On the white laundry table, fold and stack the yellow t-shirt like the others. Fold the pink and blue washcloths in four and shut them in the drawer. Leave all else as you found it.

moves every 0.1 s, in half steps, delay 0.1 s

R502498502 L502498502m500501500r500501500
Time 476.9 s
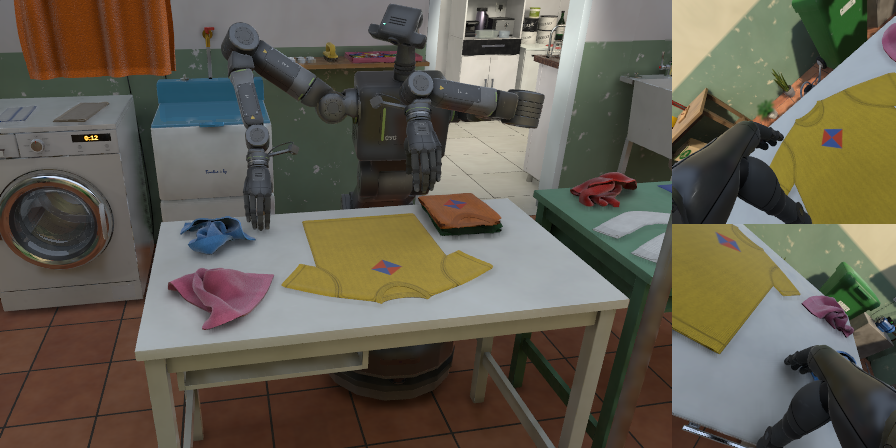C524 R450662620500600500510500400096t515488623i521606624m504606625r487607622l472604602e429554690 L548618581500600500490500600096t515512623i521394624m504394625r487393622l472396602e622585623

R504490500t500506501i500494501m500494500r500494500l500496502 L510498502t500494501i500506501m500506500r500506500l500504502
R510476496t500511501i500489501m500488500r500488500l500491504 L524496501t500489501i500511501m500512500r500512500l500509504
R518456490t500511501i500488501m500488500r500488500 L544494501t500488501i500512501m500512500r500512500
R526440485t500512500i500488500m500488500r500488500 L562494503t500487500i500512500m500512500r500512500l500504502
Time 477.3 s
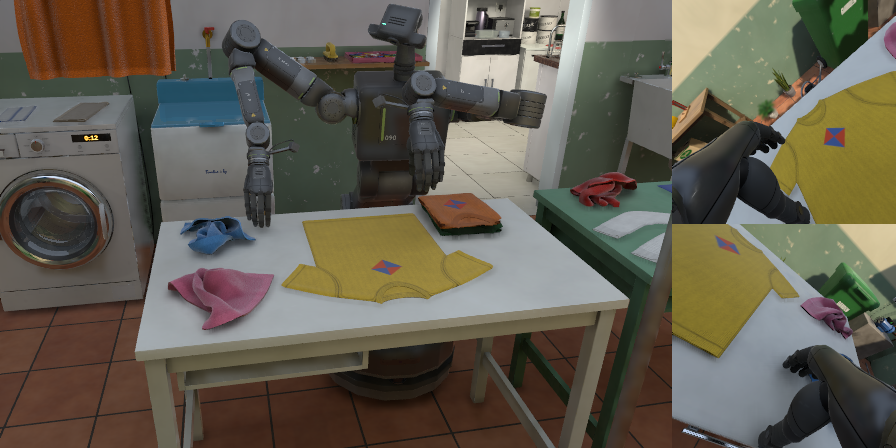C524 R451659619500600500510500400086t515496624i521597626m504598625r488598622l472598605e430552690 L550618581500600500490500600086t515504624i521403626m504403625r488402622l472402605e624585623

R536426481t500512500i500489500m500488500r500488500l501494503 L576494502t500488500i500511500m500512500r500512500l501506503
R542420477t500512500i500489500m500488500r500488500l501490503 L584492500t500488500i500511500m500512500r500512500l501510503
R538434477t500512500i500489500m500488500r500488500l501485502 L570492500t500488500i500511500m500512500r500512500l500515502
R528458483t500501500i500498500m500497500r500495500l500490501 L546496501t500499500i500501500m500500499r500505500l500510501e540498517
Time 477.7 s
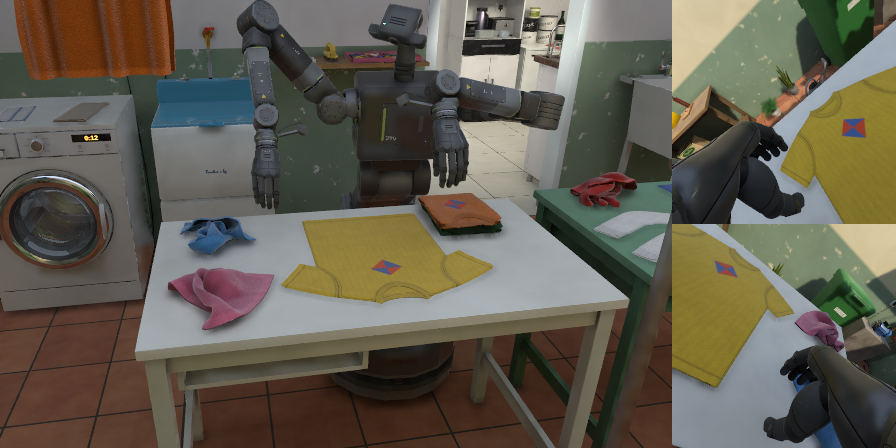C524 R458645614500600500510500400057t515510624i521583626m504583625r488583622l473588609e443538687 L566617581500600500490500599057t515489624i521417626m504417625r488417622l473412609e637587626

R516474490498500500500t500508499i500496499m500498499r500495500l500493500e518488500 L526498501t500491499i500504499m500502499r500504500l500507500
R512480492t500501500i500497500m500497500l500498500e502498508 L520496502t499500500i500503500m500503500r500502500l500502500
R514480492t500504500i500495500m500495500r500496500l500497500e496502510 L522496502t500497500i500505500m500504501r500504500l500504500
R518478492t500503500r500498500l500498500e496504510 L524496501t500498500i500504500m500504500
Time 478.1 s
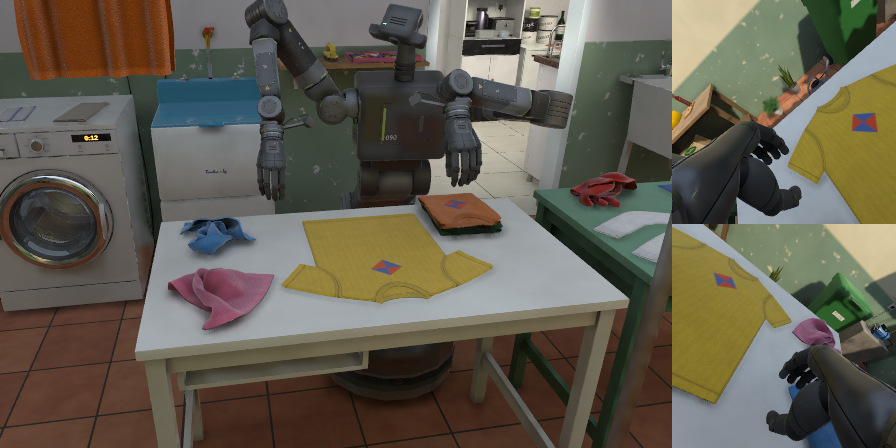C524 R462640612500600500510500400046t515516624i521577625m504578625r488577622l473579609e449533687 L572617581500600500490500600046t515483624i521423625m504422625r488423622l473421609e643586629

R524476489t501511499i500495500e494504508 L530498499t501493500m500501500
R538470481t501521496i500490498m500496499e490506504 L544498499t501482497i500508499m500504499
R551464473t500502500i500498500m500499500e482514496 L556498499t500498500i500502500m500501500
R561462467t499493501i500503500e476520489 L562498499t499505500i500498500m500501500
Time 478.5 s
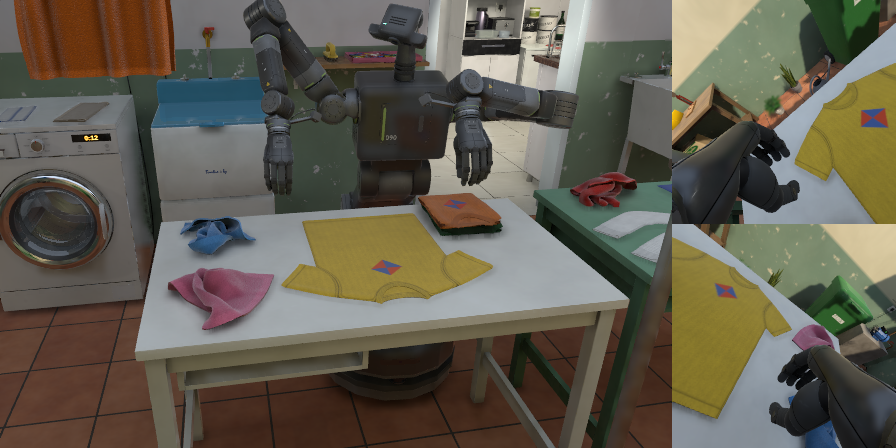C524 R468635608500600500510500400026t516530622i521569624m504573625r488575622l473577609e448534688 L579616580500600500490500600030t516472623i521429625m504425625r488425622l472423609e648587632

R565460465i500506501e473524477 L562498499
R567462463e475524465 L560498499
R571464462e481522452 L558496499
R573468462e487522440 L554498497
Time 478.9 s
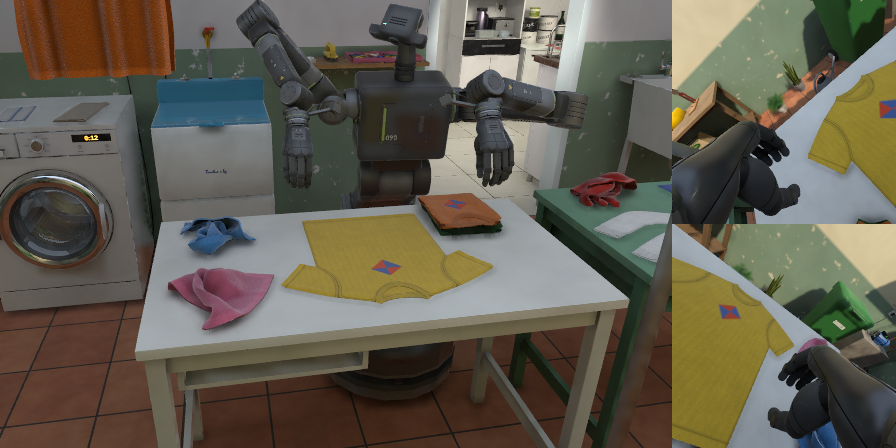C524 R481627600499600500510500400039t515520624i521574625m504574625r488575622l473577609e443538684 L591616580500600500490500600040t515480624i521425625m504425625r488425622l472423609e657589638

R577468460e493522432 L552498497
R579470458e502520426 L550498497
R583472456e514518420 L548498499
R587474456e526516415 L546498497
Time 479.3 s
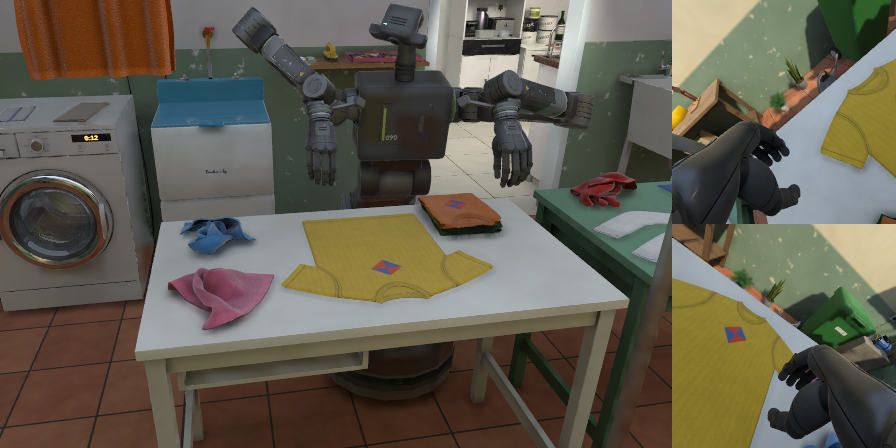C524 R497621592499600500510500400039t515520624i521574625m504574625r488575622l473577609e442542670 L602617579500600500490500600040t515481624i521425625m504425625r488425622l472423609e664590643

R589478456e534516413 L542498497
R593482454e542518411 L538498497
R593484454e548522411 L532496497
R587490458e550526419 L526498497
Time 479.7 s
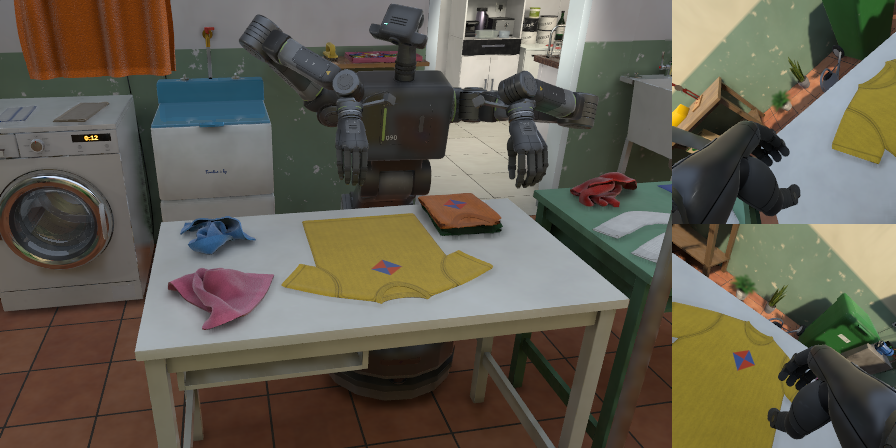C524 R515617582499600500510500400039t515520624i521574625m504574625r488575622l473577609e449545652 L610617578500600500490500600040t515481624i521425625m504425625r488425622l472423609e668591648

R577492462e547526431 L520498498
R559496471500500498500e537526445 L512498500
R540496481e523522461 L506496500
R518498494e510514480 L502496502
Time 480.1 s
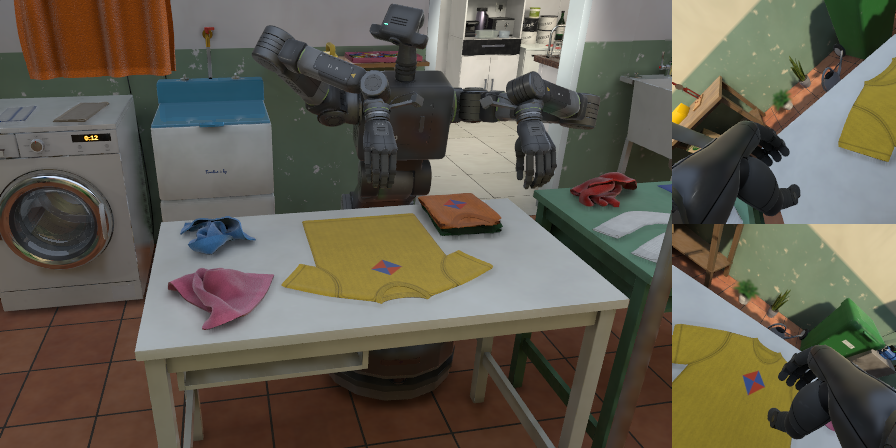C524 R530617574500600500510500400039t515520624i521574625m504574625r488575622l473577609e459550638 L614617577500600500490500600040t515481624i521425625m504425625r488425622l472423609e670592650

Re502506494
R498496502
hold
hold
hold
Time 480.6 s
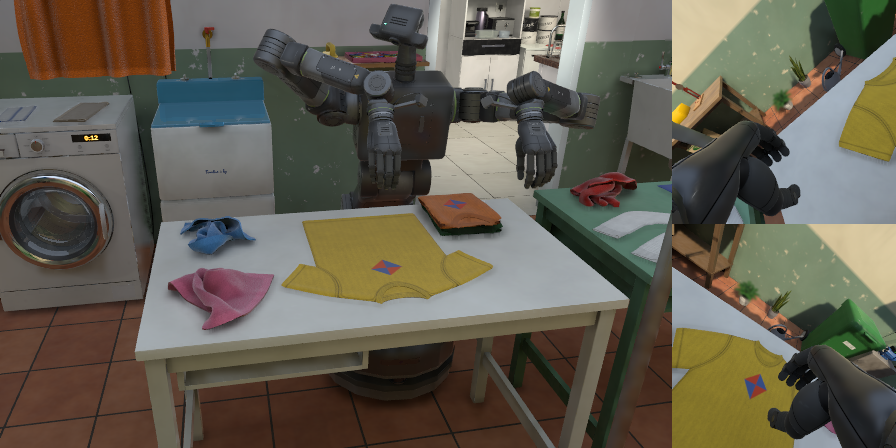C524 R532616574500600500510500400039t515520624i521574625m504574625r488575622l473577609e460552636 L614616577500600500490500600040t515481624i521425625m504425625r488425622l472423609e670592650

hold
R498496504 L498496502
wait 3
B500499500
B500492502
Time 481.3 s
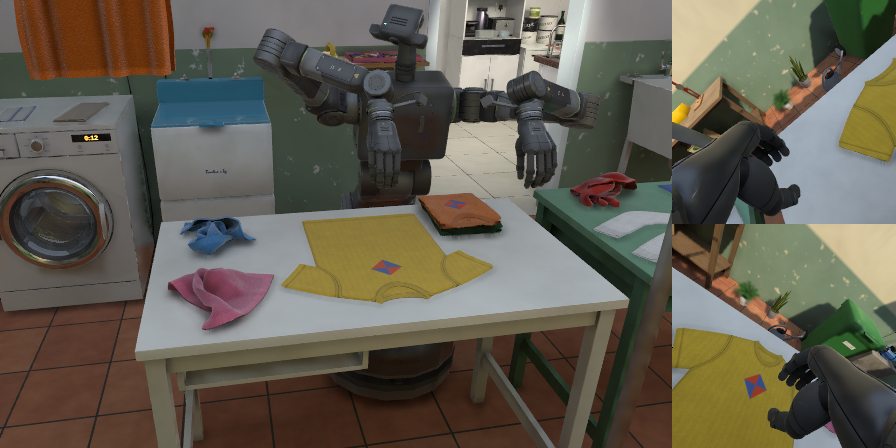C524 R531616574500600500510500400039t515520624i521574625m504574625r488575622l473577609e460552636 L614616577500600500490500600040t515481624i521425625m504425625r488425622l472423609e670592650

B501481504
B502468507
B502456509
B502447511
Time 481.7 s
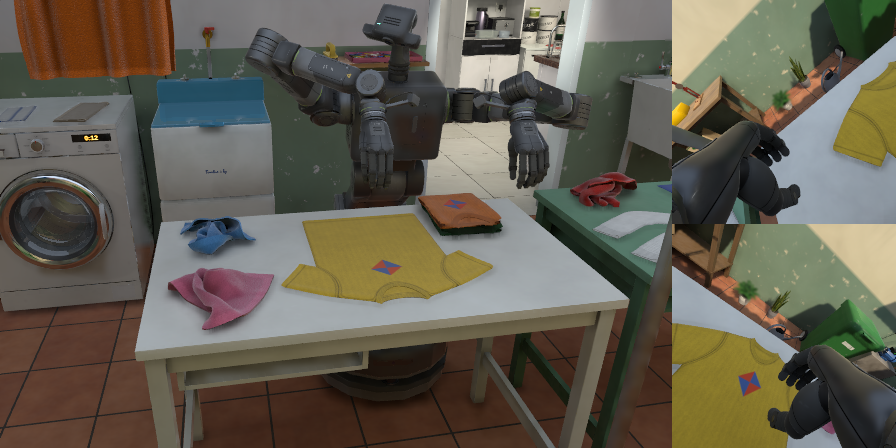C524 R525616572500600500511500401039t515520624i521574625m504574625r488575622l473577609e453552634 L607616577500600500489500599040t514481624i521425625m504425625r488425622l472423609e663592650

B503440512
L500496504 B503437513
B503437513
B503438513
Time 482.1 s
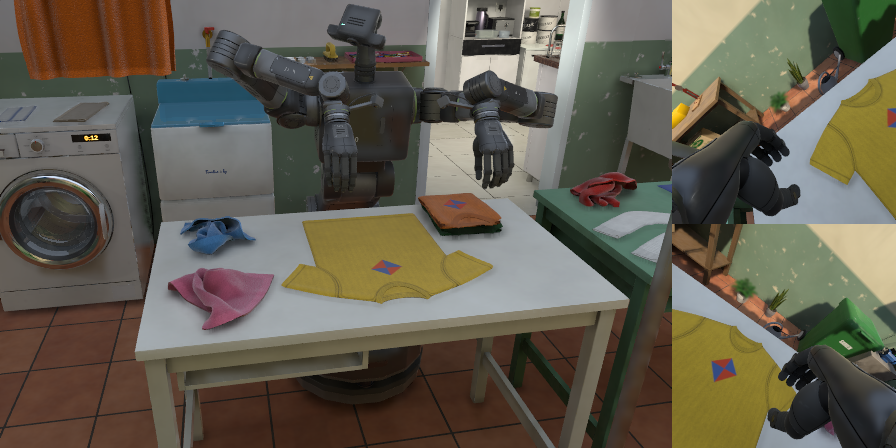C524 R503616567500600500515500401039t515520624i521574625m504574625r488575622l473577609e432552627 L586616575500600500485500599040t515481624i521425625m504425625r488425622l472423609e641592650

B503443512
B503451511
B502461508
B501472506
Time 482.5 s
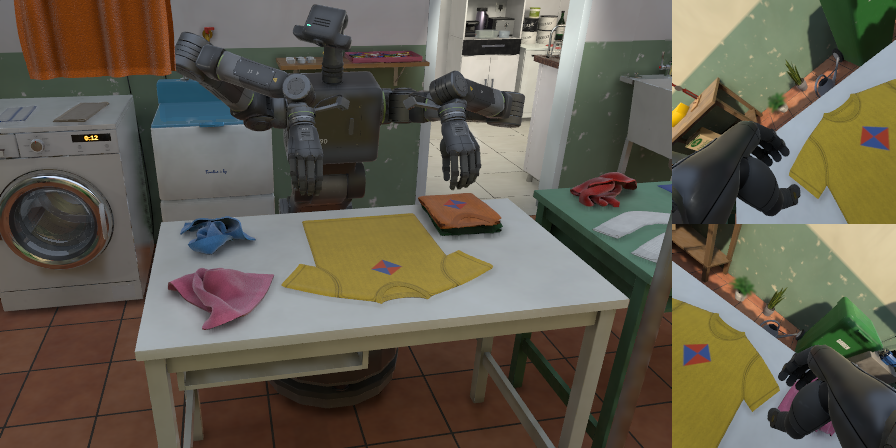C524 R485616562500600500518500402039t515520624i521574625m504574625r488575622l473577609e411552619 L567616572500600500482500598040t515481624i521425625m504425625r488425622l472423609e619592650

B501485503
hold
hold
hold
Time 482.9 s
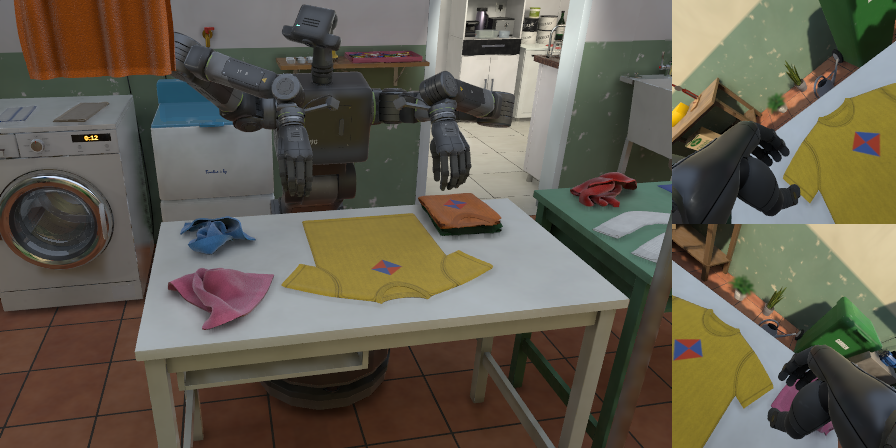C524 R481616561500600500519500402039t515520624i521574625m504574625r488575622l473577609e404552616 L563616572500600500481500598040t515481624i521425625m504425625r488425622l472423609e612592650

hold
hold
hold
hold
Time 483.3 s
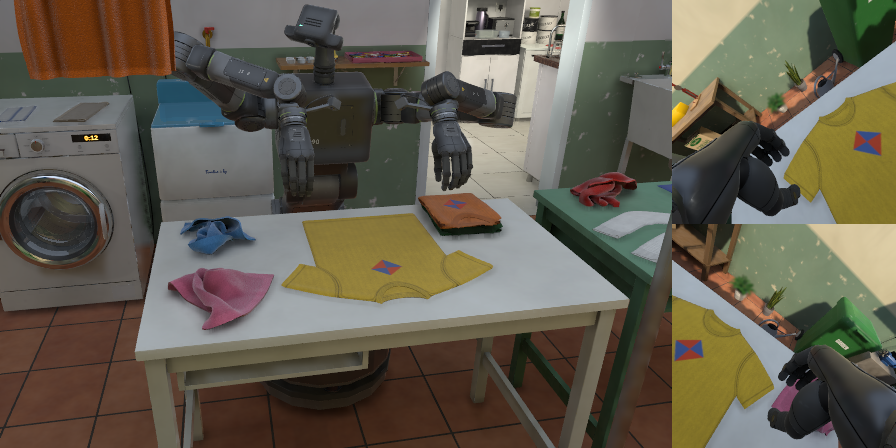C524 R481616561500600500519500402039t515520624i521574625m504574625r488575622l473577609e404552616 L563616572500600500481500598040t515481624i521425625m504425625r488425622l472423609e612592649

hold
hold
R498496500
R494494498498500498500
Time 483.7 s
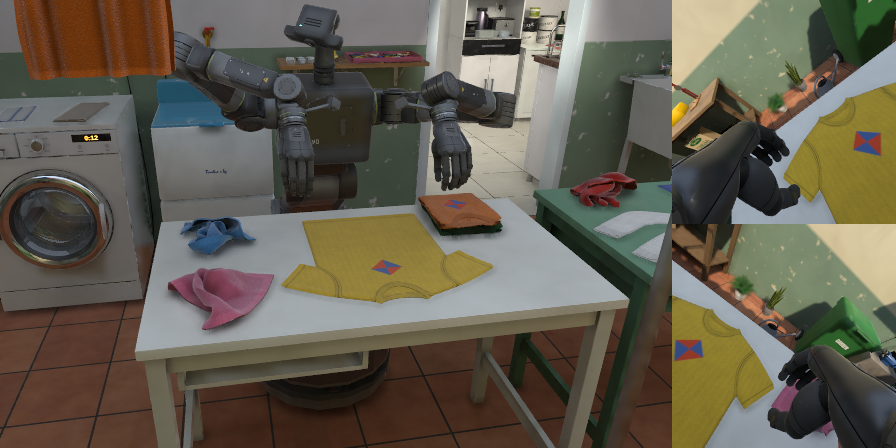C524 R481616561500600500519500402039t515520624i521574625m504574625r488575622l473577609e404552616 L563616572500600500481500598040t515481624i521425625m504425625r488425622l472423609e612592649

R492490494494500494500
R488486488490498492500e484496512
R484482484488498490500e480492518
R480478482486498488500e472494523
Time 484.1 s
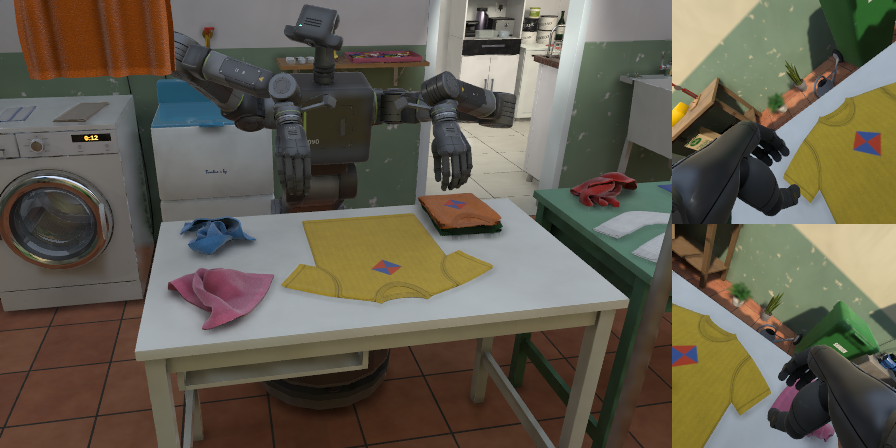C524 R480614559504600495520495402039t515520624i521574625m504574625r488575622l473577609e402552617 L563616572500600500481500598040t515481624i521425625m504425625r488425622l472423609e612592649

R478472482482496484500e465498525
R474468483480494482500e459500531
R472466487480492480500e457500535
R470464491480488480500e453504539
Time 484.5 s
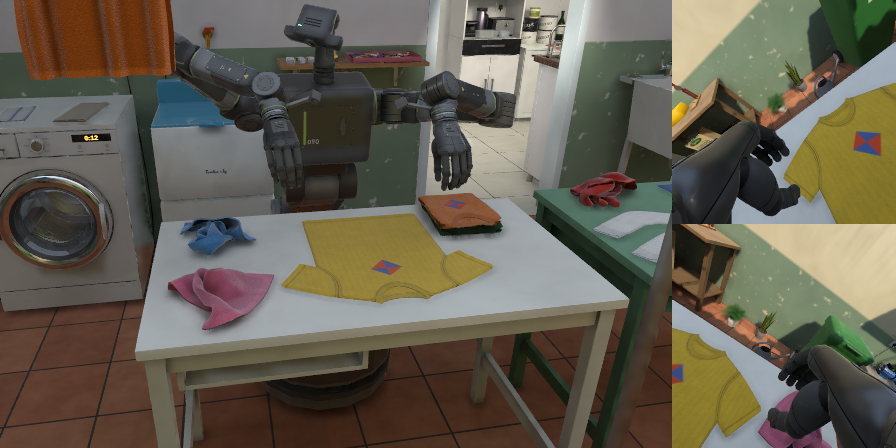C524 R475609554515597483521480404039t515520624i521574625m504574625r488575622l473577609e395551623 L563616572500600500481500598040t515481624i521425625m504425625r488425622l472423609e612592649

R470460497478486478500e447506543
R470462507477482476500e443512547
R470462517477478474500e441520549
R469464529477476472500e437528555
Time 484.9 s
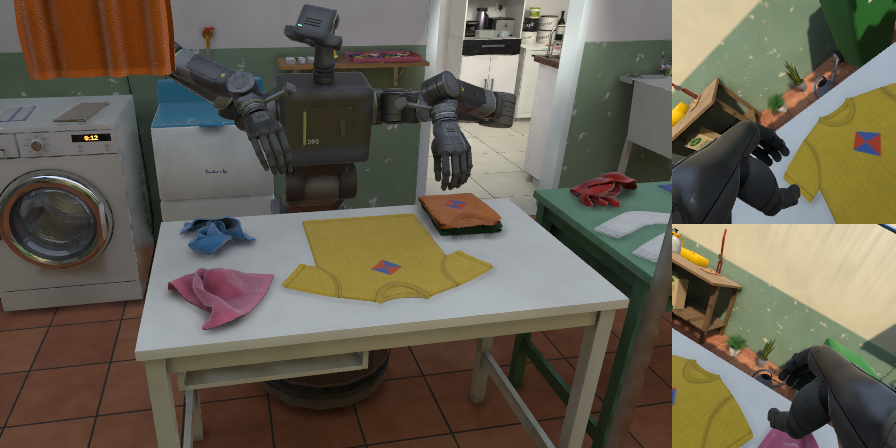C524 R470601553533590471527462412039t515520624i521574625m504574625r488575622l473577609e385552631 L563616572500600500481500598040t515481624i521425625m504425625r488425622l472423609e612592649

R465464541475472473500e433538561
R461470549475470475500e431550564
R455476549474470479500e433564561
R449486539472478485500e441572555
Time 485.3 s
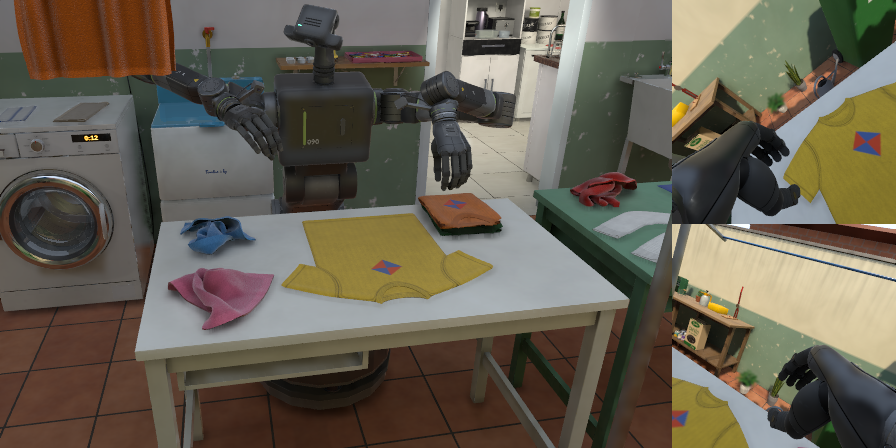C524 R463594561555576465534441427039t515520624i521574625m504574625r488575622l473577609e371560644 L563616572500600500481500598040t515481624i521425625m504425625r488425622l472423609e612592649

R440496521470488491500
R434508501468498499500
R428518480468508507500
R427530464468516513500
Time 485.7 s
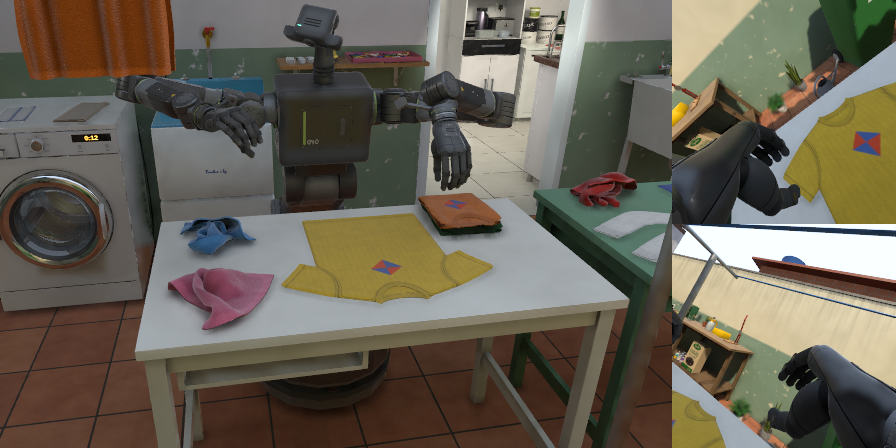C524 R451594564561564454536425444039t515520624i521574625m504574625r488575622l473577609e359577654 L563616572500600500481500598040t515481624i521425625m504425625r488425622l472423609e612592649

R435540453470518517500
R453550451474518521500e496596486
R475556451477514525500
R497558452481510526500
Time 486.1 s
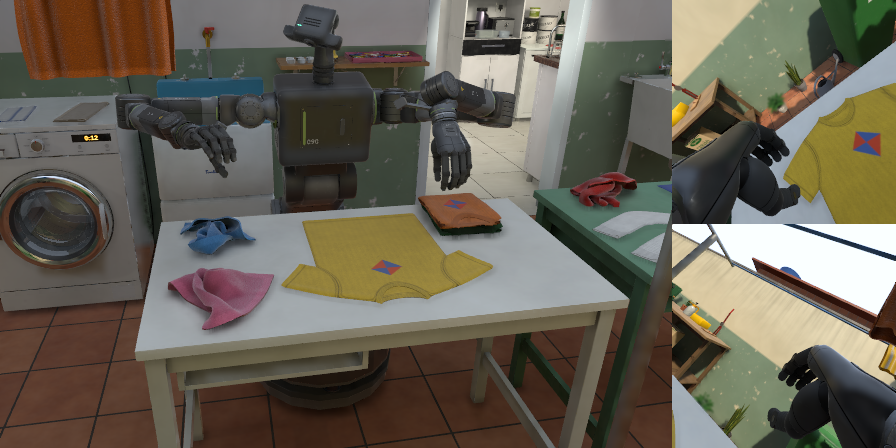C524 R438603553547559435539420455039t515520624i521574625m504574625r488575622l473577609e356596655 L563616572500600500481500598040t515481624i521425625m504425625r488425622l472423609e612592649

R519556452485508524500
R537554449492506522500
R551554445502506516500e540560425
R563550443514508508500e550546417
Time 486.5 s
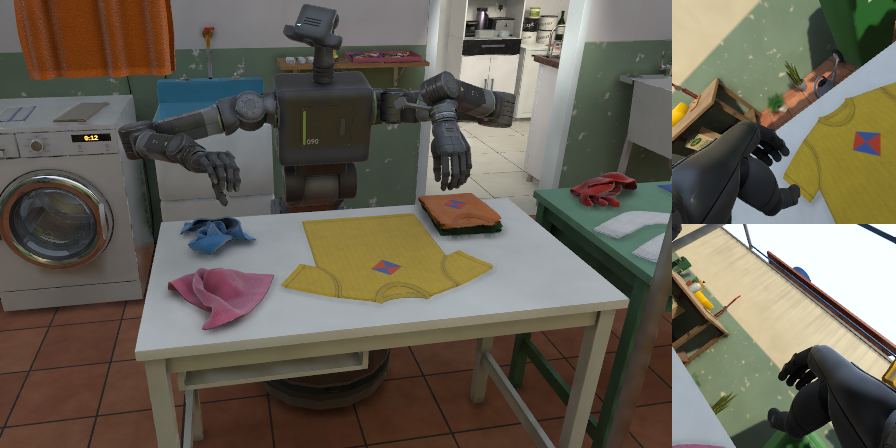C524 R442615542534560428550423460039t515520624i521574625m504574625r488575622l473577609e360614645 L563616572500600500481500598040t515481624i521425625m504425625r488425622l472423609e612592649

R573550442528510499500e560538411
R581544446542512493500e570524406
R583542456550516491500e576510406
R587534466556520491500e582494408
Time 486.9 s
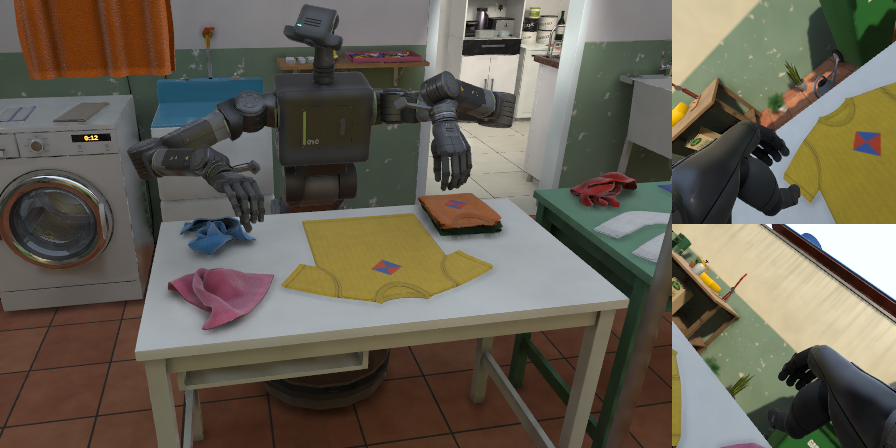C524 R457626530530575441546434440039t515520624i521574625m504574625r488575622l473577609e372622627 L563616572500600500481500598040t515481624i521425625m504425625r488425622l472423609e612592649

R588528478556522491500e584482414
R584516490552524495500e584470422
R576508500546524501500e583464432
R570498506542524505500e583456440
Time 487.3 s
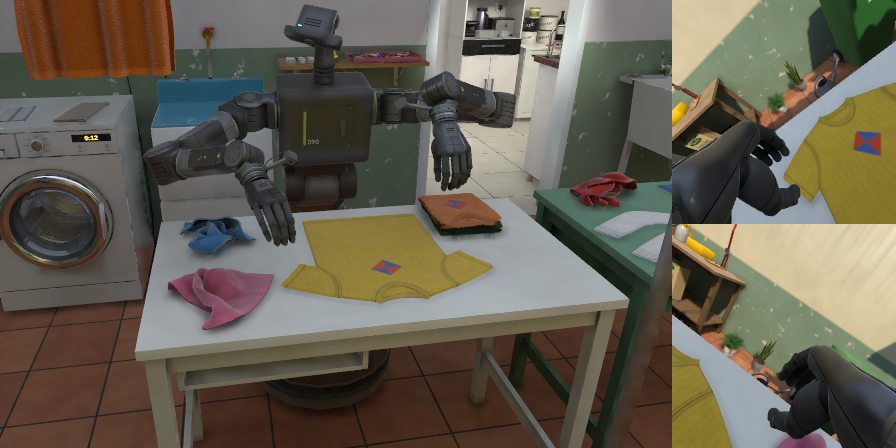C524 R475633527527591469532461413039t515520624i521574625m504574625r488575622l473577609e389619609 L563616572500600500481500598040t515481624i521425625m504425625r488425622l472423609e612592649

R560492513536526507500e577452450
R550488517530526511500e573448460
R542482521524524513500e569448468
R534476521518522514500e563450475
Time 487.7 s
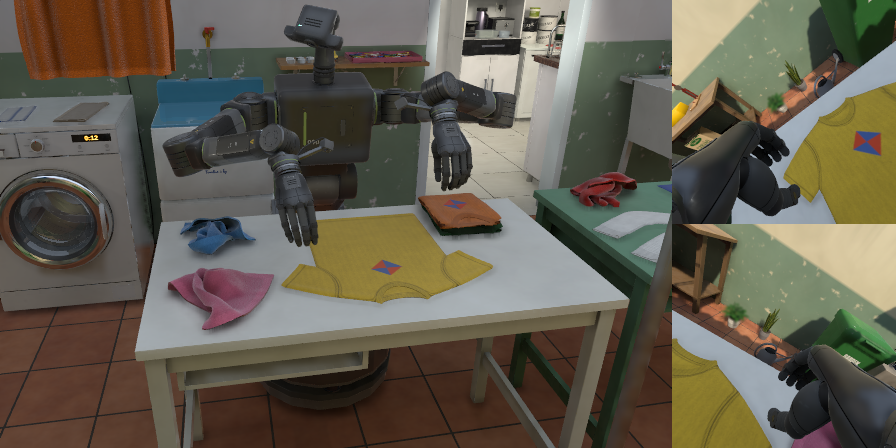C524 R487632530517598489517486402039t515520624i521574625m504574625r488575622l473577609e405609598 L563616572500600500481500598040t515481624i521425625m504425625r488425622l472423609e612592649

R526478521514522514500e558454481
R520476520512520514500e552456485
R516476518510518512500e544460491
R512480516506516510500e540468493
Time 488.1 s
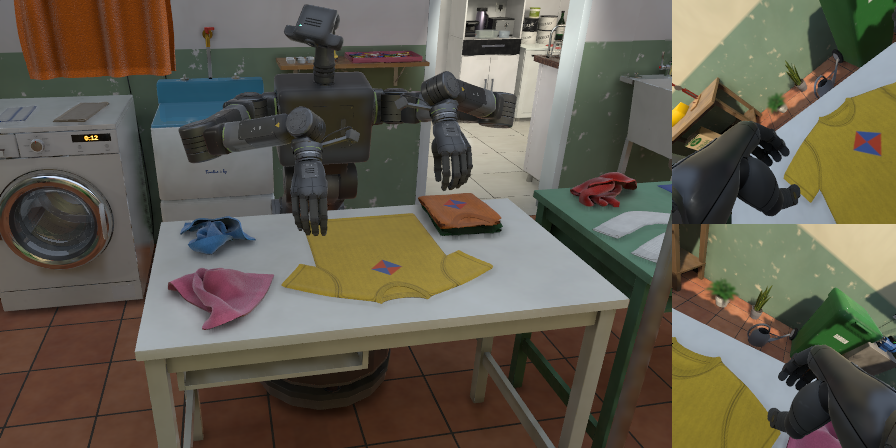C524 R492627534507600497503497400039t515520624i521574625m504574625r488575622l473577609e417599594 L563616572500600500481500598040t515481624i521425625m504425625r488425622l472423609e612592649

R508480514504512508500e532474495
R506484512502508508500e524482497
R502490508502506506500e514488500
hold
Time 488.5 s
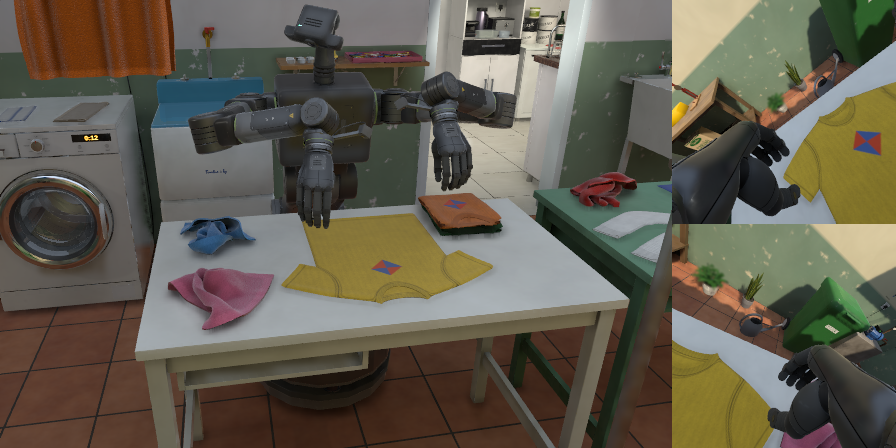C524 R494624537500600500494500400039t515520624i521574625m504574625r488575622l473577609e423593593 L563616572500600500481500598040t515481624i521425625m504425625r488425622l472423609e612592649

hold
hold
R500502498 L502506492500498500500
R502506496500502500500 L506516480500494500500
R506516492 L507530466500490500500
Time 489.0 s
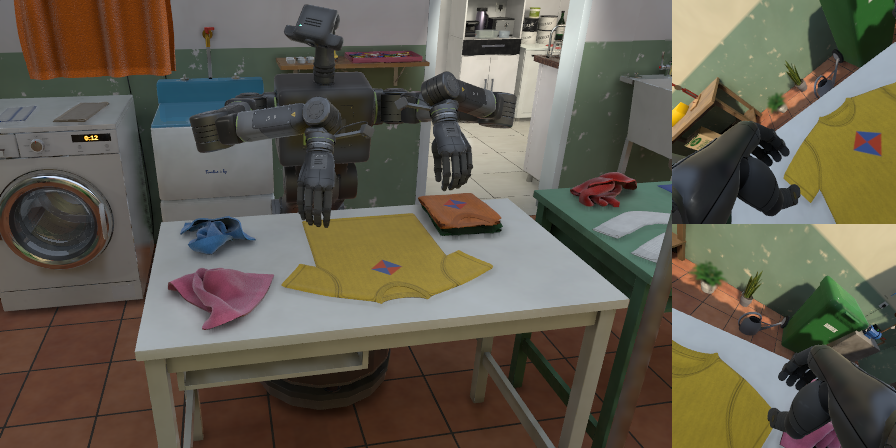C524 R494624537500600500494500400039t515520624i521574625m504574625r488575622l473577609e424592593 L564617571500600500480500598040t515481624i521425625m504425625r488425622l472423609e612592649

R506524490500504500500 L511540454500488500500
R508536488498504498500 L513552446500484500500
R508542486498506498500 L515558444498482500500
R508548486 L515564446498482498500
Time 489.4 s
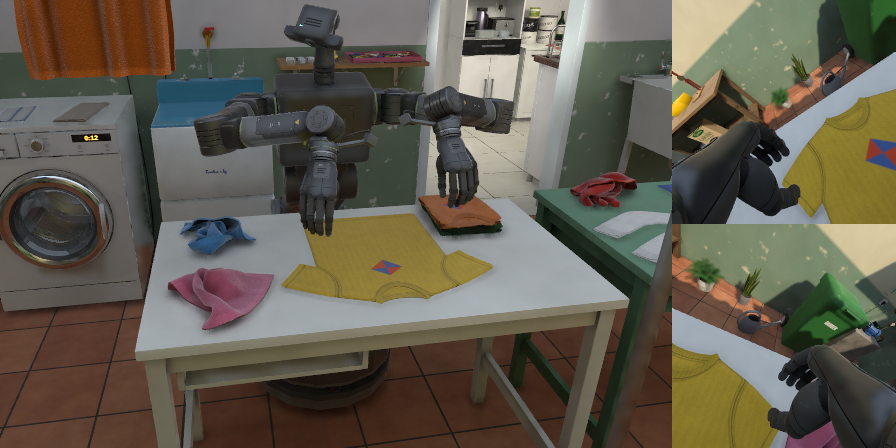C524 R495629534500600500491500400039t515520624i521574625m504574625r488575622l473577609e426595593 L566625562500600501472499596040t515481624i521425625m504425625r488425622l472423609e609595645

R508552486500504500500 L513568450498482498500
R508556486500506500500 L511570454500482500500e473524471
R506560488500506500500 L509570458500480500500
R504562488498506500500 L507570464498482500500
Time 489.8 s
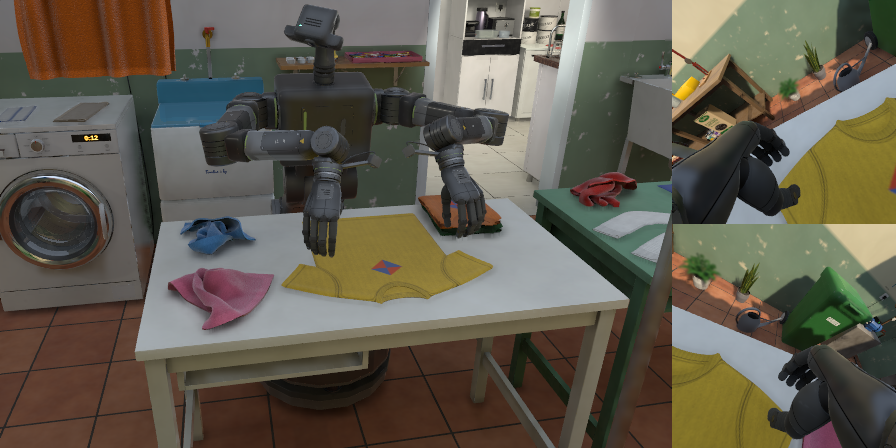C524 R497641531500600500488500401039t515520624i521574625m504574625r488575622l473577609e430601592 L569639551500600501460499592040t515481624i521425625m504425625r488425622l472423609e604601639

R502566488498506500500e514528502 L505574468498484500500
R500566490 L505570474498486498500
R500560490500504500500 L504562482500488498500
R500550494500504500500 L500548490500492500500
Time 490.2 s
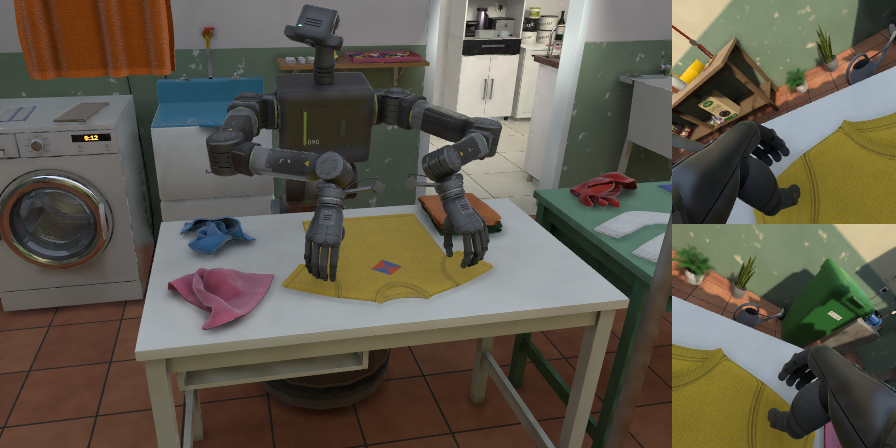C524 R498654528500600500484500401039t515520624i521574625m504574625r488575622l473577609e432607593 L571655544500600500449500586040t515481624i521425625m504425625r488425622l472423609e599607634

R500534496 L500532492498494500500
R500516500500502498500 L500516498
hold
hold
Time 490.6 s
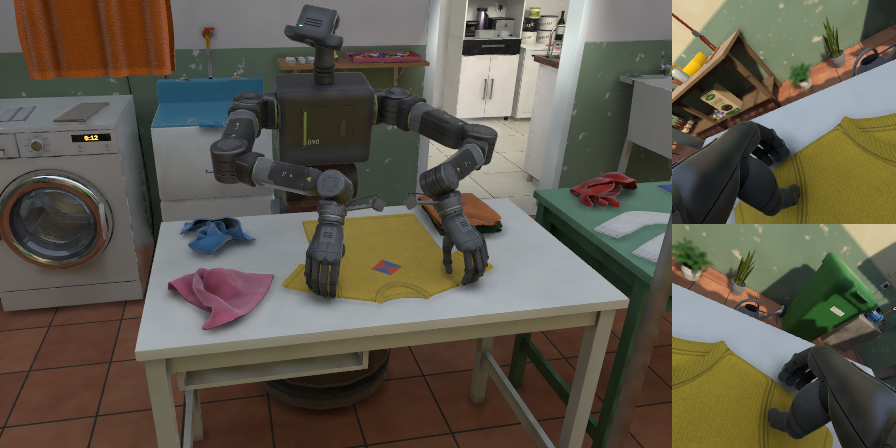C524 R498663527500600500482500402039t515520624i521574625m504574625r488575622l473577609e434611593 L571663541500600500445500584040t515481624i521425625m504425625r488425622l472423609e596612633

hold
R498498502
R498500502 L498500502
R498504502 L498504502
R498506502 L498506502
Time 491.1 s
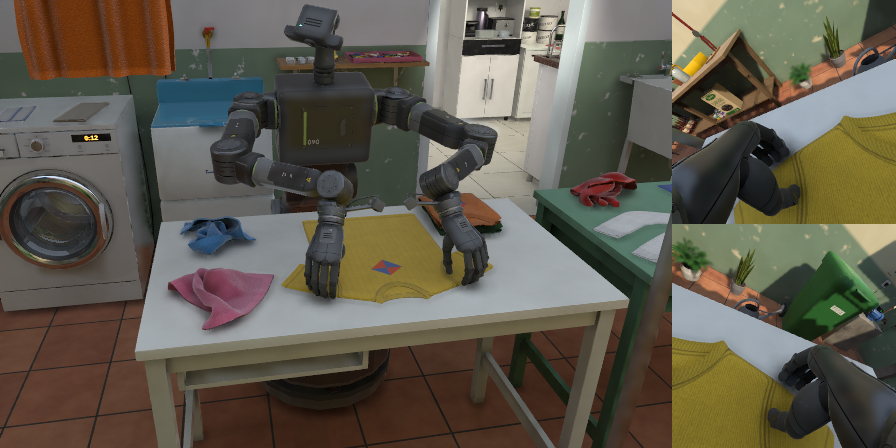C524 R498663527501600500482500402039t515520624i521574625m504574625r488575622l473577609e434611593 L571663542500600500445500584040t515481624i521425625m504425625r488425622l472423609e596612633

R498508502 L500506502
R498508502t500499500 L500508500t501500501
hold
Rt500498501
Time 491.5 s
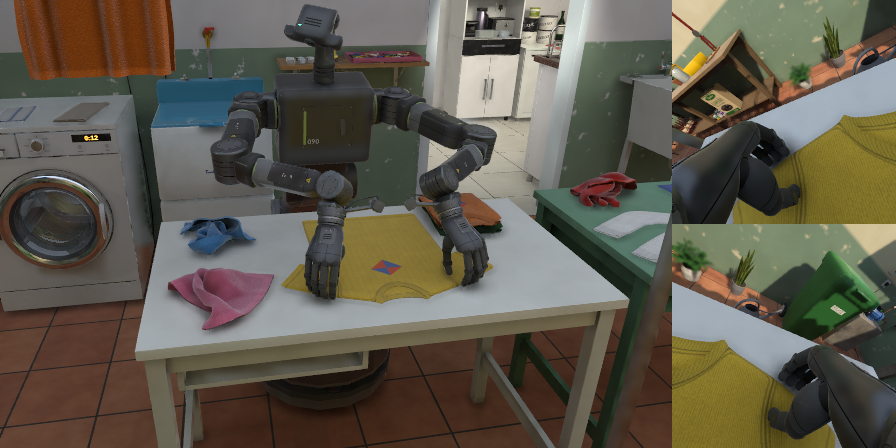C524 R498663527501600500482500402039t515520624i521574625m504574625r488575622l473577609e434612593 L571663542500600500445500584041t514481624i521425625m504425625r488425622l472423609e596612633

L498508502
hold
Rt500501500i500497500m500498500r500497500l500498500 Lt501497500i500502500m500502500r500503500l500502500
R498506502498500502500t500504500i500495500m500495500r500495500l500495500 L498506502t501495500i500504500m500504500r500505500l500504500
R498504502i500495500r500495500 L500502502m500504500r500505500l500505500
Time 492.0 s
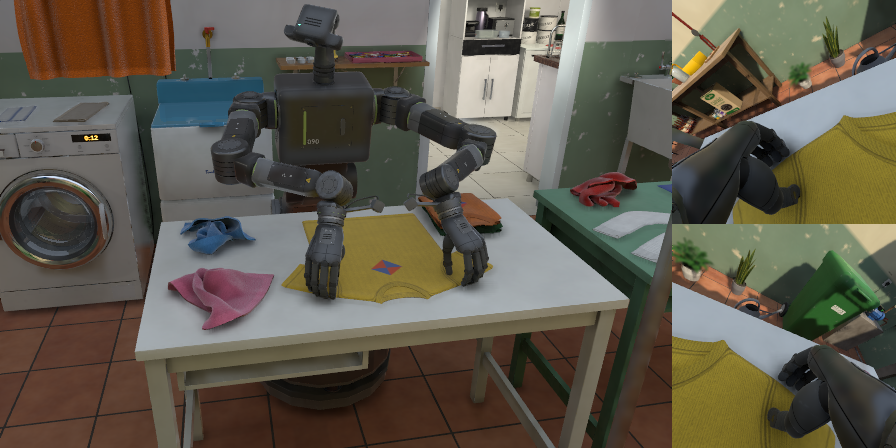C524 R498663527501600500482501402038t515520624i521573625m504573625r488574622l473576609e434612593 L571663542500600500445500584039t514480624i521426625m504426625r488427622l472424609e596612632

R498502500t500504500i500495500m500495500r500495500l500495500 Lt501495500i500504500m500504500r500505500l500505500
Rt500505500i500495500m500495500r500495500l500495500 Lt501495500i500504500m500504500r500505500l500505500
Rt500505500i500495500m500495500r500495500l500495500 Lt501495500m500504501r500505500l500505500
Rt500506500i500495500m500495500r500495500l500495500 Lt501494499i500504500m500504500r500505500l500505500
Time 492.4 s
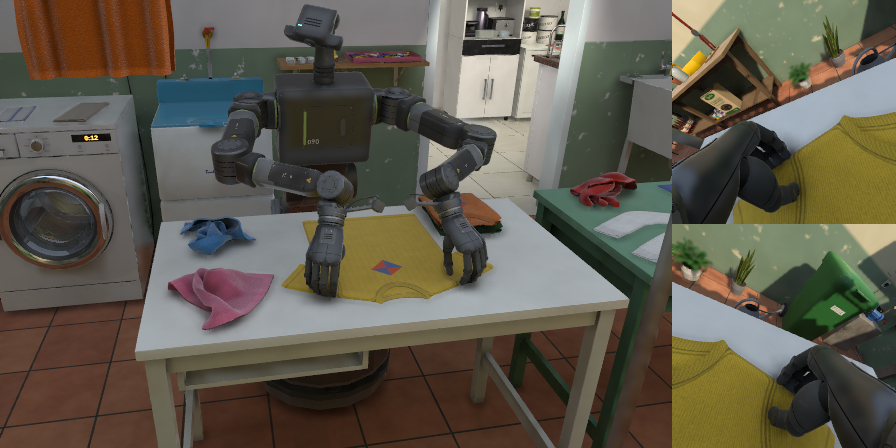C524 R498663527500600500482500402029t515522625i521566625m504566625r488567622l473569609e435612593 L571663542500600500445500584031t514477625i521431625m504432625r488433622l472431609e596612632

R498504502t500506500i500495500m500495500r500495500l500495500 Lt501494499i500504500m500505500r500505500l500505500
Rt500506500i500495500m500495500r500495500l500495500 Lt500494500i500504500m500505500r500505500l500506500
Rt501507500i500494500m500495500r500494500l500495500 Li500504500m500505500r500505500l500506500
Rt501507500i500494500m500495500r500494500l500495500 Lt500496500i500504500m500505500r500505500l500506500
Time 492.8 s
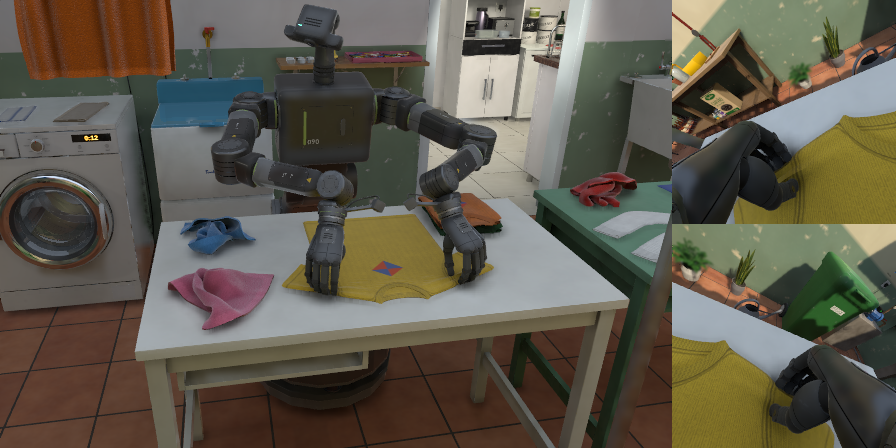C524 R499663527500600500482500402019t514526625i521560626m504560625r488561622l472563609e434612593 L571663542500600500445500584021t515473624i521436625m504437625r488440622l472438609e596612632

Rt501508499i500494500m500495500r500494500l500495500 Lt500494500i500504500m500505500r500505500l500506500
Rt500509499i500494500m500495500r500494500l500495500 Lt500493500i500504500m500505500r500505500l500506500
Rt500508499i500494499m500495500r500494500l500495500 Li500504500m500505500r500506500l501506500
Rt500507500i500493499m500495500r500494500l500494500 Lt500493499i500504500m500505500r500506500l501506500
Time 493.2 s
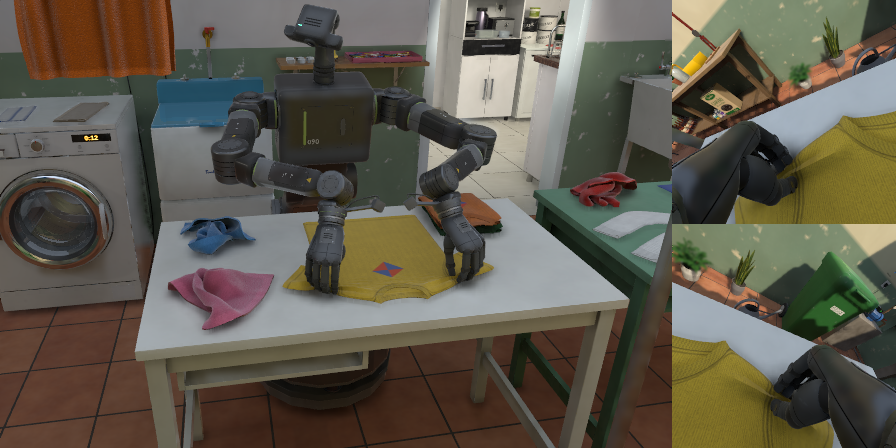C524 R499663527500600500482500402006t515533625i521554626m504554625r488553622l472557609e434612593 L571663542500600500445500584012t515469625i521441625m504443625r488446622l472445609e596612632

Rt500502500i500494499m500495500r500495499l500494500 Lt500492499i500505500m500505500r500506500l501505500
Rt500501499m500494500l501495500 Lt500492499i500505500m500506500
Rt500512496i499495498m500497498 Lt500495500i500505500m500506500
Rt502525492i499490496m500495497r500499500 Lt500498499i500506499m500506499
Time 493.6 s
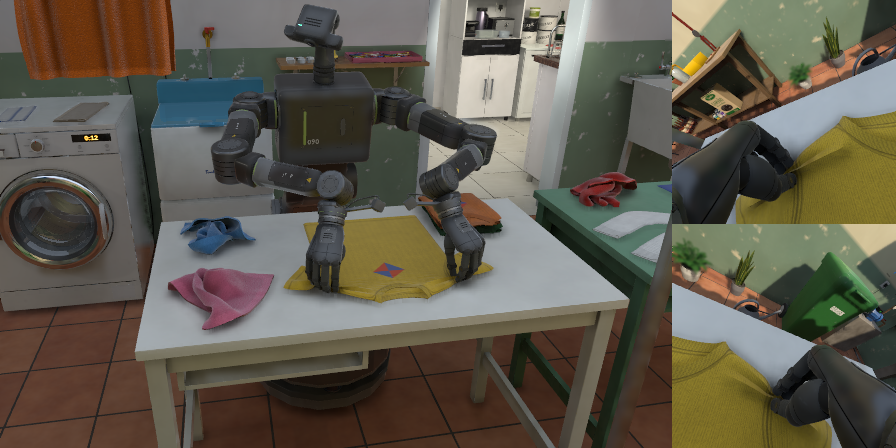C524 R499663527500600500482500402001t515533625i521548625m504549626r487548621l472550610e434612593 L571663541500600500445500584004t515465625i521445626m504448626r488452622l473451610e596612632

Rt504536485i498485493m501493495 Li500507499
Rt504538483i498484492m501492495 Li500507499
Ri497483492m501491495 Lt501490497i500504498m500503498
Ri497481491 Lt502477493i499509496m501506497
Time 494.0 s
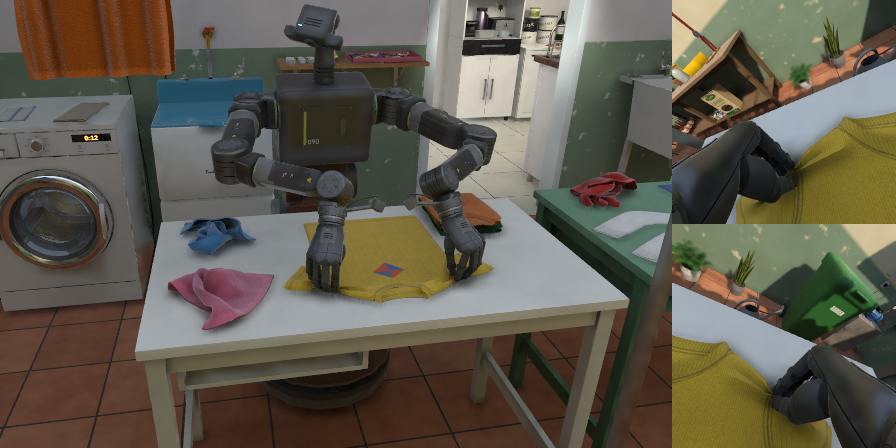C524 R499663527500600500482500402000t515536625i521550626m504549625r487547621l473549609e434612593 L571663541500600499445500584002t515468625i521450626m504451626r488453622l473451610e596612632

Rt504536483 Lt504465486i498514493m501509495
Lt504461483i498516492m501511494
Li498517492
hold
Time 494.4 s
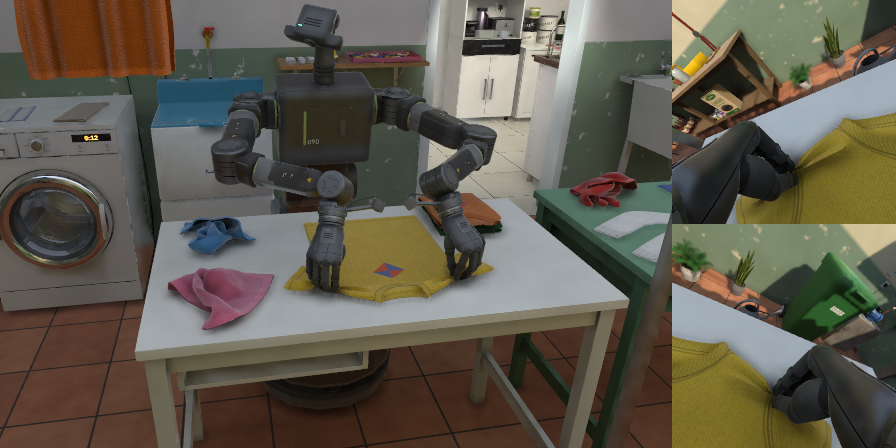C524 R499663527500600500482500402000t515536625i522550626m504550625r487547621l473549609e434612593 L571663542500600499445500584000t515465625i521449626m504451626r488453622l473451610e596612632

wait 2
R496498502 L500498502
R496488502498498500500 L500488504500502498500
R496476502496494500500 L498476504498506498500e508484504
R496464504494492502500 L496462504494508496500
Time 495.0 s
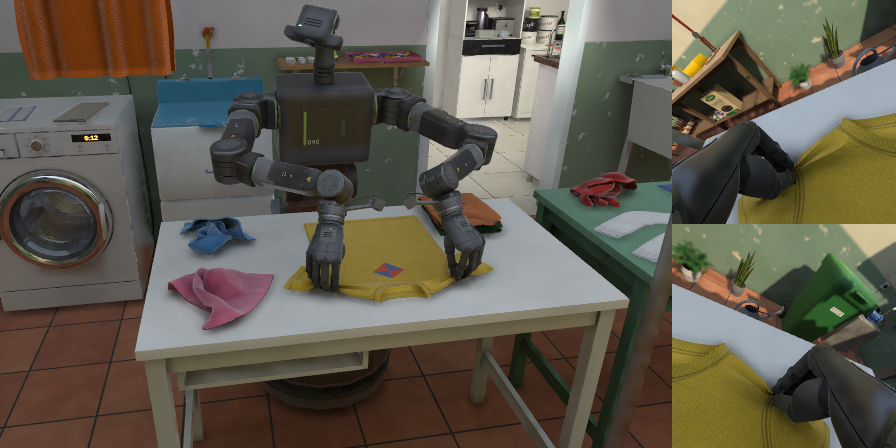C524 R498662527500600499483499402000t515539625i522550626m504550625r487547621l473549609e434611593 L571662542500600500446501584000t515464625i520447626m505451627r488453622l473451610e596612633

R496452506492492502500m501490495 L496452506492508496500
R494448506492490500500e482472498 L496448506494508496500
R492448504492490500500t504532484 L496446504492510496500
R494448502490490500500 L494448502492510496500
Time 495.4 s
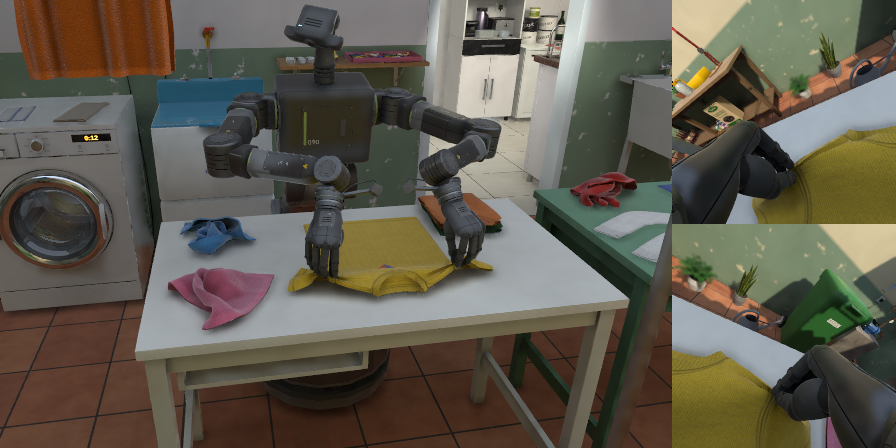C524 R498653528500600494489494401000t514543623i522548625m502549625r487547621l473549609e430607593 L571653542503600495451506587000t516463625i520447626m505450627r488453622l473451610e599608634

R494448502490492500500 L494450502492510494500
R492448502490492500500t505529485i497481491m503489495 L494448502490508494500
R490448502490492500500 L492446504490508496500
R490448502490490500500 L492448504492508496500e506478506
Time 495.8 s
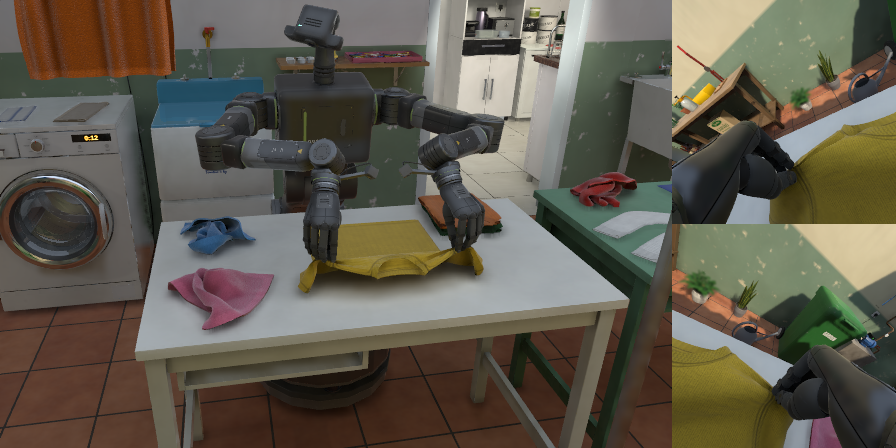C524 R497642527500599487495487401000t514545623i522549625m503550626r487547621l473549609e426603593 L570643542506599488458514590000t516463625i520447626m505450627r488453622l473451610e601604636

R492452502490492500500m501488493 L492452502492508496500
R492460502492494500500 L494460502492508496500
R494470502494494500500 L496470502494506498500
R494476500496496500500m497489493 L498478500496504498500
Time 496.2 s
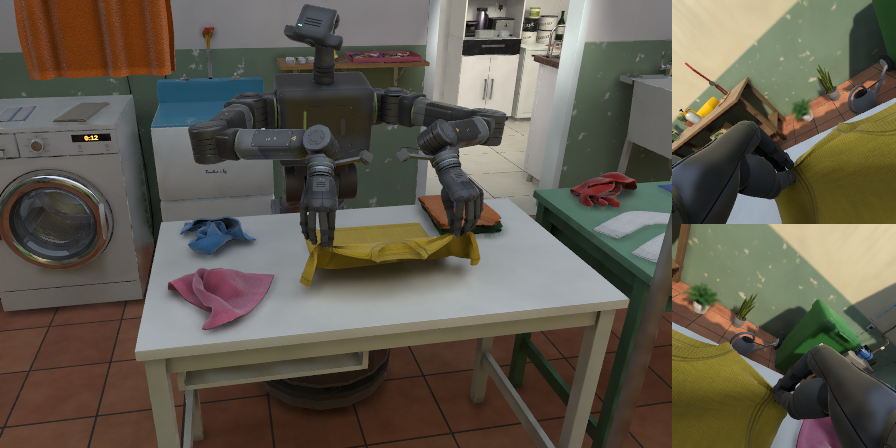C524 R495633527501598480501480402000t516544624i521550626m508549627r487547621l473549609e422599593 L568633542507598482463520591000t516463625i520447626m505450627r488453622l473451610e603600637

L498486500
hold
L498498502
hold
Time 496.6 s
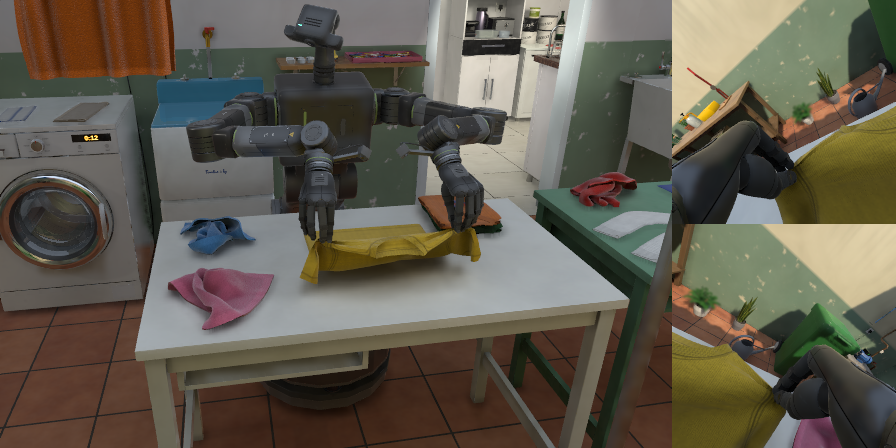C524 R495631527501598479502479402000t516544624i521550625m507549627r487547621l473549609e421598594 L568631542507598481464521591000t516463625i520447626m505450627r488453622l473451610e603600638

hold
hold
hold
hold
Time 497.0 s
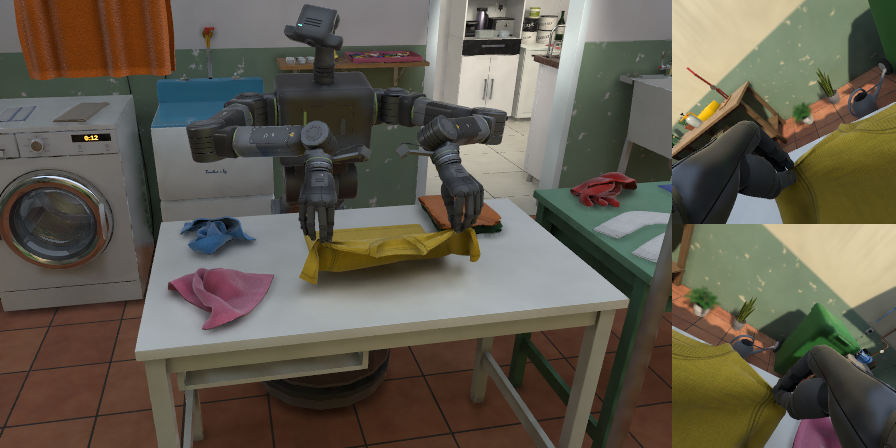C524 R495632527501598479502479402000t516544624i521550625m507549627r487547621l473549609e421598594 L568632542507598481464521591000t516463625i520447626m505450627r488453622l473451610e603600637

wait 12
R496486502496498500500 L496486502498500498500
R490472500492498500500e490486502 L492472500494502498500
R484454498488496500500e482478504 L486454498488504496500
R482444496486496498500e478478506 L484442496484504494500
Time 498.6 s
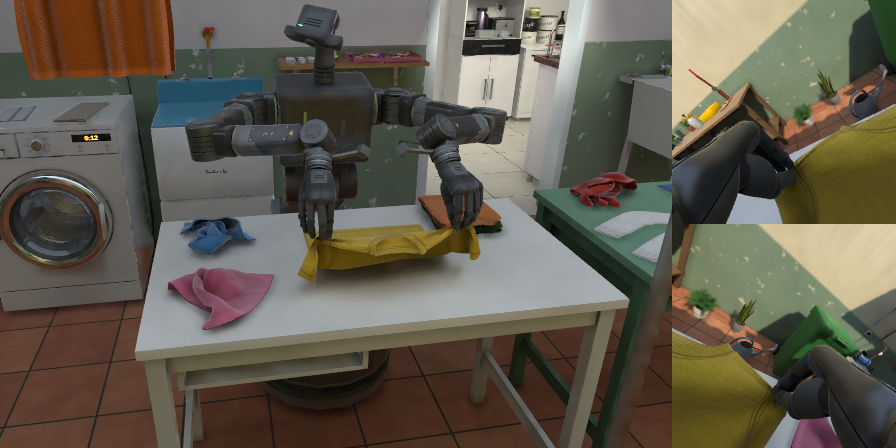C524 R494629527501597477503477403000t516544624i521550625m507549627r487547621l473549609e420597594 L567629541508597479465523591000t516463625i520447626m505450627r488453622l473451610e603599637

R480432492482494498500 L482432492482506494500
R480424490478492498500 L480426490480506494500
R478422486476494499500 L480422488480506492500e494474496
R480422486478494496500 L482420486478506492500
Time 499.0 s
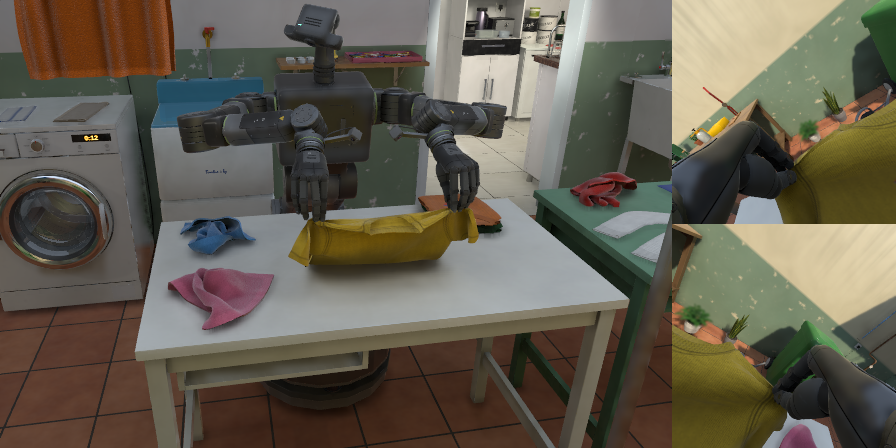C524 R491616525503594465507465407000t516544624i521550626m507549627r487547621l473549609e415593595 L564616539511594467470535589000t516462625i520447626m505450627r488453622l473451610e602595637

R482422484478494498500e480478508 L484422484478508492500
R484422484478492498500e484476508 L486422484478508492500
R486422482476494499500e486480508 L490422484478506492500
R490422482478494496500 L490422482478506494500
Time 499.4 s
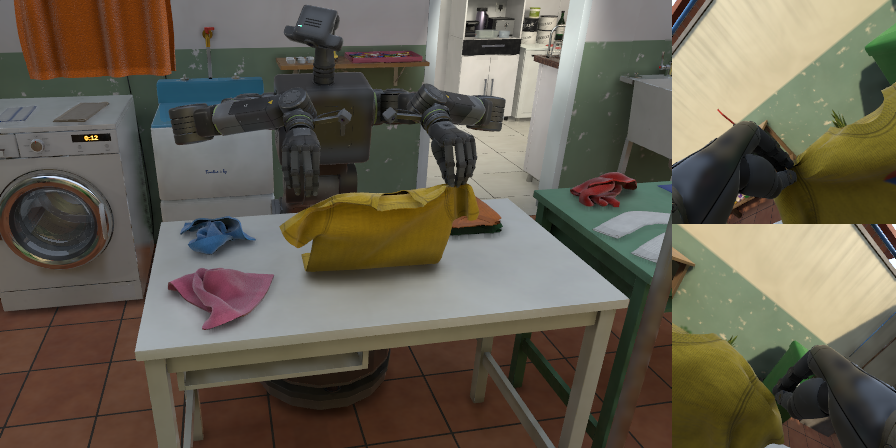C524 R487600520506587451510450414000t514545623i521550625m507548626r487547621l473549609e410588597 L561600535514587452476550583000t516462625i520447626m505450627r488453622l473451610e601590636

R492424480478494496500 L492424480480506494500
R491426476480496496500 L492424478480504496500
R493424474480496496500t502510496i499494497m497499497r500504500l500504500 L493422474480504496500
R495424472480496496500e510480500 L495426472480504496500e480478488
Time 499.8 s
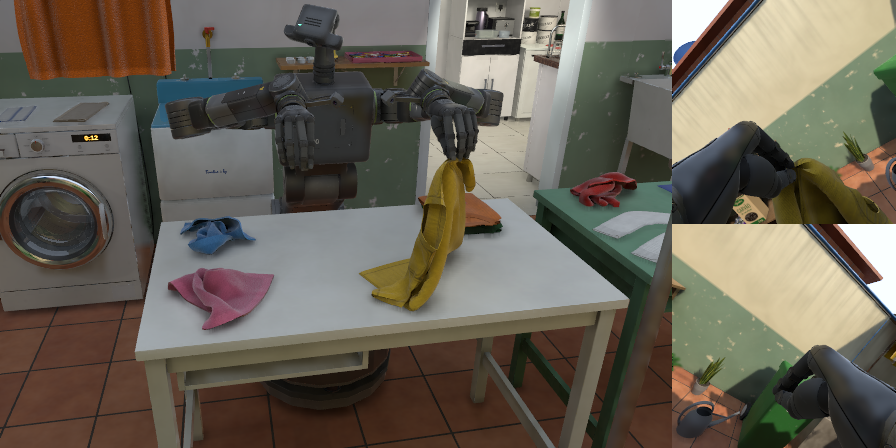C524 R485585515510578438512438423000t515545623i521550625m507548626r487547621l473549609e409585598 L559585530515578440481562576000t516461625i520447626m505451627r488453622l473451610e598586635

R497424470480496496500t502512495i499492496m498497497e514478500 L497426470480504494500
R499428470480498496500t503516493i499488495 L499428468480502494500
R501434470482498496500t502507496i500493497m500498499 L499434470482502496500
R499444472484498498500t501498500i500498499m500500501 L501442472484502498500
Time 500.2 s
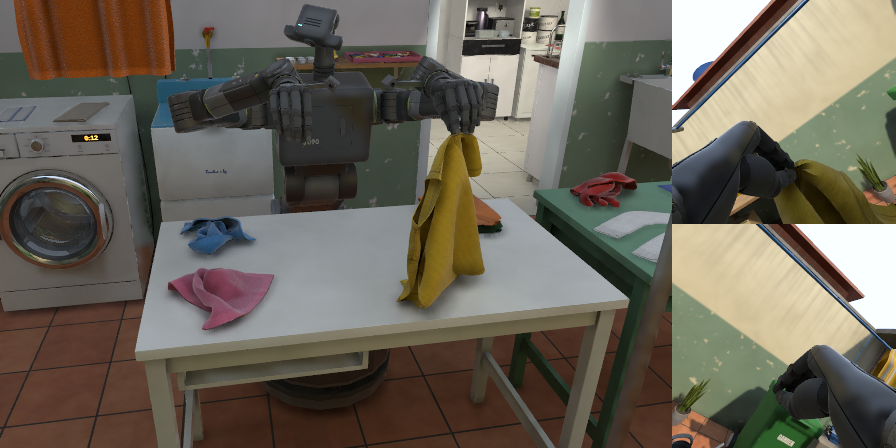C524 R485569508514569429512427432000t514547623i522552626m504550625r487551621l473553609e411581598 L559569523516569429486572567000t516461625i520447626m505451627r488453622l473451610e594582632

R502456478488498498500 L502456480488502498500
R502468486490498498500t500499500i499498500 L502466486490502498500
R500482496
Rm500500499 L500492500
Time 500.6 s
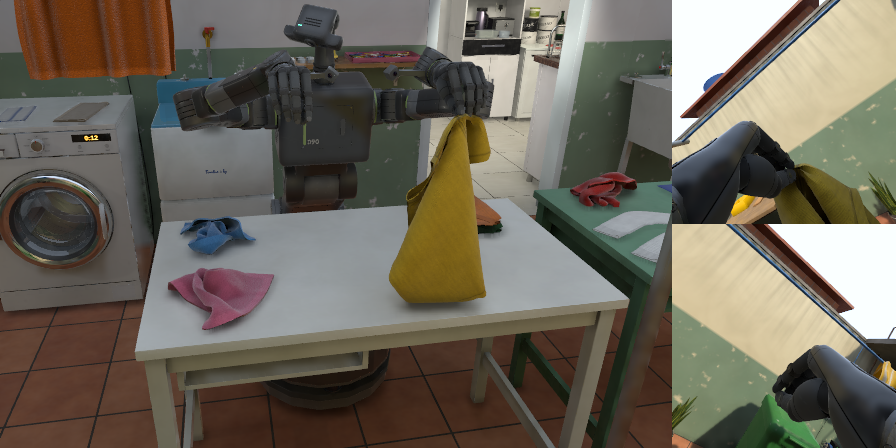C524 R485560503515562423512422439000t514544623i522552626m504550626r487551621l473553609e415580598 L559560518515562423488578561000t516461625i520447626m505451627r488453622l473451610e590580630

R500496504
hold
hold
R500498502m500499500
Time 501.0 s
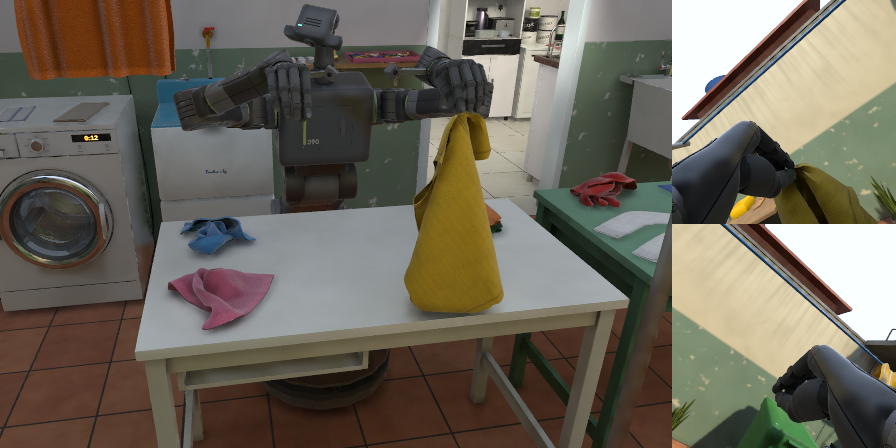C524 R485559503516561423512421440000t514544623i522552626m504550625r487551621l473553609e415580598 L559559517515562423488579560000t516461625i520447626m505451627r488453622l473451610e590580630

hold
L502496504
hold
hold
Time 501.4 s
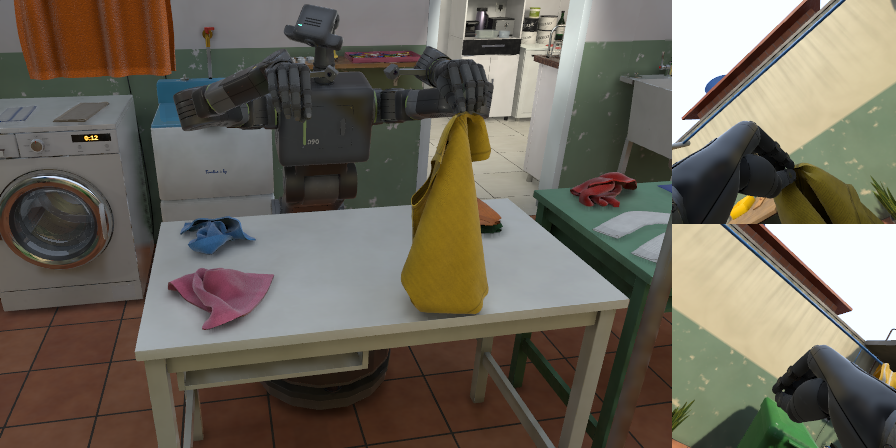C524 R485559503516561423512421440000t514543623i522552626m503550625r487551621l473553609e415580598 L559559517515562423488579560000t516461625i520447626m505451627r488453622l473451610e590580630

hold
hold
hold
hold
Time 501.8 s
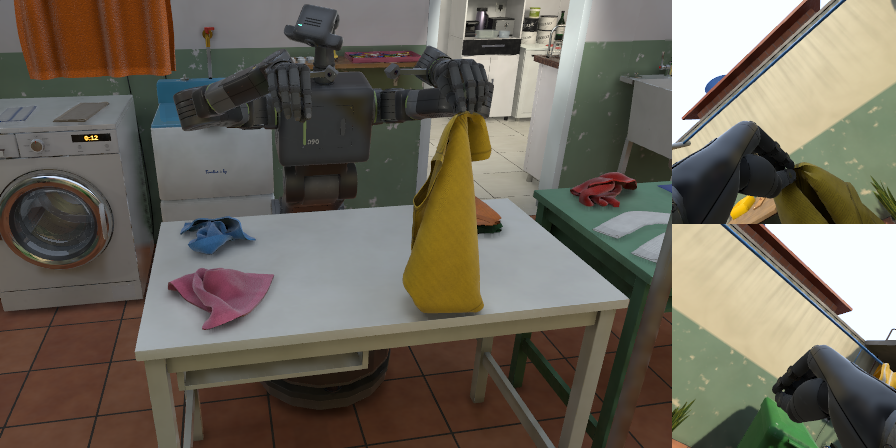C524 R485559503516561423512421440000t514543623i522552626m503550625r487551621l473553609e415580598 L559559517515562423488579560000t516461625i520447626m505451627r488453622l473451610e590580630

hold
hold
hold
hold
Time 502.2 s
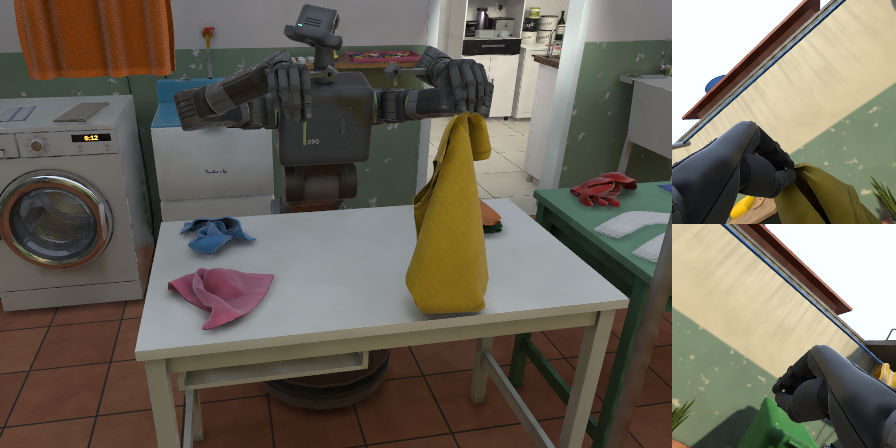C524 R485559503516561423512421440000t514543623i522552626m503550625r487551621l473553609e415580598 L559559517515562423488579560000t516461625i520447626m505451627r488453622l473451610e590580630

hold
hold
hold
hold
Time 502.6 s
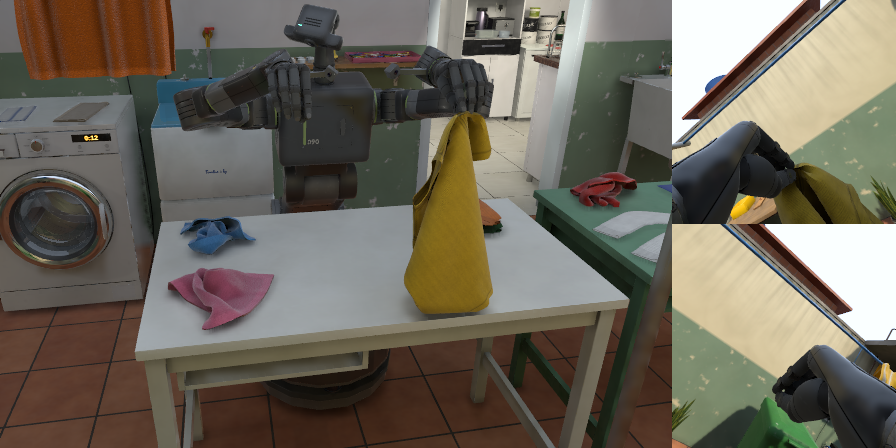C524 R485559503516561423512421440000t514543623i522552626m503550625r487551621l473553609e415580598 L559559517515562423488579560000t516461625i520447626m505451627r488453622l473451610e590580630

hold
hold
hold
hold
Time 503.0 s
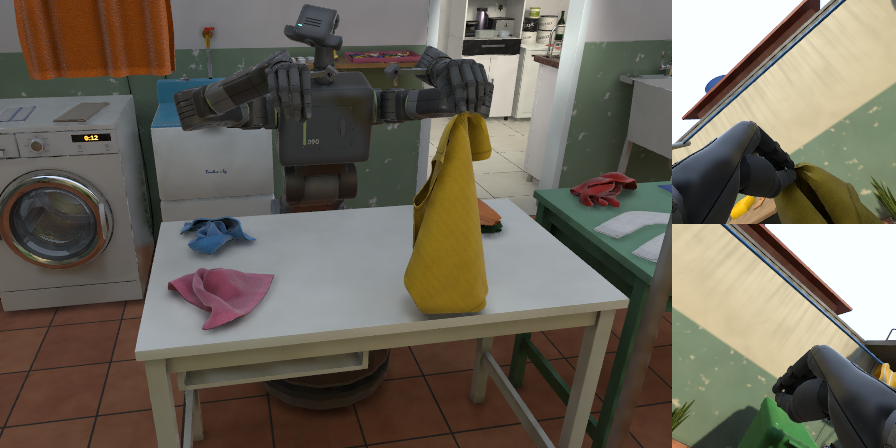C524 R485559503516561423512421440000t514543623i522552626m503550625r487551621l473553609e415580598 L559559517515562423488579560000t516461625i520447626m505451627r488453622l473451610e590580630

hold
hold
Rt501502500 L500498504
hold
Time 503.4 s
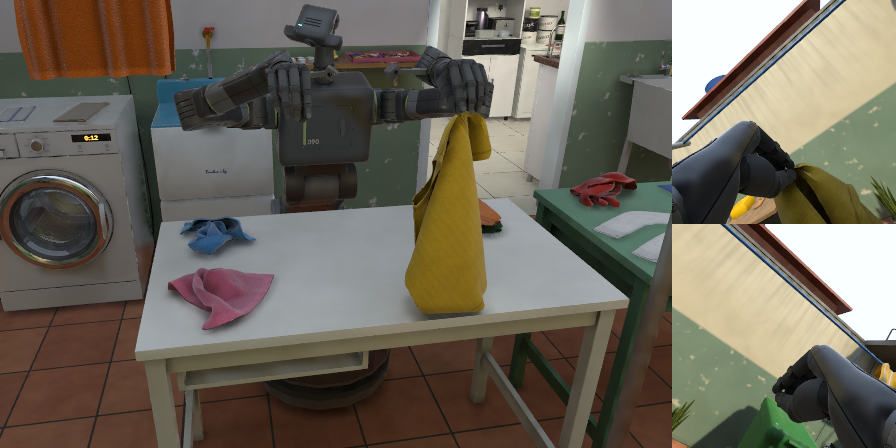C524 R485559503516561423512421440000t514543623i522552626m503550625r487551621l473553609e415580598 L559559517515562423488579560000t516461625i520447626m505451627r488453622l473451610e590580630

hold
hold
Rm501499499
hold
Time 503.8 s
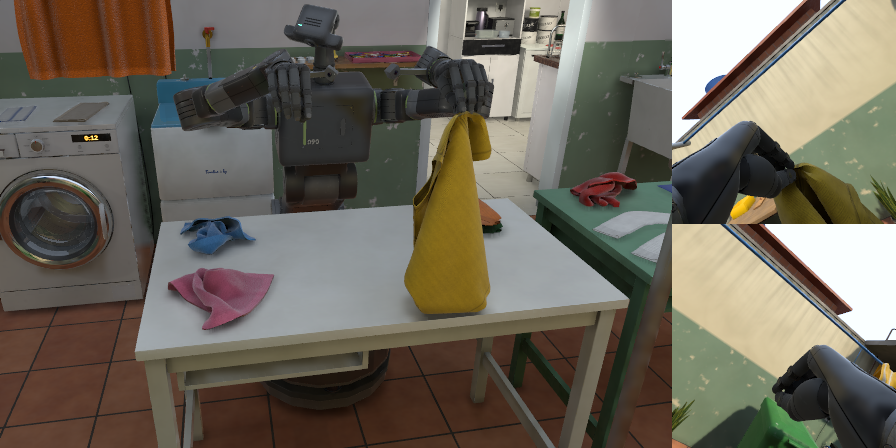C524 R485559503516561423512421440000t514544623i522552626m503550625r487551621l473553609e415580598 L559559517515562423488579560000t516461625i520447626m505451627r488453622l473451610e590580630

hold
Rt500501499
hold
hold
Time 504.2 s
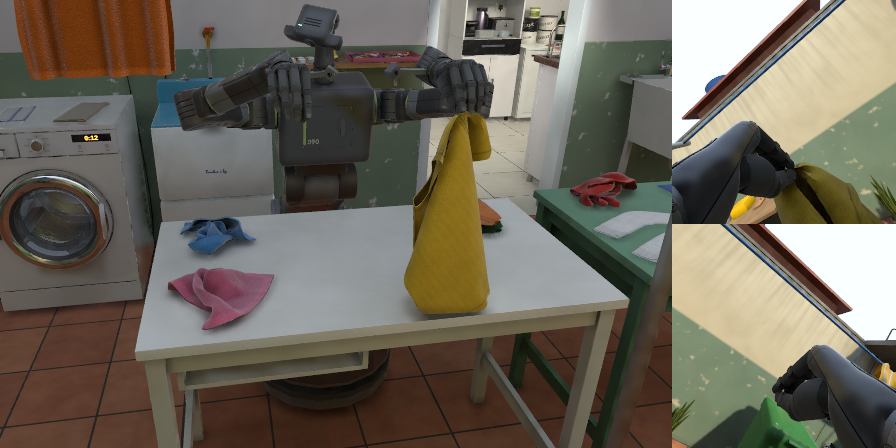C524 R485559503516561423512421440000t514544623i522552626m504550625r487551621l473553609e415580598 L559559517515562423488579560000t516461625i520447626m505451627r488453622l473451610e590580630

hold
Rm500499500
hold
hold
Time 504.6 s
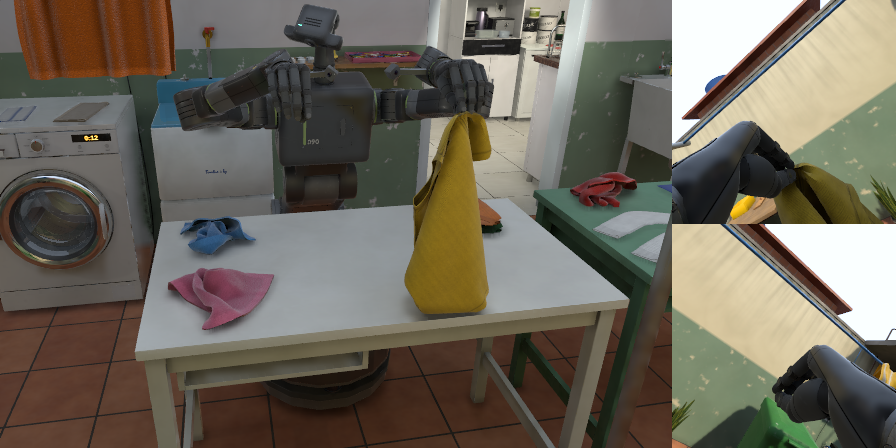C524 R485559503516561423512421440000t514543623i522552626m504550625r487551621l473553609e415580598 L559559517515562423488579560000t516461625i520447626m505451627r488453622l473451610e590580630

R500498504
R500506512t500496501i500504501m500505501r500505501l498504501
R500518522502498500500t500478503i501521503m499521503r499521503l497519503
R501532536t500461502i503539501m500538501r499538501l498535500
R503542546504498500500t500461500i500536499m500537499r501531500l501531498e468516507
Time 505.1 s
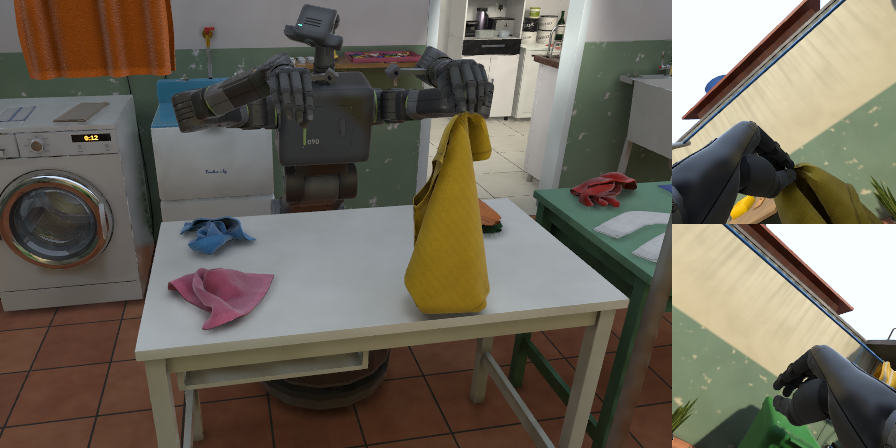C524 R485562505516562423512422439017t514531625i523564629m504563628r487564624l470565612e413581598 L559559517515562423488579560000t516461625i520447626m505451627r488453622l473451610e590580630

R507554556504496502500i498522497l502519496
R509560562504496502500i497509498m500510498r501511498l503510496
R513566562506496502500i499503499l501507497
R517566558506496502500t501500500i499501499
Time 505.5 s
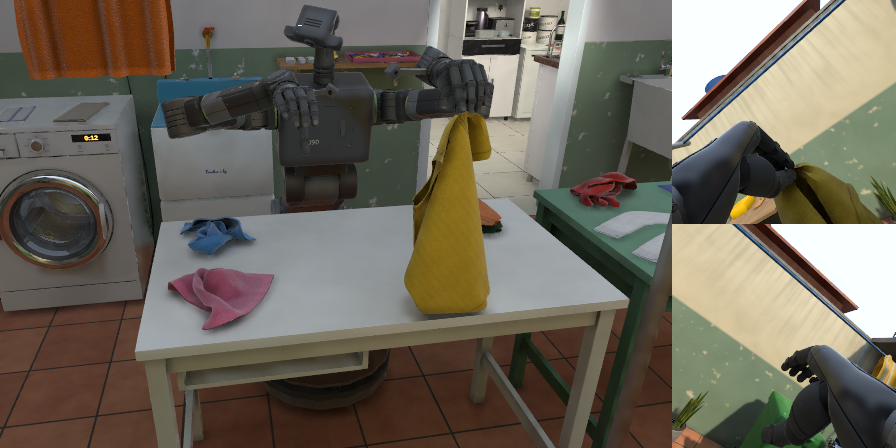C524 R487574517518564425514423438079t514499624i521594626m504593626r488592622l473591609e406585599 L559559518515562423488579560000t516461625i520447626m505451627r488453622l473451610e590580630

R521568556506496502500e486524502
R521568554506496502500 L500498502
R523568552506494502500
R527570549504494502500
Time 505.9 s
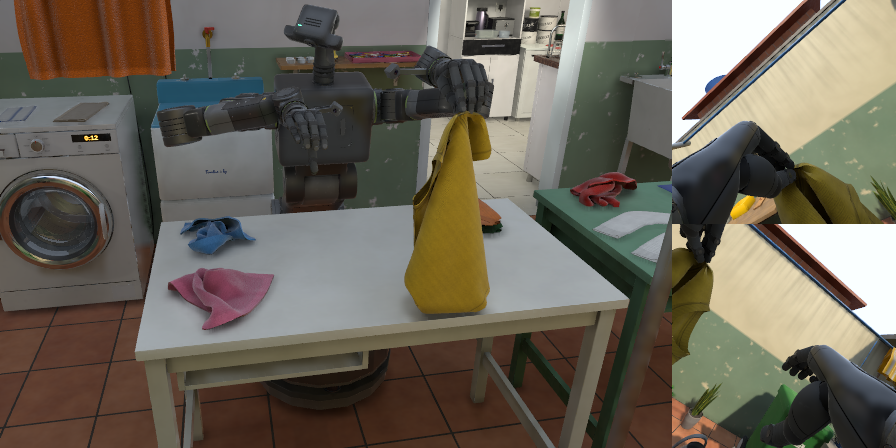C524 R491588528519567428517426435079t515500624i521594625m504594625r488595622l473592608e403591600 L559559518515562423488579560000t516461625i520447626m505451627r488453622l473451610e590580630

R533570545504492502500
R537568545504492500500e510528494
R535562541504494500500
R531554535504494502500
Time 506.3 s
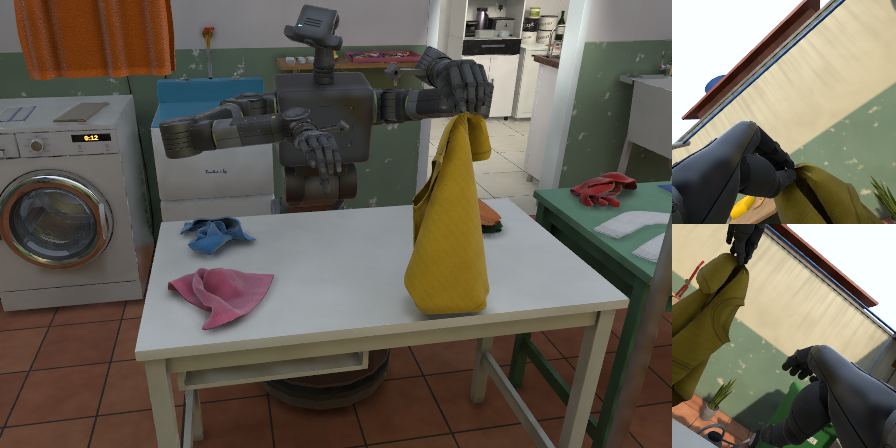C524 R498603537522569431521427434079t515500624i521594625m504594625r488595622l473592608e403598599 L559559517515562423488579560000t516461625i520447626m505451627r488453622l473451610e590580630

R525542525
R518528518502496500500
R510514510502498500500
hold
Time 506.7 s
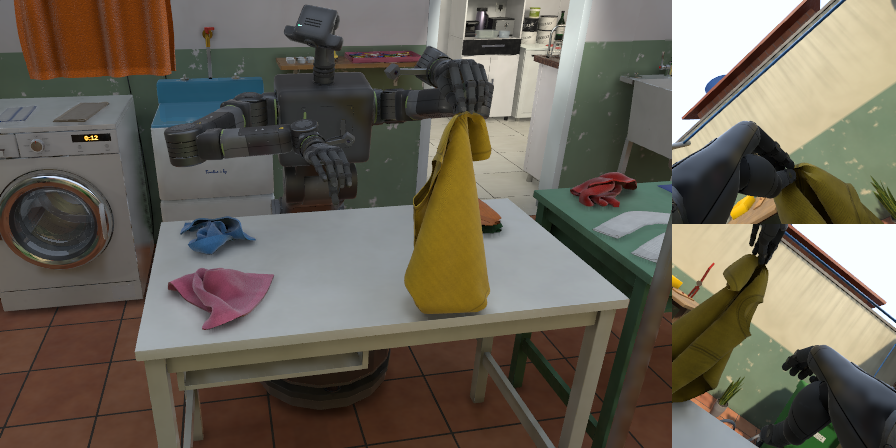C524 R503611542524570433523429434079t515500624i521594625m504594625r488595622l473592608e406603598 L559559517515562423488579560000t516461625i520447626m505451627r488453622l473451610e590580630

hold
hold
R498498498502500496500t500504500i500497500m500497500r500497500l500496501
R500498496506500492500t500510500i500492500m500492500r500492500l500494501
R500500494510500488500t500513500i500488500m500488500r500488500l499495501
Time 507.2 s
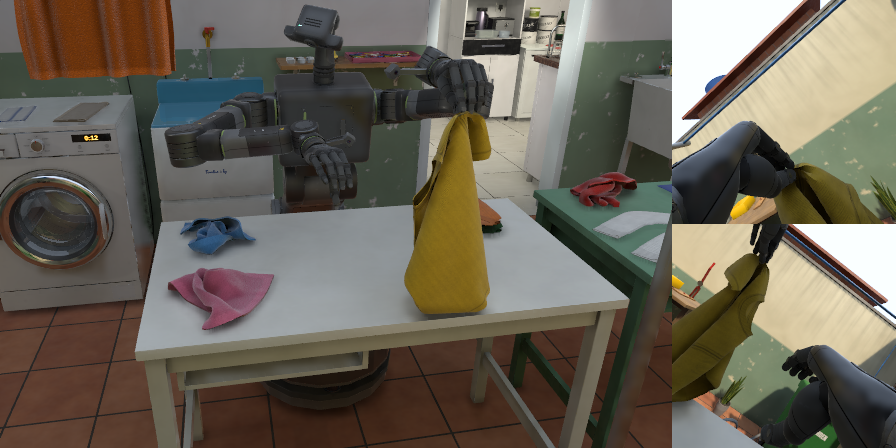C524 R503612541525571434522430433076t515502624i521592625m504592625r488593622l473588609e406603598 L559559517515562423488579560000t516461625i520447626m505451627r488453622l473451610e590580630

R500500490514502484500t500511500i500489500m500489500r500488500l499500499
R500502486518502482500t500508500i500496500m500498500r500494500l499500498
R502504486520502478500t499500500i500499500m500499500r500499500l499505498e500504500
R502504484519502476500t500502500i500498500m500498500r500499500l499500498
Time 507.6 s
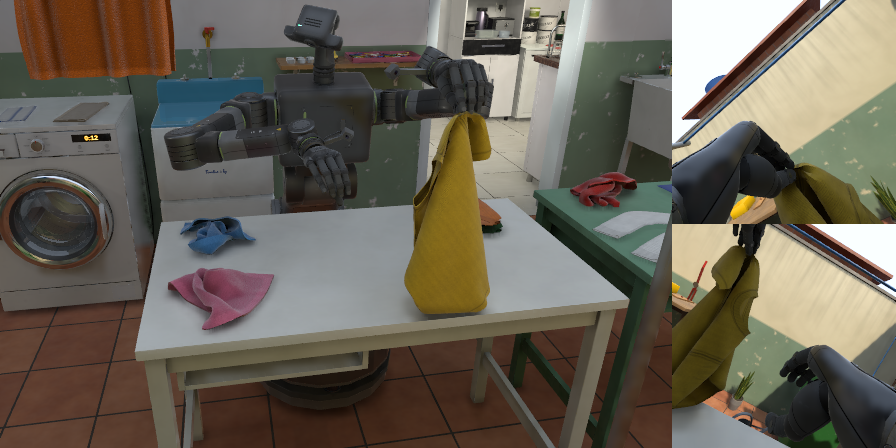C524 R503613539533574442514435425052t515514624i521581625m504582625r488581622l473583610e406605598 L559559517515562423488579560000t516461625i520447626m505451627r488453622l473451610e590580630

R502504484519502476500t501512498i500492499m500494499l500498499
R502504482520500478500t500501500i500499500m500499500
R504504482520500478500i500501500m500499500l500499500
R504506482519502476500m500501500
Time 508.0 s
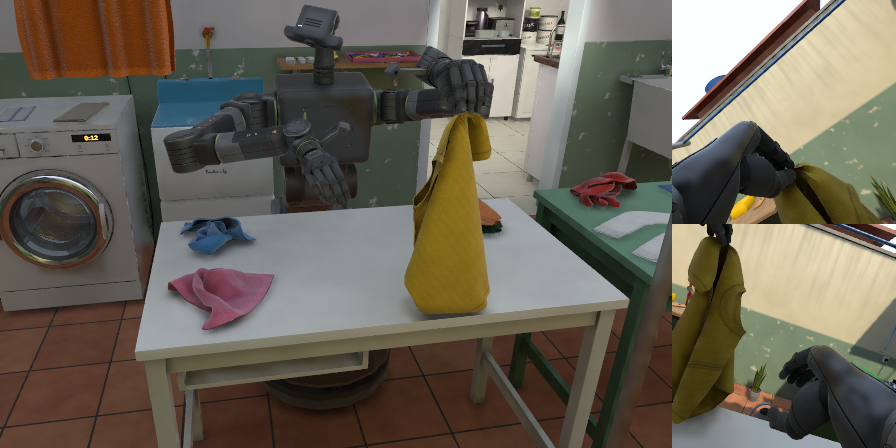C524 R504614535545575452503445416044t515519624i521578625m504579625r488580622l473582609e406607598 L559559517515562423488579560000t516461625i520447626m505451627r488453622l473451610e590580630

R506506482519502476500
R506506482519502476500
R506506482520502478500
R504506482520502478500e506506500
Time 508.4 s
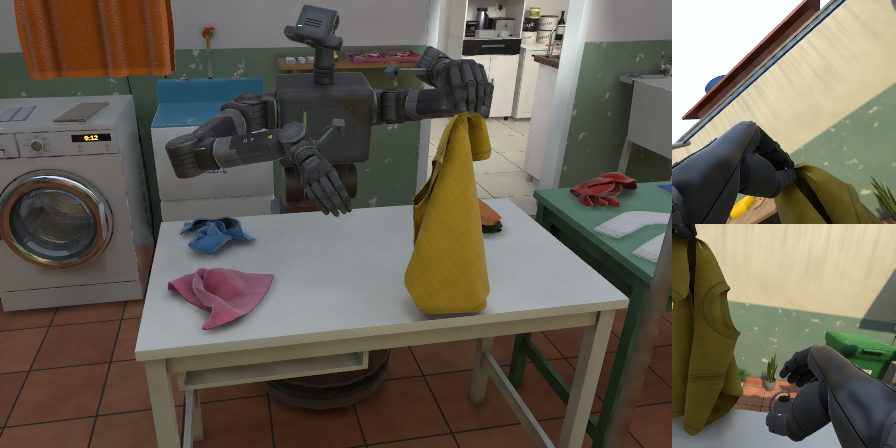C524 R506616532557573463493459409050t515515624i521579625m504579625r488580622l472582609e407610598 L559559517515562423488579560000t516461625i520447626m505451627r488453622l473451610e590580630

R506506480519500476500
R506508480519500476500
R508510482517498476500
R512508482515494476500
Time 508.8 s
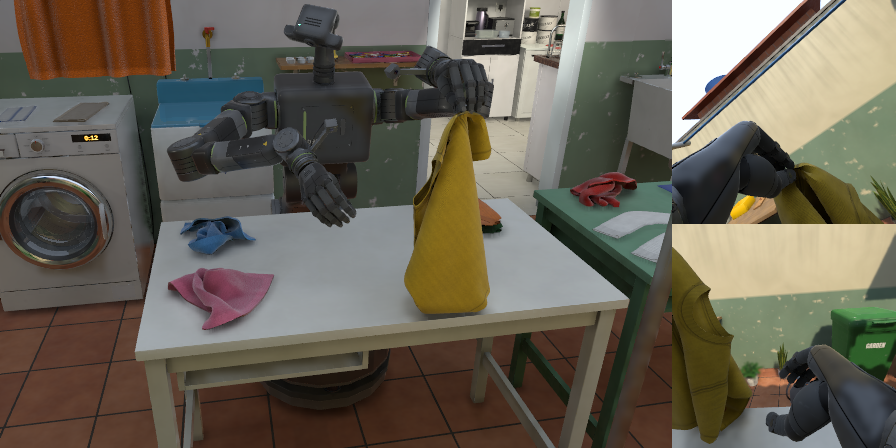C524 R508618528569567473487474404050t515515624i521579625m504579625r488580622l472582609e408612598 L559559518515562423488579560000t516461625i520447626m505451627r488453622l473451610e590580630

R514510482513488476500
R520510482511486474500
R524510481509488474500
R530510481509488474500
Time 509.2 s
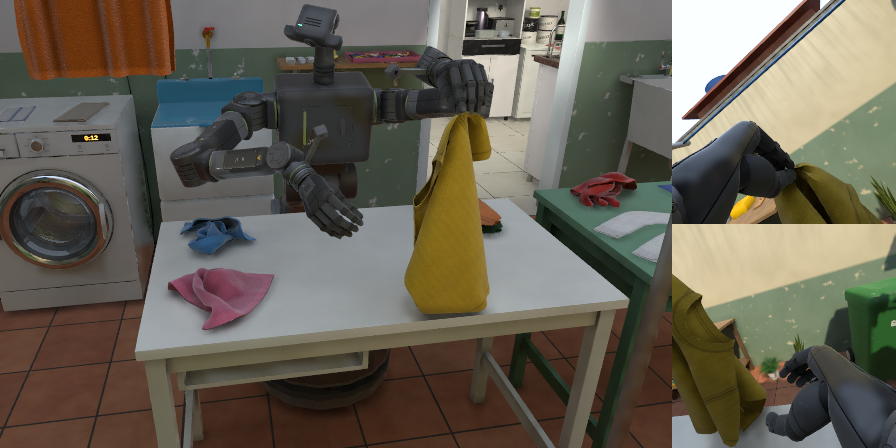C524 R512620524582555485491485401050t515515624i521579625m504579625r488580622l472582609e409615598 L559559517515562423488579560000t516461625i520447626m505451627r488453622l473451610e590580630

R534510481509488474500
R536512481511488474500
R538512483511486474500e538500489
R536510483510488478500
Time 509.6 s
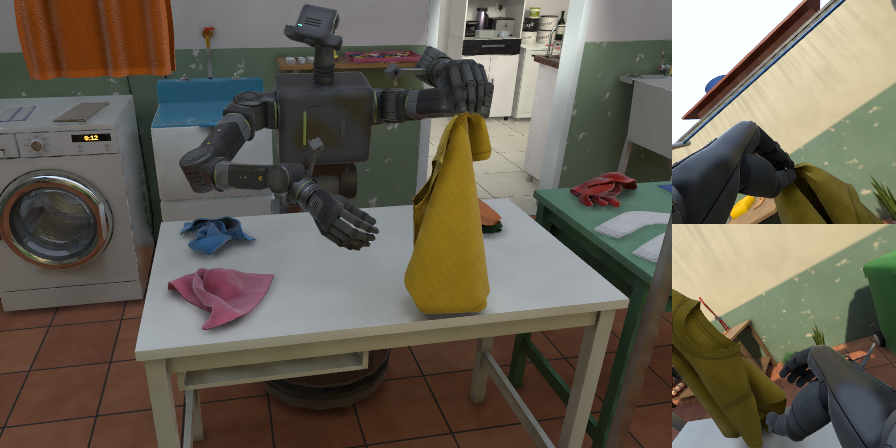C524 R519622520592540497499494400050t515515624i521579625m504579625r488580622l472582609e415619597 L559559517515562423488579560000t516461625i520447626m505451627r488453622l473451610e590580630

R532508485508492480500
R524506489506494484500
R516504494504496488500
R508500500502498494500
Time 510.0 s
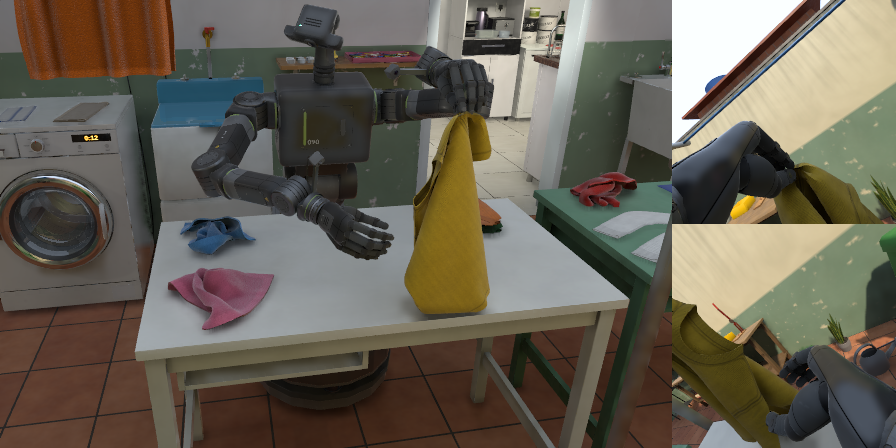C524 R525624517596527504505499400050t515515624i521579625m504579625r488580622l472582609e423620596 L559559517515562423488579560000t516461625i520447626m505451627r488453622l473451610e590580630

hold
hold
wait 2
R500494504
hold
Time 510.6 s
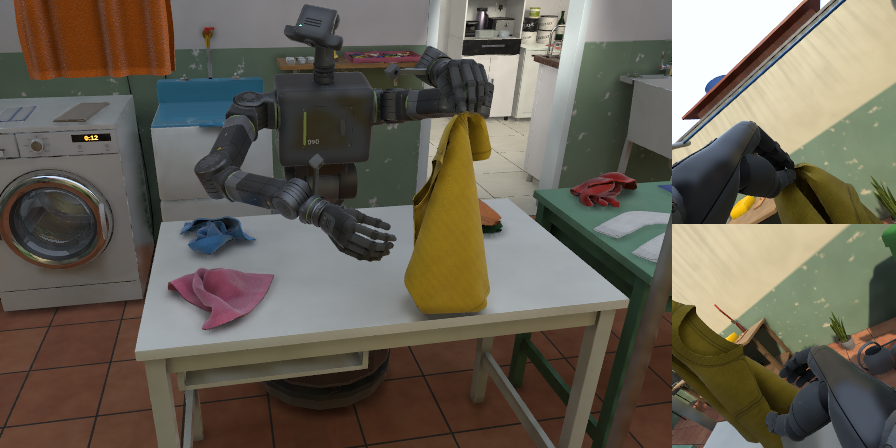C524 R526624517597525505505500400050t515515624i521579625m504579625r488580622l472582609e425622596 L559559517515562423488579560000t516461625i520447626m505451627r488453622l473451610e590580630

hold
hold
R508500504
R518502506
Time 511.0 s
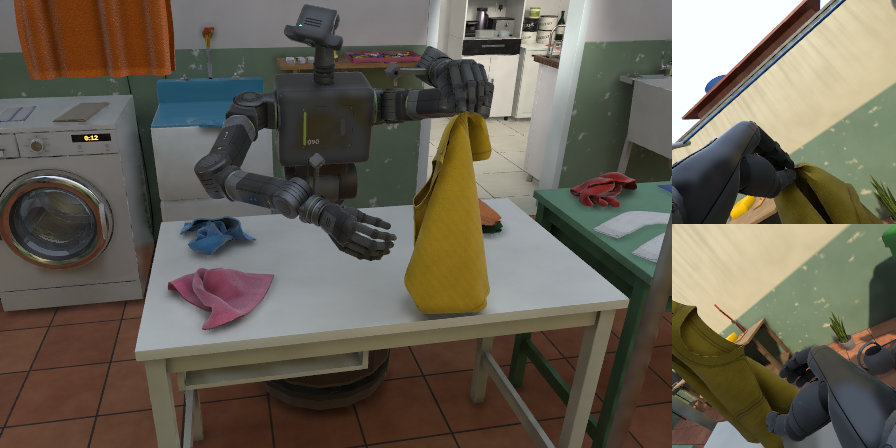C524 R526624517597526505505500400050t515515624i521579625m504579625r488580622l472582609e425622596 L559559517515562423488579560000t516461625i520447626m505451627r488453622l473451610e590580630

R530504509
R538506511
R548508513e538494495
R552510513e542494495
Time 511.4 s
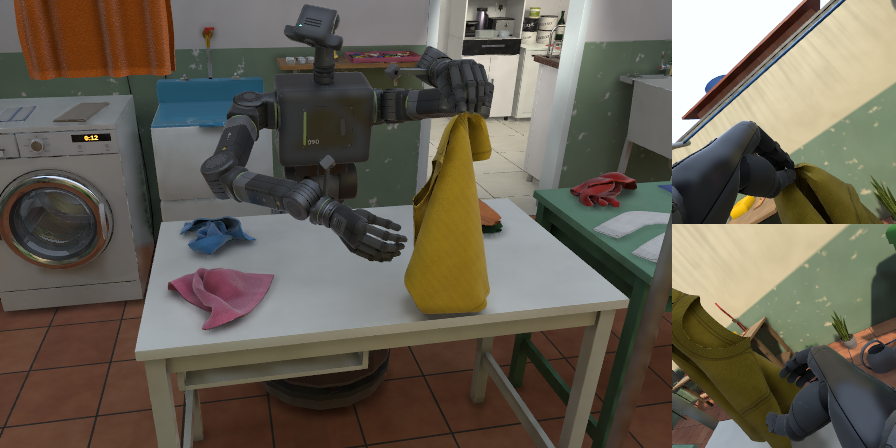C524 R533626518597526505505500400050t515515624i521579625m504579625r488580622l472582609e429622595 L559559517515562423488579560000t516461625i520447626m505451627r488453622l473451610e590580630

R550508513
R544508513500500500500
R532502509
R522502508
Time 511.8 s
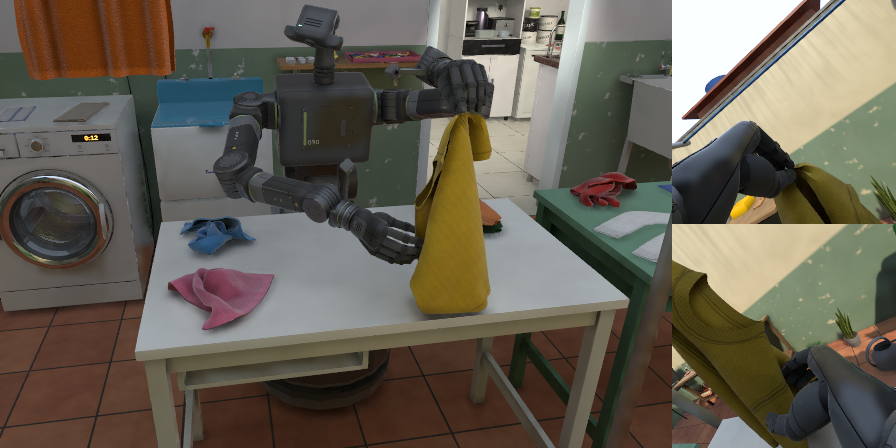C524 R543628520597525505506500400050t515515624i521579625m504579625r488580622l472582609e436621595 L559559517515562423488579560000t516461625i520447626m505451627r488453622l473451610e590580630

R510500506
hold
hold
hold
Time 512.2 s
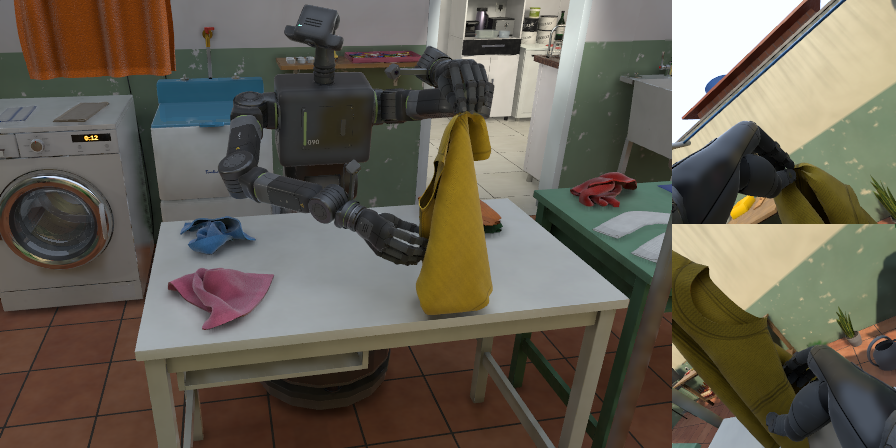C524 R545628520597526505505500400050t515515624i521580625m504579625r488580622l472582609e439621595 L559559517515562423488579560000t516461625i520447626m505451627r488453622l473451610e590580630

hold
hold
hold
hold
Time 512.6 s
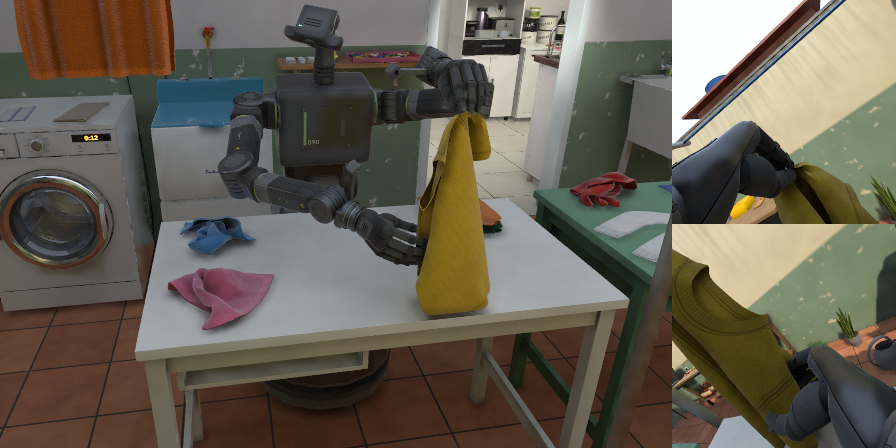C524 R545628520597526505505500400050t515515624i521579625m504579625r488580622l472582609e439621595 L559559517515562423488579560000t516461625i520447626m505451627r488453622l473451610e590580630

hold
hold
Rt500502500i500499500m500499500r500498500l500497500
Rt500505500i500495500m500496500r500495500l500494500
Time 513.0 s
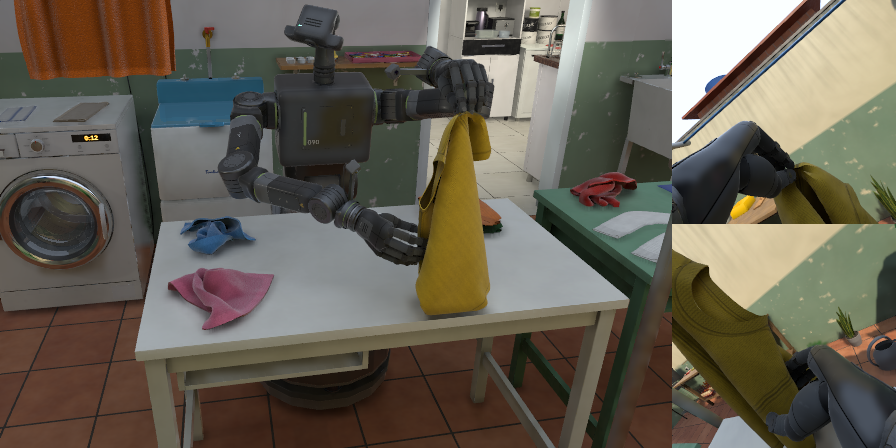C524 R545628520597526505505500400050t515515624i521579625m504579625r488580622l472582609e439621595 L559559517515562423488579560000t516461625i520447626m505451627r488453622l473451610e590580630

Rt500505500
Rt500504500i500495500m500496500r500495500l500494500
Rt500504500i500495500m500496500r500495500l500494500
Ri500495500m500496500r500495500l500494500
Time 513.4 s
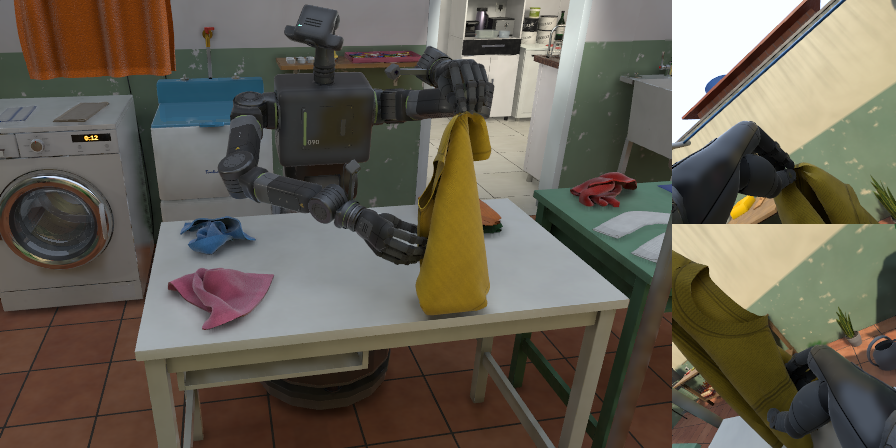C524 R545628520597526505505500400040t515520624i521574625m504575625r488575622l472575609e439621595 L559559517515562423488579560000t516461625i520447626m505451627r488453622l473451610e590580630

Rt500504500i500495500m500496500r500495500l500495500
Rt500504500i500495500m500496500r500495500l500495500
Rt500504500i500495500m500496500r500495500l500495500
Rt500504500i500495500m500496500r500495500l500495500
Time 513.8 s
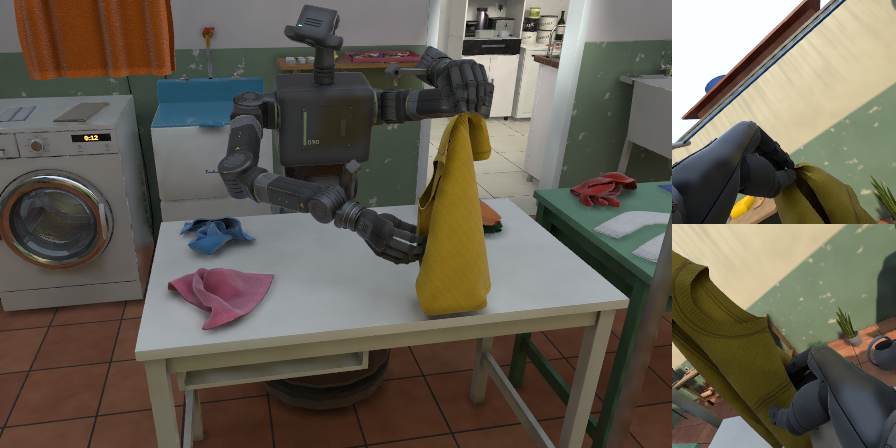C524 R545628520597526505505500400029t515524624i521567625m504570625r488568622l472568609e439621595 L559559517515562423488579560000t516461625i520447626m505451627r488453622l473451610e590580630

Rt500504500i500495500m500496500r500495500l500495500
Rt500504500i500495500m500496500r500495500l500495500
Rt500505500i500495500m500496500r500495500l500495500
Rt500505500i500495500m500496500r500495500l500495500
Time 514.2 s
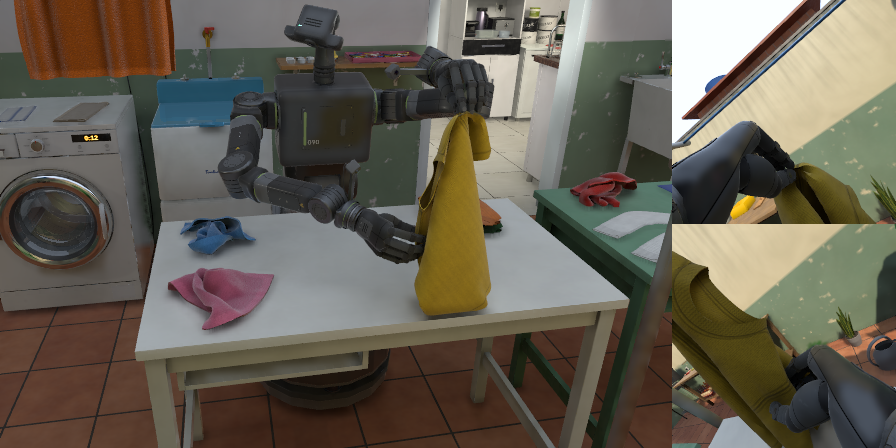C524 R545628520597526505505500400019t515529624i521561625m504565625r488562622l472561609e439621595 L559559517515562423488579560000t516461625i520447626m505451627r488453622l473451610e590580630

Rt500505500i500495500m500496500r500495500l501495500
Rt500505500i500495500m500496500r500495500l501495500
Rt500505500i500495500m500496500r500495500l500495500
Rt500505500i500494500m500496500r500495500l500495500
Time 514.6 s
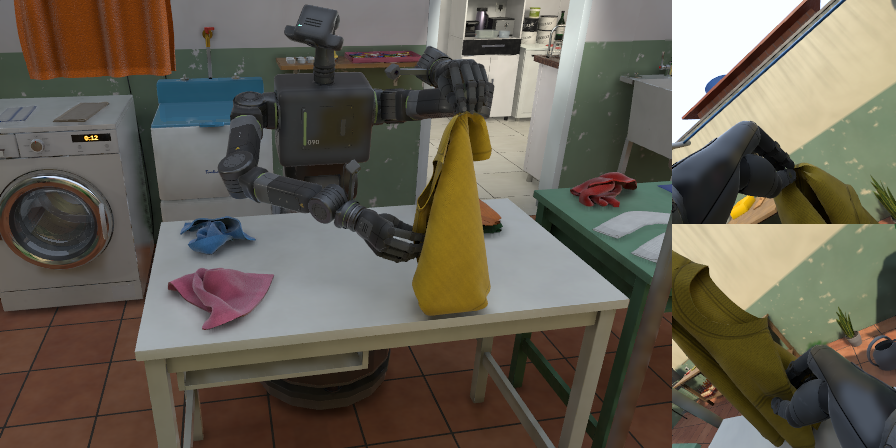C524 R545628520597526505505500400008t515535625i521555626m504560625r488556622l473555609e439621595 L559559517515562423488579560000t516461625i520447626m505451627r488453622l473451610e590580630

Rt500505500i500494500m500496501r500494500l500495500
Rt500505500i500493498m500496500r500494500
Rt500506500m500495500
Rt500505499i500497499m500494499l500499500
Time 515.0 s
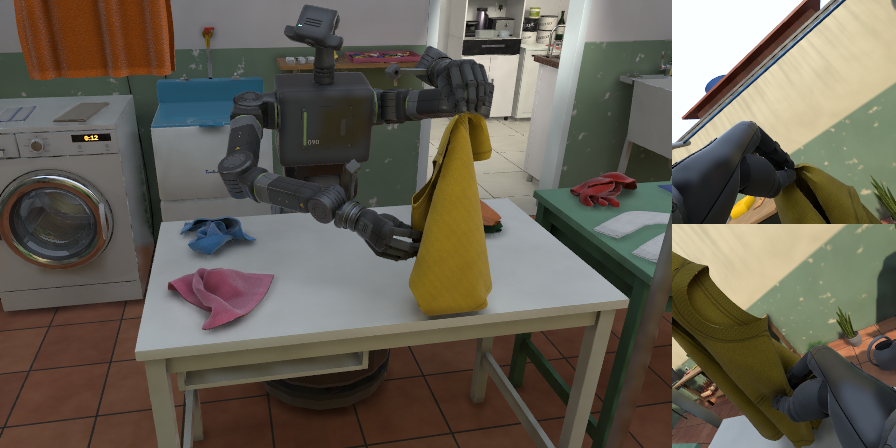C524 R545628520597526505505500400001t515537626i521550625m504555625r488549622l472550609e439621595 L559559517515562423488579560000t516461625i520447626m505451627r488453622l473451610e590580630

Rt501504499m500495500
Rt501504498m500495500
Rt501510497i500497499m500499499
Rt502523492i499491496m500497497
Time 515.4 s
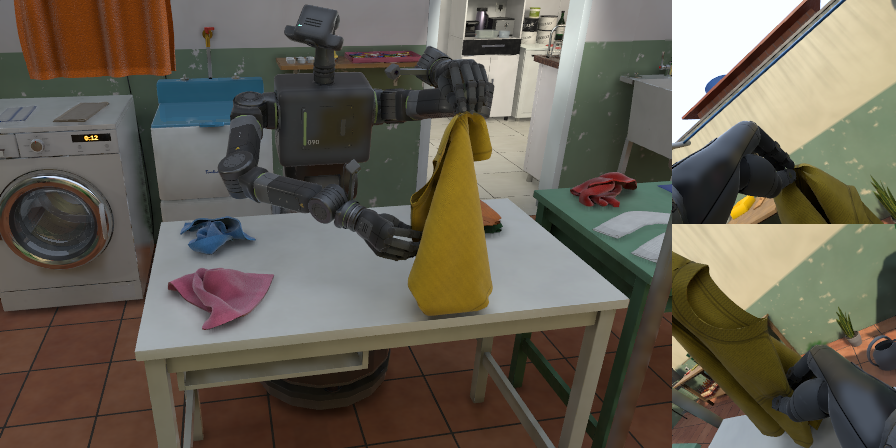C524 R545628520597526505505500400000t514535626i521549625m504550626r488547622l472549609e439621595 L559559517515562423488579560000t516461625i520447626m505451627r488453622l473451610e590580630

Rt504534486i498485493m501494496
Rt505538482i498481491m501492495
hold
hold
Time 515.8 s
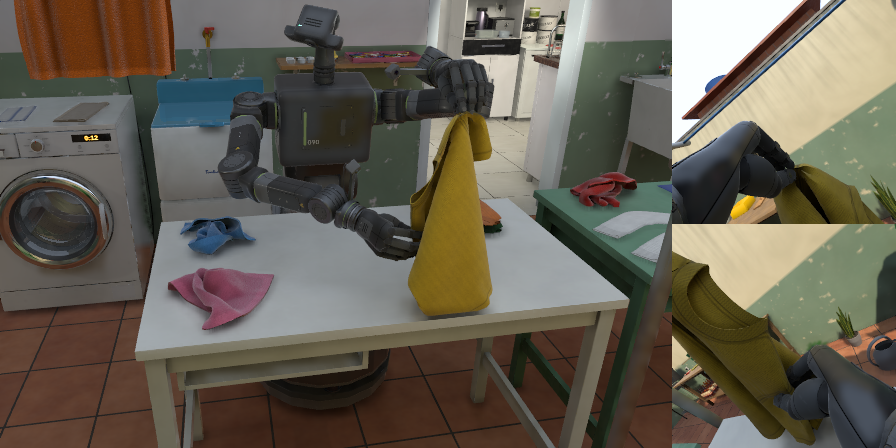C524 R545628520597526505505500400000t513540625i521550626m504552625r488547622l472549609e439621595 L559559517515562423488579560000t516461625i520447626m505451627r488453622l473451610e590580630

hold
hold
hold
hold
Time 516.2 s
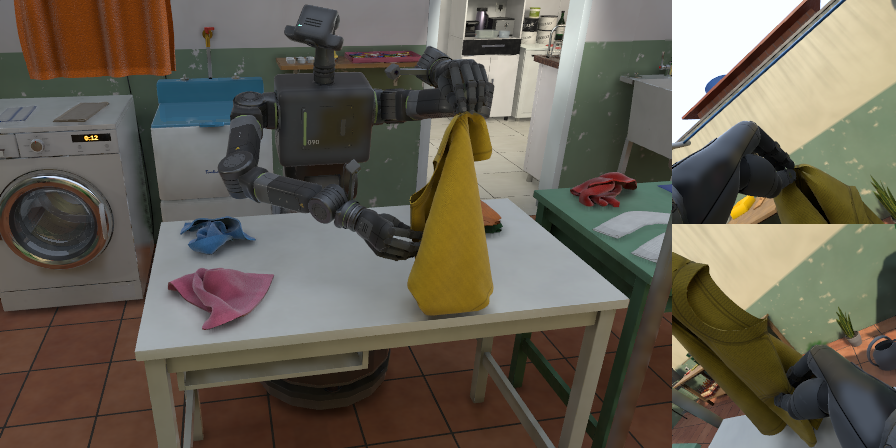C524 R545628520597526505505500400000t513541625i520550626m504552625r488547622l472549609e439621595 L559559517515562423488579560000t516461625i520447626m505451627r488453622l473451610e590580630

hold
hold
hold
hold
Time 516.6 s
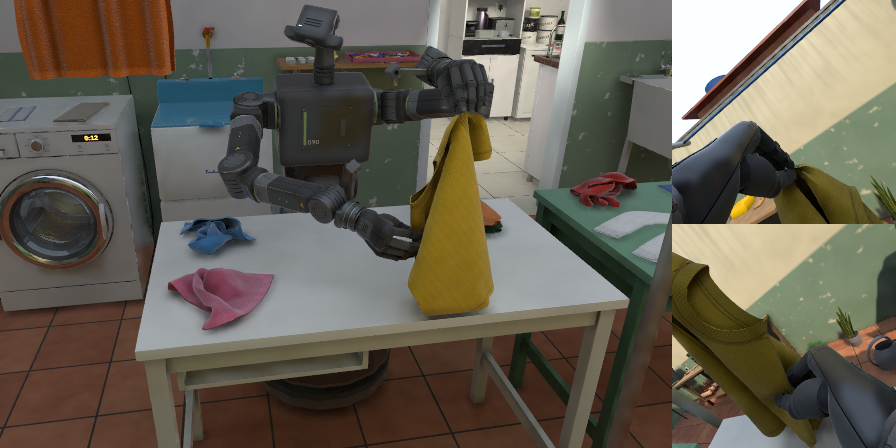C524 R545628520597526505505500400000t513541625i520550626m504552625r488547622l472549609e439621595 L559559517515562423488579560000t516461625i520447626m505451627r488453622l473451610e590580630

hold
hold
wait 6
R488492502500500502500
R478486500498502506500
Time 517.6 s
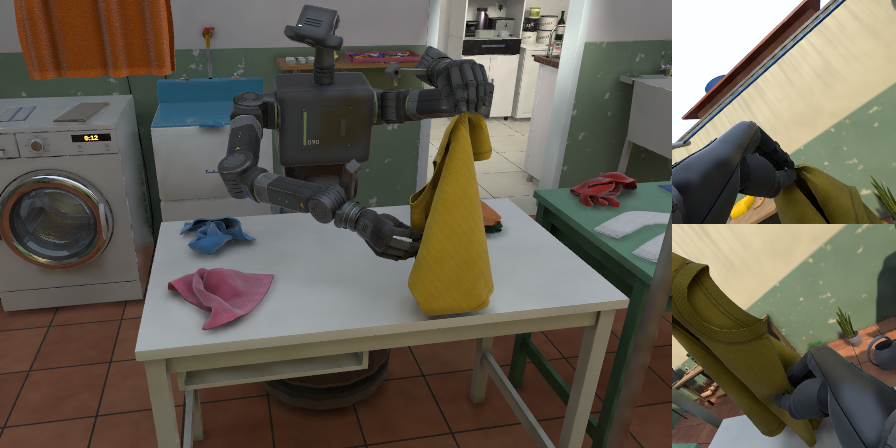C524 R545628520597526505505500400000t513541625i520550626m504552625r488547622l472549609e439621595 L559559517515562423488579560000t516461625i520447626m505451627r488453622l473451610e590580630

R466478497496504510500 L496496502
R458474495496504514500 L496496502502500500500
R448468491494506516500 L496496502
R444462489494508518500e462462495 L496496502502500500500
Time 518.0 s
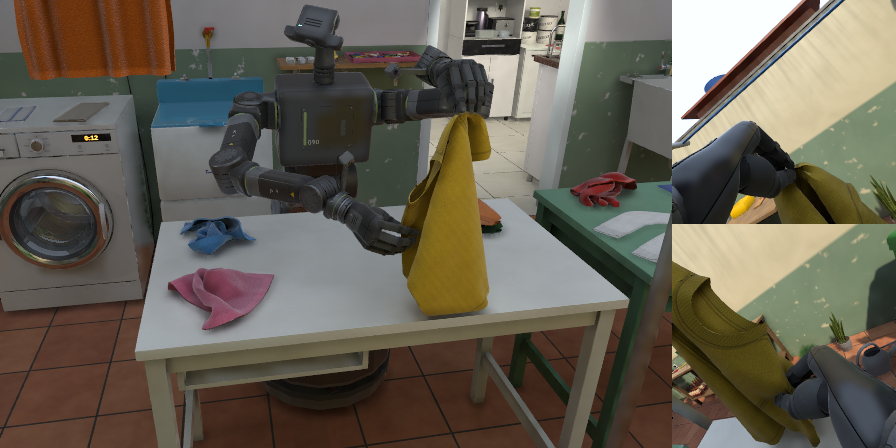C524 R538625518594533502503498400000t513541625i520551626m504552625r488547622l472549609e434618594 L559559517515562423488578561000t516461625i520447626m505451627r488453622l473451610e590580630

R444460489494508520500e464458497 L496496502502500500500
R446456489492506520500e468458497 L498496502502500500500
R446456489492506520500e472462499 L498496502502500500500
R448454487492506518500e474462501 L498498502502500500500
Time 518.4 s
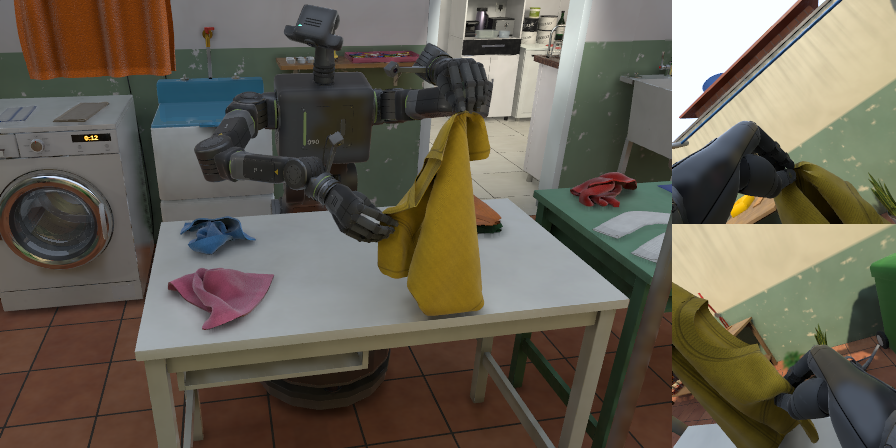C524 R526617515589546495498493400000t513541625i520551626m504552625r488547622l472549609e426610593 L559559517515563424488577562000t516461625i520447626m505451627r488453622l473451610e589579630

R450452489490508518500 L496496502502500502500
R450454491490508520500 L496496502504500502500
R450450491488508520500 L496494502504500500500
R450448489486508520500 L498496504504500500500
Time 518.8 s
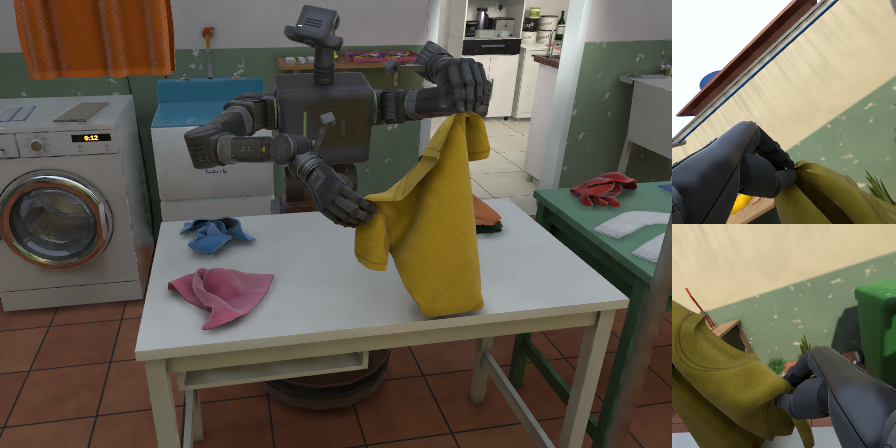C524 R515609512581557487494486401000t513541625i520551626m504552625r488547622l472549609e420602594 L558559517515565426487576564000t516461625i520447626m505451627r488453622l473451610e589579630

R452448489486508520500 L498496502
R456444491486506520500 L498496502504500502500
R458444491488506520500 L498496502
R458442491488508520500e492456508 L500494502504500500500
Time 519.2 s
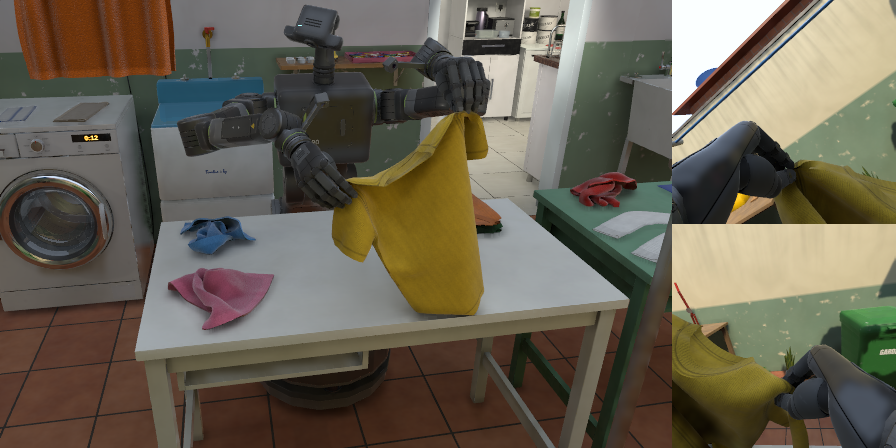C524 R505598509571566477492476403000t513541625i520551626m504553625r488547622l472549609e416595595 L558559517514568428487574566000t516461625i520447626m505451627r488453622l473451610e587578629

R462442493486508520500 L498494502504500500500e492488500
R464440495486508522500
R470442495484506522500 L496496504504500502500
R474442495483506524500 L498498502
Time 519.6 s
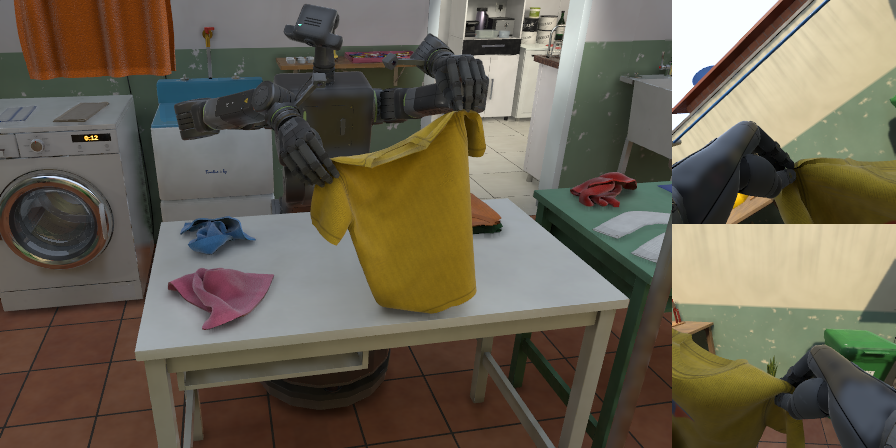C524 R497587506559574467491466407000t513541625i520551626m504553625r488547622l472549609e415586596 L557558517514569429487572568000t516461625i520447626m505451627r488453622l473451610e586575629

R476440495481506524500 L498496500504500502500
R478436498481504524500 L500496502504500500500
R478436498481504524500 L498494504504500500500
R480436498481504524500 L498494504504500500500
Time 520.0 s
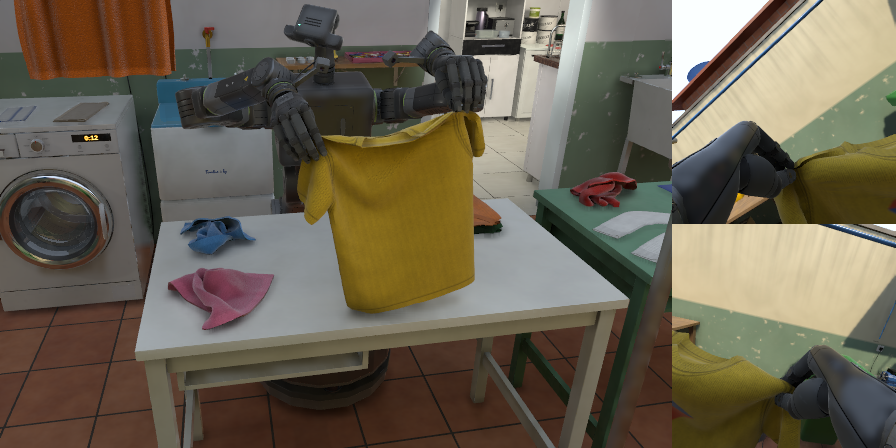C524 R491575505545577455495452412000t513541625i520551626m504553625r488547622l472549609e416579598 L557558517513572432486570570000t516461625i520447626m505451627r488453622l473451610e585575629

R484440498482504522500 L498494502504500502500
R488448500484504520500 L500496502504500502500
R494460500488502516500
R496470502490502510500e510482504 L500498502502498500500
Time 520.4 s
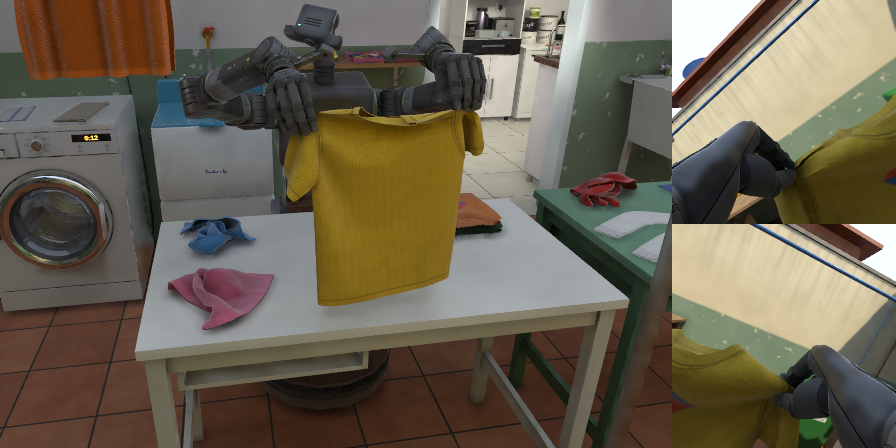C524 R488564503531578445501442419000t513542624i520551626m504553625r488547622l472549609e418573599 L557558517513574434486568572000t516461625i520447626m505451627r488453622l473451610e584574628

R496484502
R498492504498500502500
hold
hold
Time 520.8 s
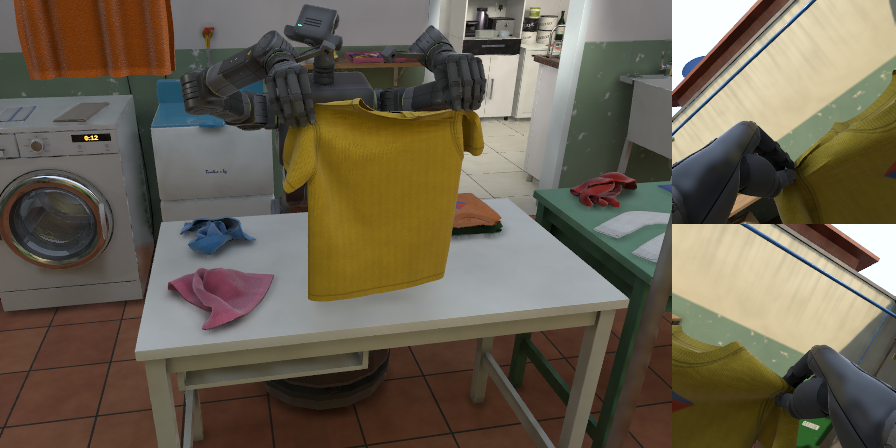C524 R487561503528577443503440420000t513542624i520551626m504553625r488547622l472549609e418570600 L556558517513574434485567573000t516461625i520447626m505451627r488453622l473451610e583573628

hold
hold
hold
R502500502
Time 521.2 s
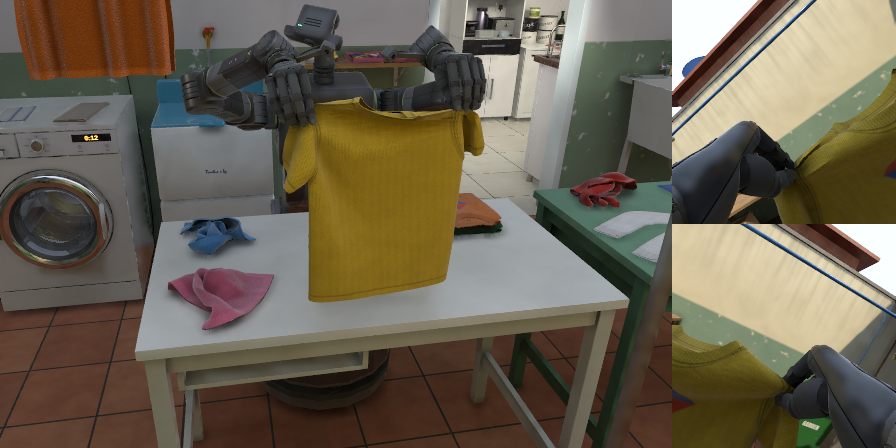C524 R487561503528577443503440420000t513542624i520551626m504553625r488547622l472549609e419570600 L557558517513574434485567573000t516461625i520447626m505451627r488453622l473451610e583573628

hold
hold
hold
hold
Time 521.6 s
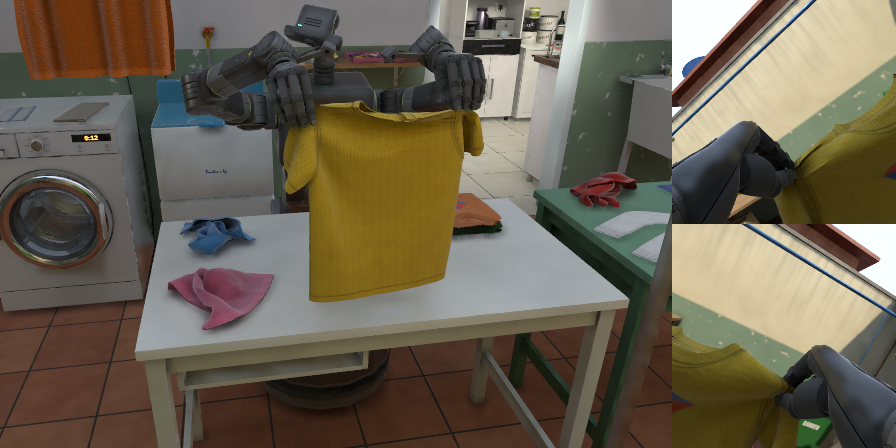C524 R488562503528577443503440420000t513542624i520551626m504553625r488547622l472549609e419570600 L557558517513574434485567573000t516461625i520447626m505451627r488453622l473451610e583573628

hold
hold
hold
hold
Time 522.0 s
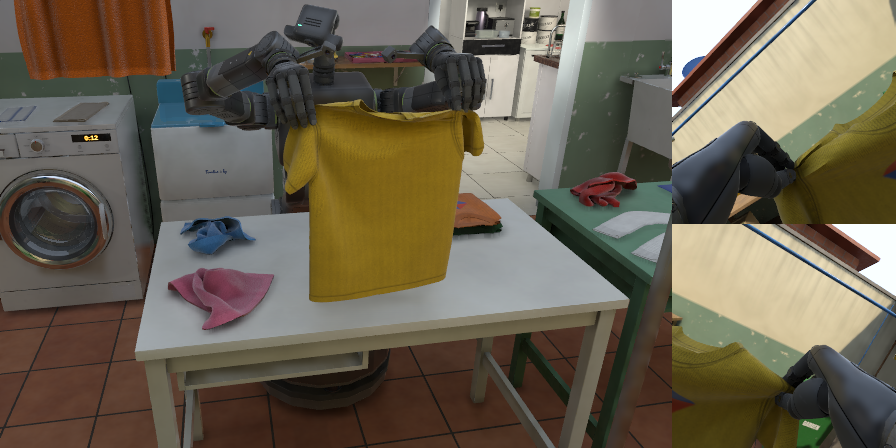C524 R488562503528577443503440420000t513542624i520551626m504553625r488547622l472549609e419570600 L557558517513574434485567573000t516461625i520447626m505451627r488453622l473451610e583573628

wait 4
R500498502
L500498502
R500500502e502498500 L500500502e498494500
Re500492502 Le500492502
Re500486504 Le500490504
Re500486504 Le498488502
R500502502e500484504 Le498484506
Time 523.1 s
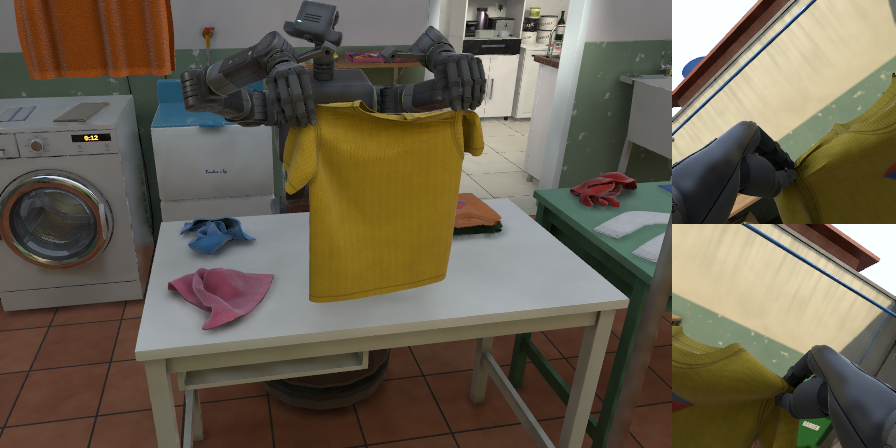C524 R488562503528577443503440420000t513542624i520551626m504553625r488547622l472549609e418569600 L556558517513574434485567573000t516461625i520447626m505451627r488453622l473451610e583572629

Re502480504 Le498482506
Re500480506 L500502502e498480508
R498502502e500480506 Le498480508
Re500474508 Le498474510
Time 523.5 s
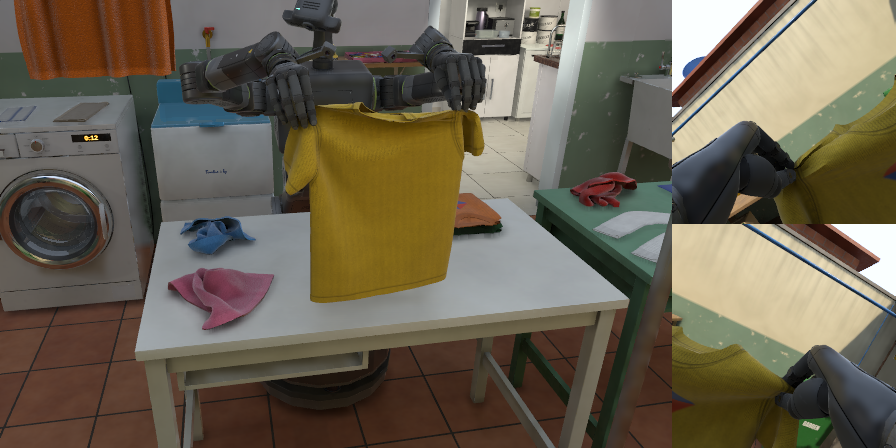C524 R488562503528577443503440420000t513542624i520551626m504553625r488547622l472549609e418565602 L557559517513574434485567573000t516461625i520447626m505451627r488453622l473451610e584568631

Re500474506 Le498476508
Re502476506 Le498476508
R500500502e502478506 L500498502e496480506
R500496502e502476506 Le496478506
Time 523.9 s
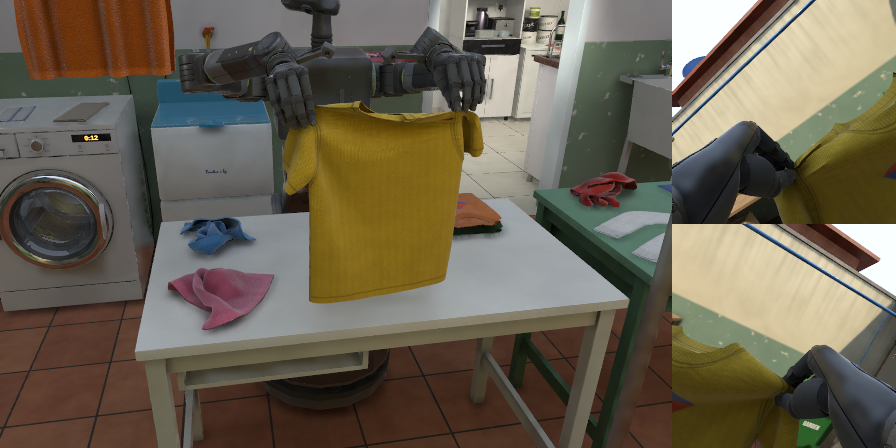C524 R488562503528577443503440420000t513542624i520551626m504553625r488547622l472549609e417559603 L557559517513574434485567573000t516461625i520447626m505451627r488453622l473451610e584562633

Re502476504 Le496478504
Re502478504 L500498504e498478506
R500498504e502482504 Le498482504
Re502482502 Le498482504
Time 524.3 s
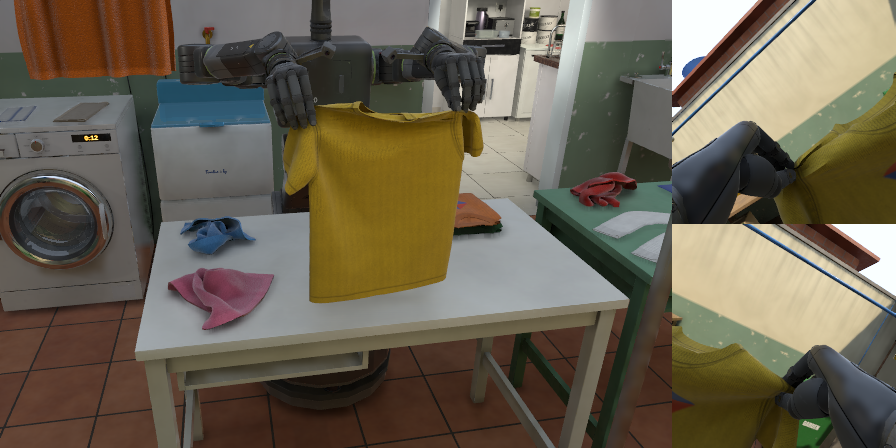C524 R487562503528577443503440420000t513542624i520551626m504553625r488547622l472549609e417554605 L556558517513574434485567573000t516461625i520447626m505451627r488453622l473451610e584558634

Re502488502 Le496486500
Re502486502 L500492504e498486502
R498496504e502492500 L500496504e498492502
Re504498498
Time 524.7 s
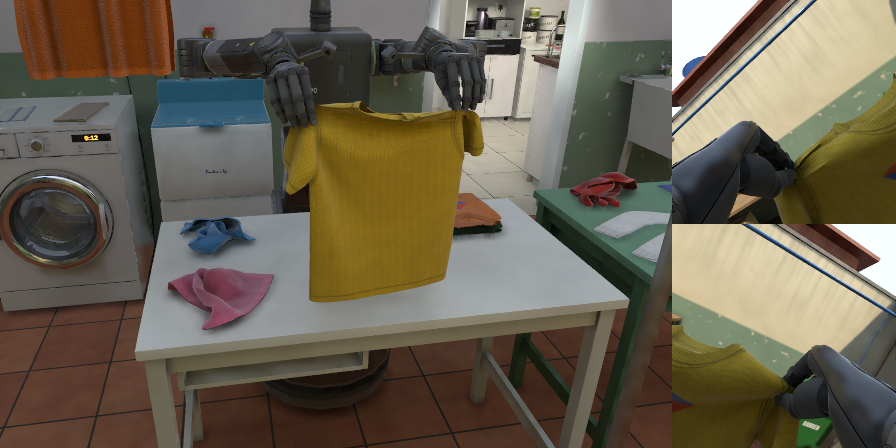C524 R488562503528577443503440420000t513542624i520551626m504553625r488547622l472549609e417551605 L557558517513574434485567573000t516461625i520447626m505451627r488453622l473451610e584554635

hold
hold
hold
hold
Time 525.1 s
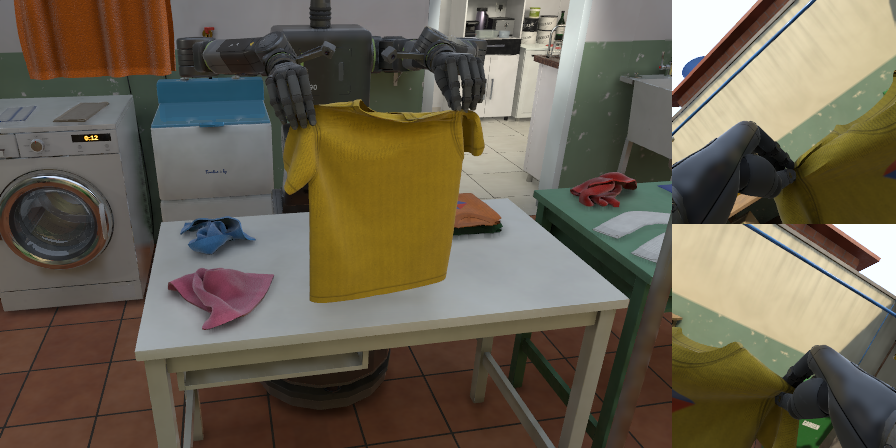C524 R487562503528577443503440420000t513542624i520551626m504553625r488547622l472549609e416551605 L557558517513574434485567573000t516461625i520447626m505451627r488453622l473451610e584554635

L500496504
hold
hold
hold
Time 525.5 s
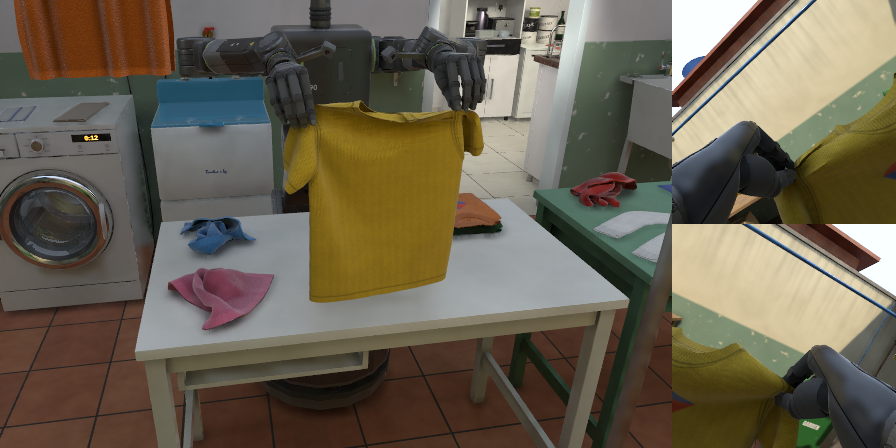C524 R487562503528577443503440420000t513542624i520551626m504553625r488547622l472549609e416550605 L557558517513574434485567573000t516461625i520447626m505451627r488453622l473451610e584554635

hold
hold
hold
hold
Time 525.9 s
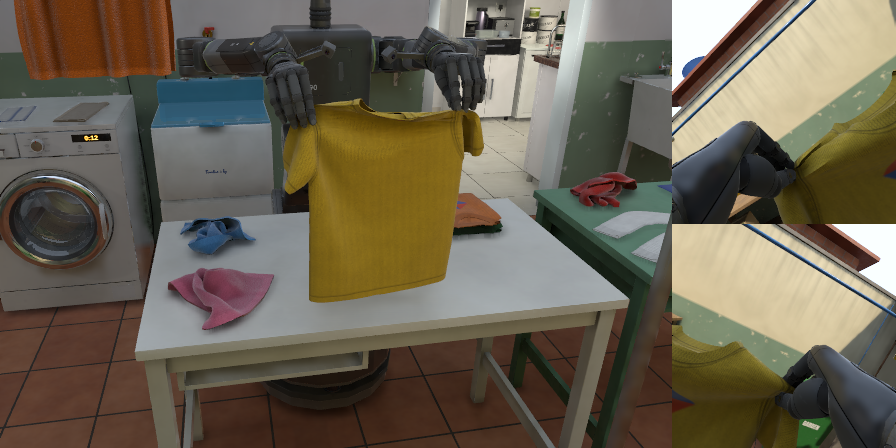C524 R487562503528577443503440420000t513542624i520551626m504553625r488547622l472549609e416550605 L557558517513574434485567573000t516461625i520447626m505451627r488453622l473451610e584554635

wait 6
R502504504498500504500 L500506504
R502512504496500510500 L500516504502500500500
R504524506494500516500 L500530504504502500500
R502530508492500520500 L498538506504502500500
R502538512492500522500 L498546512504502500500
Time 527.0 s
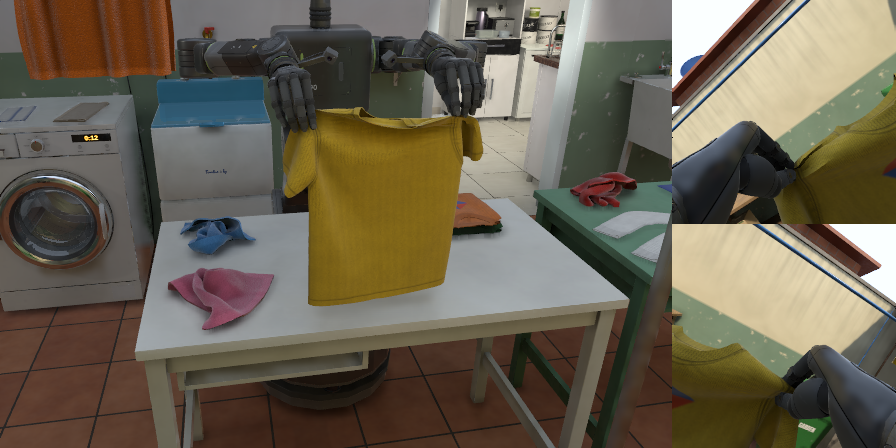C524 R488565503523577441507438422000t513542624i520551626m504553625r488547622l472549609e417551605 L556562517513575435485566574000t516461625i520447626m505451627r488453622l473451610e584555635

R500542518494500520500e496510500 L496550518506502502500
R497546530498498514500e484508502 L495552530508502502500
R491546544504496506500 L493550542508504502500
R487548558506496502500 L489546558508504500500e537518525
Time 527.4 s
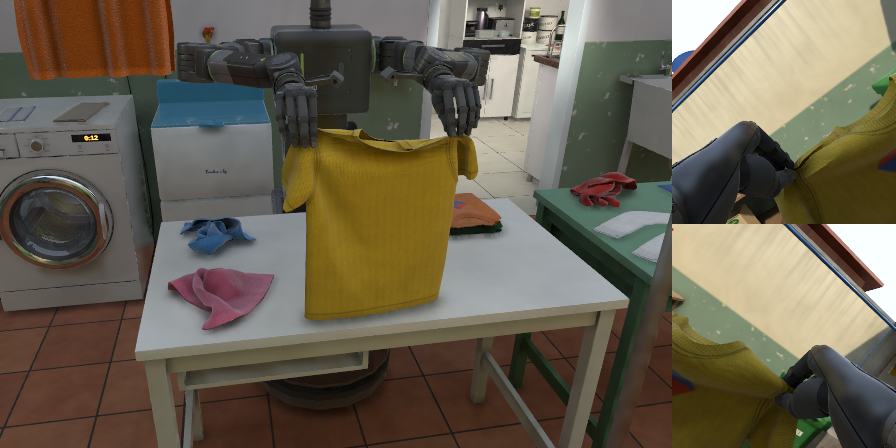C524 R487574506513577438516437424000t513542624i520551626m504553625r488547622l472549609e415553605 L556572520511578438486563577000t516461625i520447626m505451627r488453622l473451610e587560637

R485548566508496502500 L487544566508504500500e539516529
R485544568508494502500 L485544568508504502500e537516529
R487546566508494502500 L487546566508504502500e533518527
R487546562508496502500 L489546564508504502500e531518527
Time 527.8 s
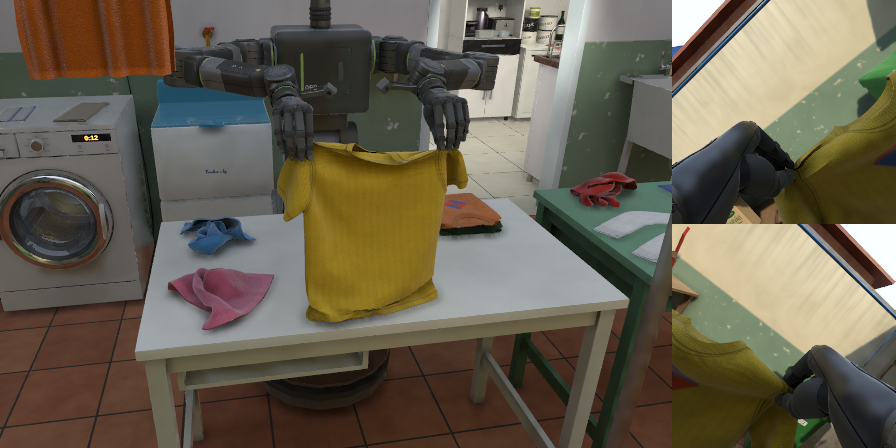C524 R485584519514580442519441422000t513542624i520551626m504553625r488547622l472549609e405557608 L553582533509581442488559580000t516461625i520447626m505451627r488453622l473451610e595564643

R489544560508496504500 L489544560508504502500e527516525
R487544560510496504500 L489544560508504500500
R487544562508496502500 L487542562508506500500
R487542562508496502500 L487542562510504502500
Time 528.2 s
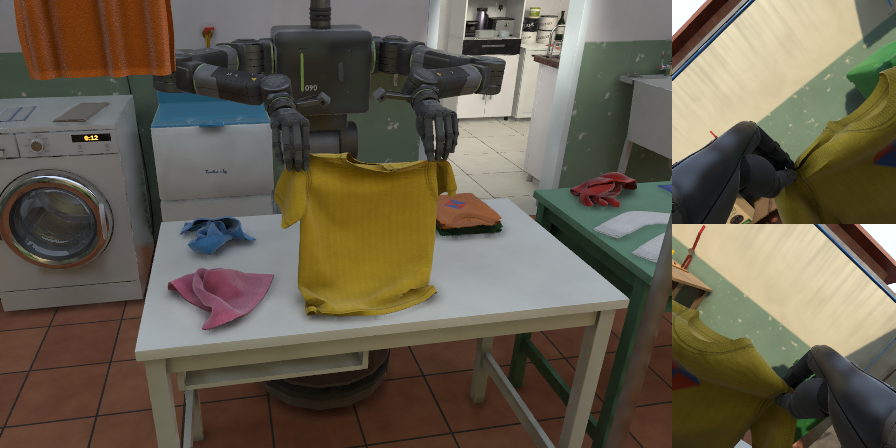C524 R482594532514584448522446419000t512542624i520551626m504553626r488547622l472549609e398560611 L551592545507584446490554583000t516461625i520447626m505451626r488453622l473451610e601568648

R489540562508496502500 L487542560510504502500
R487540560508496504500m501489495e474508515 L489540560508504500500
R487542562508496504500e476508515 L489540562508504500500
R487540562508496502500e478510514 L489540562508504502500
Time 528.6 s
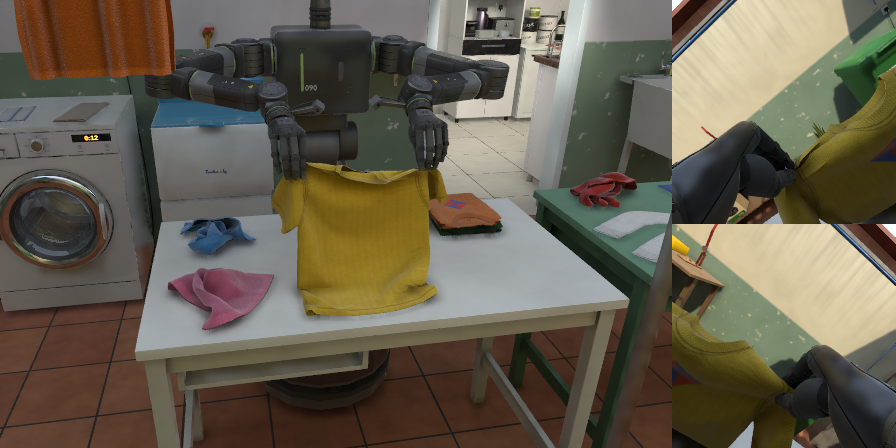C524 R480603544515587453525450417000t512542624i520551626m504554626r488547622l472549609e392564614 L548602558505587451492549587000t516461625i520447626m505451626r488453622l473451610e606572654

R489542562508496502500 L487542564508504502500
R489542562508496502500 L487542562508504500500e514510522
R487542562508496504500 L487542562508504500500e512508520
R487538564508494506500 L487540562510504498500
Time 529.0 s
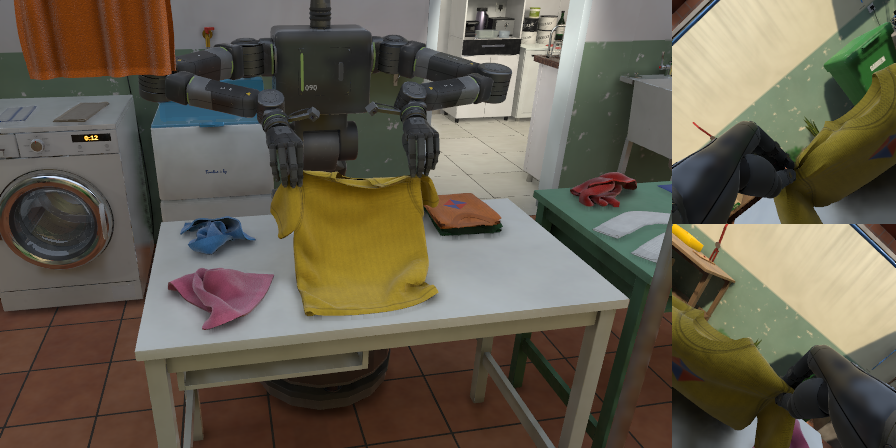C524 R477612557514589458528455415000t512542624i521551626m505554626r488547622l472549609e387567617 L546611571503590456494544589000t516461625i520447626m505451626r488453622l473451610e609575659

R487540566508494508500 L487540566512506496500
R487538568508494508500 L487536568510508496500
R488538570508494510500e488508510 L486538570510508496500
R487536568508492510500e488504510 L485538568512506496500
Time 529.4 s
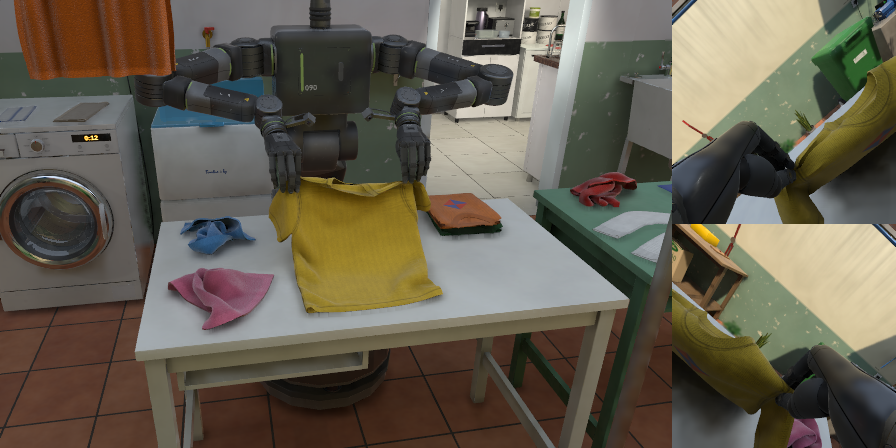C524 R474621571512592463534461414000t512543624i521551626m505554626r488547622l472549609e383570620 L543619584503592462499538592000t516461625i520447626m505451626r488453622l473451610e611577663

R487538566508492508500e486510512 L487538566512506494500
R487542564508494508500e490516510 L487540564510506494500
R489538556506494508500 L487538556510506496500
R495524536504496506500 L493526536508504498500
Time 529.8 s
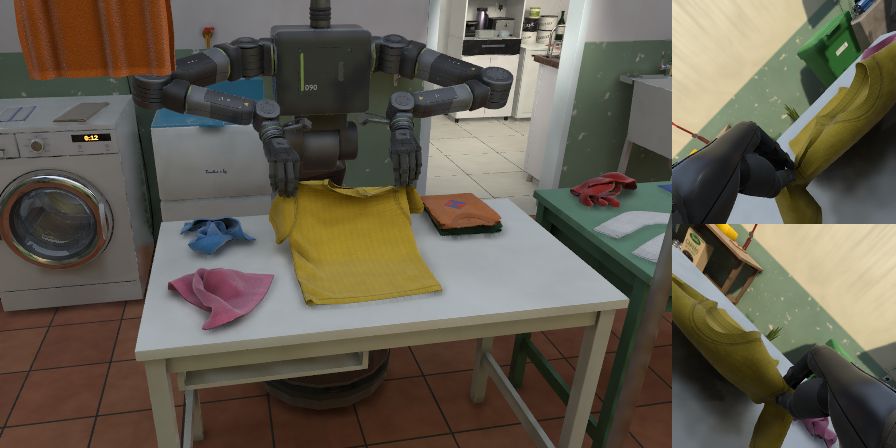C524 R472629584508595469540468414000t512543624i521551626m504555626r488547622l472549609e381572622 L540628598505595468504531595000t517461625i520447626m505451626r488453622l473451610e613580666

R498508514
hold
hold
hold
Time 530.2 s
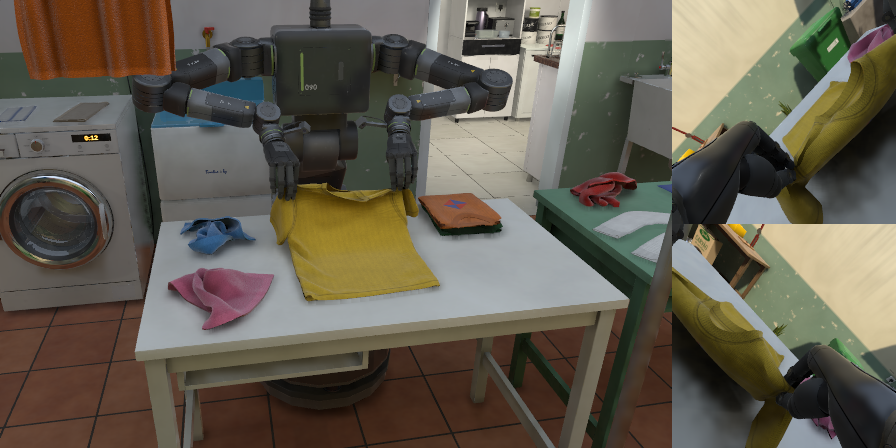C524 R471633589506595470542471414000t512543624i521550626m504555627r488547622l472549609e380573623 L539631603505596471506528596000t517461625i520447626m505451626r488453622l473451610e613582667

hold
hold
R500498500 L500498500
hold
hold
R500498500
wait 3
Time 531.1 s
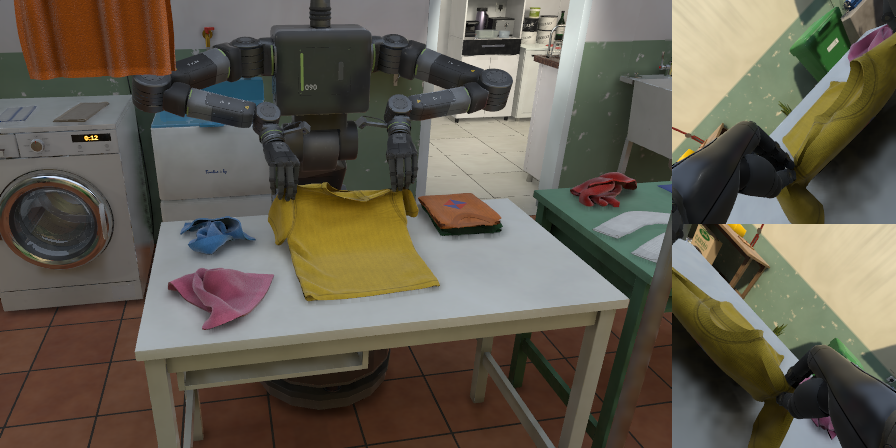C524 R471633589506595471542471414000t511544624i521550626m504555627r488547622l472549609e380573623 L539631603505596472506528596000t517461625i520447626m505451626r488453622l473451610e613582667

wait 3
R498506504500498502500 L500506502500502498500
R498514506 L500516506
R496524508500496504500 L500528510502504496500
R496530512500494506500 L500534512504506494500e498508500
R494538516502494508500 L498542518504508492500e498510500
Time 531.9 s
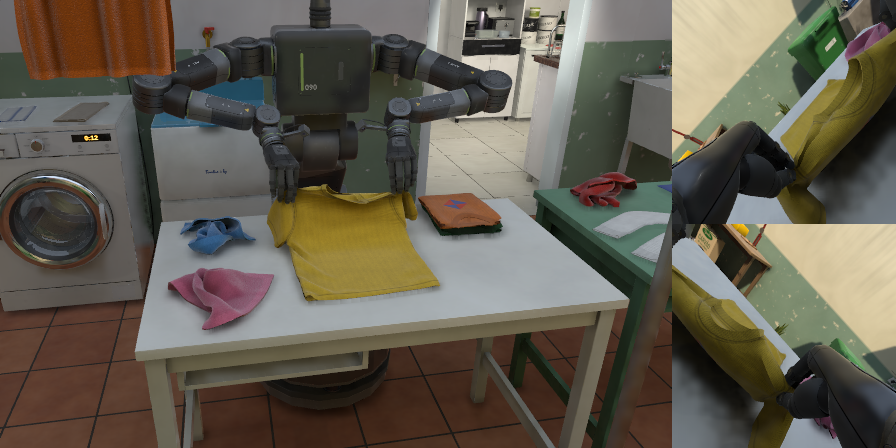C524 R470635589505595471544472415000t511544624i521550626m504555627r488547622l472549609e380575623 L539634603506596472508528596000t517461625i520447626m505451626r488453622l473451610e613583667

R494544520502492510500 L496546520504508492500e498516502
R495546524502492508500 L497550524504508494500e496520506
R495546528502492506500 L497548526504508496500e498518508
R493546530502492504500t508531484 L495546532504508498500
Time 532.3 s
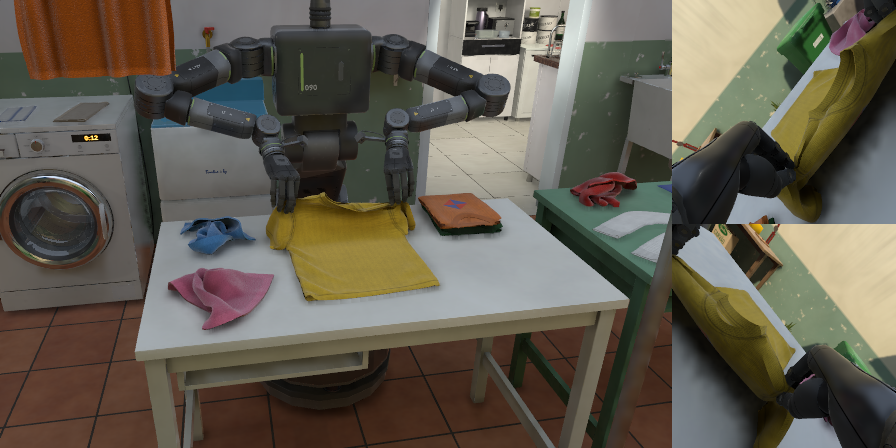C524 R469644593501596472550476417000t511544624i521550626m504555627r488547622l472549609e381578623 L539644607510596474515524596000t517461625i520447626m505452626r488453622l473451610e612586668

R493544534504492502500 L493542534506508500500
R491540536504492500500e492516512 L495540538504508502500
R491538538506492498500e490514514 L495538538504506504500
R491532538506494494500e486512516 L495534538504506506500
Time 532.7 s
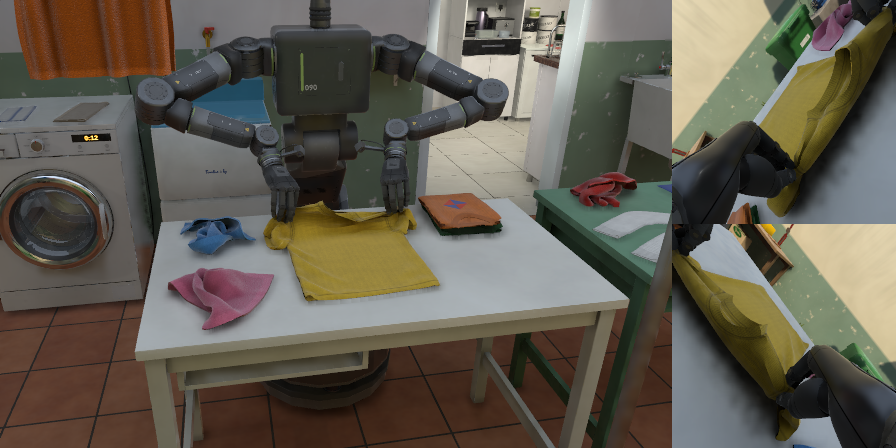C524 R468654600501597474555478419000t511544624i521550626m504555627r488547622l472549609e380583625 L538653614509597477521521596000t517461625i520447626m505452626r488453622l473451610e612590671

R493526534506496494500 L495526534502506508500
R493518526504496494500 L497518528500504508500
R494512518 L498510520500502506500
R496506512502498498500 L498504510
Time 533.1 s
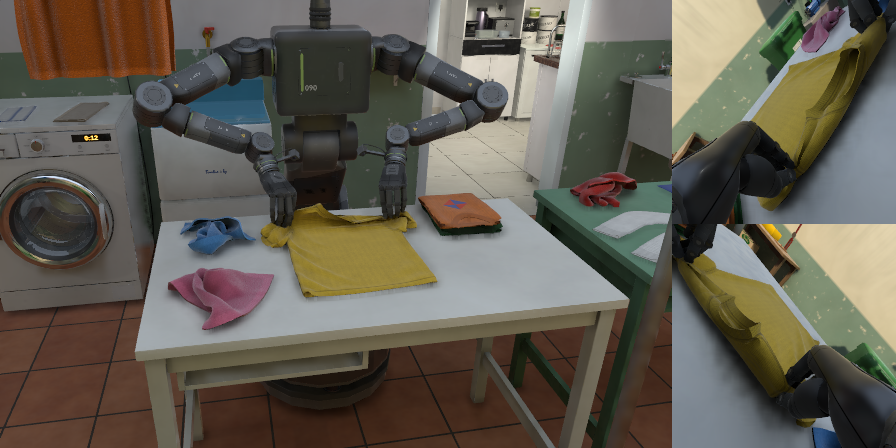C524 R466660607505597478557479421000t511544624i521550626m504555627r488547622l472549609e378585628 L536659621503597478523521595000t517461625i520447626m505452626r488453622l473451610e613593676

R500500504
L500500500
hold
hold
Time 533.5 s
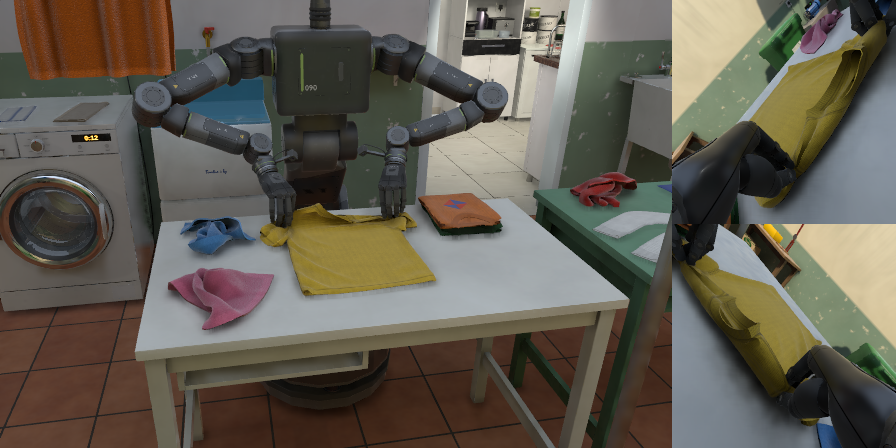C524 R466661608507598479558479421000t511544624i521550626m504555627r488547622l472549609e377585629 L536660622502598478523521595000t517461625i520447626m505452626r488453622l473451610e614593677

hold
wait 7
R498498500496500496500 L500498502496500500500
R498498502492502494500 L500498502492498502500
R498498502488504490500 L502498502486496504500
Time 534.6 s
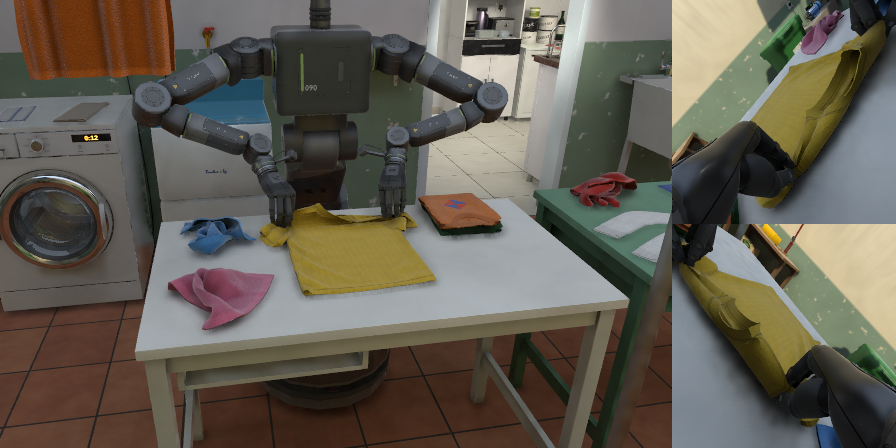C524 R466660608508597477557477421000t511544624i521550626m504555627r488547622l472549609e377586630 L536660622502597476523523595000t517461625i520447626m505452626r488453622l473451610e614593677

R500496502484504488500 L502498502480494506500
R498498502480506484500 L502498504474494507500
R498496502476508483500 L502498504472494507500e497522524
R496496502476508481500 L502498504470494509500
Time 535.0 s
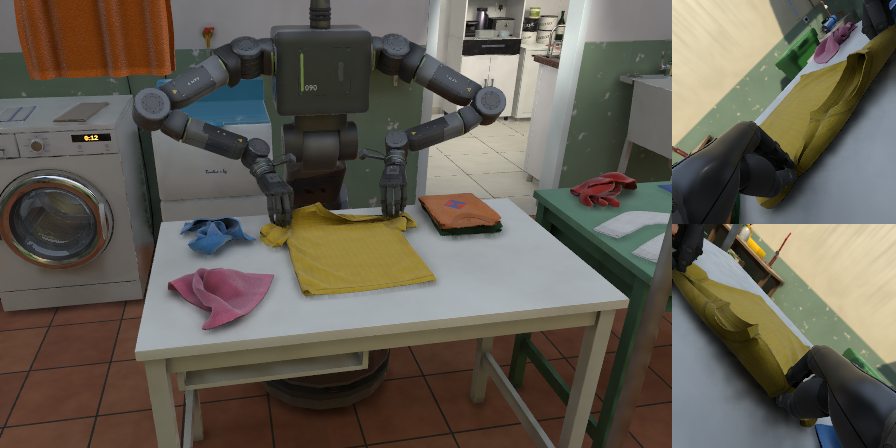C524 R466660608516592465551462423000t511544624i521550626m504555627r488547622l472549609e375590633 L536659622499593462518537591000t517460625i520447626m505452626r488453622l473451610e614597682

R498496502476506481500 L500498502470492509500
R498498502476506481500 L500500502470492507500
R500498504474506481500e508530510 L500498502470492507500
R498498502476506483500 L500498504472494507500
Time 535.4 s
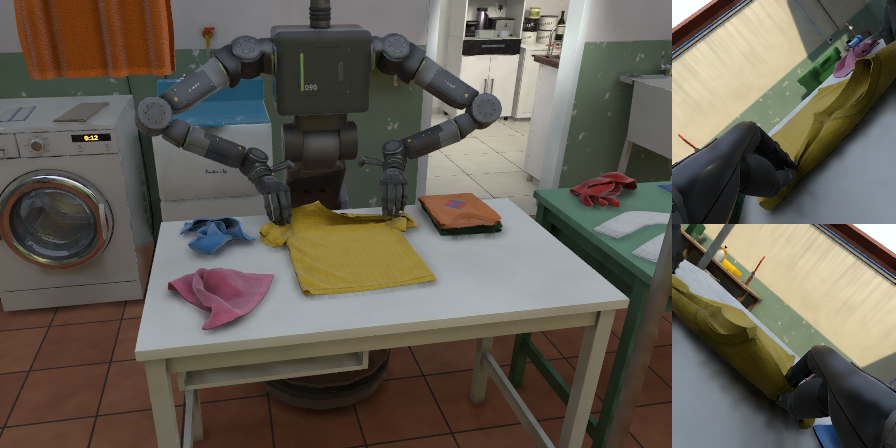C524 R466659608525582449541443429000t511543624i521550625m504555627r488547622l472549609e374596638 L536659622497582443511557582000t517460624i520447626m505452626r488453622l473451610e612602686

R500498502482506484500 L500498502476496507500
R500498500486506488500 L500500500482496506500
R500498500490504492500 L500500500486496504500
hold
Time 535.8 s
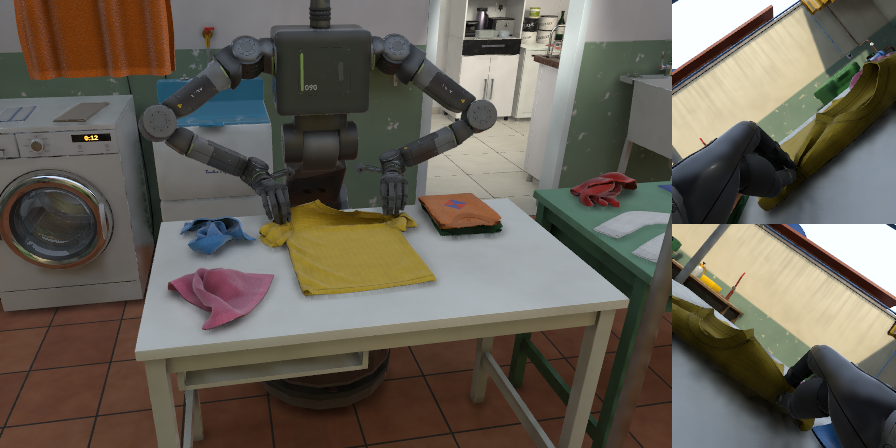C524 R466658608531572438532430436000t511543624i521550625m504555627r488547622l472549609e376601640 L536658622495572431505569572000t517460624i520447626m505452626r488453622l473451610e610607689

hold
hold
hold
hold
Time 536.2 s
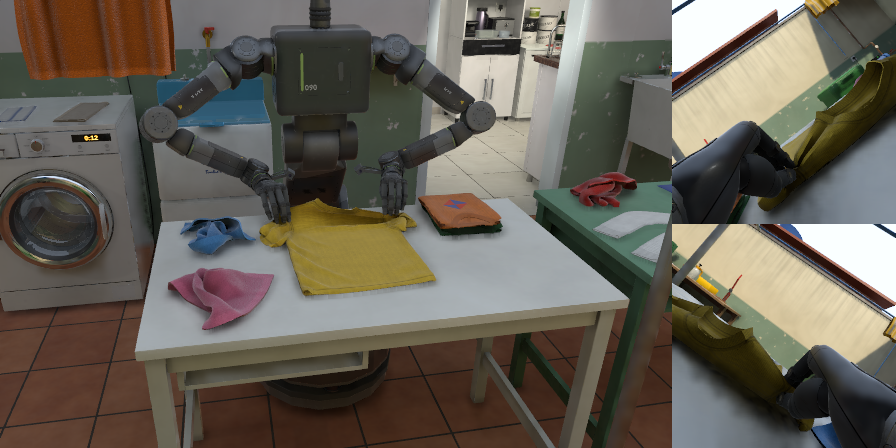C524 R466658608531571436531429436000t511543624i521550625m504555627r488547622l472549609e377602640 L536658622495571429505571571000t517460624i520447626m505452626r488453622l473451610e609608689

R502502498 L502500496
hold
R500500498
hold
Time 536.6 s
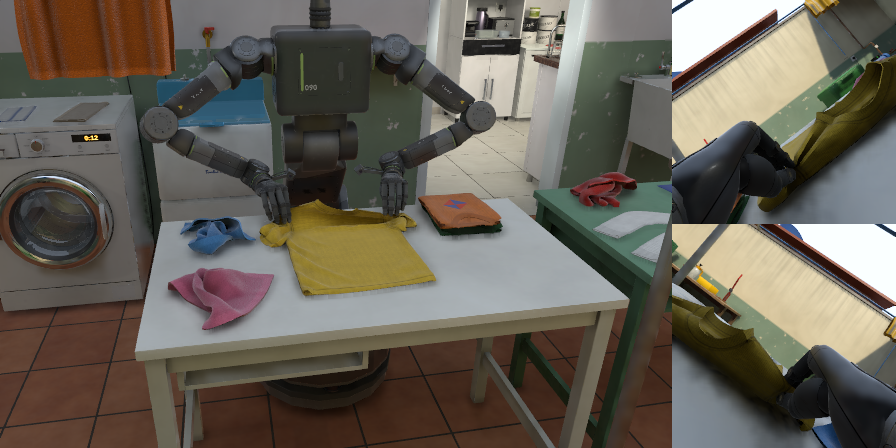C524 R466658608531571437531429436000t511543624i521550625m504555627r488547622l472549609e377602640 L536658622495571430505571571000t517459624i520447626m505452626r488453622l473451610e609608689

hold
hold
hold
Rt507524488i499486494m500491495r499503500l499503501 Lt502476489i499516493m500506496r499497500l499497500
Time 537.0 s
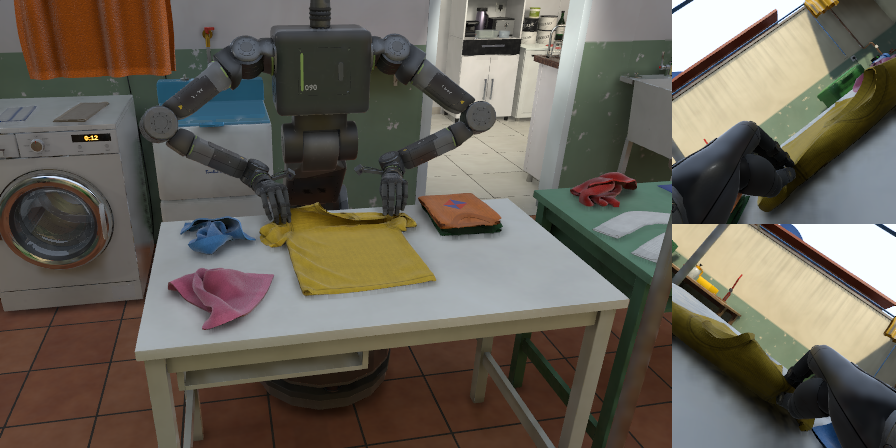C524 R466658608531571437531429436000t511543624i521550625m504555627r488547622l472549609e377602640 L536658622495571430505571571000t517458624i520446627m505452626r488453622l473451610e609608689

Rt505504496i500504500m500503497r499513501l498513501 Lt500496497i500501498m499491500r499487501l498488501
Rt504484500i500516501m500514499r499524502l499521501 Lt499515500i501486499m499480499r499476502l498480501
Rt504478501i500520500m500512499r500517500l501520499 Lt498522501i502484500m500479500r500482500l500480500
Rt503476502i500518499m500513500r501508499 Lt498523501i501484499m500485499r501492499
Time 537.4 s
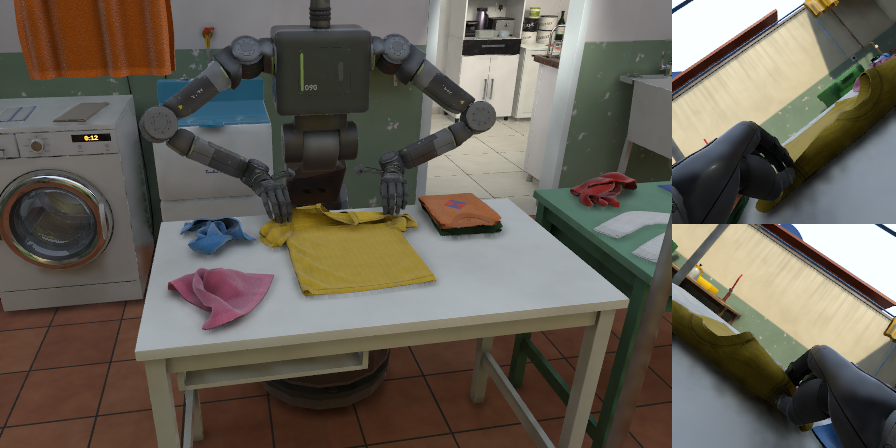C524 R466658608531571437531429436009t514537623i521559626m504563625r487565623l470565611e377602640 L536658622495571430505571571010t516463623i520439626m504439625r486435624l471436611e609608689

Rt501489501i500510499m500506500r501505498l502506499 Lt499511501i500493500m500493500r501495498l502493499
Rt500497500i500504500 Lt500503500i500498499
Rt500501500 Lt500499500
hold
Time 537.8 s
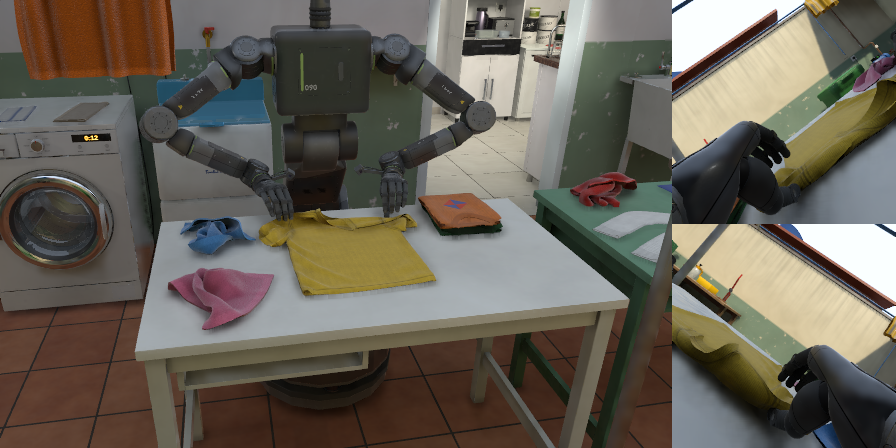C524 R466658608531571437531429436036t515521624i521572625m504572625r488572621l473574609e377602640 L536658622495571430505571571036t515479624i521428625m504428625r487428621l473426610e609608689

Ri500499500
hold
hold
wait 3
R496492512502500502500 L500494514504500500500e504492500
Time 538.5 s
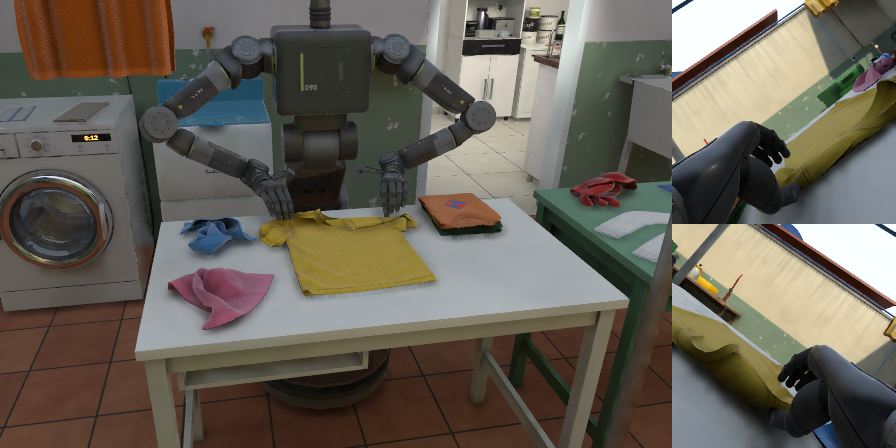C524 R466658608531571437531429436035t515521624i521572625m504572625r488572621l473574609e377602640 L536658622495571430505571571035t515478624i521428625m504428625r487428621l473426610e609608689

R490486522508500504500 L501486526510500500500
R490480518514500508500 L500478520516500500500
R496474504520502510500 L504474506522498500500
R500470490524504511500 L504472492526496499500
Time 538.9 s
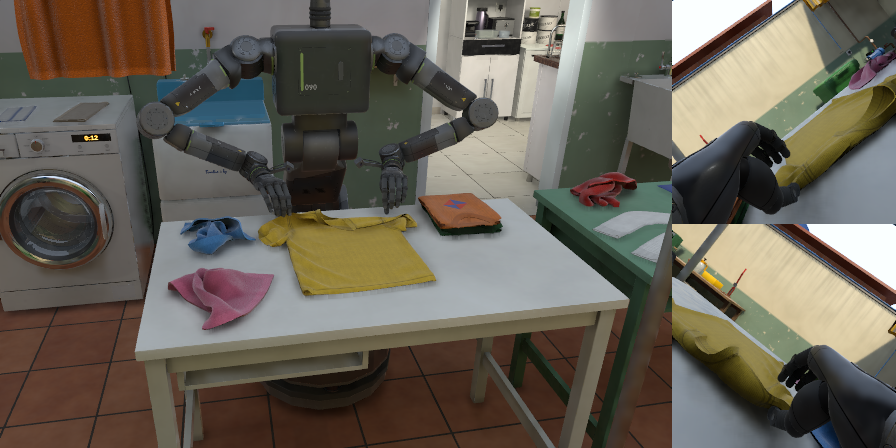C524 R464656611528576441533435432035t515521624i521572625m504572625r488572621l473574609e374599641 L536656626496576436505565576035t515478624i521428625m504428625r487428621l473426610e611605690

R502470482528504511500 L506470482532494497500
R503470476530506513500 L505470476532494497500
R505468474530506513500e503460470 L507468474532496499500
R505466472530506513500e507458466 L507468472532494499500
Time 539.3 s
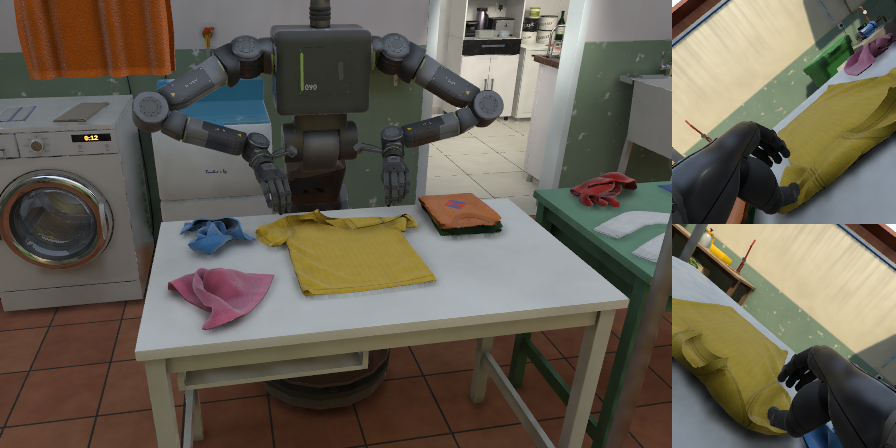C524 R464650608519588457536453419035t515521624i521572625m504572625r488572621l473574609e372593639 L537650623499588453502547588035t515478624i521428625m504428625r487428621l473426610e613600686

R503466470530506513500e509456466 L509466470534492501500
R503468466530508511500 L509466468534492501500
R505466462530510511500 L509464464532492501500e497458450
R507462458530510511500 L511462460532490501500e493456446
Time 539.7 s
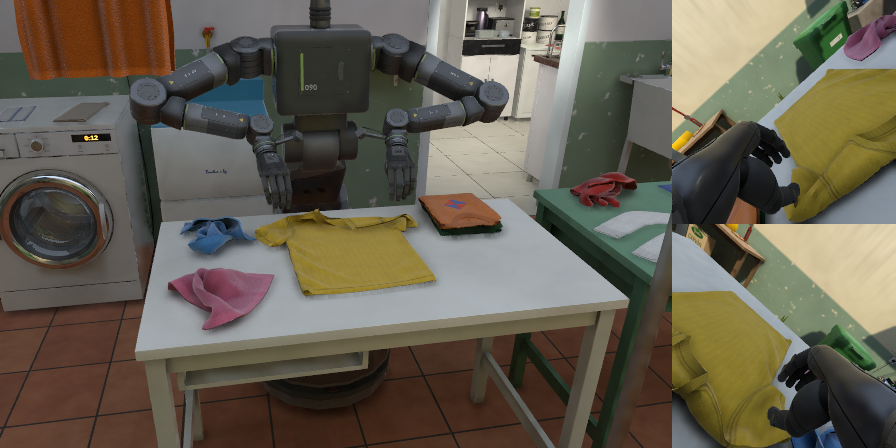C524 R465644602510597476534474410035t515521624i521572625m504572625r488572621l473574609e374584632 L539644617500597475497525597035t515478624i521428625m504428625r487428621l473426610e614593678

R507456456530510511500 L513458456532488501500
R505448454530512509500 L513450454532488501500
R503442454528514509500 L513442456530488503500
R503438458526514507500 L513436460526488503500
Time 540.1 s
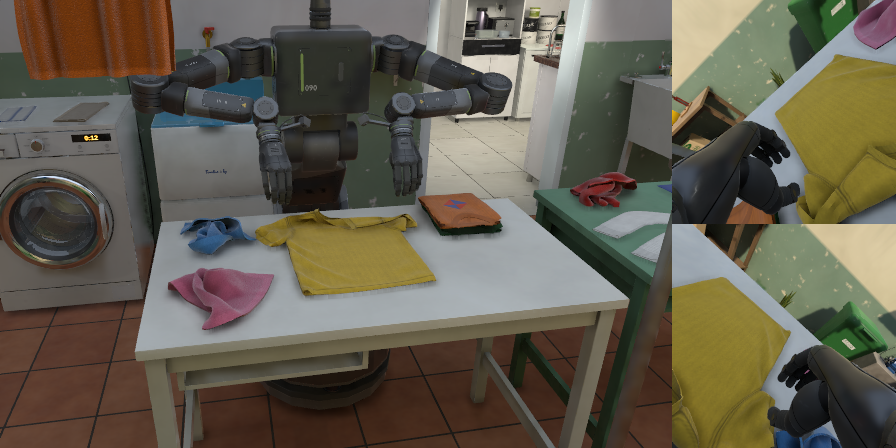C524 R466634593501600497528496404035t515521624i521572625m504572625r488572621l473574609e379575624 L542635609500600497489503599035t515478624i521428625m504428625r487428621l473426610e613584668

R503436464522512506500e522454478 L511436466524488503500
R503446472518510504500 L509446474518490502500
R502460480512506504500 L506460482512494502500
R500478492506504502500 L504480492506496502500
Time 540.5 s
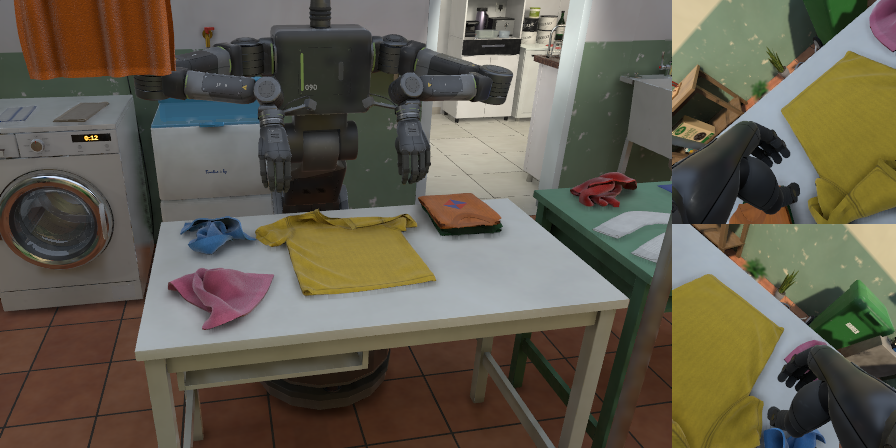C524 R466623586498599512520512403035t515521624i521572625m504572625r488572621l473574609e383566620 L544623602498599512482488598035t515478624i521428625m504428625r487428621l473426610e610577661

hold
hold
R500498502500500500500
L500498502
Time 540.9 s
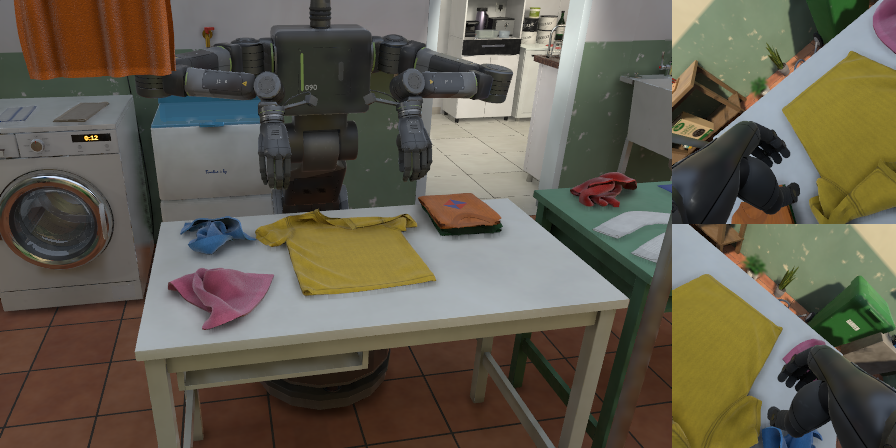C524 R466621586497599513519513403035t515521624i521572625m504572625r488572621l473574609e384565619 L544621602497599514481486597035t515478624i521428625m504428625r487428621l473426610e610575660

hold
hold
hold
R498498506 L498496506
hold
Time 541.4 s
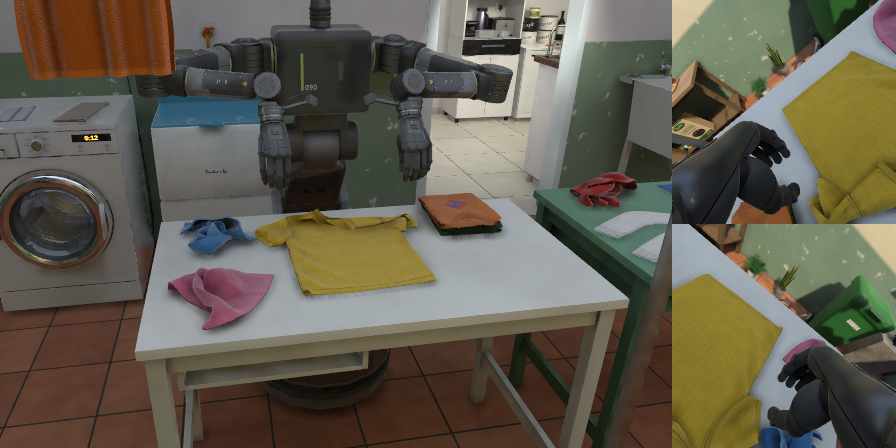C524 R466621586497599513519514403035t515521624i521572625m504572625r488572621l473574609e385565619 L545621602497599514481486597035t515478624i521428625m504428625r487428621l473426610e610575660

L500496504
R500498502
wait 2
R504500500500496500500t500506500i500494500m500494500r500495500l500495500 Lt500495500i500504500m500506500r500505500l500504500
R508502498498490500500t500511500i500489500m500489500r500489500l500489500 L498500504t500489500i500510500m500511500r500511500l500510500
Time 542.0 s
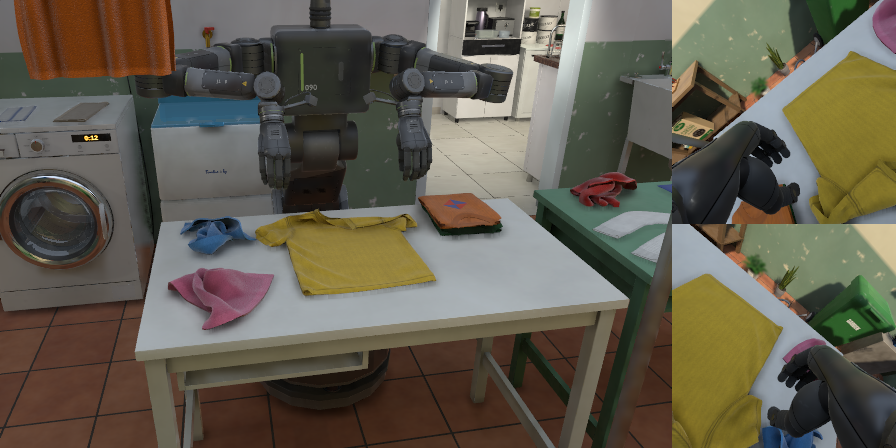C524 R466621586497599513519514403035t515521624i521572625m504572625r488572621l473574609e384565619 L544621602497599514481486597035t515478624i521428625m504428625r487428621l473426610e610575660

R514504494498484498500t500508498i500496499m500498499r500494500l500494500 L498502504t500496500i500501500m500501500r500505500l500505500
R520508490498478498500t500501500i500498500m500499500r500499500l500499500 L496504506502500500500t501486497i500506499m500503499r500505500l500505500
R526512487498472498500t500502500i500497500m500497500r500497500l500498500 L494508506t500499500i500503500m500504500r500503500l500503500
R530516487496470498500t499501501m500496500 L490512506t500499501i500503501m500505500
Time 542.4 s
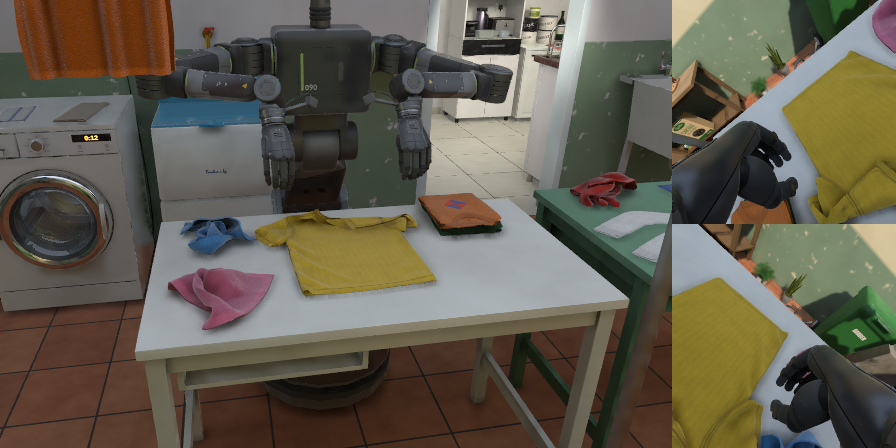C524 R469623584497599512529513405020t516530623i521565625m504566625r488565621l473567609e385566618 L544622602497599514481485597021t515470624i521433625m504434625r487435621l473433610e610576660

R534518489496468498500t500503500m500496500 L488516508t500502501i500503500m500503500
R536520489496468498500t500508498i500495499m500497499r500499500 L486516510502500500500t501493498i500504499m500502499
R538522489496468496500t502518494i500490497m500495498e520506488 L484520510t502482494i499510497m501505498
R540524491496468496500t500501500i500499500m500499500 L482522510t500499500i499500500m500501500
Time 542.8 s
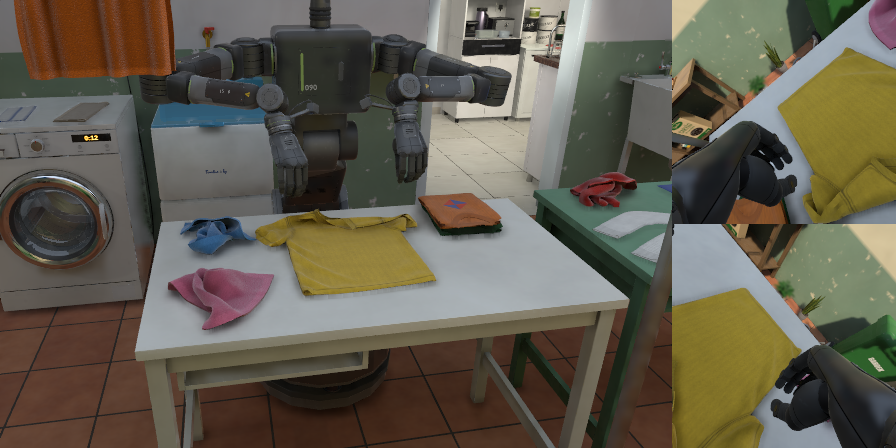C524 R475627581495599509550510414013t515533624i521560625m504561625r488561621l473564609e388568616 L542625604497599515481484597013t515467624i521439625m504439625r487438621l473436610e608577659

R542524493496468498500t499494502i500504501m500501501 L480524510t500498500i500501500m500501500e490508490
R542526495498468498500 L478524510502500500500t499510503i501496501m500497501
R544528493498468496500 L478524510i501498501m500498501
R544530493496468496500 L476528513t499506502i500498501
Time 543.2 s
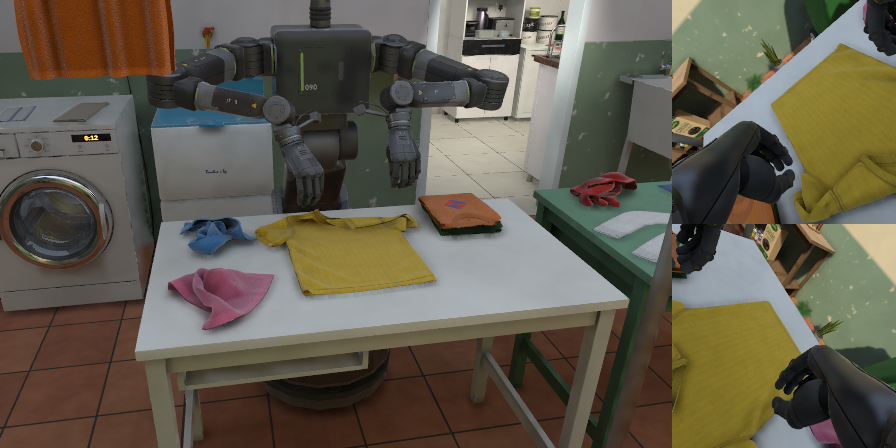C524 R484632579495600506569508428011t515534624i521560625m504560625r488561621l473564609e394570613 L538630605497599516481484597005t516461623i521441624m504441625r487438621l473436610e606579657

R546530495496468498500 L474528513
R550530497496468498500 L472530513502500502500
R560532497498470496500 L462532513
R568538499498470496500 L452536515502500500500
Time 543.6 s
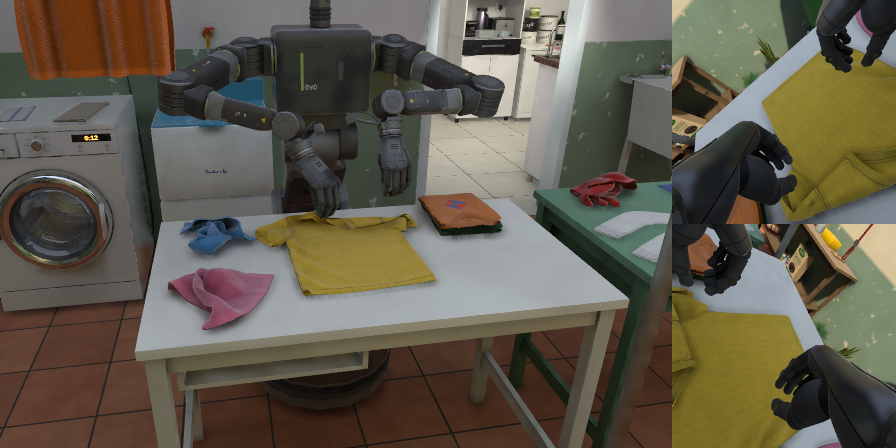C524 R494639578496600503584505445013t515533624i521560625m504560625r488561621l473564609e401573610 L533636607496598517481483597013t515467625i521439625m504439626r487438621l473436610e603584654

R572540498498468496500 L442540517502500500500
R570544500498468494500 L440544517504500500500
R562546501498468494500e562530491 L448550515e459532477
R546550501496470496500 L460554513502500502500e468530487
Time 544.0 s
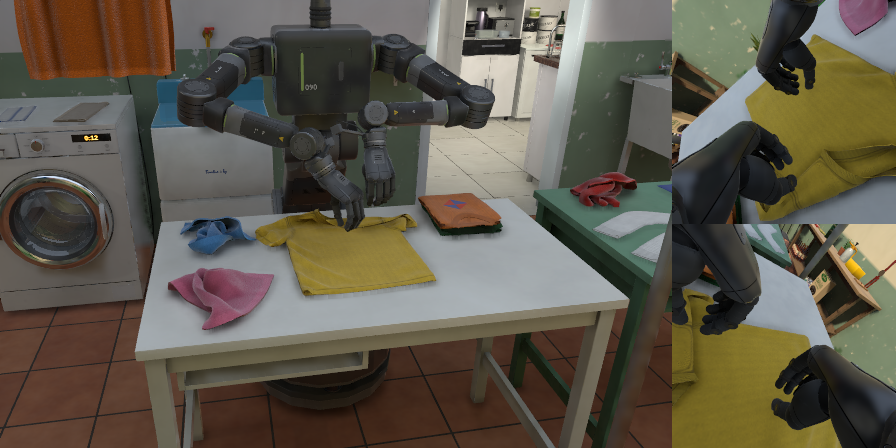C524 R508648577498600501594502466013t515533624i521560625m504560625r488561621l473564609e414580607 L522645610496598519481480596013t515467625i521439625m504439626r487438621l473436610e595591649

R526550501496476496500 L476556507e480528498
R510552502498484498500 L490558504
R500542502500490498500 L498548502500500500500
R498532502500494500500 L500538502
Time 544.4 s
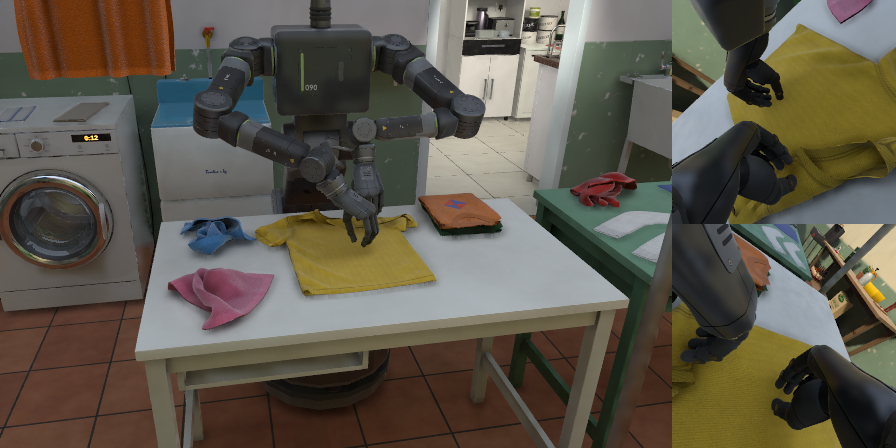C524 R515659577500600500598500482013t515533624i521560625m504560625r488561621l473564609e422586607 L516657612496598520481479596013t515467625i521439625m504439626r487438621l473436610e590597648

R498516502 L500520502
hold
hold
hold
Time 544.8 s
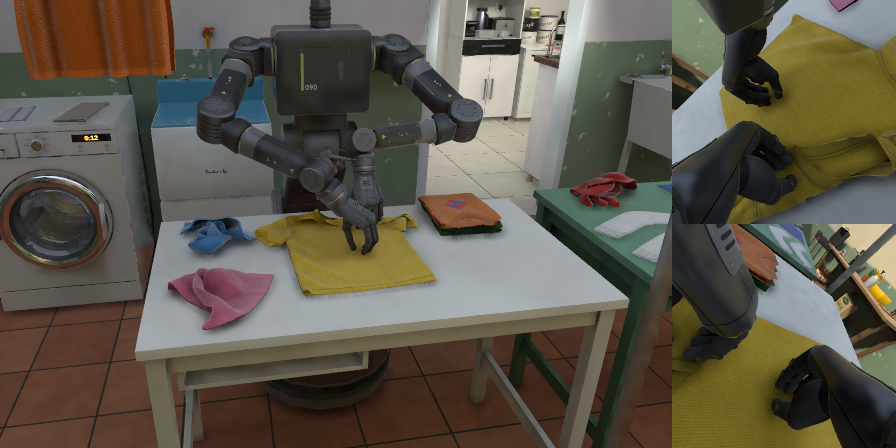C524 R515663577500600500599500485013t515533624i521560625m504560625r488561621l473564609e423589608 L516662612496598520481479596013t515467625i521440625m504439625r487438621l473436610e589599649

L498500508i500499500
L498500514
L498500522
L497500528
Ri500501500 L495500536
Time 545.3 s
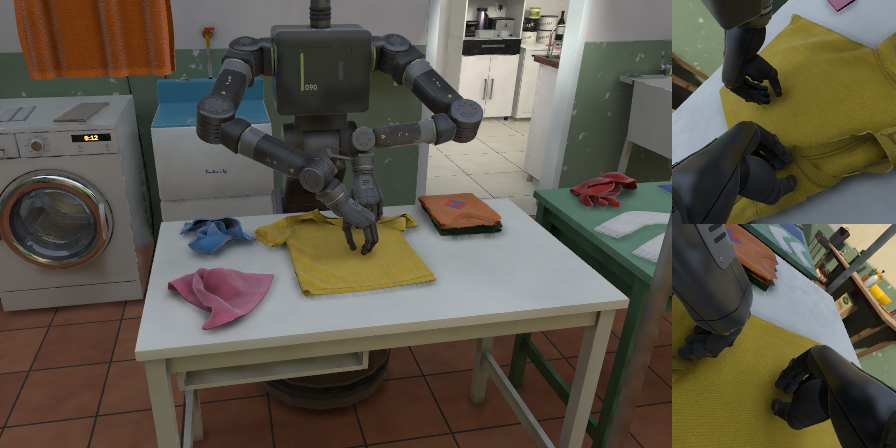C524 R515663577500600500599500485013t515533624i521560625m504560625r488561621l473564609e423589608 L516662614495598520481479596013t515468625i521439625m504439625r487438621l473436610e590600649

L495500540
Rt501500500 L495500542e502506504
L495500542i501500501e502504504
L495500542
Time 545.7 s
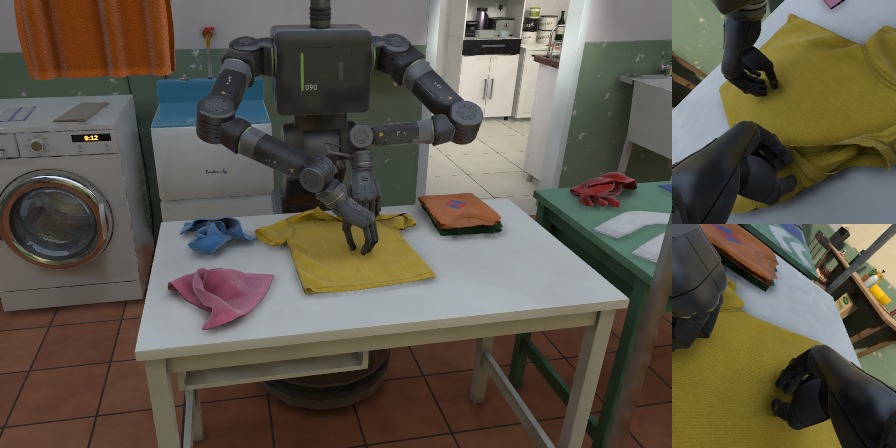C524 R515663577500600500599500485013t515533624i521561625m504560625r488561621l473564609e423590608 L515662621495598520481479596014t515467625i521438625m504439625r487438621l473436610e590601651

L495500544i500501500
Rt499500500 L495502544i500502500
L495502544
L495502544i500502500
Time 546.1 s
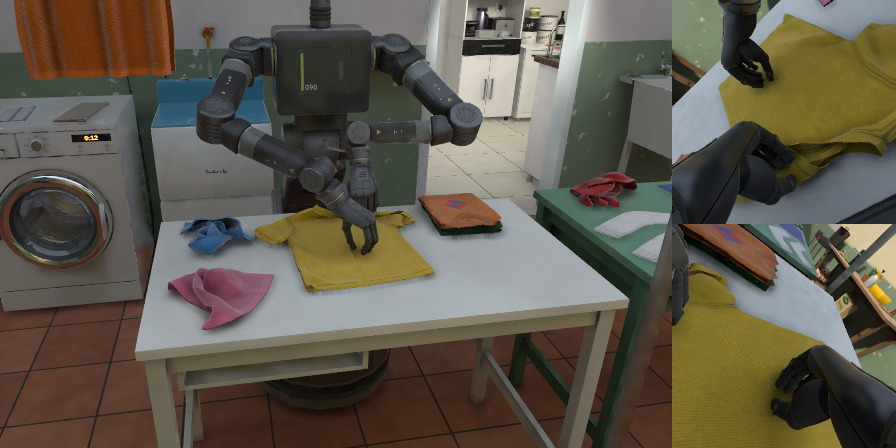C524 R515663577500600500599500485013t516533624i521561625m504560625r488561621l473564609e423589608 L514662629495598520481480596014t515467625i521438626m504439626r487438621l473436610e590603652

Rm500501500 L495502544i499502499
L497502540
L497502534e496506502
L497500526i500501499m500500499
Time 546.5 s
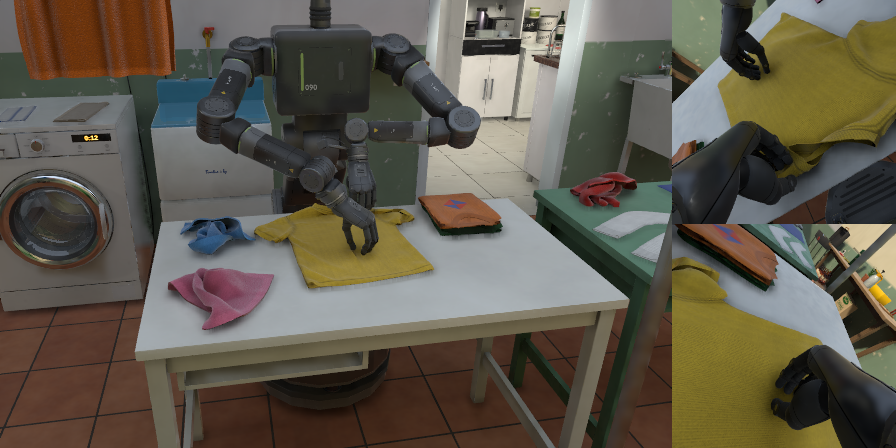C524 R515663577500600500599500485013t515533624i521561625m504561625r488561621l473564609e423589608 L513662636495598520481480596013t515467625i521440626m504439626r487438621l473436610e590606654

Ri500499500 L498500520
L498502514
hold
hold
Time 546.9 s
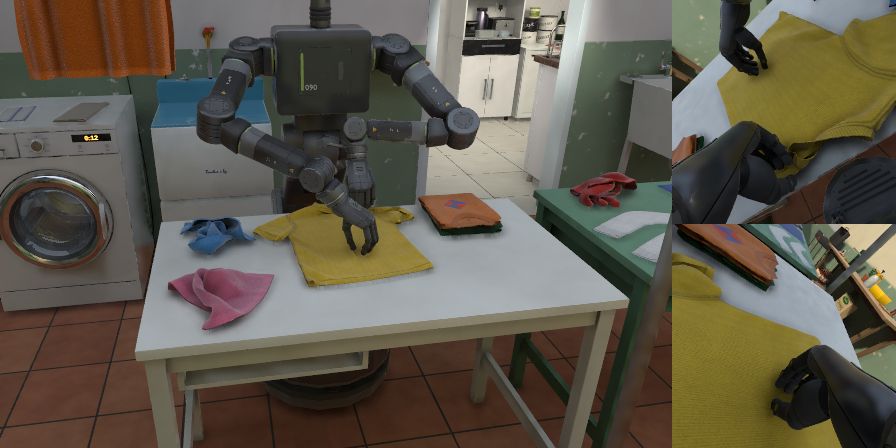C524 R515663577500600500599500485013t515533624i521561625m504561625r488561621l473564609e423589608 L513662640495598520481479596013t515467625i521440625m504439625r487438621l473436610e589607654

hold
Rt499500501i500501500 Li500499501m500501501
hold
hold
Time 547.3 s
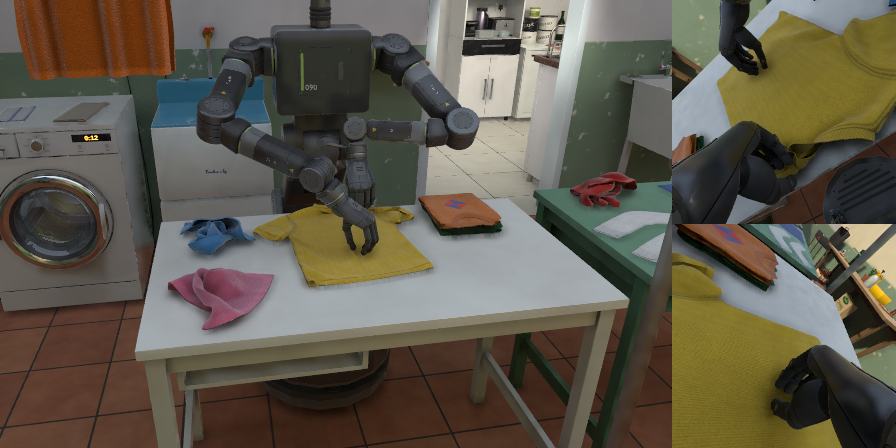C524 R515663577500600500599500485013t515533625i521561625m504561625r488561621l473564609e423589608 L513662640495598520481479596013t515467625i521440625m504439625r487438621l473436610e589607654

L498500514t500503500i500495500m500497500r500497500l500497500
L497500526i500494500m500496500
Rt499500499 L497500534m500496500
L503498534502500500500i501497500m500497500r500499500
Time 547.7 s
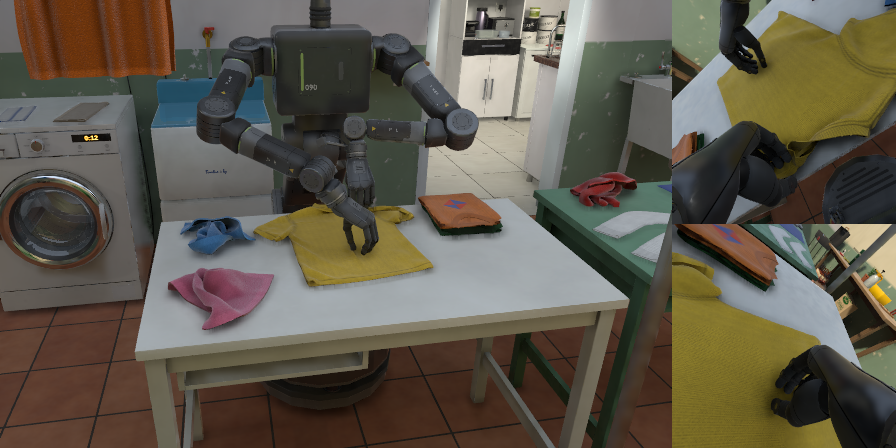C524 R515663577500600500599500485013t515533625i521561625m504561625r488561621l473564609e423589608 L512662643495598520481479596020t515470625i521435625m504436625r487436621l473434610e589608655

L517484526506502500500
L530466513510502500500i501500500
L538458495508504502500i500501500m500501500e544456505
Rt500499500 L538460483508508502500i499502500m500502500
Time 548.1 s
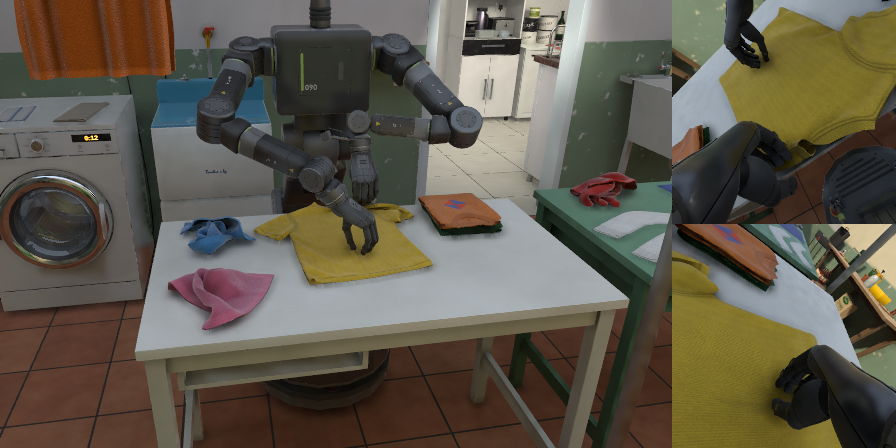C524 R515663577500600500599500485013t514533624i521561625m504561625r488561621l473564609e423589608 L516658647495597524482475595022t515470625i522433625m504434625r487435622l473433610e592607657

L539464471506508502500i499502500
Rt501500500 L539466465506508500500
L537468463506508500500
L537468463502510500500
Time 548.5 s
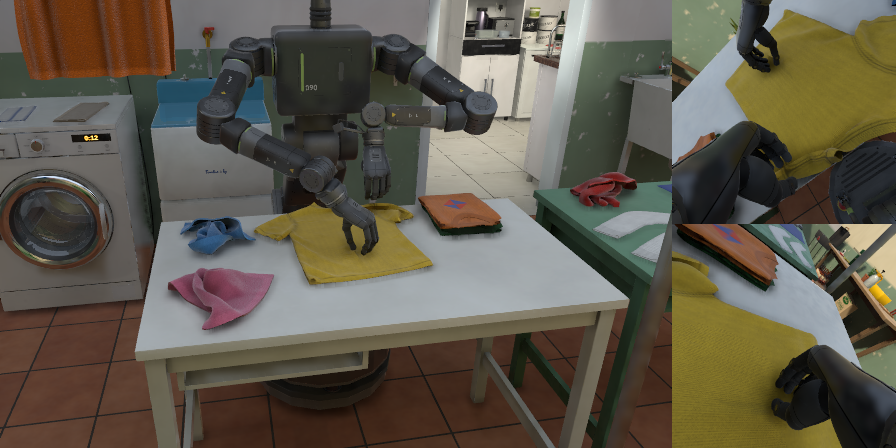C524 R515663577500600500599500485013t515533624i521561625m504561625r488561621l473564609e423590608 L525651641496596529488471595020t515470625i521435625m504436625r487435622l473433610e601596659

L537468465498510500500
R500498502 L535470467496510500500
L533470467494510500500
L533470465492512500500
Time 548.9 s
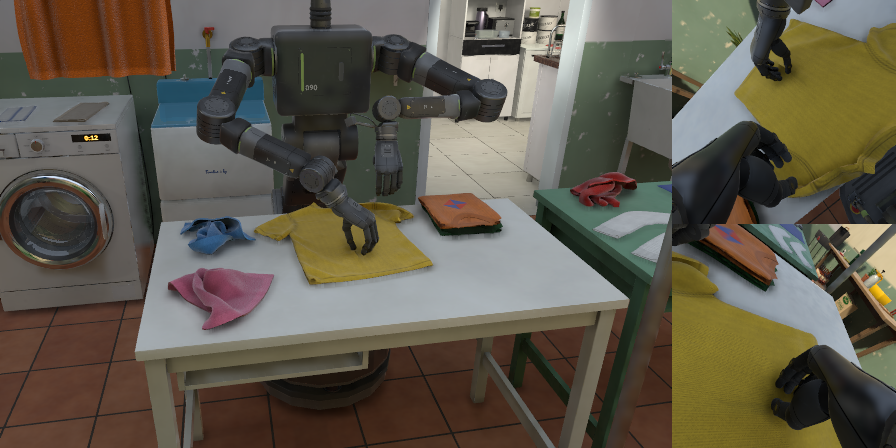C524 R515663577500600500599500485013t515533624i521561625m504561625r488561621l473564609e423590608 L532645633498596528495472596020t515470625i521435625m504436625r487435622l473433610e608588663

L533470465492512500500e525464523
L533472465494510500500
L529474467494508500500
L525478469494508500500
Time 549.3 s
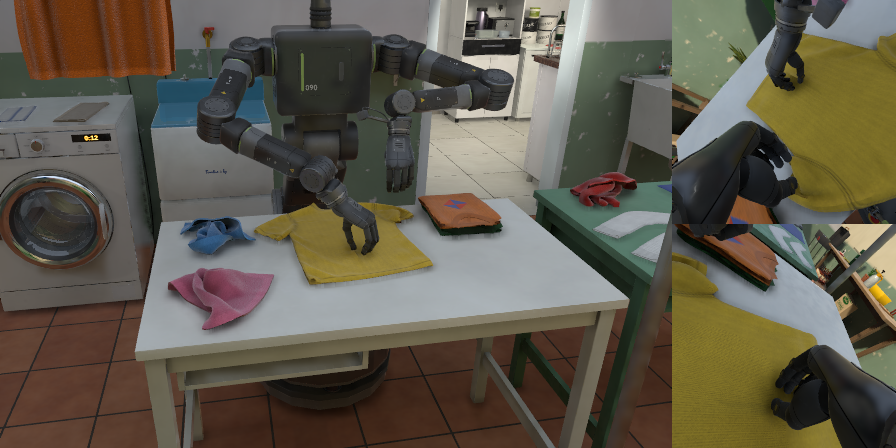C524 R515663577500600500599500485013t515533624i521561625m504561625r488561621l473564609e423590608 L539639626500597524502476597020t515470625i521435625m504436625r487435622l473433610e613581668

L520484478496506500500
L512488486496504500500
L506492492
hold
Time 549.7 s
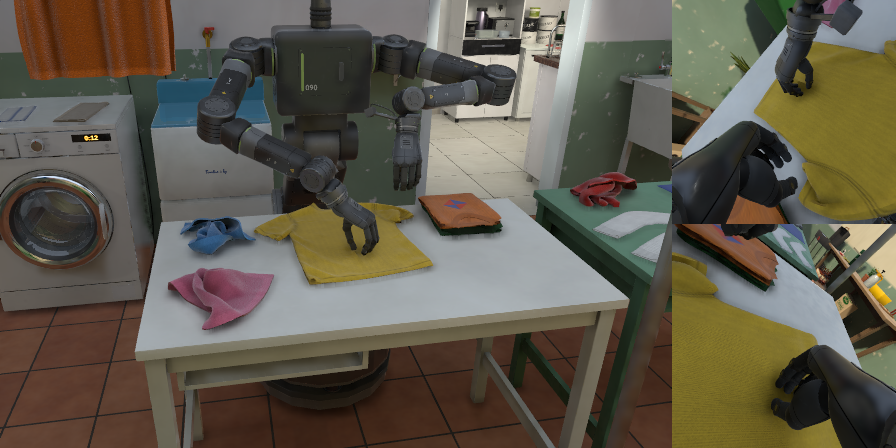C524 R515663577500600500599500485013t515533624i521561625m504561625r488561621l473564609e423590608 L543636621501598521507479598020t515470625i521435625m504436625r487435622l473433610e615579671

L498498500500500498500
hold
L498498502
R500492500t500494500i500506500m500506500r500506500l500506500
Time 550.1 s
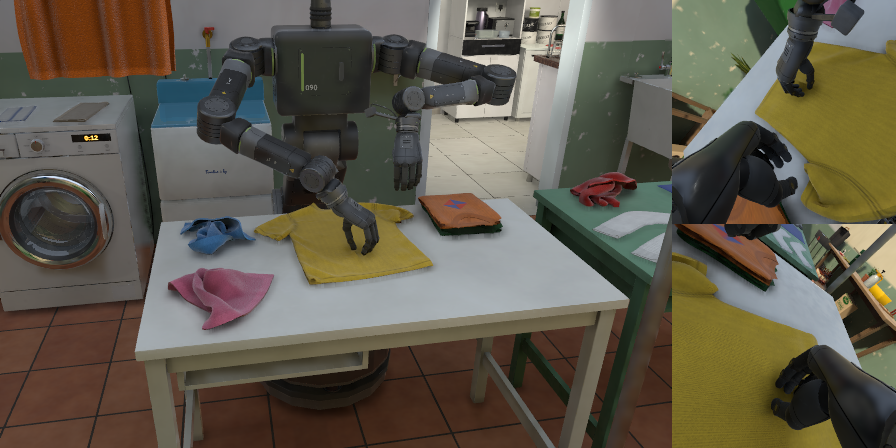C524 R515663577500600500599500485013t515533624i521561625m504561625r488561621l473564609e423590608 L543636621501598521506479598020t515470625i521435625m504436625r487435622l473433610e615578670

R502480500t500488500i500512500m500512500r500512500l500510500
R506464496t500483500i500516500m500516500r500511500l500513500
R510448492500498502500t500484500i500515500m500515500r500514500l500513500
R518436488500494504500r500511500
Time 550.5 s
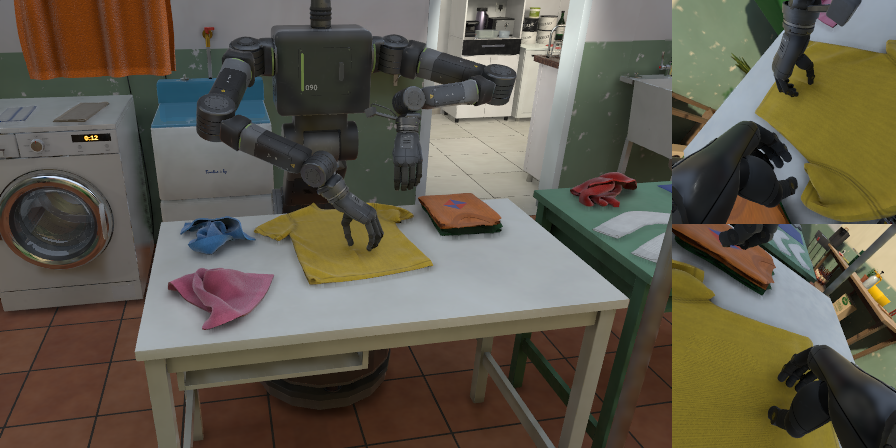C524 R516658576500600500599500485040t515519624i521575625m504575625r488573622l472575610e423588607 L543636621501598521506479598020t515470625i521435625m504436625r487435622l473433610e615578671

R528426483500488508500l500507500e538458485
R534424477500486510500e556454485
R541424473500486512500
R541432471500488510500
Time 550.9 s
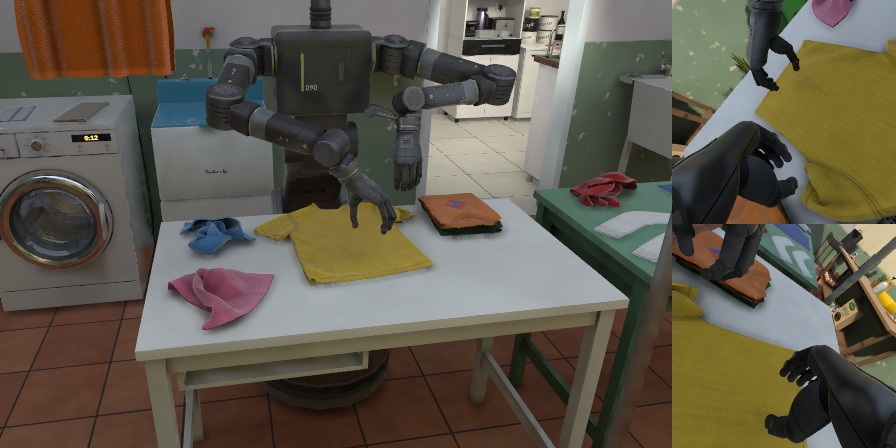C524 R522644572494600500600506493055t515512624i521581625m504582625r488582622l472584610e430580604 L544636621501598521506479598020t515470625i521435625m504436625r487435622l473433610e615578671

R541442471500488510500
R535452475500490508500
R528464481500492506500
R516478488
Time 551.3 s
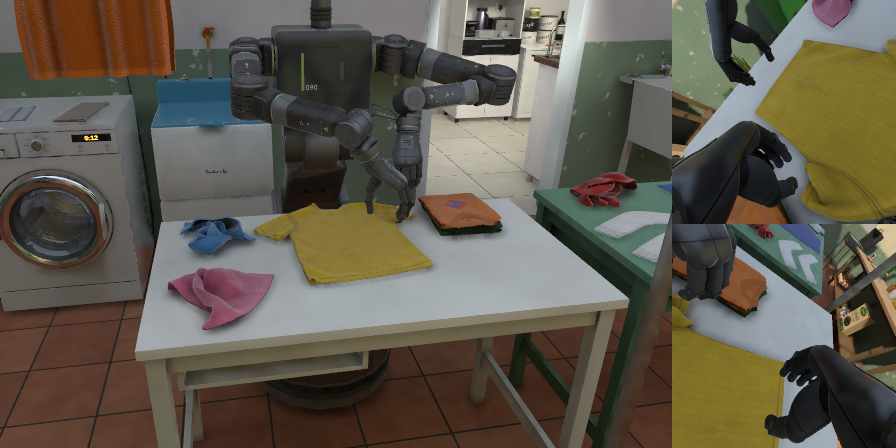C524 R530633566487599500599513501055t515512624i521581625m504582625r488582622l472585610e446574604 L544636621501598521506479598020t515470625i521435625m504436625r487435622l473433610e615578671

hold
hold
hold
hold
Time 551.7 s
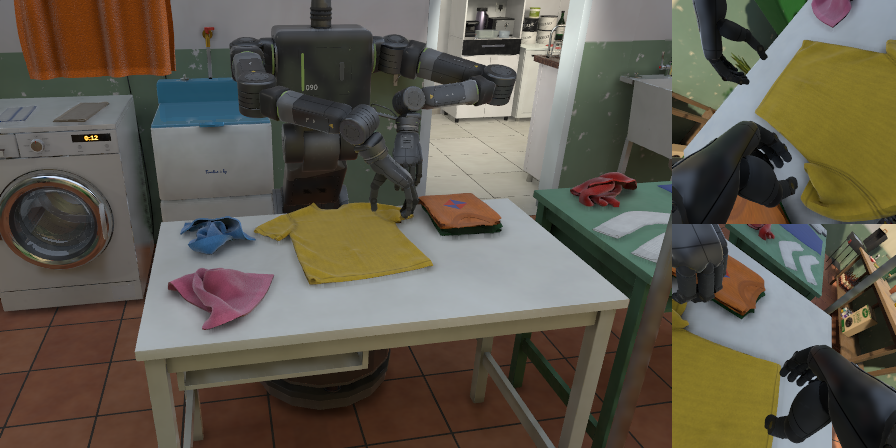C524 R532631565487599500599513502055t515512624i521581625m504582625r488582622l472585610e450573605 L543636621501598521506479598020t515470625i521435625m504436625r487435622l473433610e615578670

hold
R496498500
hold
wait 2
R486496506500498500500t500504500i500497500m500497500r500497500l500499500 L510494498500504500500t500503500i500498500m500497500r500497500l500497500
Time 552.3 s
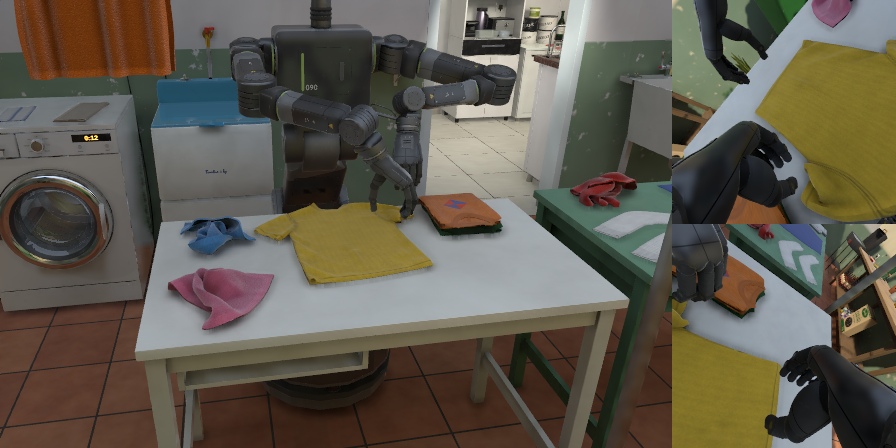C524 R532631565487599500599513502055t515512624i521581625m504582625r488582622l472585610e450573605 L544636621501598521506479598020t515470625i521435625m504436625r487435622l473433610e615578671

R470494511t500506500i500495500m500495500r500495500l500493500 L526490493498510502500t500505500i500495500m500495500r500495500l500495500
R454490517500498498500i500495500m500495500r500495500l500491500 L544486489496516502500
R443488525500496498500t500504500i500495500m500495500r500495500l500497499 L556484485496522500500
R437490533500496496500t500504500i500495500m500495500r500495500l500497500e416490494 L568484479494528500500
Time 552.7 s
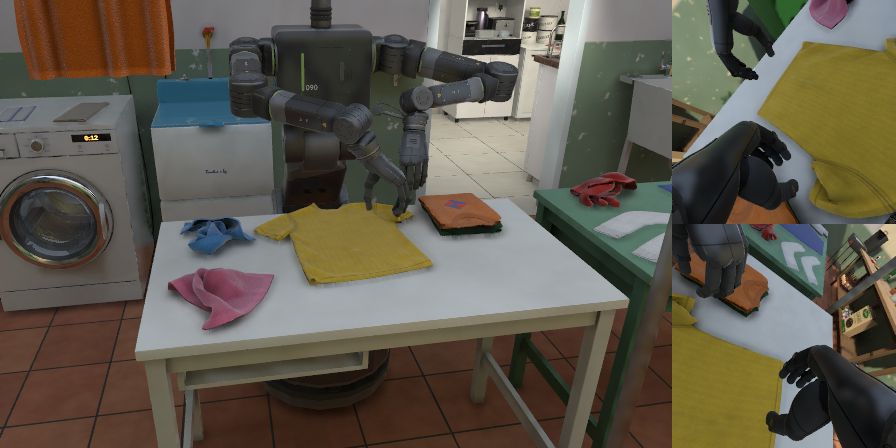C524 R527631566487599499599513503046t515516624i521577625m504577625r488578622l472578610e443573604 L549635619502598520513480597028t514474625i521431625m504431625r487431622l473429610e618576676

R435492539500494496500l500498500 L571484472494530502500
R441494543502494498500i500499500m500499500 L567486469494530502500
R449492545502494498500t500508499i500496500m500498500 L559488465494532502500
R459496549502496496500t500501500i500499500m500499500 L549492461494532502500
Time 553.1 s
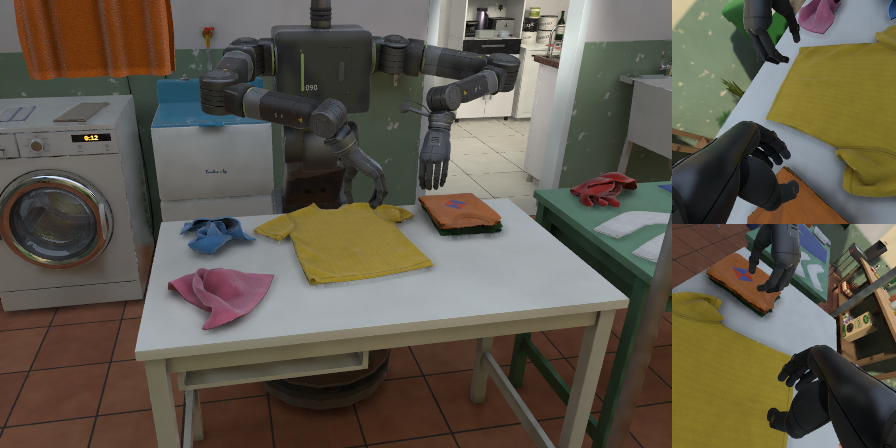C524 R514629574489599499599511507038t515520624i521573625m504573625r488573622l472575609e426571603 L563632614504599515532484593030t514475625i521431625m504431625r487430622l472428610e622572687

R467498553502496496500t500506499i500496499m500498499 L537494459492532502500
R475498557502492498500t500497500i500502500m500501500 L523496455492532502500e496494480
R485498562502488496500m500501500 L513498452494532502500e491500466
R498504570502486496500t500497501 L505502444494532502500
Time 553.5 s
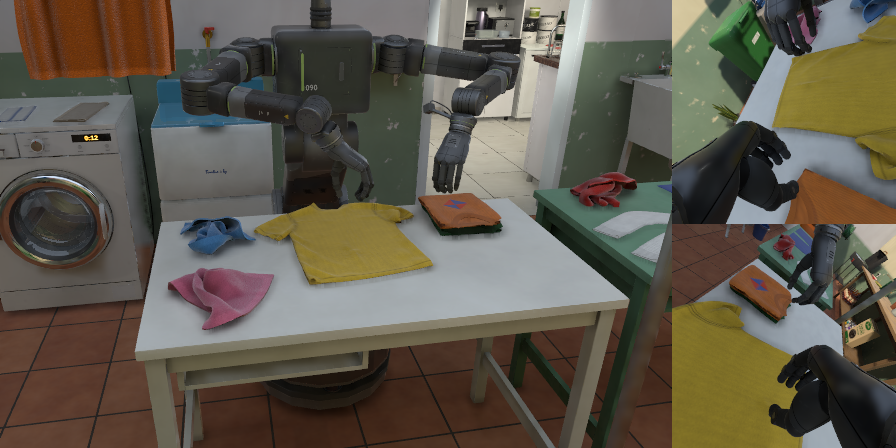C524 R507629584492600499599509511031t515525624i521570625m504571625r488573622l472575609e415572605 L572631605505599510553489584030t514475625i521431625m504431625r487430622l472428610e622571686

R508508576502486496500e492502502 L499508438496534504500
R518512582502484496500 L493512434496532504500
R528514587502484494500 L489514434496532504500
R536520589502482494500 L485518434494532502500
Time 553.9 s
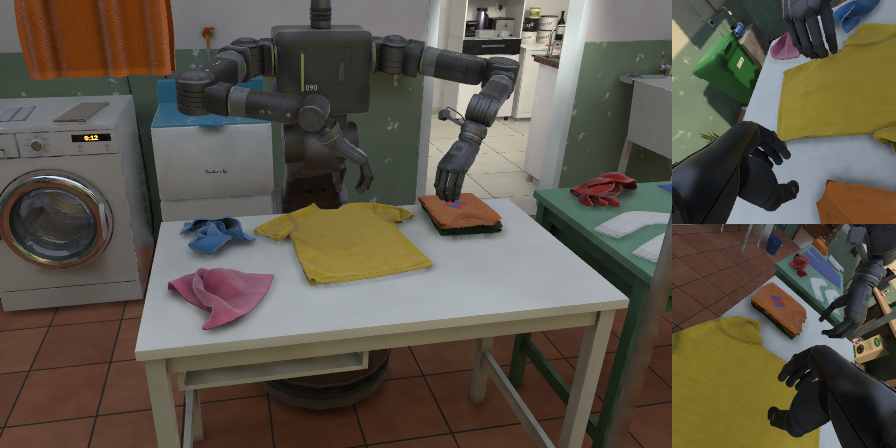C524 R509630599495600499598505521036t515521625i521572625m504572625r488573622l472575609e413572606 L572633592504600506571493570030t514475625i521431625m504431625r487430622l472428610e618574675

R542520587502484496500 L481520434494532504500
R544524579502484496500 L479524440494532504500
R550524573500484494500e552518495 L477524446496532504500
R553526563500482496500e560520497 L475524455496528502500
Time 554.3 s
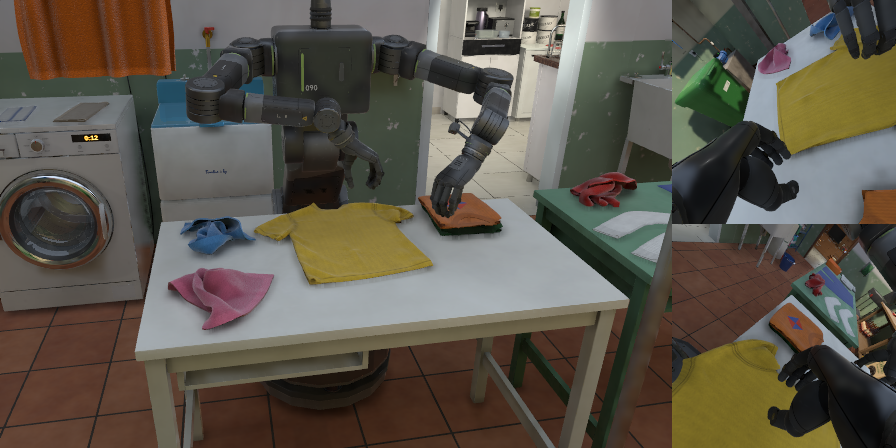C524 R518635617498600500595502532036t515522625i521572625m504572625r488573622l472575609e420577605 L569638578501600502585498552030t514475625i521431625m504431625r487430622l472428610e610580661

R557528553500482496500e568526501 L471526463496522502500
R569534549502482498500e582530504 L465532469498518500500
R581540546500480498500e596532510 L459536471498514498500
R585546542500480500500 L457540473498510498500
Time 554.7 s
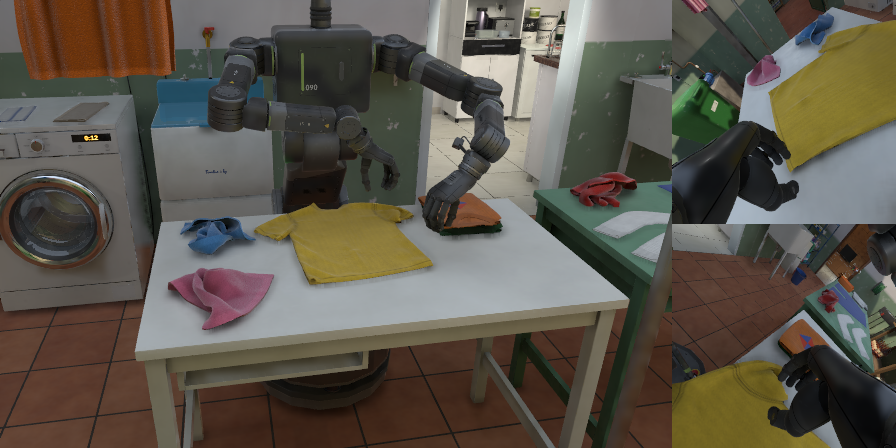C524 R530642628500600500590500544036t515522625i521572625m504572625r488573622l472575609e434582605 L563644569499600501593500537030t514475625i521431625m504431625r487430622l472428610e599584650

R575550536500480500500 L461546477500510500500
R553550527500484498500 L472548487500510500500
R528548515500486498500 L482546494
R508542506 L492540498498504498500
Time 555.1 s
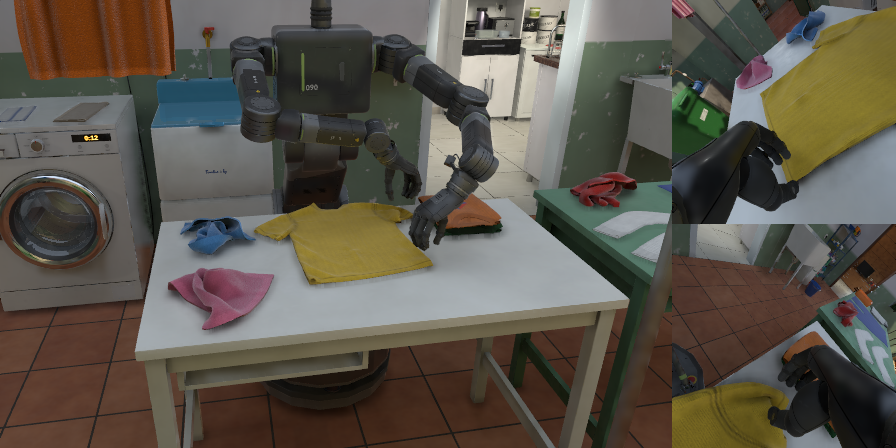C524 R546652636500600501583500556036t515522625i521572625m504572625r488573622l472575609e452590609 L556654564500600501596500529030t514475625i521431625m504431625r487430622l472428610e588589642

R500532502 L496532500
R498518500 L498518502500500500500
hold
hold
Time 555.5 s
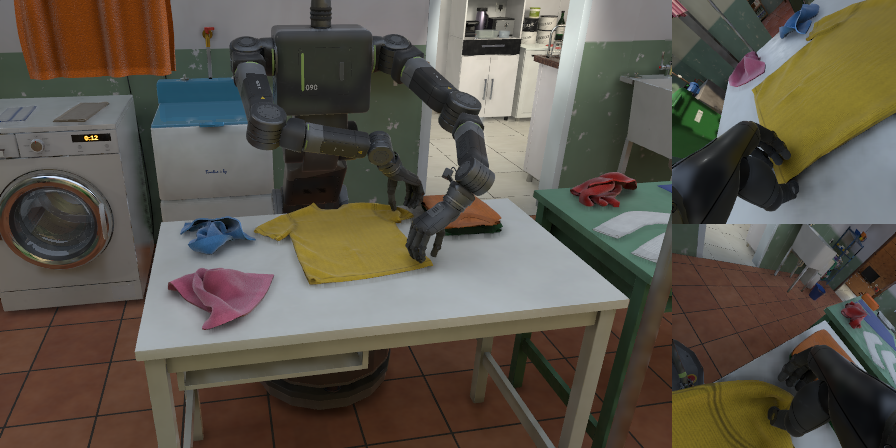C524 R547659636500600501581500559036t515522625i521572625m504572625r488573622l472575609e454595612 L555661564500600500596500528030t514475625i521431625m504431625r487430622l472428610e584592641

hold
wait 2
L496494500
hold
hold
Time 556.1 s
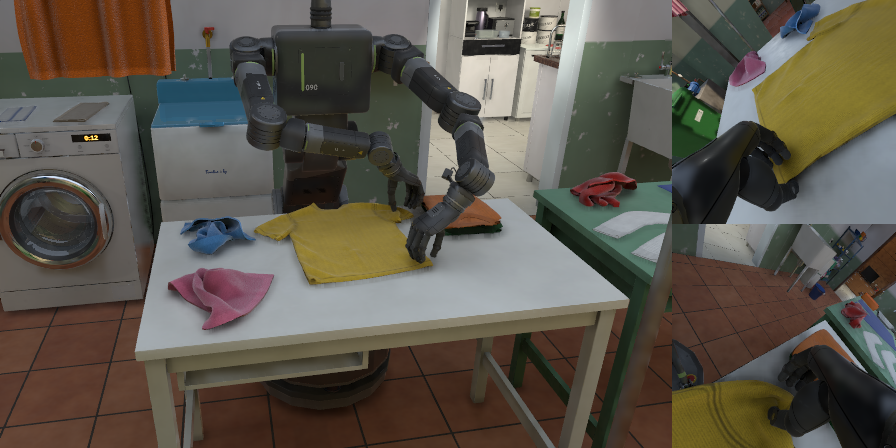C524 R548659636500600501581500559036t515522625i521572625m504572625r488573622l472575609e454595612 L555661564500600500596500528030t514475625i521431625m504431625r487430622l472428610e584592641

hold
Rt500501500 L498498502
R500504504t500503499i500499500r500495500l500495500 L496502502
R504510506t500508499i500497500m500499500r500494500 L494506502
R506512508t500501500i499500500m500501500r500497500l500497500e506520512 L494506500
R506512508t500505500i500498500m500499500r500498500l500498500e504526514 L494506500
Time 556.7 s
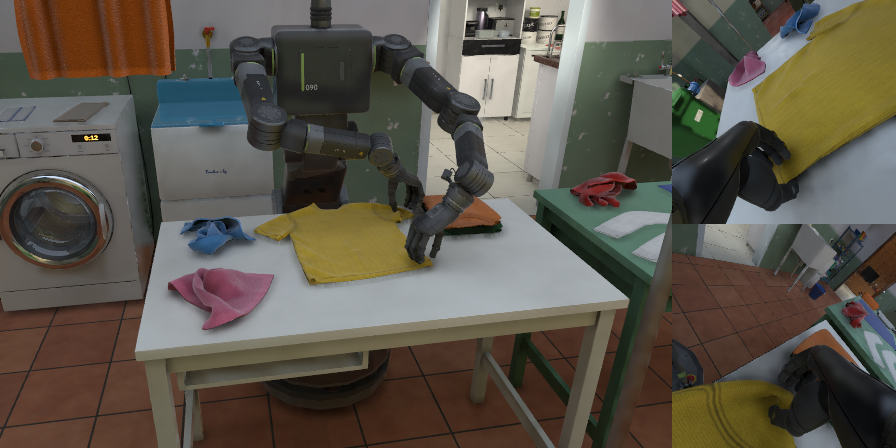C524 R548661637500600501581500559032t515525624i521571625m504572625r488569622l472571609e455595612 L554662564500600500596500528030t514475625i521431625m504431625r487430622l472428610e583593641

R504512508t500497500i500499500m500498500r500502500l500502500e504526514 L492506500
R504512506t500502500i500498500m500499500r500498500l500498500e504522512 L492506500
Rt500497500m500498500r500502500l500502500e504514508
Rt500498500r500502500 L498502502
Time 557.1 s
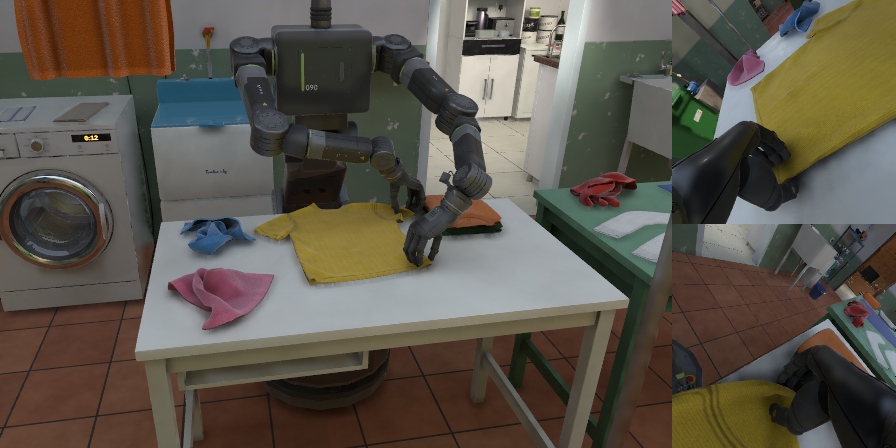C524 R550663638500600501581499559030t515525624i521570625m504571625r488568622l472571609e456600615 L553663563500600500596500528029t514475625i521431625m504431625r487430622l472428610e582593640

hold
Ri500501500
Rt500498501
Rt500501501i500497500m500497500r500497500l500496500 Lt501495500i500502501m500502501r500503500l500503500
Rt500503500i500495500m500496500r500495500l500495500 L494502500t501493500i500504500m500504500r500505500l500505500
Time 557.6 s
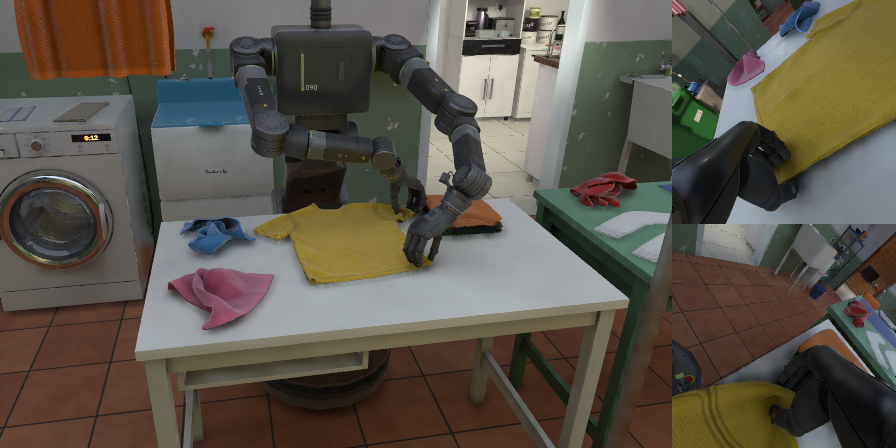C524 R550663638500600500581500559030t515524624i521570625m504570625r488570622l472572609e456601615 L553663563499600500596500528029t514475625i521431625m504431625r487430622l472428610e582594640

Rt500504500m500496500r500495500l501495500e494514506 L492502500i500505500m500505500r500505500
R494504498t500505500i500495500m500496500r500495500l501494500 L492502500t500495500i500506500m500505500r500505500l500506500
Ri500495500m500496500r500495500l500494500e492518508 L494502500t500495500m500504500r500505500l500506500
Rt500505500i500495500m500496500r500495500l500494500 L494502500i500504500m500504500r500505500l500506500
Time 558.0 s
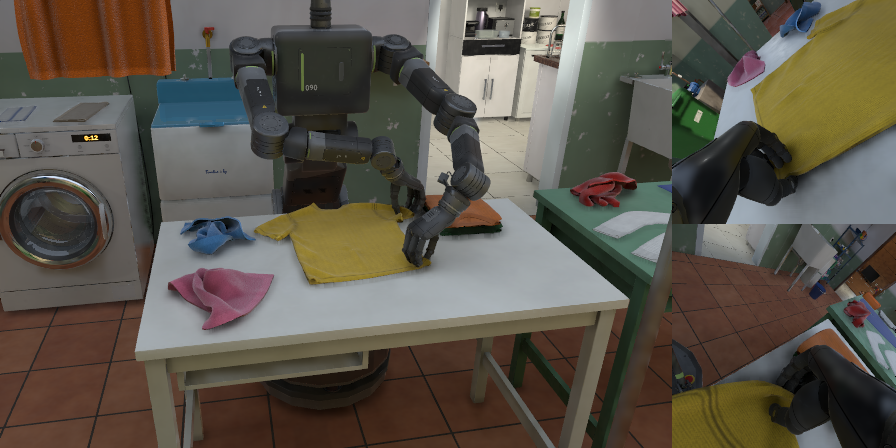C524 R550663638500600500581500559023t515526624i521564625m504565625r488565622l473566610e456602616 L552663563499600500596501528017t515468625i521437625m504437625r487436622l472434610e581594640

R496504500t499505500i500495500m500496500r500495500l500494500 L494502502t500495500i500505500m500504500r500505500l500506500
R496504500t500506500i500495500m500496500r500495500l500494500 L494502500t500495499i500505500m500504500r500505500l500506500
R494504500t500506500i500495500m500496500r500495500l500494500 L494502500t500494499i500505500m500504500r500505500l500506500
Rt500507499i500495500m500496500r500495500l500494500 L494502500t500495500i500505500m500504501r500505500l500506499
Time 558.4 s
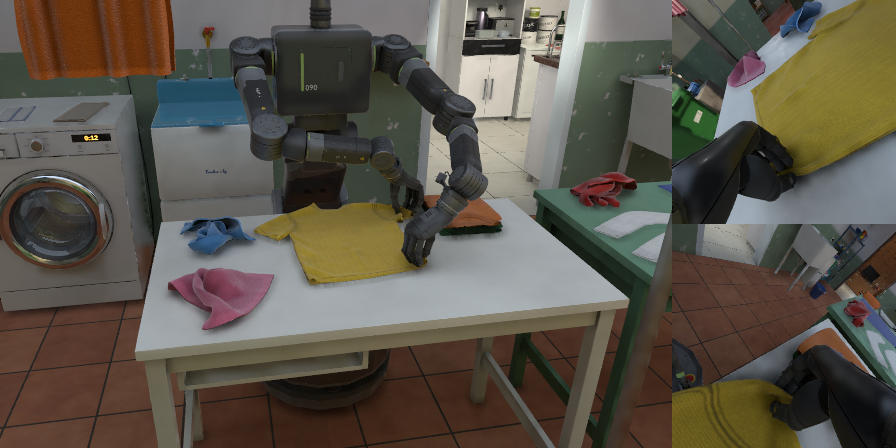C524 R549663637500600500581500559014t515530625i521558626m504560625r488558622l472558610e455603616 L551663563499600500596501528007t515464625i521442626m504442625r487442622l472442610e580594639

R496504500t500507499i500494500m500495500r500495500l500494500 L494502500t500496500i500505500m500504500r500505500l500506499
R496504500t500507499i500494499m500495500r500495500l500494500 Lt500495500i500506500m500505500r500505500l501505500
Ri500494499m500495500r500495500 Lt500494500i500506499m500505500r500506500
Rt500502500i500494499m500495500r500495500 Lt500496499i500506498m500505500
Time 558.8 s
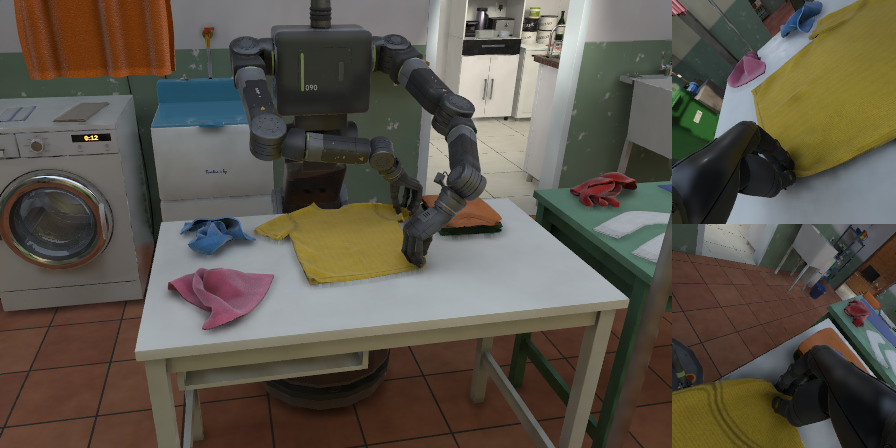C524 R549663637500600500581500559003t515536624i521552626m504555625r488552622l472551610e455603616 L550663562500600500596500528001t515462626i521447626m504447625r487448622l472449609e579594639

Rt500501500m500495500 Lm500506499
Rm500495500 Lt501481493i499510496m500505497
Rt501510497i499495498m500498498 Lt503469487i498515494m501507496
Rt502523492i499488496m500496497 Lt504460481i497520491m501508494
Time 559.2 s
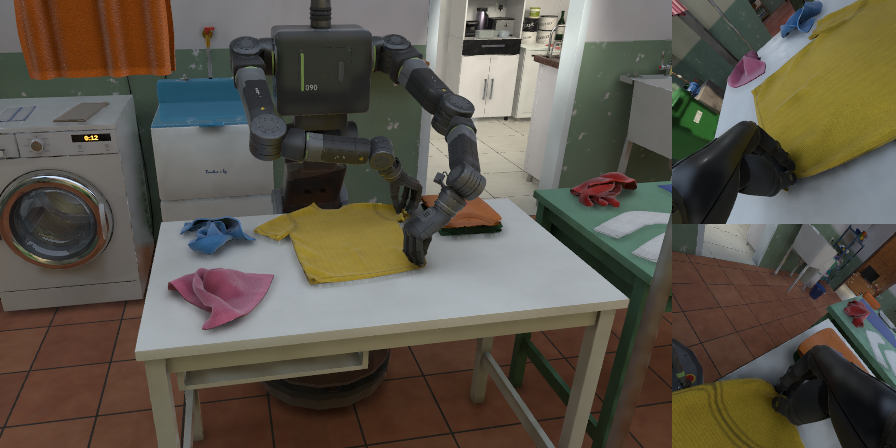C524 R549663637500600500581500559000t515535625i521550626m504550626r488547622l472548610e454603616 L550663562500600500596500528000t515463626i521449626m504450626r487453622l473451610e579594639

R496504500t504533485i498482492m501493495 Li498520491m501509495
Rt504534484i498481491
Rt504532484
Ri497480491m500492495
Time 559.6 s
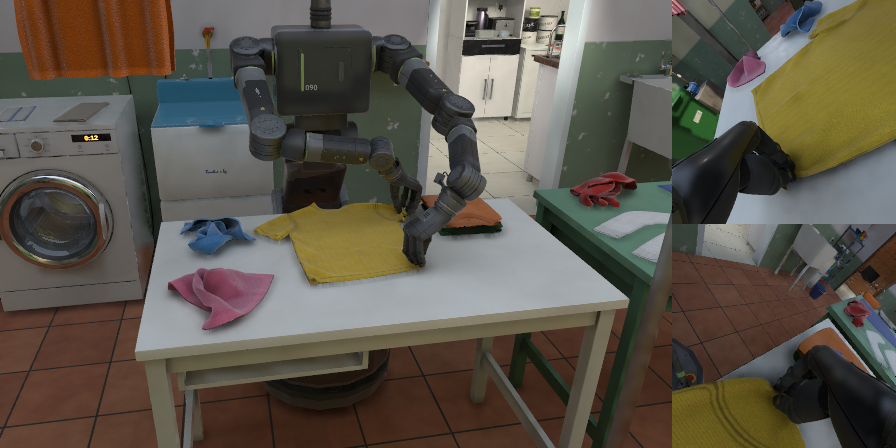C524 R549663637500600500581500559000t515539624i521551626m505550625r488547622l472548610e454603616 L550663562500600500596500528000t515462626i521449626m504449625r487453622l473451610e579594639

R498496502 L498500502
R498488502500502500500 L498496502
R498476504500504500500m500491496 L498490502
R498466506500506498500t504532484 L496484502e508488500
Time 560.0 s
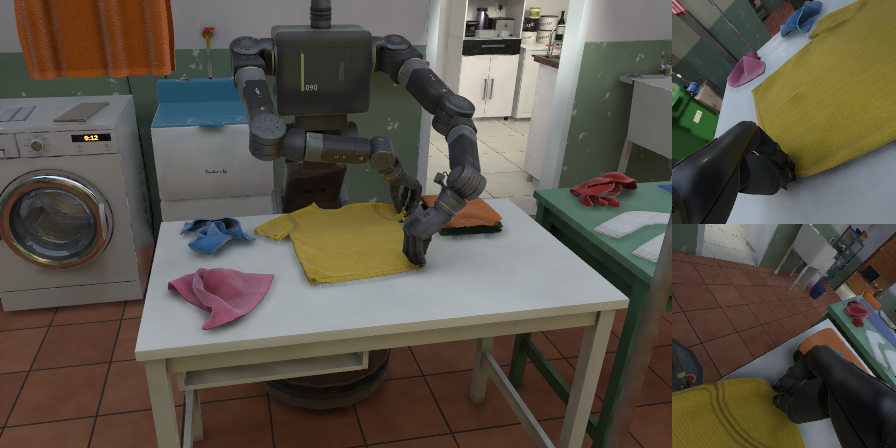C524 R548663637500600500581500559000t515539624i522550626m505550625r488547622l472548610e454603616 L550663562500600500596500528000t515462626i521449626m504449625r487453622l473451610e580594639

R496456508500508498500 L492478502
R494452508500510500500m499491495 L492476500
R486452506500514500500 L490478500
R480456504500516500500 L490478498
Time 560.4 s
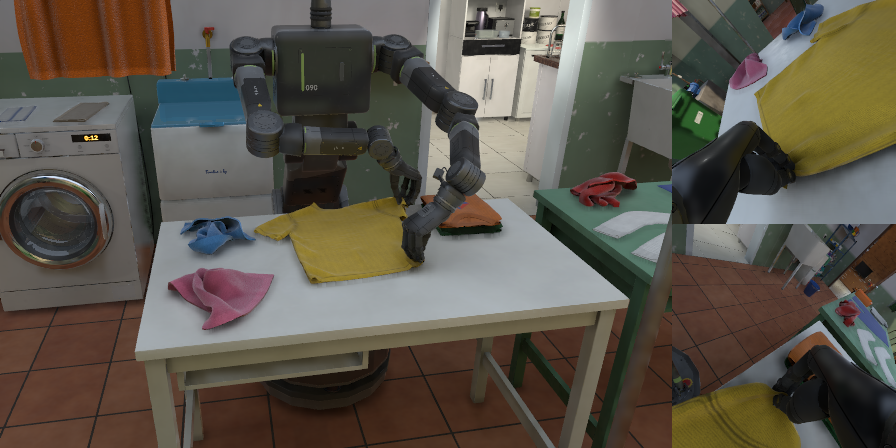C524 R548655638501600500584499554000t515539624i522550626m505550625r488547622l472548610e452600614 L549660562500600500596500528000t515462626i521449626m504449625r487453622l473451610e582591639

R474460503500516500500 L488478498
R470464501500514500500 L486480498
R472472501500512500500 L488484500
R480480500500508500500 L490488500
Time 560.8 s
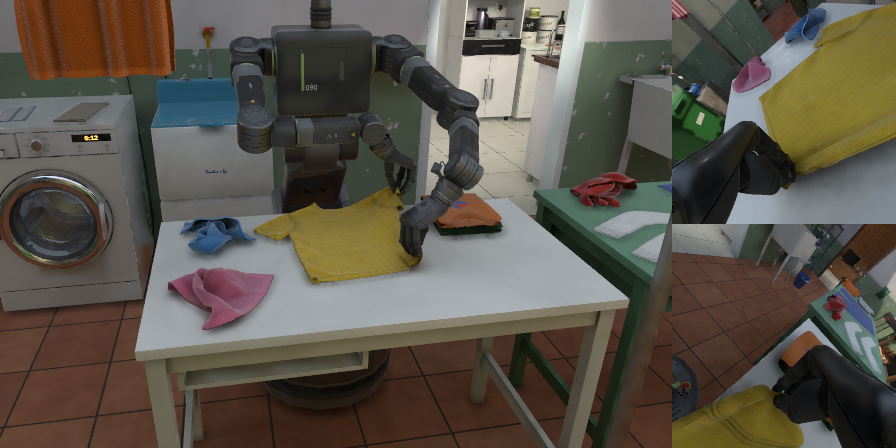C524 R544647638501600500590499544000t514539624i522550626m504549625r488547622l472548610e446596611 L547656562500600500596500528000t515462626i521449626m504449625r487453622l473451610e582590639

R488488500
Rt505532484
hold
hold
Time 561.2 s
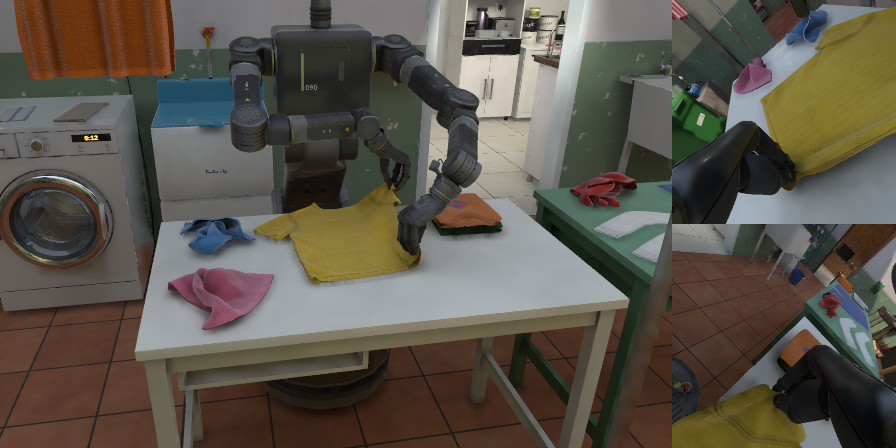C524 R541644638501600500591499541000t514539624i522550626m504549625r488547622l472548610e444595610 L546655561500600500596500528000t515462626i521449626m504449625r487453622l473451610e582589639

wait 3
R490494500500502500500 L494496502
R482486498500506500500 L490494500
R472478495500510500500 L486490498
R462474493500510500500 L480488496
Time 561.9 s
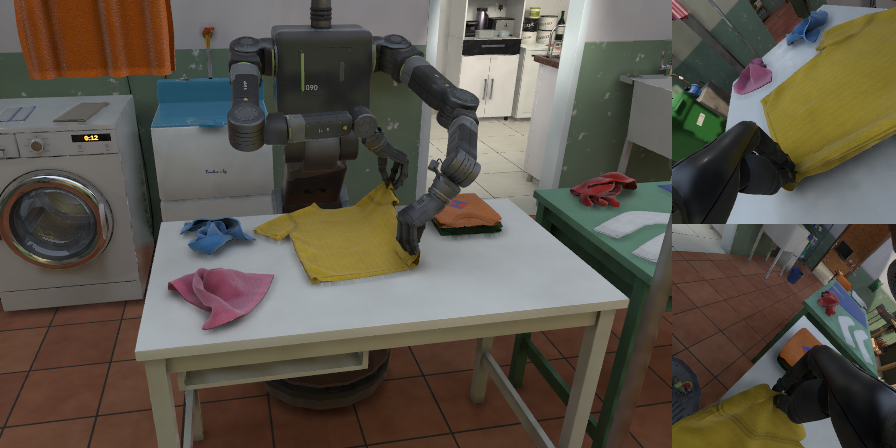C524 R539643638500600500592499539000t514539624i522550626m504549625r488547622l472548610e442595609 L545654561500600500596500528000t515462626i521449626m504449625r487453622l473451610e582589639

R452474491500512500500 L478488494
R448476489500514500500 L476490495
R444484487500516500500 L476492495
R442490485500516500500 L474496497
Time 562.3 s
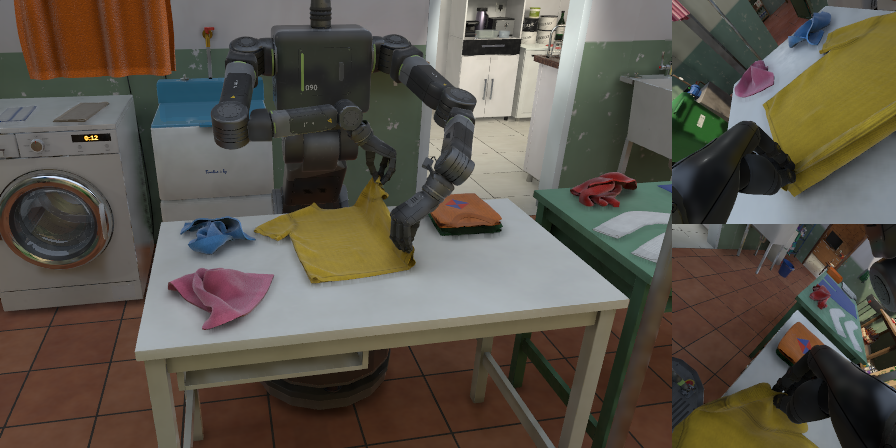C524 R529638635501600500595499530000t514539624i522550626m504549625r488547622l472548610e433593608 L541652560500600500596500528000t515462626i521449626m504449625r487453622l473451610e580588637

R440496485500516500500e436494505 L476500497
R440498483500516500500e434490507 L478502496
R440500483500516502500 L478504496
R442500485500516502500 L478504496
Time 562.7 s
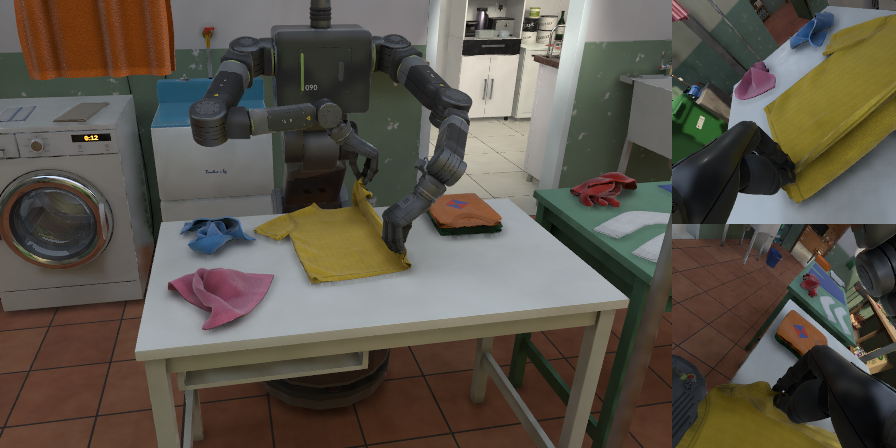C524 R517637632501600500598499519000t514539624i522550626m503549625r488547622l472548610e419592609 L536653559500600500596500528000t515462626i521449626m504449625r487453622l473451610e577589636

R444504485500516500500 L482506496
R448512485500514500500 L484504496
R450524487500514500500 L484506496
R450534489500514502500 L484508496
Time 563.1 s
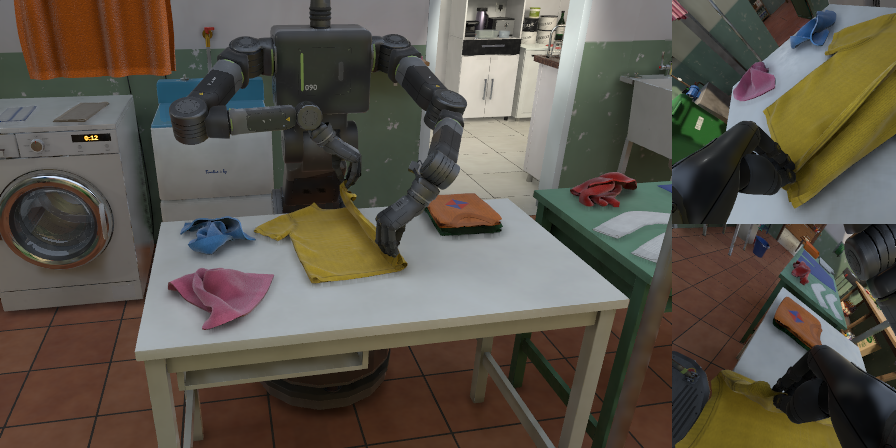C524 R506639628501600500600499508000t514539624i522550626m503549625r488547622l472548610e406591613 L532654557500600500596500528000t515462626i521449626m504449625r487453622l473451610e573589634

R454542491500514502500 L486512498
R458546489500514500500 L490512498
R462548491500514500500 L488514498
R466548493500514500500 L490514498
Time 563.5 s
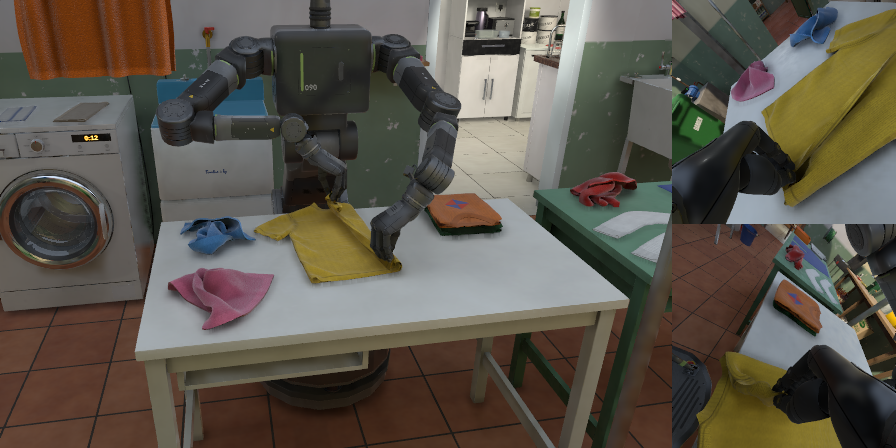C524 R497648625500600500600500498000t514539624i522550626m503549625r488547622l472548610e396594619 L530657556500600500596500528000t515462626i521449626m504449625r487453622l473451610e569590633

R474544497500512500500 L490514500
R480540496498510500500 L494512500
R488532498 L498510500
R492524500500504500500 L498506500
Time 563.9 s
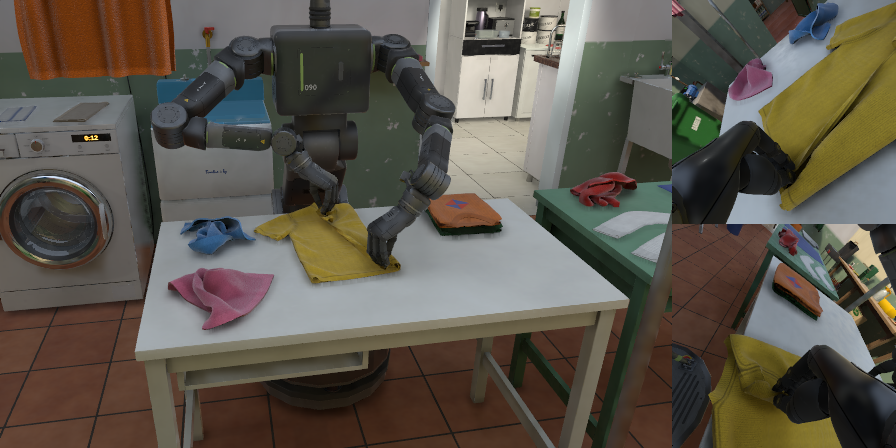C524 R491658624501600500599499490000t514539624i522550626m503550625r488547622l472548610e390598625 L528660556500600500596500528000t515462626i521449626m504449625r487453622l473451610e565592632

L500502502
L500500502
R500498502
hold
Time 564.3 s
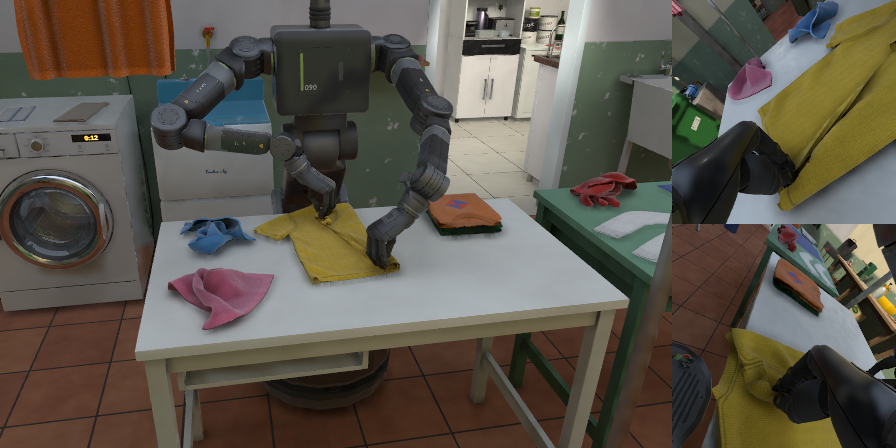C524 R490660624501600500599499489000t514539624i522550626m503550625r488547622l472548610e389599626 L527661556500600500596500528000t515462626i521449626m504449625r487453622l473451610e564592632

hold
hold
hold
R504498502 L504500502
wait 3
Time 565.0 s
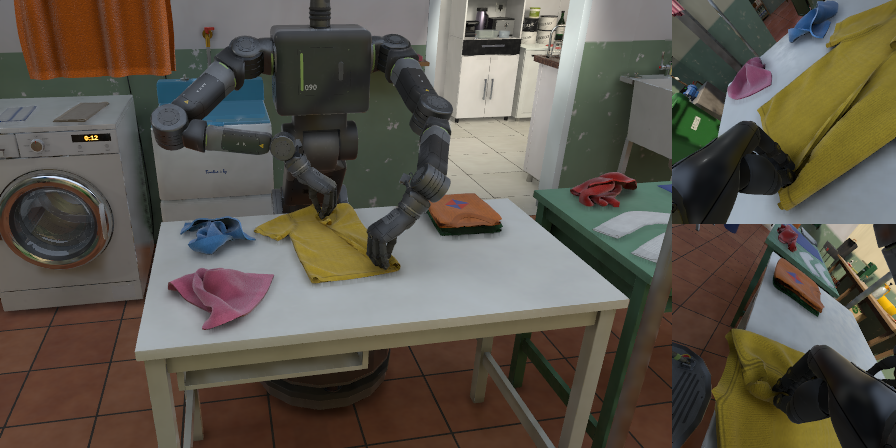C524 R491660624501600500599499489000t514539624i522550626m503550625r488547622l472548610e389599626 L528662556500600500596500528000t515462626i521449626m504449625r487453622l473451610e564592632

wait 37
R502490502 L502494504
R506482502500498502500 L502492504
R510472504500494500500 L504488502
R514466506500492500500 L506486502
R520464506500490500500 L508484504
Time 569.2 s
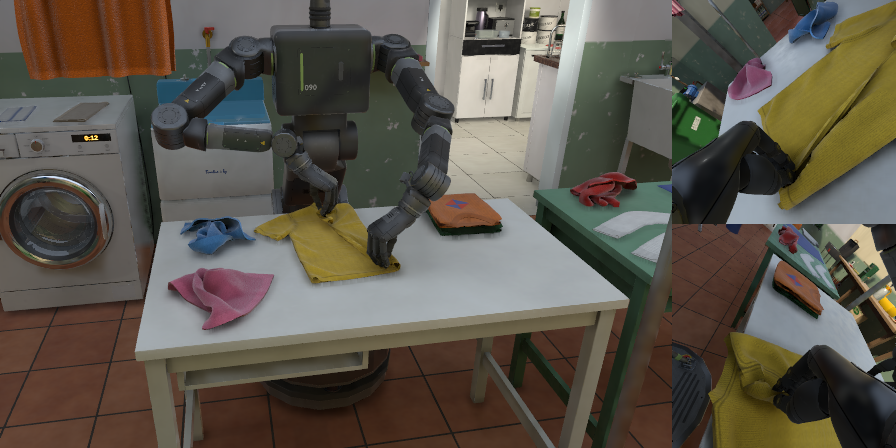C524 R492657624500600500600500491000t514539624i522550626m503550625r488547622l472548610e390598624 L528661556500600500596500528000t515462626i521449626m504449625r487453622l473451610e565592632

R528466507500488500500e527482471 L510486506
R536476509500488500500 L512490506e516490502
R542486511500488500500 L516496506
R542492509500488500500 L514498506
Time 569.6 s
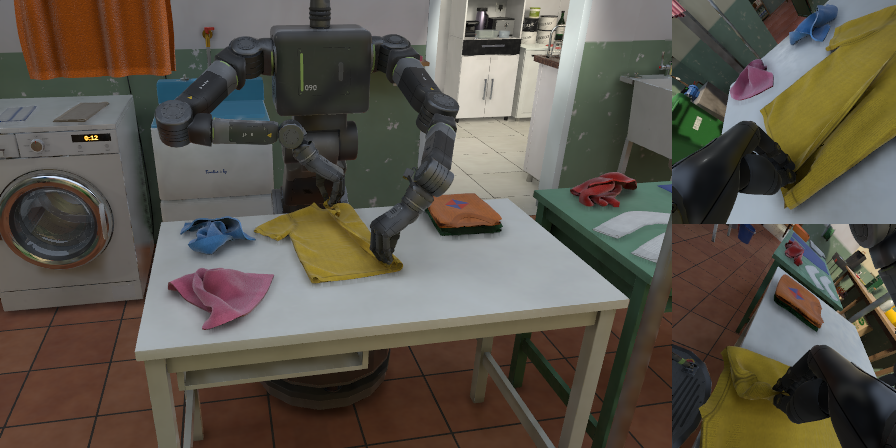C524 R497651625500600500600500499000t514539624i522550626m503549625r488547622l472548610e395595619 L530658557500600500596500528000t515462626i521449626m504449625r487453622l473451610e568591633

R534498505500490500500 L512500506
R516510504500496500500 L508502504
R502522502500502500500 L502506504
R492532500 L498510504
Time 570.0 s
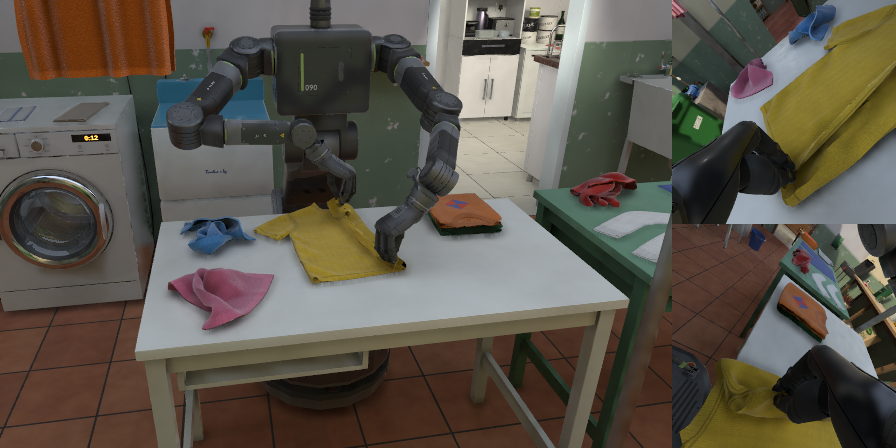C524 R504651626500600500600500505000t514539624i522550626m503549625r488547622l472548610e402596616 L533659557500600500596500528000t515462626i521449626m504449625r487453622l473451610e570591634

R486536496500504500500 L498510502
R484534496 L498510502
R486526498 L498508502
R492514500498502500500
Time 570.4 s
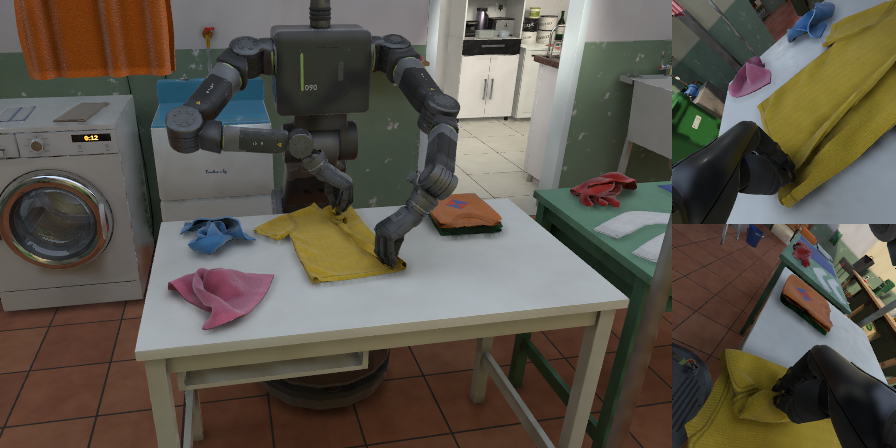C524 R502658625500600501600500503000t514539624i522550626m503549625r488547622l472548610e400599619 L532661557500600500596500528000t515462626i521449626m504449625r487453622l473451610e569592633

hold
hold
hold
R504490504500498500500 L502494502
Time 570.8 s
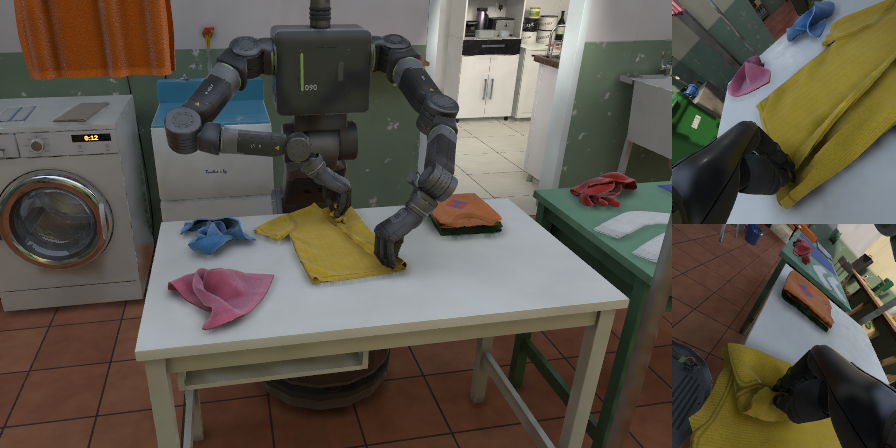C524 R501660625500600500600500502000t514539624i522550626m503549625r488547622l472548610e399600620 L532662557500600500596500528000t515462626i521449626m504449625r487453622l473451610e568592633

R510480504500494500500 L502490502
R520466508500492500500 L504486504
R526460509500490500500 L506482504
R536458513500488500500 L510480504
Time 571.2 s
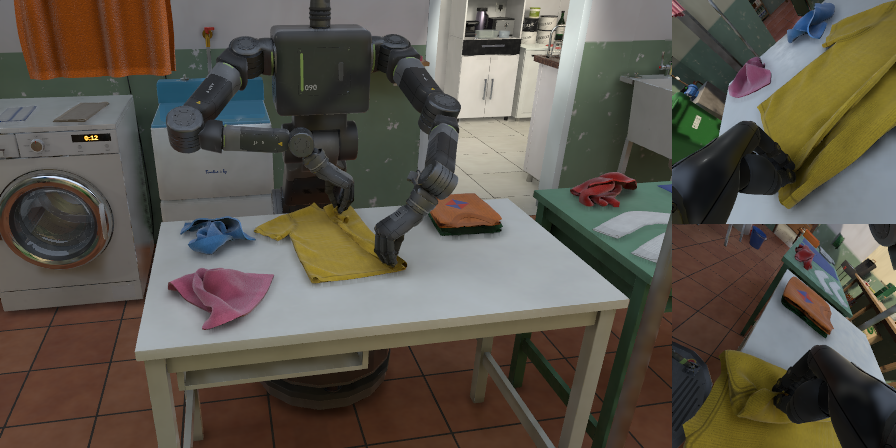C524 R503655626500600500600500506000t514539624i522550626m503549625r488547622l472548610e401599618 L533660557500600500596500528000t515462626i521449626m504449625r487453622l473451610e569592634

R542462513500486500500 L512482506
R548472515500486500500 L514484508
R554480517500484500500 L516486508
R560484519500484500500 L516486508
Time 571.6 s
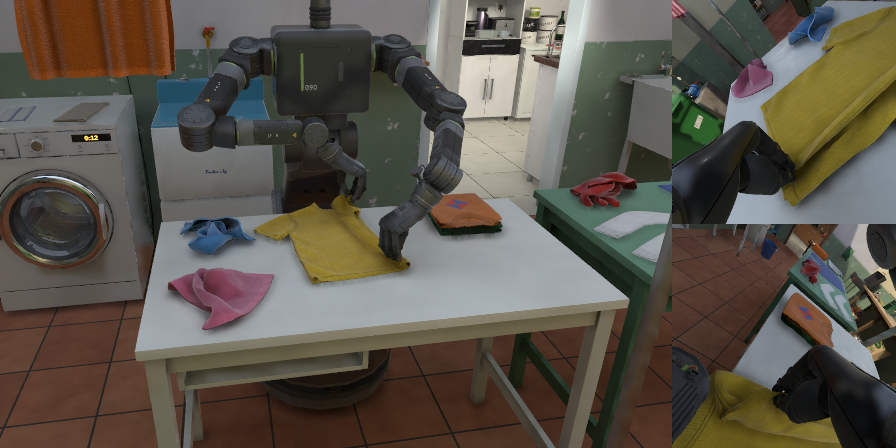C524 R512649628500600500599500516000t514539624i522550626m503549625r488547622l472548610e410596613 L535657558500600500596500528000t515462626i521449626m504449625r487453622l473451610e573590635

R562486521500484500500e570492480 L520488508
R562490521500484498500 L520490508
R562494521500484498500 L518494508
R560498521500484500500 L518496508
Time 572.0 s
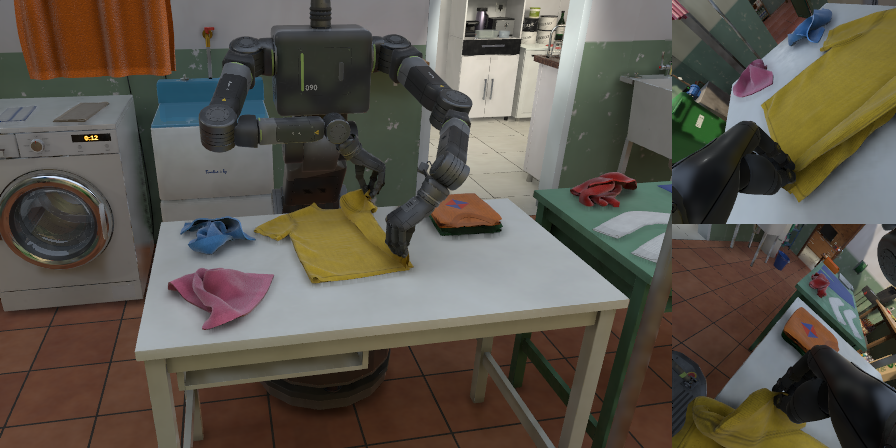C524 R525647632500600500596500527000t514539624i522550626m503549625r488547622l472548610e424595610 L539655559500600500596500528000t515462626i521449626m504449625r487453622l473451610e577590636

R558502519500486500500 L518498508
R558508519500486500500 L518500508
R558512519500486498500 L516502508
R552514517500486498500 L514502506
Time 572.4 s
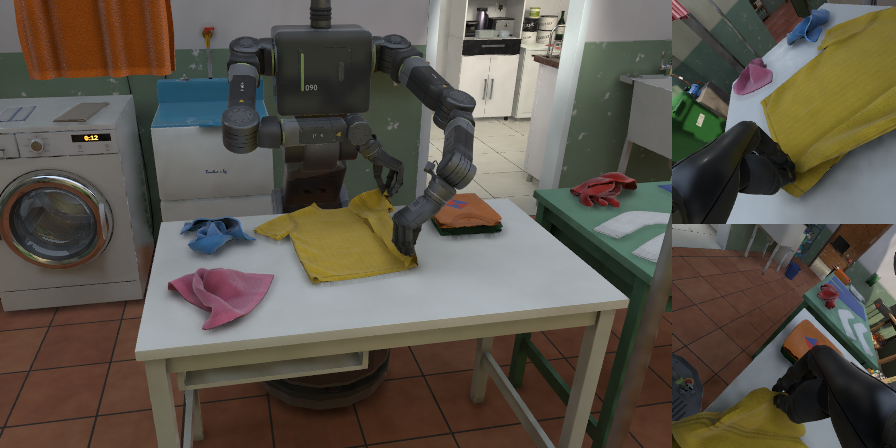C524 R538648636500600500593500538000t514540624i522550626m503549625r488547622l472548610e438596610 L543655560500600500596500528000t515462626i521449626m504449625r487453622l473451610e580590637

R544514515500488498500 L512502506
R532512511500490500500 L510500504
R520508508498494500500 L506500504
R510504506
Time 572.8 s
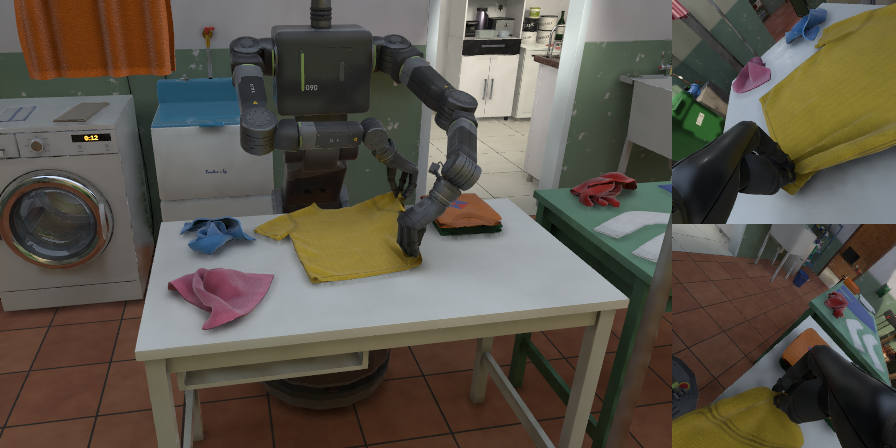C524 R547651638500600501589500545000t514540624i522550626m503549625r488547622l472548610e449598612 L546656561500600500596500528000t515462626i521449626m504449625r487453622l473451610e581590638

R502500504
hold
hold
hold
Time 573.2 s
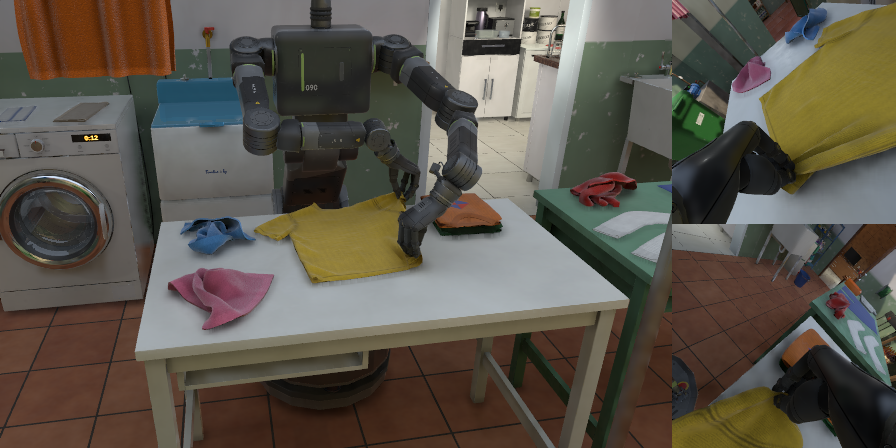C524 R548652639500600500589500545000t514540624i522550626m503549625r488547622l472548610e451598613 L546656561500600500596500528000t515462626i521449626m504449625r487453622l473451610e581590638

hold
R496498500 L496496502
hold
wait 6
R490494500 L494496500
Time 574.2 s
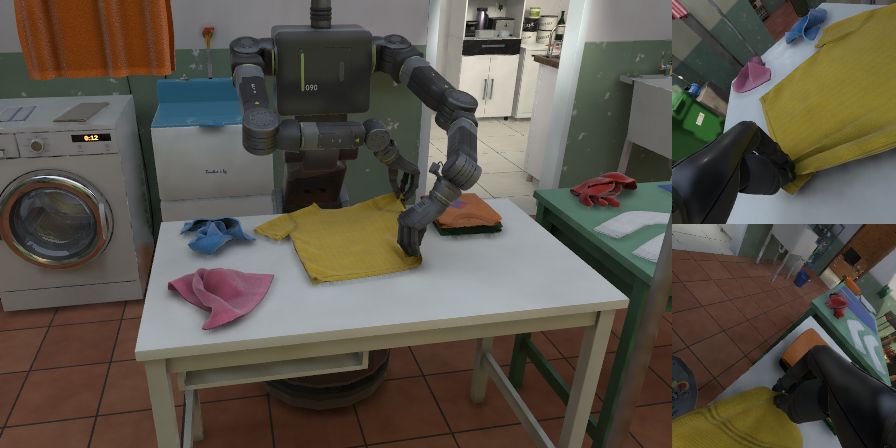C524 R547652639500600500589500545000t514540624i522550626m503549625r488547622l472548610e451598612 L546656561500600500596500528000t515462626i521449626m504449625r487453622l473451610e581590639

R482492498500504500500 L492496500
R470488495500508500500 L488492500
R462488493500510500500e462490489 L486492498
R454488491500510500500 L482492496
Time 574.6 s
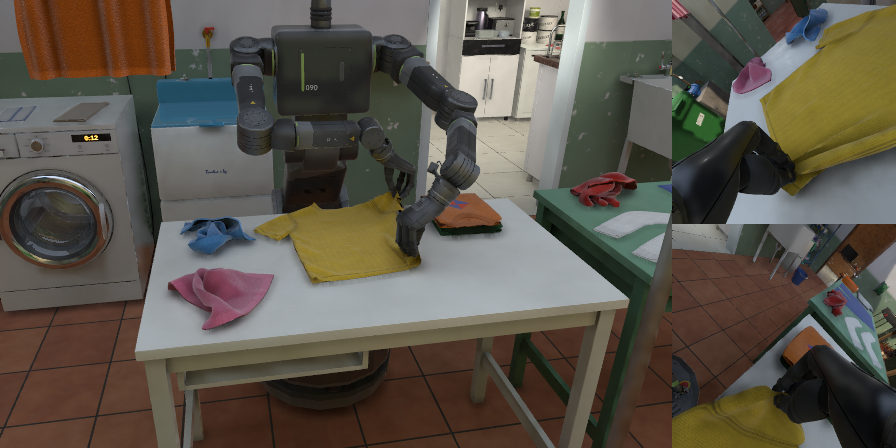C524 R543650638500600500591500542000t514540624i522550626m503549625r488547622l472548610e447598612 L545656561500600500596500528000t515462626i521449626m504449625r487453622l473451610e581590638

R448488489500512500500 L478492496
R446490487500514500500 L476494497
R446492487500514500500 L476496497
R446496487500514500500 L478500494
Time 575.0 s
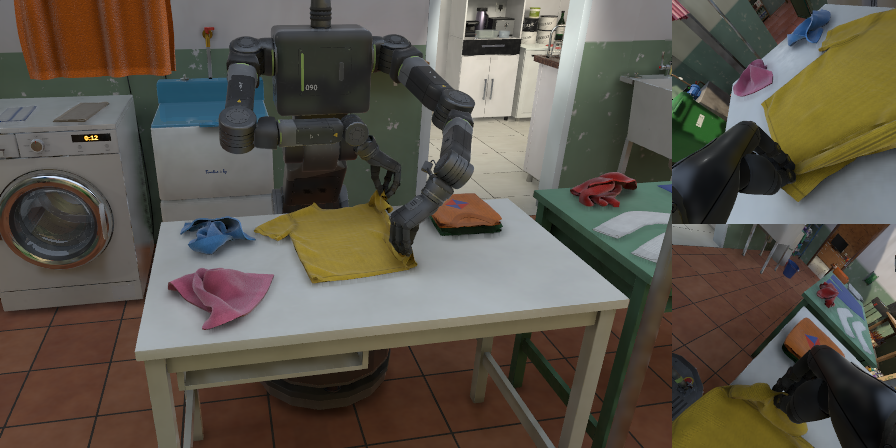C524 R533648635500600500594500534000t514540624i522550626m503549625r488547622l472548610e436596610 L541655560500600500596500528000t515462626i521449626m504449625r487453622l473451610e579590637

R444496487500514500500 L476500495e480494488
R444498487500514500500 L476500495
R446498487500514500500 L480500494
R446504487500514500500 L482504496
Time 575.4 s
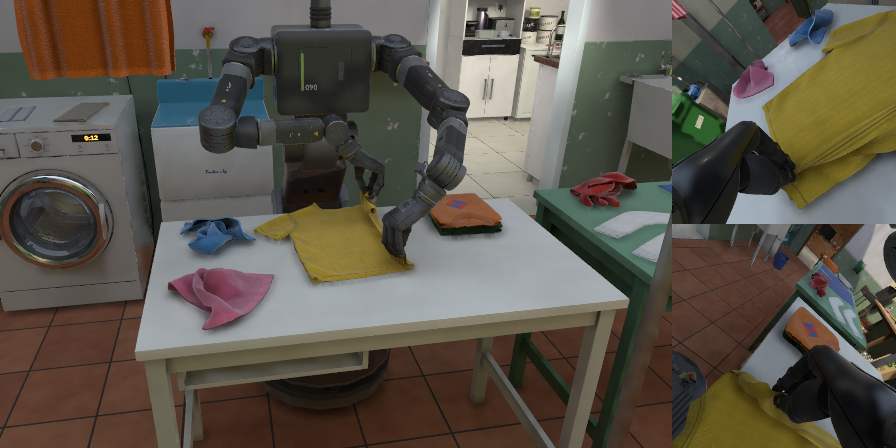C524 R522648632501600500597499524000t514540624i522550626m503549625r488547622l472548610e424596610 L536655558500600500596500528000t515462626i521449626m504449625r487453622l473451610e575589635

R446508485500514500500 L482506498
R448512485500514500500 L484508498
R450516487500514502500 L484508498
R454522489500514502500 L488510498
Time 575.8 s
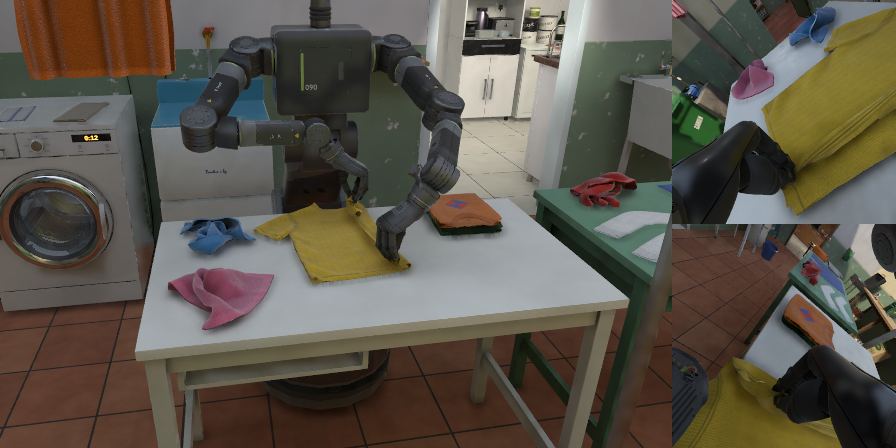C524 R511650629501600500599499514000t514540624i522550626m503549625r488547622l472548610e411597613 L533657557500600500596500528000t515462626i521449626m504449625r487453622l473451610e572590634

R458528491500514500500 L490512500
R466530493500512500500 L492514500
R472530495500508500500 L494514502
R482526496500506500500 L494510502
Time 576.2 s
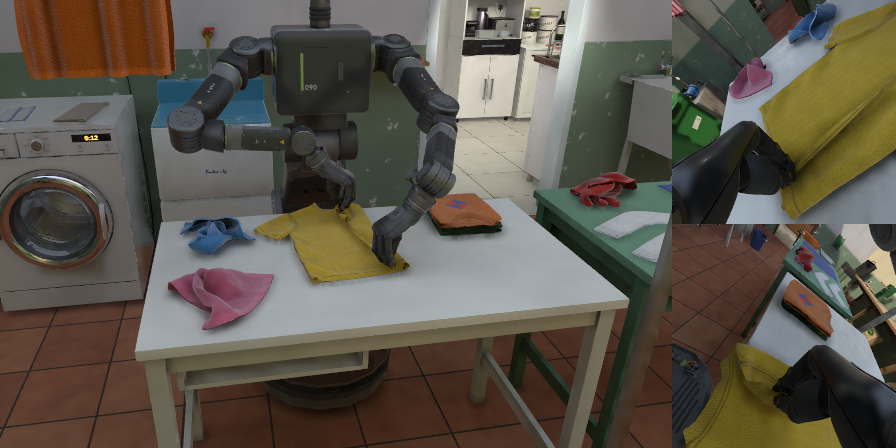C524 R503656627500600500600500505000t514540624i522550626m503549625r488547622l472548610e402599618 L531660557500600500596500528000t515462626i521449626m504449625r487453622l473451610e568591633

R488520498500506500500e490502506 L498506502
R494510500e496498500 L500502500
Re498498498 L500500502
L500498502
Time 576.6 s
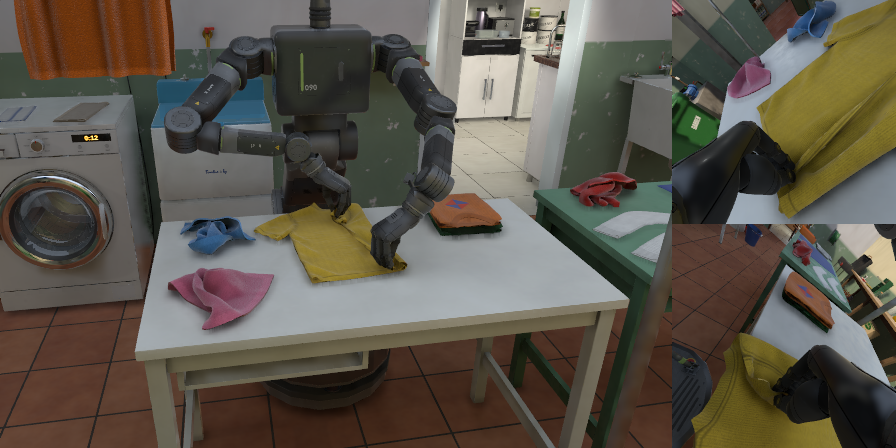C524 R501660626501600500600499502000t514540624i522550626m503549625r488547622l472548610e399600619 L530662557500600500596500528000t515462626i521449626m504449625r487453622l473451610e566592633

hold
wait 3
R502498502 L502498502
hold
R502498502
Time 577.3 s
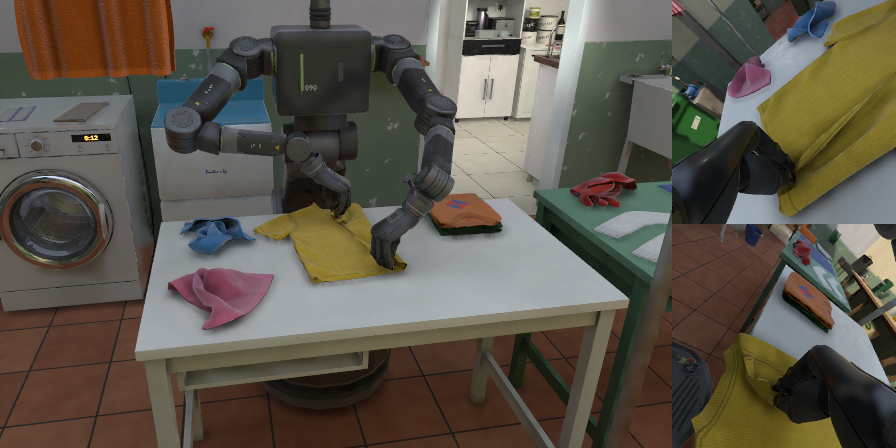C524 R501660626501600500600499502000t514540624i522550626m503549625r488547622l472548610e399600619 L530662557500600500596500528000t515462626i521449626m504449625r487453622l473451610e567592633

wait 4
R498500500t504528486i497484492m501494496r500502500l500502500 L498498502t504466484i499517492m501507496r500498500l499499500
R496500500t502512495i498497498m501504499r499510501l499510501 L496498502t502484492i500504497m500498498r500493500l498493501
R494500498t501492500i499512501m500514501r499519500l499521501 L494498502t500505498i501489500m500489499r499483500l498485501
R492498498t501484501i499517500m500518501r500516500l500517500 L494498500t500513499i501486500m500489499r500485500l500480500
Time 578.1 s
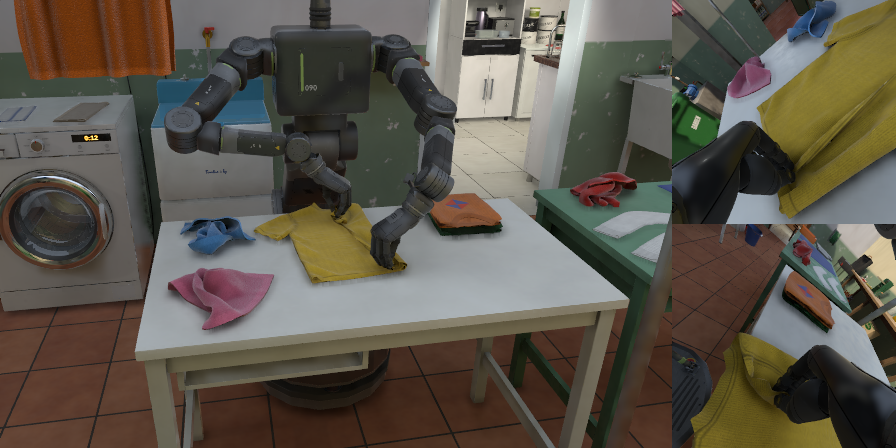C524 R500660626501600500600499502000t514541624i522551626m504551625r487550622l472551610e399600619 L530662557500600500596500528000t515461625i520448626m504447625r487451622l472449610e566592633

R492498498t502481501i500518499m500516500r501508499l501511499 L492498500t500516500i500484500m500486501r501491499l501486499
R494498500t500488501i500511499m500508500r501507500l502505499 L492496500t500511501i500491500m500492501r501493500l501495499
R494498500t500496500i500503500r500505500l501504499 L494496500t500503501i500497500m500496501l501499499
R494498500 L494496500
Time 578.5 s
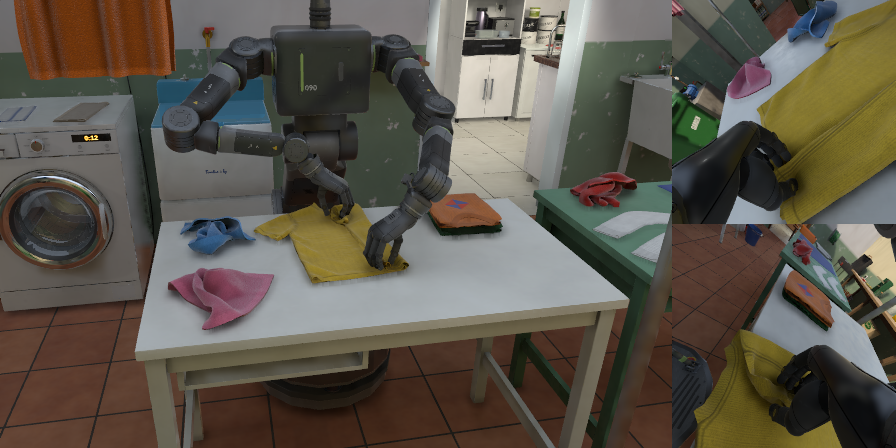C524 R499660625501600500600499502031t515524624i521570625m504570625r488566622l472569610e398599620 L529662556500600500596500528027t515474624i521432625m504432625r488436621l472431610e565592632

R494498498t500501500i500499500m500499500 Lt500499500i500501500m500501500
R494498498 L494496502
hold
L498498502
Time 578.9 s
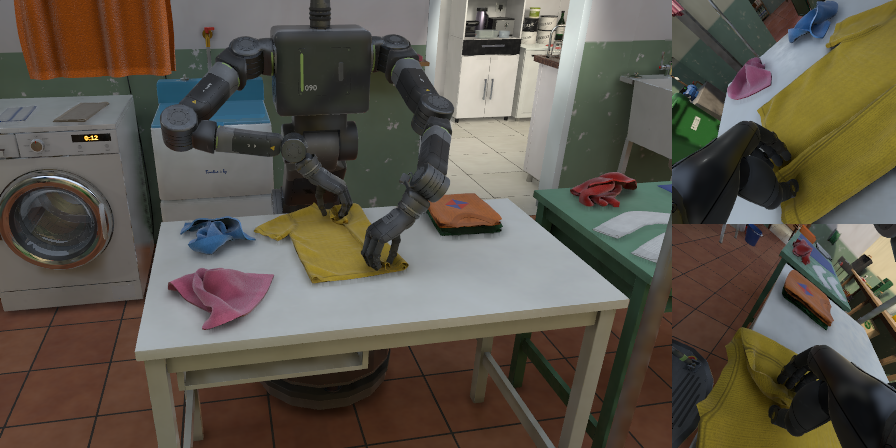C524 R498660624501600500600499502030t515524624i521569625m504569625r487570622l473572609e397598620 L527662556500600500596500528026t515474625i521432626m504433625r488432622l472431609e564592632

hold
hold
hold
R490498500 L492498500
R478498496 L484498498
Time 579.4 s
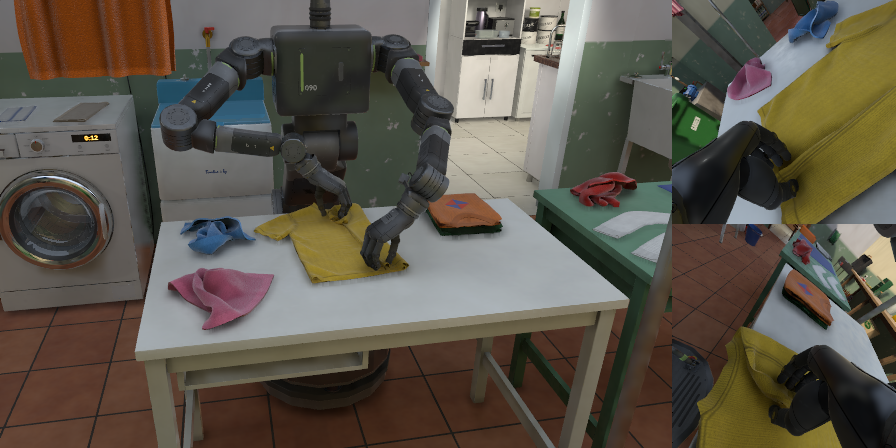C524 R497660624501600500600499502030t515524624i521569625m504569625r487570622l473572609e396598620 L527662556500600500596500528026t515474625i521433626m504433625r488432622l472431609e564592632

R464498491 L472496495
R454496489 L466494495
R446490487500504500500 L466486501
R442482487500506500500 L472476507
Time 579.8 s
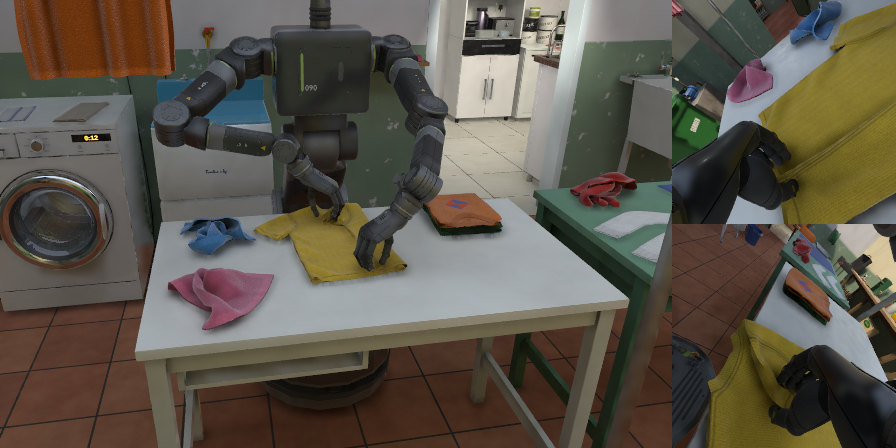C524 R491660623501600500600499502030t515524624i521569625m504569625r487570622l473572609e390595622 L522661555500600500596500528026t515474625i521433626m504433625r488432622l472431609e559592631

R442468487500508500500 L478462516e538484503
R444456487500510502500 L481450526
R446454487500512502500 L487448532500500500500
R446456487500510502500 L491454532500498498500
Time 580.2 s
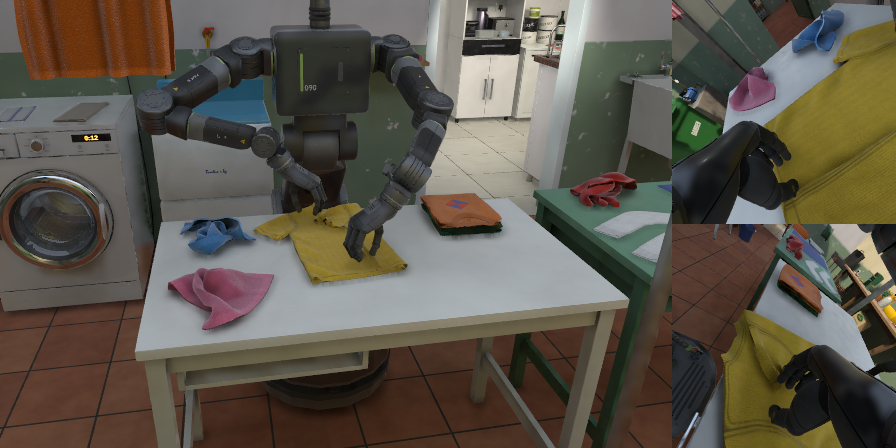C524 R479654619501600500600499496030t515524624i521569625m504569625r487570622l473572609e379588628 L517655557500600500596500528026t515474625i521433626m504433625r488432622l472431609e566589632

R446460483500508504500 L495458530502496498500
R448460479500508504500 L495458530502496498500
R451460477502508506500 L497462532502496496500
R451460473502510506500 L499462532502496496500
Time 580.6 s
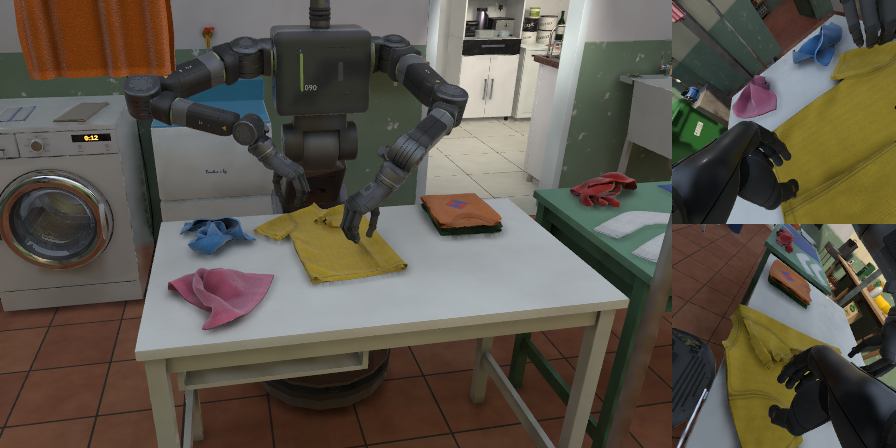C524 R467646616499600500599501490030t515524624i521569625m504569625r487570622l473572609e370580635 L515646563502600501595498530026t515474625i521433626m504433625r488432622l472431609e575585634

R451460469500510504500 L499464532502496496500e528470507
R451460465500508504500 L501464530502496496500e526468507
R453460463500508506500 L503464532502496496500
R457460461500508506500 L505466534502496496500
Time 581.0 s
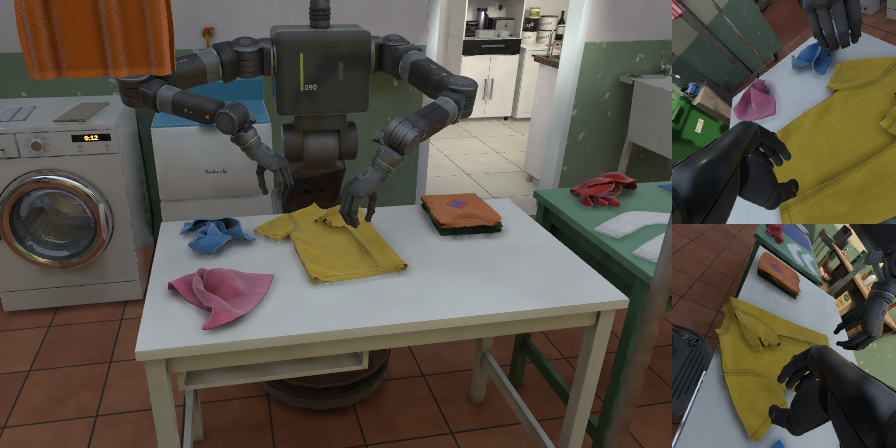C524 R457638609496600501598504483030t515524624i521569625m504569625r487570622l473572609e365574641 L514639569505600502594494533026t515474625i521433626m504433625r488432622l472431609e581579635

R461464465500508504500 L505470532
R467468469502506504500 L507474528502496498500
R475476475500504504500 L506482522
R484482482500504502500 L506486516500498498500
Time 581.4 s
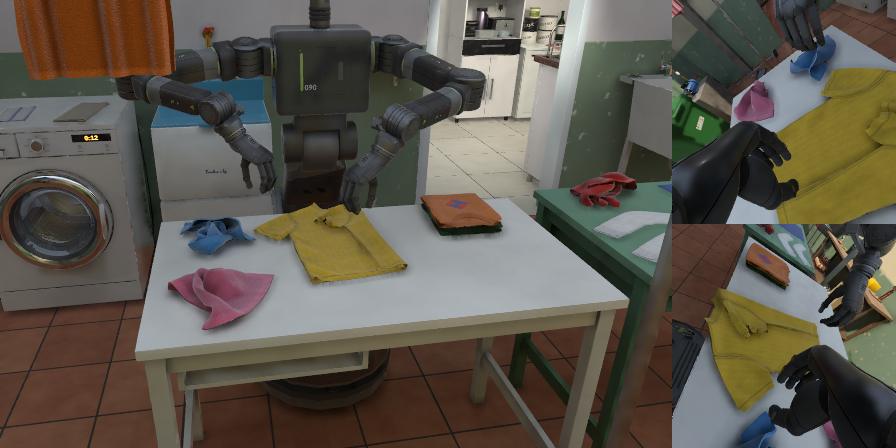C524 R448631602493600502597507478030t515524624i521569625m504569625r487570622l473572609e362571644 L515633576507600503593492535026t515474625i521433626m504433625r488432622l472431609e587575637

R492490492
hold
L502498502
hold
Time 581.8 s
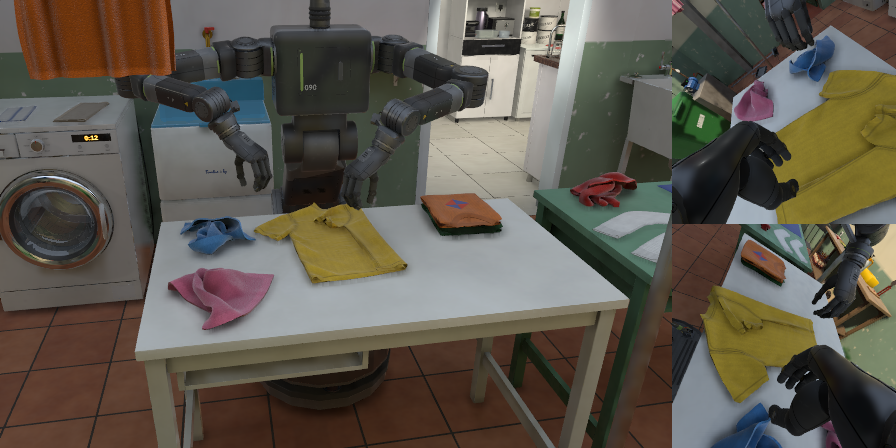C524 R446629599492600502597508476030t515524624i521569625m504569625r487570622l473572609e362570645 L516631577508600503593491536026t515474625i521433626m504433625r488432622l472431609e588574638

hold
hold
R498498486 L498498516500502500500t500502500i500498500m500498500r500498500l500497500
R495498470 L495498534500504502500t500503500i500497500m500497500r500497500
R495496450500498498500 L489498554500508502500l500497500
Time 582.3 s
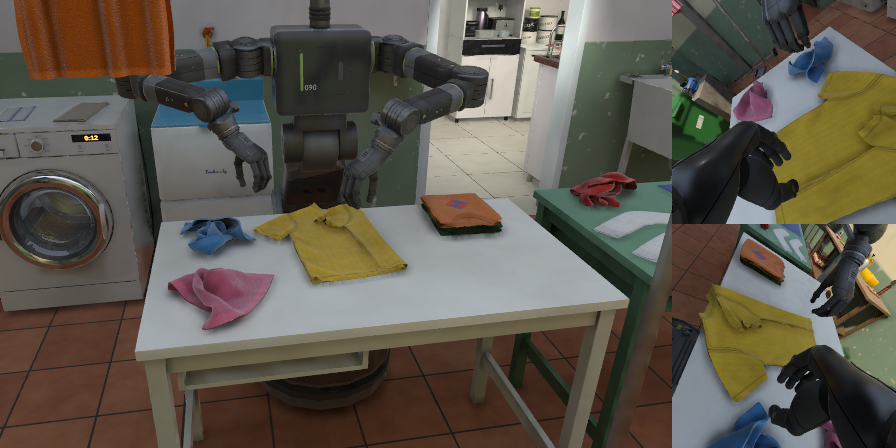C524 R445629597492600502597508476030t515524624i521569625m504569625r487570622l473572609e362570644 L515631579508600503593491535028t515475625i521432626m504432625r488431622l472429609e588574638

R497496434498498496500e519502470 L483498566500510502500e522496516
R500498420e527504459 L476498577500514502500e522494516
R504498412498500496500e535508451 L470496581498516504500e518496514
R510498412498498496500e541512449 L468498577498516504500
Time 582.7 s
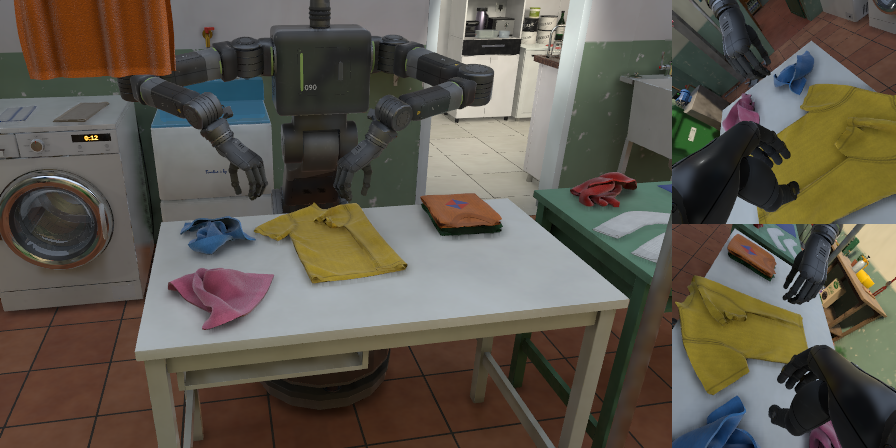C524 R445629582494600502597506477030t515524624i521569625m504569625r487570622l473572609e366571638 L511631593507600502596493527032t515477625i521430626m504430625r488429622l472427609e593573642

R516496416498498496500e543512451 L465498567500516504500
R526502421498496496500e551514447 L457502557500518504500
R538506423e561514443 L447506549500520504500
R554514425498496498500 L429512542500520504500
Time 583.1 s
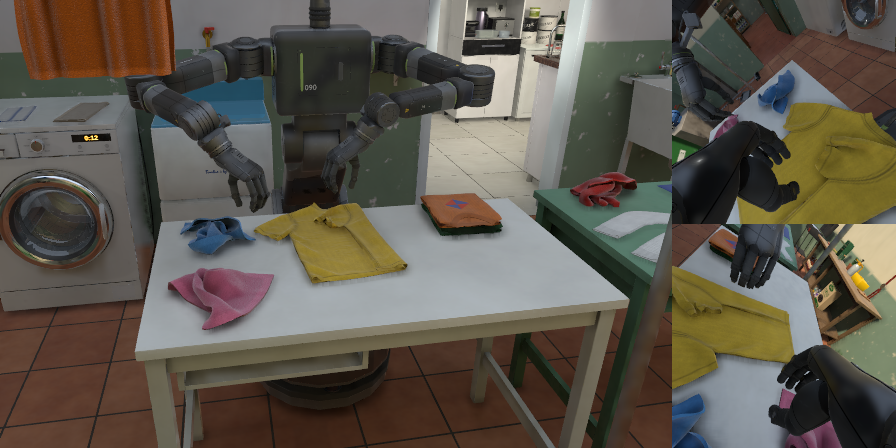C524 R449629565498600501598502479030t515524624i521569625m504569625r487570622l473572609e376574627 L503632605505600500599495515032t515477625i521430626m504430625r488429622l472427609e594574642

R569520431498494498500 L415518536500520504500
R579528438498494498500 L407524528500522504500
R581530448498496498500 L404526518500522504500
R575532460498496498500 L406528510500522504500
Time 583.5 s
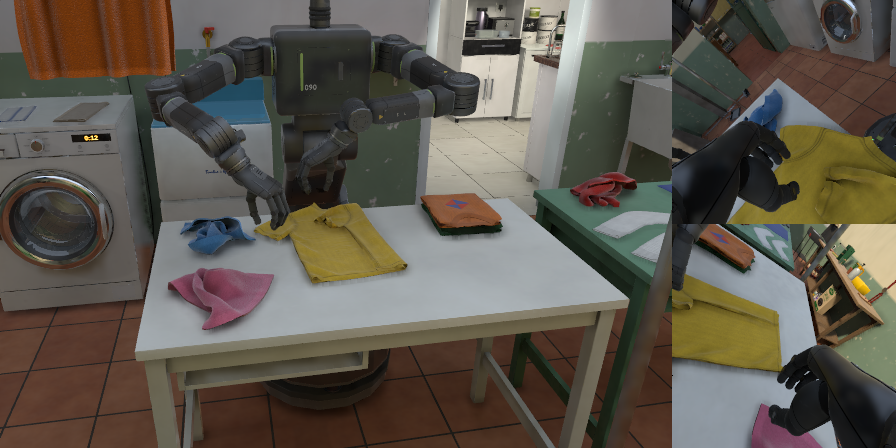C524 R463634550499600501599501483030t515524624i521569625m504569625r487570622l473572609e392578615 L485636611502600500600498500032t515477625i521430626m504430625r488429622l472427609e583578636

R567534471498496498500 L410532502500520504500e413528472
R564538481498496498500 L408536496500520502500e405528476
R562542487498496500500 L408542490498520502500e398532482
R556546489498496500500 L412548488498520502500e396542494
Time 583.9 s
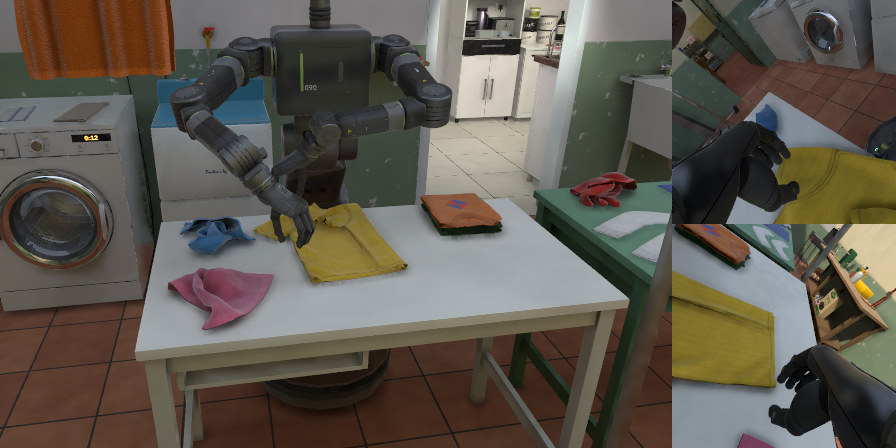C524 R477642544501600501599499486030t515524624i521569625m504569625r487570622l473572609e409583609 L465644611501600501599499485032t515477625i521430626m504430625r488429622l472427609e564584629

R548552493 L424552490498520502500e402556508
R530554497498498500500 L450552495500516500500e428554516
R516552502 L478548500500512500500
R506544502 L496538500
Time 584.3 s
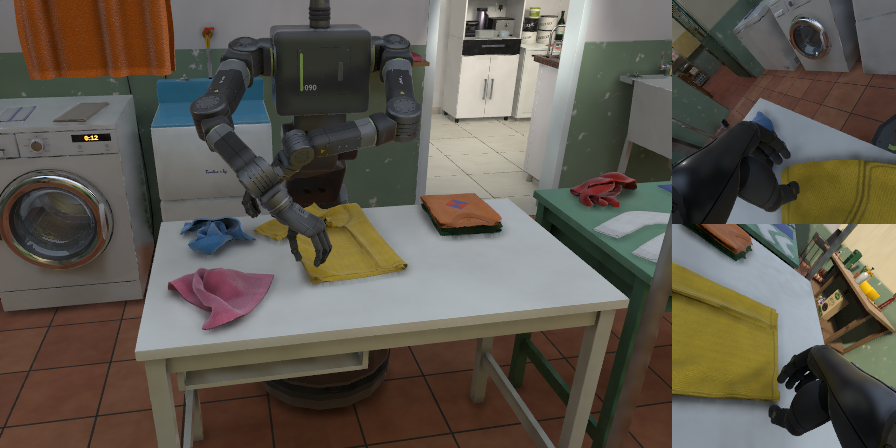C524 R485654542501600500599499488030t515524624i521569625m504569625r487570622l473572609e422588607 L451655609501600501596500473032t515477625i521430626m504430625r488429622l472427609e544594630

R504534502 L500526500
R500518502 L502514502
R500504502
L502498502498500500500
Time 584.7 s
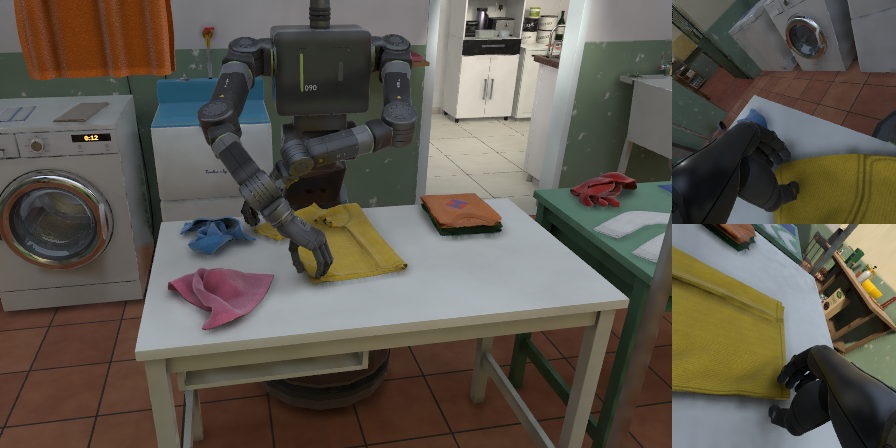C524 R485660542501600500599499488030t515524624i521569625m504569625r487570622l473572609e426592608 L451660609500600501596500471032t515477625i521430626m504430625r488429622l472427609e542598631

hold
hold
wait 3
R502496504
hold
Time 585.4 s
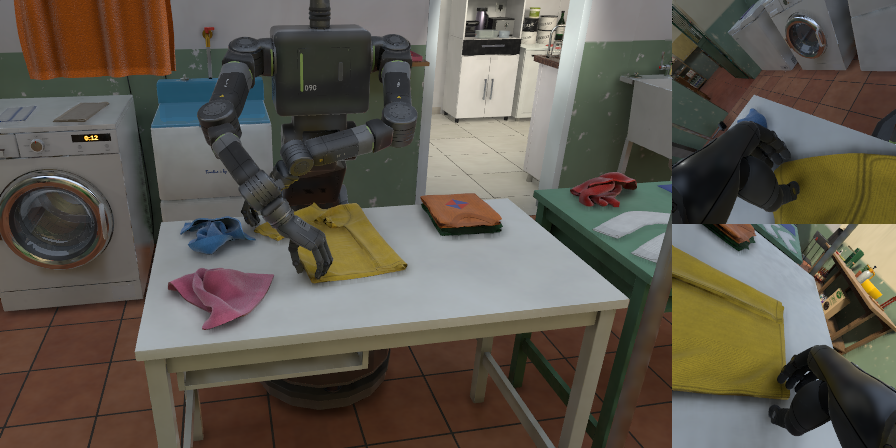C524 R485660542501600500599499488030t515524624i521569625m504569625r487570622l473572609e426592608 L451660609500600500596500471032t515477625i521430626m504430625r488429622l472427609e542598631

hold
R500496502
hold
R502500502 L500500502
R506504504 L498506502
R510508506 L498510504
R510510504 L500512504
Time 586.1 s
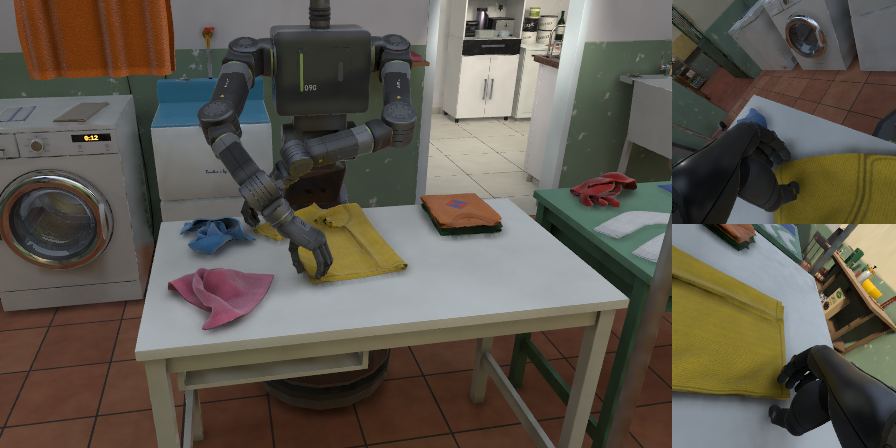C524 R485660542501600500599499488030t515524624i521569625m504569625r487570622l473572609e426592608 L451660609500600500596500471032t515477625i521430626m504430625r488429622l472427609e541598632

R510512504 L500510502
R510510504 L498510502
R506508504 L498508504
hold
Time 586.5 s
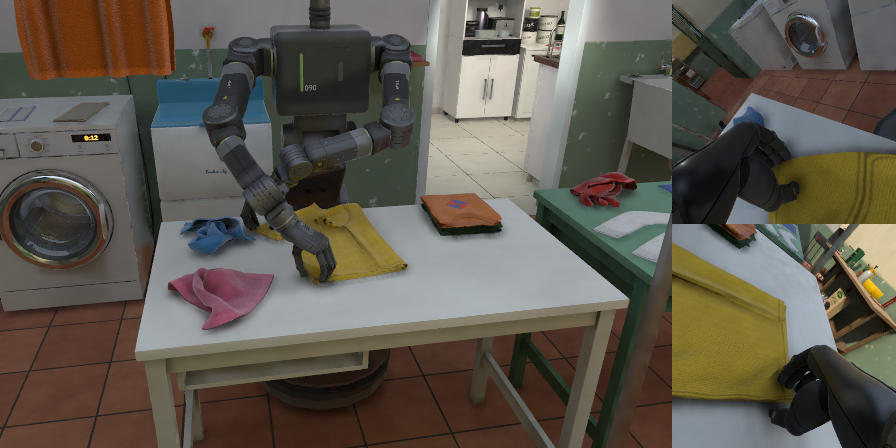C524 R487663542501600500599499488030t515524624i521569625m504569625r487570622l473572609e429593608 L450663609500600500596500471032t515477625i521430626m504430625r488429622l472427609e540600632

R502500504
Rm500501500 Lt501499500
hold
Rt500503500i500498500m500498500r500497500l500497500 Lt501495500i500504500m500503500r500503500l500503500
R502500504t500505500i500496500m500496500r500494500l500495500 Lt501494500i500506500m500505500r500505500l500505500
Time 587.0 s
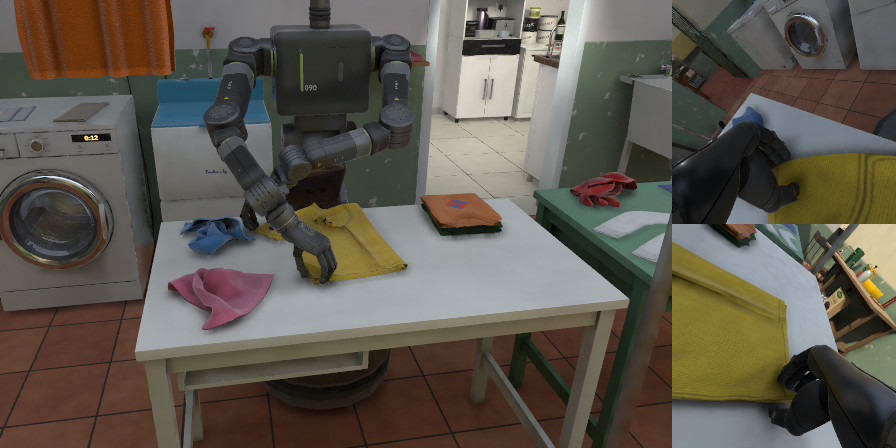C524 R488663543501600500599499488029t515524624i521569625m504568625r487570622l473572609e430594608 L450663609501600500596499471033t514478625i521430626m504430625r488429622l472427609e540600632

R504500502t500505500l500495500 L504502500t501494500i500506500m500505500r500505500l500505500
R506500502t500505500i500496500m500496500r500494500l500495500 Lt501494500i500506500m500505500r500505500l500505500
Rt500504500i500496500m500496501r500494500l500495500 L506504500t500494500i500506500m500505500r500505500l500505500
R504500502t500504500i500496500r500494500l500495500 Lt500494500i500506500m500505500r500505500l500505500
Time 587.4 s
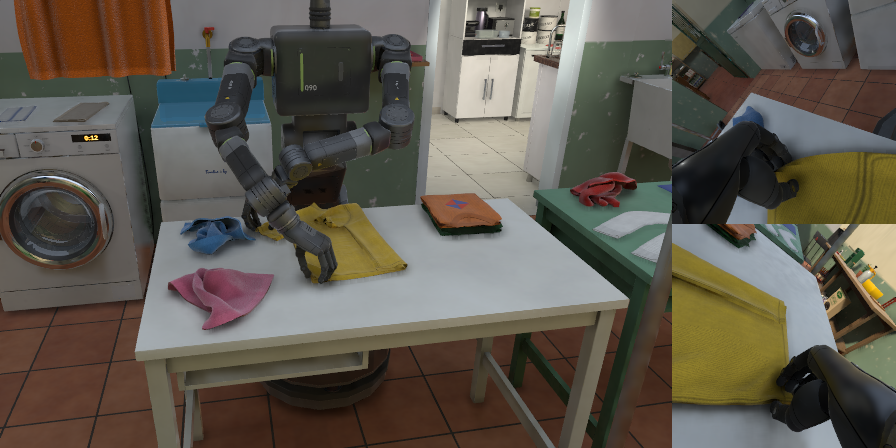C524 R488663543501600500599499488019t515530624i521564625m504563625r487563622l472565609e430594608 L450663609501600500596499471022t515473625i521437626m504436625r488435622l472434609e540600632

R504500502t500504500i500496500m500496500r500494500l500495500 L506504502t500494500i500506500m500505500r500505500l500505500
R504500502t500505500i500496500m500495500r500494500l500495500 Lt500493500i500506500m500505500r500505500l500505500
R504500502t500505500i500496500m500496500r500494500l500495500 L504504500t500492500i500507500m500505500r500505500l500505500
R504500502t500505500i500496500m500496500r500494500l500495500 L504504500t500492499i500507499m500506500r500505500l500505500
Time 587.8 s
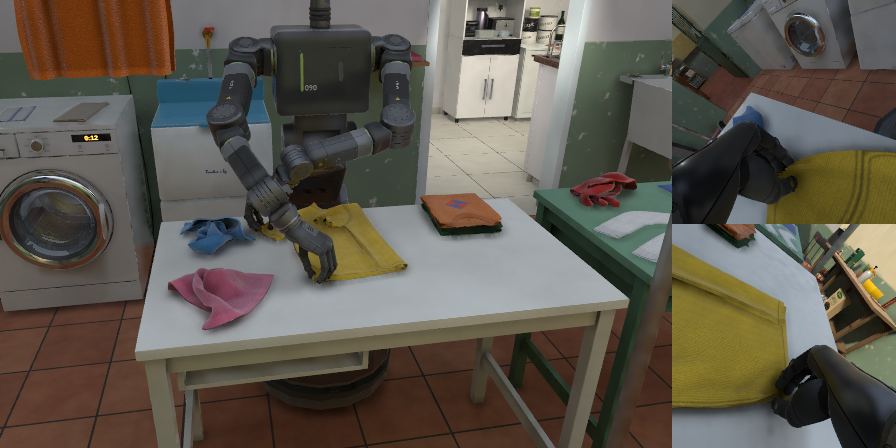C524 R489663542501600500599499488009t515535625i521559625m504558625r487555622l472559609e431593608 L451663609501600500596499471010t515468625i521445626m504442626r488442622l472440609e541600632

Rt500505500i500496500m500496500r500494499l500495500 L506504502t500491499i500507499m500506500r500505500l500505500
R502500502t500505500i500496500m500496500r500495499l500495500 L504504502t500491499i500506499m500506500r500505500l501505500
Rt500506500i500495500m500496500l501495500 Lt501497499m500506500r500505500l501505500
Rt500507499i500495500m500495500l501495500 Lt501490497m500503498r500506500l500506500
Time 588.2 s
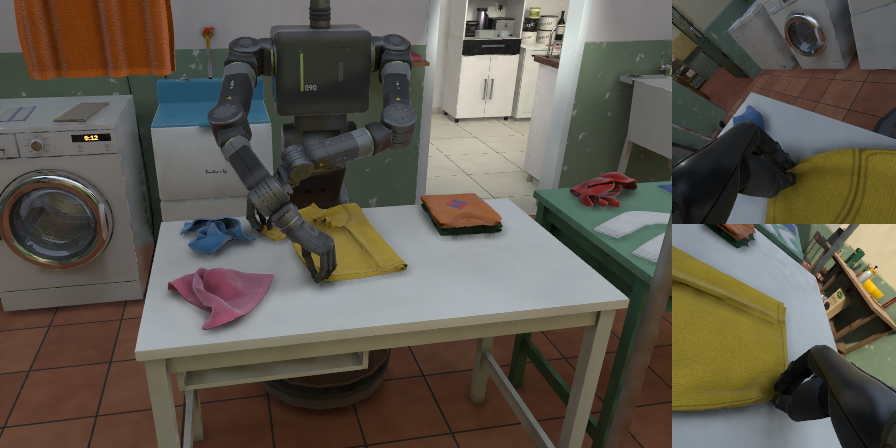C524 R490663542501600500599499488000t515539625i521555625m504554625r487548621l472553609e432593608 L451663609500600500596499471001t514464626i521449626m504448626r488448622l472446609e541600632

Rt500507499i500494499m500495500 Lt502476491i499511495m501506496l500504500
Rt500503499i500493499m500494500 Lt504465485i498516493m501509495
Rt500510497m501498499 Lt505461482i497519491m501510495
Rt502523491i499488495m501495497
Rt503535484i498482492m501492495
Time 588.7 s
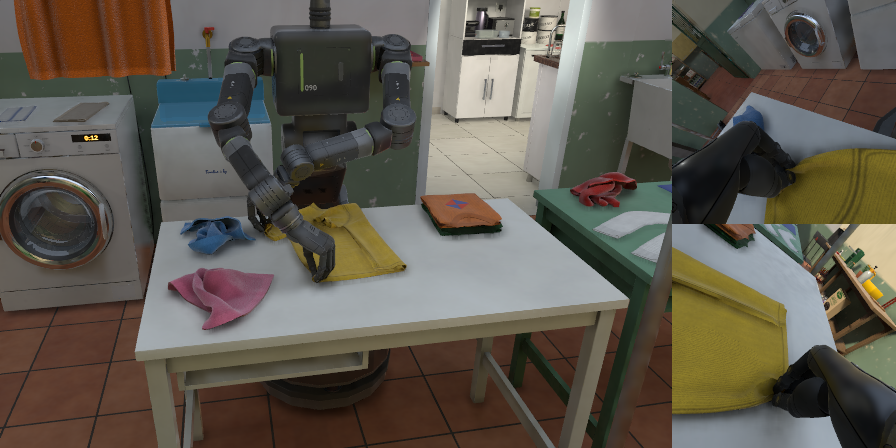C524 R490663542501600500599499488000t515539626i521552626m504550626r487547621l473549609e432593608 L451663608500600500596500471000t515462625i522449626m503450625r488453622l472451609e541600632

Rt504537482i498481491m501490495
hold
hold
Ri499480491
hold
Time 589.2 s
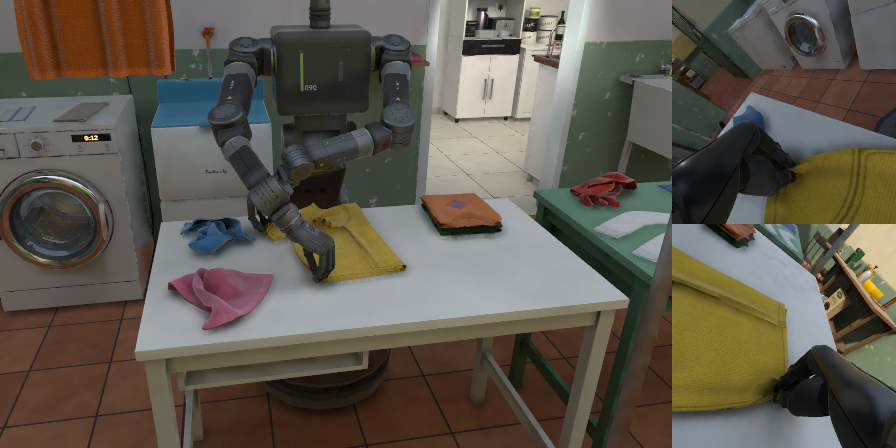C524 R490663542501600500599499488000t516543625i521553626m505551626r487547621l473549609e432593608 L451663608500600500596500471000t515462625i522449626m503450625r488453622l472451609e541600632

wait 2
R500500504 L502498502
R500496504 L502490502
R502490504 L504480502500498500500
R504484504 L504470502500496500500
R504480504500498500500e496484494 L506464502500494500500
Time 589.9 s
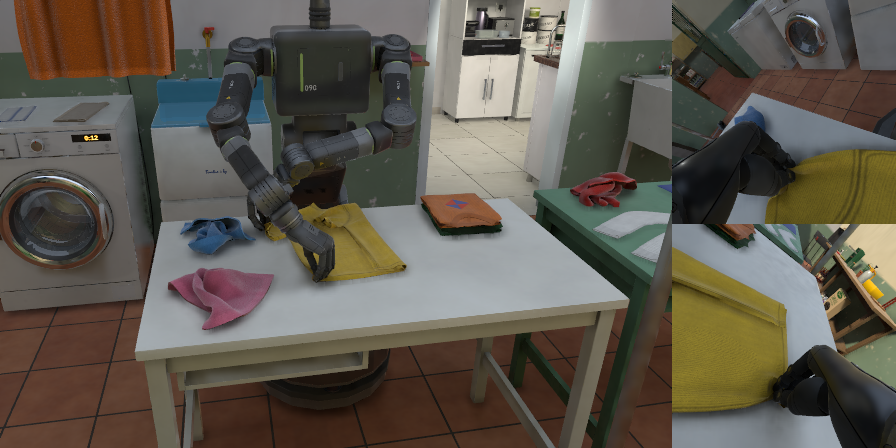C524 R490662542501600500599499488000t516544625i522554627m505551626r487547621l473549609e432593608 L452662608501600500596499472000t515461625i522448626m503450625r488453622l472451609e542599632

R506478506e498484494 L508462504500492500500
R508478504500496500500e504486496 L514464504500490500500
R512480506500496500500e508494498 L518468508500490502500
R514484506500494500500e510496498 L522472510500490502500
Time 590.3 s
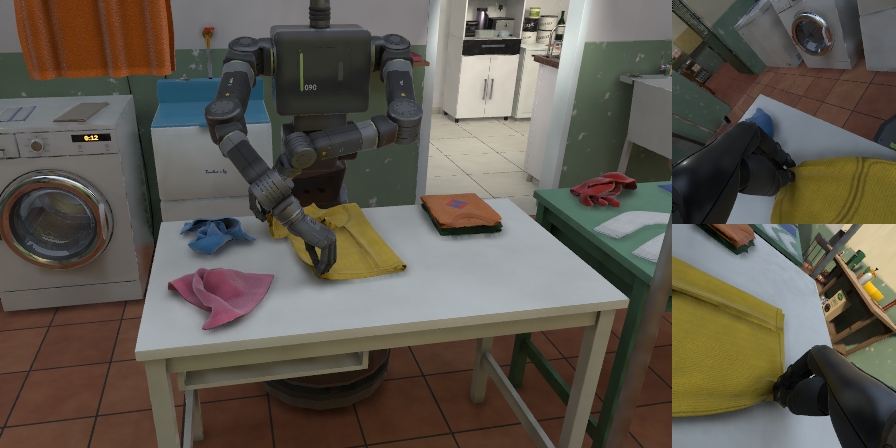C524 R491659543501600500599499489000t516545625i522554627m505551626r487547621l473549609e430590607 L453654609501600500597499477000t515461625i522448626m503450625r488453622l472451609e546595631

R512484506e508494498 L524476509500490500500e534482495
R510488506500496500500 L522482510500492500500e526484495
R508490504 L516486506500496500500
L508494506502498500500
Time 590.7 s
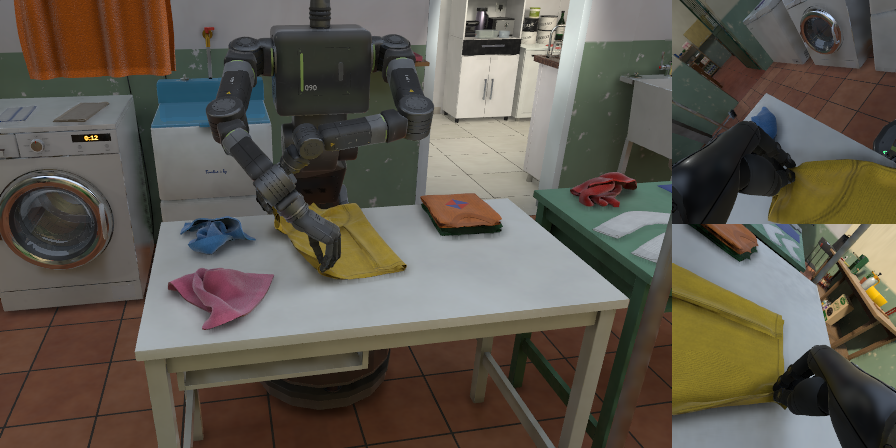C524 R493656543501600500600499493000t516545625i522554627m505551626r487547621l473549609e432589607 L457650610500600500599500484000t515461625i522448626m503450625r488453622l472451609e553592630

hold
hold
hold
hold
R504496504500498500500 L510496504498498500500
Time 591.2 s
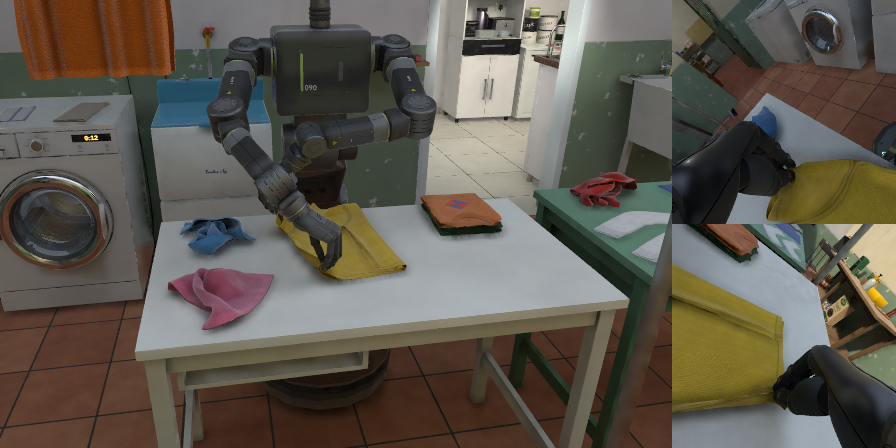C524 R494656543501600500600499493000t516545625i522554627m505551626r487547621l473549609e432589607 L458649610500600501599500484000t515461625i522448626m503450625r488453622l472451609e554592630

R508494506 L518494506498494500500
R514492506500496500500 L530492507500492500500
R518490508498496502500 L538490511500490500500
R524492507500494502500 L546490513500486500500
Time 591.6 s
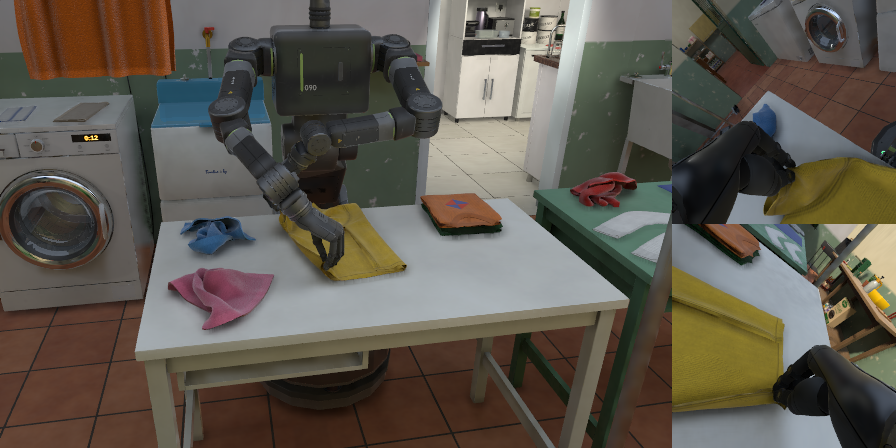C524 R495655544501600500600499495000t516545625i522554627m505551626r487547621l473549609e433589607 L462648611500600500599500489000t515461625i522448626m503450625r488453622l472451609e558591630

R524492507500494500500 L552492517500484500500
R526494509 L556496517500484500500
R524496509498496500500 L556498517500484500500
R526500511500494500500 L554500517500484500500e556492521
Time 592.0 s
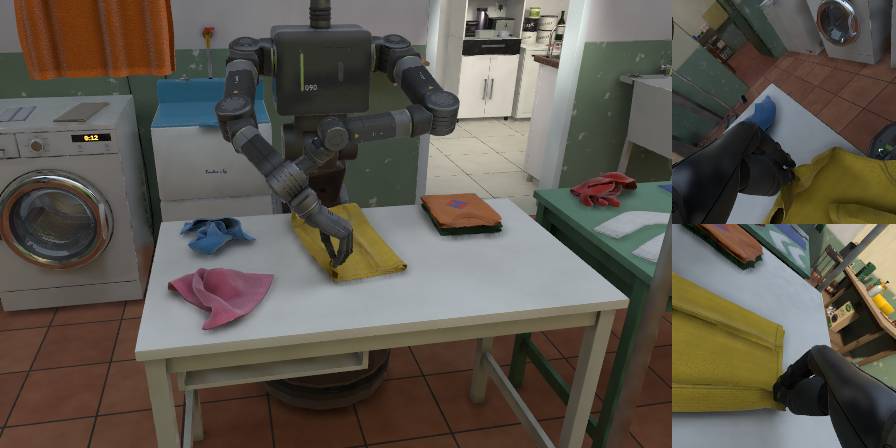C524 R500654545501600500600499498000t516545625i522554627m505551626r487547621l473549609e437588607 L473647614500600500600500500000t515461625i522448626m503450625r488453622l472451609e569590633

R526502509 L554502517500484500500
R524502509500496500500 L554502515500482500500
R522504510500496500500 L554504517502482498500
R518506510500496500500 L554508517500482498500
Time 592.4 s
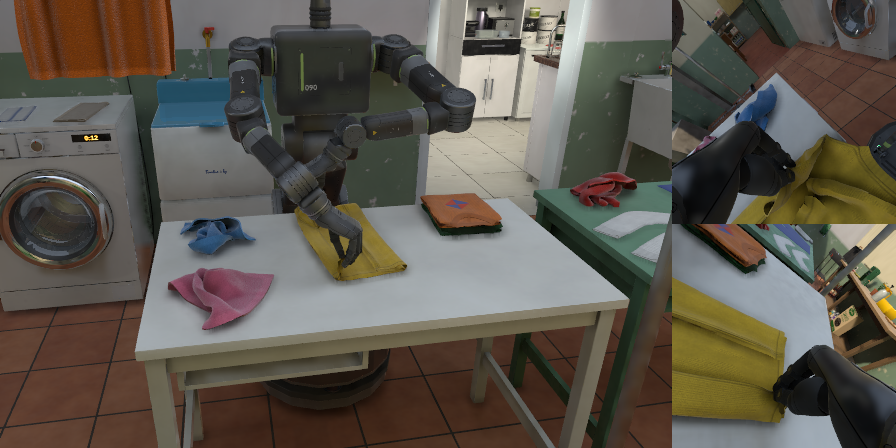C524 R506655547500600500600500502000t516545625i522554627m505551626r487547621l473549609e443588607 L484648617500600500599500512000t515461625i522448626m503450625r488453622l472451609e581589638

R516510510500496500500 L554512517500480500500
R514512508498496500500 L550516515500478500500
R514512506498494500500 L546520513500480500500
R510512504 L538526511500484500500
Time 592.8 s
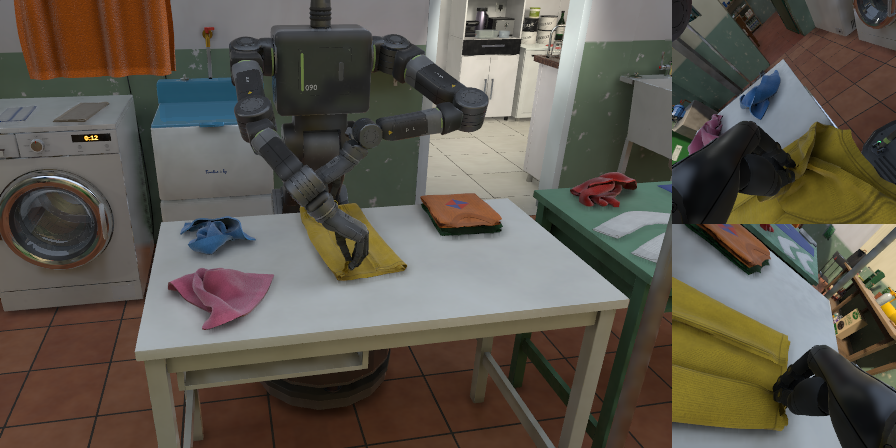C524 R509658548500600500600500505000t516545625i522554627m505551626r487547621l473549609e449589608 L495651620500600500596500526000t514460625i522448626m503450625r488453622l472451609e592591646

R508512506e568492517 L530530509500486500500
R502510508500498500500e548494513 L520526508500490498500
L512518506500494498500
R496500504 L504510502500496500500
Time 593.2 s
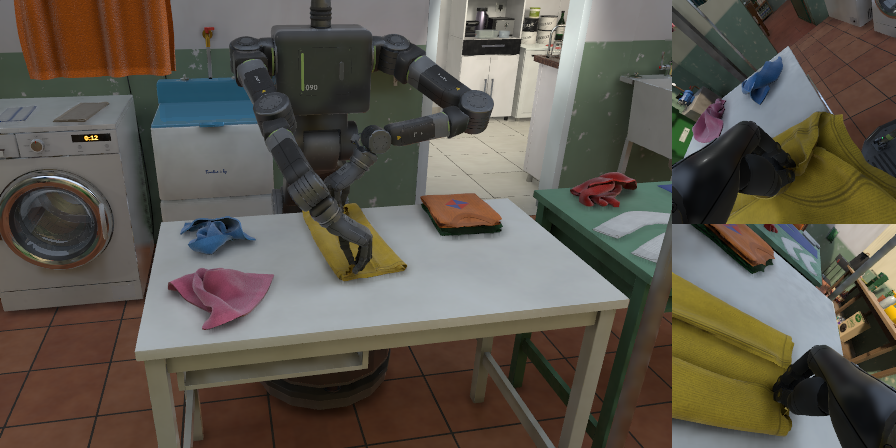C524 R511661549500600500600500507000t516545625i522554627m505551626r487547621l473549609e460588611 L501657622500600500594500535000t514460625i522448626m503450625r488453622l472451609e597594652

hold
hold
hold
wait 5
R500496504t502528486i498482492m500492495r500501501l499502500e492502498 L500498502t504469485i497518492m501507496r500498500l500498500
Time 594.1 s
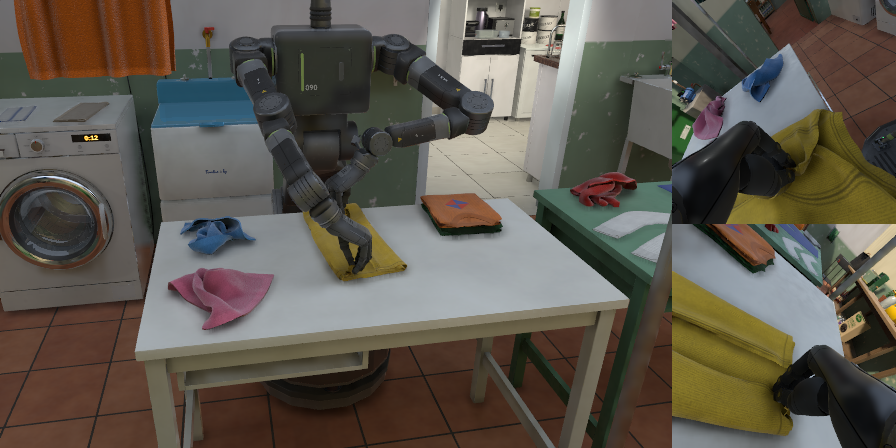C524 R511661549500600500600500507000t516545625i522554627m505551626r487547621l473549609e461588611 L502658622500600500593500536000t514460625i522448626m503450625r488453622l472451609e597595653

R502496506t500510494i499497498m499502498r500509501l498508501e488506494 L502498502t502486493i499502498m501497498r499490501l498491501
R504496506t500489499i501508499m499514500r499516501l499517501 L506500502t501507499i499490500m501489500r500485500l499485501
R504496504t500481500i503512499m500511499r500517500l500518500 L506500502t501515500i499485499m501487500r500484500l500484500
R504496504t500479501i501514500m500514500 L506500502t501519501i499486499m500485500r501491499
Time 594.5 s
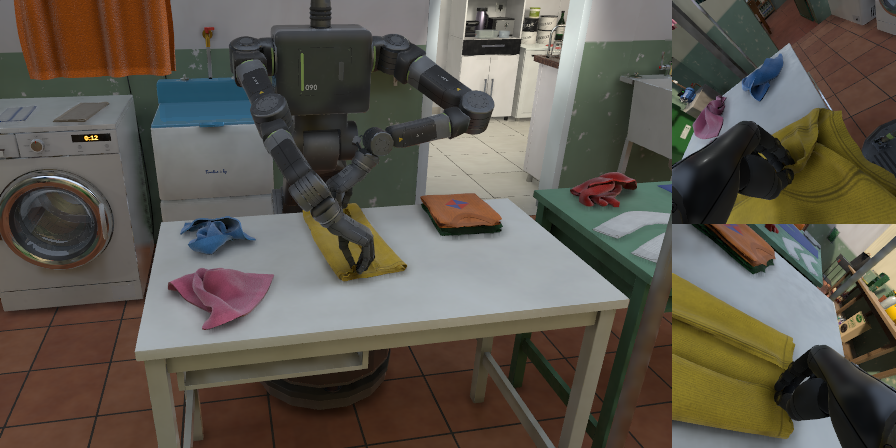C524 R512661549500600500600500507002t515541623i521558626m504559625r487559622l471560610e459589611 L503658622500600500593500536003t515461623i522443626m504443625r487442622l471440610e598595654

R504496504t500488501i500508500m500507500r501506499l501506499 L506498502t500511500m500491500r500492500l501493499
R504496506t500497500i500502499m500504500 L506498502r500495500l501495500
R504496504i500499499 L506498502
R504496504i500499500 L506500502t500499500i500501500
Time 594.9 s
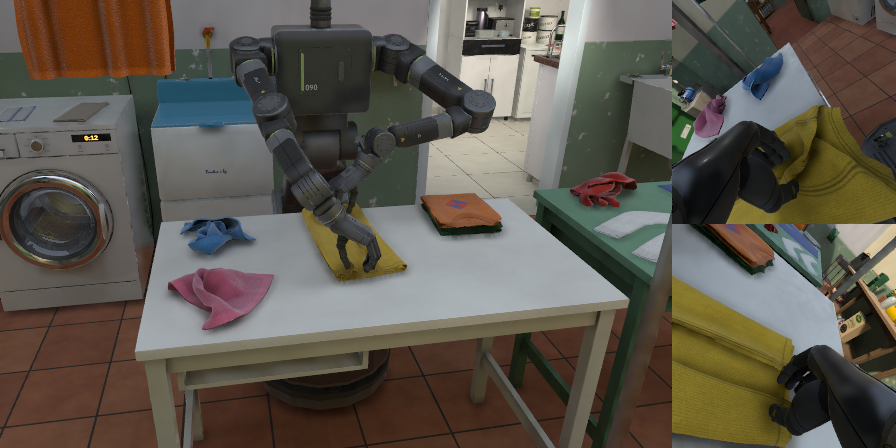C524 R513660549500600500600500507027t515526624i521568625m504568625r488567621l472569609e460588611 L504658622500600500593500536029t515475624i521431625m504431625r488432622l472430609e599594654

R504496504 L506500502i500501500
hold
hold
hold
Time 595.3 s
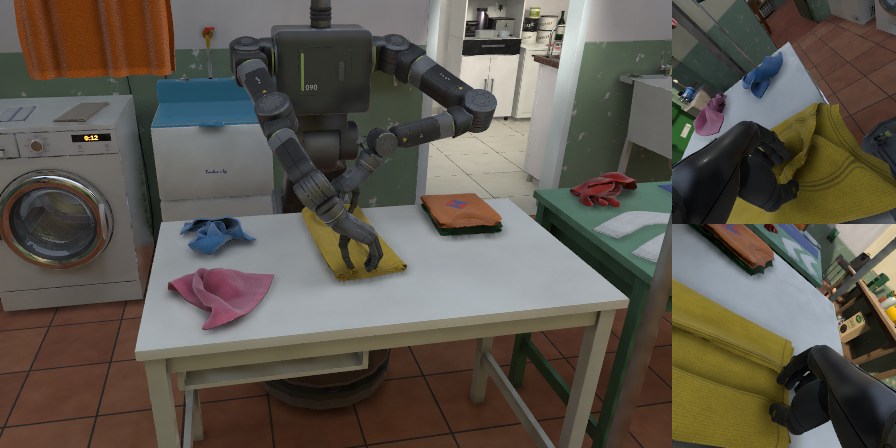C524 R514660549500600500600500507026t515526624i521567625m504568625r488567621l472569609e461588612 L505658622500600500593500536028t515474624i521432625m504431625r488431622l473429610e600594655

hold
hold
R496498502
R494498502
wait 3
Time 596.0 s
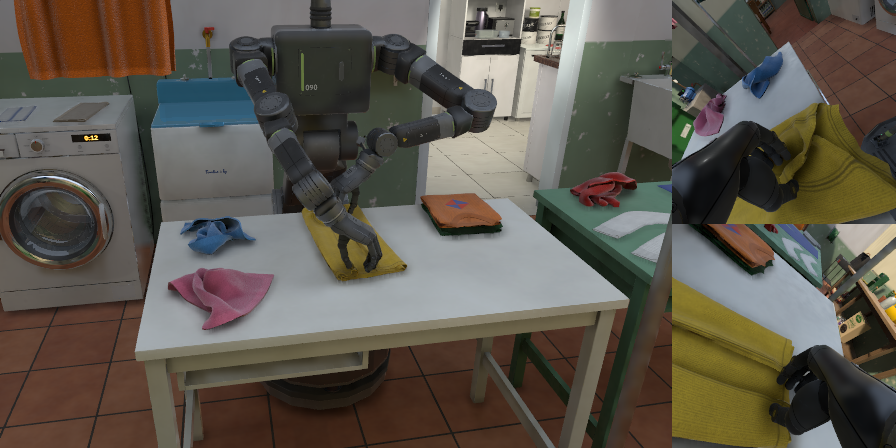C524 R513660549500600500600500507026t515526624i521567625m504568625r488567621l472569609e461588612 L505658622500600500593500536028t515474624i521432625m504431625r488431622l473429610e600594655

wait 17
R506498506t500495500i500505500m500505500r500505500l500505500 L508498504t500504500i500496500m500496500r500496500l500496500
R514496510e508512506 L520498506
R522496514e510516510 L534500507e524482517
R524492511500502500500l500502500e512518512 L544498507
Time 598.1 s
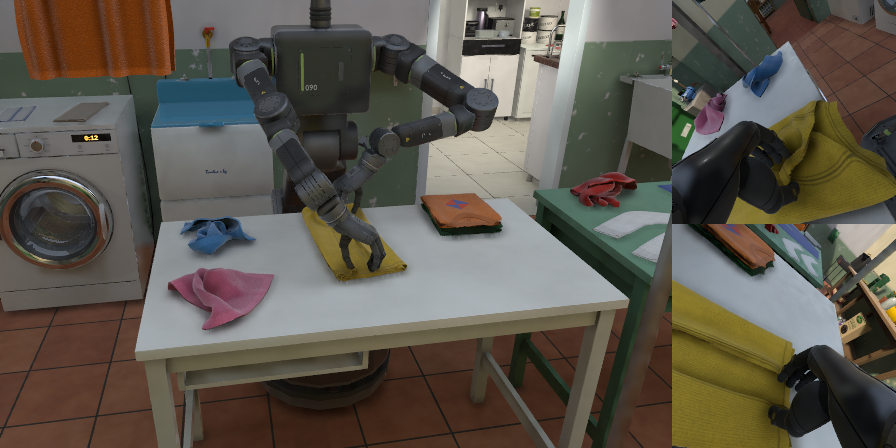C524 R515661550501600500600499508035t515522624i521572625m504572625r488572621l472574609e462588612 L508658622500600500593500536035t515478624i521429625m504428625r488428622l473426610e601593657

R514488504500510502500 L552492505500494500500
R500484506500520502500 L556486503500486500500
R478464504500530502500e465616543 L556472497500480500500
R458448505500534502500e447598537 L552460493500478500500
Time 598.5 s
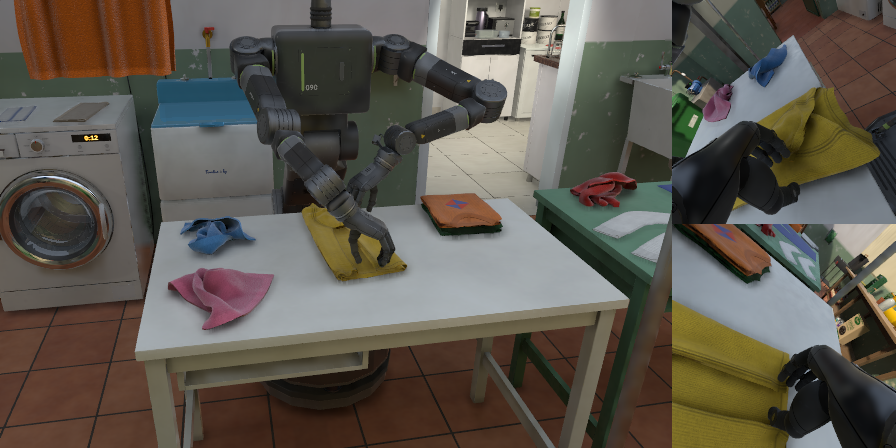C524 R520658552501600500600499503036t515521624i521572625m504573625r488572621l472575609e462596615 L519656623500600500591500542036t515478624i521428625m504427625r488427622l473425610e608589663

R466442513500528500500e444558519 L544454487500476498500
R474448515500526500500e452536511 L538458485502474498500
R474456515500526502500e460530511 L532462479504472498500
R474462515502526504500e464522509 L529464475504470496500
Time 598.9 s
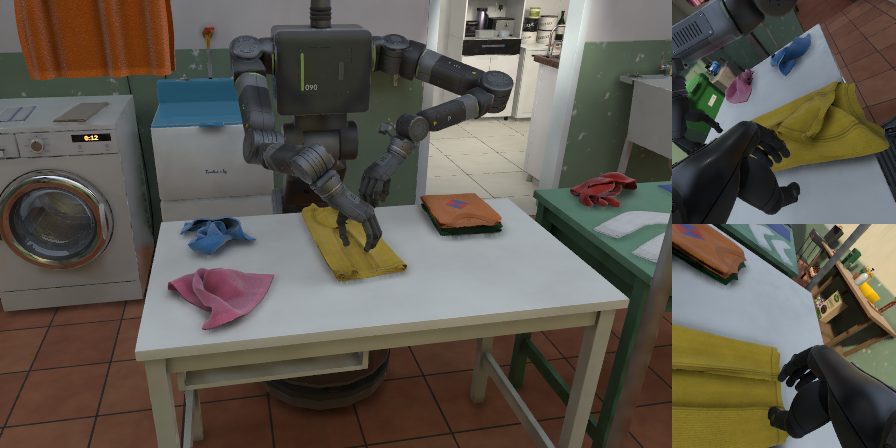C524 R512647554500600500598500481036t515521624i521572625m504573625r488572621l472575609e451611621 L528648620500600501582500557036t515478624i521428625m504427625r488427622l473425610e614584671

R472466515502526504500e462516503 L523468473504470496500
R472466513502528502500e458508499 L523466469504470496500
R470468513502528502500e456504497 L521468468504470496500
R470470515504528502500e456500495 L521470464504470496500
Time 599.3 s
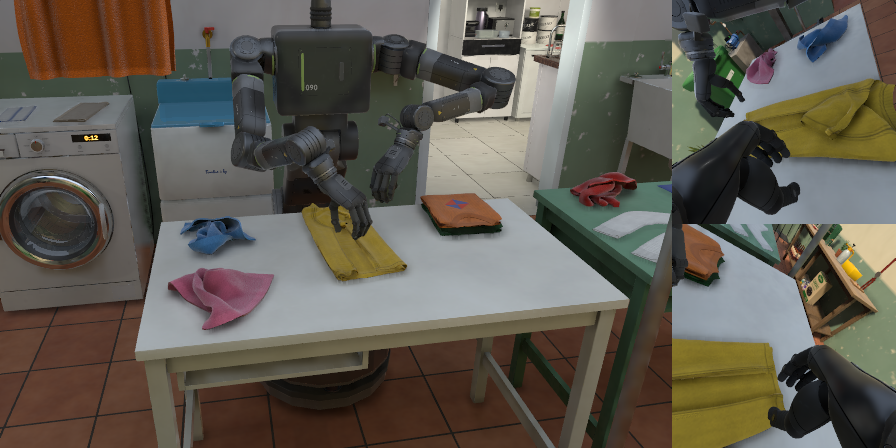C524 R507641557498600501593502463036t515521624i521572625m504573625r488572621l472575609e443615622 L534641614502600504568496573036t515478624i521428625m504427625r488427622l473425610e615581671

R470470515504526504500e458498495 L521472462504470498500
R470472515502526504500e458494495 L519470460504472498500
R470474515502528504500e458494495 L519472458504472496500
R468478515502528502500e466498499 L517472452504470496500
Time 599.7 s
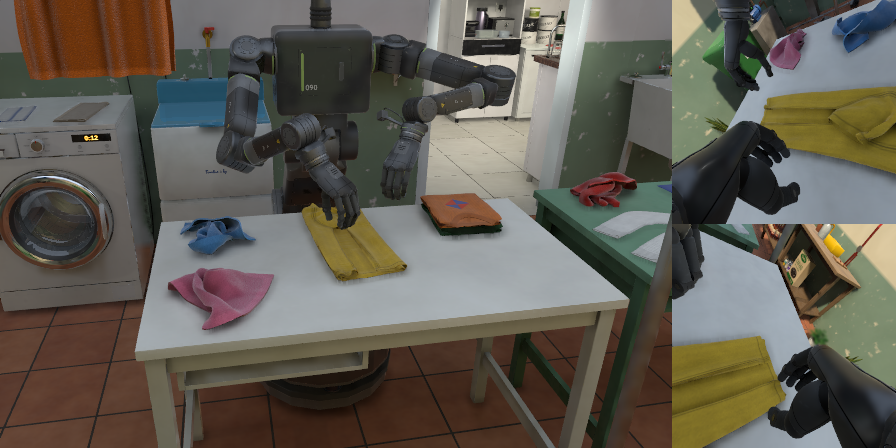C524 R501635560496600503584505446036t515521624i521572625m504573625r488572621l472575609e434615621 L539636606502600508551492586036t515478624i521428625m504427625r488427622l473425610e614579669

R466480515502528502500 L517476450504470496500
R466482517502526504500 L515476448504470496500
R470486517502524504500 L513478452504472496500
R474490515502522504500 L511480456504476498500
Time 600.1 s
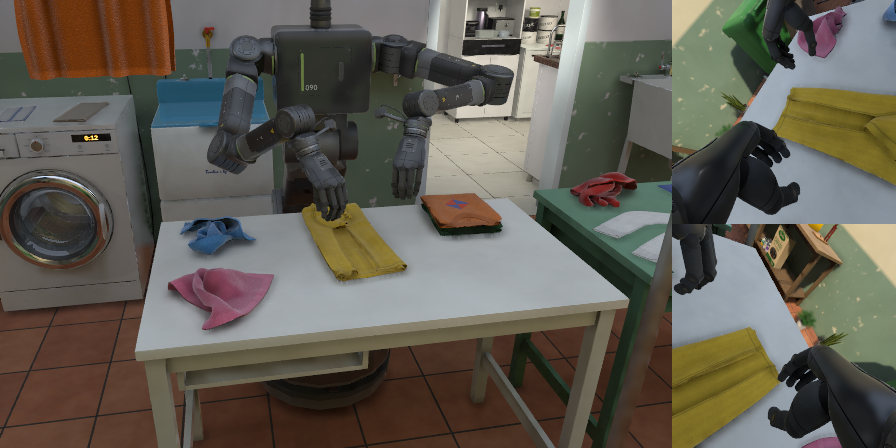C524 R494631563494600506571508430036t515521624i521572625m504573625r488572621l472575609e428616622 L543631595503599512531488594036t515478624i521428625m504427625r488427622l473425610e611577663

R478494510502516502500 L507486466502482498500
R484494508502512502500 L505490474500488498500
R490496506 L502494486500494498500
hold
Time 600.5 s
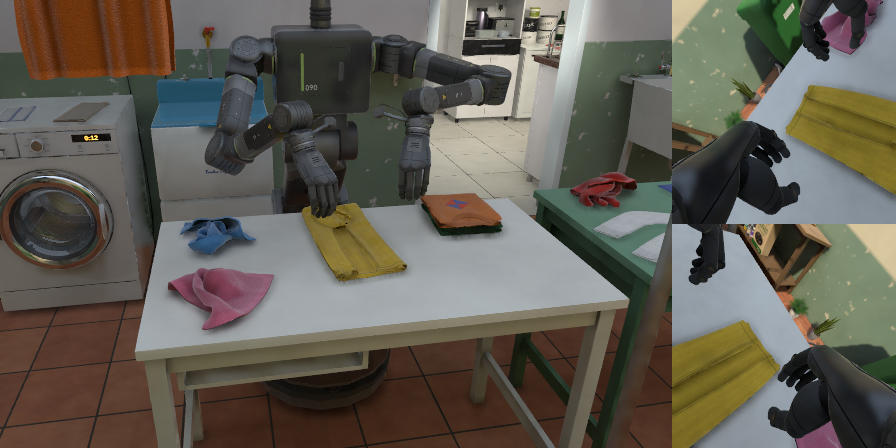C524 R491630565494600508563510423036t515521624i521572625m504573625r488572621l472575609e426617623 L545629588502599514519486597036t515478624i521428625m504427625r488427622l473425610e608576658

hold
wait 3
R500498500
hold
hold
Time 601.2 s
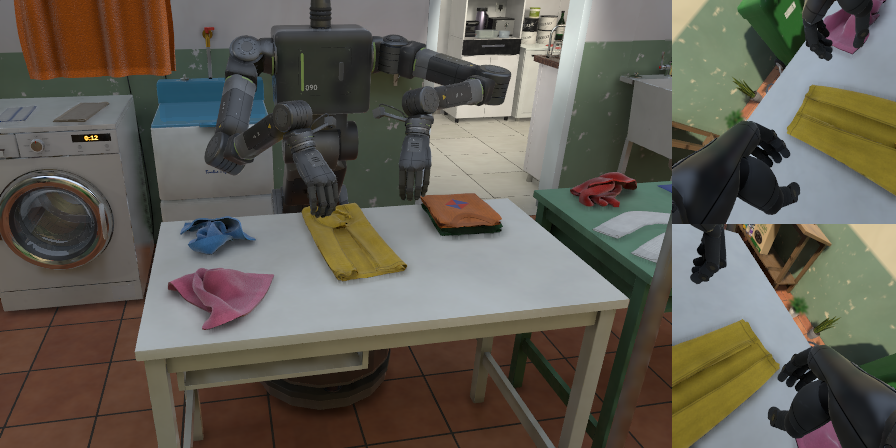C524 R491630565494599508563510423036t515521624i521572625m504573625r488572621l472575609e426617623 L544629588503599514519486597036t515478624i521428625m504427625r488427622l473425610e608576657

hold
R504502494500500498500 L498502490498498502500
R508506486500500496500 L495508474496498504500
R511512476500498494500 L495516458496496506500
R515520466500496492500 L495524446494496506500e480512478
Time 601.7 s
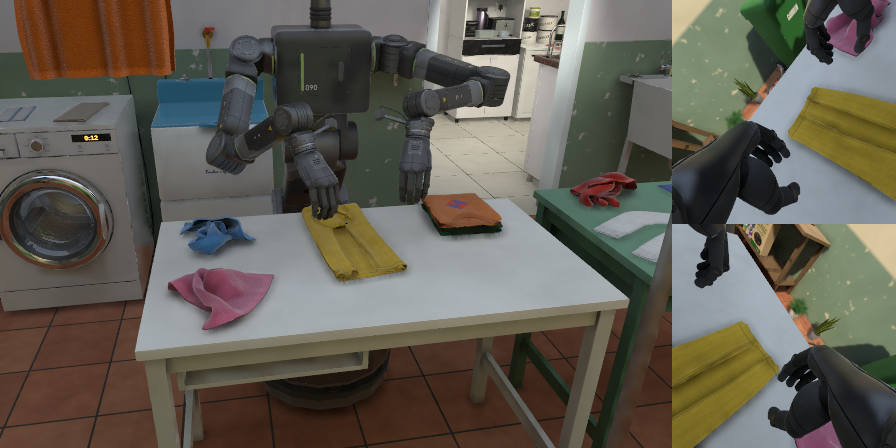C524 R492632563495600508563509423036t515521624i521572625m504573625r488572621l472575609e426617623 L544630584501599513518488598036t515478624i521428625m504427625r488427622l473425610e607577656

R521530460500496488500 L493534436492494508500e475518477
R523536457500496488500 L491540432490494510500e471526477
R523544457500496488500 L489548434490492510500e467534477
R525546459500494488500e508488490 L489550436488494510500e465536477
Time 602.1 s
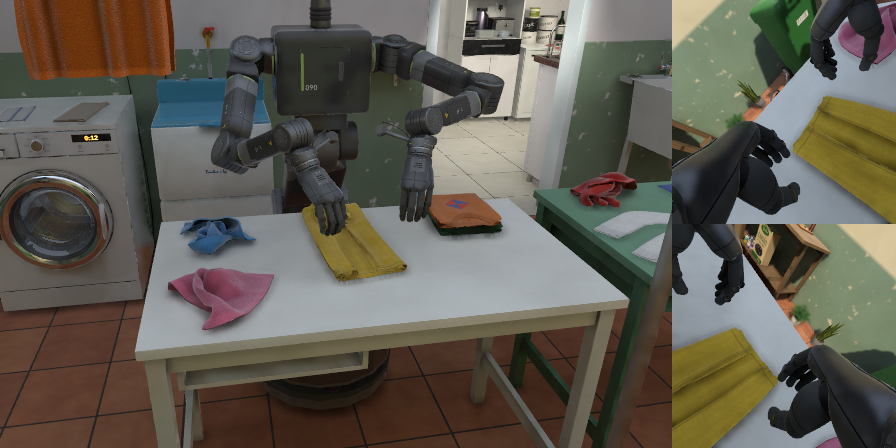C524 R497638554502600508566505425036t515521624i521572625m504573625r488572621l472575609e430616622 L542638571494600508515493599036t515478624i521428625m504427625r488427622l473425610e602580652

R523552461498496488500e510486488 L489556440490494508500e461536477
R521552464498498492500 L489558446492496506500
R519556472 L487556454496498504500
R519552476 L487552464
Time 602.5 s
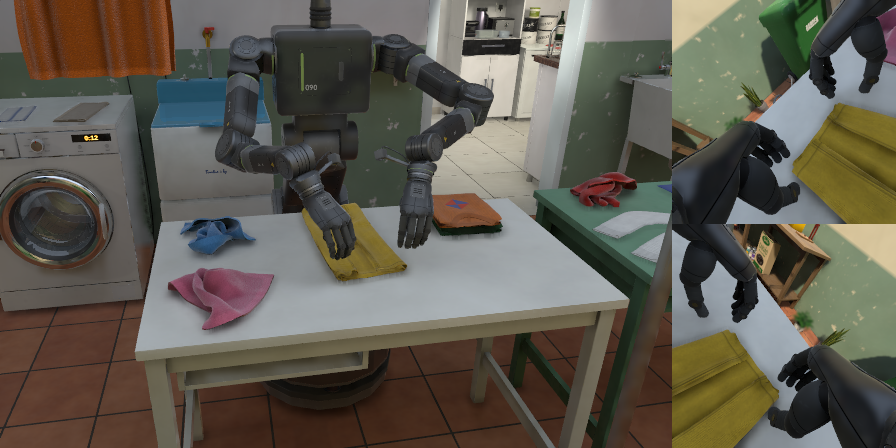C524 R502650546508599509568501427036t515521624i521572625m504573625r488572621l472575609e434614620 L540650558488599502512499599036t515478624i521428625m504427625r488427622l473425610e594587647

R514542484 L489542474
R510530490 L494530484
R504514496 L496514494
R500502500 L498502500
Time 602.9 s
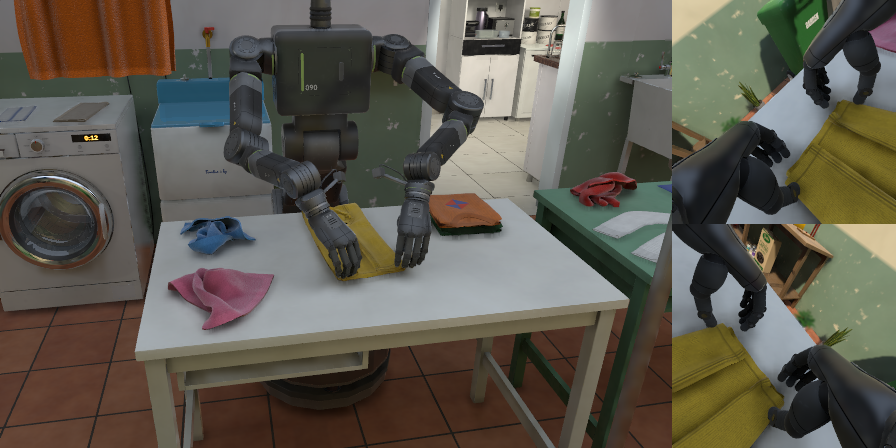C524 R505658542508599509568500427036t515521624i521572625m504573625r488572621l472575609e440612619 L539658553488599502512499599036t515478624i521428625m504427625r488427622l473425610e587592643

hold
hold
hold
R498504502502500500500 L498504500502500500500
R500512502504500502500 L498512500504500500500
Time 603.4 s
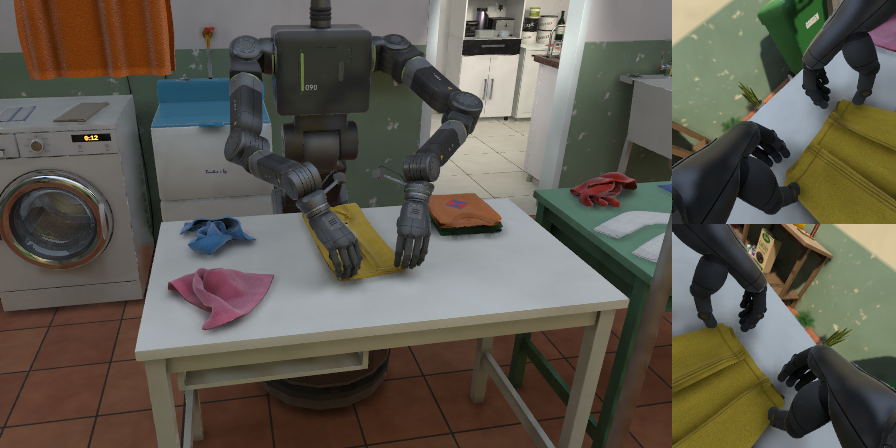C524 R505658542509599508568500427036t515521624i521572625m504573625r488572621l472575609e440612619 L538658553488599502511500599036t515478624i521428625m504427625r488427622l473425610e586593643

R502514500504498504500 L496516502506500498500
R502514500504498504500 L496516502506500498500
R500514502504500504500 L496514502506502500500
R500514504504500504500 L496514500506502500500
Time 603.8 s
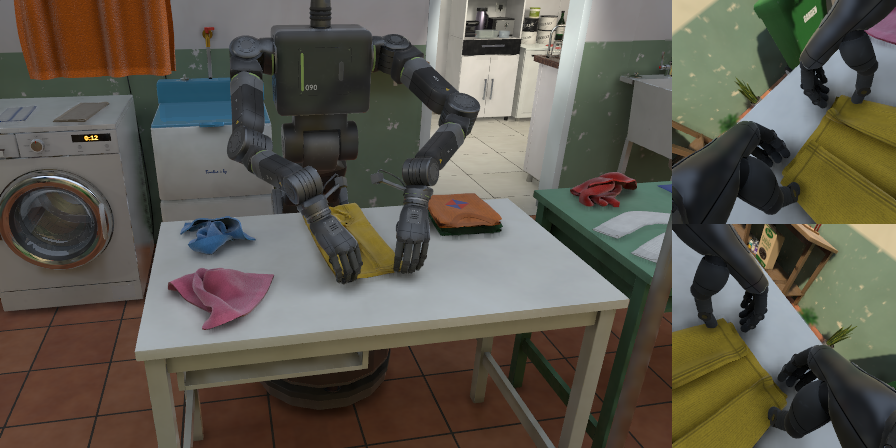C524 R505661542506599511569504428036t515521624i521572625m504573625r488572621l472575609e442611618 L538661553488599505511496599036t515478624i521428625m504427625r488427622l473425610e584594642

R500508502
R500504502502500502500
Rm500500501 L498502504m500499501
hold
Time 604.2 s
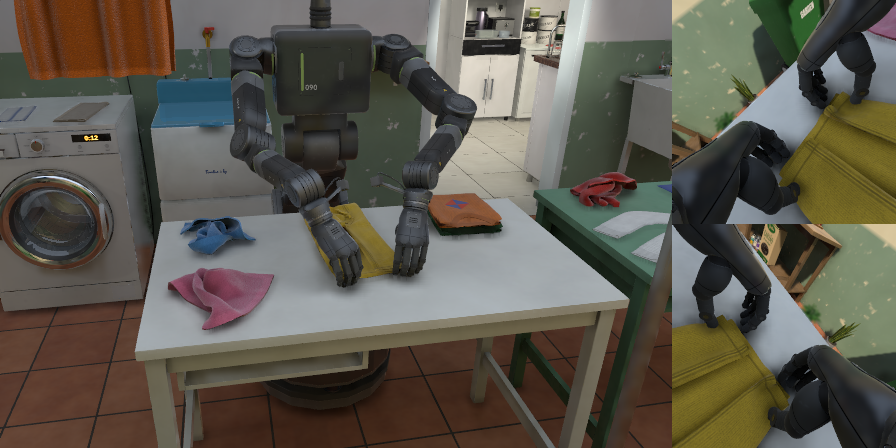C524 R505663542504599513569506428036t515521624i521572625m504572624r488572621l472575609e444609618 L538663553488599508512494599035t515478624i521428625m504428624r488427622l473425610e582594641

hold
R496504506t500503500i500496500m500498501r500497500l500496500 Lt500498500i500502500m500502501r500504500l500502500
Rt500505500i500495500m500496501r500496500l500495500 L500504506t500496500i500504500m500504501r500506500l500504500
R494504508i500495500r500496500l500495500 L500504508
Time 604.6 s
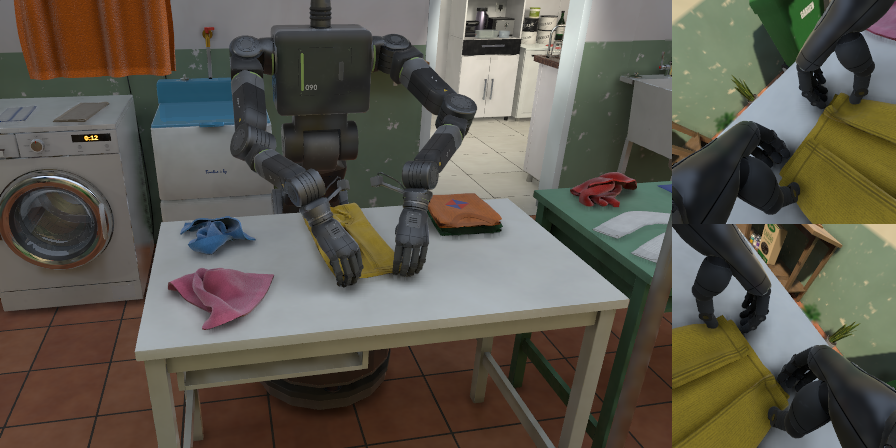C524 R505663542504599513569506428033t515522624i521570625m504571625r488571621l472573609e445609618 L538663553488599508512494599034t515478624i521429625m504429625r488429622l473426610e582594641

R494506508t500504500i500495500m500495500r500496500l500495500 L500504510t500497500i500504500m500504500r500506500l500504500
R492506508t500504500i500495500m500495500r500496500l500495500 L500504510t500497500i500504500m500504500r500506500l500505500
Ri500495500m500495500r500496500l500495500 L500504510i500504500m500504500r500506500l500505500
R494504508t500504500i500494500m500496500r500496500l501495500 L500504510t500497500i500504500m500504500r500506500l500506500
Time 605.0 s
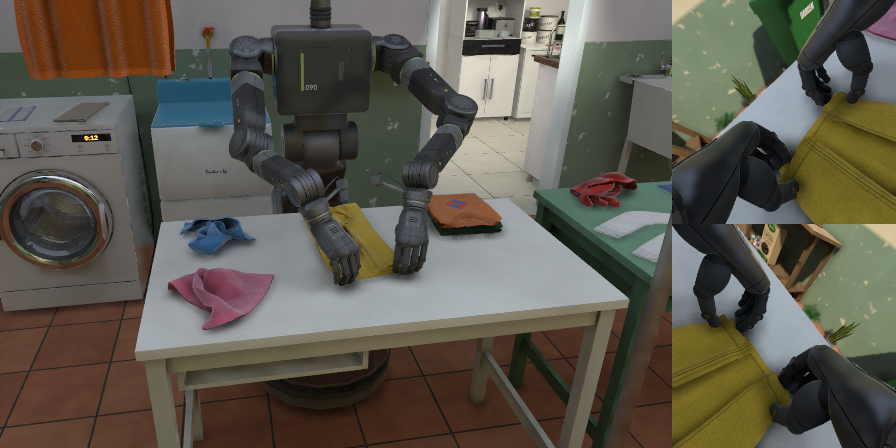C524 R505663542504599513569506428022t515527624i521564626m504565625r488566621l472566609e444610618 L538663553488599508512494599025t515474624i521434625m504434625r488437622l472432610e583594641

R494504508t500504500i500494500m500496501r500496500l501495500 L500504510t500497500i500504500m500504500r500506500l500506500
R492504506t500504500i500494500m500496501r500496500l500495500 Lt500497500i500504500m500503501r500506500l500506500
R492504506t500504500i500494499m500496500r500496500l500495500 L500504510t500497500i500504500m500503501r500506500l500506500
Rt500504500i500494500m500495500r500496500l500495500 Lt500496500i500505500m500503501r500506500l500506500
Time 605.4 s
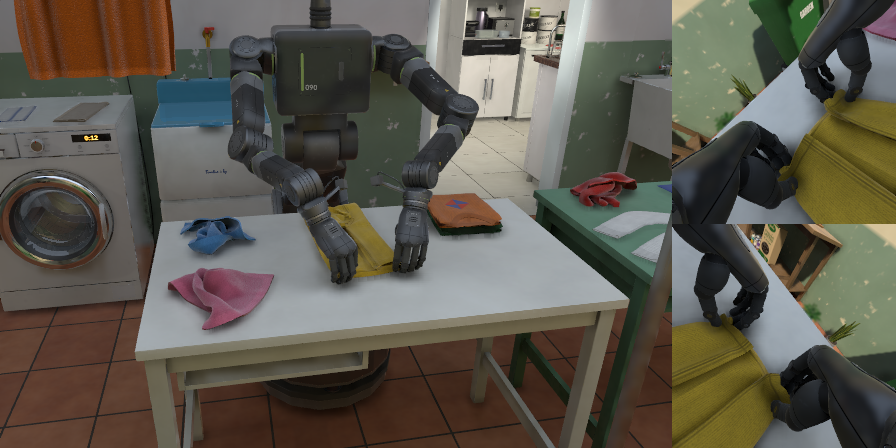C524 R504663543504599513569507428012t515531624i521557626m504559625r488561621l472560609e443611619 L538663554488599508512494599017t515471624i521439625m504439625r488444622l472439610e583594642

R494506506t500505500i500494500m500495500r500496500l500495500 L500504510i500505500m500504500r500506499l500506500
Rt500505500i500494499r500496500l500495500 Lt500496500i500505500m500504500r500506499l500506500
Rt500506500i500493498m500495500r500496500l500495500 Lt500496501i500505500m500504501l500506499
Rt500507499m500495500r500496500l500495500 Lt500496501i500506500m500504501l500505499
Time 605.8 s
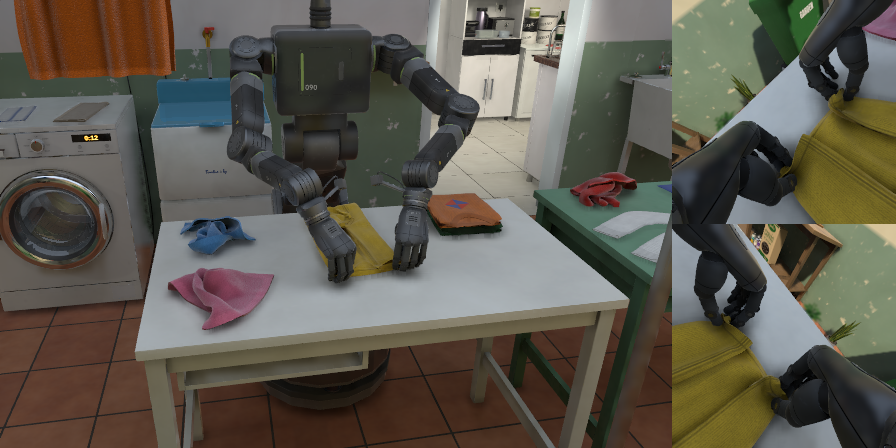C524 R504663544504599513569507428004t515534625i521552626m504554625r488556621l472554609e442611619 L538663555488599508512494599009t515467624i521444626m504443625r487452621l472447610e584594642

Rt500502499m500495500r500496500l500496500 Lt500494500i500507500m500504501
R498506504m500495500r500495500 Lt500492499i500507498m500505500
Rt500510497m500498498r500494500 Lt500491499i500507498m500505500
Rt502523492i498490496m500496497 Lt500496499i500503499m500505500
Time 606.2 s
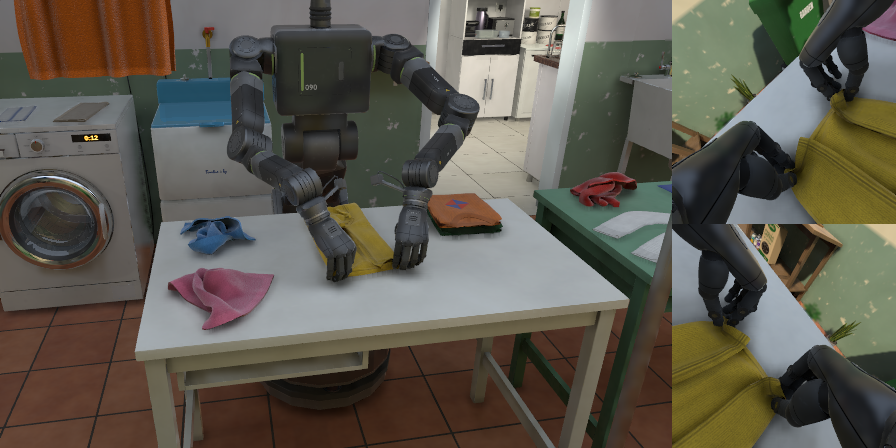C524 R504663544504599513569507428001t515534625i522550625m504549626r488550622l472549609e442611619 L538663555488599508512494599001t515465626i521450626m504448626r487453621l472451609e584594642

Rt503534486i498485493m501494496 Lt500489497i499505498m500502499
Rt504535484i498483492m501492496 Lt502476491i498513495m500505497
Lt503465485i498518492m501508495
Ri501481491 Lt504461482i498520491m501509495
Rm500491495
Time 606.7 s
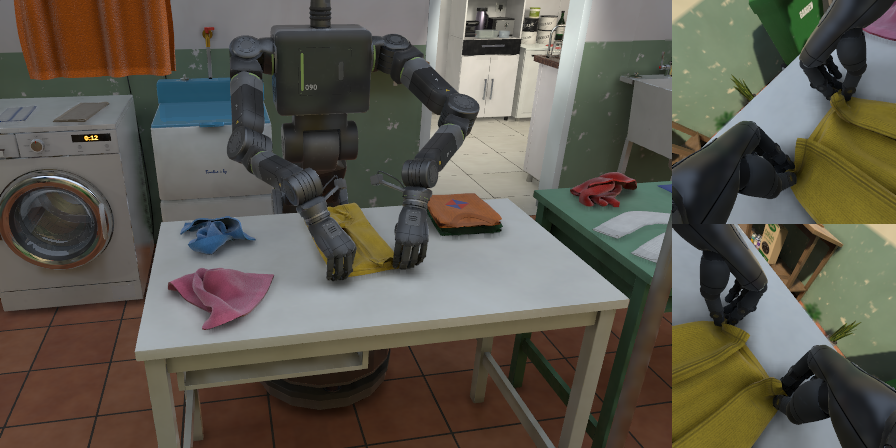C524 R504663544504599513569507428000t515538624i519551626m505551625r488547621l472549609e442611619 L538663555488599508512494599000t515464626i520450625m504450626r487453621l472451609e584594642

hold
hold
R498498504 L500498502502500498500
R498488506502500502500 L500488504
R500476508504502504500 L498476504504500500500
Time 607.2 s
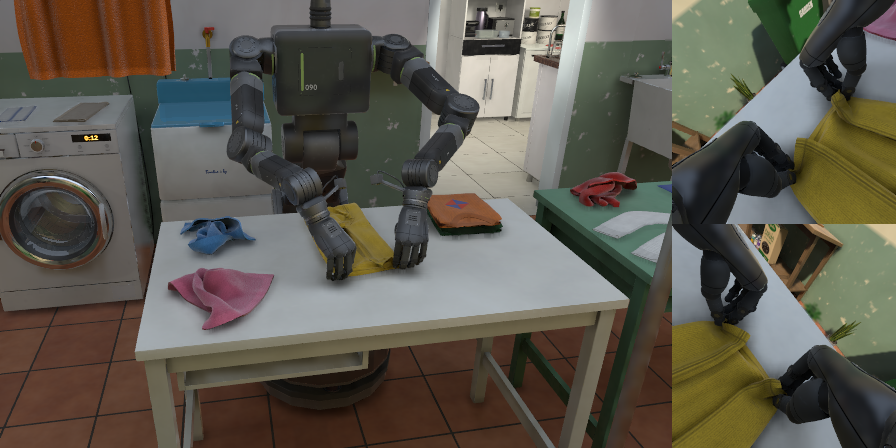C524 R504663544504599514569507428000t515539624i521551626m504551625r488547621l472549609e442611619 L538663556489599509512492599000t515463626i521450626m505449626r487453621l472451609e584594642

R502462510 L496464508504500500500t503470487i498517493m500508496e508476494
R498454516502502504500 L494454514506500498500t502478492i499512495m500505497
R494454522502502504500 L494452518t501480493
R493458524502502504500 L492456520504500498500t501479493
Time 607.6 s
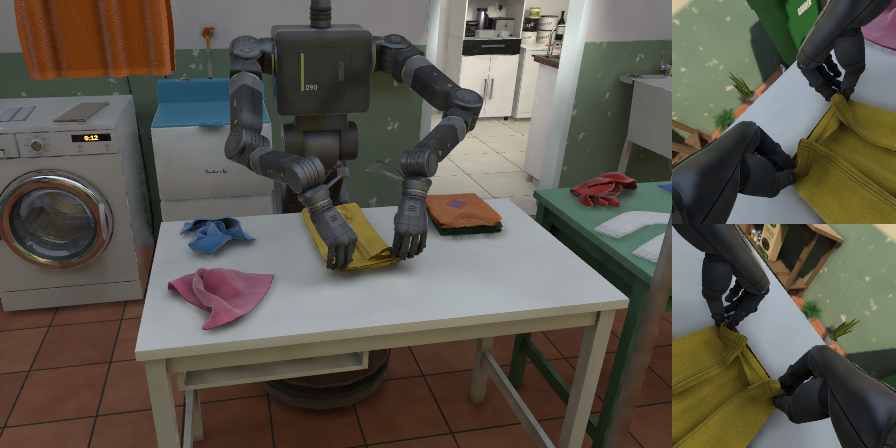C524 R504656546501599516568511427000t515539624i522551626m504551625r488547621l472549609e440611618 L537656557490599512512489599000t515463625i522450626m504449626r487453621l472451609e586590641

R493464524502502504500 L490464522504502498500
R494474520502500504500 L492472520504502498500
R496482516 L494482516
R496490510 L496490508
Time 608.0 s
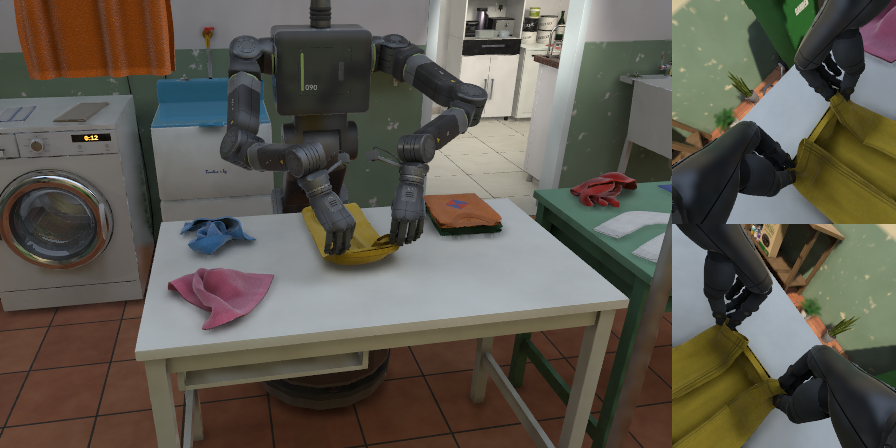C524 R502649550499599517567513427000t515539624i522551626m504551625r488547621l472549609e437612619 L536649561491599515513487598000t515462626i521449626m504448626r487453621l472451609e589587642

hold
hold
hold
R498488506498502498500 L498490506496500500500
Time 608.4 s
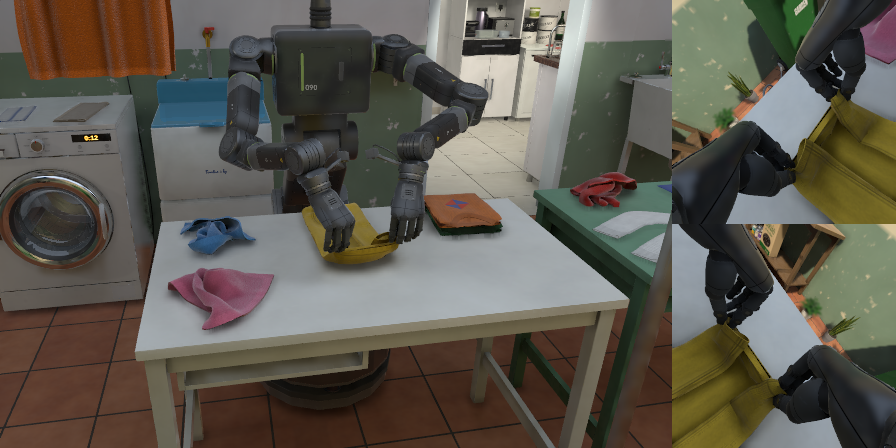C524 R502649551499599517567513427000t515539624i522551626m504551625r488547621l472549609e437612619 L536649562491598515513486598000t515462626i521449626m504448626r487453621l472451609e589586642

R496480510494502496500 L496480512492498500500
R492472516490502492500 L496470516488498500500
R490464522486504490500 L494464520482498500500
R489458528482506488500 L493458526478498498500
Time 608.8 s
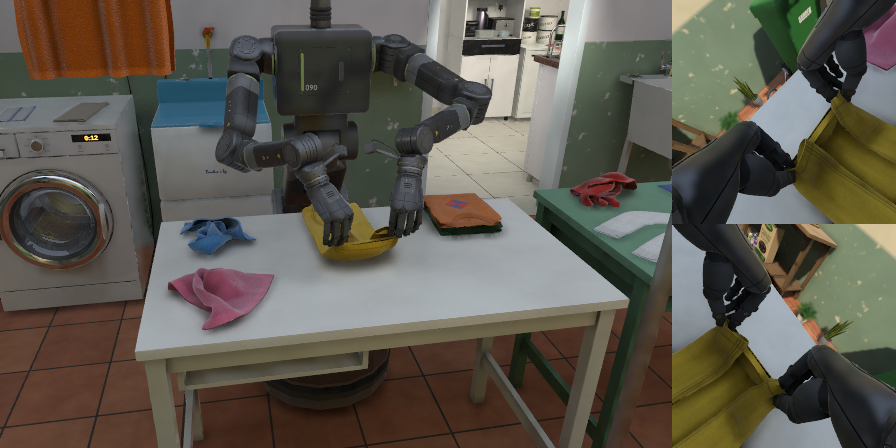C524 R501645553503599512566507425000t515539624i522551626m504551625r488547621l472549609e434614620 L535645564491599508512493599000t515462626i521449626m504448626r487453621l472451609e592585644

R489456534480504486500 L491456532476498501500
R487460534480504486500 L491460534476500501500
R487466532482504486500 L491468532478500500500t502479492m500507497e527498525
R491476526486504490500 L491476524482502500500t502480493
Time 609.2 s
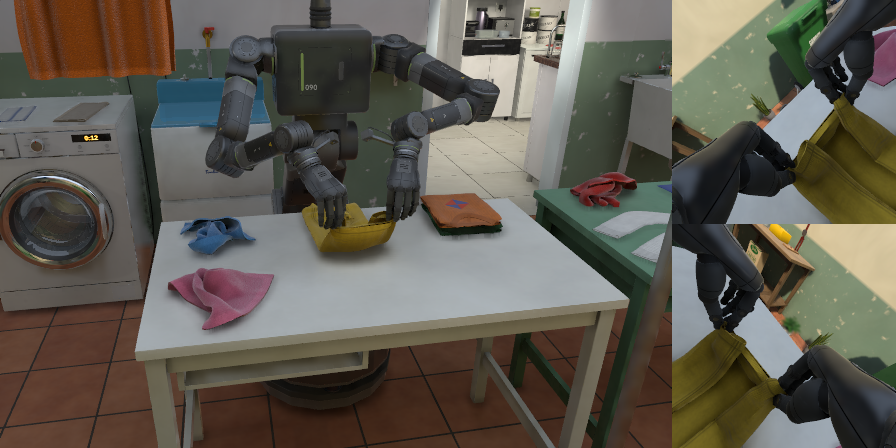C524 R499636559512599497563490423000t515539624i522551626m504551625r488547621l472549609e425620626 L533636569491599491511510599000t515462626i521449626m504448626r487453621l472451609e599585650

R492484520490502494500 L492480516488502500500
R496490512 L496490510494500500500
R498494504498500498500
hold
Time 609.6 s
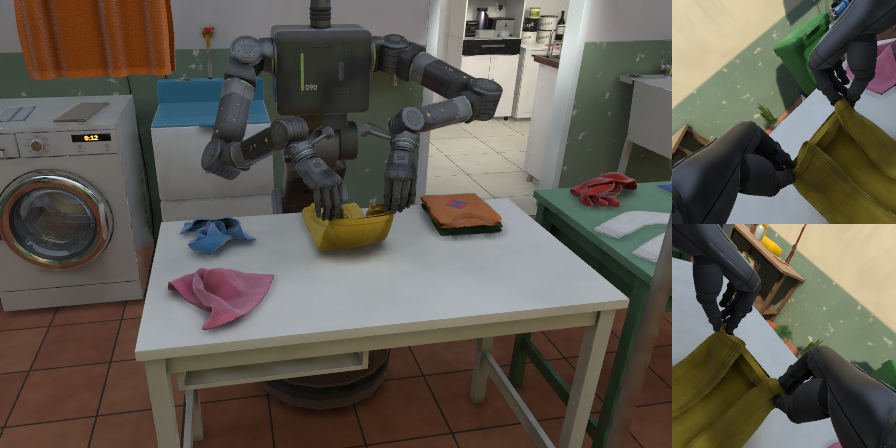C524 R498633562516598491561483423000t515539624i522551626m504551625r488547621l472549609e421623631 L532633572491598483511518598000t515462626i521449626m503448626r487453621l472451609e602585653

hold
hold
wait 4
B495500500
B482499500
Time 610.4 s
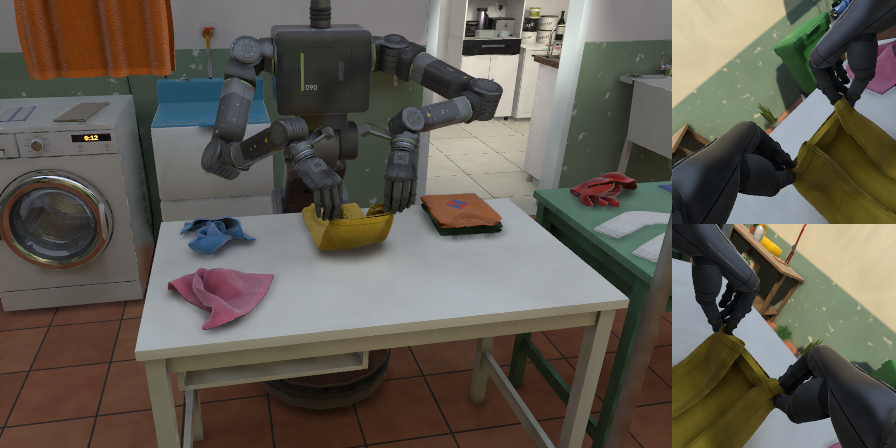C524 R498634562516598491561482423000t515539624i522551626m504551625r488547621l472549609e421624631 L532634572491598484511517598000t515462626i521449626m503448626r487453621l472451609e602585653

R498496506 B467497500
B454496500
B446496500
B442496500
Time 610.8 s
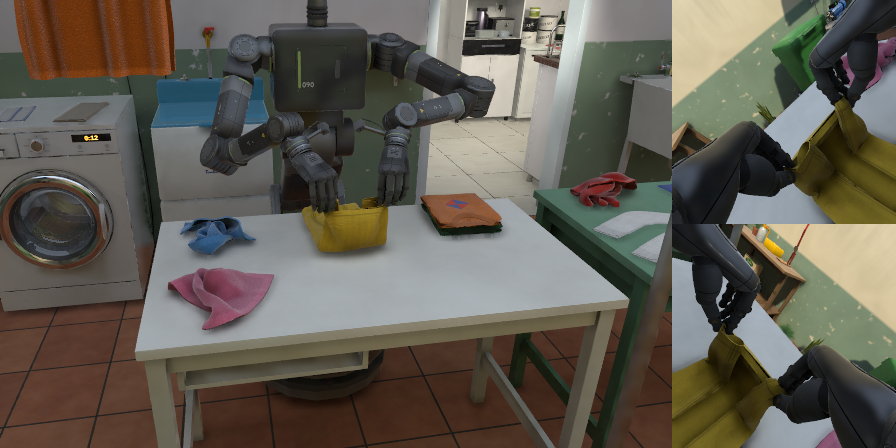C524 R494633577516598491561482423000t515539624i522551626m504551625r488547621l472549609e418624643 L528633586491598484511518598000t515462626i521449626m503448626r487453621l472451609e599585665

B445496500
B454497500
B467498500
B482499500
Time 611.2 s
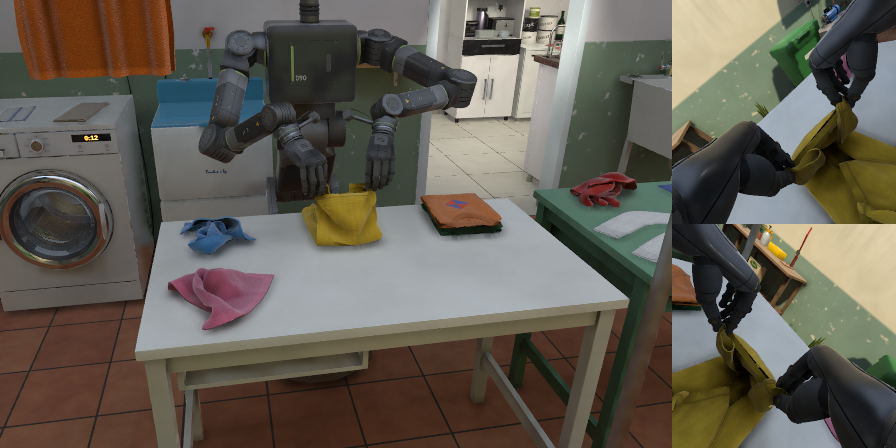C524 R488633599517598490561482423000t515539624i522551626m504551625r488547621l472549609e412624665 L522633609491598483511518598000t515462626i521449626m503448626r487453621l472451609e592585688

hold
hold
hold
hold
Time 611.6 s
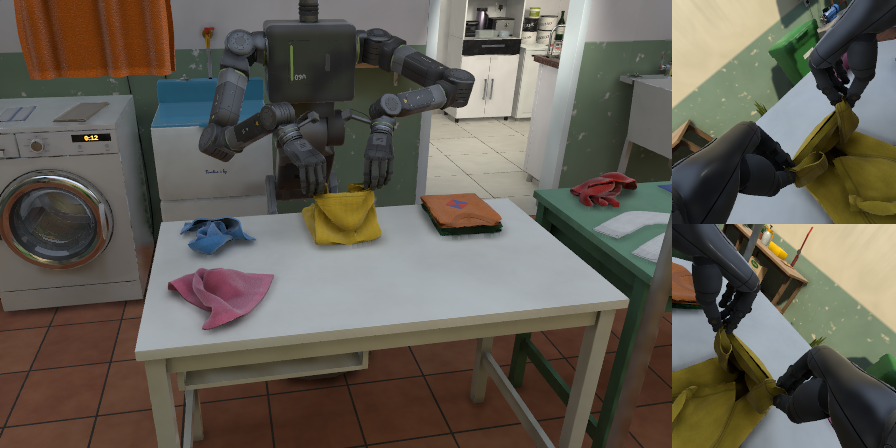C524 R488634600516598491561483423000t515539624i522551626m504551625r488547621l472549609e411623669 L522634610491598484511517598000t515462626i521449626m503448626r487453621l472451609e591585692

hold
hold
hold
hold
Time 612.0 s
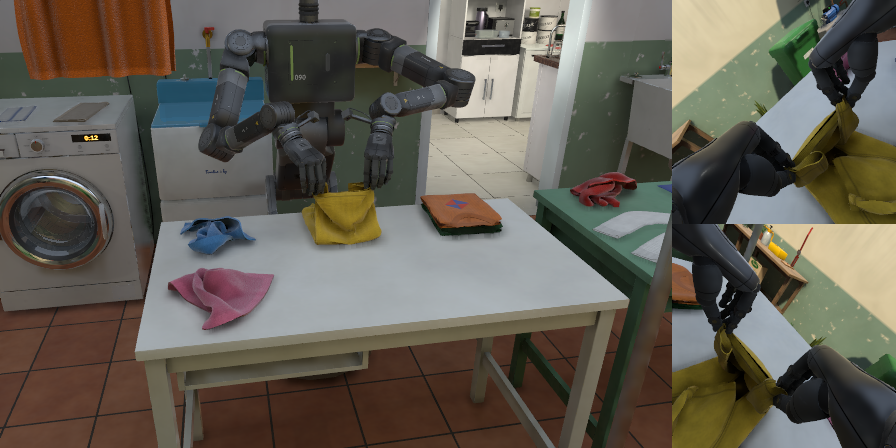C524 R488633601516598490561482423000t515539624i522551626m504551625r488547621l472549609e411624669 L522633611491598483511518598000t515462626i521449626m503448626r487453621l472451609e591585692

hold
hold
hold
hold
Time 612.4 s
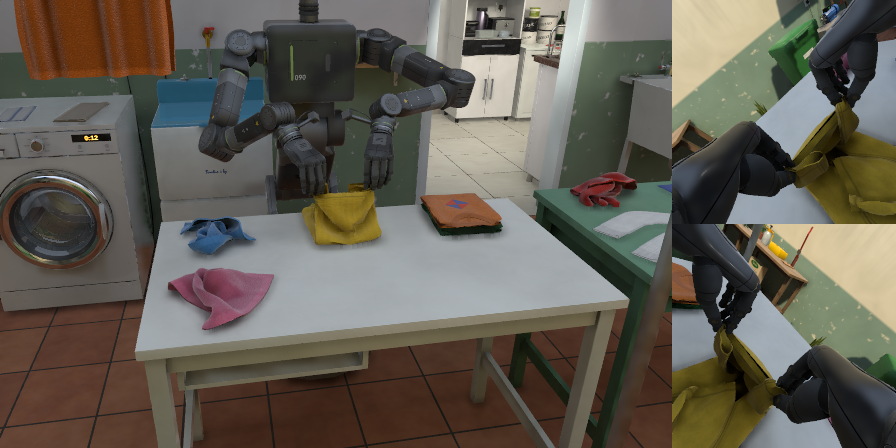C524 R488634601516598491561482423000t515539624i522551626m504551625r488547621l472549609e411624669 L522634610491598484511517598000t515462626i521449626m503448626r487453621l472451609e591585692

hold
R498498502
R496500510498500498500 L498500510496500500500
R492502520494502496500 L494500518492500500500
R489504532488502492500 L493504532488500500500
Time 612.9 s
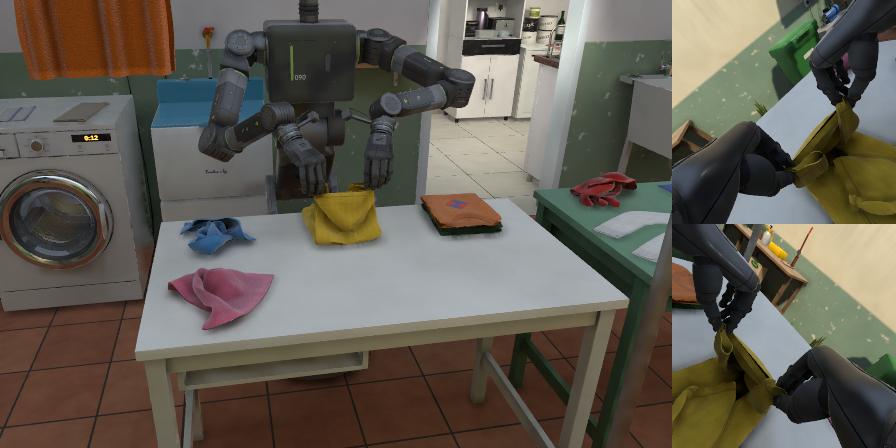C524 R488634601517598490561482423000t515539624i522551626m504551625r488547621l472549609e410624670 L522634611491598483511518598000t515462626i521449626m503448626r487453621l472451609e592586692

R487506542486504490500 L489506540484500500500
R483510550482504488500 L489512548478500500500
R483514556480504486500 L487516552476502503500
R483518556480504486500 L487520556476502503500t502479492
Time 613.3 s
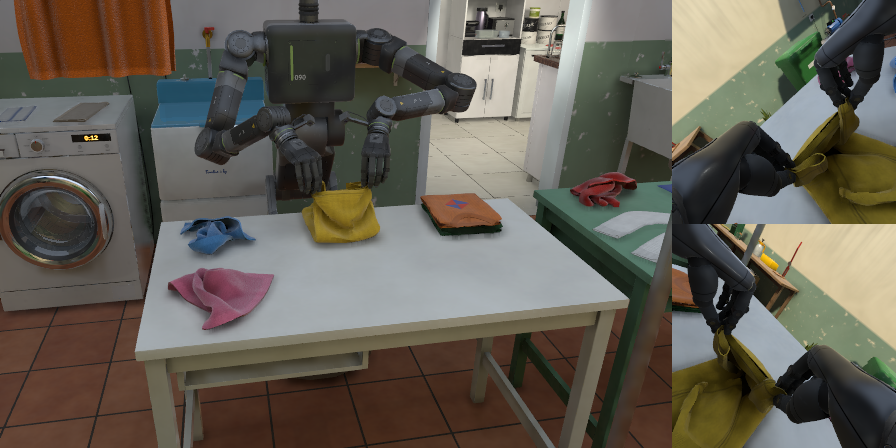C524 R486635609523595480558470424000t515539624i522551626m504551625r488547621l472549609e404630680 L520635618490595472511529595000t515462626i521449626m503448626r487453621l472451609e594591698

R485522556482506486500 L487520554476500503500t502480493e507542546
R485526554482506486500 L489524552476500501500e505540544
R485528552480504488500 L489530550476500501500
R485534550480504488500 L489534548478500500500
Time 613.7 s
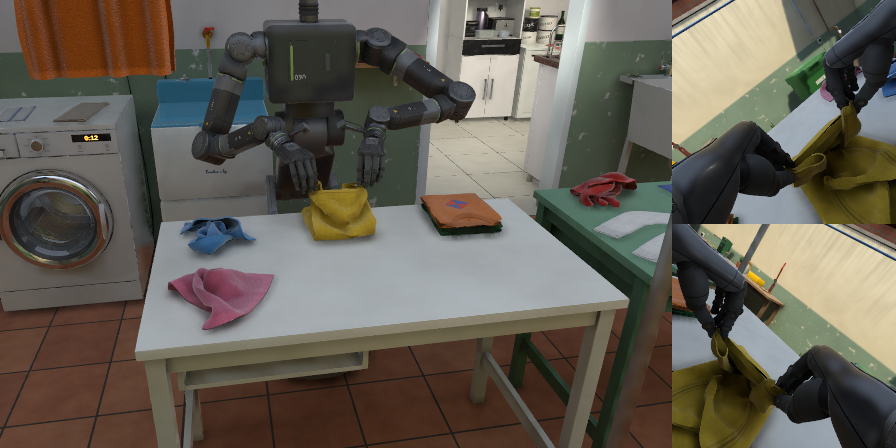C524 R483640619531589466551455427000t515540624i522552626m504551625r488547621l472549609e398637698 L518639628489589456511545588000t515462625i521449626m503448626r487453621l472451609e596600708

R487536548482504488500 L489536546478502502500
R489540544480504488500 L489538544476502501500
R489542540478504488500 L491542540474500501500t502479492
R491542536480504490500 L491540534476500501500t502480493e485536538
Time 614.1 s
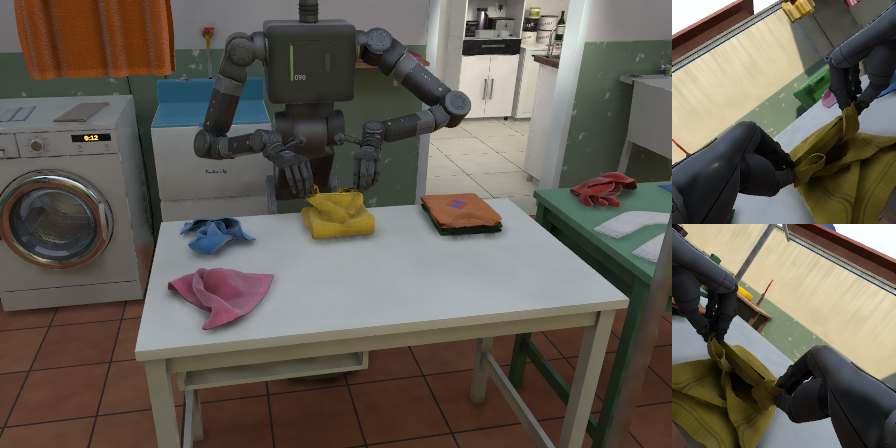C524 R480646629537580453545440434000t514540624i522551626m504551626r488547621l472549609e395640719 L516647637488581442511559580000t515462625i521449626m503448626r487453621l472451609e595609719

R493538530482502492500 L493536528480500498500
R496530520486502494500 L494530520484500498500
R496522512490502496500 L496522514488500500500
R498510504 L498512506
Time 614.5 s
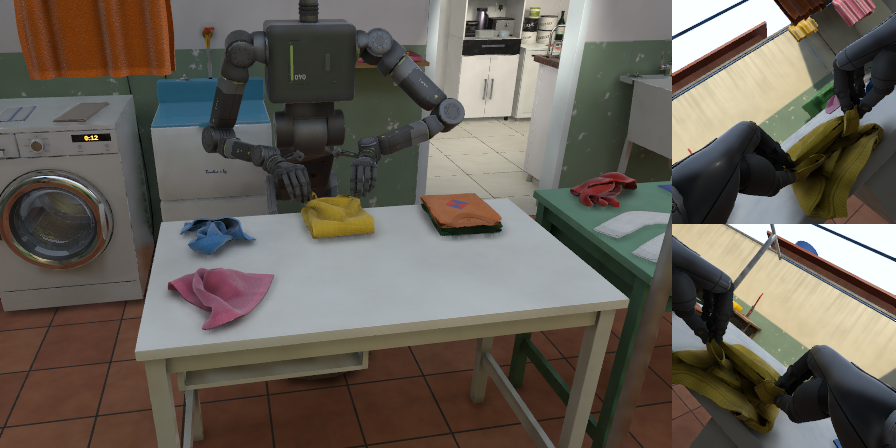C524 R479654635540571442540430441000t514540624i522551626m504551626r488547621l472549609e398640735 L514654643488571431512570570000t515462625i521449626m503448626r487453621l472451609e592616725

hold
R500500498
hold
hold
hold
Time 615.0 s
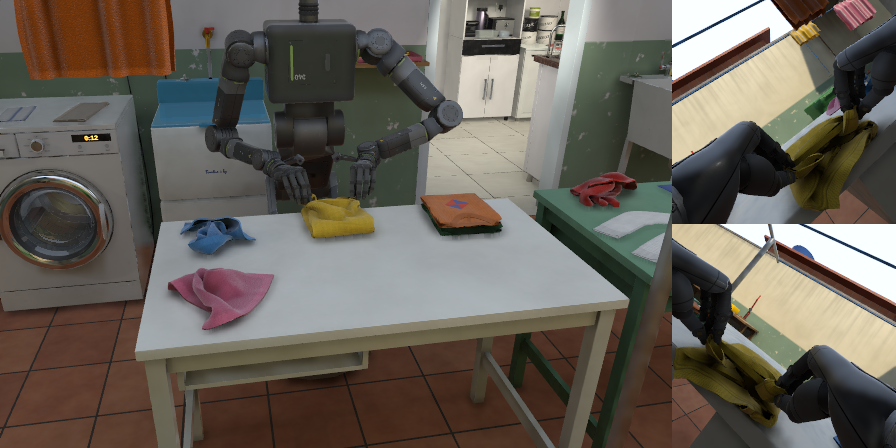C524 R478655636540570441539428442000t514540624i522552626m504551626r488547621l472549609e399640738 L514656644488569429511572568000t515462625i521449626m503448626r487453621l472451609e592617727

hold
R500500496 L500500496
hold
hold
L500498498
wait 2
Rt505529485i498482491m501491495r500501500 L500500498t502482493i499512495m501506497
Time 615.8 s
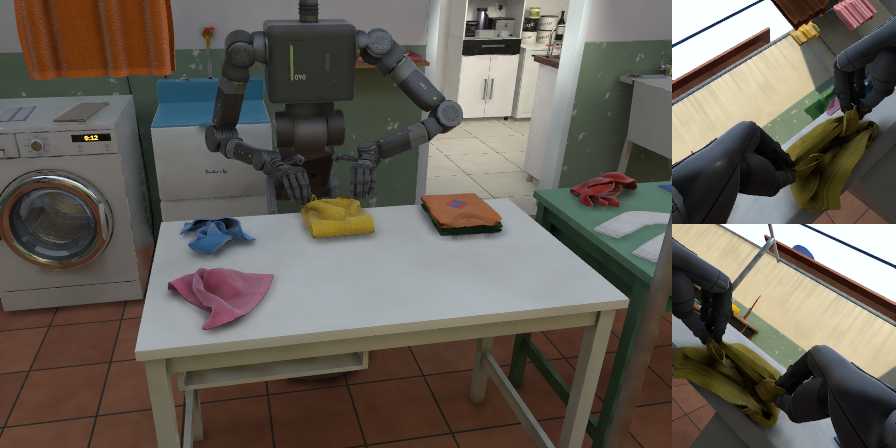C524 R479656636540570441539428442000t514540624i522552626m504551626r488547621l472549609e400640737 L514655644488569429511572568000t515462625i521449626m503448626r487453621l472451609e592617726

R500502498498500498500t503517492i498491496m500499497r499507501l499506501 L500502498t501491496i499504498m501499498r499493501l499494501
R498504498t501498499i500509501m500510500r499516501l499515501 L500504498498500500500t500504499i499491500m501489500r500487501l499486501
R498504498t501486501i501514501m500514500r500519500l499519501 Lt500511499i499485500m501489499r500483501l500481501
R498504498498500498500t501483502i501512499m500514501r501514500l501512500 L500504500498500500500t500513500i500484500m500487500r501489500l501486500
R500506498i500510499m500508500l501505499 L500504498498500500500r500492499
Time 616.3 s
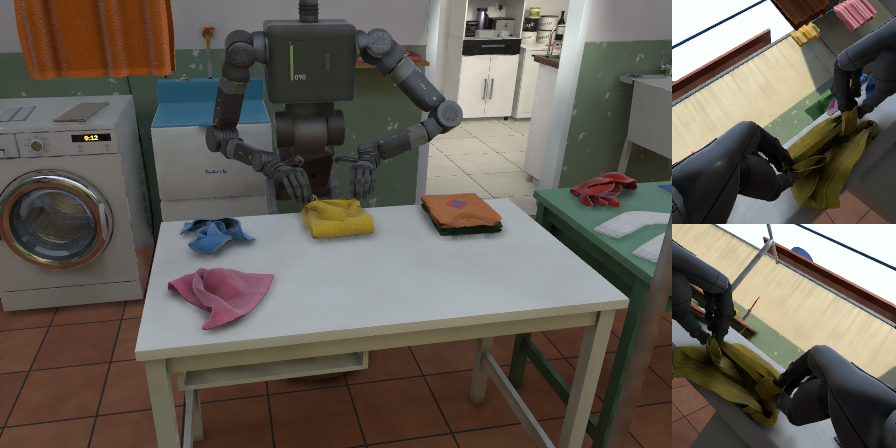C524 R478656635541569440539427443006t515538623i521559627m504560625r487561622l471562611e400640738 L514656644488569428511573568009t515465624i521442626m504440625r487441622l471438610e591617727

R500506498498500498500t500495500i500504499r500502500l501503499 L502506498498500500500t500504500i500496499r500495499l501497499
R500504498 L502504498498500500500m500499500
Rt500501500 L500504498498500500500i500501500
R498502498498500500500
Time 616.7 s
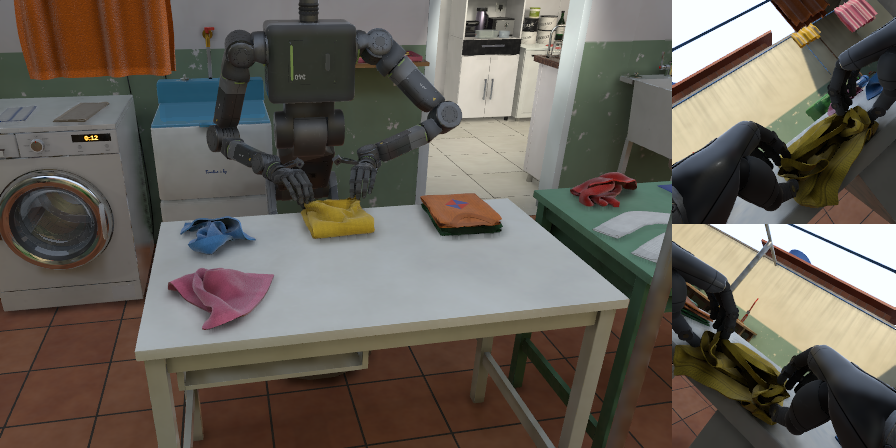C524 R478657635542567439538426444027t515526624i521568625m504568625r487568622l472569610e401640738 L514657644488568427511574567027t515474624i521432625m504432625r487432621l472430609e591618727

hold
hold
hold
R496498510502500500500t500499500i500501500m500501500r500501500l500501500 L500496510t500501500i500498500m500499500r500499500l500499500
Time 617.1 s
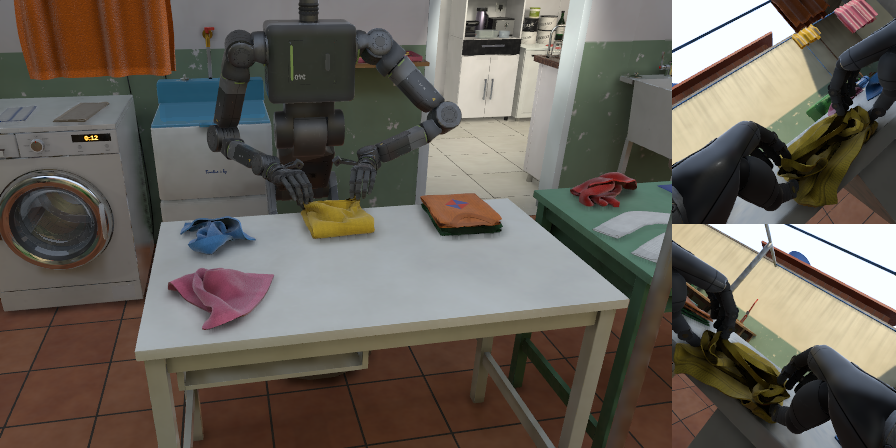C524 R478657635542567438538425445026t515527624i521568625m504568625r487568622l472570610e401640739 L514657644488567427511574566027t515474624i521433625m504433625r487432621l472430609e591618727

R490494522t500493500i500506500m500506500r500507500l500507500 L501494524502500500500t500506500i500493500m500493500r500493500l500493500
R485490532504500502500t500488500i500512500m500511500r500511500l501512500 L501490536504500500500t500511500i500488500m500488500r500488500l501490500
R485484532506500504500i500510500m500510500r500510500 L501486536508500500500t500510500
R488474516512498510500 L502476520516500498500l500494500
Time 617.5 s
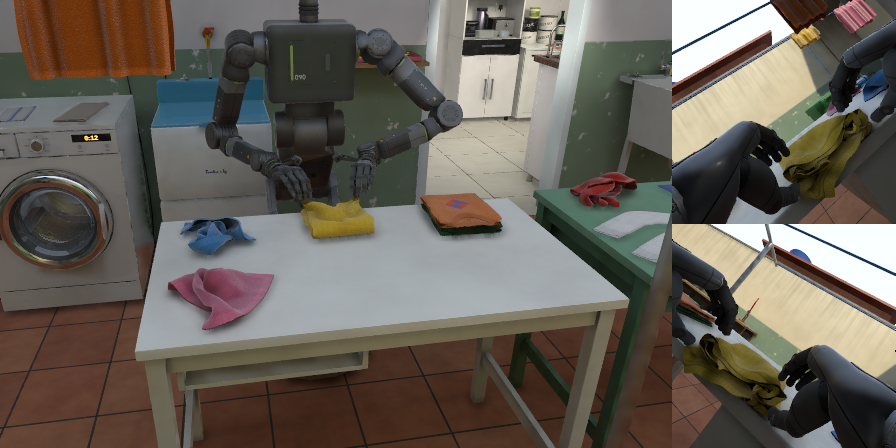C524 R476656640541568440538427443042t515518625i521576625m504576625r487576622l472579610e399639742 L514656649488568428511573567043t515482624i521424626m504424625r487423621l473422609e592617730

R496466498520496514500 L504466500524500495500e520472484
R502458484524496515500 L506458484528500493500e519466468
R502458480526498517500 L506456478530500495500e515466460
R504458480524496517500 L504458478530500495500e511466456
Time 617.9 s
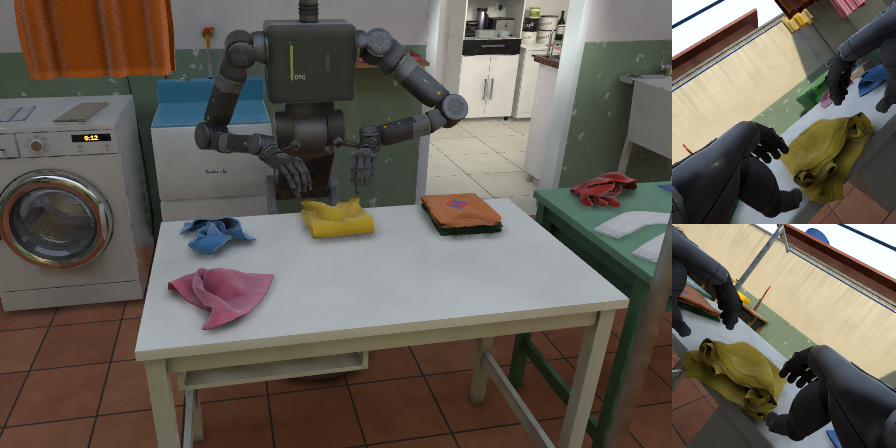C524 R475649641535580451546440435049t515515624i521579625m504579625r487579622l473582610e392638735 L515649650490580440513560579050t515486624i521421625m504420625r487420621l473418609e596612727

R506464480524496517500 L504464478530500495500
R505468474526496517500 L503470474532502495500
R507474470528496517500 L505474468532502497500
R509478462526498515500 L505476462532502497500
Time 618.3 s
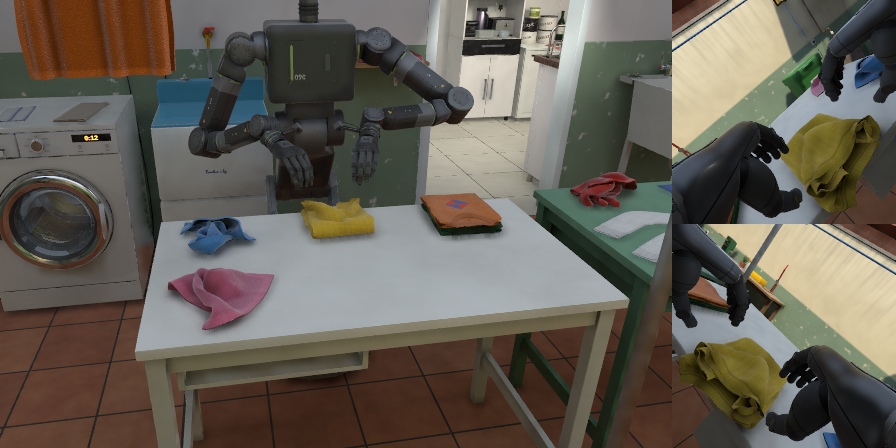C524 R476643637525591467554458427050t515515624i521579625m504579625r487579622l473582610e391638716 L516643646493591459516542590050t515486624i521421625m504420625r487420621l473418609e598605718

R511482458526498515500 L505480458532504497500
R515482454526496515500 L505482452530504499500
R515482450526496515500 L507484450530502499500
R517486452524498513500 L507488452528502497500e487460448
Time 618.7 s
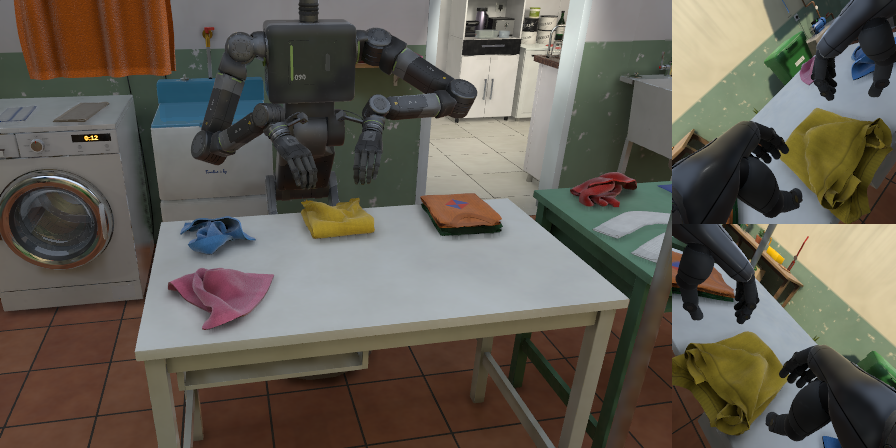C524 R478639628515598485560479423050t515515624i521579625m504579625r487579622l473582610e398636695 L518639637493598480518521596050t515486624i521421625m504420625r487420621l473418609e597597707

R515490456520498514500 L505490456524502497500
R511494464514498510500 L503494466518502500500
R507494474510498506500 L501494476514502500500
L500496488
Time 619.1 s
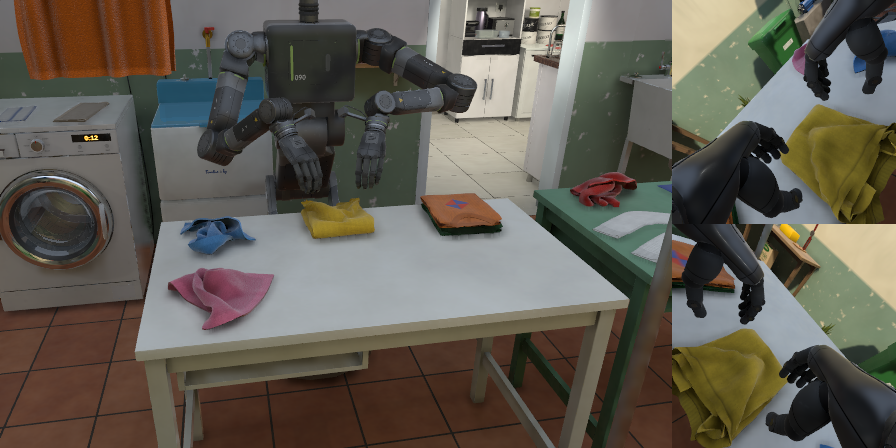C524 R481638620507600499562495422050t515515624i521579625m504579625r487579622l473582610e407631680 L519638629494600496520505598050t515486624i521421625m504420625r487420621l473418609e594591698

R500496498
hold
hold
L500498502
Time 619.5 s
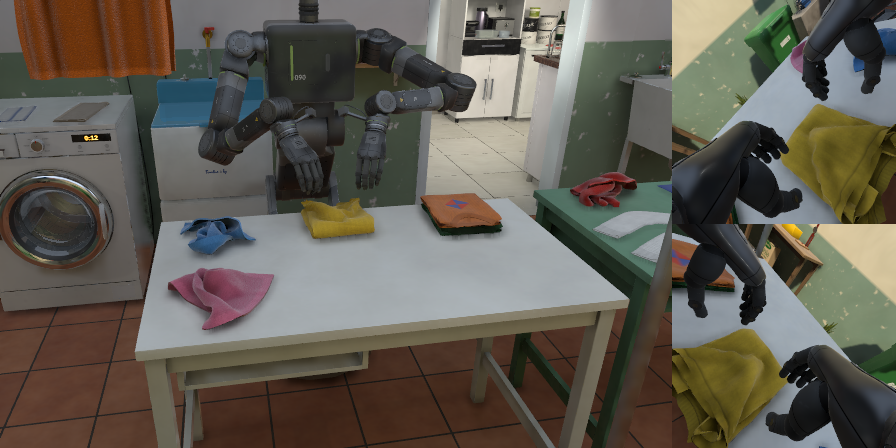C524 R481638619506600500562496422050t515515624i521579625m504579625r487579622l473582610e408630678 L519638628494600498520503598050t515486624i521421625m504420625r487420621l473418609e593590696

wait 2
R498498504 L498496504
L498496506
R498498504
L500498502
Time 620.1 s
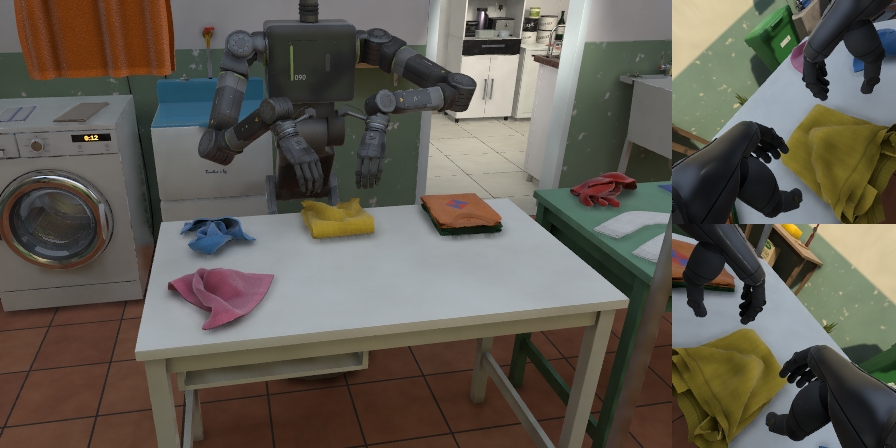C524 R481638619507600500562496422050t515515624i521579625m504579625r487579622l473582610e408630678 L519638629494600498520503598050t515486624i521421625m504420625r487420621l473418609e594590697

hold
hold
R502504500502500500500 L498504498
R508512496 L496512492502500502500
R514522492504500500500 L492524486502502504500
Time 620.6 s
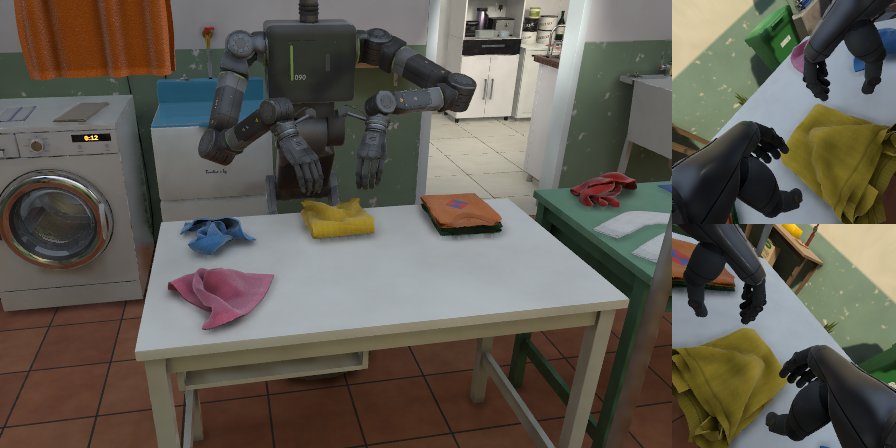C524 R481639619506600501562497422050t515515624i521579625m504579625r487579622l473582610e408630678 L519638628494600498520503598050t515486624i521421625m504420625r487420621l473418609e593590697

R516530488504498498500 L492532482502502504500
R518540488504498498500 L492540480504504504500
R516546490506498498500 L494544480504504504500
R510548492 L496548486504504504500
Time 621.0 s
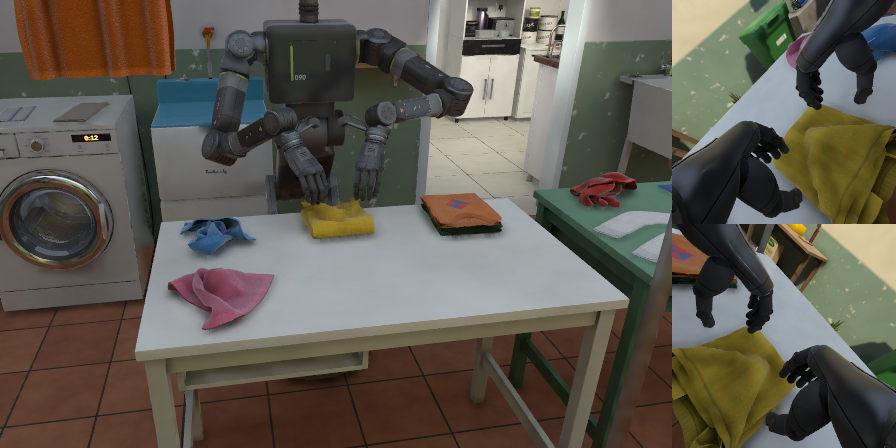C524 R485646617507600504563499422050t515515624i521579625m504579625r487579622l473582610e411630678 L517646624491600501522501598050t515486624i521421625m504420625r487420621l473418609e591593695

R504548492502498498500 L498548492e490514498
R502546496 L498546496
R500540498 L500540496
R500530500 L500532500500500500500
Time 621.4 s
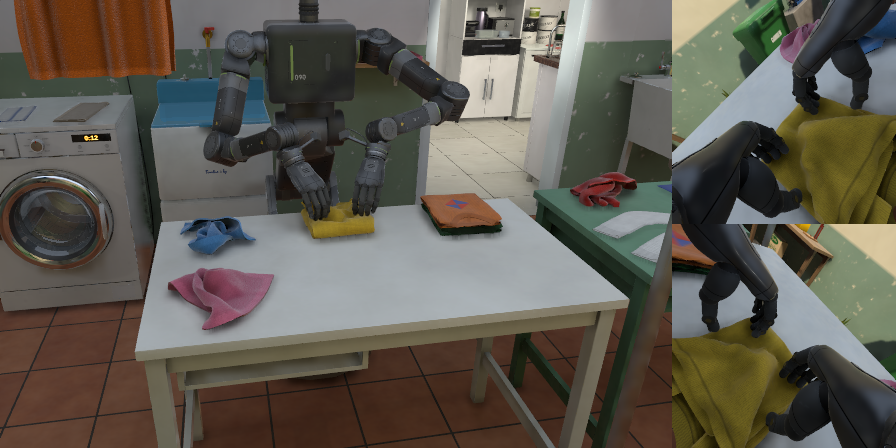C524 R486656615508599506564500423050t515515624i521579625m504579625r487579622l473582610e412632680 L517656622490599502523500597050t515486624i521421625m504420625r487420621l473418609e588596695

R500520500 L500520500
R500510502 L500510502
R498504502
hold
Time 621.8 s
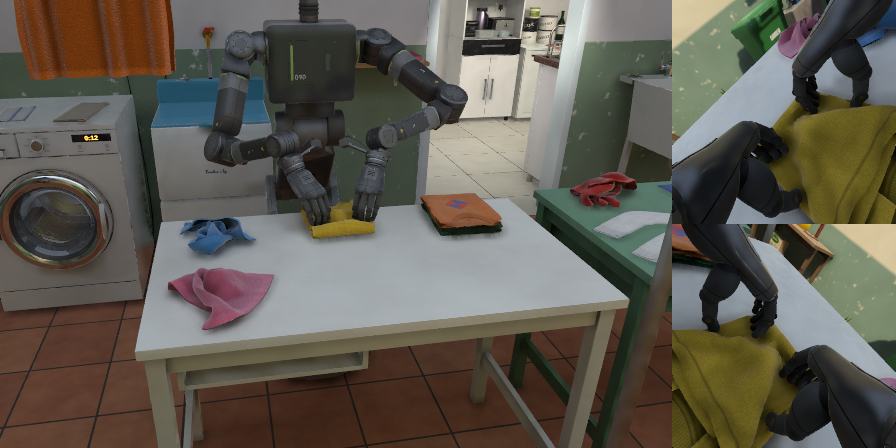C524 R486660615508599506564500423050t515515624i521579625m504579625r487579622l473582610e412633682 L517660622490599502523500597050t515486624i521421625m504421625r487420621l473418609e587599695

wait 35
R500500502 L498500502
R500502502 L498502502
R500504502 L498504502
R498504502 L500504502
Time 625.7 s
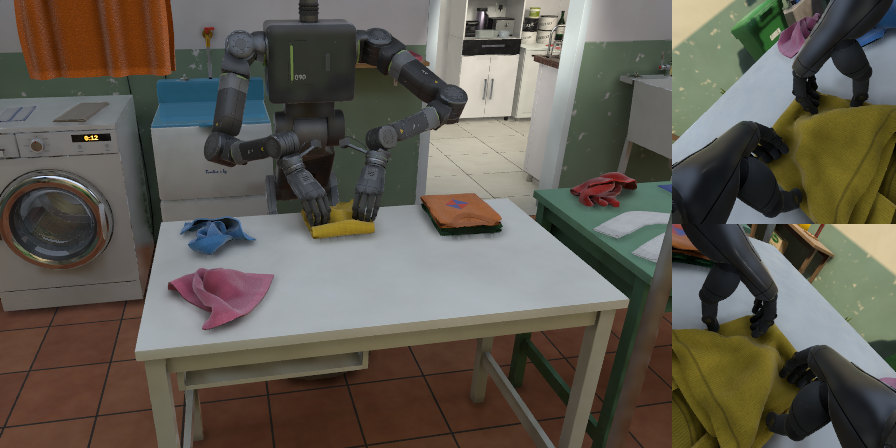C524 R486660615508599506564500423050t515515624i521579625m504579625r487579622l473582610e411633682 L517660622490599502523500597050t515486624i521421625m504421625r487420621l473418609e587599695

R498502506 L498502506
R496500512 L496500514
R494500520 L494500522r500500501
R493500526502500500500t500499500 L495500526
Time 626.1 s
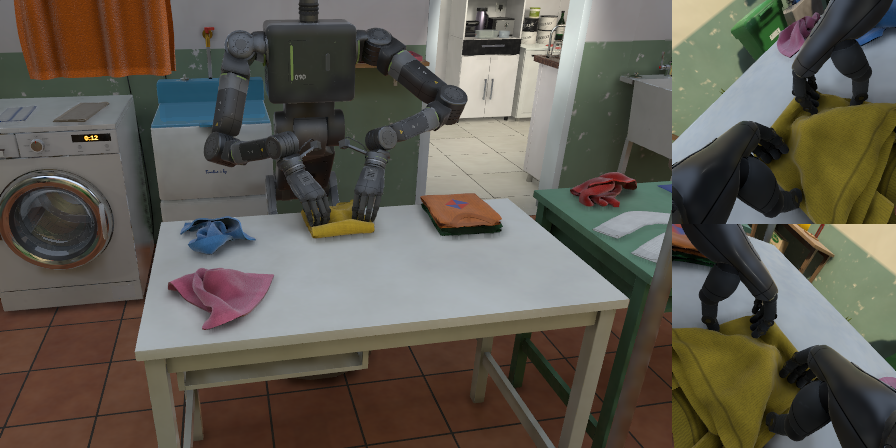C524 R486661616508599506564499423050t515515624i521579625m504580625r487580622l473582610e411633683 L517661623490599502523500597050t515486624i521420625m504420625r487420621l473418609e587599696

R495500530r500501499 L495498528
R495500528 L495500528
R495498526m500499500 L495500524r500501499
R494500522 L494498520m501501501
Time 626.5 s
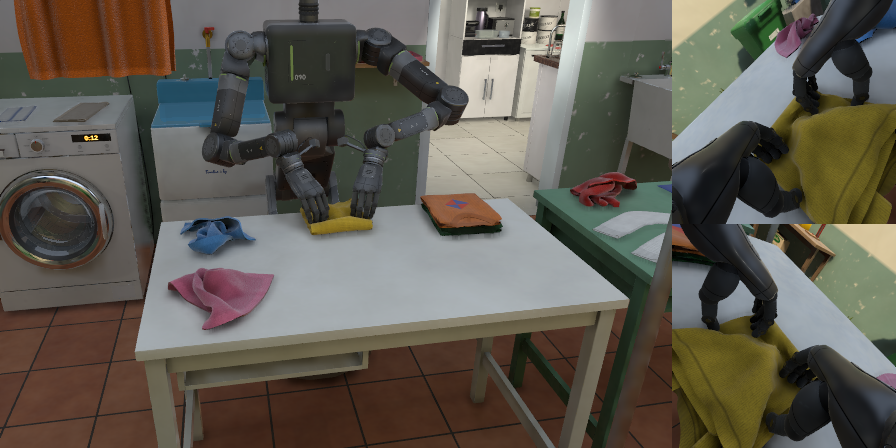C524 R485661621508599507564500423050t515514624i521579625m504580625r487580621l473582610e409634686 L516661628490599502523500597050t515486624i521420625m504420625r487420622l473418609e589600698

R496500516 L496500516
R498500512r500499501 L496500514
Lm500501500
R498500504
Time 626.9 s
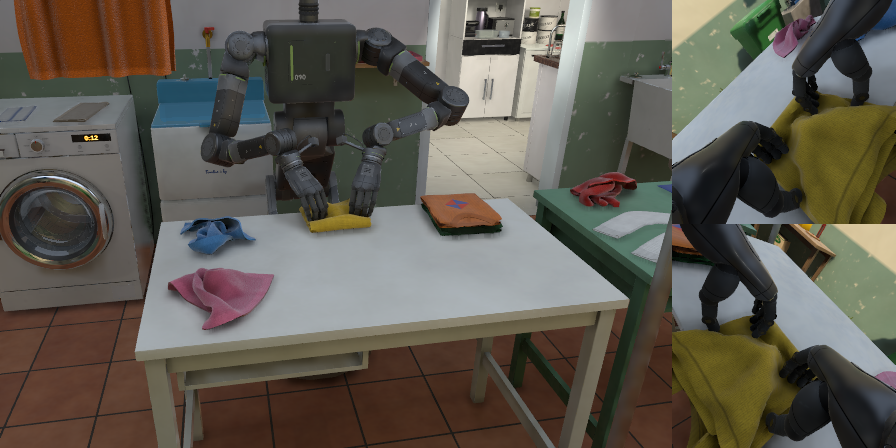C524 R484661624508599507564500423050t515514624i521579625m504580625r487580621l473582610e407635688 L515661631490599502523500597050t515486624i521420625m505421626r487421621l473418609e590601700

hold
Lt501501501
hold
Rm501499501 Lm499500499
hold
Lt500500499
Rm500499500
Rr501500499
R500498502t500498500i500502500m500502500r501503499l500503500 L500496502t500503500i500497500m500497500r500496501l500497500
R498486504498502498500t500492500i500508500m500508500r500510499l500508499 L500486504496500500500t500510500i500492500m500490500r500491501l500492500
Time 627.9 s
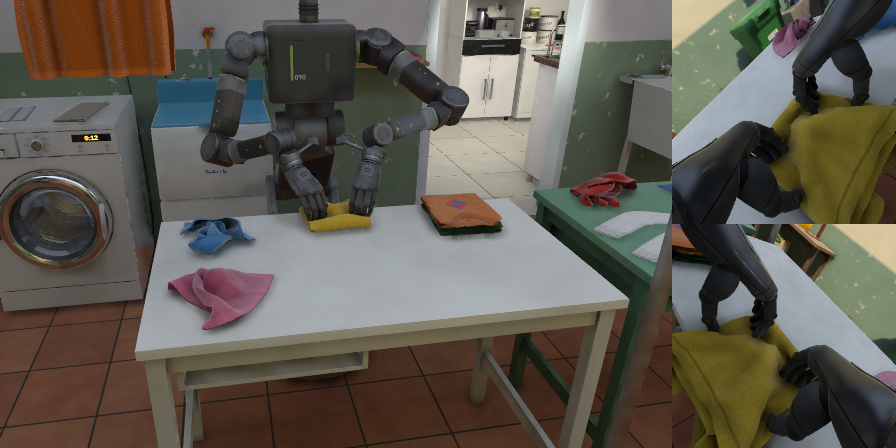C524 R484661625508599507564500423050t515514624i521579625m504579626r488580622l473582610e407635688 L515661631490599502523500597051t515486624i521420625m504421625r487421621l473418609e590601700

R496470506494502496500t500487500i500513500m500516499r500514500l500509499 L500470506492498502500t500518499i500487500m500483500r500486500l500489498
R494452510490504492500t500483500i500515500m500521499r500513500l500510497 L498452510488496504500t500518500i500486500m500481500r500483500l500488496e516488512
R494440514486504488500t500486500i500513500m500514499r500512501l500509496 L496440514482496504500t500516499i500484499m500483500r500486500l500488494e520488516
R492446518482506484500l499508496 L496446520478494504500t500510499i500487499r500487500
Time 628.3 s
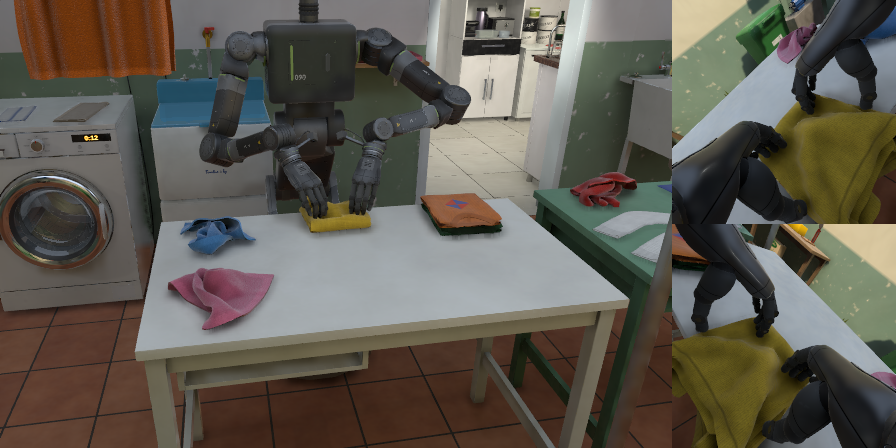C524 R484656626511599503562495422077t515502625i521592626m504595625r488593621l473592608e406636690 L515656632488599497522505597082t515502624i521407626m504404625r487406622l473408608e592600701

R490460522480508482500m499500500l500504498 L495462526474492507500l499491496
R489474526480510480500l500501500 L497474528472492509500
R489480528478512478500 L497480530472492511500
R489484530478512478500 L495484532472492511500
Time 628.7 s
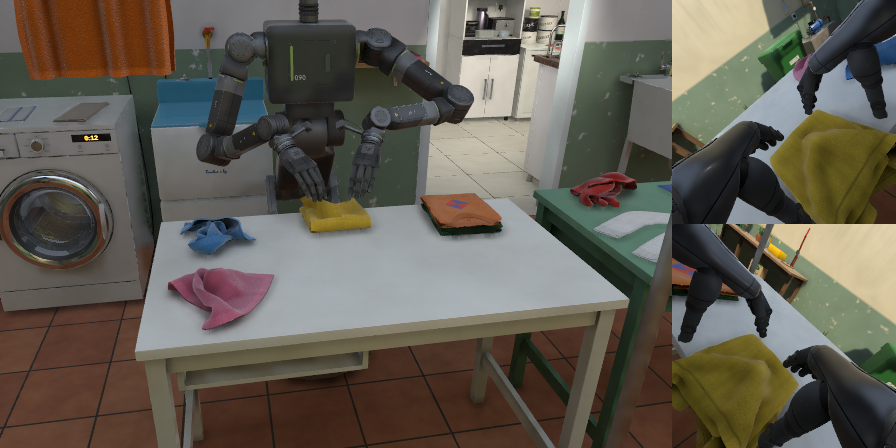C524 R483647629523597488556477421092t515493625i521600626m504601625r488601622l472599605e401638698 L514647636485597479517523596096t515512623i521395624m504394625r487394622l472397603e595602708

R489488532478510478500m501500500l500501499 L493488532472492511500
R487490532478510480500 L493490532472492511500
R487492534478512480500 L495492532470490511500
R489494534480512478500 L495494534470490509500
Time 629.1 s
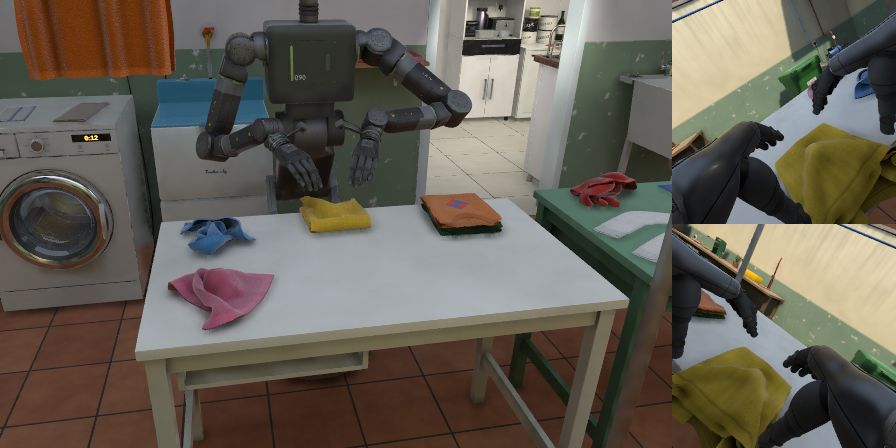C524 R481644635535589471545457422092t515493625i521600626m504600625r488601622l472599605e397641716 L513644642479589460509543590096t515512623i521395624m504394625r487393622l472396602e596609720

R491496532480512478500 L495498532472490509500
R491500532478512478500 L493498530472492511500e487528550
R493502530478510480500 L493502530470492509500e485526548
R493506530476508485500 L493506530470492505500
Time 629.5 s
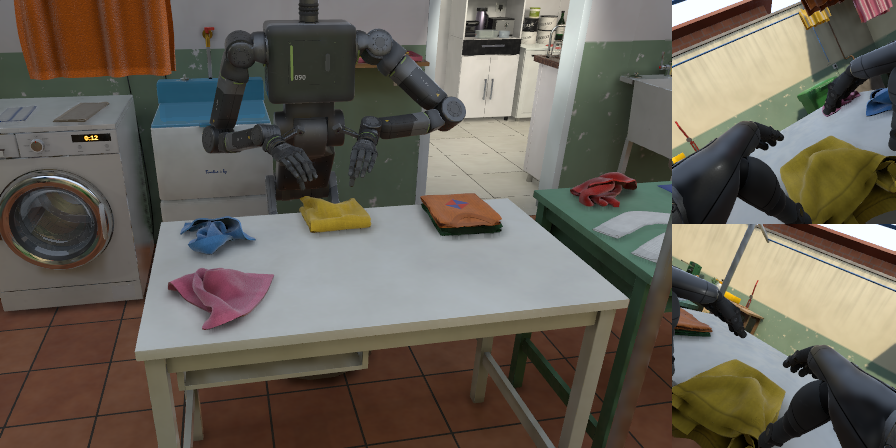C524 R479643642545577454530439427092t515493625i521600626m504600625r488601622l472600604e398640737 L512643648477577441499561580096t515512623i521395624m504394625r487393622l472396602e594616731

R495510530474508487500 L491512530470494503500
R495518532472508487500 L491520530468494501500
R497526532470506489500 L491526530468494499500
R499532530470506489500 L489534528468494497500
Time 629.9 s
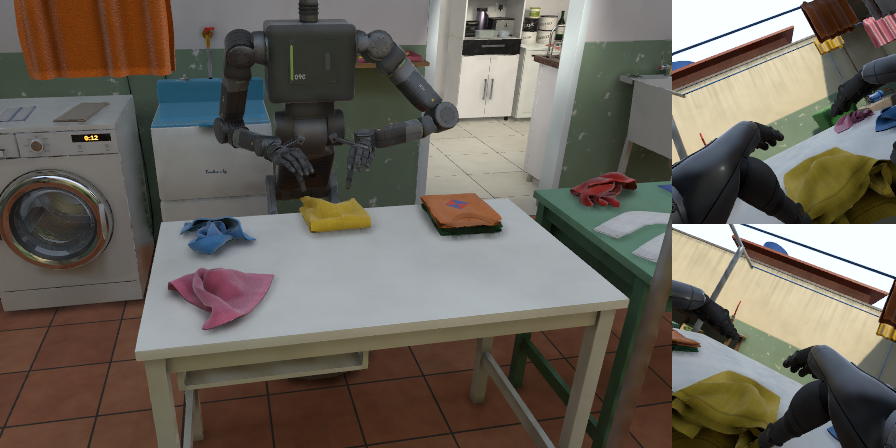C524 R478644648549562439519424438092t515493625i521600626m504600625r488601622l472600604e405636756 L510645655478562425493576564096t515512623i521395624m504394625r487393622l472396602e590622741

R499536526470506489500 L489540524468494499500
R498542520472504489500 L492546518470494499500
R498546514476504491500 L494550512474496499500
R500552506482502492500e518512484 L494554506480498498500
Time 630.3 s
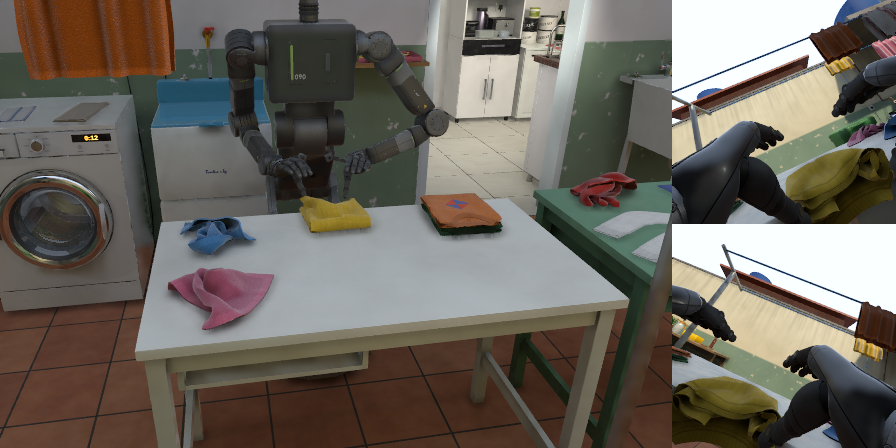C524 R477651654550543425511411456092t515493625i521600626m504600625r488601622l472600604e415633765 L509652660483543412492589545096t515512623i521395624m504394625r487393622l472396602e582628745

R498556502486502496500e505516474 L496558504486500498500
R498550500490500498500 L498550500492500498500
R498538498 L500538498494500498500
R500520498 L500520498
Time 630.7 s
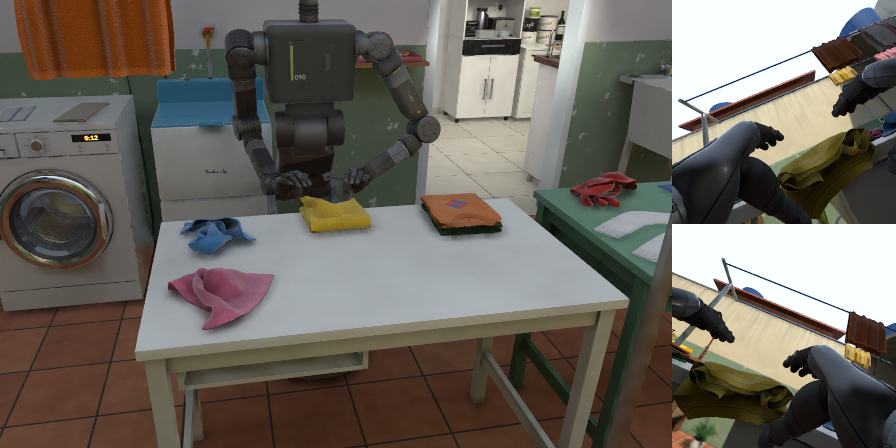C524 R477662655551533420507406466092t515493625i521600626m504600625r488601622l472600604e418636761 L508663661483533407493594535096t515512623i521395624m504394625r487393622l472396602e576633743

R500506498500500500500 L500508498
hold
hold
hold
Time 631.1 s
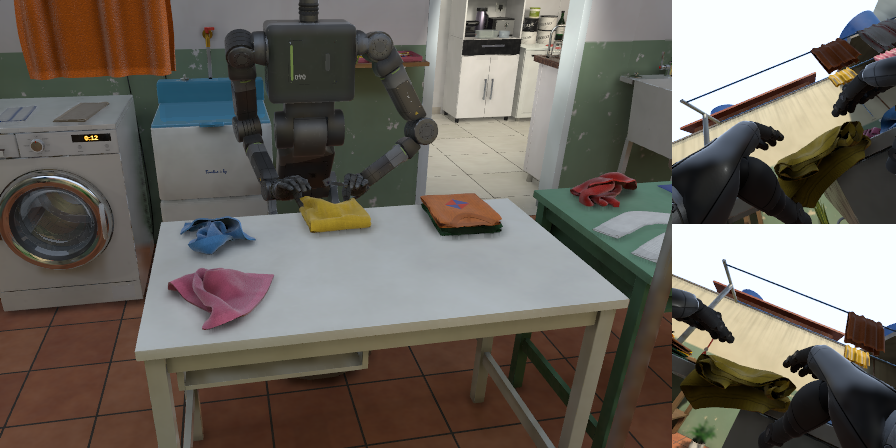C524 R477664655551532420507406467092t515493625i521600626m504600625r488601622l472600604e419636759 L508666661484532407493594533096t515512623i521395624m504394625r487393622l472396602e574633743

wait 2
R500500496 L500500496
hold
L500500496
R500500498
hold
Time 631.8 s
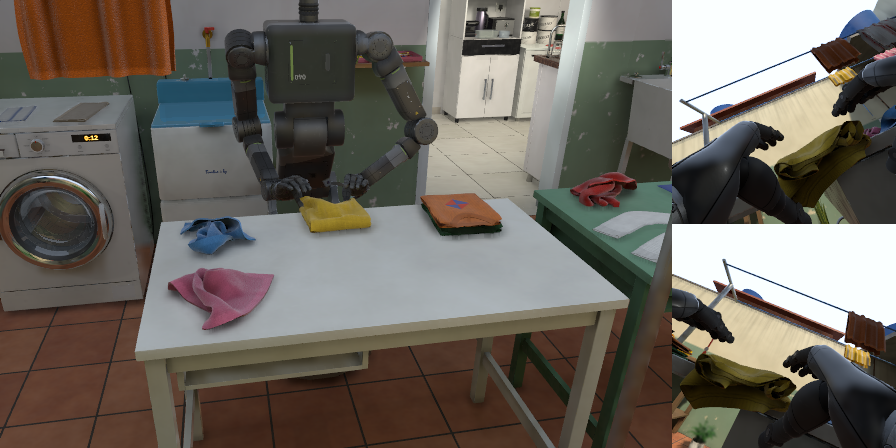C524 R477664654551532420507406466092t515493625i521600626m504600625r488601622l472600604e419637759 L508666661484532407493594533096t515512623i521395624m504394625r487393622l472396602e574633742

hold
R500502494 L500504494
R502506490 L502508488
R504508482 L502512482
R503508476 L503514476
R503506470 L505512472
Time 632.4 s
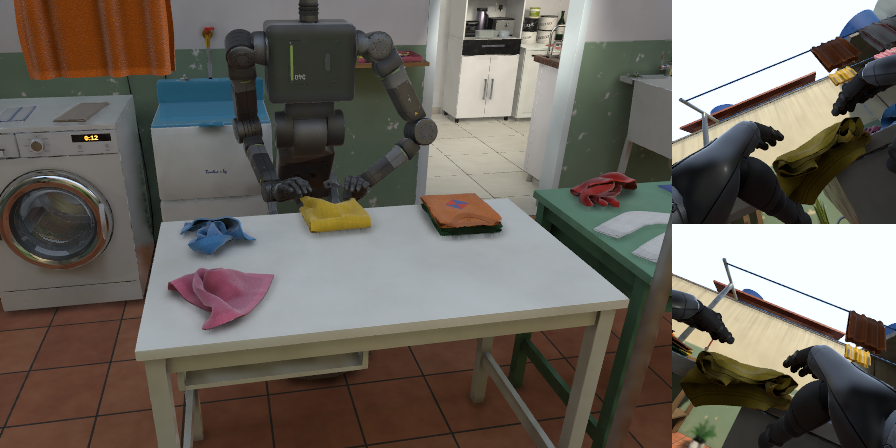C524 R478665653551532420507406467092t515493625i521600626m504600625r488601622l472600604e419637757 L509667659484532407493594533096t515512623i521395624m504394625r487393622l472396602e574634741

R505502468 L505506466
R507500466 L505502464
R507498464 L507500462
R505498466 L507498464
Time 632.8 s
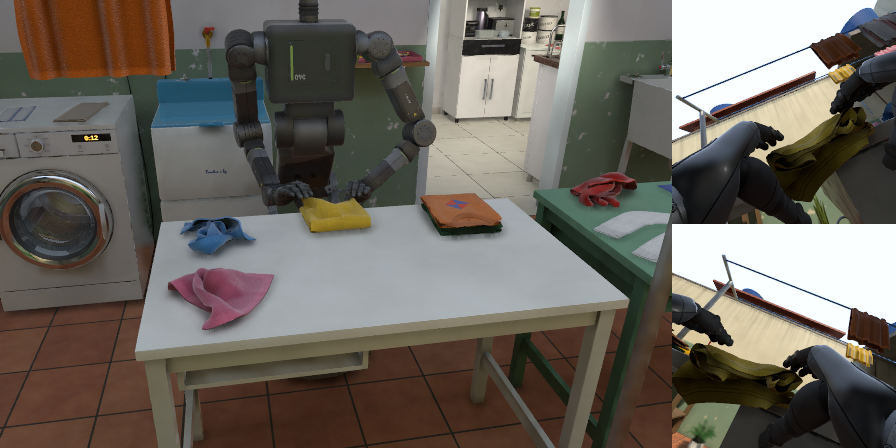C524 R479666646551532420507406467092t515493625i521600626m504600625r488601622l472600604e421640752 L510669652484532407493594533096t515512623i521395624m504394625r487393622l472396602e572634738

R503500468 L505498468
R503500476 L503500476
R504498482 L504500482
L502500490
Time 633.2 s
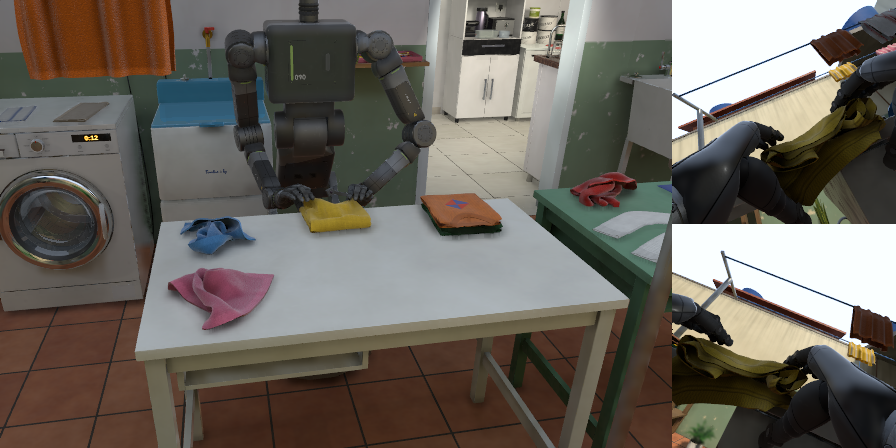C524 R480666640551532420507406466092t515493625i521600626m504600625r488601622l472600604e422641747 L511669646484532407493594533096t515512623i521395624m504394625r487393622l472396602e572634734

R500500496
hold
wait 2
L498500504498500498500
L498500508492500498500
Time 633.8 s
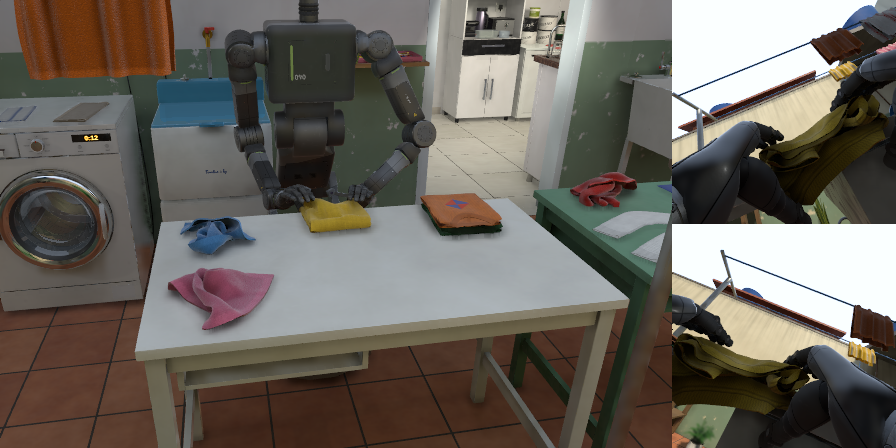C524 R480666639551532420507406466092t515493625i521600626m504600625r488601622l472600604e422642746 L511669645484532407493594533096t515512623i521395624m504394625r487393622l472396602e571634734

L496500512488500498500
L496500514484500496500
L496500514480500496500
L496502510476500495500
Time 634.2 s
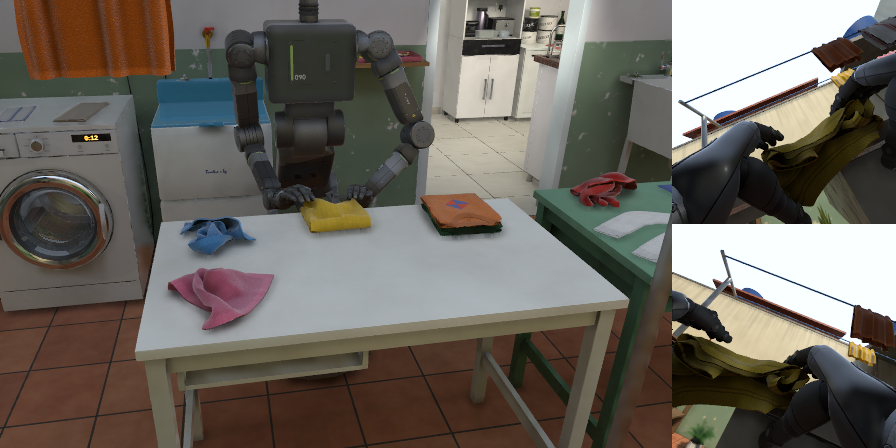C524 R480666639551532420507406467092t515493625i521600626m504600625r488601622l472600604e422642746 L511669648484525404495596526096t515512623i521395624m504394625r487393622l472396602e570635734

L498502504474500495500
L500502498476500495500
L502502490478500496500
L502502482482500496500
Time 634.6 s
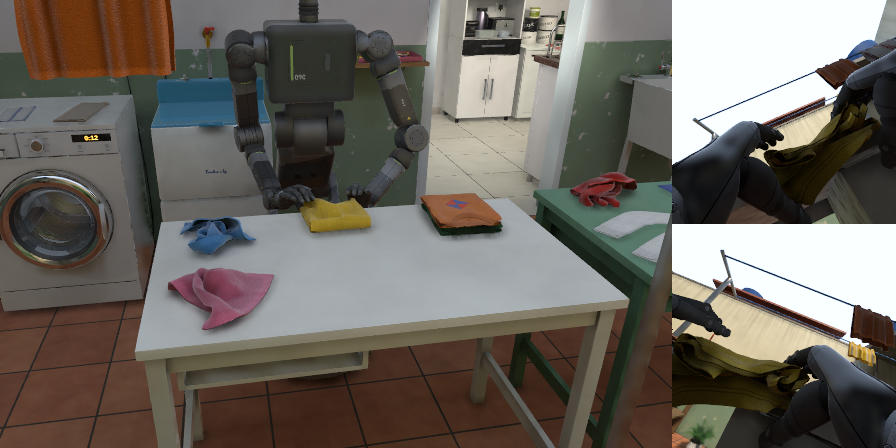C524 R480666639551532420507406466092t515493625i521600626m504600625r488601622l472600604e422642746 L511669649485508401498600508096t515512623i521395624m504394625r487393622l472396602e564637731

L502502482486500496500
L502502486490500498500
L502500492
hold
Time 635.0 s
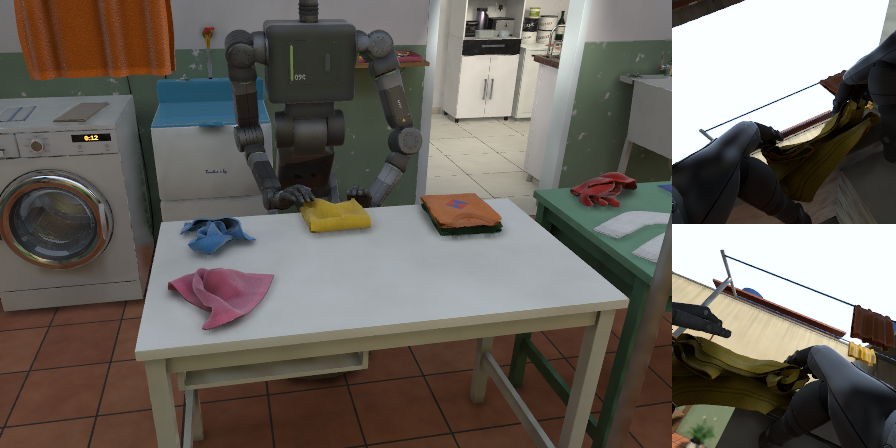C524 R480666639551532420507406466092t515493625i521600626m504600625r488601622l472600604e422642746 L511669646485497401501600497096t515512623i521395624m504394625r487393622l472396602e558639726

hold
L500500498
hold
Rt500502500i500497500m500496500r500498500l500484505 Lt500497501i500507501m500504500r500503500l500502501
Rt500504500i500495500m500494500r500496500l500482505 L498498500t500496501i500508501m500506500r500505500l500503502
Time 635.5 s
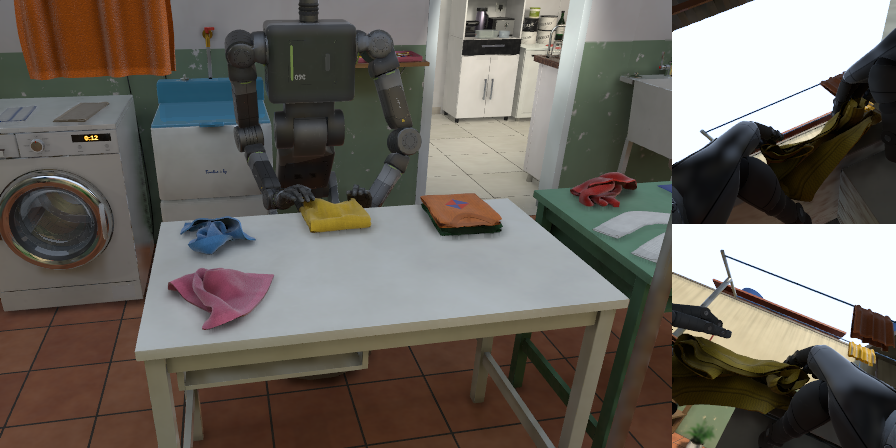C524 R480666639551532420507406466092t515493625i521600626m504600625r488601622l472600604e422642746 L511669646485497401500600497096t515512623i521395624m504394625r487393622l472396602e558639726

R500498500 L498496504502500500500t500496501i500507500
R500498500498500500500t500503500i500496500m500494501r500496500l500492501 Lt500495500i500505500m500506500r500504500
R500500502t500503500i500496500m500495501r500496500l500494500 L500498504502500500500t500494500i500506500m500506500r500504500l501503501
R498500500t500503500i500496500m500495500r500496500l500495500 L498496504502500500500t500494500i500506500m500506500r500504500l501504502
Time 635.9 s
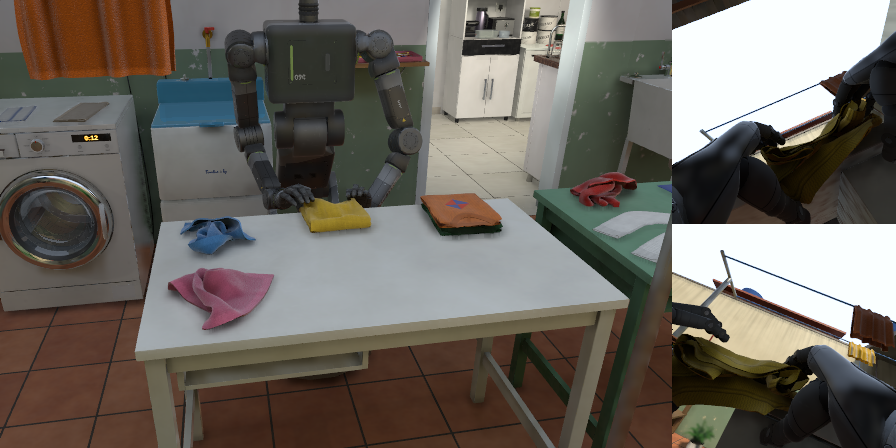C524 R480666640551532420507406467082t515498625i521595626m504594625r488597622l472582609e422642747 L511668647485498401500600498090t515507624i521404625m504401625r487399622l472399604e559639727

R498500500t500503500i500496500m500495500r500496500l500495500 L498496504504500500500t500494500i500506500m500506500r500504500l500502501
R498498500498500500500t500503500i500496500m500495500r500496500l500494500 L498496504t500494500i500506500m500506500r500504500
Rt500503500i500496500m499495500r500496500l500495500 L500496504502500502500t500494500i500506500m500505500r500504500l500503502
R500500500t500503500i500496500m499495500r500496500l500495500 L500496504t500494500i500506500m500505500r500504500l500505502
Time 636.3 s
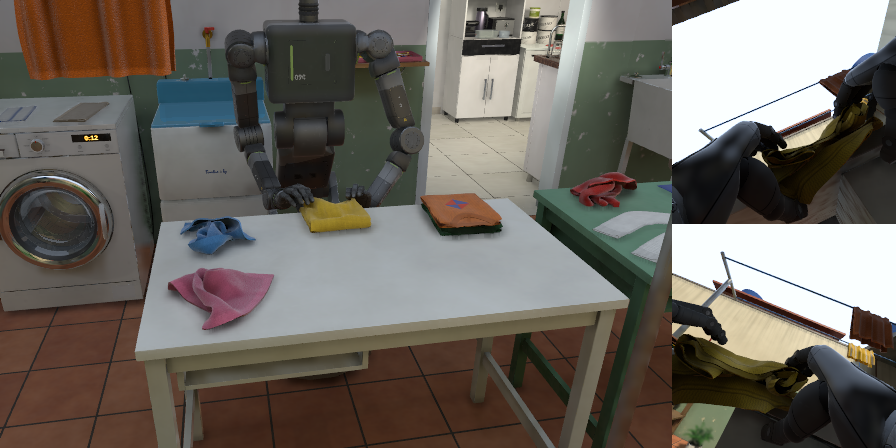C524 R480666640551531420507406468072t515501625i521589626m505587626r488591622l472575609e422642747 L511668648485499401500600499074t515499624i521412625m504409625r487404622l472402606e561638728

R500498500t500503500i500496500m500495500r500496500l500495500 L498496504502500500500t500494500i500506500m500505500r500504500
Ri500496500m500495500r500496500l500495500 L498498504504500500500t500495500i500505500m500505500r500504500l500502501
R500498500498500498500t500503500i500496500m500494500r500496500l500495500 L498498504t500495500i500505500m500505500r500504500l500505502
R500500502t500503500i500496500m500494500r500495500l501495500 L500496504t500495500i500505500m500505500r500504500l500509501
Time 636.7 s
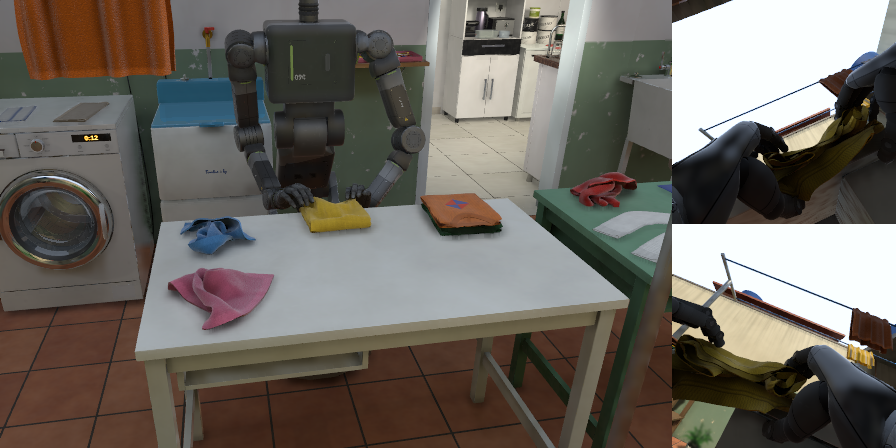C524 R480666640551530419507405468063t515505625i521584626m504581626r488586622l472568609e422641747 L510667649485501401500600501060t515492624i521419625m504415625r488409622l472407608e562638729

Rt500503500i500495500m500494500r500495500l501495500 L500496504502500500500t500495500i500505500m500505500r500504500l500504501
R498500500t500503500i500495500m500494500r500495500l500495500 L500496504504500500500t500496500i500505500m500505500r500504500l500504500
R498498500t500504500i500495500m500494500r499495500l500495500 L498496504t500496500i500505500m500505500r500505500l500504500
R498498500498500500500t500504500i500495500m500494500r499495500l500495500 L498496500504500502500t500496500i500504500m500505500r500505500
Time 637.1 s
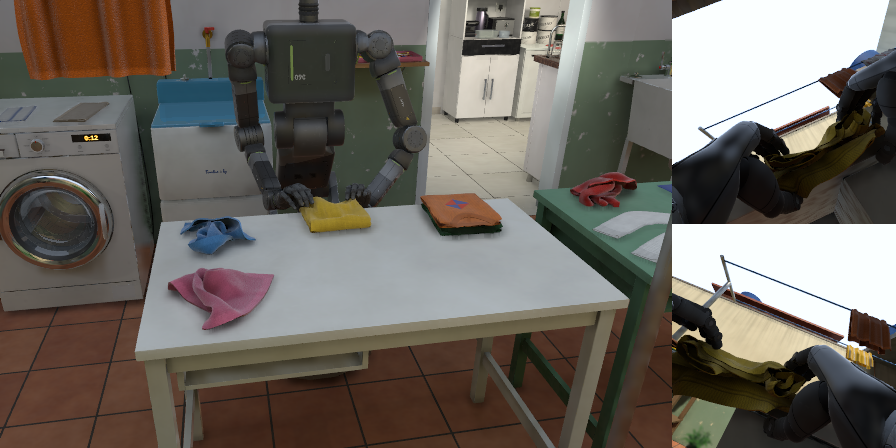C524 R480666641551529419506405469053t515508625i521579626m504574626r488580622l473562609e422641747 L510667650485503401500600503049t515487624i521425625m504421625r488414622l472413609e564638731

R500498500t500504500i500495500m500494500r500495500l500495500 L498496498506500502500t500496500i500504500m500505500r500505500l500504500
R500498500t500506500i500494500m500494500r500494500l500495500 L500496498506500502500t500496500i500504500m500505500r500505500l500504500
Rt500507500i500494500m500494500r500494500l500495500 L500496498506500502500t500496500i500504500m500505500r500505500l500504500
R500498502t500507500i500494500m500494500r500494500l500495500 L502496498506500502500t500496500i500504500m500505500r500505500l500504500
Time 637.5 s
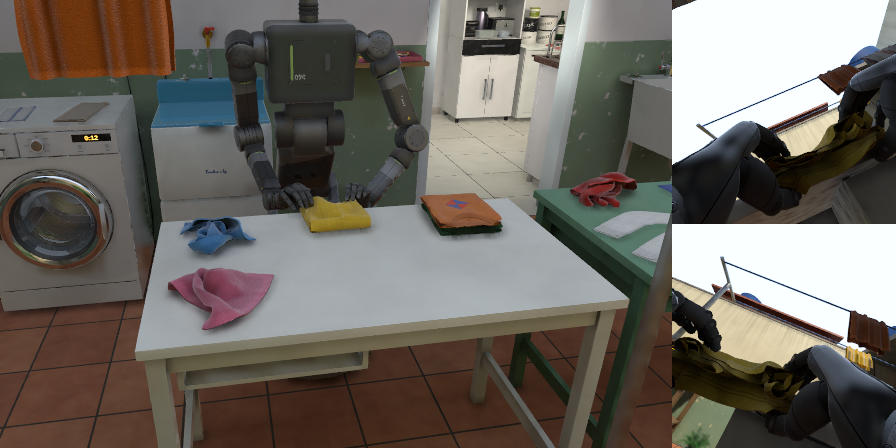C524 R480665641551528419506405470041t515513625i521572626m504566626r487574622l472556609e422641747 L510666650485506401498600506038t515482624i521431625m504427625r488420622l472420609e565637732

R498498502498500500500t500507500i500494500m500494500r500494500l500495500 L500496498508500500500t500496500i500504500m500505500r500505500l500504500
R498498502t500507500i500494500m500494500r500494500 L500496498508500500500t500496500i500504500m500505500r500506500l500504500
Rt500508500i500494500m500494500r500494500 L500496498506500502500t500496500i500504500m500505500r500506500l500504500
R500498502t500508499i500494499m500493499r500494500 L500496498506500502500t500496500i500505500m500505500r500506500l500504500
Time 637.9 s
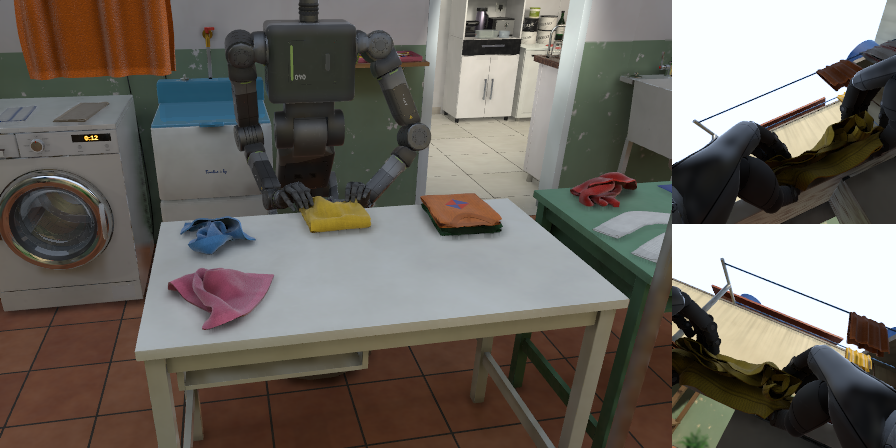C524 R480665642551528419506404471025t515522625i521565626m504559626r487566622l472550609e422641748 L510665650485511402498599511028t515478624i521436625m504433625r488427622l472425609e567636733

Rt500508499i500494499m500493499r500494500 L500496498506500502500t499496500i500505500m500505500r500506500l500505500
R500498500t500508500i500494500m500493499r500494500 L500496498506500500500t499496500i500505500m500505500r500506500l500505500
R498498500498500500500m500494499r500494500 L500496498506500500500t500496500i500505500m500505500r500506500l500505500
R498498502t500506500i500496500m500493499r500494500 L500496498506500502500t500495500i500505500m500505500r500506500l500506500
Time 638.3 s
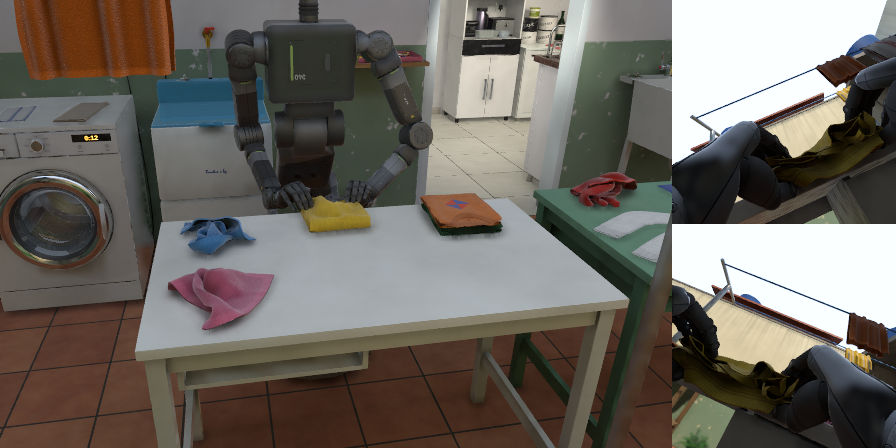C524 R480664643551528419506404471011t515530625i521558625m504553626r487559622l472549609e421641748 L510665650485515402497599515018t515473624i521441625m504439625r488434622l472431609e569636734

Rt500508500i500494500r500494499 L500496496508500502500t500495500i500505500m500505500r500506500l500506500
R500498500t500509499r500494499 L498496496508500502500t500495500i500506500m500505500r500506500l500506500
R500498502t500509499i500493499m501496498r500494500 L500496498506500502500t500495500i500506500m500506500r500506500l500506500
R500498502498500498500t500512497i500493498m501494497 L500496498506500502500t500494499i500507498m500506499r500506499l501506500
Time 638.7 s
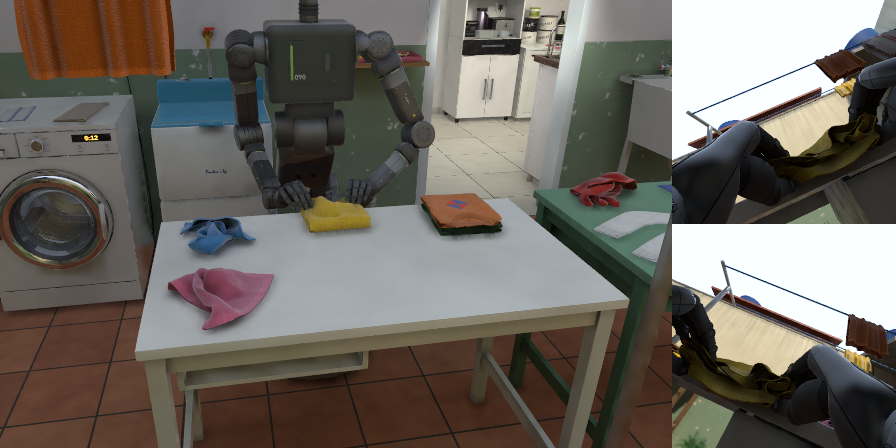C524 R479664643551527418506404472005t515533626i521555627m503551628r487551621l472549609e421641749 L510664650485519403496598520008t515468625i521446626m504444626r488442622l472438610e571635735

Rt501522492i499487495m502491495 L500496498506500500500t500493499m500507499r500506499l501506500
Rt503532486i498482492m502488493 Lt500495499i499503499m501503499r500508499l500508500
Rt503535484i497480491m502487493 Lt501482495i498510497m501506497l500507500
Rt503535484 Lt503470488i498517493m501510494
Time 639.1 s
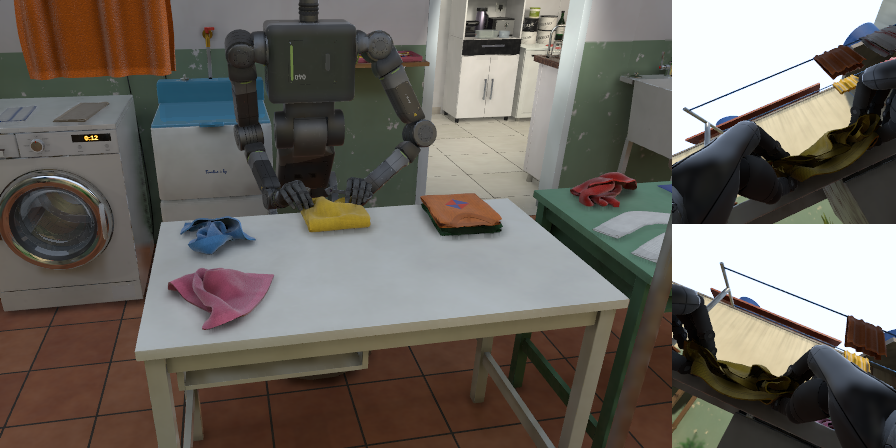C524 R479664643551525418505404473002t516535625i522554627m505552628r487547622l472549609e422641749 L510664650484523404495597524006t515469625i522448626m503447627r487449622l472446610e572634736

Ri497479491 Lt504464484i498521491m501512494r500502500
Rt502536483m496486492 Lm501512494
Lt505465484i501521490
Rt503537482i498478490 Lm501512494
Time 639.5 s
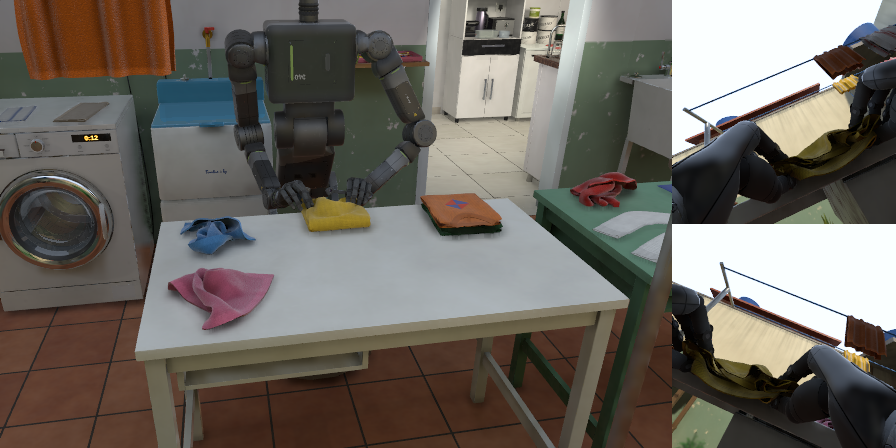C524 R479664643551525418505404473002t517536625i521554627m508552628r487547622l472549609e422641749 L510664650484523404495597523003t515467625i520449626m504448627r487452622l472451610e572634736

Rm499486492 Lt504464484i498521490
R498500498
hold
Rm504487493
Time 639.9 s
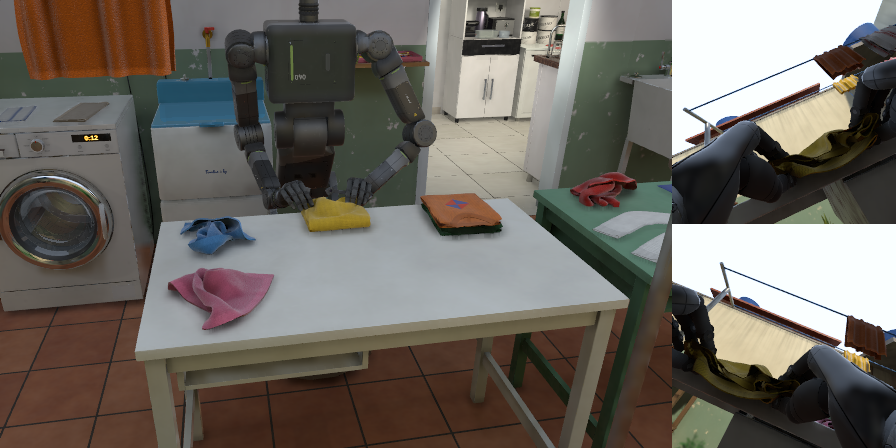C524 R479664643551525418505404473001t516536625i522554627m501551627r487547622l472549609e422641749 L510664650484522404495597523003t516465625i522448626m505447627r487452622l472451610e572634736

Lm500513493
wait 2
R500496498504500502500 L500496498504500502500
R500488498506500502500 L500490496508500502500
R500478498512500502500 L500480496512500502500
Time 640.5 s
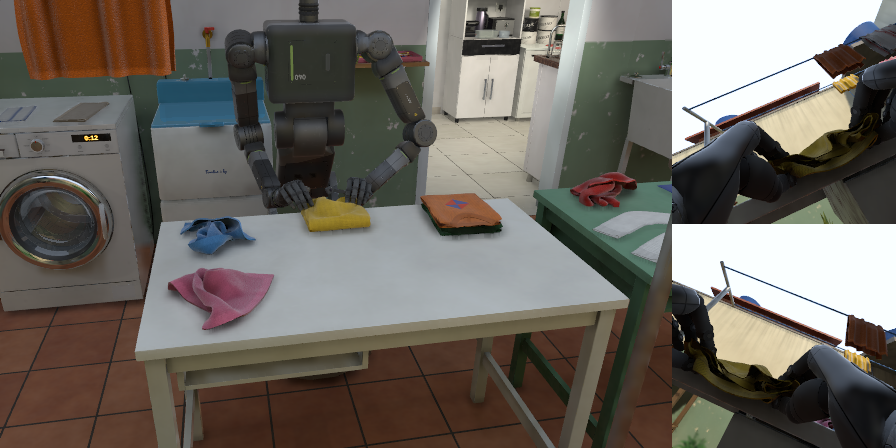C524 R479663643551527418506404472001t516536625i522554627m502551627r487547622l472549609e421641749 L510663650484524404495597525003t516465625i522448626m504447627r487452622l472451610e572634736

R500470496516500504500 L500470494518500504500
R500462492522500504500 L502460490524500505500e534480509
R502456488524500505500 L502454488528500505500e536476507
R502452486526500505500 L504450484530500505500
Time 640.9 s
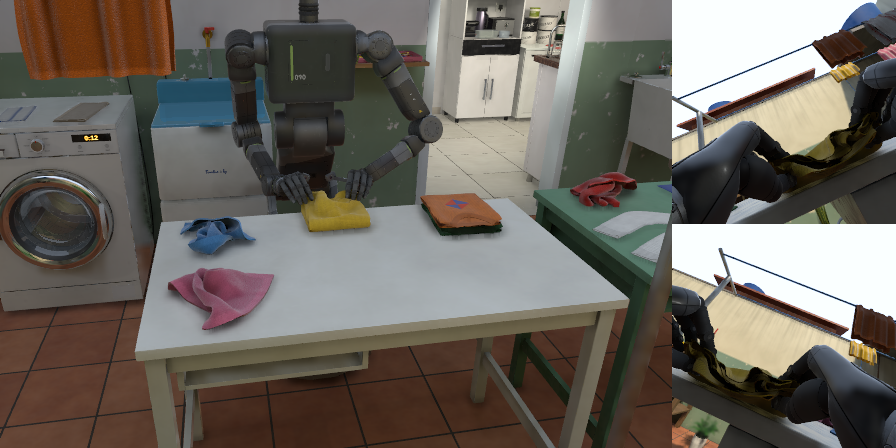C524 R479657643550538423508409460001t516536625i522554627m502550627r487547622l472549609e419639753 L510657649484537408492592538003t516465625i522448626m504448627r487453622l472451610e577631738

R502450484526500505500 L504450484530500505500
R502452482528500505500 L504450480530500505500
R503454476530500505500 L503452476530500507500
R505456472530500505500 L503454472528500507500
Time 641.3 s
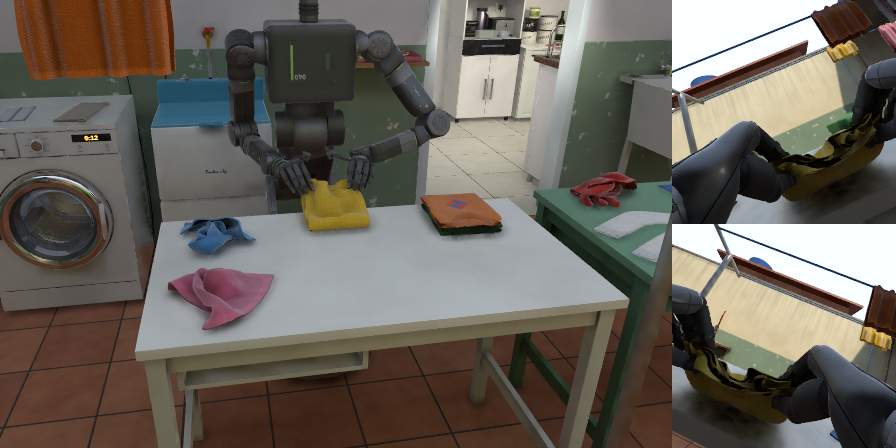C524 R480648640548555432512418443001t516536625i522554627m502550627r487547622l472549609e416639754 L511648646482555418489581557003t516466625i522448626m504448627r487453622l472451610e583627739

R505456468530500505500 L505454468530500505500
R505454466530500505500 L505456466530500505500
R507454464532500505500e500520416 L507456464530500505500e517474446
R507456462532500507500e496518398 L507456462530500507500e515470438
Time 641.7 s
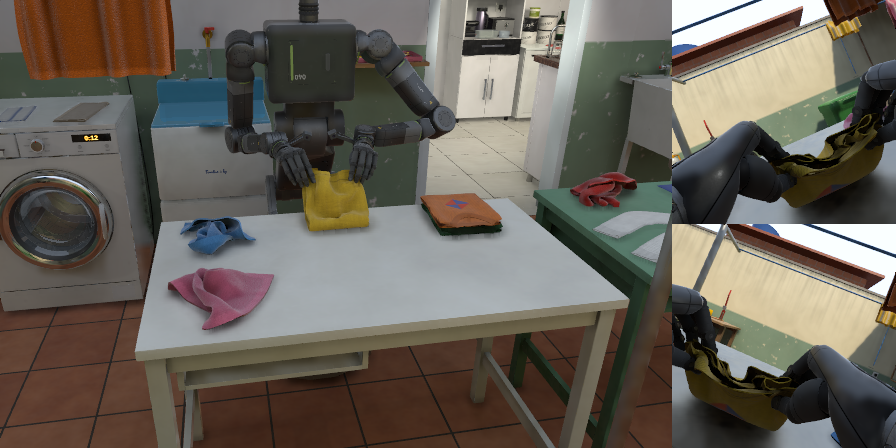C524 R481639634546569445514433427001t516536625i522553627m502550627r487547622l472549609e415642744 L512639640479570431485567573003t516466625i522448626m504448627r487453622l472451610e587624733

R505458458530500507500e495512382 L507456460532500507500
R507458456530500507500e495502370 L507458458532500505500
R509458454532500507500e493490356 L511458454532500505500
R511456456532500507500e497478354 L513456454532500505500
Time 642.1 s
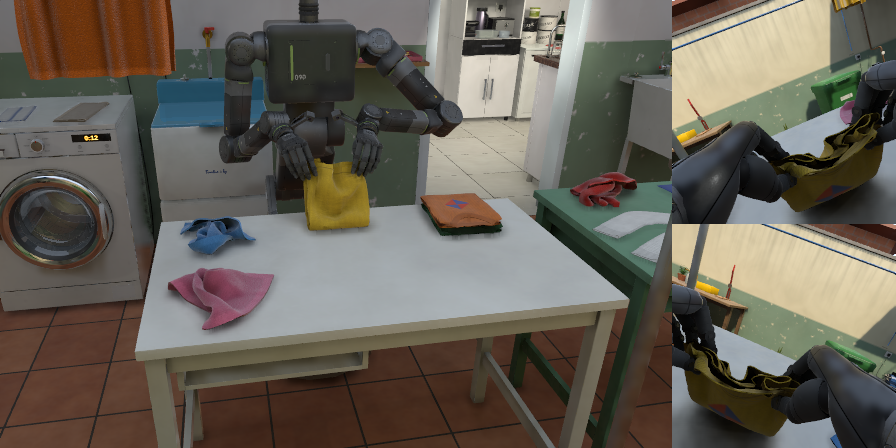C524 R483631626543582461517451415001t516536625i522553627m502550627r487547622l472549609e414644720 L514631633476582448483549585003t515466625i522448626m504448626r487453622l472451610e589617720

R511456458532500505500e505468362 L513454458530500507500
R511454468528500505500e509462378 L511454470528500505500
R512448480526500505500e512456390 L512450482528500505500
R514446492524500505500e510448400 L512446492526500505500
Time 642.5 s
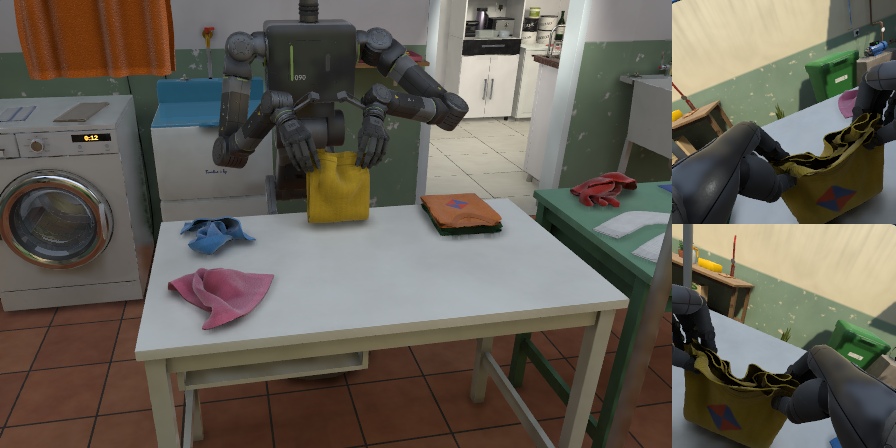C524 R486622619539590479519470406001t516536625i522553626m502550627r487547622l472549609e415639692 L517622625472590466481530594003t515466625i522448626m504448626r487453622l472451610e591607707

R518442498524498505500e506438402 L516442496522500506500
R518444498520500504500e506438410 L520444500520500504500
R520448500518500504500e510440424 L522448500518500504500
R518458502514500504500e513450442 L518458502514500502500
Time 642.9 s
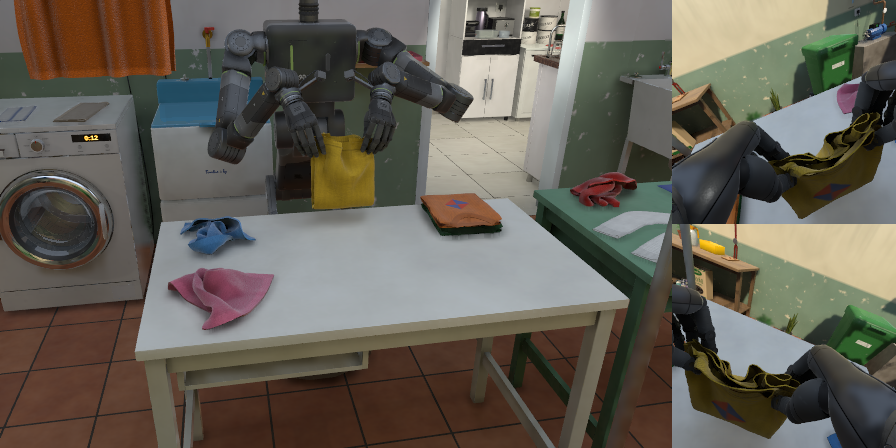C524 R489611618536593494519486403001t516535625i522553626m502550627r487547622l472549609e417627672 L520611625469593480480514597003t515466625i522448626m504448626r487453622l472451610e592598701

R514464504510500502500e511460458 L514464502510500502500
R508478504506500500500e505476476 L508480504508500500500
hold
hold
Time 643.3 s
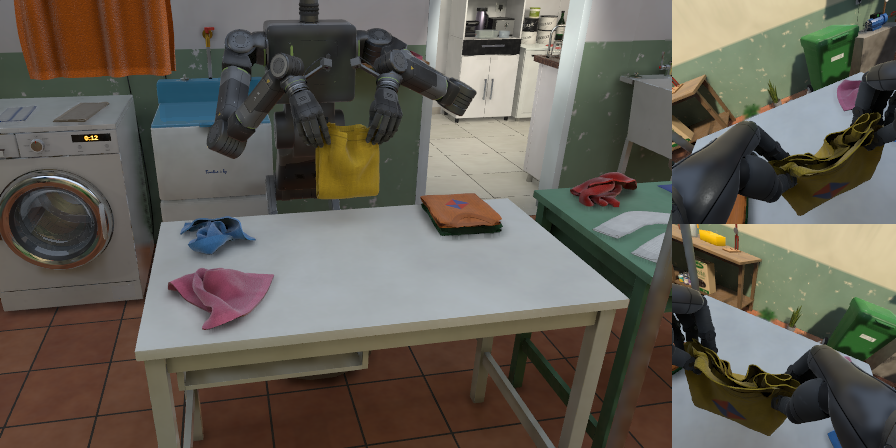C524 R492605619535594500520493402001t516535625i522553626m502550627r487547622l472549609e418619663 L523606625468594487480507598003t515466625i522448626m504448626r487453622l472451610e593593698

hold
hold
hold
hold
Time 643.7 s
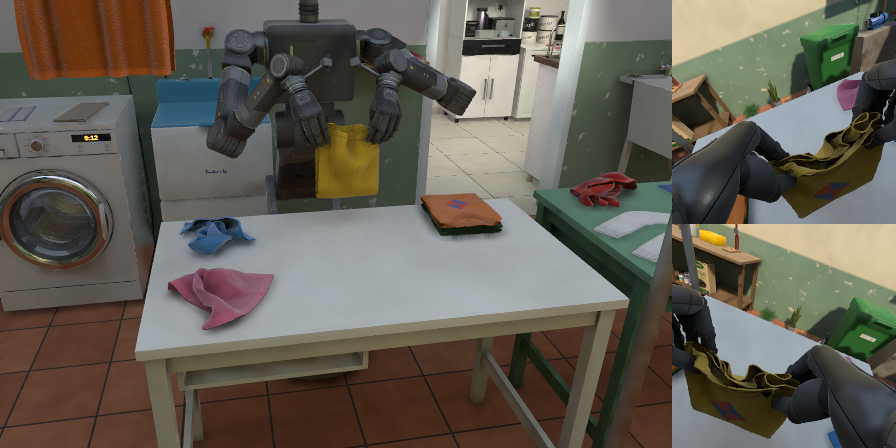C524 R492605619535594500520493402001t516535625i522553626m502550627r487547622l472549609e418618663 L523606625468594487480507598003t515466625i522448626m504448626r487453622l472451610e593593698

R498496504 L498496504
R496496504 L496496506
hold
hold
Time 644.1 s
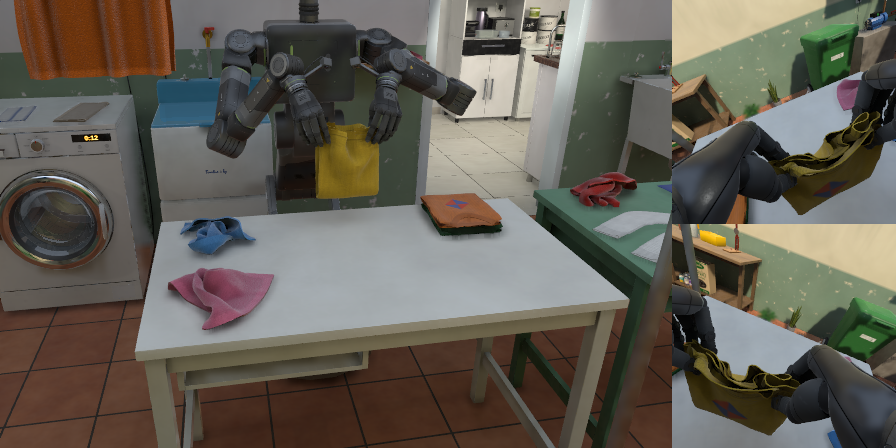C524 R492605619535594500520493402001t516535625i522553626m502550627r487547622l472549609e418618663 L523605626468594487480507598003t515466625i522448626m504448626r487453622l472451610e593593698

hold
hold
hold
hold
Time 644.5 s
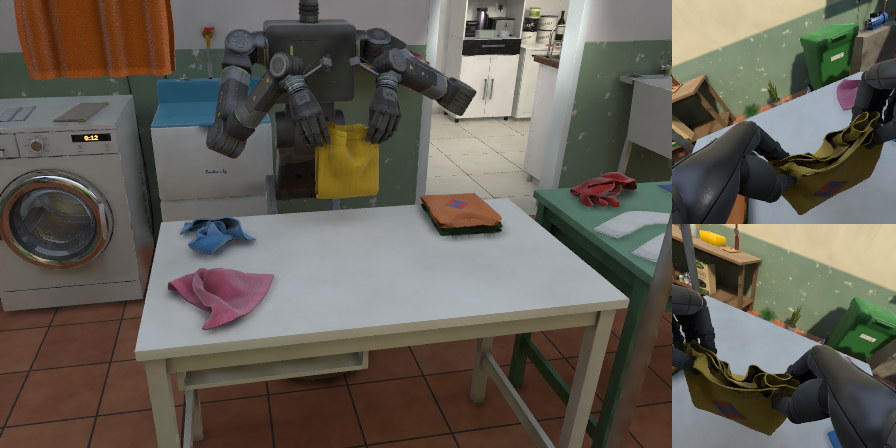C524 R492605619535594500520493402001t516535625i522553626m502550627r487547622l472549609e418618663 L523605626468594487480507598003t515466625i522448626m504448626r487453622l472451610e593593698

B500501500
B501506500
B502515500
B503527500
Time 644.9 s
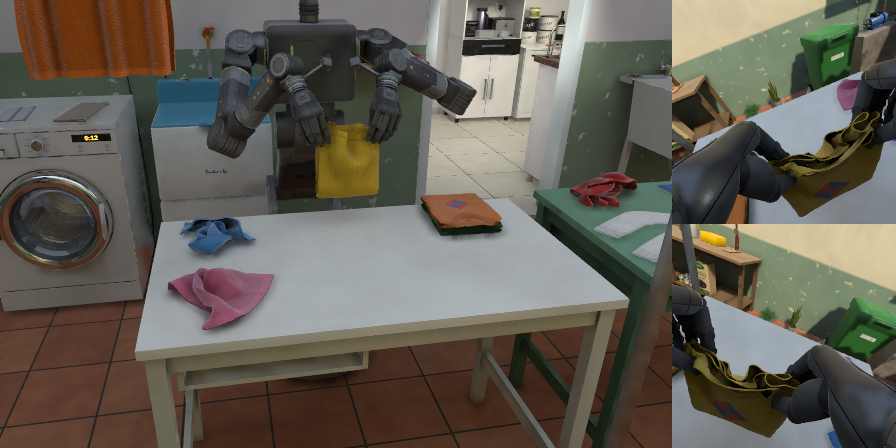C524 R493605619535594500520492402001t516535625i522553626m502550627r487547622l472549609e419618663 L523605626468594487480507598003t515466625i522448626m504448626r487453622l472451610e594593698

L510498502500500502500 B505537500
B506545500
B507552500
B507557500
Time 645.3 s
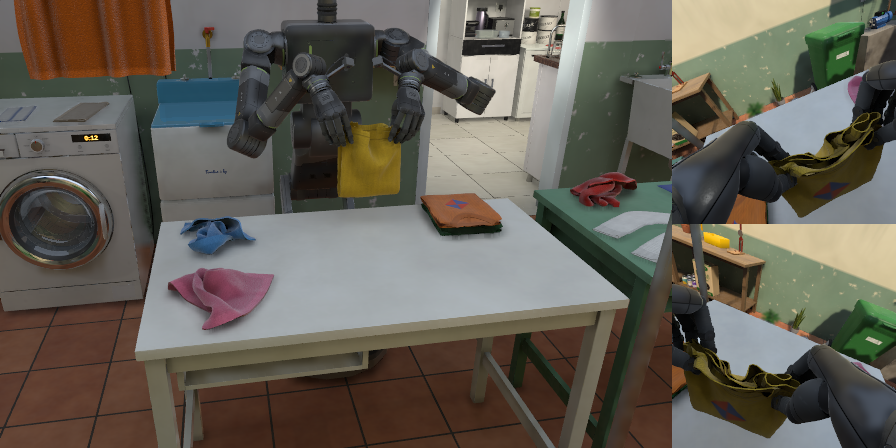C524 R510605620535594500520493402001t516535625i522553626m502550627r487547622l472549609e434618664 L541605627468594487480507598003t515466625i522448626m504448626r487453622l472451610e609593700

B508560501
B508562501
B508561500
B508559500
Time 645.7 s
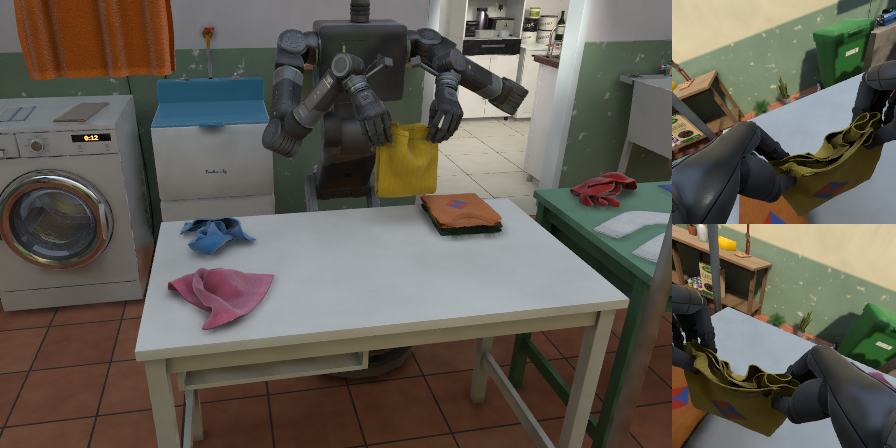C524 R536605622535594500520493402001t516535625i522553626m502550627r487547622l472549609e459618665 L567605628468594487480507598003t515466625i522448626m504448626r487453622l472451610e634593701

B508554500
B507548500
B505541500
R494498502 B504532500
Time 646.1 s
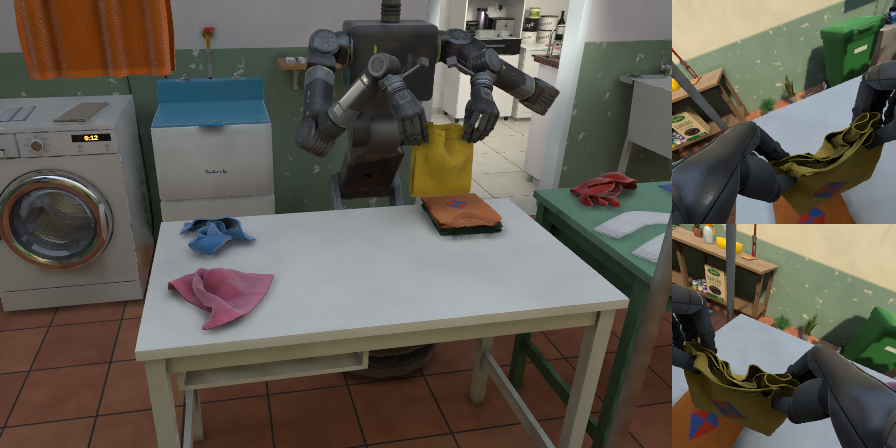C524 R560605623535594500520493402001t516535625i522553626m502550627r487547622l472549609e483618667 L591605630468594487480507598003t515466625i522448626m504448626r487453622l472451610e658593702

B503521500
B501511500
hold
hold
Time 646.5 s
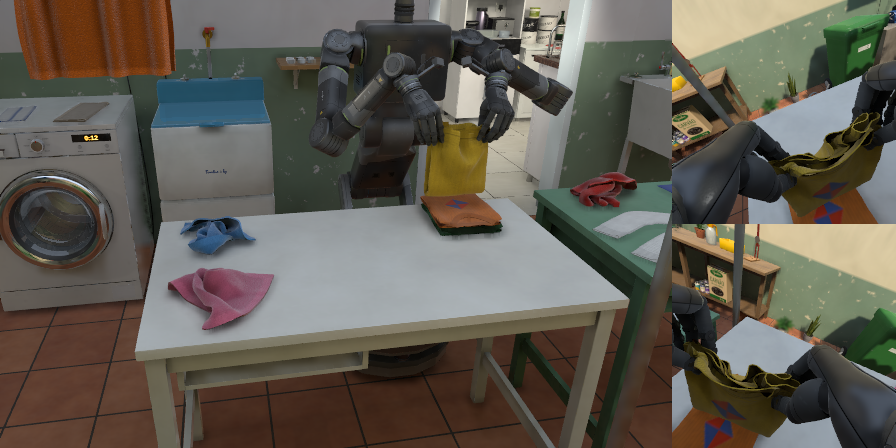C524 R568605624535594500520493402001t516535625i522553626m502550627r487547622l472549609e493619668 L599605630468594487480507598003t515466625i522448626m504448626r487453622l472451610e668593702

hold
hold
hold
hold
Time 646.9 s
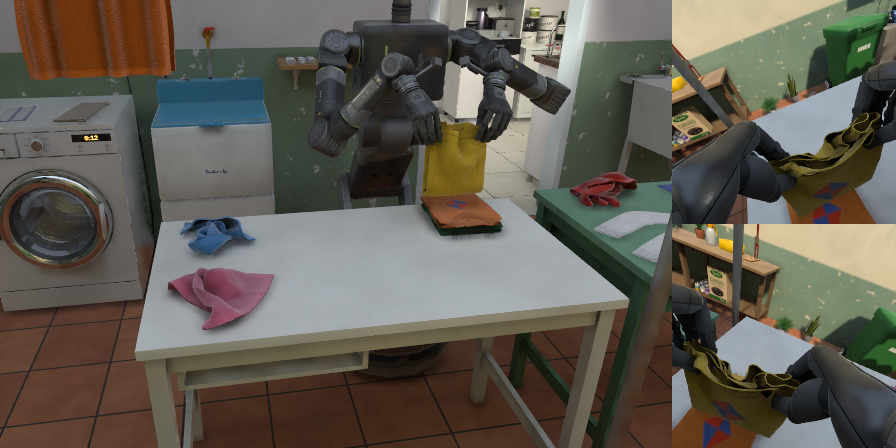C524 R567605624535594500520493402001t516535625i522553626m502550627r487547622l472549609e493618668 L598605630468594487480507598003t515466625i522448626m504448626r487453622l472451610e668593703

hold
hold
R498498504
R500498510 L500498510
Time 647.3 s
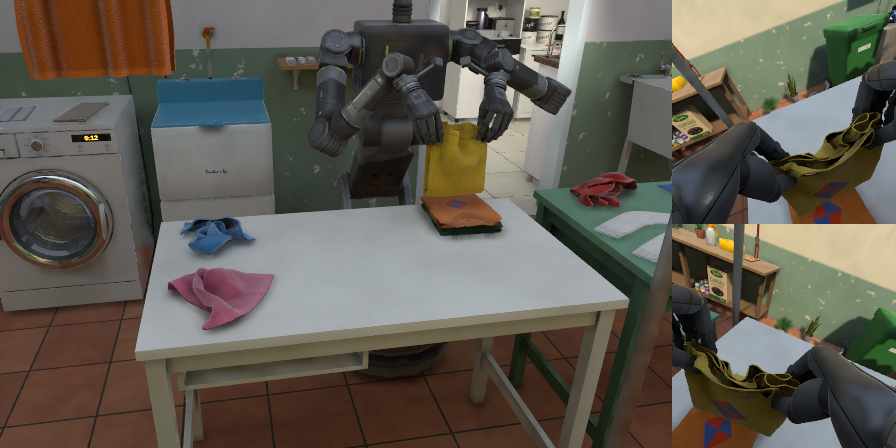C524 R567605624535594500520493402001t516535625i522553626m502550627r487547622l472549609e494618668 L598605630468594487480507598003t515466625i522448626m504448626r487453622l472451610e668593703

R504498520502500500500 L502498522
R507500532 L507500534502500500500
R509500542502500500500e498500500 L509502542
R509504548504500502500e490494494 L509504550504500500500
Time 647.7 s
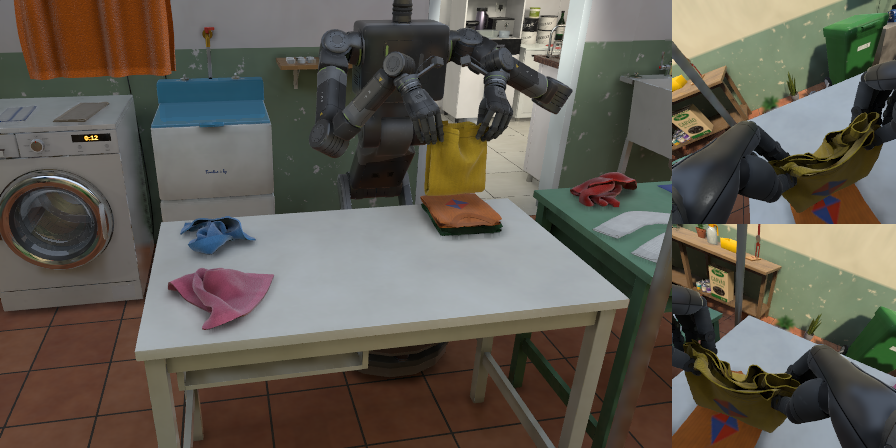C524 R568606628535594501520493402001t516535625i522553626m502550627r487547622l472549609e494619668 L599606635468594488480506598003t515466625i522448626m504448626r487453622l472451610e670593705

R507508550504500502500e492498498 L505508552
R503514548506500502500 L503512548506500502500
R501518544508500502500 L501518544508502502500
R501524536510500502500 L499524538508502502500
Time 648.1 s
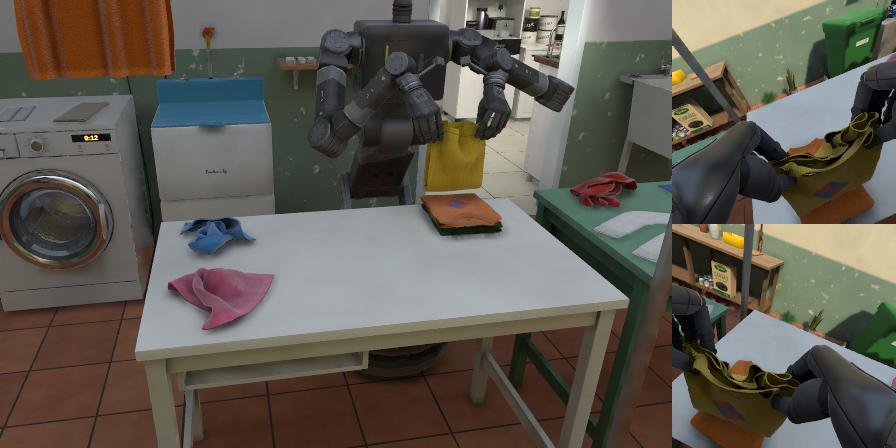C524 R570608638534594504520497402001t516535625i522553626m502550627r487547622l472549609e493619669 L601608645467594490480503598003t515466625i522448626m504448626r487453622l472451610e674593712

R499528528510500502500 L499530530508500502500
R496526520 L498528520508500500500
R496520514506500500500 L496520512506500500500
R496512508504500500500 L496510506
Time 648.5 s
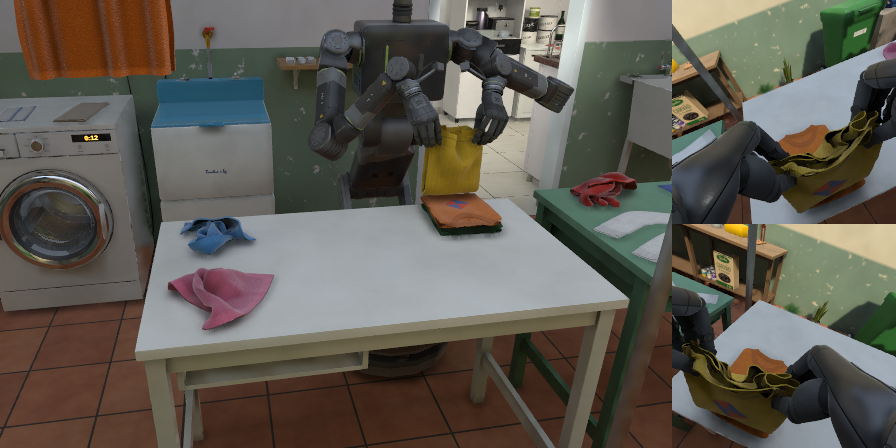C524 R570614644533594509520502402001t516535625i522553626m502550627r487547622l472549609e493623672 L601614651466594496480498598003t515466625i522448626m504448626r487453622l472451610e676595716

L498502504
hold
hold
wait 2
R500506496504500500500 L498506496504500500500
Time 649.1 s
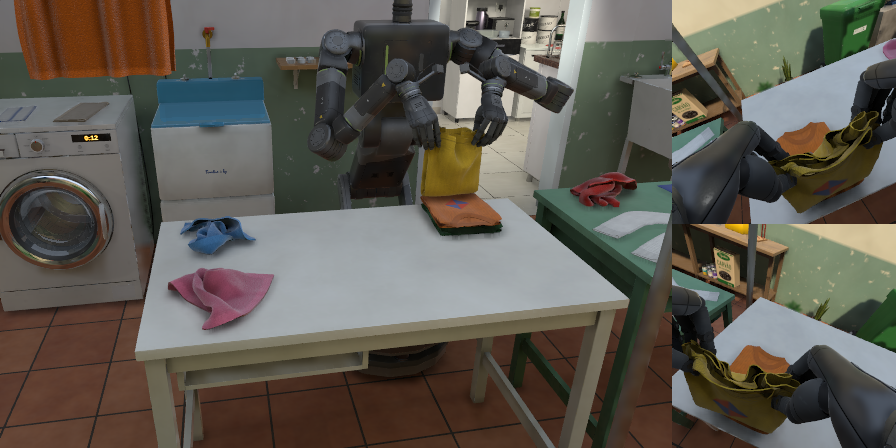C524 R570615644533594510520504402001t516535625i522553626m502550627r487547622l472549609e493624673 L601615651466594496480497598003t515466625i522448626m504448626r487453622l472451610e676595717

R500516492508500502500 L500514492508500502500
R502520482512500502500 L502520482514500504500
R505520472516500504500 L503520470518500504500
R509518456522500504500e501472470 L507518454522500504500
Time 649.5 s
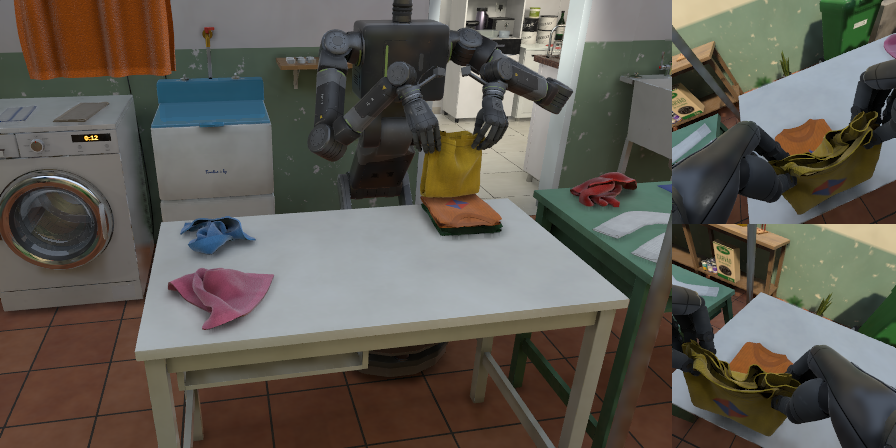C524 R570618643532594515519509402001t516535625i522553626m502550627r487547622l472549609e493624673 L601618649465594501480491598003t515466625i522448626m504448626r487453622l472451610e675596716

R511516442526500503500e501462460 L509518444524500503500
R507518438524500503500e507466466 L511520442524500505500
R509524444522500504500e509468472 L509524444522500506500
R509530450520500504500e505468474 L509530450520500504500
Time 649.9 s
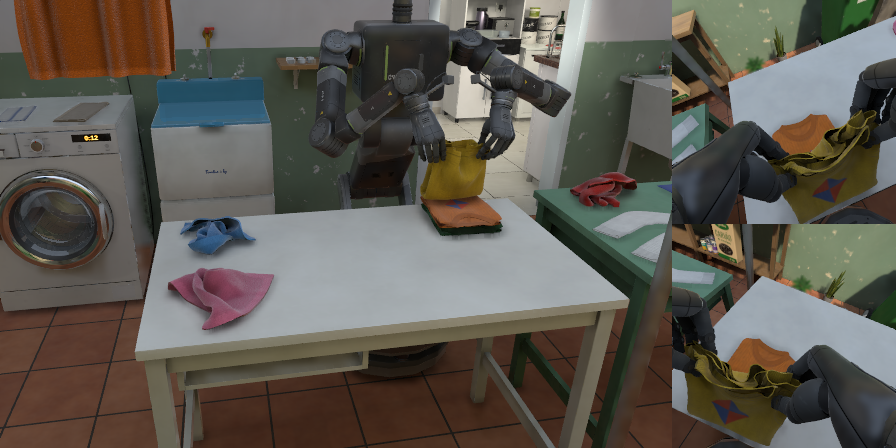C524 R572622632529591530519526405001t516535625i522553626m502550626r487547622l472549609e495618667 L603622639462591517481474595003t515466625i522448626m504448626r487453622l472451610e670596708

R507534452520500504500e509470476 L509534452520500502500
R507538456520500504500e512472478 L509538454520500504500
R507540458520500504500e514470478 L507540456520500504500
R507544460520500506500e515466476 L507544460520500504500
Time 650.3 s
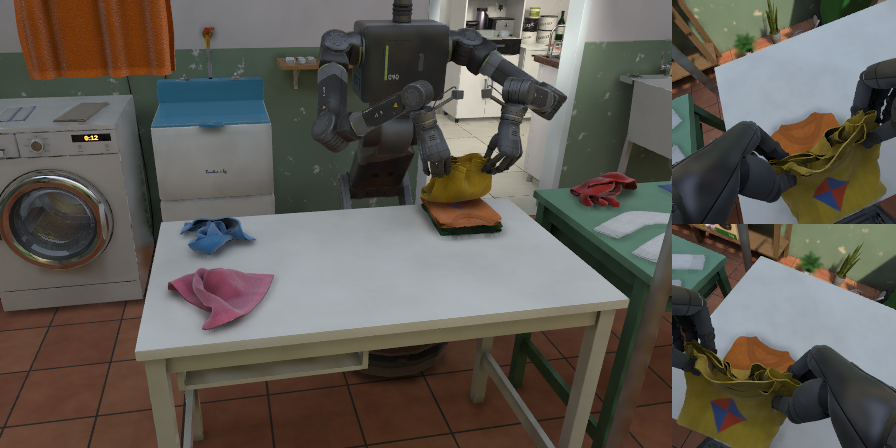C524 R574629623526586544518540410001t516535625i522553626m502550626r487547622l472549609e496612662 L605629629459586531482460590003t515466625i522448626m504448626r487453622l472451610e664597700

R505546462522500506500e520466478 L505546464520500504500
R503548466522502504500e530470481 L505548468522498504500
R503550470522502504500 L505548470522498504500
R503548476522500504500 L503548476522500504500
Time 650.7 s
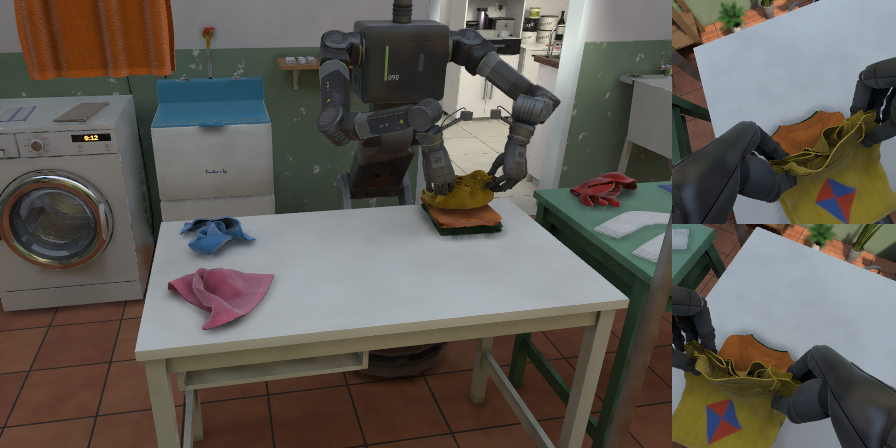C524 R576639615523579557517555418001t516536625i522553626m502550626r487547622l472549609e501605657 L606639622456579544484445582003t515466625i522448626m504448626r487453622l472451610e656598693

R504542482520500504500 L504544482520500504500
R502532486514500504500 L502532488514500502500
R500522492510500504500 L502520492510500502500
R498512498 L500510498
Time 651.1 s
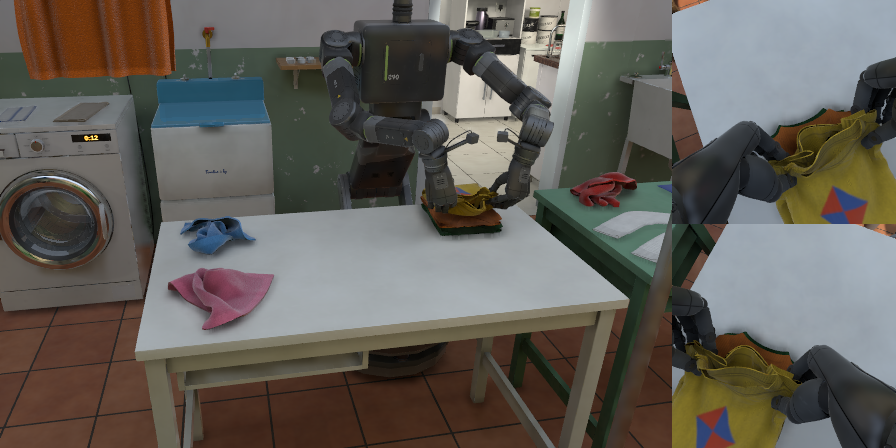C524 R577647611521570568515567427001t515536625i522553626m502550627r487547622l472549609e511600656 L607648617454570554486434573003t515466625i522448626m504448626r487453622l472451610e647597686

hold
hold
hold
hold
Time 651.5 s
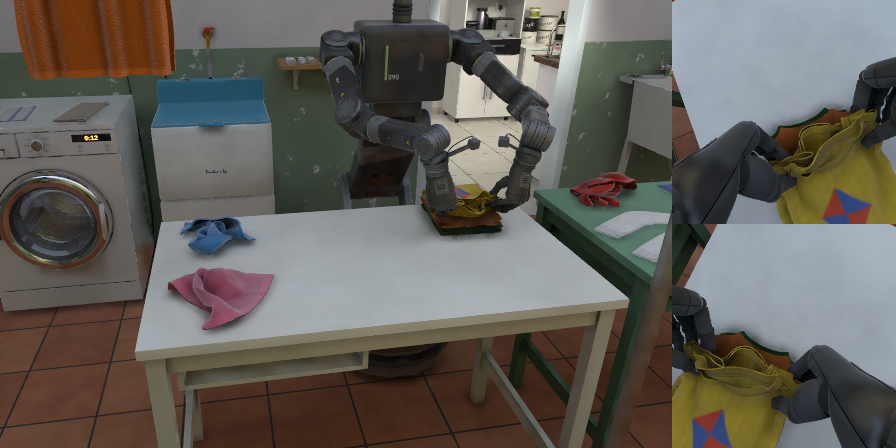C524 R577649610521569570515568428001t515536625i522553626m502550627r487547622l472549609e513599656 L607649617454569556486432572003t515466625i522448626m504448626r487453622l472451610e645597685

L498498502
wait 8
R498496504 L498498504502500500500
Rt503529487i498485493m503494495r500504500l499504501 L498496504t503472489i498515494m500506496r500496500l499496500
R498496506502502500500t501508496i499503499m501507499r500510500l499510501 L498496504t501492496i499496500m500493499r500487501l498489501
Rt500490499i499515500m501517500r500520501l500521500 L498496504t500509499i499484500m500484499r500478500l499477501
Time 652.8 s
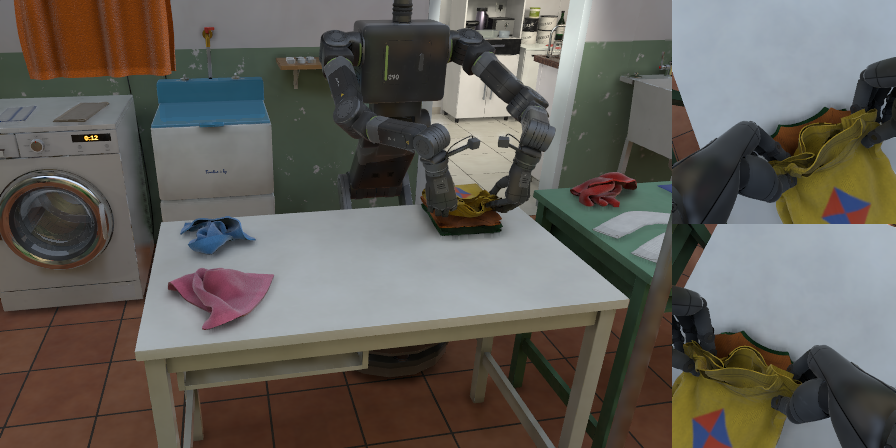C524 R577649610521569570514568428001t516536625i523554626m503551626r487549622l472551610e512600656 L607649617454568557486431571003t515466625i523448626m504447626r487451622l472449610e645597685

R498496506502500500500t499485499i499517499m501515499r500519500 L498496506502500500500t499513499i499481499r500483500l500482500
Rt499482500i498516498m501513498l501510499 Lt499515500i498482499m500486499r501492499l501490499
R498496504502500500500t499492500i499507499m501508499r500507499l501507499 L498496504t500507500i499492499m500493500r500494500l502495499
R498496504i499501500m500506500r500505500 L498496504502500500500i499499500m500495501r500496500
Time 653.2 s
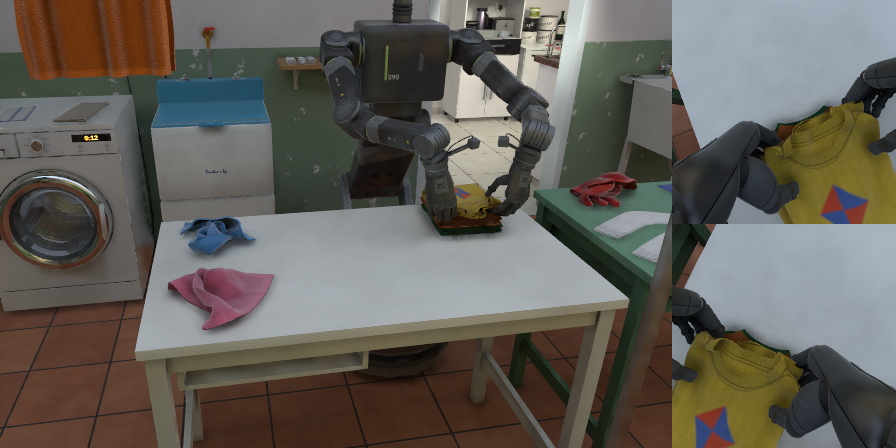C524 R576649611521568570514569429033t515522624i521572625m504568624r487569622l472570609e512600656 L607649618454568557486431571033t515478624i521428626m504431624r488432622l471429610e645597685

R498496504502500500500t500501500m500505501r500503500 L498498506t500499501m500496501
R498496506r500501500l500501500
R498496506502500500500m500503501 L498496506502500500500
hold
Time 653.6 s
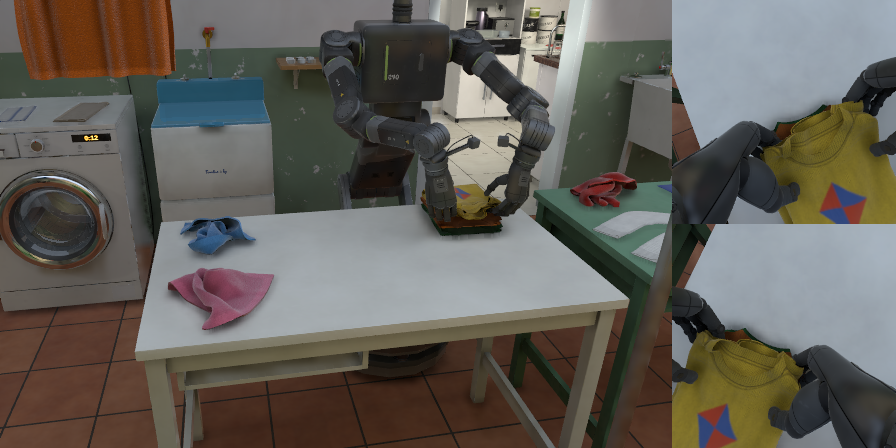C524 R576648612521567571514570430035t515522624i521571625m504573625r487572622l472574609e512600656 L607648618454567558486430570035t515478625i521429626m504428625r487428622l473427610e645597685

hold
R498498504m499500500 Lm500501500
hold
Rm500499500
R498498502 Lm500501500
R498498500m500499500
R494496492 L506496494
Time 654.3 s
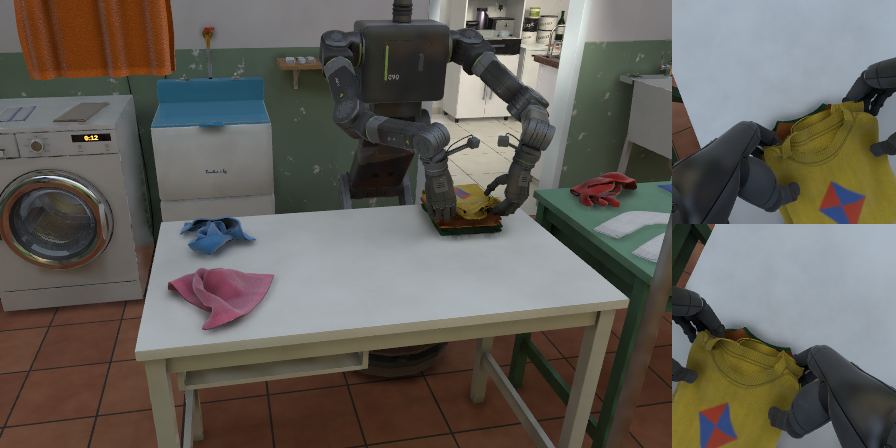C524 R576648612521567572514570430035t515522624i521571625m504572625r487572622l472574609e512600656 L607648619454567558486429569034t515478625i521429626m504428625r487428622l473427610e645597685

R490496480498500500500m500499500 L516496486496500500500
R483494468494500498500 L525494475494500500500
R479492460492500498500 L533492471492500498500
R473484455486498498500 L539484469488500494500
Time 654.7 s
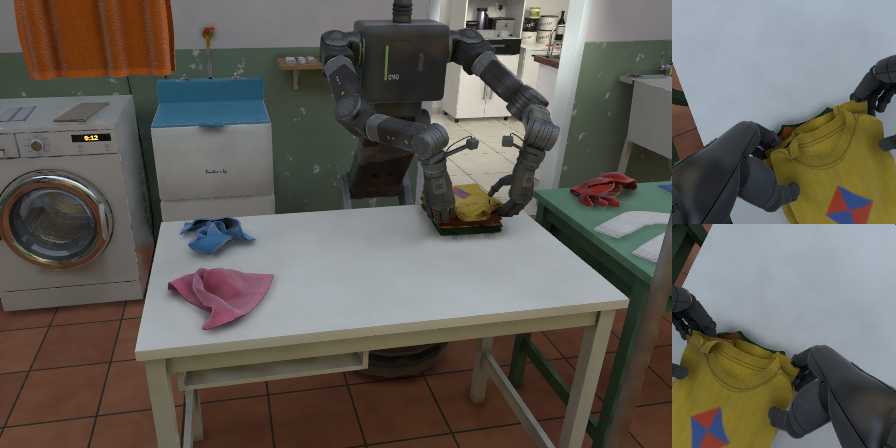C524 R575648608521568571514569429034t515522624i521571625m504571625r487572622l472574609e513597655 L610648616454568557486431571034t515478625i521429626m504428625r487428622l473427610e644595683

R471478457480496500500 L545478471482502490500
R467466461474496503500 L547464475476504489500
R467454469470496503500 L542454483474506487500
R472448483472494503500 L524446493476506487500
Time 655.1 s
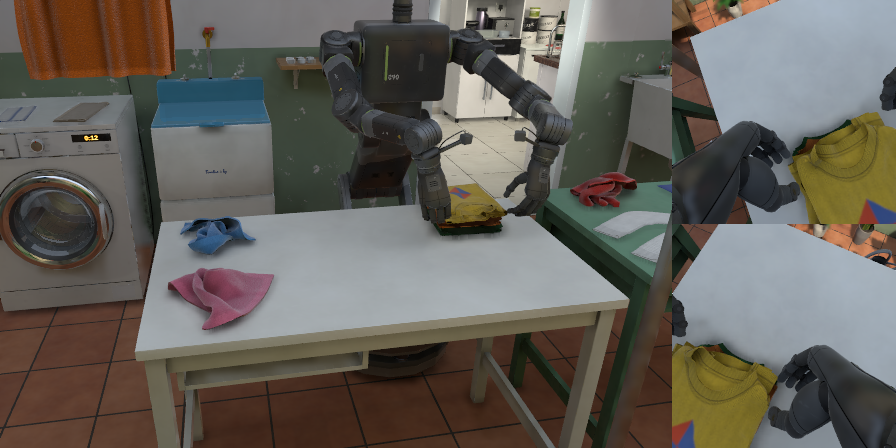C524 R569644598519576562516560421034t515522624i521571625m504571625r487572622l472574609e510594653 L620644609459576549484440579034t515478625i521429626m504428625r487428622l473427610e646592683

R476446497476494503500 L508444502478506486500e538484519
R480442508478496504500 L496442510482504486500e536482519
R480438516480496506500 L492440516484504488500
R483442524482496506500 L489442524486504490500
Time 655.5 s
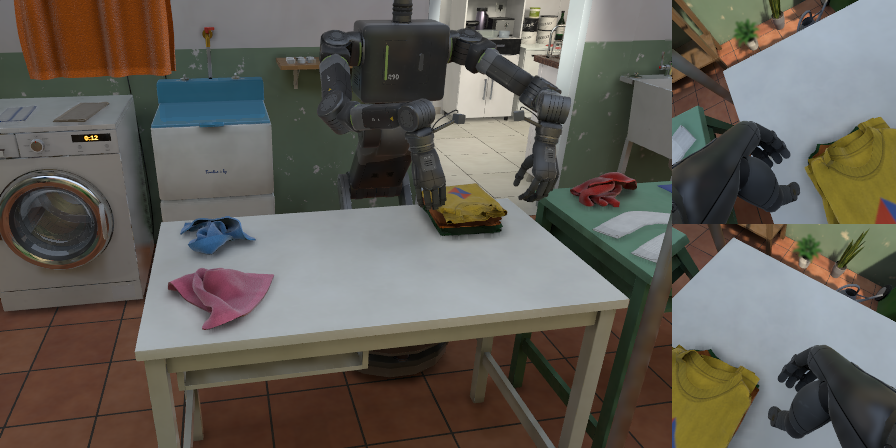C524 R564634596516587547517545412034t515522624i521571625m504571625r487572622l472574609e500595653 L623634608468587538482456588034t515478625i521429626m504428625r487428622l473427610e655589687

R487446526486496504500 L489446526488504490500
R491458526490496502500 L488456522492502492500
R494468520494498502500 L490468516496502496500
R496484512 L494482510498502498500
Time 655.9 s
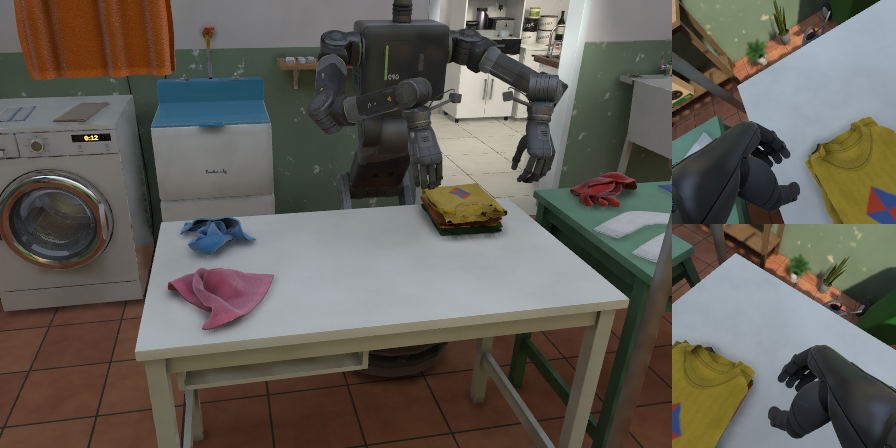C524 R561623600511592537518535408034t515522624i521571625m504571625r487572622l472574609e493595653 L621623612476592530481465592034t515478625i521429626m504428625r487428622l473427610e660587691

hold
hold
hold
B500498500
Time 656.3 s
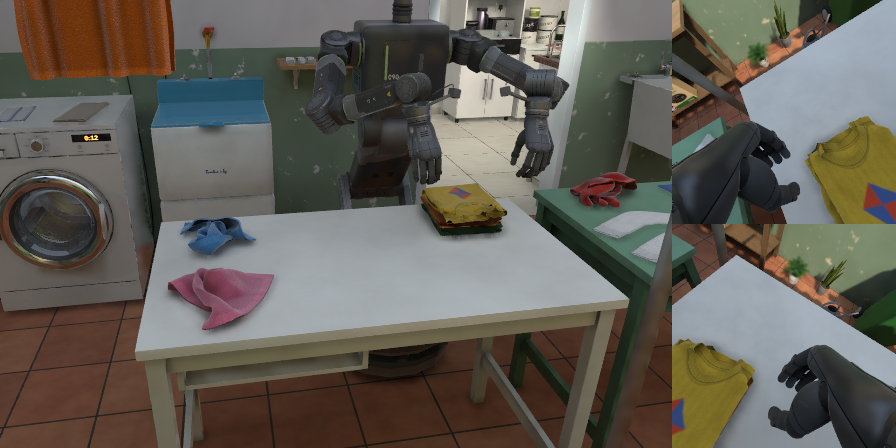C524 R561622601511592537518534408034t515522624i521571625m504571625r487572622l472574609e492595653 L621621613477593529482466592034t515478625i521429626m504428625r487428622l473427610e661586691

B501492500
L496498502 B503483500
B504474500
B505465499
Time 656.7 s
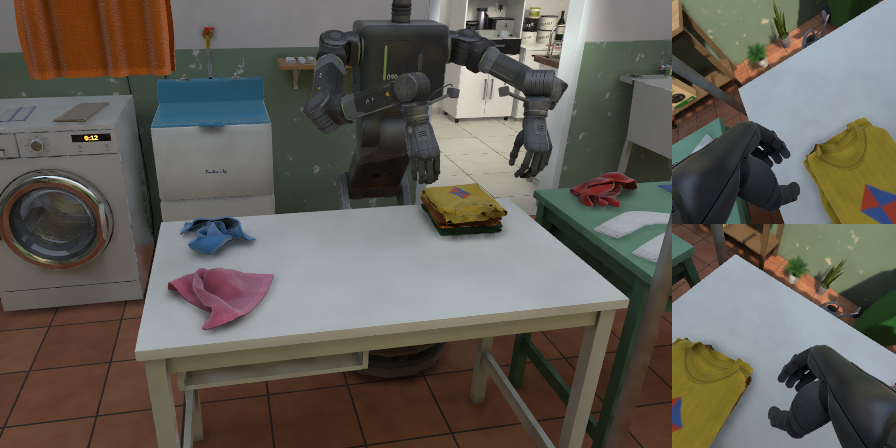C524 R559621601510593537518534408034t515522624i521571625m504571625r487572622l472574609e489595651 L619621612476593529482466592034t515478625i521429626m504428625r487428622l473427610e658586690

B506458499
B508452499
B508447499
B509441499
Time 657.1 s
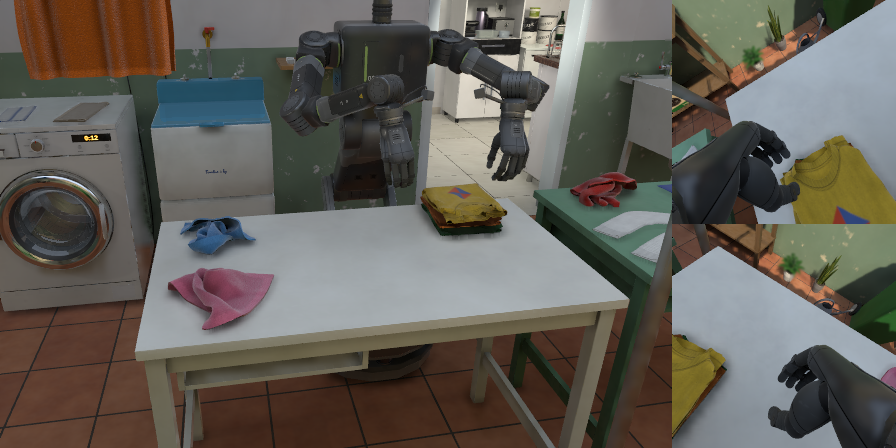C524 R540622594511592537518535408034t515522624i521571625m504571625r487572622l472574609e472595646 L601621606477593530482466592034t515478625i521429626m504428625r487428622l473427610e641586684

B510437499
B510434499
B510431499
B510431499
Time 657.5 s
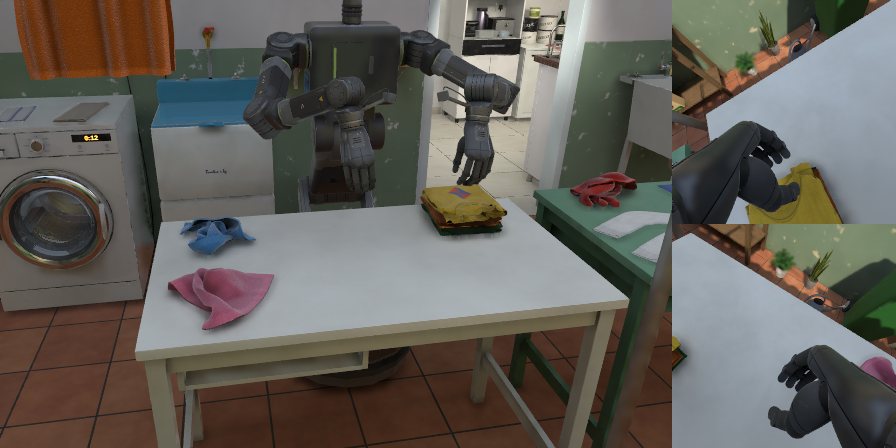C524 R515622585511592537518535408034t515522624i521571625m504571625r487572622l472574609e447595637 L575622597477593530482466592034t515478625i521429626m504428625r487428622l473427610e616586675

B510432498
B510433498
B510435499
B510439499
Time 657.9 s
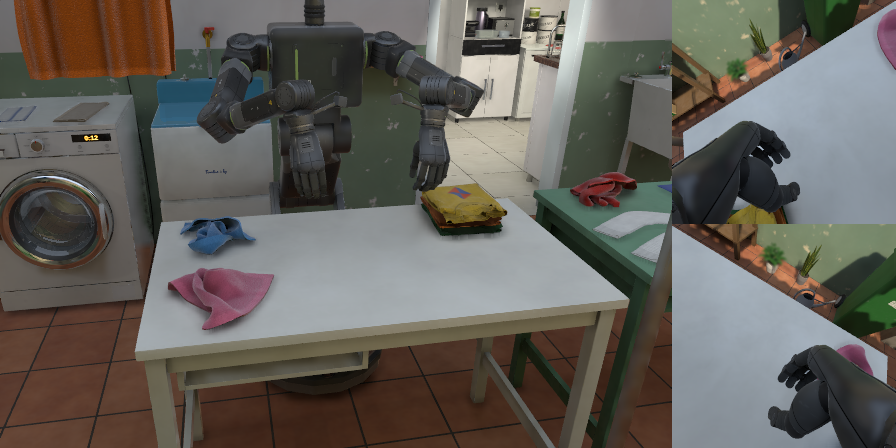C524 R486621575511592537517535408034t515522624i521571625m504571625r487572622l472574609e419595627 L546621587477593530483466592034t515478625i521429626m504428625r487428622l473427610e587586665

B509444499
B507450499
B506457499
B506464499
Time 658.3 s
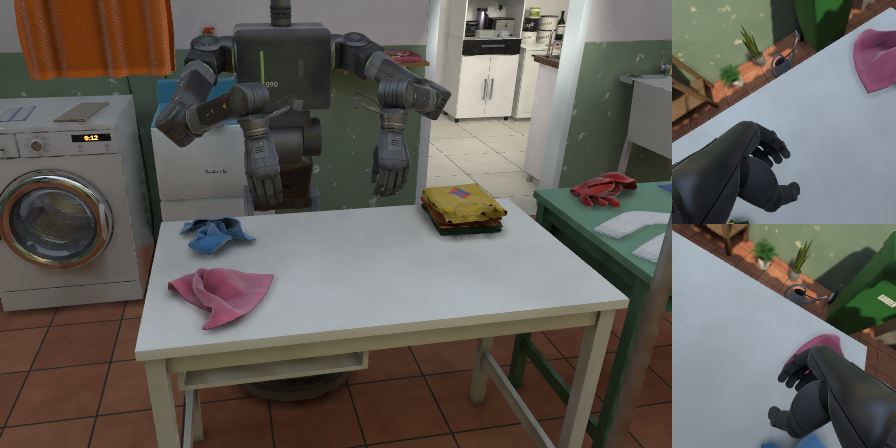C524 R462622567511592537517535408034t515522624i521571625m504571625r487572622l472574609e395595619 L522622578477593530483466592034t515478625i521429626m504428625r487428622l473427610e564586656

B505471500
B503479500
B502488500
R504496504
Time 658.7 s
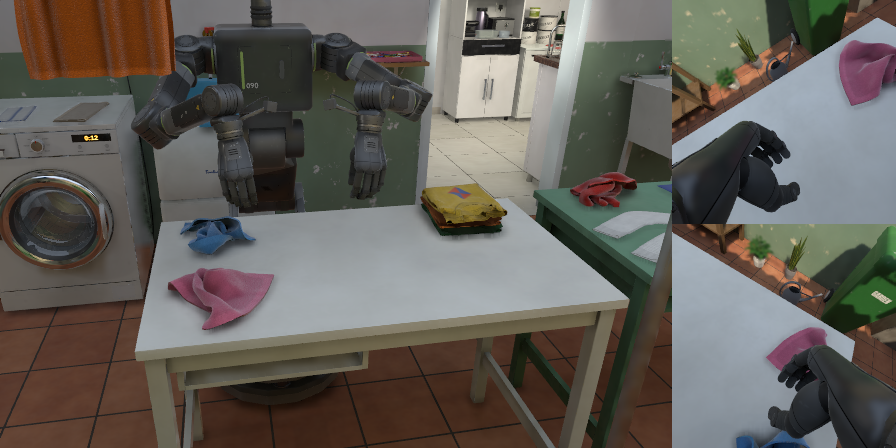C524 R449622562511592537517535408034t515522624i521571625m504571625r487572622l472574609e382595615 L509622574477593530483466592034t515478625i521429626m504428625r487428622l473427610e551586652

hold
hold
hold
hold
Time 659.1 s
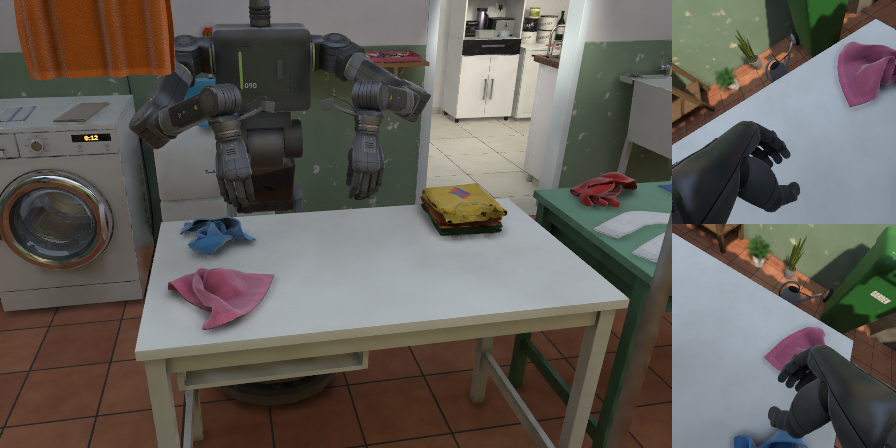C524 R449621562511592537517535408034t515522624i521571625m504571625r487572622l472574609e381595615 L509622574477593530483466592034t515478625i521429626m504428625r487428622l473427610e550586651

hold
hold
hold
hold
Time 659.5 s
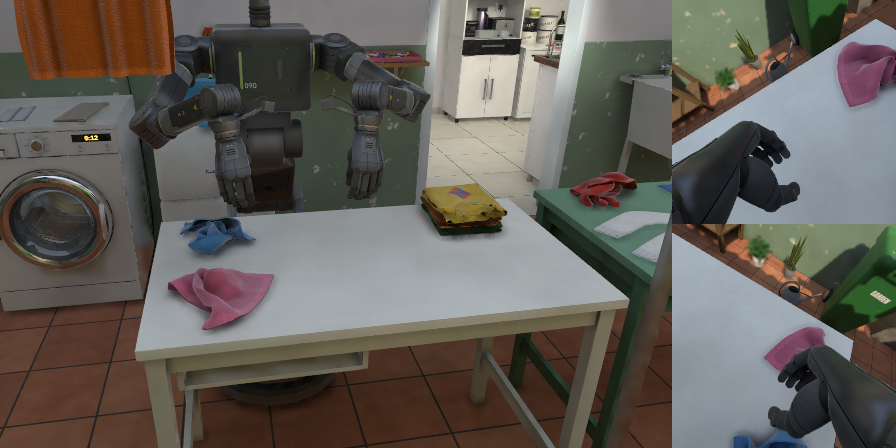C524 R449622562511592537517535408034t515522624i521571625m504571625r487572622l472574609e381595615 L509622573477593530483466592034t515478625i521429626m504428625r487428622l473427610e550586651

R486496500 L494496502
R470496497498500500500 L488496500498500498500
R450494493496500500500 L480494498
R436492491494498502500 L474492499496500496500
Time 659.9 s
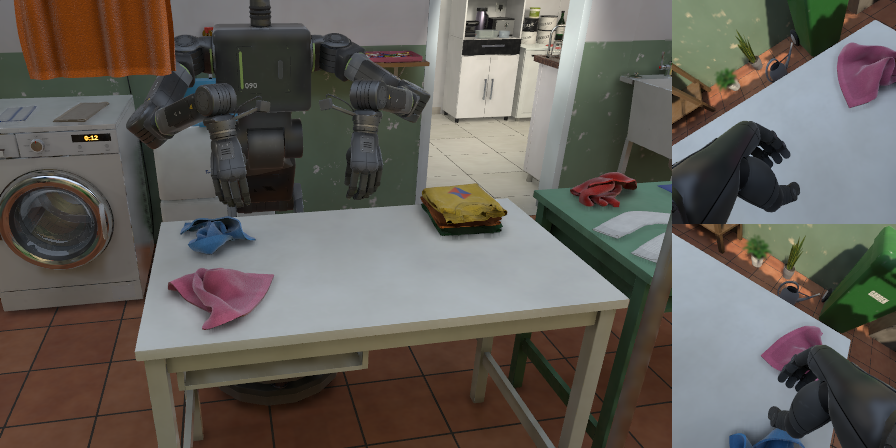C524 R445621562511593536517534407034t515522624i521571625m504571625r487572622l472574609e379595615 L508621573478593529483467593034t515478625i521429626m504428625r487428622l473427610e550586651

R420490490494498502500 L470490497494500496500
R410490488494498502500 L468490497494500496500
R406490488494498500500 L466490497494500496500
R406490488494498502500 L466490497494500496500
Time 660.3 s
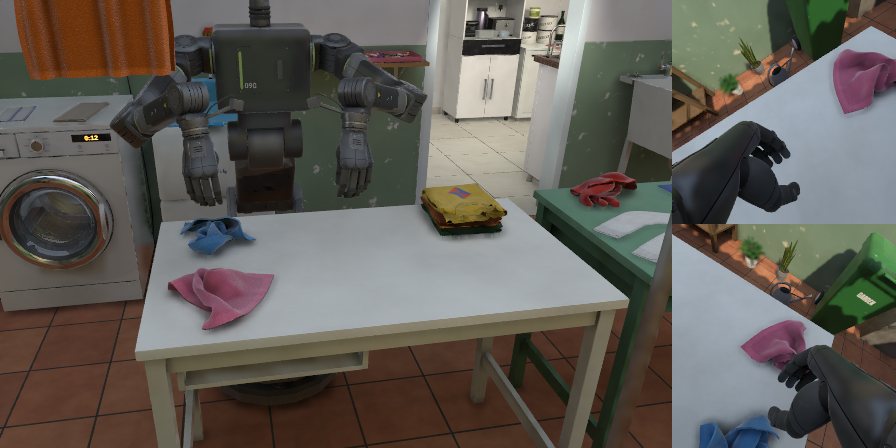C524 R429620559509594532518530406034t515522624i521571625m504571625r487572622l472574609e368596617 L502620572480594526482470594034t515478625i521429626m504428625r487428622l473427610e548586649

R406490488492498502500 L466490497494500496500
R410490488492498502500 L468488497496500496500
R410490488494500502500 L466488497496500496500
R410488486494500502500 L468490497494500496500
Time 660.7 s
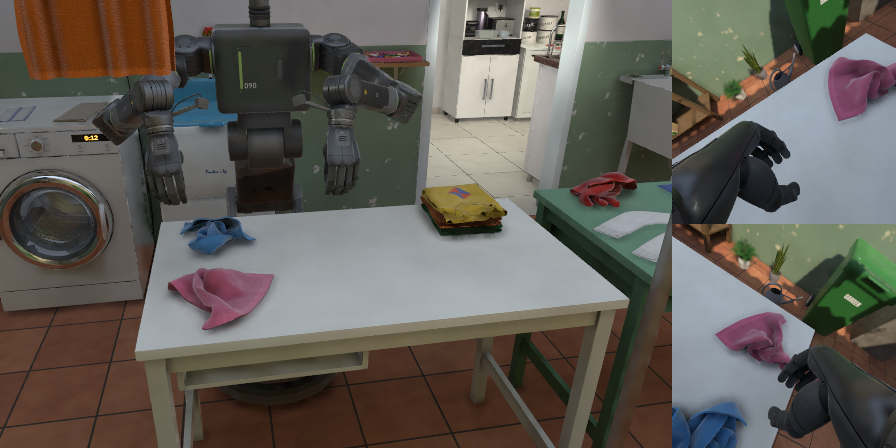C524 R409618556508596527519525405034t515522624i521571625m504571625r487572622l472574609e355595622 L495618571483596523481474595034t515478625i521429626m504428625r487428622l473427610e544586646

R418490488494498502500 L470492497494500496500
R430492492494498502500e458486519 L476492499496500496500
R446494495 L482492498496500498500
R462494497496500500500 L488494500
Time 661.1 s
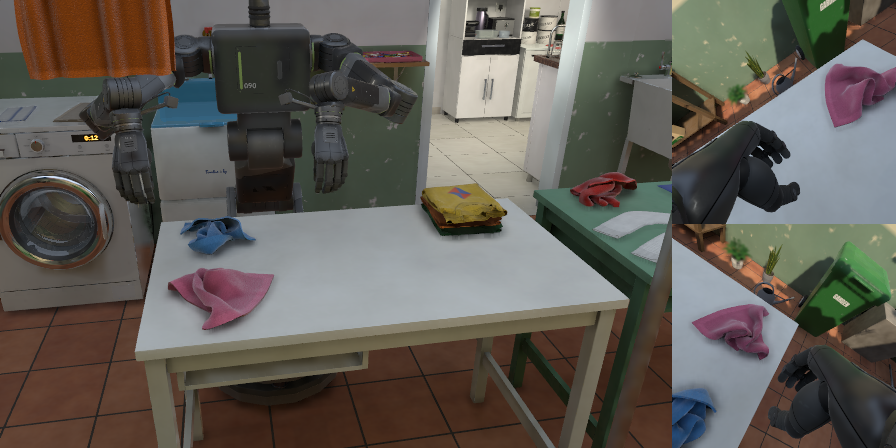C524 R393617553506597523519522404034t515522624i521571625m504571625r487572622l472574609e346593626 L489617570486597519481478596034t515478625i521429626m504428625r487428622l473427610e541585644

R482496498
L500498502
hold
hold
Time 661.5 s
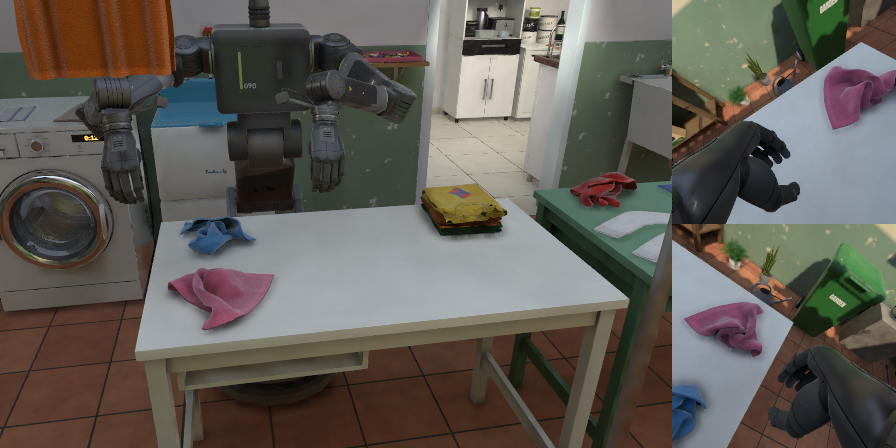C524 R389617552507597522519521404034t515522624i521571625m504571625r487572622l472574609e343592628 L488616569485597518480479596034t515478625i521429626m504428625r487428622l473427610e540585643

hold
R502496504
R504496504 L504498504
R504496504
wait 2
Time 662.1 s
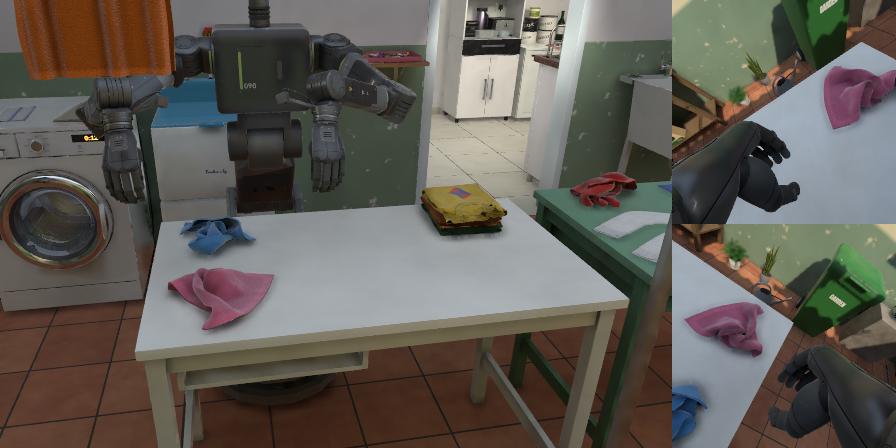C524 R389617552507597522519521404034t515522624i521571625m504571625r487572622l472574609e343592628 L488616569485597518480479596034t515478625i521429626m504428625r487428622l473427610e540585643

R502496502
hold
L496502498498502498500t500503500i500497500m500497500r500497500l500497500
L486508492496504498500
L472518483494506498500
L459528473492508498500
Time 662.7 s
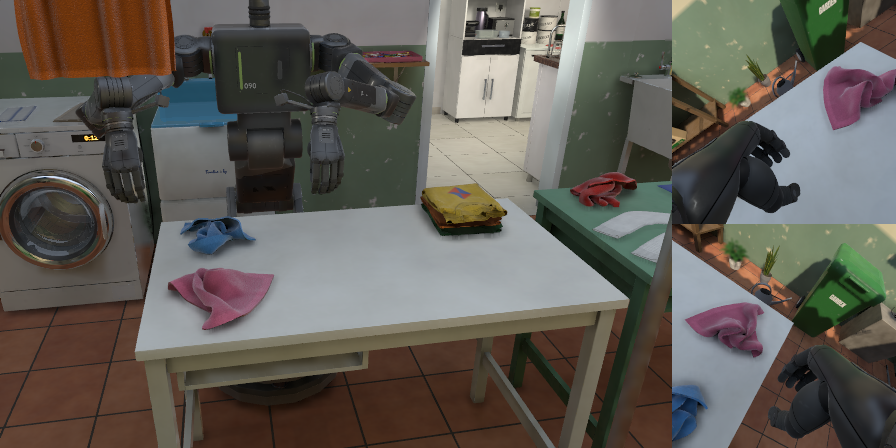C524 R389616552507597522519521404034t515522624i521571625m504571625r487572622l472574609e343592628 L487617568487598517482480596038t515479625i521427626m504426625r487426622l473424610e539586642

L451538465490512496500
L445548459488514494500e450510479
L443554457486514494500
L445556457486514494500
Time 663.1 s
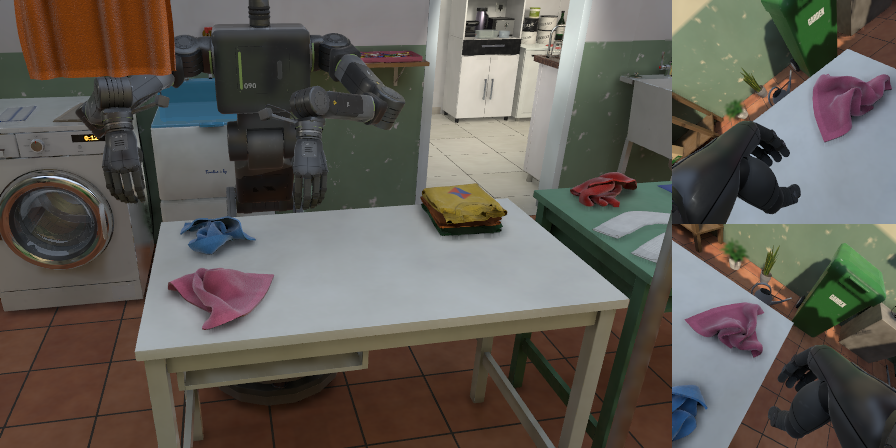C524 R389616552507597522519521404034t515522624i521571625m504571625r487572622l472574609e343592628 L477625561490599512489487598040t515480625i521426626m504425625r487425622l473424610e530588639

L449562459486514494500
L453562461486514494500
L457566463486512496500
L461568463486508496500
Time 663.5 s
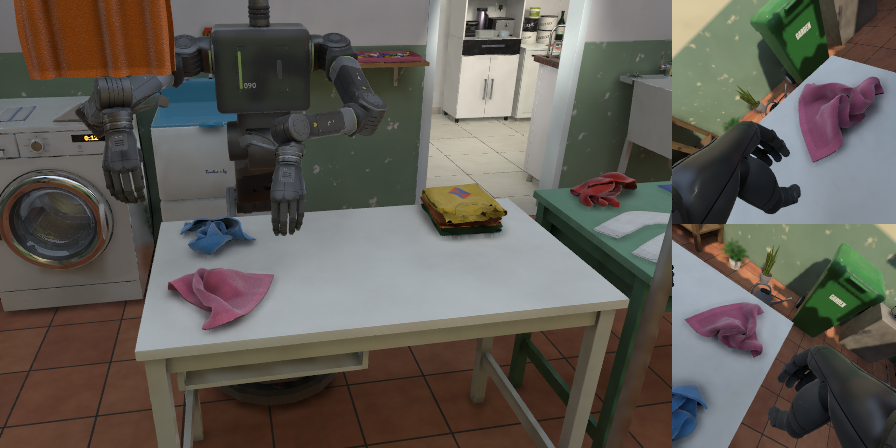C524 R389616552507597522519521404034t515522624i521571625m504571625r487572622l472574609e343592628 L466638552496600504499496600040t515480625i521426626m504425625r487425622l473424610e519592636

L467570465488504496500
L473564469488502496500e436510495
L480556478490500496500e446500495
L488540484e456494495
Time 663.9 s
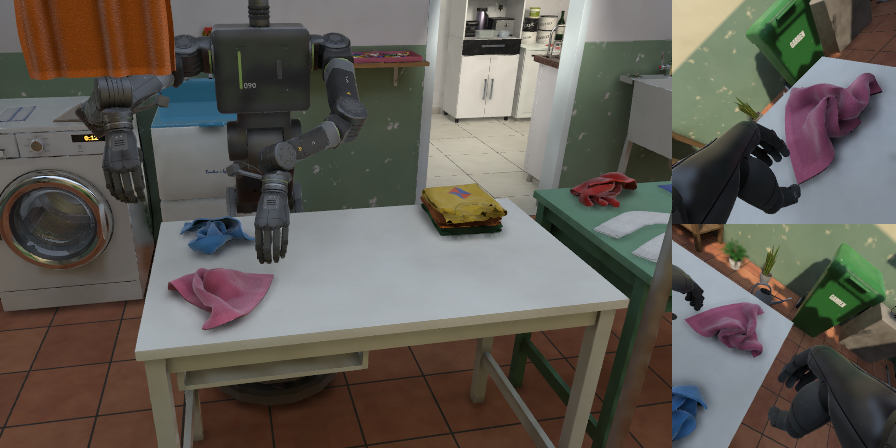C524 R389616552507597522519521404034t515522624i521571625m504571625r487572622l472574609e343592628 L459653544499600497503503600040t515480625i521426626m504425625r487425622l473424610e505596635

L494522490496500498500e468494497
Le486496498
L502498502498500500500
hold
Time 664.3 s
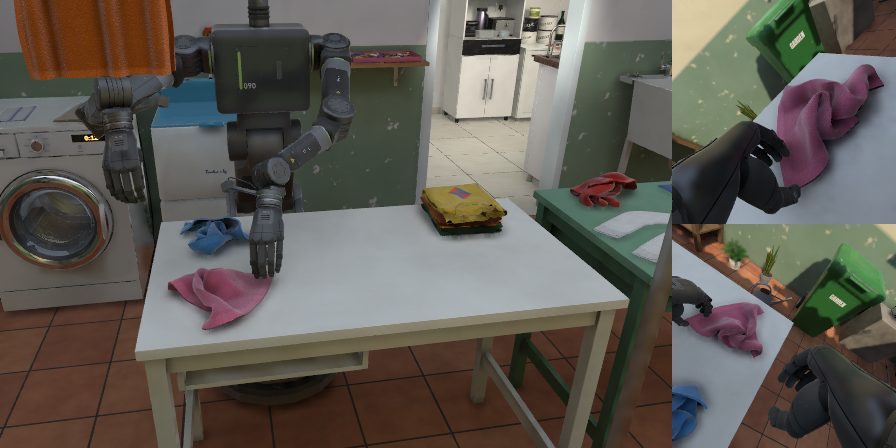C524 R389616552507597522519521404034t515522624i521571625m504571625r487572622l472574609e343592628 L457659541500600494503506600040t515480625i521426626m504425625r487425622l473424610e499595634

hold
L502504502
L502510502
L500514502
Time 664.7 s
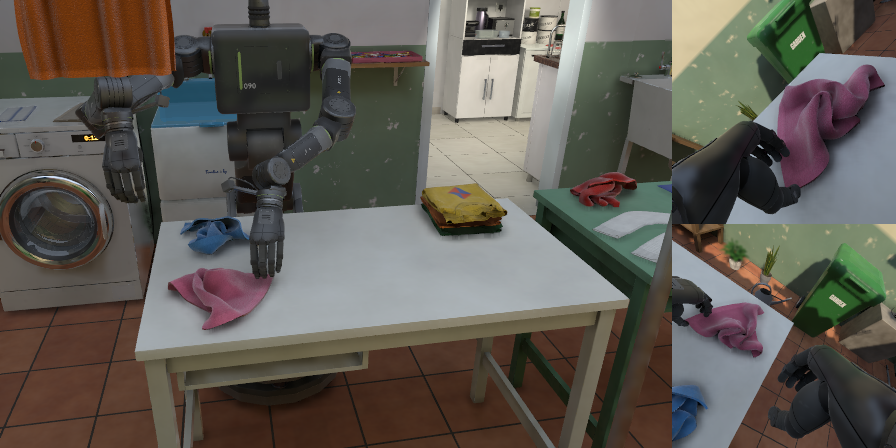C524 R389616552507597522519521404034t515522624i521571625m504571625r487572622l472574609e343592628 L457659541500600493503507600040t515480625i521426626m504425625r487425622l473424610e500595634

L500514504
L500514504
L502512504
L502506502
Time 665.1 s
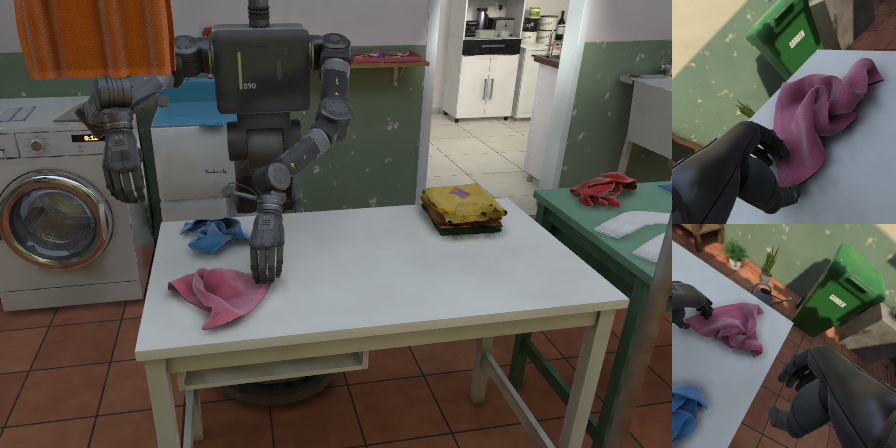C524 R389616552507597522519521404034t515522624i521571625m504571625r487572622l472574609e343592628 L457663541500600493503507600040t515480625i521426626m504425625r487425622l473424610e498596635

hold
hold
Lt501500500
hold
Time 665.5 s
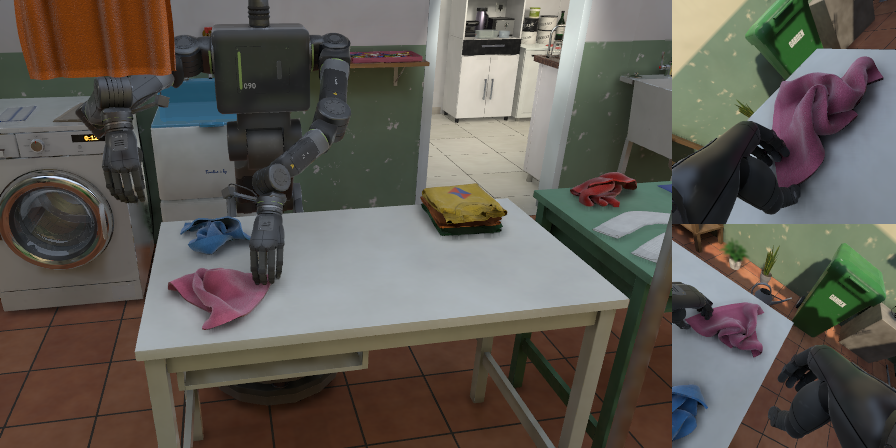C524 R389616552507597522519521404034t515522624i521571625m504571625r487572622l472574609e343592627 L457663541500600493503507600040t515481625i521426626m504426625r487425622l473424610e497596635

Lt501494500i500506500m500505500r500506500l500503500
L502504502
L502504500t500494500i500506500m500505500r500506500
L502504498t500494500i500506500m500505500r500506500l500503500
Lt500494500i500506500m500505500r500506500l500503500
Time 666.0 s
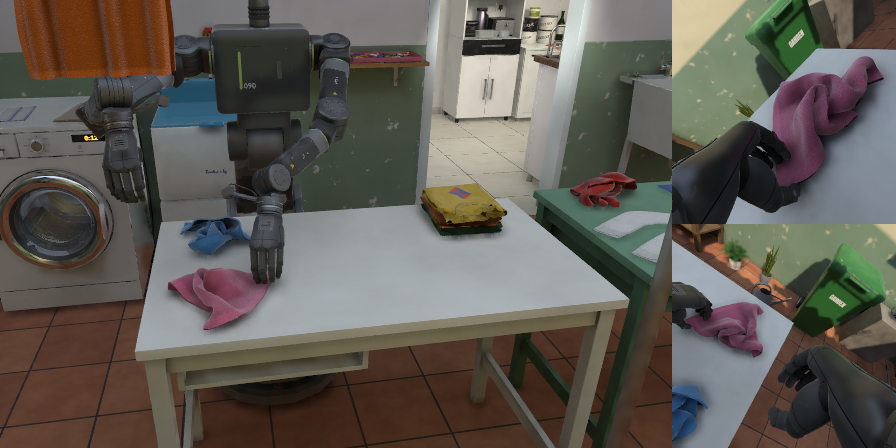C524 R389616552507597522519521404034t515522624i521571625m504571625r487572622l472574609e343592627 L457663541500600494503506600033t515479625i521431626m504430625r487431622l473426610e496596635

L502504500t500493500i500507500m500505500r500506500l500504500
L502504500t501492499i500507499m500505500r500506500l500504500
L504504498t501492499i500507499m500505500r500506500l500505499
Lt501492499i500506500m500505500r500506500l500506499
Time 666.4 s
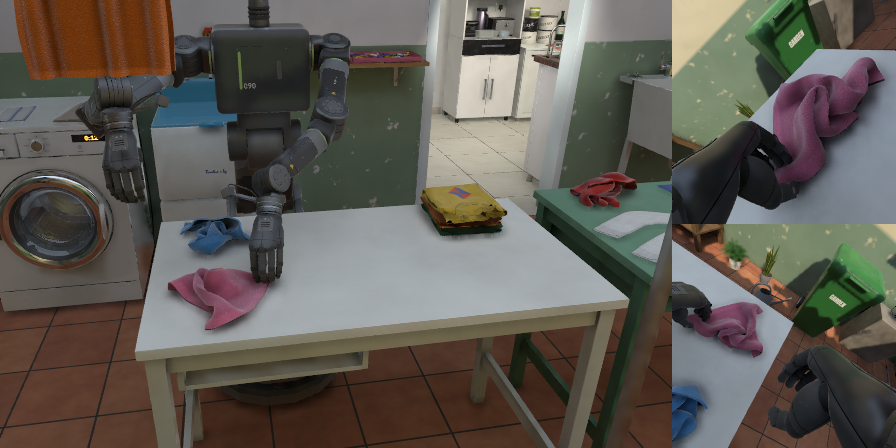C524 R389616552507597522519521404034t515522624i521571625m504571625r487572622l472574609e343592627 L457663540500600493503507600022t514474625i521439626m504436625r487438622l473431610e495596635

L502502500i500505500m500505500r500506500l500505500
L502502500t500495500i500506500m500505500r500506500l500504500
Lt500496500i500506499m500505500r500506500l500504500
L502502502t500495500i500506499m500505500r500506499l500505500
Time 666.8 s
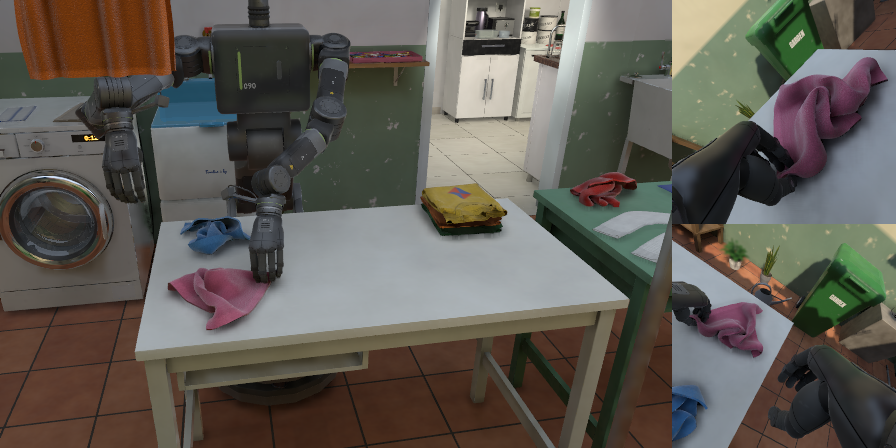C524 R389616552507597522519521404034t515522624i521571625m504571625r487572622l472574609e343592627 L457663539500600493503507600009t515467624i521445626m504442625r487446622l473437609e493595634

L502502502t500494500i500507499m500505500r500505499l500505500
Lt500493500m500505500l500505500
L502504504t500497499i500503499m500505500l500505500
Li500502499m500506499l500505500
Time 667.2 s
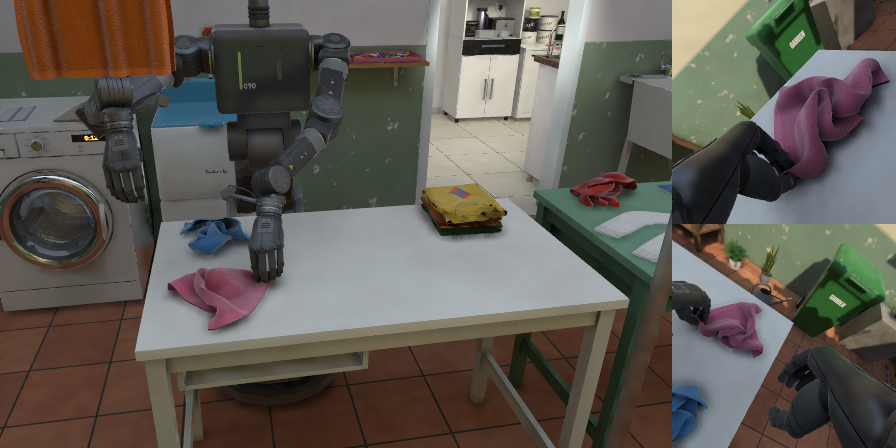C524 R389616552507597522519521404034t515522624i521571625m504571625r487572622l472574609e343592627 L457663538500600493503507600005t515467626i521448626m504447626r487452621l472443609e492595634

Lt500487496i500506498m500502498l500506500
Lt501475492i499512496m500504497
Lt503464485i498518492m501507495
Lt504462483i497520491m501509496
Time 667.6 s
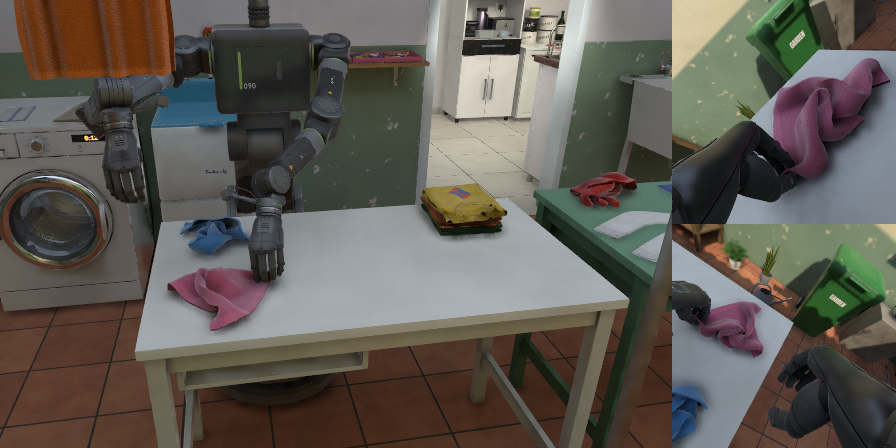C524 R389616552507597522519521404034t515522624i521571625m504571625r487572622l472574609e343592627 L457663538500600493503507600002t516465625i522448626m504449625r487453621l472450609e492595634

hold
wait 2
L502498504
L504490504
L506480504
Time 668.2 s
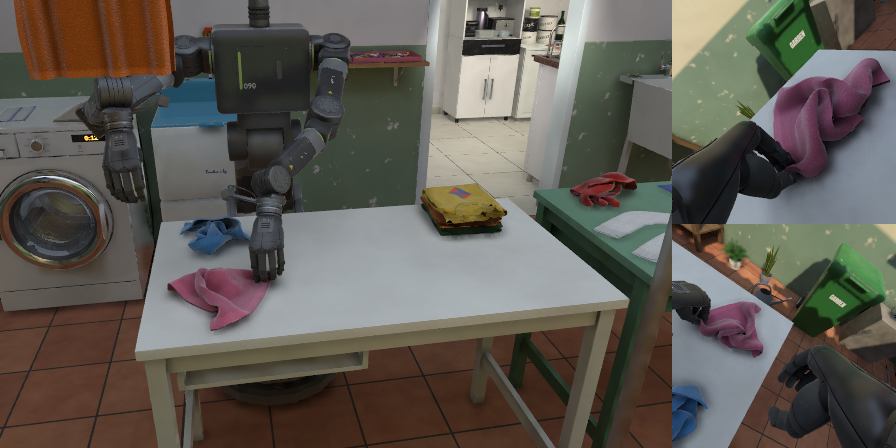C524 R389616552507597522519521404034t515522624i521571625m504571625r487572622l472574609e343592627 L457663538500600493503507600000t516463625i523447627m505449625r487453621l472451609e492595634

L510472506
L514466510496496500500
L520468512492494500500
L524472515492494500500
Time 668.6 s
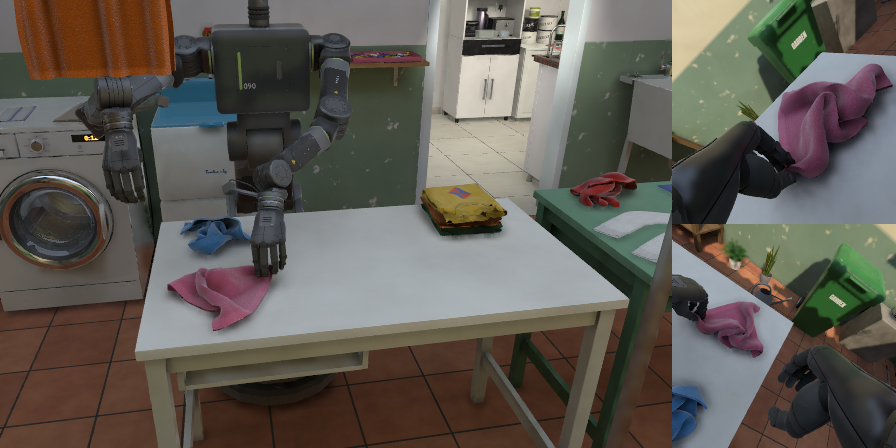C524 R389616552507597522519521404034t515522624i521571625m504571625r487572622l472574609e343592628 L458658539500600492502508600000t516463625i523447627m505448626r487453621l472451609e499595634

L524478517494496500500
L520484516494496500500e536498505
L516490512e524496503
L510494508498498502500
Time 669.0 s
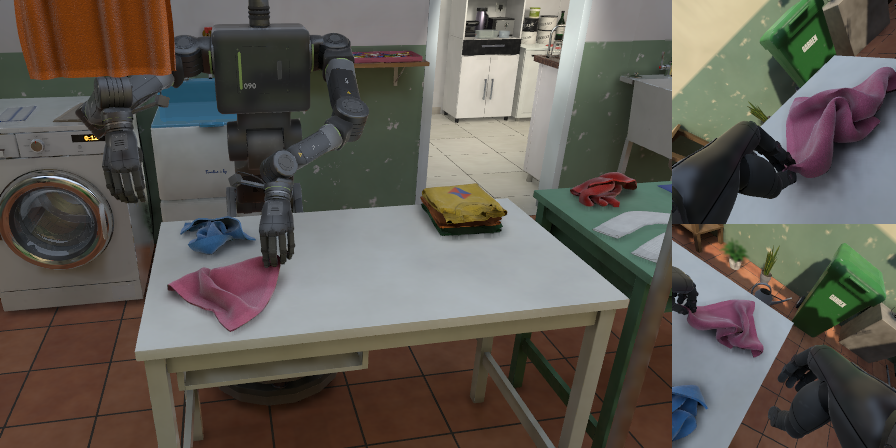C524 R389616552507597522519521404034t515522624i521571625m504571625r487572622l472574609e343592628 L463654541501599487499513599000t516463625i523447627m505448626r487453621l472451609e509595635

L504498504
L500498502500500500500
hold
hold
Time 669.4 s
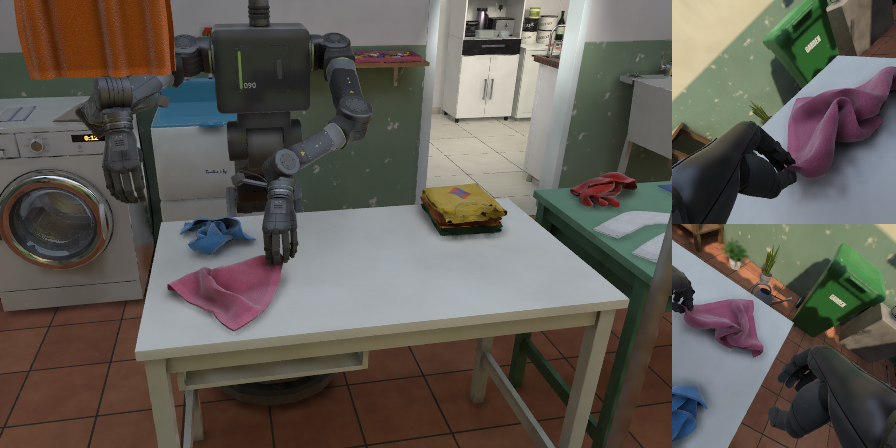C524 R389616552507597522519521404034t515522624i521571625m504571625r487572622l472574609e343592628 L464654542500599486498514599000t516463625i523447627m505448626r487453621l472451609e511595636

R504498502 L510496506
R508500504 L520496510498500500500
R512502504498500502500 L534496515
R516504504 L544496519496502500500
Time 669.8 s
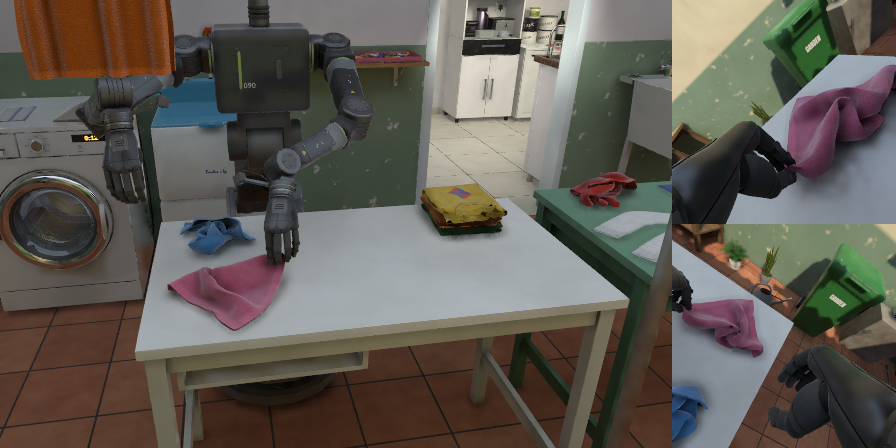C524 R390617552507597522519521404034t515522624i521571625m504571625r487572622l472574609e343592628 L466653543501599486498514599000t516463625i523447627m505448626r487453621l472451609e513595636

R520508504498500502500 L555496523496504500500
R524510505496498502500 L561496527496504500500
R528510505496498502500 L563496529496502500500e567500527
R530510505496500502500 L563496529494502500500e565498529
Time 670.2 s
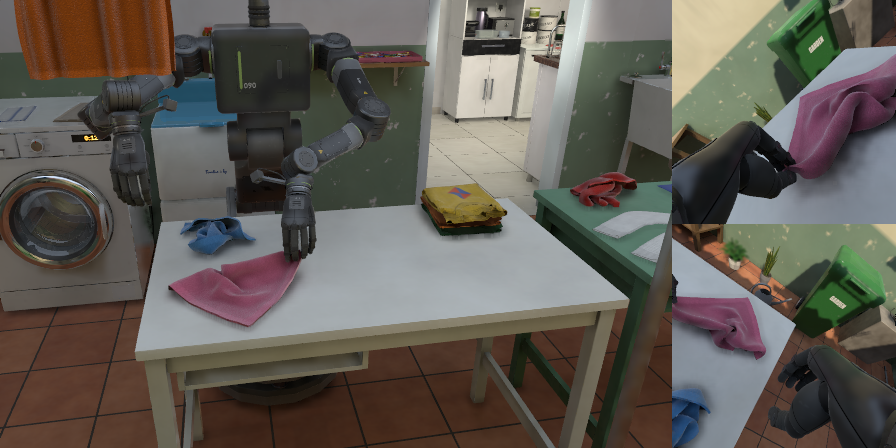C524 R393619552505598520519519404034t515522624i521571625m504571625r487572622l472574609e345593627 L476653547501599483500517599000t516462625i523447627m505448626r487453621l472451609e525597640

R530510505 L563498527e561498531
R532510505498500502500 L563498527496502502500e559498533
R534512505496498502500 L561500529496504502500i496522490
R538512507 L563498529496504500500
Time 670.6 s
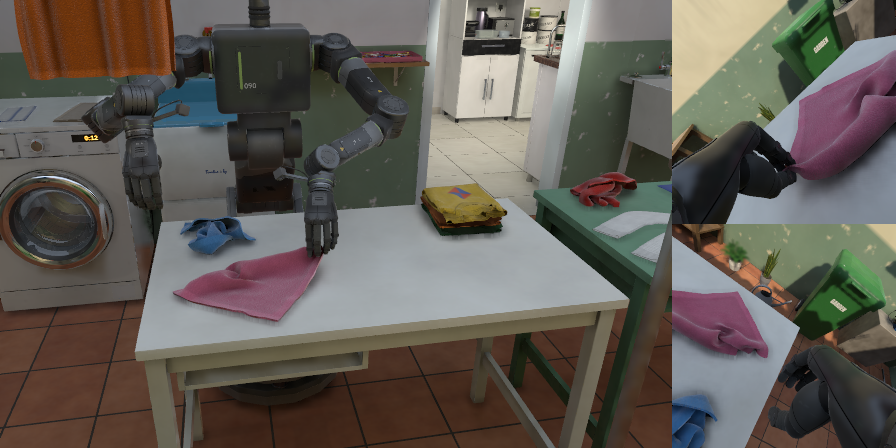C524 R399621553504598519519518403034t515522624i521571625m504571625r487572622l472574609e347595626 L488653552500598479501520598000t516462625i523447627m505448626r487453621l472451609e538596647

R540514509498500502500 L563498529498504500500
R542514509498500502500 L563500529498504500500
R546514509496500502500 L563502529496504500500
R548514509496500502500 L561502529
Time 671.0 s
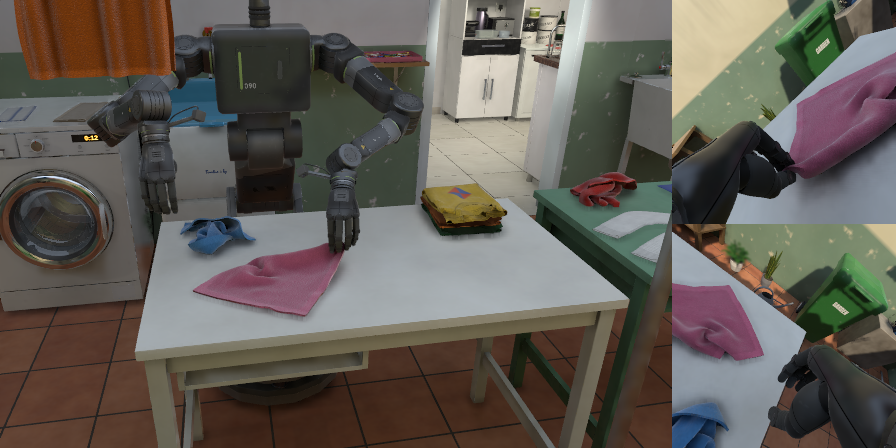C524 R407625554502599517520516403034t515522624i521571625m504571625r487572622l472574609e351598625 L501653557499597477504523597000t516462625i522446627m505448626r487453621l472451609e549596655

R546514509 L555500527496502500500
R540512507498500502500 L547502523e531488529
R530508505 L536502519498502500500
R520506504498500500500 L526500511
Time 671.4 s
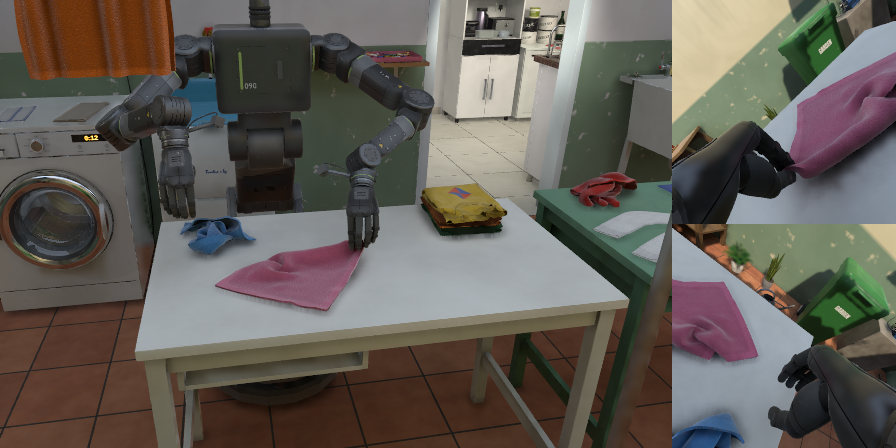C524 R417628555501599515519515403034t515522624i521571625m504571625r487572622l472574609e356600624 L513654563499597475505525597000t516462625i521446627m505448626r487453621l472451609e557595663

R510502504 L512500508
hold
hold
hold
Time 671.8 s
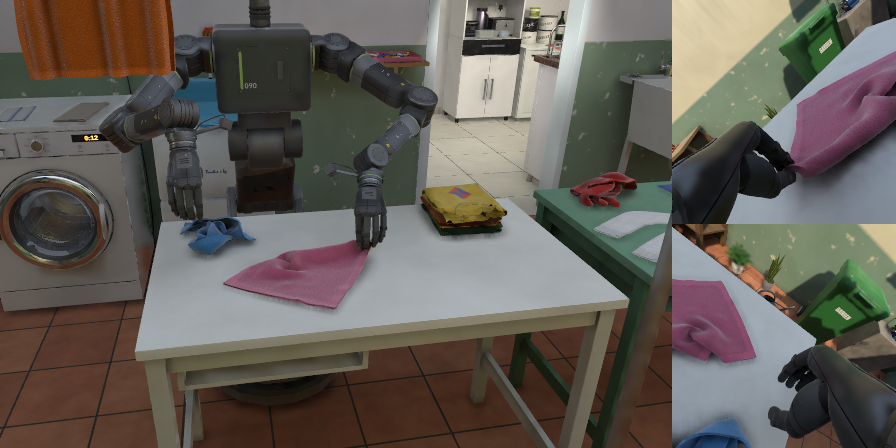C524 R420629556501599514519514403034t515522624i521571625m504571625r487572622l472574609e358601623 L516654564499597474506526596000t516462625i521446627m505448626r487453621l472451609e559594665

hold
hold
R498500502 L498496500
R496500502
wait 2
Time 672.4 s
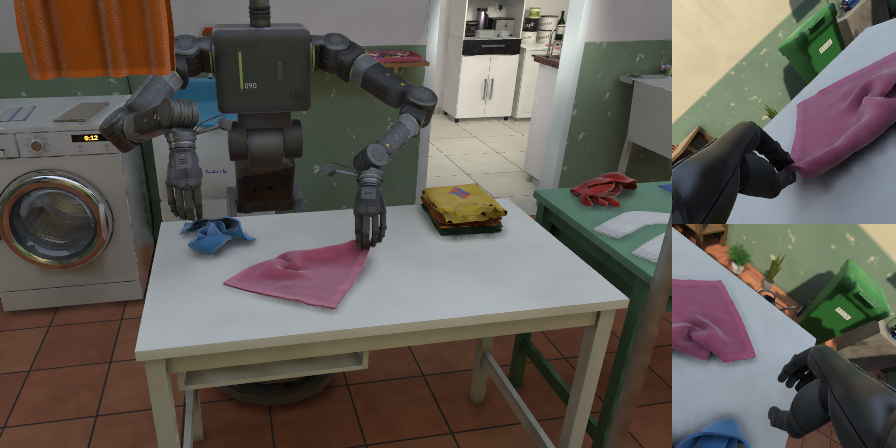C524 R419629556501599514519514403034t515522624i521571625m504571625r487572622l472574609e358601624 L516654564499597474506526596000t516462625i521446627m505448626r487453621l472451609e559594665

hold
R514500504i500499500m500499500r500499500l500498500
R528502507498498500500t500504500i500495500m500496500r500495500l500495500
R548506511494496498500l500496500
R560512513492494498500
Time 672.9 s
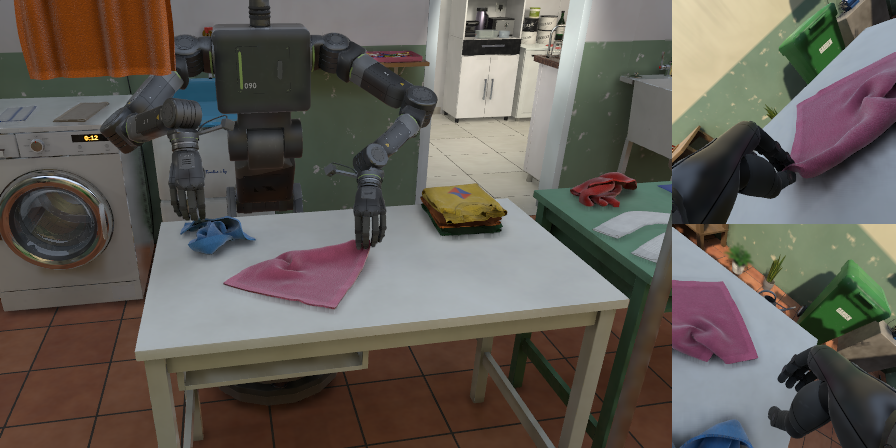C524 R422629556501599514520513403032t515523624i520570625m504570625r487571622l472572609e359601623 L516654564499597474506526596000t516462625i521446627m505448626r487453621l472451609e559594665

R570520512492494498500t500501500
R576526512492494498500t501506499i500497499m500498499
R574532512492494498500t500499500i501500500m500499500
R572536510492494498500t500503500i500498500m500499500
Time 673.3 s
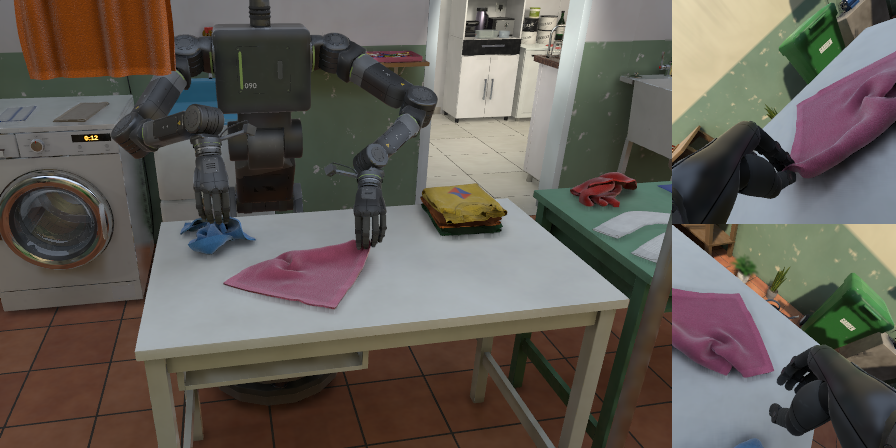C524 R436634558502600509524508403025t515527624i520566625m504567625r487567622l472570609e367605623 L516654564499597474506526596000t516462625i521446627m505448626r487453621l472451609e559594665

R564540507490494496500t500499501i500502501m500501501
R558544505490492496500t500502500i500499500m500499500e532518505
R550550503490494498500t500499500i500502500m500501500e530516507
R546552501490498500500t500499500
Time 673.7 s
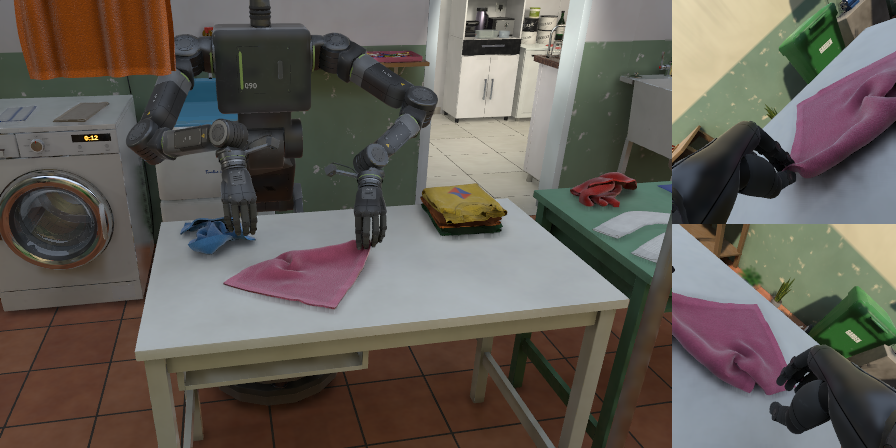C524 R450642559503600502529502404023t515528624i521566625m504566625r487567622l472570609e375609623 L516654564499597474506526596000t516462625i521446627m505448626r487453621l472451609e559594665

R540556501490500500500m500501500
R532554497490500500500
R520544498492500500500
R512530498494500500500
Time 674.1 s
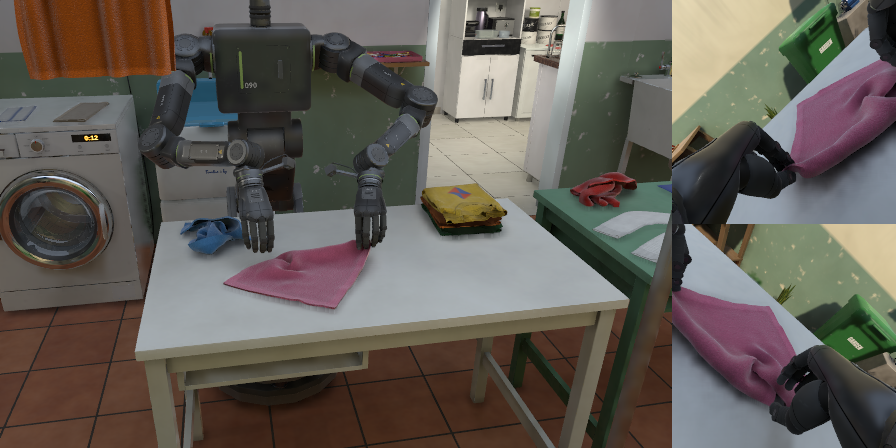C524 R458654559503600496530495405025t515527624i521567625m504567625r487567622l472570609e382613626 L516654564499597474506526596000t516462625i521446627m505448626r487453621l472451609e559594665

R504514500
R500504500
hold
hold
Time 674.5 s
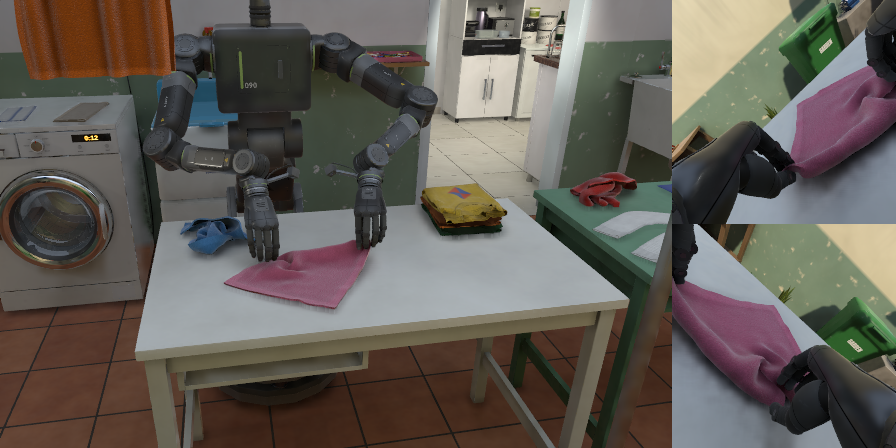C524 R460658558502600493530493405025t515527624i521567625m504567625r487567622l472570609e384615627 L516654564499597474506526596000t516462625i521446627m505448626r487453621l472451609e559594665

hold
R498500504
R496504508
R496510510
R496514508
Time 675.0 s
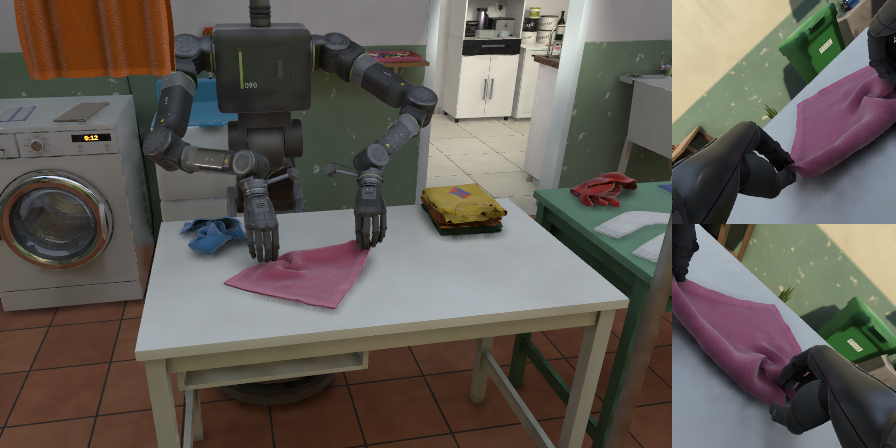C524 R460659559502600493530493405025t515527624i521567625m504567625r487567622l472570609e384615627 L516654564499597474506526596000t516462625i521446627m505448626r487453621l472451609e559594665

R498516504
R500516500i500499500
R500514496
R498514496
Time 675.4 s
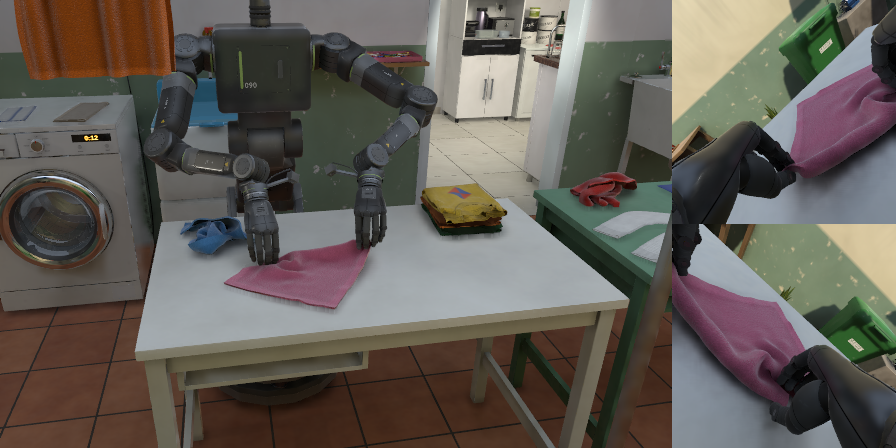C524 R460662559503600493530492405024t515527624i521566625m504566625r487567622l472570609e384616628 L516654564499597474506526596000t516462625i521446627m505448626r487453621l472451609e559594665

hold
Ri501502501
Rm500504502
Ri501503501
Ri500504501m500505502 L498498500
R498512500t500504501i500497501m500498502r500495500l500495500
R498512498t500504500m500497501
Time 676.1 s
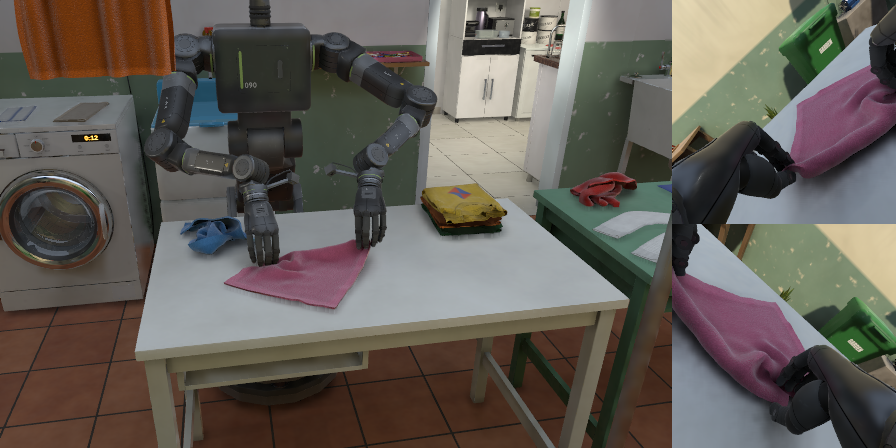C524 R460662558503600492530492405022t515527624i521564625m504565624r487567622l472570609e384616628 L516654564499597474506526596000t516462625i521446627m505448626r487453621l472451609e559594664

R498512498t500505500i500497501m500497501r500495500l500495500
R498514498t500506499i500495500m500496500r500495500l500495500
R498514498t500505500i500495500r500495500l500495500
R498514498t500504500i500496500m500497501r500495500l501495500
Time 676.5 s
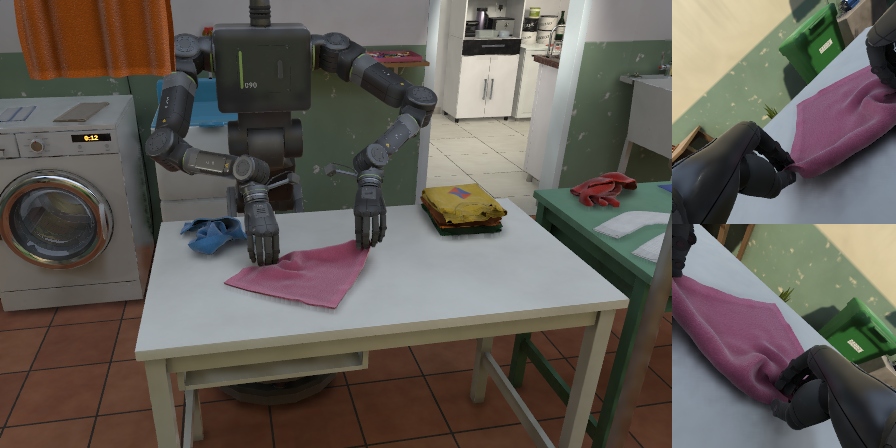C524 R461662557503600492530491405010t515533624i521558625m504558624r487560622l472563609e385616628 L516654564499597474506526596000t516462625i521446627m505448626r487453621l472451609e559594664

R498514500t500504500i500501500m500497501r500495500l501495500
R498514500t500506500m500497501r500495500l500495500
R498514500t500507500m500496501r500494500l500495500
R498514498t501508499r500494500l500495500
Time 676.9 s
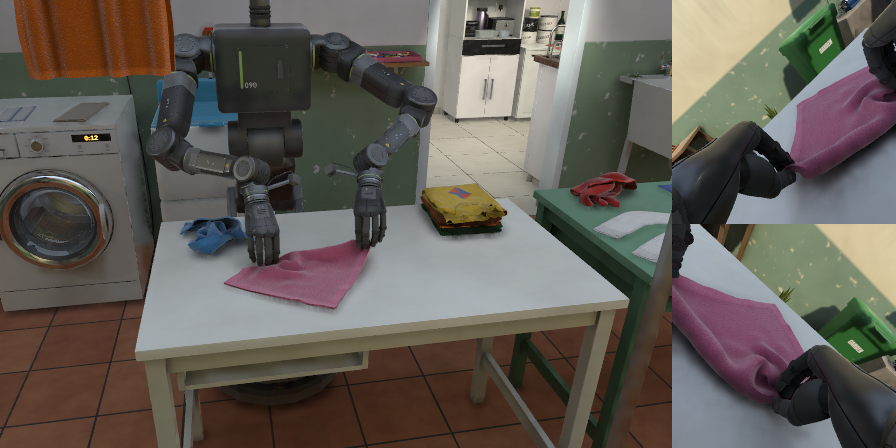C524 R461662556503600492530492405005t514534625i521555624m504554625r487554622l472556609e386616627 L516654564499597474506526596000t516462625i521446627m505448626r487453621l472451609e559594664

R498514498t501509497i500500501m500499500r500497500l500497500
Rt503522492i500493498m500497498l500498500
Rt504532486i499487495m500494497l500499500
Rt505534484i499485494m500492497
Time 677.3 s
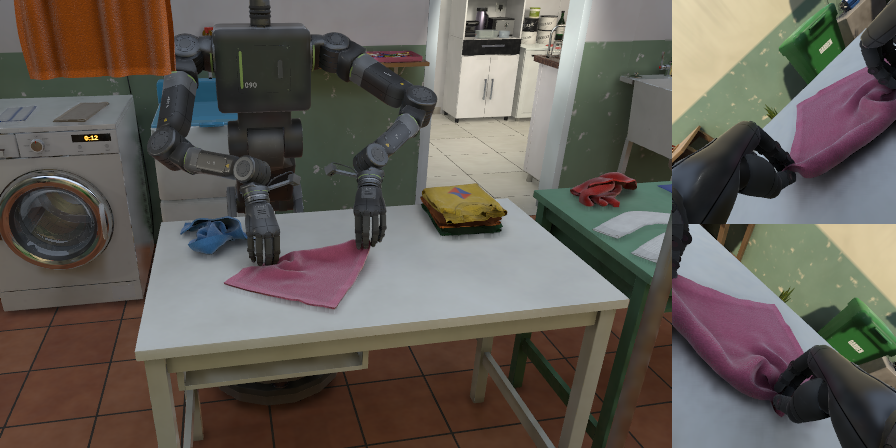C524 R461662555503600492530492405000t514540624i521555625m504552624r487550622l472552609e387615627 L516654564499597474506526596000t516462625i521446627m505448626r487453621l472451609e559594664

hold
Rt506526486r500499500l500499500
Ri499487494m502493497r500498500
Rl500499500
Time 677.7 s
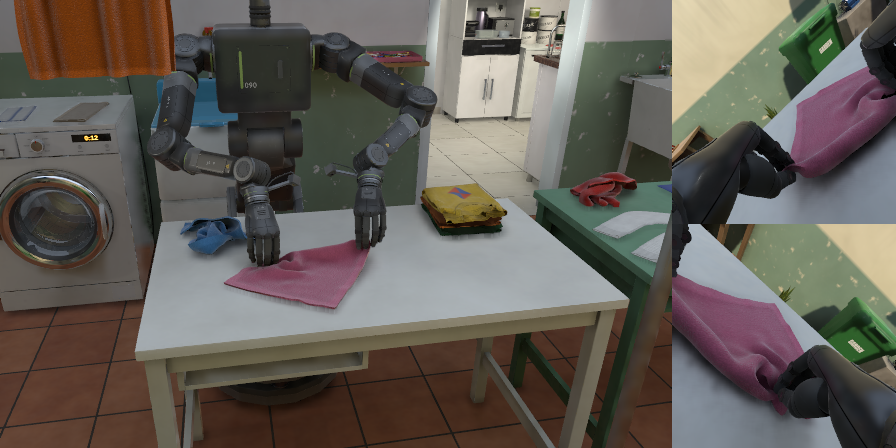C524 R461662555503600493530492405000t513550621i521552624m503550624r487550622l472551609e387615627 L516654564499597474506526596000t516462625i521446627m505448626r487453621l472451609e559594664

hold
Rm500493496
R500510506
R498506508
R496502512
R496494518
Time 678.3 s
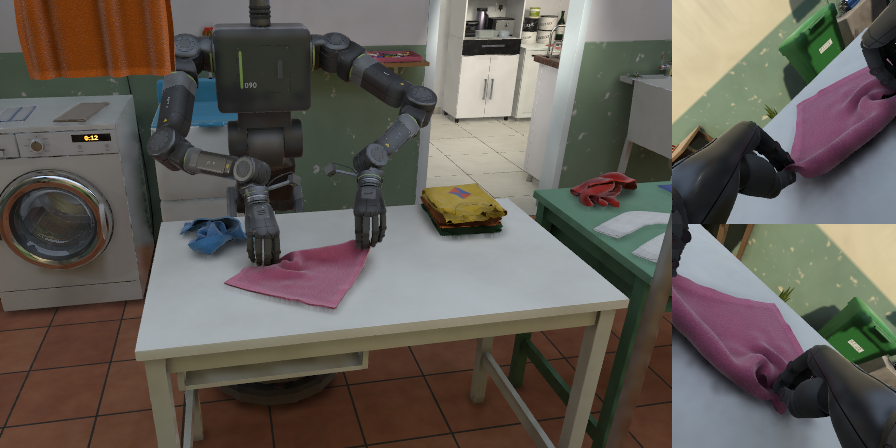C524 R461662555503600493530492405000t514551621i523552624m504550624r487548622l472551609e387615627 L516654564499597474506526596000t516462625i521446627m505448626r487453621l472451609e559594664

R494484522498500500500
R493474526492498498500
R493468528486496496500e464506509
R493470528486496494500
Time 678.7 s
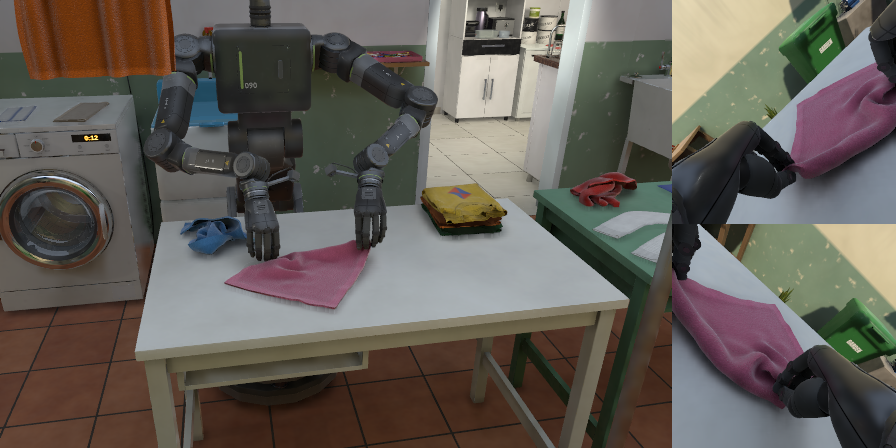C524 R460659559503600491530490405000t514552620i523552624m504551624r487548622l472551609e383617628 L516654564499597474506526596000t516462625i521446627m505448626r487453621l472451609e559594665

R495476524488496494500
R494482518490498496500
R496486512494498498500r500503500l500502500
R498492508
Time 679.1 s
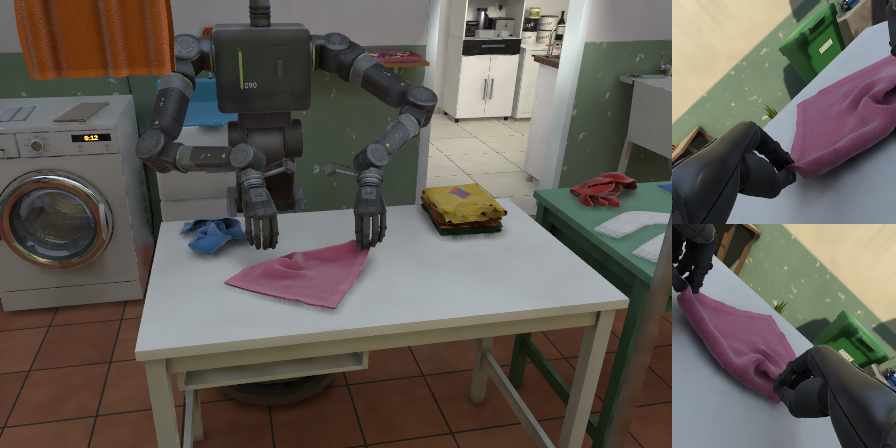C524 R459654563507598482532480407000t514552620i523552624m504551624r487548622l472551609e377618630 L516654564499597474506526596000t516462625i521446627m505448626r487453621l472451609e559594665

Rt504517491i497489495m501494497
Rt502509496i498494498m501496499
Rt501500499i499498500m500499500
Rt500493502i500501501m500500501
R494496504500500496500t500490502i501504501m499504501r500503500l500504501 L498490502
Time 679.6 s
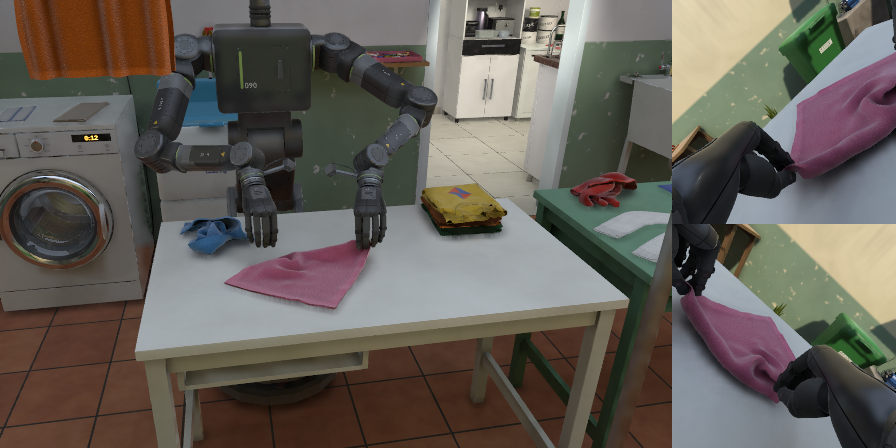C524 R459654564507598481532480408000t514550621i522554625m504551625r487551622l472553609e376618631 L516654564499597474506526596000t516462625i521446627m505448626r487453621l472451609e559594665

R488490506500500492500t499478503i502515502m499516502r500515501l498515502 L496480502
R480484512500502488500t500471503i501524502m499526502r500525501l499525501 L494466502500496500500
R474478517502502482500t500469500i500520500m500526500r500526500l501522500 L490454504500494500500
R468476521503502476500t500480500i498515499m501515499l501514499 L488440504500494500500
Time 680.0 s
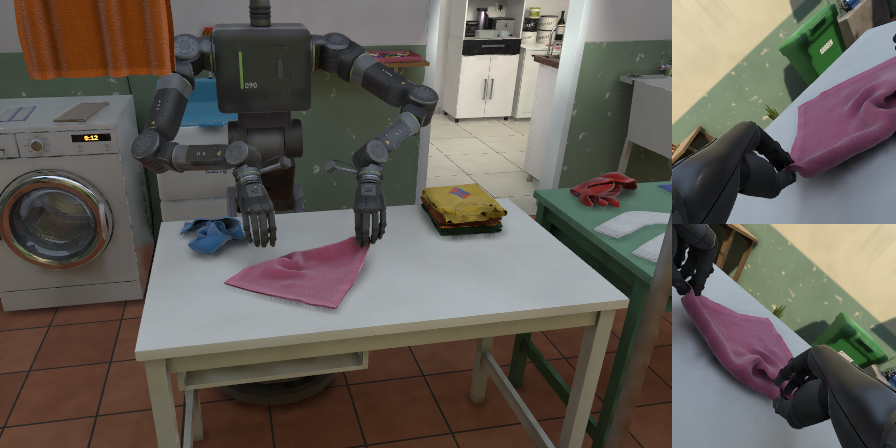C524 R458652565511597481531478408021t514530624i524568628m503565627r487565623l470567611e373619632 L516651564499597474505526597000t516462625i521446627m505448626r487453621l472451609e559592665

R464472521505502472500i498507498m501508498r500508499l502509498 L486430506500492500500
R466470523505502472500t500497500m501503499 L486426506500492500500
R470468521503502470500 L488424504500492500500e506468490
R476470517503502470500t501500500l500501500 L490424506500492500500
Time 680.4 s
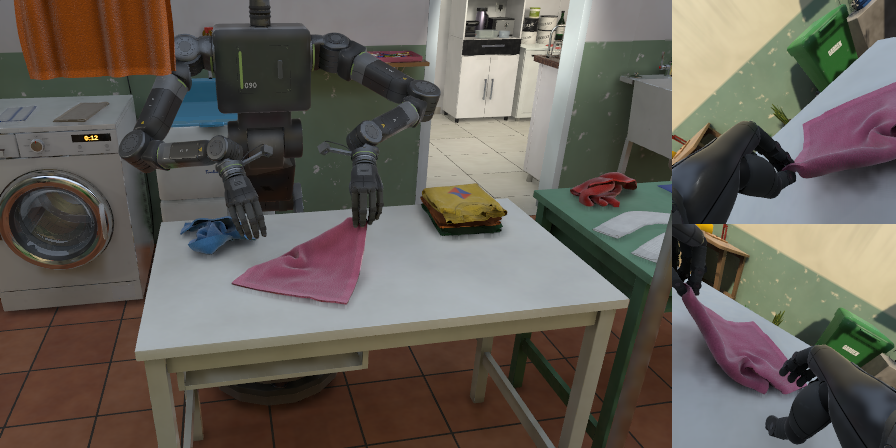C524 R452647569529594484525476406056t514511624i522583626m504582625r487582622l473583609e362620637 L513638565500597474500526597000t516462625i521446627m505448626r487453621l472451609e561588664

R482474512505502470500t501501501i499499500 L490422506500492500500
R490474512505500472500e466496517 L490424506498492500500
R492474510505496472500 L490424506496492498500
R494474508505494474500 L492424508494492498500
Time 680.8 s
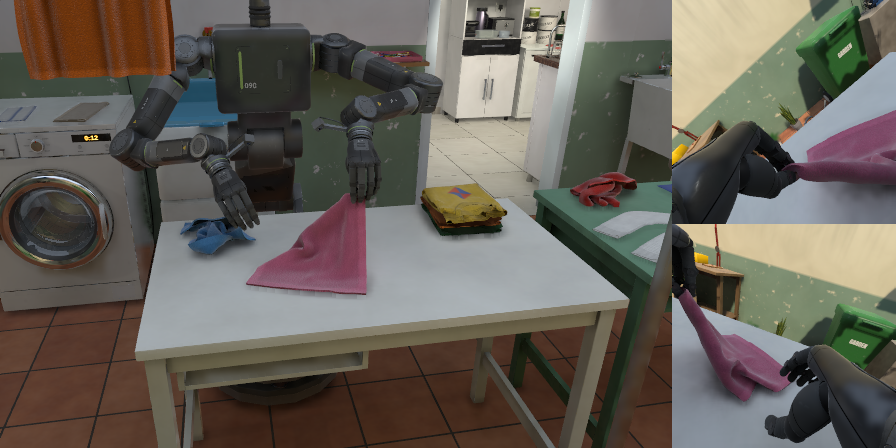C524 R449641572548587486519474405056t515512625i521582626m504582625r487582622l473584609e354621642 L511622566501596474494527596000t515462625i521446627m505448626r487453621l472451609e562582662

R494476506505492474500 L492422508494492498500
R496478506505492474500 L492422508494492500500e500466490
R498478506505492472500 L490422508494494500500
R500478506505494474500 L492422508494494500500
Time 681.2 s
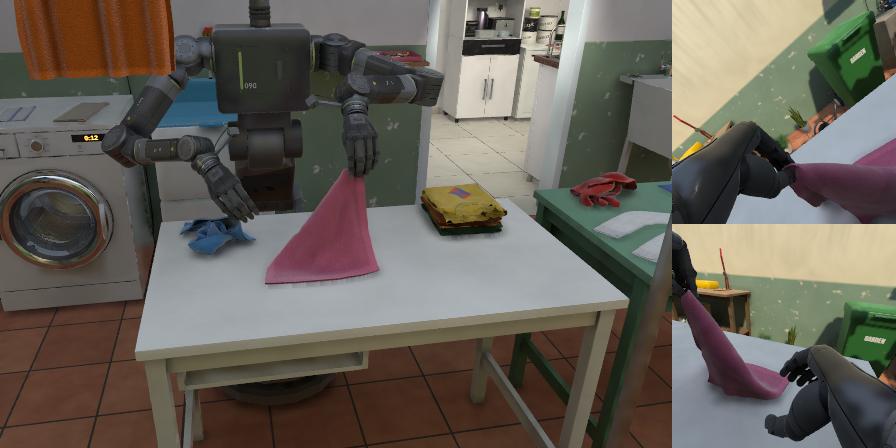C524 R449636574564577492519474405055t515512625i521582626m504582625r487582622l473584609e348619644 L510607567504595470489531595000t515462625i521446627m505448626r487453621l472451609e562577660

R502480504503494474500 L494422508494492498500
R502480504503494476500 L494424508494492498500
R504484504504494478500 L494434508494494500500
R504486502504494482500 L496448508496496500500
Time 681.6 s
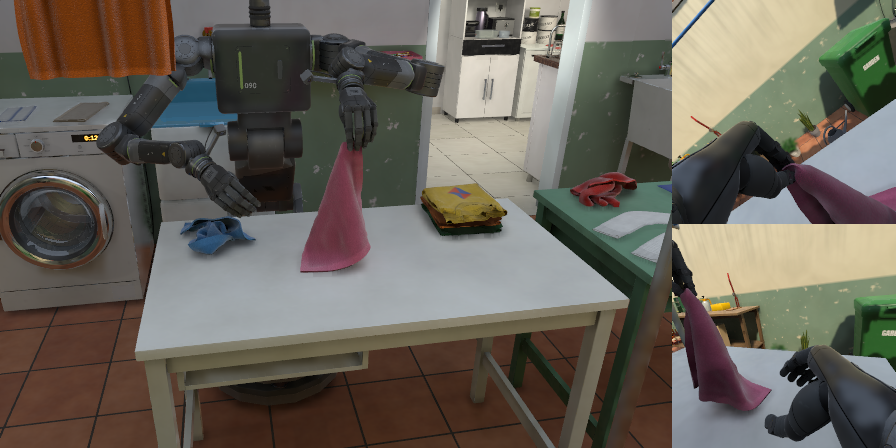C524 R449631575577564498519474405055t515512625i521582626m504582625r487582622l473584609e345617646 L509591568506594466484535592000t515462625i521446627m505448626r487453621l472451609e561571658

R504490502504496486500 L498460506496496500500
R502492502502498492500 L498474504
hold
hold
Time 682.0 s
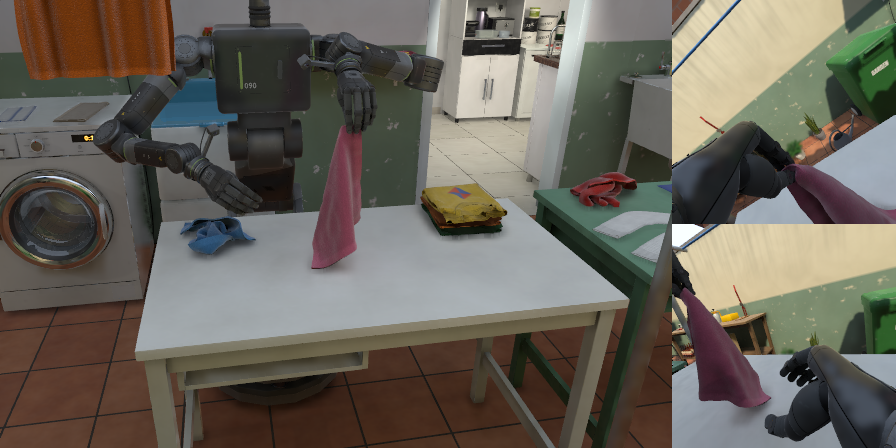C524 R450629575583555502519474405055t515512625i521582626m504582625r487582622l473584609e344615645 L508583569507593463482537591000t515462625i522446627m505448626r487453621l472451609e560568657

L500498502
hold
hold
hold
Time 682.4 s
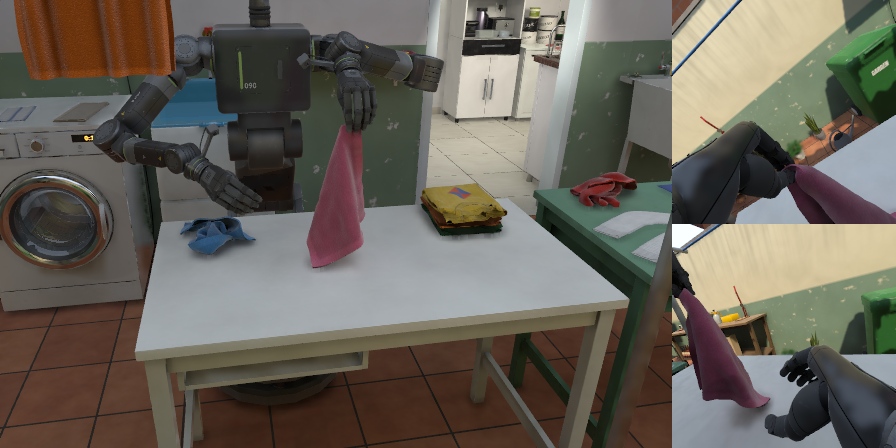C524 R450629575583555501519474405055t515512625i521582626m504582625r487582622l473584609e343615645 L508583569507593463482537591000t515462625i522446627m505448626r487453621l472451609e560568657

hold
hold
hold
hold
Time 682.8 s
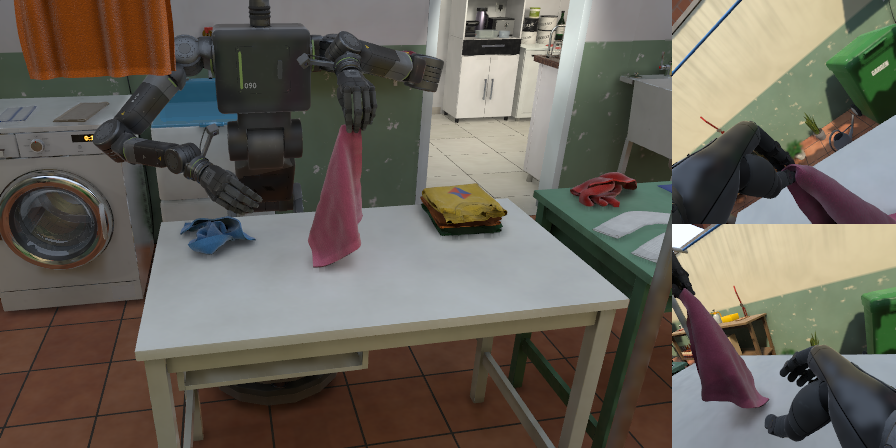C524 R450629575583555501519474405055t515512625i521582626m504582625r487582622l473584609e343615645 L508583569507593463482537591000t515462625i522446627m505448626r487453621l472451609e560568657

hold
hold
hold
hold
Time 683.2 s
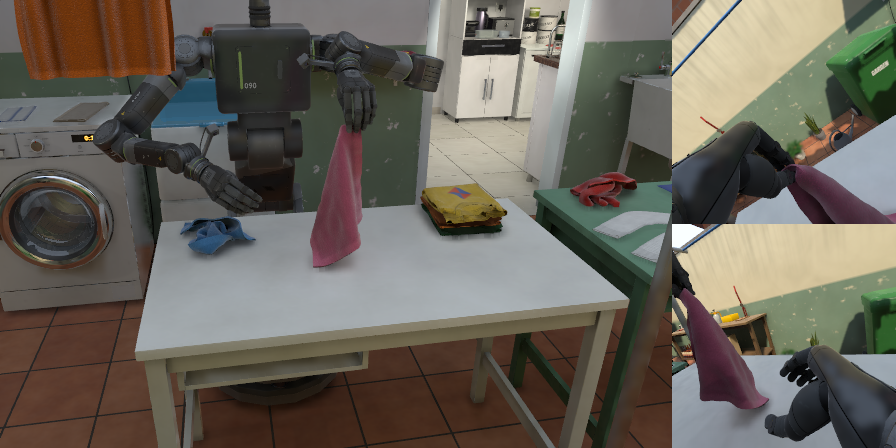C524 R450629575583555501519474405055t515512625i521582626m504582625r487582622l473584609e343615645 L508583569507593463482537591000t515462625i522446627m505448626r487453621l472451609e560568657

hold
hold
hold
hold
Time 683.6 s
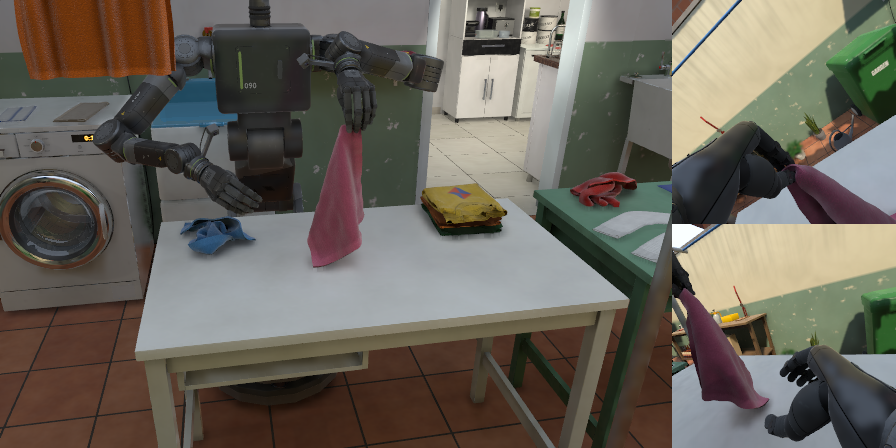C524 R450629575583555501519474405055t515512625i521582626m504582625r487582622l473584609e344615645 L508583569507593463482537591000t515462625i522446627m505448626r487453621l472451609e560568657

hold
hold
hold
hold
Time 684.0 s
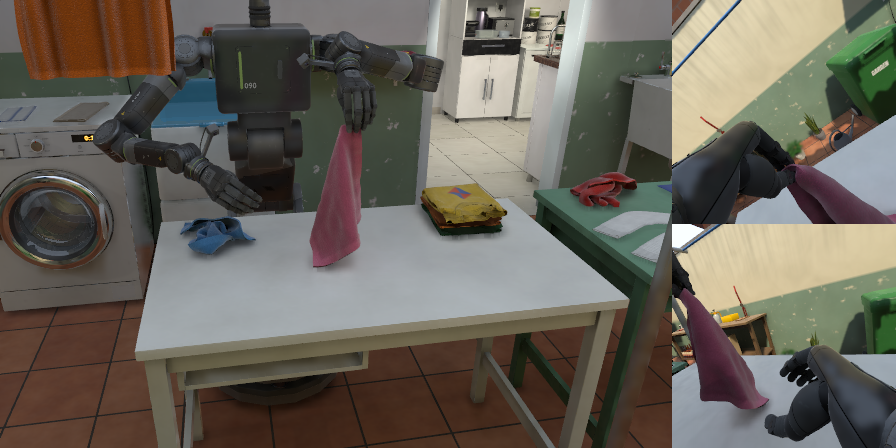C524 R450629575583555501519474405055t515512625i521582626m504582625r487582622l473584609e344615645 L508583569507593463482537591000t515462625i522446627m505448626r487453621l472451609e560568657

hold
hold
hold
hold
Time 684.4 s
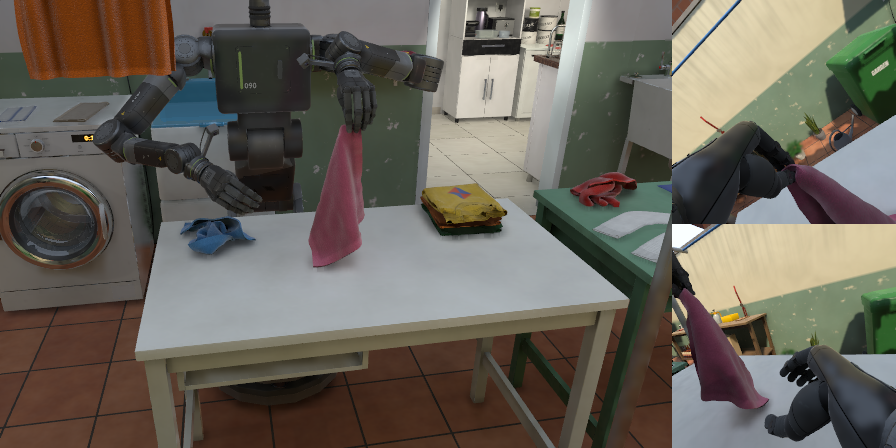C524 R450629575583555501519474405055t515512625i521582626m504582625r487582622l473584609e344615645 L508583569507593463482537591000t515462625i522446627m505448626r487453621l472451609e560568657

hold
hold
hold
hold
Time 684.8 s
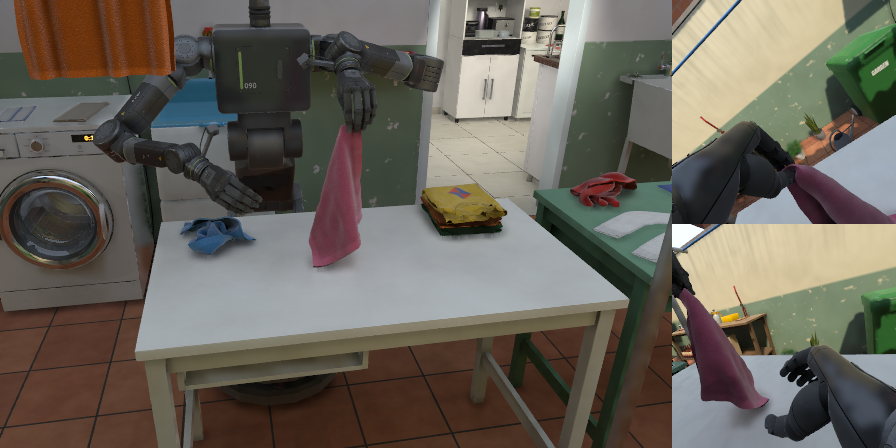C524 R450629575583555501519474405055t515512625i521582626m504582625r487582622l473584609e344615645 L508583569507593463482537591000t515462625i522446627m505448626r487453621l472451609e560568657

hold
hold
hold
hold
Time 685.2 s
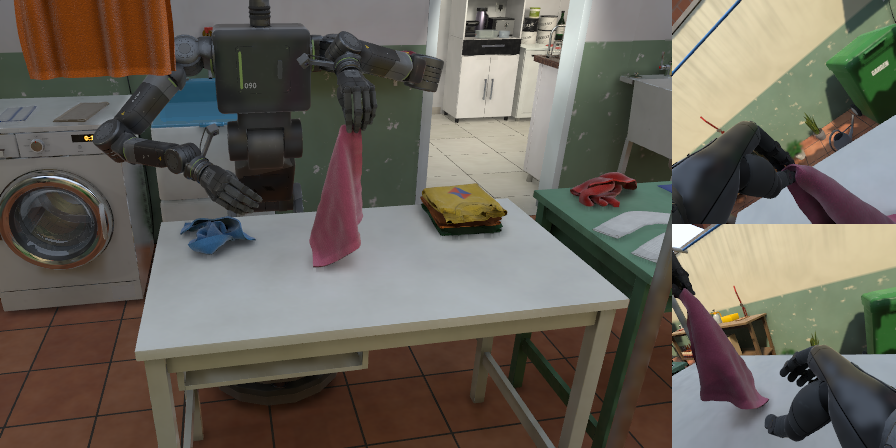C524 R450629575583555501519474405055t515512625i521582626m504582625r487582622l473584609e344615645 L508583569507593463482537591000t515462625i522446627m505448626r487453621l472451609e560568657

hold
hold
hold
hold
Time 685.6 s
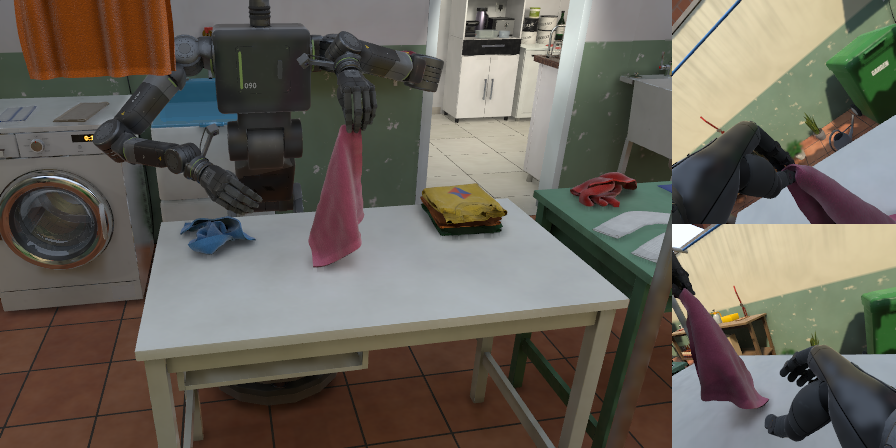C524 R450629575583555501519474405055t515512625i521582626m504582625r487582622l473584609e343615645 L508583569507593463482537591000t515462625i522446627m505448626r487453621l472451609e560568657

hold
hold
hold
hold
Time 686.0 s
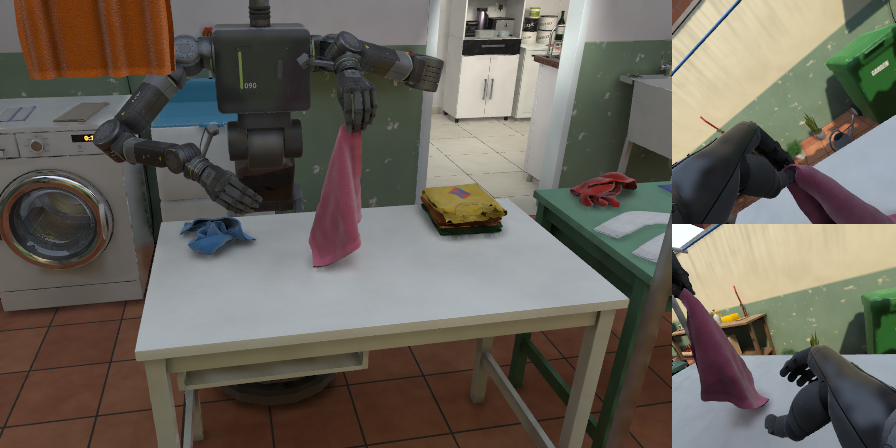C524 R450629575583555501519474405055t515512625i521582626m504582625r487582622l473584609e344615645 L508583569507593463482537591000t515462625i522446627m505448626r487453621l472451609e560568657

hold
hold
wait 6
L500496504504498498500
L498494504508496496500
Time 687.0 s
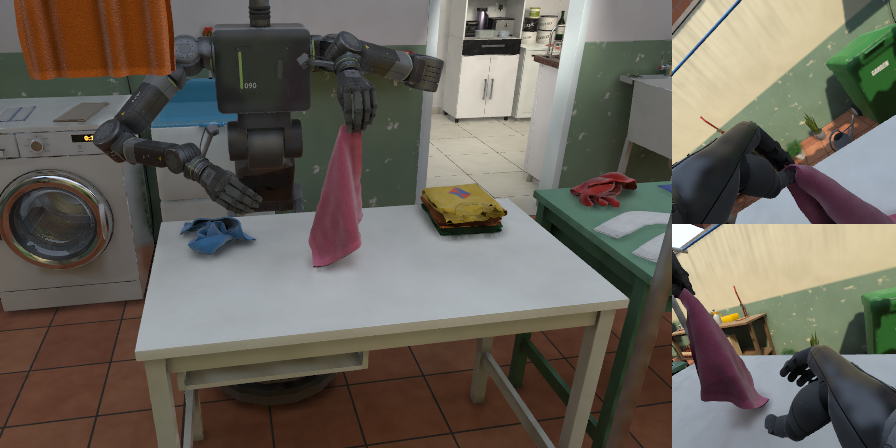C524 R450629575583555501519474405055t515512625i521582626m504582625r487582622l473584609e344615645 L508583569507593463482537591000t515462625i522446627m505448626r487453621l472451609e560568657

L494490504512492494500t504465483i497523490m500510495
L494488504514490492500e477472474
L492488504518488490500
L492486506522488488500
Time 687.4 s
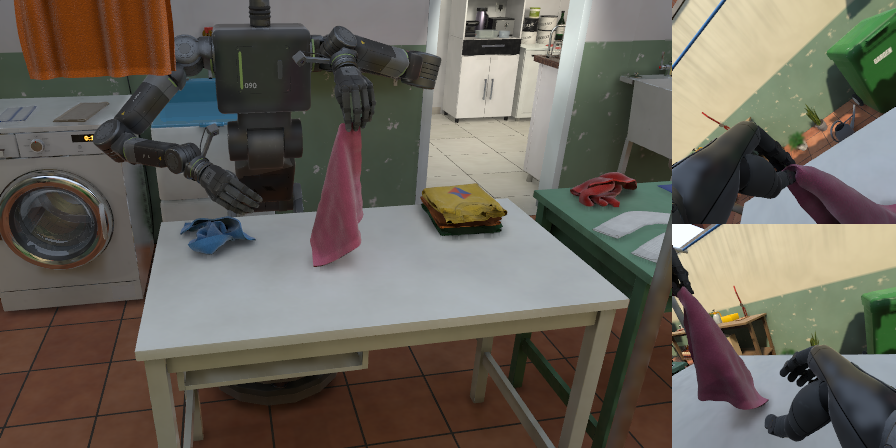C524 R450629575583555501519474405055t515512625i521582626m504582625r487582622l473584609e344615645 L508582569512595471479531593000t516462625i523447627m505448626r487453621l472451609e557565653

L492486506524486487500
L494486506524486487500m500511494
L494488506524486487500t504464482
L494488506524488487500
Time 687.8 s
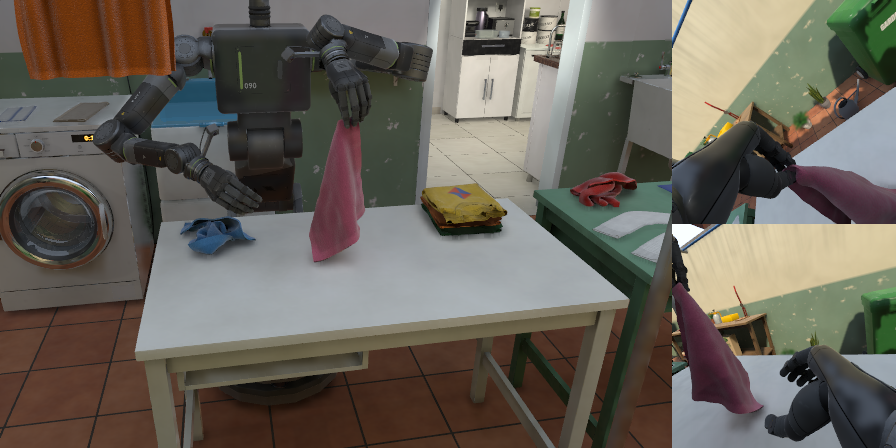C524 R450629575583555501519474405055t515512625i521582626m504582625r487582622l473584609e344615645 L507580571523597488472518594000t516462625i523447627m505448626r487453621l472451609e550559646

L492488506524486487500
L492486506524486487500e455460475
L492488506524486487500e458452483
L494486508524486487500e454450483
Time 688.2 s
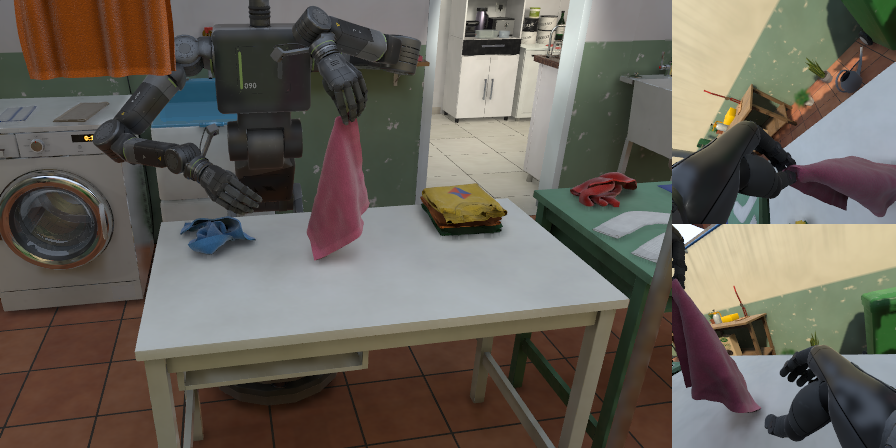C524 R450629575583555501519474405055t515512625i521582626m504582625r487582622l473584609e344615645 L506578572531595507464505593000t516463625i523447626m506448626r487453621l472451609e541553641

L494488508524486487500e454452487
L496490506522488488500e452456487
L496488504520488490500e454464489
L496492506518490492500e458470491
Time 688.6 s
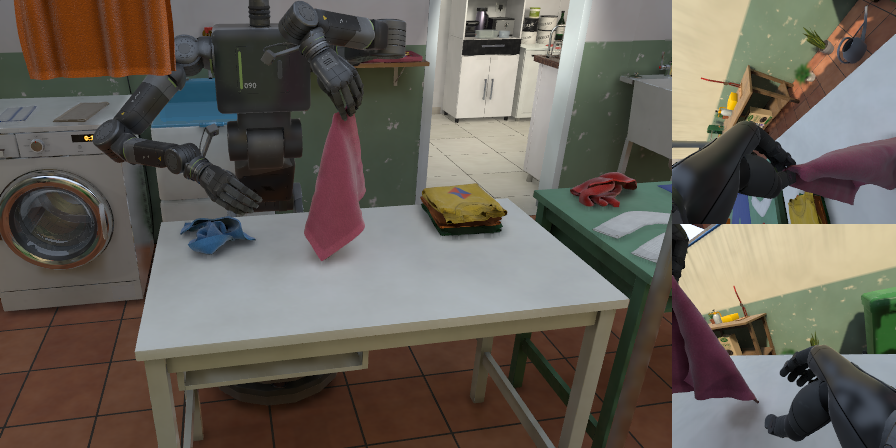C524 R450629575583555501519474405055t515512625i521582626m504582625r487582622l473584609e343615645 L505575574538589526455493589000t516463625i523447626m506448626r487453621l472451609e531542638

L498492506514492494500e468478495
L500494504508494494500e476480499
L500494504504496498500
hold
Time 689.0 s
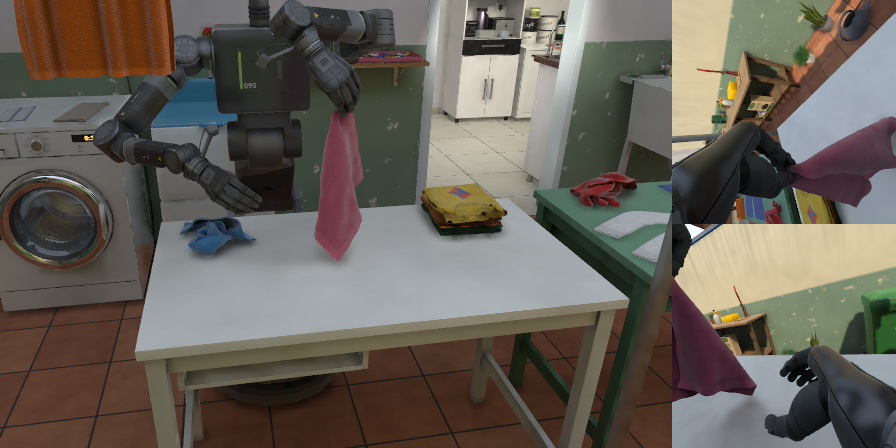C524 R450629575583555501519474405055t515512625i521582626m504582625r487582622l473584609e343615645 L504574575540583538449487585000t516463625i523447626m506448626r487453621l472451609e524537637

L502498502500500500500
hold
hold
hold
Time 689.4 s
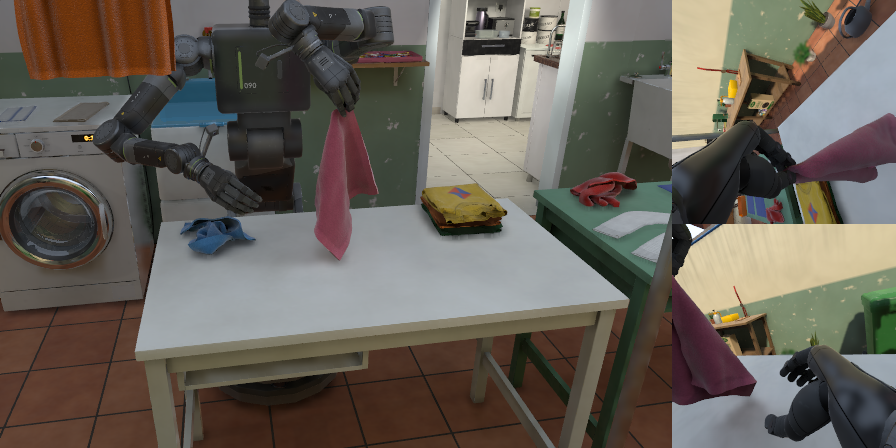C524 R450629575583555501519474405055t515512625i521582626m504582625r487582622l473584609e343615645 L504574575540583538448486585000t516463625i523447626m506448626r487453621l472451609e524537636

L502498504
L504500504
hold
hold
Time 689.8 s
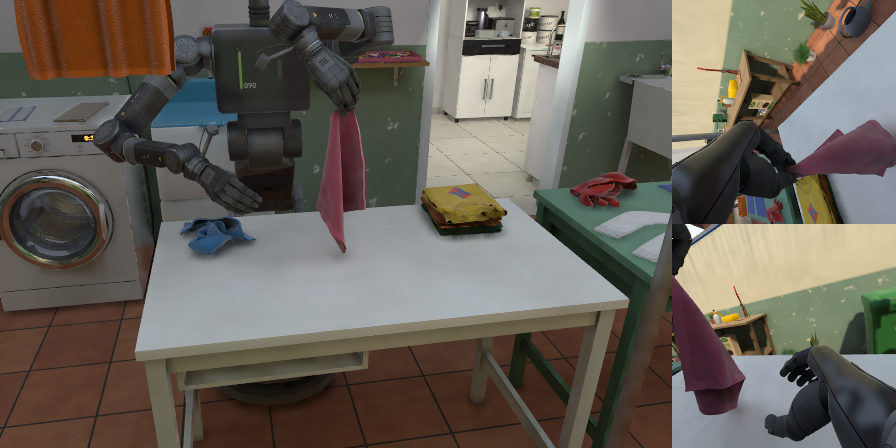C524 R450629575583555501519474405055t515512625i521582626m504582625r487582622l473584609e343615645 L504574575541583538448486585000t516463625i523447626m506448626r487453621l472451609e524537637

hold
L502498504
hold
hold
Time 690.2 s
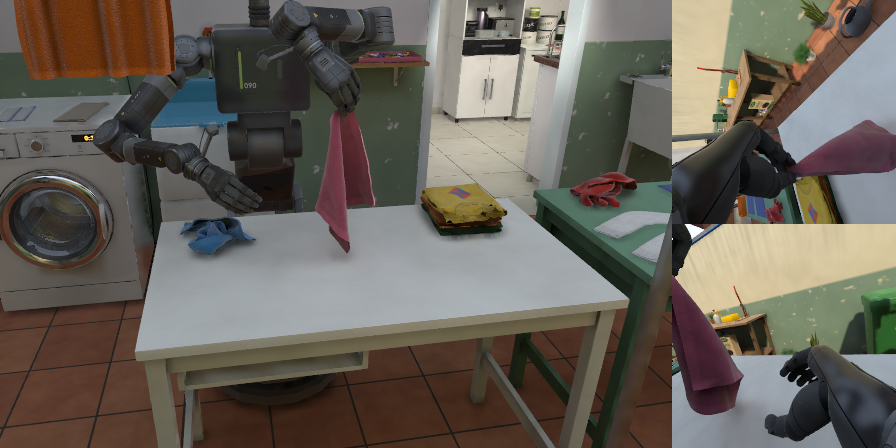C524 R450629575583555501519474405055t515512625i521582626m504582625r487582622l473584609e343615645 L504574575541583538448486585000t516463625i523447626m506448626r487453621l472451609e524537637

hold
hold
hold
hold
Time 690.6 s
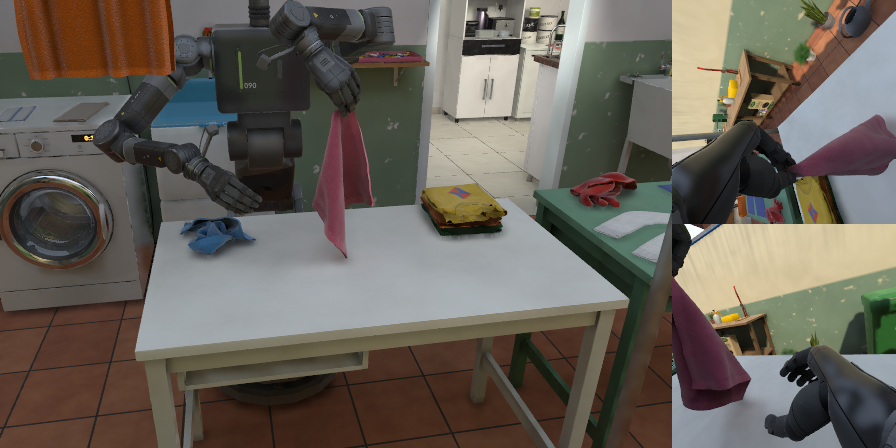C524 R450629575583555501519474405055t515512625i521582626m504582625r487582622l473584609e343615645 L504574575541583538448486585000t516463625i523447626m506448626r487453621l472451609e524537637

hold
hold
hold
hold
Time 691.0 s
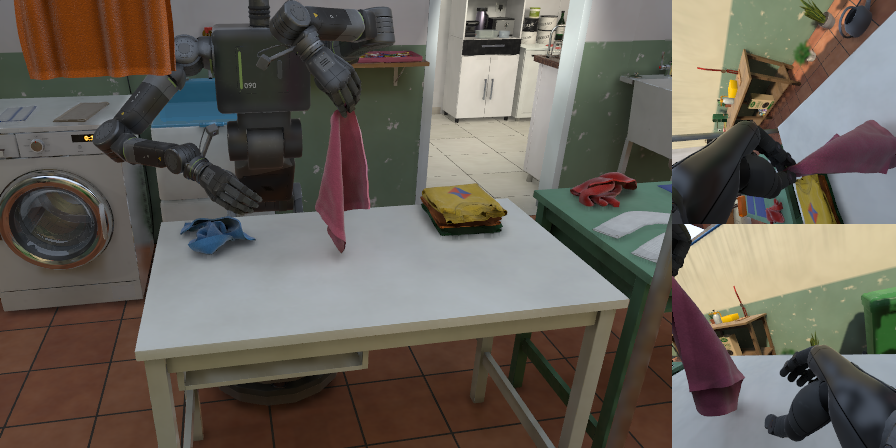C524 R450629575583555501519474405055t515512625i521582626m504582625r487582622l473584609e343615645 L504574575541583538448486585000t516463625i523447626m506448626r487453621l472451609e524537637

hold
hold
hold
hold
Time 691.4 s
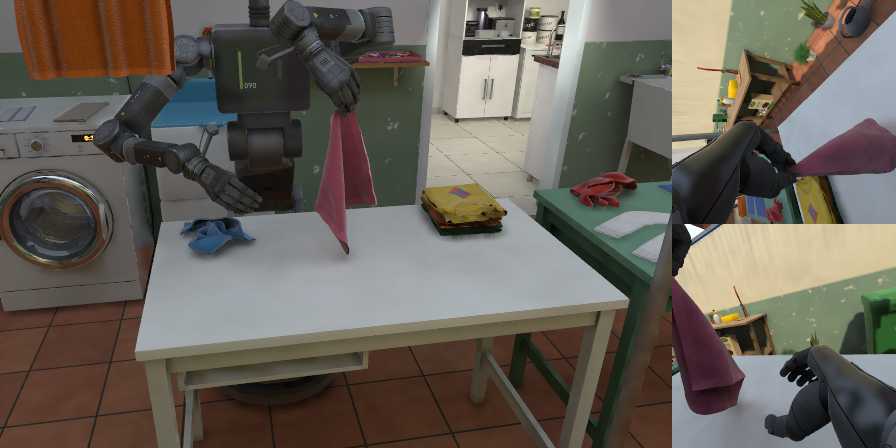C524 R450629575583555501519474405055t515512625i521582626m504582625r487582622l473584609e343615645 L504574575541583538448486585000t516463625i523447626m506448626r487453621l472451609e524537637

hold
hold
hold
hold
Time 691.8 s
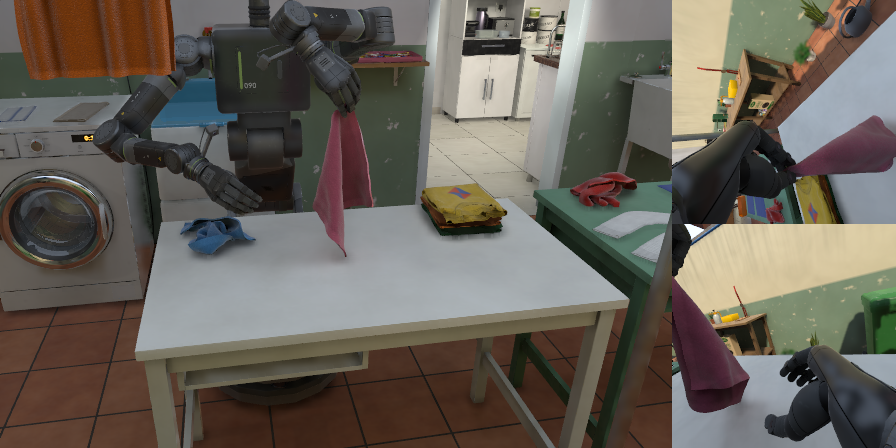C524 R450629575583555501519474405055t515512625i521582626m504582625r487582622l473584609e343615645 L504574575541583538448486585000t516463625i523447626m506448626r487453621l472451609e524537637

hold
hold
hold
hold
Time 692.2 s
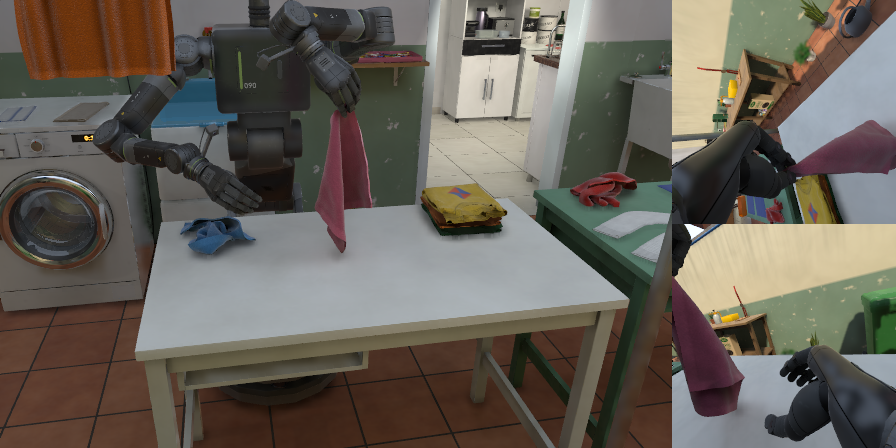C524 R450629575583555501519474405055t515512625i521582626m504582625r487582622l473584609e343615645 L504574575541583538448486585000t516463625i523447626m506448626r487453621l472451609e524537637

hold
hold
hold
hold
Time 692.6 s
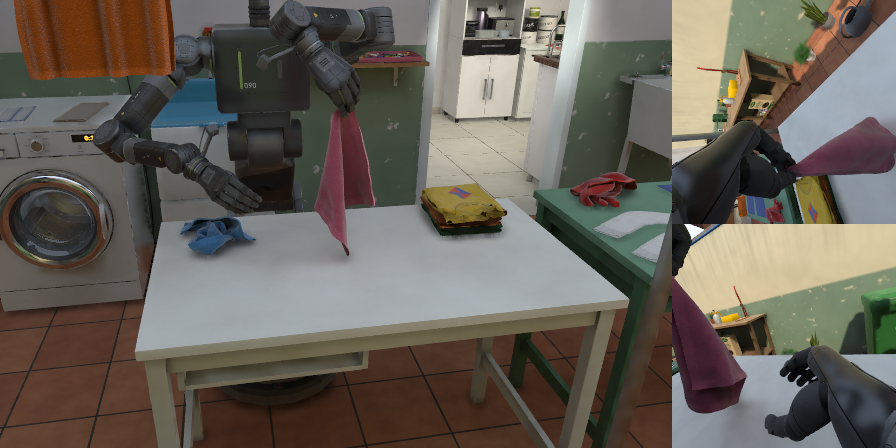C524 R450629575583555501519474405055t515512625i521582626m504582625r487582622l473584609e343615645 L504574575541583538448486585000t516463625i523447626m506448626r487453621l472451609e524537637

hold
hold
hold
hold
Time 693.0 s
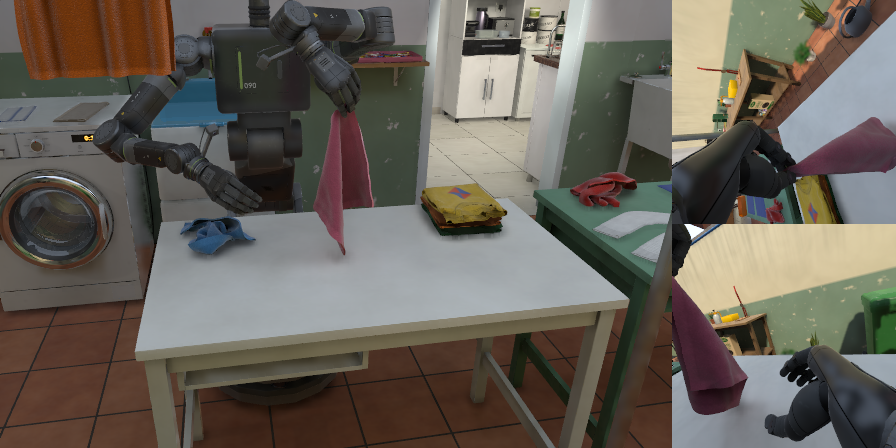C524 R450629575583555501519474405055t515512625i521582626m504582625r487582622l473584609e343615645 L504574575541583538448486585000t516463625i523447626m506448626r487453621l472451609e524537637

hold
hold
hold
hold
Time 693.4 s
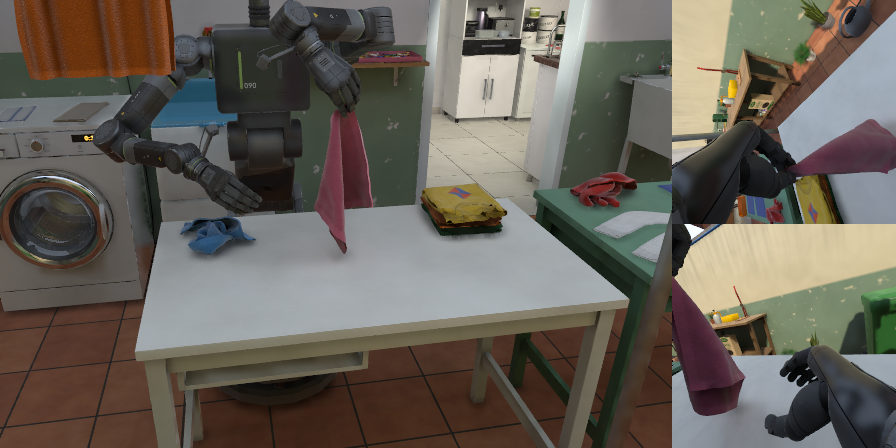C524 R450629575583555501519474405055t515512625i521582626m504582625r487582622l473584609e343615645 L504574575541583538448486585000t516463625i523447626m506448626r487453621l472451609e524537637

hold
hold
hold
hold
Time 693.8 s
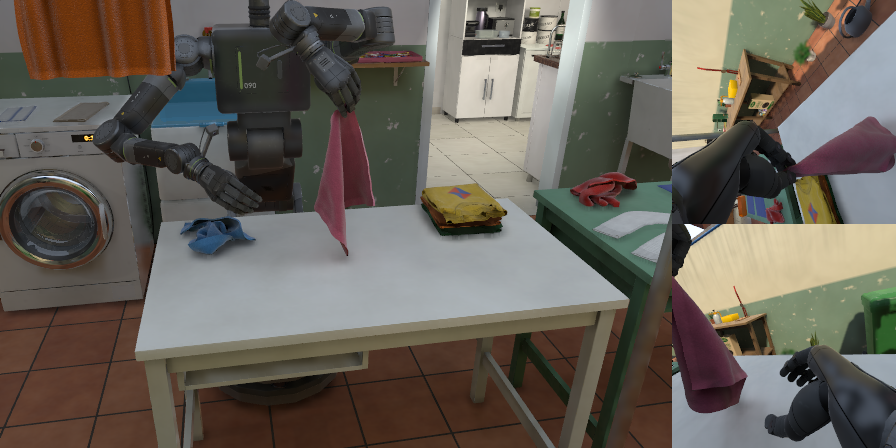C524 R450629575583555501519474405055t515512625i521582626m504582625r487582622l473584609e343615645 L504574575541583538448486585000t516463625i523447626m506448626r487453621l472451609e524537637

hold
hold
hold
hold
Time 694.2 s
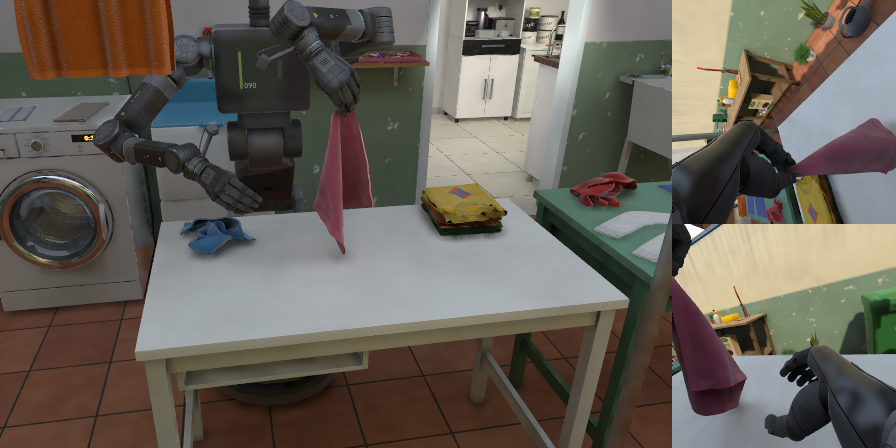C524 R450629575583555501519474405055t515512625i521582626m504582625r487582622l473584609e343615645 L504574575541583538448486585000t516463625i523447626m506448626r487453621l472451609e524537637

hold
hold
hold
hold
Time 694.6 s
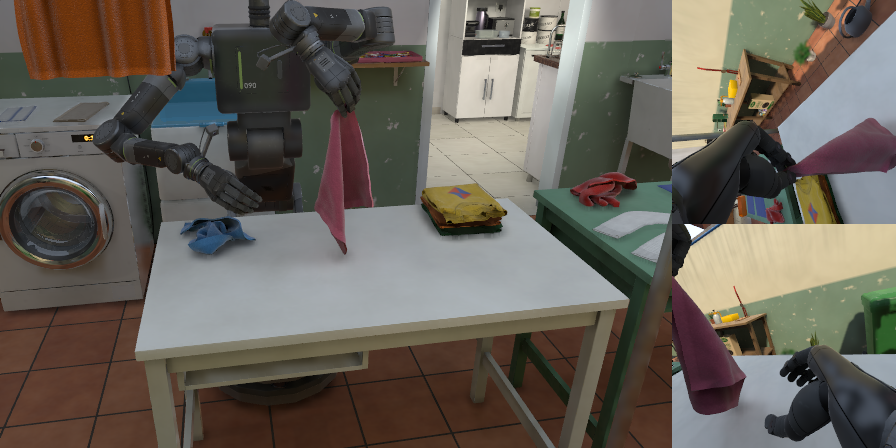C524 R450629575583555501519474405055t515512625i521582626m504582625r487582622l473584609e343615645 L504574575541583538448486585000t516463625i523447626m506448626r487453621l472451609e524537637

hold
hold
hold
hold
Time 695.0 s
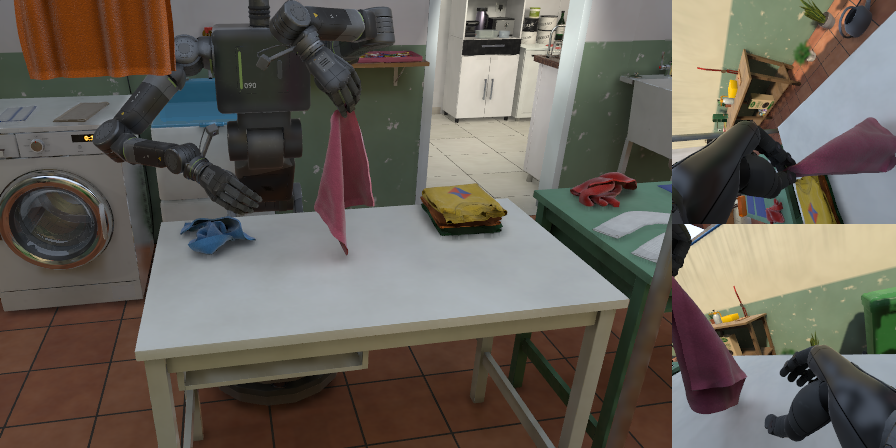C524 R450629575583555501519474405055t515512625i521582626m504582625r487582622l473584609e343615645 L504574575541583538448486585000t516463625i523447626m506448626r487453621l472451609e524537637

hold
hold
hold
hold
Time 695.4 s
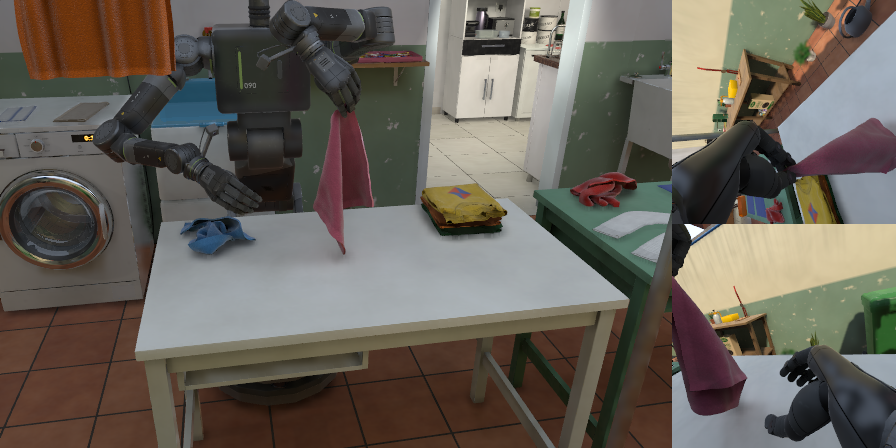C524 R450629575583555501519474405055t515512625i521582626m504582625r487582622l473584609e343615645 L504574575541583538448486585000t516463625i523447626m506448626r487453621l472451609e524537637

hold
hold
hold
hold
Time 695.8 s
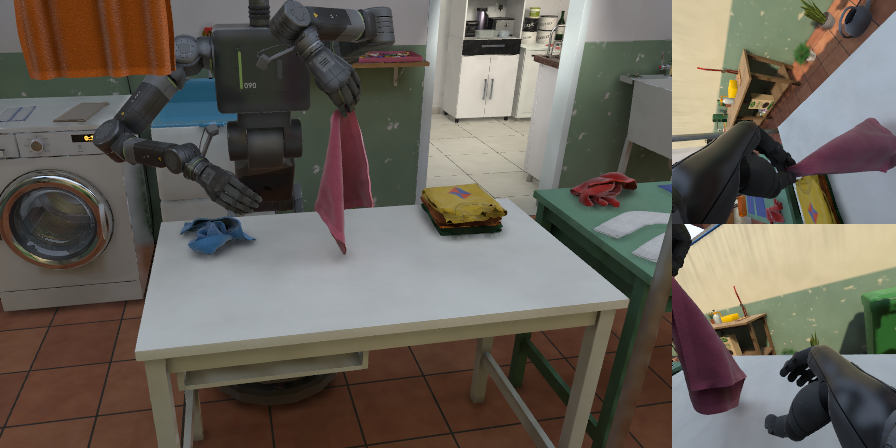C524 R450629575583555501519474405055t515512625i521582626m504582625r487582622l473584609e343615645 L504574575541583538448486585000t516463625i523447626m506448626r487453621l472451609e524537637

hold
hold
hold
hold
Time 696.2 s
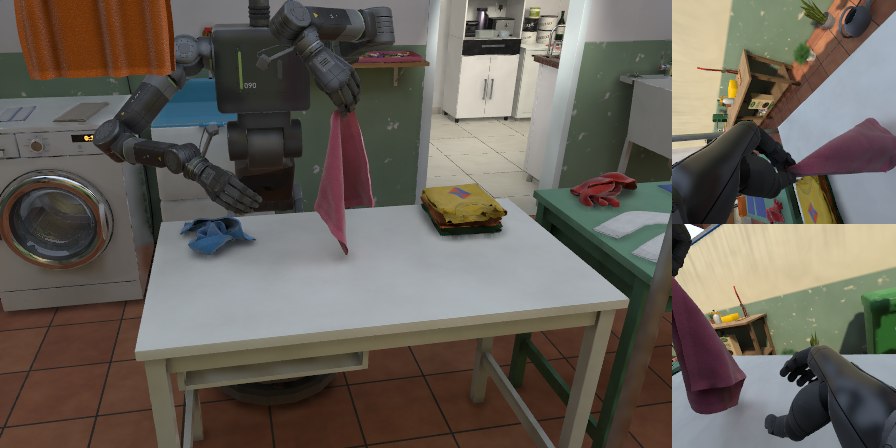C524 R450629575583555501519474405055t515512625i521582626m504582625r487582622l473584609e343615645 L504574575541583538448486585000t516463625i523447626m506448626r487453621l472451609e524537637

hold
hold
hold
hold
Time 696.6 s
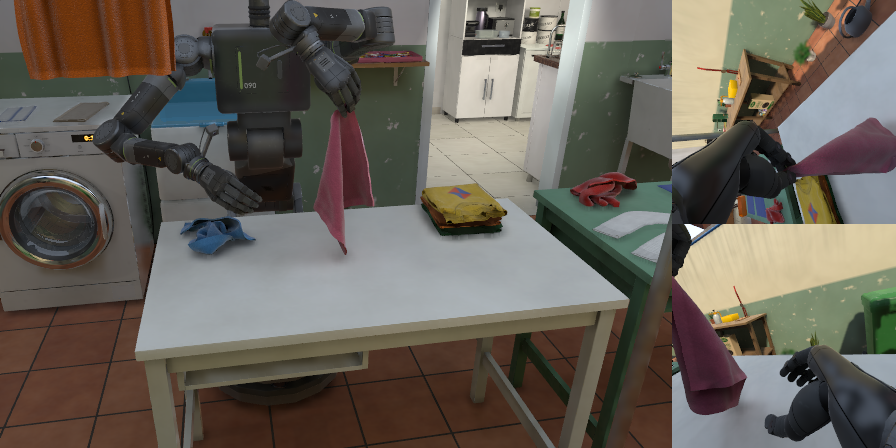C524 R450629575583555501519474405055t515512625i521582626m504582625r487582622l473584609e343615645 L504574575541583538448486585000t516463625i523447626m506448626r487453621l472451609e524537637

hold
hold
hold
hold
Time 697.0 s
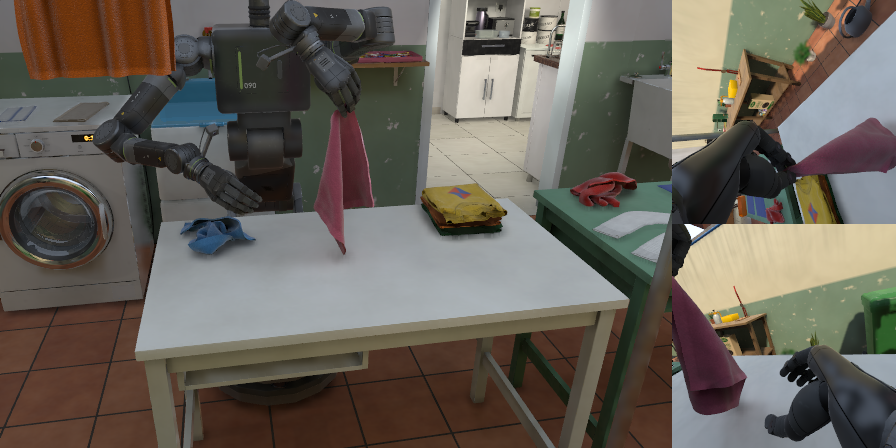C524 R450629575583555501519474405055t515512625i521582626m504582625r487582622l473584609e343615645 L504574575541583538448486585000t516463625i523447626m506448626r487453621l472451609e524537637

hold
hold
Re492484490
Re484466478
Re481456472
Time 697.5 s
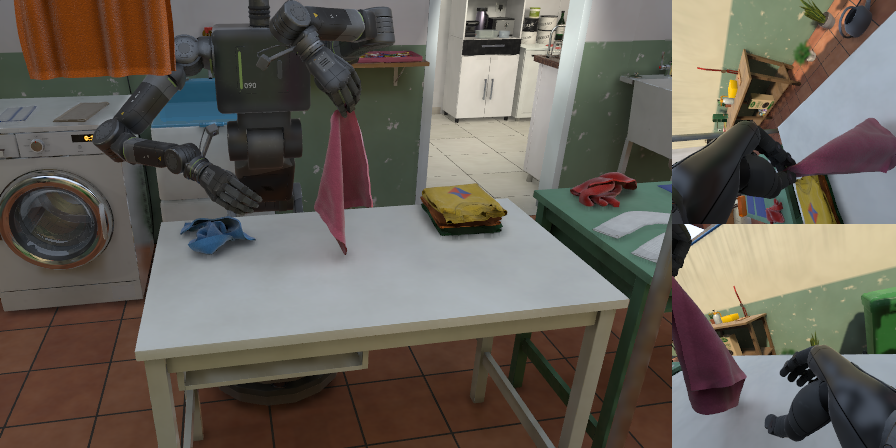C524 R450629575583555501519474405055t515512625i521582626m504582625r487582622l473584609e343614644 L504574575541583538448486585000t516463625i523447626m506448626r487453621l472451609e524537637

Re483456474
Re487460476
R502498504e490464478
Re494466480
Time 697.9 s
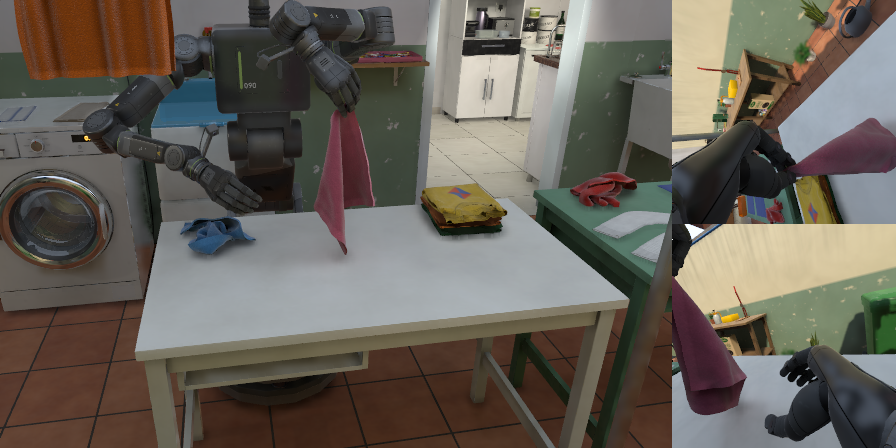C524 R450629575583555501519474405055t515512625i521582626m504582625r487582622l473584609e340606639 L504574575541583538448486585000t516463625i523447626m506448626r487453621l472451609e524537637

Re496468482
Re496470484
Re498472484
R500498504t500503500i500497500m500496500r500496500l500497500e498480488
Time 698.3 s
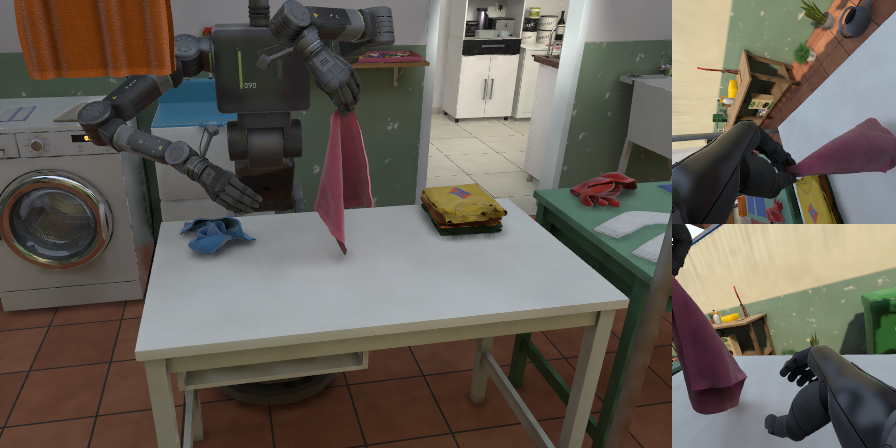C524 R450629575583555501519474405055t515512625i521582626m504582625r487582622l473584609e338599636 L504574575541583538448486585000t516463625i523447626m506448626r487453621l472451609e524537637

R500496510502504498500t500505500i500496500m500495500r500495500l500496500e496498502
R498494520502510496500t500500499i500499500m500499500l500496500e494518518 L500498502500498500500e492492502
R497490530502518496500t501509499i500495499m500498500e493534532 L500496504500496500500e490486502
R495490540504522494500t500500499i500499500m500499500 L498496504500494500500e488488500
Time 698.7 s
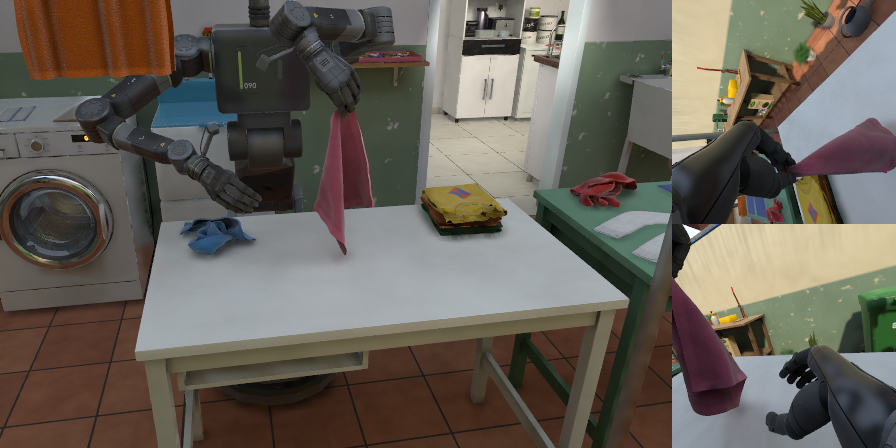C524 R450629576584554499516475405048t515515625i521579626m504578625r487578622l473580609e337598636 L504574575540583538448486584000t516463625i523447626m506448626r487453621l472451609e524536637

R497488546506526492500t500507499i500496499m500497499 L496496504500494500500e486488500
R499488548506530492500t500498500i501500500m500499500 L494498502500494500500e486492500
R499488546506532492500 L494498502500492500500e484494498
R501488544506532492500t500497501 L494498502500492500500e484490500
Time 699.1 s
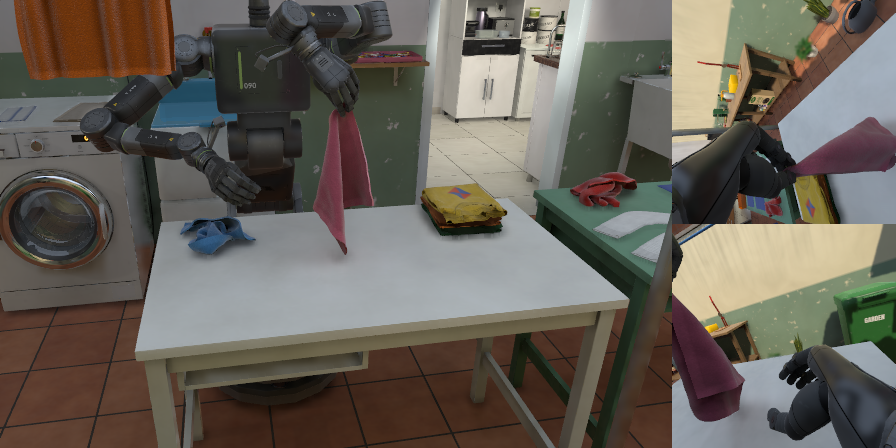C524 R449627584585550486497478403041t515520624i521576625m504577625r487577622l472580609e336608645 L503574575539583540445486582000t515463625i523447626m506448626r487453621l472451609e521534637

R503490540506530492500 L494498504500494500500e484486500
R505492538506530492500 L494498504500494502500e484488498
R507492532506532490500 L492498502500492502500e482492498
R509494528504532490500 L492498502500492500500e480492498
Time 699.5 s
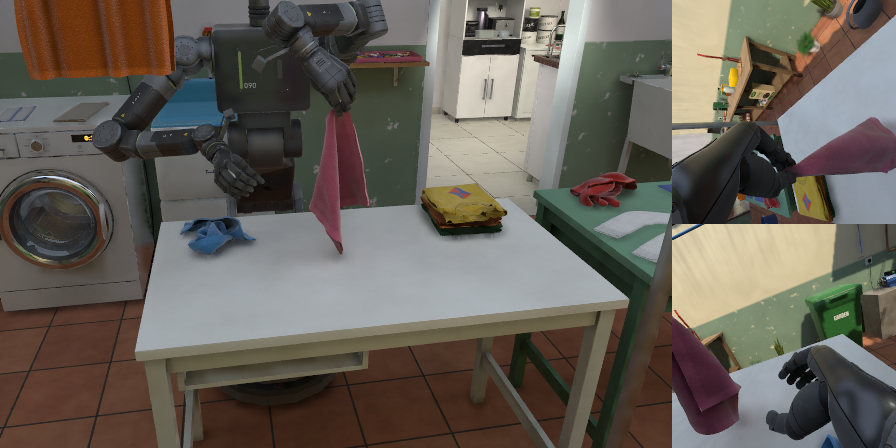C524 R449625592583546469474483405045t515517624i521577625m504577625r487577622l472580609e341618652 L501574576537583542441486579000t515463625i523448626m506448626r487453621l472451609e518532637

R511496524502532492500 L490498502500490500500e478496496
R515498524502532492500 L488498504500488500500e476496497
R519498524500530490500 L488498502500488500500e474496497
R521498524500530490500 L486496502500488500500e472496497
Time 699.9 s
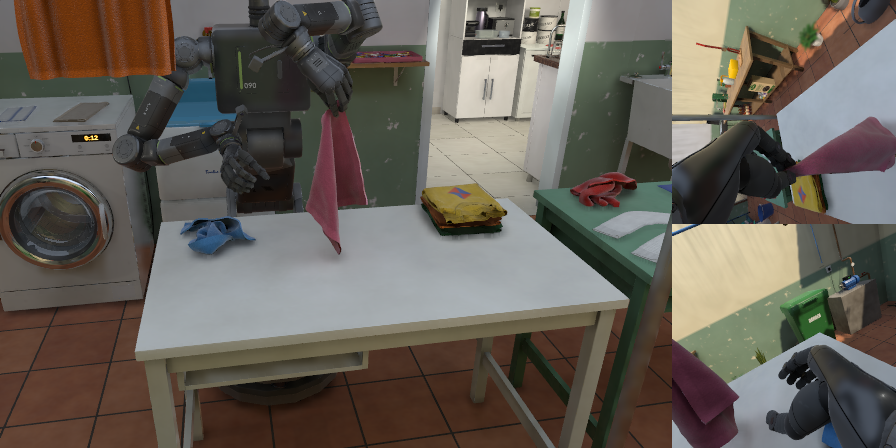C524 R450624596577542451452488413045t515517625i521577625m504577625r487577622l472580609e352630658 L499574576533583545435486575000t515463625i523448626m506448626r487453621l472451609e514530636

R524496521500532490500 L484496502500488500500
R528496521500532492500 L482498502500490500500
R530498521500532492500e591530524 L482500502500490500500
R532498519500532490500e586520512 L480498502500488500500
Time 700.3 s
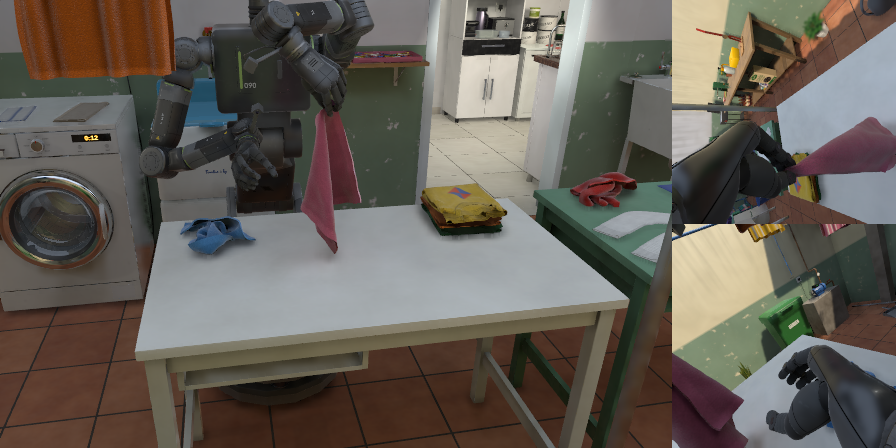C524 R454624600567537435433492426045t515517625i521577625m504577625r487577622l472580609e369639665 L495574576530583547429486569000t515463625i523448626m506448626r487453621l472451609e508531635

R534498517500532490500e588514510 L480498502500488500500
R536498515500530492500e588510514 L478498500500488500500
R534498515500528492500e582504516 L480498500500490500500e468502499
R528498513500524492500e568500513 L484496500498492500500e470496501
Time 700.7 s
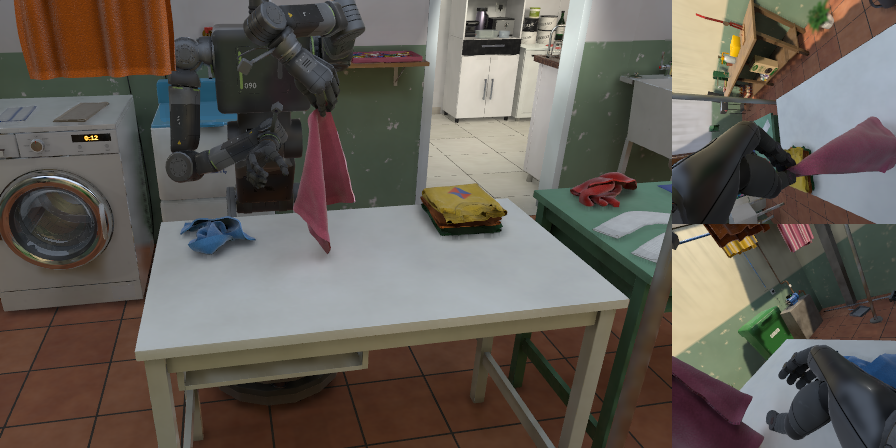C524 R461623602552533422418497443045t515517625i521577625m504577625r487577622l472580609e387642668 L491574576526583550424486563000t515463625i523448626m506448626r487453621l472451609e502532634

R522498510500518494500e548496501 L486496502498494500500e478496500
R516498506498510498500e532494493 L490496502500496500500m499511495e484500500
R508496502498504500500e514496494 L494498502
R502498502e504498496 L498498502
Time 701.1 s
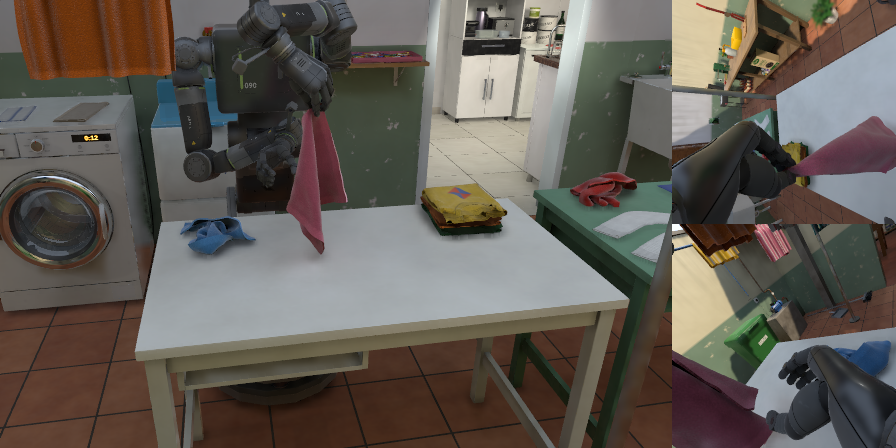C524 R465623604543531415411500455045t515517625i521577625m504577625r487577622l472580609e398641669 L488574576523583551421486560000t515463625i523448626m506448626r487453621l472451609e497532634

Lt505463482i496522490
hold
hold
hold
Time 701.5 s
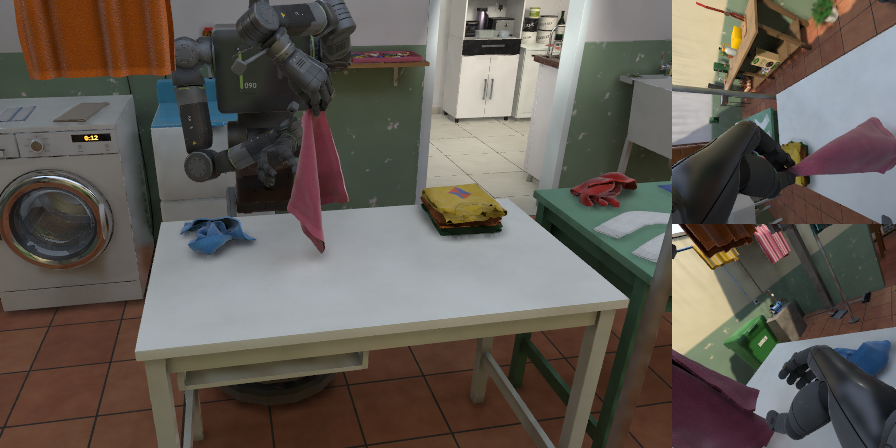C524 R466623604542531415410500456045t515517625i521577625m504577625r487577622l472580609e399641668 L488574576523583551421486559000t514463625i522448626m504449626r487453621l472451609e497532634

hold
L498498502
hold
hold
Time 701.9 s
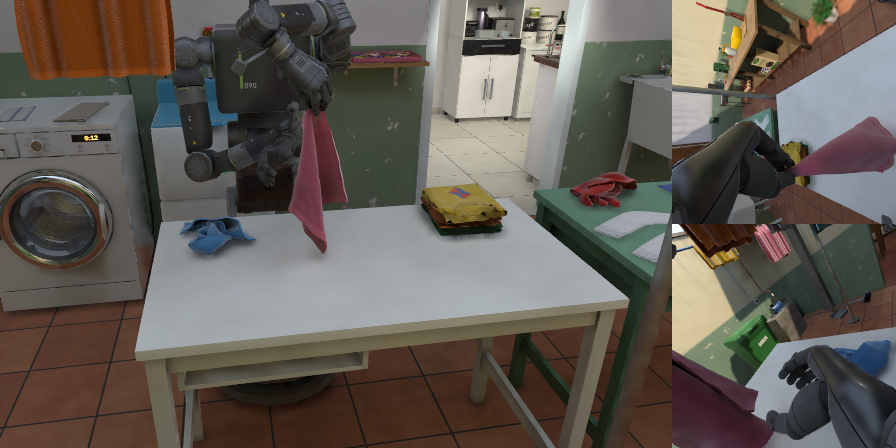C524 R466623604542531415411500455045t515517625i521577625m504577625r487577622l472580609e399641668 L488574576523583551421486559000t514463625i521448626m504449626r487453621l472451609e497532634

hold
hold
hold
hold
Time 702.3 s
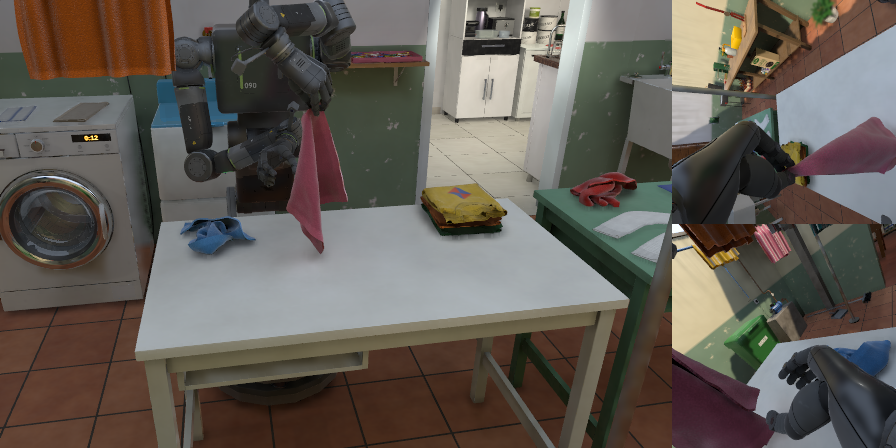C524 R466623604542531415411500455045t515517625i521577625m504577625r487577622l472580609e399641668 L488574576523583551421486559000t514463625i521448626m504449626r487453621l472451609e497532634

hold
hold
hold
hold
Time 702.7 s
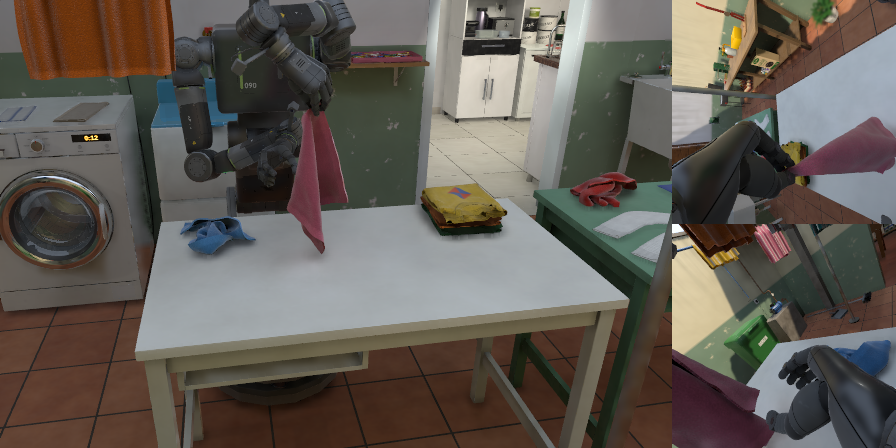C524 R466623604542531415411500455045t515517625i521577625m504577625r487577622l472580609e399641668 L488574576523583551421486559000t514463625i521448626m504449626r487453621l472451609e497532634

hold
hold
hold
hold
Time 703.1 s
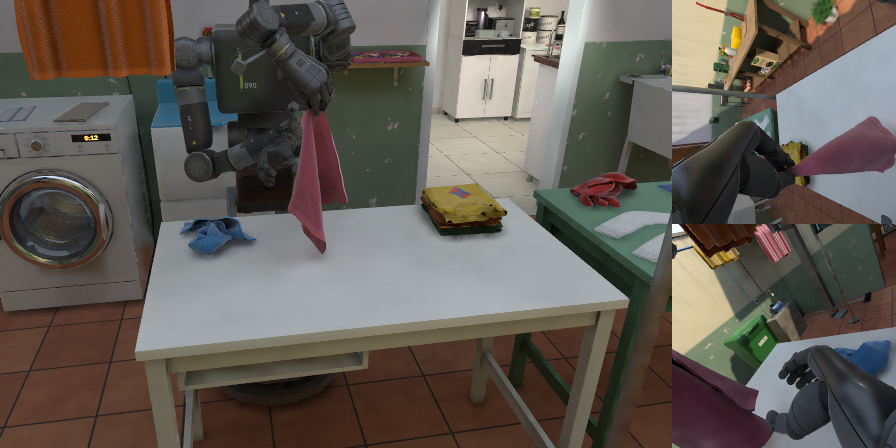C524 R466623604542531415411500455045t515517625i521577625m504577625r487577622l472580609e399641668 L488574576523583551421486559000t514463625i521448626m504449626r487453621l472451609e497532634

hold
hold
hold
hold
hold
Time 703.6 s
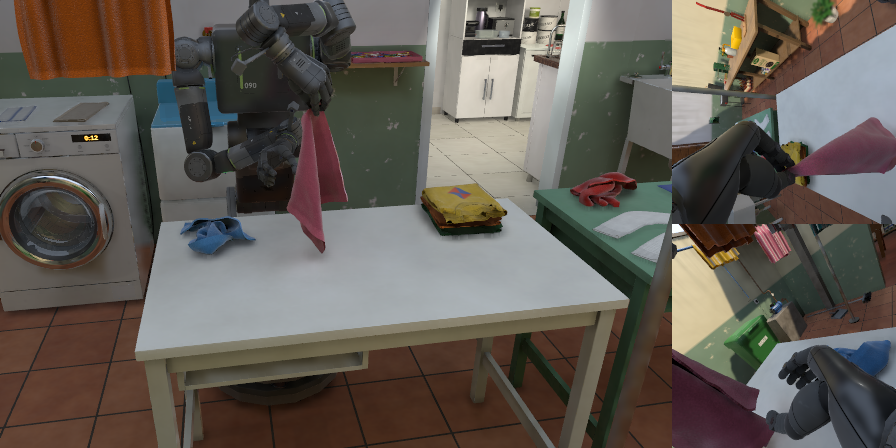C524 R466623604542531415411500455045t515517625i521577625m504577625r487577622l472580609e399641668 L488574576523583551421486559000t514463625i521448626m504449626r487453621l472451609e497532634

hold
hold
hold
hold
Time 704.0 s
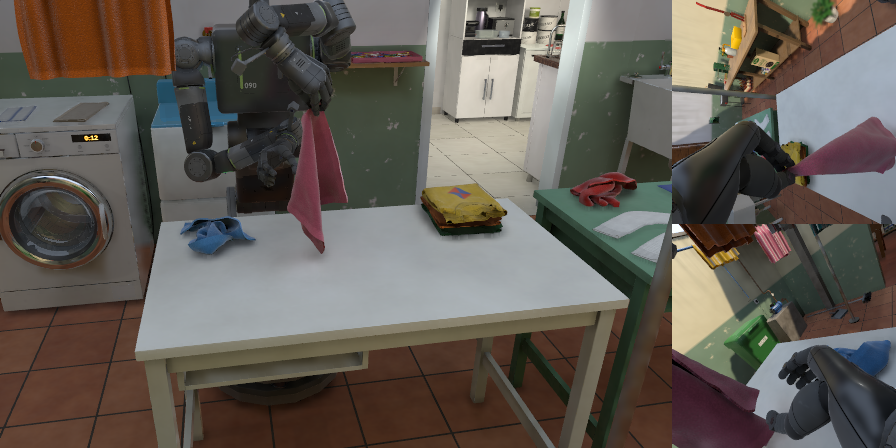C524 R466623604542531415411500455045t515517625i521577625m504577625r487577622l472580609e399641668 L488574576523583551421486559000t514463625i521448626m504449626r487453621l472451609e497532634

hold
hold
R504498496e504498490
R508500490e506494478
R512502484e507488468
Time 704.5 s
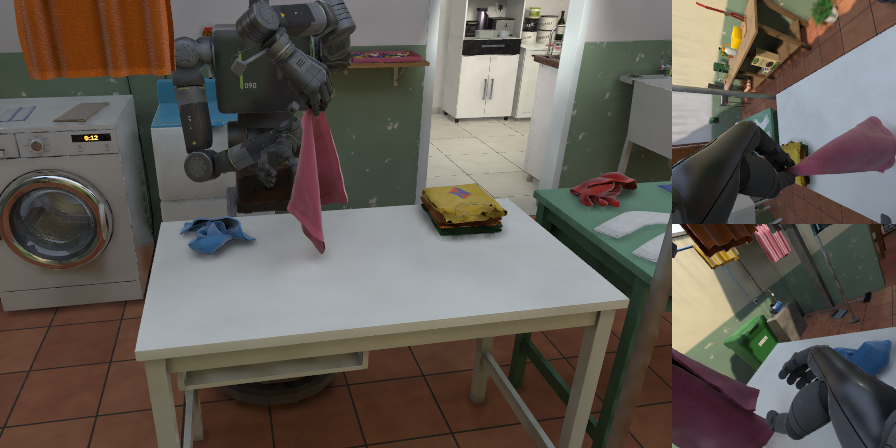C524 R466623603542531415410500455045t515517625i521577625m504577625r487577622l472580609e399641668 L488574576523583551421486559000t514463625i521448626m504449626r487453621l472451609e497532634

R516502478e509486468
R517502472e511484464
R519504468e511480456
R517504466e509478450
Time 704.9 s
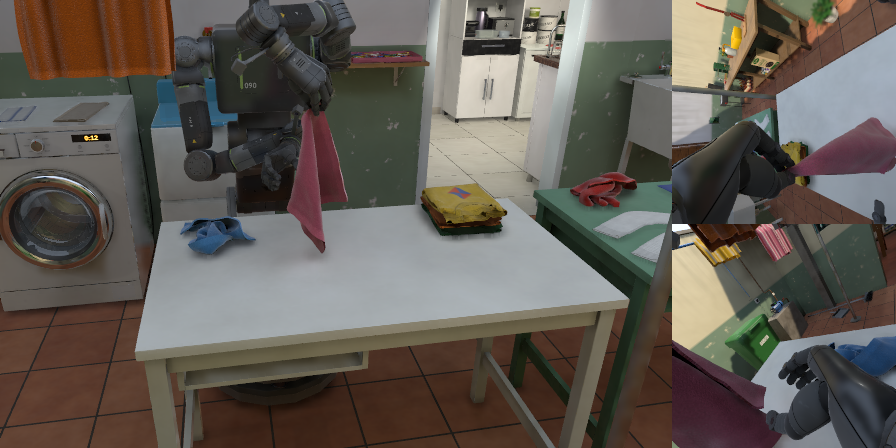C524 R469624598542531415410499455045t515517625i521577625m504577625r487577622l472580609e400639661 L488574576523583551421486559000t514463625i521448626m504449626r487453621l472451609e497532634

R515504464e507476454
R511504464502500500500e507482466
R509504464e505486476
R507504468e503486476
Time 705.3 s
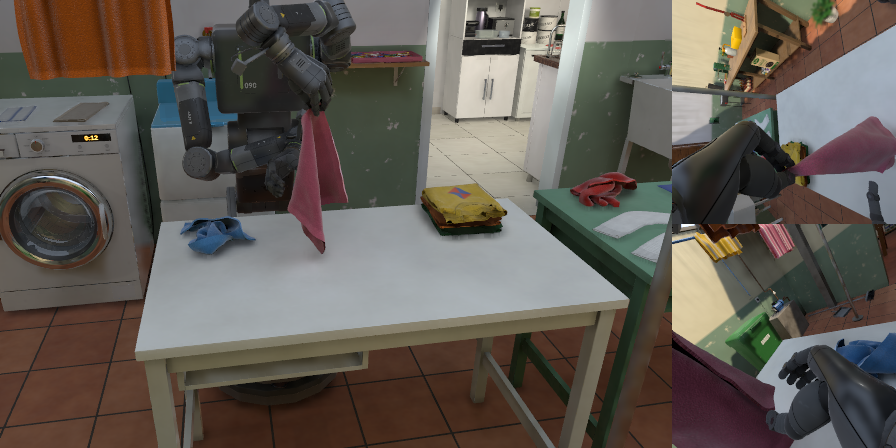C524 R472625590542531415410500456045t515517625i521577625m504577625r487577622l472580609e402634652 L488574575523583551421486559000t514463625i521448626m504449626r487453621l472451609e497532634

R505502470e502486478
R504502478e502490486
R502502484e500496492
hold
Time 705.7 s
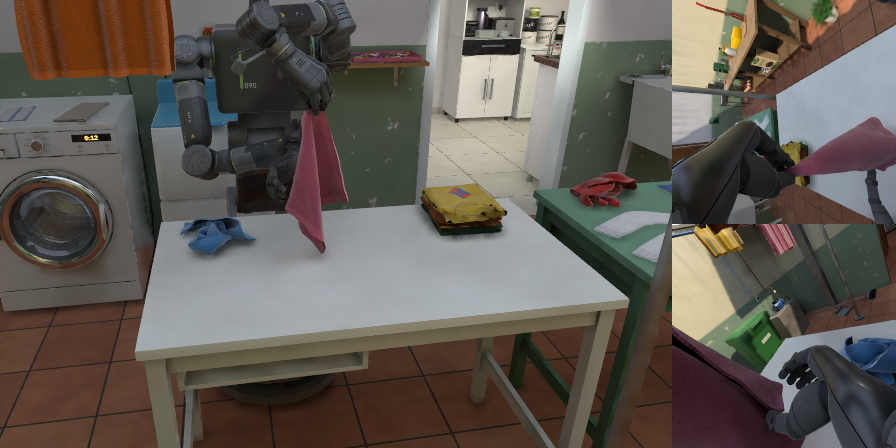C524 R474626584542531415410500456045t515517625i521577625m504577625r487577622l472580609e403632648 L488574575523583551421486559000t514463625i521448626m504449626r487453621l472451609e497532634

hold
hold
hold
hold
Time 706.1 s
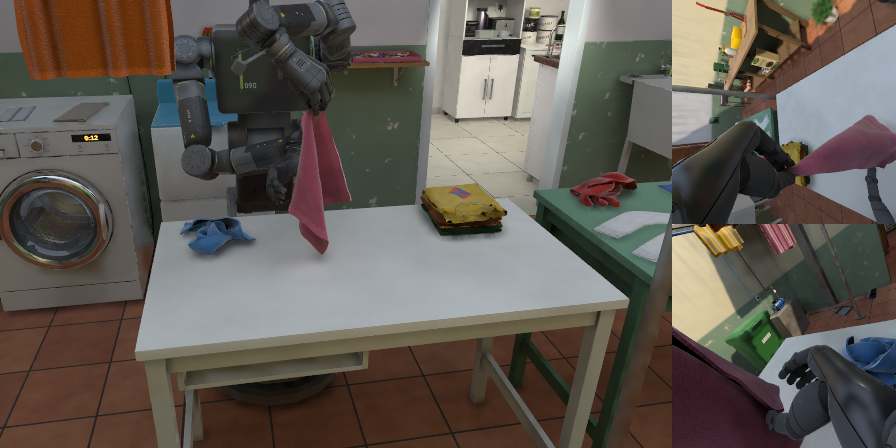C524 R474627583542531415410500456045t515517625i521577625m504577625r487577622l472580609e403632647 L488574576523583551421486559000t514463625i521448626m504449626r487453621l472451609e497532634

hold
hold
hold
hold
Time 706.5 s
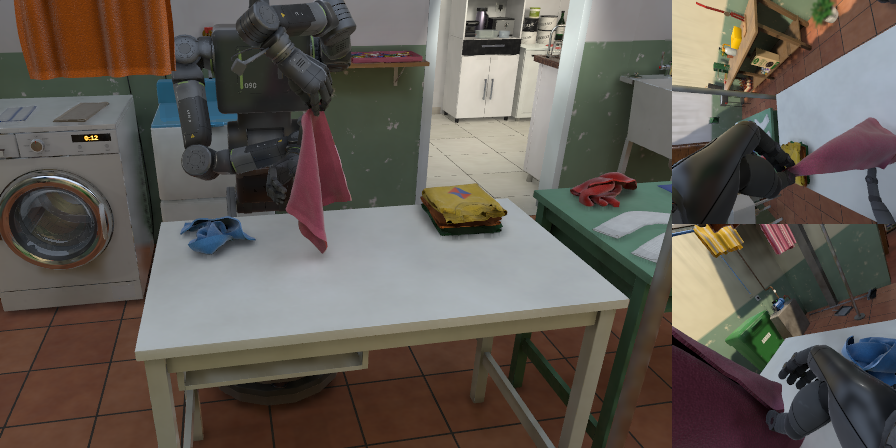C524 R474627583542531415410500456045t515517625i521577625m504577625r487577622l472580609e403632647 L488574575523583551421486559000t514463625i521448626m504449626r487453621l472451609e497532634

hold
hold
hold
hold
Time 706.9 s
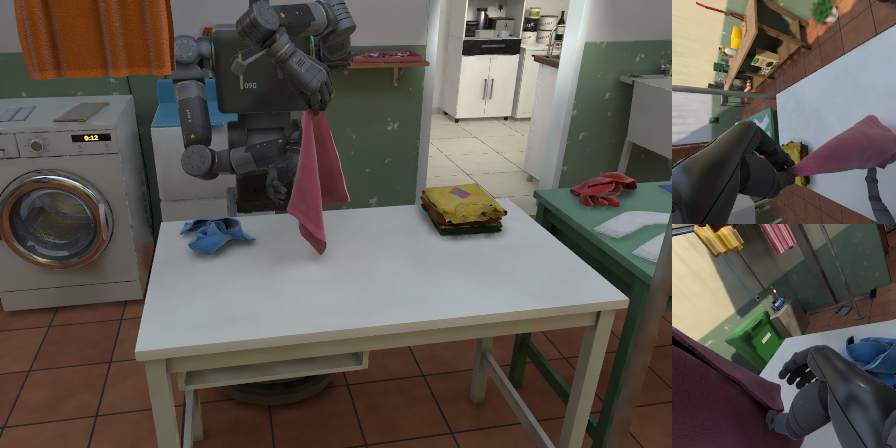C524 R474627583542531415410500456045t515517625i521577625m504577625r487577622l472580609e403632647 L488574576523583551421486559000t514463625i521448626m504449626r487453621l472451609e497532634

hold
hold
hold
hold
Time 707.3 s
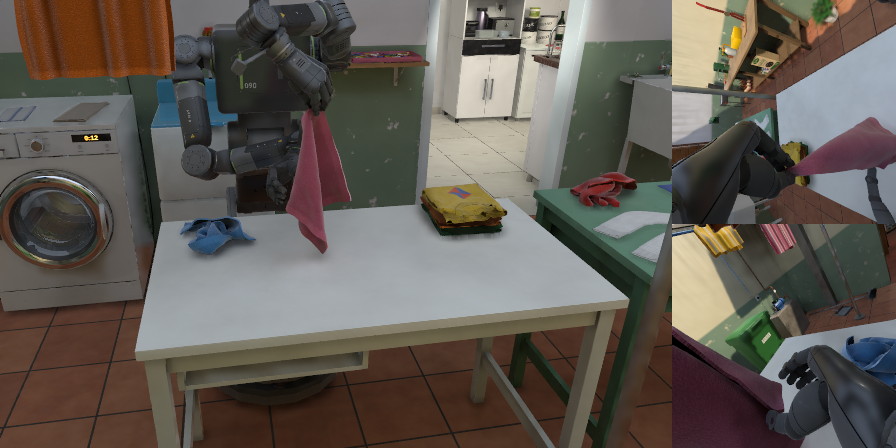C524 R474627583542531415410500456045t515517625i521577625m504577625r487577622l472580609e403632647 L488574576523583551421486559000t514463625i521448626m504449626r487453621l472451609e497532634

hold
hold
hold
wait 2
R498498498
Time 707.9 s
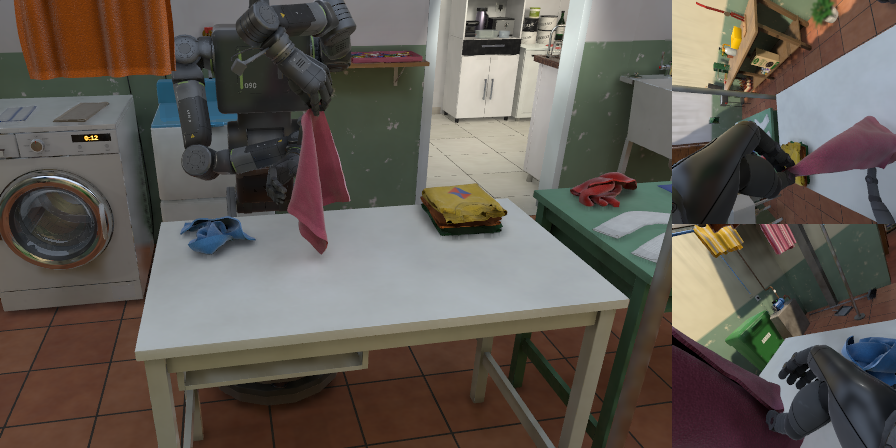C524 R474627583542531415410500456045t515517625i521577625m504577625r487577622l472580609e403632647 L488574576523583551421486559000t514463625i521448626m504449626r487453621l472451609e497532634

R496498496
R492498492
R490496488
R490496484
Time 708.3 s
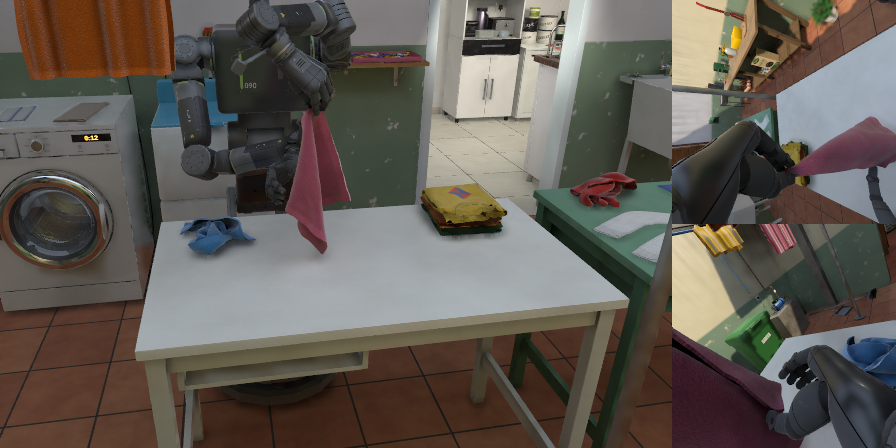C524 R473627582542531415410500456045t515517625i521577625m504577625r487577622l472580609e402632647 L488574576523583551421486559000t514463625i521448626m504449626r487453621l472451609e497532634

R490498482
R492500482
R496500484
R498498488
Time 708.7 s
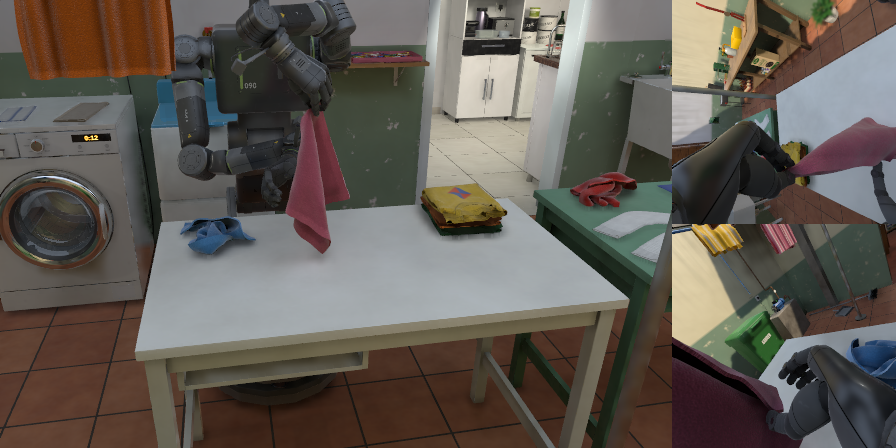C524 R471627578542531415410500456045t515517625i521577625m504577625r487577622l472580609e400631646 L488574575523583551421486559000t514463625i521448626m504449626r487453621l472451609e497532634

R498498492
hold
hold
hold
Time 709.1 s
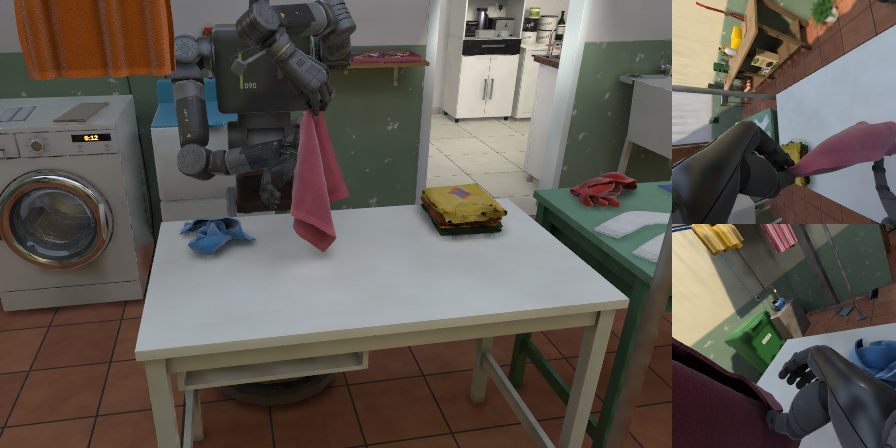C524 R471627576542531415410500456045t515517625i521577625m504577625r487577622l472580609e400631645 L488574575523583551421486559000t514463625i521448626m504449626r487453621l472451609e497532634

hold
hold
hold
hold
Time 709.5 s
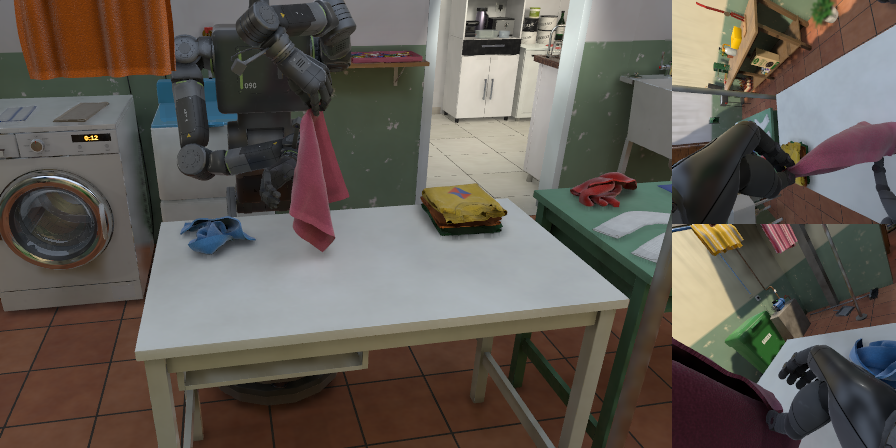C524 R471627576542531415410500456045t515517625i521577625m504577625r487577622l472580609e400631645 L488574576523583551421486559000t514463625i521448626m504449626r487453621l472451609e497532634

hold
hold
hold
hold
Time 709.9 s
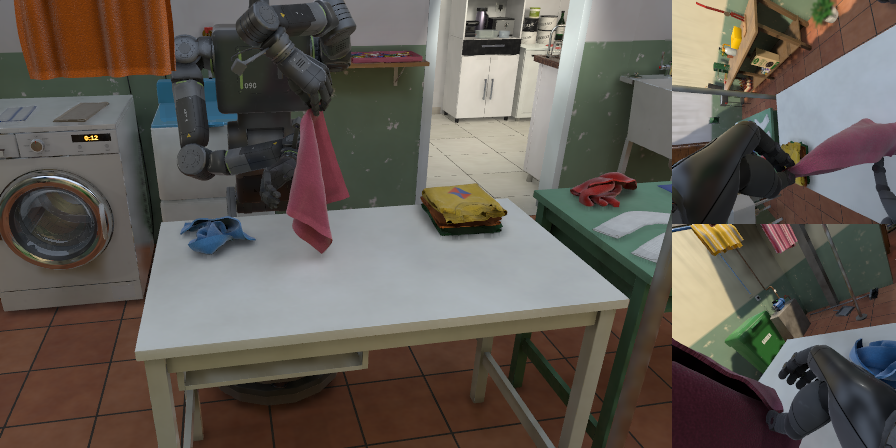C524 R471627576542531415410500456045t515517625i521577625m504577625r487577622l472580609e400631645 L488574575523583551421486559000t514463625i521448626m504449626r487453621l472451609e497532634

R500498500t500504500i500496500m500496500r500495500l500497500
R500498496t500505500i500495500m500495500r500494500l500496500
R500498494t500505500m500495500r500494500l500496500
R500498496t500505500i500495500m500495500r500494500l500496500
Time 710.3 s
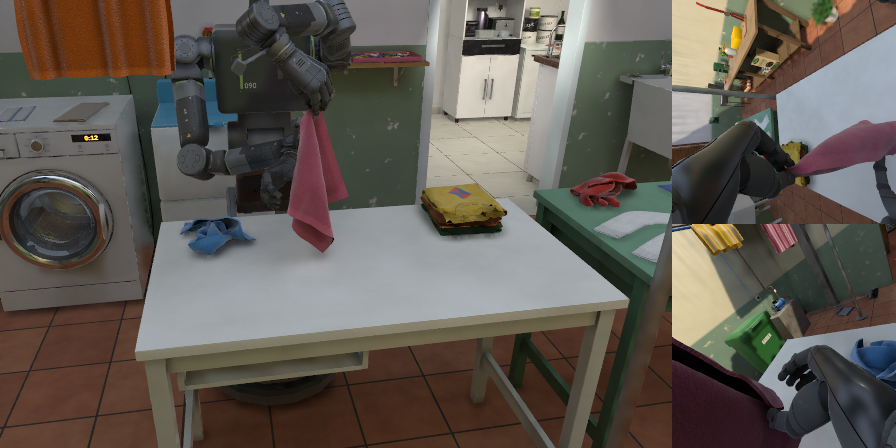C524 R471627576542531415410500456037t515520625i521573625m504573625r487572622l472577609e400631645 L488574576523583551421486559000t514463625i521448626m504449626r487453621l472451609e497532634

R500496496t500504500i500495500m500495500r500494500l500495500
R500496496t500505500m500495500r500494500l500495500
R500498496t500505500i500495500m500495500r500494500l500495500
R500498496t500505500i500495500m500495500r500494500l500495500
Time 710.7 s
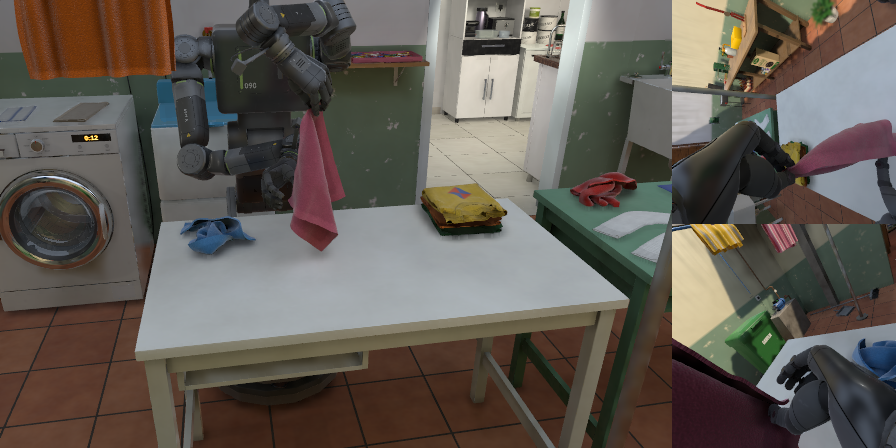C524 R471627574542531415410500456027t515525625i521567625m504567625r487565622l472571609e400630645 L488574575523583551421486559000t514463625i521448626m504449626r487453621l472451609e497532634

R500498496t500505500i500495500m500495500r500494500l500495500
R500498496t500505500i500495500m500495500r500494500l500495500
R500498496t500505500i500495500m500495500r500494500l500494500
R498498496t499505500i500495500m500495500r500494499l500494500
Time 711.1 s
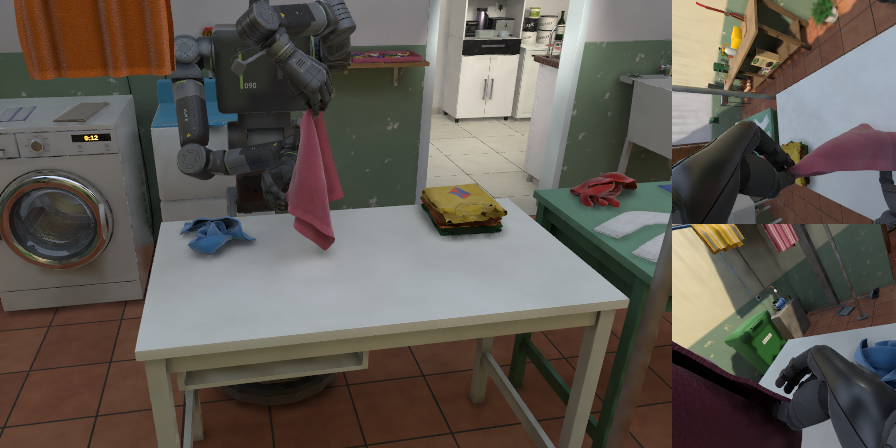C524 R471627573542531415410500456014t516531625i521561625m504561625r487558622l472565609e401630644 L488574575523583551421486559000t514463625i521448626m504449626r487453621l472451609e497532634

Rt499505500i500495500m500495500r500494499l500494500
Rt500505500i500495500m500495500r500494500l500494500
Rt500506500i500495500m500495500r501495500l500494500
Rt500506500i500494500m500495500r501496500l501494500
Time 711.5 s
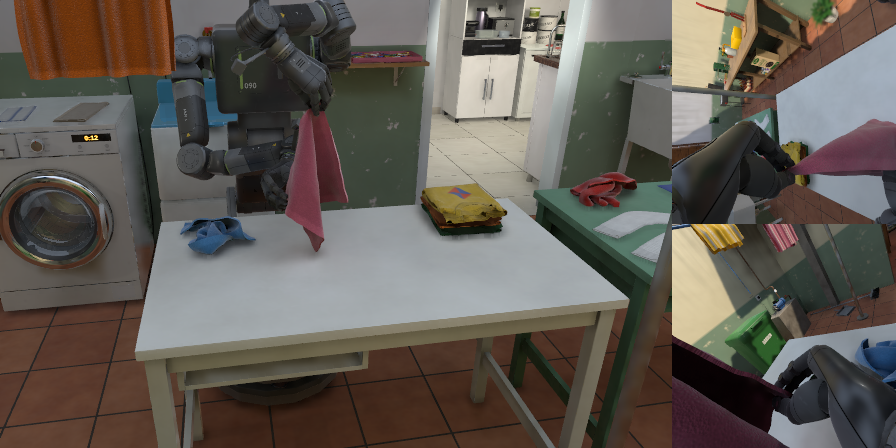C524 R471627573542531415410500456003t515537625i521555626m504555626r487550622l472557609e401630644 L488574575523583551421486559000t514463625i521448626m504449626r487453621l472451609e497532634

Rt500507499i499494499m500494499l501494500
Rt500508499i499492498m500493499l501495500
Rt501512496m500496498
Rt502525491i499486495m501493496
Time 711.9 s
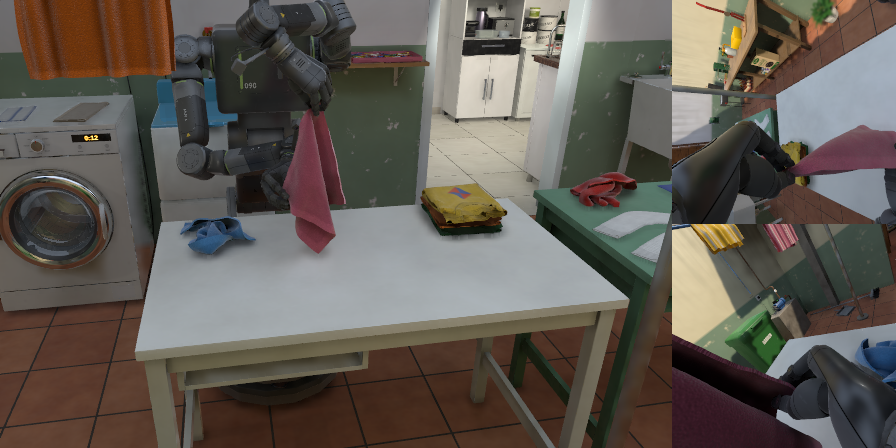C524 R471627573542531415410500456001t515536626i521553626m504552627r488547622l473550610e401630644 L488574575523583551421486559000t514463625i521448626m504449626r487453621l472451609e497532634

Rt504537483i498480491m501490494
Rt505540481i497479491m501488494
hold
hold
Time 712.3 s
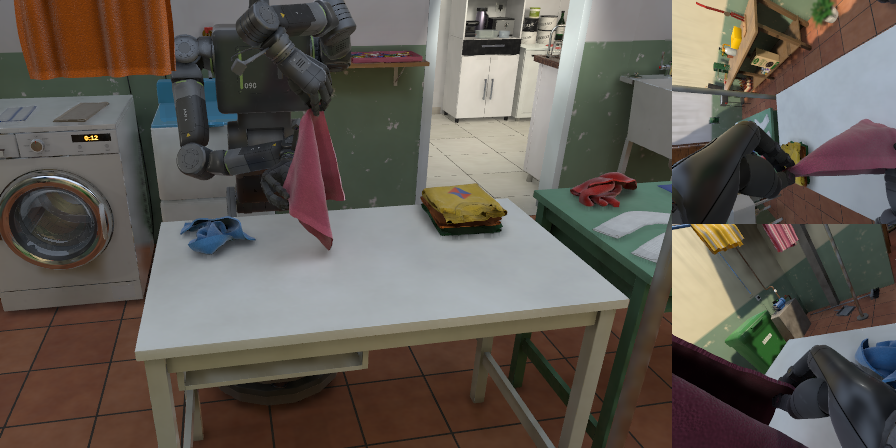C524 R471627573542531415410500456000t515538626i522552626m503552626r488547622l473549610e401630644 L488574575523583551421486559000t514463625i521448626m504449626r487453621l472451609e497532634

hold
Rt504540481
Ri496479490
hold
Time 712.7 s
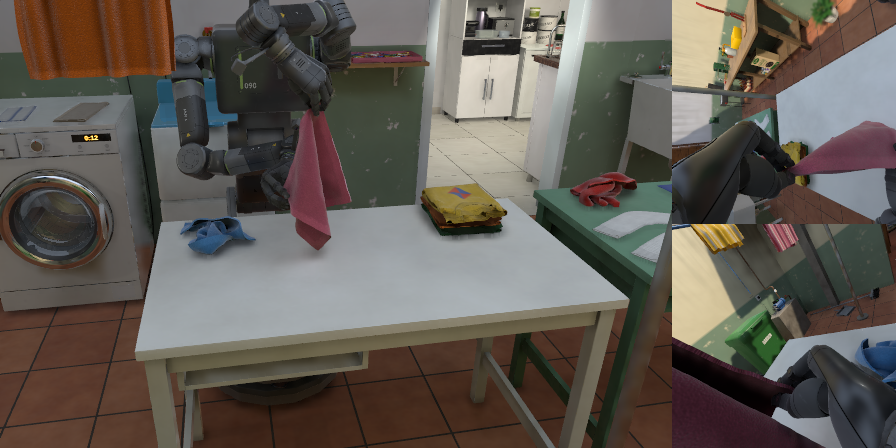C524 R471627573542531415410500456000t516539626i523552626m503549625r488547622l473549610e401630644 L488574575523583551421486559000t514463625i521448626m504449626r487453621l472451609e497532634

hold
hold
hold
hold
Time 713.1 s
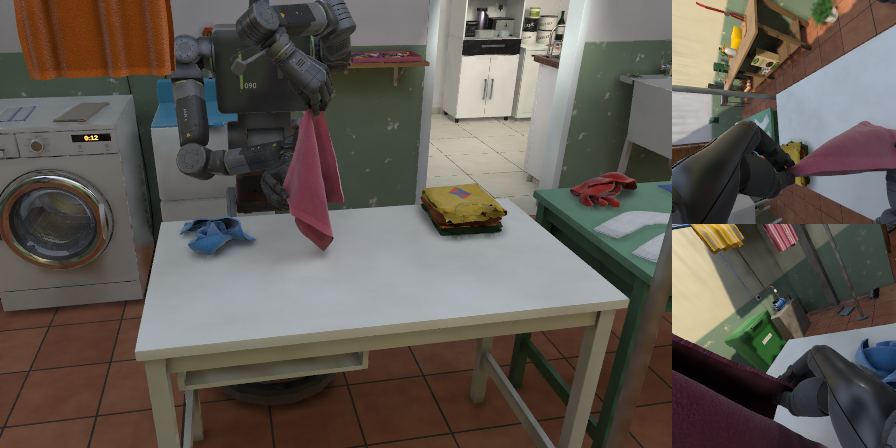C524 R471627573542531415410500456000t516541625i523554627m503549625r488547622l473549610e401630644 L488574575523583551421486559000t514463625i521448626m504449626r487453621l472451609e497532634

hold
hold
hold
hold
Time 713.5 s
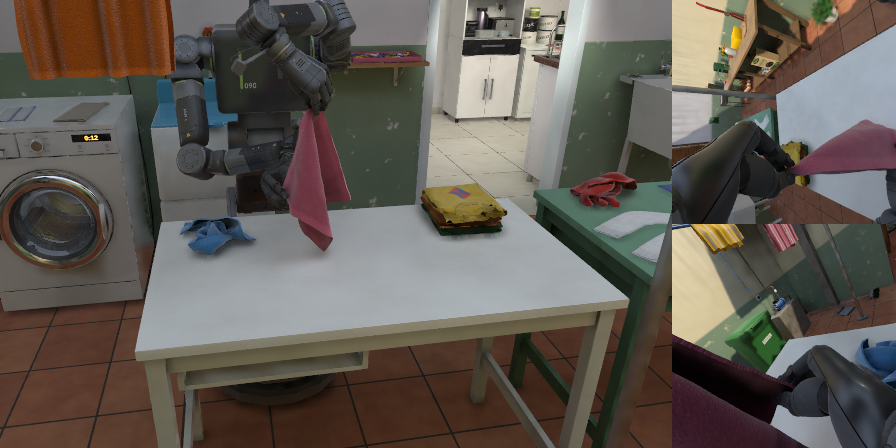C524 R471627573542531415410500456000t516541625i523554627m503549625r488547622l473549610e401630644 L488574575523583551421486559000t514463625i521448626m504449626r487453621l472451609e497532634

hold
hold
hold
hold
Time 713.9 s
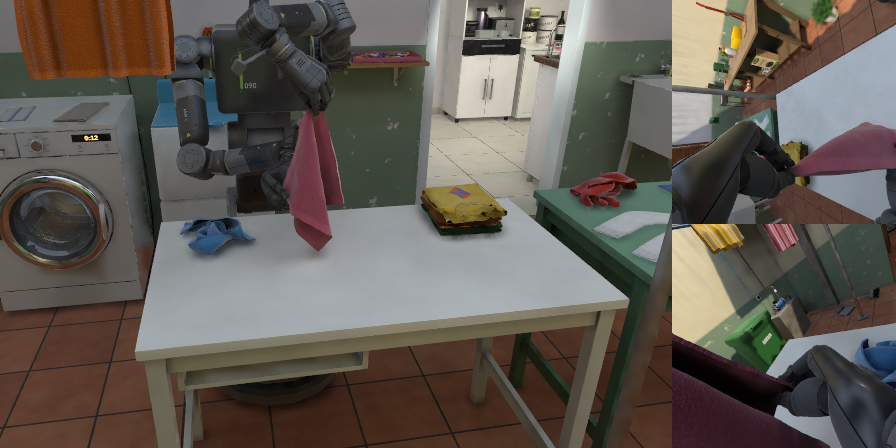C524 R471627573542531415410500456000t516541625i523554627m503549625r488547622l473549610e401630644 L488574575523583551421486559000t514463625i521448626m504449626r487453621l472451609e497532634

hold
hold
hold
hold
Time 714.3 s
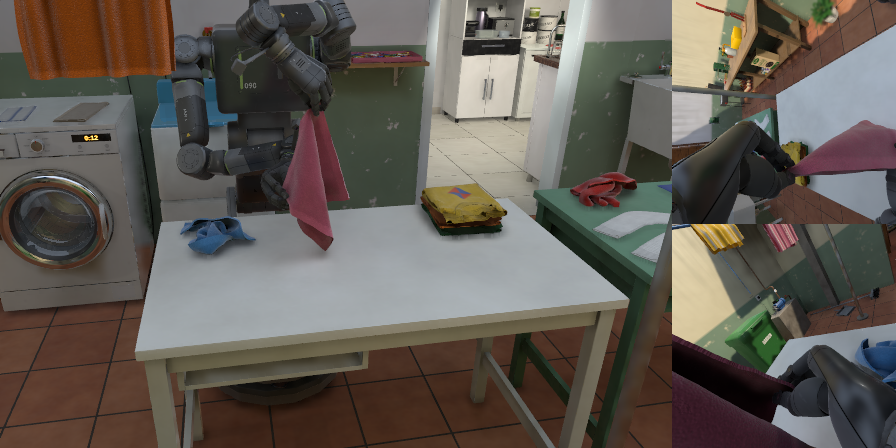C524 R471627573542531415410500456000t516541625i523554627m503549625r488547622l473549610e401630644 L488574575523583551421486559000t514463625i521448626m504449626r487453621l472451609e497532634

hold
hold
hold
hold
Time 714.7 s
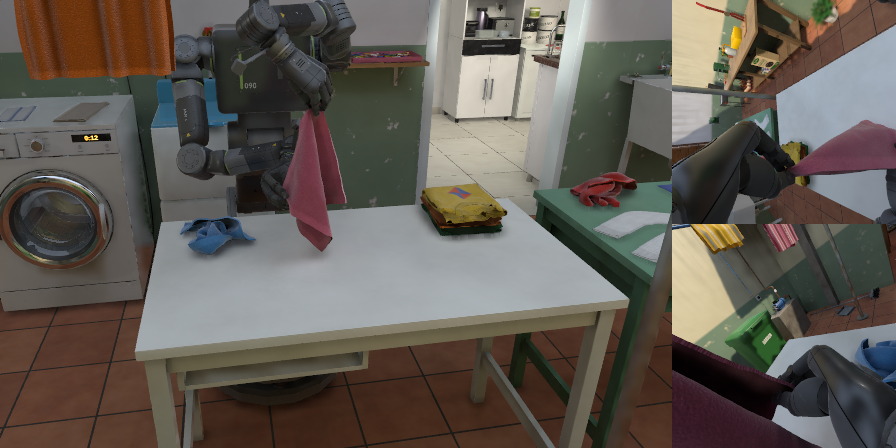C524 R471627573542531415410500456000t516541625i523554627m503549625r488547622l473549610e401630644 L488574575523583551421486559000t514463625i521448626m504449626r487453621l472451609e497532634

hold
hold
hold
hold
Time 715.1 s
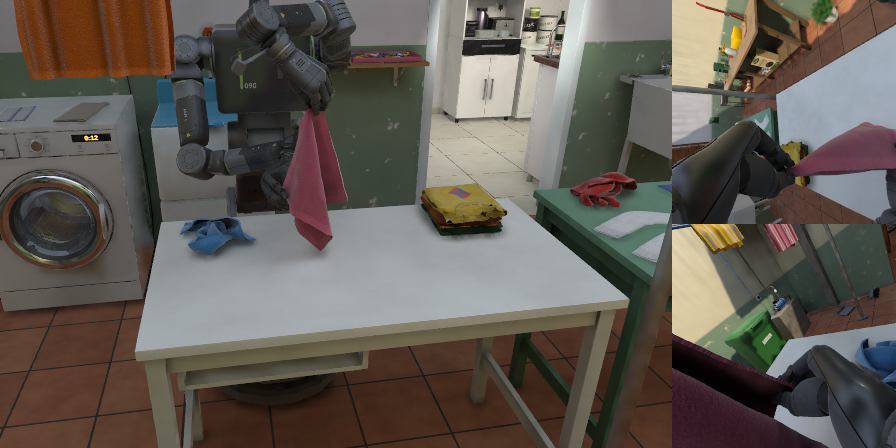C524 R471627573542531415410500456000t516541625i523554627m503549625r488547622l473549610e401630644 L488574575523583551421486559000t514463625i521448626m504449626r487453621l472451609e497532634

hold
hold
hold
hold
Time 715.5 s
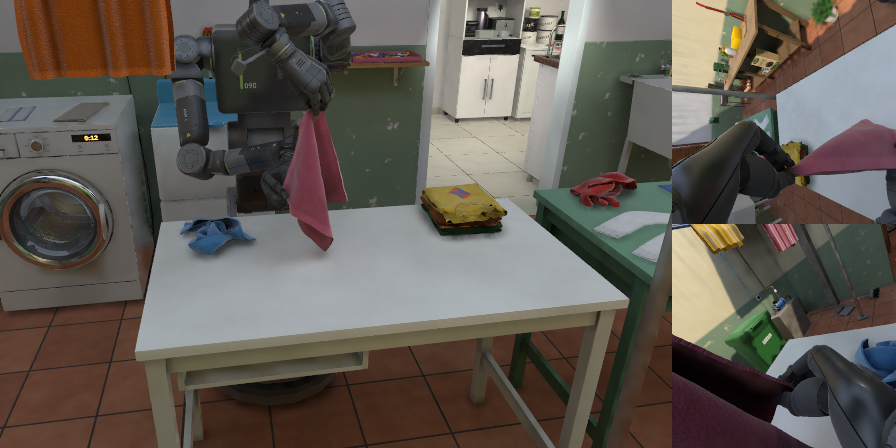C524 R471627573542531415410500456000t516541625i523554627m503549625r488547622l473549610e401630644 L488574575523583551421486559000t514463625i521448626m504449626r487453621l472451609e497532634

hold
hold
hold
hold
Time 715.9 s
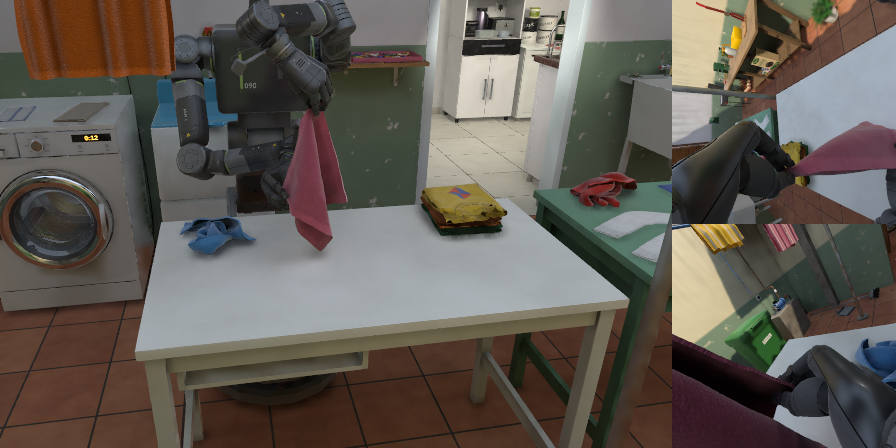C524 R471627573542531415410500456000t516541625i523554627m503549625r488547622l473549610e401630644 L488574575523583551421486559000t514463625i521448626m504449626r487453621l472451609e497532634

hold
hold
hold
hold
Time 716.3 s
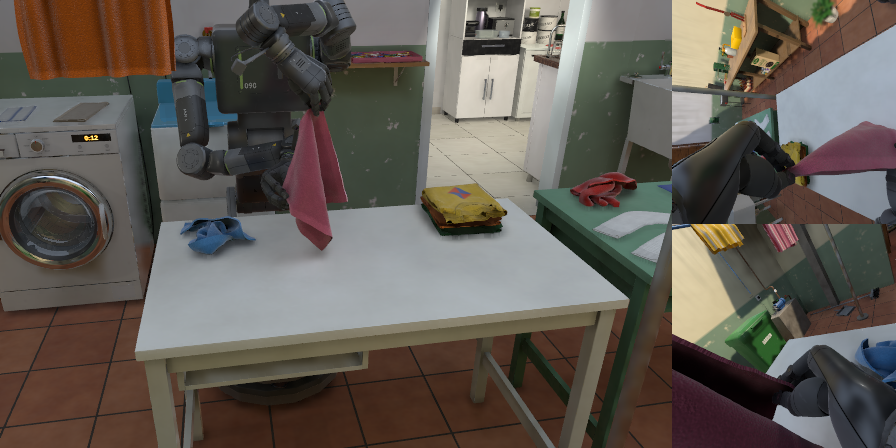C524 R471627573542531415410500456000t516541625i523554627m503549625r488547622l473549610e401630644 L488574575523583551421486559000t514463625i521448626m504449626r487453621l472451609e497532634

hold
hold
hold
hold
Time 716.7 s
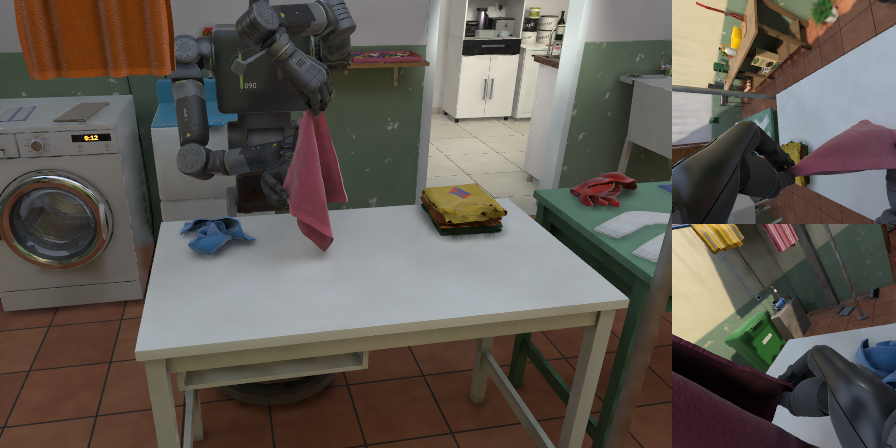C524 R471627573542531415410500456000t516541625i523554627m503549625r488547622l473549610e401630644 L488574575523583551421486559000t514463625i521448626m504449626r487453621l472451609e497532634

hold
hold
hold
hold
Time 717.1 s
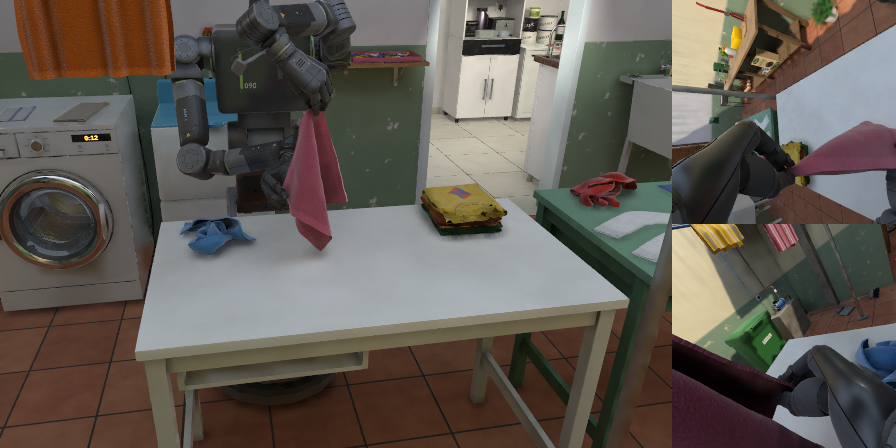C524 R471627573542531415410500456000t516541625i523554627m503549625r488547622l473549610e401630644 L488574575523583551421486559000t514463625i521448626m504449626r487453621l472451609e497532634

hold
hold
hold
hold
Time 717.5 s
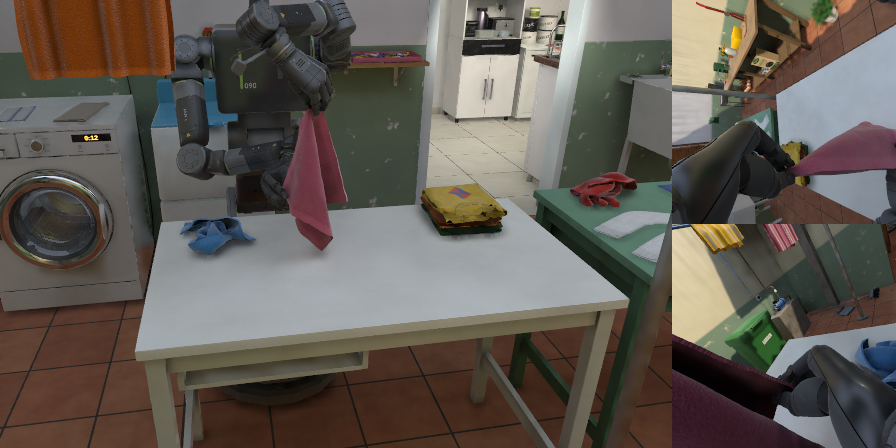C524 R471627573542531415410500456000t516541625i523554627m503549625r488547622l473549610e401630644 L488574575523583551421486559000t514463625i521448626m504449626r487453621l472451609e497532634

hold
hold
hold
R498494502500498502500 L504496504498502500500
R496490504502494504500e486496490 L506494508494504502500
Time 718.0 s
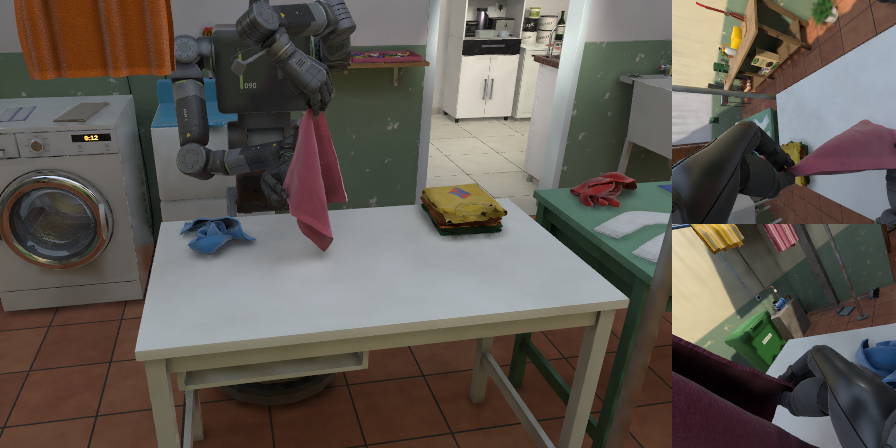C524 R471627573542531415410500456000t516541625i523554627m503549625r488547622l473549610e401630644 L488574575523583551421486559000t514463625i521448626m504449626r487453621l472451609e497532634

R492484506506488508500e476494487 L512492514490508504500
R488480508510484510500e470494487 L516492518486512504500
R488476510512482512500e468494487 L518492520482514506500t505463482
R486472510512480516500e466490483 L520494522482516506500
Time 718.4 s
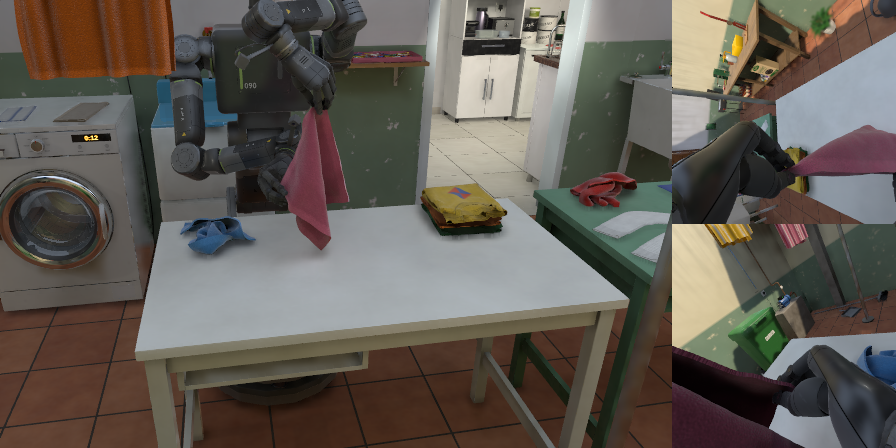C524 R469625573547537420414498449000t516541625i523554627m503549625r488547622l473549610e396629642 L490573577524586544424488565000t514463625i521448626m504449626r487453621l472451609e506528636

R486470510512478516500 L522494522482518506500e577484526
R486470510510478516500 L520494522482518506500
R486472510510480518500 L520496522482518508500
R486472510510480518500 L521498524484516508500
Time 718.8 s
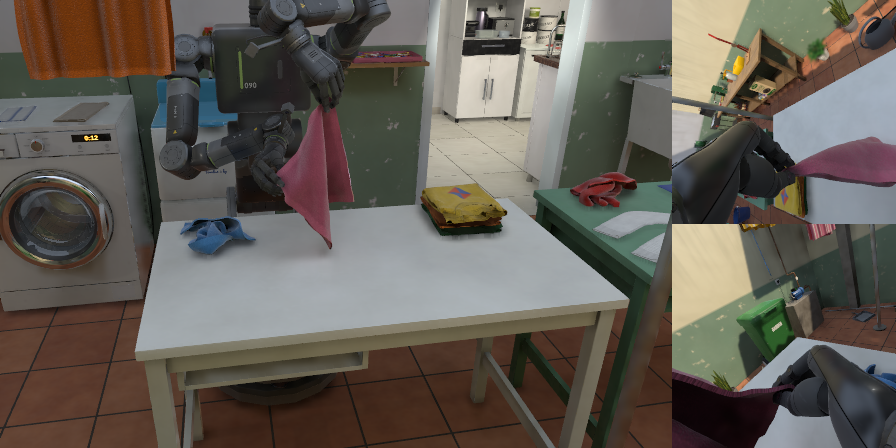C524 R467620576553549431423494436000t516542625i523554627m503549625r488547622l473549610e389627639 L494573580525592529434494575000t514463625i521447626m504448626r487453621l472451609e521523642

R488470510510478518500 L521498524484516508500
R490470510508478520500 L521498524484518508500
R490470510508480520500 L520498522484518508500
R490470510508480520500 L520500522484516508500
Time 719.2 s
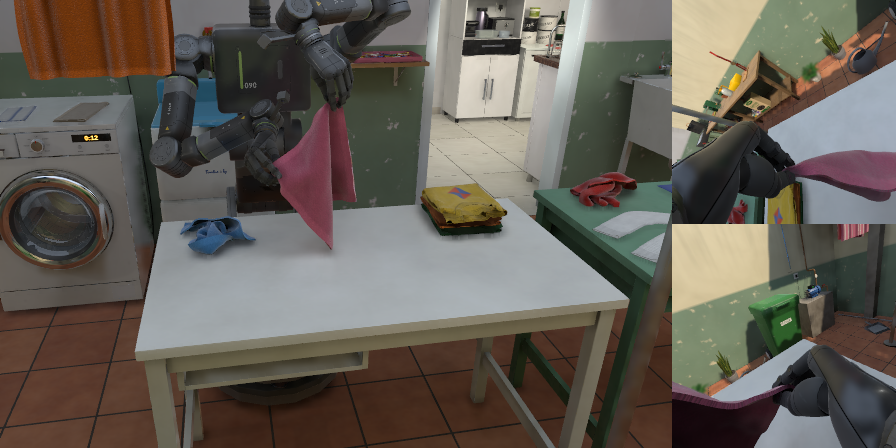C524 R465615578555561443435489425000t516542625i523554627m503549625r488547622l473549610e385623634 L499573584522596515444500583000t514462625i521447626m504448626r487453621l472451609e535522649

R490470510506480520500e483472472 L518502522484516508500
R490470510504480520500t503535482e483468470 L517504524486516508500
R492470510504480520500 L517506524486516508500
R492470510506480522500 L518506522486516508500
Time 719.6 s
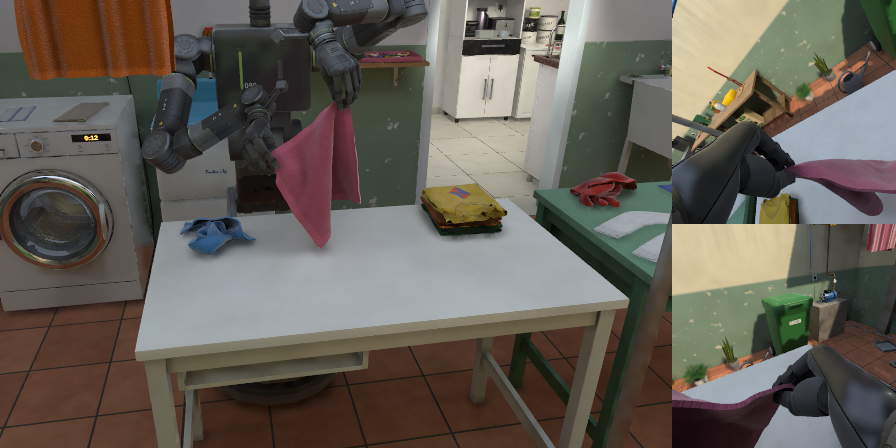C524 R463610580553571454448484416000t516542625i523554627m503549625r488547622l473549610e381618629 L503574588517598502453507588000t515462625i521447627m504448626r487453621l472451609e546524656

R492472512504480522500 L518508522486516508500
R494472514502480522500 L516510522486514508500
R494472514500480522500 L516512522488514508500
R494472512500480522500 L516512522488514508500
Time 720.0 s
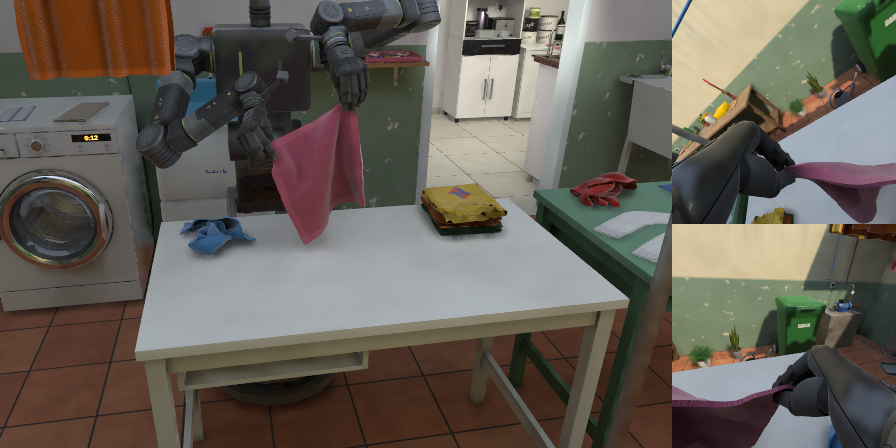C524 R461605583547580463463480409000t516542625i523554627m503549625r488547622l473549610e380612624 L506576592511599490463513592000t515462625i521446627m504448626r487453621l472451609e557529664

R496474512500480520500 L514512520488514508500
R496472514500480522500 L514514520488512506500
R496472516498480522500 L514516522488512506500
R498474516496480522500 L512518522488510504500
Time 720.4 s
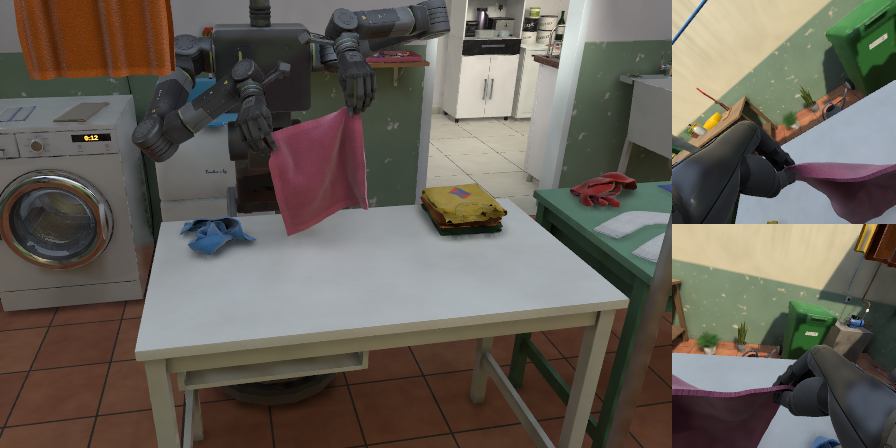C524 R461599586539587470480476405000t516542625i523554627m503549625r488547622l473549610e380606620 L509579595504598481471519594000t515462625i521446627m504448626r487453621l472451609e566535673

R498474516494480522500e498464482 L512518522488510504500
R498474516494480522500e500462482 L510518520488510504500
R498474516494480520500e502466484 L508518520490508504500
R500476516492482520500e504470484 L506520522490506502500
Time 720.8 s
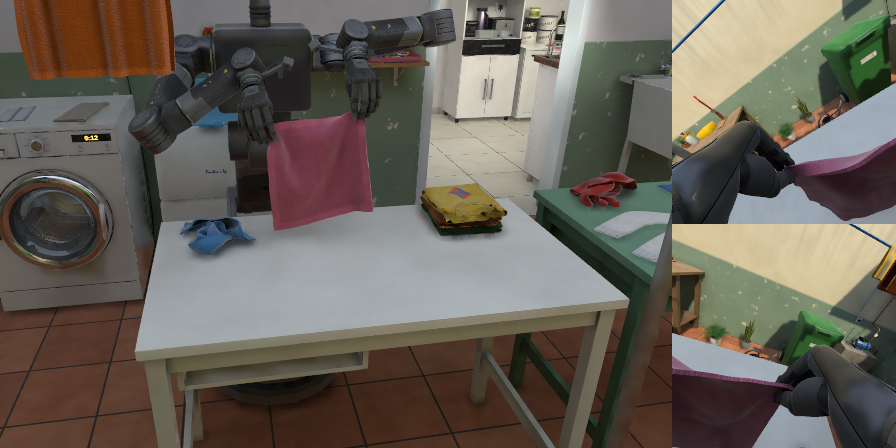C524 R460595589529592472498471404000t516542625i523554627m503549625r488547622l473549610e379599617 L512583599500596473477527594000t515462625i521446627m504448626r487453621l472451609e572542681

R500476516492484518500 L506520520490506502500
R502478514492486516500 L506518516492504500500
R502484512494488512500 L502510512494504500500
R500488508496492508500 L500508510496502500500
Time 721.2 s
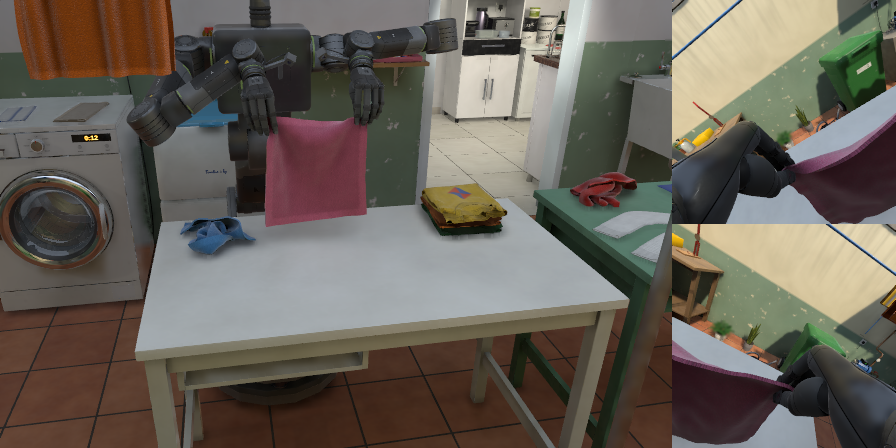C524 R460590591520593470513467407000t516542625i523554627m503549625r488547622l473549610e380593614 L514588602497594466481532593000t515461625i521446627m504448626r487453621l472451609e575548688

R498492504498496504500
hold
hold
hold
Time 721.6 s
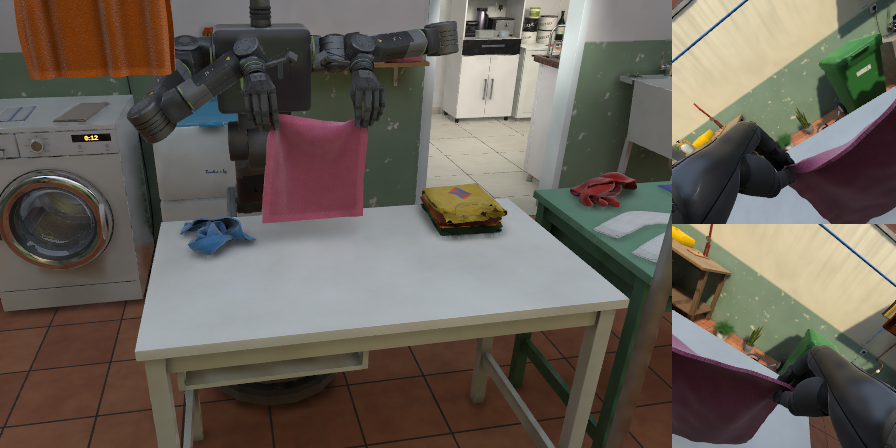C524 R461589592517593469518466408000t516542625i523554627m503549625r488547622l473549610e381591613 L514589603497594465481534592000t515461625i521446627m504448626r487453621l472451609e576549689

hold
L496498500
hold
R496498502
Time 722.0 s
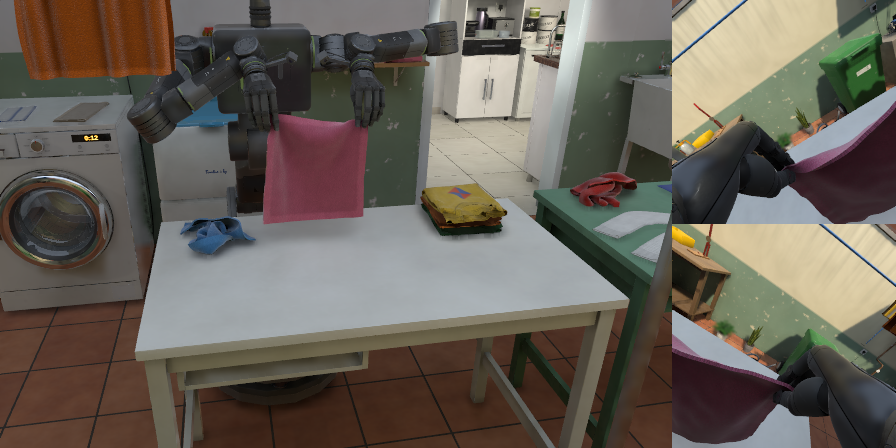C524 R461589592517593469518466408000t516542625i523554627m503549625r488547622l473549610e381591613 L514589603497594465481534592000t515461625i521446627m504448626r487453621l472451609e576549689

L496496500
hold
hold
hold
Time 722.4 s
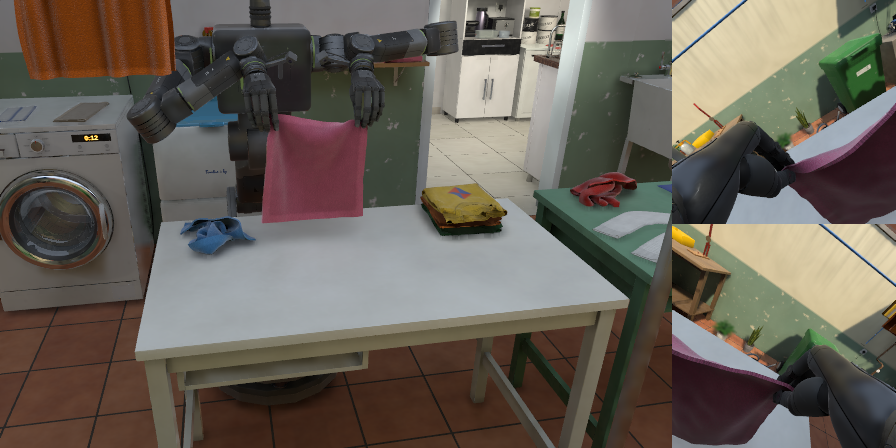C524 R461589592517593469518466408000t516542625i523554627m503549625r488547622l473549610e381591613 L514589603497594465481534592000t515461625i521446627m504448626r487453621l472451609e576549689

hold
hold
hold
hold
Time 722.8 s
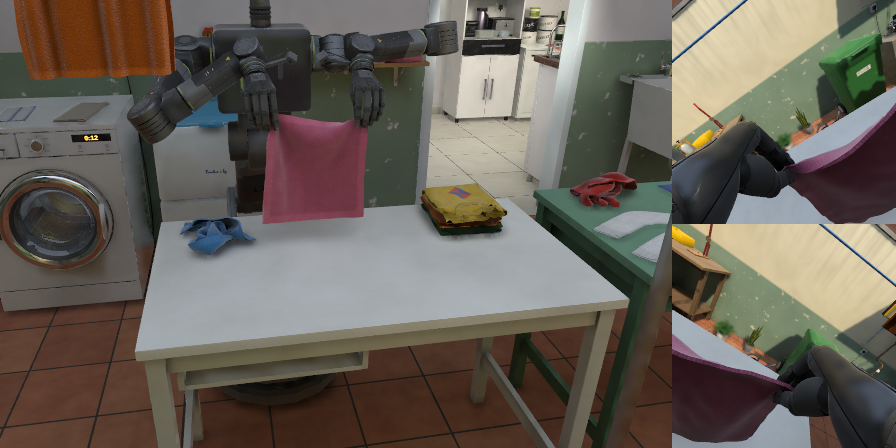C524 R461589592517593469518466408000t516542625i523554627m503549625r488547622l473549610e381591613 L514589603497594465481534592000t515461625i521446627m504448626r487453621l472451609e576549689

hold
hold
hold
hold
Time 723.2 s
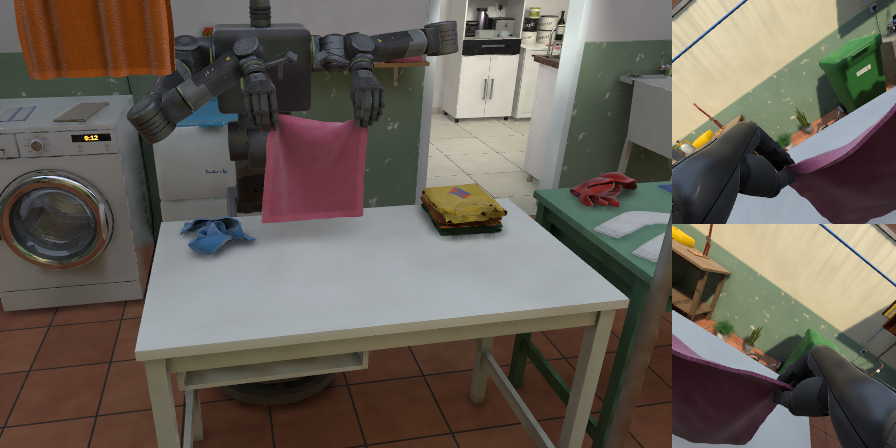C524 R461589592517593469518466408000t516542625i523554627m503549625r488547622l473549610e381591613 L514589603497594465481534592000t515461625i521446627m504448626r487453621l472451609e576549689

B498503500
B491512500
B481524500
B472534500
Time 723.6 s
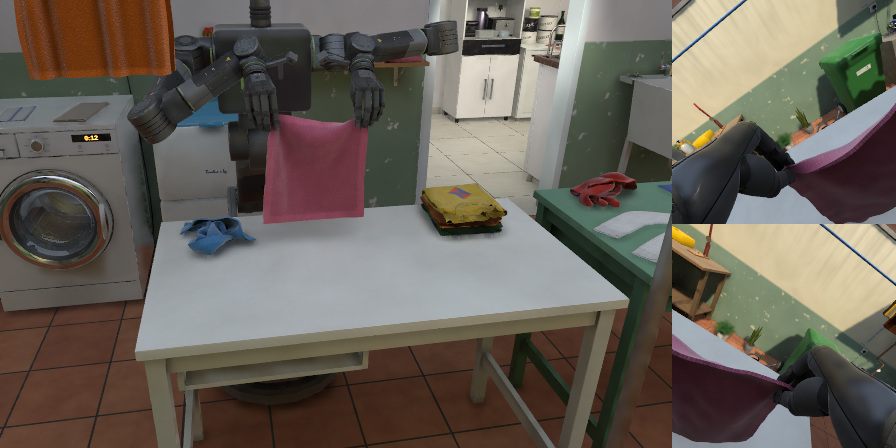C524 R461589593517593469518466408000t516542625i523554627m503549625r488547622l473549610e383591615 L515589604497594465481534592000t515461625i521446627m504448626r487453621l472451609e577549691

B466541500
B464545500
B466542500
B471536500
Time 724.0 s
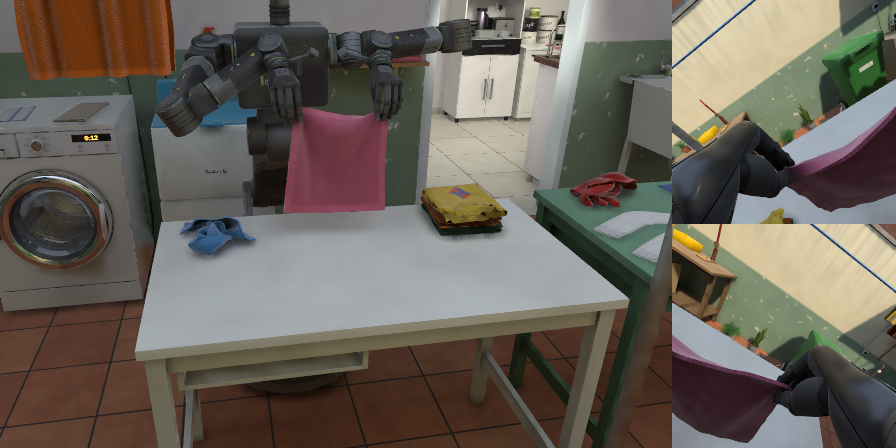C524 R477588611517593468518465408000t516542625i523554627m503549625r488547622l473549610e397591631 L530589622497593465481534592000t515461625i521446627m504448626r487453621l472451609e591549707

B479526501
B488515500
hold
hold
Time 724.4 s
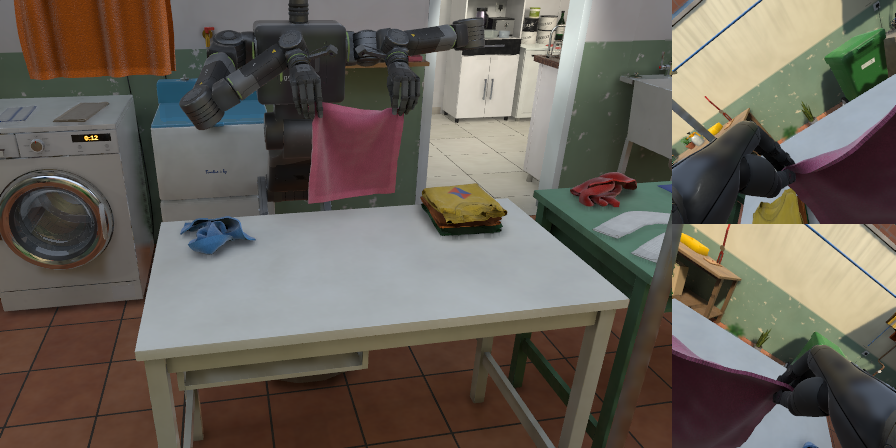C524 R487589623517593468518465408000t516542625i523554627m503549625r488547622l473549610e406591643 L540589634496593464481534592000t515461625i521446627m504448626r487453621l472451609e601548718

hold
hold
hold
hold
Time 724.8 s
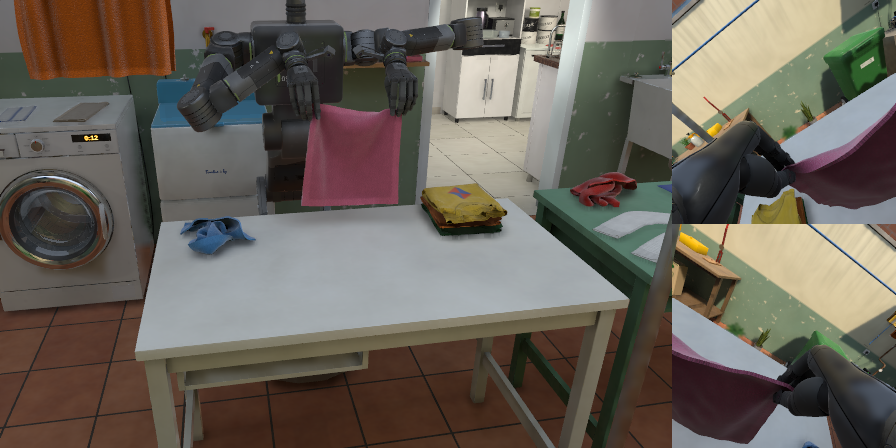C524 R485589621517593469518466408000t516542625i523554627m503549625r488547622l473549610e406591643 L539589632497594465482534592000t515461625i521446627m504448626r487453621l472451609e601549718

hold
hold
hold
R498498500 L498498500
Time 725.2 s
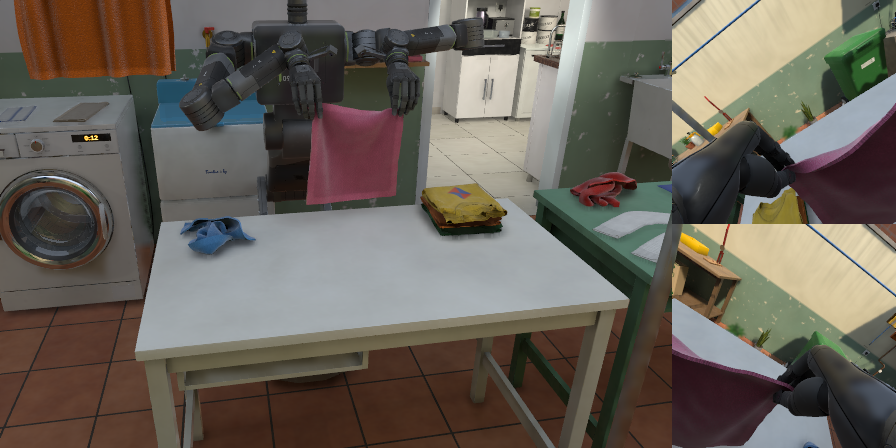C524 R486589622517593469518466408000t516542625i523554627m503549625r488547622l473549610e406591643 L540589633497594465481534592000t515461625i521446627m504448626r487453621l472451609e601549718

R500500502 L500500502
R500508502502500500500 L500508502502500500500
R496518500 L498516500
R496528496504500502500 L500526498504500500500
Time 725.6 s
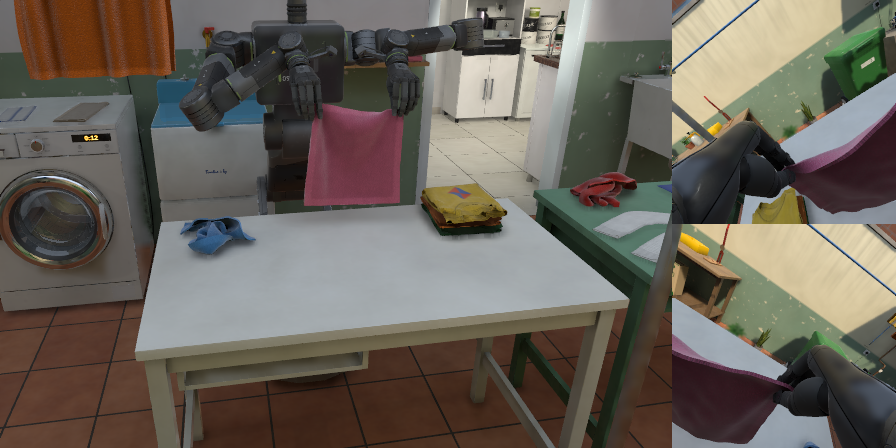C524 R487590622517594469518466408000t516542625i523554627m503549625r488547622l473549610e407592643 L540590633497594465481533592000t515461625i521446627m504448626r487453621l472451609e601549718

R496534494506500502500 L500534494506500502500
R498540490508500502500 L502542492508500502500
R498544486508498500500 L504544488508500502500
R498542480508500500500 L504540484506500502500
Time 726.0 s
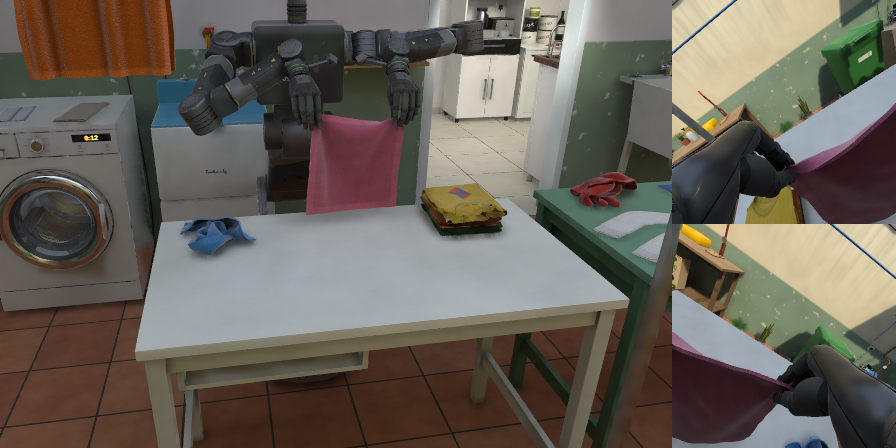C524 R486597621516595473519470406000t516542625i523554627m503549625r488547622l473549610e405595644 L540597631496595469481529594000t515462625i521446627m504448626r487453621l472451609e601551717

R497542476508500502500 L504536478506500502500
R501538472506500502500 L503534474506500500500
R501538470506500502500 L505534470508500500500e491498474
R503538468506500500500 L505534468506500502500
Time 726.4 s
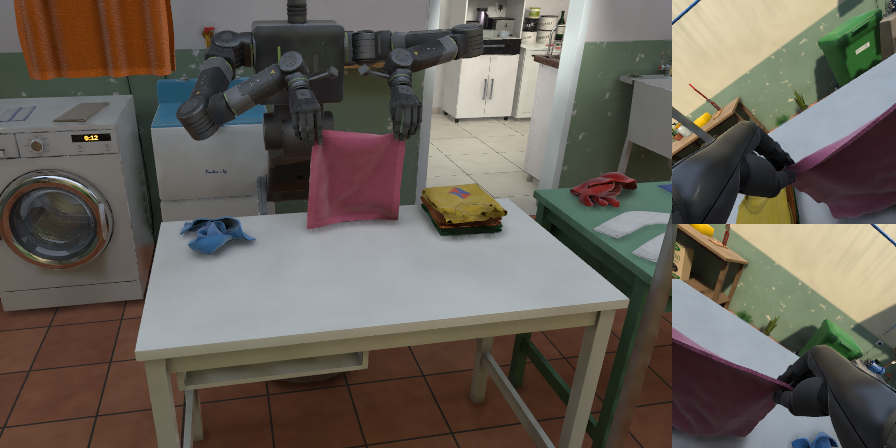C524 R487606616515597478519476405000t516542625i523554627m503549625r488547622l473549610e403599647 L542605627495596474481524595000t515462625i521446627m504448626r487453621l472451609e600553713

R503538468506500500500e494506504 L505532468506500502500
R503538470504500500500 L505534470
R503536472502500500500 L503534472502500500500
R503538472502500500500 L503536472502500500500
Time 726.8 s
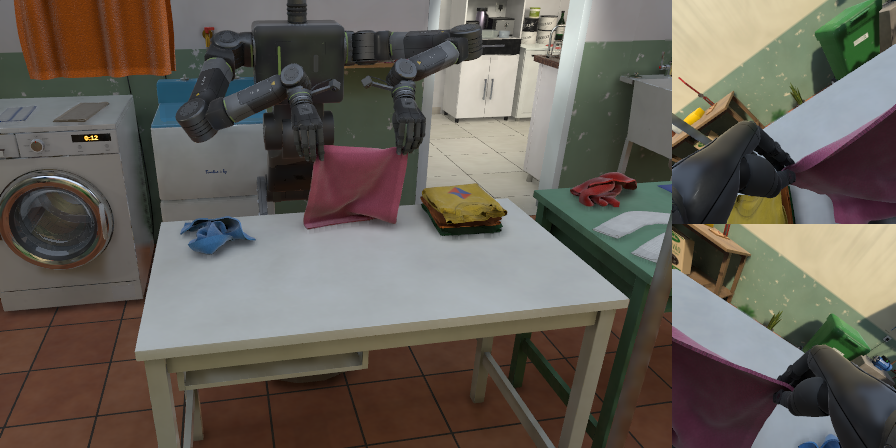C524 R488614609514597482519480404000t516542625i523554627m503549625r488547622l473549610e402601648 L543613620494597479481520596000t515462625i521446627m504448626r487453621l472451609e598554707

R503536472502500500500 L503536472502500500500
R503538472502500500500 L503536472
R503538474502500500500 L505536472502500500500
R503538474 L503538474500500500500e485512472
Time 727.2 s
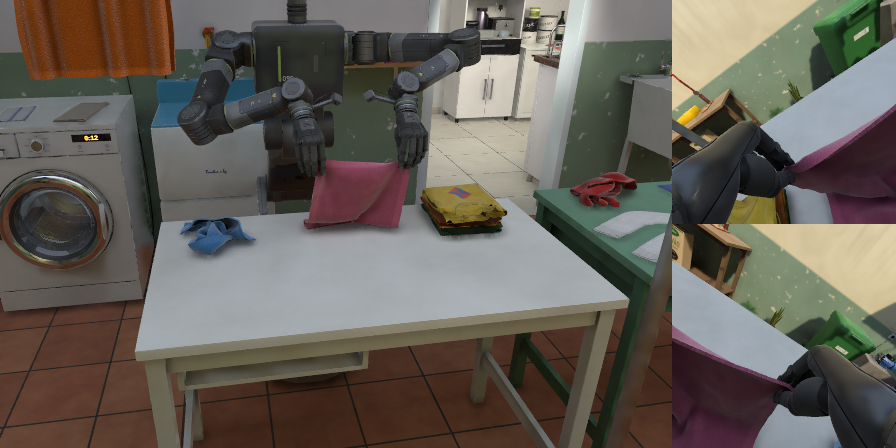C524 R489623603514598484519482404000t516542625i523554627m503549625r488547622l473549610e403603649 L544621614494598480481518596000t515462625i521446627m504448626r487453621l472451609e596557702

R503540476e502508504 L503540474
R501542476496500498500 L503538476496500500500
R501536476 L504536478496500500500
R502538482496500500500 L502538482496500498500
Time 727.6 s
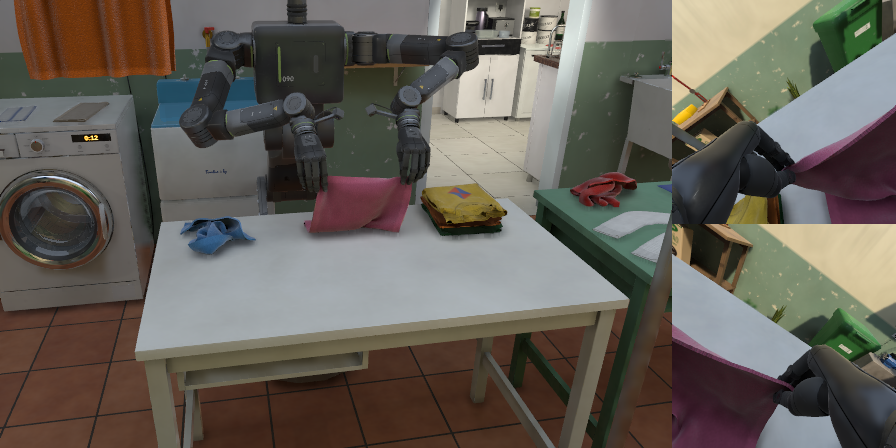C524 R490631597514598484519481404000t516542625i523554627m503549625r488547622l473549610e403605650 L546630608493598480480519596000t515462625i521446627m504448626r487453621l472451609e594560698

R502528484 L502530484
R500522488 L500522488
R500512494498500498500 L500512492498500500500
R498504498 L498504498
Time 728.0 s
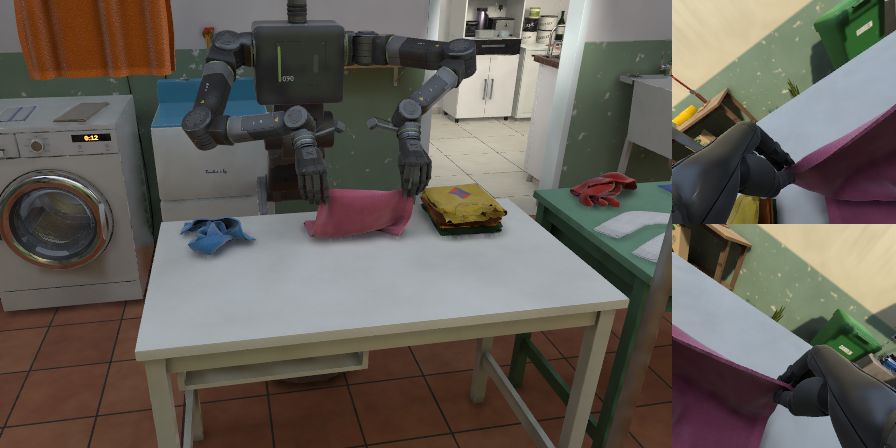C524 R491638593514597482519480404000t516542625i523554627m503549625r488547622l473549610e404608651 L546637604494597478481520596000t515462625i521446627m504448626r487453621l472451609e592564695

R498500502
hold
hold
hold
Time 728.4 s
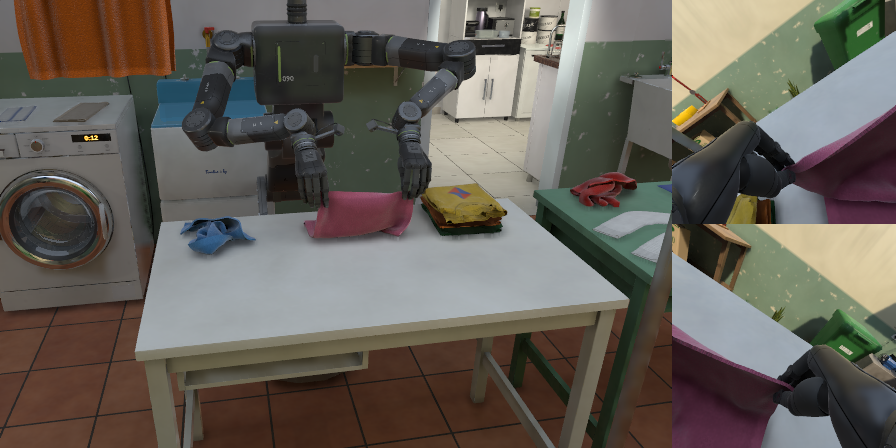C524 R491639593514597482519479404000t516542625i523554627m503549625r488547622l473549610e404608652 L546638604494597478481521596000t515462625i521446627m504448626r487453621l472451609e592565694

R500496494 L500496496
R500494488 L502494488
R502494480502500500500 L504494480502500500500
R501496474 L503494472
R503496468502500500500 L505494466502500500500
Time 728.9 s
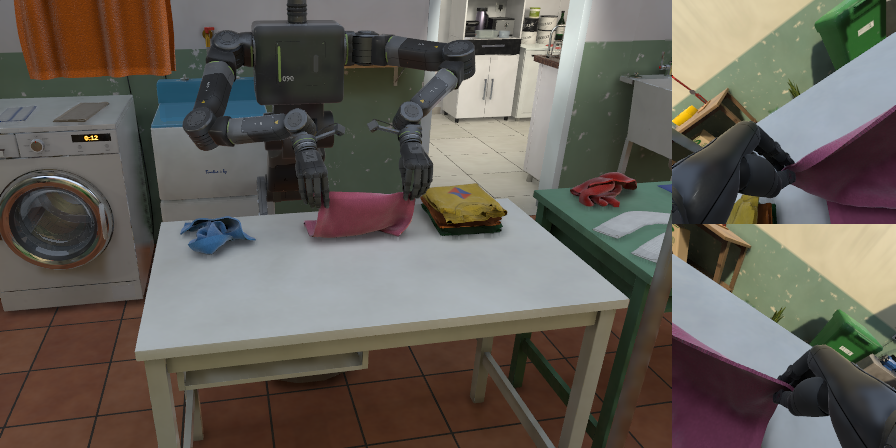C524 R491639590514597482519480404000t516542625i523554627m503549625r488547622l473549610e406607651 L547637602494597478480520596000t515462625i521446627m504448626r487453621l472451609e591565693

R503496466504500500500 L505494462502500500500
R505496464 L505494460504500500500
R505496462502500502500 L507496460e477488472
R505498462502500502500 L507496460502500500500
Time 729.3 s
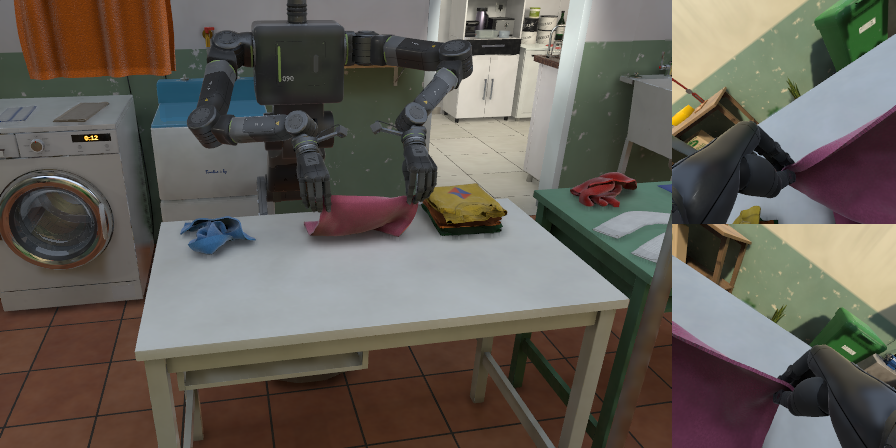C524 R493639583514598485519482403000t516542625i523554627m503549625r488547622l473549610e409605649 L549637594494598480480518596000t515462625i521446627m504448626r487453621l472451609e587564688

R505498464502500500500e524478487 L507496460502500500500
R503502464502500500500 L507500460502500502500
R503500464502500500500 L507502460502500502500
R503504468502500500500 L507504464502500500500
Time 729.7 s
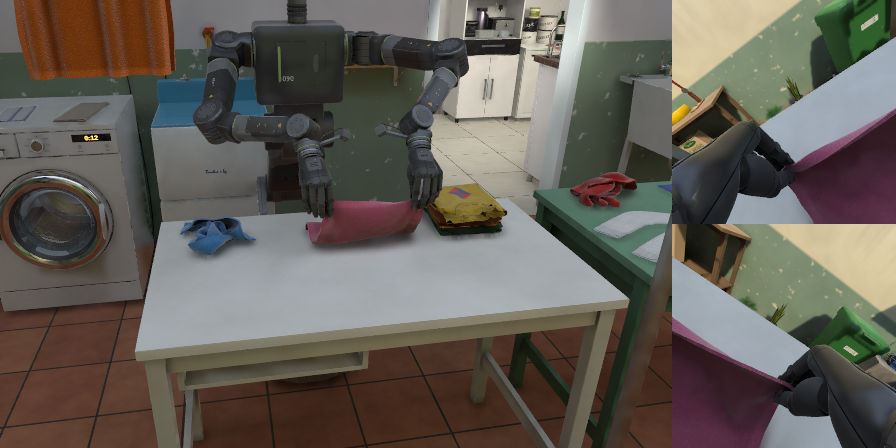C524 R494639575513598486519484403000t516542625i523554627m503549625r488547622l473549610e415601647 L551637585493598482480516597000t515462625i521446627m504448626r487453621l472451609e582562682

R503502472502500500500 L505502468502500500500
R502502480 L504502478
R500500488 L502500486
R498498494500500500500 L500498494
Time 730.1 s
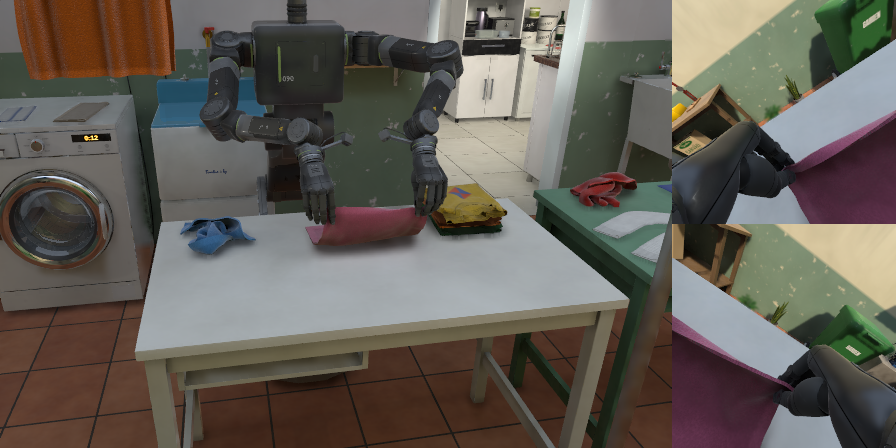C524 R495640569513598488519486403000t516542625i523554627m503549625r488547622l473549610e420599646 L552638578492598484480514597000t515462625i521446627m504448626r487453621l472451609e577563678

hold
hold
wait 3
L500498504
L500498504502500500500
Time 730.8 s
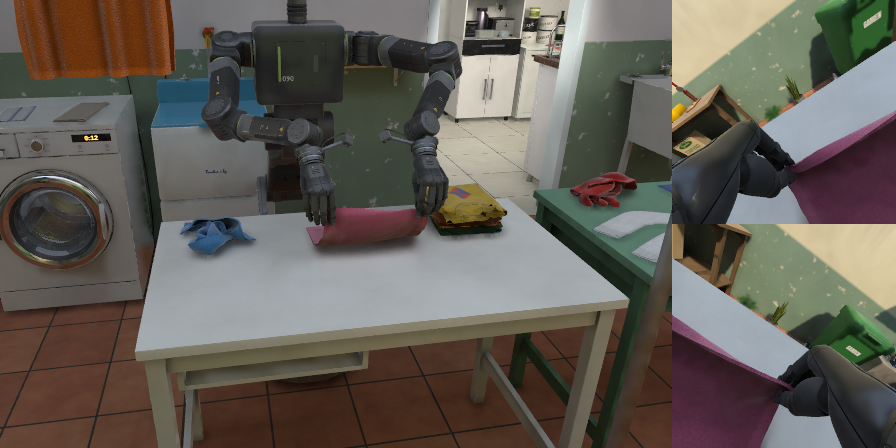C524 R495640568513598488519486403000t516542625i523554627m503549625r488547622l473549610e420598646 L552638577492598484480514597000t515462625i521446627m504448626r487453621l472451609e577564677

hold
L498496502
hold
hold
R496498508498500498500 L496498510496500498500
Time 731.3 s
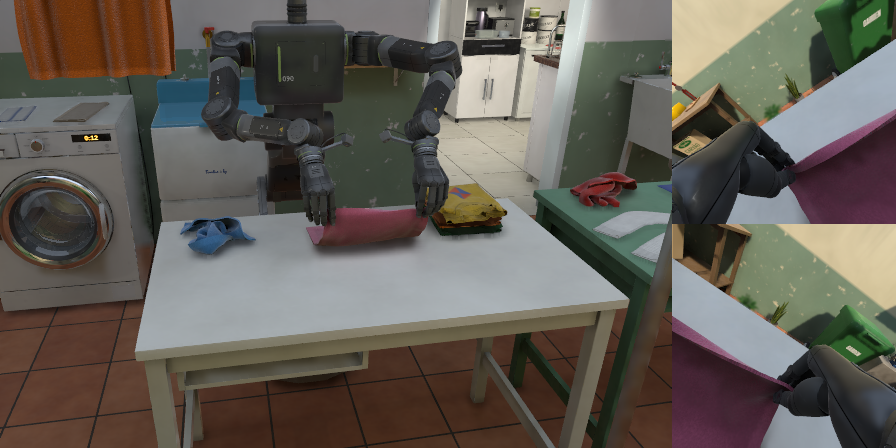C524 R495640568513598488519486403000t516542625i523554627m503549625r488547622l473549610e420598646 L553639577492599485480513597000t515462625i521446627m504448626r487453621l472451609e577564677

R494498516494500498500 L494498518494500498500
R493498524492500498500 L493498528492500498500e520500520
R491498532488500498500 L491500536488500498500
R489502538484500496500 L489502544484500496500
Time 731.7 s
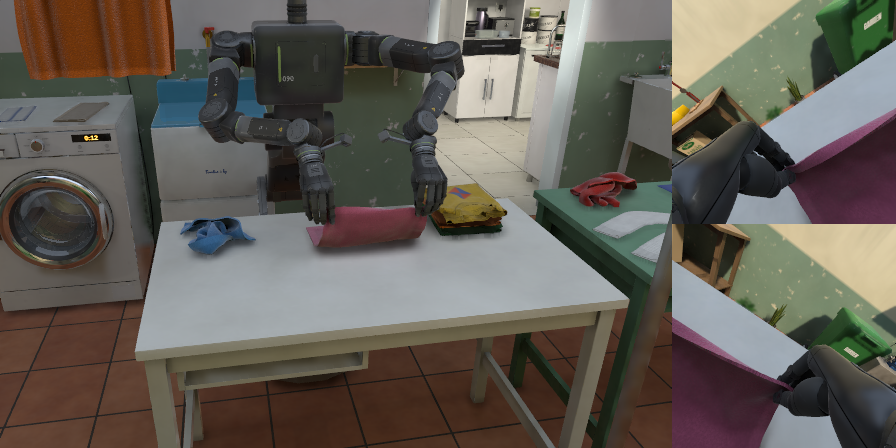C524 R495640570514598485519483403000t516542625i523554627m503549625r488547622l473549610e417600646 L552639580493598481480517597000t515462625i521446627m504448626r487453621l472451609e579564680

R487504542482500496500 L487504548482500496500
R487504544482500496500 L487502548482500496500
R487504544482500496500 L487506548482500496500
R487506542482500496500e466526521 L487508548482500496500
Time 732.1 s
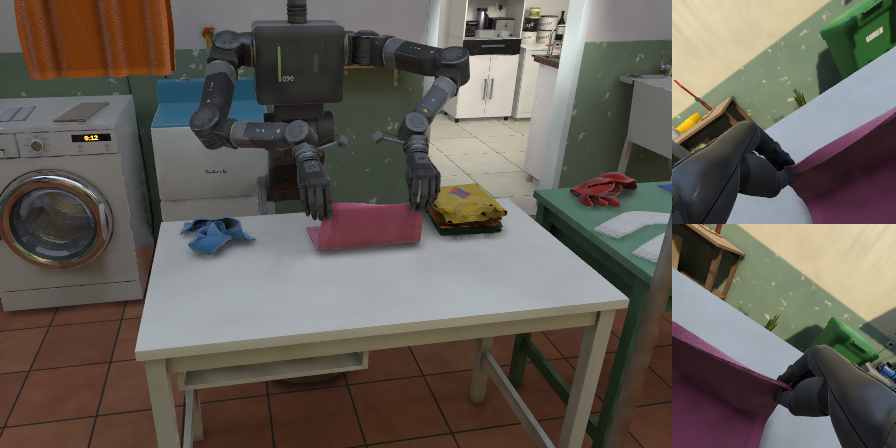C524 R493641578516595473519470406000t516542625i523554627m503549625r488547622l473549610e409607650 L550639589496595470481529594000t515462625i521446627m504448626r487453621l472451609e587570688

R487508542482500496500 L487510548480502496500
R487512542482498496500 L487512548480502494500e517532534
R489514542482500496500 L487514548482500494500e513530530
R489514542482500496500 L487514548482500496500e511532530
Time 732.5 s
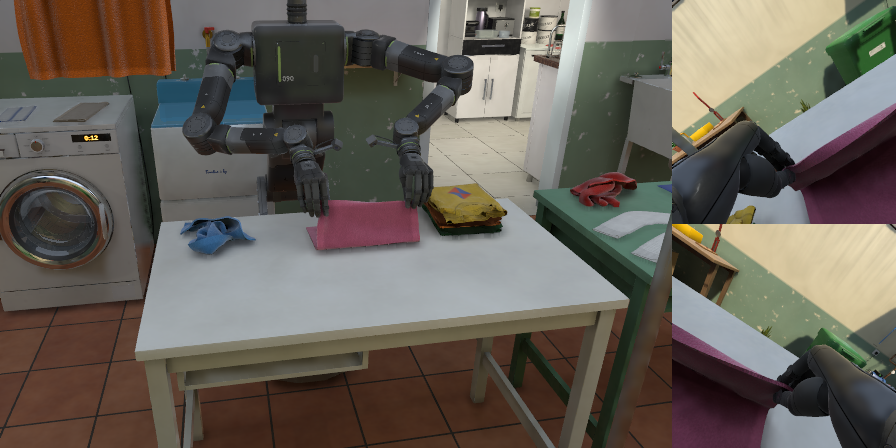C524 R491643586518590461518458411000t516543625i523554627m503549625r488547622l473549610e403613655 L548642598498590457482542589000t515461625i521446627m504448626r487453621l472451609e592577696

R489514542482500494500 L489516548482500496500e509534530
R491516540480500494500 L489518546480500496500e507534528
R491516540482500496500 L489520544480500496500
R491516538484500496500 L489520540484500496500
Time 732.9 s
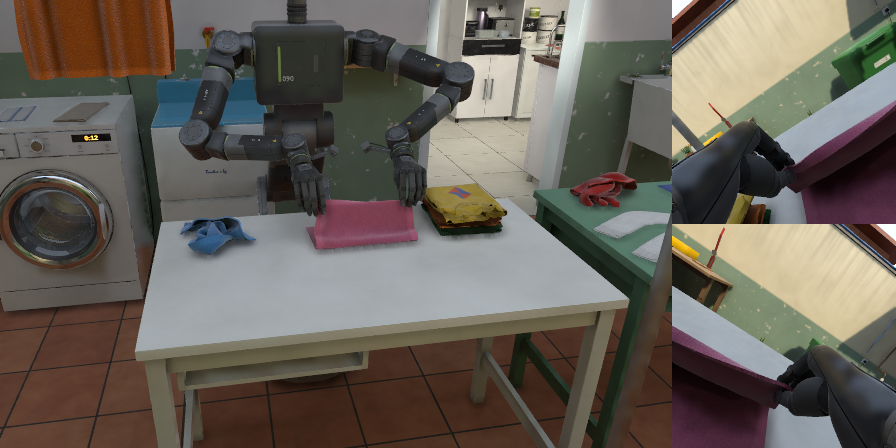C524 R489646594521583449516446418000t516543625i523554627m503549625r488547622l473549610e398620662 L546645607501584445483554582000t515461625i521446627m504448626r487453621l472451609e593584702

R493514532486500496500 L493516534486500498500
R495514524488500498500 L493512526488502498500
R494508516492500498500 L494510518492502498500
R496504508 L496504510496500498500
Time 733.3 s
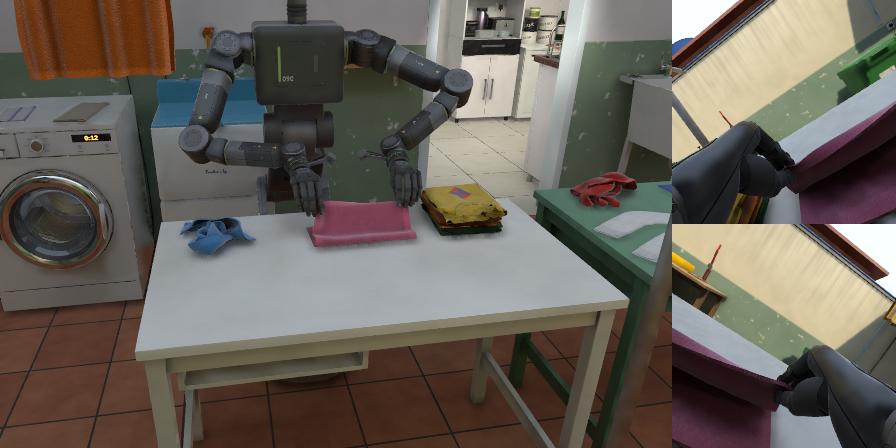C524 R488649601523577441515437424000t516543625i523554627m503549625r488547622l473549610e396625668 L544648614502577437484563576000t515461625i521445627m504448626r487453621l472451609e594589706

hold
hold
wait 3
R496498500 L498498500
L498498498
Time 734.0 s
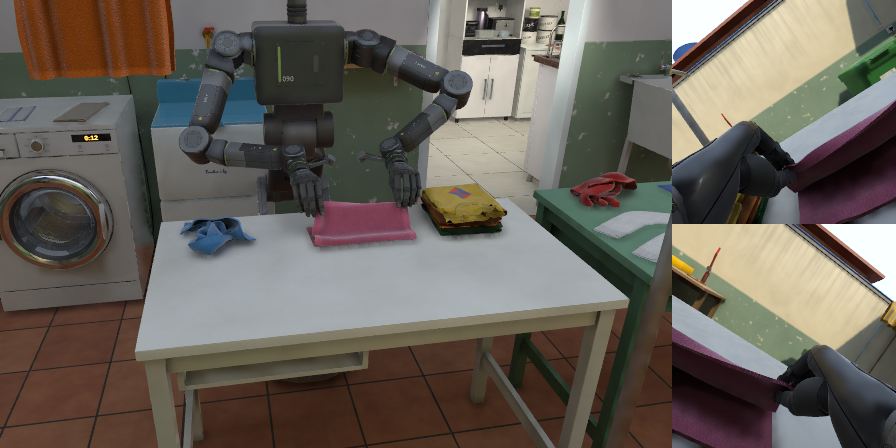C524 R488650601523576440515436425000t516543625i523554627m503549625r488547622l473549610e396625669 L544649615503576435485564575000t515461625i521445627m504448626r487453621l472451609e594590707

R496498500498500500500
L498498500
hold
hold
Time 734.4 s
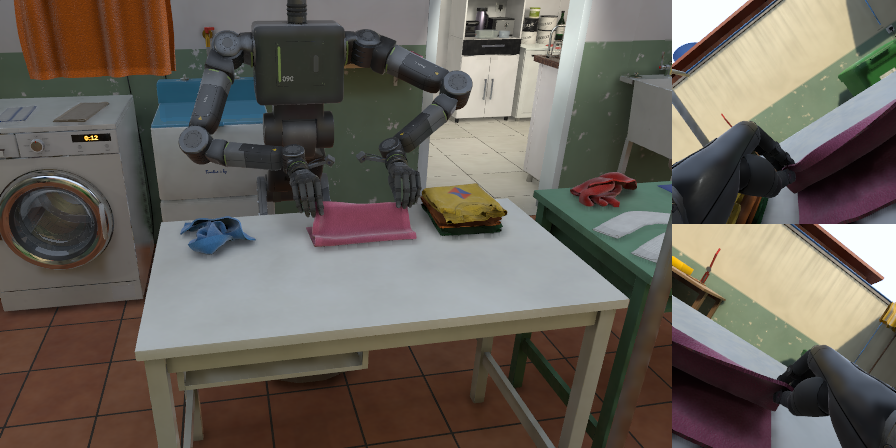C524 R488650601523576439515436425000t516543625i523554627m503549625r488547622l473549610e395625669 L544649615503576435485564575000t515461625i521445627m504448626r487453621l472451609e593590707

R498500498 L498502502498500500500
R498504496496500500500 L500506500496500498500
R498510496492500498500 L500512498492500498500
R498516496490500496500e502502506 L500516498490500498500
R498520496490500496500 L500520500488500498500
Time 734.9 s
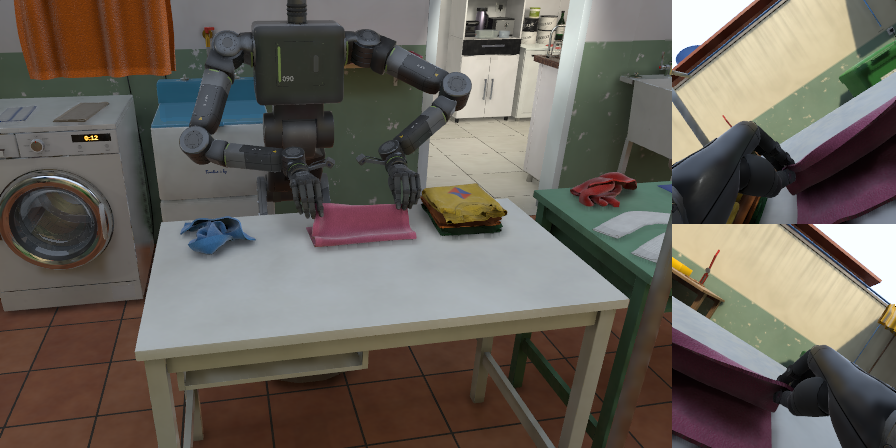C524 R488651600523574437515434427000t516543625i523554627m503549625r488547622l473549610e396626669 L544651614503574433485566573000t515461625i521445627m504448626r487453621l472451609e593592706

R498520498488500498500 L500522502488500496500
R496524502488500498500 L500524504488500496500
R496522504490500498500 L498522506490500498500
R496520504492500498500 L496522508492500498500
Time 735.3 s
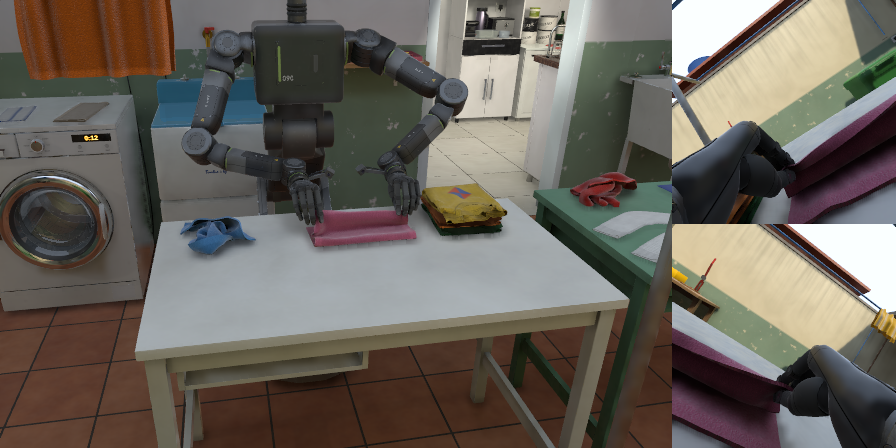C524 R488655600524569432514428432000t516543625i523555627m503549625r488547622l473549610e397627671 L544655614504569427487572568000t515461625i522445627m504448626r487453621l472451609e590597706

R498518506492500498500 L498518508492500498500
R498514506494500498500 L498512506494500498500e492510494
R496510504496500498500t503534483 L498508506496500500500
hold
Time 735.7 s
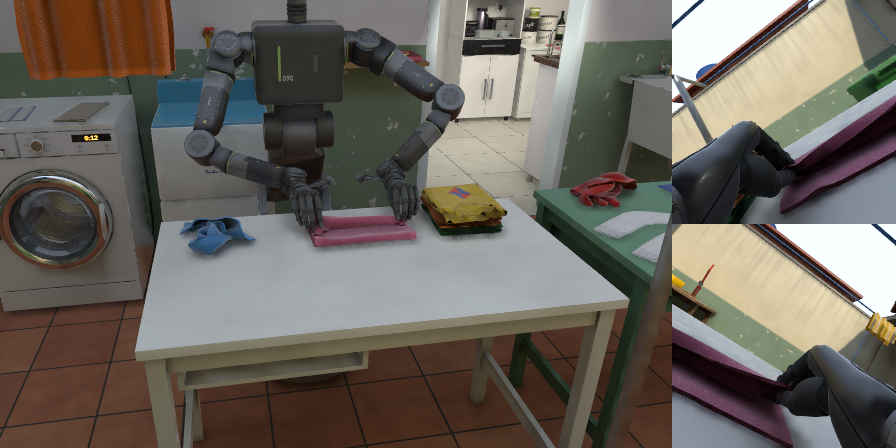C524 R487659600525565428513424436000t516543625i523555627m503549625r488547622l473549610e398629673 L544660615505565424487576564000t515461625i522445627m504448627r487453621l472451609e588600706

hold
hold
R498492498502500500500 L500492498502500500500
R500484496504500500500 L500484494504500500500
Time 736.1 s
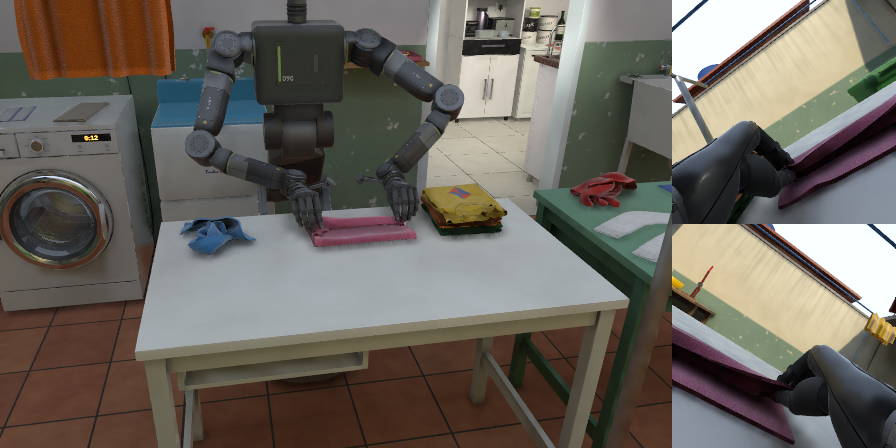C524 R487660601525564428513424437000t516543625i523555627m503549625r488547622l473549610e398629674 L544660616504564423487576563000t515461625i522445627m504448627r487453621l472451609e588600706

R500476492506500502500 L502474490506500500500
R500470488508500502500 L502466484508500502500
R502464482510500502500 L504460478510500502500
R502462480512500502500 L503458476512500502500
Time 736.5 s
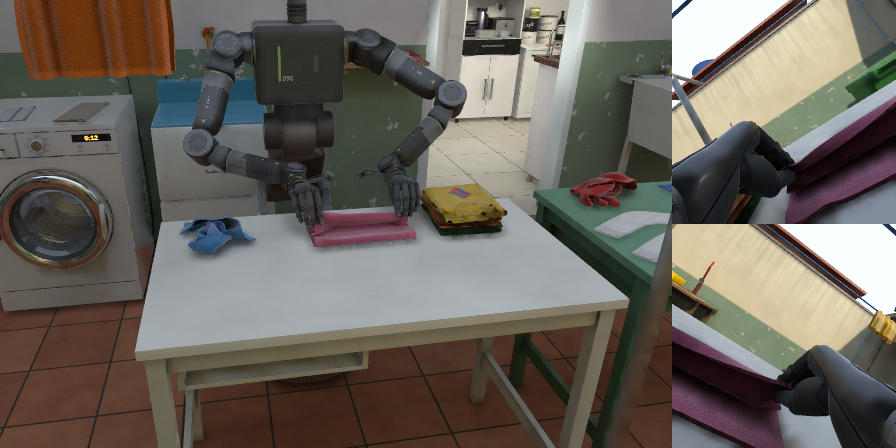C524 R488655599525568431513427433000t516543625i523555627m503549625r488547622l473549610e398628672 L544655613504568427486573567000t515461625i522445627m504448626r487453621l472451609e590597706

R501462476514500504500e499476470 L503462472514500502500
R501464474516500504500e501472466 L505462470516500504500
R503464470520500504500 L507464466520500504500
R503466470524500503500 L507466464524500503500e503454476
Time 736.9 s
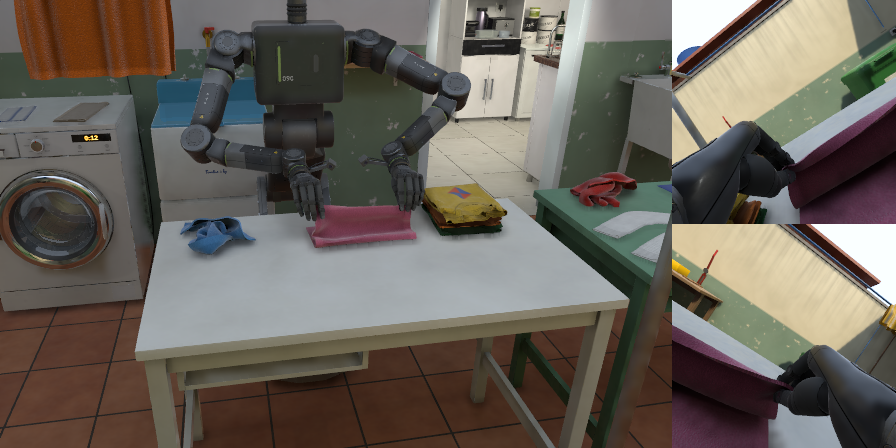C524 R489649594523575438515435426000t516543625i523555627m503549625r488547622l473549610e398624666 L546648607502576434485565574000t515461625i522445627m504448626r487453621l472451609e592591704

R505466466526500503500 L507466460524500503500e499452470
R505472464524500505500 L507470458524500505500e495454468
R505478462524500505500 L507478456524500505500
R505486462524498505500 L507486456524500503500
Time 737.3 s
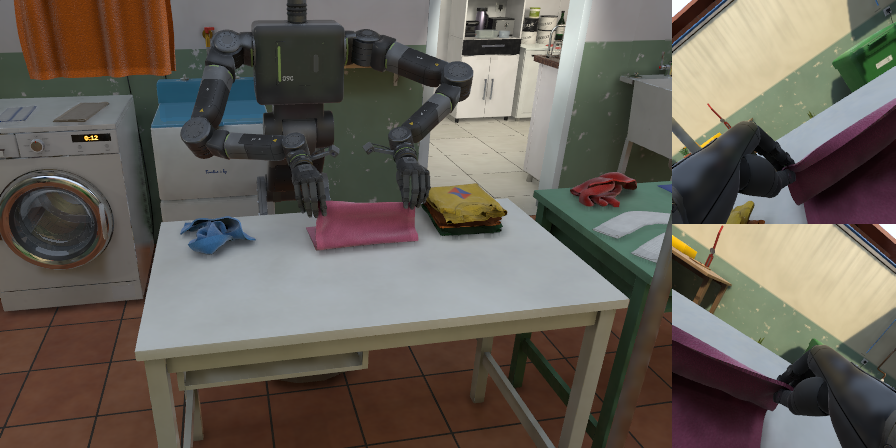C524 R490643587520586453517449415000t516543625i523555627m503549625r488547622l473549610e401617659 L547643599500586449483551585000t515461625i521446627m504448626r487453621l472451609e592582699

R507492460522500504500 L509492452524500503500
R505496460518500502500 L509496454520500504500
R503500476506500500500 L505500472506500502500
R498504494492500498500 L500504494492500498500
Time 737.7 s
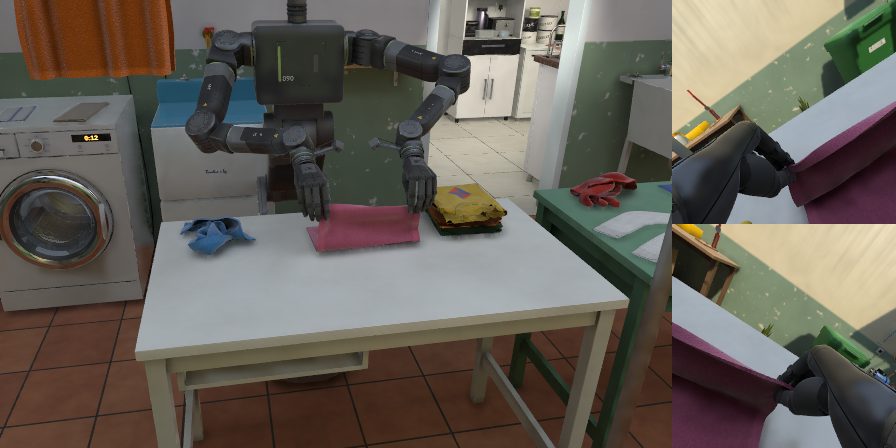C524 R492643579518592466518463409000t516543625i523555627m503549625r488547622l473549610e406610653 L549642590497592462482537591000t515461625i521446627m504448626r487453621l472451609e588575691

R496512512482500496500 L496512514480498496500
R494514518476500495500e486528522 L494514522474498495500e506544522
R492520520474500495500 L495520526474500495500
R492522522472500495500 L493520526474500495500
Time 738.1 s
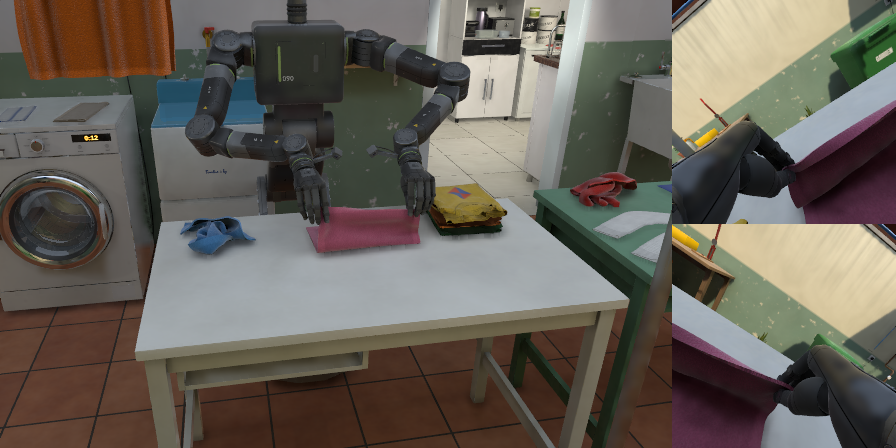C524 R491645580520587454517451415000t516543625i523555627m503549625r488547622l473549610e405614655 L549645591500586450483550585000t515461625i521446627m504448626r487453621l472451609e588581693

R493524524472500495500 L493524530474500495500
R493524526474500495500 L493524532474500495500
R493524526478500494500 L493524532476500495500
R493526526480500496500 L493526532480500496500
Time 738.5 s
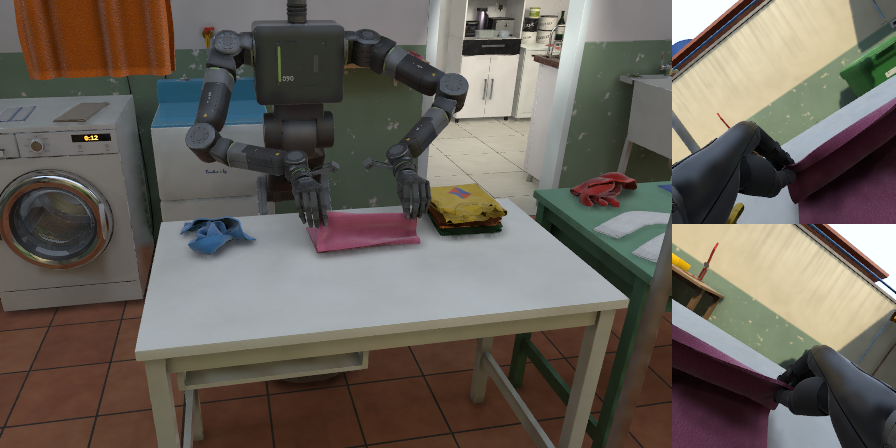C524 R490650584523576439515435425000t516543625i523555627m503549625r488547622l473549610e403621663 L548649597503576435485565575000t515461625i522445627m504448626r487453621l472451609e589591698

R493526528482500496500 L491528536482500496500
R493526530484500496500e495518524 L491530538484500496500
R493524532486500496500 L491528540486500496500
R491522532488500496500 L491524540488502498500e496520512
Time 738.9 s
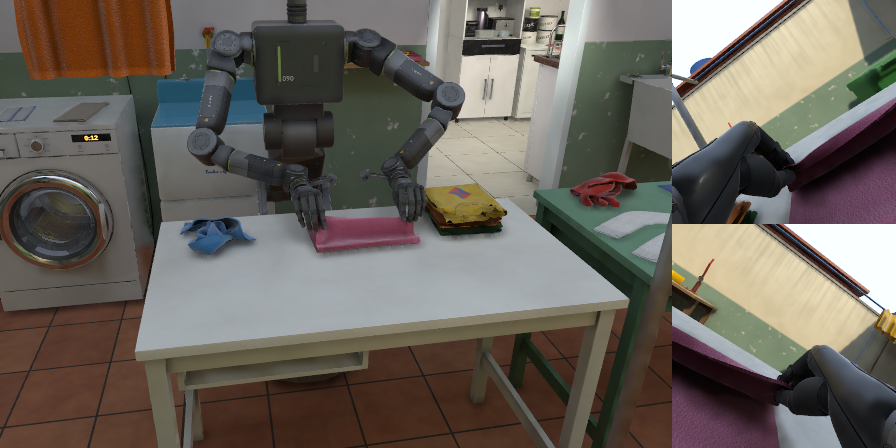C524 R489655590525567430513426434000t516544625i523555627m503549625r488547622l473549610e402627669 L546655604505567426487574566000t515461625i522445627m504448626r487453621l472451609e587598703

R491518532 L491518538
R491512530 L491512534
R495506524 L493508528
R494504518 L496504520
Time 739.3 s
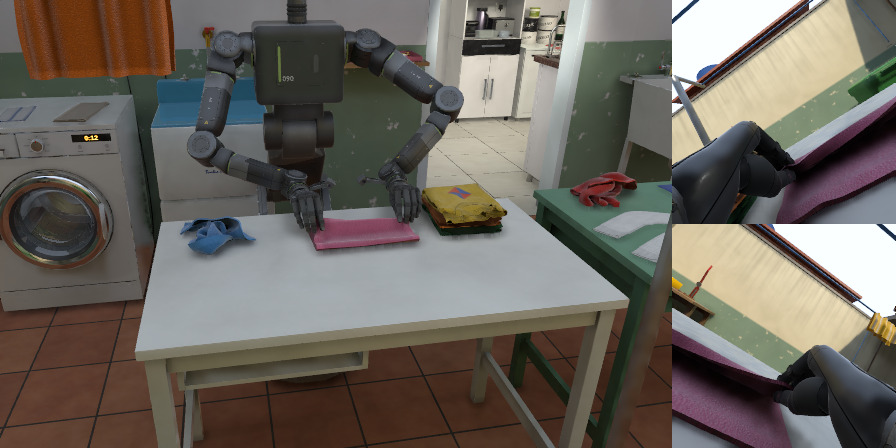C524 R488659596526564428512424437000t516544625i523555627m503549625r488547622l473549610e400629673 L545659611504564423487576563000t515461625i522445627m504448627r487453621l472451609e587602705

R496502510 L498500510
L498500504
hold
hold
hold
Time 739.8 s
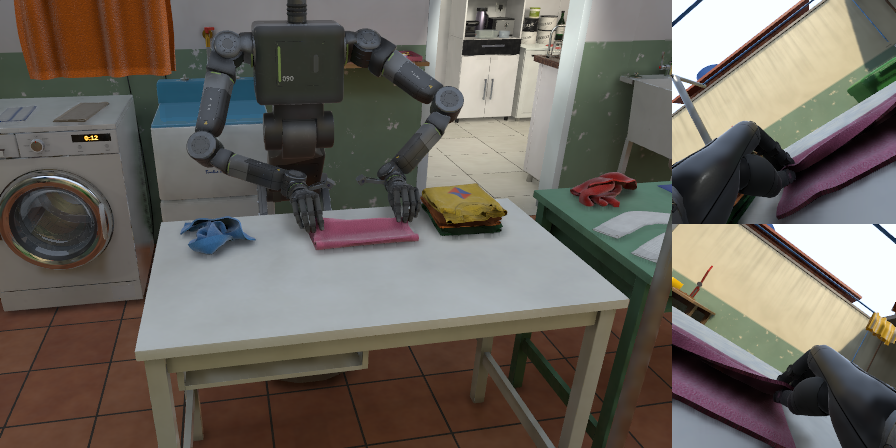C524 R488660598526564428512424437000t516544625i523555627m503549625r488547622l473549610e399630674 L545660613504564423487576563000t515461625i522445627m504448627r487453621l472451609e588602707

R496498506 L498498508
R494498514 L496498514
R494500518 L496500518
R494498516 L494498518
R494500516 L494500518
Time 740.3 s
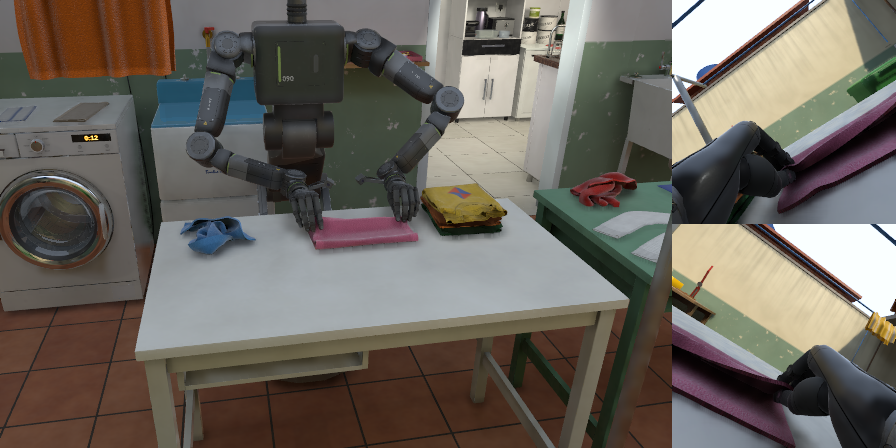C524 R487660600526564428512424437000t516544625i523555627m503549625r488547622l473549610e399631675 L544660615504564424487576563000t515461625i522445627m504448627r487453621l472451609e588602708

R494500516 L496500516
L496500510
L498498504
hold
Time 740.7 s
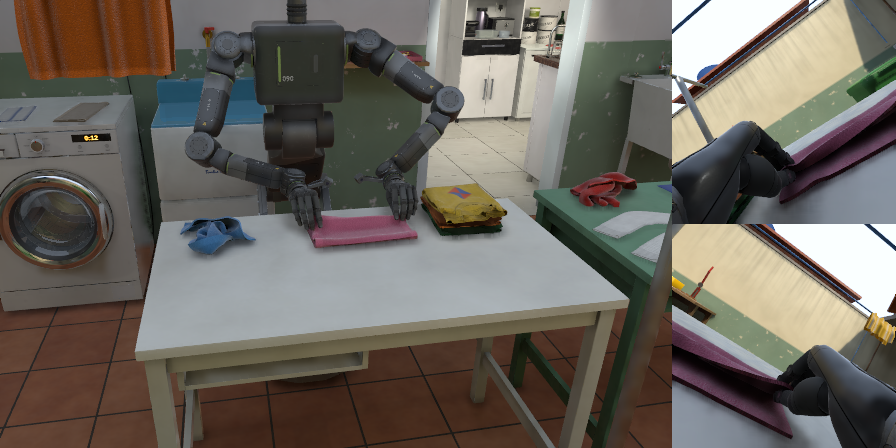C524 R487660603526564428512424437000t516544625i523555627m503549625r488547622l473549610e397631677 L543660618504564423488576563000t515461625i522445627m504448627r487453621l472451609e589603709

hold
R498496500t503529486i496479491m502494496r499502500l499502500 L500496500t503469486i498521491m500509495r500498501l500498500
R498494502t501510494i497493496m501504498r499511501l498510501 L500494500t501487494i499505498m500498498r500491501l499493501
R498494500t500488499i499509499m501513500r499520501l498517501 L500492502t500509499i500491499m500486499r499482501l499482501
R498494500t500479500i499514499m501516500r499523501l500517500 L498492502t500517500i500487499m500484499r500481500l500481500
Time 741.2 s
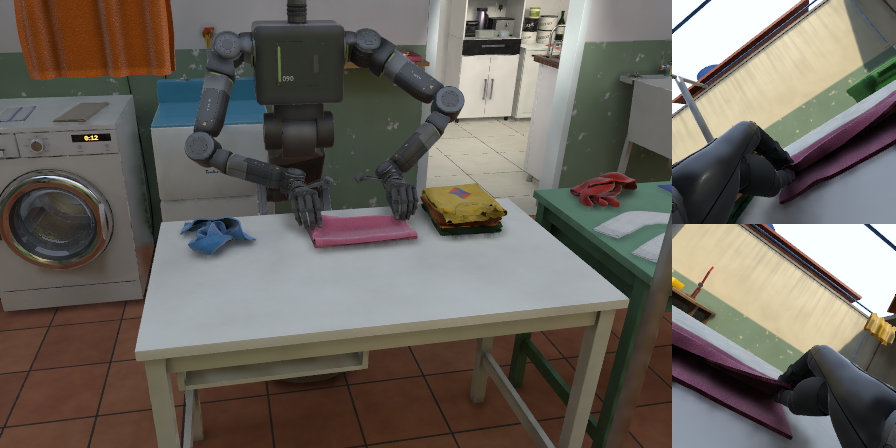C524 R487660603526564428512424437000t515544624i522556627m503551625r487550622l472552610e397631677 L543660618504564423488576563000t515460624i521443627m504446626r487450622l472448609e589602709

R498492500t499476501i499516499m501516501r501514499 L498492500t500519500i500484499m500486499l501487499
Rt499486500i499511498m501516500r501505499l501506499 L498492500t500512501i500490499r501492499l501493499
R500494502t500496500i499506498m500512500l501505499 Lt500504500i500497499m500498500l501496500
R500494502m500509500 L496494502i500501499
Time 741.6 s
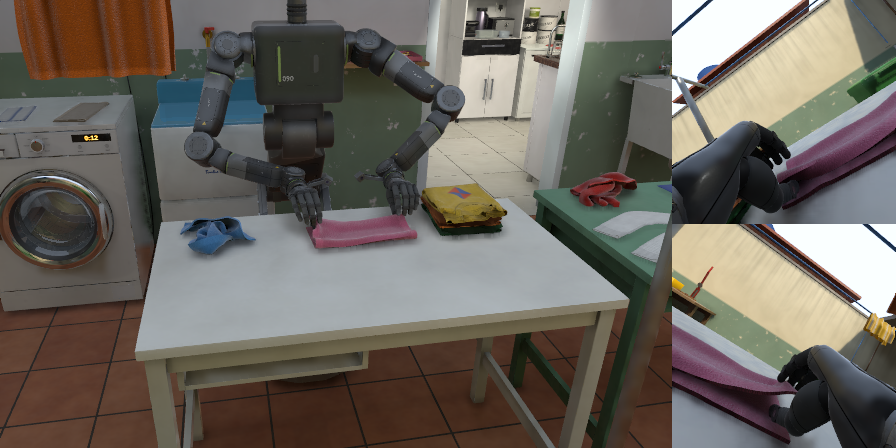C524 R487659602525564428512424437033t515523624i521573625m504569625r487571622l472569610e397631677 L544659618505564423487576563033t515477624i521428626m504429625r487431622l472430609e589602710

Rt500503501i499503500r500499500l500501500
Rt500509499i500497500m500499501 Li500501500
R496498508t501516496i500491499m500495500 L498498508t500499500e500496496
R494498516t502521493i500487498m500492499 L496498516
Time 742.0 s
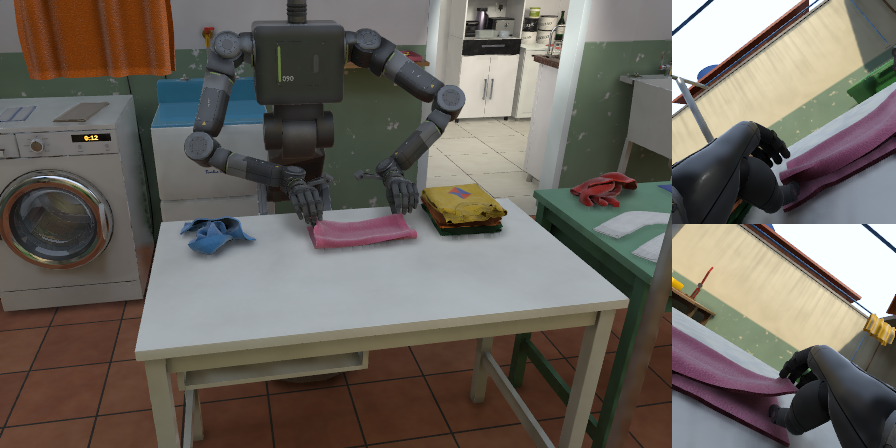C524 R487658603526564428512424437036t515526624i521578625m504575624r488570622l472572609e397631677 L543658618504564423487576563033t515477624i521429625m504430625r488429621l473427610e589602710

R493498526t500492501i500498501m500499501r500501500l500502500e488500506 L493496526
R491496534t499490503i500503501r500499500l500501500e486502508 L491496536
R489494544t499495502i500500501m500501501r500497500l500498500e482504514 L491494544
R489492550504500502500t500508498i500496499m500498499 L491492546504498500500
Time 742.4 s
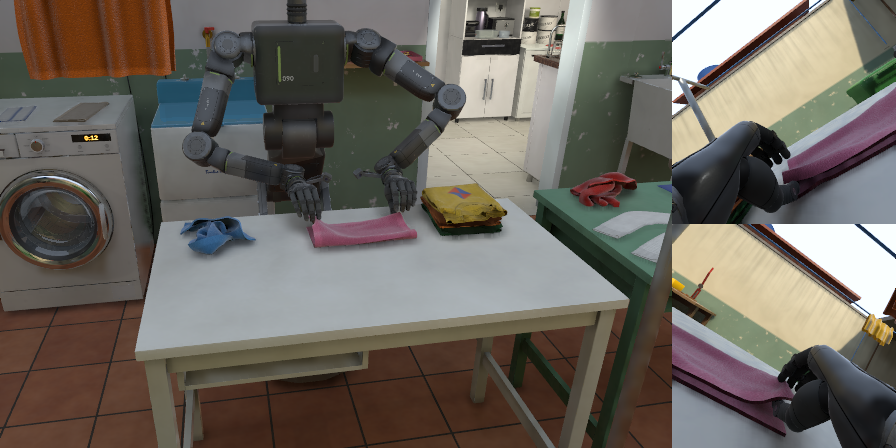C524 R486658607526564428512424437026t516531623i521572625m504570625r488570622l472572609e395631678 L542658623504564423488576563032t515476624i521430625m504430625r488429621l473427610e590601711

R487486548508500502500t500506499i500497500 L491486542506498502500
R487478538510500502500t500501500r500499500l501498500 L495478534510500502500
R487468526516500502500t500497502i500501501m500501501 L500466522516500504500
R486456518520500504500t500496501i500501500r500499500 L504452512522500504500
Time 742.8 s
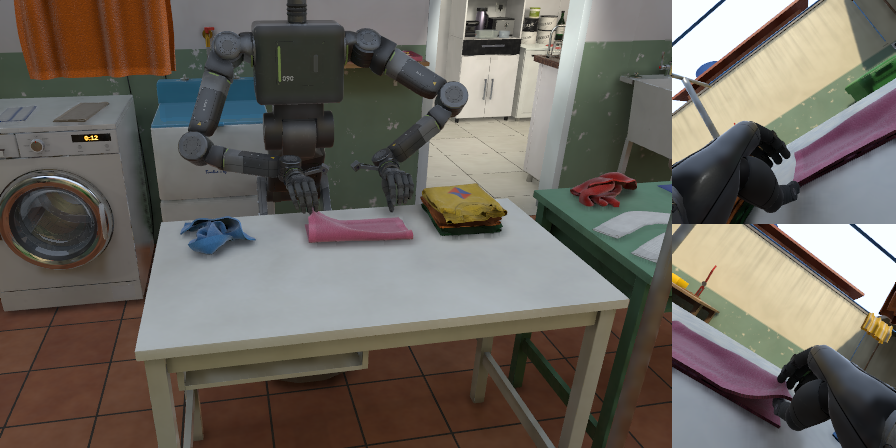C524 R484655617525568431513427433018t515536622i521570625m504568624r488567622l472570609e390632682 L541656632504567426486574566032t515476624i521430625m504430625r488429621l473427610e593599716

R488448510524500505500t500497501m500500501r500499500l500499500 L506442506524500503500
R490444506524500505500r500498500l500498500e493480472 L506440504524502503500
R492444500524500505500e499478464 L506442500524500505500
R492448494522500506500t500491501m500501500r500505500l500505500e503478464 L506446494524500505500
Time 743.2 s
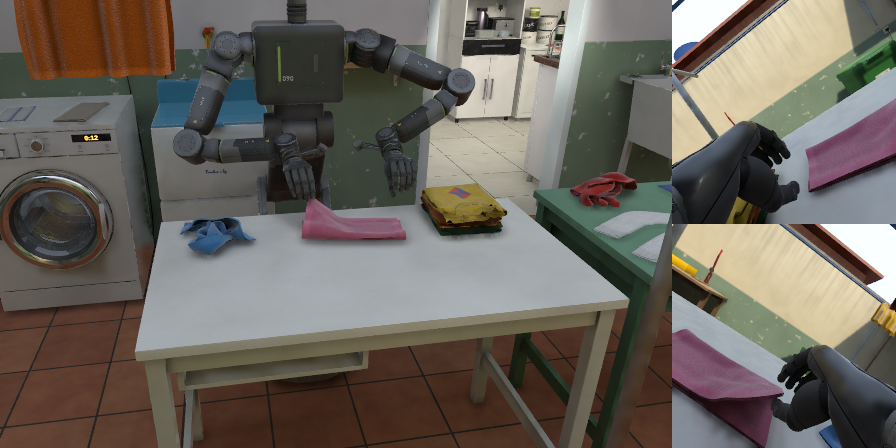C524 R481646620522578442515439423023t515532624i521571625m504569625r488566622l473568609e388629679 L543645634502578438485561577032t515476624i521430625m504430625r488429621l473427610e599589720

R492448490522500504500e509478464 L508448488522500504500
R494450486522500504500 L510448486522500504500
R496454484520500504500m500501500 L510452484520500504500
R496460484518500504500 L508460482516500504500e506464494
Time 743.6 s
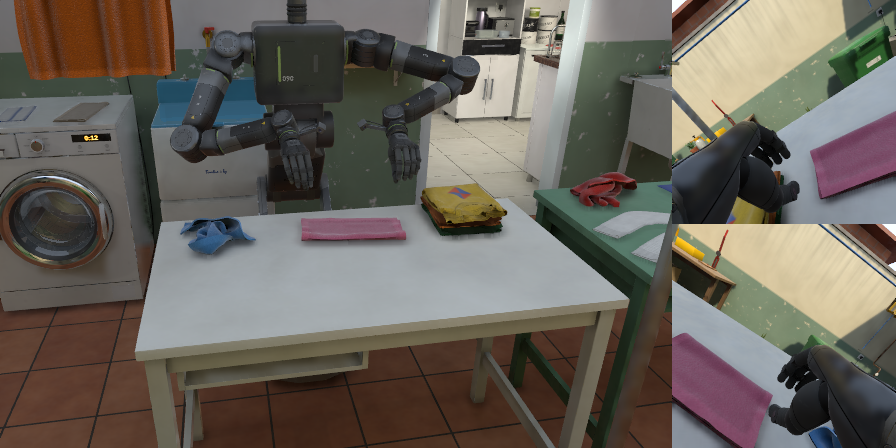C524 R480636619520587456517452414031t515524625i521571625m504570625r488570622l473572609e389625671 L544635633500588452483547586032t515476624i521430625m504430625r488429621l473427610e601580721

R496468486514500502500 L506470486514500504500
R496476488510500502500 L504478490510500502500
R498488494 L502488494
hold
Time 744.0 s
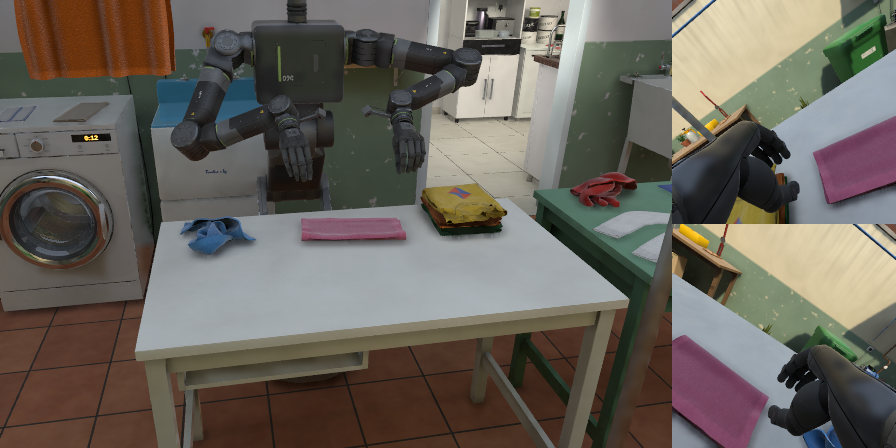C524 R479630616518592465518462409032t515523625i521571625m504570625r488571622l473573609e391621666 L546629630497592461482538591032t515476624i521430625m504430625r488429621l473427610e602574720

hold
hold
B504500500
B515500500
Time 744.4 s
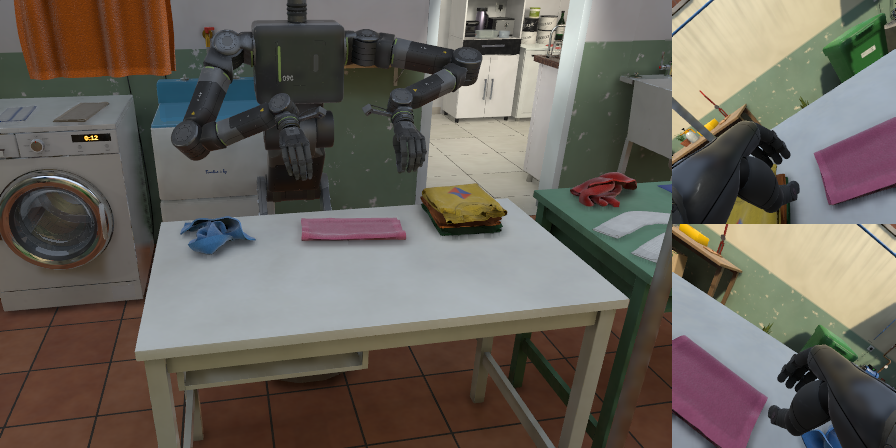C524 R479629616518592465518462409032t515523625i521571625m504570625r488571622l473573609e392621665 L546628630498592461482538591032t515476624i521430625m504430625r488429621l473427610e602574720

B530500500
B543500500
R500506486 B550500500
B550500500
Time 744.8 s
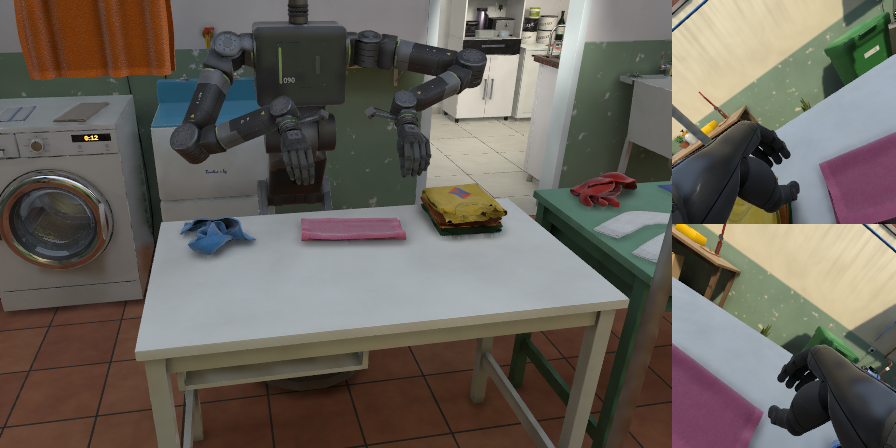C524 R482629603518592465518462409032t515523625i521571625m504570625r488571622l473573609e394621655 L549628616498592461482538591032t515476624i521430625m504430625r488429621l473427610e604574709

B542500500
B530500500
B514500500
hold
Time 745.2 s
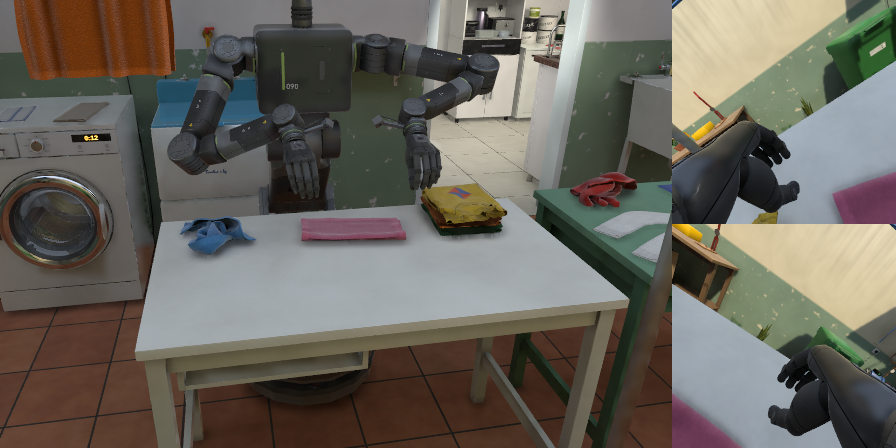C524 R485630585518592466518463409032t515523625i521571625m504570625r488571622l473573609e397621637 L552629599497592462482537591032t515476624i521430625m504430625r488429621l473427610e607574691

hold
hold
hold
hold
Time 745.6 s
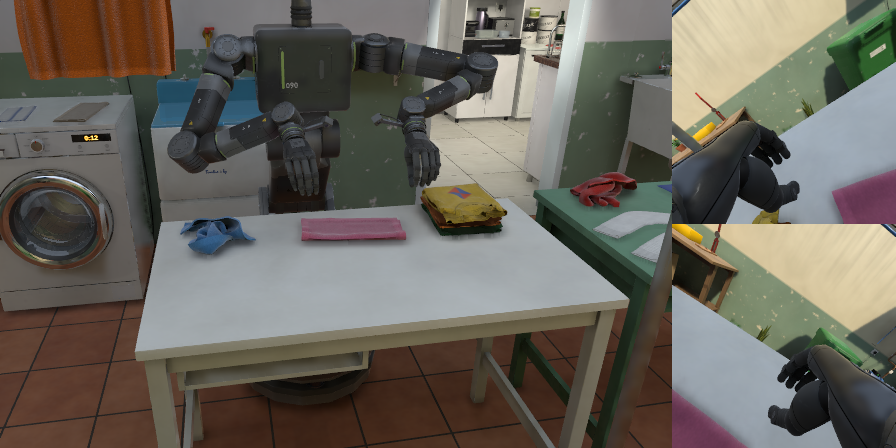C524 R484629588518592465518462409032t515523625i521571625m504570625r488571622l473573609e397621636 L551628601498592461482538591032t515476624i521430625m504430625r488429621l473427610e608574691

hold
hold
hold
R504498504500496500500t500499500i500501501m500501500r500502500l500502500 L504490508502504500500
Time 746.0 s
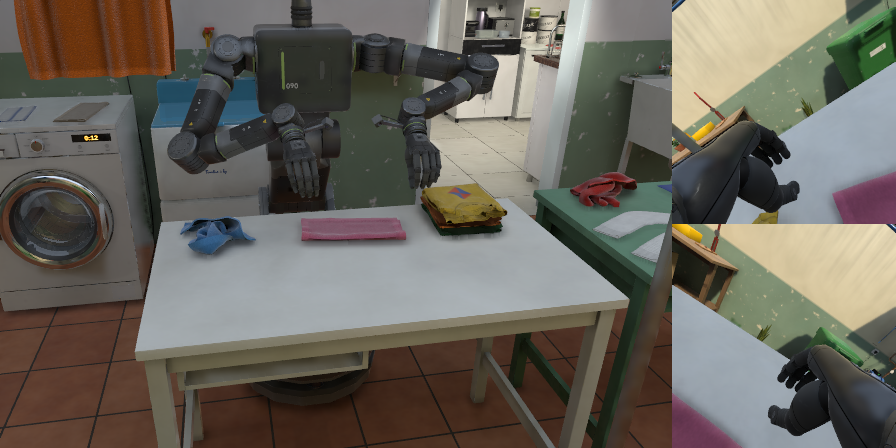C524 R485629586518592466518463409032t515523625i521571625m504570625r488571622l473573609e397621636 L551629600497592461482538591032t515476624i521430625m504430625r488429621l473427610e607574690

R510498506502490502500t500496500i500504501m500504500r500504500l500504500 L512484516502508498500
R518498508504484504500i500503500 L521474524504512498500
R526498511506478506500 L527468531506516498500
R534498513506472506500 L535462537508522498500
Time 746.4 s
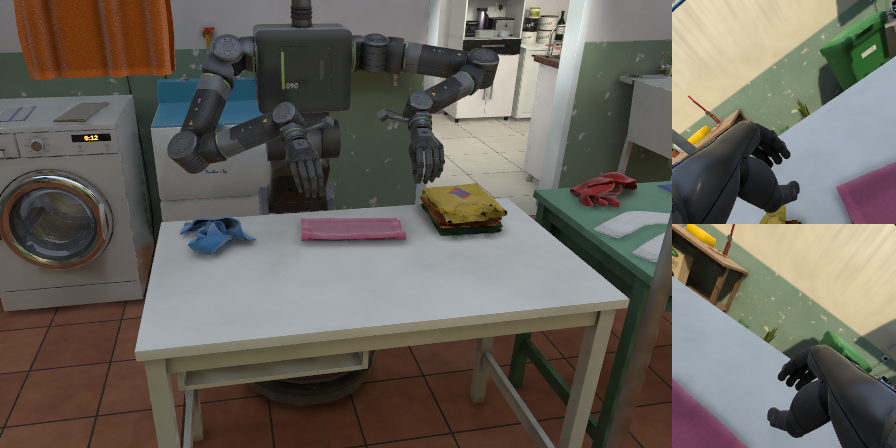C524 R488629588518593469526465410039t515520625i521574626m504574625r488574622l473576609e397620635 L555625603496593464488536593032t515476624i521430625m504430625r488429621l473427610e609571696

R536498515508470506500 L539460541508524498500
R538498515508468508500 L537458541508524498500
R540500517508468508500 L535460539508526498500
R540500515508468506500 L535464535508526496500
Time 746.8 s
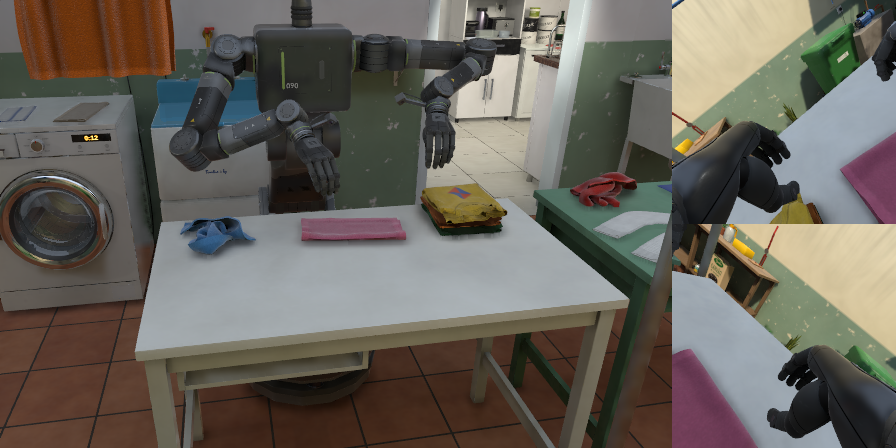C524 R496629591519596478547472417040t515519625i521574625m504574625r488575622l473576609e400617631 L562617612492595470504530595032t515476624i521430625m504430625r488429621l473427610e611565712

R540502515508468506500 L533468533508524496500
R542502515508468508500e521474474 L529472531508524496500
R544502517506466508500 L527476529508522498500
R544502517504468508500 L527478527506520496500
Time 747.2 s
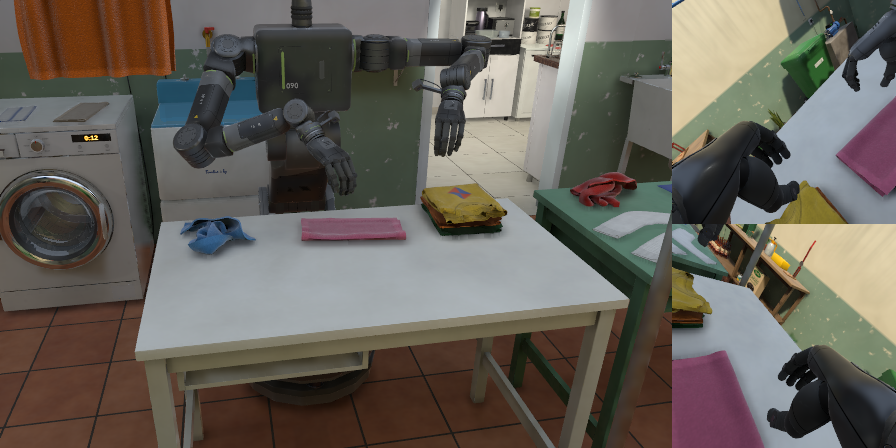C524 R505630595517598488567479428040t515519625i521574625m504574625r488575622l473576609e404613627 L569611619490597477521525594032t515476624i521430625m504430625r488429621l473427610e609563724

R544506517504468510500 L527478527506518496500
R546506517502468510500 L525480527506516496500
R546508517502468510500 L525480527504514496500
R546512519502468510500 L523482526504516496500
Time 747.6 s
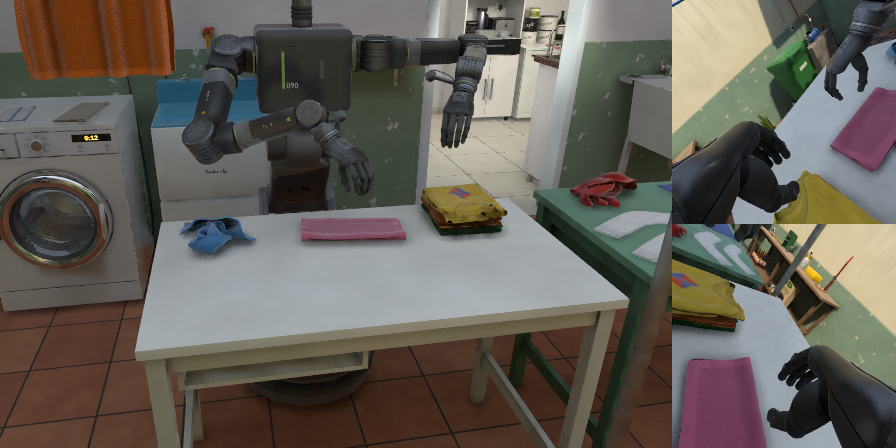C524 R515632599512599494583486446040t515519625i521574625m504574625r488575622l473576609e411609622 L575608625490598481533521592032t515476624i521430625m504430625r488429621l473427610e608563730

R546514519504468510500 L523482524504516496500
R548516517504468510500 L518486520504516494500
R546518517502468510500 L516488518504514494500
R544522517502468510500 L512492516506514496500
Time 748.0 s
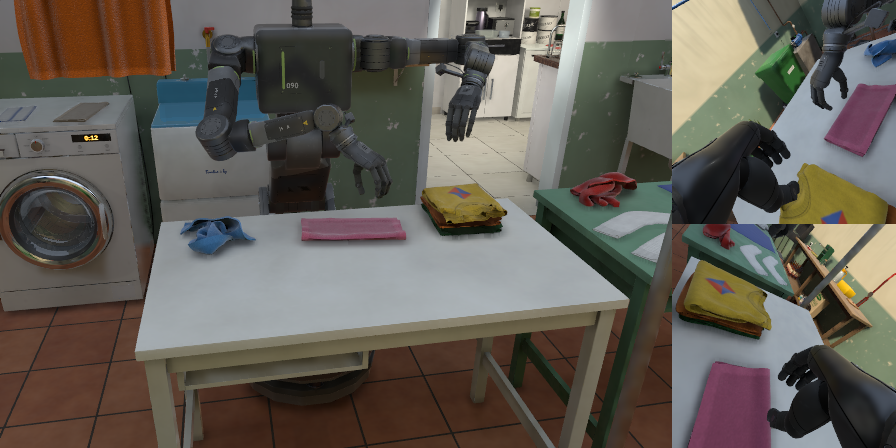C524 R525635603505600498594494466040t515519625i521574625m504574625r488575622l473576609e421605620 L580605630492598485544517588032t515476624i521430625m504430625r488429621l473427610e607563734

R544526517502468510500 L510494514506514496500
R544536515502470510500 L506496510506516496500
R540546515500472508500 L504496506504518496500
R536554515500474508500e552494509 L502496504504516496500
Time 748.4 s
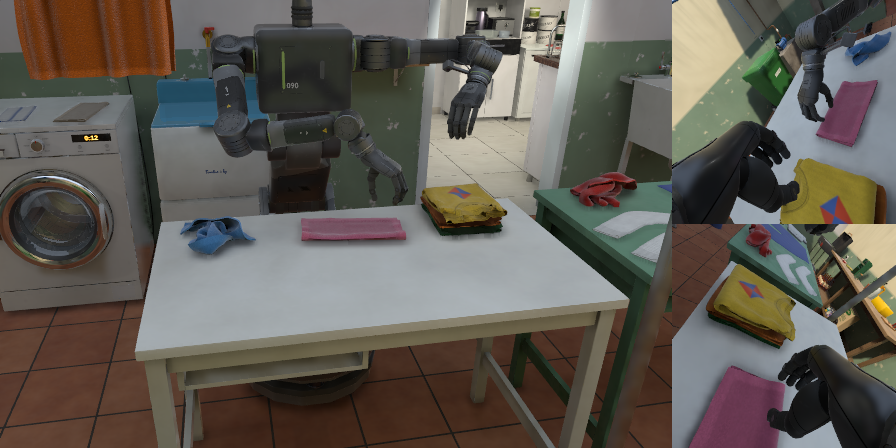C524 R534642606498600500599502488040t515519625i521574625m504574625r488575622l473576609e433602619 L583604633493599489554513583032t515476624i521430625m504430625r488429621l473427610e607563733

R530554513500476506500e546484503 L500498504504514496500
R522544508500482504500e538478499 L498498504504510498500
R514530504500488502500e528480499 L496498502504508498500
R506514504e516488500
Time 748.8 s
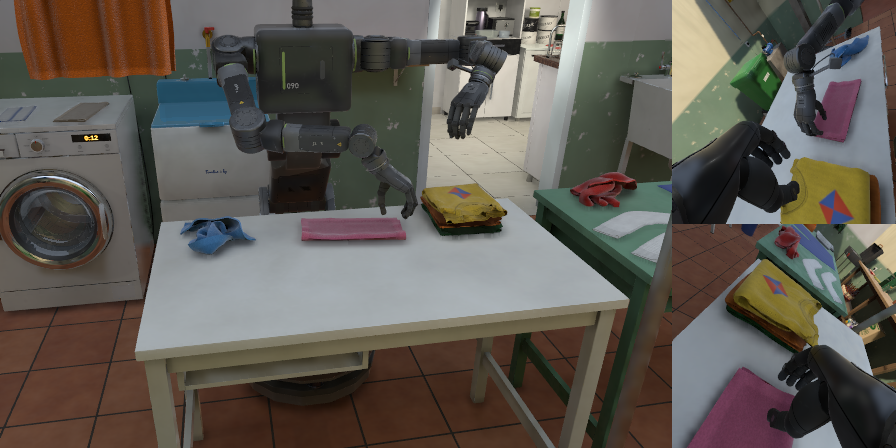C524 R540653608493600500600507503040t515519625i521574625m504574625r488575622l473576609e442600620 L583604633494600492561510578032t515476624i521430625m504430625r488429621l473427610e608563731

R500504502500498500500
hold
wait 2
R500502500
R502506500e508492498
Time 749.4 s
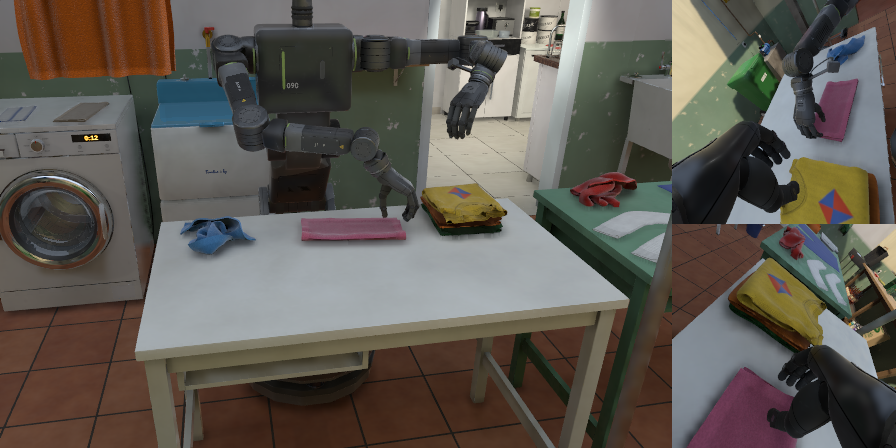C524 R541654609493600500600507505040t515519625i521574625m504574625r488575622l473576609e444598620 L583604633495600493562509578032t515476624i521430625m504430625r488429621l473427610e608563730

R504514502e510490498
R504518500e512494502
R504522500e512502508
R502524500
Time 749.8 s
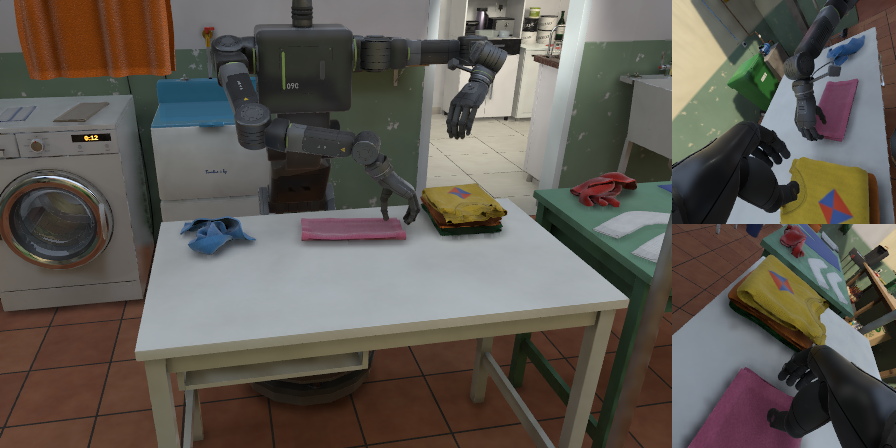C524 R542657609493600500600507505040t515519625i521574625m504574625r488575622l473576609e445597620 L583604633495600493562509578032t515476624i521430625m504430625r488429621l473427610e608563730

R500526502
R498522502
R498516500
R498510500
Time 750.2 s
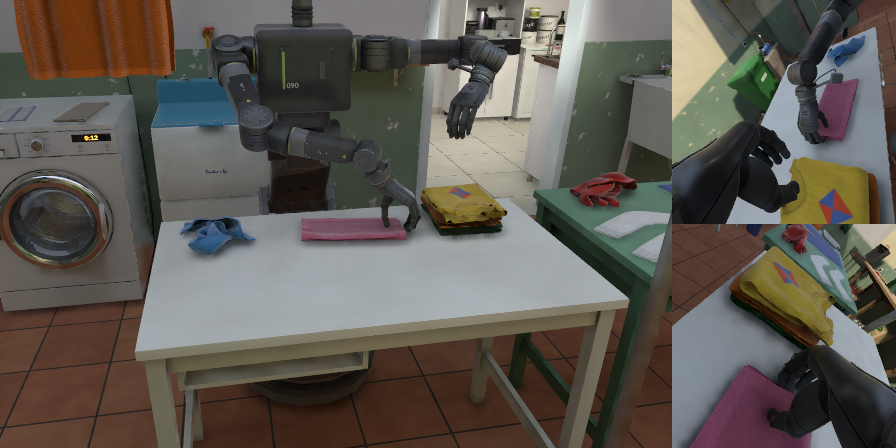C524 R542662609493600500600507505040t515519625i521574625m504574625r488575622l473576609e447599622 L583604633495600493562509578032t515476624i521430625m504430625r488429621l473427610e608563730

R498506500
hold
hold
R494504500t500507500i500495500m500495500r500495500l500496500
R492504500
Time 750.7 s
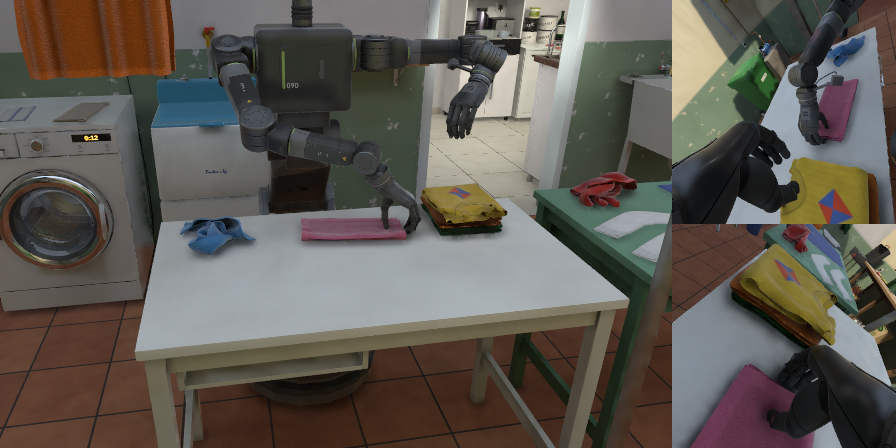C524 R542663609493600500600507505040t515519625i521574625m504574625r488575622l473576609e447600622 L583604634495600493562509578032t515476624i521430625m504430625r488429621l473427610e608563730

R490504498m500495500r500495500l500496500
R490504498t500506500i500495500m500495500r500495500l500495500
R490504498t500506500m500495500r500495500
R490504498t500506500i500495500m500495500r500495500l500495500
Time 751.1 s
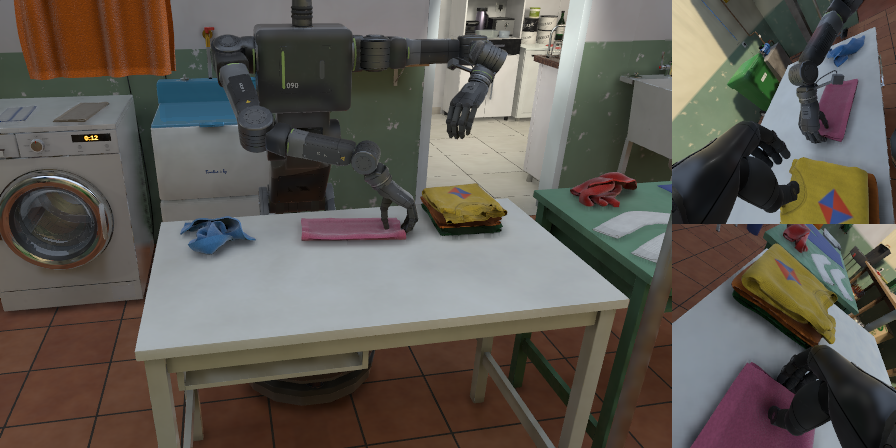C524 R541663609493600500600507505030t515523625i521568625m504568625r488569622l472571609e446600622 L583604634495600493562509578032t515476624i521430625m504430625r488429621l473427610e608563730

R490506498t500507500i500495500m500495500r500495500l500495500
R490506500t500507499i500495500m500495500r500495500l500495500
R490506500t500507499i500495500m500495500r500495500l500494500
R490506498t500507499i500495500m500494500r500495500l500494500
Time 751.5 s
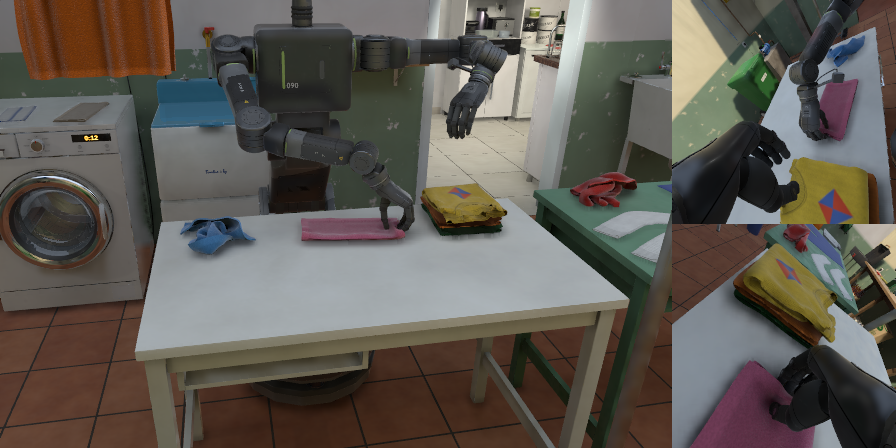C524 R540663609493600500600507505019t515528625i521562625m504562626r488562622l472565609e445600622 L583604634495600493562509578032t515476624i521430625m504430625r488429621l473427610e608563730

R490504498i500495500m500494500r500495500l500494500
R490504498t500499500i500495500m500494500r500495500l500494500
R490506498t500499500i500494500m500494500r500495500l500494500
R490506498t500498500i500494500m500493499r500495500l501494500
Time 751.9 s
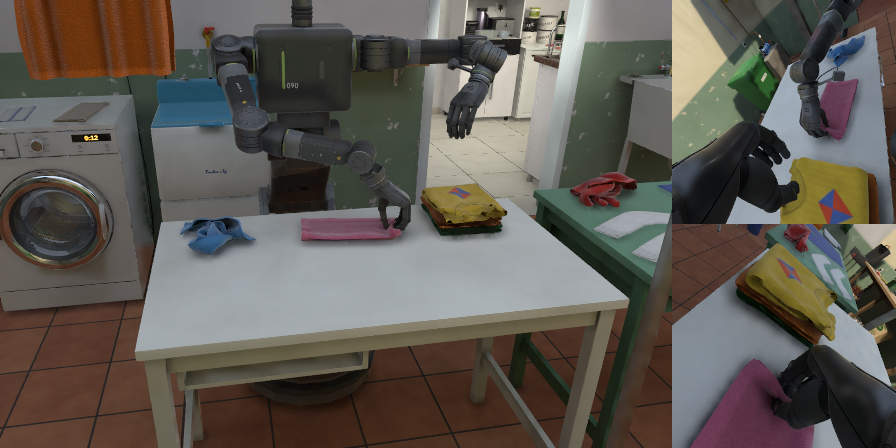C524 R539663608493600500600507505009t515533624i521557626m504556626r488556622l472557610e443600621 L583604634495600493562509578032t515476624i521430625m504430625r488429621l473427610e608563730

R490504500500500500500i500493499m500492499r500494500l501494500
Ri499492498r500494500
Rt501514497i499492497m501495497l500497499
Rt503528491i498487494m501492495
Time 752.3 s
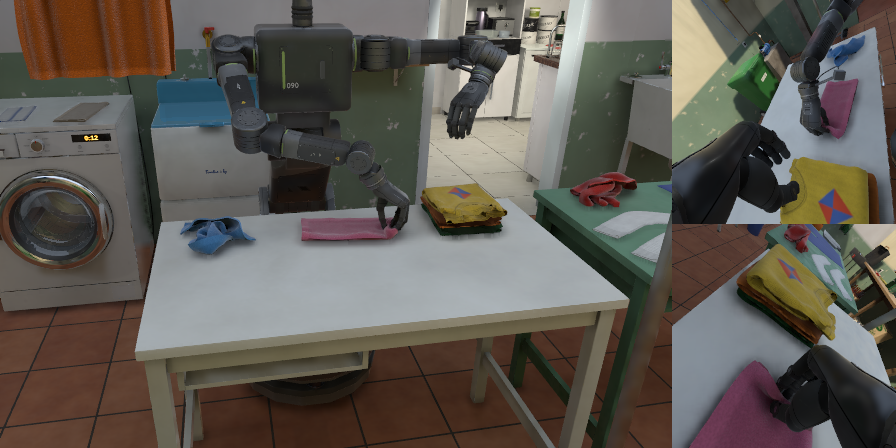C524 R538663608493600499600507505007t515529625i522551626m503551627r487549622l473550610e442600621 L583604634495600493562509578032t515476624i521430625m504430625r488429621l473427610e608563730

Rt504537485i498482492m501489494
Rm501489494
Rt504534485i499481491
Rt504535484i498481491m503488494
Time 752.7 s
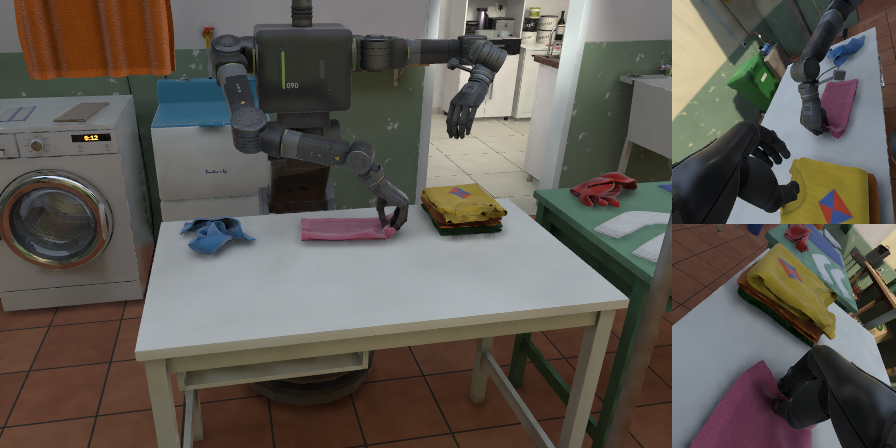C524 R538663608493600499600507505003t515532625i520550625m502551626r487547622l472549609e442600621 L583604634495600493562509578032t515476624i521430625m504430625r488429621l473427610e608563730

hold
Rm502487494
R496504500
R496502500t503535484i496480490
R494496500t503536484
R490488500
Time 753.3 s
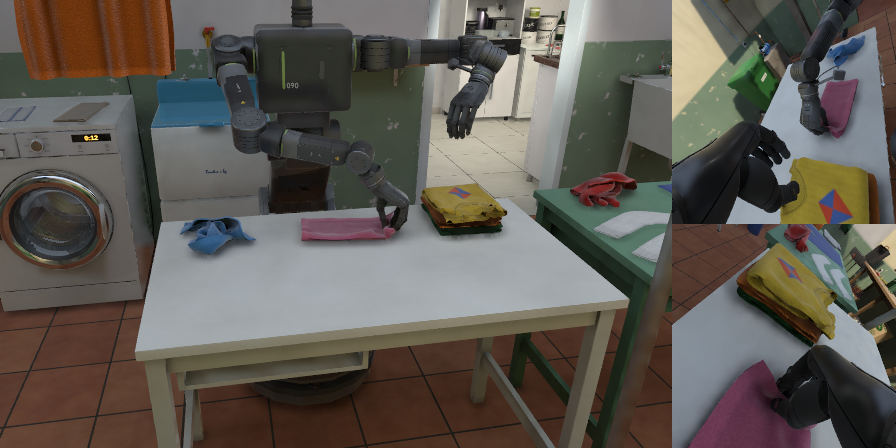C524 R538663608493600499600507505003t516533624i522550626m504551627r487547622l472549609e442600621 L583604634495600493562509578032t515476624i521430625m504430625r488429621l473427610e608563730

R488478500m501486493
R486468498
R482464498500500498500
R478466500
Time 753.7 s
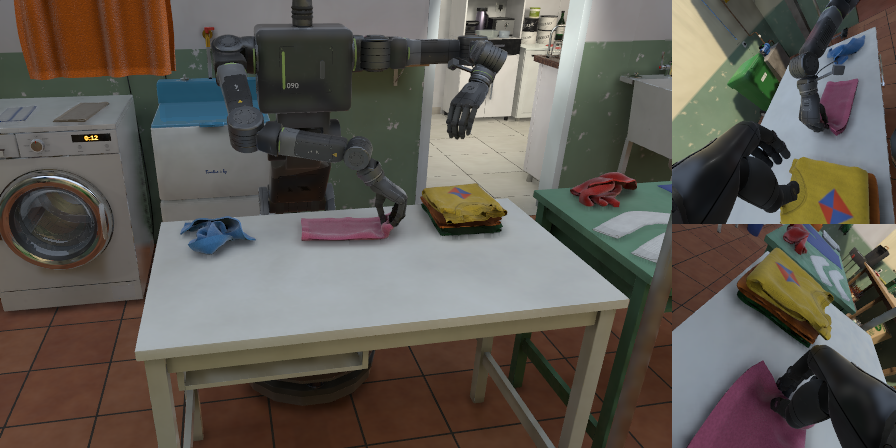C524 R536659608493600499600507505002t516533625i522550626m506552627r487547622l472549609e439599619 L583604633494600493562509578032t515476624i521430625m504430625r488429621l473427610e608563730

R476466501500500496500
R474468499
R474474499500500498500e472486489
R476482499500500498500
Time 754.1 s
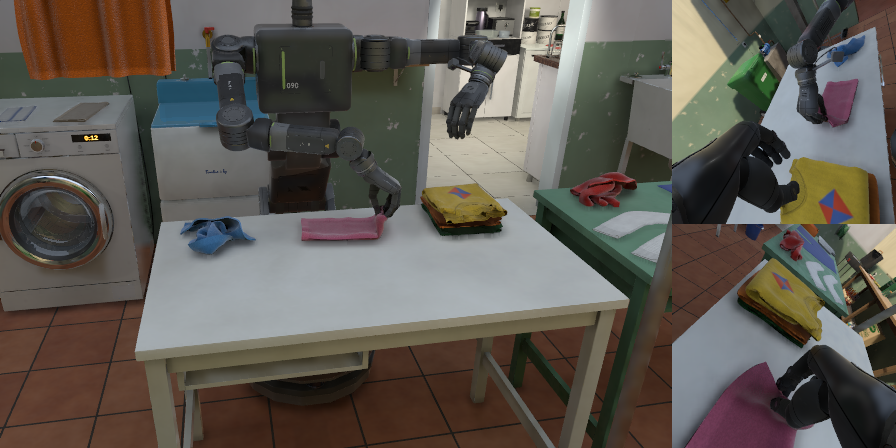C524 R532652608495600499600505505002t517533625i522550626m507552628r487547622l472549609e433597617 L583604633494600493562509578032t515476624i521430625m504430625r488429621l473427610e608563730

R482486500
R488490500
R496494502502498500500
hold
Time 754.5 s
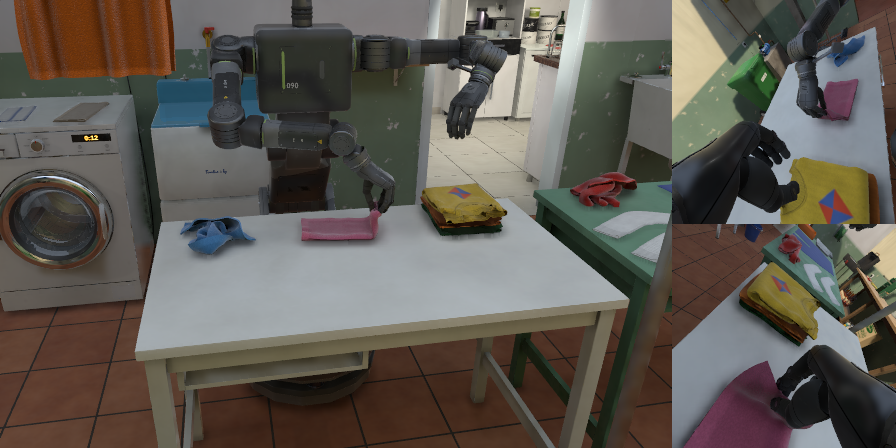C524 R528649608496600499600504505002t517533625i522550626m507552628r487547622l472549609e429595615 L583604633495600493562509578032t515476624i521430625m504430625r488429621l473427610e608563730

hold
R496498500
R490494500500500496500
R484488500500500492500
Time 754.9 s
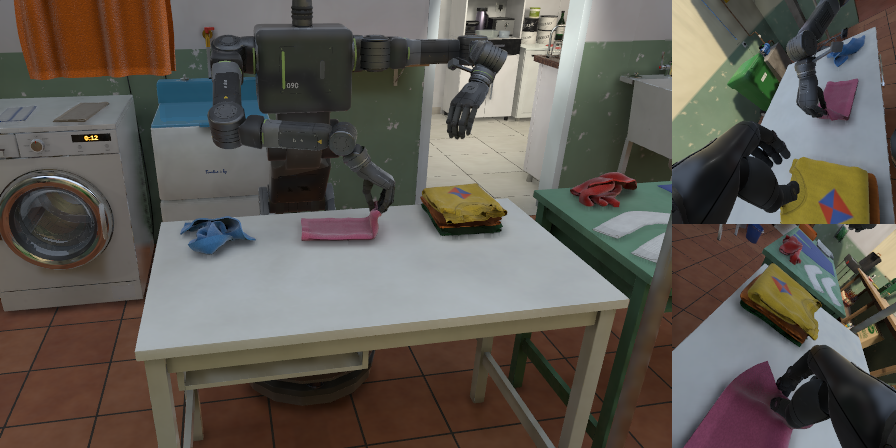C524 R528649608496600500600504506002t517533625i522550626m507552628r487547622l472549609e429595615 L583604633494600493562509578032t515476624i521430625m504430625r488429621l473427610e608563730

R476482499500500488500
R468476499502500484500
R462474499502500480500
R458476499501500476500
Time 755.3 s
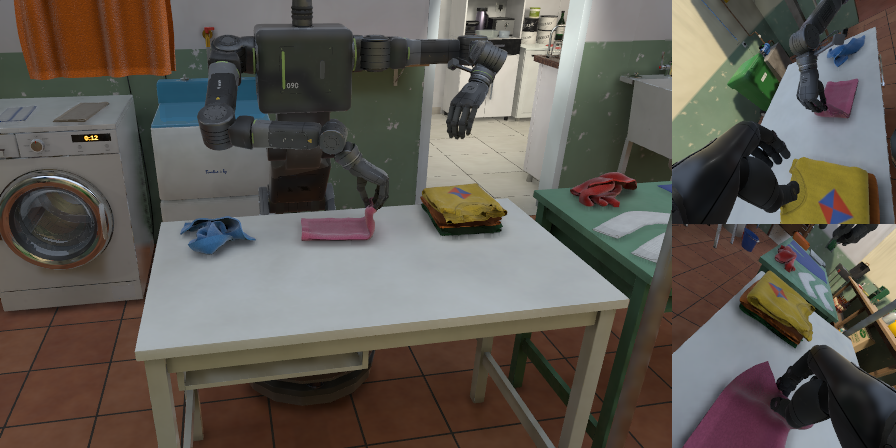C524 R524646607504600500600496505002t517534625i523550626m507552628r487547622l472549609e421596615 L583604633494600493562509578032t515476624i521430625m504430625r488429621l473427610e608563730

R458482499501500474500
R458490499501500474500
R460496499501500474500
R462498499501500472500
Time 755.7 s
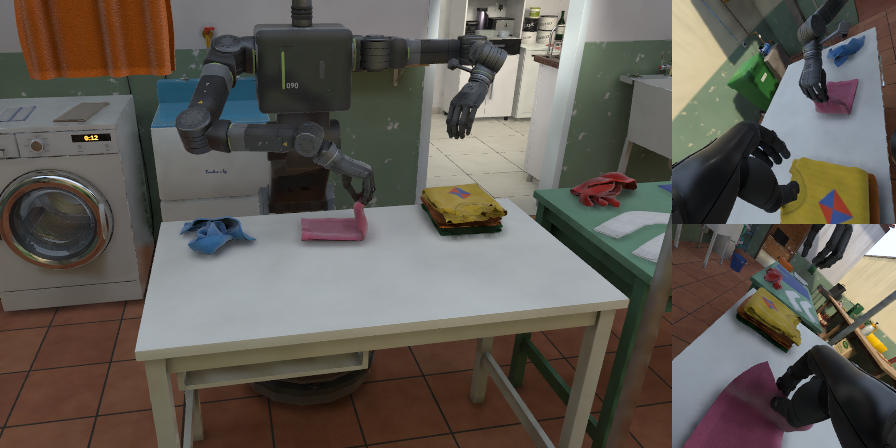C524 R517643607522598501597478505002t517534624i523551626m507553628r487547622l472549609e406600618 L583604633494600493562509578032t515476624i521430625m504430625r488429621l473427610e608563730

R464500499503500472500
R462502499503500472500
R462502499501500470500
R462502497501500470500
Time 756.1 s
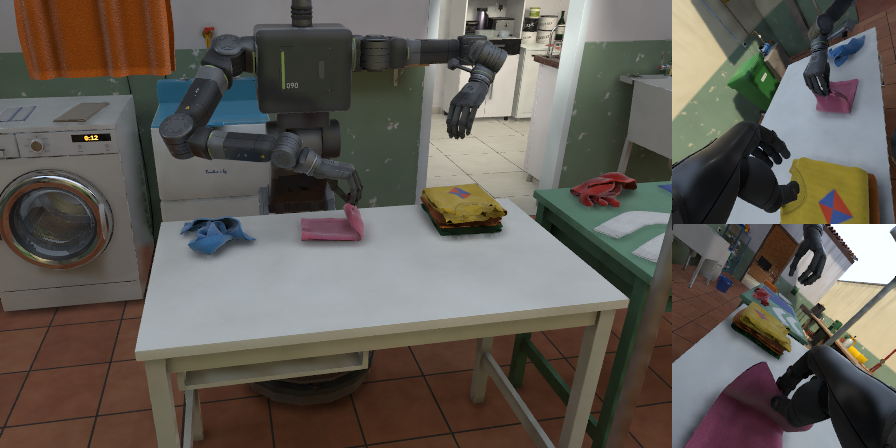C524 R510642607540592502591460505002t517535624i523552626m507553629r487547622l472549609e394606625 L583604633494600493562509578032t515476624i521430625m504430625r488429621l473427610e608563730

R462506497501500474500
R460514497502500478500
R460524499500498478500
R460532499500498480500
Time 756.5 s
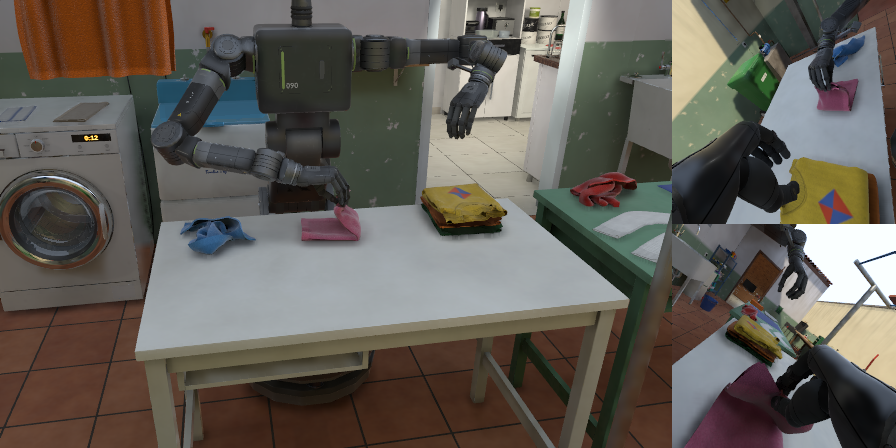C524 R503644606557582503582443504002t517536624i523552626m507553629r487547622l472549609e386614635 L583604634494600493562509578032t515476624i521430625m504430625r488429621l473427610e608563730

R462534499500500482500e489536548
R464532499502500488500
R468528497500500494500
R474524499
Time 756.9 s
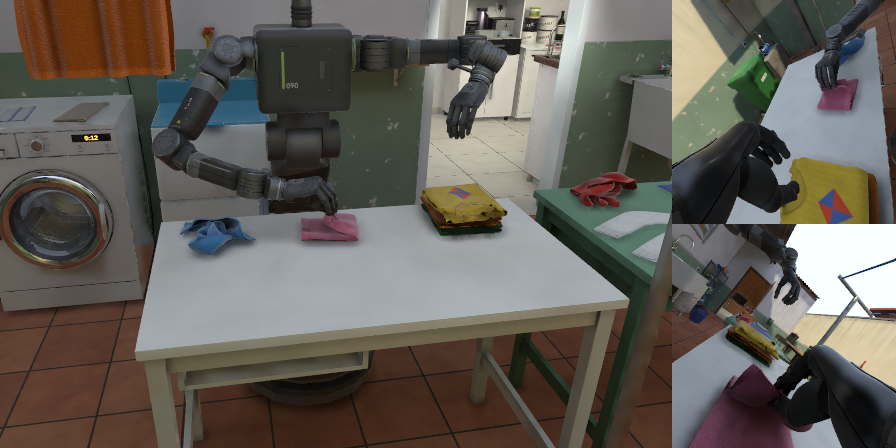C524 R495650606566575503575434504002t517536624i523552626m507554629r487547622l472549609e383622645 L583604634494600493562509578032t515476624i521430625m504430625r488429621l473427610e608563730

R480520498
R486514498
hold
hold
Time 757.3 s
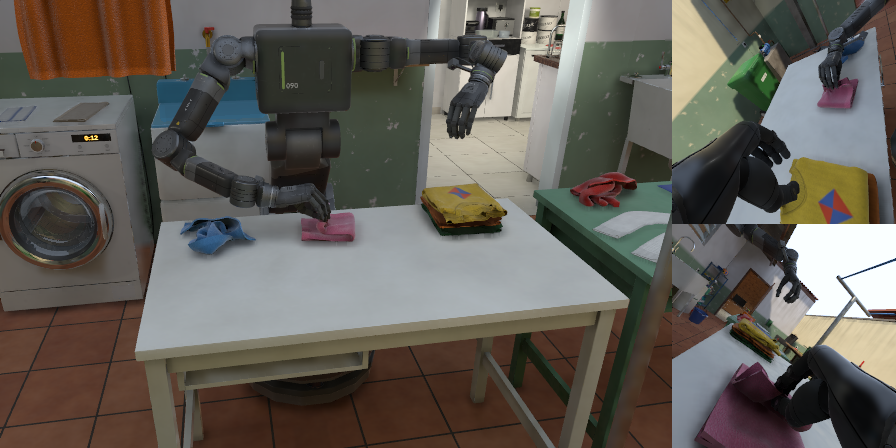C524 R491654606567574503574433504002t517536624i523552626m507554629r487547622l472549609e383624648 L583604634495600493562509578032t515476624i521430625m504430625r488429621l473427610e608563730

R498498500
hold
hold
R492500500
R486504498
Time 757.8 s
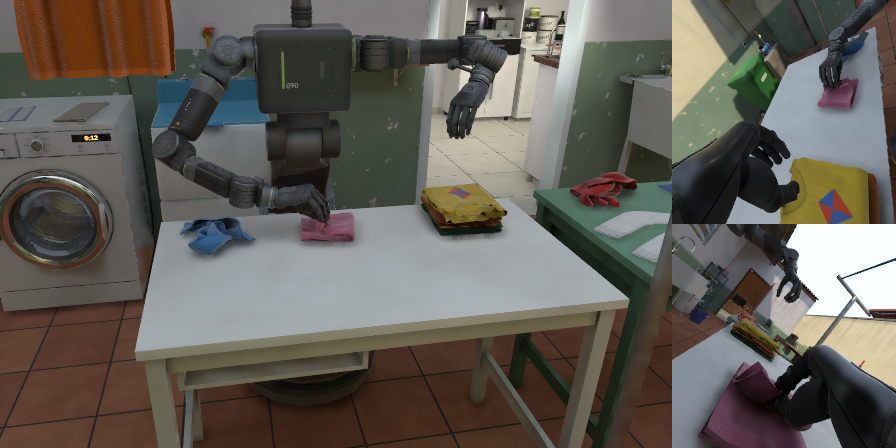C524 R491655606567574503574433504002t517536624i523552626m507554629r487547622l472549609e382624648 L583604634495600493562509578032t515476624i521430625m504430625r488429621l473427610e608563730

R480506498
R474508501
R470508501
R472508501
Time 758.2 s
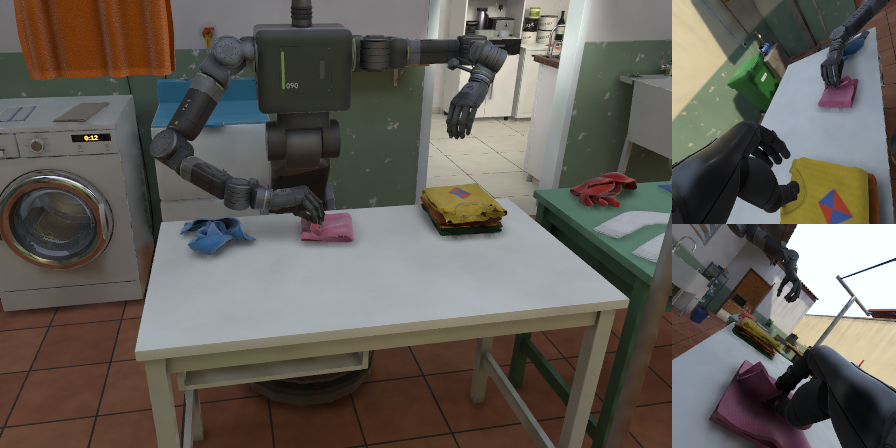C524 R487656606567574503574433504002t517536624i523552626m507554629r487547622l472549609e381624650 L583604634495600493562509578032t515476624i521430625m504430625r488429621l473427610e608563730

R476506501
R482506500
hold
hold
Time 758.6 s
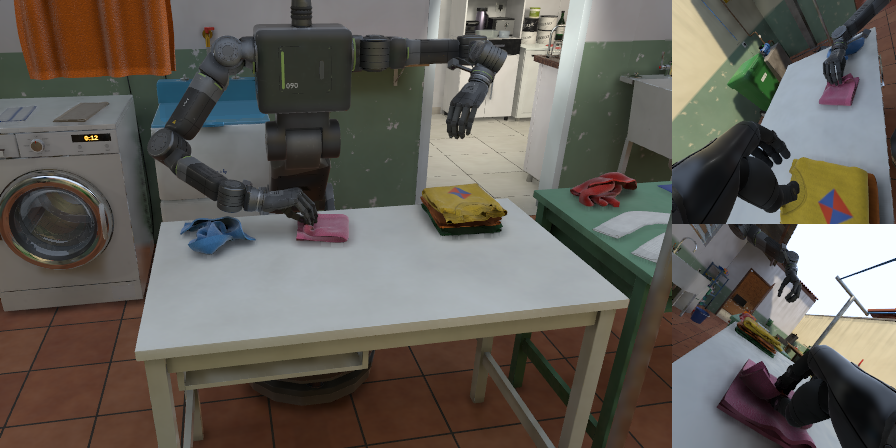C524 R482657606567574503574433504002t517536624i523552626m507554629r487547622l472549609e378623652 L583604634494600493562509578032t515476624i521430625m504430625r488429621l473427610e608563730

hold
hold
hold
R498500498
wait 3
R498498498t502528487i496481491m498486491r500502500l499502501
R496494498t500513495i498495497m497497495r499511501l498508501
R496492500t499494500i498511499m497512498r499522502l499518501
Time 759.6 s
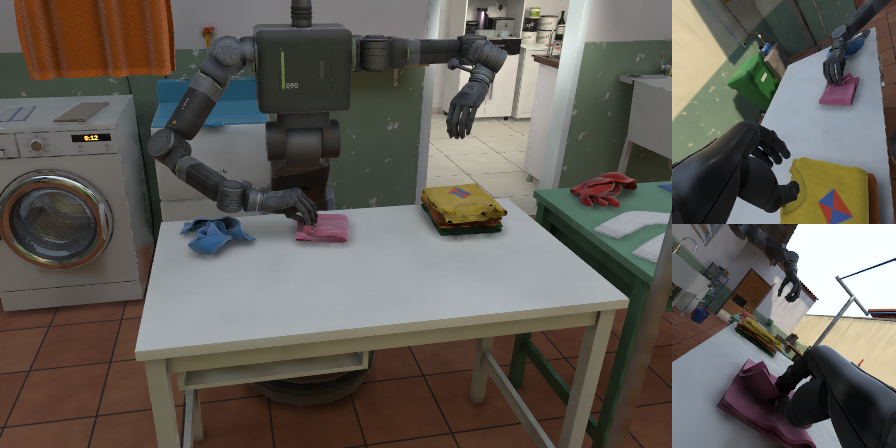C524 R482657606567574503574433504002t517536624i523553626m507554629r487549622l472550609e378624652 L583604634495600493562509578032t515476624i521430625m504430625r488429621l473427610e608563730

R496492500t498486501i498516499m498513498r500516500l500519500
R496492500t499484501i498516499m499513498r501508499
R496492498t499490500m499509498r501506498l501508499
R496490498t500497500i500503500m500504499
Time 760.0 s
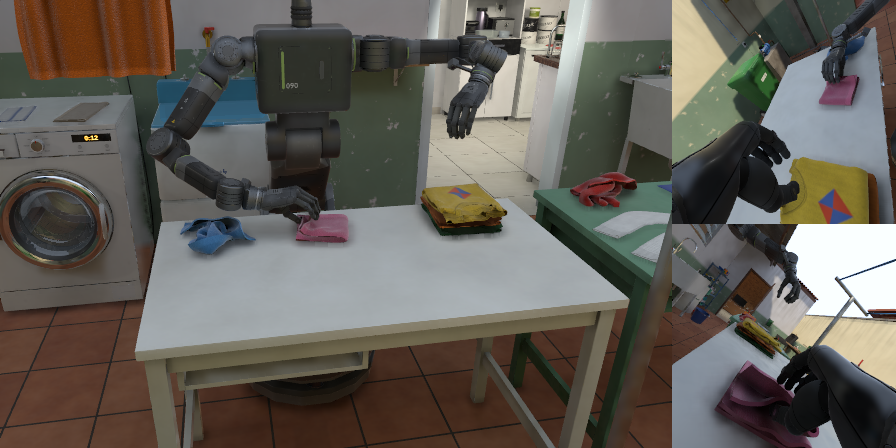C524 R482656606567574503574433504030t515524624i521570625m504569626r487566622l471570610e377623652 L583604634495600493562509578032t515476624i521430625m504430625r488429621l473427610e608563730

R496492498m500501500l501502500
Rr500501500
R496498500t500501500m500499500
R492498500
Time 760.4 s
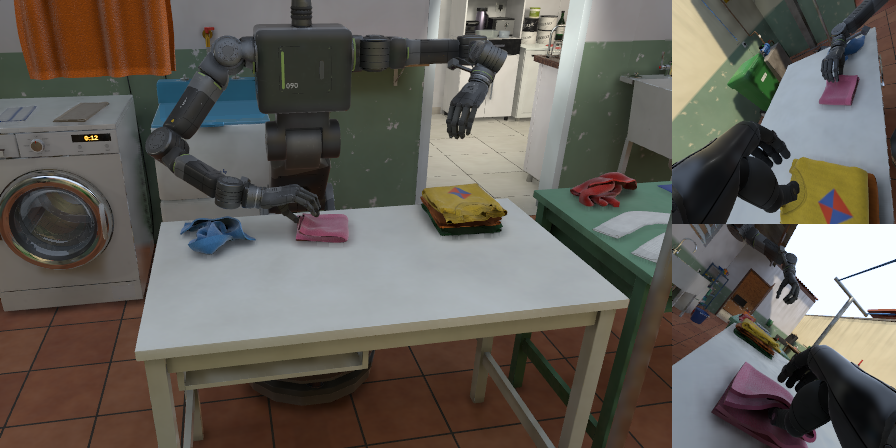C524 R482655606567574503574433504033t515523624i521571625m504571625r488571621l472573609e377622652 L583604634495600493562509578032t515476624i521430625m504430625r488429621l473427610e608563730

R484500500
R474502499
R466502497e480490506
R458500497e476486507
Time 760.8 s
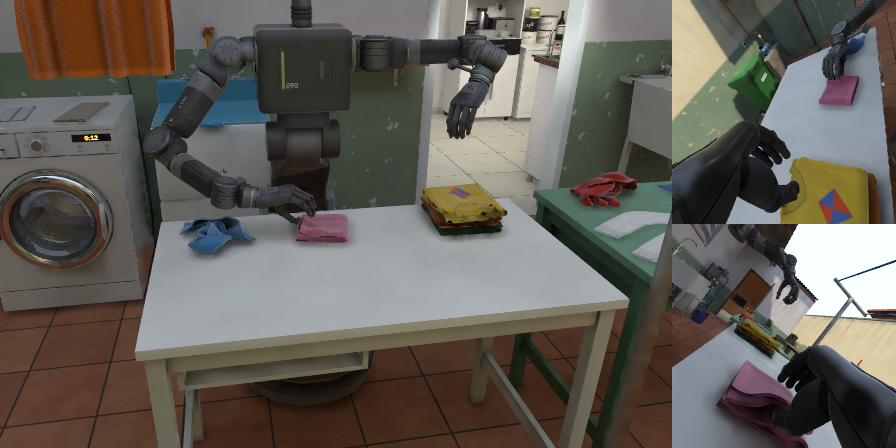C524 R478655606567574503574433504032t515523624i521571625m504570625r488571622l472573609e375622653 L583604634494600493562509578032t515476624i521430625m504430625r488429621l473427610e608563730

R452500497
R450500497500500502500
R448498497500500504500
R454494497500502508500
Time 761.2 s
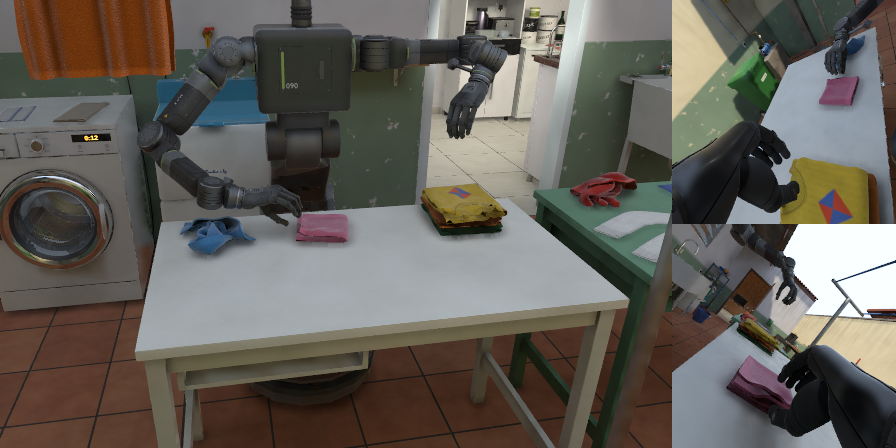C524 R468655605566575503575434504032t515523624i521571625m504570625r488571622l472573609e370619655 L583604634495600493562509578032t515476624i521430625m504430625r488429621l473427610e608563730

R460490499500506510500
R468478499502512514500
R474464499502516518500
R480452498500518520500
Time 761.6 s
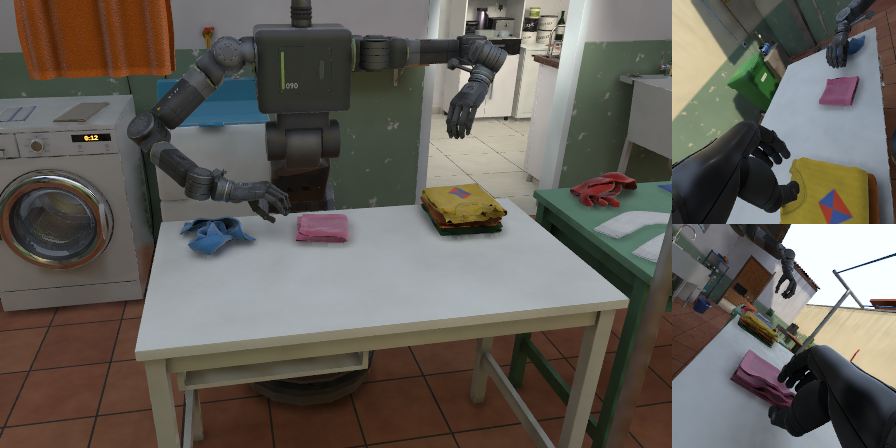C524 R460652605560580500580440499032t515523624i521571625m504570625r488571622l472573609e363614657 L583604634495600493562509578032t515476624i521430625m504430625r488429621l473427610e608563730

R486446500500520522500e454426487
R494448502502522520500e462424481
R500450500504526518500
R504450500506526518500
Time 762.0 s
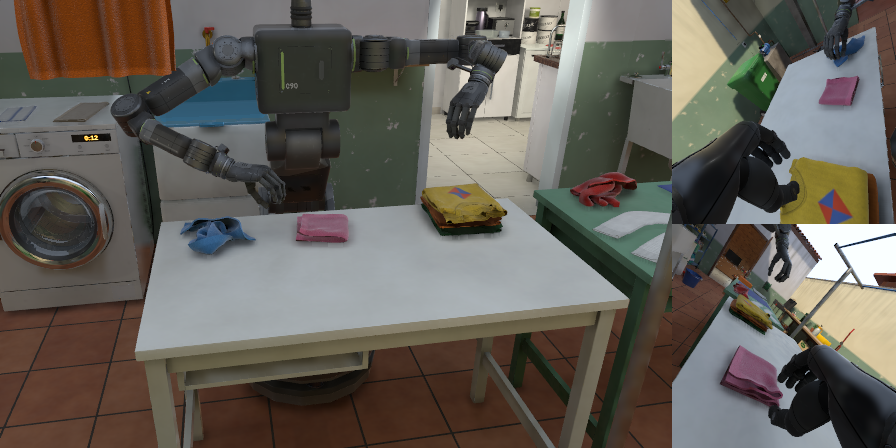C524 R458642605546588493587453486032t515523624i521571625m504570625r488571622l472573609e354599655 L583604634495600493562509578032t515476624i521430625m504430625r488429621l473427610e608563730

R506450502506526518500
R508454502504524516500
R506460500504522514500
R506470498504518510500
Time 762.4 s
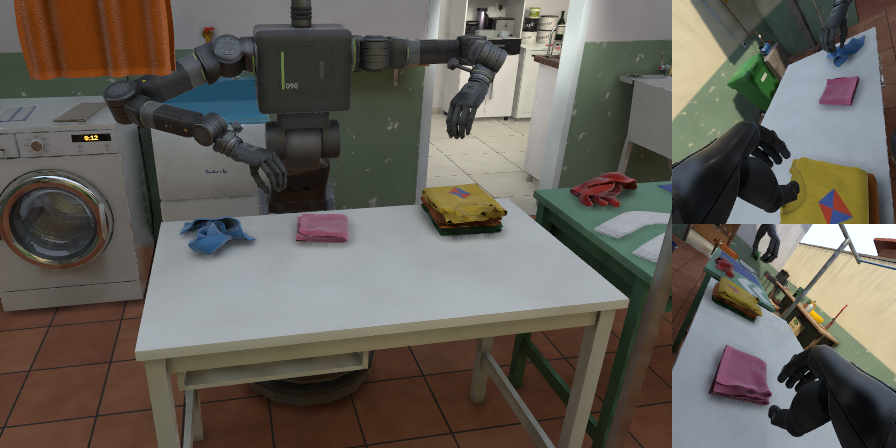C524 R459633605533594488588465469032t515523624i521571625m504570625r488571622l472573609e351589651 L583604634495600493562509578032t515476624i521430625m504430625r488429621l473427610e608563730

R504480498502514506500
R502488498
R500494498500502502500
R498500498
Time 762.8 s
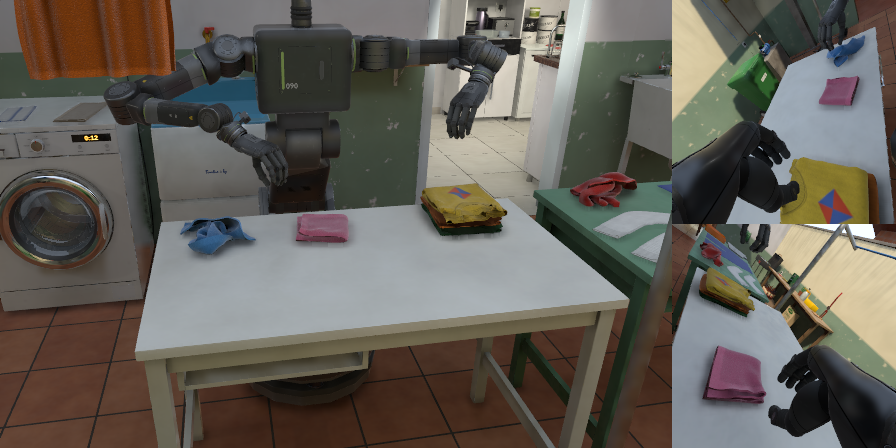C524 R459629605529595487587469462032t515523624i521571625m504570625r488571622l472573609e352589650 L583604634495600493562509578032t515476624i521430625m504430625r488429621l473427610e608563730

hold
hold
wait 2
B498494500
B495483500
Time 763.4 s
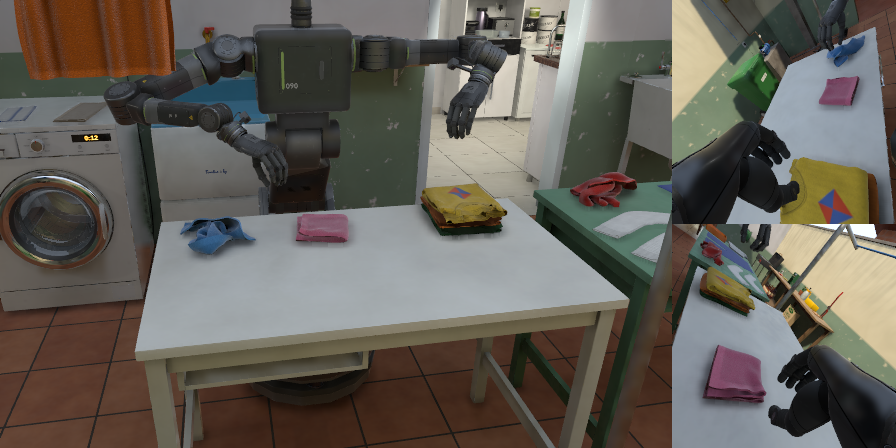C524 R459629605528595487587469462032t515523624i521571625m504570625r488571622l472573609e352589650 L583604634495600493562509578032t515476624i521430625m504430625r488429621l473427610e608563730

B492470500
B489459500
B487450501
B485443501
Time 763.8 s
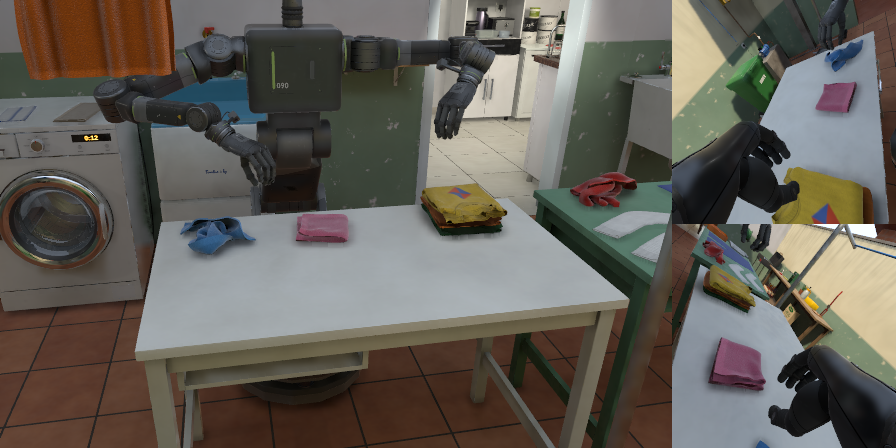C524 R448629606528595487587469462032t515523624i521571625m504570625r488571622l472573609e340589651 L572604634494600493562509578032t515476624i521430625m504430625r488429621l473427610e597563731

B484439501
B483437500
B484438501
B484441501
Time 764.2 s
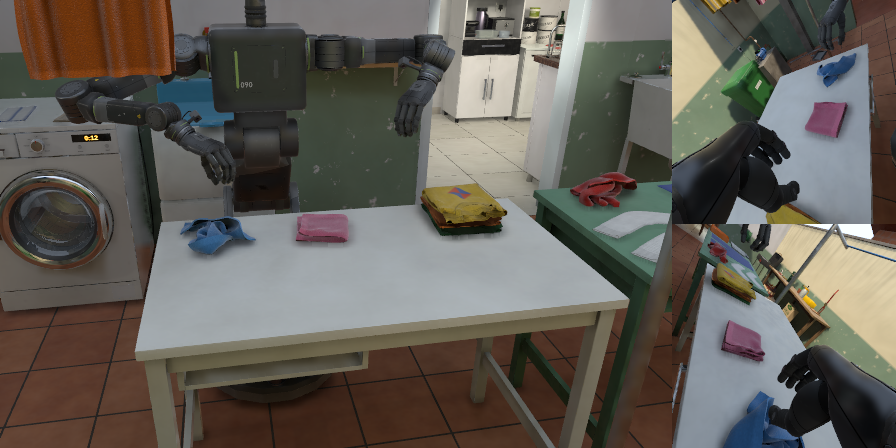C524 R421629608528595487587469462032t515523624i521571625m504570625r488571622l472573609e315589653 L545604637495600493562509578032t515476624i521430625m504430625r488429621l473427610e570563734

B486448501
B488456500
B491466500
B494477500
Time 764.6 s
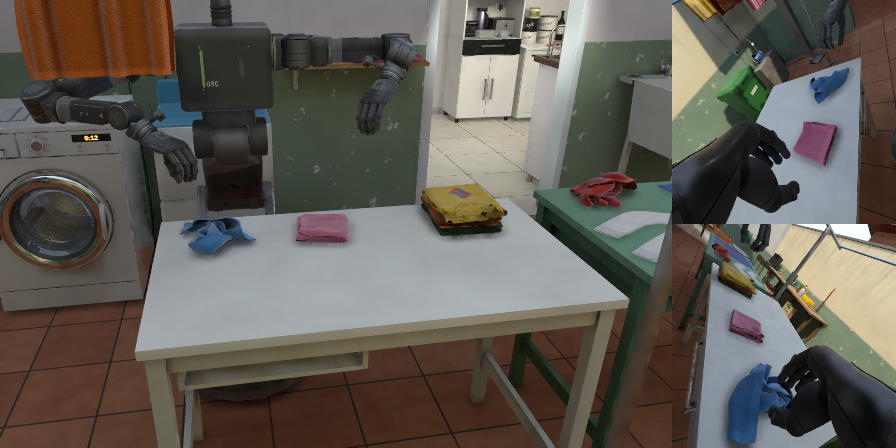C524 R397629610529595487587469462032t515523624i521571625m504570625r488571622l472573609e291589654 L521603639495600493562508578032t515476624i521430625m504430625r488429621l473427610e546563736

B497489500
hold
R506498498
hold
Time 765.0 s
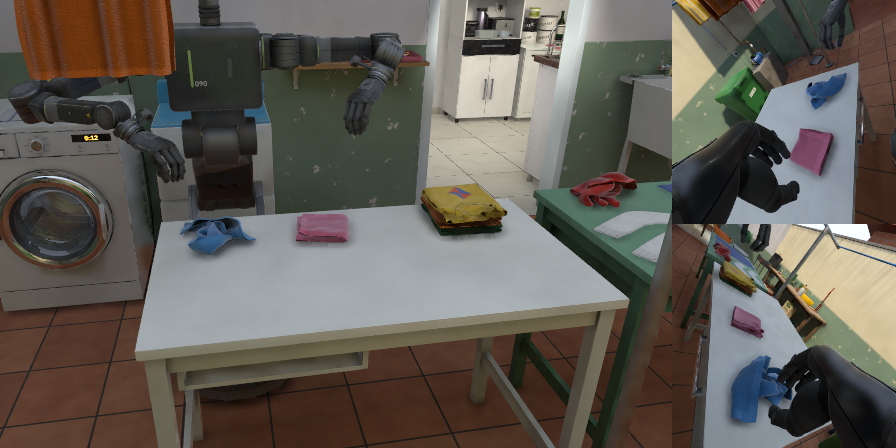C524 R391629610528595487587469462032t515523624i521571625m504570625r488571622l472573609e285590654 L515604640495600493562509578032t515476624i521430625m504430625r488429621l473427610e540563736

hold
hold
hold
hold
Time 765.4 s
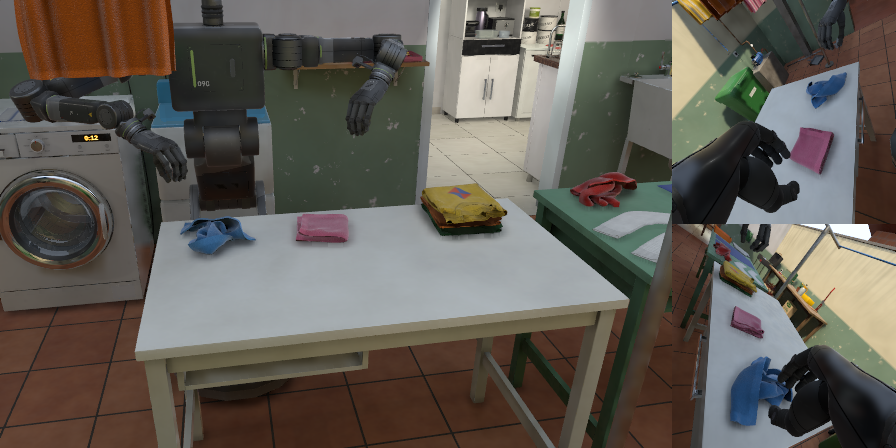C524 R392629610528595487587469462032t515523624i521571625m504570625r488571622l472573609e285589655 L516604640495600493562509578032t515476624i521430625m504430625r488429621l473427610e540563736

hold
R500498498500504500500t500498500i500502500m500502500r500502500l500502500 L492502492500496502500t500503500i500498500m500498500r500498500l500498500
R498496496502508500500t500496500i500504500m500504500r500504500l500504500 L480504482500492502500t500504500i500496500m500496500r500496500l500496500
R496496492504512500500i500503500 L467508473500486504500
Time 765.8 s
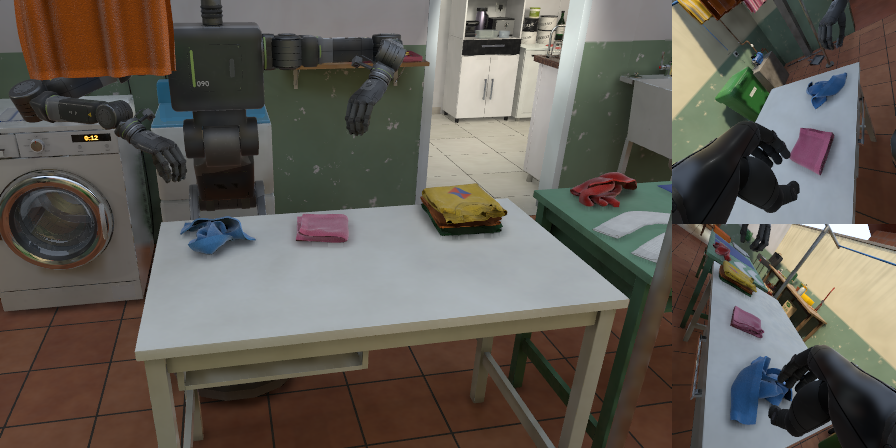C524 R392629610528595487587469462033t515523624i521571625m504571625r488571622l472573609e285590655 L515604639494600493561509579033t515477624i521429625m504429625r488428621l473427610e540563736

R496494488504518500500 L457510465498480504500
R496494486504522500500 L449514457498476506500
R496492486506524500500 L443516451498474506500
R496492484506526502500 L439518449498472506500
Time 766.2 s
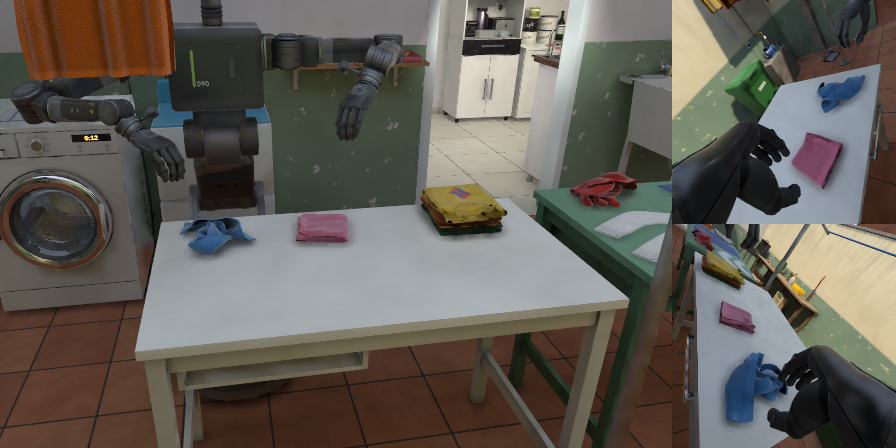C524 R391628608526595486582470451040t515519624i521574625m504574625r488575622l472576609e285591655 L507606632492599492550511586040t515480624i521426625m504426625r488425621l472423610e541563731

R496494484506526502500 L439518449496470508500
R496496484506526500500 L439520451496470508500
R496496484506526500500 L439520451496470508500
R496496482506526502500 L439520451498470508500
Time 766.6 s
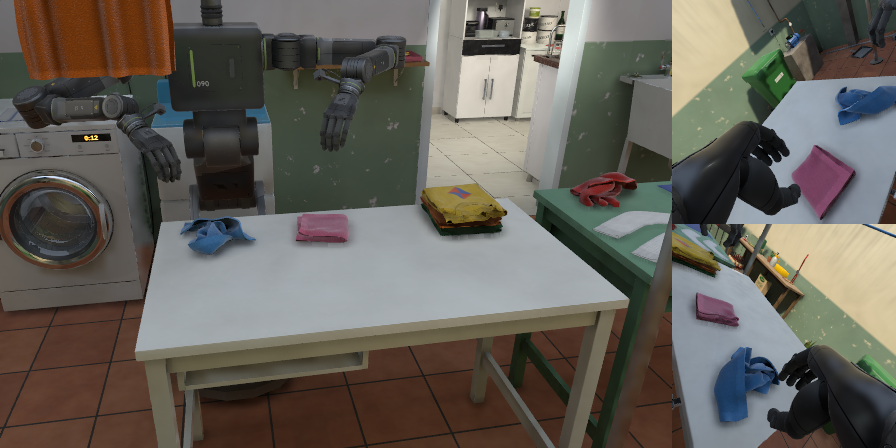C524 R390627605523596486571473435040t515519624i521574625m504574625r488575622l472576609e287594654 L494611622489599488531515594040t515480624i521426625m504426625r488425621l472423610e543564720

R496496482506526502500 L439522451498470506500
R496498480506528500500 L439524451500468506500e490512410
R496498480508528498500 L439522451500466506500
R496500480508530496500 L439522451500466504500
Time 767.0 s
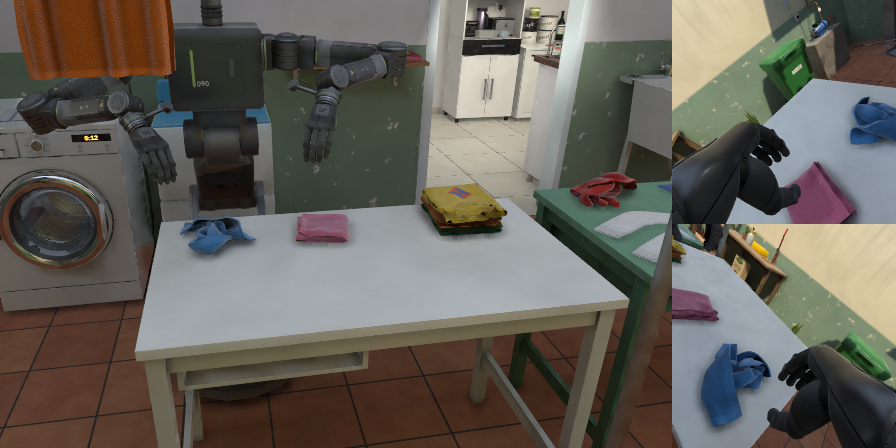C524 R389626601520597486558477422040t515519624i521574625m504574625r488575622l472576609e291598651 L482616612487598485510516598040t515480624i521426625m504426625r488425621l472423610e542567703

R496500480508530496500 L439524453500466504500
R496500480510530498500 L441526455500466506500
R496498480510530498500 L441526455500466506500
R496498480508528498500 L445526459502468504500
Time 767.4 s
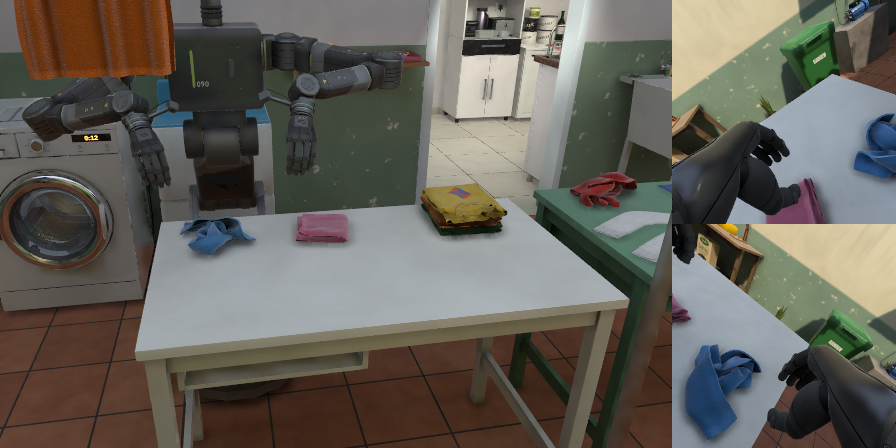C524 R388627597520597488539481410040t515519624i521574625m504574625r488575622l472576609e295602649 L469621602488598483486516598040t515480624i521426625m504426625r488425621l472423610e535572682

R496498482506524498500 L451522465502474502500
R496498488504518498500 L463516475500480502500
R498496494504512500500 L476510485500486502500e471508465
R500498498502506500500 L488506494500492502500
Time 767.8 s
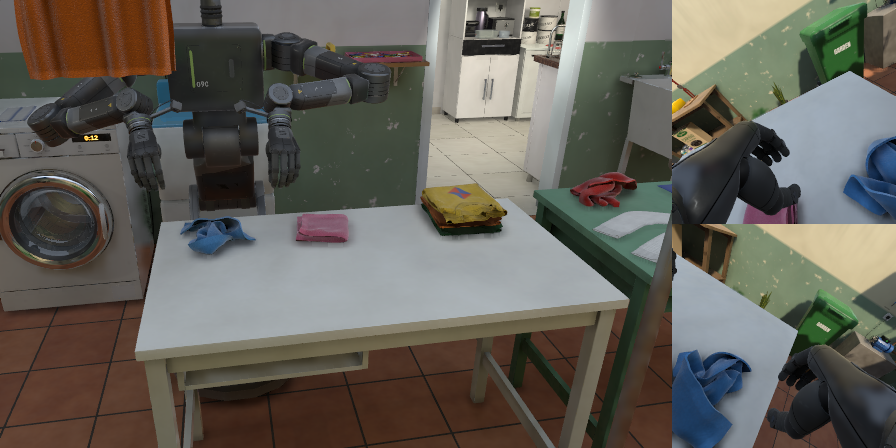C524 R388627593520597490522485404040t515519624i521574625m504574625r488575622l472576609e300605646 L459626594489598481467514593040t515480624i521426625m504426625r488425621l472423610e525578667

R502498500500502500500
hold
hold
hold
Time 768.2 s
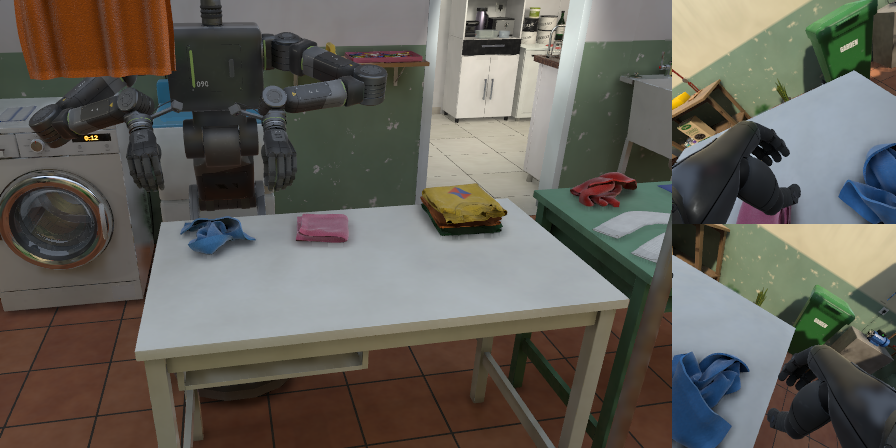C524 R388627593520598490520486403040t515519624i521574625m504574625r488575622l472576609e301605646 L458627593489598481464514592040t515480624i521426625m504426625r488425621l472423610e523578665

hold
hold
R500496504 L502498502
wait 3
R504504506t500502500i500499500r500498500l500498500 L494502498500504500500t500498500r500502500l500502500
R508510508502500498500t501507499i500496499m500499499 L488508494502510500500t500493499i500503500m500501500
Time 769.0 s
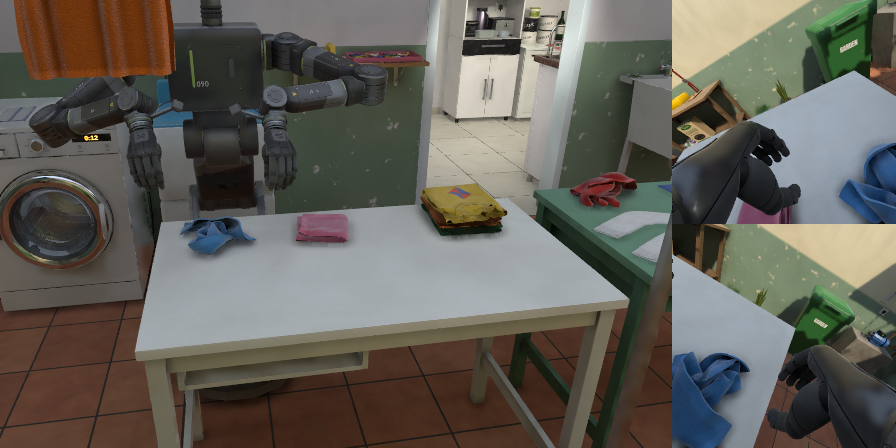C524 R388627593520598490520486403040t515519624i521574625m504574625r488575622l472576609e300605646 L458627593488598481464514592040t515480624i521426625m504426625r488425621l472423610e523578665

R514520512504500498500t500502500i500499500m500499500r500498500 L482516490502516500500t500498500i500501500m501500500
R518526514506500496500t500505500i500497500m500498500 L478522486502520500500t500495500i500502500m500501500
R522534518506500496500t500498501i500500501m500499501 L472530485504524500500t500503500m500501500
R522540520506498496500m500499500e508516508 L470536485504526502500t500502500
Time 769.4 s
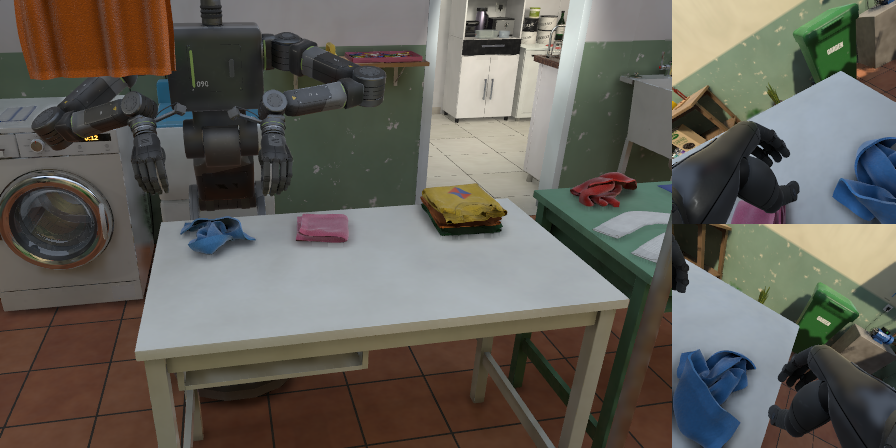C524 R390630595521597493519489403034t515523624i521572625m504573625r488573622l472575609e302607646 L455630591487598484473512596035t515476624i521427625m504426625r488427621l472425610e522579664

R522544520508498496500i500501500 L468542487504528502500m500501500
R522546518508500496500t500499500 L472542491504528502500
R522548518506500496500 L472544493502526500500
R522550516504500498500 L474546495502524500500e486512488
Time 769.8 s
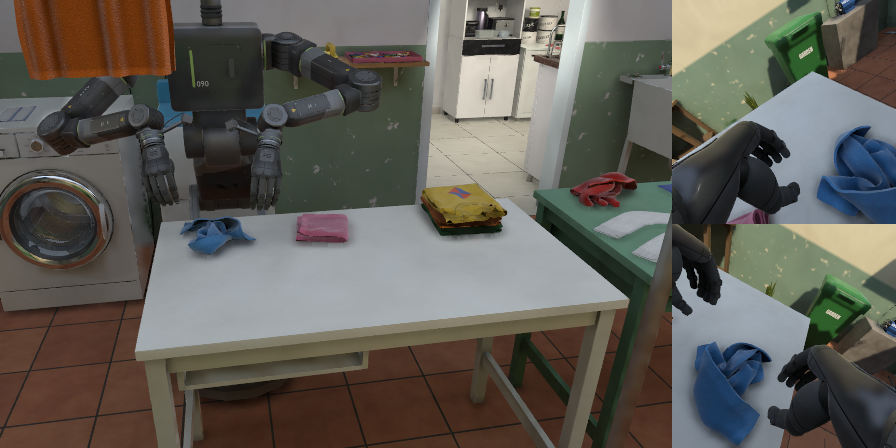C524 R395640599524597498520493402035t515522625i521572626m504572625r488573622l472575609e304611648 L448639588484598490492509599035t515478624i521428625m504427625r488427621l472425610e519582662

R518546514504500498500 L478544498502520500500e486510488
R516540512504500498500 L482536498502516502500
R510532508 L486530500500512500500
R508522506 L492522500500508500500
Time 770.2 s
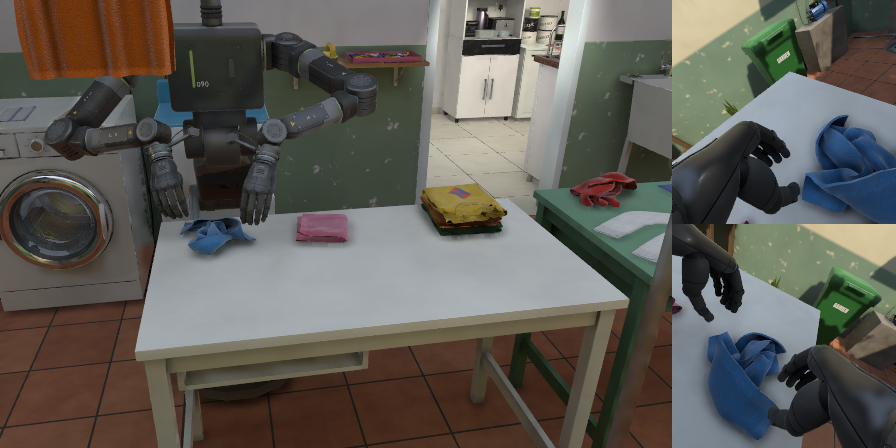C524 R399650601526597501520496402035t515522625i521572625m504572625r488573622l472574609e307616651 L443648587482598495507507600035t515478624i521428625m504428625r488427621l472425610e517585660

R504510504 L496510500
R502500504500500500500 L500502500500502500500
R500498502
hold
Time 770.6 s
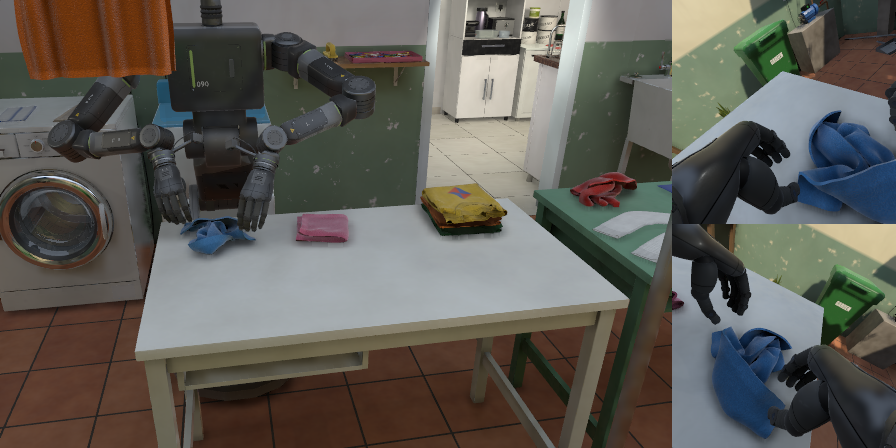C524 R400653602526597502520496402035t515522625i521572625m504572625r488573622l472574609e308618652 L442651587482598495511507599035t515478624i521428625m504428625r488427621l472425610e516586659

hold
R500500502 L498500502
R500504502 L498506504
R500510502 L496512504
R500514502 L496518504
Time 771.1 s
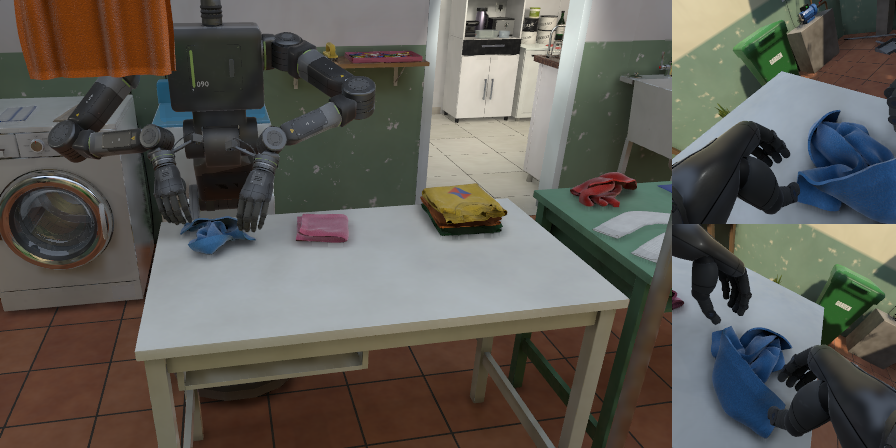C524 R400653602526597502520496402035t515522625i521572625m504572625r488573622l472574609e308618652 L442652587482598495511507599035t515478624i521428625m504428625r488427621l472425610e515586659

R500518502 L496522504
R500520502 L496526502
R500522502 L496526502
R500522502 L496526502
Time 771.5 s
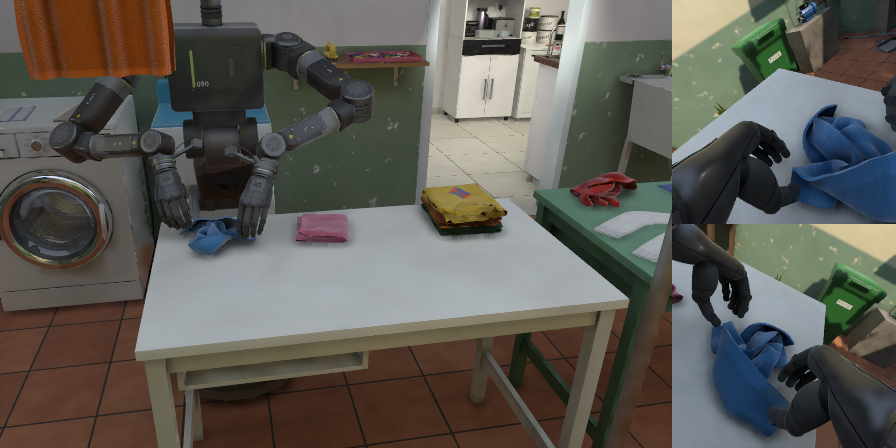C524 R400657602526597502520497402035t515522625i521572625m504572625r488573622l472574609e308619653 L441657587482598495511507599035t515478624i521428625m504428625r488427621l472425610e514589659

R500520502 L500522502
R500518502 L500520502
R500514502 L500514502
R500510502 L500510502e498502500
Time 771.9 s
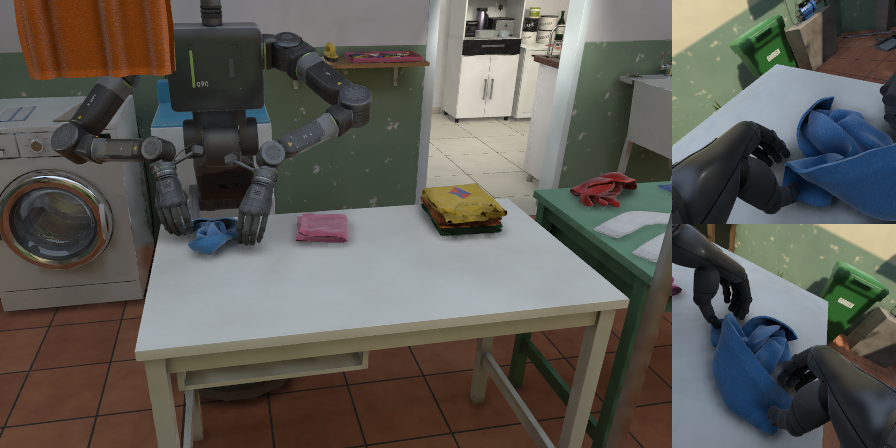C524 R400662602526597502520497402035t515522625i521572625m504572625r488573622l472574609e309621655 L441662587482598496511507599035t515478624i521428625m504428625r488427621l472425610e513593660

Rt499499500 Le500498500
Lt500501501
R500506500
R500506500500500500500 Lt500502501
Rt499498500
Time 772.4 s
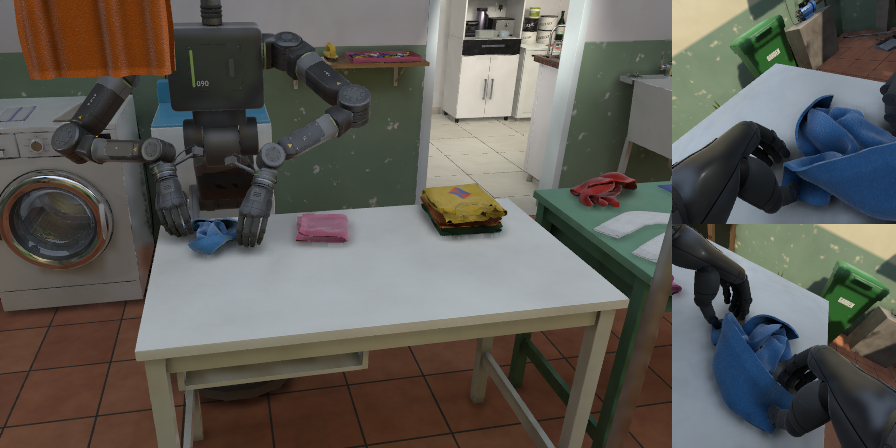C524 R400662602526597502520497402034t516523624i521572625m504572625r488573622l472574609e309621655 L441663587482598495511507599035t515478624i521428625m504428625r488427621l472425610e512593659

hold
Rt499504500i500495500m500496500r500495500l500496500 Lt500496500i500504500m500504500r500504500l500504500
R498506504t499503500 L500506506t500495500
Ri500495500m500496500r500495500l500495500 L502506508i500504500m500504500r500504500l500504500
R498506504t500503500i500494500m500496500r500495500l500495500 L502504508t500495500i500504500m500504500r500504500l500505500
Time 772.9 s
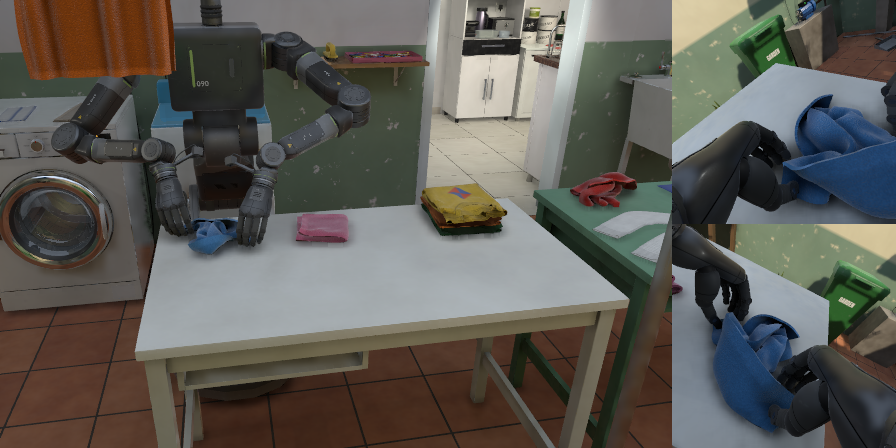C524 R400662603526596502520497402029t516525624i521568626m504569625r488568622l472571609e309621655 L441663588482598495511507599029t515475624i521432625m504431625r488430621l472429610e513593659

Rt499503500i500495500m500496500r500495500l500495500 L502504508t500496500i500504500m500504500r500504500l500505500
R498506504i500494500m500496501r500495500l500494500 L502504508t500496500i500504500m500504500r500504500l500505500
R498506504t499503501i500494500m500496501r500495500l500494500 L502504508t500496500i500504500m500504500r500504500l500506500
R498506504i500494500m500495500r500495500l500494500 L500504508t500497500i500504500m500504500r500504500l500506500
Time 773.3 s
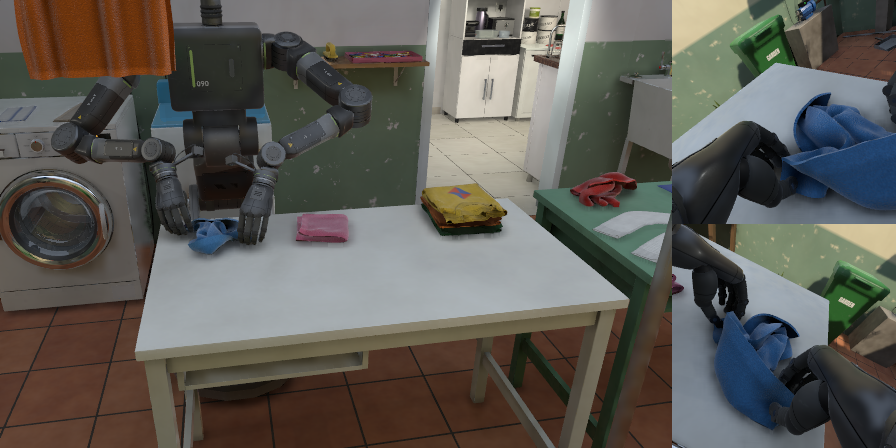C524 R400662603526596502520497402020t516527624i521561626m504564626r488562622l472564610e308621655 L441663589482598495511507599019t515469624i521436625m504436625r488435621l472434610e513593660

R498506504t499503500i500494499m500494499r500495500l501494500 L500504508t500497500i500505500m500505500r500504500l500506500
R498506506t499505500i500494500m500494500r500495500l501494500 L502504506t500497500i500505500m500505500r500504500l500506500
Rt499505500i500495500m500495500r500495500l500494500 L502502506t500498500i500505500m500505500r500504500l500506500
R500506504t499505500i500495500m500495500r500495500l500494500 L502502508t500498500i500505500m500505500r500504500l501506500
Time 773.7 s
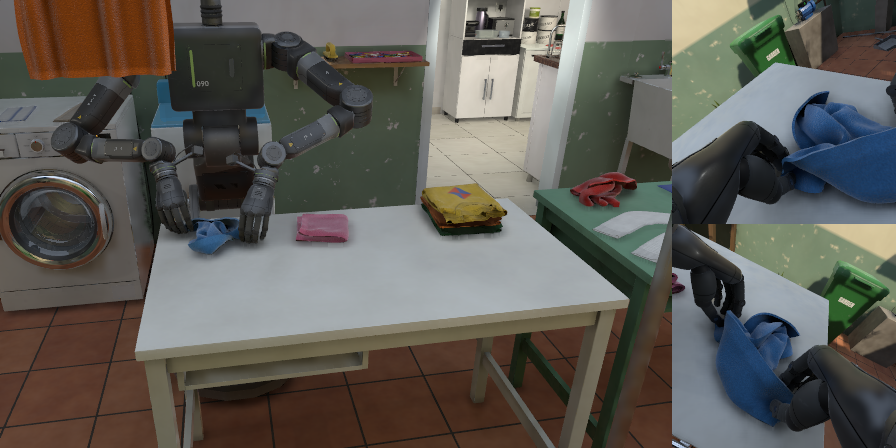C524 R400662604526596502520497402010t516531624i521554626m504557626r488556622l473557610e308621656 L441663591482598495511507599008t515464624i521442625m504441625r488440621l472442610e514593661

R498506504t499506500i500493499m500494500r500495500l500494500 Lt500498501i500505500m500505500r500504500l501506499
Rt499507500m500494500r500495500l500495500 L500502504t500498501i500506500m500505500r500504500l500506499
Rt499507500m500494500r500495500 Lt500498501i500506499m500505500r500504500
Rt500509498i499495499m500498499 Lt500496500i500508498m500506500r500505500l500502500
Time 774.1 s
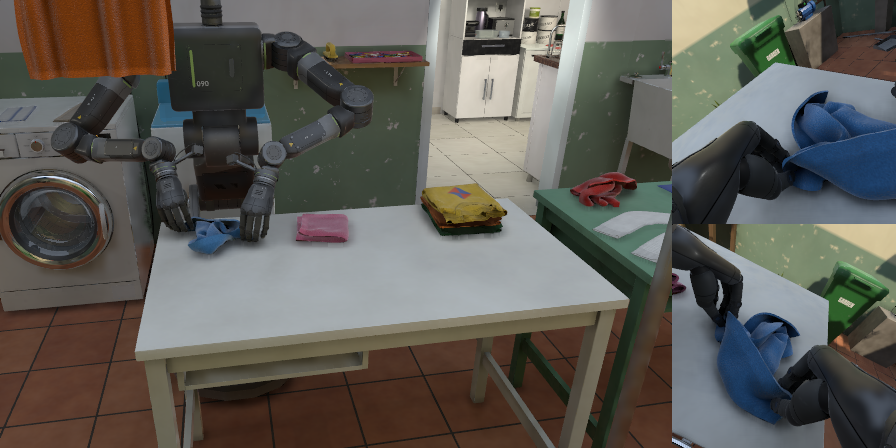C524 R400662605526596502520496402002t516533626i521550626m504551626r487550622l472550610e308621656 L441663591482598495511507599001t515462625i521446627m504446626r488445621l472450609e514594662

Rt501522492i498487495m501494497 L502504502500500500500t500494500m500507499r500505500
Rt503534485i497481491m501491495 Lt501492498m500504498r500506500
Rt504537483i498478490m501489495 Lt502478492i498513495m501507496
Lt504467485i497520492m501511494
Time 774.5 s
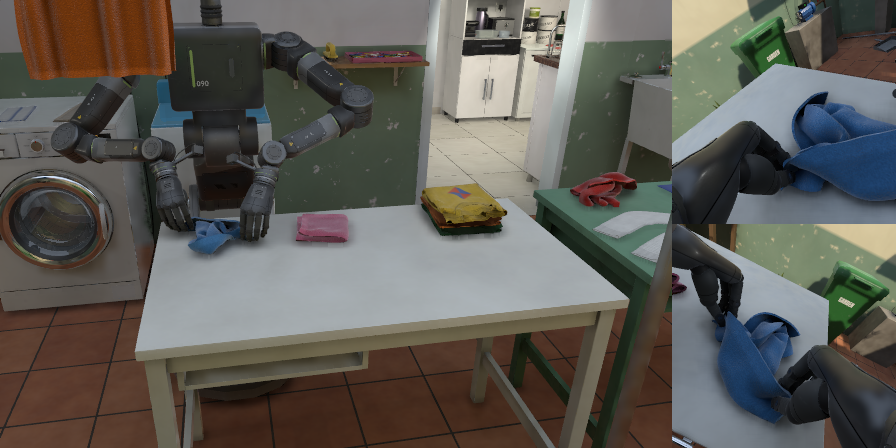C524 R400662605526596502520496402000t516535625i522550626m504550626r488547622l472549610e308621656 L441663591482598495511507599000t515462626i522447626m503448627r488451622l472451609e515594662

Lt505464482i497522490m501512494
hold
Lt504464482m502512494
hold
R500502498e498496494 L502500500500498500500
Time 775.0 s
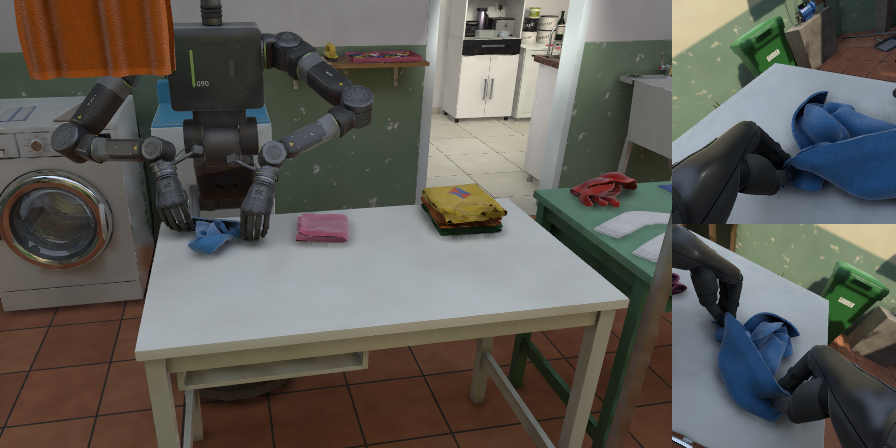C524 R400662605526596502520496402000t516536625i521550626m505549626r488547622l472549610e308621656 L441663592482598495511507599000t515460625i522449626m503449626r488453621l472451609e515594662

R500496498 L502492502
R498484496498500502500m500491494 L502480502500498502500
R498468496496500502500 L502464502498498502500t504468485i497519492m502511495
R500456494494500502500 L502454504496496502500t502476490i497514494m502508496e512478502
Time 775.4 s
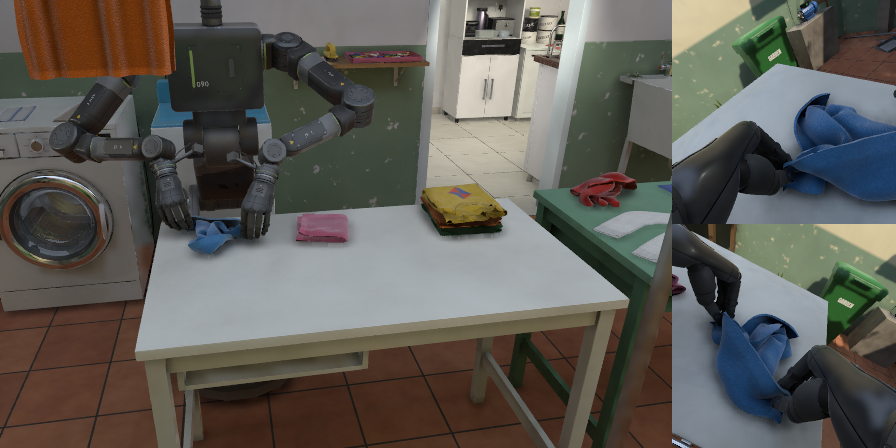C524 R399660604526597501520496402000t516536625i521550626m505548625r488547622l472549610e307620655 L441660592481598495510507599000t515460625i522449626m503449626r488453621l472451609e515593662

R500448492492500500500t504535483 L502448506496494502500t502481493i498512496m502507497
R498446490492500500500 L506446510496492502500
R496446486492500502500 L508446512494492502500
R498446484490500502500 L510446514492492502500
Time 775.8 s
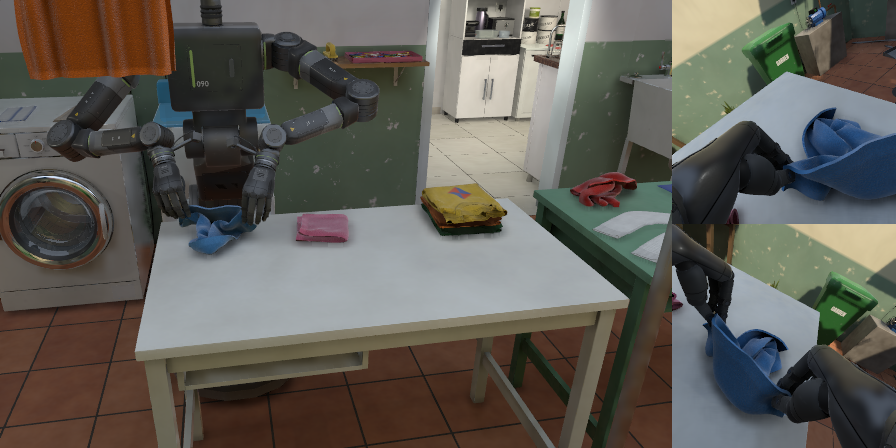C524 R399650602525597496520491402000t516537625i521550626m505548625r488547622l472549610e307618653 L442650593480598491505511599000t515461625i521449626m504449627r488453621l472451609e518589663

R498448482490500500500 L510448514492492502500
R498448482490500500500 L510448514492492502500
R496448482492500502500 L510448514494492502500e516480510
R496446484492500502500e501480476 L510448514494492500500e514478506
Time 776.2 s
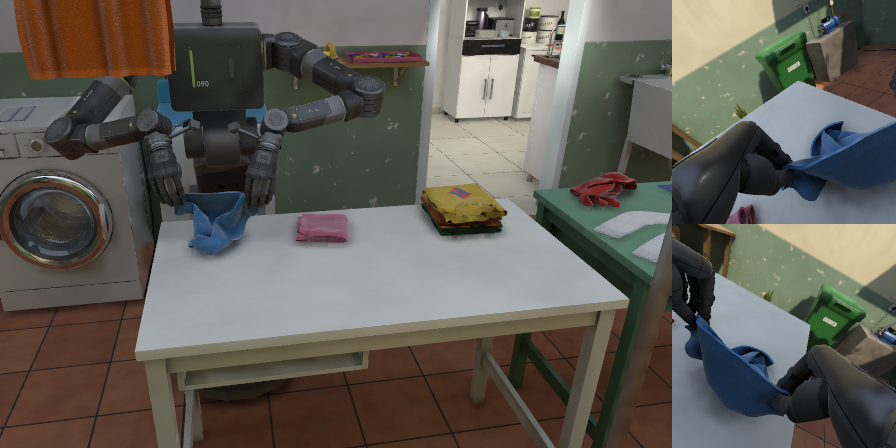C524 R398640598524597490520485403000t516537625i521550626m505548625r488547622l472549610e307615649 L444639595479597484499516599000t515461625i521449626m504449627r488453621l472451609e522587667

R498446484492500502500e501478476 L508448514494492498500e510478504
R498446486492502500500 L506446512494492498500
R498446486494502500500 L508446512494492498500
R498448488494500502500 L508450512494492498500
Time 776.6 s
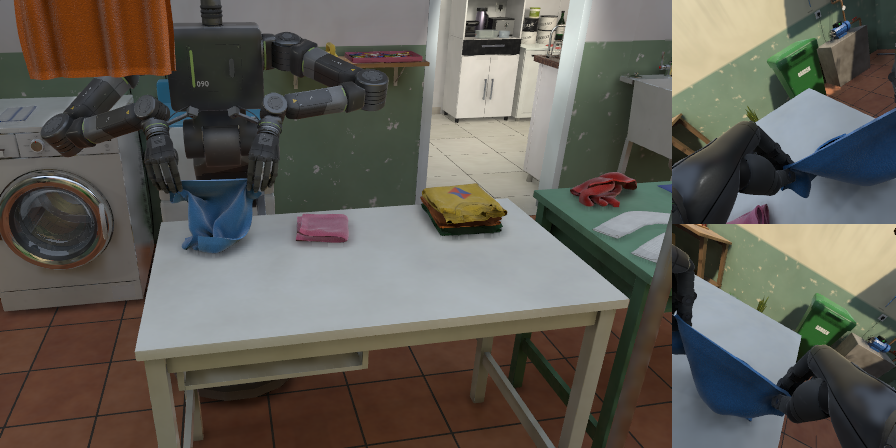C524 R398629594523596484519480404000t516537625i521550626m505548625r488547622l472549610e308611645 L446629597481596479494520598000t515461625i521449626m504449627r488453621l472451609e524583668

R500452490494500502500 L506454510494492498500
R500462492 L504464508
R498472494496500500500 L502472506498496500500
R498484498 L502482504
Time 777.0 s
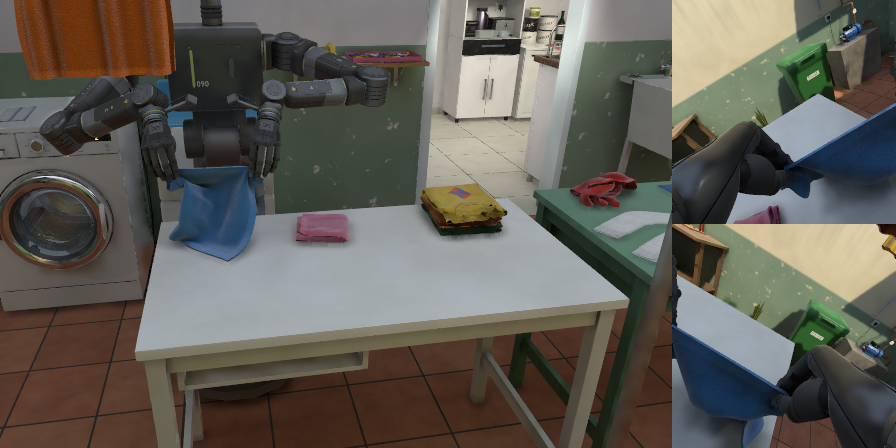C524 R398620592522596482519477405000t516537625i521550626m505548625r488547622l472549610e310608641 L447620599483595475490524597000t515461625i521449626m504449627r488453621l472451609e525580668

hold
hold
hold
hold
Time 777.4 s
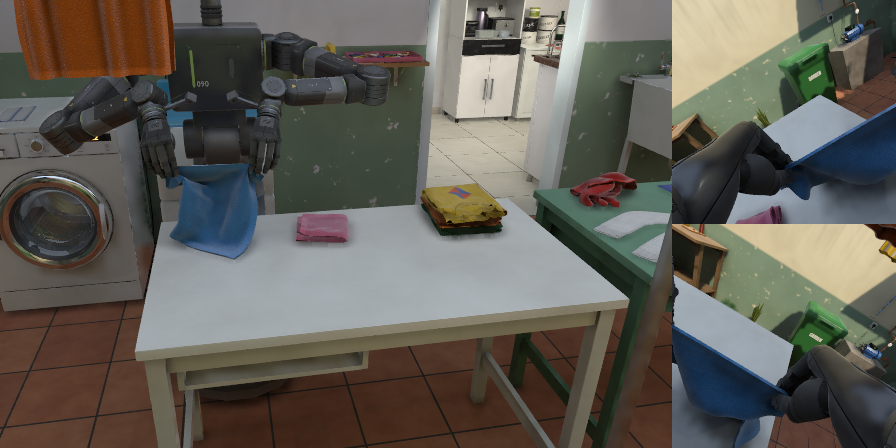C524 R398619591522596480520476405000t516537625i521550626m505548625r488547622l472549610e310608640 L448619599483595474489524596000t515461625i521449626m504449627r488453621l472451609e526579668

hold
hold
hold
hold
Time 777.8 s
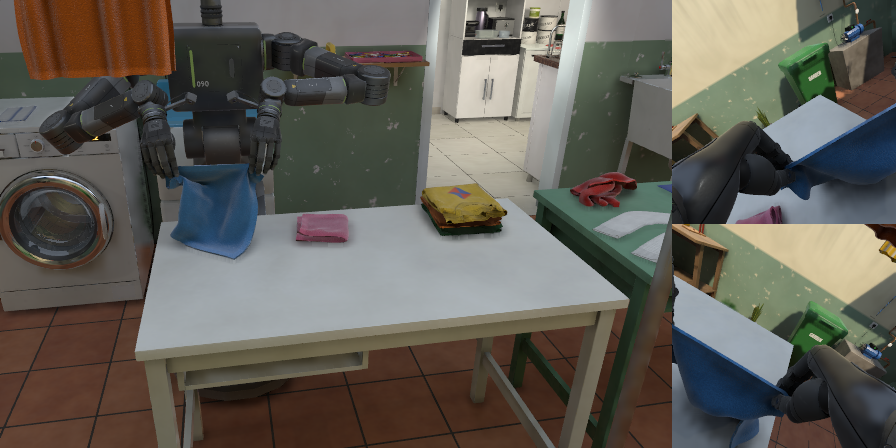C524 R398619591522596480520476405000t516537625i521550626m505548625r488547622l472549610e310608640 L448619599483595474489524596000t515461625i521449626m504449627r488453621l472451609e526579668

hold
hold
hold
hold
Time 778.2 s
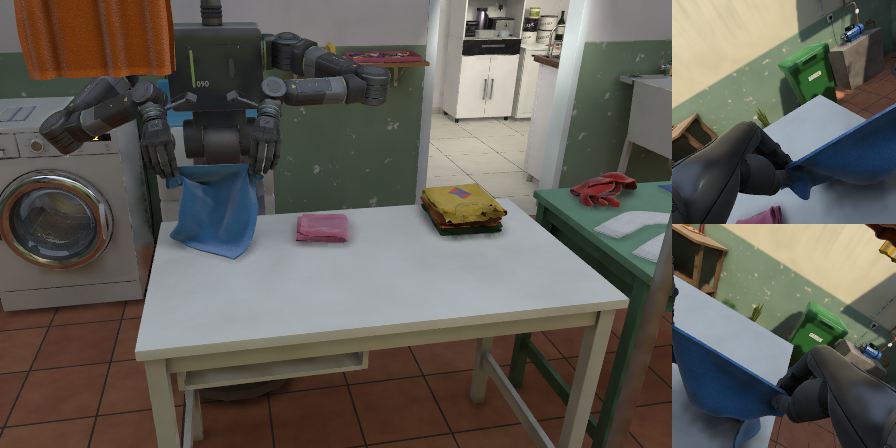C524 R398619591522596480520476405000t516537625i521550626m505548625r488547622l472549610e310608640 L448619599483595474489524596000t515461625i521449626m504449627r488453621l472451609e526579668

hold
hold
R500488502 L500488504498500498500
R500478502498500500500 L500478504
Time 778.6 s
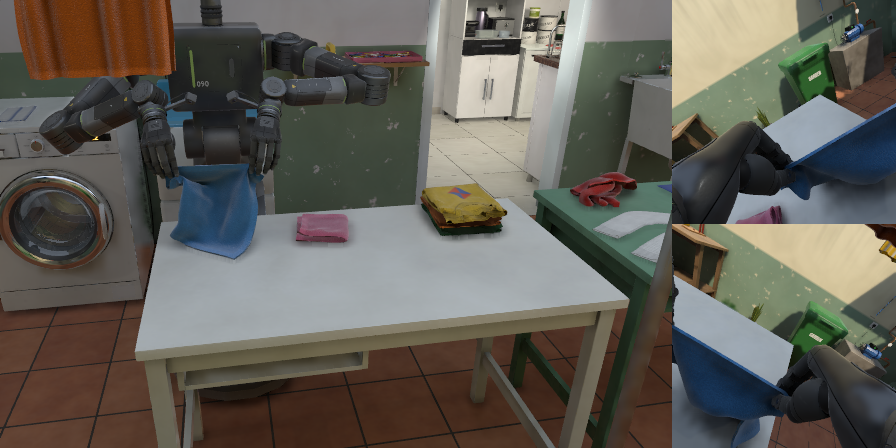C524 R398619591522596480519476405000t515537625i521550626m505548625r488547622l472549610e310608640 L448619599483595474489524596000t515461625i521449626m504449627r488453621l472451609e526579668

R500464502 L498464504498498500500e504478496
R500456502498500500500 L498454506496498500500
R500444502496500500500 L498444508496498498500
R500440504494500500500e507474476 L498438508496498498500
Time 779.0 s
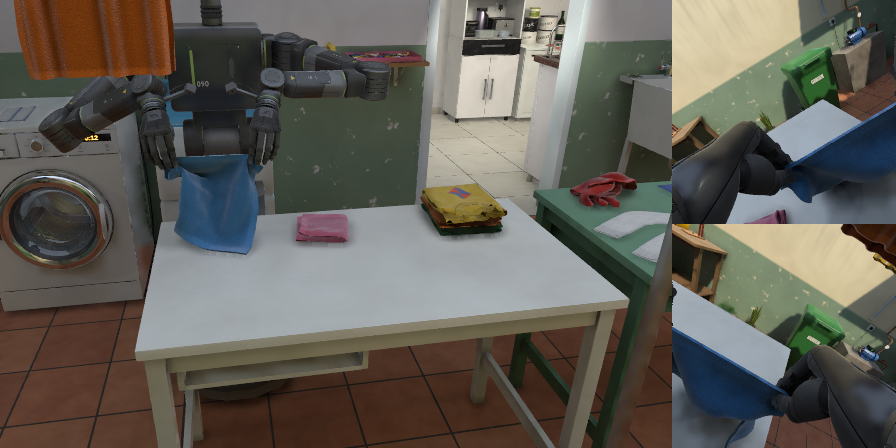C524 R398612591522595479519475405000t515537625i521550626m505548625r488547622l472549610e311606638 L447611600484595472488526596000t515461625i521449626m504449627r488453621l472451609e526576667

R500434502494500498500e507470474 L496436508496498498500
R500434502496500498500e509470476 L496436508496498498500
R500440502496500498500 L496442508496498498500
R500448504 L498448506496498498500
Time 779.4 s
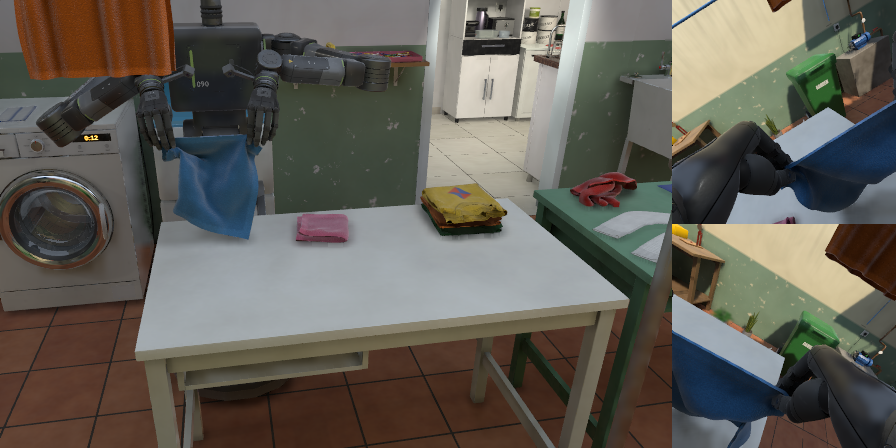C524 R398599591523594476519471406000t515537625i521550626m505548625r488547622l472549610e313600633 L447599601486594469487529595000t515461625i521449626m504449627r488453621l472451609e525570666

R500462504498500500500 L498462506
R500472502498500500500 L498470504498498500500
R500484502 L500484502
hold
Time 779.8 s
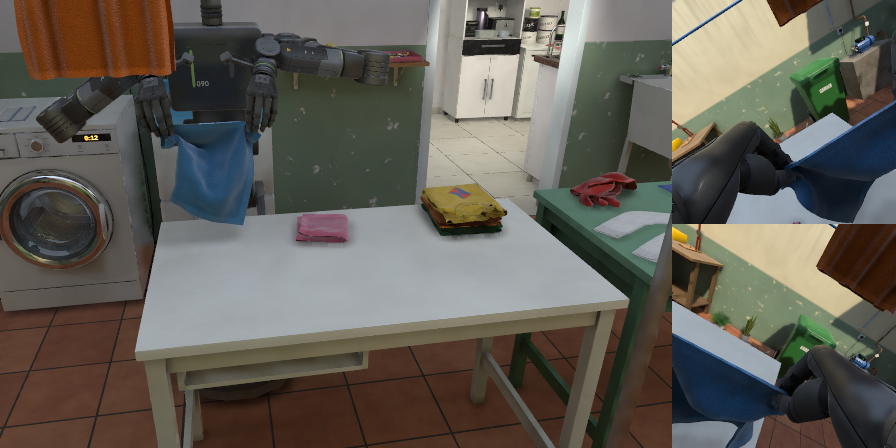C524 R398592591523594474519470407000t515537625i521550626m505548625r488547622l472549610e315597630 L447592601487594467486531594000t515461625i521449626m504449627r488453621l472451609e525566664

hold
hold
hold
hold
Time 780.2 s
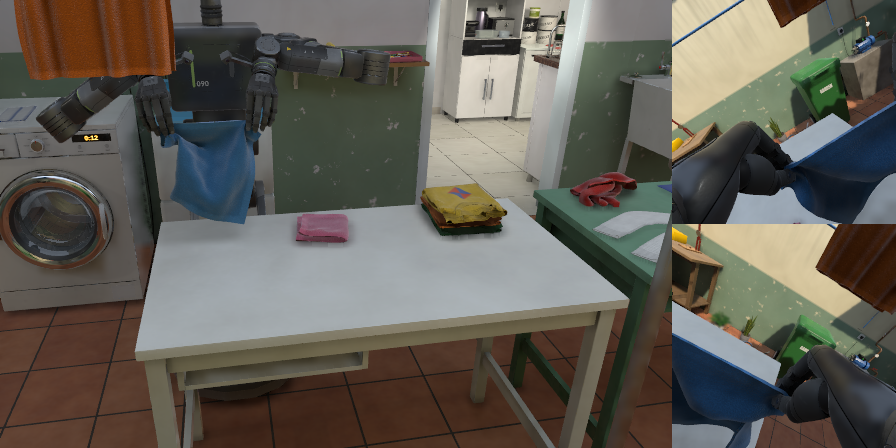C524 R398591591523594474519470407000t515537625i521550626m505548625r488547622l472549610e315596629 L447591601487594467486531594000t515461625i521449626m504449627r488453621l472451609e525566664

hold
hold
hold
hold
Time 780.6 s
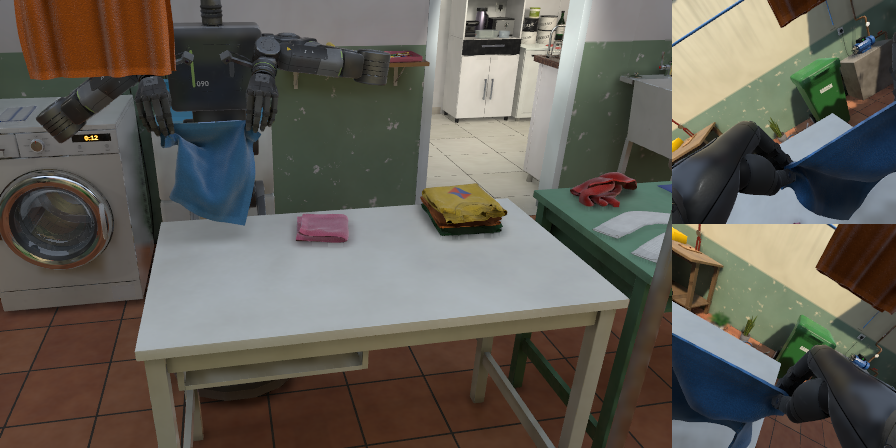C524 R398591591523594474519470407000t515537625i521550626m505548625r488547622l472549610e315596629 L447591601487594467486531594000t515461625i521449626m504449627r488453621l472451609e525566664

hold
hold
hold
hold
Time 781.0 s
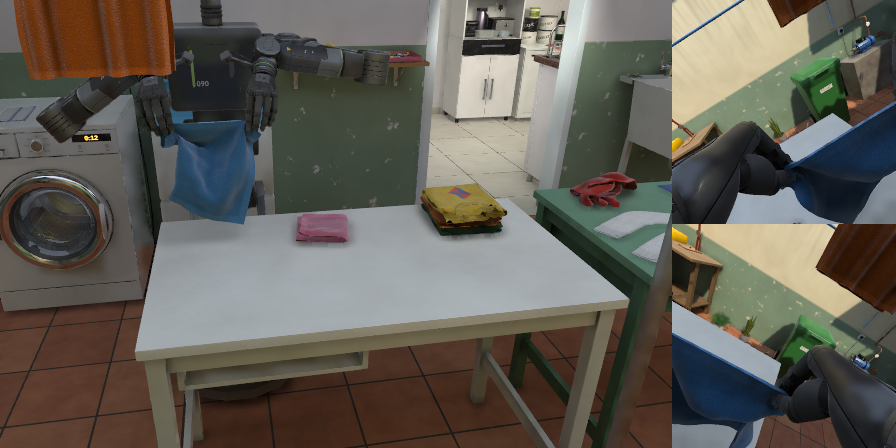C524 R398591591523594474519470407000t515537625i521550626m505548625r488547622l472549610e315596629 L447591601487594467486531594000t515461625i521449626m504449627r488453621l472451609e525566664

hold
hold
hold
hold
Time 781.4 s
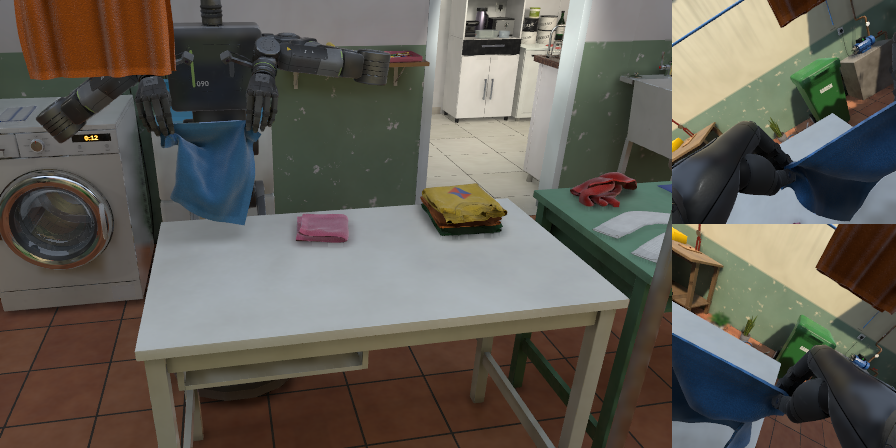C524 R398591591523594474519470407000t515537625i521550626m505548625r488547622l472549610e315596629 L447591601487594467486531594000t515461625i521449626m504449627r488453621l472451609e525566664

hold
hold
hold
R502498502500500498500
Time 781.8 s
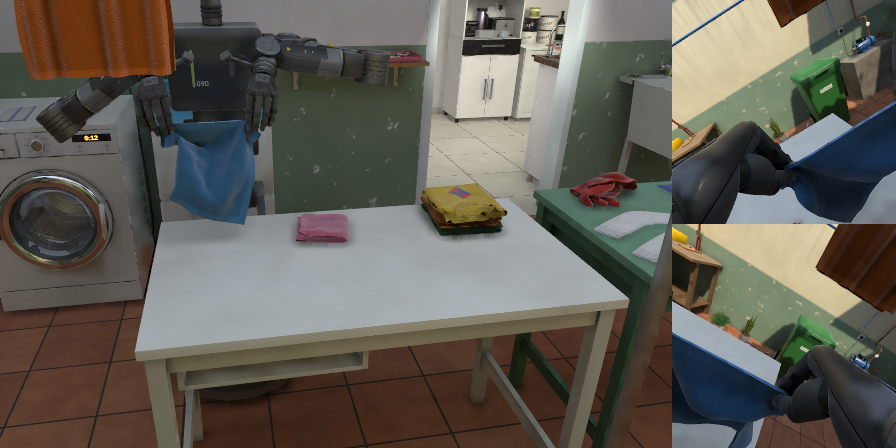C524 R398591591523594474519470407000t515537625i521550626m505548625r488547622l472549610e315596629 L447591601487594467486531594000t515461625i521449626m504449627r488453621l472451609e525566664

R506498504500498496500
R508498504500498496500
R508498504500498496500
hold
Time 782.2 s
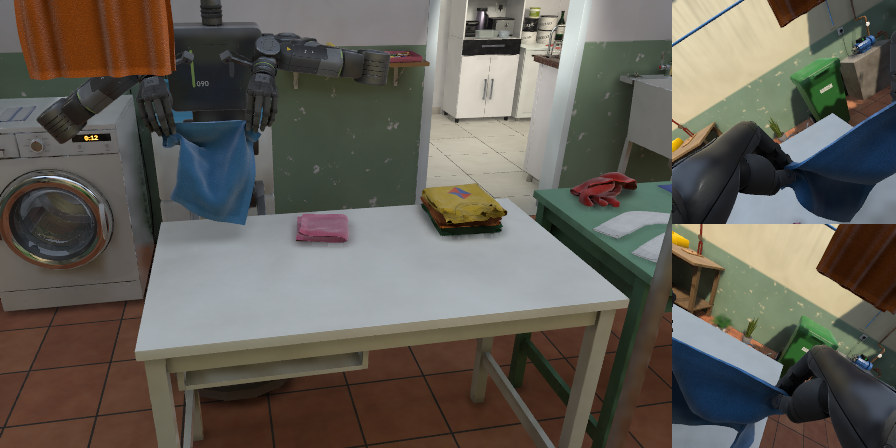C524 R399591592525593474519469407000t515537625i521550626m505548625r488547622l472549610e315597630 L447591601487594467486531594000t515461625i521449626m504449627r488453621l472451609e525566664

hold
hold
Ri499504501
Ri499506501
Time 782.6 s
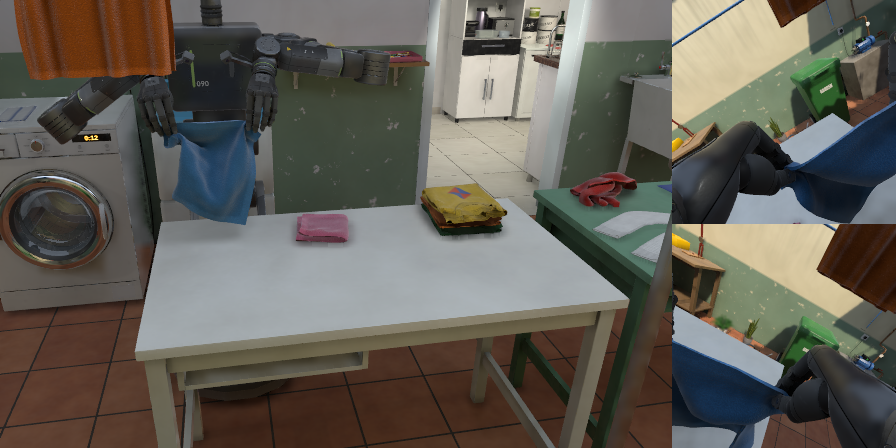C524 R400591592526593475519469407000t515537625i521550626m505548625r488547622l472549610e316597630 L447591601487594467486531594000t515461625i521449626m504449627r488453621l472451609e525566664

Ri499506501
Ri500506501
Ri500506500
Ri500506500
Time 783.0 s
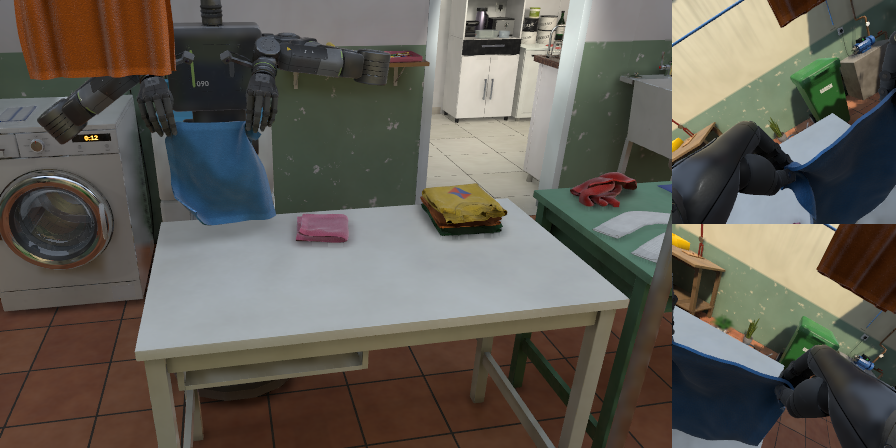C524 R400592592526593475519469407000t520553620i521568629m504550626r488547622l472549610e315597630 L447591601487594467486531594000t515461625i521449626m504449627r488453621l472451609e525566664

Ri500506500
Ri500506499
Ri501506499
Ri501506499
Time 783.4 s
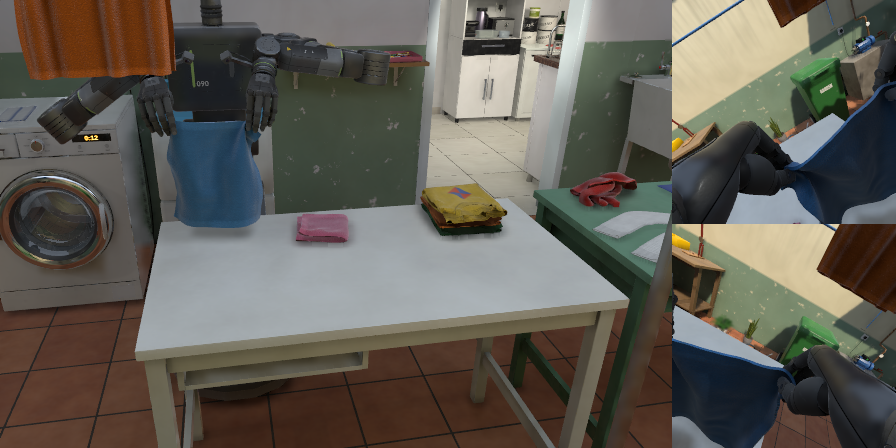C524 R400592592526593475519469407000t521562615i521577628m505548624r488547622l472549610e315597630 L447591601487594467486531594000t515461625i521449626m504449627r488453621l472451609e525566664

Ri500500499
Ri500497499
Ri500496499
Ri500495499
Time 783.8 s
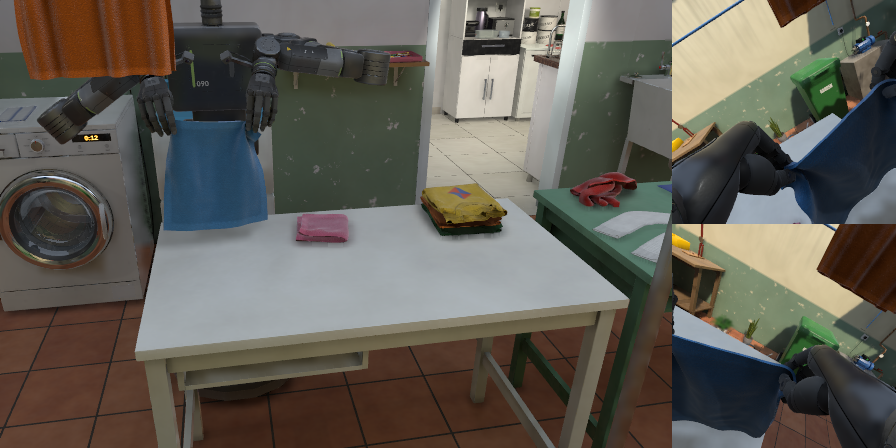C524 R400592592526593475519469407000t522565613i521579627m505546623r488547622l472549610e315597630 L447591601487594467486531594000t515461625i521449626m504449627r488453621l472451609e525566664

Ri500495499
Ri500494499
hold
hold
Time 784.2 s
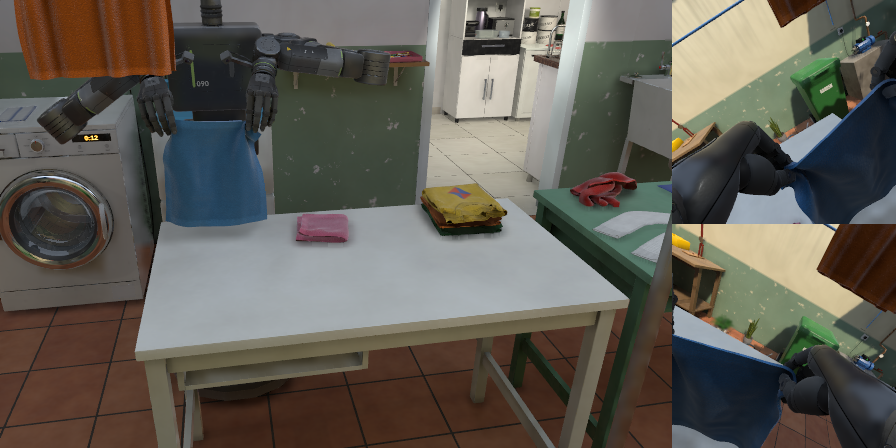C524 R400592592526593475519469407000t522565613i521578626m505546623r488547622l472549610e315597630 L447591601487594467486531594000t515461625i521449626m504449627r488453621l472451609e525566664

hold
hold
hold
hold
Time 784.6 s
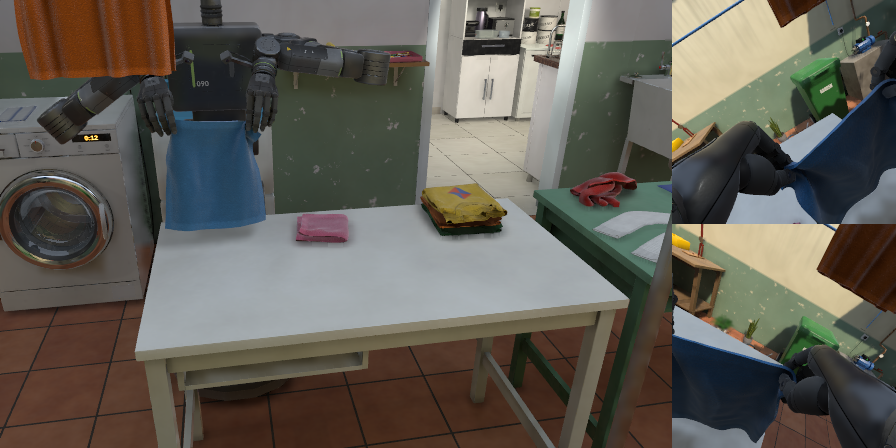C524 R400592592526593475519469407000t522565613i522577626m505546623r488547622l472549610e315597630 L447591601487594467486531594000t515461625i521449626m504449627r488453621l472451609e525566664

hold
hold
hold
hold
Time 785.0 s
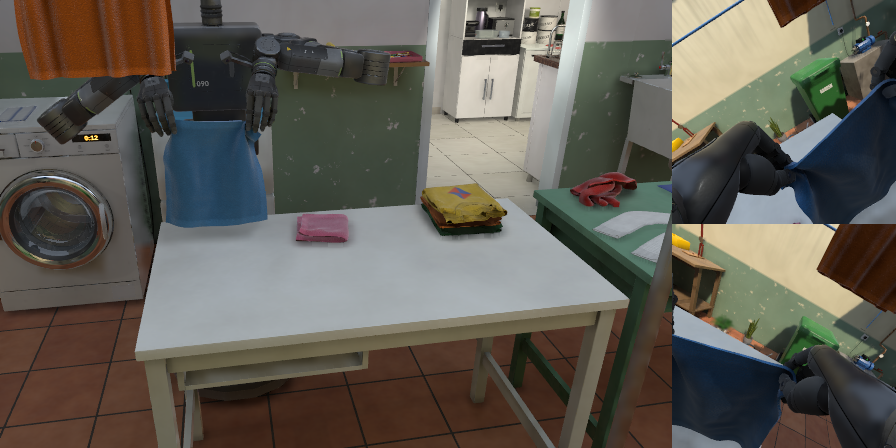C524 R400592592526593475519469407000t522565613i522577626m505546623r488547622l472549610e315597630 L447591601487594467486531594000t515461625i521449626m504449627r488453621l472451609e525566664

hold
hold
hold
hold
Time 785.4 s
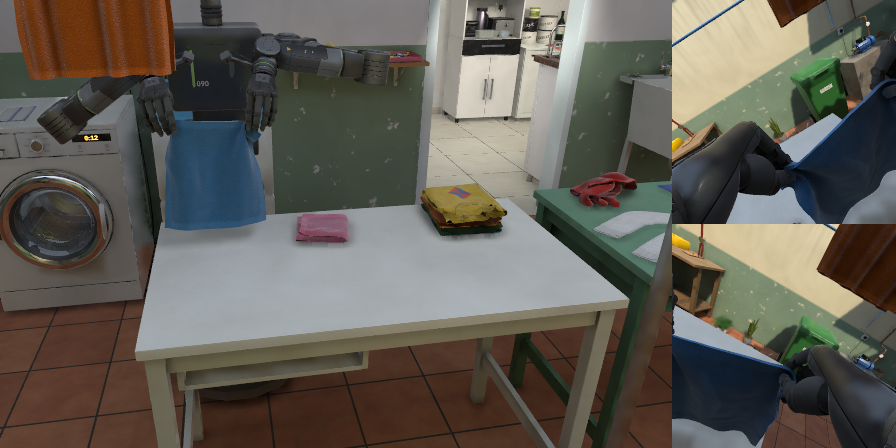C524 R400592592526593475519469407000t522565613i522577626m505546623r488547622l472549610e315597630 L447591601487594467486531594000t515461625i521449626m504449627r488453621l472451609e525566664

hold
hold
hold
hold
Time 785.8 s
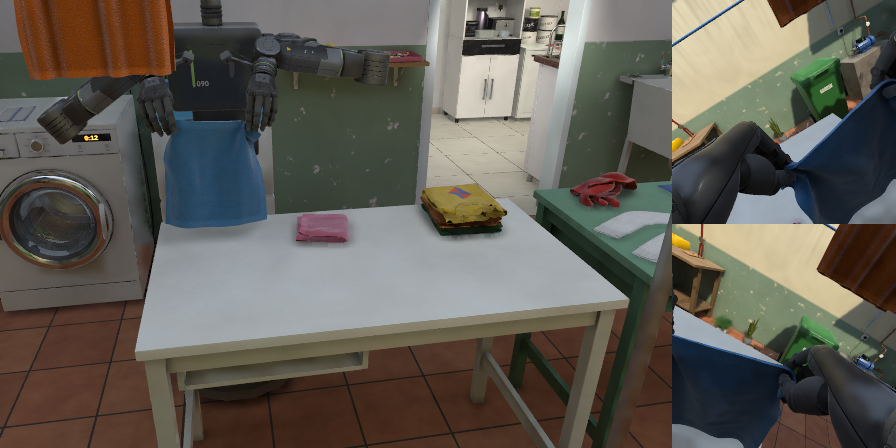C524 R400592592526593475519469407000t522565613i522577626m505546623r488547622l472549610e315597630 L447591601487594467486531594000t515461625i521449626m504449627r488453621l472451609e525566664

hold
hold
hold
hold
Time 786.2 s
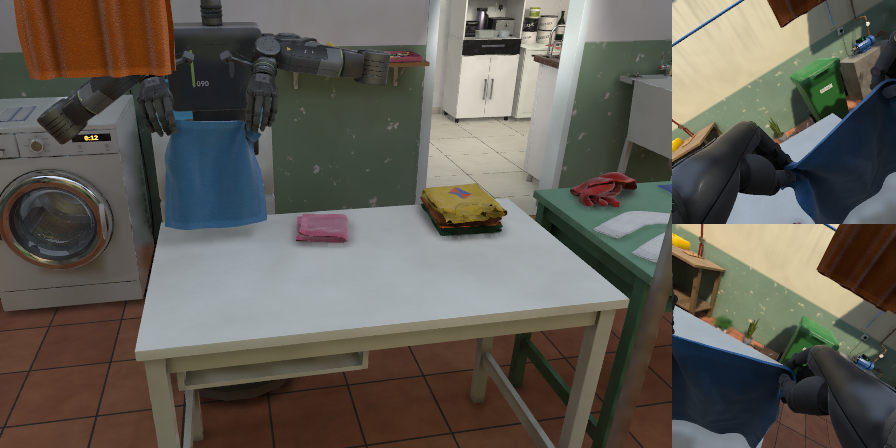C524 R400592592526593475519469407000t522565613i522577626m505546623r488547622l472549610e315597630 L447591601487594467486531594000t515461625i521449626m504449627r488453621l472451609e525566664

hold
hold
hold
hold
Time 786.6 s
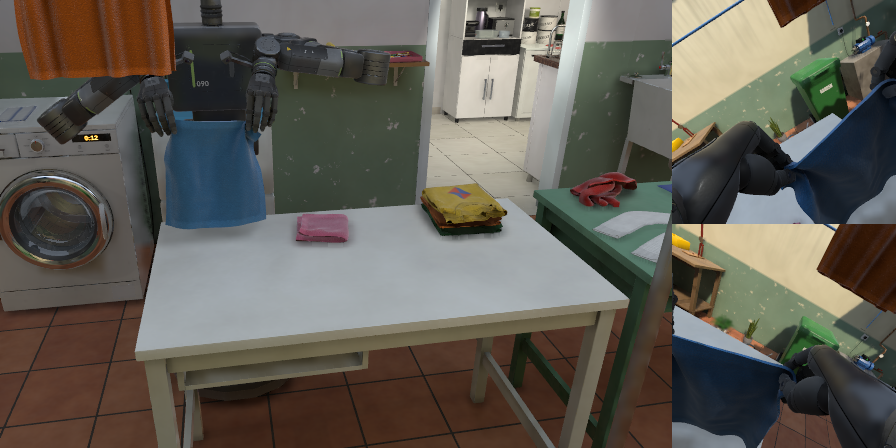C524 R400592592526593475519469407000t522565613i522577626m505546623r488547622l472549610e315597630 L447591601487594467486531594000t515461625i521449626m504449627r488453621l472451609e525566664

hold
hold
hold
hold
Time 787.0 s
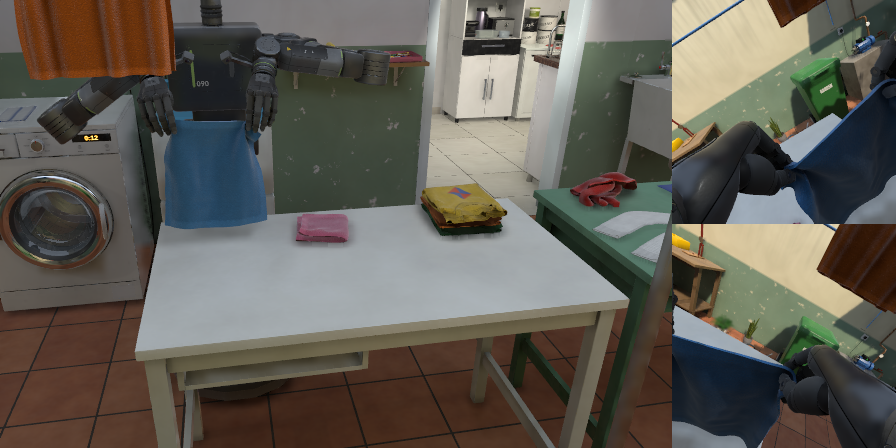C524 R400592592526593475519469407000t522565613i522577626m505546623r488547622l472549610e315597630 L447591601487594467486531594000t515461625i521449626m504449627r488453621l472451609e525566664

hold
hold
hold
hold
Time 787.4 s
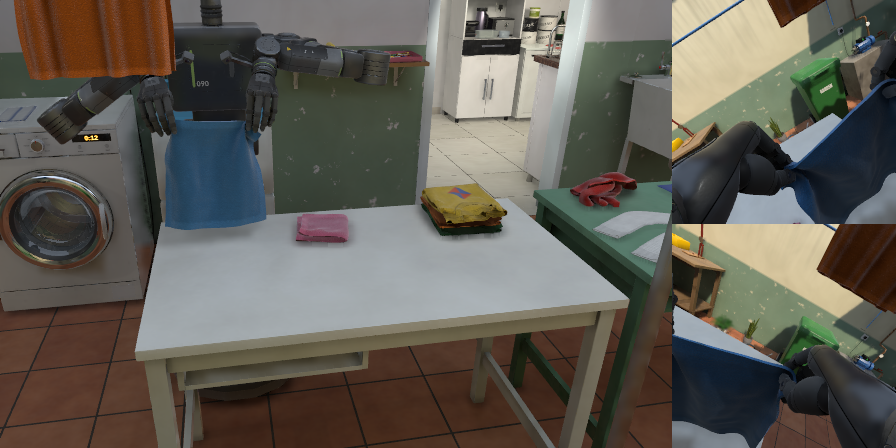C524 R400592592526593475519469407000t522565613i522577626m505546623r488547622l472549610e315597630 L447591601487594467486531594000t515461625i521449626m504449627r488453621l472451609e525566664

hold
hold
hold
hold
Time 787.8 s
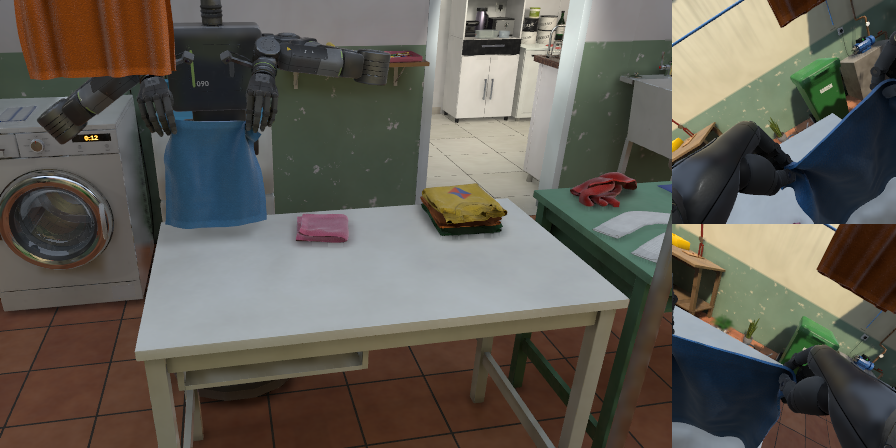C524 R400592592526593475519469407000t522565613i522577626m505546623r488547622l472549610e315597630 L447591601487594467486531594000t515461625i521449626m504449627r488453621l472451609e525566664

hold
hold
hold
hold
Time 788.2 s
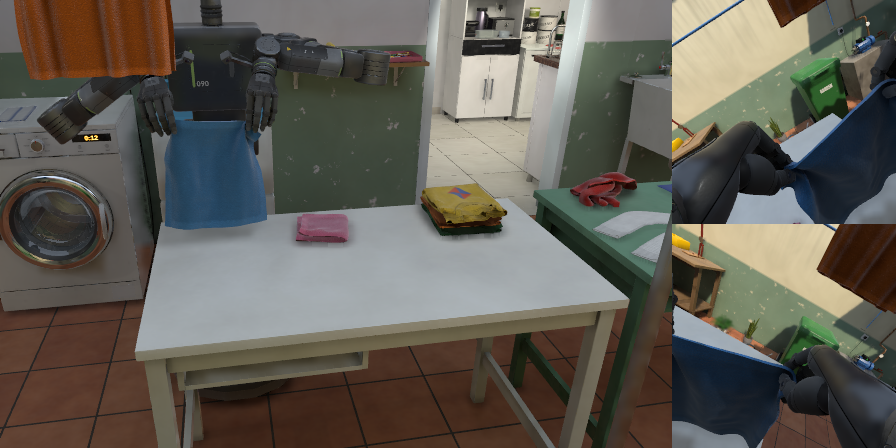C524 R400592592526593475519469407000t522565613i522577626m505546623r488547622l472549610e315597630 L447591601487594467486531594000t515461625i521449626m504449627r488453621l472451609e525566664

hold
hold
hold
hold
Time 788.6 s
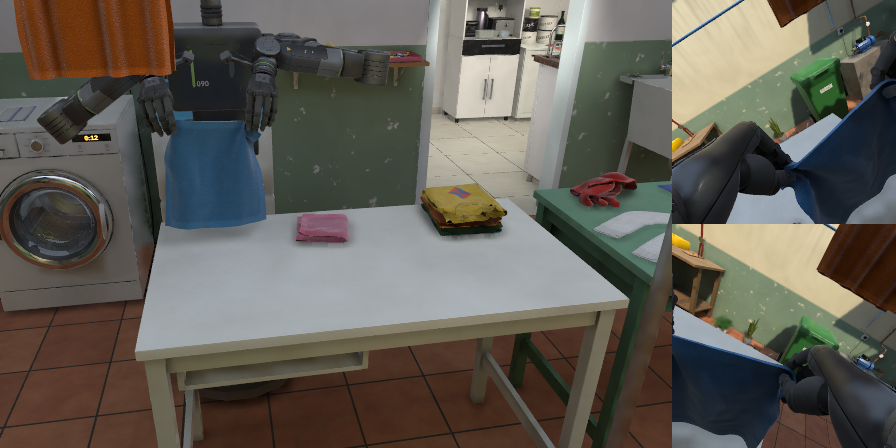C524 R400592592526593475519469407000t522565613i522577626m505546623r488547622l472549610e315597630 L447591601487594467486531594000t515461625i521449626m504449627r488453621l472451609e525566664

hold
hold
hold
hold
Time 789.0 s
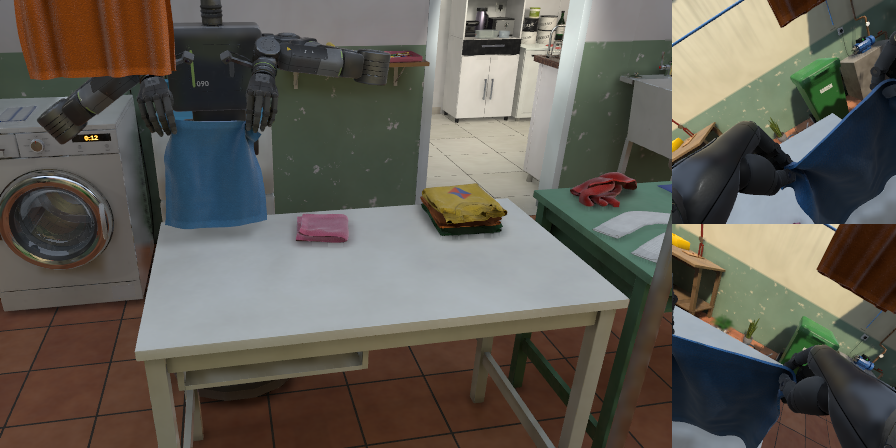C524 R400592592526593475519469407000t522565613i522577626m505546623r488547622l472549610e315597630 L447591601487594467486531594000t515461625i521449626m504449627r488453621l472451609e525566664

hold
hold
hold
hold
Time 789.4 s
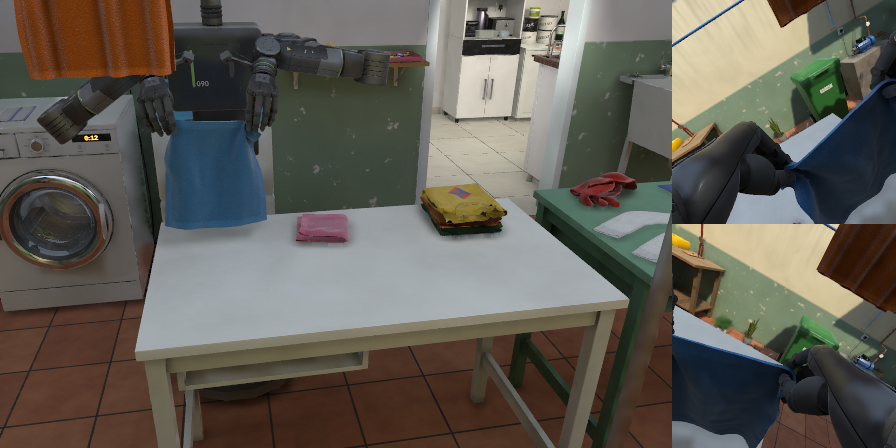C524 R400592592526593475519469407000t522565613i522577626m505546623r488547622l472549610e315597630 L447591601487594467486531594000t515461625i521449626m504449627r488453621l472451609e525566664

hold
hold
hold
hold
R498504510 L498500510
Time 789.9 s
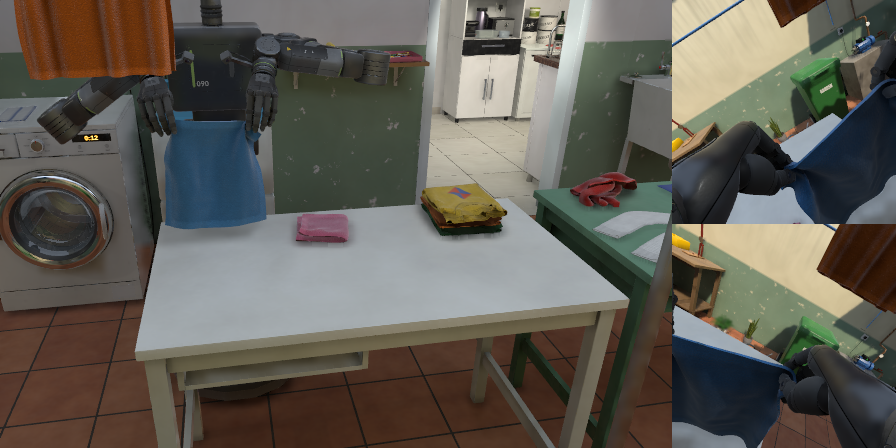C524 R400592592526593475519469407000t522565613i522577626m505546623r488547622l472549610e315597630 L447591601487594467486531594000t515461625i521449626m504449627r488453621l472451609e525566664

R496510518502500500500 L496504518500498500500
R495520526504500500500 L495510526502496500500
R493526528504500500500 L493516528504494500500
R492536522504500500500 L495524524504494500500e496504494
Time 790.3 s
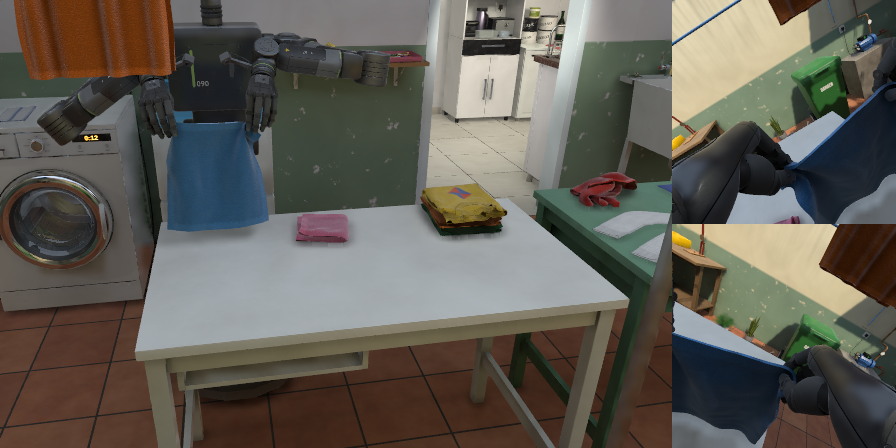C524 R399595595526594476519471406000t522565613i522577626m505546623r488547622l472549610e314599631 L446593605488594468484530594000t515461625i521449626m504449627r488453621l472451609e524566664

R494544514504500502500 L496534514506494502500
R500550500506500502500 L500542500506496502500
R504550488506500502500 L502550488508500502500
R505546476506500502500 L506546478
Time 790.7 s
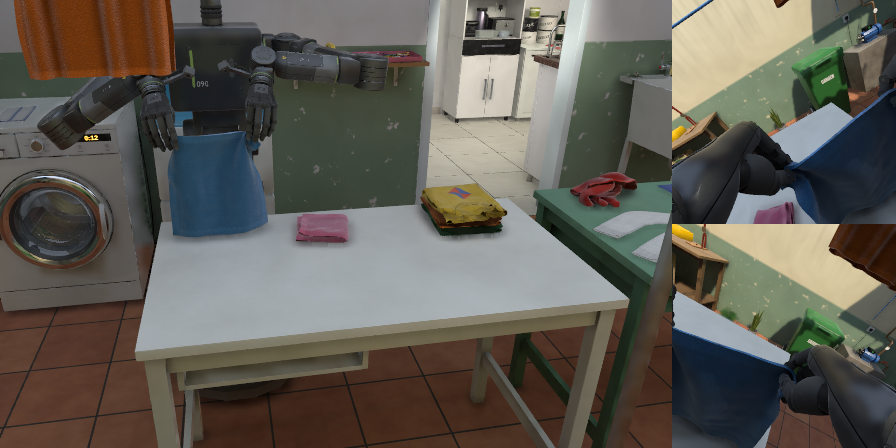C524 R398604597525595480520474405000t522565613i522577626m505546623r488547622l472549610e312603635 L445601607488595471480526595000t515461625i521449626m504449627r488453621l472451609e523569663

R505542470506500500500 L507542472504500500500
R507538466504500500500 L507538464504500500500
R507534462502500500500e504504500 L507534460504500502500
R509532458502500500500 L509532458e494508496
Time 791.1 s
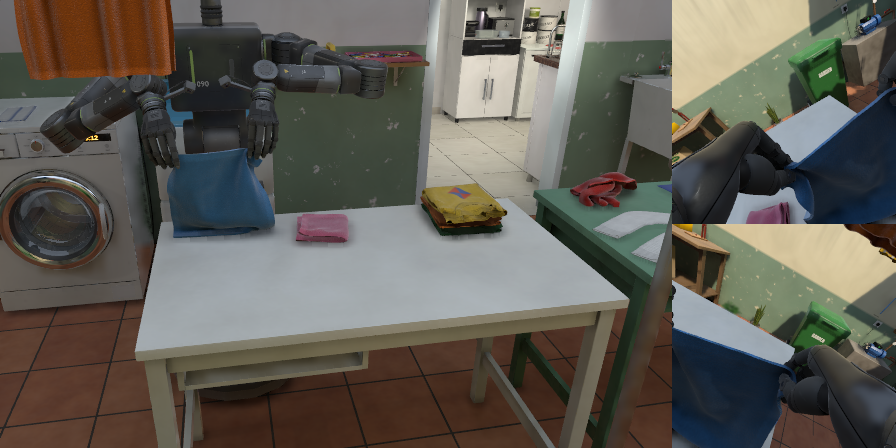C524 R400613590525595483520478404000t522565613i522577626m505546623r488547622l472549610e312606637 L447610600487596475481522596000t515461625i521449626m504449627r488453621l472451609e523574663

R509530456502500500500 L509532458502500500500
R509532460502500500500 L509532458502500500500
R507532462502502500500 L509534460
R507532462502500500500 L509532460502500502500
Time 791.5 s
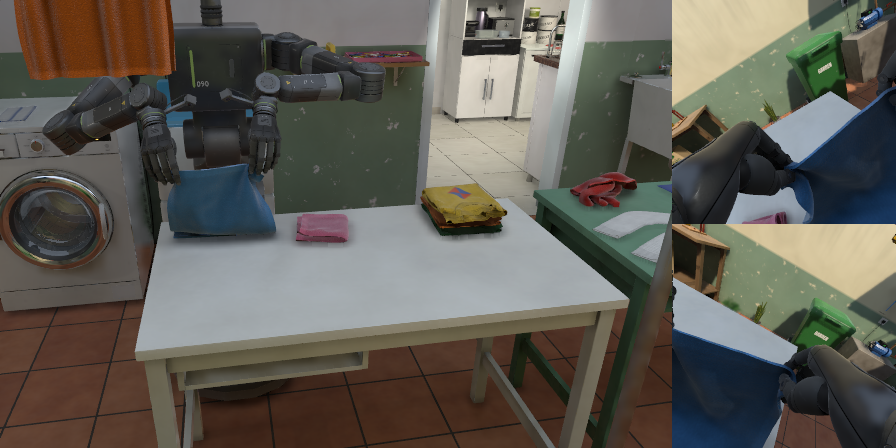C524 R401621581524596485520480404000t522565613i522577626m505546623r488547622l472549610e314607637 L449617591487596477481520596000t515461625i521449626m504449627r488453621l472451609e522576662

R507532462502500500500 L509532462
R507532462502500502500 L507530460502500500500
R509530462502500502500 L507532460502500500500
R509530462502500500500 L509530458502498500500e486504486
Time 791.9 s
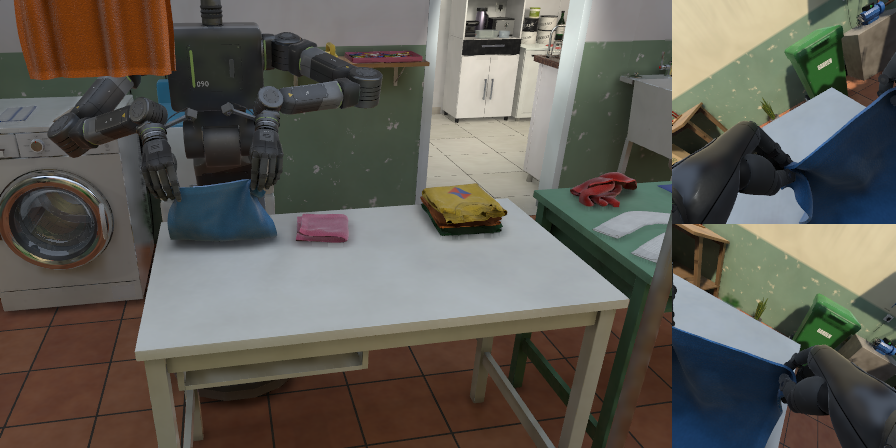C524 R403628573524596487520482404000t522565613i522577626m505546623r488547622l472549610e317609636 L450624582487597479481518596000t515461625i521449626m504449627r488453621l472451609e519579660

R507530460 L509530460502498500500
R507530460 L507526458t502479492i498512495m500508496
R507528460500502500500 L509530458t502480493
R509528460502502500500 L509528456500500502500
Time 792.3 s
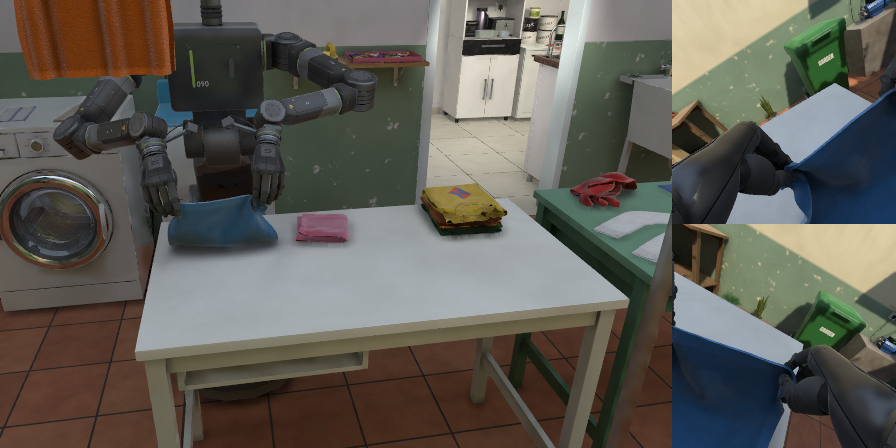C524 R405635564524596488520484403000t522565613i522577626m505546623r488547622l472549610e321609634 L452631573487597480480517597000t515461625i520449626m503449627r488453621l472451609e516581657

R509524458 L509526456502500502500m501507496
R509520458502500500500 L509520454
R507516458 L509516454
R507512460 L509512458500500500500
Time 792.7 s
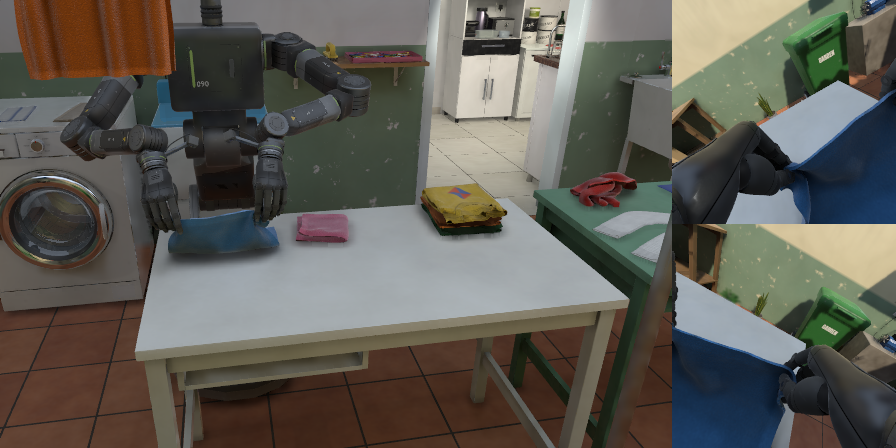C524 R407640555523597490520485403000t522565613i522577626m505546623r488547622l472549610e327610632 L454637563486597482480515597000t514461625i520449626m503449627r488453621l472451609e511583654

R507508466502500500500 L507510462502500500500
R505502474 L507506470e480494484
R504500482 L506502480
L502498492
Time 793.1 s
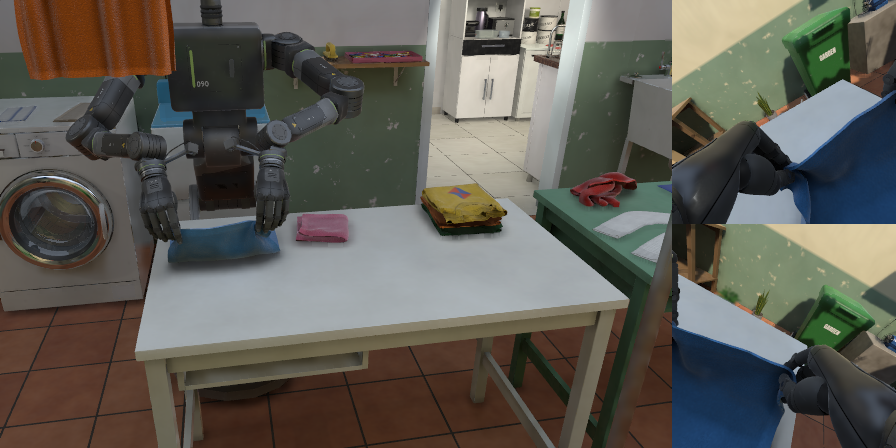C524 R408642548523597492520487403000t522565613i522577626m505546623r488547622l472549610e333608629 L456639555486597483480514597000t514461625i520449626m503449627r488453621l472451609e506584651

R500498500 L500498500
hold
hold
hold
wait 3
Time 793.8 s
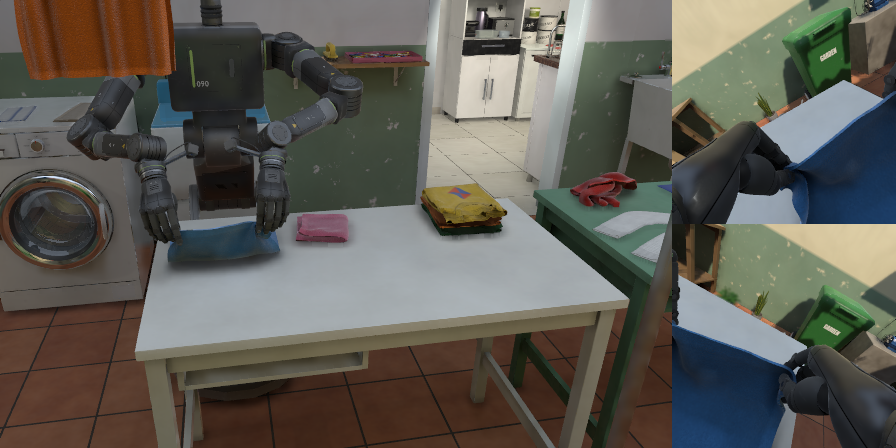C524 R408642547523597491520486403000t522565613i522577626m505546623r488547622l472549610e333608629 L456639555486597483480514597000t514461625i520449626m503449627r488453621l472451609e506583650

R498498508496500500500 L498500510496500500500
R496500516492500498500e482506508 L496500518492500498500
R495502528488500498500 L497502530488500496500
R495504534484500496500 L495504538484500496500
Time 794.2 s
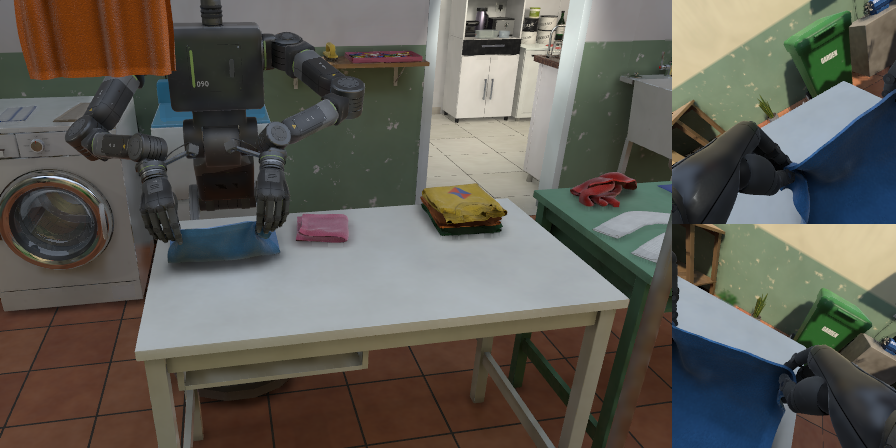C524 R408642549524596488520483403000t522565613i522577626m505546623r488547622l472549610e332608630 L456640557487597479480518596000t514461625i520449626m503449627r488453621l472451609e507584651

R495506540480500496500 L495508544480500496500
R493508540476500495500 L493510546478500496500
R495510538474500495500 L493512544476500495500t503479492
R495512534476500495500 L495514538474500495500e515534530
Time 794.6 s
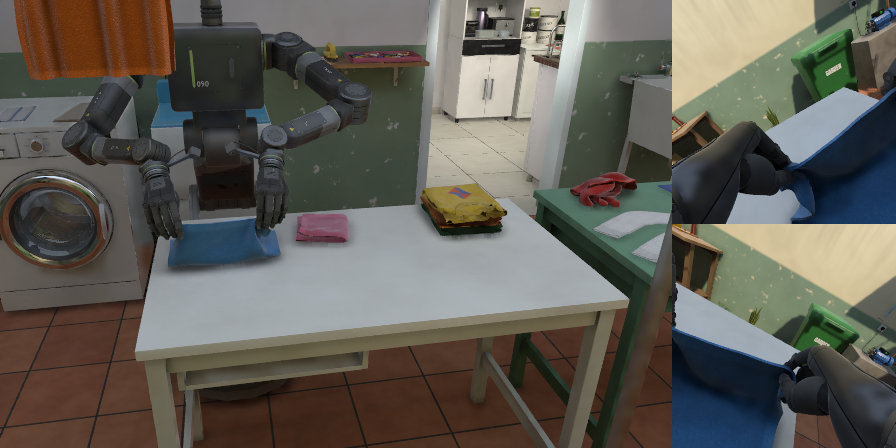C524 R407644556527593473519468407000t522565613i522577626m505546623r488547622l472549610e325614637 L455642565489593466481532593000t514461625i520449626m503449627r488453621l472451609e512590657

R497514528476500495500 L495514532474500495500
R497514524474500495500 L497518528474500495500t503480493
R498518522474500495500 L497520526474500495500
R498520520474500495500 L497520524474500497500t503479492
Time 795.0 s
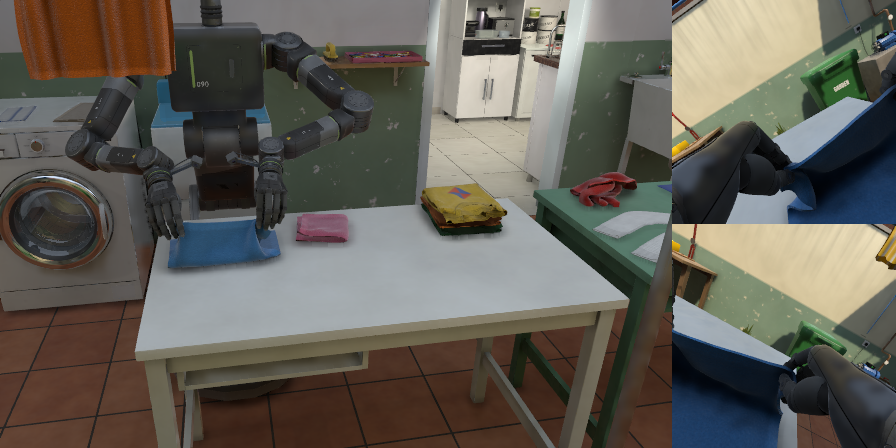C524 R406647561530585457518451415000t522565613i522577626m505546623r488547622l472549610e322622646 L454645571493586449482549585000t514461625i520449626m503449627r488453621l472451609e514597663

R496520520474500495500 L497522524474500495500t503480493
R496520522474500495500e511538558 L497524524474500495500
R496522522476502497500 L495524526476500495500
R497524524480500496500 L495526530480500496500i500511496
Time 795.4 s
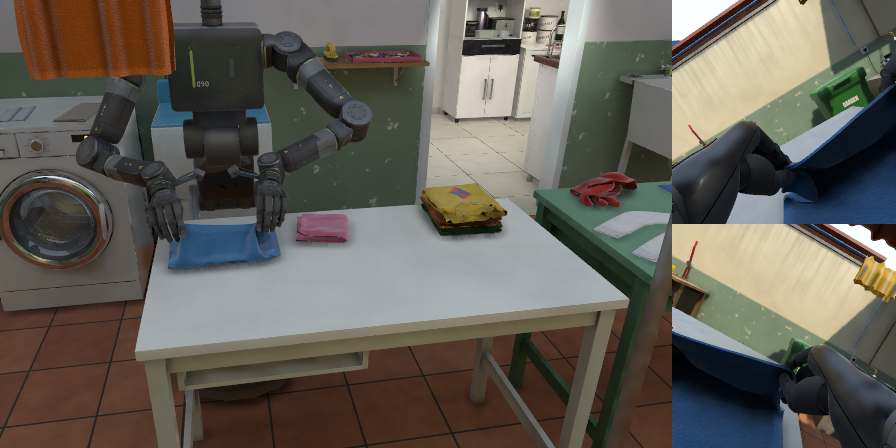C524 R406651565533575443515436425000t522565613i522577626m505546623r488547622l472549610e323631658 L453649575496575434484564575000t514461625i520449626m503449627r488453621l472451609e513606669

R495524528482500496500 L493528536482500496500
R493524530482500496500 L493528538484502496500
R493524532484500496500 L491526540484502496500e494522520
R493522532488500498500 L491524540488500498500e494518516
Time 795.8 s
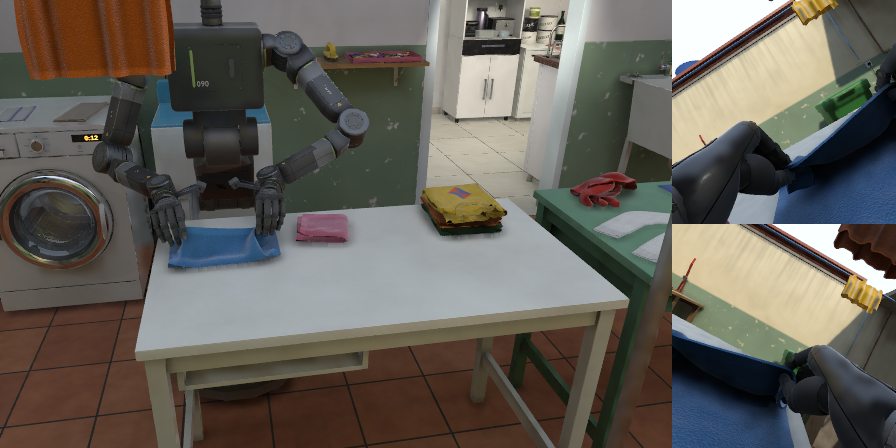C524 R405656570535566434514426434000t522565613i522577626m505546623r488547622l472549610e328638672 L452655582497567426487574566000t514461625i520449626m503449627r488453621l472451609e511613675

R495516530 L491520538
R495512526 L493512532496500500500
R494506520e496504522 L495508526
R496504516e496502514 L498504518
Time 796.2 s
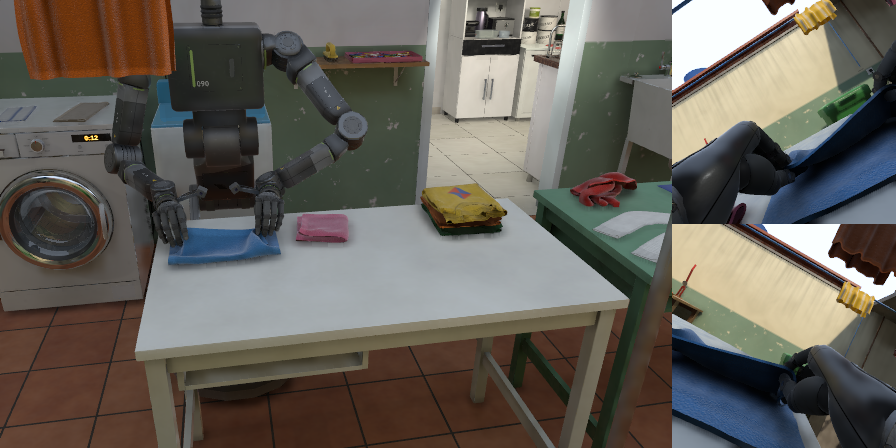C524 R404659576536564431513424436000t522565613i522577626m505546623r488547622l472549610e332642682 L450659589498563422487577562000t514461625i520449626m503449627r488453621l472451609e511616678

Re496500506 L498502508
L500500502
hold
hold
hold
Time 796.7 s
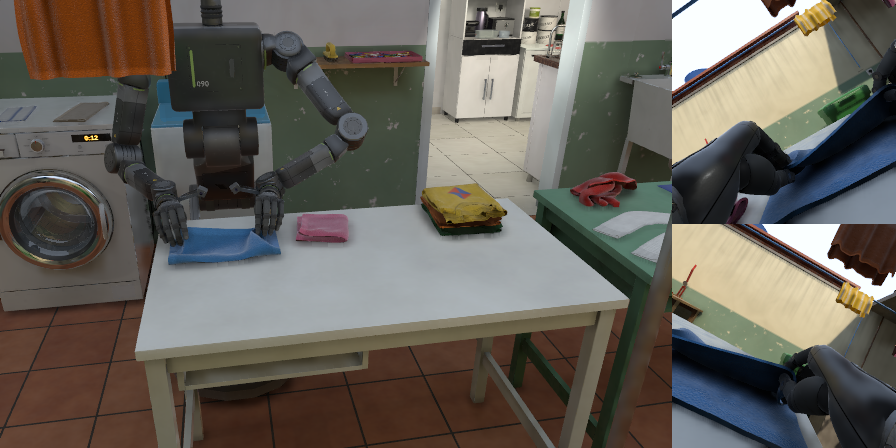C524 R403660577535563431513424437000t522565613i522577626m505546623r488547622l472549610e331642684 L450659591498563422487577562000t514461625i520449626m503449627r488453621l472451609e511617679

hold
R498498500
hold
R498500498
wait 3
R498498508 L498498508
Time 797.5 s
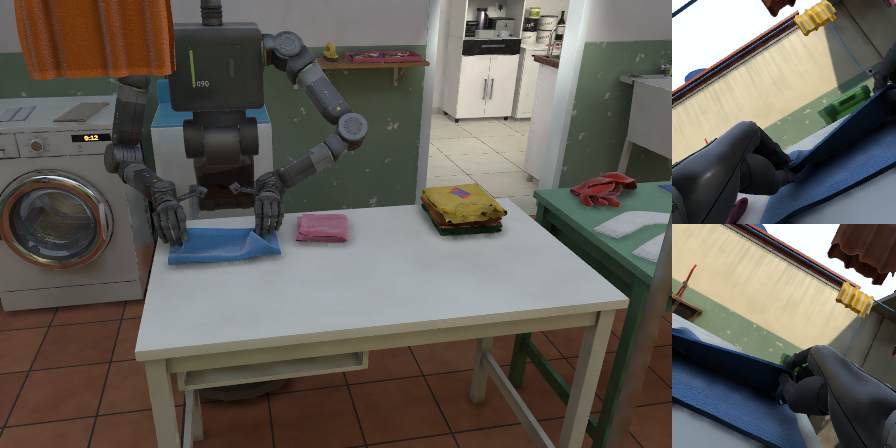C524 R403660577535563431513424437000t522565613i522577626m505546623r488547622l472549610e331642684 L450659590498563422487577563000t514461625i520449626m503449627r488453621l472451609e511617679

R496498516 L496498518
R494498522 L496498522
R494496522 L496498522
R494498520 L496498522
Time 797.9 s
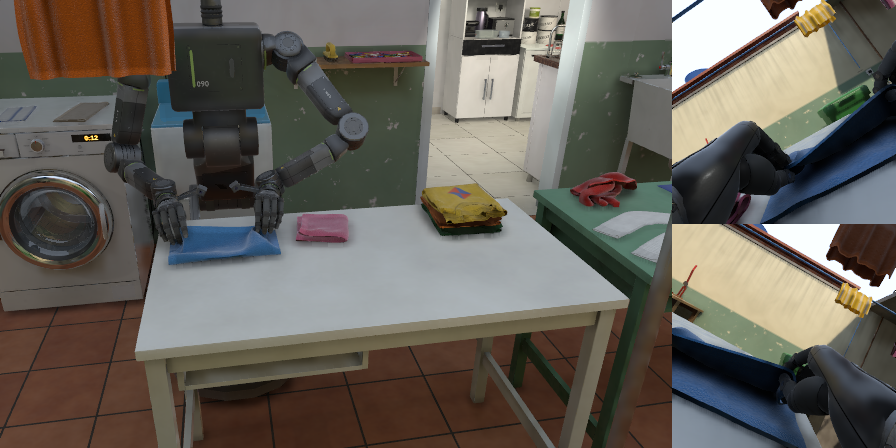C524 R402660580535563431513424437000t522565613i522577626m505546623r488547622l472549610e330642686 L450659594498563422487577562000t514461625i520449626m503449627r488453621l472451609e512617681

R496498518 L496498520
R498498512 L498498512
hold
hold
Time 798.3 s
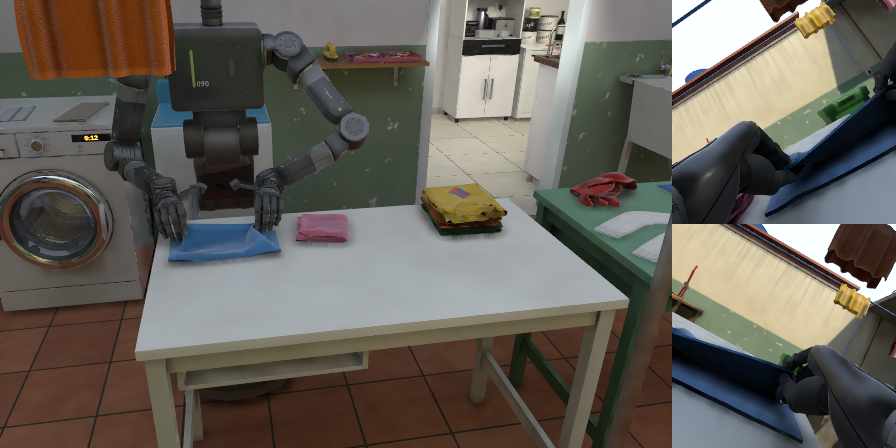C524 R402659583535563431513424437000t522565613i522577626m505546623r488547622l472549610e329642690 L449659597498563422487577563000t514461625i520449626m503449627r488453621l472451609e512618683

hold
hold
hold
L498500498
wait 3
R500498500t493478509i499482499m499513502r500513500l500508500 L500496500t502481493
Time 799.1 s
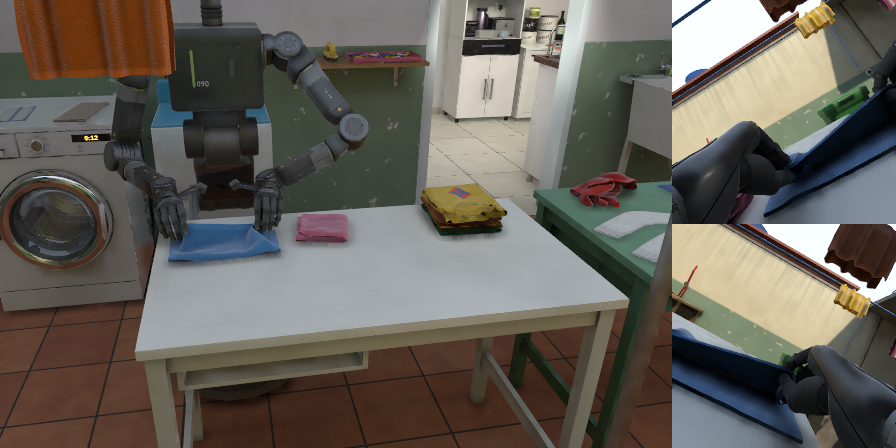C524 R402659583535563431513424437000t522565613i522577626m505546623r488547622l472549610e329642689 L449659597498563422487577562000t514461625i520449626m503449627r488453621l472451609e512618683

R500496500t491453512i499485498m499521501r499518500l500520500 L500494500t502490496i500503499m501500498r499493501l498494501
R500494500t490440510i499489498m499530502r500520500l499522500 L500494500t501505498i501490500m501486500r499483502l498486501
R498492500t492451503m500525499r500511500l500512500 L500494500t501515499i500483500m501483499r500481501l500479501
Rt499489500i500505500m500509500r501507500l501507499 L500494500t501516500i500482500m501486499r501488499l501484500
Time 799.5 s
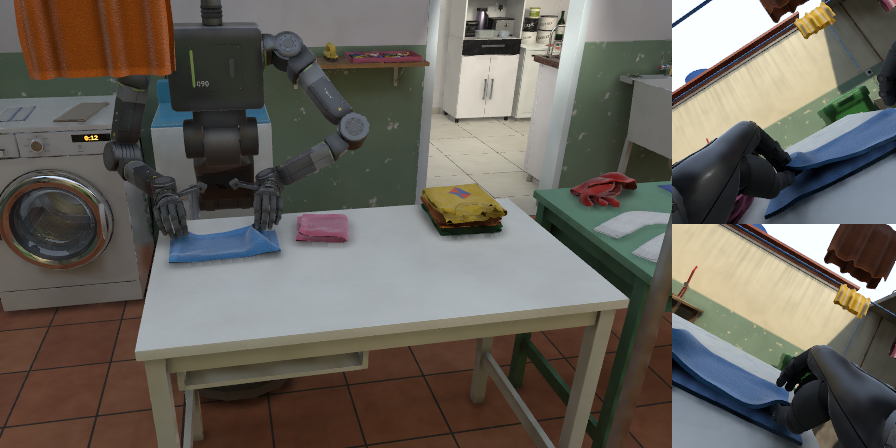C524 R402659583536563431513424437031t514521624i520564625m504570624r487566622l471569610e328642689 L449658597497563422487577563004t514463624i521445626m504442626r487442623l470442610e512618683

R498500500t501500501i501506501m500498501 L500494500i500487499m500491499r501493498l501492499
R500500500t501504501m500494502 L500494500t500504500i500495499r500494499l501496499
Rt501503501 L500494498m500498500
R500496500t501503500i500501500 L500494498
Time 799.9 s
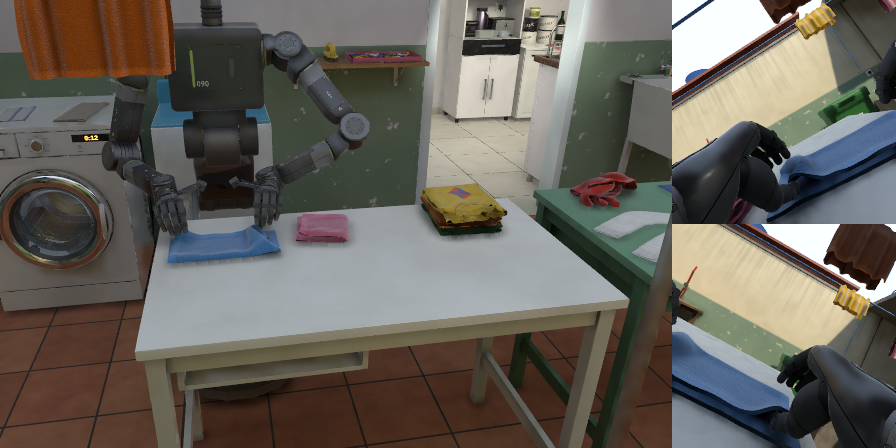C524 R402658583536563431513424437037t514518625i521570625m504572625r488571622l473573609e328641689 L449657597498563422487577562032t515477625i521430625m504430625r487430621l472429609e513617683

R498494500t501504500 L500494500e502494494
R498494500 L500494500l500499500
R500494500
L500498500
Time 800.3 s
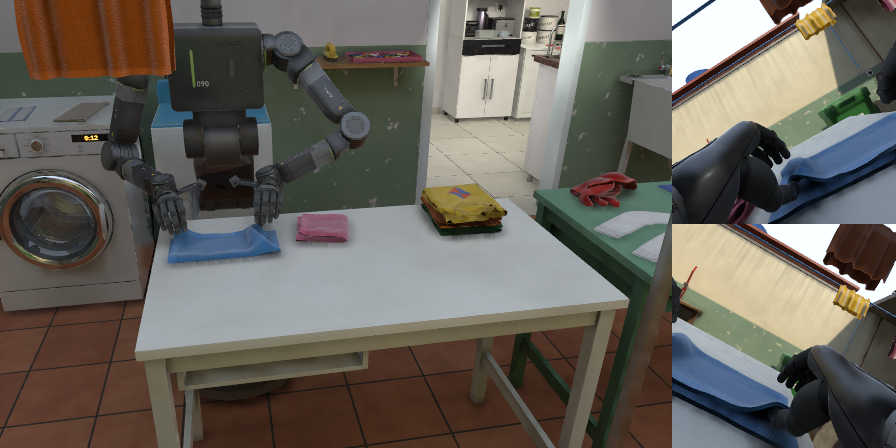C524 R401657583535563431513424437033t515522625i521570625m504571625r488571622l473573609e327641688 L449656597498563422487577562032t515477624i521430625m504430625r487429621l472427609e513616682

Rt500501500 L500498502
R498498506 L498498508
R494498514e492498510 L496498516
R491498524e486498520 L497498526
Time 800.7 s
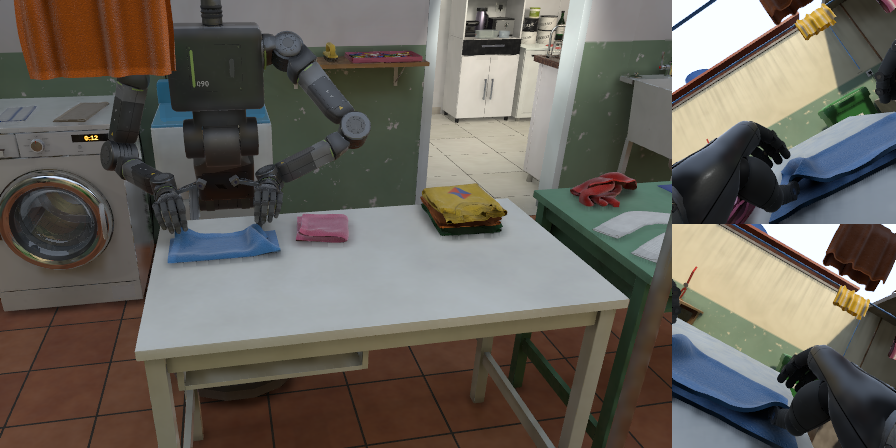C524 R401656584535563431513424437033t515523625i521570625m504571625r488571622l473573609e327641689 L449656598498563422487577562032t515477624i521430625m504430625r487429621l472427609e513617682

R491496534e485496526 L495498534
R489494542e479494532 L495496542502500500500
R485492546502500500500 L495494546504500500500
R485490546506500502500 L497490544506500500500
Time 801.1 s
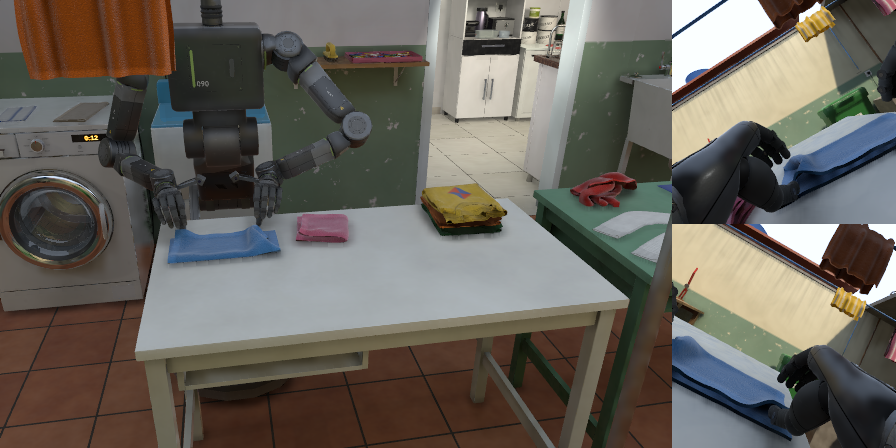C524 R399656591535564431513424436032t515523625i521570625m504571625r488571622l473573609e323640694 L448656605498563423487576563032t515477624i521430625m504430625r487429621l472427609e514617685

R487484538508500502500 L499482536508500502500
R489472526514502502500 L504472522516500504500
R488458516522502504500 L508460510522500506500e526470497
R490448508526500505500 L508450504524500505500e528462489
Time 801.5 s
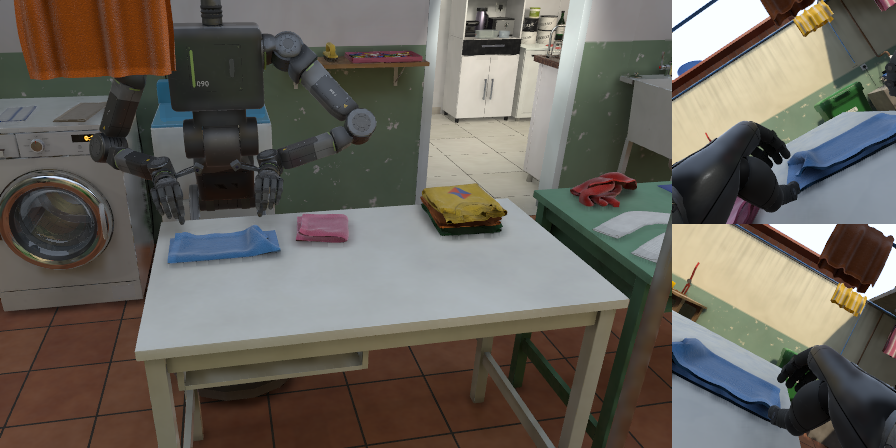C524 R396651599534569436513429431032t515523625i521570625m504571625r488571622l473573609e316637696 L448651612496570428486570570032t515477624i521430625m504430625r487429621l472427609e518616689

R492446504526498505500 L510444500526500503500
R492448498524500507500 L512444498526498503500
R494450494524502509500 L512448494524498503500
R494452488522502510500 L514452490522498502500
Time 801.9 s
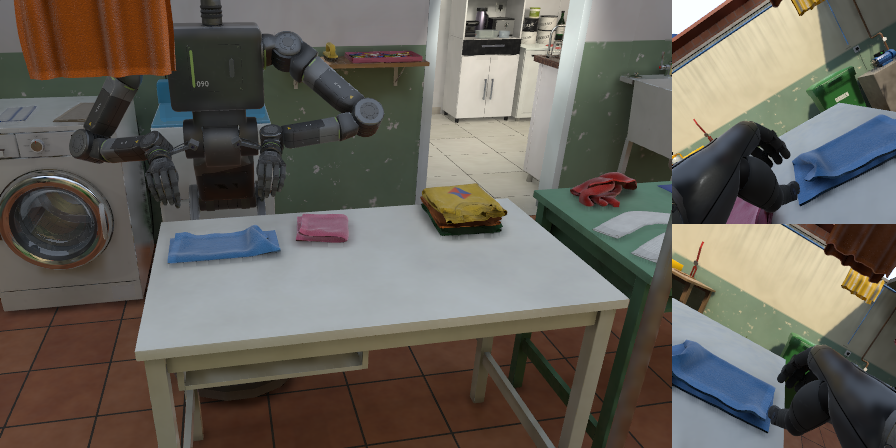C524 R394641600530581449516443419032t515523625i521570625m504571625r488571622l473573609e307631683 L450641613494581442483556581032t515477624i521430625m504430625r487429621l472427609e523608687

R494452484522502510500e502478426 L516452484522500502500
R492458480520502510500 L516458480522500502500
R494462480518502508500 L514462480518498502500
R496472482512502506500 L510472484514498500500
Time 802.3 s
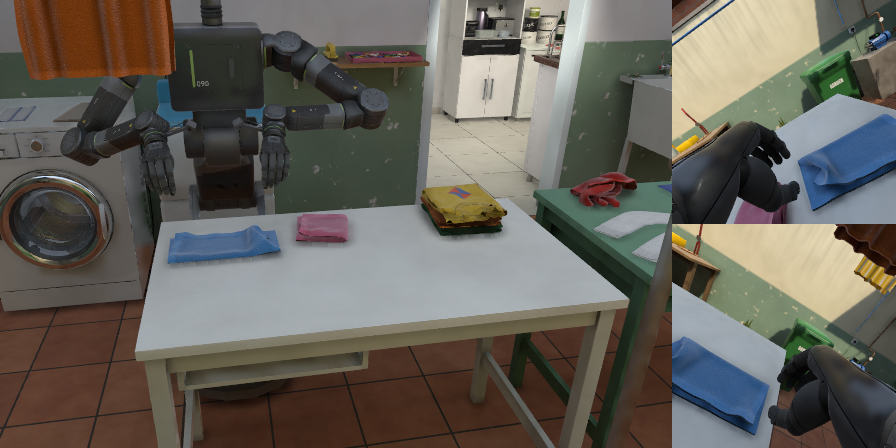C524 R393633597524589462519457412032t515523625i521570625m504571625r488571622l473573609e308627669 L453632610494589455482543588032t515477624i521430625m504430625r487429621l472427609e526600683

R498478488508502504500 L508478488510500500500e504476484
R500488494 Le504482490
R500494498502500500500
hold
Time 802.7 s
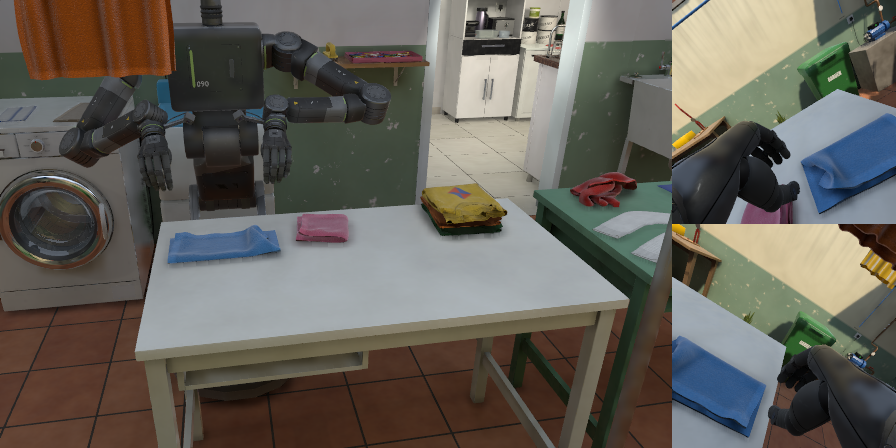C524 R392629595521592466519462409032t515523625i521570625m504571625r488571622l473573609e310626662 L455629608494592461482538591032t515477624i521430625m504430625r487429621l472427609e527595680

L500498500
hold
Lt504498500i500496501m500499500
Lt527487498i501480501m500486503r500495501l500499500
Lt547466486i503455492m500459502r499478502l497491499
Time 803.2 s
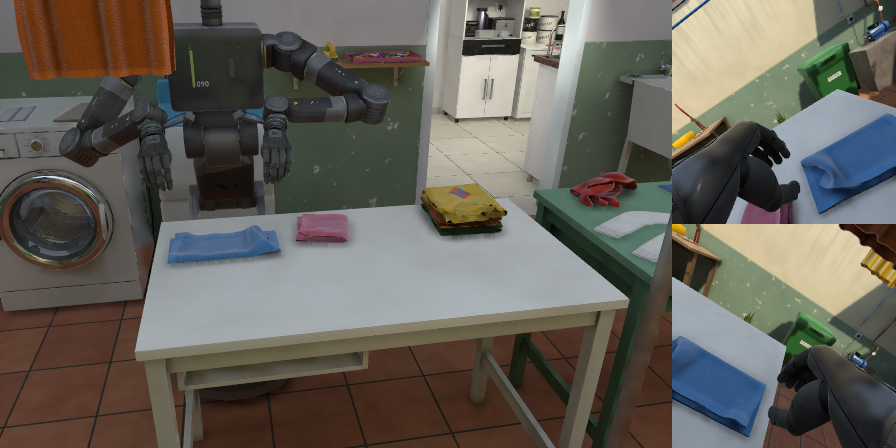C524 R392629595521592467519463409032t515523625i521570625m504571625r488571622l473573609e310626662 L455629608494592461482538591033t518476625i521427626m504429625r487429621l472427609e527595680

Lt547448469i505438475m500441492r497454496l494479496
Lt521439457i505452475m500440479r496443484l491464487
Lt496450461i503477484r497452476l492464481
Lt485470477i501491491m500483488l494473481
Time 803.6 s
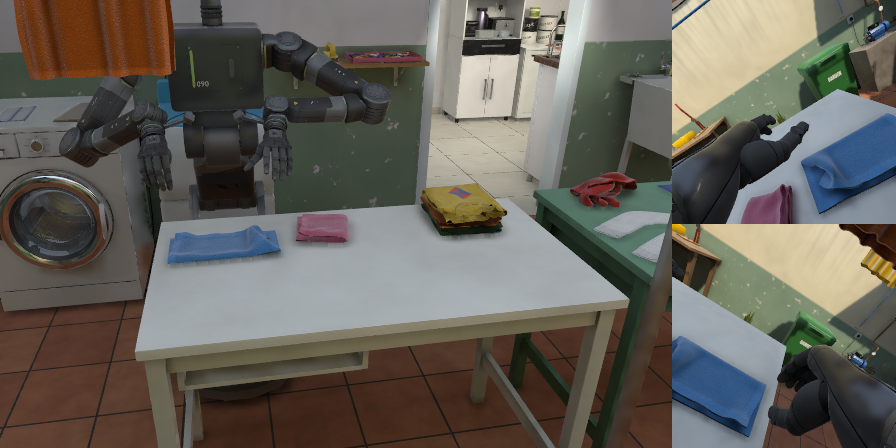C524 R392629595521592467519463409032t515523625i521570625m504571625r488571622l473573609e310626662 L455629608494592460482538591039t571416589i526363604m504362615r484374614l464398602e527595680

Lt493490491i499499500m500497497r499490490l498488490
Lt497505505i493521517m500522513r500506505l499497497
Lt495520513i490555529m500569514r502549520l502521513
Lt484534513i493579522m501595481r506590500l510562511
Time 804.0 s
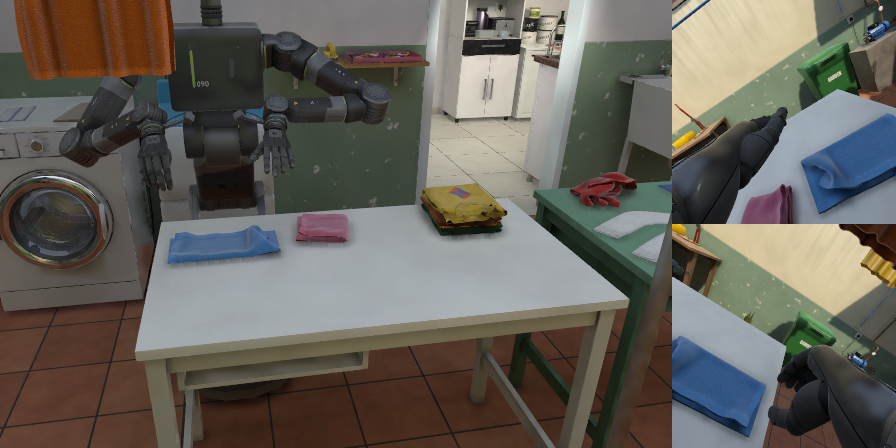C524 R392629595521592467519463409032t515523625i521570625m504571625r488571622l473573609e310626662 L455629608494592460482538591017t558401578i522371612m504367617r483363605l461380589e527595680

Lt472543503i498570506m502575454r507588461l515577483
Lt472538495i500540497m501534455r504551451l512555461
Lt479524496i501515497l509521465
Lt489512496i500505499m501501493l504503482
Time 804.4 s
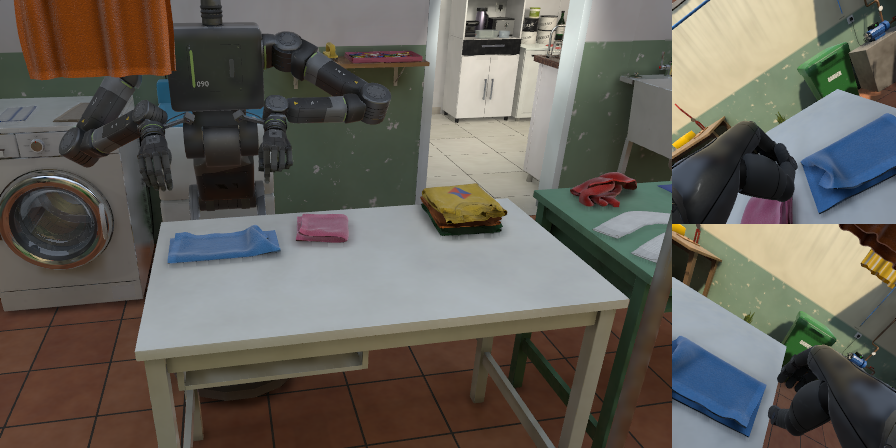C524 R392629595521592467519463409032t515523625i521570625m504571625r488571622l473573609e310626662 L455629608494592460482538591000t530448584i517449625m505456578r490460575l476461571e527595680

Lt496503498i500504499r500500494l501500493
R502498498500498502500 L500500498t498502499i500502499r500499495
R506500494502494502500 L500502496500502500500t499501498i500501500
R514500486502486502500 L498506492502506498500
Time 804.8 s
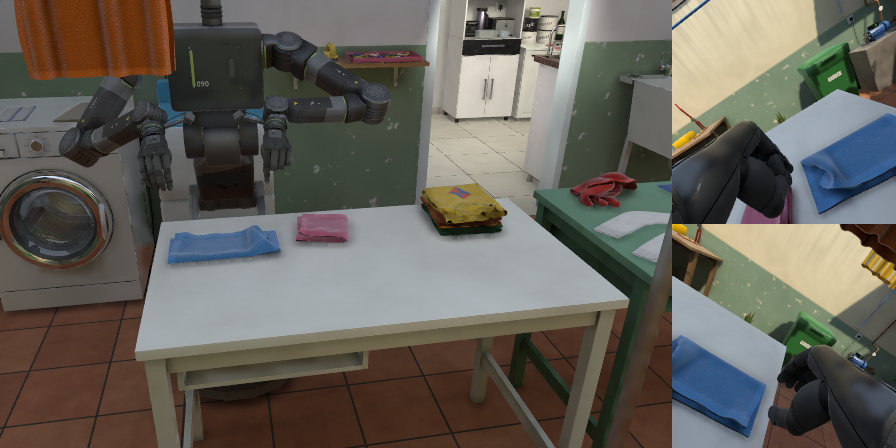C524 R392629595521592467520463409032t515523625i521570625m504571625r488571622l473573609e310626661 L455629608494592460482538591000t522455582i517452625m506457574r490460567l477461560e527595680

R520502480504480504500 L500510490502510498500t499500498
R525504475504474506500 L498512486500512498500
R531506473504470508500 L498516484500514496500
R533508471506468508500 L498518482502516496500
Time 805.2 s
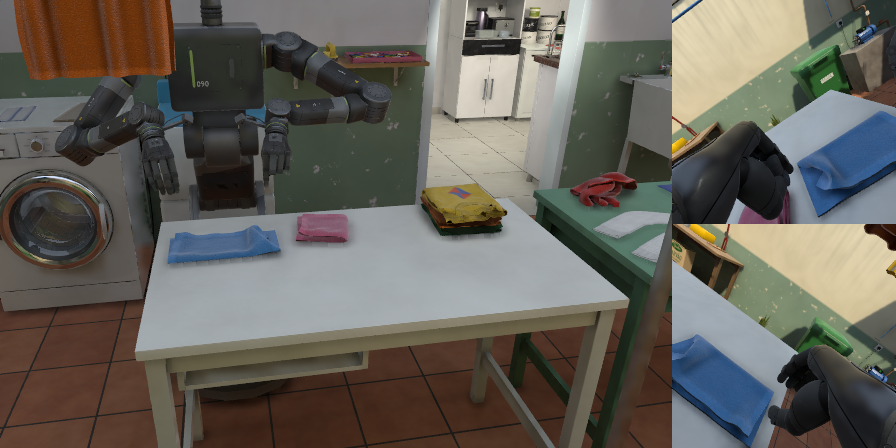C524 R397630591522594473535466412032t515523625i521570625m504571625r488571622l473573609e310623656 L454632606492592462489538592000t521456580i517452625m506457574r490460566l477461560e528595680

R535508473506466506500 L500516482502516496500
R537510473506466506500 L500516484502516496500
R535510475506466508500 L498518486500516496500
R538510477504466508500 L498518486500516496500
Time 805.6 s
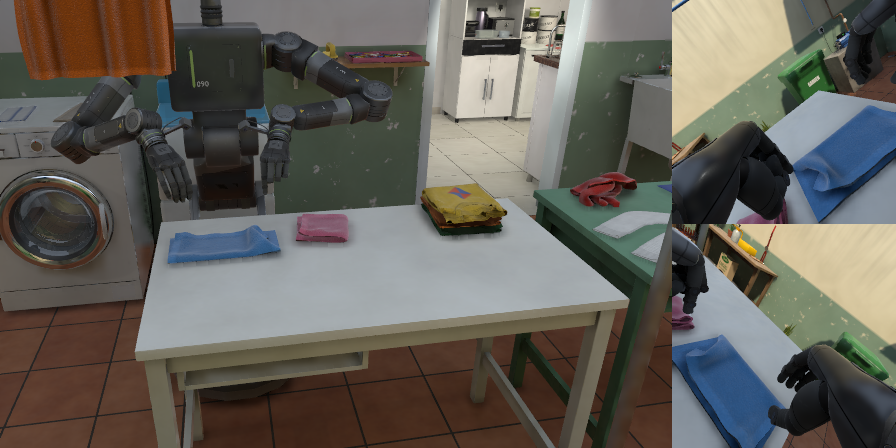C524 R405633585522596483557473422032t515523625i521570625m504571625r488571622l473573609e312618648 L454636602491593464501536593000t521456580i517452625m506457574r490460566l477461560e528593680

R538512479502468508500 L498516486500514498500
R540514481502468508500 L498516486500514498500
R542514481502466508500 L500516486500514496500
R546514483500466508500 L500516486500514496500
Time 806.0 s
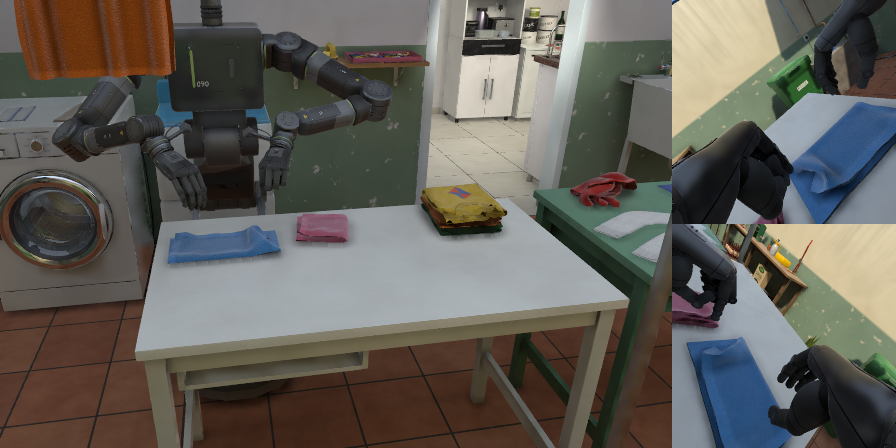C524 R412636581519598490575479437032t515523625i521570625m504571625r488571622l473573609e318613639 L454640599490593465512536593000t521456580i517452625m506457574r490460566l477461560e528593680

R546516483500466508500 L498514486500514496500
R546518485500468510500 L498514486500514496500
R544520487500468510500 L498516488500514496500
R544524489500466510500 L498518490500514498500
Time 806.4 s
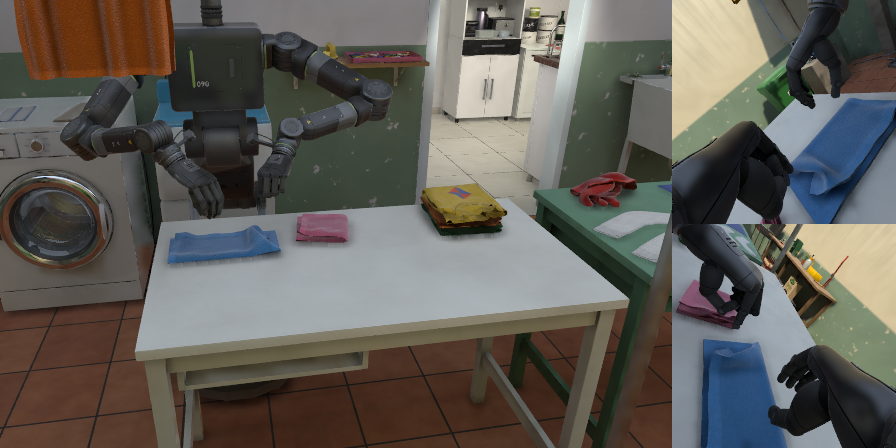C524 R422640578514599495589485457032t515523625i521570625m504571625r488571622l473573609e327609632 L453643595489593466522535591000t521456580i517452625m506457574r490460566l477461560e528592679

R540526489500466508500 L498520492500514498500
R536530489500466508500 L498522492500512496500
R532536491500468508500 L496526494500510496500
R526542493500472506500 L496528496500506498500e492506492
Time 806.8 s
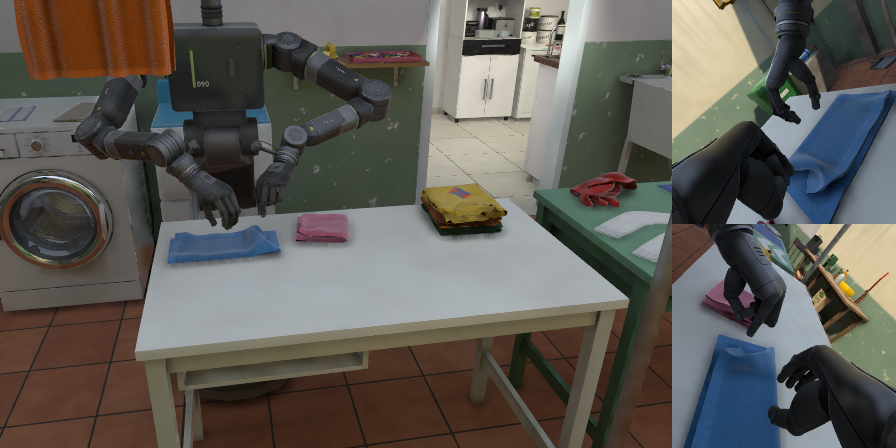C524 R430646575509600499598491480032t515523625i521570625m504571625r488571622l473573609e340607627 L453648593488594468531534589000t521456580i517452625m506457574r490460566l477461560e527592678

R522546496498476504500 L498530496e492510494
R514542498498480504500 L498524498
R510536498500484504500 L496522500
R504522498500490502500 L498512500
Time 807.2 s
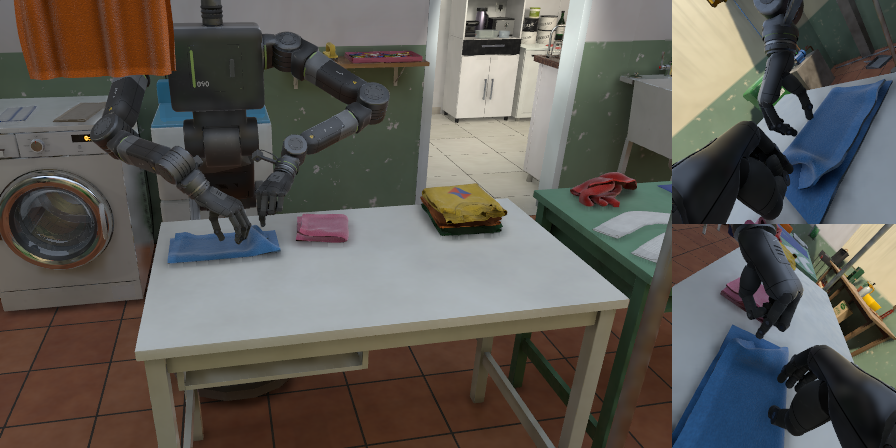C524 R434656574505600500600495496032t515523625i521570625m504571625r488571622l473573609e351606625 L453654592488594468533534588000t521456580i517452625m506457574r490460566l477461560e526594677

hold
R498500502 L498498502
hold
hold
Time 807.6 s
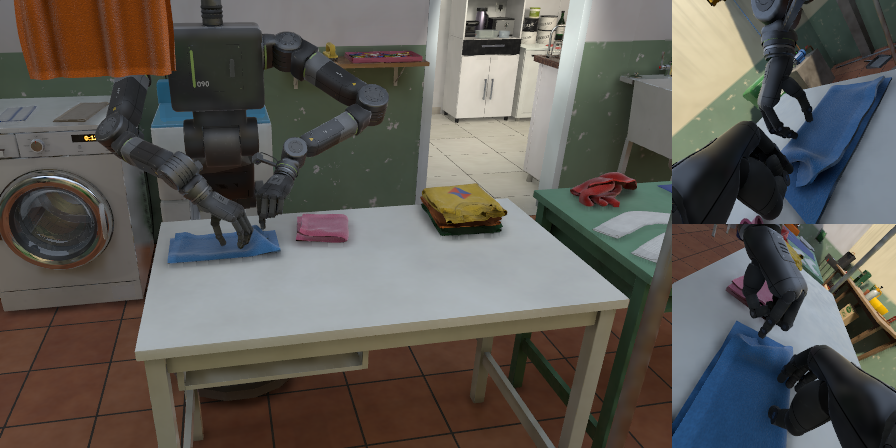C524 R435658574505600500600495499032t515523625i521570625m504571625r488571622l473573609e354606625 L453656592488594468533534588000t521456580i517452625m506457574r490460566l477461560e525595677

hold
hold
L498496502
R496496502 L496496502
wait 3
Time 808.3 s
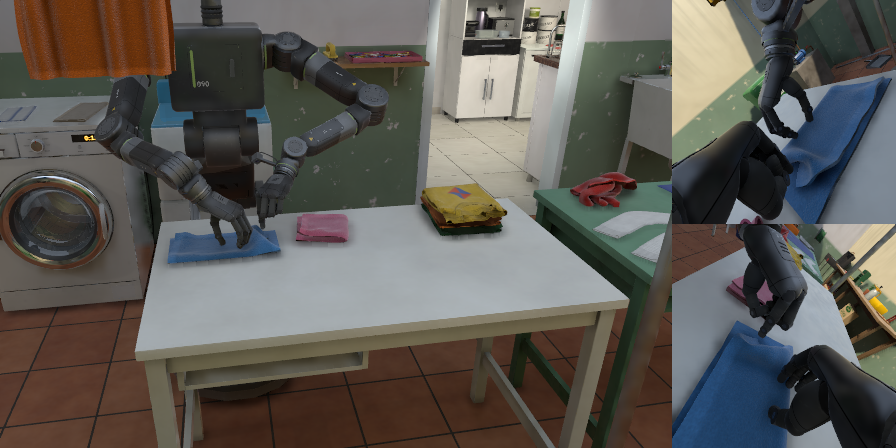C524 R435658574505600500600495499032t515523625i521570625m504571625r488571622l473573609e353606625 L453655592488594468533534588000t521456580i517452625m506457574r490460566l477461560e525595677

R500500502 L498500502
R500502504 L498504502
R498506504 L498510502
R498508502 L500514500
R496510502 L500516500
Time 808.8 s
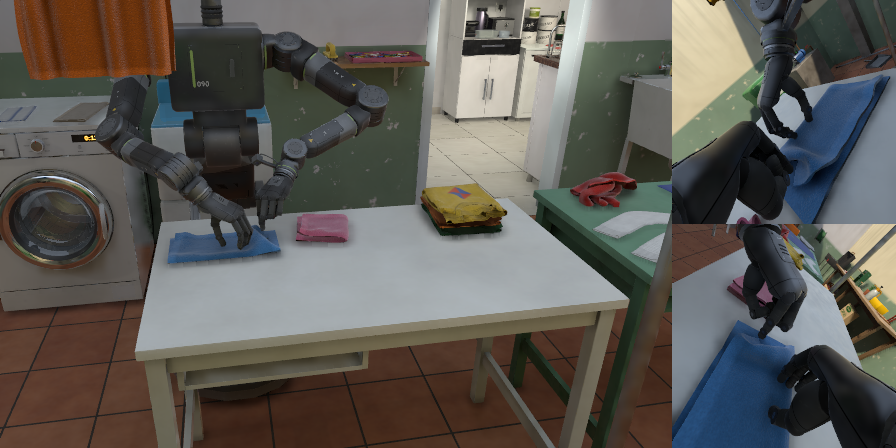C524 R435659574505600500600495499032t515523625i521570625m504571625r488571622l473573609e354606626 L452657593488594468533534588000t521456580i517452625m506457574r490460566l477461560e525596677

R498512504 L500518500
R498512504 L500518500
R498510504 L500516500
R498506502 L500510500
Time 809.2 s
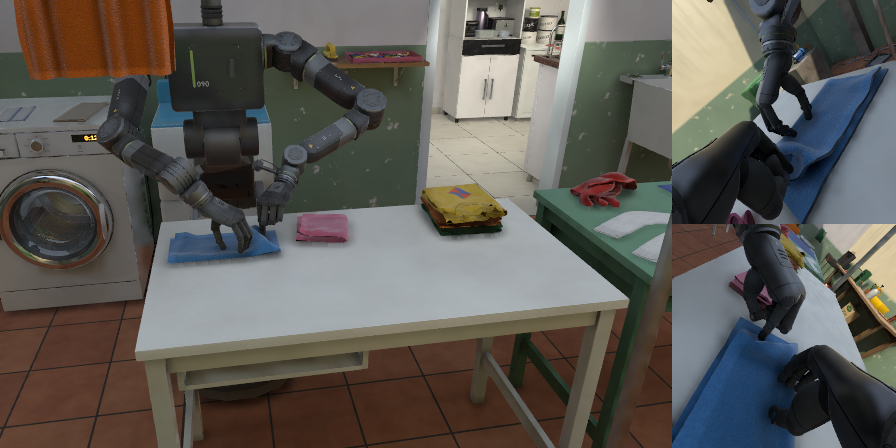C524 R435662575505600500600495499032t515523625i521570625m504571625r488571622l473573609e354608626 L453661592488594468533534588000t521456580i517452625m506457574r490460566l477461560e524599677

R498506502 L498506502
R498504502500500498500
hold
hold
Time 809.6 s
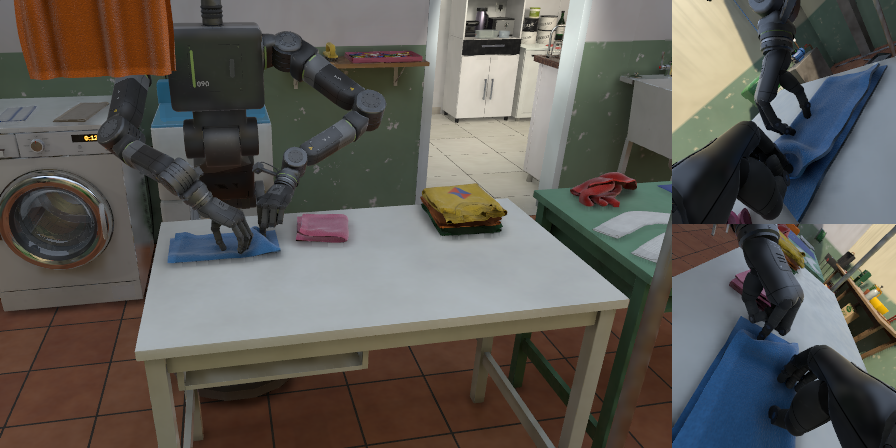C524 R435662575505600500600495499032t515523625i521570625m504571625r488571622l473573609e354608626 L453662592488594468533534588000t521456580i517452625m506457574r490460566l477461560e523600678

L500500502i500501500
Rm500499500 L502500506
L504498510
L504498512
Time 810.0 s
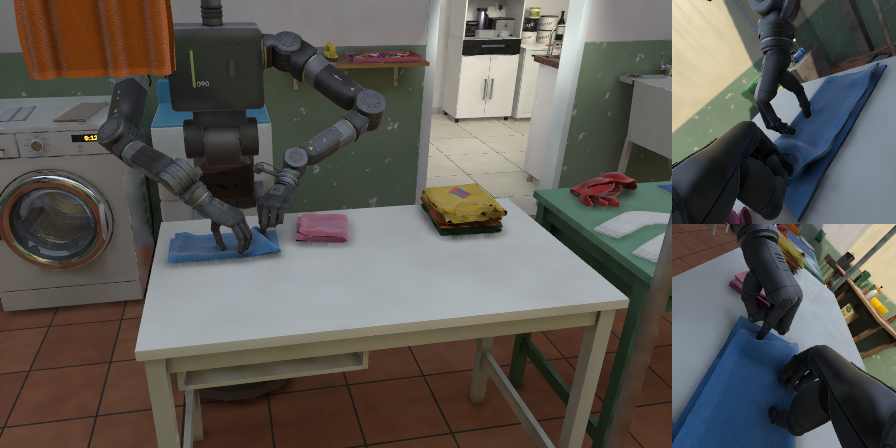C524 R435662575505600500600495499032t515523625i521570625m504570625r488571622l473573609e354608627 L453663593488594468533534588000t521456580i517452625m506457574r490460566l477461560e524600678

Rm501500500 L506498516
L506498518
Ri499500500 L508498518
L506498516
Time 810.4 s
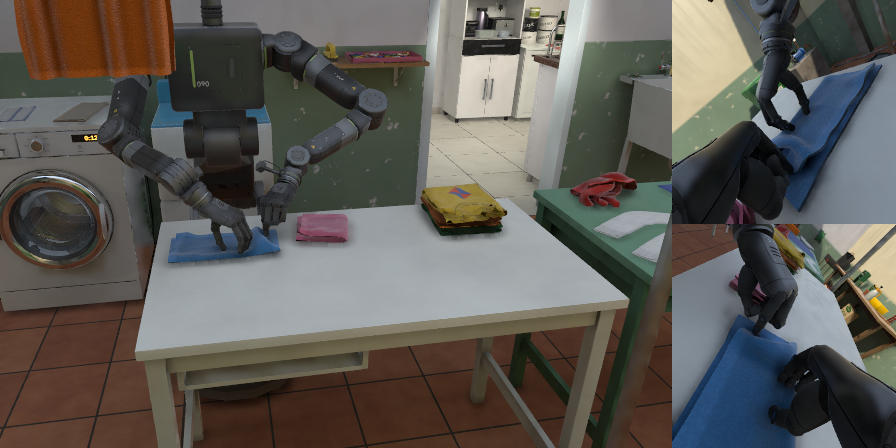C524 R435662575505600500600495499032t515523625i521570625m505570625r488571622l473573609e354608626 L455663596488594468533534588000t521456580i517452624m506457574r490460566l477461560e525600681

Rt500500499 L506498516
L506498516
Rm499500500 L506498516
R498504504 L506498514
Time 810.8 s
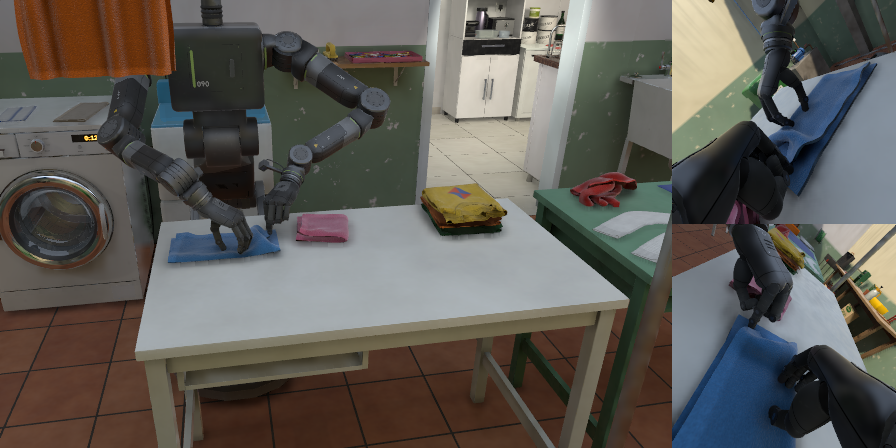C524 R435662575505600500600495499032t515523624i520570625m505570625r488571622l473573609e354608626 L456663599488594468533534588000t521456580i517453624m506457574r490460566l477461560e527599684

Ri501500500r500498500l500498500 L504498512
R498504502500500500500t501504500i501497500m500499500r500494500l500494500 L502498508
Rt501506499i500496499m500498499
hold
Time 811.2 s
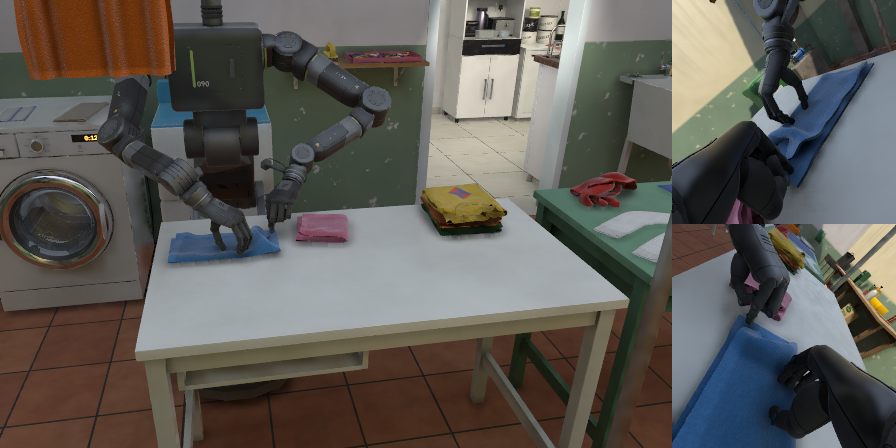C524 R435662575505600500600495499031t515524624i521569625m504570625r488567622l472569609e354608627 L458663601488594468533534588000t521456580i517453624m506457574r490460566l477461560e528599686

Rt500504500r500498500l500498500
Rt500501500
Rt500500501i500500501m500500501
Rt500499501r500499500l500499500
L498492502498500500500
Rm500498500r500498500l500498500 L498486500
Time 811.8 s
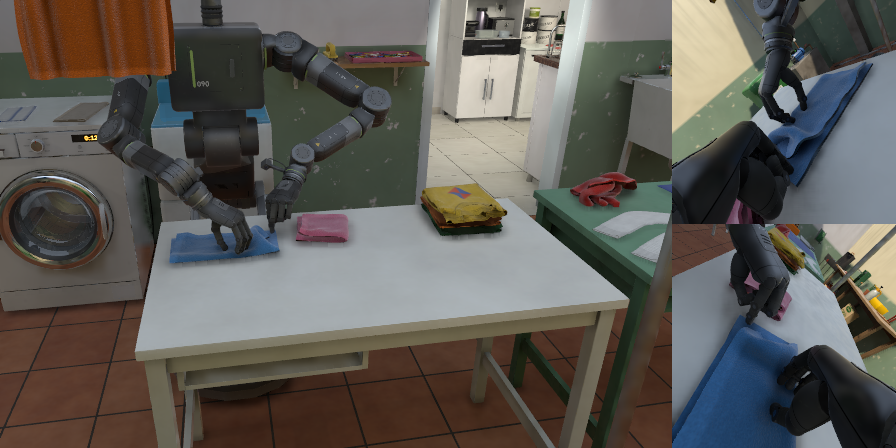C524 R435662575505600500600495499026t515527624i520567625m504568625r488564622l472566609e354608627 L458663601488594468533534588000t521456580i517453624m506457574r490460566l477461560e528599686

Ri500499500r500498500l500498500 L498480500496498500500
Rl500498500 L498476498492496502500
Rr500498500 L498478496490496502500e502504508
L496480494488496504500e498508508
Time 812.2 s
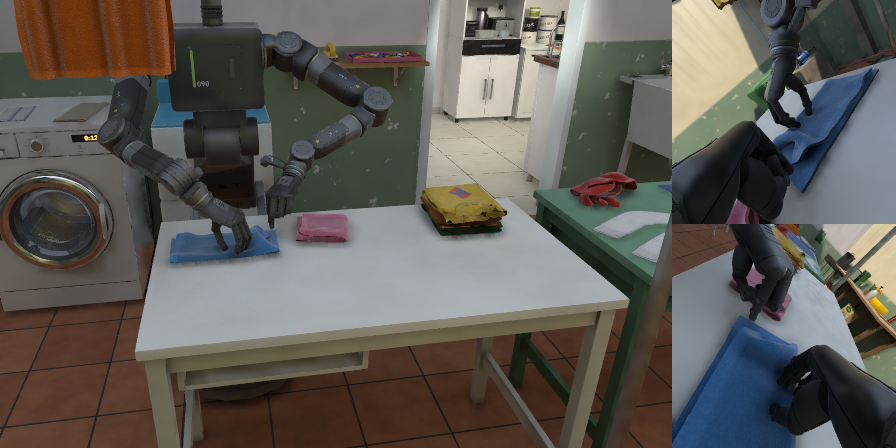C524 R435662575505600500600495499025t515526624i520566625m504567625r488562622l472564609e354608627 L458659600488592464531538587000t521456580i517453624m506457574r490460566l477461560e529599687

Rm500499500l500499500 L492486490486494504500
R496506502 L490490486484492504500
L490494482484492504500
L490496480484492504500
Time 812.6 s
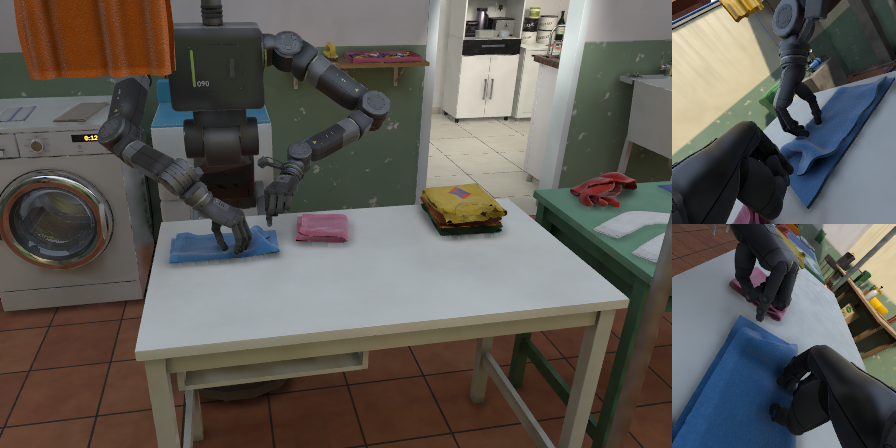C524 R435662575505600500600495499025t515526624i520566625m504566625r488561622l472563609e354608627 L456656597487588454526548584000t521456580i517453624m506457574r490460566l477461560e527603689

L488502482486492504500
L490510484488492502500
L492518488490494502500
L494526492492496502500
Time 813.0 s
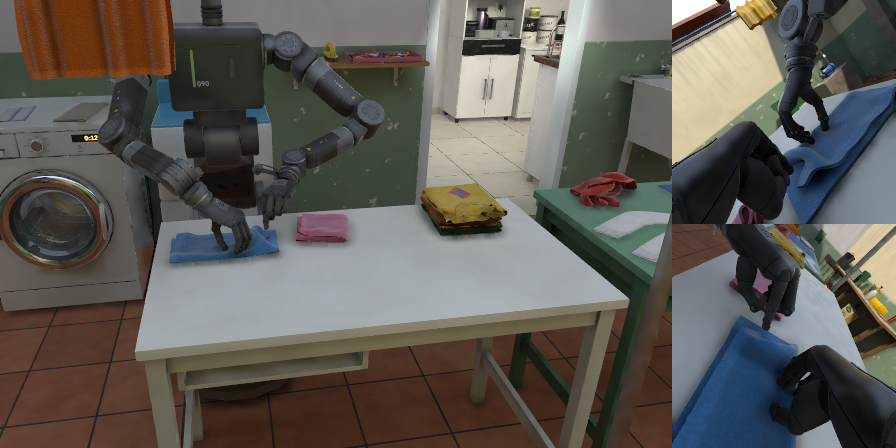C524 R435662575505600500600495499025t515526624i520566625m504566625r488561622l472562609e354608627 L455657593487583446520556581000t521456580i517453624m506457574r490460566l477461560e523610690

L494526496494498500500
L494522500
L498514500
L498510500
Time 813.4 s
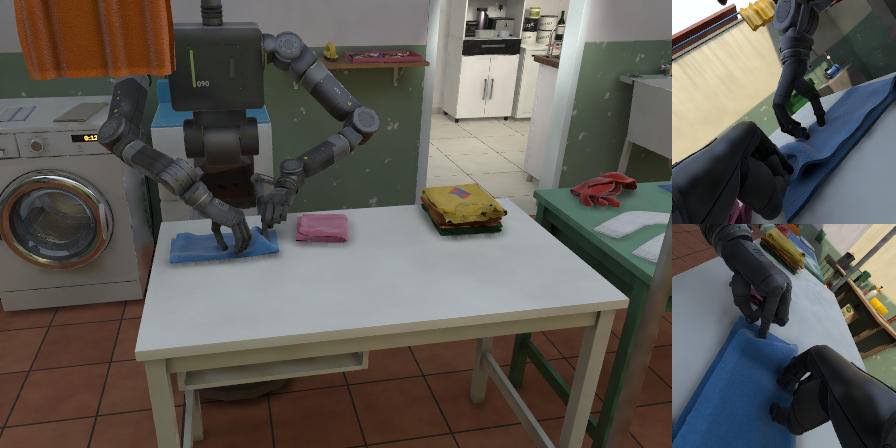C524 R435662575505600500600495499025t515527624i520566625m504566625r488561622l472562609e354608627 L454662592488581443519559579000t521456580i517453624m506457574r490460566l477461560e519616692

L498504500
R496508502 Li500498501
hold
hold
L500502502
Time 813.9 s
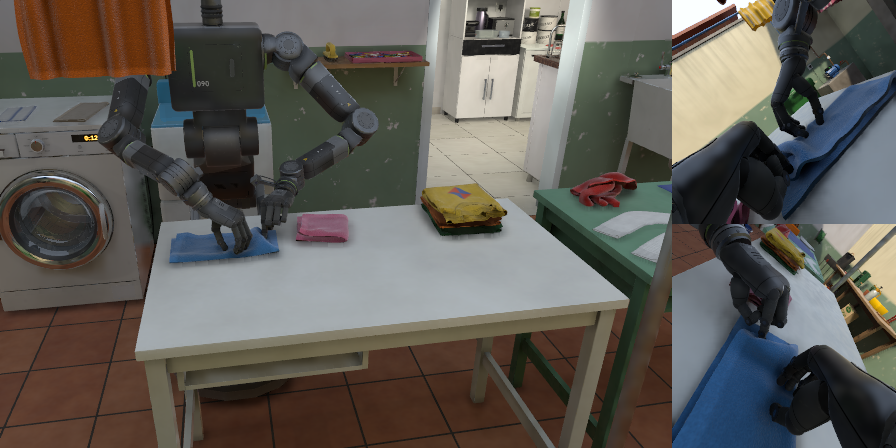C524 R435662575505600500600495499024t515527624i520566625m504566625r488561622l472562609e355608627 L454663592488581443518559579000t521456580i517452625m506457574r490460566l477461560e518617692

L500502504
L502500506
L502500510
L504502512i500502499
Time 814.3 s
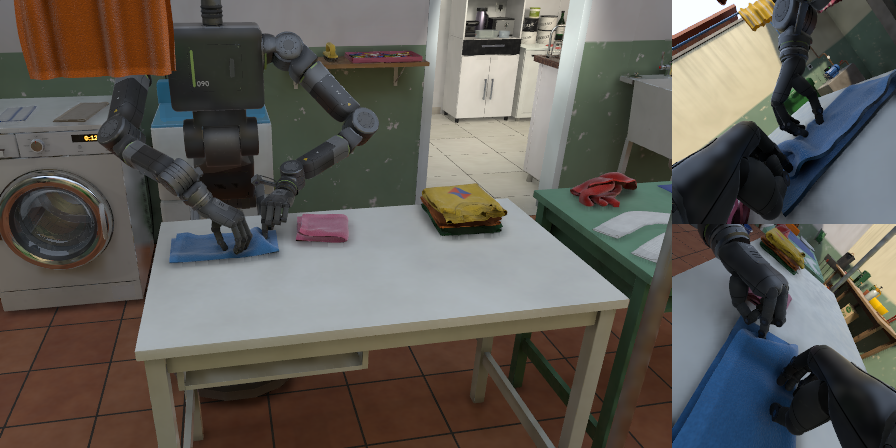C524 R435662575505600500600495499024t515527624i520566625m504566625r488561622l472562609e354608627 L454663593487581443519559579000t521456580i517450625m506457574r490460566l477461560e518617693

L504502514i500503499
L504500514i500504499
L504500514i500505498e508494506
L506500514i501506498
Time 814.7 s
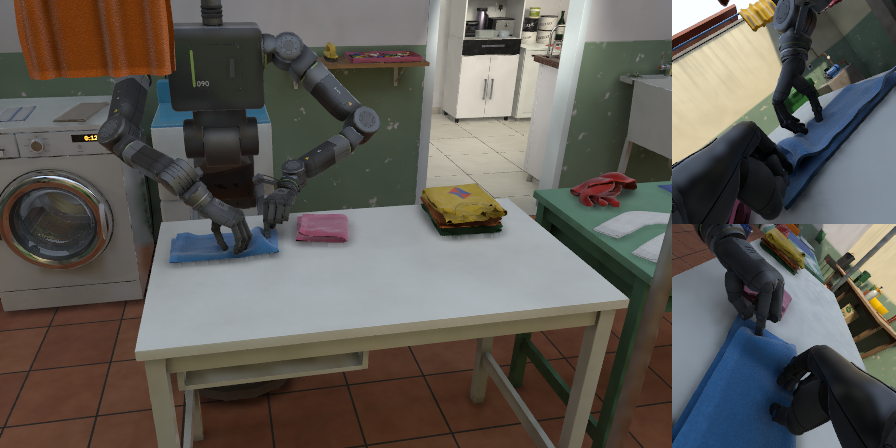C524 R435662575505600500600495499024t515527624i521566625m504566625r488561622l472562609e354608627 L455663596487581443518559579000t521456580i517449626m506457574r490460566l477461560e519616695

L506500514i501505498
L504502514i500502499
L504502514i500502499
L504502514i500503499
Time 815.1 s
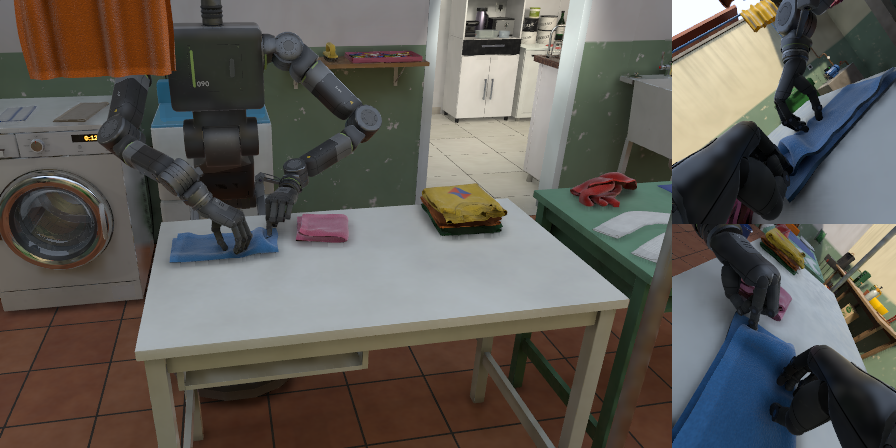C524 R435662575505600500600495499024t515527624i521566625m504566625r488561622l472562609e354608627 L456663598487581442519559579000t521456580i517453624m506457574r490460566l477461560e521615697

L504500512i500502499
L502500510
L502502508i500501500
Li500502499
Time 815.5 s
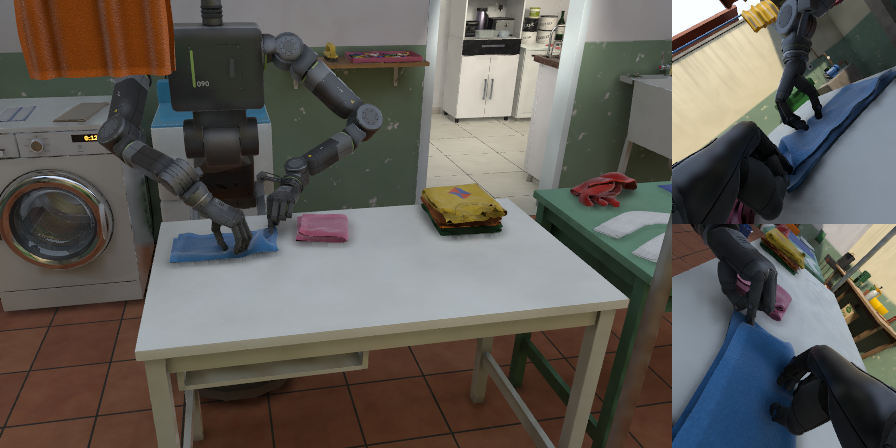C524 R435662575505600500600495499024t515527624i521566625m504566625r488561622l472562609e354608627 L457663600487581443518559579000t521456580i517453624m506457574r490460566l477461560e522615699

Li500501500
Li500501500
hold
Li500502499
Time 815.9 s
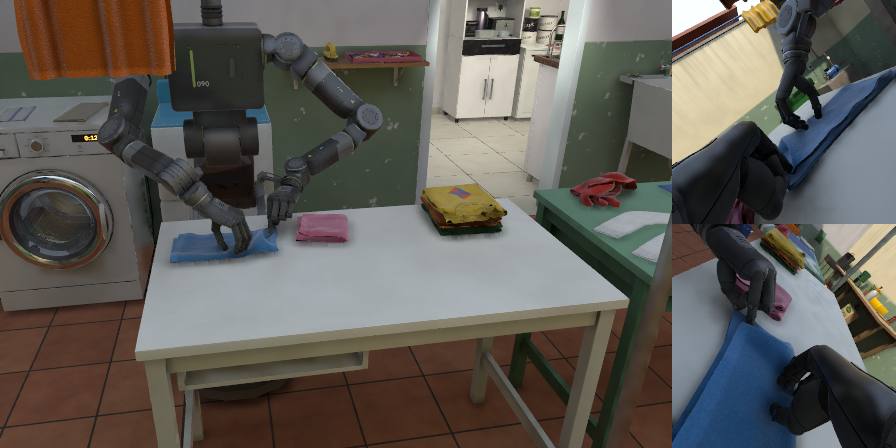C524 R435662575505600500600495499024t515527624i521566625m504566625r488561622l472562609e354608627 L457663600487581442519559579000t521456580i517451625m506457574r490460566l477461560e522615699

L500496500
L500490502
L502480504
L502470504
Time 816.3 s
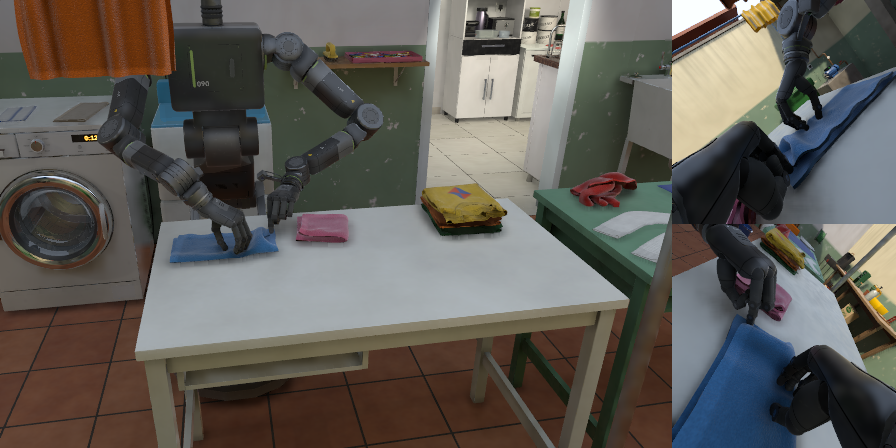C524 R435662575505600500600495499024t515527624i521566625m504566625r488561622l472562609e354608627 L457662601487581443519559579000t521456580i517453624m506457574r490460566l477461560e522615699

L504460504502500500500i500499500
L504452506506504498500i500499501
L508450510512510498500
L510452512516514496500
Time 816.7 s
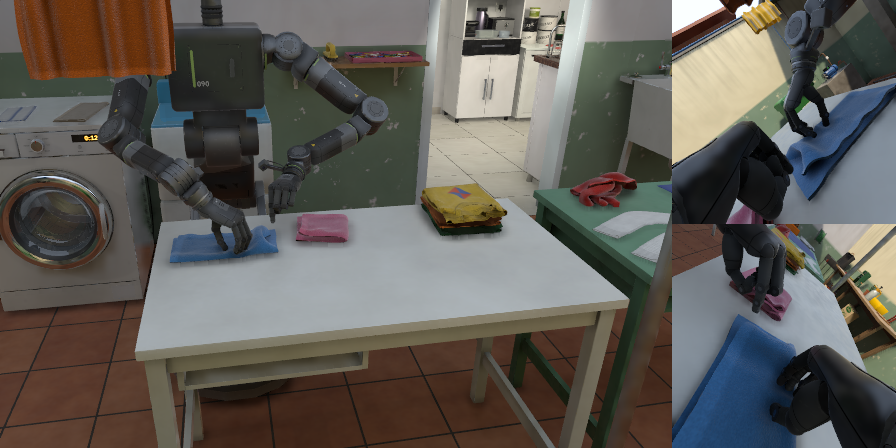C524 R435662575505600500600495499024t515527624i521566625m504566625r488561622l472562609e354608627 L458654602487583445520556580000t521456580i517452624m506457574r490460566l477461560e526610699

L512454514516514494500
L512454516516514494500
R496506502 L514456518518514496500
L516462518516512496500
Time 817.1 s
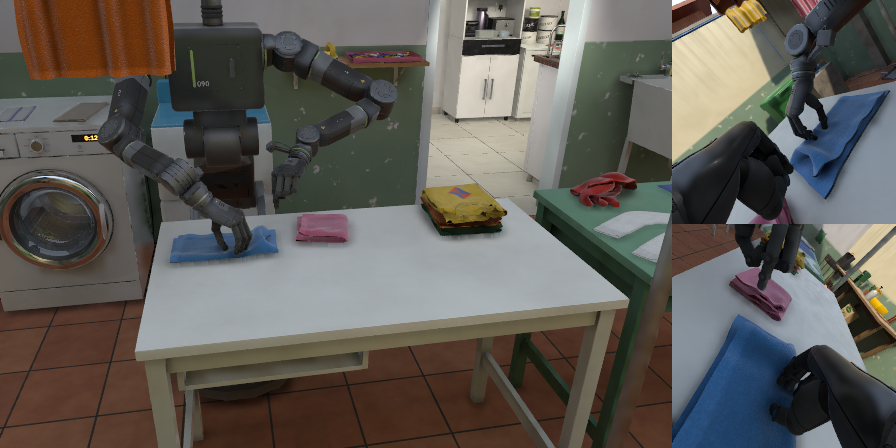C524 R435662575505600500600495499024t515527624i521566625m504566625r488561622l472562609e354608627 L461645606486589456530546583000t521456580i517452625m506457574r490460566l477461560e533596696

L514470516512510496500e520442500
L510478512510508498500
L504484508
hold
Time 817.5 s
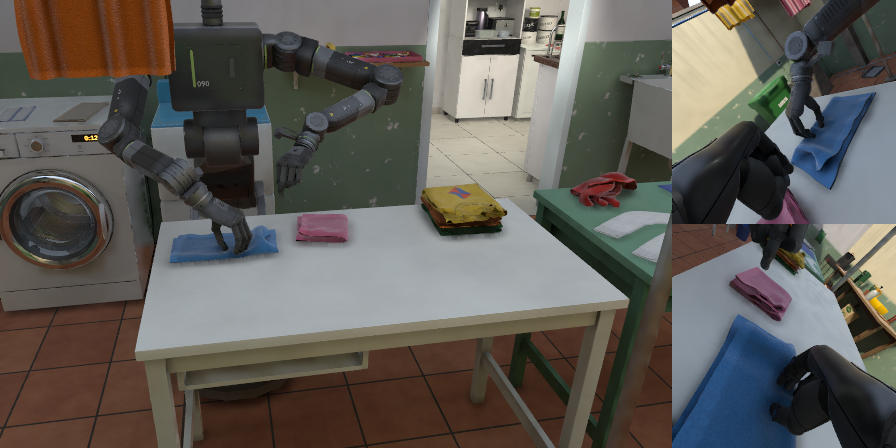C524 R435662575505600500600495499024t515527624i521566625m504566625r488561622l472562609e354608627 L464640609485592465537538585000t521456580i517452625m506457574r490460566l477461560e537584696

hold
L498498500500500498500
hold
L498498500
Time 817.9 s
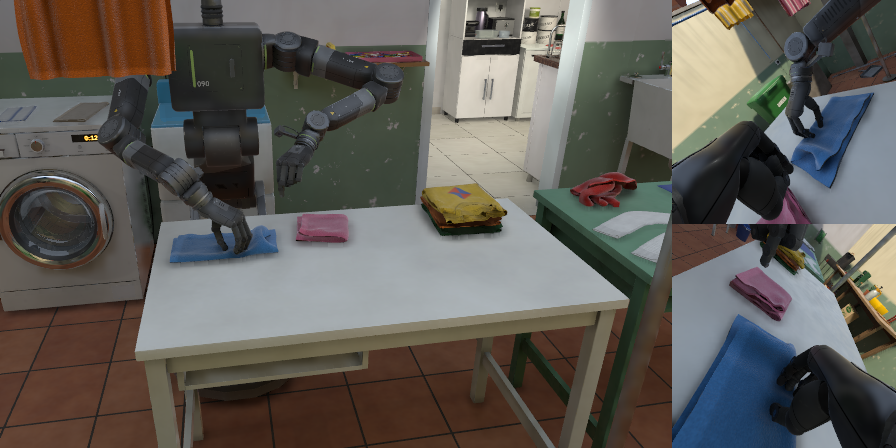C524 R435662575505600500600495499024t515527624i521566625m504566625r488561622l472562609e354608627 L464640609485593465537538585000t521456580i517452625m506457574r490460566l477461560e538583696

hold
hold
L498500500
hold
hold
L498498500
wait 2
Lt500500502i499497501
Lt499501515i499483504m499499511r500501505l501501501
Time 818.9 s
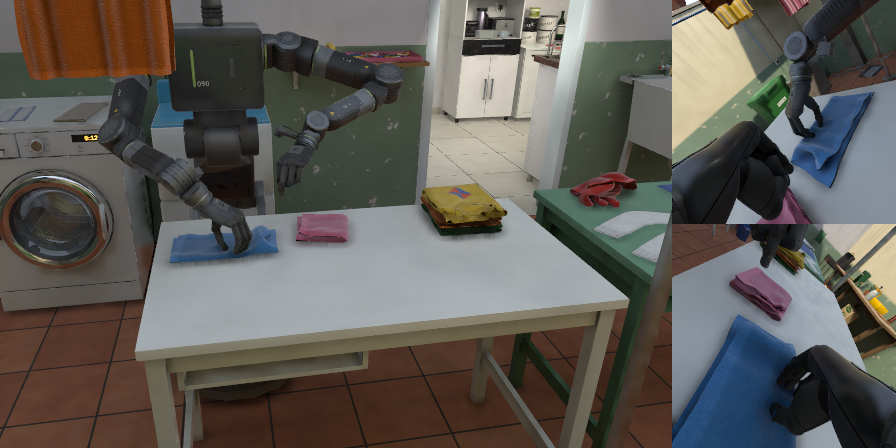C524 R435662575505600500600495499024t515527624i521566625m504566625r488561622l472562609e354608627 L464640609485593465537538585000t521456580i517452625m506457574r490460566l477461560e538583696

Lt497517537i500462504m498489532r500499524l501503515
Lt495545541i501452500m498460547r498473550l499490539
Lt496550527i504465497m498441537r497446550l494457546
Lt498538507i504477495m500449517r497437528l493435526
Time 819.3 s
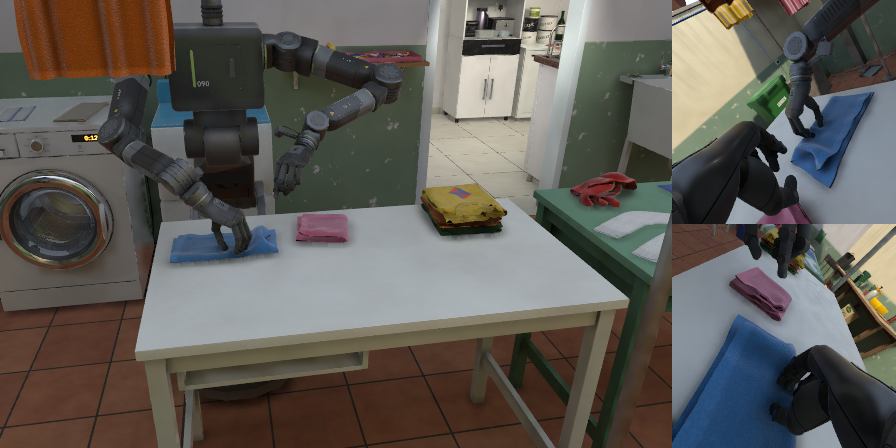C524 R435662575505600500600495499024t515527624i521566625m504566625r488561622l472562609e354608627 L464640609485593465537538585046t517483623i517410628m504434617r488449607l477460589e538583696

Lt499519498m500477502r500458505l496447504
Lm500491499r501481498l500477495
Ll501493497
Lt500497501i501498500m500501500r500499499l500497498
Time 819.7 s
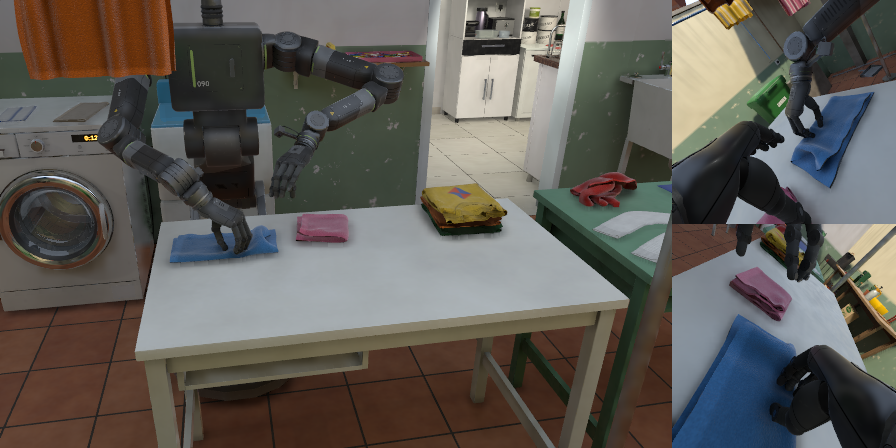C524 R435662575505600500600495499024t515527624i521566625m504566625r488561622l472562609e354608627 L464640609485593465537538585096t515511623i520398625m504396625r488394622l472400604e538583696

Ri500501500r500501500l500501500 Lt500491501i500504500m500509500r500506500l500501501
R496504502t500496500i500504500m500504500r499507500l500507501 L496498502498498500500t500485501i500510500m500513500r500511500l500508504
R496502502t500493500i500507500m500507500r500512500l500511501 L492500502496494502500t500488500i500512500m500513500r500512500l500510505
R496498502i500508500m500508500r500512500l500511500 L488502504494492502500t500490500i500511500m500512501r500511500l500510504
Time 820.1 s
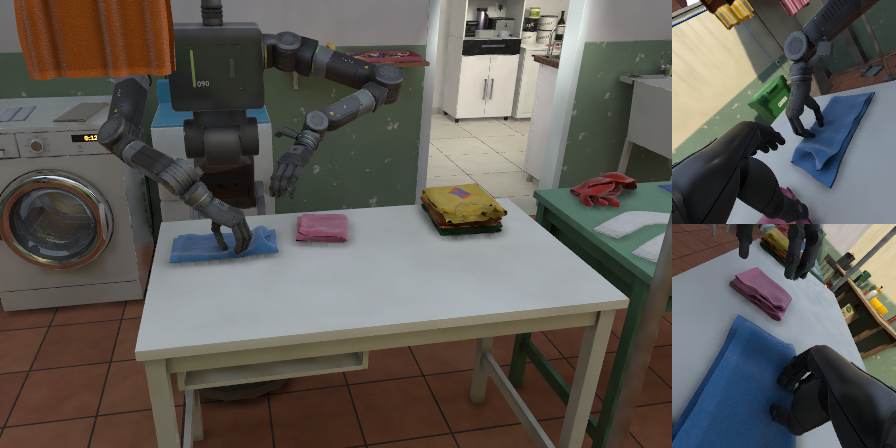C524 R435662575505600500600495499026t515526624i521568625m504568625r487565622l472567610e354608627 L464640609486592464536538585080t515500625i521405626m504405625r488402622l472403606e538584696

R496492502t500492501i501507500m500506500l500508499 L486502506492492502500t500489500i500512500m500512500r500511500l500510502
R496488502t500493501i501505500m500504500 L484502506490490502500t500486500i500512500m500512500r500511500l500512501
R496484502t500494501i500502500m500502500 L484504506490488504500t500488500i500511500m500512500r500511500l500512500
R496484502i500499500m500500501 L484504506490488504500t500490500i500511500m500511500r500512500l500511500
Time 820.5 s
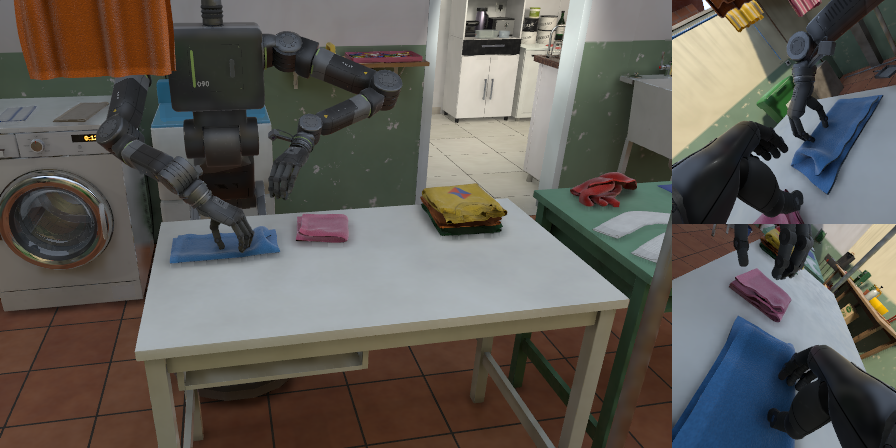C524 R435661575505600500600495499042t515518624i521576625m504575625r488574622l472577609e354608626 L462641610486590458530544585050t515486625i521420625m504421625r488416622l472418610e536589697

R496482500t500501500m500499500 L484504506490488502500t500493500i500505500m500505500r500511500l500504500
R496482500m500499500e492488492 L484504504490488502500t500498500i500505500m500504500r500505500l500503500
R496480500 L484506504490488504500t500501500i500501500m500501500r500504500
R496480502 L484506502488488504500t500496499i500504499m500503499
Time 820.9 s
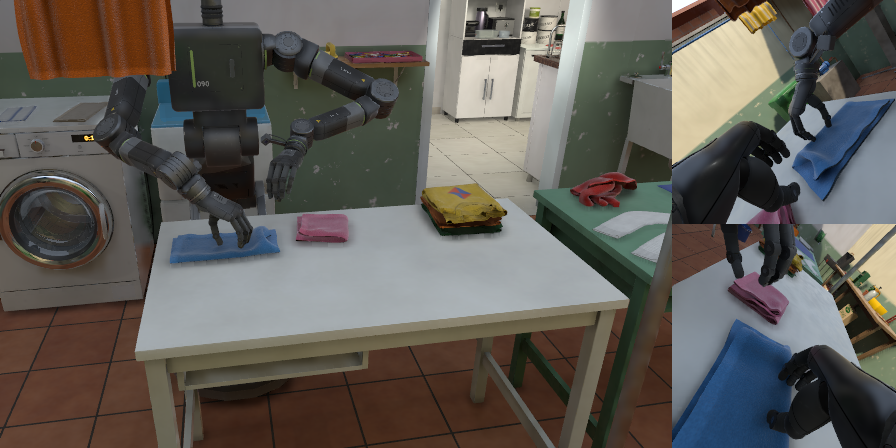C524 R434658575505600500600495499042t515518625i521574625m504575625r488574622l472577609e352606626 L459642610488586451521551584035t515478625i521428626m504429625r488427622l472426609e534595698

R494482502t500501500 L484508502488488502500t500498500i500501500m500501500l500501500
R494480502 L484508500488488500500t500496499i500502500m500501500
R492480502500498500500 L482508500490488500500t500501500i500499500m500499500
R490478502 L482508500490488500500t500501500
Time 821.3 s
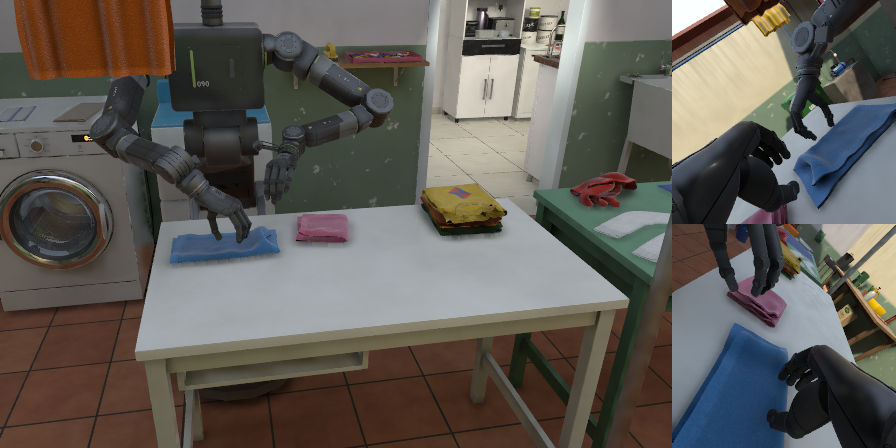C524 R433654575505600500600495499041t515519625i521574625m504575625r488574622l472577609e351605625 L456644610491582443513558581030t515476624i521430625m504430625r488429622l472427609e530603699

R486478502500498500500 L482510500488490502500
R484476502500498500500 L484512498488490500500
R482476502 L484514498488488500500
R480476502500498500500 L484514498488488500500
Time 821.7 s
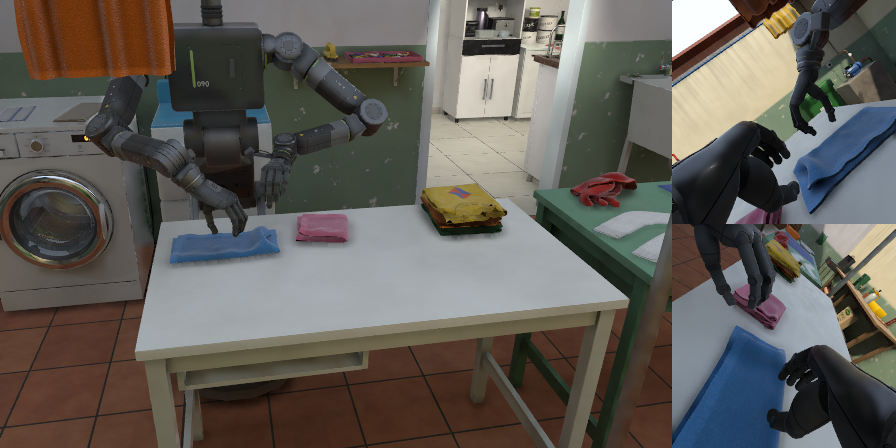C524 R431650575505600500600495501041t515519625i521574625m504575625r488574622l472577609e348604624 L453646609495577436507564577033t515477624i521429625m504429625r488429622l472427609e525611699

R478476502 L484516498488488500500
R476476503500498500500 L486516498488490500500
R476474505500496500500 L488520498490490500500e474526497
R472474507500496500500 L490522496492490500500
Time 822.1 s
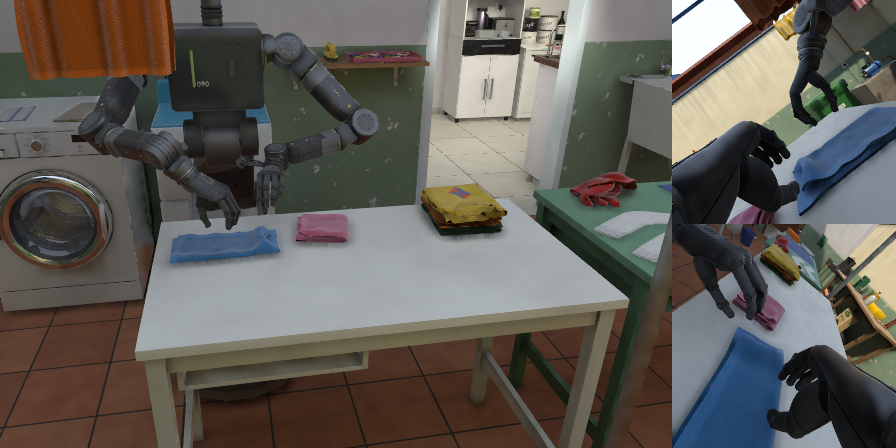C524 R427645575505600500600495502041t515519625i521574625m504575625r488574622l472577609e344603624 L451649608500571430500570571033t515477624i521429625m504429625r488429622l472427609e519618699

R472474507500496500500 L490526494494492500500
R470476507500496500500 L492528492494496500500
R474478507 L496524492496498500500
R478484504500498500500 L498518494498498500500
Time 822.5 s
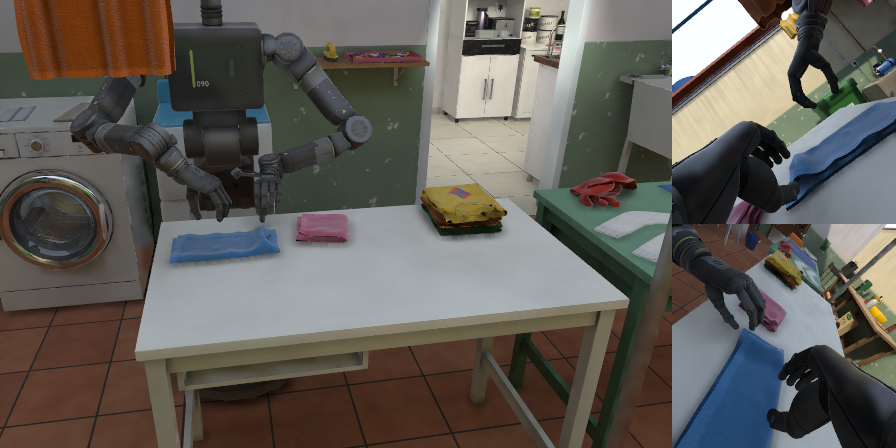C524 R421640576505600500600495505041t515519625i521574625m504575625r488574622l472577609e339601624 L449655606503568427497573568033t515477624i521429625m504429625r488429622l472427609e514623698

R486490504 L498510496498498500500
R494494502500498500500
hold
hold
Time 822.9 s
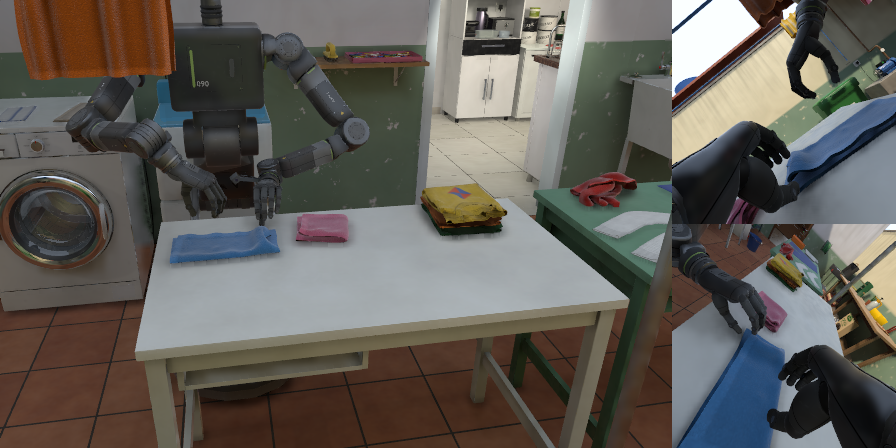C524 R418639577505600500600495506041t515519625i521574625m504575625r488574622l472577609e336601624 L449657605504567426496574567033t515477624i521429625m504429625r488429622l472427609e512624698

R500498502
hold
hold
L500498502
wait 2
L500498502
L500498498
L498498494
L498498488
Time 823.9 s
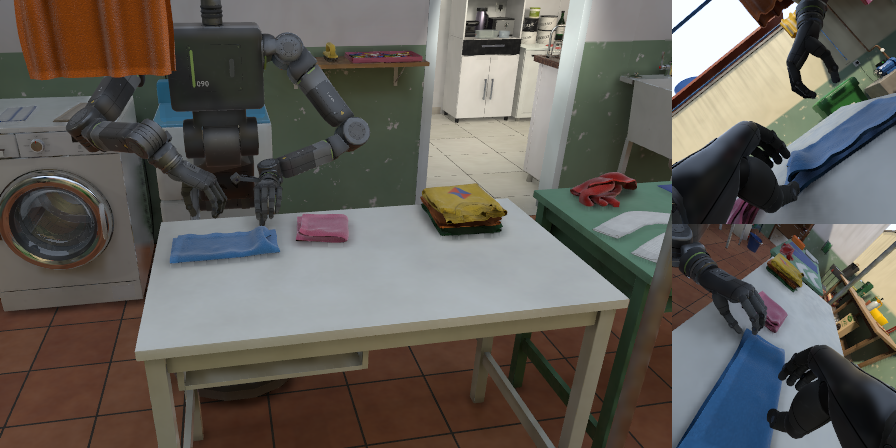C524 R419639577505600500600495506041t515519625i521574625m504575625r488574622l472577609e336601624 L449657605504567426496574567033t515477624i521429625m504429625r488429622l472427609e512624698

L496500484
L498498480
L498498478498498500500
L499498476
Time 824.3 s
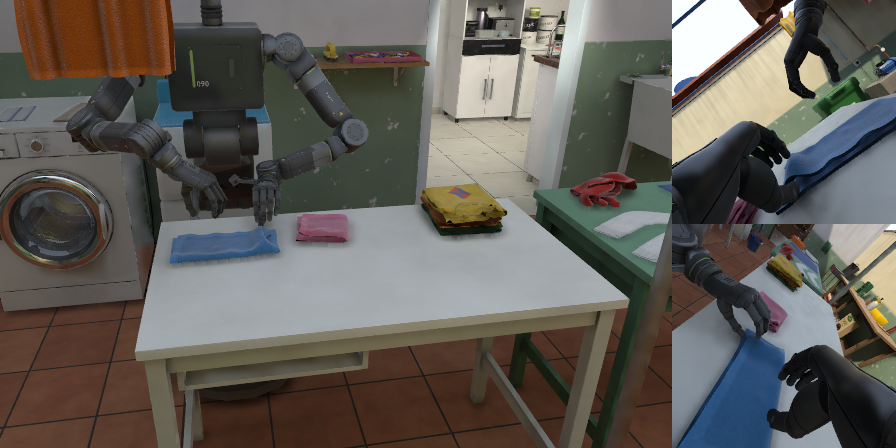C524 R419639577505600500600495506041t515519625i521574625m504575625r488574622l472577609e336601624 L449657601504567426496574567033t515477624i521429625m504429625r488429622l472427609e511625696

L500498478
L502498480e500494482
L504498482e500494484
L502498486
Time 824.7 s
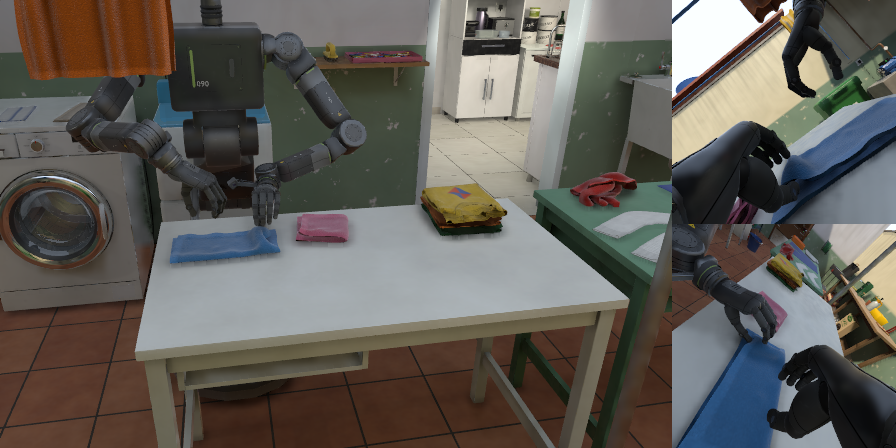C524 R419639577505600500600495506041t515519625i521574625m504575625r488574622l472577609e336601624 L449657596505567426496574567033t515477624i521429625m504429625r488429622l472427609e509625693

L502498492
hold
hold
hold
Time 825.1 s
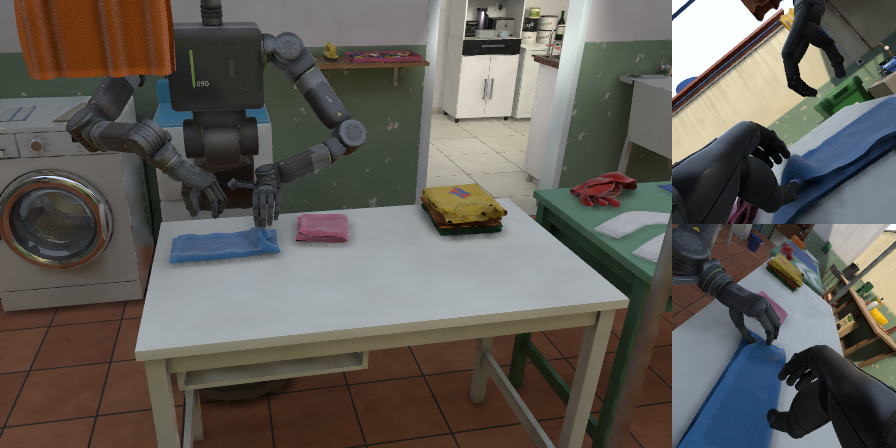C524 R419639577505600500600495506041t515519625i521574625m504575625r488574622l472577609e336601624 L450657594505567426496574567033t515477624i521429625m504429625r488429622l472427609e509625692

L498496502
L498492500498500500500
L498486500494500500500
L500482500492500500500
L500480502492500498500
L500476502492500498500
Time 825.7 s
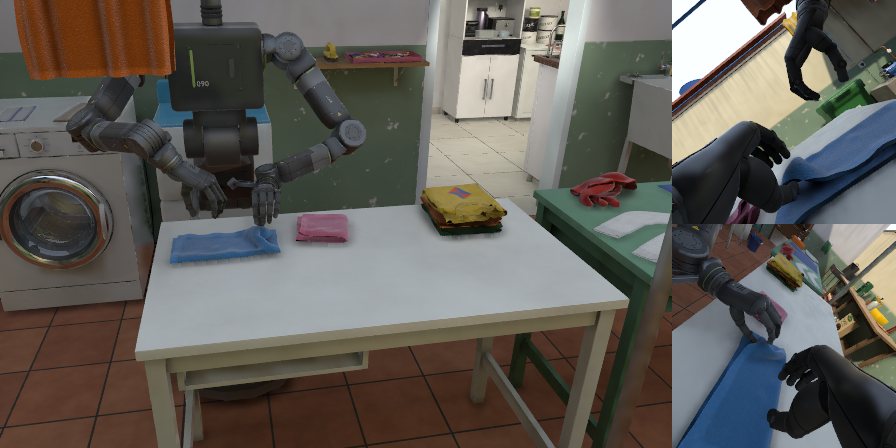C524 R419639577505600500600495506041t515519625i521574625m504575625r488574622l472577609e336601624 L450655594505564424496576564033t515477624i521429625m504429625r488429622l472427609e509625692

L500474500494500500500
L502474498496500500500
L500472498496500500500
L500472498496500500500
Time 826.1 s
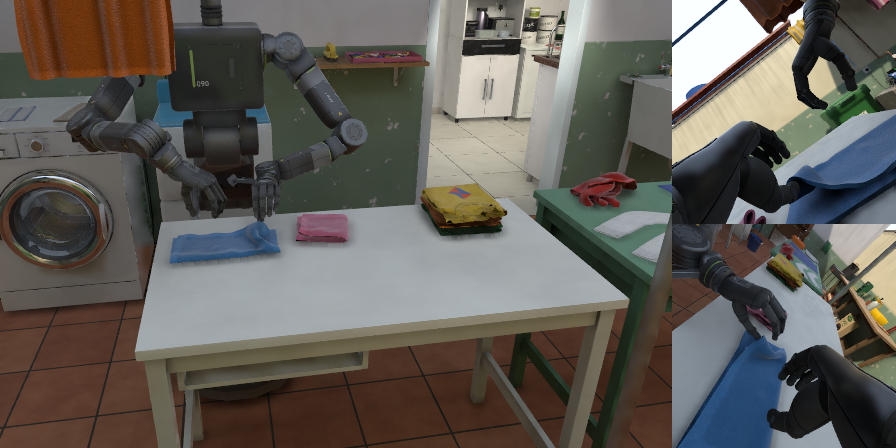C524 R419639577505600500600495506041t515519625i521574625m504575625r488574622l472577609e336601624 L450650594505561421496579561033t515477624i521429625m504429625r488429622l472427609e510624692

L500474498496500500500
L500476498
L500480498
L500486498498500500500
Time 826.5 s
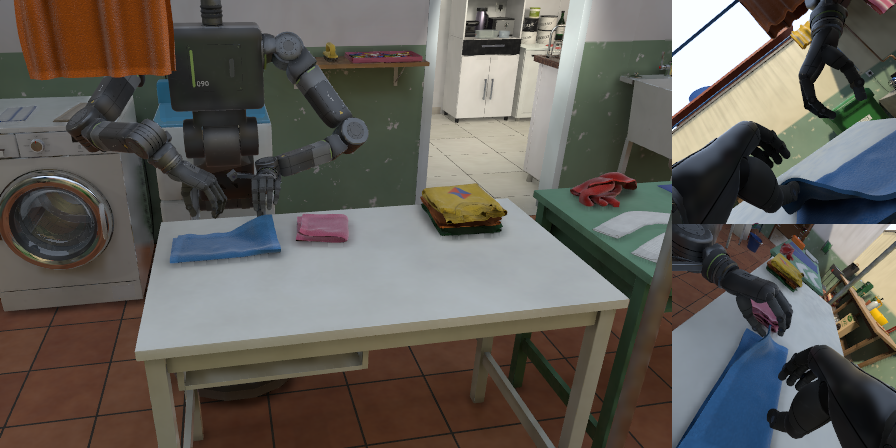C524 R419639577505600500600495506041t515519625i521574625m504575625r488574622l472577609e336601624 L450645593505559420496580559033t515477624i521429625m504429625r488429622l472427609e511623691

L500492500e504494494
hold
hold
hold
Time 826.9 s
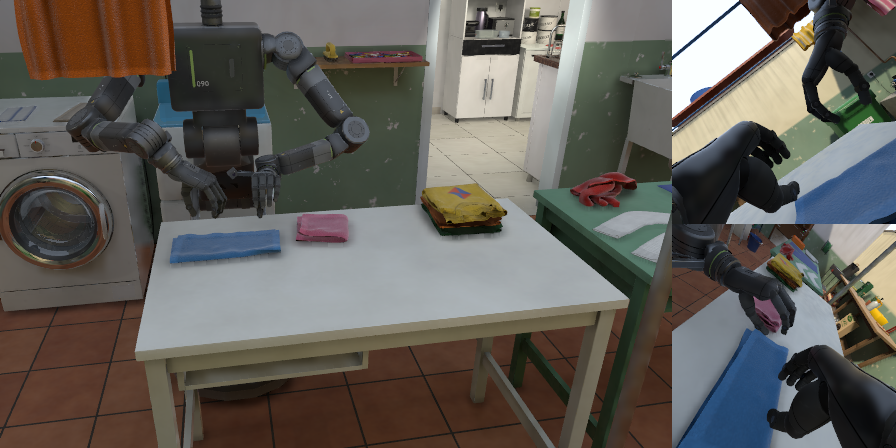C524 R419639577505600500600495506041t515519625i521574625m504575625r488574622l472577609e336601624 L450644592505559419496581559033t515477624i521429625m504429625r488429622l472427609e511622690

R488492502500502500500 L498494502504504498500t500504500i500496500m500496500r500496500l500496500
R474484505500504500500 L496490500508508498500
R458476507500506500500 L494484498512512498500
R446470509500506498500 L492480496516516498500
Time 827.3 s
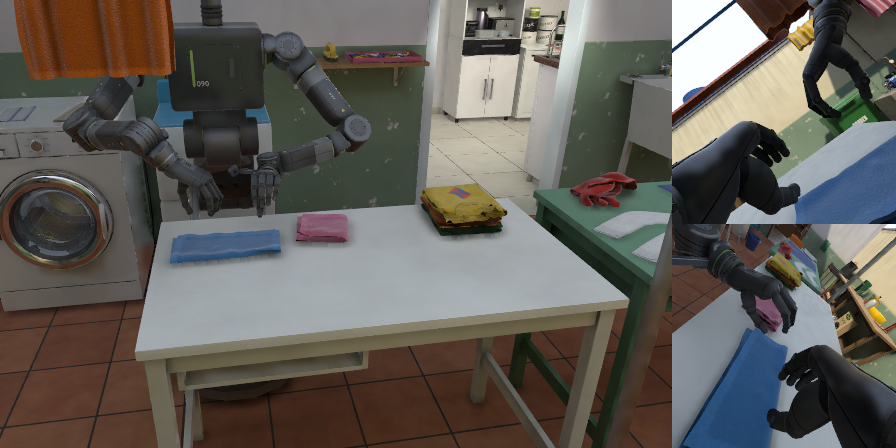C524 R415637577505600500600495504041t515519625i521574625m504575625r488574622l472577609e334600624 L450643592503562421499579562039t515480624i521426625m504426625r488426622l472424609e512621690

R434464509500508498500 L488476494520520498500
R428460510502510498500 L486478492522524496500
R426458510502510500500 L484478492524524495500
R428462510500510500500 L482480492524524495500
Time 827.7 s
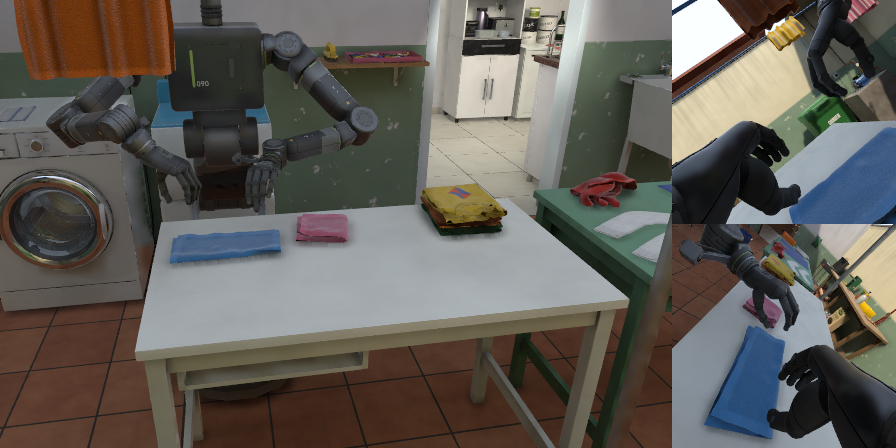C524 R402630578506600500600494498041t515519625i521574625m504575625r488574622l472577609e322599628 L447639591493572431511569572040t515481624i521425625m504426625r488426622l472423609e518614687

R432466511500510500500 L480482492524524497500
R432468511500510498500e441480525 L480486490524526497500
R436470511500510498500 L478490490524526495500
R438472511500510498500 L478492490522526494500
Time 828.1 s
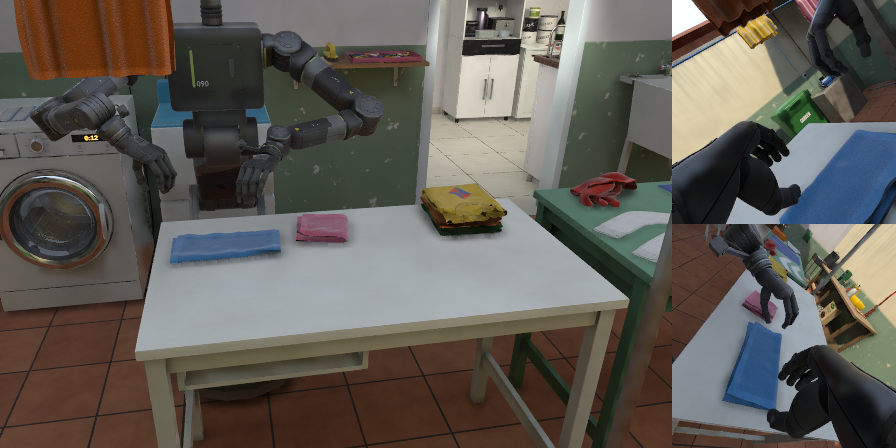C524 R388623580507600499599493491041t515519625i521574625m504575625r488574622l472577609e310596633 L442637589485583447526555579040t515481624i521425625m504426625r488426622l472423609e522604679

R442476513502508500500 L474494493520526492500
R442478513502508500500 L472496491518528490500
R440478513500510498500 L468498491516530488500e489432444
R440480513500510498500 L468500489514530488500e481428440
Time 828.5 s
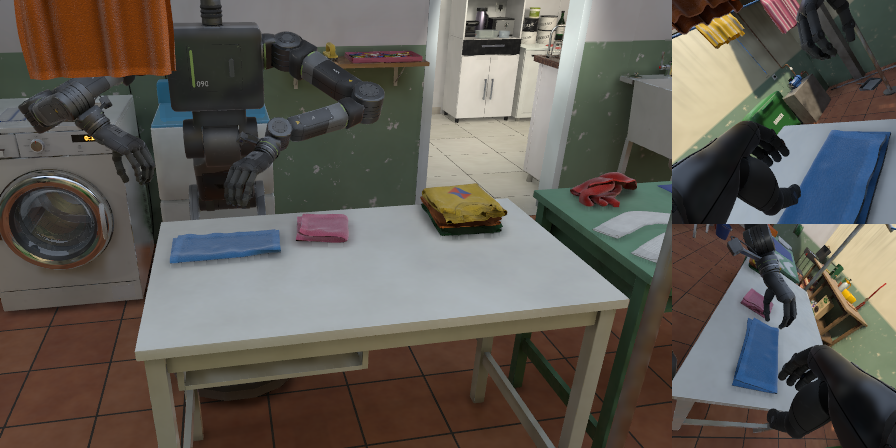C524 R375619582508600499598492484041t515519625i521574625m504575625r488574622l472577609e300593638 L437637587482591462545542579040t515481624i521425625m504426625r488426622l472423609e522592669

R442482513500510500500 L464500489514528490500e473426441
R446482513500508500500 L464502489516528490500
R450482513500508498500 L462502489516530488500
R454484513500508498500 L462504489516528488500
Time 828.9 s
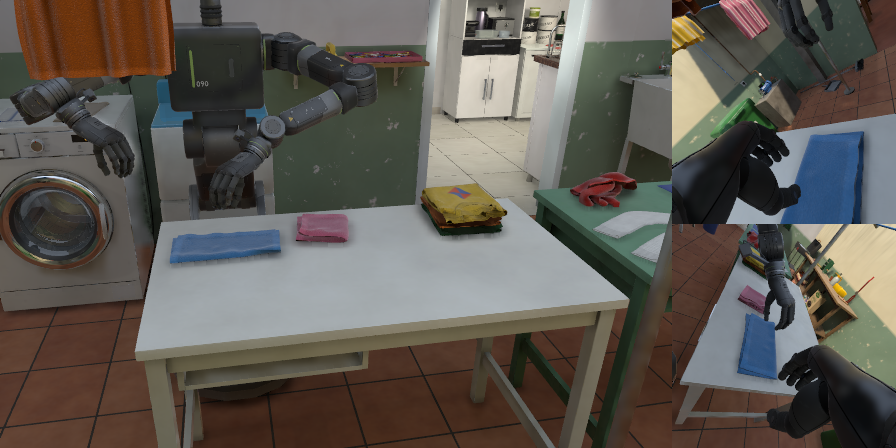C524 R364615585509600498597491478041t515519625i521574625m504575625r488574622l472577609e291589646 L429638585483595475564530571040t515481624i521425625m504426625r488426622l472423609e516577657

R464488509500508500500 L468502491512522492500
R476490509500506500500 L474502495508516494500
R484492506500504500500e494498508 L468508505510516496500e407404456
R484492506500504500500e486488514 L476504501508514496500
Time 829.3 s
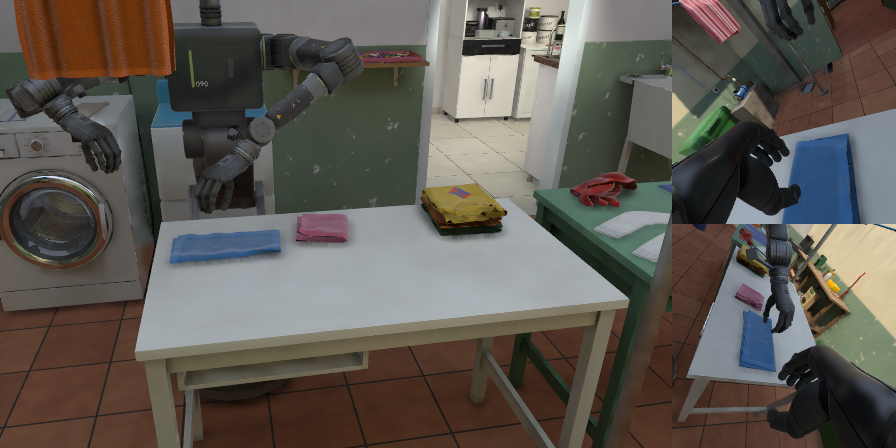C524 R357613586509600498596490473041t515519625i521574625m504575625r488574622l472577609e286586651 L422639584486598485576520562040t515481624i521425625m504426625r488426622l472423609e504559646

R484492506500504498500 L492492486504510494500e373396471
R484492506498504498500 L496494486504508494500e432462487
R492494506498504500500 L492504496506510496500e470502491
R494492506500504500500 L488504498506510496500e476510491
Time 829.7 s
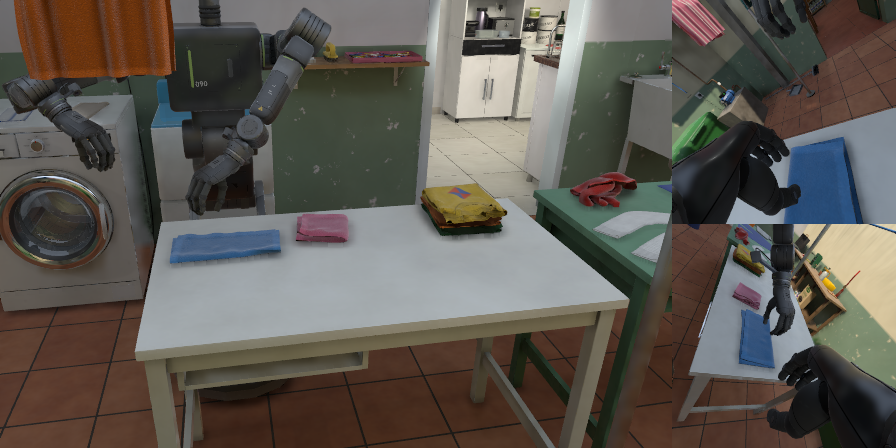C524 R353612587510599497595489470041t515519625i521574625m504575625r488574622l472577609e283584654 L418639582489599490581515556040t515481624i521425625m504426625r488426622l472423609e482540640

R492492504500504500500 L486502496506510496500e480510492
R486492506500504500500 L476510495506516492500e462516487
R482490506500506500500 L464518491506524488500e444524483
R480490508500508500500 L454530491506530486500e436540481
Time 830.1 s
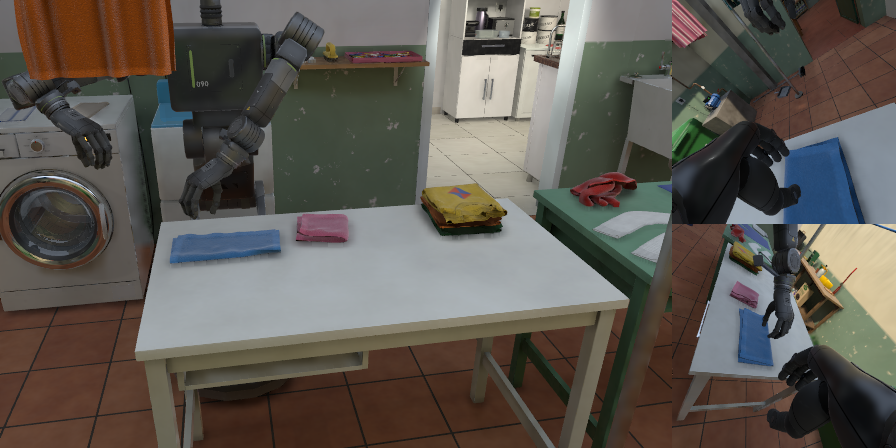C524 R351611587510599497594489467041t515519625i521574625m504575625r488574622l472577609e281582657 L415641580492600495587509548040t515481624i521425625m504426625r488426622l472423609e477542638

R482490508500508500500e492490512 L452538489506530486500e434556481
R486488506500506500500e490486516 L456540489506528486500e436562483
R492492506500506500500 L460540491504526488500e440568489
R494494504500506500500 L468534493502520490500e450560495
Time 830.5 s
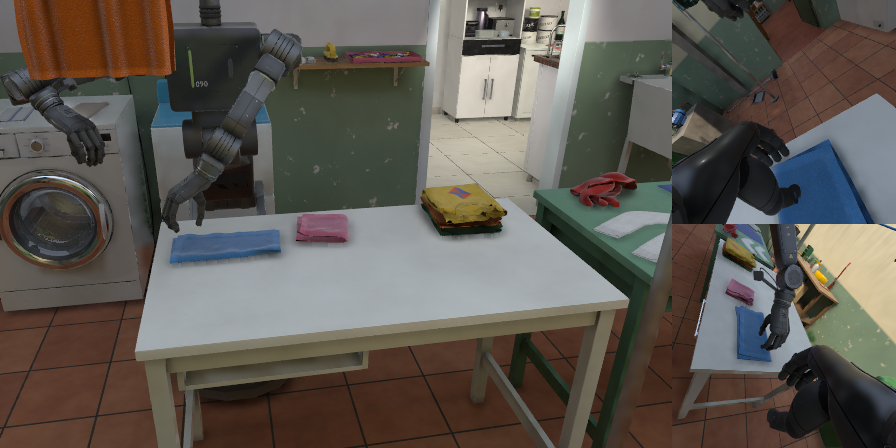C524 R347610588510599496592489463041t515519625i521574625m504575625r488574622l472577609e279580660 L405649578502600501596497529040t515481624i521425625m504426625r488426622l472423609e464552634

R498496504 L476524495502514494500e462550499
R500494504500502500500 L488512498500508496500
hold
R502496502
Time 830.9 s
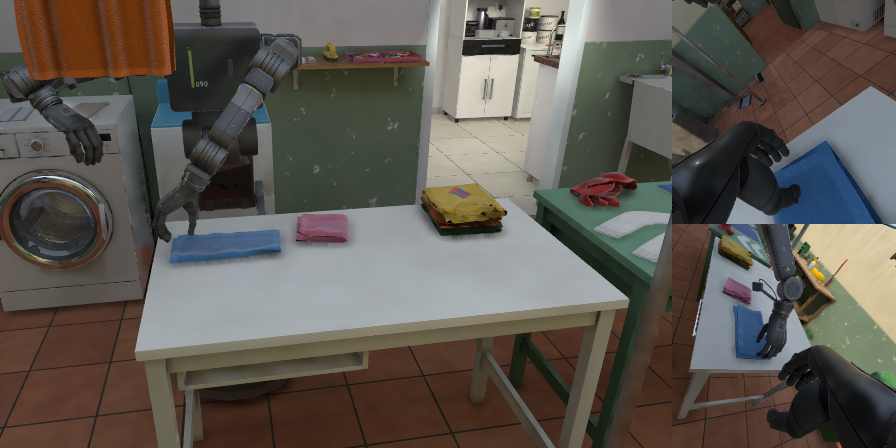C524 R346609589510599496591489460041t515519625i521574625m504575625r488574622l472577609e278578661 L401654577507600501598493520040t515481624i521425625m504426625r488426622l472423609e456562634

L502496502
hold
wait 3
R504498504
hold
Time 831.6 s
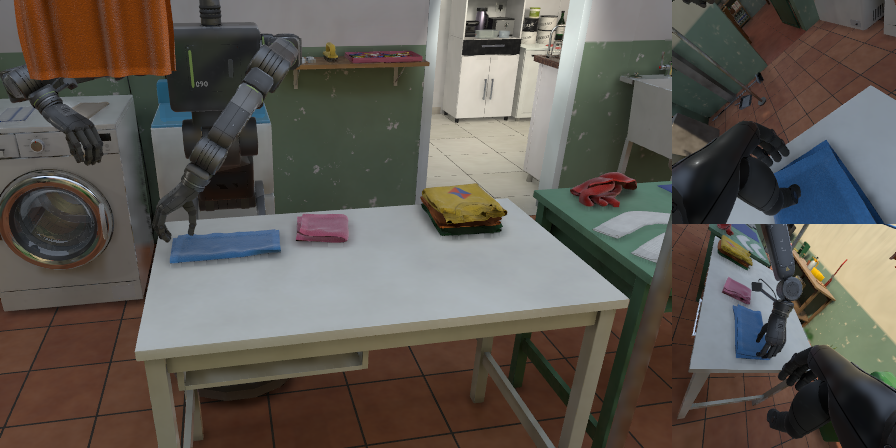C524 R346609589510599496591489460041t515519625i521574625m504575625r488574622l472577609e278578661 L401654577507600501598493520040t515481624i521425625m504426625r488426622l472423609e456562634

hold
R502496502
hold
L500498502
L498502502
L496508504
L496514504e498522500
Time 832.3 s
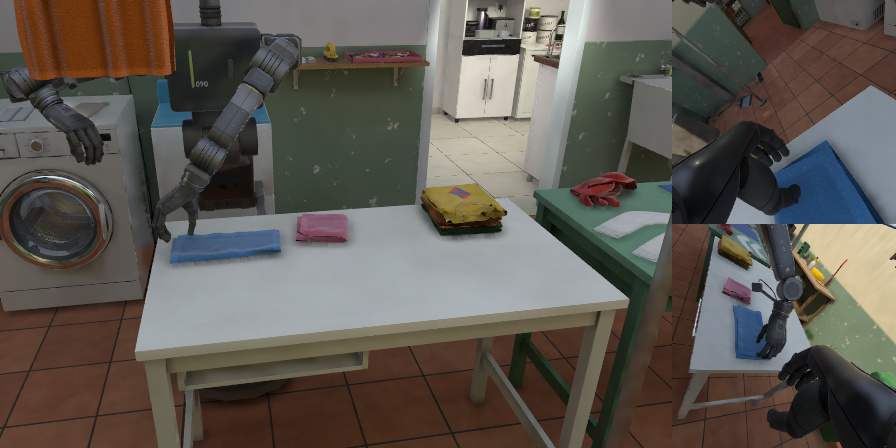C524 R346609589510599496591489460041t515519625i521574625m504575625r488574622l472577609e278578661 L401654577507600501598493520040t515481624i521425625m504426625r488426622l472423609e455563634

L494520504e500532500
L496524504502500502500e500538502
L496526504e498538504
L500524502e494532504
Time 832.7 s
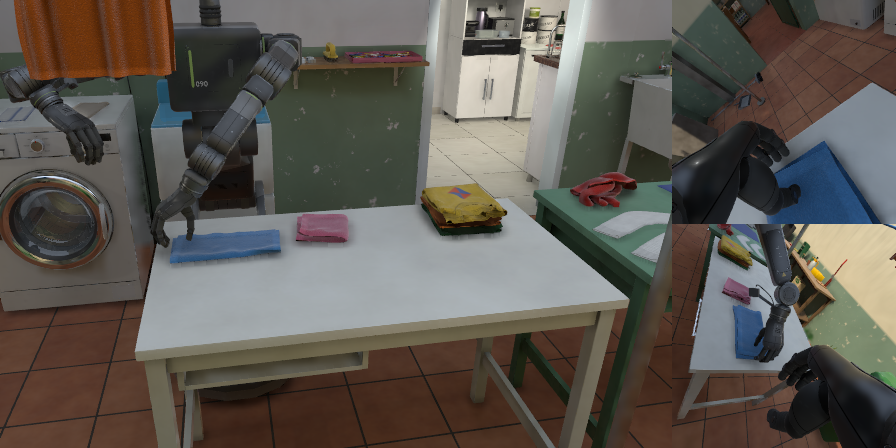C524 R346609589510599496591489460041t515519625i521574625m504575625r488574622l472577609e278578661 L399658577507600502598493520040t515481624i521425625m504426625r488426622l472423609e456568634

L500520502e496526504
L500514502e498522504
L500508504e500516502
L502504502
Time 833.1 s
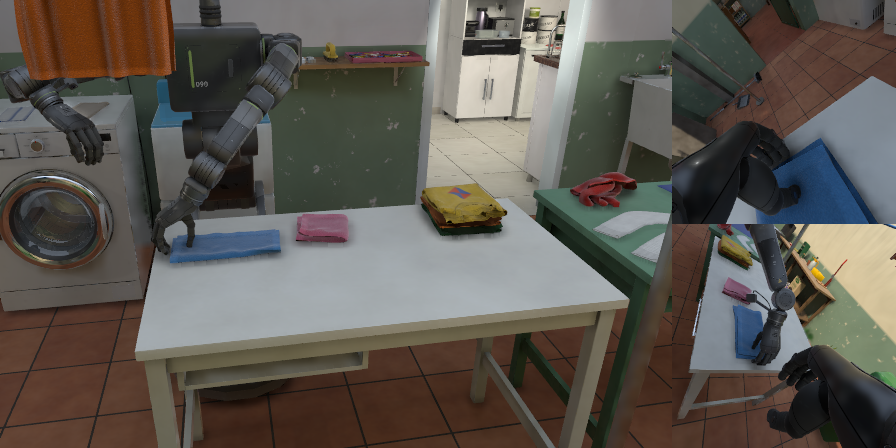C524 R346609589510599496591489460041t515519625i521574625m504575625r488574622l472577609e278578661 L399663577506600502598493520041t515481624i521425625m504426625r488426622l472423609e455574634

hold
hold
L506504504t500498500r500502500
L508504506t500494500i500504500m500504500r500506500l500504500
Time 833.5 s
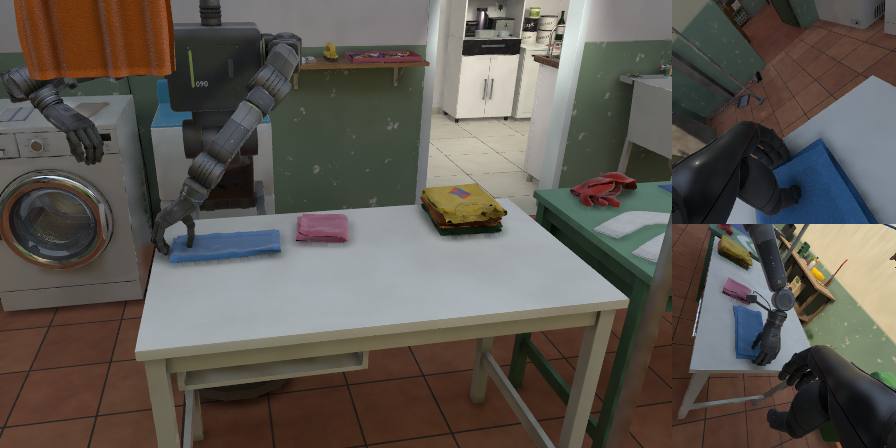C524 R346609589510599496591489460041t515519625i521574625m504575625r488574622l472577609e278578661 L399663577506600502598493520041t515481624i521426625m504426625r488426622l472423609e455575635

L510504506e512506500
L510504504m500504500r500506500l500504500e512508502
L508504504t500496500i500504500m500504500r500506500l500505500e512508504
L508504506m500504500r500506500l500505500e512506502
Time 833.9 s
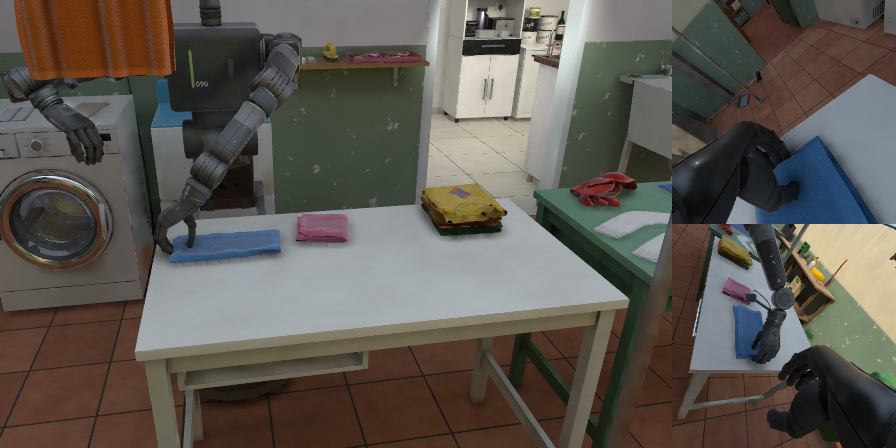C524 R346609589510599496591489460041t515519625i521574625m504575625r488574622l472577609e278578661 L400663577507600502598493520032t515476624i521429625m504430625r488432622l472427609e457574634

L510504506t500497500i500504500m500504500r500506500l500505500e510506500
L510504504t500497500i500504500m500504500r500506500l501506500e512506504
L510502504i500504500m500504500r500506500l501506500e512508502
L510504506t500498501i500504500m500504500r500506499l500506500e512508502
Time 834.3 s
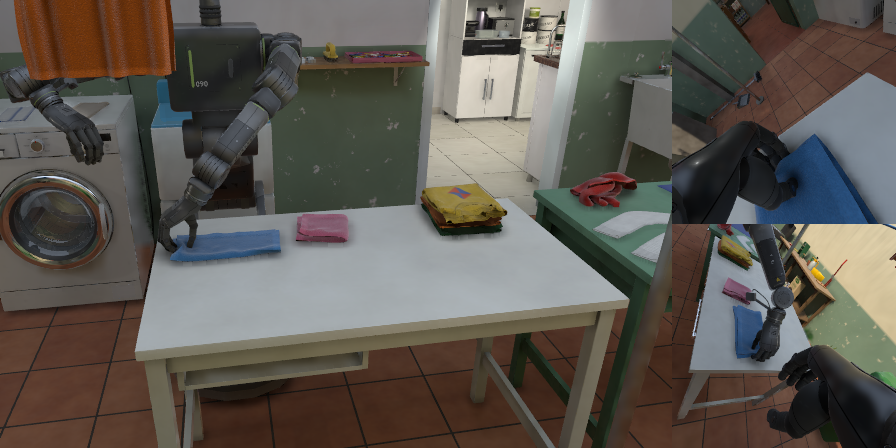C524 R346609589510599496591489460041t515519625i521574625m504575625r488574622l472577609e278578661 L402663577507600502598493520022t515471624i521434625m504435625r488440622l472435609e460575634

L510504506i500504500m500504500r500506499l500506500e510506502
L510502506t500499501i500504500m500504500r500506500l500506500e510506502
L510504506t500498500i500504500m500505500l500506500e510508502
L510504506t500498501i500504500m500505500r500505500l500506500e510508502
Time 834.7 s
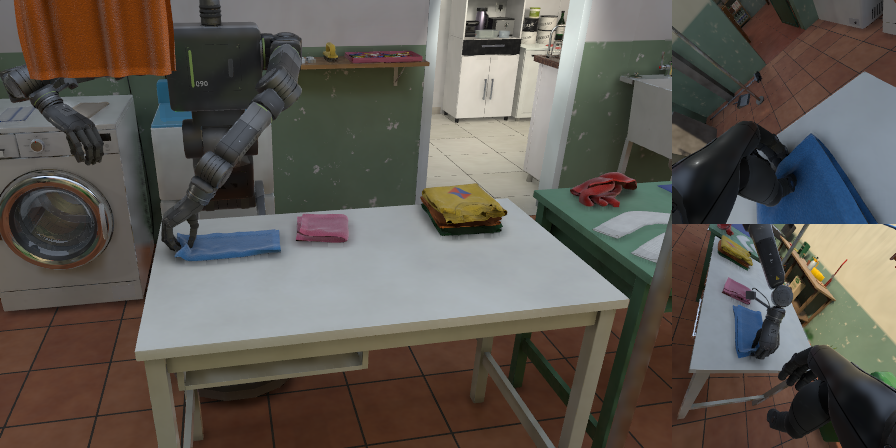C524 R346609589510599496591489460041t515519625i521574625m504575625r488574622l472577609e278578661 L403663578506600502598493520012t515467624i521439625m504440625r488447622l472442610e462575635

Lt500498501i500505500m500505500r500506499l500506500e506506500
Lt500497501i500505500m500506500l500506500
Lt500496500i500506499m500506499
Lt500494500i500507499m500507499
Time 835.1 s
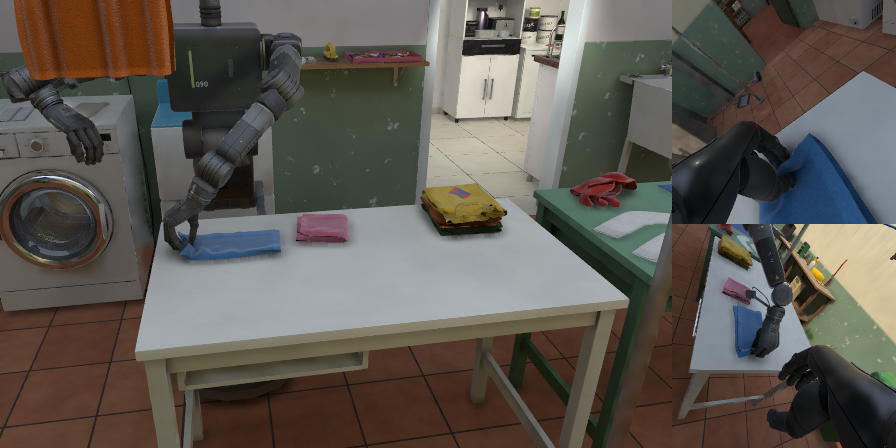C524 R346609589510599496591489460041t515519625i521574625m504575625r488574622l472577609e278579661 L403663578506600502598494520008t515465625i521442626m504443627r487452622l472450610e463576634

Lt500498499i500508499m500508498r500501500
Lm500503498
Lt501484495i499509497m501507497
Lt503470489i499514493m501509495
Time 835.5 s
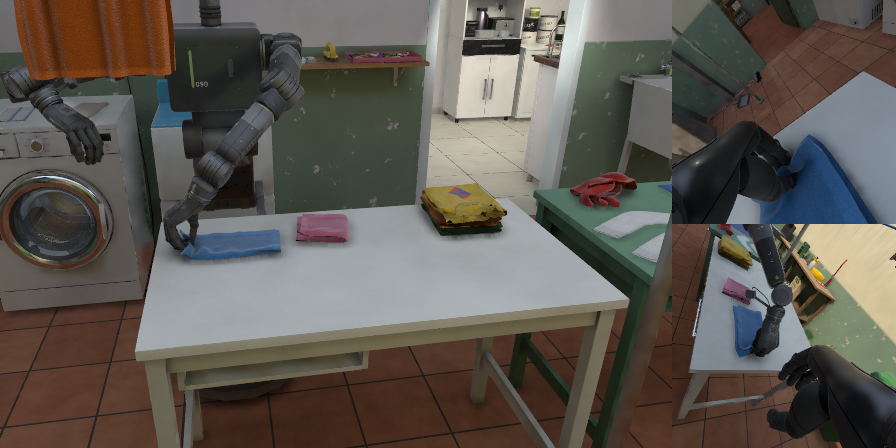C524 R346609589510599496591489460041t515519625i521574625m504575625r488574622l472577609e278578661 L403663578506600502598493520006t515467625i521445627m503446626r487453622l472451610e463576634

Lt504461483i499519491m501512494
L504504504t504464483
L504498504
L506492502e510502502
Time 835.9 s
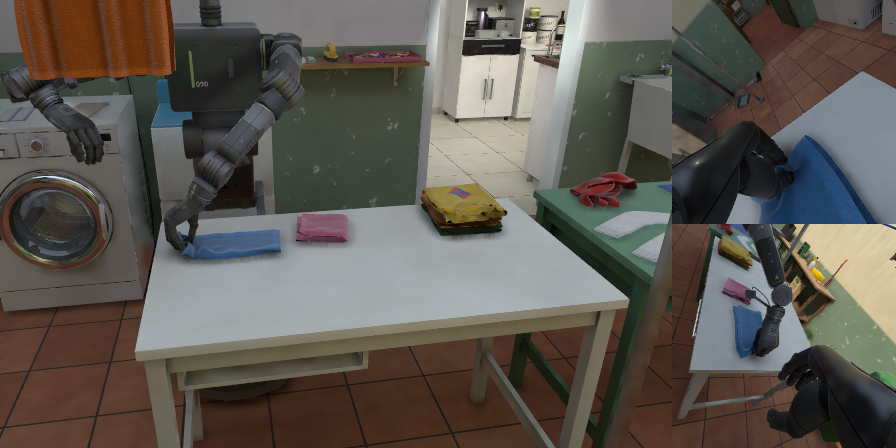C524 R346609589510599496591489460041t515519625i521574625m504575625r488574622l472577609e278578661 L404663578506600502598493520002t513461624i516444626m502446626r487452622l472451610e464576635

L508482504e518496502
L512472504e522490500
L516464504e528482501
L518462506500500502500
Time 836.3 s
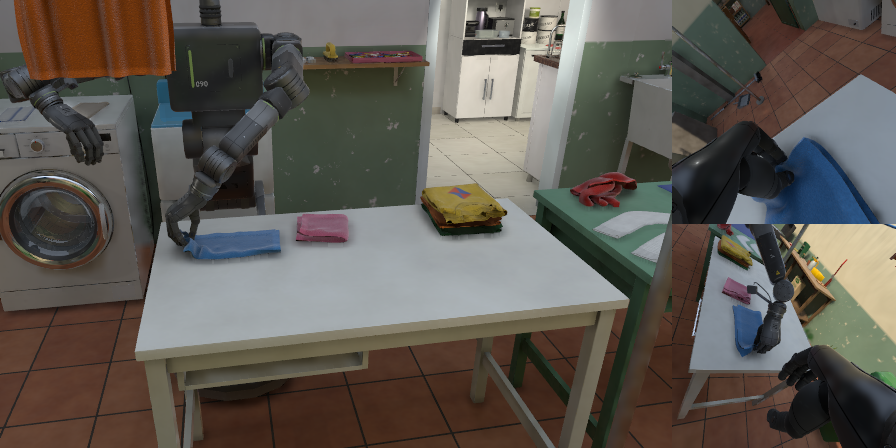C524 R346609589510599496591489460041t515519625i521574625m504575625r488574622l472577609e278578661 L406659578506600502598493519001t513461624i516444626m502446626r487452622l472451610e467574635

L522462506498500504500
L524466507
R502498502 L526472507500500504500
L524476507
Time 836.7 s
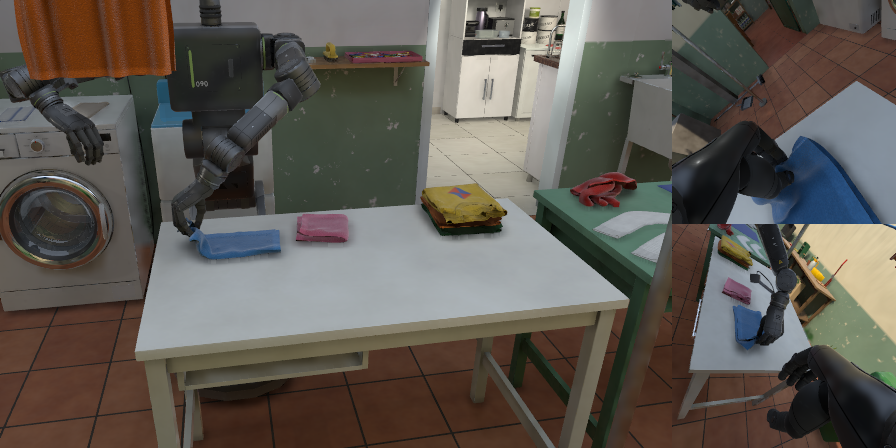C524 R346609589510599496591489460041t515519625i521574625m504575625r488574622l472577609e278578661 L410652579504600501598495519001t513461624i516444626m502446626r487452622l472451610e474569635

L520482506
L514486504
L508494504
hold
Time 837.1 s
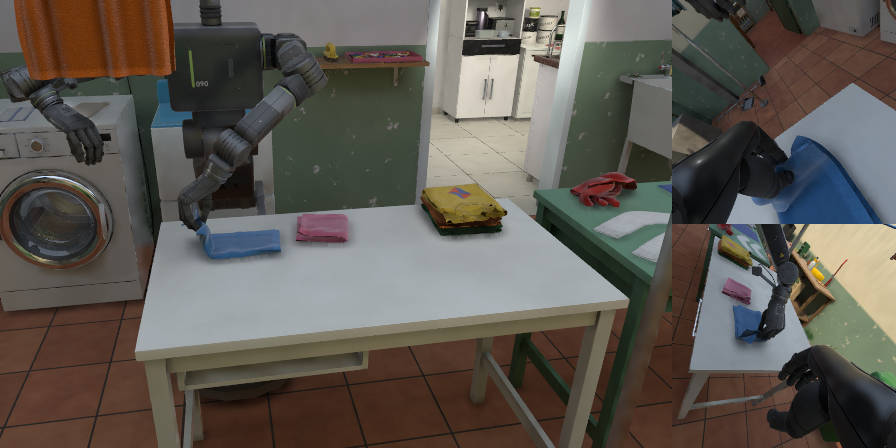C524 R346609589510599496591489460041t515519625i521574625m504575625r488574622l472577609e278578661 L413649580503600501598496519001t513461624i516444626m502446626r487452622l472451610e479567636

hold
hold
hold
hold
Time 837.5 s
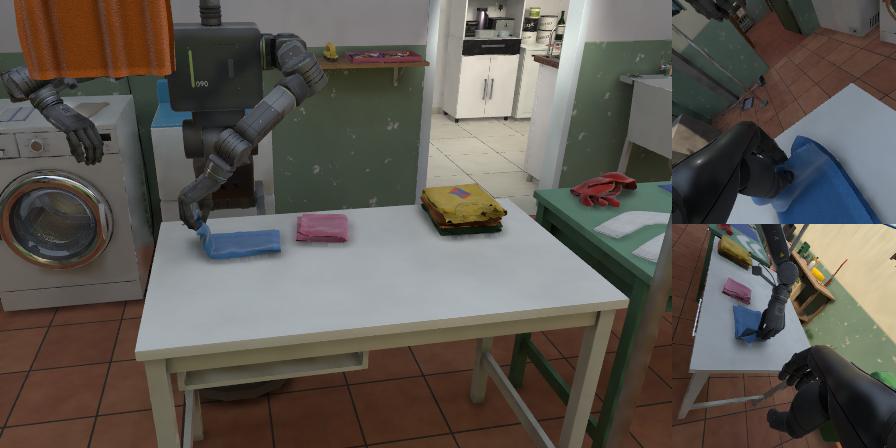C524 R346609589510599496591489460041t515519625i521574625m504575625r488574622l472577609e278578661 L413649580503600501598496519001t513461624i516444626m502446626r487452622l472451610e479567636

hold
L502498502
hold
hold
L508492504498500504500
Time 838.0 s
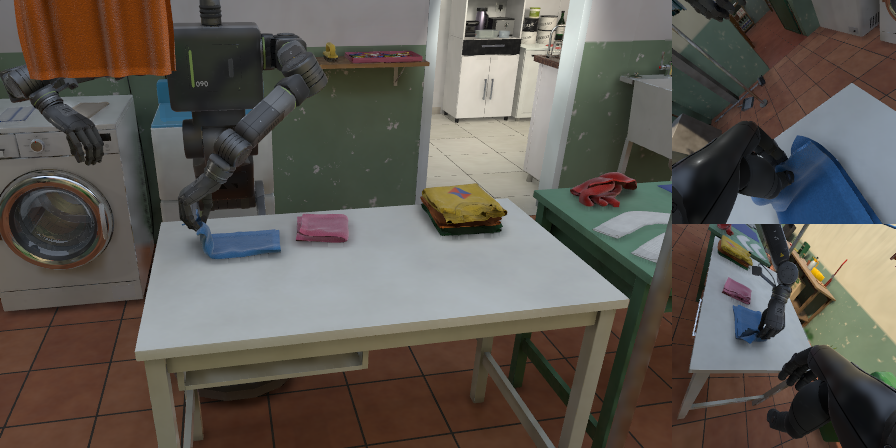C524 R346609589510599496591489460041t515519625i521574625m504575625r488574622l472577609e278578661 L413649580503600502598496519001t513461624i516444626m502446626r487452622l472451610e479567636

L516486506498500508500
L526478507496500514500
L532474509496500518500
L538474509496498520500
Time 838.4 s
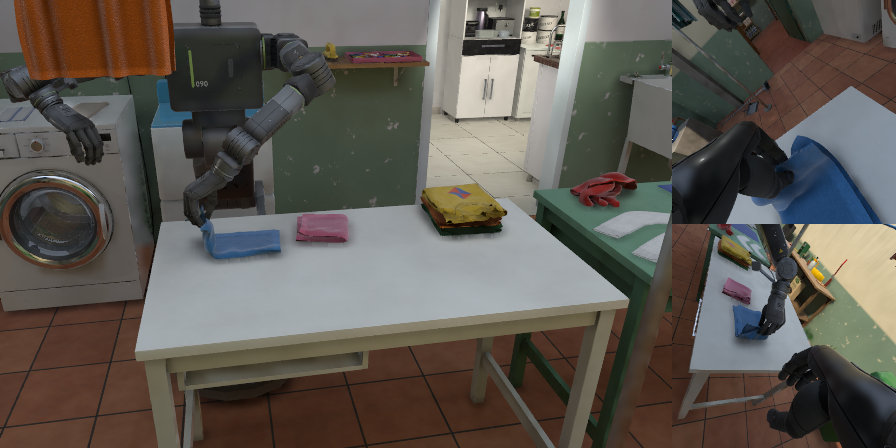C524 R346609589510599496591489460041t515519625i521574625m504575625r488574622l472577609e278578661 L417646581497600500598503519001t513461624i516444626m502446626r487452622l472451610e485567637

L540474509496500522500
L544480509495500524500
L544486511495500526500
L544494511495500528500
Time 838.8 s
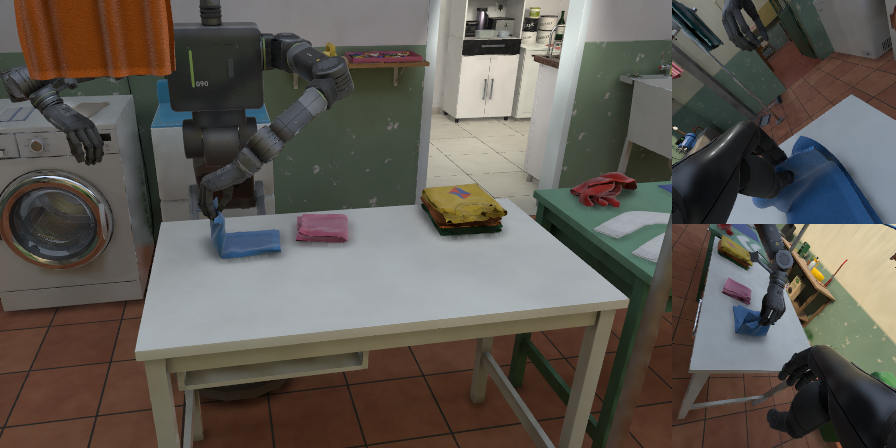C524 R347609589510599496591489460041t515519625i521574625m504575625r488574622l472577609e278578661 L424642582481598496596519519001t513461624i516444626m502446627r487452622l472451610e498570643

L542496511495500530500
L542500511495500530500
L542500511495500530500
L542500509495500530500
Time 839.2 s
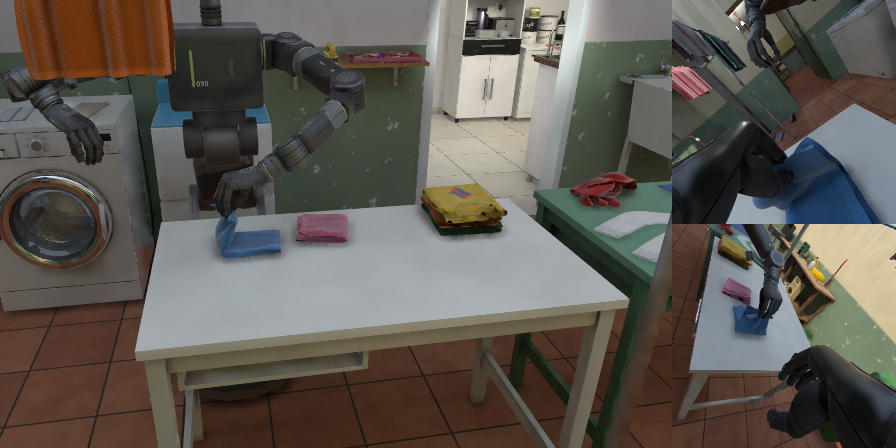C524 R347609589510599496591489460041t515519625i521574625m504575625r488574622l472577609e278578661 L432641584461592492590540518001t513460624i516443626m502445627r487452622l472451610e508580651

L544500509495500530500
L544508511495500526500
L546516511494500522500
L546524511496500522500
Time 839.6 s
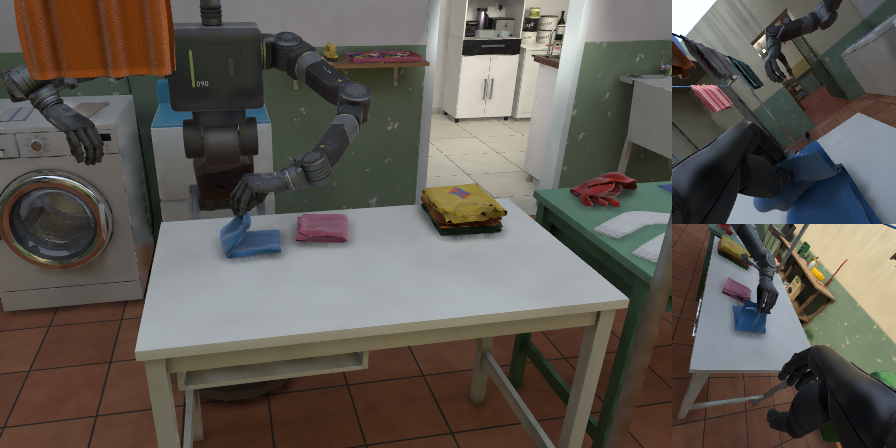C524 R346609589510599496591489460041t515519625i521574625m504575625r488574622l472577609e278578661 L440642585444582489580557516001t513460624i516443626m502445627r487452622l472451610e513590658

L544528511496500520500
L540530511498500514500
L536528509498500508500
L530528507
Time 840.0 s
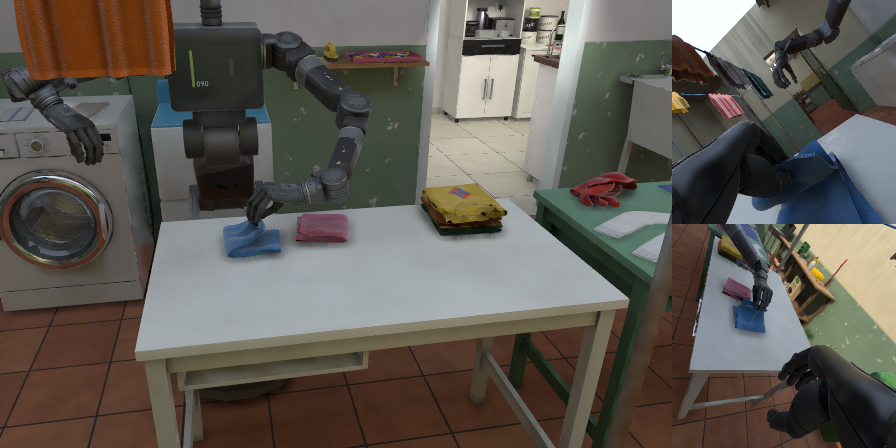C524 R347609589510599496591489460041t515519625i521574625m504575625r488574622l472577609e278578661 L449648587434574487573567515001t513460624i516443626m502445627r487452622l472451610e512598662

L524526505
L518520506
L514514506
hold
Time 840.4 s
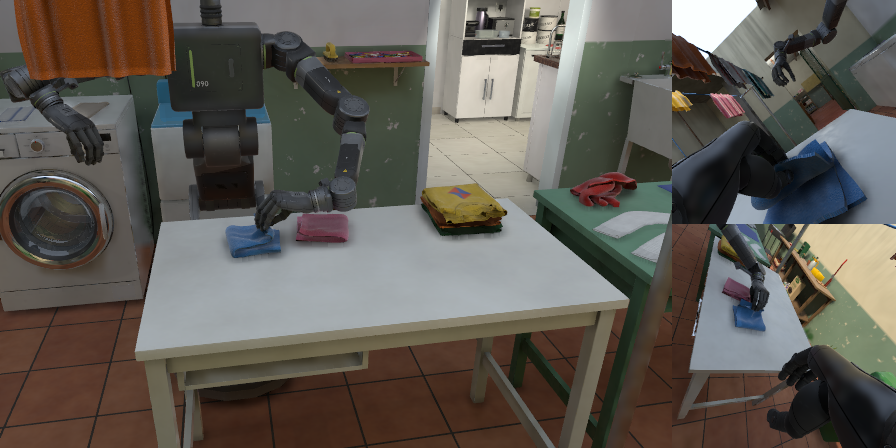C524 R347609589510599496591489460041t515519625i521574625m504575625r488574622l472577609e278578661 L453653588434574487572567514001t513460624i516443626m502445627r487452622l472451610e510601662

L502502502
hold
L502498502
hold
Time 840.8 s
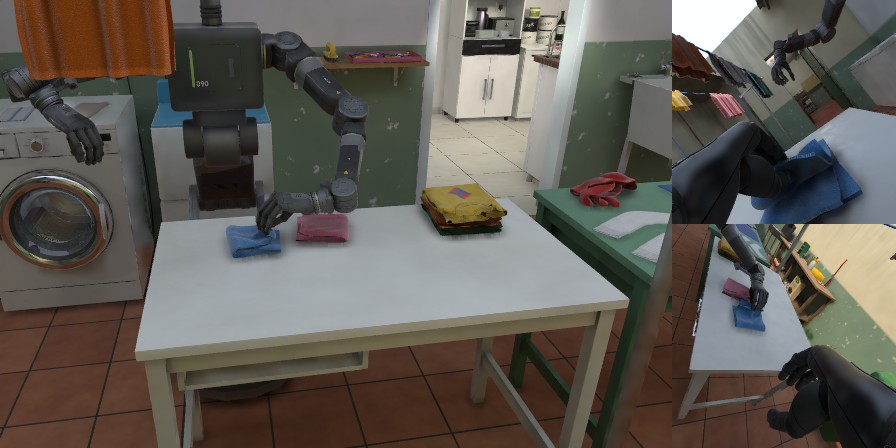C524 R347609589510599496591489460041t515519625i521574625m504575625r488574622l472577609e278578661 L453654588434574487573567514001t513460624i516443626m502445627r487452622l472451610e510601662

hold
hold
L504502502
L508506504
L508510506
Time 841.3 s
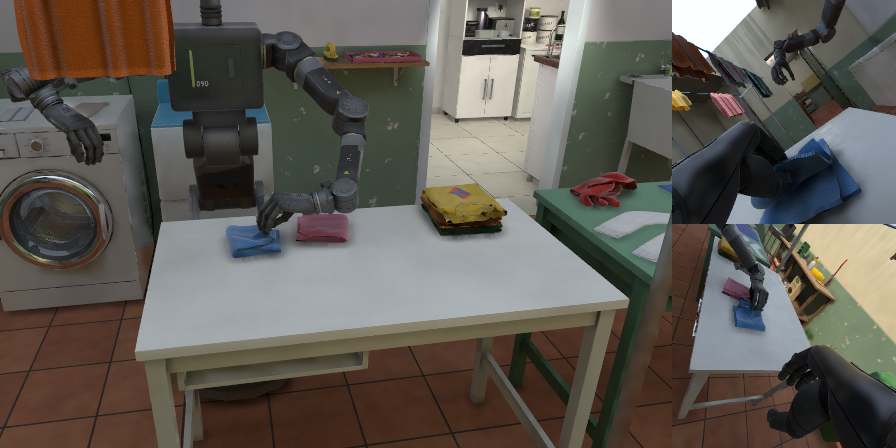C524 R346609589510599496591489460041t515519625i521574625m504575625r488574622l472577609e278578661 L454654588434574487573567514001t513460624i516443626m502445627r487452622l472451610e510601662

L510510506
L510510506
L508508506
L504506504
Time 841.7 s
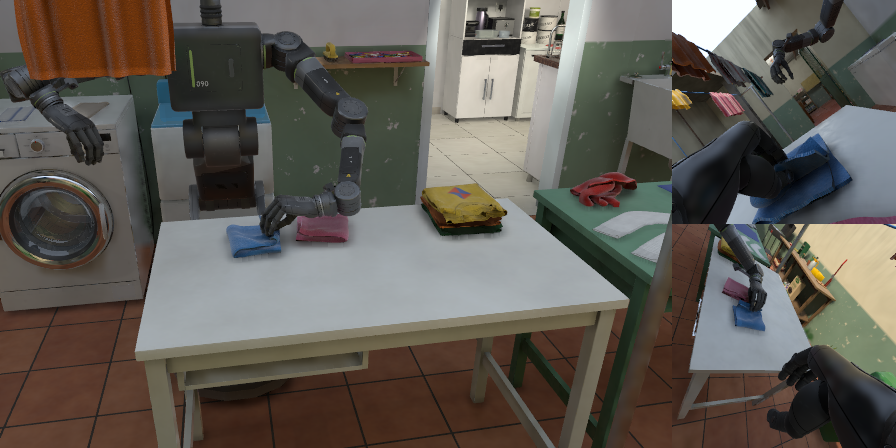C524 R347609589510599496591489460041t515519625i521574625m504575625r488574622l472577609e278578661 L456657589434574487573567515001t513460624i516443626m502445627r487452622l472451610e509602663

hold
L502498502
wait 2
L502496502t505472487i503519492m502510494r500499500l500498500
L504492502t503489495i504507497m502500497r499490501l499491501
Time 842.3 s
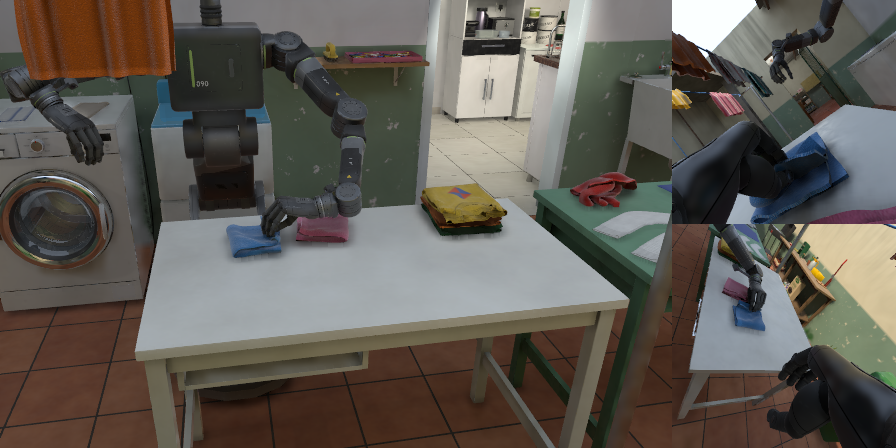C524 R346609589510599496591489460041t515519625i521574625m504575625r488574622l472577609e278578661 L456657589434574487573567514001t513460624i516443626m502445627r487452622l472451610e509603663

L504490502t502510500i504492499m502489499r499481500l499479501
L504490502t501518501i504489499m501487499r500481499l500478500
L504490502t500519501i502487499m501487499r501487499l501486499
L504490502i501492500m500493500r501493499
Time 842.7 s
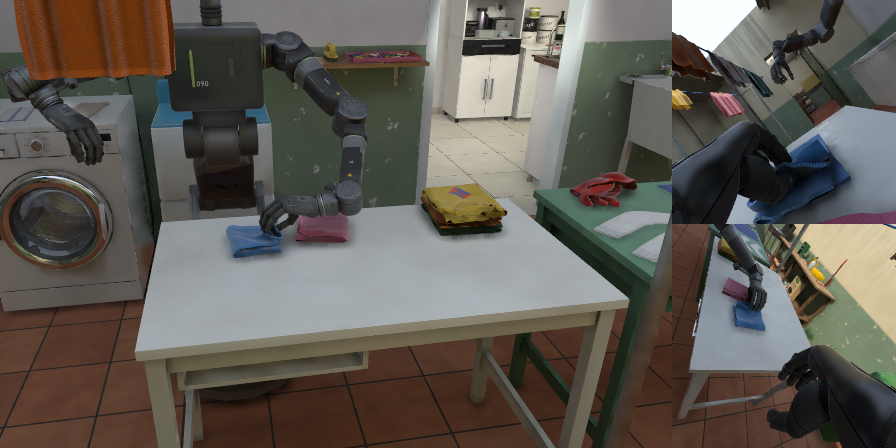C524 R347609589510599496591489460041t515519625i521574625m504575625r488574622l472577609e278578661 L457656589434574487573567515016t515467624i520437625m504436626r486436622l471433611e510602663

L502490504t500503500i501497500m500498500l501499499
L502492504r500499500
L502494502i500501500
L504496502
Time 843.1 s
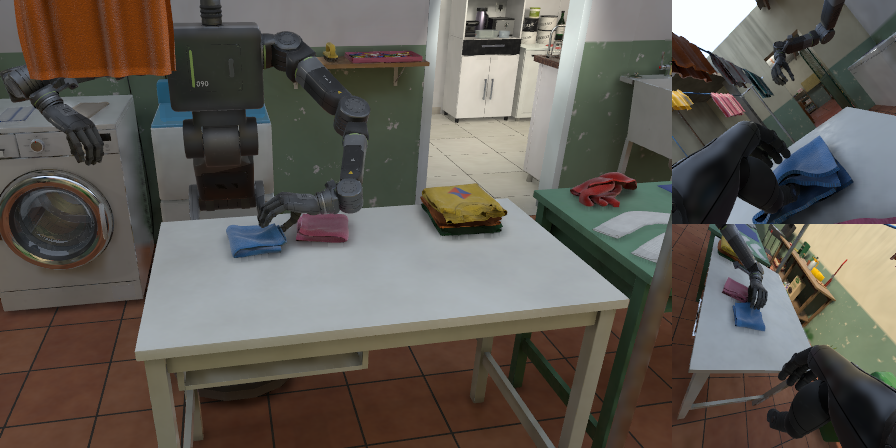C524 R347609589510599496591489460041t515519625i521574625m504575625r488574622l472577609e278578661 L457655589434574487573567515034t515478624i521429625m504429625r487429621l472428609e511601664

L508498504
L514498506
L524498507
L534498507
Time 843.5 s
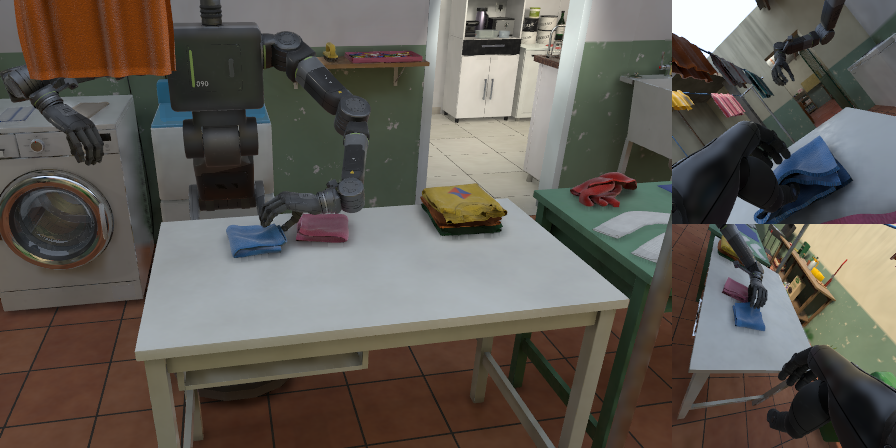C524 R346609589510599496591489460041t515519625i521574625m504575625r488574622l472577609e278578661 L458654590434574487573567514033t515477624i521430625m504429625r487429621l473428609e512601664

L540496509500500498500
L544492511
L542482513500500496500
L540474513502498494500
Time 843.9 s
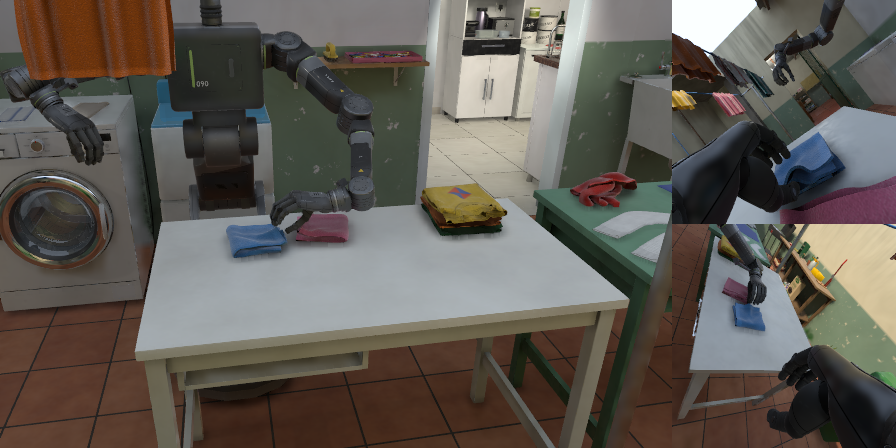C524 R347609589510599496591489460041t515519625i521574625m504575625r488574622l472577609e278578661 L466654591435575487573567515033t515477624i521430625m504429625r487429621l473428609e514600665

L532468513504490490500
L526466517506482486500
L520460522506476482500
L517456524506474482500
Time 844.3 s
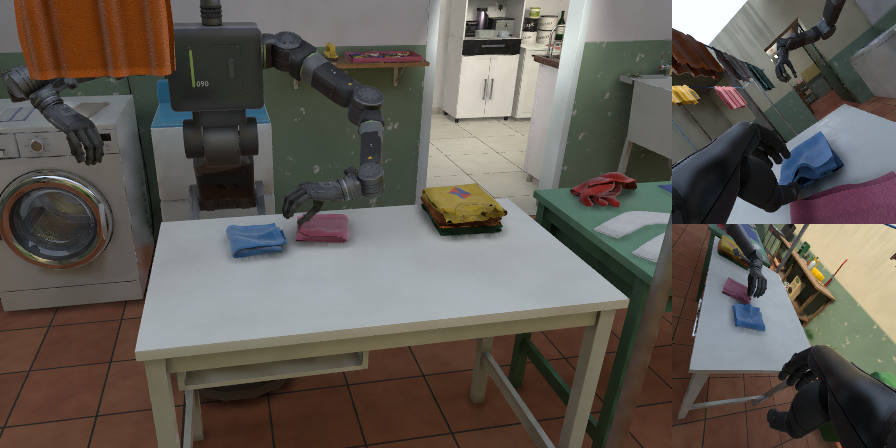C524 R347609589510599496591489460041t515519625i521574625m504575625r488574622l472577609e278578661 L473649594441579485576561521033t515477624i521430625m504429625r487429621l473428609e523594672

L513454526506474484500
L509456524506474484500
L509458524508472484500
L507458524510472486500
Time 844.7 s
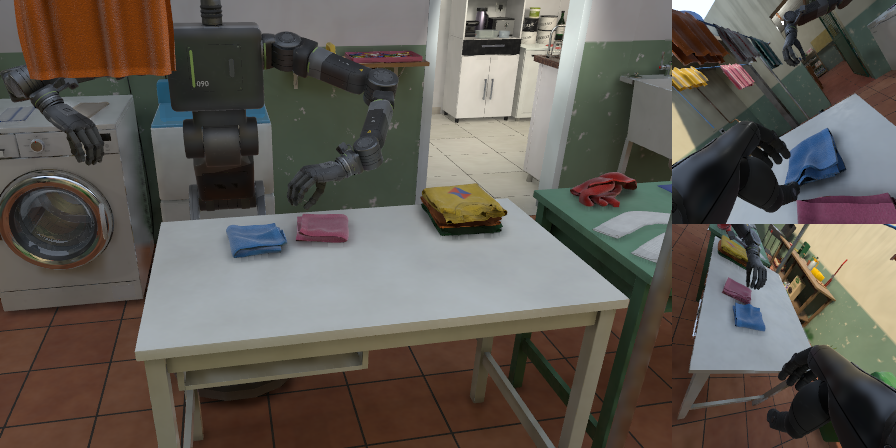C524 R347609589510599496591489460041t515519625i521574625m504575625r488574622l472577609e278578661 L477640598455587479578550538033t515477624i521430625m504429625r487429621l473428609e534584685

L505458524510472486500
L503458524510474488500
L502462522508476488500
L500468520508478490500
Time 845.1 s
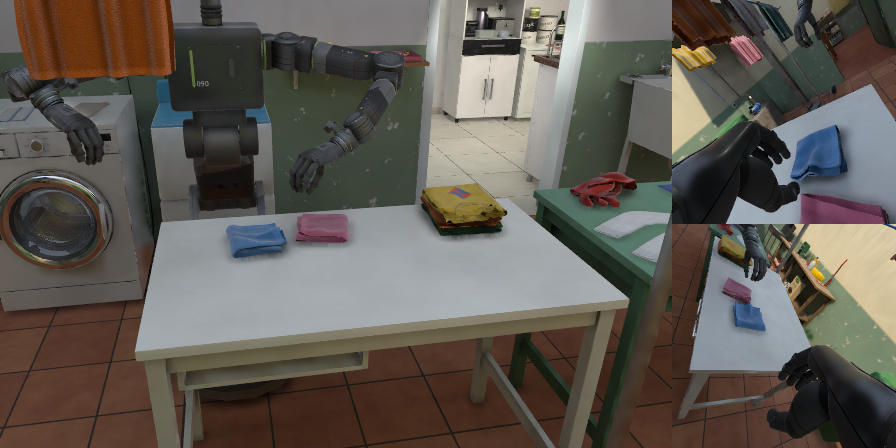C524 R347609589510599496591489460041t515519625i521574625m504575625r488574622l472577609e278578661 L478632603469592477573538556033t515477624i521430625m504429625r487429621l473428609e539572693

L498476514506484492500
L500482510506488496500
L500490506e502476504
hold
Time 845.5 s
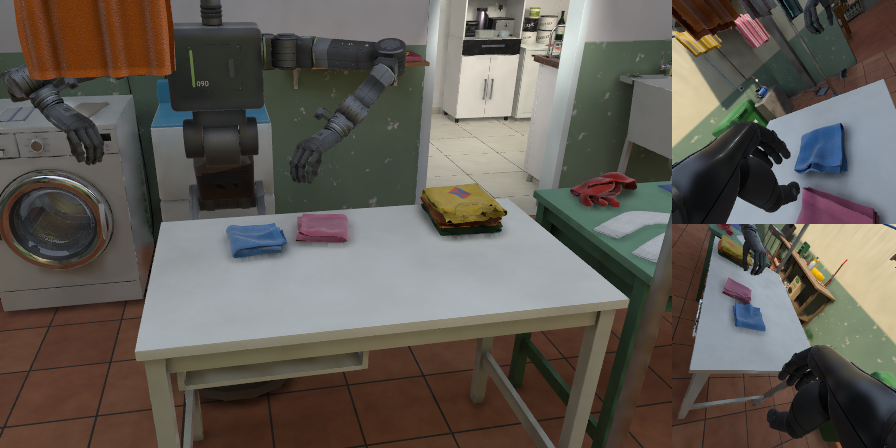C524 R347609589510599496591489460041t515519625i521574625m504575625r488574622l472577609e278578661 L478627606477595478567532567033t515477624i521430625m504429625r487429621l473428609e540564696

L500498500500500500500
hold
hold
B496498500
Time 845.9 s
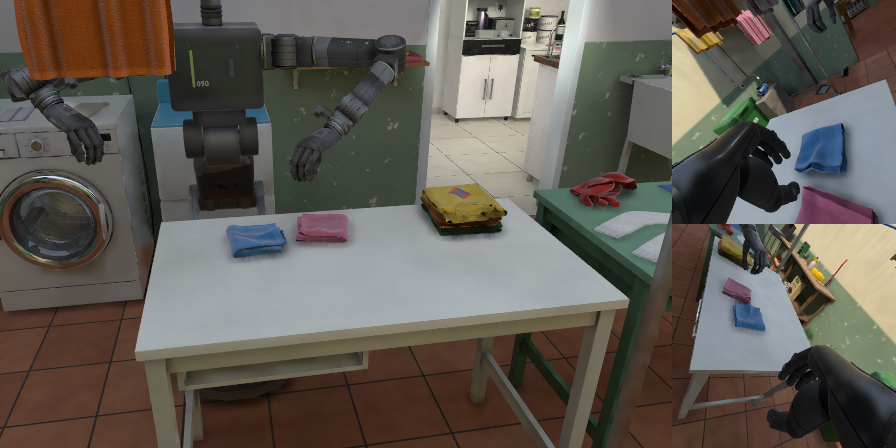C524 R347609589510599496591489460041t515519625i521574625m504575625r488574622l472577609e278578661 L478627606478595478567531568033t515477624i521430625m504429625r487429621l473428609e540562696

B486492500
B472483500
B462477500
B459476500
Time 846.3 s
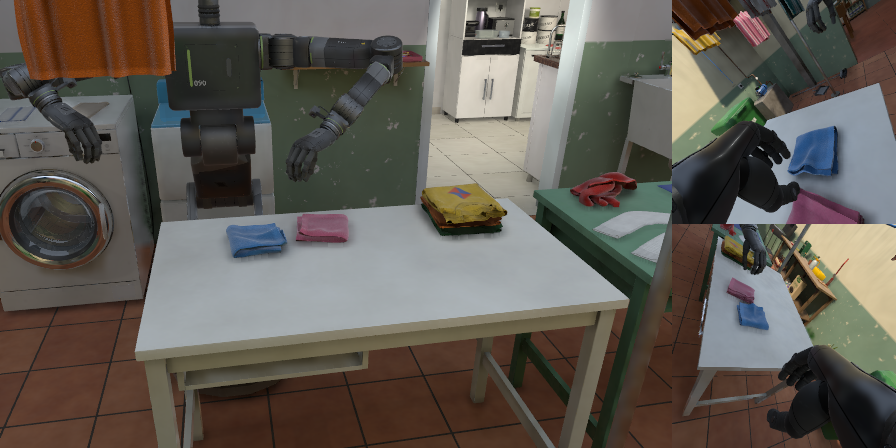C524 R342609595509599497591490460041t515519625i521574625m504575625r488574622l472577609e273578667 L474628612477595479567531568033t515477624i521430625m504429625r487429621l473428609e536562701

B464479500
B475485501
hold
hold
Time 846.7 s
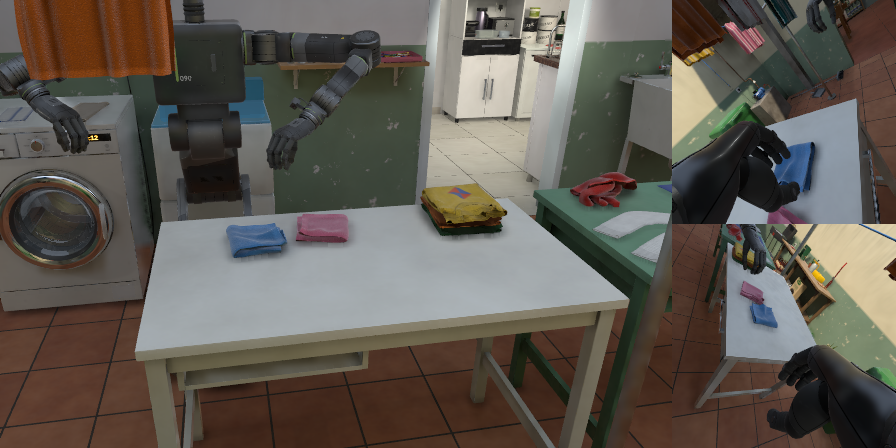C524 R329608609510599495591489460041t515519625i521574625m504575625r488574622l472577609e262578680 L461626627478595477567531568033t515477624i521430625m504429625r487429621l473428609e524562714

hold
hold
hold
hold
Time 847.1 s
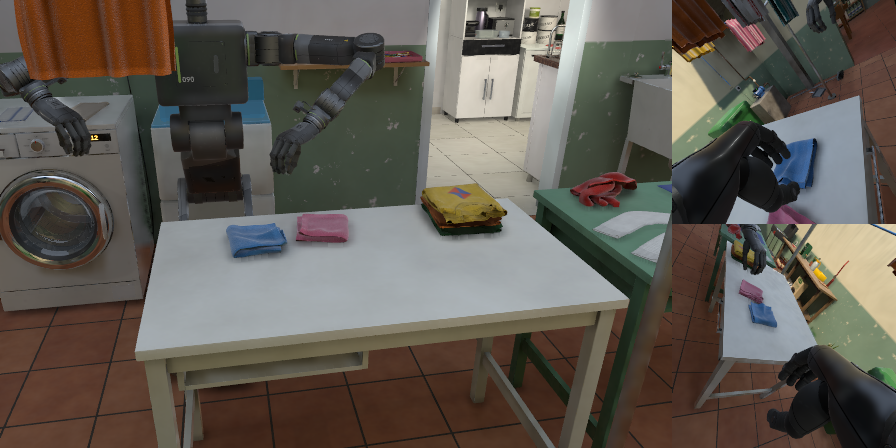C524 R332609606510599497591490460041t515519625i521574625m504575625r488574622l472577609e262578679 L463627623477595478567531568033t515477624i521430625m504429625r487429621l473428609e524562714

hold
hold
hold
hold
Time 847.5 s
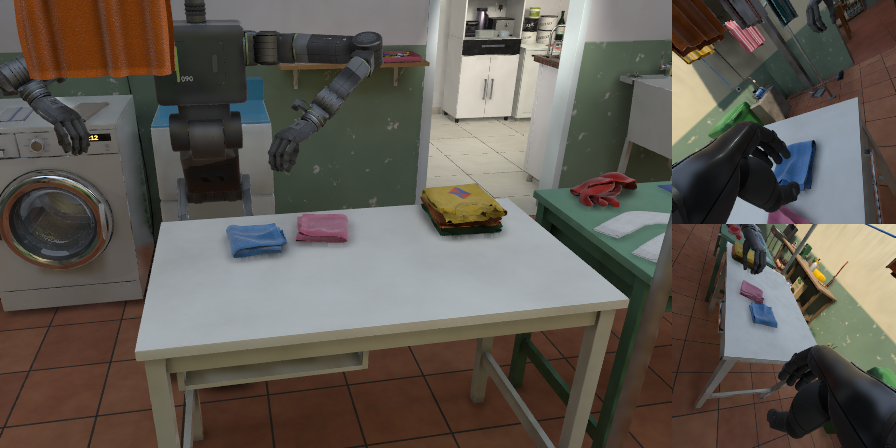C524 R331609607510599496591489460041t515519625i521574625m504575625r488574622l472577609e262578679 L463626625478595478567531568033t515477624i521430625m504429625r487429621l473428609e524562714

hold
L500498508496498502500
L500498516494494504500
L503502526490488506500
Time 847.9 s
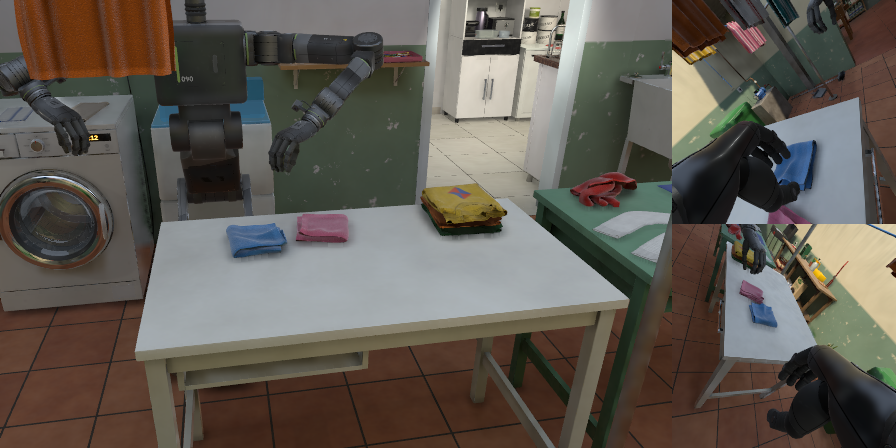C524 R331609607510599496591489460041t515519625i521574625m504575625r488574622l472577609e262578679 L463627625477594477566533568033t515477624i521430625m504429625r487429621l473428609e524562715

L501506532486486510500
L499512540482482512500
L499516542480482512500
L497514532484484510500
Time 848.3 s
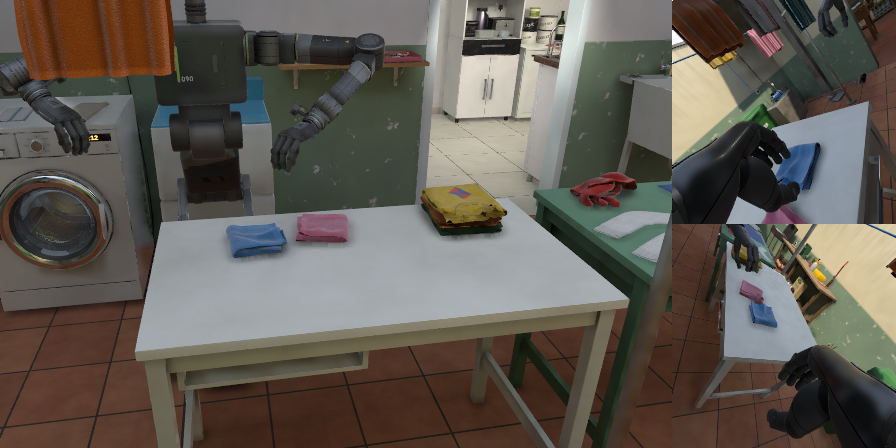C524 R331609607510599496591489460041t515519625i521574625m504575625r488574622l472577609e262578679 L462628632474590464555544571033t515477624i521430625m504429625r487429621l473428609e526565724

L498512522490488508500e499540538
L498508514492492506500e497538532
L500512516492492506500e495538534
L500512518492492506500e495532532
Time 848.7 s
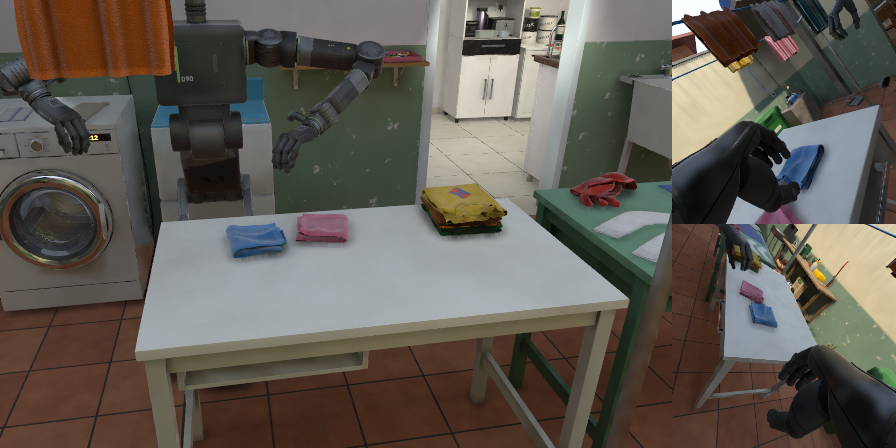C524 R331609607510599496591489460041t515519625i521574625m504575625r488574622l472577609e262578679 L462631636472585455547553571033t515477624i521430625m504429625r487429621l473427609e526572733

L498518522488488508500e495526528
L497524528484484510500e497518526
L493530534480482512500e494520520
L491534534478480512500e494526512
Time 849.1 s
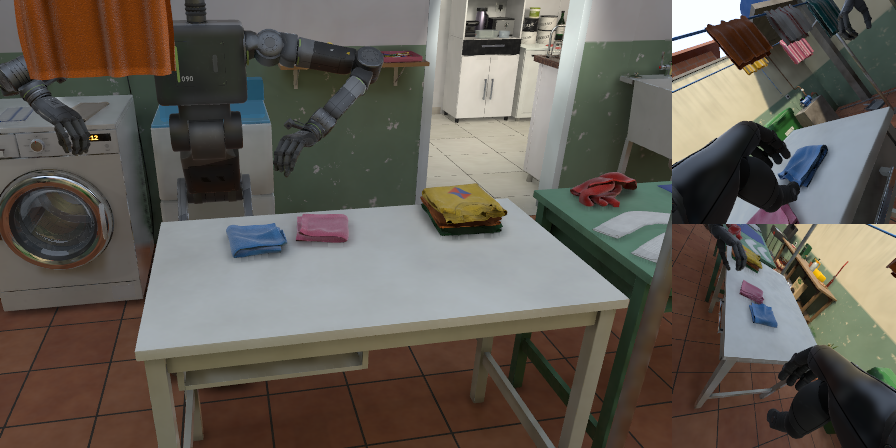C524 R331609607510599496591489460041t515519625i521574625m504575625r488574622l472577609e262578679 L462634640472579445537562569033t515477624i521430625m504429625r487429621l473427609e525577739

L489542534476480511500
L489550534474482509500
L485558534474482509500
L483564532474482509500
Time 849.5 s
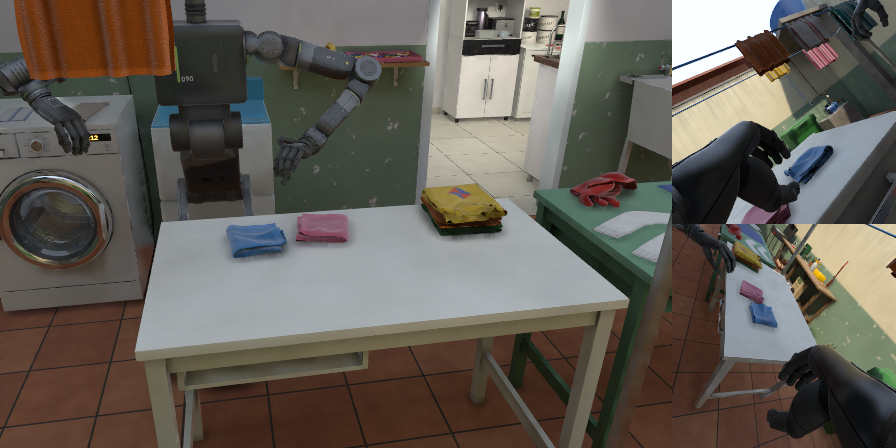C524 R331609607510599496591489460041t515519625i521574625m504575625r488574622l472577609e262578679 L459643647475565428523576561033t515477624i521430625m504429625r487429621l473427609e523585741

L481570528474482507500
L481574524474482507500
L480576516474482507500
L482574508474482507500e438592487
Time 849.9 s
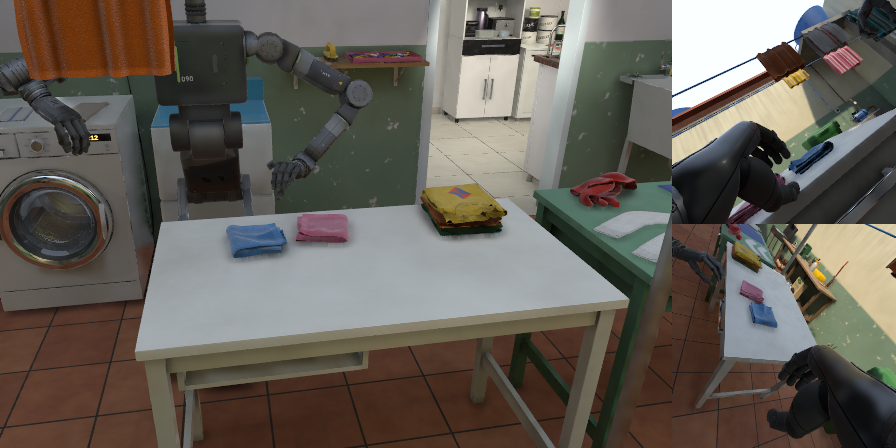C524 R331609607510599496591489460041t515519625i521574625m504575625r488574622l472577609e262578679 L456657652482549415511587548033t515477624i521430625m504429625r487429621l473427609e516603742

L480576502476484507500e432588481
L480580498478484504500
L480580498480484502500
L480576496482484500500
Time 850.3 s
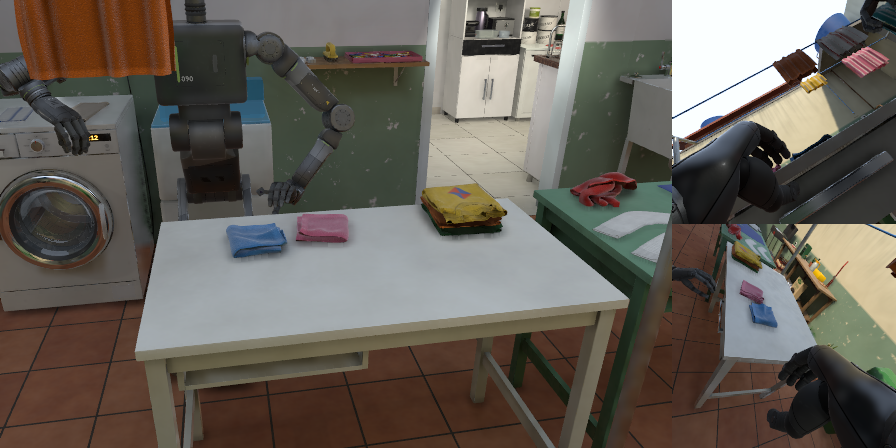C524 R331609607510599496591489460041t515519625i521574625m504575625r488574622l472577609e262578679 L452672652491533406503594533033t515477624i521430625m504429625r487429621l473427609e502622739

L484562488486488500500
L489544476490492500500
L497526470494494500500
L501516468
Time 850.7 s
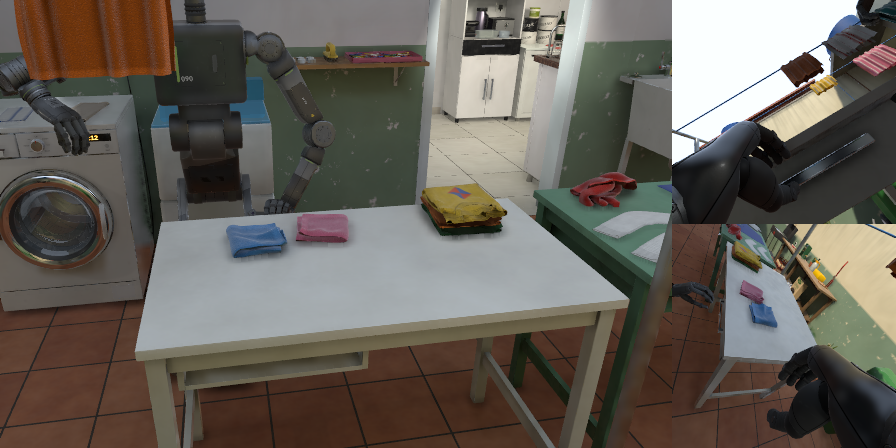C524 R331609607510599496591489460041t515519625i521574625m504575625r488574622l472577609e262578679 L449684649498523403500597523033t515477624i521430625m504429625r487429621l473427609e485634734

L503508476500498500500
hold
hold
hold
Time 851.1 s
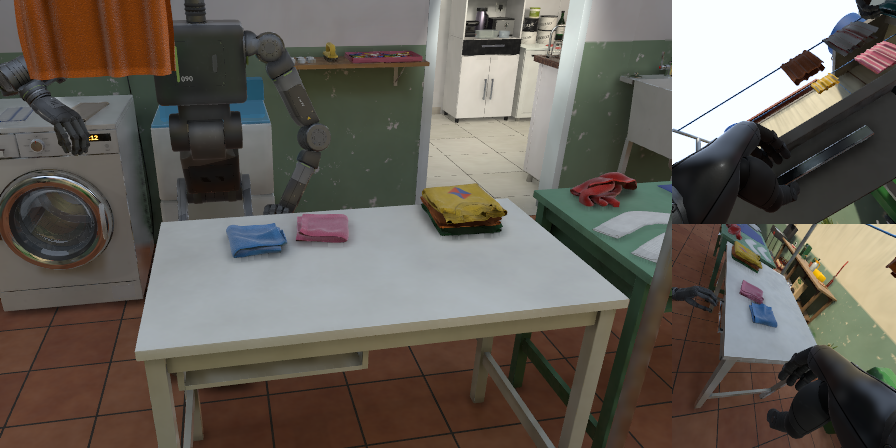C524 R331609607510599496591489460041t515519625i521574625m504575625r488574622l472577609e262578679 L449685646499522402500598522033t515477624i521430625m504429625r487429621l473427609e481636730

hold
hold
L502500498
L502502498
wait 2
L502498496
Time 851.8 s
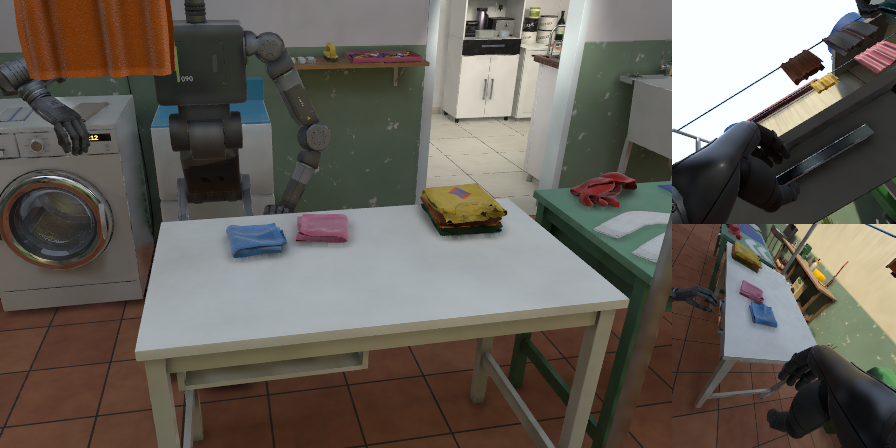C524 R331609607510599496591489460041t515519625i521574625m504575625r488574622l472577609e262578679 L449685645499522403500597522033t515477624i521430625m504429625r487429621l473427609e481636730

L502498490
L504500484
L504500480
L503500476
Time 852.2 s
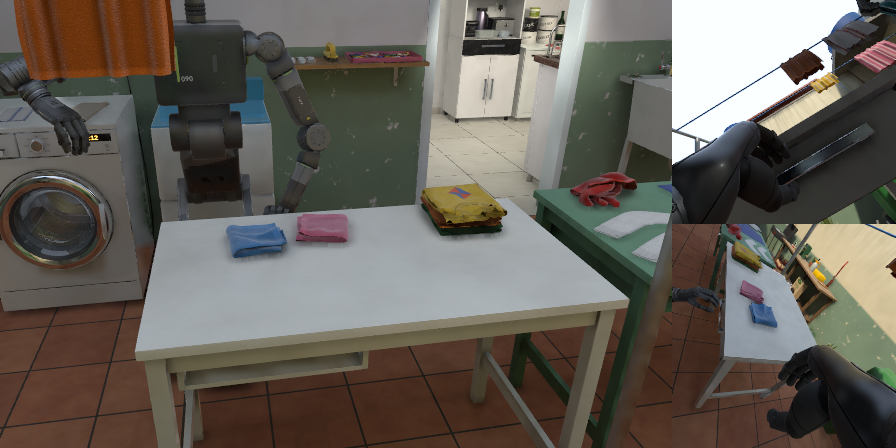C524 R331609607510599496591489460041t515519625i521574625m504575625r488574622l472577609e262578679 L449685643499522403500597522033t515477624i521430625m504429625r487429621l473427609e480637729

L503500472
L503500472
L503500476
L504500484
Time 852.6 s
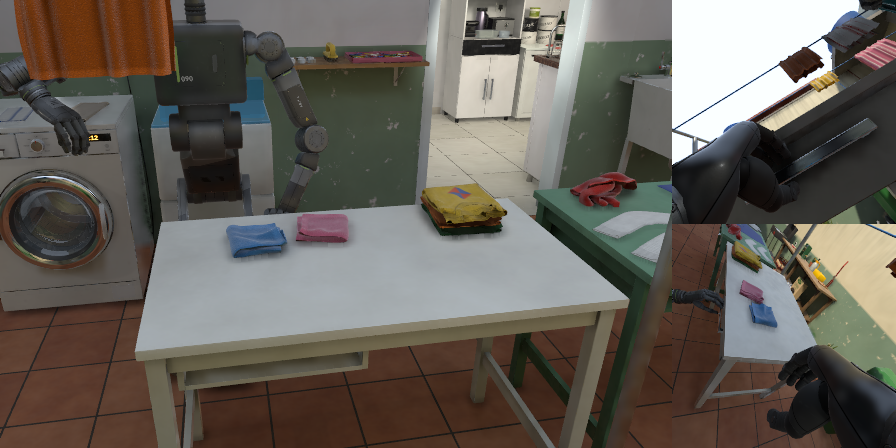C524 R331609607510599496591489460041t515519625i521574625m504575625r488574622l472577609e262578679 L449685638499522403500597522033t515477624i521430625m504429625r487429621l473427609e479637725

L504498488
hold
hold
L502500498
hold
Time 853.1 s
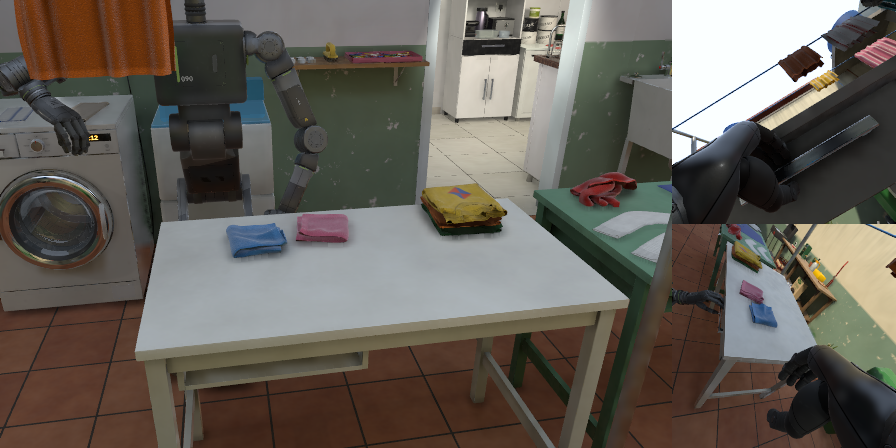C524 R331609607510599496591489460041t515519625i521574625m504575625r488574622l472577609e262578679 L450685636499522403500597522032t515477624i521430625m504430625r487429621l473427609e478637724

hold
Lt500495500i500504500m500505500r500505500l500505500
hold
Lt500495500i500505500m500505500r500505500l500505500
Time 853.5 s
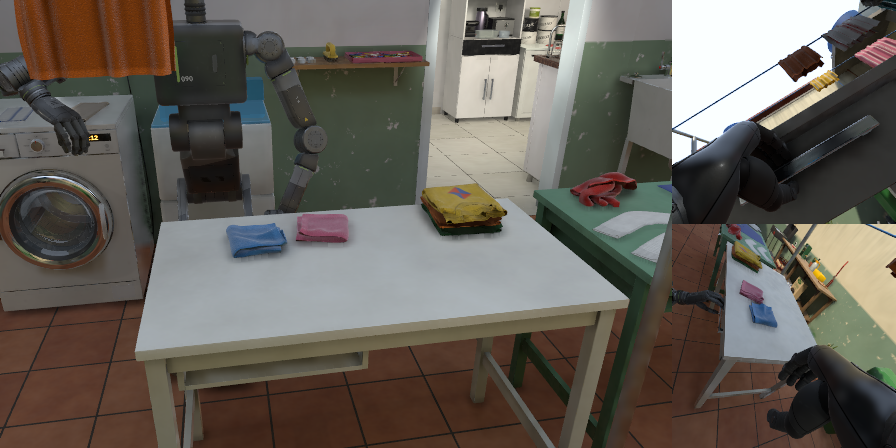C524 R331609607510599496591489460041t515519625i521574625m504575625r488574622l472577609e262578679 L450685636499522402500598522028t515475625i521432625m504433625r487432622l472430609e478637724

Lt500495500i500505500m500505500r500505500l500505500
Lt500495500i500505500m500505500r500505500l500505500
Lt500498500i500505500m500505500r500505500l500505500
Lt500501500i500505500m500505500r500505500l500505500
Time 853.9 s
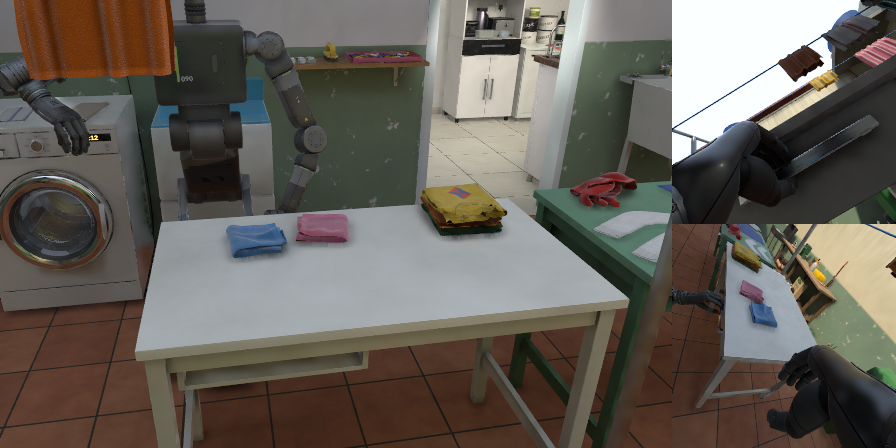C524 R331609607510599496591489460041t515519625i521574625m504575625r488574622l472577609e262578679 L450685635499522403500597522017t515470625i521438625m504439625r487438622l472436609e478637724

Li500505500m500505500r500505500l500505500
Li500505500m500505500r500505500l500505500
Li500505500m500505500r500505500l500505500
Li500501500m500505500r500505500l500505500
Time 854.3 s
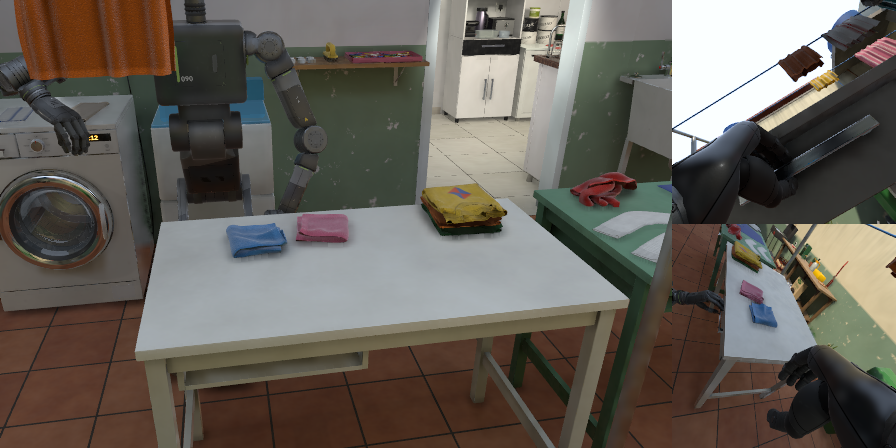C524 R331609607510599496591489460041t515519625i521574625m504575625r488574622l472577609e262578679 L450685635499522403500597522013t515472625i521443626m504445626r487444622l472443609e478637724

Lt501486496i499506497m500502498r500505500l500504500
Lt502474491i499512494m500504496l501502499
Lt504466486i499517492m500505496l501503499
Lt503469487i499516493l501504499
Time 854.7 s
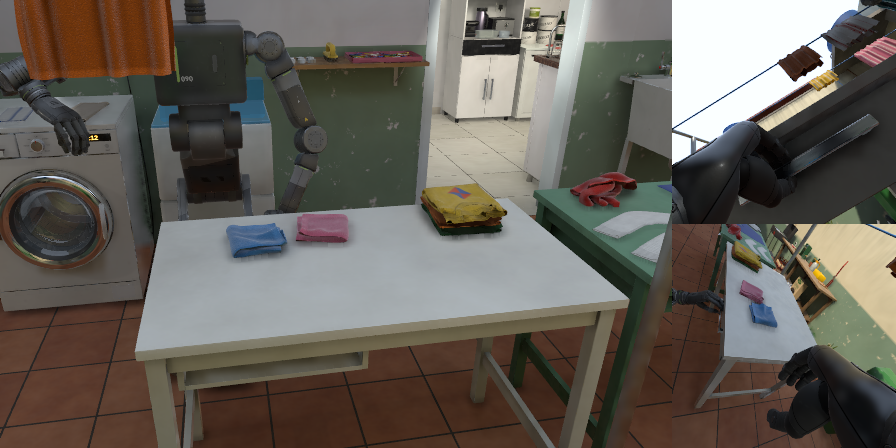C524 R331609607510599496591489460041t515519625i521574625m504575625r488574622l472577609e262578679 L450686635499523403501597523007t515468624i521445625m504449623r487449622l472444610e478637724

Lt503470487i499516493r500501500l501504499
Li499516493l502505498
Lm501501500l502505498
hold
hold
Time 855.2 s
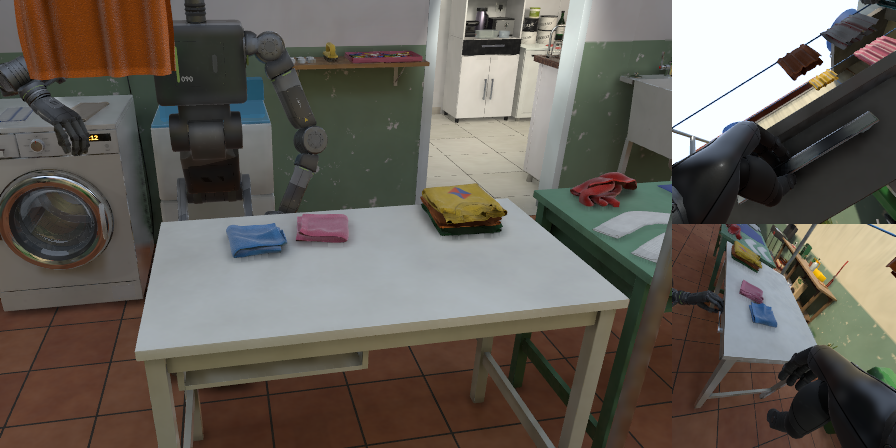C524 R331609607510599496591489460041t515519625i521574625m504575625r488574622l472577609e262578679 L450686634499523403501597523001t516466623i522446624m504452622r487450622l472445609e478637723

hold
Lm500499501
hold
Li497514494m500502499
hold
L498494510
Ll503505499
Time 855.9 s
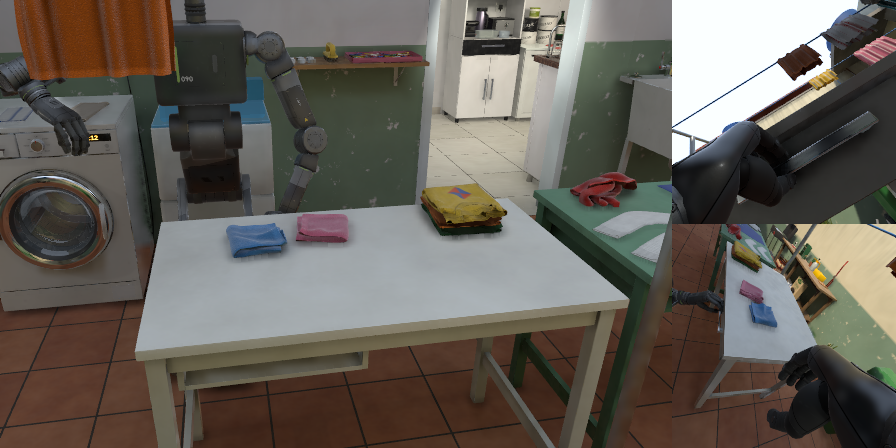C524 R331609607510599496591489460041t515519625i521574625m504575625r488574622l472577609e262578679 L450686634499523403501597523001t515465623i519447624m505453622r487450622l471445609e478637723

Li501514494
L498494512
L498494516t503472488
L498496518
L496496520
L496496520
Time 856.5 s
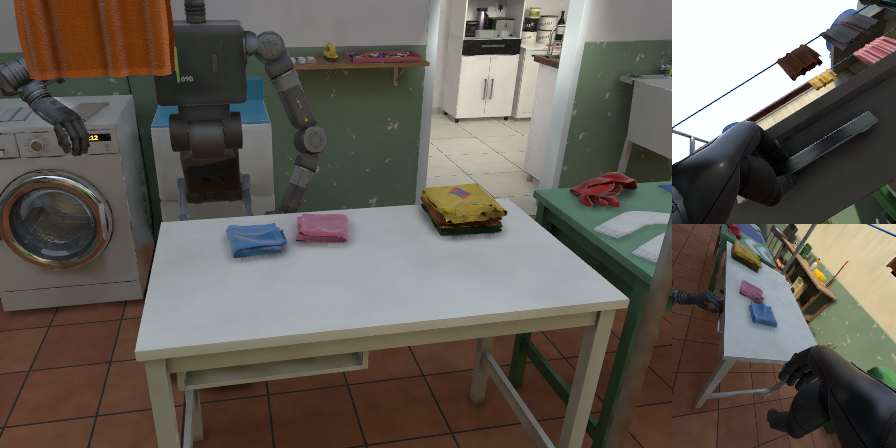C524 R331609607510599496591489460041t515519625i521574625m504575625r488574622l472577609e262578679 L450686635499523403501597523001t515465623i519446624m505453622r487450622l472445610e478637723

L496496520
L496496518t502473488l502506498
hold
L498496514
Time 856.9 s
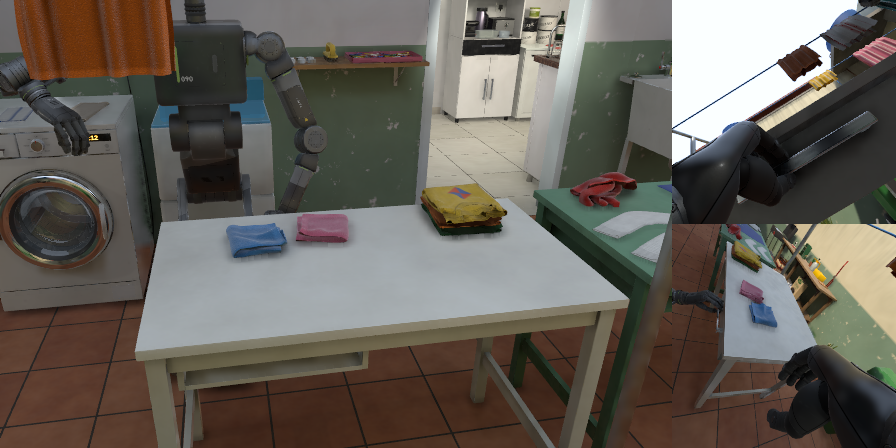C524 R331609607510599496591489460041t515519625i521574625m504575625r488574622l472577609e262578679 L450686636499523403501597523000t515465623i519446624m505453622r487450622l472445610e478637724

hold
hold
L498496518
L497496526
L495496536
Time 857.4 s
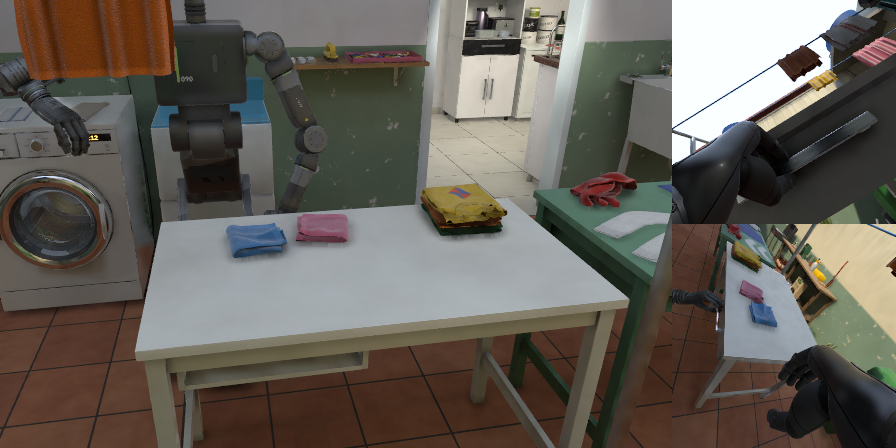C524 R331609607510599496591489460041t515519625i521574625m504575625r488574622l472577609e262578679 L449686637499523403501597523001t515465623i519446624m505453622r487450622l471446610e479637724

L493496542
L491496548
L491496552
L491496554
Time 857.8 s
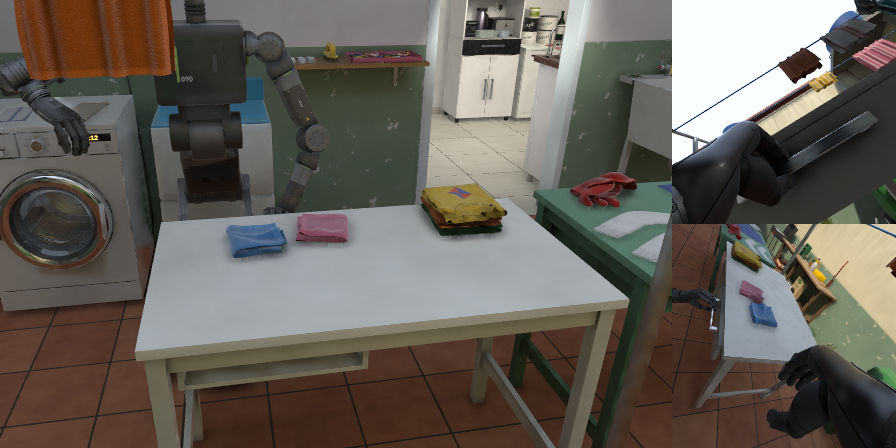C524 R331609607510599496591489460041t515519625i521574625m504575625r488574622l472577609e262578679 L448686643499523403501597523001t515465623i519446624m505453622r487450622l471446610e480637728

L489496556
L489496556i501514494m500502498l502507497
L489496556
L489496556
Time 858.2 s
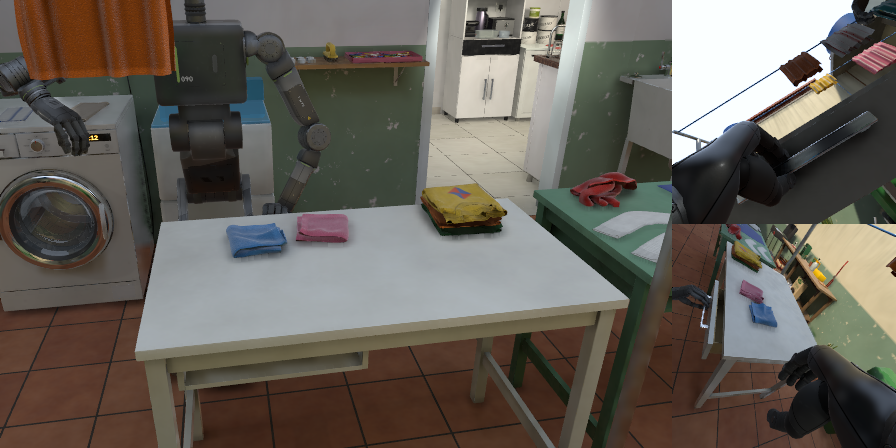C524 R331609607510599496591489460041t515519625i521574625m504575625r488574622l472577609e262578679 L447686651499523403501597523000t515465623i521446624m505453621r487450622l471446610e481637733

L489496556t502473489i498512495m500501500
L489496556
L489496556
L489496556i500513495l504506498
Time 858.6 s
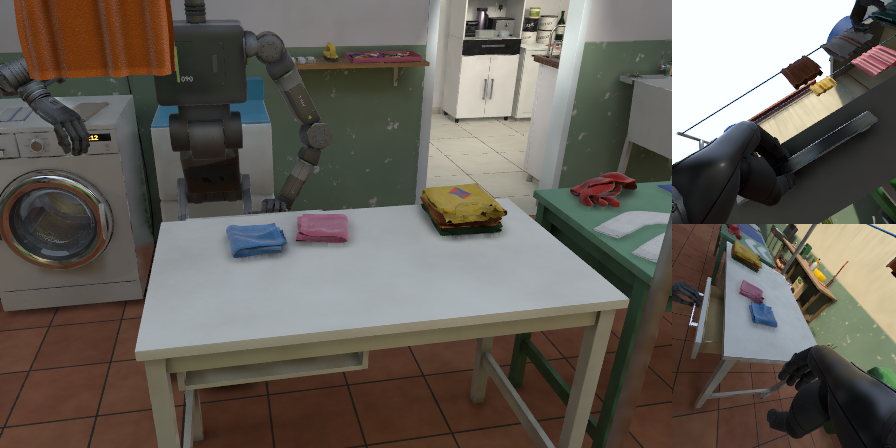C524 R331609607510599496591489460041t515519625i521574625m504575625r488574622l472577609e262578679 L445686660499523403501597523000t514465623i520447624m505453622r487450622l471446609e482636737

L489496556
L489496556
L489496554i498513494
L489496552
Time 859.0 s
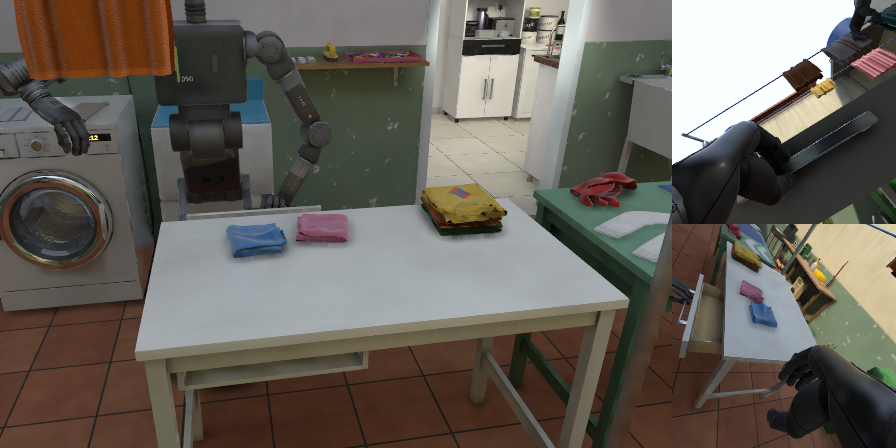C524 R331609607510599496591489460041t515519625i521574625m504575625r488574622l472577609e262578679 L444686668499523403501597523000t515465624i523446625m505453622r487450622l472446610e482636742

L489496546
L491496538
L493496530
L494496522
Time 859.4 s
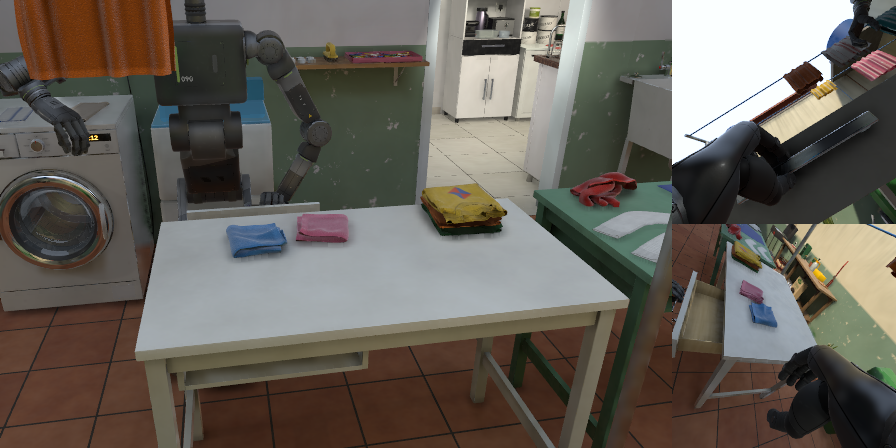C524 R331609607510599496591489460041t515519625i521574625m504575625r488574622l472577609e262578679 L442686674499523403501597523000t515465624i521447625m505453622r487450622l471446610e482635745

hold
L496496514
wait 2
L496496518
L495496526
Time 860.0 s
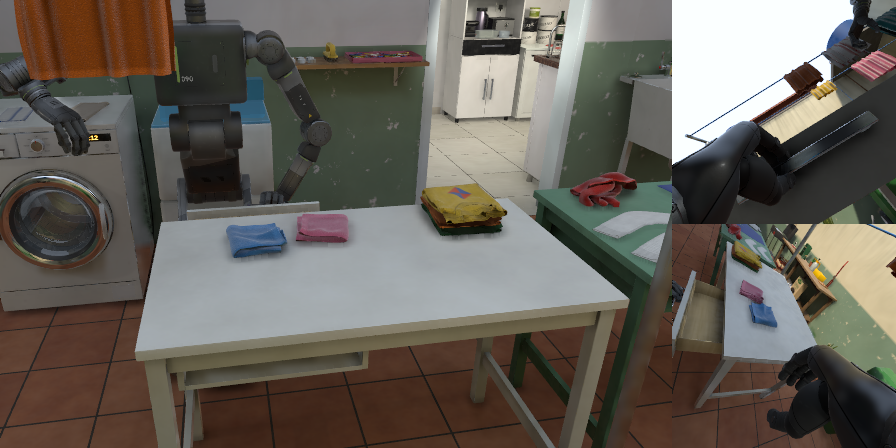C524 R331609607510599496591489460041t515519625i521574625m504575625r488574622l472577609e262578679 L442686675499523403501597523000t515465624i521446625m505453622r487450622l471446610e482635746

L493496534t502474489i499512495l504507497
L491496540
L491496542
L491496540
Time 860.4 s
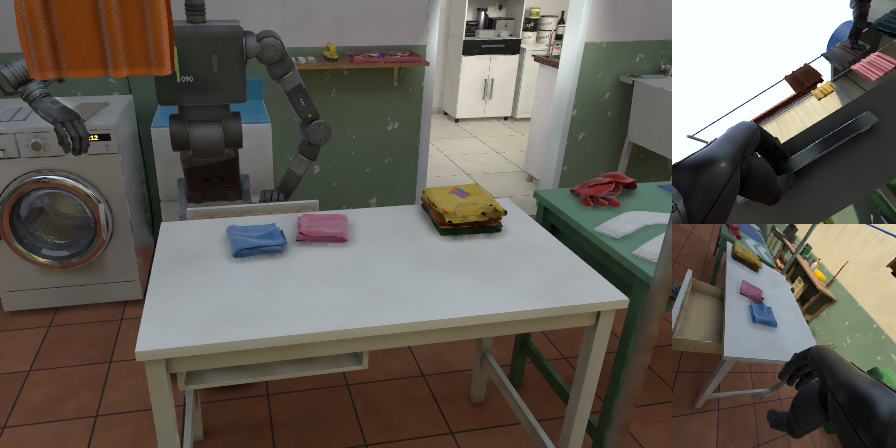C524 R331609607510599496591489460041t515519625i521574625m504575625r488574622l472577609e262578679 L441686680499523403501597523000t515465624i522446625m505454622r487450622l472446610e482635747

L493496536
L493496530
L494496522
hold
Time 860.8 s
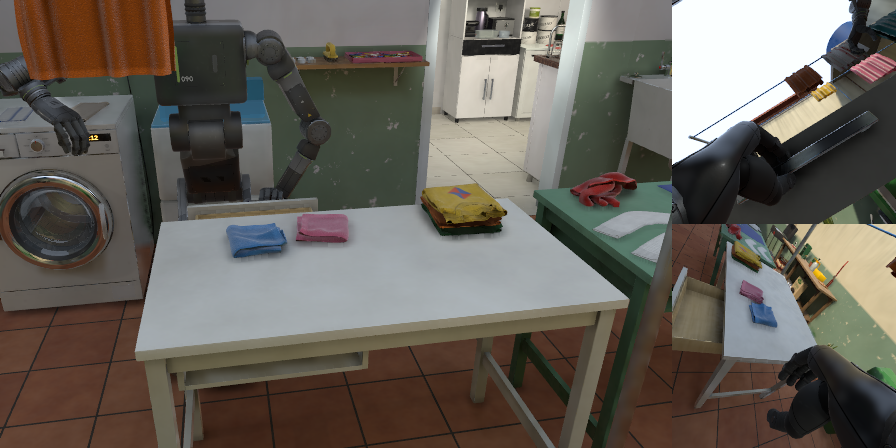C524 R331609607510599496591489460041t515519625i521574625m504575625r488574622l472577609e262578679 L440686684499523403501597523000t515465624i522447625m505454622r487450622l472446610e481635749

hold
hold
L494496518
L495496524
L493496532
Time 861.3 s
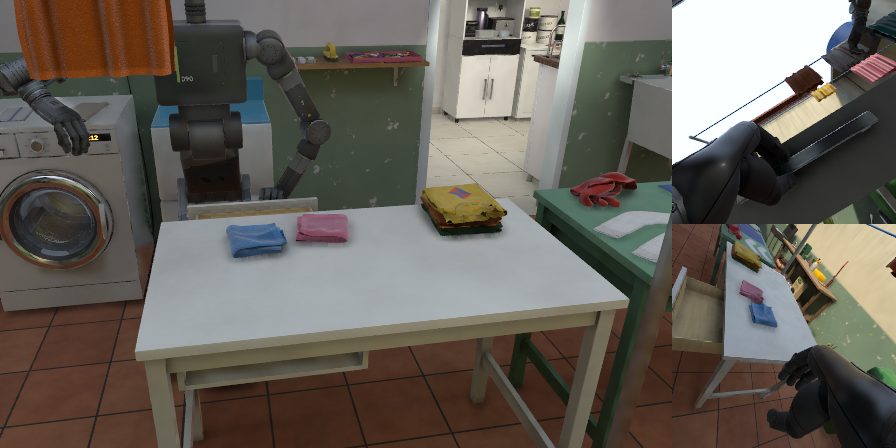C524 R331609607510599496591489460041t515519625i521574625m504575625r488574622l472577609e262578679 L440686685499523403501597523000t515465624i522446625m505454622r487450622l472446610e481635750

L491496538
L491496542
L491496542
L491496536
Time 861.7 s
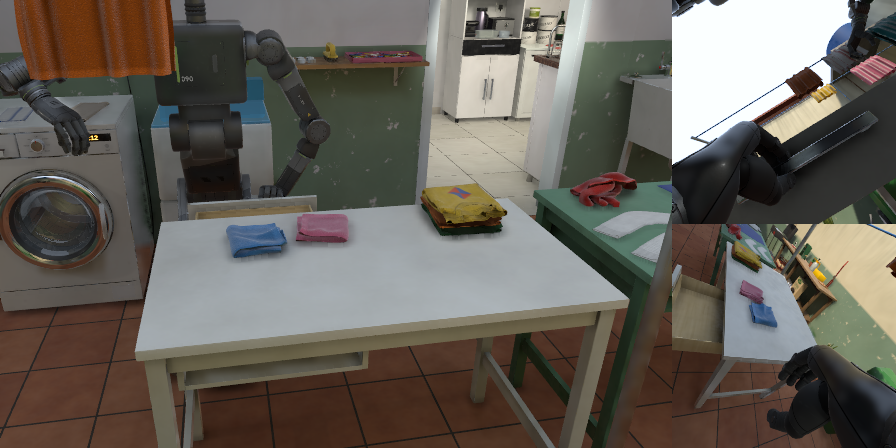C524 R331609607510599496591489460041t515519625i521574625m504575625r488574622l472577609e262578679 L439686690499523403501597523000t515465624i522446625m505454622r487450622l472446610e481635752

L493496530
hold
hold
hold
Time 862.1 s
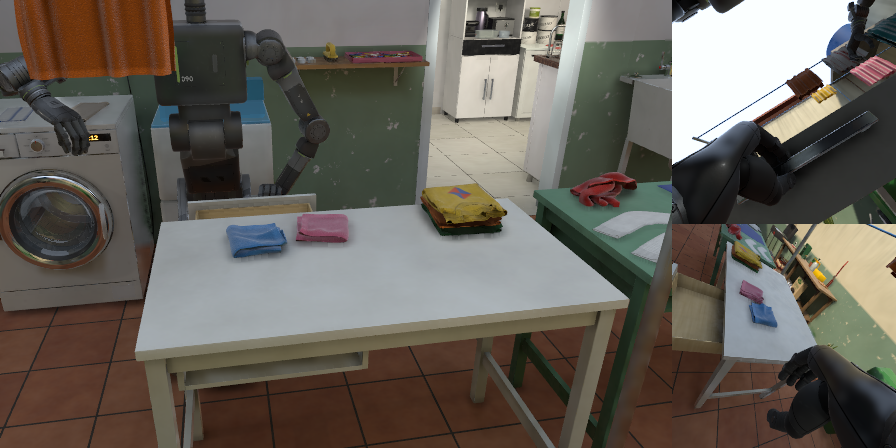C524 R331609607510599496591489460041t515519625i521574625m504575625r488574622l472577609e262578679 L439686693499523403501597523001t515465624i522446625m505454622r487450622l471446609e480634753

Lt502480493i499509497l502504498
Lt501493498i500503499m500500499l501502499
L496496510t500501500i500499500m500499500r500499500l500499500
L496496508m500499500r500498500l500499500
L498496506t500501499i500499499m500498500r500497500l500499500
Lt500501500i500499500m500498500r500497500l500498500
L500496502t500504500i500494500m500492501r500493500l501494500
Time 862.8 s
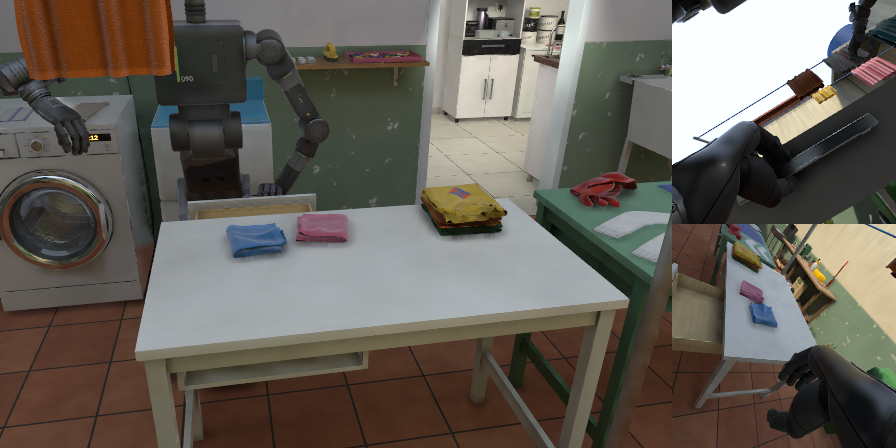C524 R331609607510599496591489460041t515519625i521574625m504575625r488574622l472577609e262578679 L438686693499522403500597522007t514469624i522444625m505451622r487448622l471444610e480634753

Lt501509500i500487500m500482502r500487500l502483499
Lt501513500i499485500m500482501r500483500l501486499
Lt501508500i499491500m500486501
Lt500501500m499494501r500492500l500496500
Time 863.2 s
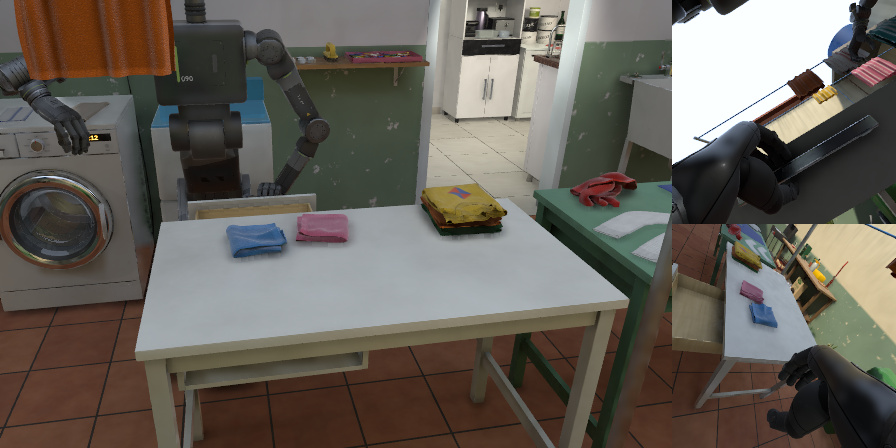C524 R331609607510599496591489460041t515519625i521574625m504575625r488574622l472577609e262578679 L438685694499522403500597522033t515480624i521430625m505433624r487433622l472429609e480634754

Lt500497500
L502498508
L500498520
L501498528
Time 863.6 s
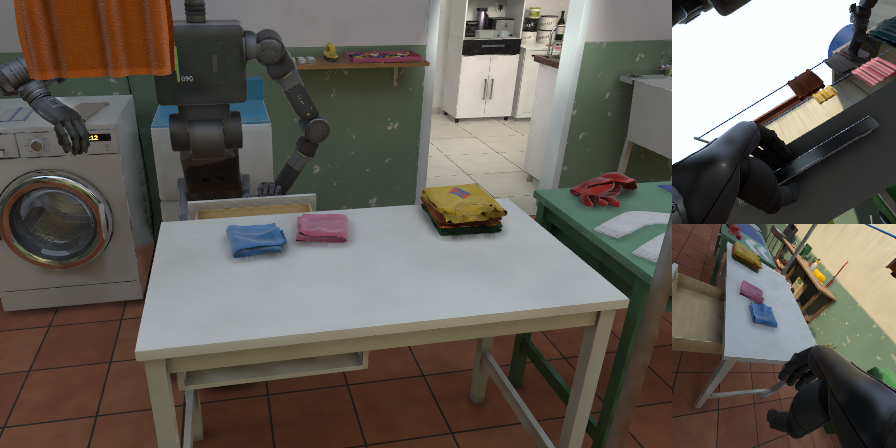C524 R331609607510599496591489460041t515519625i521574625m504575625r488574622l472577609e262578679 L438685695499522403500597522034t515478624i521429625m504429625r487428622l472426609e480634754

L501498528
L503498528
L503498524
L502500514
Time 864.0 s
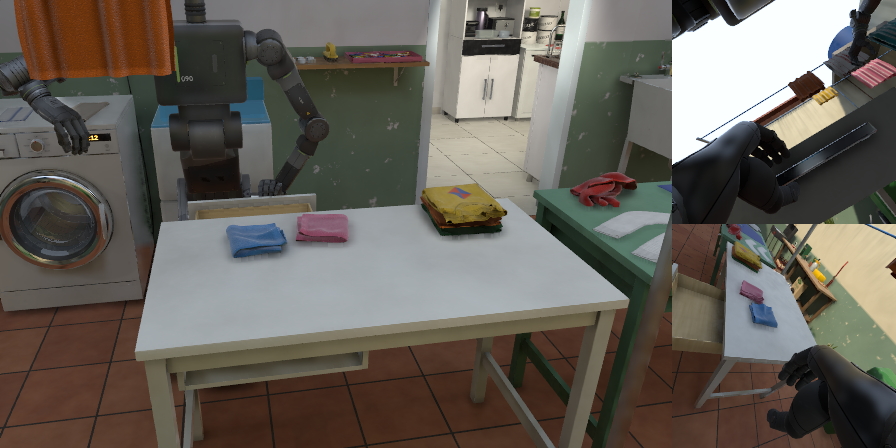C524 R331609607510599496591489460041t515519625i521574625m504575625r488574622l472577609e262578679 L438685701499522403500597522034t515478624i521429625m504429625r487428622l472426609e480633757

hold
hold
hold
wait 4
L506460506510502500500t500506500i500494500m500493500r500494500l500494500
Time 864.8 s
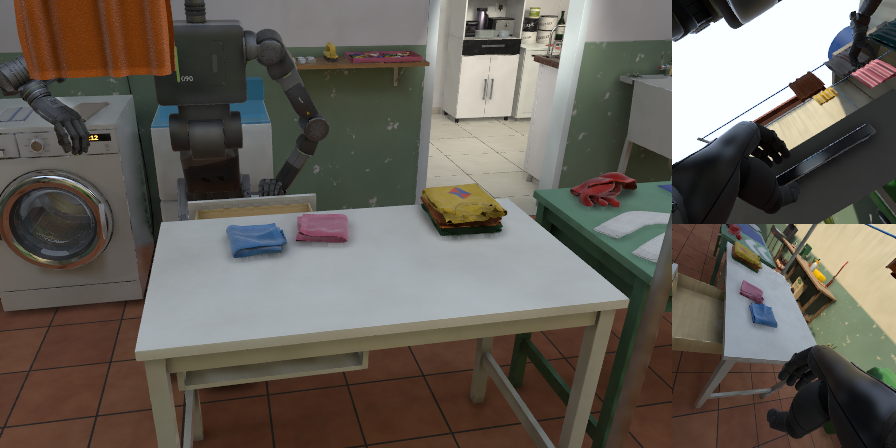C524 R331609607510599496591489460041t515519625i521574625m504575625r488574622l472577609e262578679 L438685702499522403500597522034t515478624i521429625m504429625r487428622l472426609e480633757

L512422512518504500500t500512500i500488500m500488500r500489500l500488500
L520404514522506500500t500514500i500486500m500486500r500487500l500486500
L522408506522506500500i500490500r500490500
L528404489526506499500
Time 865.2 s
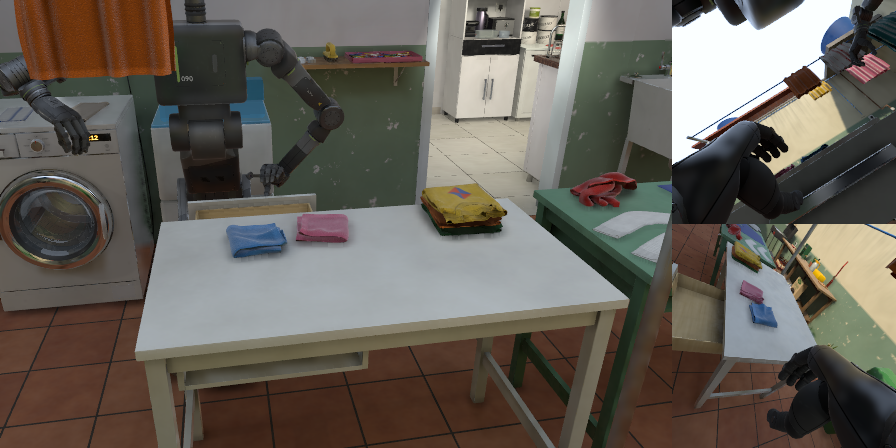C524 R331609607510599496591489460041t515519625i521574625m504575625r488574622l472577609e262578679 L441671704497534406501594534059t515490624i521416625m504416625r487416622l472412609e493623761

L533404475528504499500
L539408461528504497500
L543414453528502497500
L545426447528502499500
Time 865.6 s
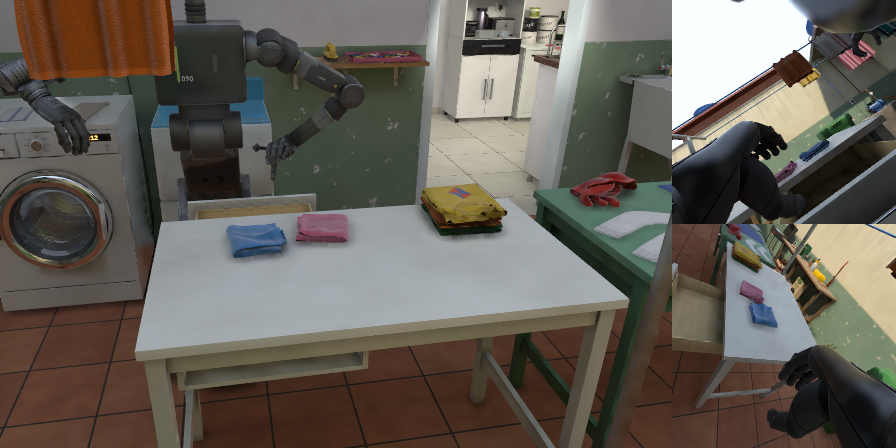C524 R331609607510599496591489460041t515519625i521574625m504575625r488574622l472577609e262578679 L447653699495553415504585553064t515493624i521413625m504414625r487412622l472411609e511603760

L543442445528502499500
L545456439528502499500
L547466433528498497500
L548472425528498497500
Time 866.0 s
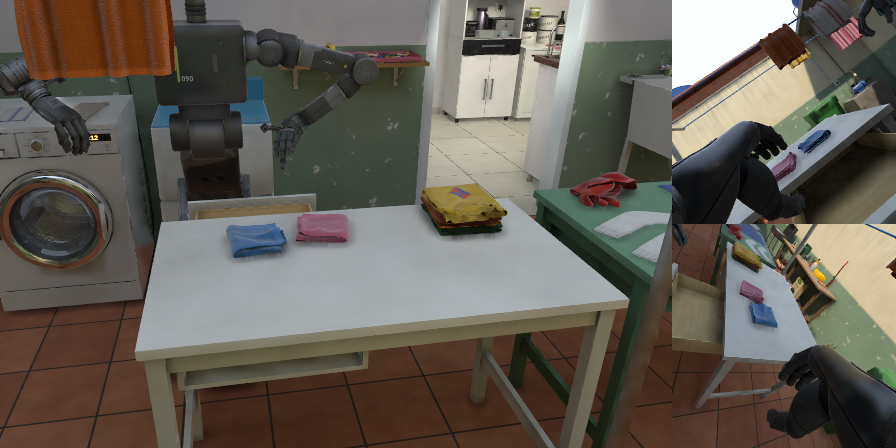C524 R331609607510599496591489460041t515519625i521574625m504575625r488574622l472577609e262578679 L457642688494570428505572569064t515493624i521413625m504414625r487412622l472411609e522582753

L548476421526498499500
L550478417526496499500
L552482413528496497500
L552484409528498497500
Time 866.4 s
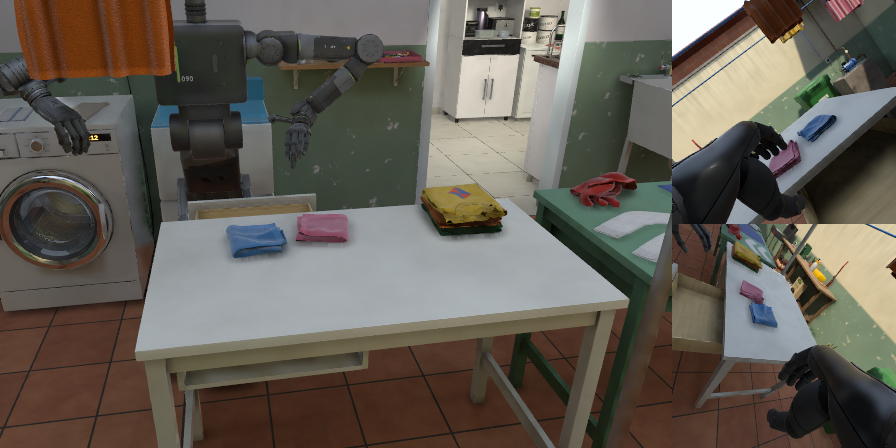C524 R331609607510599496591489460041t515519625i521574625m504575625r488574622l472577609e262578679 L467638672496582443505557582064t515493624i521413625m504414625r487412622l472411609e525566748

L550488411528498497500
L546492415524496497500
L544498417522496500500
L544504417522496500500
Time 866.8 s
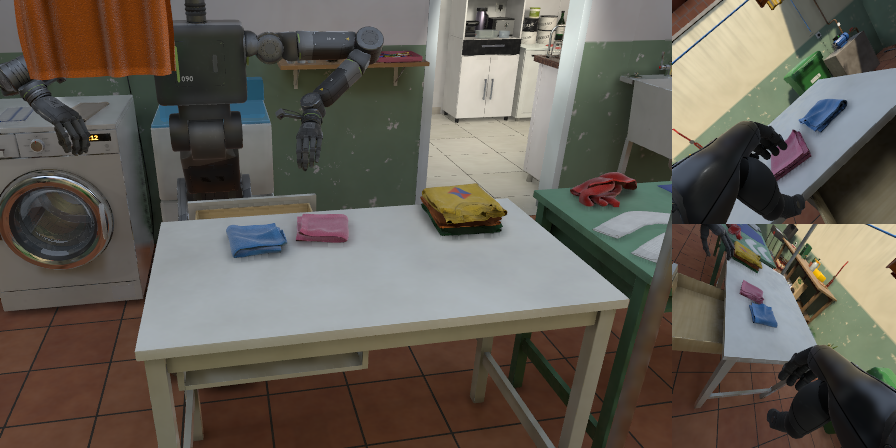C524 R331609607510599496591489460041t515519625i521574625m504575625r488574622l472577609e262578679 L477637655499591460505540591064t515493624i521413625m504414625r487412622l472411609e526562746

L544508415520496500500
L542514413520496500500
L542520413520498500500
L536524415522498500500
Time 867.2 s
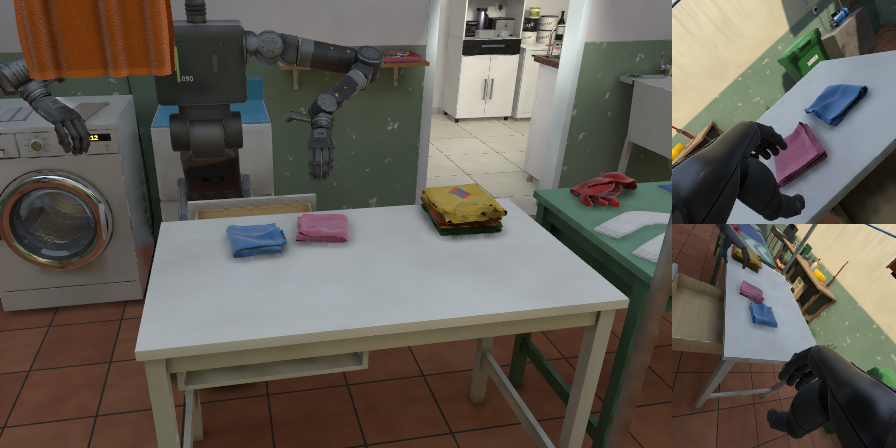C524 R331609607510599496591489460041t515519625i521574625m504575625r488574622l472577609e262578679 L486639637499596473502527596064t515493624i521413625m504414625r487412622l472411609e525577741

L530528421520498500500
L519536436520498500500
L511544452516498500500
L505542466512498500500
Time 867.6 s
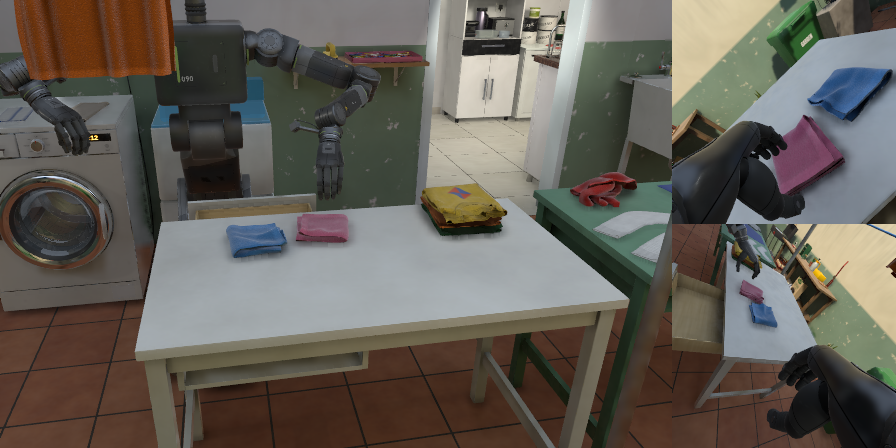C524 R331609607510599496591489460041t515519625i521574625m504575625r488574622l472577609e262578679 L491646623499599488501512599064t515493624i521413625m504414625r487412622l472411609e522590727

L504536480508500498500
L502522490506500498500e494508480
hold
L500500500
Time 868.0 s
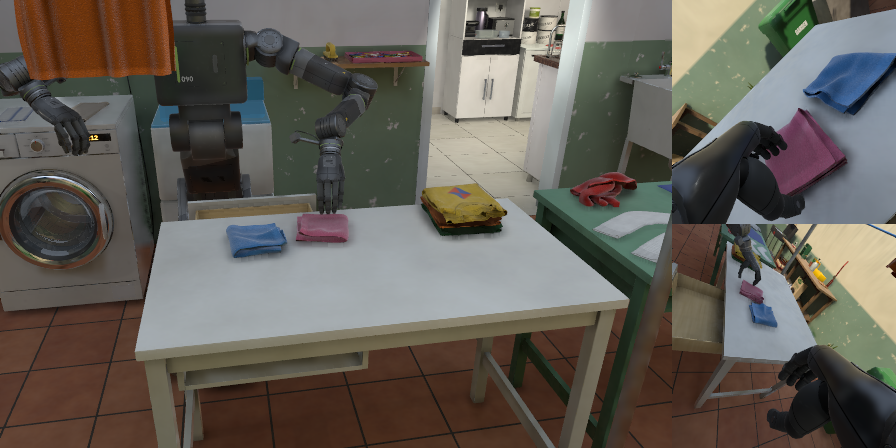C524 R331609607510599496591489460041t515519625i521574625m504575625r488574622l472577609e262578679 L492652619500600494501506600064t515493624i521413625m504414625r487412622l472411609e519595720

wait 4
L500498502
hold
L500498502
hold
hold
L500502502
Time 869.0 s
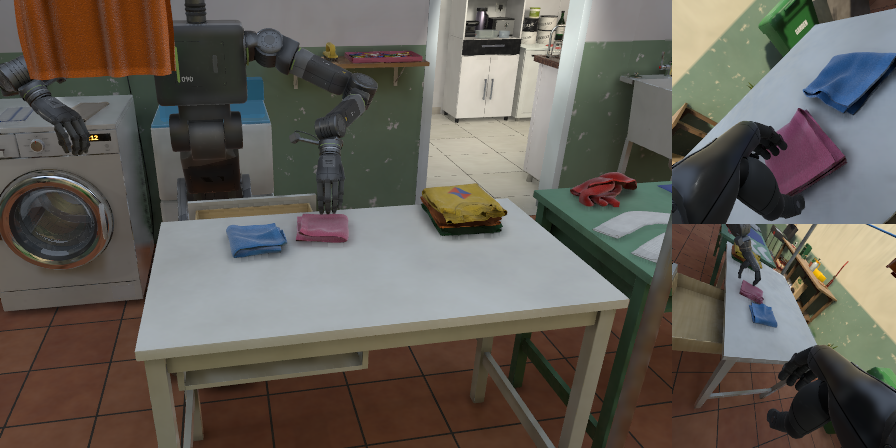C524 R331609607510599496591489460041t515519625i521574625m504575625r488574622l472577609e262578679 L492652619500600494501506600064t515493624i521413625m504414625r487412622l472411609e519595719

L500508502
L500514502
L500518504
L500522504498500500500
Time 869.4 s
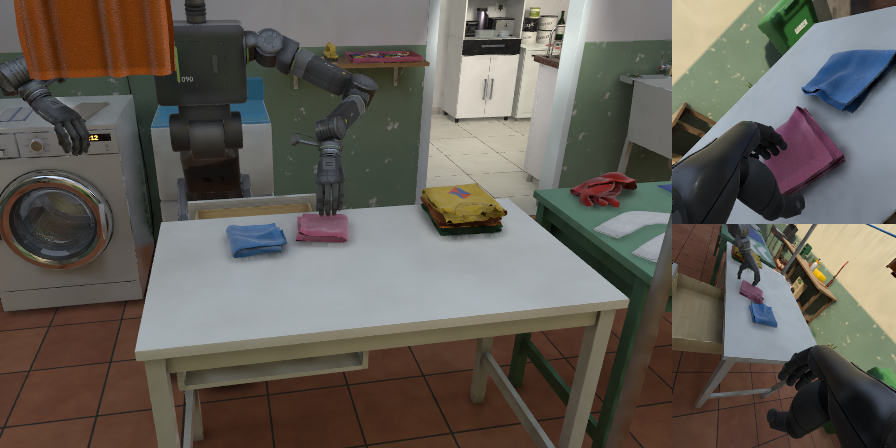C524 R331609607510599496591489460041t515519625i521574625m504575625r488574622l472577609e262578679 L492654619500600494501506600064t515493624i521413625m504414625r487412622l472411609e519595720

L500526504
L498524502
L498520502
L500514502
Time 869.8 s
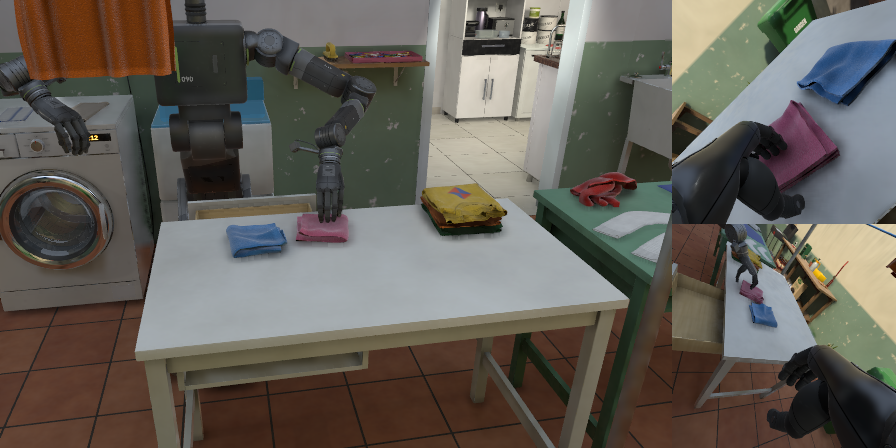C524 R331609607510599496591489460041t515519625i521574625m504575625r488574622l472577609e262578679 L491659620500600493501507600064t515493624i521413625m504414625r487412622l472411609e518597720

L502512502
hold
hold
hold
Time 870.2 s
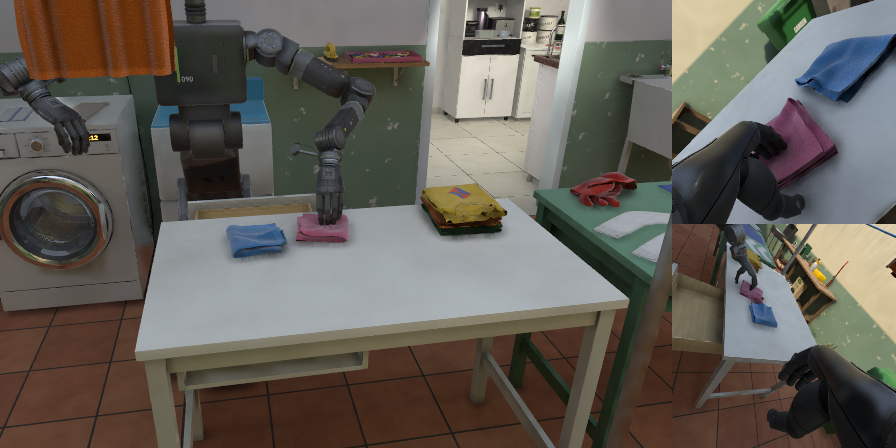C524 R331609607510599496591489460041t515519625i521574625m504575625r488574622l472577609e262578679 L492661620500600492501508600065t515493624i521413625m504414625r487412622l472411609e517599720

L498502506500498500500m501499500
L494502510r501500500
L490502516502496502500m501499501
L486500520502496502500m500500501r501501500
L483500526502494500500
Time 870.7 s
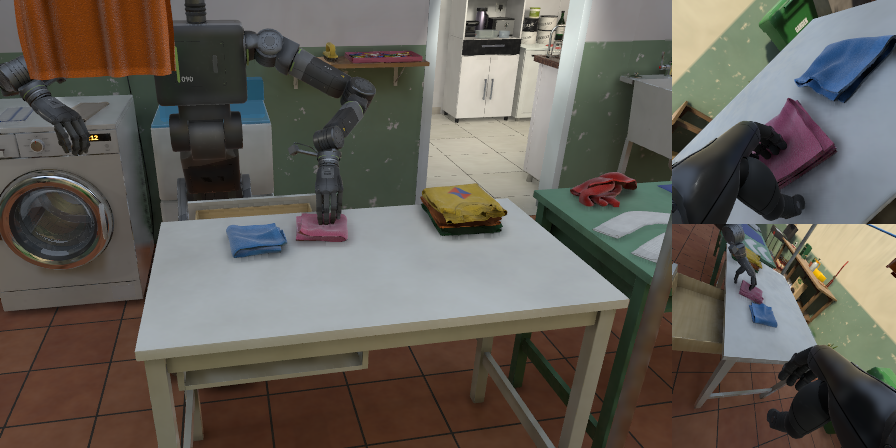C524 R331609607510599496591489460041t515519625i521574625m504575625r488574622l472577609e262578679 L491661621500600492499508600066t515493624i521412625m504412625r488412622l472411609e517599721

L481502530502494500500i500502500m500501500
L481502530500494500500m500502500r499501499
L481502530500494500500i500502501r499500500
L481502528502494500500i500502501
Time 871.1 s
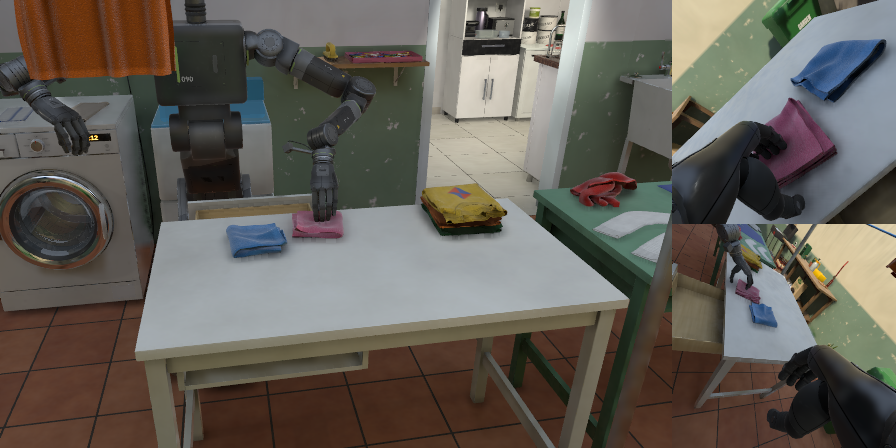C524 R331609607510599496591489460041t515519625i521574625m504575625r488574622l472577609e262578679 L487661626500600492495508600066t515493624i521412625m504412625r488413622l472411609e518599725

L481500528502494500500
L481502528502494500500i500502500m500502500
L483502528502494500500
L483502528496494500500
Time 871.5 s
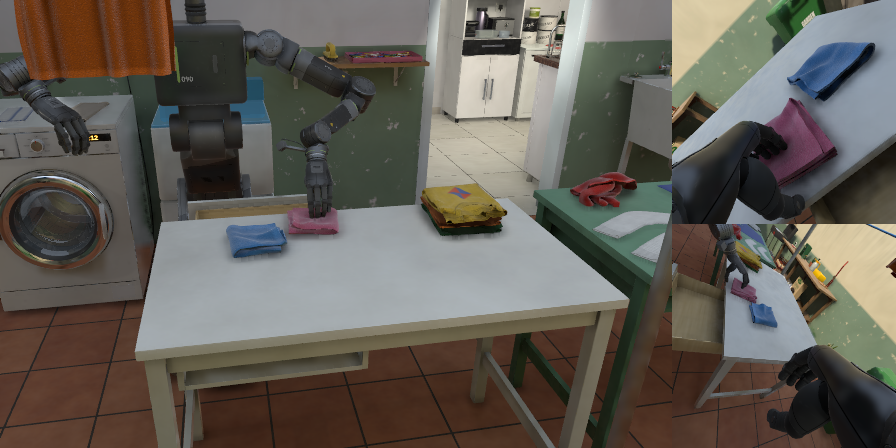C524 R331609607510599496591489460041t515519625i521574625m504575625r488574622l472577609e262578679 L483661632501600492491508599065t515493624i521413626m504413625r487412622l472411609e518599728

L483504528492494500500
L481504528488496498500
L481506528484496498500
L481508528482496498500
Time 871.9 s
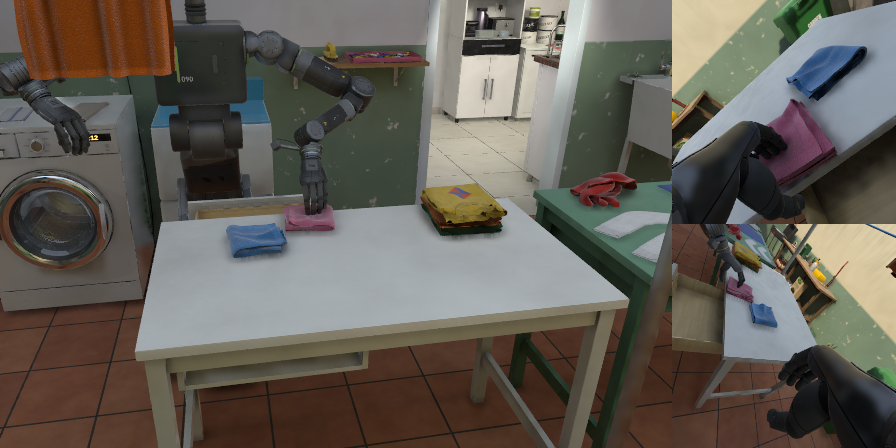C524 R331609607510599496591489460041t515519625i521574625m504575625r488574622l472577609e262578679 L479662637502599486487514598065t515493624i521414626m504413625r487412622l472411609e518600733

L483508528482494498500e493510530
L483508526484494496500i500501499
L483508526484494496500
L485510524484496498500
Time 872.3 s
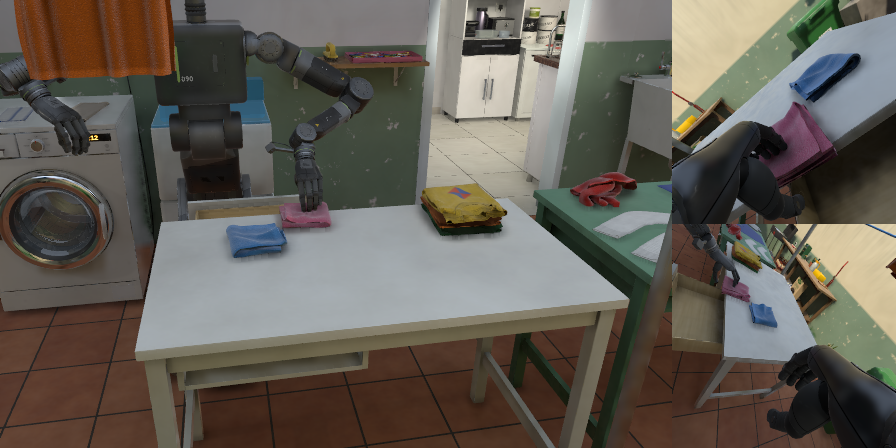C524 R331609607510599496591489460041t515519625i521574625m504575625r488574622l472577609e262578679 L476663642505596474484527595065t515493624i521414626m504413625r487412622l472411609e516603739

L486508520486496498500
L490506514490498498500
L492506510492498500500
L496504506i500501501
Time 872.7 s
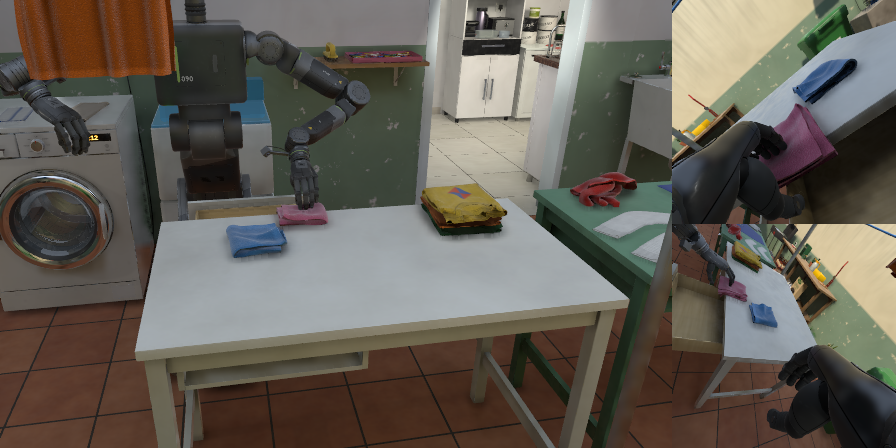C524 R331609607510599496591489460041t515519625i521574625m504575625r488574622l472577609e262578679 L473664646507593465482536591065t515493624i521414625m504413625r487412622l472411609e514606744

Lm501502500
hold
Li501501500
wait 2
L500500500498500500500t500505500i500495500m500496499r500495500l500496498
L500498502496500500500i500494500m500495499
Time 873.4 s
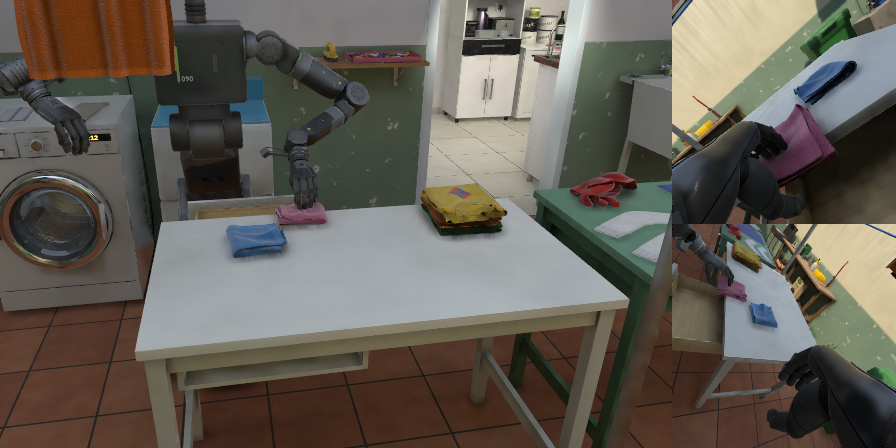C524 R331609607510599496591489460041t515519625i521574625m504575625r488574622l472577609e262578679 L473664647507592463481538591065t515493624i522413625m504413625r487412622l472411609e513607746

L500496504492500498500i500494500m500495500
L500492506486500496500i500496500m500496500
L500494506482500496500i500499500m500499500
L500496504478500496500i499501500
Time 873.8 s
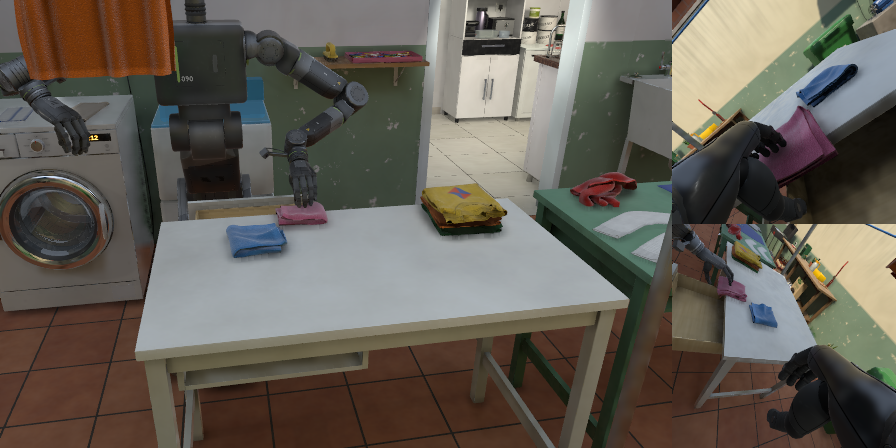C524 R331609607510599496591489460041t515519625i521574625m504575625r488574622l472577609e262578679 L472663647509590457482544588076t515498624i522407626m504408625r487408622l473410609e512607748

L500502502476500497500
L500506502476500495500
L502510500476500495500i500501500
L500514498476500495500e474526515
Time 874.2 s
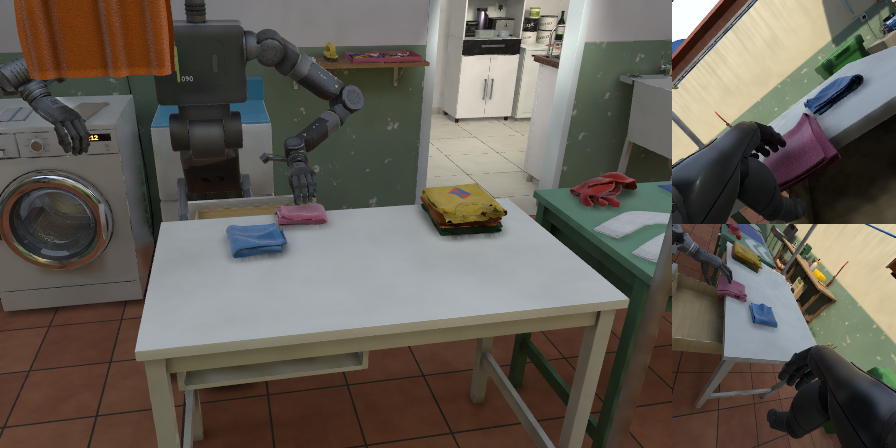C524 R331609607510599496591489460041t515519625i521574625m504575625r488574622l472577609e262578679 L473663648511581443484558580076t515498624i521408626m504407625r487407622l473410609e508611754

L500514496476500497500
L502514492478500496500
L504514484480500496500
L505512470484500496500
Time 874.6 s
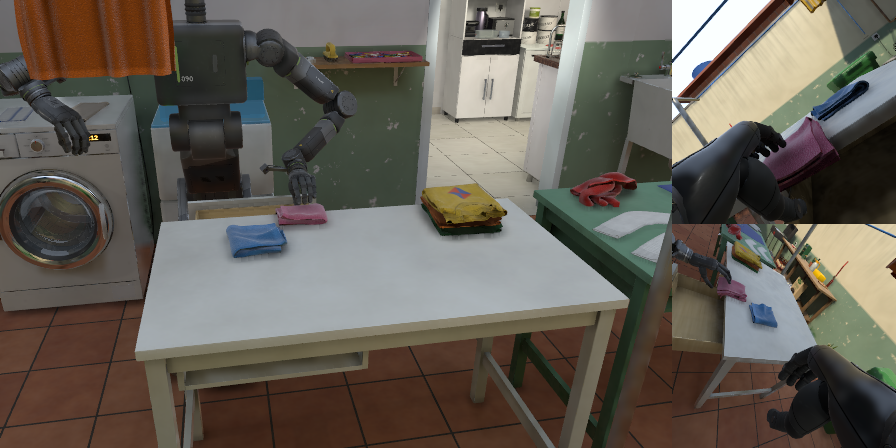C524 R331609607510599496591489460041t515519625i521574625m504575625r488574622l472577609e262578679 L473666646514570430486571569075t515498624i521408625m504408625r487407622l473410609e503616756

L507508466490500498500
L507504466
L507500474
L506498482
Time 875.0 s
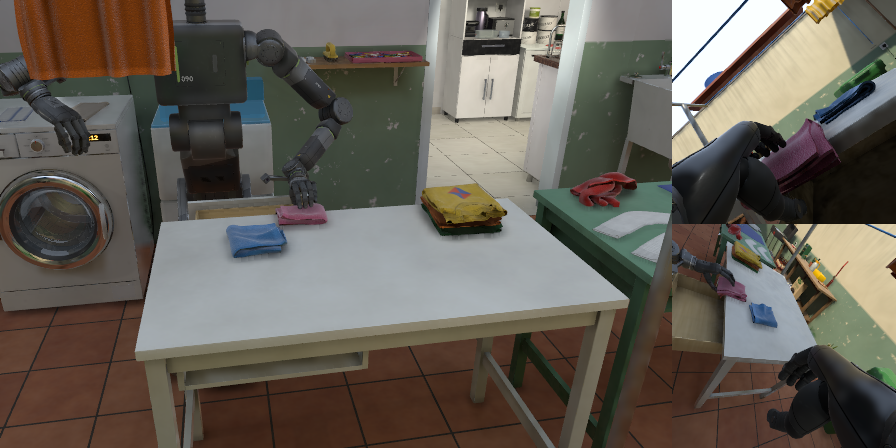C524 R331609607510599496591489460041t515519625i521574625m504575625r488574622l472577609e262578679 L474667640515564425487577563075t515498624i521408625m504408625r487407622l473410609e499621753

L504500490
hold
L502500498
hold
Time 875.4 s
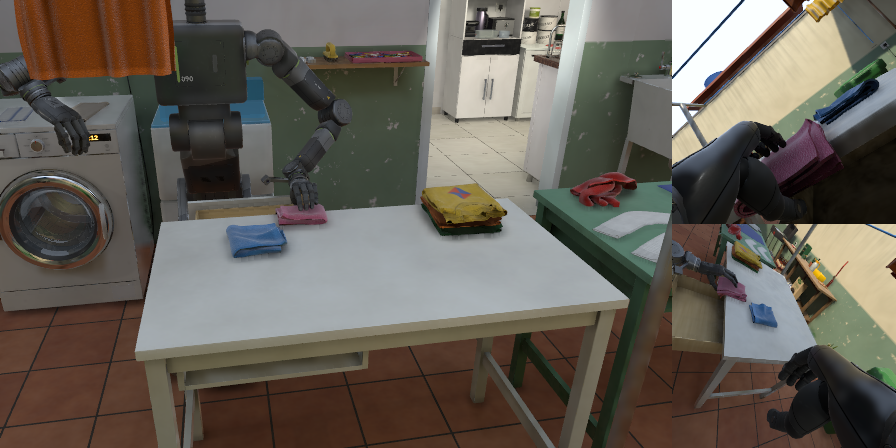C524 R331609607510599496591489460041t515519625i521574625m504575625r488574622l472577609e262578679 L474667638515564425487577563075t515498624i521408625m504408625r487407622l473410609e499622751

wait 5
L502500496
L502498492
L504496490
L504496492
hold
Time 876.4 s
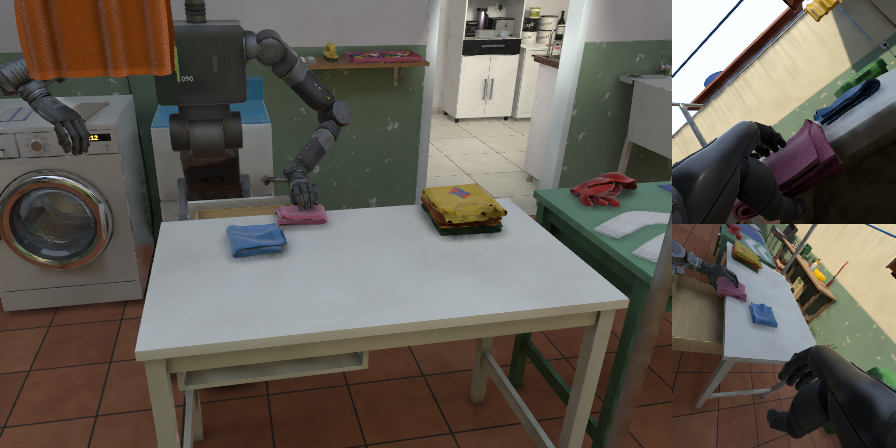C524 R331609607510599496591489460041t515519625i521574625m504575625r488574622l472577609e262578679 L475667636515564425487577563075t515498624i521408625m504408625r487407622l473410609e499622750

hold
hold
Lt500495500i500503500m500504501r500503500l499503500
L500498502t500494500i500504500m500505501r500505500l499504500
L498496504t500494500i500505500m500505500l499503500
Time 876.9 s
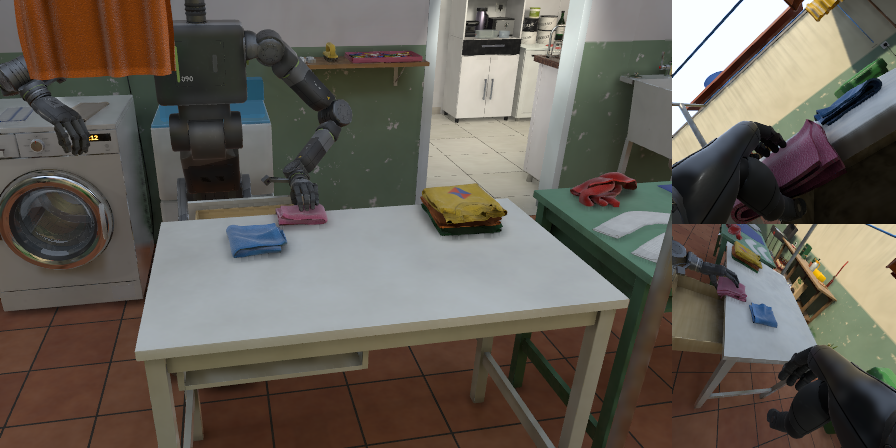C524 R331609607510599496591489460041t515519625i521574625m504575625r488574622l472577609e262578679 L475667636515564425487577563071t515496624i521410625m504410625r487409622l473413610e499622750

L500496506t500494500i500505500m500505500r500505500l499499499
L500496506t500495500i500505500m500505500r500505500l499497498
L500496506t500495500i500505500m500505500r500505500l499497498
L500494506t500495500i500505500m499505500r500505500l499492498
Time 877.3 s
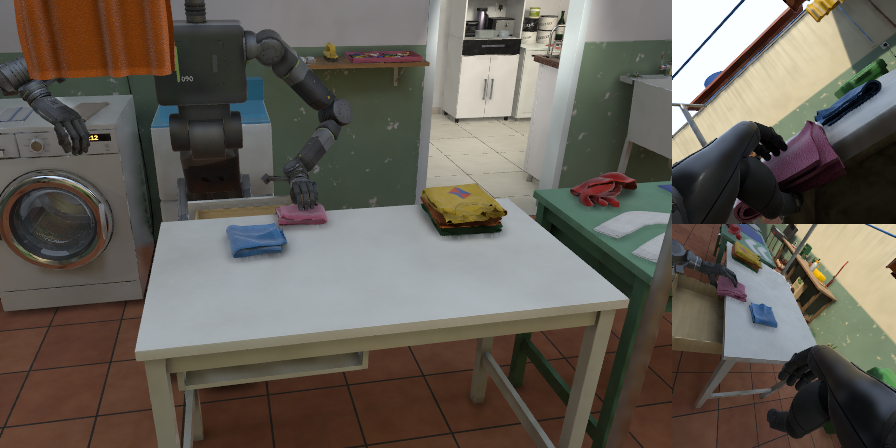C524 R331609607510599496591489460041t515519625i521574625m504575625r488574622l472577609e262578679 L474666637515564425487577563058t515489624i521416625m505416625r487415622l473418611e499622751

L500494506t500496500i500505500m499505500r500505500
L500494508t500496500i500505500m500505500r500505500
L498494510t500496500i500505500m500505500r500505500
L498494510t500496500i500505500m500505500r500505500
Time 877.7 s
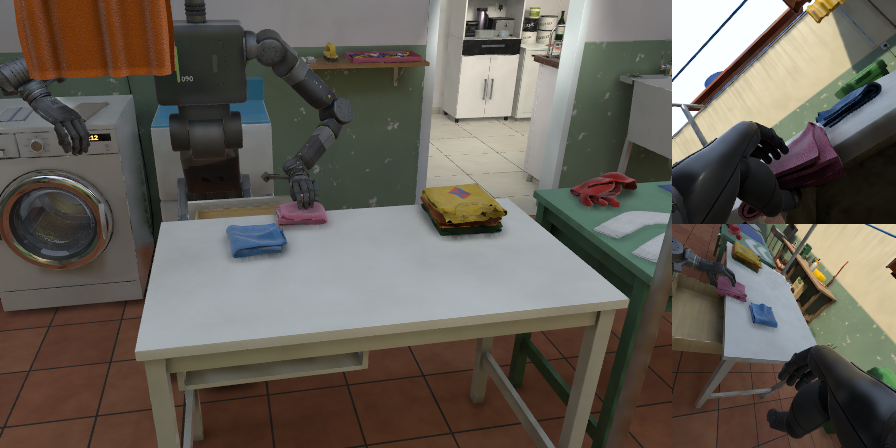C524 R331609607510599496591489460041t515519625i521574625m504575625r488574622l472577609e262578679 L474665639515564425487577563047t515484624i521422625m504422625r487422622l472410609e500621752

L498494508t500496500i500505500m500505500r500505500
L500494508i500505500m500505500r500505500
L500494508t500497500i500505500m500505500r500505500
L500494508t500497500i500506500m500505500r500505500
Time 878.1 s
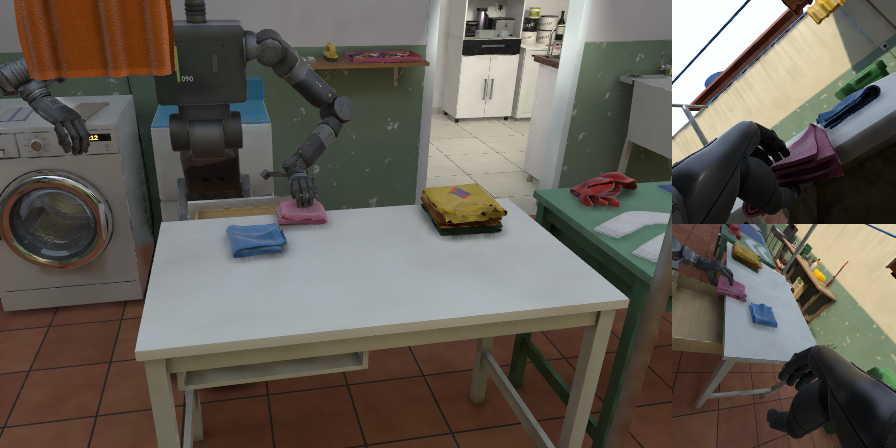C524 R331609607510599496591489460041t515519625i521574625m504575625r488574622l472577609e262578679 L474664641515564425487577563037t515480624i521428626m504428625r487428622l472410609e500620754

L500494506t500497500i500506500m500505500r500505500
L500494504t500497500i500506500m500505500r500506500
L500494504t500497500i500506500m500505500r500506500
L500496504t500497500i500506500m500505500r500506500
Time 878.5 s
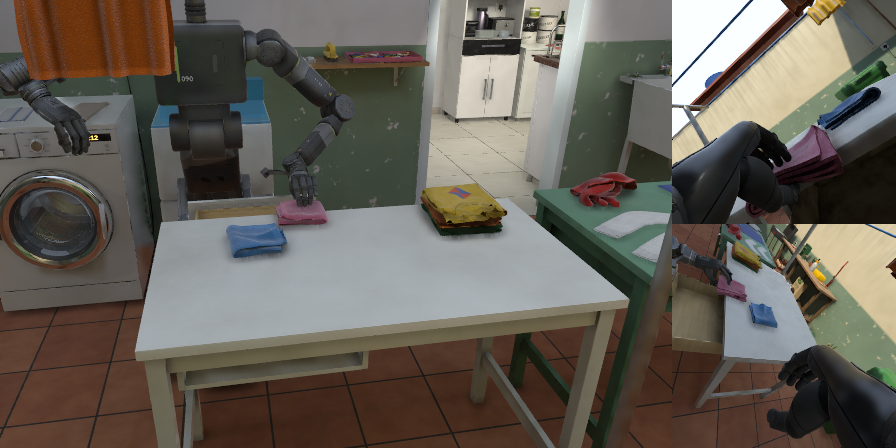C524 R331609607510599496591489460041t515519625i521574625m504575625r488574622l472577609e262578679 L473663642515564425487577563027t515477624i521435626m504434625r487435622l472410609e501619755

L500496504t500496500i500506500m500505500r500506500
L500494502i500506500m500506500r500506500
L500494502t499496500i500507500m500506500r500506500
L500496502t499496500i500507499m500506499r500506500
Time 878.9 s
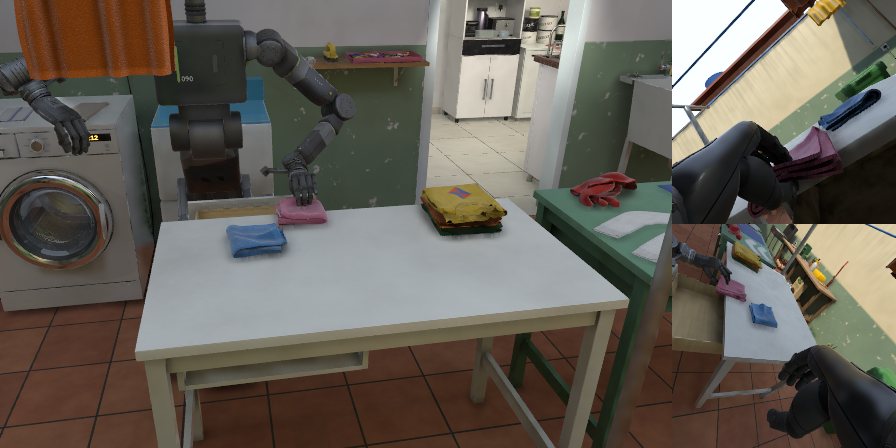C524 R331609607510599496591489460041t515519625i521574625m504575625r488574622l472577609e262578679 L473662643515564425487577563018t516474624i521442626m504441626r487442622l472410609e501618755

L500496502t500496500i500508499m500506499r500506500
L500496502t500495500i500508499m500506500r500506500
Lt500494500m500505500r500506499
Lt500496500i500507498m500506500r500505499
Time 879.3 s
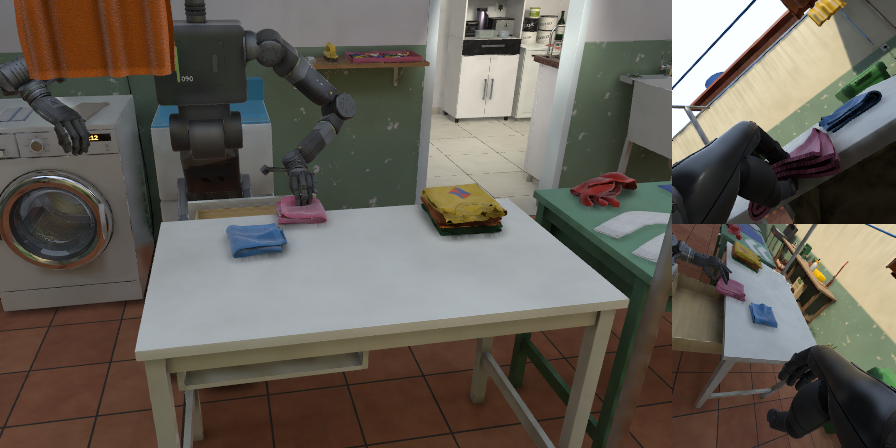C524 R331609607510599496591489460041t515519625i521574625m504575625r488574622l472577609e262578679 L473661643515564425487577563011t515472625i521447626m504446626r487449622l472410609e502618756

Lt500495499i500505499m500503499
Lt501482495i499511496m501506497
Lt503469489i498517493m501509495l501501500
Lt504462484i497521490m501511494
Ll501501500
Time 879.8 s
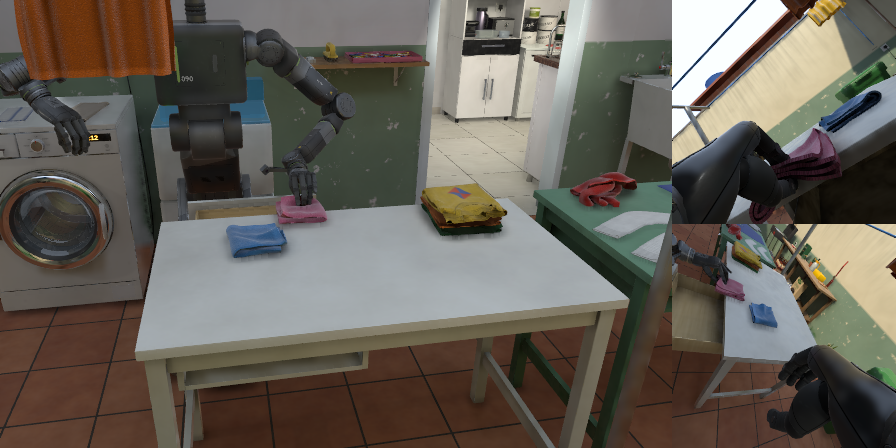C524 R331609607510599496591489460041t515519625i521574625m504575625r488574622l472577609e262578679 L473661644515564425487577563007t514471625i520450626m504449626r487452622l472411609e502618756

Ll500502501
hold
hold
Ll500499500e492506506
Le474516523
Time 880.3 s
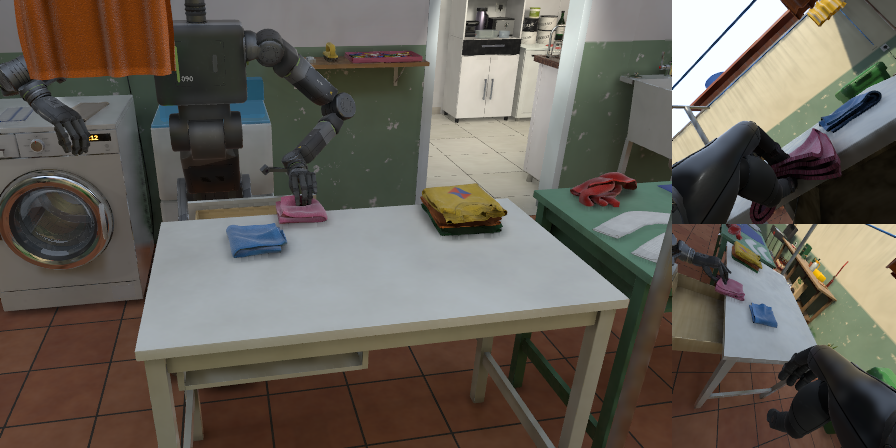C524 R331609607510599496591489460041t515519625i521574625m504575625r488574622l472577609e262578679 L473661644515564425487577563006t515470625i522449626m503449626r487452622l472412610e502618756

Le455528537
Le443532541
Le437534539
Le431532536
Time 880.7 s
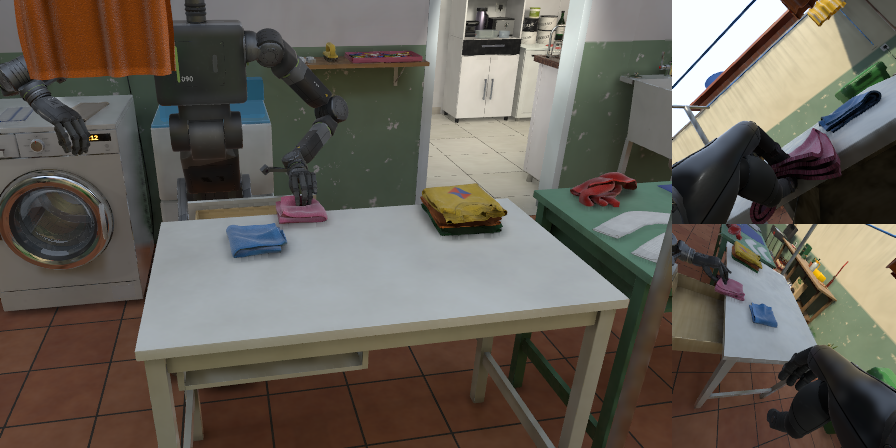C524 R331609607510599496591489460041t515519625i521574625m504575625r488574622l472577609e262578679 L473661644515564425487577563006t515470625i522449626m503449626r487452622l472412610e494622762

Le427532532
Le425530528
L502498500e426528522
L500492502500502500500e452514517
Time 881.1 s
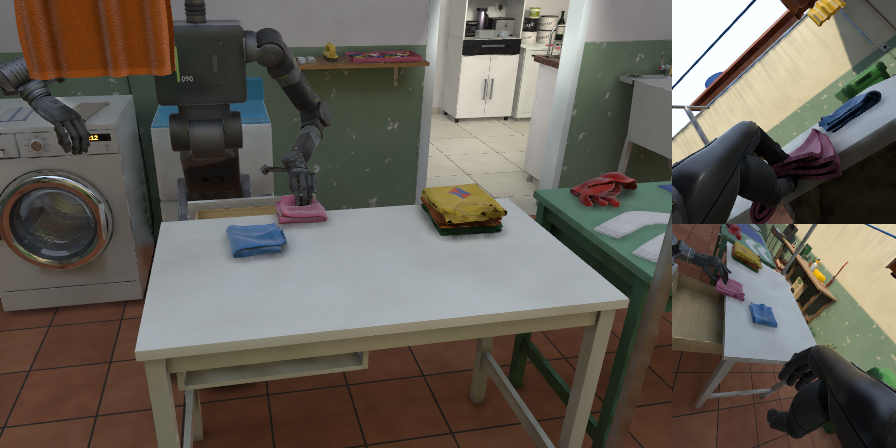C524 R331609607510599496591489460041t515519625i521574625m504575625r488574622l472577609e262578679 L473661644515564425487577563006t515470625i522449626m503449626r487452622l472412610e479629769

L498482502500506500500e482500512
L496470504500510500500e502490514
L496460508502512500500e514486516
L490458510502516498500e532476515
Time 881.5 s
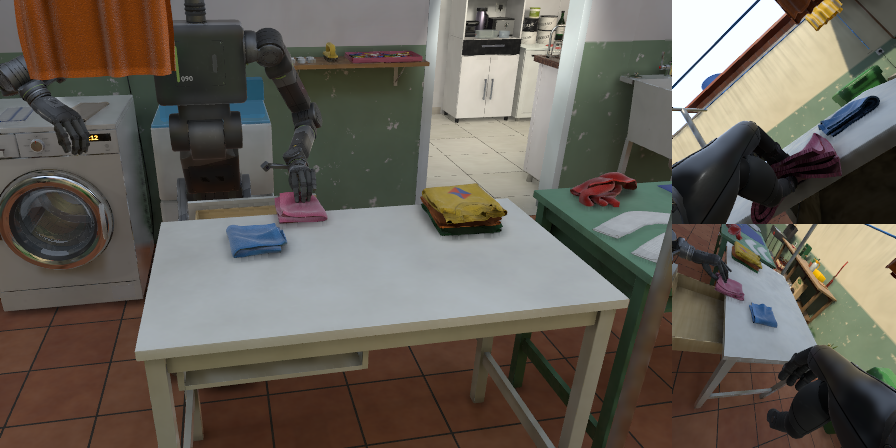C524 R331609607510599496591489460041t515519625i521574625m504575625r488574622l472577609e262578679 L472658644512564425489576564006t515470625i522449626m503449626r487452622l472412610e473630772

L486460510502522498500e548468511
L482464510502526500500e554464507
L480468510504528500500e548466507
L478468510504530500500e536472505
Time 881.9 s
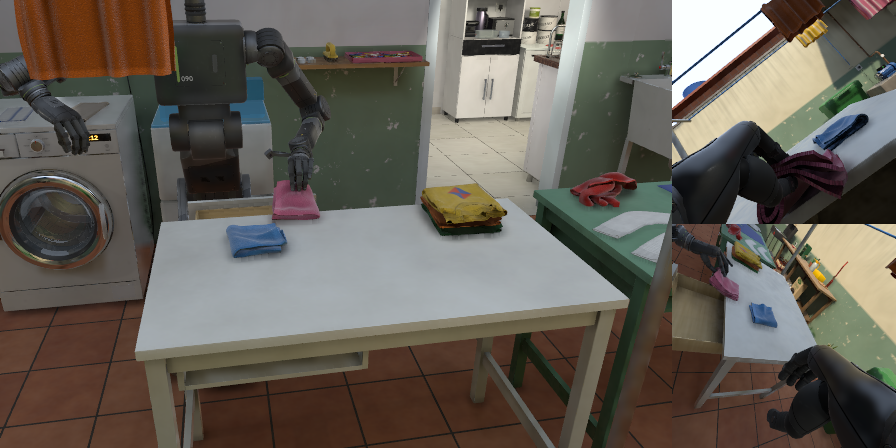C524 R331609607510599496591489460041t515519625i521574625m504575625r488574622l472577609e262578679 L469650647502566425499575566006t515470625i522449626m503449626r487453622l472412610e482624775

L476470511502530500500e522480506
L472474509502530500500e504494504
L470478509502530500500e496502500
L470480507502530500500e496506496
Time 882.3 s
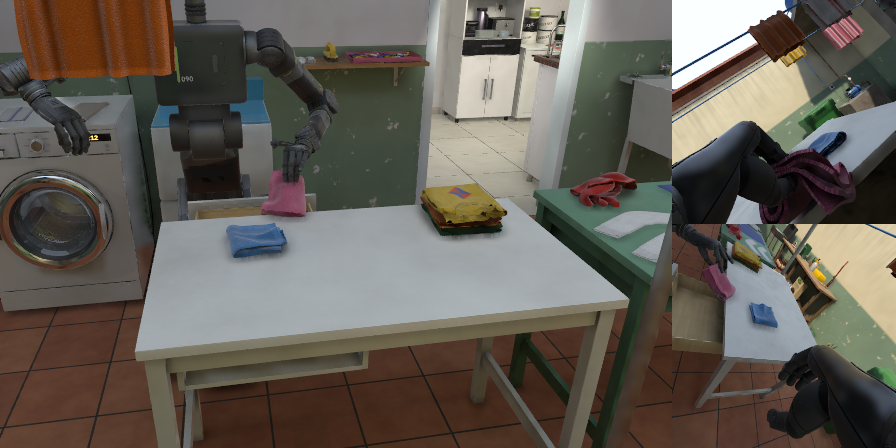C524 R331609607510599496591489460041t515519625i521574625m504575625r488574622l472577609e262578679 L463644650487567427514574566006t516470625i522449626m503449626r487453621l472412610e487619776

L470486505502530500500e508504490
L470490503504528500500e520498482
L470494501504528500500e522498478
L470498501502530500500e517502476
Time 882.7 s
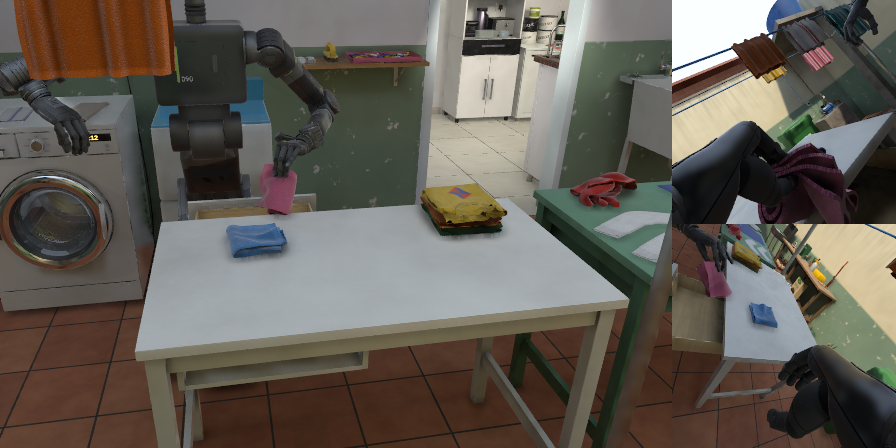C524 R331609607510599496591489460041t515519625i521574625m504575625r488574622l472577609e262578679 L456641651472569433528573563006t516470625i522449626m503449626r487453621l472412610e489620774

L470498501500530500500e513506472
L470500501502530500500e513508470
L468502499502530500500e515508466
L468502499502530498500e517506462
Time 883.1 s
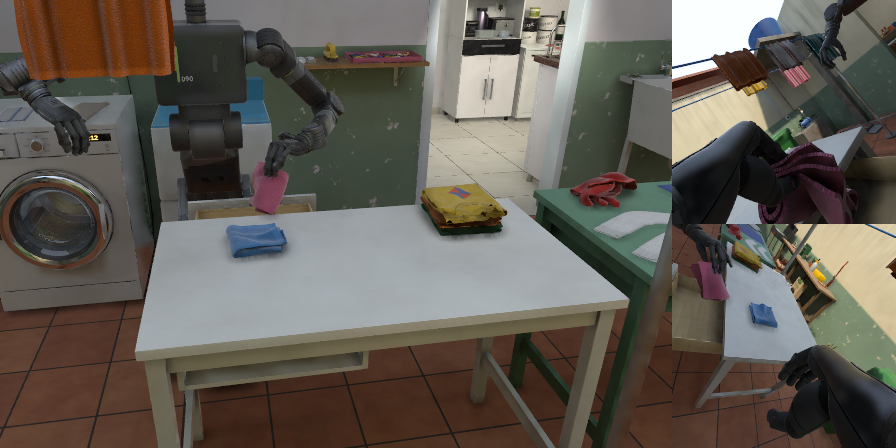C524 R331609607510599496591489460041t515519625i521574625m504575625r488574622l472577609e262578679 L449641652459570441540572557006t517470625i522449626m503449626r487453621l472412610e492620768

L468502499500530498500e515506460
L468502497502530500500e513508456
L466504495502530500500e513510452
L466504495502530498500e511510450
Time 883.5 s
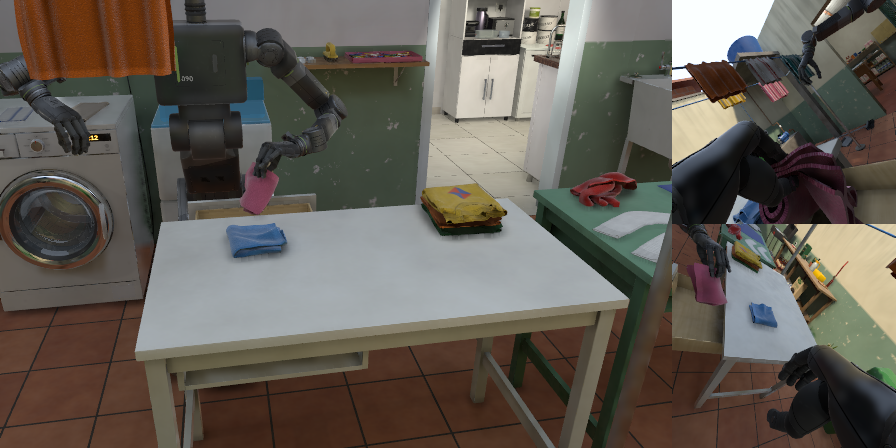C524 R331609607510599496591489460041t515519625i521574625m504575625r488574622l472577609e262578679 L442641652448571452552571547006t517470625i522449626m503449626r487453621l472412610e495622760

L466506495500530498500e507512448
L466504493500528500500
L466506491502528500500
L466514491502526498500
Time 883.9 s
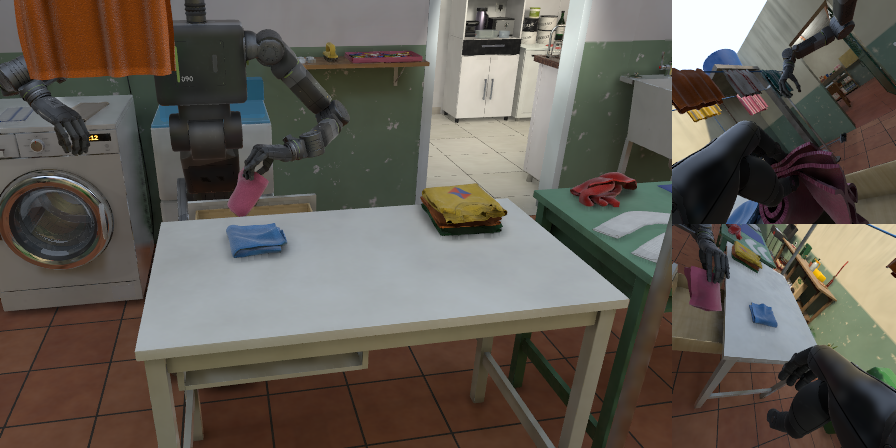C524 R331609607510599496591489460041t515519625i521574625m504575625r488574622l472577609e262578679 L434643651440571464562570536005t518470625i522449626m503450626r487453621l472412610e497624749

L466522491500524498500
L466534491500524500500
L468542491500522500500
L468546491502520498500
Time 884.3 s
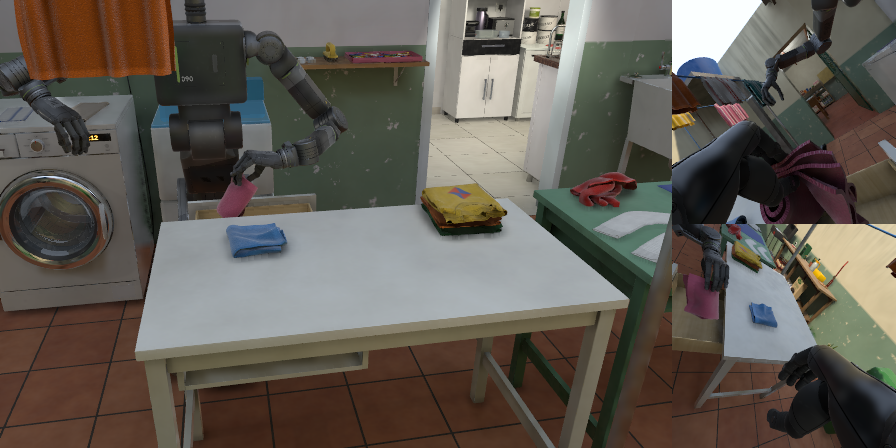C524 R331609607510599496591489460041t515519625i521574625m504575625r488574622l472577609e262578679 L426647650435572476568569524005t518470625i522449626m503450626r487453621l472412610e495628738

L472544493500518498500
L480534492500514500500
L486524496500510500500
L492512498
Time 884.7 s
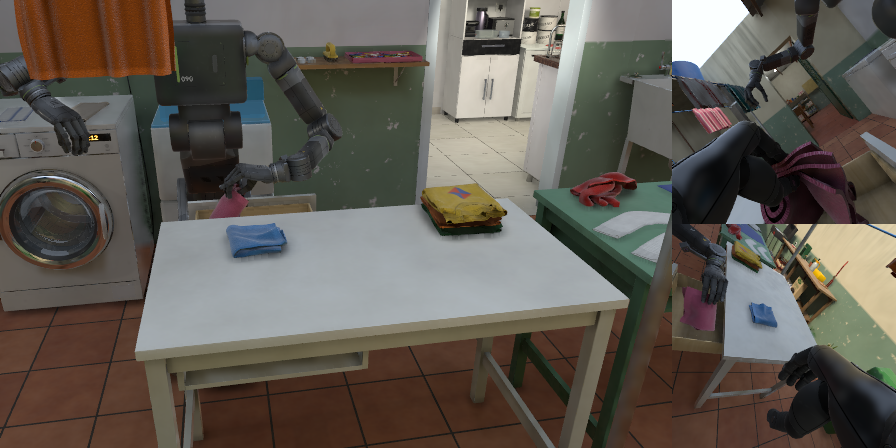C524 R331609607510599496591489460041t515519625i521574625m504575625r488574622l472577609e262578679 L420656649433573484571569516005t518470625i522449626m503450625r487453621l472412610e490631730

hold
hold
hold
hold
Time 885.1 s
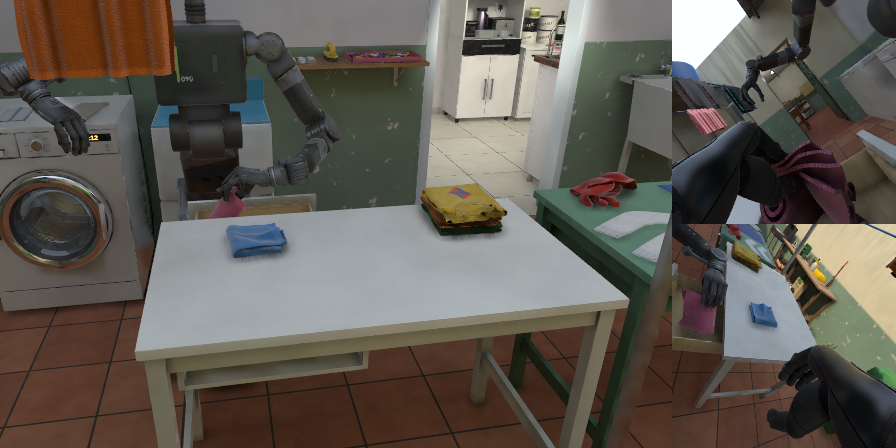C524 R331609607510599496591489460041t515519625i521574625m504575625r488574622l472577609e262578679 L419658648433573486571569514005t519470625i522449626m503450625r487453621l472412610e489632728

hold
hold
L496502500
L490506498500502502500
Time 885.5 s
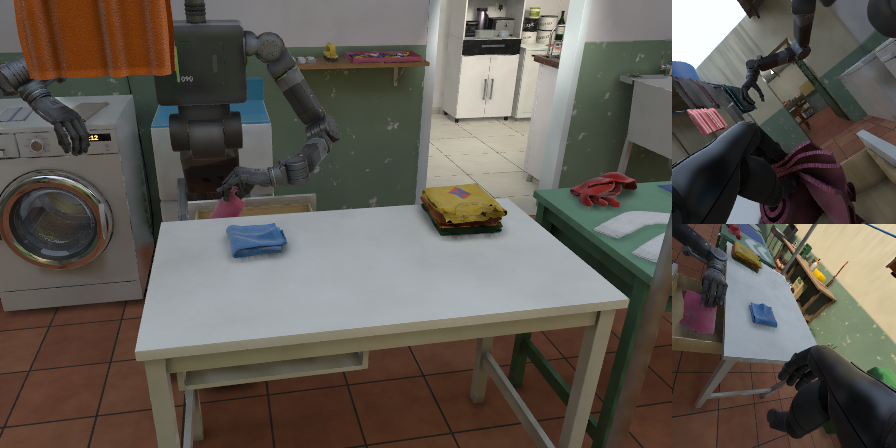C524 R331609607510599496591489460041t515519625i521574625m504575625r488574622l472577609e262578679 L419658648433573486571569514005t519470625i522449626m503450625r487453621l472412610e489632728

L482510496498502504500
L476516497498500506500
L474522499498500508500
L474526499498500508500
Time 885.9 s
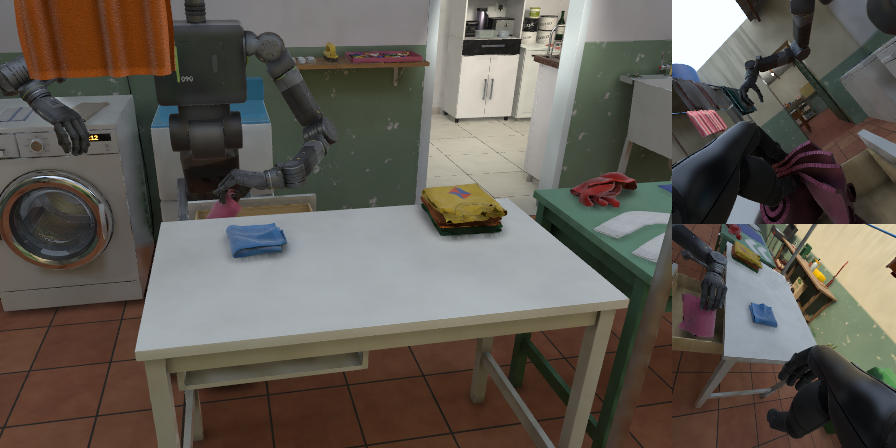C524 R331609607510599496591489460041t515519625i521574625m504575625r488574622l472577609e262578679 L415660648431571486570570513005t519470625i522449626m503450625r487453621l472412610e486634727

L478530496498500508500
L482534496500500506500
L488536498e470514495
L494538498
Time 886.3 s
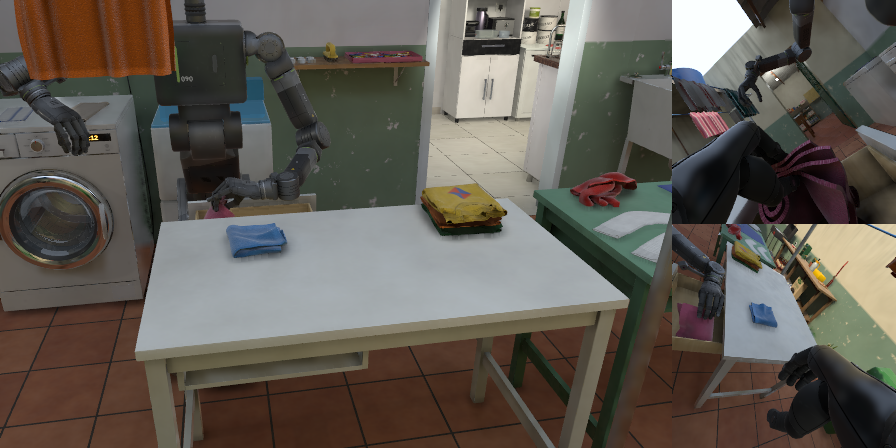C524 R331609607510599496591489460041t515519625i521574625m504575625r488574622l472577609e262578679 L410667647427567485566574513005t519469625i522449626m503450625r487453621l472412610e480637726

L500536500500500498500
L508532502500500496500
L522528504500500494500
L532526505500500492500
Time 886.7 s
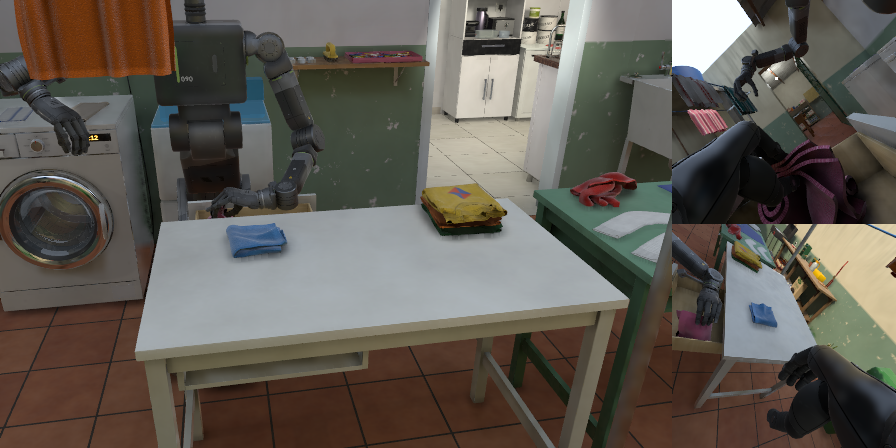C524 R331609607510599496591489460041t515519625i521574625m504575625r488574622l472577609e262578679 L410674647428568485566574513005t519469625i522449626m503450625r487453621l472412610e476638725

L538524507502500492500
L538522509502500492500
L536522507502500492500
L534522507502500490500
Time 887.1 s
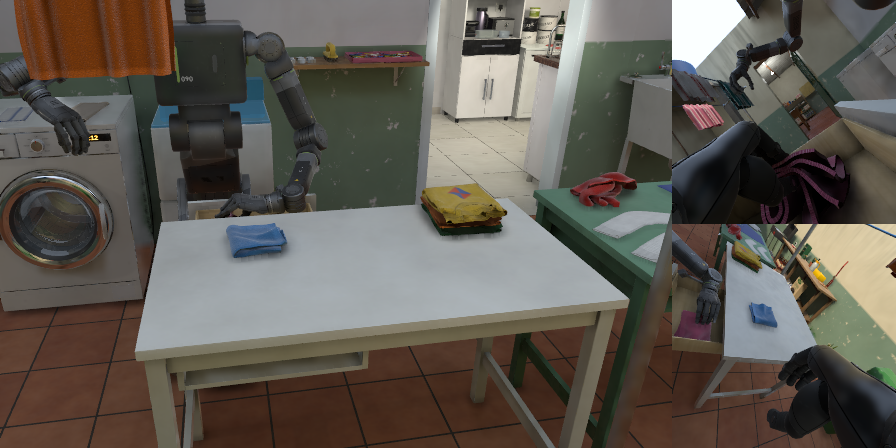C524 R331609607510599496591489460041t515519625i521574625m504575625r488574622l472577609e262578679 L417680648432572486570570514005t519470625i522449626m503450625r487453621l472412610e479637726

L532522505502500490500
L534522505502500490500
L532522505502500490500
L532524507502500490500
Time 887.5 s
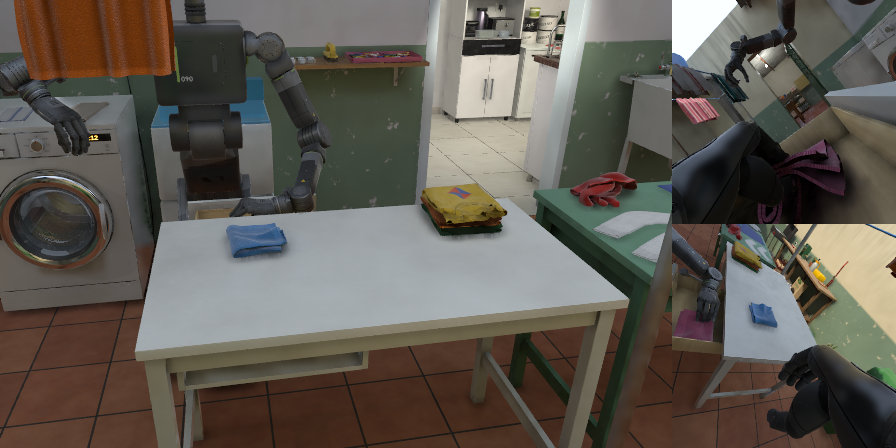C524 R331609607510599496591489460041t515519625i521574625m504575625r488574622l472577609e262578679 L423685650437576487575565515005t519470625i522449626m503451625r487453621l472412610e482636726

L528522507502500490500
L524520505502500492500
L518516504502500494500
L512512502502500496500
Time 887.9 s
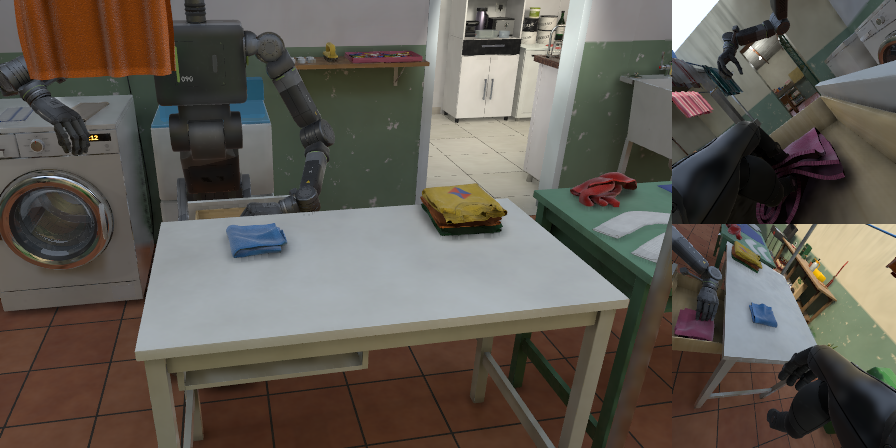C524 R331609607510599496591489460041t515519625i521574625m504575625r488574622l472577609e262578679 L429689651442580488579559516005t518470625i522449626m503451625r487453621l472412610e484635726

L506506500
L504504500500500498500
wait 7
L502500500
L500494500502502500500
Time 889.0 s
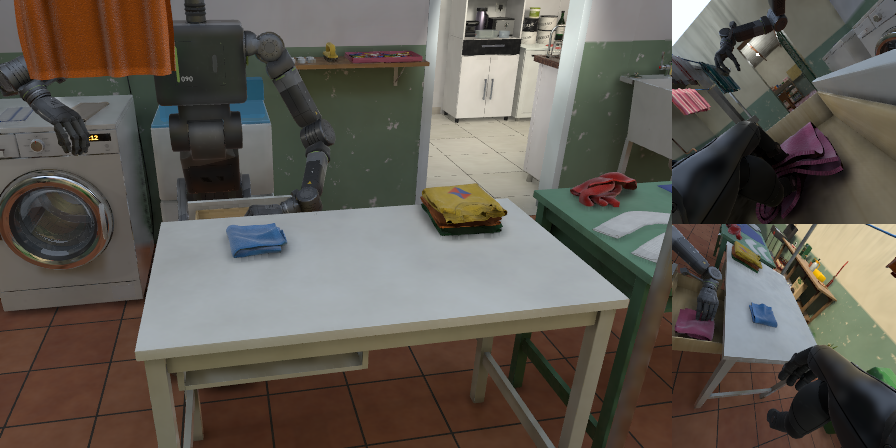C524 R331609607510599496591489460041t515519625i521574625m504575625r488574622l472577609e262578679 L431691651443582488580558516005t518470625i522449626m503451625r487453621l472412610e484634726

L496488500
L492478500504504502500
L488468500506504504500
L486460500506506504500
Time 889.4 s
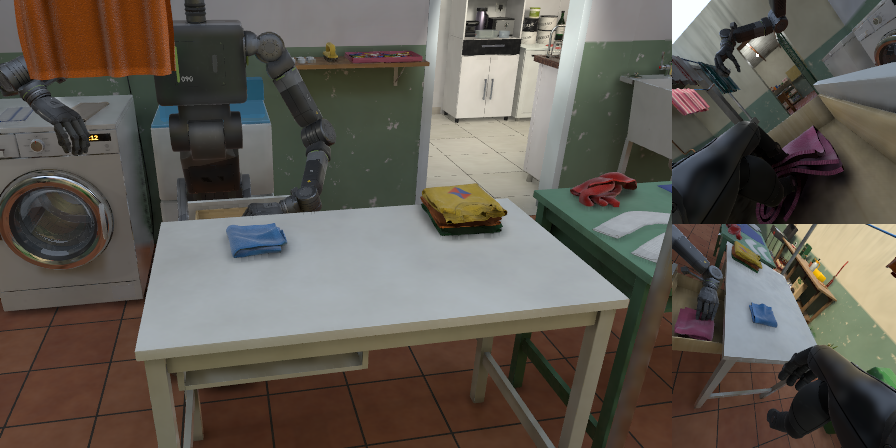C524 R331609607510599496591489460041t515519625i521574625m504575625r488574622l472577609e262578679 L430689651443581490580558516005t519470625i522449626m503451625r487453621l472412610e485634726

L482456502506506504500
L480456502508506506500
L478456502508506506500e500500494
L478456504510508506500
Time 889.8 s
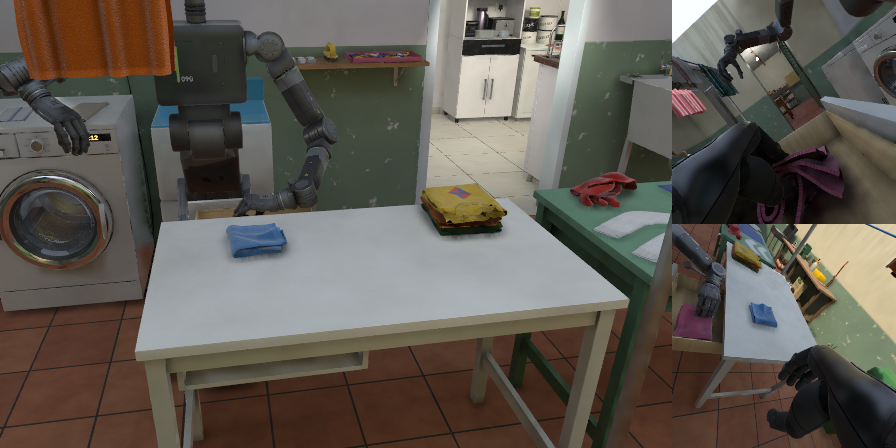C524 R331609607510599496591489460041t515519625i521574625m504575625r488574622l472577609e262578679 L426680652440580496579559516005t519470625i522449626m503451625r487453621l472412610e487633725

L476458507510508506500
L474458507510508504500
L472460509510508504500
L470462511510508504500
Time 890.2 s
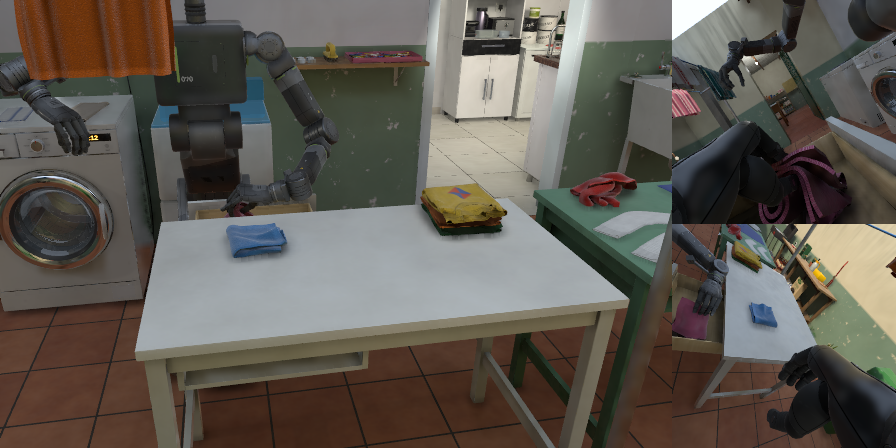C524 R331609607510599496591489460041t515519625i521574625m504575625r488574622l472577609e262578679 L421672653438578505578561516005t519470625i522449626m503451625r487453621l472412610e487632723

L470466511510508504500
L468470511510510504500
L466474511512510504500
L464476513510510504500
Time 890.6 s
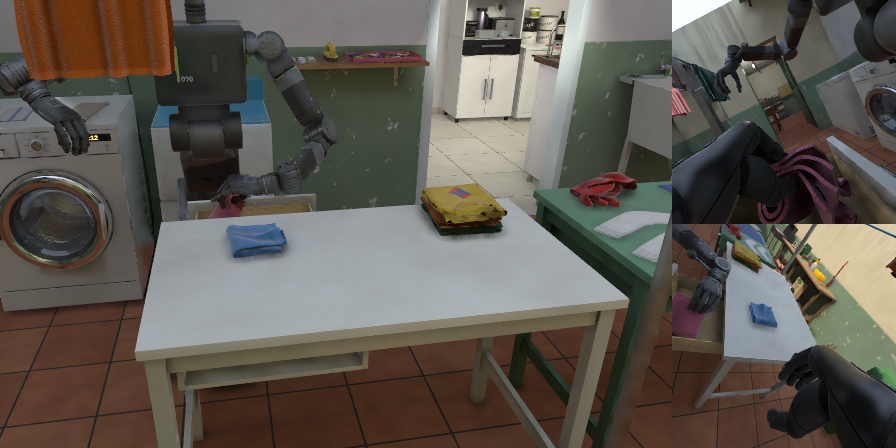C524 R331609607510599496591489460041t515519625i521574625m504575625r488574622l472577609e262578679 L414665656437576515577561515005t519470625i522449626m503451625r487453621l472412610e487632720

L468482513510508504500
L478488510508506502500
L484492506506504502500
hold
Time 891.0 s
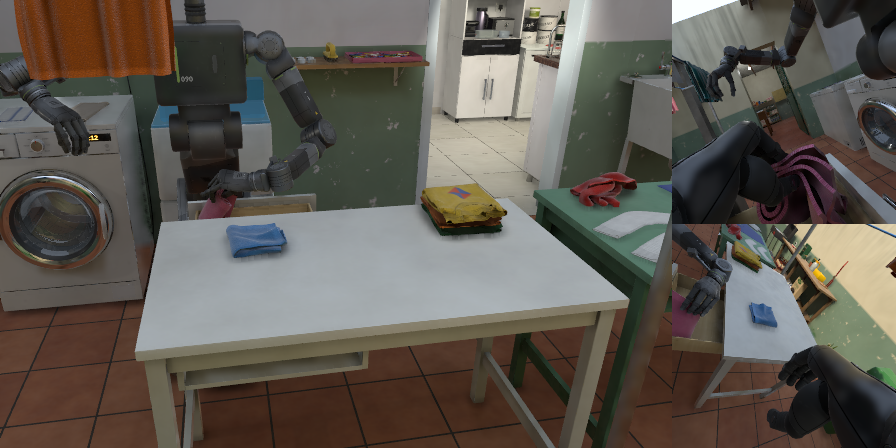C524 R331609607510599496591489460041t515519625i521574625m504575625r488574622l472577609e262578679 L407661658436573524577562515005t519470625i522449626m503451625r487453621l472412610e485632717

L498498502
hold
hold
hold
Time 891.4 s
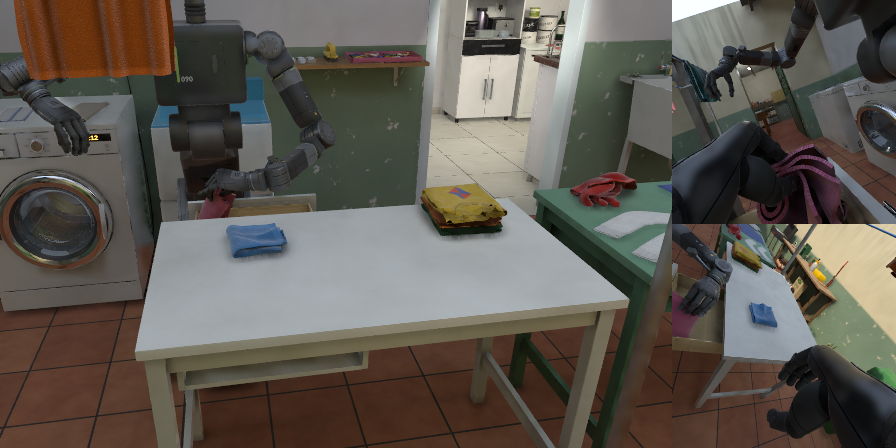C524 R331609607510599496591489460041t515519625i521574625m504575625r488574622l472577609e262578679 L406661659436573525577562516005t519470625i522449626m503451625r487453621l472412610e485633717

hold
hold
hold
hold
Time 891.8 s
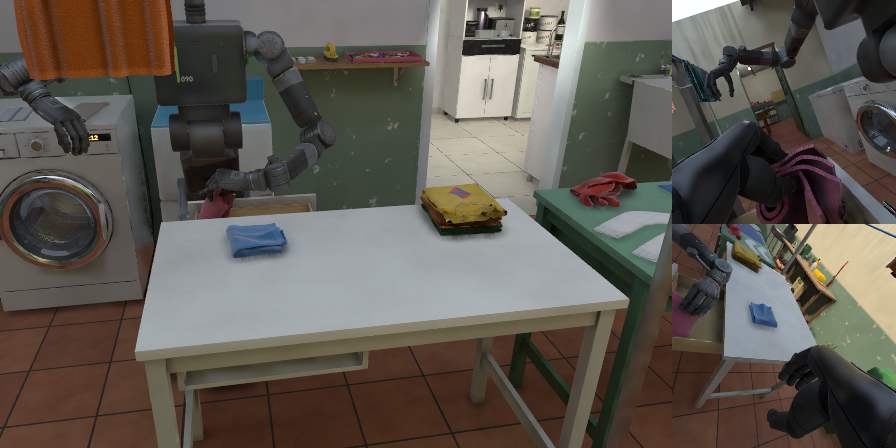C524 R331609607510599496591489460041t515519625i521574625m504575625r488574622l472577609e262578679 L406661659436573525577562516005t519470625i522449626m503451625r487453621l472412610e485633717

hold
hold
hold
hold
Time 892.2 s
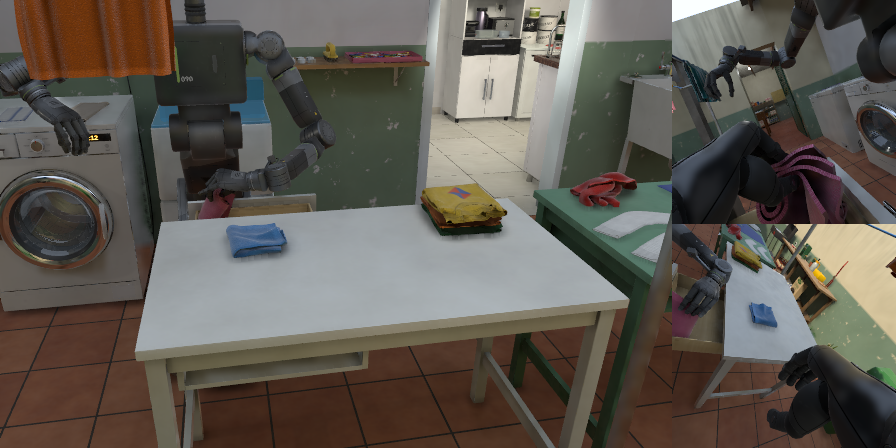C524 R331609607510599496591489460041t515519625i521574625m504575625r488574622l472577609e262578679 L406661659436573525577562516005t519470625i522449626m503451625r487453621l472412610e485633717

hold
hold
hold
hold
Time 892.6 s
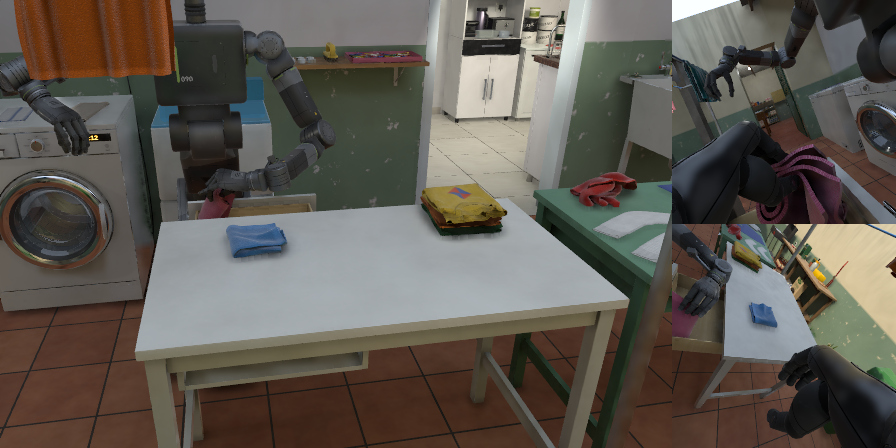C524 R331609607510599496591489460041t515519625i521574625m504575625r488574622l472577609e262578679 L406661659436573525577562516005t519470625i522449626m503451625r487453621l472412610e485633717

hold
hold
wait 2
L498498500500500496500
L492498500500500494500
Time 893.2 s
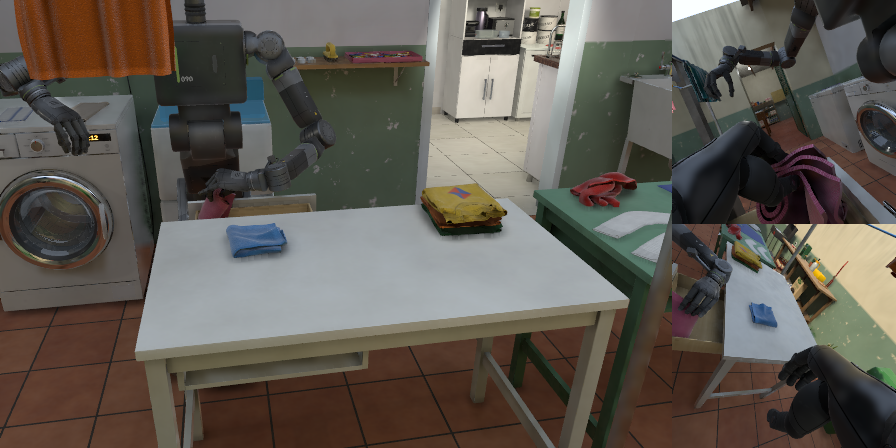C524 R331609607510599496591489460041t515519625i521574625m504575625r488574622l472577609e262578679 L406661659436573525577562516005t519470625i522449626m503451625r487453621l472412610e485633717

L484498502500500490500
L478498502500498486500
L476498503500498482500
L476498503502498478500
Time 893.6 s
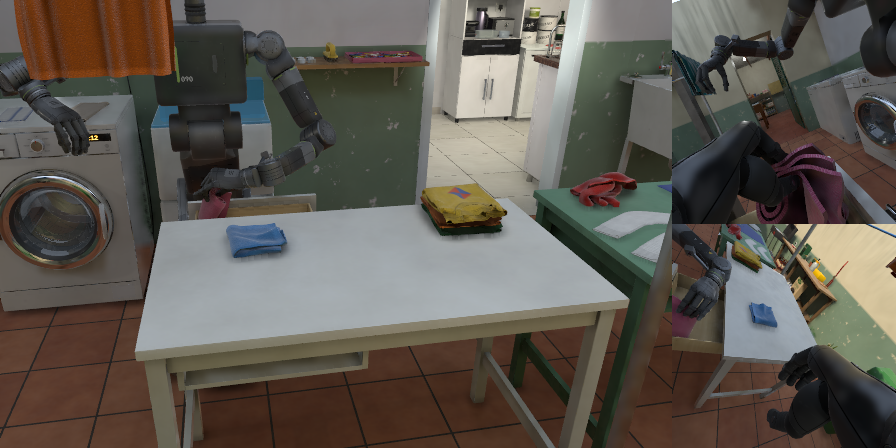C524 R331609607510599496591489460041t515519625i521574625m504575625r488574622l472577609e262578679 L402661659443578525582555516005t518470625i522449626m503451625r487453621l472412610e485632716

L480500502500498478500e498496486
L482500502500498478500
L486502502500498478500
L490504500500498478500
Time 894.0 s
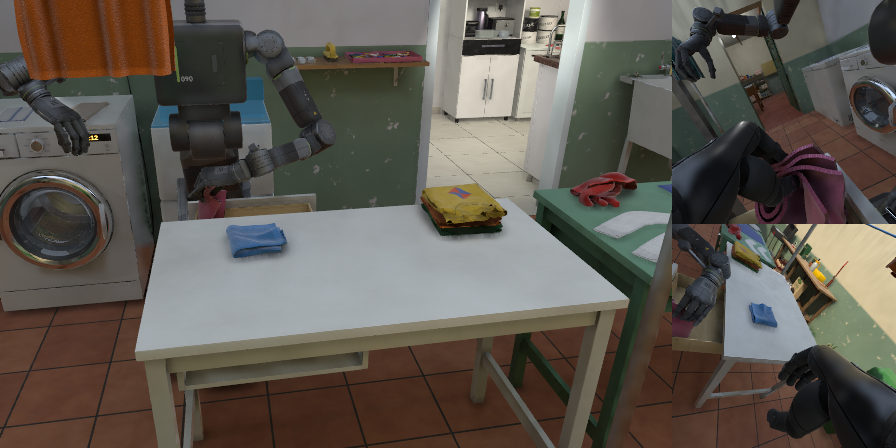C524 R331609607510599496591489460041t515519625i521574625m504575625r488574622l472577609e262578679 L398661659456586524590541517005t518470625i522449626m503451625r487453621l472412610e485631713

L494510502498496480500
L496516504496496480500
L500524506492496480500
L502530504492498480500
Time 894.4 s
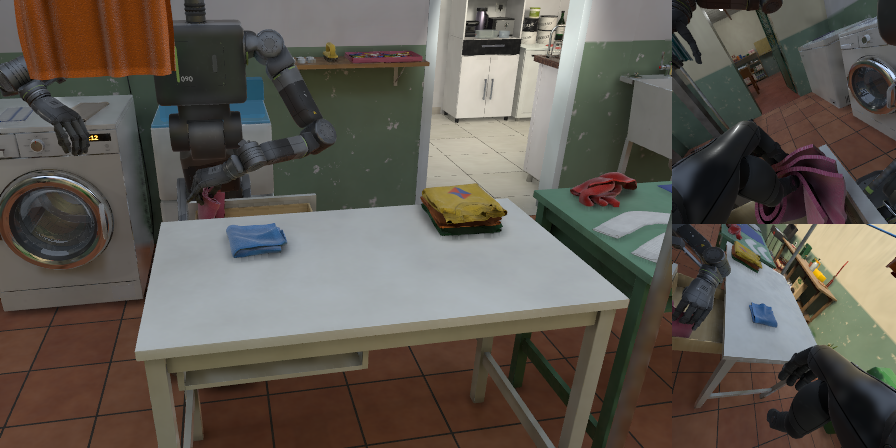C524 R331609607510599496591489460041t515519625i521574625m504575625r488574622l472577609e262578679 L397665660469592522594528519005t518470625i522449626m503451625r487453621l472412610e485630710

L510528504492498486500
L518520504490498490500
L532514503490498494500
L538512499490498494500
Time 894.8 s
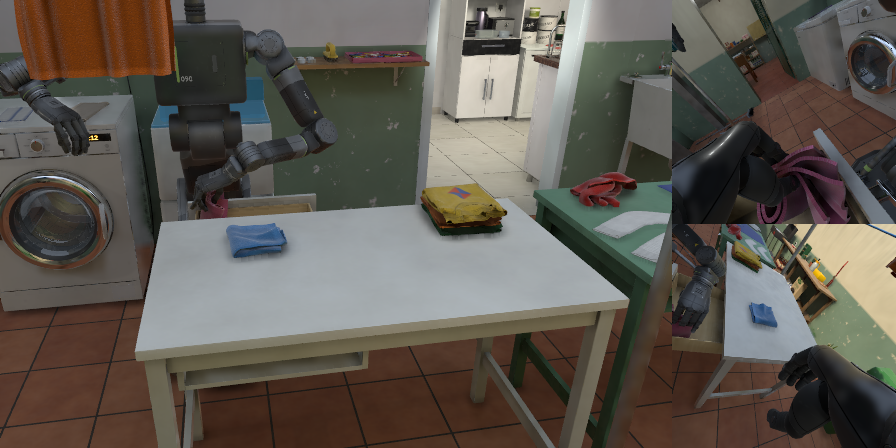C524 R331609607510599496591489460041t515519625i521574625m504575625r488574622l472577609e262578679 L400670660477596515596520519005t518470625i522449626m503451625r487453621l472412610e486630711

L544512497492498494500
L542512499492498496500
L540514497492498496500
L536516497492498496500
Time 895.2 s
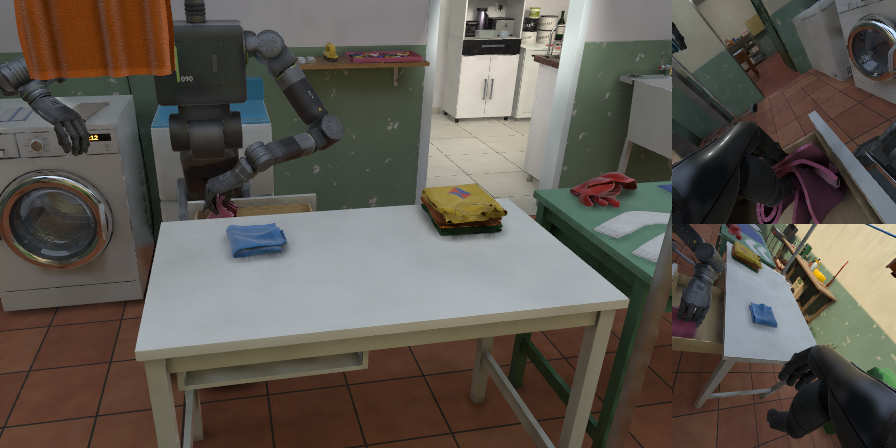C524 R331609607510599496591489460041t515519625i521574625m504575625r488574622l472577609e262578679 L409673659480598508596518519005t518470625i522449626m503451625r487453621l472412610e491628715

L534516493492498498500
L534518493492500498500
L534518491492500498500
L534520489490498498500
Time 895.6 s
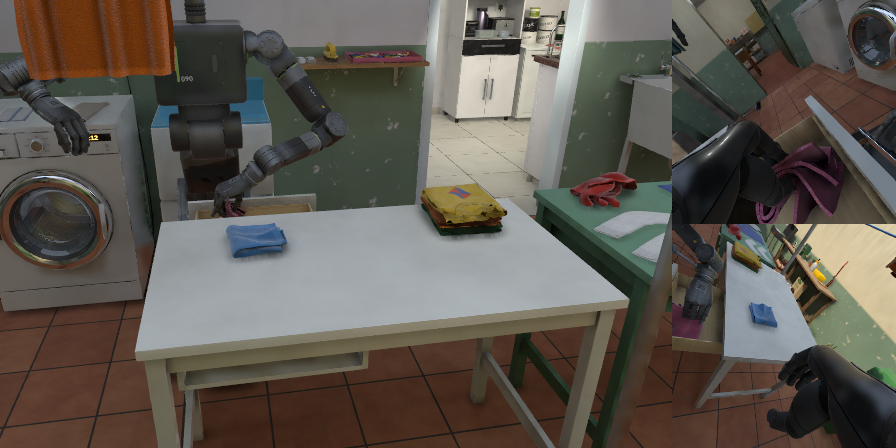C524 R331609607510599496591489460041t515519625i521574625m504575625r488574622l472577609e262578679 L415677658482598503597518519005t518470625i522449626m503451625r487453621l472412610e494627719

L532520489490498498500
L532520489492498498500
L532518487494498500500
L532518485494498502500
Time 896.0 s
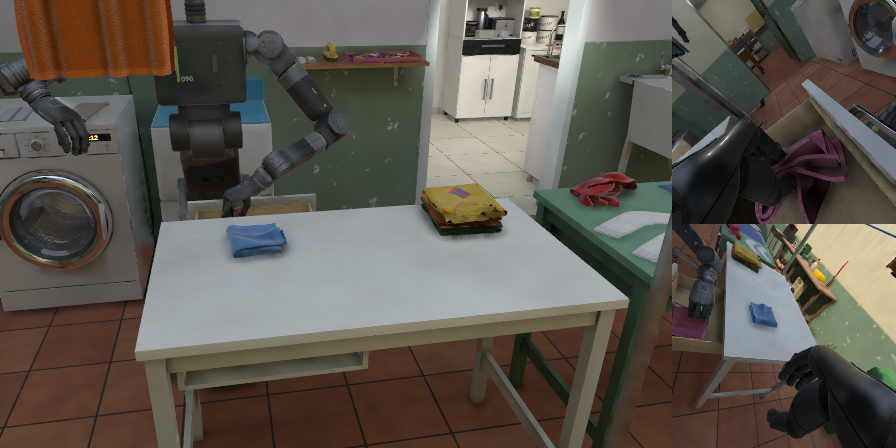C524 R331609607510599496591489460041t515519625i521574625m504575625r488574622l472577609e262578679 L422681655482598496596518519005t518470625i522449626m503451625r487453621l472412610e496626722

L530520485494500504500
L530520485494500504500
L526518485
L522516488496498502500
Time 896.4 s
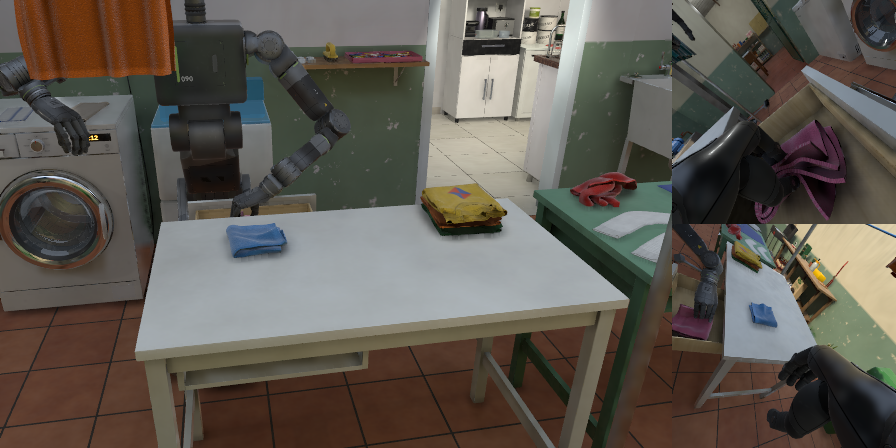C524 R331609607510599496591489460041t515519625i521574625m504575625r488574622l472577609e262578679 L428685652480598492596521519005t518470625i522449626m503451625r487453621l472412610e497625723

L516512490
L514508494498500500500
L508502496
hold
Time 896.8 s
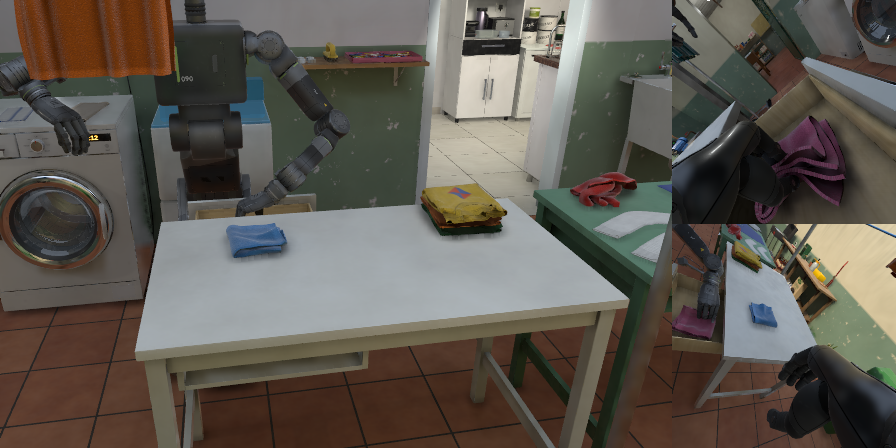C524 R331609607510599496591489460041t515519625i521574625m504575625r488574622l472577609e262578679 L431687650479597490596522519005t518470625i522449626m503451625r487453621l472412610e496626723

hold
L500500500
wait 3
L504500500498500504500
L508502500498500506500
L512506498498500508500
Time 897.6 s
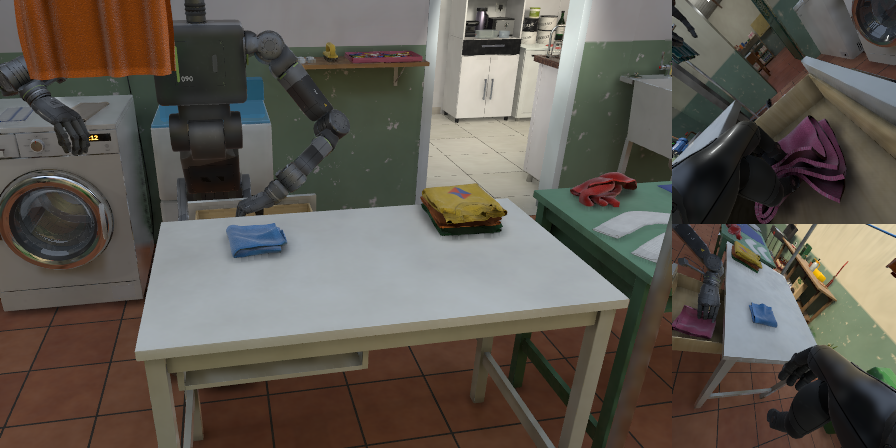C524 R331609607510599496591489460041t515519625i521574625m504575625r488574622l472577609e262578679 L431688650478597490595523519005t518470625i522449626m503451625r487453621l472412610e496626723

L514506498496500510500
L516508496496500514500
L518510498496500516500
L516510498496500518500
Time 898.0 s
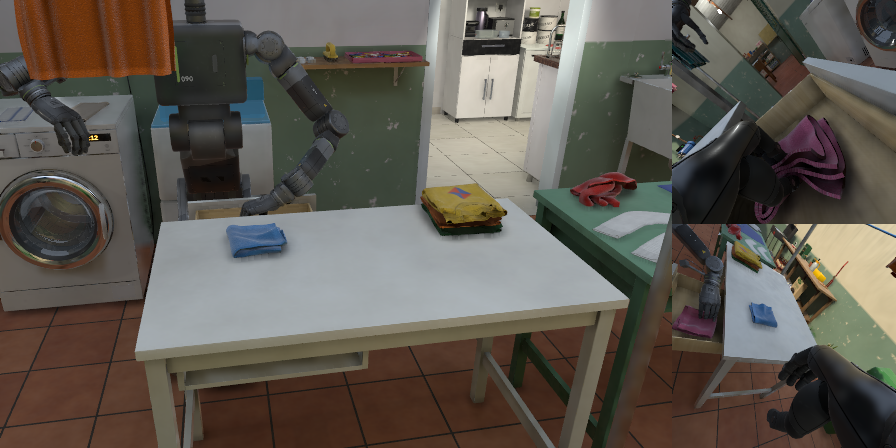C524 R331609607510599496591489460041t515519625i521574625m504575625r488574622l472577609e262578679 L433689649471595488593531518005t518470625i522449626m503451625r487453621l472412610e495627724

L514508498496500518500
L512506496496500516500
L512506498498500512500
L508504500500500510500
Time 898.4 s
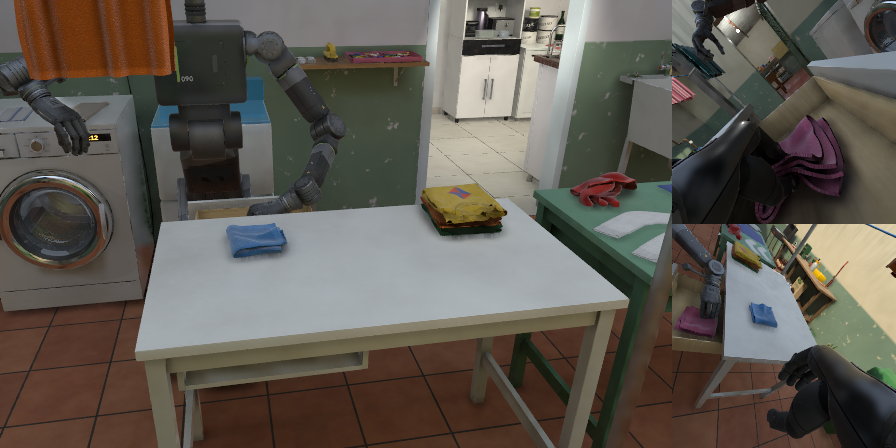C524 R331609607510599496591489460041t515519625i521574625m504575625r488574622l472577609e262578679 L435691648460590486589542517005t518470625i522449626m503451625r487453621l472412610e493629725

L506502500500500508500
hold
hold
hold
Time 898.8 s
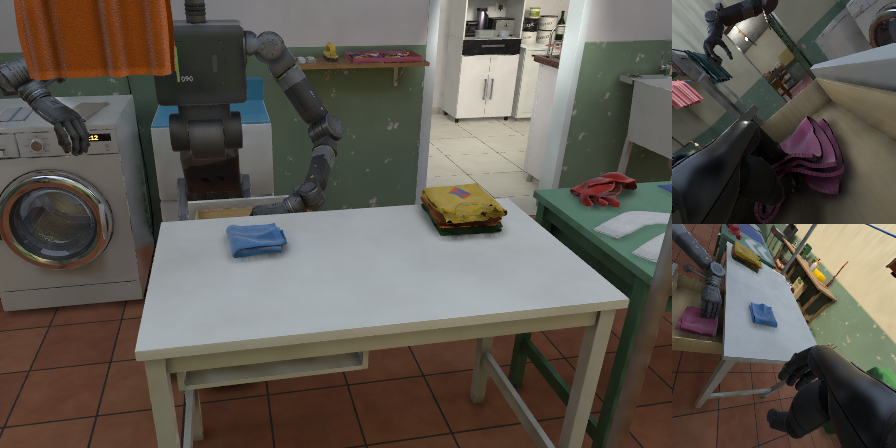C524 R331609607510599496591489460041t515519625i521574625m504575625r488574622l472577609e262578679 L436691648455588485586547517005t518470625i522449626m503451625r487453621l472412610e491630725

Lt501468487i497518492m501506497r500498501l501501500
Lt499483494i499501499m501495499r499493501l500505501
Lt497501499i499487500m501487500r499483501l501509500
Lt496508499i498482499m501483500r499480500l501511499
Lt496511500i499483498m500486499r500484500l501508498
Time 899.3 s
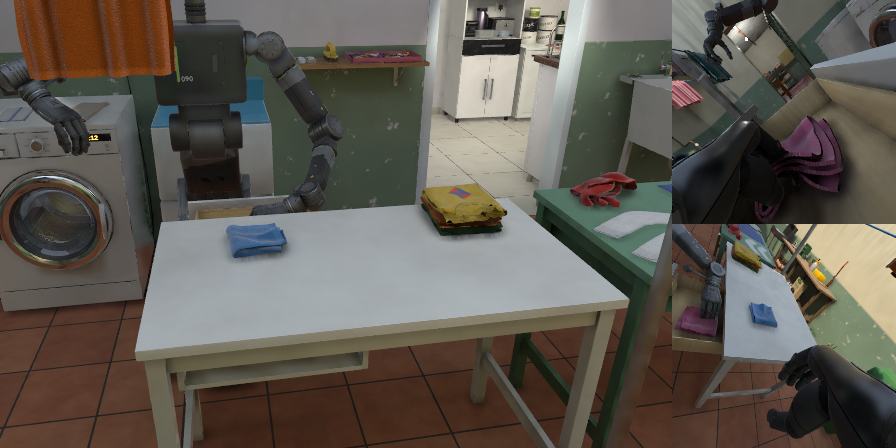C524 R331609607510599496591489460041t515519625i521574625m504575625r488574622l472577609e262578679 L436691648455588485586547517009t518468624i522444627m504444625r487446622l472418611e491630725

Lt498510500i499488498m500488500l500503499
Lt500503501i500496500m500495501r501495500
Li500500501m500498501
hold
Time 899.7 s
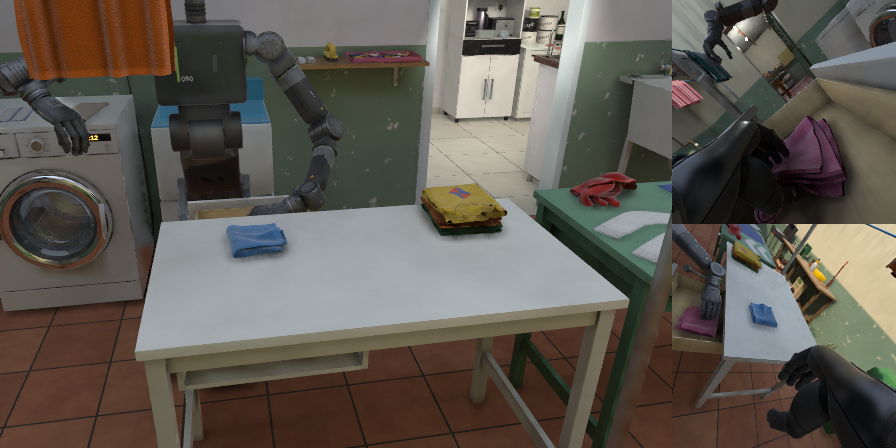C524 R331609607510599496591489460041t515519625i521574625m504575625r488574622l472577609e262578679 L436691648455588485586547517037t515479624i521427624m504428625r487430622l472426610e491630725

Lt500499500
L502496500i500501500
hold
L502496500
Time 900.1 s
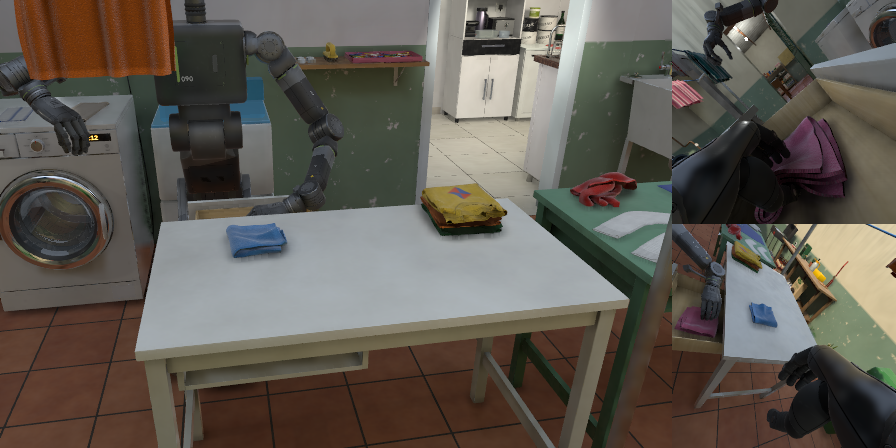C524 R331609607510599496591489460041t515519625i521574625m504575625r488574622l472577609e262578679 L436691648455588485586547517035t515478625i521428626m504428625r488428622l472426610e491630725

hold
hold
L500498500
L504496502
L510496504
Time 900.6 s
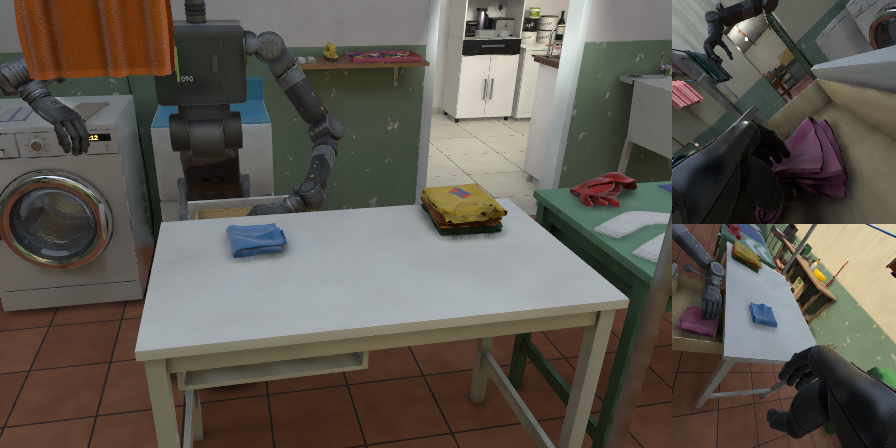C524 R331609607510599496591489460041t515519625i521574625m504575625r488574622l472577609e262578679 L436691648455588485586547517035t515478625i521429626m504428625r488428622l472426610e492630725

L518496506
L524496505
L528492507502500498500
L532484509504502494500
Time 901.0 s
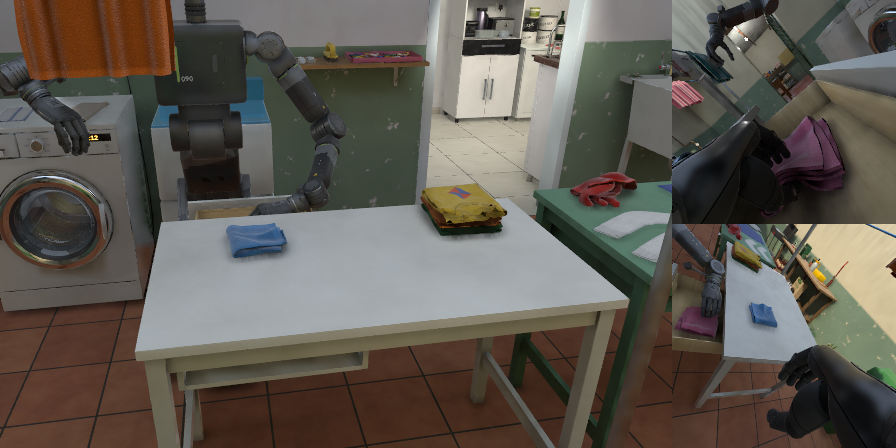C524 R331609607510599496591489460041t515519625i521574625m504575625r488574622l472577609e262578679 L440690649455588485587547517035t515478625i521429626m504428625r488428622l472426610e493629726

L530476509506502490500
L524472507506500488500
L516468508506498488500
L512462508506498490500
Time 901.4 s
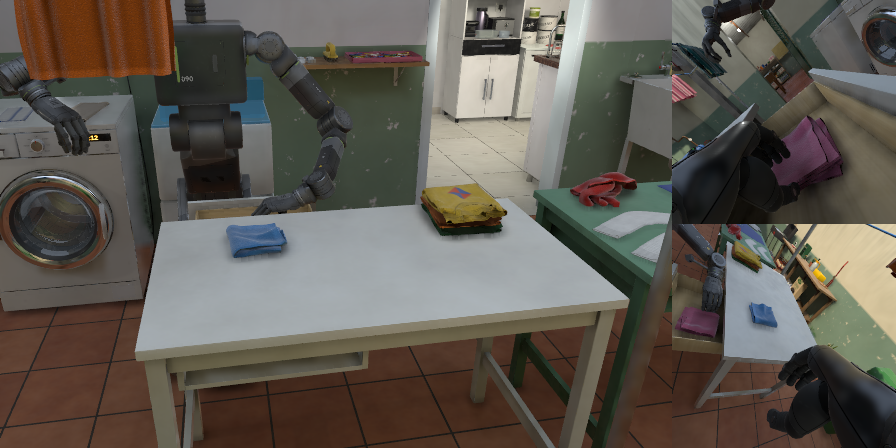C524 R331609607510599496591489460041t515519625i521574625m504575625r488574622l472577609e262578679 L446685651462592489590540519035t515478625i521429626m504428625r488428622l472426610e499624727

L510458506506498490500
L510458506506498490500
L510460506506496490500
L512462506504494492500
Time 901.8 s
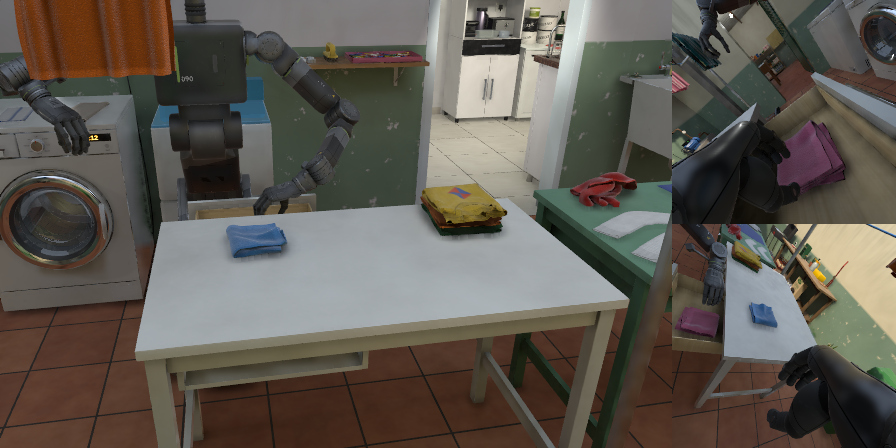C524 R331609607510599496591489460041t515519625i521574625m504575625r488574622l472577609e262578679 L448677653469595492592532522035t515478625i521429626m504428625r488428622l472426610e505618729

L512462506502494492500
L514462508502492492500
L512460508502492494500
L512462506502492494500
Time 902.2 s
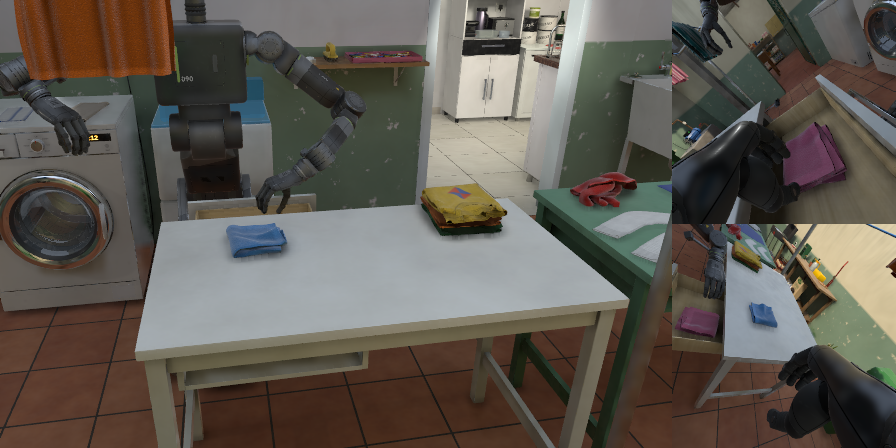C524 R331609607510599496591489460041t515519625i521574625m504575625r488574622l472577609e262578679 L451669654475597493593526527035t515478625i521429626m504428625r488428622l472426610e510612731

L512462506502494494500
L514462506502494494500
L514462506502494494500
L512466506502494494500
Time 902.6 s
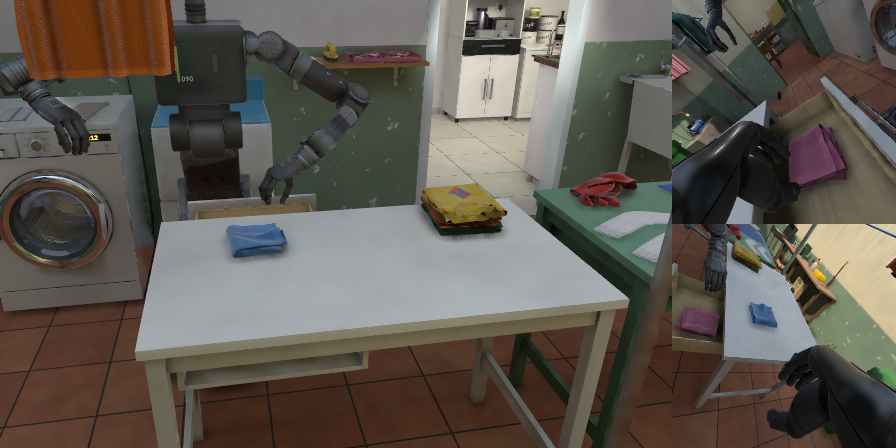C524 R331609607510599496591489460041t515519625i521574625m504575625r488574622l472577609e262578679 L453662655480598493592521532035t515478625i521429626m504428625r488428622l472426610e514606733

L510474504502494496500
L508482504502496496500
L504488502502498498500
hold
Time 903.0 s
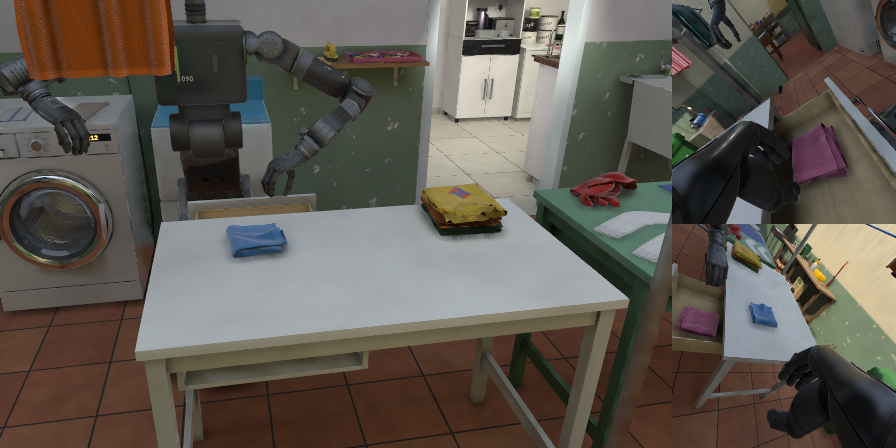C524 R331609607510599496591489460041t515519625i521574625m504575625r488574622l472577609e262578679 L455657656484598493592518535035t515478625i521429626m504428625r488428622l472426610e517601734

hold
hold
L492502498
L484506496500502498500
L472512495502504496500
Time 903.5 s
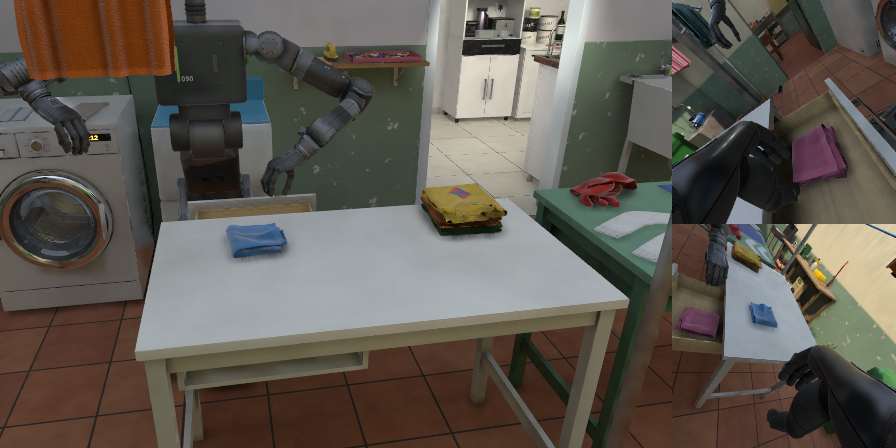C524 R331609607510599496591489460041t515519625i521574625m504575625r488574622l472577609e262578679 L454657656483598494592518536035t515478625i521429626m504428625r488428622l472426610e517601734

L462516493502506494500
L454520489502508492500
L452524489502510492500
L454530491502510492500
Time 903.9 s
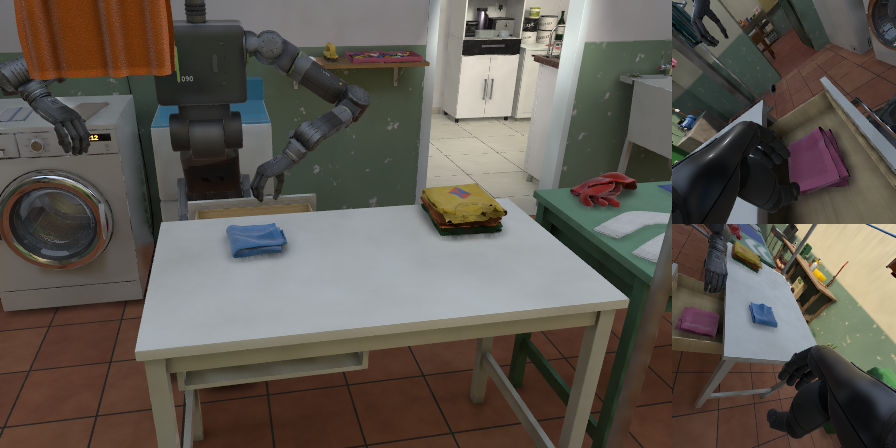C524 R331609607510599496591489460041t515519625i521574625m504575625r488574622l472577609e262578679 L446661654488599496594513531035t515478625i521429626m504428625r488428622l472426610e514607729

L456534491502508492500
L460536491502508492500
L464536493504508494500
L468538493502508494500
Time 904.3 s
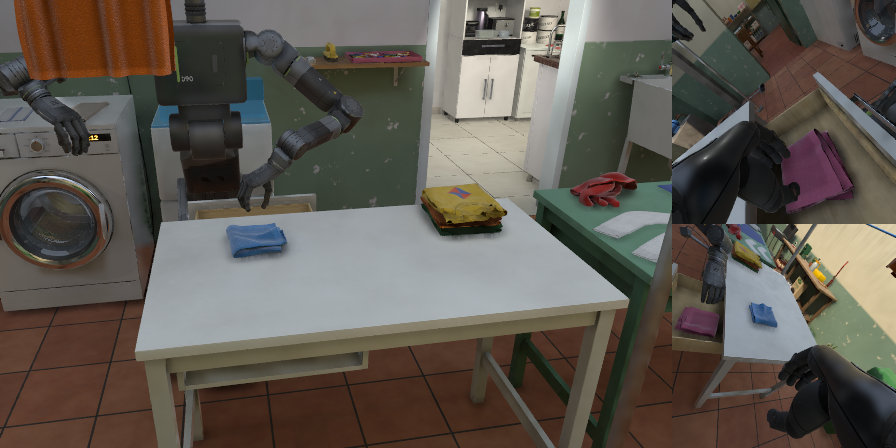C524 R331609607510599496591489460041t515519625i521574625m504575625r488574622l472577609e262578679 L438668653494600498597507525035t515478625i521429626m504428625r488428622l472426610e507614722

L470542495500506494500
L474548495500504494500
L476550495502502496500
L480552496502502496500
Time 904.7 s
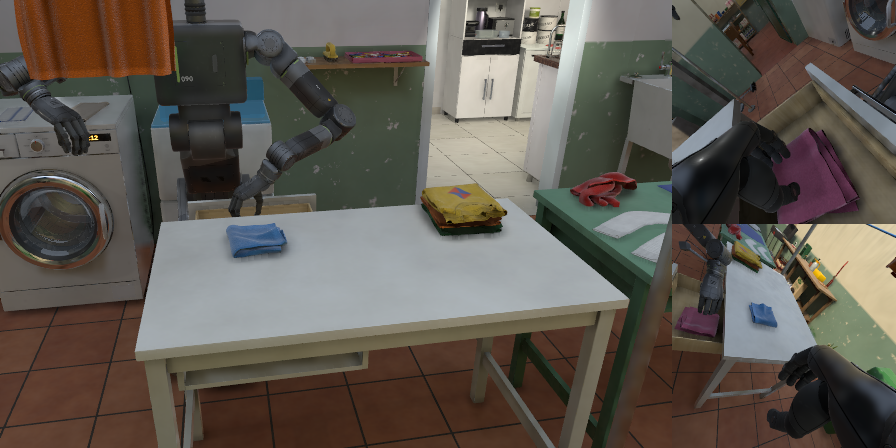C524 R331609607510599496591489460041t515519625i521574625m504575625r488574622l472577609e262578679 L432678651498600499598502521035t515478625i521429626m504428625r488428622l472426610e501620717

L486552498500502496500
L494548498
L498540500
L500532500500502500500
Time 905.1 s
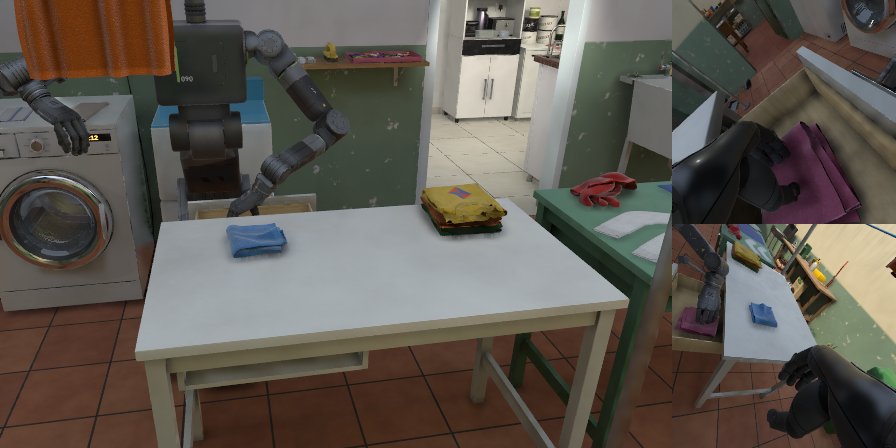C524 R331609607510599496591489460041t515519625i521574625m504575625r488574622l472577609e262578679 L429688650500600500598500520035t515478625i521429626m504428625r488428622l472426610e496624715

L502522500
L502512500
hold
hold
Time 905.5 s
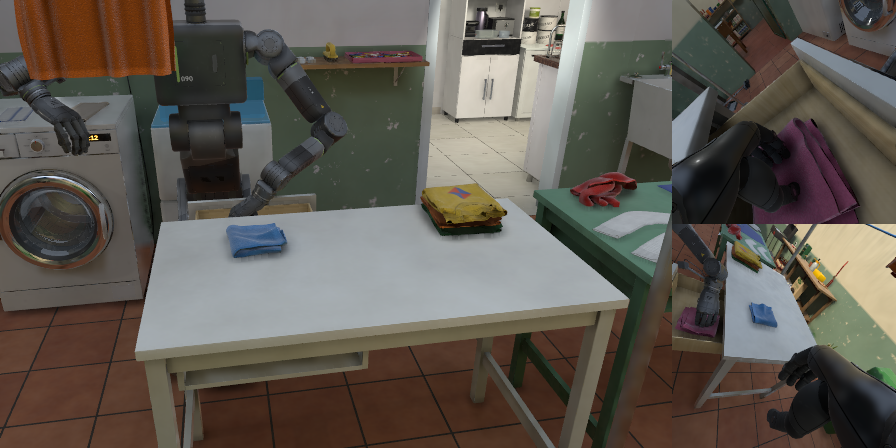C524 R331609607510599496591489460041t515519625i521574625m504575625r488574622l472577609e262578679 L429692650500600500598500520034t515478625i521429625m504429625r488429622l472426610e494626715

hold
L498502500
L494502500
L488502500r500499499
L482502500t500499499
L476502501i501498500
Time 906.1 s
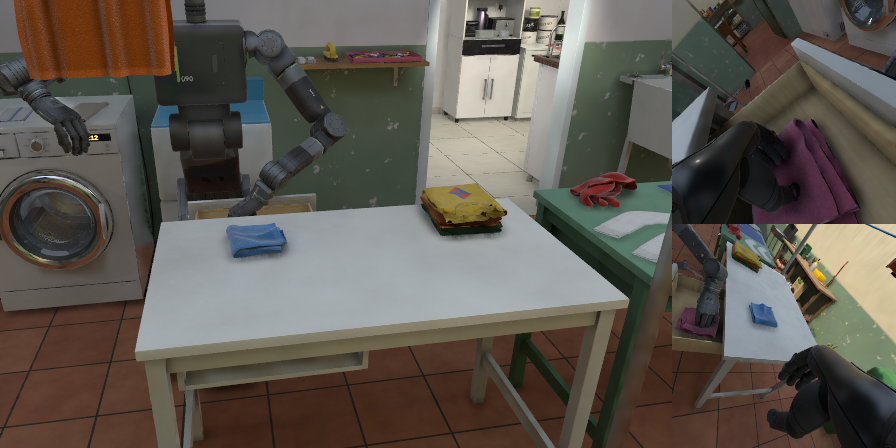C524 R331609607510599496591489460041t515519625i521574625m504575625r488574622l472577609e262578679 L428692650500600500598500520034t515478625i521430625m504429625r488429622l472426610e493626714

L474502501
L472502501i501497500r500500501
L472502501i500497500
L476502501m499498500
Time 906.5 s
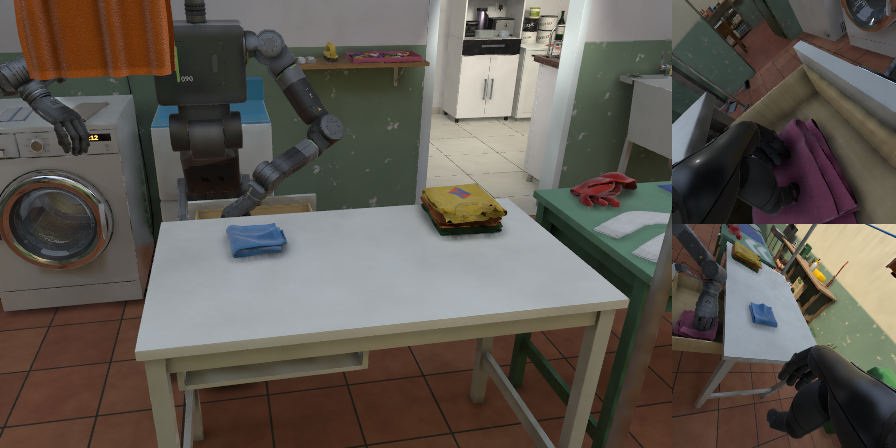C524 R331609607510599496591489460041t515519625i521574625m504575625r488574622l472577609e262578679 L422692650500600500598500520034t515478624i521430625m504430625r488428621l472426610e491628713

L478502500m500499500r500501500l500501500
L484502500t500495500i500501500m500501500r500505500l500506500
L488502502t501492499i500504500m500502500
Lt501492499
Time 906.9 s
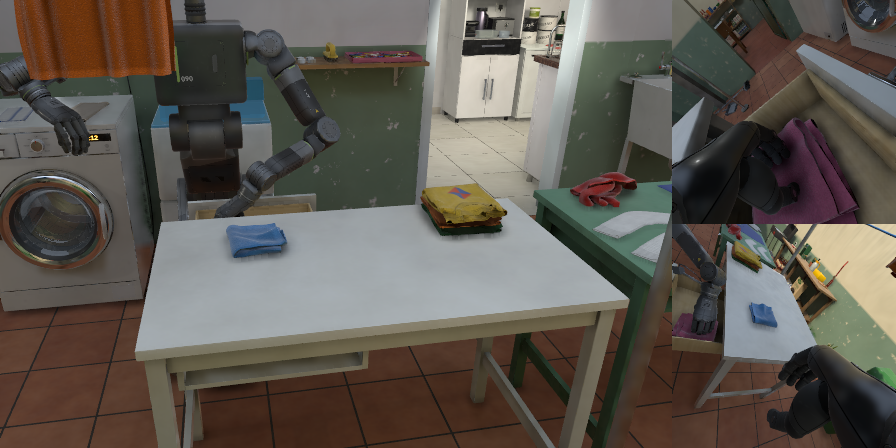C524 R331609607510599496591489460041t515519625i521574625m504575625r488574622l472577609e262578679 L418692650500600500598500520033t515478624i521429625m504430625r488430622l472428610e488629711

Lm500501500r500503500l500503500
Lt500498500r500503500
Lt500500501l500502500
L502502502t500501501m500500501r500502500
L502498502r500502500l500502500
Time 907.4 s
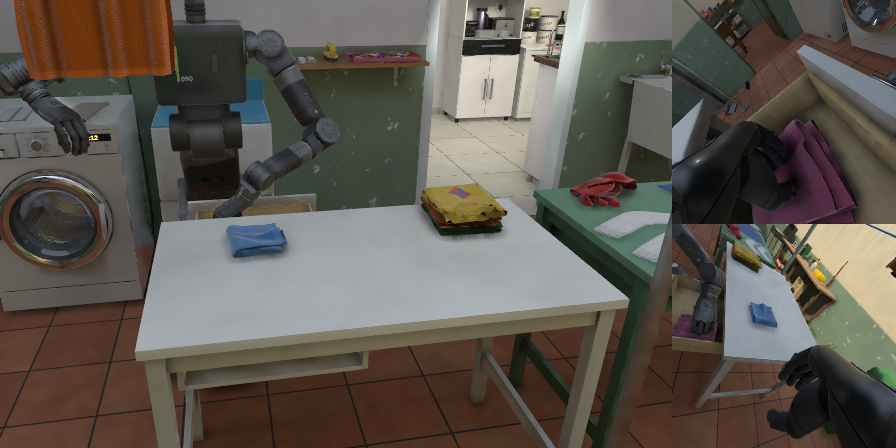C524 R331609607510599496591489460041t515519625i521574625m504575625r488574622l472577609e262578679 L417692650500600500598500520025t515473624i521432625m504432624r488435622l472433610e487629711

L502488502m500501501r500502500
L504476502r500502500l500502500
L504464502
L506454502500498500500m500501500r500501500
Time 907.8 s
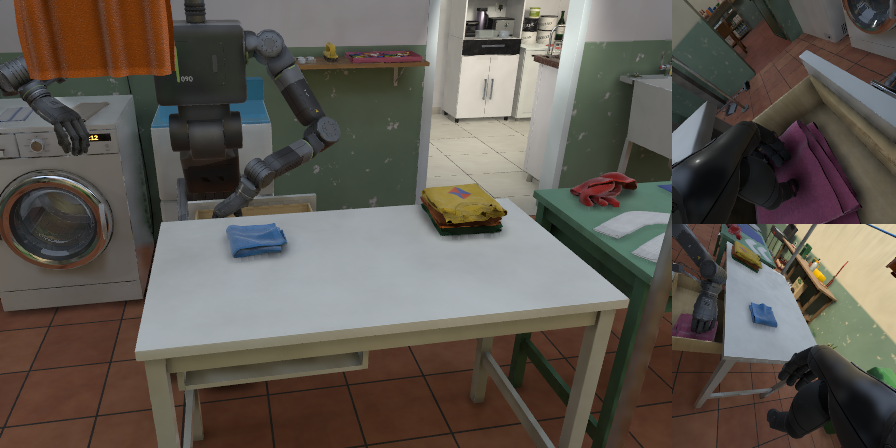C524 R331609607510599496591489460041t515519625i521574625m504575625r488574622l472577609e262578679 L417689650500600500598500520025t515473624i521433625m504433625r488438622l472436610e488629711

L510448502500496502500t500504500i500496501m500495500r500491500l501491500
L516444502498496504500l501491500
L520444504498496506500r500492500l500492499
L528448505500496506500t500502500i500499500
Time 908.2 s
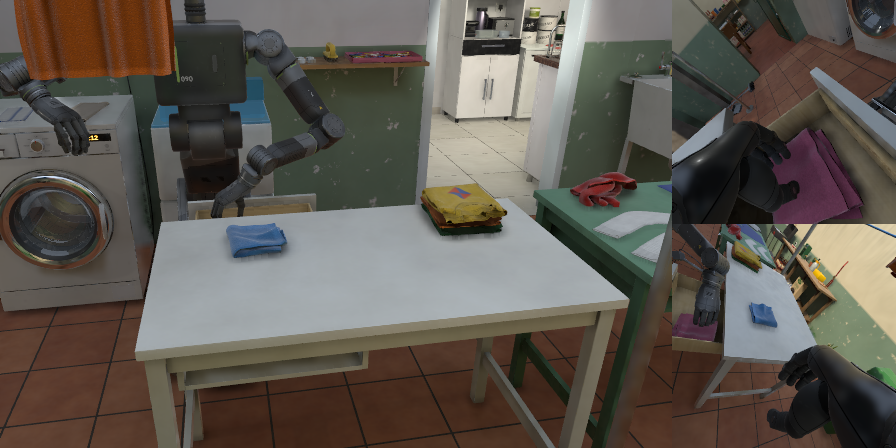C524 R331609607510599496591489460041t515519625i521574625m504575625r488574622l472577609e262578679 L419678650498600499598502522032t515477624i521429626m504429625r488430622l473428610e492626712

L536450507500494506500
L538454507
L538460509498496504500
L534468507
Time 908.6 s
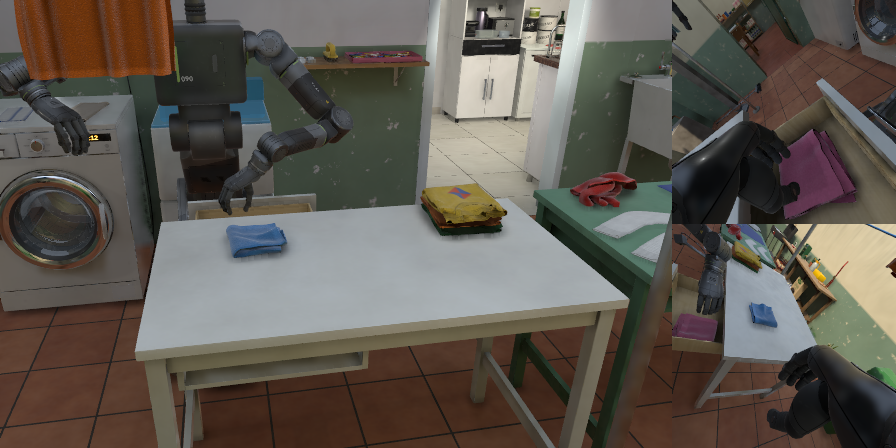C524 R331609607510599496591489460041t515519625i521574625m504575625r488574622l472577609e262578679 L426668652495600499597505525034t515478624i521429626m504428625r488428622l472426609e499622716

L526476505500498502500
L516484504500498502500
hold
hold
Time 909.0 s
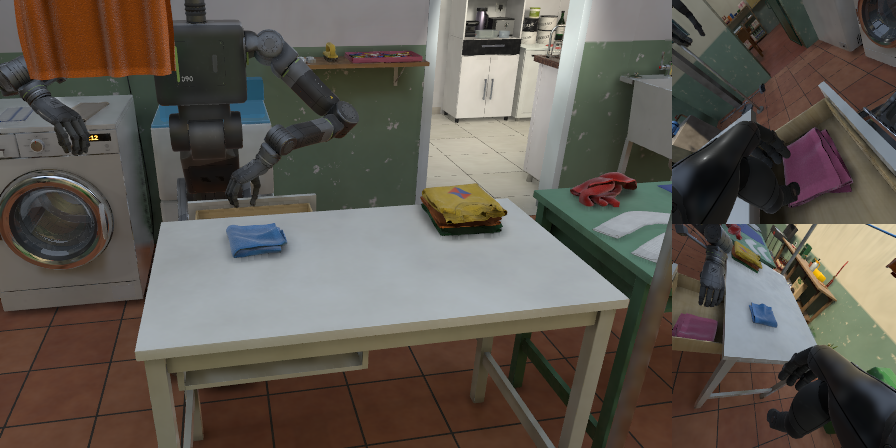C524 R331609607510599496591489460041t515519625i521574625m504575625r488574622l472577609e262578679 L430664653493600498596507527034t515478624i521429626m504428625r488428622l472426609e503618719

L502500500
hold
R504498500t500497500i500503500m500503500r500503500l500503500 L504498500
R514500500500502500500t500492500i500508500m500508500r500509500l501507500 L510492500
R530502499500506500500t500488500i500512500m500512500r500512500l501510501 L518482502
R550504499500510500500 L532472503500498502500
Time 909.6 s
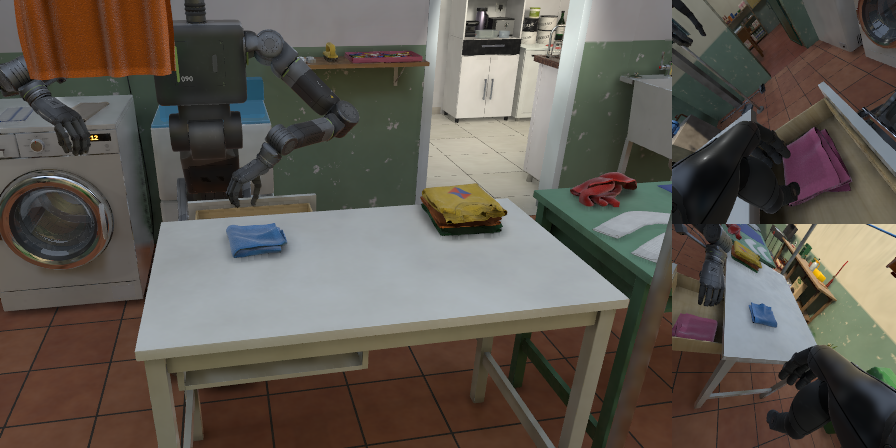C524 R331609607510599496591489460047t515516625i521578625m504578625r488578622l472580609e262579679 L431664653493600498596507527034t515478624i521429626m504428625r488428622l472426609e504617719

R566506497500512500500 L544462505500496502500
R578508496500514502500l500502499 L554456507500496502500
R588510496500516500500 L560452505500496502500
R592512494498518500500 L564452505500496502500
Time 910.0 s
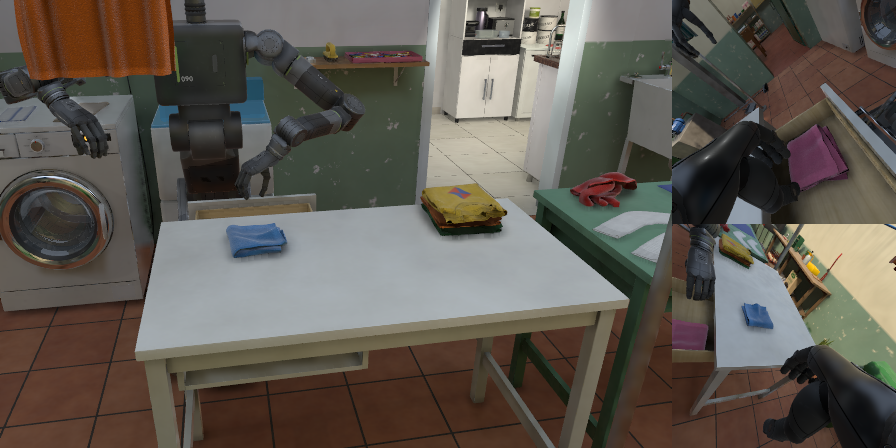C524 R344611606509599496587490452065t515507625i521587625m504587625r488587622l473588610e266583673 L439656654493600498595508529034t515478624i521429626m504428625r488428622l472426609e510612723

R592516494498518500500l499504499 L564452505500496502500
R592516494500518500500 L566454505500496502500
R590518496500518500500l499503499 L566456505500496502500
R590518494500518500500 L566460503500496502500
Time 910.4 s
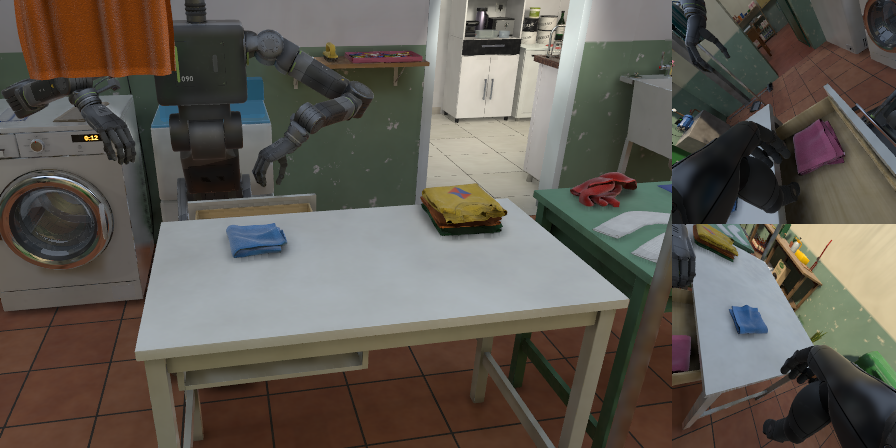C524 R362614605508599494581490442065t515506625i521587625m504587625r488587622l473589609e277591663 L452647654491600497594509531034t515478624i521429626m504428625r488428622l472426609e517602728

R588518494500520500500 L566462503500496502500
R588520494500520500500 L568464501500496502500
R588522492498520500500 L568464501500496502500
R588524492500522502500 L568466499500496502500
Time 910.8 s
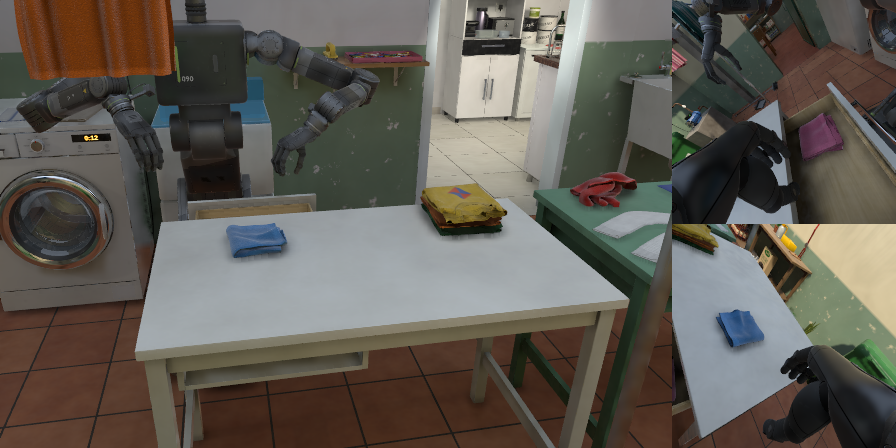C524 R381618604507600494572490431065t515506625i521587625m504587625r488587622l472590609e291598653 L466639655490599496593511534034t515478624i521429626m504428625r488428622l472426609e521592734

R588526492500522502500 L570466498500496500500
R586528492500520500500 L570468496500496500500
R586530492500520500500 L570470496500496502500
R584530494500522500500 L570472496498496502500
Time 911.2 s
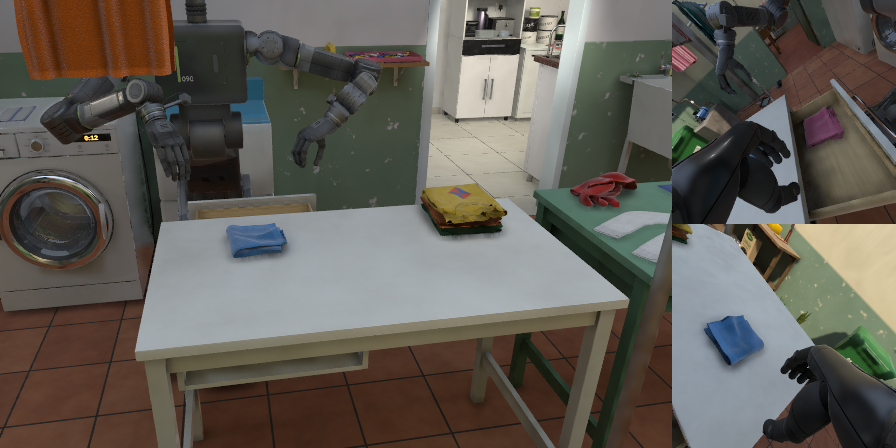C524 R399624602505600493561491421065t515506625i521587625m504587625r488587622l472590609e310603647 L481632654489599496592512537034t515478624i521429626m504428625r488428622l472426609e524584737

R582532494500522500500e590512488 L572474496498496500500
R580534496500520500500 L572476496500496500500
R578536496498520500500 L572476494500496502500
R578538498500520500500 L574478494500496500500
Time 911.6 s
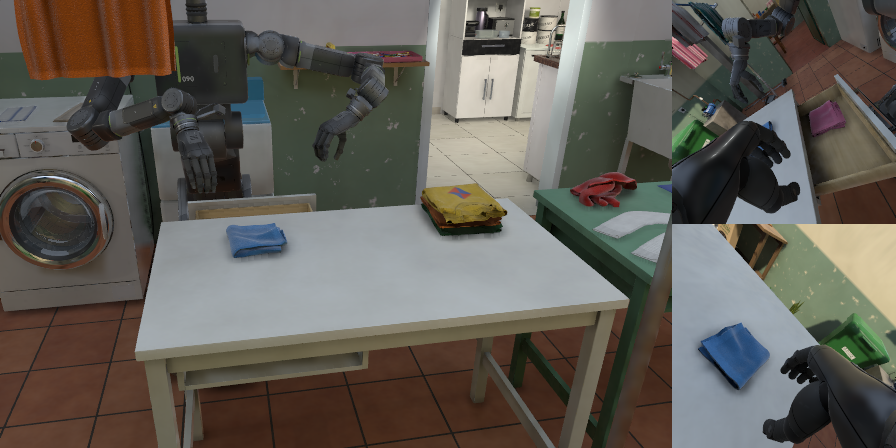C524 R417631600504600493548492413065t515506625i521587625m504587625r488587622l472590609e329607644 L496627653487599495591514539034t515478624i521429626m504428625r488428622l472426609e525580739

R576542500500518500500 L576482494500496500500
R574548500500518500500 L578484494500496498500
R570552502500518500500e582502516 L578486494
R562548503500516500500e570486508 L572488494500498500500
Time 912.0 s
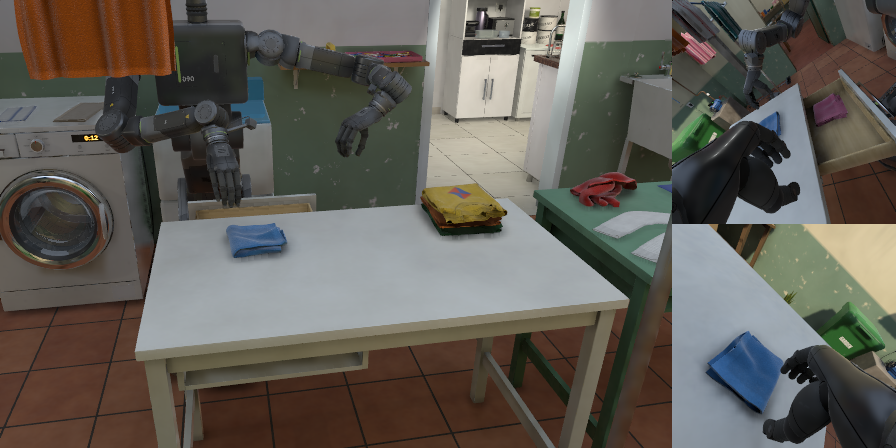C524 R433640600502600493536493407065t515506625i521587625m504587625r488587622l472590609e347609647 L513624652487599494590514542034t515478624i521429626m504428625r488428622l472426609e525581736

R554542503500512500500e560474501 L562490495500498500500
R540534501500510500500e548470497 L548492495
R526522501500508498500e534476497 L532494497502498498500
R510510502e518486500 L514494500
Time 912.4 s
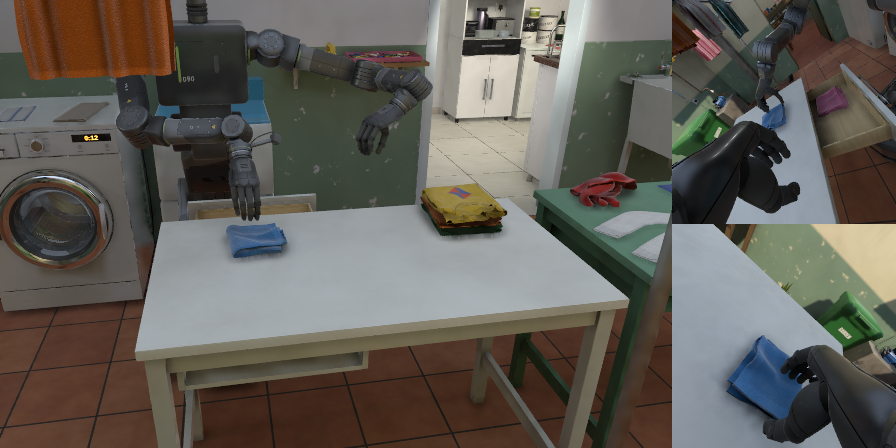C524 R445650600501600493527493404065t515506625i521587625m504587625r488587622l472590609e360605647 L526622651487599494589515543034t515478624i521429626m504428625r488428622l472426609e524584730

hold
R496498502500500500500
L498498502
hold
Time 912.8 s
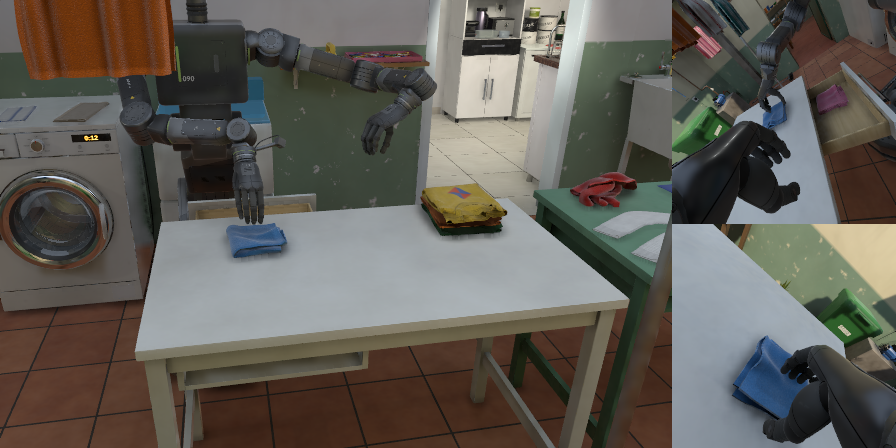C524 R447651600502600493525493403065t515506625i521587625m504587625r488587622l472590609e362603647 L528622650487599494589514544034t515478624i521429626m504428625r488428622l472426609e524584728

hold
hold
hold
R496496500 L494496502
R494496500 L494494504
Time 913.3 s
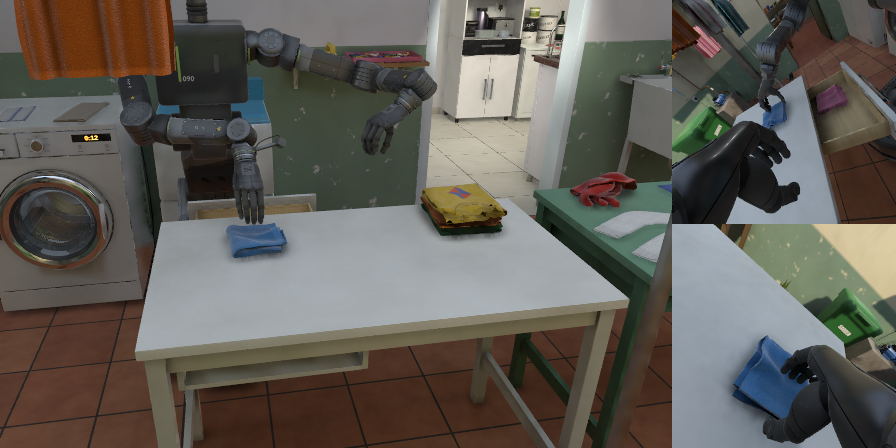C524 R447651600502600494525493403065t515506625i521587625m504587625r488587622l472590609e362603647 L529622650487599494589514544034t515478624i521429626m504428625r488428622l472426609e524584728

hold
L496496502
hold
hold
R498502502
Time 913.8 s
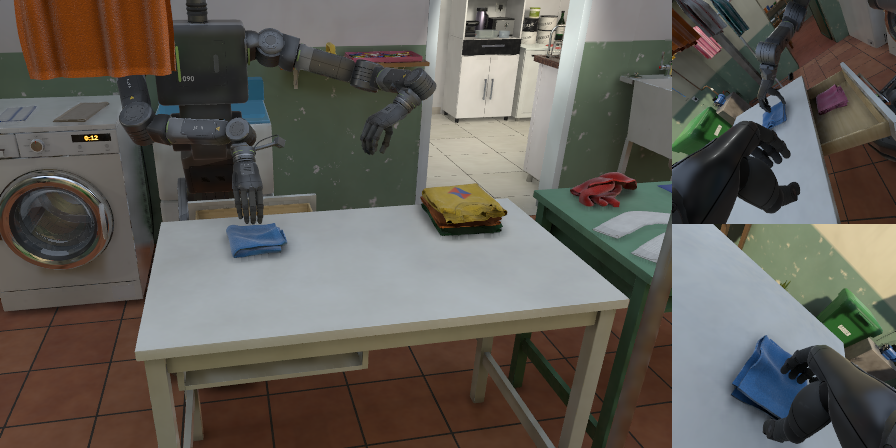C524 R446651600502600494525493403065t515506625i521587625m504587625r488587622l472590609e361603647 L528621651487599494589514544034t515478624i521429626m504428625r488428622l472426609e524583729

R498508502e504494496
R498514502e504492496
R498518500e504492496
R498524500e506492498
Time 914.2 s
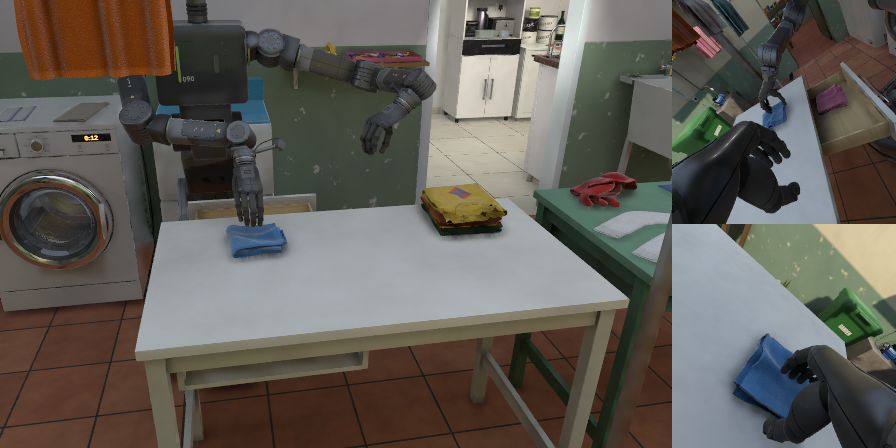C524 R446654600501600493525493403065t515506625i521587625m504587625r488587622l472590609e361602646 L528621651487599494589514544034t515478624i521429626m504428625r488428622l472426609e524584729

R498526500e508490498
R498524500e508496502
R500522500e508502504
R498518502
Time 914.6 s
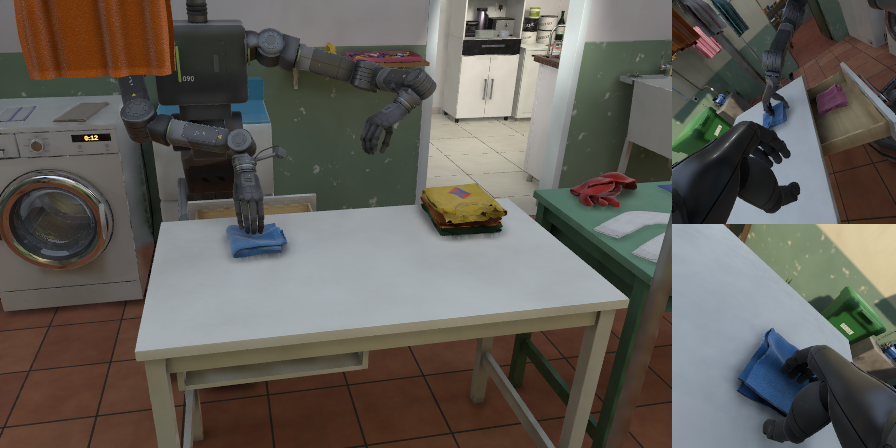C524 R446659600501600493525493403065t515506625i521587625m504587625r488587622l472590609e362601646 L528621651487599494589514544034t515478624i521429626m504428625r488428622l472426609e524583729

R498510502
R498504502
hold
hold
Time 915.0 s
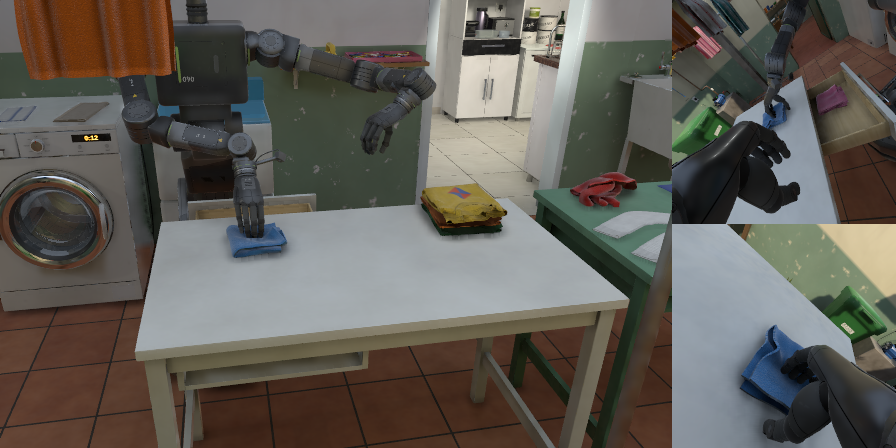C524 R447661600502600493525493403066t515506625i521587625m504587625r488587622l472590609e363602647 L528621651487599494589514544034t515478624i521429626m504428625r488428622l472426609e524584729

R494500506500500500500
R492500512r500501499
R486502520m501499501
R483500526
R479500532502502500500i499498500
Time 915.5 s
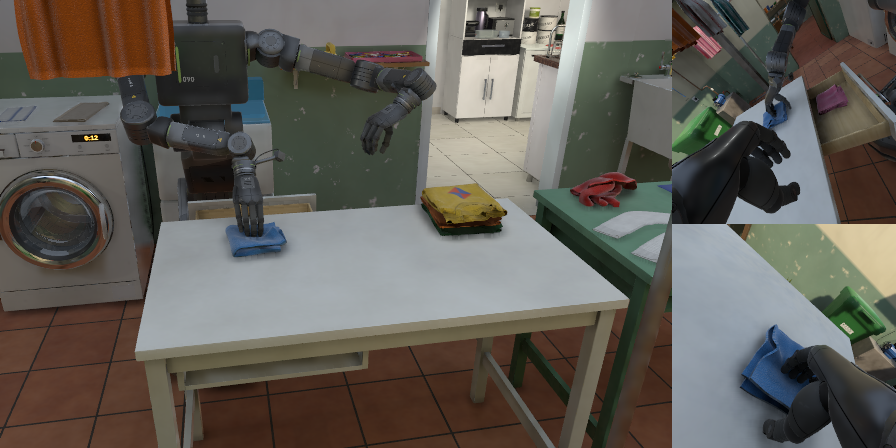C524 R446661602502600493525492403066t515506625i521588625m504588625r488588621l472590609e361603646 L528621651487599494589514544034t515478624i521429626m504428625r488428622l472426609e524584729

R479502538m500498500r500500501
R477502539
R479500536500502500500m500497500
R477502537r500499500
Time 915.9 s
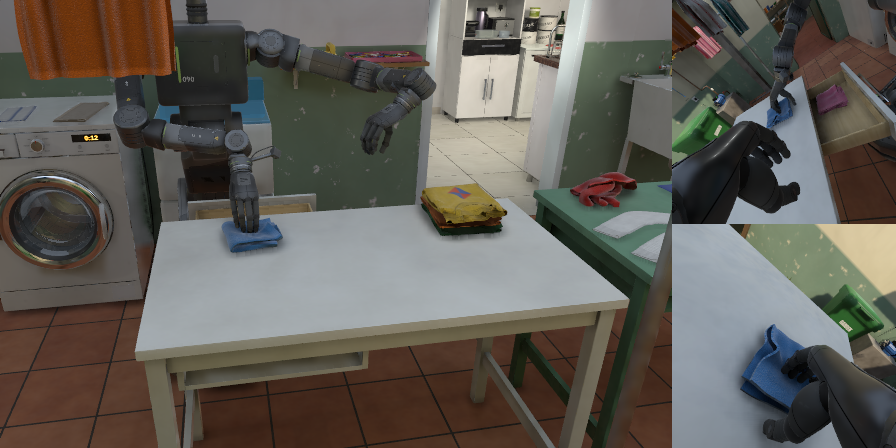C524 R442661608502600493524492403066t515506625i521587625m504588626r488588622l472590609e356605646 L528621651487599494589514544034t515478624i521429626m504428625r488428622l472426609e524584729

R479502536i500499501
R479502534502502502500m499497499e486504500
R481500534
R479500534i501499500
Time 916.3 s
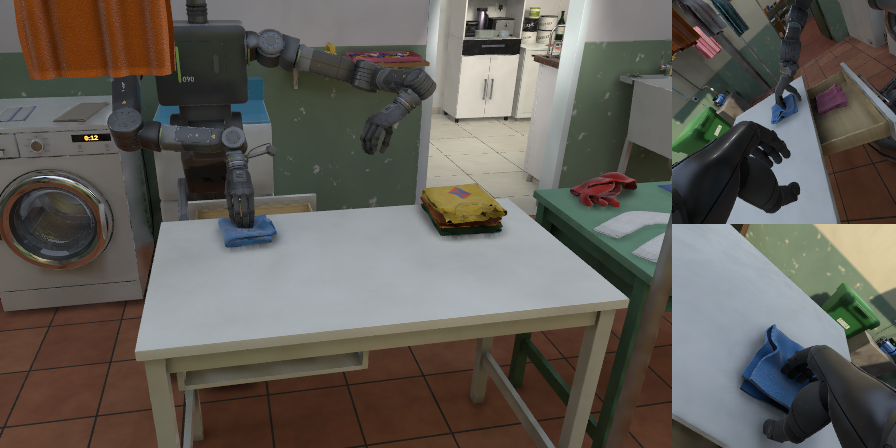C524 R438661615502600492523492403066t515506625i521587626m504587626r488587622l472590609e352607646 L528621651487599494589514544034t515478624i521429626m504428625r488428622l472426609e524584729

R479502534502502500500
R481502532m500499500
R481502530
R481502530496502500500i500499499
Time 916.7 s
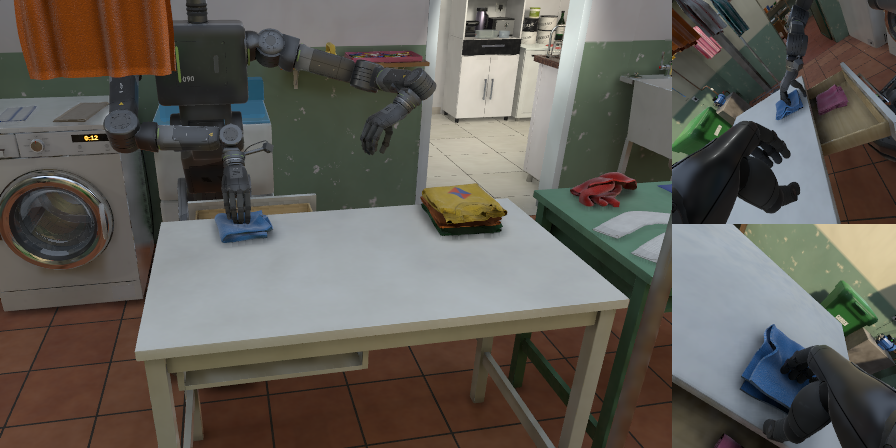C524 R435661621502600492522492403065t515506625i521587626m504586625r488587622l472590609e348609647 L528621651487599494589514544034t515478624i521429626m504428625r488428622l472426609e524584729

R481502532492502498500
R481504532488502498500m500500501
R481504530484500498500e492510506
R483506530482500496500e494510506
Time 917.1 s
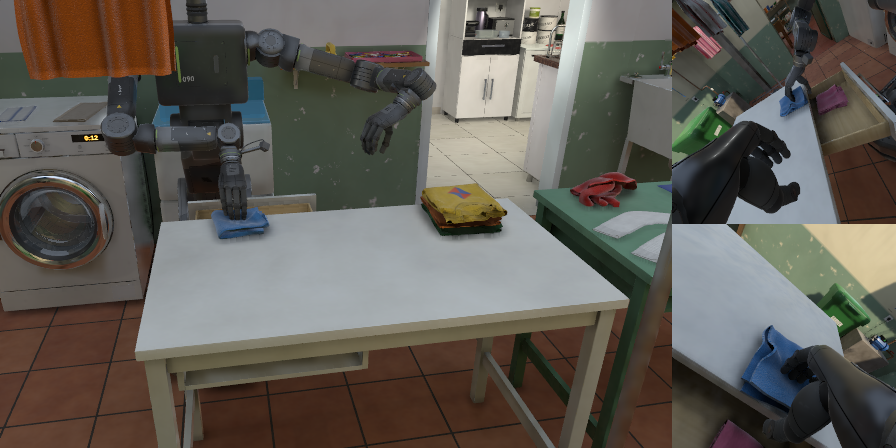C524 R431662627503599487521487403065t515506625i521587625m504586625r488587622l472590609e345612648 L528621651487599494589514544034t515478624i521429626m504428625r488428622l472426609e524584729

R483508530482502496500
R485508528484502496500
R485508528484500496500i499499501
R487508524484500496500
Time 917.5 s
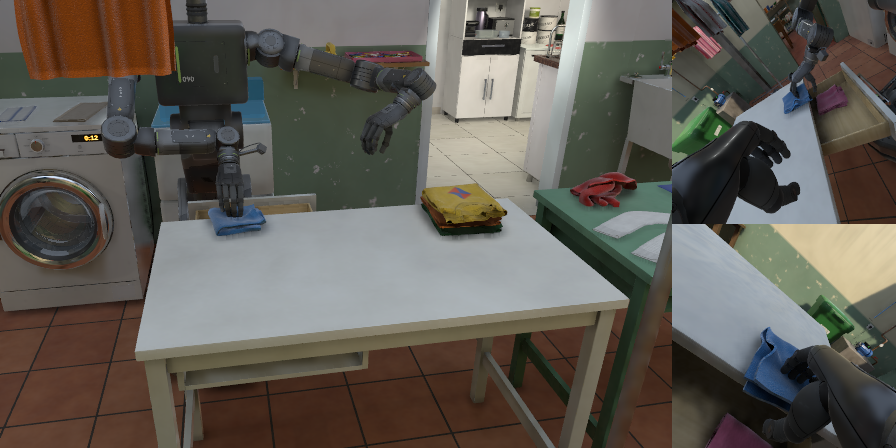C524 R429663633505597474520474405065t515506625i521587625m504587626r488587622l472590609e344614650 L528621651487599494589514544034t515478624i521429626m504428625r488428622l472426609e524584729

R486508522486502496500m500499499
R490506516490502498500
R492504512494500498500
R494504508496500500500i500499500
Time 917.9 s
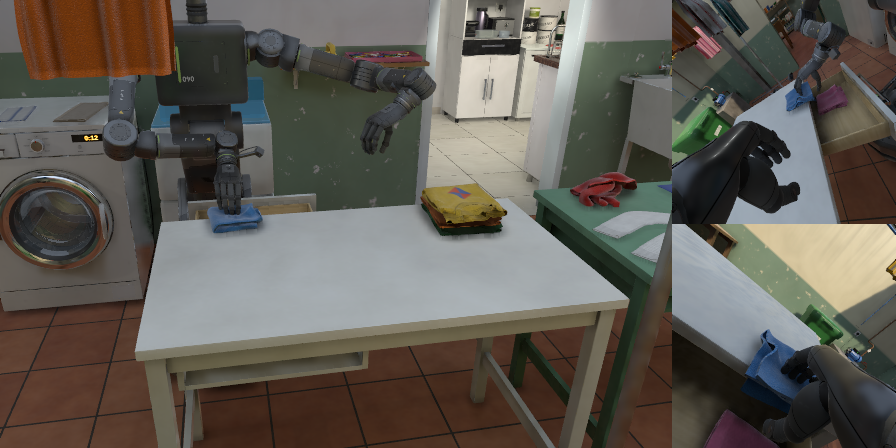C524 R427664636507593465518464409066t515506625i521587626m504587625r488587622l472590609e343617652 L528621651487599494589514544034t515478624i521429626m504428625r488428622l472426609e524584729

hold
hold
R498500500502500500500
hold
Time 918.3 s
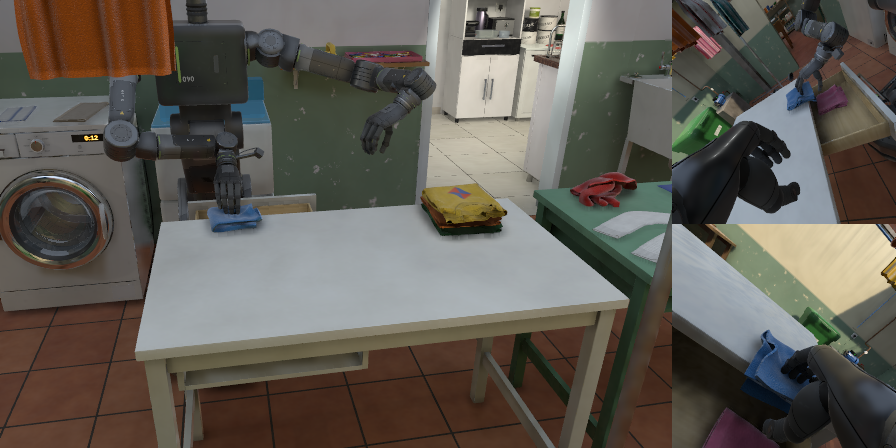C524 R426664637507592463518462409066t515506625i521587626m504587625r488587622l472590609e343618653 L528621651487599494589514544034t515478624i521429626m504428625r488428622l472426609e524584729

hold
R498498502498500500500t500495500i501504500m501504501r500505500l500504499
R496496504494500498500i501505500m501505501
R496494506490500498500t500496500
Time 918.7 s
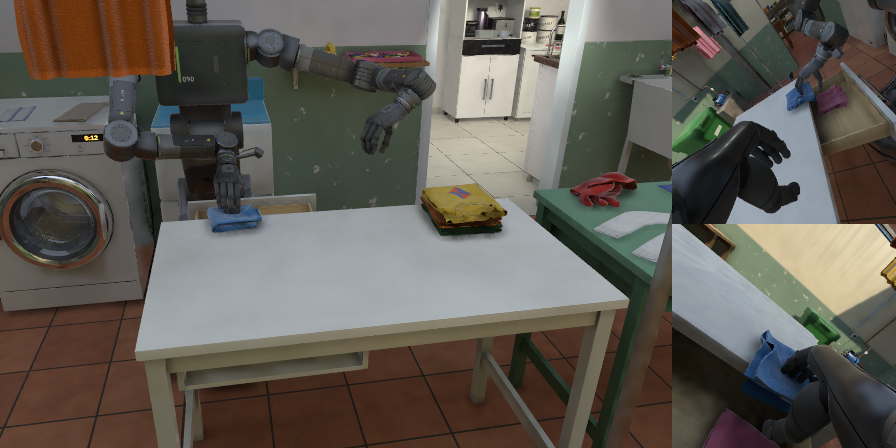C524 R426664637508592462518461410070t515504625i521589626m504589625r488590622l472592608e343618653 L528621651487599494589514544034t515478624i521429626m504428625r488428622l472426609e524584729

R496494506486500498500i500503499m500503500
R498492506482500496500
R498496504478500494500i499500500m499500500
R498500504478500494500e502522522
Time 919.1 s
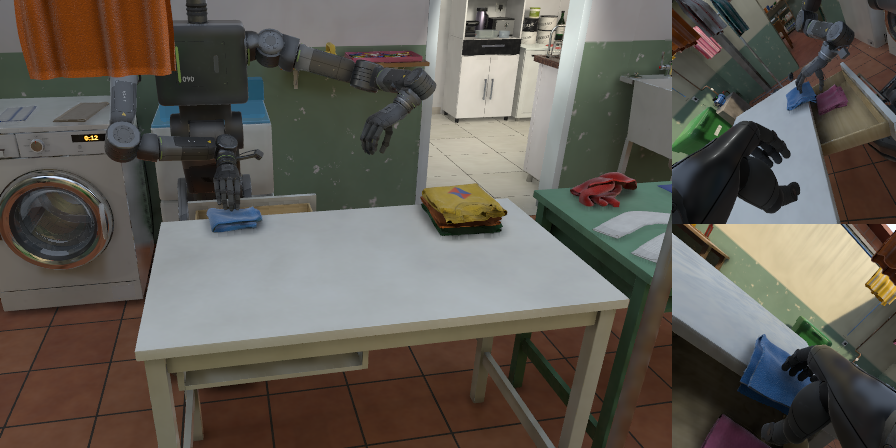C524 R426663638510587452517451415076t515502625i521593625m505593626r488592622l472593608e344619654 L528621651487599494589514544034t515478624i521429626m504428625r488428622l472426609e524584729

R498506502478500494500e497532532
R498508500478500494500i500499500e495534536
R498510498478500496500e497532536
R500512498478500496500e499530536
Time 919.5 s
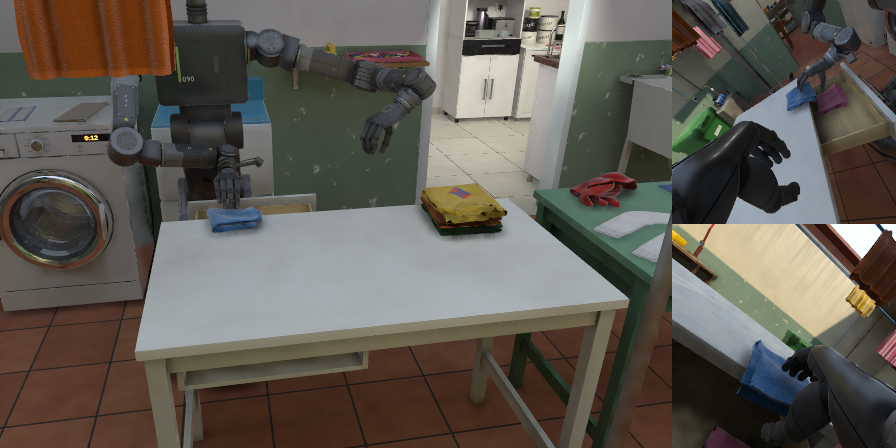C524 R426664638513578439515437424076t515501625i521592625m504592626r488592622l472593608e343624659 L528621651487599494589514544034t515478624i521429626m504428625r488428622l472426609e524584729

R502514498478500494500e501528536
R502512488480500494500e503522532
R504512480482500496500e506512520
R505508472488500498500
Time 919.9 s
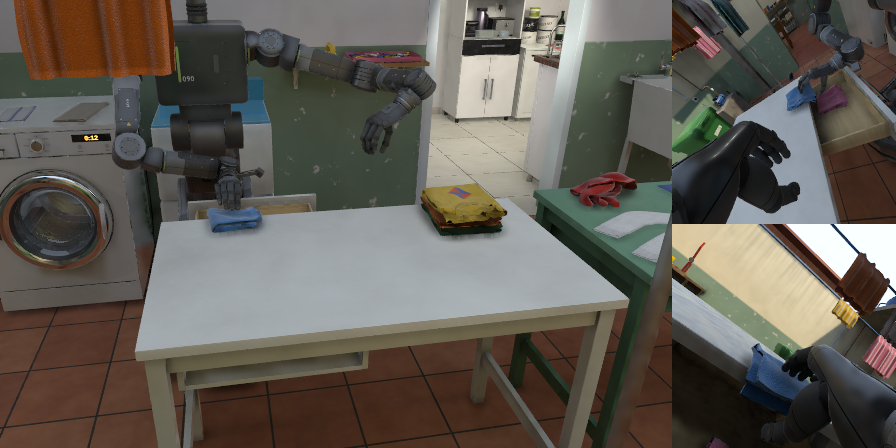C524 R427666636514568428513426434075t515501625i521591625m504592626r488592622l472593608e343630666 L528621651487599494589514544034t515478624i521429626m504428625r488428622l472426609e524584729

R507504470494500498500
R505498468
R503498474
R502498480
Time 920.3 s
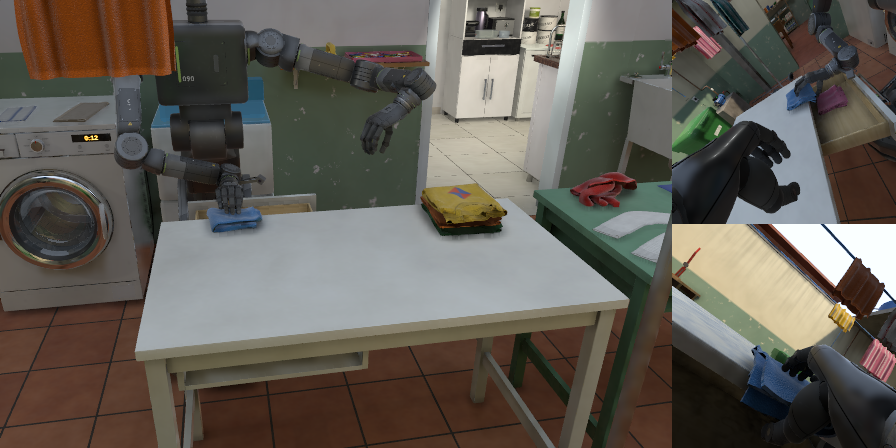C524 R428667629515564425513423437075t515501625i521591625m504592626r488592622l472593608e344630666 L528621651487599494589514544034t515478624i521429626m504428625r488428622l472426609e524584729

R502498486
R502498492
hold
hold
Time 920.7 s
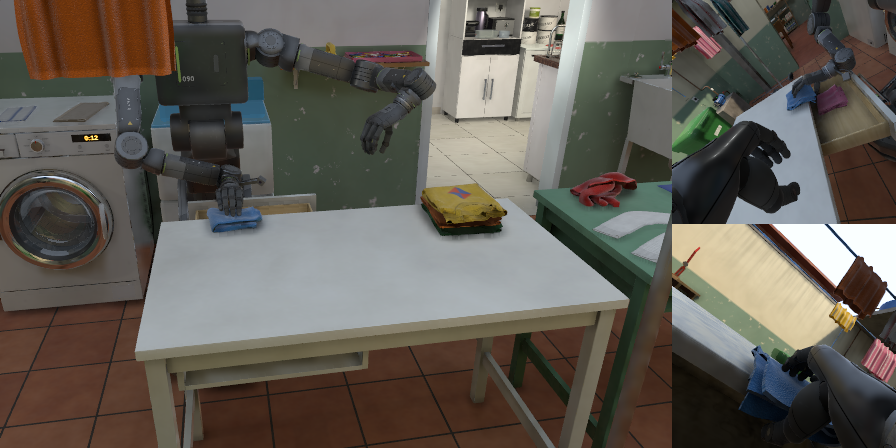C524 R429667627515564425513423437075t515501625i521591625m504592626r488592622l472593608e345629665 L528621651487599494589514544034t515478624i521429626m504428625r488428622l472426609e524584729

hold
hold
hold
R498500500
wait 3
R498496500t500504500i500495500m500496500r500495500l500497501
R498494500
R496494502t500504500i500495500m500495500r500495500l500495501
R496496504t500504500i500495500m500495500r500495500l500493501
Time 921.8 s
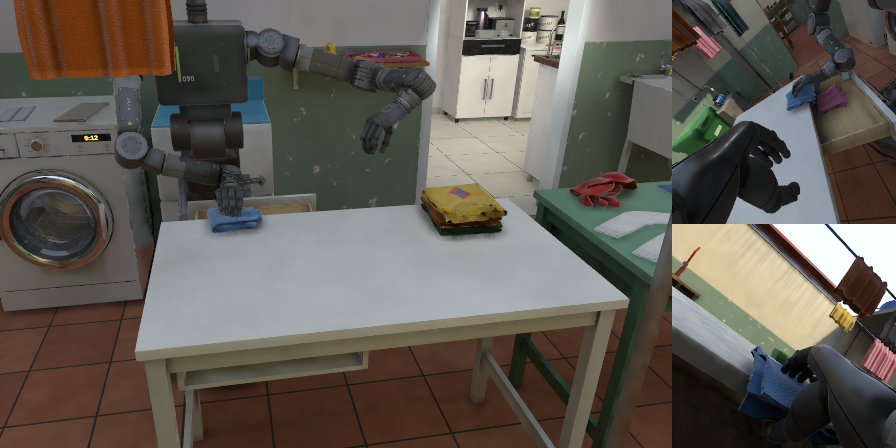C524 R429667627515564425513423437068t515505625i521587625m504589626r488588622l472591609e345629665 L528621651487599494589514544034t515478624i521429626m504428625r488428622l472426609e524584729

R496494506t500504500i500495500m500495500r500495500l500494500
R498494508t500504500i500495500m500495500r500495500l500495500
R498492508t500504500i500495500m500495500r500495500l500496500
R498492508t500504500i500495500m500494500r500495500l500495500
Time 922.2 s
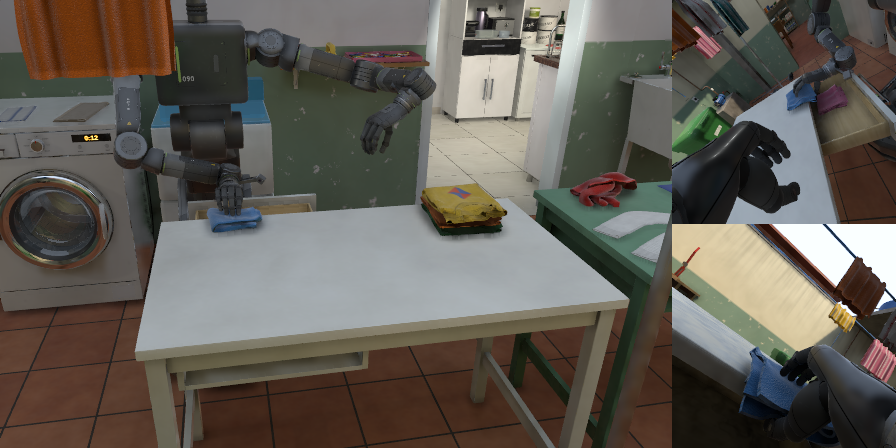C524 R428666628515564425513423437058t515509625i521582625m504583626r488582622l472583609e344629665 L528621651487599494589514544034t515478624i521429626m504428625r488428622l472426609e524584729

R496492508t500504500i500495500m500494499r500495500l500495500
R496494508t500504500i500495500m500494499r500495500l500495500
R496494508t500504500i500495500m500494500r500495500l500495500
R496494510t500504500i500495500m500495500r500495500l500495500
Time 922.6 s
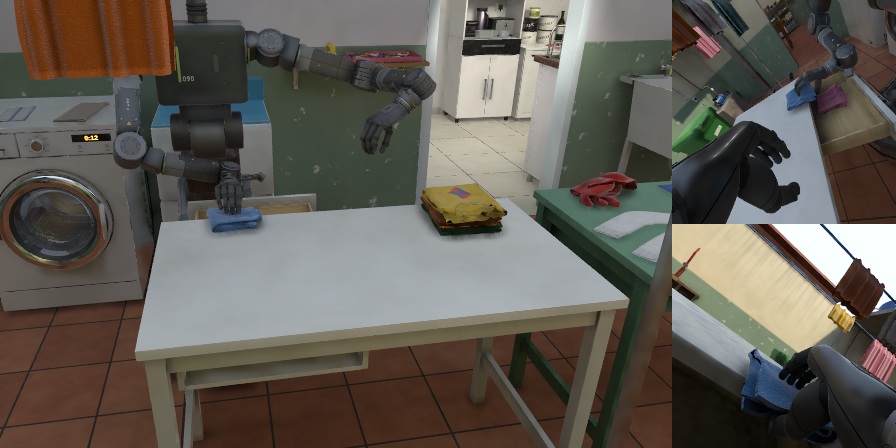C524 R428665630515564425513423437047t515514625i521575625m504576625r488576622l472576609e343629666 L528621651487599494589514544034t515478624i521429626m504428625r488428622l472426609e524584729

R496494510t500505500i500495500m500495500r500495500l500495500
R496492508t500505500i500495500m500495500r500495500l500495500
R498492506t500505500i500495500m500495500r500495500l500495500
R498492506t500505500i500495500m500495500r500495500l500495500e504496496
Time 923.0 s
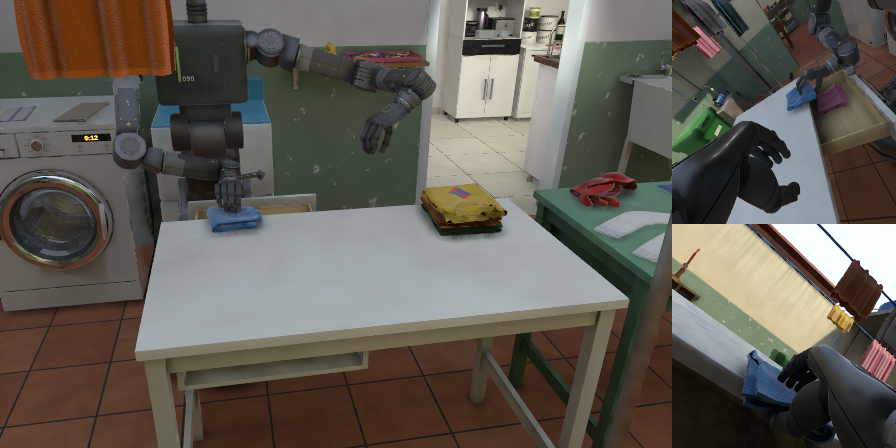C524 R428664632515564425513423437036t515519625i521569625m504570625r488569622l472570609e343629666 L528621651487599494589514544034t515478624i521429626m504428625r488428622l472426609e524584729

R498494506t500506500i500495500m500495500r500495500l500495500
R496494504t500506500i500495500m500495500r500495500l500495500
R498494504t500506500i500494500m500495500r500495500l501495500
R498494504t500506500i500494500m500494500r500495500l501495500
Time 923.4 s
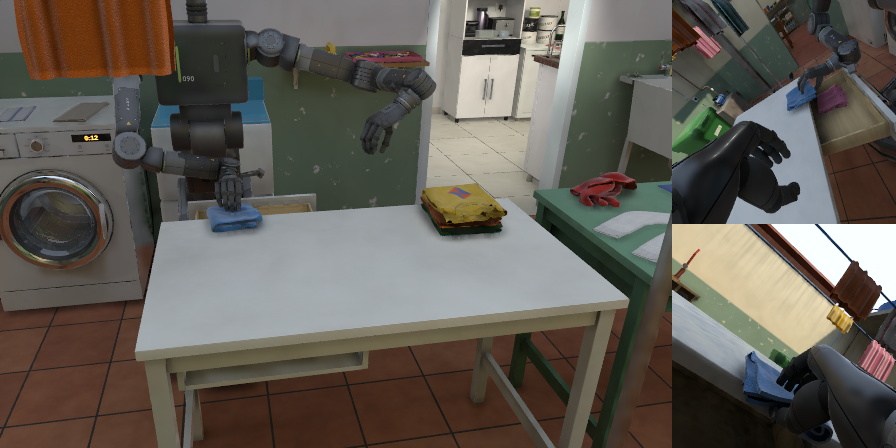C524 R428663633515564425513423437023t515525625i521564626m504564626r488563622l472564609e343629665 L528621651487599494589514544034t515478624i521429626m504428625r488428622l472426609e524584729

R498494504t500506500i500494500m500494500r500495500l500495500
R496494502t500506500i500494500m500494500r500495500l500495500
R496494502t500506499i500493499m500494499r500495500l500495500
R498494502t500507499i500492499m500493499r500494500l500495500
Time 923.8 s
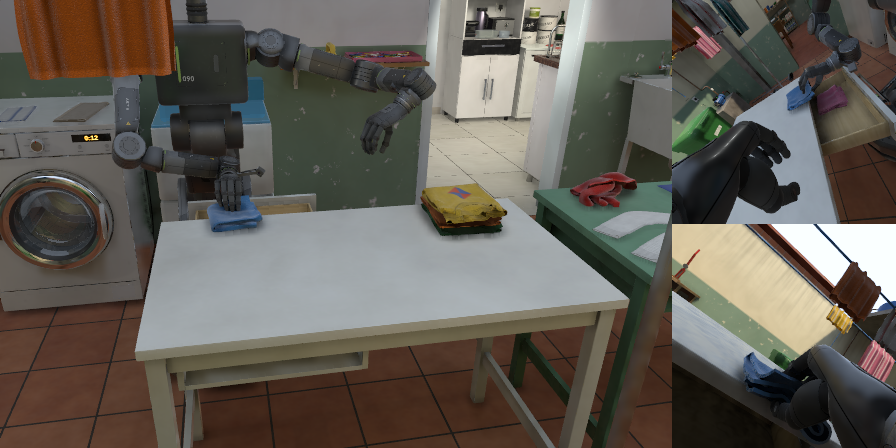C524 R427662633515564425513423437012t515531625i521558626m504558626r488557622l472557609e343629665 L528621651487599494589514544034t515478624i521429626m504428625r488428622l472426609e524584729

R498494502t500507499i500492499m500493499r500494500l500495500
R498494502t500502500i500492499m500493499r500494500l500495500
Rt500503499i500495499m500492499r500494499l500495500
Rt500511498i500492498m501496498
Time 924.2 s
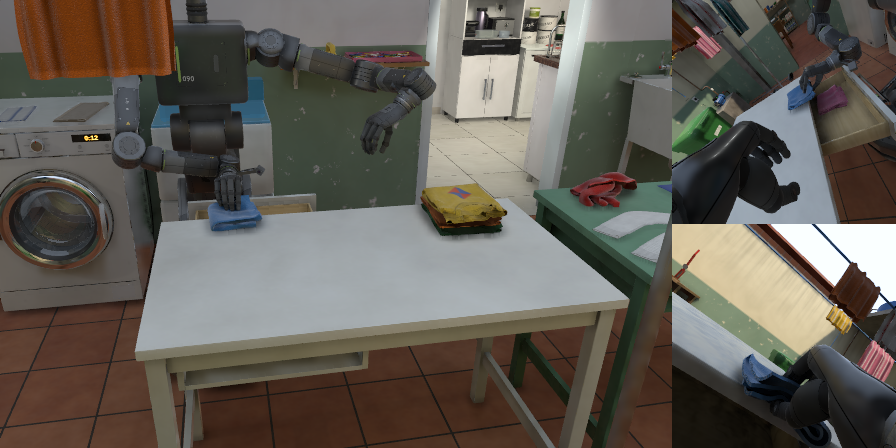C524 R427661634515564425513423437010t515529626i521554627m503553627r488550622l472551609e343629665 L528621651487599494589514544034t515478624i521429626m504428625r488428622l472426609e524584729

R498498500t502526492i499487495m501493496
Rt503537486i498481492m501491494
Rt504539483i497478491m501488494
hold
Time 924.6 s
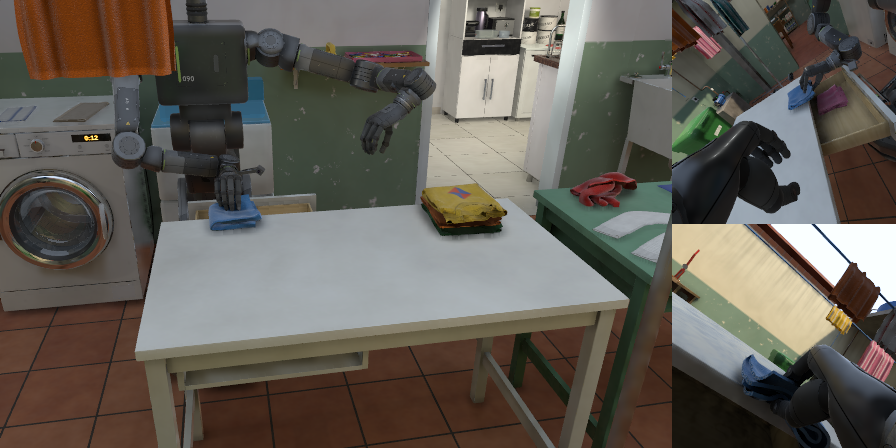C524 R427661634515564425513423437006t515532625i521553626m503553627r487548622l472549609e343629665 L528621651487599494589514544034t515478624i521429626m504428625r488428622l472426609e524584729

Ri498478490
hold
Rt504538483m501487493
hold
hold
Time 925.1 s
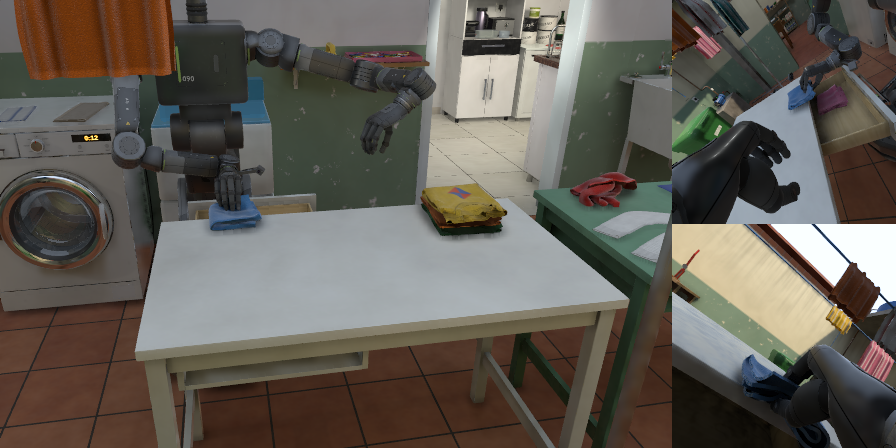C524 R427661634515564425513423437006t516532625i522552626m505553627r487548622l472549609e343629665 L528621651487599494589514544034t515478624i521429626m504428625r488428622l472426609e524584729

R498498500
R498490502500498500500
R498478504502496500500
R498464506506492502500
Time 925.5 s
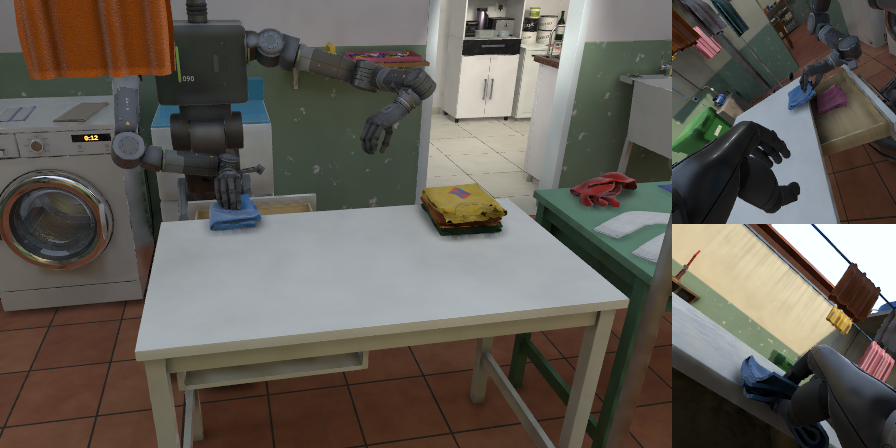C524 R427660634515565425513424437006t516532625i522552626m506553627r487548622l472549609e342629665 L528621651487599494589514544034t515478624i521429626m504428625r488428622l472426609e524584729

R498456510508490502500
R500454512508486502500e483480472
R500456514510482502500
R502458516512478504500
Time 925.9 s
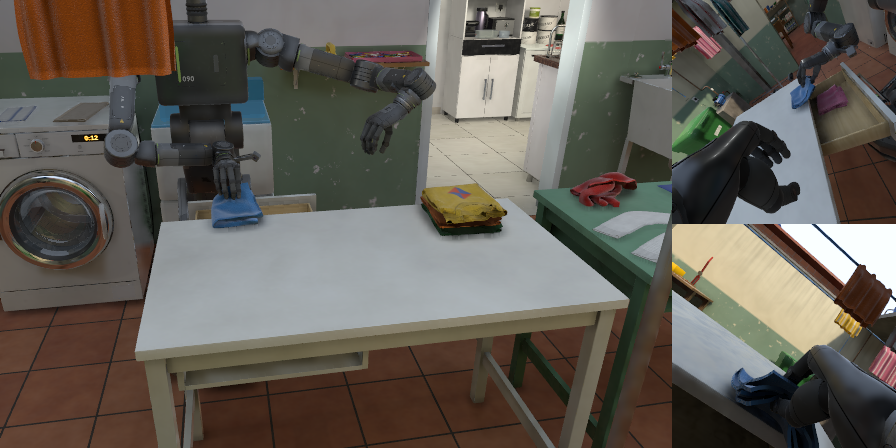C524 R428651636521569430520427434006t516532625i522552626m506553627r487548622l472549609e339626661 L528621651487599494589514544034t515478624i521429626m504428625r488428622l472426609e524584729

R504464516512474504500
R506466516510472504500
R506468518510472504500e477470470
R508470518512472504500e481468472
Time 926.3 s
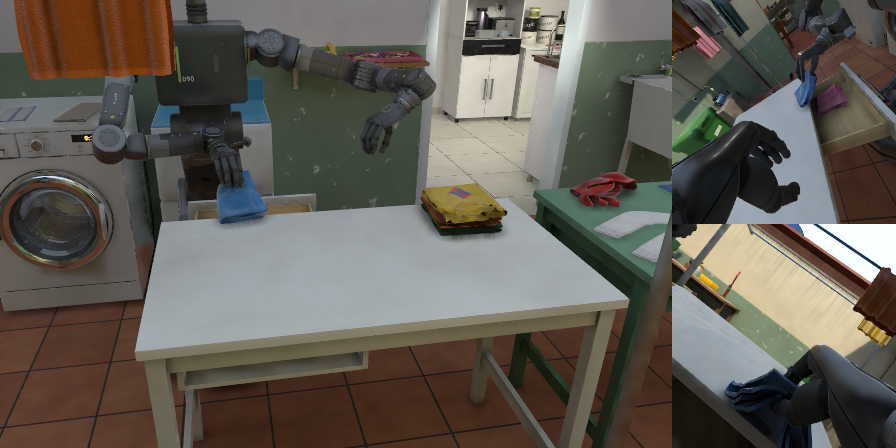C524 R429644640530575441534434433006t516532625i522552626m506553627r487548622l472549609e333621656 L528621651487599494589514544034t515478624i521429626m504428625r488428622l472426609e524584729

R512474520512472504500e483470474
R512476520512472502500e485472476
R512480520512472504500e487470476
R514484518512474504500e490470478
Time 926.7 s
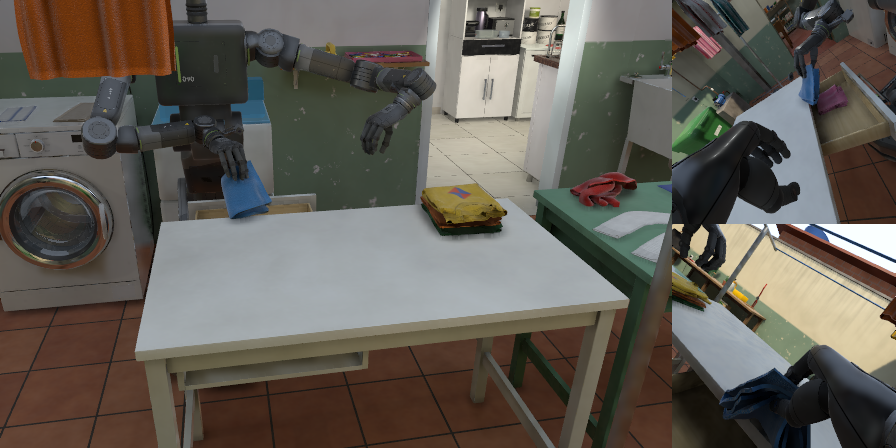C524 R432640645539580454548440436006t517532626i522552626m506552627r488547621l472549609e329615650 L528622651487599494589514544034t515478624i521429626m504428625r488428622l472426609e524584729

R516486518512472504500e494468478
R516492518510472504500e494470478
R516494518508472504500e496470480
R518498520508472504500e500470482
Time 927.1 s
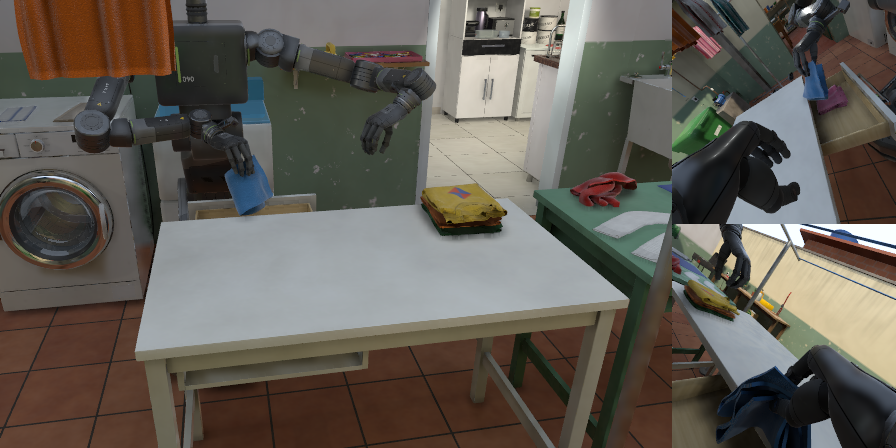C524 R436638649543585469562447442006t517532626i522552626m506552626r488547621l472549609e327609646 L528621651487599494589514544034t515478624i521429626m504428625r488428622l472426609e524584729

R520500520508472504500
R522502520508470504500
R524502519506470506500
R524502519506470506500
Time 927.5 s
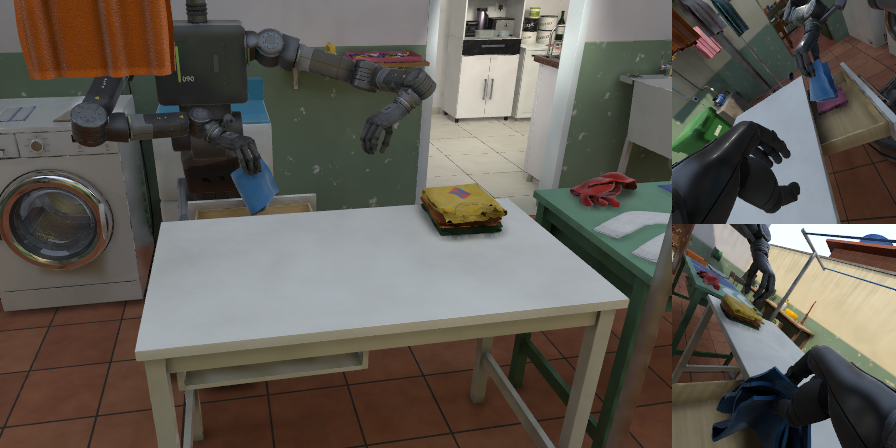C524 R441639653546587483574452454006t518531626i521552626m506552626r488547621l472549609e327603642 L528621651487599494589514544034t515478624i521429626m504428625r488428622l472426609e524584729

R526502519508472504500
R528504519508472504500
R530506521506470504500e536456479
R530508521506470506500e542452479
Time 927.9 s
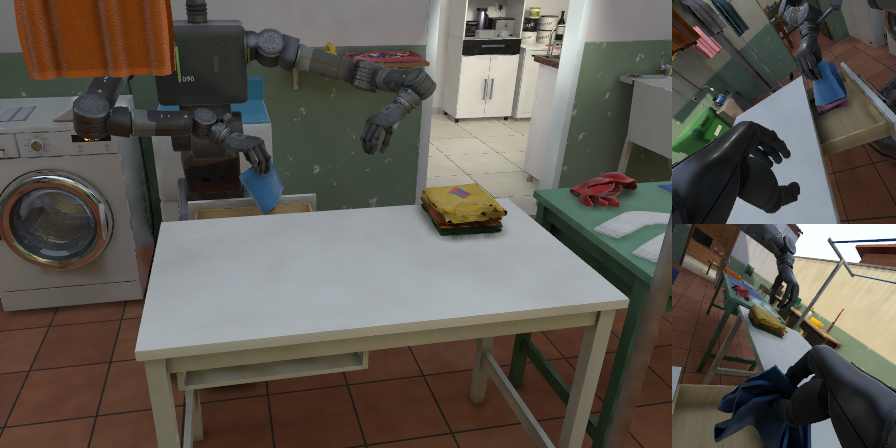C524 R447640658545589496584457468005t518531626i521552626m506552626r488547621l472549609e331597639 L528621651487599494589514544034t515478624i521429626m504428625r488428622l472426609e524584729

R530508519506472506500e544454483
R530508519508472504500
R530508519508472504500
R530512519506472506500
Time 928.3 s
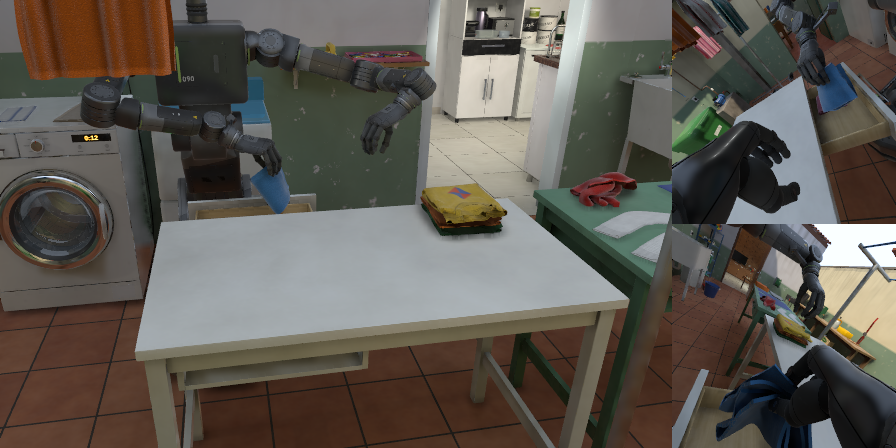C524 R454642663541591509591461484005t518531626i521552626m506551626r488547621l472549609e340588635 L528621651487599494589514544034t515478624i521429626m504428625r488428622l472426609e524584729

R534516519504474508500
R534524521504476508500
R536530521504476508500
R536536521504476506500
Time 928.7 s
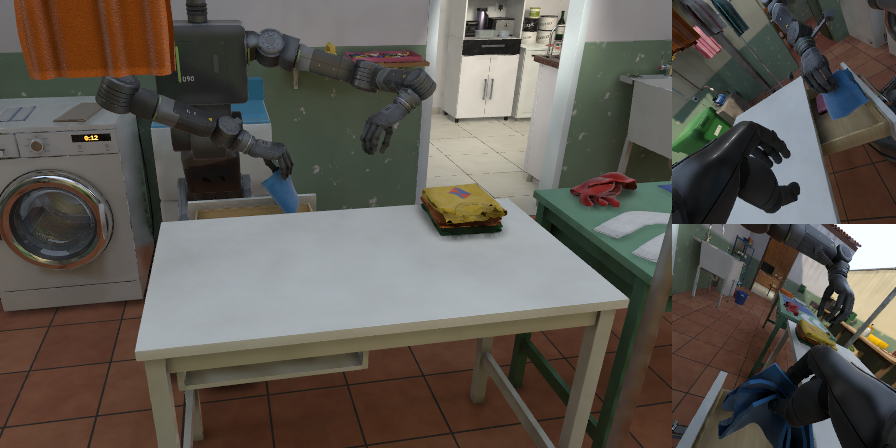C524 R461647667533592520594466500005t519531626i521552626m506551626r488547621l472549609e353578635 L528621651487599494589514544034t515478624i521429626m504428625r488428622l472426609e524584729

R538540519504478506500
R534540517504480506500
R530534515502482506500m499490495
R522526512502486504500
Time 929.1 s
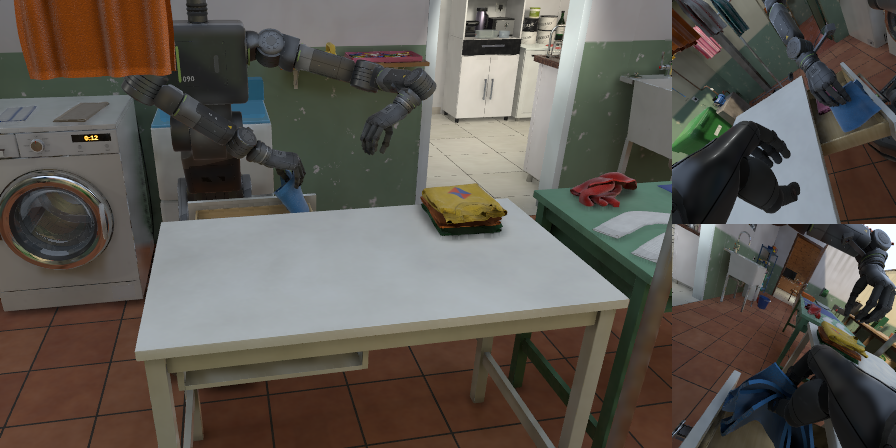C524 R469655671525593527595470513005t519531626i521552626m506551625r488547621l472549609e370573640 L528621651487599494589514544034t515478624i521429626m504428625r488428622l472426609e524584729

R514518510502490504500e539508523
R506510506e520508514
hold
hold
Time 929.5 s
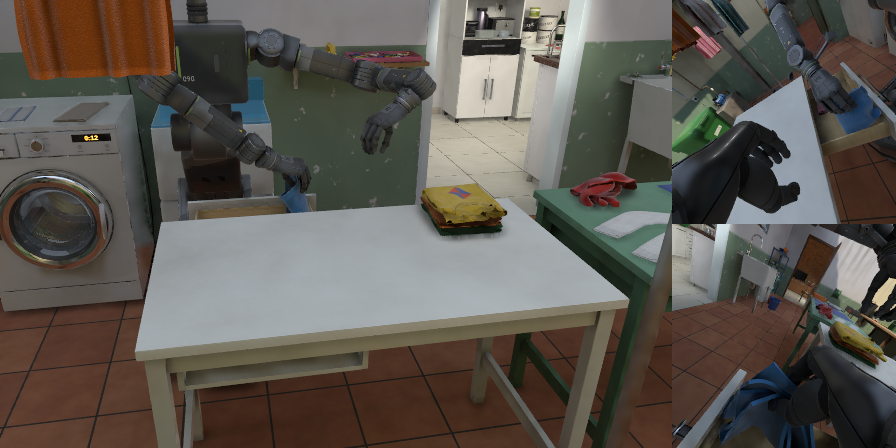C524 R472659673521593530594472519005t519531626i521552626m505551625r488547621l472549609e378574644 L528621651487599494589514544034t515478624i521429626m504428625r488428622l472426609e524584729

hold
R500502500498500500500
R500510498498500502500
R502518496496500504500e516510512
R502524494496500506500e516516514
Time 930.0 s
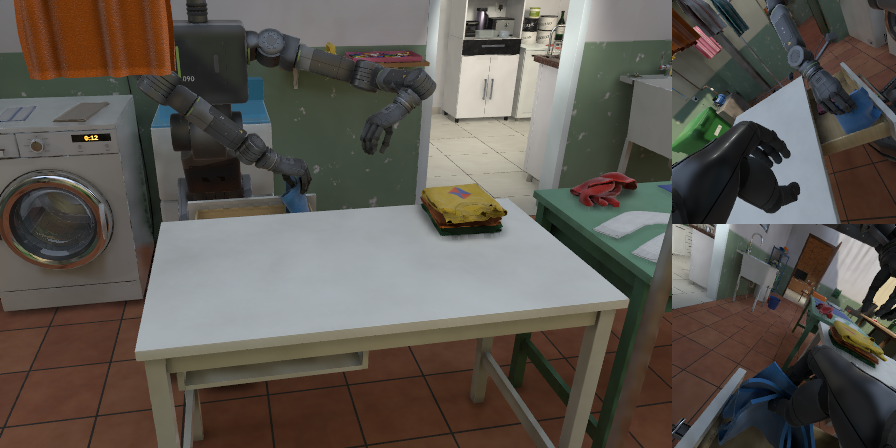C524 R472660672521593529594473519005t519531626i521552626m505551625r488547621l472549609e379574645 L528621651487599494589514544034t515478624i521429626m504428625r488428622l472426609e524584729

R502528494494500506500e518516516
R502526490494500506500e518514516
R498522486494500506500e514512512
R492520484496500504500
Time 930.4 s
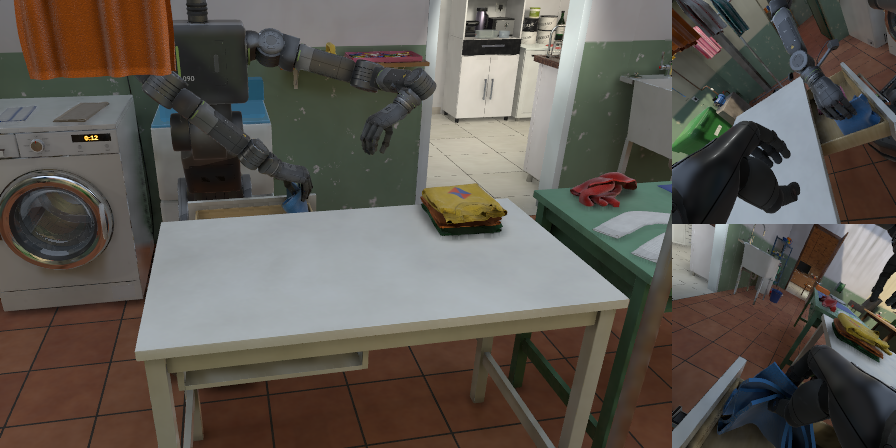C524 R473666670517595526595478519005t519531626i521552626m505551625r488547621l472549609e381577647 L528621651487599494589514544034t515478624i521429626m504428625r488428622l472426609e524583729

R482516482496500502500
R474514479496502502500
R468512479496502502500e478508486
R466512479496500502500e476510487
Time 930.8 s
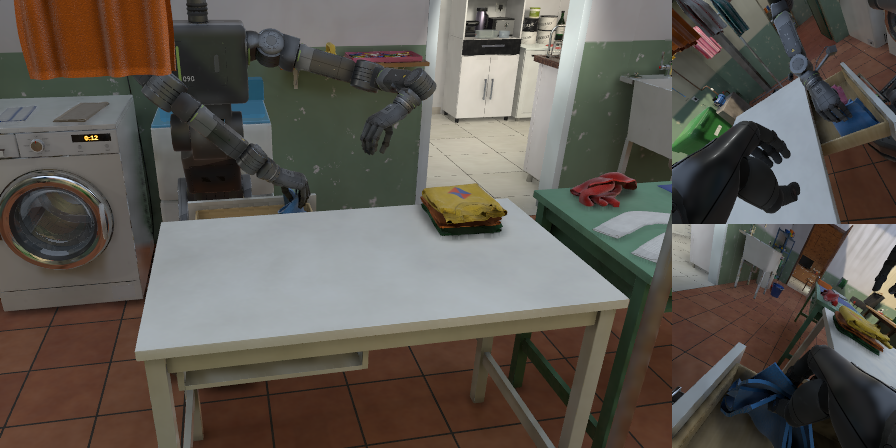C524 R470670666515596523596480520005t519531626i521552626m505550625r488547621l472549609e380579647 L528621651487599494589514544034t515478624i521429626m504428625r488428622l472426609e524584729

R468512479496500502500e476512489
R470514483496500502500e478514490
R470516483
R472516485498500500500
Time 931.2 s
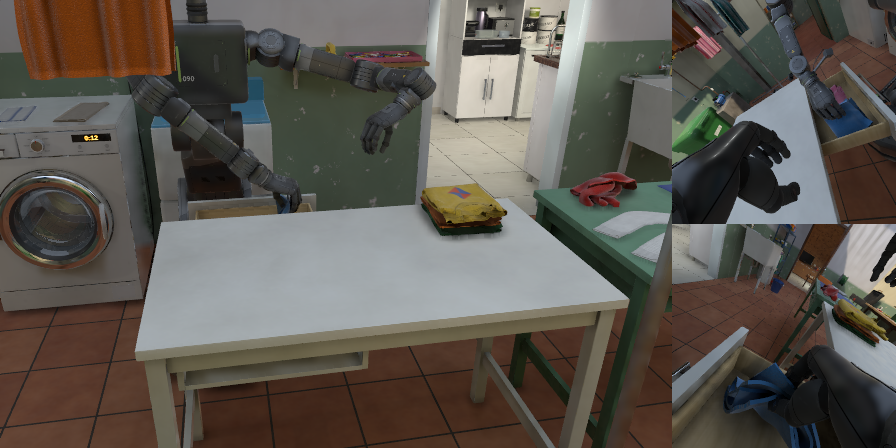C524 R463673662514597520596482520005t519531626i521552626m505550625r488547621l472549609e374582644 L528621651487599494589514544034t515478624i521429626m504428625r488428622l472426609e524583729

R472516485e474520495
R470518487496500500500e470524493
R470520489
R470520495496500498500
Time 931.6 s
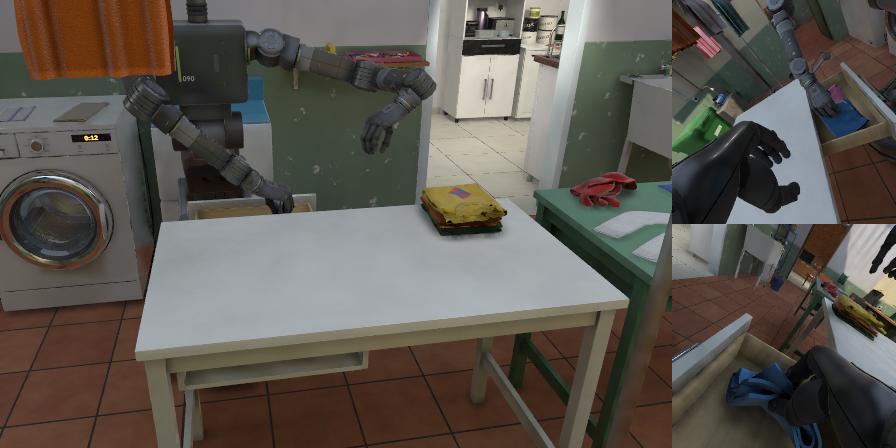C524 R458677658514597519596483520005t519531626i521552626m505550625r488547621l472549609e368586642 L528621651487599494589514544034t515478624i521429626m504428625r488428622l472426609e524584729

R472520497496502496500
R472522499e464534501
R474522501498500496500e466536503
R476520503498500496500
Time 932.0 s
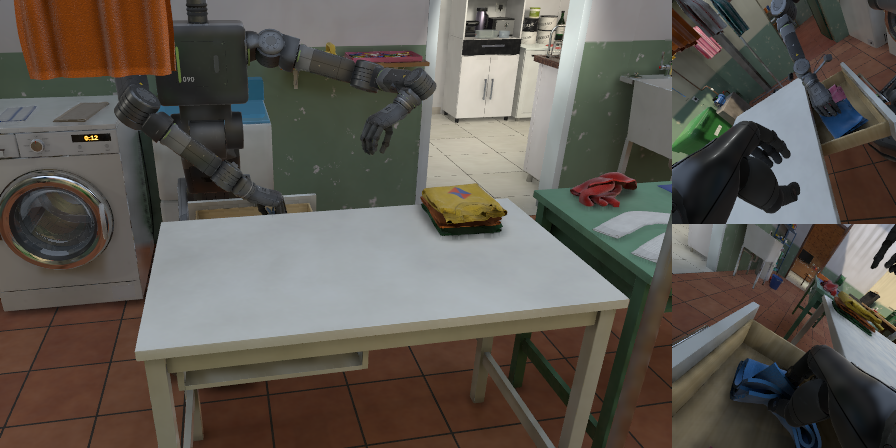C524 R452682657516597516596481519005t519531626i521552626m505550625r488547621l472549609e361591641 L528621651487599494589514544034t515478624i521429626m504428625r488428622l472426609e524584729

R482514504498500496500
R488510504
hold
R496500500
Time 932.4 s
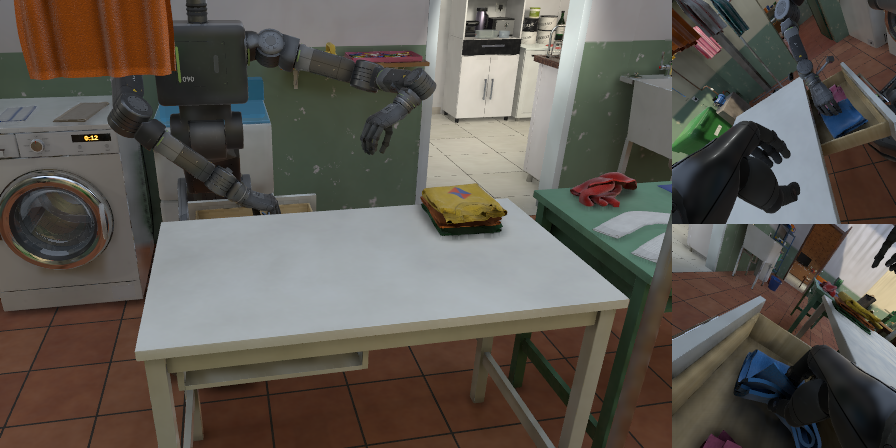C524 R449686658518597515596479519005t519531626i521552626m505551625r488547621l472549609e356596641 L528621651487599494589514544034t515478624i521429626m504428625r488428622l472426609e524584729

hold
hold
hold
hold
R496500502500500498500
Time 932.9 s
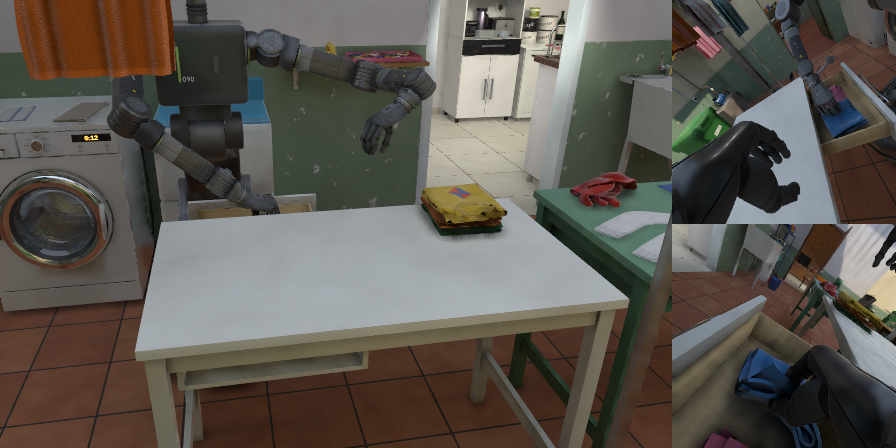C524 R448686657518597515596479519005t519531626i521552626m505551625r488547621l472549609e356596641 L528621651487599494589514544034t515478624i521429626m504428625r488428622l472426609e524584729

R496502502500500494500
R494504502500500492500
R492506502500500490500
R490508502502500486500
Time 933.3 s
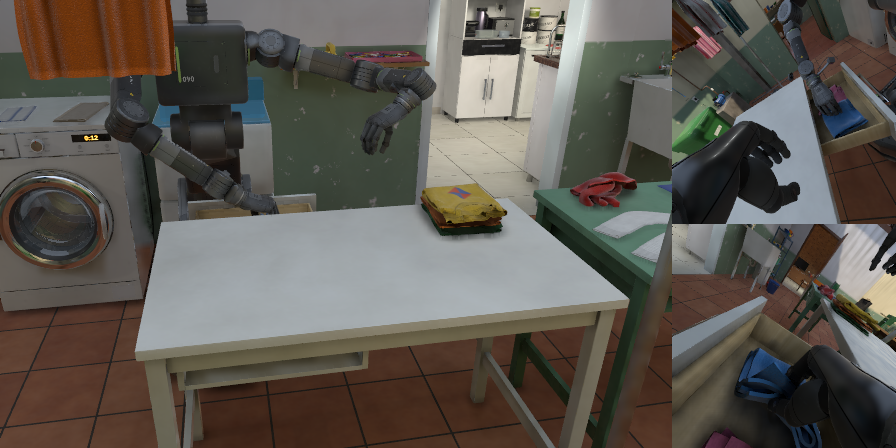C524 R448687657522596515595475519005t519531626i521552626m505551626r488547621l472549609e353599642 L528621651487599494589514544034t515478624i521429626m504428625r488428622l472426609e524584729

R490508502502500484500
R490508500502500484500
R490508500502502484500
R492510502502502484500
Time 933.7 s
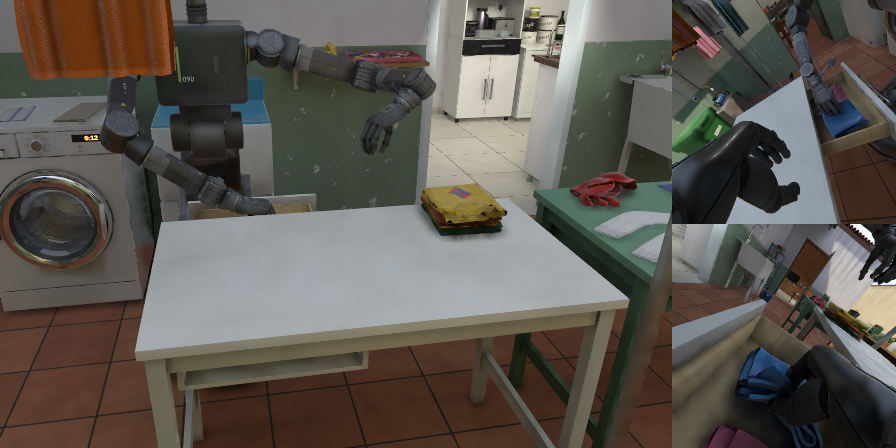C524 R447689658532593516592465519005t519531626i521552626m505551626r488547621l472549609e346609646 L528621651487599494589514544034t515478624i521429626m504428625r488428622l472426609e524584729

R492508502502500484500
R492506502502500484500
R494506502500502486500
R496504502500502490500
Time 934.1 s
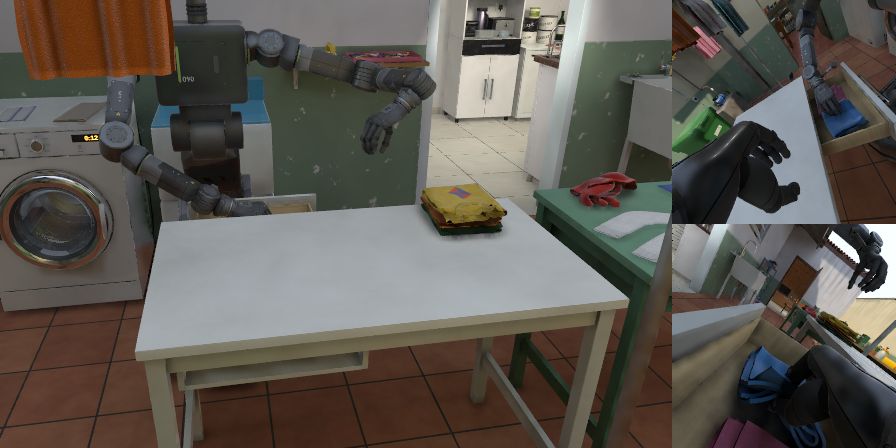C524 R446690658543589517587455518005t519531626i521552626m505551626r488547621l472549609e340619653 L528621651487599494589514544034t515478624i521429626m504428625r488428622l472426609e524584729

R496502500500500494500
hold
hold
hold
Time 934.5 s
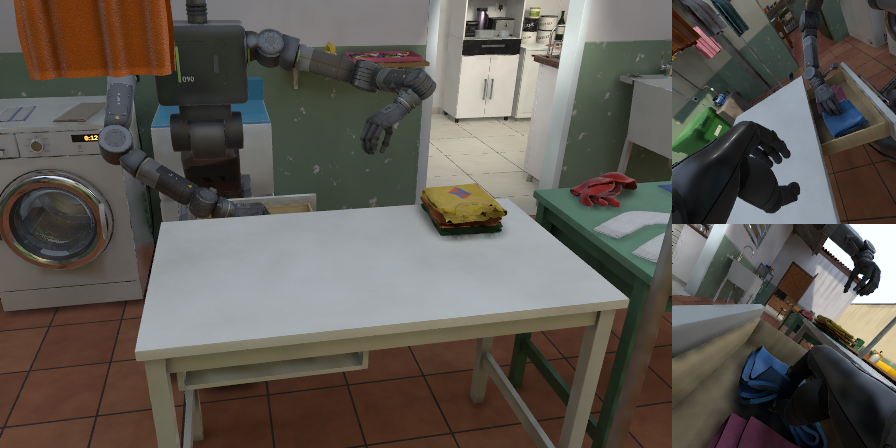C524 R446691658546587517586452518005t519532626i521552626m505551626r488547621l472549609e338622656 L528621651487599494589514544034t515478624i521429626m504428625r488428622l472426609e524584729

hold
hold
R500498502
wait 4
Rt500535485i498481492m499492495r500502501l500502500
R500496500t498518494i499497498m499503498r499511501l498510501
Rt497497498i500512499m499516499r499521501l499522501
R498494500t497490499i501517499m500520501r500521500l501522500
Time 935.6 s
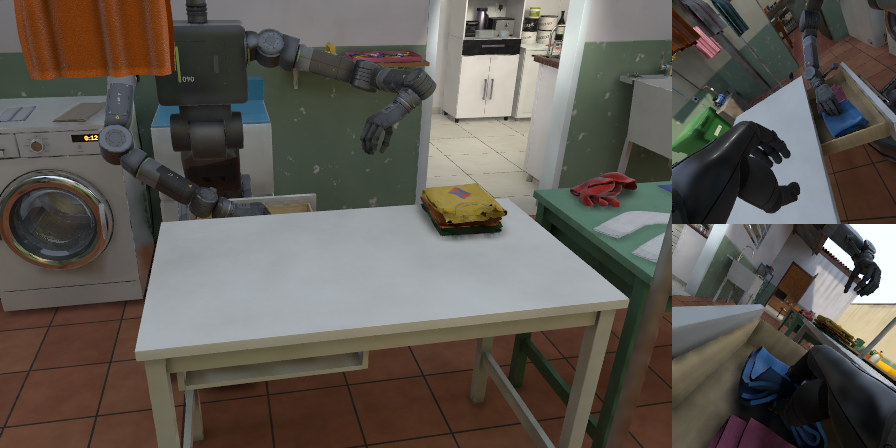C524 R446691658546587517586452518007t518533625i520555627m504555625r487553622l471555610e338622656 L528621651487599494589514544034t515478624i521429626m504428625r488428622l472426609e524584729

Rt497487499i500517498m500517500
R498496500t498490500m500507500r501507499
R500496500t499497500i500503500
R500494500m500499500
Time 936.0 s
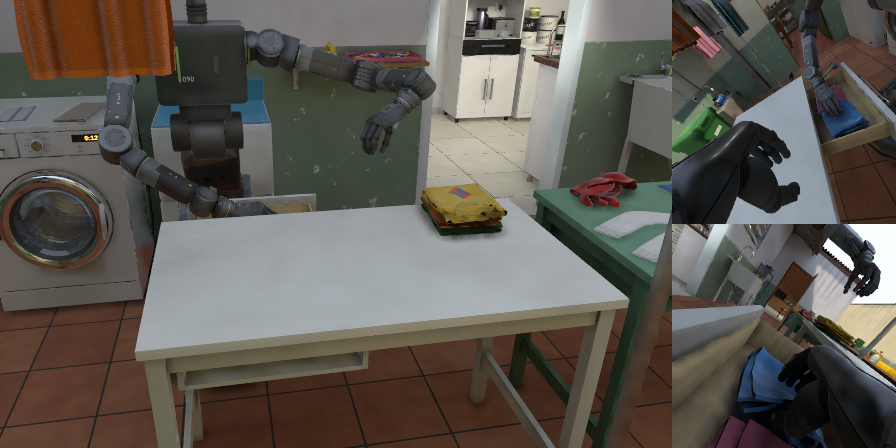C524 R446690658546587517586452518037t515521624i521573625m504573625r488571622l473573610e338622656 L528621651487599494589514544034t515478624i521429626m504428625r488428622l472426609e524584729

Rt500502500m500499500
R496496500
R492494500
R486494498e486502504
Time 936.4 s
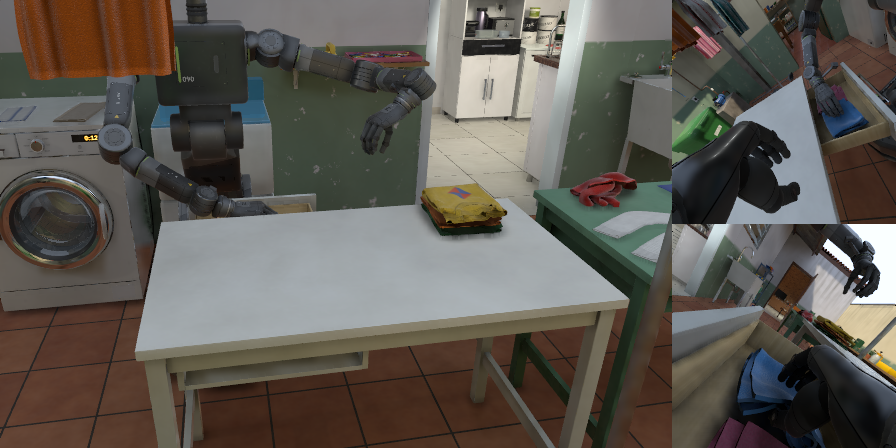C524 R446690658546587517586452518035t515522624i521572625m504572625r488572621l473573610e338621655 L528621651487599494589514544034t515478624i521429626m504428625r488428622l472426609e524584729

R478490496e478500500
R472488497e474492493
R468480493498502504500e471476477
R466474495496502508500
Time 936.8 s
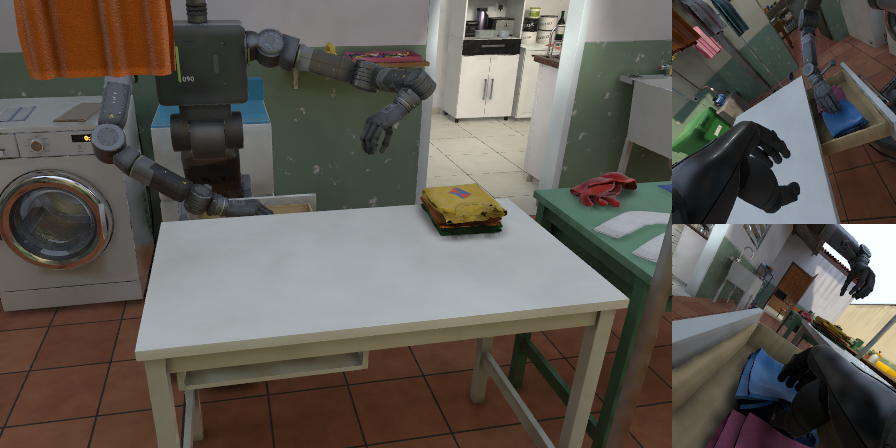C524 R441688657546587516586452517034t515522624i521572625m504572625r488572621l473573610e333621655 L528621651487599494589514544034t515478624i521429626m504428625r488428622l472426609e524584729

R474468497494502512500
R480464498494502514500
R486458498496504514500
R486456498496504514500
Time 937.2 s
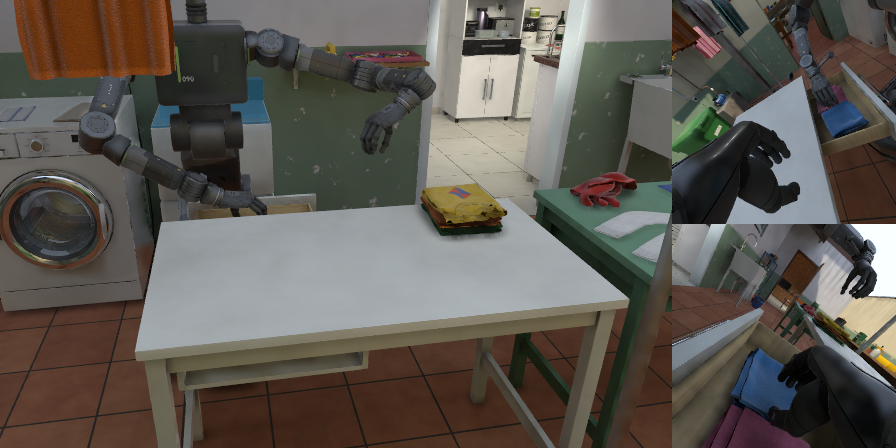C524 R436681656538592512590460517034t515522624i521572625m504572625r488572621l473573610e329610646 L528621651487599494589514544034t515478624i521429626m504428625r488428622l472426609e524584729

R488456498496504514500
R486456498496506514500
R484456498496508512500
R482458498496508510500
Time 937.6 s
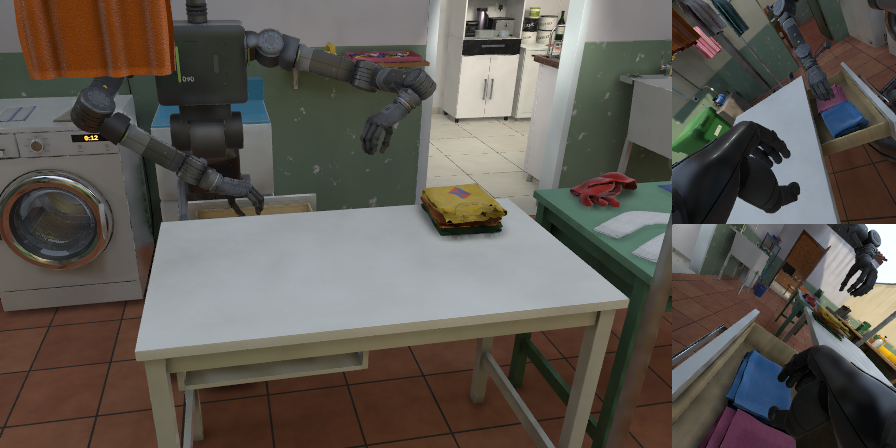C524 R433673656529595508594470514034t515522624i521572625m504572625r488572621l473573610e334591636 L528621651487599494589514544034t515478624i521429626m504428625r488428622l472426609e524584729

R482458498496508508500
R482458498498508508500
R482460498498510508500
R482462498496510508500
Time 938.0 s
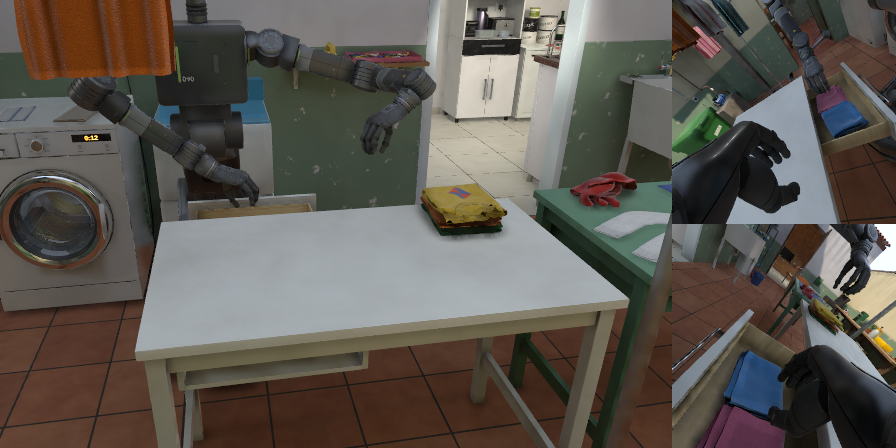C524 R430664655524597505597476509034t515522624i521572625m504572625r488572621l473573610e337575632 L528621651487599494589514544034t515478624i521429626m504428625r488428622l472426609e524584729

R482464498496508508500
R482468498498506508500
R486476500498504506500
R490482500498504504500
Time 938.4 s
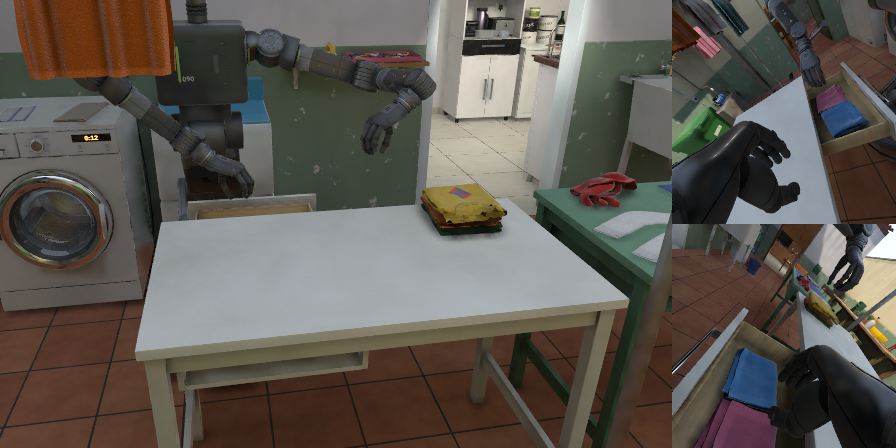C524 R426658654519598501598481504034t515522624i521572625m504572625r488572621l473573610e340562631 L528621651487599494589514544034t515478624i521429626m504428625r488428622l472426609e524584729

hold
hold
R498498502
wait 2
R490490498500502500500e484498498 L492498512498496502500
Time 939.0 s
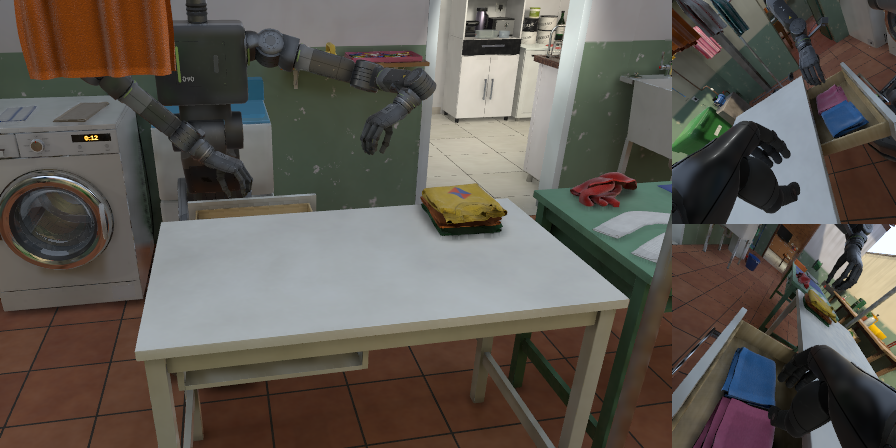C524 R425656654517598500598483502034t515522624i521572625m504572625r488572621l473573610e341558632 L528621651487599494589514544034t515478624i521429626m504428625r488428622l472426609e524584729

R482482494 L484498522496492504500
R474474491500504500500 L475498533494486506500
R470470489500506500500 L469496539492484508500e512410574
R466468487500508500500 L465496541490484508500
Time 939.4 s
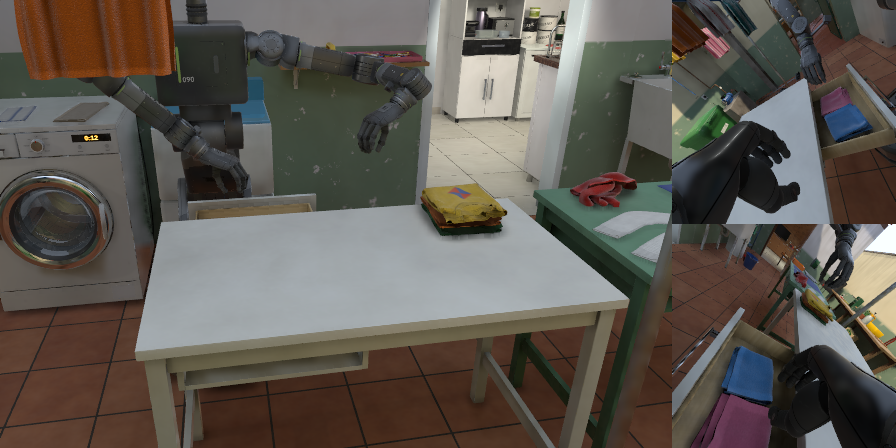C524 R422653652517599500599483500034t515522624i521572625m504572625r488572621l473573610e337556632 L525622655484598490585518549034t515478624i521429626m504428625r488428622l472426609e525579737

R466470487500508500500 L463498537490484508500
R466470485500506500500 L463502535492484508500
R464468483500506500500 L465504539492480510500e480400518
R458462481500508502500 L457504549490476512500
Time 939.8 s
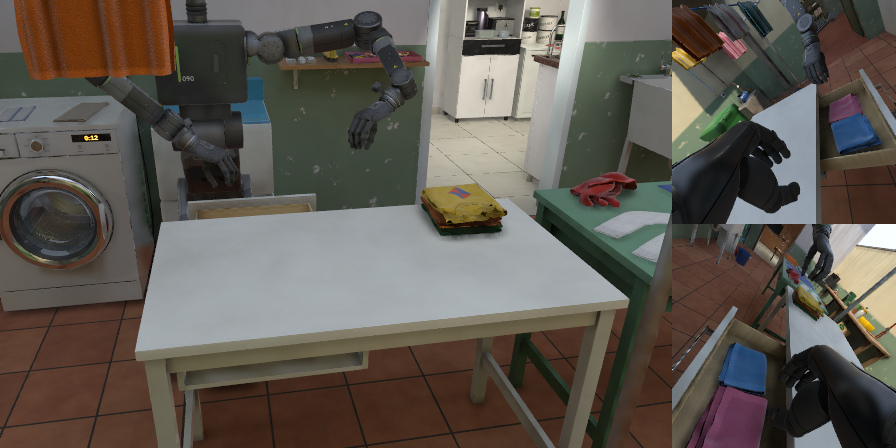C524 R415647649517598499598483495034t515522624i521572625m504572625r488572621l473573610e330550633 L517622662480597483578526557034t515478624i521429626m504428625r488428622l472426609e525550746

R452458479500512502500 L449506557488472514500
R447458477500512502500 L441506559488472516500
R447460477500510500500 L437508557486472516500
R447462473500510502500 L435510555484474514500
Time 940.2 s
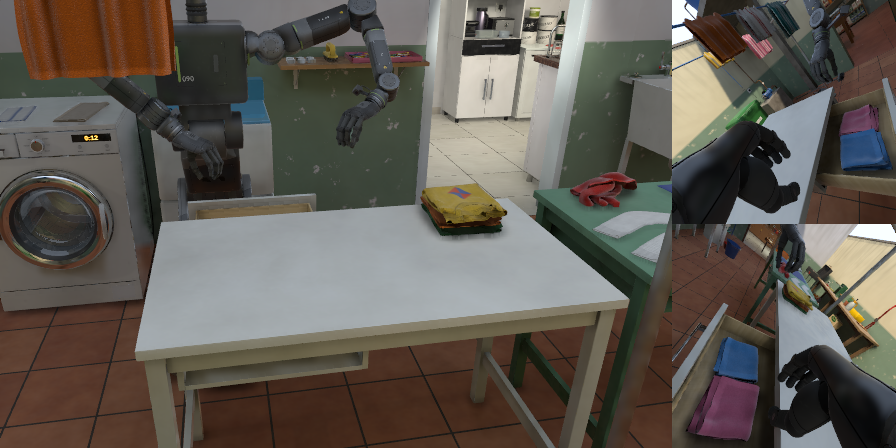C524 R405639645516599498598484488034t515522624i521572625m504572625r488572621l473573610e320542636 L506623673475592471562538568034t515478624i521429626m504428625r488428622l472426609e520537754

R447466471500512502500 L435514553482476512500
R449466473502512502500 L433520553480476510500
R449468473502510500500 L429524554478478510500e487522544
R449468471500510502500e445476533 L427528554478478510500
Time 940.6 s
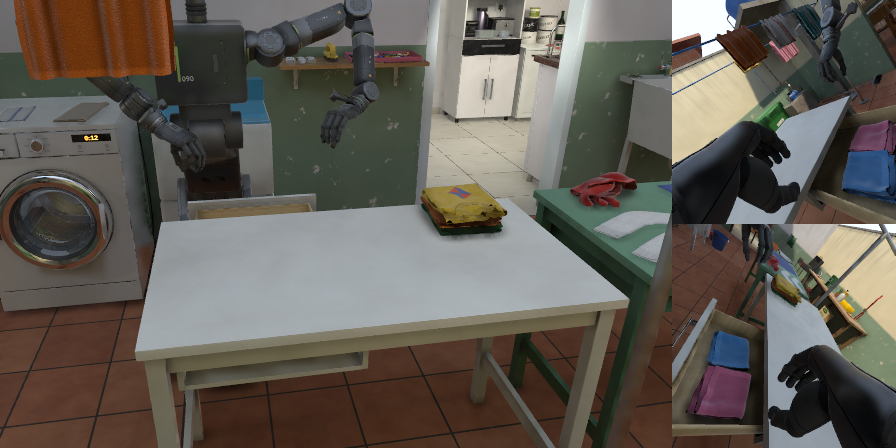C524 R395631639515599497597485480034t515522624i521572625m504572625r488572621l473573610e309534641 L493626684474585454545553572034t515478624i521429626m504428625r488428622l472426609e516537766

R447470469500512502500e441494533 L427534552478478510500
R449472469500512502500e435498535 L425538548478478510500
R451474469500510500500e437504535 L425540544478478510500e529566469
R451478469500510500500e441508537 L427542538478478510500e548586423
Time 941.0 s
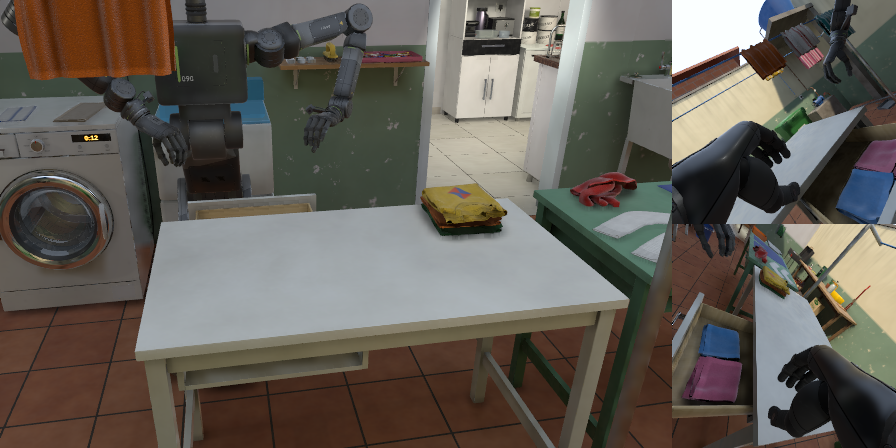C524 R384626634514599496595485472034t515522624i521572625m504572625r488572621l473573610e296532648 L478633693477574437529568568034t515478624i521429626m504428625r488428622l472426609e516545771

R449478467500510502500e445508537 L431544534480478510500e554610385
R449482467502510502500e447514537 L435548529480480508500e539642369
R447482467502510502500e447516539 L437552527478482506500e511666380
R443482467500510502500e445526541 L434556523478484504500e480672416
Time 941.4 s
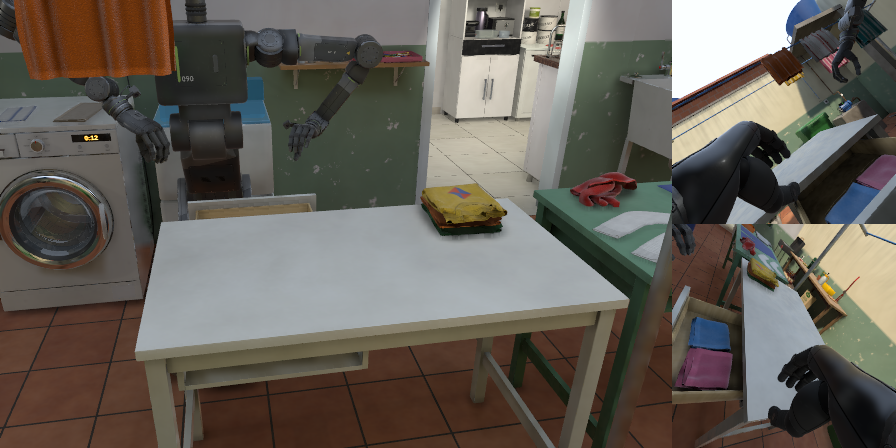C524 R374621627514599495592485465034t515522624i521572625m504572625r488572621l473573610e284534656 L464642700483561423514579560034t515478624i521429626m504428625r488428622l472426609e525567750

R439482467500510500500e439542545 L430562522476486503500e455664461
R439484467500508500500e439556547 L430568520476488503500e438650497
R439486467500508500500e449558543 L434572517476488503500e426632522
R445488469500510500500e461550539 L440578511476488505500e419616538
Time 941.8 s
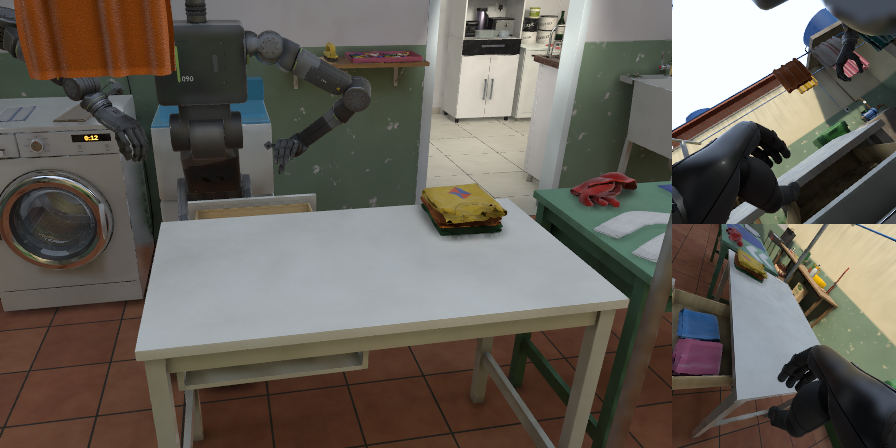C524 R362618621513599494590486459034t515522624i521572625m504572625r488572621l473573610e272542665 L451655704489547412506588546034t515478624i521429626m504428625r488428622l472426609e517601740

R455492473500510500500e471536531 L448580505478488502500e413598546
R468496479500508502500e482526520 L458582499480490502500e411584542
R478498484500506502500e488518514 L466580495482492502500e411570536
R486500490e492514510 L476576491486494500500e417560532
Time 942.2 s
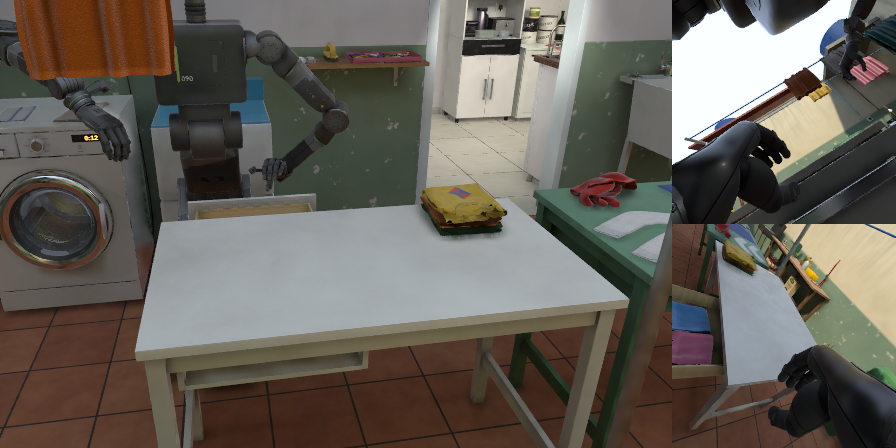C524 R353616616513599493587486453034t515522624i521572625m504572625r488572621l473573610e265551672 L441671705496531405501595531034t515478624i521429626m504428625r488428622l472426609e499622748

R490500492500504500500e494512508 L482568490488496500500e425546528
Re496510506 L490554490492496500500e436534521
L494538492496498500500e452522517
L500518494
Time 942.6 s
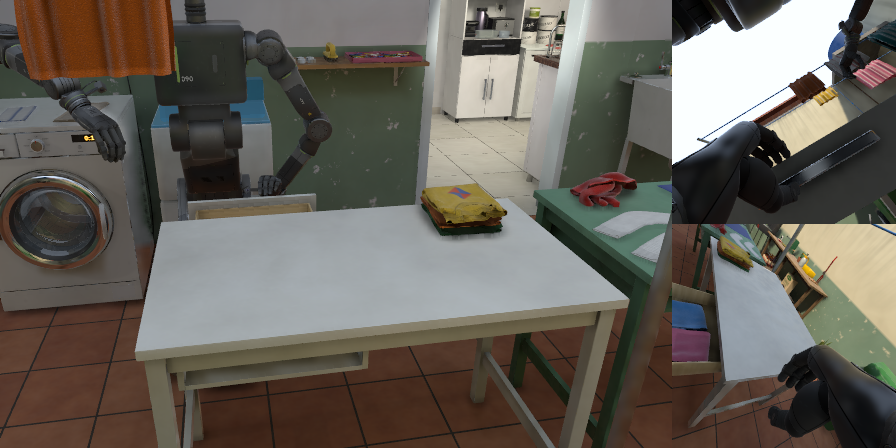C524 R351616615513599493586486451034t515522624i521572625m504572625r488572621l473573610e264553674 L437683703499523403500597523034t515478624i521429626m504428625r488428622l472426609e483633753

L502506498
hold
hold
hold
hold
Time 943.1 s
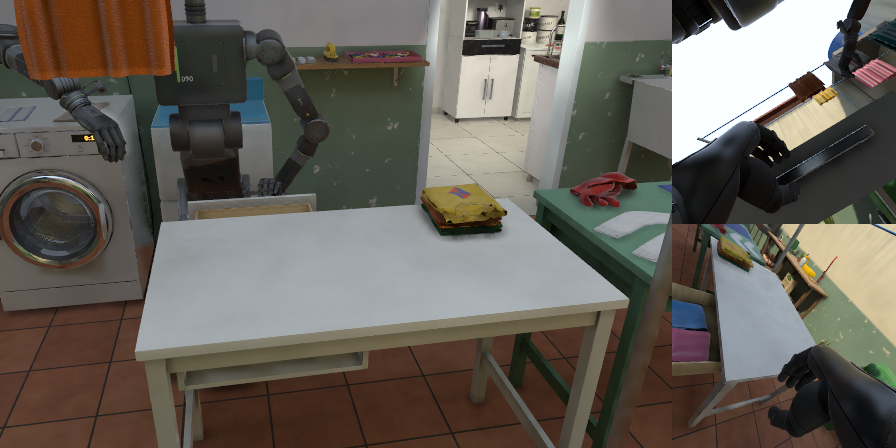C524 R351616615513599493586486451034t515522624i521572625m504572625r488572621l473573610e264553674 L437685703499523403500597523034t515478624i521429626m504428625r488428622l472426609e480634755

L502500498
R502500496 L504502496
hold
hold
L502500498
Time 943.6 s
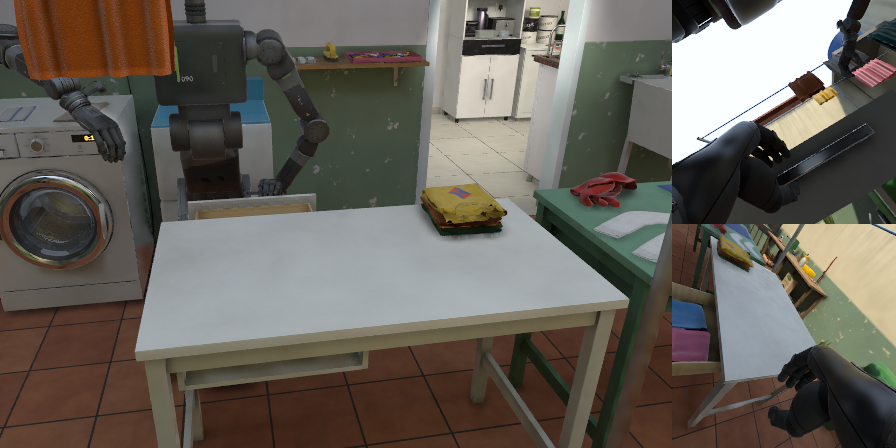C524 R351616614513599493586486451034t515522624i521572625m504572625r488572621l473573610e264553673 L438685702499523403500597523034t515478624i521429626m504428625r488428622l472426609e480634754

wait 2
L502500494
L504500486e496500504
L503500476e496500508
L503500470e496500510
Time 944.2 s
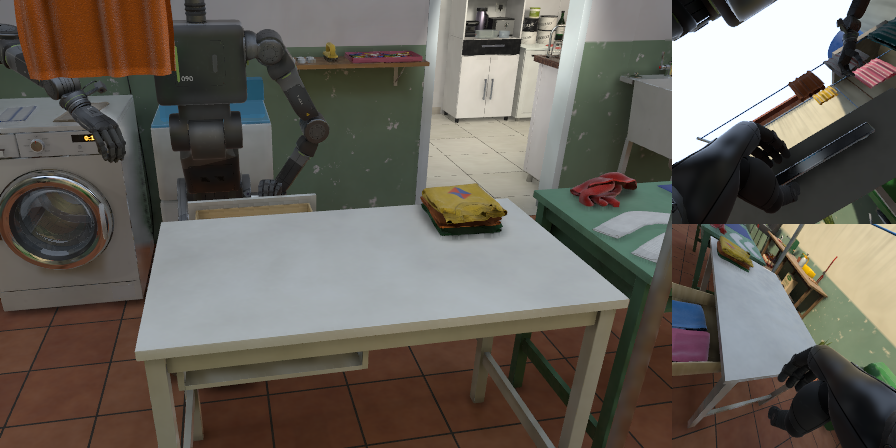C524 R351616615513599493586486451034t515522624i521572625m504572625r488572621l473573610e264553673 L438685700499523403500597523034t515478624i521429626m504428625r488428622l472426609e480634754

L503500466500500500500e496502506
L505500466
L505500472
L504500480
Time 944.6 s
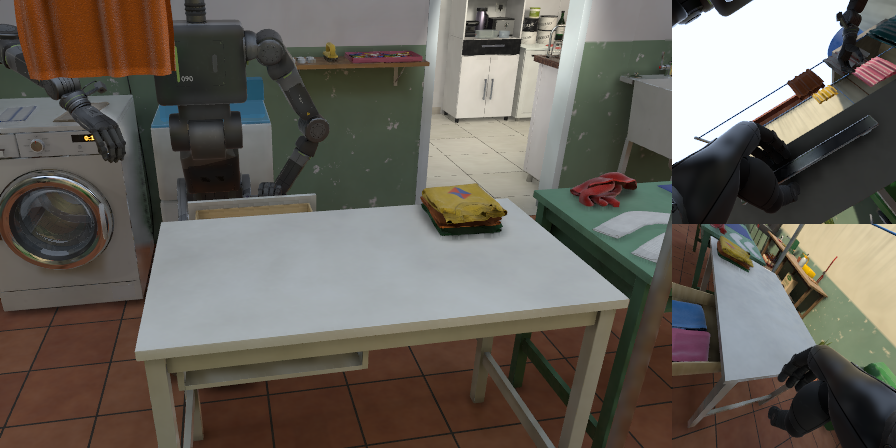C524 R351616615513599493586486451034t515522624i521572625m504572625r488572621l473573610e264553673 L439686694499523403500597523034t515478624i521429626m504428625r488428622l472426609e480634755

hold
Lr500499500
R504500496 L502502492500500500500
hold
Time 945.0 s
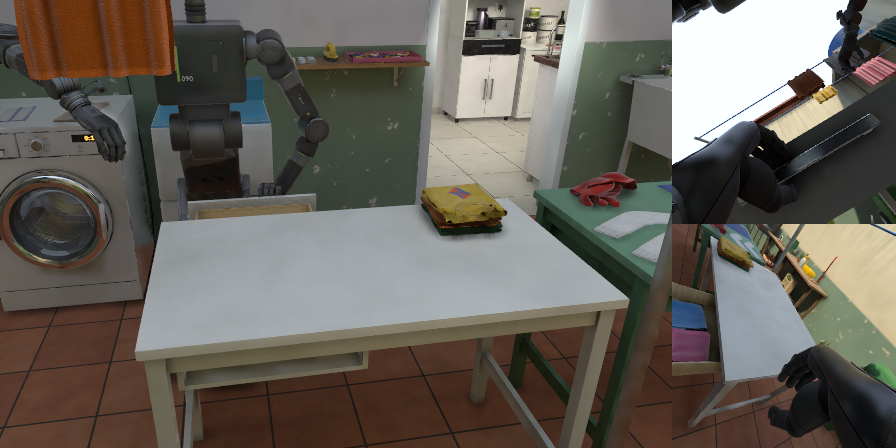C524 R351616615513599493586486451034t515522624i521572625m504572625r488572621l473573610e264553673 L439685693499522402500598522034t515478624i521429626m504429625r488429621l472426609e480634755

Lm500499501
Lt500495500i500506500m500504501r500504501l500506500
hold
Lt500495500i500506500m500504501r500504500l500505500
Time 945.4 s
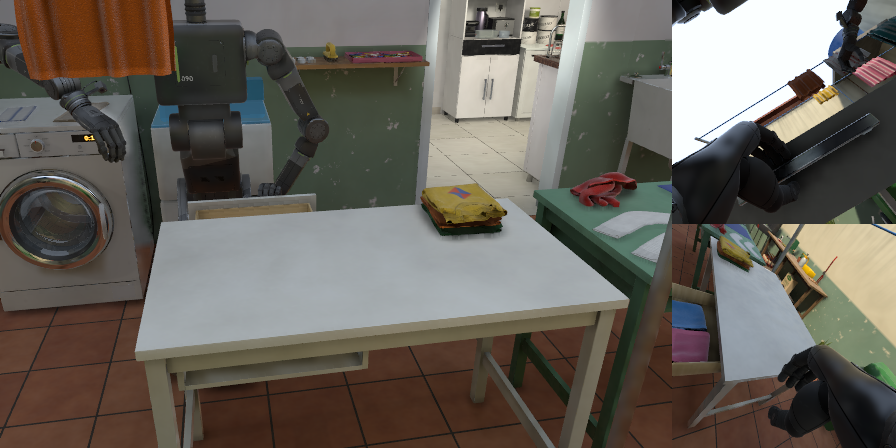C524 R351616615513599493586486451034t515522624i521572625m504572625r488572621l473573610e264553673 L439685693500522402500598522029t515476624i521432626m504431625r488431621l472429609e479634755

L504500492t500496500i500506500m500505500r500505500l500505500
Lt500496500i500506500m500505500r500505500l500505500
Lt500496500i500506500m500504500l501505500
Lt500496500i500506500m500504501r500504501l501505500
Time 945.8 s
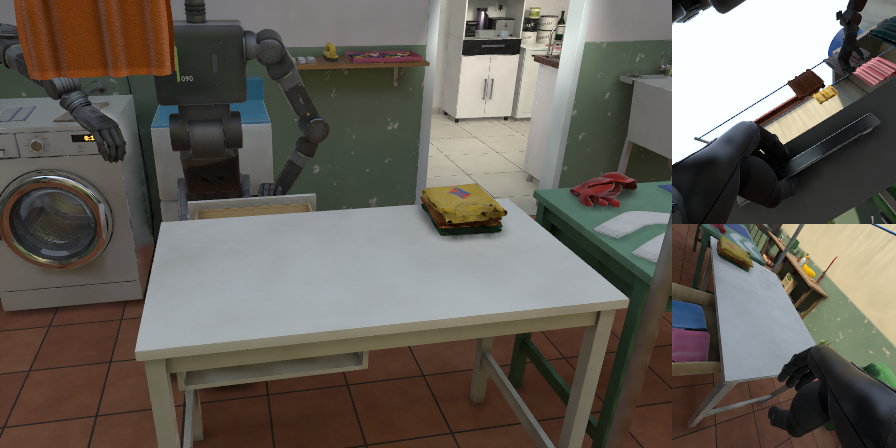C524 R351616614513599493586486451034t515522624i521572625m504572625r488572621l473573610e264553673 L439685693499522402500598522017t515470624i521439626m504438625r488437621l472436609e480634754

Lt500501500i500506500m500504501r500504501l500504500
Li500507500m500504501r500504500l500504500
Li500506499m500505500r500505500l500504500
Lm500505500r500505500l500504500
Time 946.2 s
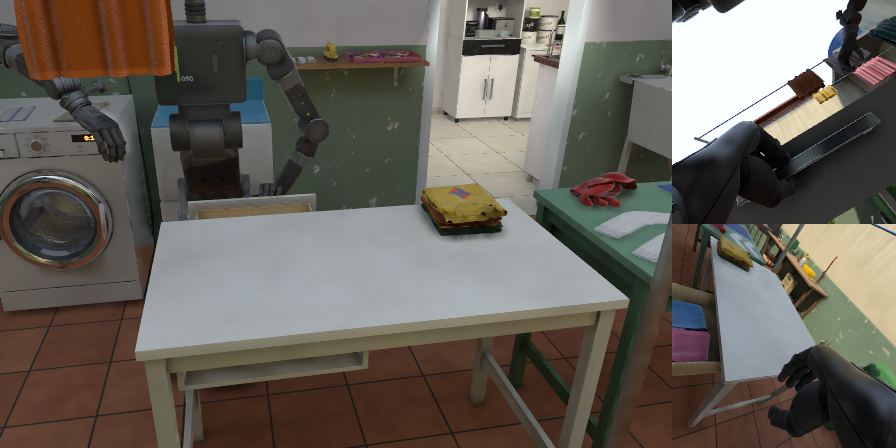C524 R351616614513599493586486451034t515522624i521572625m504572625r488572621l473573610e264553673 L439685692499522402500598522011t515471624i521446626m504444625r488442621l472441609e480634754

Li500502499m500504500l500504500
Lt500492498i499505498m500500499r499507500l500507500
Lt501480494i499511496m500502498
Lt503471489i498517493m500504497r500504500
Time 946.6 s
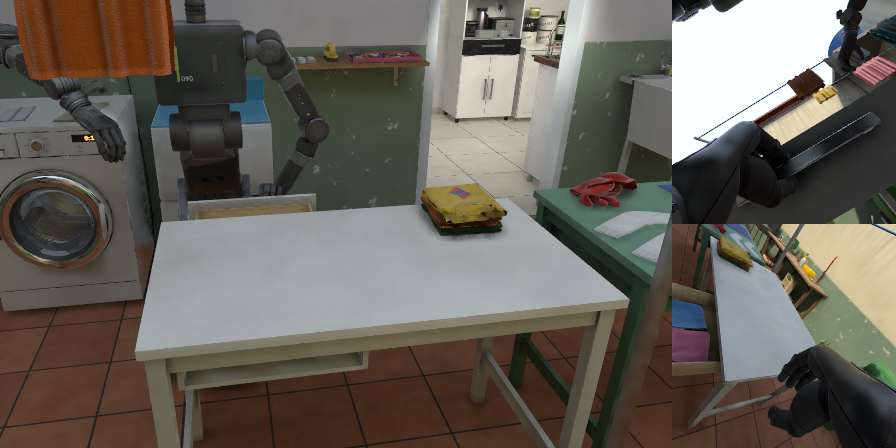C524 R351616614513599493586486451034t515522624i521572625m504572625r488572621l473573610e264553673 L439685692499522402500598522006t515469624i521448625m504448624r487450621l472447609e480634754

Lt503470487i498518491m500505497l501502499
Li497519491m500505498l502503499
Li496519491
Lm500501500l501502499
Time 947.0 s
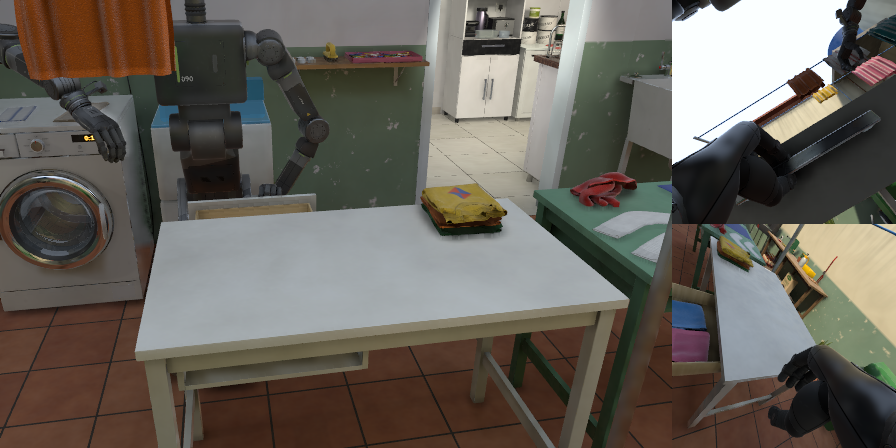C524 R351616614513599493586486451034t515522624i521572625m504572625r488572621l473573610e264553673 L439686692499522403500597522000t516465623i521450625m504454621r488453621l472449609e480634754

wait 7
L502498498
L504498490
L506498480
L507498466
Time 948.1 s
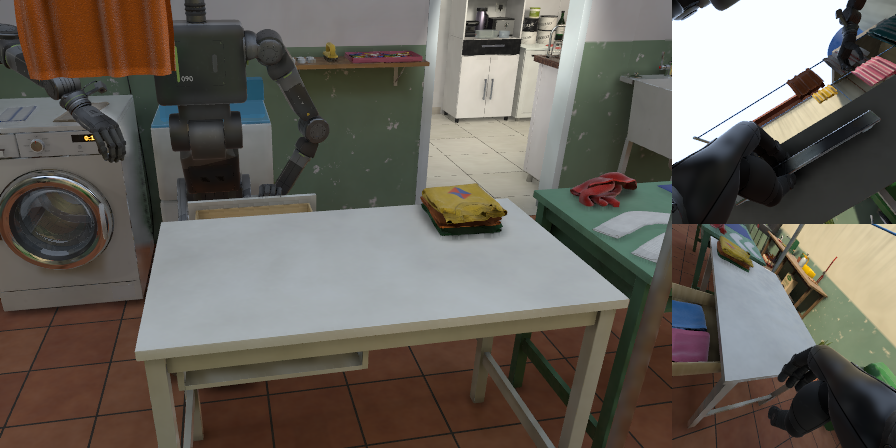C524 R351616615513599493586486451034t515522624i521572625m504572625r488572621l473573610e264553673 L439686691499522403500597522000t515465623i521450625m504454621r488454620l472449609e480634754

L511498452
L513500442i498517492r499497502
L513500442
L513500444
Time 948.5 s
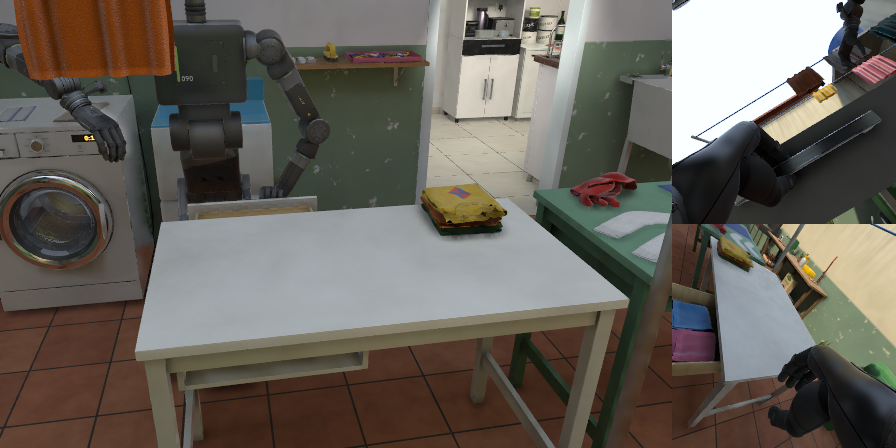C524 R351616615513599493586486451034t515522624i521572625m504572625r488572621l473573610e264553673 L440686685499522402500598522000t515466623i521451625m504454621r488455620l472450609e480635752

L513500444
L513500444
L513500444
L513500444
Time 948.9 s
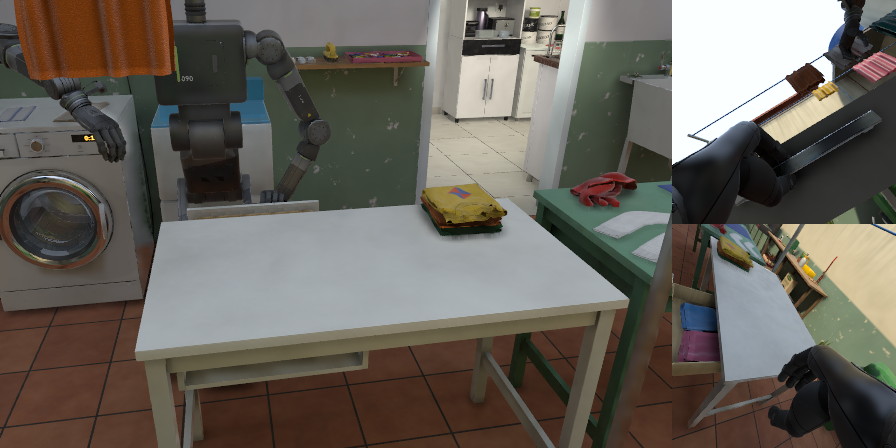C524 R351616615513599493586486451034t515522624i521572625m504572625r488572621l473573610e264553673 L442686676499522402500598522000t515466623i522451625m504454621r488455620l472450609e481635748

L513500444e503504468
L513500442
L513500442
L513500444
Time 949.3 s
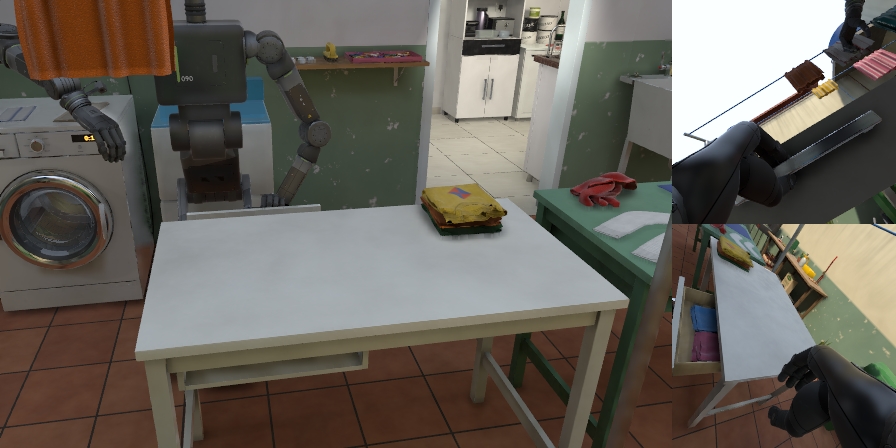C524 R351616615513599493586486451034t515522624i521572625m504572625r488572621l473573610e264553673 L444686667499522402500598522000t515466623i522451625m504454621r488455620l472450609e481636743

L513500444
L513500444
L513500444
L513500444
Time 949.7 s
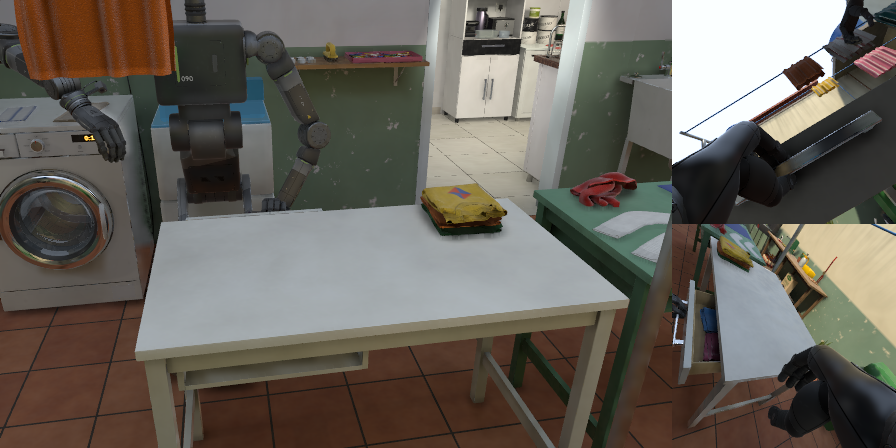C524 R351616615513599493586486451034t515522624i521572625m504572625r488572621l473573610e264553673 L445686659499522402500598522000t515466623i522451625m504454621r488455620l472450609e481637739

L513500444
L513500444
L513500444
L513502446
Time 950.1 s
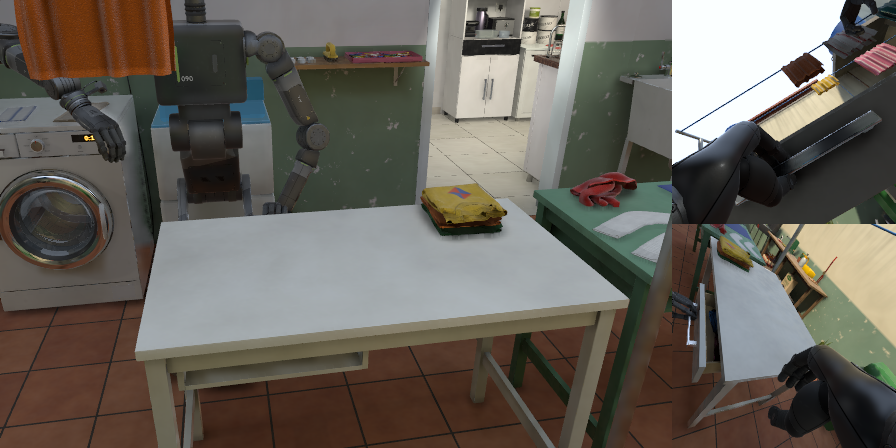C524 R351616615513599493586486451034t515522624i521572625m504572625r488572621l473573610e264553673 L447686650499522402500598522000t515466623i522451625m504454621r488455620l472450609e480637734

L513502448t504471488r499495503e495502464
L511502454e495500466
L509500462
L507500470
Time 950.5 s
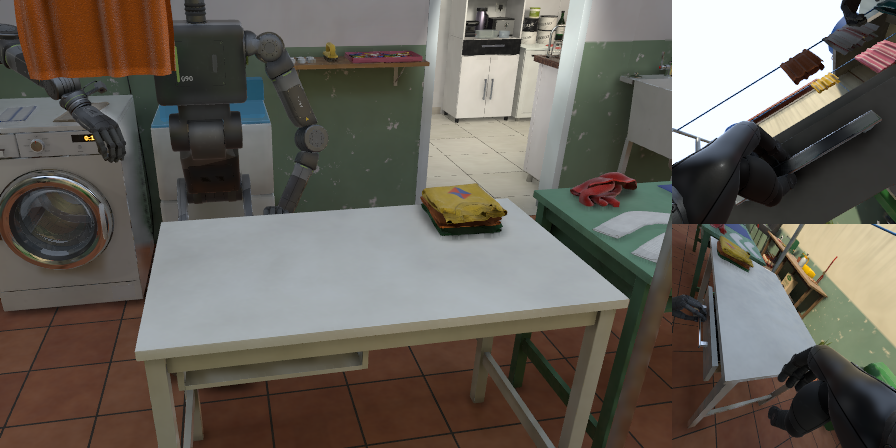C524 R351616615513599493586486451034t515522624i521572625m504572625r488572621l473573610e264553673 L449686642499522402500598522000t516466623i522451625m504454621r488455620l472450609e479637729

hold
L506500484
hold
hold
L506502484
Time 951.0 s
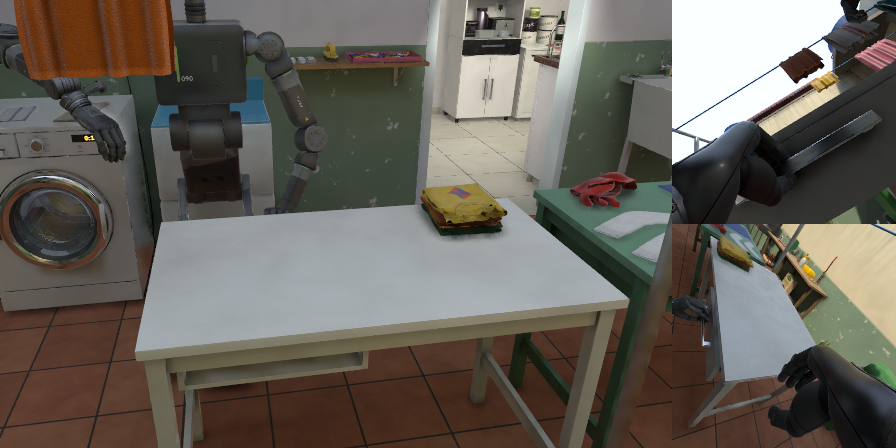C524 R351616615513599493586486451034t515522624i521572625m504572625r488572621l473573610e264553673 L449686641499522403500598522000t516466623i522451625m504454621r488455620l472450609e478637727

L506502482
L506500478
L507500476
L507500472
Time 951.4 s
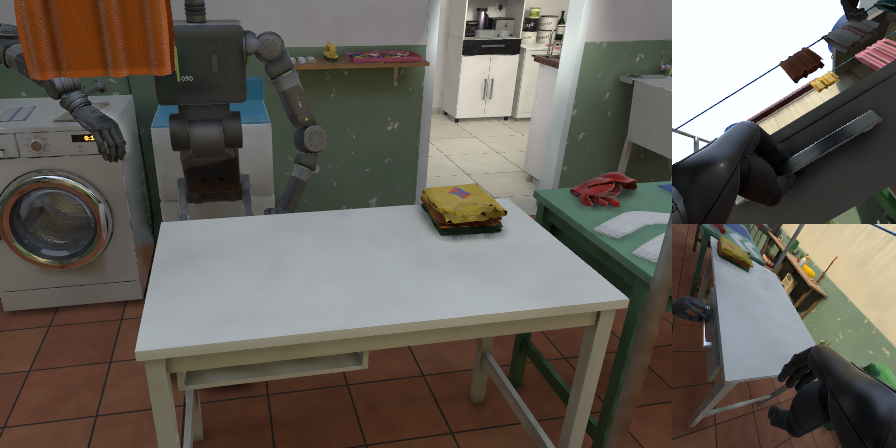C524 R351616615513599493586486451034t515522624i521572625m504572625r488572621l473573610e264553673 L449686639499522402500598522000t516466623i522451625m504454621r488455620l472450609e478637727

L507500470
L507500470
R502500498 L507500470
L507500472
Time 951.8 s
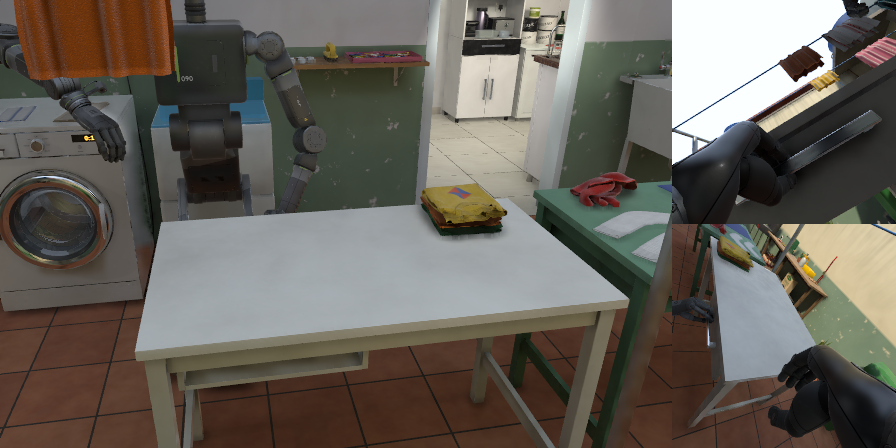C524 R351616615513599493586486451034t515522624i521572625m504572625r488572621l473573610e264553673 L450686636499522402500598522000t516466623i522451625m504454621r488455620l472450609e477638725

L507500474
L507500476
L506500478
hold
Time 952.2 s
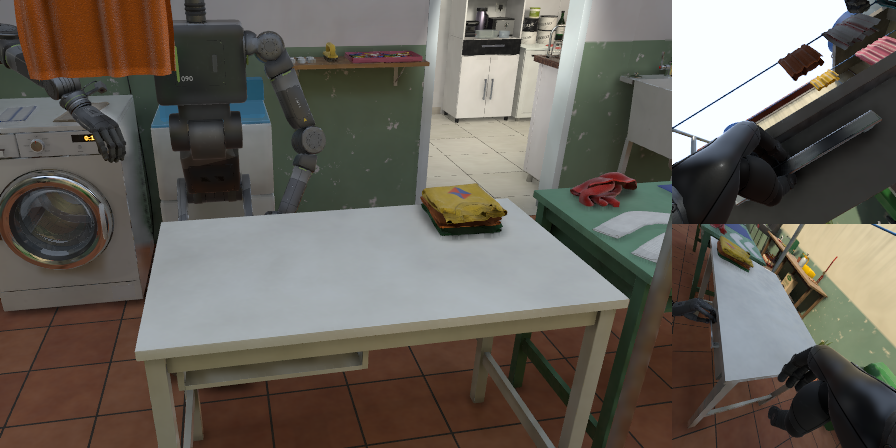C524 R351616615513599493586486451034t515522624i521572625m504572625r488572621l473573610e264553673 L450686633499522402500598522000t516466623i522451625m504454621r488455620l472450609e477638723

hold
hold
L506502486
L506502484
L506500482
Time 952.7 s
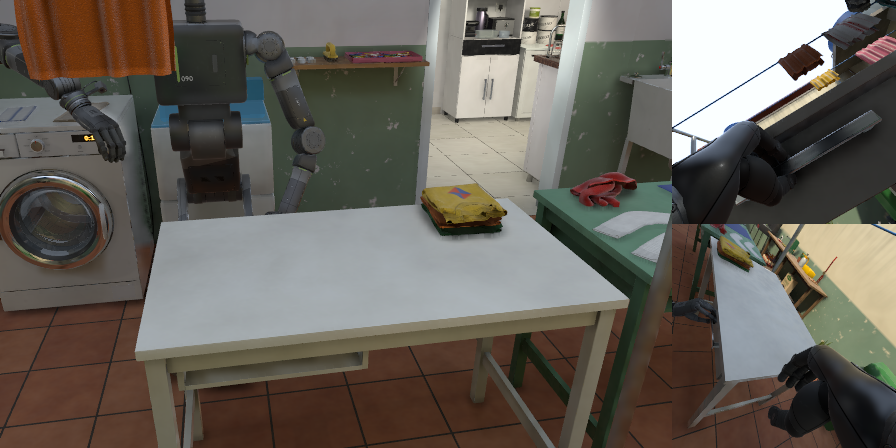C524 R351616615513599493586486451034t515522624i521572625m504572625r488572621l473573610e264553673 L450686633499522402500598522000t516465623i522451625m504454621r488455620l472450609e476638722

hold
L506502480
Lt503471487r499498502l501500500
hold
hold
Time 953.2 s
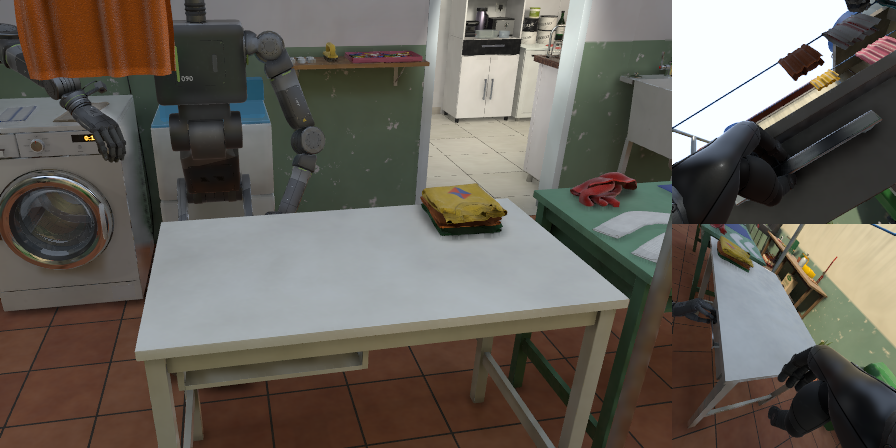C524 R351616615513599493586486451034t515522624i521572625m504572625r488572621l473573610e264553673 L450686633499522402500598522000t516466623i522451625m504454621r488456620l473449609e476638722

L506500484t501485495i498508497r500498501
L506500488t500501500i500501500r500499500l499500500
L504500492i500499500m500499500r500498500l500499500
L504500496t501501500i501498500m500498500r500497500l500498500
L504500500t500500499i501496500m500497500r500496501l500497500
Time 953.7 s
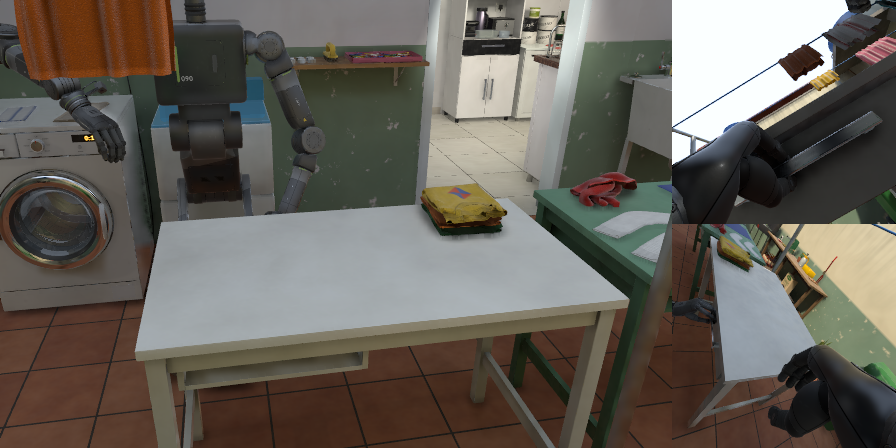C524 R351617614513599493586486451034t515522624i521572625m504572625r488572621l473573610e264553673 L450685633499522402500598522001t515469624i521452624m504454621r488456619l472449609e477638723

Lt500501500i501495501m500496501r500496501l500497500
L502500500t500508500i501485501m500488502r498482503l500492500
Lt500513500i501475501m500486502r499471502l499483501
Lt500511501i500477500m500480503r499472501l499486501
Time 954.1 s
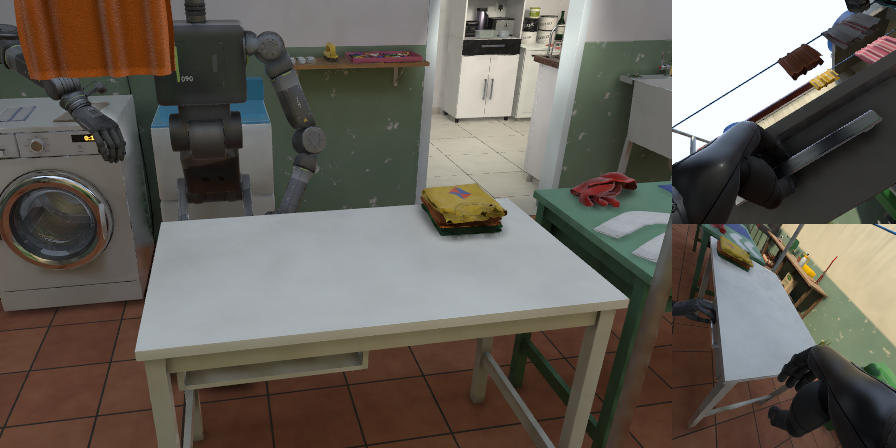C524 R351617614513599493586486451034t515522624i521572625m504572625r488572621l473573610e264553673 L451686633499522403500597522008t515471624i522447624m504448622r488452619l473444609e477638723

Lt500505500i499478499m500484502r500478500l500490500
Lt500499500i497484499m500487502r501480500l501493500
Lt500498500i497490500m500488502r501483501
Li497495501m500489503
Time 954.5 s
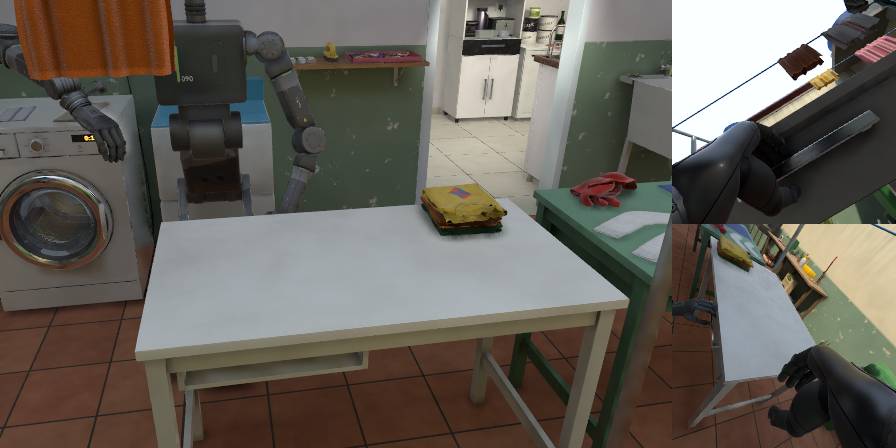C524 R351616615513599493586486451034t515522624i521572625m504572625r488572621l473573610e264553673 L450686634499523403500597523038t515480624i521421623m504432623r488428619l472429609e476638724

Li498499502m499490503r500488502
Li499501502
Li499503501r499490502
Li500504501m500491502r499492502
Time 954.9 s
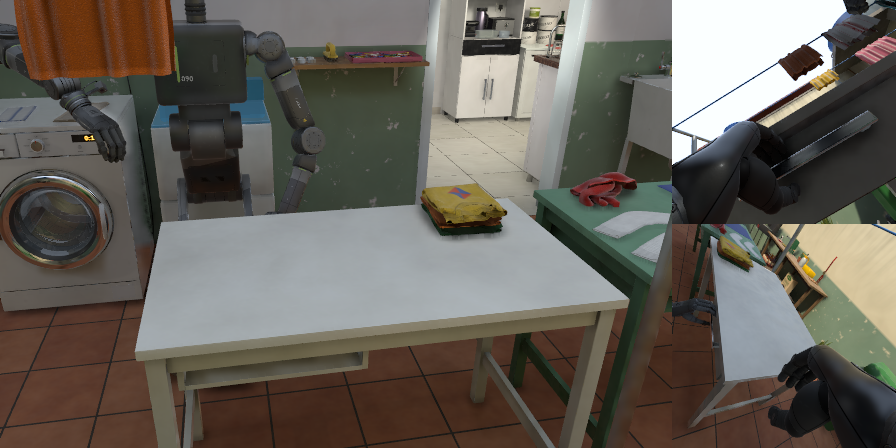C524 R351616615513599493586486451034t515522624i521572625m504572625r488572621l473573610e264553673 L450687635499522402500598522040t515479624i519419625m504428625r489423620l473426610e476638724

L504490488i500505500m500492502r499493502
L502492494i500505500r498493502
L500492502i502505500r498494502
L498492512m500492502r498495502
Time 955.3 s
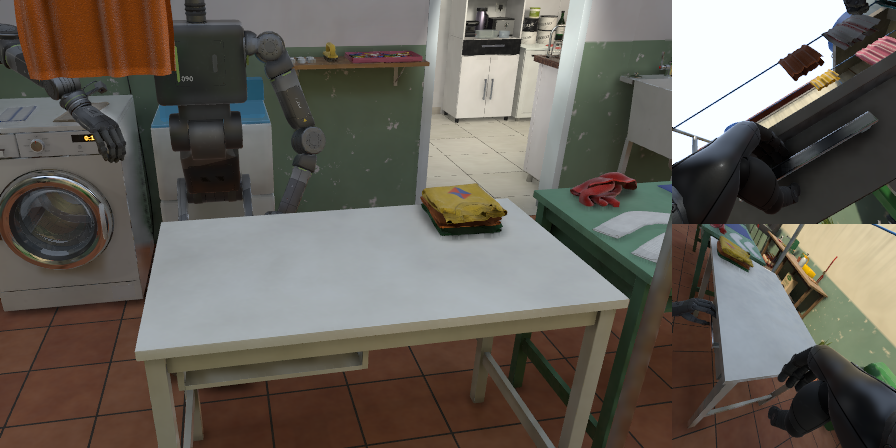C524 R351616614513599493586486451034t515522624i521572625m504572625r488572621l473573610e264553673 L450686635500522402500598522038t515479624i519425625m504427625r488423621l473426610e476638724

L496492522r499497501
L495494532r499499501
L495498538m500497500r500502500
L495500540m500504499r501506499e510498520
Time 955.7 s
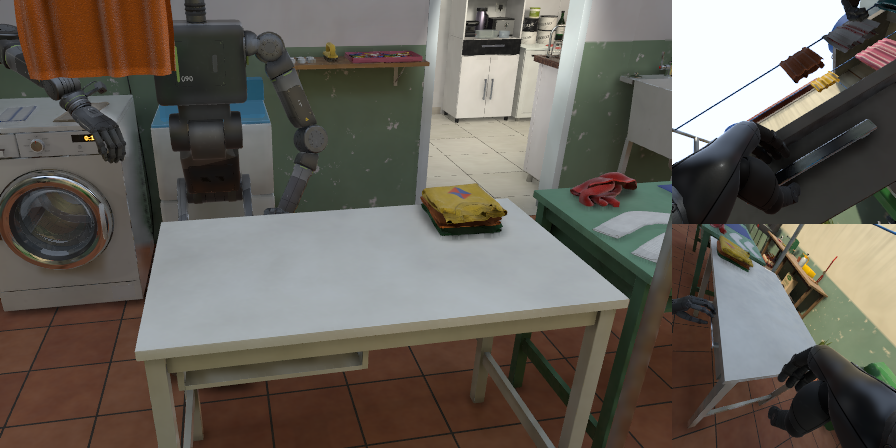C524 R351617614513599493586486451034t515522624i521572625m504572625r488572621l473573610e264553673 L449685640499522402500598522040t515479624i521428625m504420627r486420623l473426610e478638727

L495502538m500507499r501506499e510498518
L493500538m500506499e506498520
L495500530e504500518
hold
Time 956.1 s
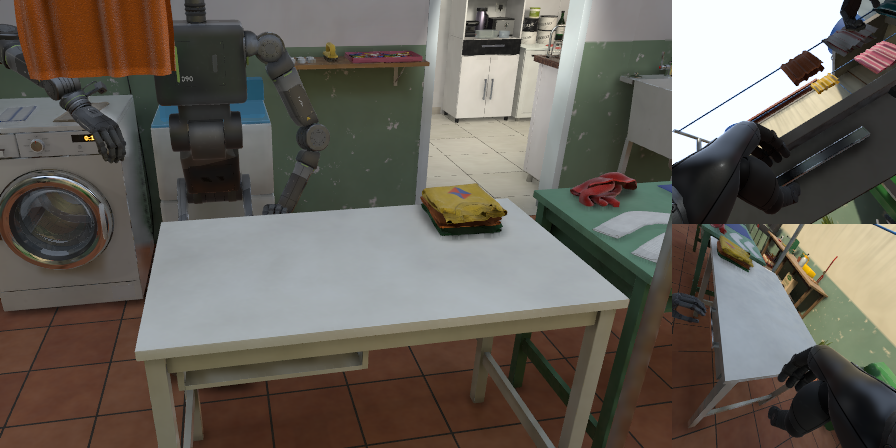C524 R351617614513599493586486451034t515522624i521572625m504572625r488572621l473573610e264553673 L448686648499522403500597522037t515479624i521428625m504427626r487426622l473426610e480637732

hold
hold
Rt500497500i500503500m500503500r500503500l500504500 L502494504502500500500t500503500i500497500m500497500r500497500l500496500
R500500502t500491500i500509500m500509500r500509500l500509500e496510504 L502486512504498500500t500509500i500491500m500492500r500492500l500491500
R498500504t500486500i500514500m500514500r500513500l500514500e496514506 L502476520506498502500t500514500i500486500m500486500r500488500l500486499
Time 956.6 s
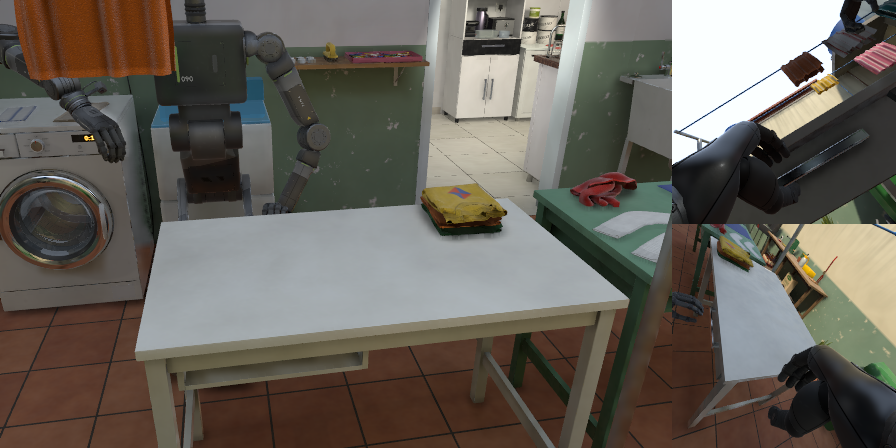C524 R351617614513599493586486451035t515522624i521572625m504572625r488573621l473574610e264553673 L447685649499523403500597523038t515479624i521427626m504427626r487426622l473425610e481637733

R496502508t500483500i500516500m500517500r500515500l500515498e494516508 L503466524508498502500t500517500i500483500m500484500r500486500l500486498
R496502508t500482500i500517500m500517500r500517500l500514496e494510510 L505458526510496500500t500518500i500483500m500483500r500483499l500486496
R496504508t500485500i500514500m500514500r500515500l500509496 L507452526512496500500t500514500i500488500m500487500r500486499l500490496
R496504508r500509500l499509496 L510452520512496500500t500508500i500493500
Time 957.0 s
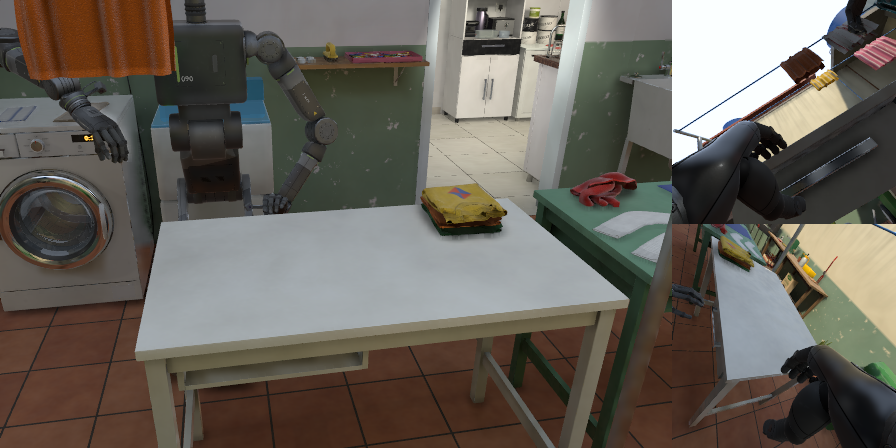C524 R350617616513599493586486451073t515503624i521591626m504591626r488591622l473591609e263556675 L448679654501528404500596528075t515498624i521408626m504408626r487409622l473407608e488632740

R494504510 L512448512514496500500
R494504510 L512446506516496502500l499498500
R492506508 L514444502518496502500
R494506508 L514446500518496502500e544456511
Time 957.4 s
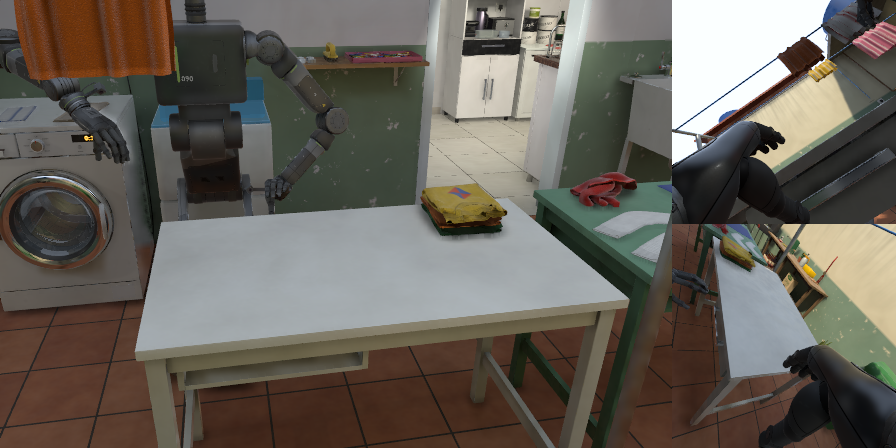C524 R349618618513599493586486451090t515494624i521600625m504599626r488599622l472597606e262557677 L450669657504538408498592538090t515506624i521401626m504401626r487401621l472401605e497624746

R494506508l500502499 L516446500518496502500
R494504508 L516444498518496502500l500499499
R492504508 L516444498518496502500
R492506508 L516442498520496502500
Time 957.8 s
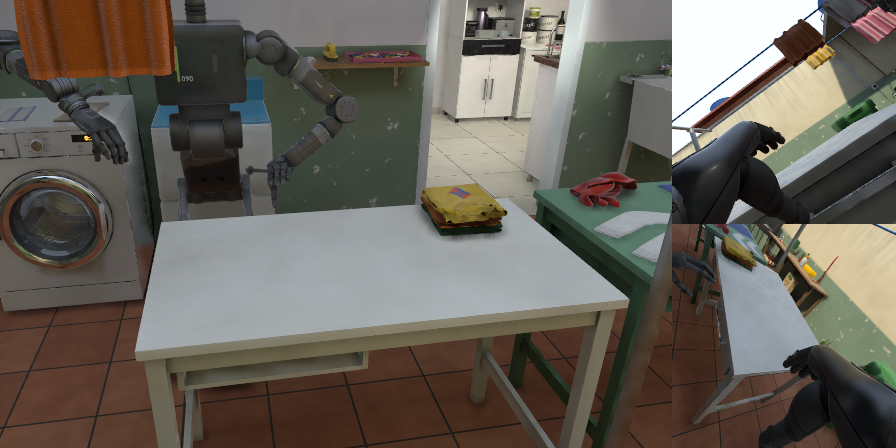C524 R348619620513599493586486451090t515494624i521600625m504599626r488599622l472598606e260558680 L453658658506551414496586550090t515506624i521401626m504401626r487401621l472402606e506615749

R492506508 L516444498520496502500
R492506506 L516448496516496502500
R492506506 L514454496514496502500
R496504504 L512464496510498500500
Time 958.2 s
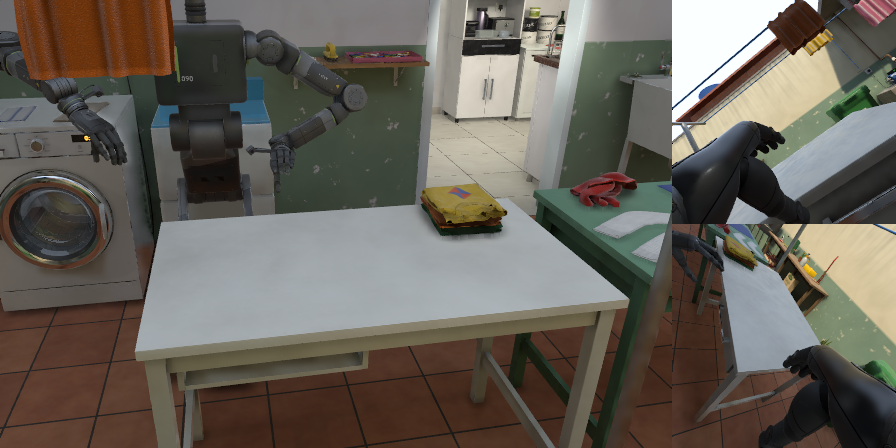C524 R346621622513599493586486451090t515494624i521600625m504599626r488599622l473598606e259560682 L456647658508562422493579562090t515506624i521401626m504401626r487401621l473404606e512606750

R498502502 L508474498508498500500
L506488498
R500500500
hold
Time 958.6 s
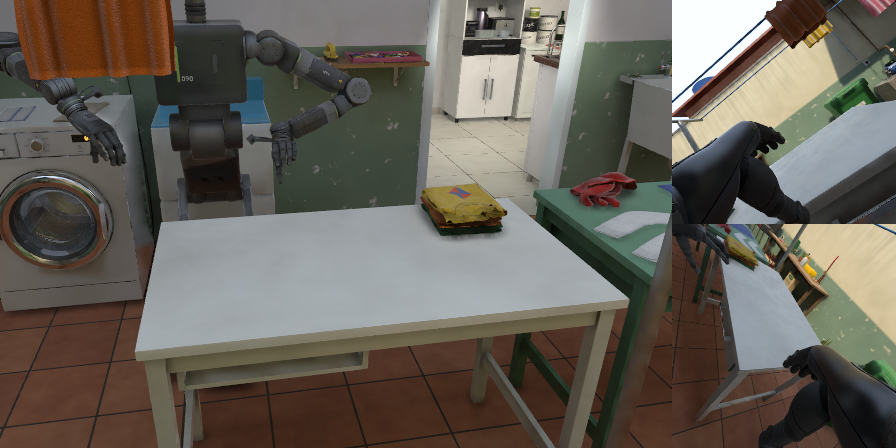C524 R345621622513599493586486451090t515494624i521600625m504599626r488599622l473598606e259560683 L458642658509567426492575566090t515506624i521401626m504401626r487401621l473404606e515602749

hold
hold
hold
hold
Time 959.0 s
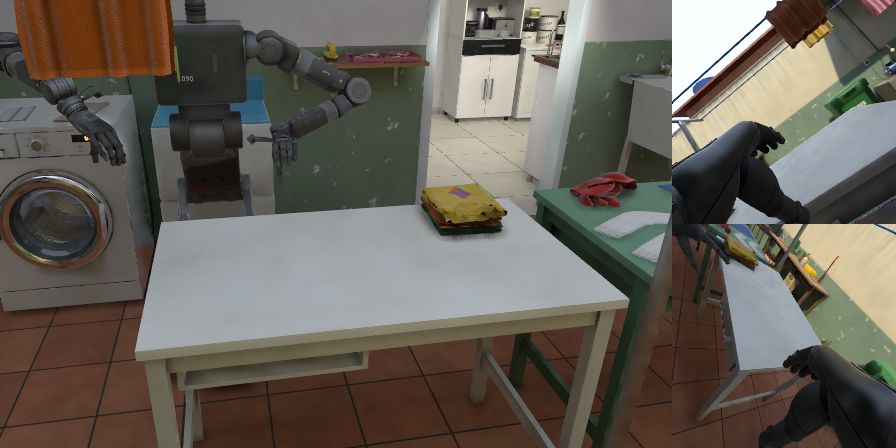C524 R345621623513599493586486451090t515494624i521600625m504599626r488599622l473598606e259560684 L458642657509566426492575566090t515506624i521401626m504401626r487401621l473404606e515602749

hold
hold
hold
hold
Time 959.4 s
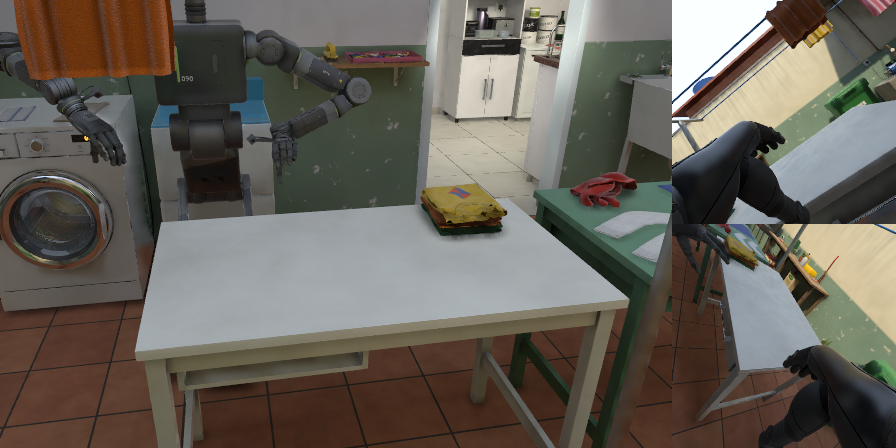C524 R345621623513599493586486451090t515494624i521600625m504599626r488599622l473598606e259560684 L458642658509566426492575566090t515506624i521401626m504401626r487401621l473404606e515602749

done
